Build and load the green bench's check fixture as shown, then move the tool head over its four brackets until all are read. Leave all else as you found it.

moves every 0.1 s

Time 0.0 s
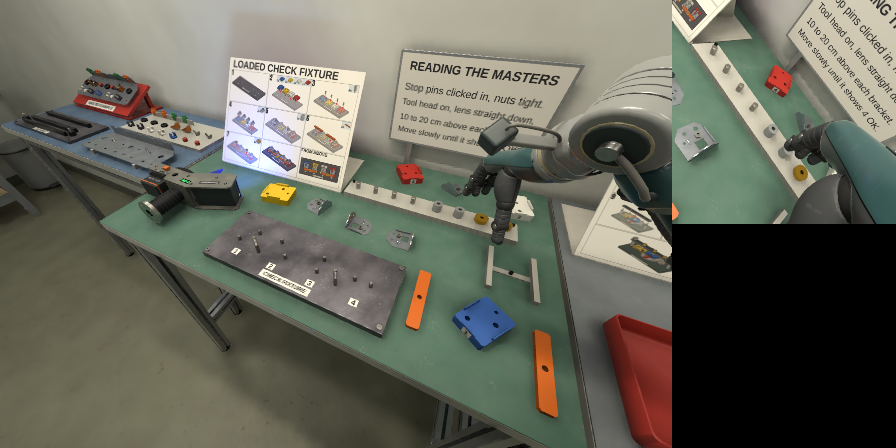C544 R559569330499600499503501600096t515488623i521606624m504606625r487607622l472604602e612570268

R499499499
R499498499
R499494499e501495498
R499488499e501488498
R498481499e501483498
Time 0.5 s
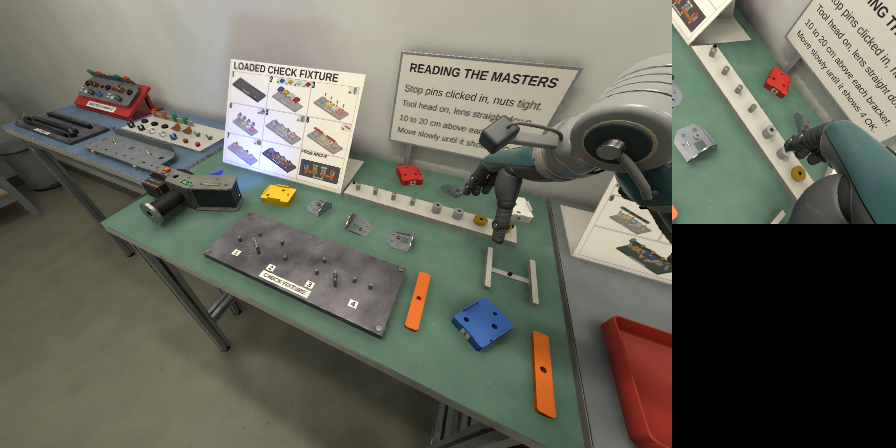C544 R559569330499600499503501600096t515488623i521606624m504606625r487607622l472604602e612570268

R498477499e500479499
R498473499e500476500
R499472499e500475500
R499473499e501476499
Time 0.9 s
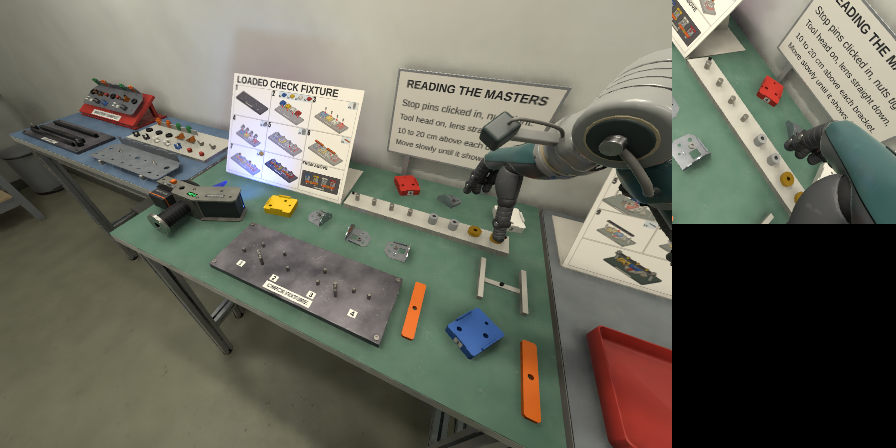C544 R559568330499600499503501600096t515488623i521606624m504606625r487607622l472604602e612570269

R499476499e501477498
R499477499e501478497
R499477499e501478497
R499476499e501477498
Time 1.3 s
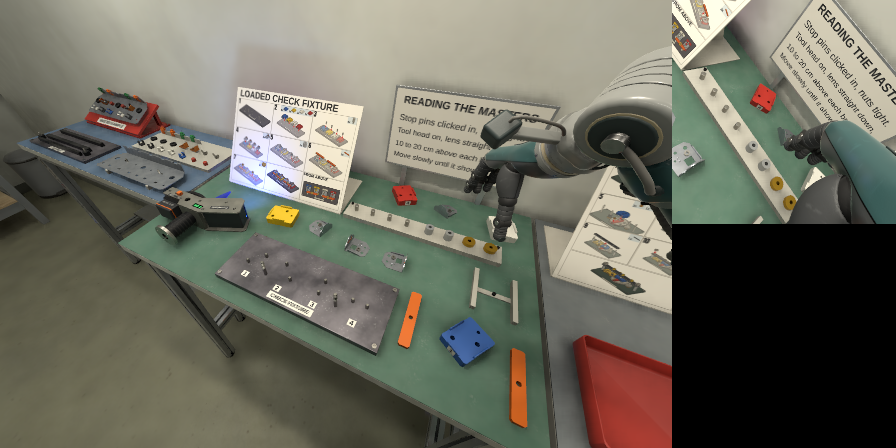C544 R559568330499600499503501600096t515488623i521606624m504606625r487607622l472604602e612570269

R498477499e501478498
R499476499e501477498
R499477499e501477497
R499476499e502477497
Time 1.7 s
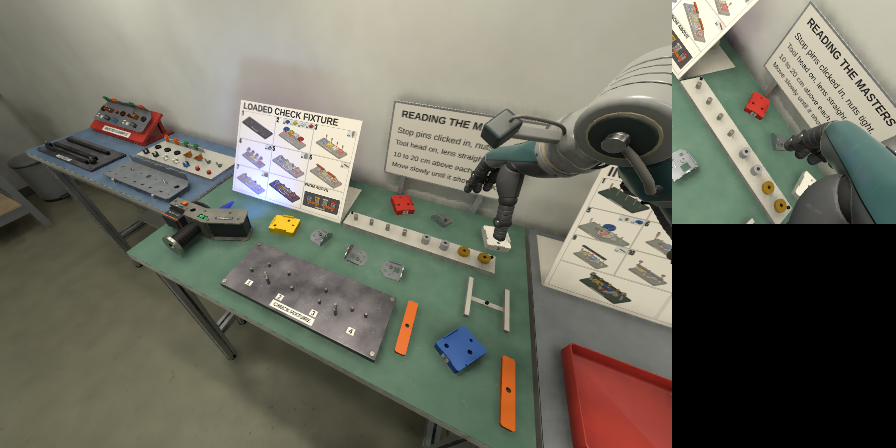C544 R559568330499600499503501600096t515488623i521606624m504606625r487607622l472604602e612569269

R498478499e501478497
R498477499e501478497
R498477499e501477497
R499477499e502477497
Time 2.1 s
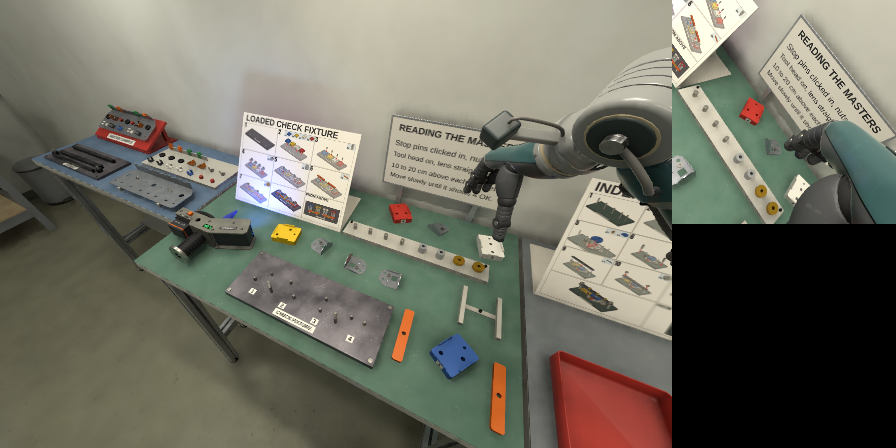C544 R558568330499600499503501600096t515488623i521606624m504606625r487607622l472604602e612570269

R499480498e502480497
R499485498e502484496
R499490499e502488495
hold
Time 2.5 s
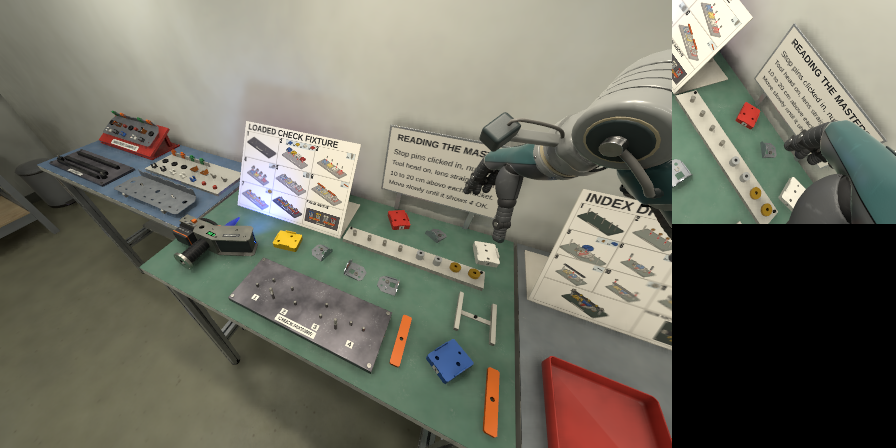C544 R559569330499600499503501600096t515488623i521606624m504606625r487607622l472604602e612570268

R498499499
hold
hold
hold
hold
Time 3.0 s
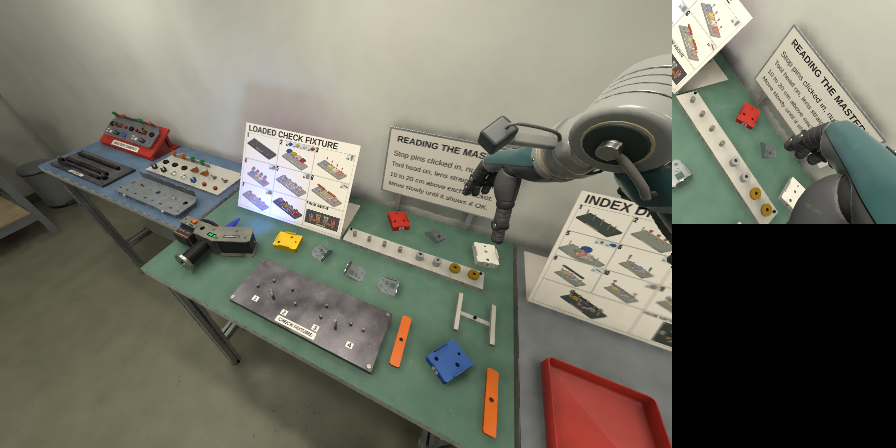C544 R558569330499600499503501600096t515488623i521606624m504606625r487607622l472604602e612570268

Ri501500500r500495501
Rm501500500r500472499l501485506
Ri502500500m502500500r501440477l505454502
Rr502441452l507436478
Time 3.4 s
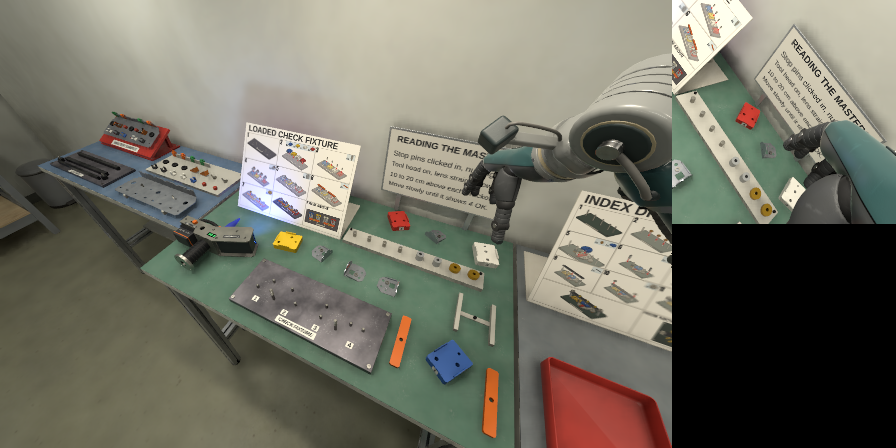C544 R558569330499600499503501600096t515488623i523605624m505606625r485560612l473573609e612570268

Rr504465447l506452454
Rr502491466l504479458
Rl501499476
hold
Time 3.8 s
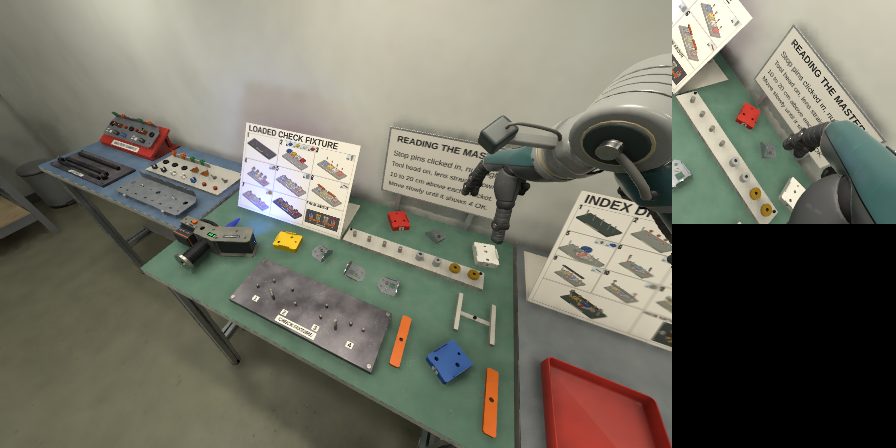C544 R558569330499600499503501600096t515488623i523606624m506606625r490540567l478538562e612570268

R501500500r500500499
R505502504e506496490
R512509509500501500500e509493483
R521520516
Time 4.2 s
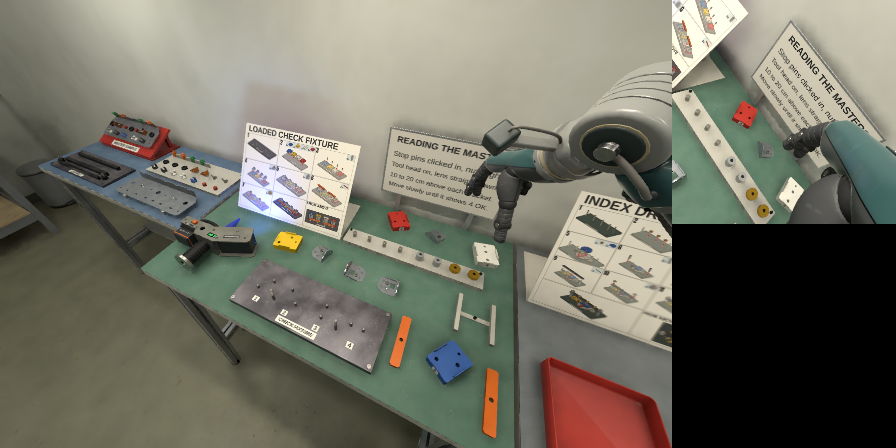C544 R562572333499600499504501600096t515488623i523606624m506606625r490540566l478539560e614569265

R528533522500502499500
R532542526501502499500
R533546527501502499500
R533547526501502499500
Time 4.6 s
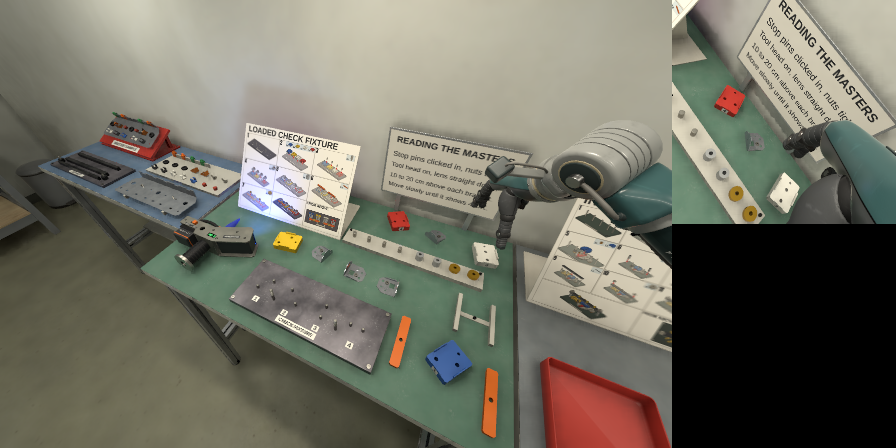C544 R575589344499600499507501600096t515488623i523606624m506606625r490540566l478539560e617572257

R533548526501502499500
R533548527501502500500
R533548527501502500500
R533548527501503499500
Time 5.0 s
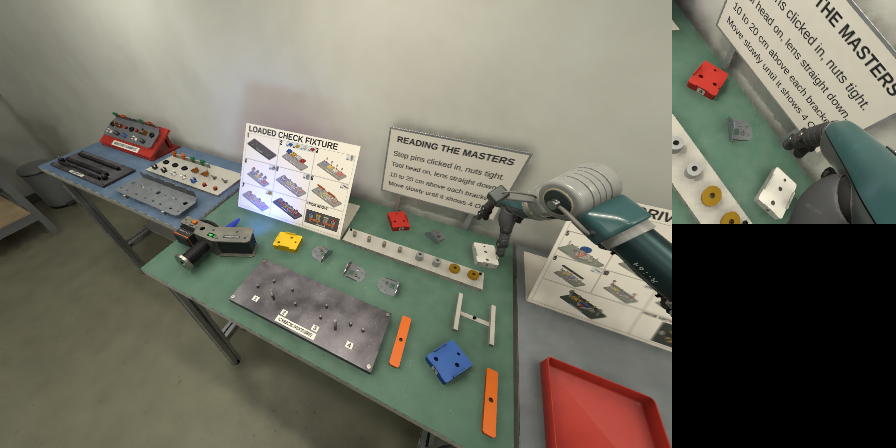C544 R590609356499600499510501600096t515488623i523606624m506606625r490540566l478539560e616576255

R532548527
R532548527500502499500
R532548526500502499500
R531547525501502499500
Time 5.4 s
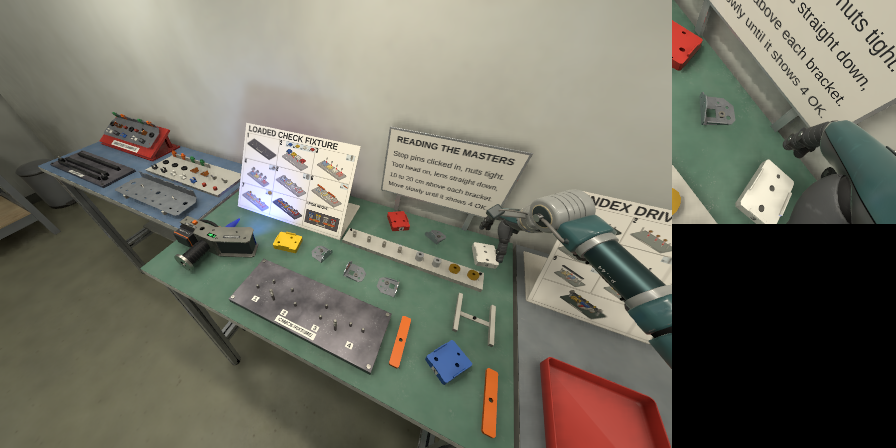C544 R604629367500600499513501599096t515488623i523606624m506606625r490540566l478539560e612583260

R527542522501502499500
R519531516
R510519510
R503508504
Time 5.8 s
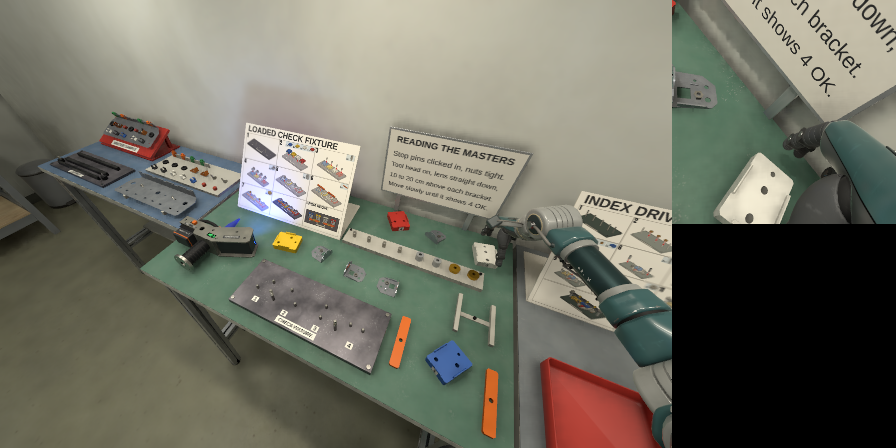C544 R611641373500600499514501599096t515488623i523606624m506606625r490540566l478539560e607588266

hold
R499499499
hold
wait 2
R498498499
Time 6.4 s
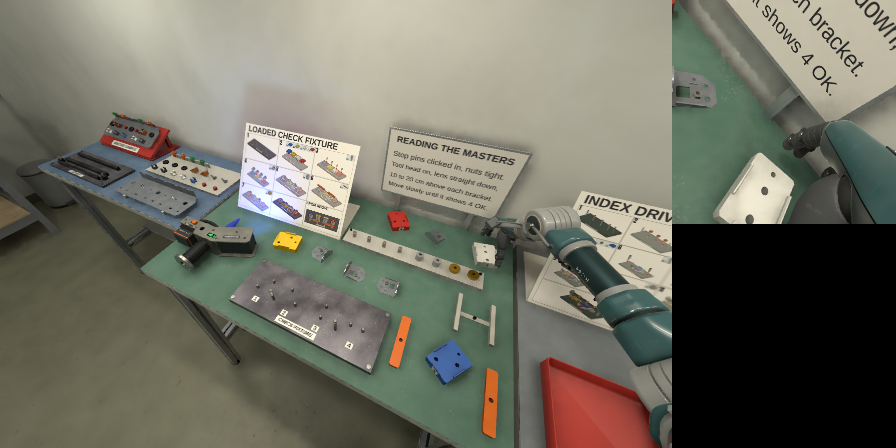C544 R611642373500600500514500599096t515488623i523606624m506606625r490540566l478539560e606589267

R498497498
hold
hold
hold
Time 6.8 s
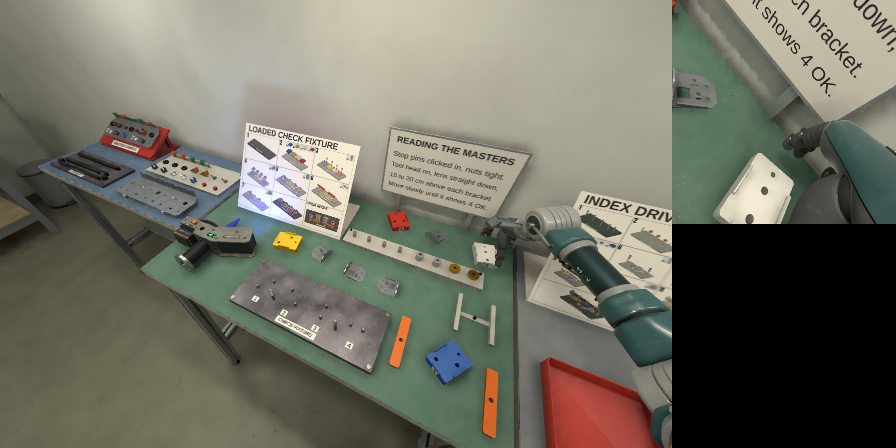C544 R611641373500600500514500599096t515488623i523606624m506606625r490540566l478539560e607589266

R498504501501506500500t500504501i501493501m500496500
R497510503501510500500i501492501m500495500
R496515502500509500500t500504501i500493501m500495500
R498517501500505500500t500507501i500495500m500495500
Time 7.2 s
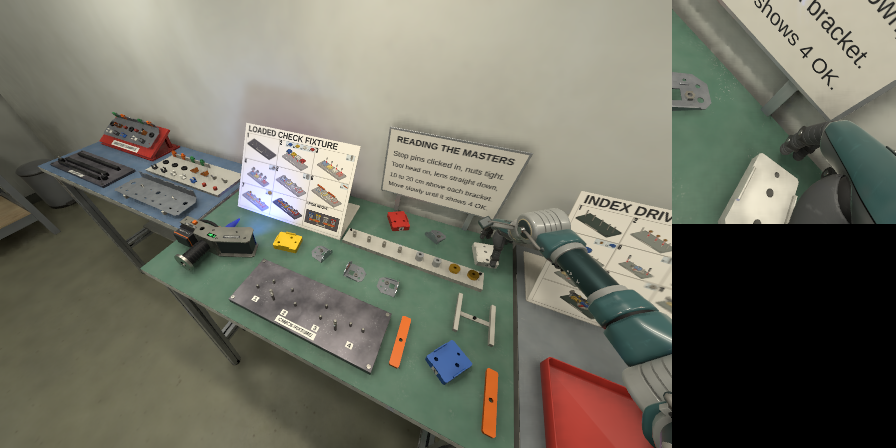C544 R611645374500600500524500597093t515492624i524598625m506602625r490540566l478539560e605590268

R499514499i500495500m500495500
R499509499t500505500m500495500
R499504499t500503500i500495500m500495500
Rt500503500i500495500m501495500
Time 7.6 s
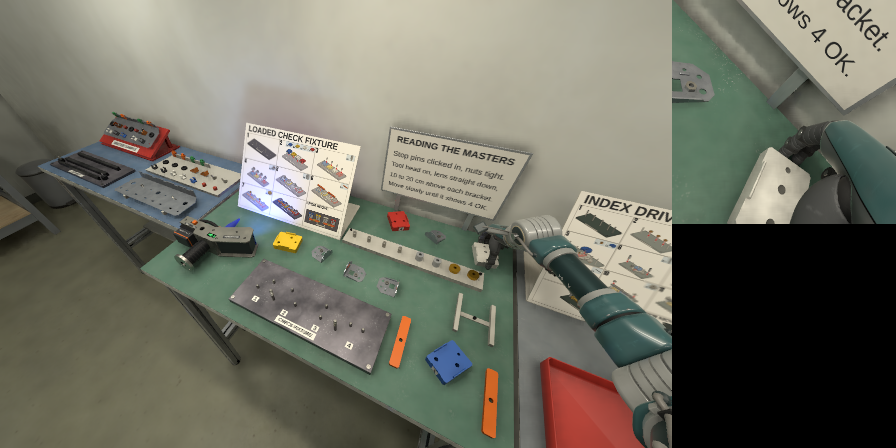C544 R611650375500600500526500597081t515498625i524593625m506596625r490540566l478539560e604592268

Rt500504500i500499500m501495500
Rt500499500i500501500m500495500
Rm500495500
Rt500501500i500499500m500499500
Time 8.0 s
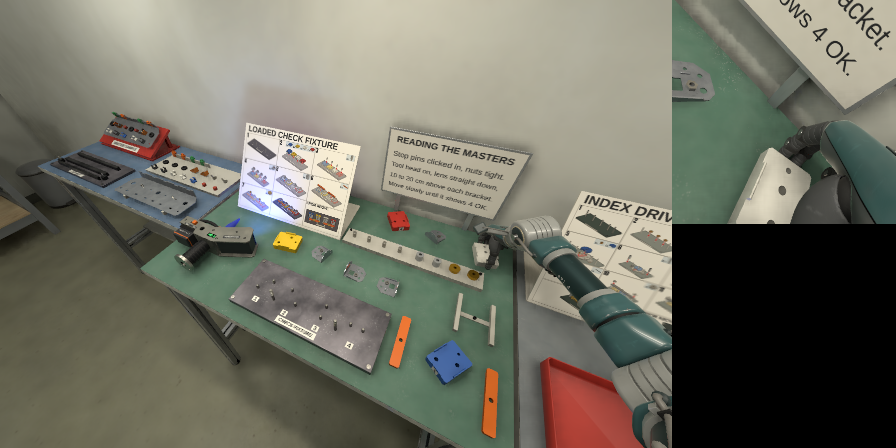C544 R611650374500600500526500597078t515498625i524592625m506591625r490540566l478539560e604592268

Rt500511501i500495501m500496500r500501498l500501498
Rt500520500i499490500m500493499r500500497l501500497
Rt501524500i499489500m500489499r500500497l501500497
Ri499489500r500500497l501501497
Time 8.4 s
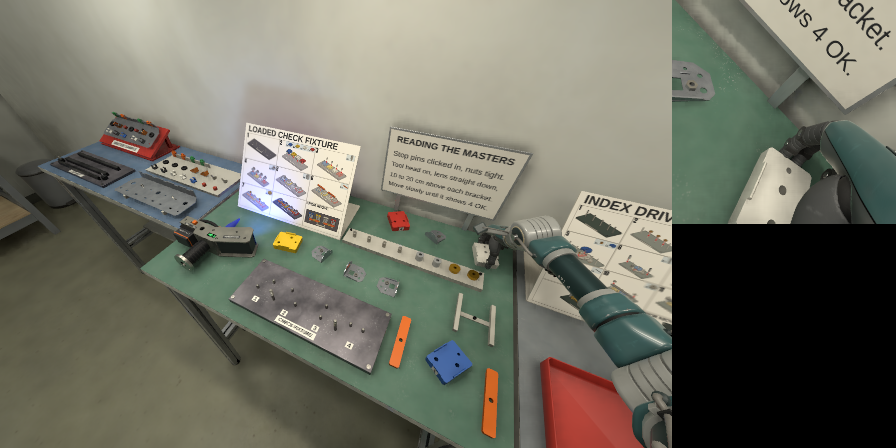C544 R611650374500600500526500597074t515501625i524590625m506590625r490540563l479539557e604592268

Ri499488500m500488499r500500497l501501497
Rr500500497
R498497499r500500497l500500498
R498488499
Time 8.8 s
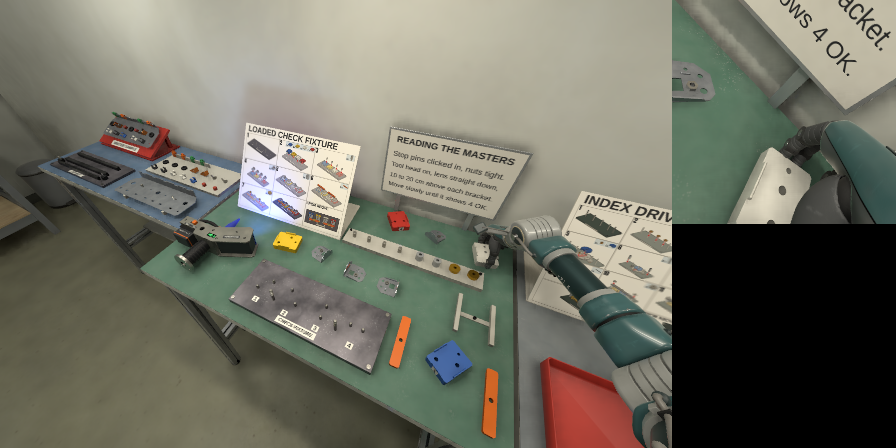C544 R610650374500600500526500597073t515501625i524590625m507590625r490540560l479540554e604592268

R496477499t501523500r500501497l500500498
R489465499e503494500
R478459499500501500500r500501498l500501498e502494502
R463467500500503500500
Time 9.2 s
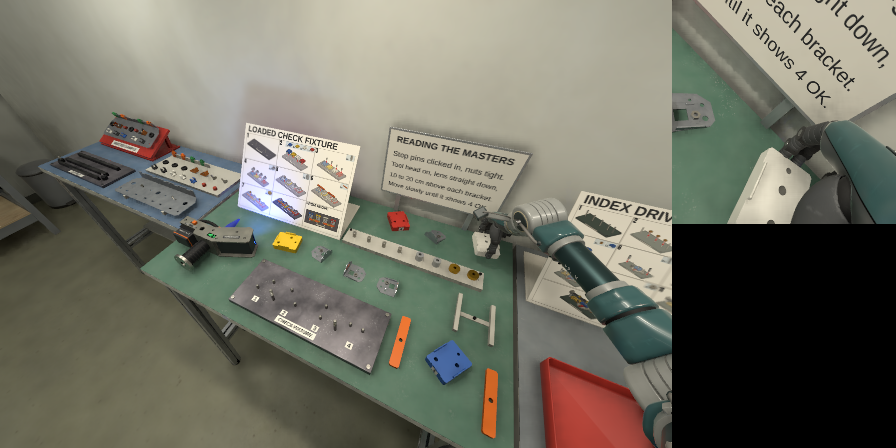C544 R604636374500600500527500596073t515501625i524590625m507590625r490541557l478541552e605590268

R451480500500503499500
R444492498500503499500r500501499l500501499
R443497496500503500500
R441499492500503500500
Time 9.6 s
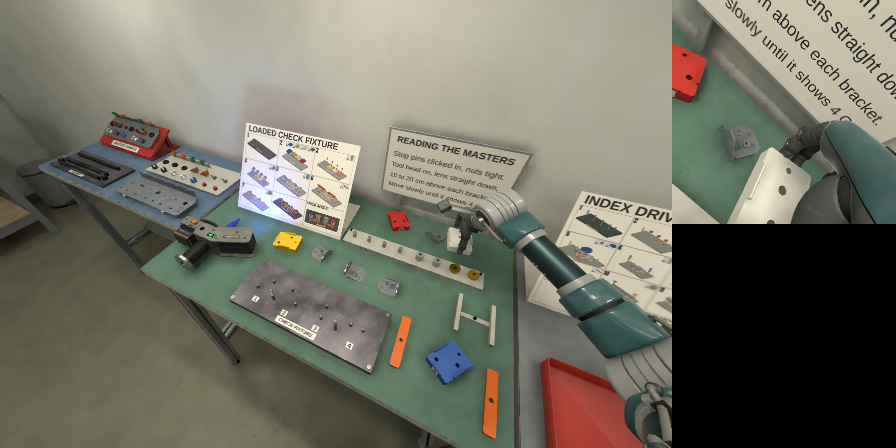C544 R582633374501600500531499595073t515501625i524590625m507590625r490542556l478542551e603591271

R439500488500503500500r499501499
R436499484500503500500e482516511
R434499480500503500500e479517512
R432499475500503500500e477517512
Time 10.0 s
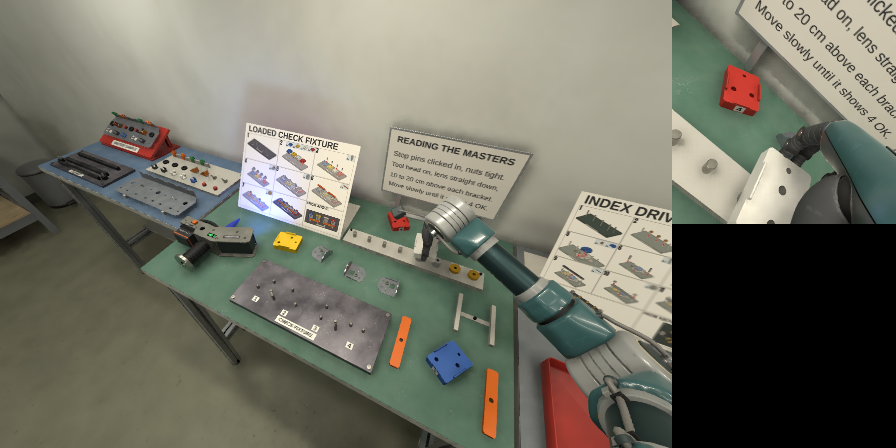C544 R556633367501600501536499593073t515501625i524590625m507590625r490542556l478542551e596598275

R430499470499503500500e478511516
R427500465499503500500e482496523
R425500461500503500500e483482531
R423505457500503500500e477475538
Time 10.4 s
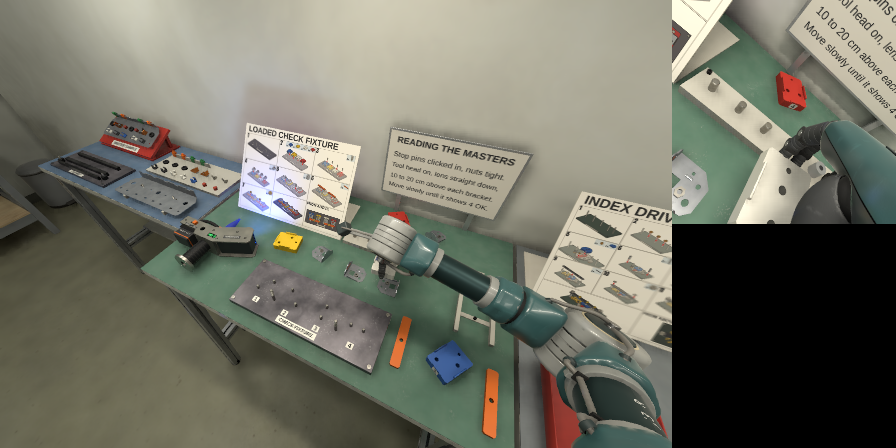C544 R526634352501600501540499592073t515501625i524590625m507590625r490542556l478542551e588597284

R422511454499503500500e465474543
R423516453499503500500e453475544
R428517454499503500500e444477541
R445514464499502499500e450481531
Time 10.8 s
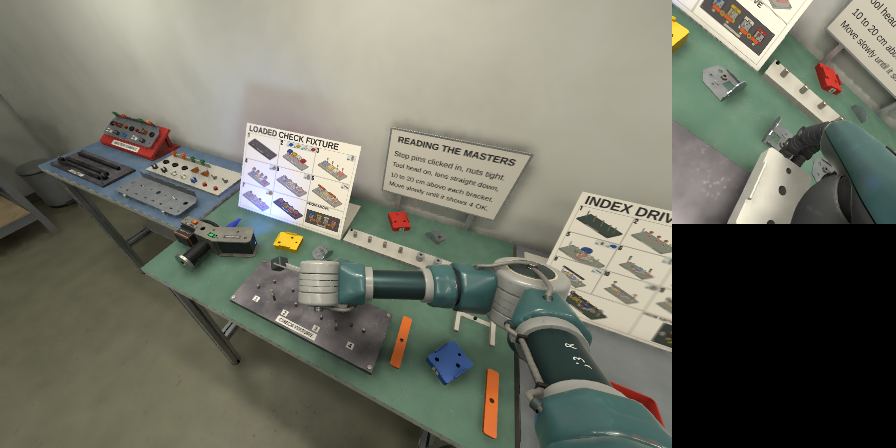C544 R497640333502600500544499590073t515501625i524590625m507590625r490542556l478542551e570588302

R465509477e464484520
R484504489499501500500e482489510
R495501495
hold
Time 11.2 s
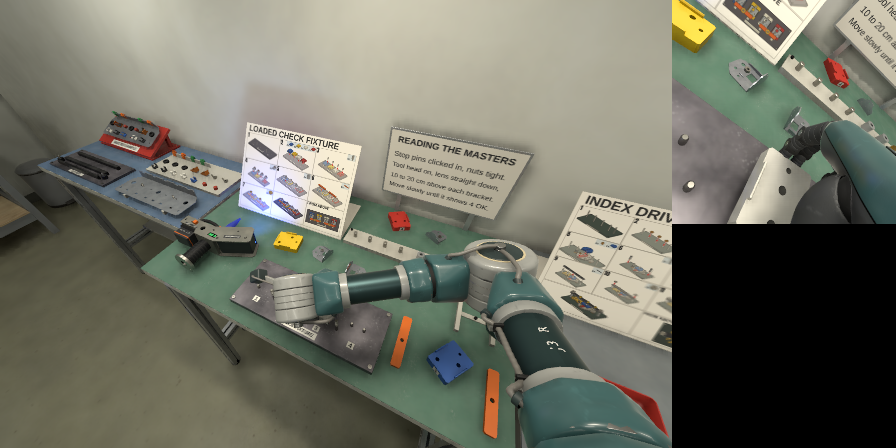C544 R491642329502600499545499589073t515501625i524590625m507590625r490542556l478542551e560583307

hold
hold
R500501499e500496501
R501502499500500499500e500493502
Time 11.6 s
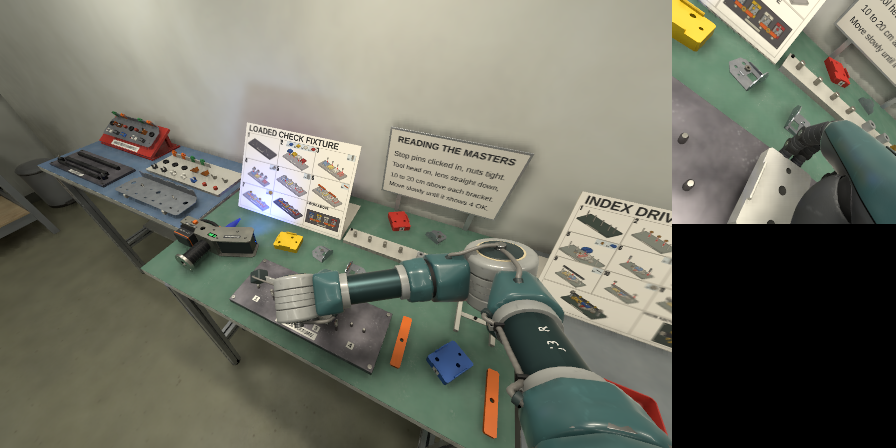C544 R491642329502600499545500589073t515501625i524590625m507590625r490542556l478542551e560583307

R501503499e499492503
R500504499e499493503
R499504499e499493503
R499504499e498492503
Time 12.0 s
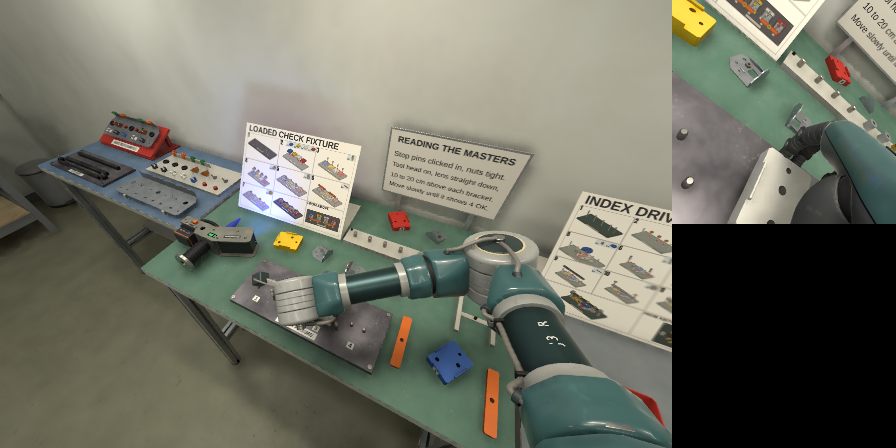C544 R491644329503600499545499589073t515501625i524590625m507590625r490542556l478542551e560580308

R499504499e498492503
R499505499e498495502
R499505499e498495502
R499504499e498494502
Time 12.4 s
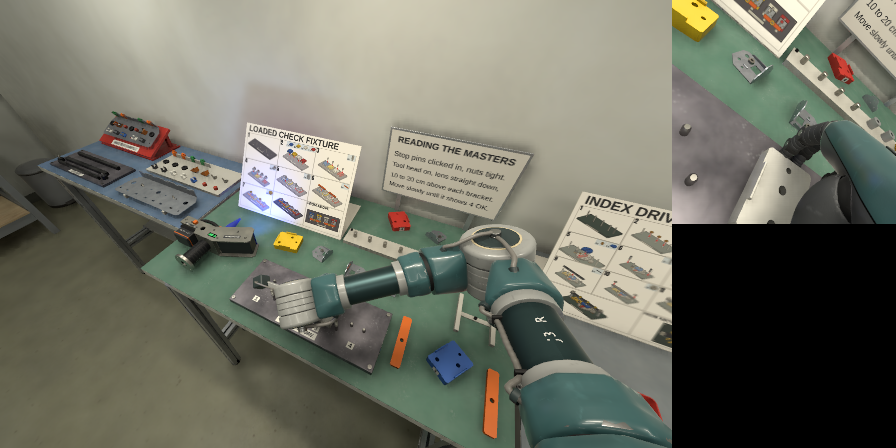C544 R491646329503600499545499589073t515501625i524590625m507590625r490542556l478542551e559578309

Re499494502
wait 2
R499501499
Rt500517500i500491500m499491499
R499500499t500506500i500497500m500497500
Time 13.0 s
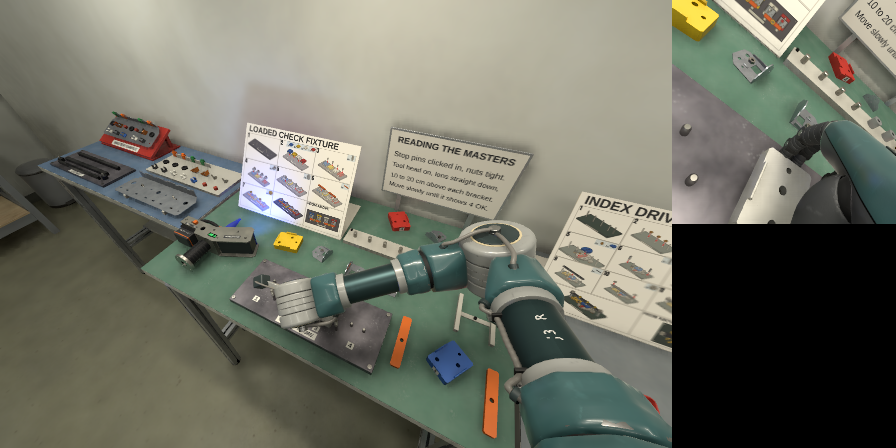C544 R491646329503600499545500589074t515501625i524590625m506590625r490542556l478542551e558576310

R498498499t500499500i500501500m500501500e498494502
R498497498t500499500i500502500e495488504
R498494498t500499500i500502500m500502500e497487504
R501482497500501500500t500498500i500502500m500502500e503484503
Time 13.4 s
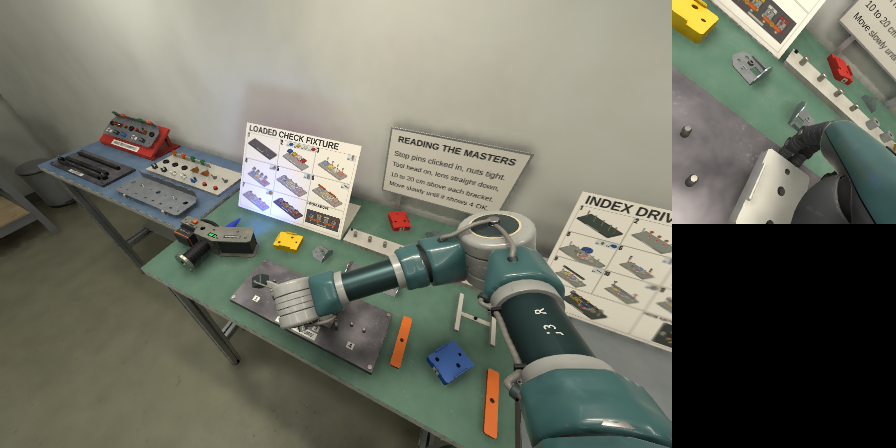C544 R491645328503600499545500589078t515499624i524592625m506592625r490542556l478542551e557572311

R507469496500502500500t500495500i500507500m500507500r500499501l500499501e509480501
R522458490500506500500t500490499i500509501m500513500r501497503l500500503e519463500
R537456482500510501500t500491499i500508500m500512500r500498506l501498505e527449497
R552464476500514501500i500506499r500499505l501499503
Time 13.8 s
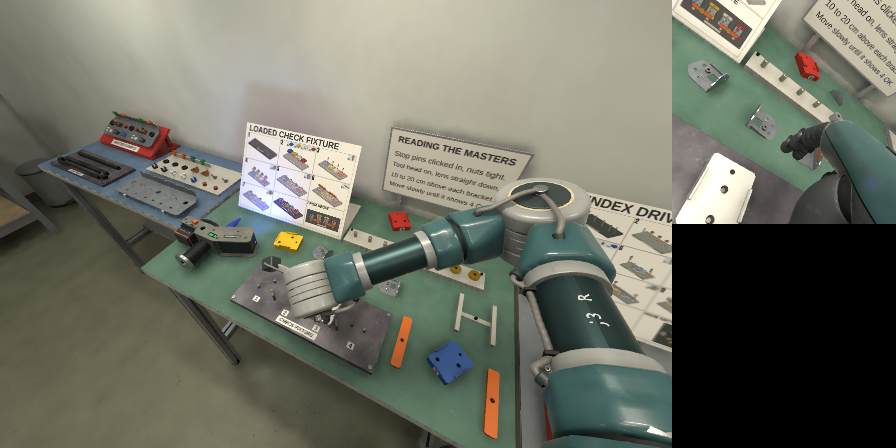C544 R502628324502600499554500584096t515489623i524602625m507605626r490540560l478540555e564558311

R561476472500517500500i500504499l501498505e545463482
R566491470500518500500r500500502e549478476
R566502470500518500500r500500502e551492471
R566516469500518500500r500500502l500500502
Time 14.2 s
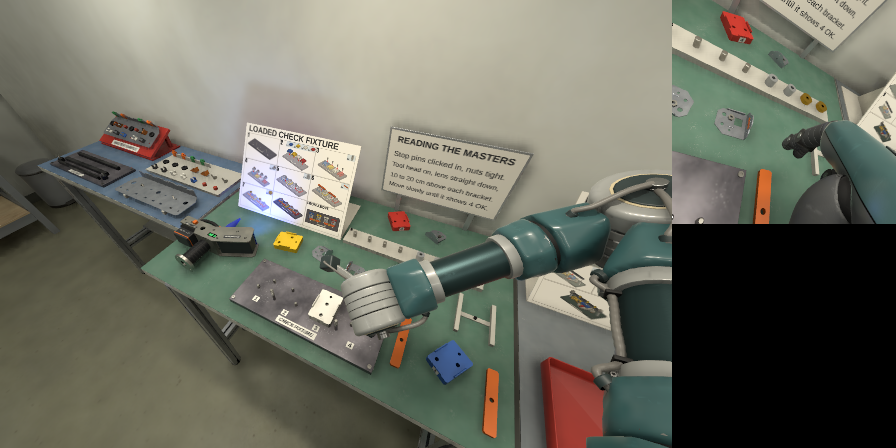C544 R529626312501600500573500568096t515488623i524605624m506606625r490540563l479539559e584550301

R565526469500518500500r500500502
R563532470500517500500r500500502
R558531472500515500500r500500502e546521449
R544525478500512499500
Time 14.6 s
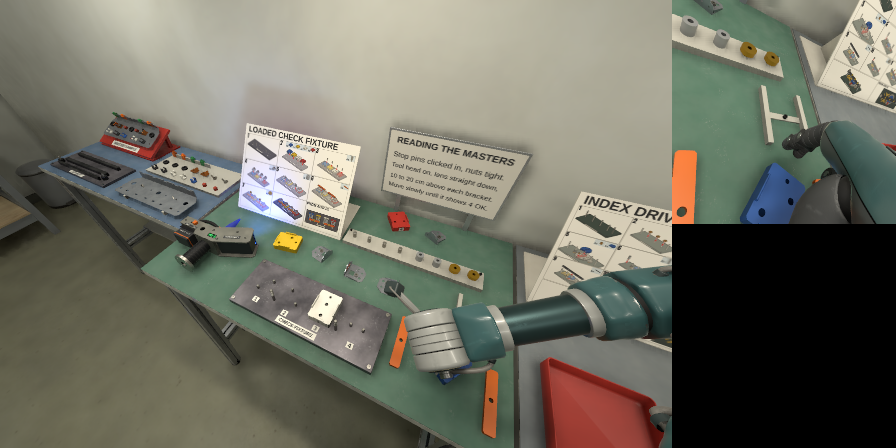C544 R554638300500600500587500550096t515488623i524605624m506606625r490540566l478539560e604556283

R528517485500508499500
R512508494
hold
hold
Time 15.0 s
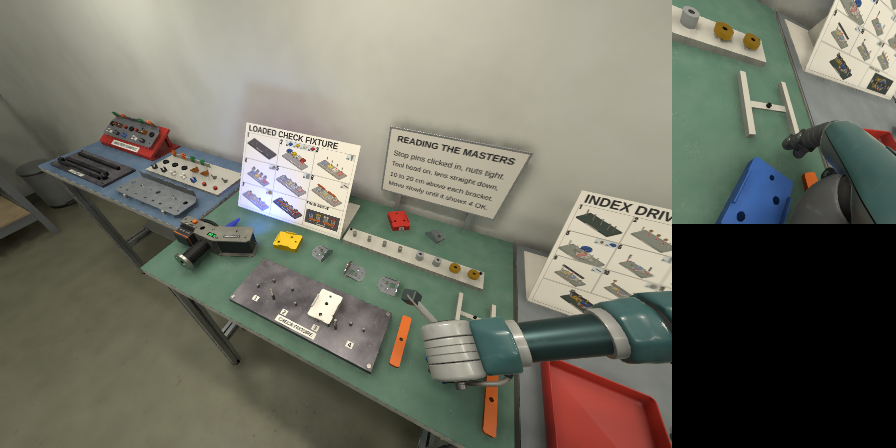C544 R559641298500600500589500545096t515488623i524605624m506606625r490540566l478539560e609558276

hold
R500504499500501500500t500507501i500497501m500498500
R501510498t500509501i500495501m500495500
R500516498500501501500t500508501
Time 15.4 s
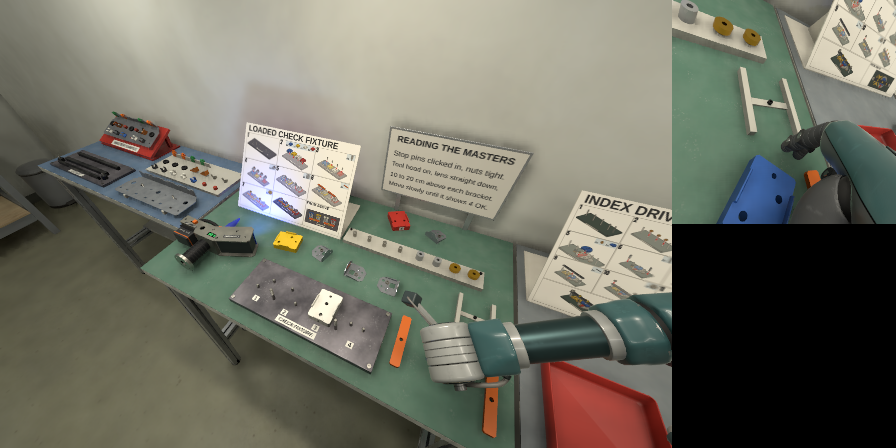C544 R560644298500600500590500545091t515495624i524601626m506603625r490540566l478539560e609559277

R499518499t500506500i500495500m500495500
R499516499t500506500i500496500m500495500
R499511499t500505500i500496500m500495500
Rt500506500i500496500m500495500
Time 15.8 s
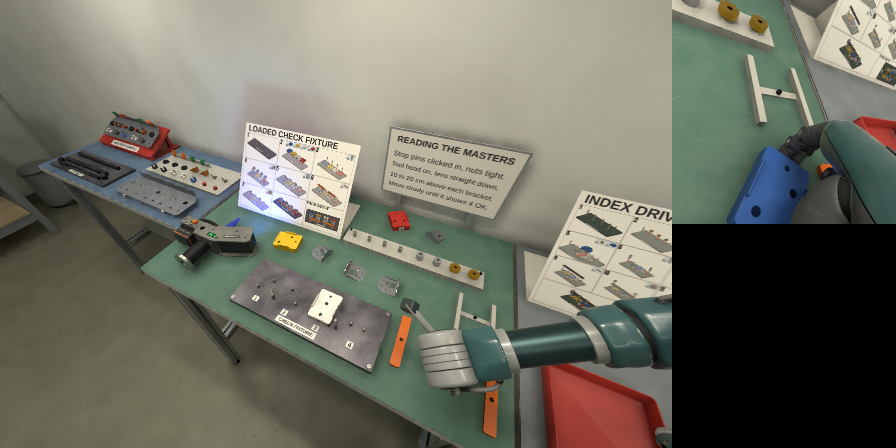C544 R560649298499600500590501544081t515501624i524597626m506597625r490540566l478539560e608563278

Rt500502500i500496500m500495500
Ri500496500m500495500
Rt500503500i499500500m500499500
Rt500512501i500497501m500498500r500500499l501500499
Rt501521500i499494501m500494500r500500497l501500497
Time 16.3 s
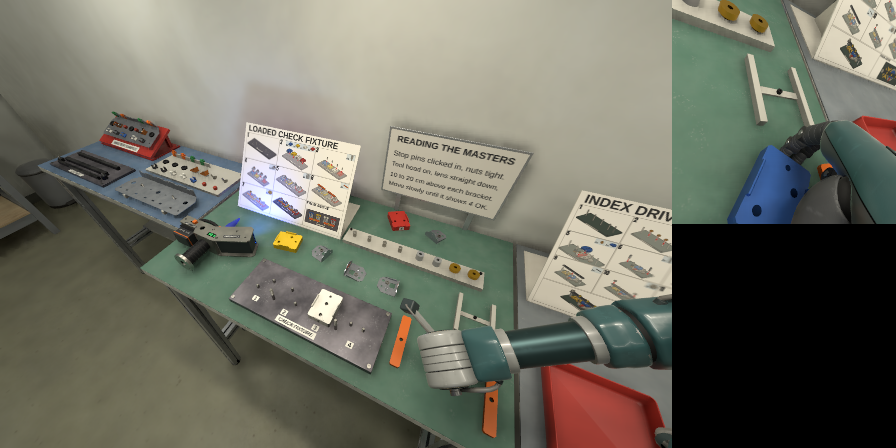C544 R559650298499600500590501544076t515503624i523594626m506594625r490540566l478539560e608563278

Rt501525499i500489501m500489500
Ri499488500m500488499r500500497
Rt501522498r500500497l501500497
Ri499488501
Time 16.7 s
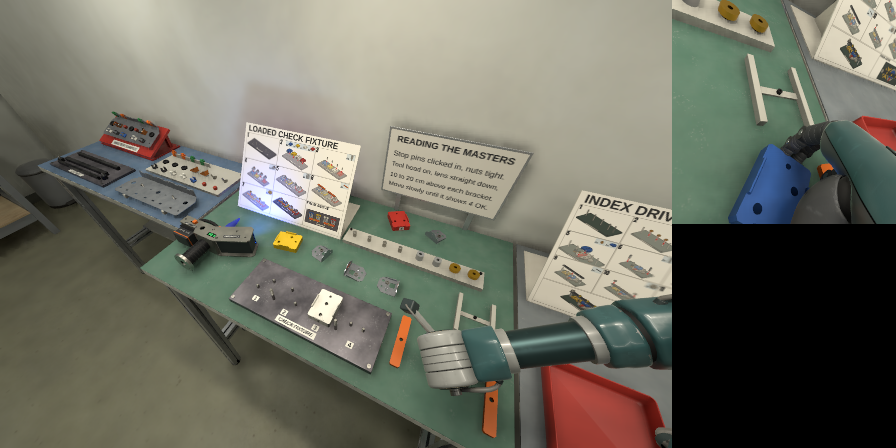C544 R559650298499600500590501544073t515505625i524594625m507594625r490540562l479539556e608563278

Rr500500497
Rr500501497l500500498
R499498499
R499489499r500501497l500501498
R498479499
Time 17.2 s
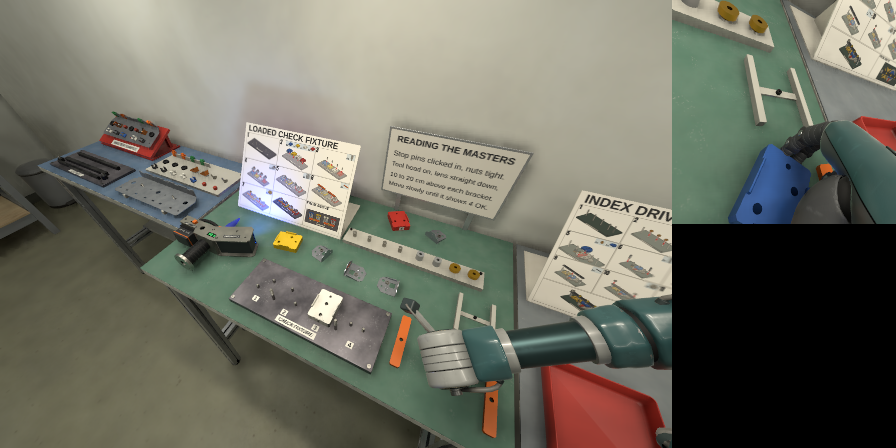C544 R560648298499600499590501544073t515505624i524594626m507594625r490540558l479540553e608562277

R498470499
R498468499r500501499l500501499
R498478500
R499491500
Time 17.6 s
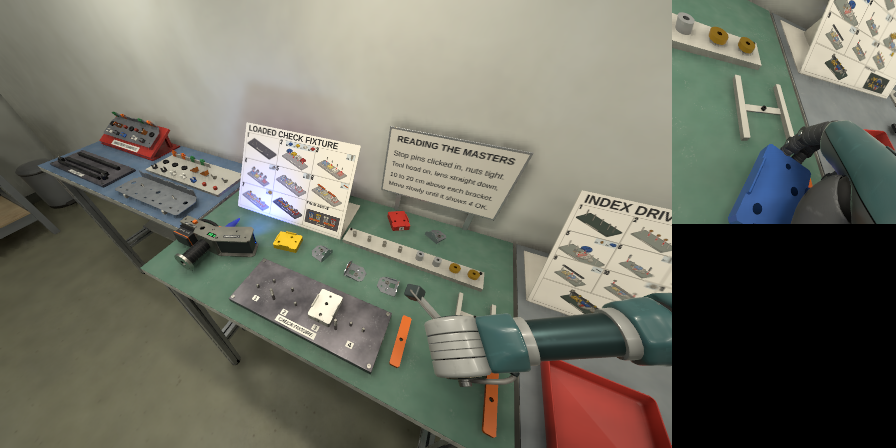C544 R559637298499600500590501544073t515505624i524594626m507594625r490541557l478541552e610557274

Rr499501499l500501499
R499499499
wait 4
R499500499
hold
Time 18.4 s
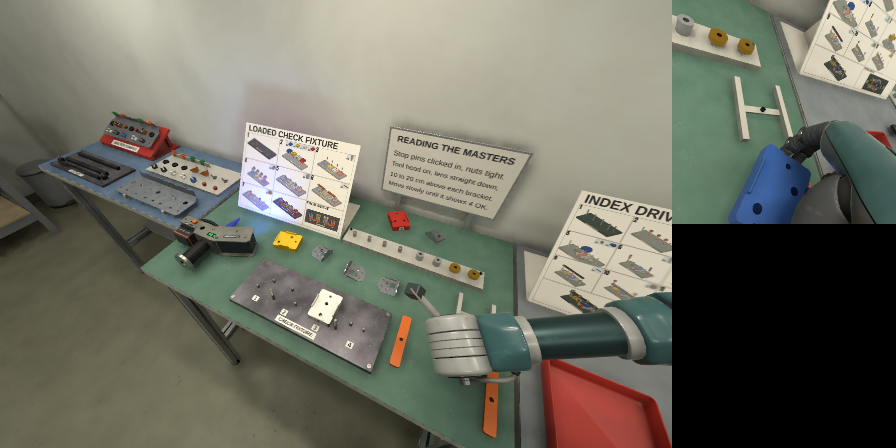C544 R559637298499600500590501544073t515505624i524594626m507594625r490542556l478542551e610557274

hold
hold
B502503500
B508511500
B517523501
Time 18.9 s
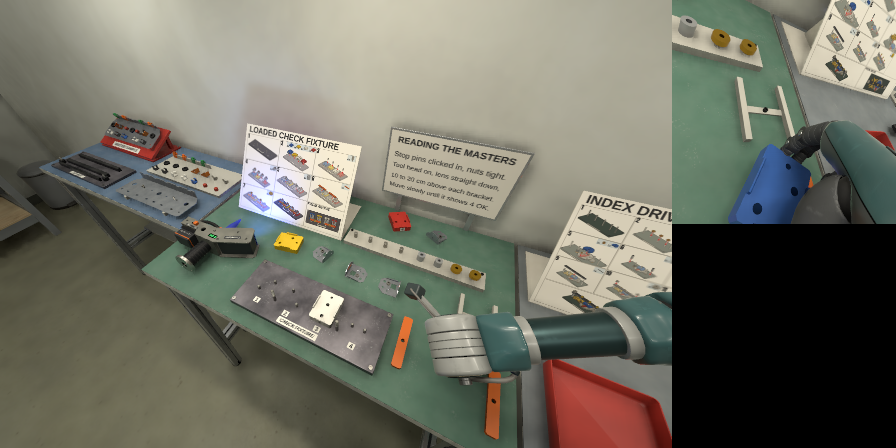C544 R559637299499600500590501544073t515505624i524594626m507594625r490542556l478542551e610557275

B526536501
B532545502
B535550502
B536551502
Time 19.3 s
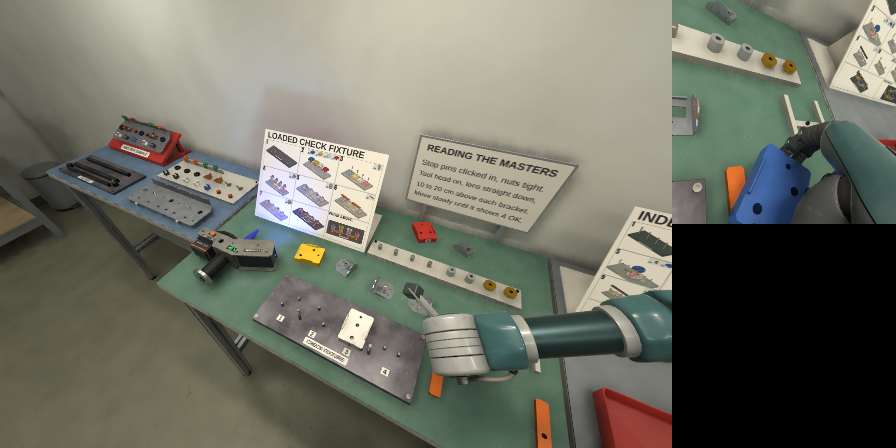C544 R559637298500600499590501544073t515505624i524594626m507594625r490542556l478542551e613557273

B534548501
B530541501
B523532501
B515521501
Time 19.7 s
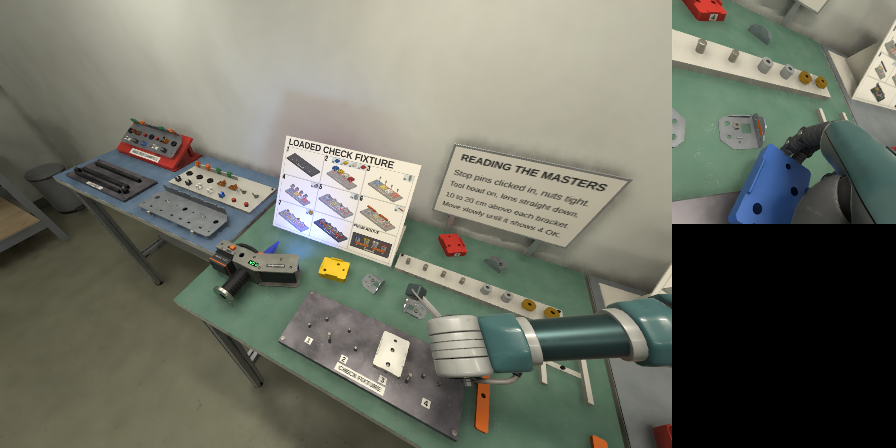C544 R560637297500600499590501544073t515505624i524594626m507594625r490542556l478542551e613557272

B506509500
hold
hold
hold
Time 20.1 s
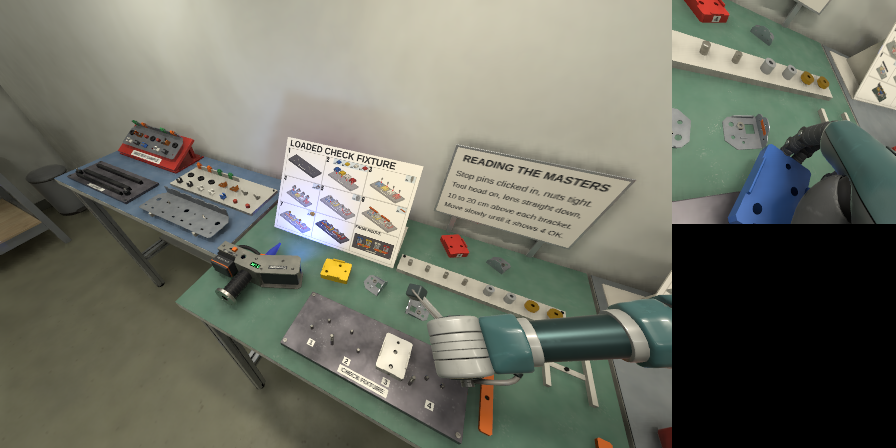C544 R560637298499600500590501544073t515505624i524594626m507594625r490542556l478542551e610557274

hold
Rt500522499i500489501m499489500r500501500
hold
hold
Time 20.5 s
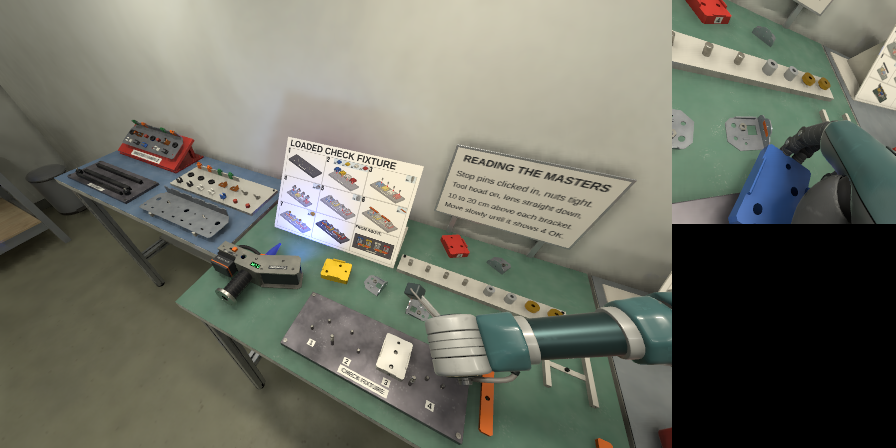C544 R559637298499600500590501544073t514505625i524594626m506594626r490543556l478542551e611557274

hold
hold
hold
R490493502500498500500
R478485505500495500500
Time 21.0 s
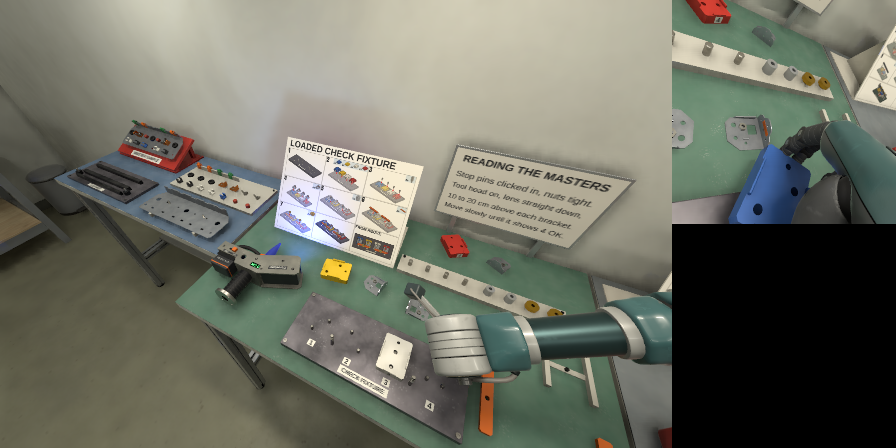C544 R558636298499600500589501545073t514505625i524594626m506594626r490543556l478542551e610557275

R460476511500490500500
R446471516500486500500
R436468519500484500500e451475550
R432469519500484500500e440459549
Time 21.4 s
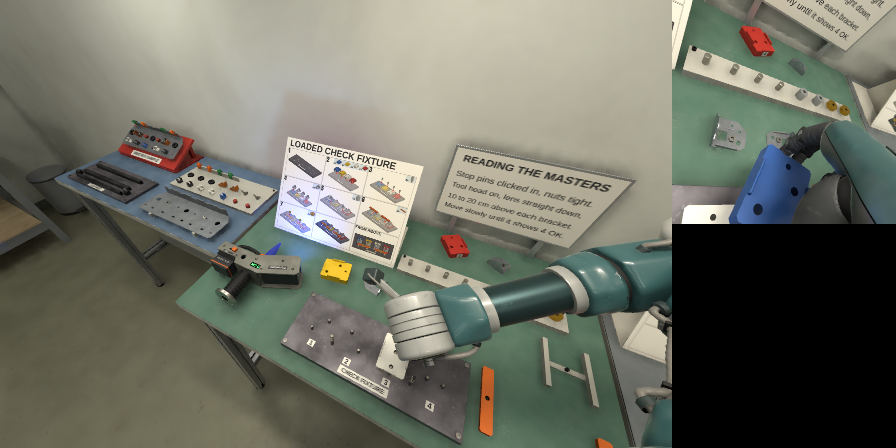C544 R538625305499600499580501560073t514505625i524594626m506594626r490543556l478542551e595551293

R432473518501483500500e437457540
R433481518501483500500e443473530
R434492518500483500500
R435504519500483500500
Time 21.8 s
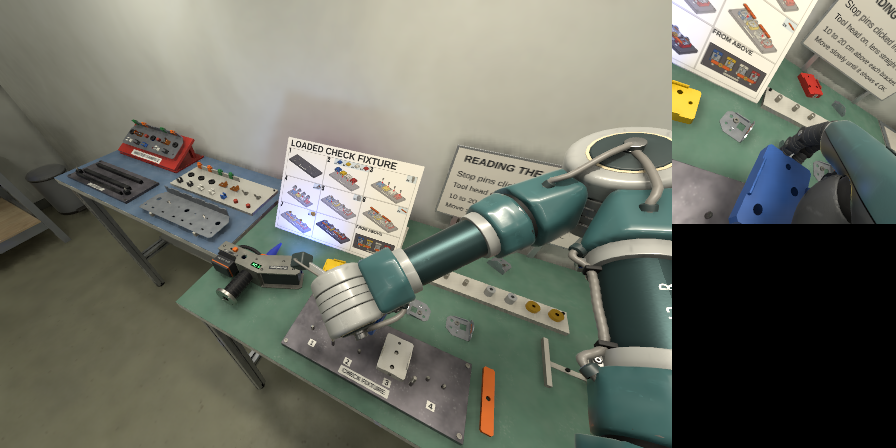C544 R512618313500600500563500578073t514505625i524594626m506594626r490543556l478542551e570539307

R441520517500484500500
R449533514500487501500e460528514
R466542509501491501500e472537509
R483544505501495501500e484535505
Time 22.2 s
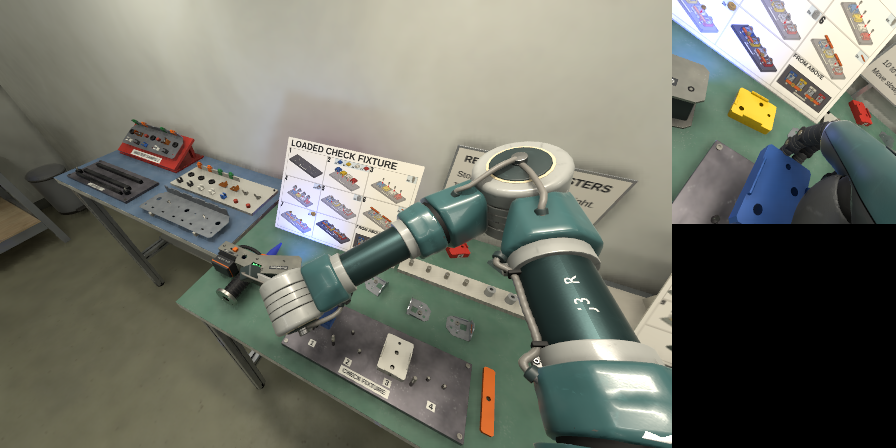C544 R492627318500600499549501587073t514505625i524594626m506594626r490543556l478542551e553549313

R495537501e492526503
R500524500t502522498
R501513498
hold
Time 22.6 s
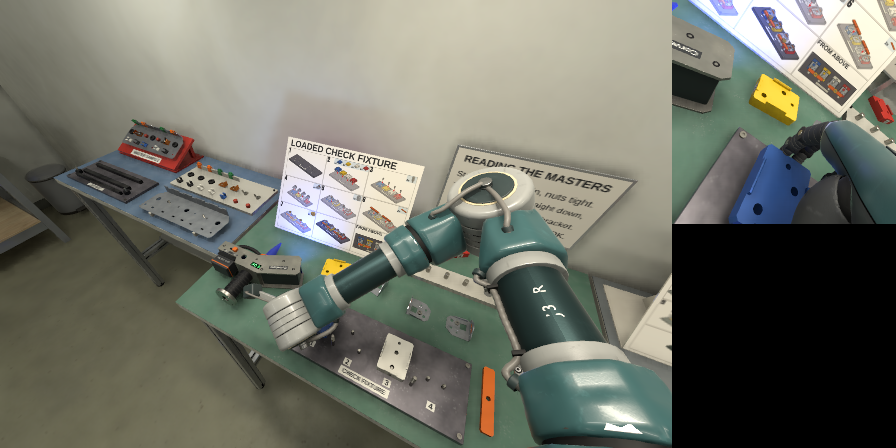C544 R489641319499600500546501589073t515505624i524594626m506594626r490543556l478542551e550556314

R500500499
hold
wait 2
R499500499
R499501498501500498500
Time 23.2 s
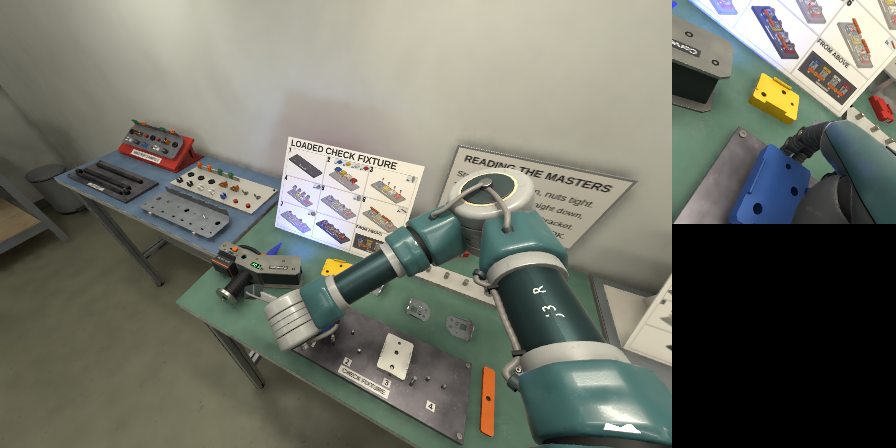C544 R490641319499600500546501589073t515506624i524594626m506594626r490543556l478542551e550557314

R498502498
R498504498
R499505499
R500505499
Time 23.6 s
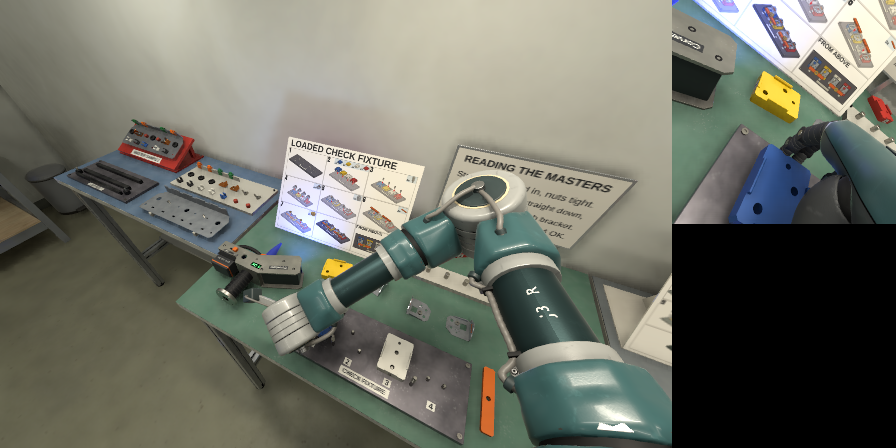C544 R490643319501600500546499589073t515505624i524594626m506594626r490543556l478542551e549558314

R499505499
R499505499
R499505499
R499505499
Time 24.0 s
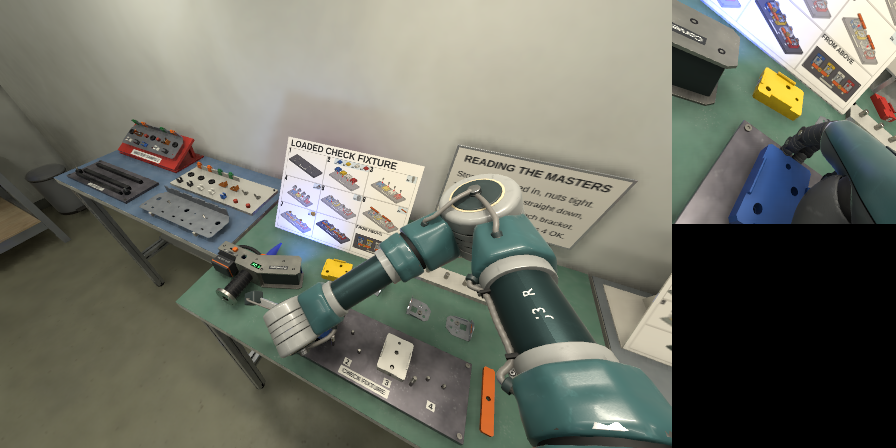C544 R490645319501600500546499589073t515506624i524594626m506594626r490543556l478542551e548559314

R499504499
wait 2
R499500499t501511500i500494501m500494500
R499499499t499500500i500499500m500499500
R499498499t500499500i500501500m500501500
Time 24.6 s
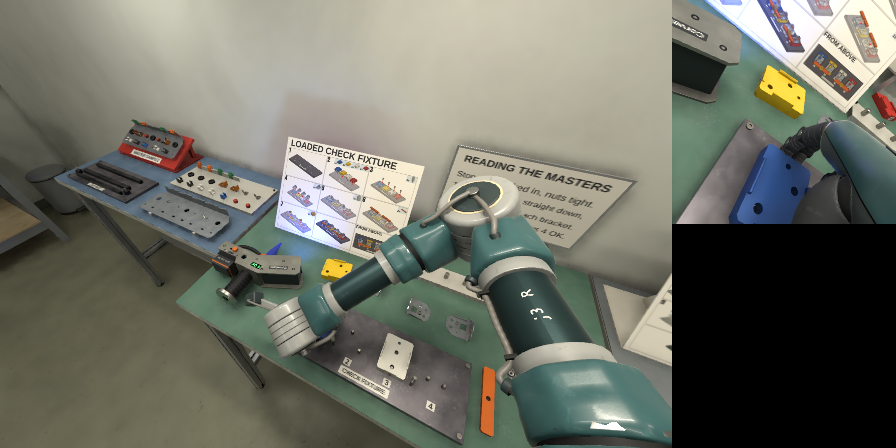C544 R490646319501600500546500589075t515505624i524595626m506595626r490543556l478542551e548560314

R499496499t500499500i500502500m500502500
R499486498t500499500i500502500m500502500
R499477499t500498500i500503500m500503500
R499480499t500489500i500505500m500508500r500500503l500499503
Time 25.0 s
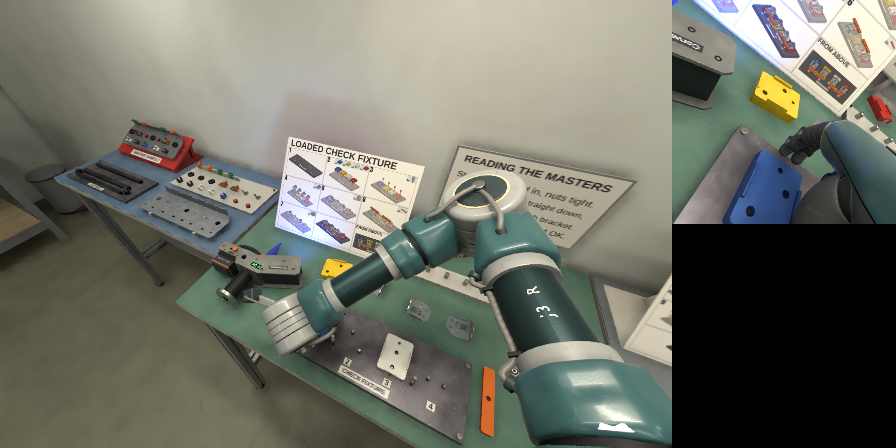C544 R490641319501600501546499589079t514502624i524597626m506597626r490543556l478542551e549556314

R499491499i500505500m500506500r500499504
R499497499m500502500r500498507l501498506
Rt501499500i500499500l500499503
Rr500500503l500500503
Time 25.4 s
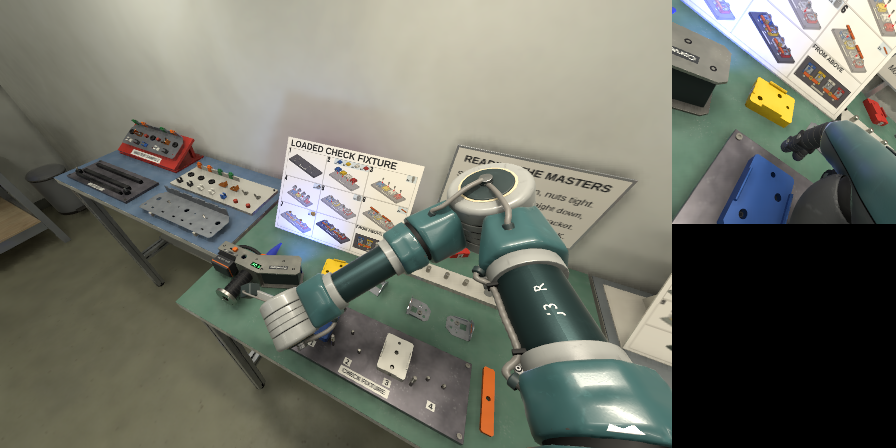C544 R490638319501600500546499589094t515492624i524602626m506602626r490541562l478540556e549555314

Rr500500502l500500502
R499500501t500503500i500499500m500499500r500499503l501499503
R501500509500499500500t500504500i500496500m500496500r500499503
R504499522500497500500
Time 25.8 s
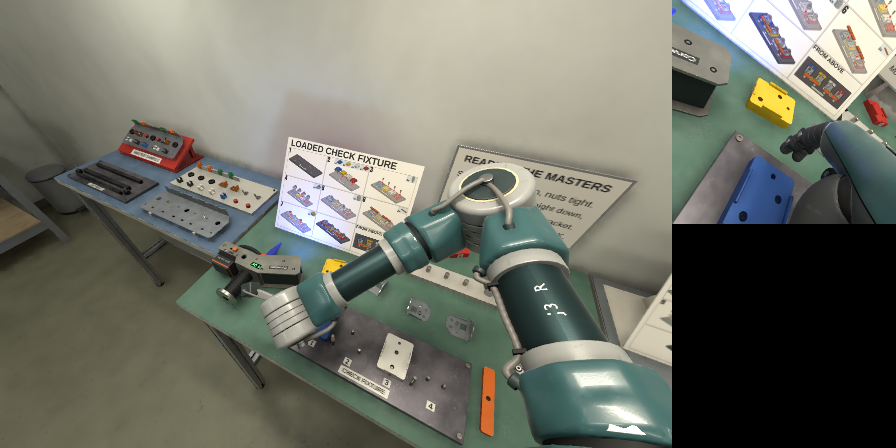C544 R490638320501600500546499589089t515496625i524599626m506600626r490540566l479539559e550555314

R508499542500494500500m500496500
R512499559500492500500t500505501m500499500
R515499569500491500500t499500500m500499500
R514499568500491500500t500506501i500498501m500498500r500500499
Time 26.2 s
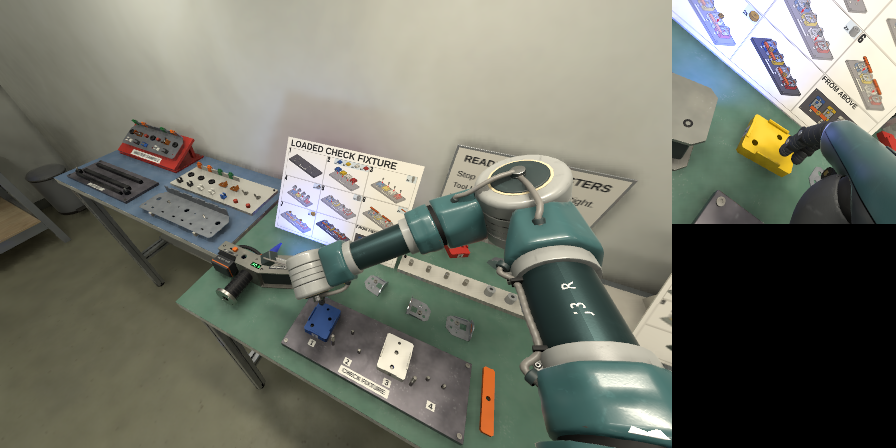C544 R494638342500600500537500593082t515499625i524596626m506597626r490540566l479539559e558551312

R511500554500493500500t500512501i499494501m500494500r500500497l500500498
R507502535501495500500t501519501i499491501m500491500l501500497
R503505517t500494499i500502499m500501500r500500501l500500501
R500507505l500500502
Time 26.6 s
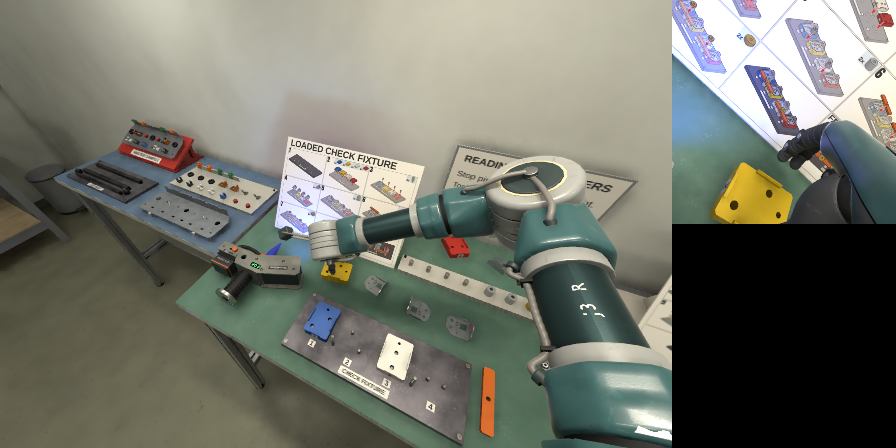C544 R498639359500600500529500596063t515512626i523590627m506590626r490540564l479539557e560551312

R498506499l500500502
hold
hold
hold
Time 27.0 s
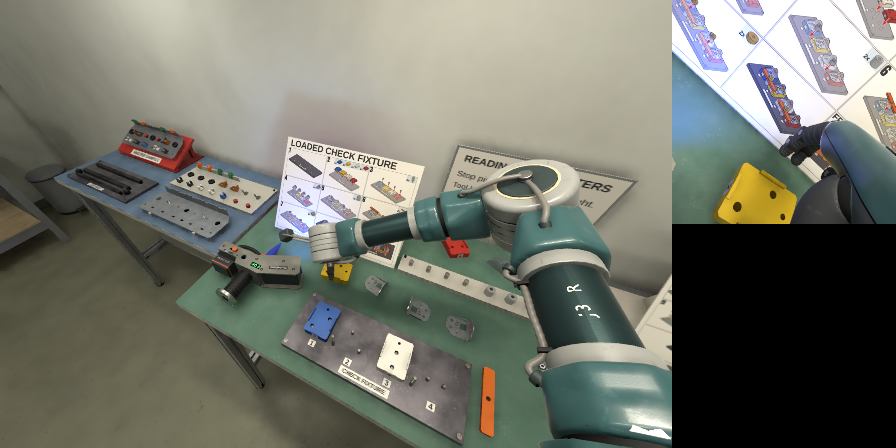C544 R497641359500600500529500596084t515497625i524596625m506596626r490540566l479539559e560552312

R500505498t500504500i500495500m500496500
R501511497499501500500
R501517497t500504500m500496500
R500518498t500504500i500495500m500496500
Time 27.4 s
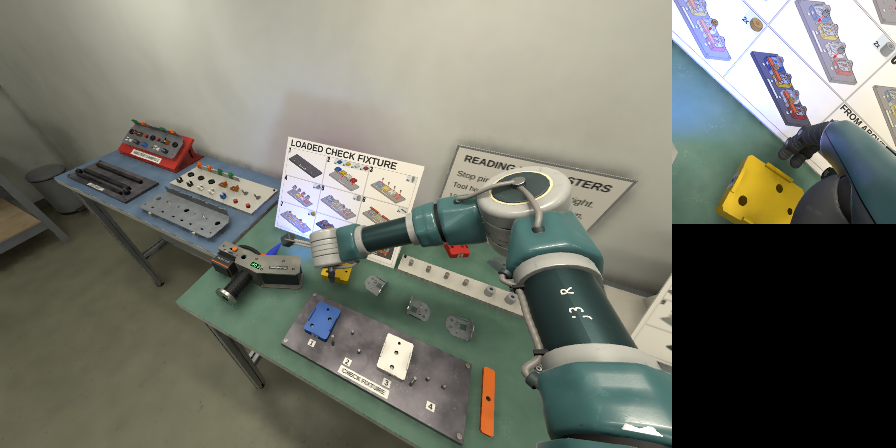C544 R498646358500600499530501595075t515501625i524591625m506592626r490540566l479539559e559555312

R499516498t500504500i500495500m500496500
R499510498t500504500m500495500
R499504499t500504500i500495500m500495500
Rt500504500i500495500m500495500
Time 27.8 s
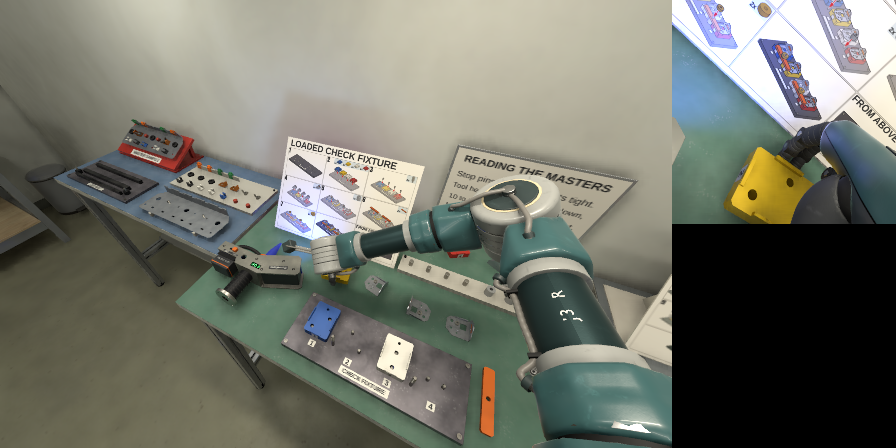C544 R498650358500600499530501595064t515506625i524585625m506586626r490540566l479539559e558558312

R499500499t500504500i500495500m500495500
R499500499t500504500i500495500m500495500
Rt500504500i500495500m500495500
Rt500499500i500501500m500498500
Rt500508500i500497500m500497499r500500499
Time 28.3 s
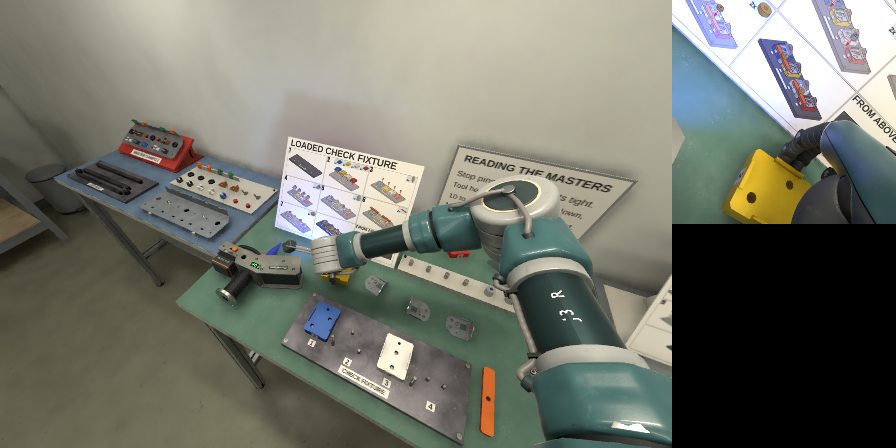C544 R498650358500600499530501595058t515508625i524582626m506581626r490540566l479539559e558558312

Rt501517498i499493499m500493498r500500497l501500497
Rt501523497i499489499m500490497
Rr500500497
Rt501523497i499487499m500487498r500500497l501500497
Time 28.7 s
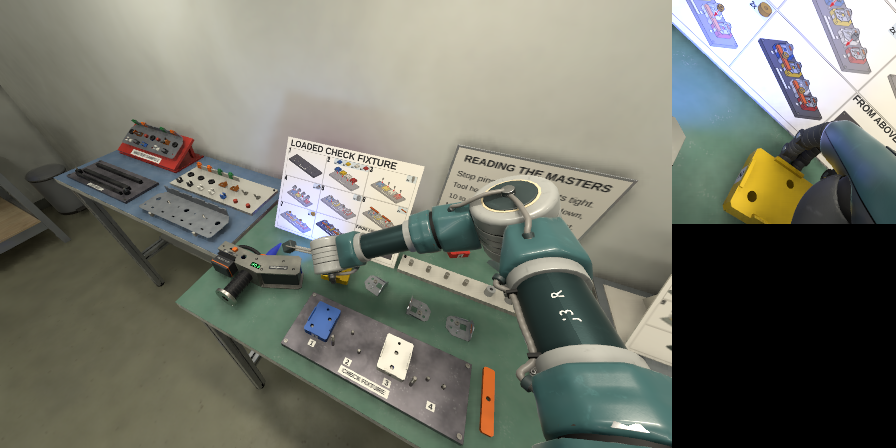C544 R498650358500600499530501595055t515511624i524581625m506581625r490540563l479539557e558558312

hold
R499498499r500500497
R499490498m500488497r500500497l500500498
R499479496500498500500
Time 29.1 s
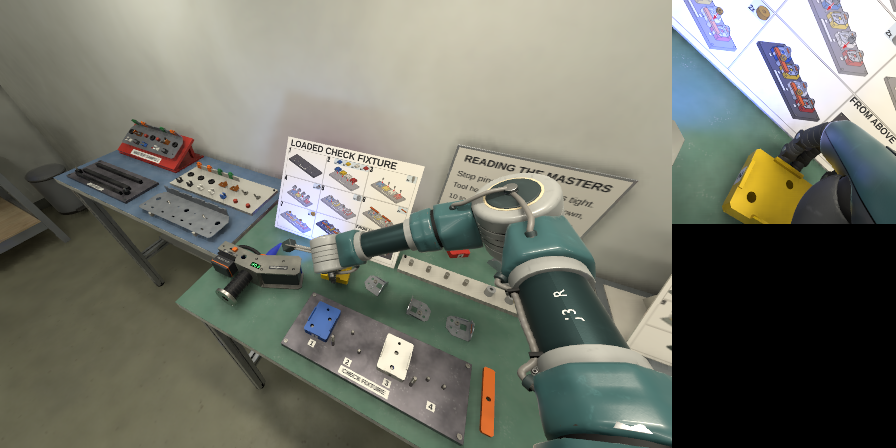C544 R498648358500600499530501595054t515510625i524580626m506580626r490540559l479539554e559557312

R501466488500491500500
R504457478500483500500r500501498l500501499
R508455464500471499500
R511460452500462499500
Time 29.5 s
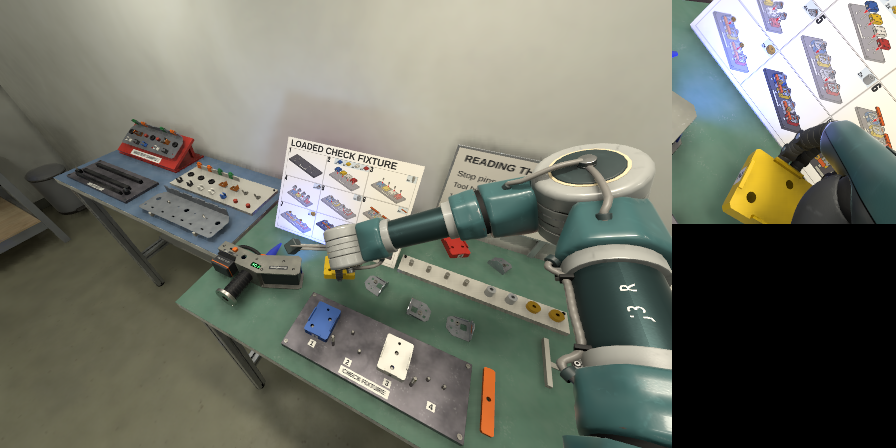C544 R501631347501600500500500600054t515510625i524580626m506580626r490541557l479540552e570545308

R512474445500456499500i499489498r500501499l500501499
R512488444499455500500e555493465
R512498444499455499500e555508463
R512502445499455499500r499501499l500501499e549518462
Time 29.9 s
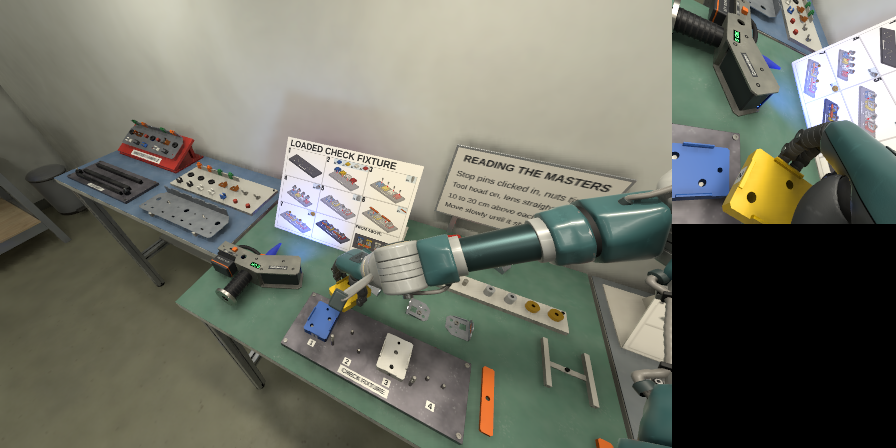C544 R506626325501600501440500580054t515510625i524580625m507580626r490541557l478541551e591541294

R511506450500459500500e539518465
R509511458500465501500e525509474
R505524471500477500500
R501534485499488500500
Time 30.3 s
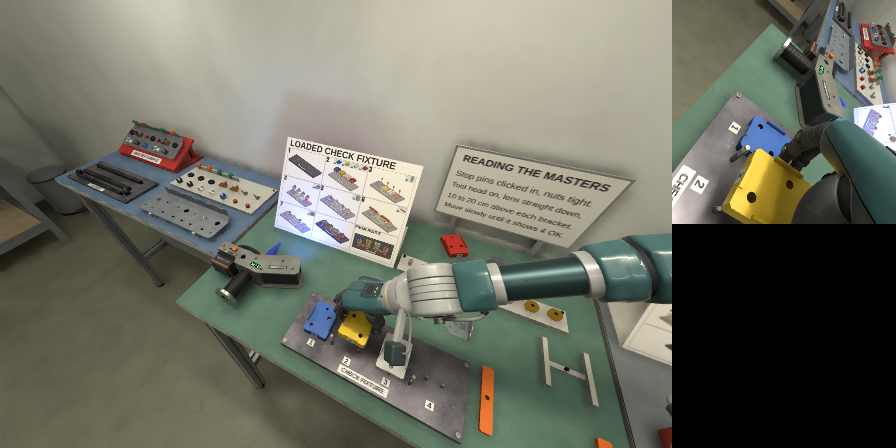C544 R509630311500600502413499550054t515510625i524580625m507580626r490542556l478542551e602546285

R500534494499495500500
R500524498
R500512498
hold
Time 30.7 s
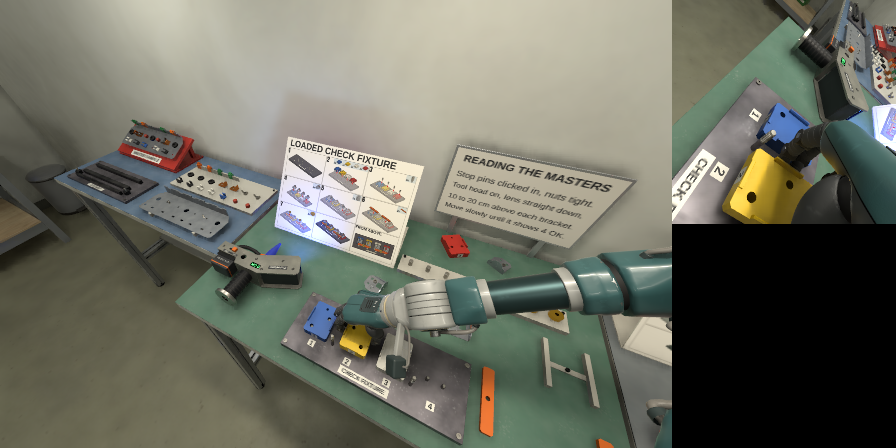C544 R509641309500600501411499546054t515510625i524580625m507580626r490542556l478542551e602553285

hold
hold
R498500500
R497501500
R497501500501500499500
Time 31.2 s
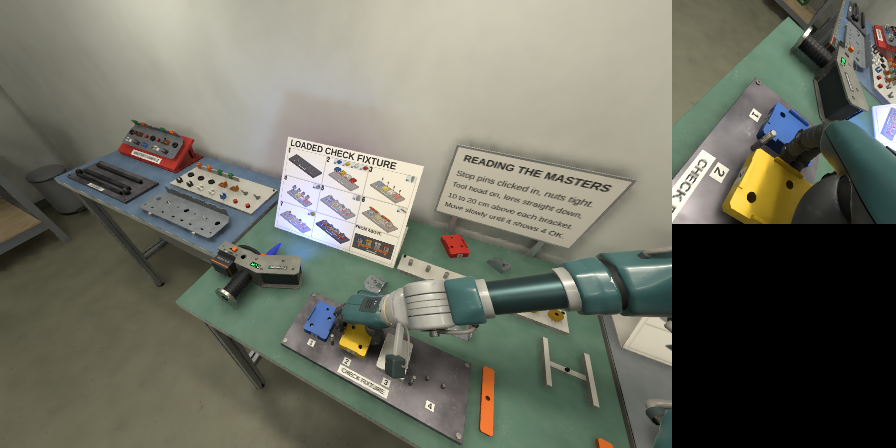C544 R509641310500600501411499546054t515510625i524580625m507580626r490542556l478542551e602554286

R497500501
R497501500
R498503499
R499505499
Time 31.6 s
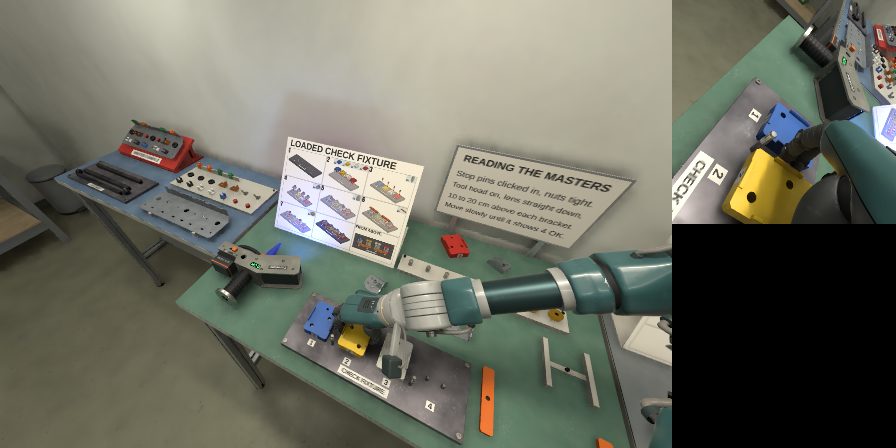C544 R508642310500600502411500546054t515510625i524580625m507580626r490542556l478542551e601555287

R499505499
R499505499
R499505499
R499505499
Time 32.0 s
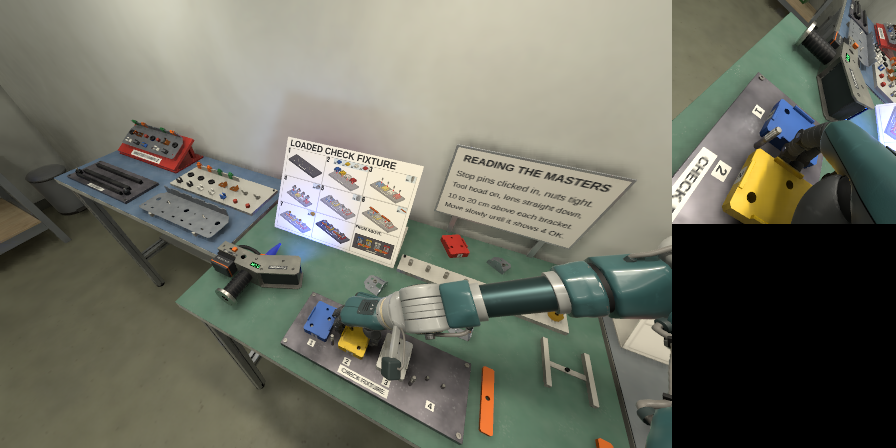C544 R508645310500600502411500546054t515510625i524580625m507580626r490542556l478542551e601557287

R499504499
R499503499
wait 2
Rt500512499i500494500m500494499
R500499498t501500500i500499500m500499500
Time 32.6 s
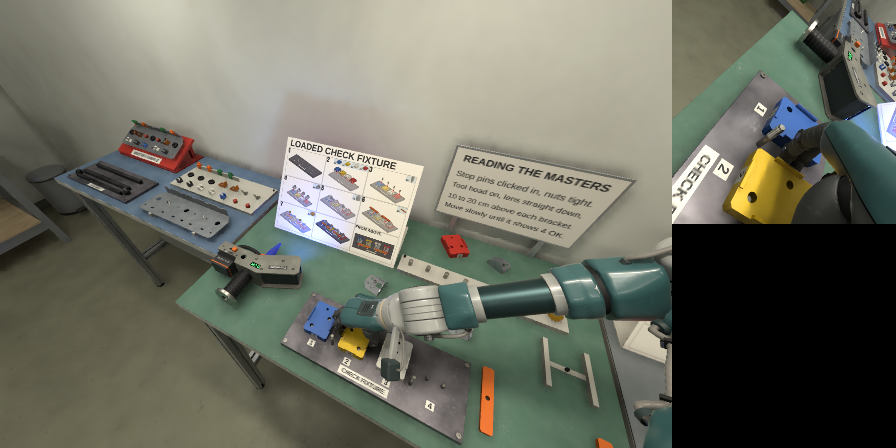C544 R508646310500600502411499546055t515510625i524580625m507580626r490542556l478542551e601558287

R500498498t500499500i500501500m500501500
R500495499t500499500i500502500m500502500
R501483501500502500500t500499500i500502500m500502500
R506470505499506501500t500498500i500503500m500503500
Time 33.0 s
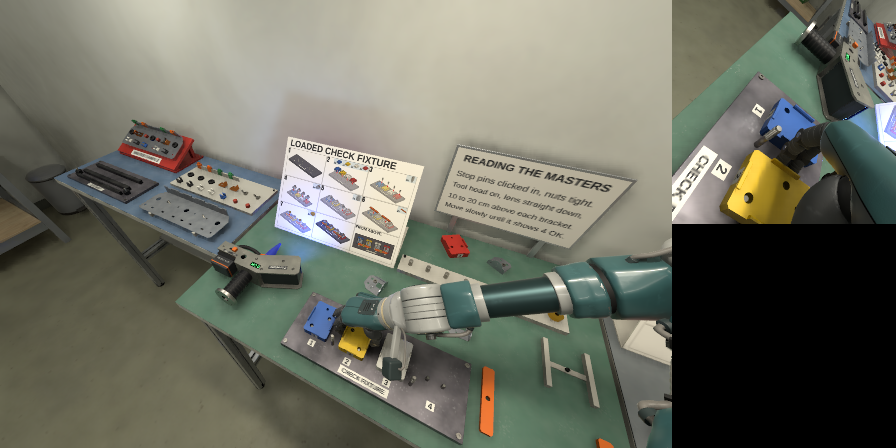C544 R509643310500600502412499547059t516508625i524582625m507582626r490542556l478542551e602556286

R518469516498518501500t500493500i500508500m500509500r500500503l500499503
R532476527498530502500t500488500i500513500m500514500r500499504e520492473
R545487537497541503500t499491500i500511500r500498508l501498506e522501470
R553494544497548504500l500499503
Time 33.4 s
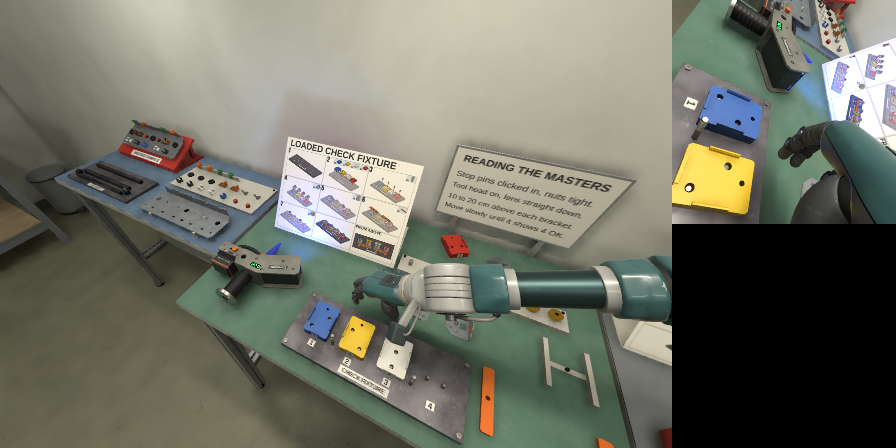C544 R518633318498600499430499571078t516499625i524592626m507593626r490541559l478541553e609551276

R556499547498551505500l500500503
R556500547499551505500r500500502l500500502
R556500547500551505500r500500502e502506497
R556499547501552505500
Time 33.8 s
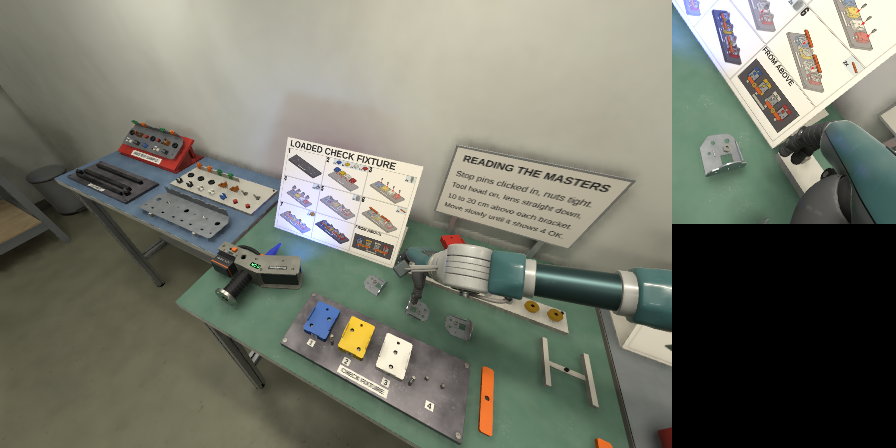C544 R544633341489599500504500600084t515497625i524596625m507597626r490540565l478540558e612556271

R556500546502552505500l501500501
R555501545503552504500
R555506546504552503500e483508526
R554511546505551503500l500499501e477508532
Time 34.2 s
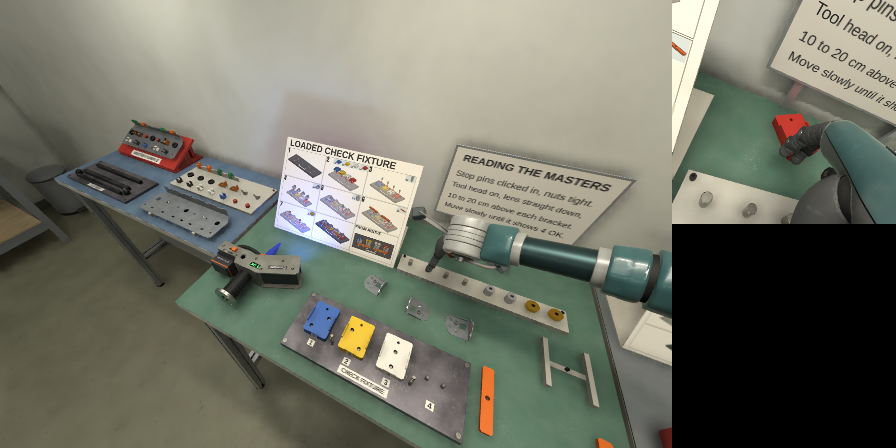C544 R568634360487598513571501571084t515497625i524596625m507597626r490540566l479540559e608558277

R552515544505550502500
R548516541505546501500
R535514531504535500500
R522509520503523500500
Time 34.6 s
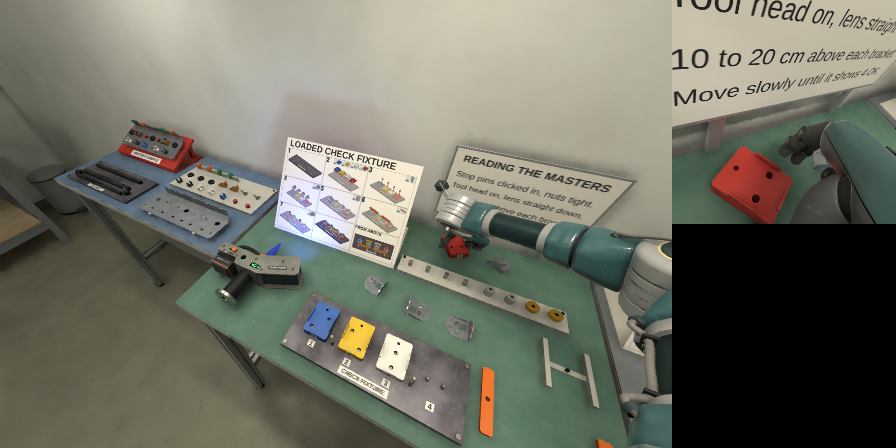C544 R588641377496597524599501515084t515497625i524596625m507597626r490540566l478539559e597564290

R509504508502512499500
R502501502
hold
hold
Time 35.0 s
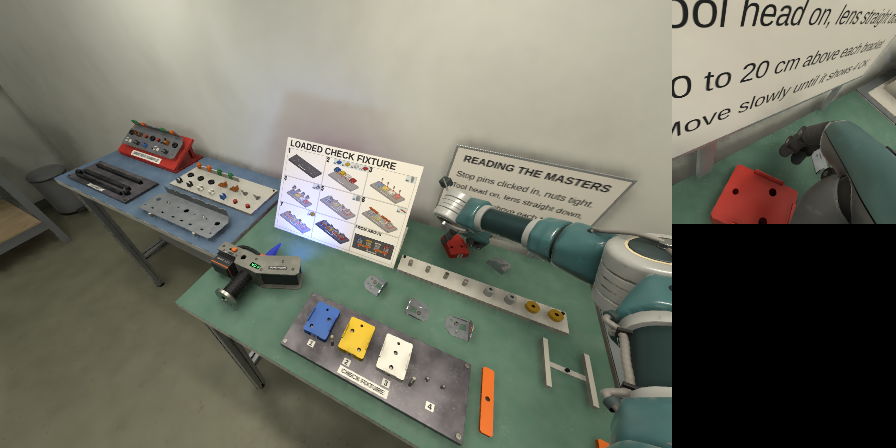C544 R591642380499597526600500504084t515497625i524596625m507597626r490540566l478539559e594566293

R498504501500499500500t500502500i500498500m500498500
R497510502t500504500i500495500m500496500
R496516504500499500500
R497518504t500504500i500495500m500496500
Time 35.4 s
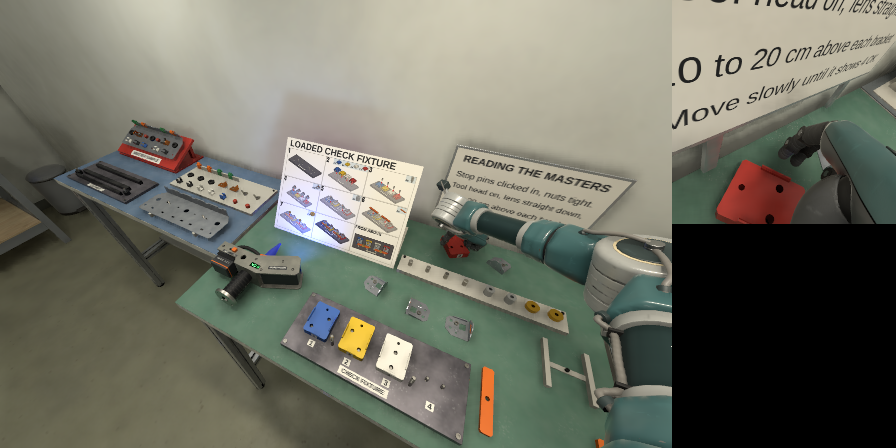C544 R590646381498597525600500505077t515500625i524592625m507594626r490540566l478539559e592568294

R498515503501499500500t500504500i500495500m500496500
R499509502i500495500m500496500
R499504500t500503500i500495500m500495500
Rt500503500i500495500m500495500
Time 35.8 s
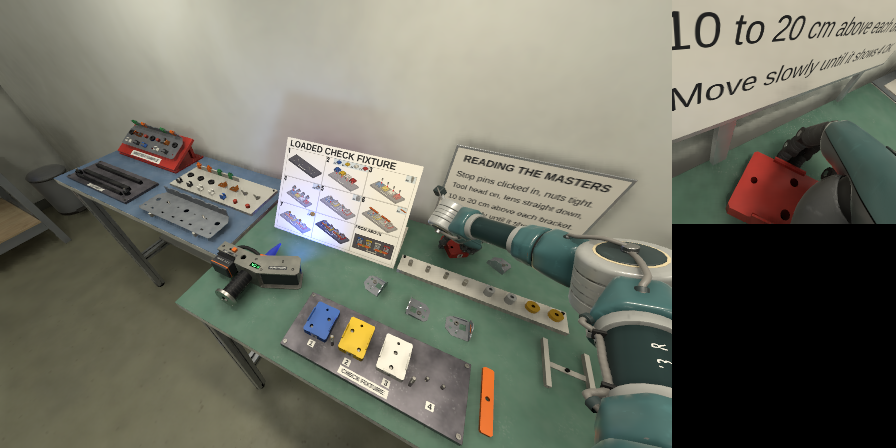C544 R590651382498597526600500506069t515504625i524587625m507590626r490540566l478539559e590570295

R499499499t500503500i500495500m500495500
Rt500503500i500495500m500495500
Rt500504500i500495500m500495500
Ri500495500m500494500
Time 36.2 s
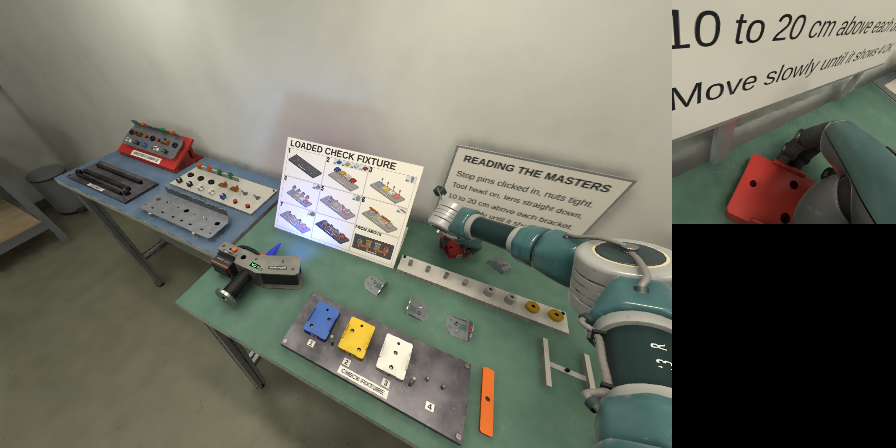C544 R590651382498597526600500506059t515507625i524581626m506583626r490540566l478539559e589571295

Rt500504500i499500500m500494500
Rt500499500i500501500m500498500
Rt501508500i500496500m500497499r500500499l501500499
Rt501517499i500491499m500493498r500500497l501501497
Rt501524497i499488498m500490497
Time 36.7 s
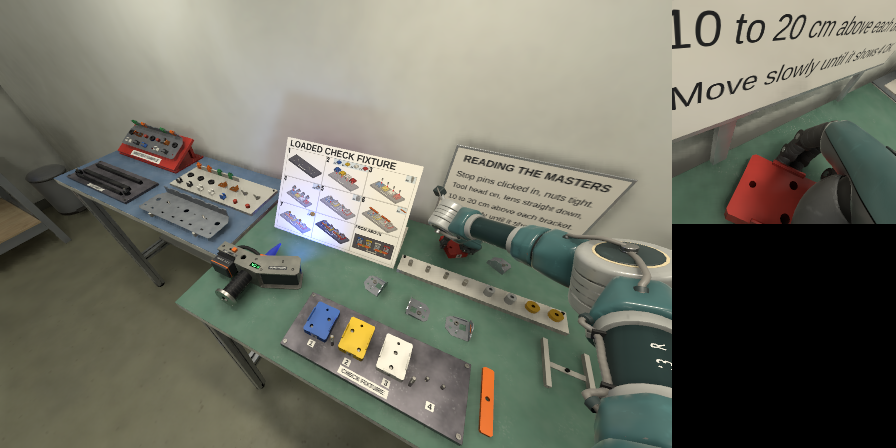C544 R590651382498597526600500506055t515509625i524579626m507579626r490540564l479539558e589571295

Rm499490497r500500497
Rt501523497i499488498m499488497r500500497l500500498
Rl500500498
R499498498r500500497l500501498
Rr500501497l501501498
hold
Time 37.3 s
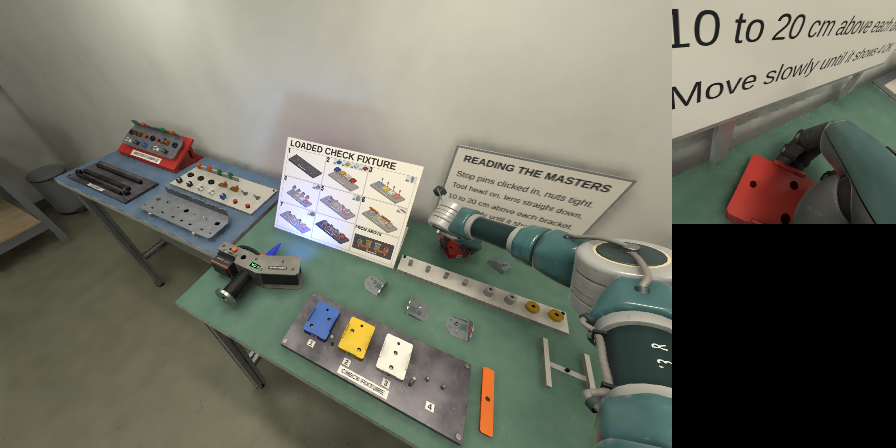C544 R590651382498597526600500506054t515509624i524579625m506579625r490540560l479541554e590570295

Rr500501497l500501498
hold
hold
R499489498r500501499l500500499
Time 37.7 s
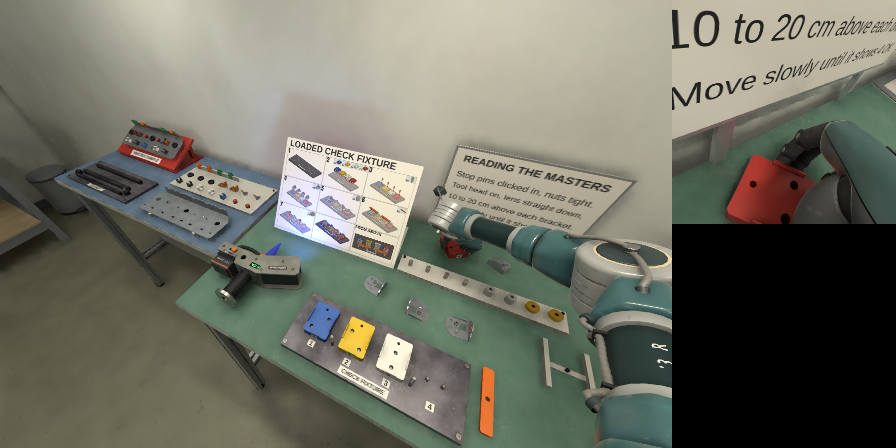C544 R590651382498597526600500506054t515509624i524579625m506579625r490541557l478542552e590570295

R498479496
R493469486500502500500
R487467472500505500500r500501499
R479476455500508500500
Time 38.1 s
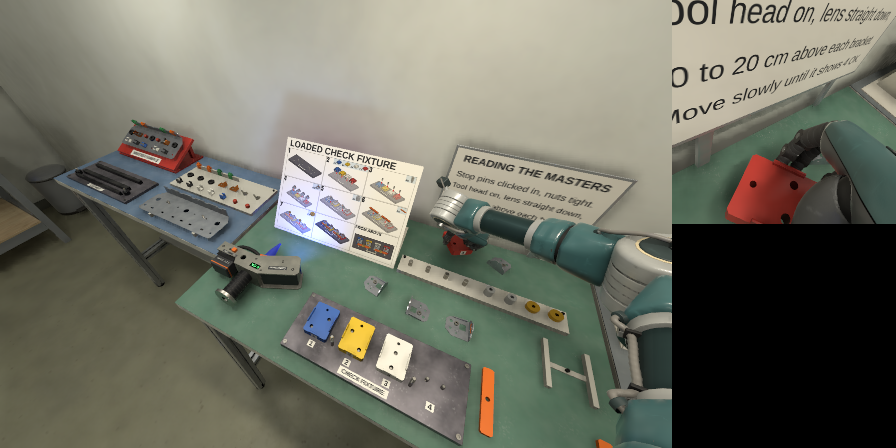C544 R587638375499596527600500502054t515509624i524579625m506579625r490542556l478541551e595565292

R473490441500510500500
R470499433500511500500
R469500431500512500500
R468501431499512500500e509502490
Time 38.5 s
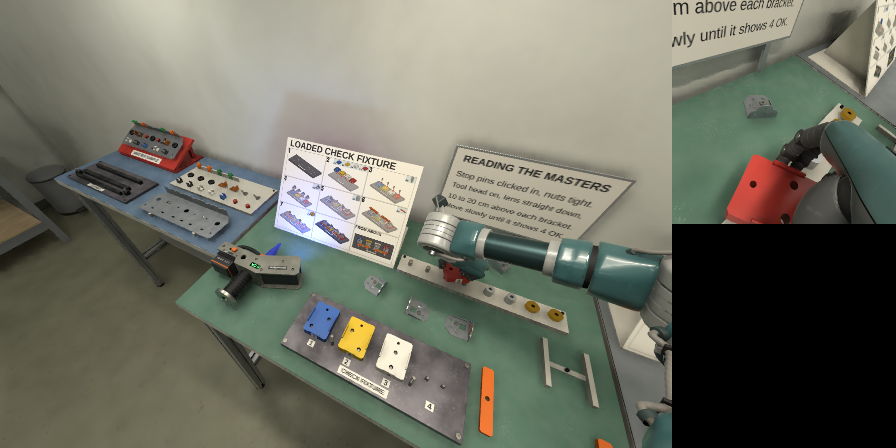C544 R577637352503596527599500488054t515509624i524579625m506579625r490542556l478541551e602564285

R468501431499512500500
R469501431499512500500e503504496
R469501431499512501500e497497503
R468502431499512501500e491488512
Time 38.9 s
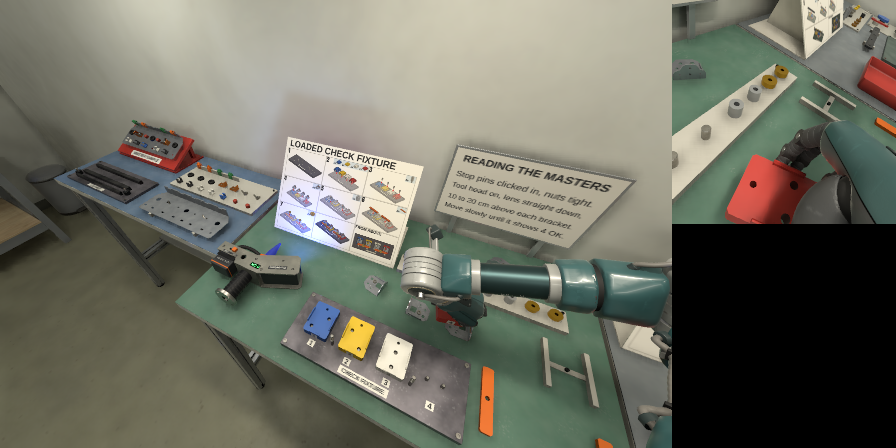C544 R563637320508596526595500470054t515509624i524579625m506579625r490542556l478541551e603564284

R468503432499512500500e484482521
R470506433499512500500e478488524
R472508437499511500500e477504521
R479509451499509500500e484513514
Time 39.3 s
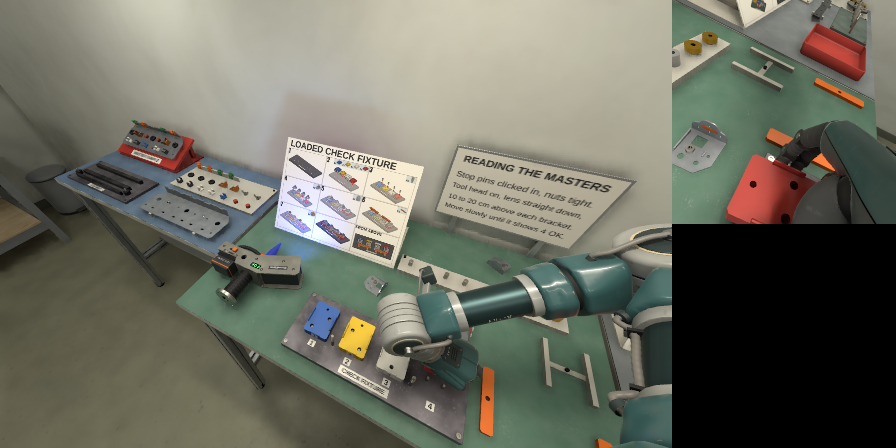C544 R552640294512596524590500456054t515509624i524579625m506579625r490542556l478541551e595561293

R486507467499506500500e487508511
R493504483
hold
R498500498
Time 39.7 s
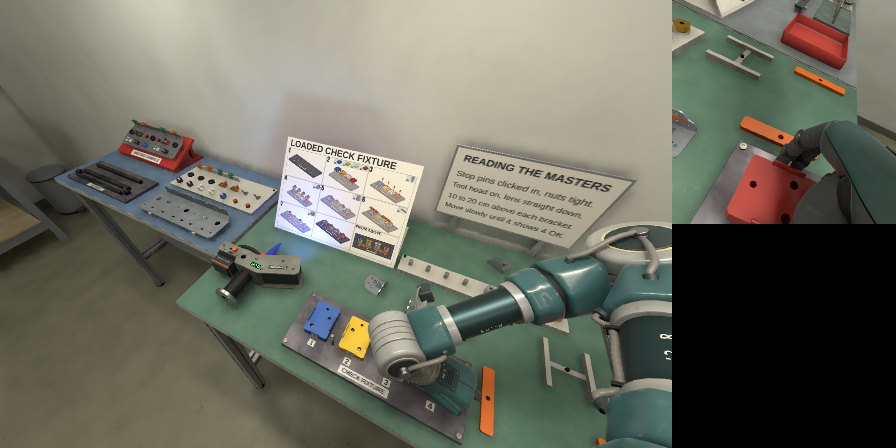C544 R550641288514596523588499452054t515509624i524579625m506579625r490542556l478541551e591563296

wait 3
R498500500
hold
hold
R499500499
hold
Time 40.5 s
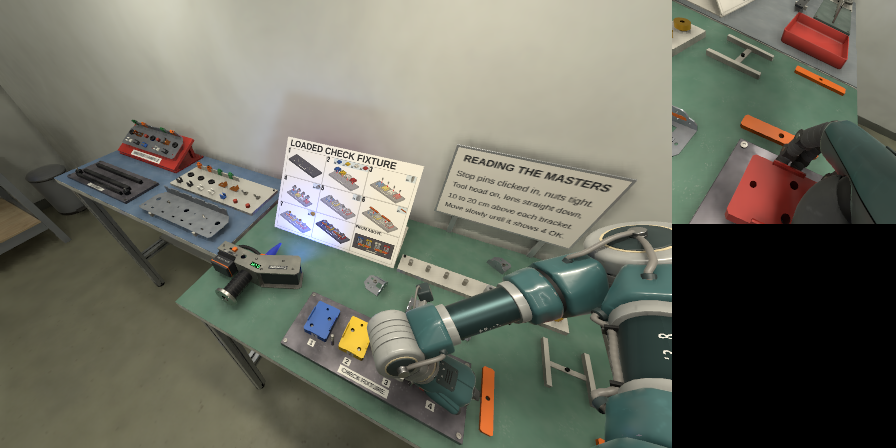C544 R550641289513596523588499452054t515509624i524579625m506579625r490542556l478541551e591563296

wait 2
R499500499501500500500
R499502500
R500504499501500500500
R499505499
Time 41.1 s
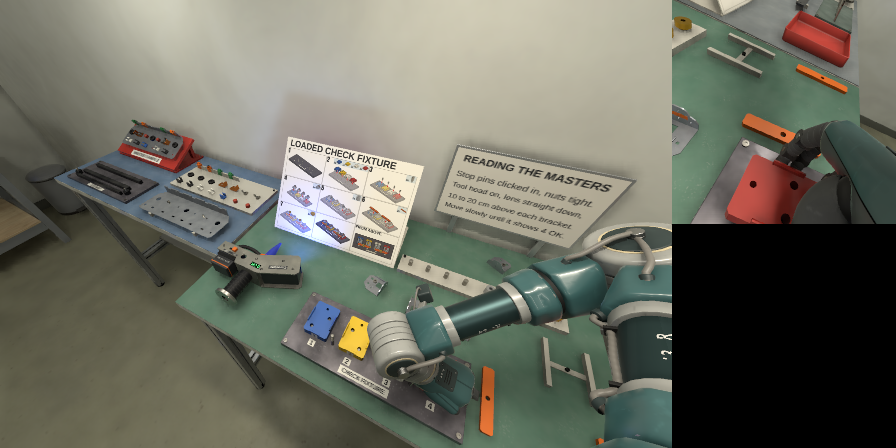C544 R550642289513596524588500452054t515509624i524579625m506579625r490542556l478541551e591564296

R499505499
R499505499
R499505499
R499504499
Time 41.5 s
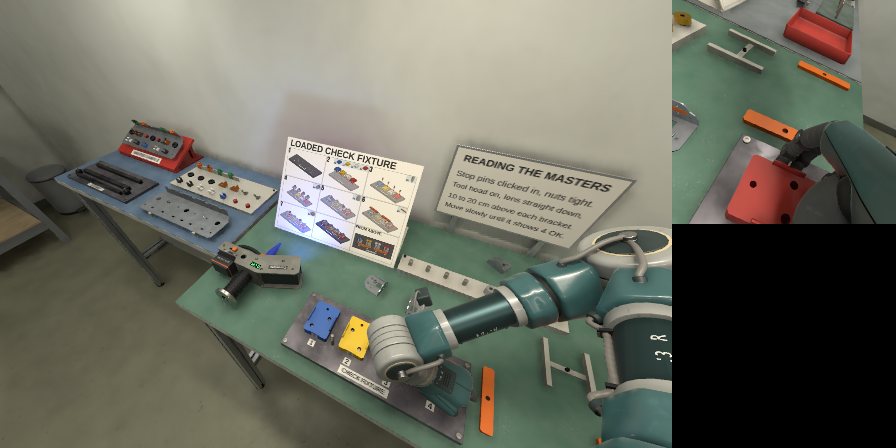C544 R550644289513596524588500452054t515509624i524579625m506579625r490542556l478541551e590566296

R499504499
R499503499
R499502499
Rt502523497i498488498m500489498r499501499
hold
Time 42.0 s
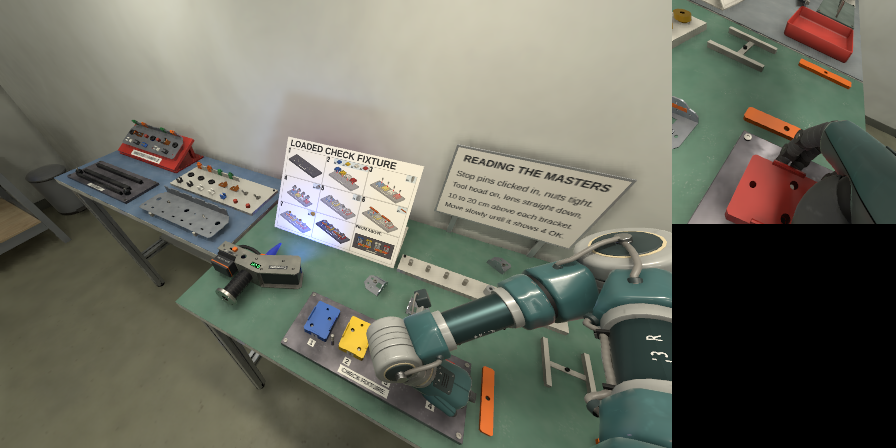C544 R550646289513596524588500452054t515509624i524578625m506579625r490543556l478541551e590566296

hold
R499500499t501512499i500494499m500495499
R499499499t499500500i501500500m499500500r501500500
R499498500t500499500i500501500m500501500
R499495500t500499500i500502500m500502500
R499483499t500499500i500502500m500502500
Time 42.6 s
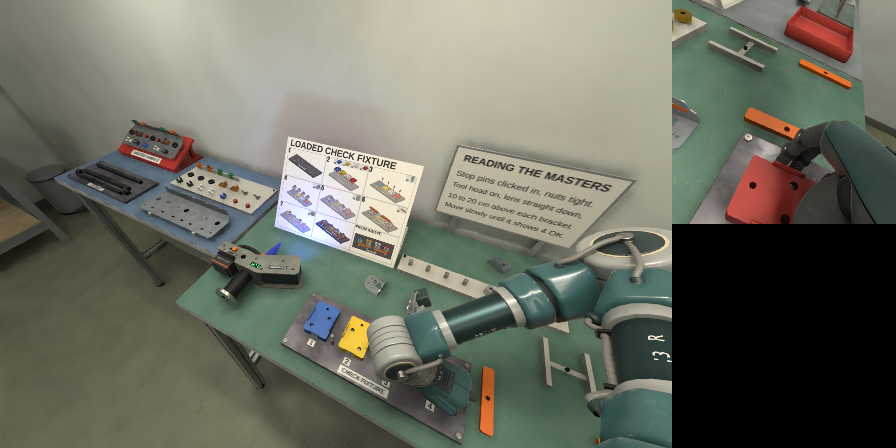C544 R550645289513596524588500452058t514507624i524580625m506581625r490543556l478542551e590566296

R498470499t500498500i500503500m500503500e505481498
R498465499t500492500i500510500m500510500r500498504l501498502e501467502
R499469499t501494500i500510500l501497503e500468502
R499481499t501498500r500497504l500498505
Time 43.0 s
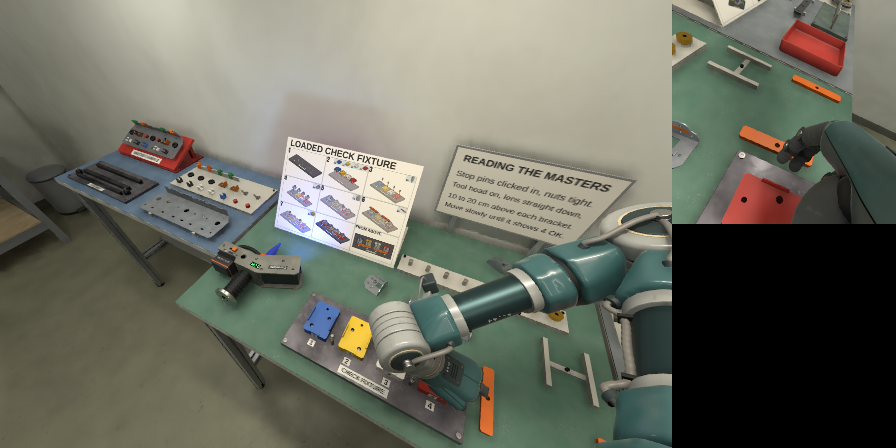C544 R550633289513596524588500452073t515501625i524589625m506589625r491541559l479540553e591555296

R499492499r499499505
Rl500500503
Rr500501503
Rr500500502l501500502
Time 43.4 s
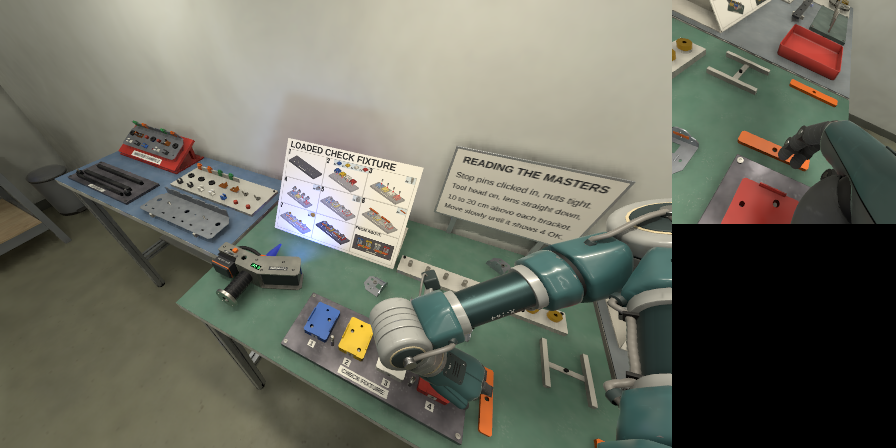C544 R550632289513596524588500452074t515502624i524591625m506591625r490540564l478539557e591555296

Rr500500502
R499500499
Rt500498500i499502501m500495499r500500501l500500501
Rt499494500i496507500m499474490
Rt500489499i494511499m499459473
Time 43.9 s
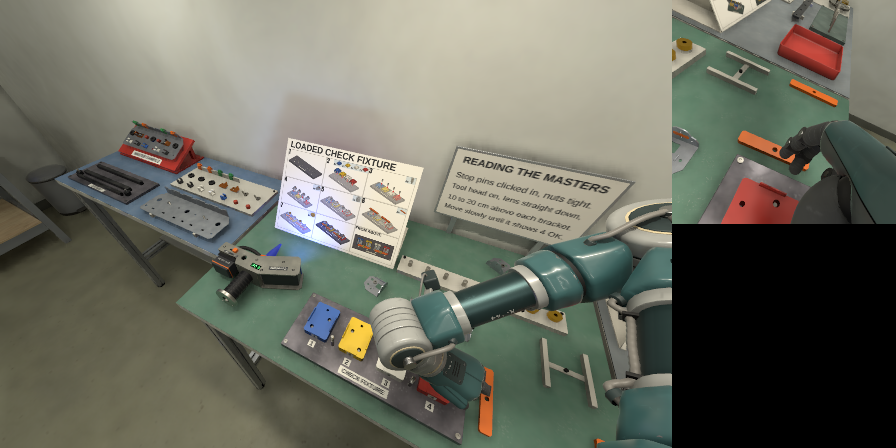C544 R550632289513596524588500452072t515499624i522596626m505575620r490540565l478539559e591555296

Rt500488499i493511498m500461457r500500501
Rm502478464
Rt500496499
Ri499501500m500498493
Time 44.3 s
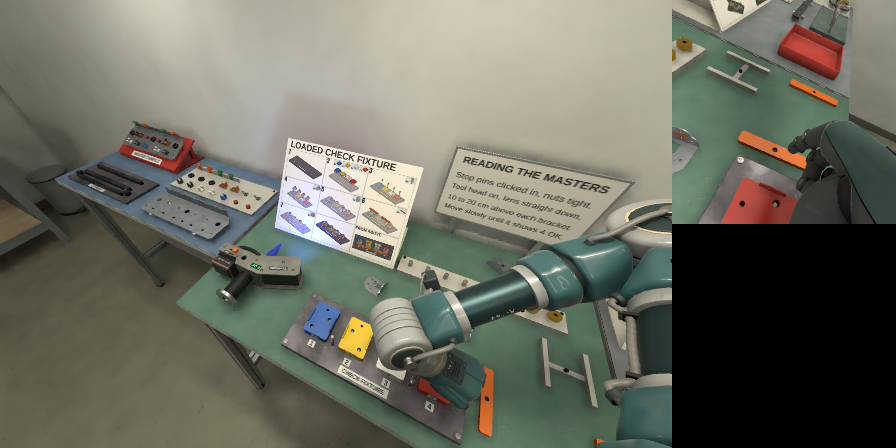C544 R550632289513596524588500452071t515489623i516605624m506544579r490540566l478539559e591555296

Rm500499494
hold
Rm500500497
R499500500t500508502i500497501
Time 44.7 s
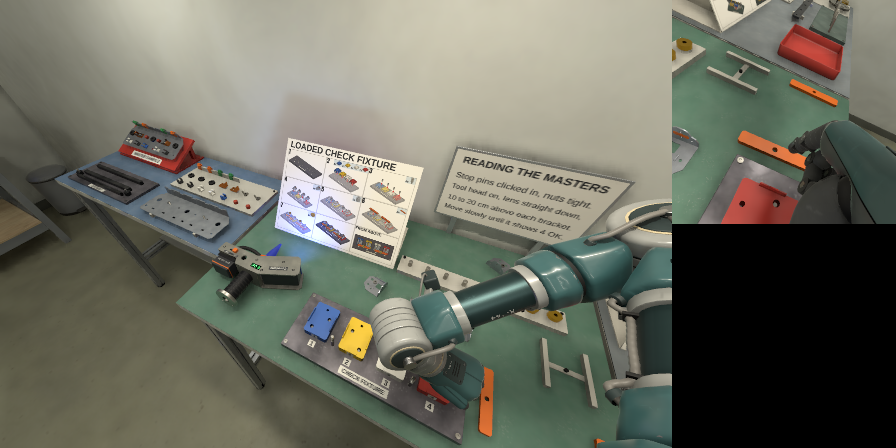C544 R550632289513596524588500452071t515488623i515606624m506543574r490540566l478539559e591555296

R499499504499498500500t500513502i500492502
R499499510499494500500t500516501i500489501
R500499521498489500500t500512500i500488501
R500500530497485499500t500509500i500489500
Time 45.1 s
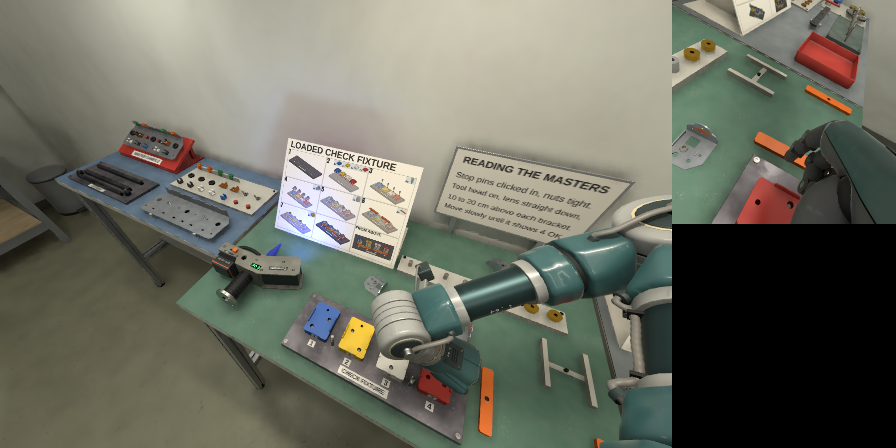C544 R550632295510597523593499462048t515505625i516593625m506543574r490540566l478539559e592553296

R501499535496482499500t500511500i500488500
R500499536496481499500t500514500i500489500
R501499537496481499500i500489500
R500499537496481499500t500504500
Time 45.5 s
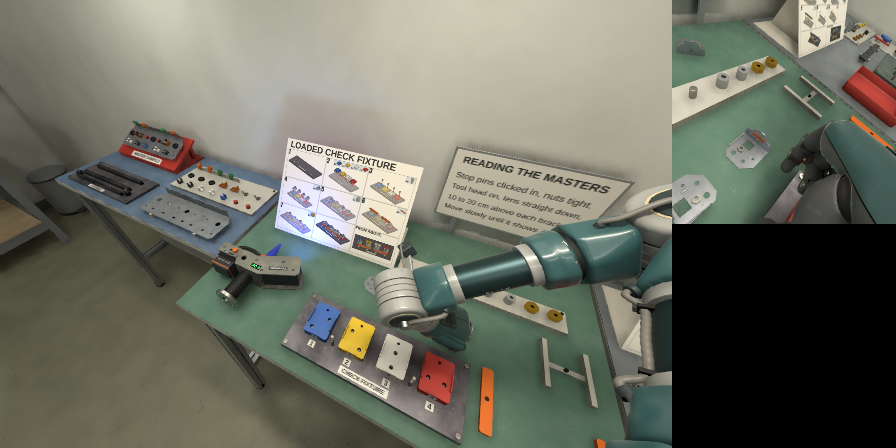C544 R551632311506598519599496488027t515519625i516579626m506543574r490540566l478539559e591549296

R500498537496481499500t500502499i500494499m500500499r500500499
R500498537496481498500t500498500i499498500m500501500r500501500
R500499537497480498500t500499500i499499500m500501500r500501500
R500499537497480498500t501507499i501492499m500500499r500500499
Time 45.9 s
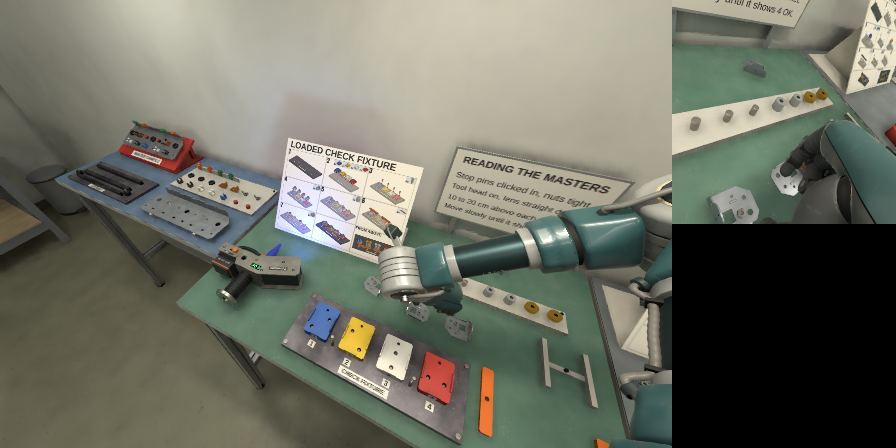C544 R551632326503599514599495516027t515518624i515576625m506544574r490541566l479539559e591545295

R500499537497481498500t500502500i500498500m500499500r500499500
R500499537497481497500t500505499i500495499
R500499537497481497500t501511498i501490498m500500498r500500498l500501498e501503499
R500499536497481497500t500502500i500497500m500501500r500501500l501500500e503506498
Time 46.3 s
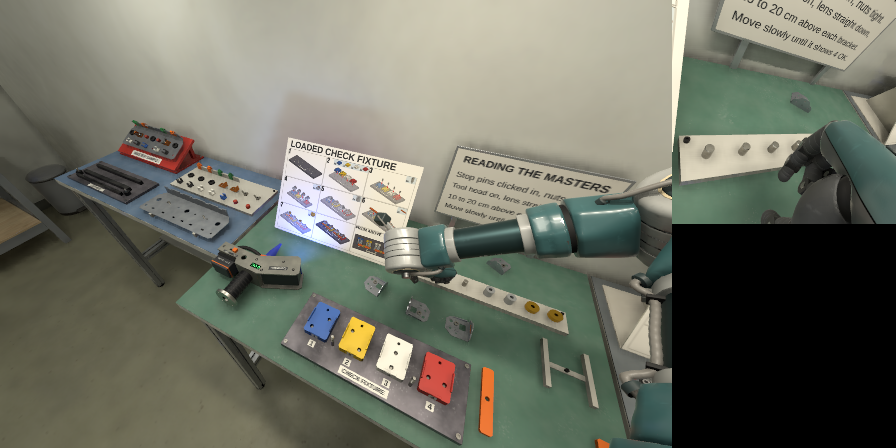C544 R551631342503600509590493543012t516527623i516566624m506543573r490540565l478539558e590543296

R500502536497481497500t500497501i500503501r500500501e503512499
R499504536498481496500m500500502l500500501e500512502
R500510535498481496500l500500501
R499513532499482497500
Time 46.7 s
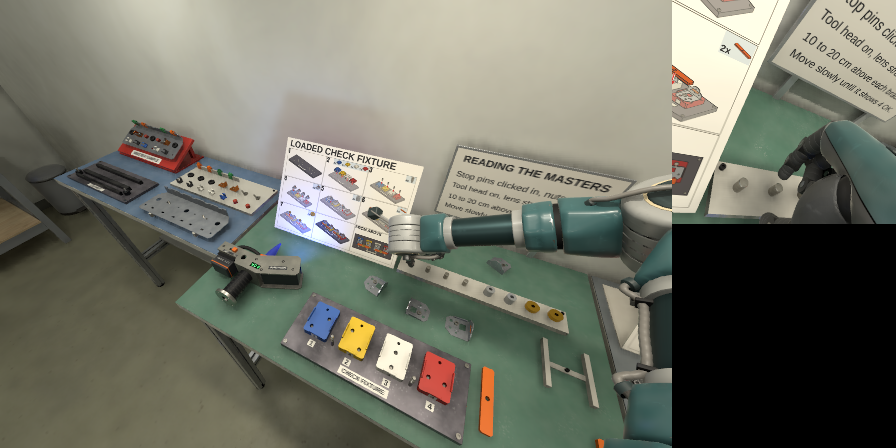C544 R551634357506600507575491566021t515522624i516571625m506543574r490540566l479539559e590547297

R499512524499487498500
R499508515500492498500
R499504506500496499500
hold
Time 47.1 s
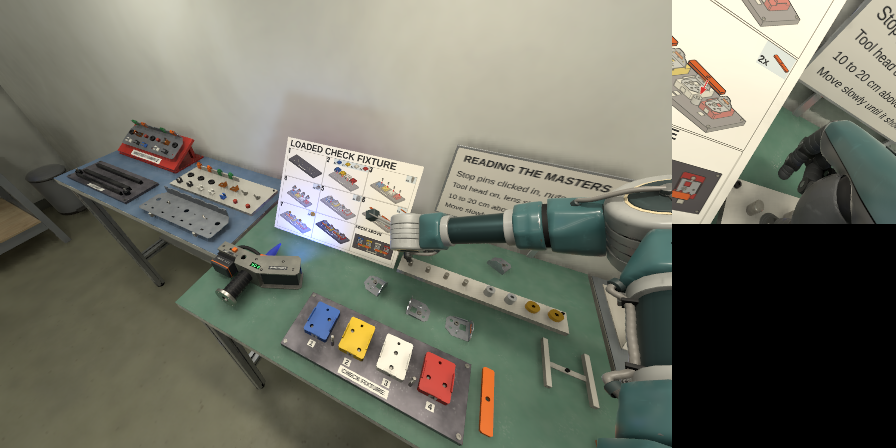C544 R551637363507600506567491574021t515522624i516572625m506543574r490540566l479539560e588548298

hold
R499500499501500500500
R499500499
hold
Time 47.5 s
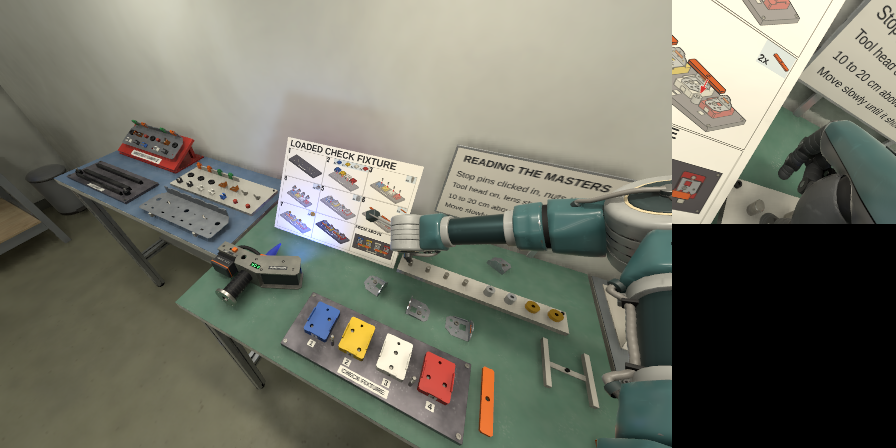C544 R551638363507600507567490573021t515522624i516572625m506543574r490540566l479539560e588549298

Rt500504500i500498500
R499504498t500506500i500496500
R498510498i499496500
R498517499t499505500i499495500
R498519499500500501500t500505500i500495500
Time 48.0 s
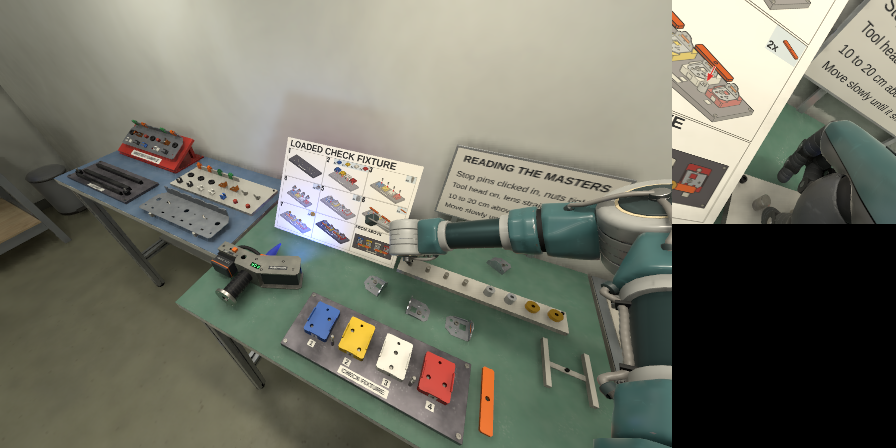C544 R551642363507600507567490573013t515527624i515568625m506543574r490540566l479539560e587551299

R499516499i500495500
R499510499500500500500t500504500i500495500
Rt500504500i501495500
Rt500504500i501494500
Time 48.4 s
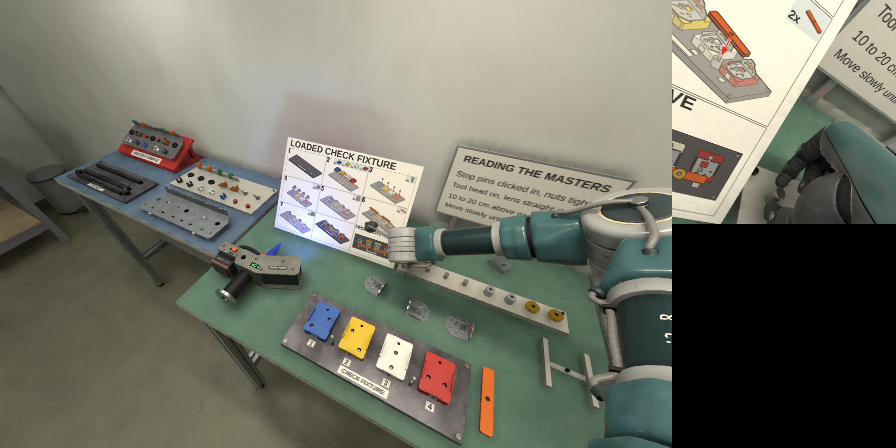C544 R551647363506600507567491573006t515532625i515562626m506543574r490540566l479539560e586554300

R499499499t500505500i501494500
Rt500505500i500495500
Rt500502499i500497499
Rt500506497i501493497m500500498r500501498l500500499
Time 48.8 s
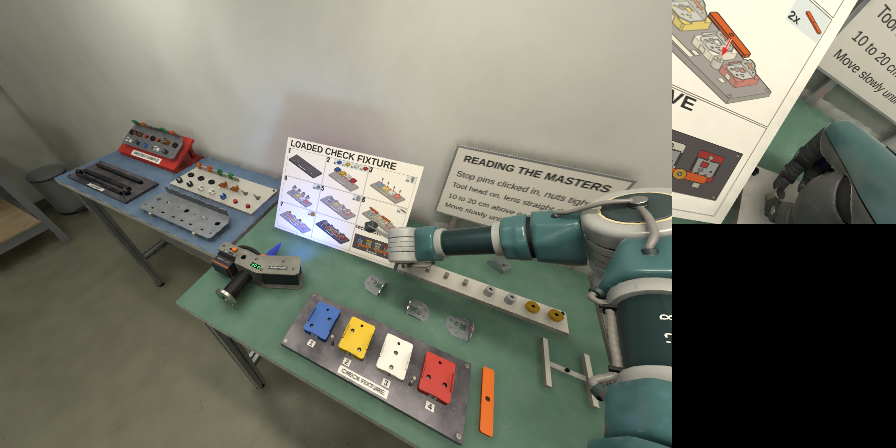C544 R551647363506600507567491573001t515535625i516558626m506543574r490540566l479539560e586554300

Rt501509496i502491496m500500497r500500497l501500497
Rt501509497
Rt501509498m500500497r500500497
Rm500500497r500500497l501500497
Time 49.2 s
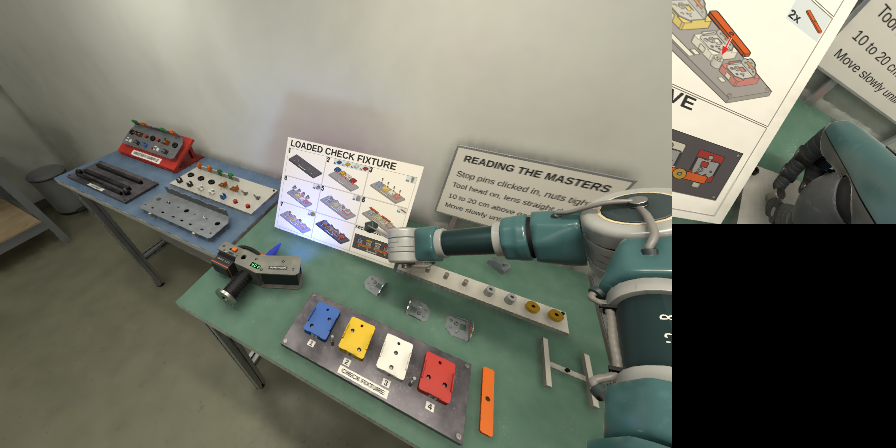C544 R551647363506600507567491573000t515535624i517557625m506543572r490540564l479539557e586554300

Rm500500497r500500497
Rm500500497r500500497
Rm500500497r500500497l500500498
hold
Rm500500497r500501497l500501498
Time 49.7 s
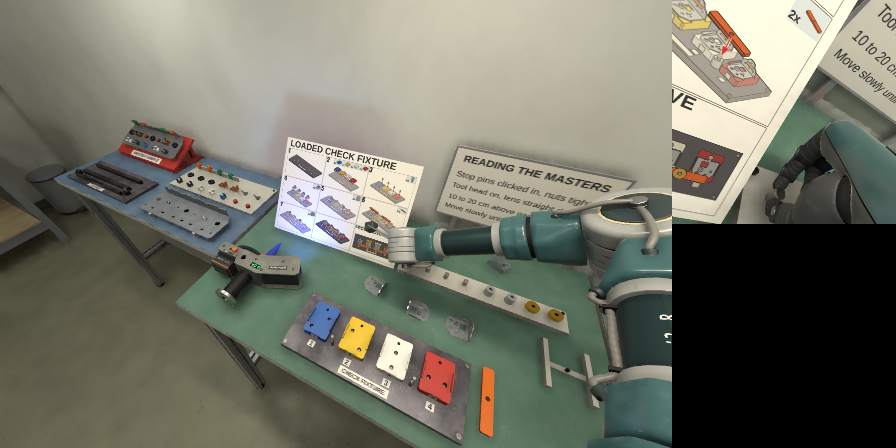C544 R551647363506600507567491573000t515535624i517557625m506544567r491540559l479539553e586554300

R500499499
hold
Rm500501498r499501499l500501499
hold
hold
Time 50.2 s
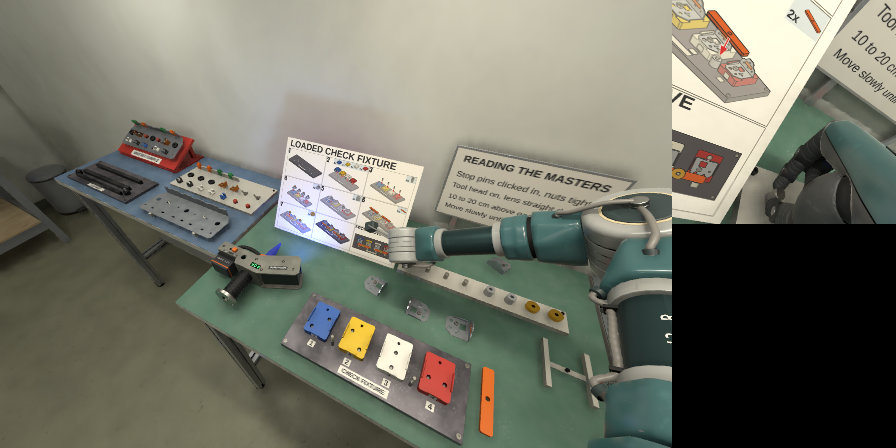C544 R551647363506600507567491573001t515535624i517557625m506545563r490541557l479541552e586554299

R499489499i500492498r500501499l500501499
R498479497
R490469493500499500500
R478466486500497500500
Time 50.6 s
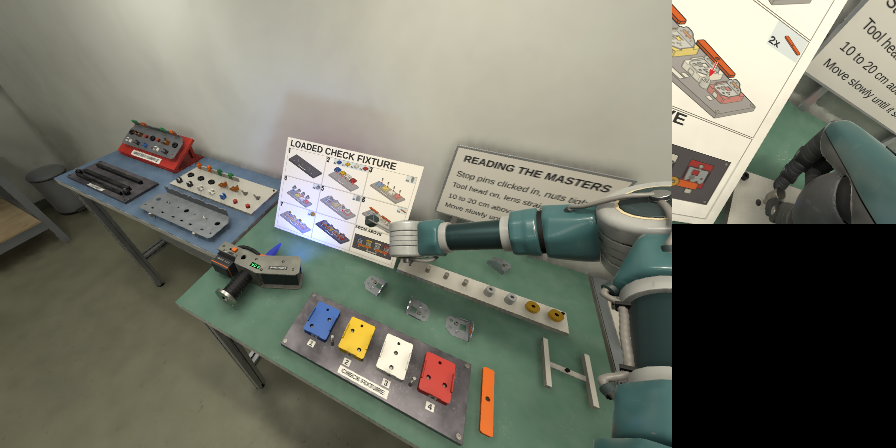C544 R550639362506600507567491574001t515535624i516558626m506545563r490542556l478542551e588550298

R461475476500495500500
R447488467500494500500e481492512
R439498462499493500500e471498518
R437500461499492500500e464502520
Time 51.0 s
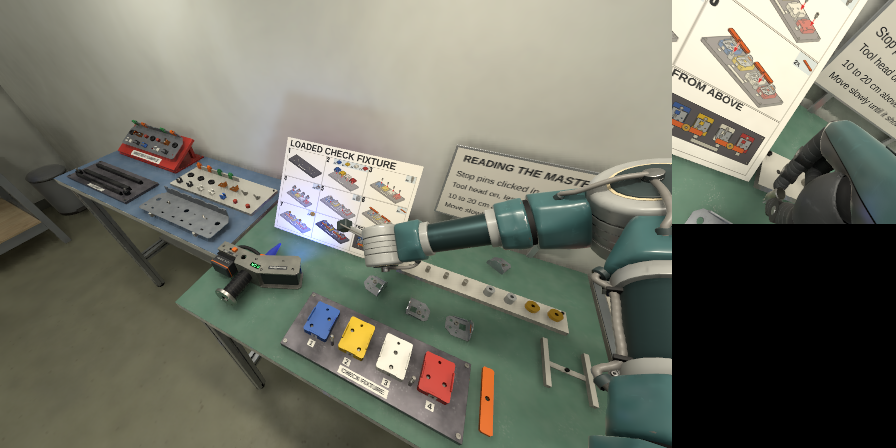C544 R531632350505600507561491579001t515535624i516558626m506545563r490542556l478542551e581546302

R436501460500492500500
R437502460500492500500
R438506460500492500500
R443509463499493500500
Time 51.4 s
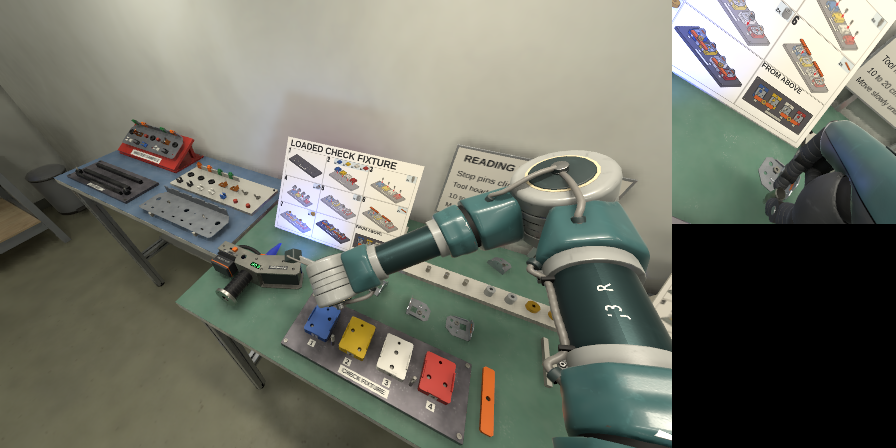C544 R506633334505600508551490585001t515535624i516558626m506545563r490542556l478542551e563549311

R456509472499495500500
R471506482500496500500
R487503491
R496501496
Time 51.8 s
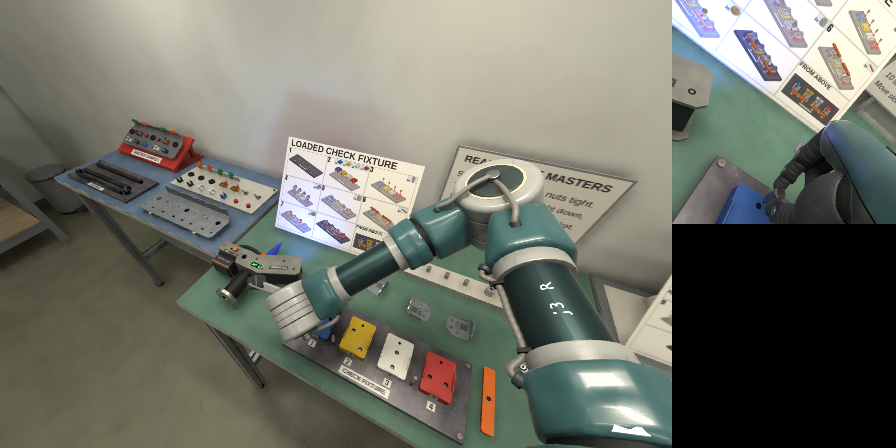C544 R493636326505600508546491588001t515535624i516558626m506545563r490542556l478542551e551553314

hold
hold
hold
R498500499500500501500
R498501499
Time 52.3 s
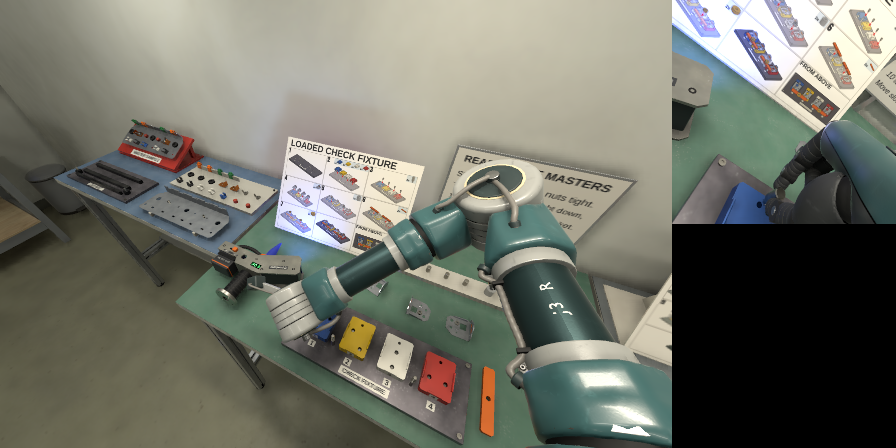C544 R493636326504600508546491588001t515535624i516558626m506545563r490542556l478542551e551553314

R498503498
R499505499501500500500
R499505499
R499505499
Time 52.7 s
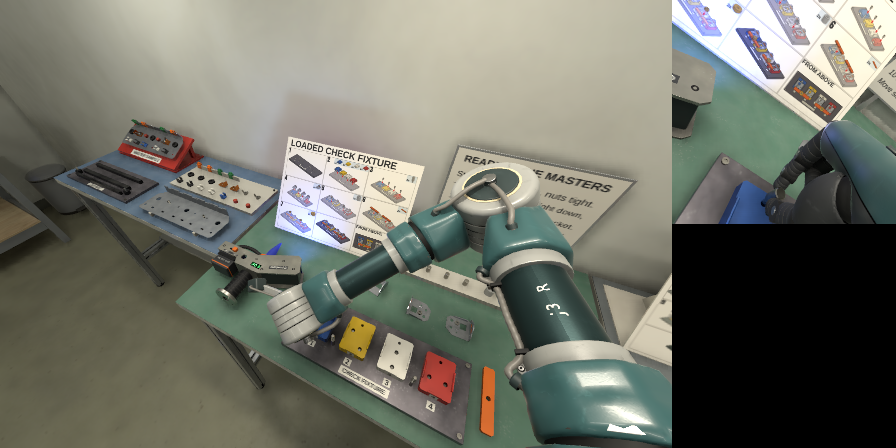C544 R493638326504600509546491588001t515535624i516558626m506545563r490542556l478542551e551555314

R499504499
R499504499
R499503499
hold
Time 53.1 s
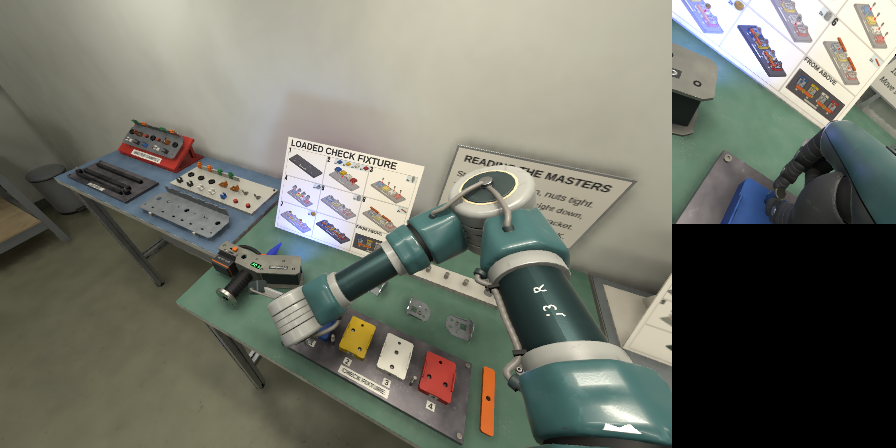C544 R492639326503600509546491588001t515536624i516558626m506545563r490542556l478542551e550556314

hold
Rt503515494i503485494m500500501r500501501l500500501
R499502499t504524490i505476489
R499503499t504527488i505473487
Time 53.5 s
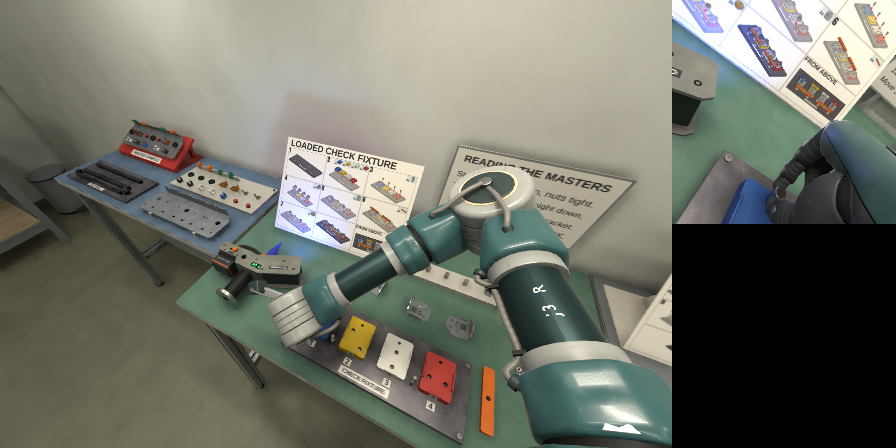C544 R492640326503600509546491588000t516536624i516557625m507545564r490543557l478542551e550556314

R499504499r499501499
R499505499m500500499
R499506499l500500499
R500506499
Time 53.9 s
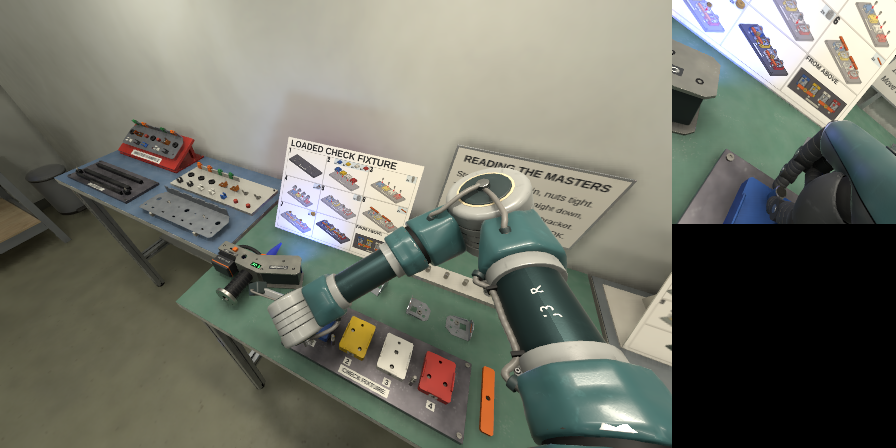C544 R492641326503600509546490588000t515537624i517557625m507545563r489543556l478542551e550557314

R500507499
R500507499
hold
R499505499
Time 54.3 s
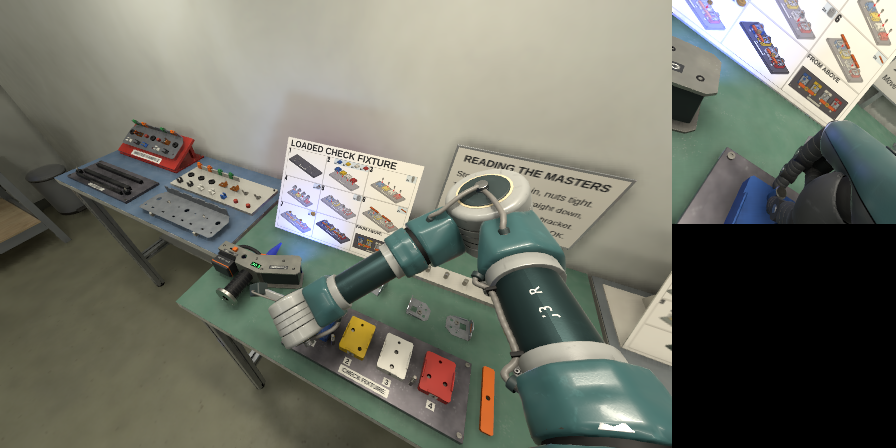C544 R492642326503600509546490588000t515537624i517557625m507545563r489543556l478542551e550557314

hold
hold
R499502499t502514495i502486494
R499498498t501500500i500499500
R499490498t500499500i500501500
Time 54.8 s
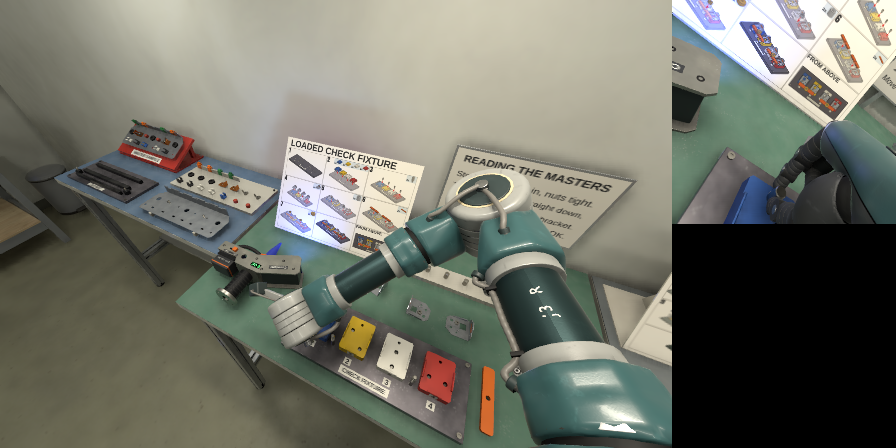C544 R492641326503600509546491588000t515536624i516558626m507545563r489543556l478542551e550557314

R500481499t500498500i500501500
R505474501501498500500t500499500i500501500
R513475505500496500500t500497500i500503500m500500501r500499501l500500501
R530484513500491499500t500491500i499509500m500499505r500498503l501499504
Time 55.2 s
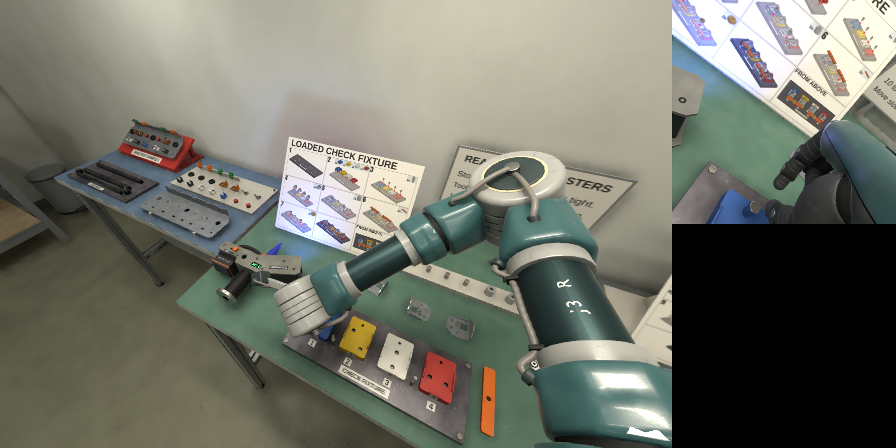C544 R496632327503600509542491590004t515533624i517560626m507545563r490543556l478542551e555550313

R546493520500485499500t500488500i499512499m500499504r501497505l500499503
R558499525500481499500i499510500m500499507r500498506l501498505
R563499526499480500500t500494500i499506500m500500504l500499502
R564499526499480500500m500500506e582503448
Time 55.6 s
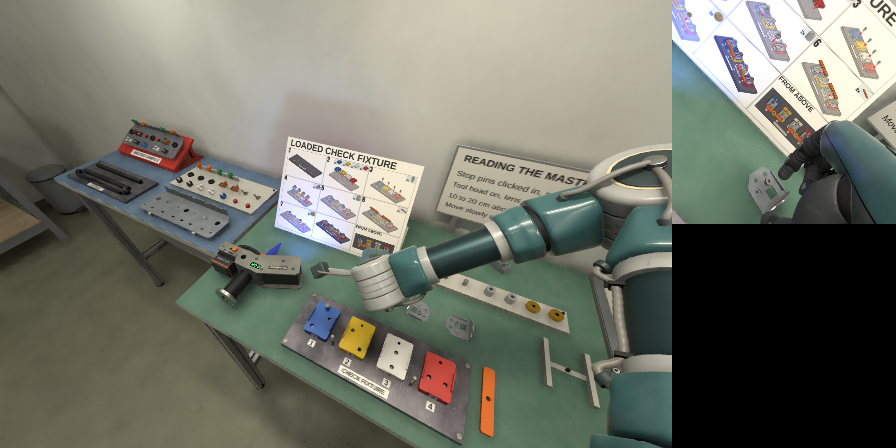C544 R520631338501600509517491598020t515522624i515572625m507543570r490540563l478540556e581542302

R563500526500480499500r500500502l500500502e580522439
R564504527500480499500r500500502e565530438
R564506528500480499500e549522443
R562510527501480500500m500500501r500500502l501500502e533515454
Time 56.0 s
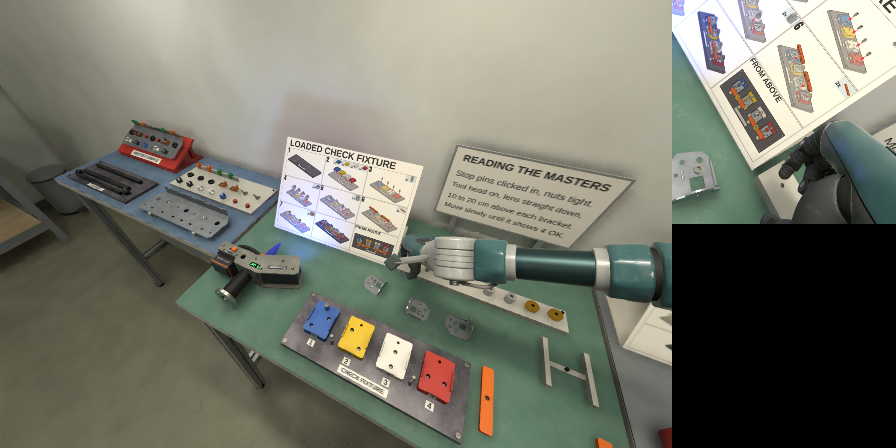C544 R542632348499600508492492599021t515522624i515572625m507543573r490540564l478540558e607551278

R557514525501481500500e518510471
R543513519500486500500e508505486
R528507513500491500500e503501494
R513503506
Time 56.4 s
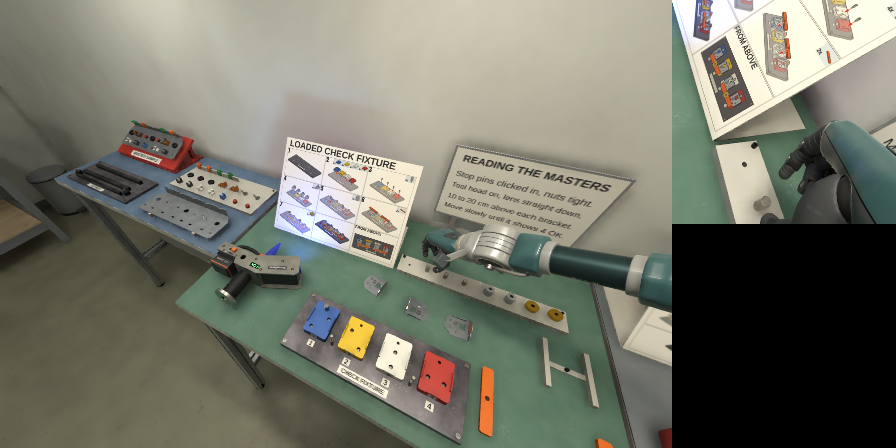C544 R562637357497600508470491595021t515522624i515572625m507543574r490540566l479540559e612552270

R504500501501499499500
R499499499
hold
R498501499500500500500t500502500i500497500
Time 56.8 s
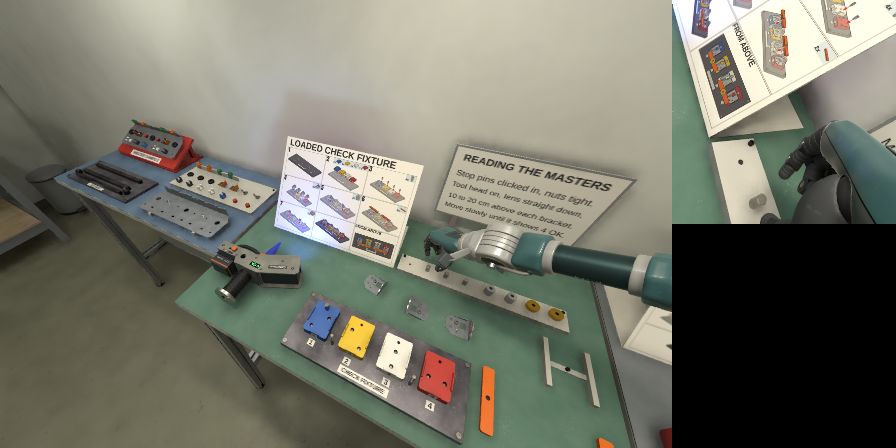C544 R562637357498600509470491595021t515522624i515572625m507543574r490540566l479540559e613553270

R497505501t500504500i500495500
R497510502i500495500
R497516502t500503501i500495500
R498518500t500503501i500495500
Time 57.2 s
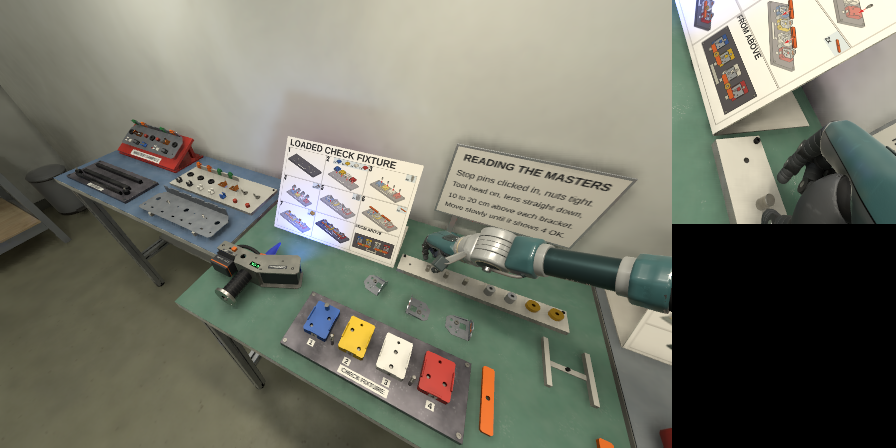C544 R562642358497600509470491595014t515526624i515567626m507543574r490540566l479540559e612555272

R498515499t500504500i500495500
R499510499t500506500i500494500
Rt500506500i500494500
Ri501494500
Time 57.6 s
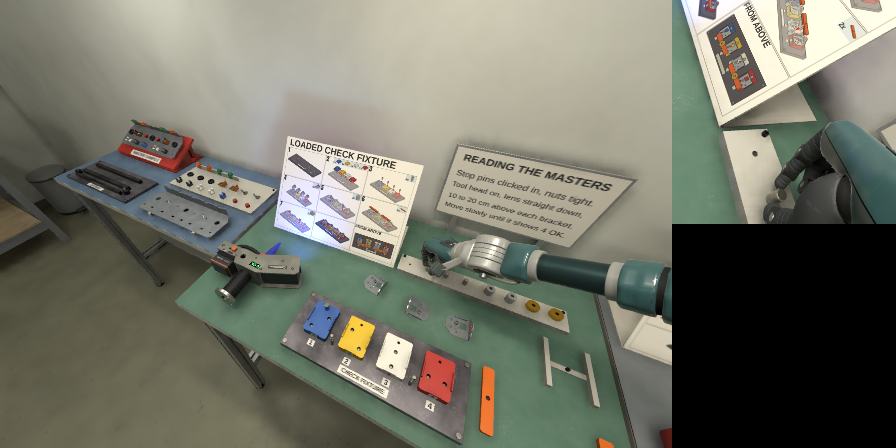C544 R562646358497600509470491595005t515532625i516560626m507543574r490540566l479540559e611557273

Rt500505500i501494500
Rt500506500i501494500
Rt500502499i500498499
Rt501506498i501494498m500500499r500500499
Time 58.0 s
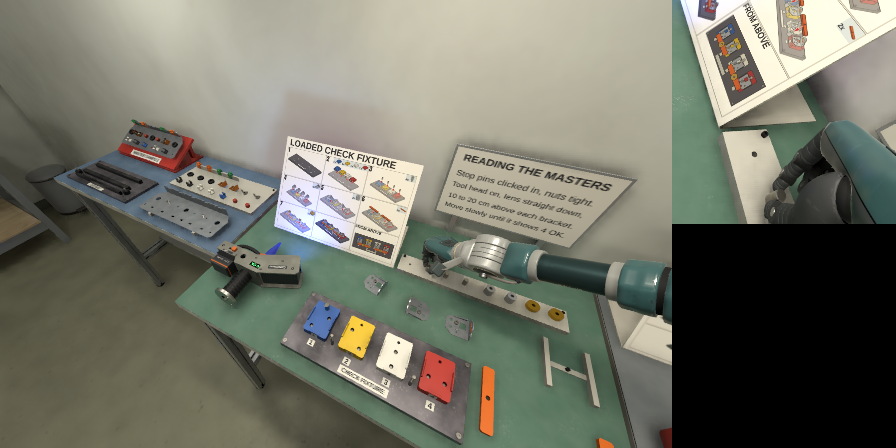C544 R562645358497600509470491595002t515533625i516557626m507543574r490540566l479540559e611557273

Rt501510496i502490496m500500497r500500497l500500497
hold
Rm500500497r500500497l501500497
Rm500500497r500500497l501501498
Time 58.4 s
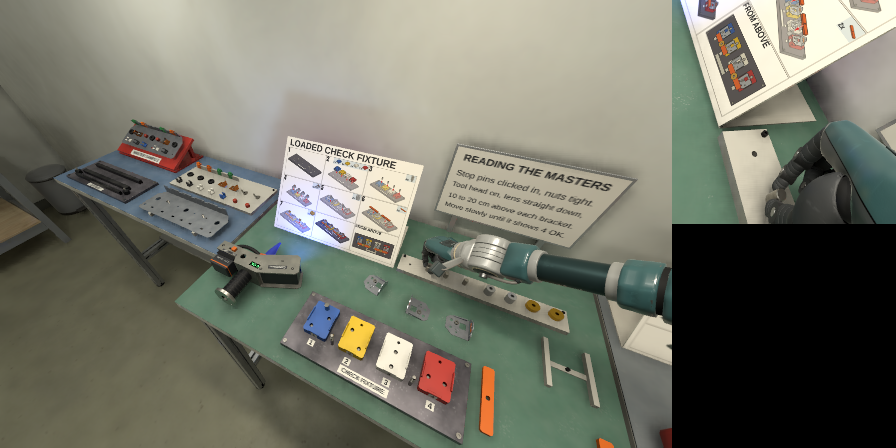C544 R562646358497600509470491595000t515534624i517556626m507543571r490540563l479540556e611557273

Rm500500497l501501498
Rm500500497r500500497l500500498
R499498499m500500497r500501497l500500498
R499490498
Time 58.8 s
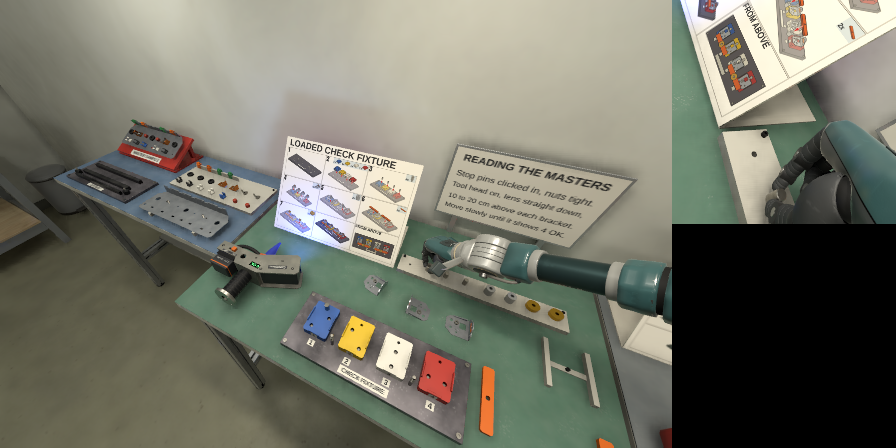C544 R562645358497600509470491595000t515534624i517556626m507544567r490540559l479540553e611557272

R498479497m500500497r500501497l500501498
R492469492500498500500
R482466484500495500500
R468476472500491500500t501509498m500501498r500501499l500501499
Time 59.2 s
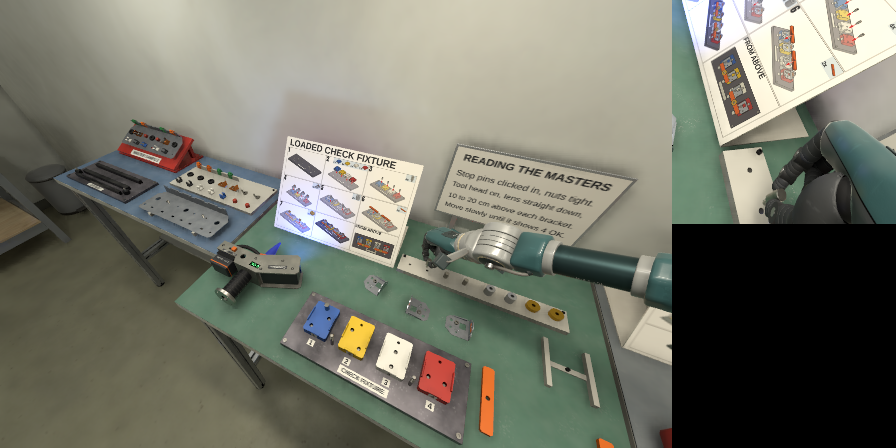C544 R557633354497600509466490593000t515534624i517556626m507544565r490541557l478541552e613552269

R456489462500487500500
R449498456499484500500e500499500
R446500454499484500500r500501499e498501504
R445501454500484500500e496504508
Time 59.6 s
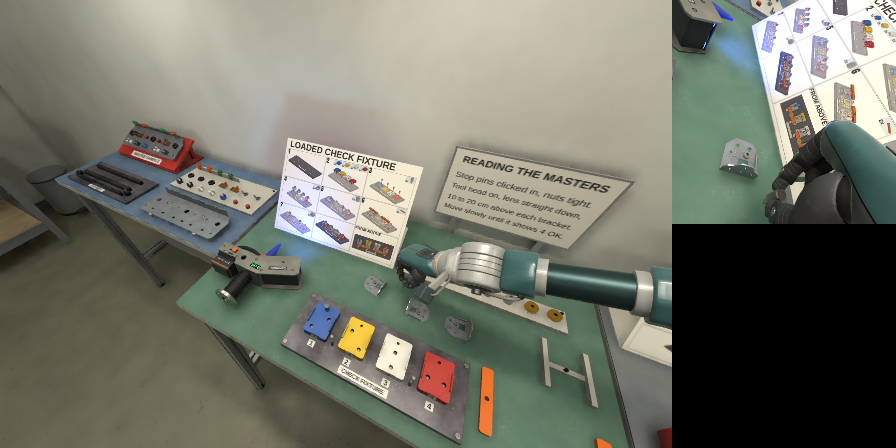C544 R537633336495600508446491584001t515534625i517556626m507545563r490542556l478542551e614552268

R446504454500484500500e494507512
R448505456500484500500
R452509458499485500500
R463508467499489500500
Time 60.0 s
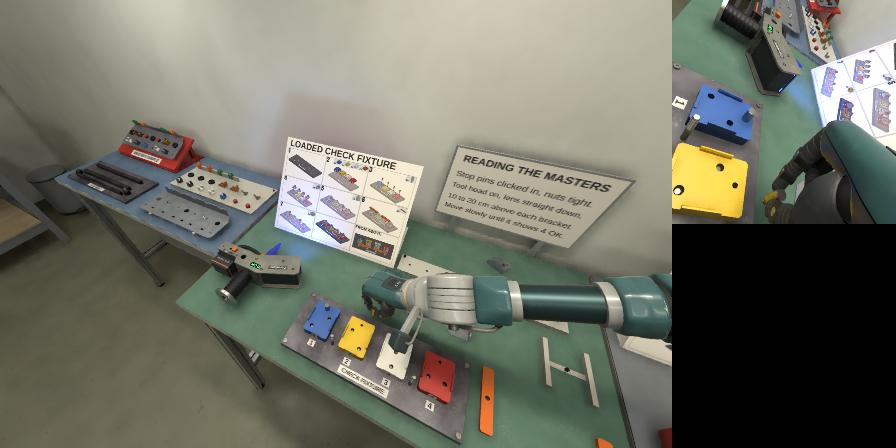C544 R517635319494600506429491570001t515534625i517556626m507545563r490542556l478542551e610557275

R475506478500493501500
R488503490
R496501496e501505498
hold
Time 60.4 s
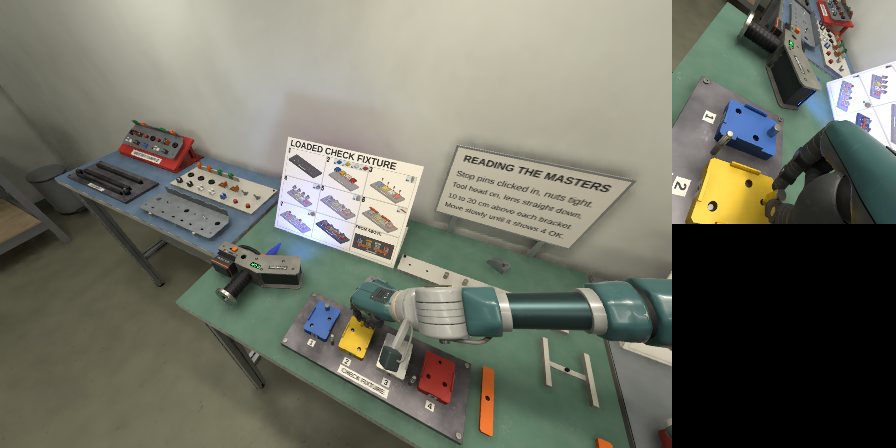C544 R512636315493600506427491567001t515534625i517556626m507545563r490542556l478542551e608560277

Rt503509497
hold
R498501500
R497502501
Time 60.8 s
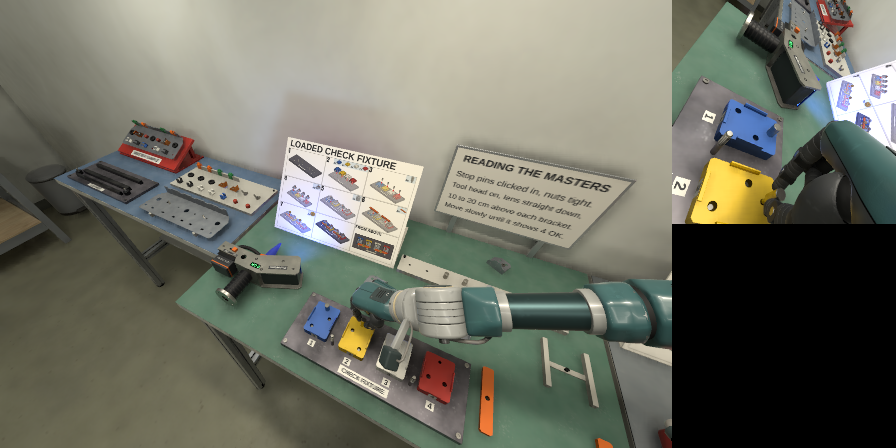C544 R512637315493600506427491568001t517534624i517556626m507545563r490542556l478542551e608560277

R497503501
R498504500500500499500
R499504499t500509498
R499504499
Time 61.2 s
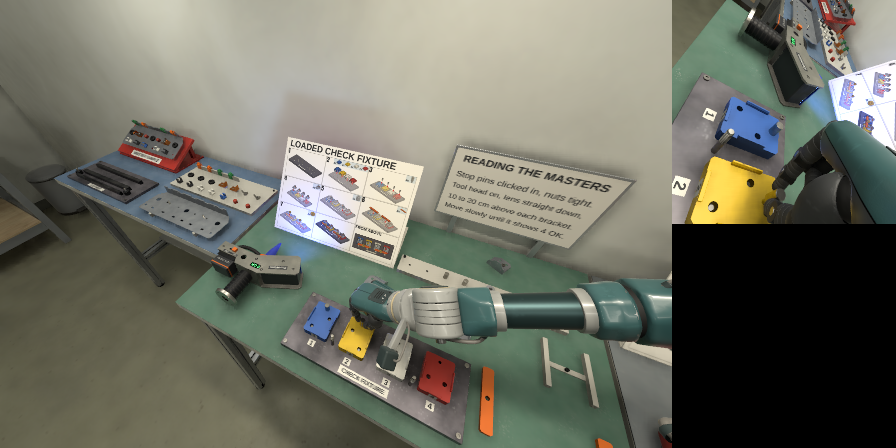C544 R512638315494600506427491568001t516534625i517556626m507545563r490542556l478542551e608561278

R499504499
R499504499
R499500499
hold
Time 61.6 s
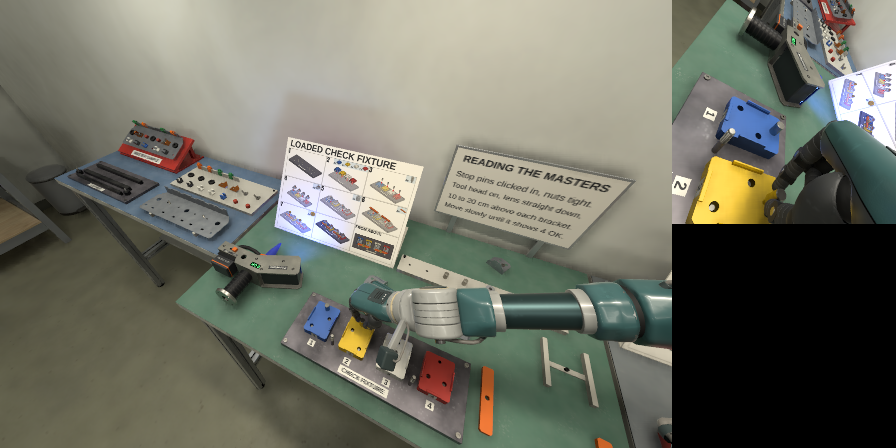C544 R512639316494600506427491568001t516534625i517556626m507545563r490542556l478542551e607562279

hold
hold
hold
hold
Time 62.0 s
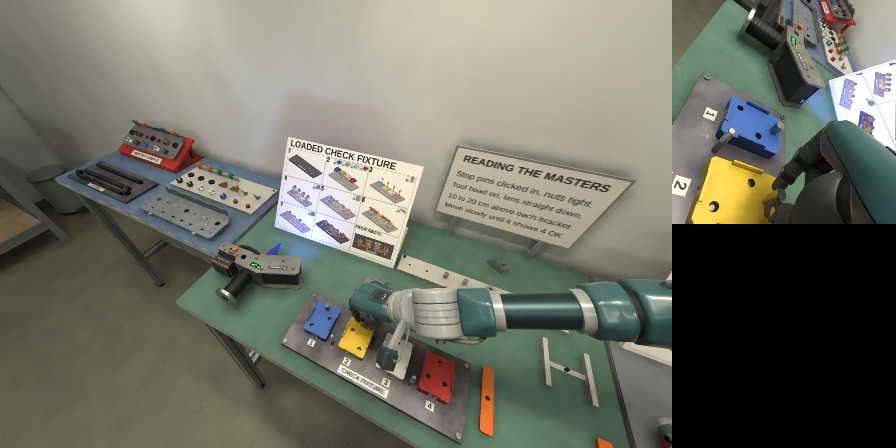C544 R512639316494600506427491568001t516534625i517556626m507545563r490542556l478542551e607562278

R499499499
R499495499
R499492499
R499493499
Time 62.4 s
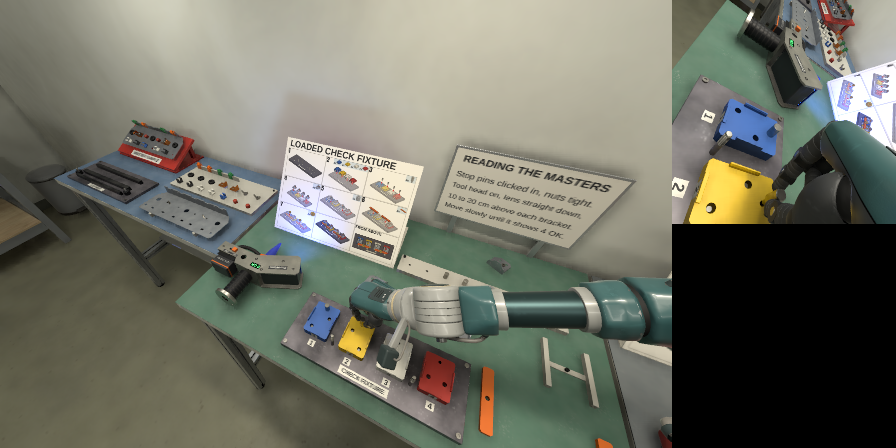C544 R512637315494600506427491568001t516534625i517556626m507545563r490542556l478542551e608561278

hold
R499499499
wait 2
R499500499501500499500
R499501499502500498500
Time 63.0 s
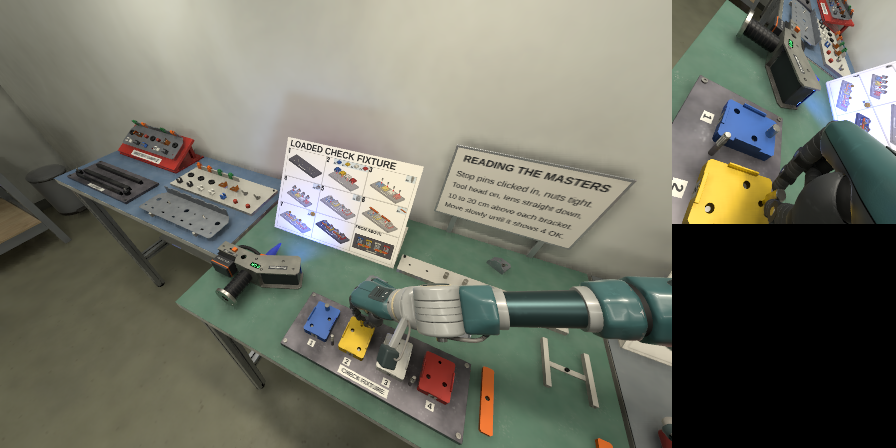C544 R512636316495600507427491567001t516534625i517556626m507545563r490542556l478542551e608560278

R498503498
R498504498501500499500
R499505499
R499504499
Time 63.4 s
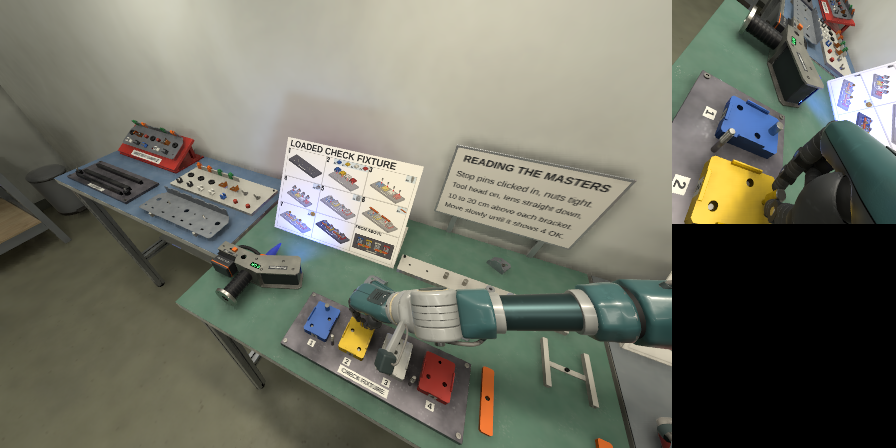C544 R512638315496600508427491567001t516534625i517556626m507545563r490542556l478542551e607562279

R499504499
R499504499
hold
R499500499
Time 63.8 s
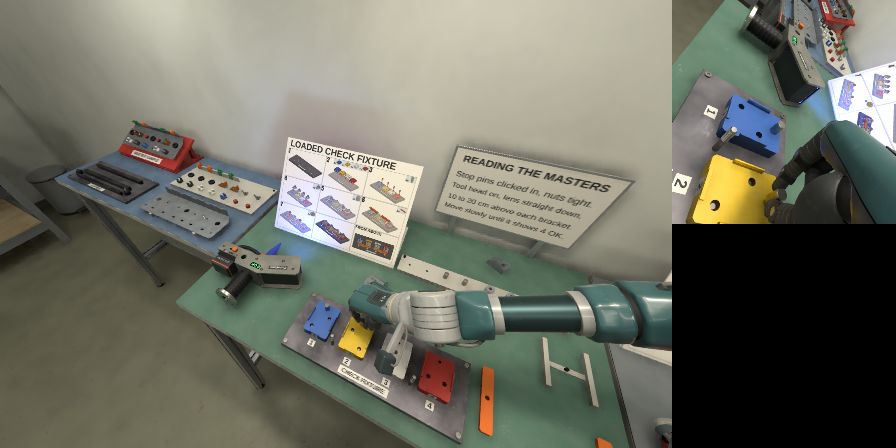C544 R512639316496600509427491567001t516534625i517556626m507545563r490542556l478542551e607563279

hold
R499500499
hold
hold
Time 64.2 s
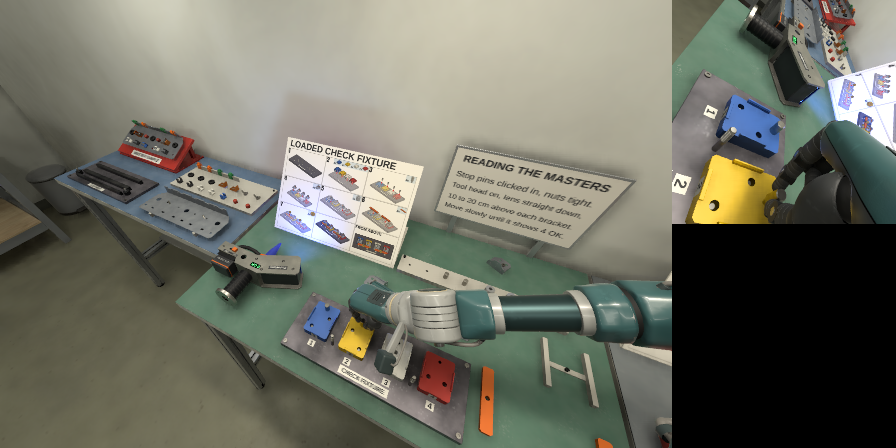C544 R512639315496600508427491567001t516534625i517556626m507545563r490542556l478542551e607562279

hold
R499495499t502510497
R499491499
R499492499
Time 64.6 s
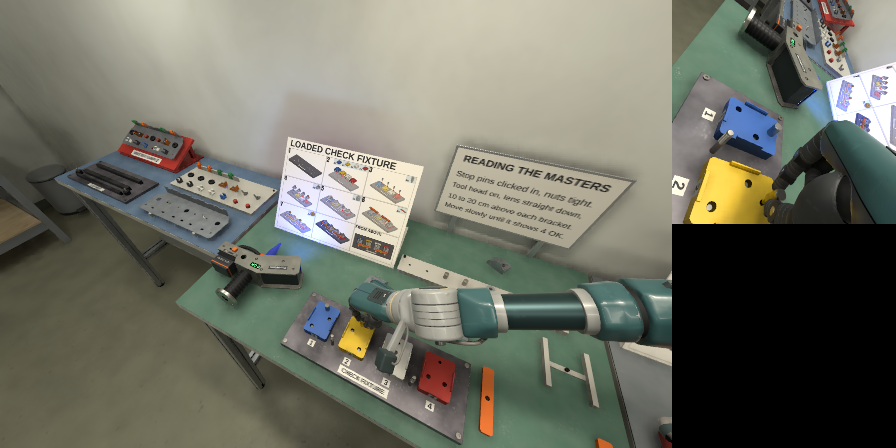C544 R512637315496600508427491567001t516534625i517556626m507545563r490542556l478542551e607561278

hold
hold
hold
R498500500501500499500
R497501500502500497500
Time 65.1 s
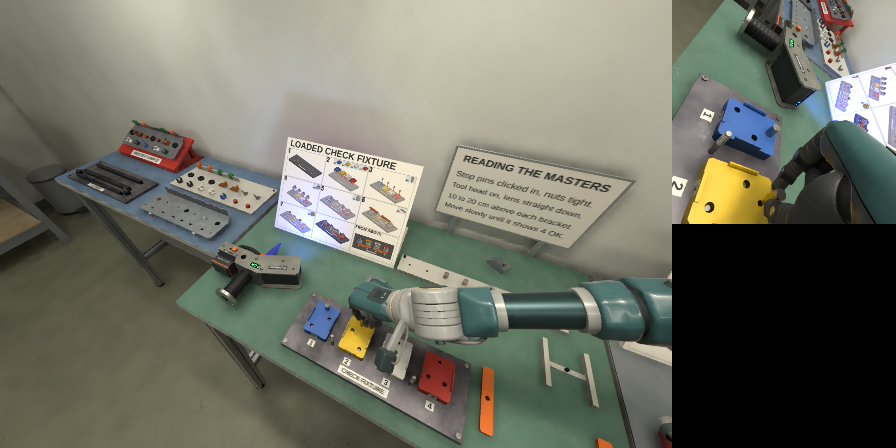C544 R512636316497600509427491567001t516534625i517556626m507545563r490542556l478542551e607561279

R496502500503500497500
R497503499
R499504499
R500505499
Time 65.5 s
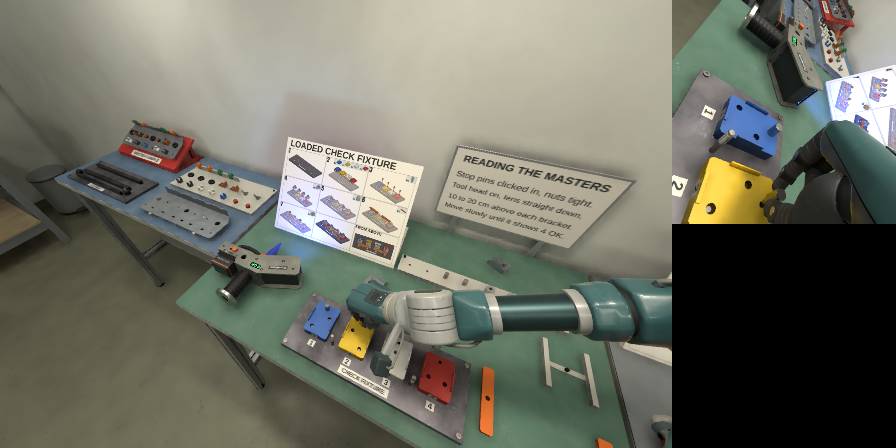C544 R511638316499599511426492567001t516534625i517556626m507545563r490542556l478542551e606563280

R499505499
R499504499
R499503499
hold
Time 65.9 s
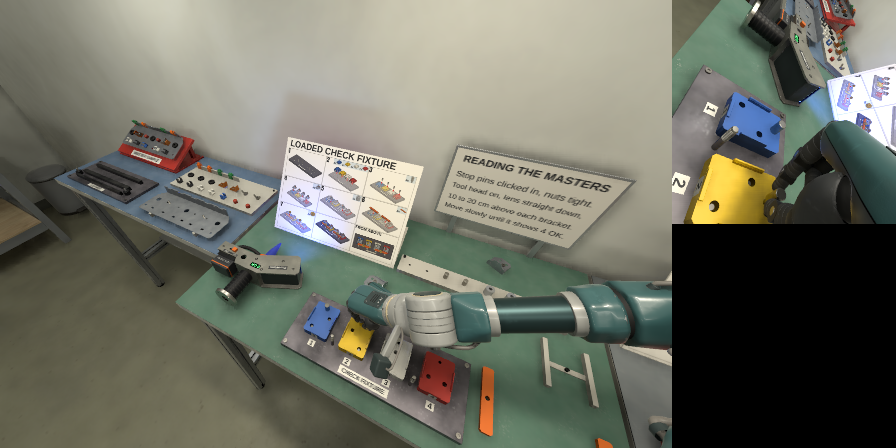C544 R511639316499599511426491567001t516534625i517556626m507545563r490542556l478542551e606564280

hold
hold
Rt502517494i502484494m500500501r500500501
R499501499t503526490i504476489l501499501
R499502499t503529487i505473486
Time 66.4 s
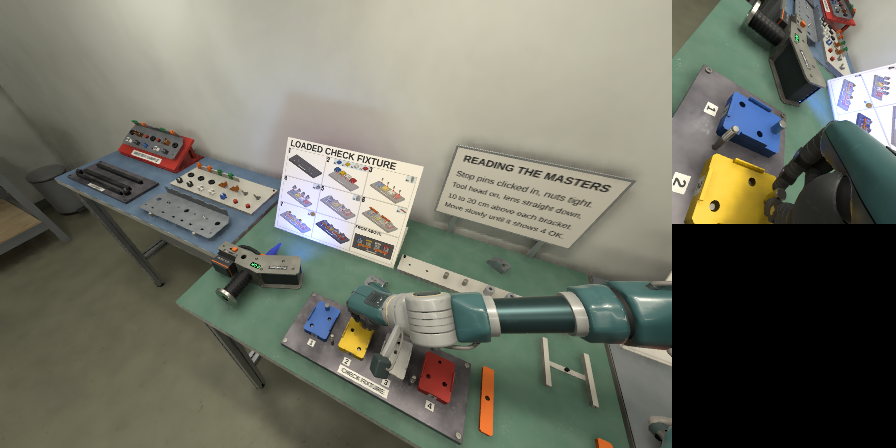C544 R511639316499599511426491567000t516535624i516556626m507545564r490542557l478542551e606564280

R499504499i505472486m500500499r499501500
R499505499l500501499
R499505499r500501499
R499506499i505472486
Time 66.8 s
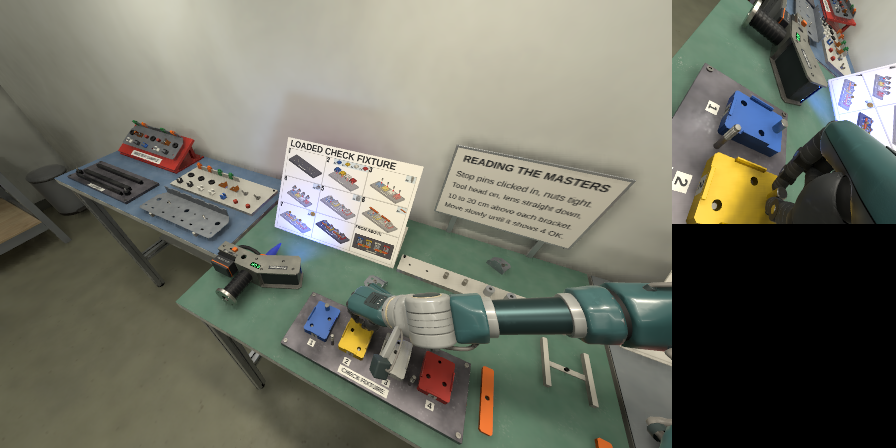C544 R511640316499599512426491567000t516536624i517556626m507545563r490543557l478542551e606565280

R499506499
R499506499
hold
R499506500
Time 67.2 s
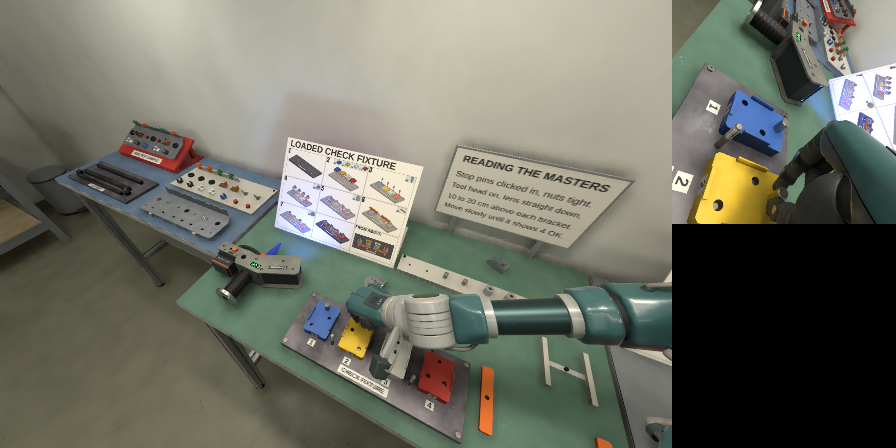C544 R511641316499599512426491567000t515536624i516556626m507545563r490543556l478542551e606565281

hold
hold
hold
R500506499
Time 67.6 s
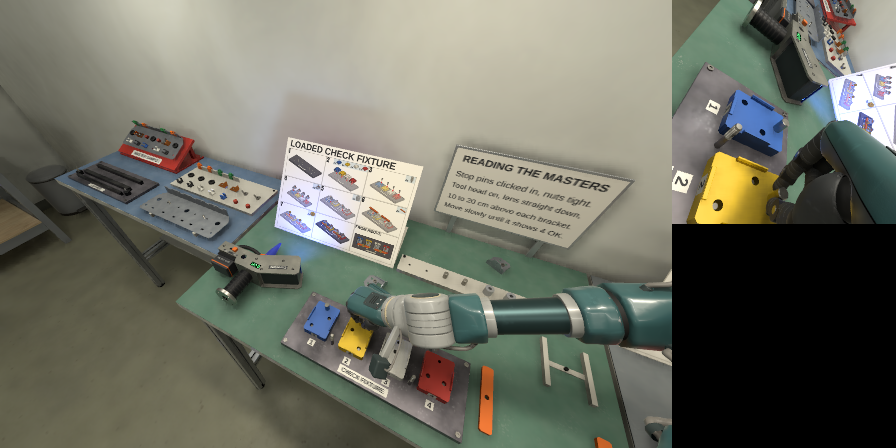C544 R511641316499599512426491567000t515536624i516556626m507545563r490543556l478542551e606565281

R501506498
R500507497
R498506498
R497506498
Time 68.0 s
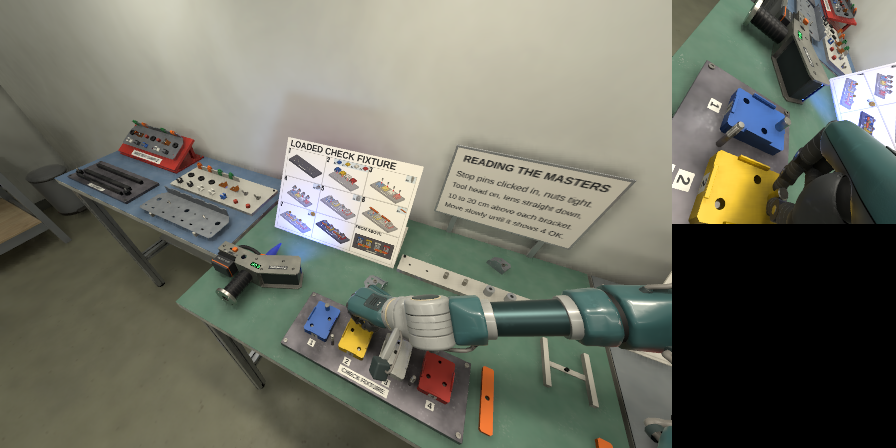C544 R511642316499599512426491567000t515536624i516556626m507545563r490543556l478542551e606566280

R497506499
R498506500
R499507501
R500507501
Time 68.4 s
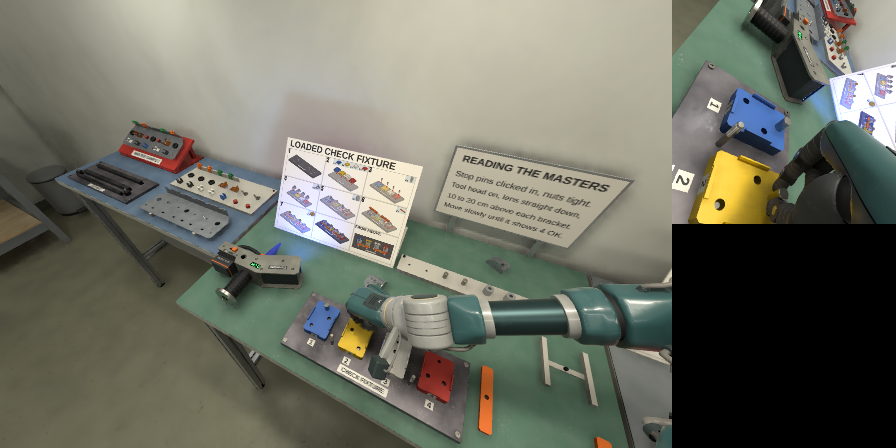C544 R511642317499599512426491567000t514535624i516555625m507545563r490543556l478542551e605566281

R501507500
R501507499
R501507498
R500508498
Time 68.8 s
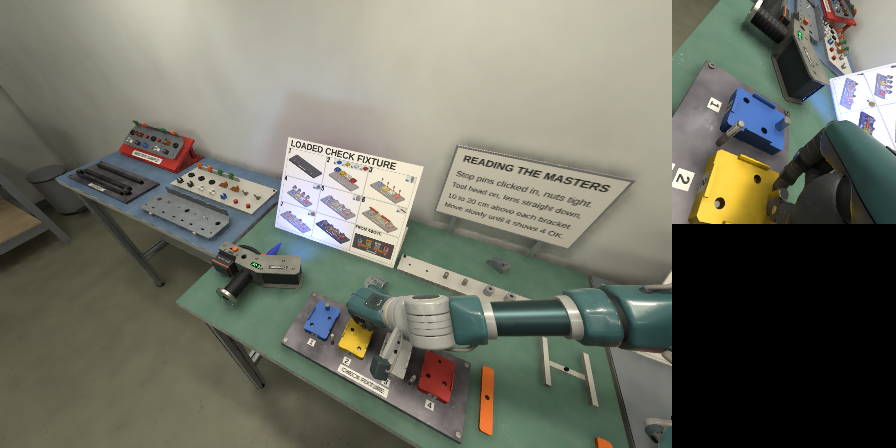C544 R511642316499599512426491567000t515536624i516556626m507545563r490543556l478542551e606566280

R499508498
R499508499
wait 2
R499500500500500500500
hold
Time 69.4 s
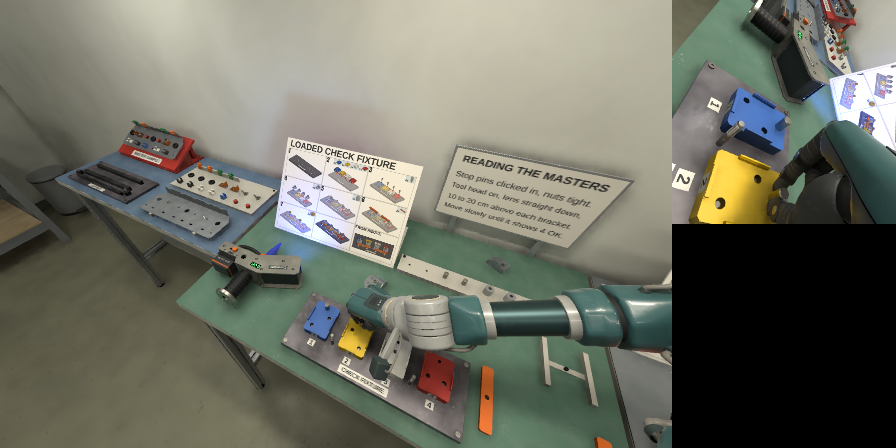C544 R511642316499599512426491567000t514536624i516556626m507545563r490543556l478542551e606566281

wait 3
R499499499
Rt503528488
R499500499
hold
Rt503523491i505477489
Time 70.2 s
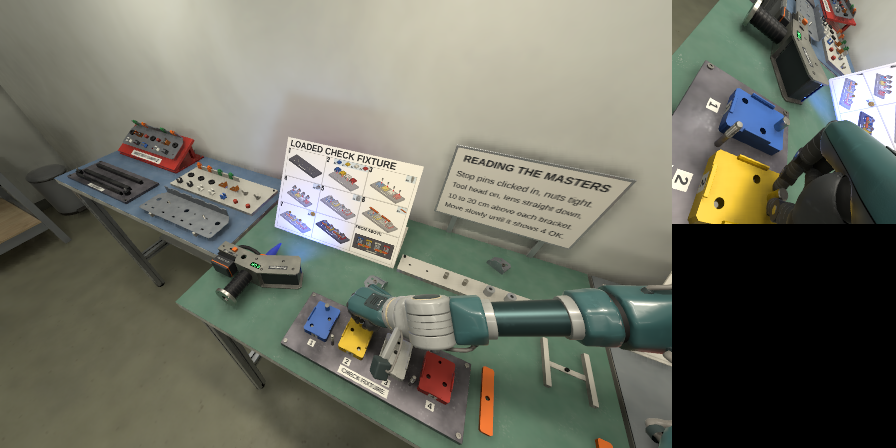C544 R511642316498599512426491567000t514536624i516556626m507545563r490543556l478542551e606566280

R499504499t501509497i502491497
R499508498499500499500t500499500i500501500
R499508498t500499500
Rt501498500i500501499
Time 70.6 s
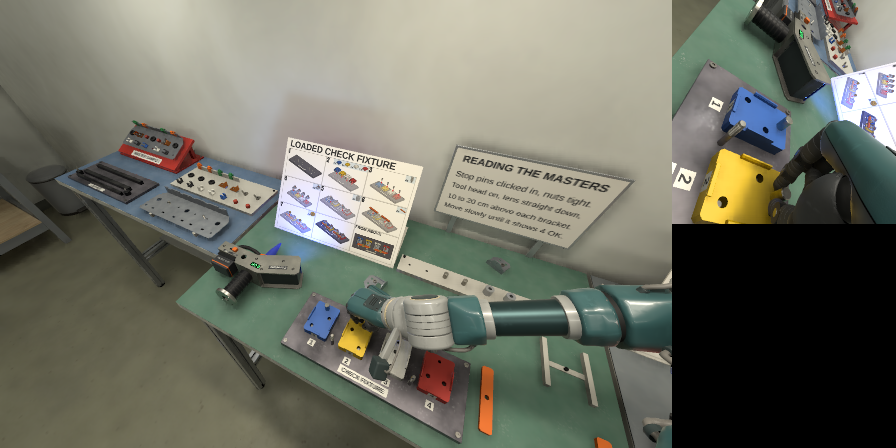C544 R511642316499599511426492567001t513536623i516558626m507545563r490543556l478542551e606566281

Rt502496501i500501500
Rt502493501i499505500m500500501r500499501l500500501
Rt503486501i499512499m500500504r500498503l500498503
Rt503480501i499513499m500499504r500499503l501497504
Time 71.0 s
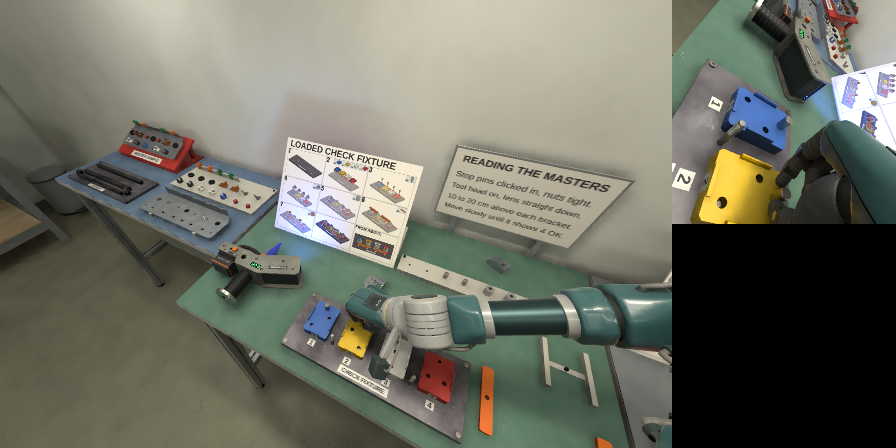C544 R511642316499599511426492567006t514534622i515566625m507544565r490542558l478541553e606566281

Rt503478502m499499507r500498506l500499503
Rt503477502i500504500m499500506r500500504l500500502
R501506497500500500500t503478502m500500506r500500504l500500502
R501505497t503479502m500499503r500500502
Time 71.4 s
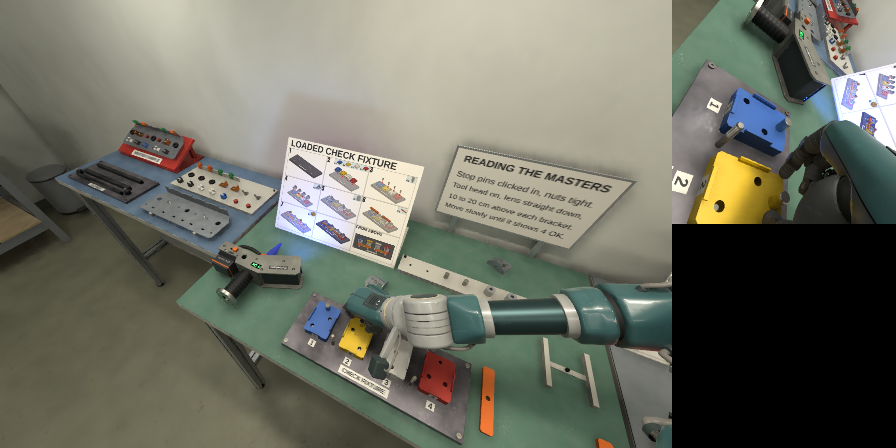C544 R511642316499599511426492567020t515523622i515573625m506544572r490541563l478540556e606566281

R501500497t503481502m500500502r500500502l500500502
R503494498t503483502m500500501r500500502l500500502
R512492504500504501500r500500502
R524493511500509501500t500488501
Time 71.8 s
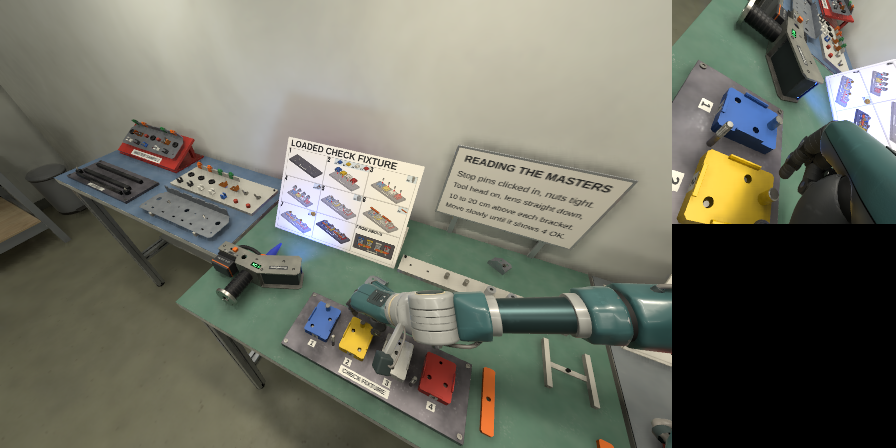C544 R515640317499599511429492570033t519509624i515573625m506543574r490541565l478540558e607564278

R541496522499515501500t497493501r500499501l501500501
R553498532499519501500t497511500
R560499537499522501500t497515500
R561499537499523502500t498513499l500499501e512493476
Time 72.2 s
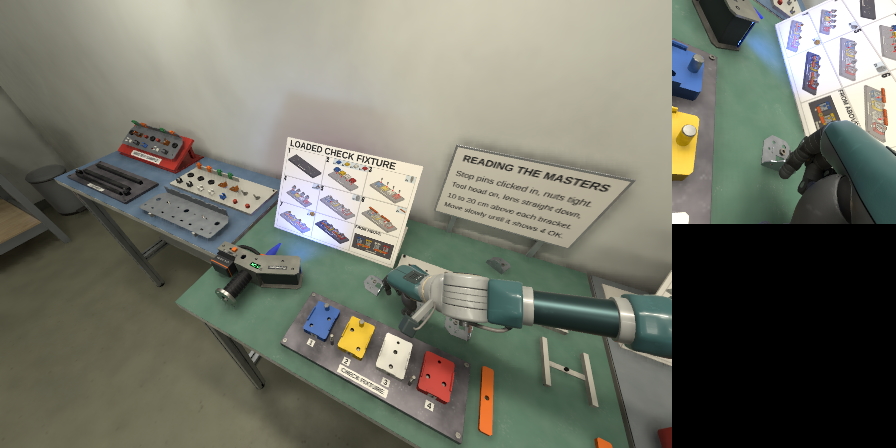C544 R536639331500600509451492587026t515517625i515573625m506543574r490540566l479540559e614561268

R562499537500523502500e508493482
R562499537500523502500t500503500
R560499536500523501500
R556499533500521501500
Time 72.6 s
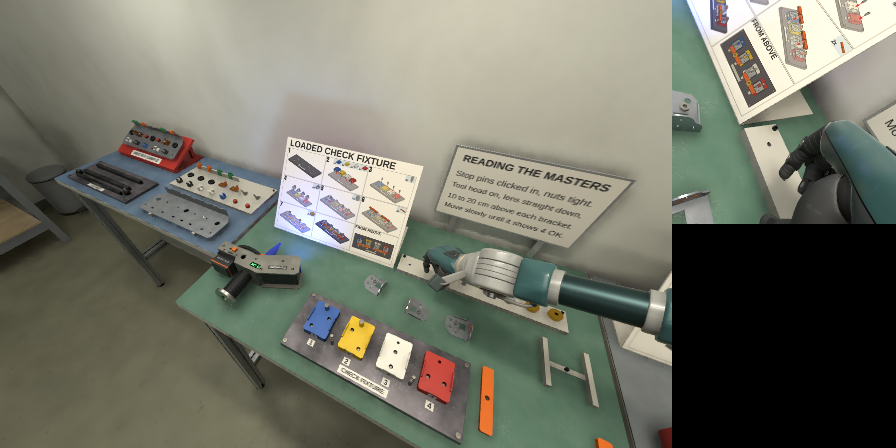C544 R562639346500600508481492598021t515521625i515573625m506543574r490540566l479539560e616559262

R544499525500516501500
R529499516501511500500
R513499508501506500500
hold
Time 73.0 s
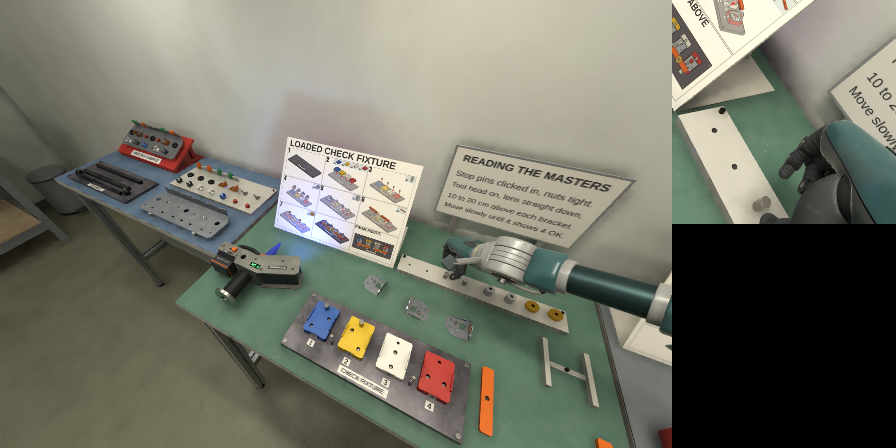C544 R573639353499600509495491600021t515521625i515573625m506543574r490540566l479539560e617559261

hold
hold
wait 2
R500504499t500505500i500497501
R501508499
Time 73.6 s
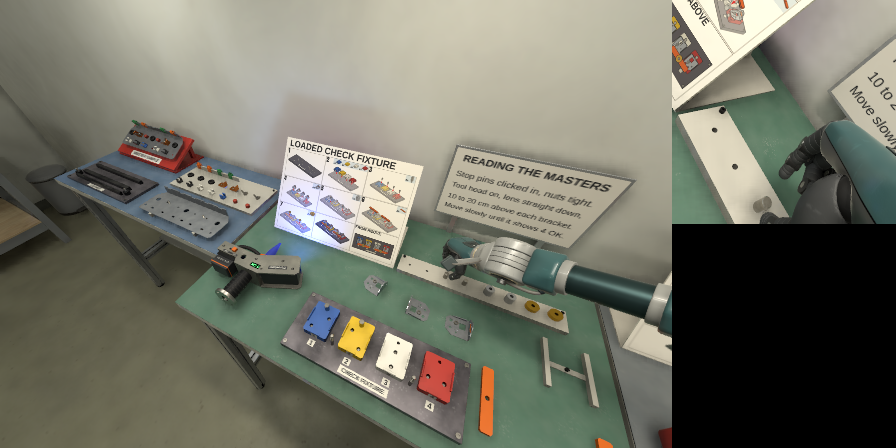C544 R573640353500600509495491599020t515522625i515572625m506543574r490540566l479539560e617559261

R501513499t500505500i500496500
R500514499t500505500i500493500
R499512499t500505500
R498508499t500505500i500494500
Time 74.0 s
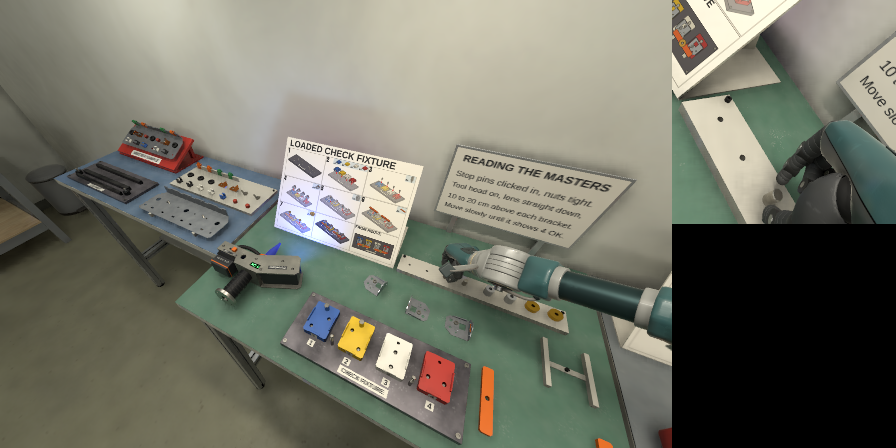C544 R573645353500600509495491600009t515530625i515565626m506543574r490540566l479539560e616561262

R499504499501500499500t500505500i501493500
R499501499t500505500i501493500
Rt500505500i501494500
Rt499505500i500493500
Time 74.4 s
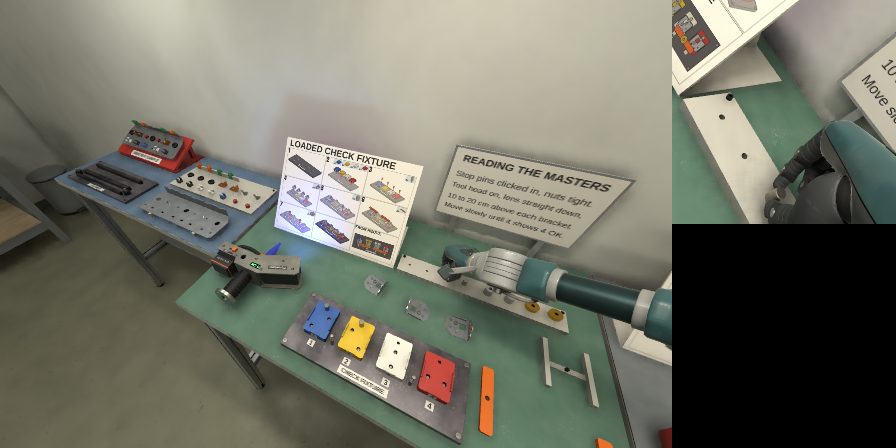C544 R573646353500600509495491599002t515534625i516559626m506543574r490540566l479539560e616562263

Rt500503499i500496499
Rt501507497i501492497m500500499r500500498l500500499
Rt501510496i502490495m500500497r500500497l501500497
Ri502491497
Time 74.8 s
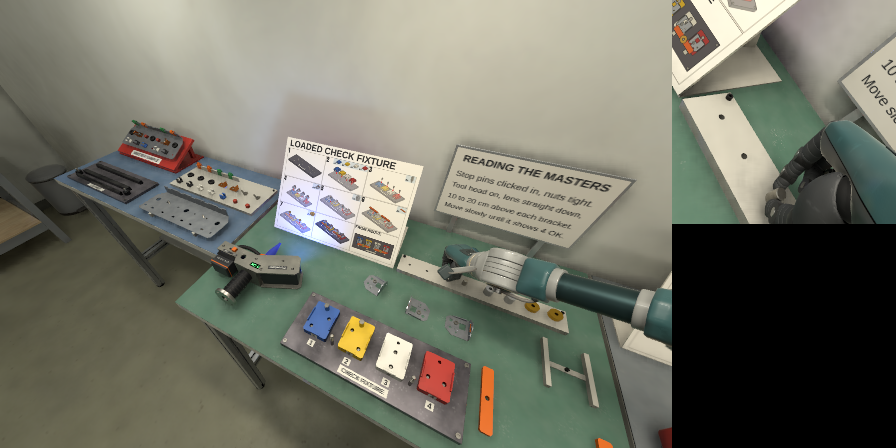C544 R573646353500600509495491599001t515535624i516557625m506543572r490540564l479539558e616562263

Rt501511497i502490497m500500497r500500497l501501497
Rm500500497r500500497l501501497
Rm500500497
Rm500500497r500500497l500500498
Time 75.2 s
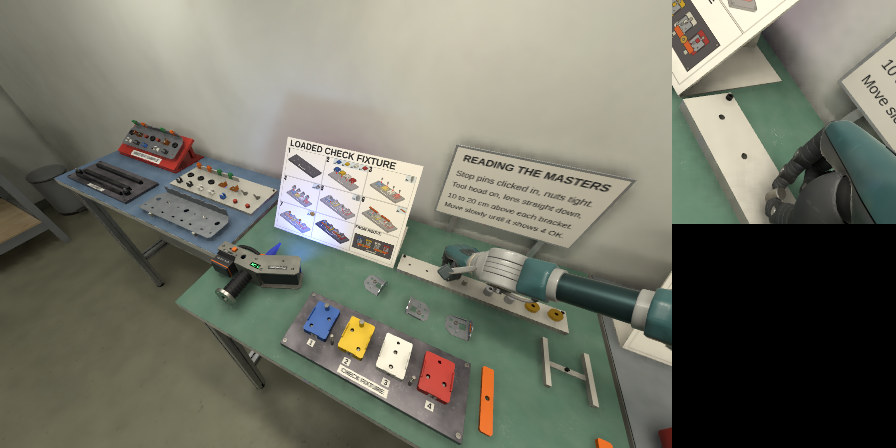C544 R573646353500600509495491599000t515535624i517557626m506544568r491540561l480540555e616562263

R499498499
R498494500t501510497m500500497r499500497l500500498
R497488499499499500500
R495481497499498499500
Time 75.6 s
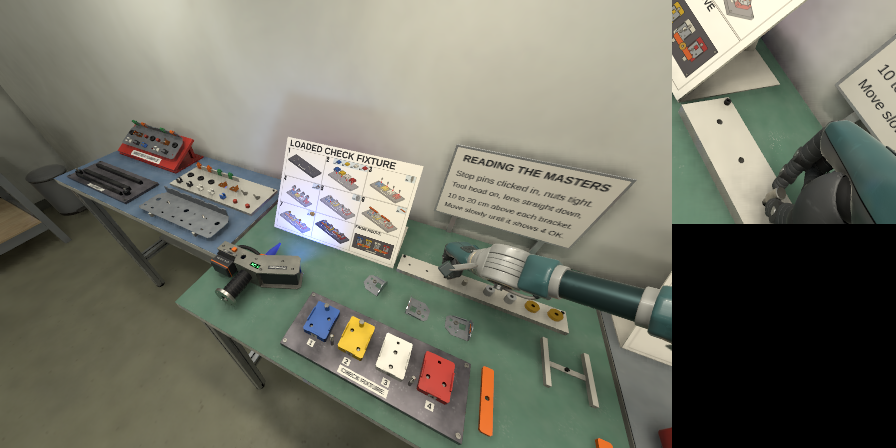C544 R573643353500600509495491599000t515535624i517557626m507544565r490540558l479540553e616561262

R491479491500496500500m500501498r500501499l500501499
R480485477500490500500e506492486
R469494463500483500500e507495482
R459499452500478500500m500501498r500501499l500501499e507498480
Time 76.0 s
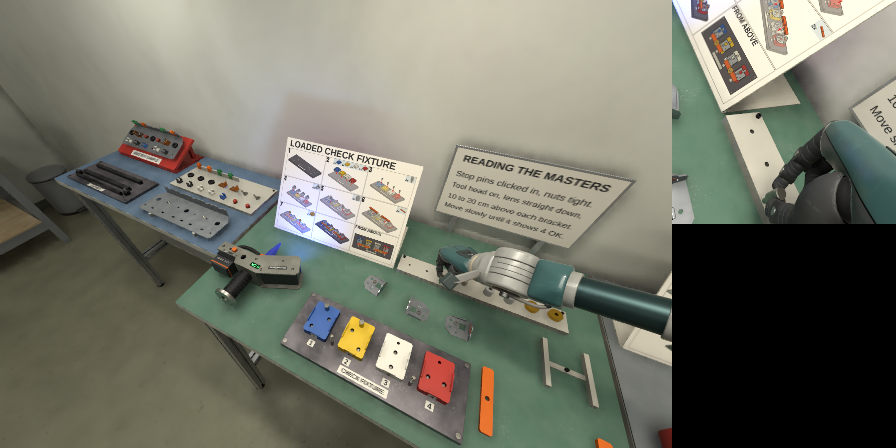C544 R563638342499600509477491597001t515535624i517557626m507545564r490541557l479541552e618558257

R454501446500475501500e506499481
R452500444500474501500
R452500444500474501500r500502499
R453500446500475501500
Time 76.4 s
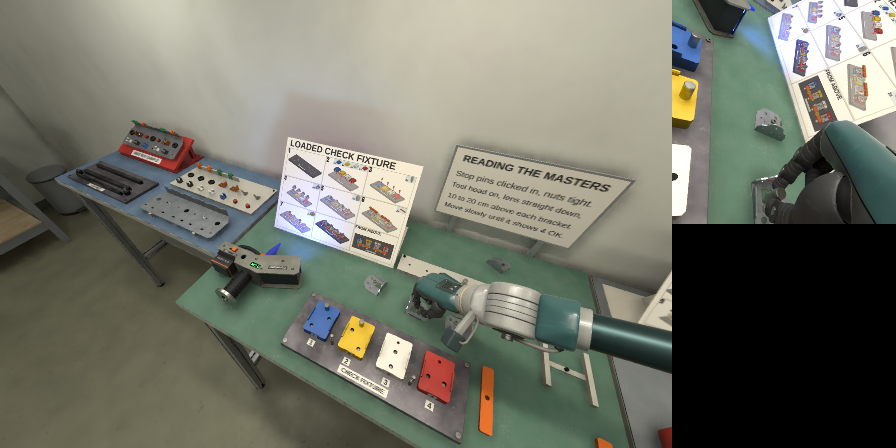C544 R544638320495599509444490582001t515535624i517557626m507545562r490542556l478542551e620558251

R456501449500476501500
R466501461500481501500
R477501475499488501500
R488501487499494501500
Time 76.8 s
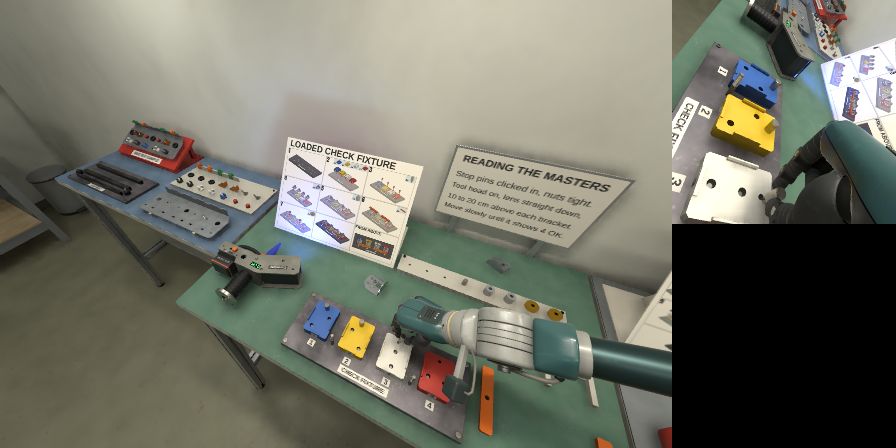C544 R532638306492599507427489567001t515535624i517557626m507545562r490543556l478542551e620559250

R495500495
hold
hold
hold
Rt502510497
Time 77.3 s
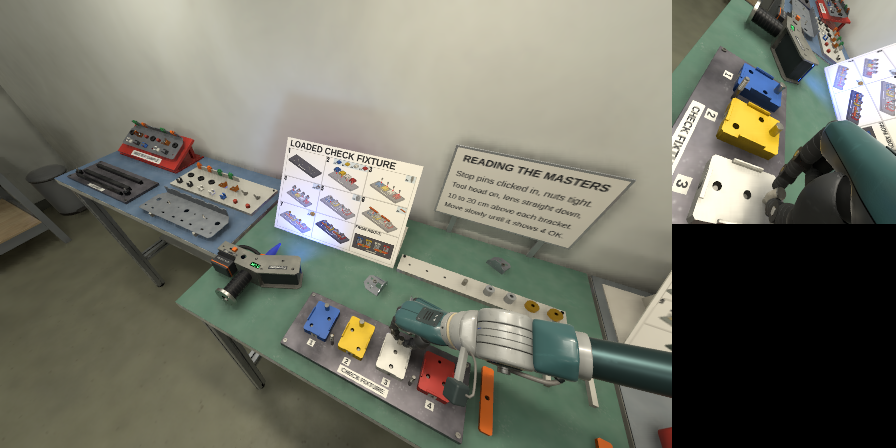C544 R532638305491599507426489567001t515535624i517557626m507545562r490543556l478542551e620559250

R498500499
R498501499
hold
hold
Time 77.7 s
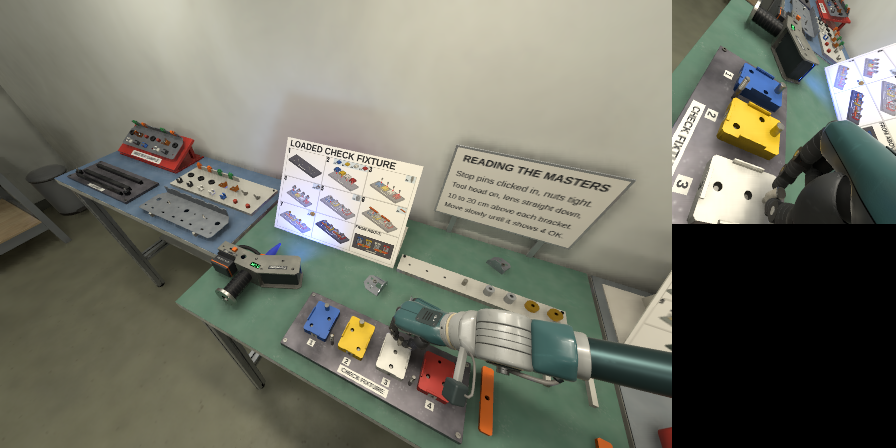C544 R532638305491599507426489567001t516535624i517557626m507545562r490543556l478542551e620559251

hold
R499500500
R498501501501500499500
R498502500
R498503499
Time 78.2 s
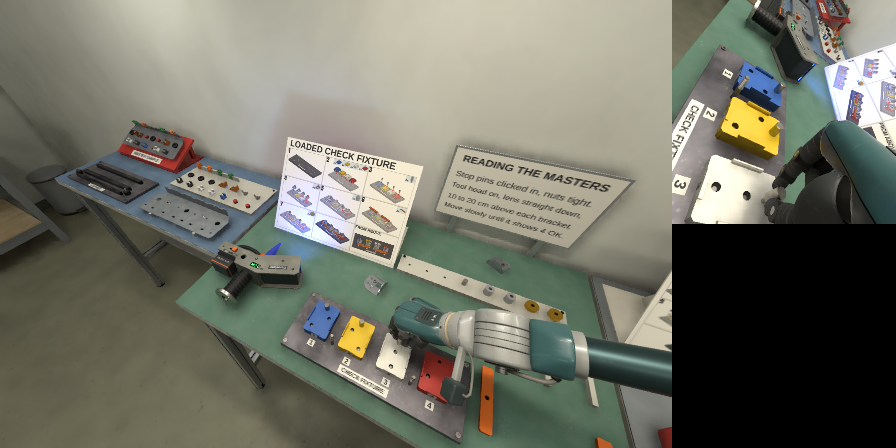C544 R532639306492599508426489567001t516535624i517557626m507545562r490543556l478542551e620560252

R499503499
R499500499
hold
hold
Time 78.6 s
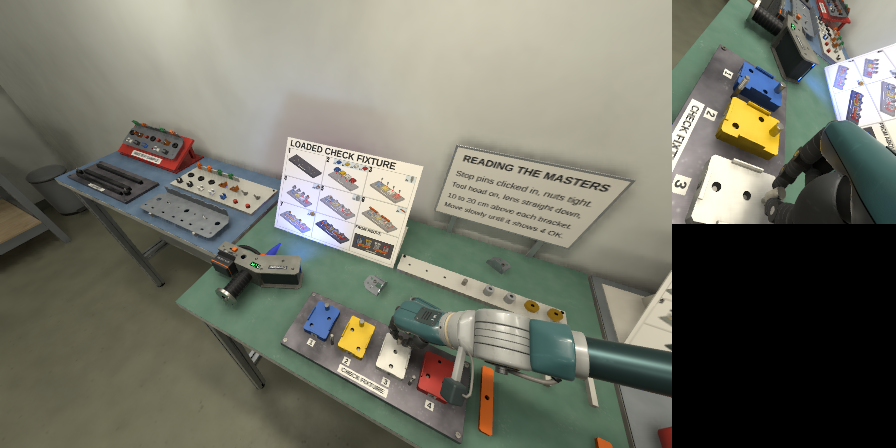C544 R532639306492599508426489567001t516535624i517557626m507545562r490543556l478542551e620560251

hold
R499500499
hold
R499499500
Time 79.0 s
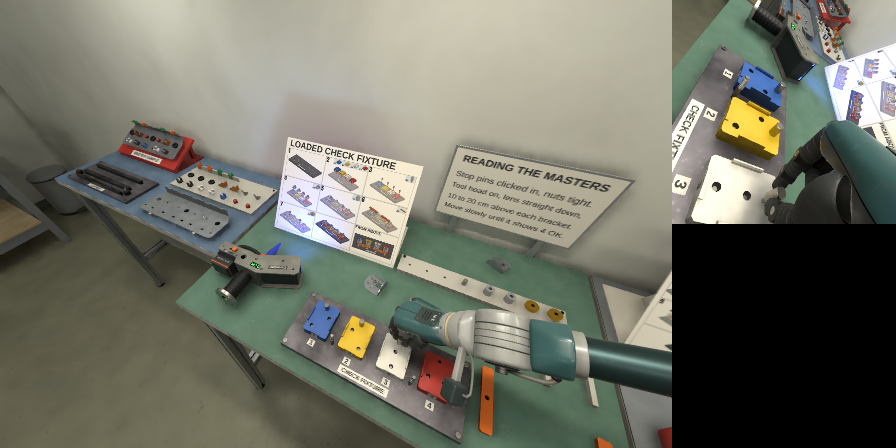C544 R532638306492599508426489567001t516535624i517557626m507545562r490543556l478542551e620560251

R499495499
R499491499
hold
R498497499
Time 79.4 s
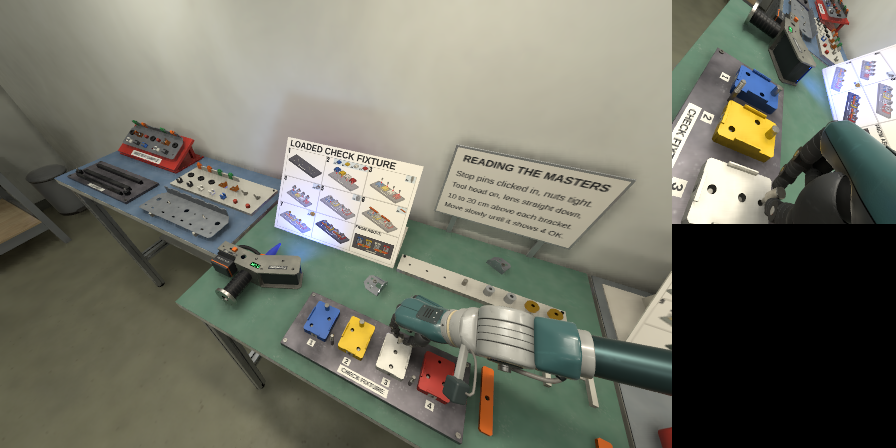C544 R532636306492599508426489567001t516535624i517557626m507545562r490543556l478542551e620559250

hold
hold
hold
R498501499500500498500
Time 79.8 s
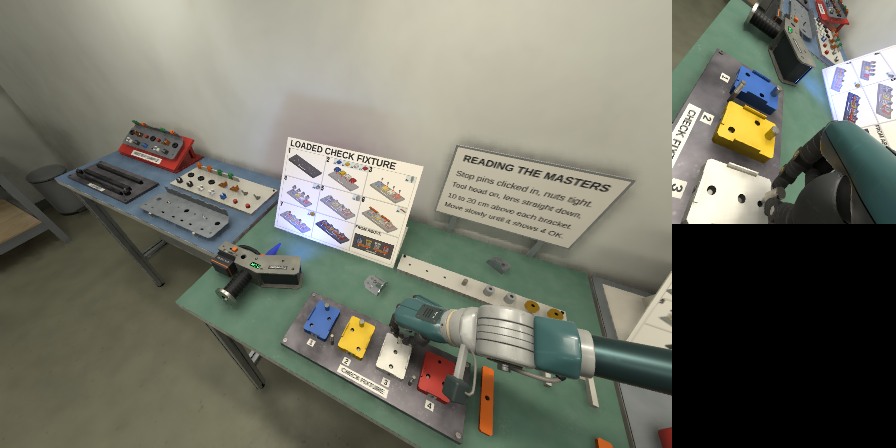C544 R532636306492599508426489567001t516535624i517557626m507545562r490543556l478542551e620559250

R498502499501500496500
R498503499
R498504499500500499500
R499505499
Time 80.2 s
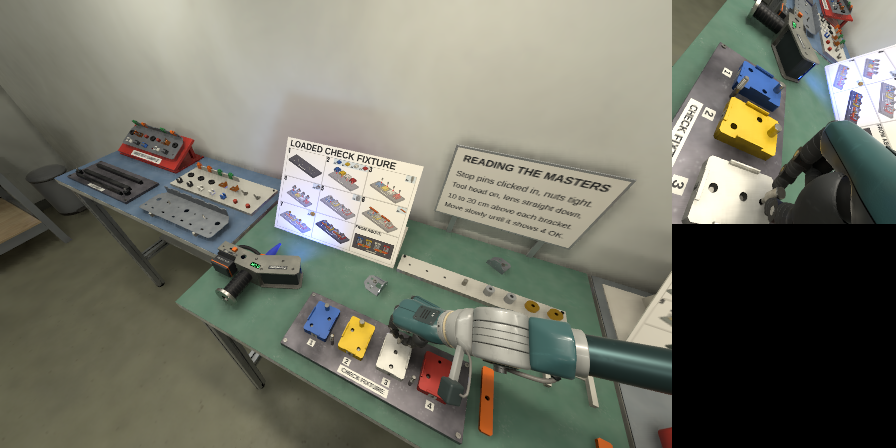C544 R532637306495600508426491567001t516535624i517557626m507545562r490543556l478542551e620559252

R499505499
R499504499
R498504499
hold
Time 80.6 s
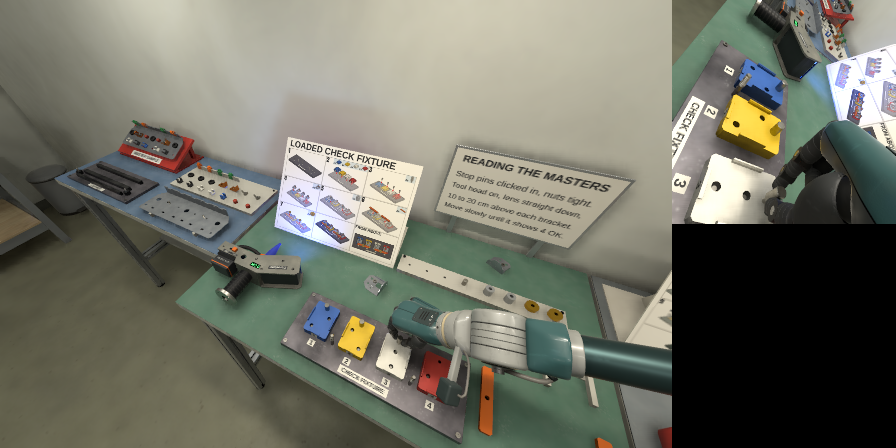C544 R531639306495600508426491567001t516535624i517557626m507545562r490543556l478542551e620560253

R499499499
hold
hold
R499500499
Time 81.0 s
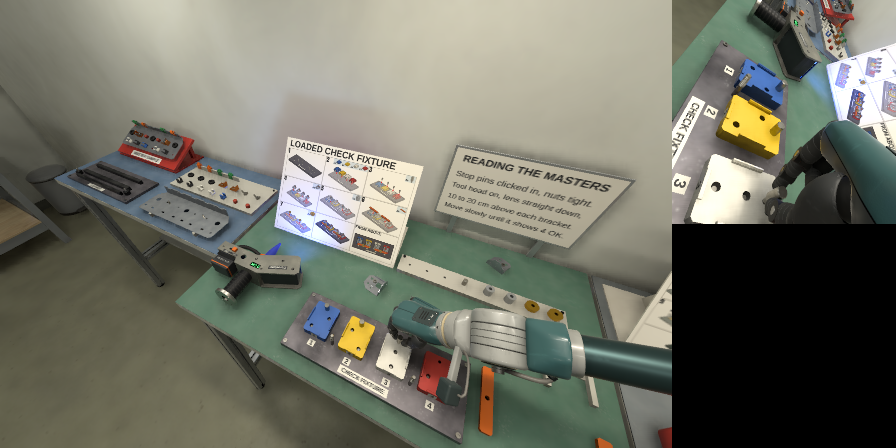C544 R531639306495600508426491567001t516535624i517557626m507545562r490543556l478542551e620560253

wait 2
Rt502512497i502486495m500499501
R499500499t503521492i503477490m500499502r499500501l500500501
R499501499t504528488i505471485
R499503499m500501500
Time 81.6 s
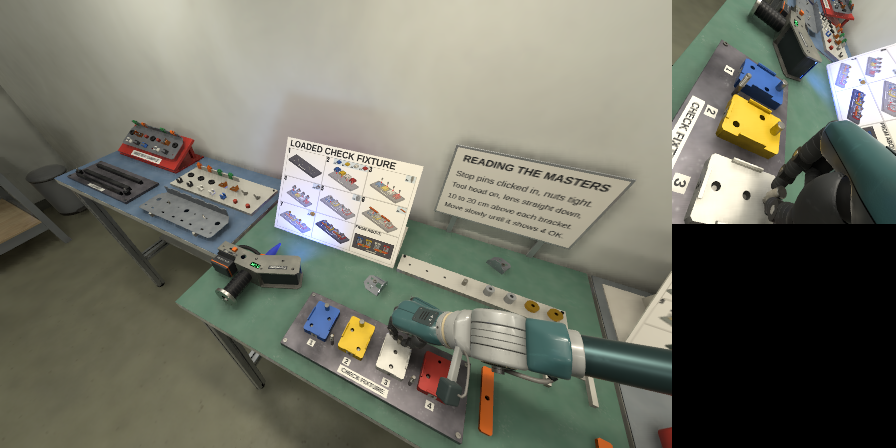C544 R532639306495600508426491567000t516536624i518556626m507544564r490543557l478542552e620560253

R499504499r500500499l500500499
R499505498
R499507499
R499508499
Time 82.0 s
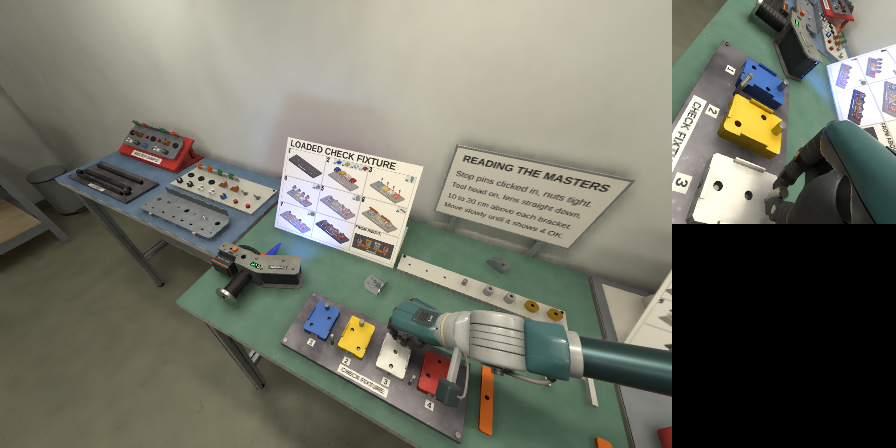C544 R531639306495600508426491566000t515536624i516556626m507546563r490543556l478542551e619561254

R500509499
R500510499t503528488
hold
hold
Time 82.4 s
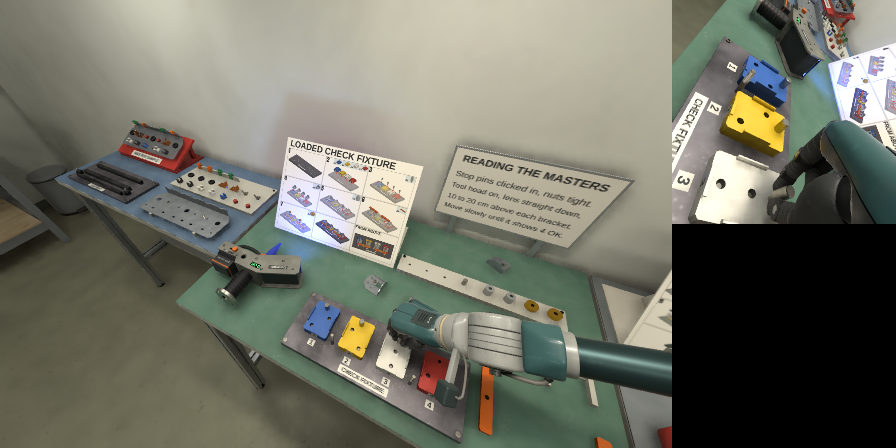C544 R531641306495600508426491566000t514536624i516556626m507546563r490543556l478542551e619561254

hold
hold
R499499499
R499499499
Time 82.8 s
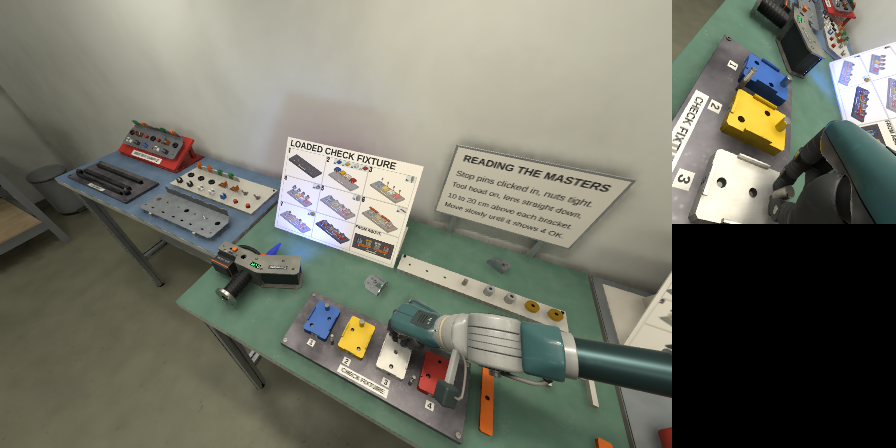C544 R532642306495600508426491567000t513536624i516556626m507546563r490543556l478542551e619561254

Rt507528487i506472486
hold
hold
Rt503516495i503484494
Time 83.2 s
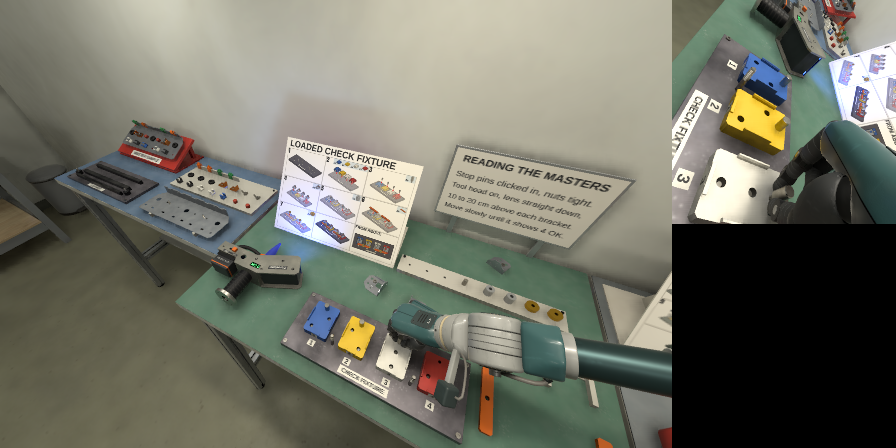C544 R532642306495600508426491567000t514536624i516556626m507546563r490543556l478542551e619561254

Rt500501500i500498500
R498491498t500499500i500501500
R499480499t500499500i500501500
R499468500t500499499i500502499
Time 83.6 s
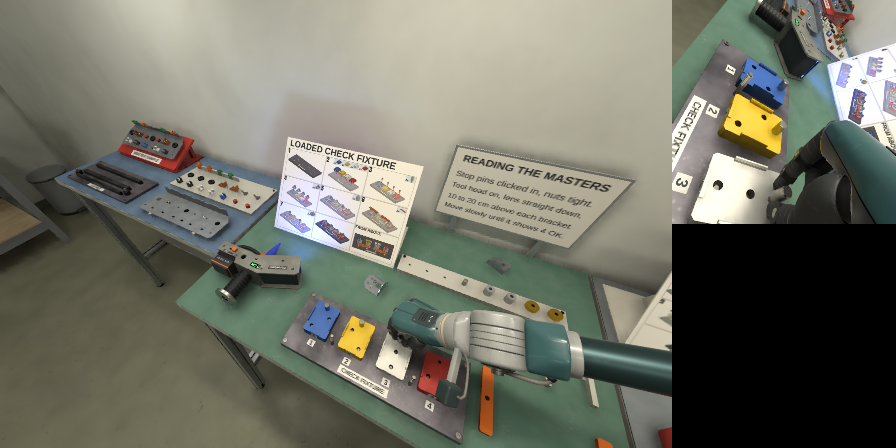C544 R531638306495600508426491567003t513534625i516558626m507546563r490543556l478542551e620560252

R499463500t500498499i500502499
R498473499t501493500i499508500m500500502r500499502l500499501
R498486499t501493500i499509500m500497505r500498506l501498505
Ri499507500m500499504r500499505l501499504
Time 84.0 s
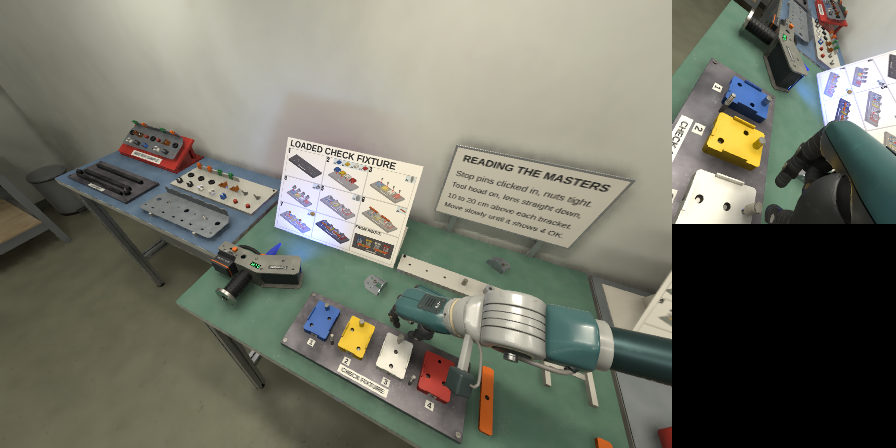C544 R531627306496600508426491566011t514529624i515564626m507545565r490542558l478541552e621557249

Rm500499507r500499503l501498504
Rt501499500r500500502l501499504
Rm500500505r500500502l501499504
Rm500500501r500500502l500500501
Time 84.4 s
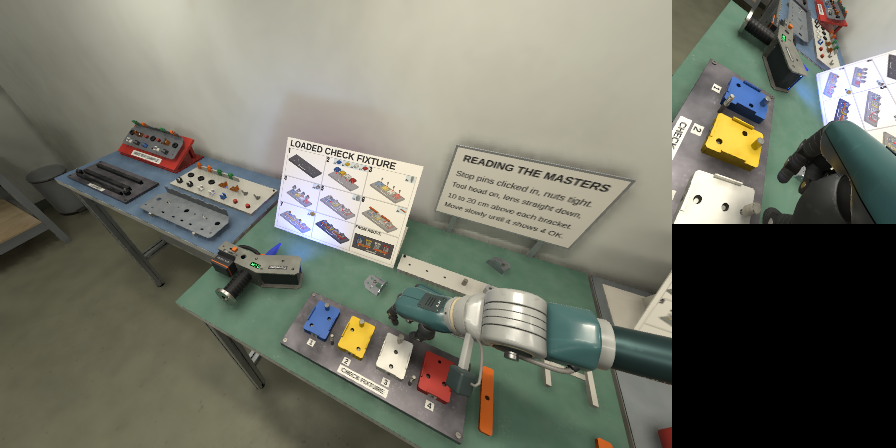C544 R531627306495600508426491566014t515527624i515568625m507544572r490541562l479539558e621557249

Rt515504501i500508501m499500505r500501503
Rt539524492i499539496m498509531r500500521l500499505
Rt550543477i506560485m496550553r497521549l497507530
Rt537558461i510560475m496595534r492572550l488541546
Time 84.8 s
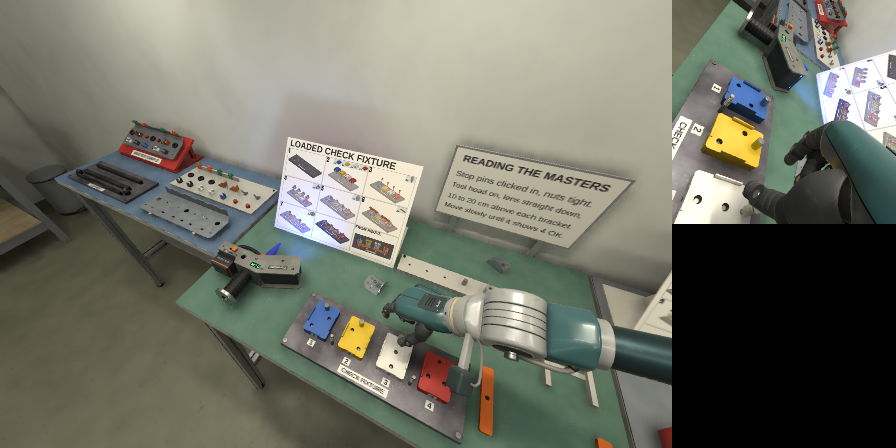C544 R531627306495600508426491566017t552545618i515603623m505552605r490540586l481538566e621557249

Rt504559455i509536479m500596503r492601516l477575527
Rt487540469i507516487r496583487l482572502
Rt489517487i503507493m502520487r500530486l495547483
Rt498499502i499493507m500500499r501504496l500516489
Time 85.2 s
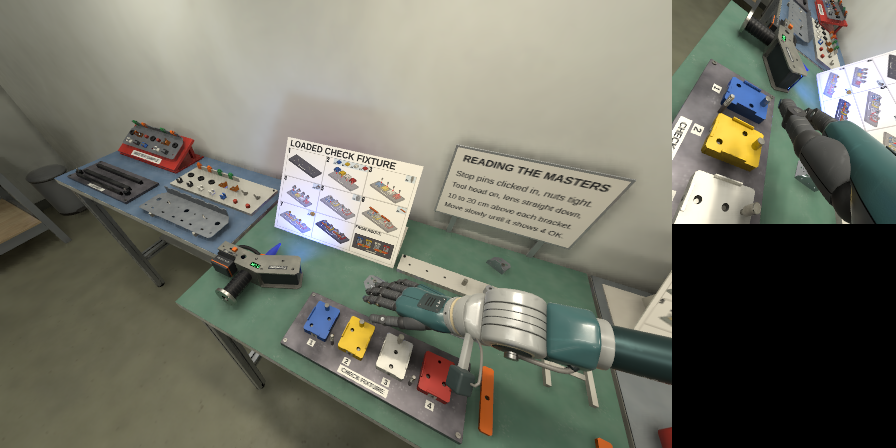C544 R531627306495600508426491566026t558603575i526640601m504647609r483640603l459615592e621557249

Rt499485510i492463524m499463516r501474514l502498502
Rt489472513i490429527m500414504r504433510l506463516
Rt476460508i494421515m502406469r506408477l515427499
Rt467455496i499446502m503436451r506430451l516429469
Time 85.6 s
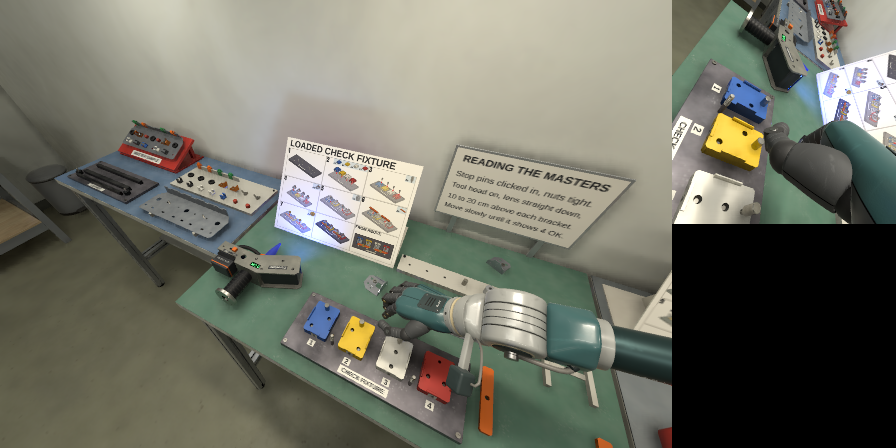C544 R531627306495600508426491566000t547577588i516577629m504566614r487571615l471582604e621557249

Rt475468492i502475497r503468455l506456460
Rt487484494i500493499r501495479l505489470
Rt496495498i500497499m500499495r500499493l504499492
Rt498497499i500495499r500501495l502500495
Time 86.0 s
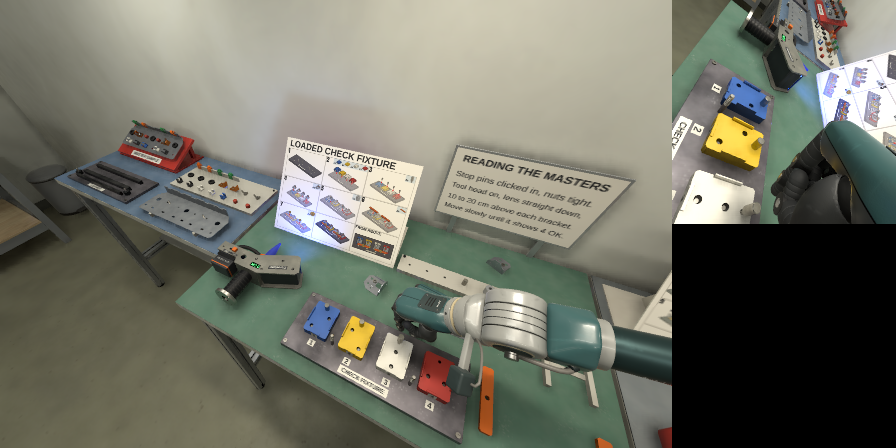C544 R531627306495600508426491566000t523546581i517552626m506544576r490540569l477538562e621557249

R499502499501500501500t498498499m500500499
R500504499501500503500l500501497
R501508500501500504500
R501510500501500504500
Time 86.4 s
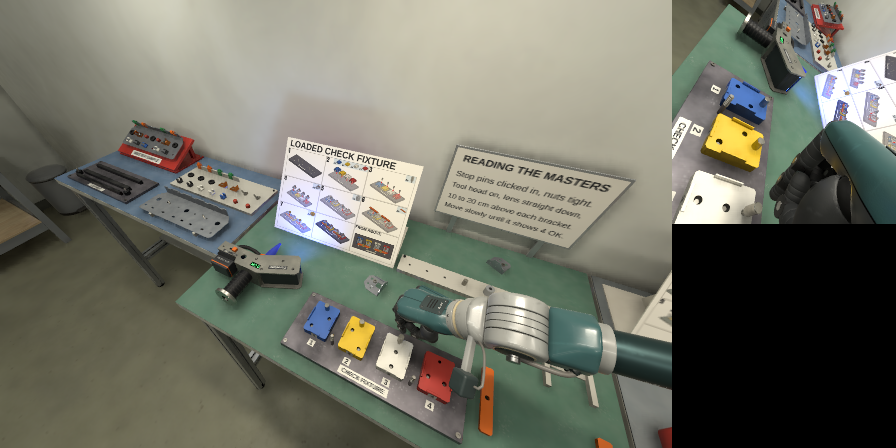C544 R532628306492599509426488566000t521545580i517548624m506544574r490541566l478539560e621557247

R500508500
hold
hold
hold
R498501499
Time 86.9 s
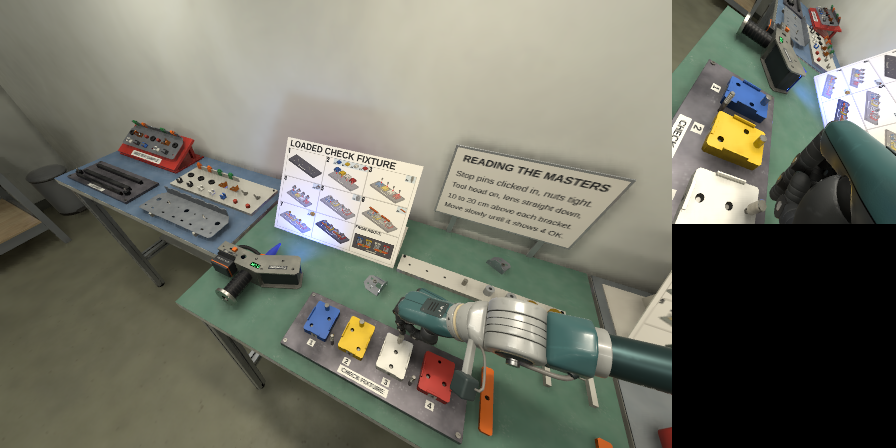C544 R532630307490599509426486566000t521545580i517548624m506544574r490541566l478539559e621558247

R498503499
R498505499
R498506499
R498506499
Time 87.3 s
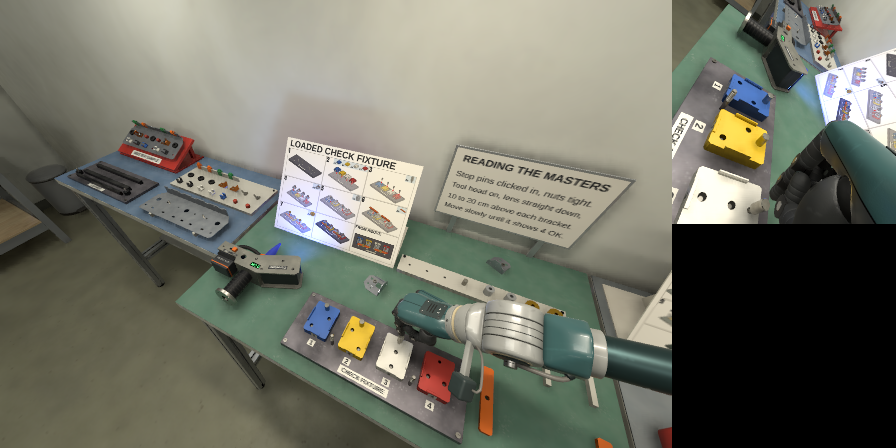C544 R532632307490599509426486566000t521545580i517548624m506544574r490541566l478539559e621558248

R498506499
R498505499
R499505498
R499506499
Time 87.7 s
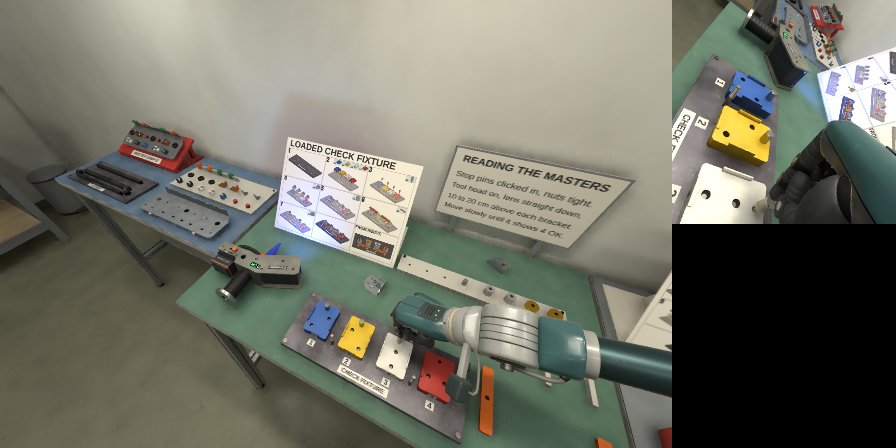C544 R532635306490599509426486566000t521545580i517548624m506544574r490541566l478539559e621559249

R499506499
R499504499
R499504498
R500505498
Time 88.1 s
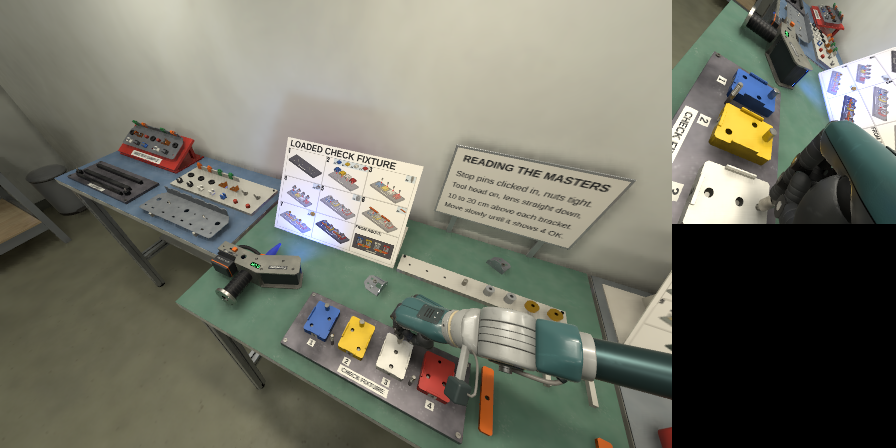C544 R532636307490599510426486566000t521545580i517548625m506544574r490541566l478539559e621560249

R500506499499500500500
R501507499
R501509499i500499500
R502510498
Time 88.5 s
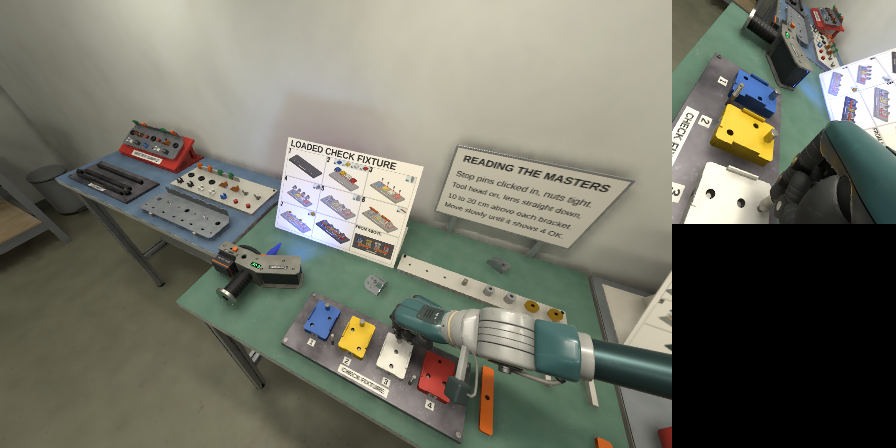C544 R531637307489599510426485566000t521545580i517549625m506544574r490541566l478539559e621560250

R502510498i500498499
hold
hold
Ri500499500
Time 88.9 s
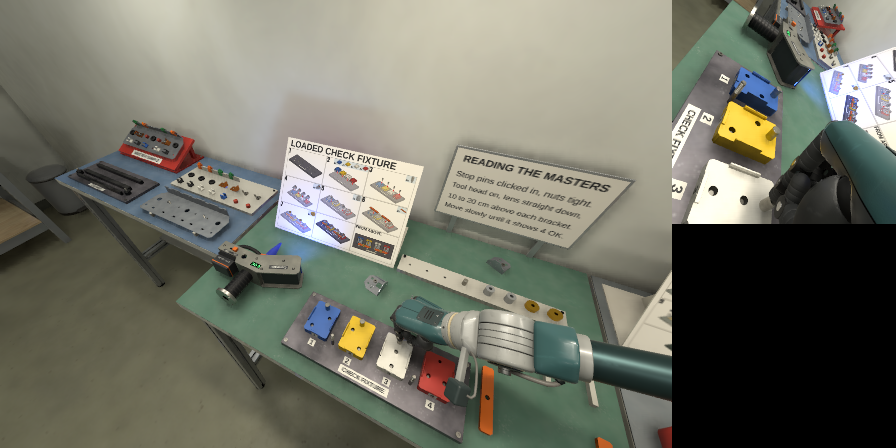C544 R532638307489599510426485566000t521544580i517547624m506544574r490541566l478539559e621561250

Ri500499500
R500498499
R499486499500500500500i500501500
R498471500
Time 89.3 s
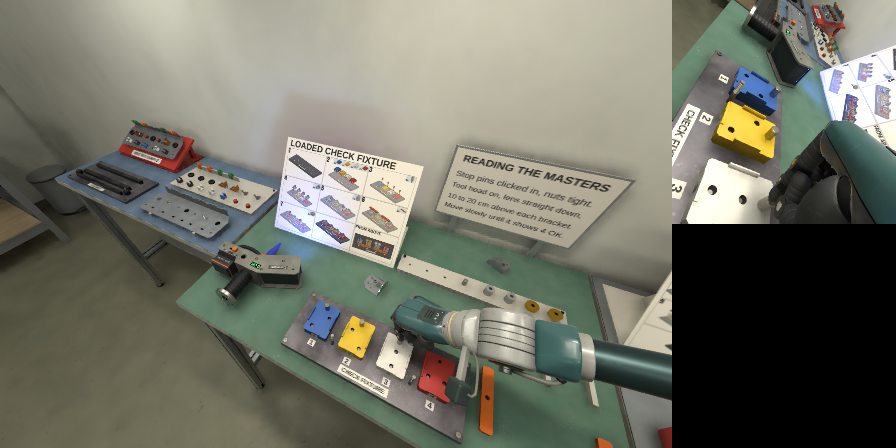C544 R532636306489599509426486566000t521544580i518546624m506544574r490541566l478539559e621560248

R498460499501501500500
R497466498i500500501
R498481498i500501501
R498493500i500499500
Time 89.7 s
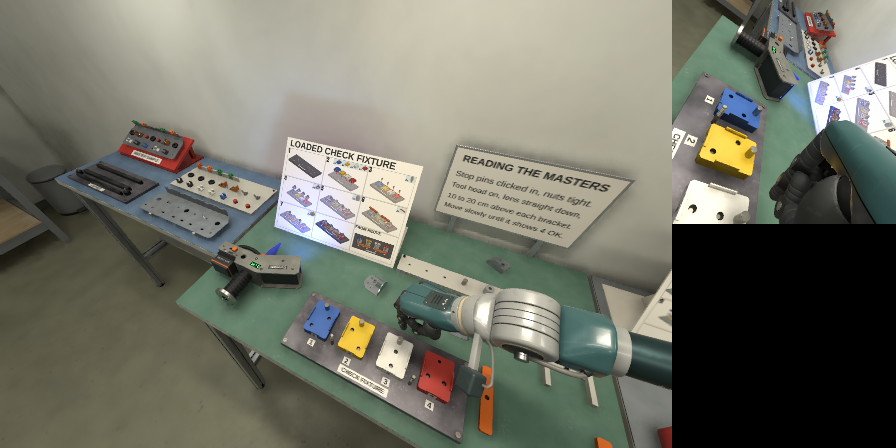C544 R531623306489599510427485567000t521544580i517548625m506544574r490541566l478539559e622557244

R499498500i499500500
Ri499500500
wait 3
Ri500501500
Rt500500510i499510503
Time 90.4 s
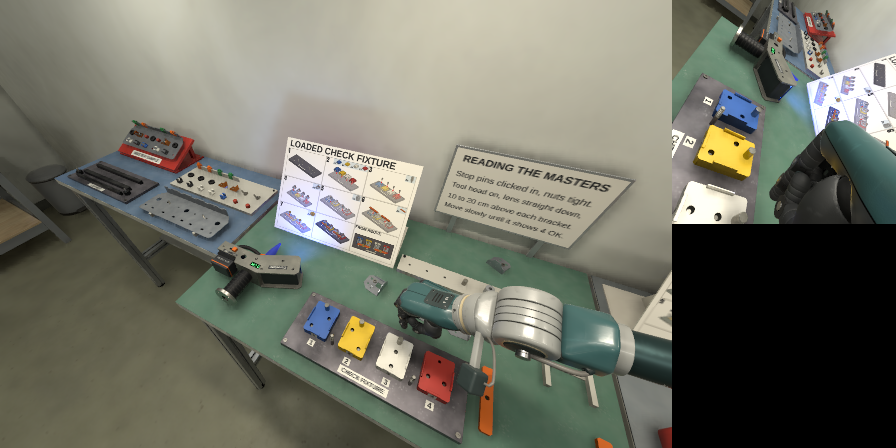C544 R531623306489599510427485567000t521544580i517548624m506544574r490541566l478539559e622557244

Rt497490531i497530504
Rt495464543i497543503l501500500
Rt495446533i499547498
Rt497457515i500535495
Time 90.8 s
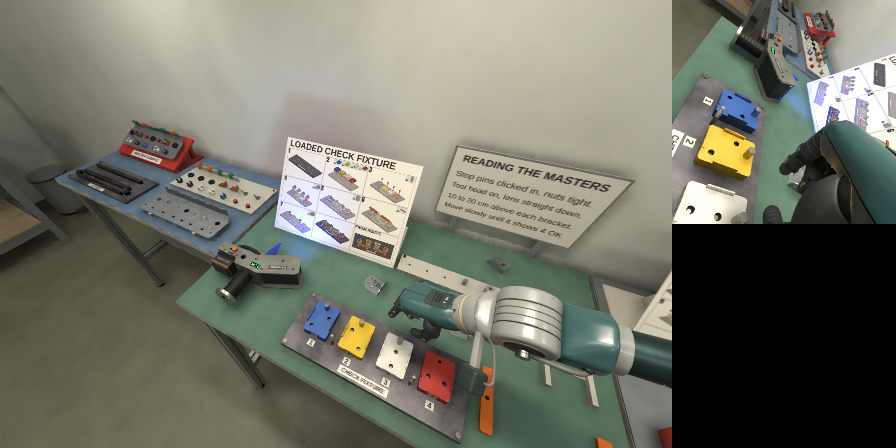C544 R531623306489599510427485567035t517515623i514587628m506544574r490541566l478539559e622557244

Rt499474500
Rt499490498
hold
hold
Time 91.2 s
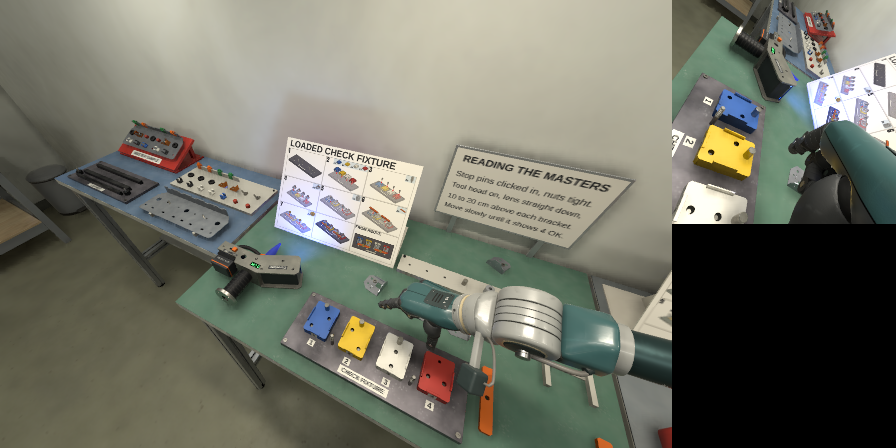C544 R531623306489599510427485567070t515489623i515605624m506544574r490541566l478539559e622557244

R502500502500504500500t500507501i500497501
R507500506500509500500t500513502i500491502
R515500512500517500500t500513501i500489502
R522499517500523500500t500512500i500488501
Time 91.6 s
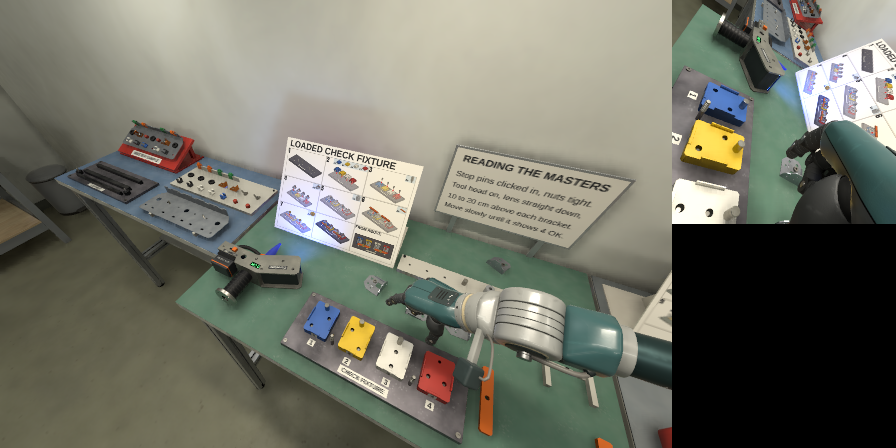C544 R535623309490599511436485575056t515499625i515597626m506544574r490541566l478539559e622557242

R526499520499528499500t500509500i500489500
R528500522499529499500t500511500i500491500
R527499523500530499500t500513500i500491500
R527499523500530499500i500490500
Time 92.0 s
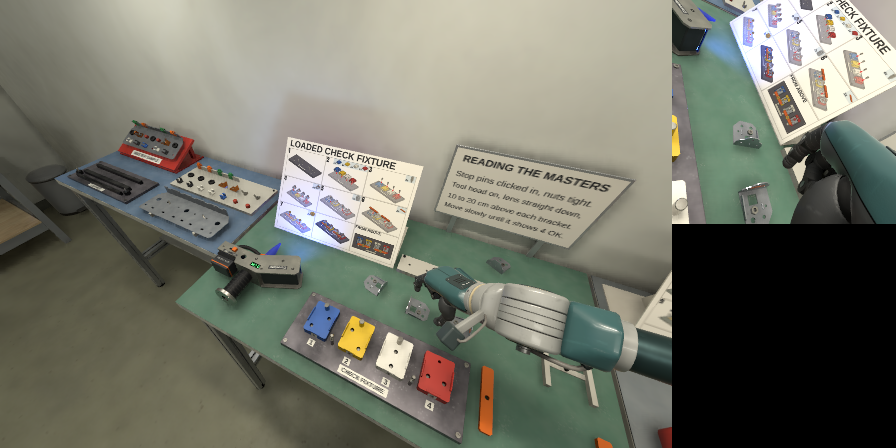C544 R547623319496599512471487595037t515512625i515585626m506544574r490541566l478539559e622557243

R527499522500530500500t500509500i500490500e498496515
R528499522500530500500t500501500i500491500
R528499523500530499500t500502500
R528501522499530499500t500501499i500496499
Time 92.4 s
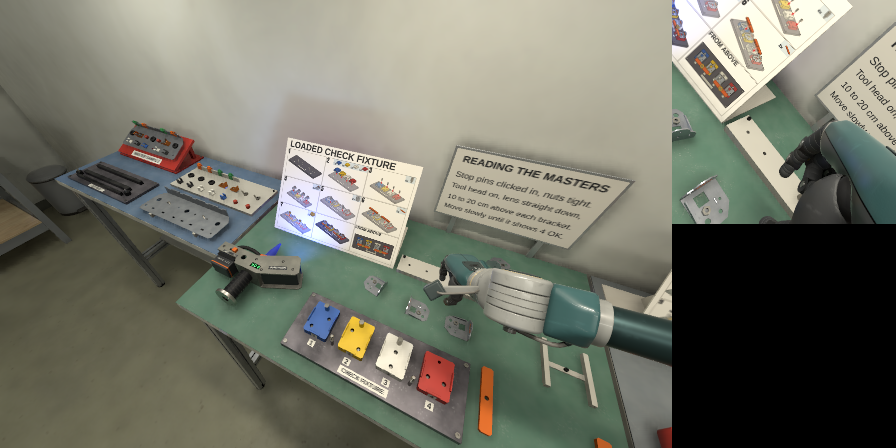C544 R559623328501599512514488598025t515519625i515574626m506544574r490541566l478539559e620557250

R528506523499530500500t500512498i501488498m500500498r500500499l501500499
R528512522499530500500t500501500i500497500m499500500r500499500l501500500
R528517522499530500500t501508499i501492499m500500498r500500499l500500499e489502530
R527520522500530500500t500496501i499506501m500500501r500500501l500500501
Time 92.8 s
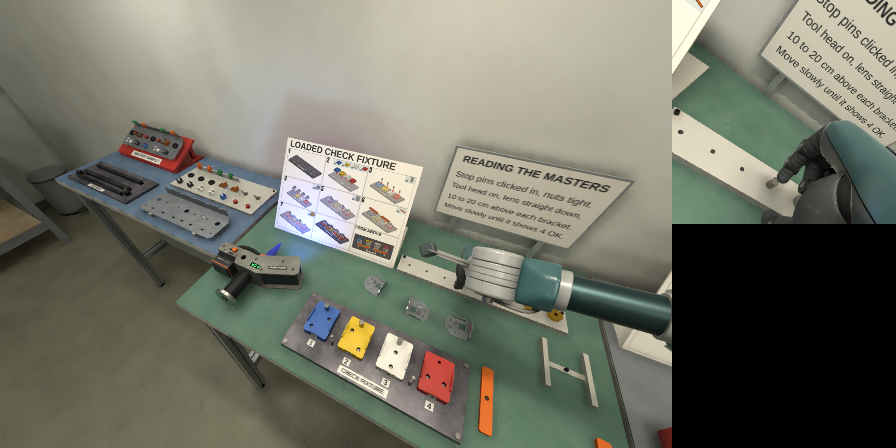C544 R572628338505600509554490584016t515524624i516567625m506544573r490540565l479539559e617558261

R527521522500529500500
R525520520500526500500
R519516515500520500500i500502500
R512510509500513499500
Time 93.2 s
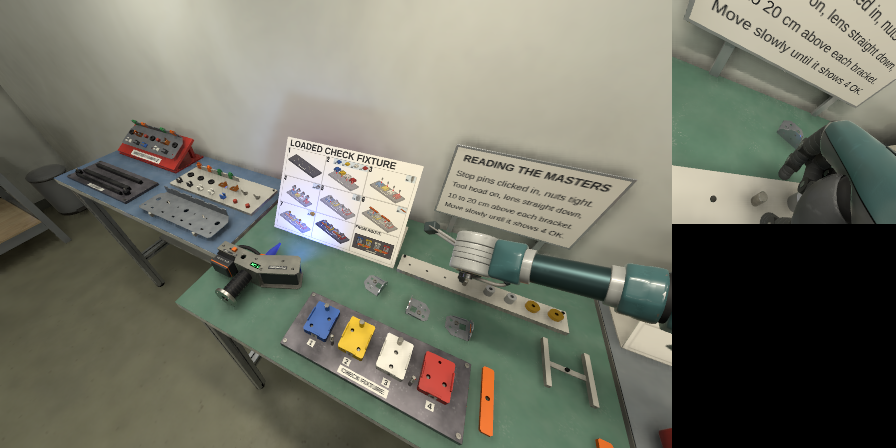C544 R582636346507600506580491559021t515522625i515572626m506544574r490540566l479539560e612560271

R505504503500507499500
hold
hold
hold
hold
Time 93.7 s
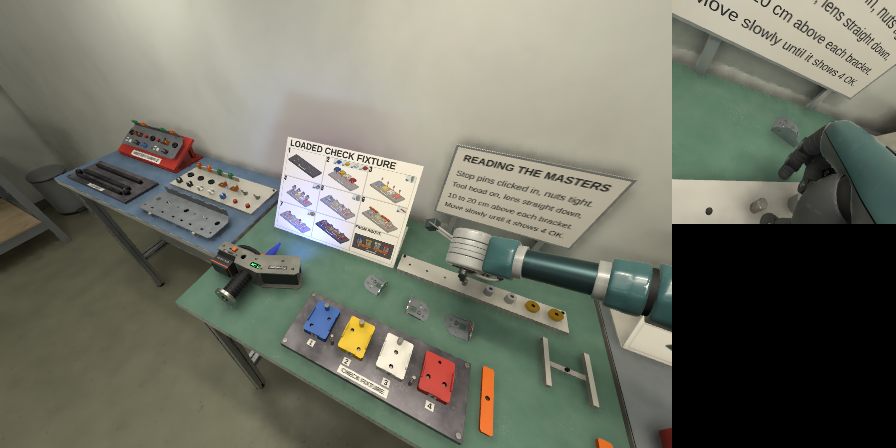C544 R584637347508600505584490554021t515522625i515572626m506544574r490540566l479539560e611561273

R501505499t500504500i500497500
R503511499t500506500i500494500
R503517499t500506500
R501519499t500505500i500494500
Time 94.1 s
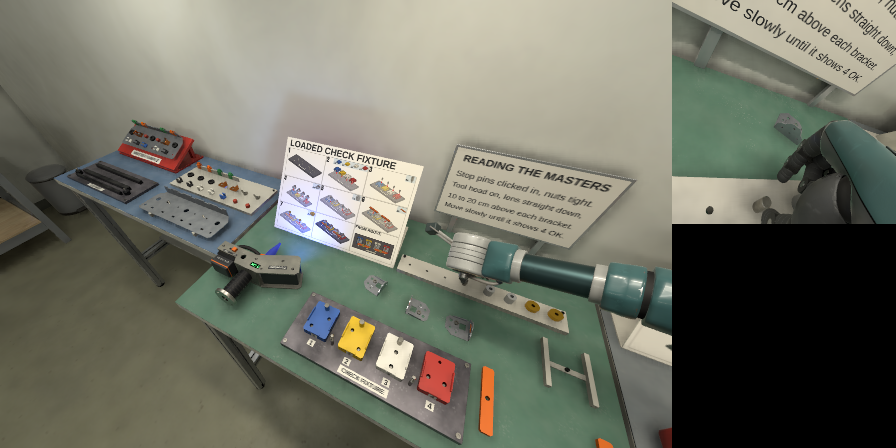C544 R585641347508600505584490554014t515527625i515567626m506544574r490540566l479539560e610562274

R499516499t500505500i500494500
R498511499t500505500i500494500
Rt500505500i500494500
Rt500505500i501494500
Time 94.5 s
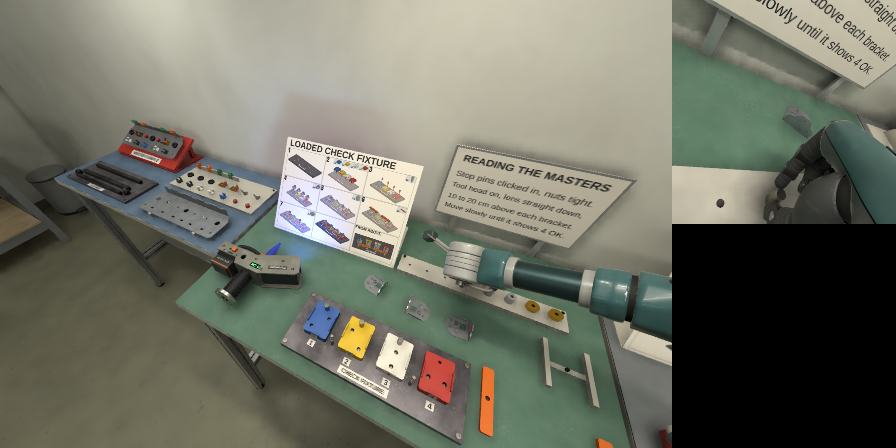C544 R585647347508600505584490554005t515532625i515561626m506544574r490540566l479539560e609564275

R500499499t500505500i501494500
Rt500500499i501493500
Rt500505498i500495498l500500499
Rt501510497i501492497m500500497r500500497l501500498
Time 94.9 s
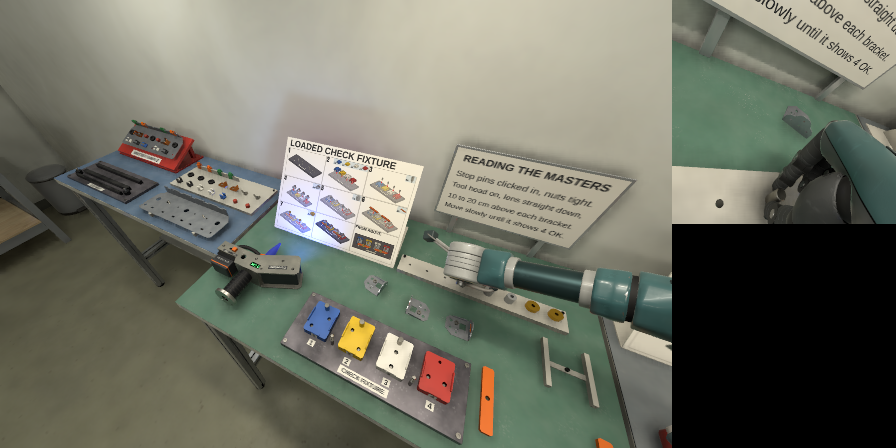C544 R585646347508600505584490554002t515532625i516556627m506544574r490540566l478539560e609564275

Rt501512497i501493496l501500497
Rt501512497i501492497m500500497r500500497
R499499499500500500500t501510497m500500497r500500497l501501497
Rm500500497r500500497
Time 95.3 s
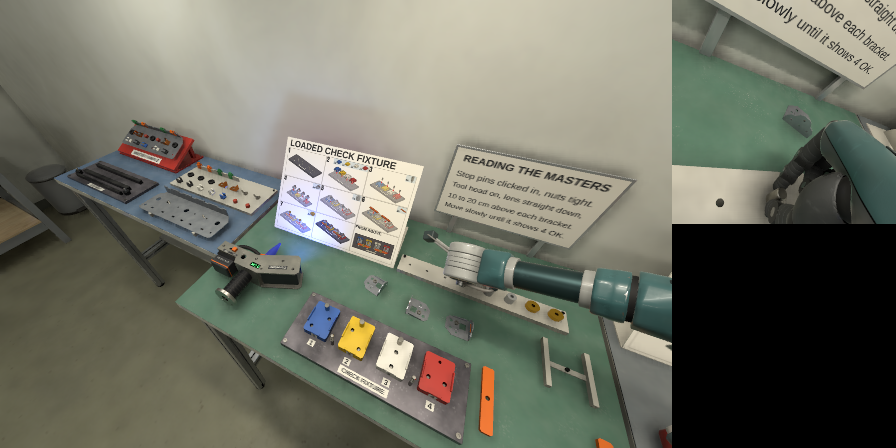C544 R585647347508600505584491554001t515534624i516557626m506544571r490540563l479539557e610565275

Rm500500497l501500498
Ri502491497m500500497r500500497l500500498
hold
Rm500500497r500501497l500500498
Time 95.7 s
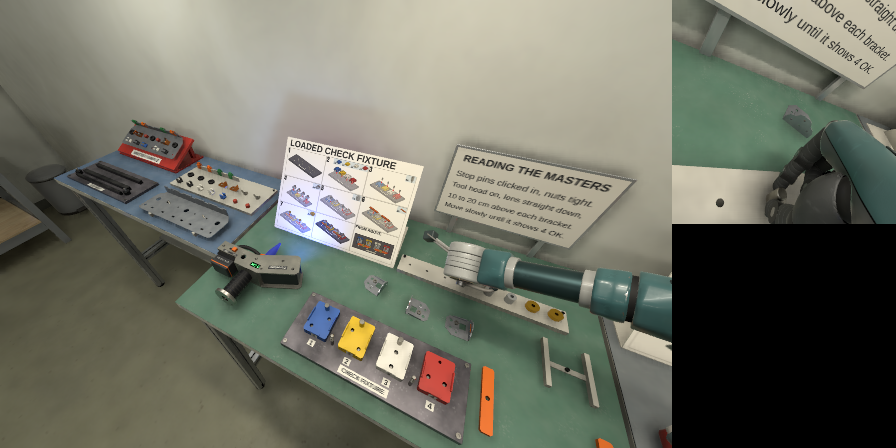C544 R585647347508600505584491554001t515534624i516557626m506544567r490540559l479540554e609564275

hold
R500498499m500500497r500501498l500501498
hold
hold
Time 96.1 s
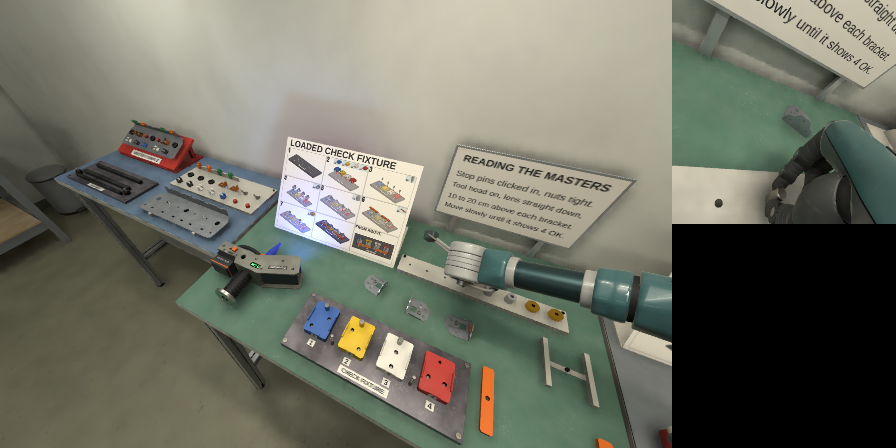C544 R585646347508600505584491554001t515534624i517557626m506544564r490541557l479540552e610564274

Rm500501499r499501499l500501499
hold
R499494499
R498485500
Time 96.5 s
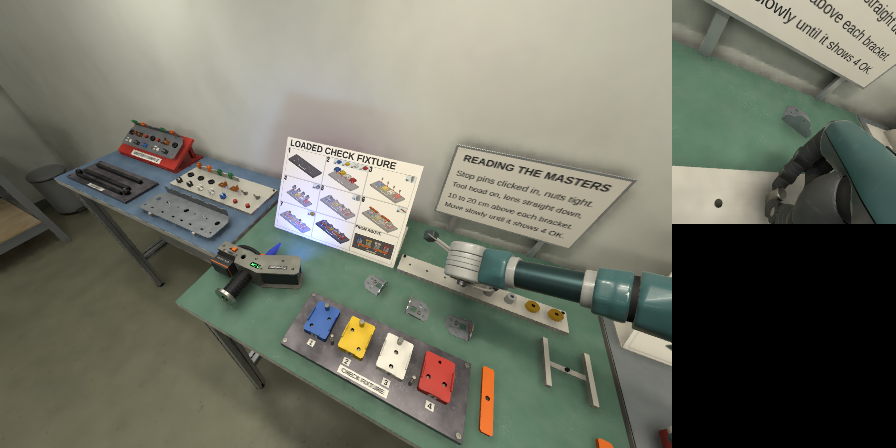C544 R585646347508600505584491554001t515534624i517557626m507545563r490542556l478541551e610564274

R495474496500504500500
R489465488500510500500
R481468475501521499500e496491508
R473481462501534499500e487499520
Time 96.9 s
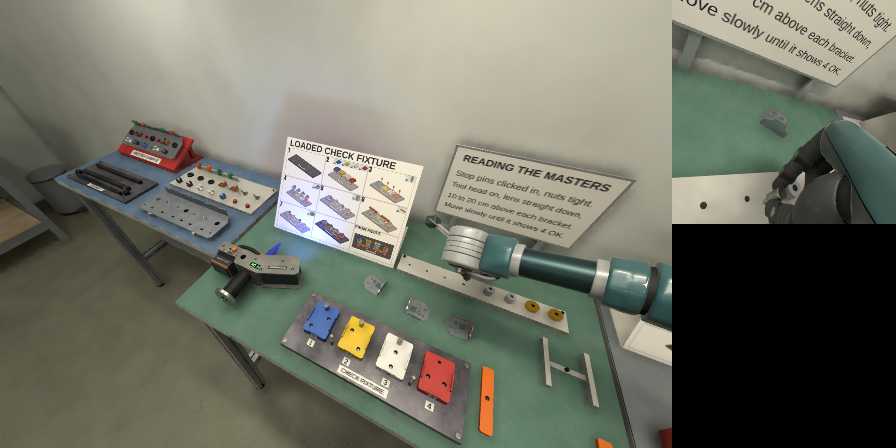C544 R581634342509600504591490541001t515535624i517557626m507545563r490542556l478541551e610561275

R466493452500543499500e481501528
R463499448499547499500e476497532
R463500446499548499500e474490531
R464501446499549499500e477485526
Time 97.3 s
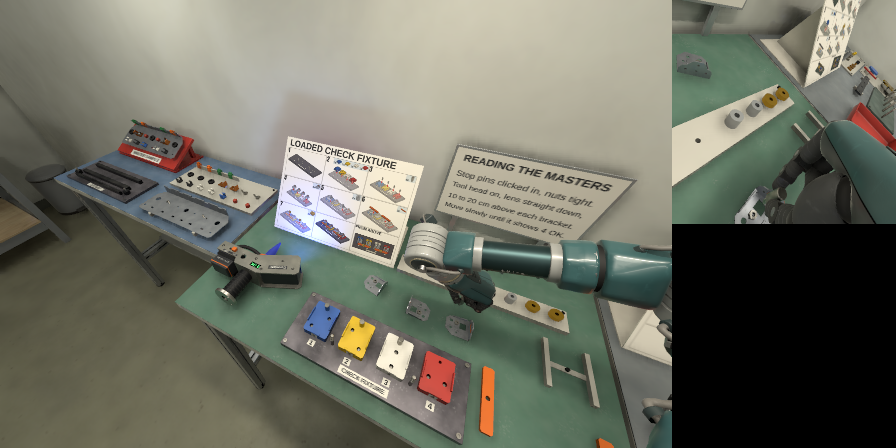C544 R568632321511599498597489479001t515535624i517557626m507545563r490542556l478541551e601559286

R465504446499548499500e481484521
R467508448498547499500t502510498r500501499
R472509456498540499500
R480508468498529500500e497495504
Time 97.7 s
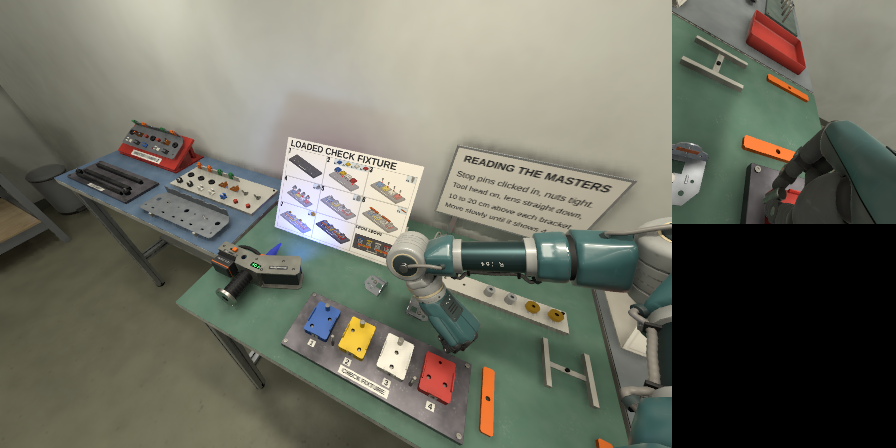C544 R555635301510599490566486426001t516535625i517557626m507545563r490543556l478541551e597558291

R488505481499517500500e497489504
R493501492e499495501
R497501496499502501500t501508497i500492497e502502499
Rt501506498i500495498m500500501r500500501l501500501e501500498
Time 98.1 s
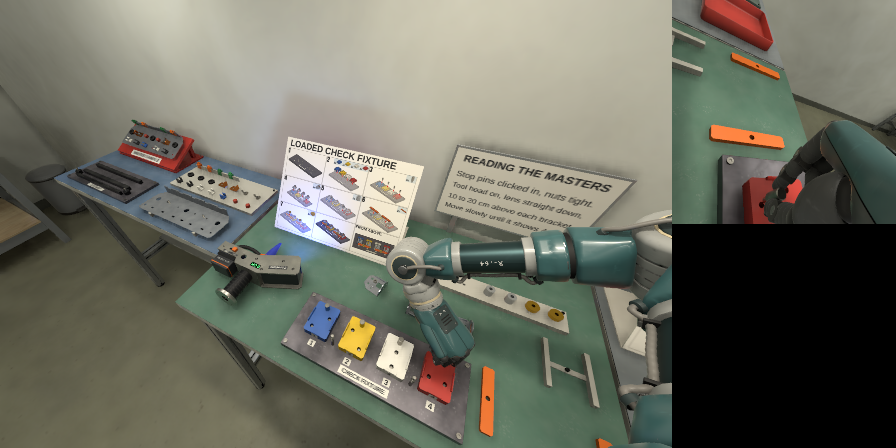C544 R552636296508599488554485417001t516535625i516557626m507545563r490543556l478541551e596555292

Rt501505498m500499503r500499503l501499502
R499500499500500501500l501499503
R499500499501500503500m500499503r500499503
R500501499501500505500
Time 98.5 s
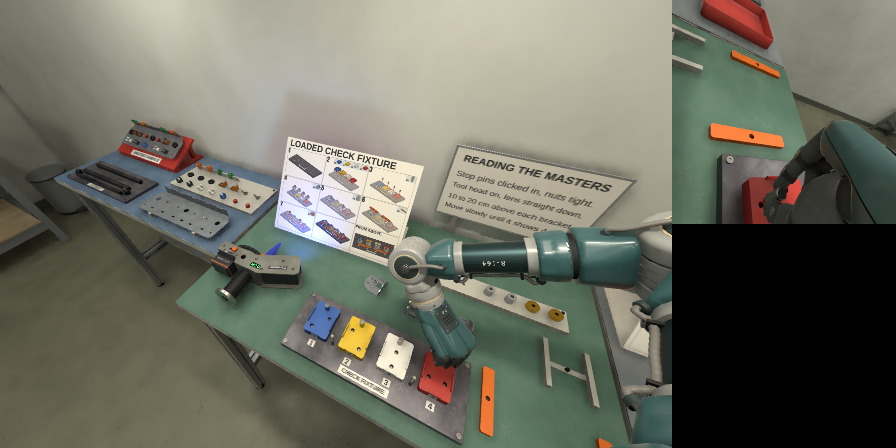C544 R552636296506599488554487417001t517534624i516557625m507544566r490542559l479540553e597555291

R501501498501500506500
R500502498501500504500
R499503499
R498505500
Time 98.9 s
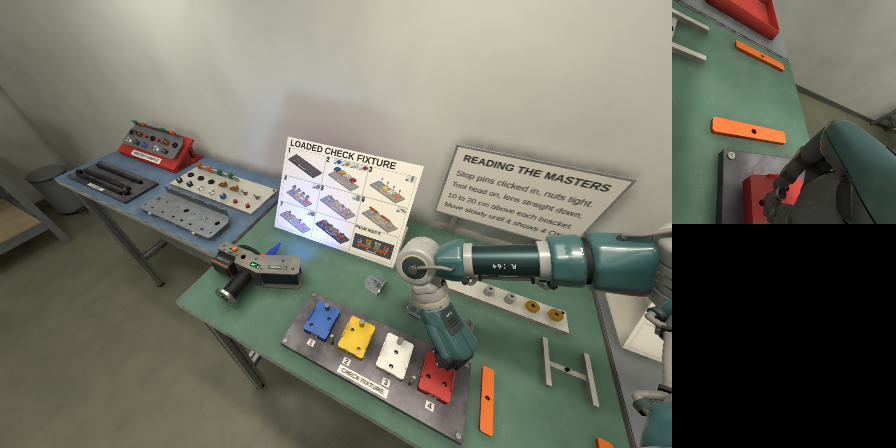C544 R552637296500599489555491417001t517534624i516557625m507544567r490541560l479540554e599555289

R499505499
R499505499
R500504499t499506498i501494498
R499503499t499507498
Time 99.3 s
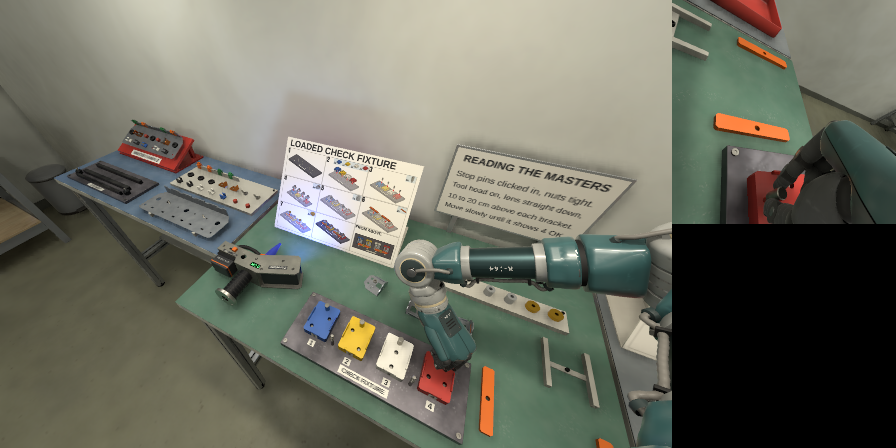C544 R552639296500599489555491417001t517535624i516557625m507544567r490541560l479540554e598556290

Ri501493498
R499502499t500507498i501492498m500500499r500500499
Rt501508498i502491497m500501498r500501498l500501499
Rt501509498i502490497l500501498
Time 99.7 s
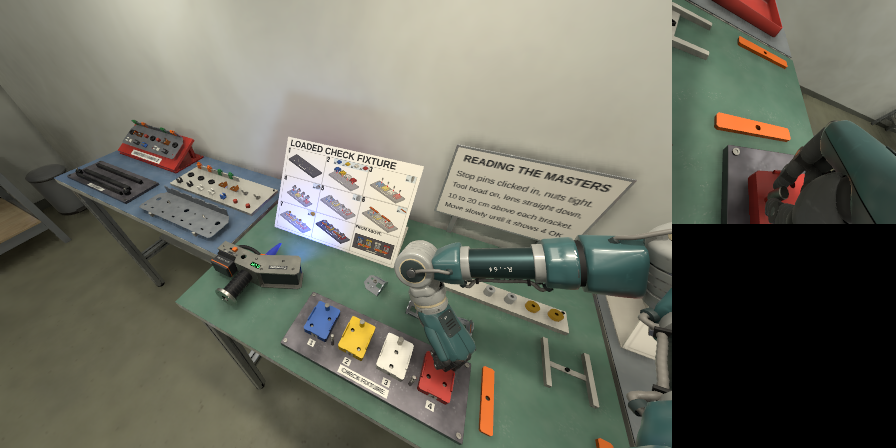C544 R552639296500599489555491417000t516535624i516557626m507544566r490542559l479541554e598557290

Rt502516495i503483494
Rt502525490i504475489
R499503499t503527488i505472486m500500499r500500499
R499504499t503527488m500500498
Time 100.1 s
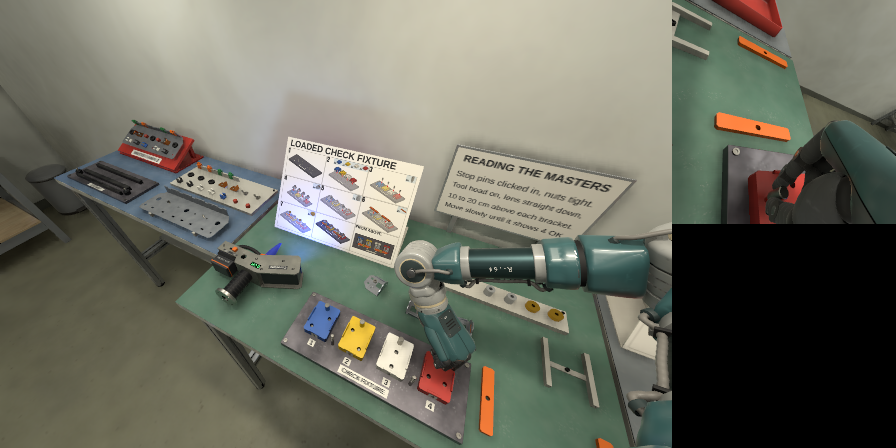C544 R552639296500599489555491417000t515536624i516556626m507545565r490542558l478541552e598557290

R499505499i505472486r500501498l500500499
R499507499
R499508498
R499508498
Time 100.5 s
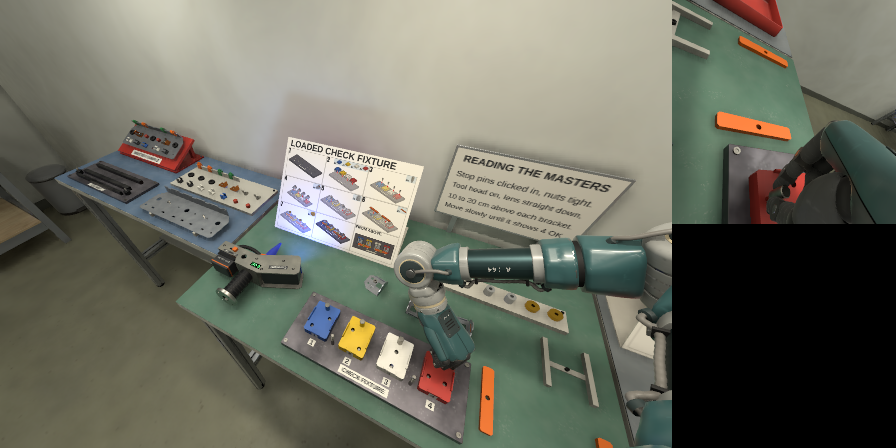C544 R552640297501599489555491417000t515537624i516557626m507545563r490543556l478541551e598557290

R500509499
hold
hold
hold
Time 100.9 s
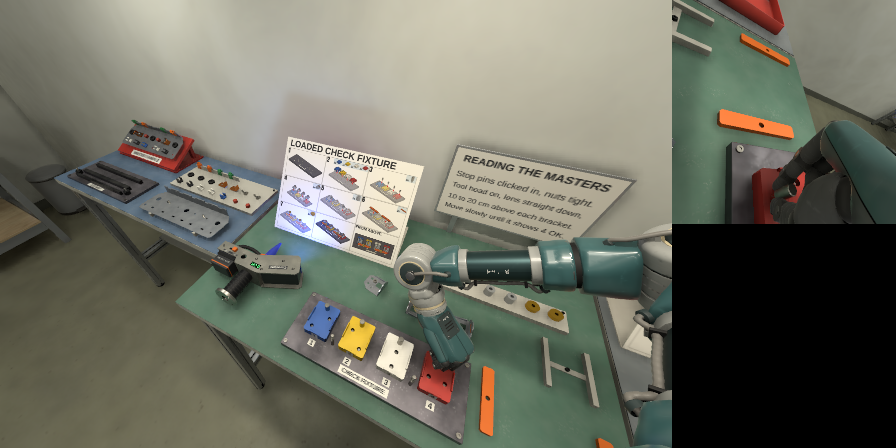C544 R552641296500599489555491417000t511538623i516556626m507545563r490543556l478541551e598558290

R499503499
R498505500t508526489m500500499l500501500
hold
R500506500
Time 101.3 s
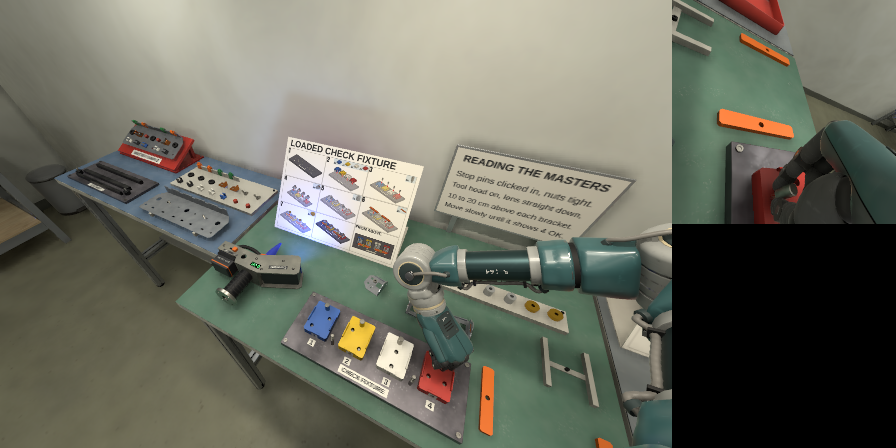C544 R552641297501599489555491417000t511538623i516557626m507545563r490543556l478542551e598558291

R501506500t509525489
R501506498
R500506497t510526489i505472486
R499506497
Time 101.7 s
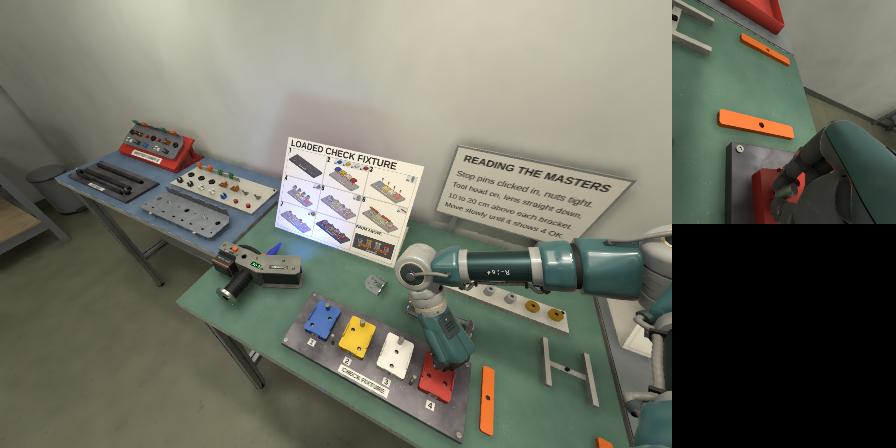C544 R553642297500599489555491417000t511538623i516557626m507545562r490543556l478542551e599558290

R498506498
R497506499t511526489
R498504500
R498504501t506523490
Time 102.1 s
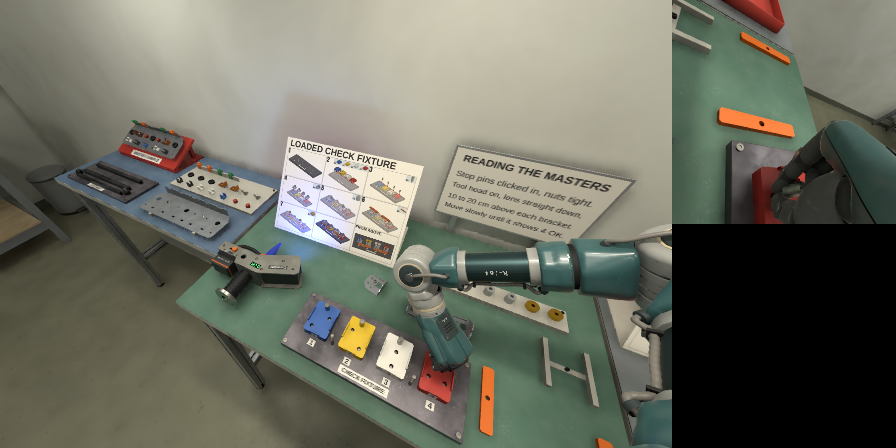C544 R552642296500599489555491417000t513541622i517554625m507545562r490543556l478542551e598558290

R499505501
R500505500
hold
hold
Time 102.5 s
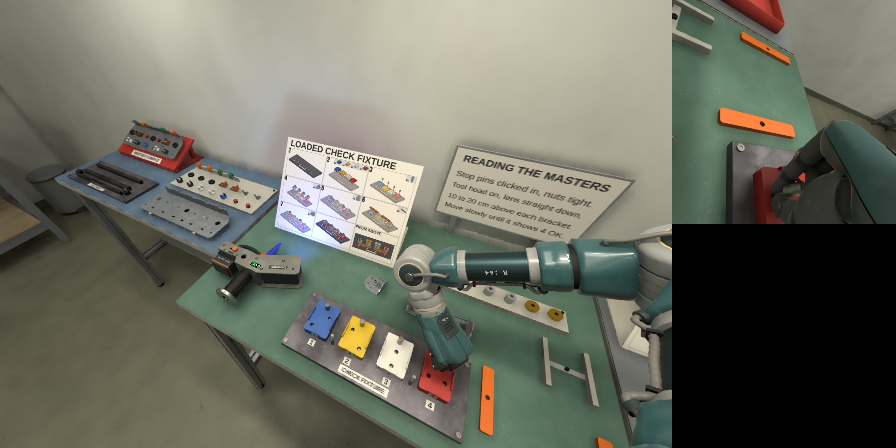C544 R552642297501599489554491417000t512541622i517554625m507545562r490543556l478542551e598558291

hold
R498506500
R498507501
R499507501
R501507501
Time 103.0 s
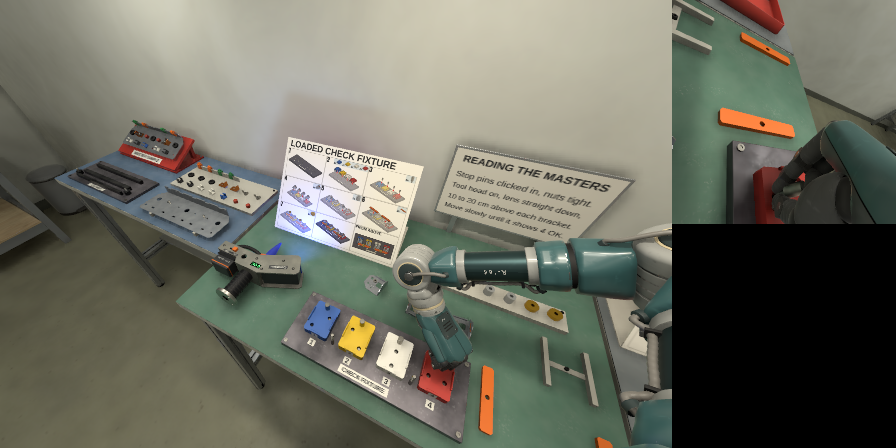C544 R552642297501599489554490417000t511541622i517554625m507545562r490543556l478542551e598559291

R502507499
R502507497
R500508496
R498508496
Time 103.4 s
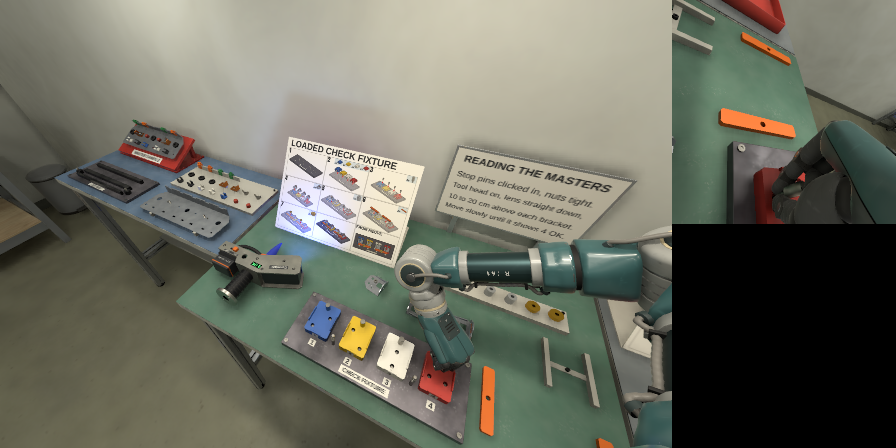C544 R553642297500599489555491417000t511541622i517554625m507545562r490543556l478542551e599558290

R496508497
R496507498
R496507500
R497507501
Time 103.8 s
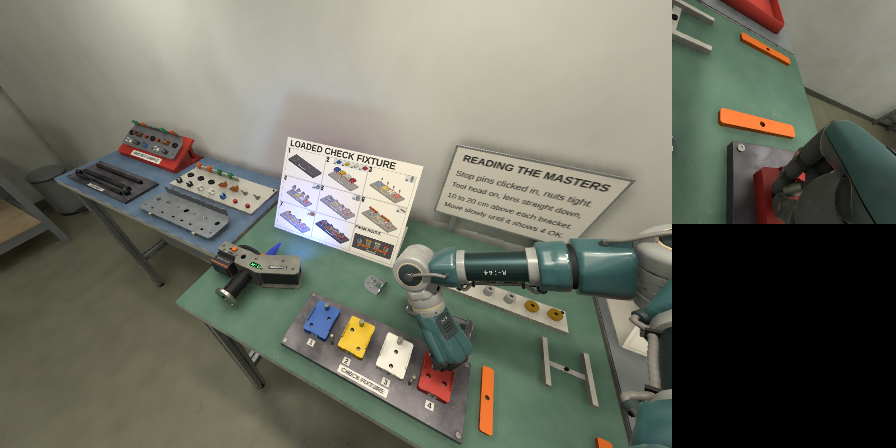C544 R552642297501599489554490417000t511541622i517554625m507545562r490543556l478542551e597559291

R499508500
R499507499
R499507498
hold
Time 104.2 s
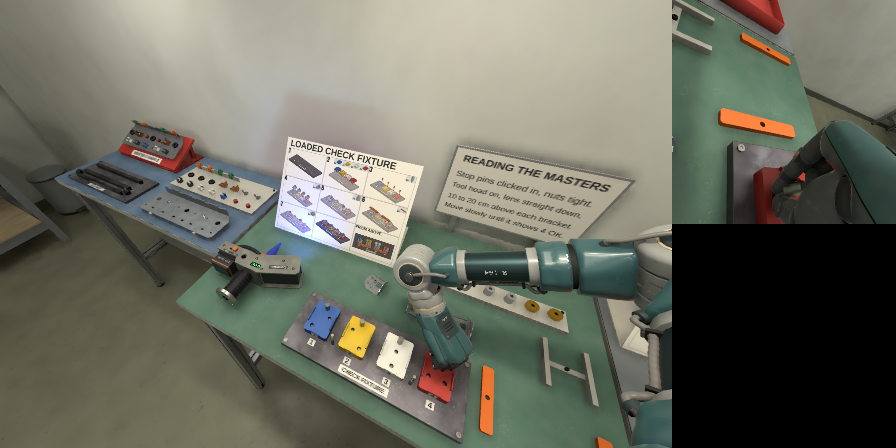C544 R552642297501599489554490417000t511541622i517554625m507545562r490543556l478542551e598559291

hold
R499505499t506518493i503479490
R499503499t506514494i503482492
R499501499t505512496i502485494
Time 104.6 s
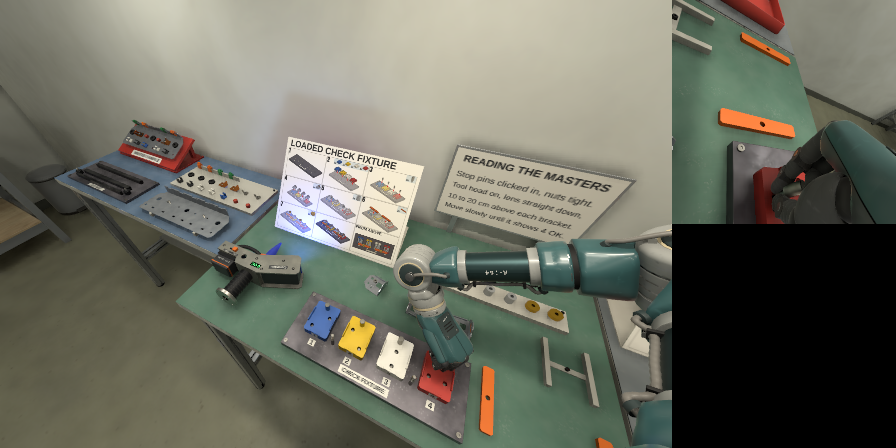C544 R552642297501599489554491417000t511541622i517554625m507545562r490543556l478542551e598559290

R499497499t505510497i501487495
R498493498t506509497i502488495
R499489498t505507498i501492497
R499487499
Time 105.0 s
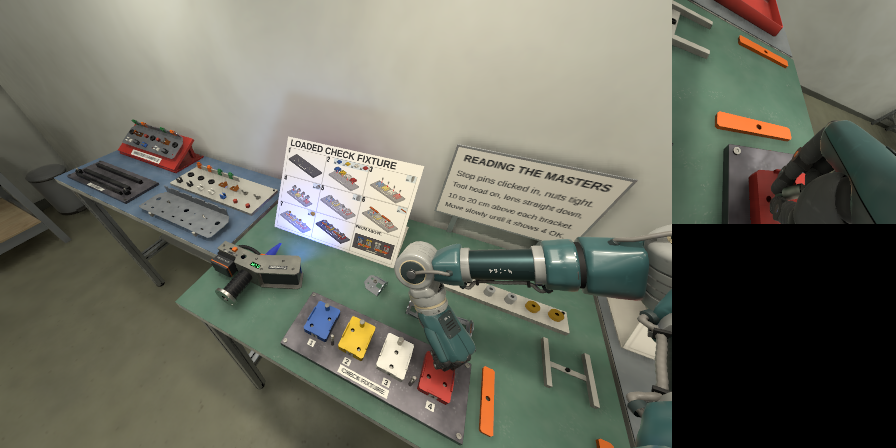C544 R552639296500599489555491417000t512538623i517554625m507545562r490543556l478542551e599557289

R499488499
R499491499
R499494499
R499496499
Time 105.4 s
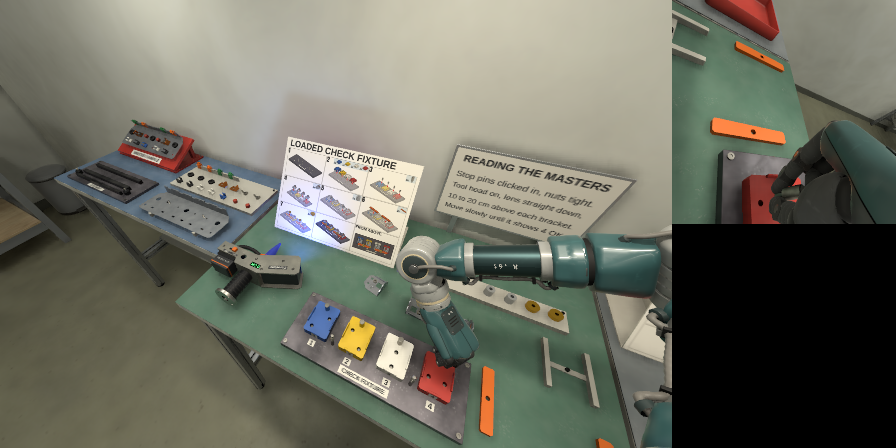C544 R552636296500599489555491417000t513538623i517554625m507545562r490543556l478542551e599556289

hold
Rt502509497
hold
hold
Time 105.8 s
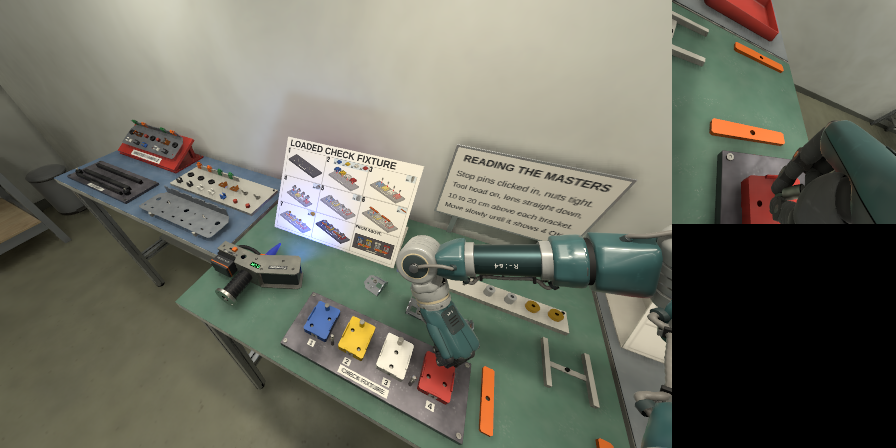C544 R552635296500599489555491417000t512538623i517554625m507545562r490543556l478542551e599555289

hold
R499501499
hold
hold
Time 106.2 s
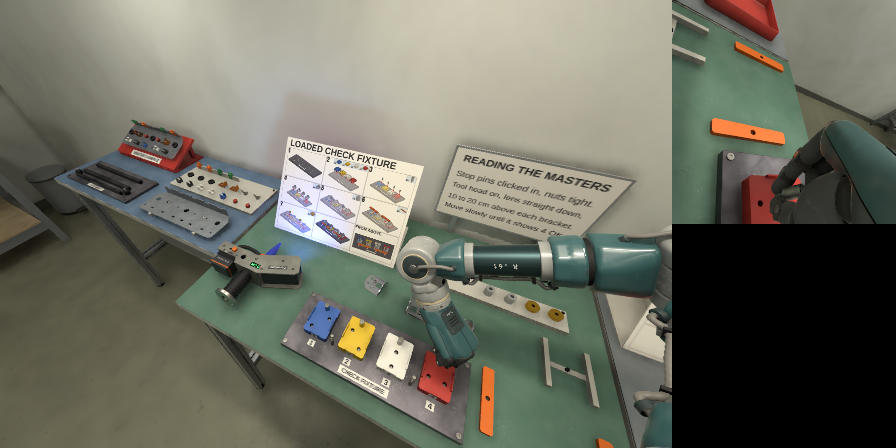C544 R552636296500599489555491417000t512538623i517554625m507545562r490543556l478542551e599556289

R498500499
hold
hold
R505504501501497498500
R513507504503493496500
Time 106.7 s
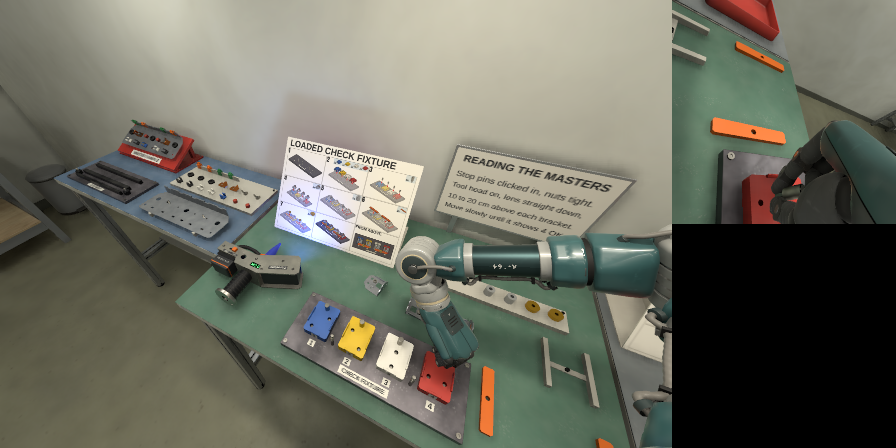C544 R553637296501599490556491417000t512538623i517554625m507545562r490543556l478542551e599556289

R525506508507487492500
R535502512510482489500
R542500515513479487500e510491489
R545500516514477487500e513490485
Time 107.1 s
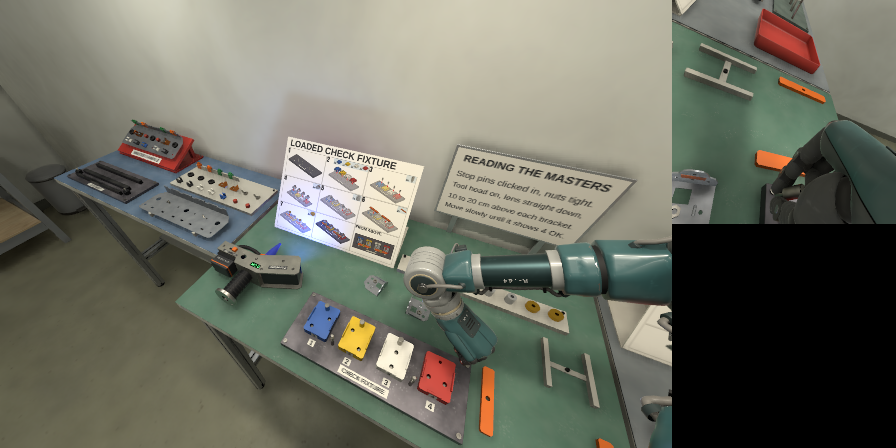C544 R567639302515599504572492431000t512538623i517554625m507545562r490543556l478542551e602554286

R545504516516476488500e515494481
R545511515517477489500e520500475
R545520515517478491500e523515468
R542525513516479492500
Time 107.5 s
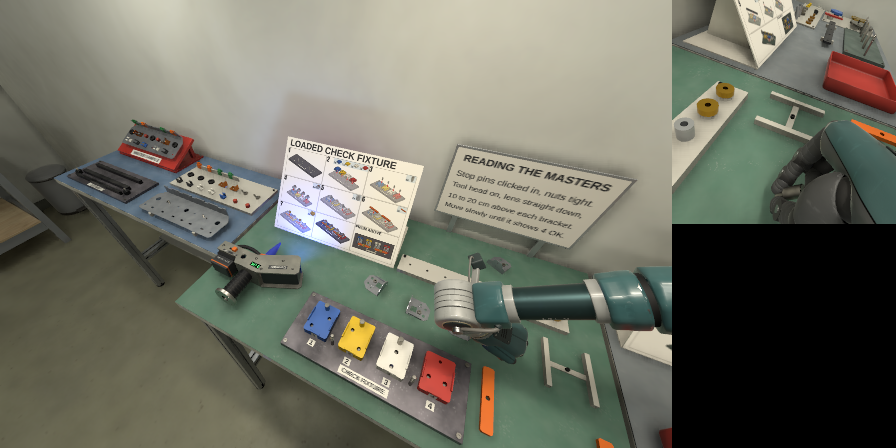C544 R586643310523592533589493456000t512538623i517554625m507545562r490543556l478542551e609554276

R532522509512483494500e519523465
R520515506509489496500e515519471
R510507501505495498500e508510483
R502502500t501509497i500493498e503504493
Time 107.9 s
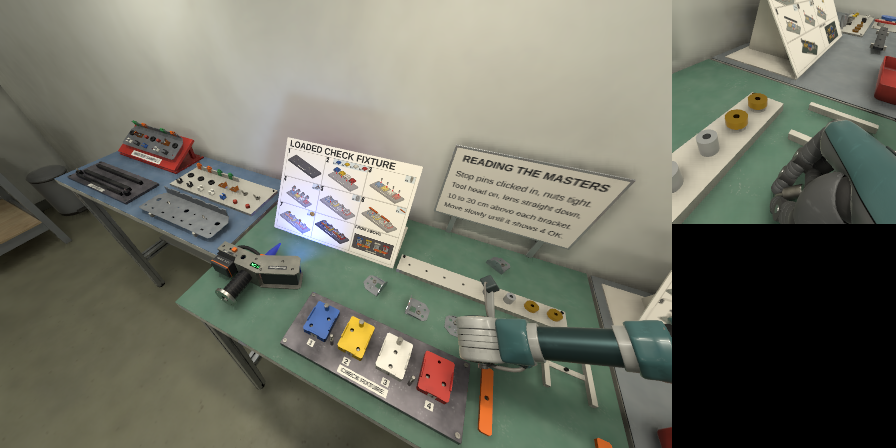C544 R596650314522585548595493471000t512539623i517554625m507545562r490543556l478542551e614562266

Re501502497
hold
R500500499
R500501500
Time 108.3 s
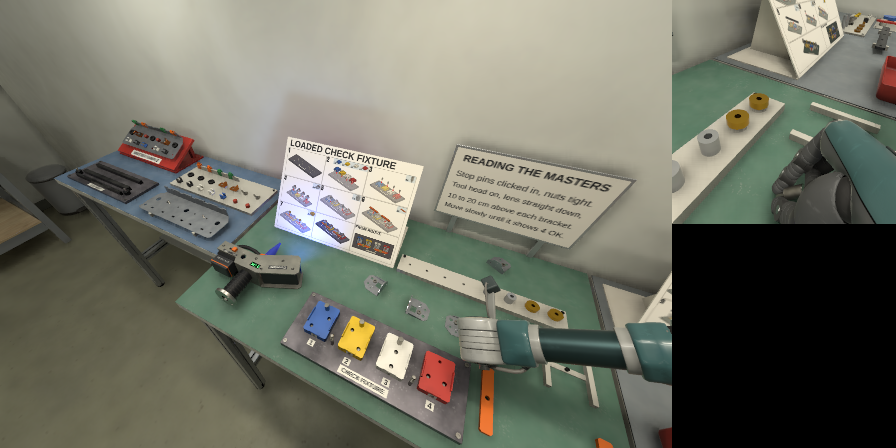C544 R596650314521585549595493471000t511539623i516554625m507545562r490543556l478542551e615562266

R500502500
R500503500500499499500e502506495
R499499499500500500500t503508498i502491497e501500498
hold
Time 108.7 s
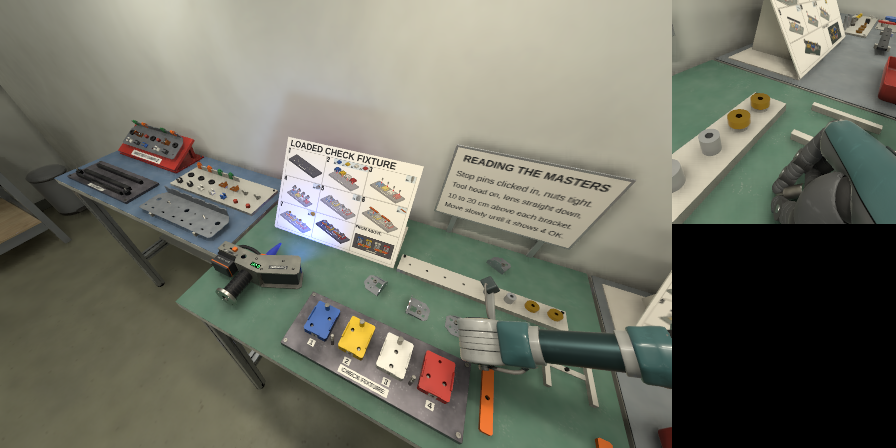C544 R597651314521585549595492471000t512539623i516555626m507545562r490543556l478542551e615563265

hold
hold
hold
hold
Rt501505498i500495498
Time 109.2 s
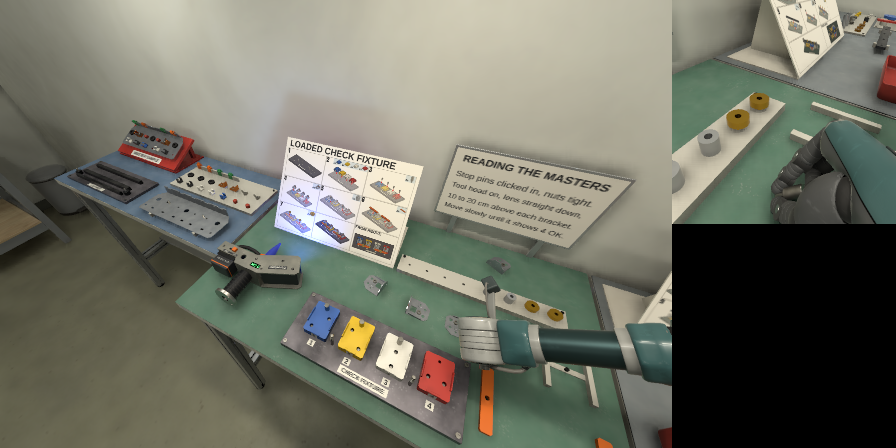C544 R596650314521585549595493471000t512539623i517554626m507545562r490543556l478542551e615562266

R499499499500499499500t500501500i500499500
Rt500499500i500501500e502502496
Rt500499500i500502500
Rt500498500i500502500
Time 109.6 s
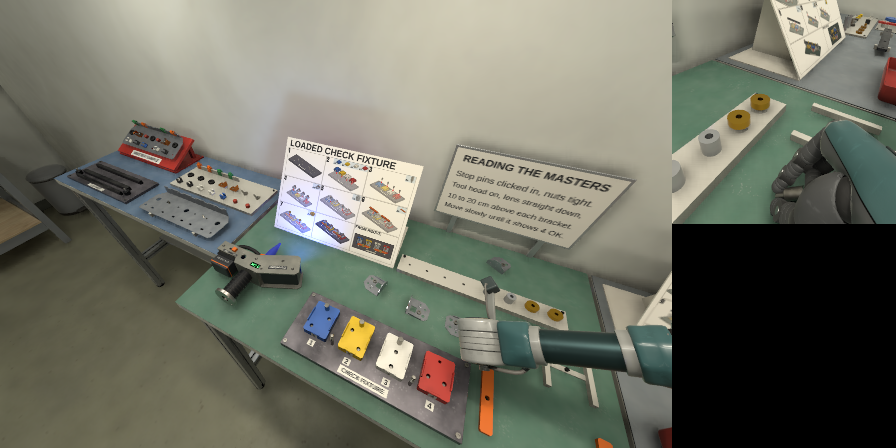C544 R597650314522585549596492472000t511537624i517556626m507545562r490543556l478542551e615563265

Rt500497500i500503500
Rt501492500i499508500m500500502r500499502l500499501
Rt503490501i499508500m500499507r500498506l501498505
Rt504490501m500499505r500499504l501497505
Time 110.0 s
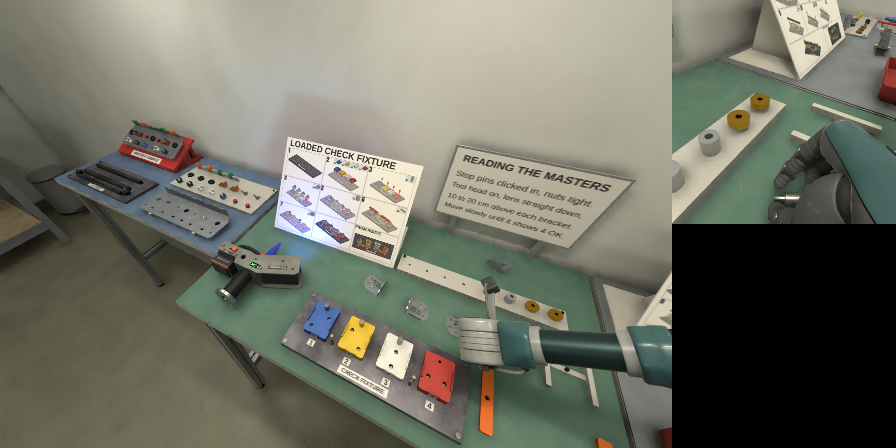C544 R597650314521585549596492472004t512533624i517561626m507545563r490543557l478542551e615563265

Rt504492501i499503500m500499508r500498506l501499504
Rt502497500r500499505l500500503
Rt500502500m499500505l500500503
Rl500500502
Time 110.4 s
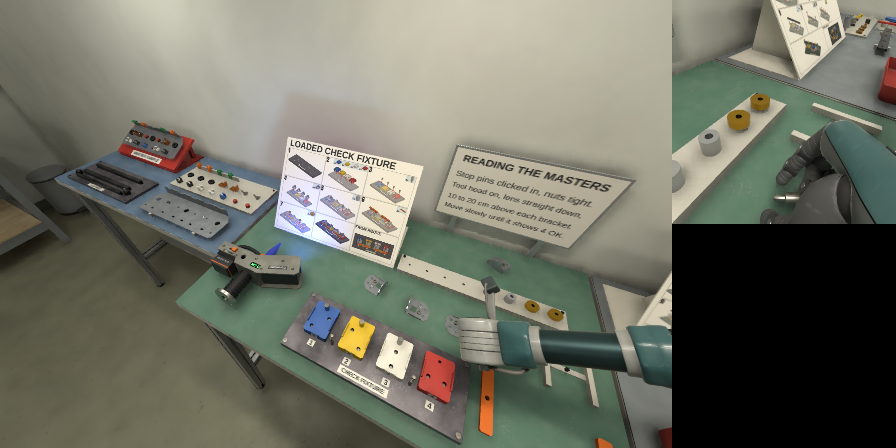C544 R597650314521585549596492472014t516525624i516565626m507543572r490540565l478540558e615563265

Rt499503500m500500502r500500501e501504496
Rm500500501l501500501
hold
hold
hold
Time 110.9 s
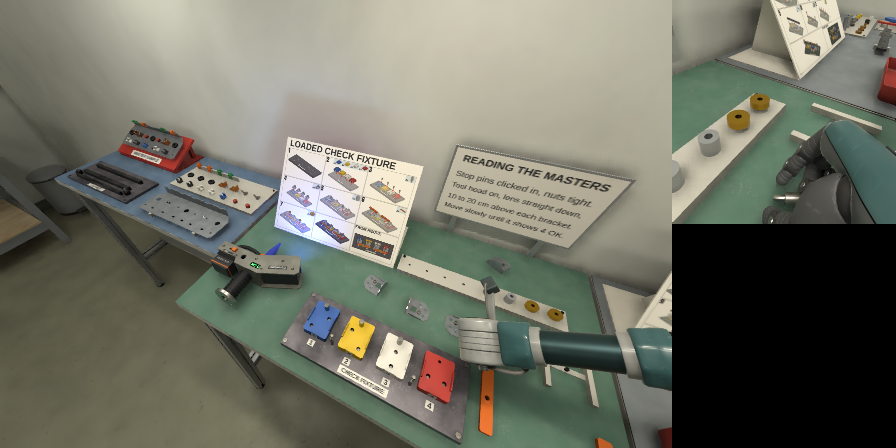C544 R597650314522585549596492472011t515528624i516565626m506543574r490540566l479540559e615564264

hold
hold
hold
R499498499
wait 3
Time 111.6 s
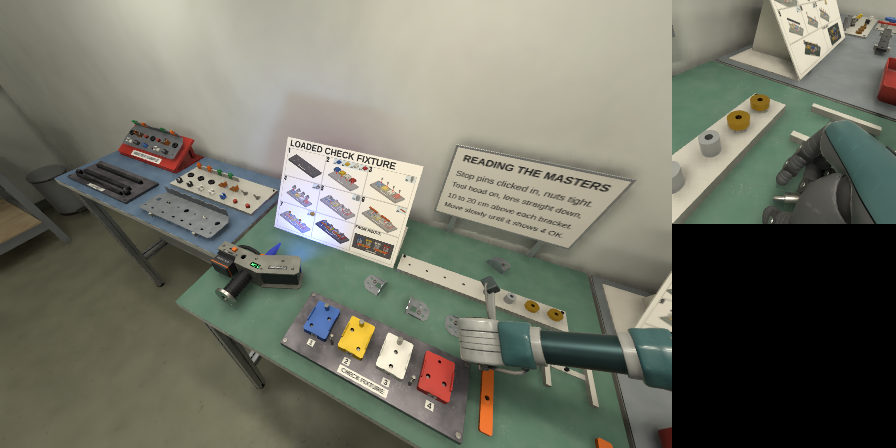C544 R596650314522585549596492472011t515528624i516565626m506543574r490540566l479540559e615564264

R499491499t500496500i500504500
R498483499t500493500i500507500
R498482499498504500500t500494500
R499488499495511502500
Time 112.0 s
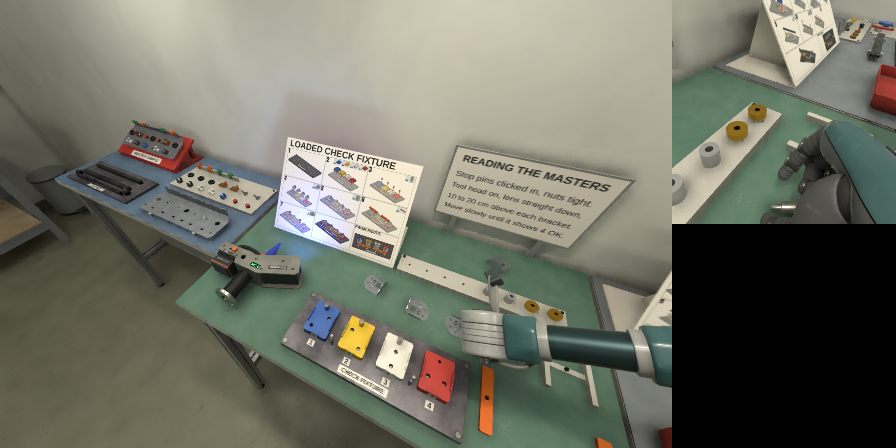C544 R596645314523586546594492468020t515522624i516572626m506543574r490540566l479540559e616562263

R500493501491524505500
R500497501487536508500
R499498501485543513500
R499499500485547517500
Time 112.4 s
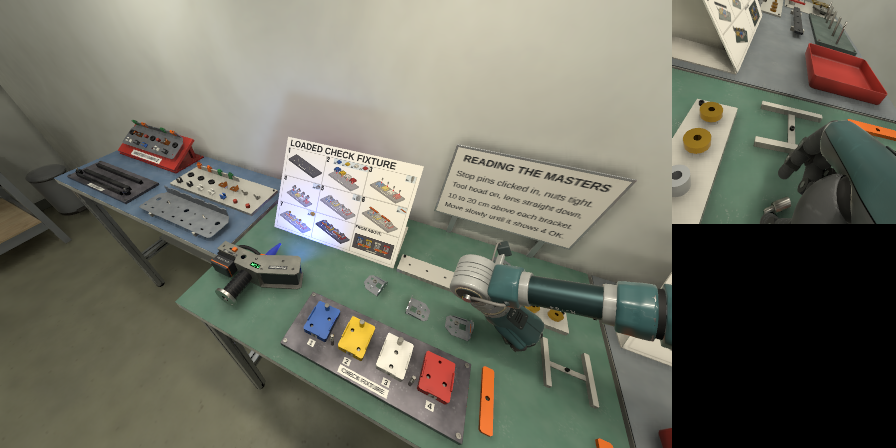C544 R597644313528594521574493433021t515522624i516572626m506543574r490540566l479540559e613562270

R501499498488548520500
R502499497491548521500e500503499
R503499496495548522500
R504500495499548523500
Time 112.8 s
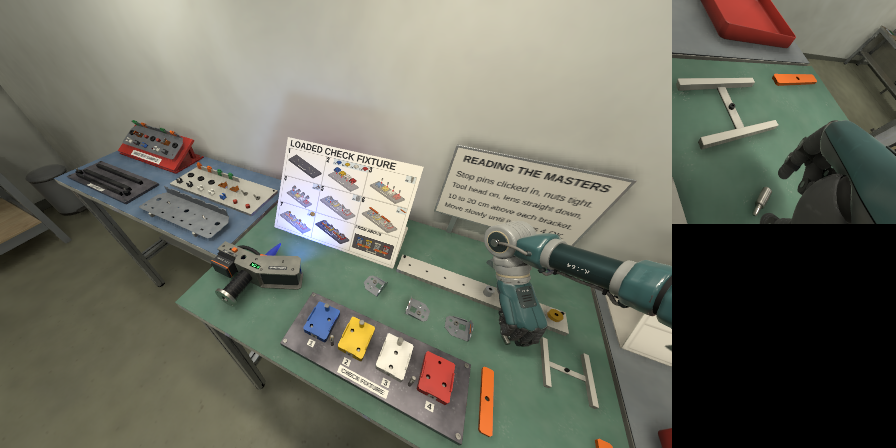C544 R596644312499600495508495400021t515522624i516572626m506543574r490540566l479540559e612563270

R504501493504548523500
R504501492507548522500
R503501492511548520500
R501502491514548519500
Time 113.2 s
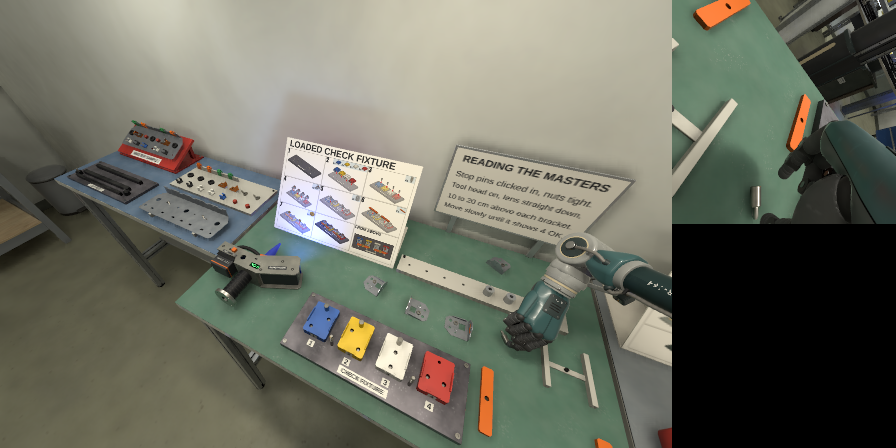C544 R596644311472594517444498417021t515522624i516572626m506543574r490540566l479540559e618564255

R500502490517547516500
R499502490519547514500
R497504490521546510500
R496506491521543507500
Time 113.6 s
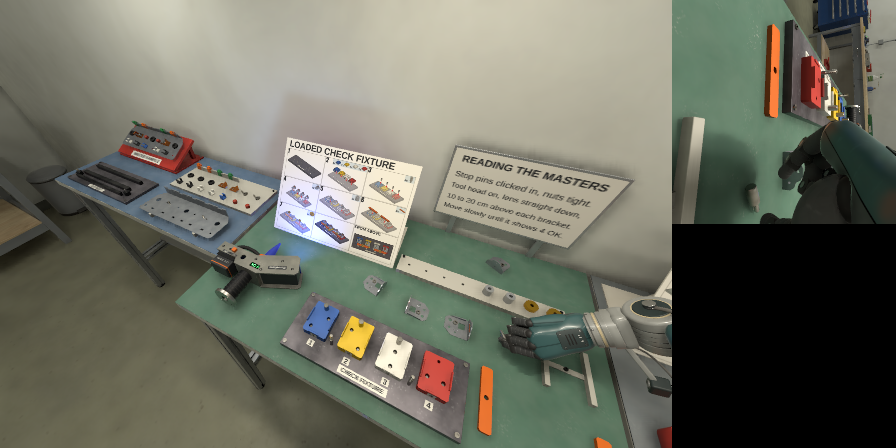C544 R596645310481579558405500470021t515522624i516572626m506543574r490540566l479540559e622557230

R497507492516533503500
R498506494511522501500
R498504496506511500500
Re500504492
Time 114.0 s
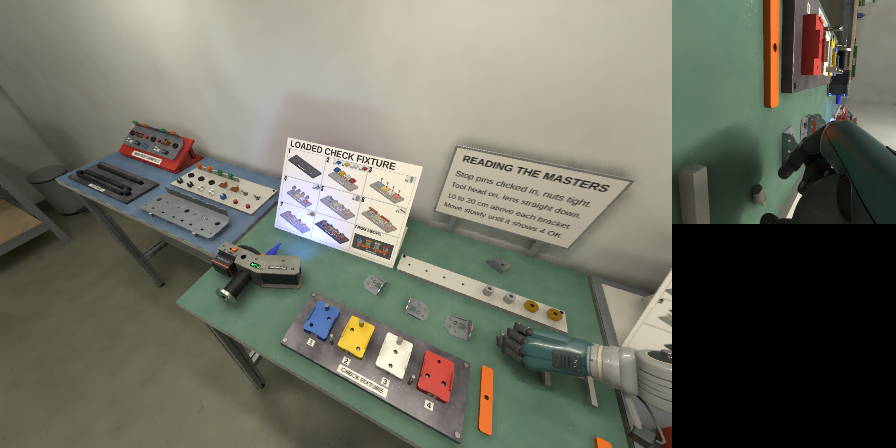C544 R596646309498571571400500497021t515522624i516572626m506543574r490540566l479540559e622553221

hold
R499499499
hold
Rt500504500i499496500
R498503501499500500500t500506500i499494500
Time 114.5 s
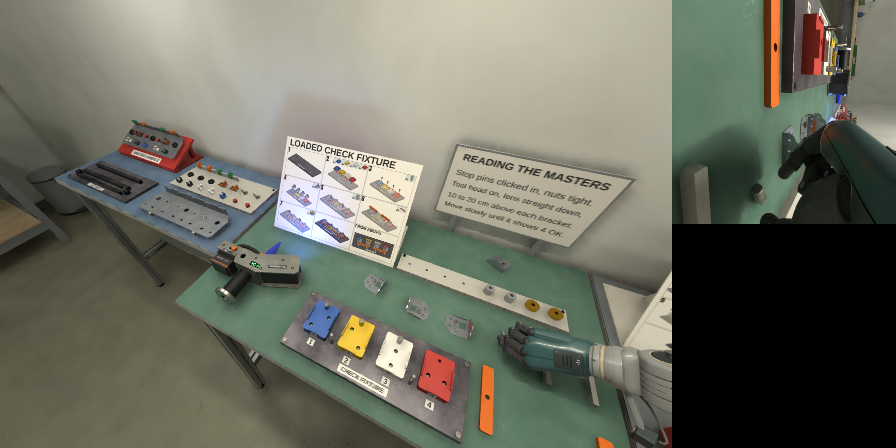C544 R597645309498570571400500497020t515522624i515572626m506543574r490540566l479540559e622553219

R498505503i500494500
R499508503t500505500i500493500
R500509501t500504500i501493500
R499508500t500504500i500493500
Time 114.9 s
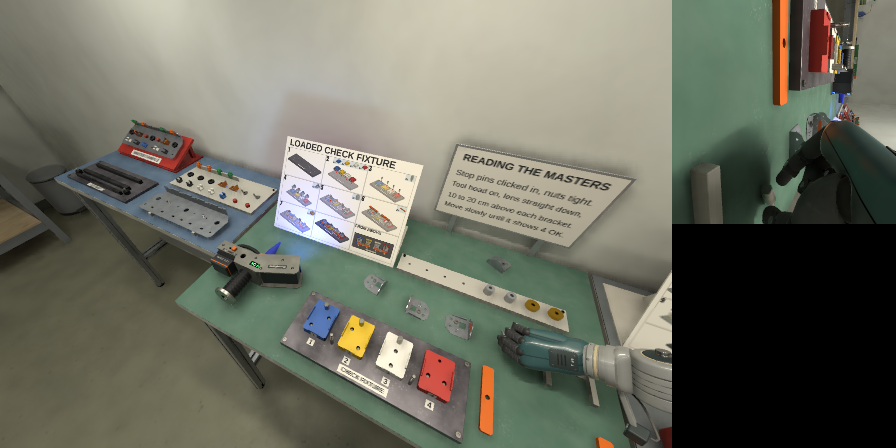C544 R597649310498571570400500497009t515529624i515564626m506543574r490540566l479540559e622554222

R499505499t500504500i501493500
Rt500504500i501493500
R499500499t500504500i501493500
Rt500504500i501492499
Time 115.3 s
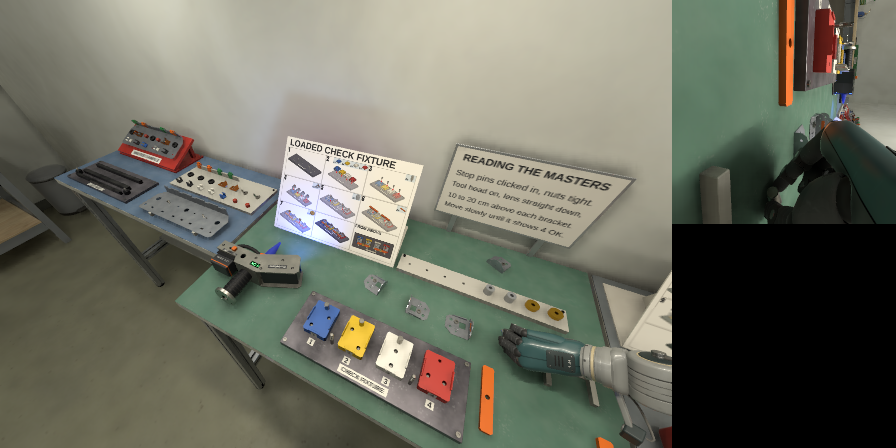C544 R596650310498571571400500497002t515533624i516558627m506543574r490540566l479540559e622555223

Rt500501500i501495499
Rt500505498i501492497m500500499
Rt501510497i502488496m500500497r500500497l500500497
Ri502489496
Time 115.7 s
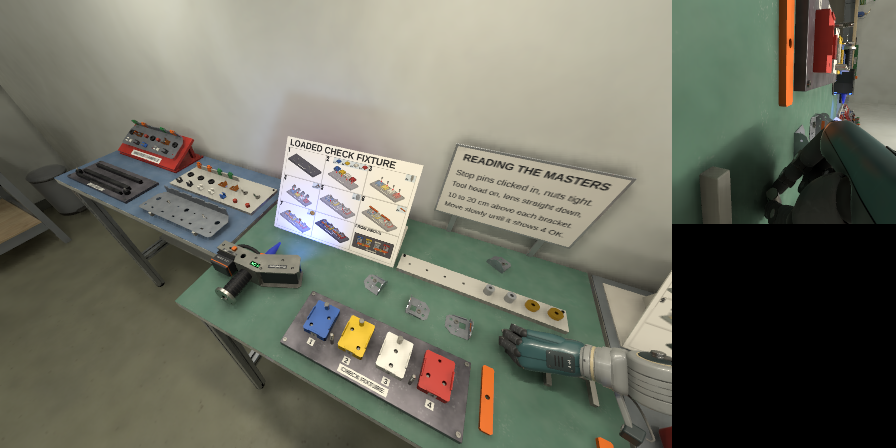C544 R596650310498571570400500497001t515533624i516555626m506543573r490540565l479540559e622555223

Rm500500497r500500497
Rm500500497r500500497l501501498
Rm500500497r500500497l501501498
hold
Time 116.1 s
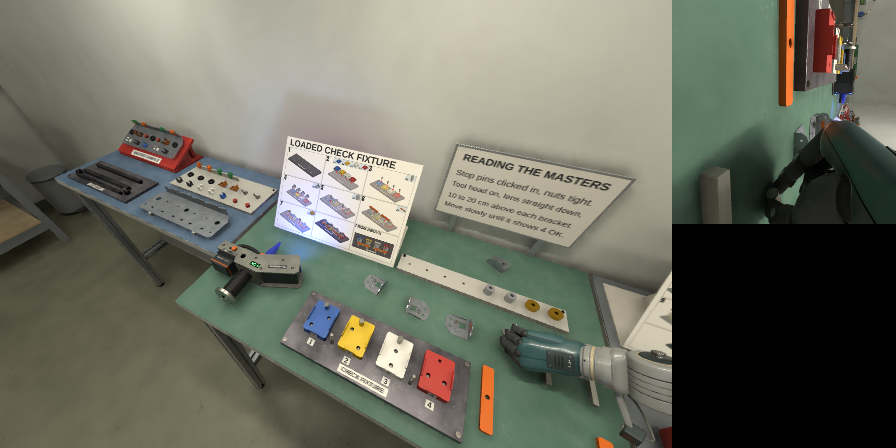C544 R596650310498571570400500497000t515534624i516555626m506543569r490540561l479540555e622555223

Rm500500497r500500497l500500498
R500499499
R500490499m500500497r500501497l500500498
R498479498499499500500t501508498i501491497m500500497l500501498
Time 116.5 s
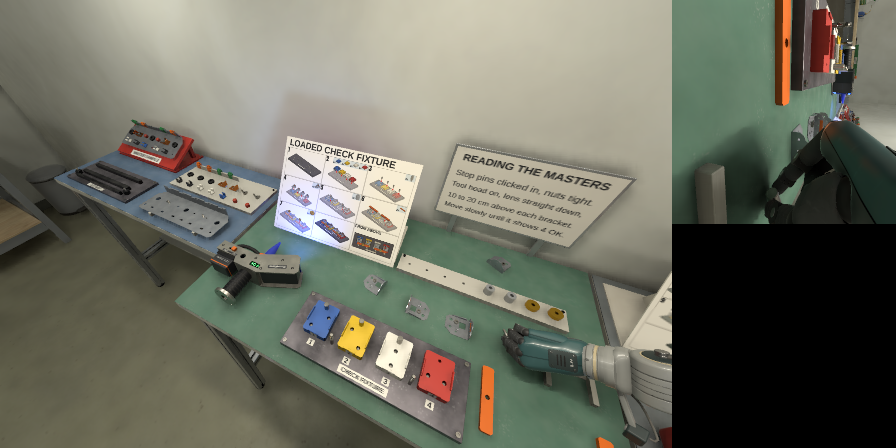C544 R597649310498571570400500497000t515534624i516555626m506543566r490540558l479541553e622554222

R491465498493498500500t501505498i501494498m500501498l500501499
R483457497486497499500m500501501r499501501l500500501
R474464496477496498500
R468478495469495498500m500500503r500500502l500499502
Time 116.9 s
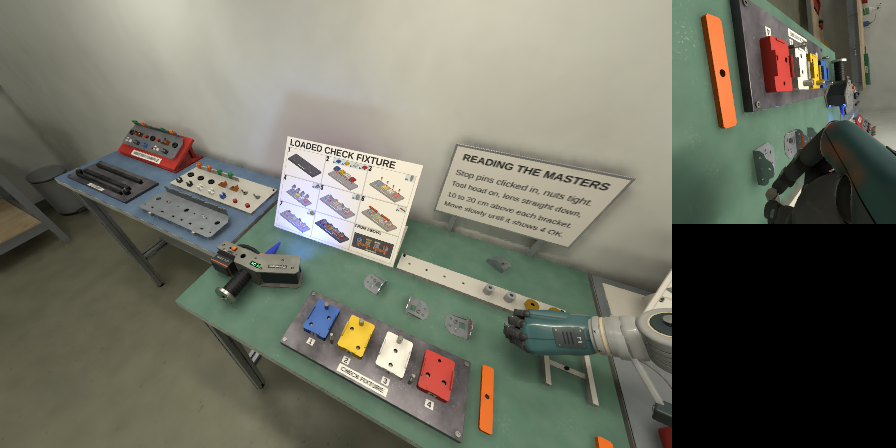C544 R589634308496586551400500491001t516533624i516555626m506544566r490542558l478541553e621549218

R462489496463494497500
R457495495457494495500t501508498i501493498
R451499494453493493500i501492498m500500499e497540570
R448502494452493491500t501509498r500501499l501500499
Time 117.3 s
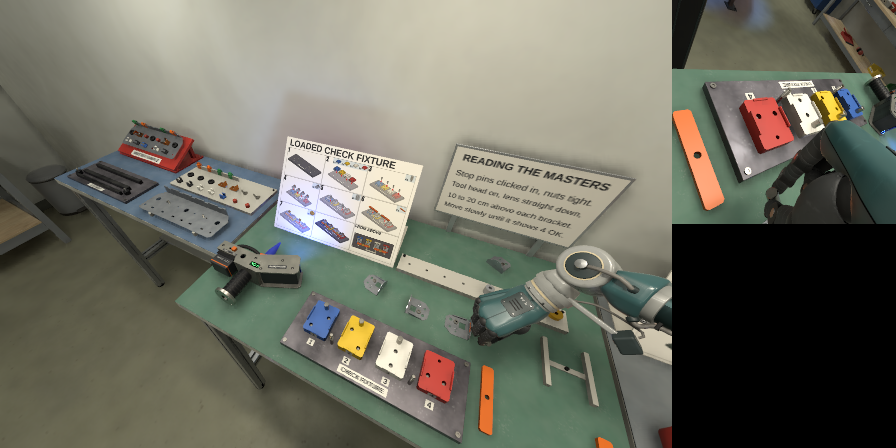C544 R574633303499600501402499483001t516534624i516555626m506544567r490541559l478540554e622561238

R448504494453492489500t500510498i501490497m500500498l500501498
R448510491454492488500m500500497r500501498
R455511492461493489500i502489496r499501498
R468509493473495492500t501508498i502491497m500501498l500501499
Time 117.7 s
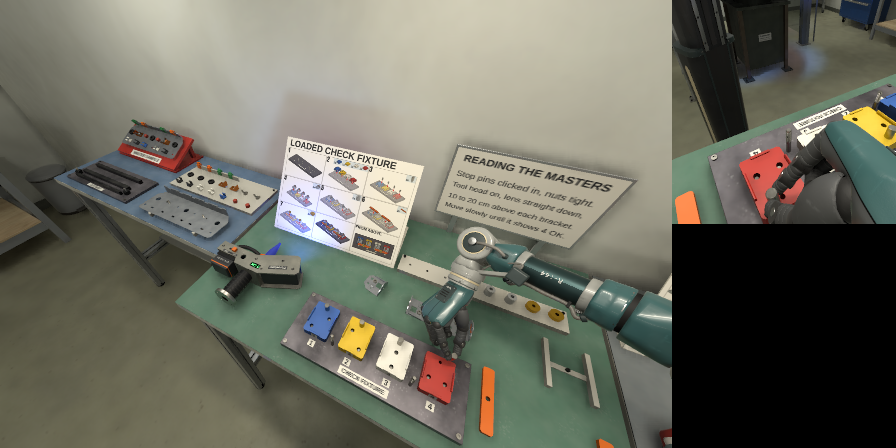C544 R554636297518577439404500471001t515534625i516555626m506544564r490543557l478541552e610576269

R482506494484497495500t501505498i501494498m500501500l501500500
R492502496m500500502r500499501l501499501
Rm500499503r500499502l501499502
Rm500499503r500499502
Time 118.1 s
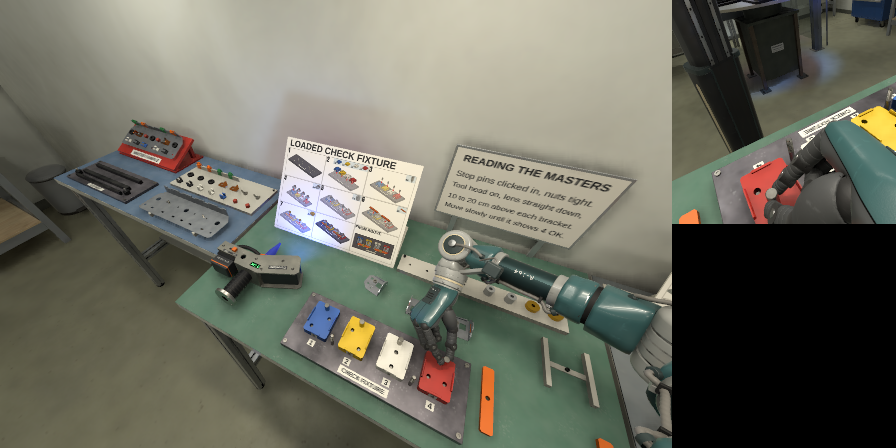C544 R551637296522570432405499469001t516533624i516555626m506544566r490542559l479541553e605580276

hold
hold
hold
R499500500499500500500
R499500502
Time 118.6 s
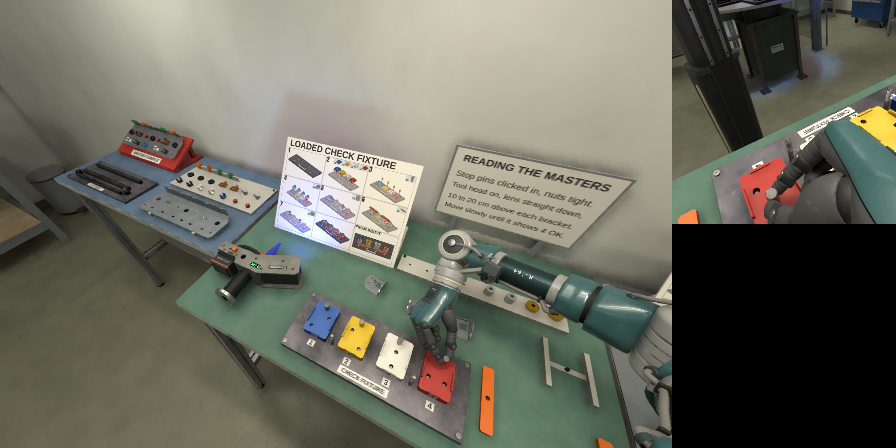C544 R551637297522570432405499469001t516533624i516555626m506544567r490542559l479541554e605580276

R498501503499500501500
R498501503499500501500
R499502501499500501500m500500501r500500501l500499501
R499502499
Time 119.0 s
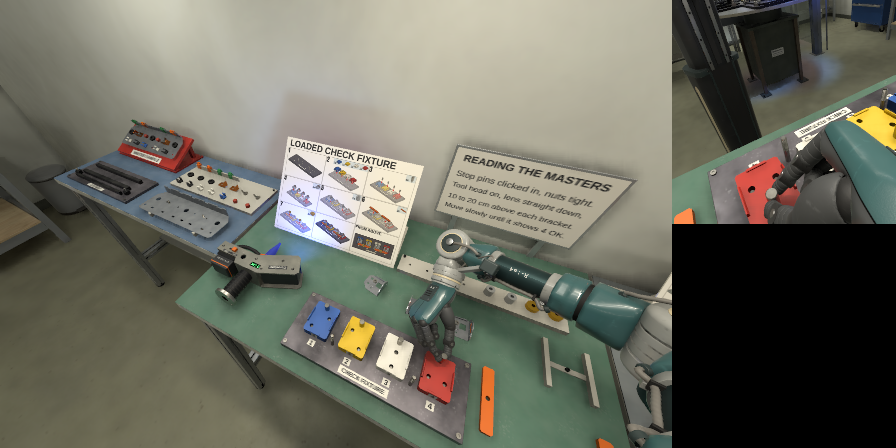C544 R551637298520569431405497469001t516533624i516555626m506544567r490542560l478540554e604581277

R499502499
R499502499
R499503499
R499503499
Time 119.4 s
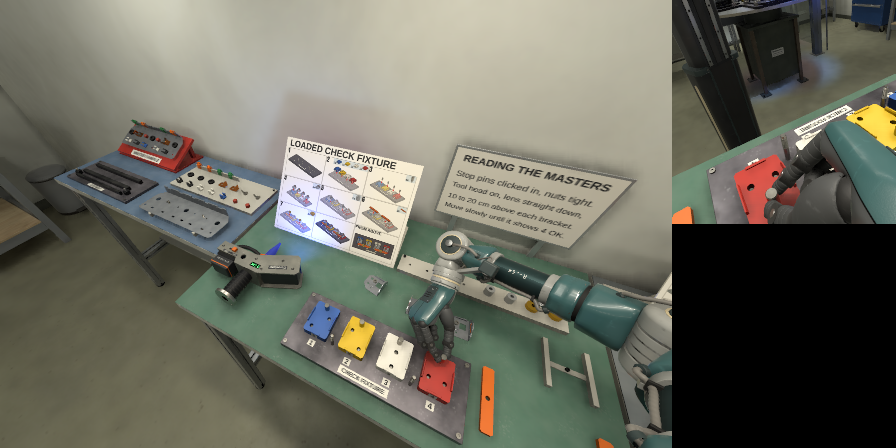C544 R550639298520569431405497469001t516533624i516555626m506544568r490542560l478540555e603582277

R499502499
R499502499
R499503498
Rt500507498
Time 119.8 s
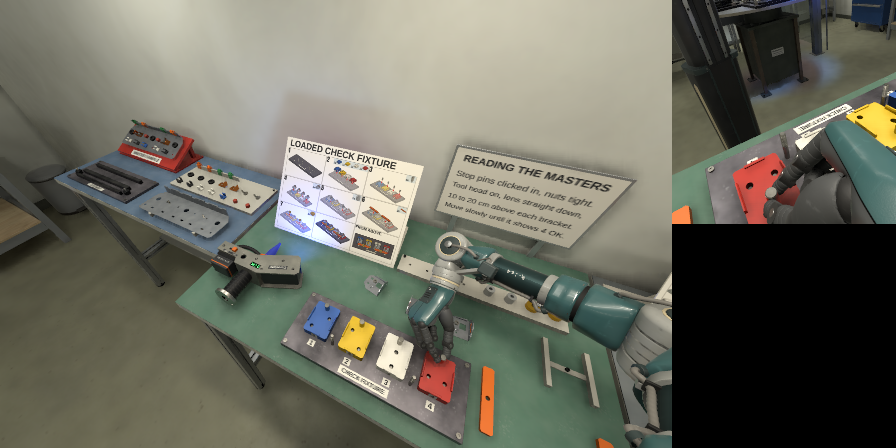C544 R550639298520569431405497469001t516533624i516555626m506544568r490542560l478540555e603582277

R499499499t499508498i501493498
Rm500500499r500500499l501501499
Rt499508498m500500498
Ri502492497r500501498
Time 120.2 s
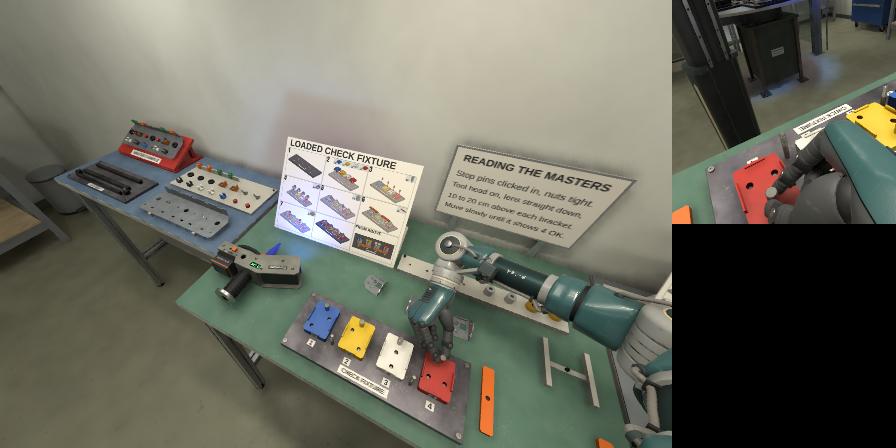C544 R550639298520569431405497469001t516534624i516555626m506544567r490542559l479541554e603582277

hold
hold
Rt500506498i500493498l500500499
Rt500505499i500495499l501500500
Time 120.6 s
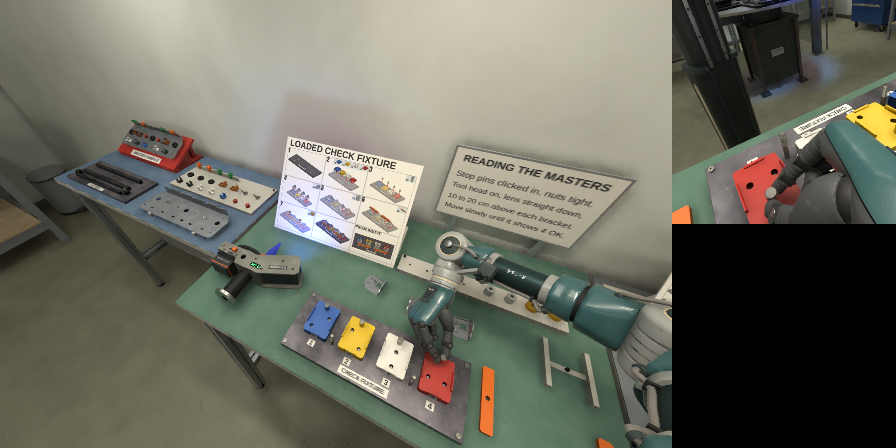C544 R550639298520569431405497469001t515534624i516555626m506544566r490542558l478541553e603582277

Rt500502499i500498499l500500501
Rt500499500i501500500l500500501
Rt500499500i501501500
Rt500498500i500502500
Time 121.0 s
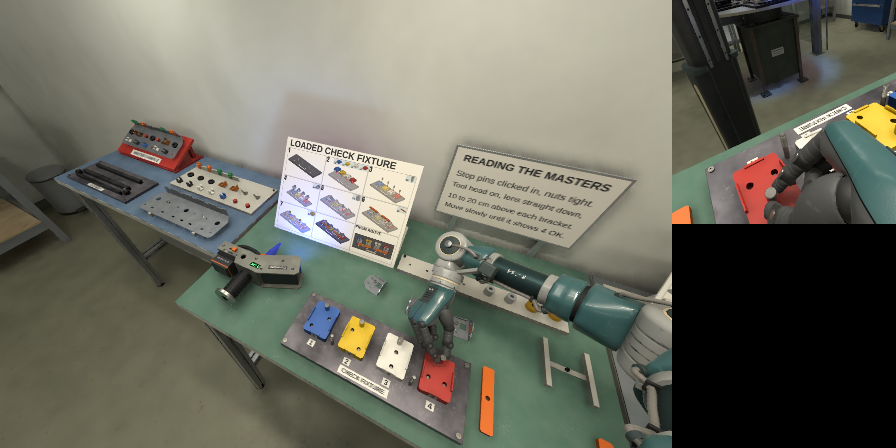C544 R550639298520569431405497469003t515532624i517557627m506544566r490542558l478541554e603582277

Rt500498500i500502499
Rt500496500i499504499
Rt500492500i499511499m500499503r500498503l501499502
Rt500494500i499510500m500498504r500498504l501499504
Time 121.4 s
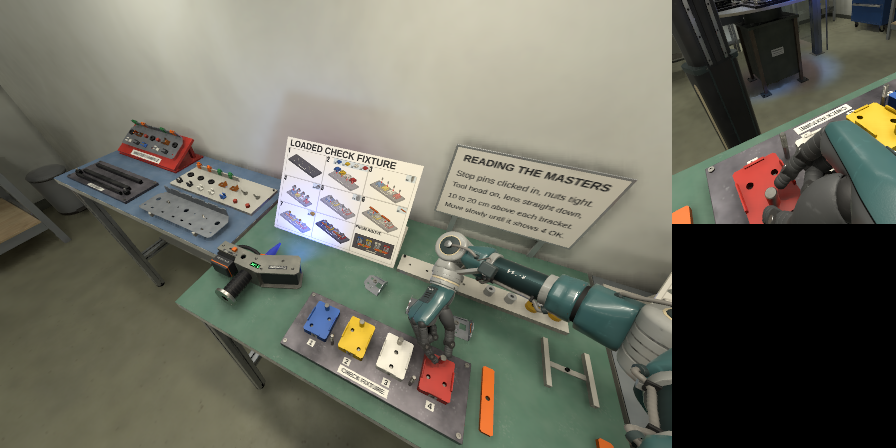C544 R550639298520569431405497469011t515527624i516563625m506543567r490541560l478540555e603582277

Rt500498500i499507500m500498504r500499503
Rm500499503r500500502l500499504
R499493499m500500502r500500502l500500502
R499483499m500500502r500500502
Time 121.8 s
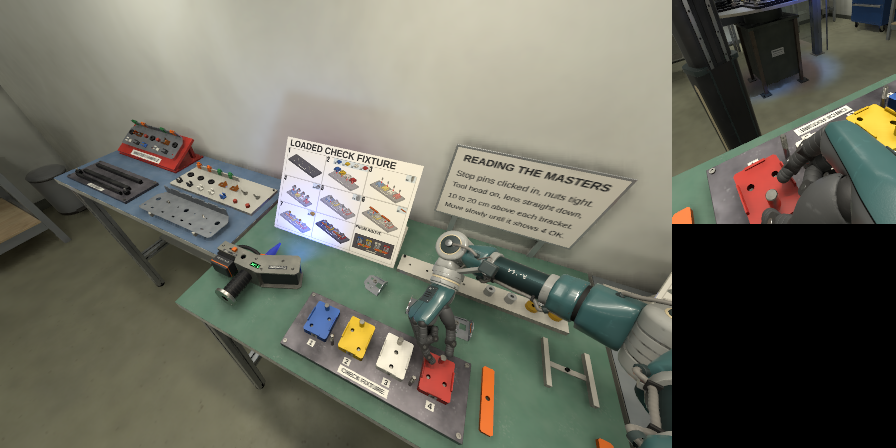C544 R550637298520569431405497469013t515526624i515568625m506542571r490541563l478539559e603582277

R499471499m500501502r500500502
R499464499r500500502
R499469499l500500501
R499482499m500501501
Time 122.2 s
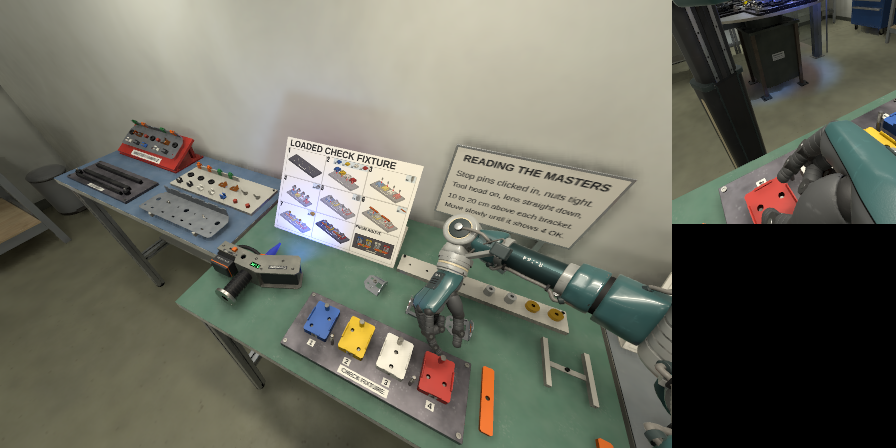C544 R550625298521570431405497469014t515526624i515568625m506543573r490541565l478539559e606577276

R499493499m500501501
Rm500501501
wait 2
Rt501501500i500501500
Rt520510499i500515500m499500509r500499503
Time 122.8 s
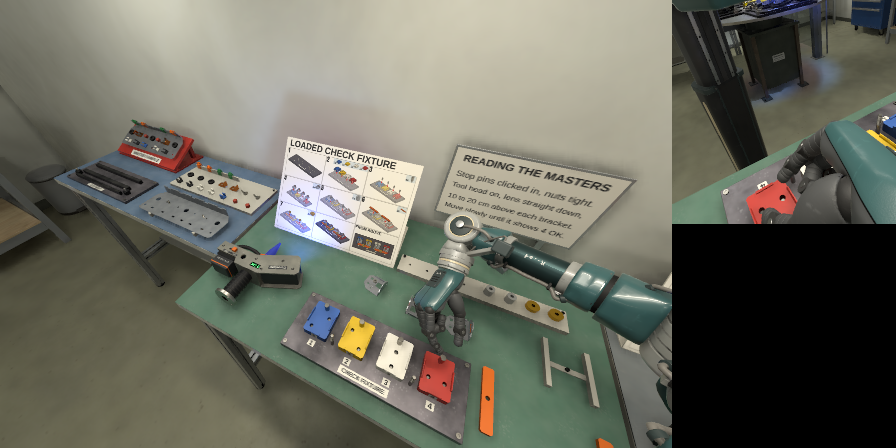C544 R550624298521569431405497469014t515526624i515568625m506544574r490541566l478539560e606576276

Rt543528489i502542495m498517538r499500521l501498508
Rt549547473i505560483m496565550r495532551l496511533
Rt531558459i509555476m498599525r493585542l486550543
Rt504553458i509534479m500593490r493603509l480579519
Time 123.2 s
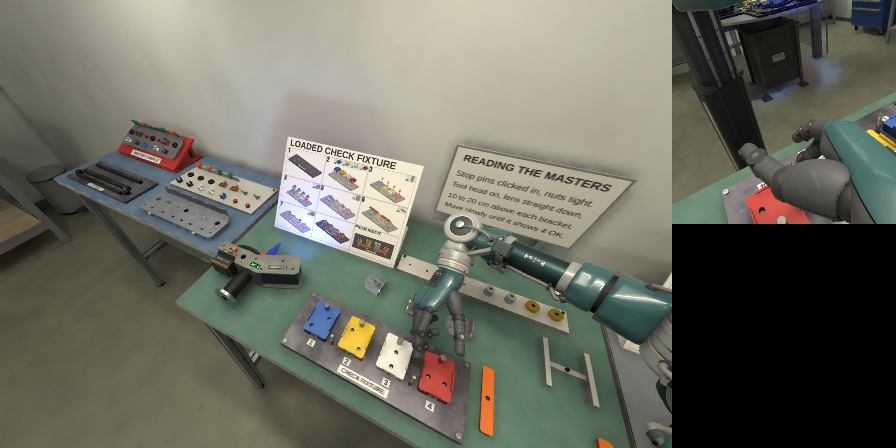C544 R550624298521569431405497469029t569569601i520626612m503600627r486569617l475549593e606576276

Rt489534473r496575482l482568496
Rt488515489i503505494m501511492r500521488l492534486
Rt493499503i497488511m500488509r501499501l500510493
Rt495484511i491457526m499444521r502465518l502493505
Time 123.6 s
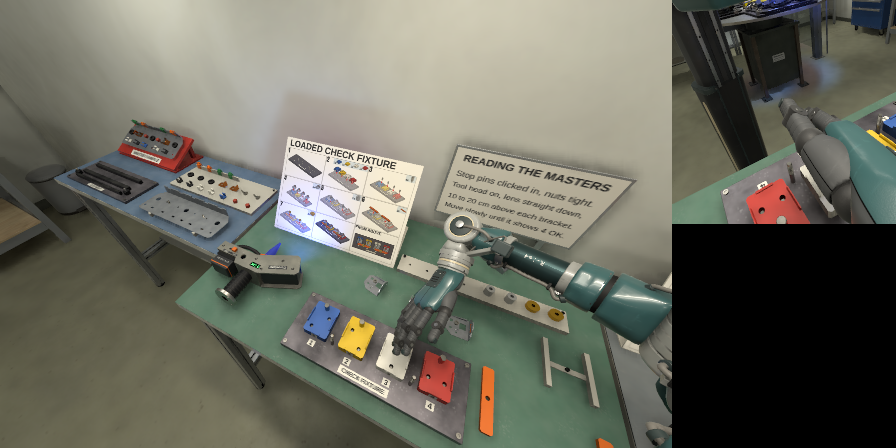C544 R550624298521569431405497469025t558602576i525639602m504646609r483637605l458617591e606576276

Rt488469513i491425526m501407495r505421504l509453513
Rt476458507i495424513m502412463r506409471l516425489
Rt469457495i499452501m502449451r505436450l516435466
Rt478471494i500484497r503477459l514468460
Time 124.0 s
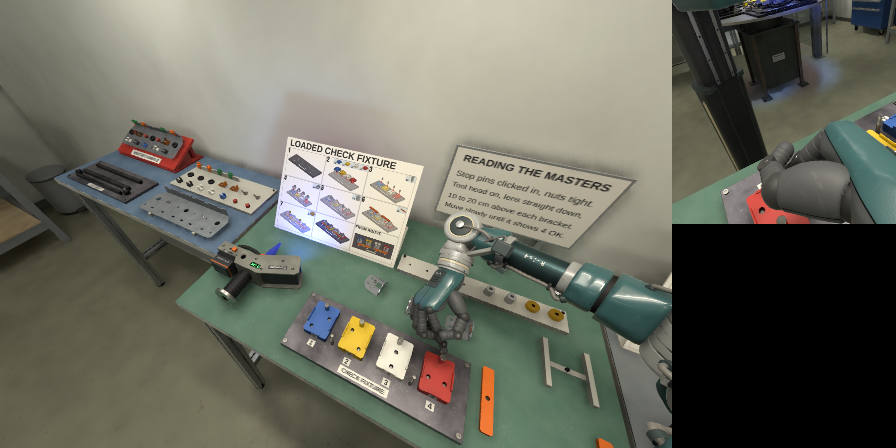C544 R550624298521569431405497469000t535561586i517555626m505545587r489543587l472544585e606576276

Ri500496499
Rt494494499m500500496r500499494l501499491
R499499499502500501500t497497498i501496499m500500498r500501496
R499499498506501503500i501496499l500501497
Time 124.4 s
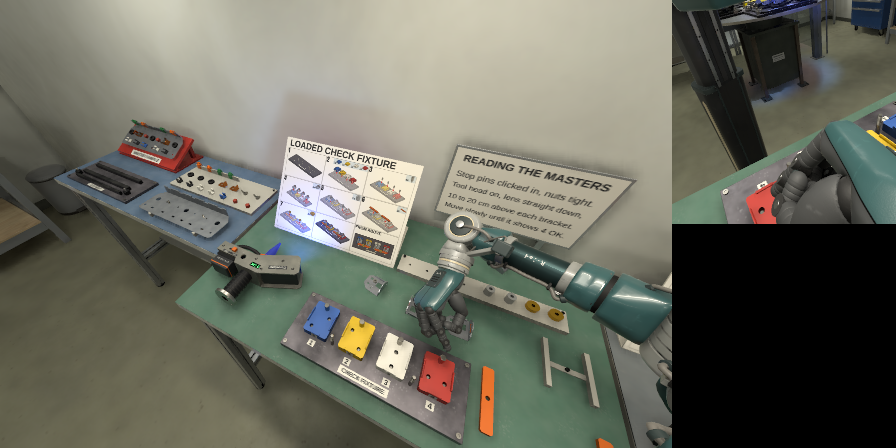C544 R550624298520570432405497469000t522545582i517551625m506544575r490539568l478538561e606576276

R500498496514501506500
R502497494525502512500l500500499
R503498492533502516500
R504503490536502518500
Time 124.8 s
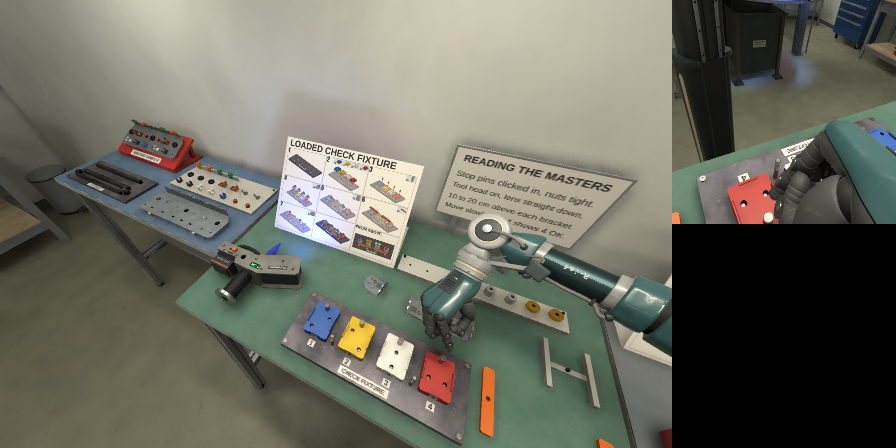C544 R551625297506590457405492470000t521544580i517548625m506544574r490540566l478539559e614572263

R503509491534502517500
R502513494526502513500
R501512497517501508500
R500508499
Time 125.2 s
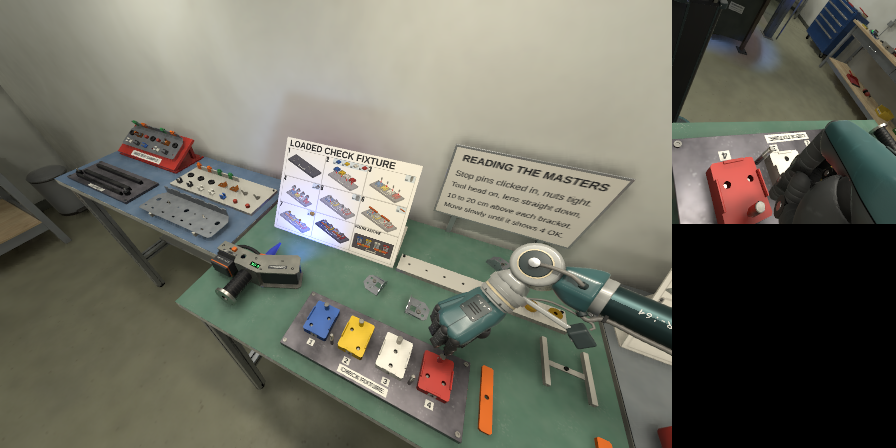C544 R551629297488599494406487468000t521544580i517548625m506544574r490540566l478539559e621566246

hold
R499500499
hold
hold
hold
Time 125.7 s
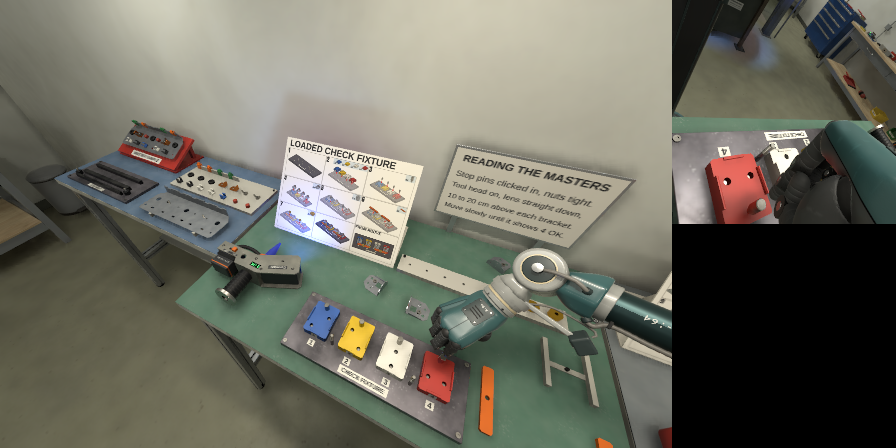C544 R551630296487599495406486468000t521544580i517548625m506544574r490540566l478539559e621565244

R499501499
R499504499501501500500
R499506499
R499506498
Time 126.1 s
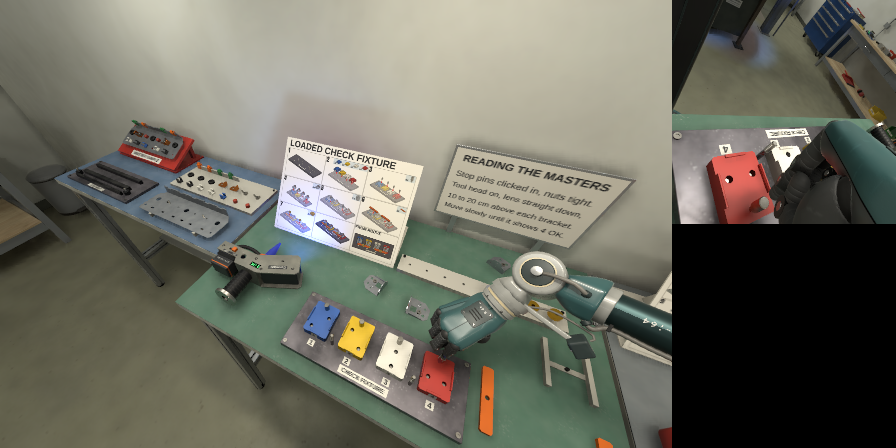C544 R551632296487599496406486469000t521544580i517548625m506544574r490540566l478539559e621566244

R499506499
R499506499
R499505499
R499505499
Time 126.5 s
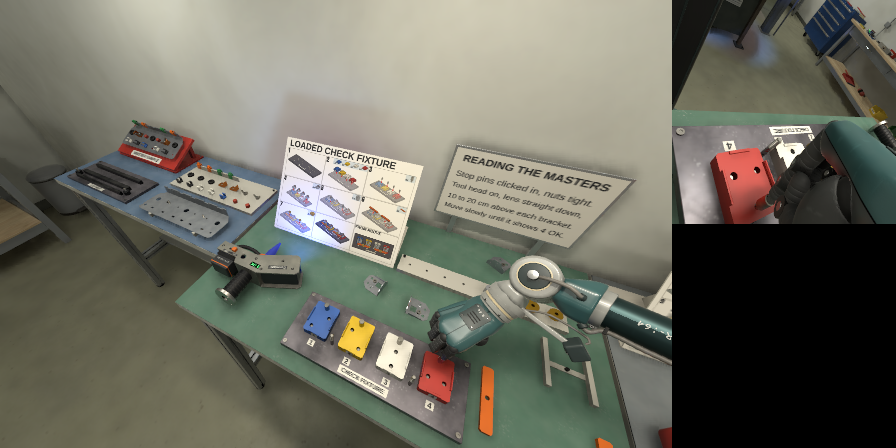C544 R551634296487599496406486469000t521544580i517548625m506544574r490540566l478539559e621566244

R499505499
R499504499
R499504499
R499505500
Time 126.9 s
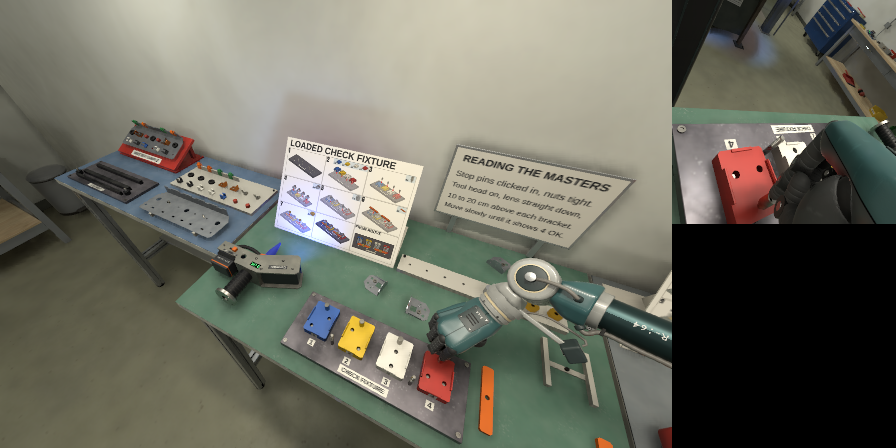C544 R551636296487599496406486469000t521544580i517549625m506544574r490540566l478539559e621567245

R500506500500500500500
R501506500
R501507499i500498499
R501508499
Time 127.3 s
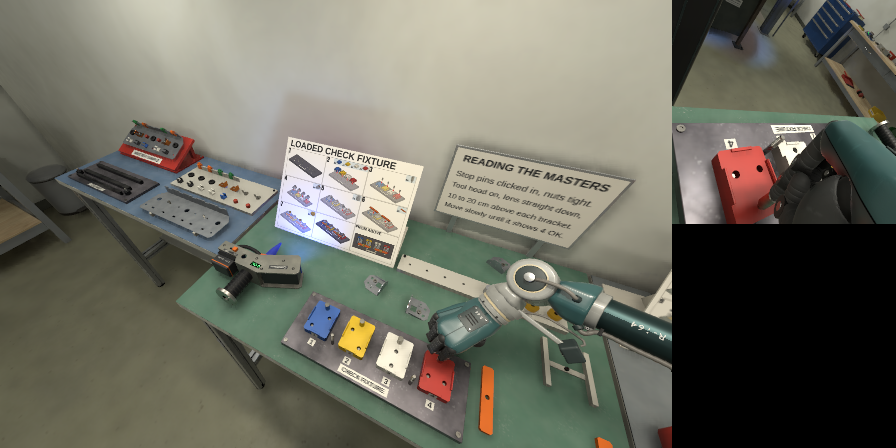C544 R551636297486599496406485469000t521544580i517549625m506544574r490540566l478539559e621567246

R502509500i500497499
R502510500i500499500
hold
Ri500496499
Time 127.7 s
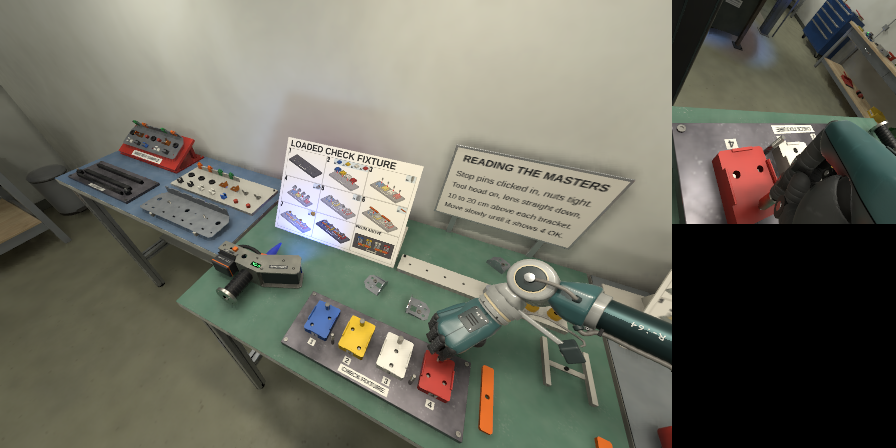C544 R551637297486599496406485469000t521544580i517549625m506544574r490540566l478539559e621567246

hold
R502508500
R503508501i500495498
hold
R501505499i500496499
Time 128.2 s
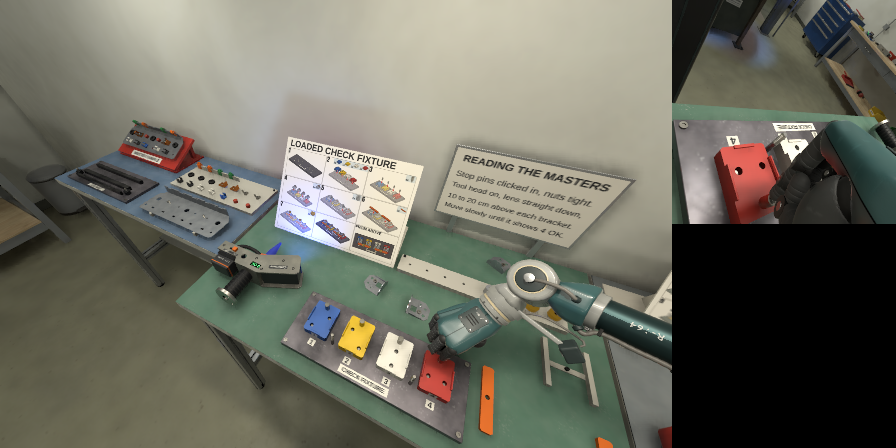C544 R552637297486599496406485468000t521544580i517548624m506544574r490540566l478539559e621568246

R500504497i501495498
R499505497i501496498
R498506498i500498499
R498506500i500498499
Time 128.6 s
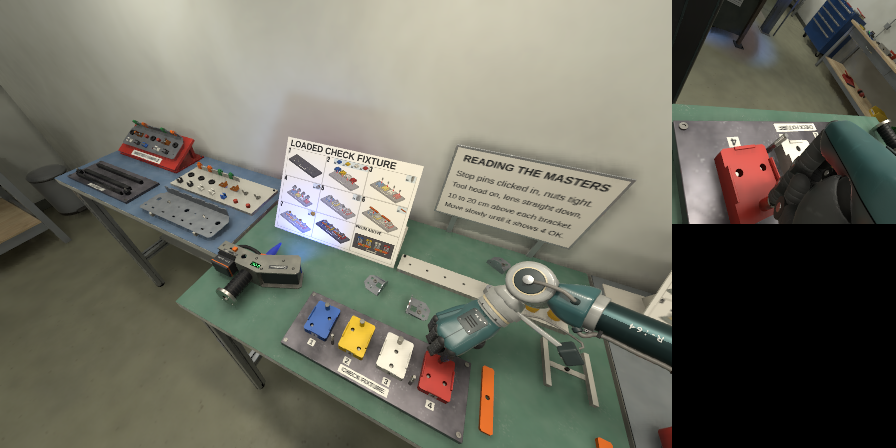C544 R551638296486599496406486468000t521544580i518544623m506544574r490540566l478539559e621568245

R499506501
R501506502
R503506502
R504507501i500501500
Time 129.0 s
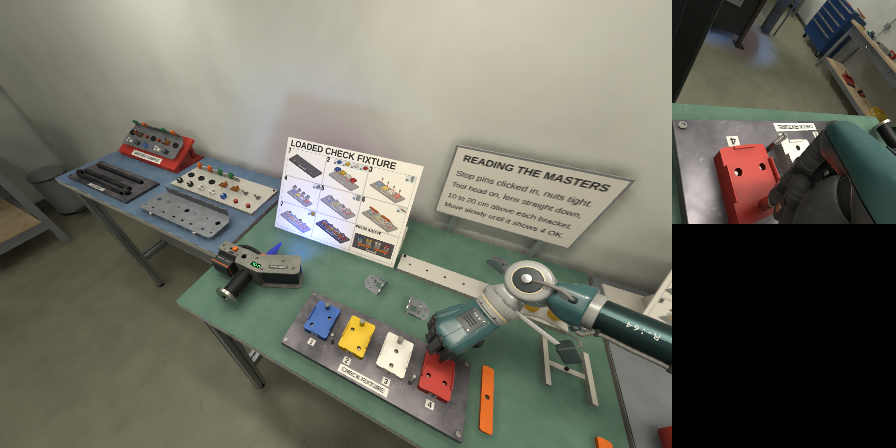C544 R551638297486599496406486468000t521543580i518545623m506544574r490540566l478539559e621568246

R503507500
R502507499i499501501
R501507499i499502501
hold
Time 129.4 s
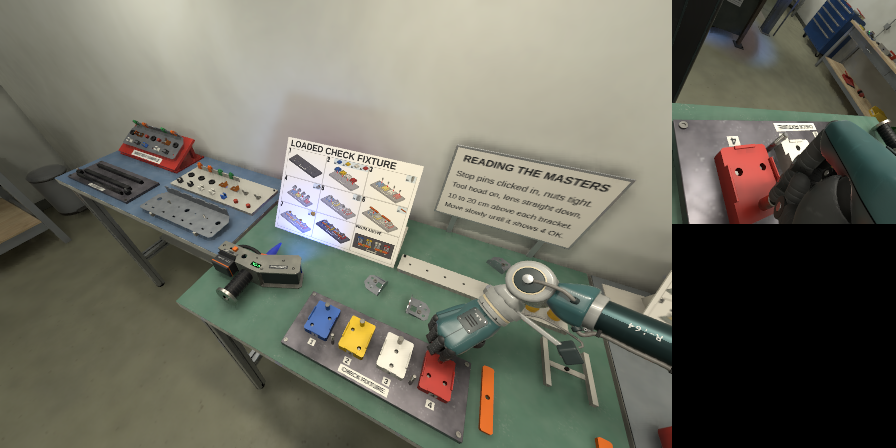C544 R552638297486599496406486468000t521544580i517547624m506544574r490540566l478539559e621568246

Ri499502501
hold
Ri499502501
R500504500
R500495500
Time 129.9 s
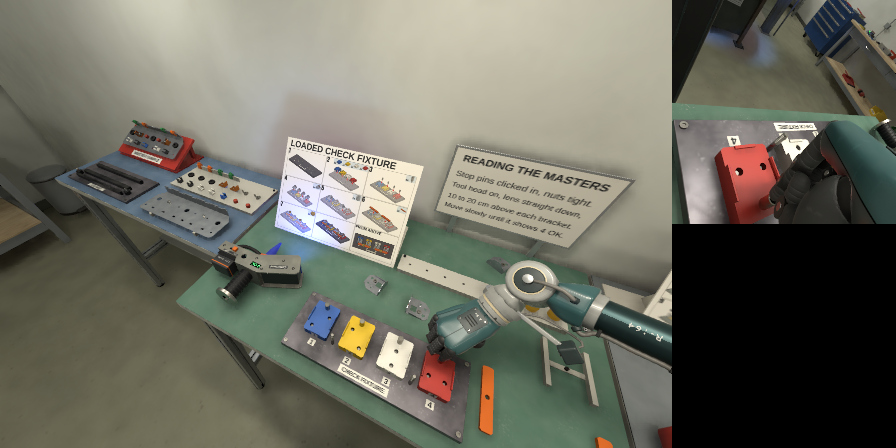C544 R552638297486599496406486469000t521544580i517548625m506544574r490540566l478539559e621568246

R500483500
R499468499
R498464498i500499500
R498475498
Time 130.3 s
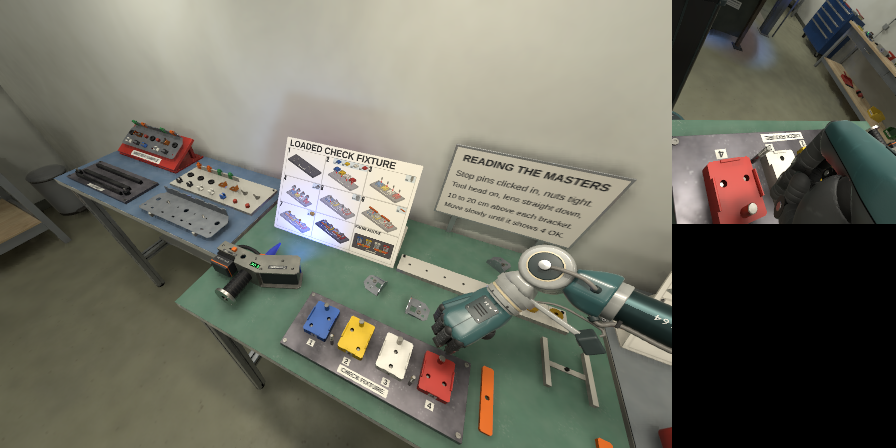C544 R552626296487599496406486469000t521544580i517549625m506544574r490540566l478539559e621564243

R499489499
R499497500
hold
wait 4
R499501499
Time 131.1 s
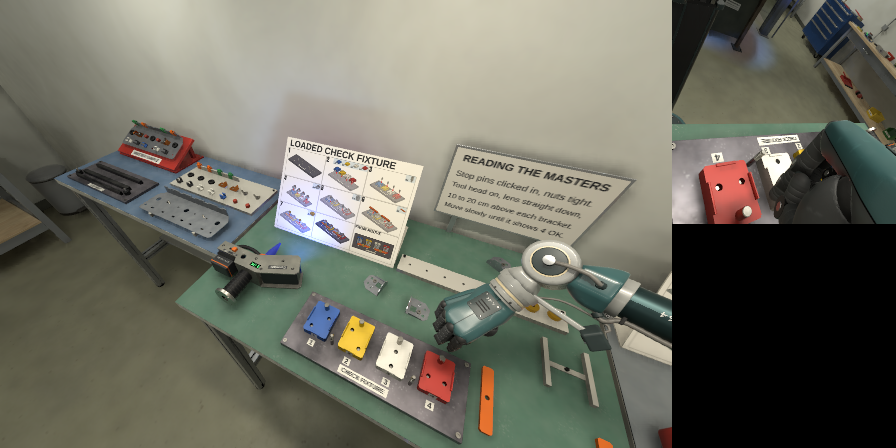C544 R551625296487599496406486468000t521544580i517547624m506544574r490540566l478539559e621564243

hold
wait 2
Rt500500501i500502501
Rt499499514i499514504m500500508
Rt497486535i500531505m499506527
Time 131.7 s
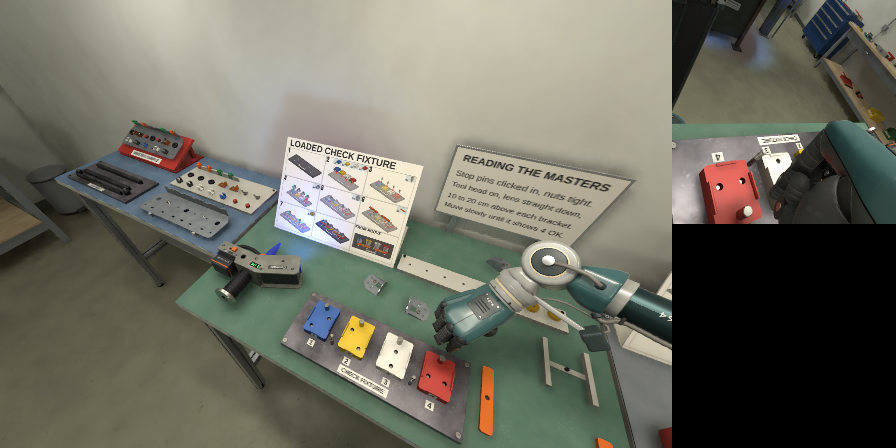C544 R552625296487599496406486468000t521544581i517549625m506544575r490540566l478539559e621564243

Rt495459542i503547501m499532546
Rt495447529i505540498m500554541l501500500
Rt497459511i505528496m501551523
Rt499479499i504514496m501535505
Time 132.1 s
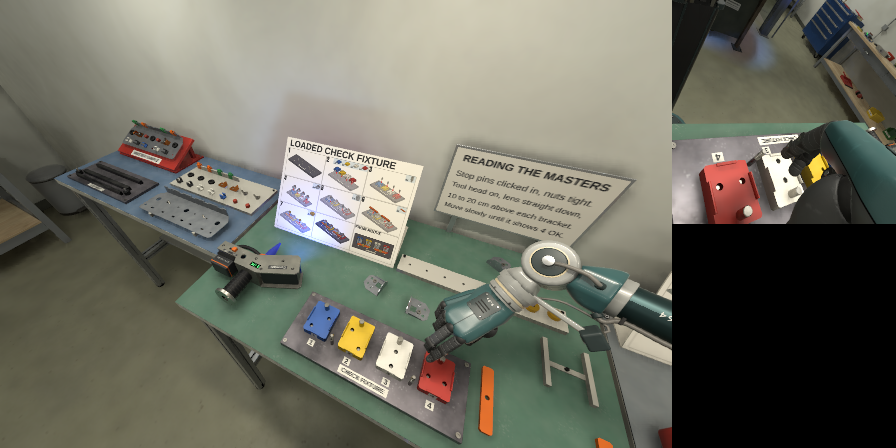C544 R552625296487599496406486468084t516496625i521599626m506590625r490540566l478539559e621564243

Rt500492498m501516500
Ri502503499
hold
hold
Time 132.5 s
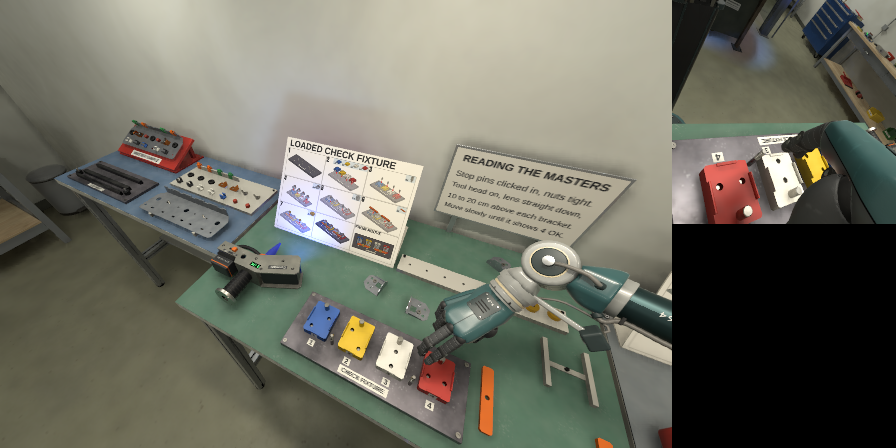C544 R552625296487599496406486468096t516488623i524603625m506606625r490540566l479539559e621564243

R497499502500496500500t499504501i500497500m500496500
R495499506500492500500t499509501i500490500m500490500
R492500513500485499500t500512501i500489500m500488500
R490500518501478498500t500513500m500488500
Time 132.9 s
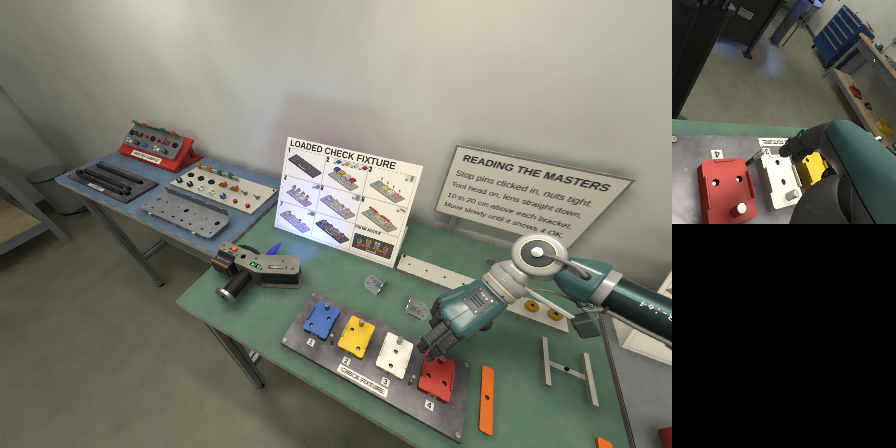C544 R550625299487599495410486458084t515496624i523594626m506597625r490540566l479539559e619567249

R488499520501474498500t500512500i500493499m500488500
R488499521501473498500t500512500i500489500m500488500
R488499521501472498500t500514500i500488500m500488500
R488499521501472498500t500512500i500488500m500488500
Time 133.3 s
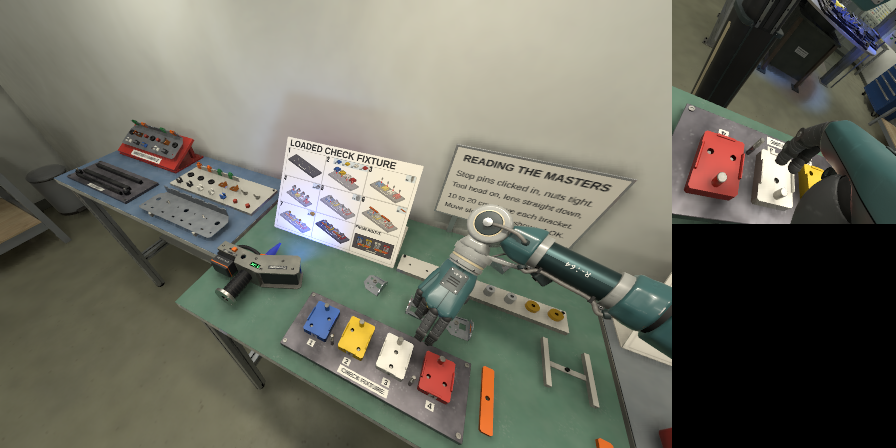C544 R546625308492599492433489427056t515511624i524582625m506583625r490540566l479539559e611575268

R488499521501473498500t500510500i500488500m500488500
R488500520502473498500t500509500i500488500m500488500e472501539
R488500520502472498500t500508500i500495500m500495500e473493536
R488499521502472499500t500503500i500496500m500496500e472484536
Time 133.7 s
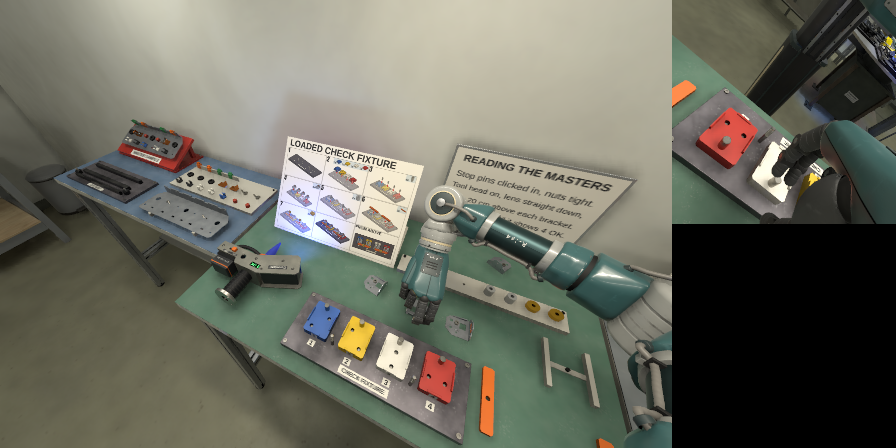C544 R542625317497600492466492406030t515523625i524569625m506569626r490540566l479539559e600575284

R488498521502473499500t500503500e472478534
R489499521502473499500t500502499i500497499m500496499r500500499e472477531
R489499521502472499500t500502500i500499500m500499500e471479527
R489499521502472500500e470477525
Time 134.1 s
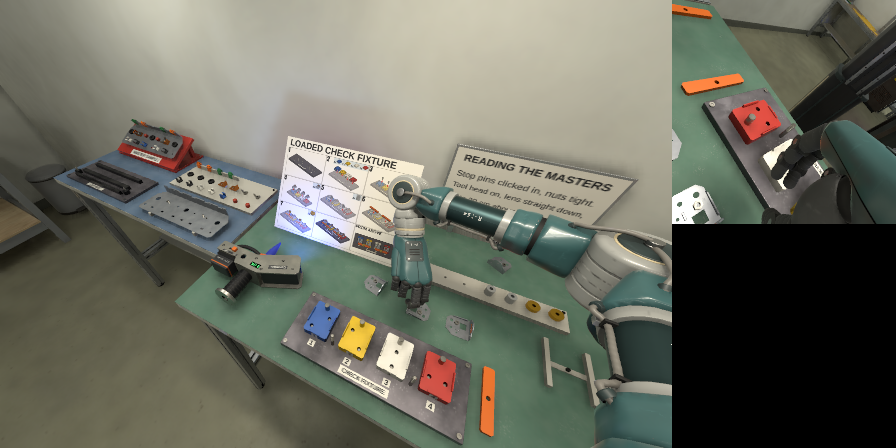C544 R538625326500600494505494400025t515526624i524567625m506566625r490540566l479539559e588567297

R488503521503472500500e469476523
R489508521503473500500m500501500e468479521
R489513521502473500500r500500501e469483517
R490518520502472500500e468485516
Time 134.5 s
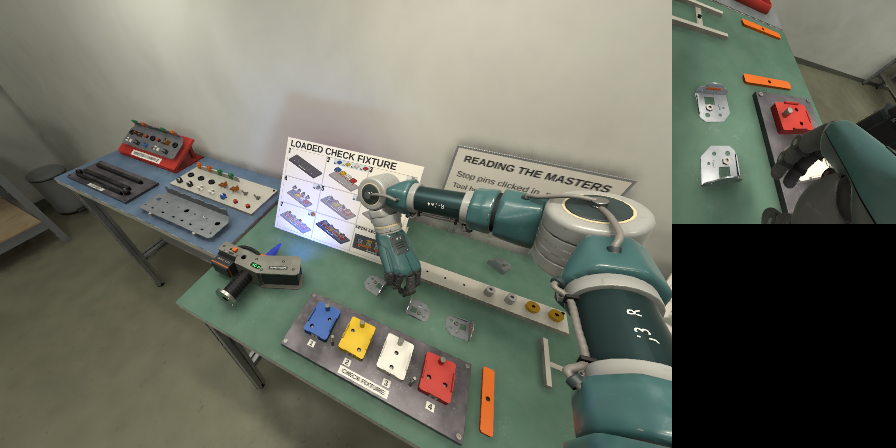C544 R534628334501600497539497408026t515527624i524567625m506567625r490540566l479539559e575558306

R490520520502473500500e469490514
R490519519502475501500e473498511
R492515514501481501500
R495510508501487500500
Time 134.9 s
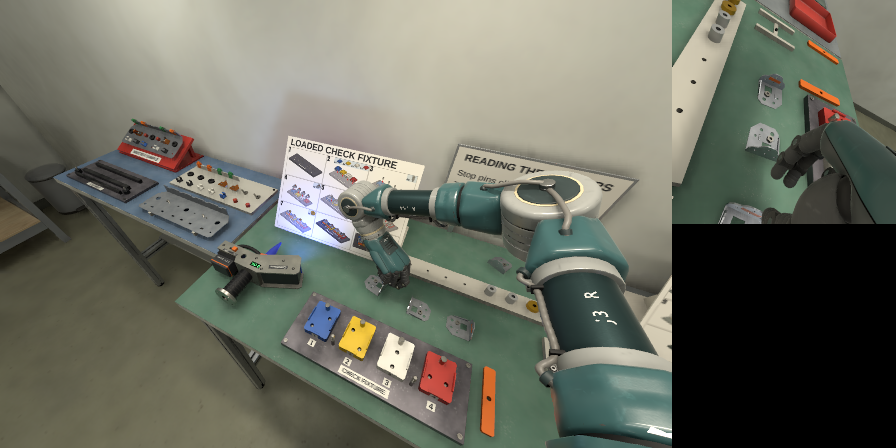C544 R531636343500600499571499430026t515526625i524567625m506567625r490540566l479539559e565555310

R497504503
hold
R499500499
hold
R499500499t500503500i500497500m500497500
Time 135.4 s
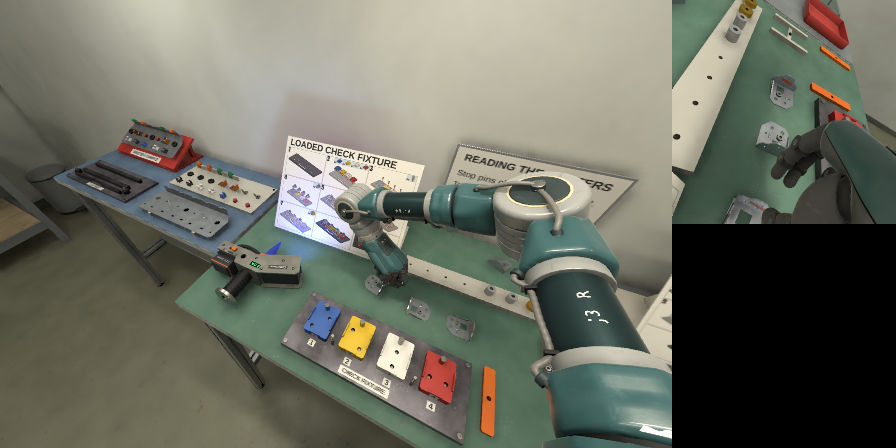C544 R530637344500600500575500434026t515526625i524567625m506567625r490540566l479539559e564556311

R498504499500499500500t500505500i500495500m500495500
R497510498t500505500i500495500m500495500
R497516498t500505500i500494500m500495500
R497518498t500505500i500494500m500495500
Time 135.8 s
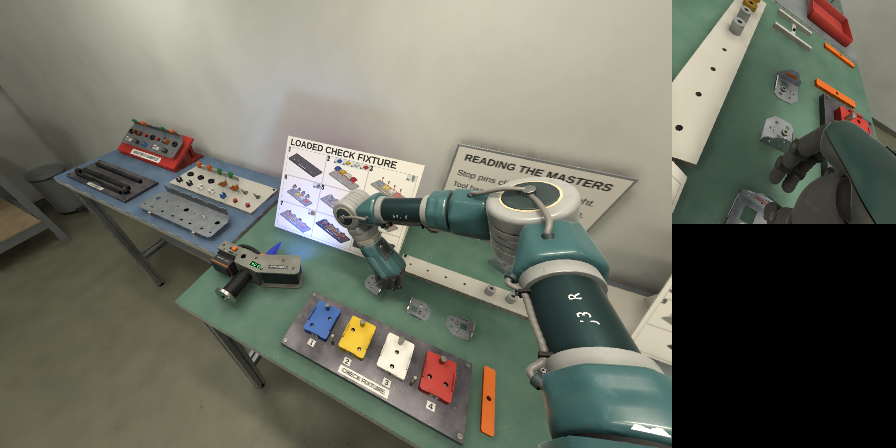C544 R529642344500600500575500434014t515532625i524561626m506561625r490540566l479539559e562558311

R498515499t500505500i500494500m500495500
R499510499t500505500i500494500m500495500
Rt500505500i500494500m500495500
R499501499t500505500i500494500m500495500
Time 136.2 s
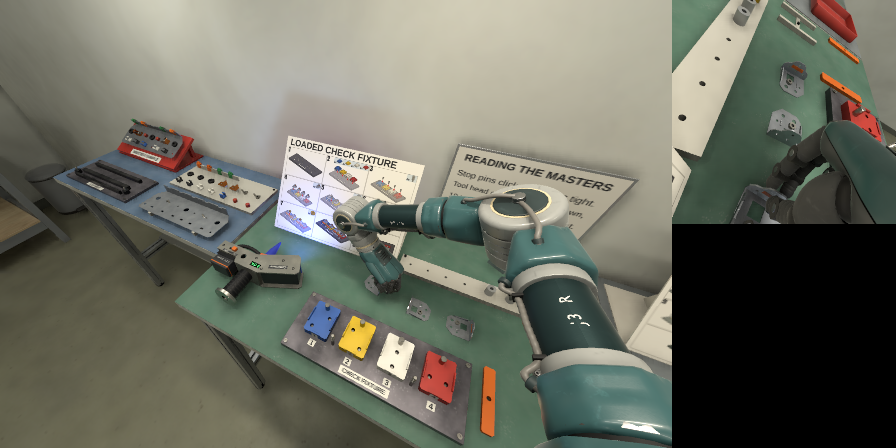C544 R529646344500600500575500434002t515538625i524554626m506555626r490540566l479539559e561561311

Rt500505500m500494500
Rt500503499i499497499m500499499r500500499
Rt500508497i498495498m499498498r500500498l500501499
Rt501511495i498494497m499497497r500500497l501500497
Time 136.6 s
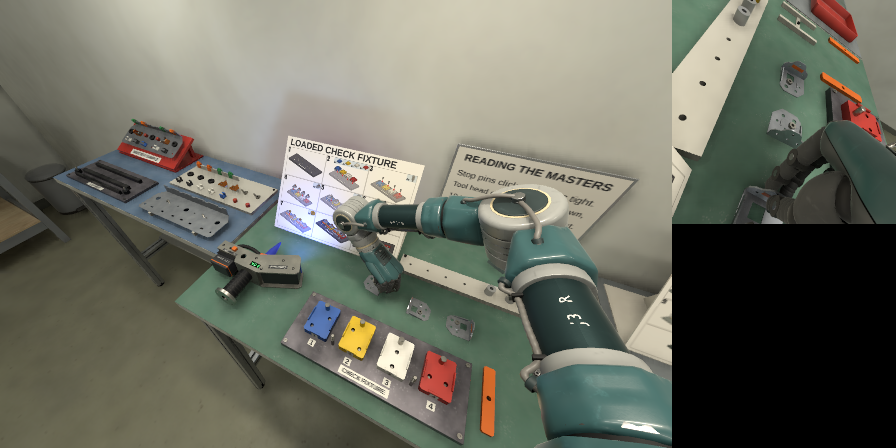C544 R529646344500600500575500434000t515539625i524553626m506554625r490540565l478539559e561561311

Rr500500497l501501497
Rt502511497i499494498m500494498r500500497
Rt502511497r500500497l501501497
Rr500500497
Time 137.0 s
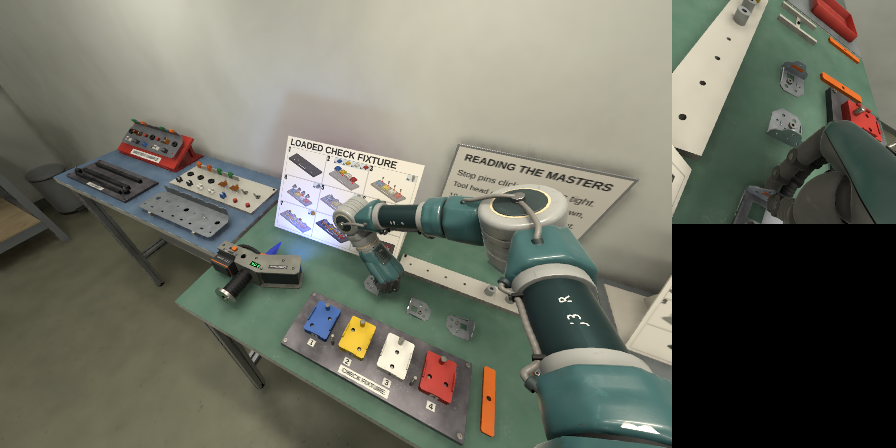C544 R529646344500600500575500434000t515539625i524552626m506553625r490540561l479540555e561561311

hold
Ri498493497r500500497l500500498
hold
hold
R498490499i499494498r499501498l500501498
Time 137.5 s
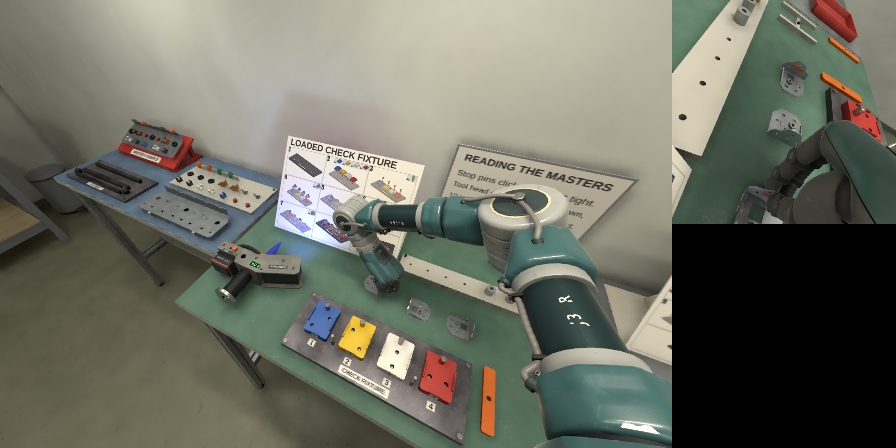C544 R529646344500600500575500434000t515539625i524552626m506553625r491540559l479540553e561561311

R495478498500497500500
R488465495500488500500
R481459489500478500500
R472465484500465500500r500502499l500501500
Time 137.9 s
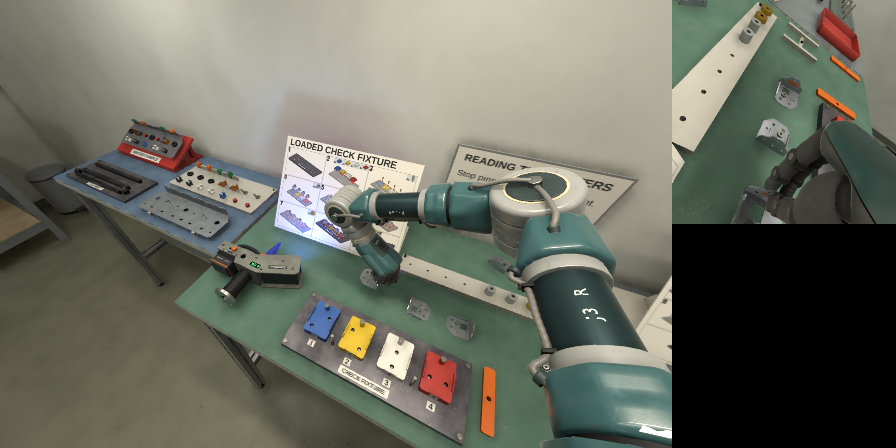C544 R525634342500600500585500448000t515539625i525552626m506553626r490541557l479541551e562553311

R464477481500456500500
R460489479500451500500
R460496479500450500500
R461500478500450500500
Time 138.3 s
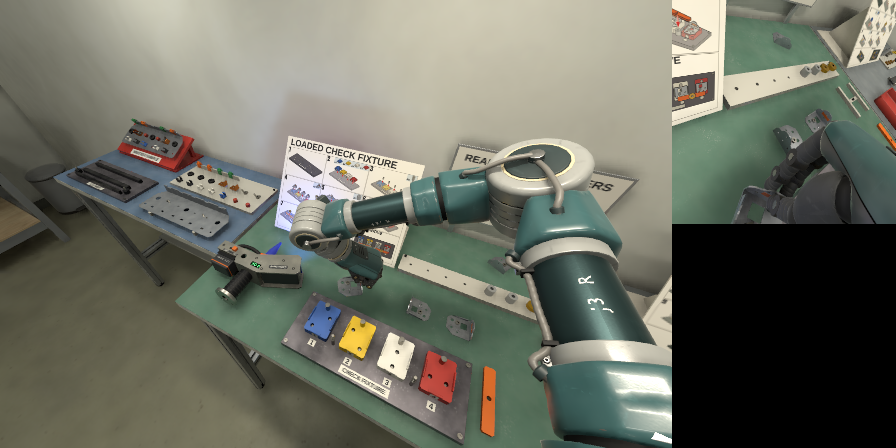C544 R510628334499600500599501512000t515539625i525552626m506553626r490543556l478542551e557545312

R461500479500451500500
R462499479499452500500
R464500480499455500500
R472504484500464500500
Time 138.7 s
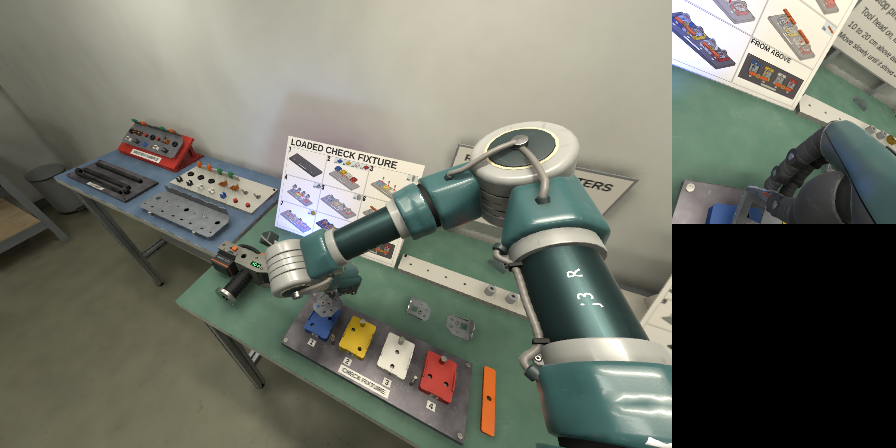C544 R495628326499600498569502573000t515539625i525552626m506553626r490543556l478542551e551541313

R481509489500476500500e497506502
R491513495500488501500e502517502
R497514498e504519502
R500509499
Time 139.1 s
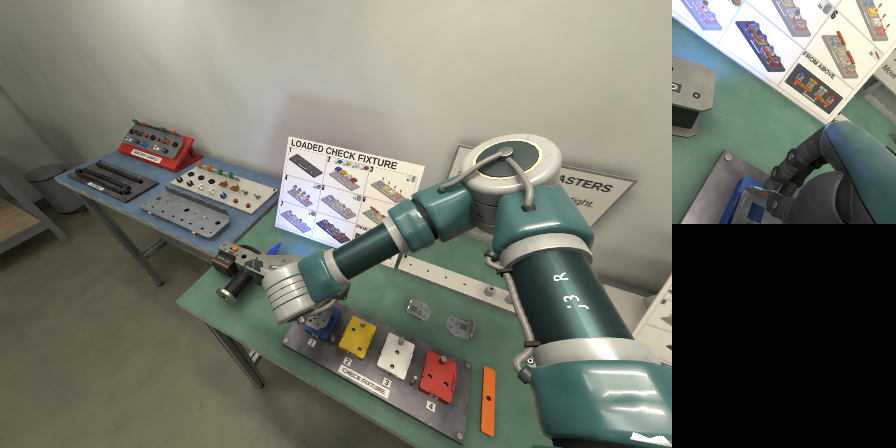C544 R490632324499600498550502586000t515539625i525552626m506553626r490543556l478542551e550546314

R499503499
hold
hold
hold
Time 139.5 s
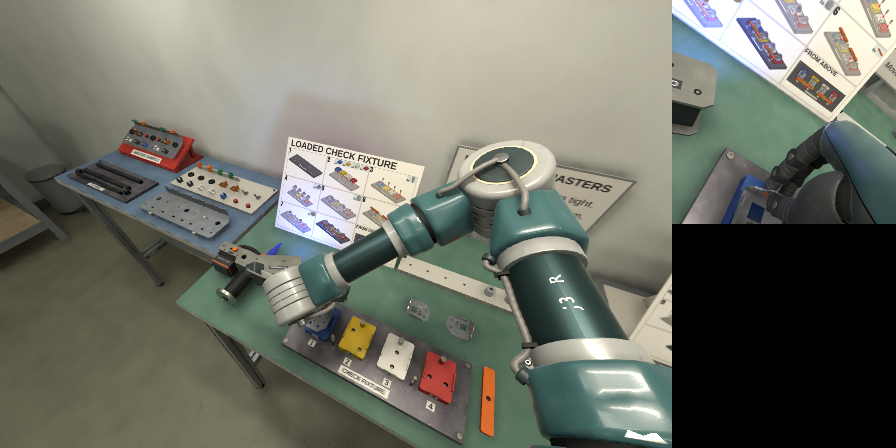C544 R490634324498600498551502586000t515539625i525552626m506553626r490543556l478542551e550547314

R500499499501501498500
R501500499502501497500
R501501498502501497500
R502501498502501497500
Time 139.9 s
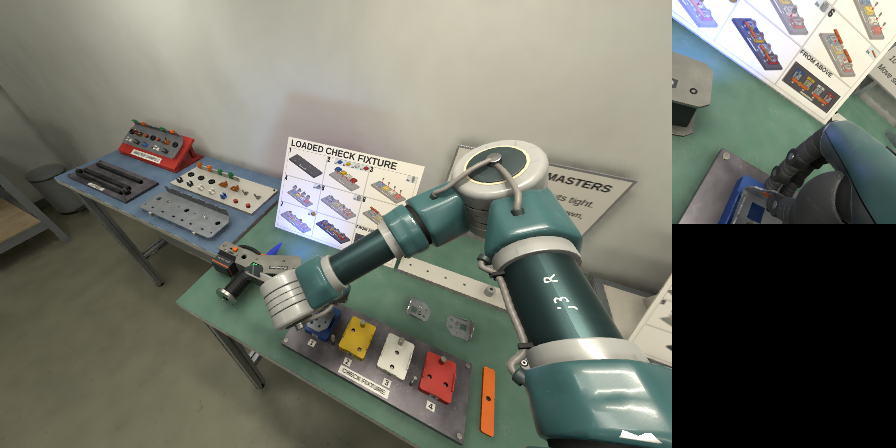C544 R491635324502600500552499585000t515539625i525552626m506553626r490543556l478542551e548547314

R501502498
R500503499
R499504499
R499504499
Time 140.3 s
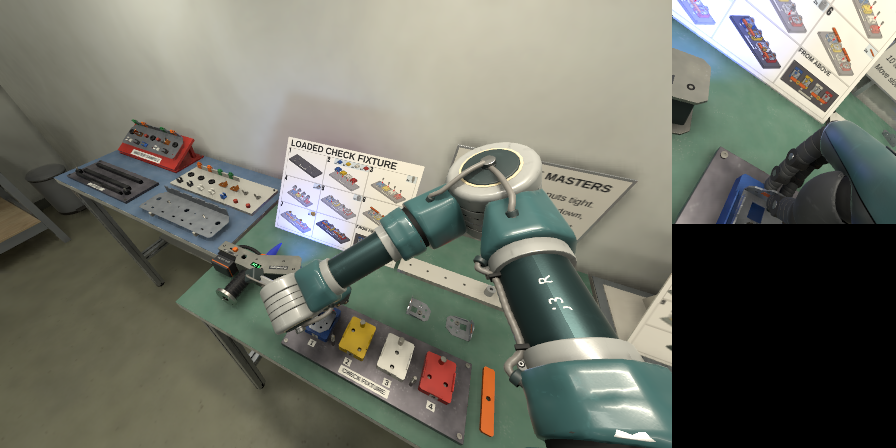C544 R492636323503600501552497585000t515539625i525552626m506553626r490543556l478542551e547548314

R499505499
R499504499
R499502499
R499501499
hold
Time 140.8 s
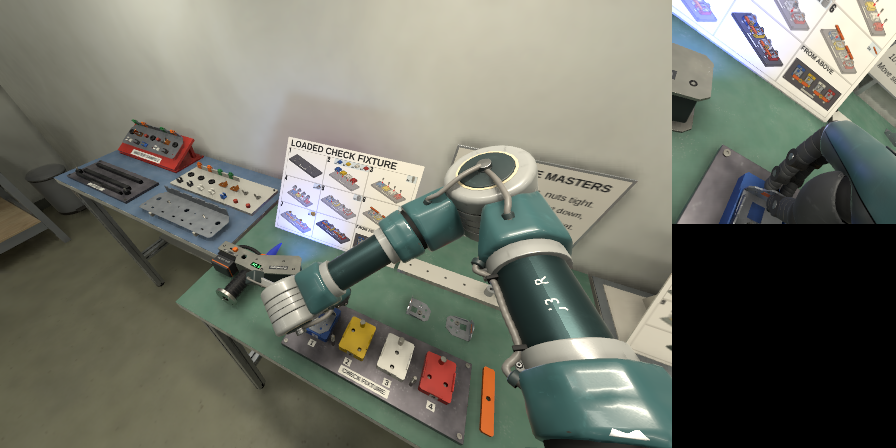C544 R492637324503600501552497585000t515539625i524552626m506553626r490543556l478542551e547549314

hold
R498499499t501506498i499497499m500498499
R497499498t500501500i500499500m500499500
R497498498t500499500i500501500m500501500
R499495499t500498500i500502500m500502500
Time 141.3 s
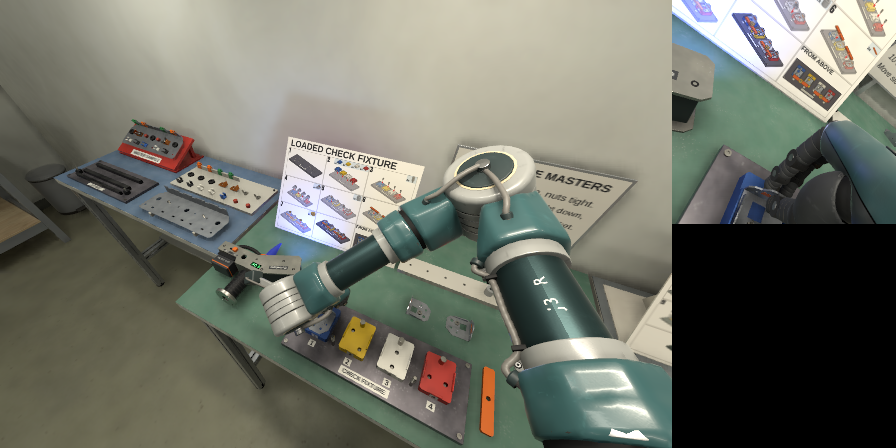C544 R491637323503600501552497585001t515538625i525553626m507554626r490543556l478542551e546549314

R501487500t500498500i500503500m500502500
R507479501501501500500t500497500i500503500m500503500
R521482506500503500500t500493500i500510500m500508500r500499502l500498502
R538492511500504500500t500489499i499513499m500511499r500498506l500499503
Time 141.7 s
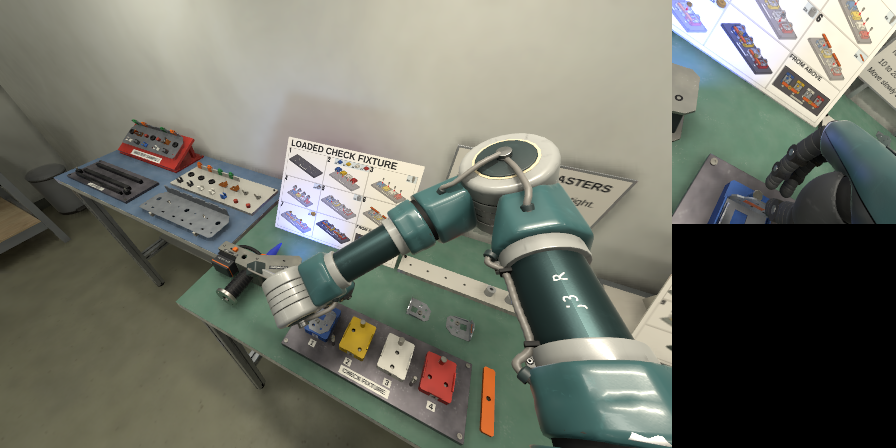C544 R495631325503600502554497584008t515534625i525557626m507558626r490542556l478542551e552544313

R553498516500506501500t500492499i499511499r500499505l501498506
R562499519500507501500r500499503l500500504
R565499520500507500500i500501500r500500502l500500502
R565500519500507500500r500500502l500500502
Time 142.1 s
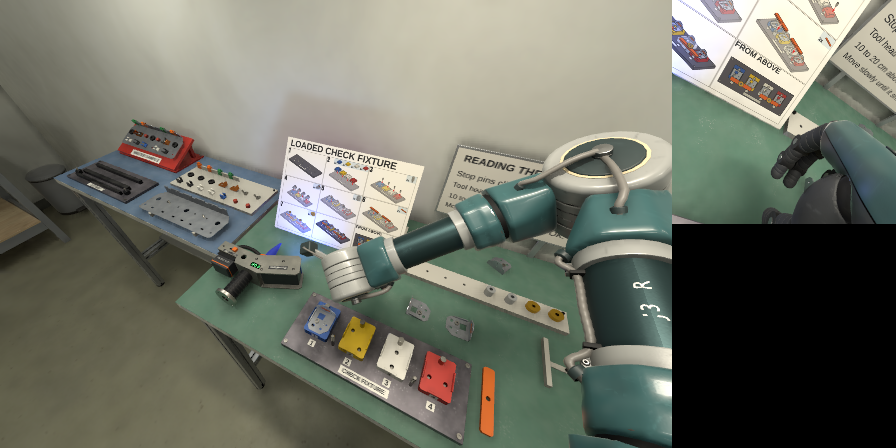C544 R516630331502600501560498580026t515527624i524568625m507567625r490541562l478540557e574541306

R564499519500507500500r500500503e552500470
R564499519500507500500e552509466
R565499519500507500500r500500502l500500501e548514464
R565500519500507500500e542516464
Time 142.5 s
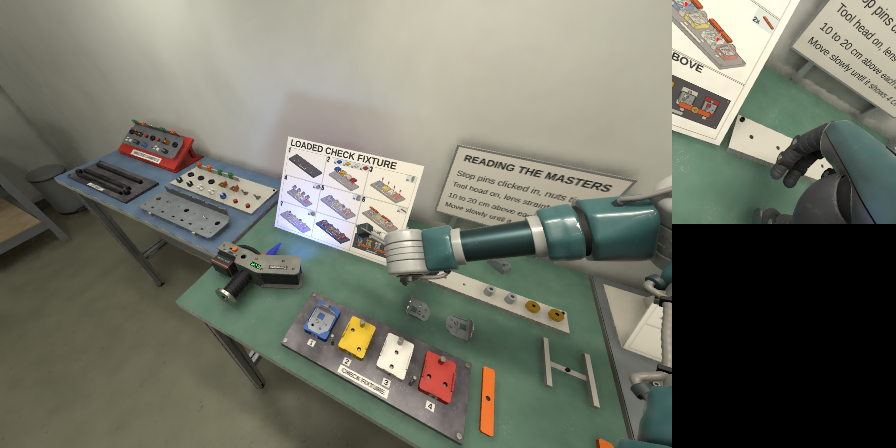C544 R546630341501600500569499573026t515526624i524567625m507567625r490541565l478540558e595543292

R565500520500507500500r500499501e533511467
R564500519500508500500l501499501
R564498519500508500500
R564499519500507500500e518512477
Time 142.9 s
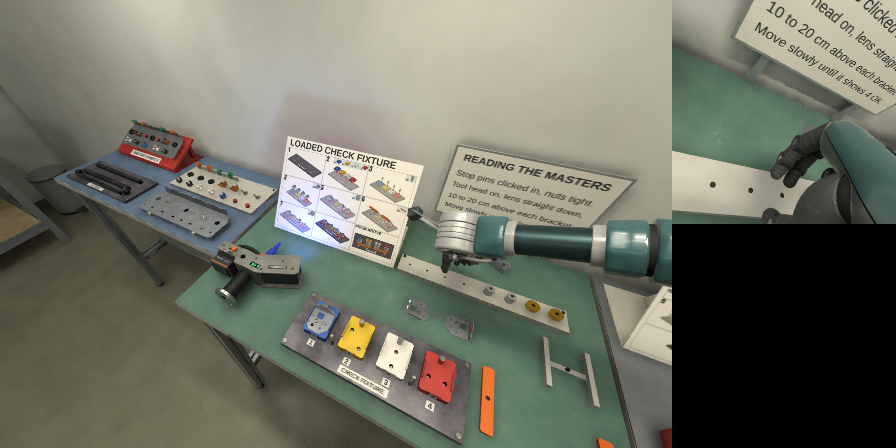C544 R573630349500600499576500565026t515526624i524567625m507567625r490540566l479539559e606546279

R565503519501507499500e515513480
R565508519501507499500
R562513518501507500500
R557514517500506500500
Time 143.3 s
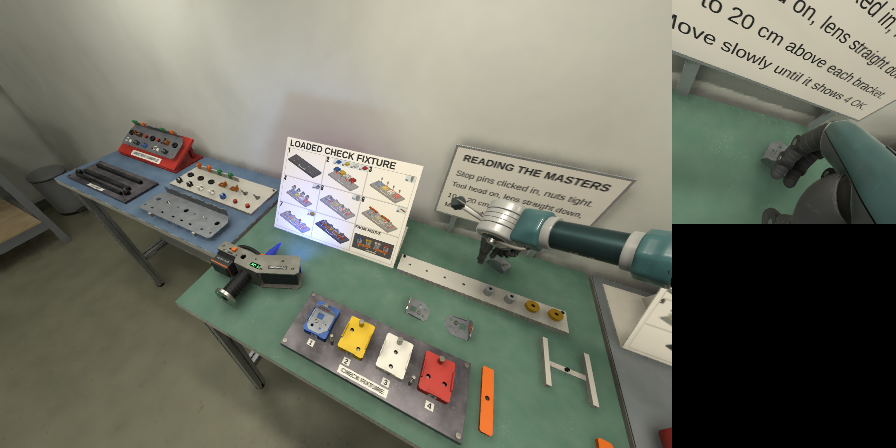C544 R599634358500600500582500557026t515526624i524567625m507567625r490540566l479539560e610551274

R543512513500505500500
R527508509501503500500
R511503504
hold
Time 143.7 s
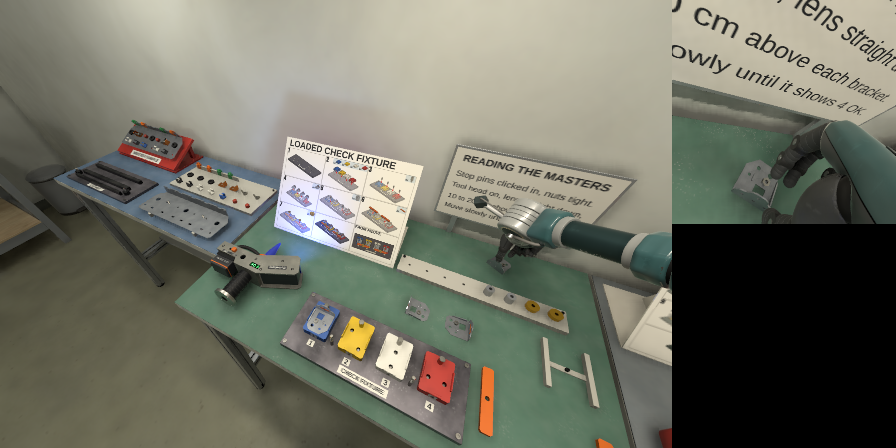C544 R613638362499600500585501553026t515526624i524567625m507567625r490540566l479539560e610553274

R498499499
hold
R498501499t500502500i500497500m500498500
R499505500500501499500t500504500i500495500m500495500
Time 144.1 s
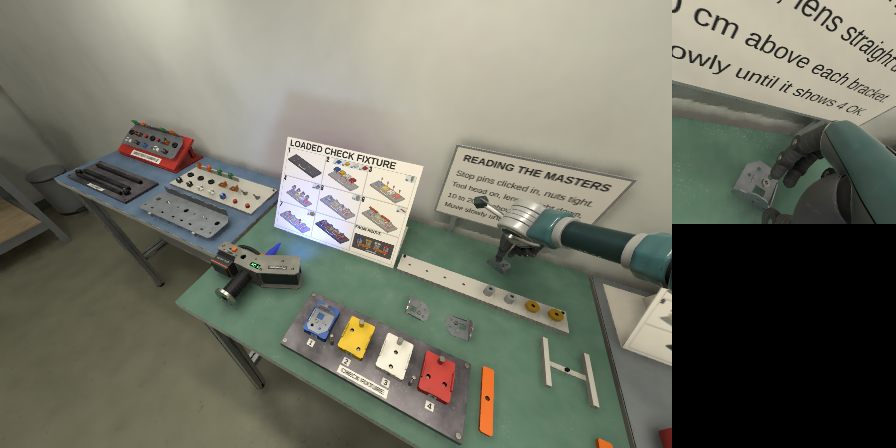C544 R613638362499600500585500553025t515526624i524567625m507567625r490540566l479539560e610554275

R499510501i500495500
R499516501500501499500t500503500i500495500m500495500
R499519500t500503500i500495500m500495500
R499516500t500503500i500495500m500495500
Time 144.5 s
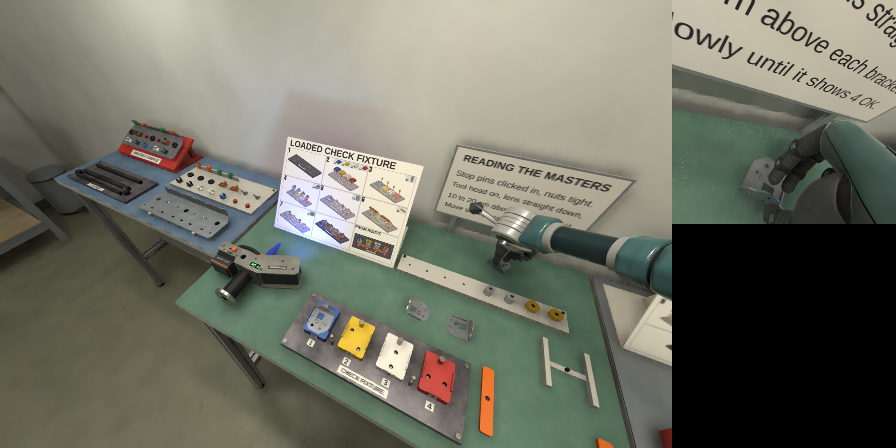C544 R613644363500600500586500552015t515530624i524560625m507561625r490540566l479539560e608556277

R499510499t500503500i500495500m500495500
R499504499t500503500i500495500m500495500
Rt500503500i500494500m500495500
Rt500504500i500494500m500495500
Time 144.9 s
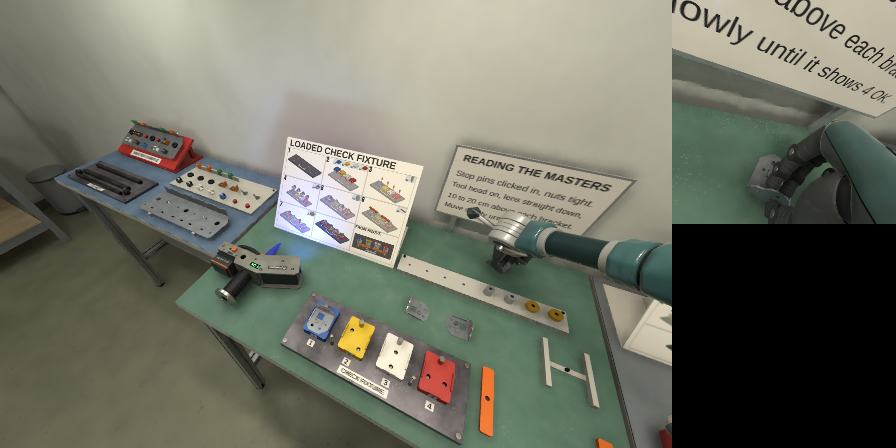C544 R613647363501600500586500552005t515534624i524554626m507555625r490540566l479539560e607558278

Rt500504500m500496500
Rt500504500
Rt500502499i499497498
Rt500506498i498495498m499497498r500501499l500500499
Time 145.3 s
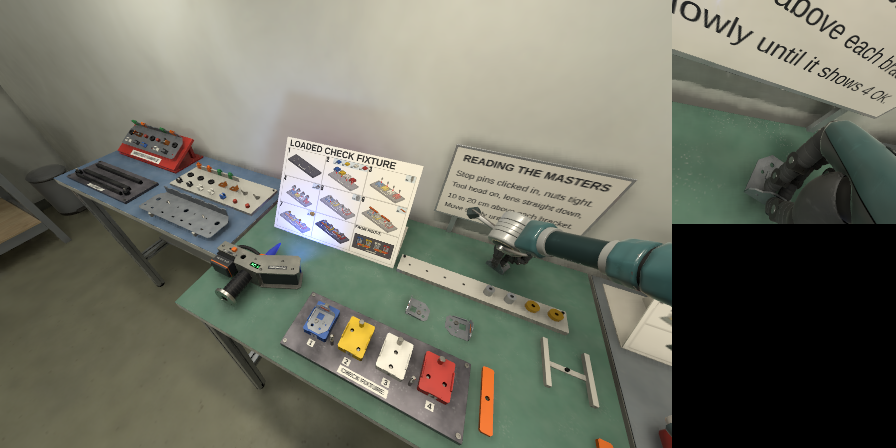C544 R613647363501600500586500552001t515536625i525551626m507552626r490540566l479539560e607558278

Rt501509497i498494498m499495497r500500497l501500497
Rt501510497
Rt501510497r500500497
Rr500500497l500500497
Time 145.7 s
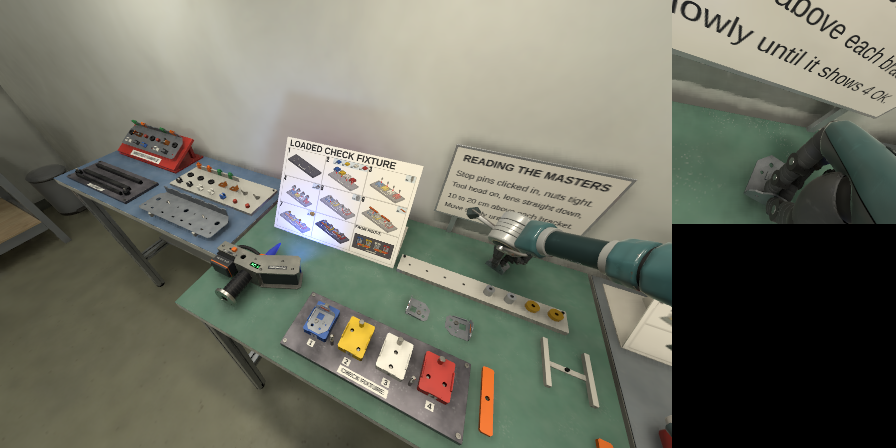C544 R613647363501600500586500552000t515536624i524550626m506551625r490540563l479539557e607558278

hold
Rr500500497
Rr500500497l500501498
hold
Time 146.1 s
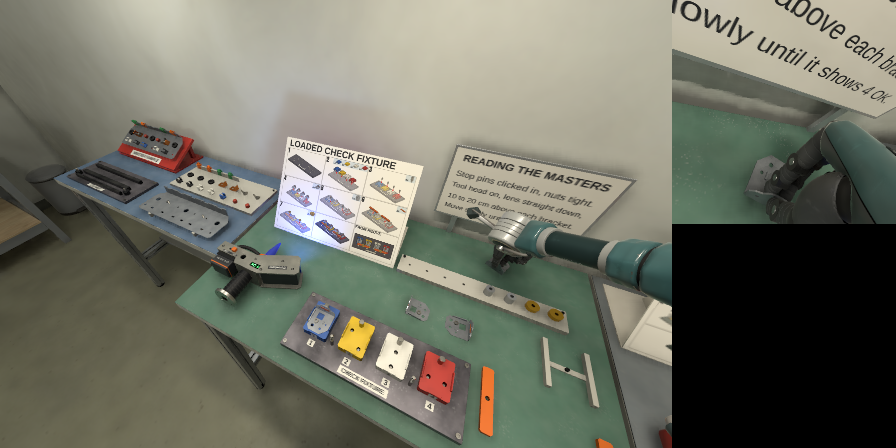C544 R613647363501600500586500552000t515536624i524549625m506551625r490540559l479540553e607558278

hold
Rr500501498l500501498
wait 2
R497489498500501500500r499501499l500501499
R494477497500503500500
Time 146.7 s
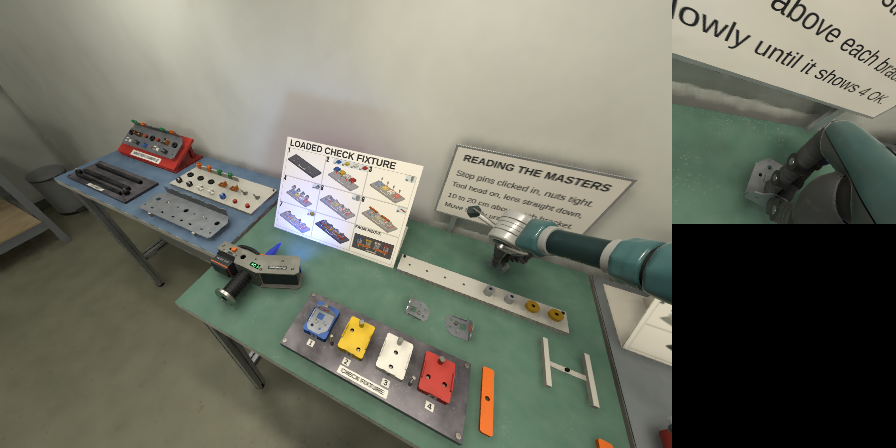C544 R613645362500600500586500551000t515536624i524549625m506551625r490541556l478541551e608557278

R483464492501511500500
R470457485501521500500t501510497r500502499e497482504
R453459478500533500500e489482514
R441468472500541501500e480487526
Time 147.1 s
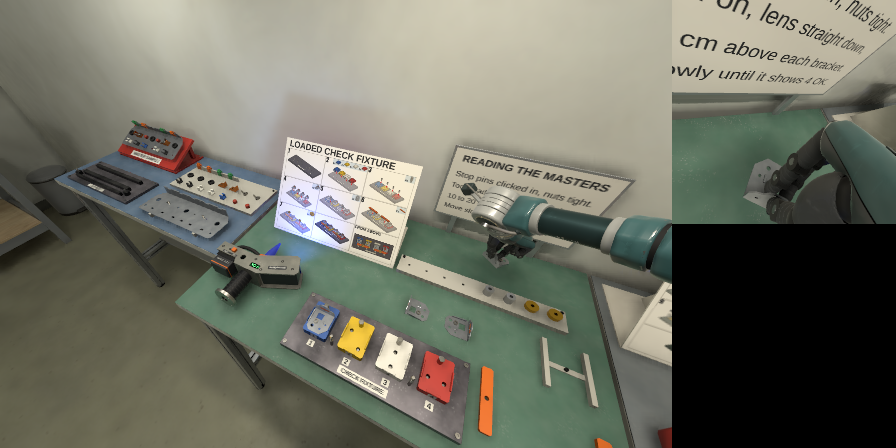C544 R599629356500600501598500518000t515536624i524549625m506551625r490543556l478542551e607550279

R435483469500546501500
R435493468500548500500
R435500467499548500500e469505532
R435500467499547501500e467495530
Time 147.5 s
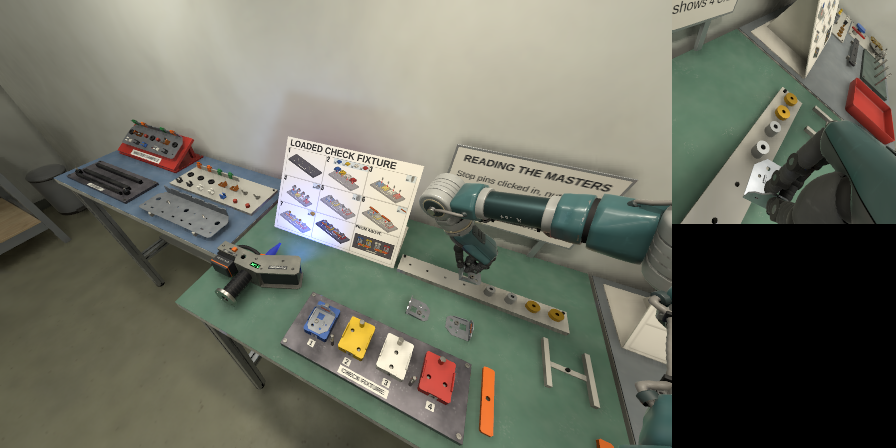C544 R573626343501600501589500454000t515537624i524549625m506551625r490543556l478542551e597550291

R435499468499548501500e470494525
R435499467499548501500e476500519
R435501467499548502500
R435502467500548502500
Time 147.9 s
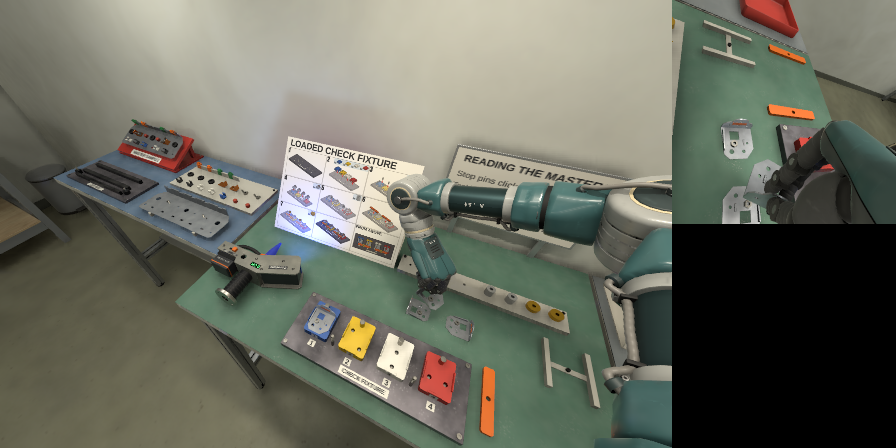C544 R547626330500600500541500409000t515537624i524549625m506551625r490543556l478542551e587549299

R435501467500549502500
R434501467500548501500
R436500468499547502500
R440501469499544502500
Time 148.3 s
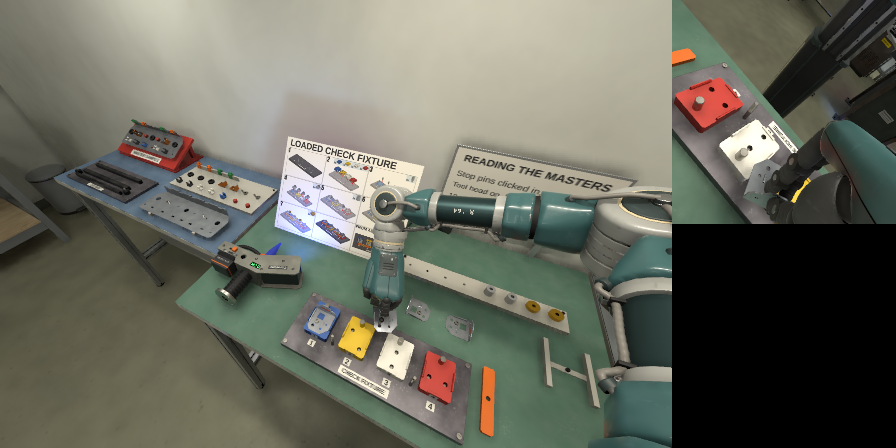C544 R525626319500600500483500401000t515537624i524549625m506551625r490543556l478542551e587553299

R453504476500535502500
R468509483500524502500
R483513492500512501500
R494515497500505501500
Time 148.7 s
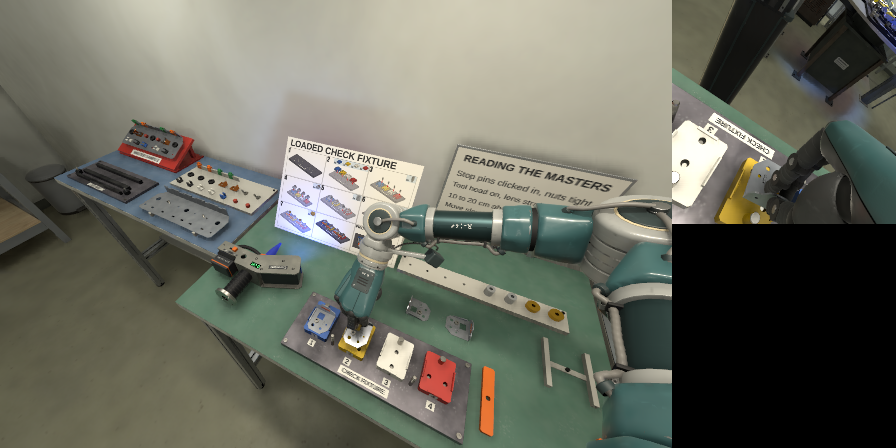C544 R511630312500600500449500414000t515537624i524549625m506551625r490543556l478542551e587556299

R498510499500501501500
hold
hold
hold
R499500499499501501500
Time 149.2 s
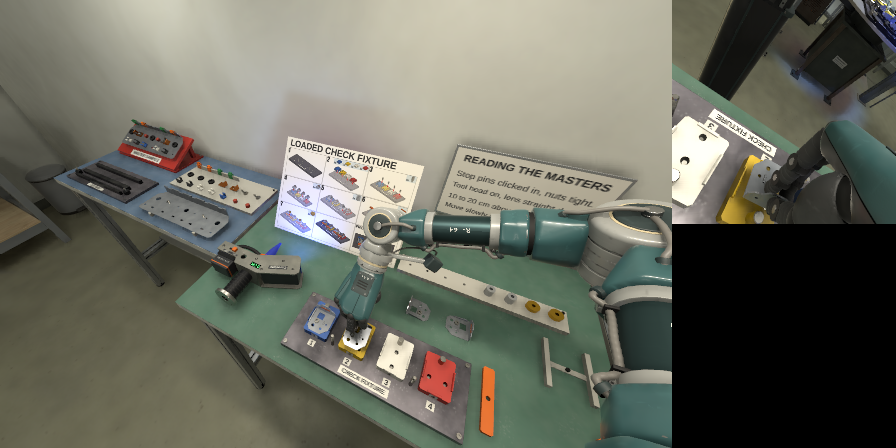C544 R510632311499600500449499414000t515537624i524549625m506551625r490543556l478542551e587558299

R500501501496503502500
R501502501495503502500
R501504500
R499505499
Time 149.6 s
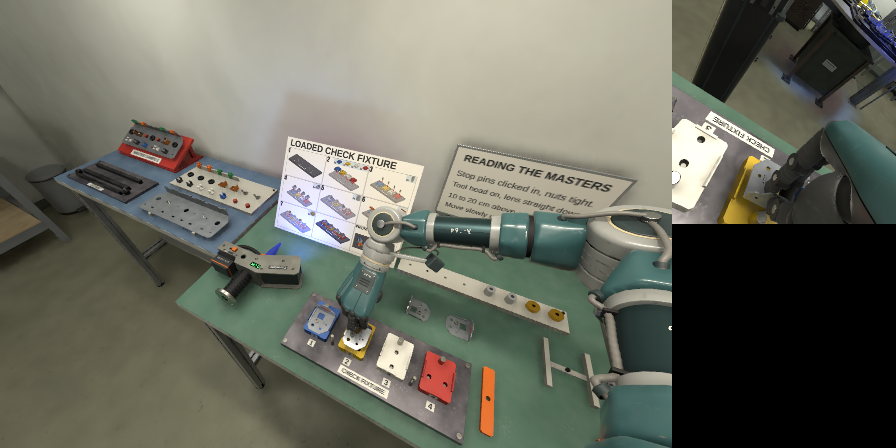C544 R511633312496600494446493416000t515537624i524549625m506551625r490543556l478542551e588560298

R499505499
R499505499
R499505499t502511497i499497499
R499505499
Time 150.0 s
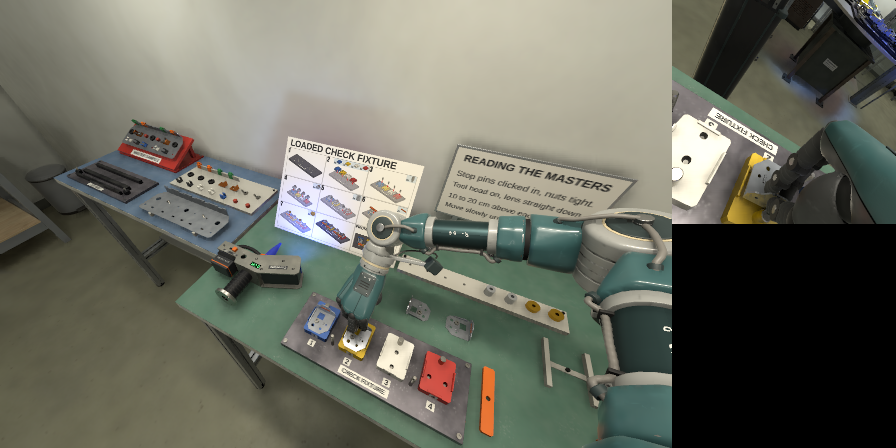C544 R511635312496600495446494416000t515537624i524550626m506551625r490543556l478542551e587561299

R499505499
R499504499
hold
R499499499
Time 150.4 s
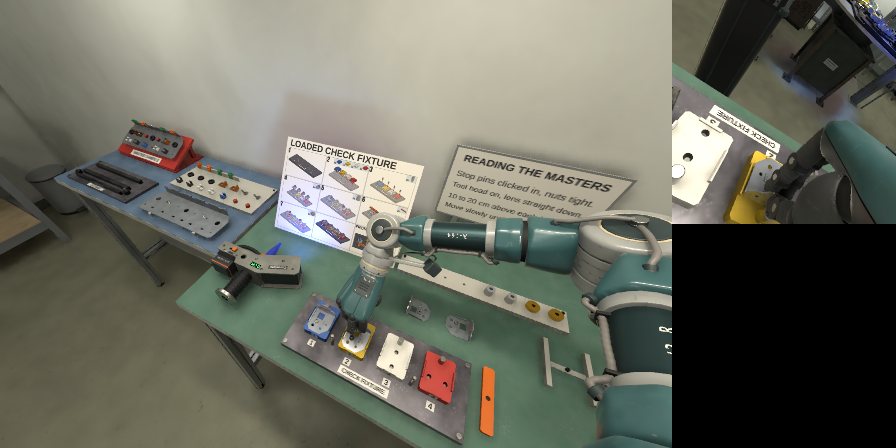C544 R511636312496600495446494416000t515537624i524550626m506552625r490543556l478542551e587561299

hold
hold
R499500499
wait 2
Rt500506498i499497499m500497499
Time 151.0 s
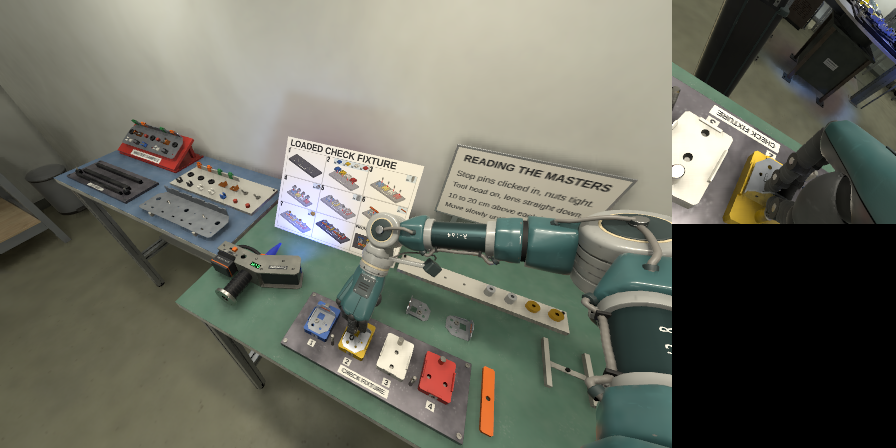C544 R511636312496600495446494416000t515537624i524550626m506552625r490543556l478542551e587561299

Rt500502500i500499500m500499500
Rt500499500i500501500m500501500
Rt500498500i500502500m500501499
Rt500498500i500504501m500502500
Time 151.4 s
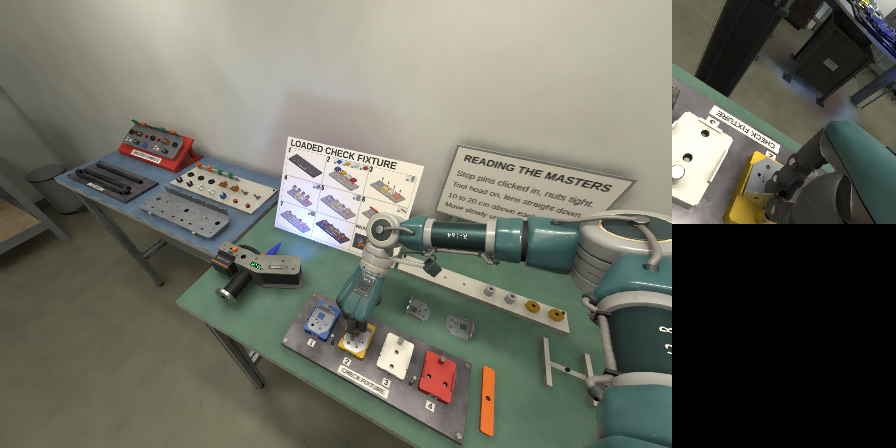C544 R511636312496600495446494416001t515536625i524550626m507553625r490543556l478542551e587561299

Rt500498500i500504501m500503500
Rt500493500i500511500m500508500r500499502l500499501
Rt500491500i501516500m500508500r500498506l501498505
Rt500490500i501513500r500499504l500499504
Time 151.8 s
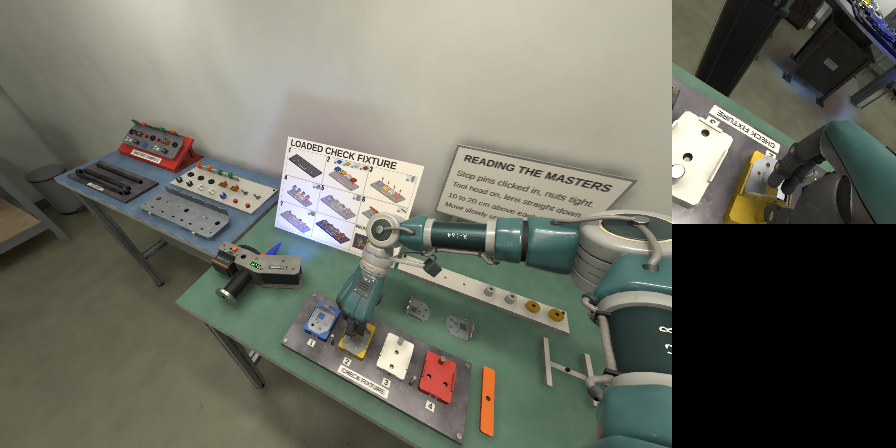C544 R511636312496600495446494416017t515529624i524562626m507561625r490541559l478540553e587561299

Rt500493500i500505499r500497504l501498504
Rt500501500i500498499r500499505l500499504
R499498499t500505500l501499504
R499493499t500506500i500499500l500501503
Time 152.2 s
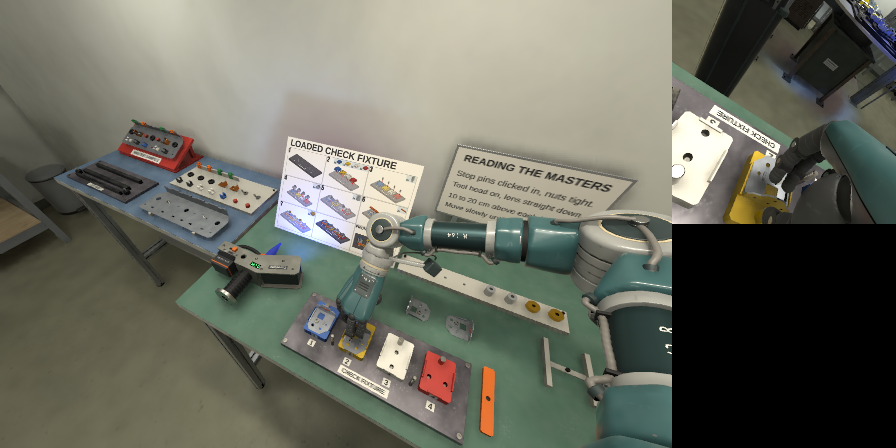C544 R511636312496600495446494416019t515528624i524562625m507562625r490540564l479539558e587561299

R498480499r500500502l501500502
R498470498l500500501
R499470499r500500501
R499479499
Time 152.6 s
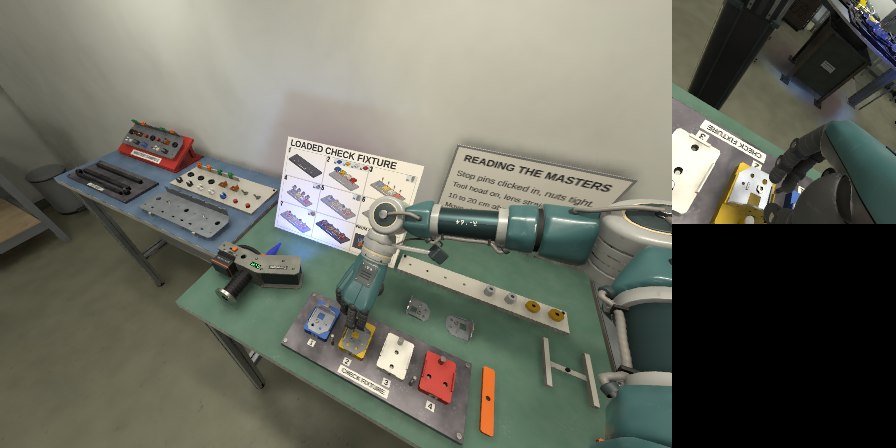C544 R511625312496600495446494416016t515531624i524563625m507562625r490540566l478539560e589557298

R499490499
R499497499
hold
hold
B499501498
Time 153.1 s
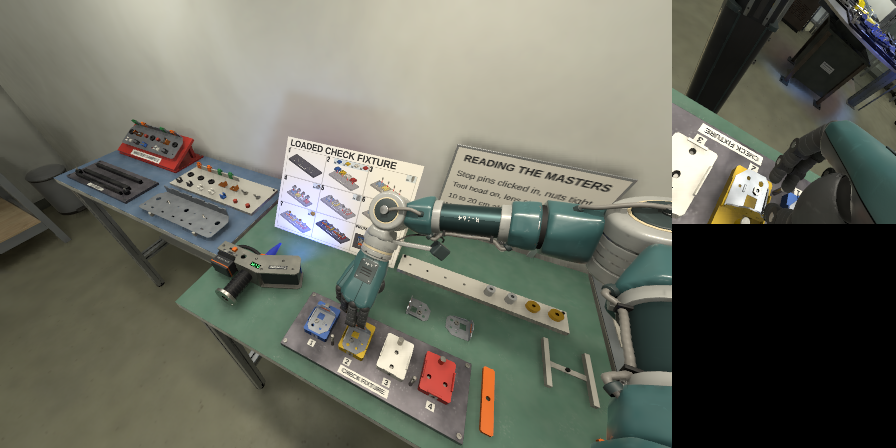C544 R511624312496600495446494416016t515531624i524563625m507562625r490540566l478539560e589556298

B496504489
B491511474
R498499498 B486518457
B481524444
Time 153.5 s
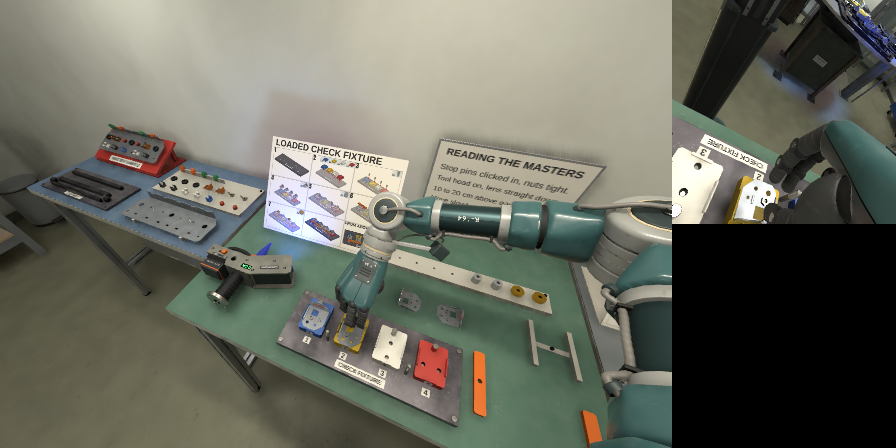C544 R510624311496600495446494416016t515531624i524563625m507562625r490540566l478539560e588555300

B478528434
B476531428
B476532426
B477531430
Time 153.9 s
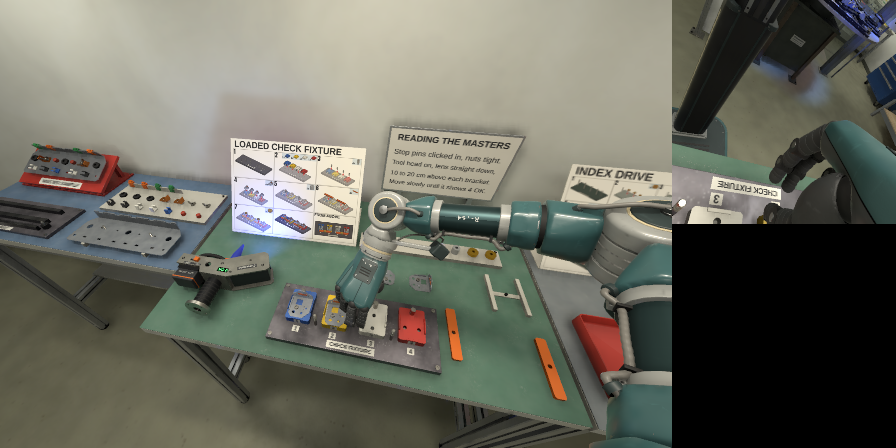C544 R511624312496600495446494416016t515531624i524563625m507562625r490540566l478539560e588555302

B480527437
B483522448
B488516462
B493509478
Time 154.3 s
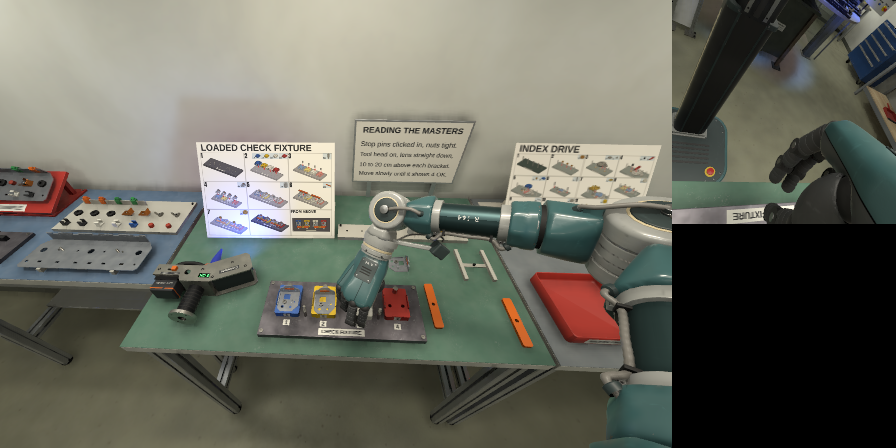C544 R511624313496600495446494416016t515531624i524563625m507562625r490540566l478539560e589556300

hold
hold
hold
hold
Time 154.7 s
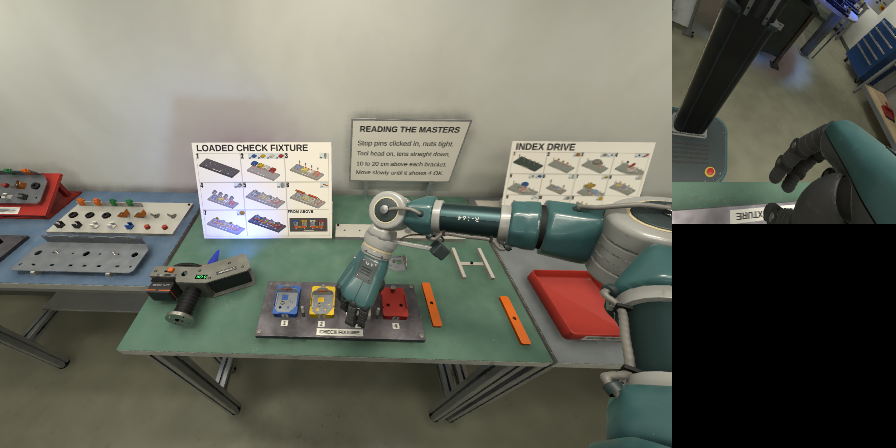C544 R511624312496600495446493416016t515531624i524563625m507562625r490540566l478539560e589556298

hold
hold
hold
hold
R500500509500506500500t500495500i500505500m500505500
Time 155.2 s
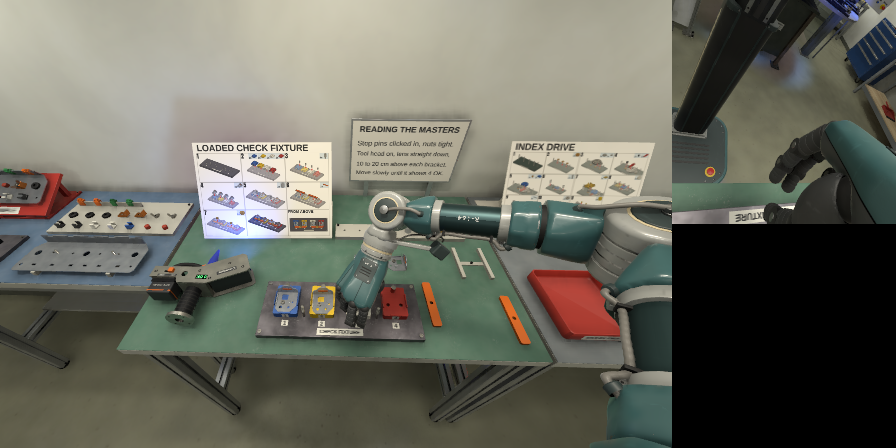C544 R511624312496600495446494416016t515531624i524563625m507562625r490540566l478539560e589556298

R500499522501513499500
R500499543501525499500t500496500
R500500560502534499500
R501503571502541499500
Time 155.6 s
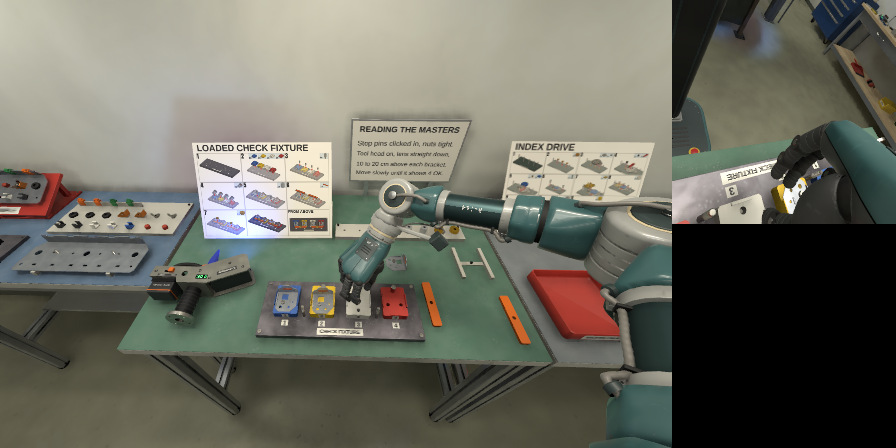C544 R511624329497600497422495437026t515526624i524567625m507567626r490540566l478539560e589556298

R501508574502543498500
R501520573502542498500
R501531568502539497500
R501531552502530498500
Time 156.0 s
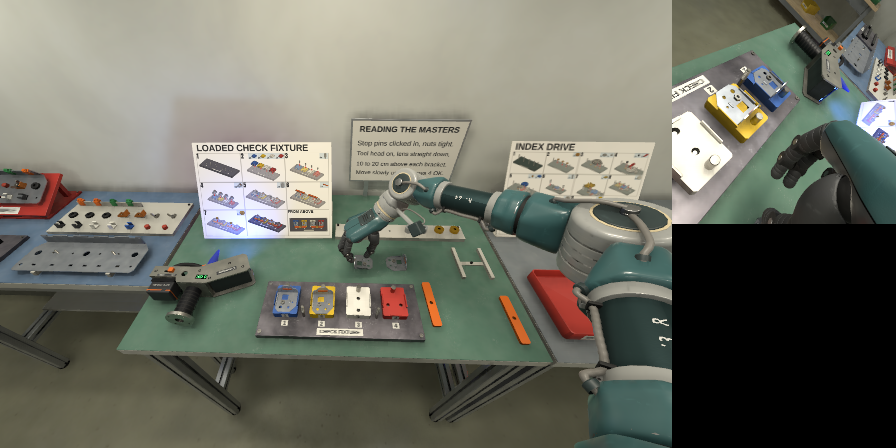C544 R512632359499600499400499491026t515526624i524567625m507567626r490540566l478539560e582560302

R500522533502520499500
R500511515502510499500
hold
R499500499501501500500
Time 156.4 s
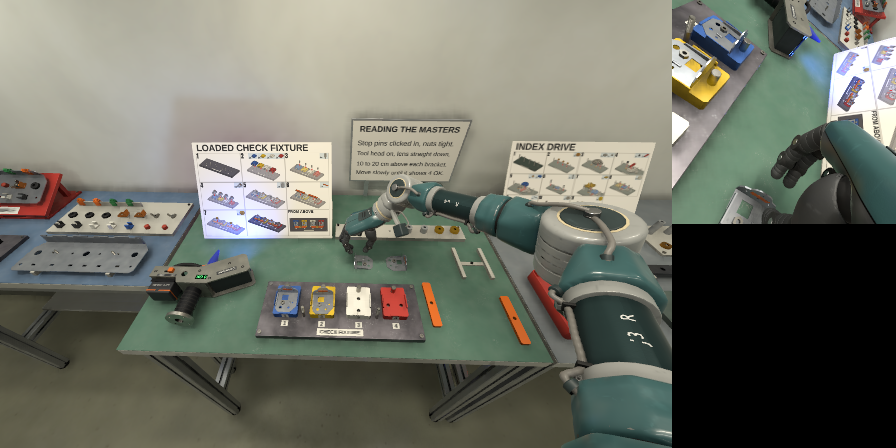C544 R512638368500600500400500509026t515526624i524567625m507567626r490540566l478539560e578563304

hold
R499501499t500503500i500497500m500497500
R496505499t500505500i500495500m500494500
R494510499t500505500i500495500
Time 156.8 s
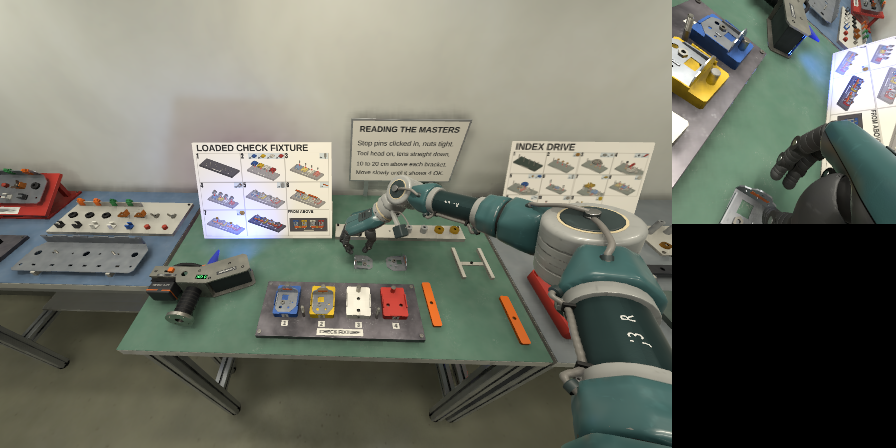C544 R512638368500600500401500510021t515528624i524565625m507564626r490540566l478539560e578563304

R494515499t500504500i500495500m500494500
R496518499t500504500i500495500m500494500
R498515499t500504500i500495500m500494500
R499510499t500504500i500494500m500494500
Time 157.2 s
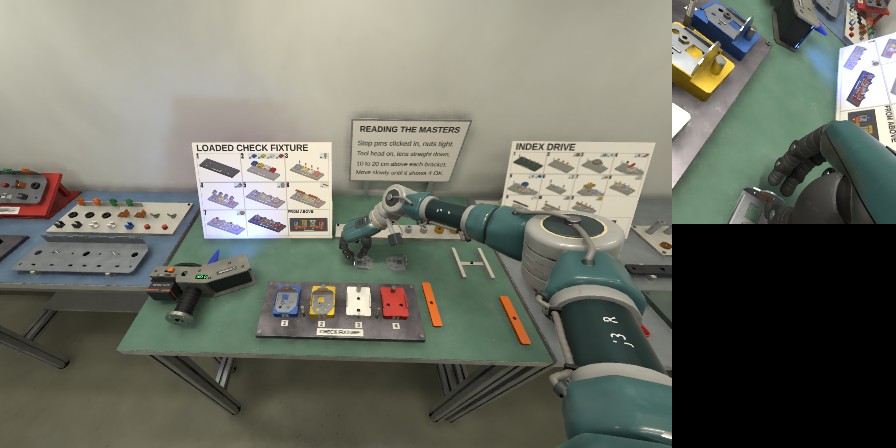C544 R510645368500600500400500510009t515534624i524559626m507557626r490540566l478539560e576567305

R499504499t500504500i500494500m500494500
Rt500504500i500494500
Rt500504500i500495499m500497499
Rt500502499i500499499
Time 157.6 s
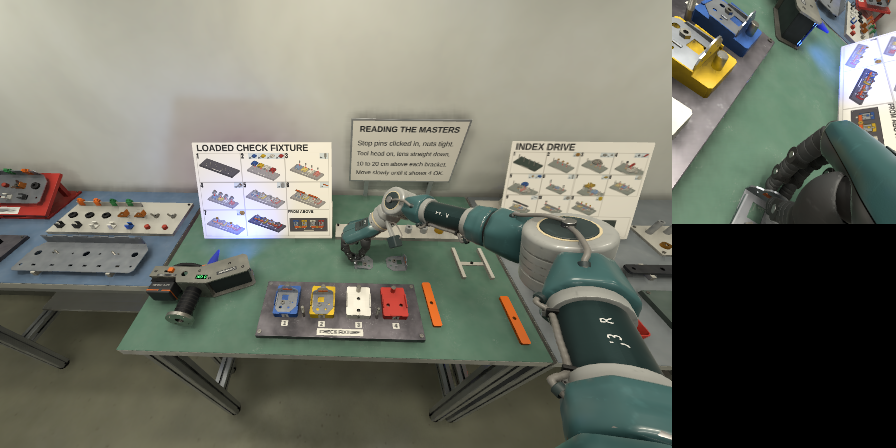C544 R510646368500600500401500510001t515537625i524553626m507552626r490540566l478539560e575568305

Rt501506498i499498499m499496498r500500499l501500499
Rt501510496i499496498m499494497r500500497l501500497
hold
Rr500500497
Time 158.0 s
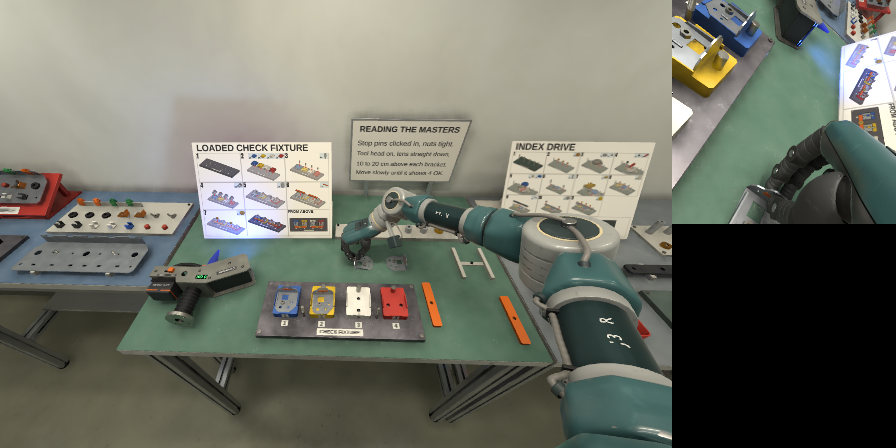C544 R510647368500600500401500510000t515538624i524552625m506551625r490540564l479539557e575568305

Rr500500497l501500497
hold
Rr500500497
Rr500500497l500500498
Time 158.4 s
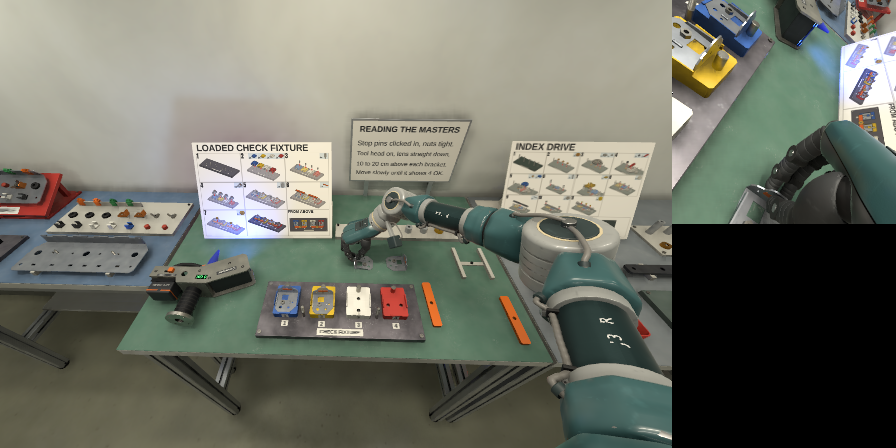C544 R510647368500600500401500510000t515538624i524552625m506551625r490540560l480539555e575568305

R499498499
R499490499
R499479498500497500500r500501498l500501498
R499465495500488500500
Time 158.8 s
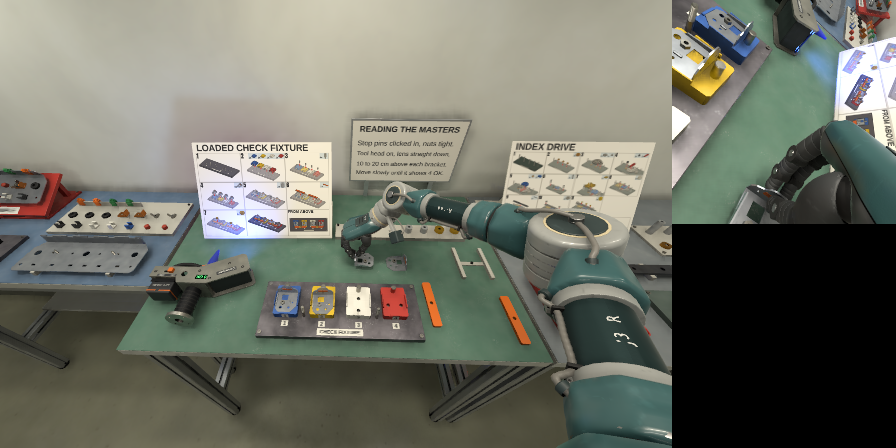C544 R510643368500600500400500509000t515538624i524552625m506551625r491540558l479539553e576566305

R499456493500477500500
R499451491500464499500r499501499l500501499
R498453488499454499500
R497460486499448499500
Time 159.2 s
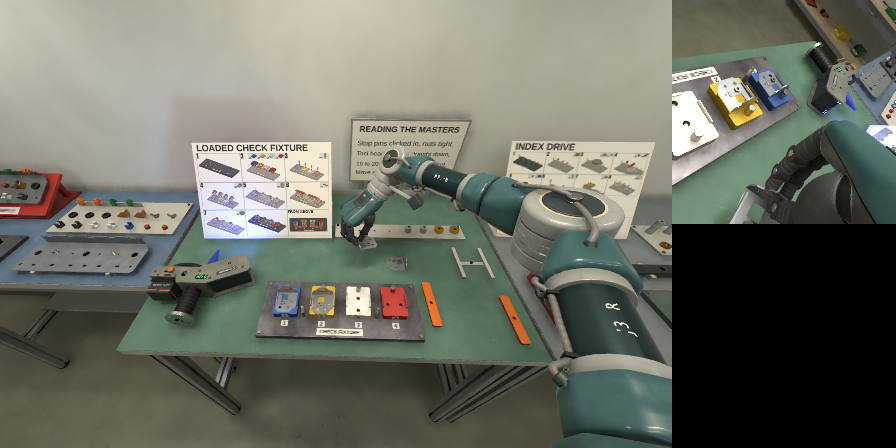C544 R511622364500600501411500454000t515538624i524552625m506551625r490541556l478541551e571559308

R498471486499447499500r500502499l500501500
R499484485499447499500
R499493485499447499500
R498498486499446499500e459495508
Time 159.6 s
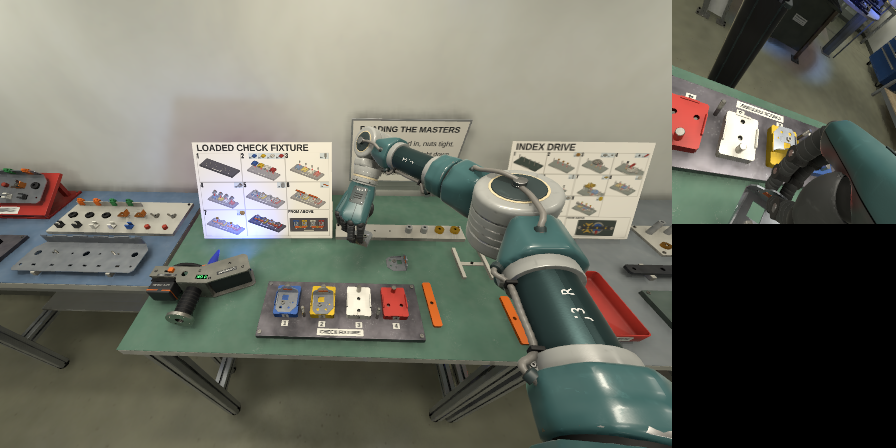C544 R511617359499600501466500406000t515538624i524552625m506551625r490543556l478542551e555556313

R498499486499446498500
R498499486499447498500
R499499486499447499500
R499499486499447499500e492484500
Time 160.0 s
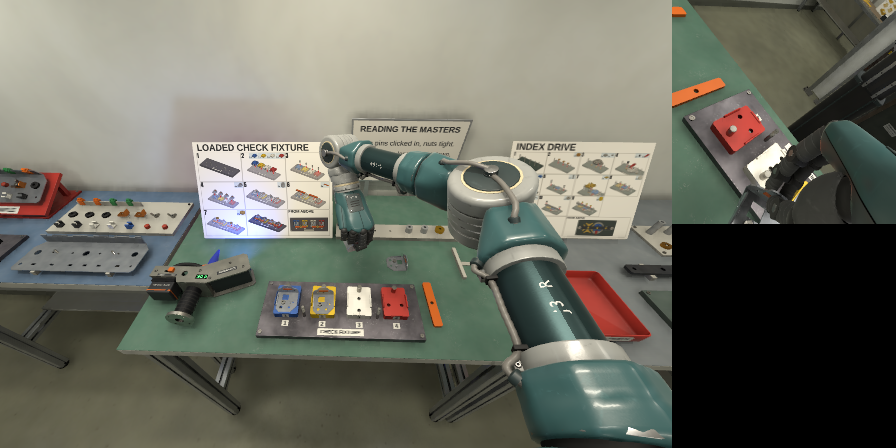C544 R511617354499600500532501405000t515538624i524552625m506551625r490543556l478542551e547552314

R499499486500447499500e495476500
R499499486500448499500e501475498
R499499487499448499500
R499499487499448499500
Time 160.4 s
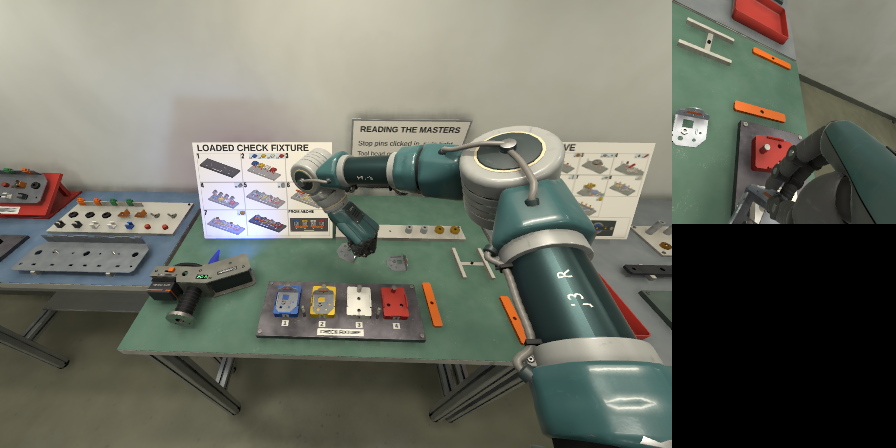C544 R511617349499600499592500462000t515538624i524552625m506551625r490543556l478542551e548542313

R499500487499448499500
R499502487499448499500
R499505487499448499500
R499511486499448500500
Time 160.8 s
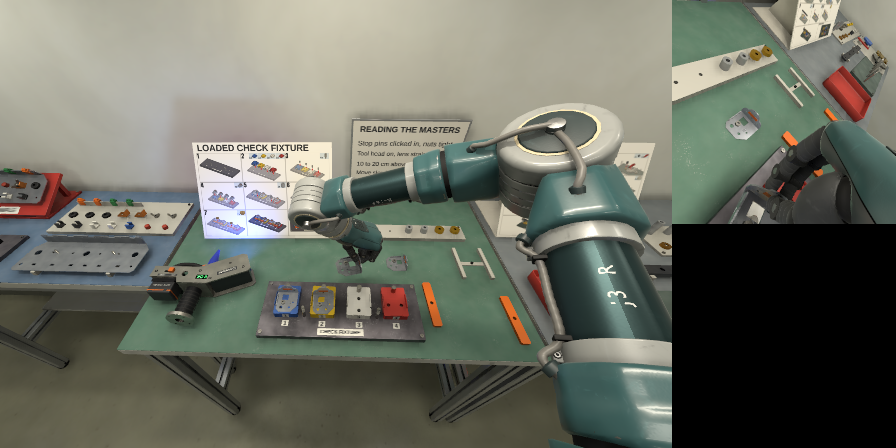C544 R511618344500600498596500526000t515538624i524552625m506551625r490543556l478542551e556536311

R499518486500448500500e530499492
R499522487500448499500
R498523487500448499500
R498522487500450499500
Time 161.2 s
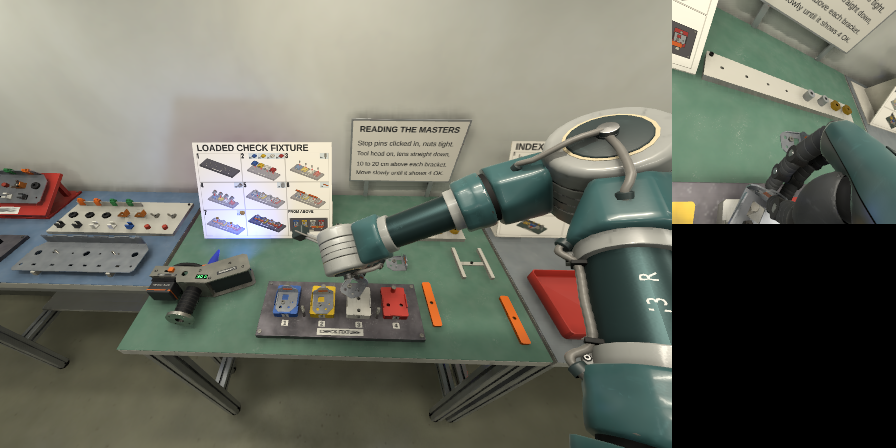C544 R511628338502600499544500590000t515538624i524552625m506551625r490543556l478542551e567535307

R499522487499453500500e535511487
R500518490499464500500e533518488
R500512494500477500500e527521490
R499506497501489500500e516514494
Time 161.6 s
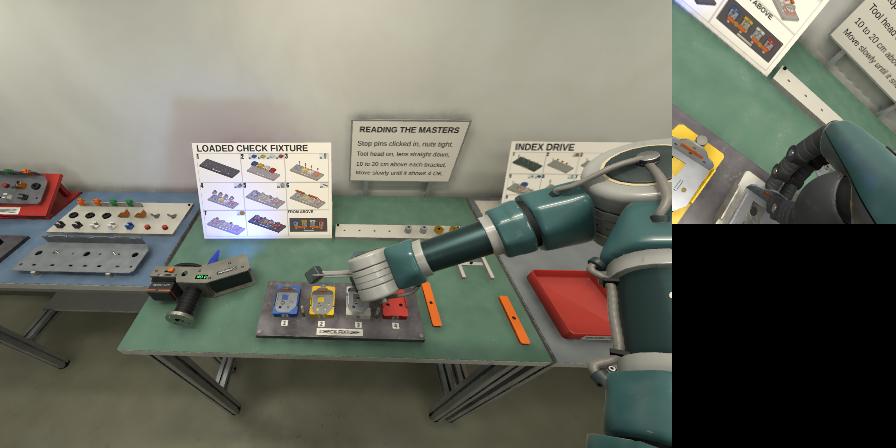C544 R511634335502600499502501600000t515538624i524552625m506551625r490543556l478542551e579541303

hold
hold
hold
hold
hold
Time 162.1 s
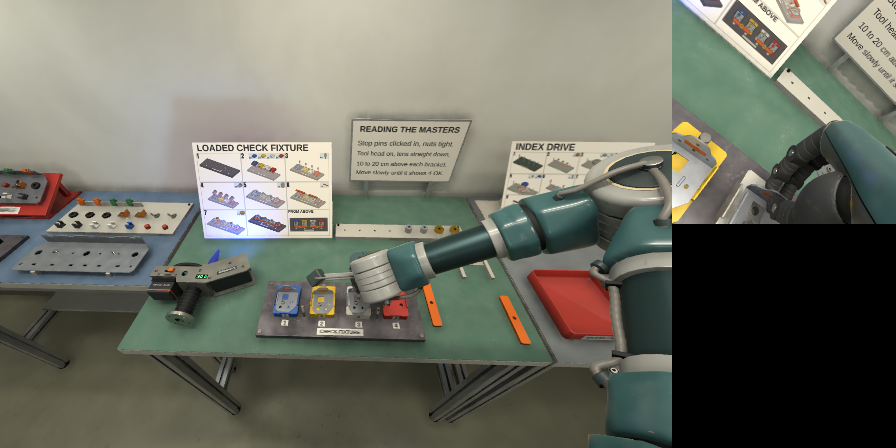C544 R511634335502600500499500600000t515538624i524552625m506551625r490543556l478542551e581542302

R500500500
hold
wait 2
R499500500501501500500
R499501502502503501500
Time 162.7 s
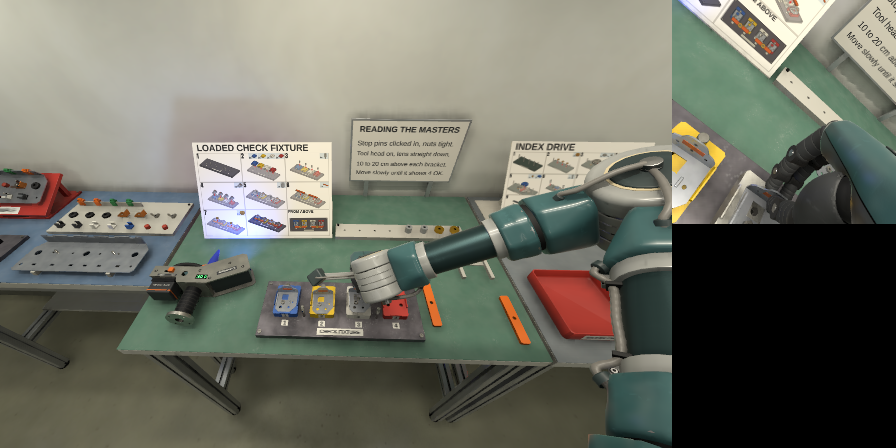C544 R511634335502600500500500600000t515538624i524552625m506551625r490543556l478542551e581543302

R499502502503503501500
R499503501t500510497
R499504499
R499504499
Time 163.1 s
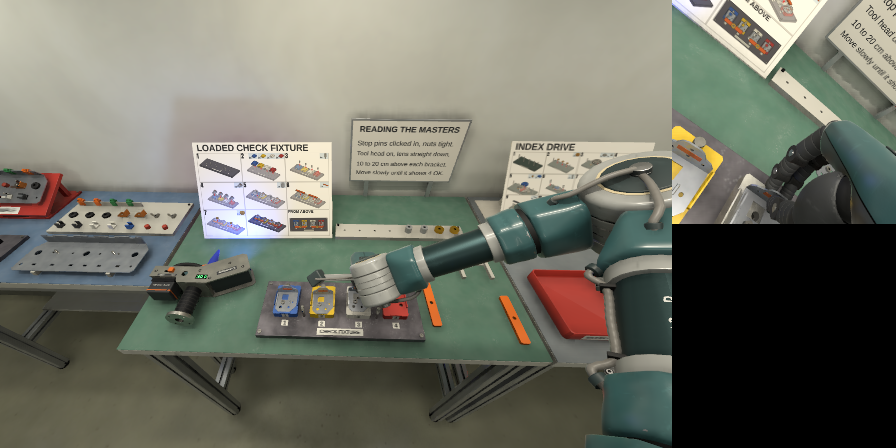C544 R511636336501600503502497600000t515538624i524552625m506551625r490543556l478542551e581545303

R499503499
R499503499
R499503499
hold
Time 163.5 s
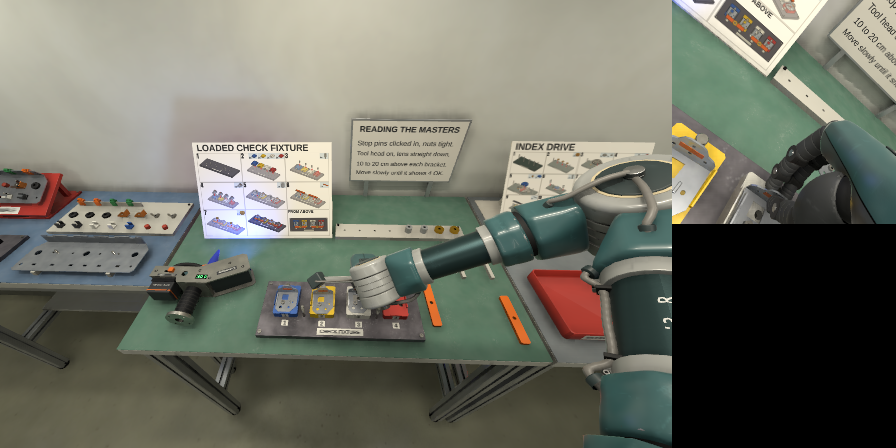C544 R511637336501600503502497600000t515538624i524552625m506551625r490543556l478542551e580546303

hold
hold
R499500499t500505499i499498500m500497499
R499501499t500499500i500499500m500499500
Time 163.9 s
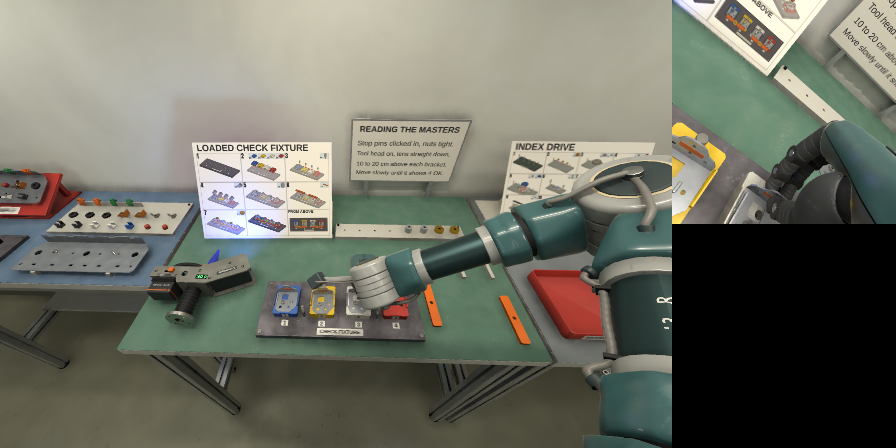C544 R511638336501600503502497600000t515537624i524552625m507551625r490543556l478542551e580546303

R499500499i500501500m500501500
R498497499t500499499i500502499m500503500
R497491499t500499500i500503500m500504500
R493486500t500498500i500503500m500503500
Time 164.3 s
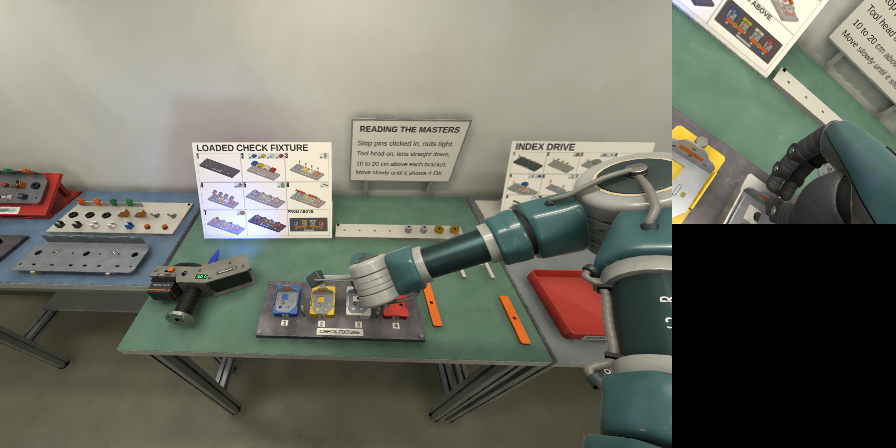C544 R511635336501600502502498600004t515535624i524555625m507554625r490543556l478542551e580545303

R482488501500501500500t500492500i500509500m500511500r500500503l501498502
R469495502499501501500t500488500i500514500m500515500r500499504l501497503
R459500503t500491500r500498507l500499504
R456500504499501501500l500499503
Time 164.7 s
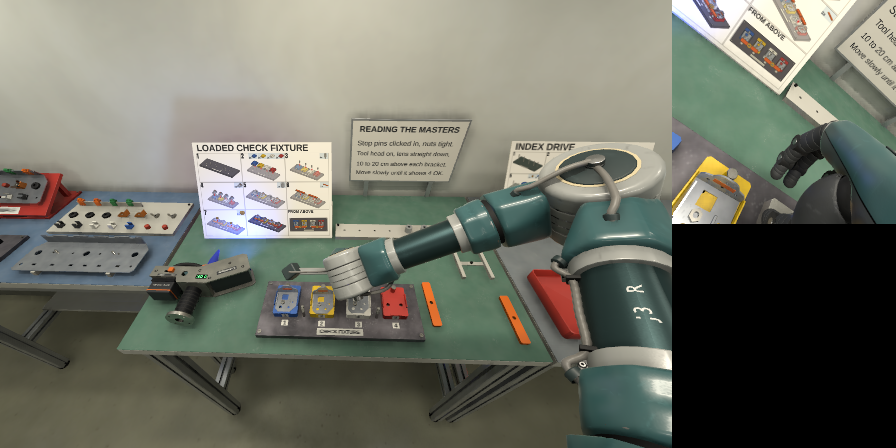C544 R498634338500600501503499600028t515525624i524568625m507568625r490541561l478539555e571545307

R464499503499501500500r500500504
R477499501499501500500r500500502l500500502
R489499500r500500502l500500502
hold
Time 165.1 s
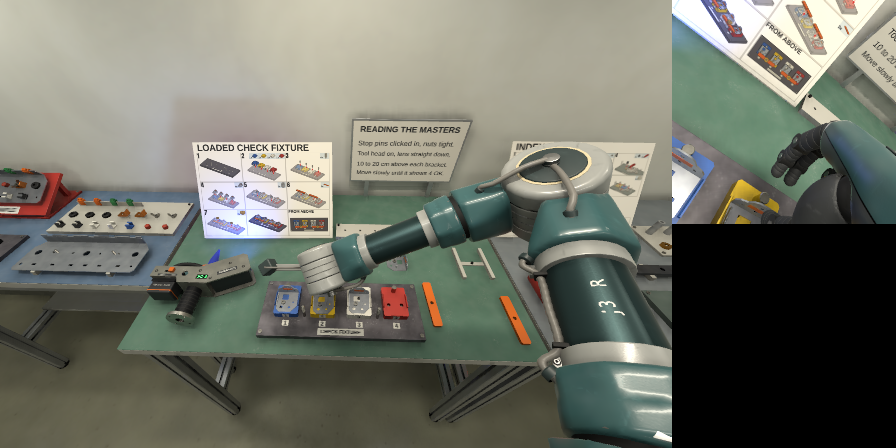C544 R490633339500600500505500600030t515524624i524569625m507569625r490541564l478539557e562546311

Rr500500502l501500502
Rr500499501
R499501499l501500502
R499506499l500500501
R499512499500501500500
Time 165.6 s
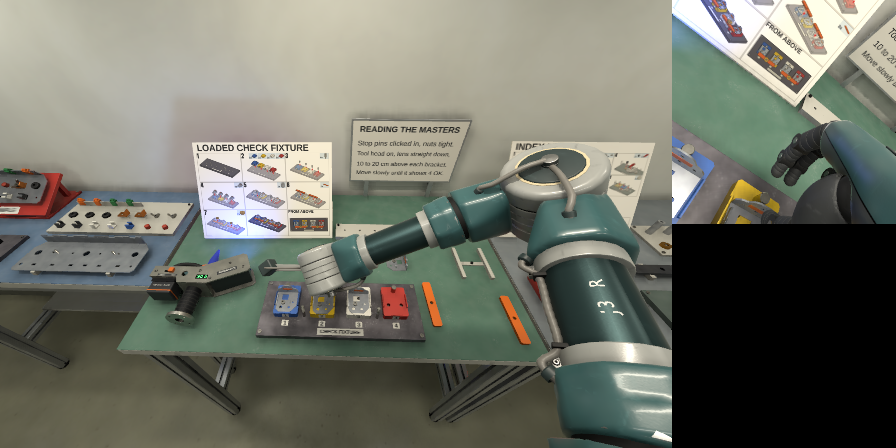C544 R490634339500600500504500600030t515524624i524569625m507569625r490540566l479539559e562547311

R499514498
R500513498
R500510499
R499507500
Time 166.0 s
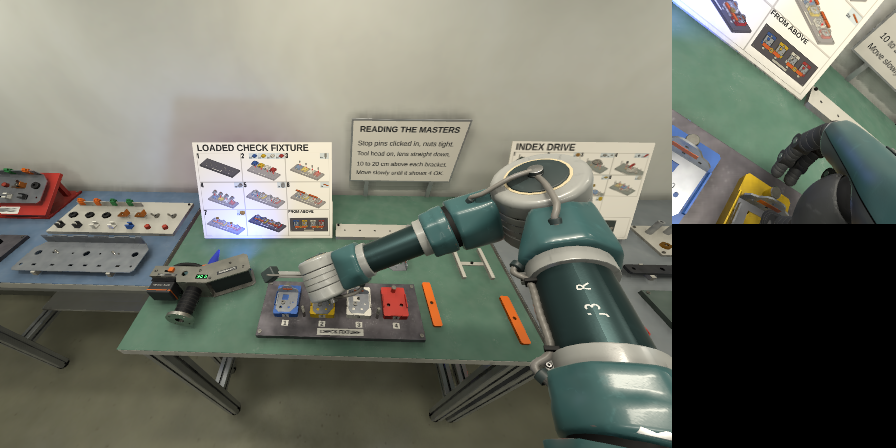C544 R490640338500600500505500600030t515524624i524569625m507569625r490540566l479539559e561550311

R499503502
R499501503e499499500
R499500503e499498500
R499499503e500499500
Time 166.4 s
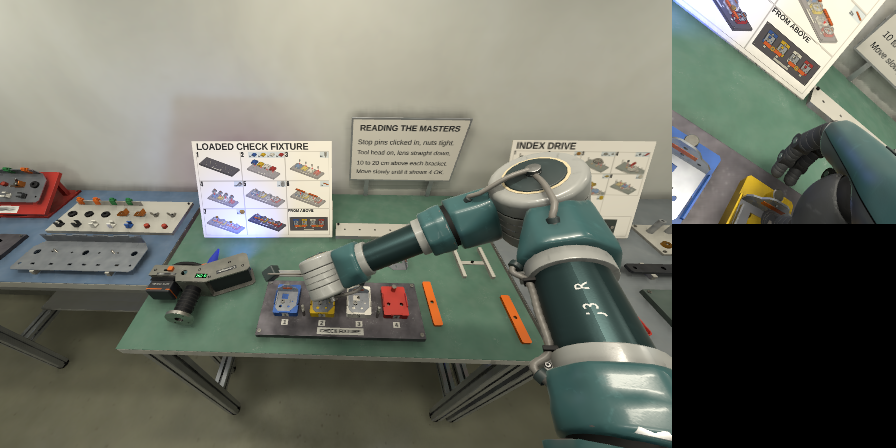C544 R490640340500600500505500600030t515524624i524569625m507569625r490540566l479539559e561549312

R499499503e501500500
R500500502e501500500
R499500501e501500500
R499500500e501500500
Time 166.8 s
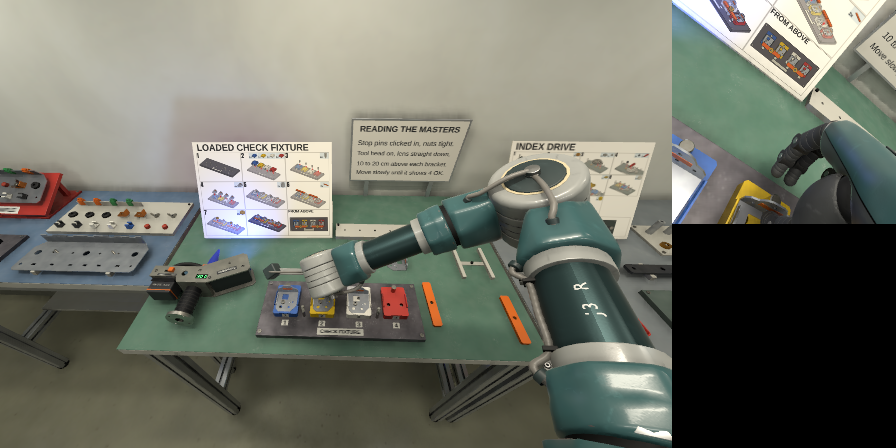C544 R490640341500600500505500600031t515523624i524569625m507569625r490540566l479539559e561550312

R499500497
R499499495
R499499495
hold
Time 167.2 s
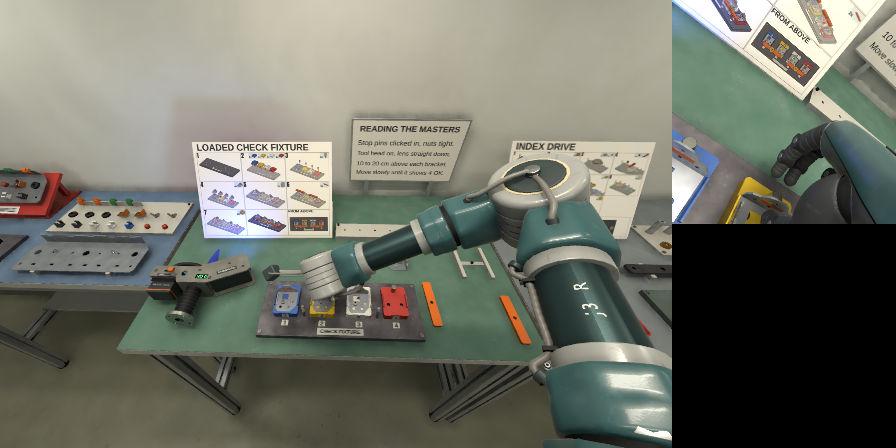C544 R490640340500600500505500600030t515524624i524569625m507569625r490540566l479539559e561550312

hold
hold
R499490499t500501500m500499500
R500479499500501500500t500506499i499498500m500497499r500500499l500500499
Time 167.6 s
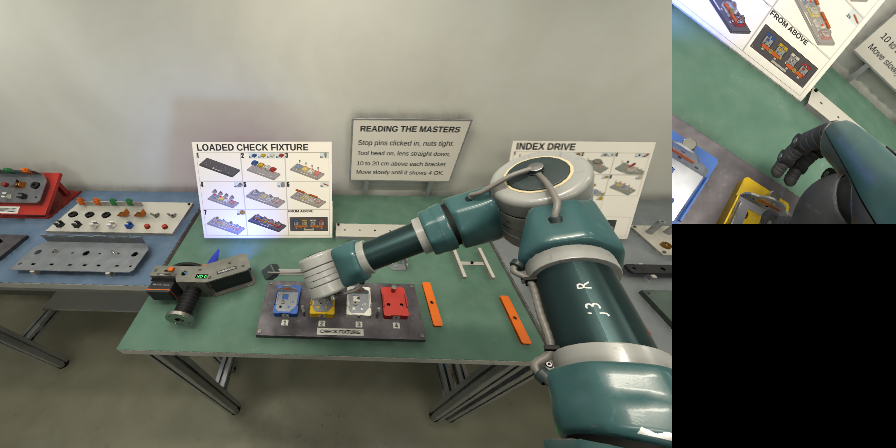C544 R490639340500600500505500600030t515524624i524569625m507569625r490540566l479539559e561549311

R507465502500506500500t500501500i500501500m500499500r500501500l501500500
R516457507500513500500t500505499i500498500m500498499r500500499
R533456515500526500500t500499501m500500501r500500501l500500501
R549463522500537500500t500502500i500499500m500499500
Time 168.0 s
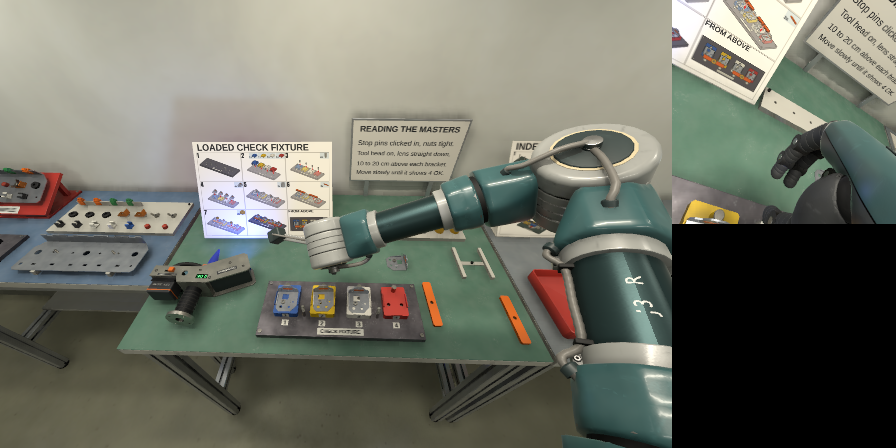C544 R500621344500600500531500595024t515528624i524567625m507567625r490540566l479539559e566540309

R559479527500545500500t500506499i499498500m500497500r500501498l500500498e517490492
R563496529500548500500t500499500i500500501m499500500r499500500l501500500
R564514529500549500500m500501500
R564528529500549500500i500501500r500500501l500500501
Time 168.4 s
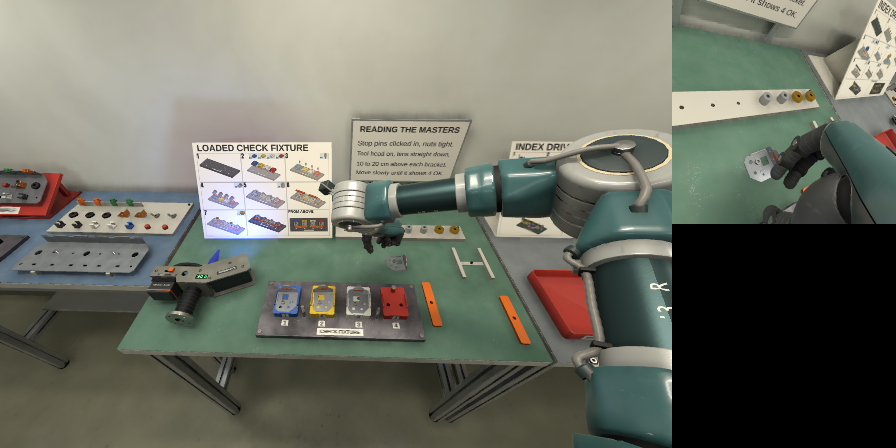C544 R522620355499600500579501561023t515529624i524567626m506567625r490540565l479539559e572540306

R563537528500547499500
R558539525500543499500
R544532518501533499500
R528521511501522499500
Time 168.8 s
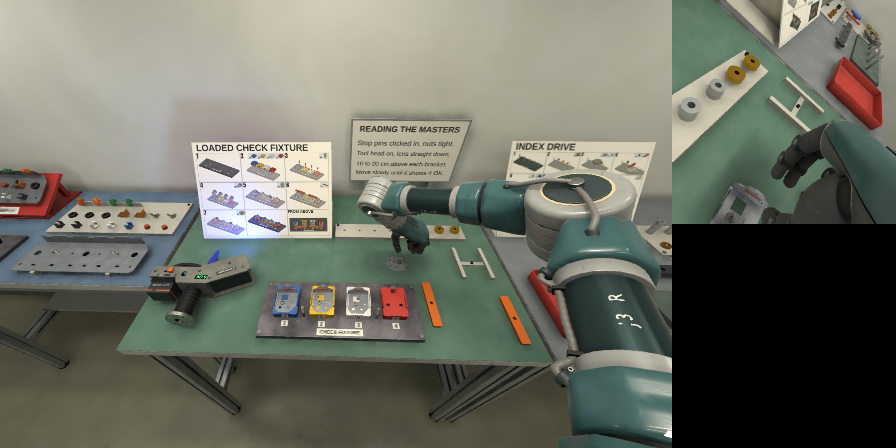C544 R547636366499600500600501502026t515527624i523567625m506567625r490540566l479539559e571553307

R513509504501511499500
R503503500
R499500499
hold
hold
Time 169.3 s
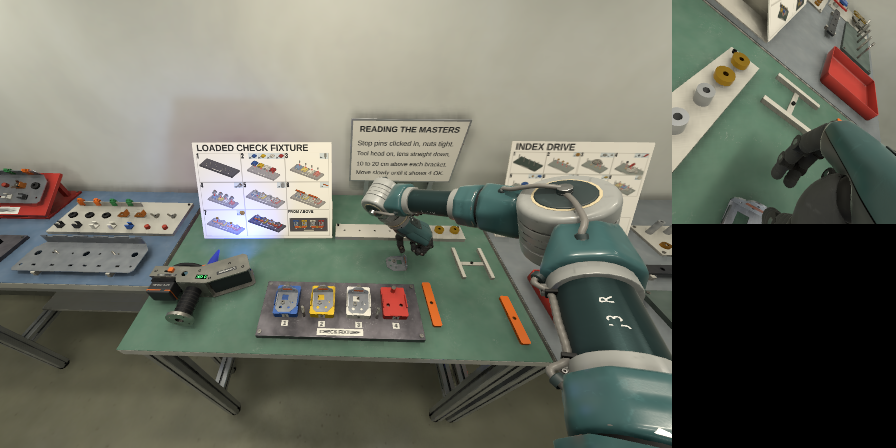C544 R549638367500600500600500496026t515527624i523567625m506567625r490540566l479539559e570556308

hold
R498499499
hold
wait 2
R498504499500498500500t500505500i500496500m500495500
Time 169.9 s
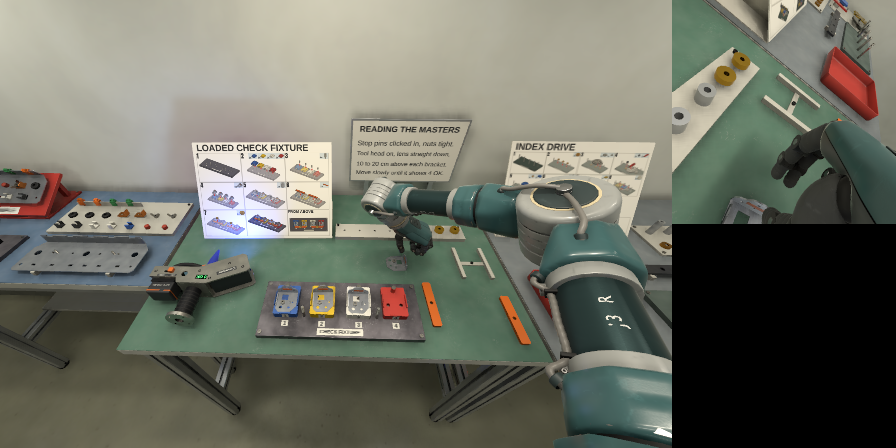C544 R549638367500600500600500496025t515527624i523567625m506567625r490540566l479539559e570556308

R496510499500496500500
R496516498499496500500t500505500i500495500
R497518499t500504500i500495500m500495500
R499515499t500504500i500495500m500495500
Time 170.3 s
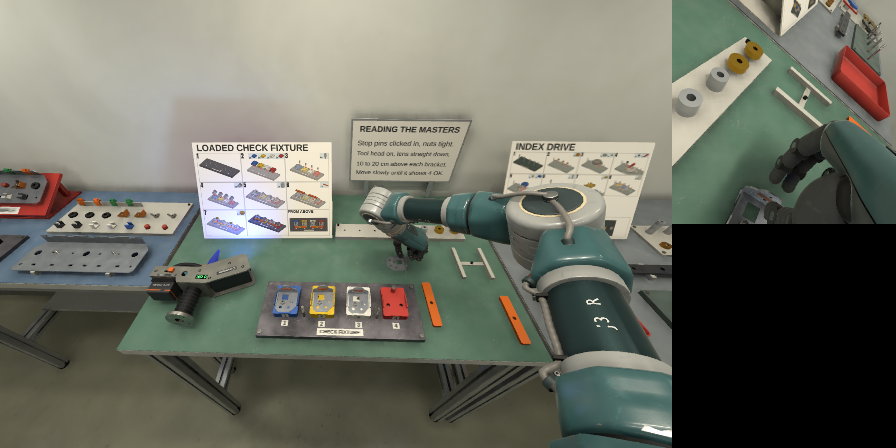C544 R548645367500600499600500500013t515533624i523561625m506561625r490540566l479539559e569559309

R499509499t500504500i500495500m500495500
R499504498t500504500i500495500m500495500
Rt500504500i500495500m500495500
Rt500504500i500495500m500495500
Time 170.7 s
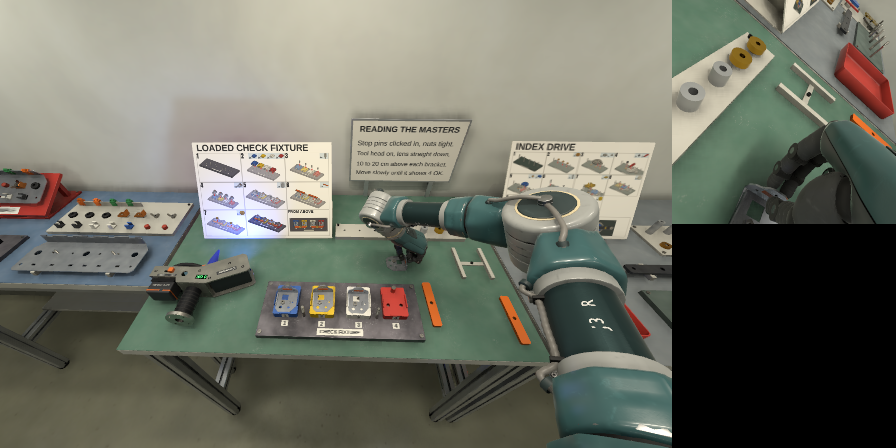C544 R548647367500600499600500500003t515537624i523555626m507555625r490540566l479539559e568560309

Rt500504500i500495500m500495500
Rt500501500m500499500
Rt500504499i500498499m500498499
Rt501509496i499497498m499497497r500500497l500500498
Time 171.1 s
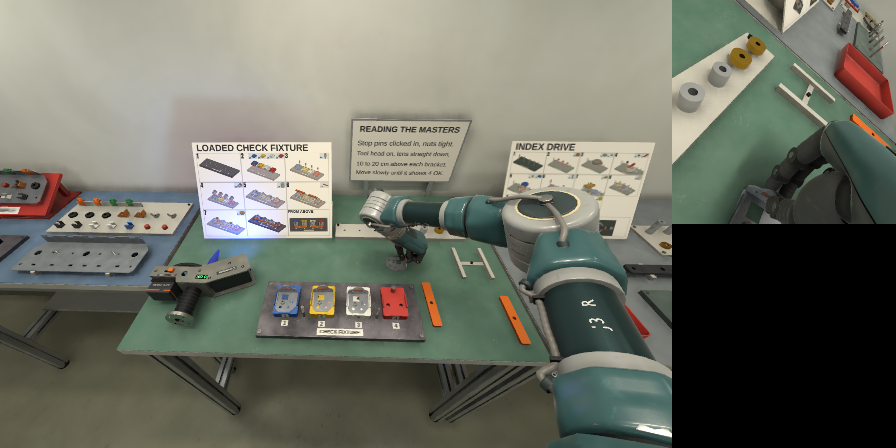C544 R548647367500600499600500500000t515538625i524553626m507553626r490540566l479539559e568560309

Rt501511496i499497498m499496497l501500497
Rt501511496i499495498m499495497r500500497
Rm500495498r500500497l501501497
R499499499r500500497
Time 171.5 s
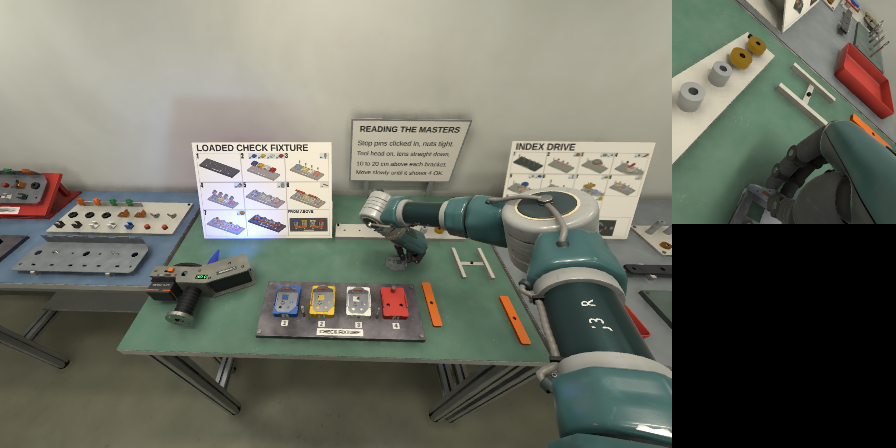C544 R548647367500600499600500500000t515539624i524553625m506553625r490540562l479540556e568560309

Rl500500498
R499498499r500500497l500500498
R498490499
R497479498500498500500r500501497l500501498
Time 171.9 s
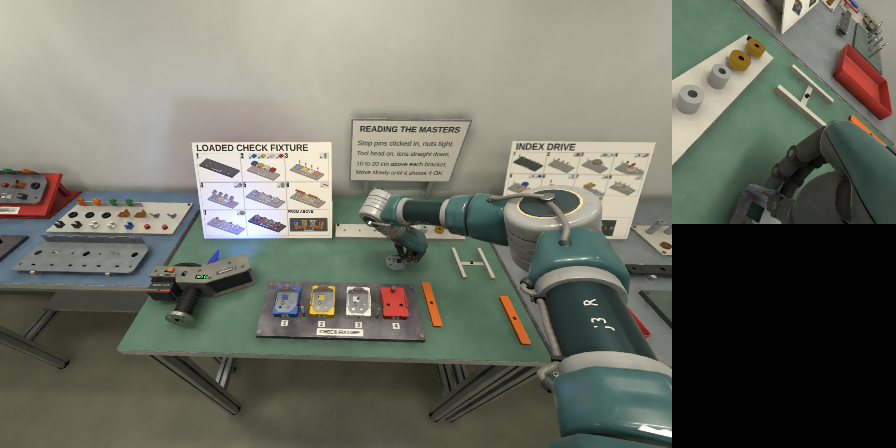C544 R548644367500600499600500501000t515539624i524553625m507553625r490540559l479540553e568560309

R495465492500490500500
R493456484500480500500
R490451475500469500500t501510497r499501499l500501499
R487453469500461500500
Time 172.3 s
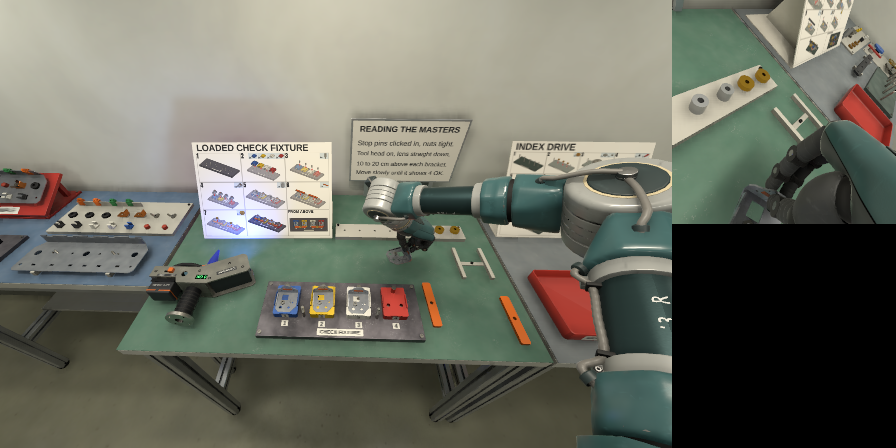C544 R545626359500600500594500534000t515539624i524553625m507553625r490541557l478541552e578547304

R485463466500457500500
R484477466499456500500r500501499l500501499e533478472
R484499466499456500500
R484518467499456500500
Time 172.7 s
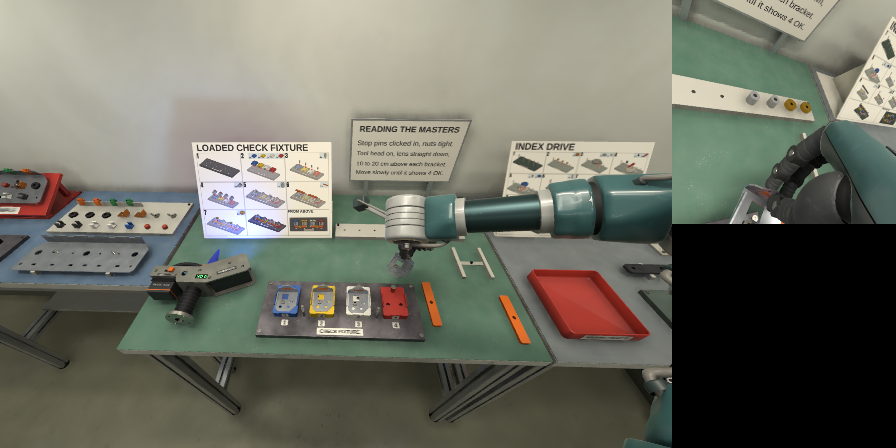C544 R539620346500600500556500583000t515539624i524553625m507553625r490542556l478542551e592538293

R485532467499458500500
R486535469499461500500e526526480
R489529476499470501500e522527482
R493519484499480501500e515521486
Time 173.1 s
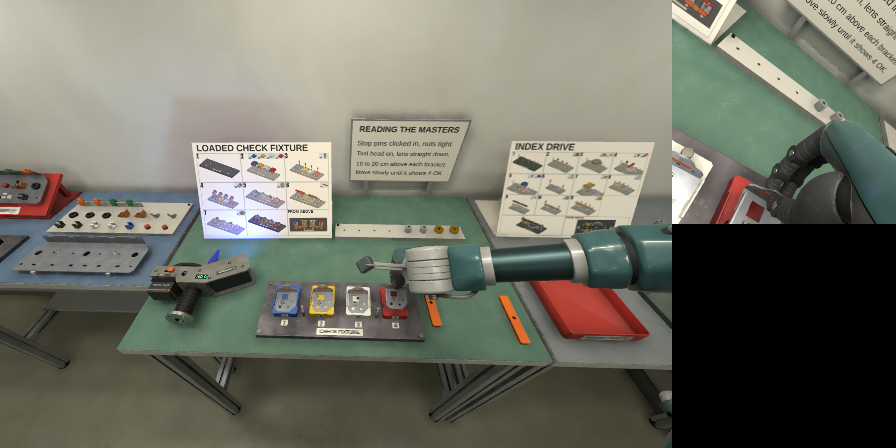C544 R534632335500600499509501600000t515539624i524553625m507553625r490542556l478542551e601547286

R496509492500490500500e508512492
R498504497500497500500e504506496
Re502502498
hold
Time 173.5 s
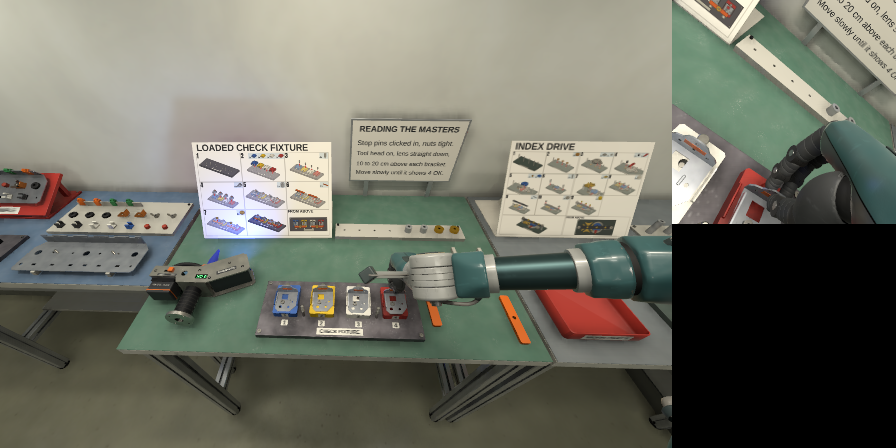C544 R533634334500600498504502600000t515539624i524553625m507553625r490542556l478542551e603549284

hold
R499500501
R499500503
R499500504
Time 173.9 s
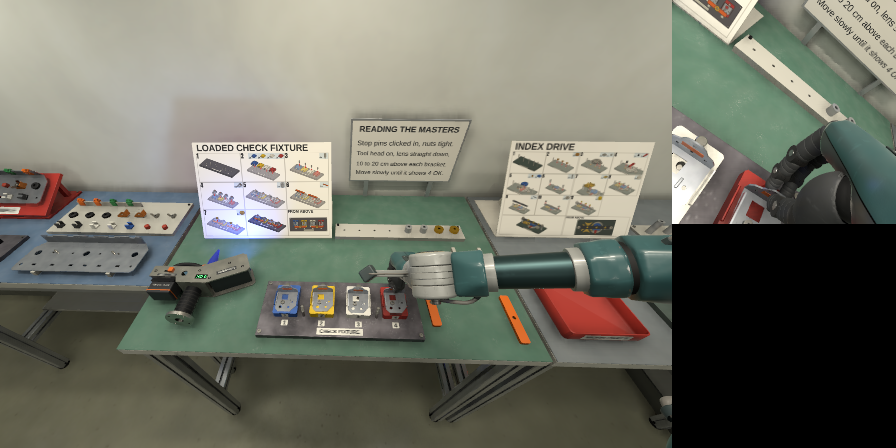C544 R533634335499600498504502600000t515539624i524553625m507553625r490542556l478542551e603549284

R499501504500501500500
R499502502
R499503500
R499504499
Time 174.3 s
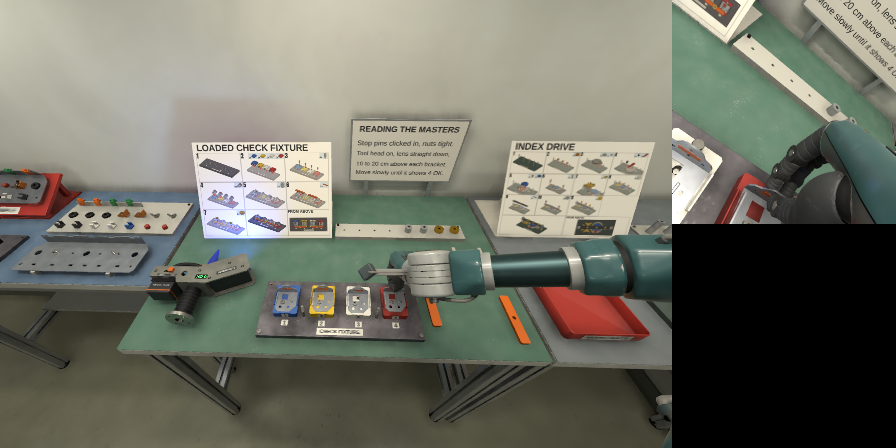C544 R533635336499600498505502600000t515539624i524553625m507553625r490542556l478542551e602550285

R499504499
R499504499i498494498r500501500
R499504499
hold
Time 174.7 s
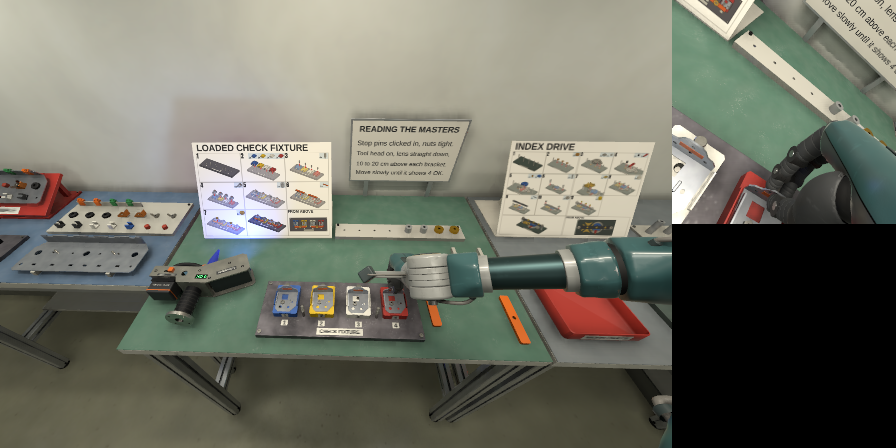C544 R533637336499600498505502600000t515539624i524553625m507553625r490543556l478542551e602551285

hold
hold
R499500499t501505498i499497499m500498499
R498499499t500499500i500499500m500499500
R498498499i500501500m500501500
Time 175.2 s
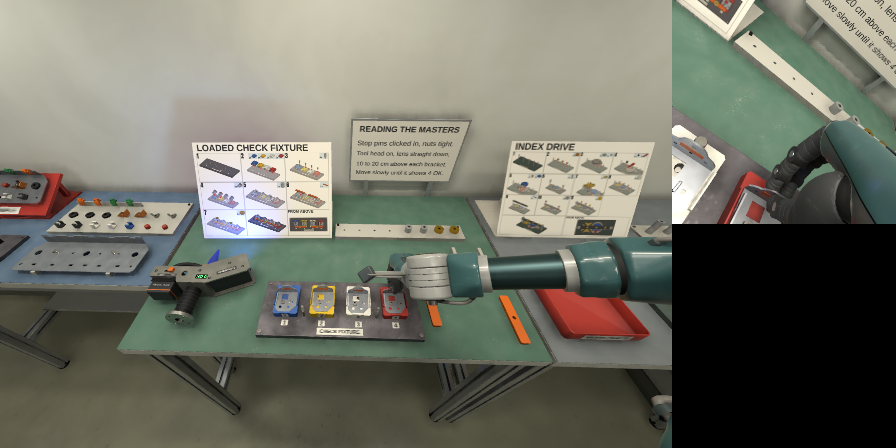C544 R533637336499600498505502600000t515538624i523553625m507553625r490543556l478542551e602551285

R499496499t500499500i500502500m500502500
R500487501t500499500i500503500m500503500
R503479506501502500500t500498500i500503500m500503500
R511482519501505500500t500492500i500509500m500509500r500498503l500498503
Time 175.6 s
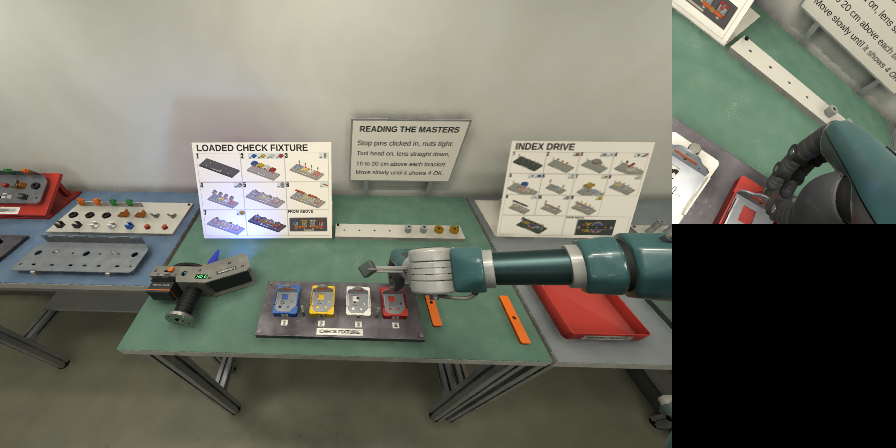C544 R534633337499600499506501600004t515536624i524555625m507556625r490543556l478542551e603549284

R519491533500508500500t500487500i500514500m500514500r500499503l500499503e497492502
R527497546500511500500t500483500i500518500m500518500r500498507l500499503
R531498553500513500500t500486500i500515500m500515500r500500504l501499505
R534499556501515499500r500499503
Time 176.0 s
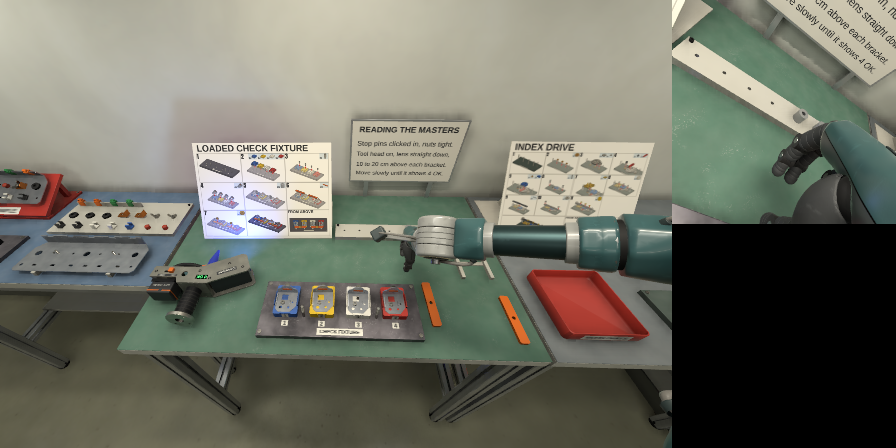C544 R544631355499600499520502598038t515520625i524573625m507574625r490541562l478541555e601547286

R534499556501515499500r500500502l501499504
R534502556501514499500r500500502l501499503
R533505556501514499500r500500502l500500502
R533510554501514499500r500500502l500500501e471512525
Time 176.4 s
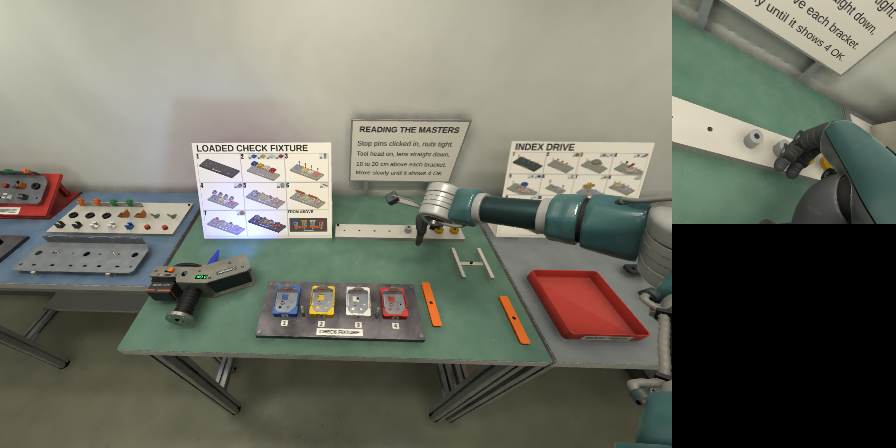C544 R559632379500600499540501592046t515516625i524577625m507578625r490541564l479539559e593550294

R530513550502513499500
R522511538502510499500r500499501
R514508524501506499500
R506503510501503500500
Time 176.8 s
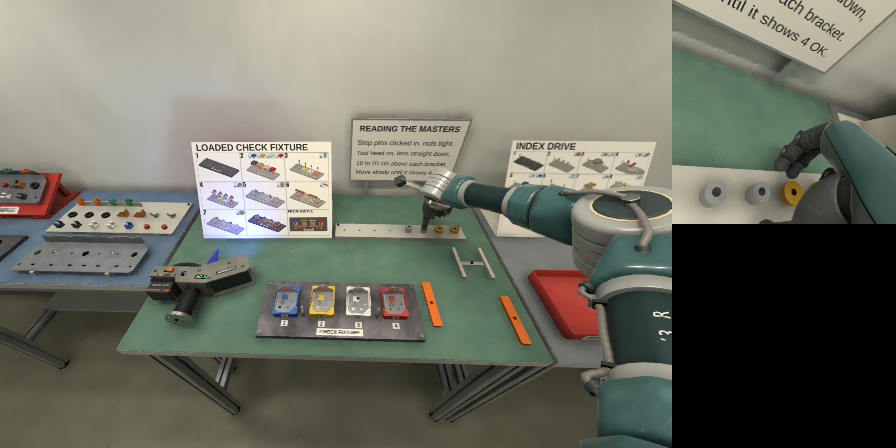C544 R569636395500600499553501585046t515516625i524577625m507578625r490540566l479539560e583555301

R501501502
hold
hold
R498505500500500499500t500503500i500497500m499497500
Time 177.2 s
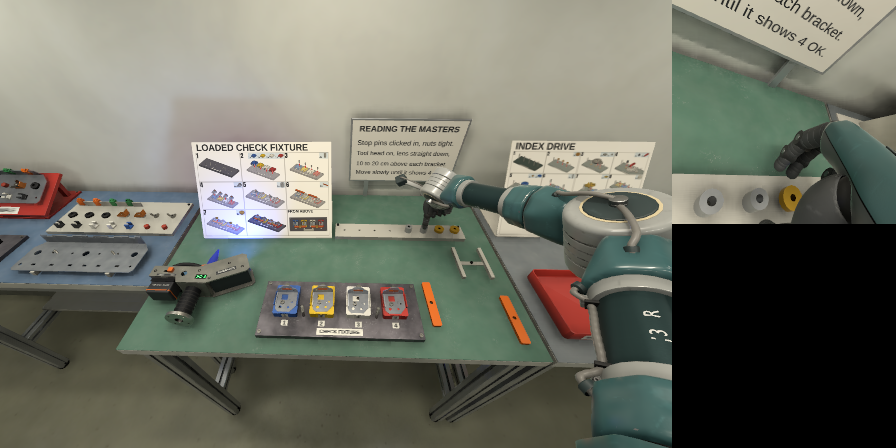C544 R569637397499600500554500584046t515516625i524577625m507578625r490540566l479539560e582556302

R497510501t500505500i500495500m499495500
R497516500500500499500t500505500i500495500
R498518499t500505500i500495500m500495500
R498516499t500505500i500495500m500495500
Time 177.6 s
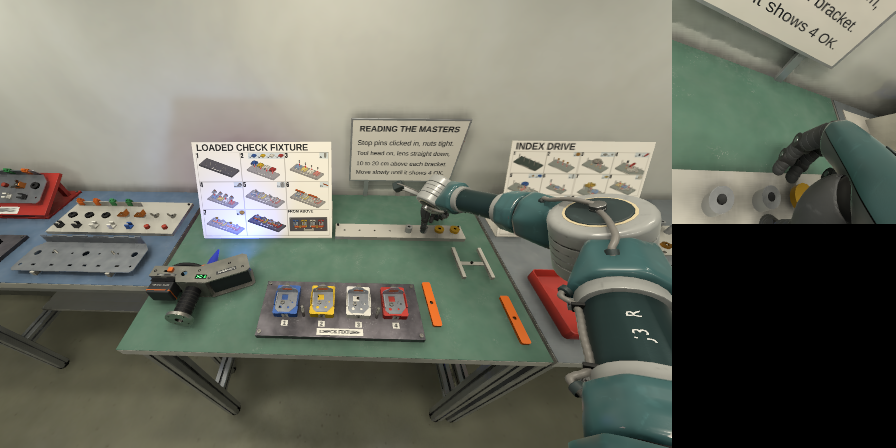C544 R569643397500600500554500584036t515521625i523572625m506572625r490540566l479539560e580559303

R498510499i500495500m500495500
Rt500505500i500495500m500495500
Rt500505500i500495500m500495500
Rt500505500i500495500m500495500
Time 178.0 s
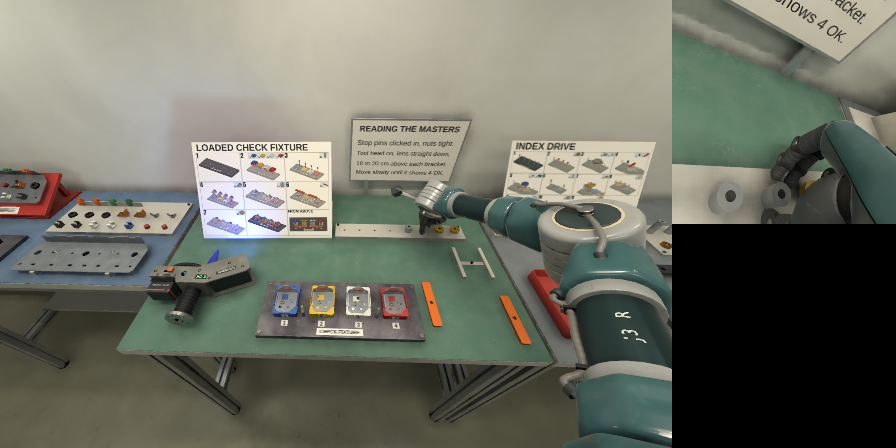C544 R569646397500600500554500584024t515527625i524565625m506566625r490540566l479539560e579561304

Rt500505500i500495500m500495500
Rt500505500i500495500m500495500
Rt500505500i500494500m500495500
Rt500500499i500499500m500495500
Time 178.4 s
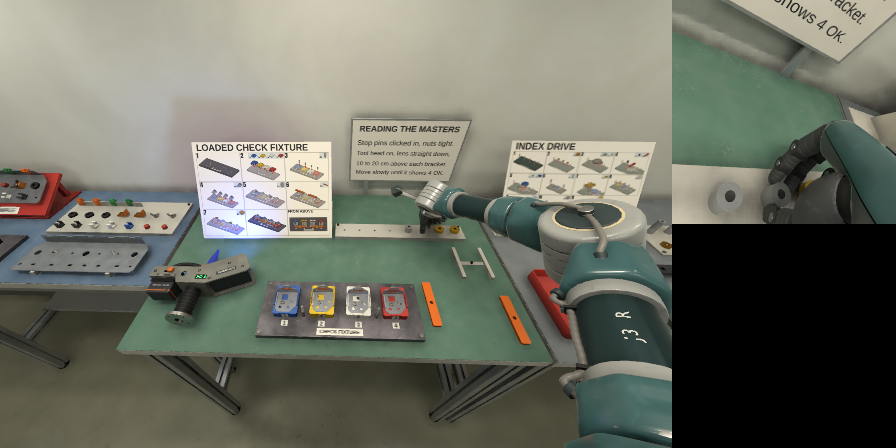C544 R569646397500600500554500584015t515530625i524561626m506561626r490540566l479539560e579561304

Rt500506498i499497499m500499499
Rt501513496i499495498m500497498r500500498l500500498
Rt501518495i499492497m500495497r500500497l501500497
Rt501514497i499493498m500495498
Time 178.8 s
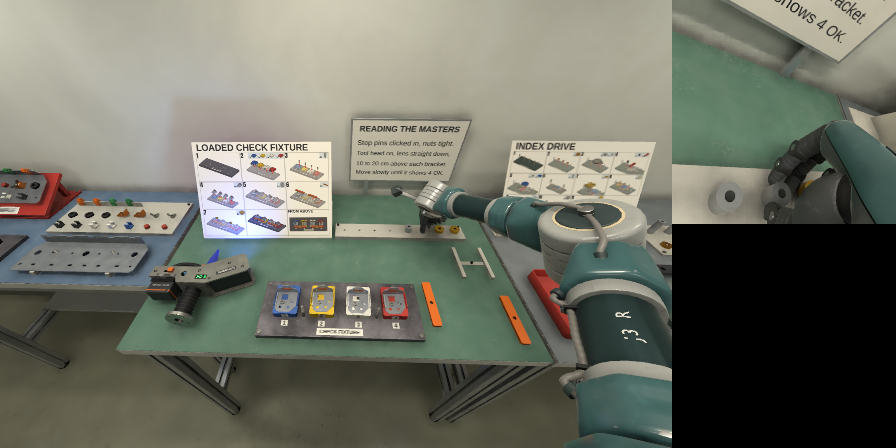C544 R569646397500600500554500584013t515532624i524560626m506561625r490540564l479539558e579561304

Rm500494497r500500497l501501497
Rt501512496r500500497
Rt501513496i498493497l500500498
Rr500500497l500500498
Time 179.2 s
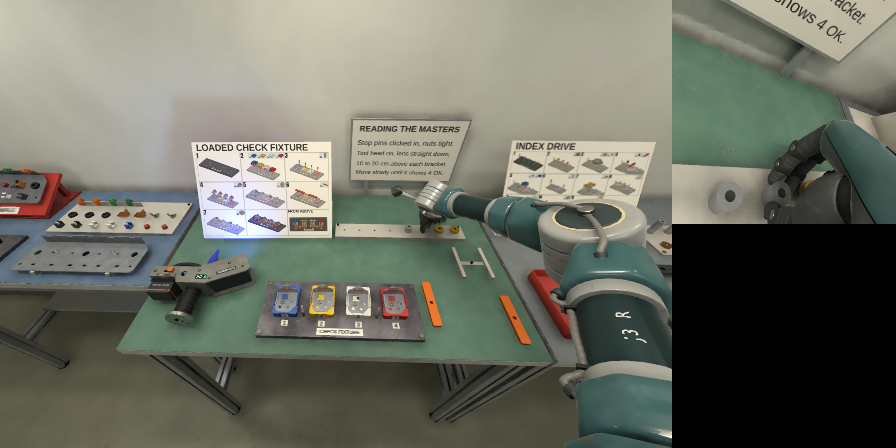C544 R569646397500600500554500584013t515532624i524560626m506560625r490540561l479540555e579561304

R500499498l500500498
Rt501514496i499492498r500501497l500501498
Rl500501498
Rt501515495m500493497
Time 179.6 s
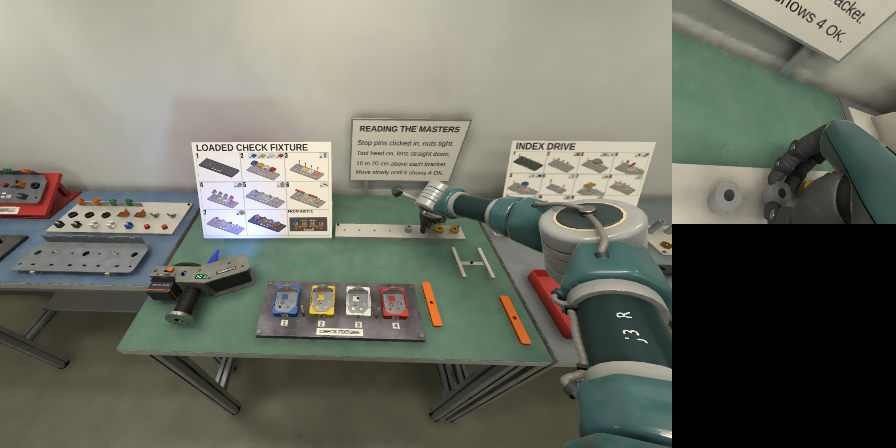C544 R569646397500600500554500584013t515532624i524560626m506560625r490541558l479541552e579561304

Ri498492497r499501499
R499494498l500501499
R498484498t501516495
R496471494501504500500i498491497r500501499
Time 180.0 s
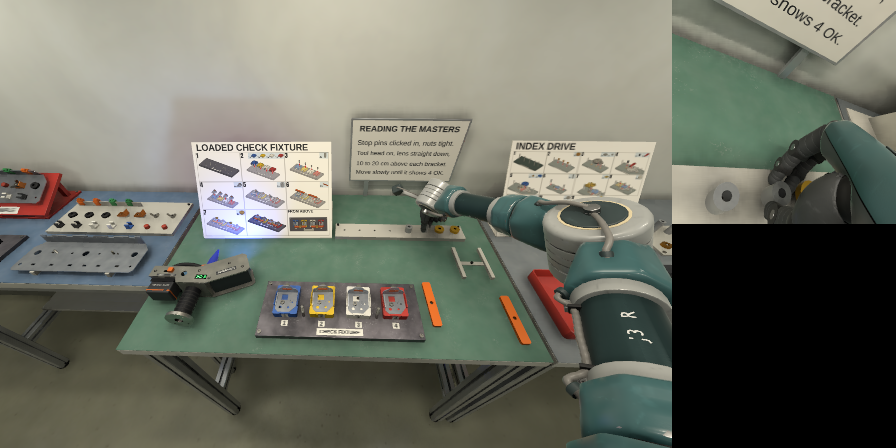C544 R569643397500600500554500584012t515532624i524560625m506560625r490541557l478542551e580560303

R491460487500512500500m500492497
R484456476500523500500r500502499
R476458465500535500500
R471470456500543500500
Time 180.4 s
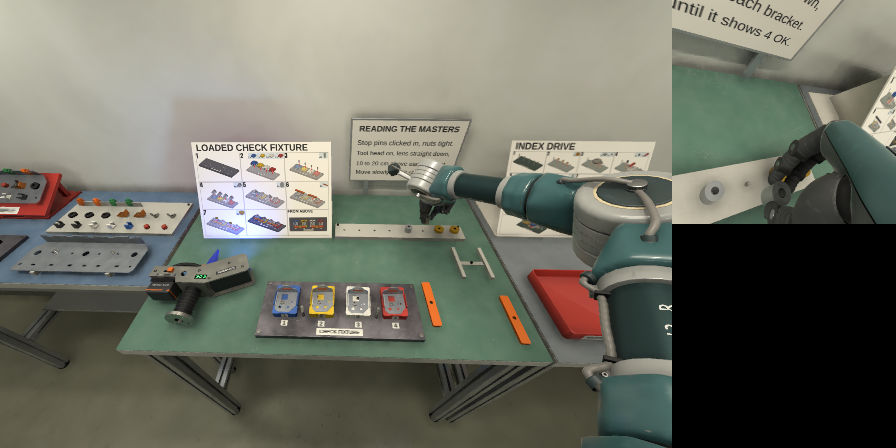C544 R563627388500600501577499564012t515533624i524560626m506560625r490543556l478542551e581549302

R469484453500547500500
R469496451499548500500e476499512
R469500451499548501500e477504512
R469501451499549501500e480508510
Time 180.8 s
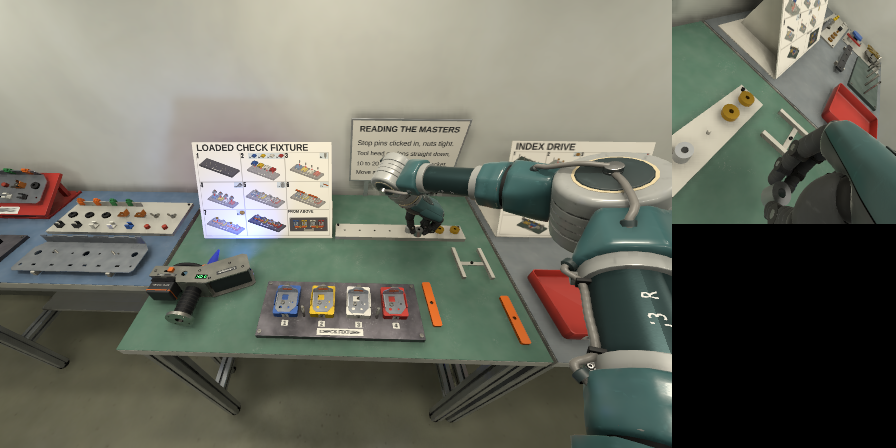C544 R551623369500600501600500503012t515533624i524560625m506560625r490543556l478542551e574547306

R469501451499549501500e482504508
R469502450499548500500e482495507
R469501451499548500500e490495503
R468504451499549501500e501506500
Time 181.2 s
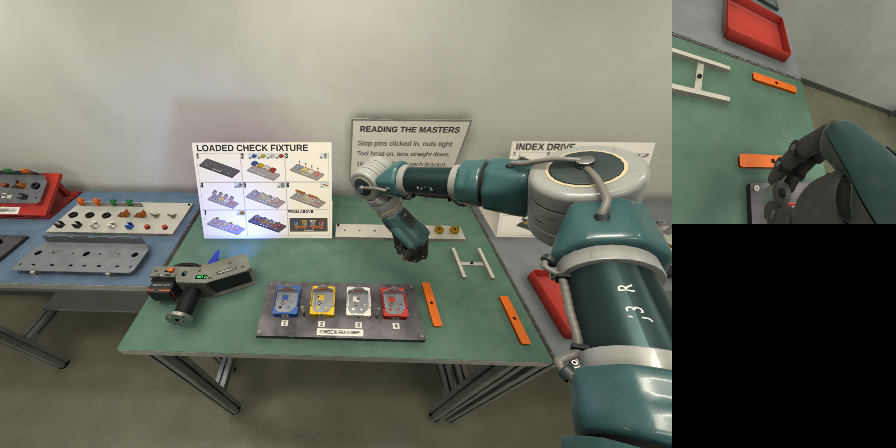C544 R539623349501600500579500439012t515533624i524560626m506560625r490543556l478542551e569546308

R469510451499549502500e512513496
R471515451499548502500e516515495
R471519453499547502500e520514492
R474517460499540502500e519514492
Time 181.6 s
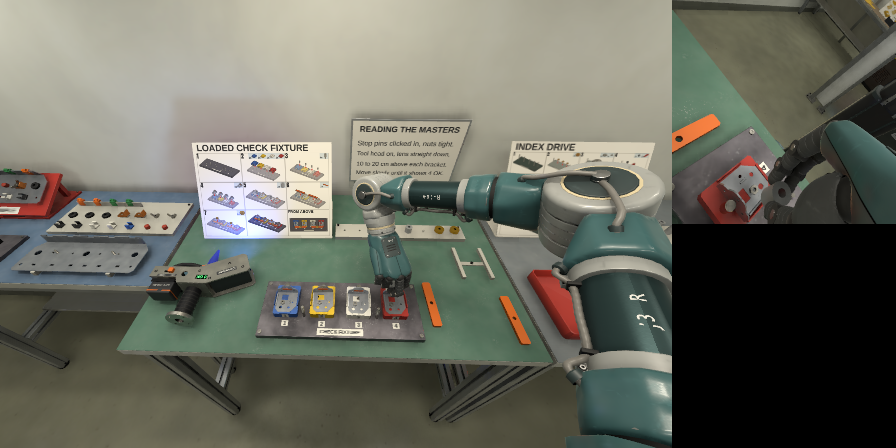C544 R528628330500600500524500403012t515533624i524560626m506560625r490543556l478542551e575550306

R481513471499529501500e517515492
R489508483499517501500e512513494
R494504492e506509497
Rt502516495
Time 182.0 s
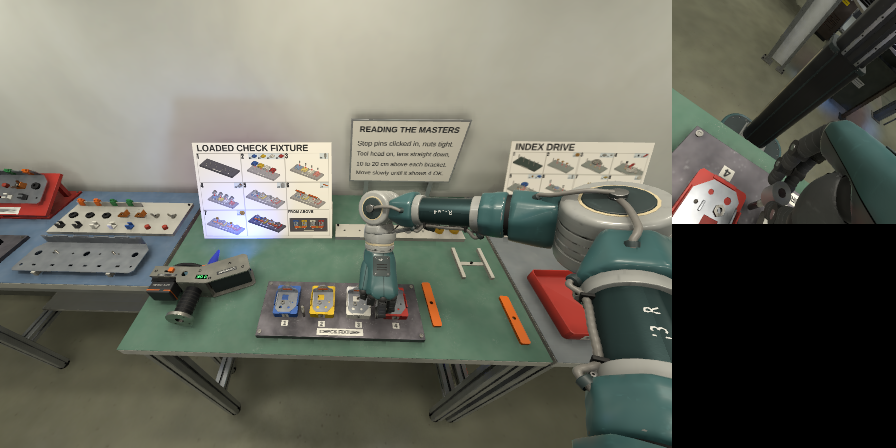C544 R522632322499600499496499400012t515533624i524560626m506560625r490543556l478542551e580555304

hold
hold
hold
hold
R500501499
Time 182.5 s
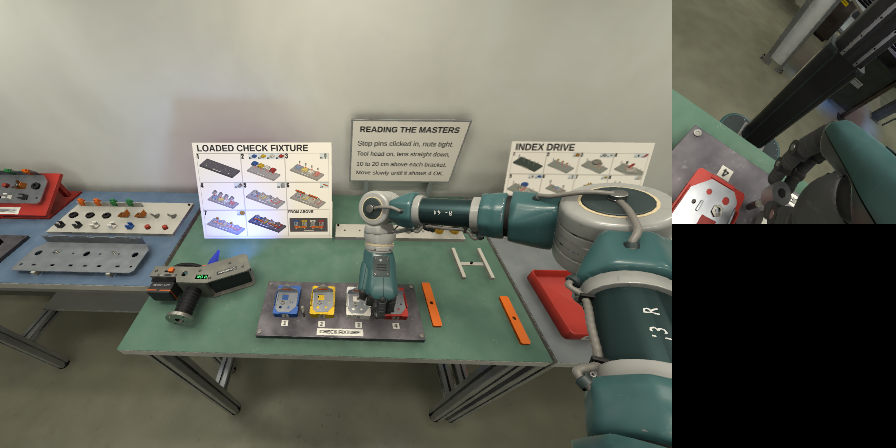C544 R522632322499600499496499400012t516532624i524560626m506560625r490543556l478542551e580555304

hold
hold
hold
R498500499
R497501500
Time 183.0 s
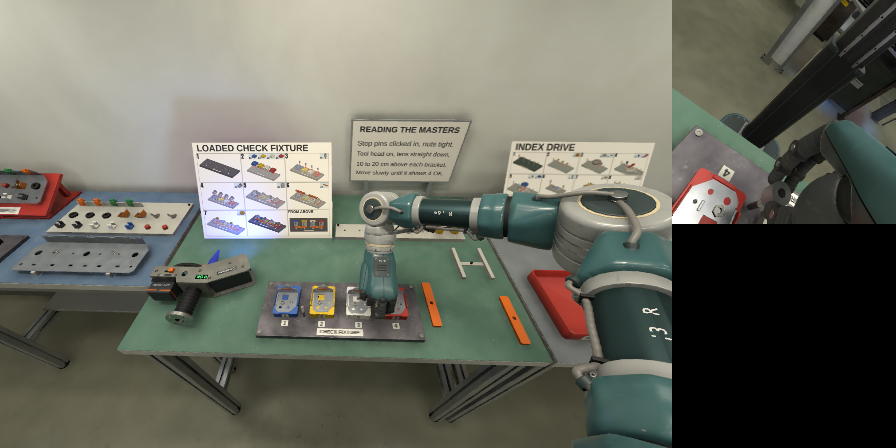C544 R523632322498600499496499400012t516532624i524560626m506560625r490543556l478542551e580555304

R497502500500500501500
R498504499
R499505499
R499506499
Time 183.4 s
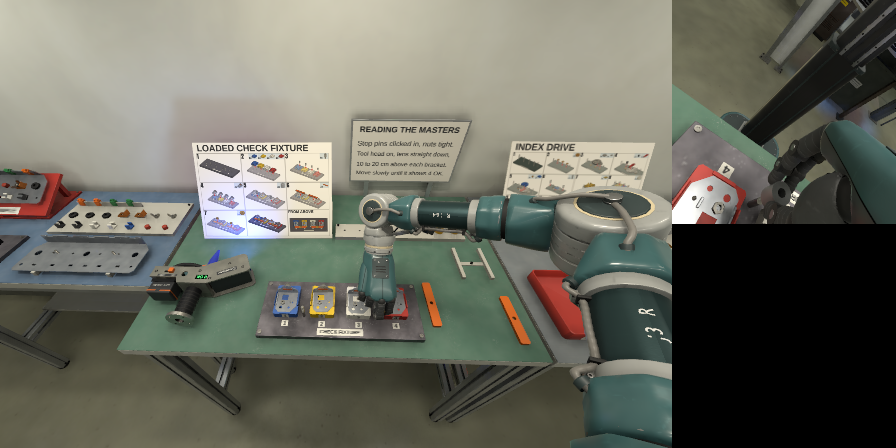C544 R522634322497600499496498400012t516532624i524560626m506560625r490543556l478542551e580556304

R499505499
R499505499
R499506499
R499506499
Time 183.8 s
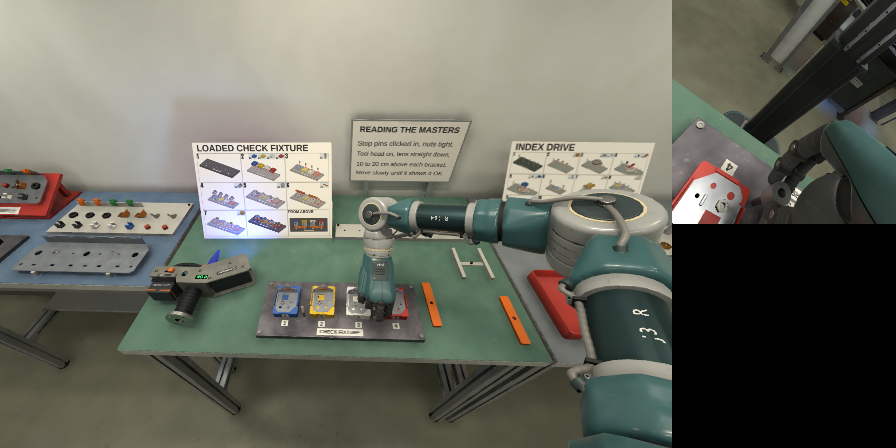C544 R522637322497600498496498400012t516532624i524560626m506560625r490543556l478542551e579558304

R499505499
R499505499
R499506499
R499506499
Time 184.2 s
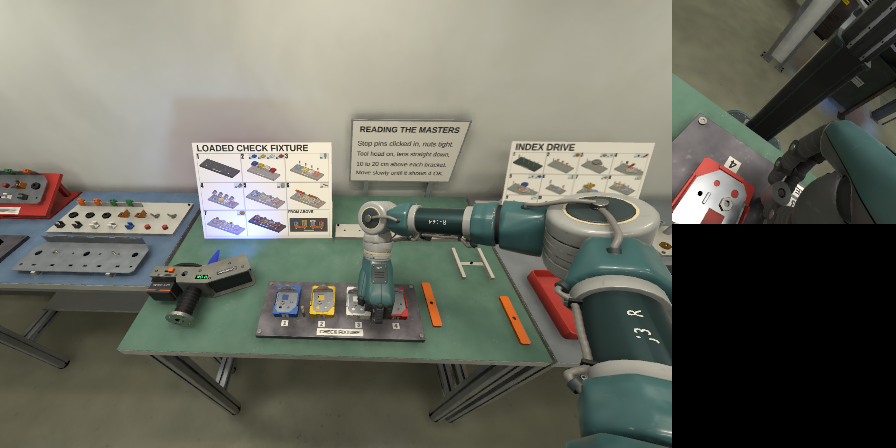C544 R522639322498600499496498400012t516532624i524560626m506560625r490543556l478542551e579559304

R500505499
R500505499
R499505499
R499505499
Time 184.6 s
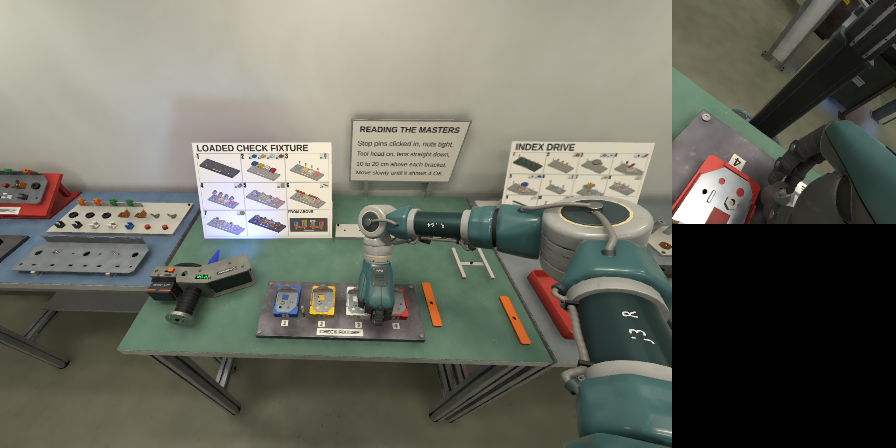C544 R522642322498600498496498400012t516532624i524560626m506560625r490543556l478542551e578560304

R499505499
R499505499
R499506499
R499506499
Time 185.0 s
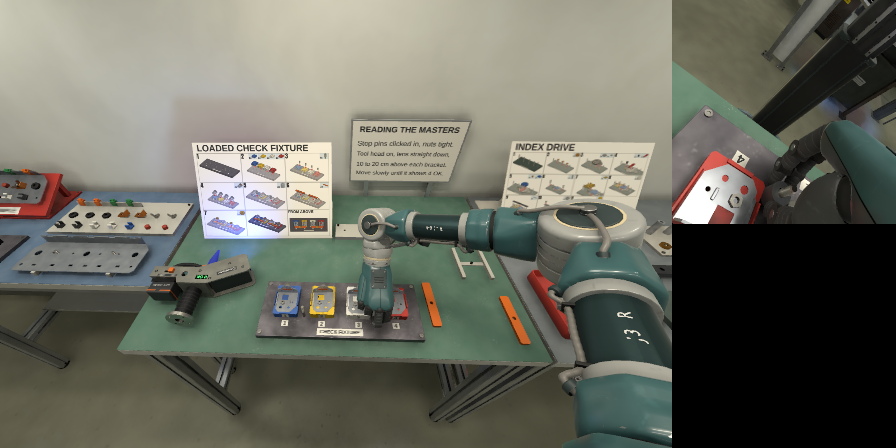C544 R522644322497600499496498400012t516532624i524560626m506560625r490543556l478542551e578562304

R499504499
hold
R499500499
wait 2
Rt500508498i499495499m500496498
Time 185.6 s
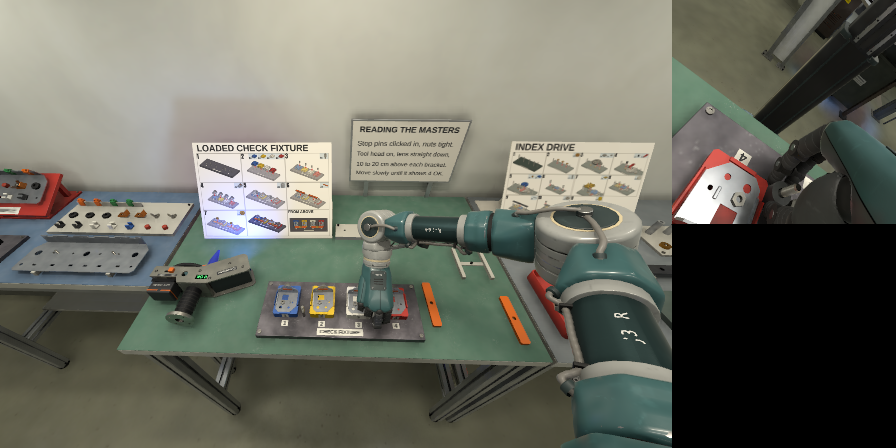C544 R522645323497600499496498400012t516532624i524560626m506560625r490543556l478542551e578562305

Rt500501500i500499500m500499500
R499499500t500499500i500501500m500501500
R499496500t500499500i500502500m500502500
R499483500t500498500i500503500m500503500
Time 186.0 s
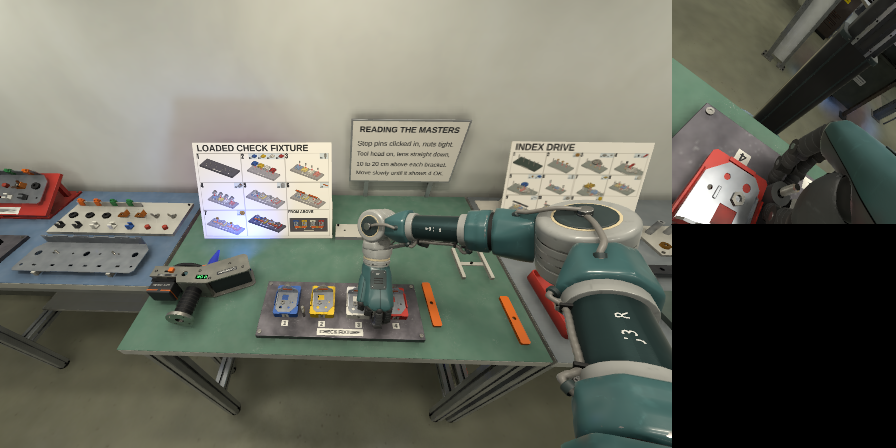C544 R522644323498600498496498400017t516530625i524562626m506562625r490543556l478542551e578562305

R500469501500498500500t500498500i500503500m500503500
R504462509500491500500t500492500i500509500m500509500r500498503l501498502
R509465519500482499500t500488500i499513500m500513500r500499503l500499503
R514477534500469499500t500488500i499512500m500512500r500498507l501498506
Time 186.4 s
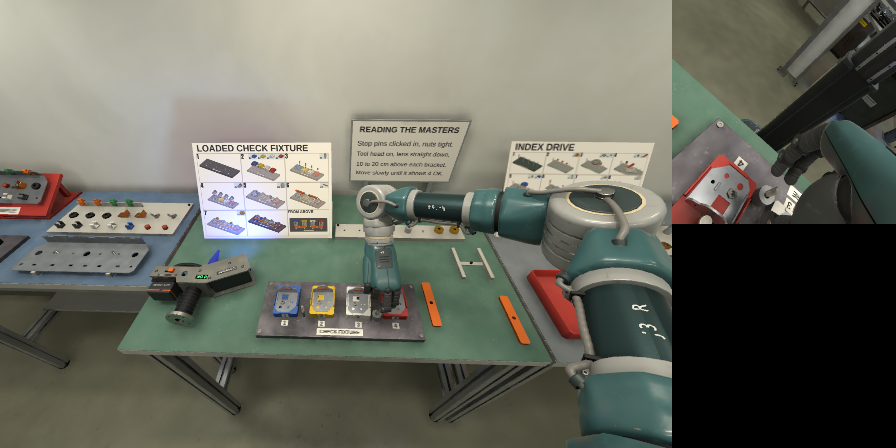C544 R525630329498600499514499401036t516521625i524573626m506573625r490542558l478541553e577555305

R518490545500458499500r500500504l500500504
R522497551500452498500r500499502l500499502e467493513
R523498553501451498500r500500502l500500502e470492511
R524498553501451498500
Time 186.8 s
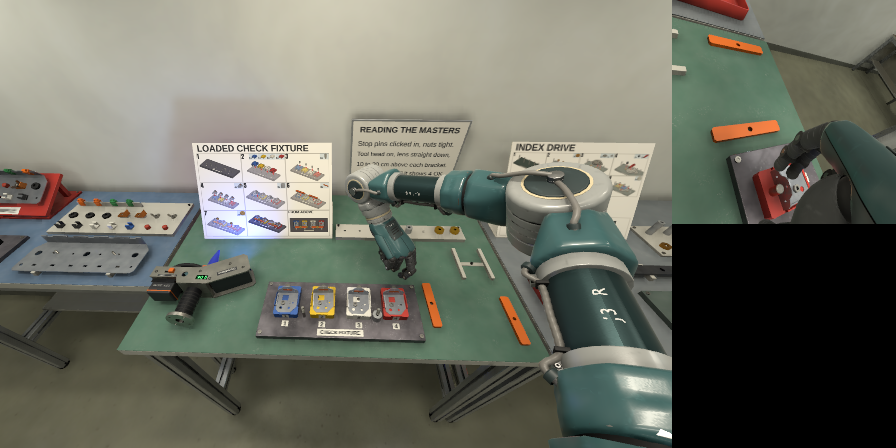C544 R534629350499600498572500431046t516516625i523577626m506578625r490541563l478540557e566552310

R524499553501450498500r500500502
R525499553501450498500r500500502l500500501
R524500554501450499500
R524505554501450499500
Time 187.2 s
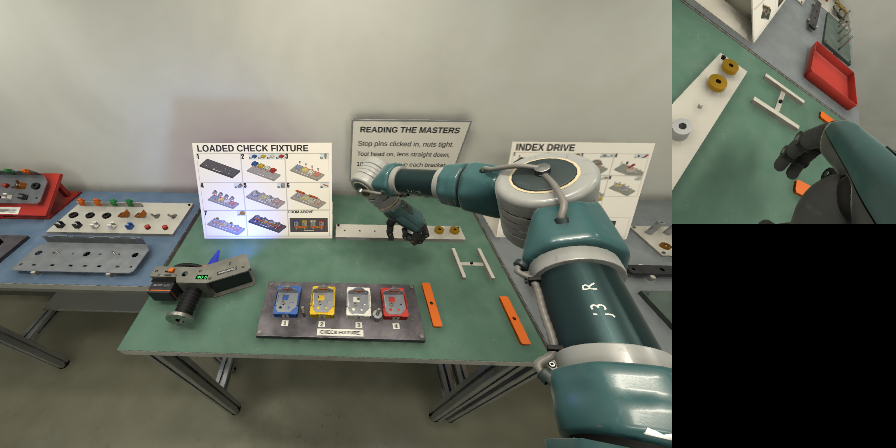C544 R543629369499600498599500485047t516516625i523577626m506578625r490541565l478540558e562550311

R525511553501450499500r500499501l501500501
R524516551501451499500t499501500
R522517547501454499500l501499501
R517514536502465500500
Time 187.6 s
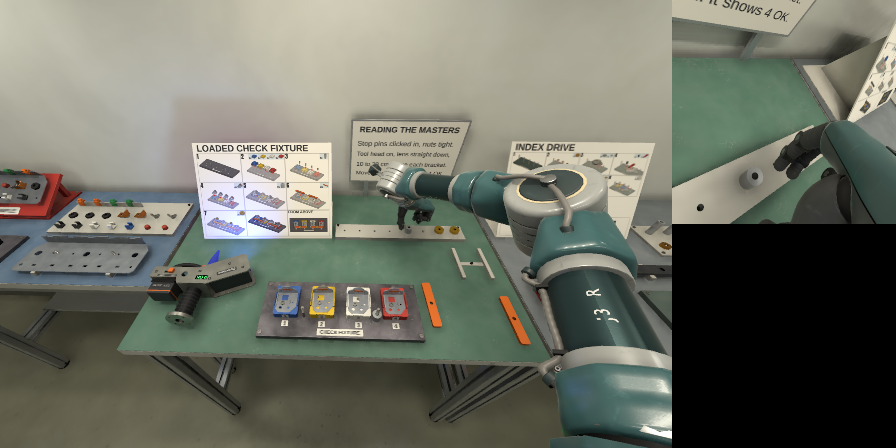C544 R554636393500600498583501556046t515516625i523577626m506578625r490540566l479539560e566553310

R510510523502477500500
R504504511502488500500
hold
hold
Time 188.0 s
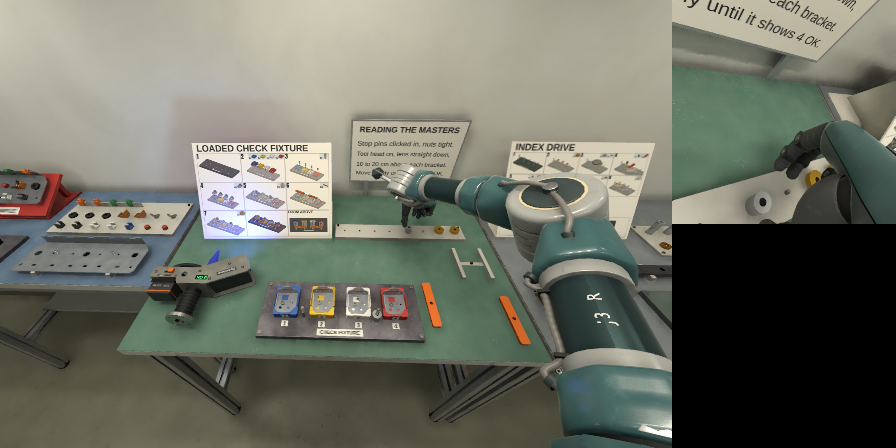C544 R556637398500600500573500568046t515517625i523577626m506578625r490540566l479539560e568555309

hold
R499506498t500506500i500493500m500495500
R499511498
R499517498i500493500m500495500
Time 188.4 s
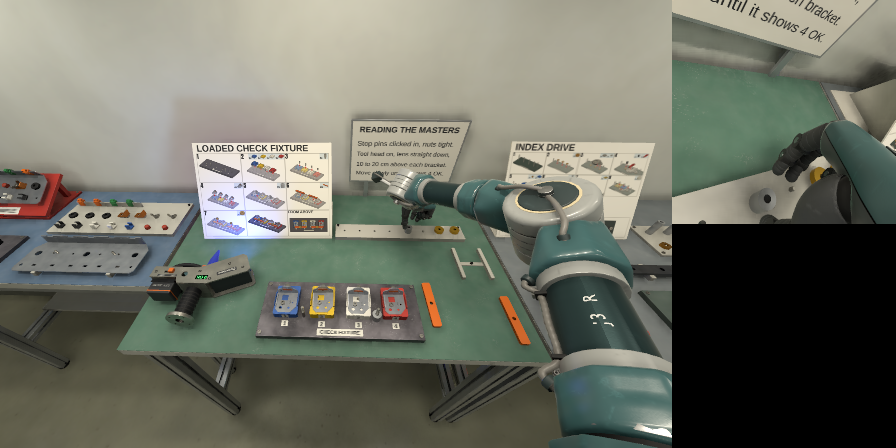C544 R556641397500600500573500568036t515521625i523571626m506573625r490540566l479539560e568557309

R499518498500501500500t500505500i500493500m500495500
R499516498t500505500i500493500m500495500
R499509499500500500500t500505500i500493500m500495500
R499504498t500506499i500492499m500495500
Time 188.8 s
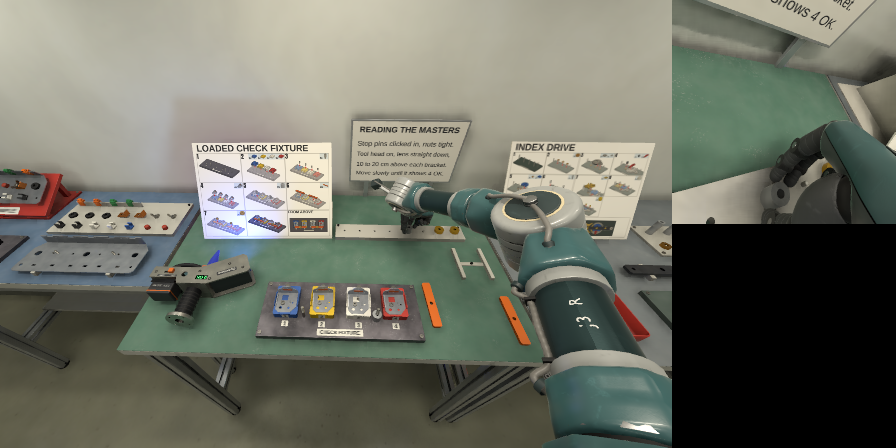C544 R556647397500600500574500568024t515527625i523563626m506568625r490540566l479539560e566561309

R499501498t500506499i500493499m500495500
Rt500505500i500493500m500495500
Ri500499500m500495500
Rt500498500m500495500
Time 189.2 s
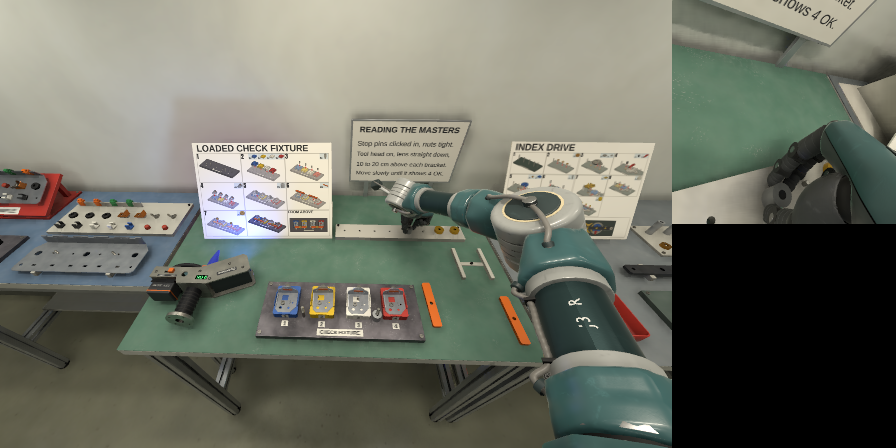C544 R556647397500600500574500568016t515530625i524559626m506562626r490540566l479539560e566561309

Rt500502500i500496499m500499500
Rt501509497i499492498m500497498r500500499l500500499
Rt501515496i499490497m500495497r500500497l500500497
Rl501500497
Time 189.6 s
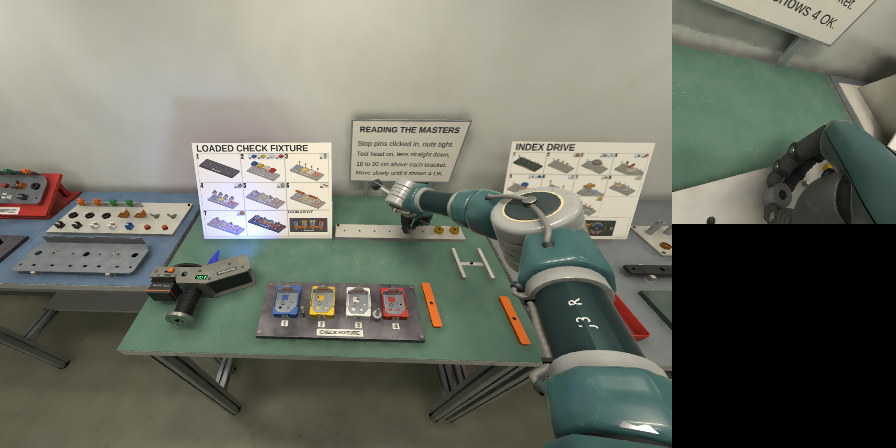C544 R556647397500600500574500568013t515531624i525557626m507562625r490540564l479539558e566561309

Rr500500497
Rt502513496m499494497r500500497l501501497
Rt502514496
Rr500500497
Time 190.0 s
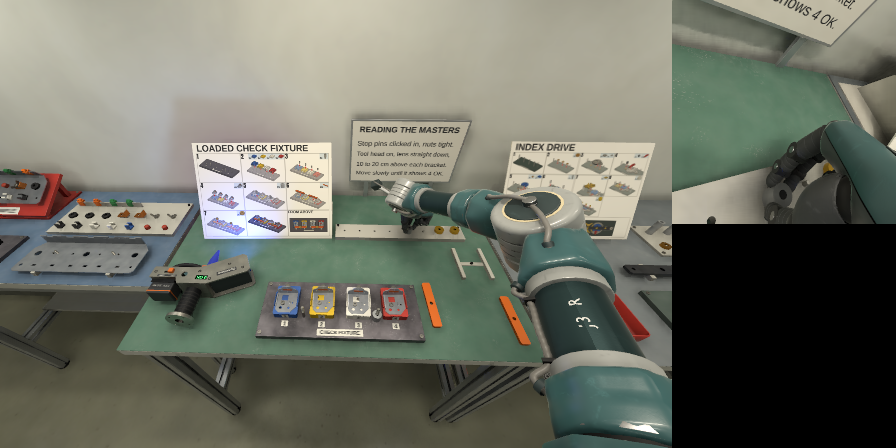C544 R556647397500600500574500568012t515532624i525557626m506562625r490540561l479540555e566561309

Rr500500497l500500498
R499498498m500494498l500500498
Rr500501497l500500498
R499498498
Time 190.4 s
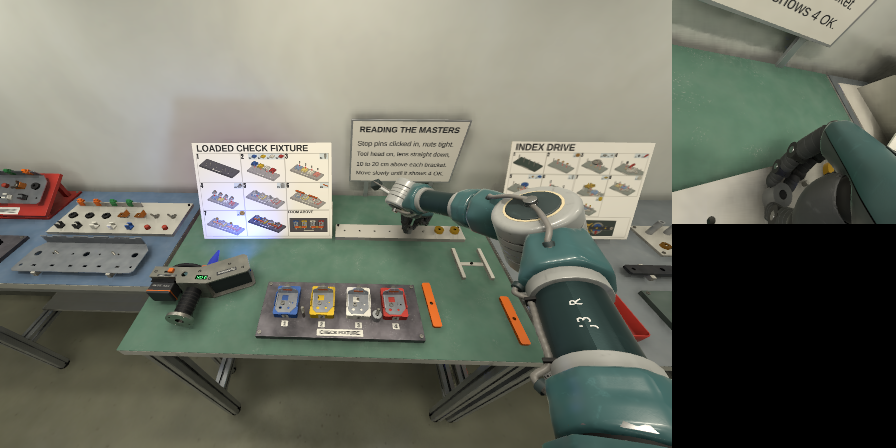C544 R556647397500600500574500568012t515532624i525557626m506562625r490540558l479540552e566561309

hold
Ri497491497r499501499l500501499
hold
R499493498
R498484498t503515496m499493497r500502499l500501499
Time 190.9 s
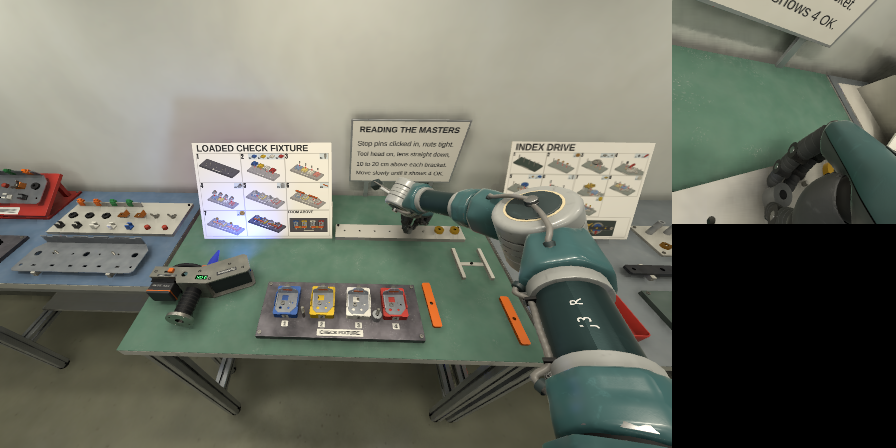C544 R556646397500600500574500568013t515532624i524558626m506562625r490541557l478541551e566560309

R494472494501504500500t503516495i498489497m499492497
R487460487501511500500t503517495
R475456477500520500500t503518494i498489496e492472502
R462458465500531500500e480473505
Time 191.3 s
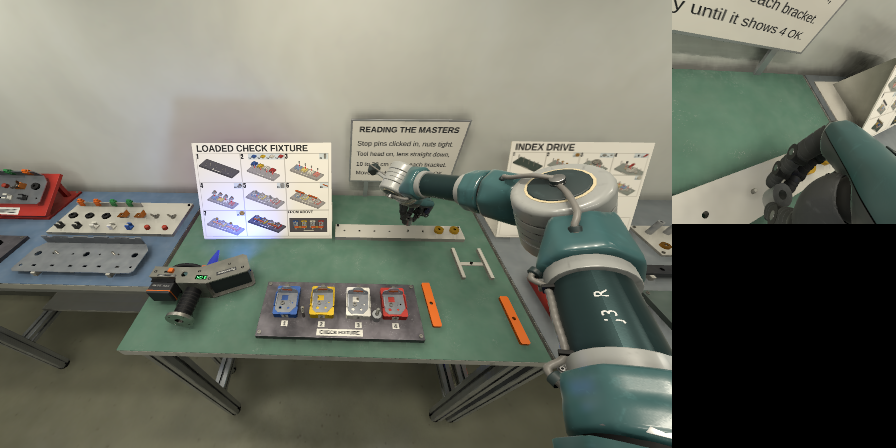C544 R551631392500600501583500556012t515532624i524557626m506561625r490543556l478542551e567550309

R452470457500539500500e470483507
R449484454499543501500e464496509
R449496452499543501500
R449500452499544501500
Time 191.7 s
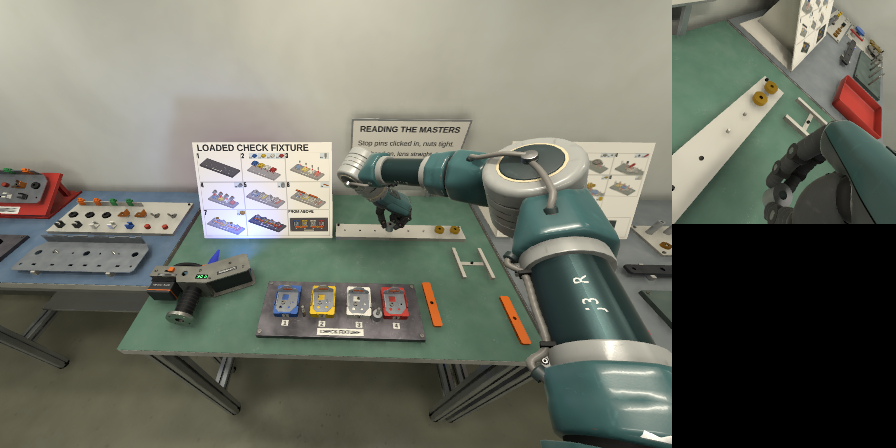C544 R535623377500600501600500509012t515532624i525557626m506561625r490543556l478542551e555546312

R448501451499544501500
R448502451499544501500
R448502451499544501500
R449502451499544501500
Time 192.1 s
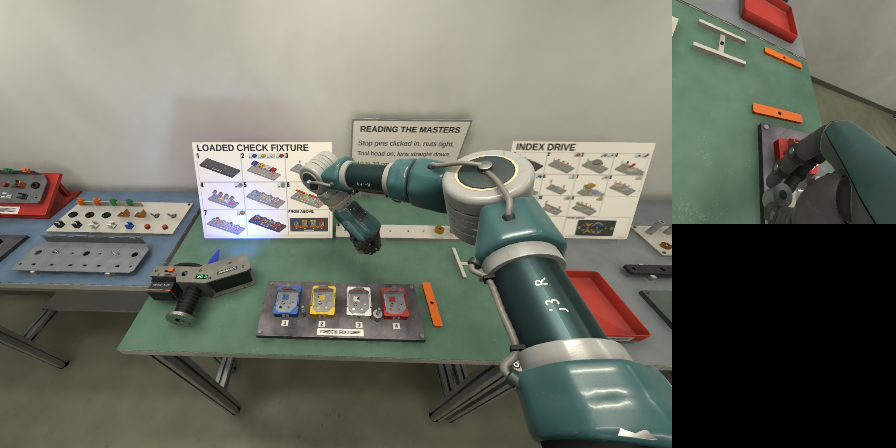C544 R511623355500600501582501443012t515532624i525557626m506561625r490543556l478542551e545551314

R449505452499544501500
R449511452499544502500e493516501
R450516452499543502500
R451518454499542502500
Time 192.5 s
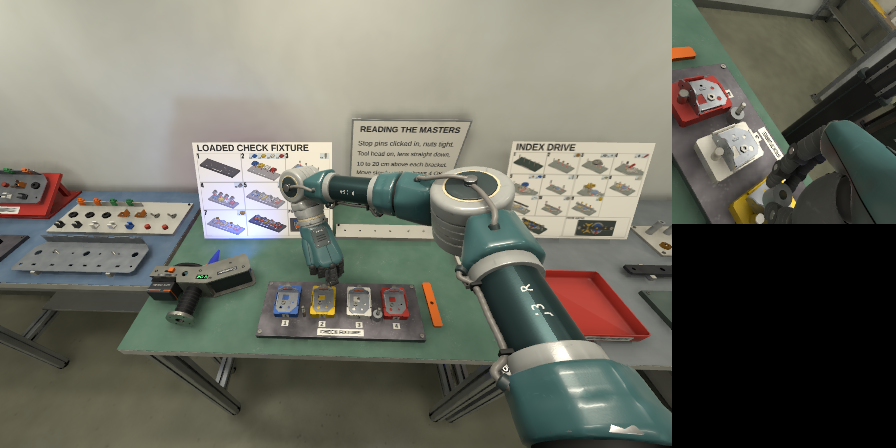C544 R494626338500600501542501409012t515532624i525557626m506561625r490543556l478542551e543557314

R458517460499536502500
R470513472500526501500
R483508483500515501500
R492504492
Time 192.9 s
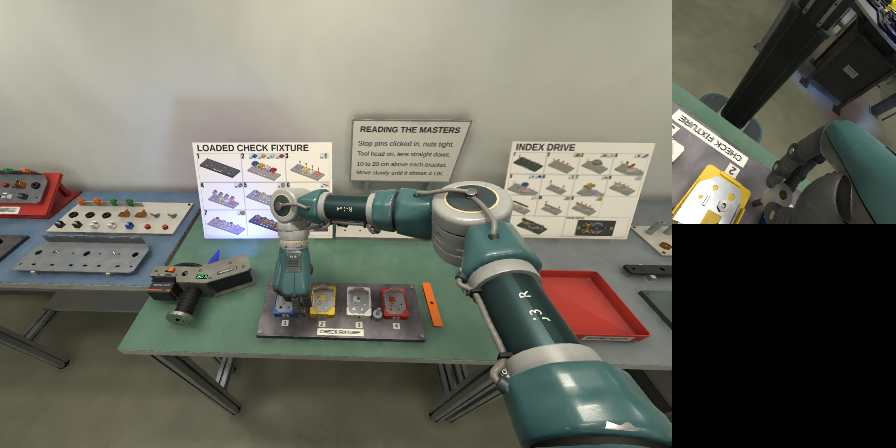C544 R479632324500600500498500400012t515532624i525557626m506561625r490543556l478542551e545562314

hold
hold
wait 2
R499500499
R499501500
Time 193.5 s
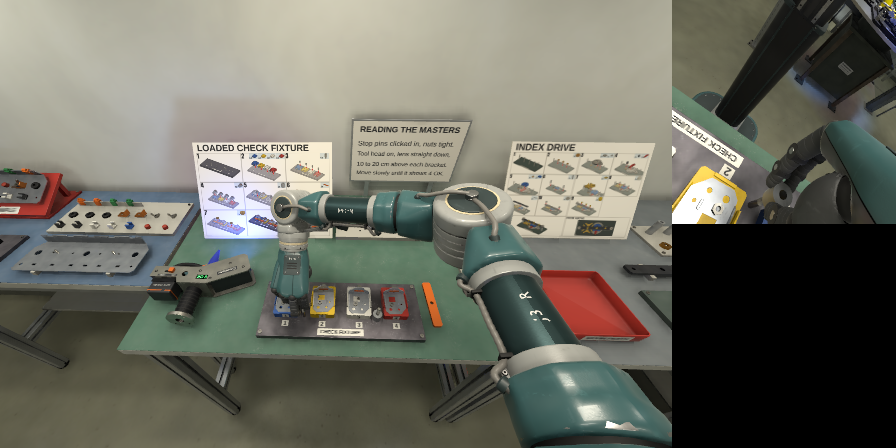C544 R478632324499600500496500400012t515532624i525557626m506561625r490543556l478542551e545562314

hold
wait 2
R499500498
R499501496
R499503496
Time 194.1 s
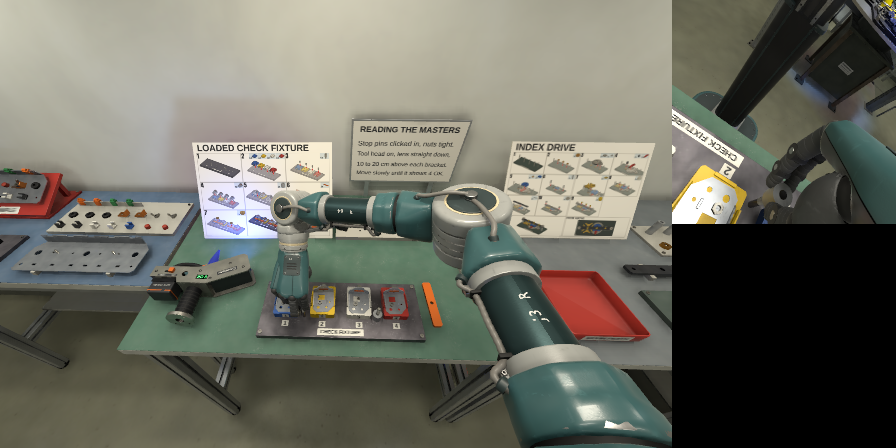C544 R478632324499600500496500400012t515532624i525557626m506561625r490543556l478542551e545563314

R499504498
R499505499
R499506499
R499506498
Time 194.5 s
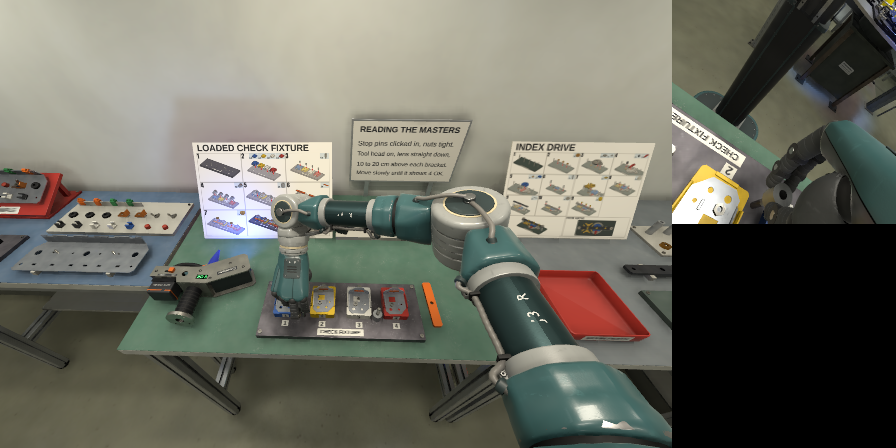C544 R478635323499600500496500400012t515532624i525557626m506561625r490543556l478542551e544564314

R499506499
R499506499
R499506499t502518494i497489496m501493497
R499505498
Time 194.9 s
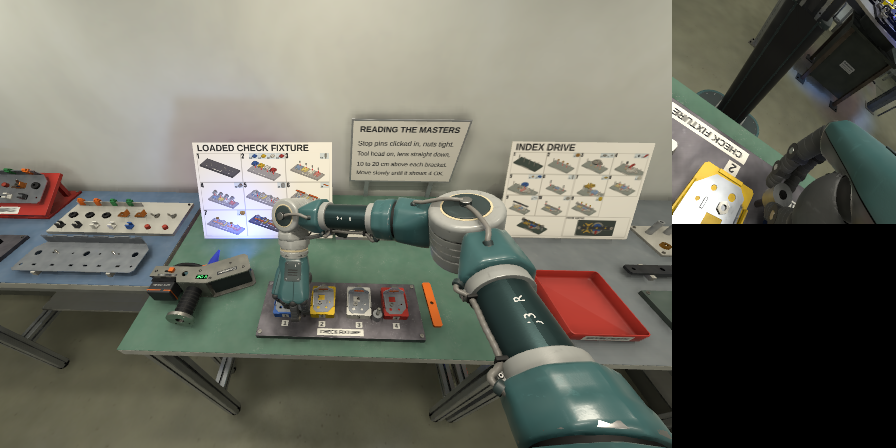C544 R478637323499600500496500400012t515532624i525557626m506561625r490543556l478542551e544565314

R499505498
R499505499
R499506499
R499506499
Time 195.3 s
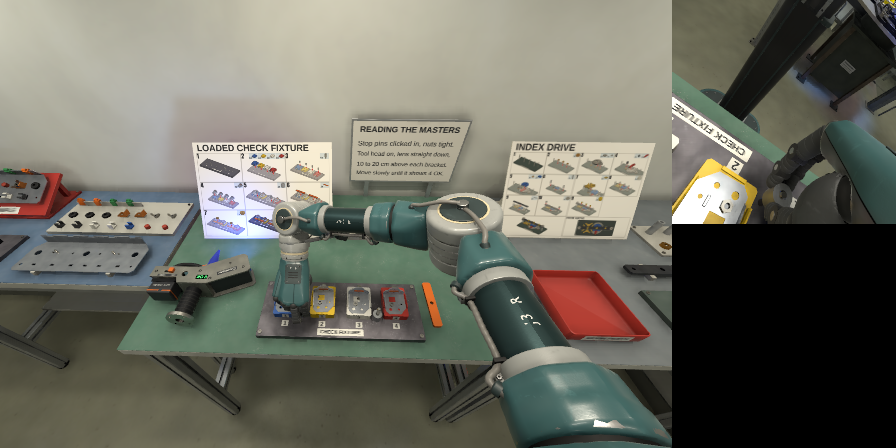C544 R478639323499600500496500400012t515532624i524557626m507561625r490543556l478542551e544567314

R499506499
R499506499
R499506499
R499505499
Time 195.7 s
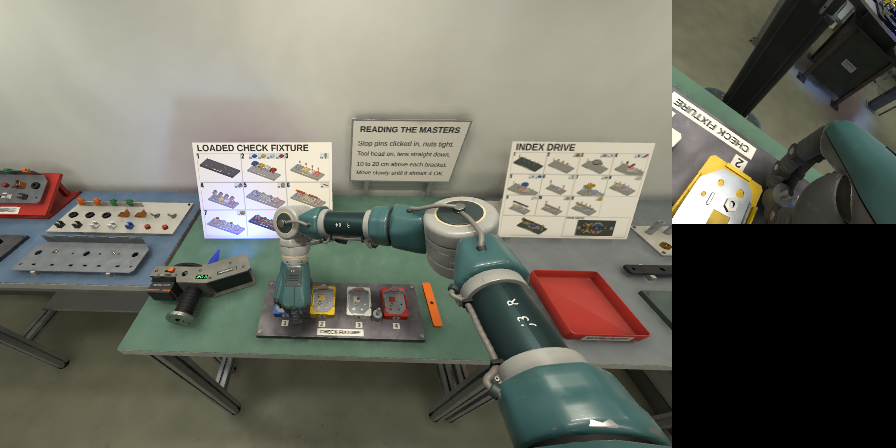C544 R478642323499600500496500400012t515532624i524557626m507561625r490543556l478542551e543568313

R499505498
R499505498
R499506499
R499505499
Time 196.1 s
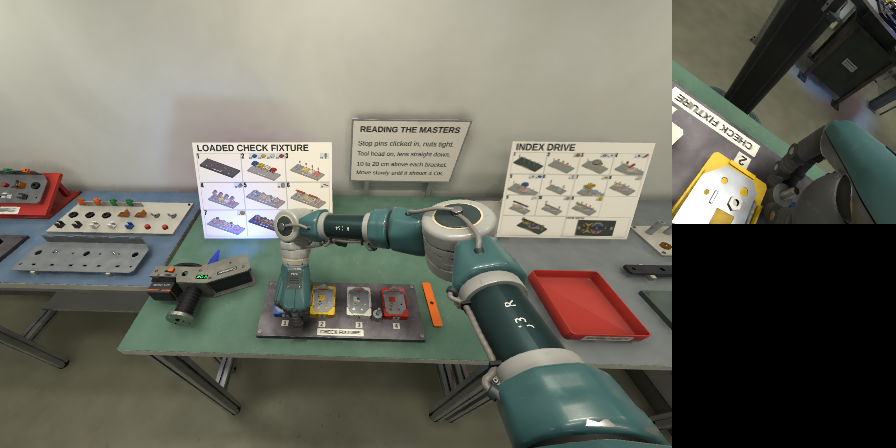C544 R478644323499600500496500400012t515532624i524557626m507561625r490543556l478542551e543569313

hold
hold
Rt501509498i499495498m499497499
R499500500t501500500i500500501m500499500
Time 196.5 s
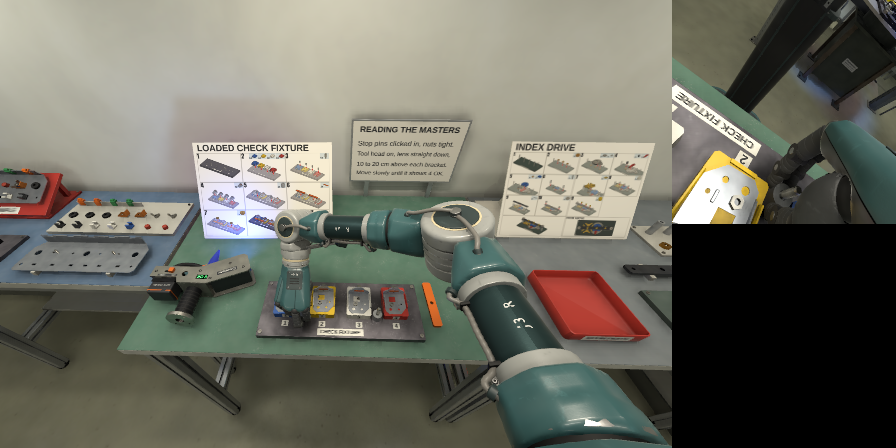C544 R478645323499600500496500400013t514531625i524557626m507561625r490543556l478542551e542570313

R499499500t500499500i500501500m500501500
R499496499t500499500i500502500m501502500
R500483499t500498500i500502499m500502500
R500470499t500498500i500503500m500503500
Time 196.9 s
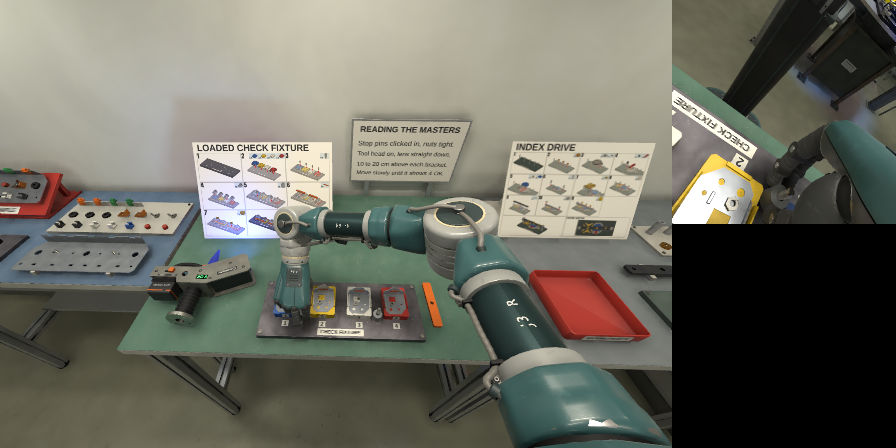C544 R478640323499600500496500400018t515529625i524559626m507564625r490543556l478542551e543568313

R499465499t500492499i499512499m500508500r500499504l500499503
R499469499t500492500i499513500m500509500
R499481499t500494500i499510499m499506500r500498507l501498506
R499492499l500499503
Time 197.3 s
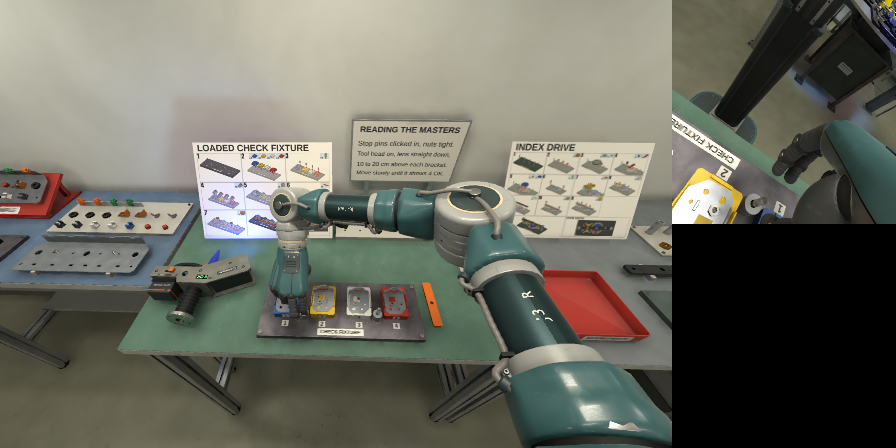C544 R478630324499600500496500400035t515521625i524571626m507572625r490541560l478540554e545562314

Rr500500504
Rr500500502l500500502
Rr500500502
hold
Rt501501500i500501500r500500501l501500501
Rt515507500i501511501m500505501r500500502l501500501
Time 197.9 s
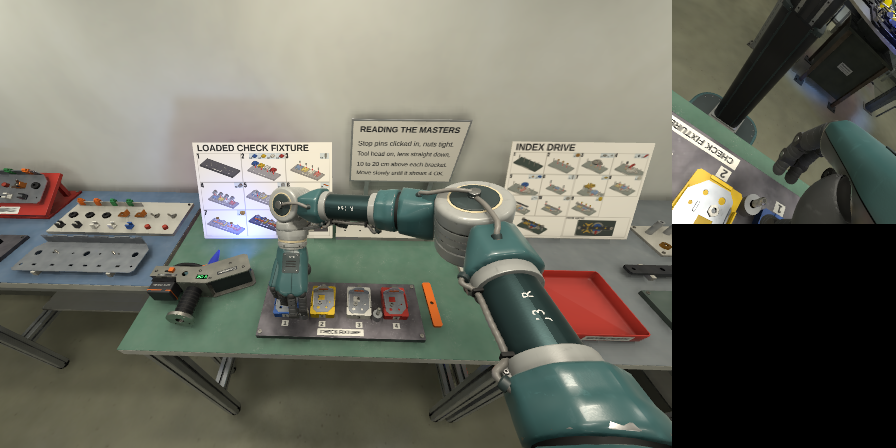C544 R478630323499600500496500400036t515521625i523572625m506572625r490541565l478540558e545562314

Rt541527492i502533497m500527503r499500519l501497506
Rt551547477i503555484m500552498r497522546l497506529
Rt537561461i502554476m498565483r492572549l488539545
Rt507560455i501535478m498549479r493601515l478576526
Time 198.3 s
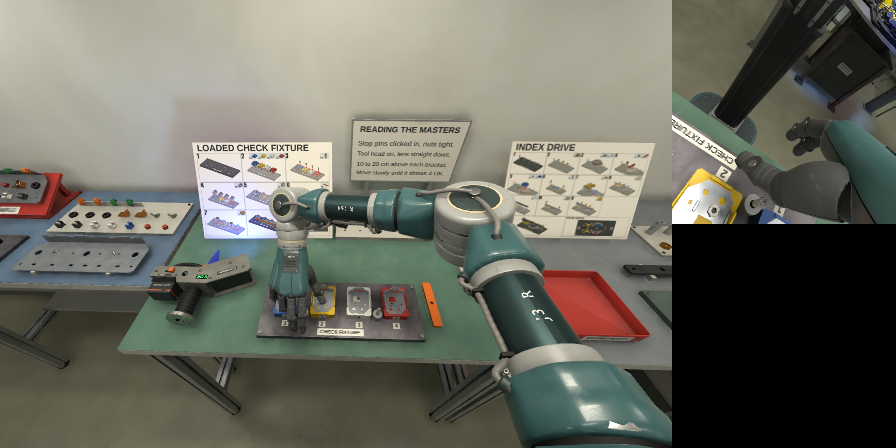C544 R478630323499600500496500400045t562552613i526615618m506610628r489547599l482540576e545562314

Rt489540468i500517486m498526483r495583487l480575500
Rt492516487i500505496m499510491r500531486l492541489
Rt496500501i497494506m500499501r501504496l499512492
Rt498485511i491463525m499463517r501474515l501495504
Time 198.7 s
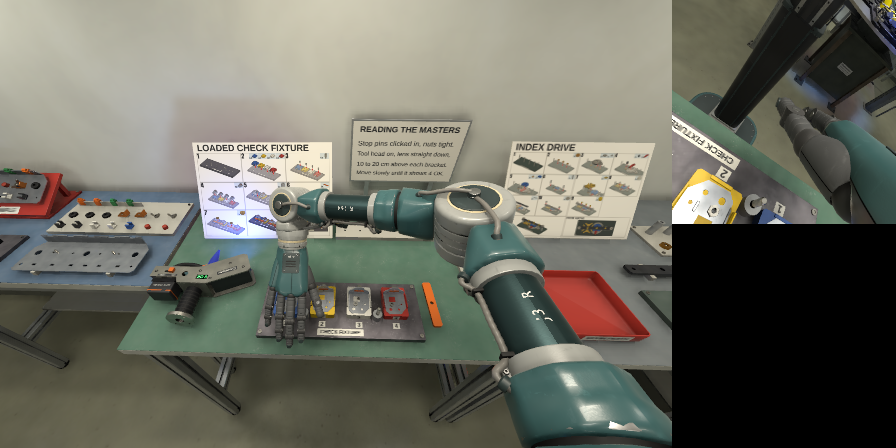C544 R478630323499600500496500400028t562600576i526639602m504648607r483637605l457615593e545562314

Rt487472514i491431527m500414506r504432510l507464512
Rt475461509i495421516m502405470r506408477l516430495
Rt467458496i499441502m503435451r506429451l518432466
Rt475469494m502477461l507460458
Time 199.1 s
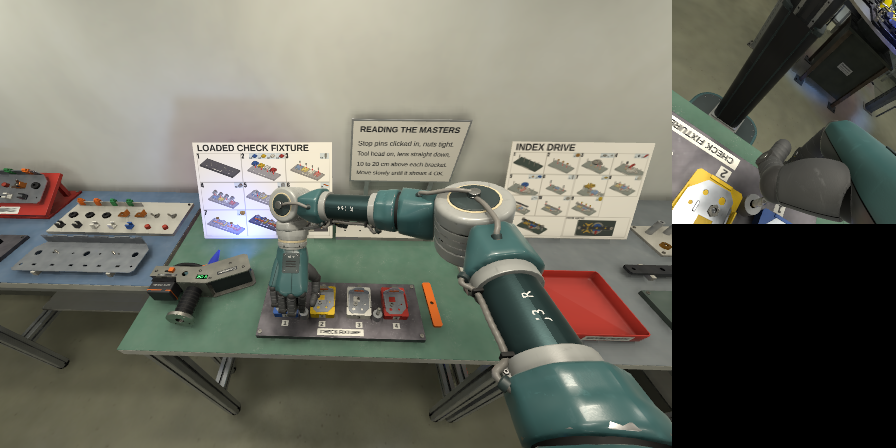C544 R478630323499600500496500400000t538563588i517558627m505547590r489545591l472549590e545562314

Rt485483494i500489497r501495479l505490471
Rt494496496i500497499m500500495r500499493
R501499499500501500500t497498498i500497499m500500498r500500496l501500496
R509497500500505500500t498499499l501500498
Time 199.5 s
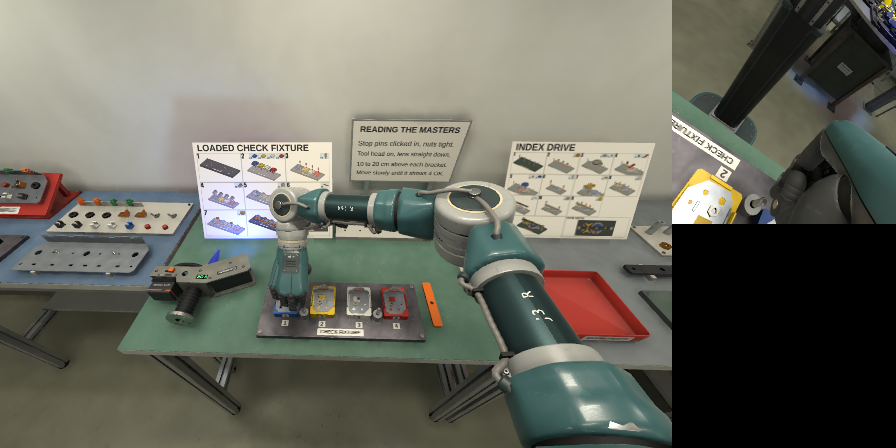C544 R478630323499600500496500400000t523545582i517549625m506544575r490540568l477539561e545562314

R521494502500510500500t499499498
R541491504500519500500t499500498
R558491506500527500500e569489483
R569493507500532500500t499500499
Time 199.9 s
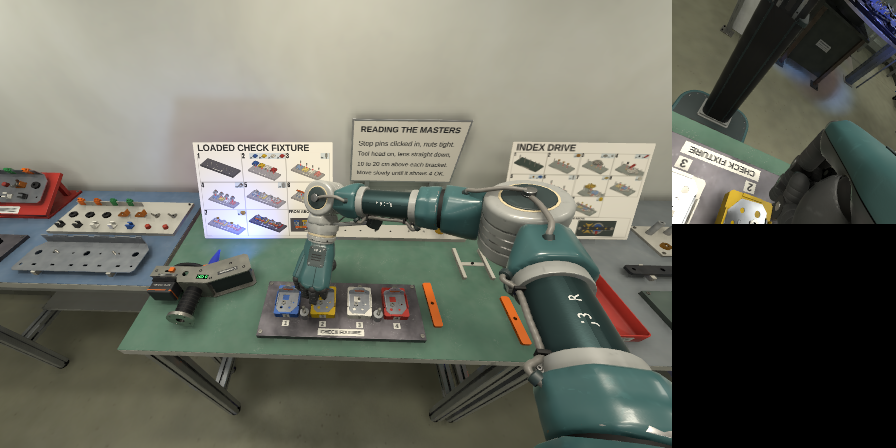C544 R494627325499600500471500404000t522544581i517547624m506544574r490540566l478539560e565559310

R571497507500534500500
R571501507500535500500
R571504508500534500500
R571513508500534500500
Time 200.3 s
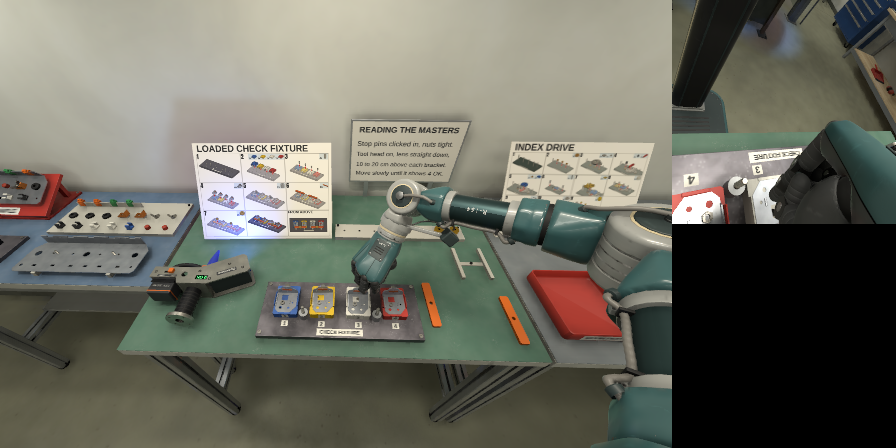C544 R523627329500600501429500430000t521544580i517547624m506544574r490540566l478539560e593557294

R571522507500534500500
R569529506500533500500
R564530506500530500500
R549525505500523499500
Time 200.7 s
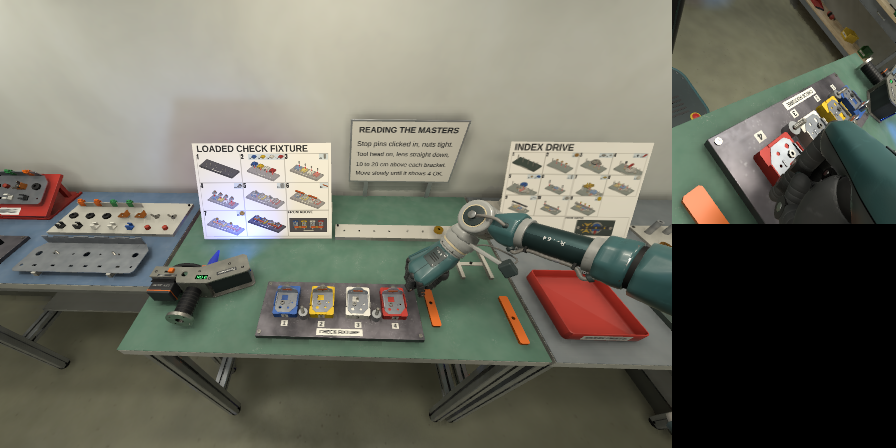C544 R548637332499600500406499465000t521544580i517547624m506544574r490540566l478539560e608562276

R531517503500515499500
R513508501500507499500
hold
hold
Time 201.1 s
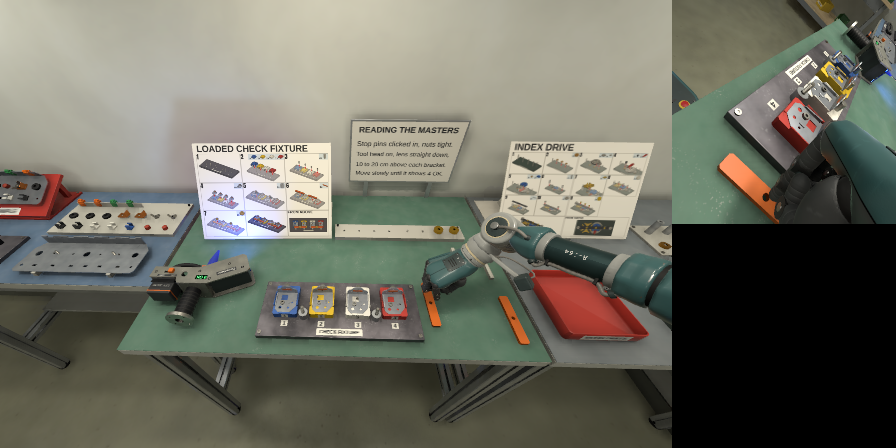C544 R560643334500600500401500484000t521544580i517547624m506544574r490540566l478539560e611563272

hold
R499499499
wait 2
R498498500
Re499498502
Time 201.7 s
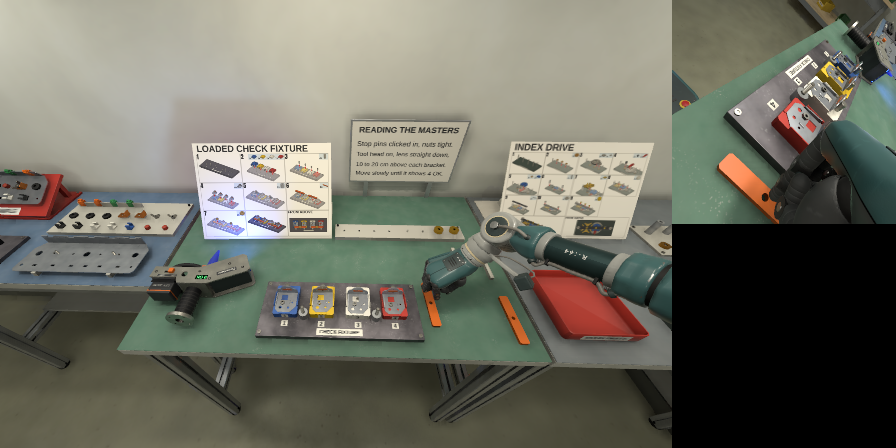C544 R560643334500600500401500483000t521544580i517547624m506544574r490540566l478539560e611563272

hold
hold
R497504499500501500500
R495509500500502501500
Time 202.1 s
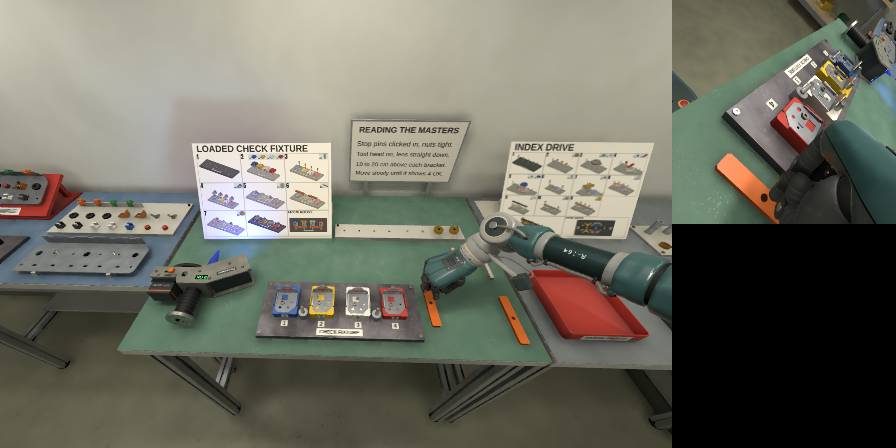C544 R559644334500600500401500484000t521544580i517547624m506544574r490540566l478539560e611562273

R496513501
R497513501
R498511500
R498508499
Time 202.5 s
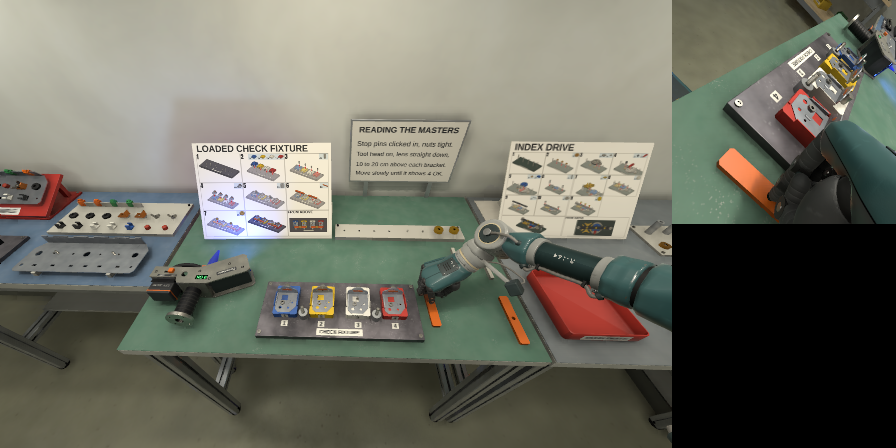C544 R558649335499600500401499485000t521544580i517547624m506544574r490540566l478539560e609565274

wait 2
Ri500502501
hold
Ri499503501
hold
R500501498i499503501
R501501499
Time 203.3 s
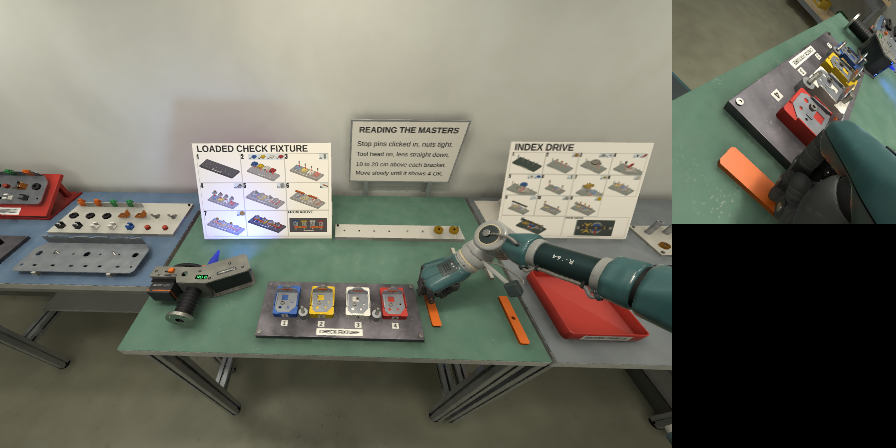C544 R558649335499600500401499485000t521544580i517547624m506544574r490540566l478539560e609565275

R504501499i499503501
R507501498
R509501498
R508501498
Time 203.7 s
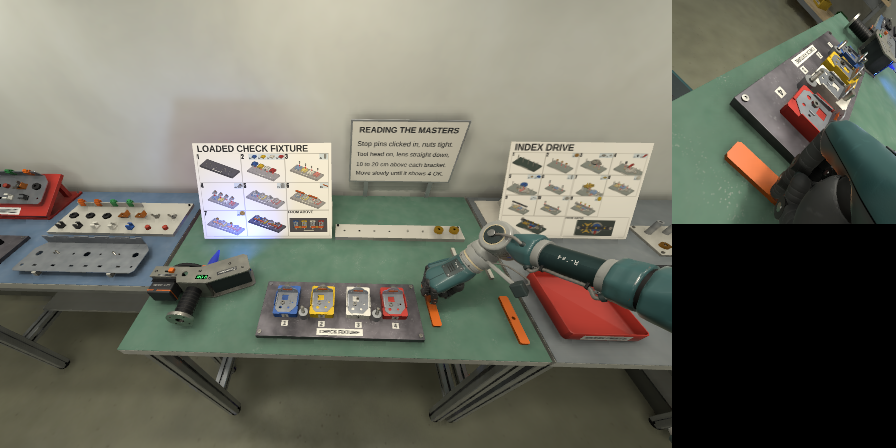C544 R561649335499600500401499485000t521544580i517551625m506544574r490540566l478539560e610565274

R506500499i500499500
R503500499500500499500i500498499
hold
hold
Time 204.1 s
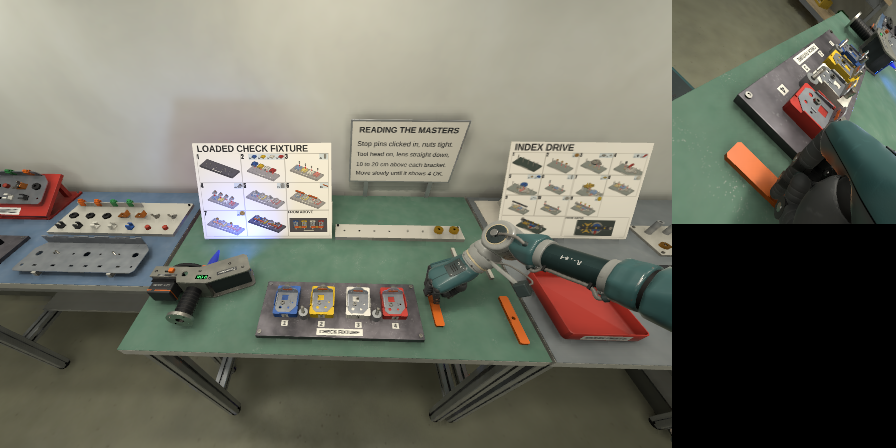C544 R563649335500600500401500485000t521544580i517550625m506544574r490540566l478539560e610565273

Ri500498500
hold
R498498499i500497499
R495495499i500499500
R489495501i500499500
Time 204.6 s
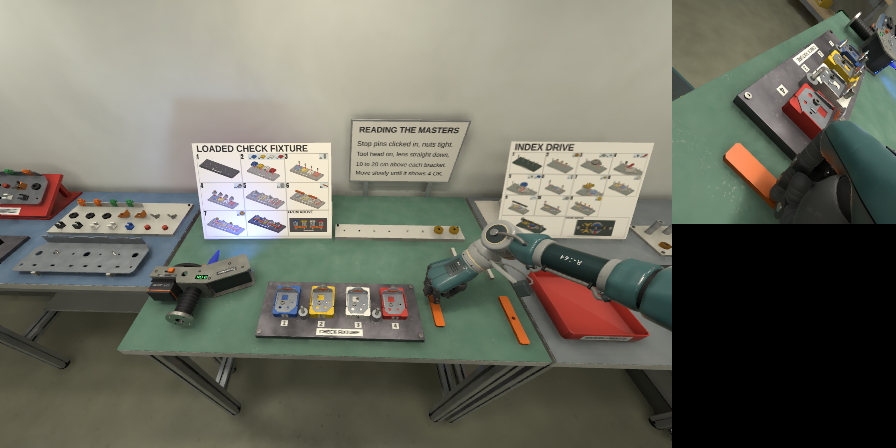C544 R562649334500600500401500485000t521544580i517548624m506544574r490540566l478539560e610565273

R483497501i500499500
R483500501i500499500
R487502500
R493505500
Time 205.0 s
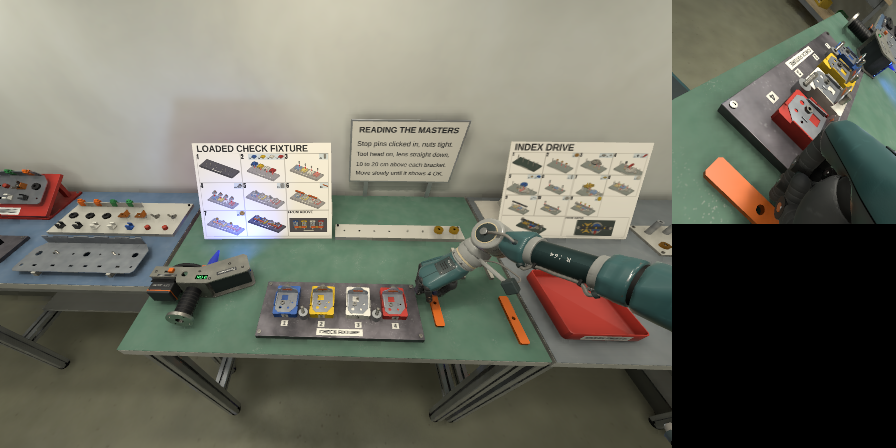C544 R556649335500600500401500485000t521544580i517547624m506544574r490540566l478539560e609565275

R497507499
R500505499
R503502499
R507500499
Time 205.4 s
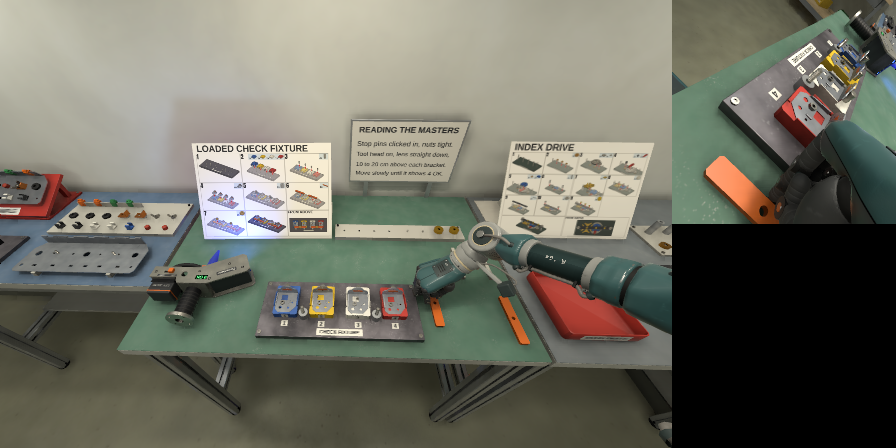C544 R556651335500600500401500485000t521544580i517547624m506544574r490540566l478539560e608566276

R510499498
R511499498
R511499498i500501500
R509499499
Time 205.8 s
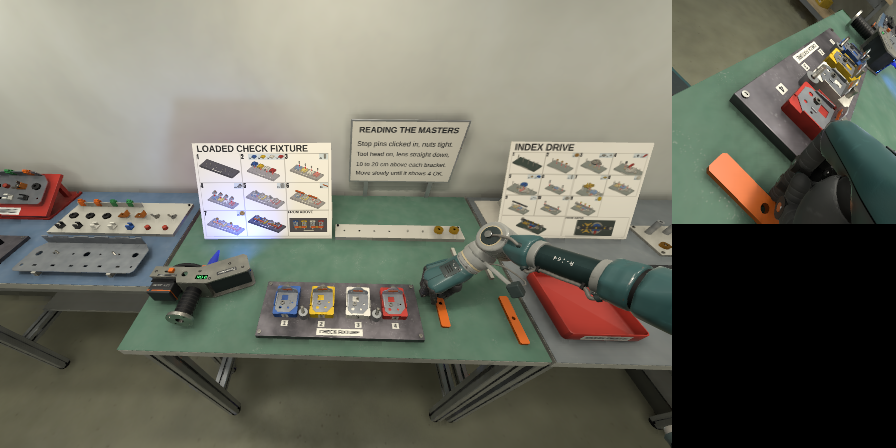C544 R561651335500600500401500485000t521544580i517547624m506544574r490540566l478539560e609566274

R506499499i500502501
hold
R500500499
hold
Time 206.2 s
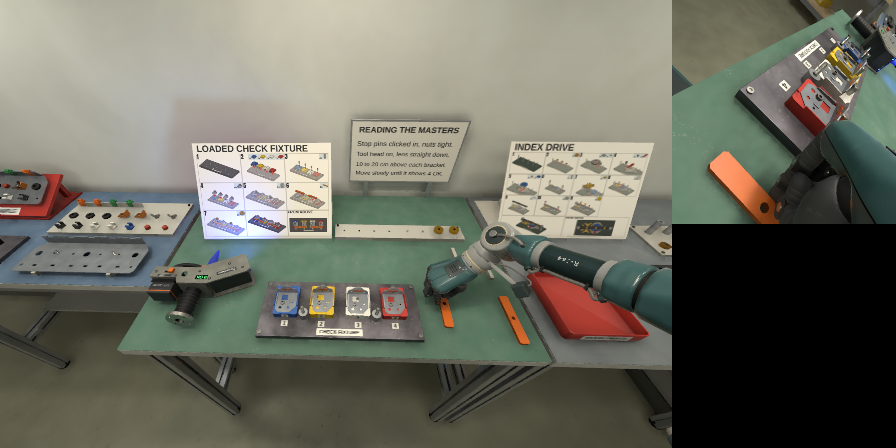C544 R563651335500600500401500485000t521544580i518548625m506544574r490540566l478539560e610566274

Ri500501500
R499498499
R499490499i499500500
R499480499i499502501
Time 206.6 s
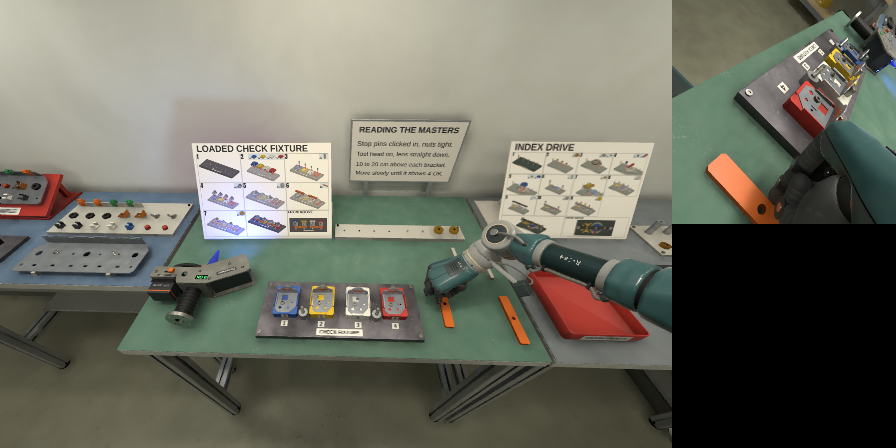C544 R563648335500600500401500485000t521544580i517546624m506544574r490540566l478539560e610566273

R499469499i499502501
R499464498
R499472499
R499485499
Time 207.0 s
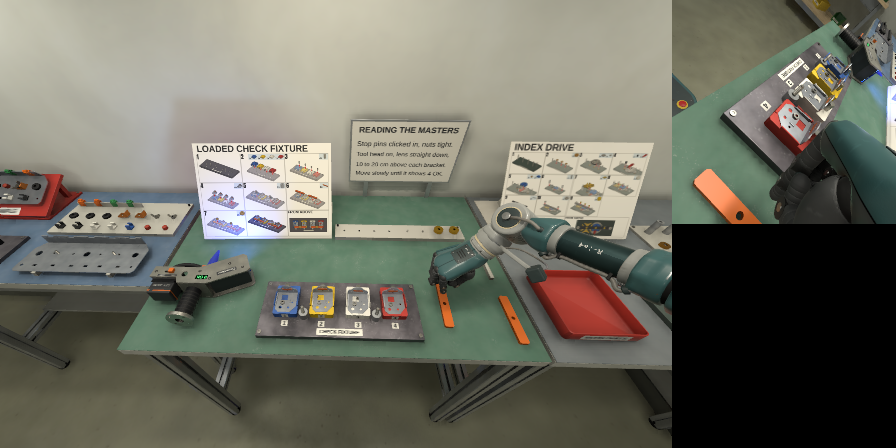C544 R563637335500600500401500485000t521544580i517548625m506544574r490540566l478539560e612561271

hold
hold
hold
Rt500501502i500503501
Rt499498518i498517504
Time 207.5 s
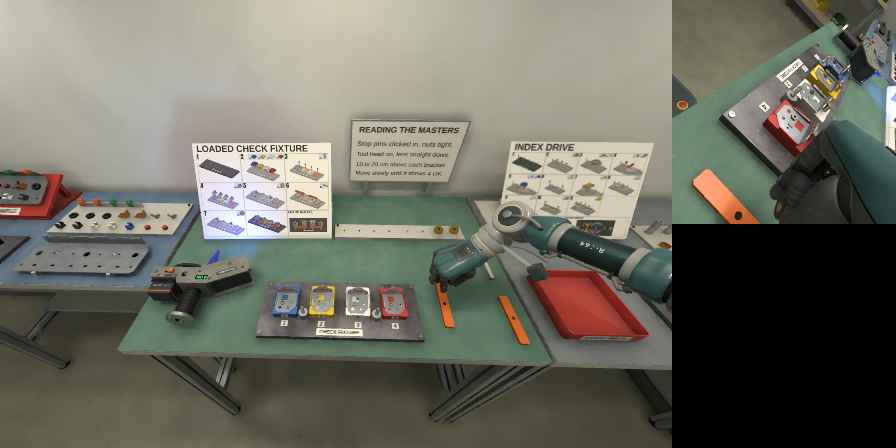C544 R563636335500600500401500485000t521544581i517550625m506544574r490540566l478539560e612561270

Rt497481538i498537503
Rt495458541i498549499
R499499499t496448525i500541495l501500500
Ri500524495
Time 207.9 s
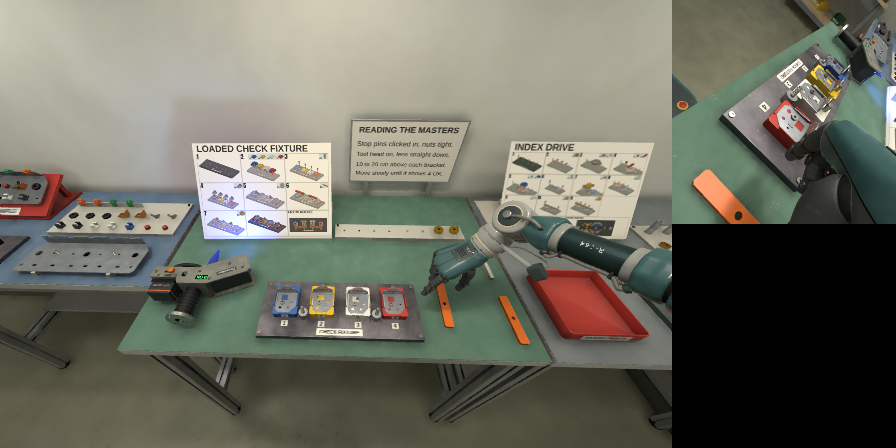C544 R563636335500600500401500485056t516501625i515600625m506544574r490540566l478539560e612561270

Rt499480499
Rt499492498
Rt499497499
hold
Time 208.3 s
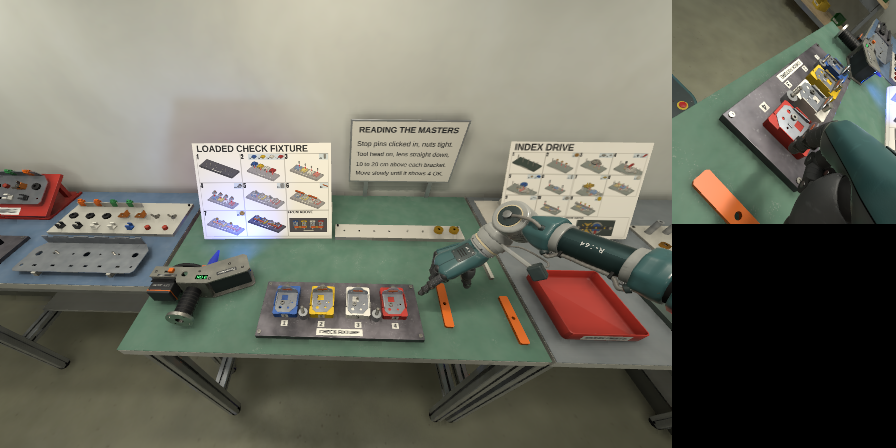C544 R563636335500600500401500485072t515488623i515606624m506544574r490540566l478539560e612561270

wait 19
R499499499500501500500t500504502i500496502
R499499499499501500500t500510502i500487502
R500499499498502500500t500515502i500483498
R501500499497503499500t500512500i500486496
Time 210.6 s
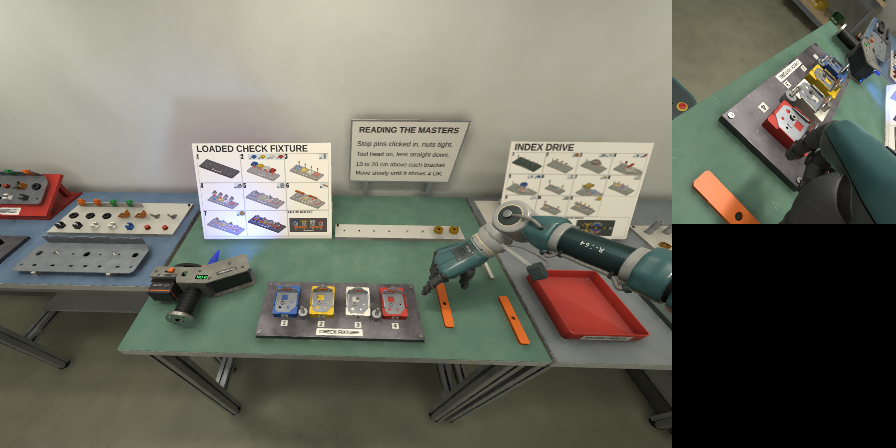C544 R563636335500600498401499486057t515496624i515593625m506544574r490540566l478539560e612561271

R501500498496504499500i500490489
R501499499496504499500i501489485
R501499499496504500500i501489487
R501499499496504500500t500504494i501490493
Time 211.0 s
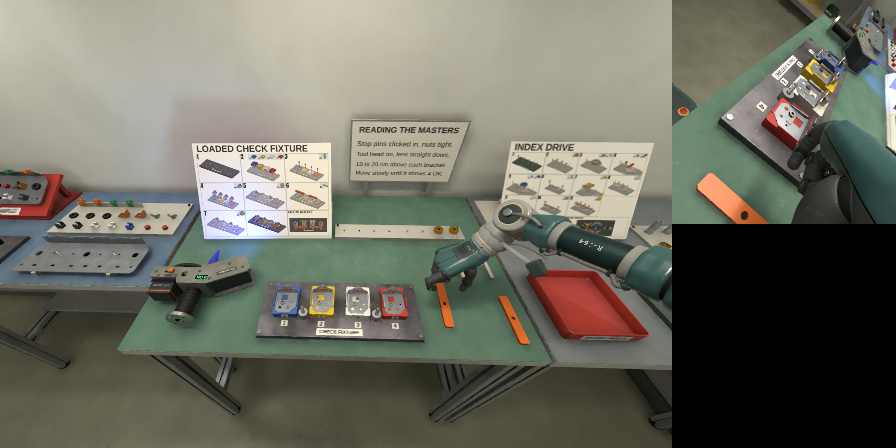C544 R564636335500600493400500492041t515504624i516577609m506544574r490540566l478539560e612561271

R501500498496504499500t501510486i500498498
R501500498496504499500t501511484i501496500
R501500498496504500500t500510487
R501499499496503500500t500509494
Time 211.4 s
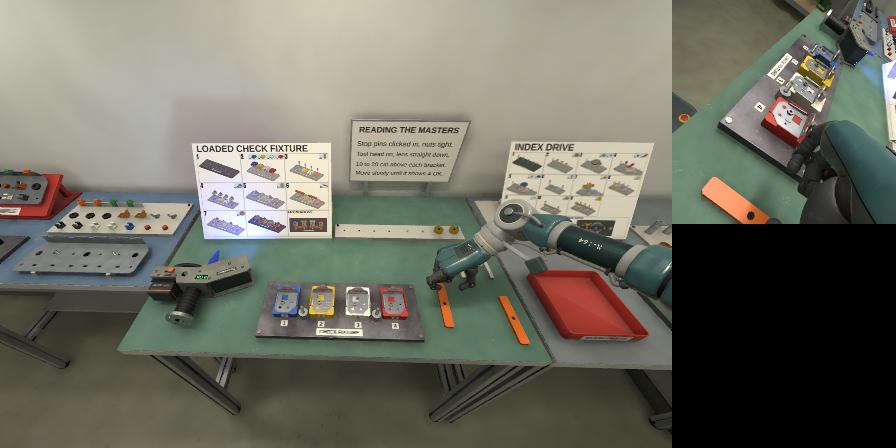C544 R565636334500599487400500498026t516516609i517572608m506544574r490540566l478539560e611561272

R501499499496503500500t499500500i500497499r500500499
R500499499497504500500t500503499i500495498m500500498r500501498l500501498
R501501498496504500500t501502499i499500500m501500500r500501500l501500500
R501502498496504500500t501501498i500500501m500500501r500500501
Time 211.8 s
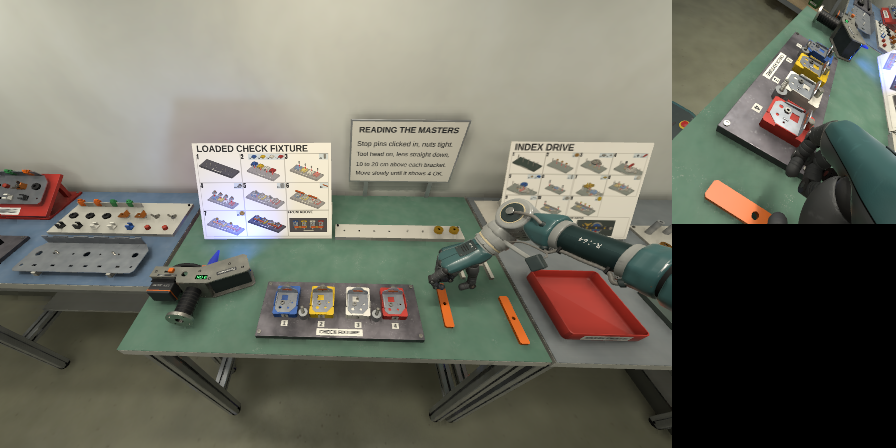C544 R566636334499598481400500503020t516521607i517568607m506544573r490541565l478539558e611561272

R501507498496504500500t501502499i500503501m500500501
R501512499496504500500
R501516499496503500500i500501500
R501518499497503500500
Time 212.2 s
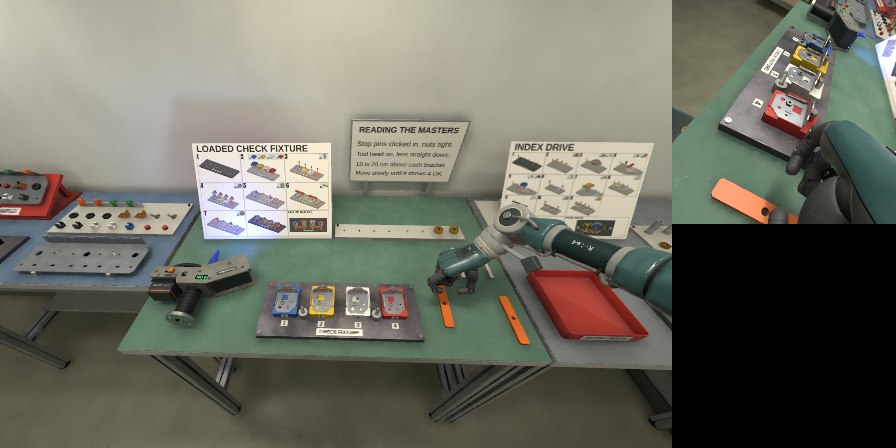C544 R566640333498597476400500508019t517523606i517570608m506544574r490540566l479539560e610563274

R500514498498503500500
R500509498
R500504499
hold
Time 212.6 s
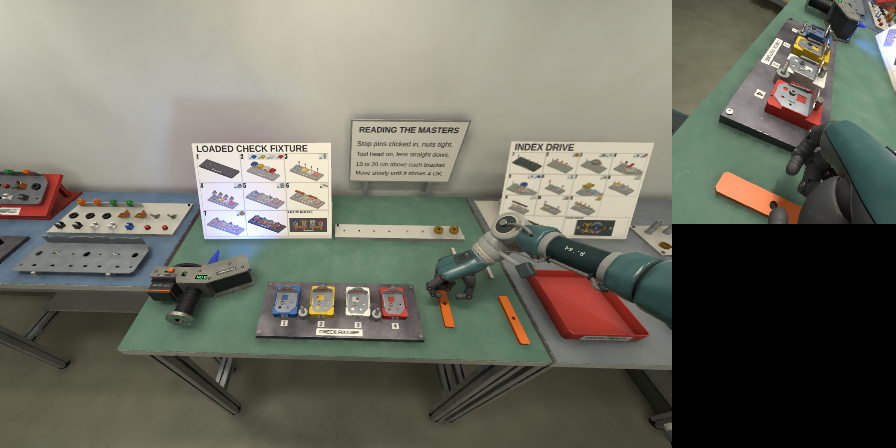C544 R567645333497596473401500511019t517523606i517570608m506544574r490540566l479539560e609565275

hold
hold
R499504499499500499500t500501500i500499499
R499510499t500504500i500496499m500500498r500500498l500501499
R499517499t500501500i500499500m500500499r500500499l500501500
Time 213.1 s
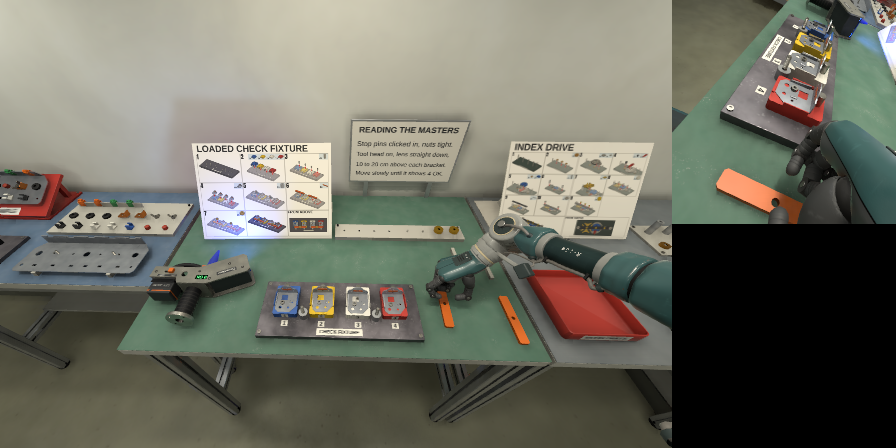C544 R567648333497596472401501511017t517524606i517569607m506544574r490540566l479539559e608566276

R499519499t500504499i500496499m500500499r500500498l500500499
R499516499500500500500t500499501i500502501m500500501r500500501l500500501
R499510499t500499501
R499504499
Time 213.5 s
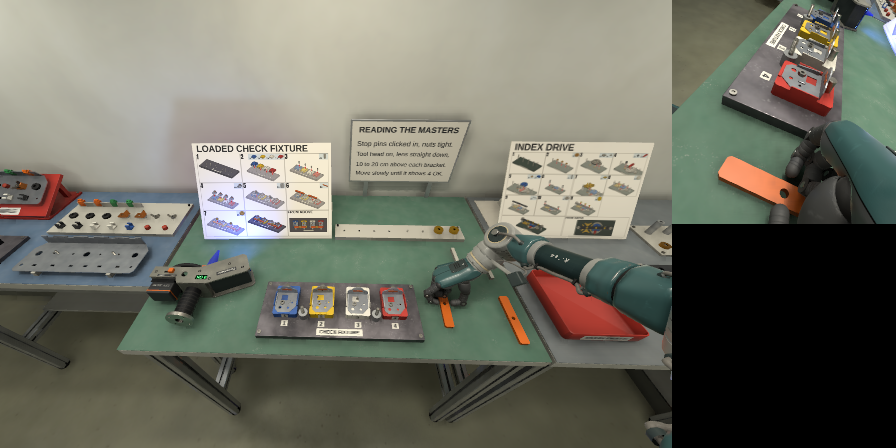C544 R567654333497596472401500511015t517526606i517568607m506543573r490540565l479539559e606570278

hold
hold
Rt500503500i500497500
Rt500505500i500495500
Ri500495500
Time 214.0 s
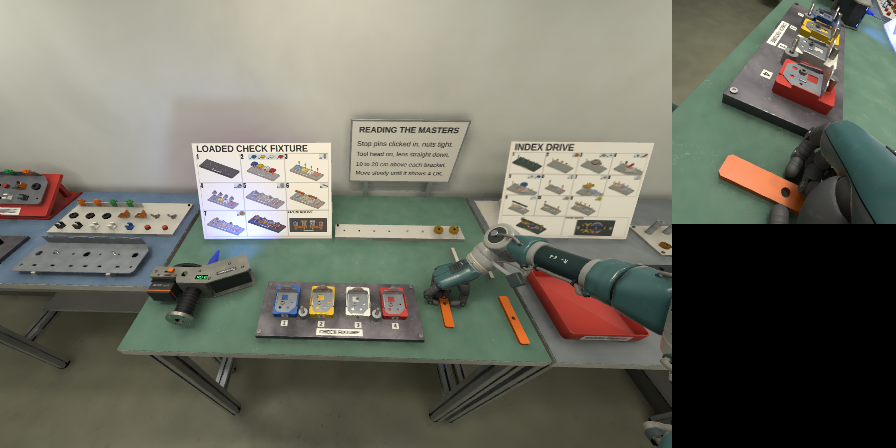C544 R567655333497596472401500511014t517527607i517567608m506544574r490540566l479539560e606570278

Rt501503500i501495500
Ri501495500
Rt500496500i501495500
Rt500498499i500499499
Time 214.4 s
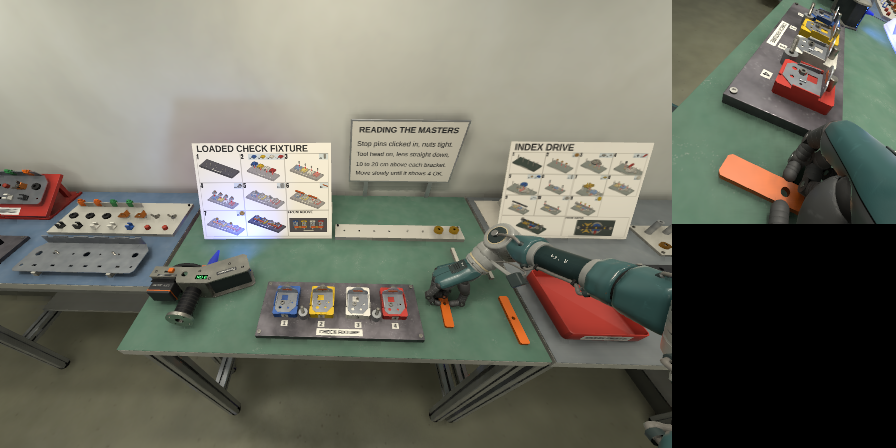C544 R567654333497596472401500511009t518529607i518563608m506544574r490540566l479539560e606570278

R498500498t500503498i500496498m500500499r500500499l500500499
R499501498t501509497i501493496m500500497r500500497l500500497
Rt501511497i502491496l501500497
Rt501509496i502490495m500500497r500500497
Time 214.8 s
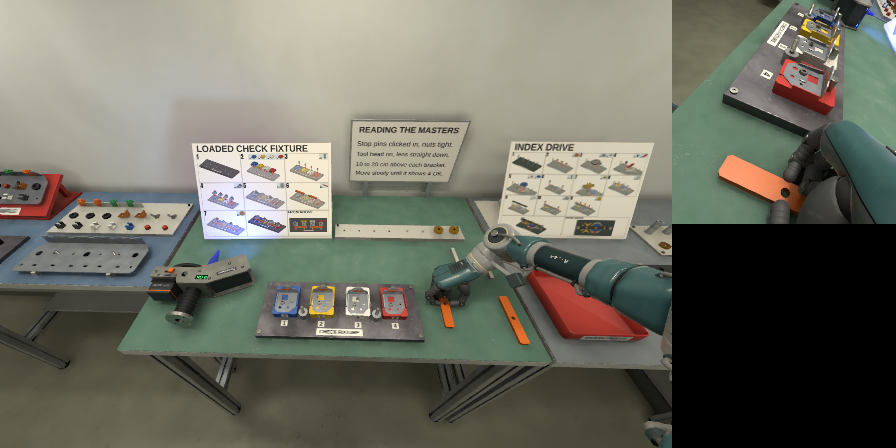C544 R567655333497596472401500511008t518529606i518562608m506544571r490540564l479539557e606570278

Rt501511496i502488495m500500497r500500497l501501498
Ri502488494m500500497l500500498
Rt501511495m500500497r500500497l500500498
Rm500500497r500500497l500500498
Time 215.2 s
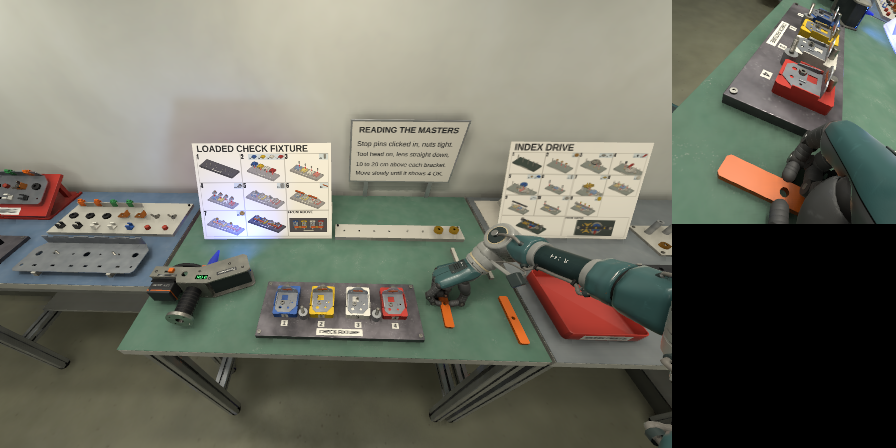C544 R567654333497596472401500511008t518530607i519562608m506544568r490540561l479540555e606570278

hold
R498501498t500511495i501487493m500500497r500501497l500501498
hold
hold
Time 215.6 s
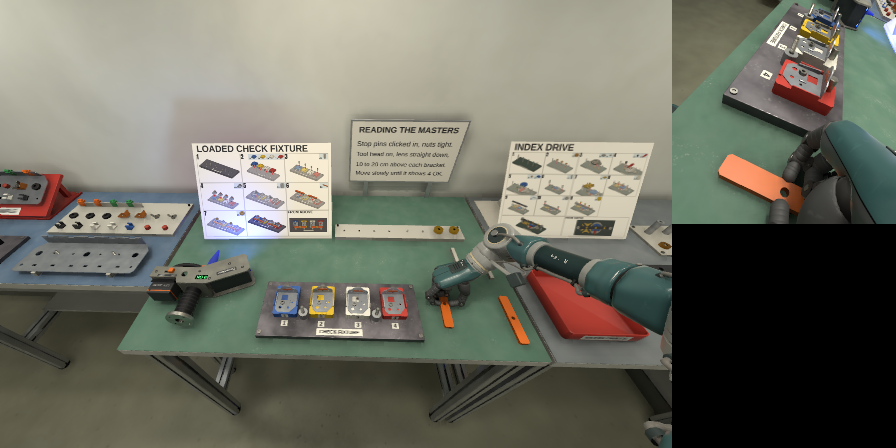C544 R567654333497596472401500511008t518530607i518562608m506544565r490541558l478541553e606570278

R499501499i503488493m500501498r500501499l500501498
hold
R499499499
R499491498i501487493r499501499
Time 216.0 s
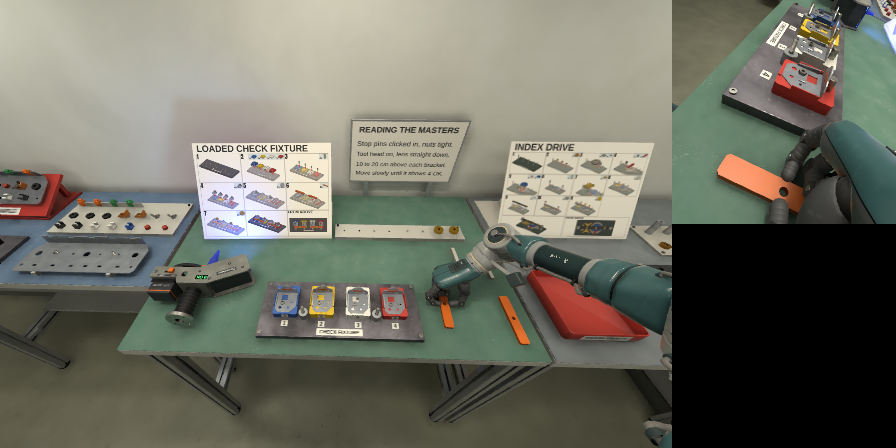C544 R567654333497596472401500511008t519530607i519562608m506545563r490542557l478542551e606570278

R497480498500499500500
R487465498500494500500
R475455498500487500500
R457452496500478499500
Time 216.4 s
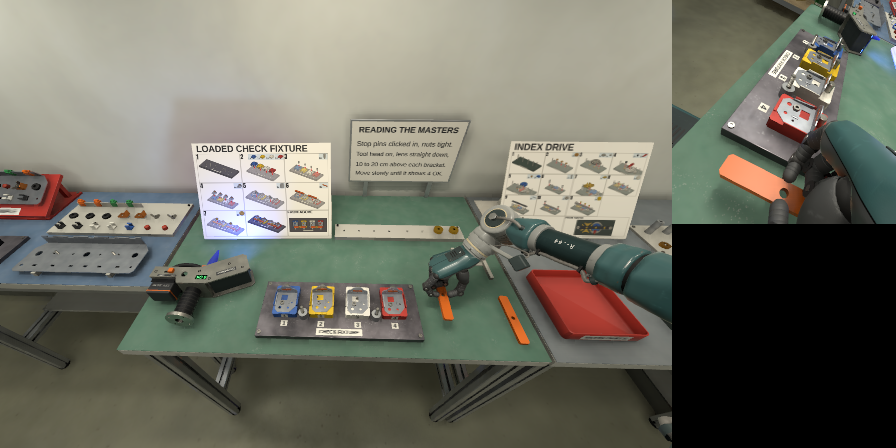C544 R560640333501596472400500498008t518530607i518562608m506545563r490542556l478542551e607565278

R442456494500470499500
R433469493500466499500
R432483493500464499500
R432493492500464499500
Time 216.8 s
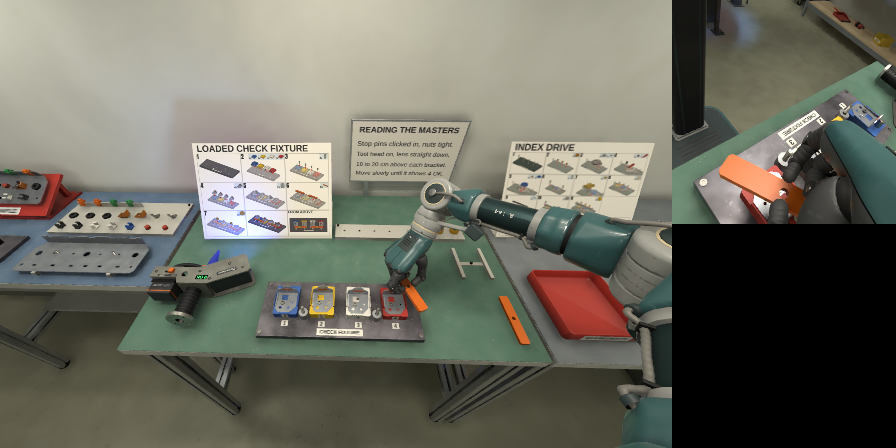C544 R535629330515596477413502451008t518530607i518562608m506545563r490542556l478542551e596560292

R432497491500464500500e442500544
R432499490500464500500
R432501490500464500500
R432506491500464500500
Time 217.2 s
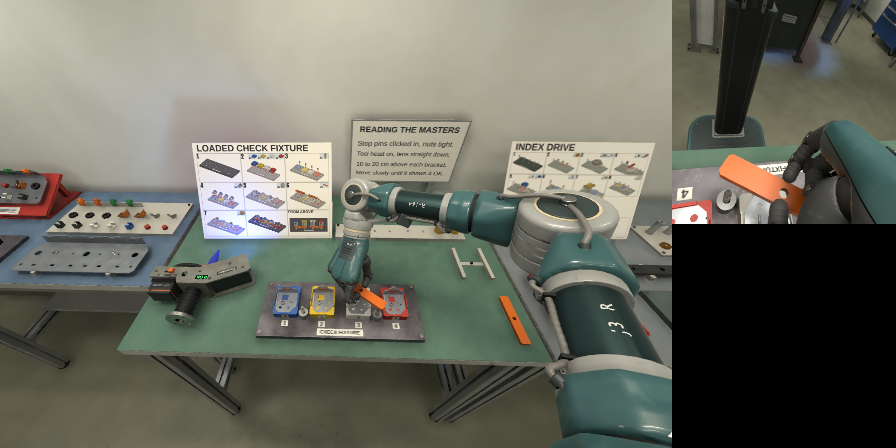C544 R508629327525596488449502414008t518530607i518562608m506545563r490542556l478542551e571560308

R433511491501465499500
R436515490501465499500
R440516490501467500500
R454513493501475500500e443514498
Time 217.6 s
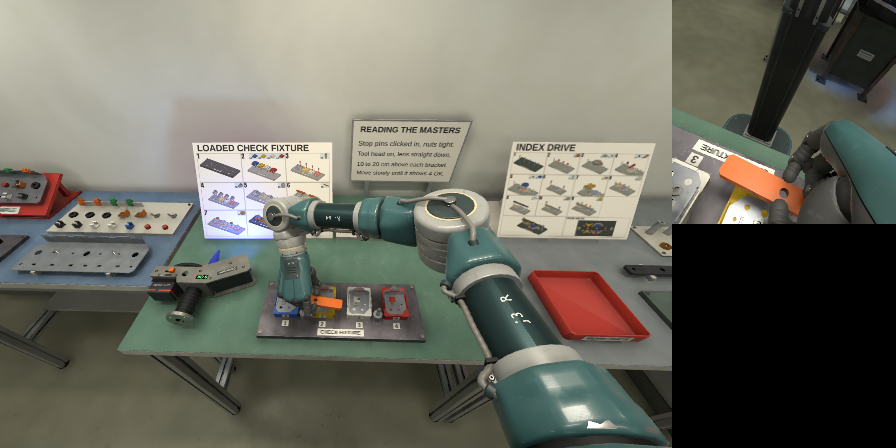C544 R483636324527596501495503400008t518530607i518562608m506545563r490542556l478542551e539565314

R470508495501484500500e463515496
R487504497
hold
hold
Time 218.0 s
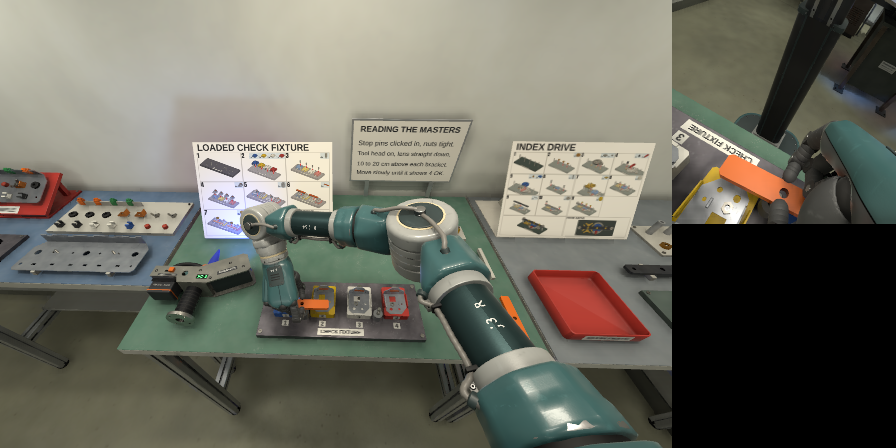C544 R478637323527596505504504400008t518530607i518562608m506545563r490542556l478542551e529568313

Rt499511493r500501500
hold
R499499499500499500500
R500499499501499499500
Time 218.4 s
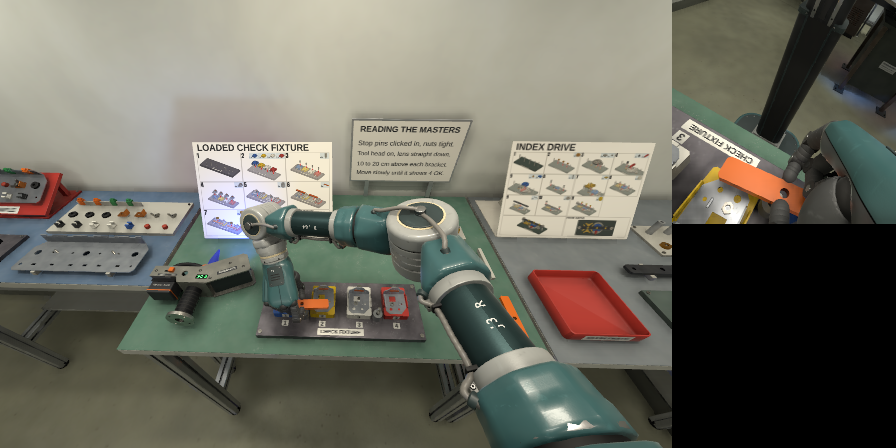C544 R478637323527596505505504400008t517530607i518562608m506545563r490543556l478542551e529568313

R500500499502499498500e497504499
R500500498503498497500e496506499
R499501498503497496500
R499502498503498497500e494506499
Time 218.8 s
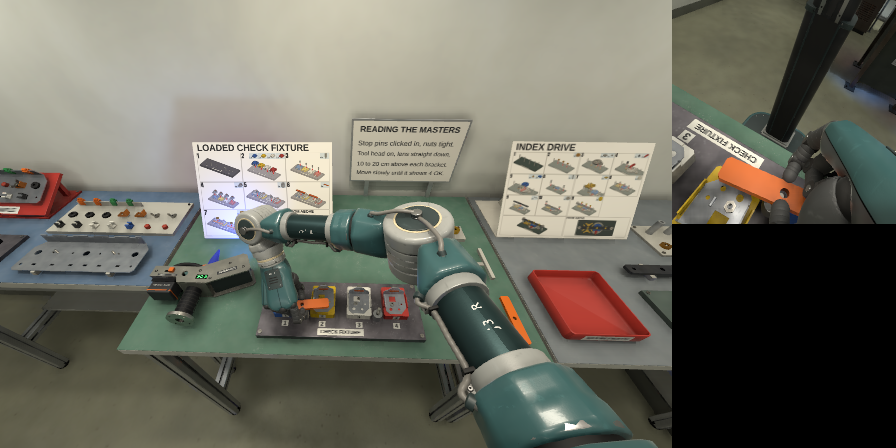C544 R478638323531595509508507401008t517530607i518562608m506545563r490543556l478542551e528570313

R499503499
R500505499500500499500e499511497
R500505499e498512497
R500505498e498511498
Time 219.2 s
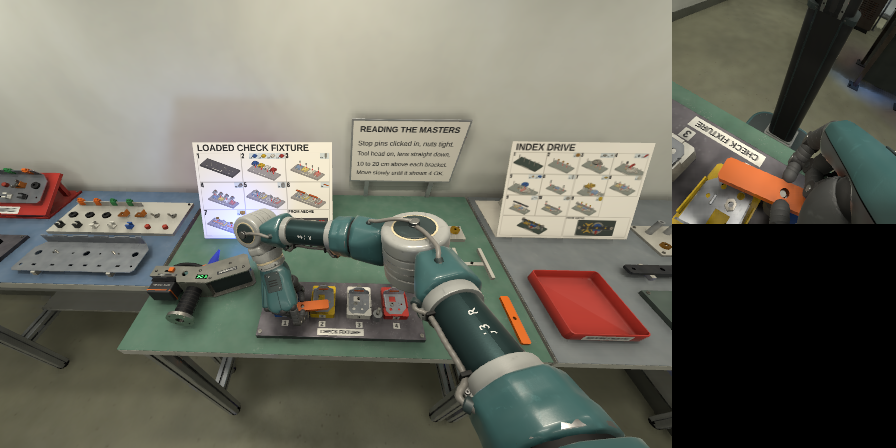C544 R478640323532594510509507401008t517530607i518562608m506545563r490543556l478542551e527574312

R500504499
R500505499
R499505499
R499505499
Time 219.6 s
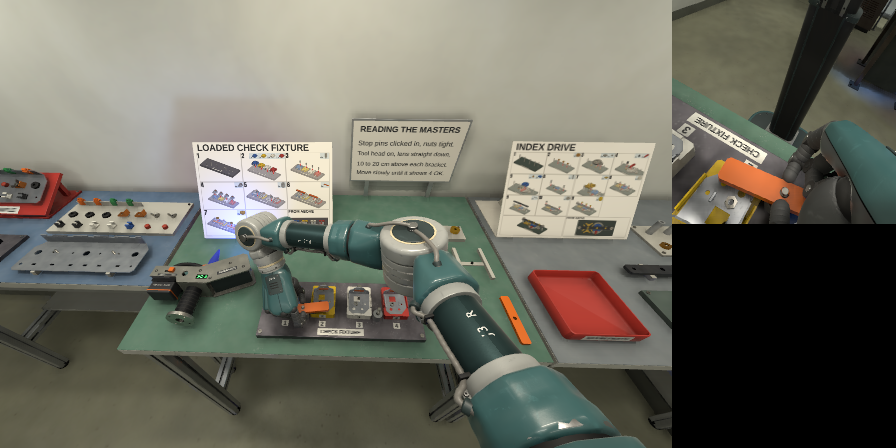C544 R478642323532594510509507401008t517530607i518562608m506545563r490543556l478542551e527576311

R500505499
R500505498
R500504499
R499503499
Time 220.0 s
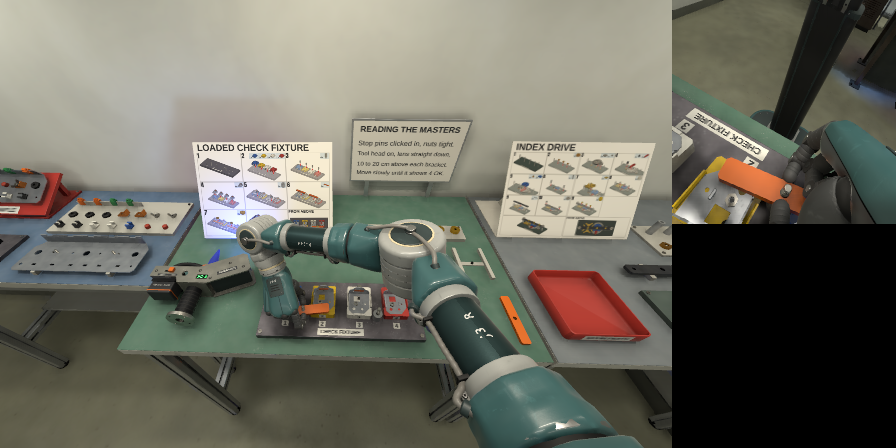C544 R478644323532594510508507401008t517530607i518562608m506545563r490543556l478542551e527577311

hold
hold
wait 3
R500500498
hold
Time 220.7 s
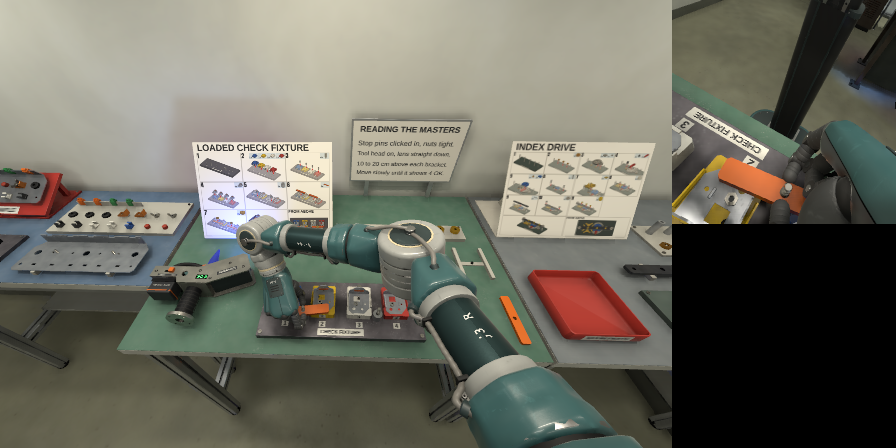C544 R478645323532594510508507401008t517530607i518562608m506545563r490543556l478542551e527577311

hold
hold
Rt500506497i501493497
R499501498t500500501i500499500
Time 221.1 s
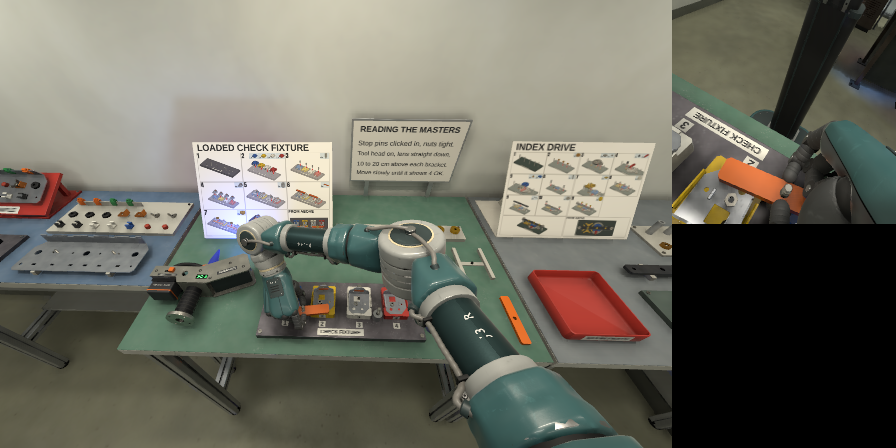C544 R478645323532594510508507401008t517530607i518562608m506545563r490543556l478542551e527577311

R499500498t500499500i500501500
R499497498t500498500i500502500
R499487499t499497500i499503500
R500478499t499497500i499504500
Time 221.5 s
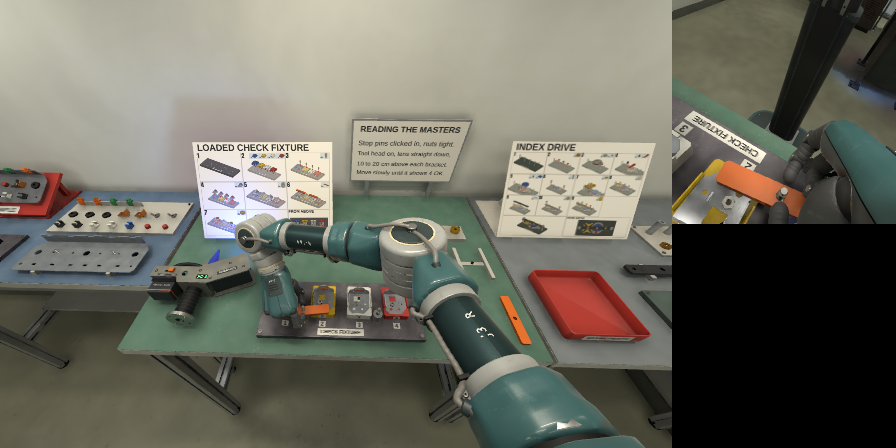C544 R478641323532594510509507401012t517527608i517564608m506545563r490543556l478542551e527576311

R500481499t499493500i499509500m500499504r500498503l500499503
R500490499t500494500i499508499m500498507r500497504
R500497499t500496499m500498508r500498507l501498506
Rm500500506
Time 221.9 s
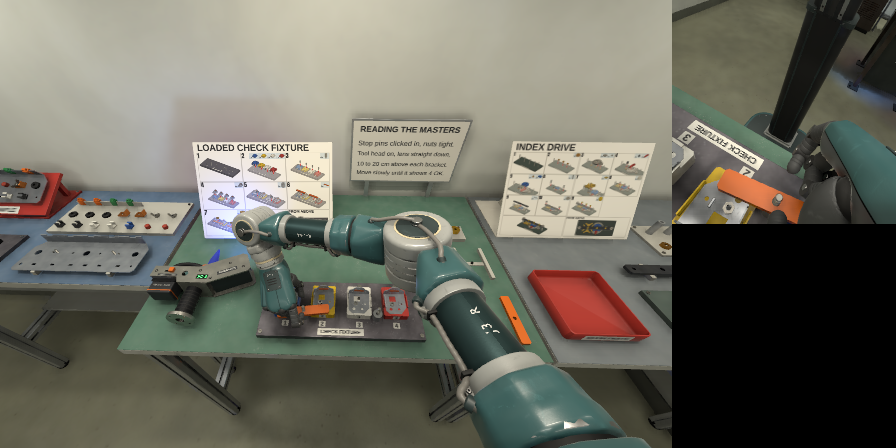C544 R478637323532594510509507401021t516521607i517573608m506542570r490540562l478540555e528573312

Rm500501505r500500504l500500503
Rr500500502l500500502
R501500499t500502500i500498500r500500503l500500503
R509498499500503500500t500503499i500497499r500500501l501499502
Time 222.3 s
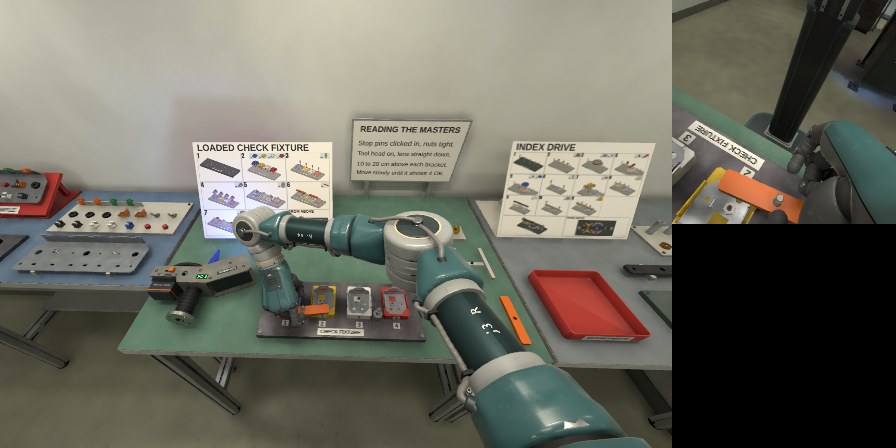C544 R478637323532594510509507401022t516521607i517573608m506544574r490540565l478539558e528573312

R521495498500508500500t500502500i500498500r500500501
R542492499499516501500t501504499i501497499e550488504
R560491500499522501500t501500500i500500501e570484500
R571493501499526501500t500502499i500497499
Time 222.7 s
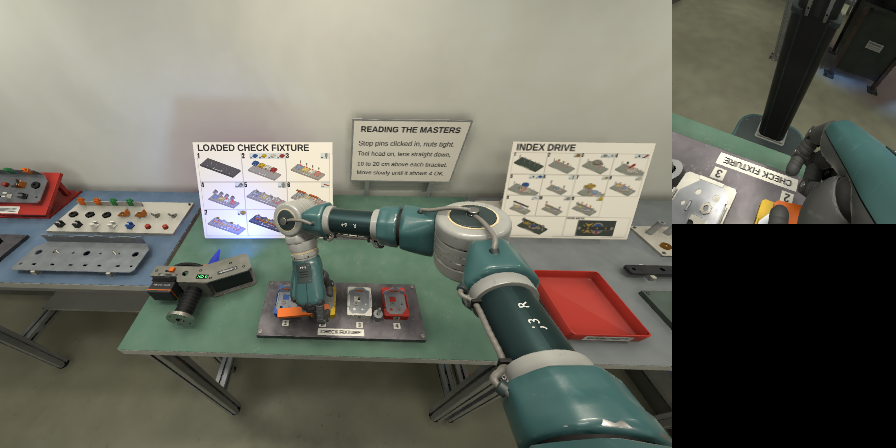C544 R497634323533594501484507402017t517525606i517570607m506544574r490540566l479539559e547570313

R574497500499527502500t500498501i500501501
R575499499499528502500i500501500
R575500499499528501500
R574500499499528501500
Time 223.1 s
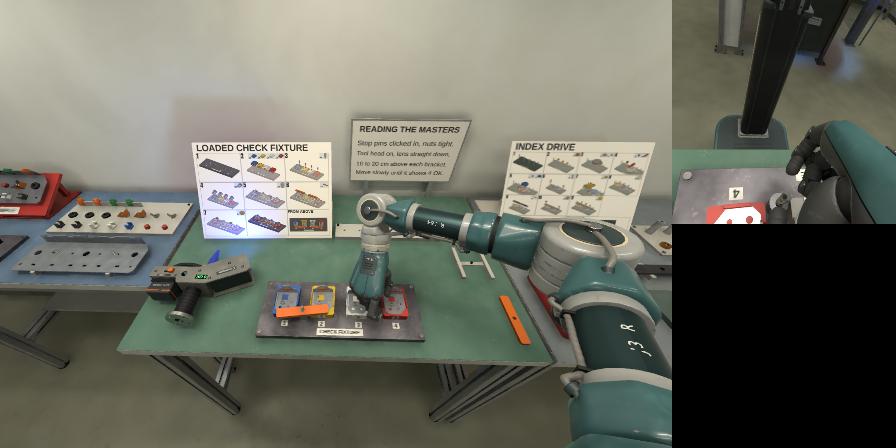C544 R528634322528595487447505416019t517523607i517570607m506544574r490540566l479539559e579568303

R574500500499527501500
R574499499499527501500
R574500499500527501500
R574502499500528501500
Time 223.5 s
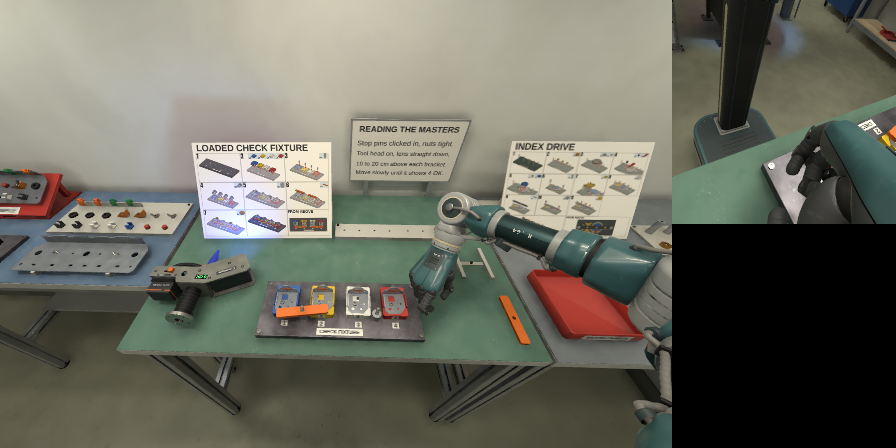C544 R558634322519595477418503443019t517523607i517570607m506544574r490540566l479539559e601566285

R575506499500528501500
R575512499500527501500
R574518498501527501500
R571520498501526501500
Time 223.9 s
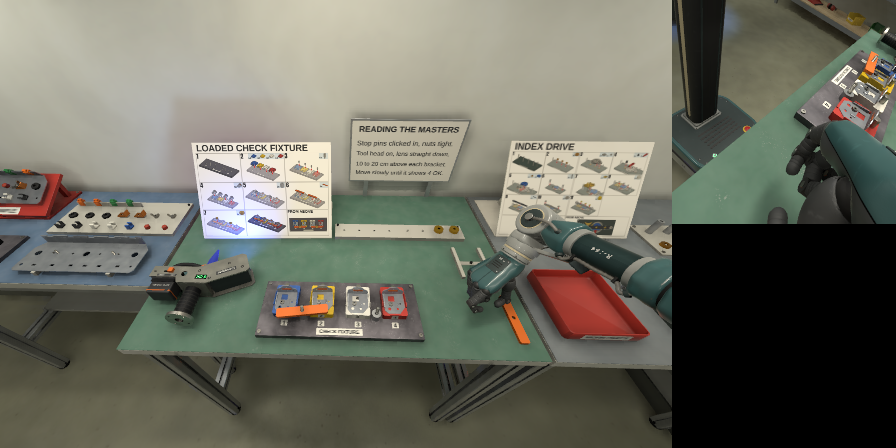C544 R589640322506596472402501480019t517523607i517570607m506544574r490540566l479539559e611567270

R567519497501524500500
R550515498501518500500
R532510498501512500500
R513504499
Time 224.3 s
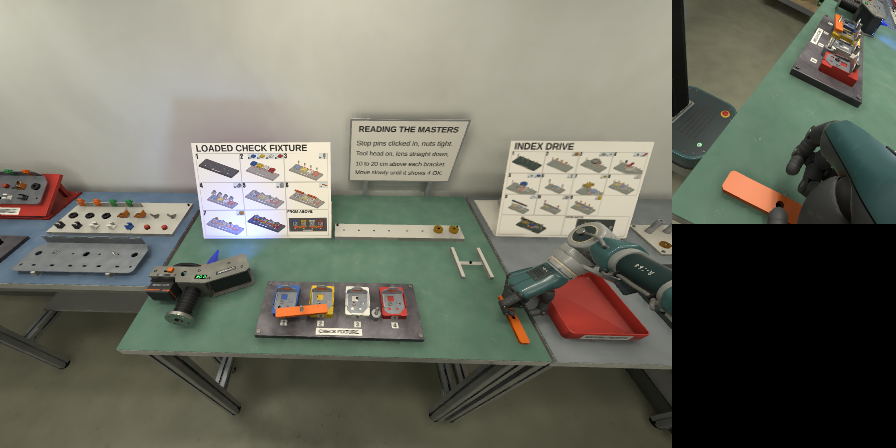C544 R608646322498596472400499504019t517523607i517570607m506544574r490540566l479539559e613570266

R503501499
hold
hold
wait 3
R498499500
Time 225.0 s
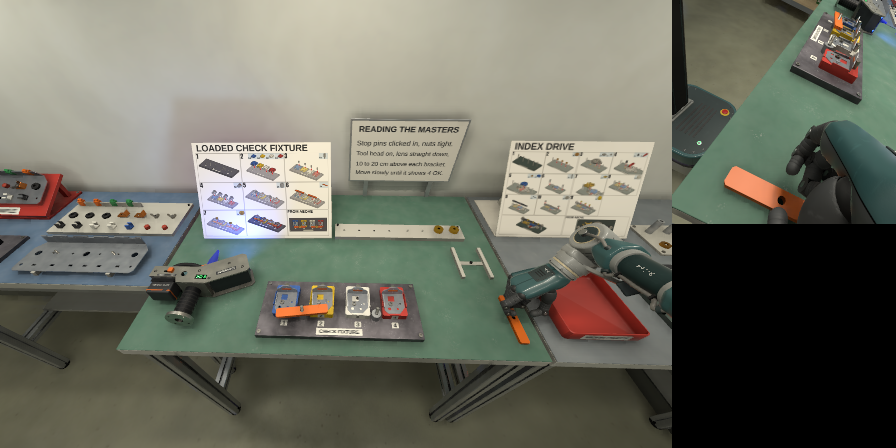C544 R608646322499596472400500503019t517523607i517570607m506544574r490540566l479539559e613570267

hold
hold
hold
R497503500500501500500t500501499i500499500
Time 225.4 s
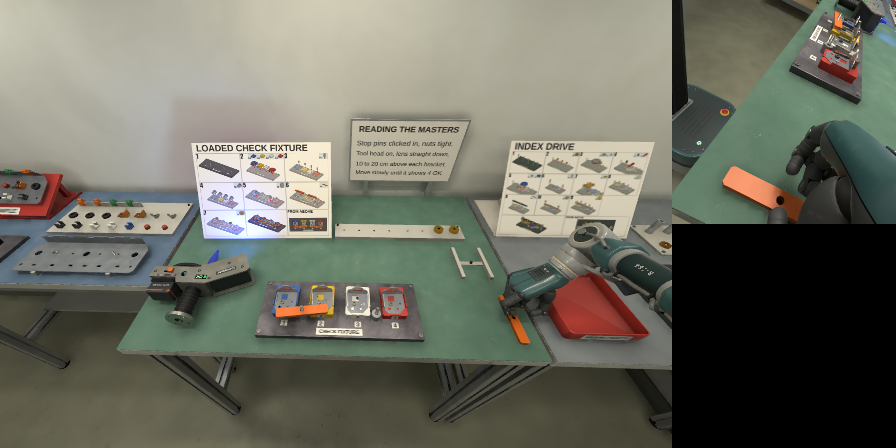C544 R608646323499596472400500503019t517523607i517570607m506544574r490540566l479539559e612570267

R496508502500502499500
R496513502
R497516501501501500500
R498514499
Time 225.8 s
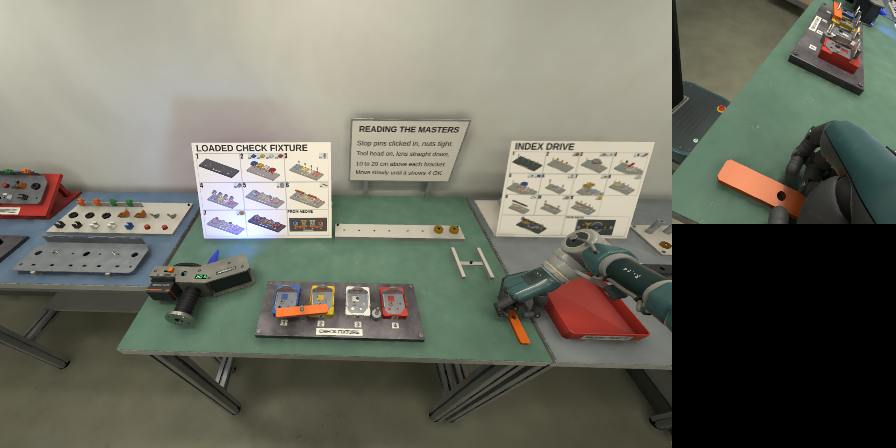C544 R607651324499596472400500505018t517524606i517570607m506544574r490540566l479539559e611573269

R499508499
R499503499
hold
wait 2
R499499498t500504500i500495500
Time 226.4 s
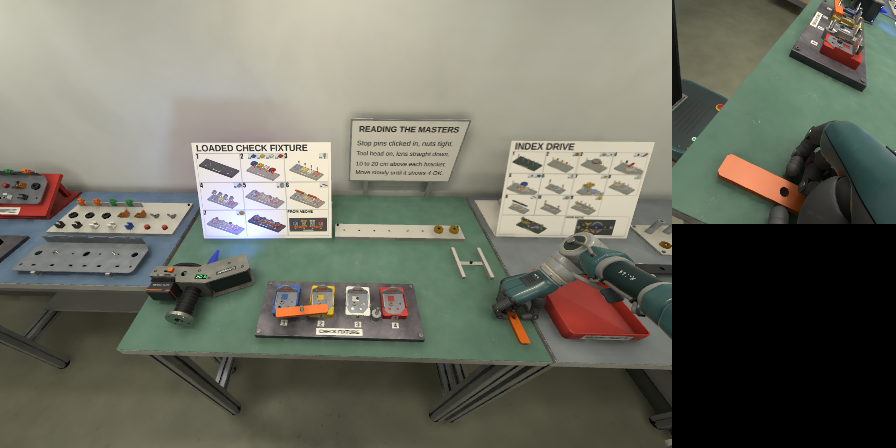C544 R607654324498596473400500505018t517524606i517570607m506544574r490540566l479539559e610574269

hold
hold
Rt500503500i500495500
hold
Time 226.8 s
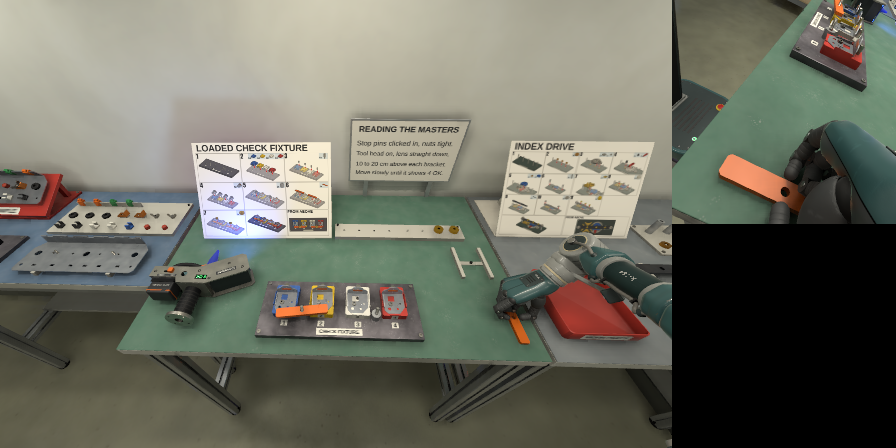C544 R607654324499596473400500505011t517528606i518564608m506544574r490540566l479539559e610574269

Ri500495500
Rt500502500i500501500
Rt501502499i501496498
R499500499t501507497i502492496m500500497r500500497l500500498
R498501499t501510495i502488494l501500497
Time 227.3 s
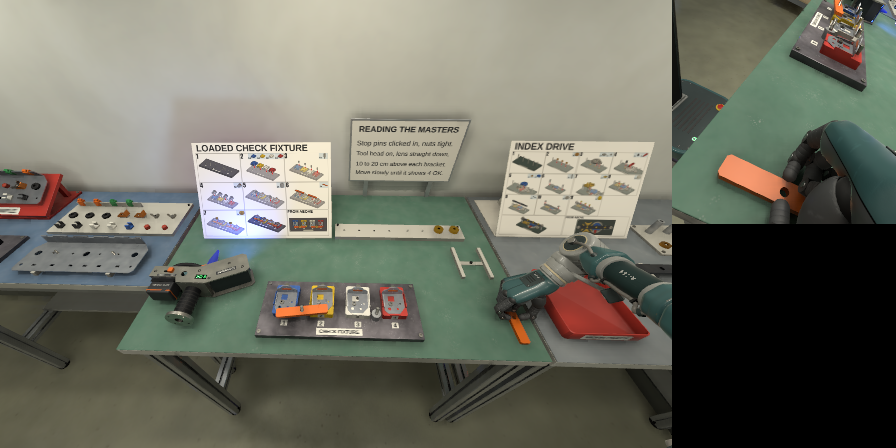C544 R607654324499596473400500505008t518530606i518563608m506544572r490540564l479539558e610574269

R498501498m500500497r500500497
Rt501511495i502487494m500500497r500500497l501501497
Rm500500497r500500497
R498500498m500500497l500500498
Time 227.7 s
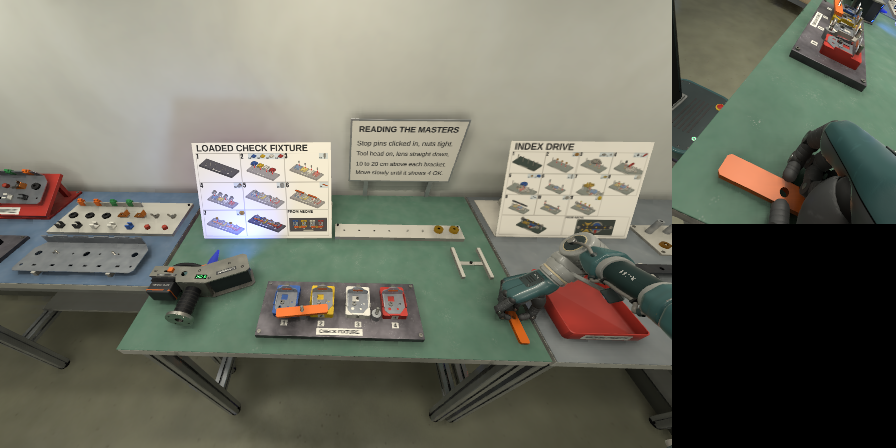C544 R607654324499596473400500505008t518530606i518562608m506544569r490540561l479540555e610574269

Rm500500497r500501497l500500498
R499500498
Rm500500497r500501497l500501498
hold
hold
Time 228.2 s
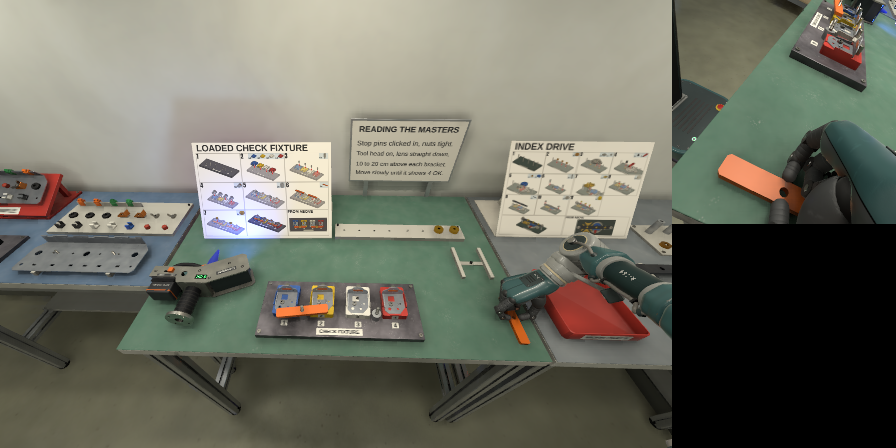C544 R607654324499596473400500505008t518530607i518562608m506544565r490541558l479540553e611574269

R499491499m500501498r500501499l500501499
R496480499500499500500
R486464499500494500500
R472455499500486500500r499501499l500501499
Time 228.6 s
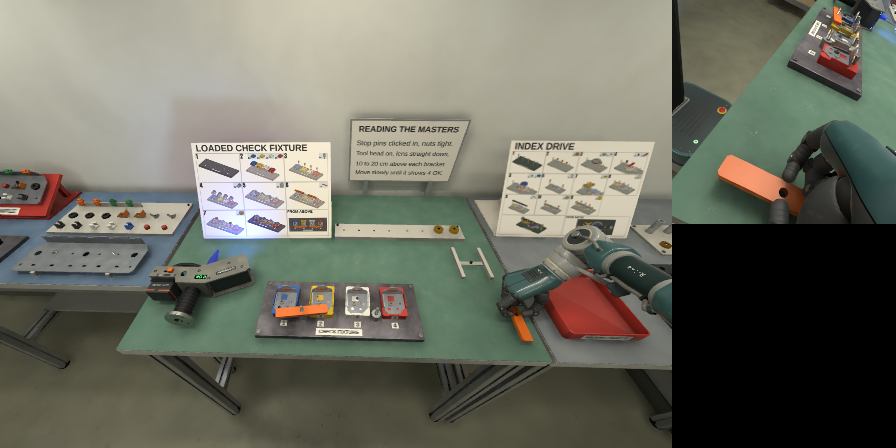C544 R606649323499596473400500504008t518530607i518562608m506545563r490542557l478541552e612570267

R452452499499475499500
R435456499499466499500
R425469499499461499500
R424483498499459500500
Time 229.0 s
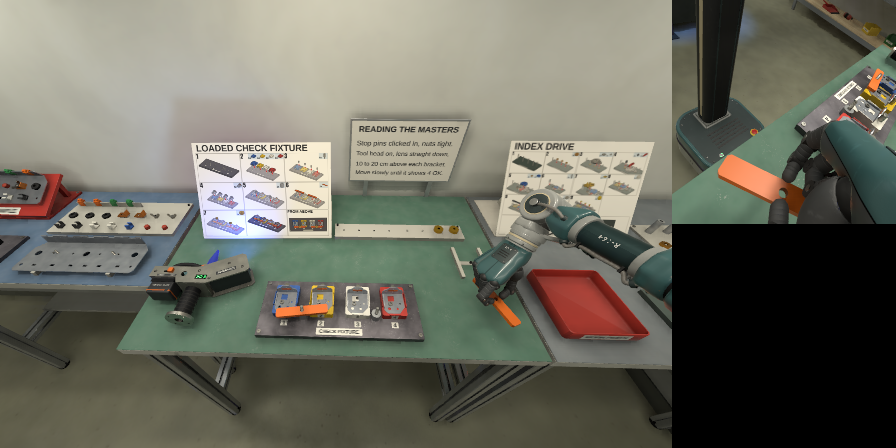C544 R582630323513596475409502459008t518530607i518562608m506545563r489543556l478542551e611565272

R424494497499459500500e470502544
R424499497499459500500e463501547
R424505497500459499500e456506547
R424511496500459499500e447506548
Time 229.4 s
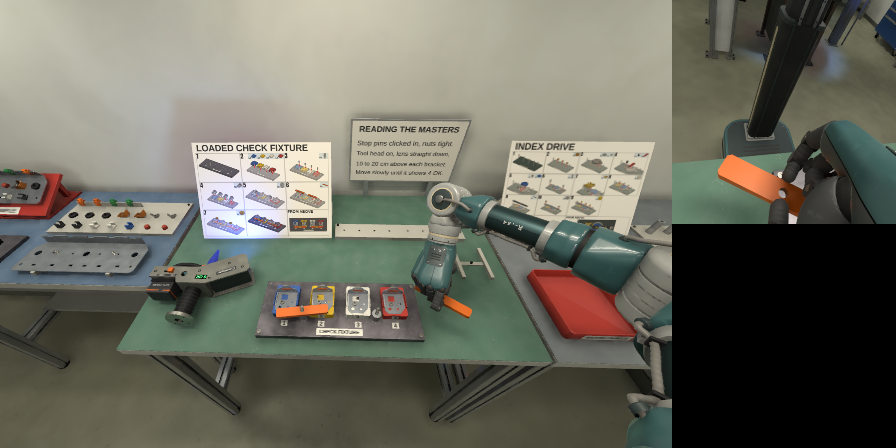C544 R556629323524596484442501419008t518530607i518562608m506545563r489543556l478542551e596566290

R426515496500460500500e442500545
R433516496500463500500e439493540
R450513496500472500500e450494528
R467509497500482500500
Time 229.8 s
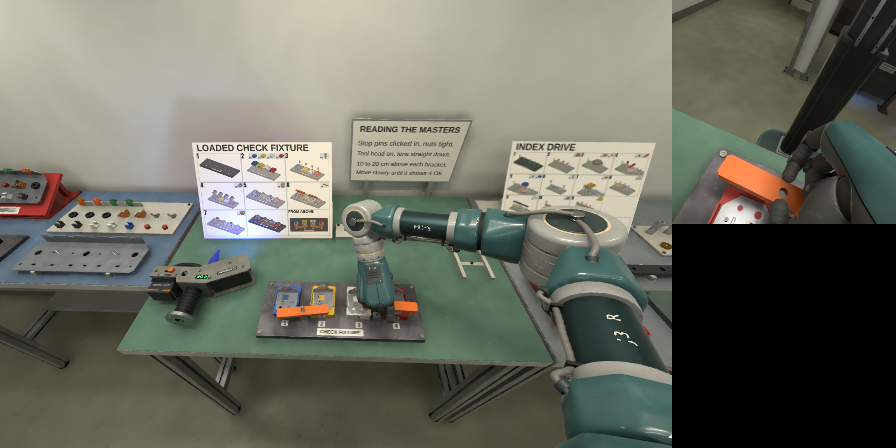C544 R526636322529596501497502400008t518530607i518562608m506545563r489543556l478542551e574565306

R485504498500492501500
hold
R499499499501500500500
hold
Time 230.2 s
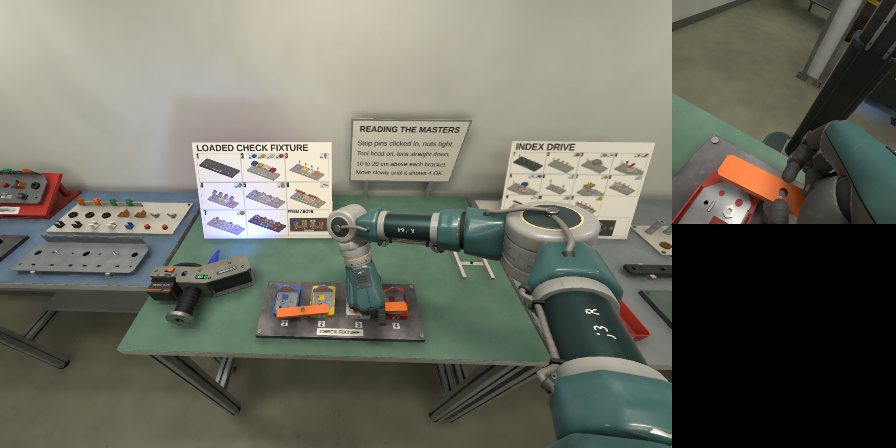C544 R522637322529596503504502400008t518530607i518562608m506545563r489543556l478542551e569565308

R498499499500500500500
hold
hold
hold
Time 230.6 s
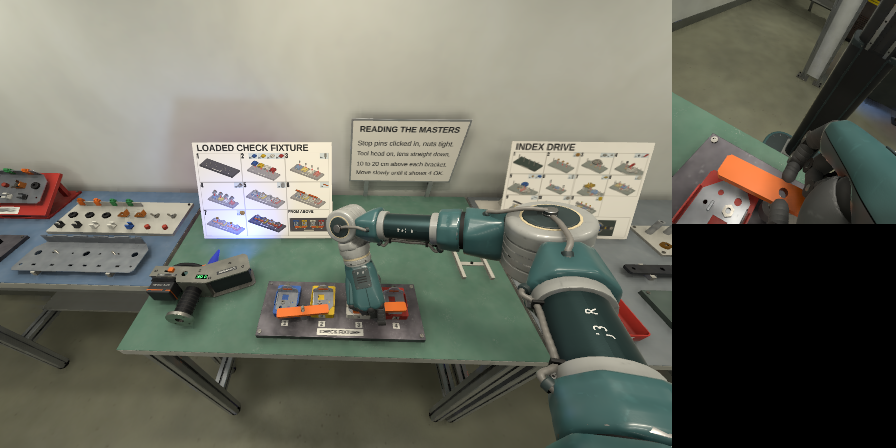C544 R522637322529596503504502400008t518530607i518562608m506545563r489543556l478542551e569565308

hold
R499499500501499499500
R499500500502499498500
R499502500503499499500
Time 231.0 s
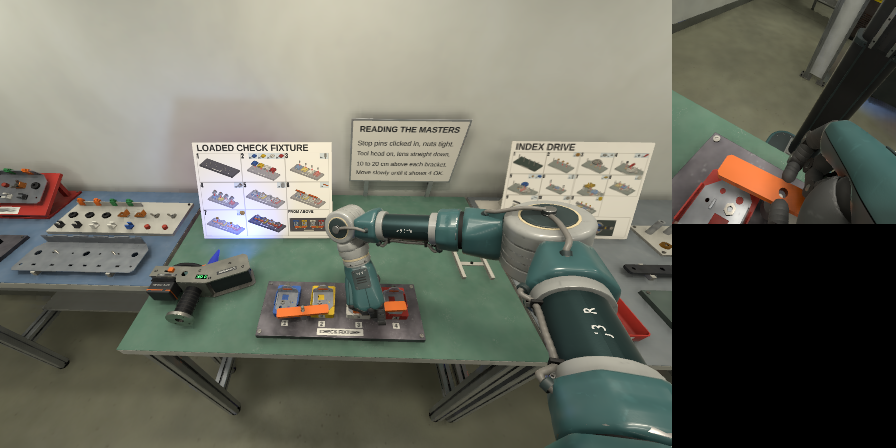C544 R522637322530595505505504400008t518530607i518562608m506545563r489543556l478542551e569565308

R499504500
R499505500
R499505499t500512493
R499505499500500499500
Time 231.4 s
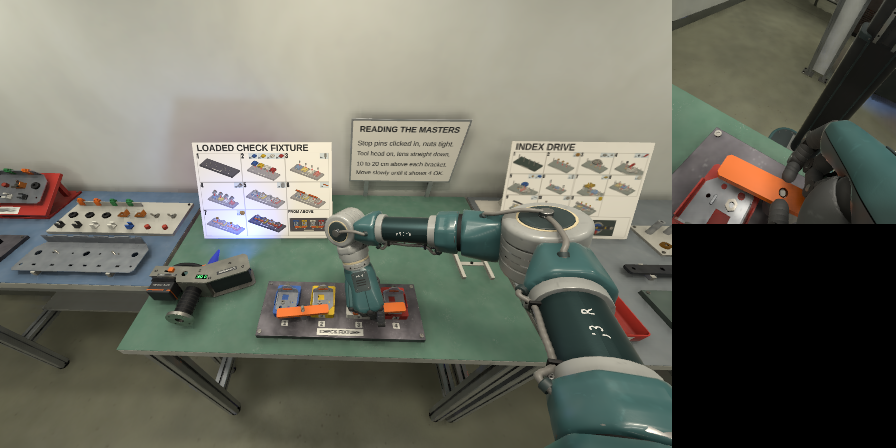C544 R522640322530595506506505400008t518530607i518562608m506545563r489543556l478542551e569566308

R499505499
R499505499
R499504499
R499504499
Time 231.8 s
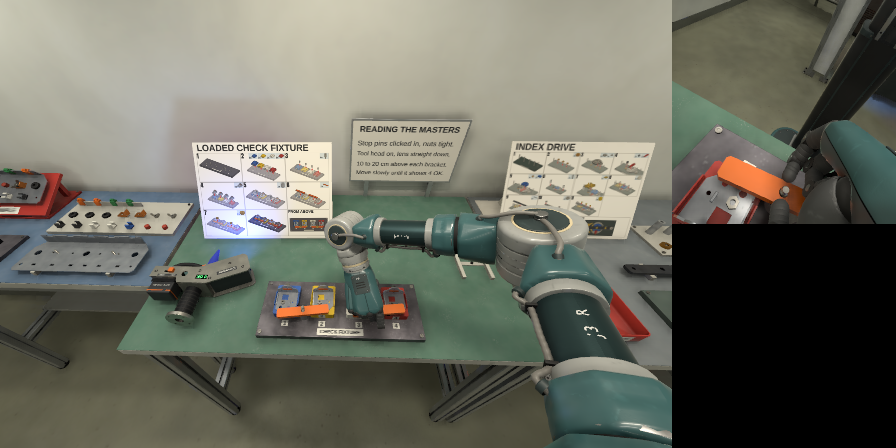C544 R522642322530595506506505400008t518530607i518562609m506545563r489543556l478542551e568567308

R499505499
R499505499
R499505499
R499503499
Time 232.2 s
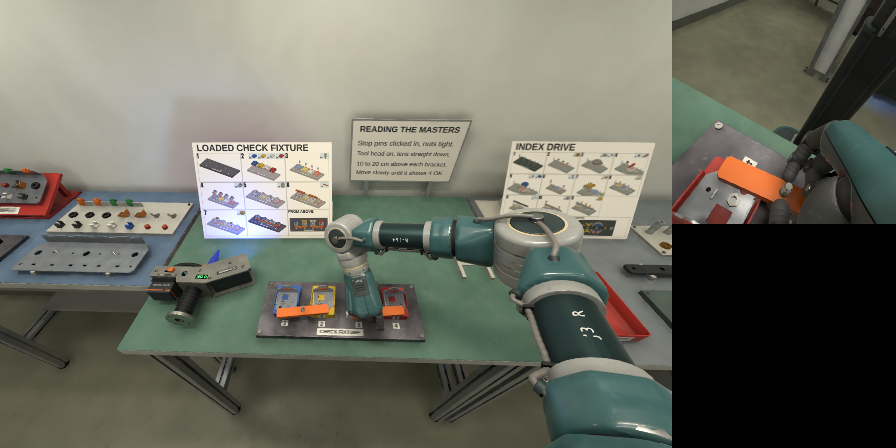C544 R522644322530595506506505400008t517530607i518562608m506545563r489543556l478542551e568569308

hold
hold
R499501499t500506497i501493497
Rt499500500i500499500
R498500499500500499500t500499500i500501500
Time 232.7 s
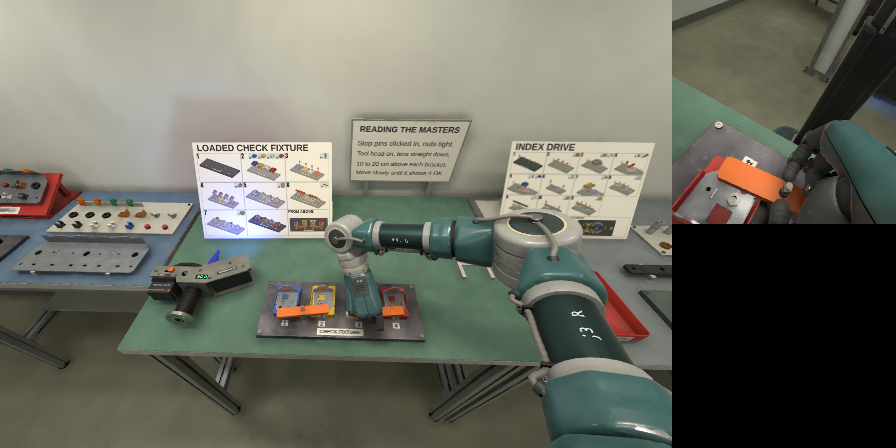C544 R522645322530595506506505400009t517530607i518562608m506545563r489543556l478542551e567569308

R498496500t500498500i500502500
R499482500t500497500i500503500
R499467499t500495500i499506500m500499502r500499502l500499501e505478501
R499464499t499492499i498509499m500499506r500499504l500498504e503470502
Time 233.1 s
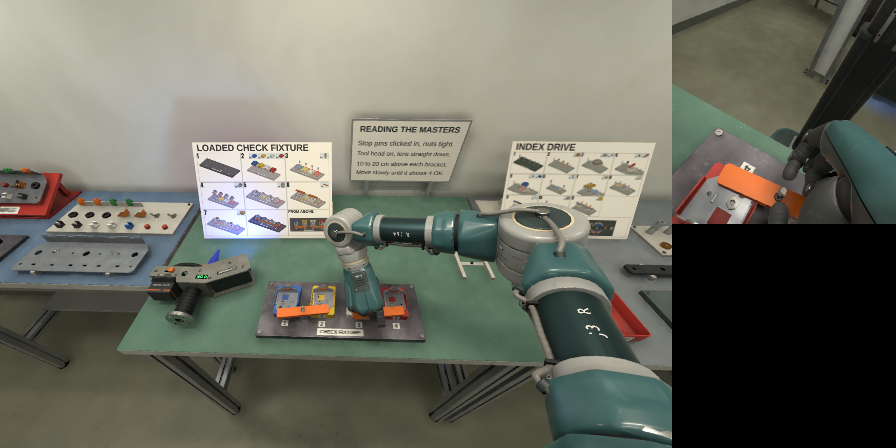C544 R522638322531595506506505400013t517527607i518565608m506545563r489542556l478542551e568565308

R499471498t499495499m500498507l501498506e502475501
R499483499m500499507r500499506l501499503e500487501
Rm500500505l501500502
Rm500501504r500499505l500500502
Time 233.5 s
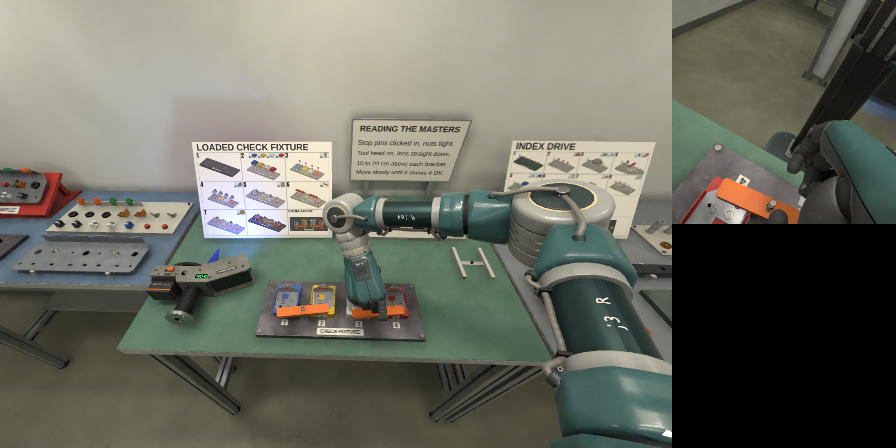C544 R522630322531595506506505400021t516521606i517573607m506543571r490541562l478540556e569557309

Rr500500502
Rr500500502
Rt501498504i500503506m500500505
Rt501490513i501514515m499505523l501499501
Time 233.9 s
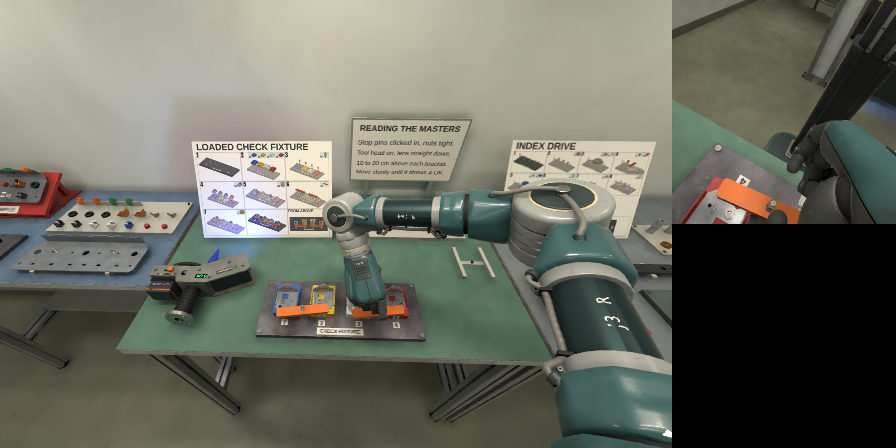C544 R522629322531595506506504400024t517520608i516575611m507543577r490540565l478540558e569557309

Rt501478517i503525516m498528544
Rt501471513i504527510m497554545
Rt501476504i505515503m499551527l500500501
Rt498487499i505505500m503536507
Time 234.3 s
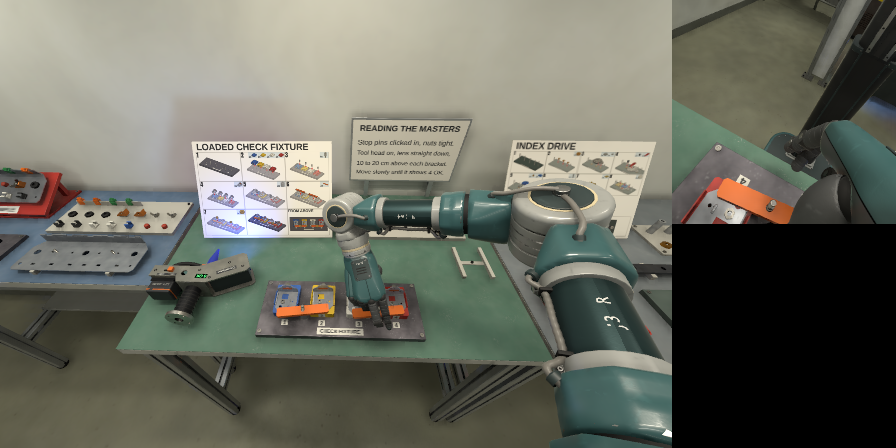C544 R522629322531595506506504400093t518491624i521603625m504594625r490540566l478539559e569557309

Rt497495499i504502500m503517500
Rm502509500
hold
hold
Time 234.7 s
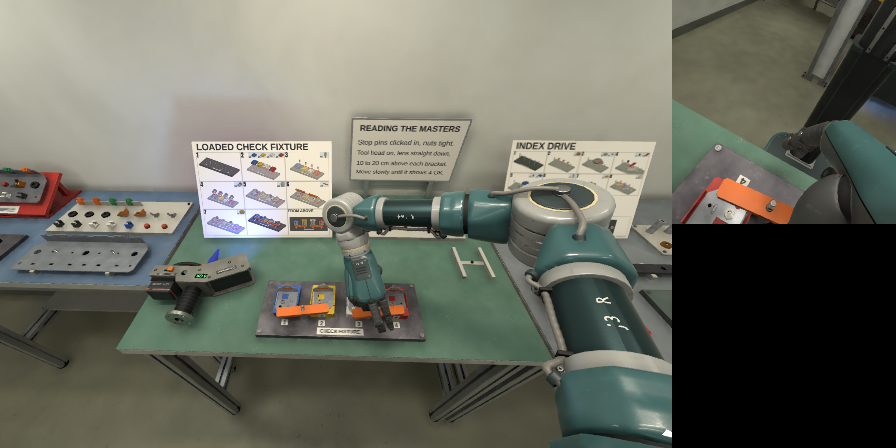C544 R522629322531595506506504400096t515488623i524605624m506606625r490540566l478539559e569557309

R505499505500494501500t500503501i500494501m500497500e498493501
R514499513499486502500t500508501i500488501m500491500e499487501
R526499525499474503500t500511501i500485501m500488500e502485499
R537499535498463504500t500512501i500488500m500488500
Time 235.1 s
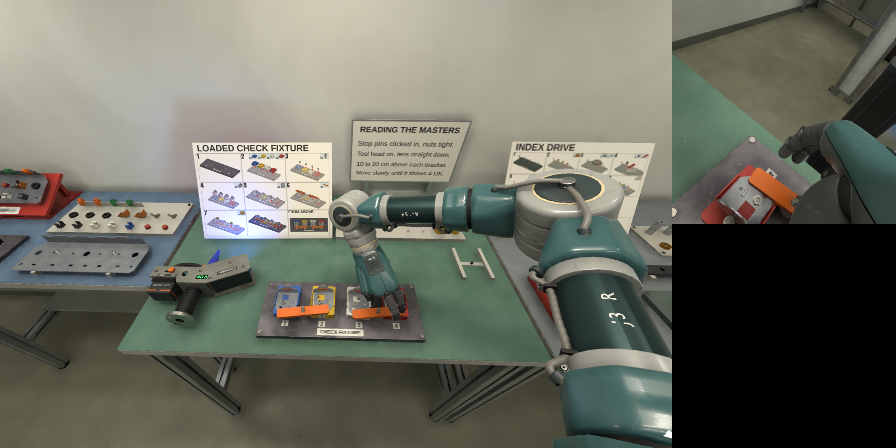C544 R530630330525596512532504405082t515497624i524592626m506596625r490540566l478539559e569553309

R544498541497456504500t500512500i500489500m500488500
R546497544496454503500t500512500i500496500m500488500
R547498545495453502500t500511500i500495500m500490500
R546498546495453502500t500504500i500496500m500495500
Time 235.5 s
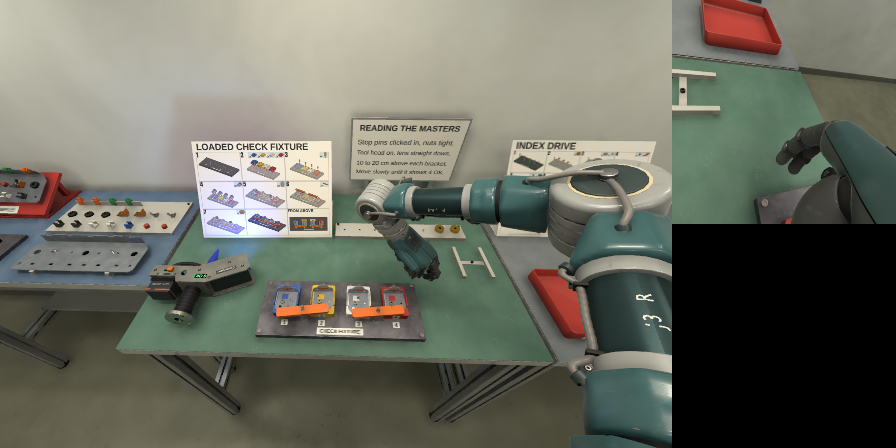C544 R548629349508598517583503444058t515511625i524584626m506583625r490540566l478539559e575549306

R547498547495453501500t500499500i499500500m500499500
R547499547495452500500t500505500i500498500m500497500l501500500
R547499547495452499500t500501500m500499500
R546500546495453498500t500504500i500497500m500498500
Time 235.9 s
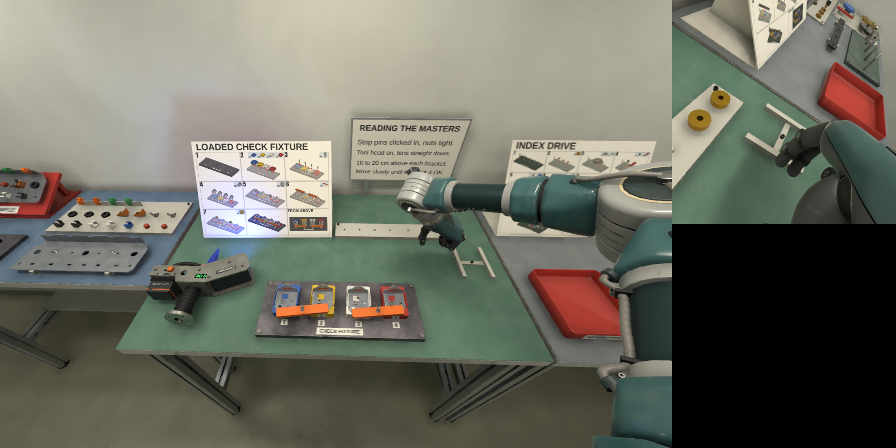C544 R567630369496599511600503508053t515513625i524581626m506581625r490540566l479539559e585546300

R546504546495453497500t500499500i500499500m500501500
R545508547495453496500
R543513544496455496500
R539515541497458496500
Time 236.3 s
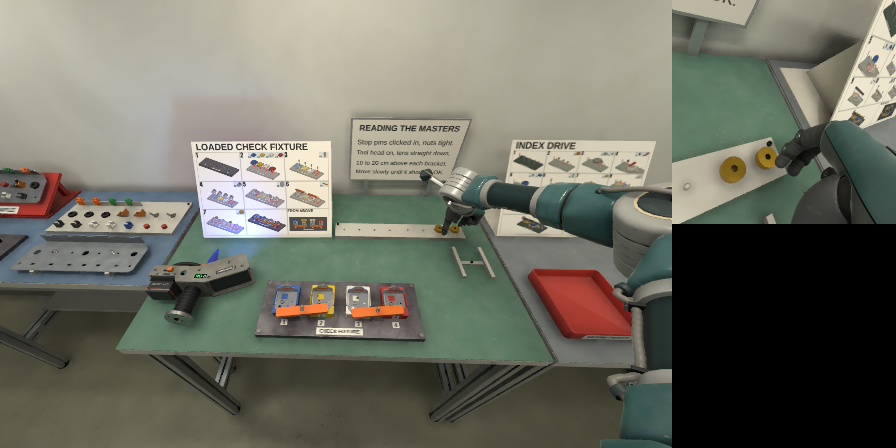C544 R585634387496600500575502566054t515512625i524581626m506581625r490540566l479539559e590550297

R530513531499467496500
R520509521501478497500
R509504510501489499500
R502500503501496500500
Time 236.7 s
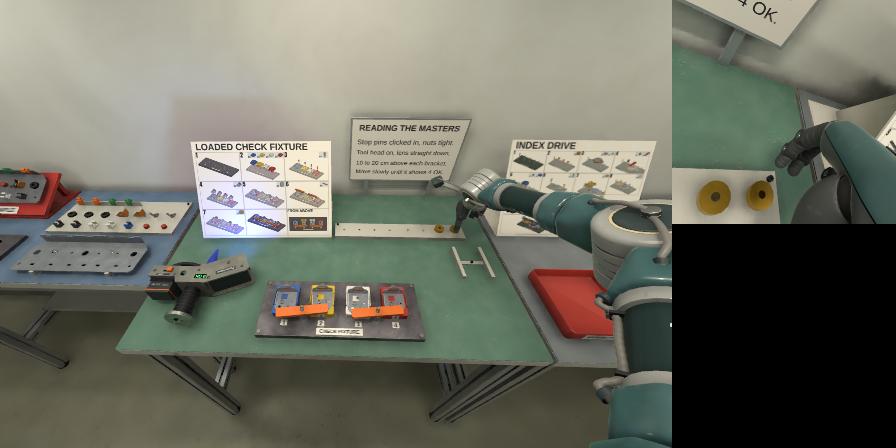C544 R593638395499600499554501584054t515512625i524581626m506582625r490540566l479539559e589556297

hold
hold
R499505500t500502500i500498500m500498500
R499510502501500499500t500505500i500495500m500495500
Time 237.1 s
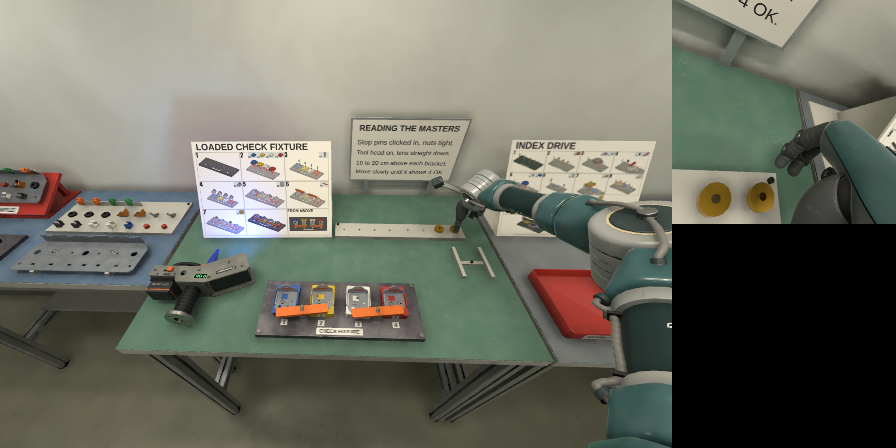C544 R593639396499600500554501584052t515513625i524580626m506581625r490540566l479539559e589557298

R498516502m500495500
R499517500t500505500i500495500m500495500
R499515499t500504500i500495500m500495500
R499509498t500504500i500494500m500495500
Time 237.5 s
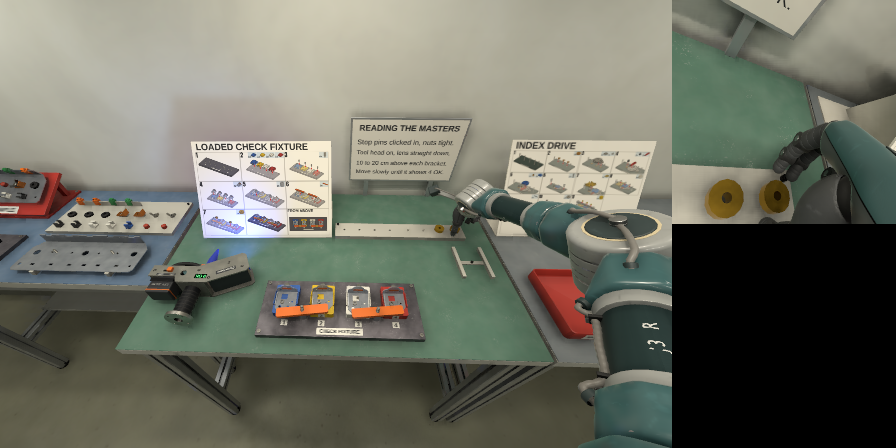C544 R593646397500600500553500585040t515519625i524573626m506574625r490540566l479539559e586562299

R498504498t500504500i500494500m500495500
Rt500505500i500494500m500495500
Rt500505500i500494500m500495500
Rt500505500i500494500m500496500
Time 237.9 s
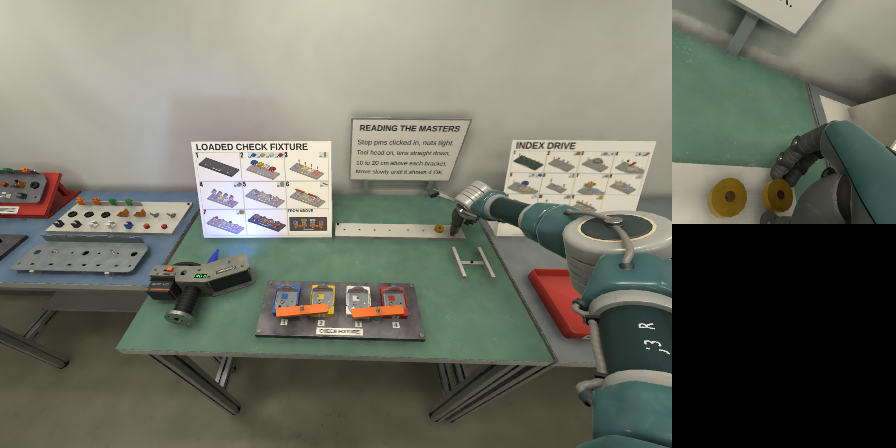C544 R593646397500600500554500584028t515524625i524566626m506568625r490540566l479539559e586562300

Rt500505500i500494500m500496501
Rt500505500i500496500m500496501
Rt500501499i500499499m500495500
Rt500506499i499496499m500498499
Rt501512497i499493498m500496498r500500498l500500498
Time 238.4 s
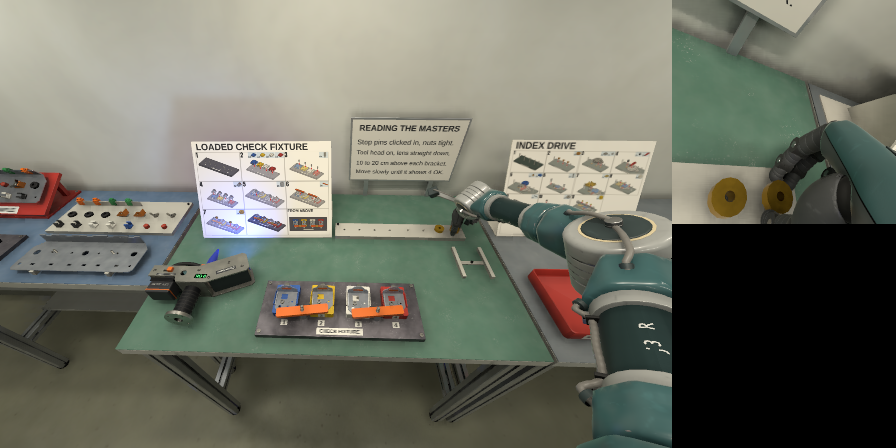C544 R593647397500600500554500584023t515525625i524563626m506564626r490540566l479539559e585562299

Rt501515496i499492498r500500497
Rm500496498l501500497
Rt501514497i498492498m500495498r500500497
Ri498491498r500500497l501501498
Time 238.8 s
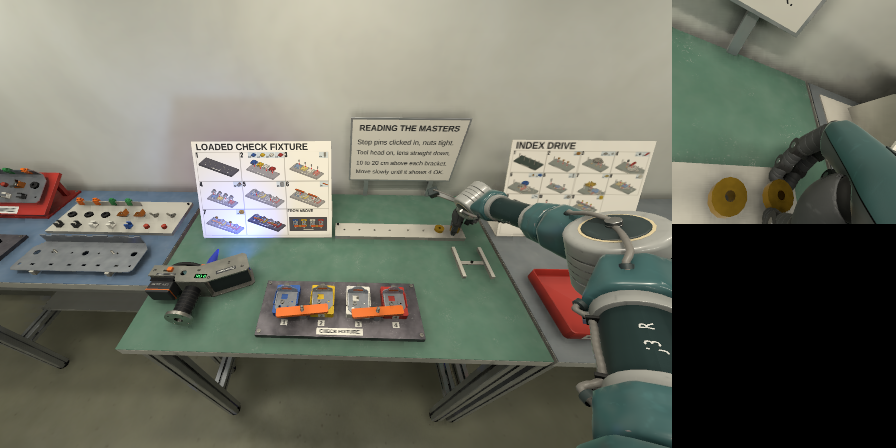C544 R593647397500600500554500584022t515527624i524563626m506564625r490540562l479539556e585562299

Rt502514497m500494498l500500498
Rt502515496r500500497l500500498
R499498498l500500498
Rr500501497l500501498
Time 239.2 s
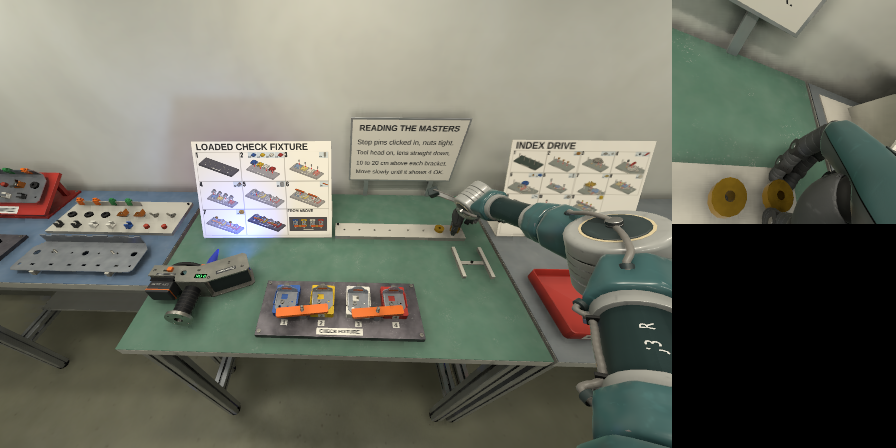C544 R593646397500600500554500584022t515527625i524563626m506564625r490540560l479539554e586562299

Rt502516496i498490497m500493497l500501498
R499499498r500501498
Rr500501498l500501499
R499494497l500501499
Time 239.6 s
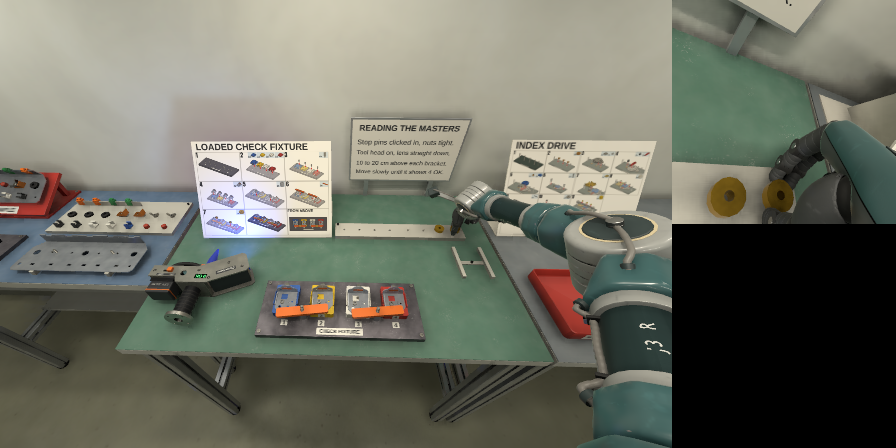C544 R593646397500600500554500584022t515527625i524563626m506564625r490541557l478541552e586562299

R498486497r500501499
R494473493500498500500r500502499
R486460485500495501500
R474455473500490501500t503517495i499489496e526463479
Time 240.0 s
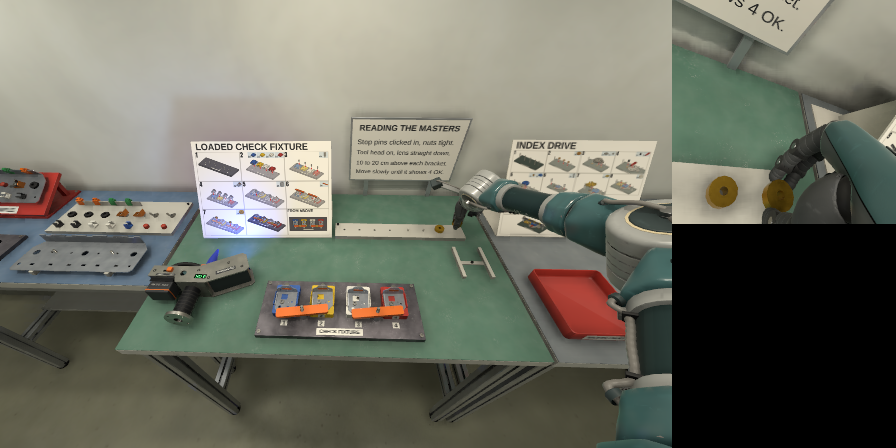C544 R590634392500600501549500587022t515527625i524563626m507564625r490543556l478541551e591555295

R462458460500485500500t503519495m499492497e530466471
R453468451500481500500i498489496e529473468
R448484446499479500500e528491467
R446494445499478500500m500493497e524504471
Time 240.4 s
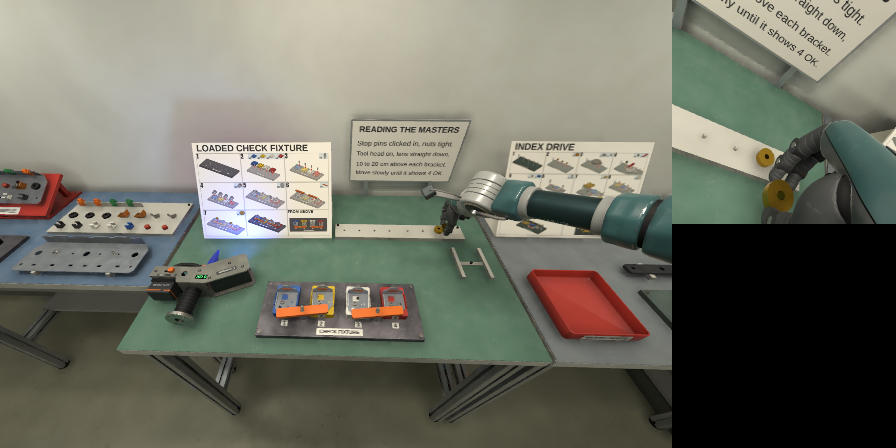C544 R571624373500600501524499597021t516527625i524563626m506563625r490543556l478541551e603545283

R445500444499477500500e518506477
R445500444499477501500
R444501444499478501500
R445504444499478501500
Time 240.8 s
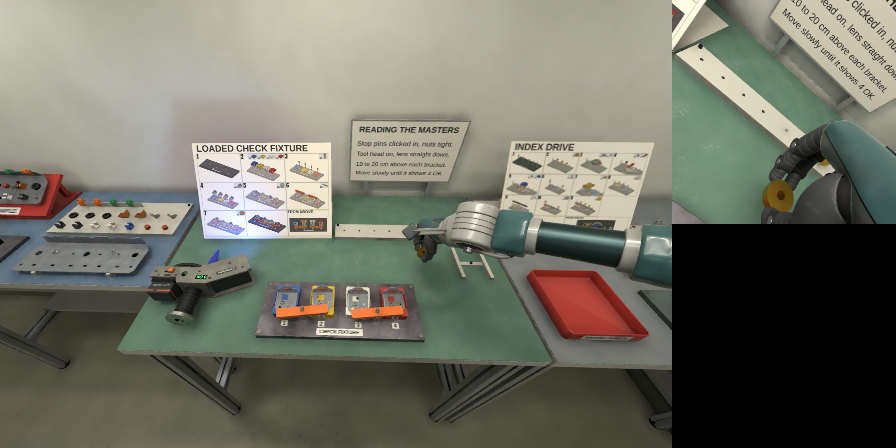C544 R549624351500600501493499600021t516527625i524563626m506563625r490543556l478541551e610547275

R445509444499477500500
R446514445499477500500e499507503
R447518447499479500500e494508511
R455517454500482501500e492510512
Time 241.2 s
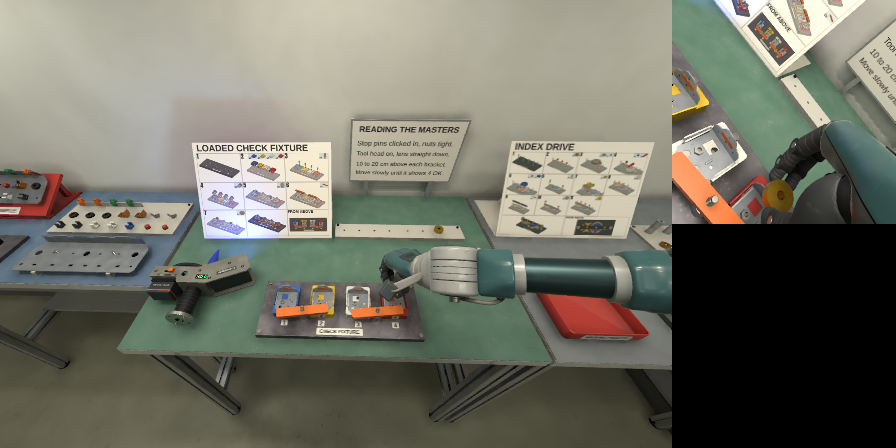C544 R528630329500600501463499593021t516527625i524563626m506563625r490543556l478541551e609549276

R468513467500487501500
R481508480500492501500
R491503491
R497501497499499500500
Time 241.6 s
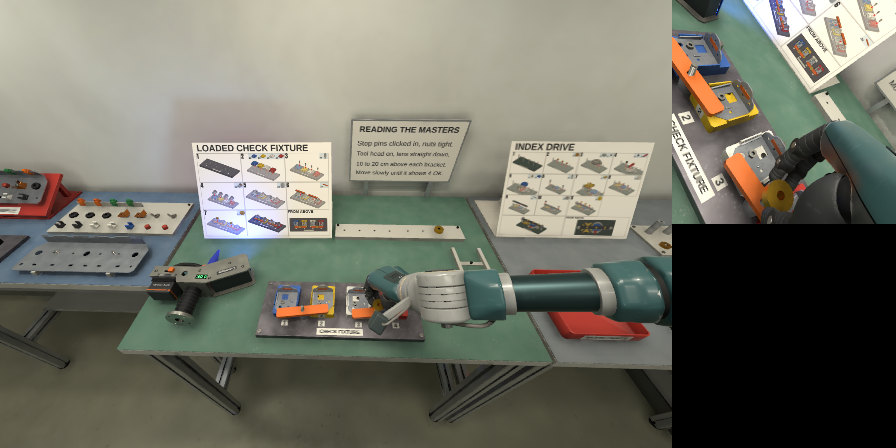C544 R521632322498600501454498589021t516527625i524563626m506563625r490543556l478541551e607552279

Rt501519495
hold
hold
R500500501498500499500
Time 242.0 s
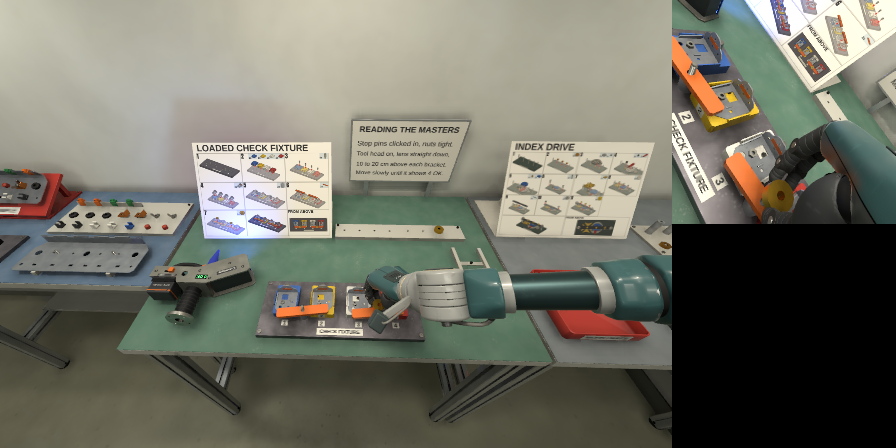C544 R521633322499600500454499589021t515527625i524563626m506563625r490543556l478541551e607552279

R500502502498500498500
R499504502
R499506500
R499505499
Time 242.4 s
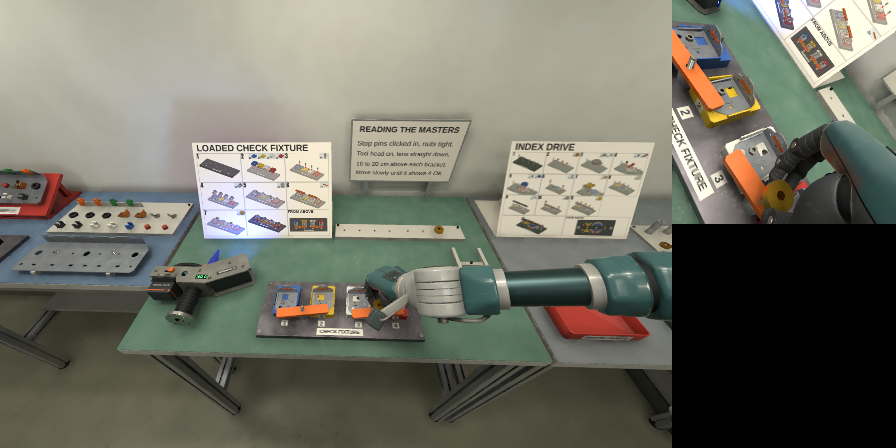C544 R522635323500600498454502589021t515527625i524563626m506563625r490543556l478541551e606552281

R499505498e501510498
R499505498e502511497
R499506499e502509499
R499506499e501506498
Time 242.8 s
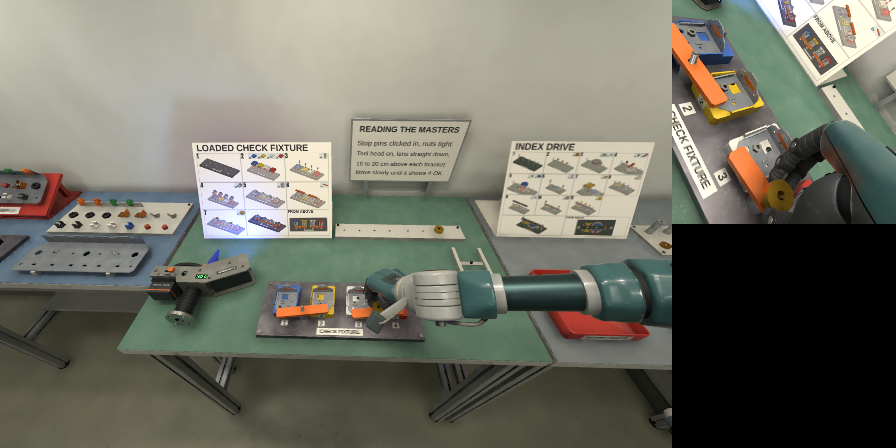C544 R521637323500600498454502589021t515527625i524563626m506564625r490543556l478541551e606555280

R499505499e502505498
hold
hold
hold
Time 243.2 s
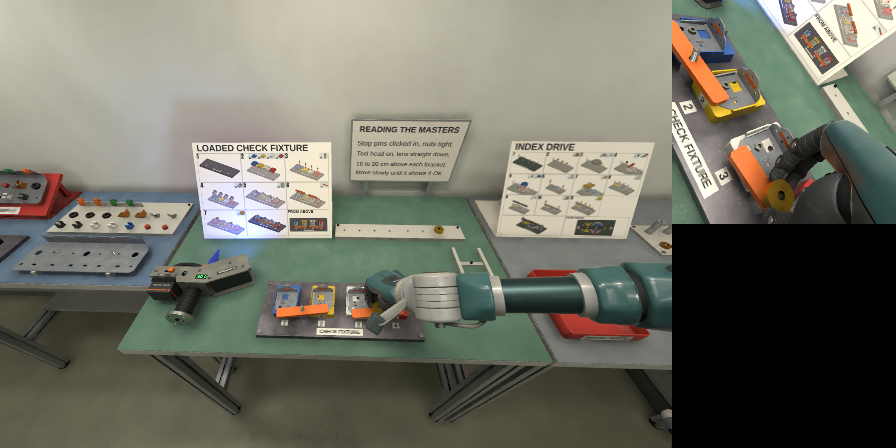C544 R521638323500600498454501589021t515527625i524563626m506564625r490543556l478541551e606557280

R500500498501512500500
R500500498501525501500t501520494
R499500498501540501500i498488496
R499500498501551500500t502519494m500492497e471522531
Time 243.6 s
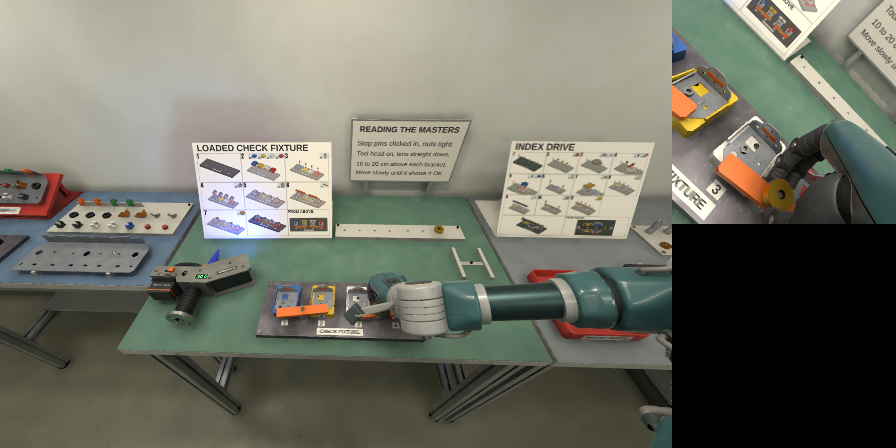C544 R522638323499600499494500600021t514528624i524564626m506565625r490543556l478541551e604562284

R499500498500556500500i498487496
R499500498500557500500
R499500498500558500500e455511534
R498500498499558500500e452491535
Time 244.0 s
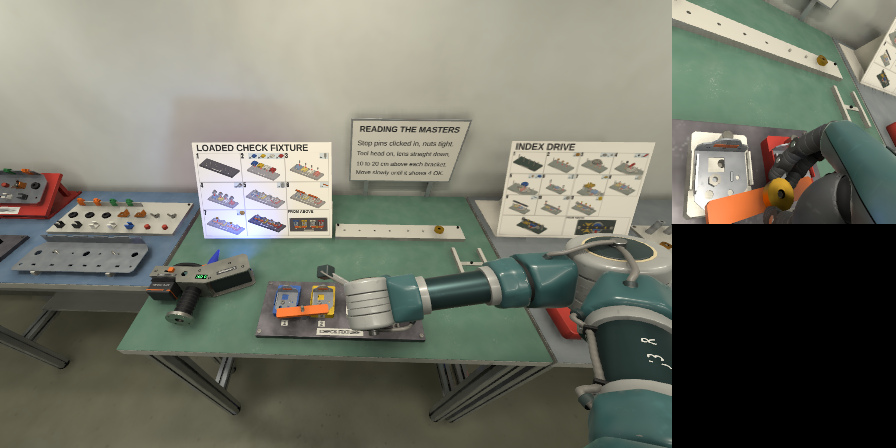C544 R522638322498600500568501573021t514528624i525564626m506565625r490543556l478541551e587570297

R498500498499557499500e453477532
R498500498499557499500e460472525
R499500498499557500500e464467519
R499500499499557501500e471467514
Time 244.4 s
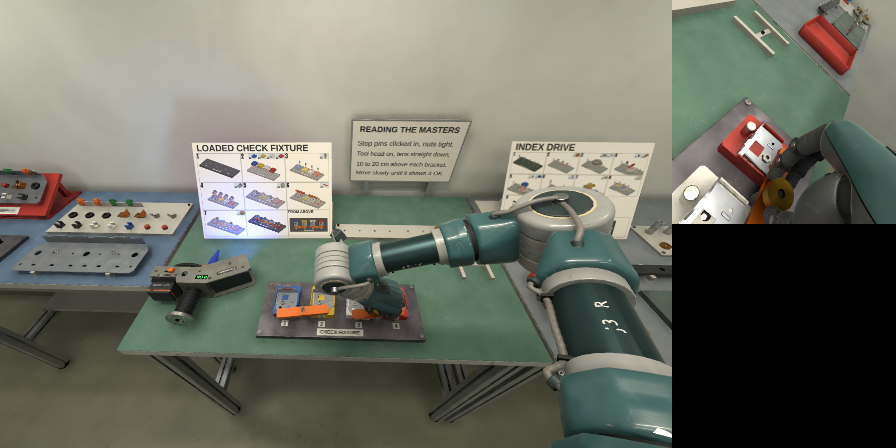C544 R522638322500600500600500500021t514528624i525564626m506565625r490543556l478541551e571559308

R499500499500558501500
R499500499500554501500t504518495m500491497e496499502
R499500499499535501500
hold
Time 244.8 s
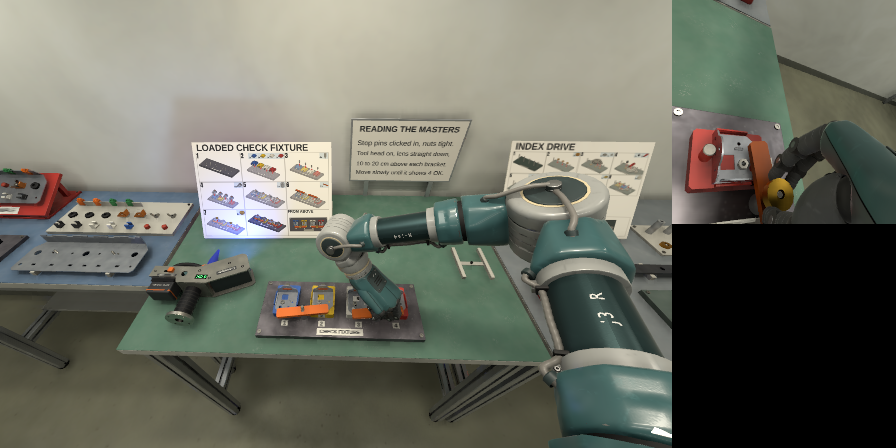C544 R522638322500600500582500442021t515528624i525564626m506564625r490543556l478541551e567555310

R498500499500502500500
hold
hold
R498500500500511501500
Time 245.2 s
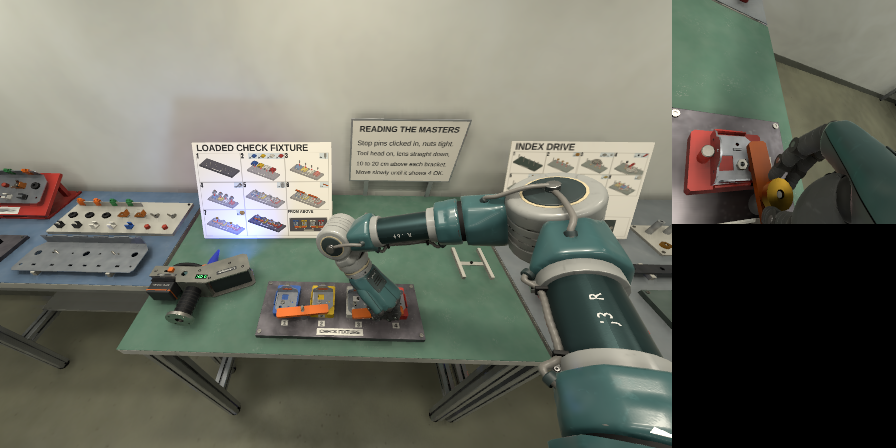C544 R522638322500600500581500441021t516528625i525564626m506564625r490543556l478541551e567555310

R498500500500525501500
R498500500501540501500
R498501500501550501500
R499501500500556501500e526508488
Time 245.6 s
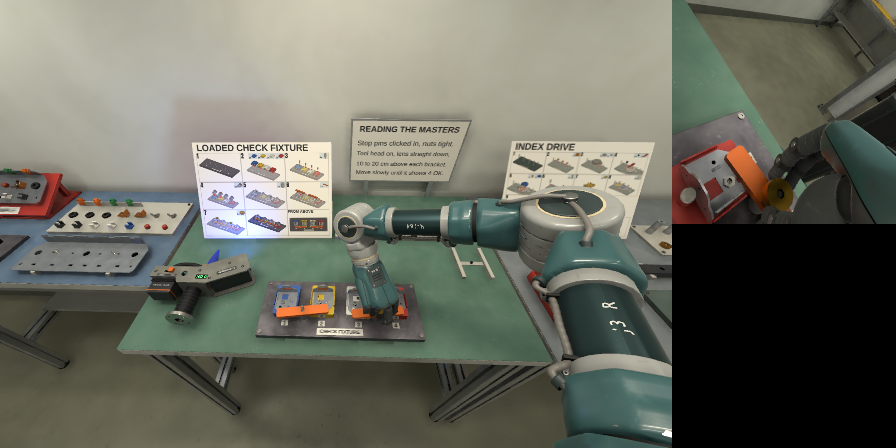C544 R522638322500600500533500406021t516528625i525564626m506564625r490543556l478541551e572559308

R499501500500558501500
R499501500501558501500
R500501500501558501500
R500501500501557501500
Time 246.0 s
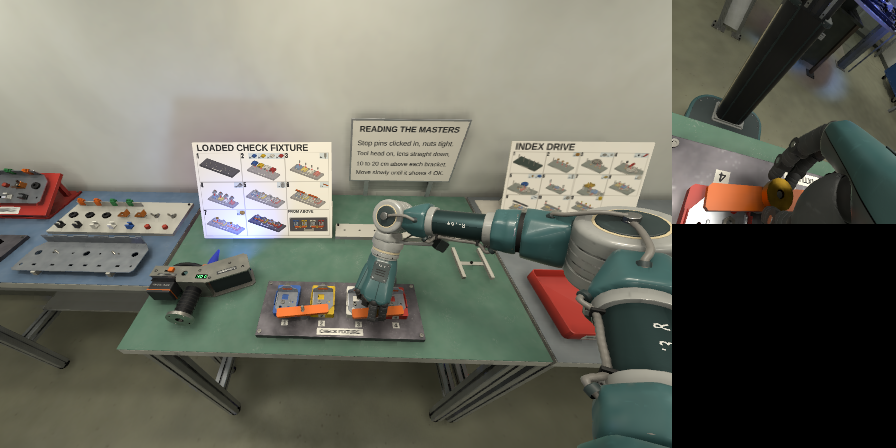C544 R522638323500600499454499411021t516528625i525564626m506564625r490543556l478541551e585561300

R500502500501557501500e541498468
R501502500501558501500
R501501500501557501500
R501501499501553501500
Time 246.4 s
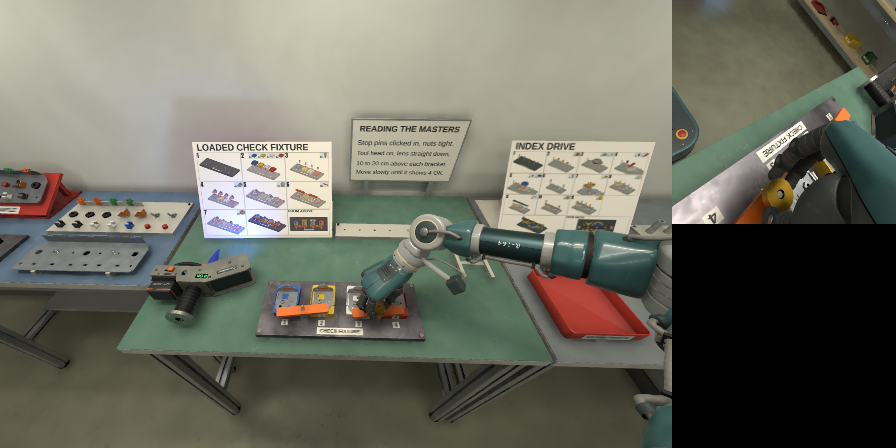C544 R522637323500600499404500472021t516528625i525564626m506564625r490543556l478541551e601559288

R501501499501548500500e521484476
R501501499501537500500
R501501499501519500500
R501501499501506500500
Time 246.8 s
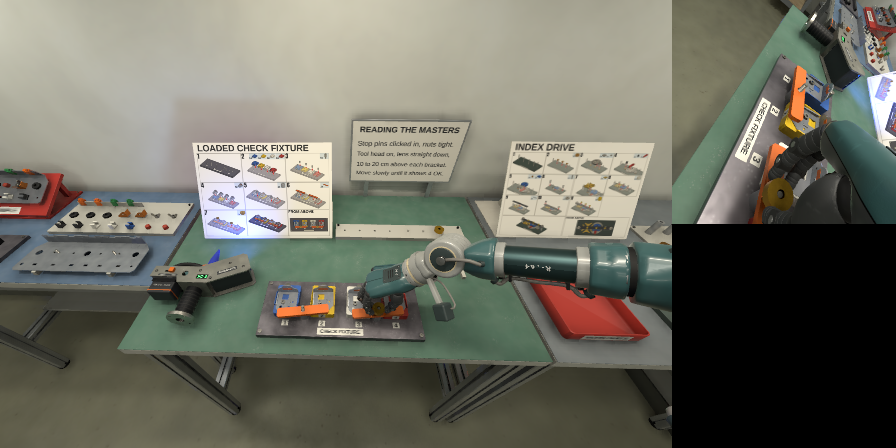C544 R522638323499600499401500514021t515528625i525564626m506564625r490543556l478541551e606554281

R501501499501501500500
hold
hold
R499499499500500500500i497486496
hold
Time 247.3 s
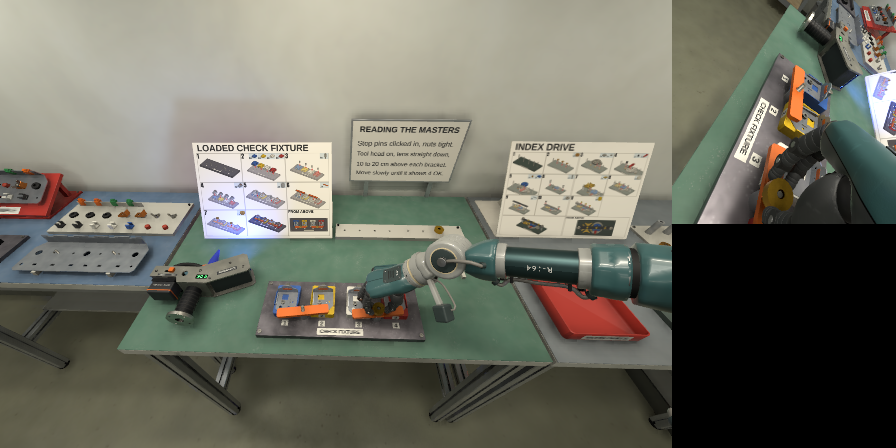C544 R522638323499600499401499515021t515528625i525564626m506564625r490543556l478541551e607554280

hold
hold
R499499499500500500500t504519494
hold
hold
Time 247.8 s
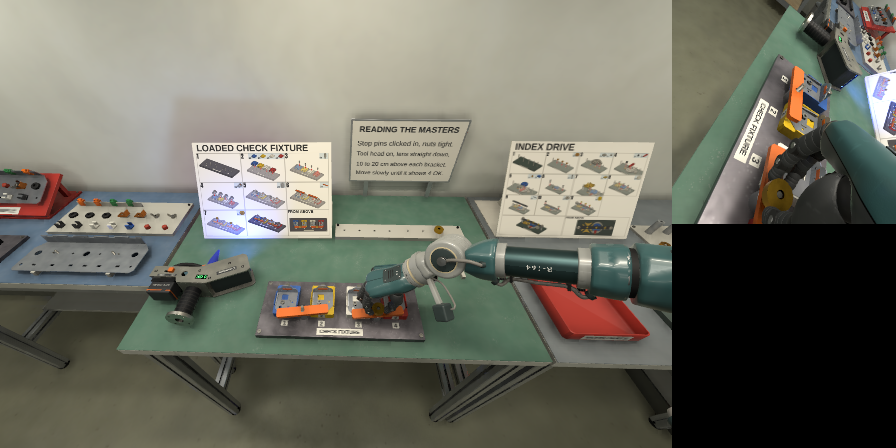C544 R521638322498600499401499515021t515528625i525563626m506564625r490543556l478541551e606554280

hold
R500500499501499499500t503515496i497489497m500494498
R501501499t501505499i499496499m500498499
R501501499501497499500t500499500i500501500m500501500
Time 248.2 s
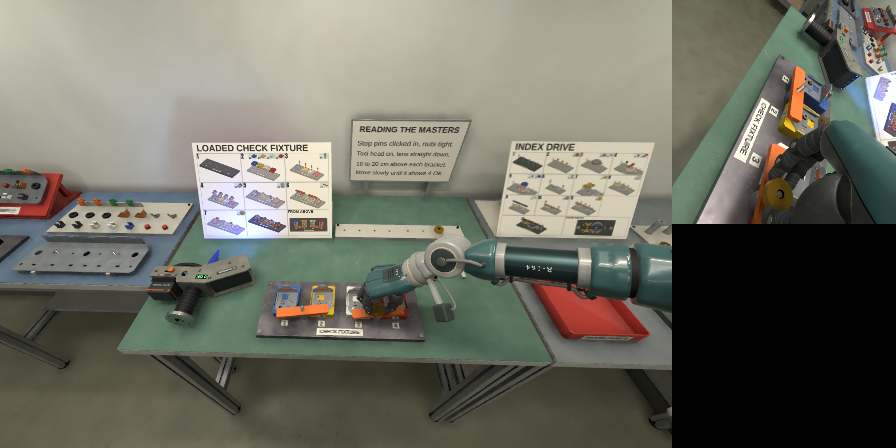C544 R522638323499600499401499513021t516528625i525564626m506564625r490543556l478541551e607554280

R501501500500492499500t500498500m500501500
R501502500500475499500t500498500i500501500m500501500e494518507
R500501499500457499500t500497500i500501500m500502500
R499501499500448499500t500495500i499505499m500505500r500499501l500499501
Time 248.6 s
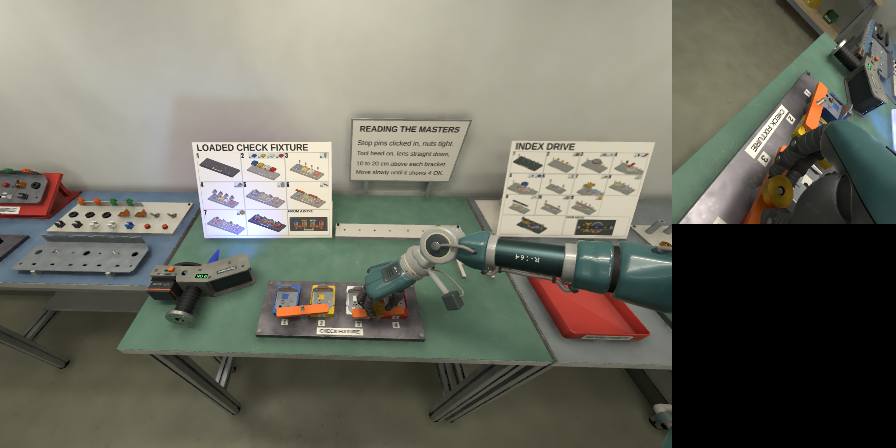C544 R522638323500600500402500480027t516525625i525568627m506568626r490543556l478541551e604559284

R498499499499446499500i499507498m500506499r500499502l501498503
R497499499499446499500t499497500i498507498m500506499r500498506l501498505
R497499499499446499500i499502500m500502500r500499504
R497499499500446499500r500498507
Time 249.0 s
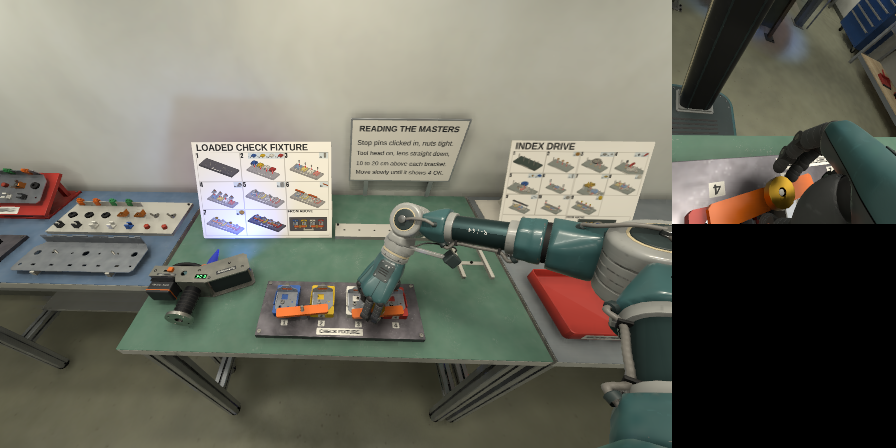C544 R522638323499600500443499418038t515521625i524575625m506574625r490541561l479539555e590562296

R498499499500446499500i500498501l500500502
R498499499500446499500i500498500m500499500r500499504e461492524
R498499499500446499500l500500502
R498499499501446499500
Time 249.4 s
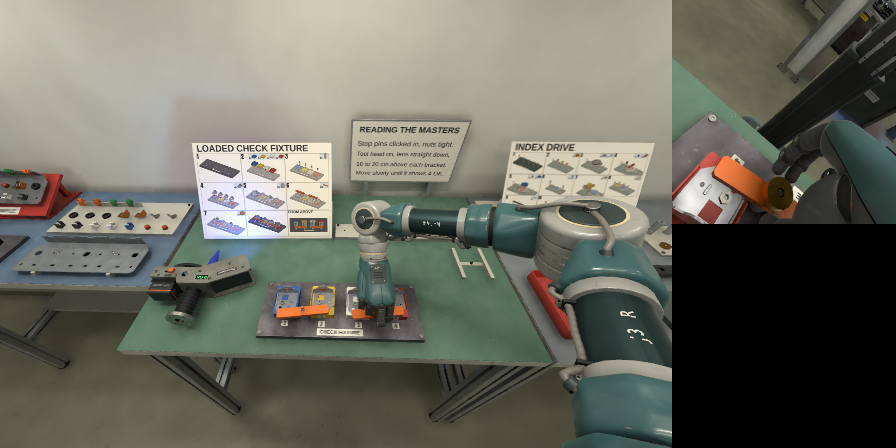C544 R522638323499600499517500401036t515521625i524572626m506573625r490540565l478539557e576560305

R498500499501446499500l500500502e472490513
R499499499501446498500
R499499499500446498500
R498499498500446499500
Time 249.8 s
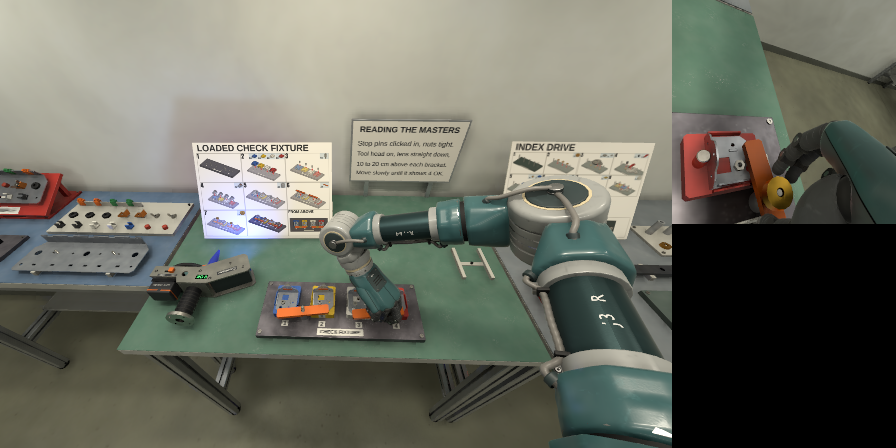C544 R522638322499600500581500441036t515521625i524572626m506573625r490540566l478539559e567556310

R498499499500447499500
R499499498501447499500
R499499498501447499500
R499499498500447500500
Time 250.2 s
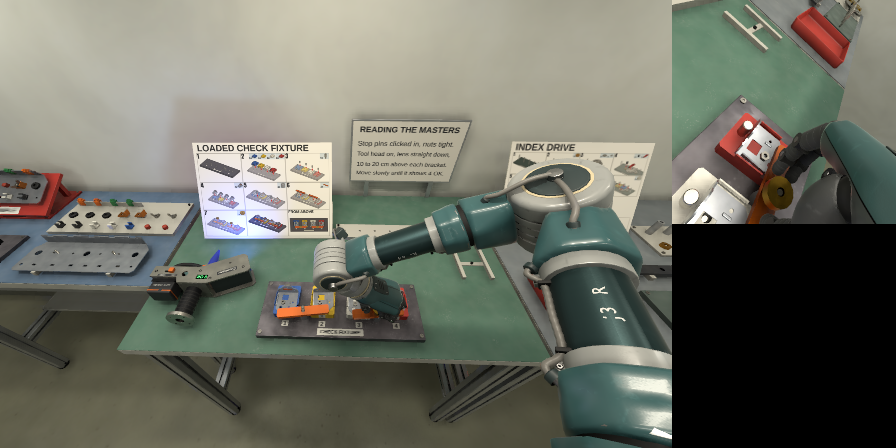C544 R522638322500600500599500514036t515521625i524572626m506573625r490540566l478539559e566550310

R499499499500447499500
R500499499500446499500e523486489
R500500498500446499500e536496483
R500500498500447500500e547503476
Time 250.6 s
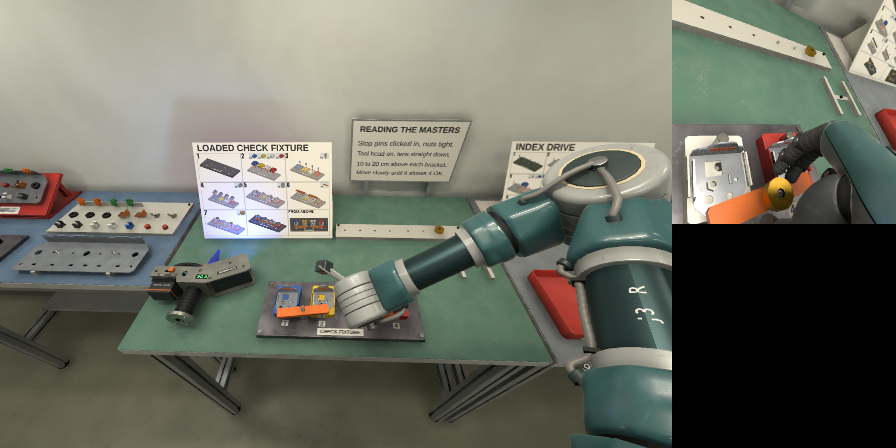C544 R522638322500600499561501579036t515521625i524572626m506573625r490540566l478539559e576545305

R500500498500447500500e558515466
R500500499500447500500e564525455
R501500499500447500500e561526448
R501500500501447500500e551518449
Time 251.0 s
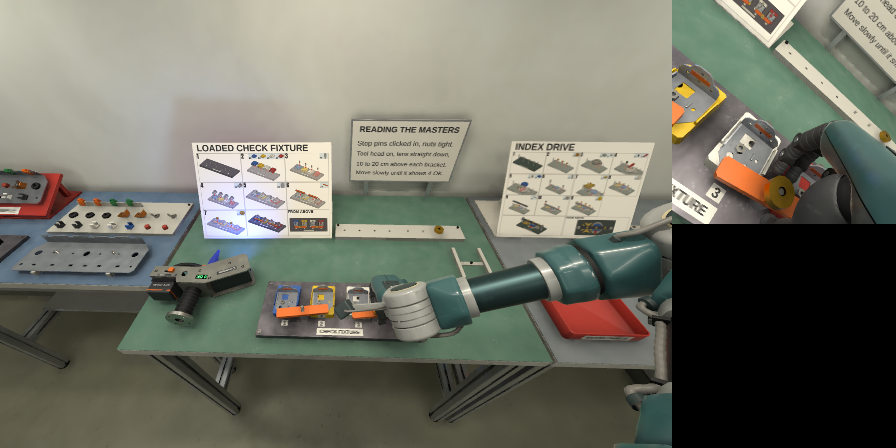C544 R522638322500600498489502599036t515521625i524572626m506573625r490540566l478539559e598552289

R501500501501447500500
R500500501500450501500
R499499501499453501500
R500498502500467501500
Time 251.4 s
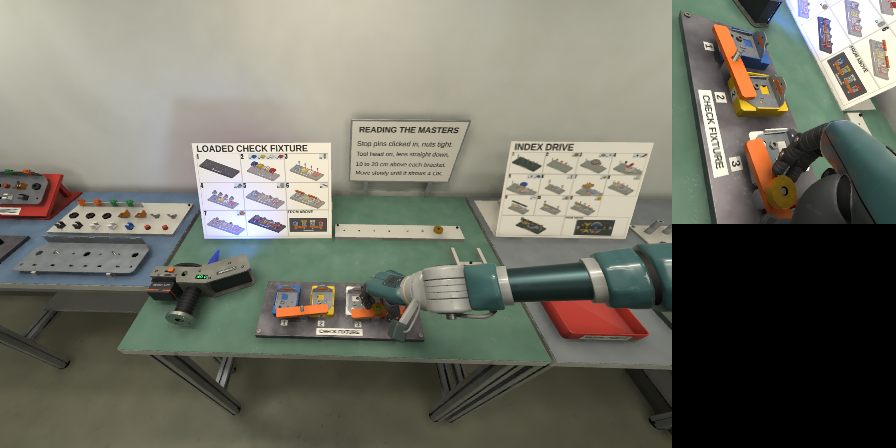C544 R521639321501600499425501566036t515521625i524572626m506573625r490540566l478539559e604545282

R501498504501485501500
hold
R500500499
hold
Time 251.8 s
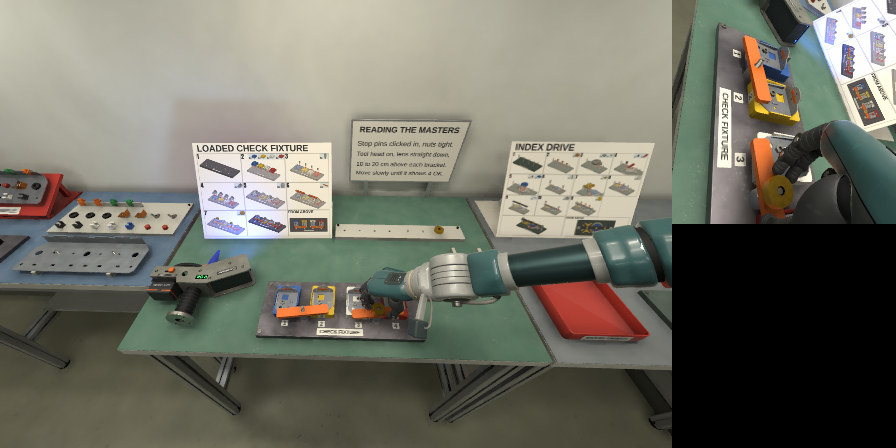C544 R522638322500600500417500556036t515521625i524572626m506573625r490540566l478539559e601538284

hold
hold
R498500500
hold
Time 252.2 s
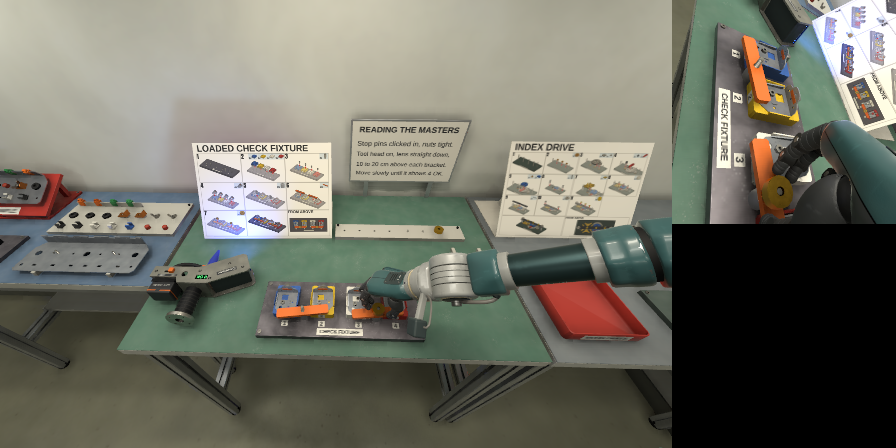C544 R522638323500600500417500556036t515521625i524572626m506573625r490540566l478539559e601539284

hold
R499500499t500501500i500499500m500499500
Rt500506500i500494500m500495500
R499500499500501500500m500495500
R498500499500505500500t500505500i500494500m500495500e509517493
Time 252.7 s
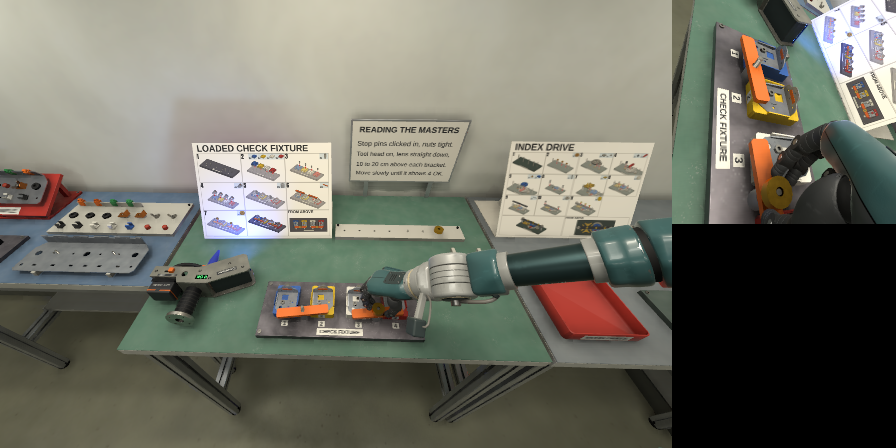C544 R522638323500600500418500557027t515526625i524568626m506568625r490540566l478539559e601539284

R498501498500511500500t500505500i500499500m500495500e516530487
R499501497500525500500t500501500m500495500
R499500498500538500500t500501500i500498500m500499500
R499499499501547500500t501507498i499493498m500496498
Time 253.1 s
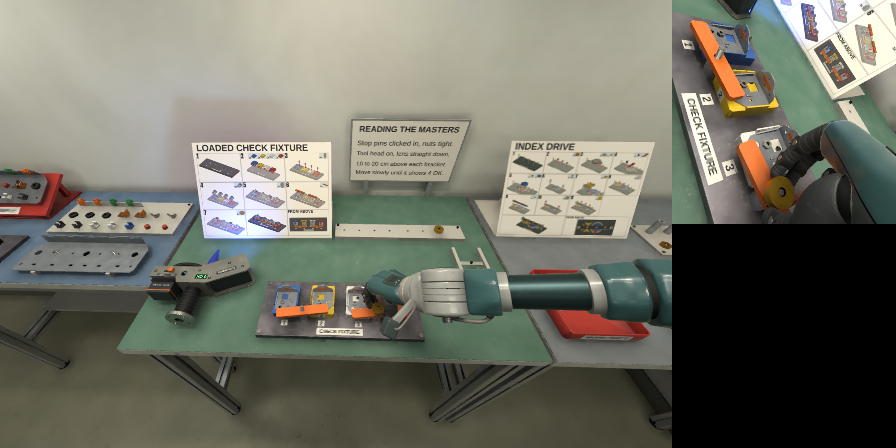C544 R522638322500600499447501585024t515527625i524567626m506566626r490540566l478539559e607554279

R498499499501553500500t502514496i499490498m500493497r500500497l501500497
R497499499501557501500t502519494i498489497m500491496e474524530
R496499499501558501500e462518539
R496499500501558500500i498489497m499491497r500500497l501501498e457520539
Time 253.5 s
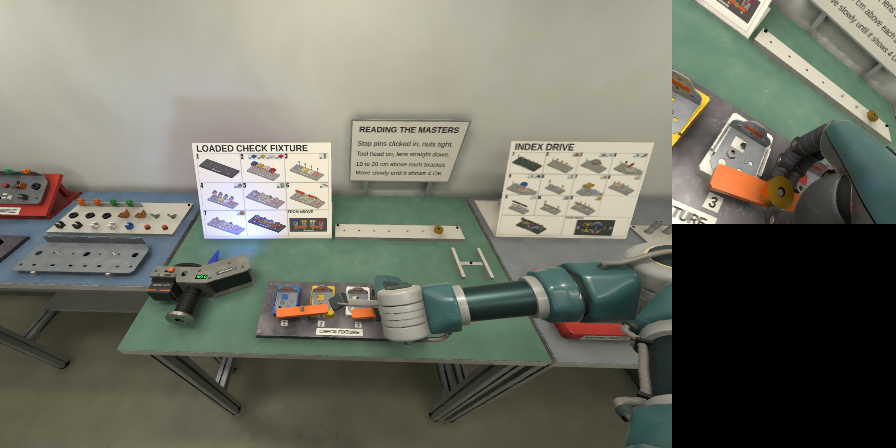C544 R522639322499600500524501597021t513529624i524565626m507565625r490540563l479539557e598565289

R496499500500557500500t504518495l501501498e454518535
R497499499500557500500r500500497l500500498e453502534
R497499499500557499500t505519494r500500497l500500498e453485533
R497499500499558499500e454473529
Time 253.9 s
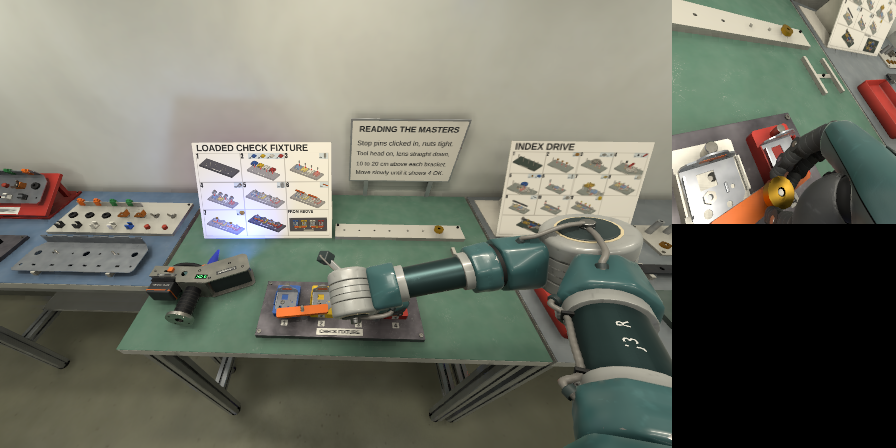C544 R522639322499600500587501550020t513529624i524565626m506565625r491540559l479540554e580567303

R497499500499558500500r500501497l500501498e461467522
R498499500500558500500e467466516
R498499501500558500500e477477510
R498499501500558500500r499501499l500501499
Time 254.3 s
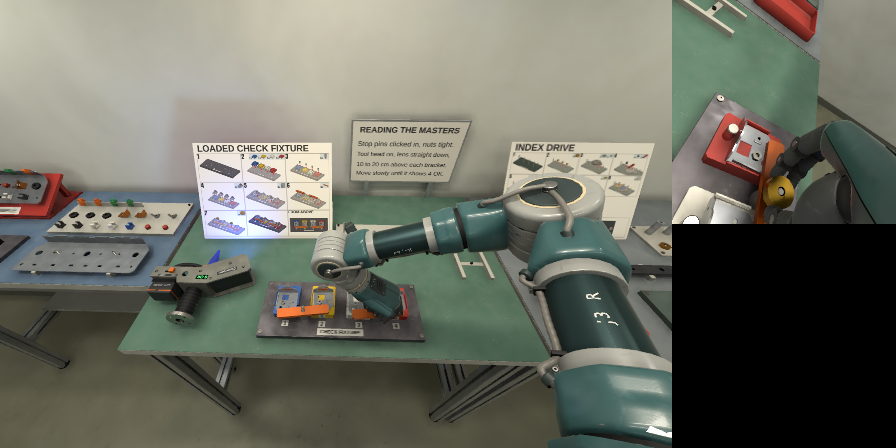C544 R522639322500600500595500470020t514530624i524566626m506565625r491541557l479541552e567556310

R499499501500558501500e503508499
R499499501500558501500
R499499500500558501500t504518495r500502499
R499500500500558501500
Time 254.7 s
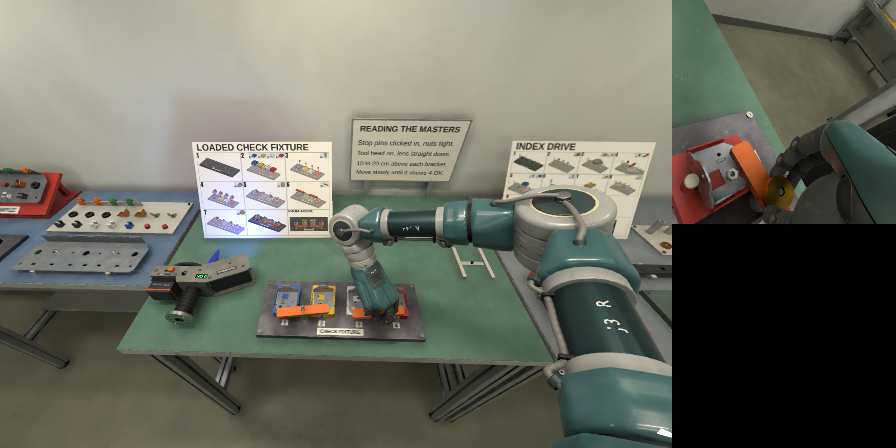C544 R522638322500600500543500410020t515529624i524566626m506564625r490542556l478542552e571559308

R500500500501558501500
R500500500501558501500
R500500500501557501500
R500500499500557501500
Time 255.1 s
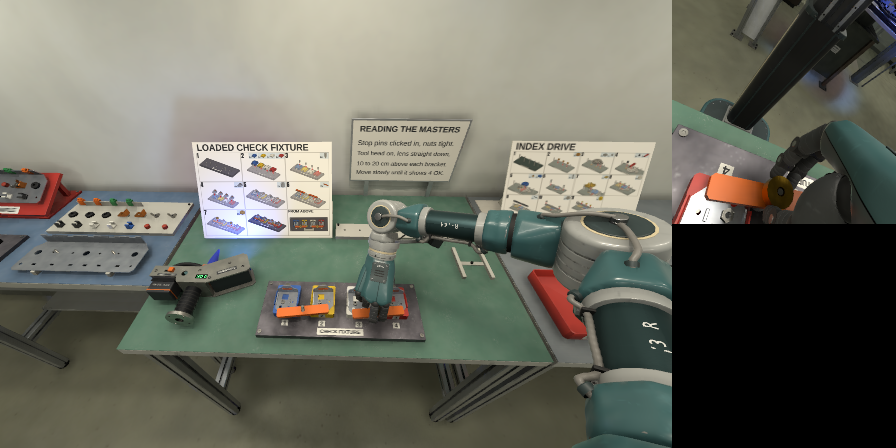C544 R522638323500600500464500407020t515529624i524566626m506564625r490543556l478542551e584562301

R500501499501558501500
R500501499501558501500
R500500499501558501500
R500501499501555501500t502518494i498488496m500493497l500500499
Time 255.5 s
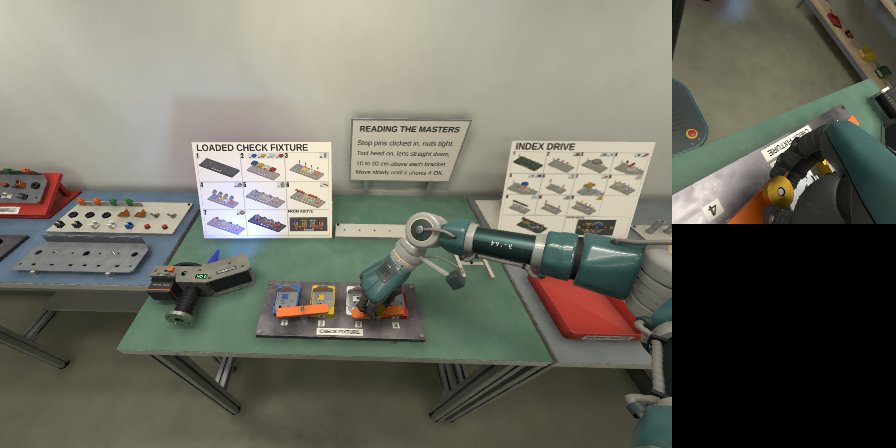C544 R522638323500600499407500463020t515529624i524565626m506564625r490543556l478542551e599563288

R500500499501551501500
R500500499501545501500e519487477
R499500499501528501500
R499500499501511501500
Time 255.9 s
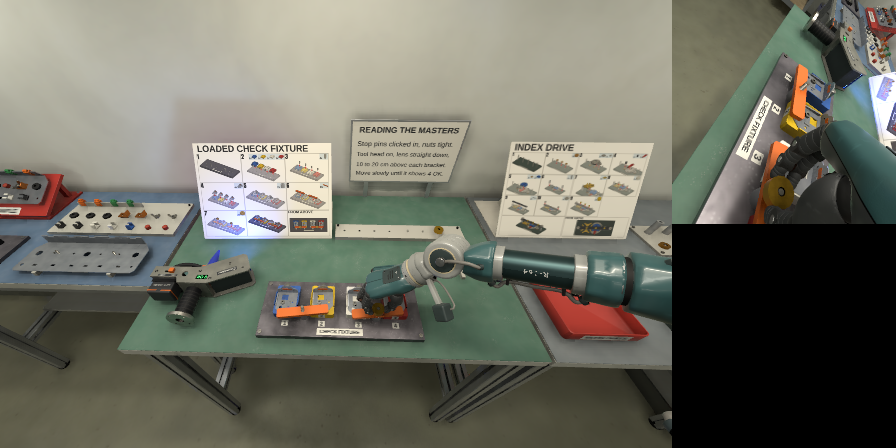C544 R522639323500600499401500514020t514529624i524565625m506564625r490543556l478542551e607559279

hold
Rt503513497i499491498m500495499
Rt502509498i499493499m500496499
R499499499t501503499i500498499m500499499
R499499499500499500500t499500500i500500499m500500499
R499499499500497500500t500499500i500501500m500501500
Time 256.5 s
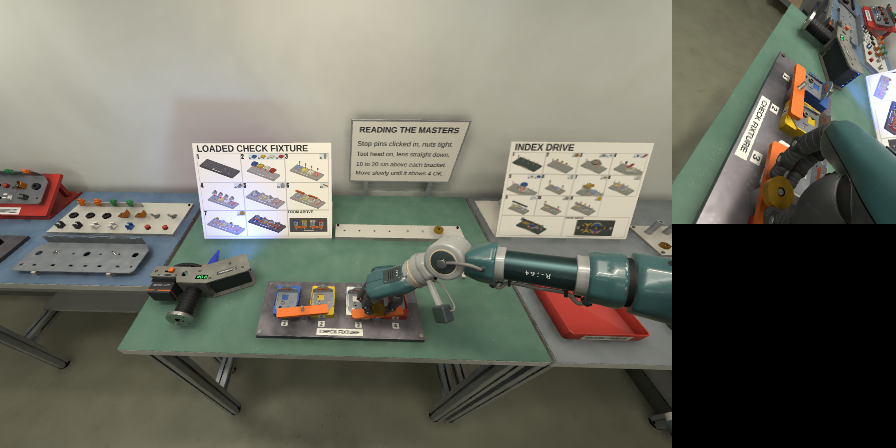C544 R522639323499600500401499514022t514528624i524566626m506565625r490543556l478542551e607559279

R499499499500492499500t500499500i499502500m500502500
R499499499500475499500t500498500i499502500m500502500e492515509
R498499499500457499500t500494500i499505500m500506500r500499501l500499501
R498499499499448500500i500505500m500506500r500499502l501497503
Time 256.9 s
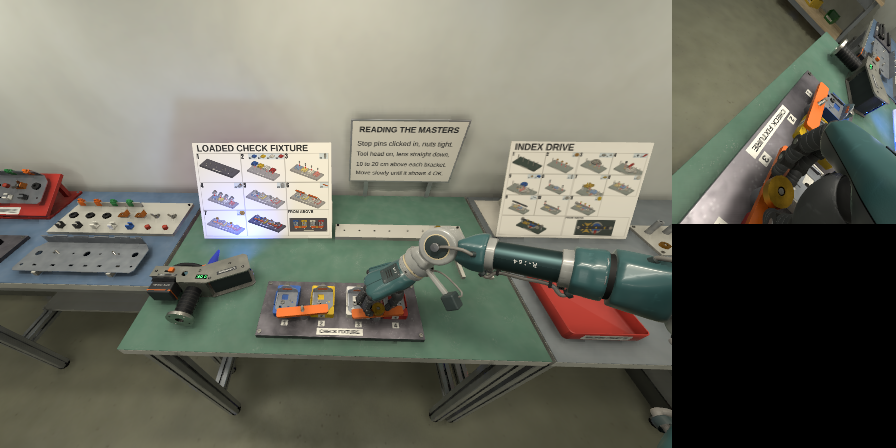C544 R522638323500600500402500480029t514526624i523570626m506569625r490543556l478541551e604563283

R497499500500446500500t501496500r500498506l500499504
R498499499500446499500i501501500m501501500r500499504l501499503
R498499499500446499500i500499500r500497504l501500506
R498499499500446499500r500499505
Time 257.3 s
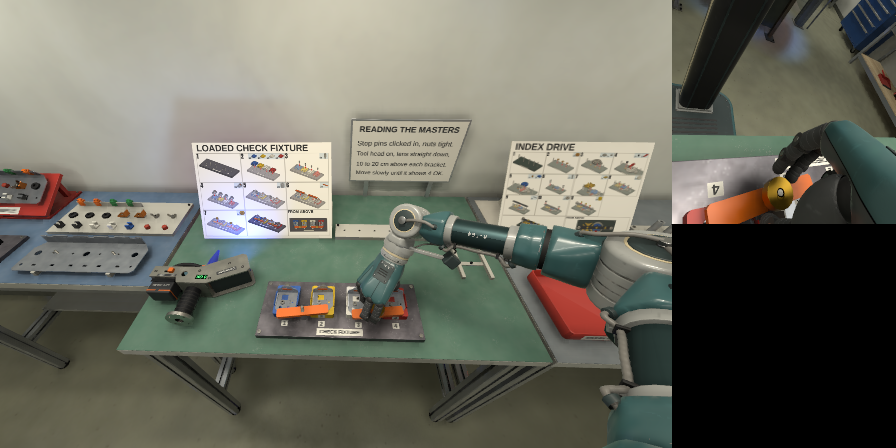C544 R522638323499600500444499417036t515522624i524573626m506573625r490541561l479539555e591566295

R498499499500446499500e461493528
R499499500500446498500r500501503
R499499500500446498500l500500501
R499500499501446498500r500500501e470491516
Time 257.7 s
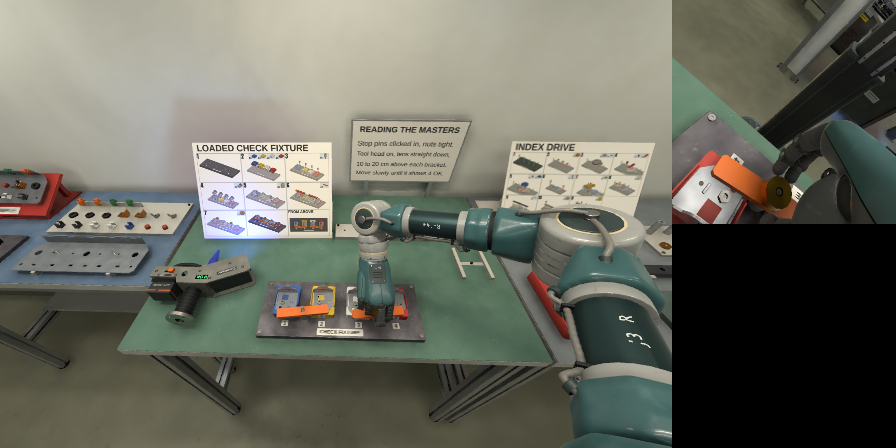C544 R522638323499600499517500401036t515522624i523572626m507572625r490540565l479539559e577563305

R499499499501446499500
R499499499501446499500e476484511
R499499499500447499500
R498499499501447499500
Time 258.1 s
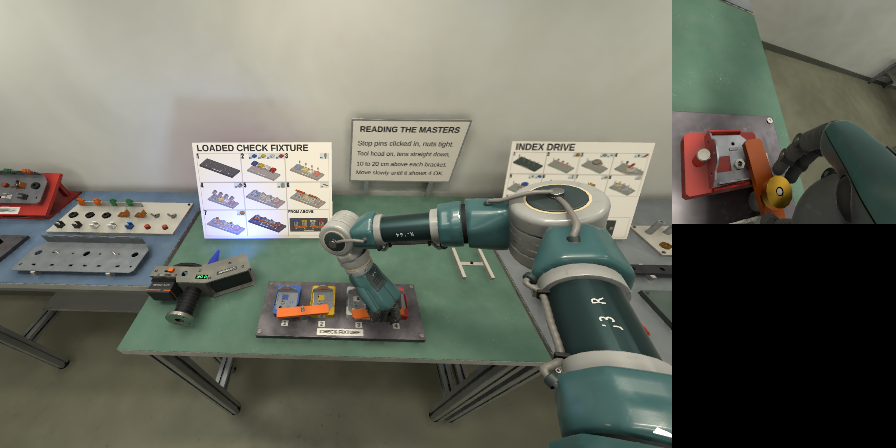C544 R522638322499600499581501441036t515522624i523572626m507572625r490540566l479539560e568557309

R498499499501447499500e491485503
R499499499501446499500
R499499499500446499500
R499499498500447499500
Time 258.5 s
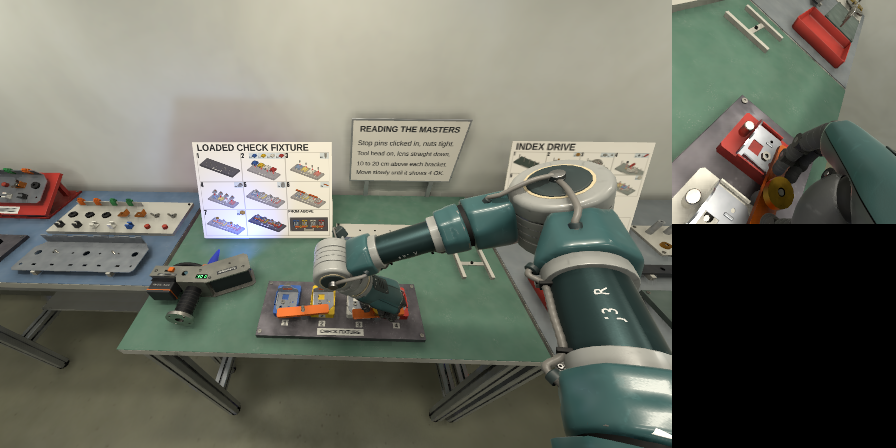C544 R522638323499600500599501515036t515522624i523572626m507572625r490540566l479539560e567550310

R500499498500447499500
R500500498500447499500
R499500499500447499500e529489486
R499500499500447500500e542499478
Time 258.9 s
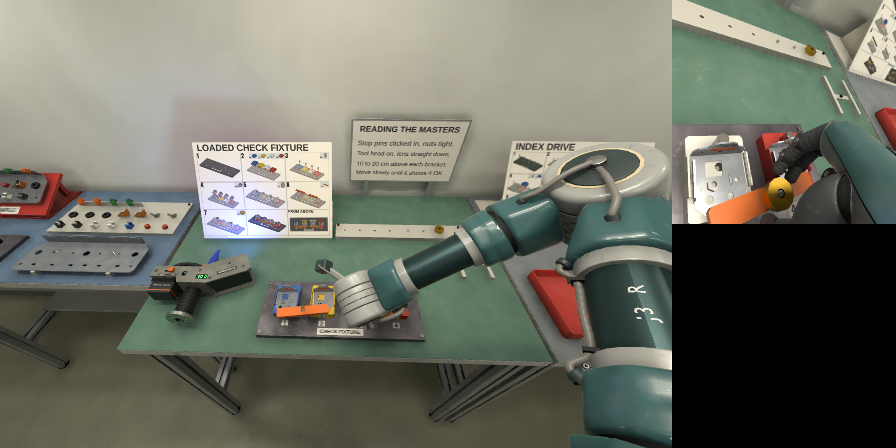C544 R522638322500600499561501579036t515522624i523572626m507572625r490540566l479539560e575544306

R500499498500446500500e558514466
R501500498500446500500e568525454
R501500499501447500500e564531447
R501500500501447500500e550519450
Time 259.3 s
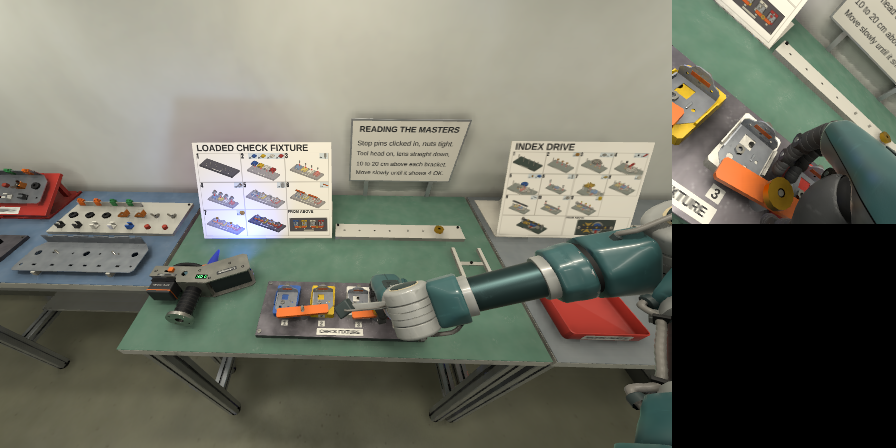C544 R521638322500600499489501599036t515522624i523572626m507572625r490540566l479539560e598552290

R501500501500447500500
R500500501500450501500
R498500501500453501500
R499498502500467501500
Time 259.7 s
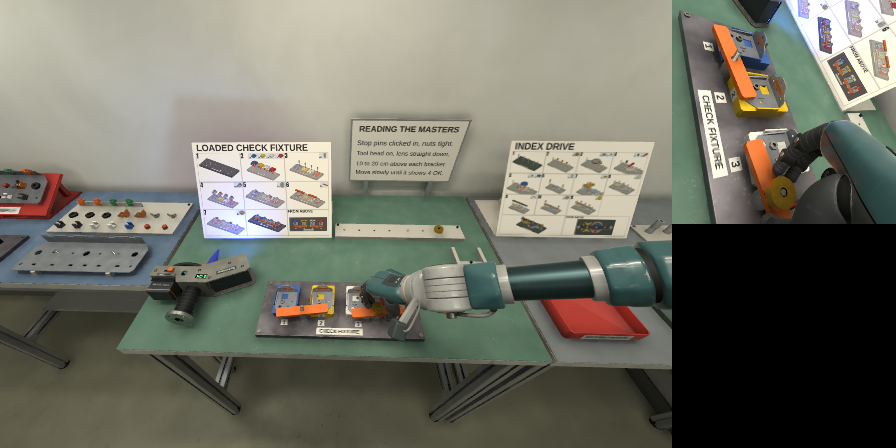C544 R521638322501600499425501566036t515522624i523572626m507572625r490540566l479539560e603544283

R500497503500485501500
R501499501
hold
Ri500498500
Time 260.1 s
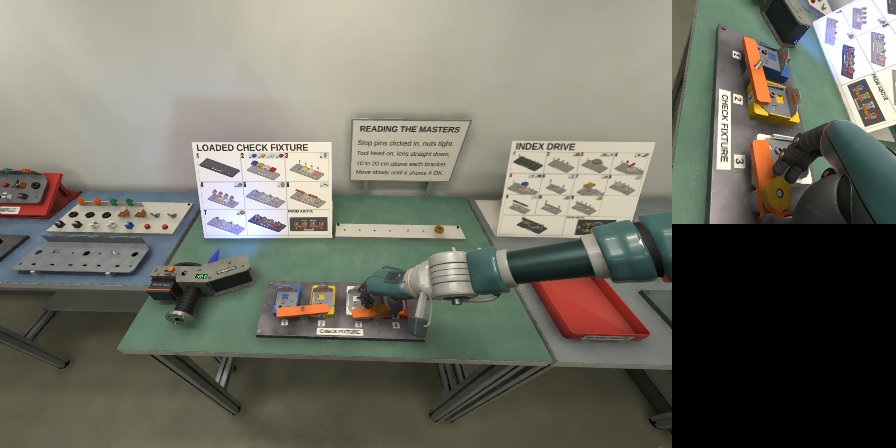C544 R522638323500600500417500556036t515522624i523572626m507572625r490540566l479539560e600537284

Rt500505500i500494500m500495500
R498500499500501500500i500494500
R498500499500504500500t500505500i500494500m500495500e509513494
R499500498500508500500t500504500i500493500m500495500e515524489
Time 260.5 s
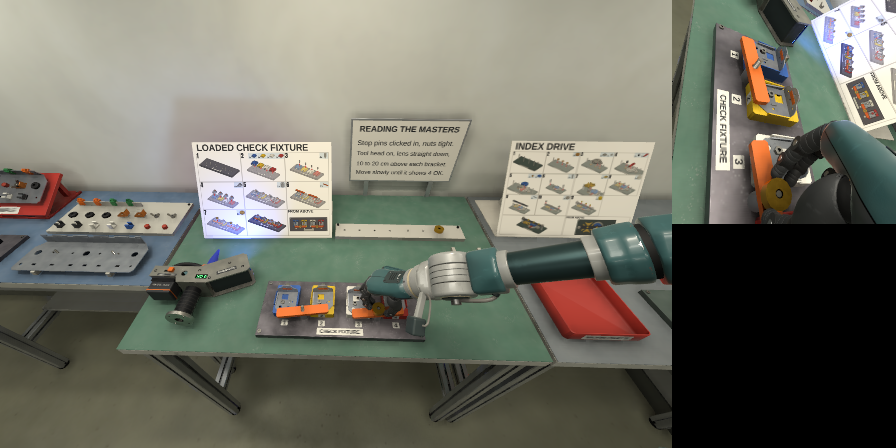C544 R522638323500600499418500558026t515526624i523567626m507568625r490540566l479539560e602539284

R499500497500519500500t500499500i500499499m500495500
R499501498500533500500t501500500i500497499m500499500
R500500498501544500500t501508498i499494498m499497498r500500499l500500499
R499499499501551500500t501515496i499490498m499493497r500500497l500500497
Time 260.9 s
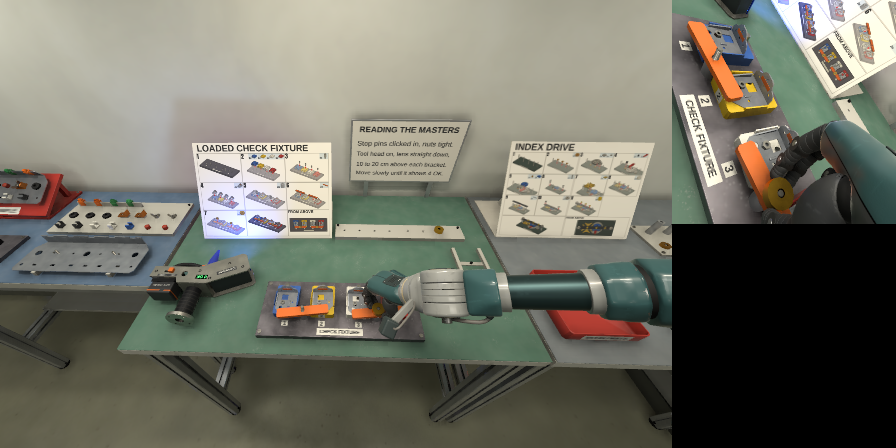C544 R522638322500600499448501585024t515527624i524566626m507567626r490540566l479539560e607555279

R498499500501556500500t502519495i498488497m499490496l501500497
R498499500501558500500t501516495r500500497e466520537
R498499500501558500500t502517495i498489497r500500497l501501497
R498499499501557500500e456518536
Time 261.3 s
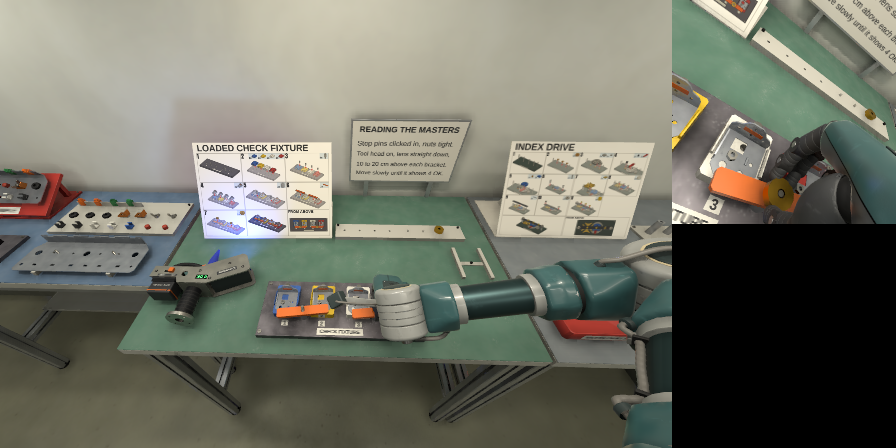C544 R522638322499600499516501599021t515529624i524564626m506566625r490540563l479539557e595566292

R498499499500557500500r500500497e455507534
R498499499499557500500r500500497l500500498e451488534
R498499499499557499500e453477530
R498499499499557499500r500501497l500500498e458469524
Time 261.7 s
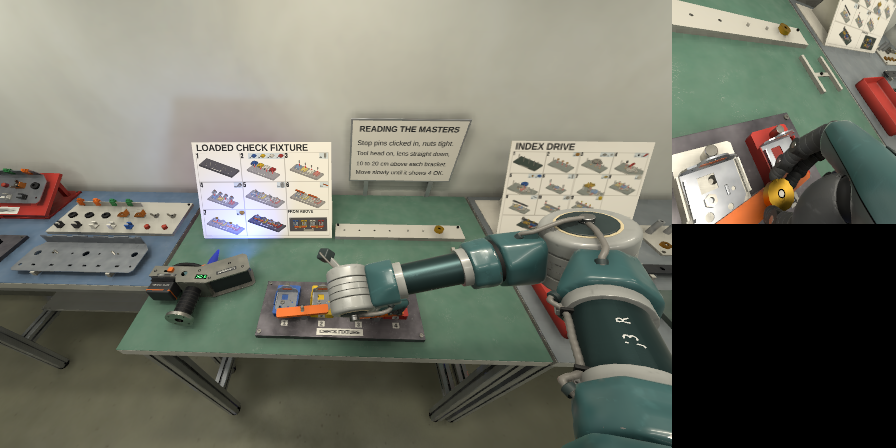C544 R522638322498600500583501556021t514529624i524564626m506566625r491540559l479540554e577564305

R498499499500558500500e464467518
R499499499500558500500e476477511
R498499499499558501500r499501499l500501499
R498499499499558501500e498500501
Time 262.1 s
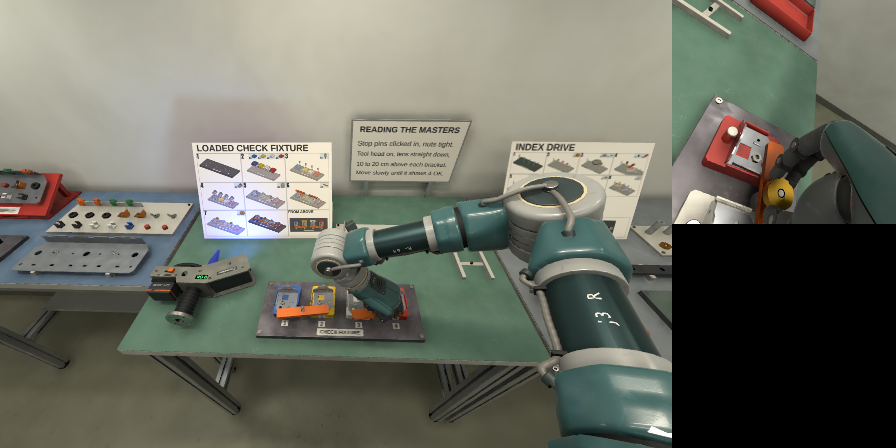C544 R522639322500600500595500468021t515529624i524564626m506566625r490541557l479540552e567556310

R499500499500558501500
R498500499500557501500i498489496r500502499l500501499
R499500499500557502500
R499500499500557501500
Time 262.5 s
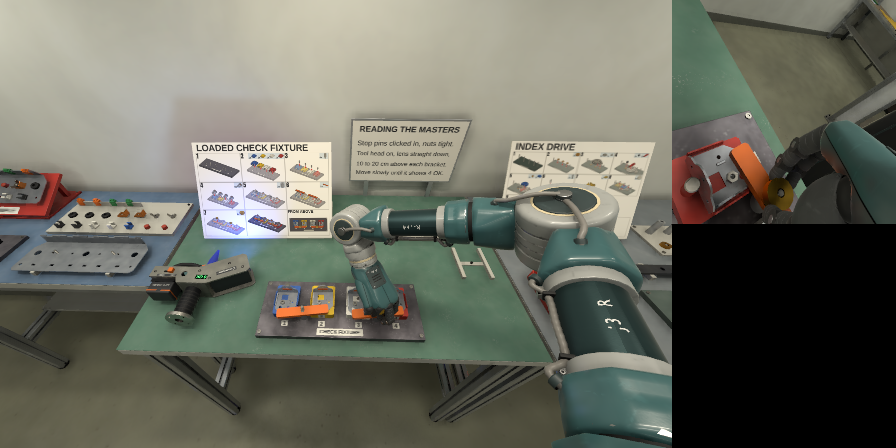C544 R522638322500600500541500409021t515529624i524564626m506565625r490543556l478542551e572559307

R498500499501557501500
R499500499501557501500t500511497i498491498m500494498
R499500499501557501500t500512497
R499501500500557501500t500512497m500495498
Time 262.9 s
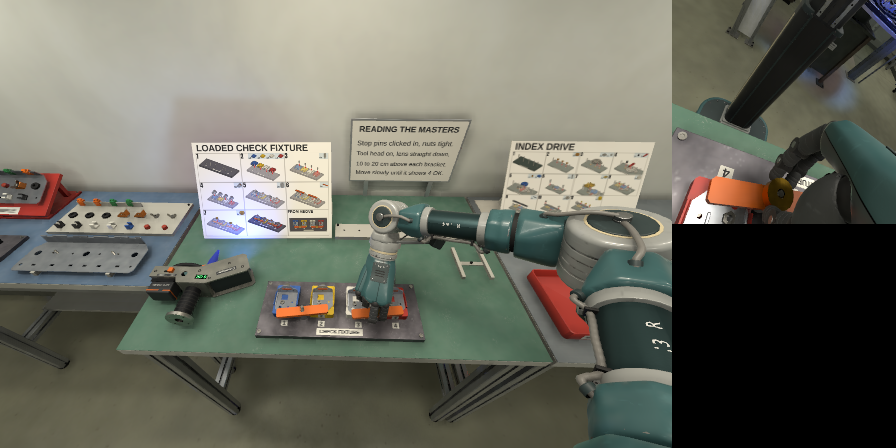C544 R522638323500600500461500408021t515528624i524564626m506565625r490543556l478542551e586562300

R499501500501557501500m500494498
R499501500501557501500t501513496
R500501500501556501500t501515496i498490497
R500500500501553501500t501517495m500493498e528491469
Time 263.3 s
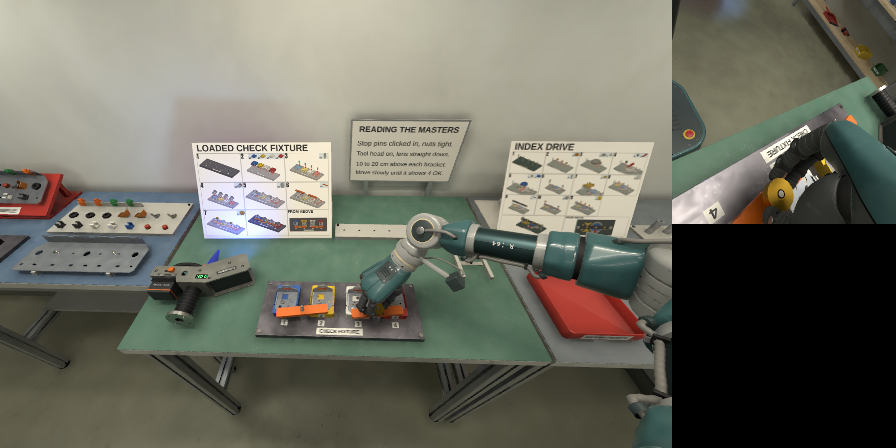C544 R522638323500600499410500456021t515528624i524564626m506565625r490543556l478542551e601561287

R500500500501548500500t501518495i498489497
R500500500501535501500i498489496m500492497
R500500500501517501500t502517495
hold
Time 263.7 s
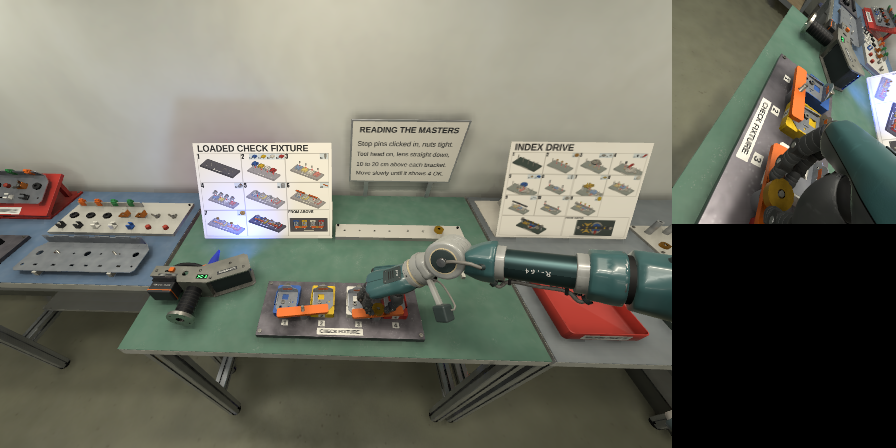C544 R522638323499600499401499514021t514529624i524563626m507566625r490543556l478542551e607558279

hold
R499500499500500500500
hold
hold
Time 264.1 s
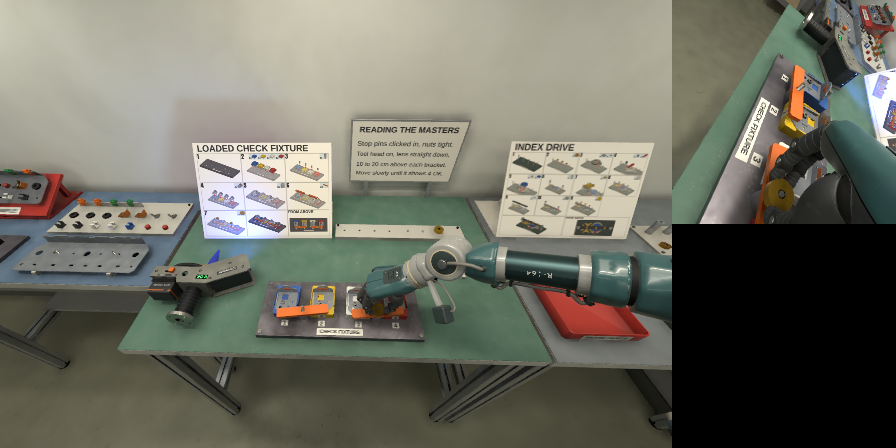C544 R522638322498600499401499515021t514528624i524563625m507565625r490543556l478542551e607558279

hold
hold
R499500499500500500500
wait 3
R499499500501499499500t502512497i499493498m500495498
R500499501501498499500t501503500i500498500m500499500
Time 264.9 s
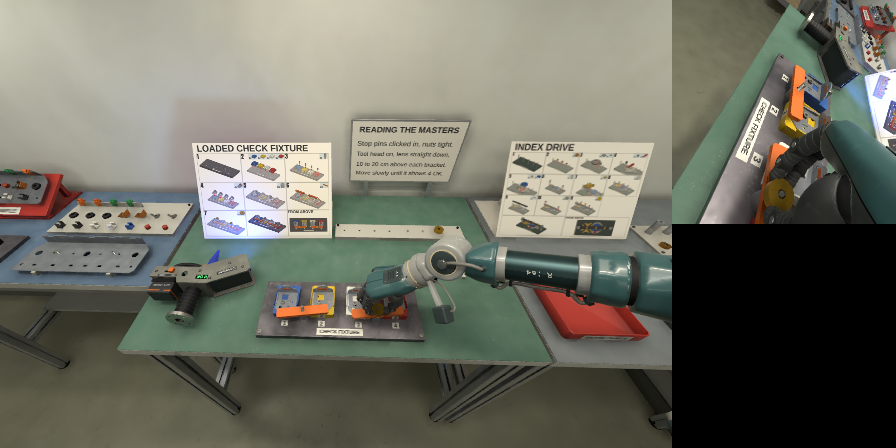C544 R522638322499600499401499515021t514528624i524563625m507566625r490543556l478542551e607558279

R500499501501496499500t500499500i500501500m500501500
R500499501500492499500t499498500i499501500m500501500
R500500501500475499500i499501499m500502499e493516508
R499500500500458499500t499497500i499501500m500502500
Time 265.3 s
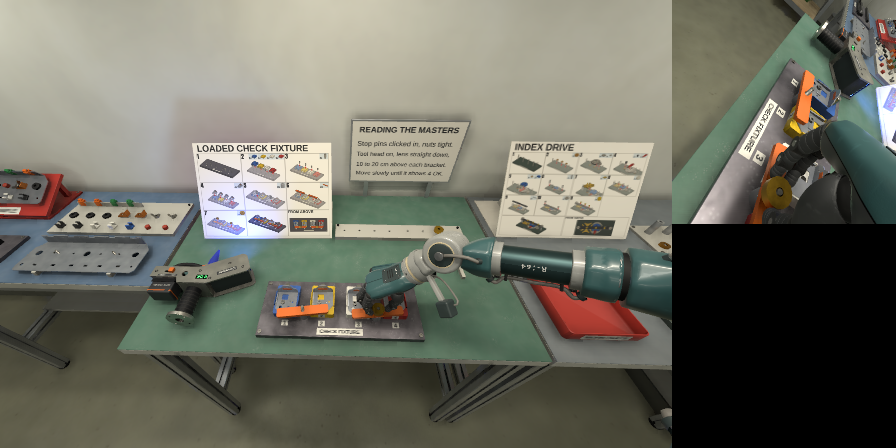C544 R522638323500600500400500498026t514526624i524567626m507568625r490543556l478542551e606560281

R498500499499448500500t500495500i500506499m500505500r500499502l500499501
R498499499499446500500r500497503l501497503
R498499499499446500500t501497500i500505499r500498506l500499504
R497499498500446499500i500501500r500499504l500499503
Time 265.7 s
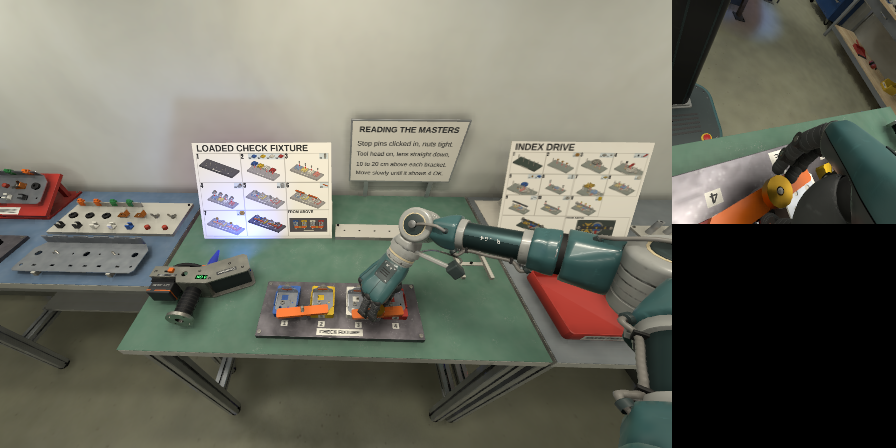C544 R522638323499600500429499430036t514522624i524573625m507572625r490540559l479540553e595565292

R497499498500446499500r500500503l500499506
R498499499500446498500r500500502e462493527
R499499499500446498500r500500502
R498499499500446498500r500500502
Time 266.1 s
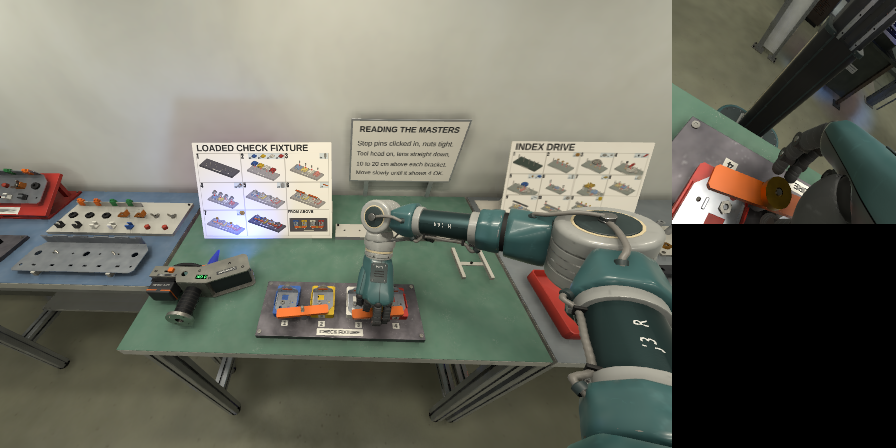C544 R522638323499600500498500400036t515522624i524573625m507573625r490541563l478539559e580563303

R498499499500446499500r500500502e469492516
R499499499500446499500r500500502
R499499499500446499500r500500502
R499500498501446498500
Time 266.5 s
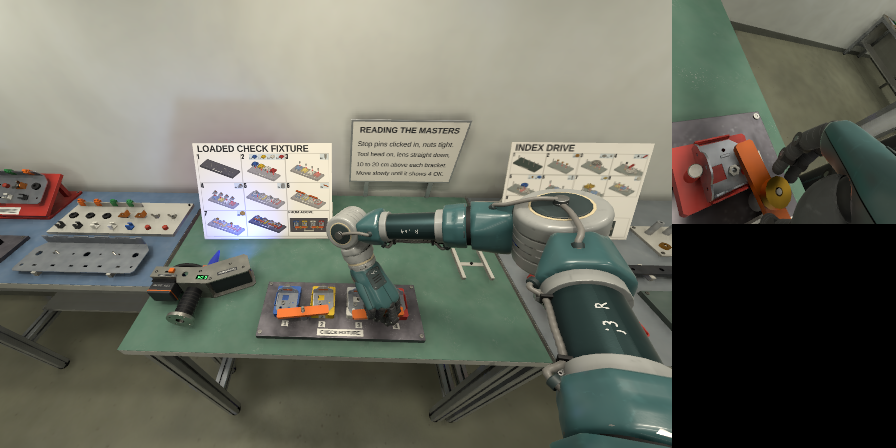C544 R522638323499600499568500427036t515522624i524573625m507573625r490540565l478539559e570560308

R498499498501446499500
R498499498500447499500e492485503
R499499499500447499500
R499499499500446499500
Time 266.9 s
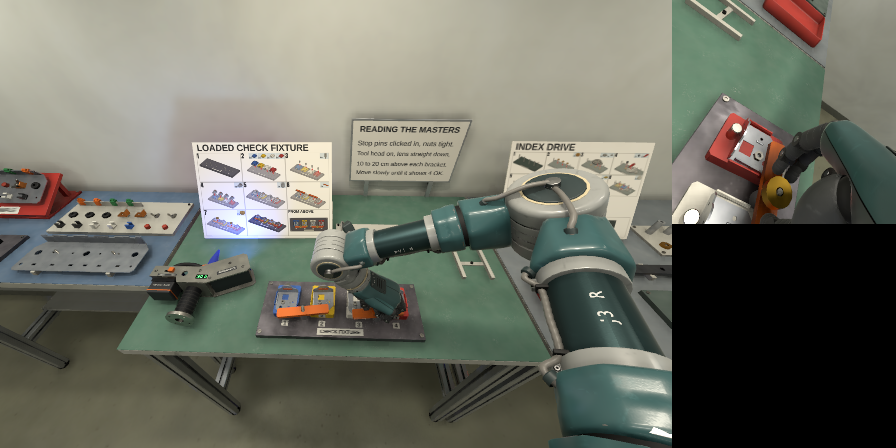C544 R522638322499600500600501495036t515522624i524573625m507573625r490540566l478539559e567553310

R499499498500446499500
R499500498500447499500e517486493
R500500498501447500500
R500499499501447500500
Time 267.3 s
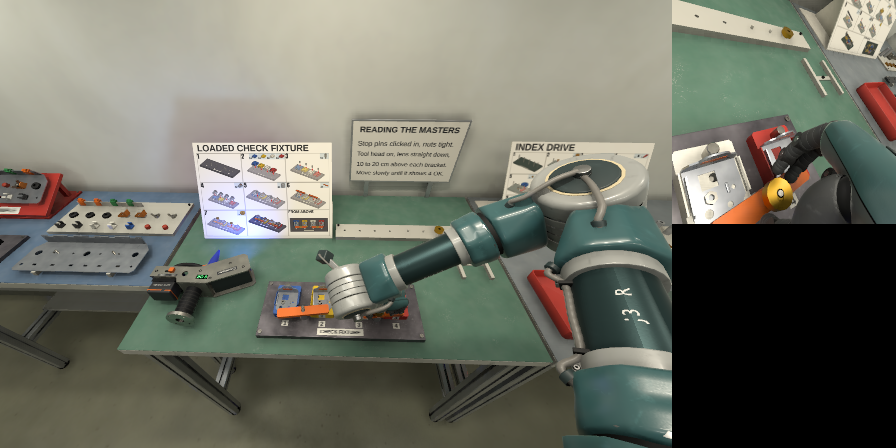C544 R522638322500600500575501566036t515522624i524573625m507573625r490540566l478539559e573547307

R500499498500447500500e541495477
R499500498500447499500e557513467
R500501498500447500500e567527454
R501500500500447500500e562526448
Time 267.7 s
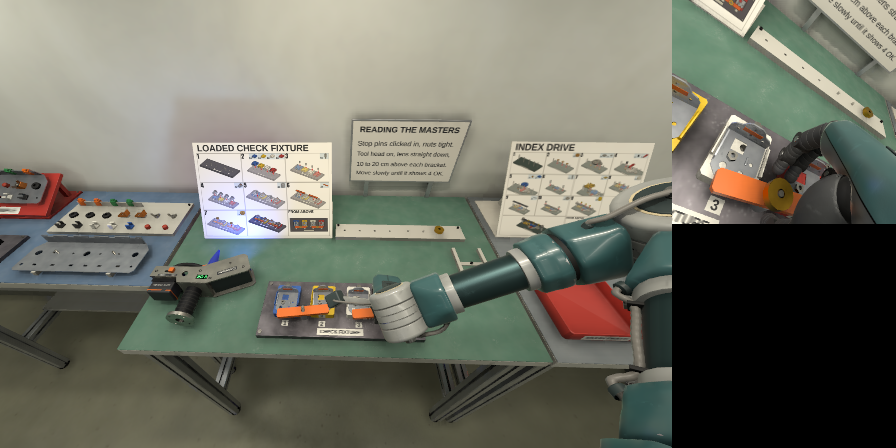C544 R522638322500600499518501598036t515522624i524573625m507573625r490540566l478539559e593550295

R502500501501447500500e547513452
R501500501501447500500
R500500500500449500500
R499499500500452501500
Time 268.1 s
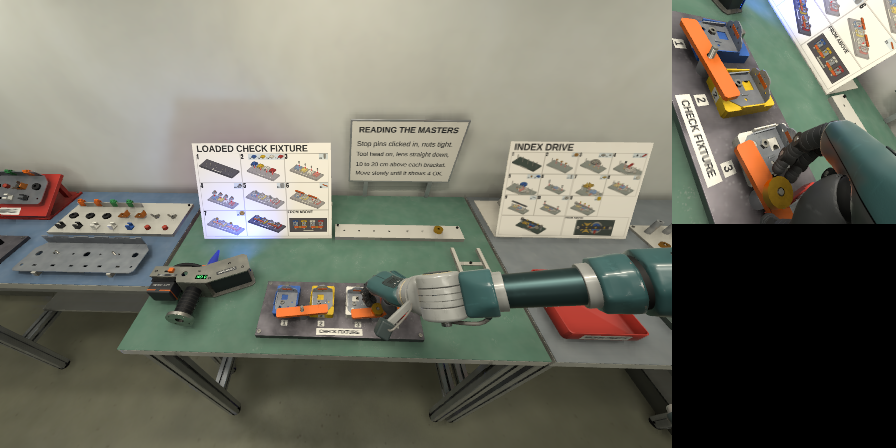C544 R522639322501600499437501578036t515522624i524573625m507573625r490540566l478539559e604548282

R500498502500467501500
R500497503500486501500
R500499501
hold
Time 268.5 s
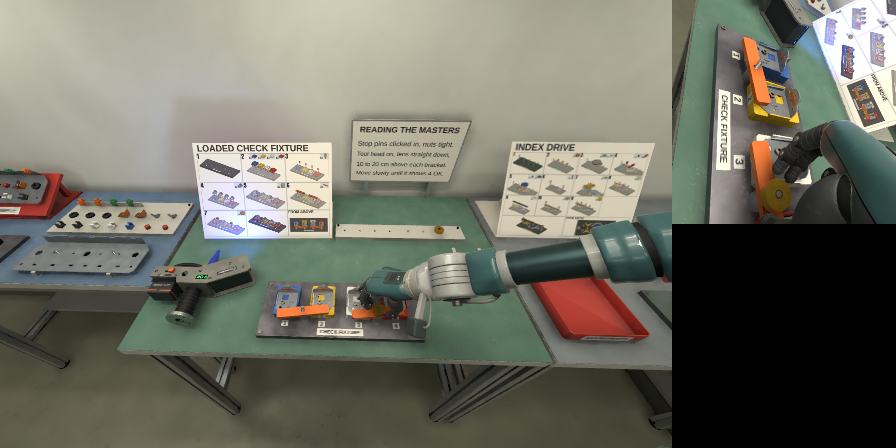C544 R522638322500600500417500556036t515522624i524573625m507573625r490540566l478539559e600537285

hold
R499500500500500500500
Rt500504500i500496500m499496500
Rt500505500i500495500m499495500
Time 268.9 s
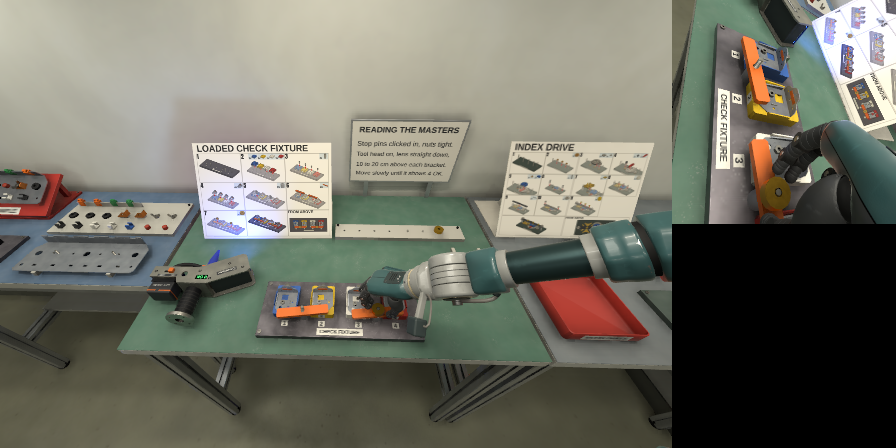C544 R522638323500600500417500556035t515522624i524572625m507572625r490540566l478539559e600536285

R498500499500502500500m500495500e506508496
R498500499500506500500t500504500i500495500m500495500e513520491
R499500497500514500500t500504500i500495500m500495500
R498500497500527500500t500499500i500495500m500495500
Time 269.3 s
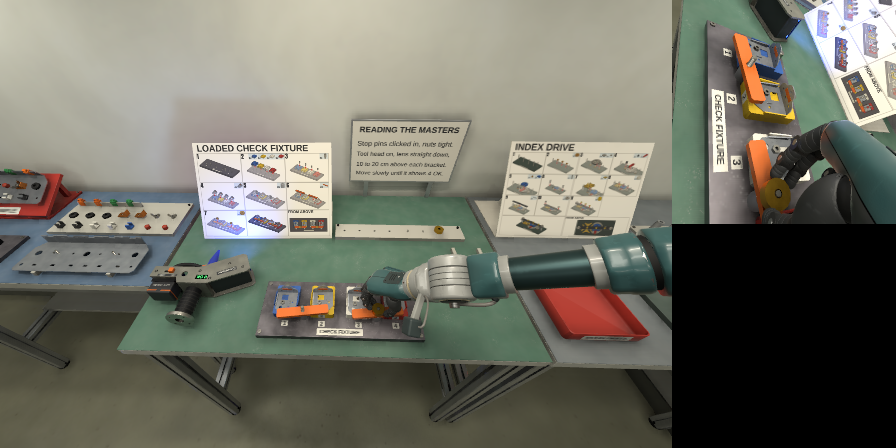C544 R522638322500600499423500563024t514527624i524566626m506566626r490540566l478539559e604544282

R499500498500540500500t501501500i499499500m500498500
R499500499501549500500t503516495i498493497m500491496r500500499l501501499
R499500500501555500500t503530489i497486495m499485493r500500497l501500497
R498500499501557501500t504536484i497481493m499481490e471523532
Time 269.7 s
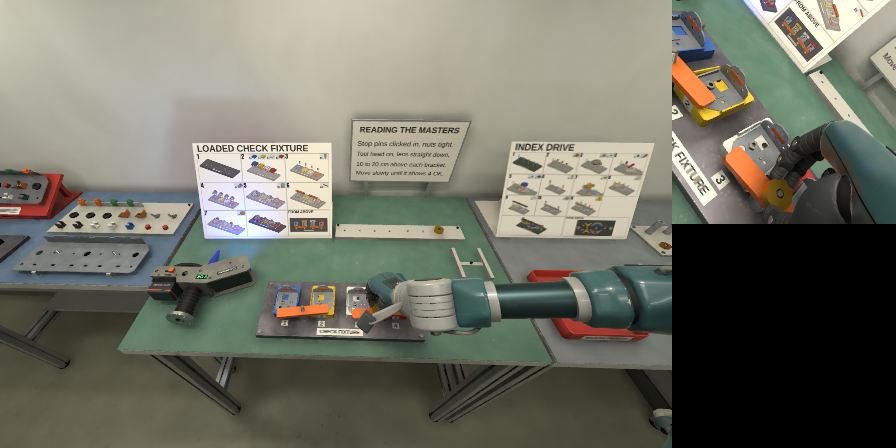C544 R522638323500600499477501597021t516529624i523565625m506565626r490540565l479539558e604560283

R498499499501558500500t503534485m499481491r500500497l501500497
R498499500500558500500t503534485r500500497l501501497e456518538
R498499499500557500500e454513535
R498499499500557500500r500500497l500500498e452496534
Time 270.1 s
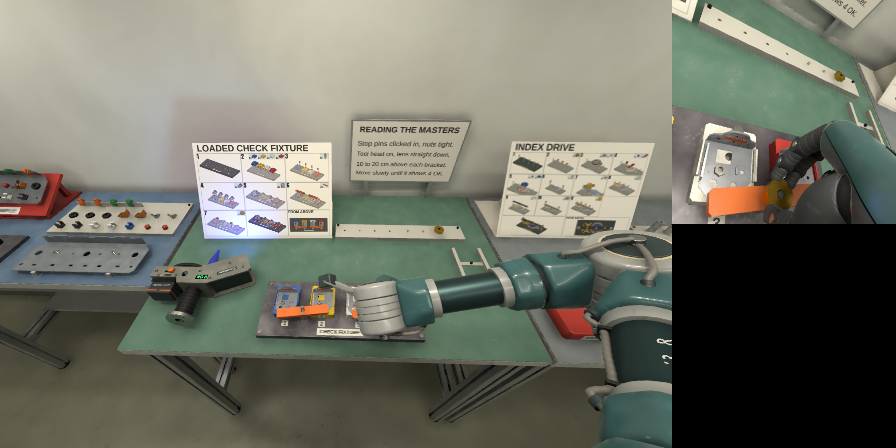C544 R522638322498600500555501583020t515530624i523564625m507565625r490540561l479540555e588567298

R498499499499557499500r500500497l500500498e453482531
R498499499499557499500e456473526
R498499499499557500500e461467520
R498499499500558500500r499501498l500501499
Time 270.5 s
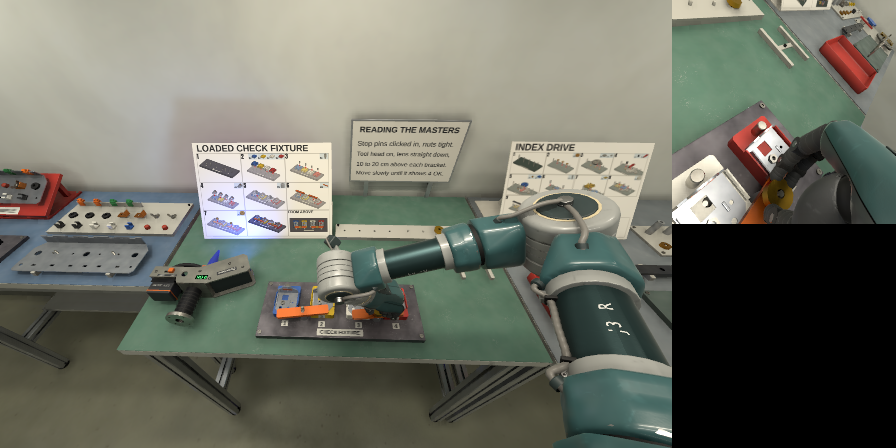C544 R522638322499600500599501517019t515530624i523564625m507565625r491540558l479540553e570558308

R499499499500558500500
R499499499500558501500e491489504
R498499499500557501500r500501499l500501499
R498499499500557501500
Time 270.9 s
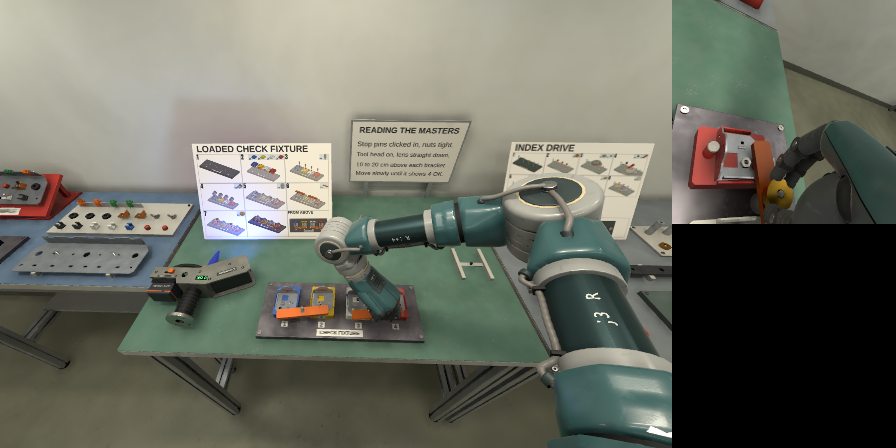C544 R522639322501600500579500439020t515530624i523564625m507566626r490541557l478541552e566556310

R499500499500558502500e519511493
R499500499500558502500r500502499
R498500499501557501500
R498500499501557501500e535513481
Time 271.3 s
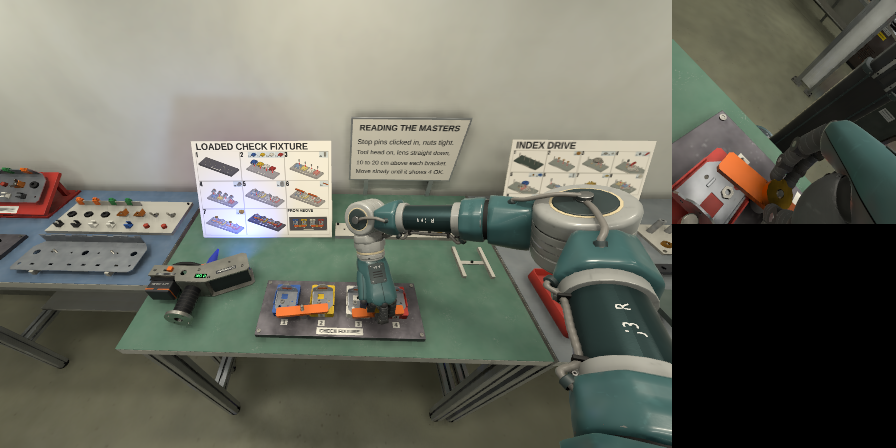C544 R522637322500600500509500400020t515530624i523564625m507565625r490543556l478542551e576558305

R499500499501557501500
R499501500501557501500
R499501500501557501500t502530488i498485495m499483493
R499500500501557501500t501527490i498487496m499485494
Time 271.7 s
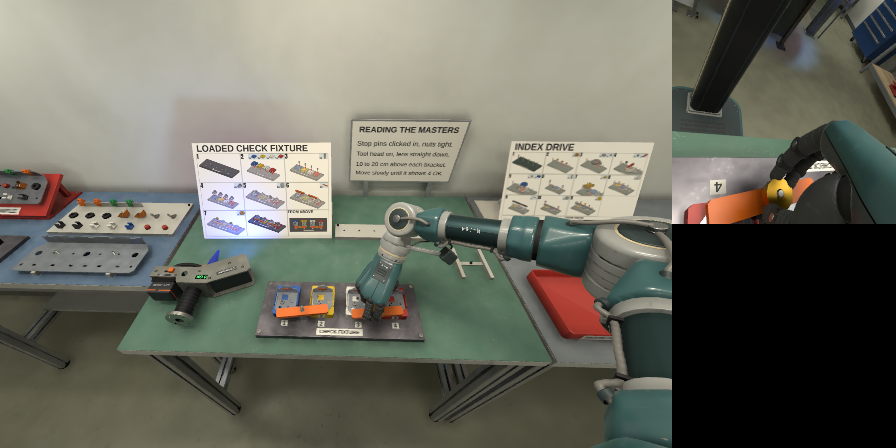C544 R522638323500600500434500425020t516530624i523564625m507565625r490543556l478542551e592562295

R499501500501557501500t502530488i498485495m499483493e537494465
R500501500501554501500t502534485i498483494m499481492
R500501500501550501500
R500500500501541501500
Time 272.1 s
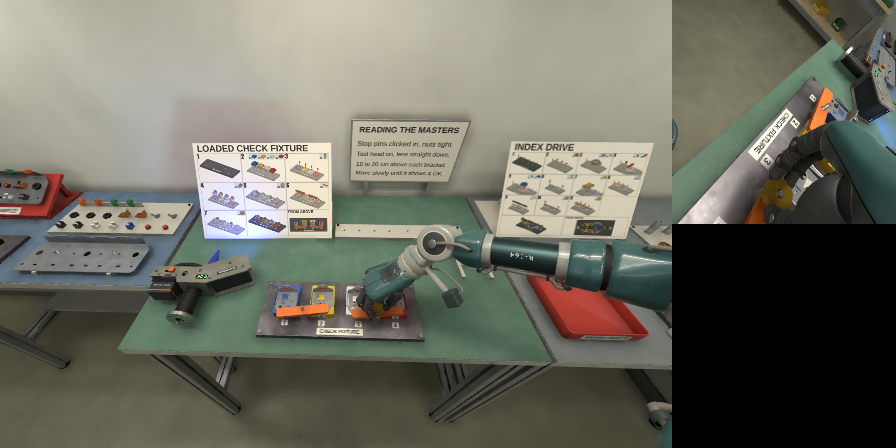C544 R522638323500600499400500493019t515530624i525563625m507565626r490543556l478542551e605559283

R499500500501524500500m498481491
Rt504534485m498480491
hold
hold
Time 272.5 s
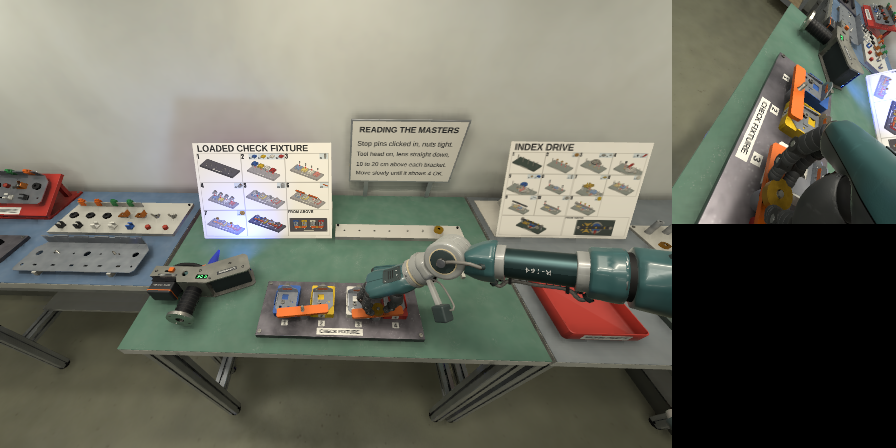C544 R522638323499600499401500515019t514530624i525562625m508565626r490543556l478542551e607556280

R499500499500500500500
hold
Rt505535484
hold
R499499499500500500500
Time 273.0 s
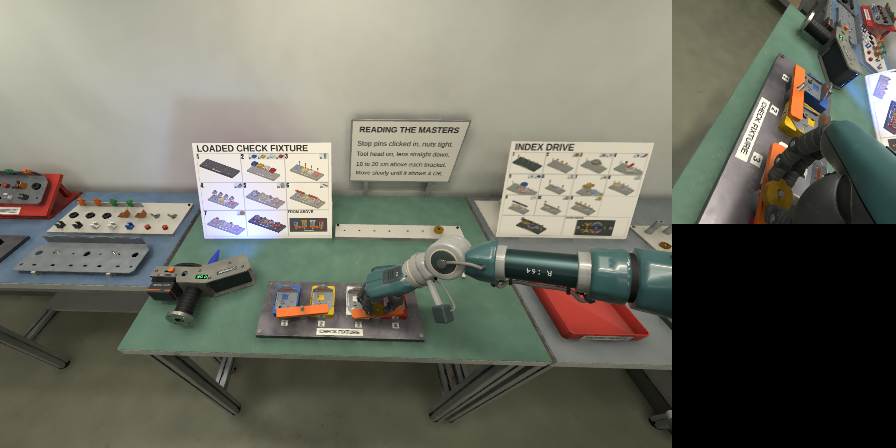C544 R522638322499600499401499515019t514530624i525562625m508565626r490543556l478542551e607556280

hold
hold
Rt506535484
Rt505530487i496487495m497483492
R499500500t502513496i498494498m499493497
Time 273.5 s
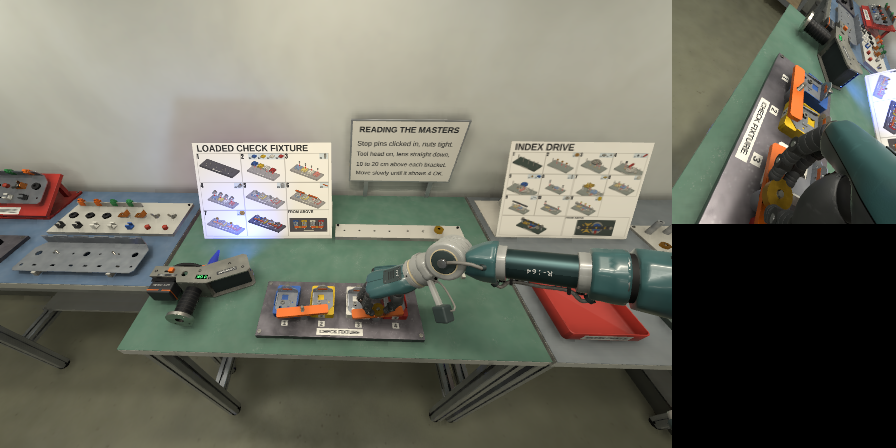C544 R522638322499600499401499515019t515530624i524563625m507565626r490543556l478542551e607556279

R499500501501498499500t499500500i501500500m501500500
R500500501501496499500t499499500i501500500m501501500
R500500501500494499500t499499500i501501500m501502500
R499501500500479499500t499499500i500502500m500502500e496515505
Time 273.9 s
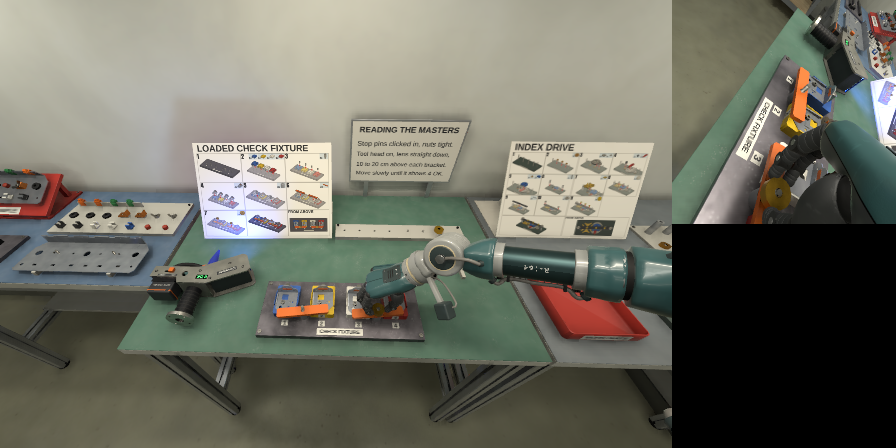C544 R522638323500600500400500507025t515527624i526566625m508568626r490543556l478542551e607557280

R499501500500461499500t499496500i500504500m500504500
R499501499499449500500t500493500i499507500m499506500r500499502l501498503
R498499499499446500500t500494500i498507499m499504499r500498506l500498505
R497499499499446500500t501497500r500498504l500499504
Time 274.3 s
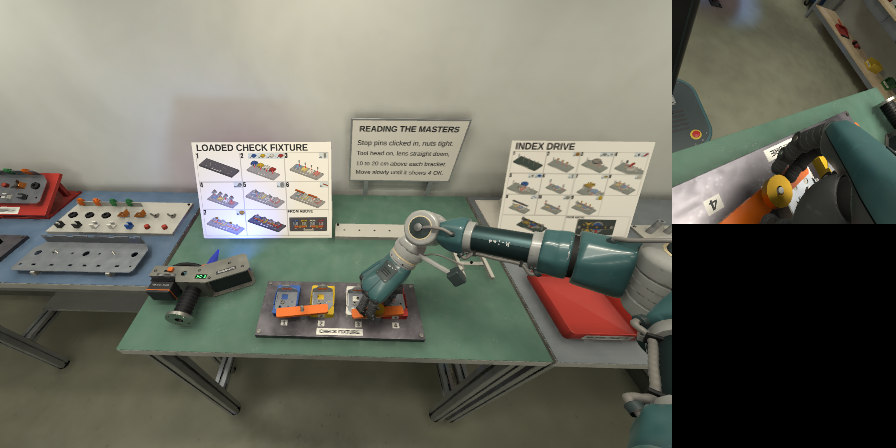C544 R522638323499600500414500448036t514521624i525572625m507573626r490542558l479540553e598563289

R497499498500446499500i499501500r500498506l500499502
R498499498500446499500i499499500m499499500r500499505l500500502
R498499499500446499500
R498499499500446498500i500499500e461491525
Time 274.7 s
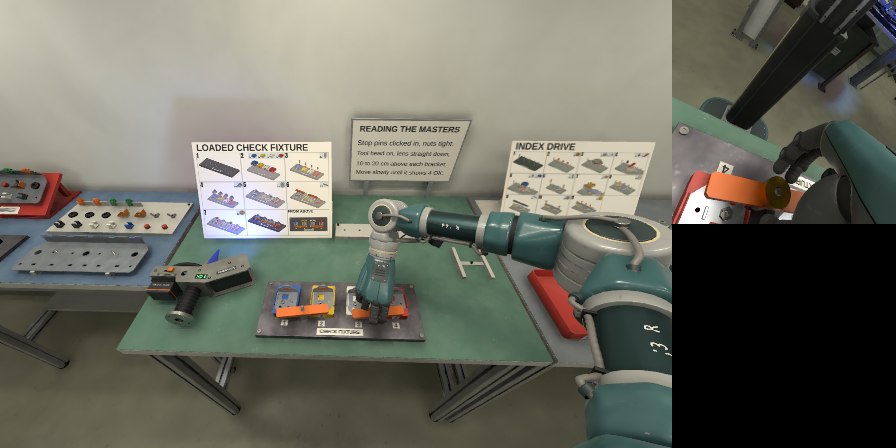C544 R521638323498600500484500401037t515521624i523573625m506572625r490540565l478540557e584564300

R499499499500446498500r500500501l501500502
R499499499500446498500r500500501
R499500498500446498500
R499499498501446498500l500500501e478488510
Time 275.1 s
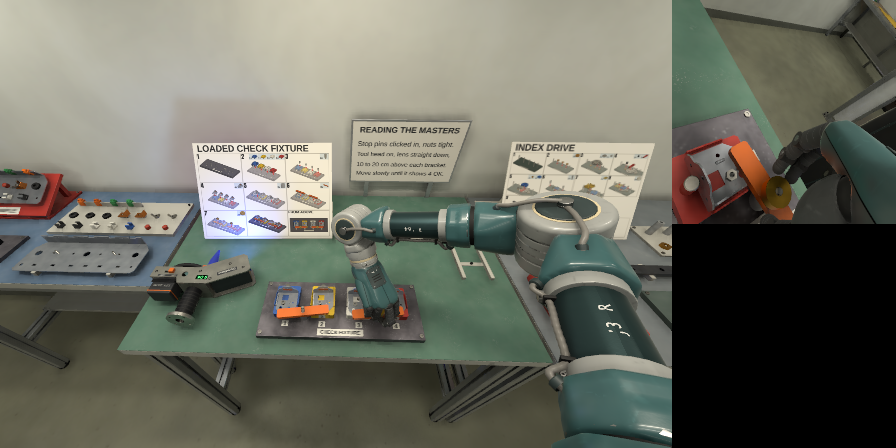C544 R522639323499600500557500418036t515521624i524573625m506572625r490540566l479539558e572561307

R499499498501446499500
R498499499500446499500
R498499499500446499500l500500501
R499499499500447499500
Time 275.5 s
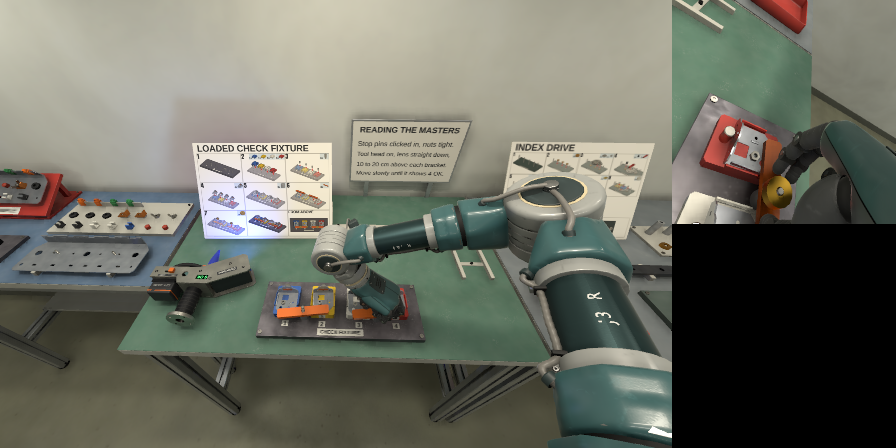C544 R522638323499600500598501482036t515521624i524573625m506572625r490540566l479539559e567555310

R499499498501447499500e501481499
R500500498500447499500e509485496
R499499498500447499500
R500499499500447499500
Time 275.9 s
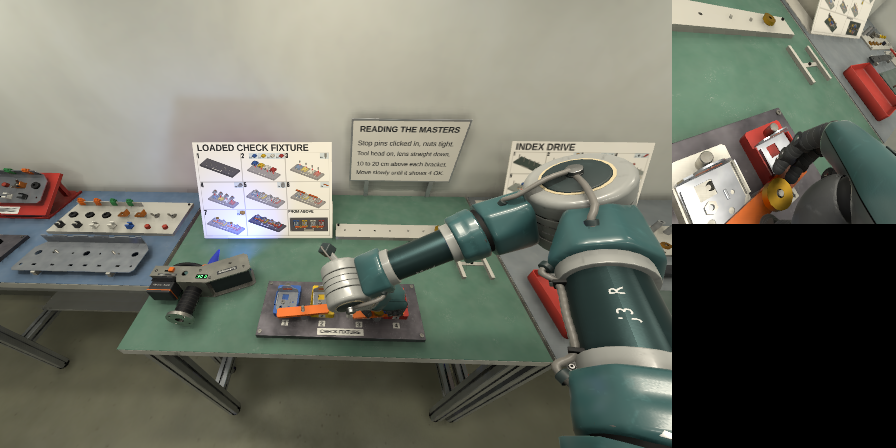C544 R522638322499600499583501555036t515521624i524573625m506572625r490540566l478539560e570548308

R500499499501446499500
R499500498500446500500e540495479
R499500498500447500500e555512469
R501500498500447500500e564525457
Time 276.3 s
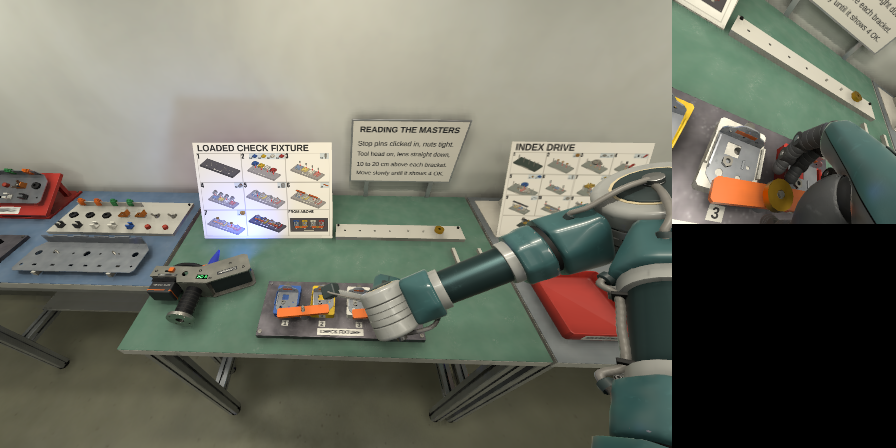C544 R522638322500600499531501595036t515521624i524573625m506572625r490540566l478539560e585546300

R501500499500447500500e563528449
R501500500501447500500e551516451
R501501501501447500500
R500500501500448500500
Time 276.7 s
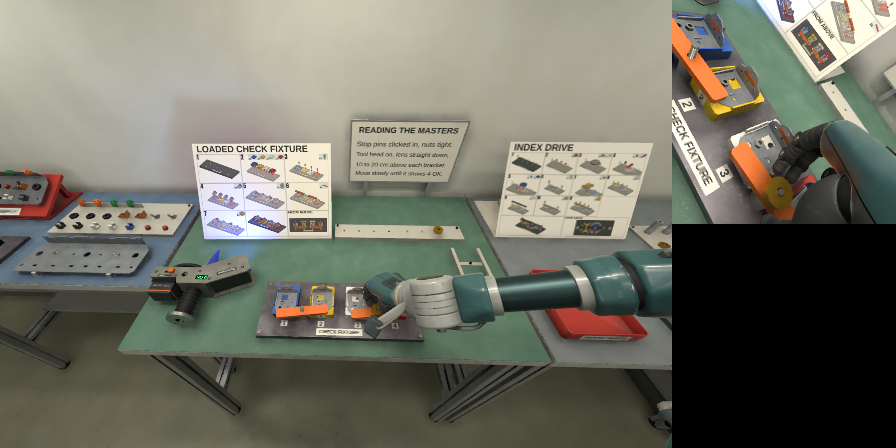C544 R522639322501600499447501585036t515521624i524573625m506572625r490540566l478539560e603552284

R499500500499450501500
R500498502500463501500
R501497503501483501500
hold
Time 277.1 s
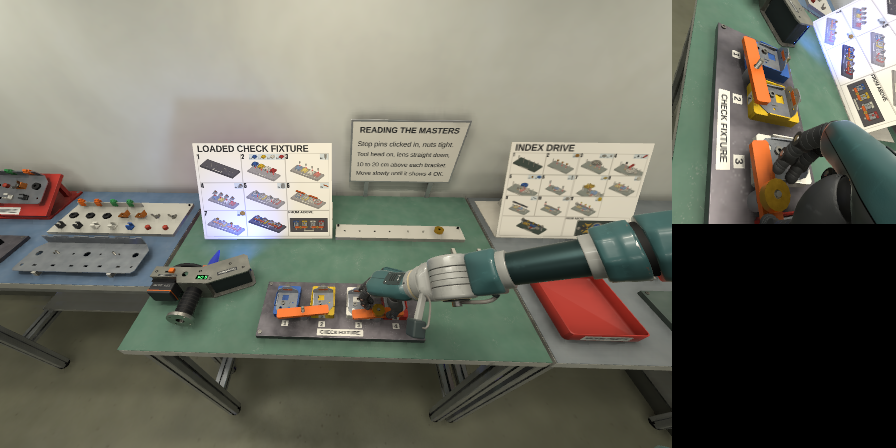C544 R522639322500600500417500555036t515521624i524573625m506572625r490540566l478539560e600537285

R500500499
hold
hold
Rt500503500i500498500m500497500
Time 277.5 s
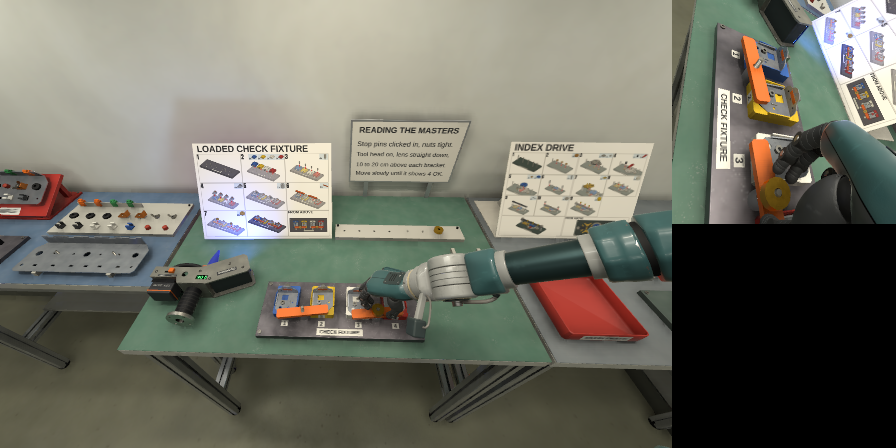C544 R522639323500600500417500556036t515521624i524573625m506572625r490540566l478539560e600537285

R499500499500502500500t500504500i500496500m500495500
R499500499500505500500t500504500e511515492
R498500498500511500500t500504500i500496500m500495500e517529487
R498500498500524500500t500503500i500496500m500495500
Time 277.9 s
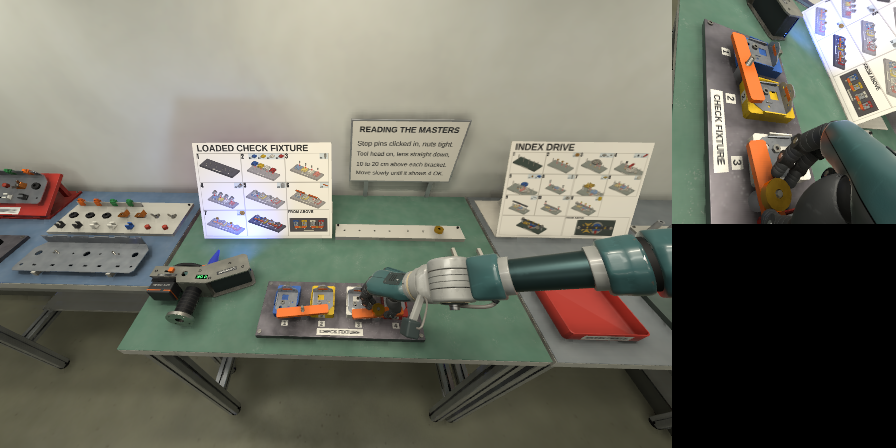C544 R522638322500600499424500565026t515525624i524568625m506566625r490540566l478539560e603542282

R499500498500536500500t500503500m500495500
R499499499500545500500t500499500i500496500m500500499
R498499500501551500500t499500500i500501500m500498499
R498500500501555500500t501513496i499494498m500491496r500500499l500500499e477527527
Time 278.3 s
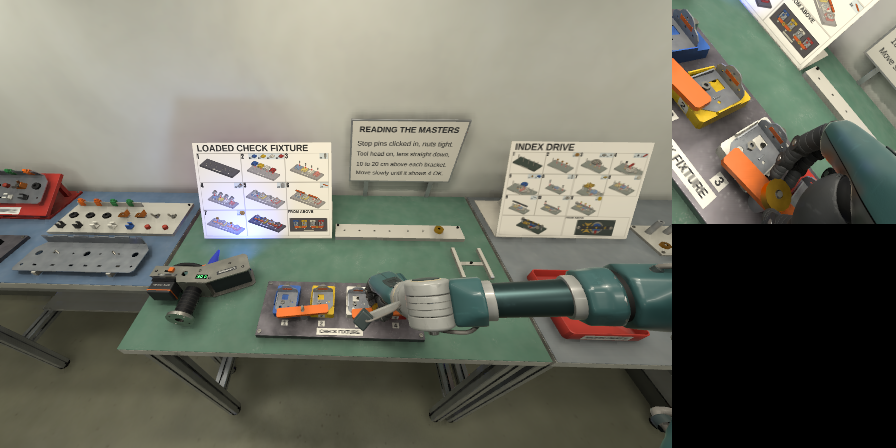C544 R522638323500600499480501598025t515526624i524566625m506566625r490540566l478539560e605558282

R498500499501556501500t503528491i498488496m499484494r500500497l501500497e464519536
R497499499501556500500t505536485i497482494m499482492
R496499499500556500500r500500497e455518535
R496499499500556500500i497483494m499483492r500500497l501500498e454507533
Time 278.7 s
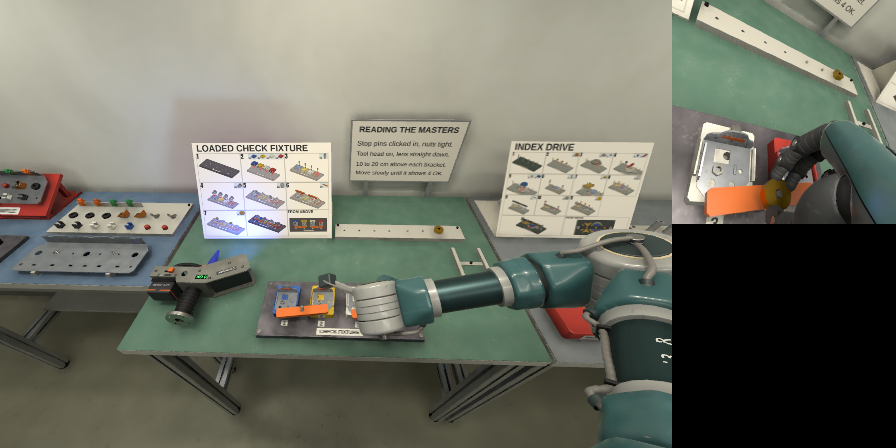C544 R522639322498600499556501583019t513530624i524565625m506564625r490540563l479539557e590567296

R496499499500555500500t507534485l500500498e451486533
R497499500500555499500m500482492r500500497l500500498e454475529
R497499500499555499500i498482494r500500497l500500498e457469523
R497499500500556500500e465468517
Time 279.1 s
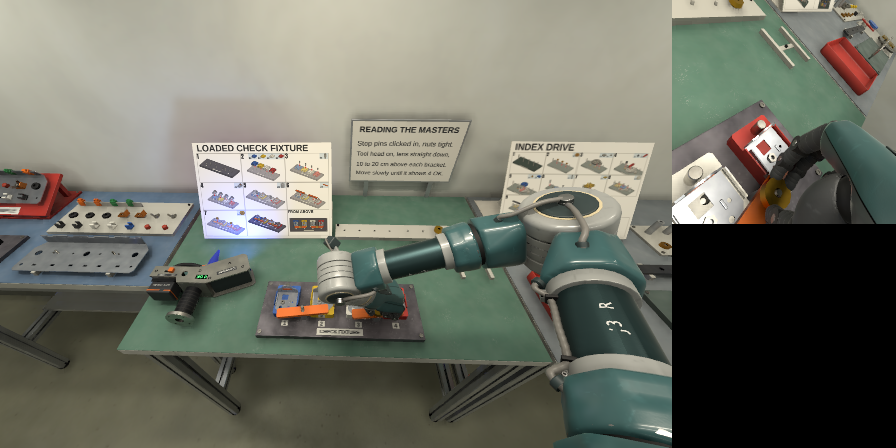C544 R522639322500600499598500519019t513530623i524565625m507564625r490540559l479540554e572560308

R497499501500556501500r500501497l500501498e477481510
R498500502500556501500
R498500502500556501500
R499500501501556501500m498481491r499501499l500501498
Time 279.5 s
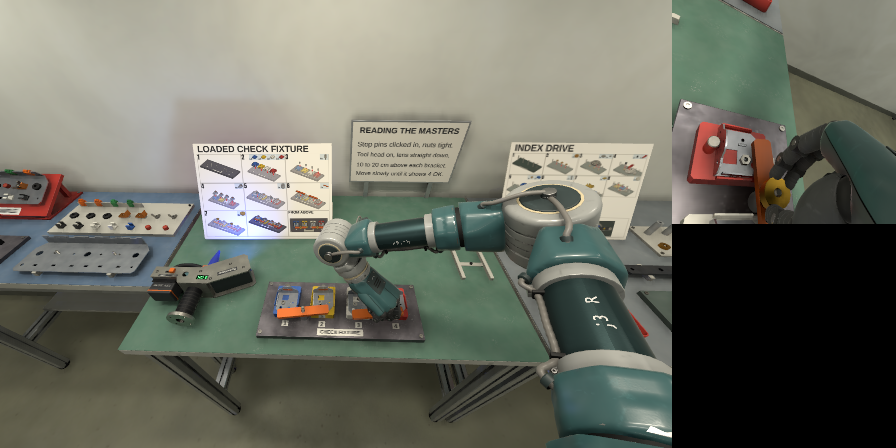C544 R522639322500600499582500443019t513530623i525565625m507564625r490541557l479540552e567558310

R499500501501556501500e515509494
R499500501501556501500
R499500501501556501500t507534485r500502499
R499501500501556501500
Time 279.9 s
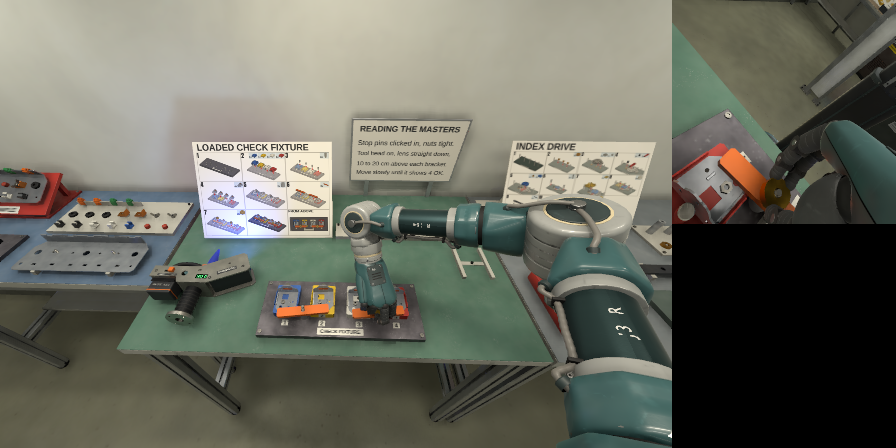C544 R522638323500600500518500402019t514530624i524565625m506564625r490542556l478541551e575561306

R500501500501556501500
R500501500501556501500
R500501500501556501500
R500501500501556501500
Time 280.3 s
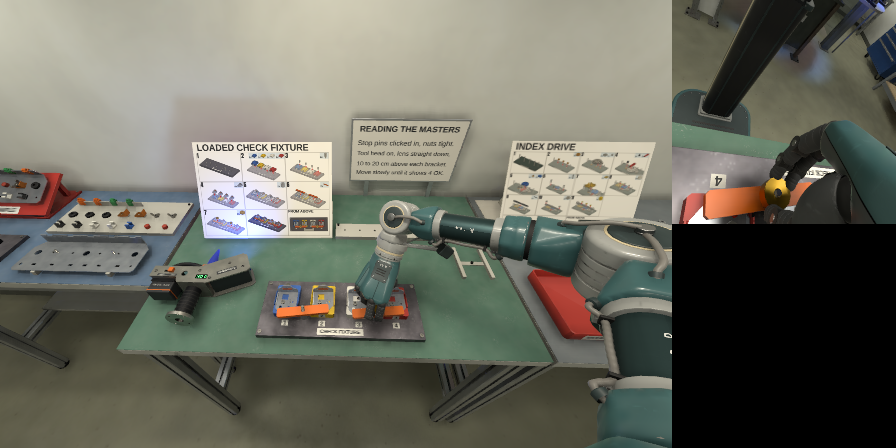C544 R522638323500600500442500418019t514530624i524565625m506563625r490543556l478541551e589564297

R501501499501556501500
R500501499501544501500
R500501499500523501500
hold
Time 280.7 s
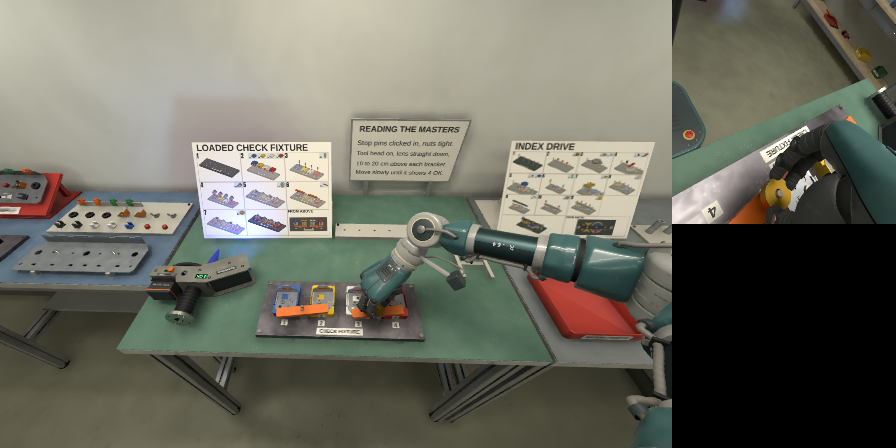C544 R522638323499600499411499455019t512530623i524564625m506564625r490543556l478541551e600564288

hold
R499501499501515500500
R500501499501530500500t510534485
R500501499501539500500
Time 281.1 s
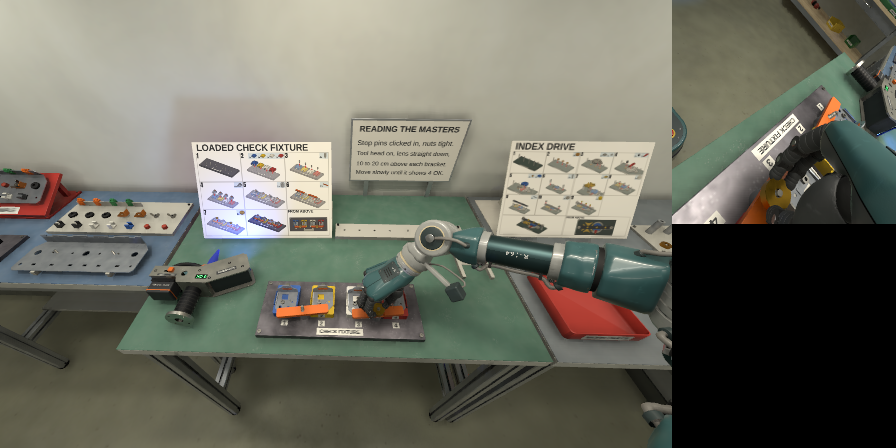C544 R522638323499600499402499481019t512530623i525564625m507564625r490543556l478541551e603563284

R500501499501539500500
R499500499501526500500
R499500499500511500500
R499500500500503500500
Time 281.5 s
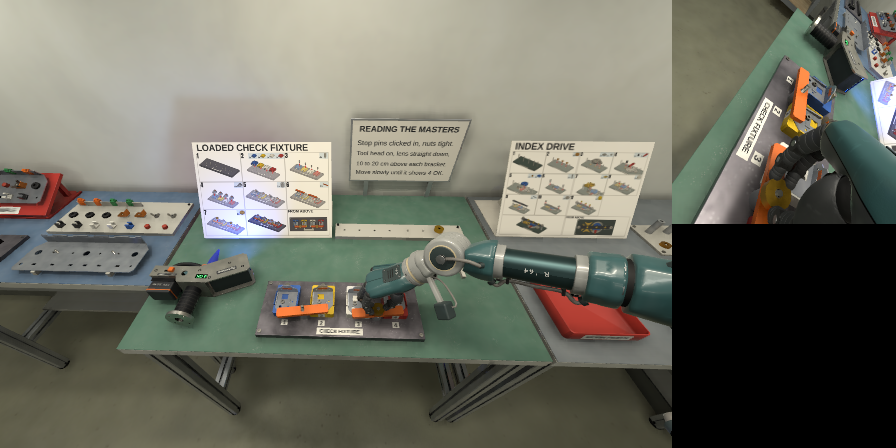C544 R522638323499600500401499510019t511530623i525564625m507564625r490543556l478541551e607560279

Rt513534485
R499500499t510527490i497487496m499485494
Rt503509498i499496499m499495498
R499501499500500500500t500499500i500501500m500501500
R500501500500497499500t500499500i500501500m500501500
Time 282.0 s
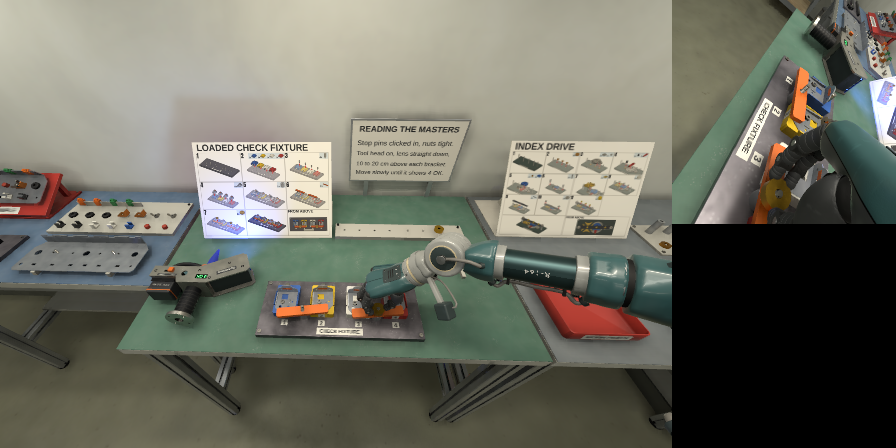C544 R522638323499600499401499510022t510528624i525565625m506565625r490543556l478541551e608560279

R500501500500492499500t500499500i500502500m500502500
R499501500500476499500t500498500i500502500m500502500
R499500499500459499500t501493500i500505500m500505500r500499501l500499501
R498500499500449500500t503493501i499507500m500507500r500500503l501498503
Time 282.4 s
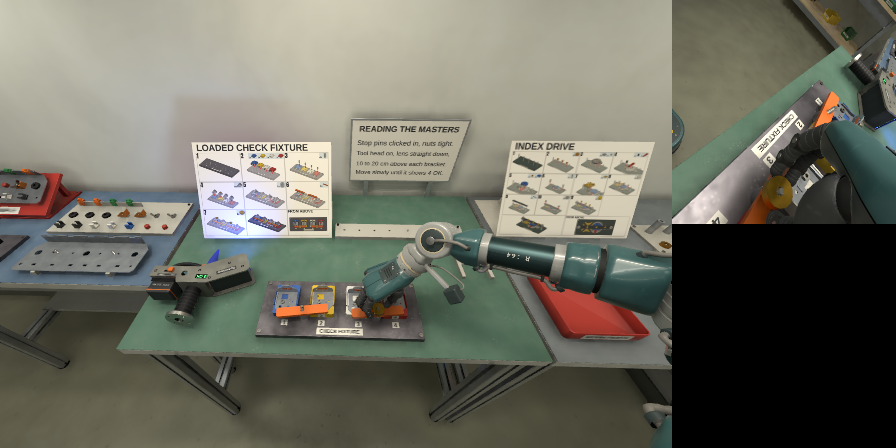C544 R522638323500600500405500469030t511524624i525570625m507570626r490543556l478541551e604563283

R498499499500446500500i498507500r500498506l500498505
R497499499499445499500t503498501i499502500m500502500r500499504e464501534
R497499500500445499500t502500500i499499500r500498506l500500502
R498499500500445499500m500499500r500499505l500501503
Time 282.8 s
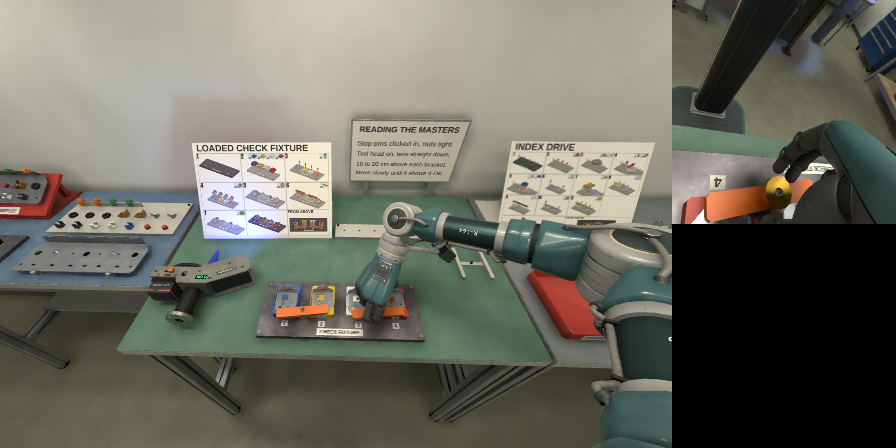C544 R522639323499600500455500411037t514521625i524573625m507573626r490541563l478539556e590565296

R499499499500445499500r500499503
R498499499500445498500r500500502
R498499499500445498500l501500501
R498499499501445498500
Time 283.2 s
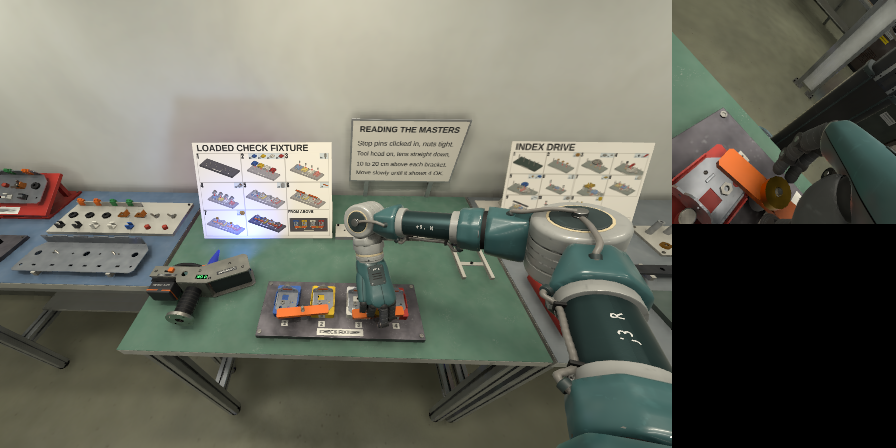C544 R522638323499600499531500405036t515521624i523573625m507573626r490540566l478540558e576564305

R499499499501447499500l501500501
R499499499500465499500l500499501
R499499500500486499500
hold
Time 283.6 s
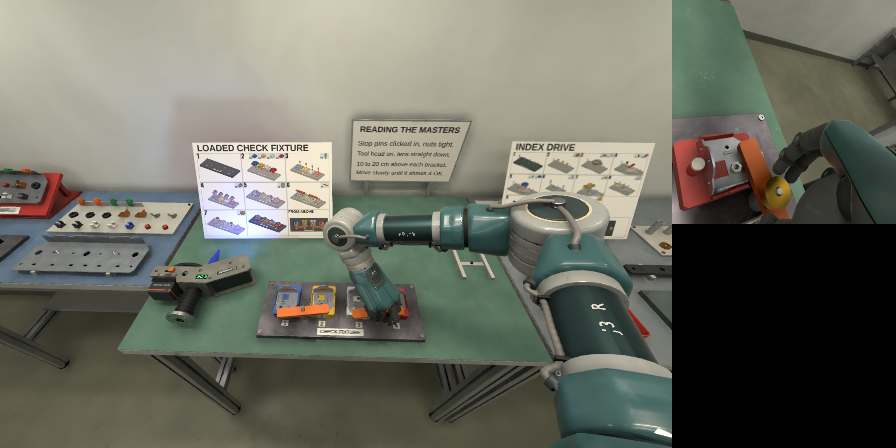C544 R522638323499600499566500425036t515521624i523573625m507573626r490540566l479539559e570562308

hold
Rt500502500i500498500m500497500e498497501
R499500498t500505500i500495500m500494500
hold
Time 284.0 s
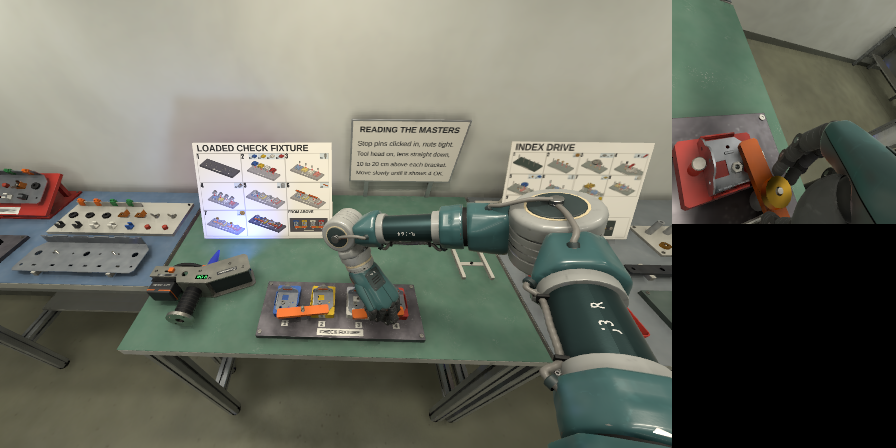C544 R522639323500600500566500425030t515524624i523570625m507569626r490540566l478539559e570561308

R500500498500501500500t500504500i500495500m500494500
Rt500504500i500495500m500494500
R499499499500502500500t500504500i500495500m500494500
R499499499500505500500t500501500i500499500m500498499
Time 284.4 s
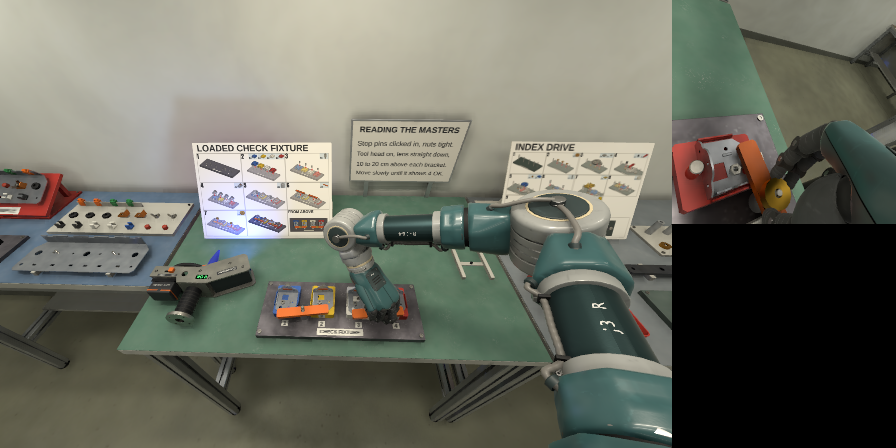C544 R522638322500600499564500423024t515526625i524566626m507565627r490540566l478539559e570561308

R499500500500510500500t502514496i499494498m499493496r500500499l500500499
R499500500501516500500t503528489i498487495m499486493r500500497l501500497
R498500499501521500500t505537484i498482494m499481491
R498499499500523500500t506535485i498483494r500500497
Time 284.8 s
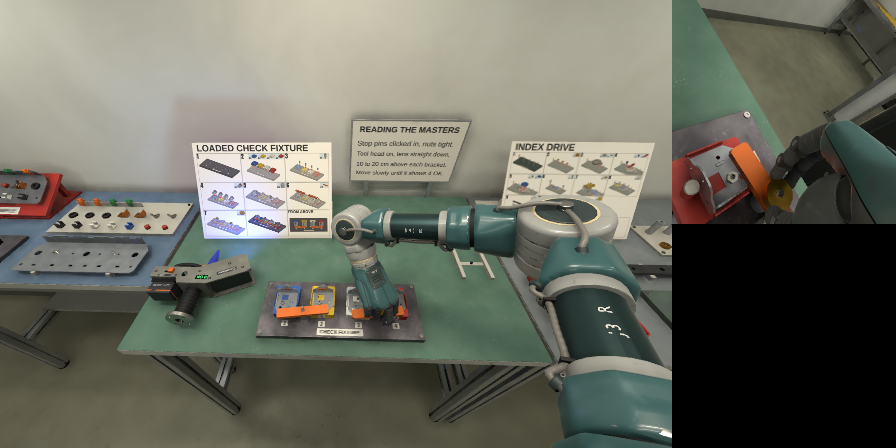C544 R522639323500600500548500412020t513529624i524564625m507566625r490540564l479539557e572562307

R498499499500522500500i497483494m499479491r500500497l501501498
R498499499500515501500t509535484l501501498
Rm497478490r500500497l500500498
Rt511535484r500500497l500500498
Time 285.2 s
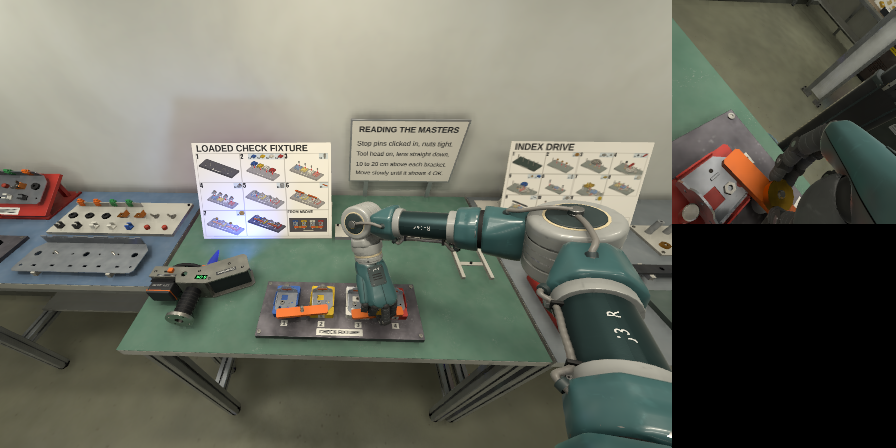C544 R522639323500600499528500404019t510530623i524563625m507566626r490540560l479540554e574563306

hold
R496499498500501500500t512534484r500501497l500501498
R497499498500508500500
R498499498501515500500
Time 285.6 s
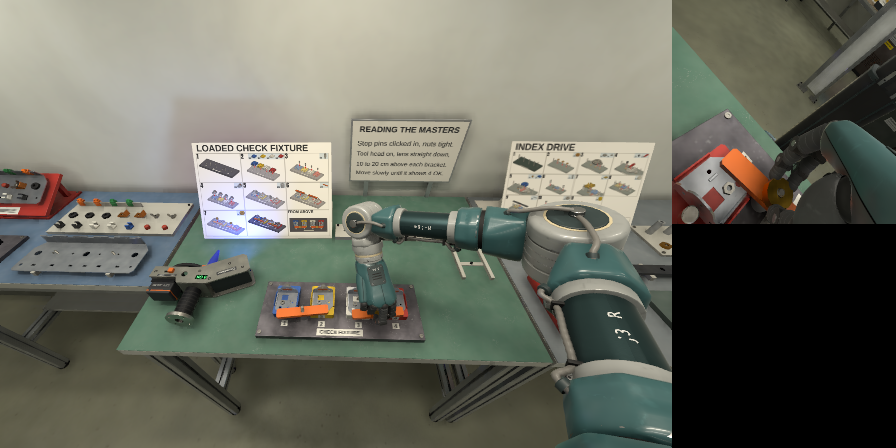C544 R522639323500600499522499402018t512531623i525564625m504564625r491541557l479540552e575563306

R498499498501518500500t511533485i496482494m502481491r499501499l500501499
R497499498500518501500
R497500498500518501500
R498500498500517501500i495482493m499480490r500501499
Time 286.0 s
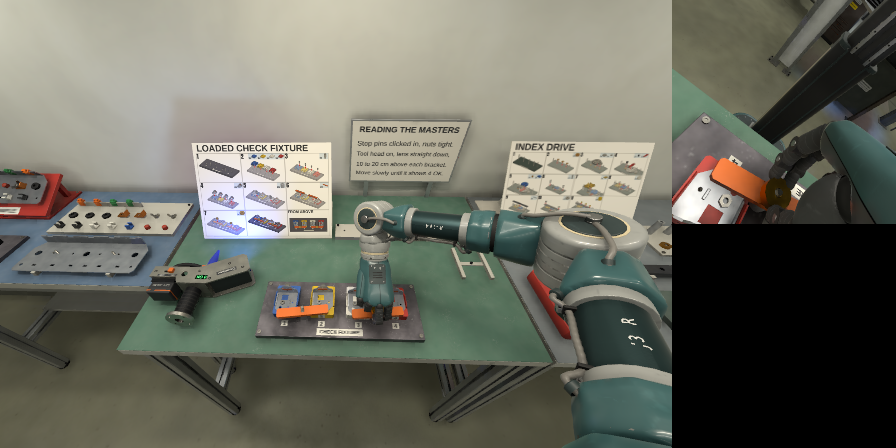C544 R521638323499600500497500400019t513530623i524565626m508563625r490542557l478541551e579565303

R499500499500511500500
hold
Rt512534484m498483491r500501499
hold
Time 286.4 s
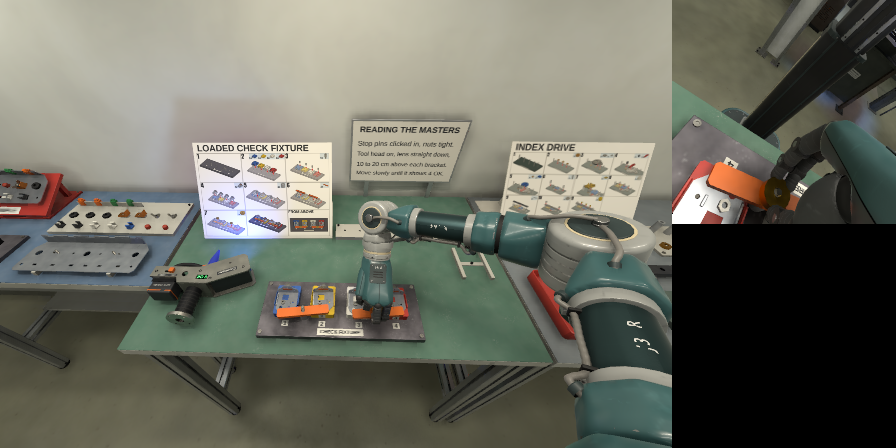C544 R522639323499600499491499400018t512530623i523565625m505562624r490543556l478541551e581565303

hold
Ri498480492m500484493
R501499498
hold
R502500498
hold
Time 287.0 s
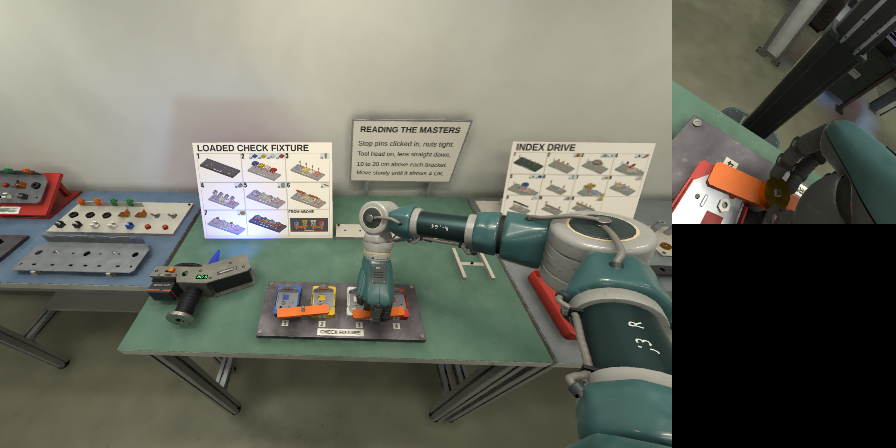C544 R522638322499600499491499400018t512530623i524564625m504561624r490543556l478541551e582565302

hold
Rt514540479i496477490m501483491
R501501499500501499500t514541478m501482491
R501501499500502499500i497476490
R502501499500503500500i498476490
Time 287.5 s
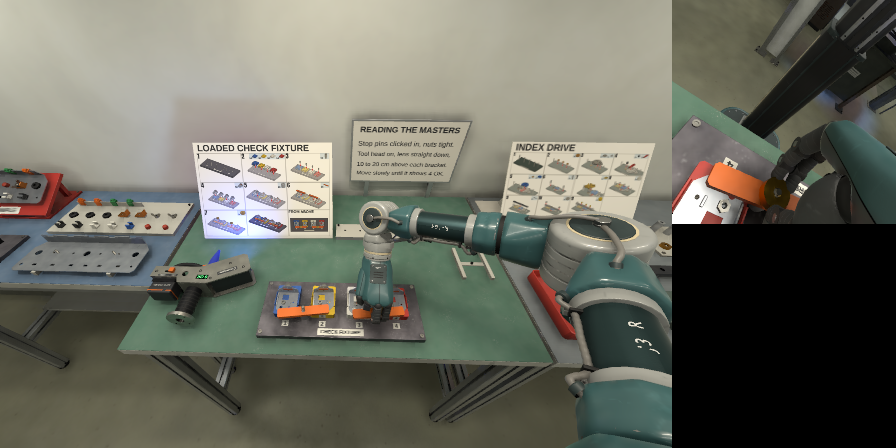C544 R522639323499600500490499401017t512530623i524564625m506561624r490543556l478541551e582565302

R502501499500509500500
R503501498500515499500
R502502498500520500500
R502502499500523500500e515499490
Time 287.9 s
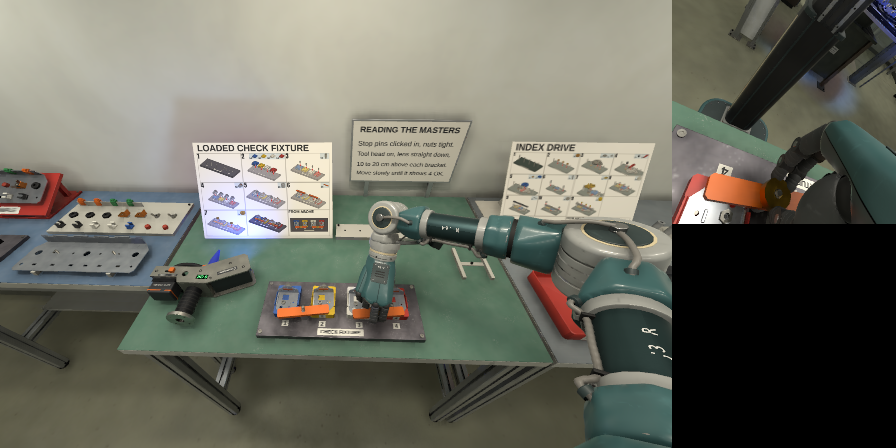C544 R522639322499600499473499404017t510531623i522564625m506562625r490543556l478541551e585565300

R502501499501525500500t518541478m499480490
R501501499500525499500
R501501499500517500500
Rt521541478i497475490m503485493
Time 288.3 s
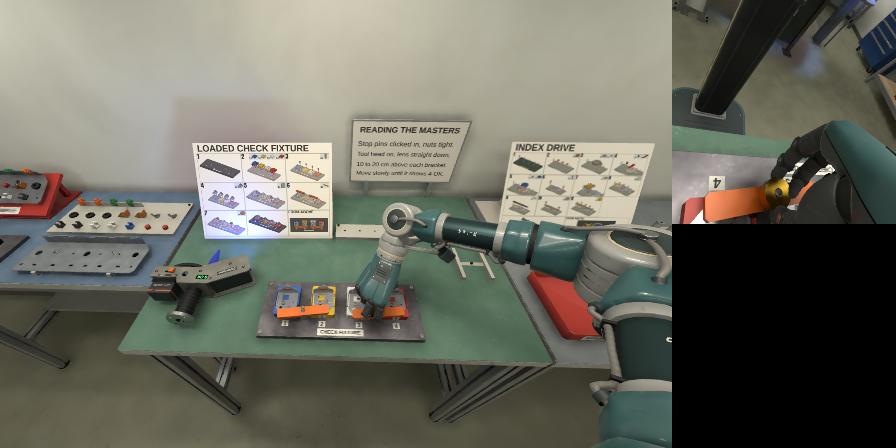C544 R522639323499600500446499416014t507532622i523565625m502558623r490543556l478541551e590565296

hold
hold
R500499498500500500500t509538480i502477491m499484491
hold
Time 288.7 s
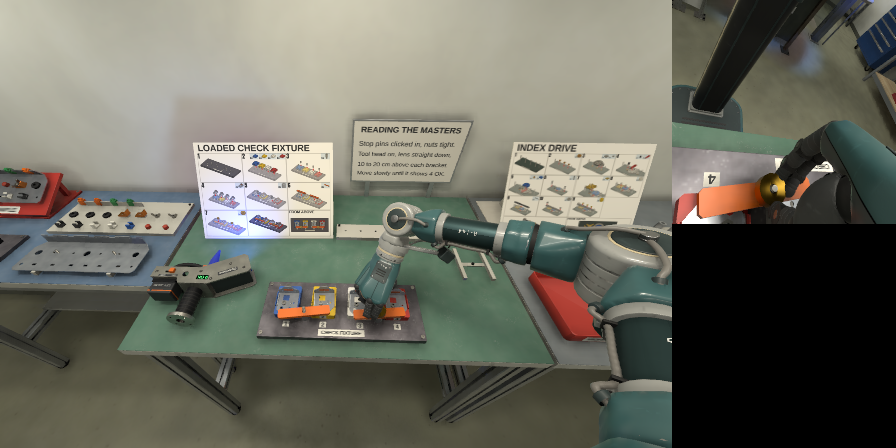C544 R521639323498600500446499416009t511535622i521565625m505553622r490543556l478541551e591565296

hold
Rt511536481i498472489m500492496
hold
R504500495t507525490i499481494m500495498
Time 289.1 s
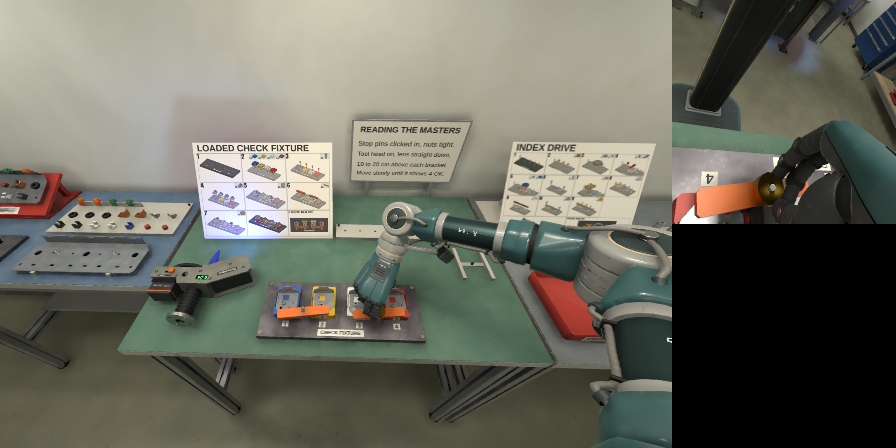C544 R521638323498600501445499417004t510537622i522566626m506547619r490543556l478541551e591565296

R506501494t501506498i500496499m499499499
R507501493499500498500t499500500i500501500m499501500
R507501494t500499500i500502500m500503500
Rt501499499i500502499m500504500
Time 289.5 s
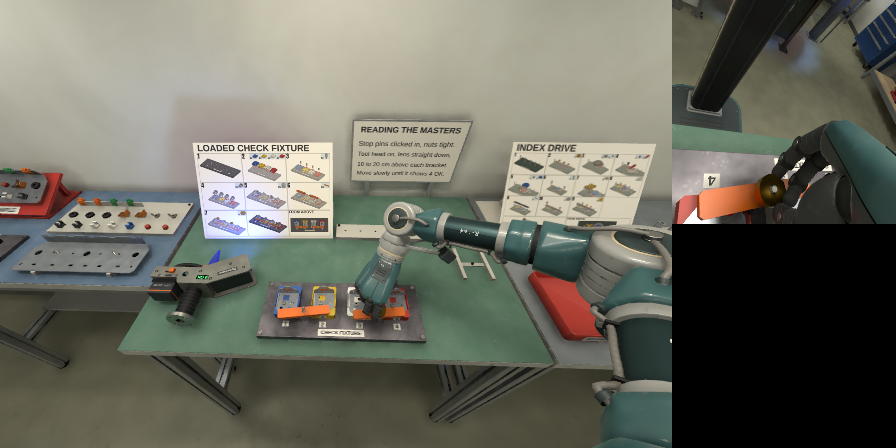C544 R522638323499600500444500417009t508534622i523569626m505547618r490543556l478541551e591565295

Rt501499499i500502499m500505501
Rt503492500i500506499m500515504r500499502l500499502
Rt505486502i501509500m500524507r500497503l500499504
Rt505489502i501507500m500530508r500498506l500499503
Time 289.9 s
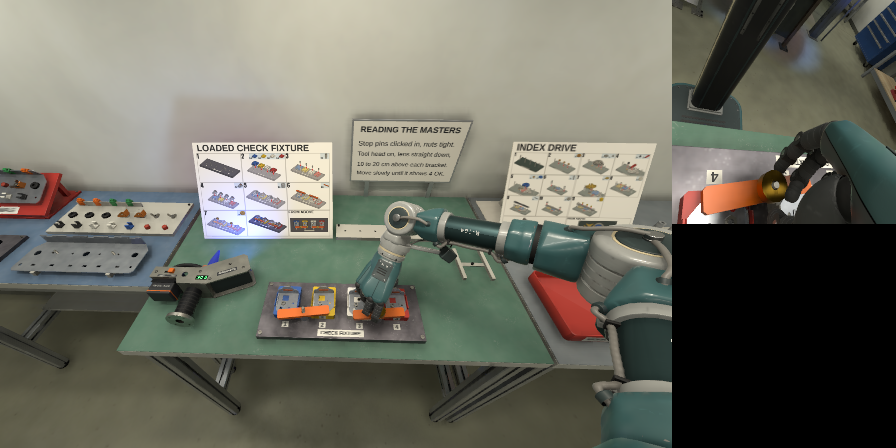C544 R522638324499600501444500417024t512525623i523576625m504553617r490541558l478540554e591565295

R503502491t504494502i501502500m501533509r500499504l501499505
Ri500497500m502535509l501499504
Ri500495500m506536508r500500502l501499504
Rt501500500m506528505r500500502l500500502
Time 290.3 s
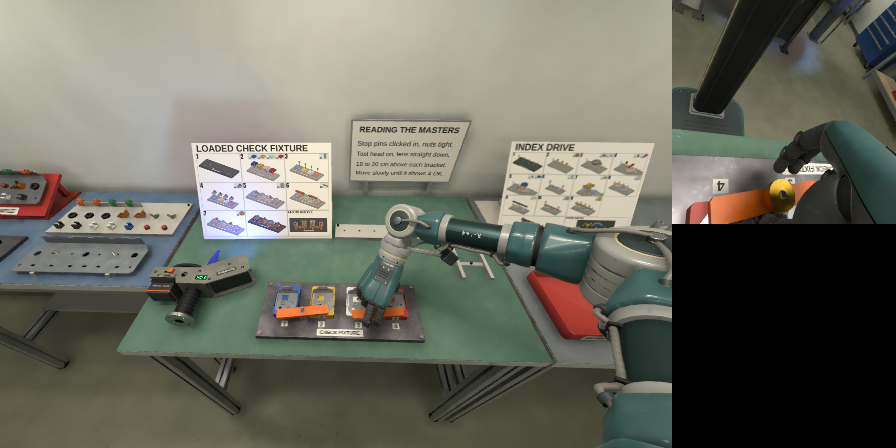C544 R523639322499600500444499417043t514521624i523575625m506585626r490541562l479539558e591565295

Rm501493500r500500502l500500502
Rm498483499r500500502
Rm497483499r500500502
Rr500500502
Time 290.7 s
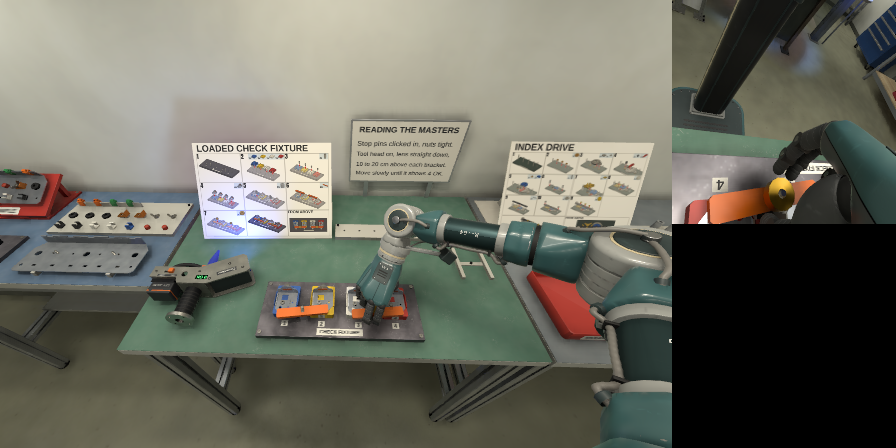C544 R522639322500600499445499417037t515521624i523573625m506575626r490540565l478539560e591565296

hold
hold
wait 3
R497499499
hold
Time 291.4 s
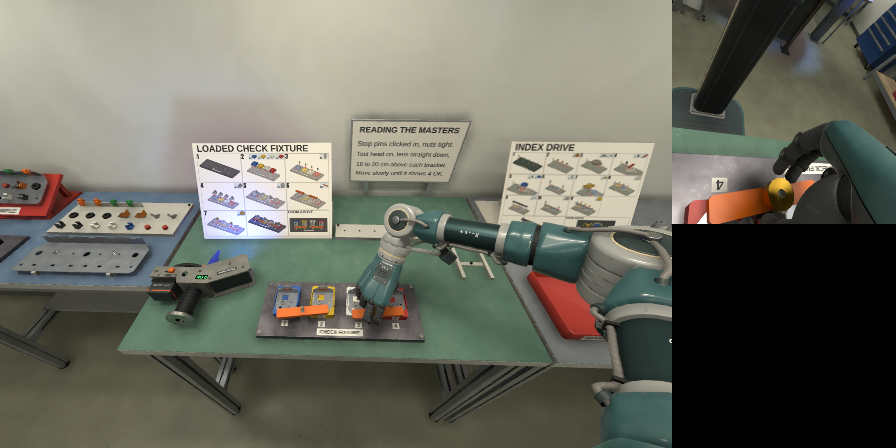C544 R522639322499600500445499417036t515521624i523573625m506573626r490540566l479539560e590565296

hold
hold
Rt500502500i500497500m500495499
R499500499500501500500t500504500i500496500
Ri500496500m500495500
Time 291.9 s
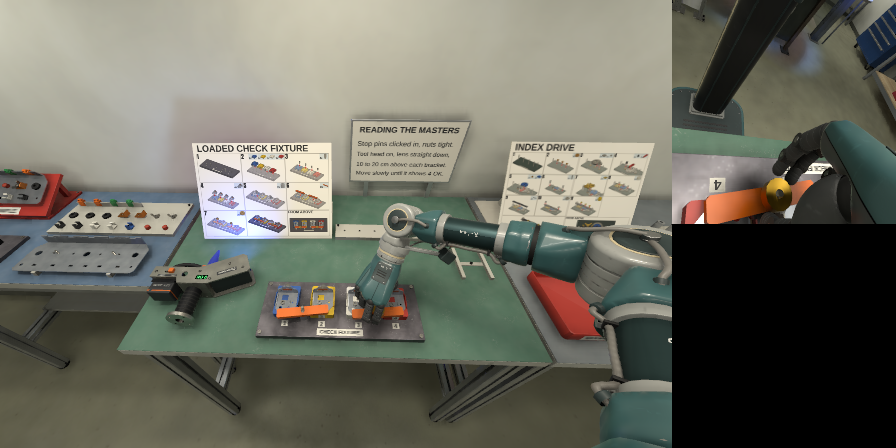C544 R522639322499600500444499417032t515523624i523570625m506570625r490540566l479539560e590565296

Rt500504500i500496500m500496500
Rt500504500i500496500m500496500
R499499499500501500500t500504500i500496500m500495500
Rt500499500i500495500m500495500
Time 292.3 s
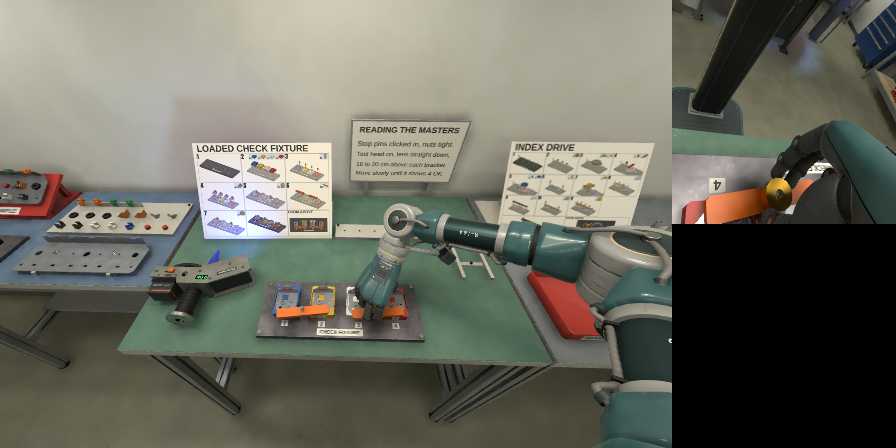C544 R522639322499600499444499417025t515526624i524566625m506566625r490540566l479539560e590565296

R500499499501502500500t501507498i500497499m500497499l500500499
R500500500501506500500t502524492i499490496m500490495r500500498l500500497
R500500500500512500500t504538484i498484494m499484492r500500497l501500497
R499499499500518500500t505539482i497481493m499481491
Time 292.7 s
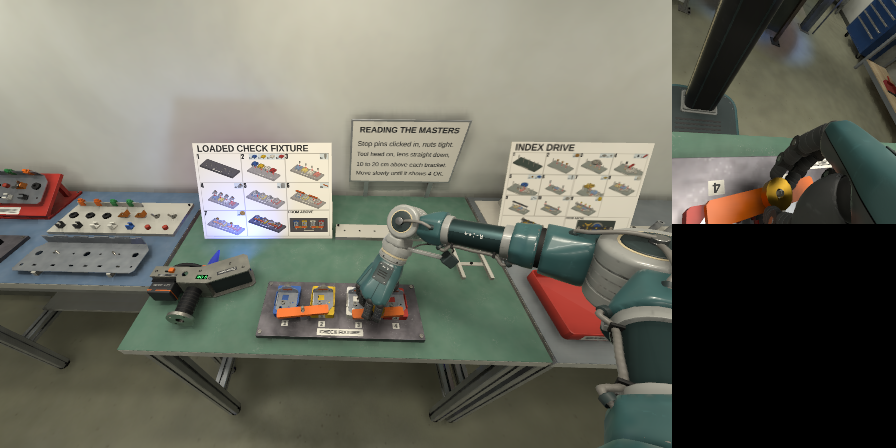C544 R522639323499600500437499423020t514529624i525565625m506564625r490540564l478539558e592565294

R499499499500522500500i496480493m499481491r500500497l501501497
R498499498500523500500m500481491r500500497
R498499499500521500500t510537483
R498499499501513500500r500500497l500500498
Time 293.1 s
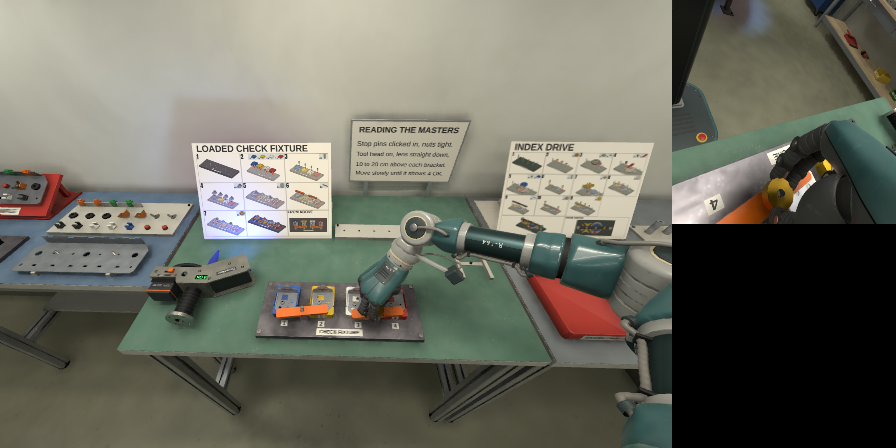C544 R521639323500600499416499445018t509530623i524564625m506563625r490540561l479540555e598565289

R499499499501505500500t513538482l500500498
hold
Rt514538482r500501498l500501498
hold
R499499499500502500500
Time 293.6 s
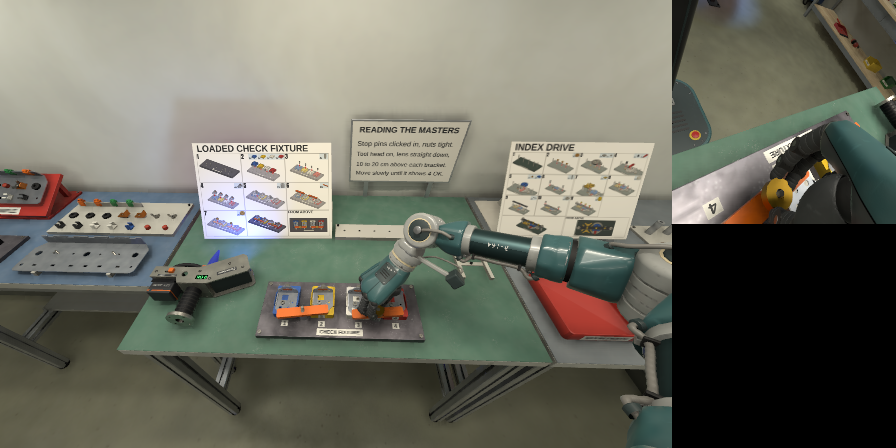C544 R522639323499600500414499449018t510530623i523564625m506563625r490541558l479541552e599565288

R499499498500509500500t515538481r499501499l500501499
R500498497500517500500
R500498496500522500500
R500498495500523500500t517538481i497481492r500501499
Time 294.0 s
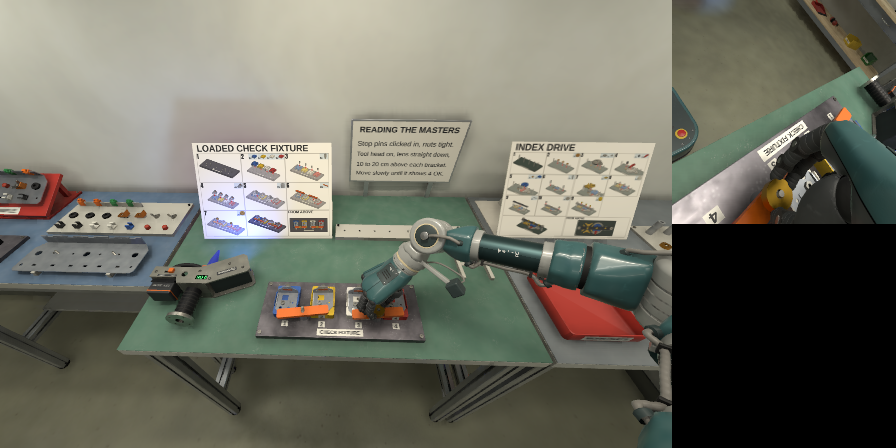C544 R522639322499600499407499463018t508530623i523563625m507563625r490542557l478542551e602564284

R500498495501523500500
R499498495501522500500t522539481i497482493m498480490r500501499e510492488
R499498495500517500500
R499498496500512500500t526539480
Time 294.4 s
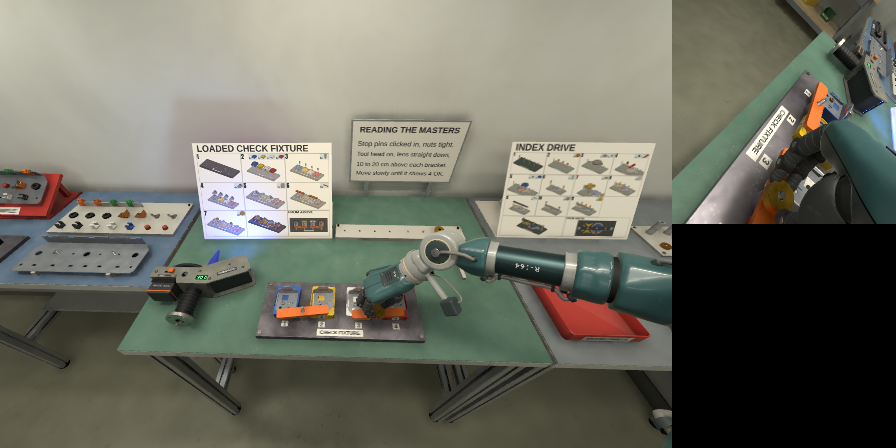C544 R522639322499600500400499494015t504532622i523562624m503562624r490543556l478542551e606562280

R499498495500509500500m502484492
R499498494500509500500i497481492m503486493
R499498494499509500500
R499498493499508500500i496480491m501485492
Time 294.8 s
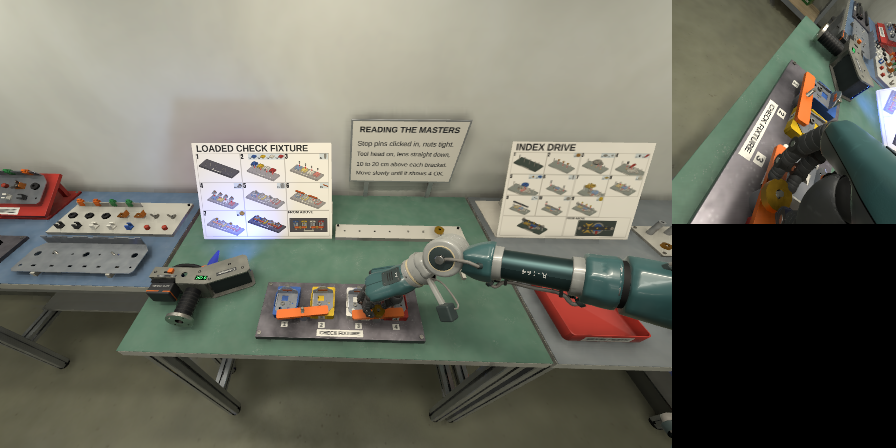C544 R521639322499600500400499504014t504532622i525562625m505561624r490543556l478542551e607561277

hold
Rt525537481i494479491m500483492
hold
hold
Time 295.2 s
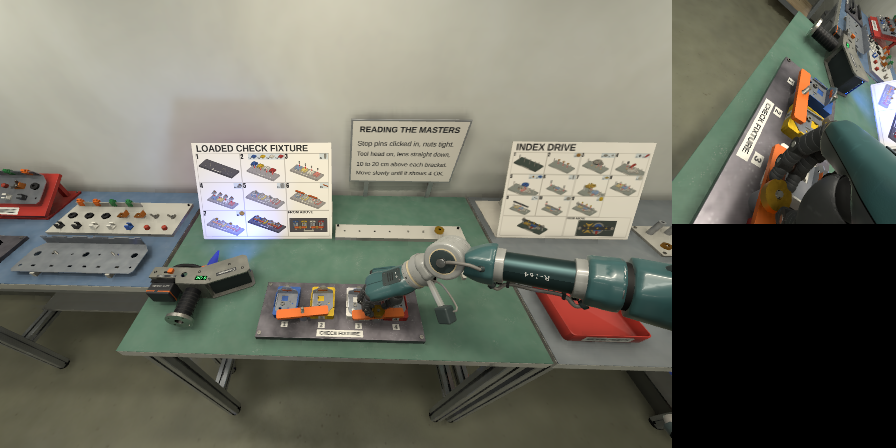C544 R521639321498600500400498508014t504532622i524563625m506561624r490543556l478542551e608561277

R499499496500500500500t514535483i499481493m499485492
hold
hold
hold
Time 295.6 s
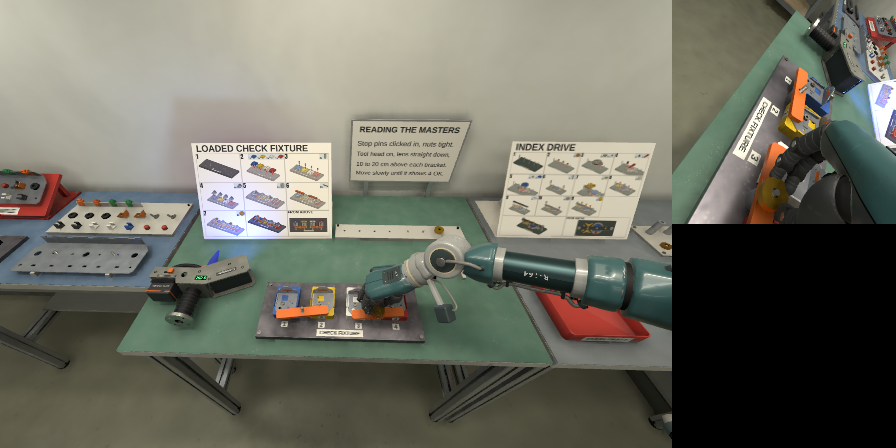C544 R521639323498600501400498509010t504536621i524563625m506559623r490543556l478542551e608561277

Rt515531486i496480492
R499499498500500500500
hold
R499499498
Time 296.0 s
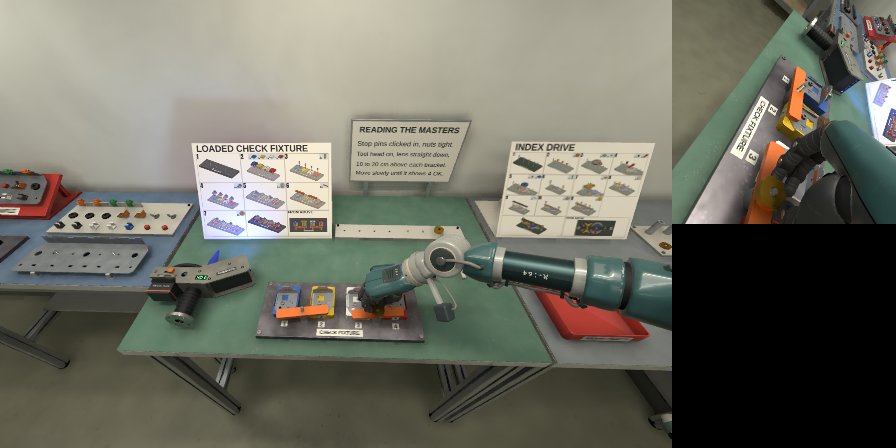C544 R521639324497600502401497510007t505538621i522564625m506557623r490543556l478542551e608562278

Rt516532485i497475490m499484493
R499500499500500500500
hold
Rt511526485i504481492m498487493
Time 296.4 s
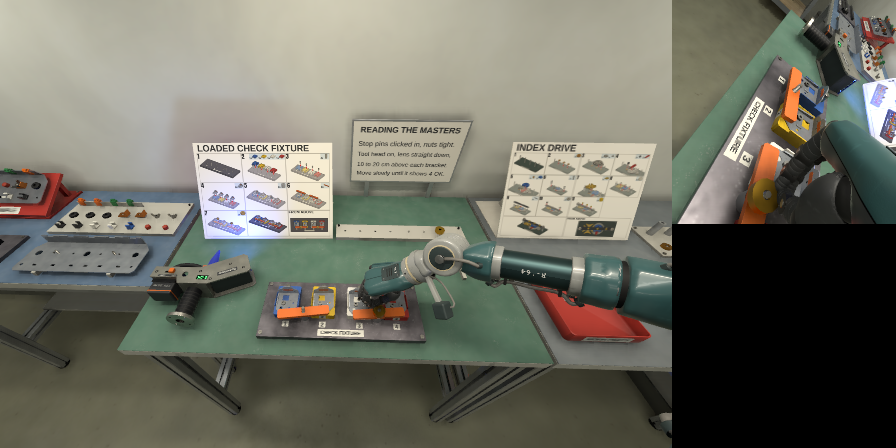C544 R521639325497600502401496510000t510547619i517555623m507555623r490543556l478542551e608562278

R503501494i504484493
Ri502483493
Rt506519488i495483493
Rt505519488m494483492
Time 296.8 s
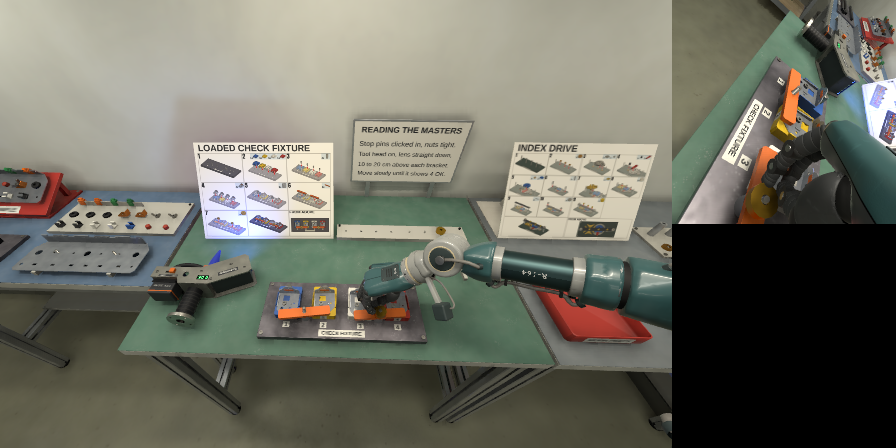C544 R521638324496600502401496511000t514552617i530554624m510557624r490543556l478542551e609562278

Rt506518488
R506503496t505515489i491485493m494483492
R506503492498498498500t503498499i493496498m495493497r500499502l501499502
R506503489498498497500t501471506i494514501m496513501r500499504l501499503
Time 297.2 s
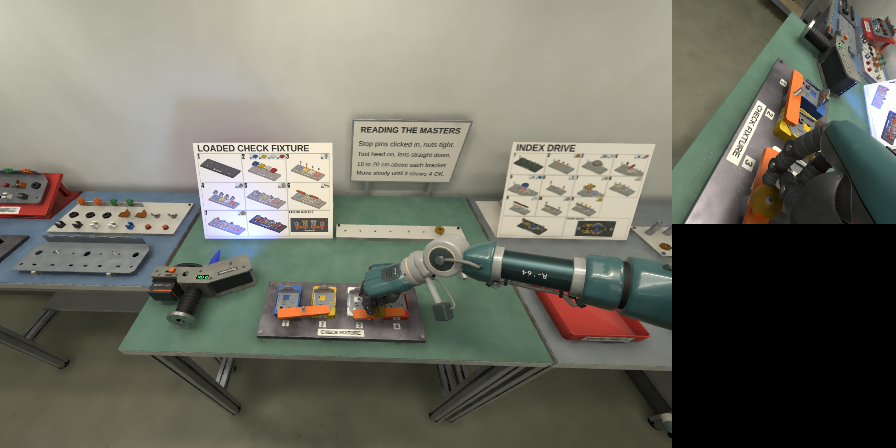C544 R521638324497600502401496510000t517559612i529556625m503549621r490543556l478542551e608562278

Rt498451511i497522501m502532506r500498508l501498507
Rt498457508i499521499m501531504l501498506
Rt498456507i498516499m501518500
Rt498465504i498506500m501506499r500500502l500500502
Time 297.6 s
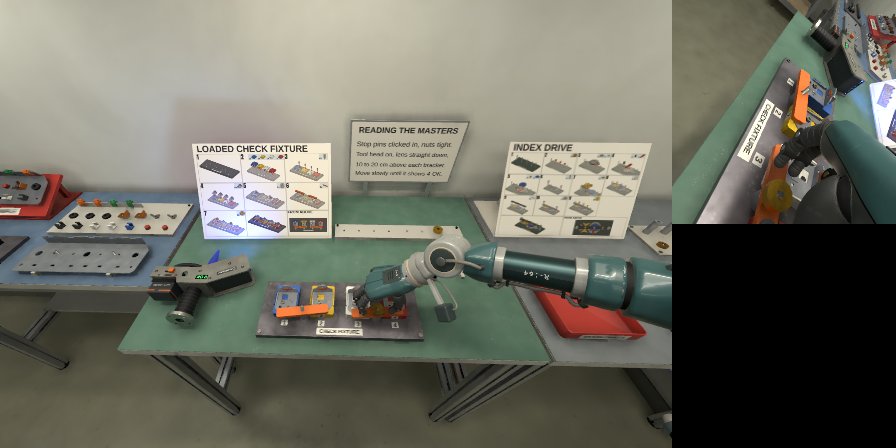C544 R522639323499600500400499509056t515510623i524581625m505583626r490541564l479539558e608561279

R498502500500499500500t500490501m501501500r500500502l500500502
Rt500504501m501499500
Rt500509501
Rm500499500
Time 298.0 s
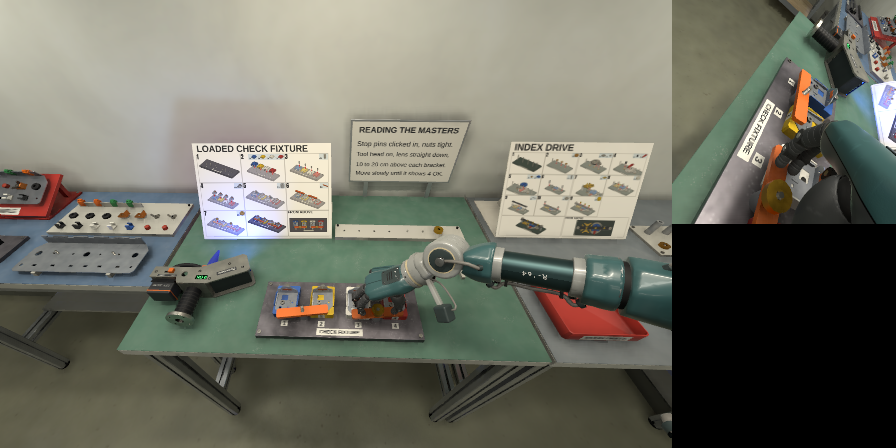C544 R521639322499600500400499508058t515508624i524581625m506582626r490541566l479539560e607561279

Rt500504500
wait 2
R499499499
Rm500499499
R499496499
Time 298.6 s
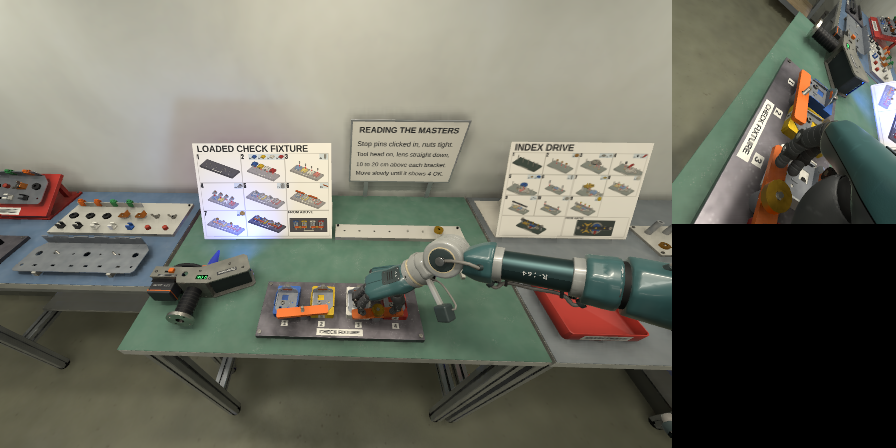C544 R521639323499600500400499508053t515512624i524581625m506581625r490541566l479539560e607561279

R499489499
R500482501500498500500
R504480506500491500500
R509485512499481499500
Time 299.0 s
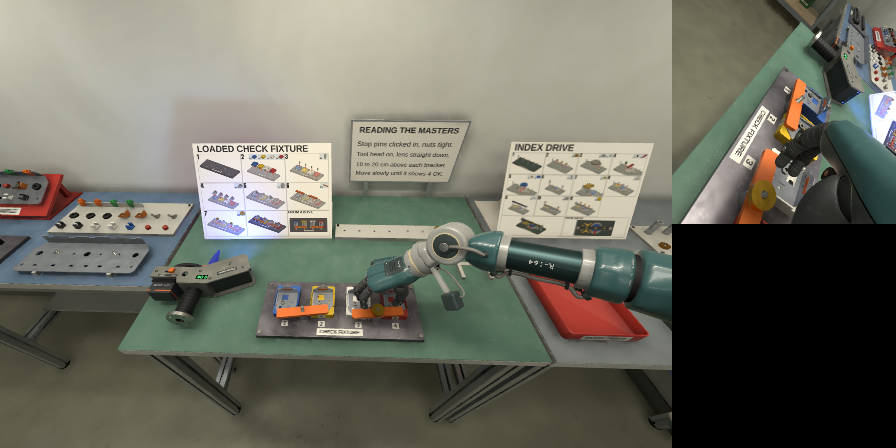C544 R523632325498600501400498500053t515513624i524581625m506581625r490541566l479539560e608560278

R516492521499467499500
R521497528499456499500
R523499532499450500500
R524499532499448499500
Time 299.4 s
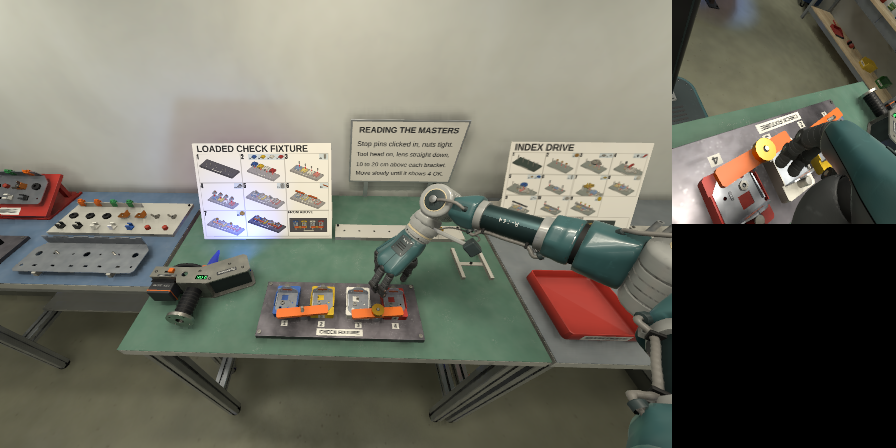C544 R532631336498600499419498441053t515513624i524581625m506581625r490541566l479539560e598562289

R525499532499447499500
R526499533499447498500
R526499533499447498500
R526498533499447498500
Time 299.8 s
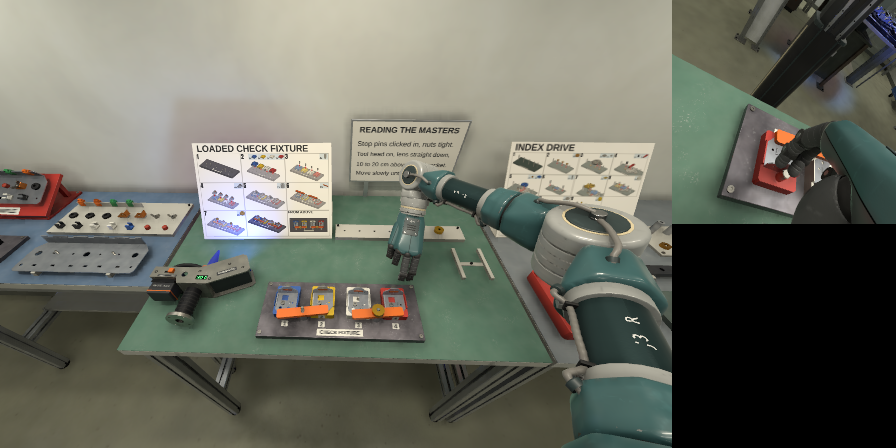C544 R543631350498600498481497402053t515513624i524581625m506581625r490541566l479539560e578563304

R526498532500447498500e449490524
R526498532500447498500e456486516
R527496534501447498500
R527497534501447498500
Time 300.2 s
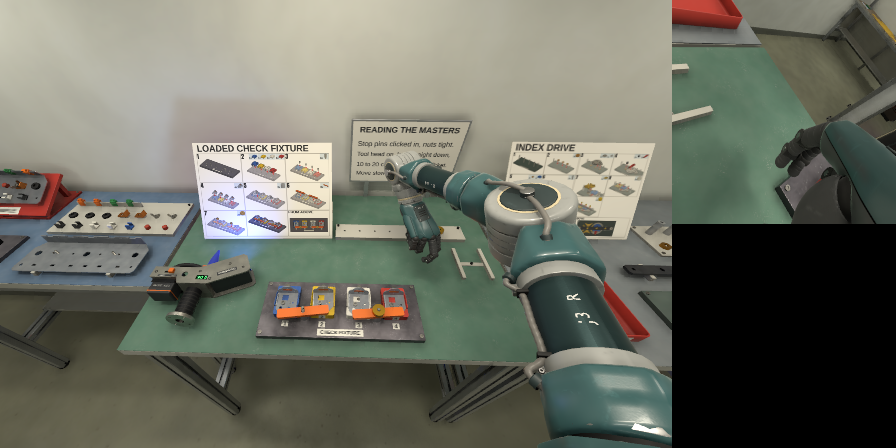C544 R554631364499600497553498415053t515513624i524581625m506581625r490541566l479539560e562559311

R528498534501446498500
R528499533501446498500
R527499533500446498500
R527500534500447499500
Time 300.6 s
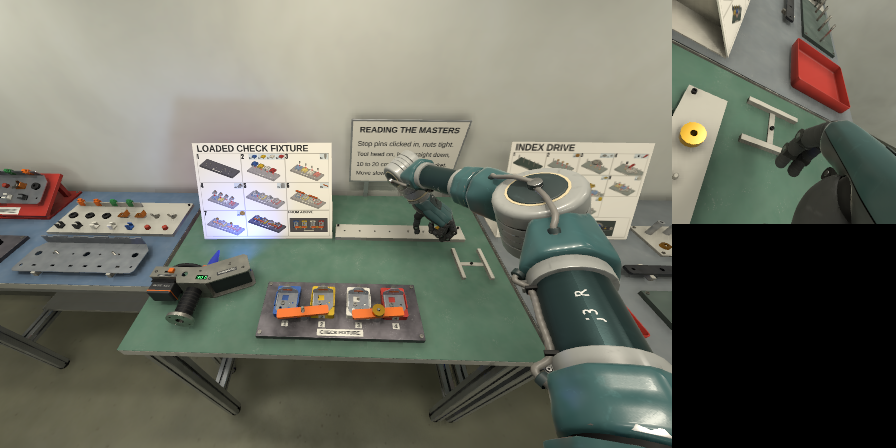C544 R565631377501600497597499475053t515513624i524581625m506581625r490541566l479539560e563555311

R527504534501447499500
R527509533501447500500
R526514532500448500500
R523515528500453500500
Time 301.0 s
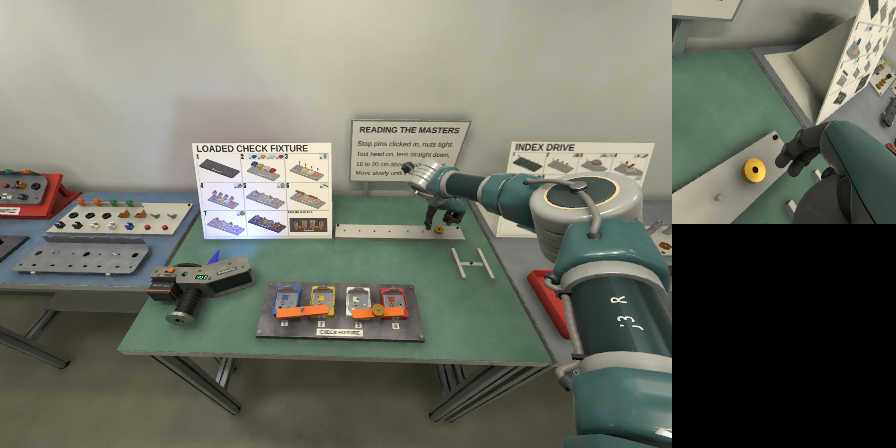C544 R576636391500600497589501546053t515513624i524581625m506581625r490541566l479539560e574553307

R517513521501465499500
R510507513502478499500
R504503505502490500500
hold
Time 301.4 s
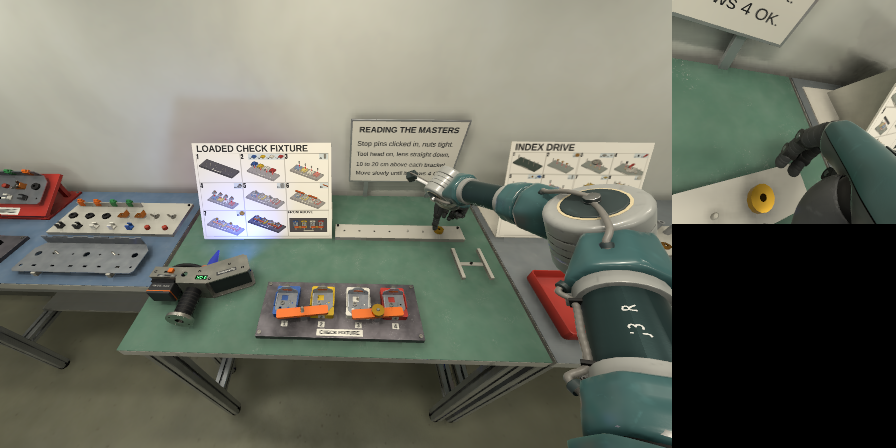C544 R580639396501600498573500568053t515513624i524581625m506581625r490541566l479539560e578556304

hold
R499499499
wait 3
R499499498
hold
hold
R501504499t500501500i500499500
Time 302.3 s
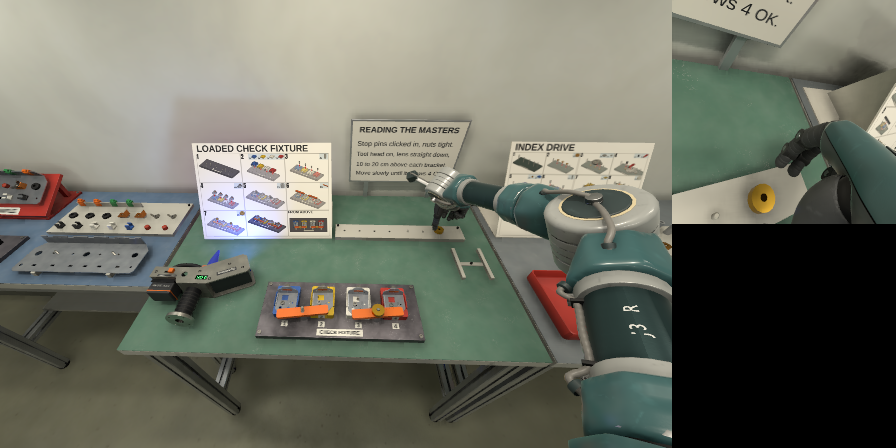C544 R580639396501600499573500568053t515513624i524581625m506581625r490541566l479539560e579556304

R503510500t500505500i500495500m500496500
R502516500
R500517499501500501500t500505500i500495500m500496500
R498515498t500504500i500495500m500496500
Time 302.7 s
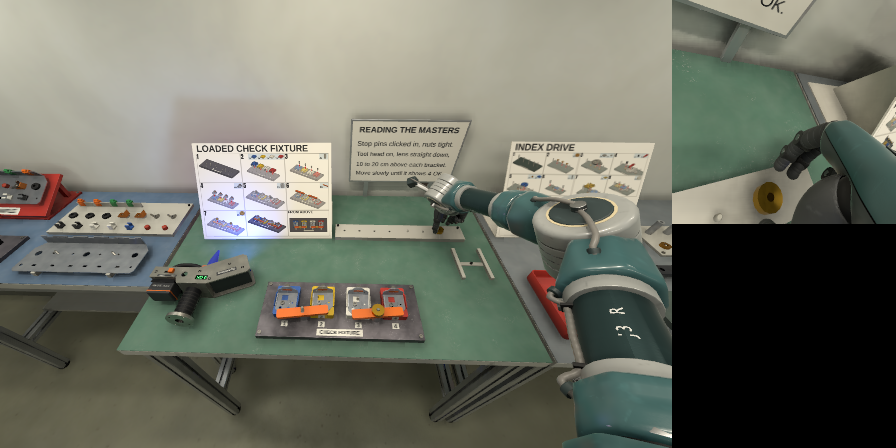C544 R581645397500600499573500568044t515517624i524576625m506577625r490541566l479539560e577560305

R500510498i500495500m500496500
Rt500503500i500495500m500496500
Rt500503500i500495500m500496500
Rt500503500i500495500m500496500
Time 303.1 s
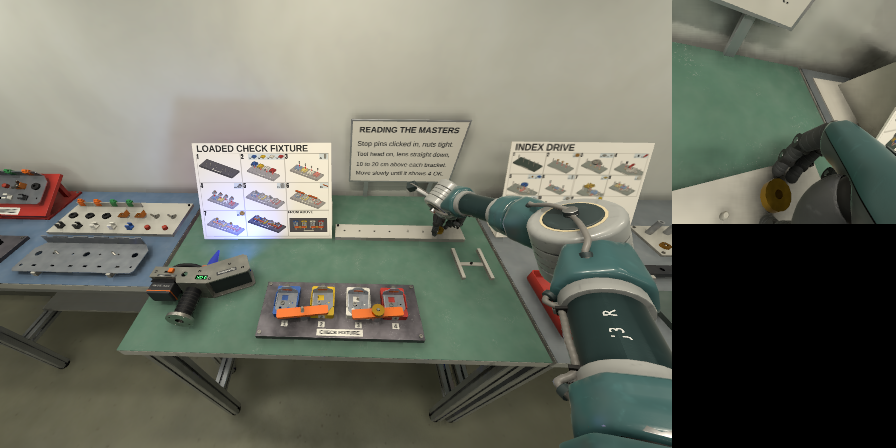C544 R581648397500600500573500568035t515521624i524570625m506572625r490541566l479539560e577562305

Rt500503500i500495500m500496500
Rt499503500i500495500m500496500
Rt499503500i500495500m500496500
Rt500503501i500494500m500496501
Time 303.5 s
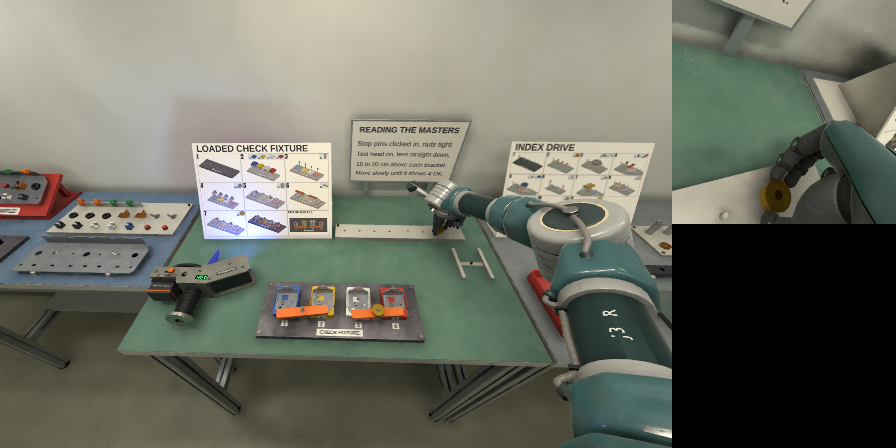C544 R581648397500600500573500568027t515524624i524564626m506567625r490541566l479539560e577562305

Rt500504501i500499500m500496501
Rt500499500m500496500
Rm500494499
Rt500504499i500497499m500499499
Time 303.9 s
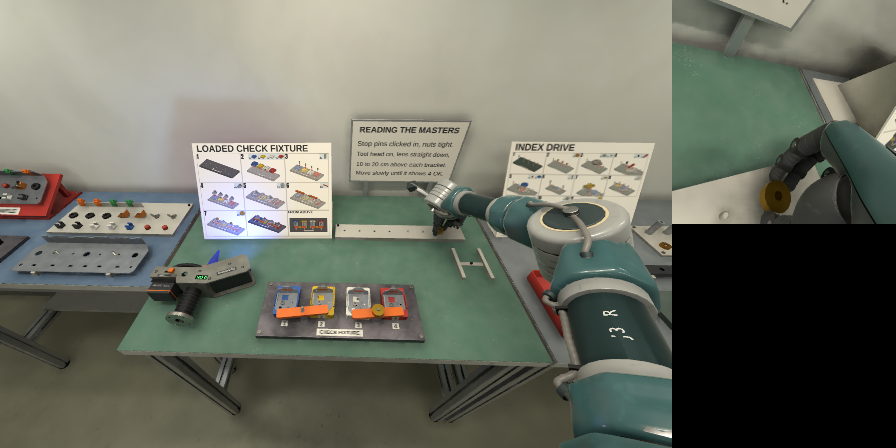C544 R581648397500600500573500568025t515523625i524564626m506563626r490541566l479539560e577562305

Rt501513498i499494499m500498499r500500499l500500499
Rt501516497i499494498m500497498r500500497l500500497
Rt501515497i499493498m500495498l501500497
Rt501515497i499492498m500494498r500500497
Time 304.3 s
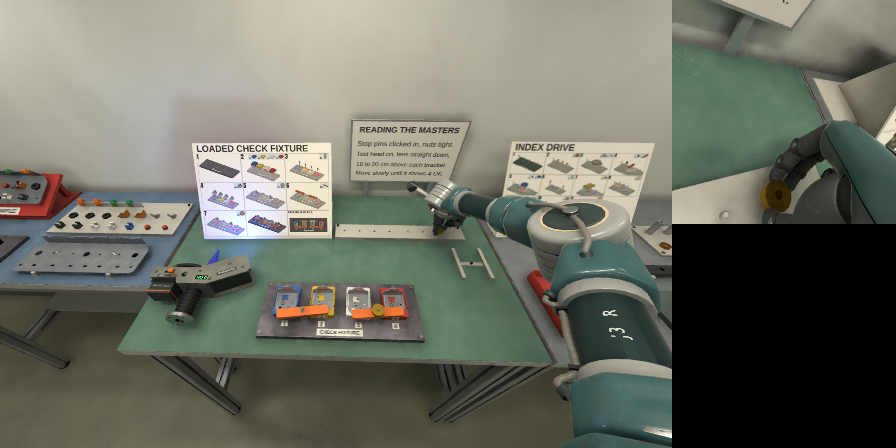C544 R581648397500600500573500568022t515526625i524563626m506563625r490541564l479539558e577562305

Rr500500497l501501497
hold
Rt502515496i498491497m500493497r500500497
Rr500500497l500500498
Rt502516496l500500498
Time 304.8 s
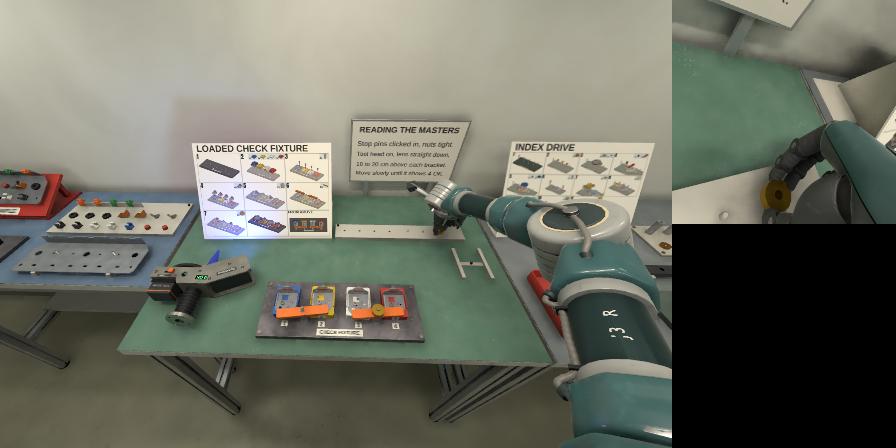C544 R581648397500600500573500568022t514526625i524563626m506563625r490540560l479540554e577562305

Rr500501497l500500498
R498498498t502517495i499491497l500501498
R497490497500500499500
R495479495499499499500i499490497r500501499l500501499
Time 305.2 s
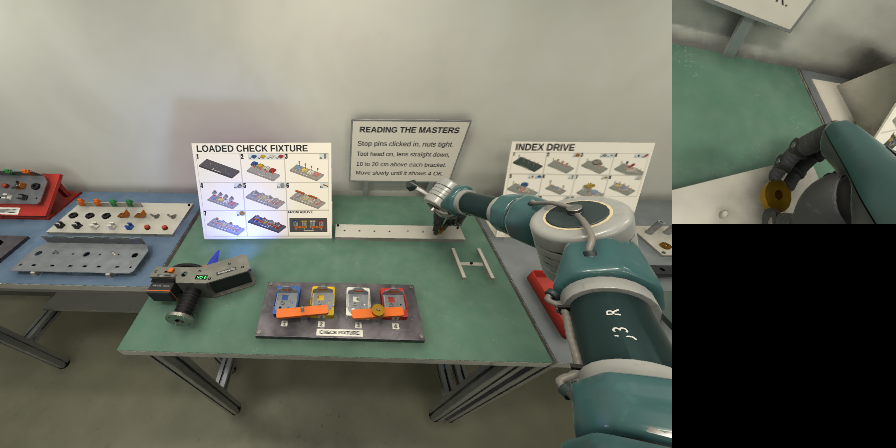C544 R581645396500600500573500568021t515526625i524563626m506563625r490541557l479541552e577561304

R488464490499496499500t503518495i498490497m499492497
R478456483500492500500r499501499l500501499
R463455473500487500500t503519495i498489497r499501499
R450462465499483500500
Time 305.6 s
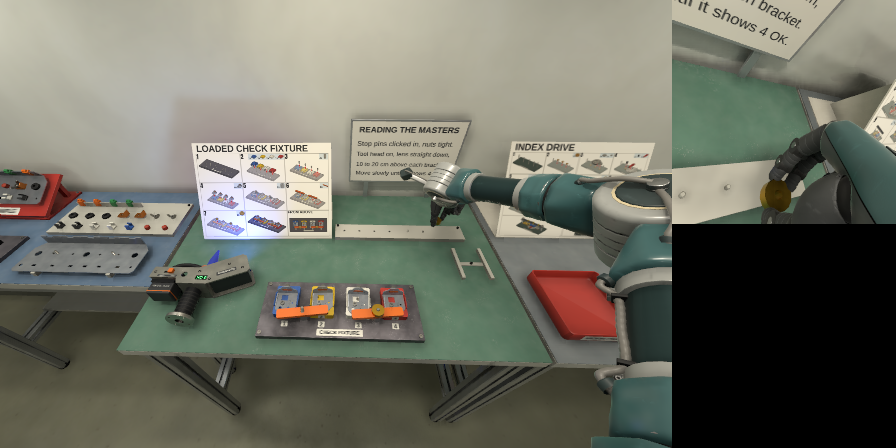C544 R570629388501600500563500578021t515526625i524563626m506563625r490542556l478542551e585548300

R442476460499480500500
R440490459499479500500
R440498458499479500500
R439500458499479500500
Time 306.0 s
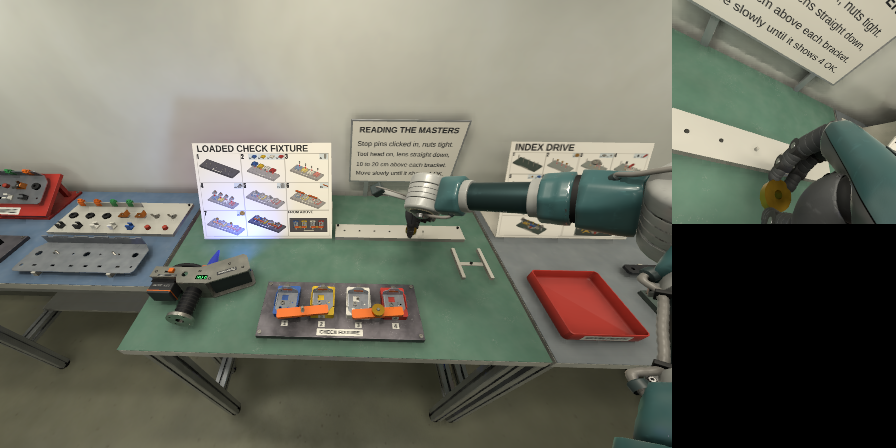C544 R546624372502600500538500593021t515526625i525563626m506563625r490543556l478542551e590541295

R439500457499479501500
R439500457499478501500e493495504
R440500458499478500500e489493507
R440500458499479500500
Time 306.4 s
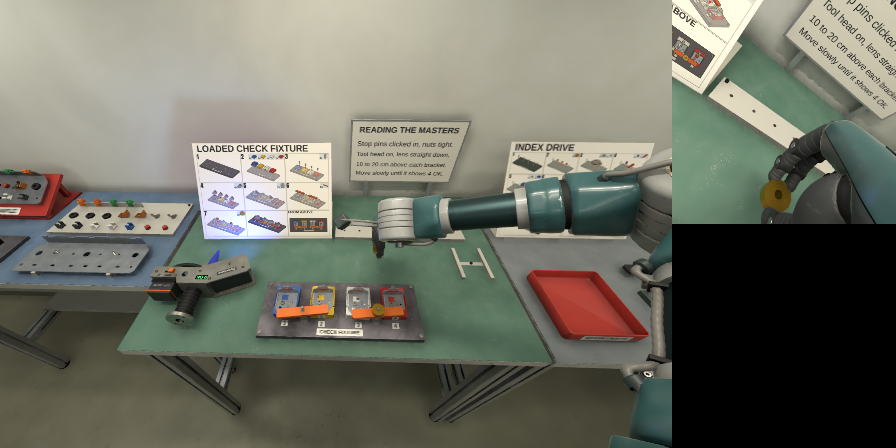C544 R522624355502600500508500600021t515526625i525563626m506563625r490543556l478542551e587538297

R440501458499479500500
R441503458500479500500
R441506458500479500500
R441511458500479500500e466507519
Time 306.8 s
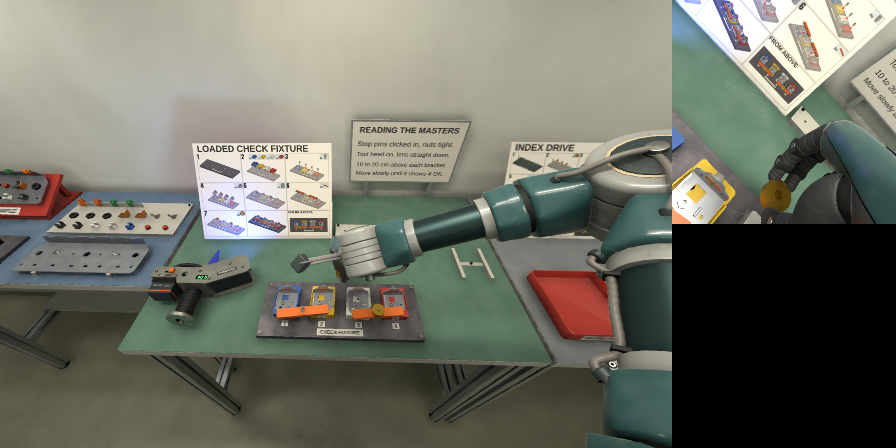C544 R498626337502600500478500597021t515526625i525563626m506563625r490543556l478542551e578539303

R442516459499480500500e464511519
R446518462499481501500e463514517
R460515470500485501500
R474509480500490500500
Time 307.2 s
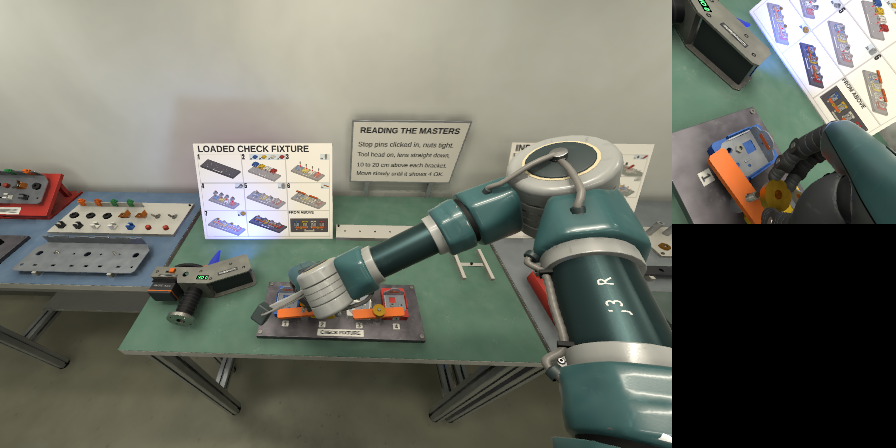C544 R479633324502600501455500589021t515526625i525563626m506563625r490543556l478542551e563544310

R488504490500496500500t501519495i497488496m500493498
hold
R499500499
hold
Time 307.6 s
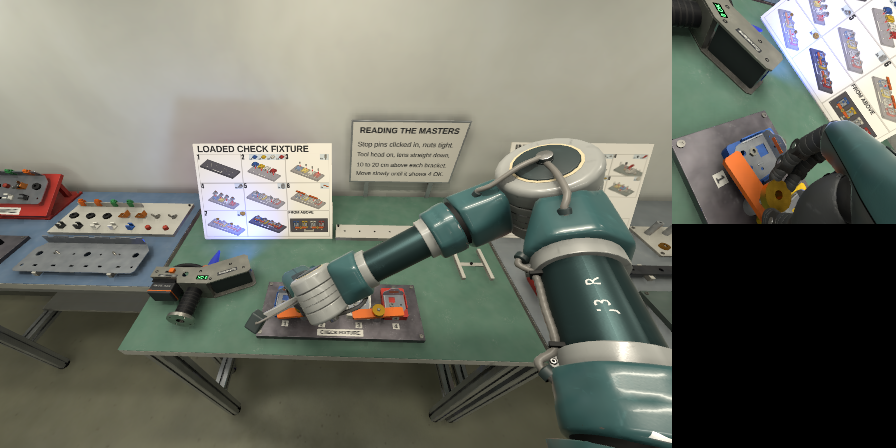C544 R477633322502600500453501588021t515526625i523563626m506563626r490543556l478542551e560545311

hold
hold
R484500488
R471502477
R467509472
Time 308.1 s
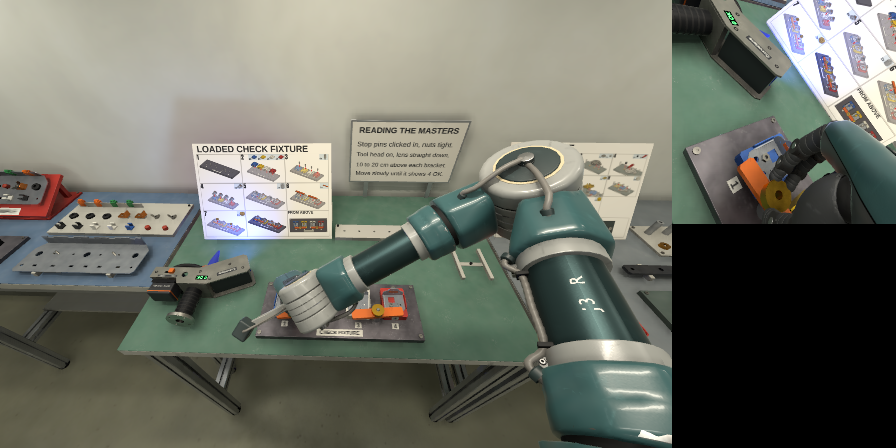C544 R471634318502600500453501588021t514526625i523563626m506563626r490543556l478542551e554547313

R474515475
R486517485
R495516495
R500511501
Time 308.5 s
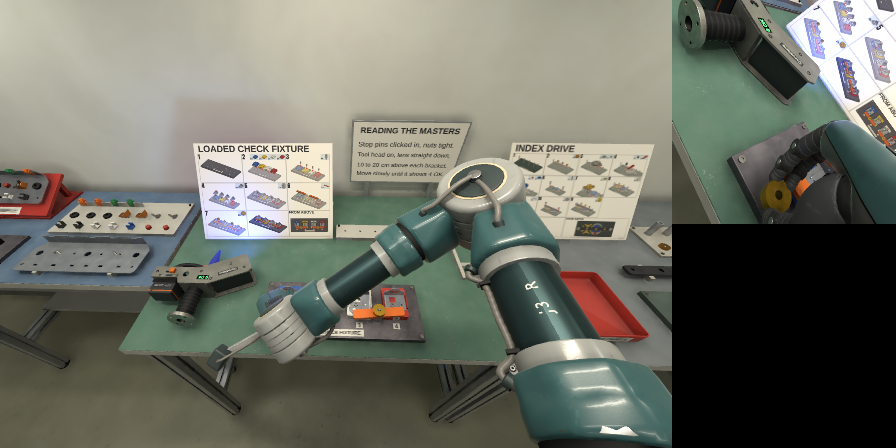C544 R465639312502600500453501588021t514526625i523563626m506563626r490543556l478542551e546554315

R500505502e511519499
R500501504e512515499
R500501505
R499499505
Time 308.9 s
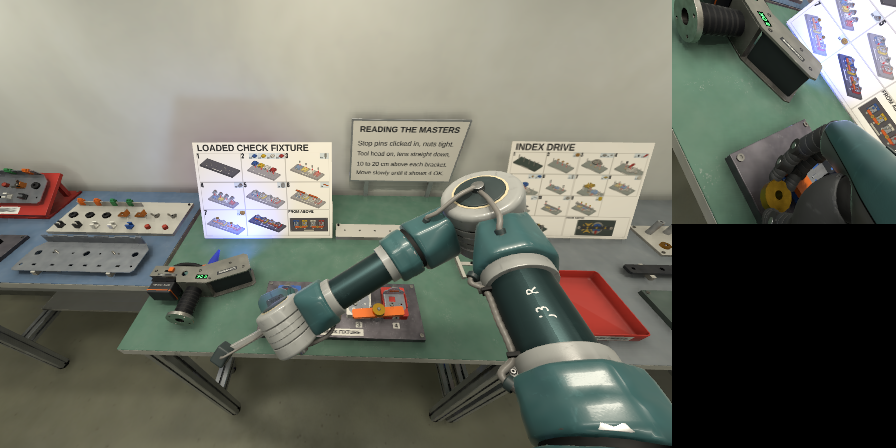C544 R465641314502600500453501588021t514526625i523563626m506563626r490543556l478542551e548558314

R499499504
hold
R499499500
R499494498
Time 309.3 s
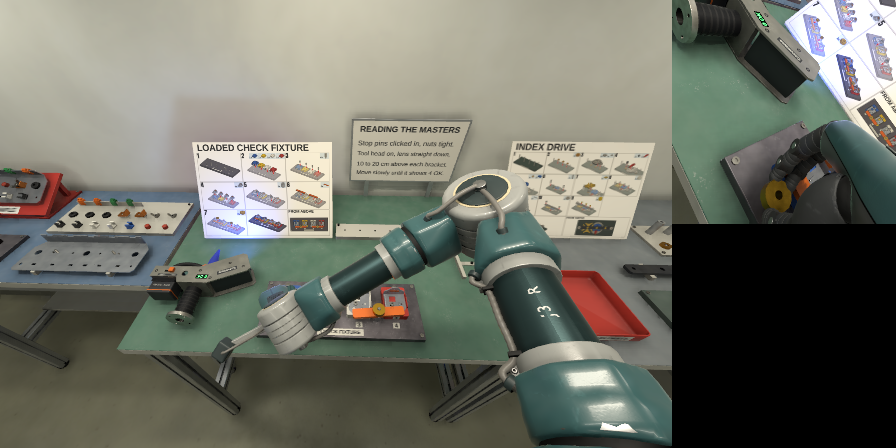C544 R465641315502600500453501588021t514526625i523563626m506563626r490543556l478542551e549557314

R501488498
R509483505
R519481514
R528485520501500500500
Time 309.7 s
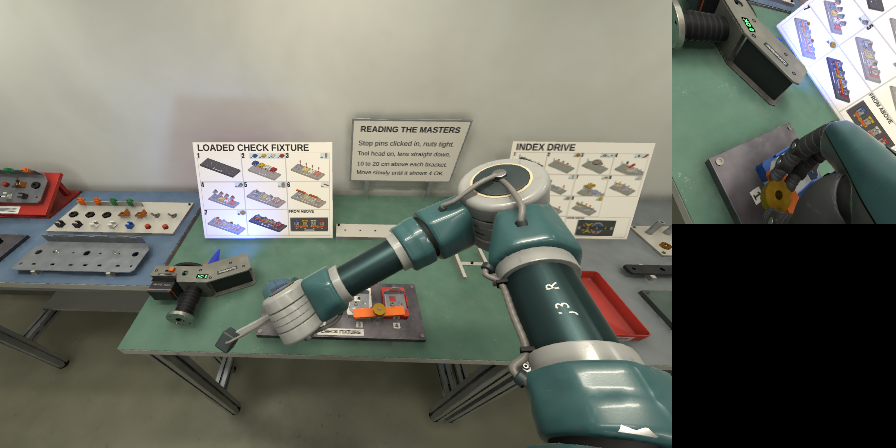C544 R469635318502600500453501588021t514526625i523563626m506563626r490543556l478542551e554552313

R532492521
R522497514501500500500
hold
hold
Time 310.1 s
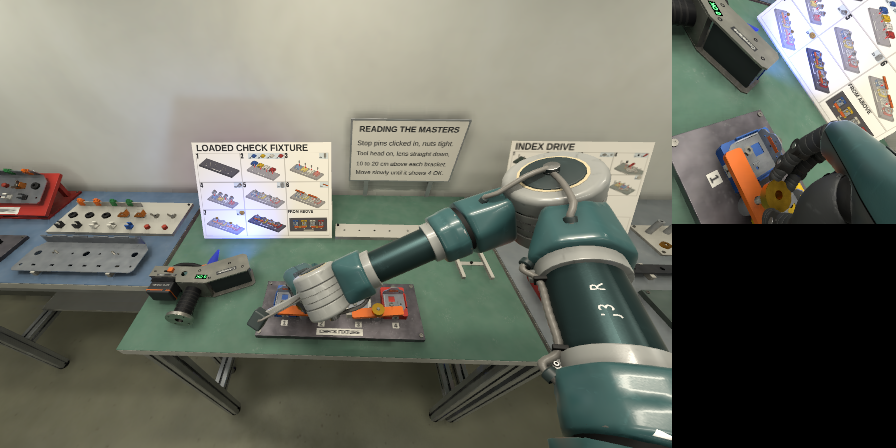C544 R477633324501600502453499588021t514526625i523563626m506563626r490543556l478542551e563549311

hold
hold
hold
R500500499
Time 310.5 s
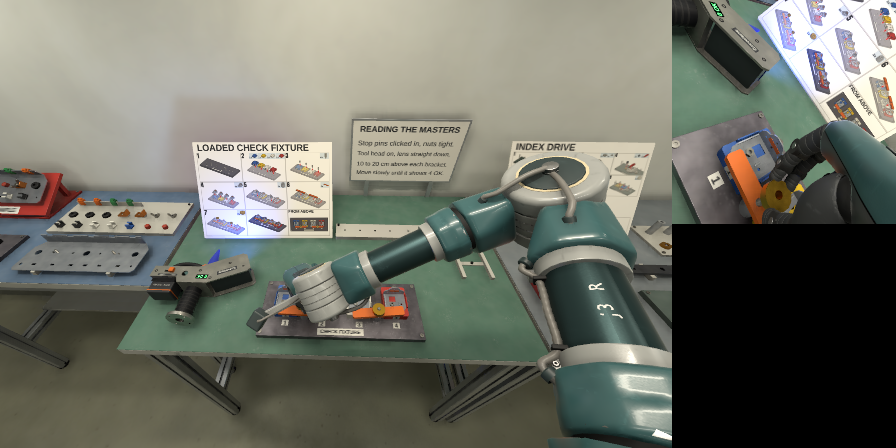C544 R478633324502600502453499588021t514526625i523563626m506563626r490543556l478542551e563549311

hold
hold
R499500499
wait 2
R499500499
R499501499
R499503499
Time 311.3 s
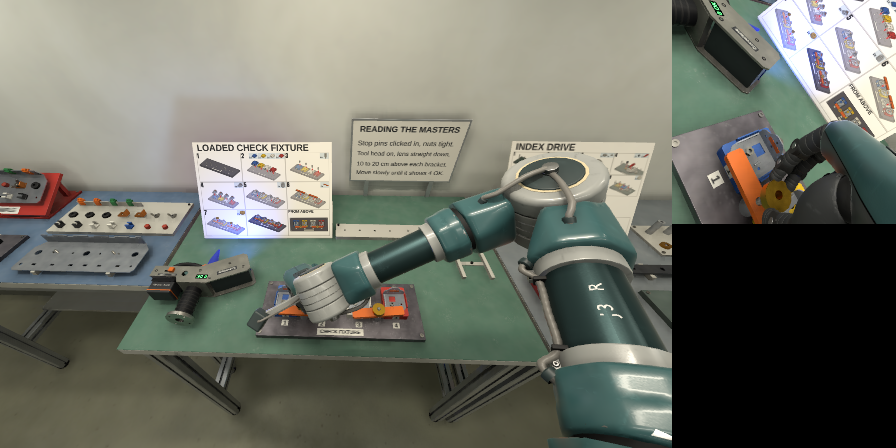C544 R478633324502600502453499588021t514526625i523563626m506563626r490543556l478542551e563549311

R498504499
R499505499
R499505499
R499505499
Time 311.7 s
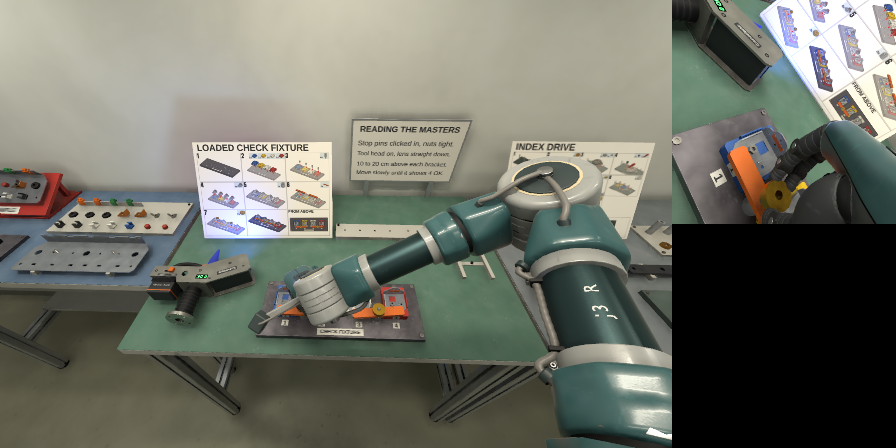C544 R478635324502600501453499588021t514526625i523563626m506563626r490543556l478542551e563551311

R499505499
R499505499
R499505499
R499504499
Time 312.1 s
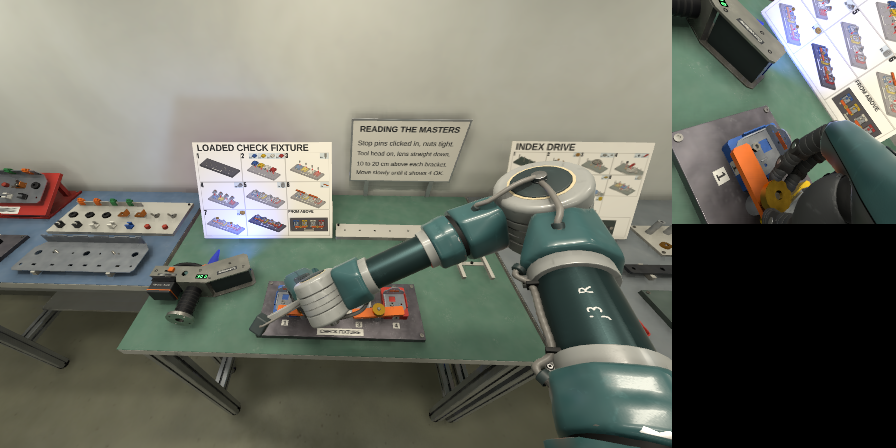C544 R478637324502600502453499588021t514526625i523563626m506563626r490543556l478542551e563553311

hold
R499499499
hold
R499500499
hold
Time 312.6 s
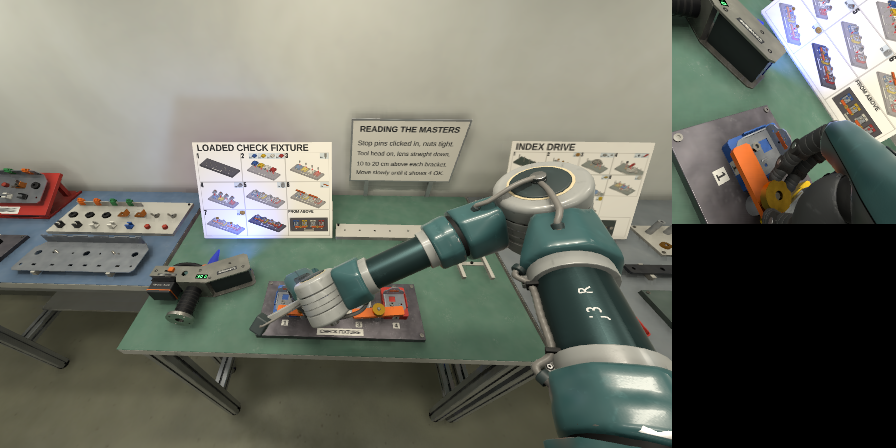C544 R477637324501600502453499588021t514526625i523563626m506563626r490543556l478542551e563553311

hold
hold
R499500498500511501500i498487495
R500500498499525502500
R499500498499540502500m500492497
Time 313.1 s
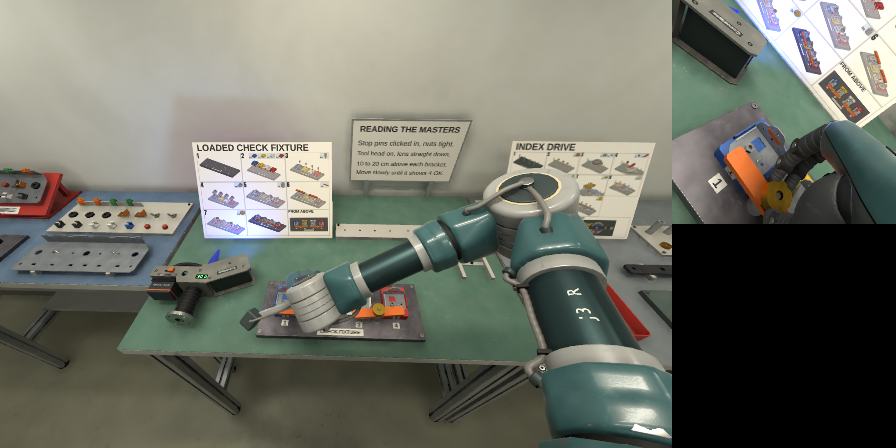C544 R478637324500600500475500597021t514527625i523563625m506563626r490543556l478542551e561555312

R499500498499551501500
R499500497500556500500
R499500497500557500500
R499500497500558500500e455513501
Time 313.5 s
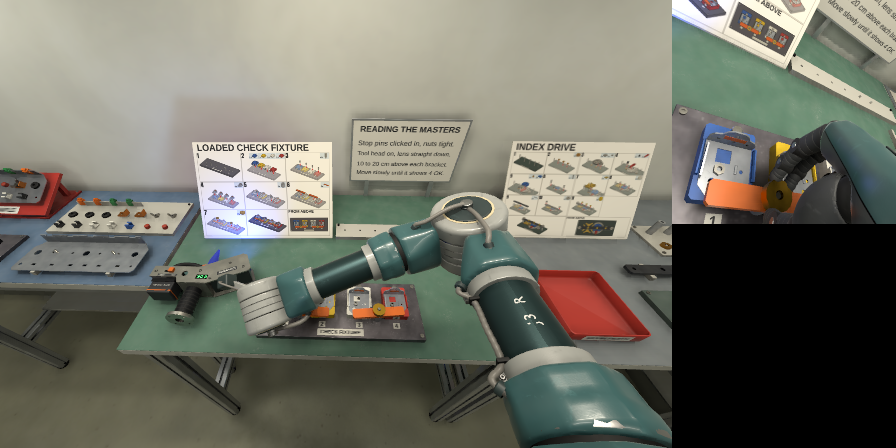C544 R478637324500600500551500586021t513527625i523563625m506563626r490543556l478542551e546566313

R499500497500558500500e457504500
R498500497501558500500e468516497
R498500497500558501500e476519496
R499500498500557501500e480509497
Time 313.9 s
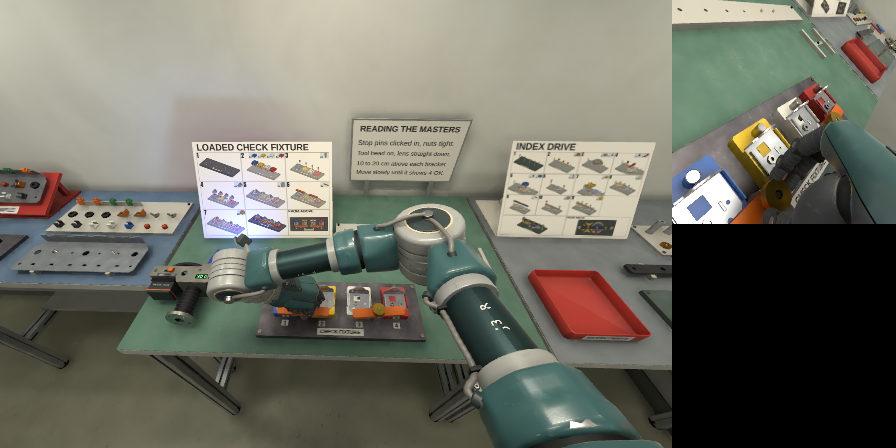C544 R478637323500600500598500521021t514527625i523563625m506563626r490543556l478542551e532571313

R499500498500557501500e485502498
R499500498500558501500e493506498
R499501499500554501500
R499500499500534500500
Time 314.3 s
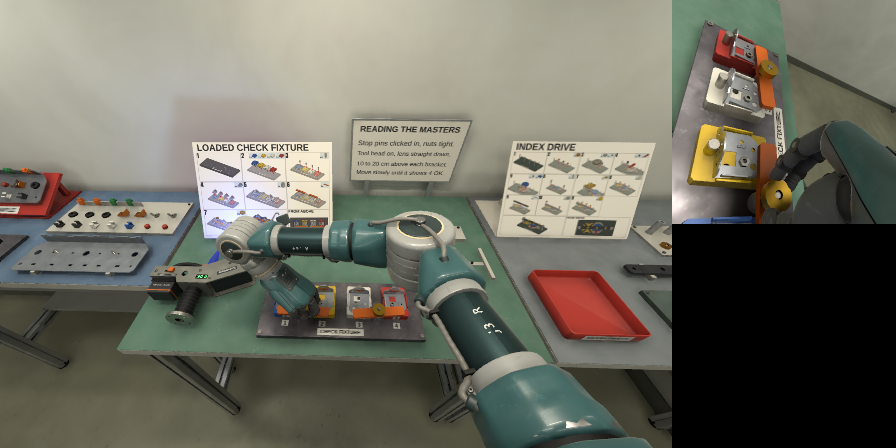C544 R478637324501600500585500447021t514527625i523563625m506563626r490543556l478542551e529573312

R499500499500513500500t504519495
hold
hold
R499501499500511501500
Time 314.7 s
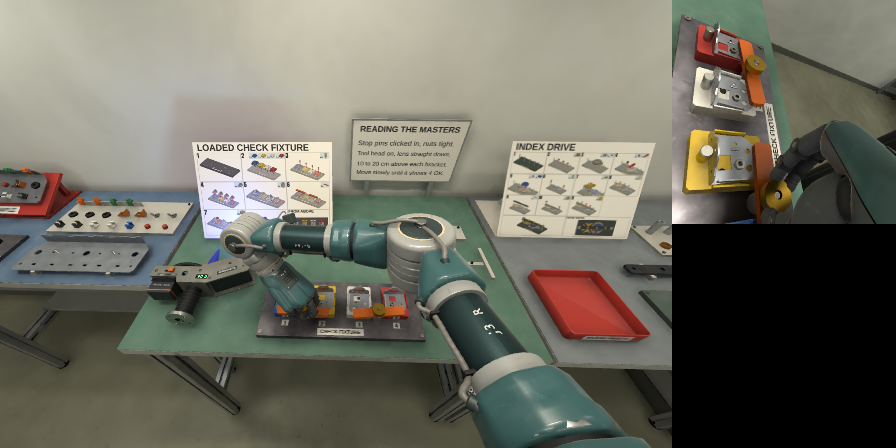C544 R478637323501600500581499442021t516526625i523563625m506563626r490543556l478542551e529574312

R499501499501525501500
R499501500501540501500e513500501
R499501500501550501500t501519494i498486495e519491504
R499501500501556501500
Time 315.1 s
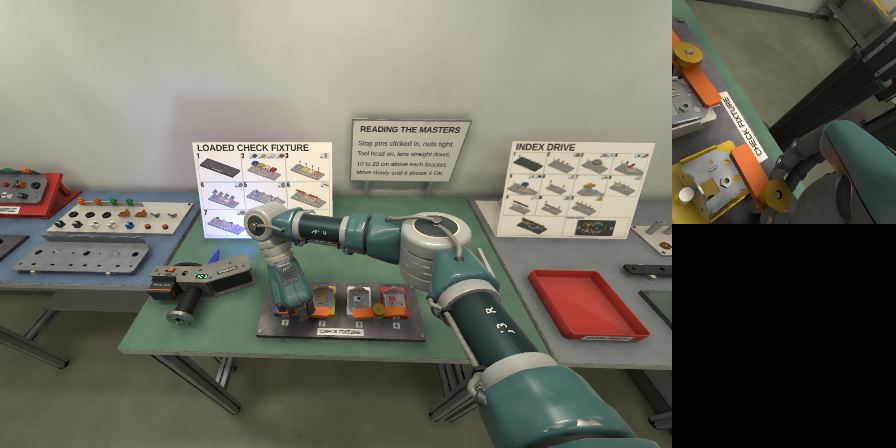C544 R478637324500600500544500410021t516526625i523563625m506562625r490543556l478542551e534574313

R500501500501558501500e540504499
R500502500500558502500
R500502501501558502500e552514490
R501502501501558501500
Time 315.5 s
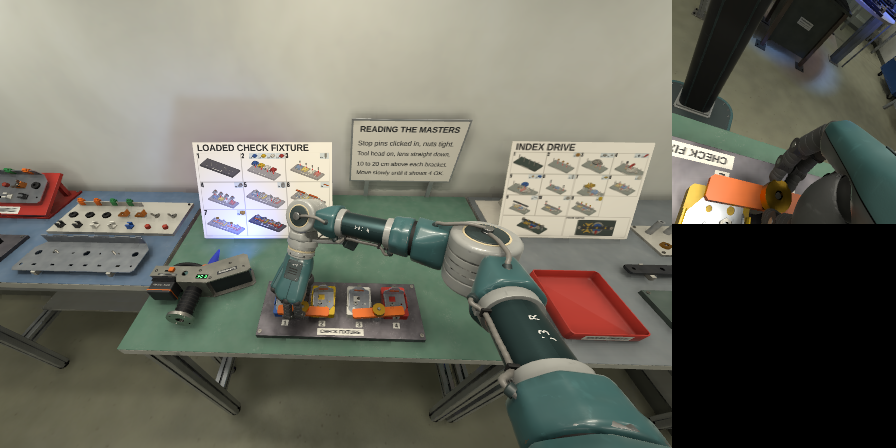C544 R477637324500600500455500411021t515526625i524562625m506562625r490543556l478542551e552577311

R501502500501558501500
R501502500501557501500
R501502500501555501500
R502501500501550501500
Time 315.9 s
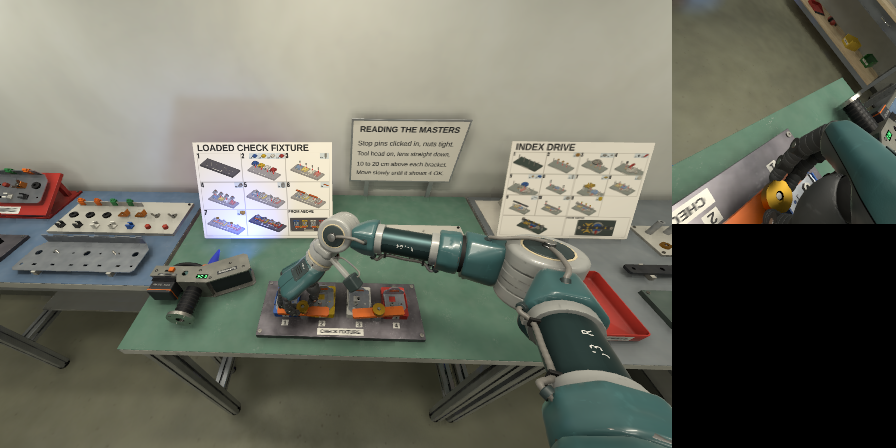C544 R477637324501600499405500470021t514526624i524562625m506563625r490543556l478542551e572578305

R502501499502546501500e527501486
R501501499501538501500e519514485
R501501499501523501500
hold
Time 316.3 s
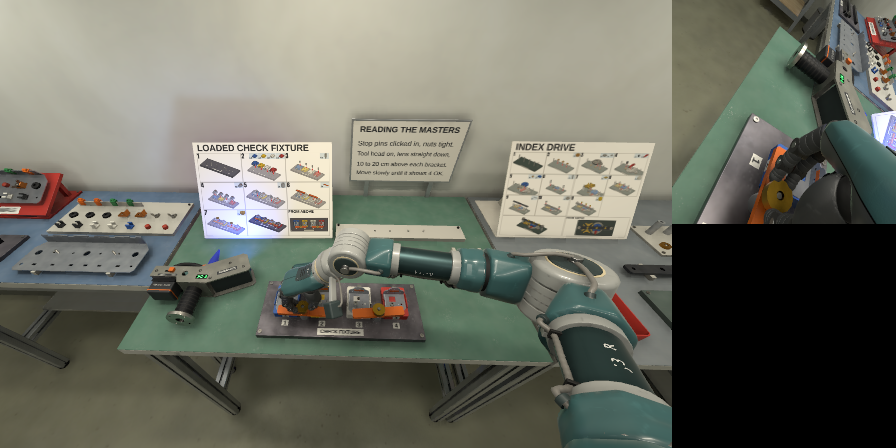C544 R477637324499600500401499514021t513527624i524562625m506564626r490543556l478542551e580581300

Rt505519495m500491496
hold
Rt503512498i499492498m500494498
Rt500503500i500498500m500499500
R502502499501498499500t499499500i500501500m500501500
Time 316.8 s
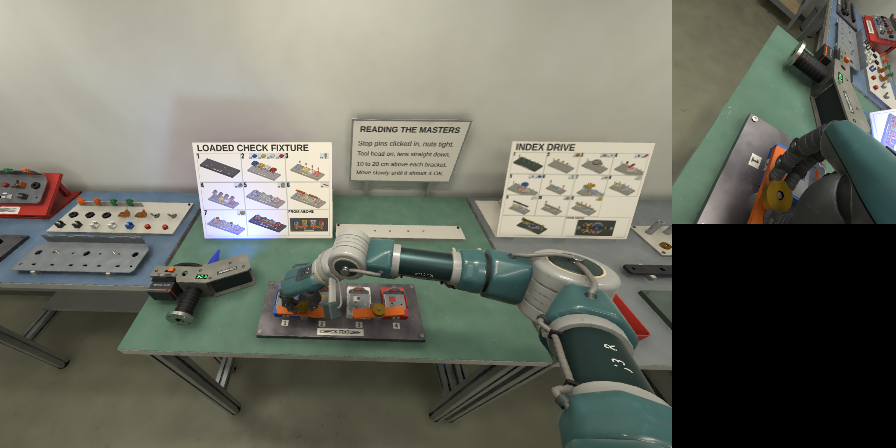C544 R477637324499600500401499514022t514526625i524563625m506564626r490543556l478542551e580581299

R502502499501496499500t500499500i500501500m500501500
R501502500500490499500t500498500i499501500m500502500
R501502500500476498500t500497500i499501500m500502500
R500502500500463498500t500494499i499507499m500507499r500499502l500499501
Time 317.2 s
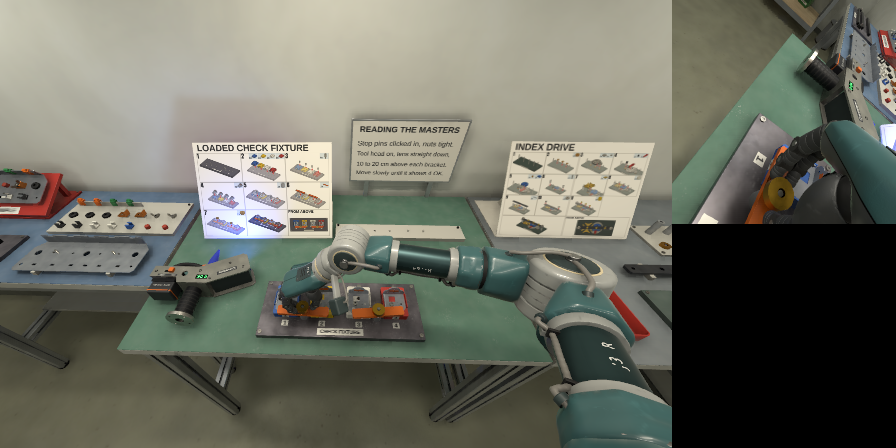C544 R478638324500600500400500504026t513525625i524566626m506567626r490543556l478542551e578580301

R500501500500454499500t501496500i500507499m500507499r501497503l501497503
R499500500500449499500t502498500i500506499m500506499r500498506l500499504
R498499500500447499500i500502500m500501500r500499504l500499503
R497499499499446499500t501501500r500500503l500499506
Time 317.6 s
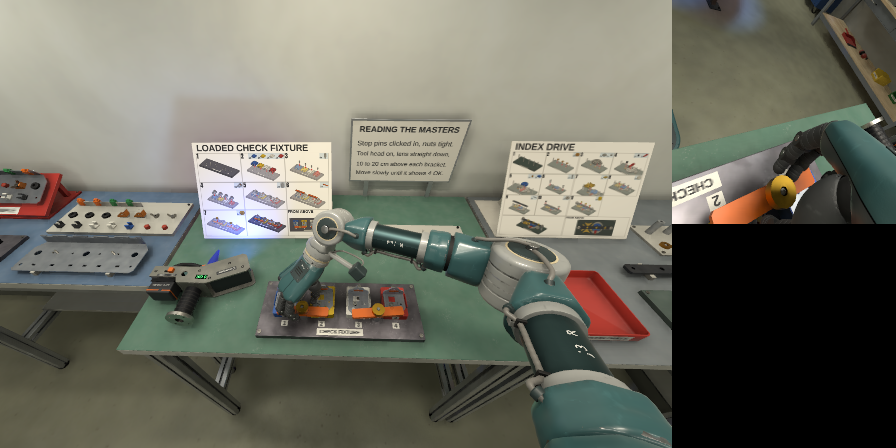C544 R478638324500600501425501434038t515520624i523574625m506574625r490540561l478540554e565581306

R497499499499446499500m500498500r500501504
R498499499500446499500i500499500
R499499499500446499500
R499499499500446498500r500500502
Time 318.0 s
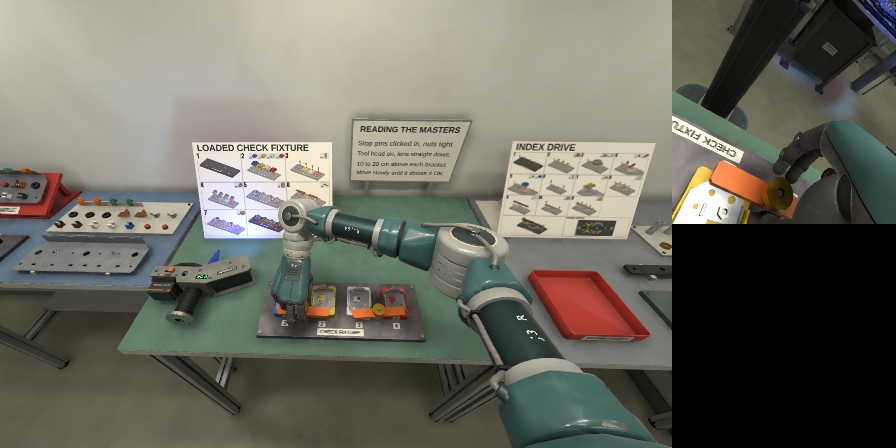C544 R477638324499600500492500400036t515521624i523573625m506572625r490541565l478539559e546578311

R499499499501446498500e457485505
R499499499501446498500r500499501l501500500
R499499499501446498500
R499499499501446498500
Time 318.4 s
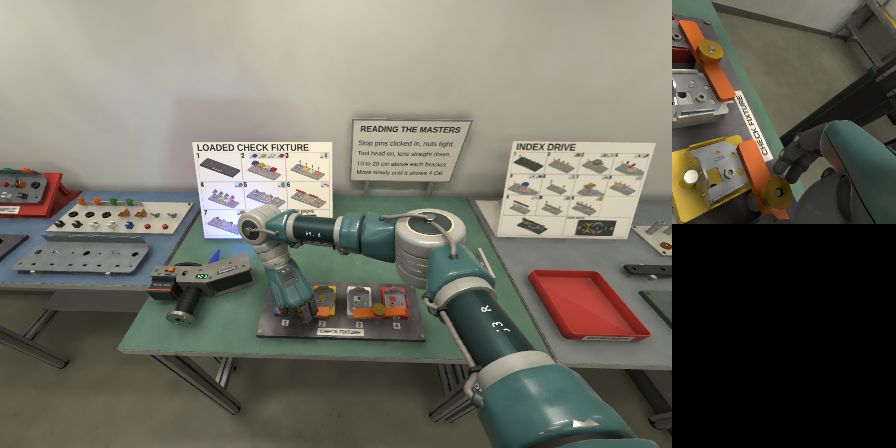C544 R477638323499600500564500423036t515521624i523572625m506572625r490540566l479539559e531572313

R499499499501446499500e486491500
R500500498500446499500e494498500
R500500498500446499500e502502500
R500500498500446499500e509506500
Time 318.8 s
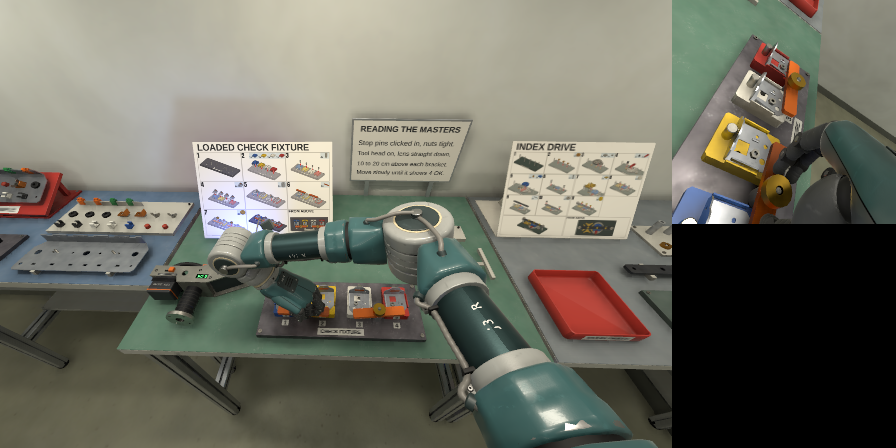C544 R477638323500600500599500490036t515521624i523572625m506572625r490540566l479539559e529570313

R500499498500447499500e516507500
R500499498500447499500
R500500499500447499500
R501500499500446499500
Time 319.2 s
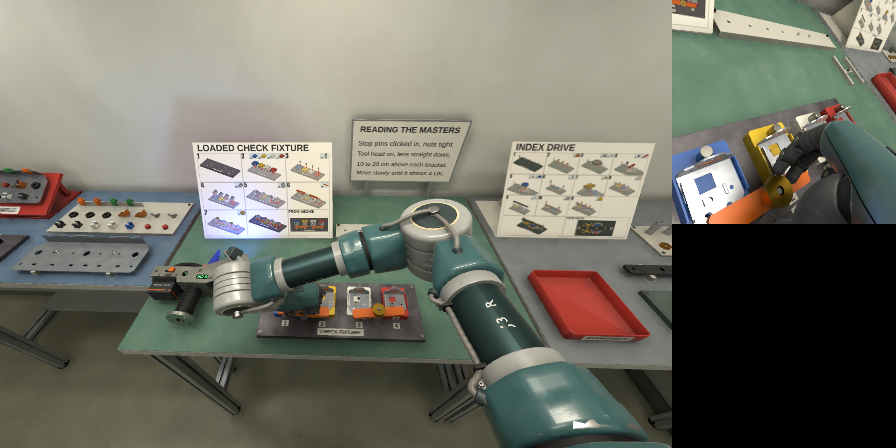C544 R477638323500600500579500562036t515521624i523572625m506572625r490540566l479539559e536567314

R501499499500446499500
R501499499500447499500
R501499499500447499500
R501500499500447499500
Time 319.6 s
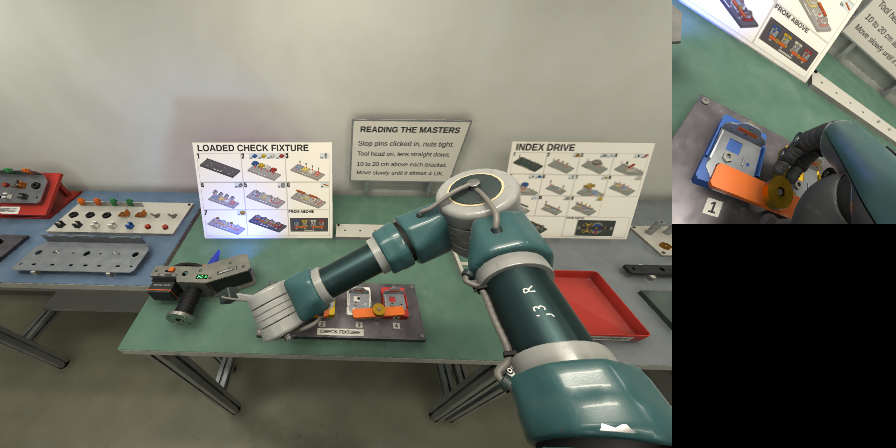C544 R478638323501600500513500599036t515521624i523572625m506572625r490540566l479539559e548556314

R500500500500447500500
R500500500499447500500
R501499500499447499500e539485488
R501499500499448499500
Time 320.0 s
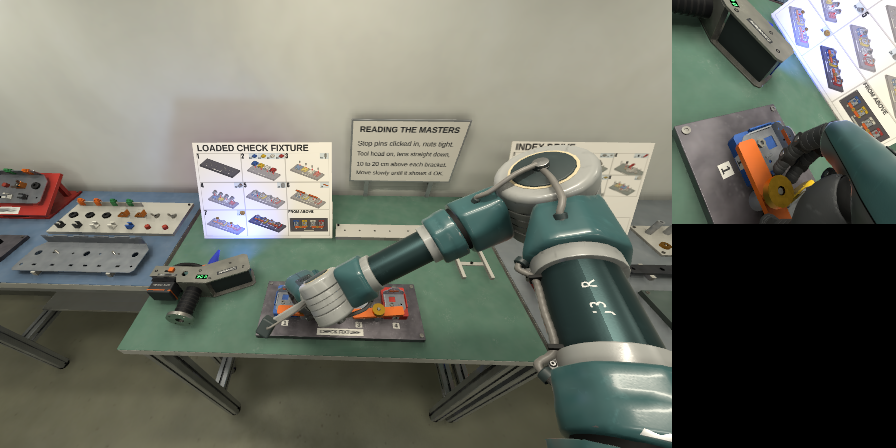C544 R478638323501600500441501580036t515521624i523572625m506572625r490540566l479539559e563547311

R500499501500462501500
R498498502500482501500
hold
hold
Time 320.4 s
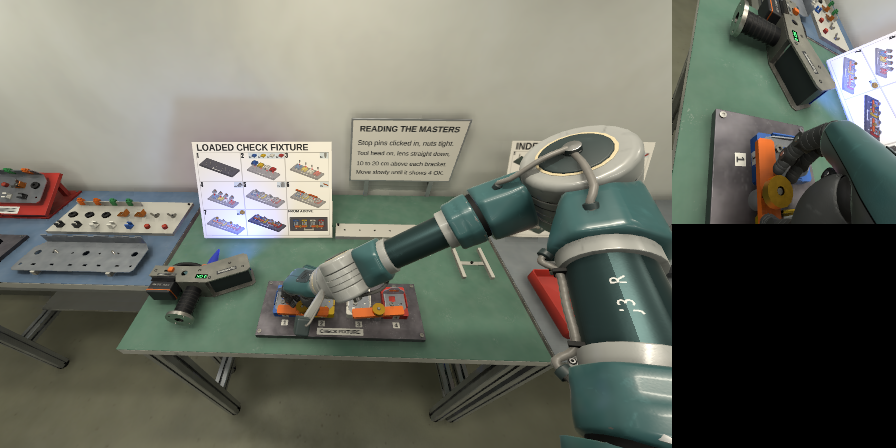C544 R478637323501600501417500555036t515521624i523572625m506572625r490540566l479539559e566541309

hold
hold
hold
R498500500
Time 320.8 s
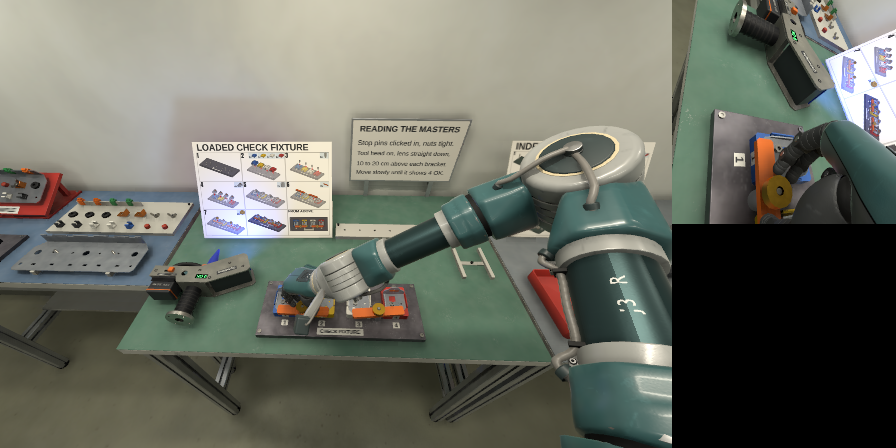C544 R478637323500600500417500556036t515521624i523572625m506572625r490540566l479539559e566541309

hold
hold
hold
Rt500503500i500498500m500497500e504506500
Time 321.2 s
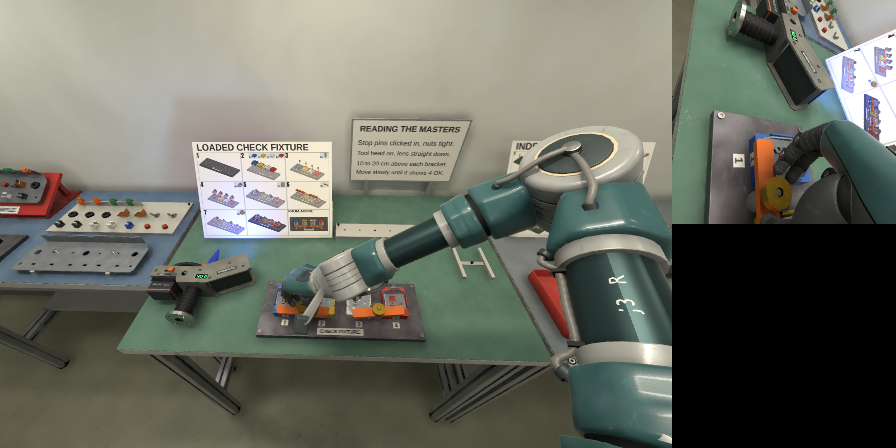C544 R478638324500600500417500556036t515521624i523572625m506572625r490540566l479539559e566541309

R499500498500501500500t500505500i500496500m500495500
R499500499500505500500t500505500e510516499
R499501498500512500500t500505500i500496500m500495500e509522499
R499501498500529500500t500504500i500496500m500495500
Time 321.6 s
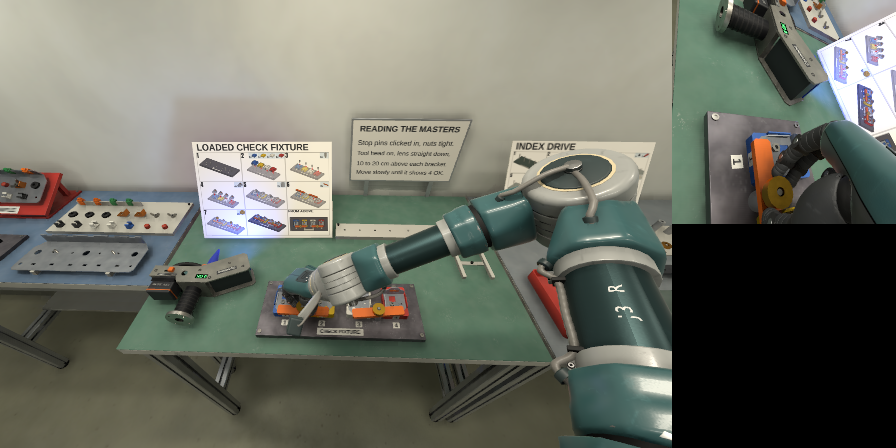C544 R478637323500600500425500566025t515527624i523568625m506567625r490540566l479539559e569547309

R498500498501546501500t500504500i500496500e486532507
R497499498501556501500t501500500i500501500m500499500
R497499498501558501500t501507498i500498499m500496498r500500499
R497500498501558500500t502515496i499495499m500493497r500500497l500500498
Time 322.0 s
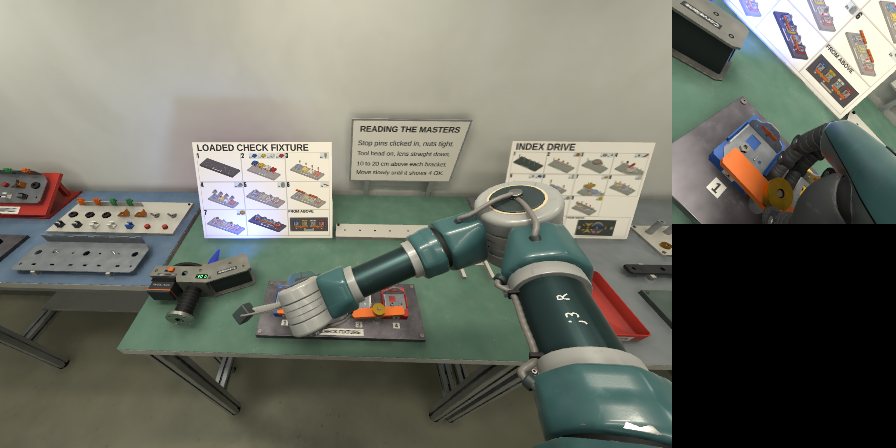C544 R478638323499600500492500600023t515528624i524567625m506567626r490540566l479539559e559560312

R498500498500557500500t502518494i499492498m500490496l501500497e451522506
R498500498500557500500i499492498r500500497
R498500498500558500500i499491498m500489496r500500497l501501497e454508502
R498500499501558500500r500500497e458502501
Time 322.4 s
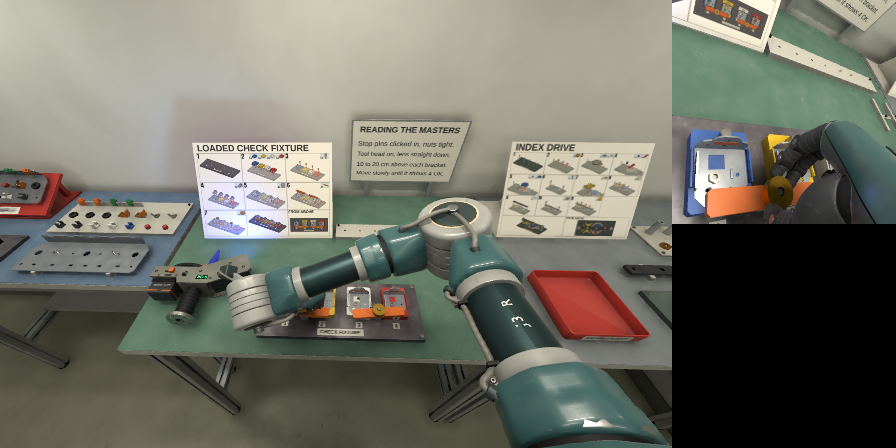C544 R478638323499600500560501580021t515530624i524567625m506566625r490540562l479539556e541568314

R497500499501558500500r500500497l500500498e467515497
R498500499500558500500r500500497l500500498e474519495
R498500499499558501500e478506497
R498500499500557501500e485500498
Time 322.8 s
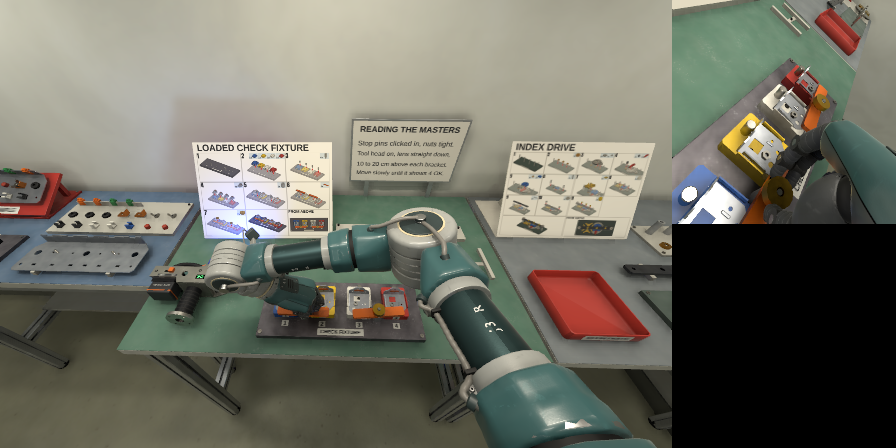C544 R477638323500600500600500500021t515530624i525567625m507566625r490540559l479540553e530572312

R499500499501557501500r500501498l500501498e493505498
R499501499500557501500e499506499
R499501500500557501500
R499501500500557501500i498491497r499501499l500501499
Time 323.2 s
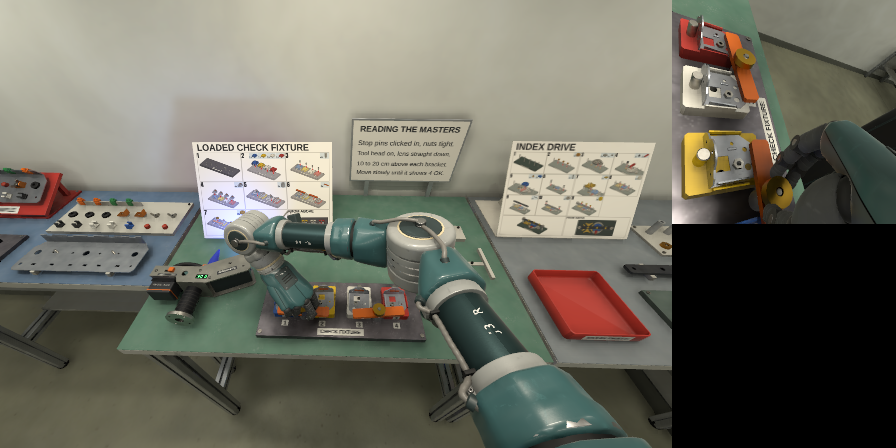C544 R477638324501600500569500427021t516530624i525567625m507565625r490541557l479541551e529574312

R500501499501557501500e525519497
R500501499501557501500
R500501499501557502500r500502499
R500502499501557502500
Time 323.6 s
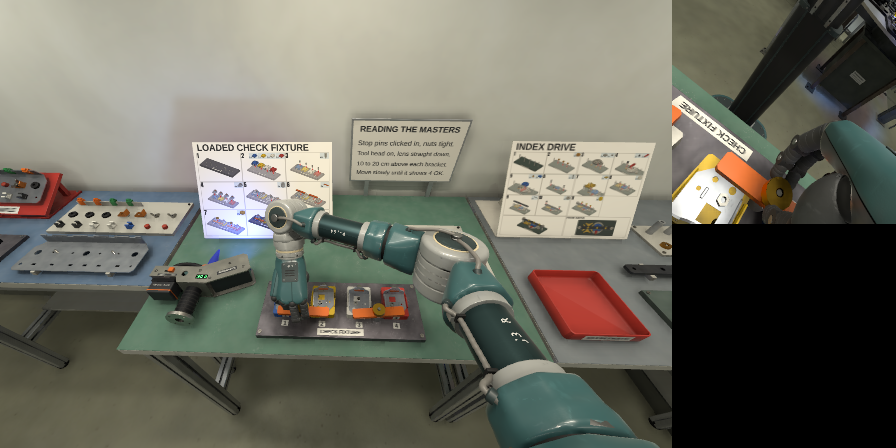C544 R477638324500600500494500400021t516529624i524566625m507564625r490542556l478541551e542581311

R500502499501558501500
R501502499501558501500
R501502499501557501500
R501502499501557501500
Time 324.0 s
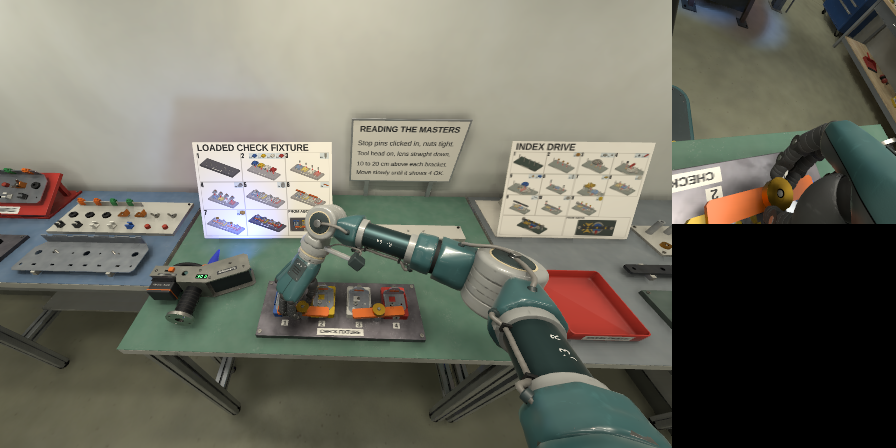C544 R477638324501600500429500429021t515529624i524565624m506564625r490543556l478541551e562586305

R500502499502557501500t503518495m499492497e545507479
R500502498502555501500
R500501498501551501500e526520476
R500501498501535501500
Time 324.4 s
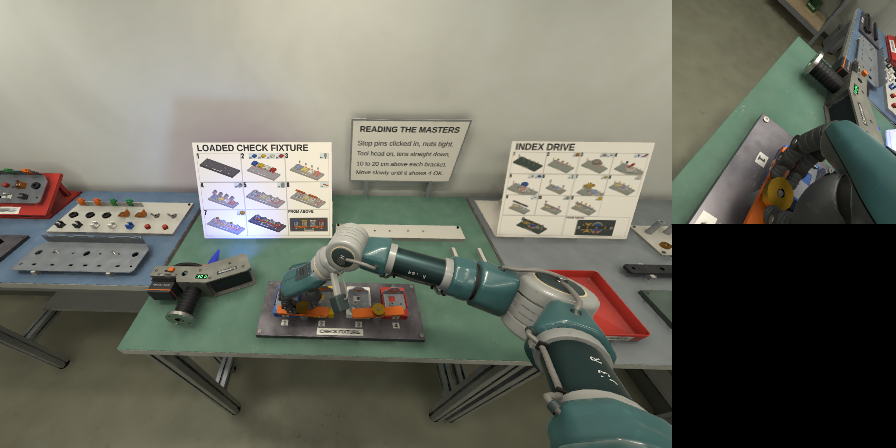C544 R478638324500600499400500507021t515529624i524566625m505564625r490543556l478541551e577590297

R499501498501516501500
hold
hold
R499501499501499499500t503515496i498493498m500493497
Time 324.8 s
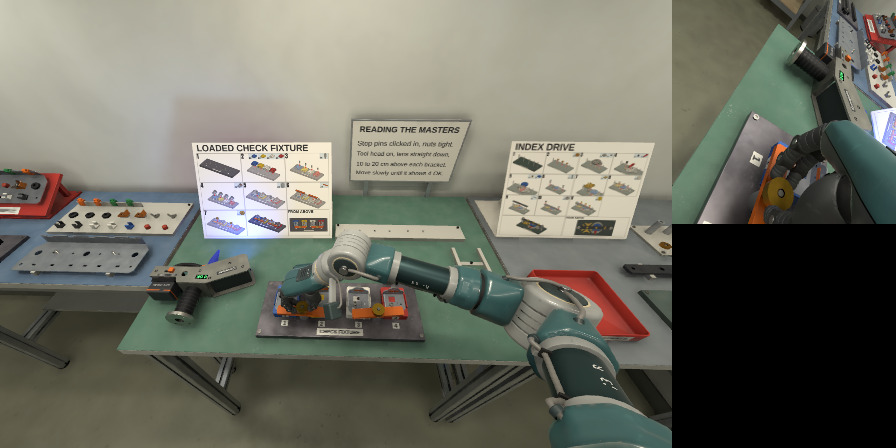C544 R477638324499600500401499514021t515529624i524566625m505564625r490543556l478541551e578593295

Rt501506499i499497500m500497499
R500501499501497499500t500499500i500501500m500501500
R500500499500492499500t500499500
R500501499500476499500t500498500i500502500m500502500e491499506
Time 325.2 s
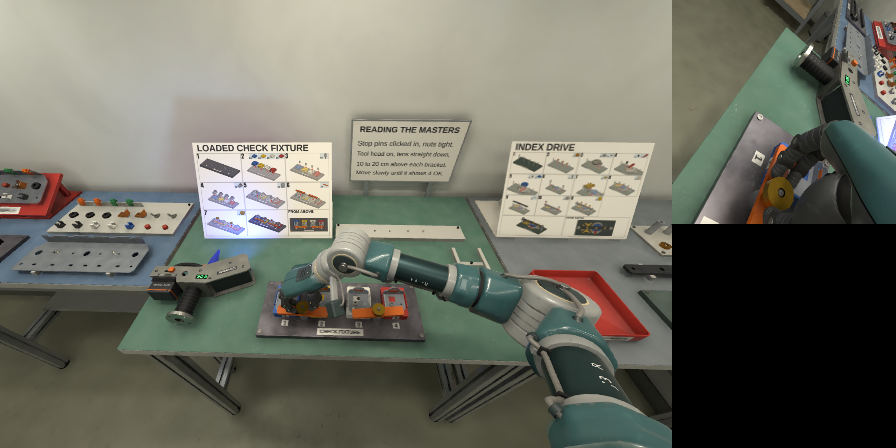C544 R478638324500600500400500505024t515527624i524568625m505566625r490543556l478541551e578592295

R499501499500461499500t500498500i500502500m500502500
R498500499500451499500t500495500i500504500m500505500
R498499500500448499500t500495500i500504500m501505500r500499502l501498503
R498499500499446499500i500502500m501504500r500498506l501498505
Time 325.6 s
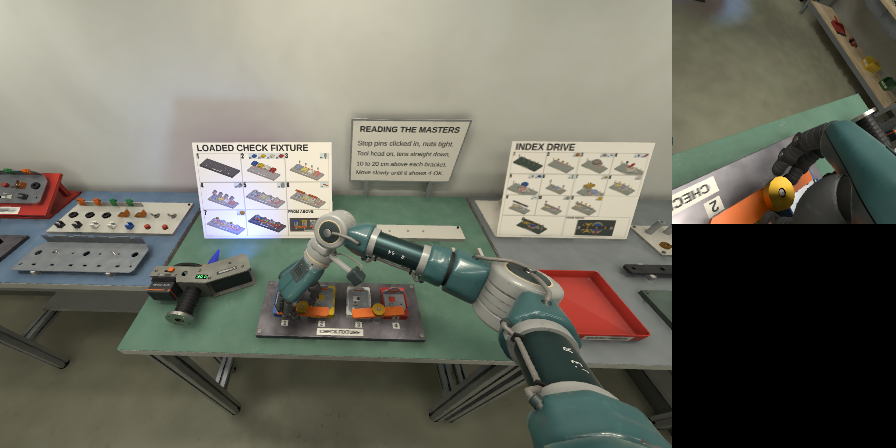C544 R478638324500600500420501440034t514523624i524572625m506572625r490542557l479540552e568590302

R498499499499446499500r500498505l500499504
R498498499499446499500r500497504l500499503
R498499499500446499500i500501500r500498503
R498499499500446499500r500499503l500500502e452478514
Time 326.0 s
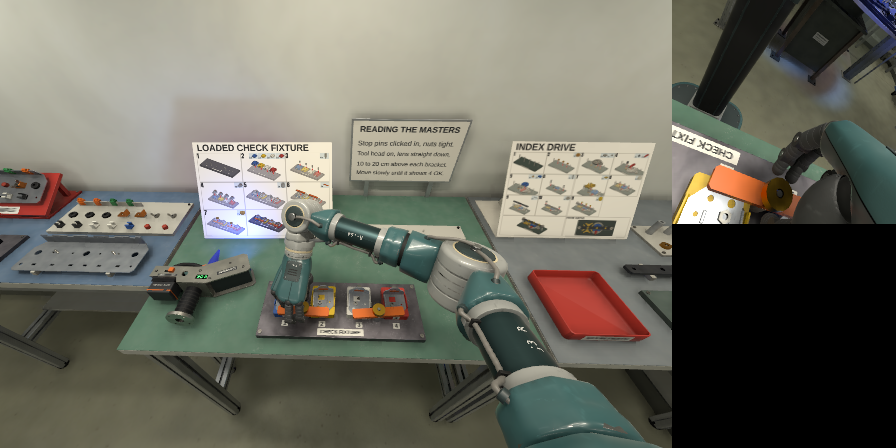C544 R477638324499600500485500401035t514522624i524572625m506572625r490539563l478539556e549585308

R498499499500446499500l501500502e455466514
R499499500501446498500r500500502e459466510
R499499500501446498500r500501502l501500502
R499499499500446499500
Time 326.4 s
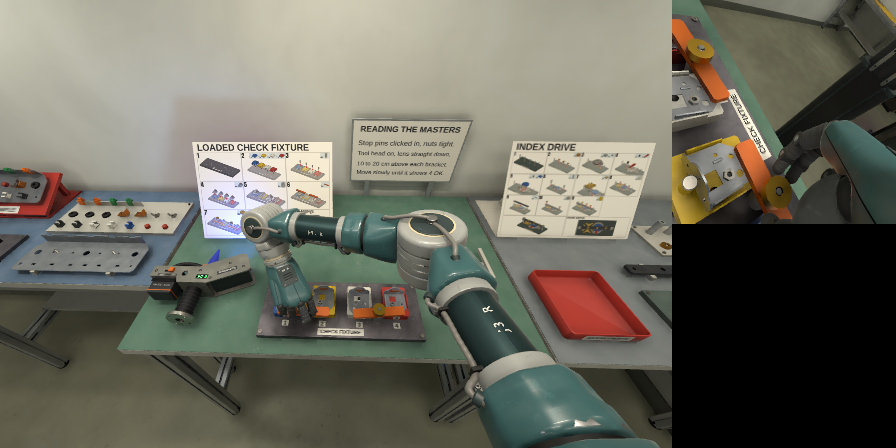C544 R477638324500600500558500418035t514522624i524573625m506572625r490540565l479539558e533573313

R499499498500446499500
R500499498500446499500l500500501e487493500
R500499498500446499500e494497500
R499500498500447499500e501502500
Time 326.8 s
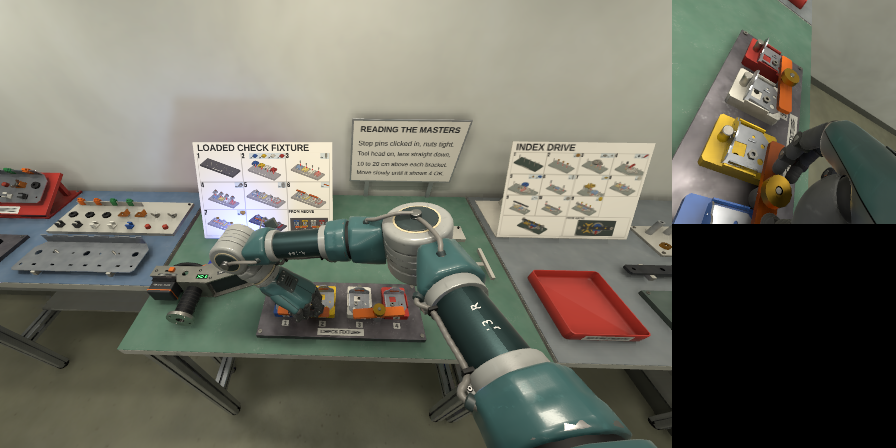C544 R477638323500600500598500482035t514522624i524573625m506572625r490540566l479539560e528570313

R500500498500447499500e509507500
R500500498500447499500e517509500
R500499499500446499500
R500499499500446499500e519469506
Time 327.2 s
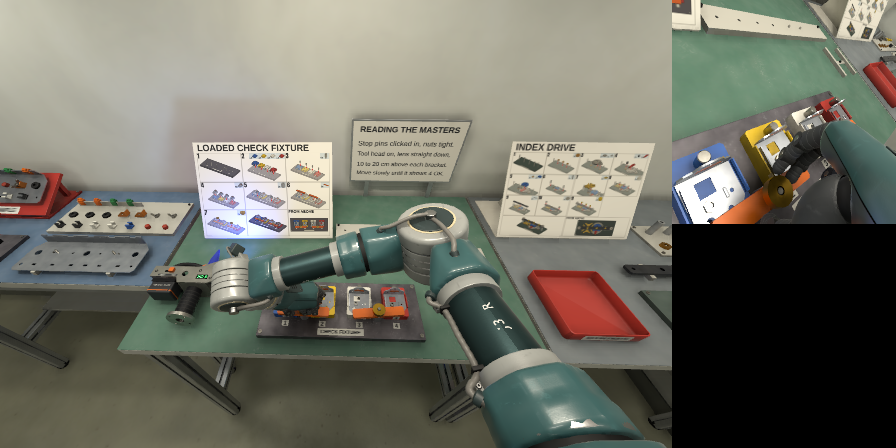C544 R477638323500600500583500556036t514522624i524573625m506572625r490540566l479539560e534571313

R500499499500447499500
R501499498500447499500e529475502
R501500498500447499500
R501500499500447499500
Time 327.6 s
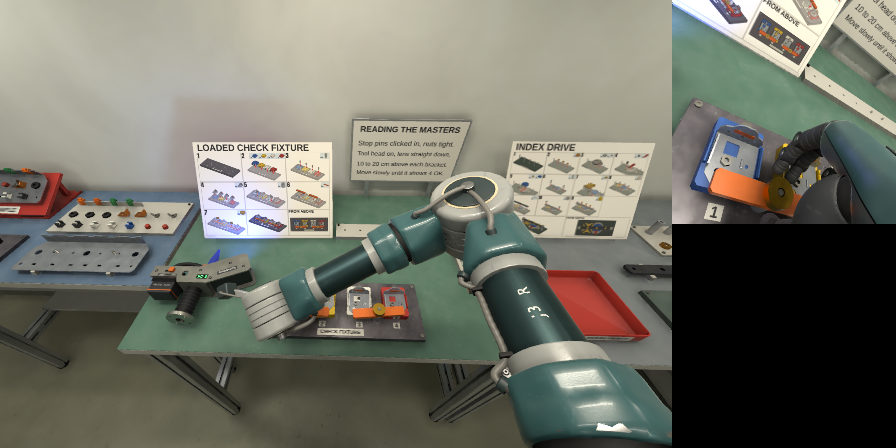C544 R478638323501600500521499598036t514522624i524573625m506572625r490540566l479539560e545558315

R501500500499447499500
R500499500499446500500
R500499500499446500500
R501500500500448500500e537483489
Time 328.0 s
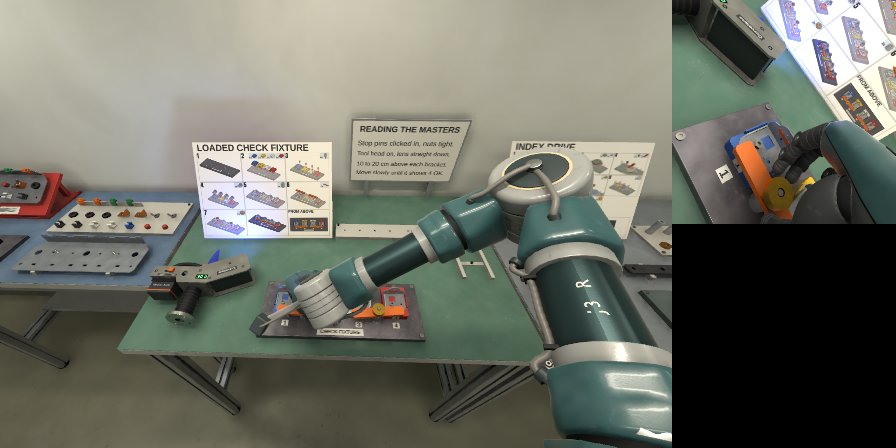C544 R478638323501600500447501585036t514522624i524573625m506572625r490540566l479539560e560548312

R500500501500450500500e527484490
R500499501500464500500
R499498502500483501500
hold
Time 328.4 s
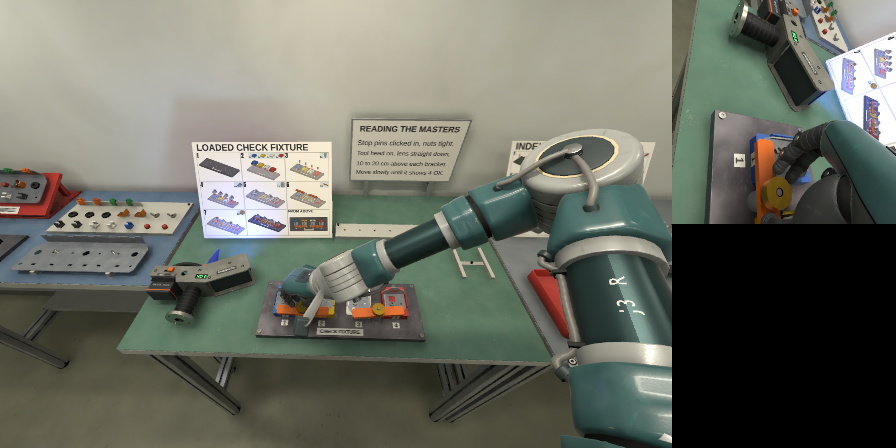C544 R478637323500600501416500555036t514522624i524573625m506572625r490540566l479539560e566542309

hold
Rm500499500
R499500499499502500500t501504500i500496500m500495500e503508500
R498500499500506500500e507515500
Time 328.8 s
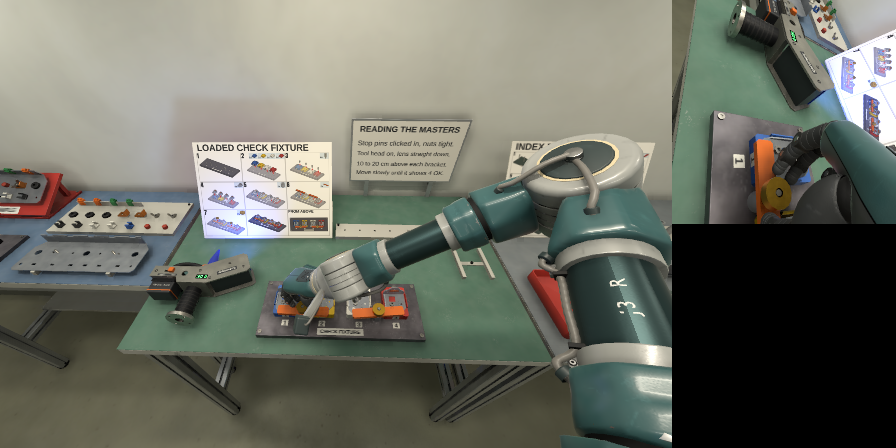C544 R478638323500600500418500557032t515523624i524571625m506570625r490540566l479539560e567543309

R499501499500512500500m500495500
R499501498500529500500t500503500i500496500m500495500
R498500498500547500500t500503500m500498500
R497500497501556501500i500501500m500501500
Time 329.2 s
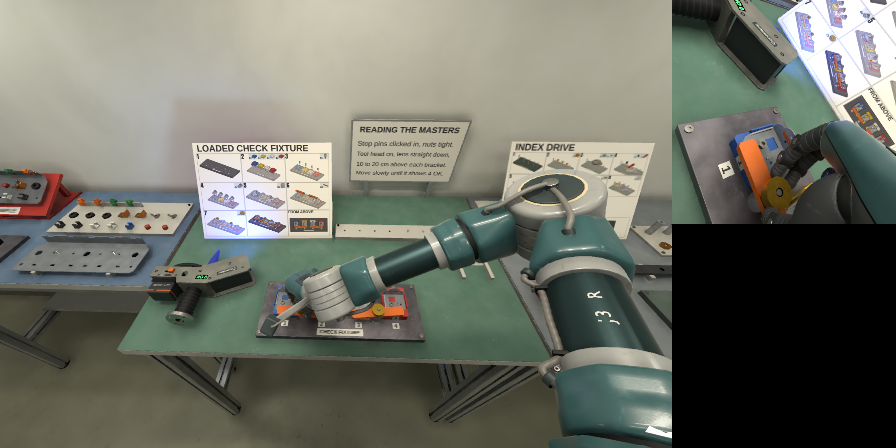C544 R478638323500600499453501588025t515527624i524567625m506566626r490540566l479539560e566554310

R497500498501557501500t500503500e459530510
R497500498501558501500t501502500i499499500m500497499
R497499499501558500500t501509498i499494499m500493498r500500498l500500498e450520507
R498499499500558500500t501515495i499491498m500489496r500500497
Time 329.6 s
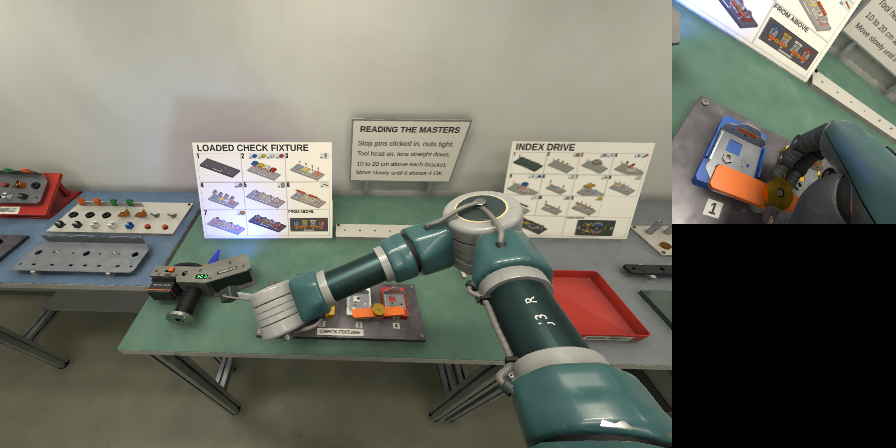C544 R478638323499600500533500595023t514529624i524567625m506566625r490540565l479539559e550565313

R497500498500557500500t502517495i499491498l501500497e454509502
R497500498500558500500t503517495m500490497r500500497l501501497e456504500
R497499499501558500500r500500497e467517496
R498499499500558500500l501500498e474515496
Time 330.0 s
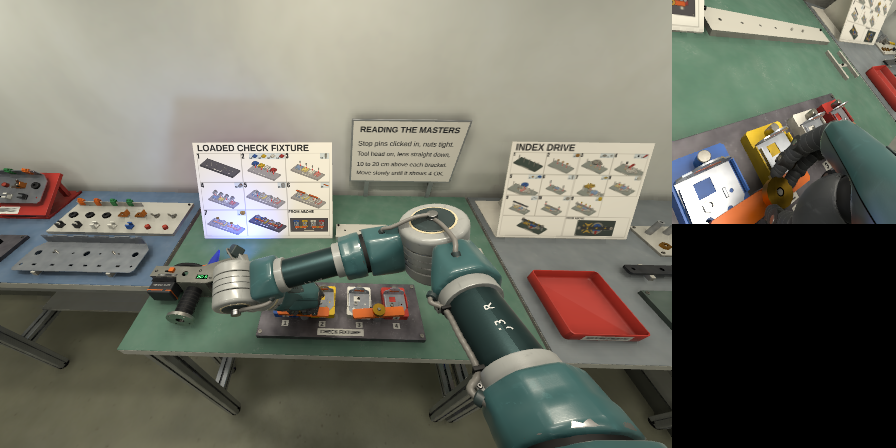C544 R478638323500600500591500540021t514530624i524567625m507566625r490540561l479540555e534571313

R499500499500557500500i499491498r500500497l500500498e479505497
R498500500500557500500e484499498
R498500499500558501500r500501497l500500498e492504498
R499500499501558501500e500506499
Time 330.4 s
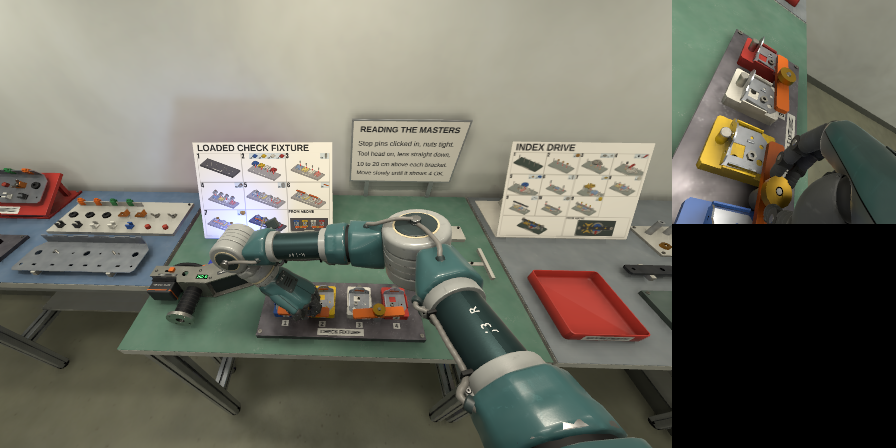C544 R477638324501600500592500460021t515530624i525566625m507565625r490540558l479540553e528573312

R500500500501557501500r500501498l500501498
R500501500501557501500
R500501499501557502500
R500501499501557502500t502516495r499501499l500501499e534519496
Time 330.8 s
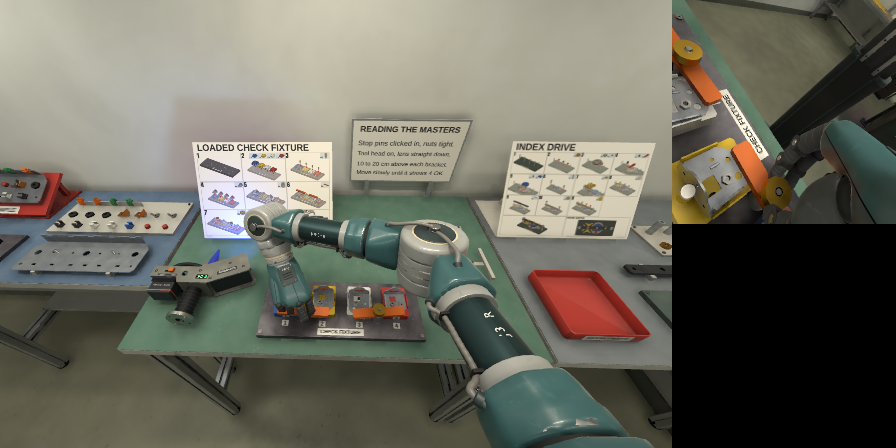C544 R477638324500600501533500406021t515529624i525566625m507564625r490541557l478541552e534577312

R500501499500557501500
R501502499500557501500
R501502499501557501500t502517495m499493497r500502499
R501502499502557501500
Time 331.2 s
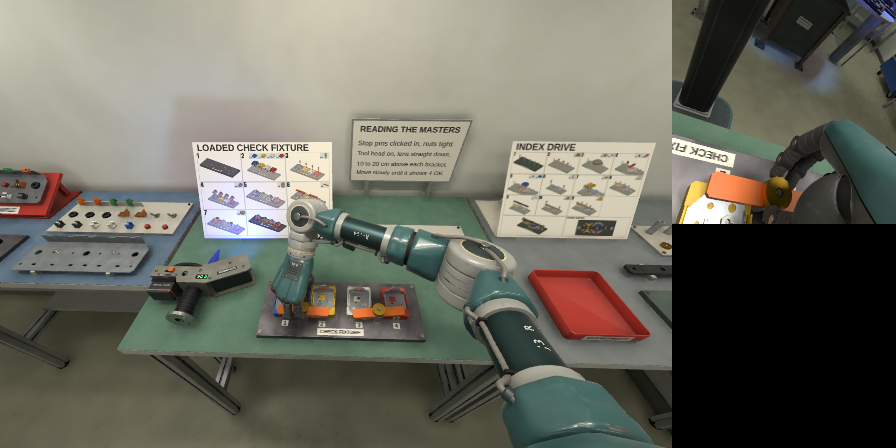C544 R477638324501600500454500411021t515529624i524565625m506564625r490543556l478542551e552584309

R501502498501557501500
R500502498501557501500
R500502498501557501500
R500502498502555501500e538506480
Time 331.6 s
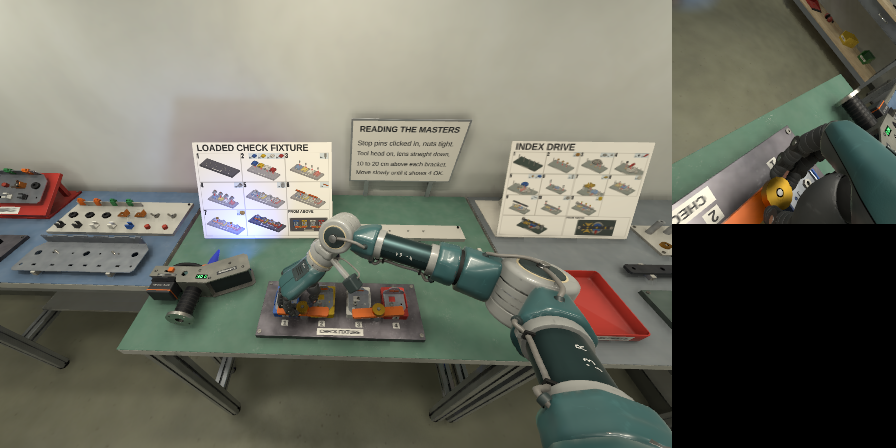C544 R477638324501600499404500473020t514529624i524565625m506564625r490543556l478542551e571587301

R500501497502551501500e526520476
R499501497501535501500
R499501498501516501500e505513490
hold
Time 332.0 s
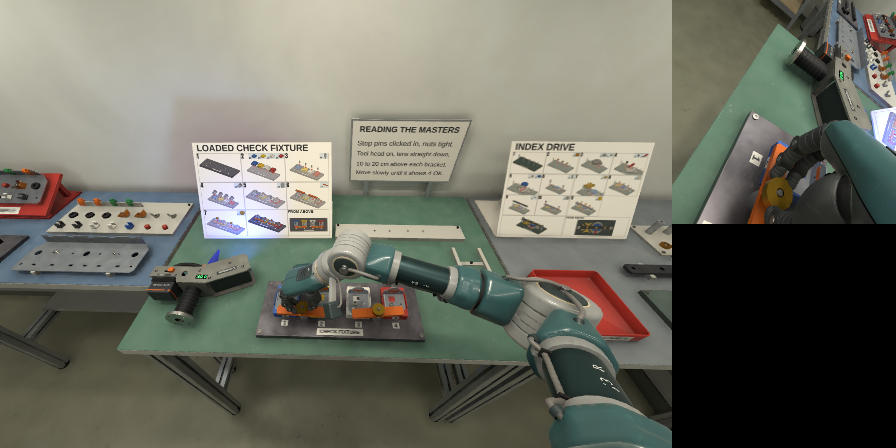C544 R477638324499600499401499514021t514529624i524565625m506564625r490543556l478542551e578593295

hold
R499501498501499499500t504515496i498494498m500493498
R499501498500498499500t502506498i499497499m500497499
R499501498500496499500t500499500i500501500m500501500
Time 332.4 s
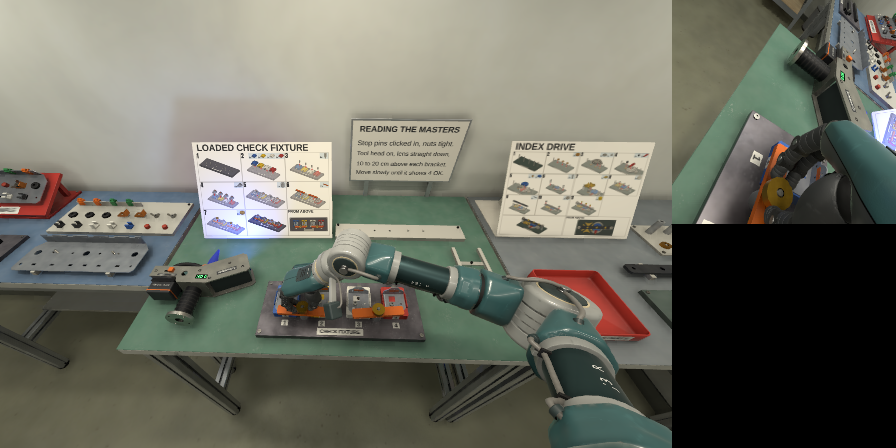C544 R478638324500600500401500512022t514528624i524566625m506565625r490543556l478542551e578593295

R499501499500492499500t500499500
R499501499500477499500t500499500i501502500m500502500
R499500499500461499500t500498500i500502500m500502500
R499499500500451499500t500495500i500504500m500504500
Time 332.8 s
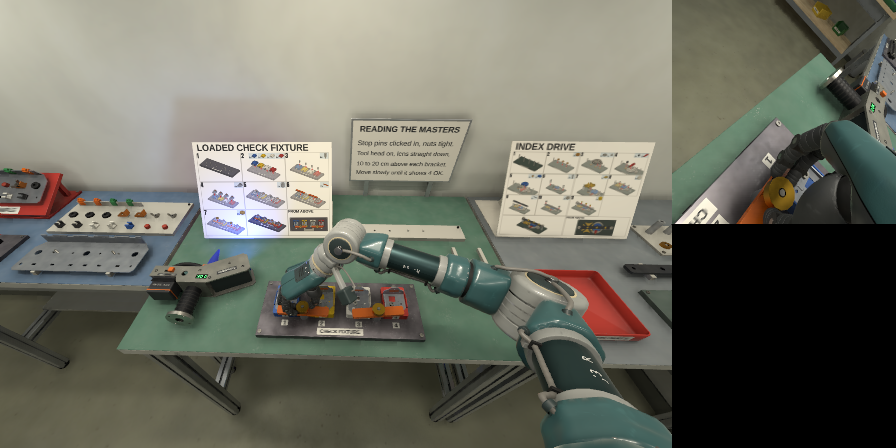C544 R478638324501600500404501473027t514526624i524568625m506568625r490543556l478542551e574591298

R498499500500448500500t500495500i500504500m500505499r500499502l500499501
R498499500499447500500t501496500i500503500m500504500r500498506l501498505
R498499499499446499500r500498504l500498504
R498499499500446499500r500498506
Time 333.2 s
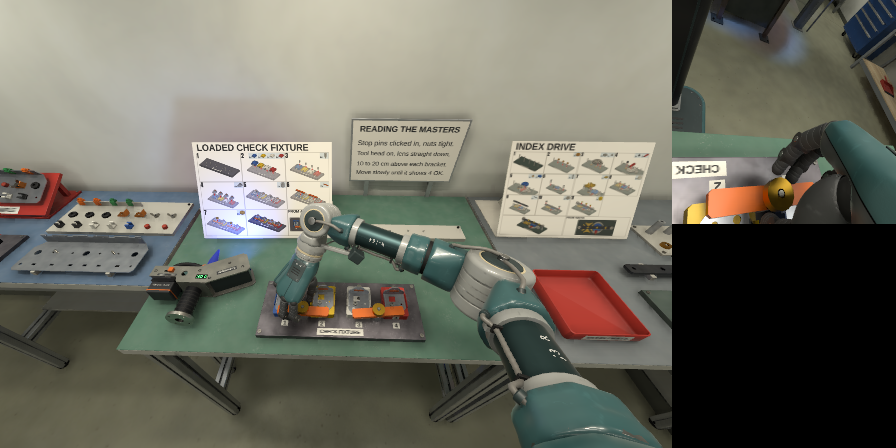C544 R477638324500600500449500414035t515522624i524572625m506572625r490541560l478539555e559588306

R498499499500446499500r500499505l500500505
R498499499500446498500r500499505l501500504e452478513
R498498499500446498500r500500502l501500504e454468513
R499498500501446498500r500500501e459466510
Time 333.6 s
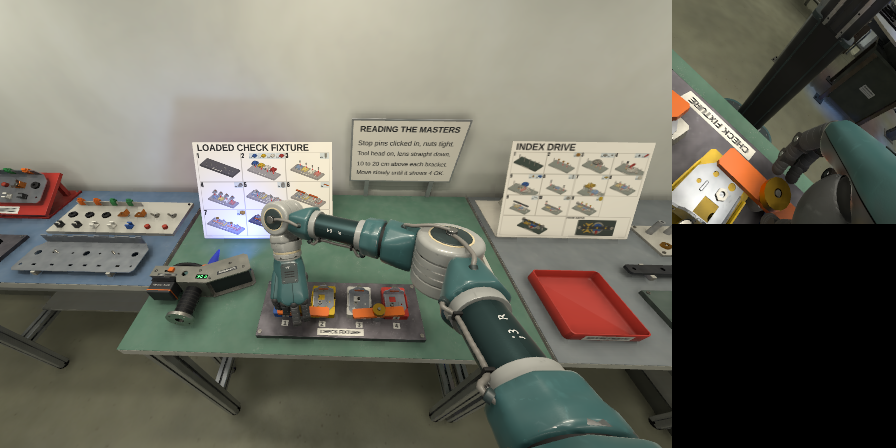C544 R477638324500600500523500403035t515522624i524572625m506572625r490540565l479539559e540579311

R500499500500446499500
R499499499500446499500m501500500
R499499498500446499500
R499499498500446499500e488496499
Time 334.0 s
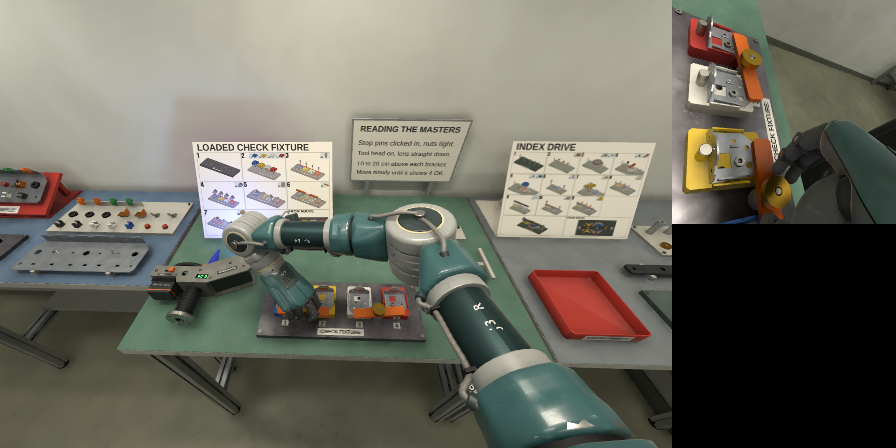C544 R477638323500600500585500447035t515522624i524572625m507572625r490540566l479539560e529570313

R499500498500446499500e496501499
R499500498500447499500e502501500
R500500499500447499500e509501501
R500499499500447499500e516504501
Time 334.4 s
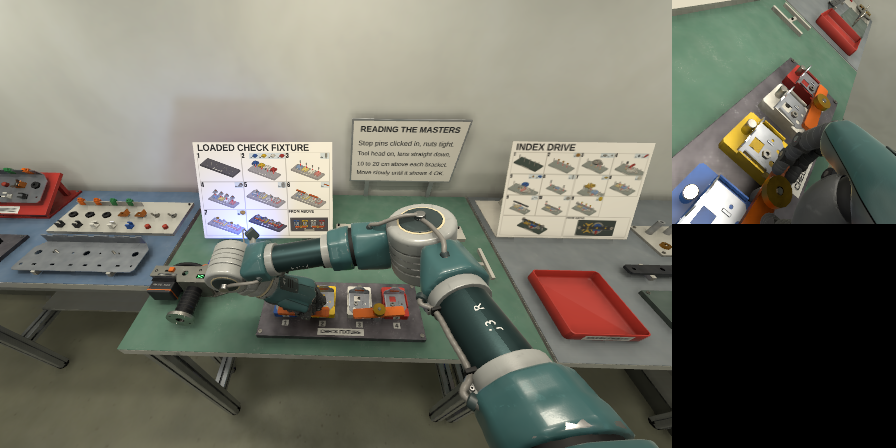C544 R477638323500600500599500511035t515522624i524572625m507572625r490540566l479539560e530571313

R500499498500446499500
R500499498500446499500e517472505
R500499499500447499500
R500500499500447499500e529475502
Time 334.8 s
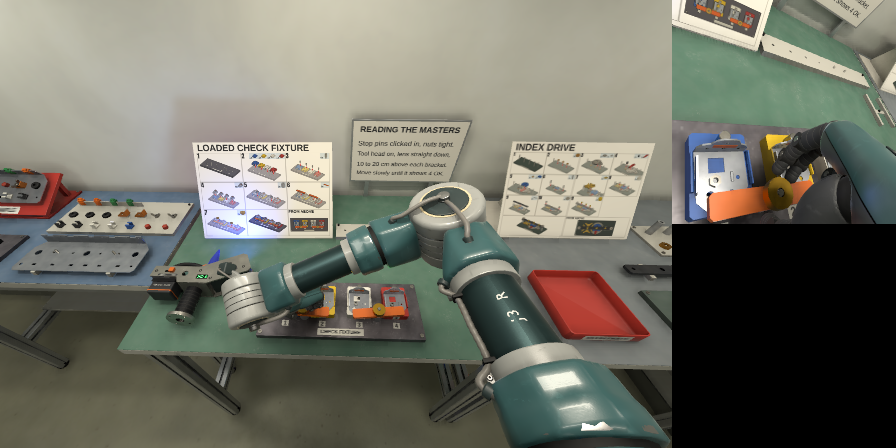C544 R477638323501600500556500583035t515522624i524572625m507572625r490540566l479539560e538563315

R501500499500447500500
R501499499500447500500
R501500499499447499500
R500500499499447499500
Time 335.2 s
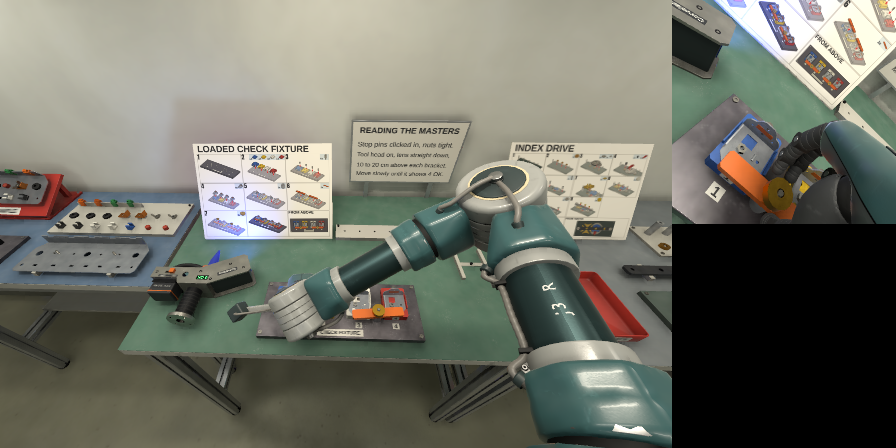C544 R478639323501600500483500598035t515522624i524572625m507572625r490540566l479539560e552554314

R500500500500447500500
R501499500500447500500e538485488
R501499500499449500500e528483489
R500499501499464500500
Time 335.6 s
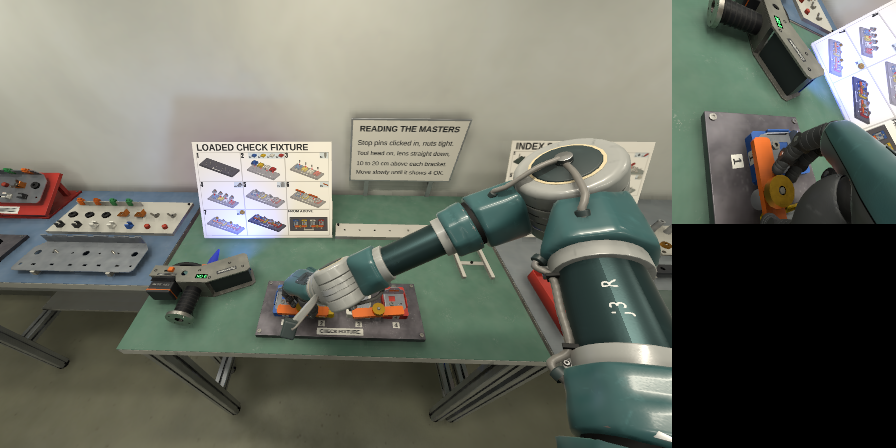C544 R478638323501600500421500561035t515522624i524572625m507572625r490540566l479539560e565544310

R498498502500484501500
hold
hold
Ri499499500m500499500e502504500
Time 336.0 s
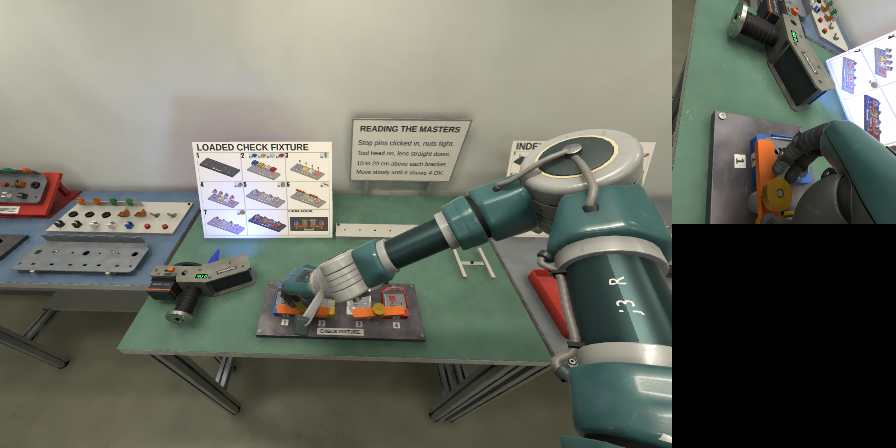C544 R478638323500600500417500556035t515522624i524572625m507572625r490540566l479539560e566542309

R499500500500502500500t500504500i500495500m500495500e504507500
R499500499500505500500e508516499
R499500499500512500500i500496500m500495500
R499500499500529500500t500503500i500495500m500495500
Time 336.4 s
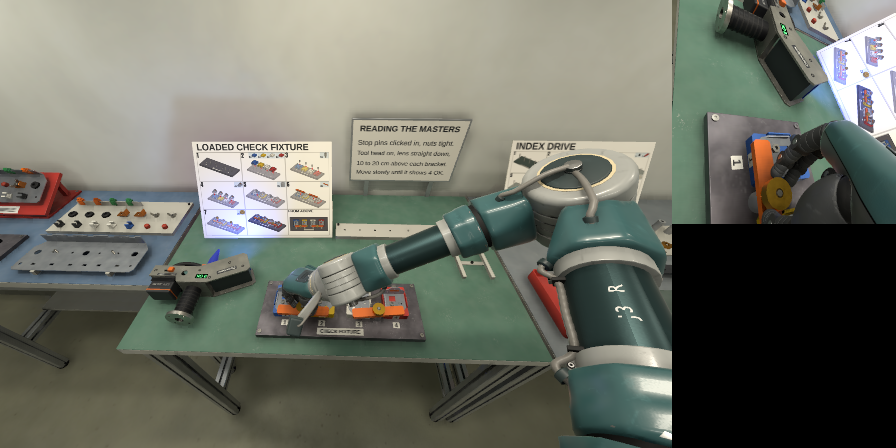C544 R478637324500600500425500566027t515525624i524568625m507568625r490540566l479539560e569547309

R498500499500546500500t500503500i499500500m499500500e485532507
R497500497500555501500m500501500
R497500498501558501500t500499501i500499500m500499500
R497500498501558500500t502512497i499492498m500492497r500500499l500500499
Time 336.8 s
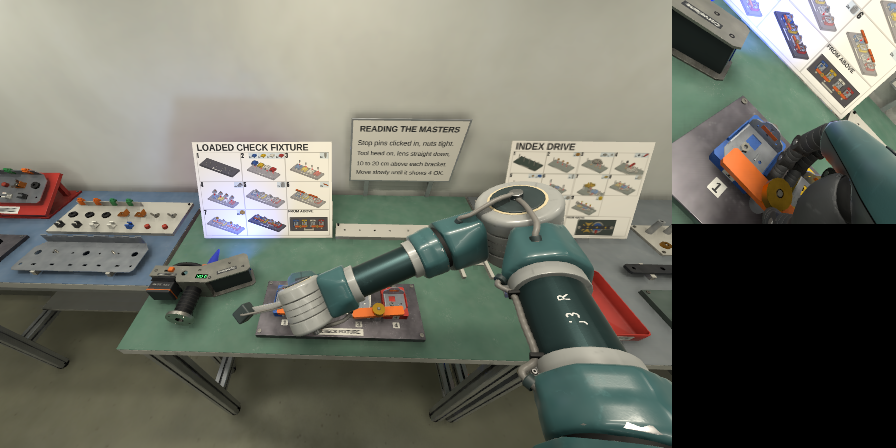C544 R477638324499600500492500600026t515527624i524567626m507568626r490540566l479539560e559560312

R498500498501558500500t503526491i498485496m499484494r500500497l500500497e450519507
R498500498501558500500t505536484i497481493m499480491l501500497
R498500498500558500500t505533485i497481493m499482492r500500497e455508502
R498500498500558500500t505534485i497480493m499481492r500500497l501501498e458504500
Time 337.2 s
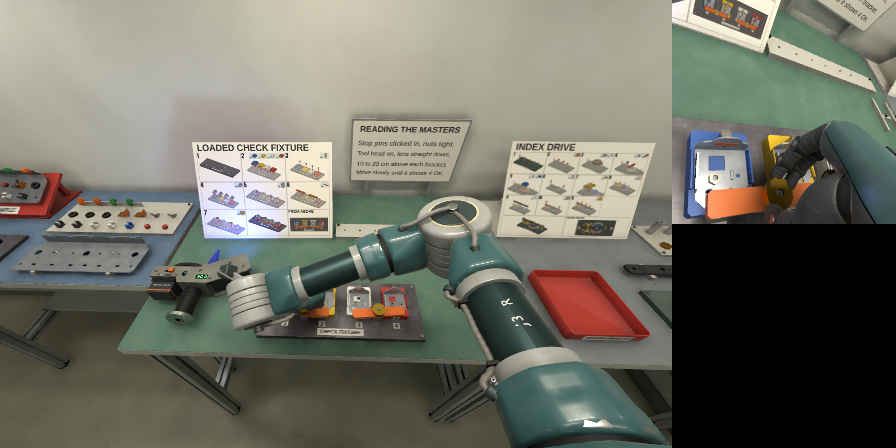C544 R478638323499600500568501574020t514530624i523565625m506565625r490540562l479539557e541568314

R497499498500558500500l500500498e467518496
R498500498500557500500r500500497l500500498e476519495
R499500498500557501500r500500497l500500498e479507497
R498500499500557501500e483499499
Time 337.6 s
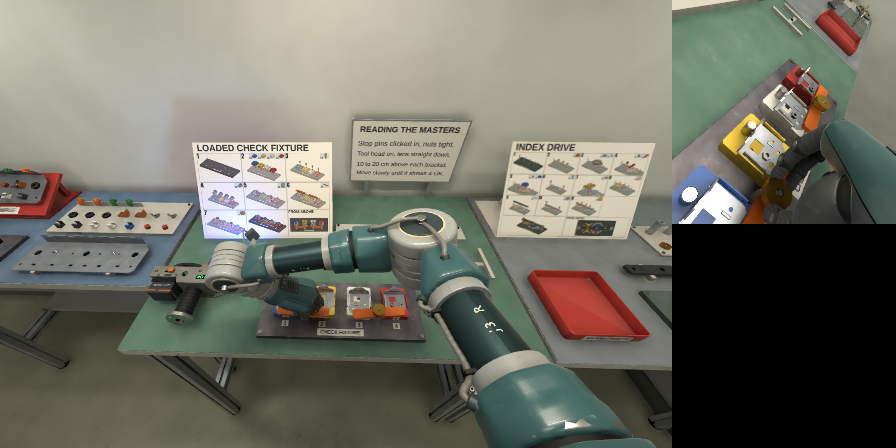C544 R478638323500600501600500500020t515530624i523566625m505564625r490540559l479540554e530572312

R498500499500557501500m500483492r500501498l500501498e492505498
R499500499500557501500e499506499
R499501499500557501500
R499501499501557501500t503533485r499501498l500501498
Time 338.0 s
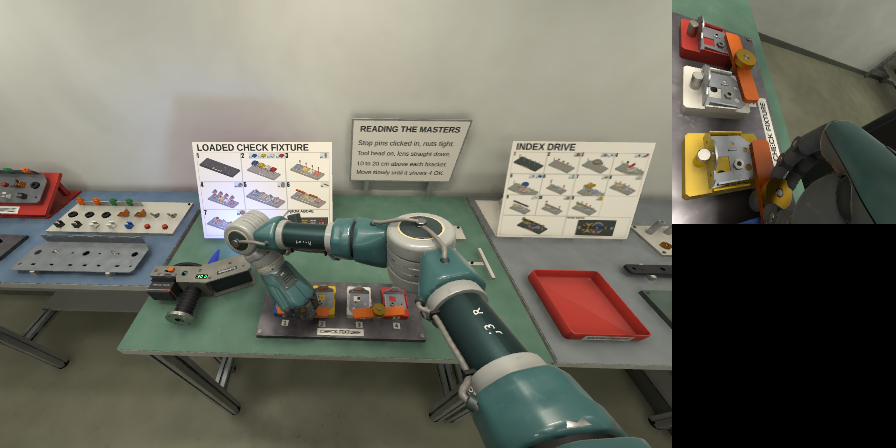C544 R477638324501600500576499435020t515530624i523566625m506564625r490541558l479541552e529574312

R499501499501557501500
R499501499501557502500e533519496
R500502499501558502500r500502499
R500502499501558501500
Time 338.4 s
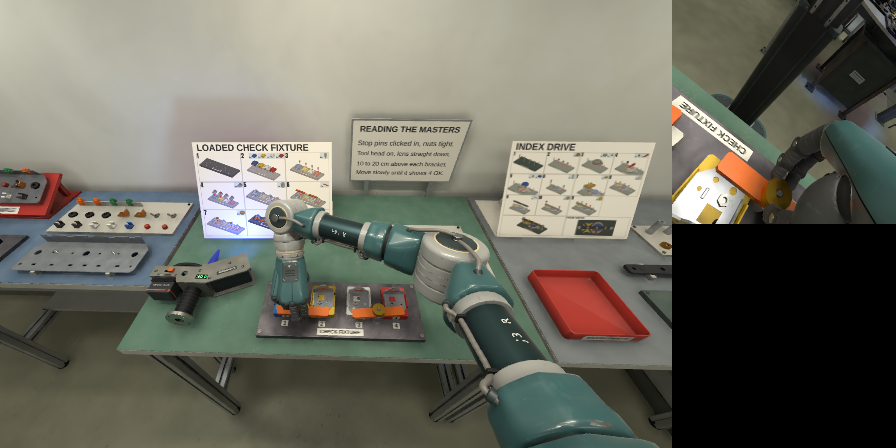C544 R477638324501600500493500400020t515529624i523565625m506564625r490542556l478541551e542581310

R500502499501557501500
R500502499501557501500
R500502499502557501500
R500502499502557501500
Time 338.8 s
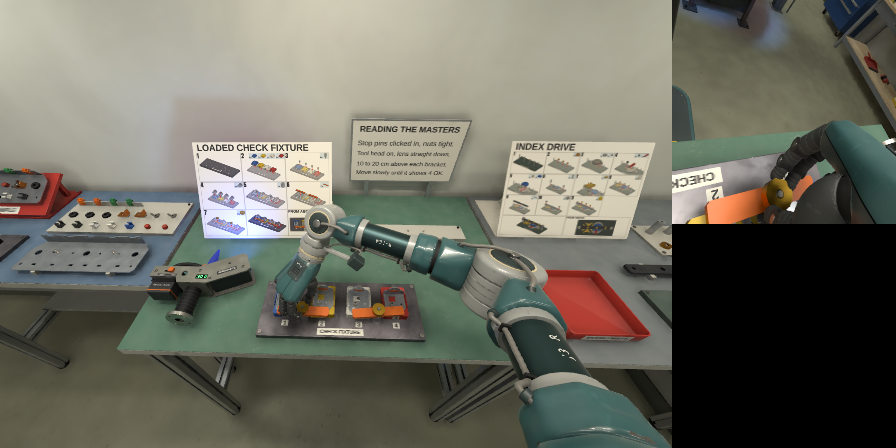C544 R477638324501600499430500429020t514529624i523564625m506563625r490543556l478541551e562586305

R500502499502557501500
R500502499502555501500e538507479
R500502498502552501500e527520476
R500501499501536501500e514523480
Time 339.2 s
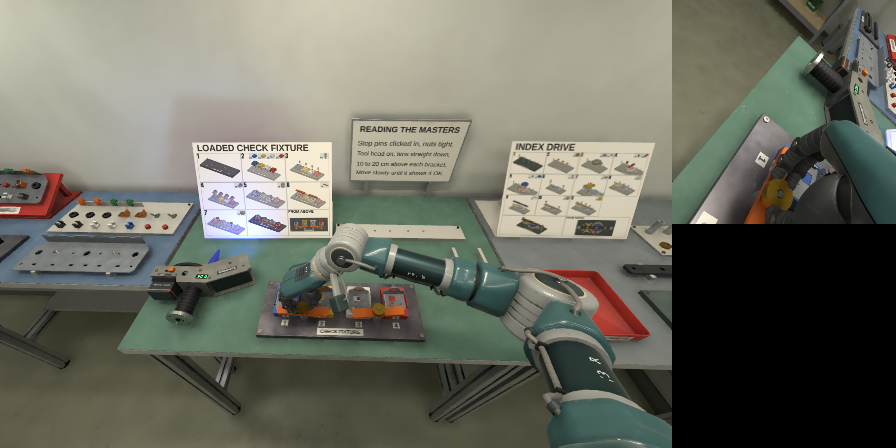C544 R477638324500600499400500507020t513529624i523564625m506564625r490543556l478541551e577590297

R500501499501516501500
hold
hold
Rt505530488i498484494m499486494
R500501499501498499500t502513496i499493498m500494498
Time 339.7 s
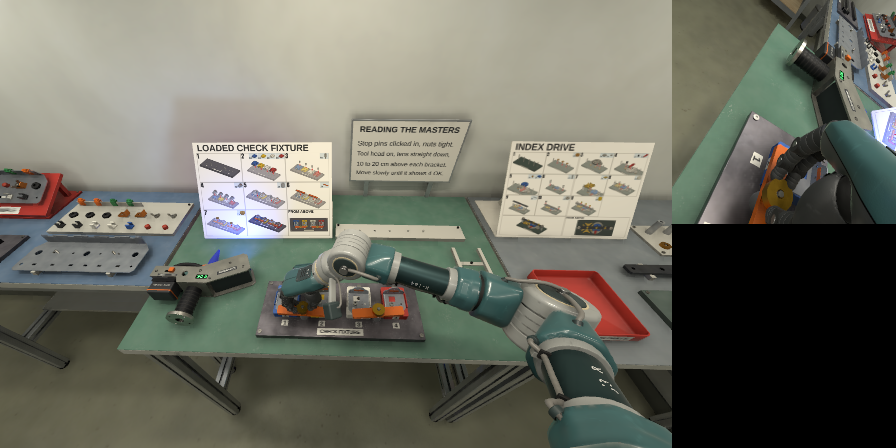C544 R477638324499600499401499514020t513529624i523564625m506564625r490543556l478541551e578594294

R500501499501496499500t500499500i500501500m501500500
R499501500501492499500i500501500m501501500
R500501500501477499500t500498500i500501500m500501500
R500501499500461499500t500498500i500502500m500502500
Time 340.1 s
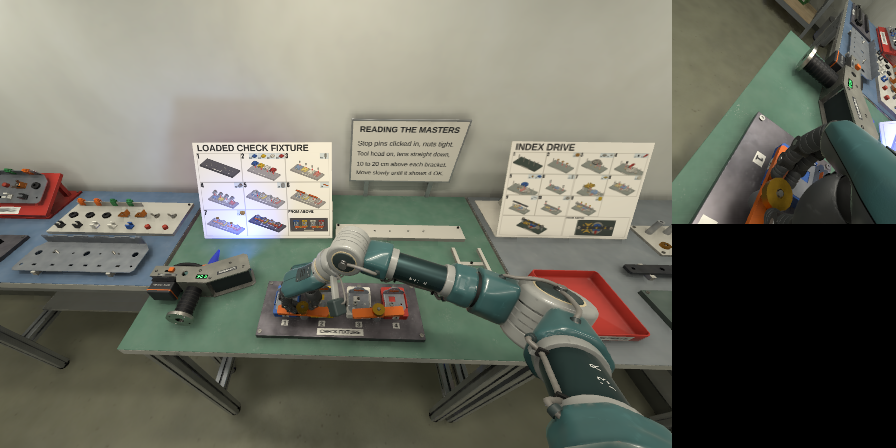C544 R478638324500600500400500499024t513527624i523567626m506566625r490543556l478541551e577592296

R499500499500451499500t500495500i500503500m500504500
R498500499499447499500t501494500i500506499m500507499r500499502l500499501
R498499499499446499500i500505500m500506500r500498506l500498505
R497499499500446499500i500502500m500503500r500498505l500499504
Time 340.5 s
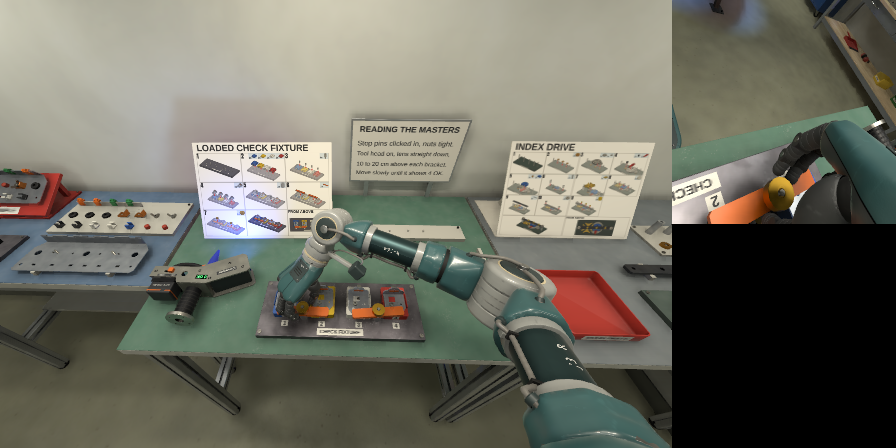C544 R478638324500600500426500432036t514522624i523573625m506572625r490542558l478540552e563589304

R498499499500446499500r500498507l501499506
R498499499500446499500t501500501m500499500
R498499499500446499500r500500504l501499504e452478514
R498498499500446499500r500500502l500500502e455466514
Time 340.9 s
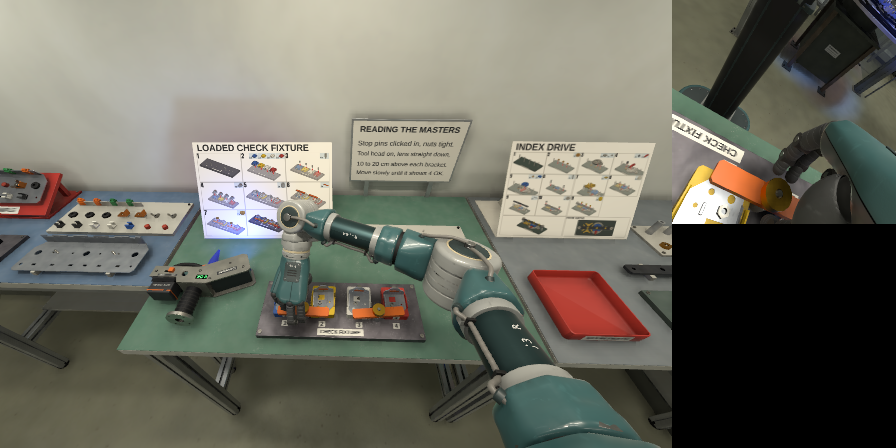C544 R477638324499600500484500401037t514521624i523572625m506573625r490540564l479539558e545583310

R499498500501446498500e459466510
R499499500501446498500r500500501
R499499499500446499500
R499499498500446499500
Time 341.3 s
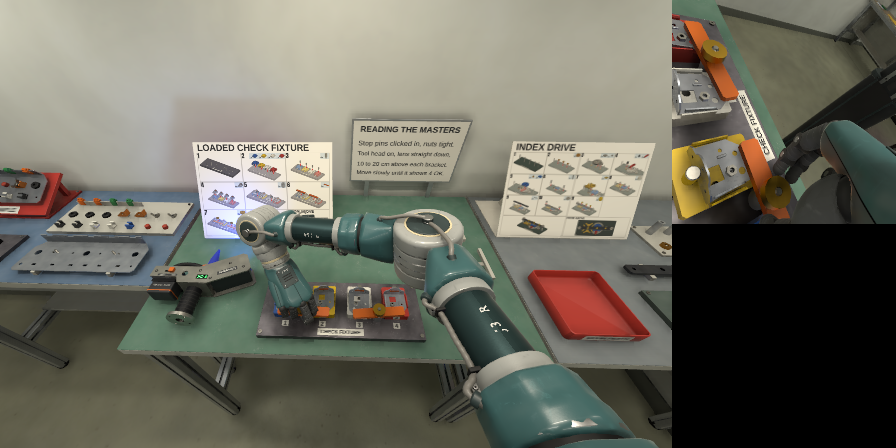C544 R477638324500600500565500424036t515521625i523572625m506572625r490540566l478539559e531572313

R499499498500446499500e487493500
R499500498500446499500e494497500
R499500498500447499500e501502500
R500500498500447499500e510506500
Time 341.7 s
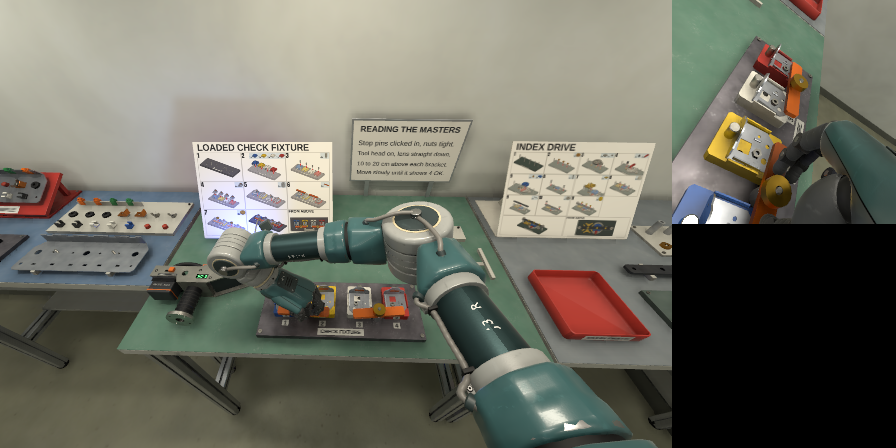C544 R477638324500600500600500492036t515521625i523572625m506572625r490540566l478539559e528570313

R500500498500447499500e517509500
R500499499500446499500
R500499499500446499500e519469506
R500499499500447499500
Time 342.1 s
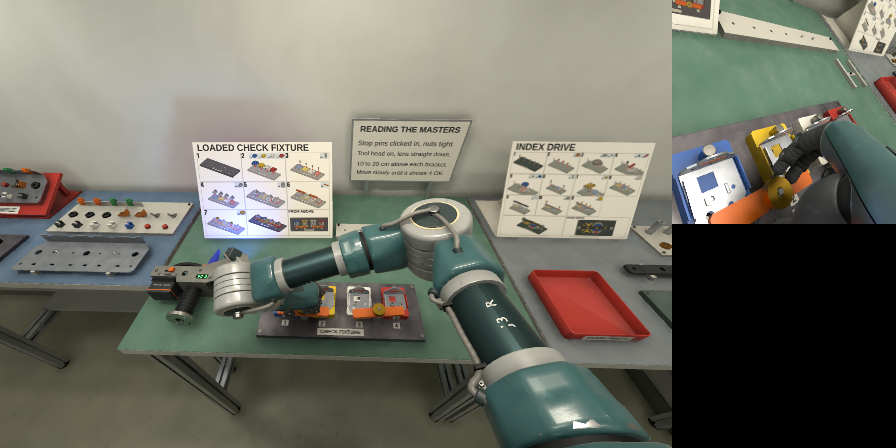C544 R477638323500600500577500564036t515521625i523572625m506572625r490540566l478539559e535566314

R501499498500447499500e530475502
R501499499500447499500
R501500499500447499500
R501500499500447499500
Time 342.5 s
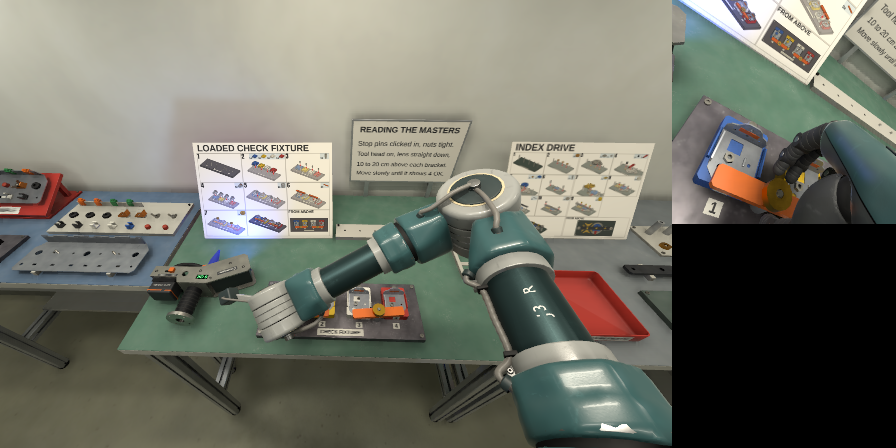C544 R478638323501600500511500599036t515521625i523572625m506572625r490540566l478539559e548556314

R500500500499446500500
R500500500499446500500
R501500500499448500500e537486488
R500500500499449500500
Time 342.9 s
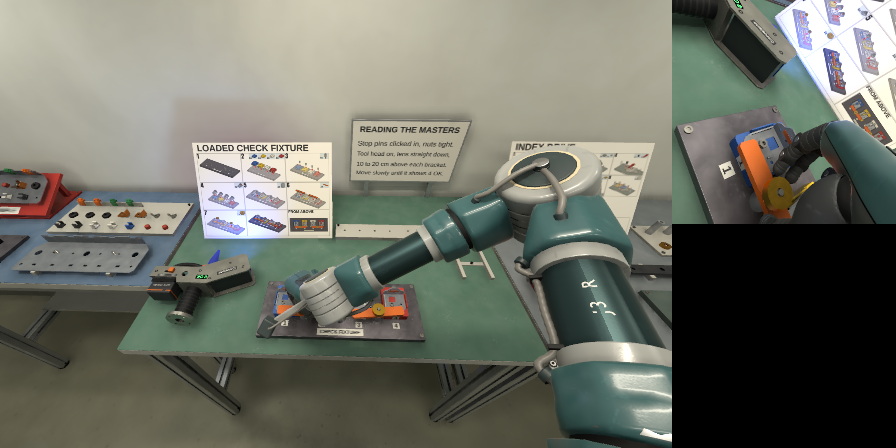C544 R478638323501600500447500585036t515521625i523572625m506572625r490540566l478539559e563547311

R500499501500464500500
R498497502500484501500e504490498
hold
hold
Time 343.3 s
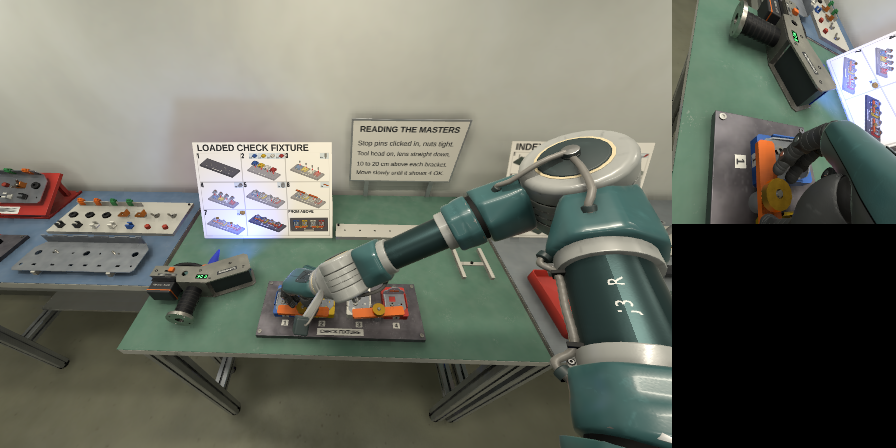C544 R478638323500600500417500555036t515521625i523572625m506572625r490540566l478539559e566542309

R500500500
hold
Rt500505500i500496500m500496500
Rt500506500i500495500m500495500
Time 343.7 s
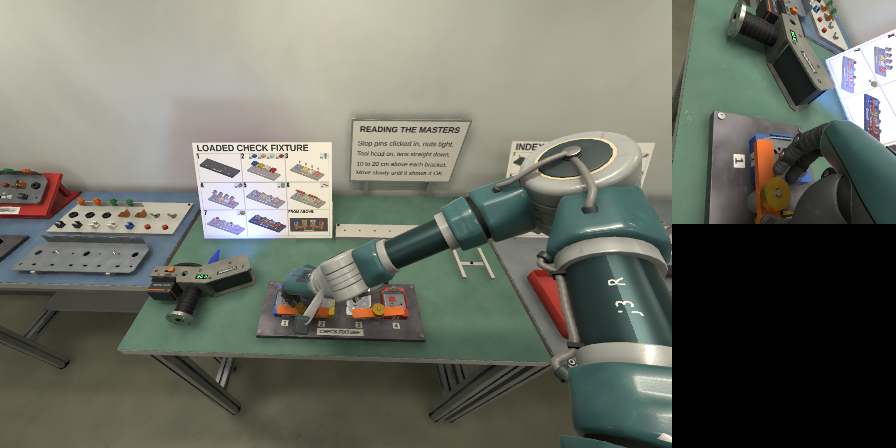C544 R478638324500600500417500556035t515522625i523572625m506572625r490540566l478539559e566542309

R499500499501502500500t500506500e506509499
R499501499501506500500t500505500i500495500m500495500e509518499
R499501498500515500500t500505500i500495500m500495500
R498500498500532500500t500501500i501500500m500495500
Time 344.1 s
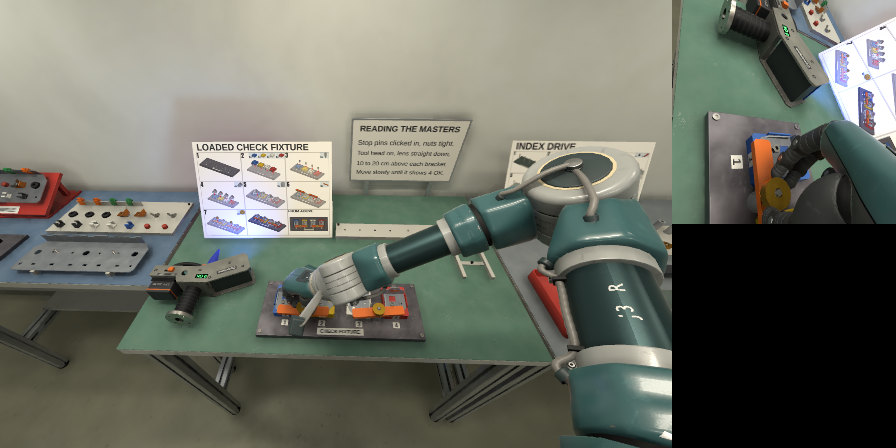C544 R478638324500600500423500564024t515528625i524567626m506566625r490540566l478539559e569548309

R498500498500547500500t501504499i500498499m500499499
R497500498500554501500t503519494i499491497m500493497r500500498l501500499e470529510
R497500498501555501500t505532487i498484495m499487494r500500497l501500497
R496499498501555500500t506537483i497481494m499483492
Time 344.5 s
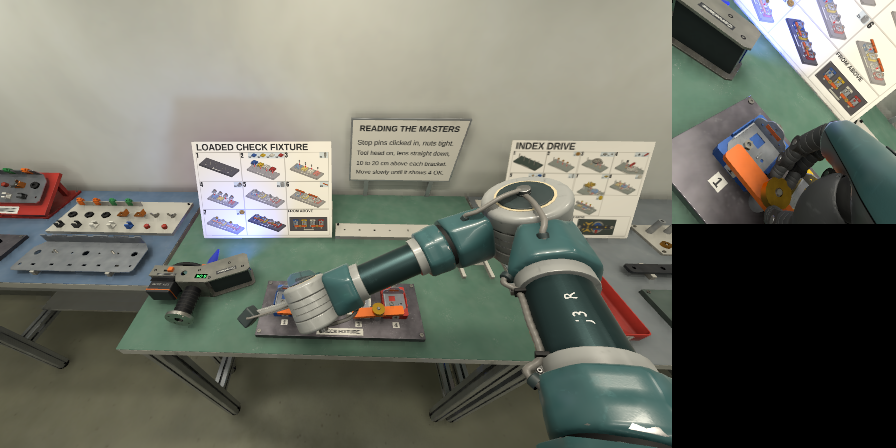C544 R478638323500600500483500599020t513530624i524566625m506565625r490540565l479539558e559560312

R496499499501556500500r500500497e453522506
R497499499501556500500i497481493m500483492r500500497l500500498e456520503
R497499499501556500500l500500498e456512501
R497499500500555501500t508535484r500500497l500501498e459503500
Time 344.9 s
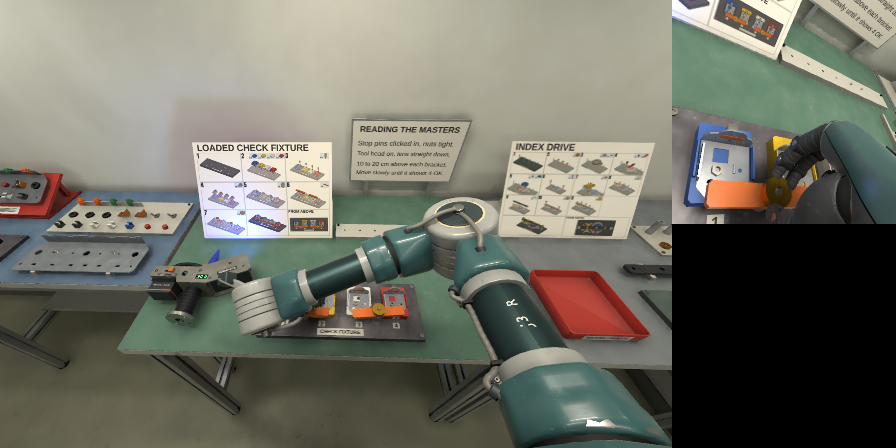C544 R478638323500600500550500587019t513531624i524566625m506565625r490540561l479539556e541568314

R497499500500555501500e468515497
R497499500501556500500r500501497l500501498e475516496
R498499500500556500500e477507497
R498499501500556501500e484499498
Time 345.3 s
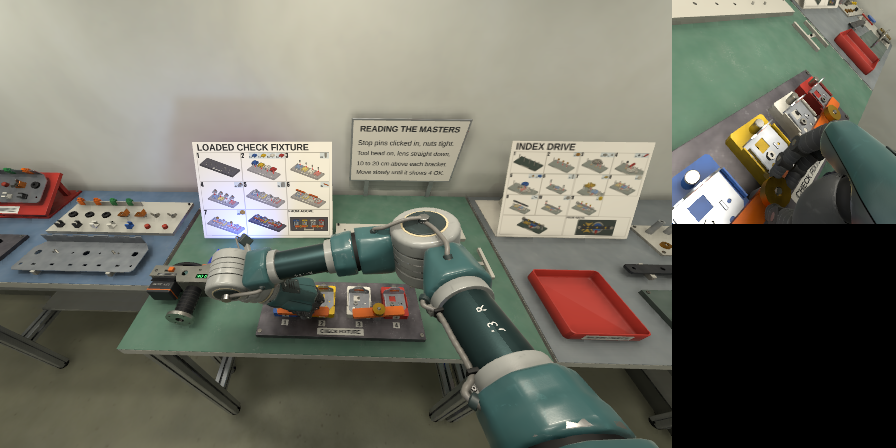C544 R478638323500600500599500516019t514531624i525565625m507564625r490541558l479541553e530572313

R498499501501556501500i496480493r500501498l500501498e490502498
R499500500501556501500e497503499
R499500500501555501500
R500500500500555501500t507536484r499501499
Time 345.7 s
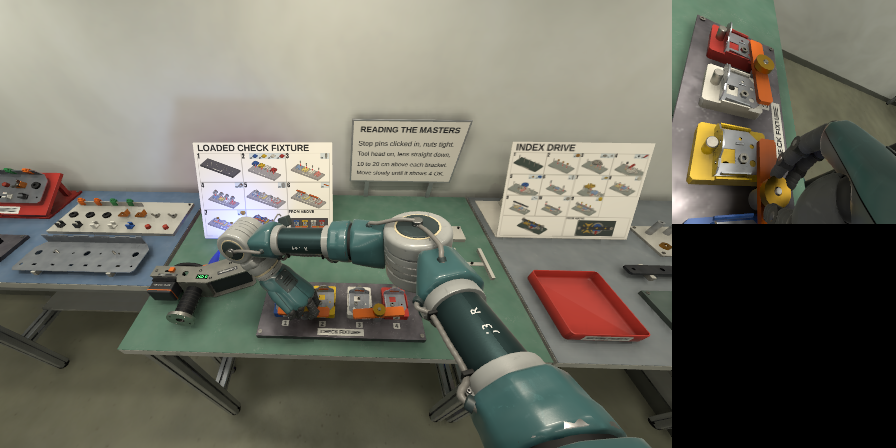C544 R477638324501600501581500441019t515531624i523566625m506564624r490542556l478542551e529574312

R500500500500555501500e520508500
R501500500501556501500e528501502
R501501500501556501500
R502501500501555502500t505536483m499486494r500501500
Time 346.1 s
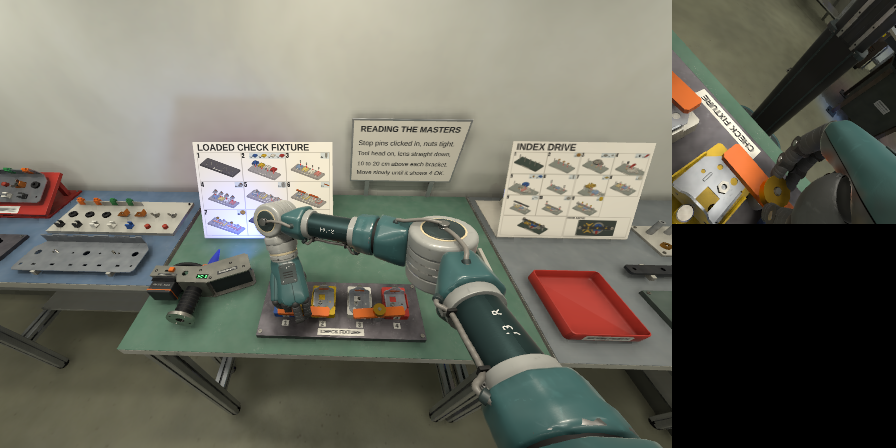C544 R477638324501600500524500403019t517530624i523566625m506563624r490542556l478542551e540576312

R502501499501555502500
R502501498501555501500
R501501498501555501500e551513485
R501501498501555501500
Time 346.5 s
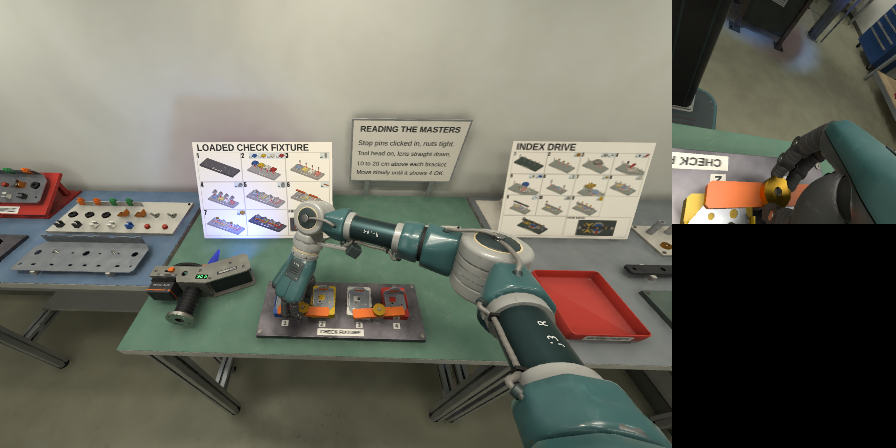C544 R477638324501600500448501415019t516530624i523566625m506563624r490543556l478542551e559580308

R501501497501549502500
R500501497501529502500t504536483
hold
hold
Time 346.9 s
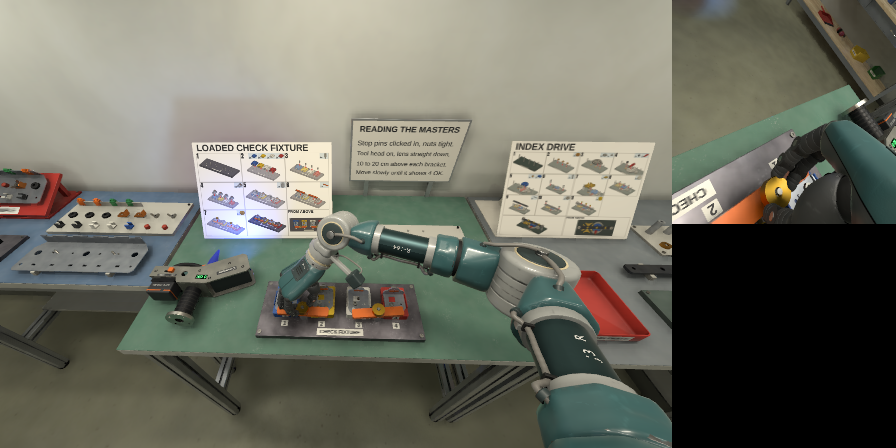C544 R477638324500600500411500455019t515530624i523566625m506563625r490543556l478542551e570582304

R499501497501517500500
R500501497501533500500
R500501497501536501500
R499501497501530500500
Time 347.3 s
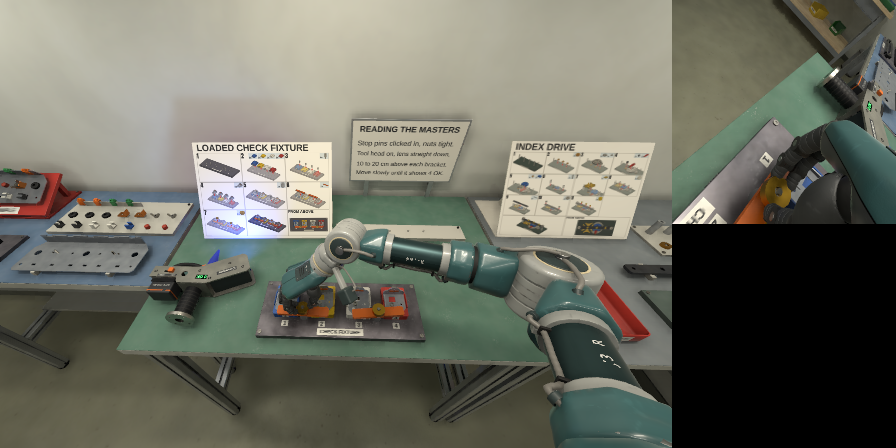C544 R478638324500600500401500489019t515530624i523566625m506563625r490543556l478542551e577581301

R499500497500522500500
R497500496500515500500e504513493
R496500496501511500500e499540483
R495500495501510500500e489568470
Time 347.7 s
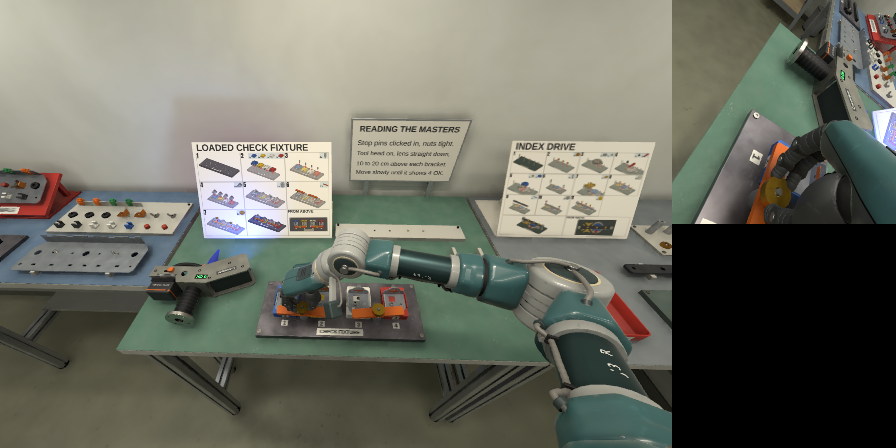C544 R478638324500600499401500513019t515530624i523566625m506563625r490543556l478542551e579587297

R498501496501510500500e484568466
Re488540478
R498501497501502499500
hold
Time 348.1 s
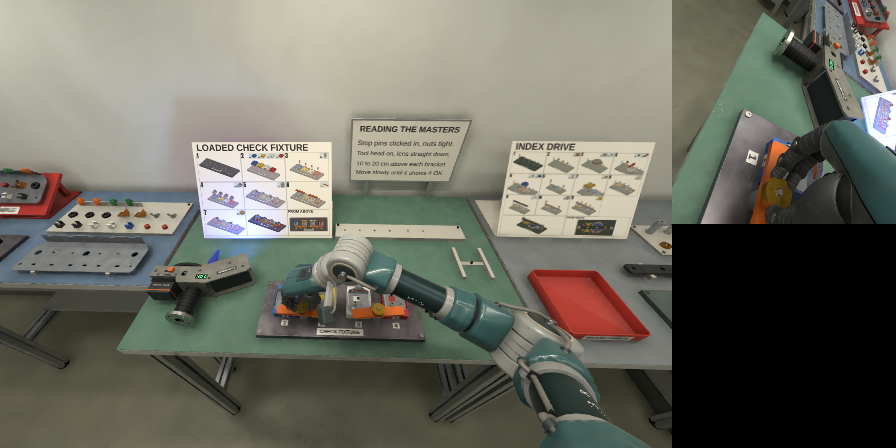C544 R478638324500600500403500525019t513530624i523565625m506563625r490543556l478542551e575605288

hold
R499500499500500500500
hold
hold
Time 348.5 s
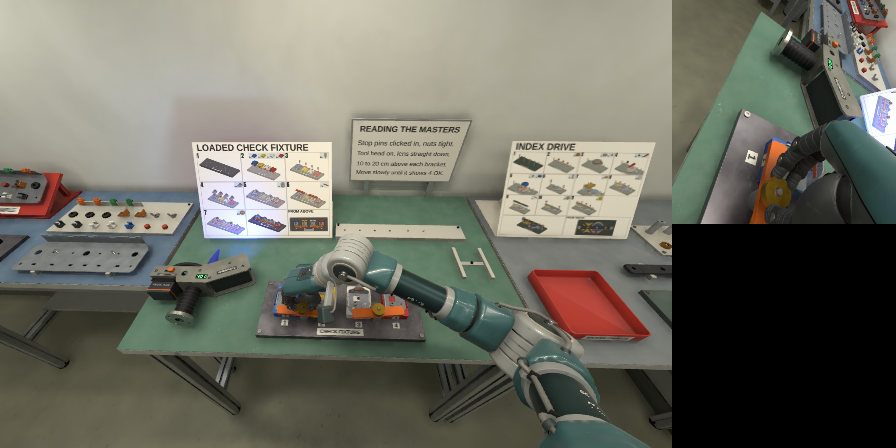C544 R478638324499600500403499525019t514530624i523565625m506563625r490543556l478542551e575605288

hold
R498500498501499499500t504525491i499487496m500490496
R498501497501498499500t501506498i500497499m500497499
R498501497500496499500t500499500i500501500m500501500
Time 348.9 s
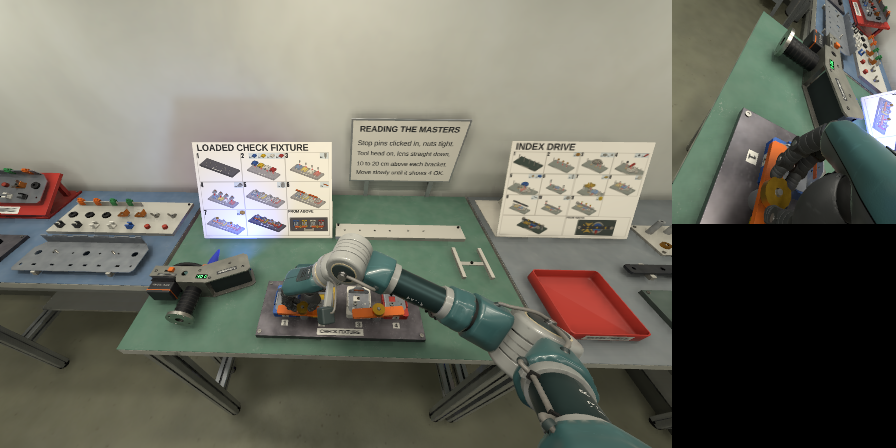C544 R478638324500600501403500524020t514529624i524566625m506564625r490543556l478542551e575605288

R498501497500491500500t500499500i499502500m500501500
R498501498499473499500t500499500i499502500m500502500
R499500499499455499500t500499500i500502500m500502500
R498499500499445499500t501493500i500506500m500506500r500499502l500499501
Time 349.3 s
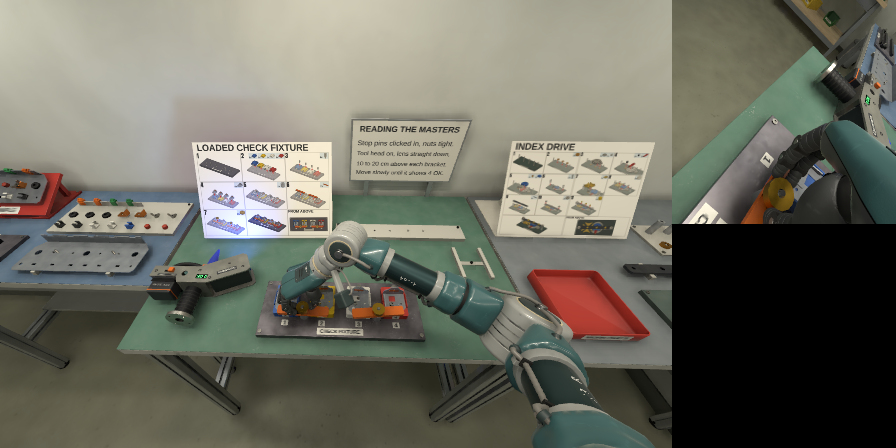C544 R478638324501600500402501479026t514527624i523569625m505567625r490543556l478542551e572602293

R498499499500443500500t501492500i501506500m501508500r500500504l500499503
R498499499500442500500i500504500m501506500r500499504l500499503
R498499499499442499500t501498500i501500500m501501500r500498507l501498506
R498499499499442499500t500501500i500499500r500498505l501499504
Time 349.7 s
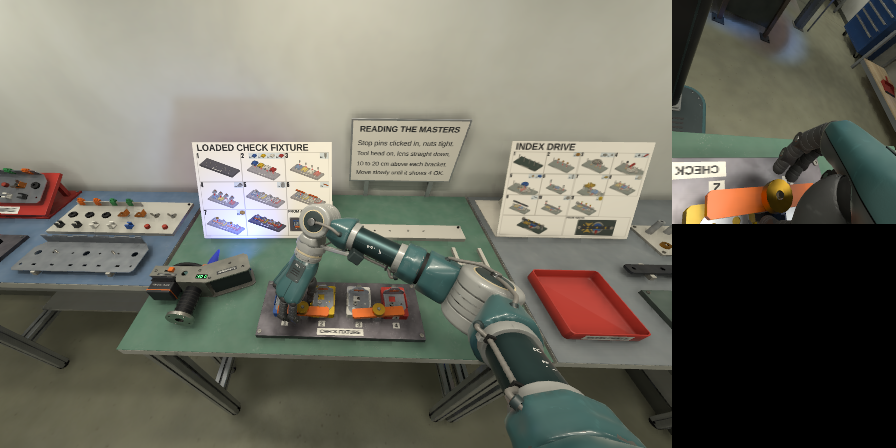C544 R477638324500600500449500414038t515520624i524573625m506573625r490541562l478539556e557595303

R498499499500443499500r500499504l500500503e455463524
R499499499500443499500r500500502l500500502e457448525
R500498501501443498500r500500502e456447520
R500499500500443498500
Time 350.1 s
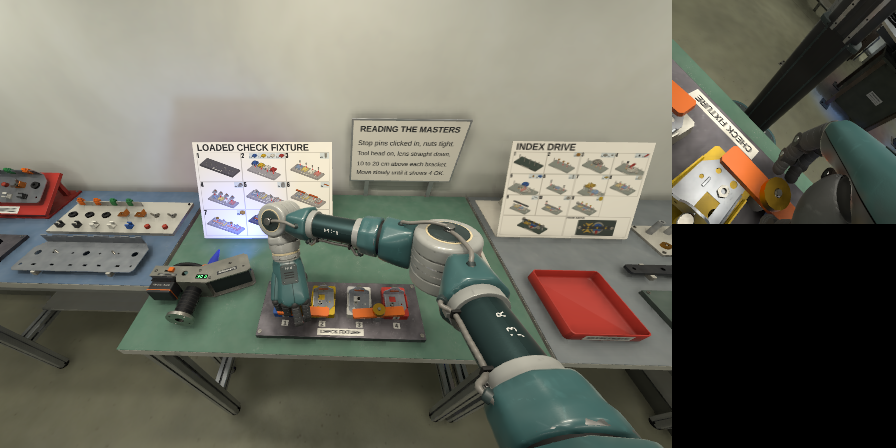C544 R477638324500600501528501404036t515521624i524573625m506572625r490540566l478539559e539577312

R499498499500447499500l501500501
R499499498499465499500
hold
hold
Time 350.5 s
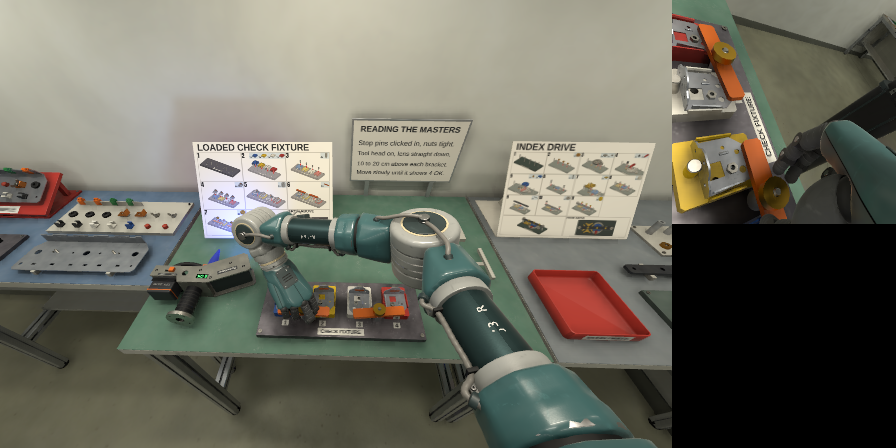C544 R477638324500600500564500423036t515521624i524573625m506572625r490540566l479539559e531572313

hold
Rt500503500i500497500m500497500
Rt500505500i500495500m500495500
Rt500505500i500495500m500495500
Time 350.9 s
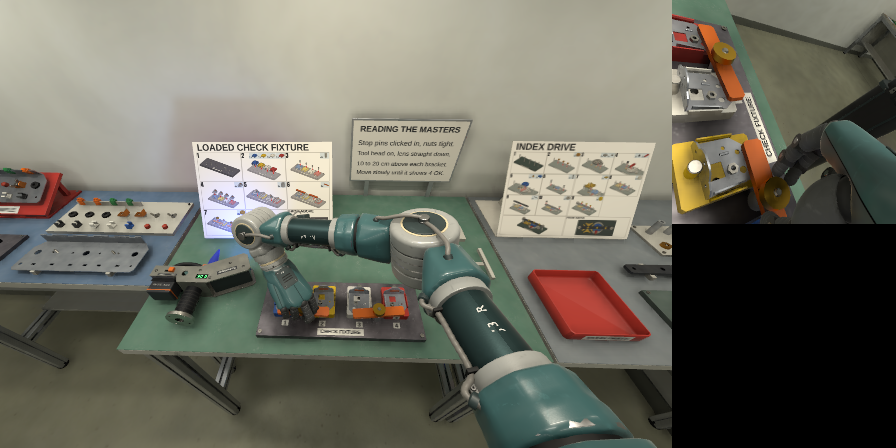C544 R477638323500600500564500423030t515524624i524569625m506569625r490540566l479539559e531572312

R500500499501501500500t500505500i500495500m500495500
Rt500504500i500495500m500495500
R500499500500502500500t500504500i500499500m500495500
R500499500500506500500t500499500m500495500
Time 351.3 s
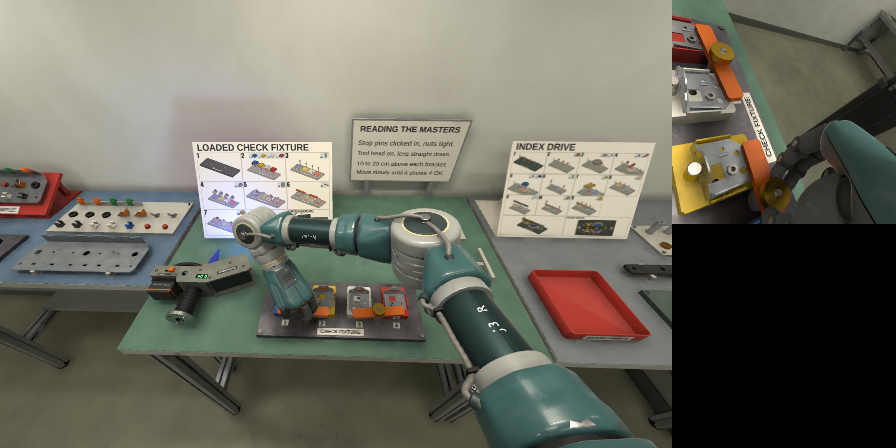C544 R477638324500600500562500422023t515527625i524567626m507565626r490540566l479539559e531572313

R500500500500512500500t501508498i499495498m500497498r500500499
R500500499500523501500t502521493i499487496m499491495r500500497l500500498e510501501
R500500500500533501500t504533487i498482494m499485492e516496502
R501500500501539501500t504529488i498484495m499487494r500500497l501500497
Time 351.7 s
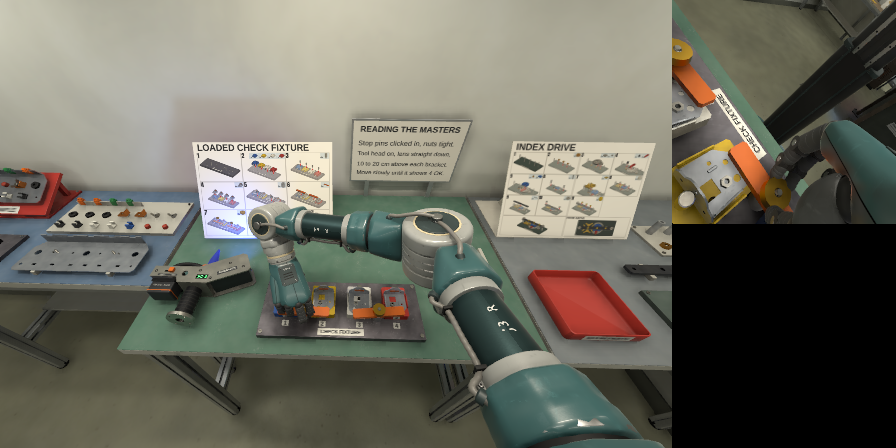C544 R477638324500600500537500407019t513529624i524565625m506563624r490540564l479539558e535572313

R501500499501540501500t506532487i497483495m499485494r500500497
R501500499500541501500t508534485i497482494m499483493l501501498
R500500499500538501500r500500497l500500498e532511495
R500500499500525501500t509535484l500500498
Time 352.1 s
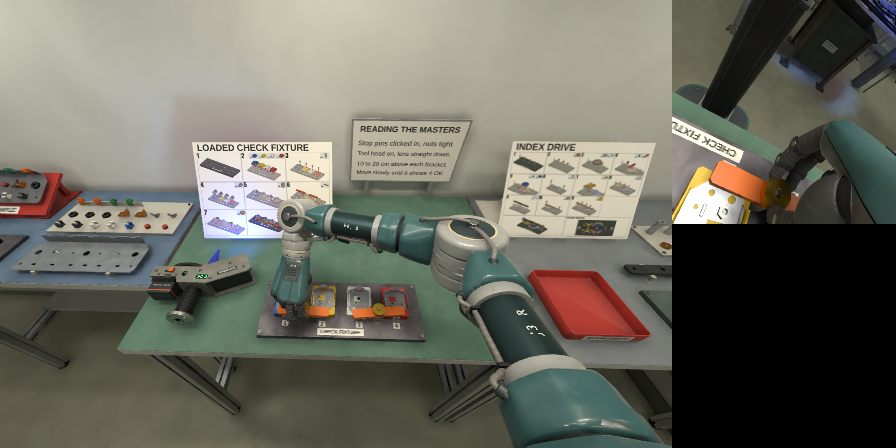C544 R477638324500600500477500403018t511530624i525564625m505563625r490540561l479540555e547575312

Ri496482493r500500497l500500498
hold
Rt511534484m500483491r500501497l500501498
R500500498501502500500
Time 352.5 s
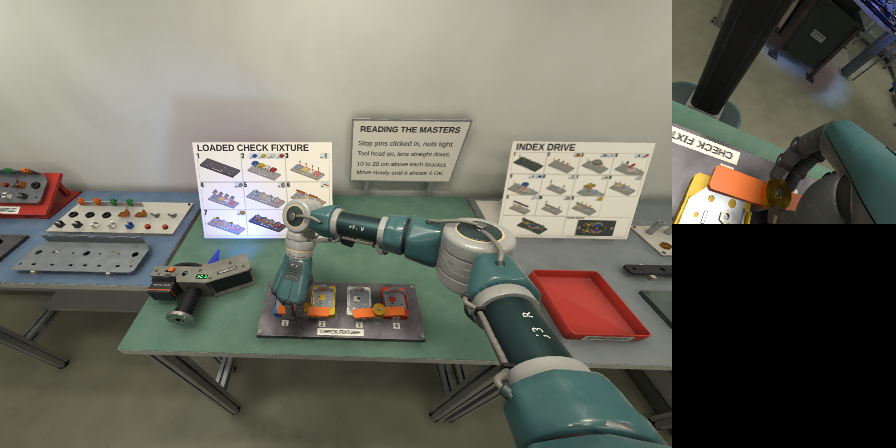C544 R478638324500600500473500404018t511530624i524564625m506563625r490540558l479540553e550576311

R500500498501512500500t512536483i497481493l500501498
R501501498500523500500
R502501498500528500500m499483492r500501499l500501499
R503501497500529500500
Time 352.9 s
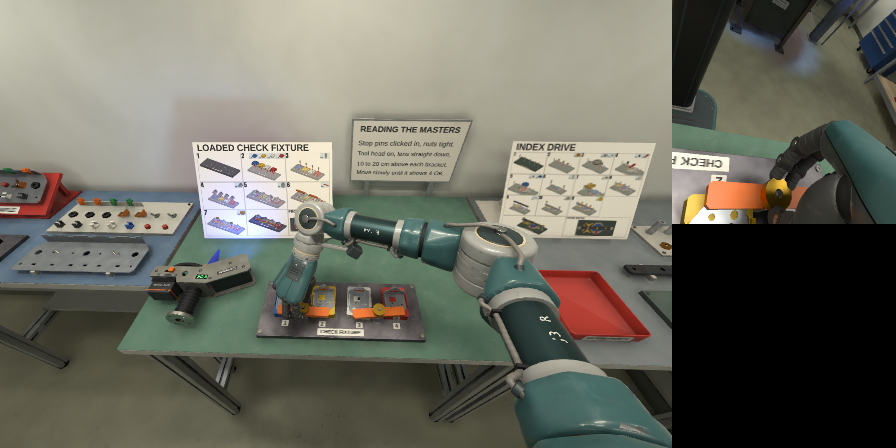C544 R478638324500600500445500416018t510530623i524563625m507563625r490541556l478541551e557577310

R503501496501529500500t514537483r499502499
R502501496501528500500
R502501496500527501500
R502501495500526501500t518537482
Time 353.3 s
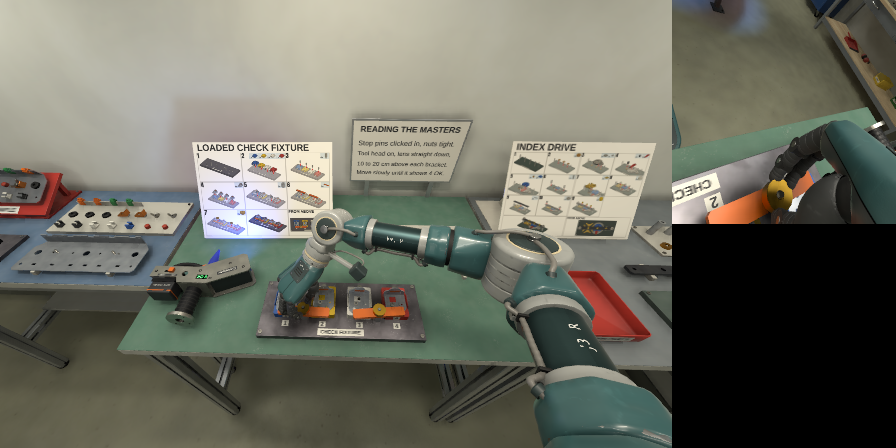C544 R478638323500600500418500443018t506530623i524562625m507564625r490543556l478542551e568577306

R502501495500524500500
R501500495500522500500t522537482m498480491
R501500495500517500500
R501500495500512500500t524537482
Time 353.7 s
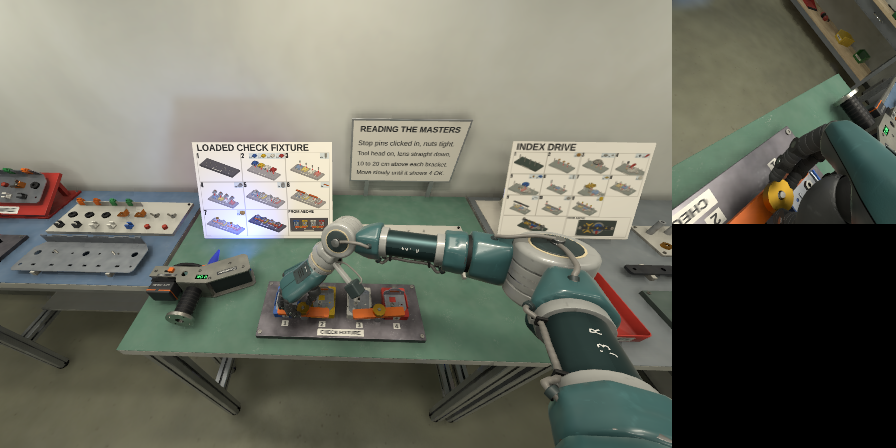C544 R478638323499600500406499467017t505531623i524562625m505565625r490543556l478542551e574576303

R500500496500509499500
R499499498500498500500
hold
Ri496481493m501483492
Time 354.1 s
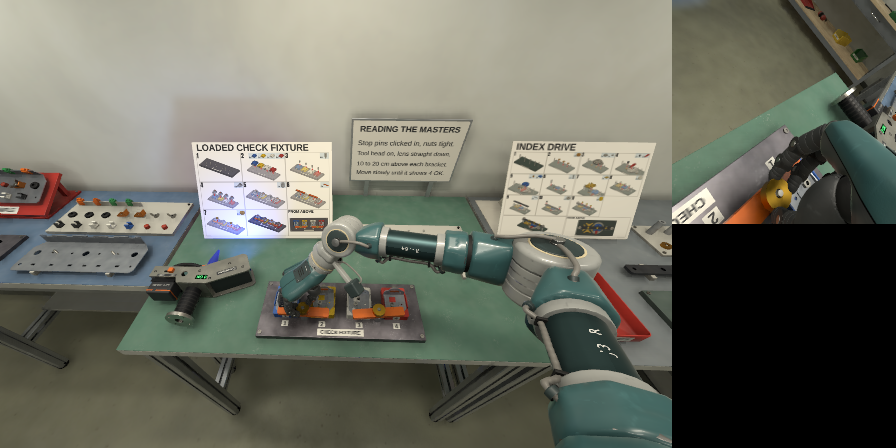C544 R478638323499600500406499466016t508531623i525563625m504562624r490543556l478542551e574576303

hold
Rt522537482i495480492m501485492
R499500498500500500500i494479491
hold
hold
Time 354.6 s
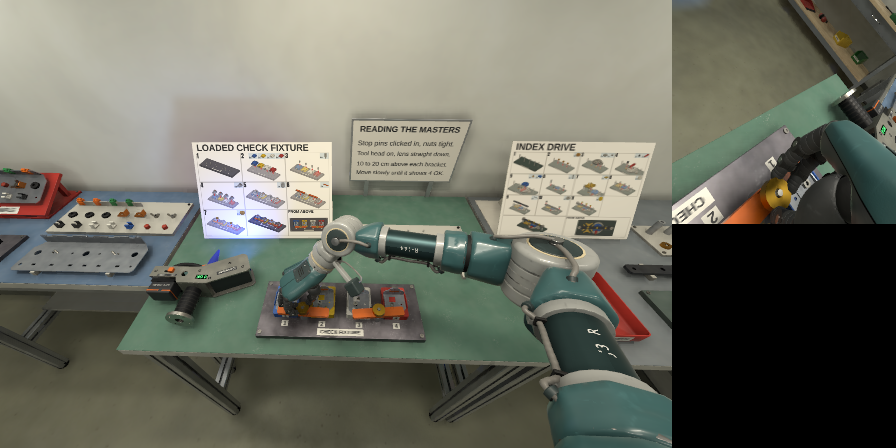C544 R477638324498600501406499465017t509531623i522566625m504561624r490543556l478542551e574576304

hold
Ri500477491m501490495
Rt517536481m501494497
hold
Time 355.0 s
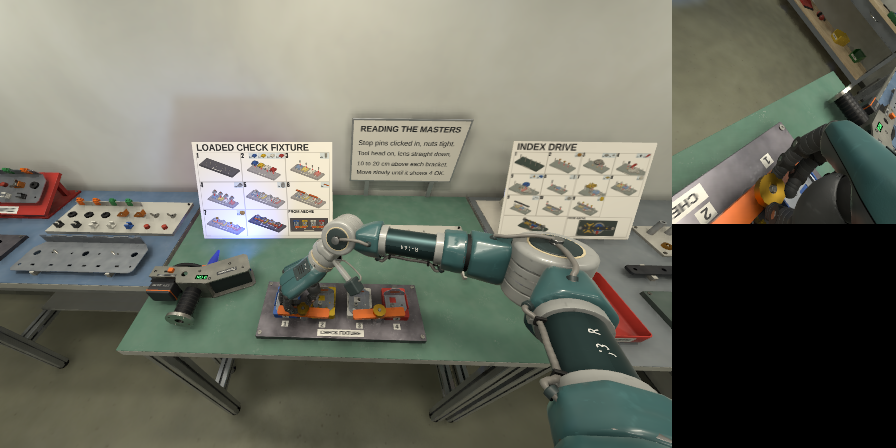C544 R477638325498600501406499466014t515532623i523566626m505556622r490543556l478542551e574576303

Rt505534484i498480493m500491496
R501500490t502519493i498488497m500496498
R501500489t500501500i499498500m500501501
R502500489499500498500t504497501i500501500m500503501
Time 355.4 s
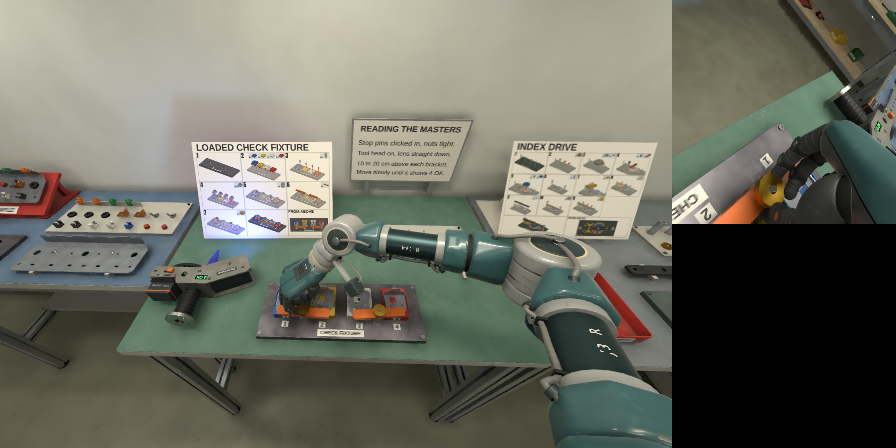C544 R477638324498600502406499467013t511532623i523567626m505555621r490543556l478542551e574576303

Rt504496501i500501500m500503501
Rt504497500i500502499m500504500
Rt502497500i500502500m501504501
Rt502491500i500507499m501513502r500499502l500499501
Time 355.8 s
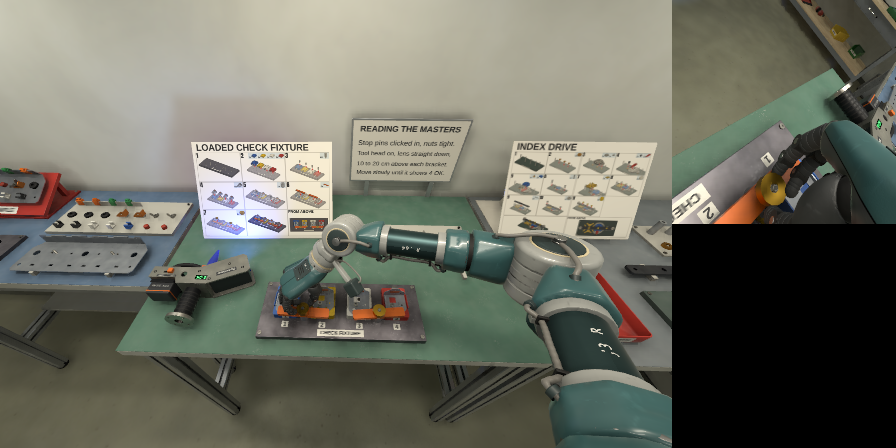C544 R478638324499600502405500468021t514528624i523571626m504557621r490543556l478542551e574575303

Rt501487500i500512499m502521503r500498506l501498505
Rt501490500i500510499m503525503r500499505l500499504
Rt500495501i500503500m504526504r500499503l500499503
Ri501497501m502508502r500500502l501498503
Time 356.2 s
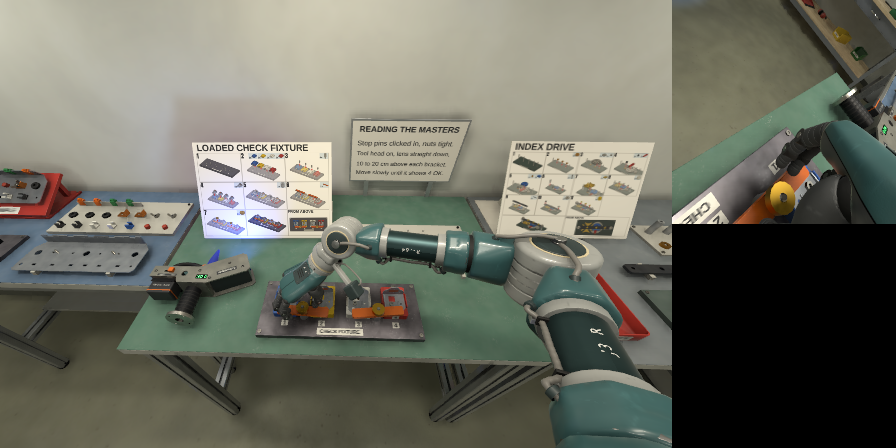C544 R478638323499600501406500467049t515517624i523580625m507583625r490541561l478540555e574576304

Rm500497501r500500502l501498503
Ri500497500m499492500r500500502
Rr500500502
Rr500500502l500501501
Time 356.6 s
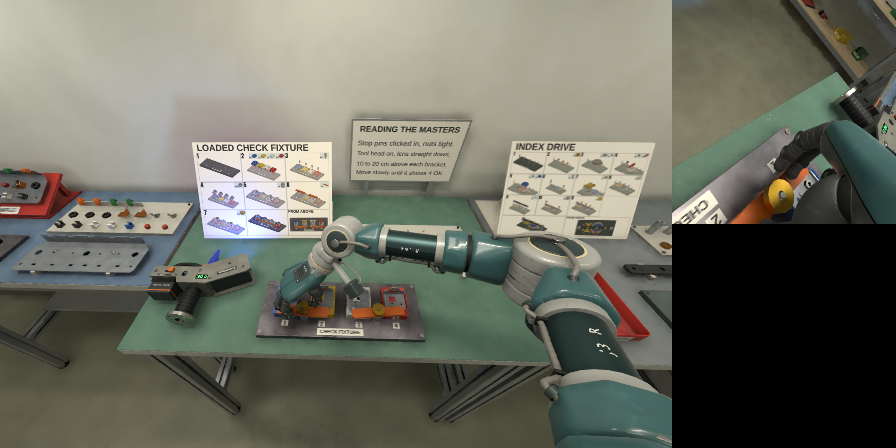C544 R478638323500600500406500467044t515517625i524576625m507577625r490541563l479538558e574576304

Rr500500502
R499498499l500501501
R499496499
R499490499500499500500r500499501
R499480499500497500500
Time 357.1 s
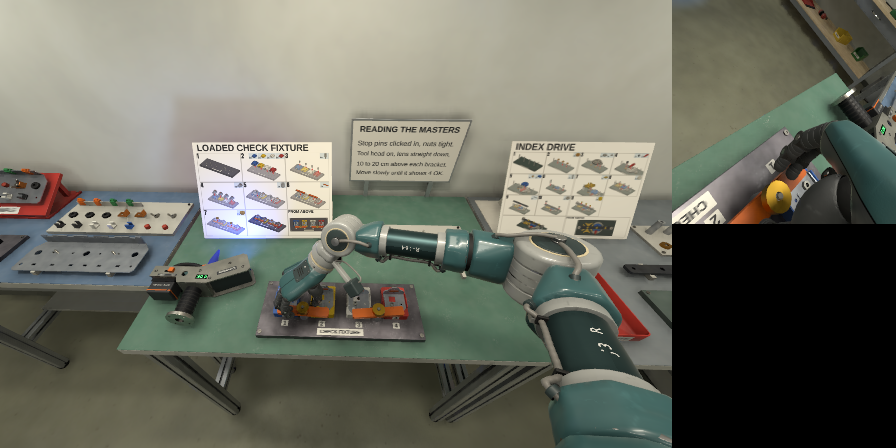C544 R478636323500600500406500466044t515517625i523576625m507576625r490541565l478539559e574575304

R501477498500491500500
R505485496500480500500
R509494494499468499500
R511499493499459499500
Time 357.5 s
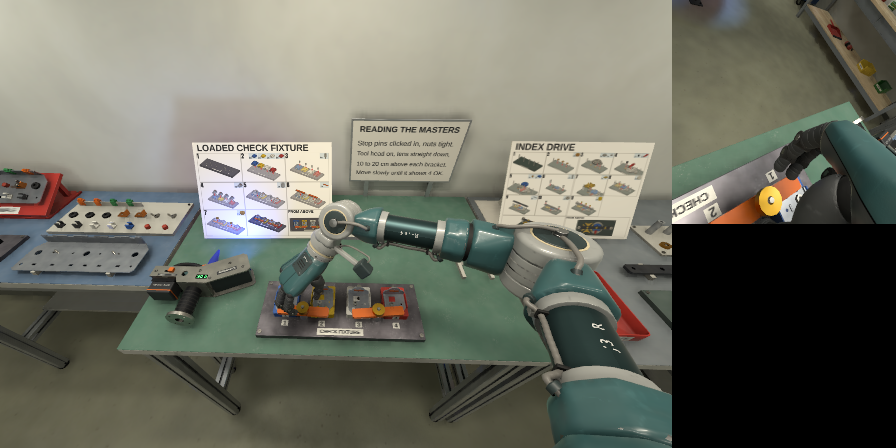C544 R479630322499600501414500448044t515517625i523576625m507576625r490540566l478539559e571573306

R512499493499454499500
R513500492499452499500
R513500492500452498500
R514500492500452498500
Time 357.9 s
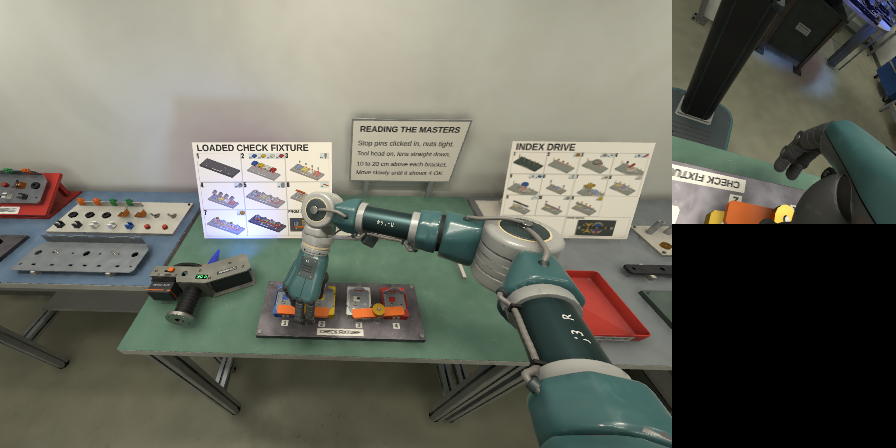C544 R486630319499600500471500404044t515517625i523576625m507576625r490540566l478539559e561572310

R514499493500452498500
R514499493500452498500e478487507
R513499492500452498500e480478507
R513499492500452498500e481468507
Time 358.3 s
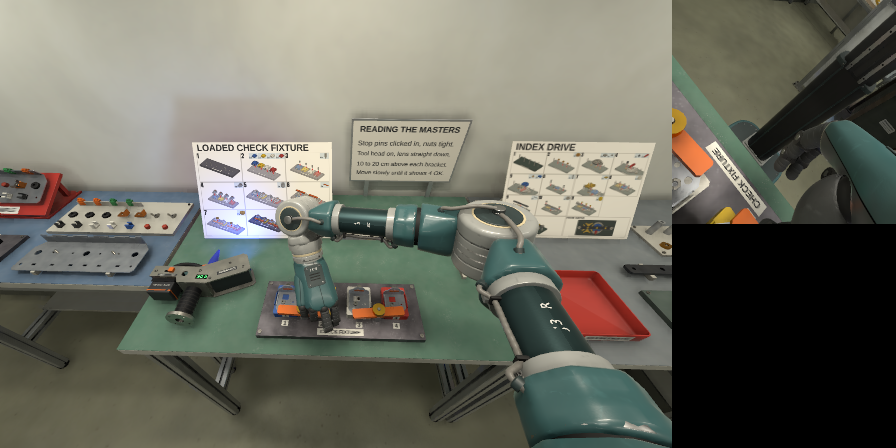C544 R492630316500600500539500408044t515517625i523576625m507576625r490540566l478539559e553567312

R513499493500452498500e484465505
R514499493500452499500e487469504
R514500493499453499500e493478502
R513501493499455499500e498485500
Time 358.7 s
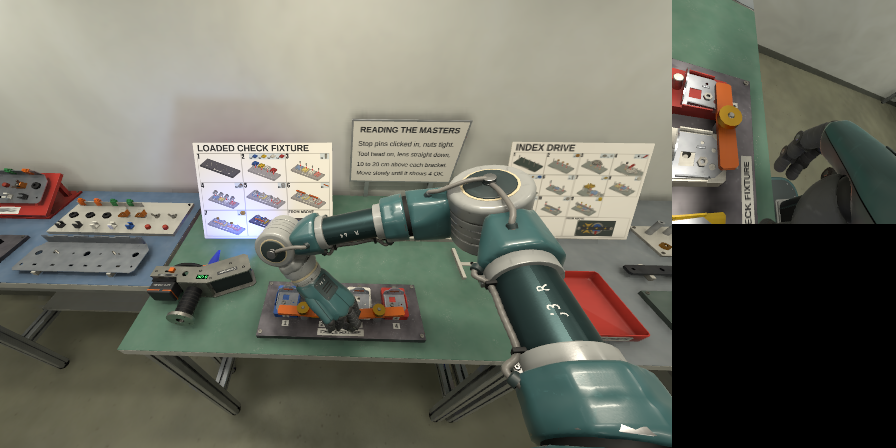C544 R498630314500600500588500453044t515517625i523576625m507576625r490540566l478539559e549555314

R511505494500462499500
R508516495500472499500
R504522497500483499500
R501523498
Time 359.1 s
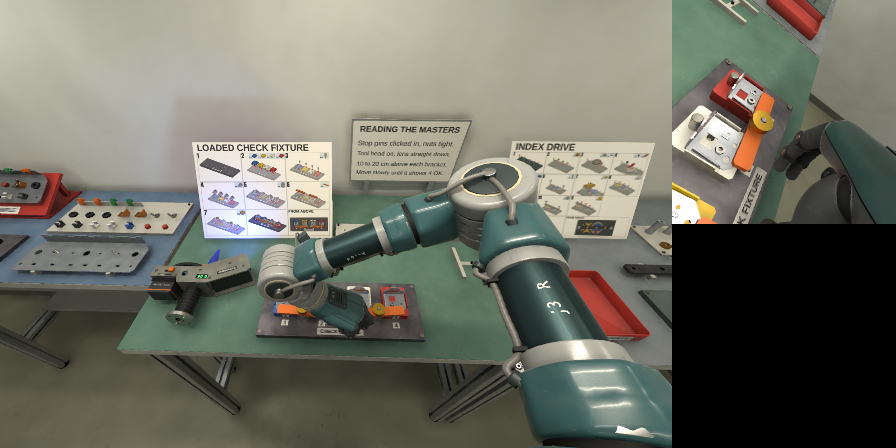C544 R502634313501600500600499492044t515517625i523576625m507576625r490540566l478539559e548554314

R499517498
R499508499
R499502499
hold
hold
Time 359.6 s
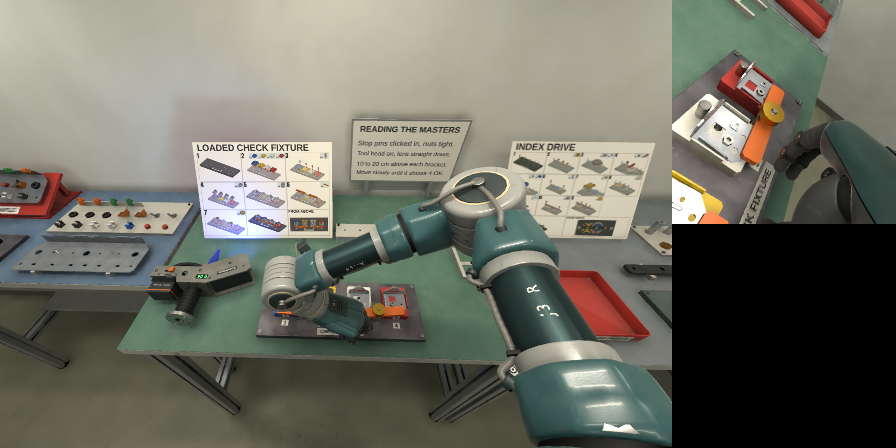C544 R502640312501600500600499495044t515517625i523576625m507576625r490540566l478539559e547556314

R499500500
R499502501
R499504502
R499504503
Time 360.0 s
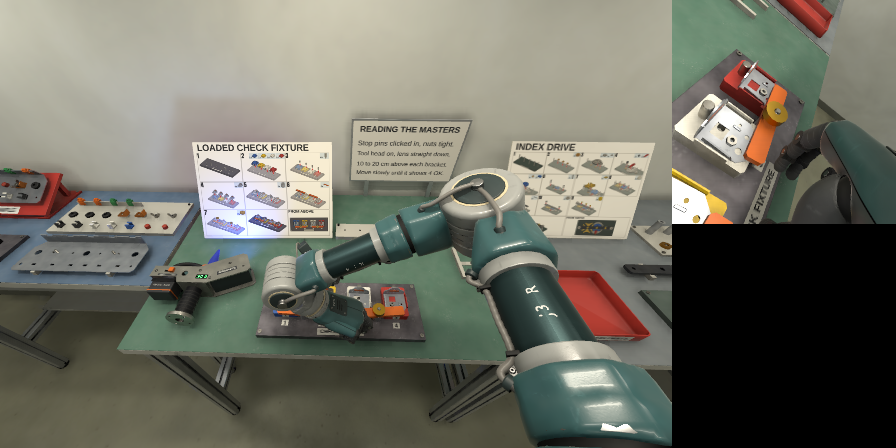C544 R502641313501600500600499495044t515517625i523576625m507576625r490540566l478539559e547557314

R499503504
R499503504
R499502504
R500500503
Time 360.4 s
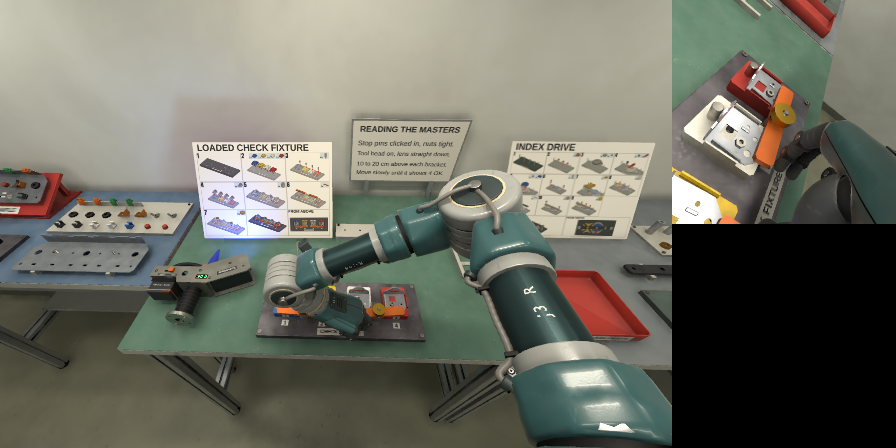C544 R502642315501600500600499495044t515517625i523576625m507576625r490540566l478539559e547558314

R500499503
R500499503
hold
Ri501500500
hold
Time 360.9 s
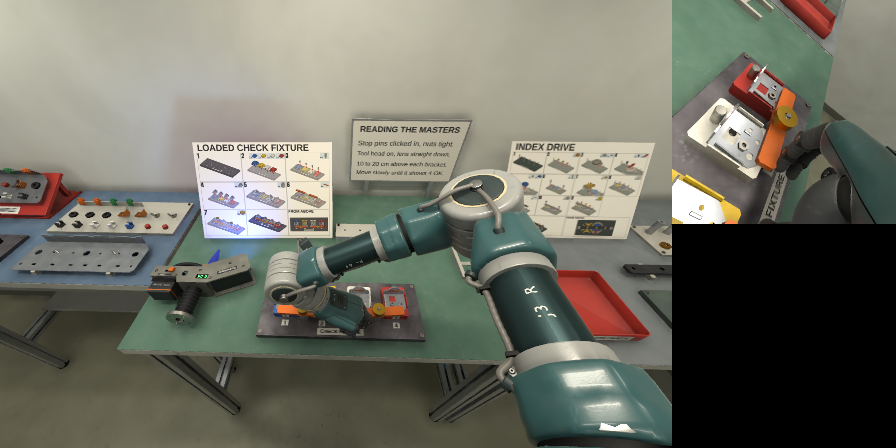C544 R503642316501600500600499495044t515517625i523576625m507576625r490540566l478539559e547557314

hold
R499500501
R499500503501499500500i502501500
R499500505501499501500
R500500507
R500500507
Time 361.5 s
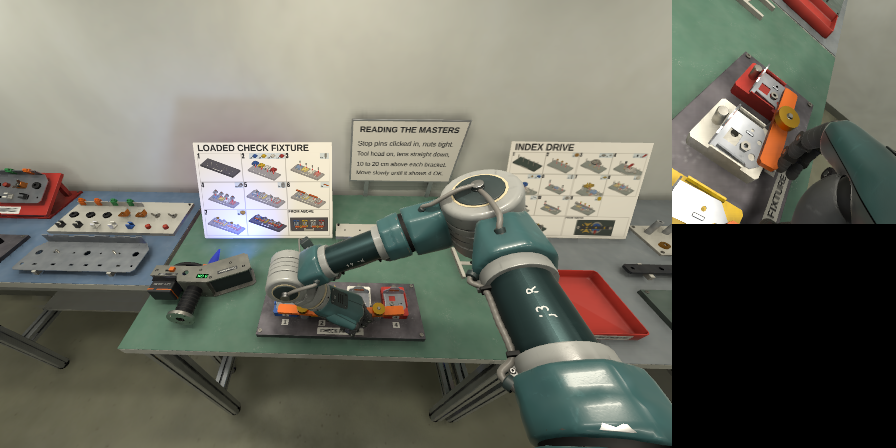C544 R503642318500600500600500495044t515517625i522576625m507576625r490540566l478539559e548557315

R499500507
R499500500500499500500
Ri504501501
Ri504501501
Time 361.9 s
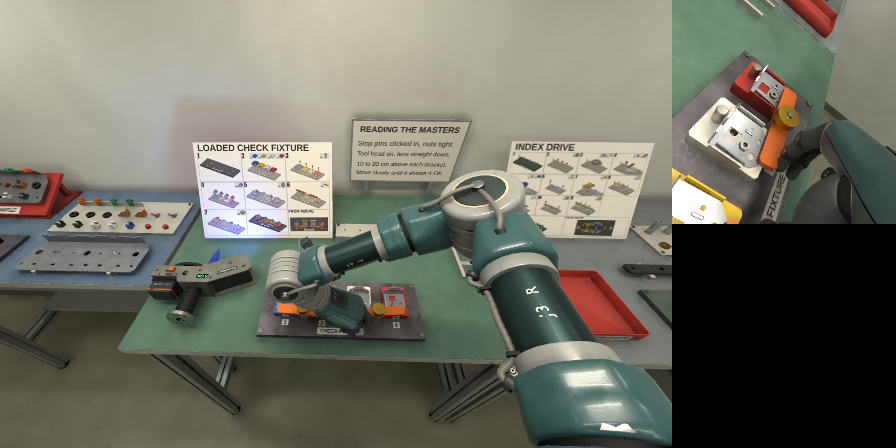C544 R503642317500600499600500495044t515517625i523576625m507576625r490540566l478539559e548558315

Ri504501501
hold
hold
R499498499501499500500i503501500
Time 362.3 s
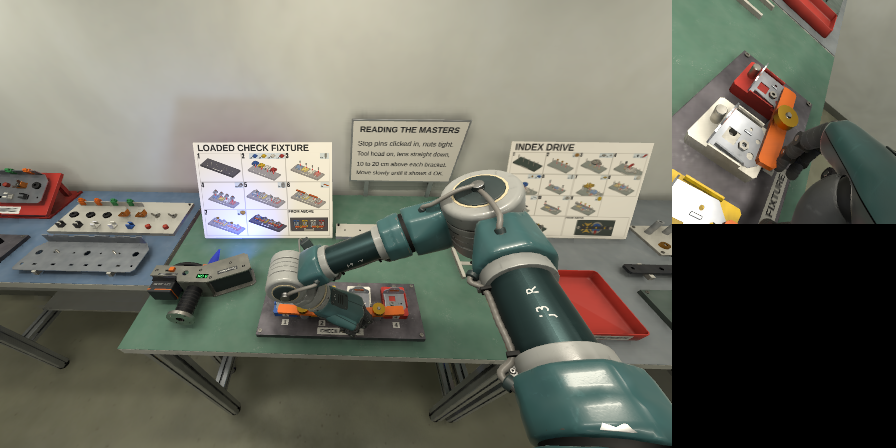C544 R503642317500600499600500495044t515517625i524576626m507576625r490540566l478539559e548558315

R499495496
R499487494
R499480493
R499484494i499500499
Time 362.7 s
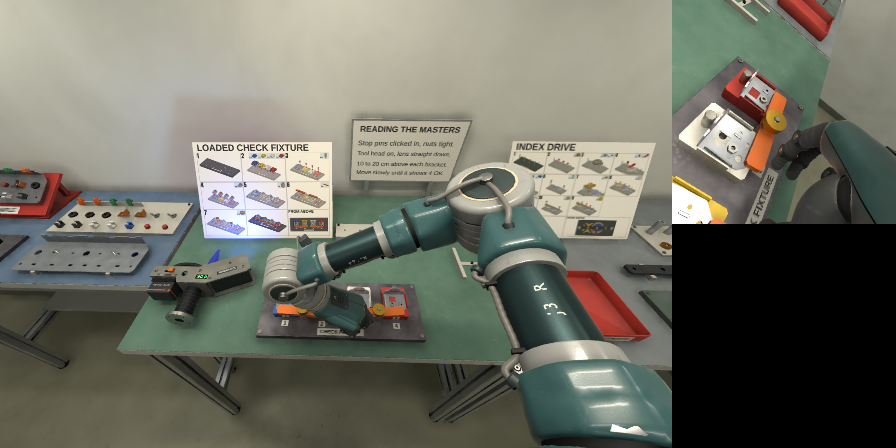C544 R502637314500600500600500496044t515517625i527577626m507576625r490540566l478539559e549555314

Ri498499499
Ri497499500
hold
R499498499
R499490500501499500500
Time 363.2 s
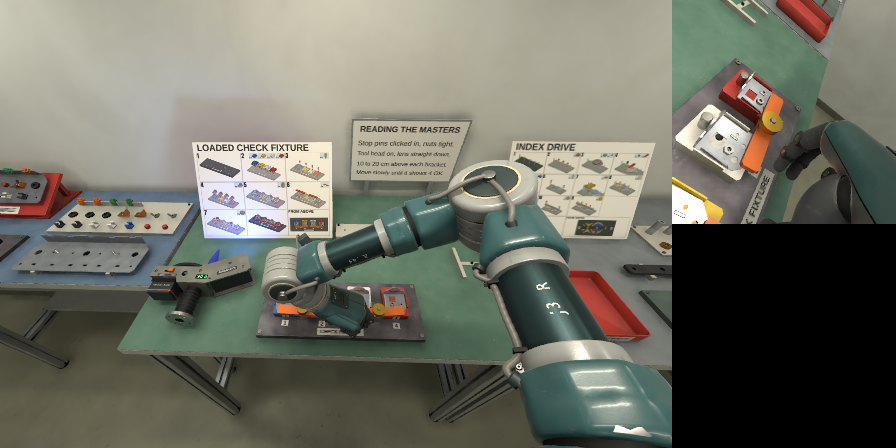C544 R503636314500600500600500496044t515517625i524576626m507576625r490540566l478539559e549554314

R499481501
R499472500501499500500
R499470499e502476498
R499479499e498476498
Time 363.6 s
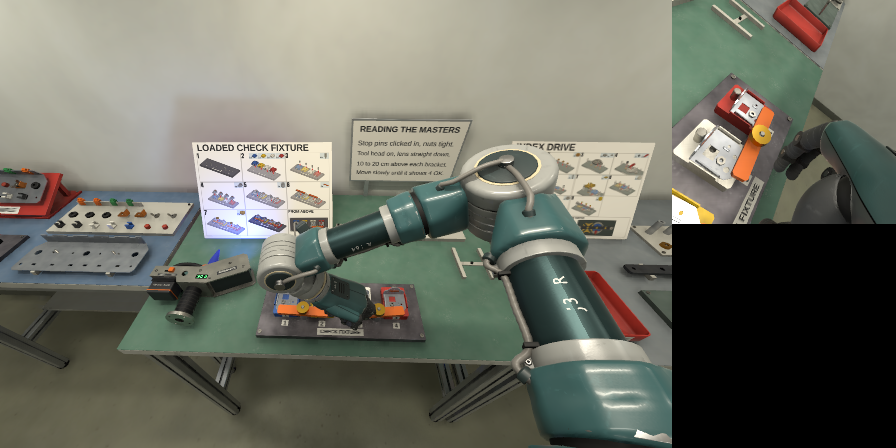C544 R503626314500600501600500497044t515517625i524576626m507576625r490540566l478539559e550547313

R499491500e496482498
hold
R499499499
hold
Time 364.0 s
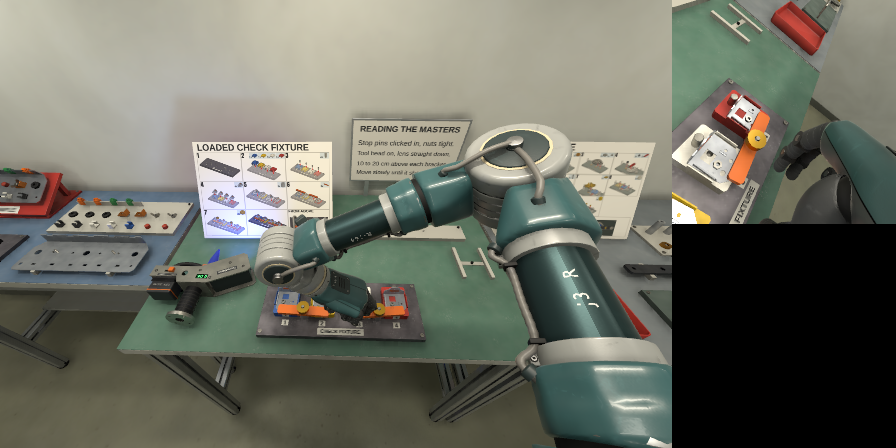C544 R503624314500600501600500497044t515517625i524576626m507576625r490540566l478539559e549542313

hold
hold
R499496499e500497500
R499490499e500490500
R499482499e500483500
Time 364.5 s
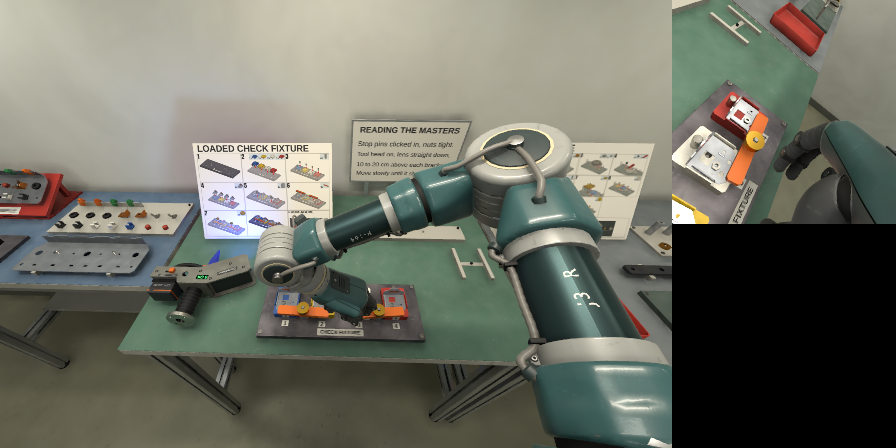C544 R503623314500600501600500497044t515517625i524576626m507576625r490540566l478539559e549541313

R499476499e501478500
R499473499e501475500
R499474499e501475500
R499476499e500476500
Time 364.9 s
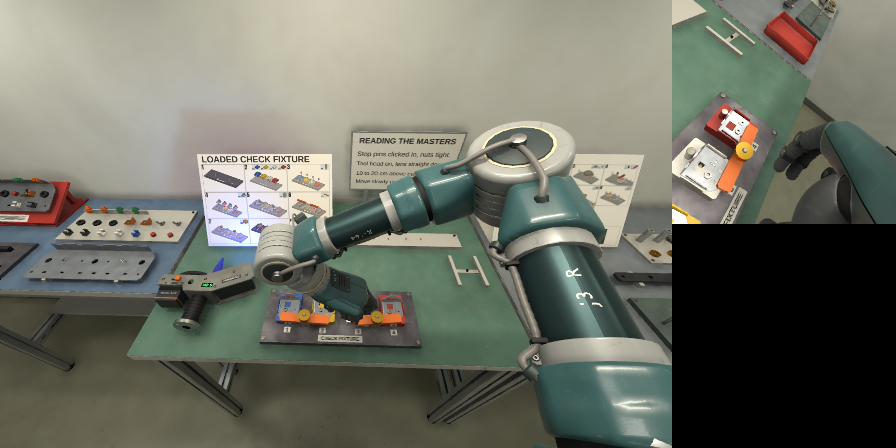C544 R503622314500600501600500497044t515517625i524576626m507576625r490540566l478539559e550541313

R499476499e500477500
R499477499e500478500
R499478499e500479500
R499478499e500479500
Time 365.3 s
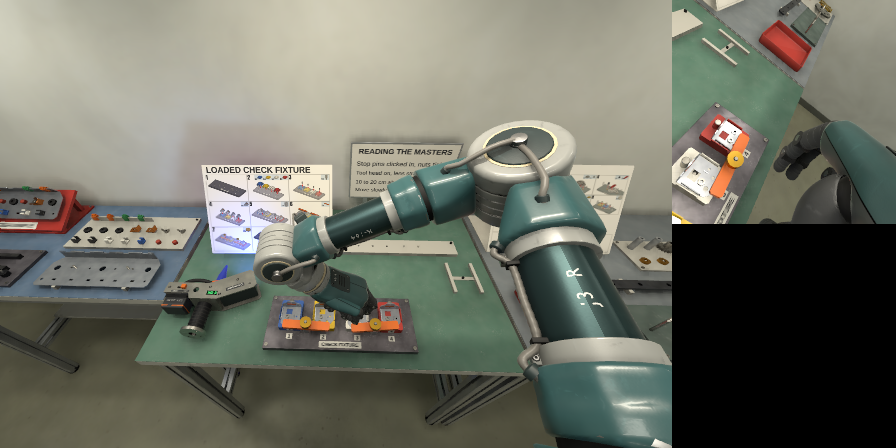C544 R503622314500600501600500497044t515517625i523576626m507576625r490540566l478539559e550541313

R499478499e500479500
R499479499e500480500
R499482498e500482500
R499487498e499485501
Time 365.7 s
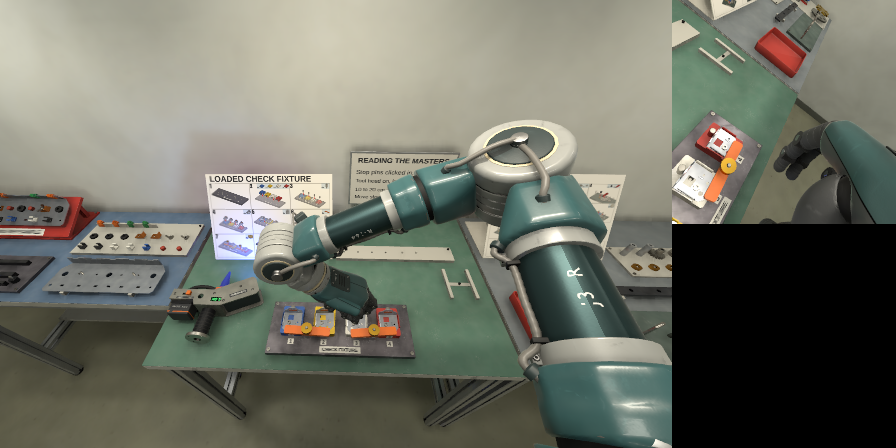C544 R503622314500600501600500497044t515517625i524576626m507576625r490540566l478539559e550541313

R498494499
hold
R499500499
hold
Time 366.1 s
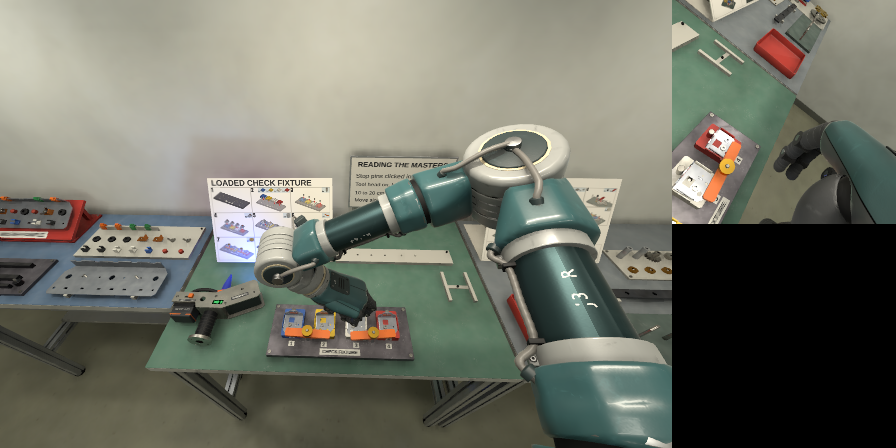C544 R503624314500600501600500497044t515517625i524576626m507576625r490540566l478539559e549542313

hold
hold
B499504498
B499510495
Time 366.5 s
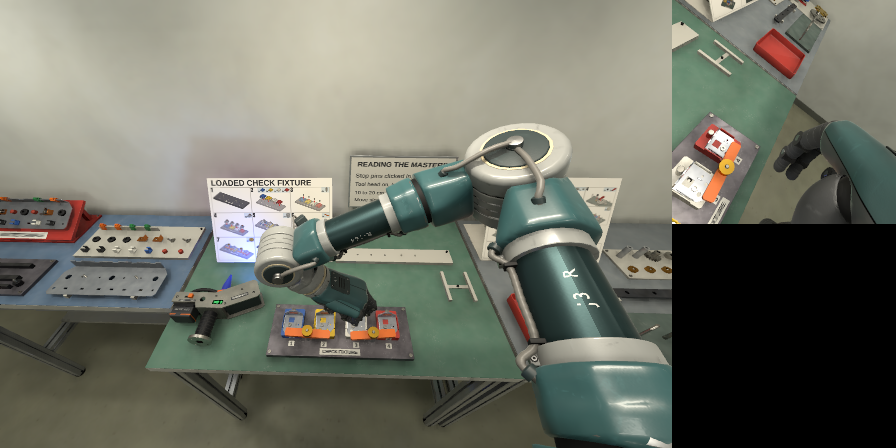C544 R502624314500600501600500497044t515517625i524576626m507576625r490540566l478539559e549542313

B499518491
B498526488
B497534485
B497541482
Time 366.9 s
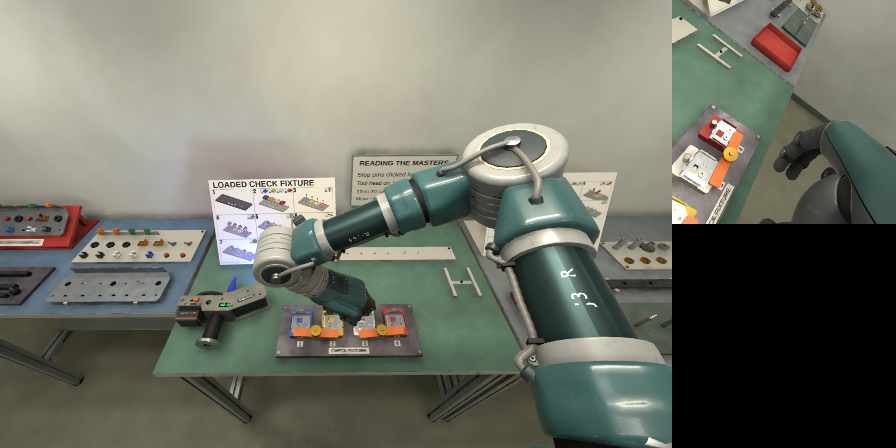C544 R502623314500600501600500497044t515517625i524576626m507576625r490540566l478539559e549542313

B497546480
B497551477
B496555475
B496560472
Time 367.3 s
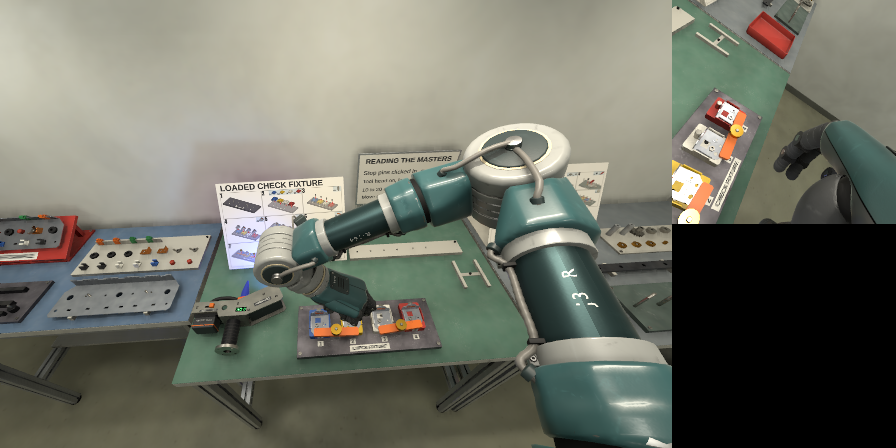C544 R502624314500600501600500497044t515517625i524576626m507576625r490540566l478539559e551542314

B496563471
B496565470
B496566470
B496567470
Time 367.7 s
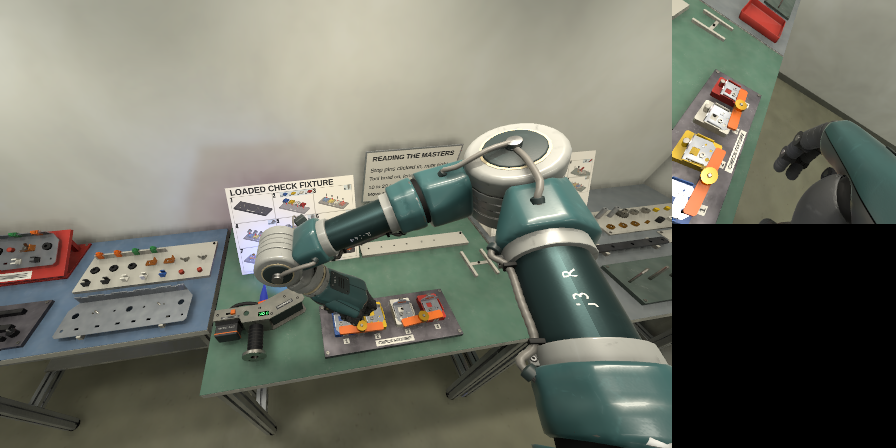C544 R503623314500600501600500497044t515517625i524576626m507576625r490540566l478539559e549542313

B496566470
B496565470
B496562471
B497559473
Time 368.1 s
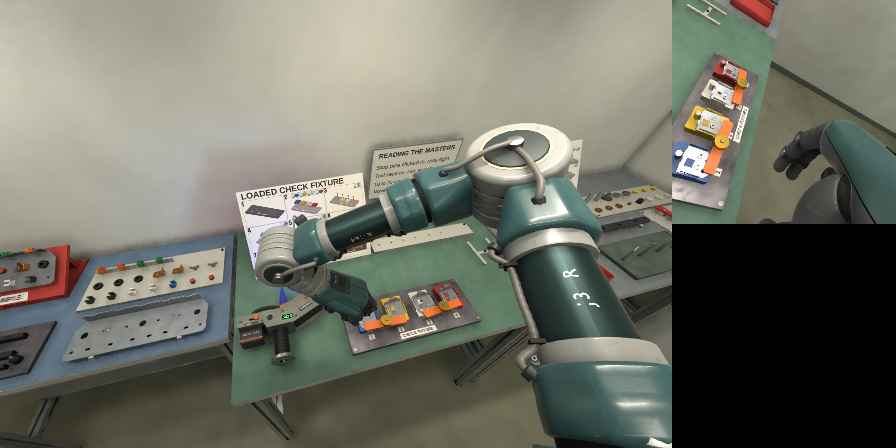C544 R503623314500600501600500497044t515517625i524576626m507576625r490540566l478539559e550542313

B497555475
B497551477
B496545479
B497538482
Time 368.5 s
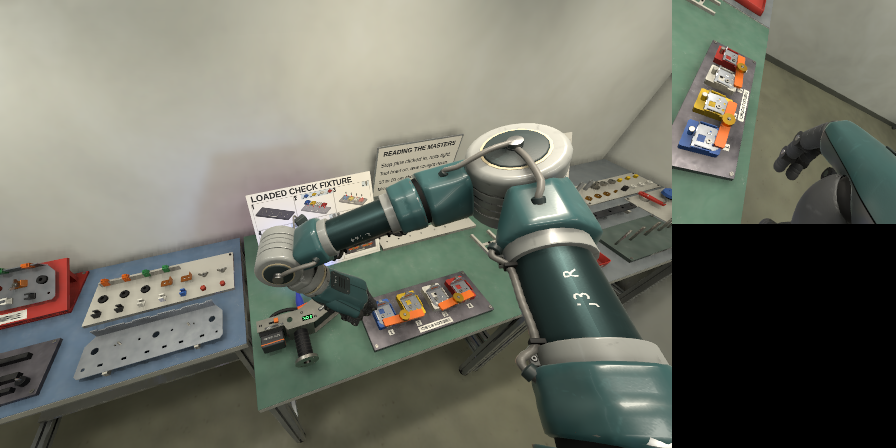C544 R503623314500600501600500497044t515517625i523576626m507576625r490540566l478539559e552542313

B497532485
B498525489
B499517492
B500509496
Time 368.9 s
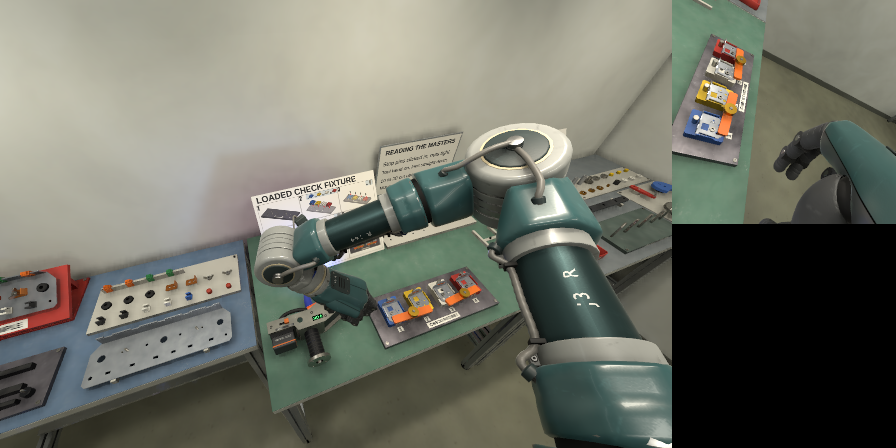C544 R503623314500600501600500497044t515517625i523576626m507576625r490540566l478539559e550542313

hold
hold
hold
hold
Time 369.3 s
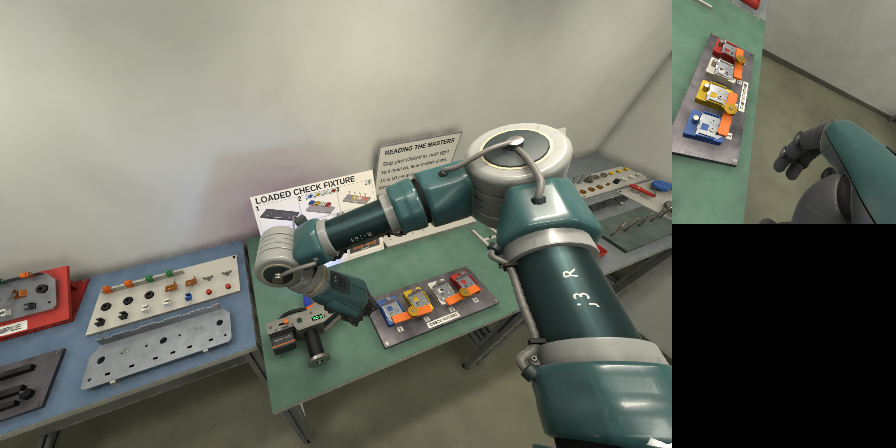C544 R503623314500600501600500497044t515517625i524576626m507576625r490540566l478539559e549542313

hold
hold
Ri500501500
Rt500494501i500508501m499504501r500500503l501500501
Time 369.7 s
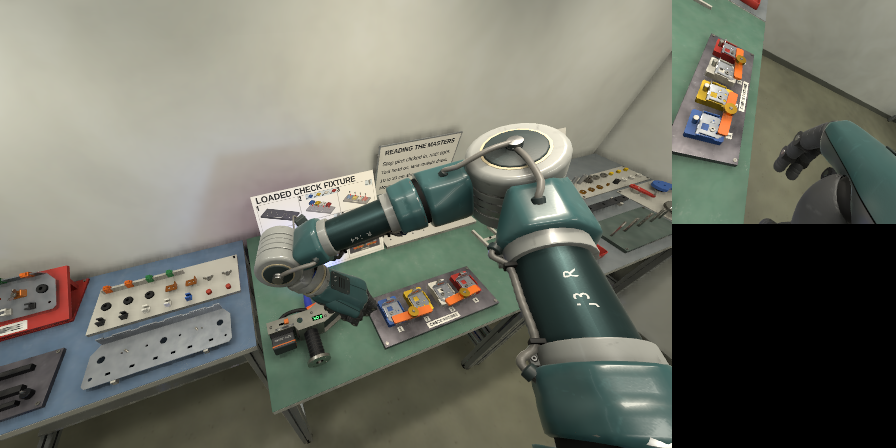C544 R503623314500600501600500497044t515517625i524576626m507576625r490540566l478539559e549542313

Rt500484501i499516501m499513501r500499521l502497512
Rt500475499i498524499m498523501r498522548l500507536
Rt500477497i498522497m498525499r496554552l494536547
Rr498566533l490564531
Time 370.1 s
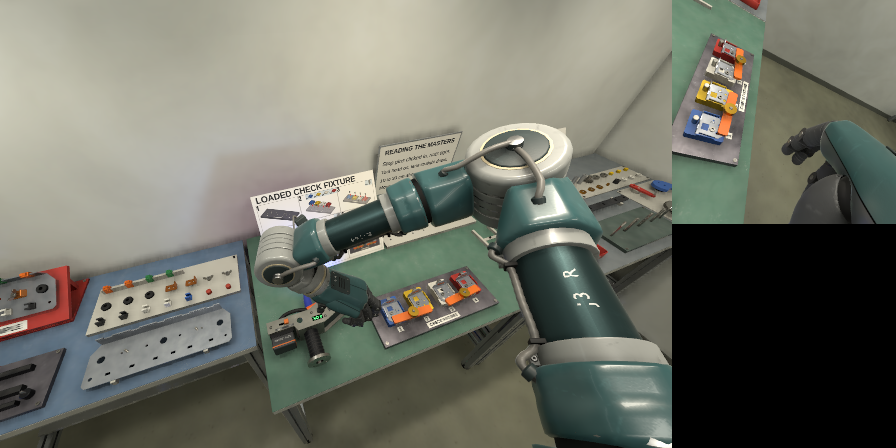C544 R503623314500600501600500497094t515492624i522602625m504601626r487572621l476556604e549542313

Rm499509499r500543509l493558508
Rr501521498
Rm500501500r500508499l501511495
Rt501499500r500505499
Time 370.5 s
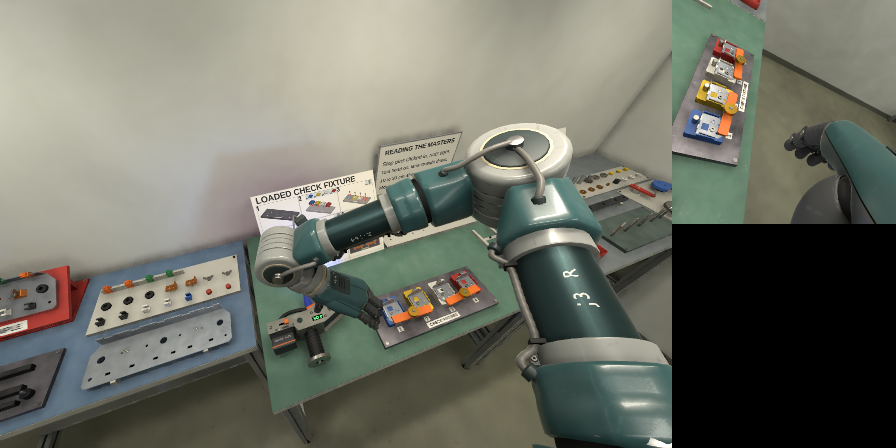C544 R503623314500600501600500497096t515488623i521606624m504606626r487606622l472603603e549542313

hold
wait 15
R496500499500499500500t500509502i500491502m500496500r500495500l500498501
R492503500500497500500t500515502i500485502m500491500r500490500l500494503
R487512501500493500500t500516501i500484501m500488500r500487500l500492504
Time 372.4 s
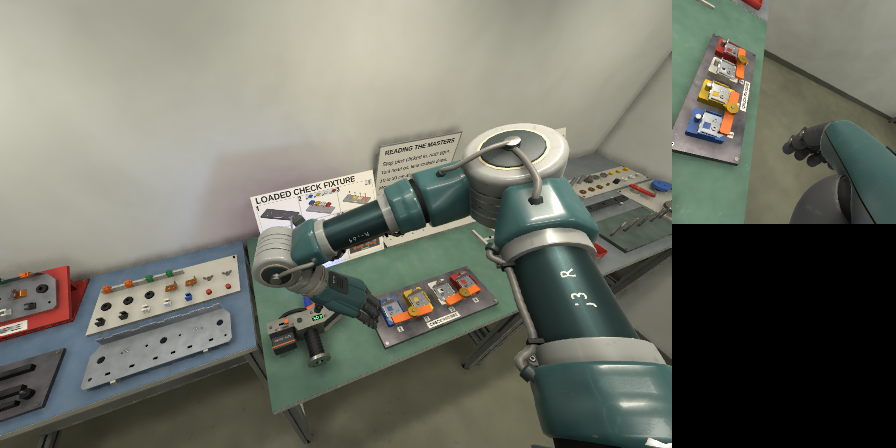C544 R501624315500600501600500499090t516495624i521598626m504602625r488602621l472602604e548542313

R482524502500491499500t499512500i500489500m500488500r500487500
R479536502500489499500t499503500i500497500m500488500r500494500l500496502
R478544502500489500500t500503500i500498500m500495500r500495500l501493503
R478547502500489500500t500502500i499500500m500500499r500497500
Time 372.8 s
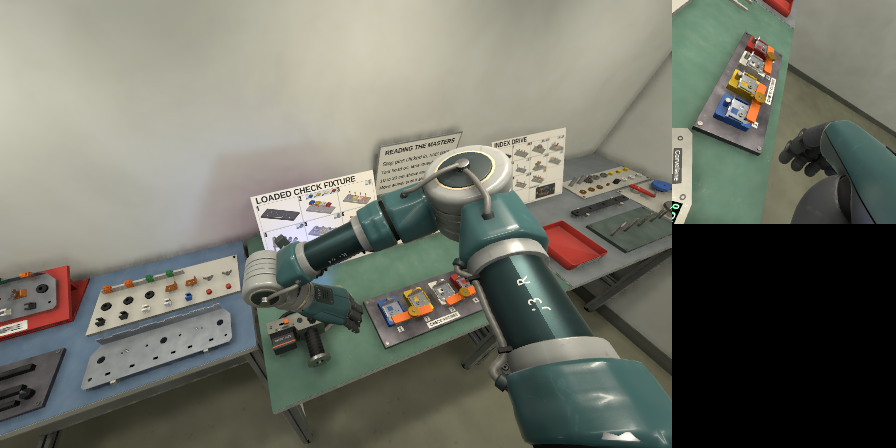C544 R494638316500600500599500513068t515505625i521588626m504588625r488590621l472594607e539551315

R479547502500489500500t500510500i499496500m500501500e485552498
R479547502500489500500t500501500i500499500m500498500e493562495
R482545501500490500500t500509500i500495500m500496500e495561491
R486535501500492500500t500496500i500501500m500497500e496547490
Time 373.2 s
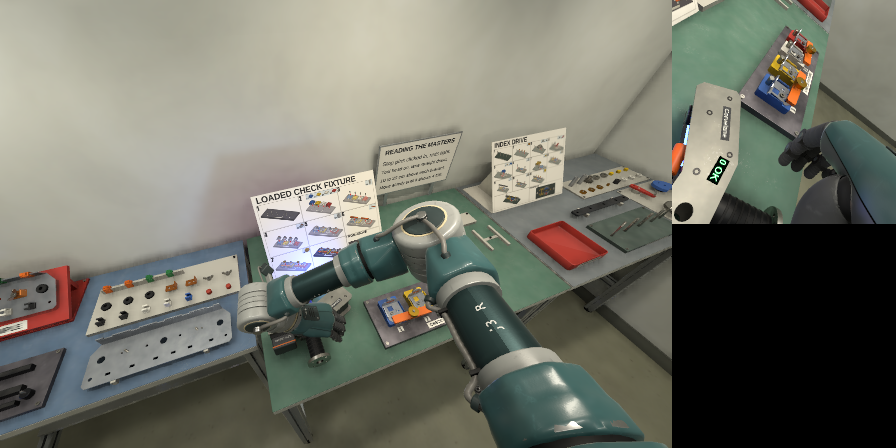C544 R486657317500600499596500528061t515511625i521585626m504588625r488588621l473590609e533573313

R491523500501495500500i500501500m500499500e499533491
R495512500e500516495
Re500506498
hold
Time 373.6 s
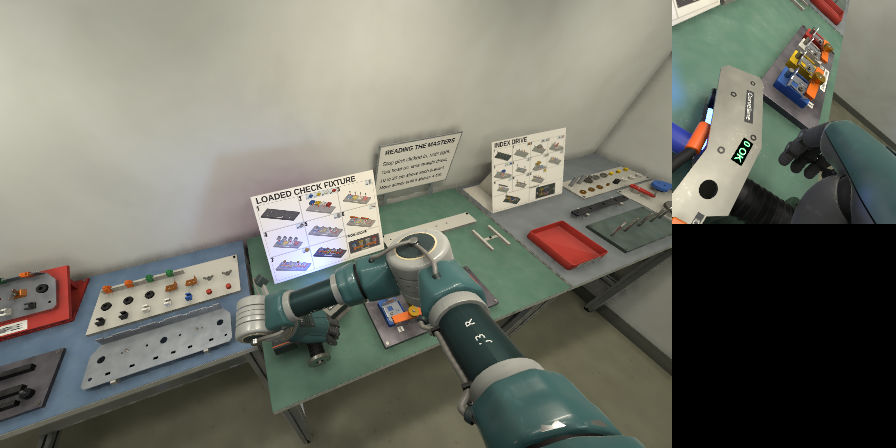C544 R483663318500600500594500533063t515508625i521586626m504587625r488588621l473590609e532582310

hold
hold
hold
R500499499
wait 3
R500505499t500504500i500496500m500495500r500495500l500496500
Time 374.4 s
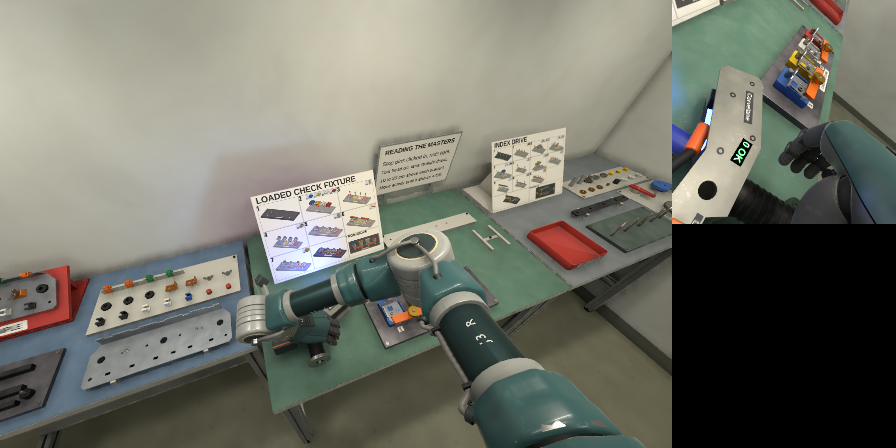C544 R483663318500600500595500533064t515507625i521586626m504587625r488588621l473590609e532582310

R500511498499500500500e503514495
R500520497i500496500r500495500l499496500e504527490
R500527497t500503500m500499500e504534486
R500531498t501516498i500492499m500496499l500499500e503536483
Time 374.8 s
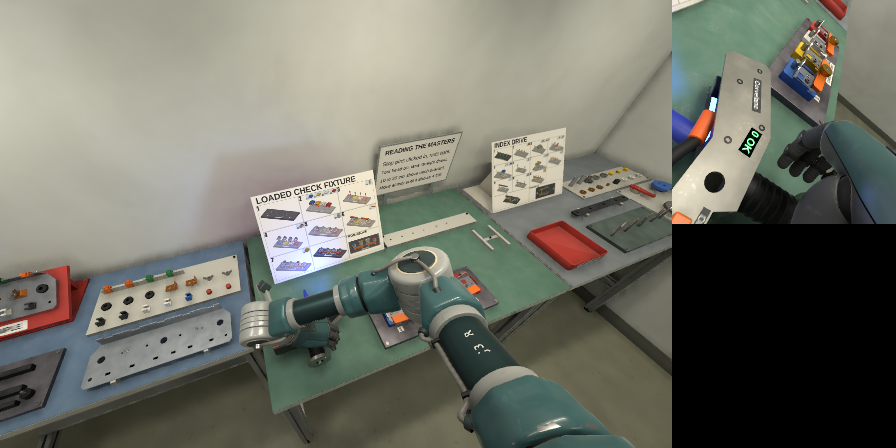C544 R483671317500600499595500533056t515511625i521582626m504582625r488582621l472585609e534591307

R499530498t500501500i500499500m500499500e502534482
R500524498i500501500e501526485
R500516499e500516490
Rm500501500e500507495
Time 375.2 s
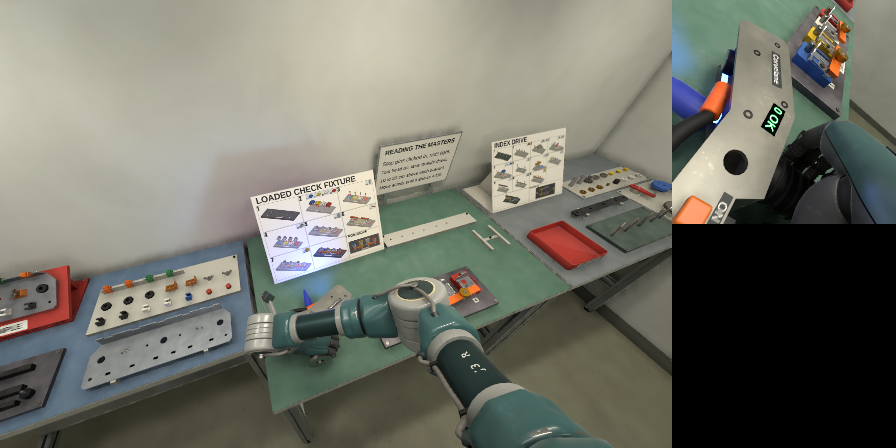C544 R483681317500600499595500532052t515513625i521581625m504581625r488582621l473584609e534602301

R499502499
hold
hold
Rt501507500i500493500m500493500r500492500l499494500
Rt503522500i501492502m499491503r498489502l498483501
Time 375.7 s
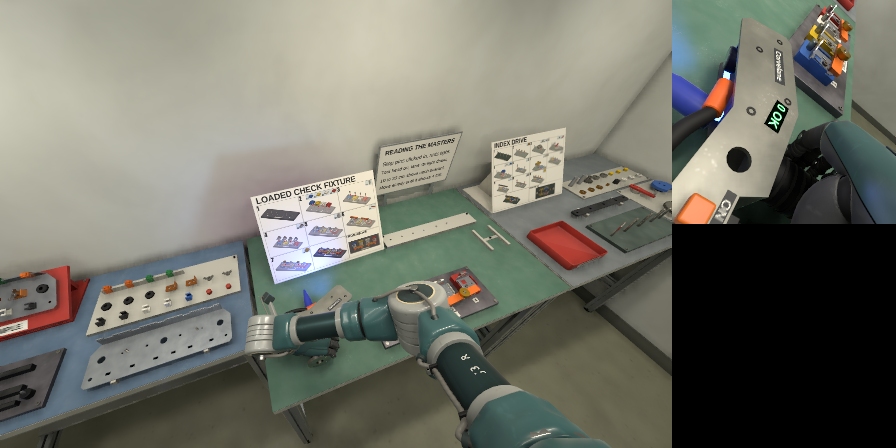C544 R483682317500600499595500532052t515513625i521580625m504580625r488581621l473583609e534603300

Rt504532496i501481497m500482495r499482496l499483501
Rt506541485i501481496m501482494r500482495l501503500
Rt506541480i500482495m501483493r501483494l502496499
Rt505540477i499483493m501484491r502484492l502483499
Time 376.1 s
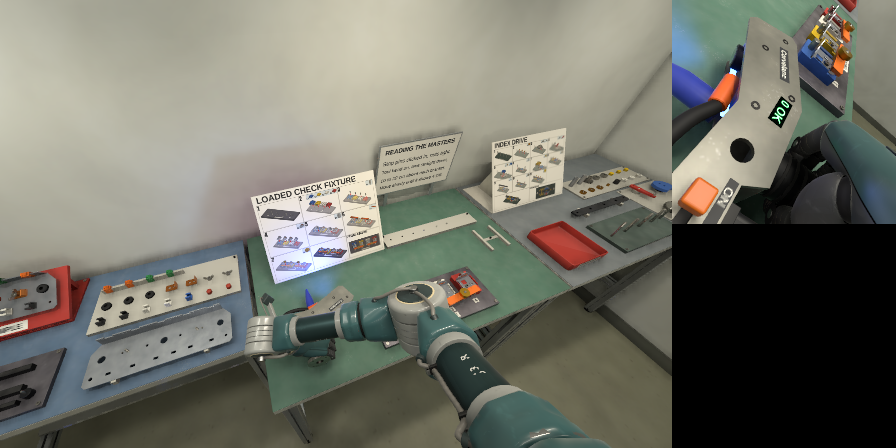C544 R483682317500600499594500534007t519538621i522562623m505560621r487561618l472583609e534603300

Rt504536474i499483493m500485491r502484492l501480500
Rt503535472m500486490r502485491l501485500
Rt501533471i499484494m500487489r502486490l503492500
Rt500531469m500488488r502487489
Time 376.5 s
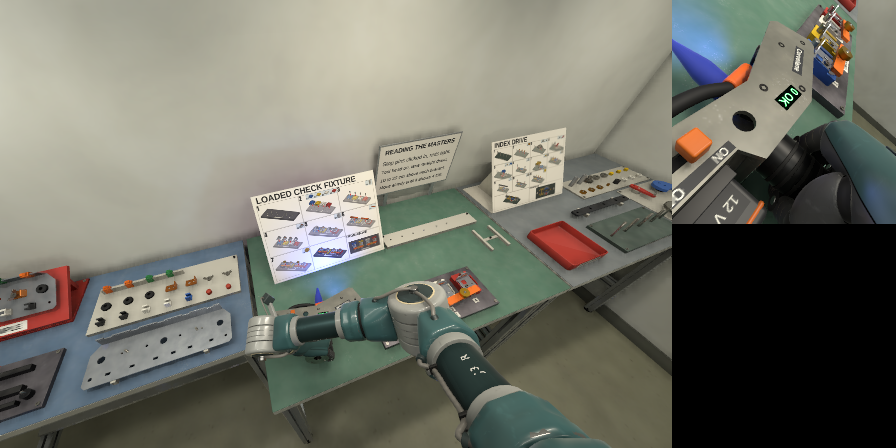C544 R483682317500600499594501533000t523548614i524559622m505544610r489543608l470571610e534603300

Rt500530469i497484494m500489488r502488488
hold
R500496498m501490487r501490487
R500490498m501491487r501491487l505496500
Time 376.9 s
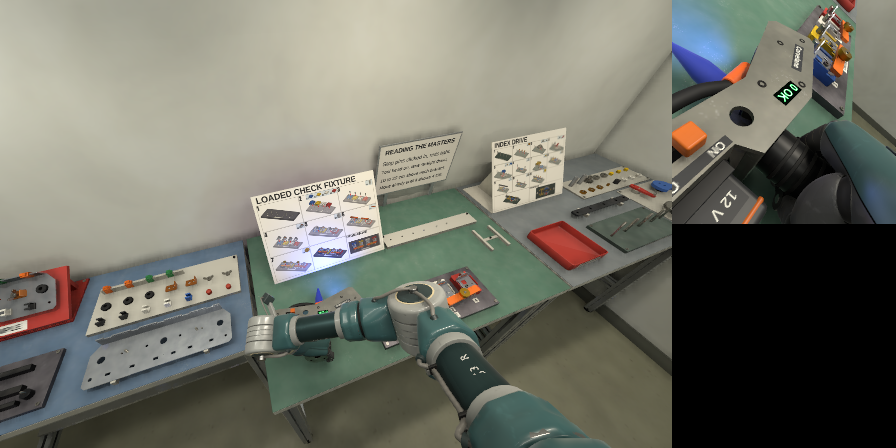C544 R483682317500600499594500533000t521552609i522558621m505536602r490534599l469569610e534603300

R500482499i498484494m502491487r501491487
R500472499m501492486r501492487e504481512
R500463500i498484493m501492486r501493486e504473516
R499453500m500493487r501493486l502497499e503467518
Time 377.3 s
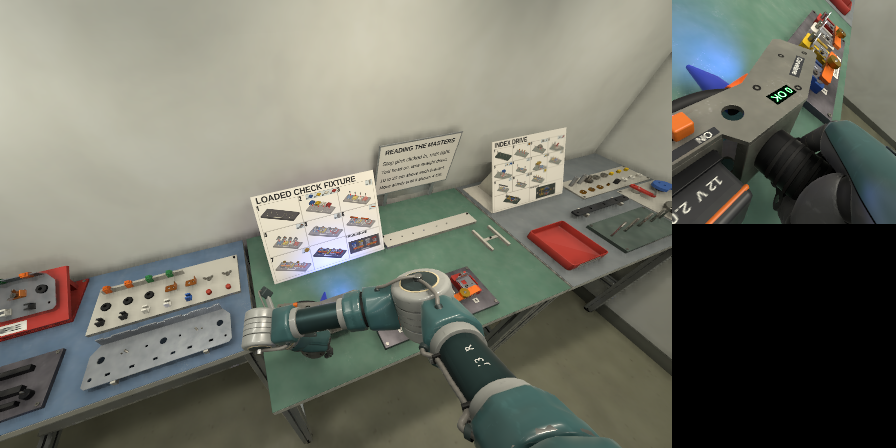C544 R483673316500600497594501533000t521552608i522558622m506532596r491527589l473566610e535596303

R499453500e500462518
R499455500e497456518
R499458499e495455516
R499458499e496457513
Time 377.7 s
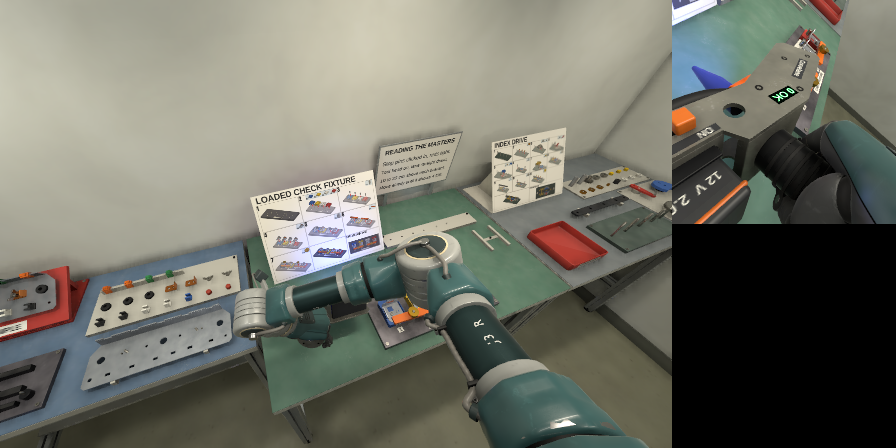C544 R483657316500600497594501533000t521552608i521558621m506532595r492526588l474563609e535580310

R500460499e497459510
R500468500e498471506
R499477500e499483503
R499486499e499493501
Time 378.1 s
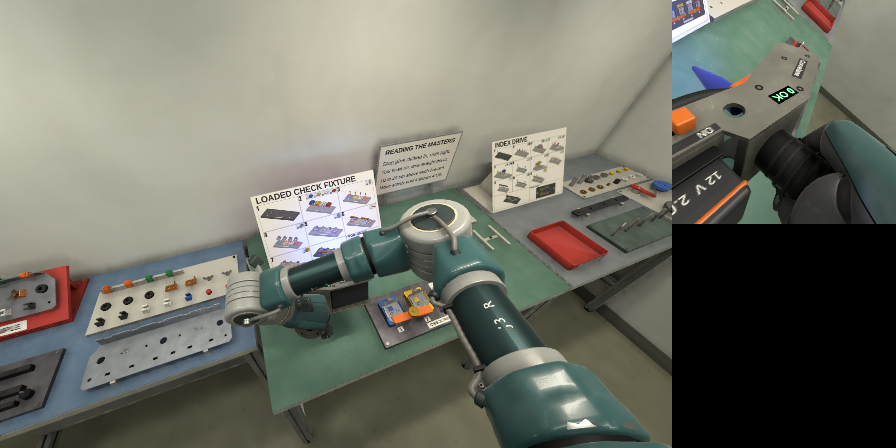C544 R484645316500600497594501533000t521552608i521558621m506532595r492526588l474563609e535569313

Re500495501
hold
hold
R504491501503505500500e500490501
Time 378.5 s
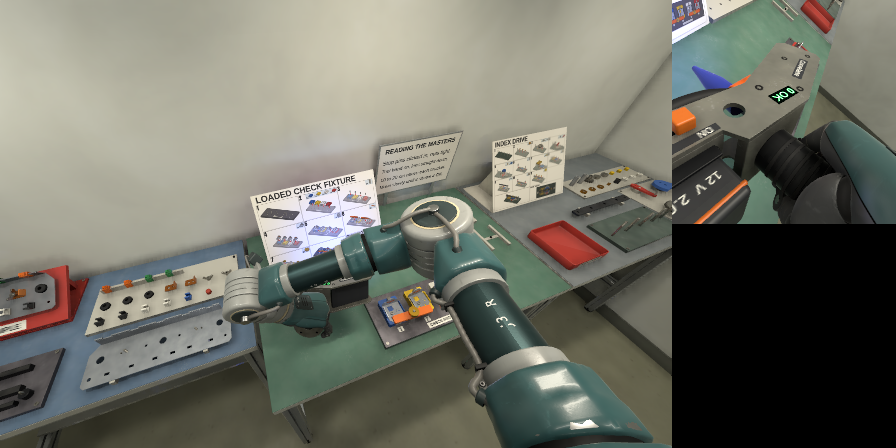C544 R484644316500600496594501533000t521552608i521558621m506532595r492526588l474563609e535568313

R508486504503510501500e502481502
R516480509503518501500e507472503
R521478512503525500500e514475502
R525476516503530500500e519482501
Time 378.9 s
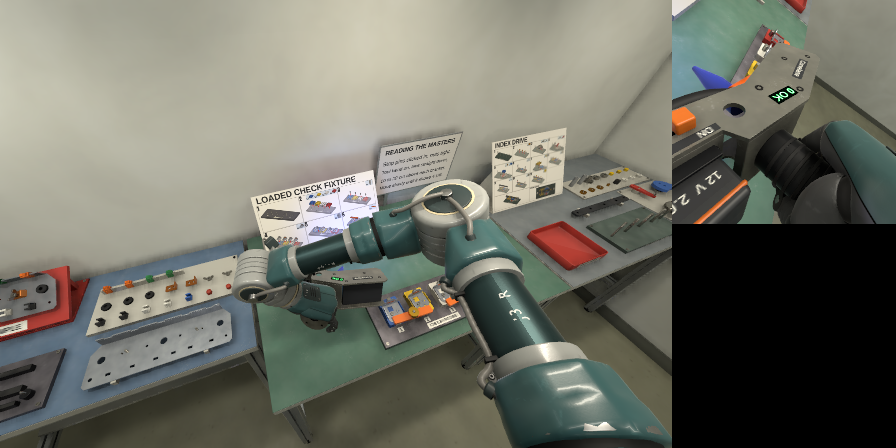C544 R489639319498600496599502510000t521552608i521557621m506532595r492526588l474563609e539561314

R526477517503532500500
R526477517503532500500
R526477516502532499500
R526477515502531499500
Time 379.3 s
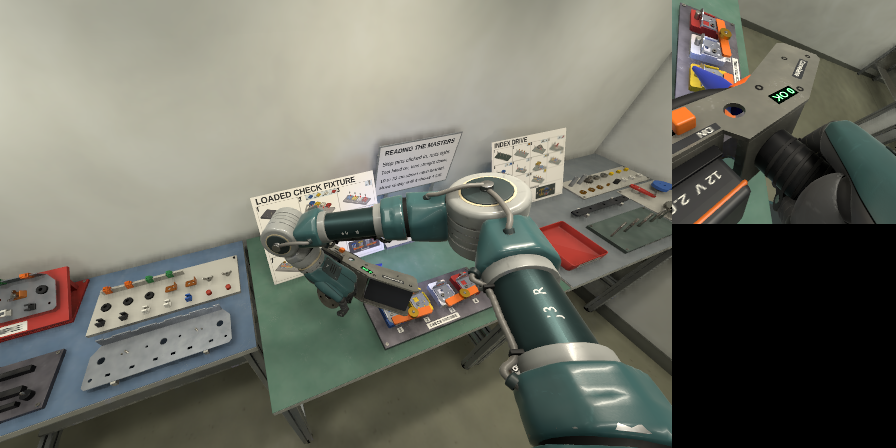C544 R500632327496600497594503465000t521552608i521557621m506532595r492526587l474563609e550558313

R525477515502531499500
R525476516503531498500
R525477516502532498500
R525477516502532498500e510463496
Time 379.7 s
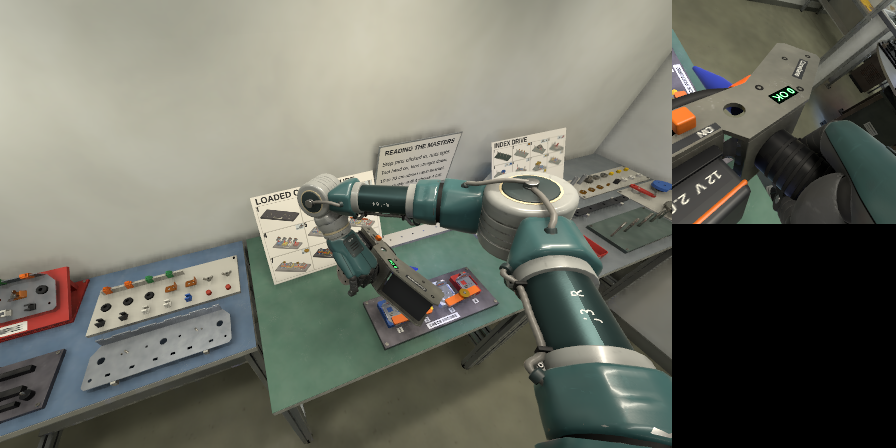C544 R510624334494600499568504427000t521552608i521557621m506532595r492526587l474563609e560556311

R525478515501531498500e508466497
R525479516500531499500e514484495
R526486515497531503500
R529490517495531509500
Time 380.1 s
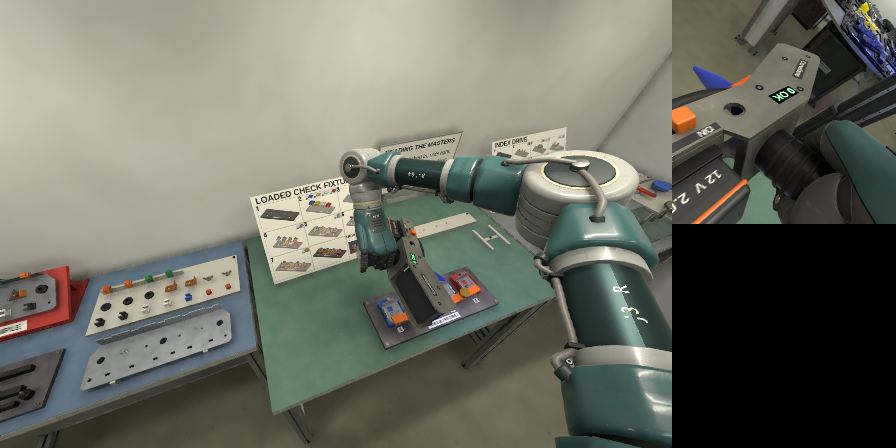C544 R519618340492600500535503406000t521552608i521558621m506532595r492525587l474563609e569548308

R530495516493530516500
R530498515493530521500
R529498514495530524500
R528498512498530525500
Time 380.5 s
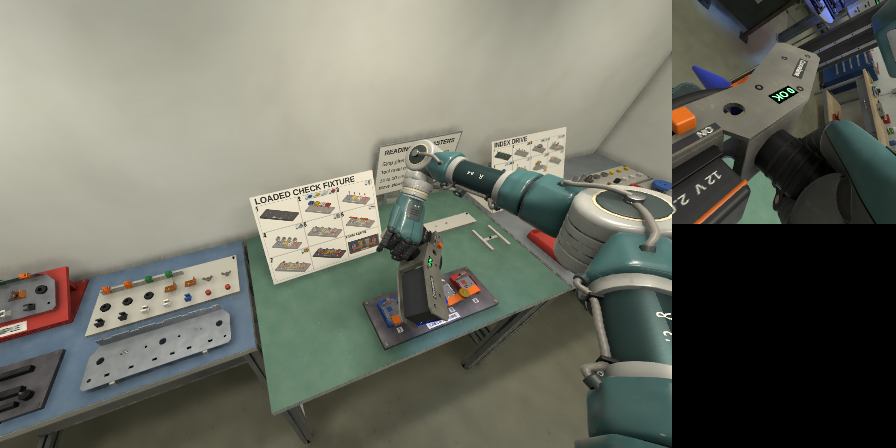C544 R532617348459591502486496401000t521552608i521557621m506532595r492525587l474563609e583556300

R528499511500530526500
R527500511503530526500
R526500511507530525500
R524500510510530524500
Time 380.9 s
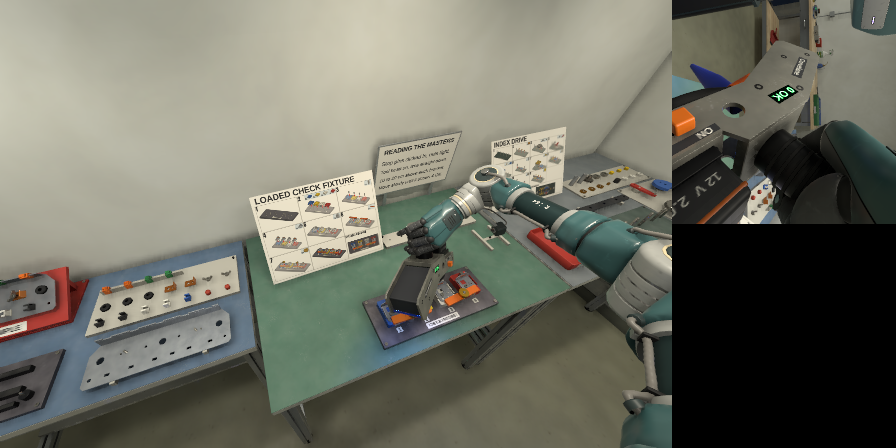C544 R542618355433568530448487415000t521552608i521557621m506532595r492526587l474563609e599566286

R523500510512530524500
R521500510515530523500
R520500511518530521500
R518500511519529518500m500494489
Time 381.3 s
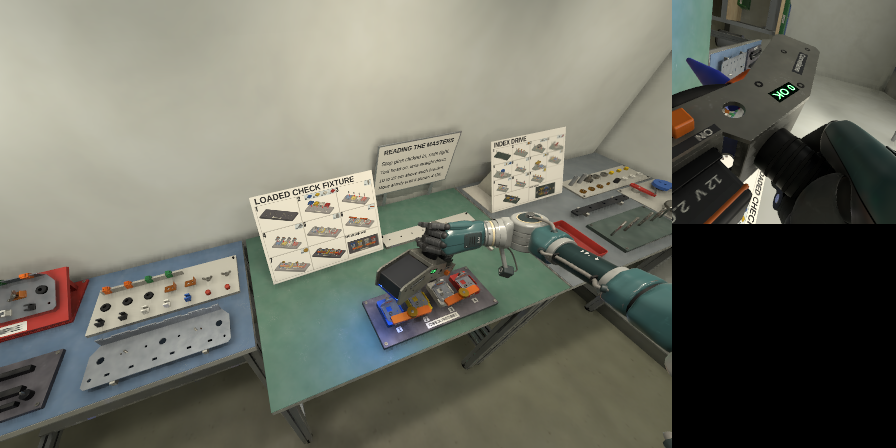C544 R553618363438534571422481440000t521553607i521557621m506531594r492526588l474563609e609576269

R517500510519527515500
R512499508515521510500i499485493m500496491
R506498505509514506500i499485492m500497493r500495489
R500496502504507504500
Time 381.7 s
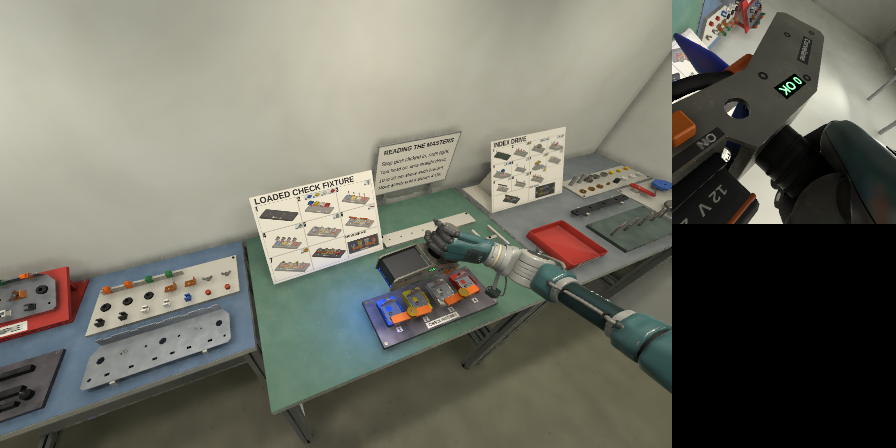C544 R560618367459509591410480461000t521555605i522556621m505529590r492526588l474563609e611584259

hold
R497495498497500501500t502522478l501498500
Rt501522476l502495499
R497496498496500500500l503493498
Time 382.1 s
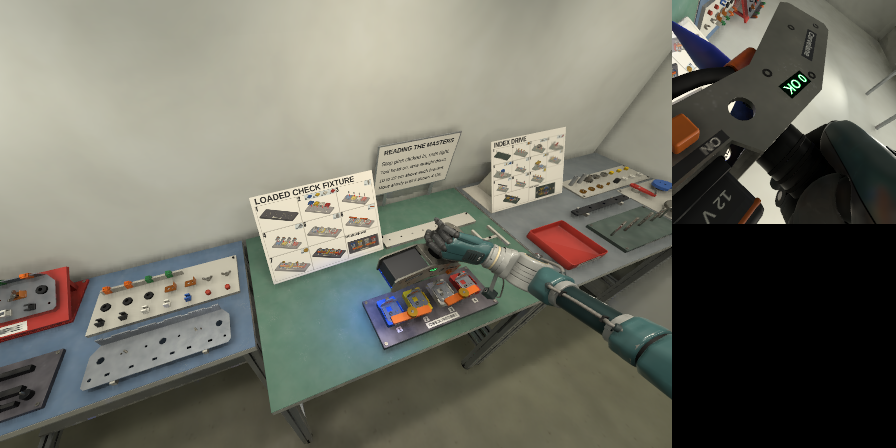C544 R561618368462506592409478464000t521557602i522555620m505529590r492526588l473563609e611585259

R498497497496500501500i498486493l503493498
R498496498496500501500i498486493r500495489l503494498
Ri497486492
hold
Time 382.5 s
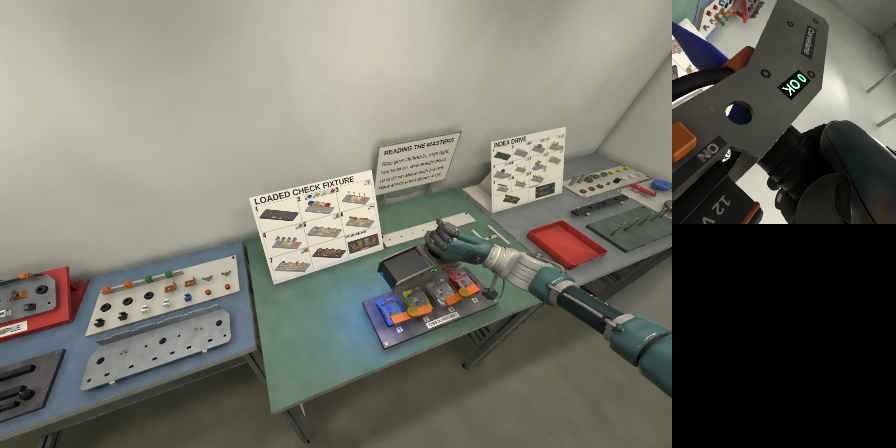C544 R560618368462507592409477465000t521557599i526551618m505529591r492526588l475557607e611584259

hold
Ri495492496
R497496497
R496496497
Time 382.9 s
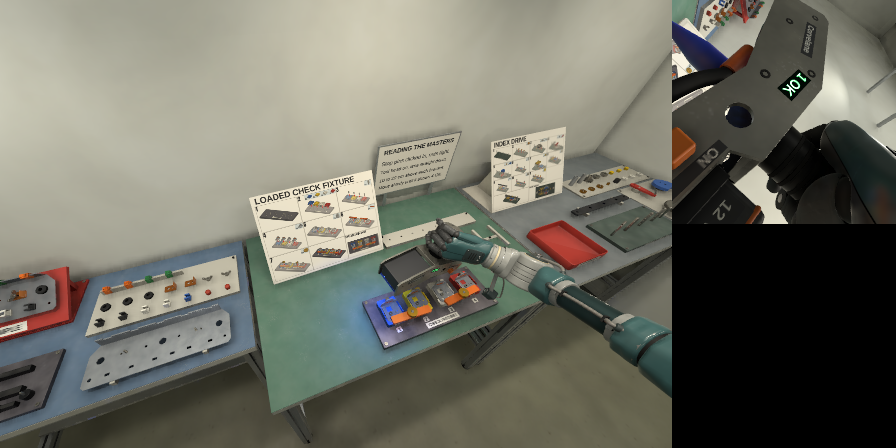C544 R560618368462507592409477465000t520557598i525550617m504529591r492526588l474556607e611584259

hold
Rr500495488
hold
hold
R502498499496502500500
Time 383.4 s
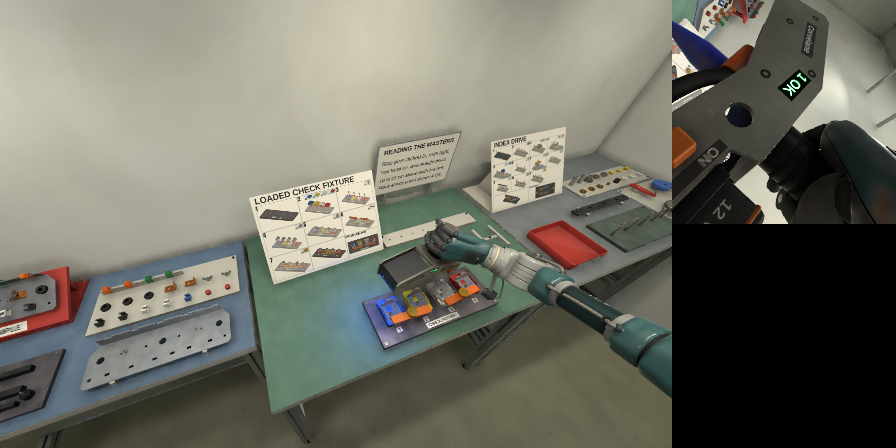C544 R560618368462507592409477465000t520557598i525550617m504529591r492526588l474556607e611584259

R505500500494504499500
R508502500494506498500
R507502500494506498500
R507502500494506499500
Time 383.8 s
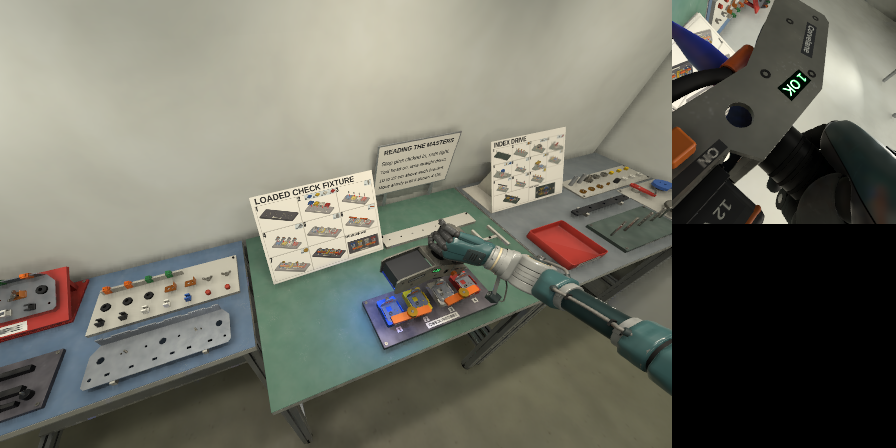C544 R564620369470513594406478473000t520557598i525550617m504529591r492526588l474556607e612584257

R508500500494505499500
R513499499495506499500
R518497498496506500500
R521497497497506501500e504495496
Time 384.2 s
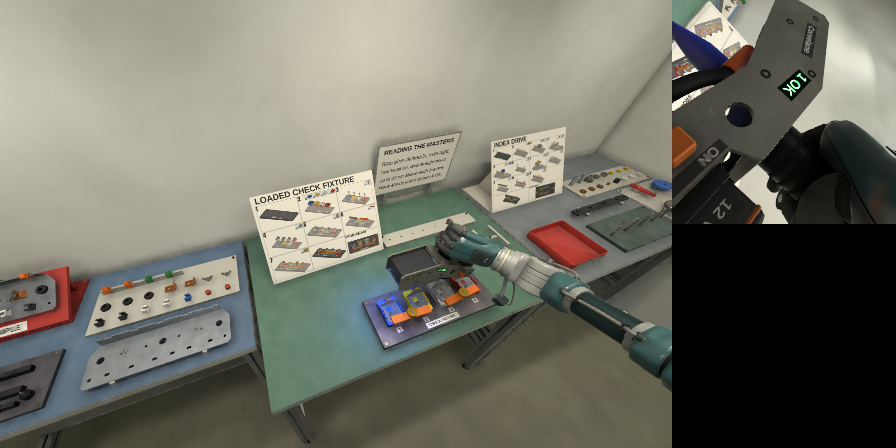C544 R569621369477516596404479481000t520557598i525550617m504529591r492526588l474556607e614582254

R522497498498506501500e503496496
R522497498498507500500e503498497
R521497498497507500500e503497496
R521496497497506500500e503496497
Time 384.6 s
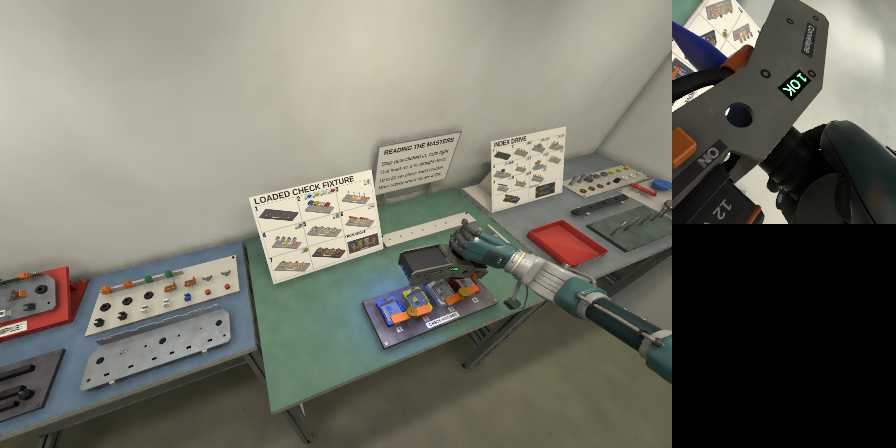C544 R580621369487516598403479491000t520557598i525550617m504529591r492526588l474556607e615581252

R520495497497506501500e503495498
R520496497498507501500e503495498
R520497497498507501500e502499498
R521497497497507501500e502499498
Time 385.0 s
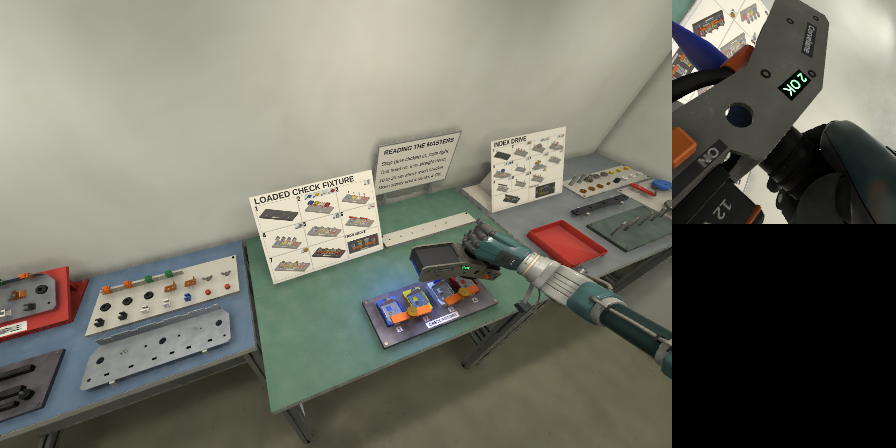C544 R590621369496516599402479500000t520557598i525550617m504529591r492526588l473556607e616580249

R520497497497506501500e502497499
R520496497498506501500e502497499
R519495497498506501500e502497499
R519496497497507501500e502498499
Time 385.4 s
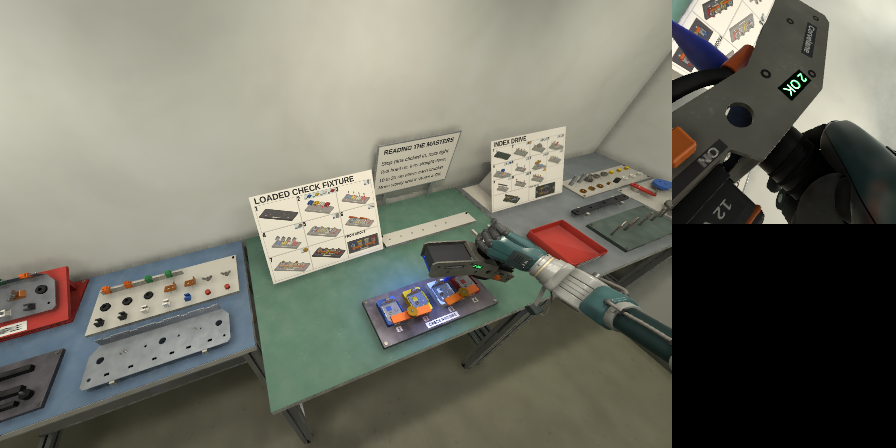C544 R599621369505516599403479508000t520557598i525550617m504529591r492526588l473556607e616579247

R519496496497507501500e502498499
R519497496498507501500e501499500
R519496497498506501500e501498500
R518497497498506501500e501499500
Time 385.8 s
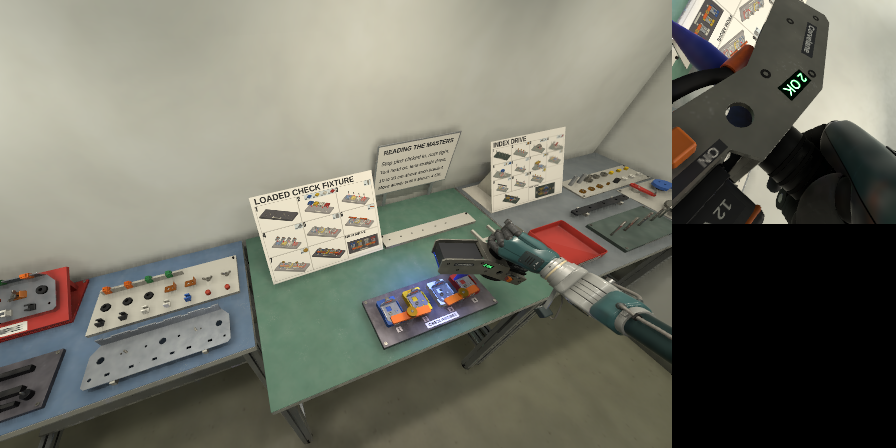C544 R608621369514516598404479517000t520557598i525550617m504529591r492526588l473556607e617579246

R518496497498507501500e502499501
R518496496498507502500e501498499
R518495496498507502500e501499500
R518496496498506502500e501499502
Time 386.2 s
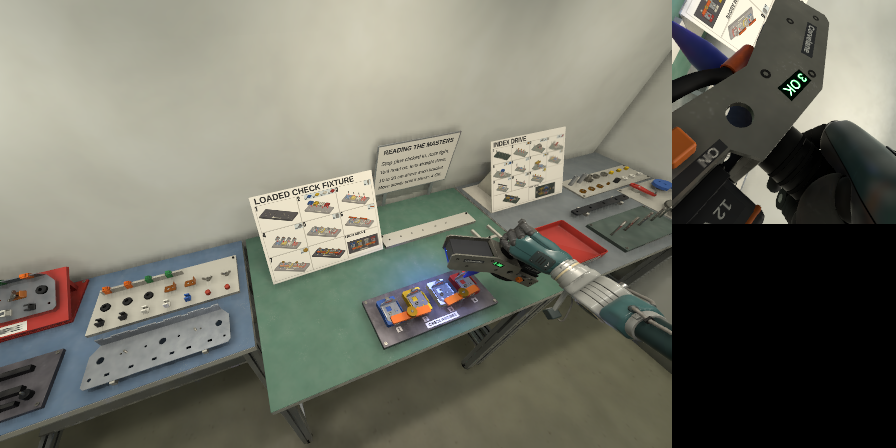C544 R617621368523516596406478526000t520557598i525550617m504529591r492526588l473556607e617578244

R517496496498506501500e501499501
R517495496498507501500e501499501
R517496496498507502500e501500502
R516497496498506502500e501501504
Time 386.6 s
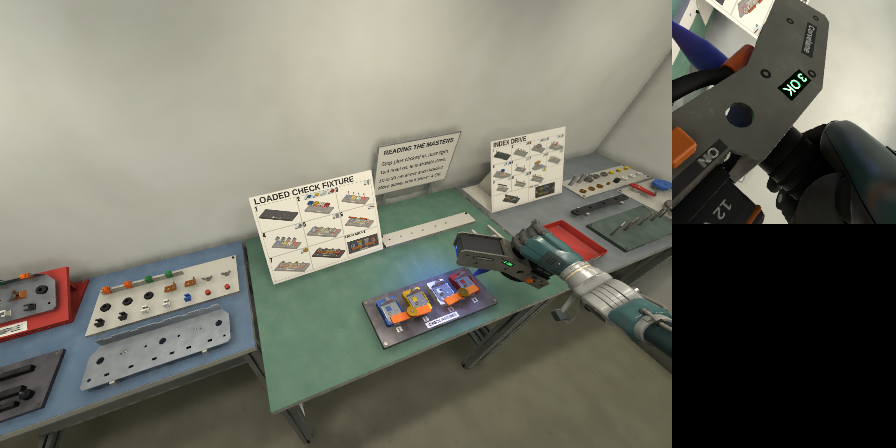C544 R625621368532516593409479535000t520557598i525550617m504529591r492526588l473556607e617578243

R516496496498506502500e501501503
R517495496498507502500e500500501
R516496496498507502500e500501502
R515496496498506502500e500501503
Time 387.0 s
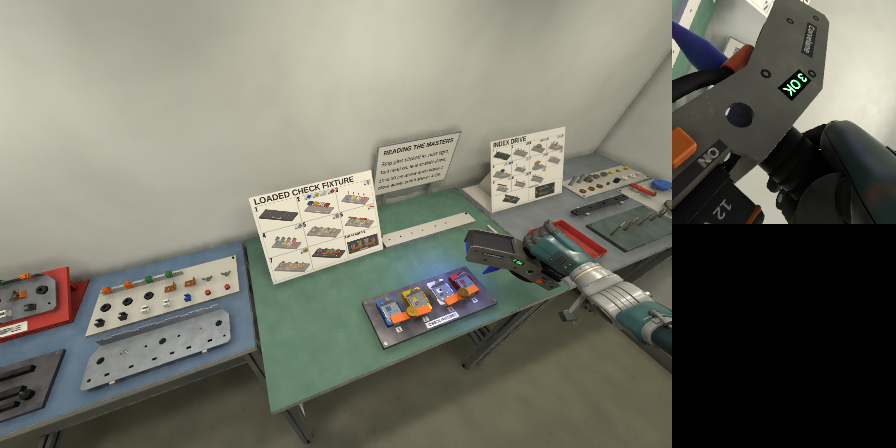C544 R633622367540516590412479543000t520557598i525550617m504529591r492526588l473556607e617578243

R515496497498506502500e500501503
R514495497498506502500e500501503
R511496496499505502500e500501503
R507496496499504502500e501500505
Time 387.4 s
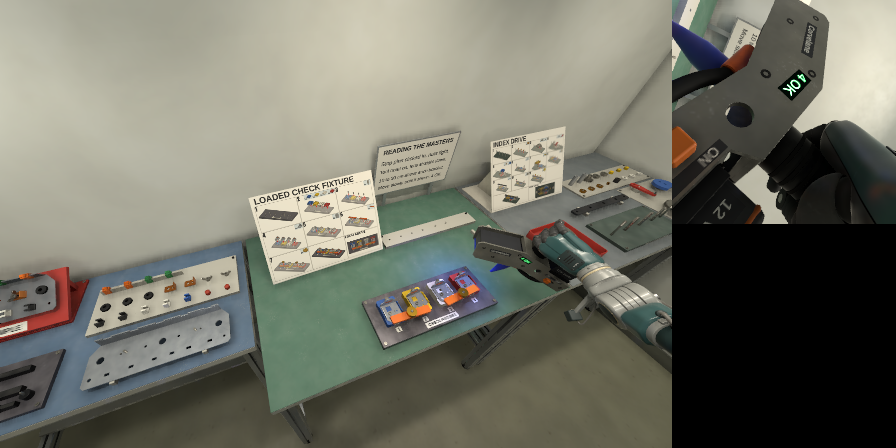C544 R640622367547516587416479549000t520557598i525550617m504529591r492526588l473556607e617579242

R503496496e501500504
R500495497498501502500e500500503
Re500500503
Re499500505
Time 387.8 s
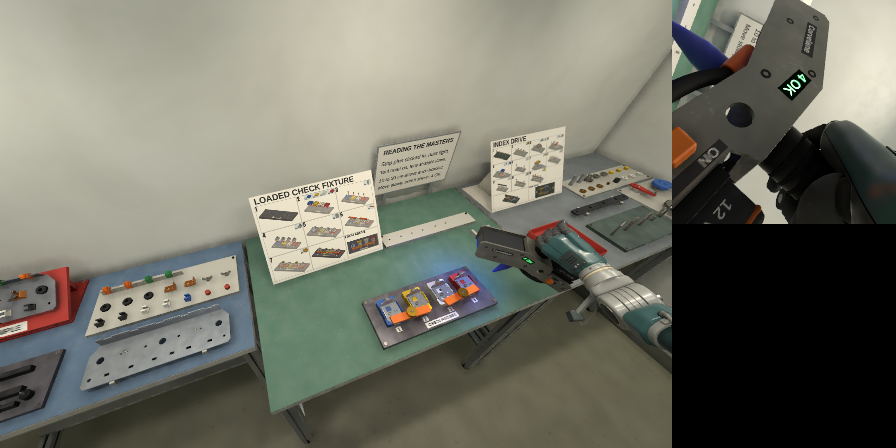C544 R641622367548516586416479551000t520557598i525550617m504529591r492526588l473556607e617579242

Re500500505
Re500499505
Re500499505
Re501498504
R496495496499500503500
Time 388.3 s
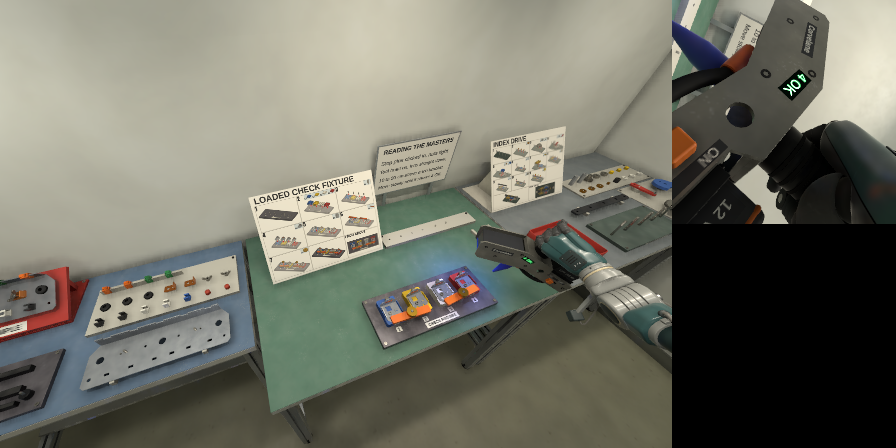C544 R641621367548516586416479551000t520557598i525550617m504529591r492526588l473556607e617579242

hold
hold
hold
hold
R494496492497496503500
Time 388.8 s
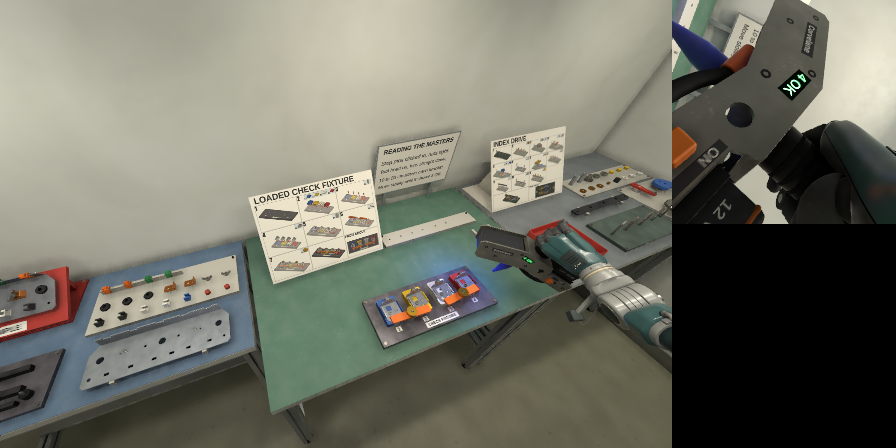C544 R641621366548516586416479550000t520557598i525550617m504529591r492526588l473556607e617578242

R488495487496490505500
R478494483493480506500
R467494483490472506500
R461495483487467505500
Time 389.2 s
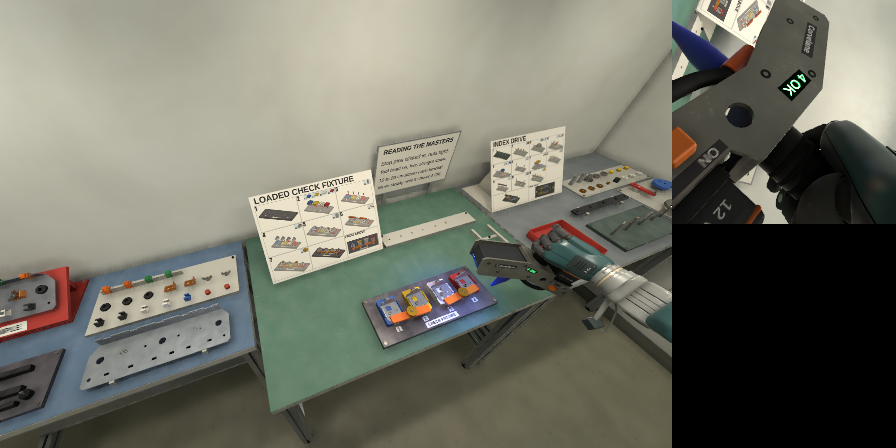C544 R630621361518525595405478524000t520557598i525550617m504529591r492526587l473556607e619573242

R459495483485465504500
R459495484484464502500
R459495485484464500500
R459495486485464498500
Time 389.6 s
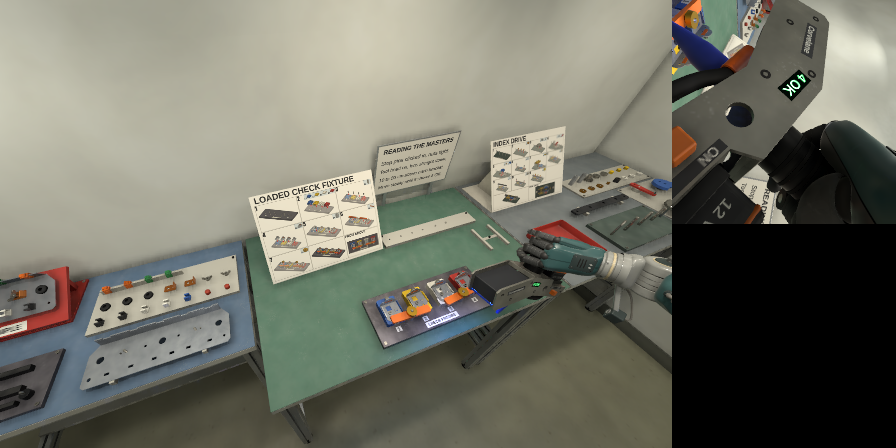C544 R612620355472542586405480478000t520557598i525550617m504529591r492526587l473556607e617573250

R458495487486464497500e482502549
R457494488486464495500
R455493489487464493500
R454493488488464491500
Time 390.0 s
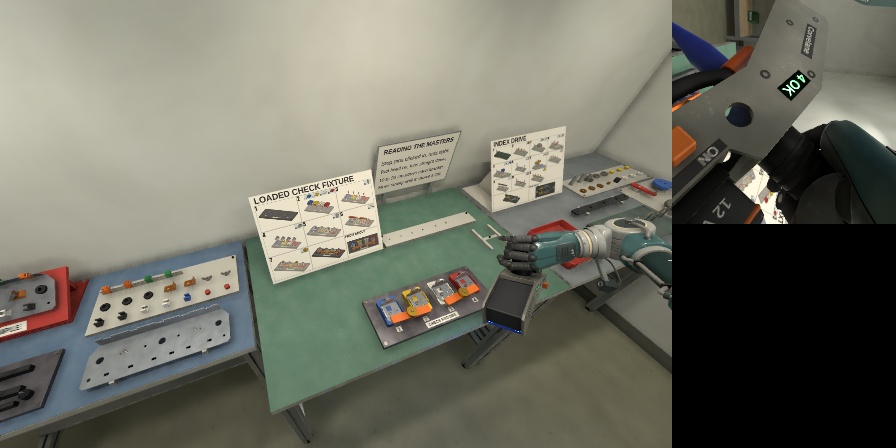C544 R597620350442554561421481441000t520557598i525550617m504529591r492526587l473556607e611573267

R454493488489464489500
R454493488491464488500
R453494488492463487500
R452494489494463486500e473484535
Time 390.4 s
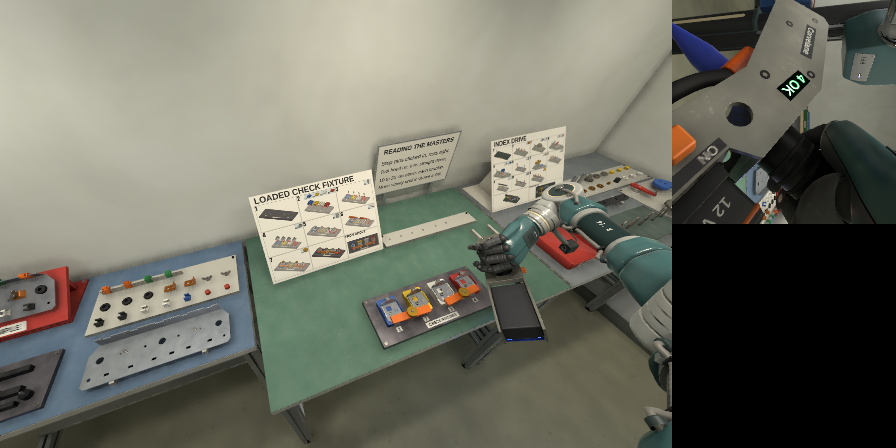C544 R576620343429569517463485408000t520557598i525551617m504529591r492526587l473556607e603570281

R451494489496464485500e473475533
R452494488498464484500
R451495488500463484500
R451503488502464484500
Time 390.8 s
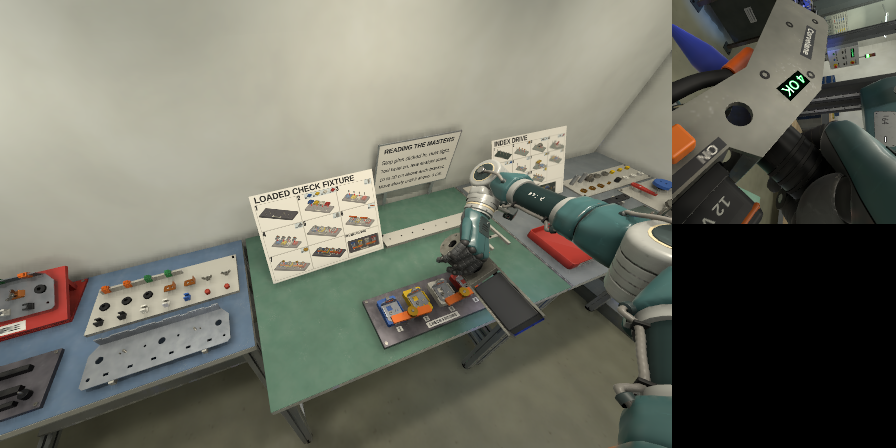C544 R558620338443581485510489401000t520557598i525551617m504529591r492526587l473556607e594560292

R451509488504464485500e464475529
R452514486506464486500e460475528
R452515486508465486500e460483525
R452517485510465487500
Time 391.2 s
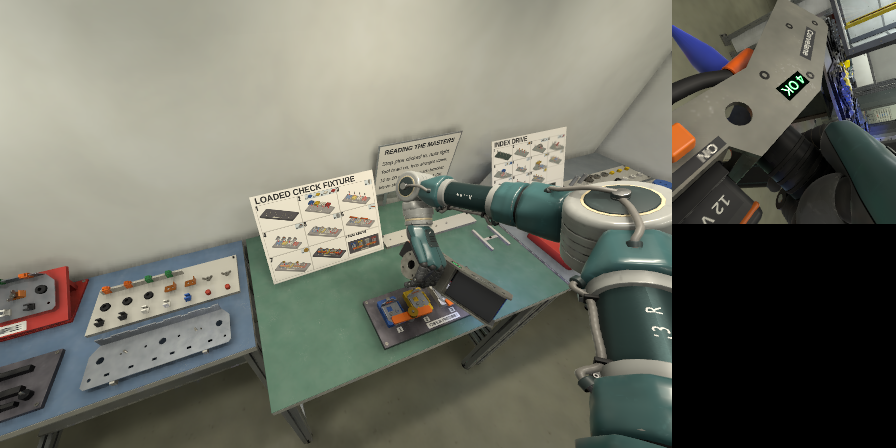C544 R539629332467590471556493417000t520557598i525551617m504529591r492526587l473556607e581554302

R452516486512465489500
R452515485513465490500
R452516484514466491500
R452516484515466493500
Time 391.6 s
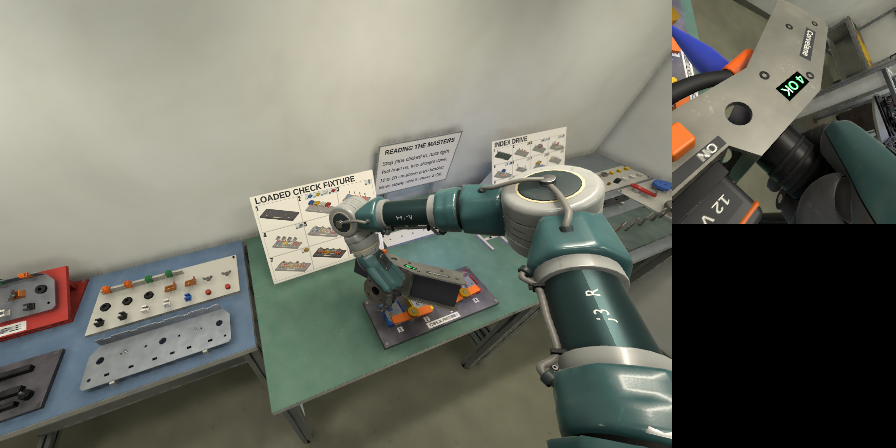C544 R521638326490596476589498454000t520557598i525551617m504529591r492525587l473556607e565553309

R453516484516465495500e454502512
R453516483516465498500
R454516482516465500500
R455516483517466501500
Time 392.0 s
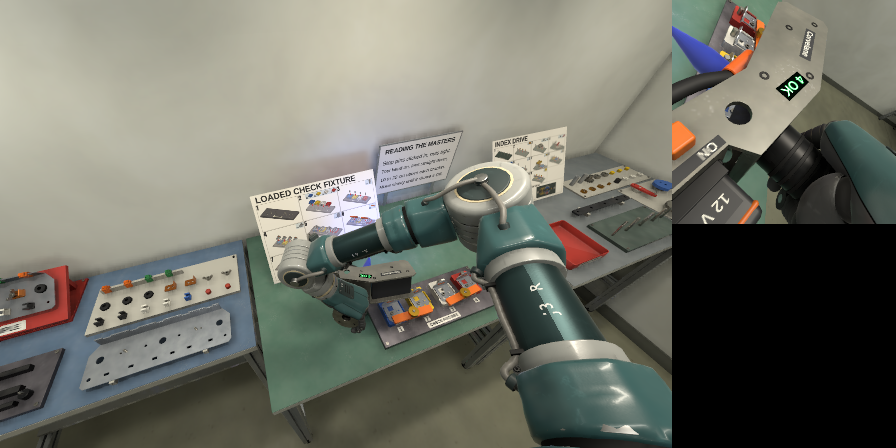C544 R503646320497600491600503503000t520557598i525551617m504529591r492525587l473556607e548554313

R456517483517466503500
R457517483515467505500
R460516484513469506500e480539496
R470512488511476505500e494544495
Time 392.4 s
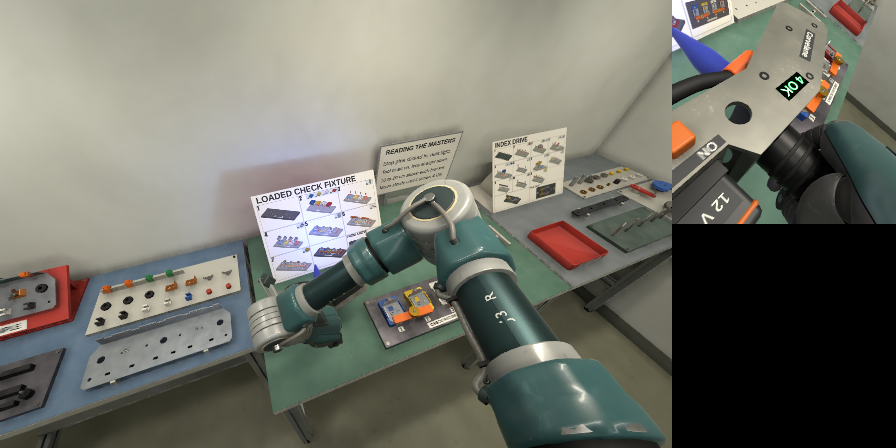C544 R488655315492600504590506544000t520557598i525551617m504529591r492525587l473555607e536562314

R483507493509485505500e499533495
R494500498507493503500e497514497
R498497499e499507498
hold
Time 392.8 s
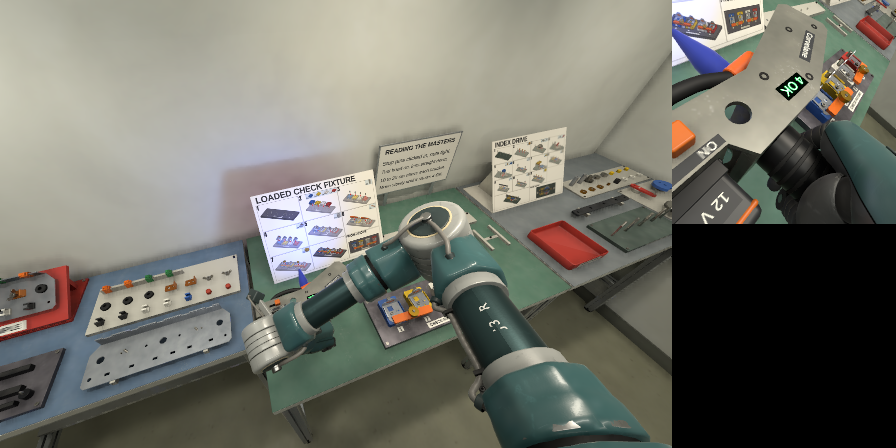C544 R482658313487599508582506557000t520557599i525551617m504529591r492525587l473555607e536570313

hold
R501501499499501500500
R501507499494501498500
R501515499492501497500
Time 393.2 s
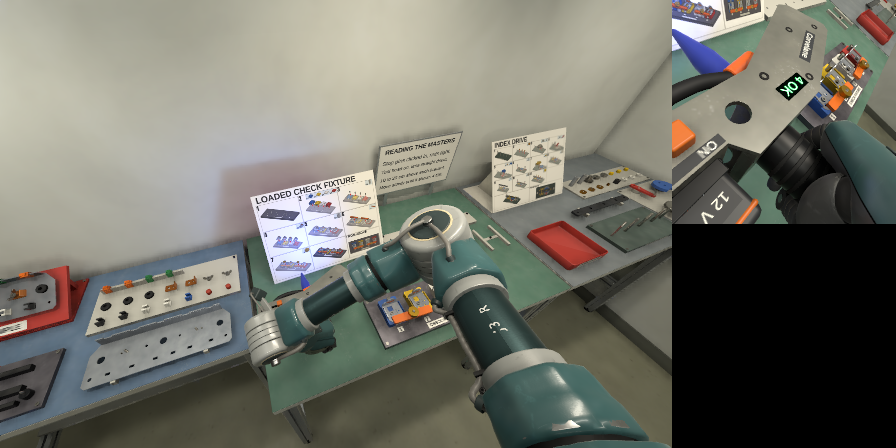C544 R483661313490599500583509555000t520557599i525552618m504529591r492525587l473555607e537572313

R500519500493500497500e494521495
R501522500493500497500e496528493
R501522501494501497500e496527492
R501519501495501498500e495525492
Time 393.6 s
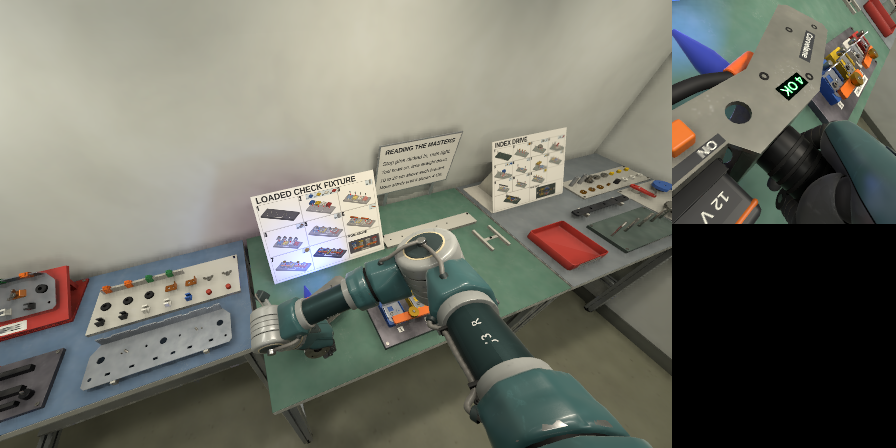C544 R483672313496599485584512553000t520557599i525552618m504529591r492525587l473555607e536582310

R500516501497500499500e496524492
R500513501498500499500e497520493
R500510501500501500500e497516494
R500506500501500501500e497514495
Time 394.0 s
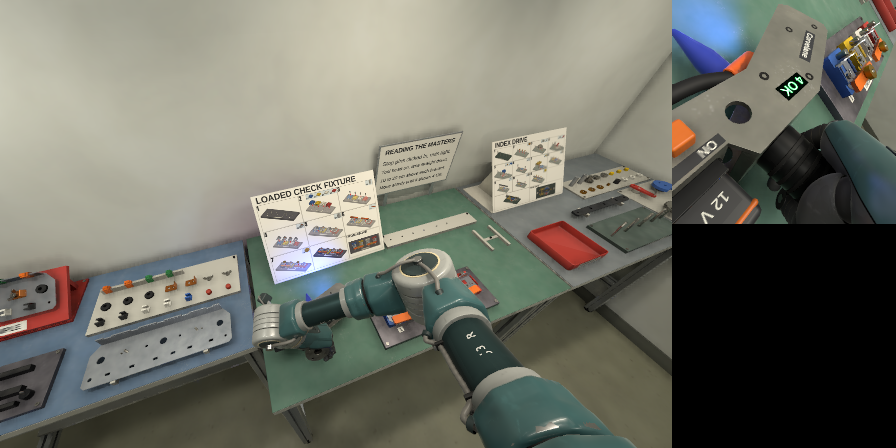C544 R483678313498598478585513552000t520557599i525552618m504529591r492525587l473555607e535590307

R500503500502500501500e499511496
R500502500e498509497
R500502500e497505499
hold
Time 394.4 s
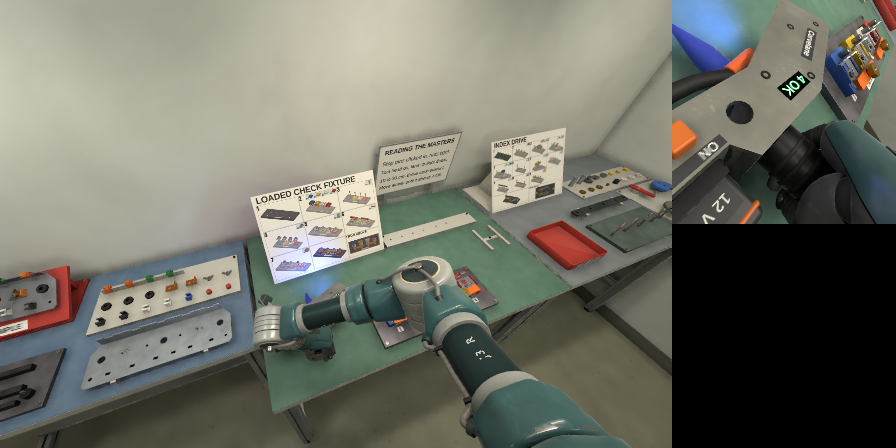C544 R483680314498598479585513551000t520557599i525552617m504529591r492525587l473555607e536593306

hold
hold
R500503499502500498500t501511491i498495498m501498497r500497495l502499500
Rt501499499i500499500m499500500r500499500l501500500
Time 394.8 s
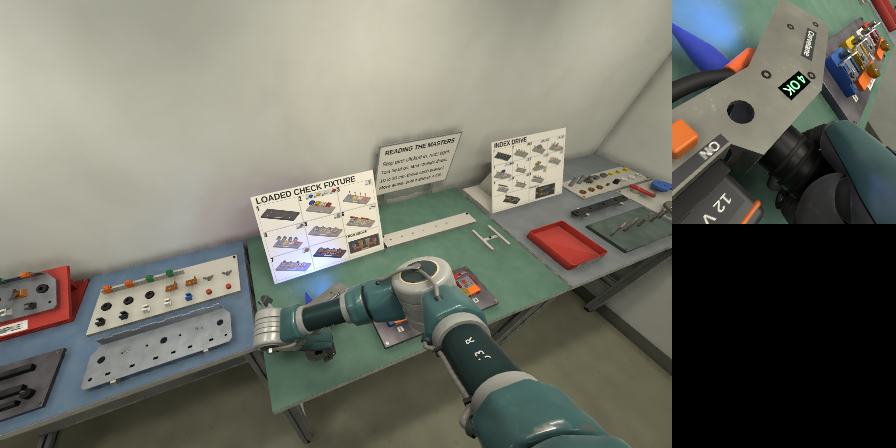C544 R483681314498598481585512552000t520557599i526552618m504529591r492525587l472555607e535593306

R499501498t501498499i500501500m499502501r500501500l500501500
Rt500498500i500501500m499503502r499502500l500502500
Ri500502500m500504501r499502501l500503500
Rt499497503i501504501m500505504r499504502l502505501
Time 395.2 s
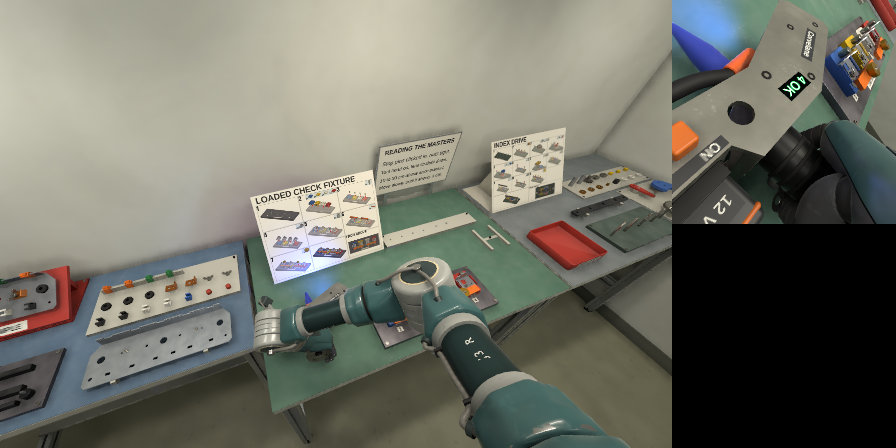C544 R483682314498598482585511551000t521554599i526554618m503532593r491527590l471557607e535594306

Rt496476519i502519506m501524522r497526522l503520502
Rt495460523i497527506m501537528r496552529l504524502
Rt496460519i493529505m501540524r497553524l504523500
Rt497477507i495512502m499525511r499550508l501514499
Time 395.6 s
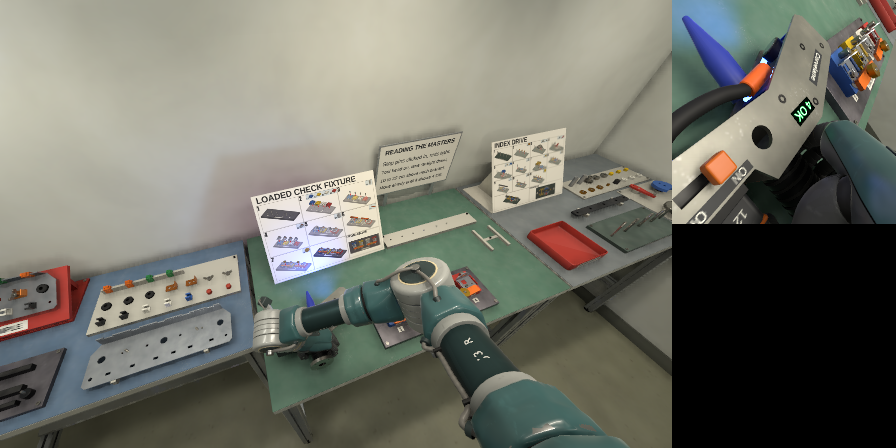C544 R483681314499598482585511552045t517516623i523581625m505571622r487578620l475583609e535594306

Rt498492502i496507501m499521504r500526501l499505499
R501500499t499497501i498503500m499511503r500503501l498501500
R502498500501502499500t499496501i498506500m500508501r500491501l499500501
R503494502503504499500l500500501
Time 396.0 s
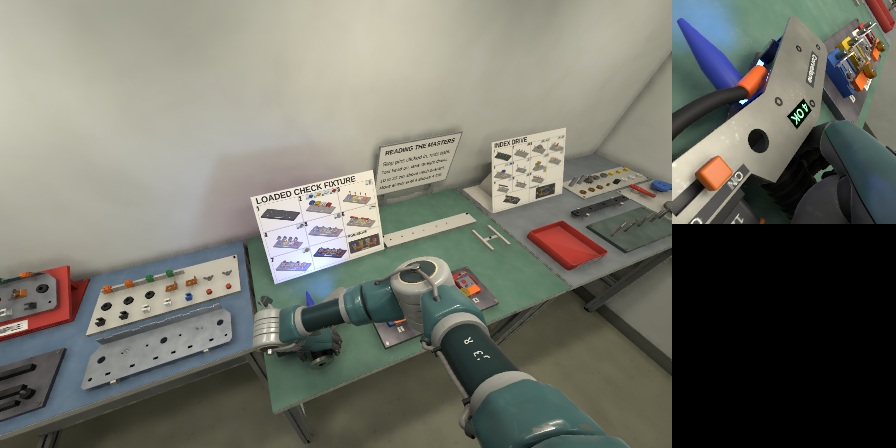C544 R484681315500598483586509550062t515509624i520587625m504585625r487589621l473587609e535593306

R503486502505506499500i500501500l500501501
R504479502506507499500i501498500l500501500
R502472501506507499500i501497500r500499500
R500466500505507499500
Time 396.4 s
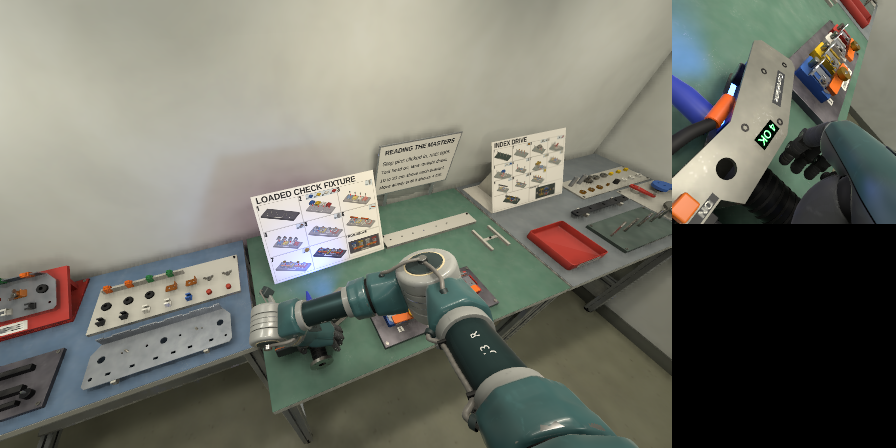C544 R485671316500600491590504543063t515508624i521586625m504586625r488586621l473585610e537590307

R499462498503505499500l500501500
R498459499503504500500l500501500e503476509
R499460499e500465512
R499463499l499502499e497459512
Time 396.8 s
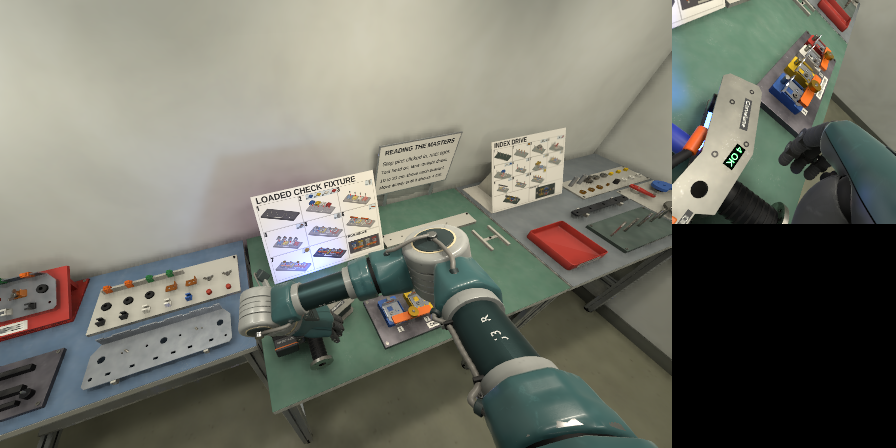C544 R485657316499600494592503538062t515508624i521586625m504586625r488586621l473586610e538580311

R499471499e497468508
R499479499e499476505
R499489499l500501499e497488502
Rl500501500
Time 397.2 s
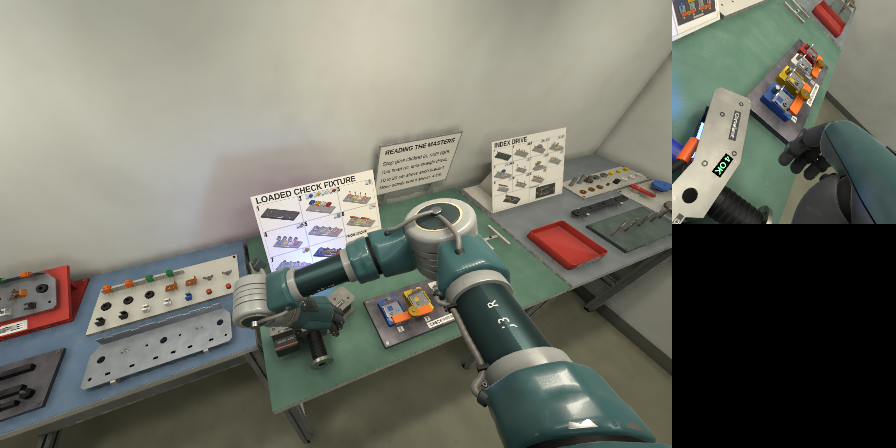C544 R485648316500600494592503539062t515508624i521586625m504586625r488586621l474583611e537569314

Rl500501500
hold
Rl500502499
Rl500502499
R500500499
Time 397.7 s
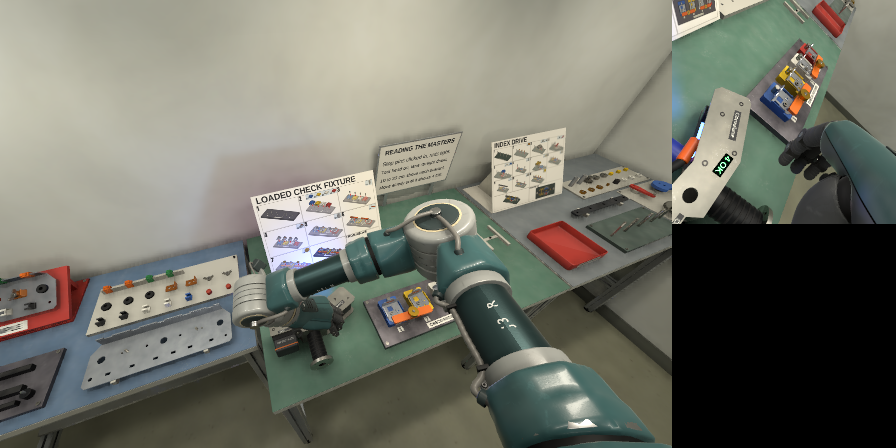C544 R485648316500600494592503539062t515508624i521586625m504586625r488586621l474583611e537569313

R501501500l500501500
R501502500l498505498
R501501500
hold
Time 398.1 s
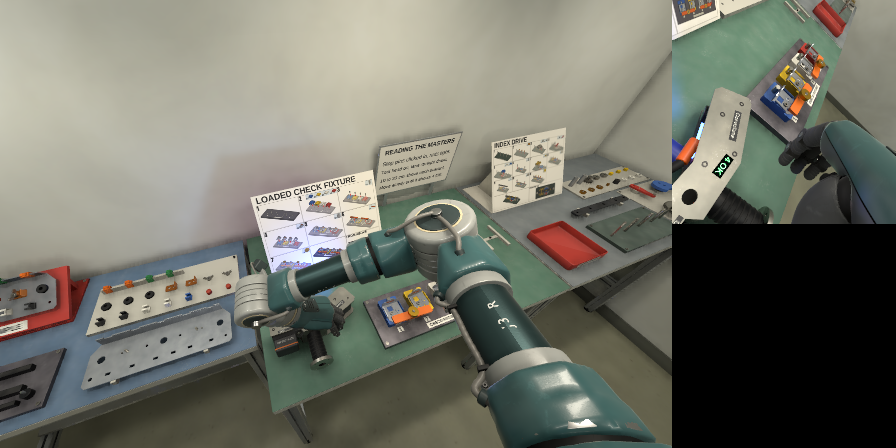C544 R486648316499600494592503539062t515508624i521586625m504586625r488586621l473584611e537569313

Rl500501499
hold
Rl500501500
Rl499506498
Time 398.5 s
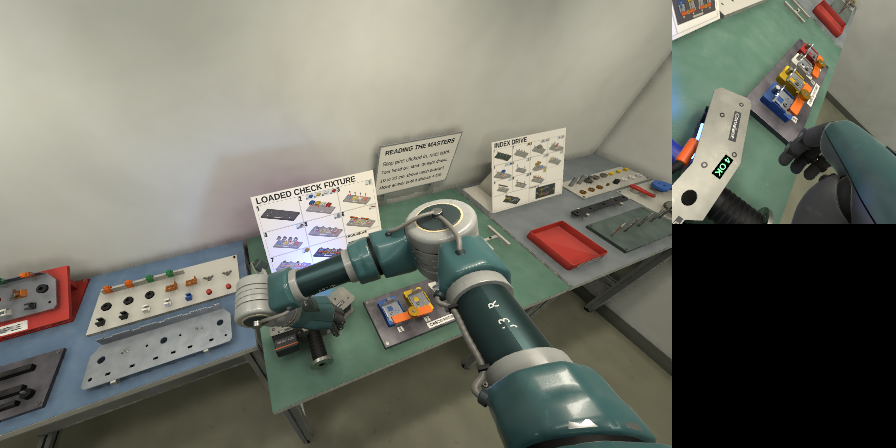C544 R486648316499600494592503539062t515508624i521586625m504586625r488586621l474583611e537569314

Rl499506498
hold
Rl500501500
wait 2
Rl499502499
Rl499502499
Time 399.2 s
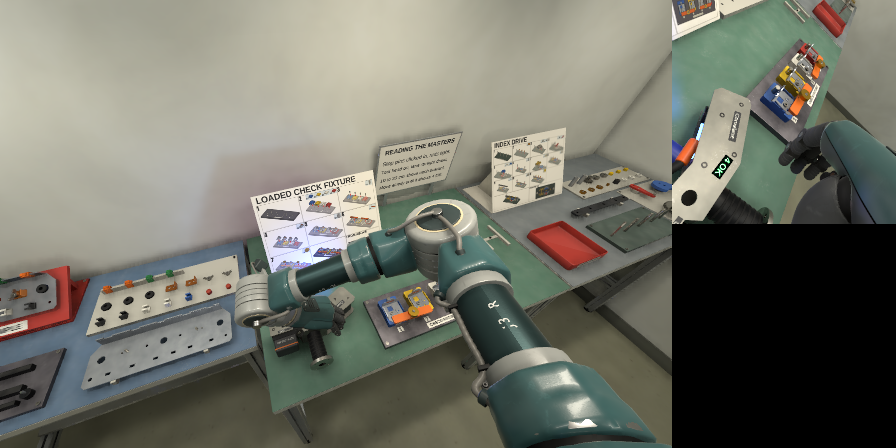C544 R486648316499600494592503539062t515508624i521586625m504586625r488586621l473586610e537569313

hold
Rl500501500
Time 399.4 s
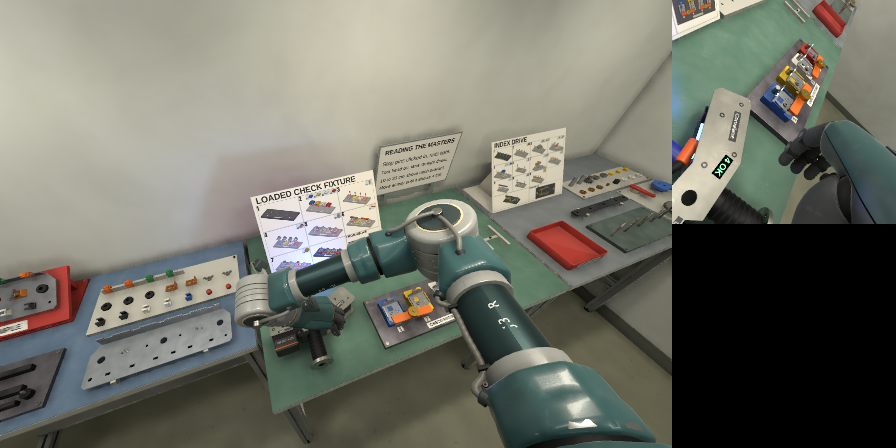C544 R486648316499600494592503539062t515508624i521586625m504586625r488586621l473584611e537569313

Rl500501500
hold
Rl500502499
hold
hold
Rl500501500
Rl500501500
hold
Rl499502499
Rl499502499
hold
Rl500501500
Rl499506498
hold
hold
Rl500501500
hold
hold
Rl499502499
Rl499502499
hold
Rl500501500
Rl500501500
hold
Rl500502499
hold
hold
Rl500501500
Rl500501500
Rl498505498
hold
Rl499502499
Rl500501499
Rl500501500
Rl500501500
Rl499506498
hold
Rl500502499
hold
Rl500501500
Rl500501500
hold
Rl499502499
hold
Rl499504499
Rl500501500
hold
Rl499502499
hold
Rl500502499
Rl500501499
Rl500501500
Rl500501500
Rl499506498
hold
Rl499502499
Rl499501500
Rl500501500
Rl500501499
Rl500502499
Rl499504499
Rl499504499
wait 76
done
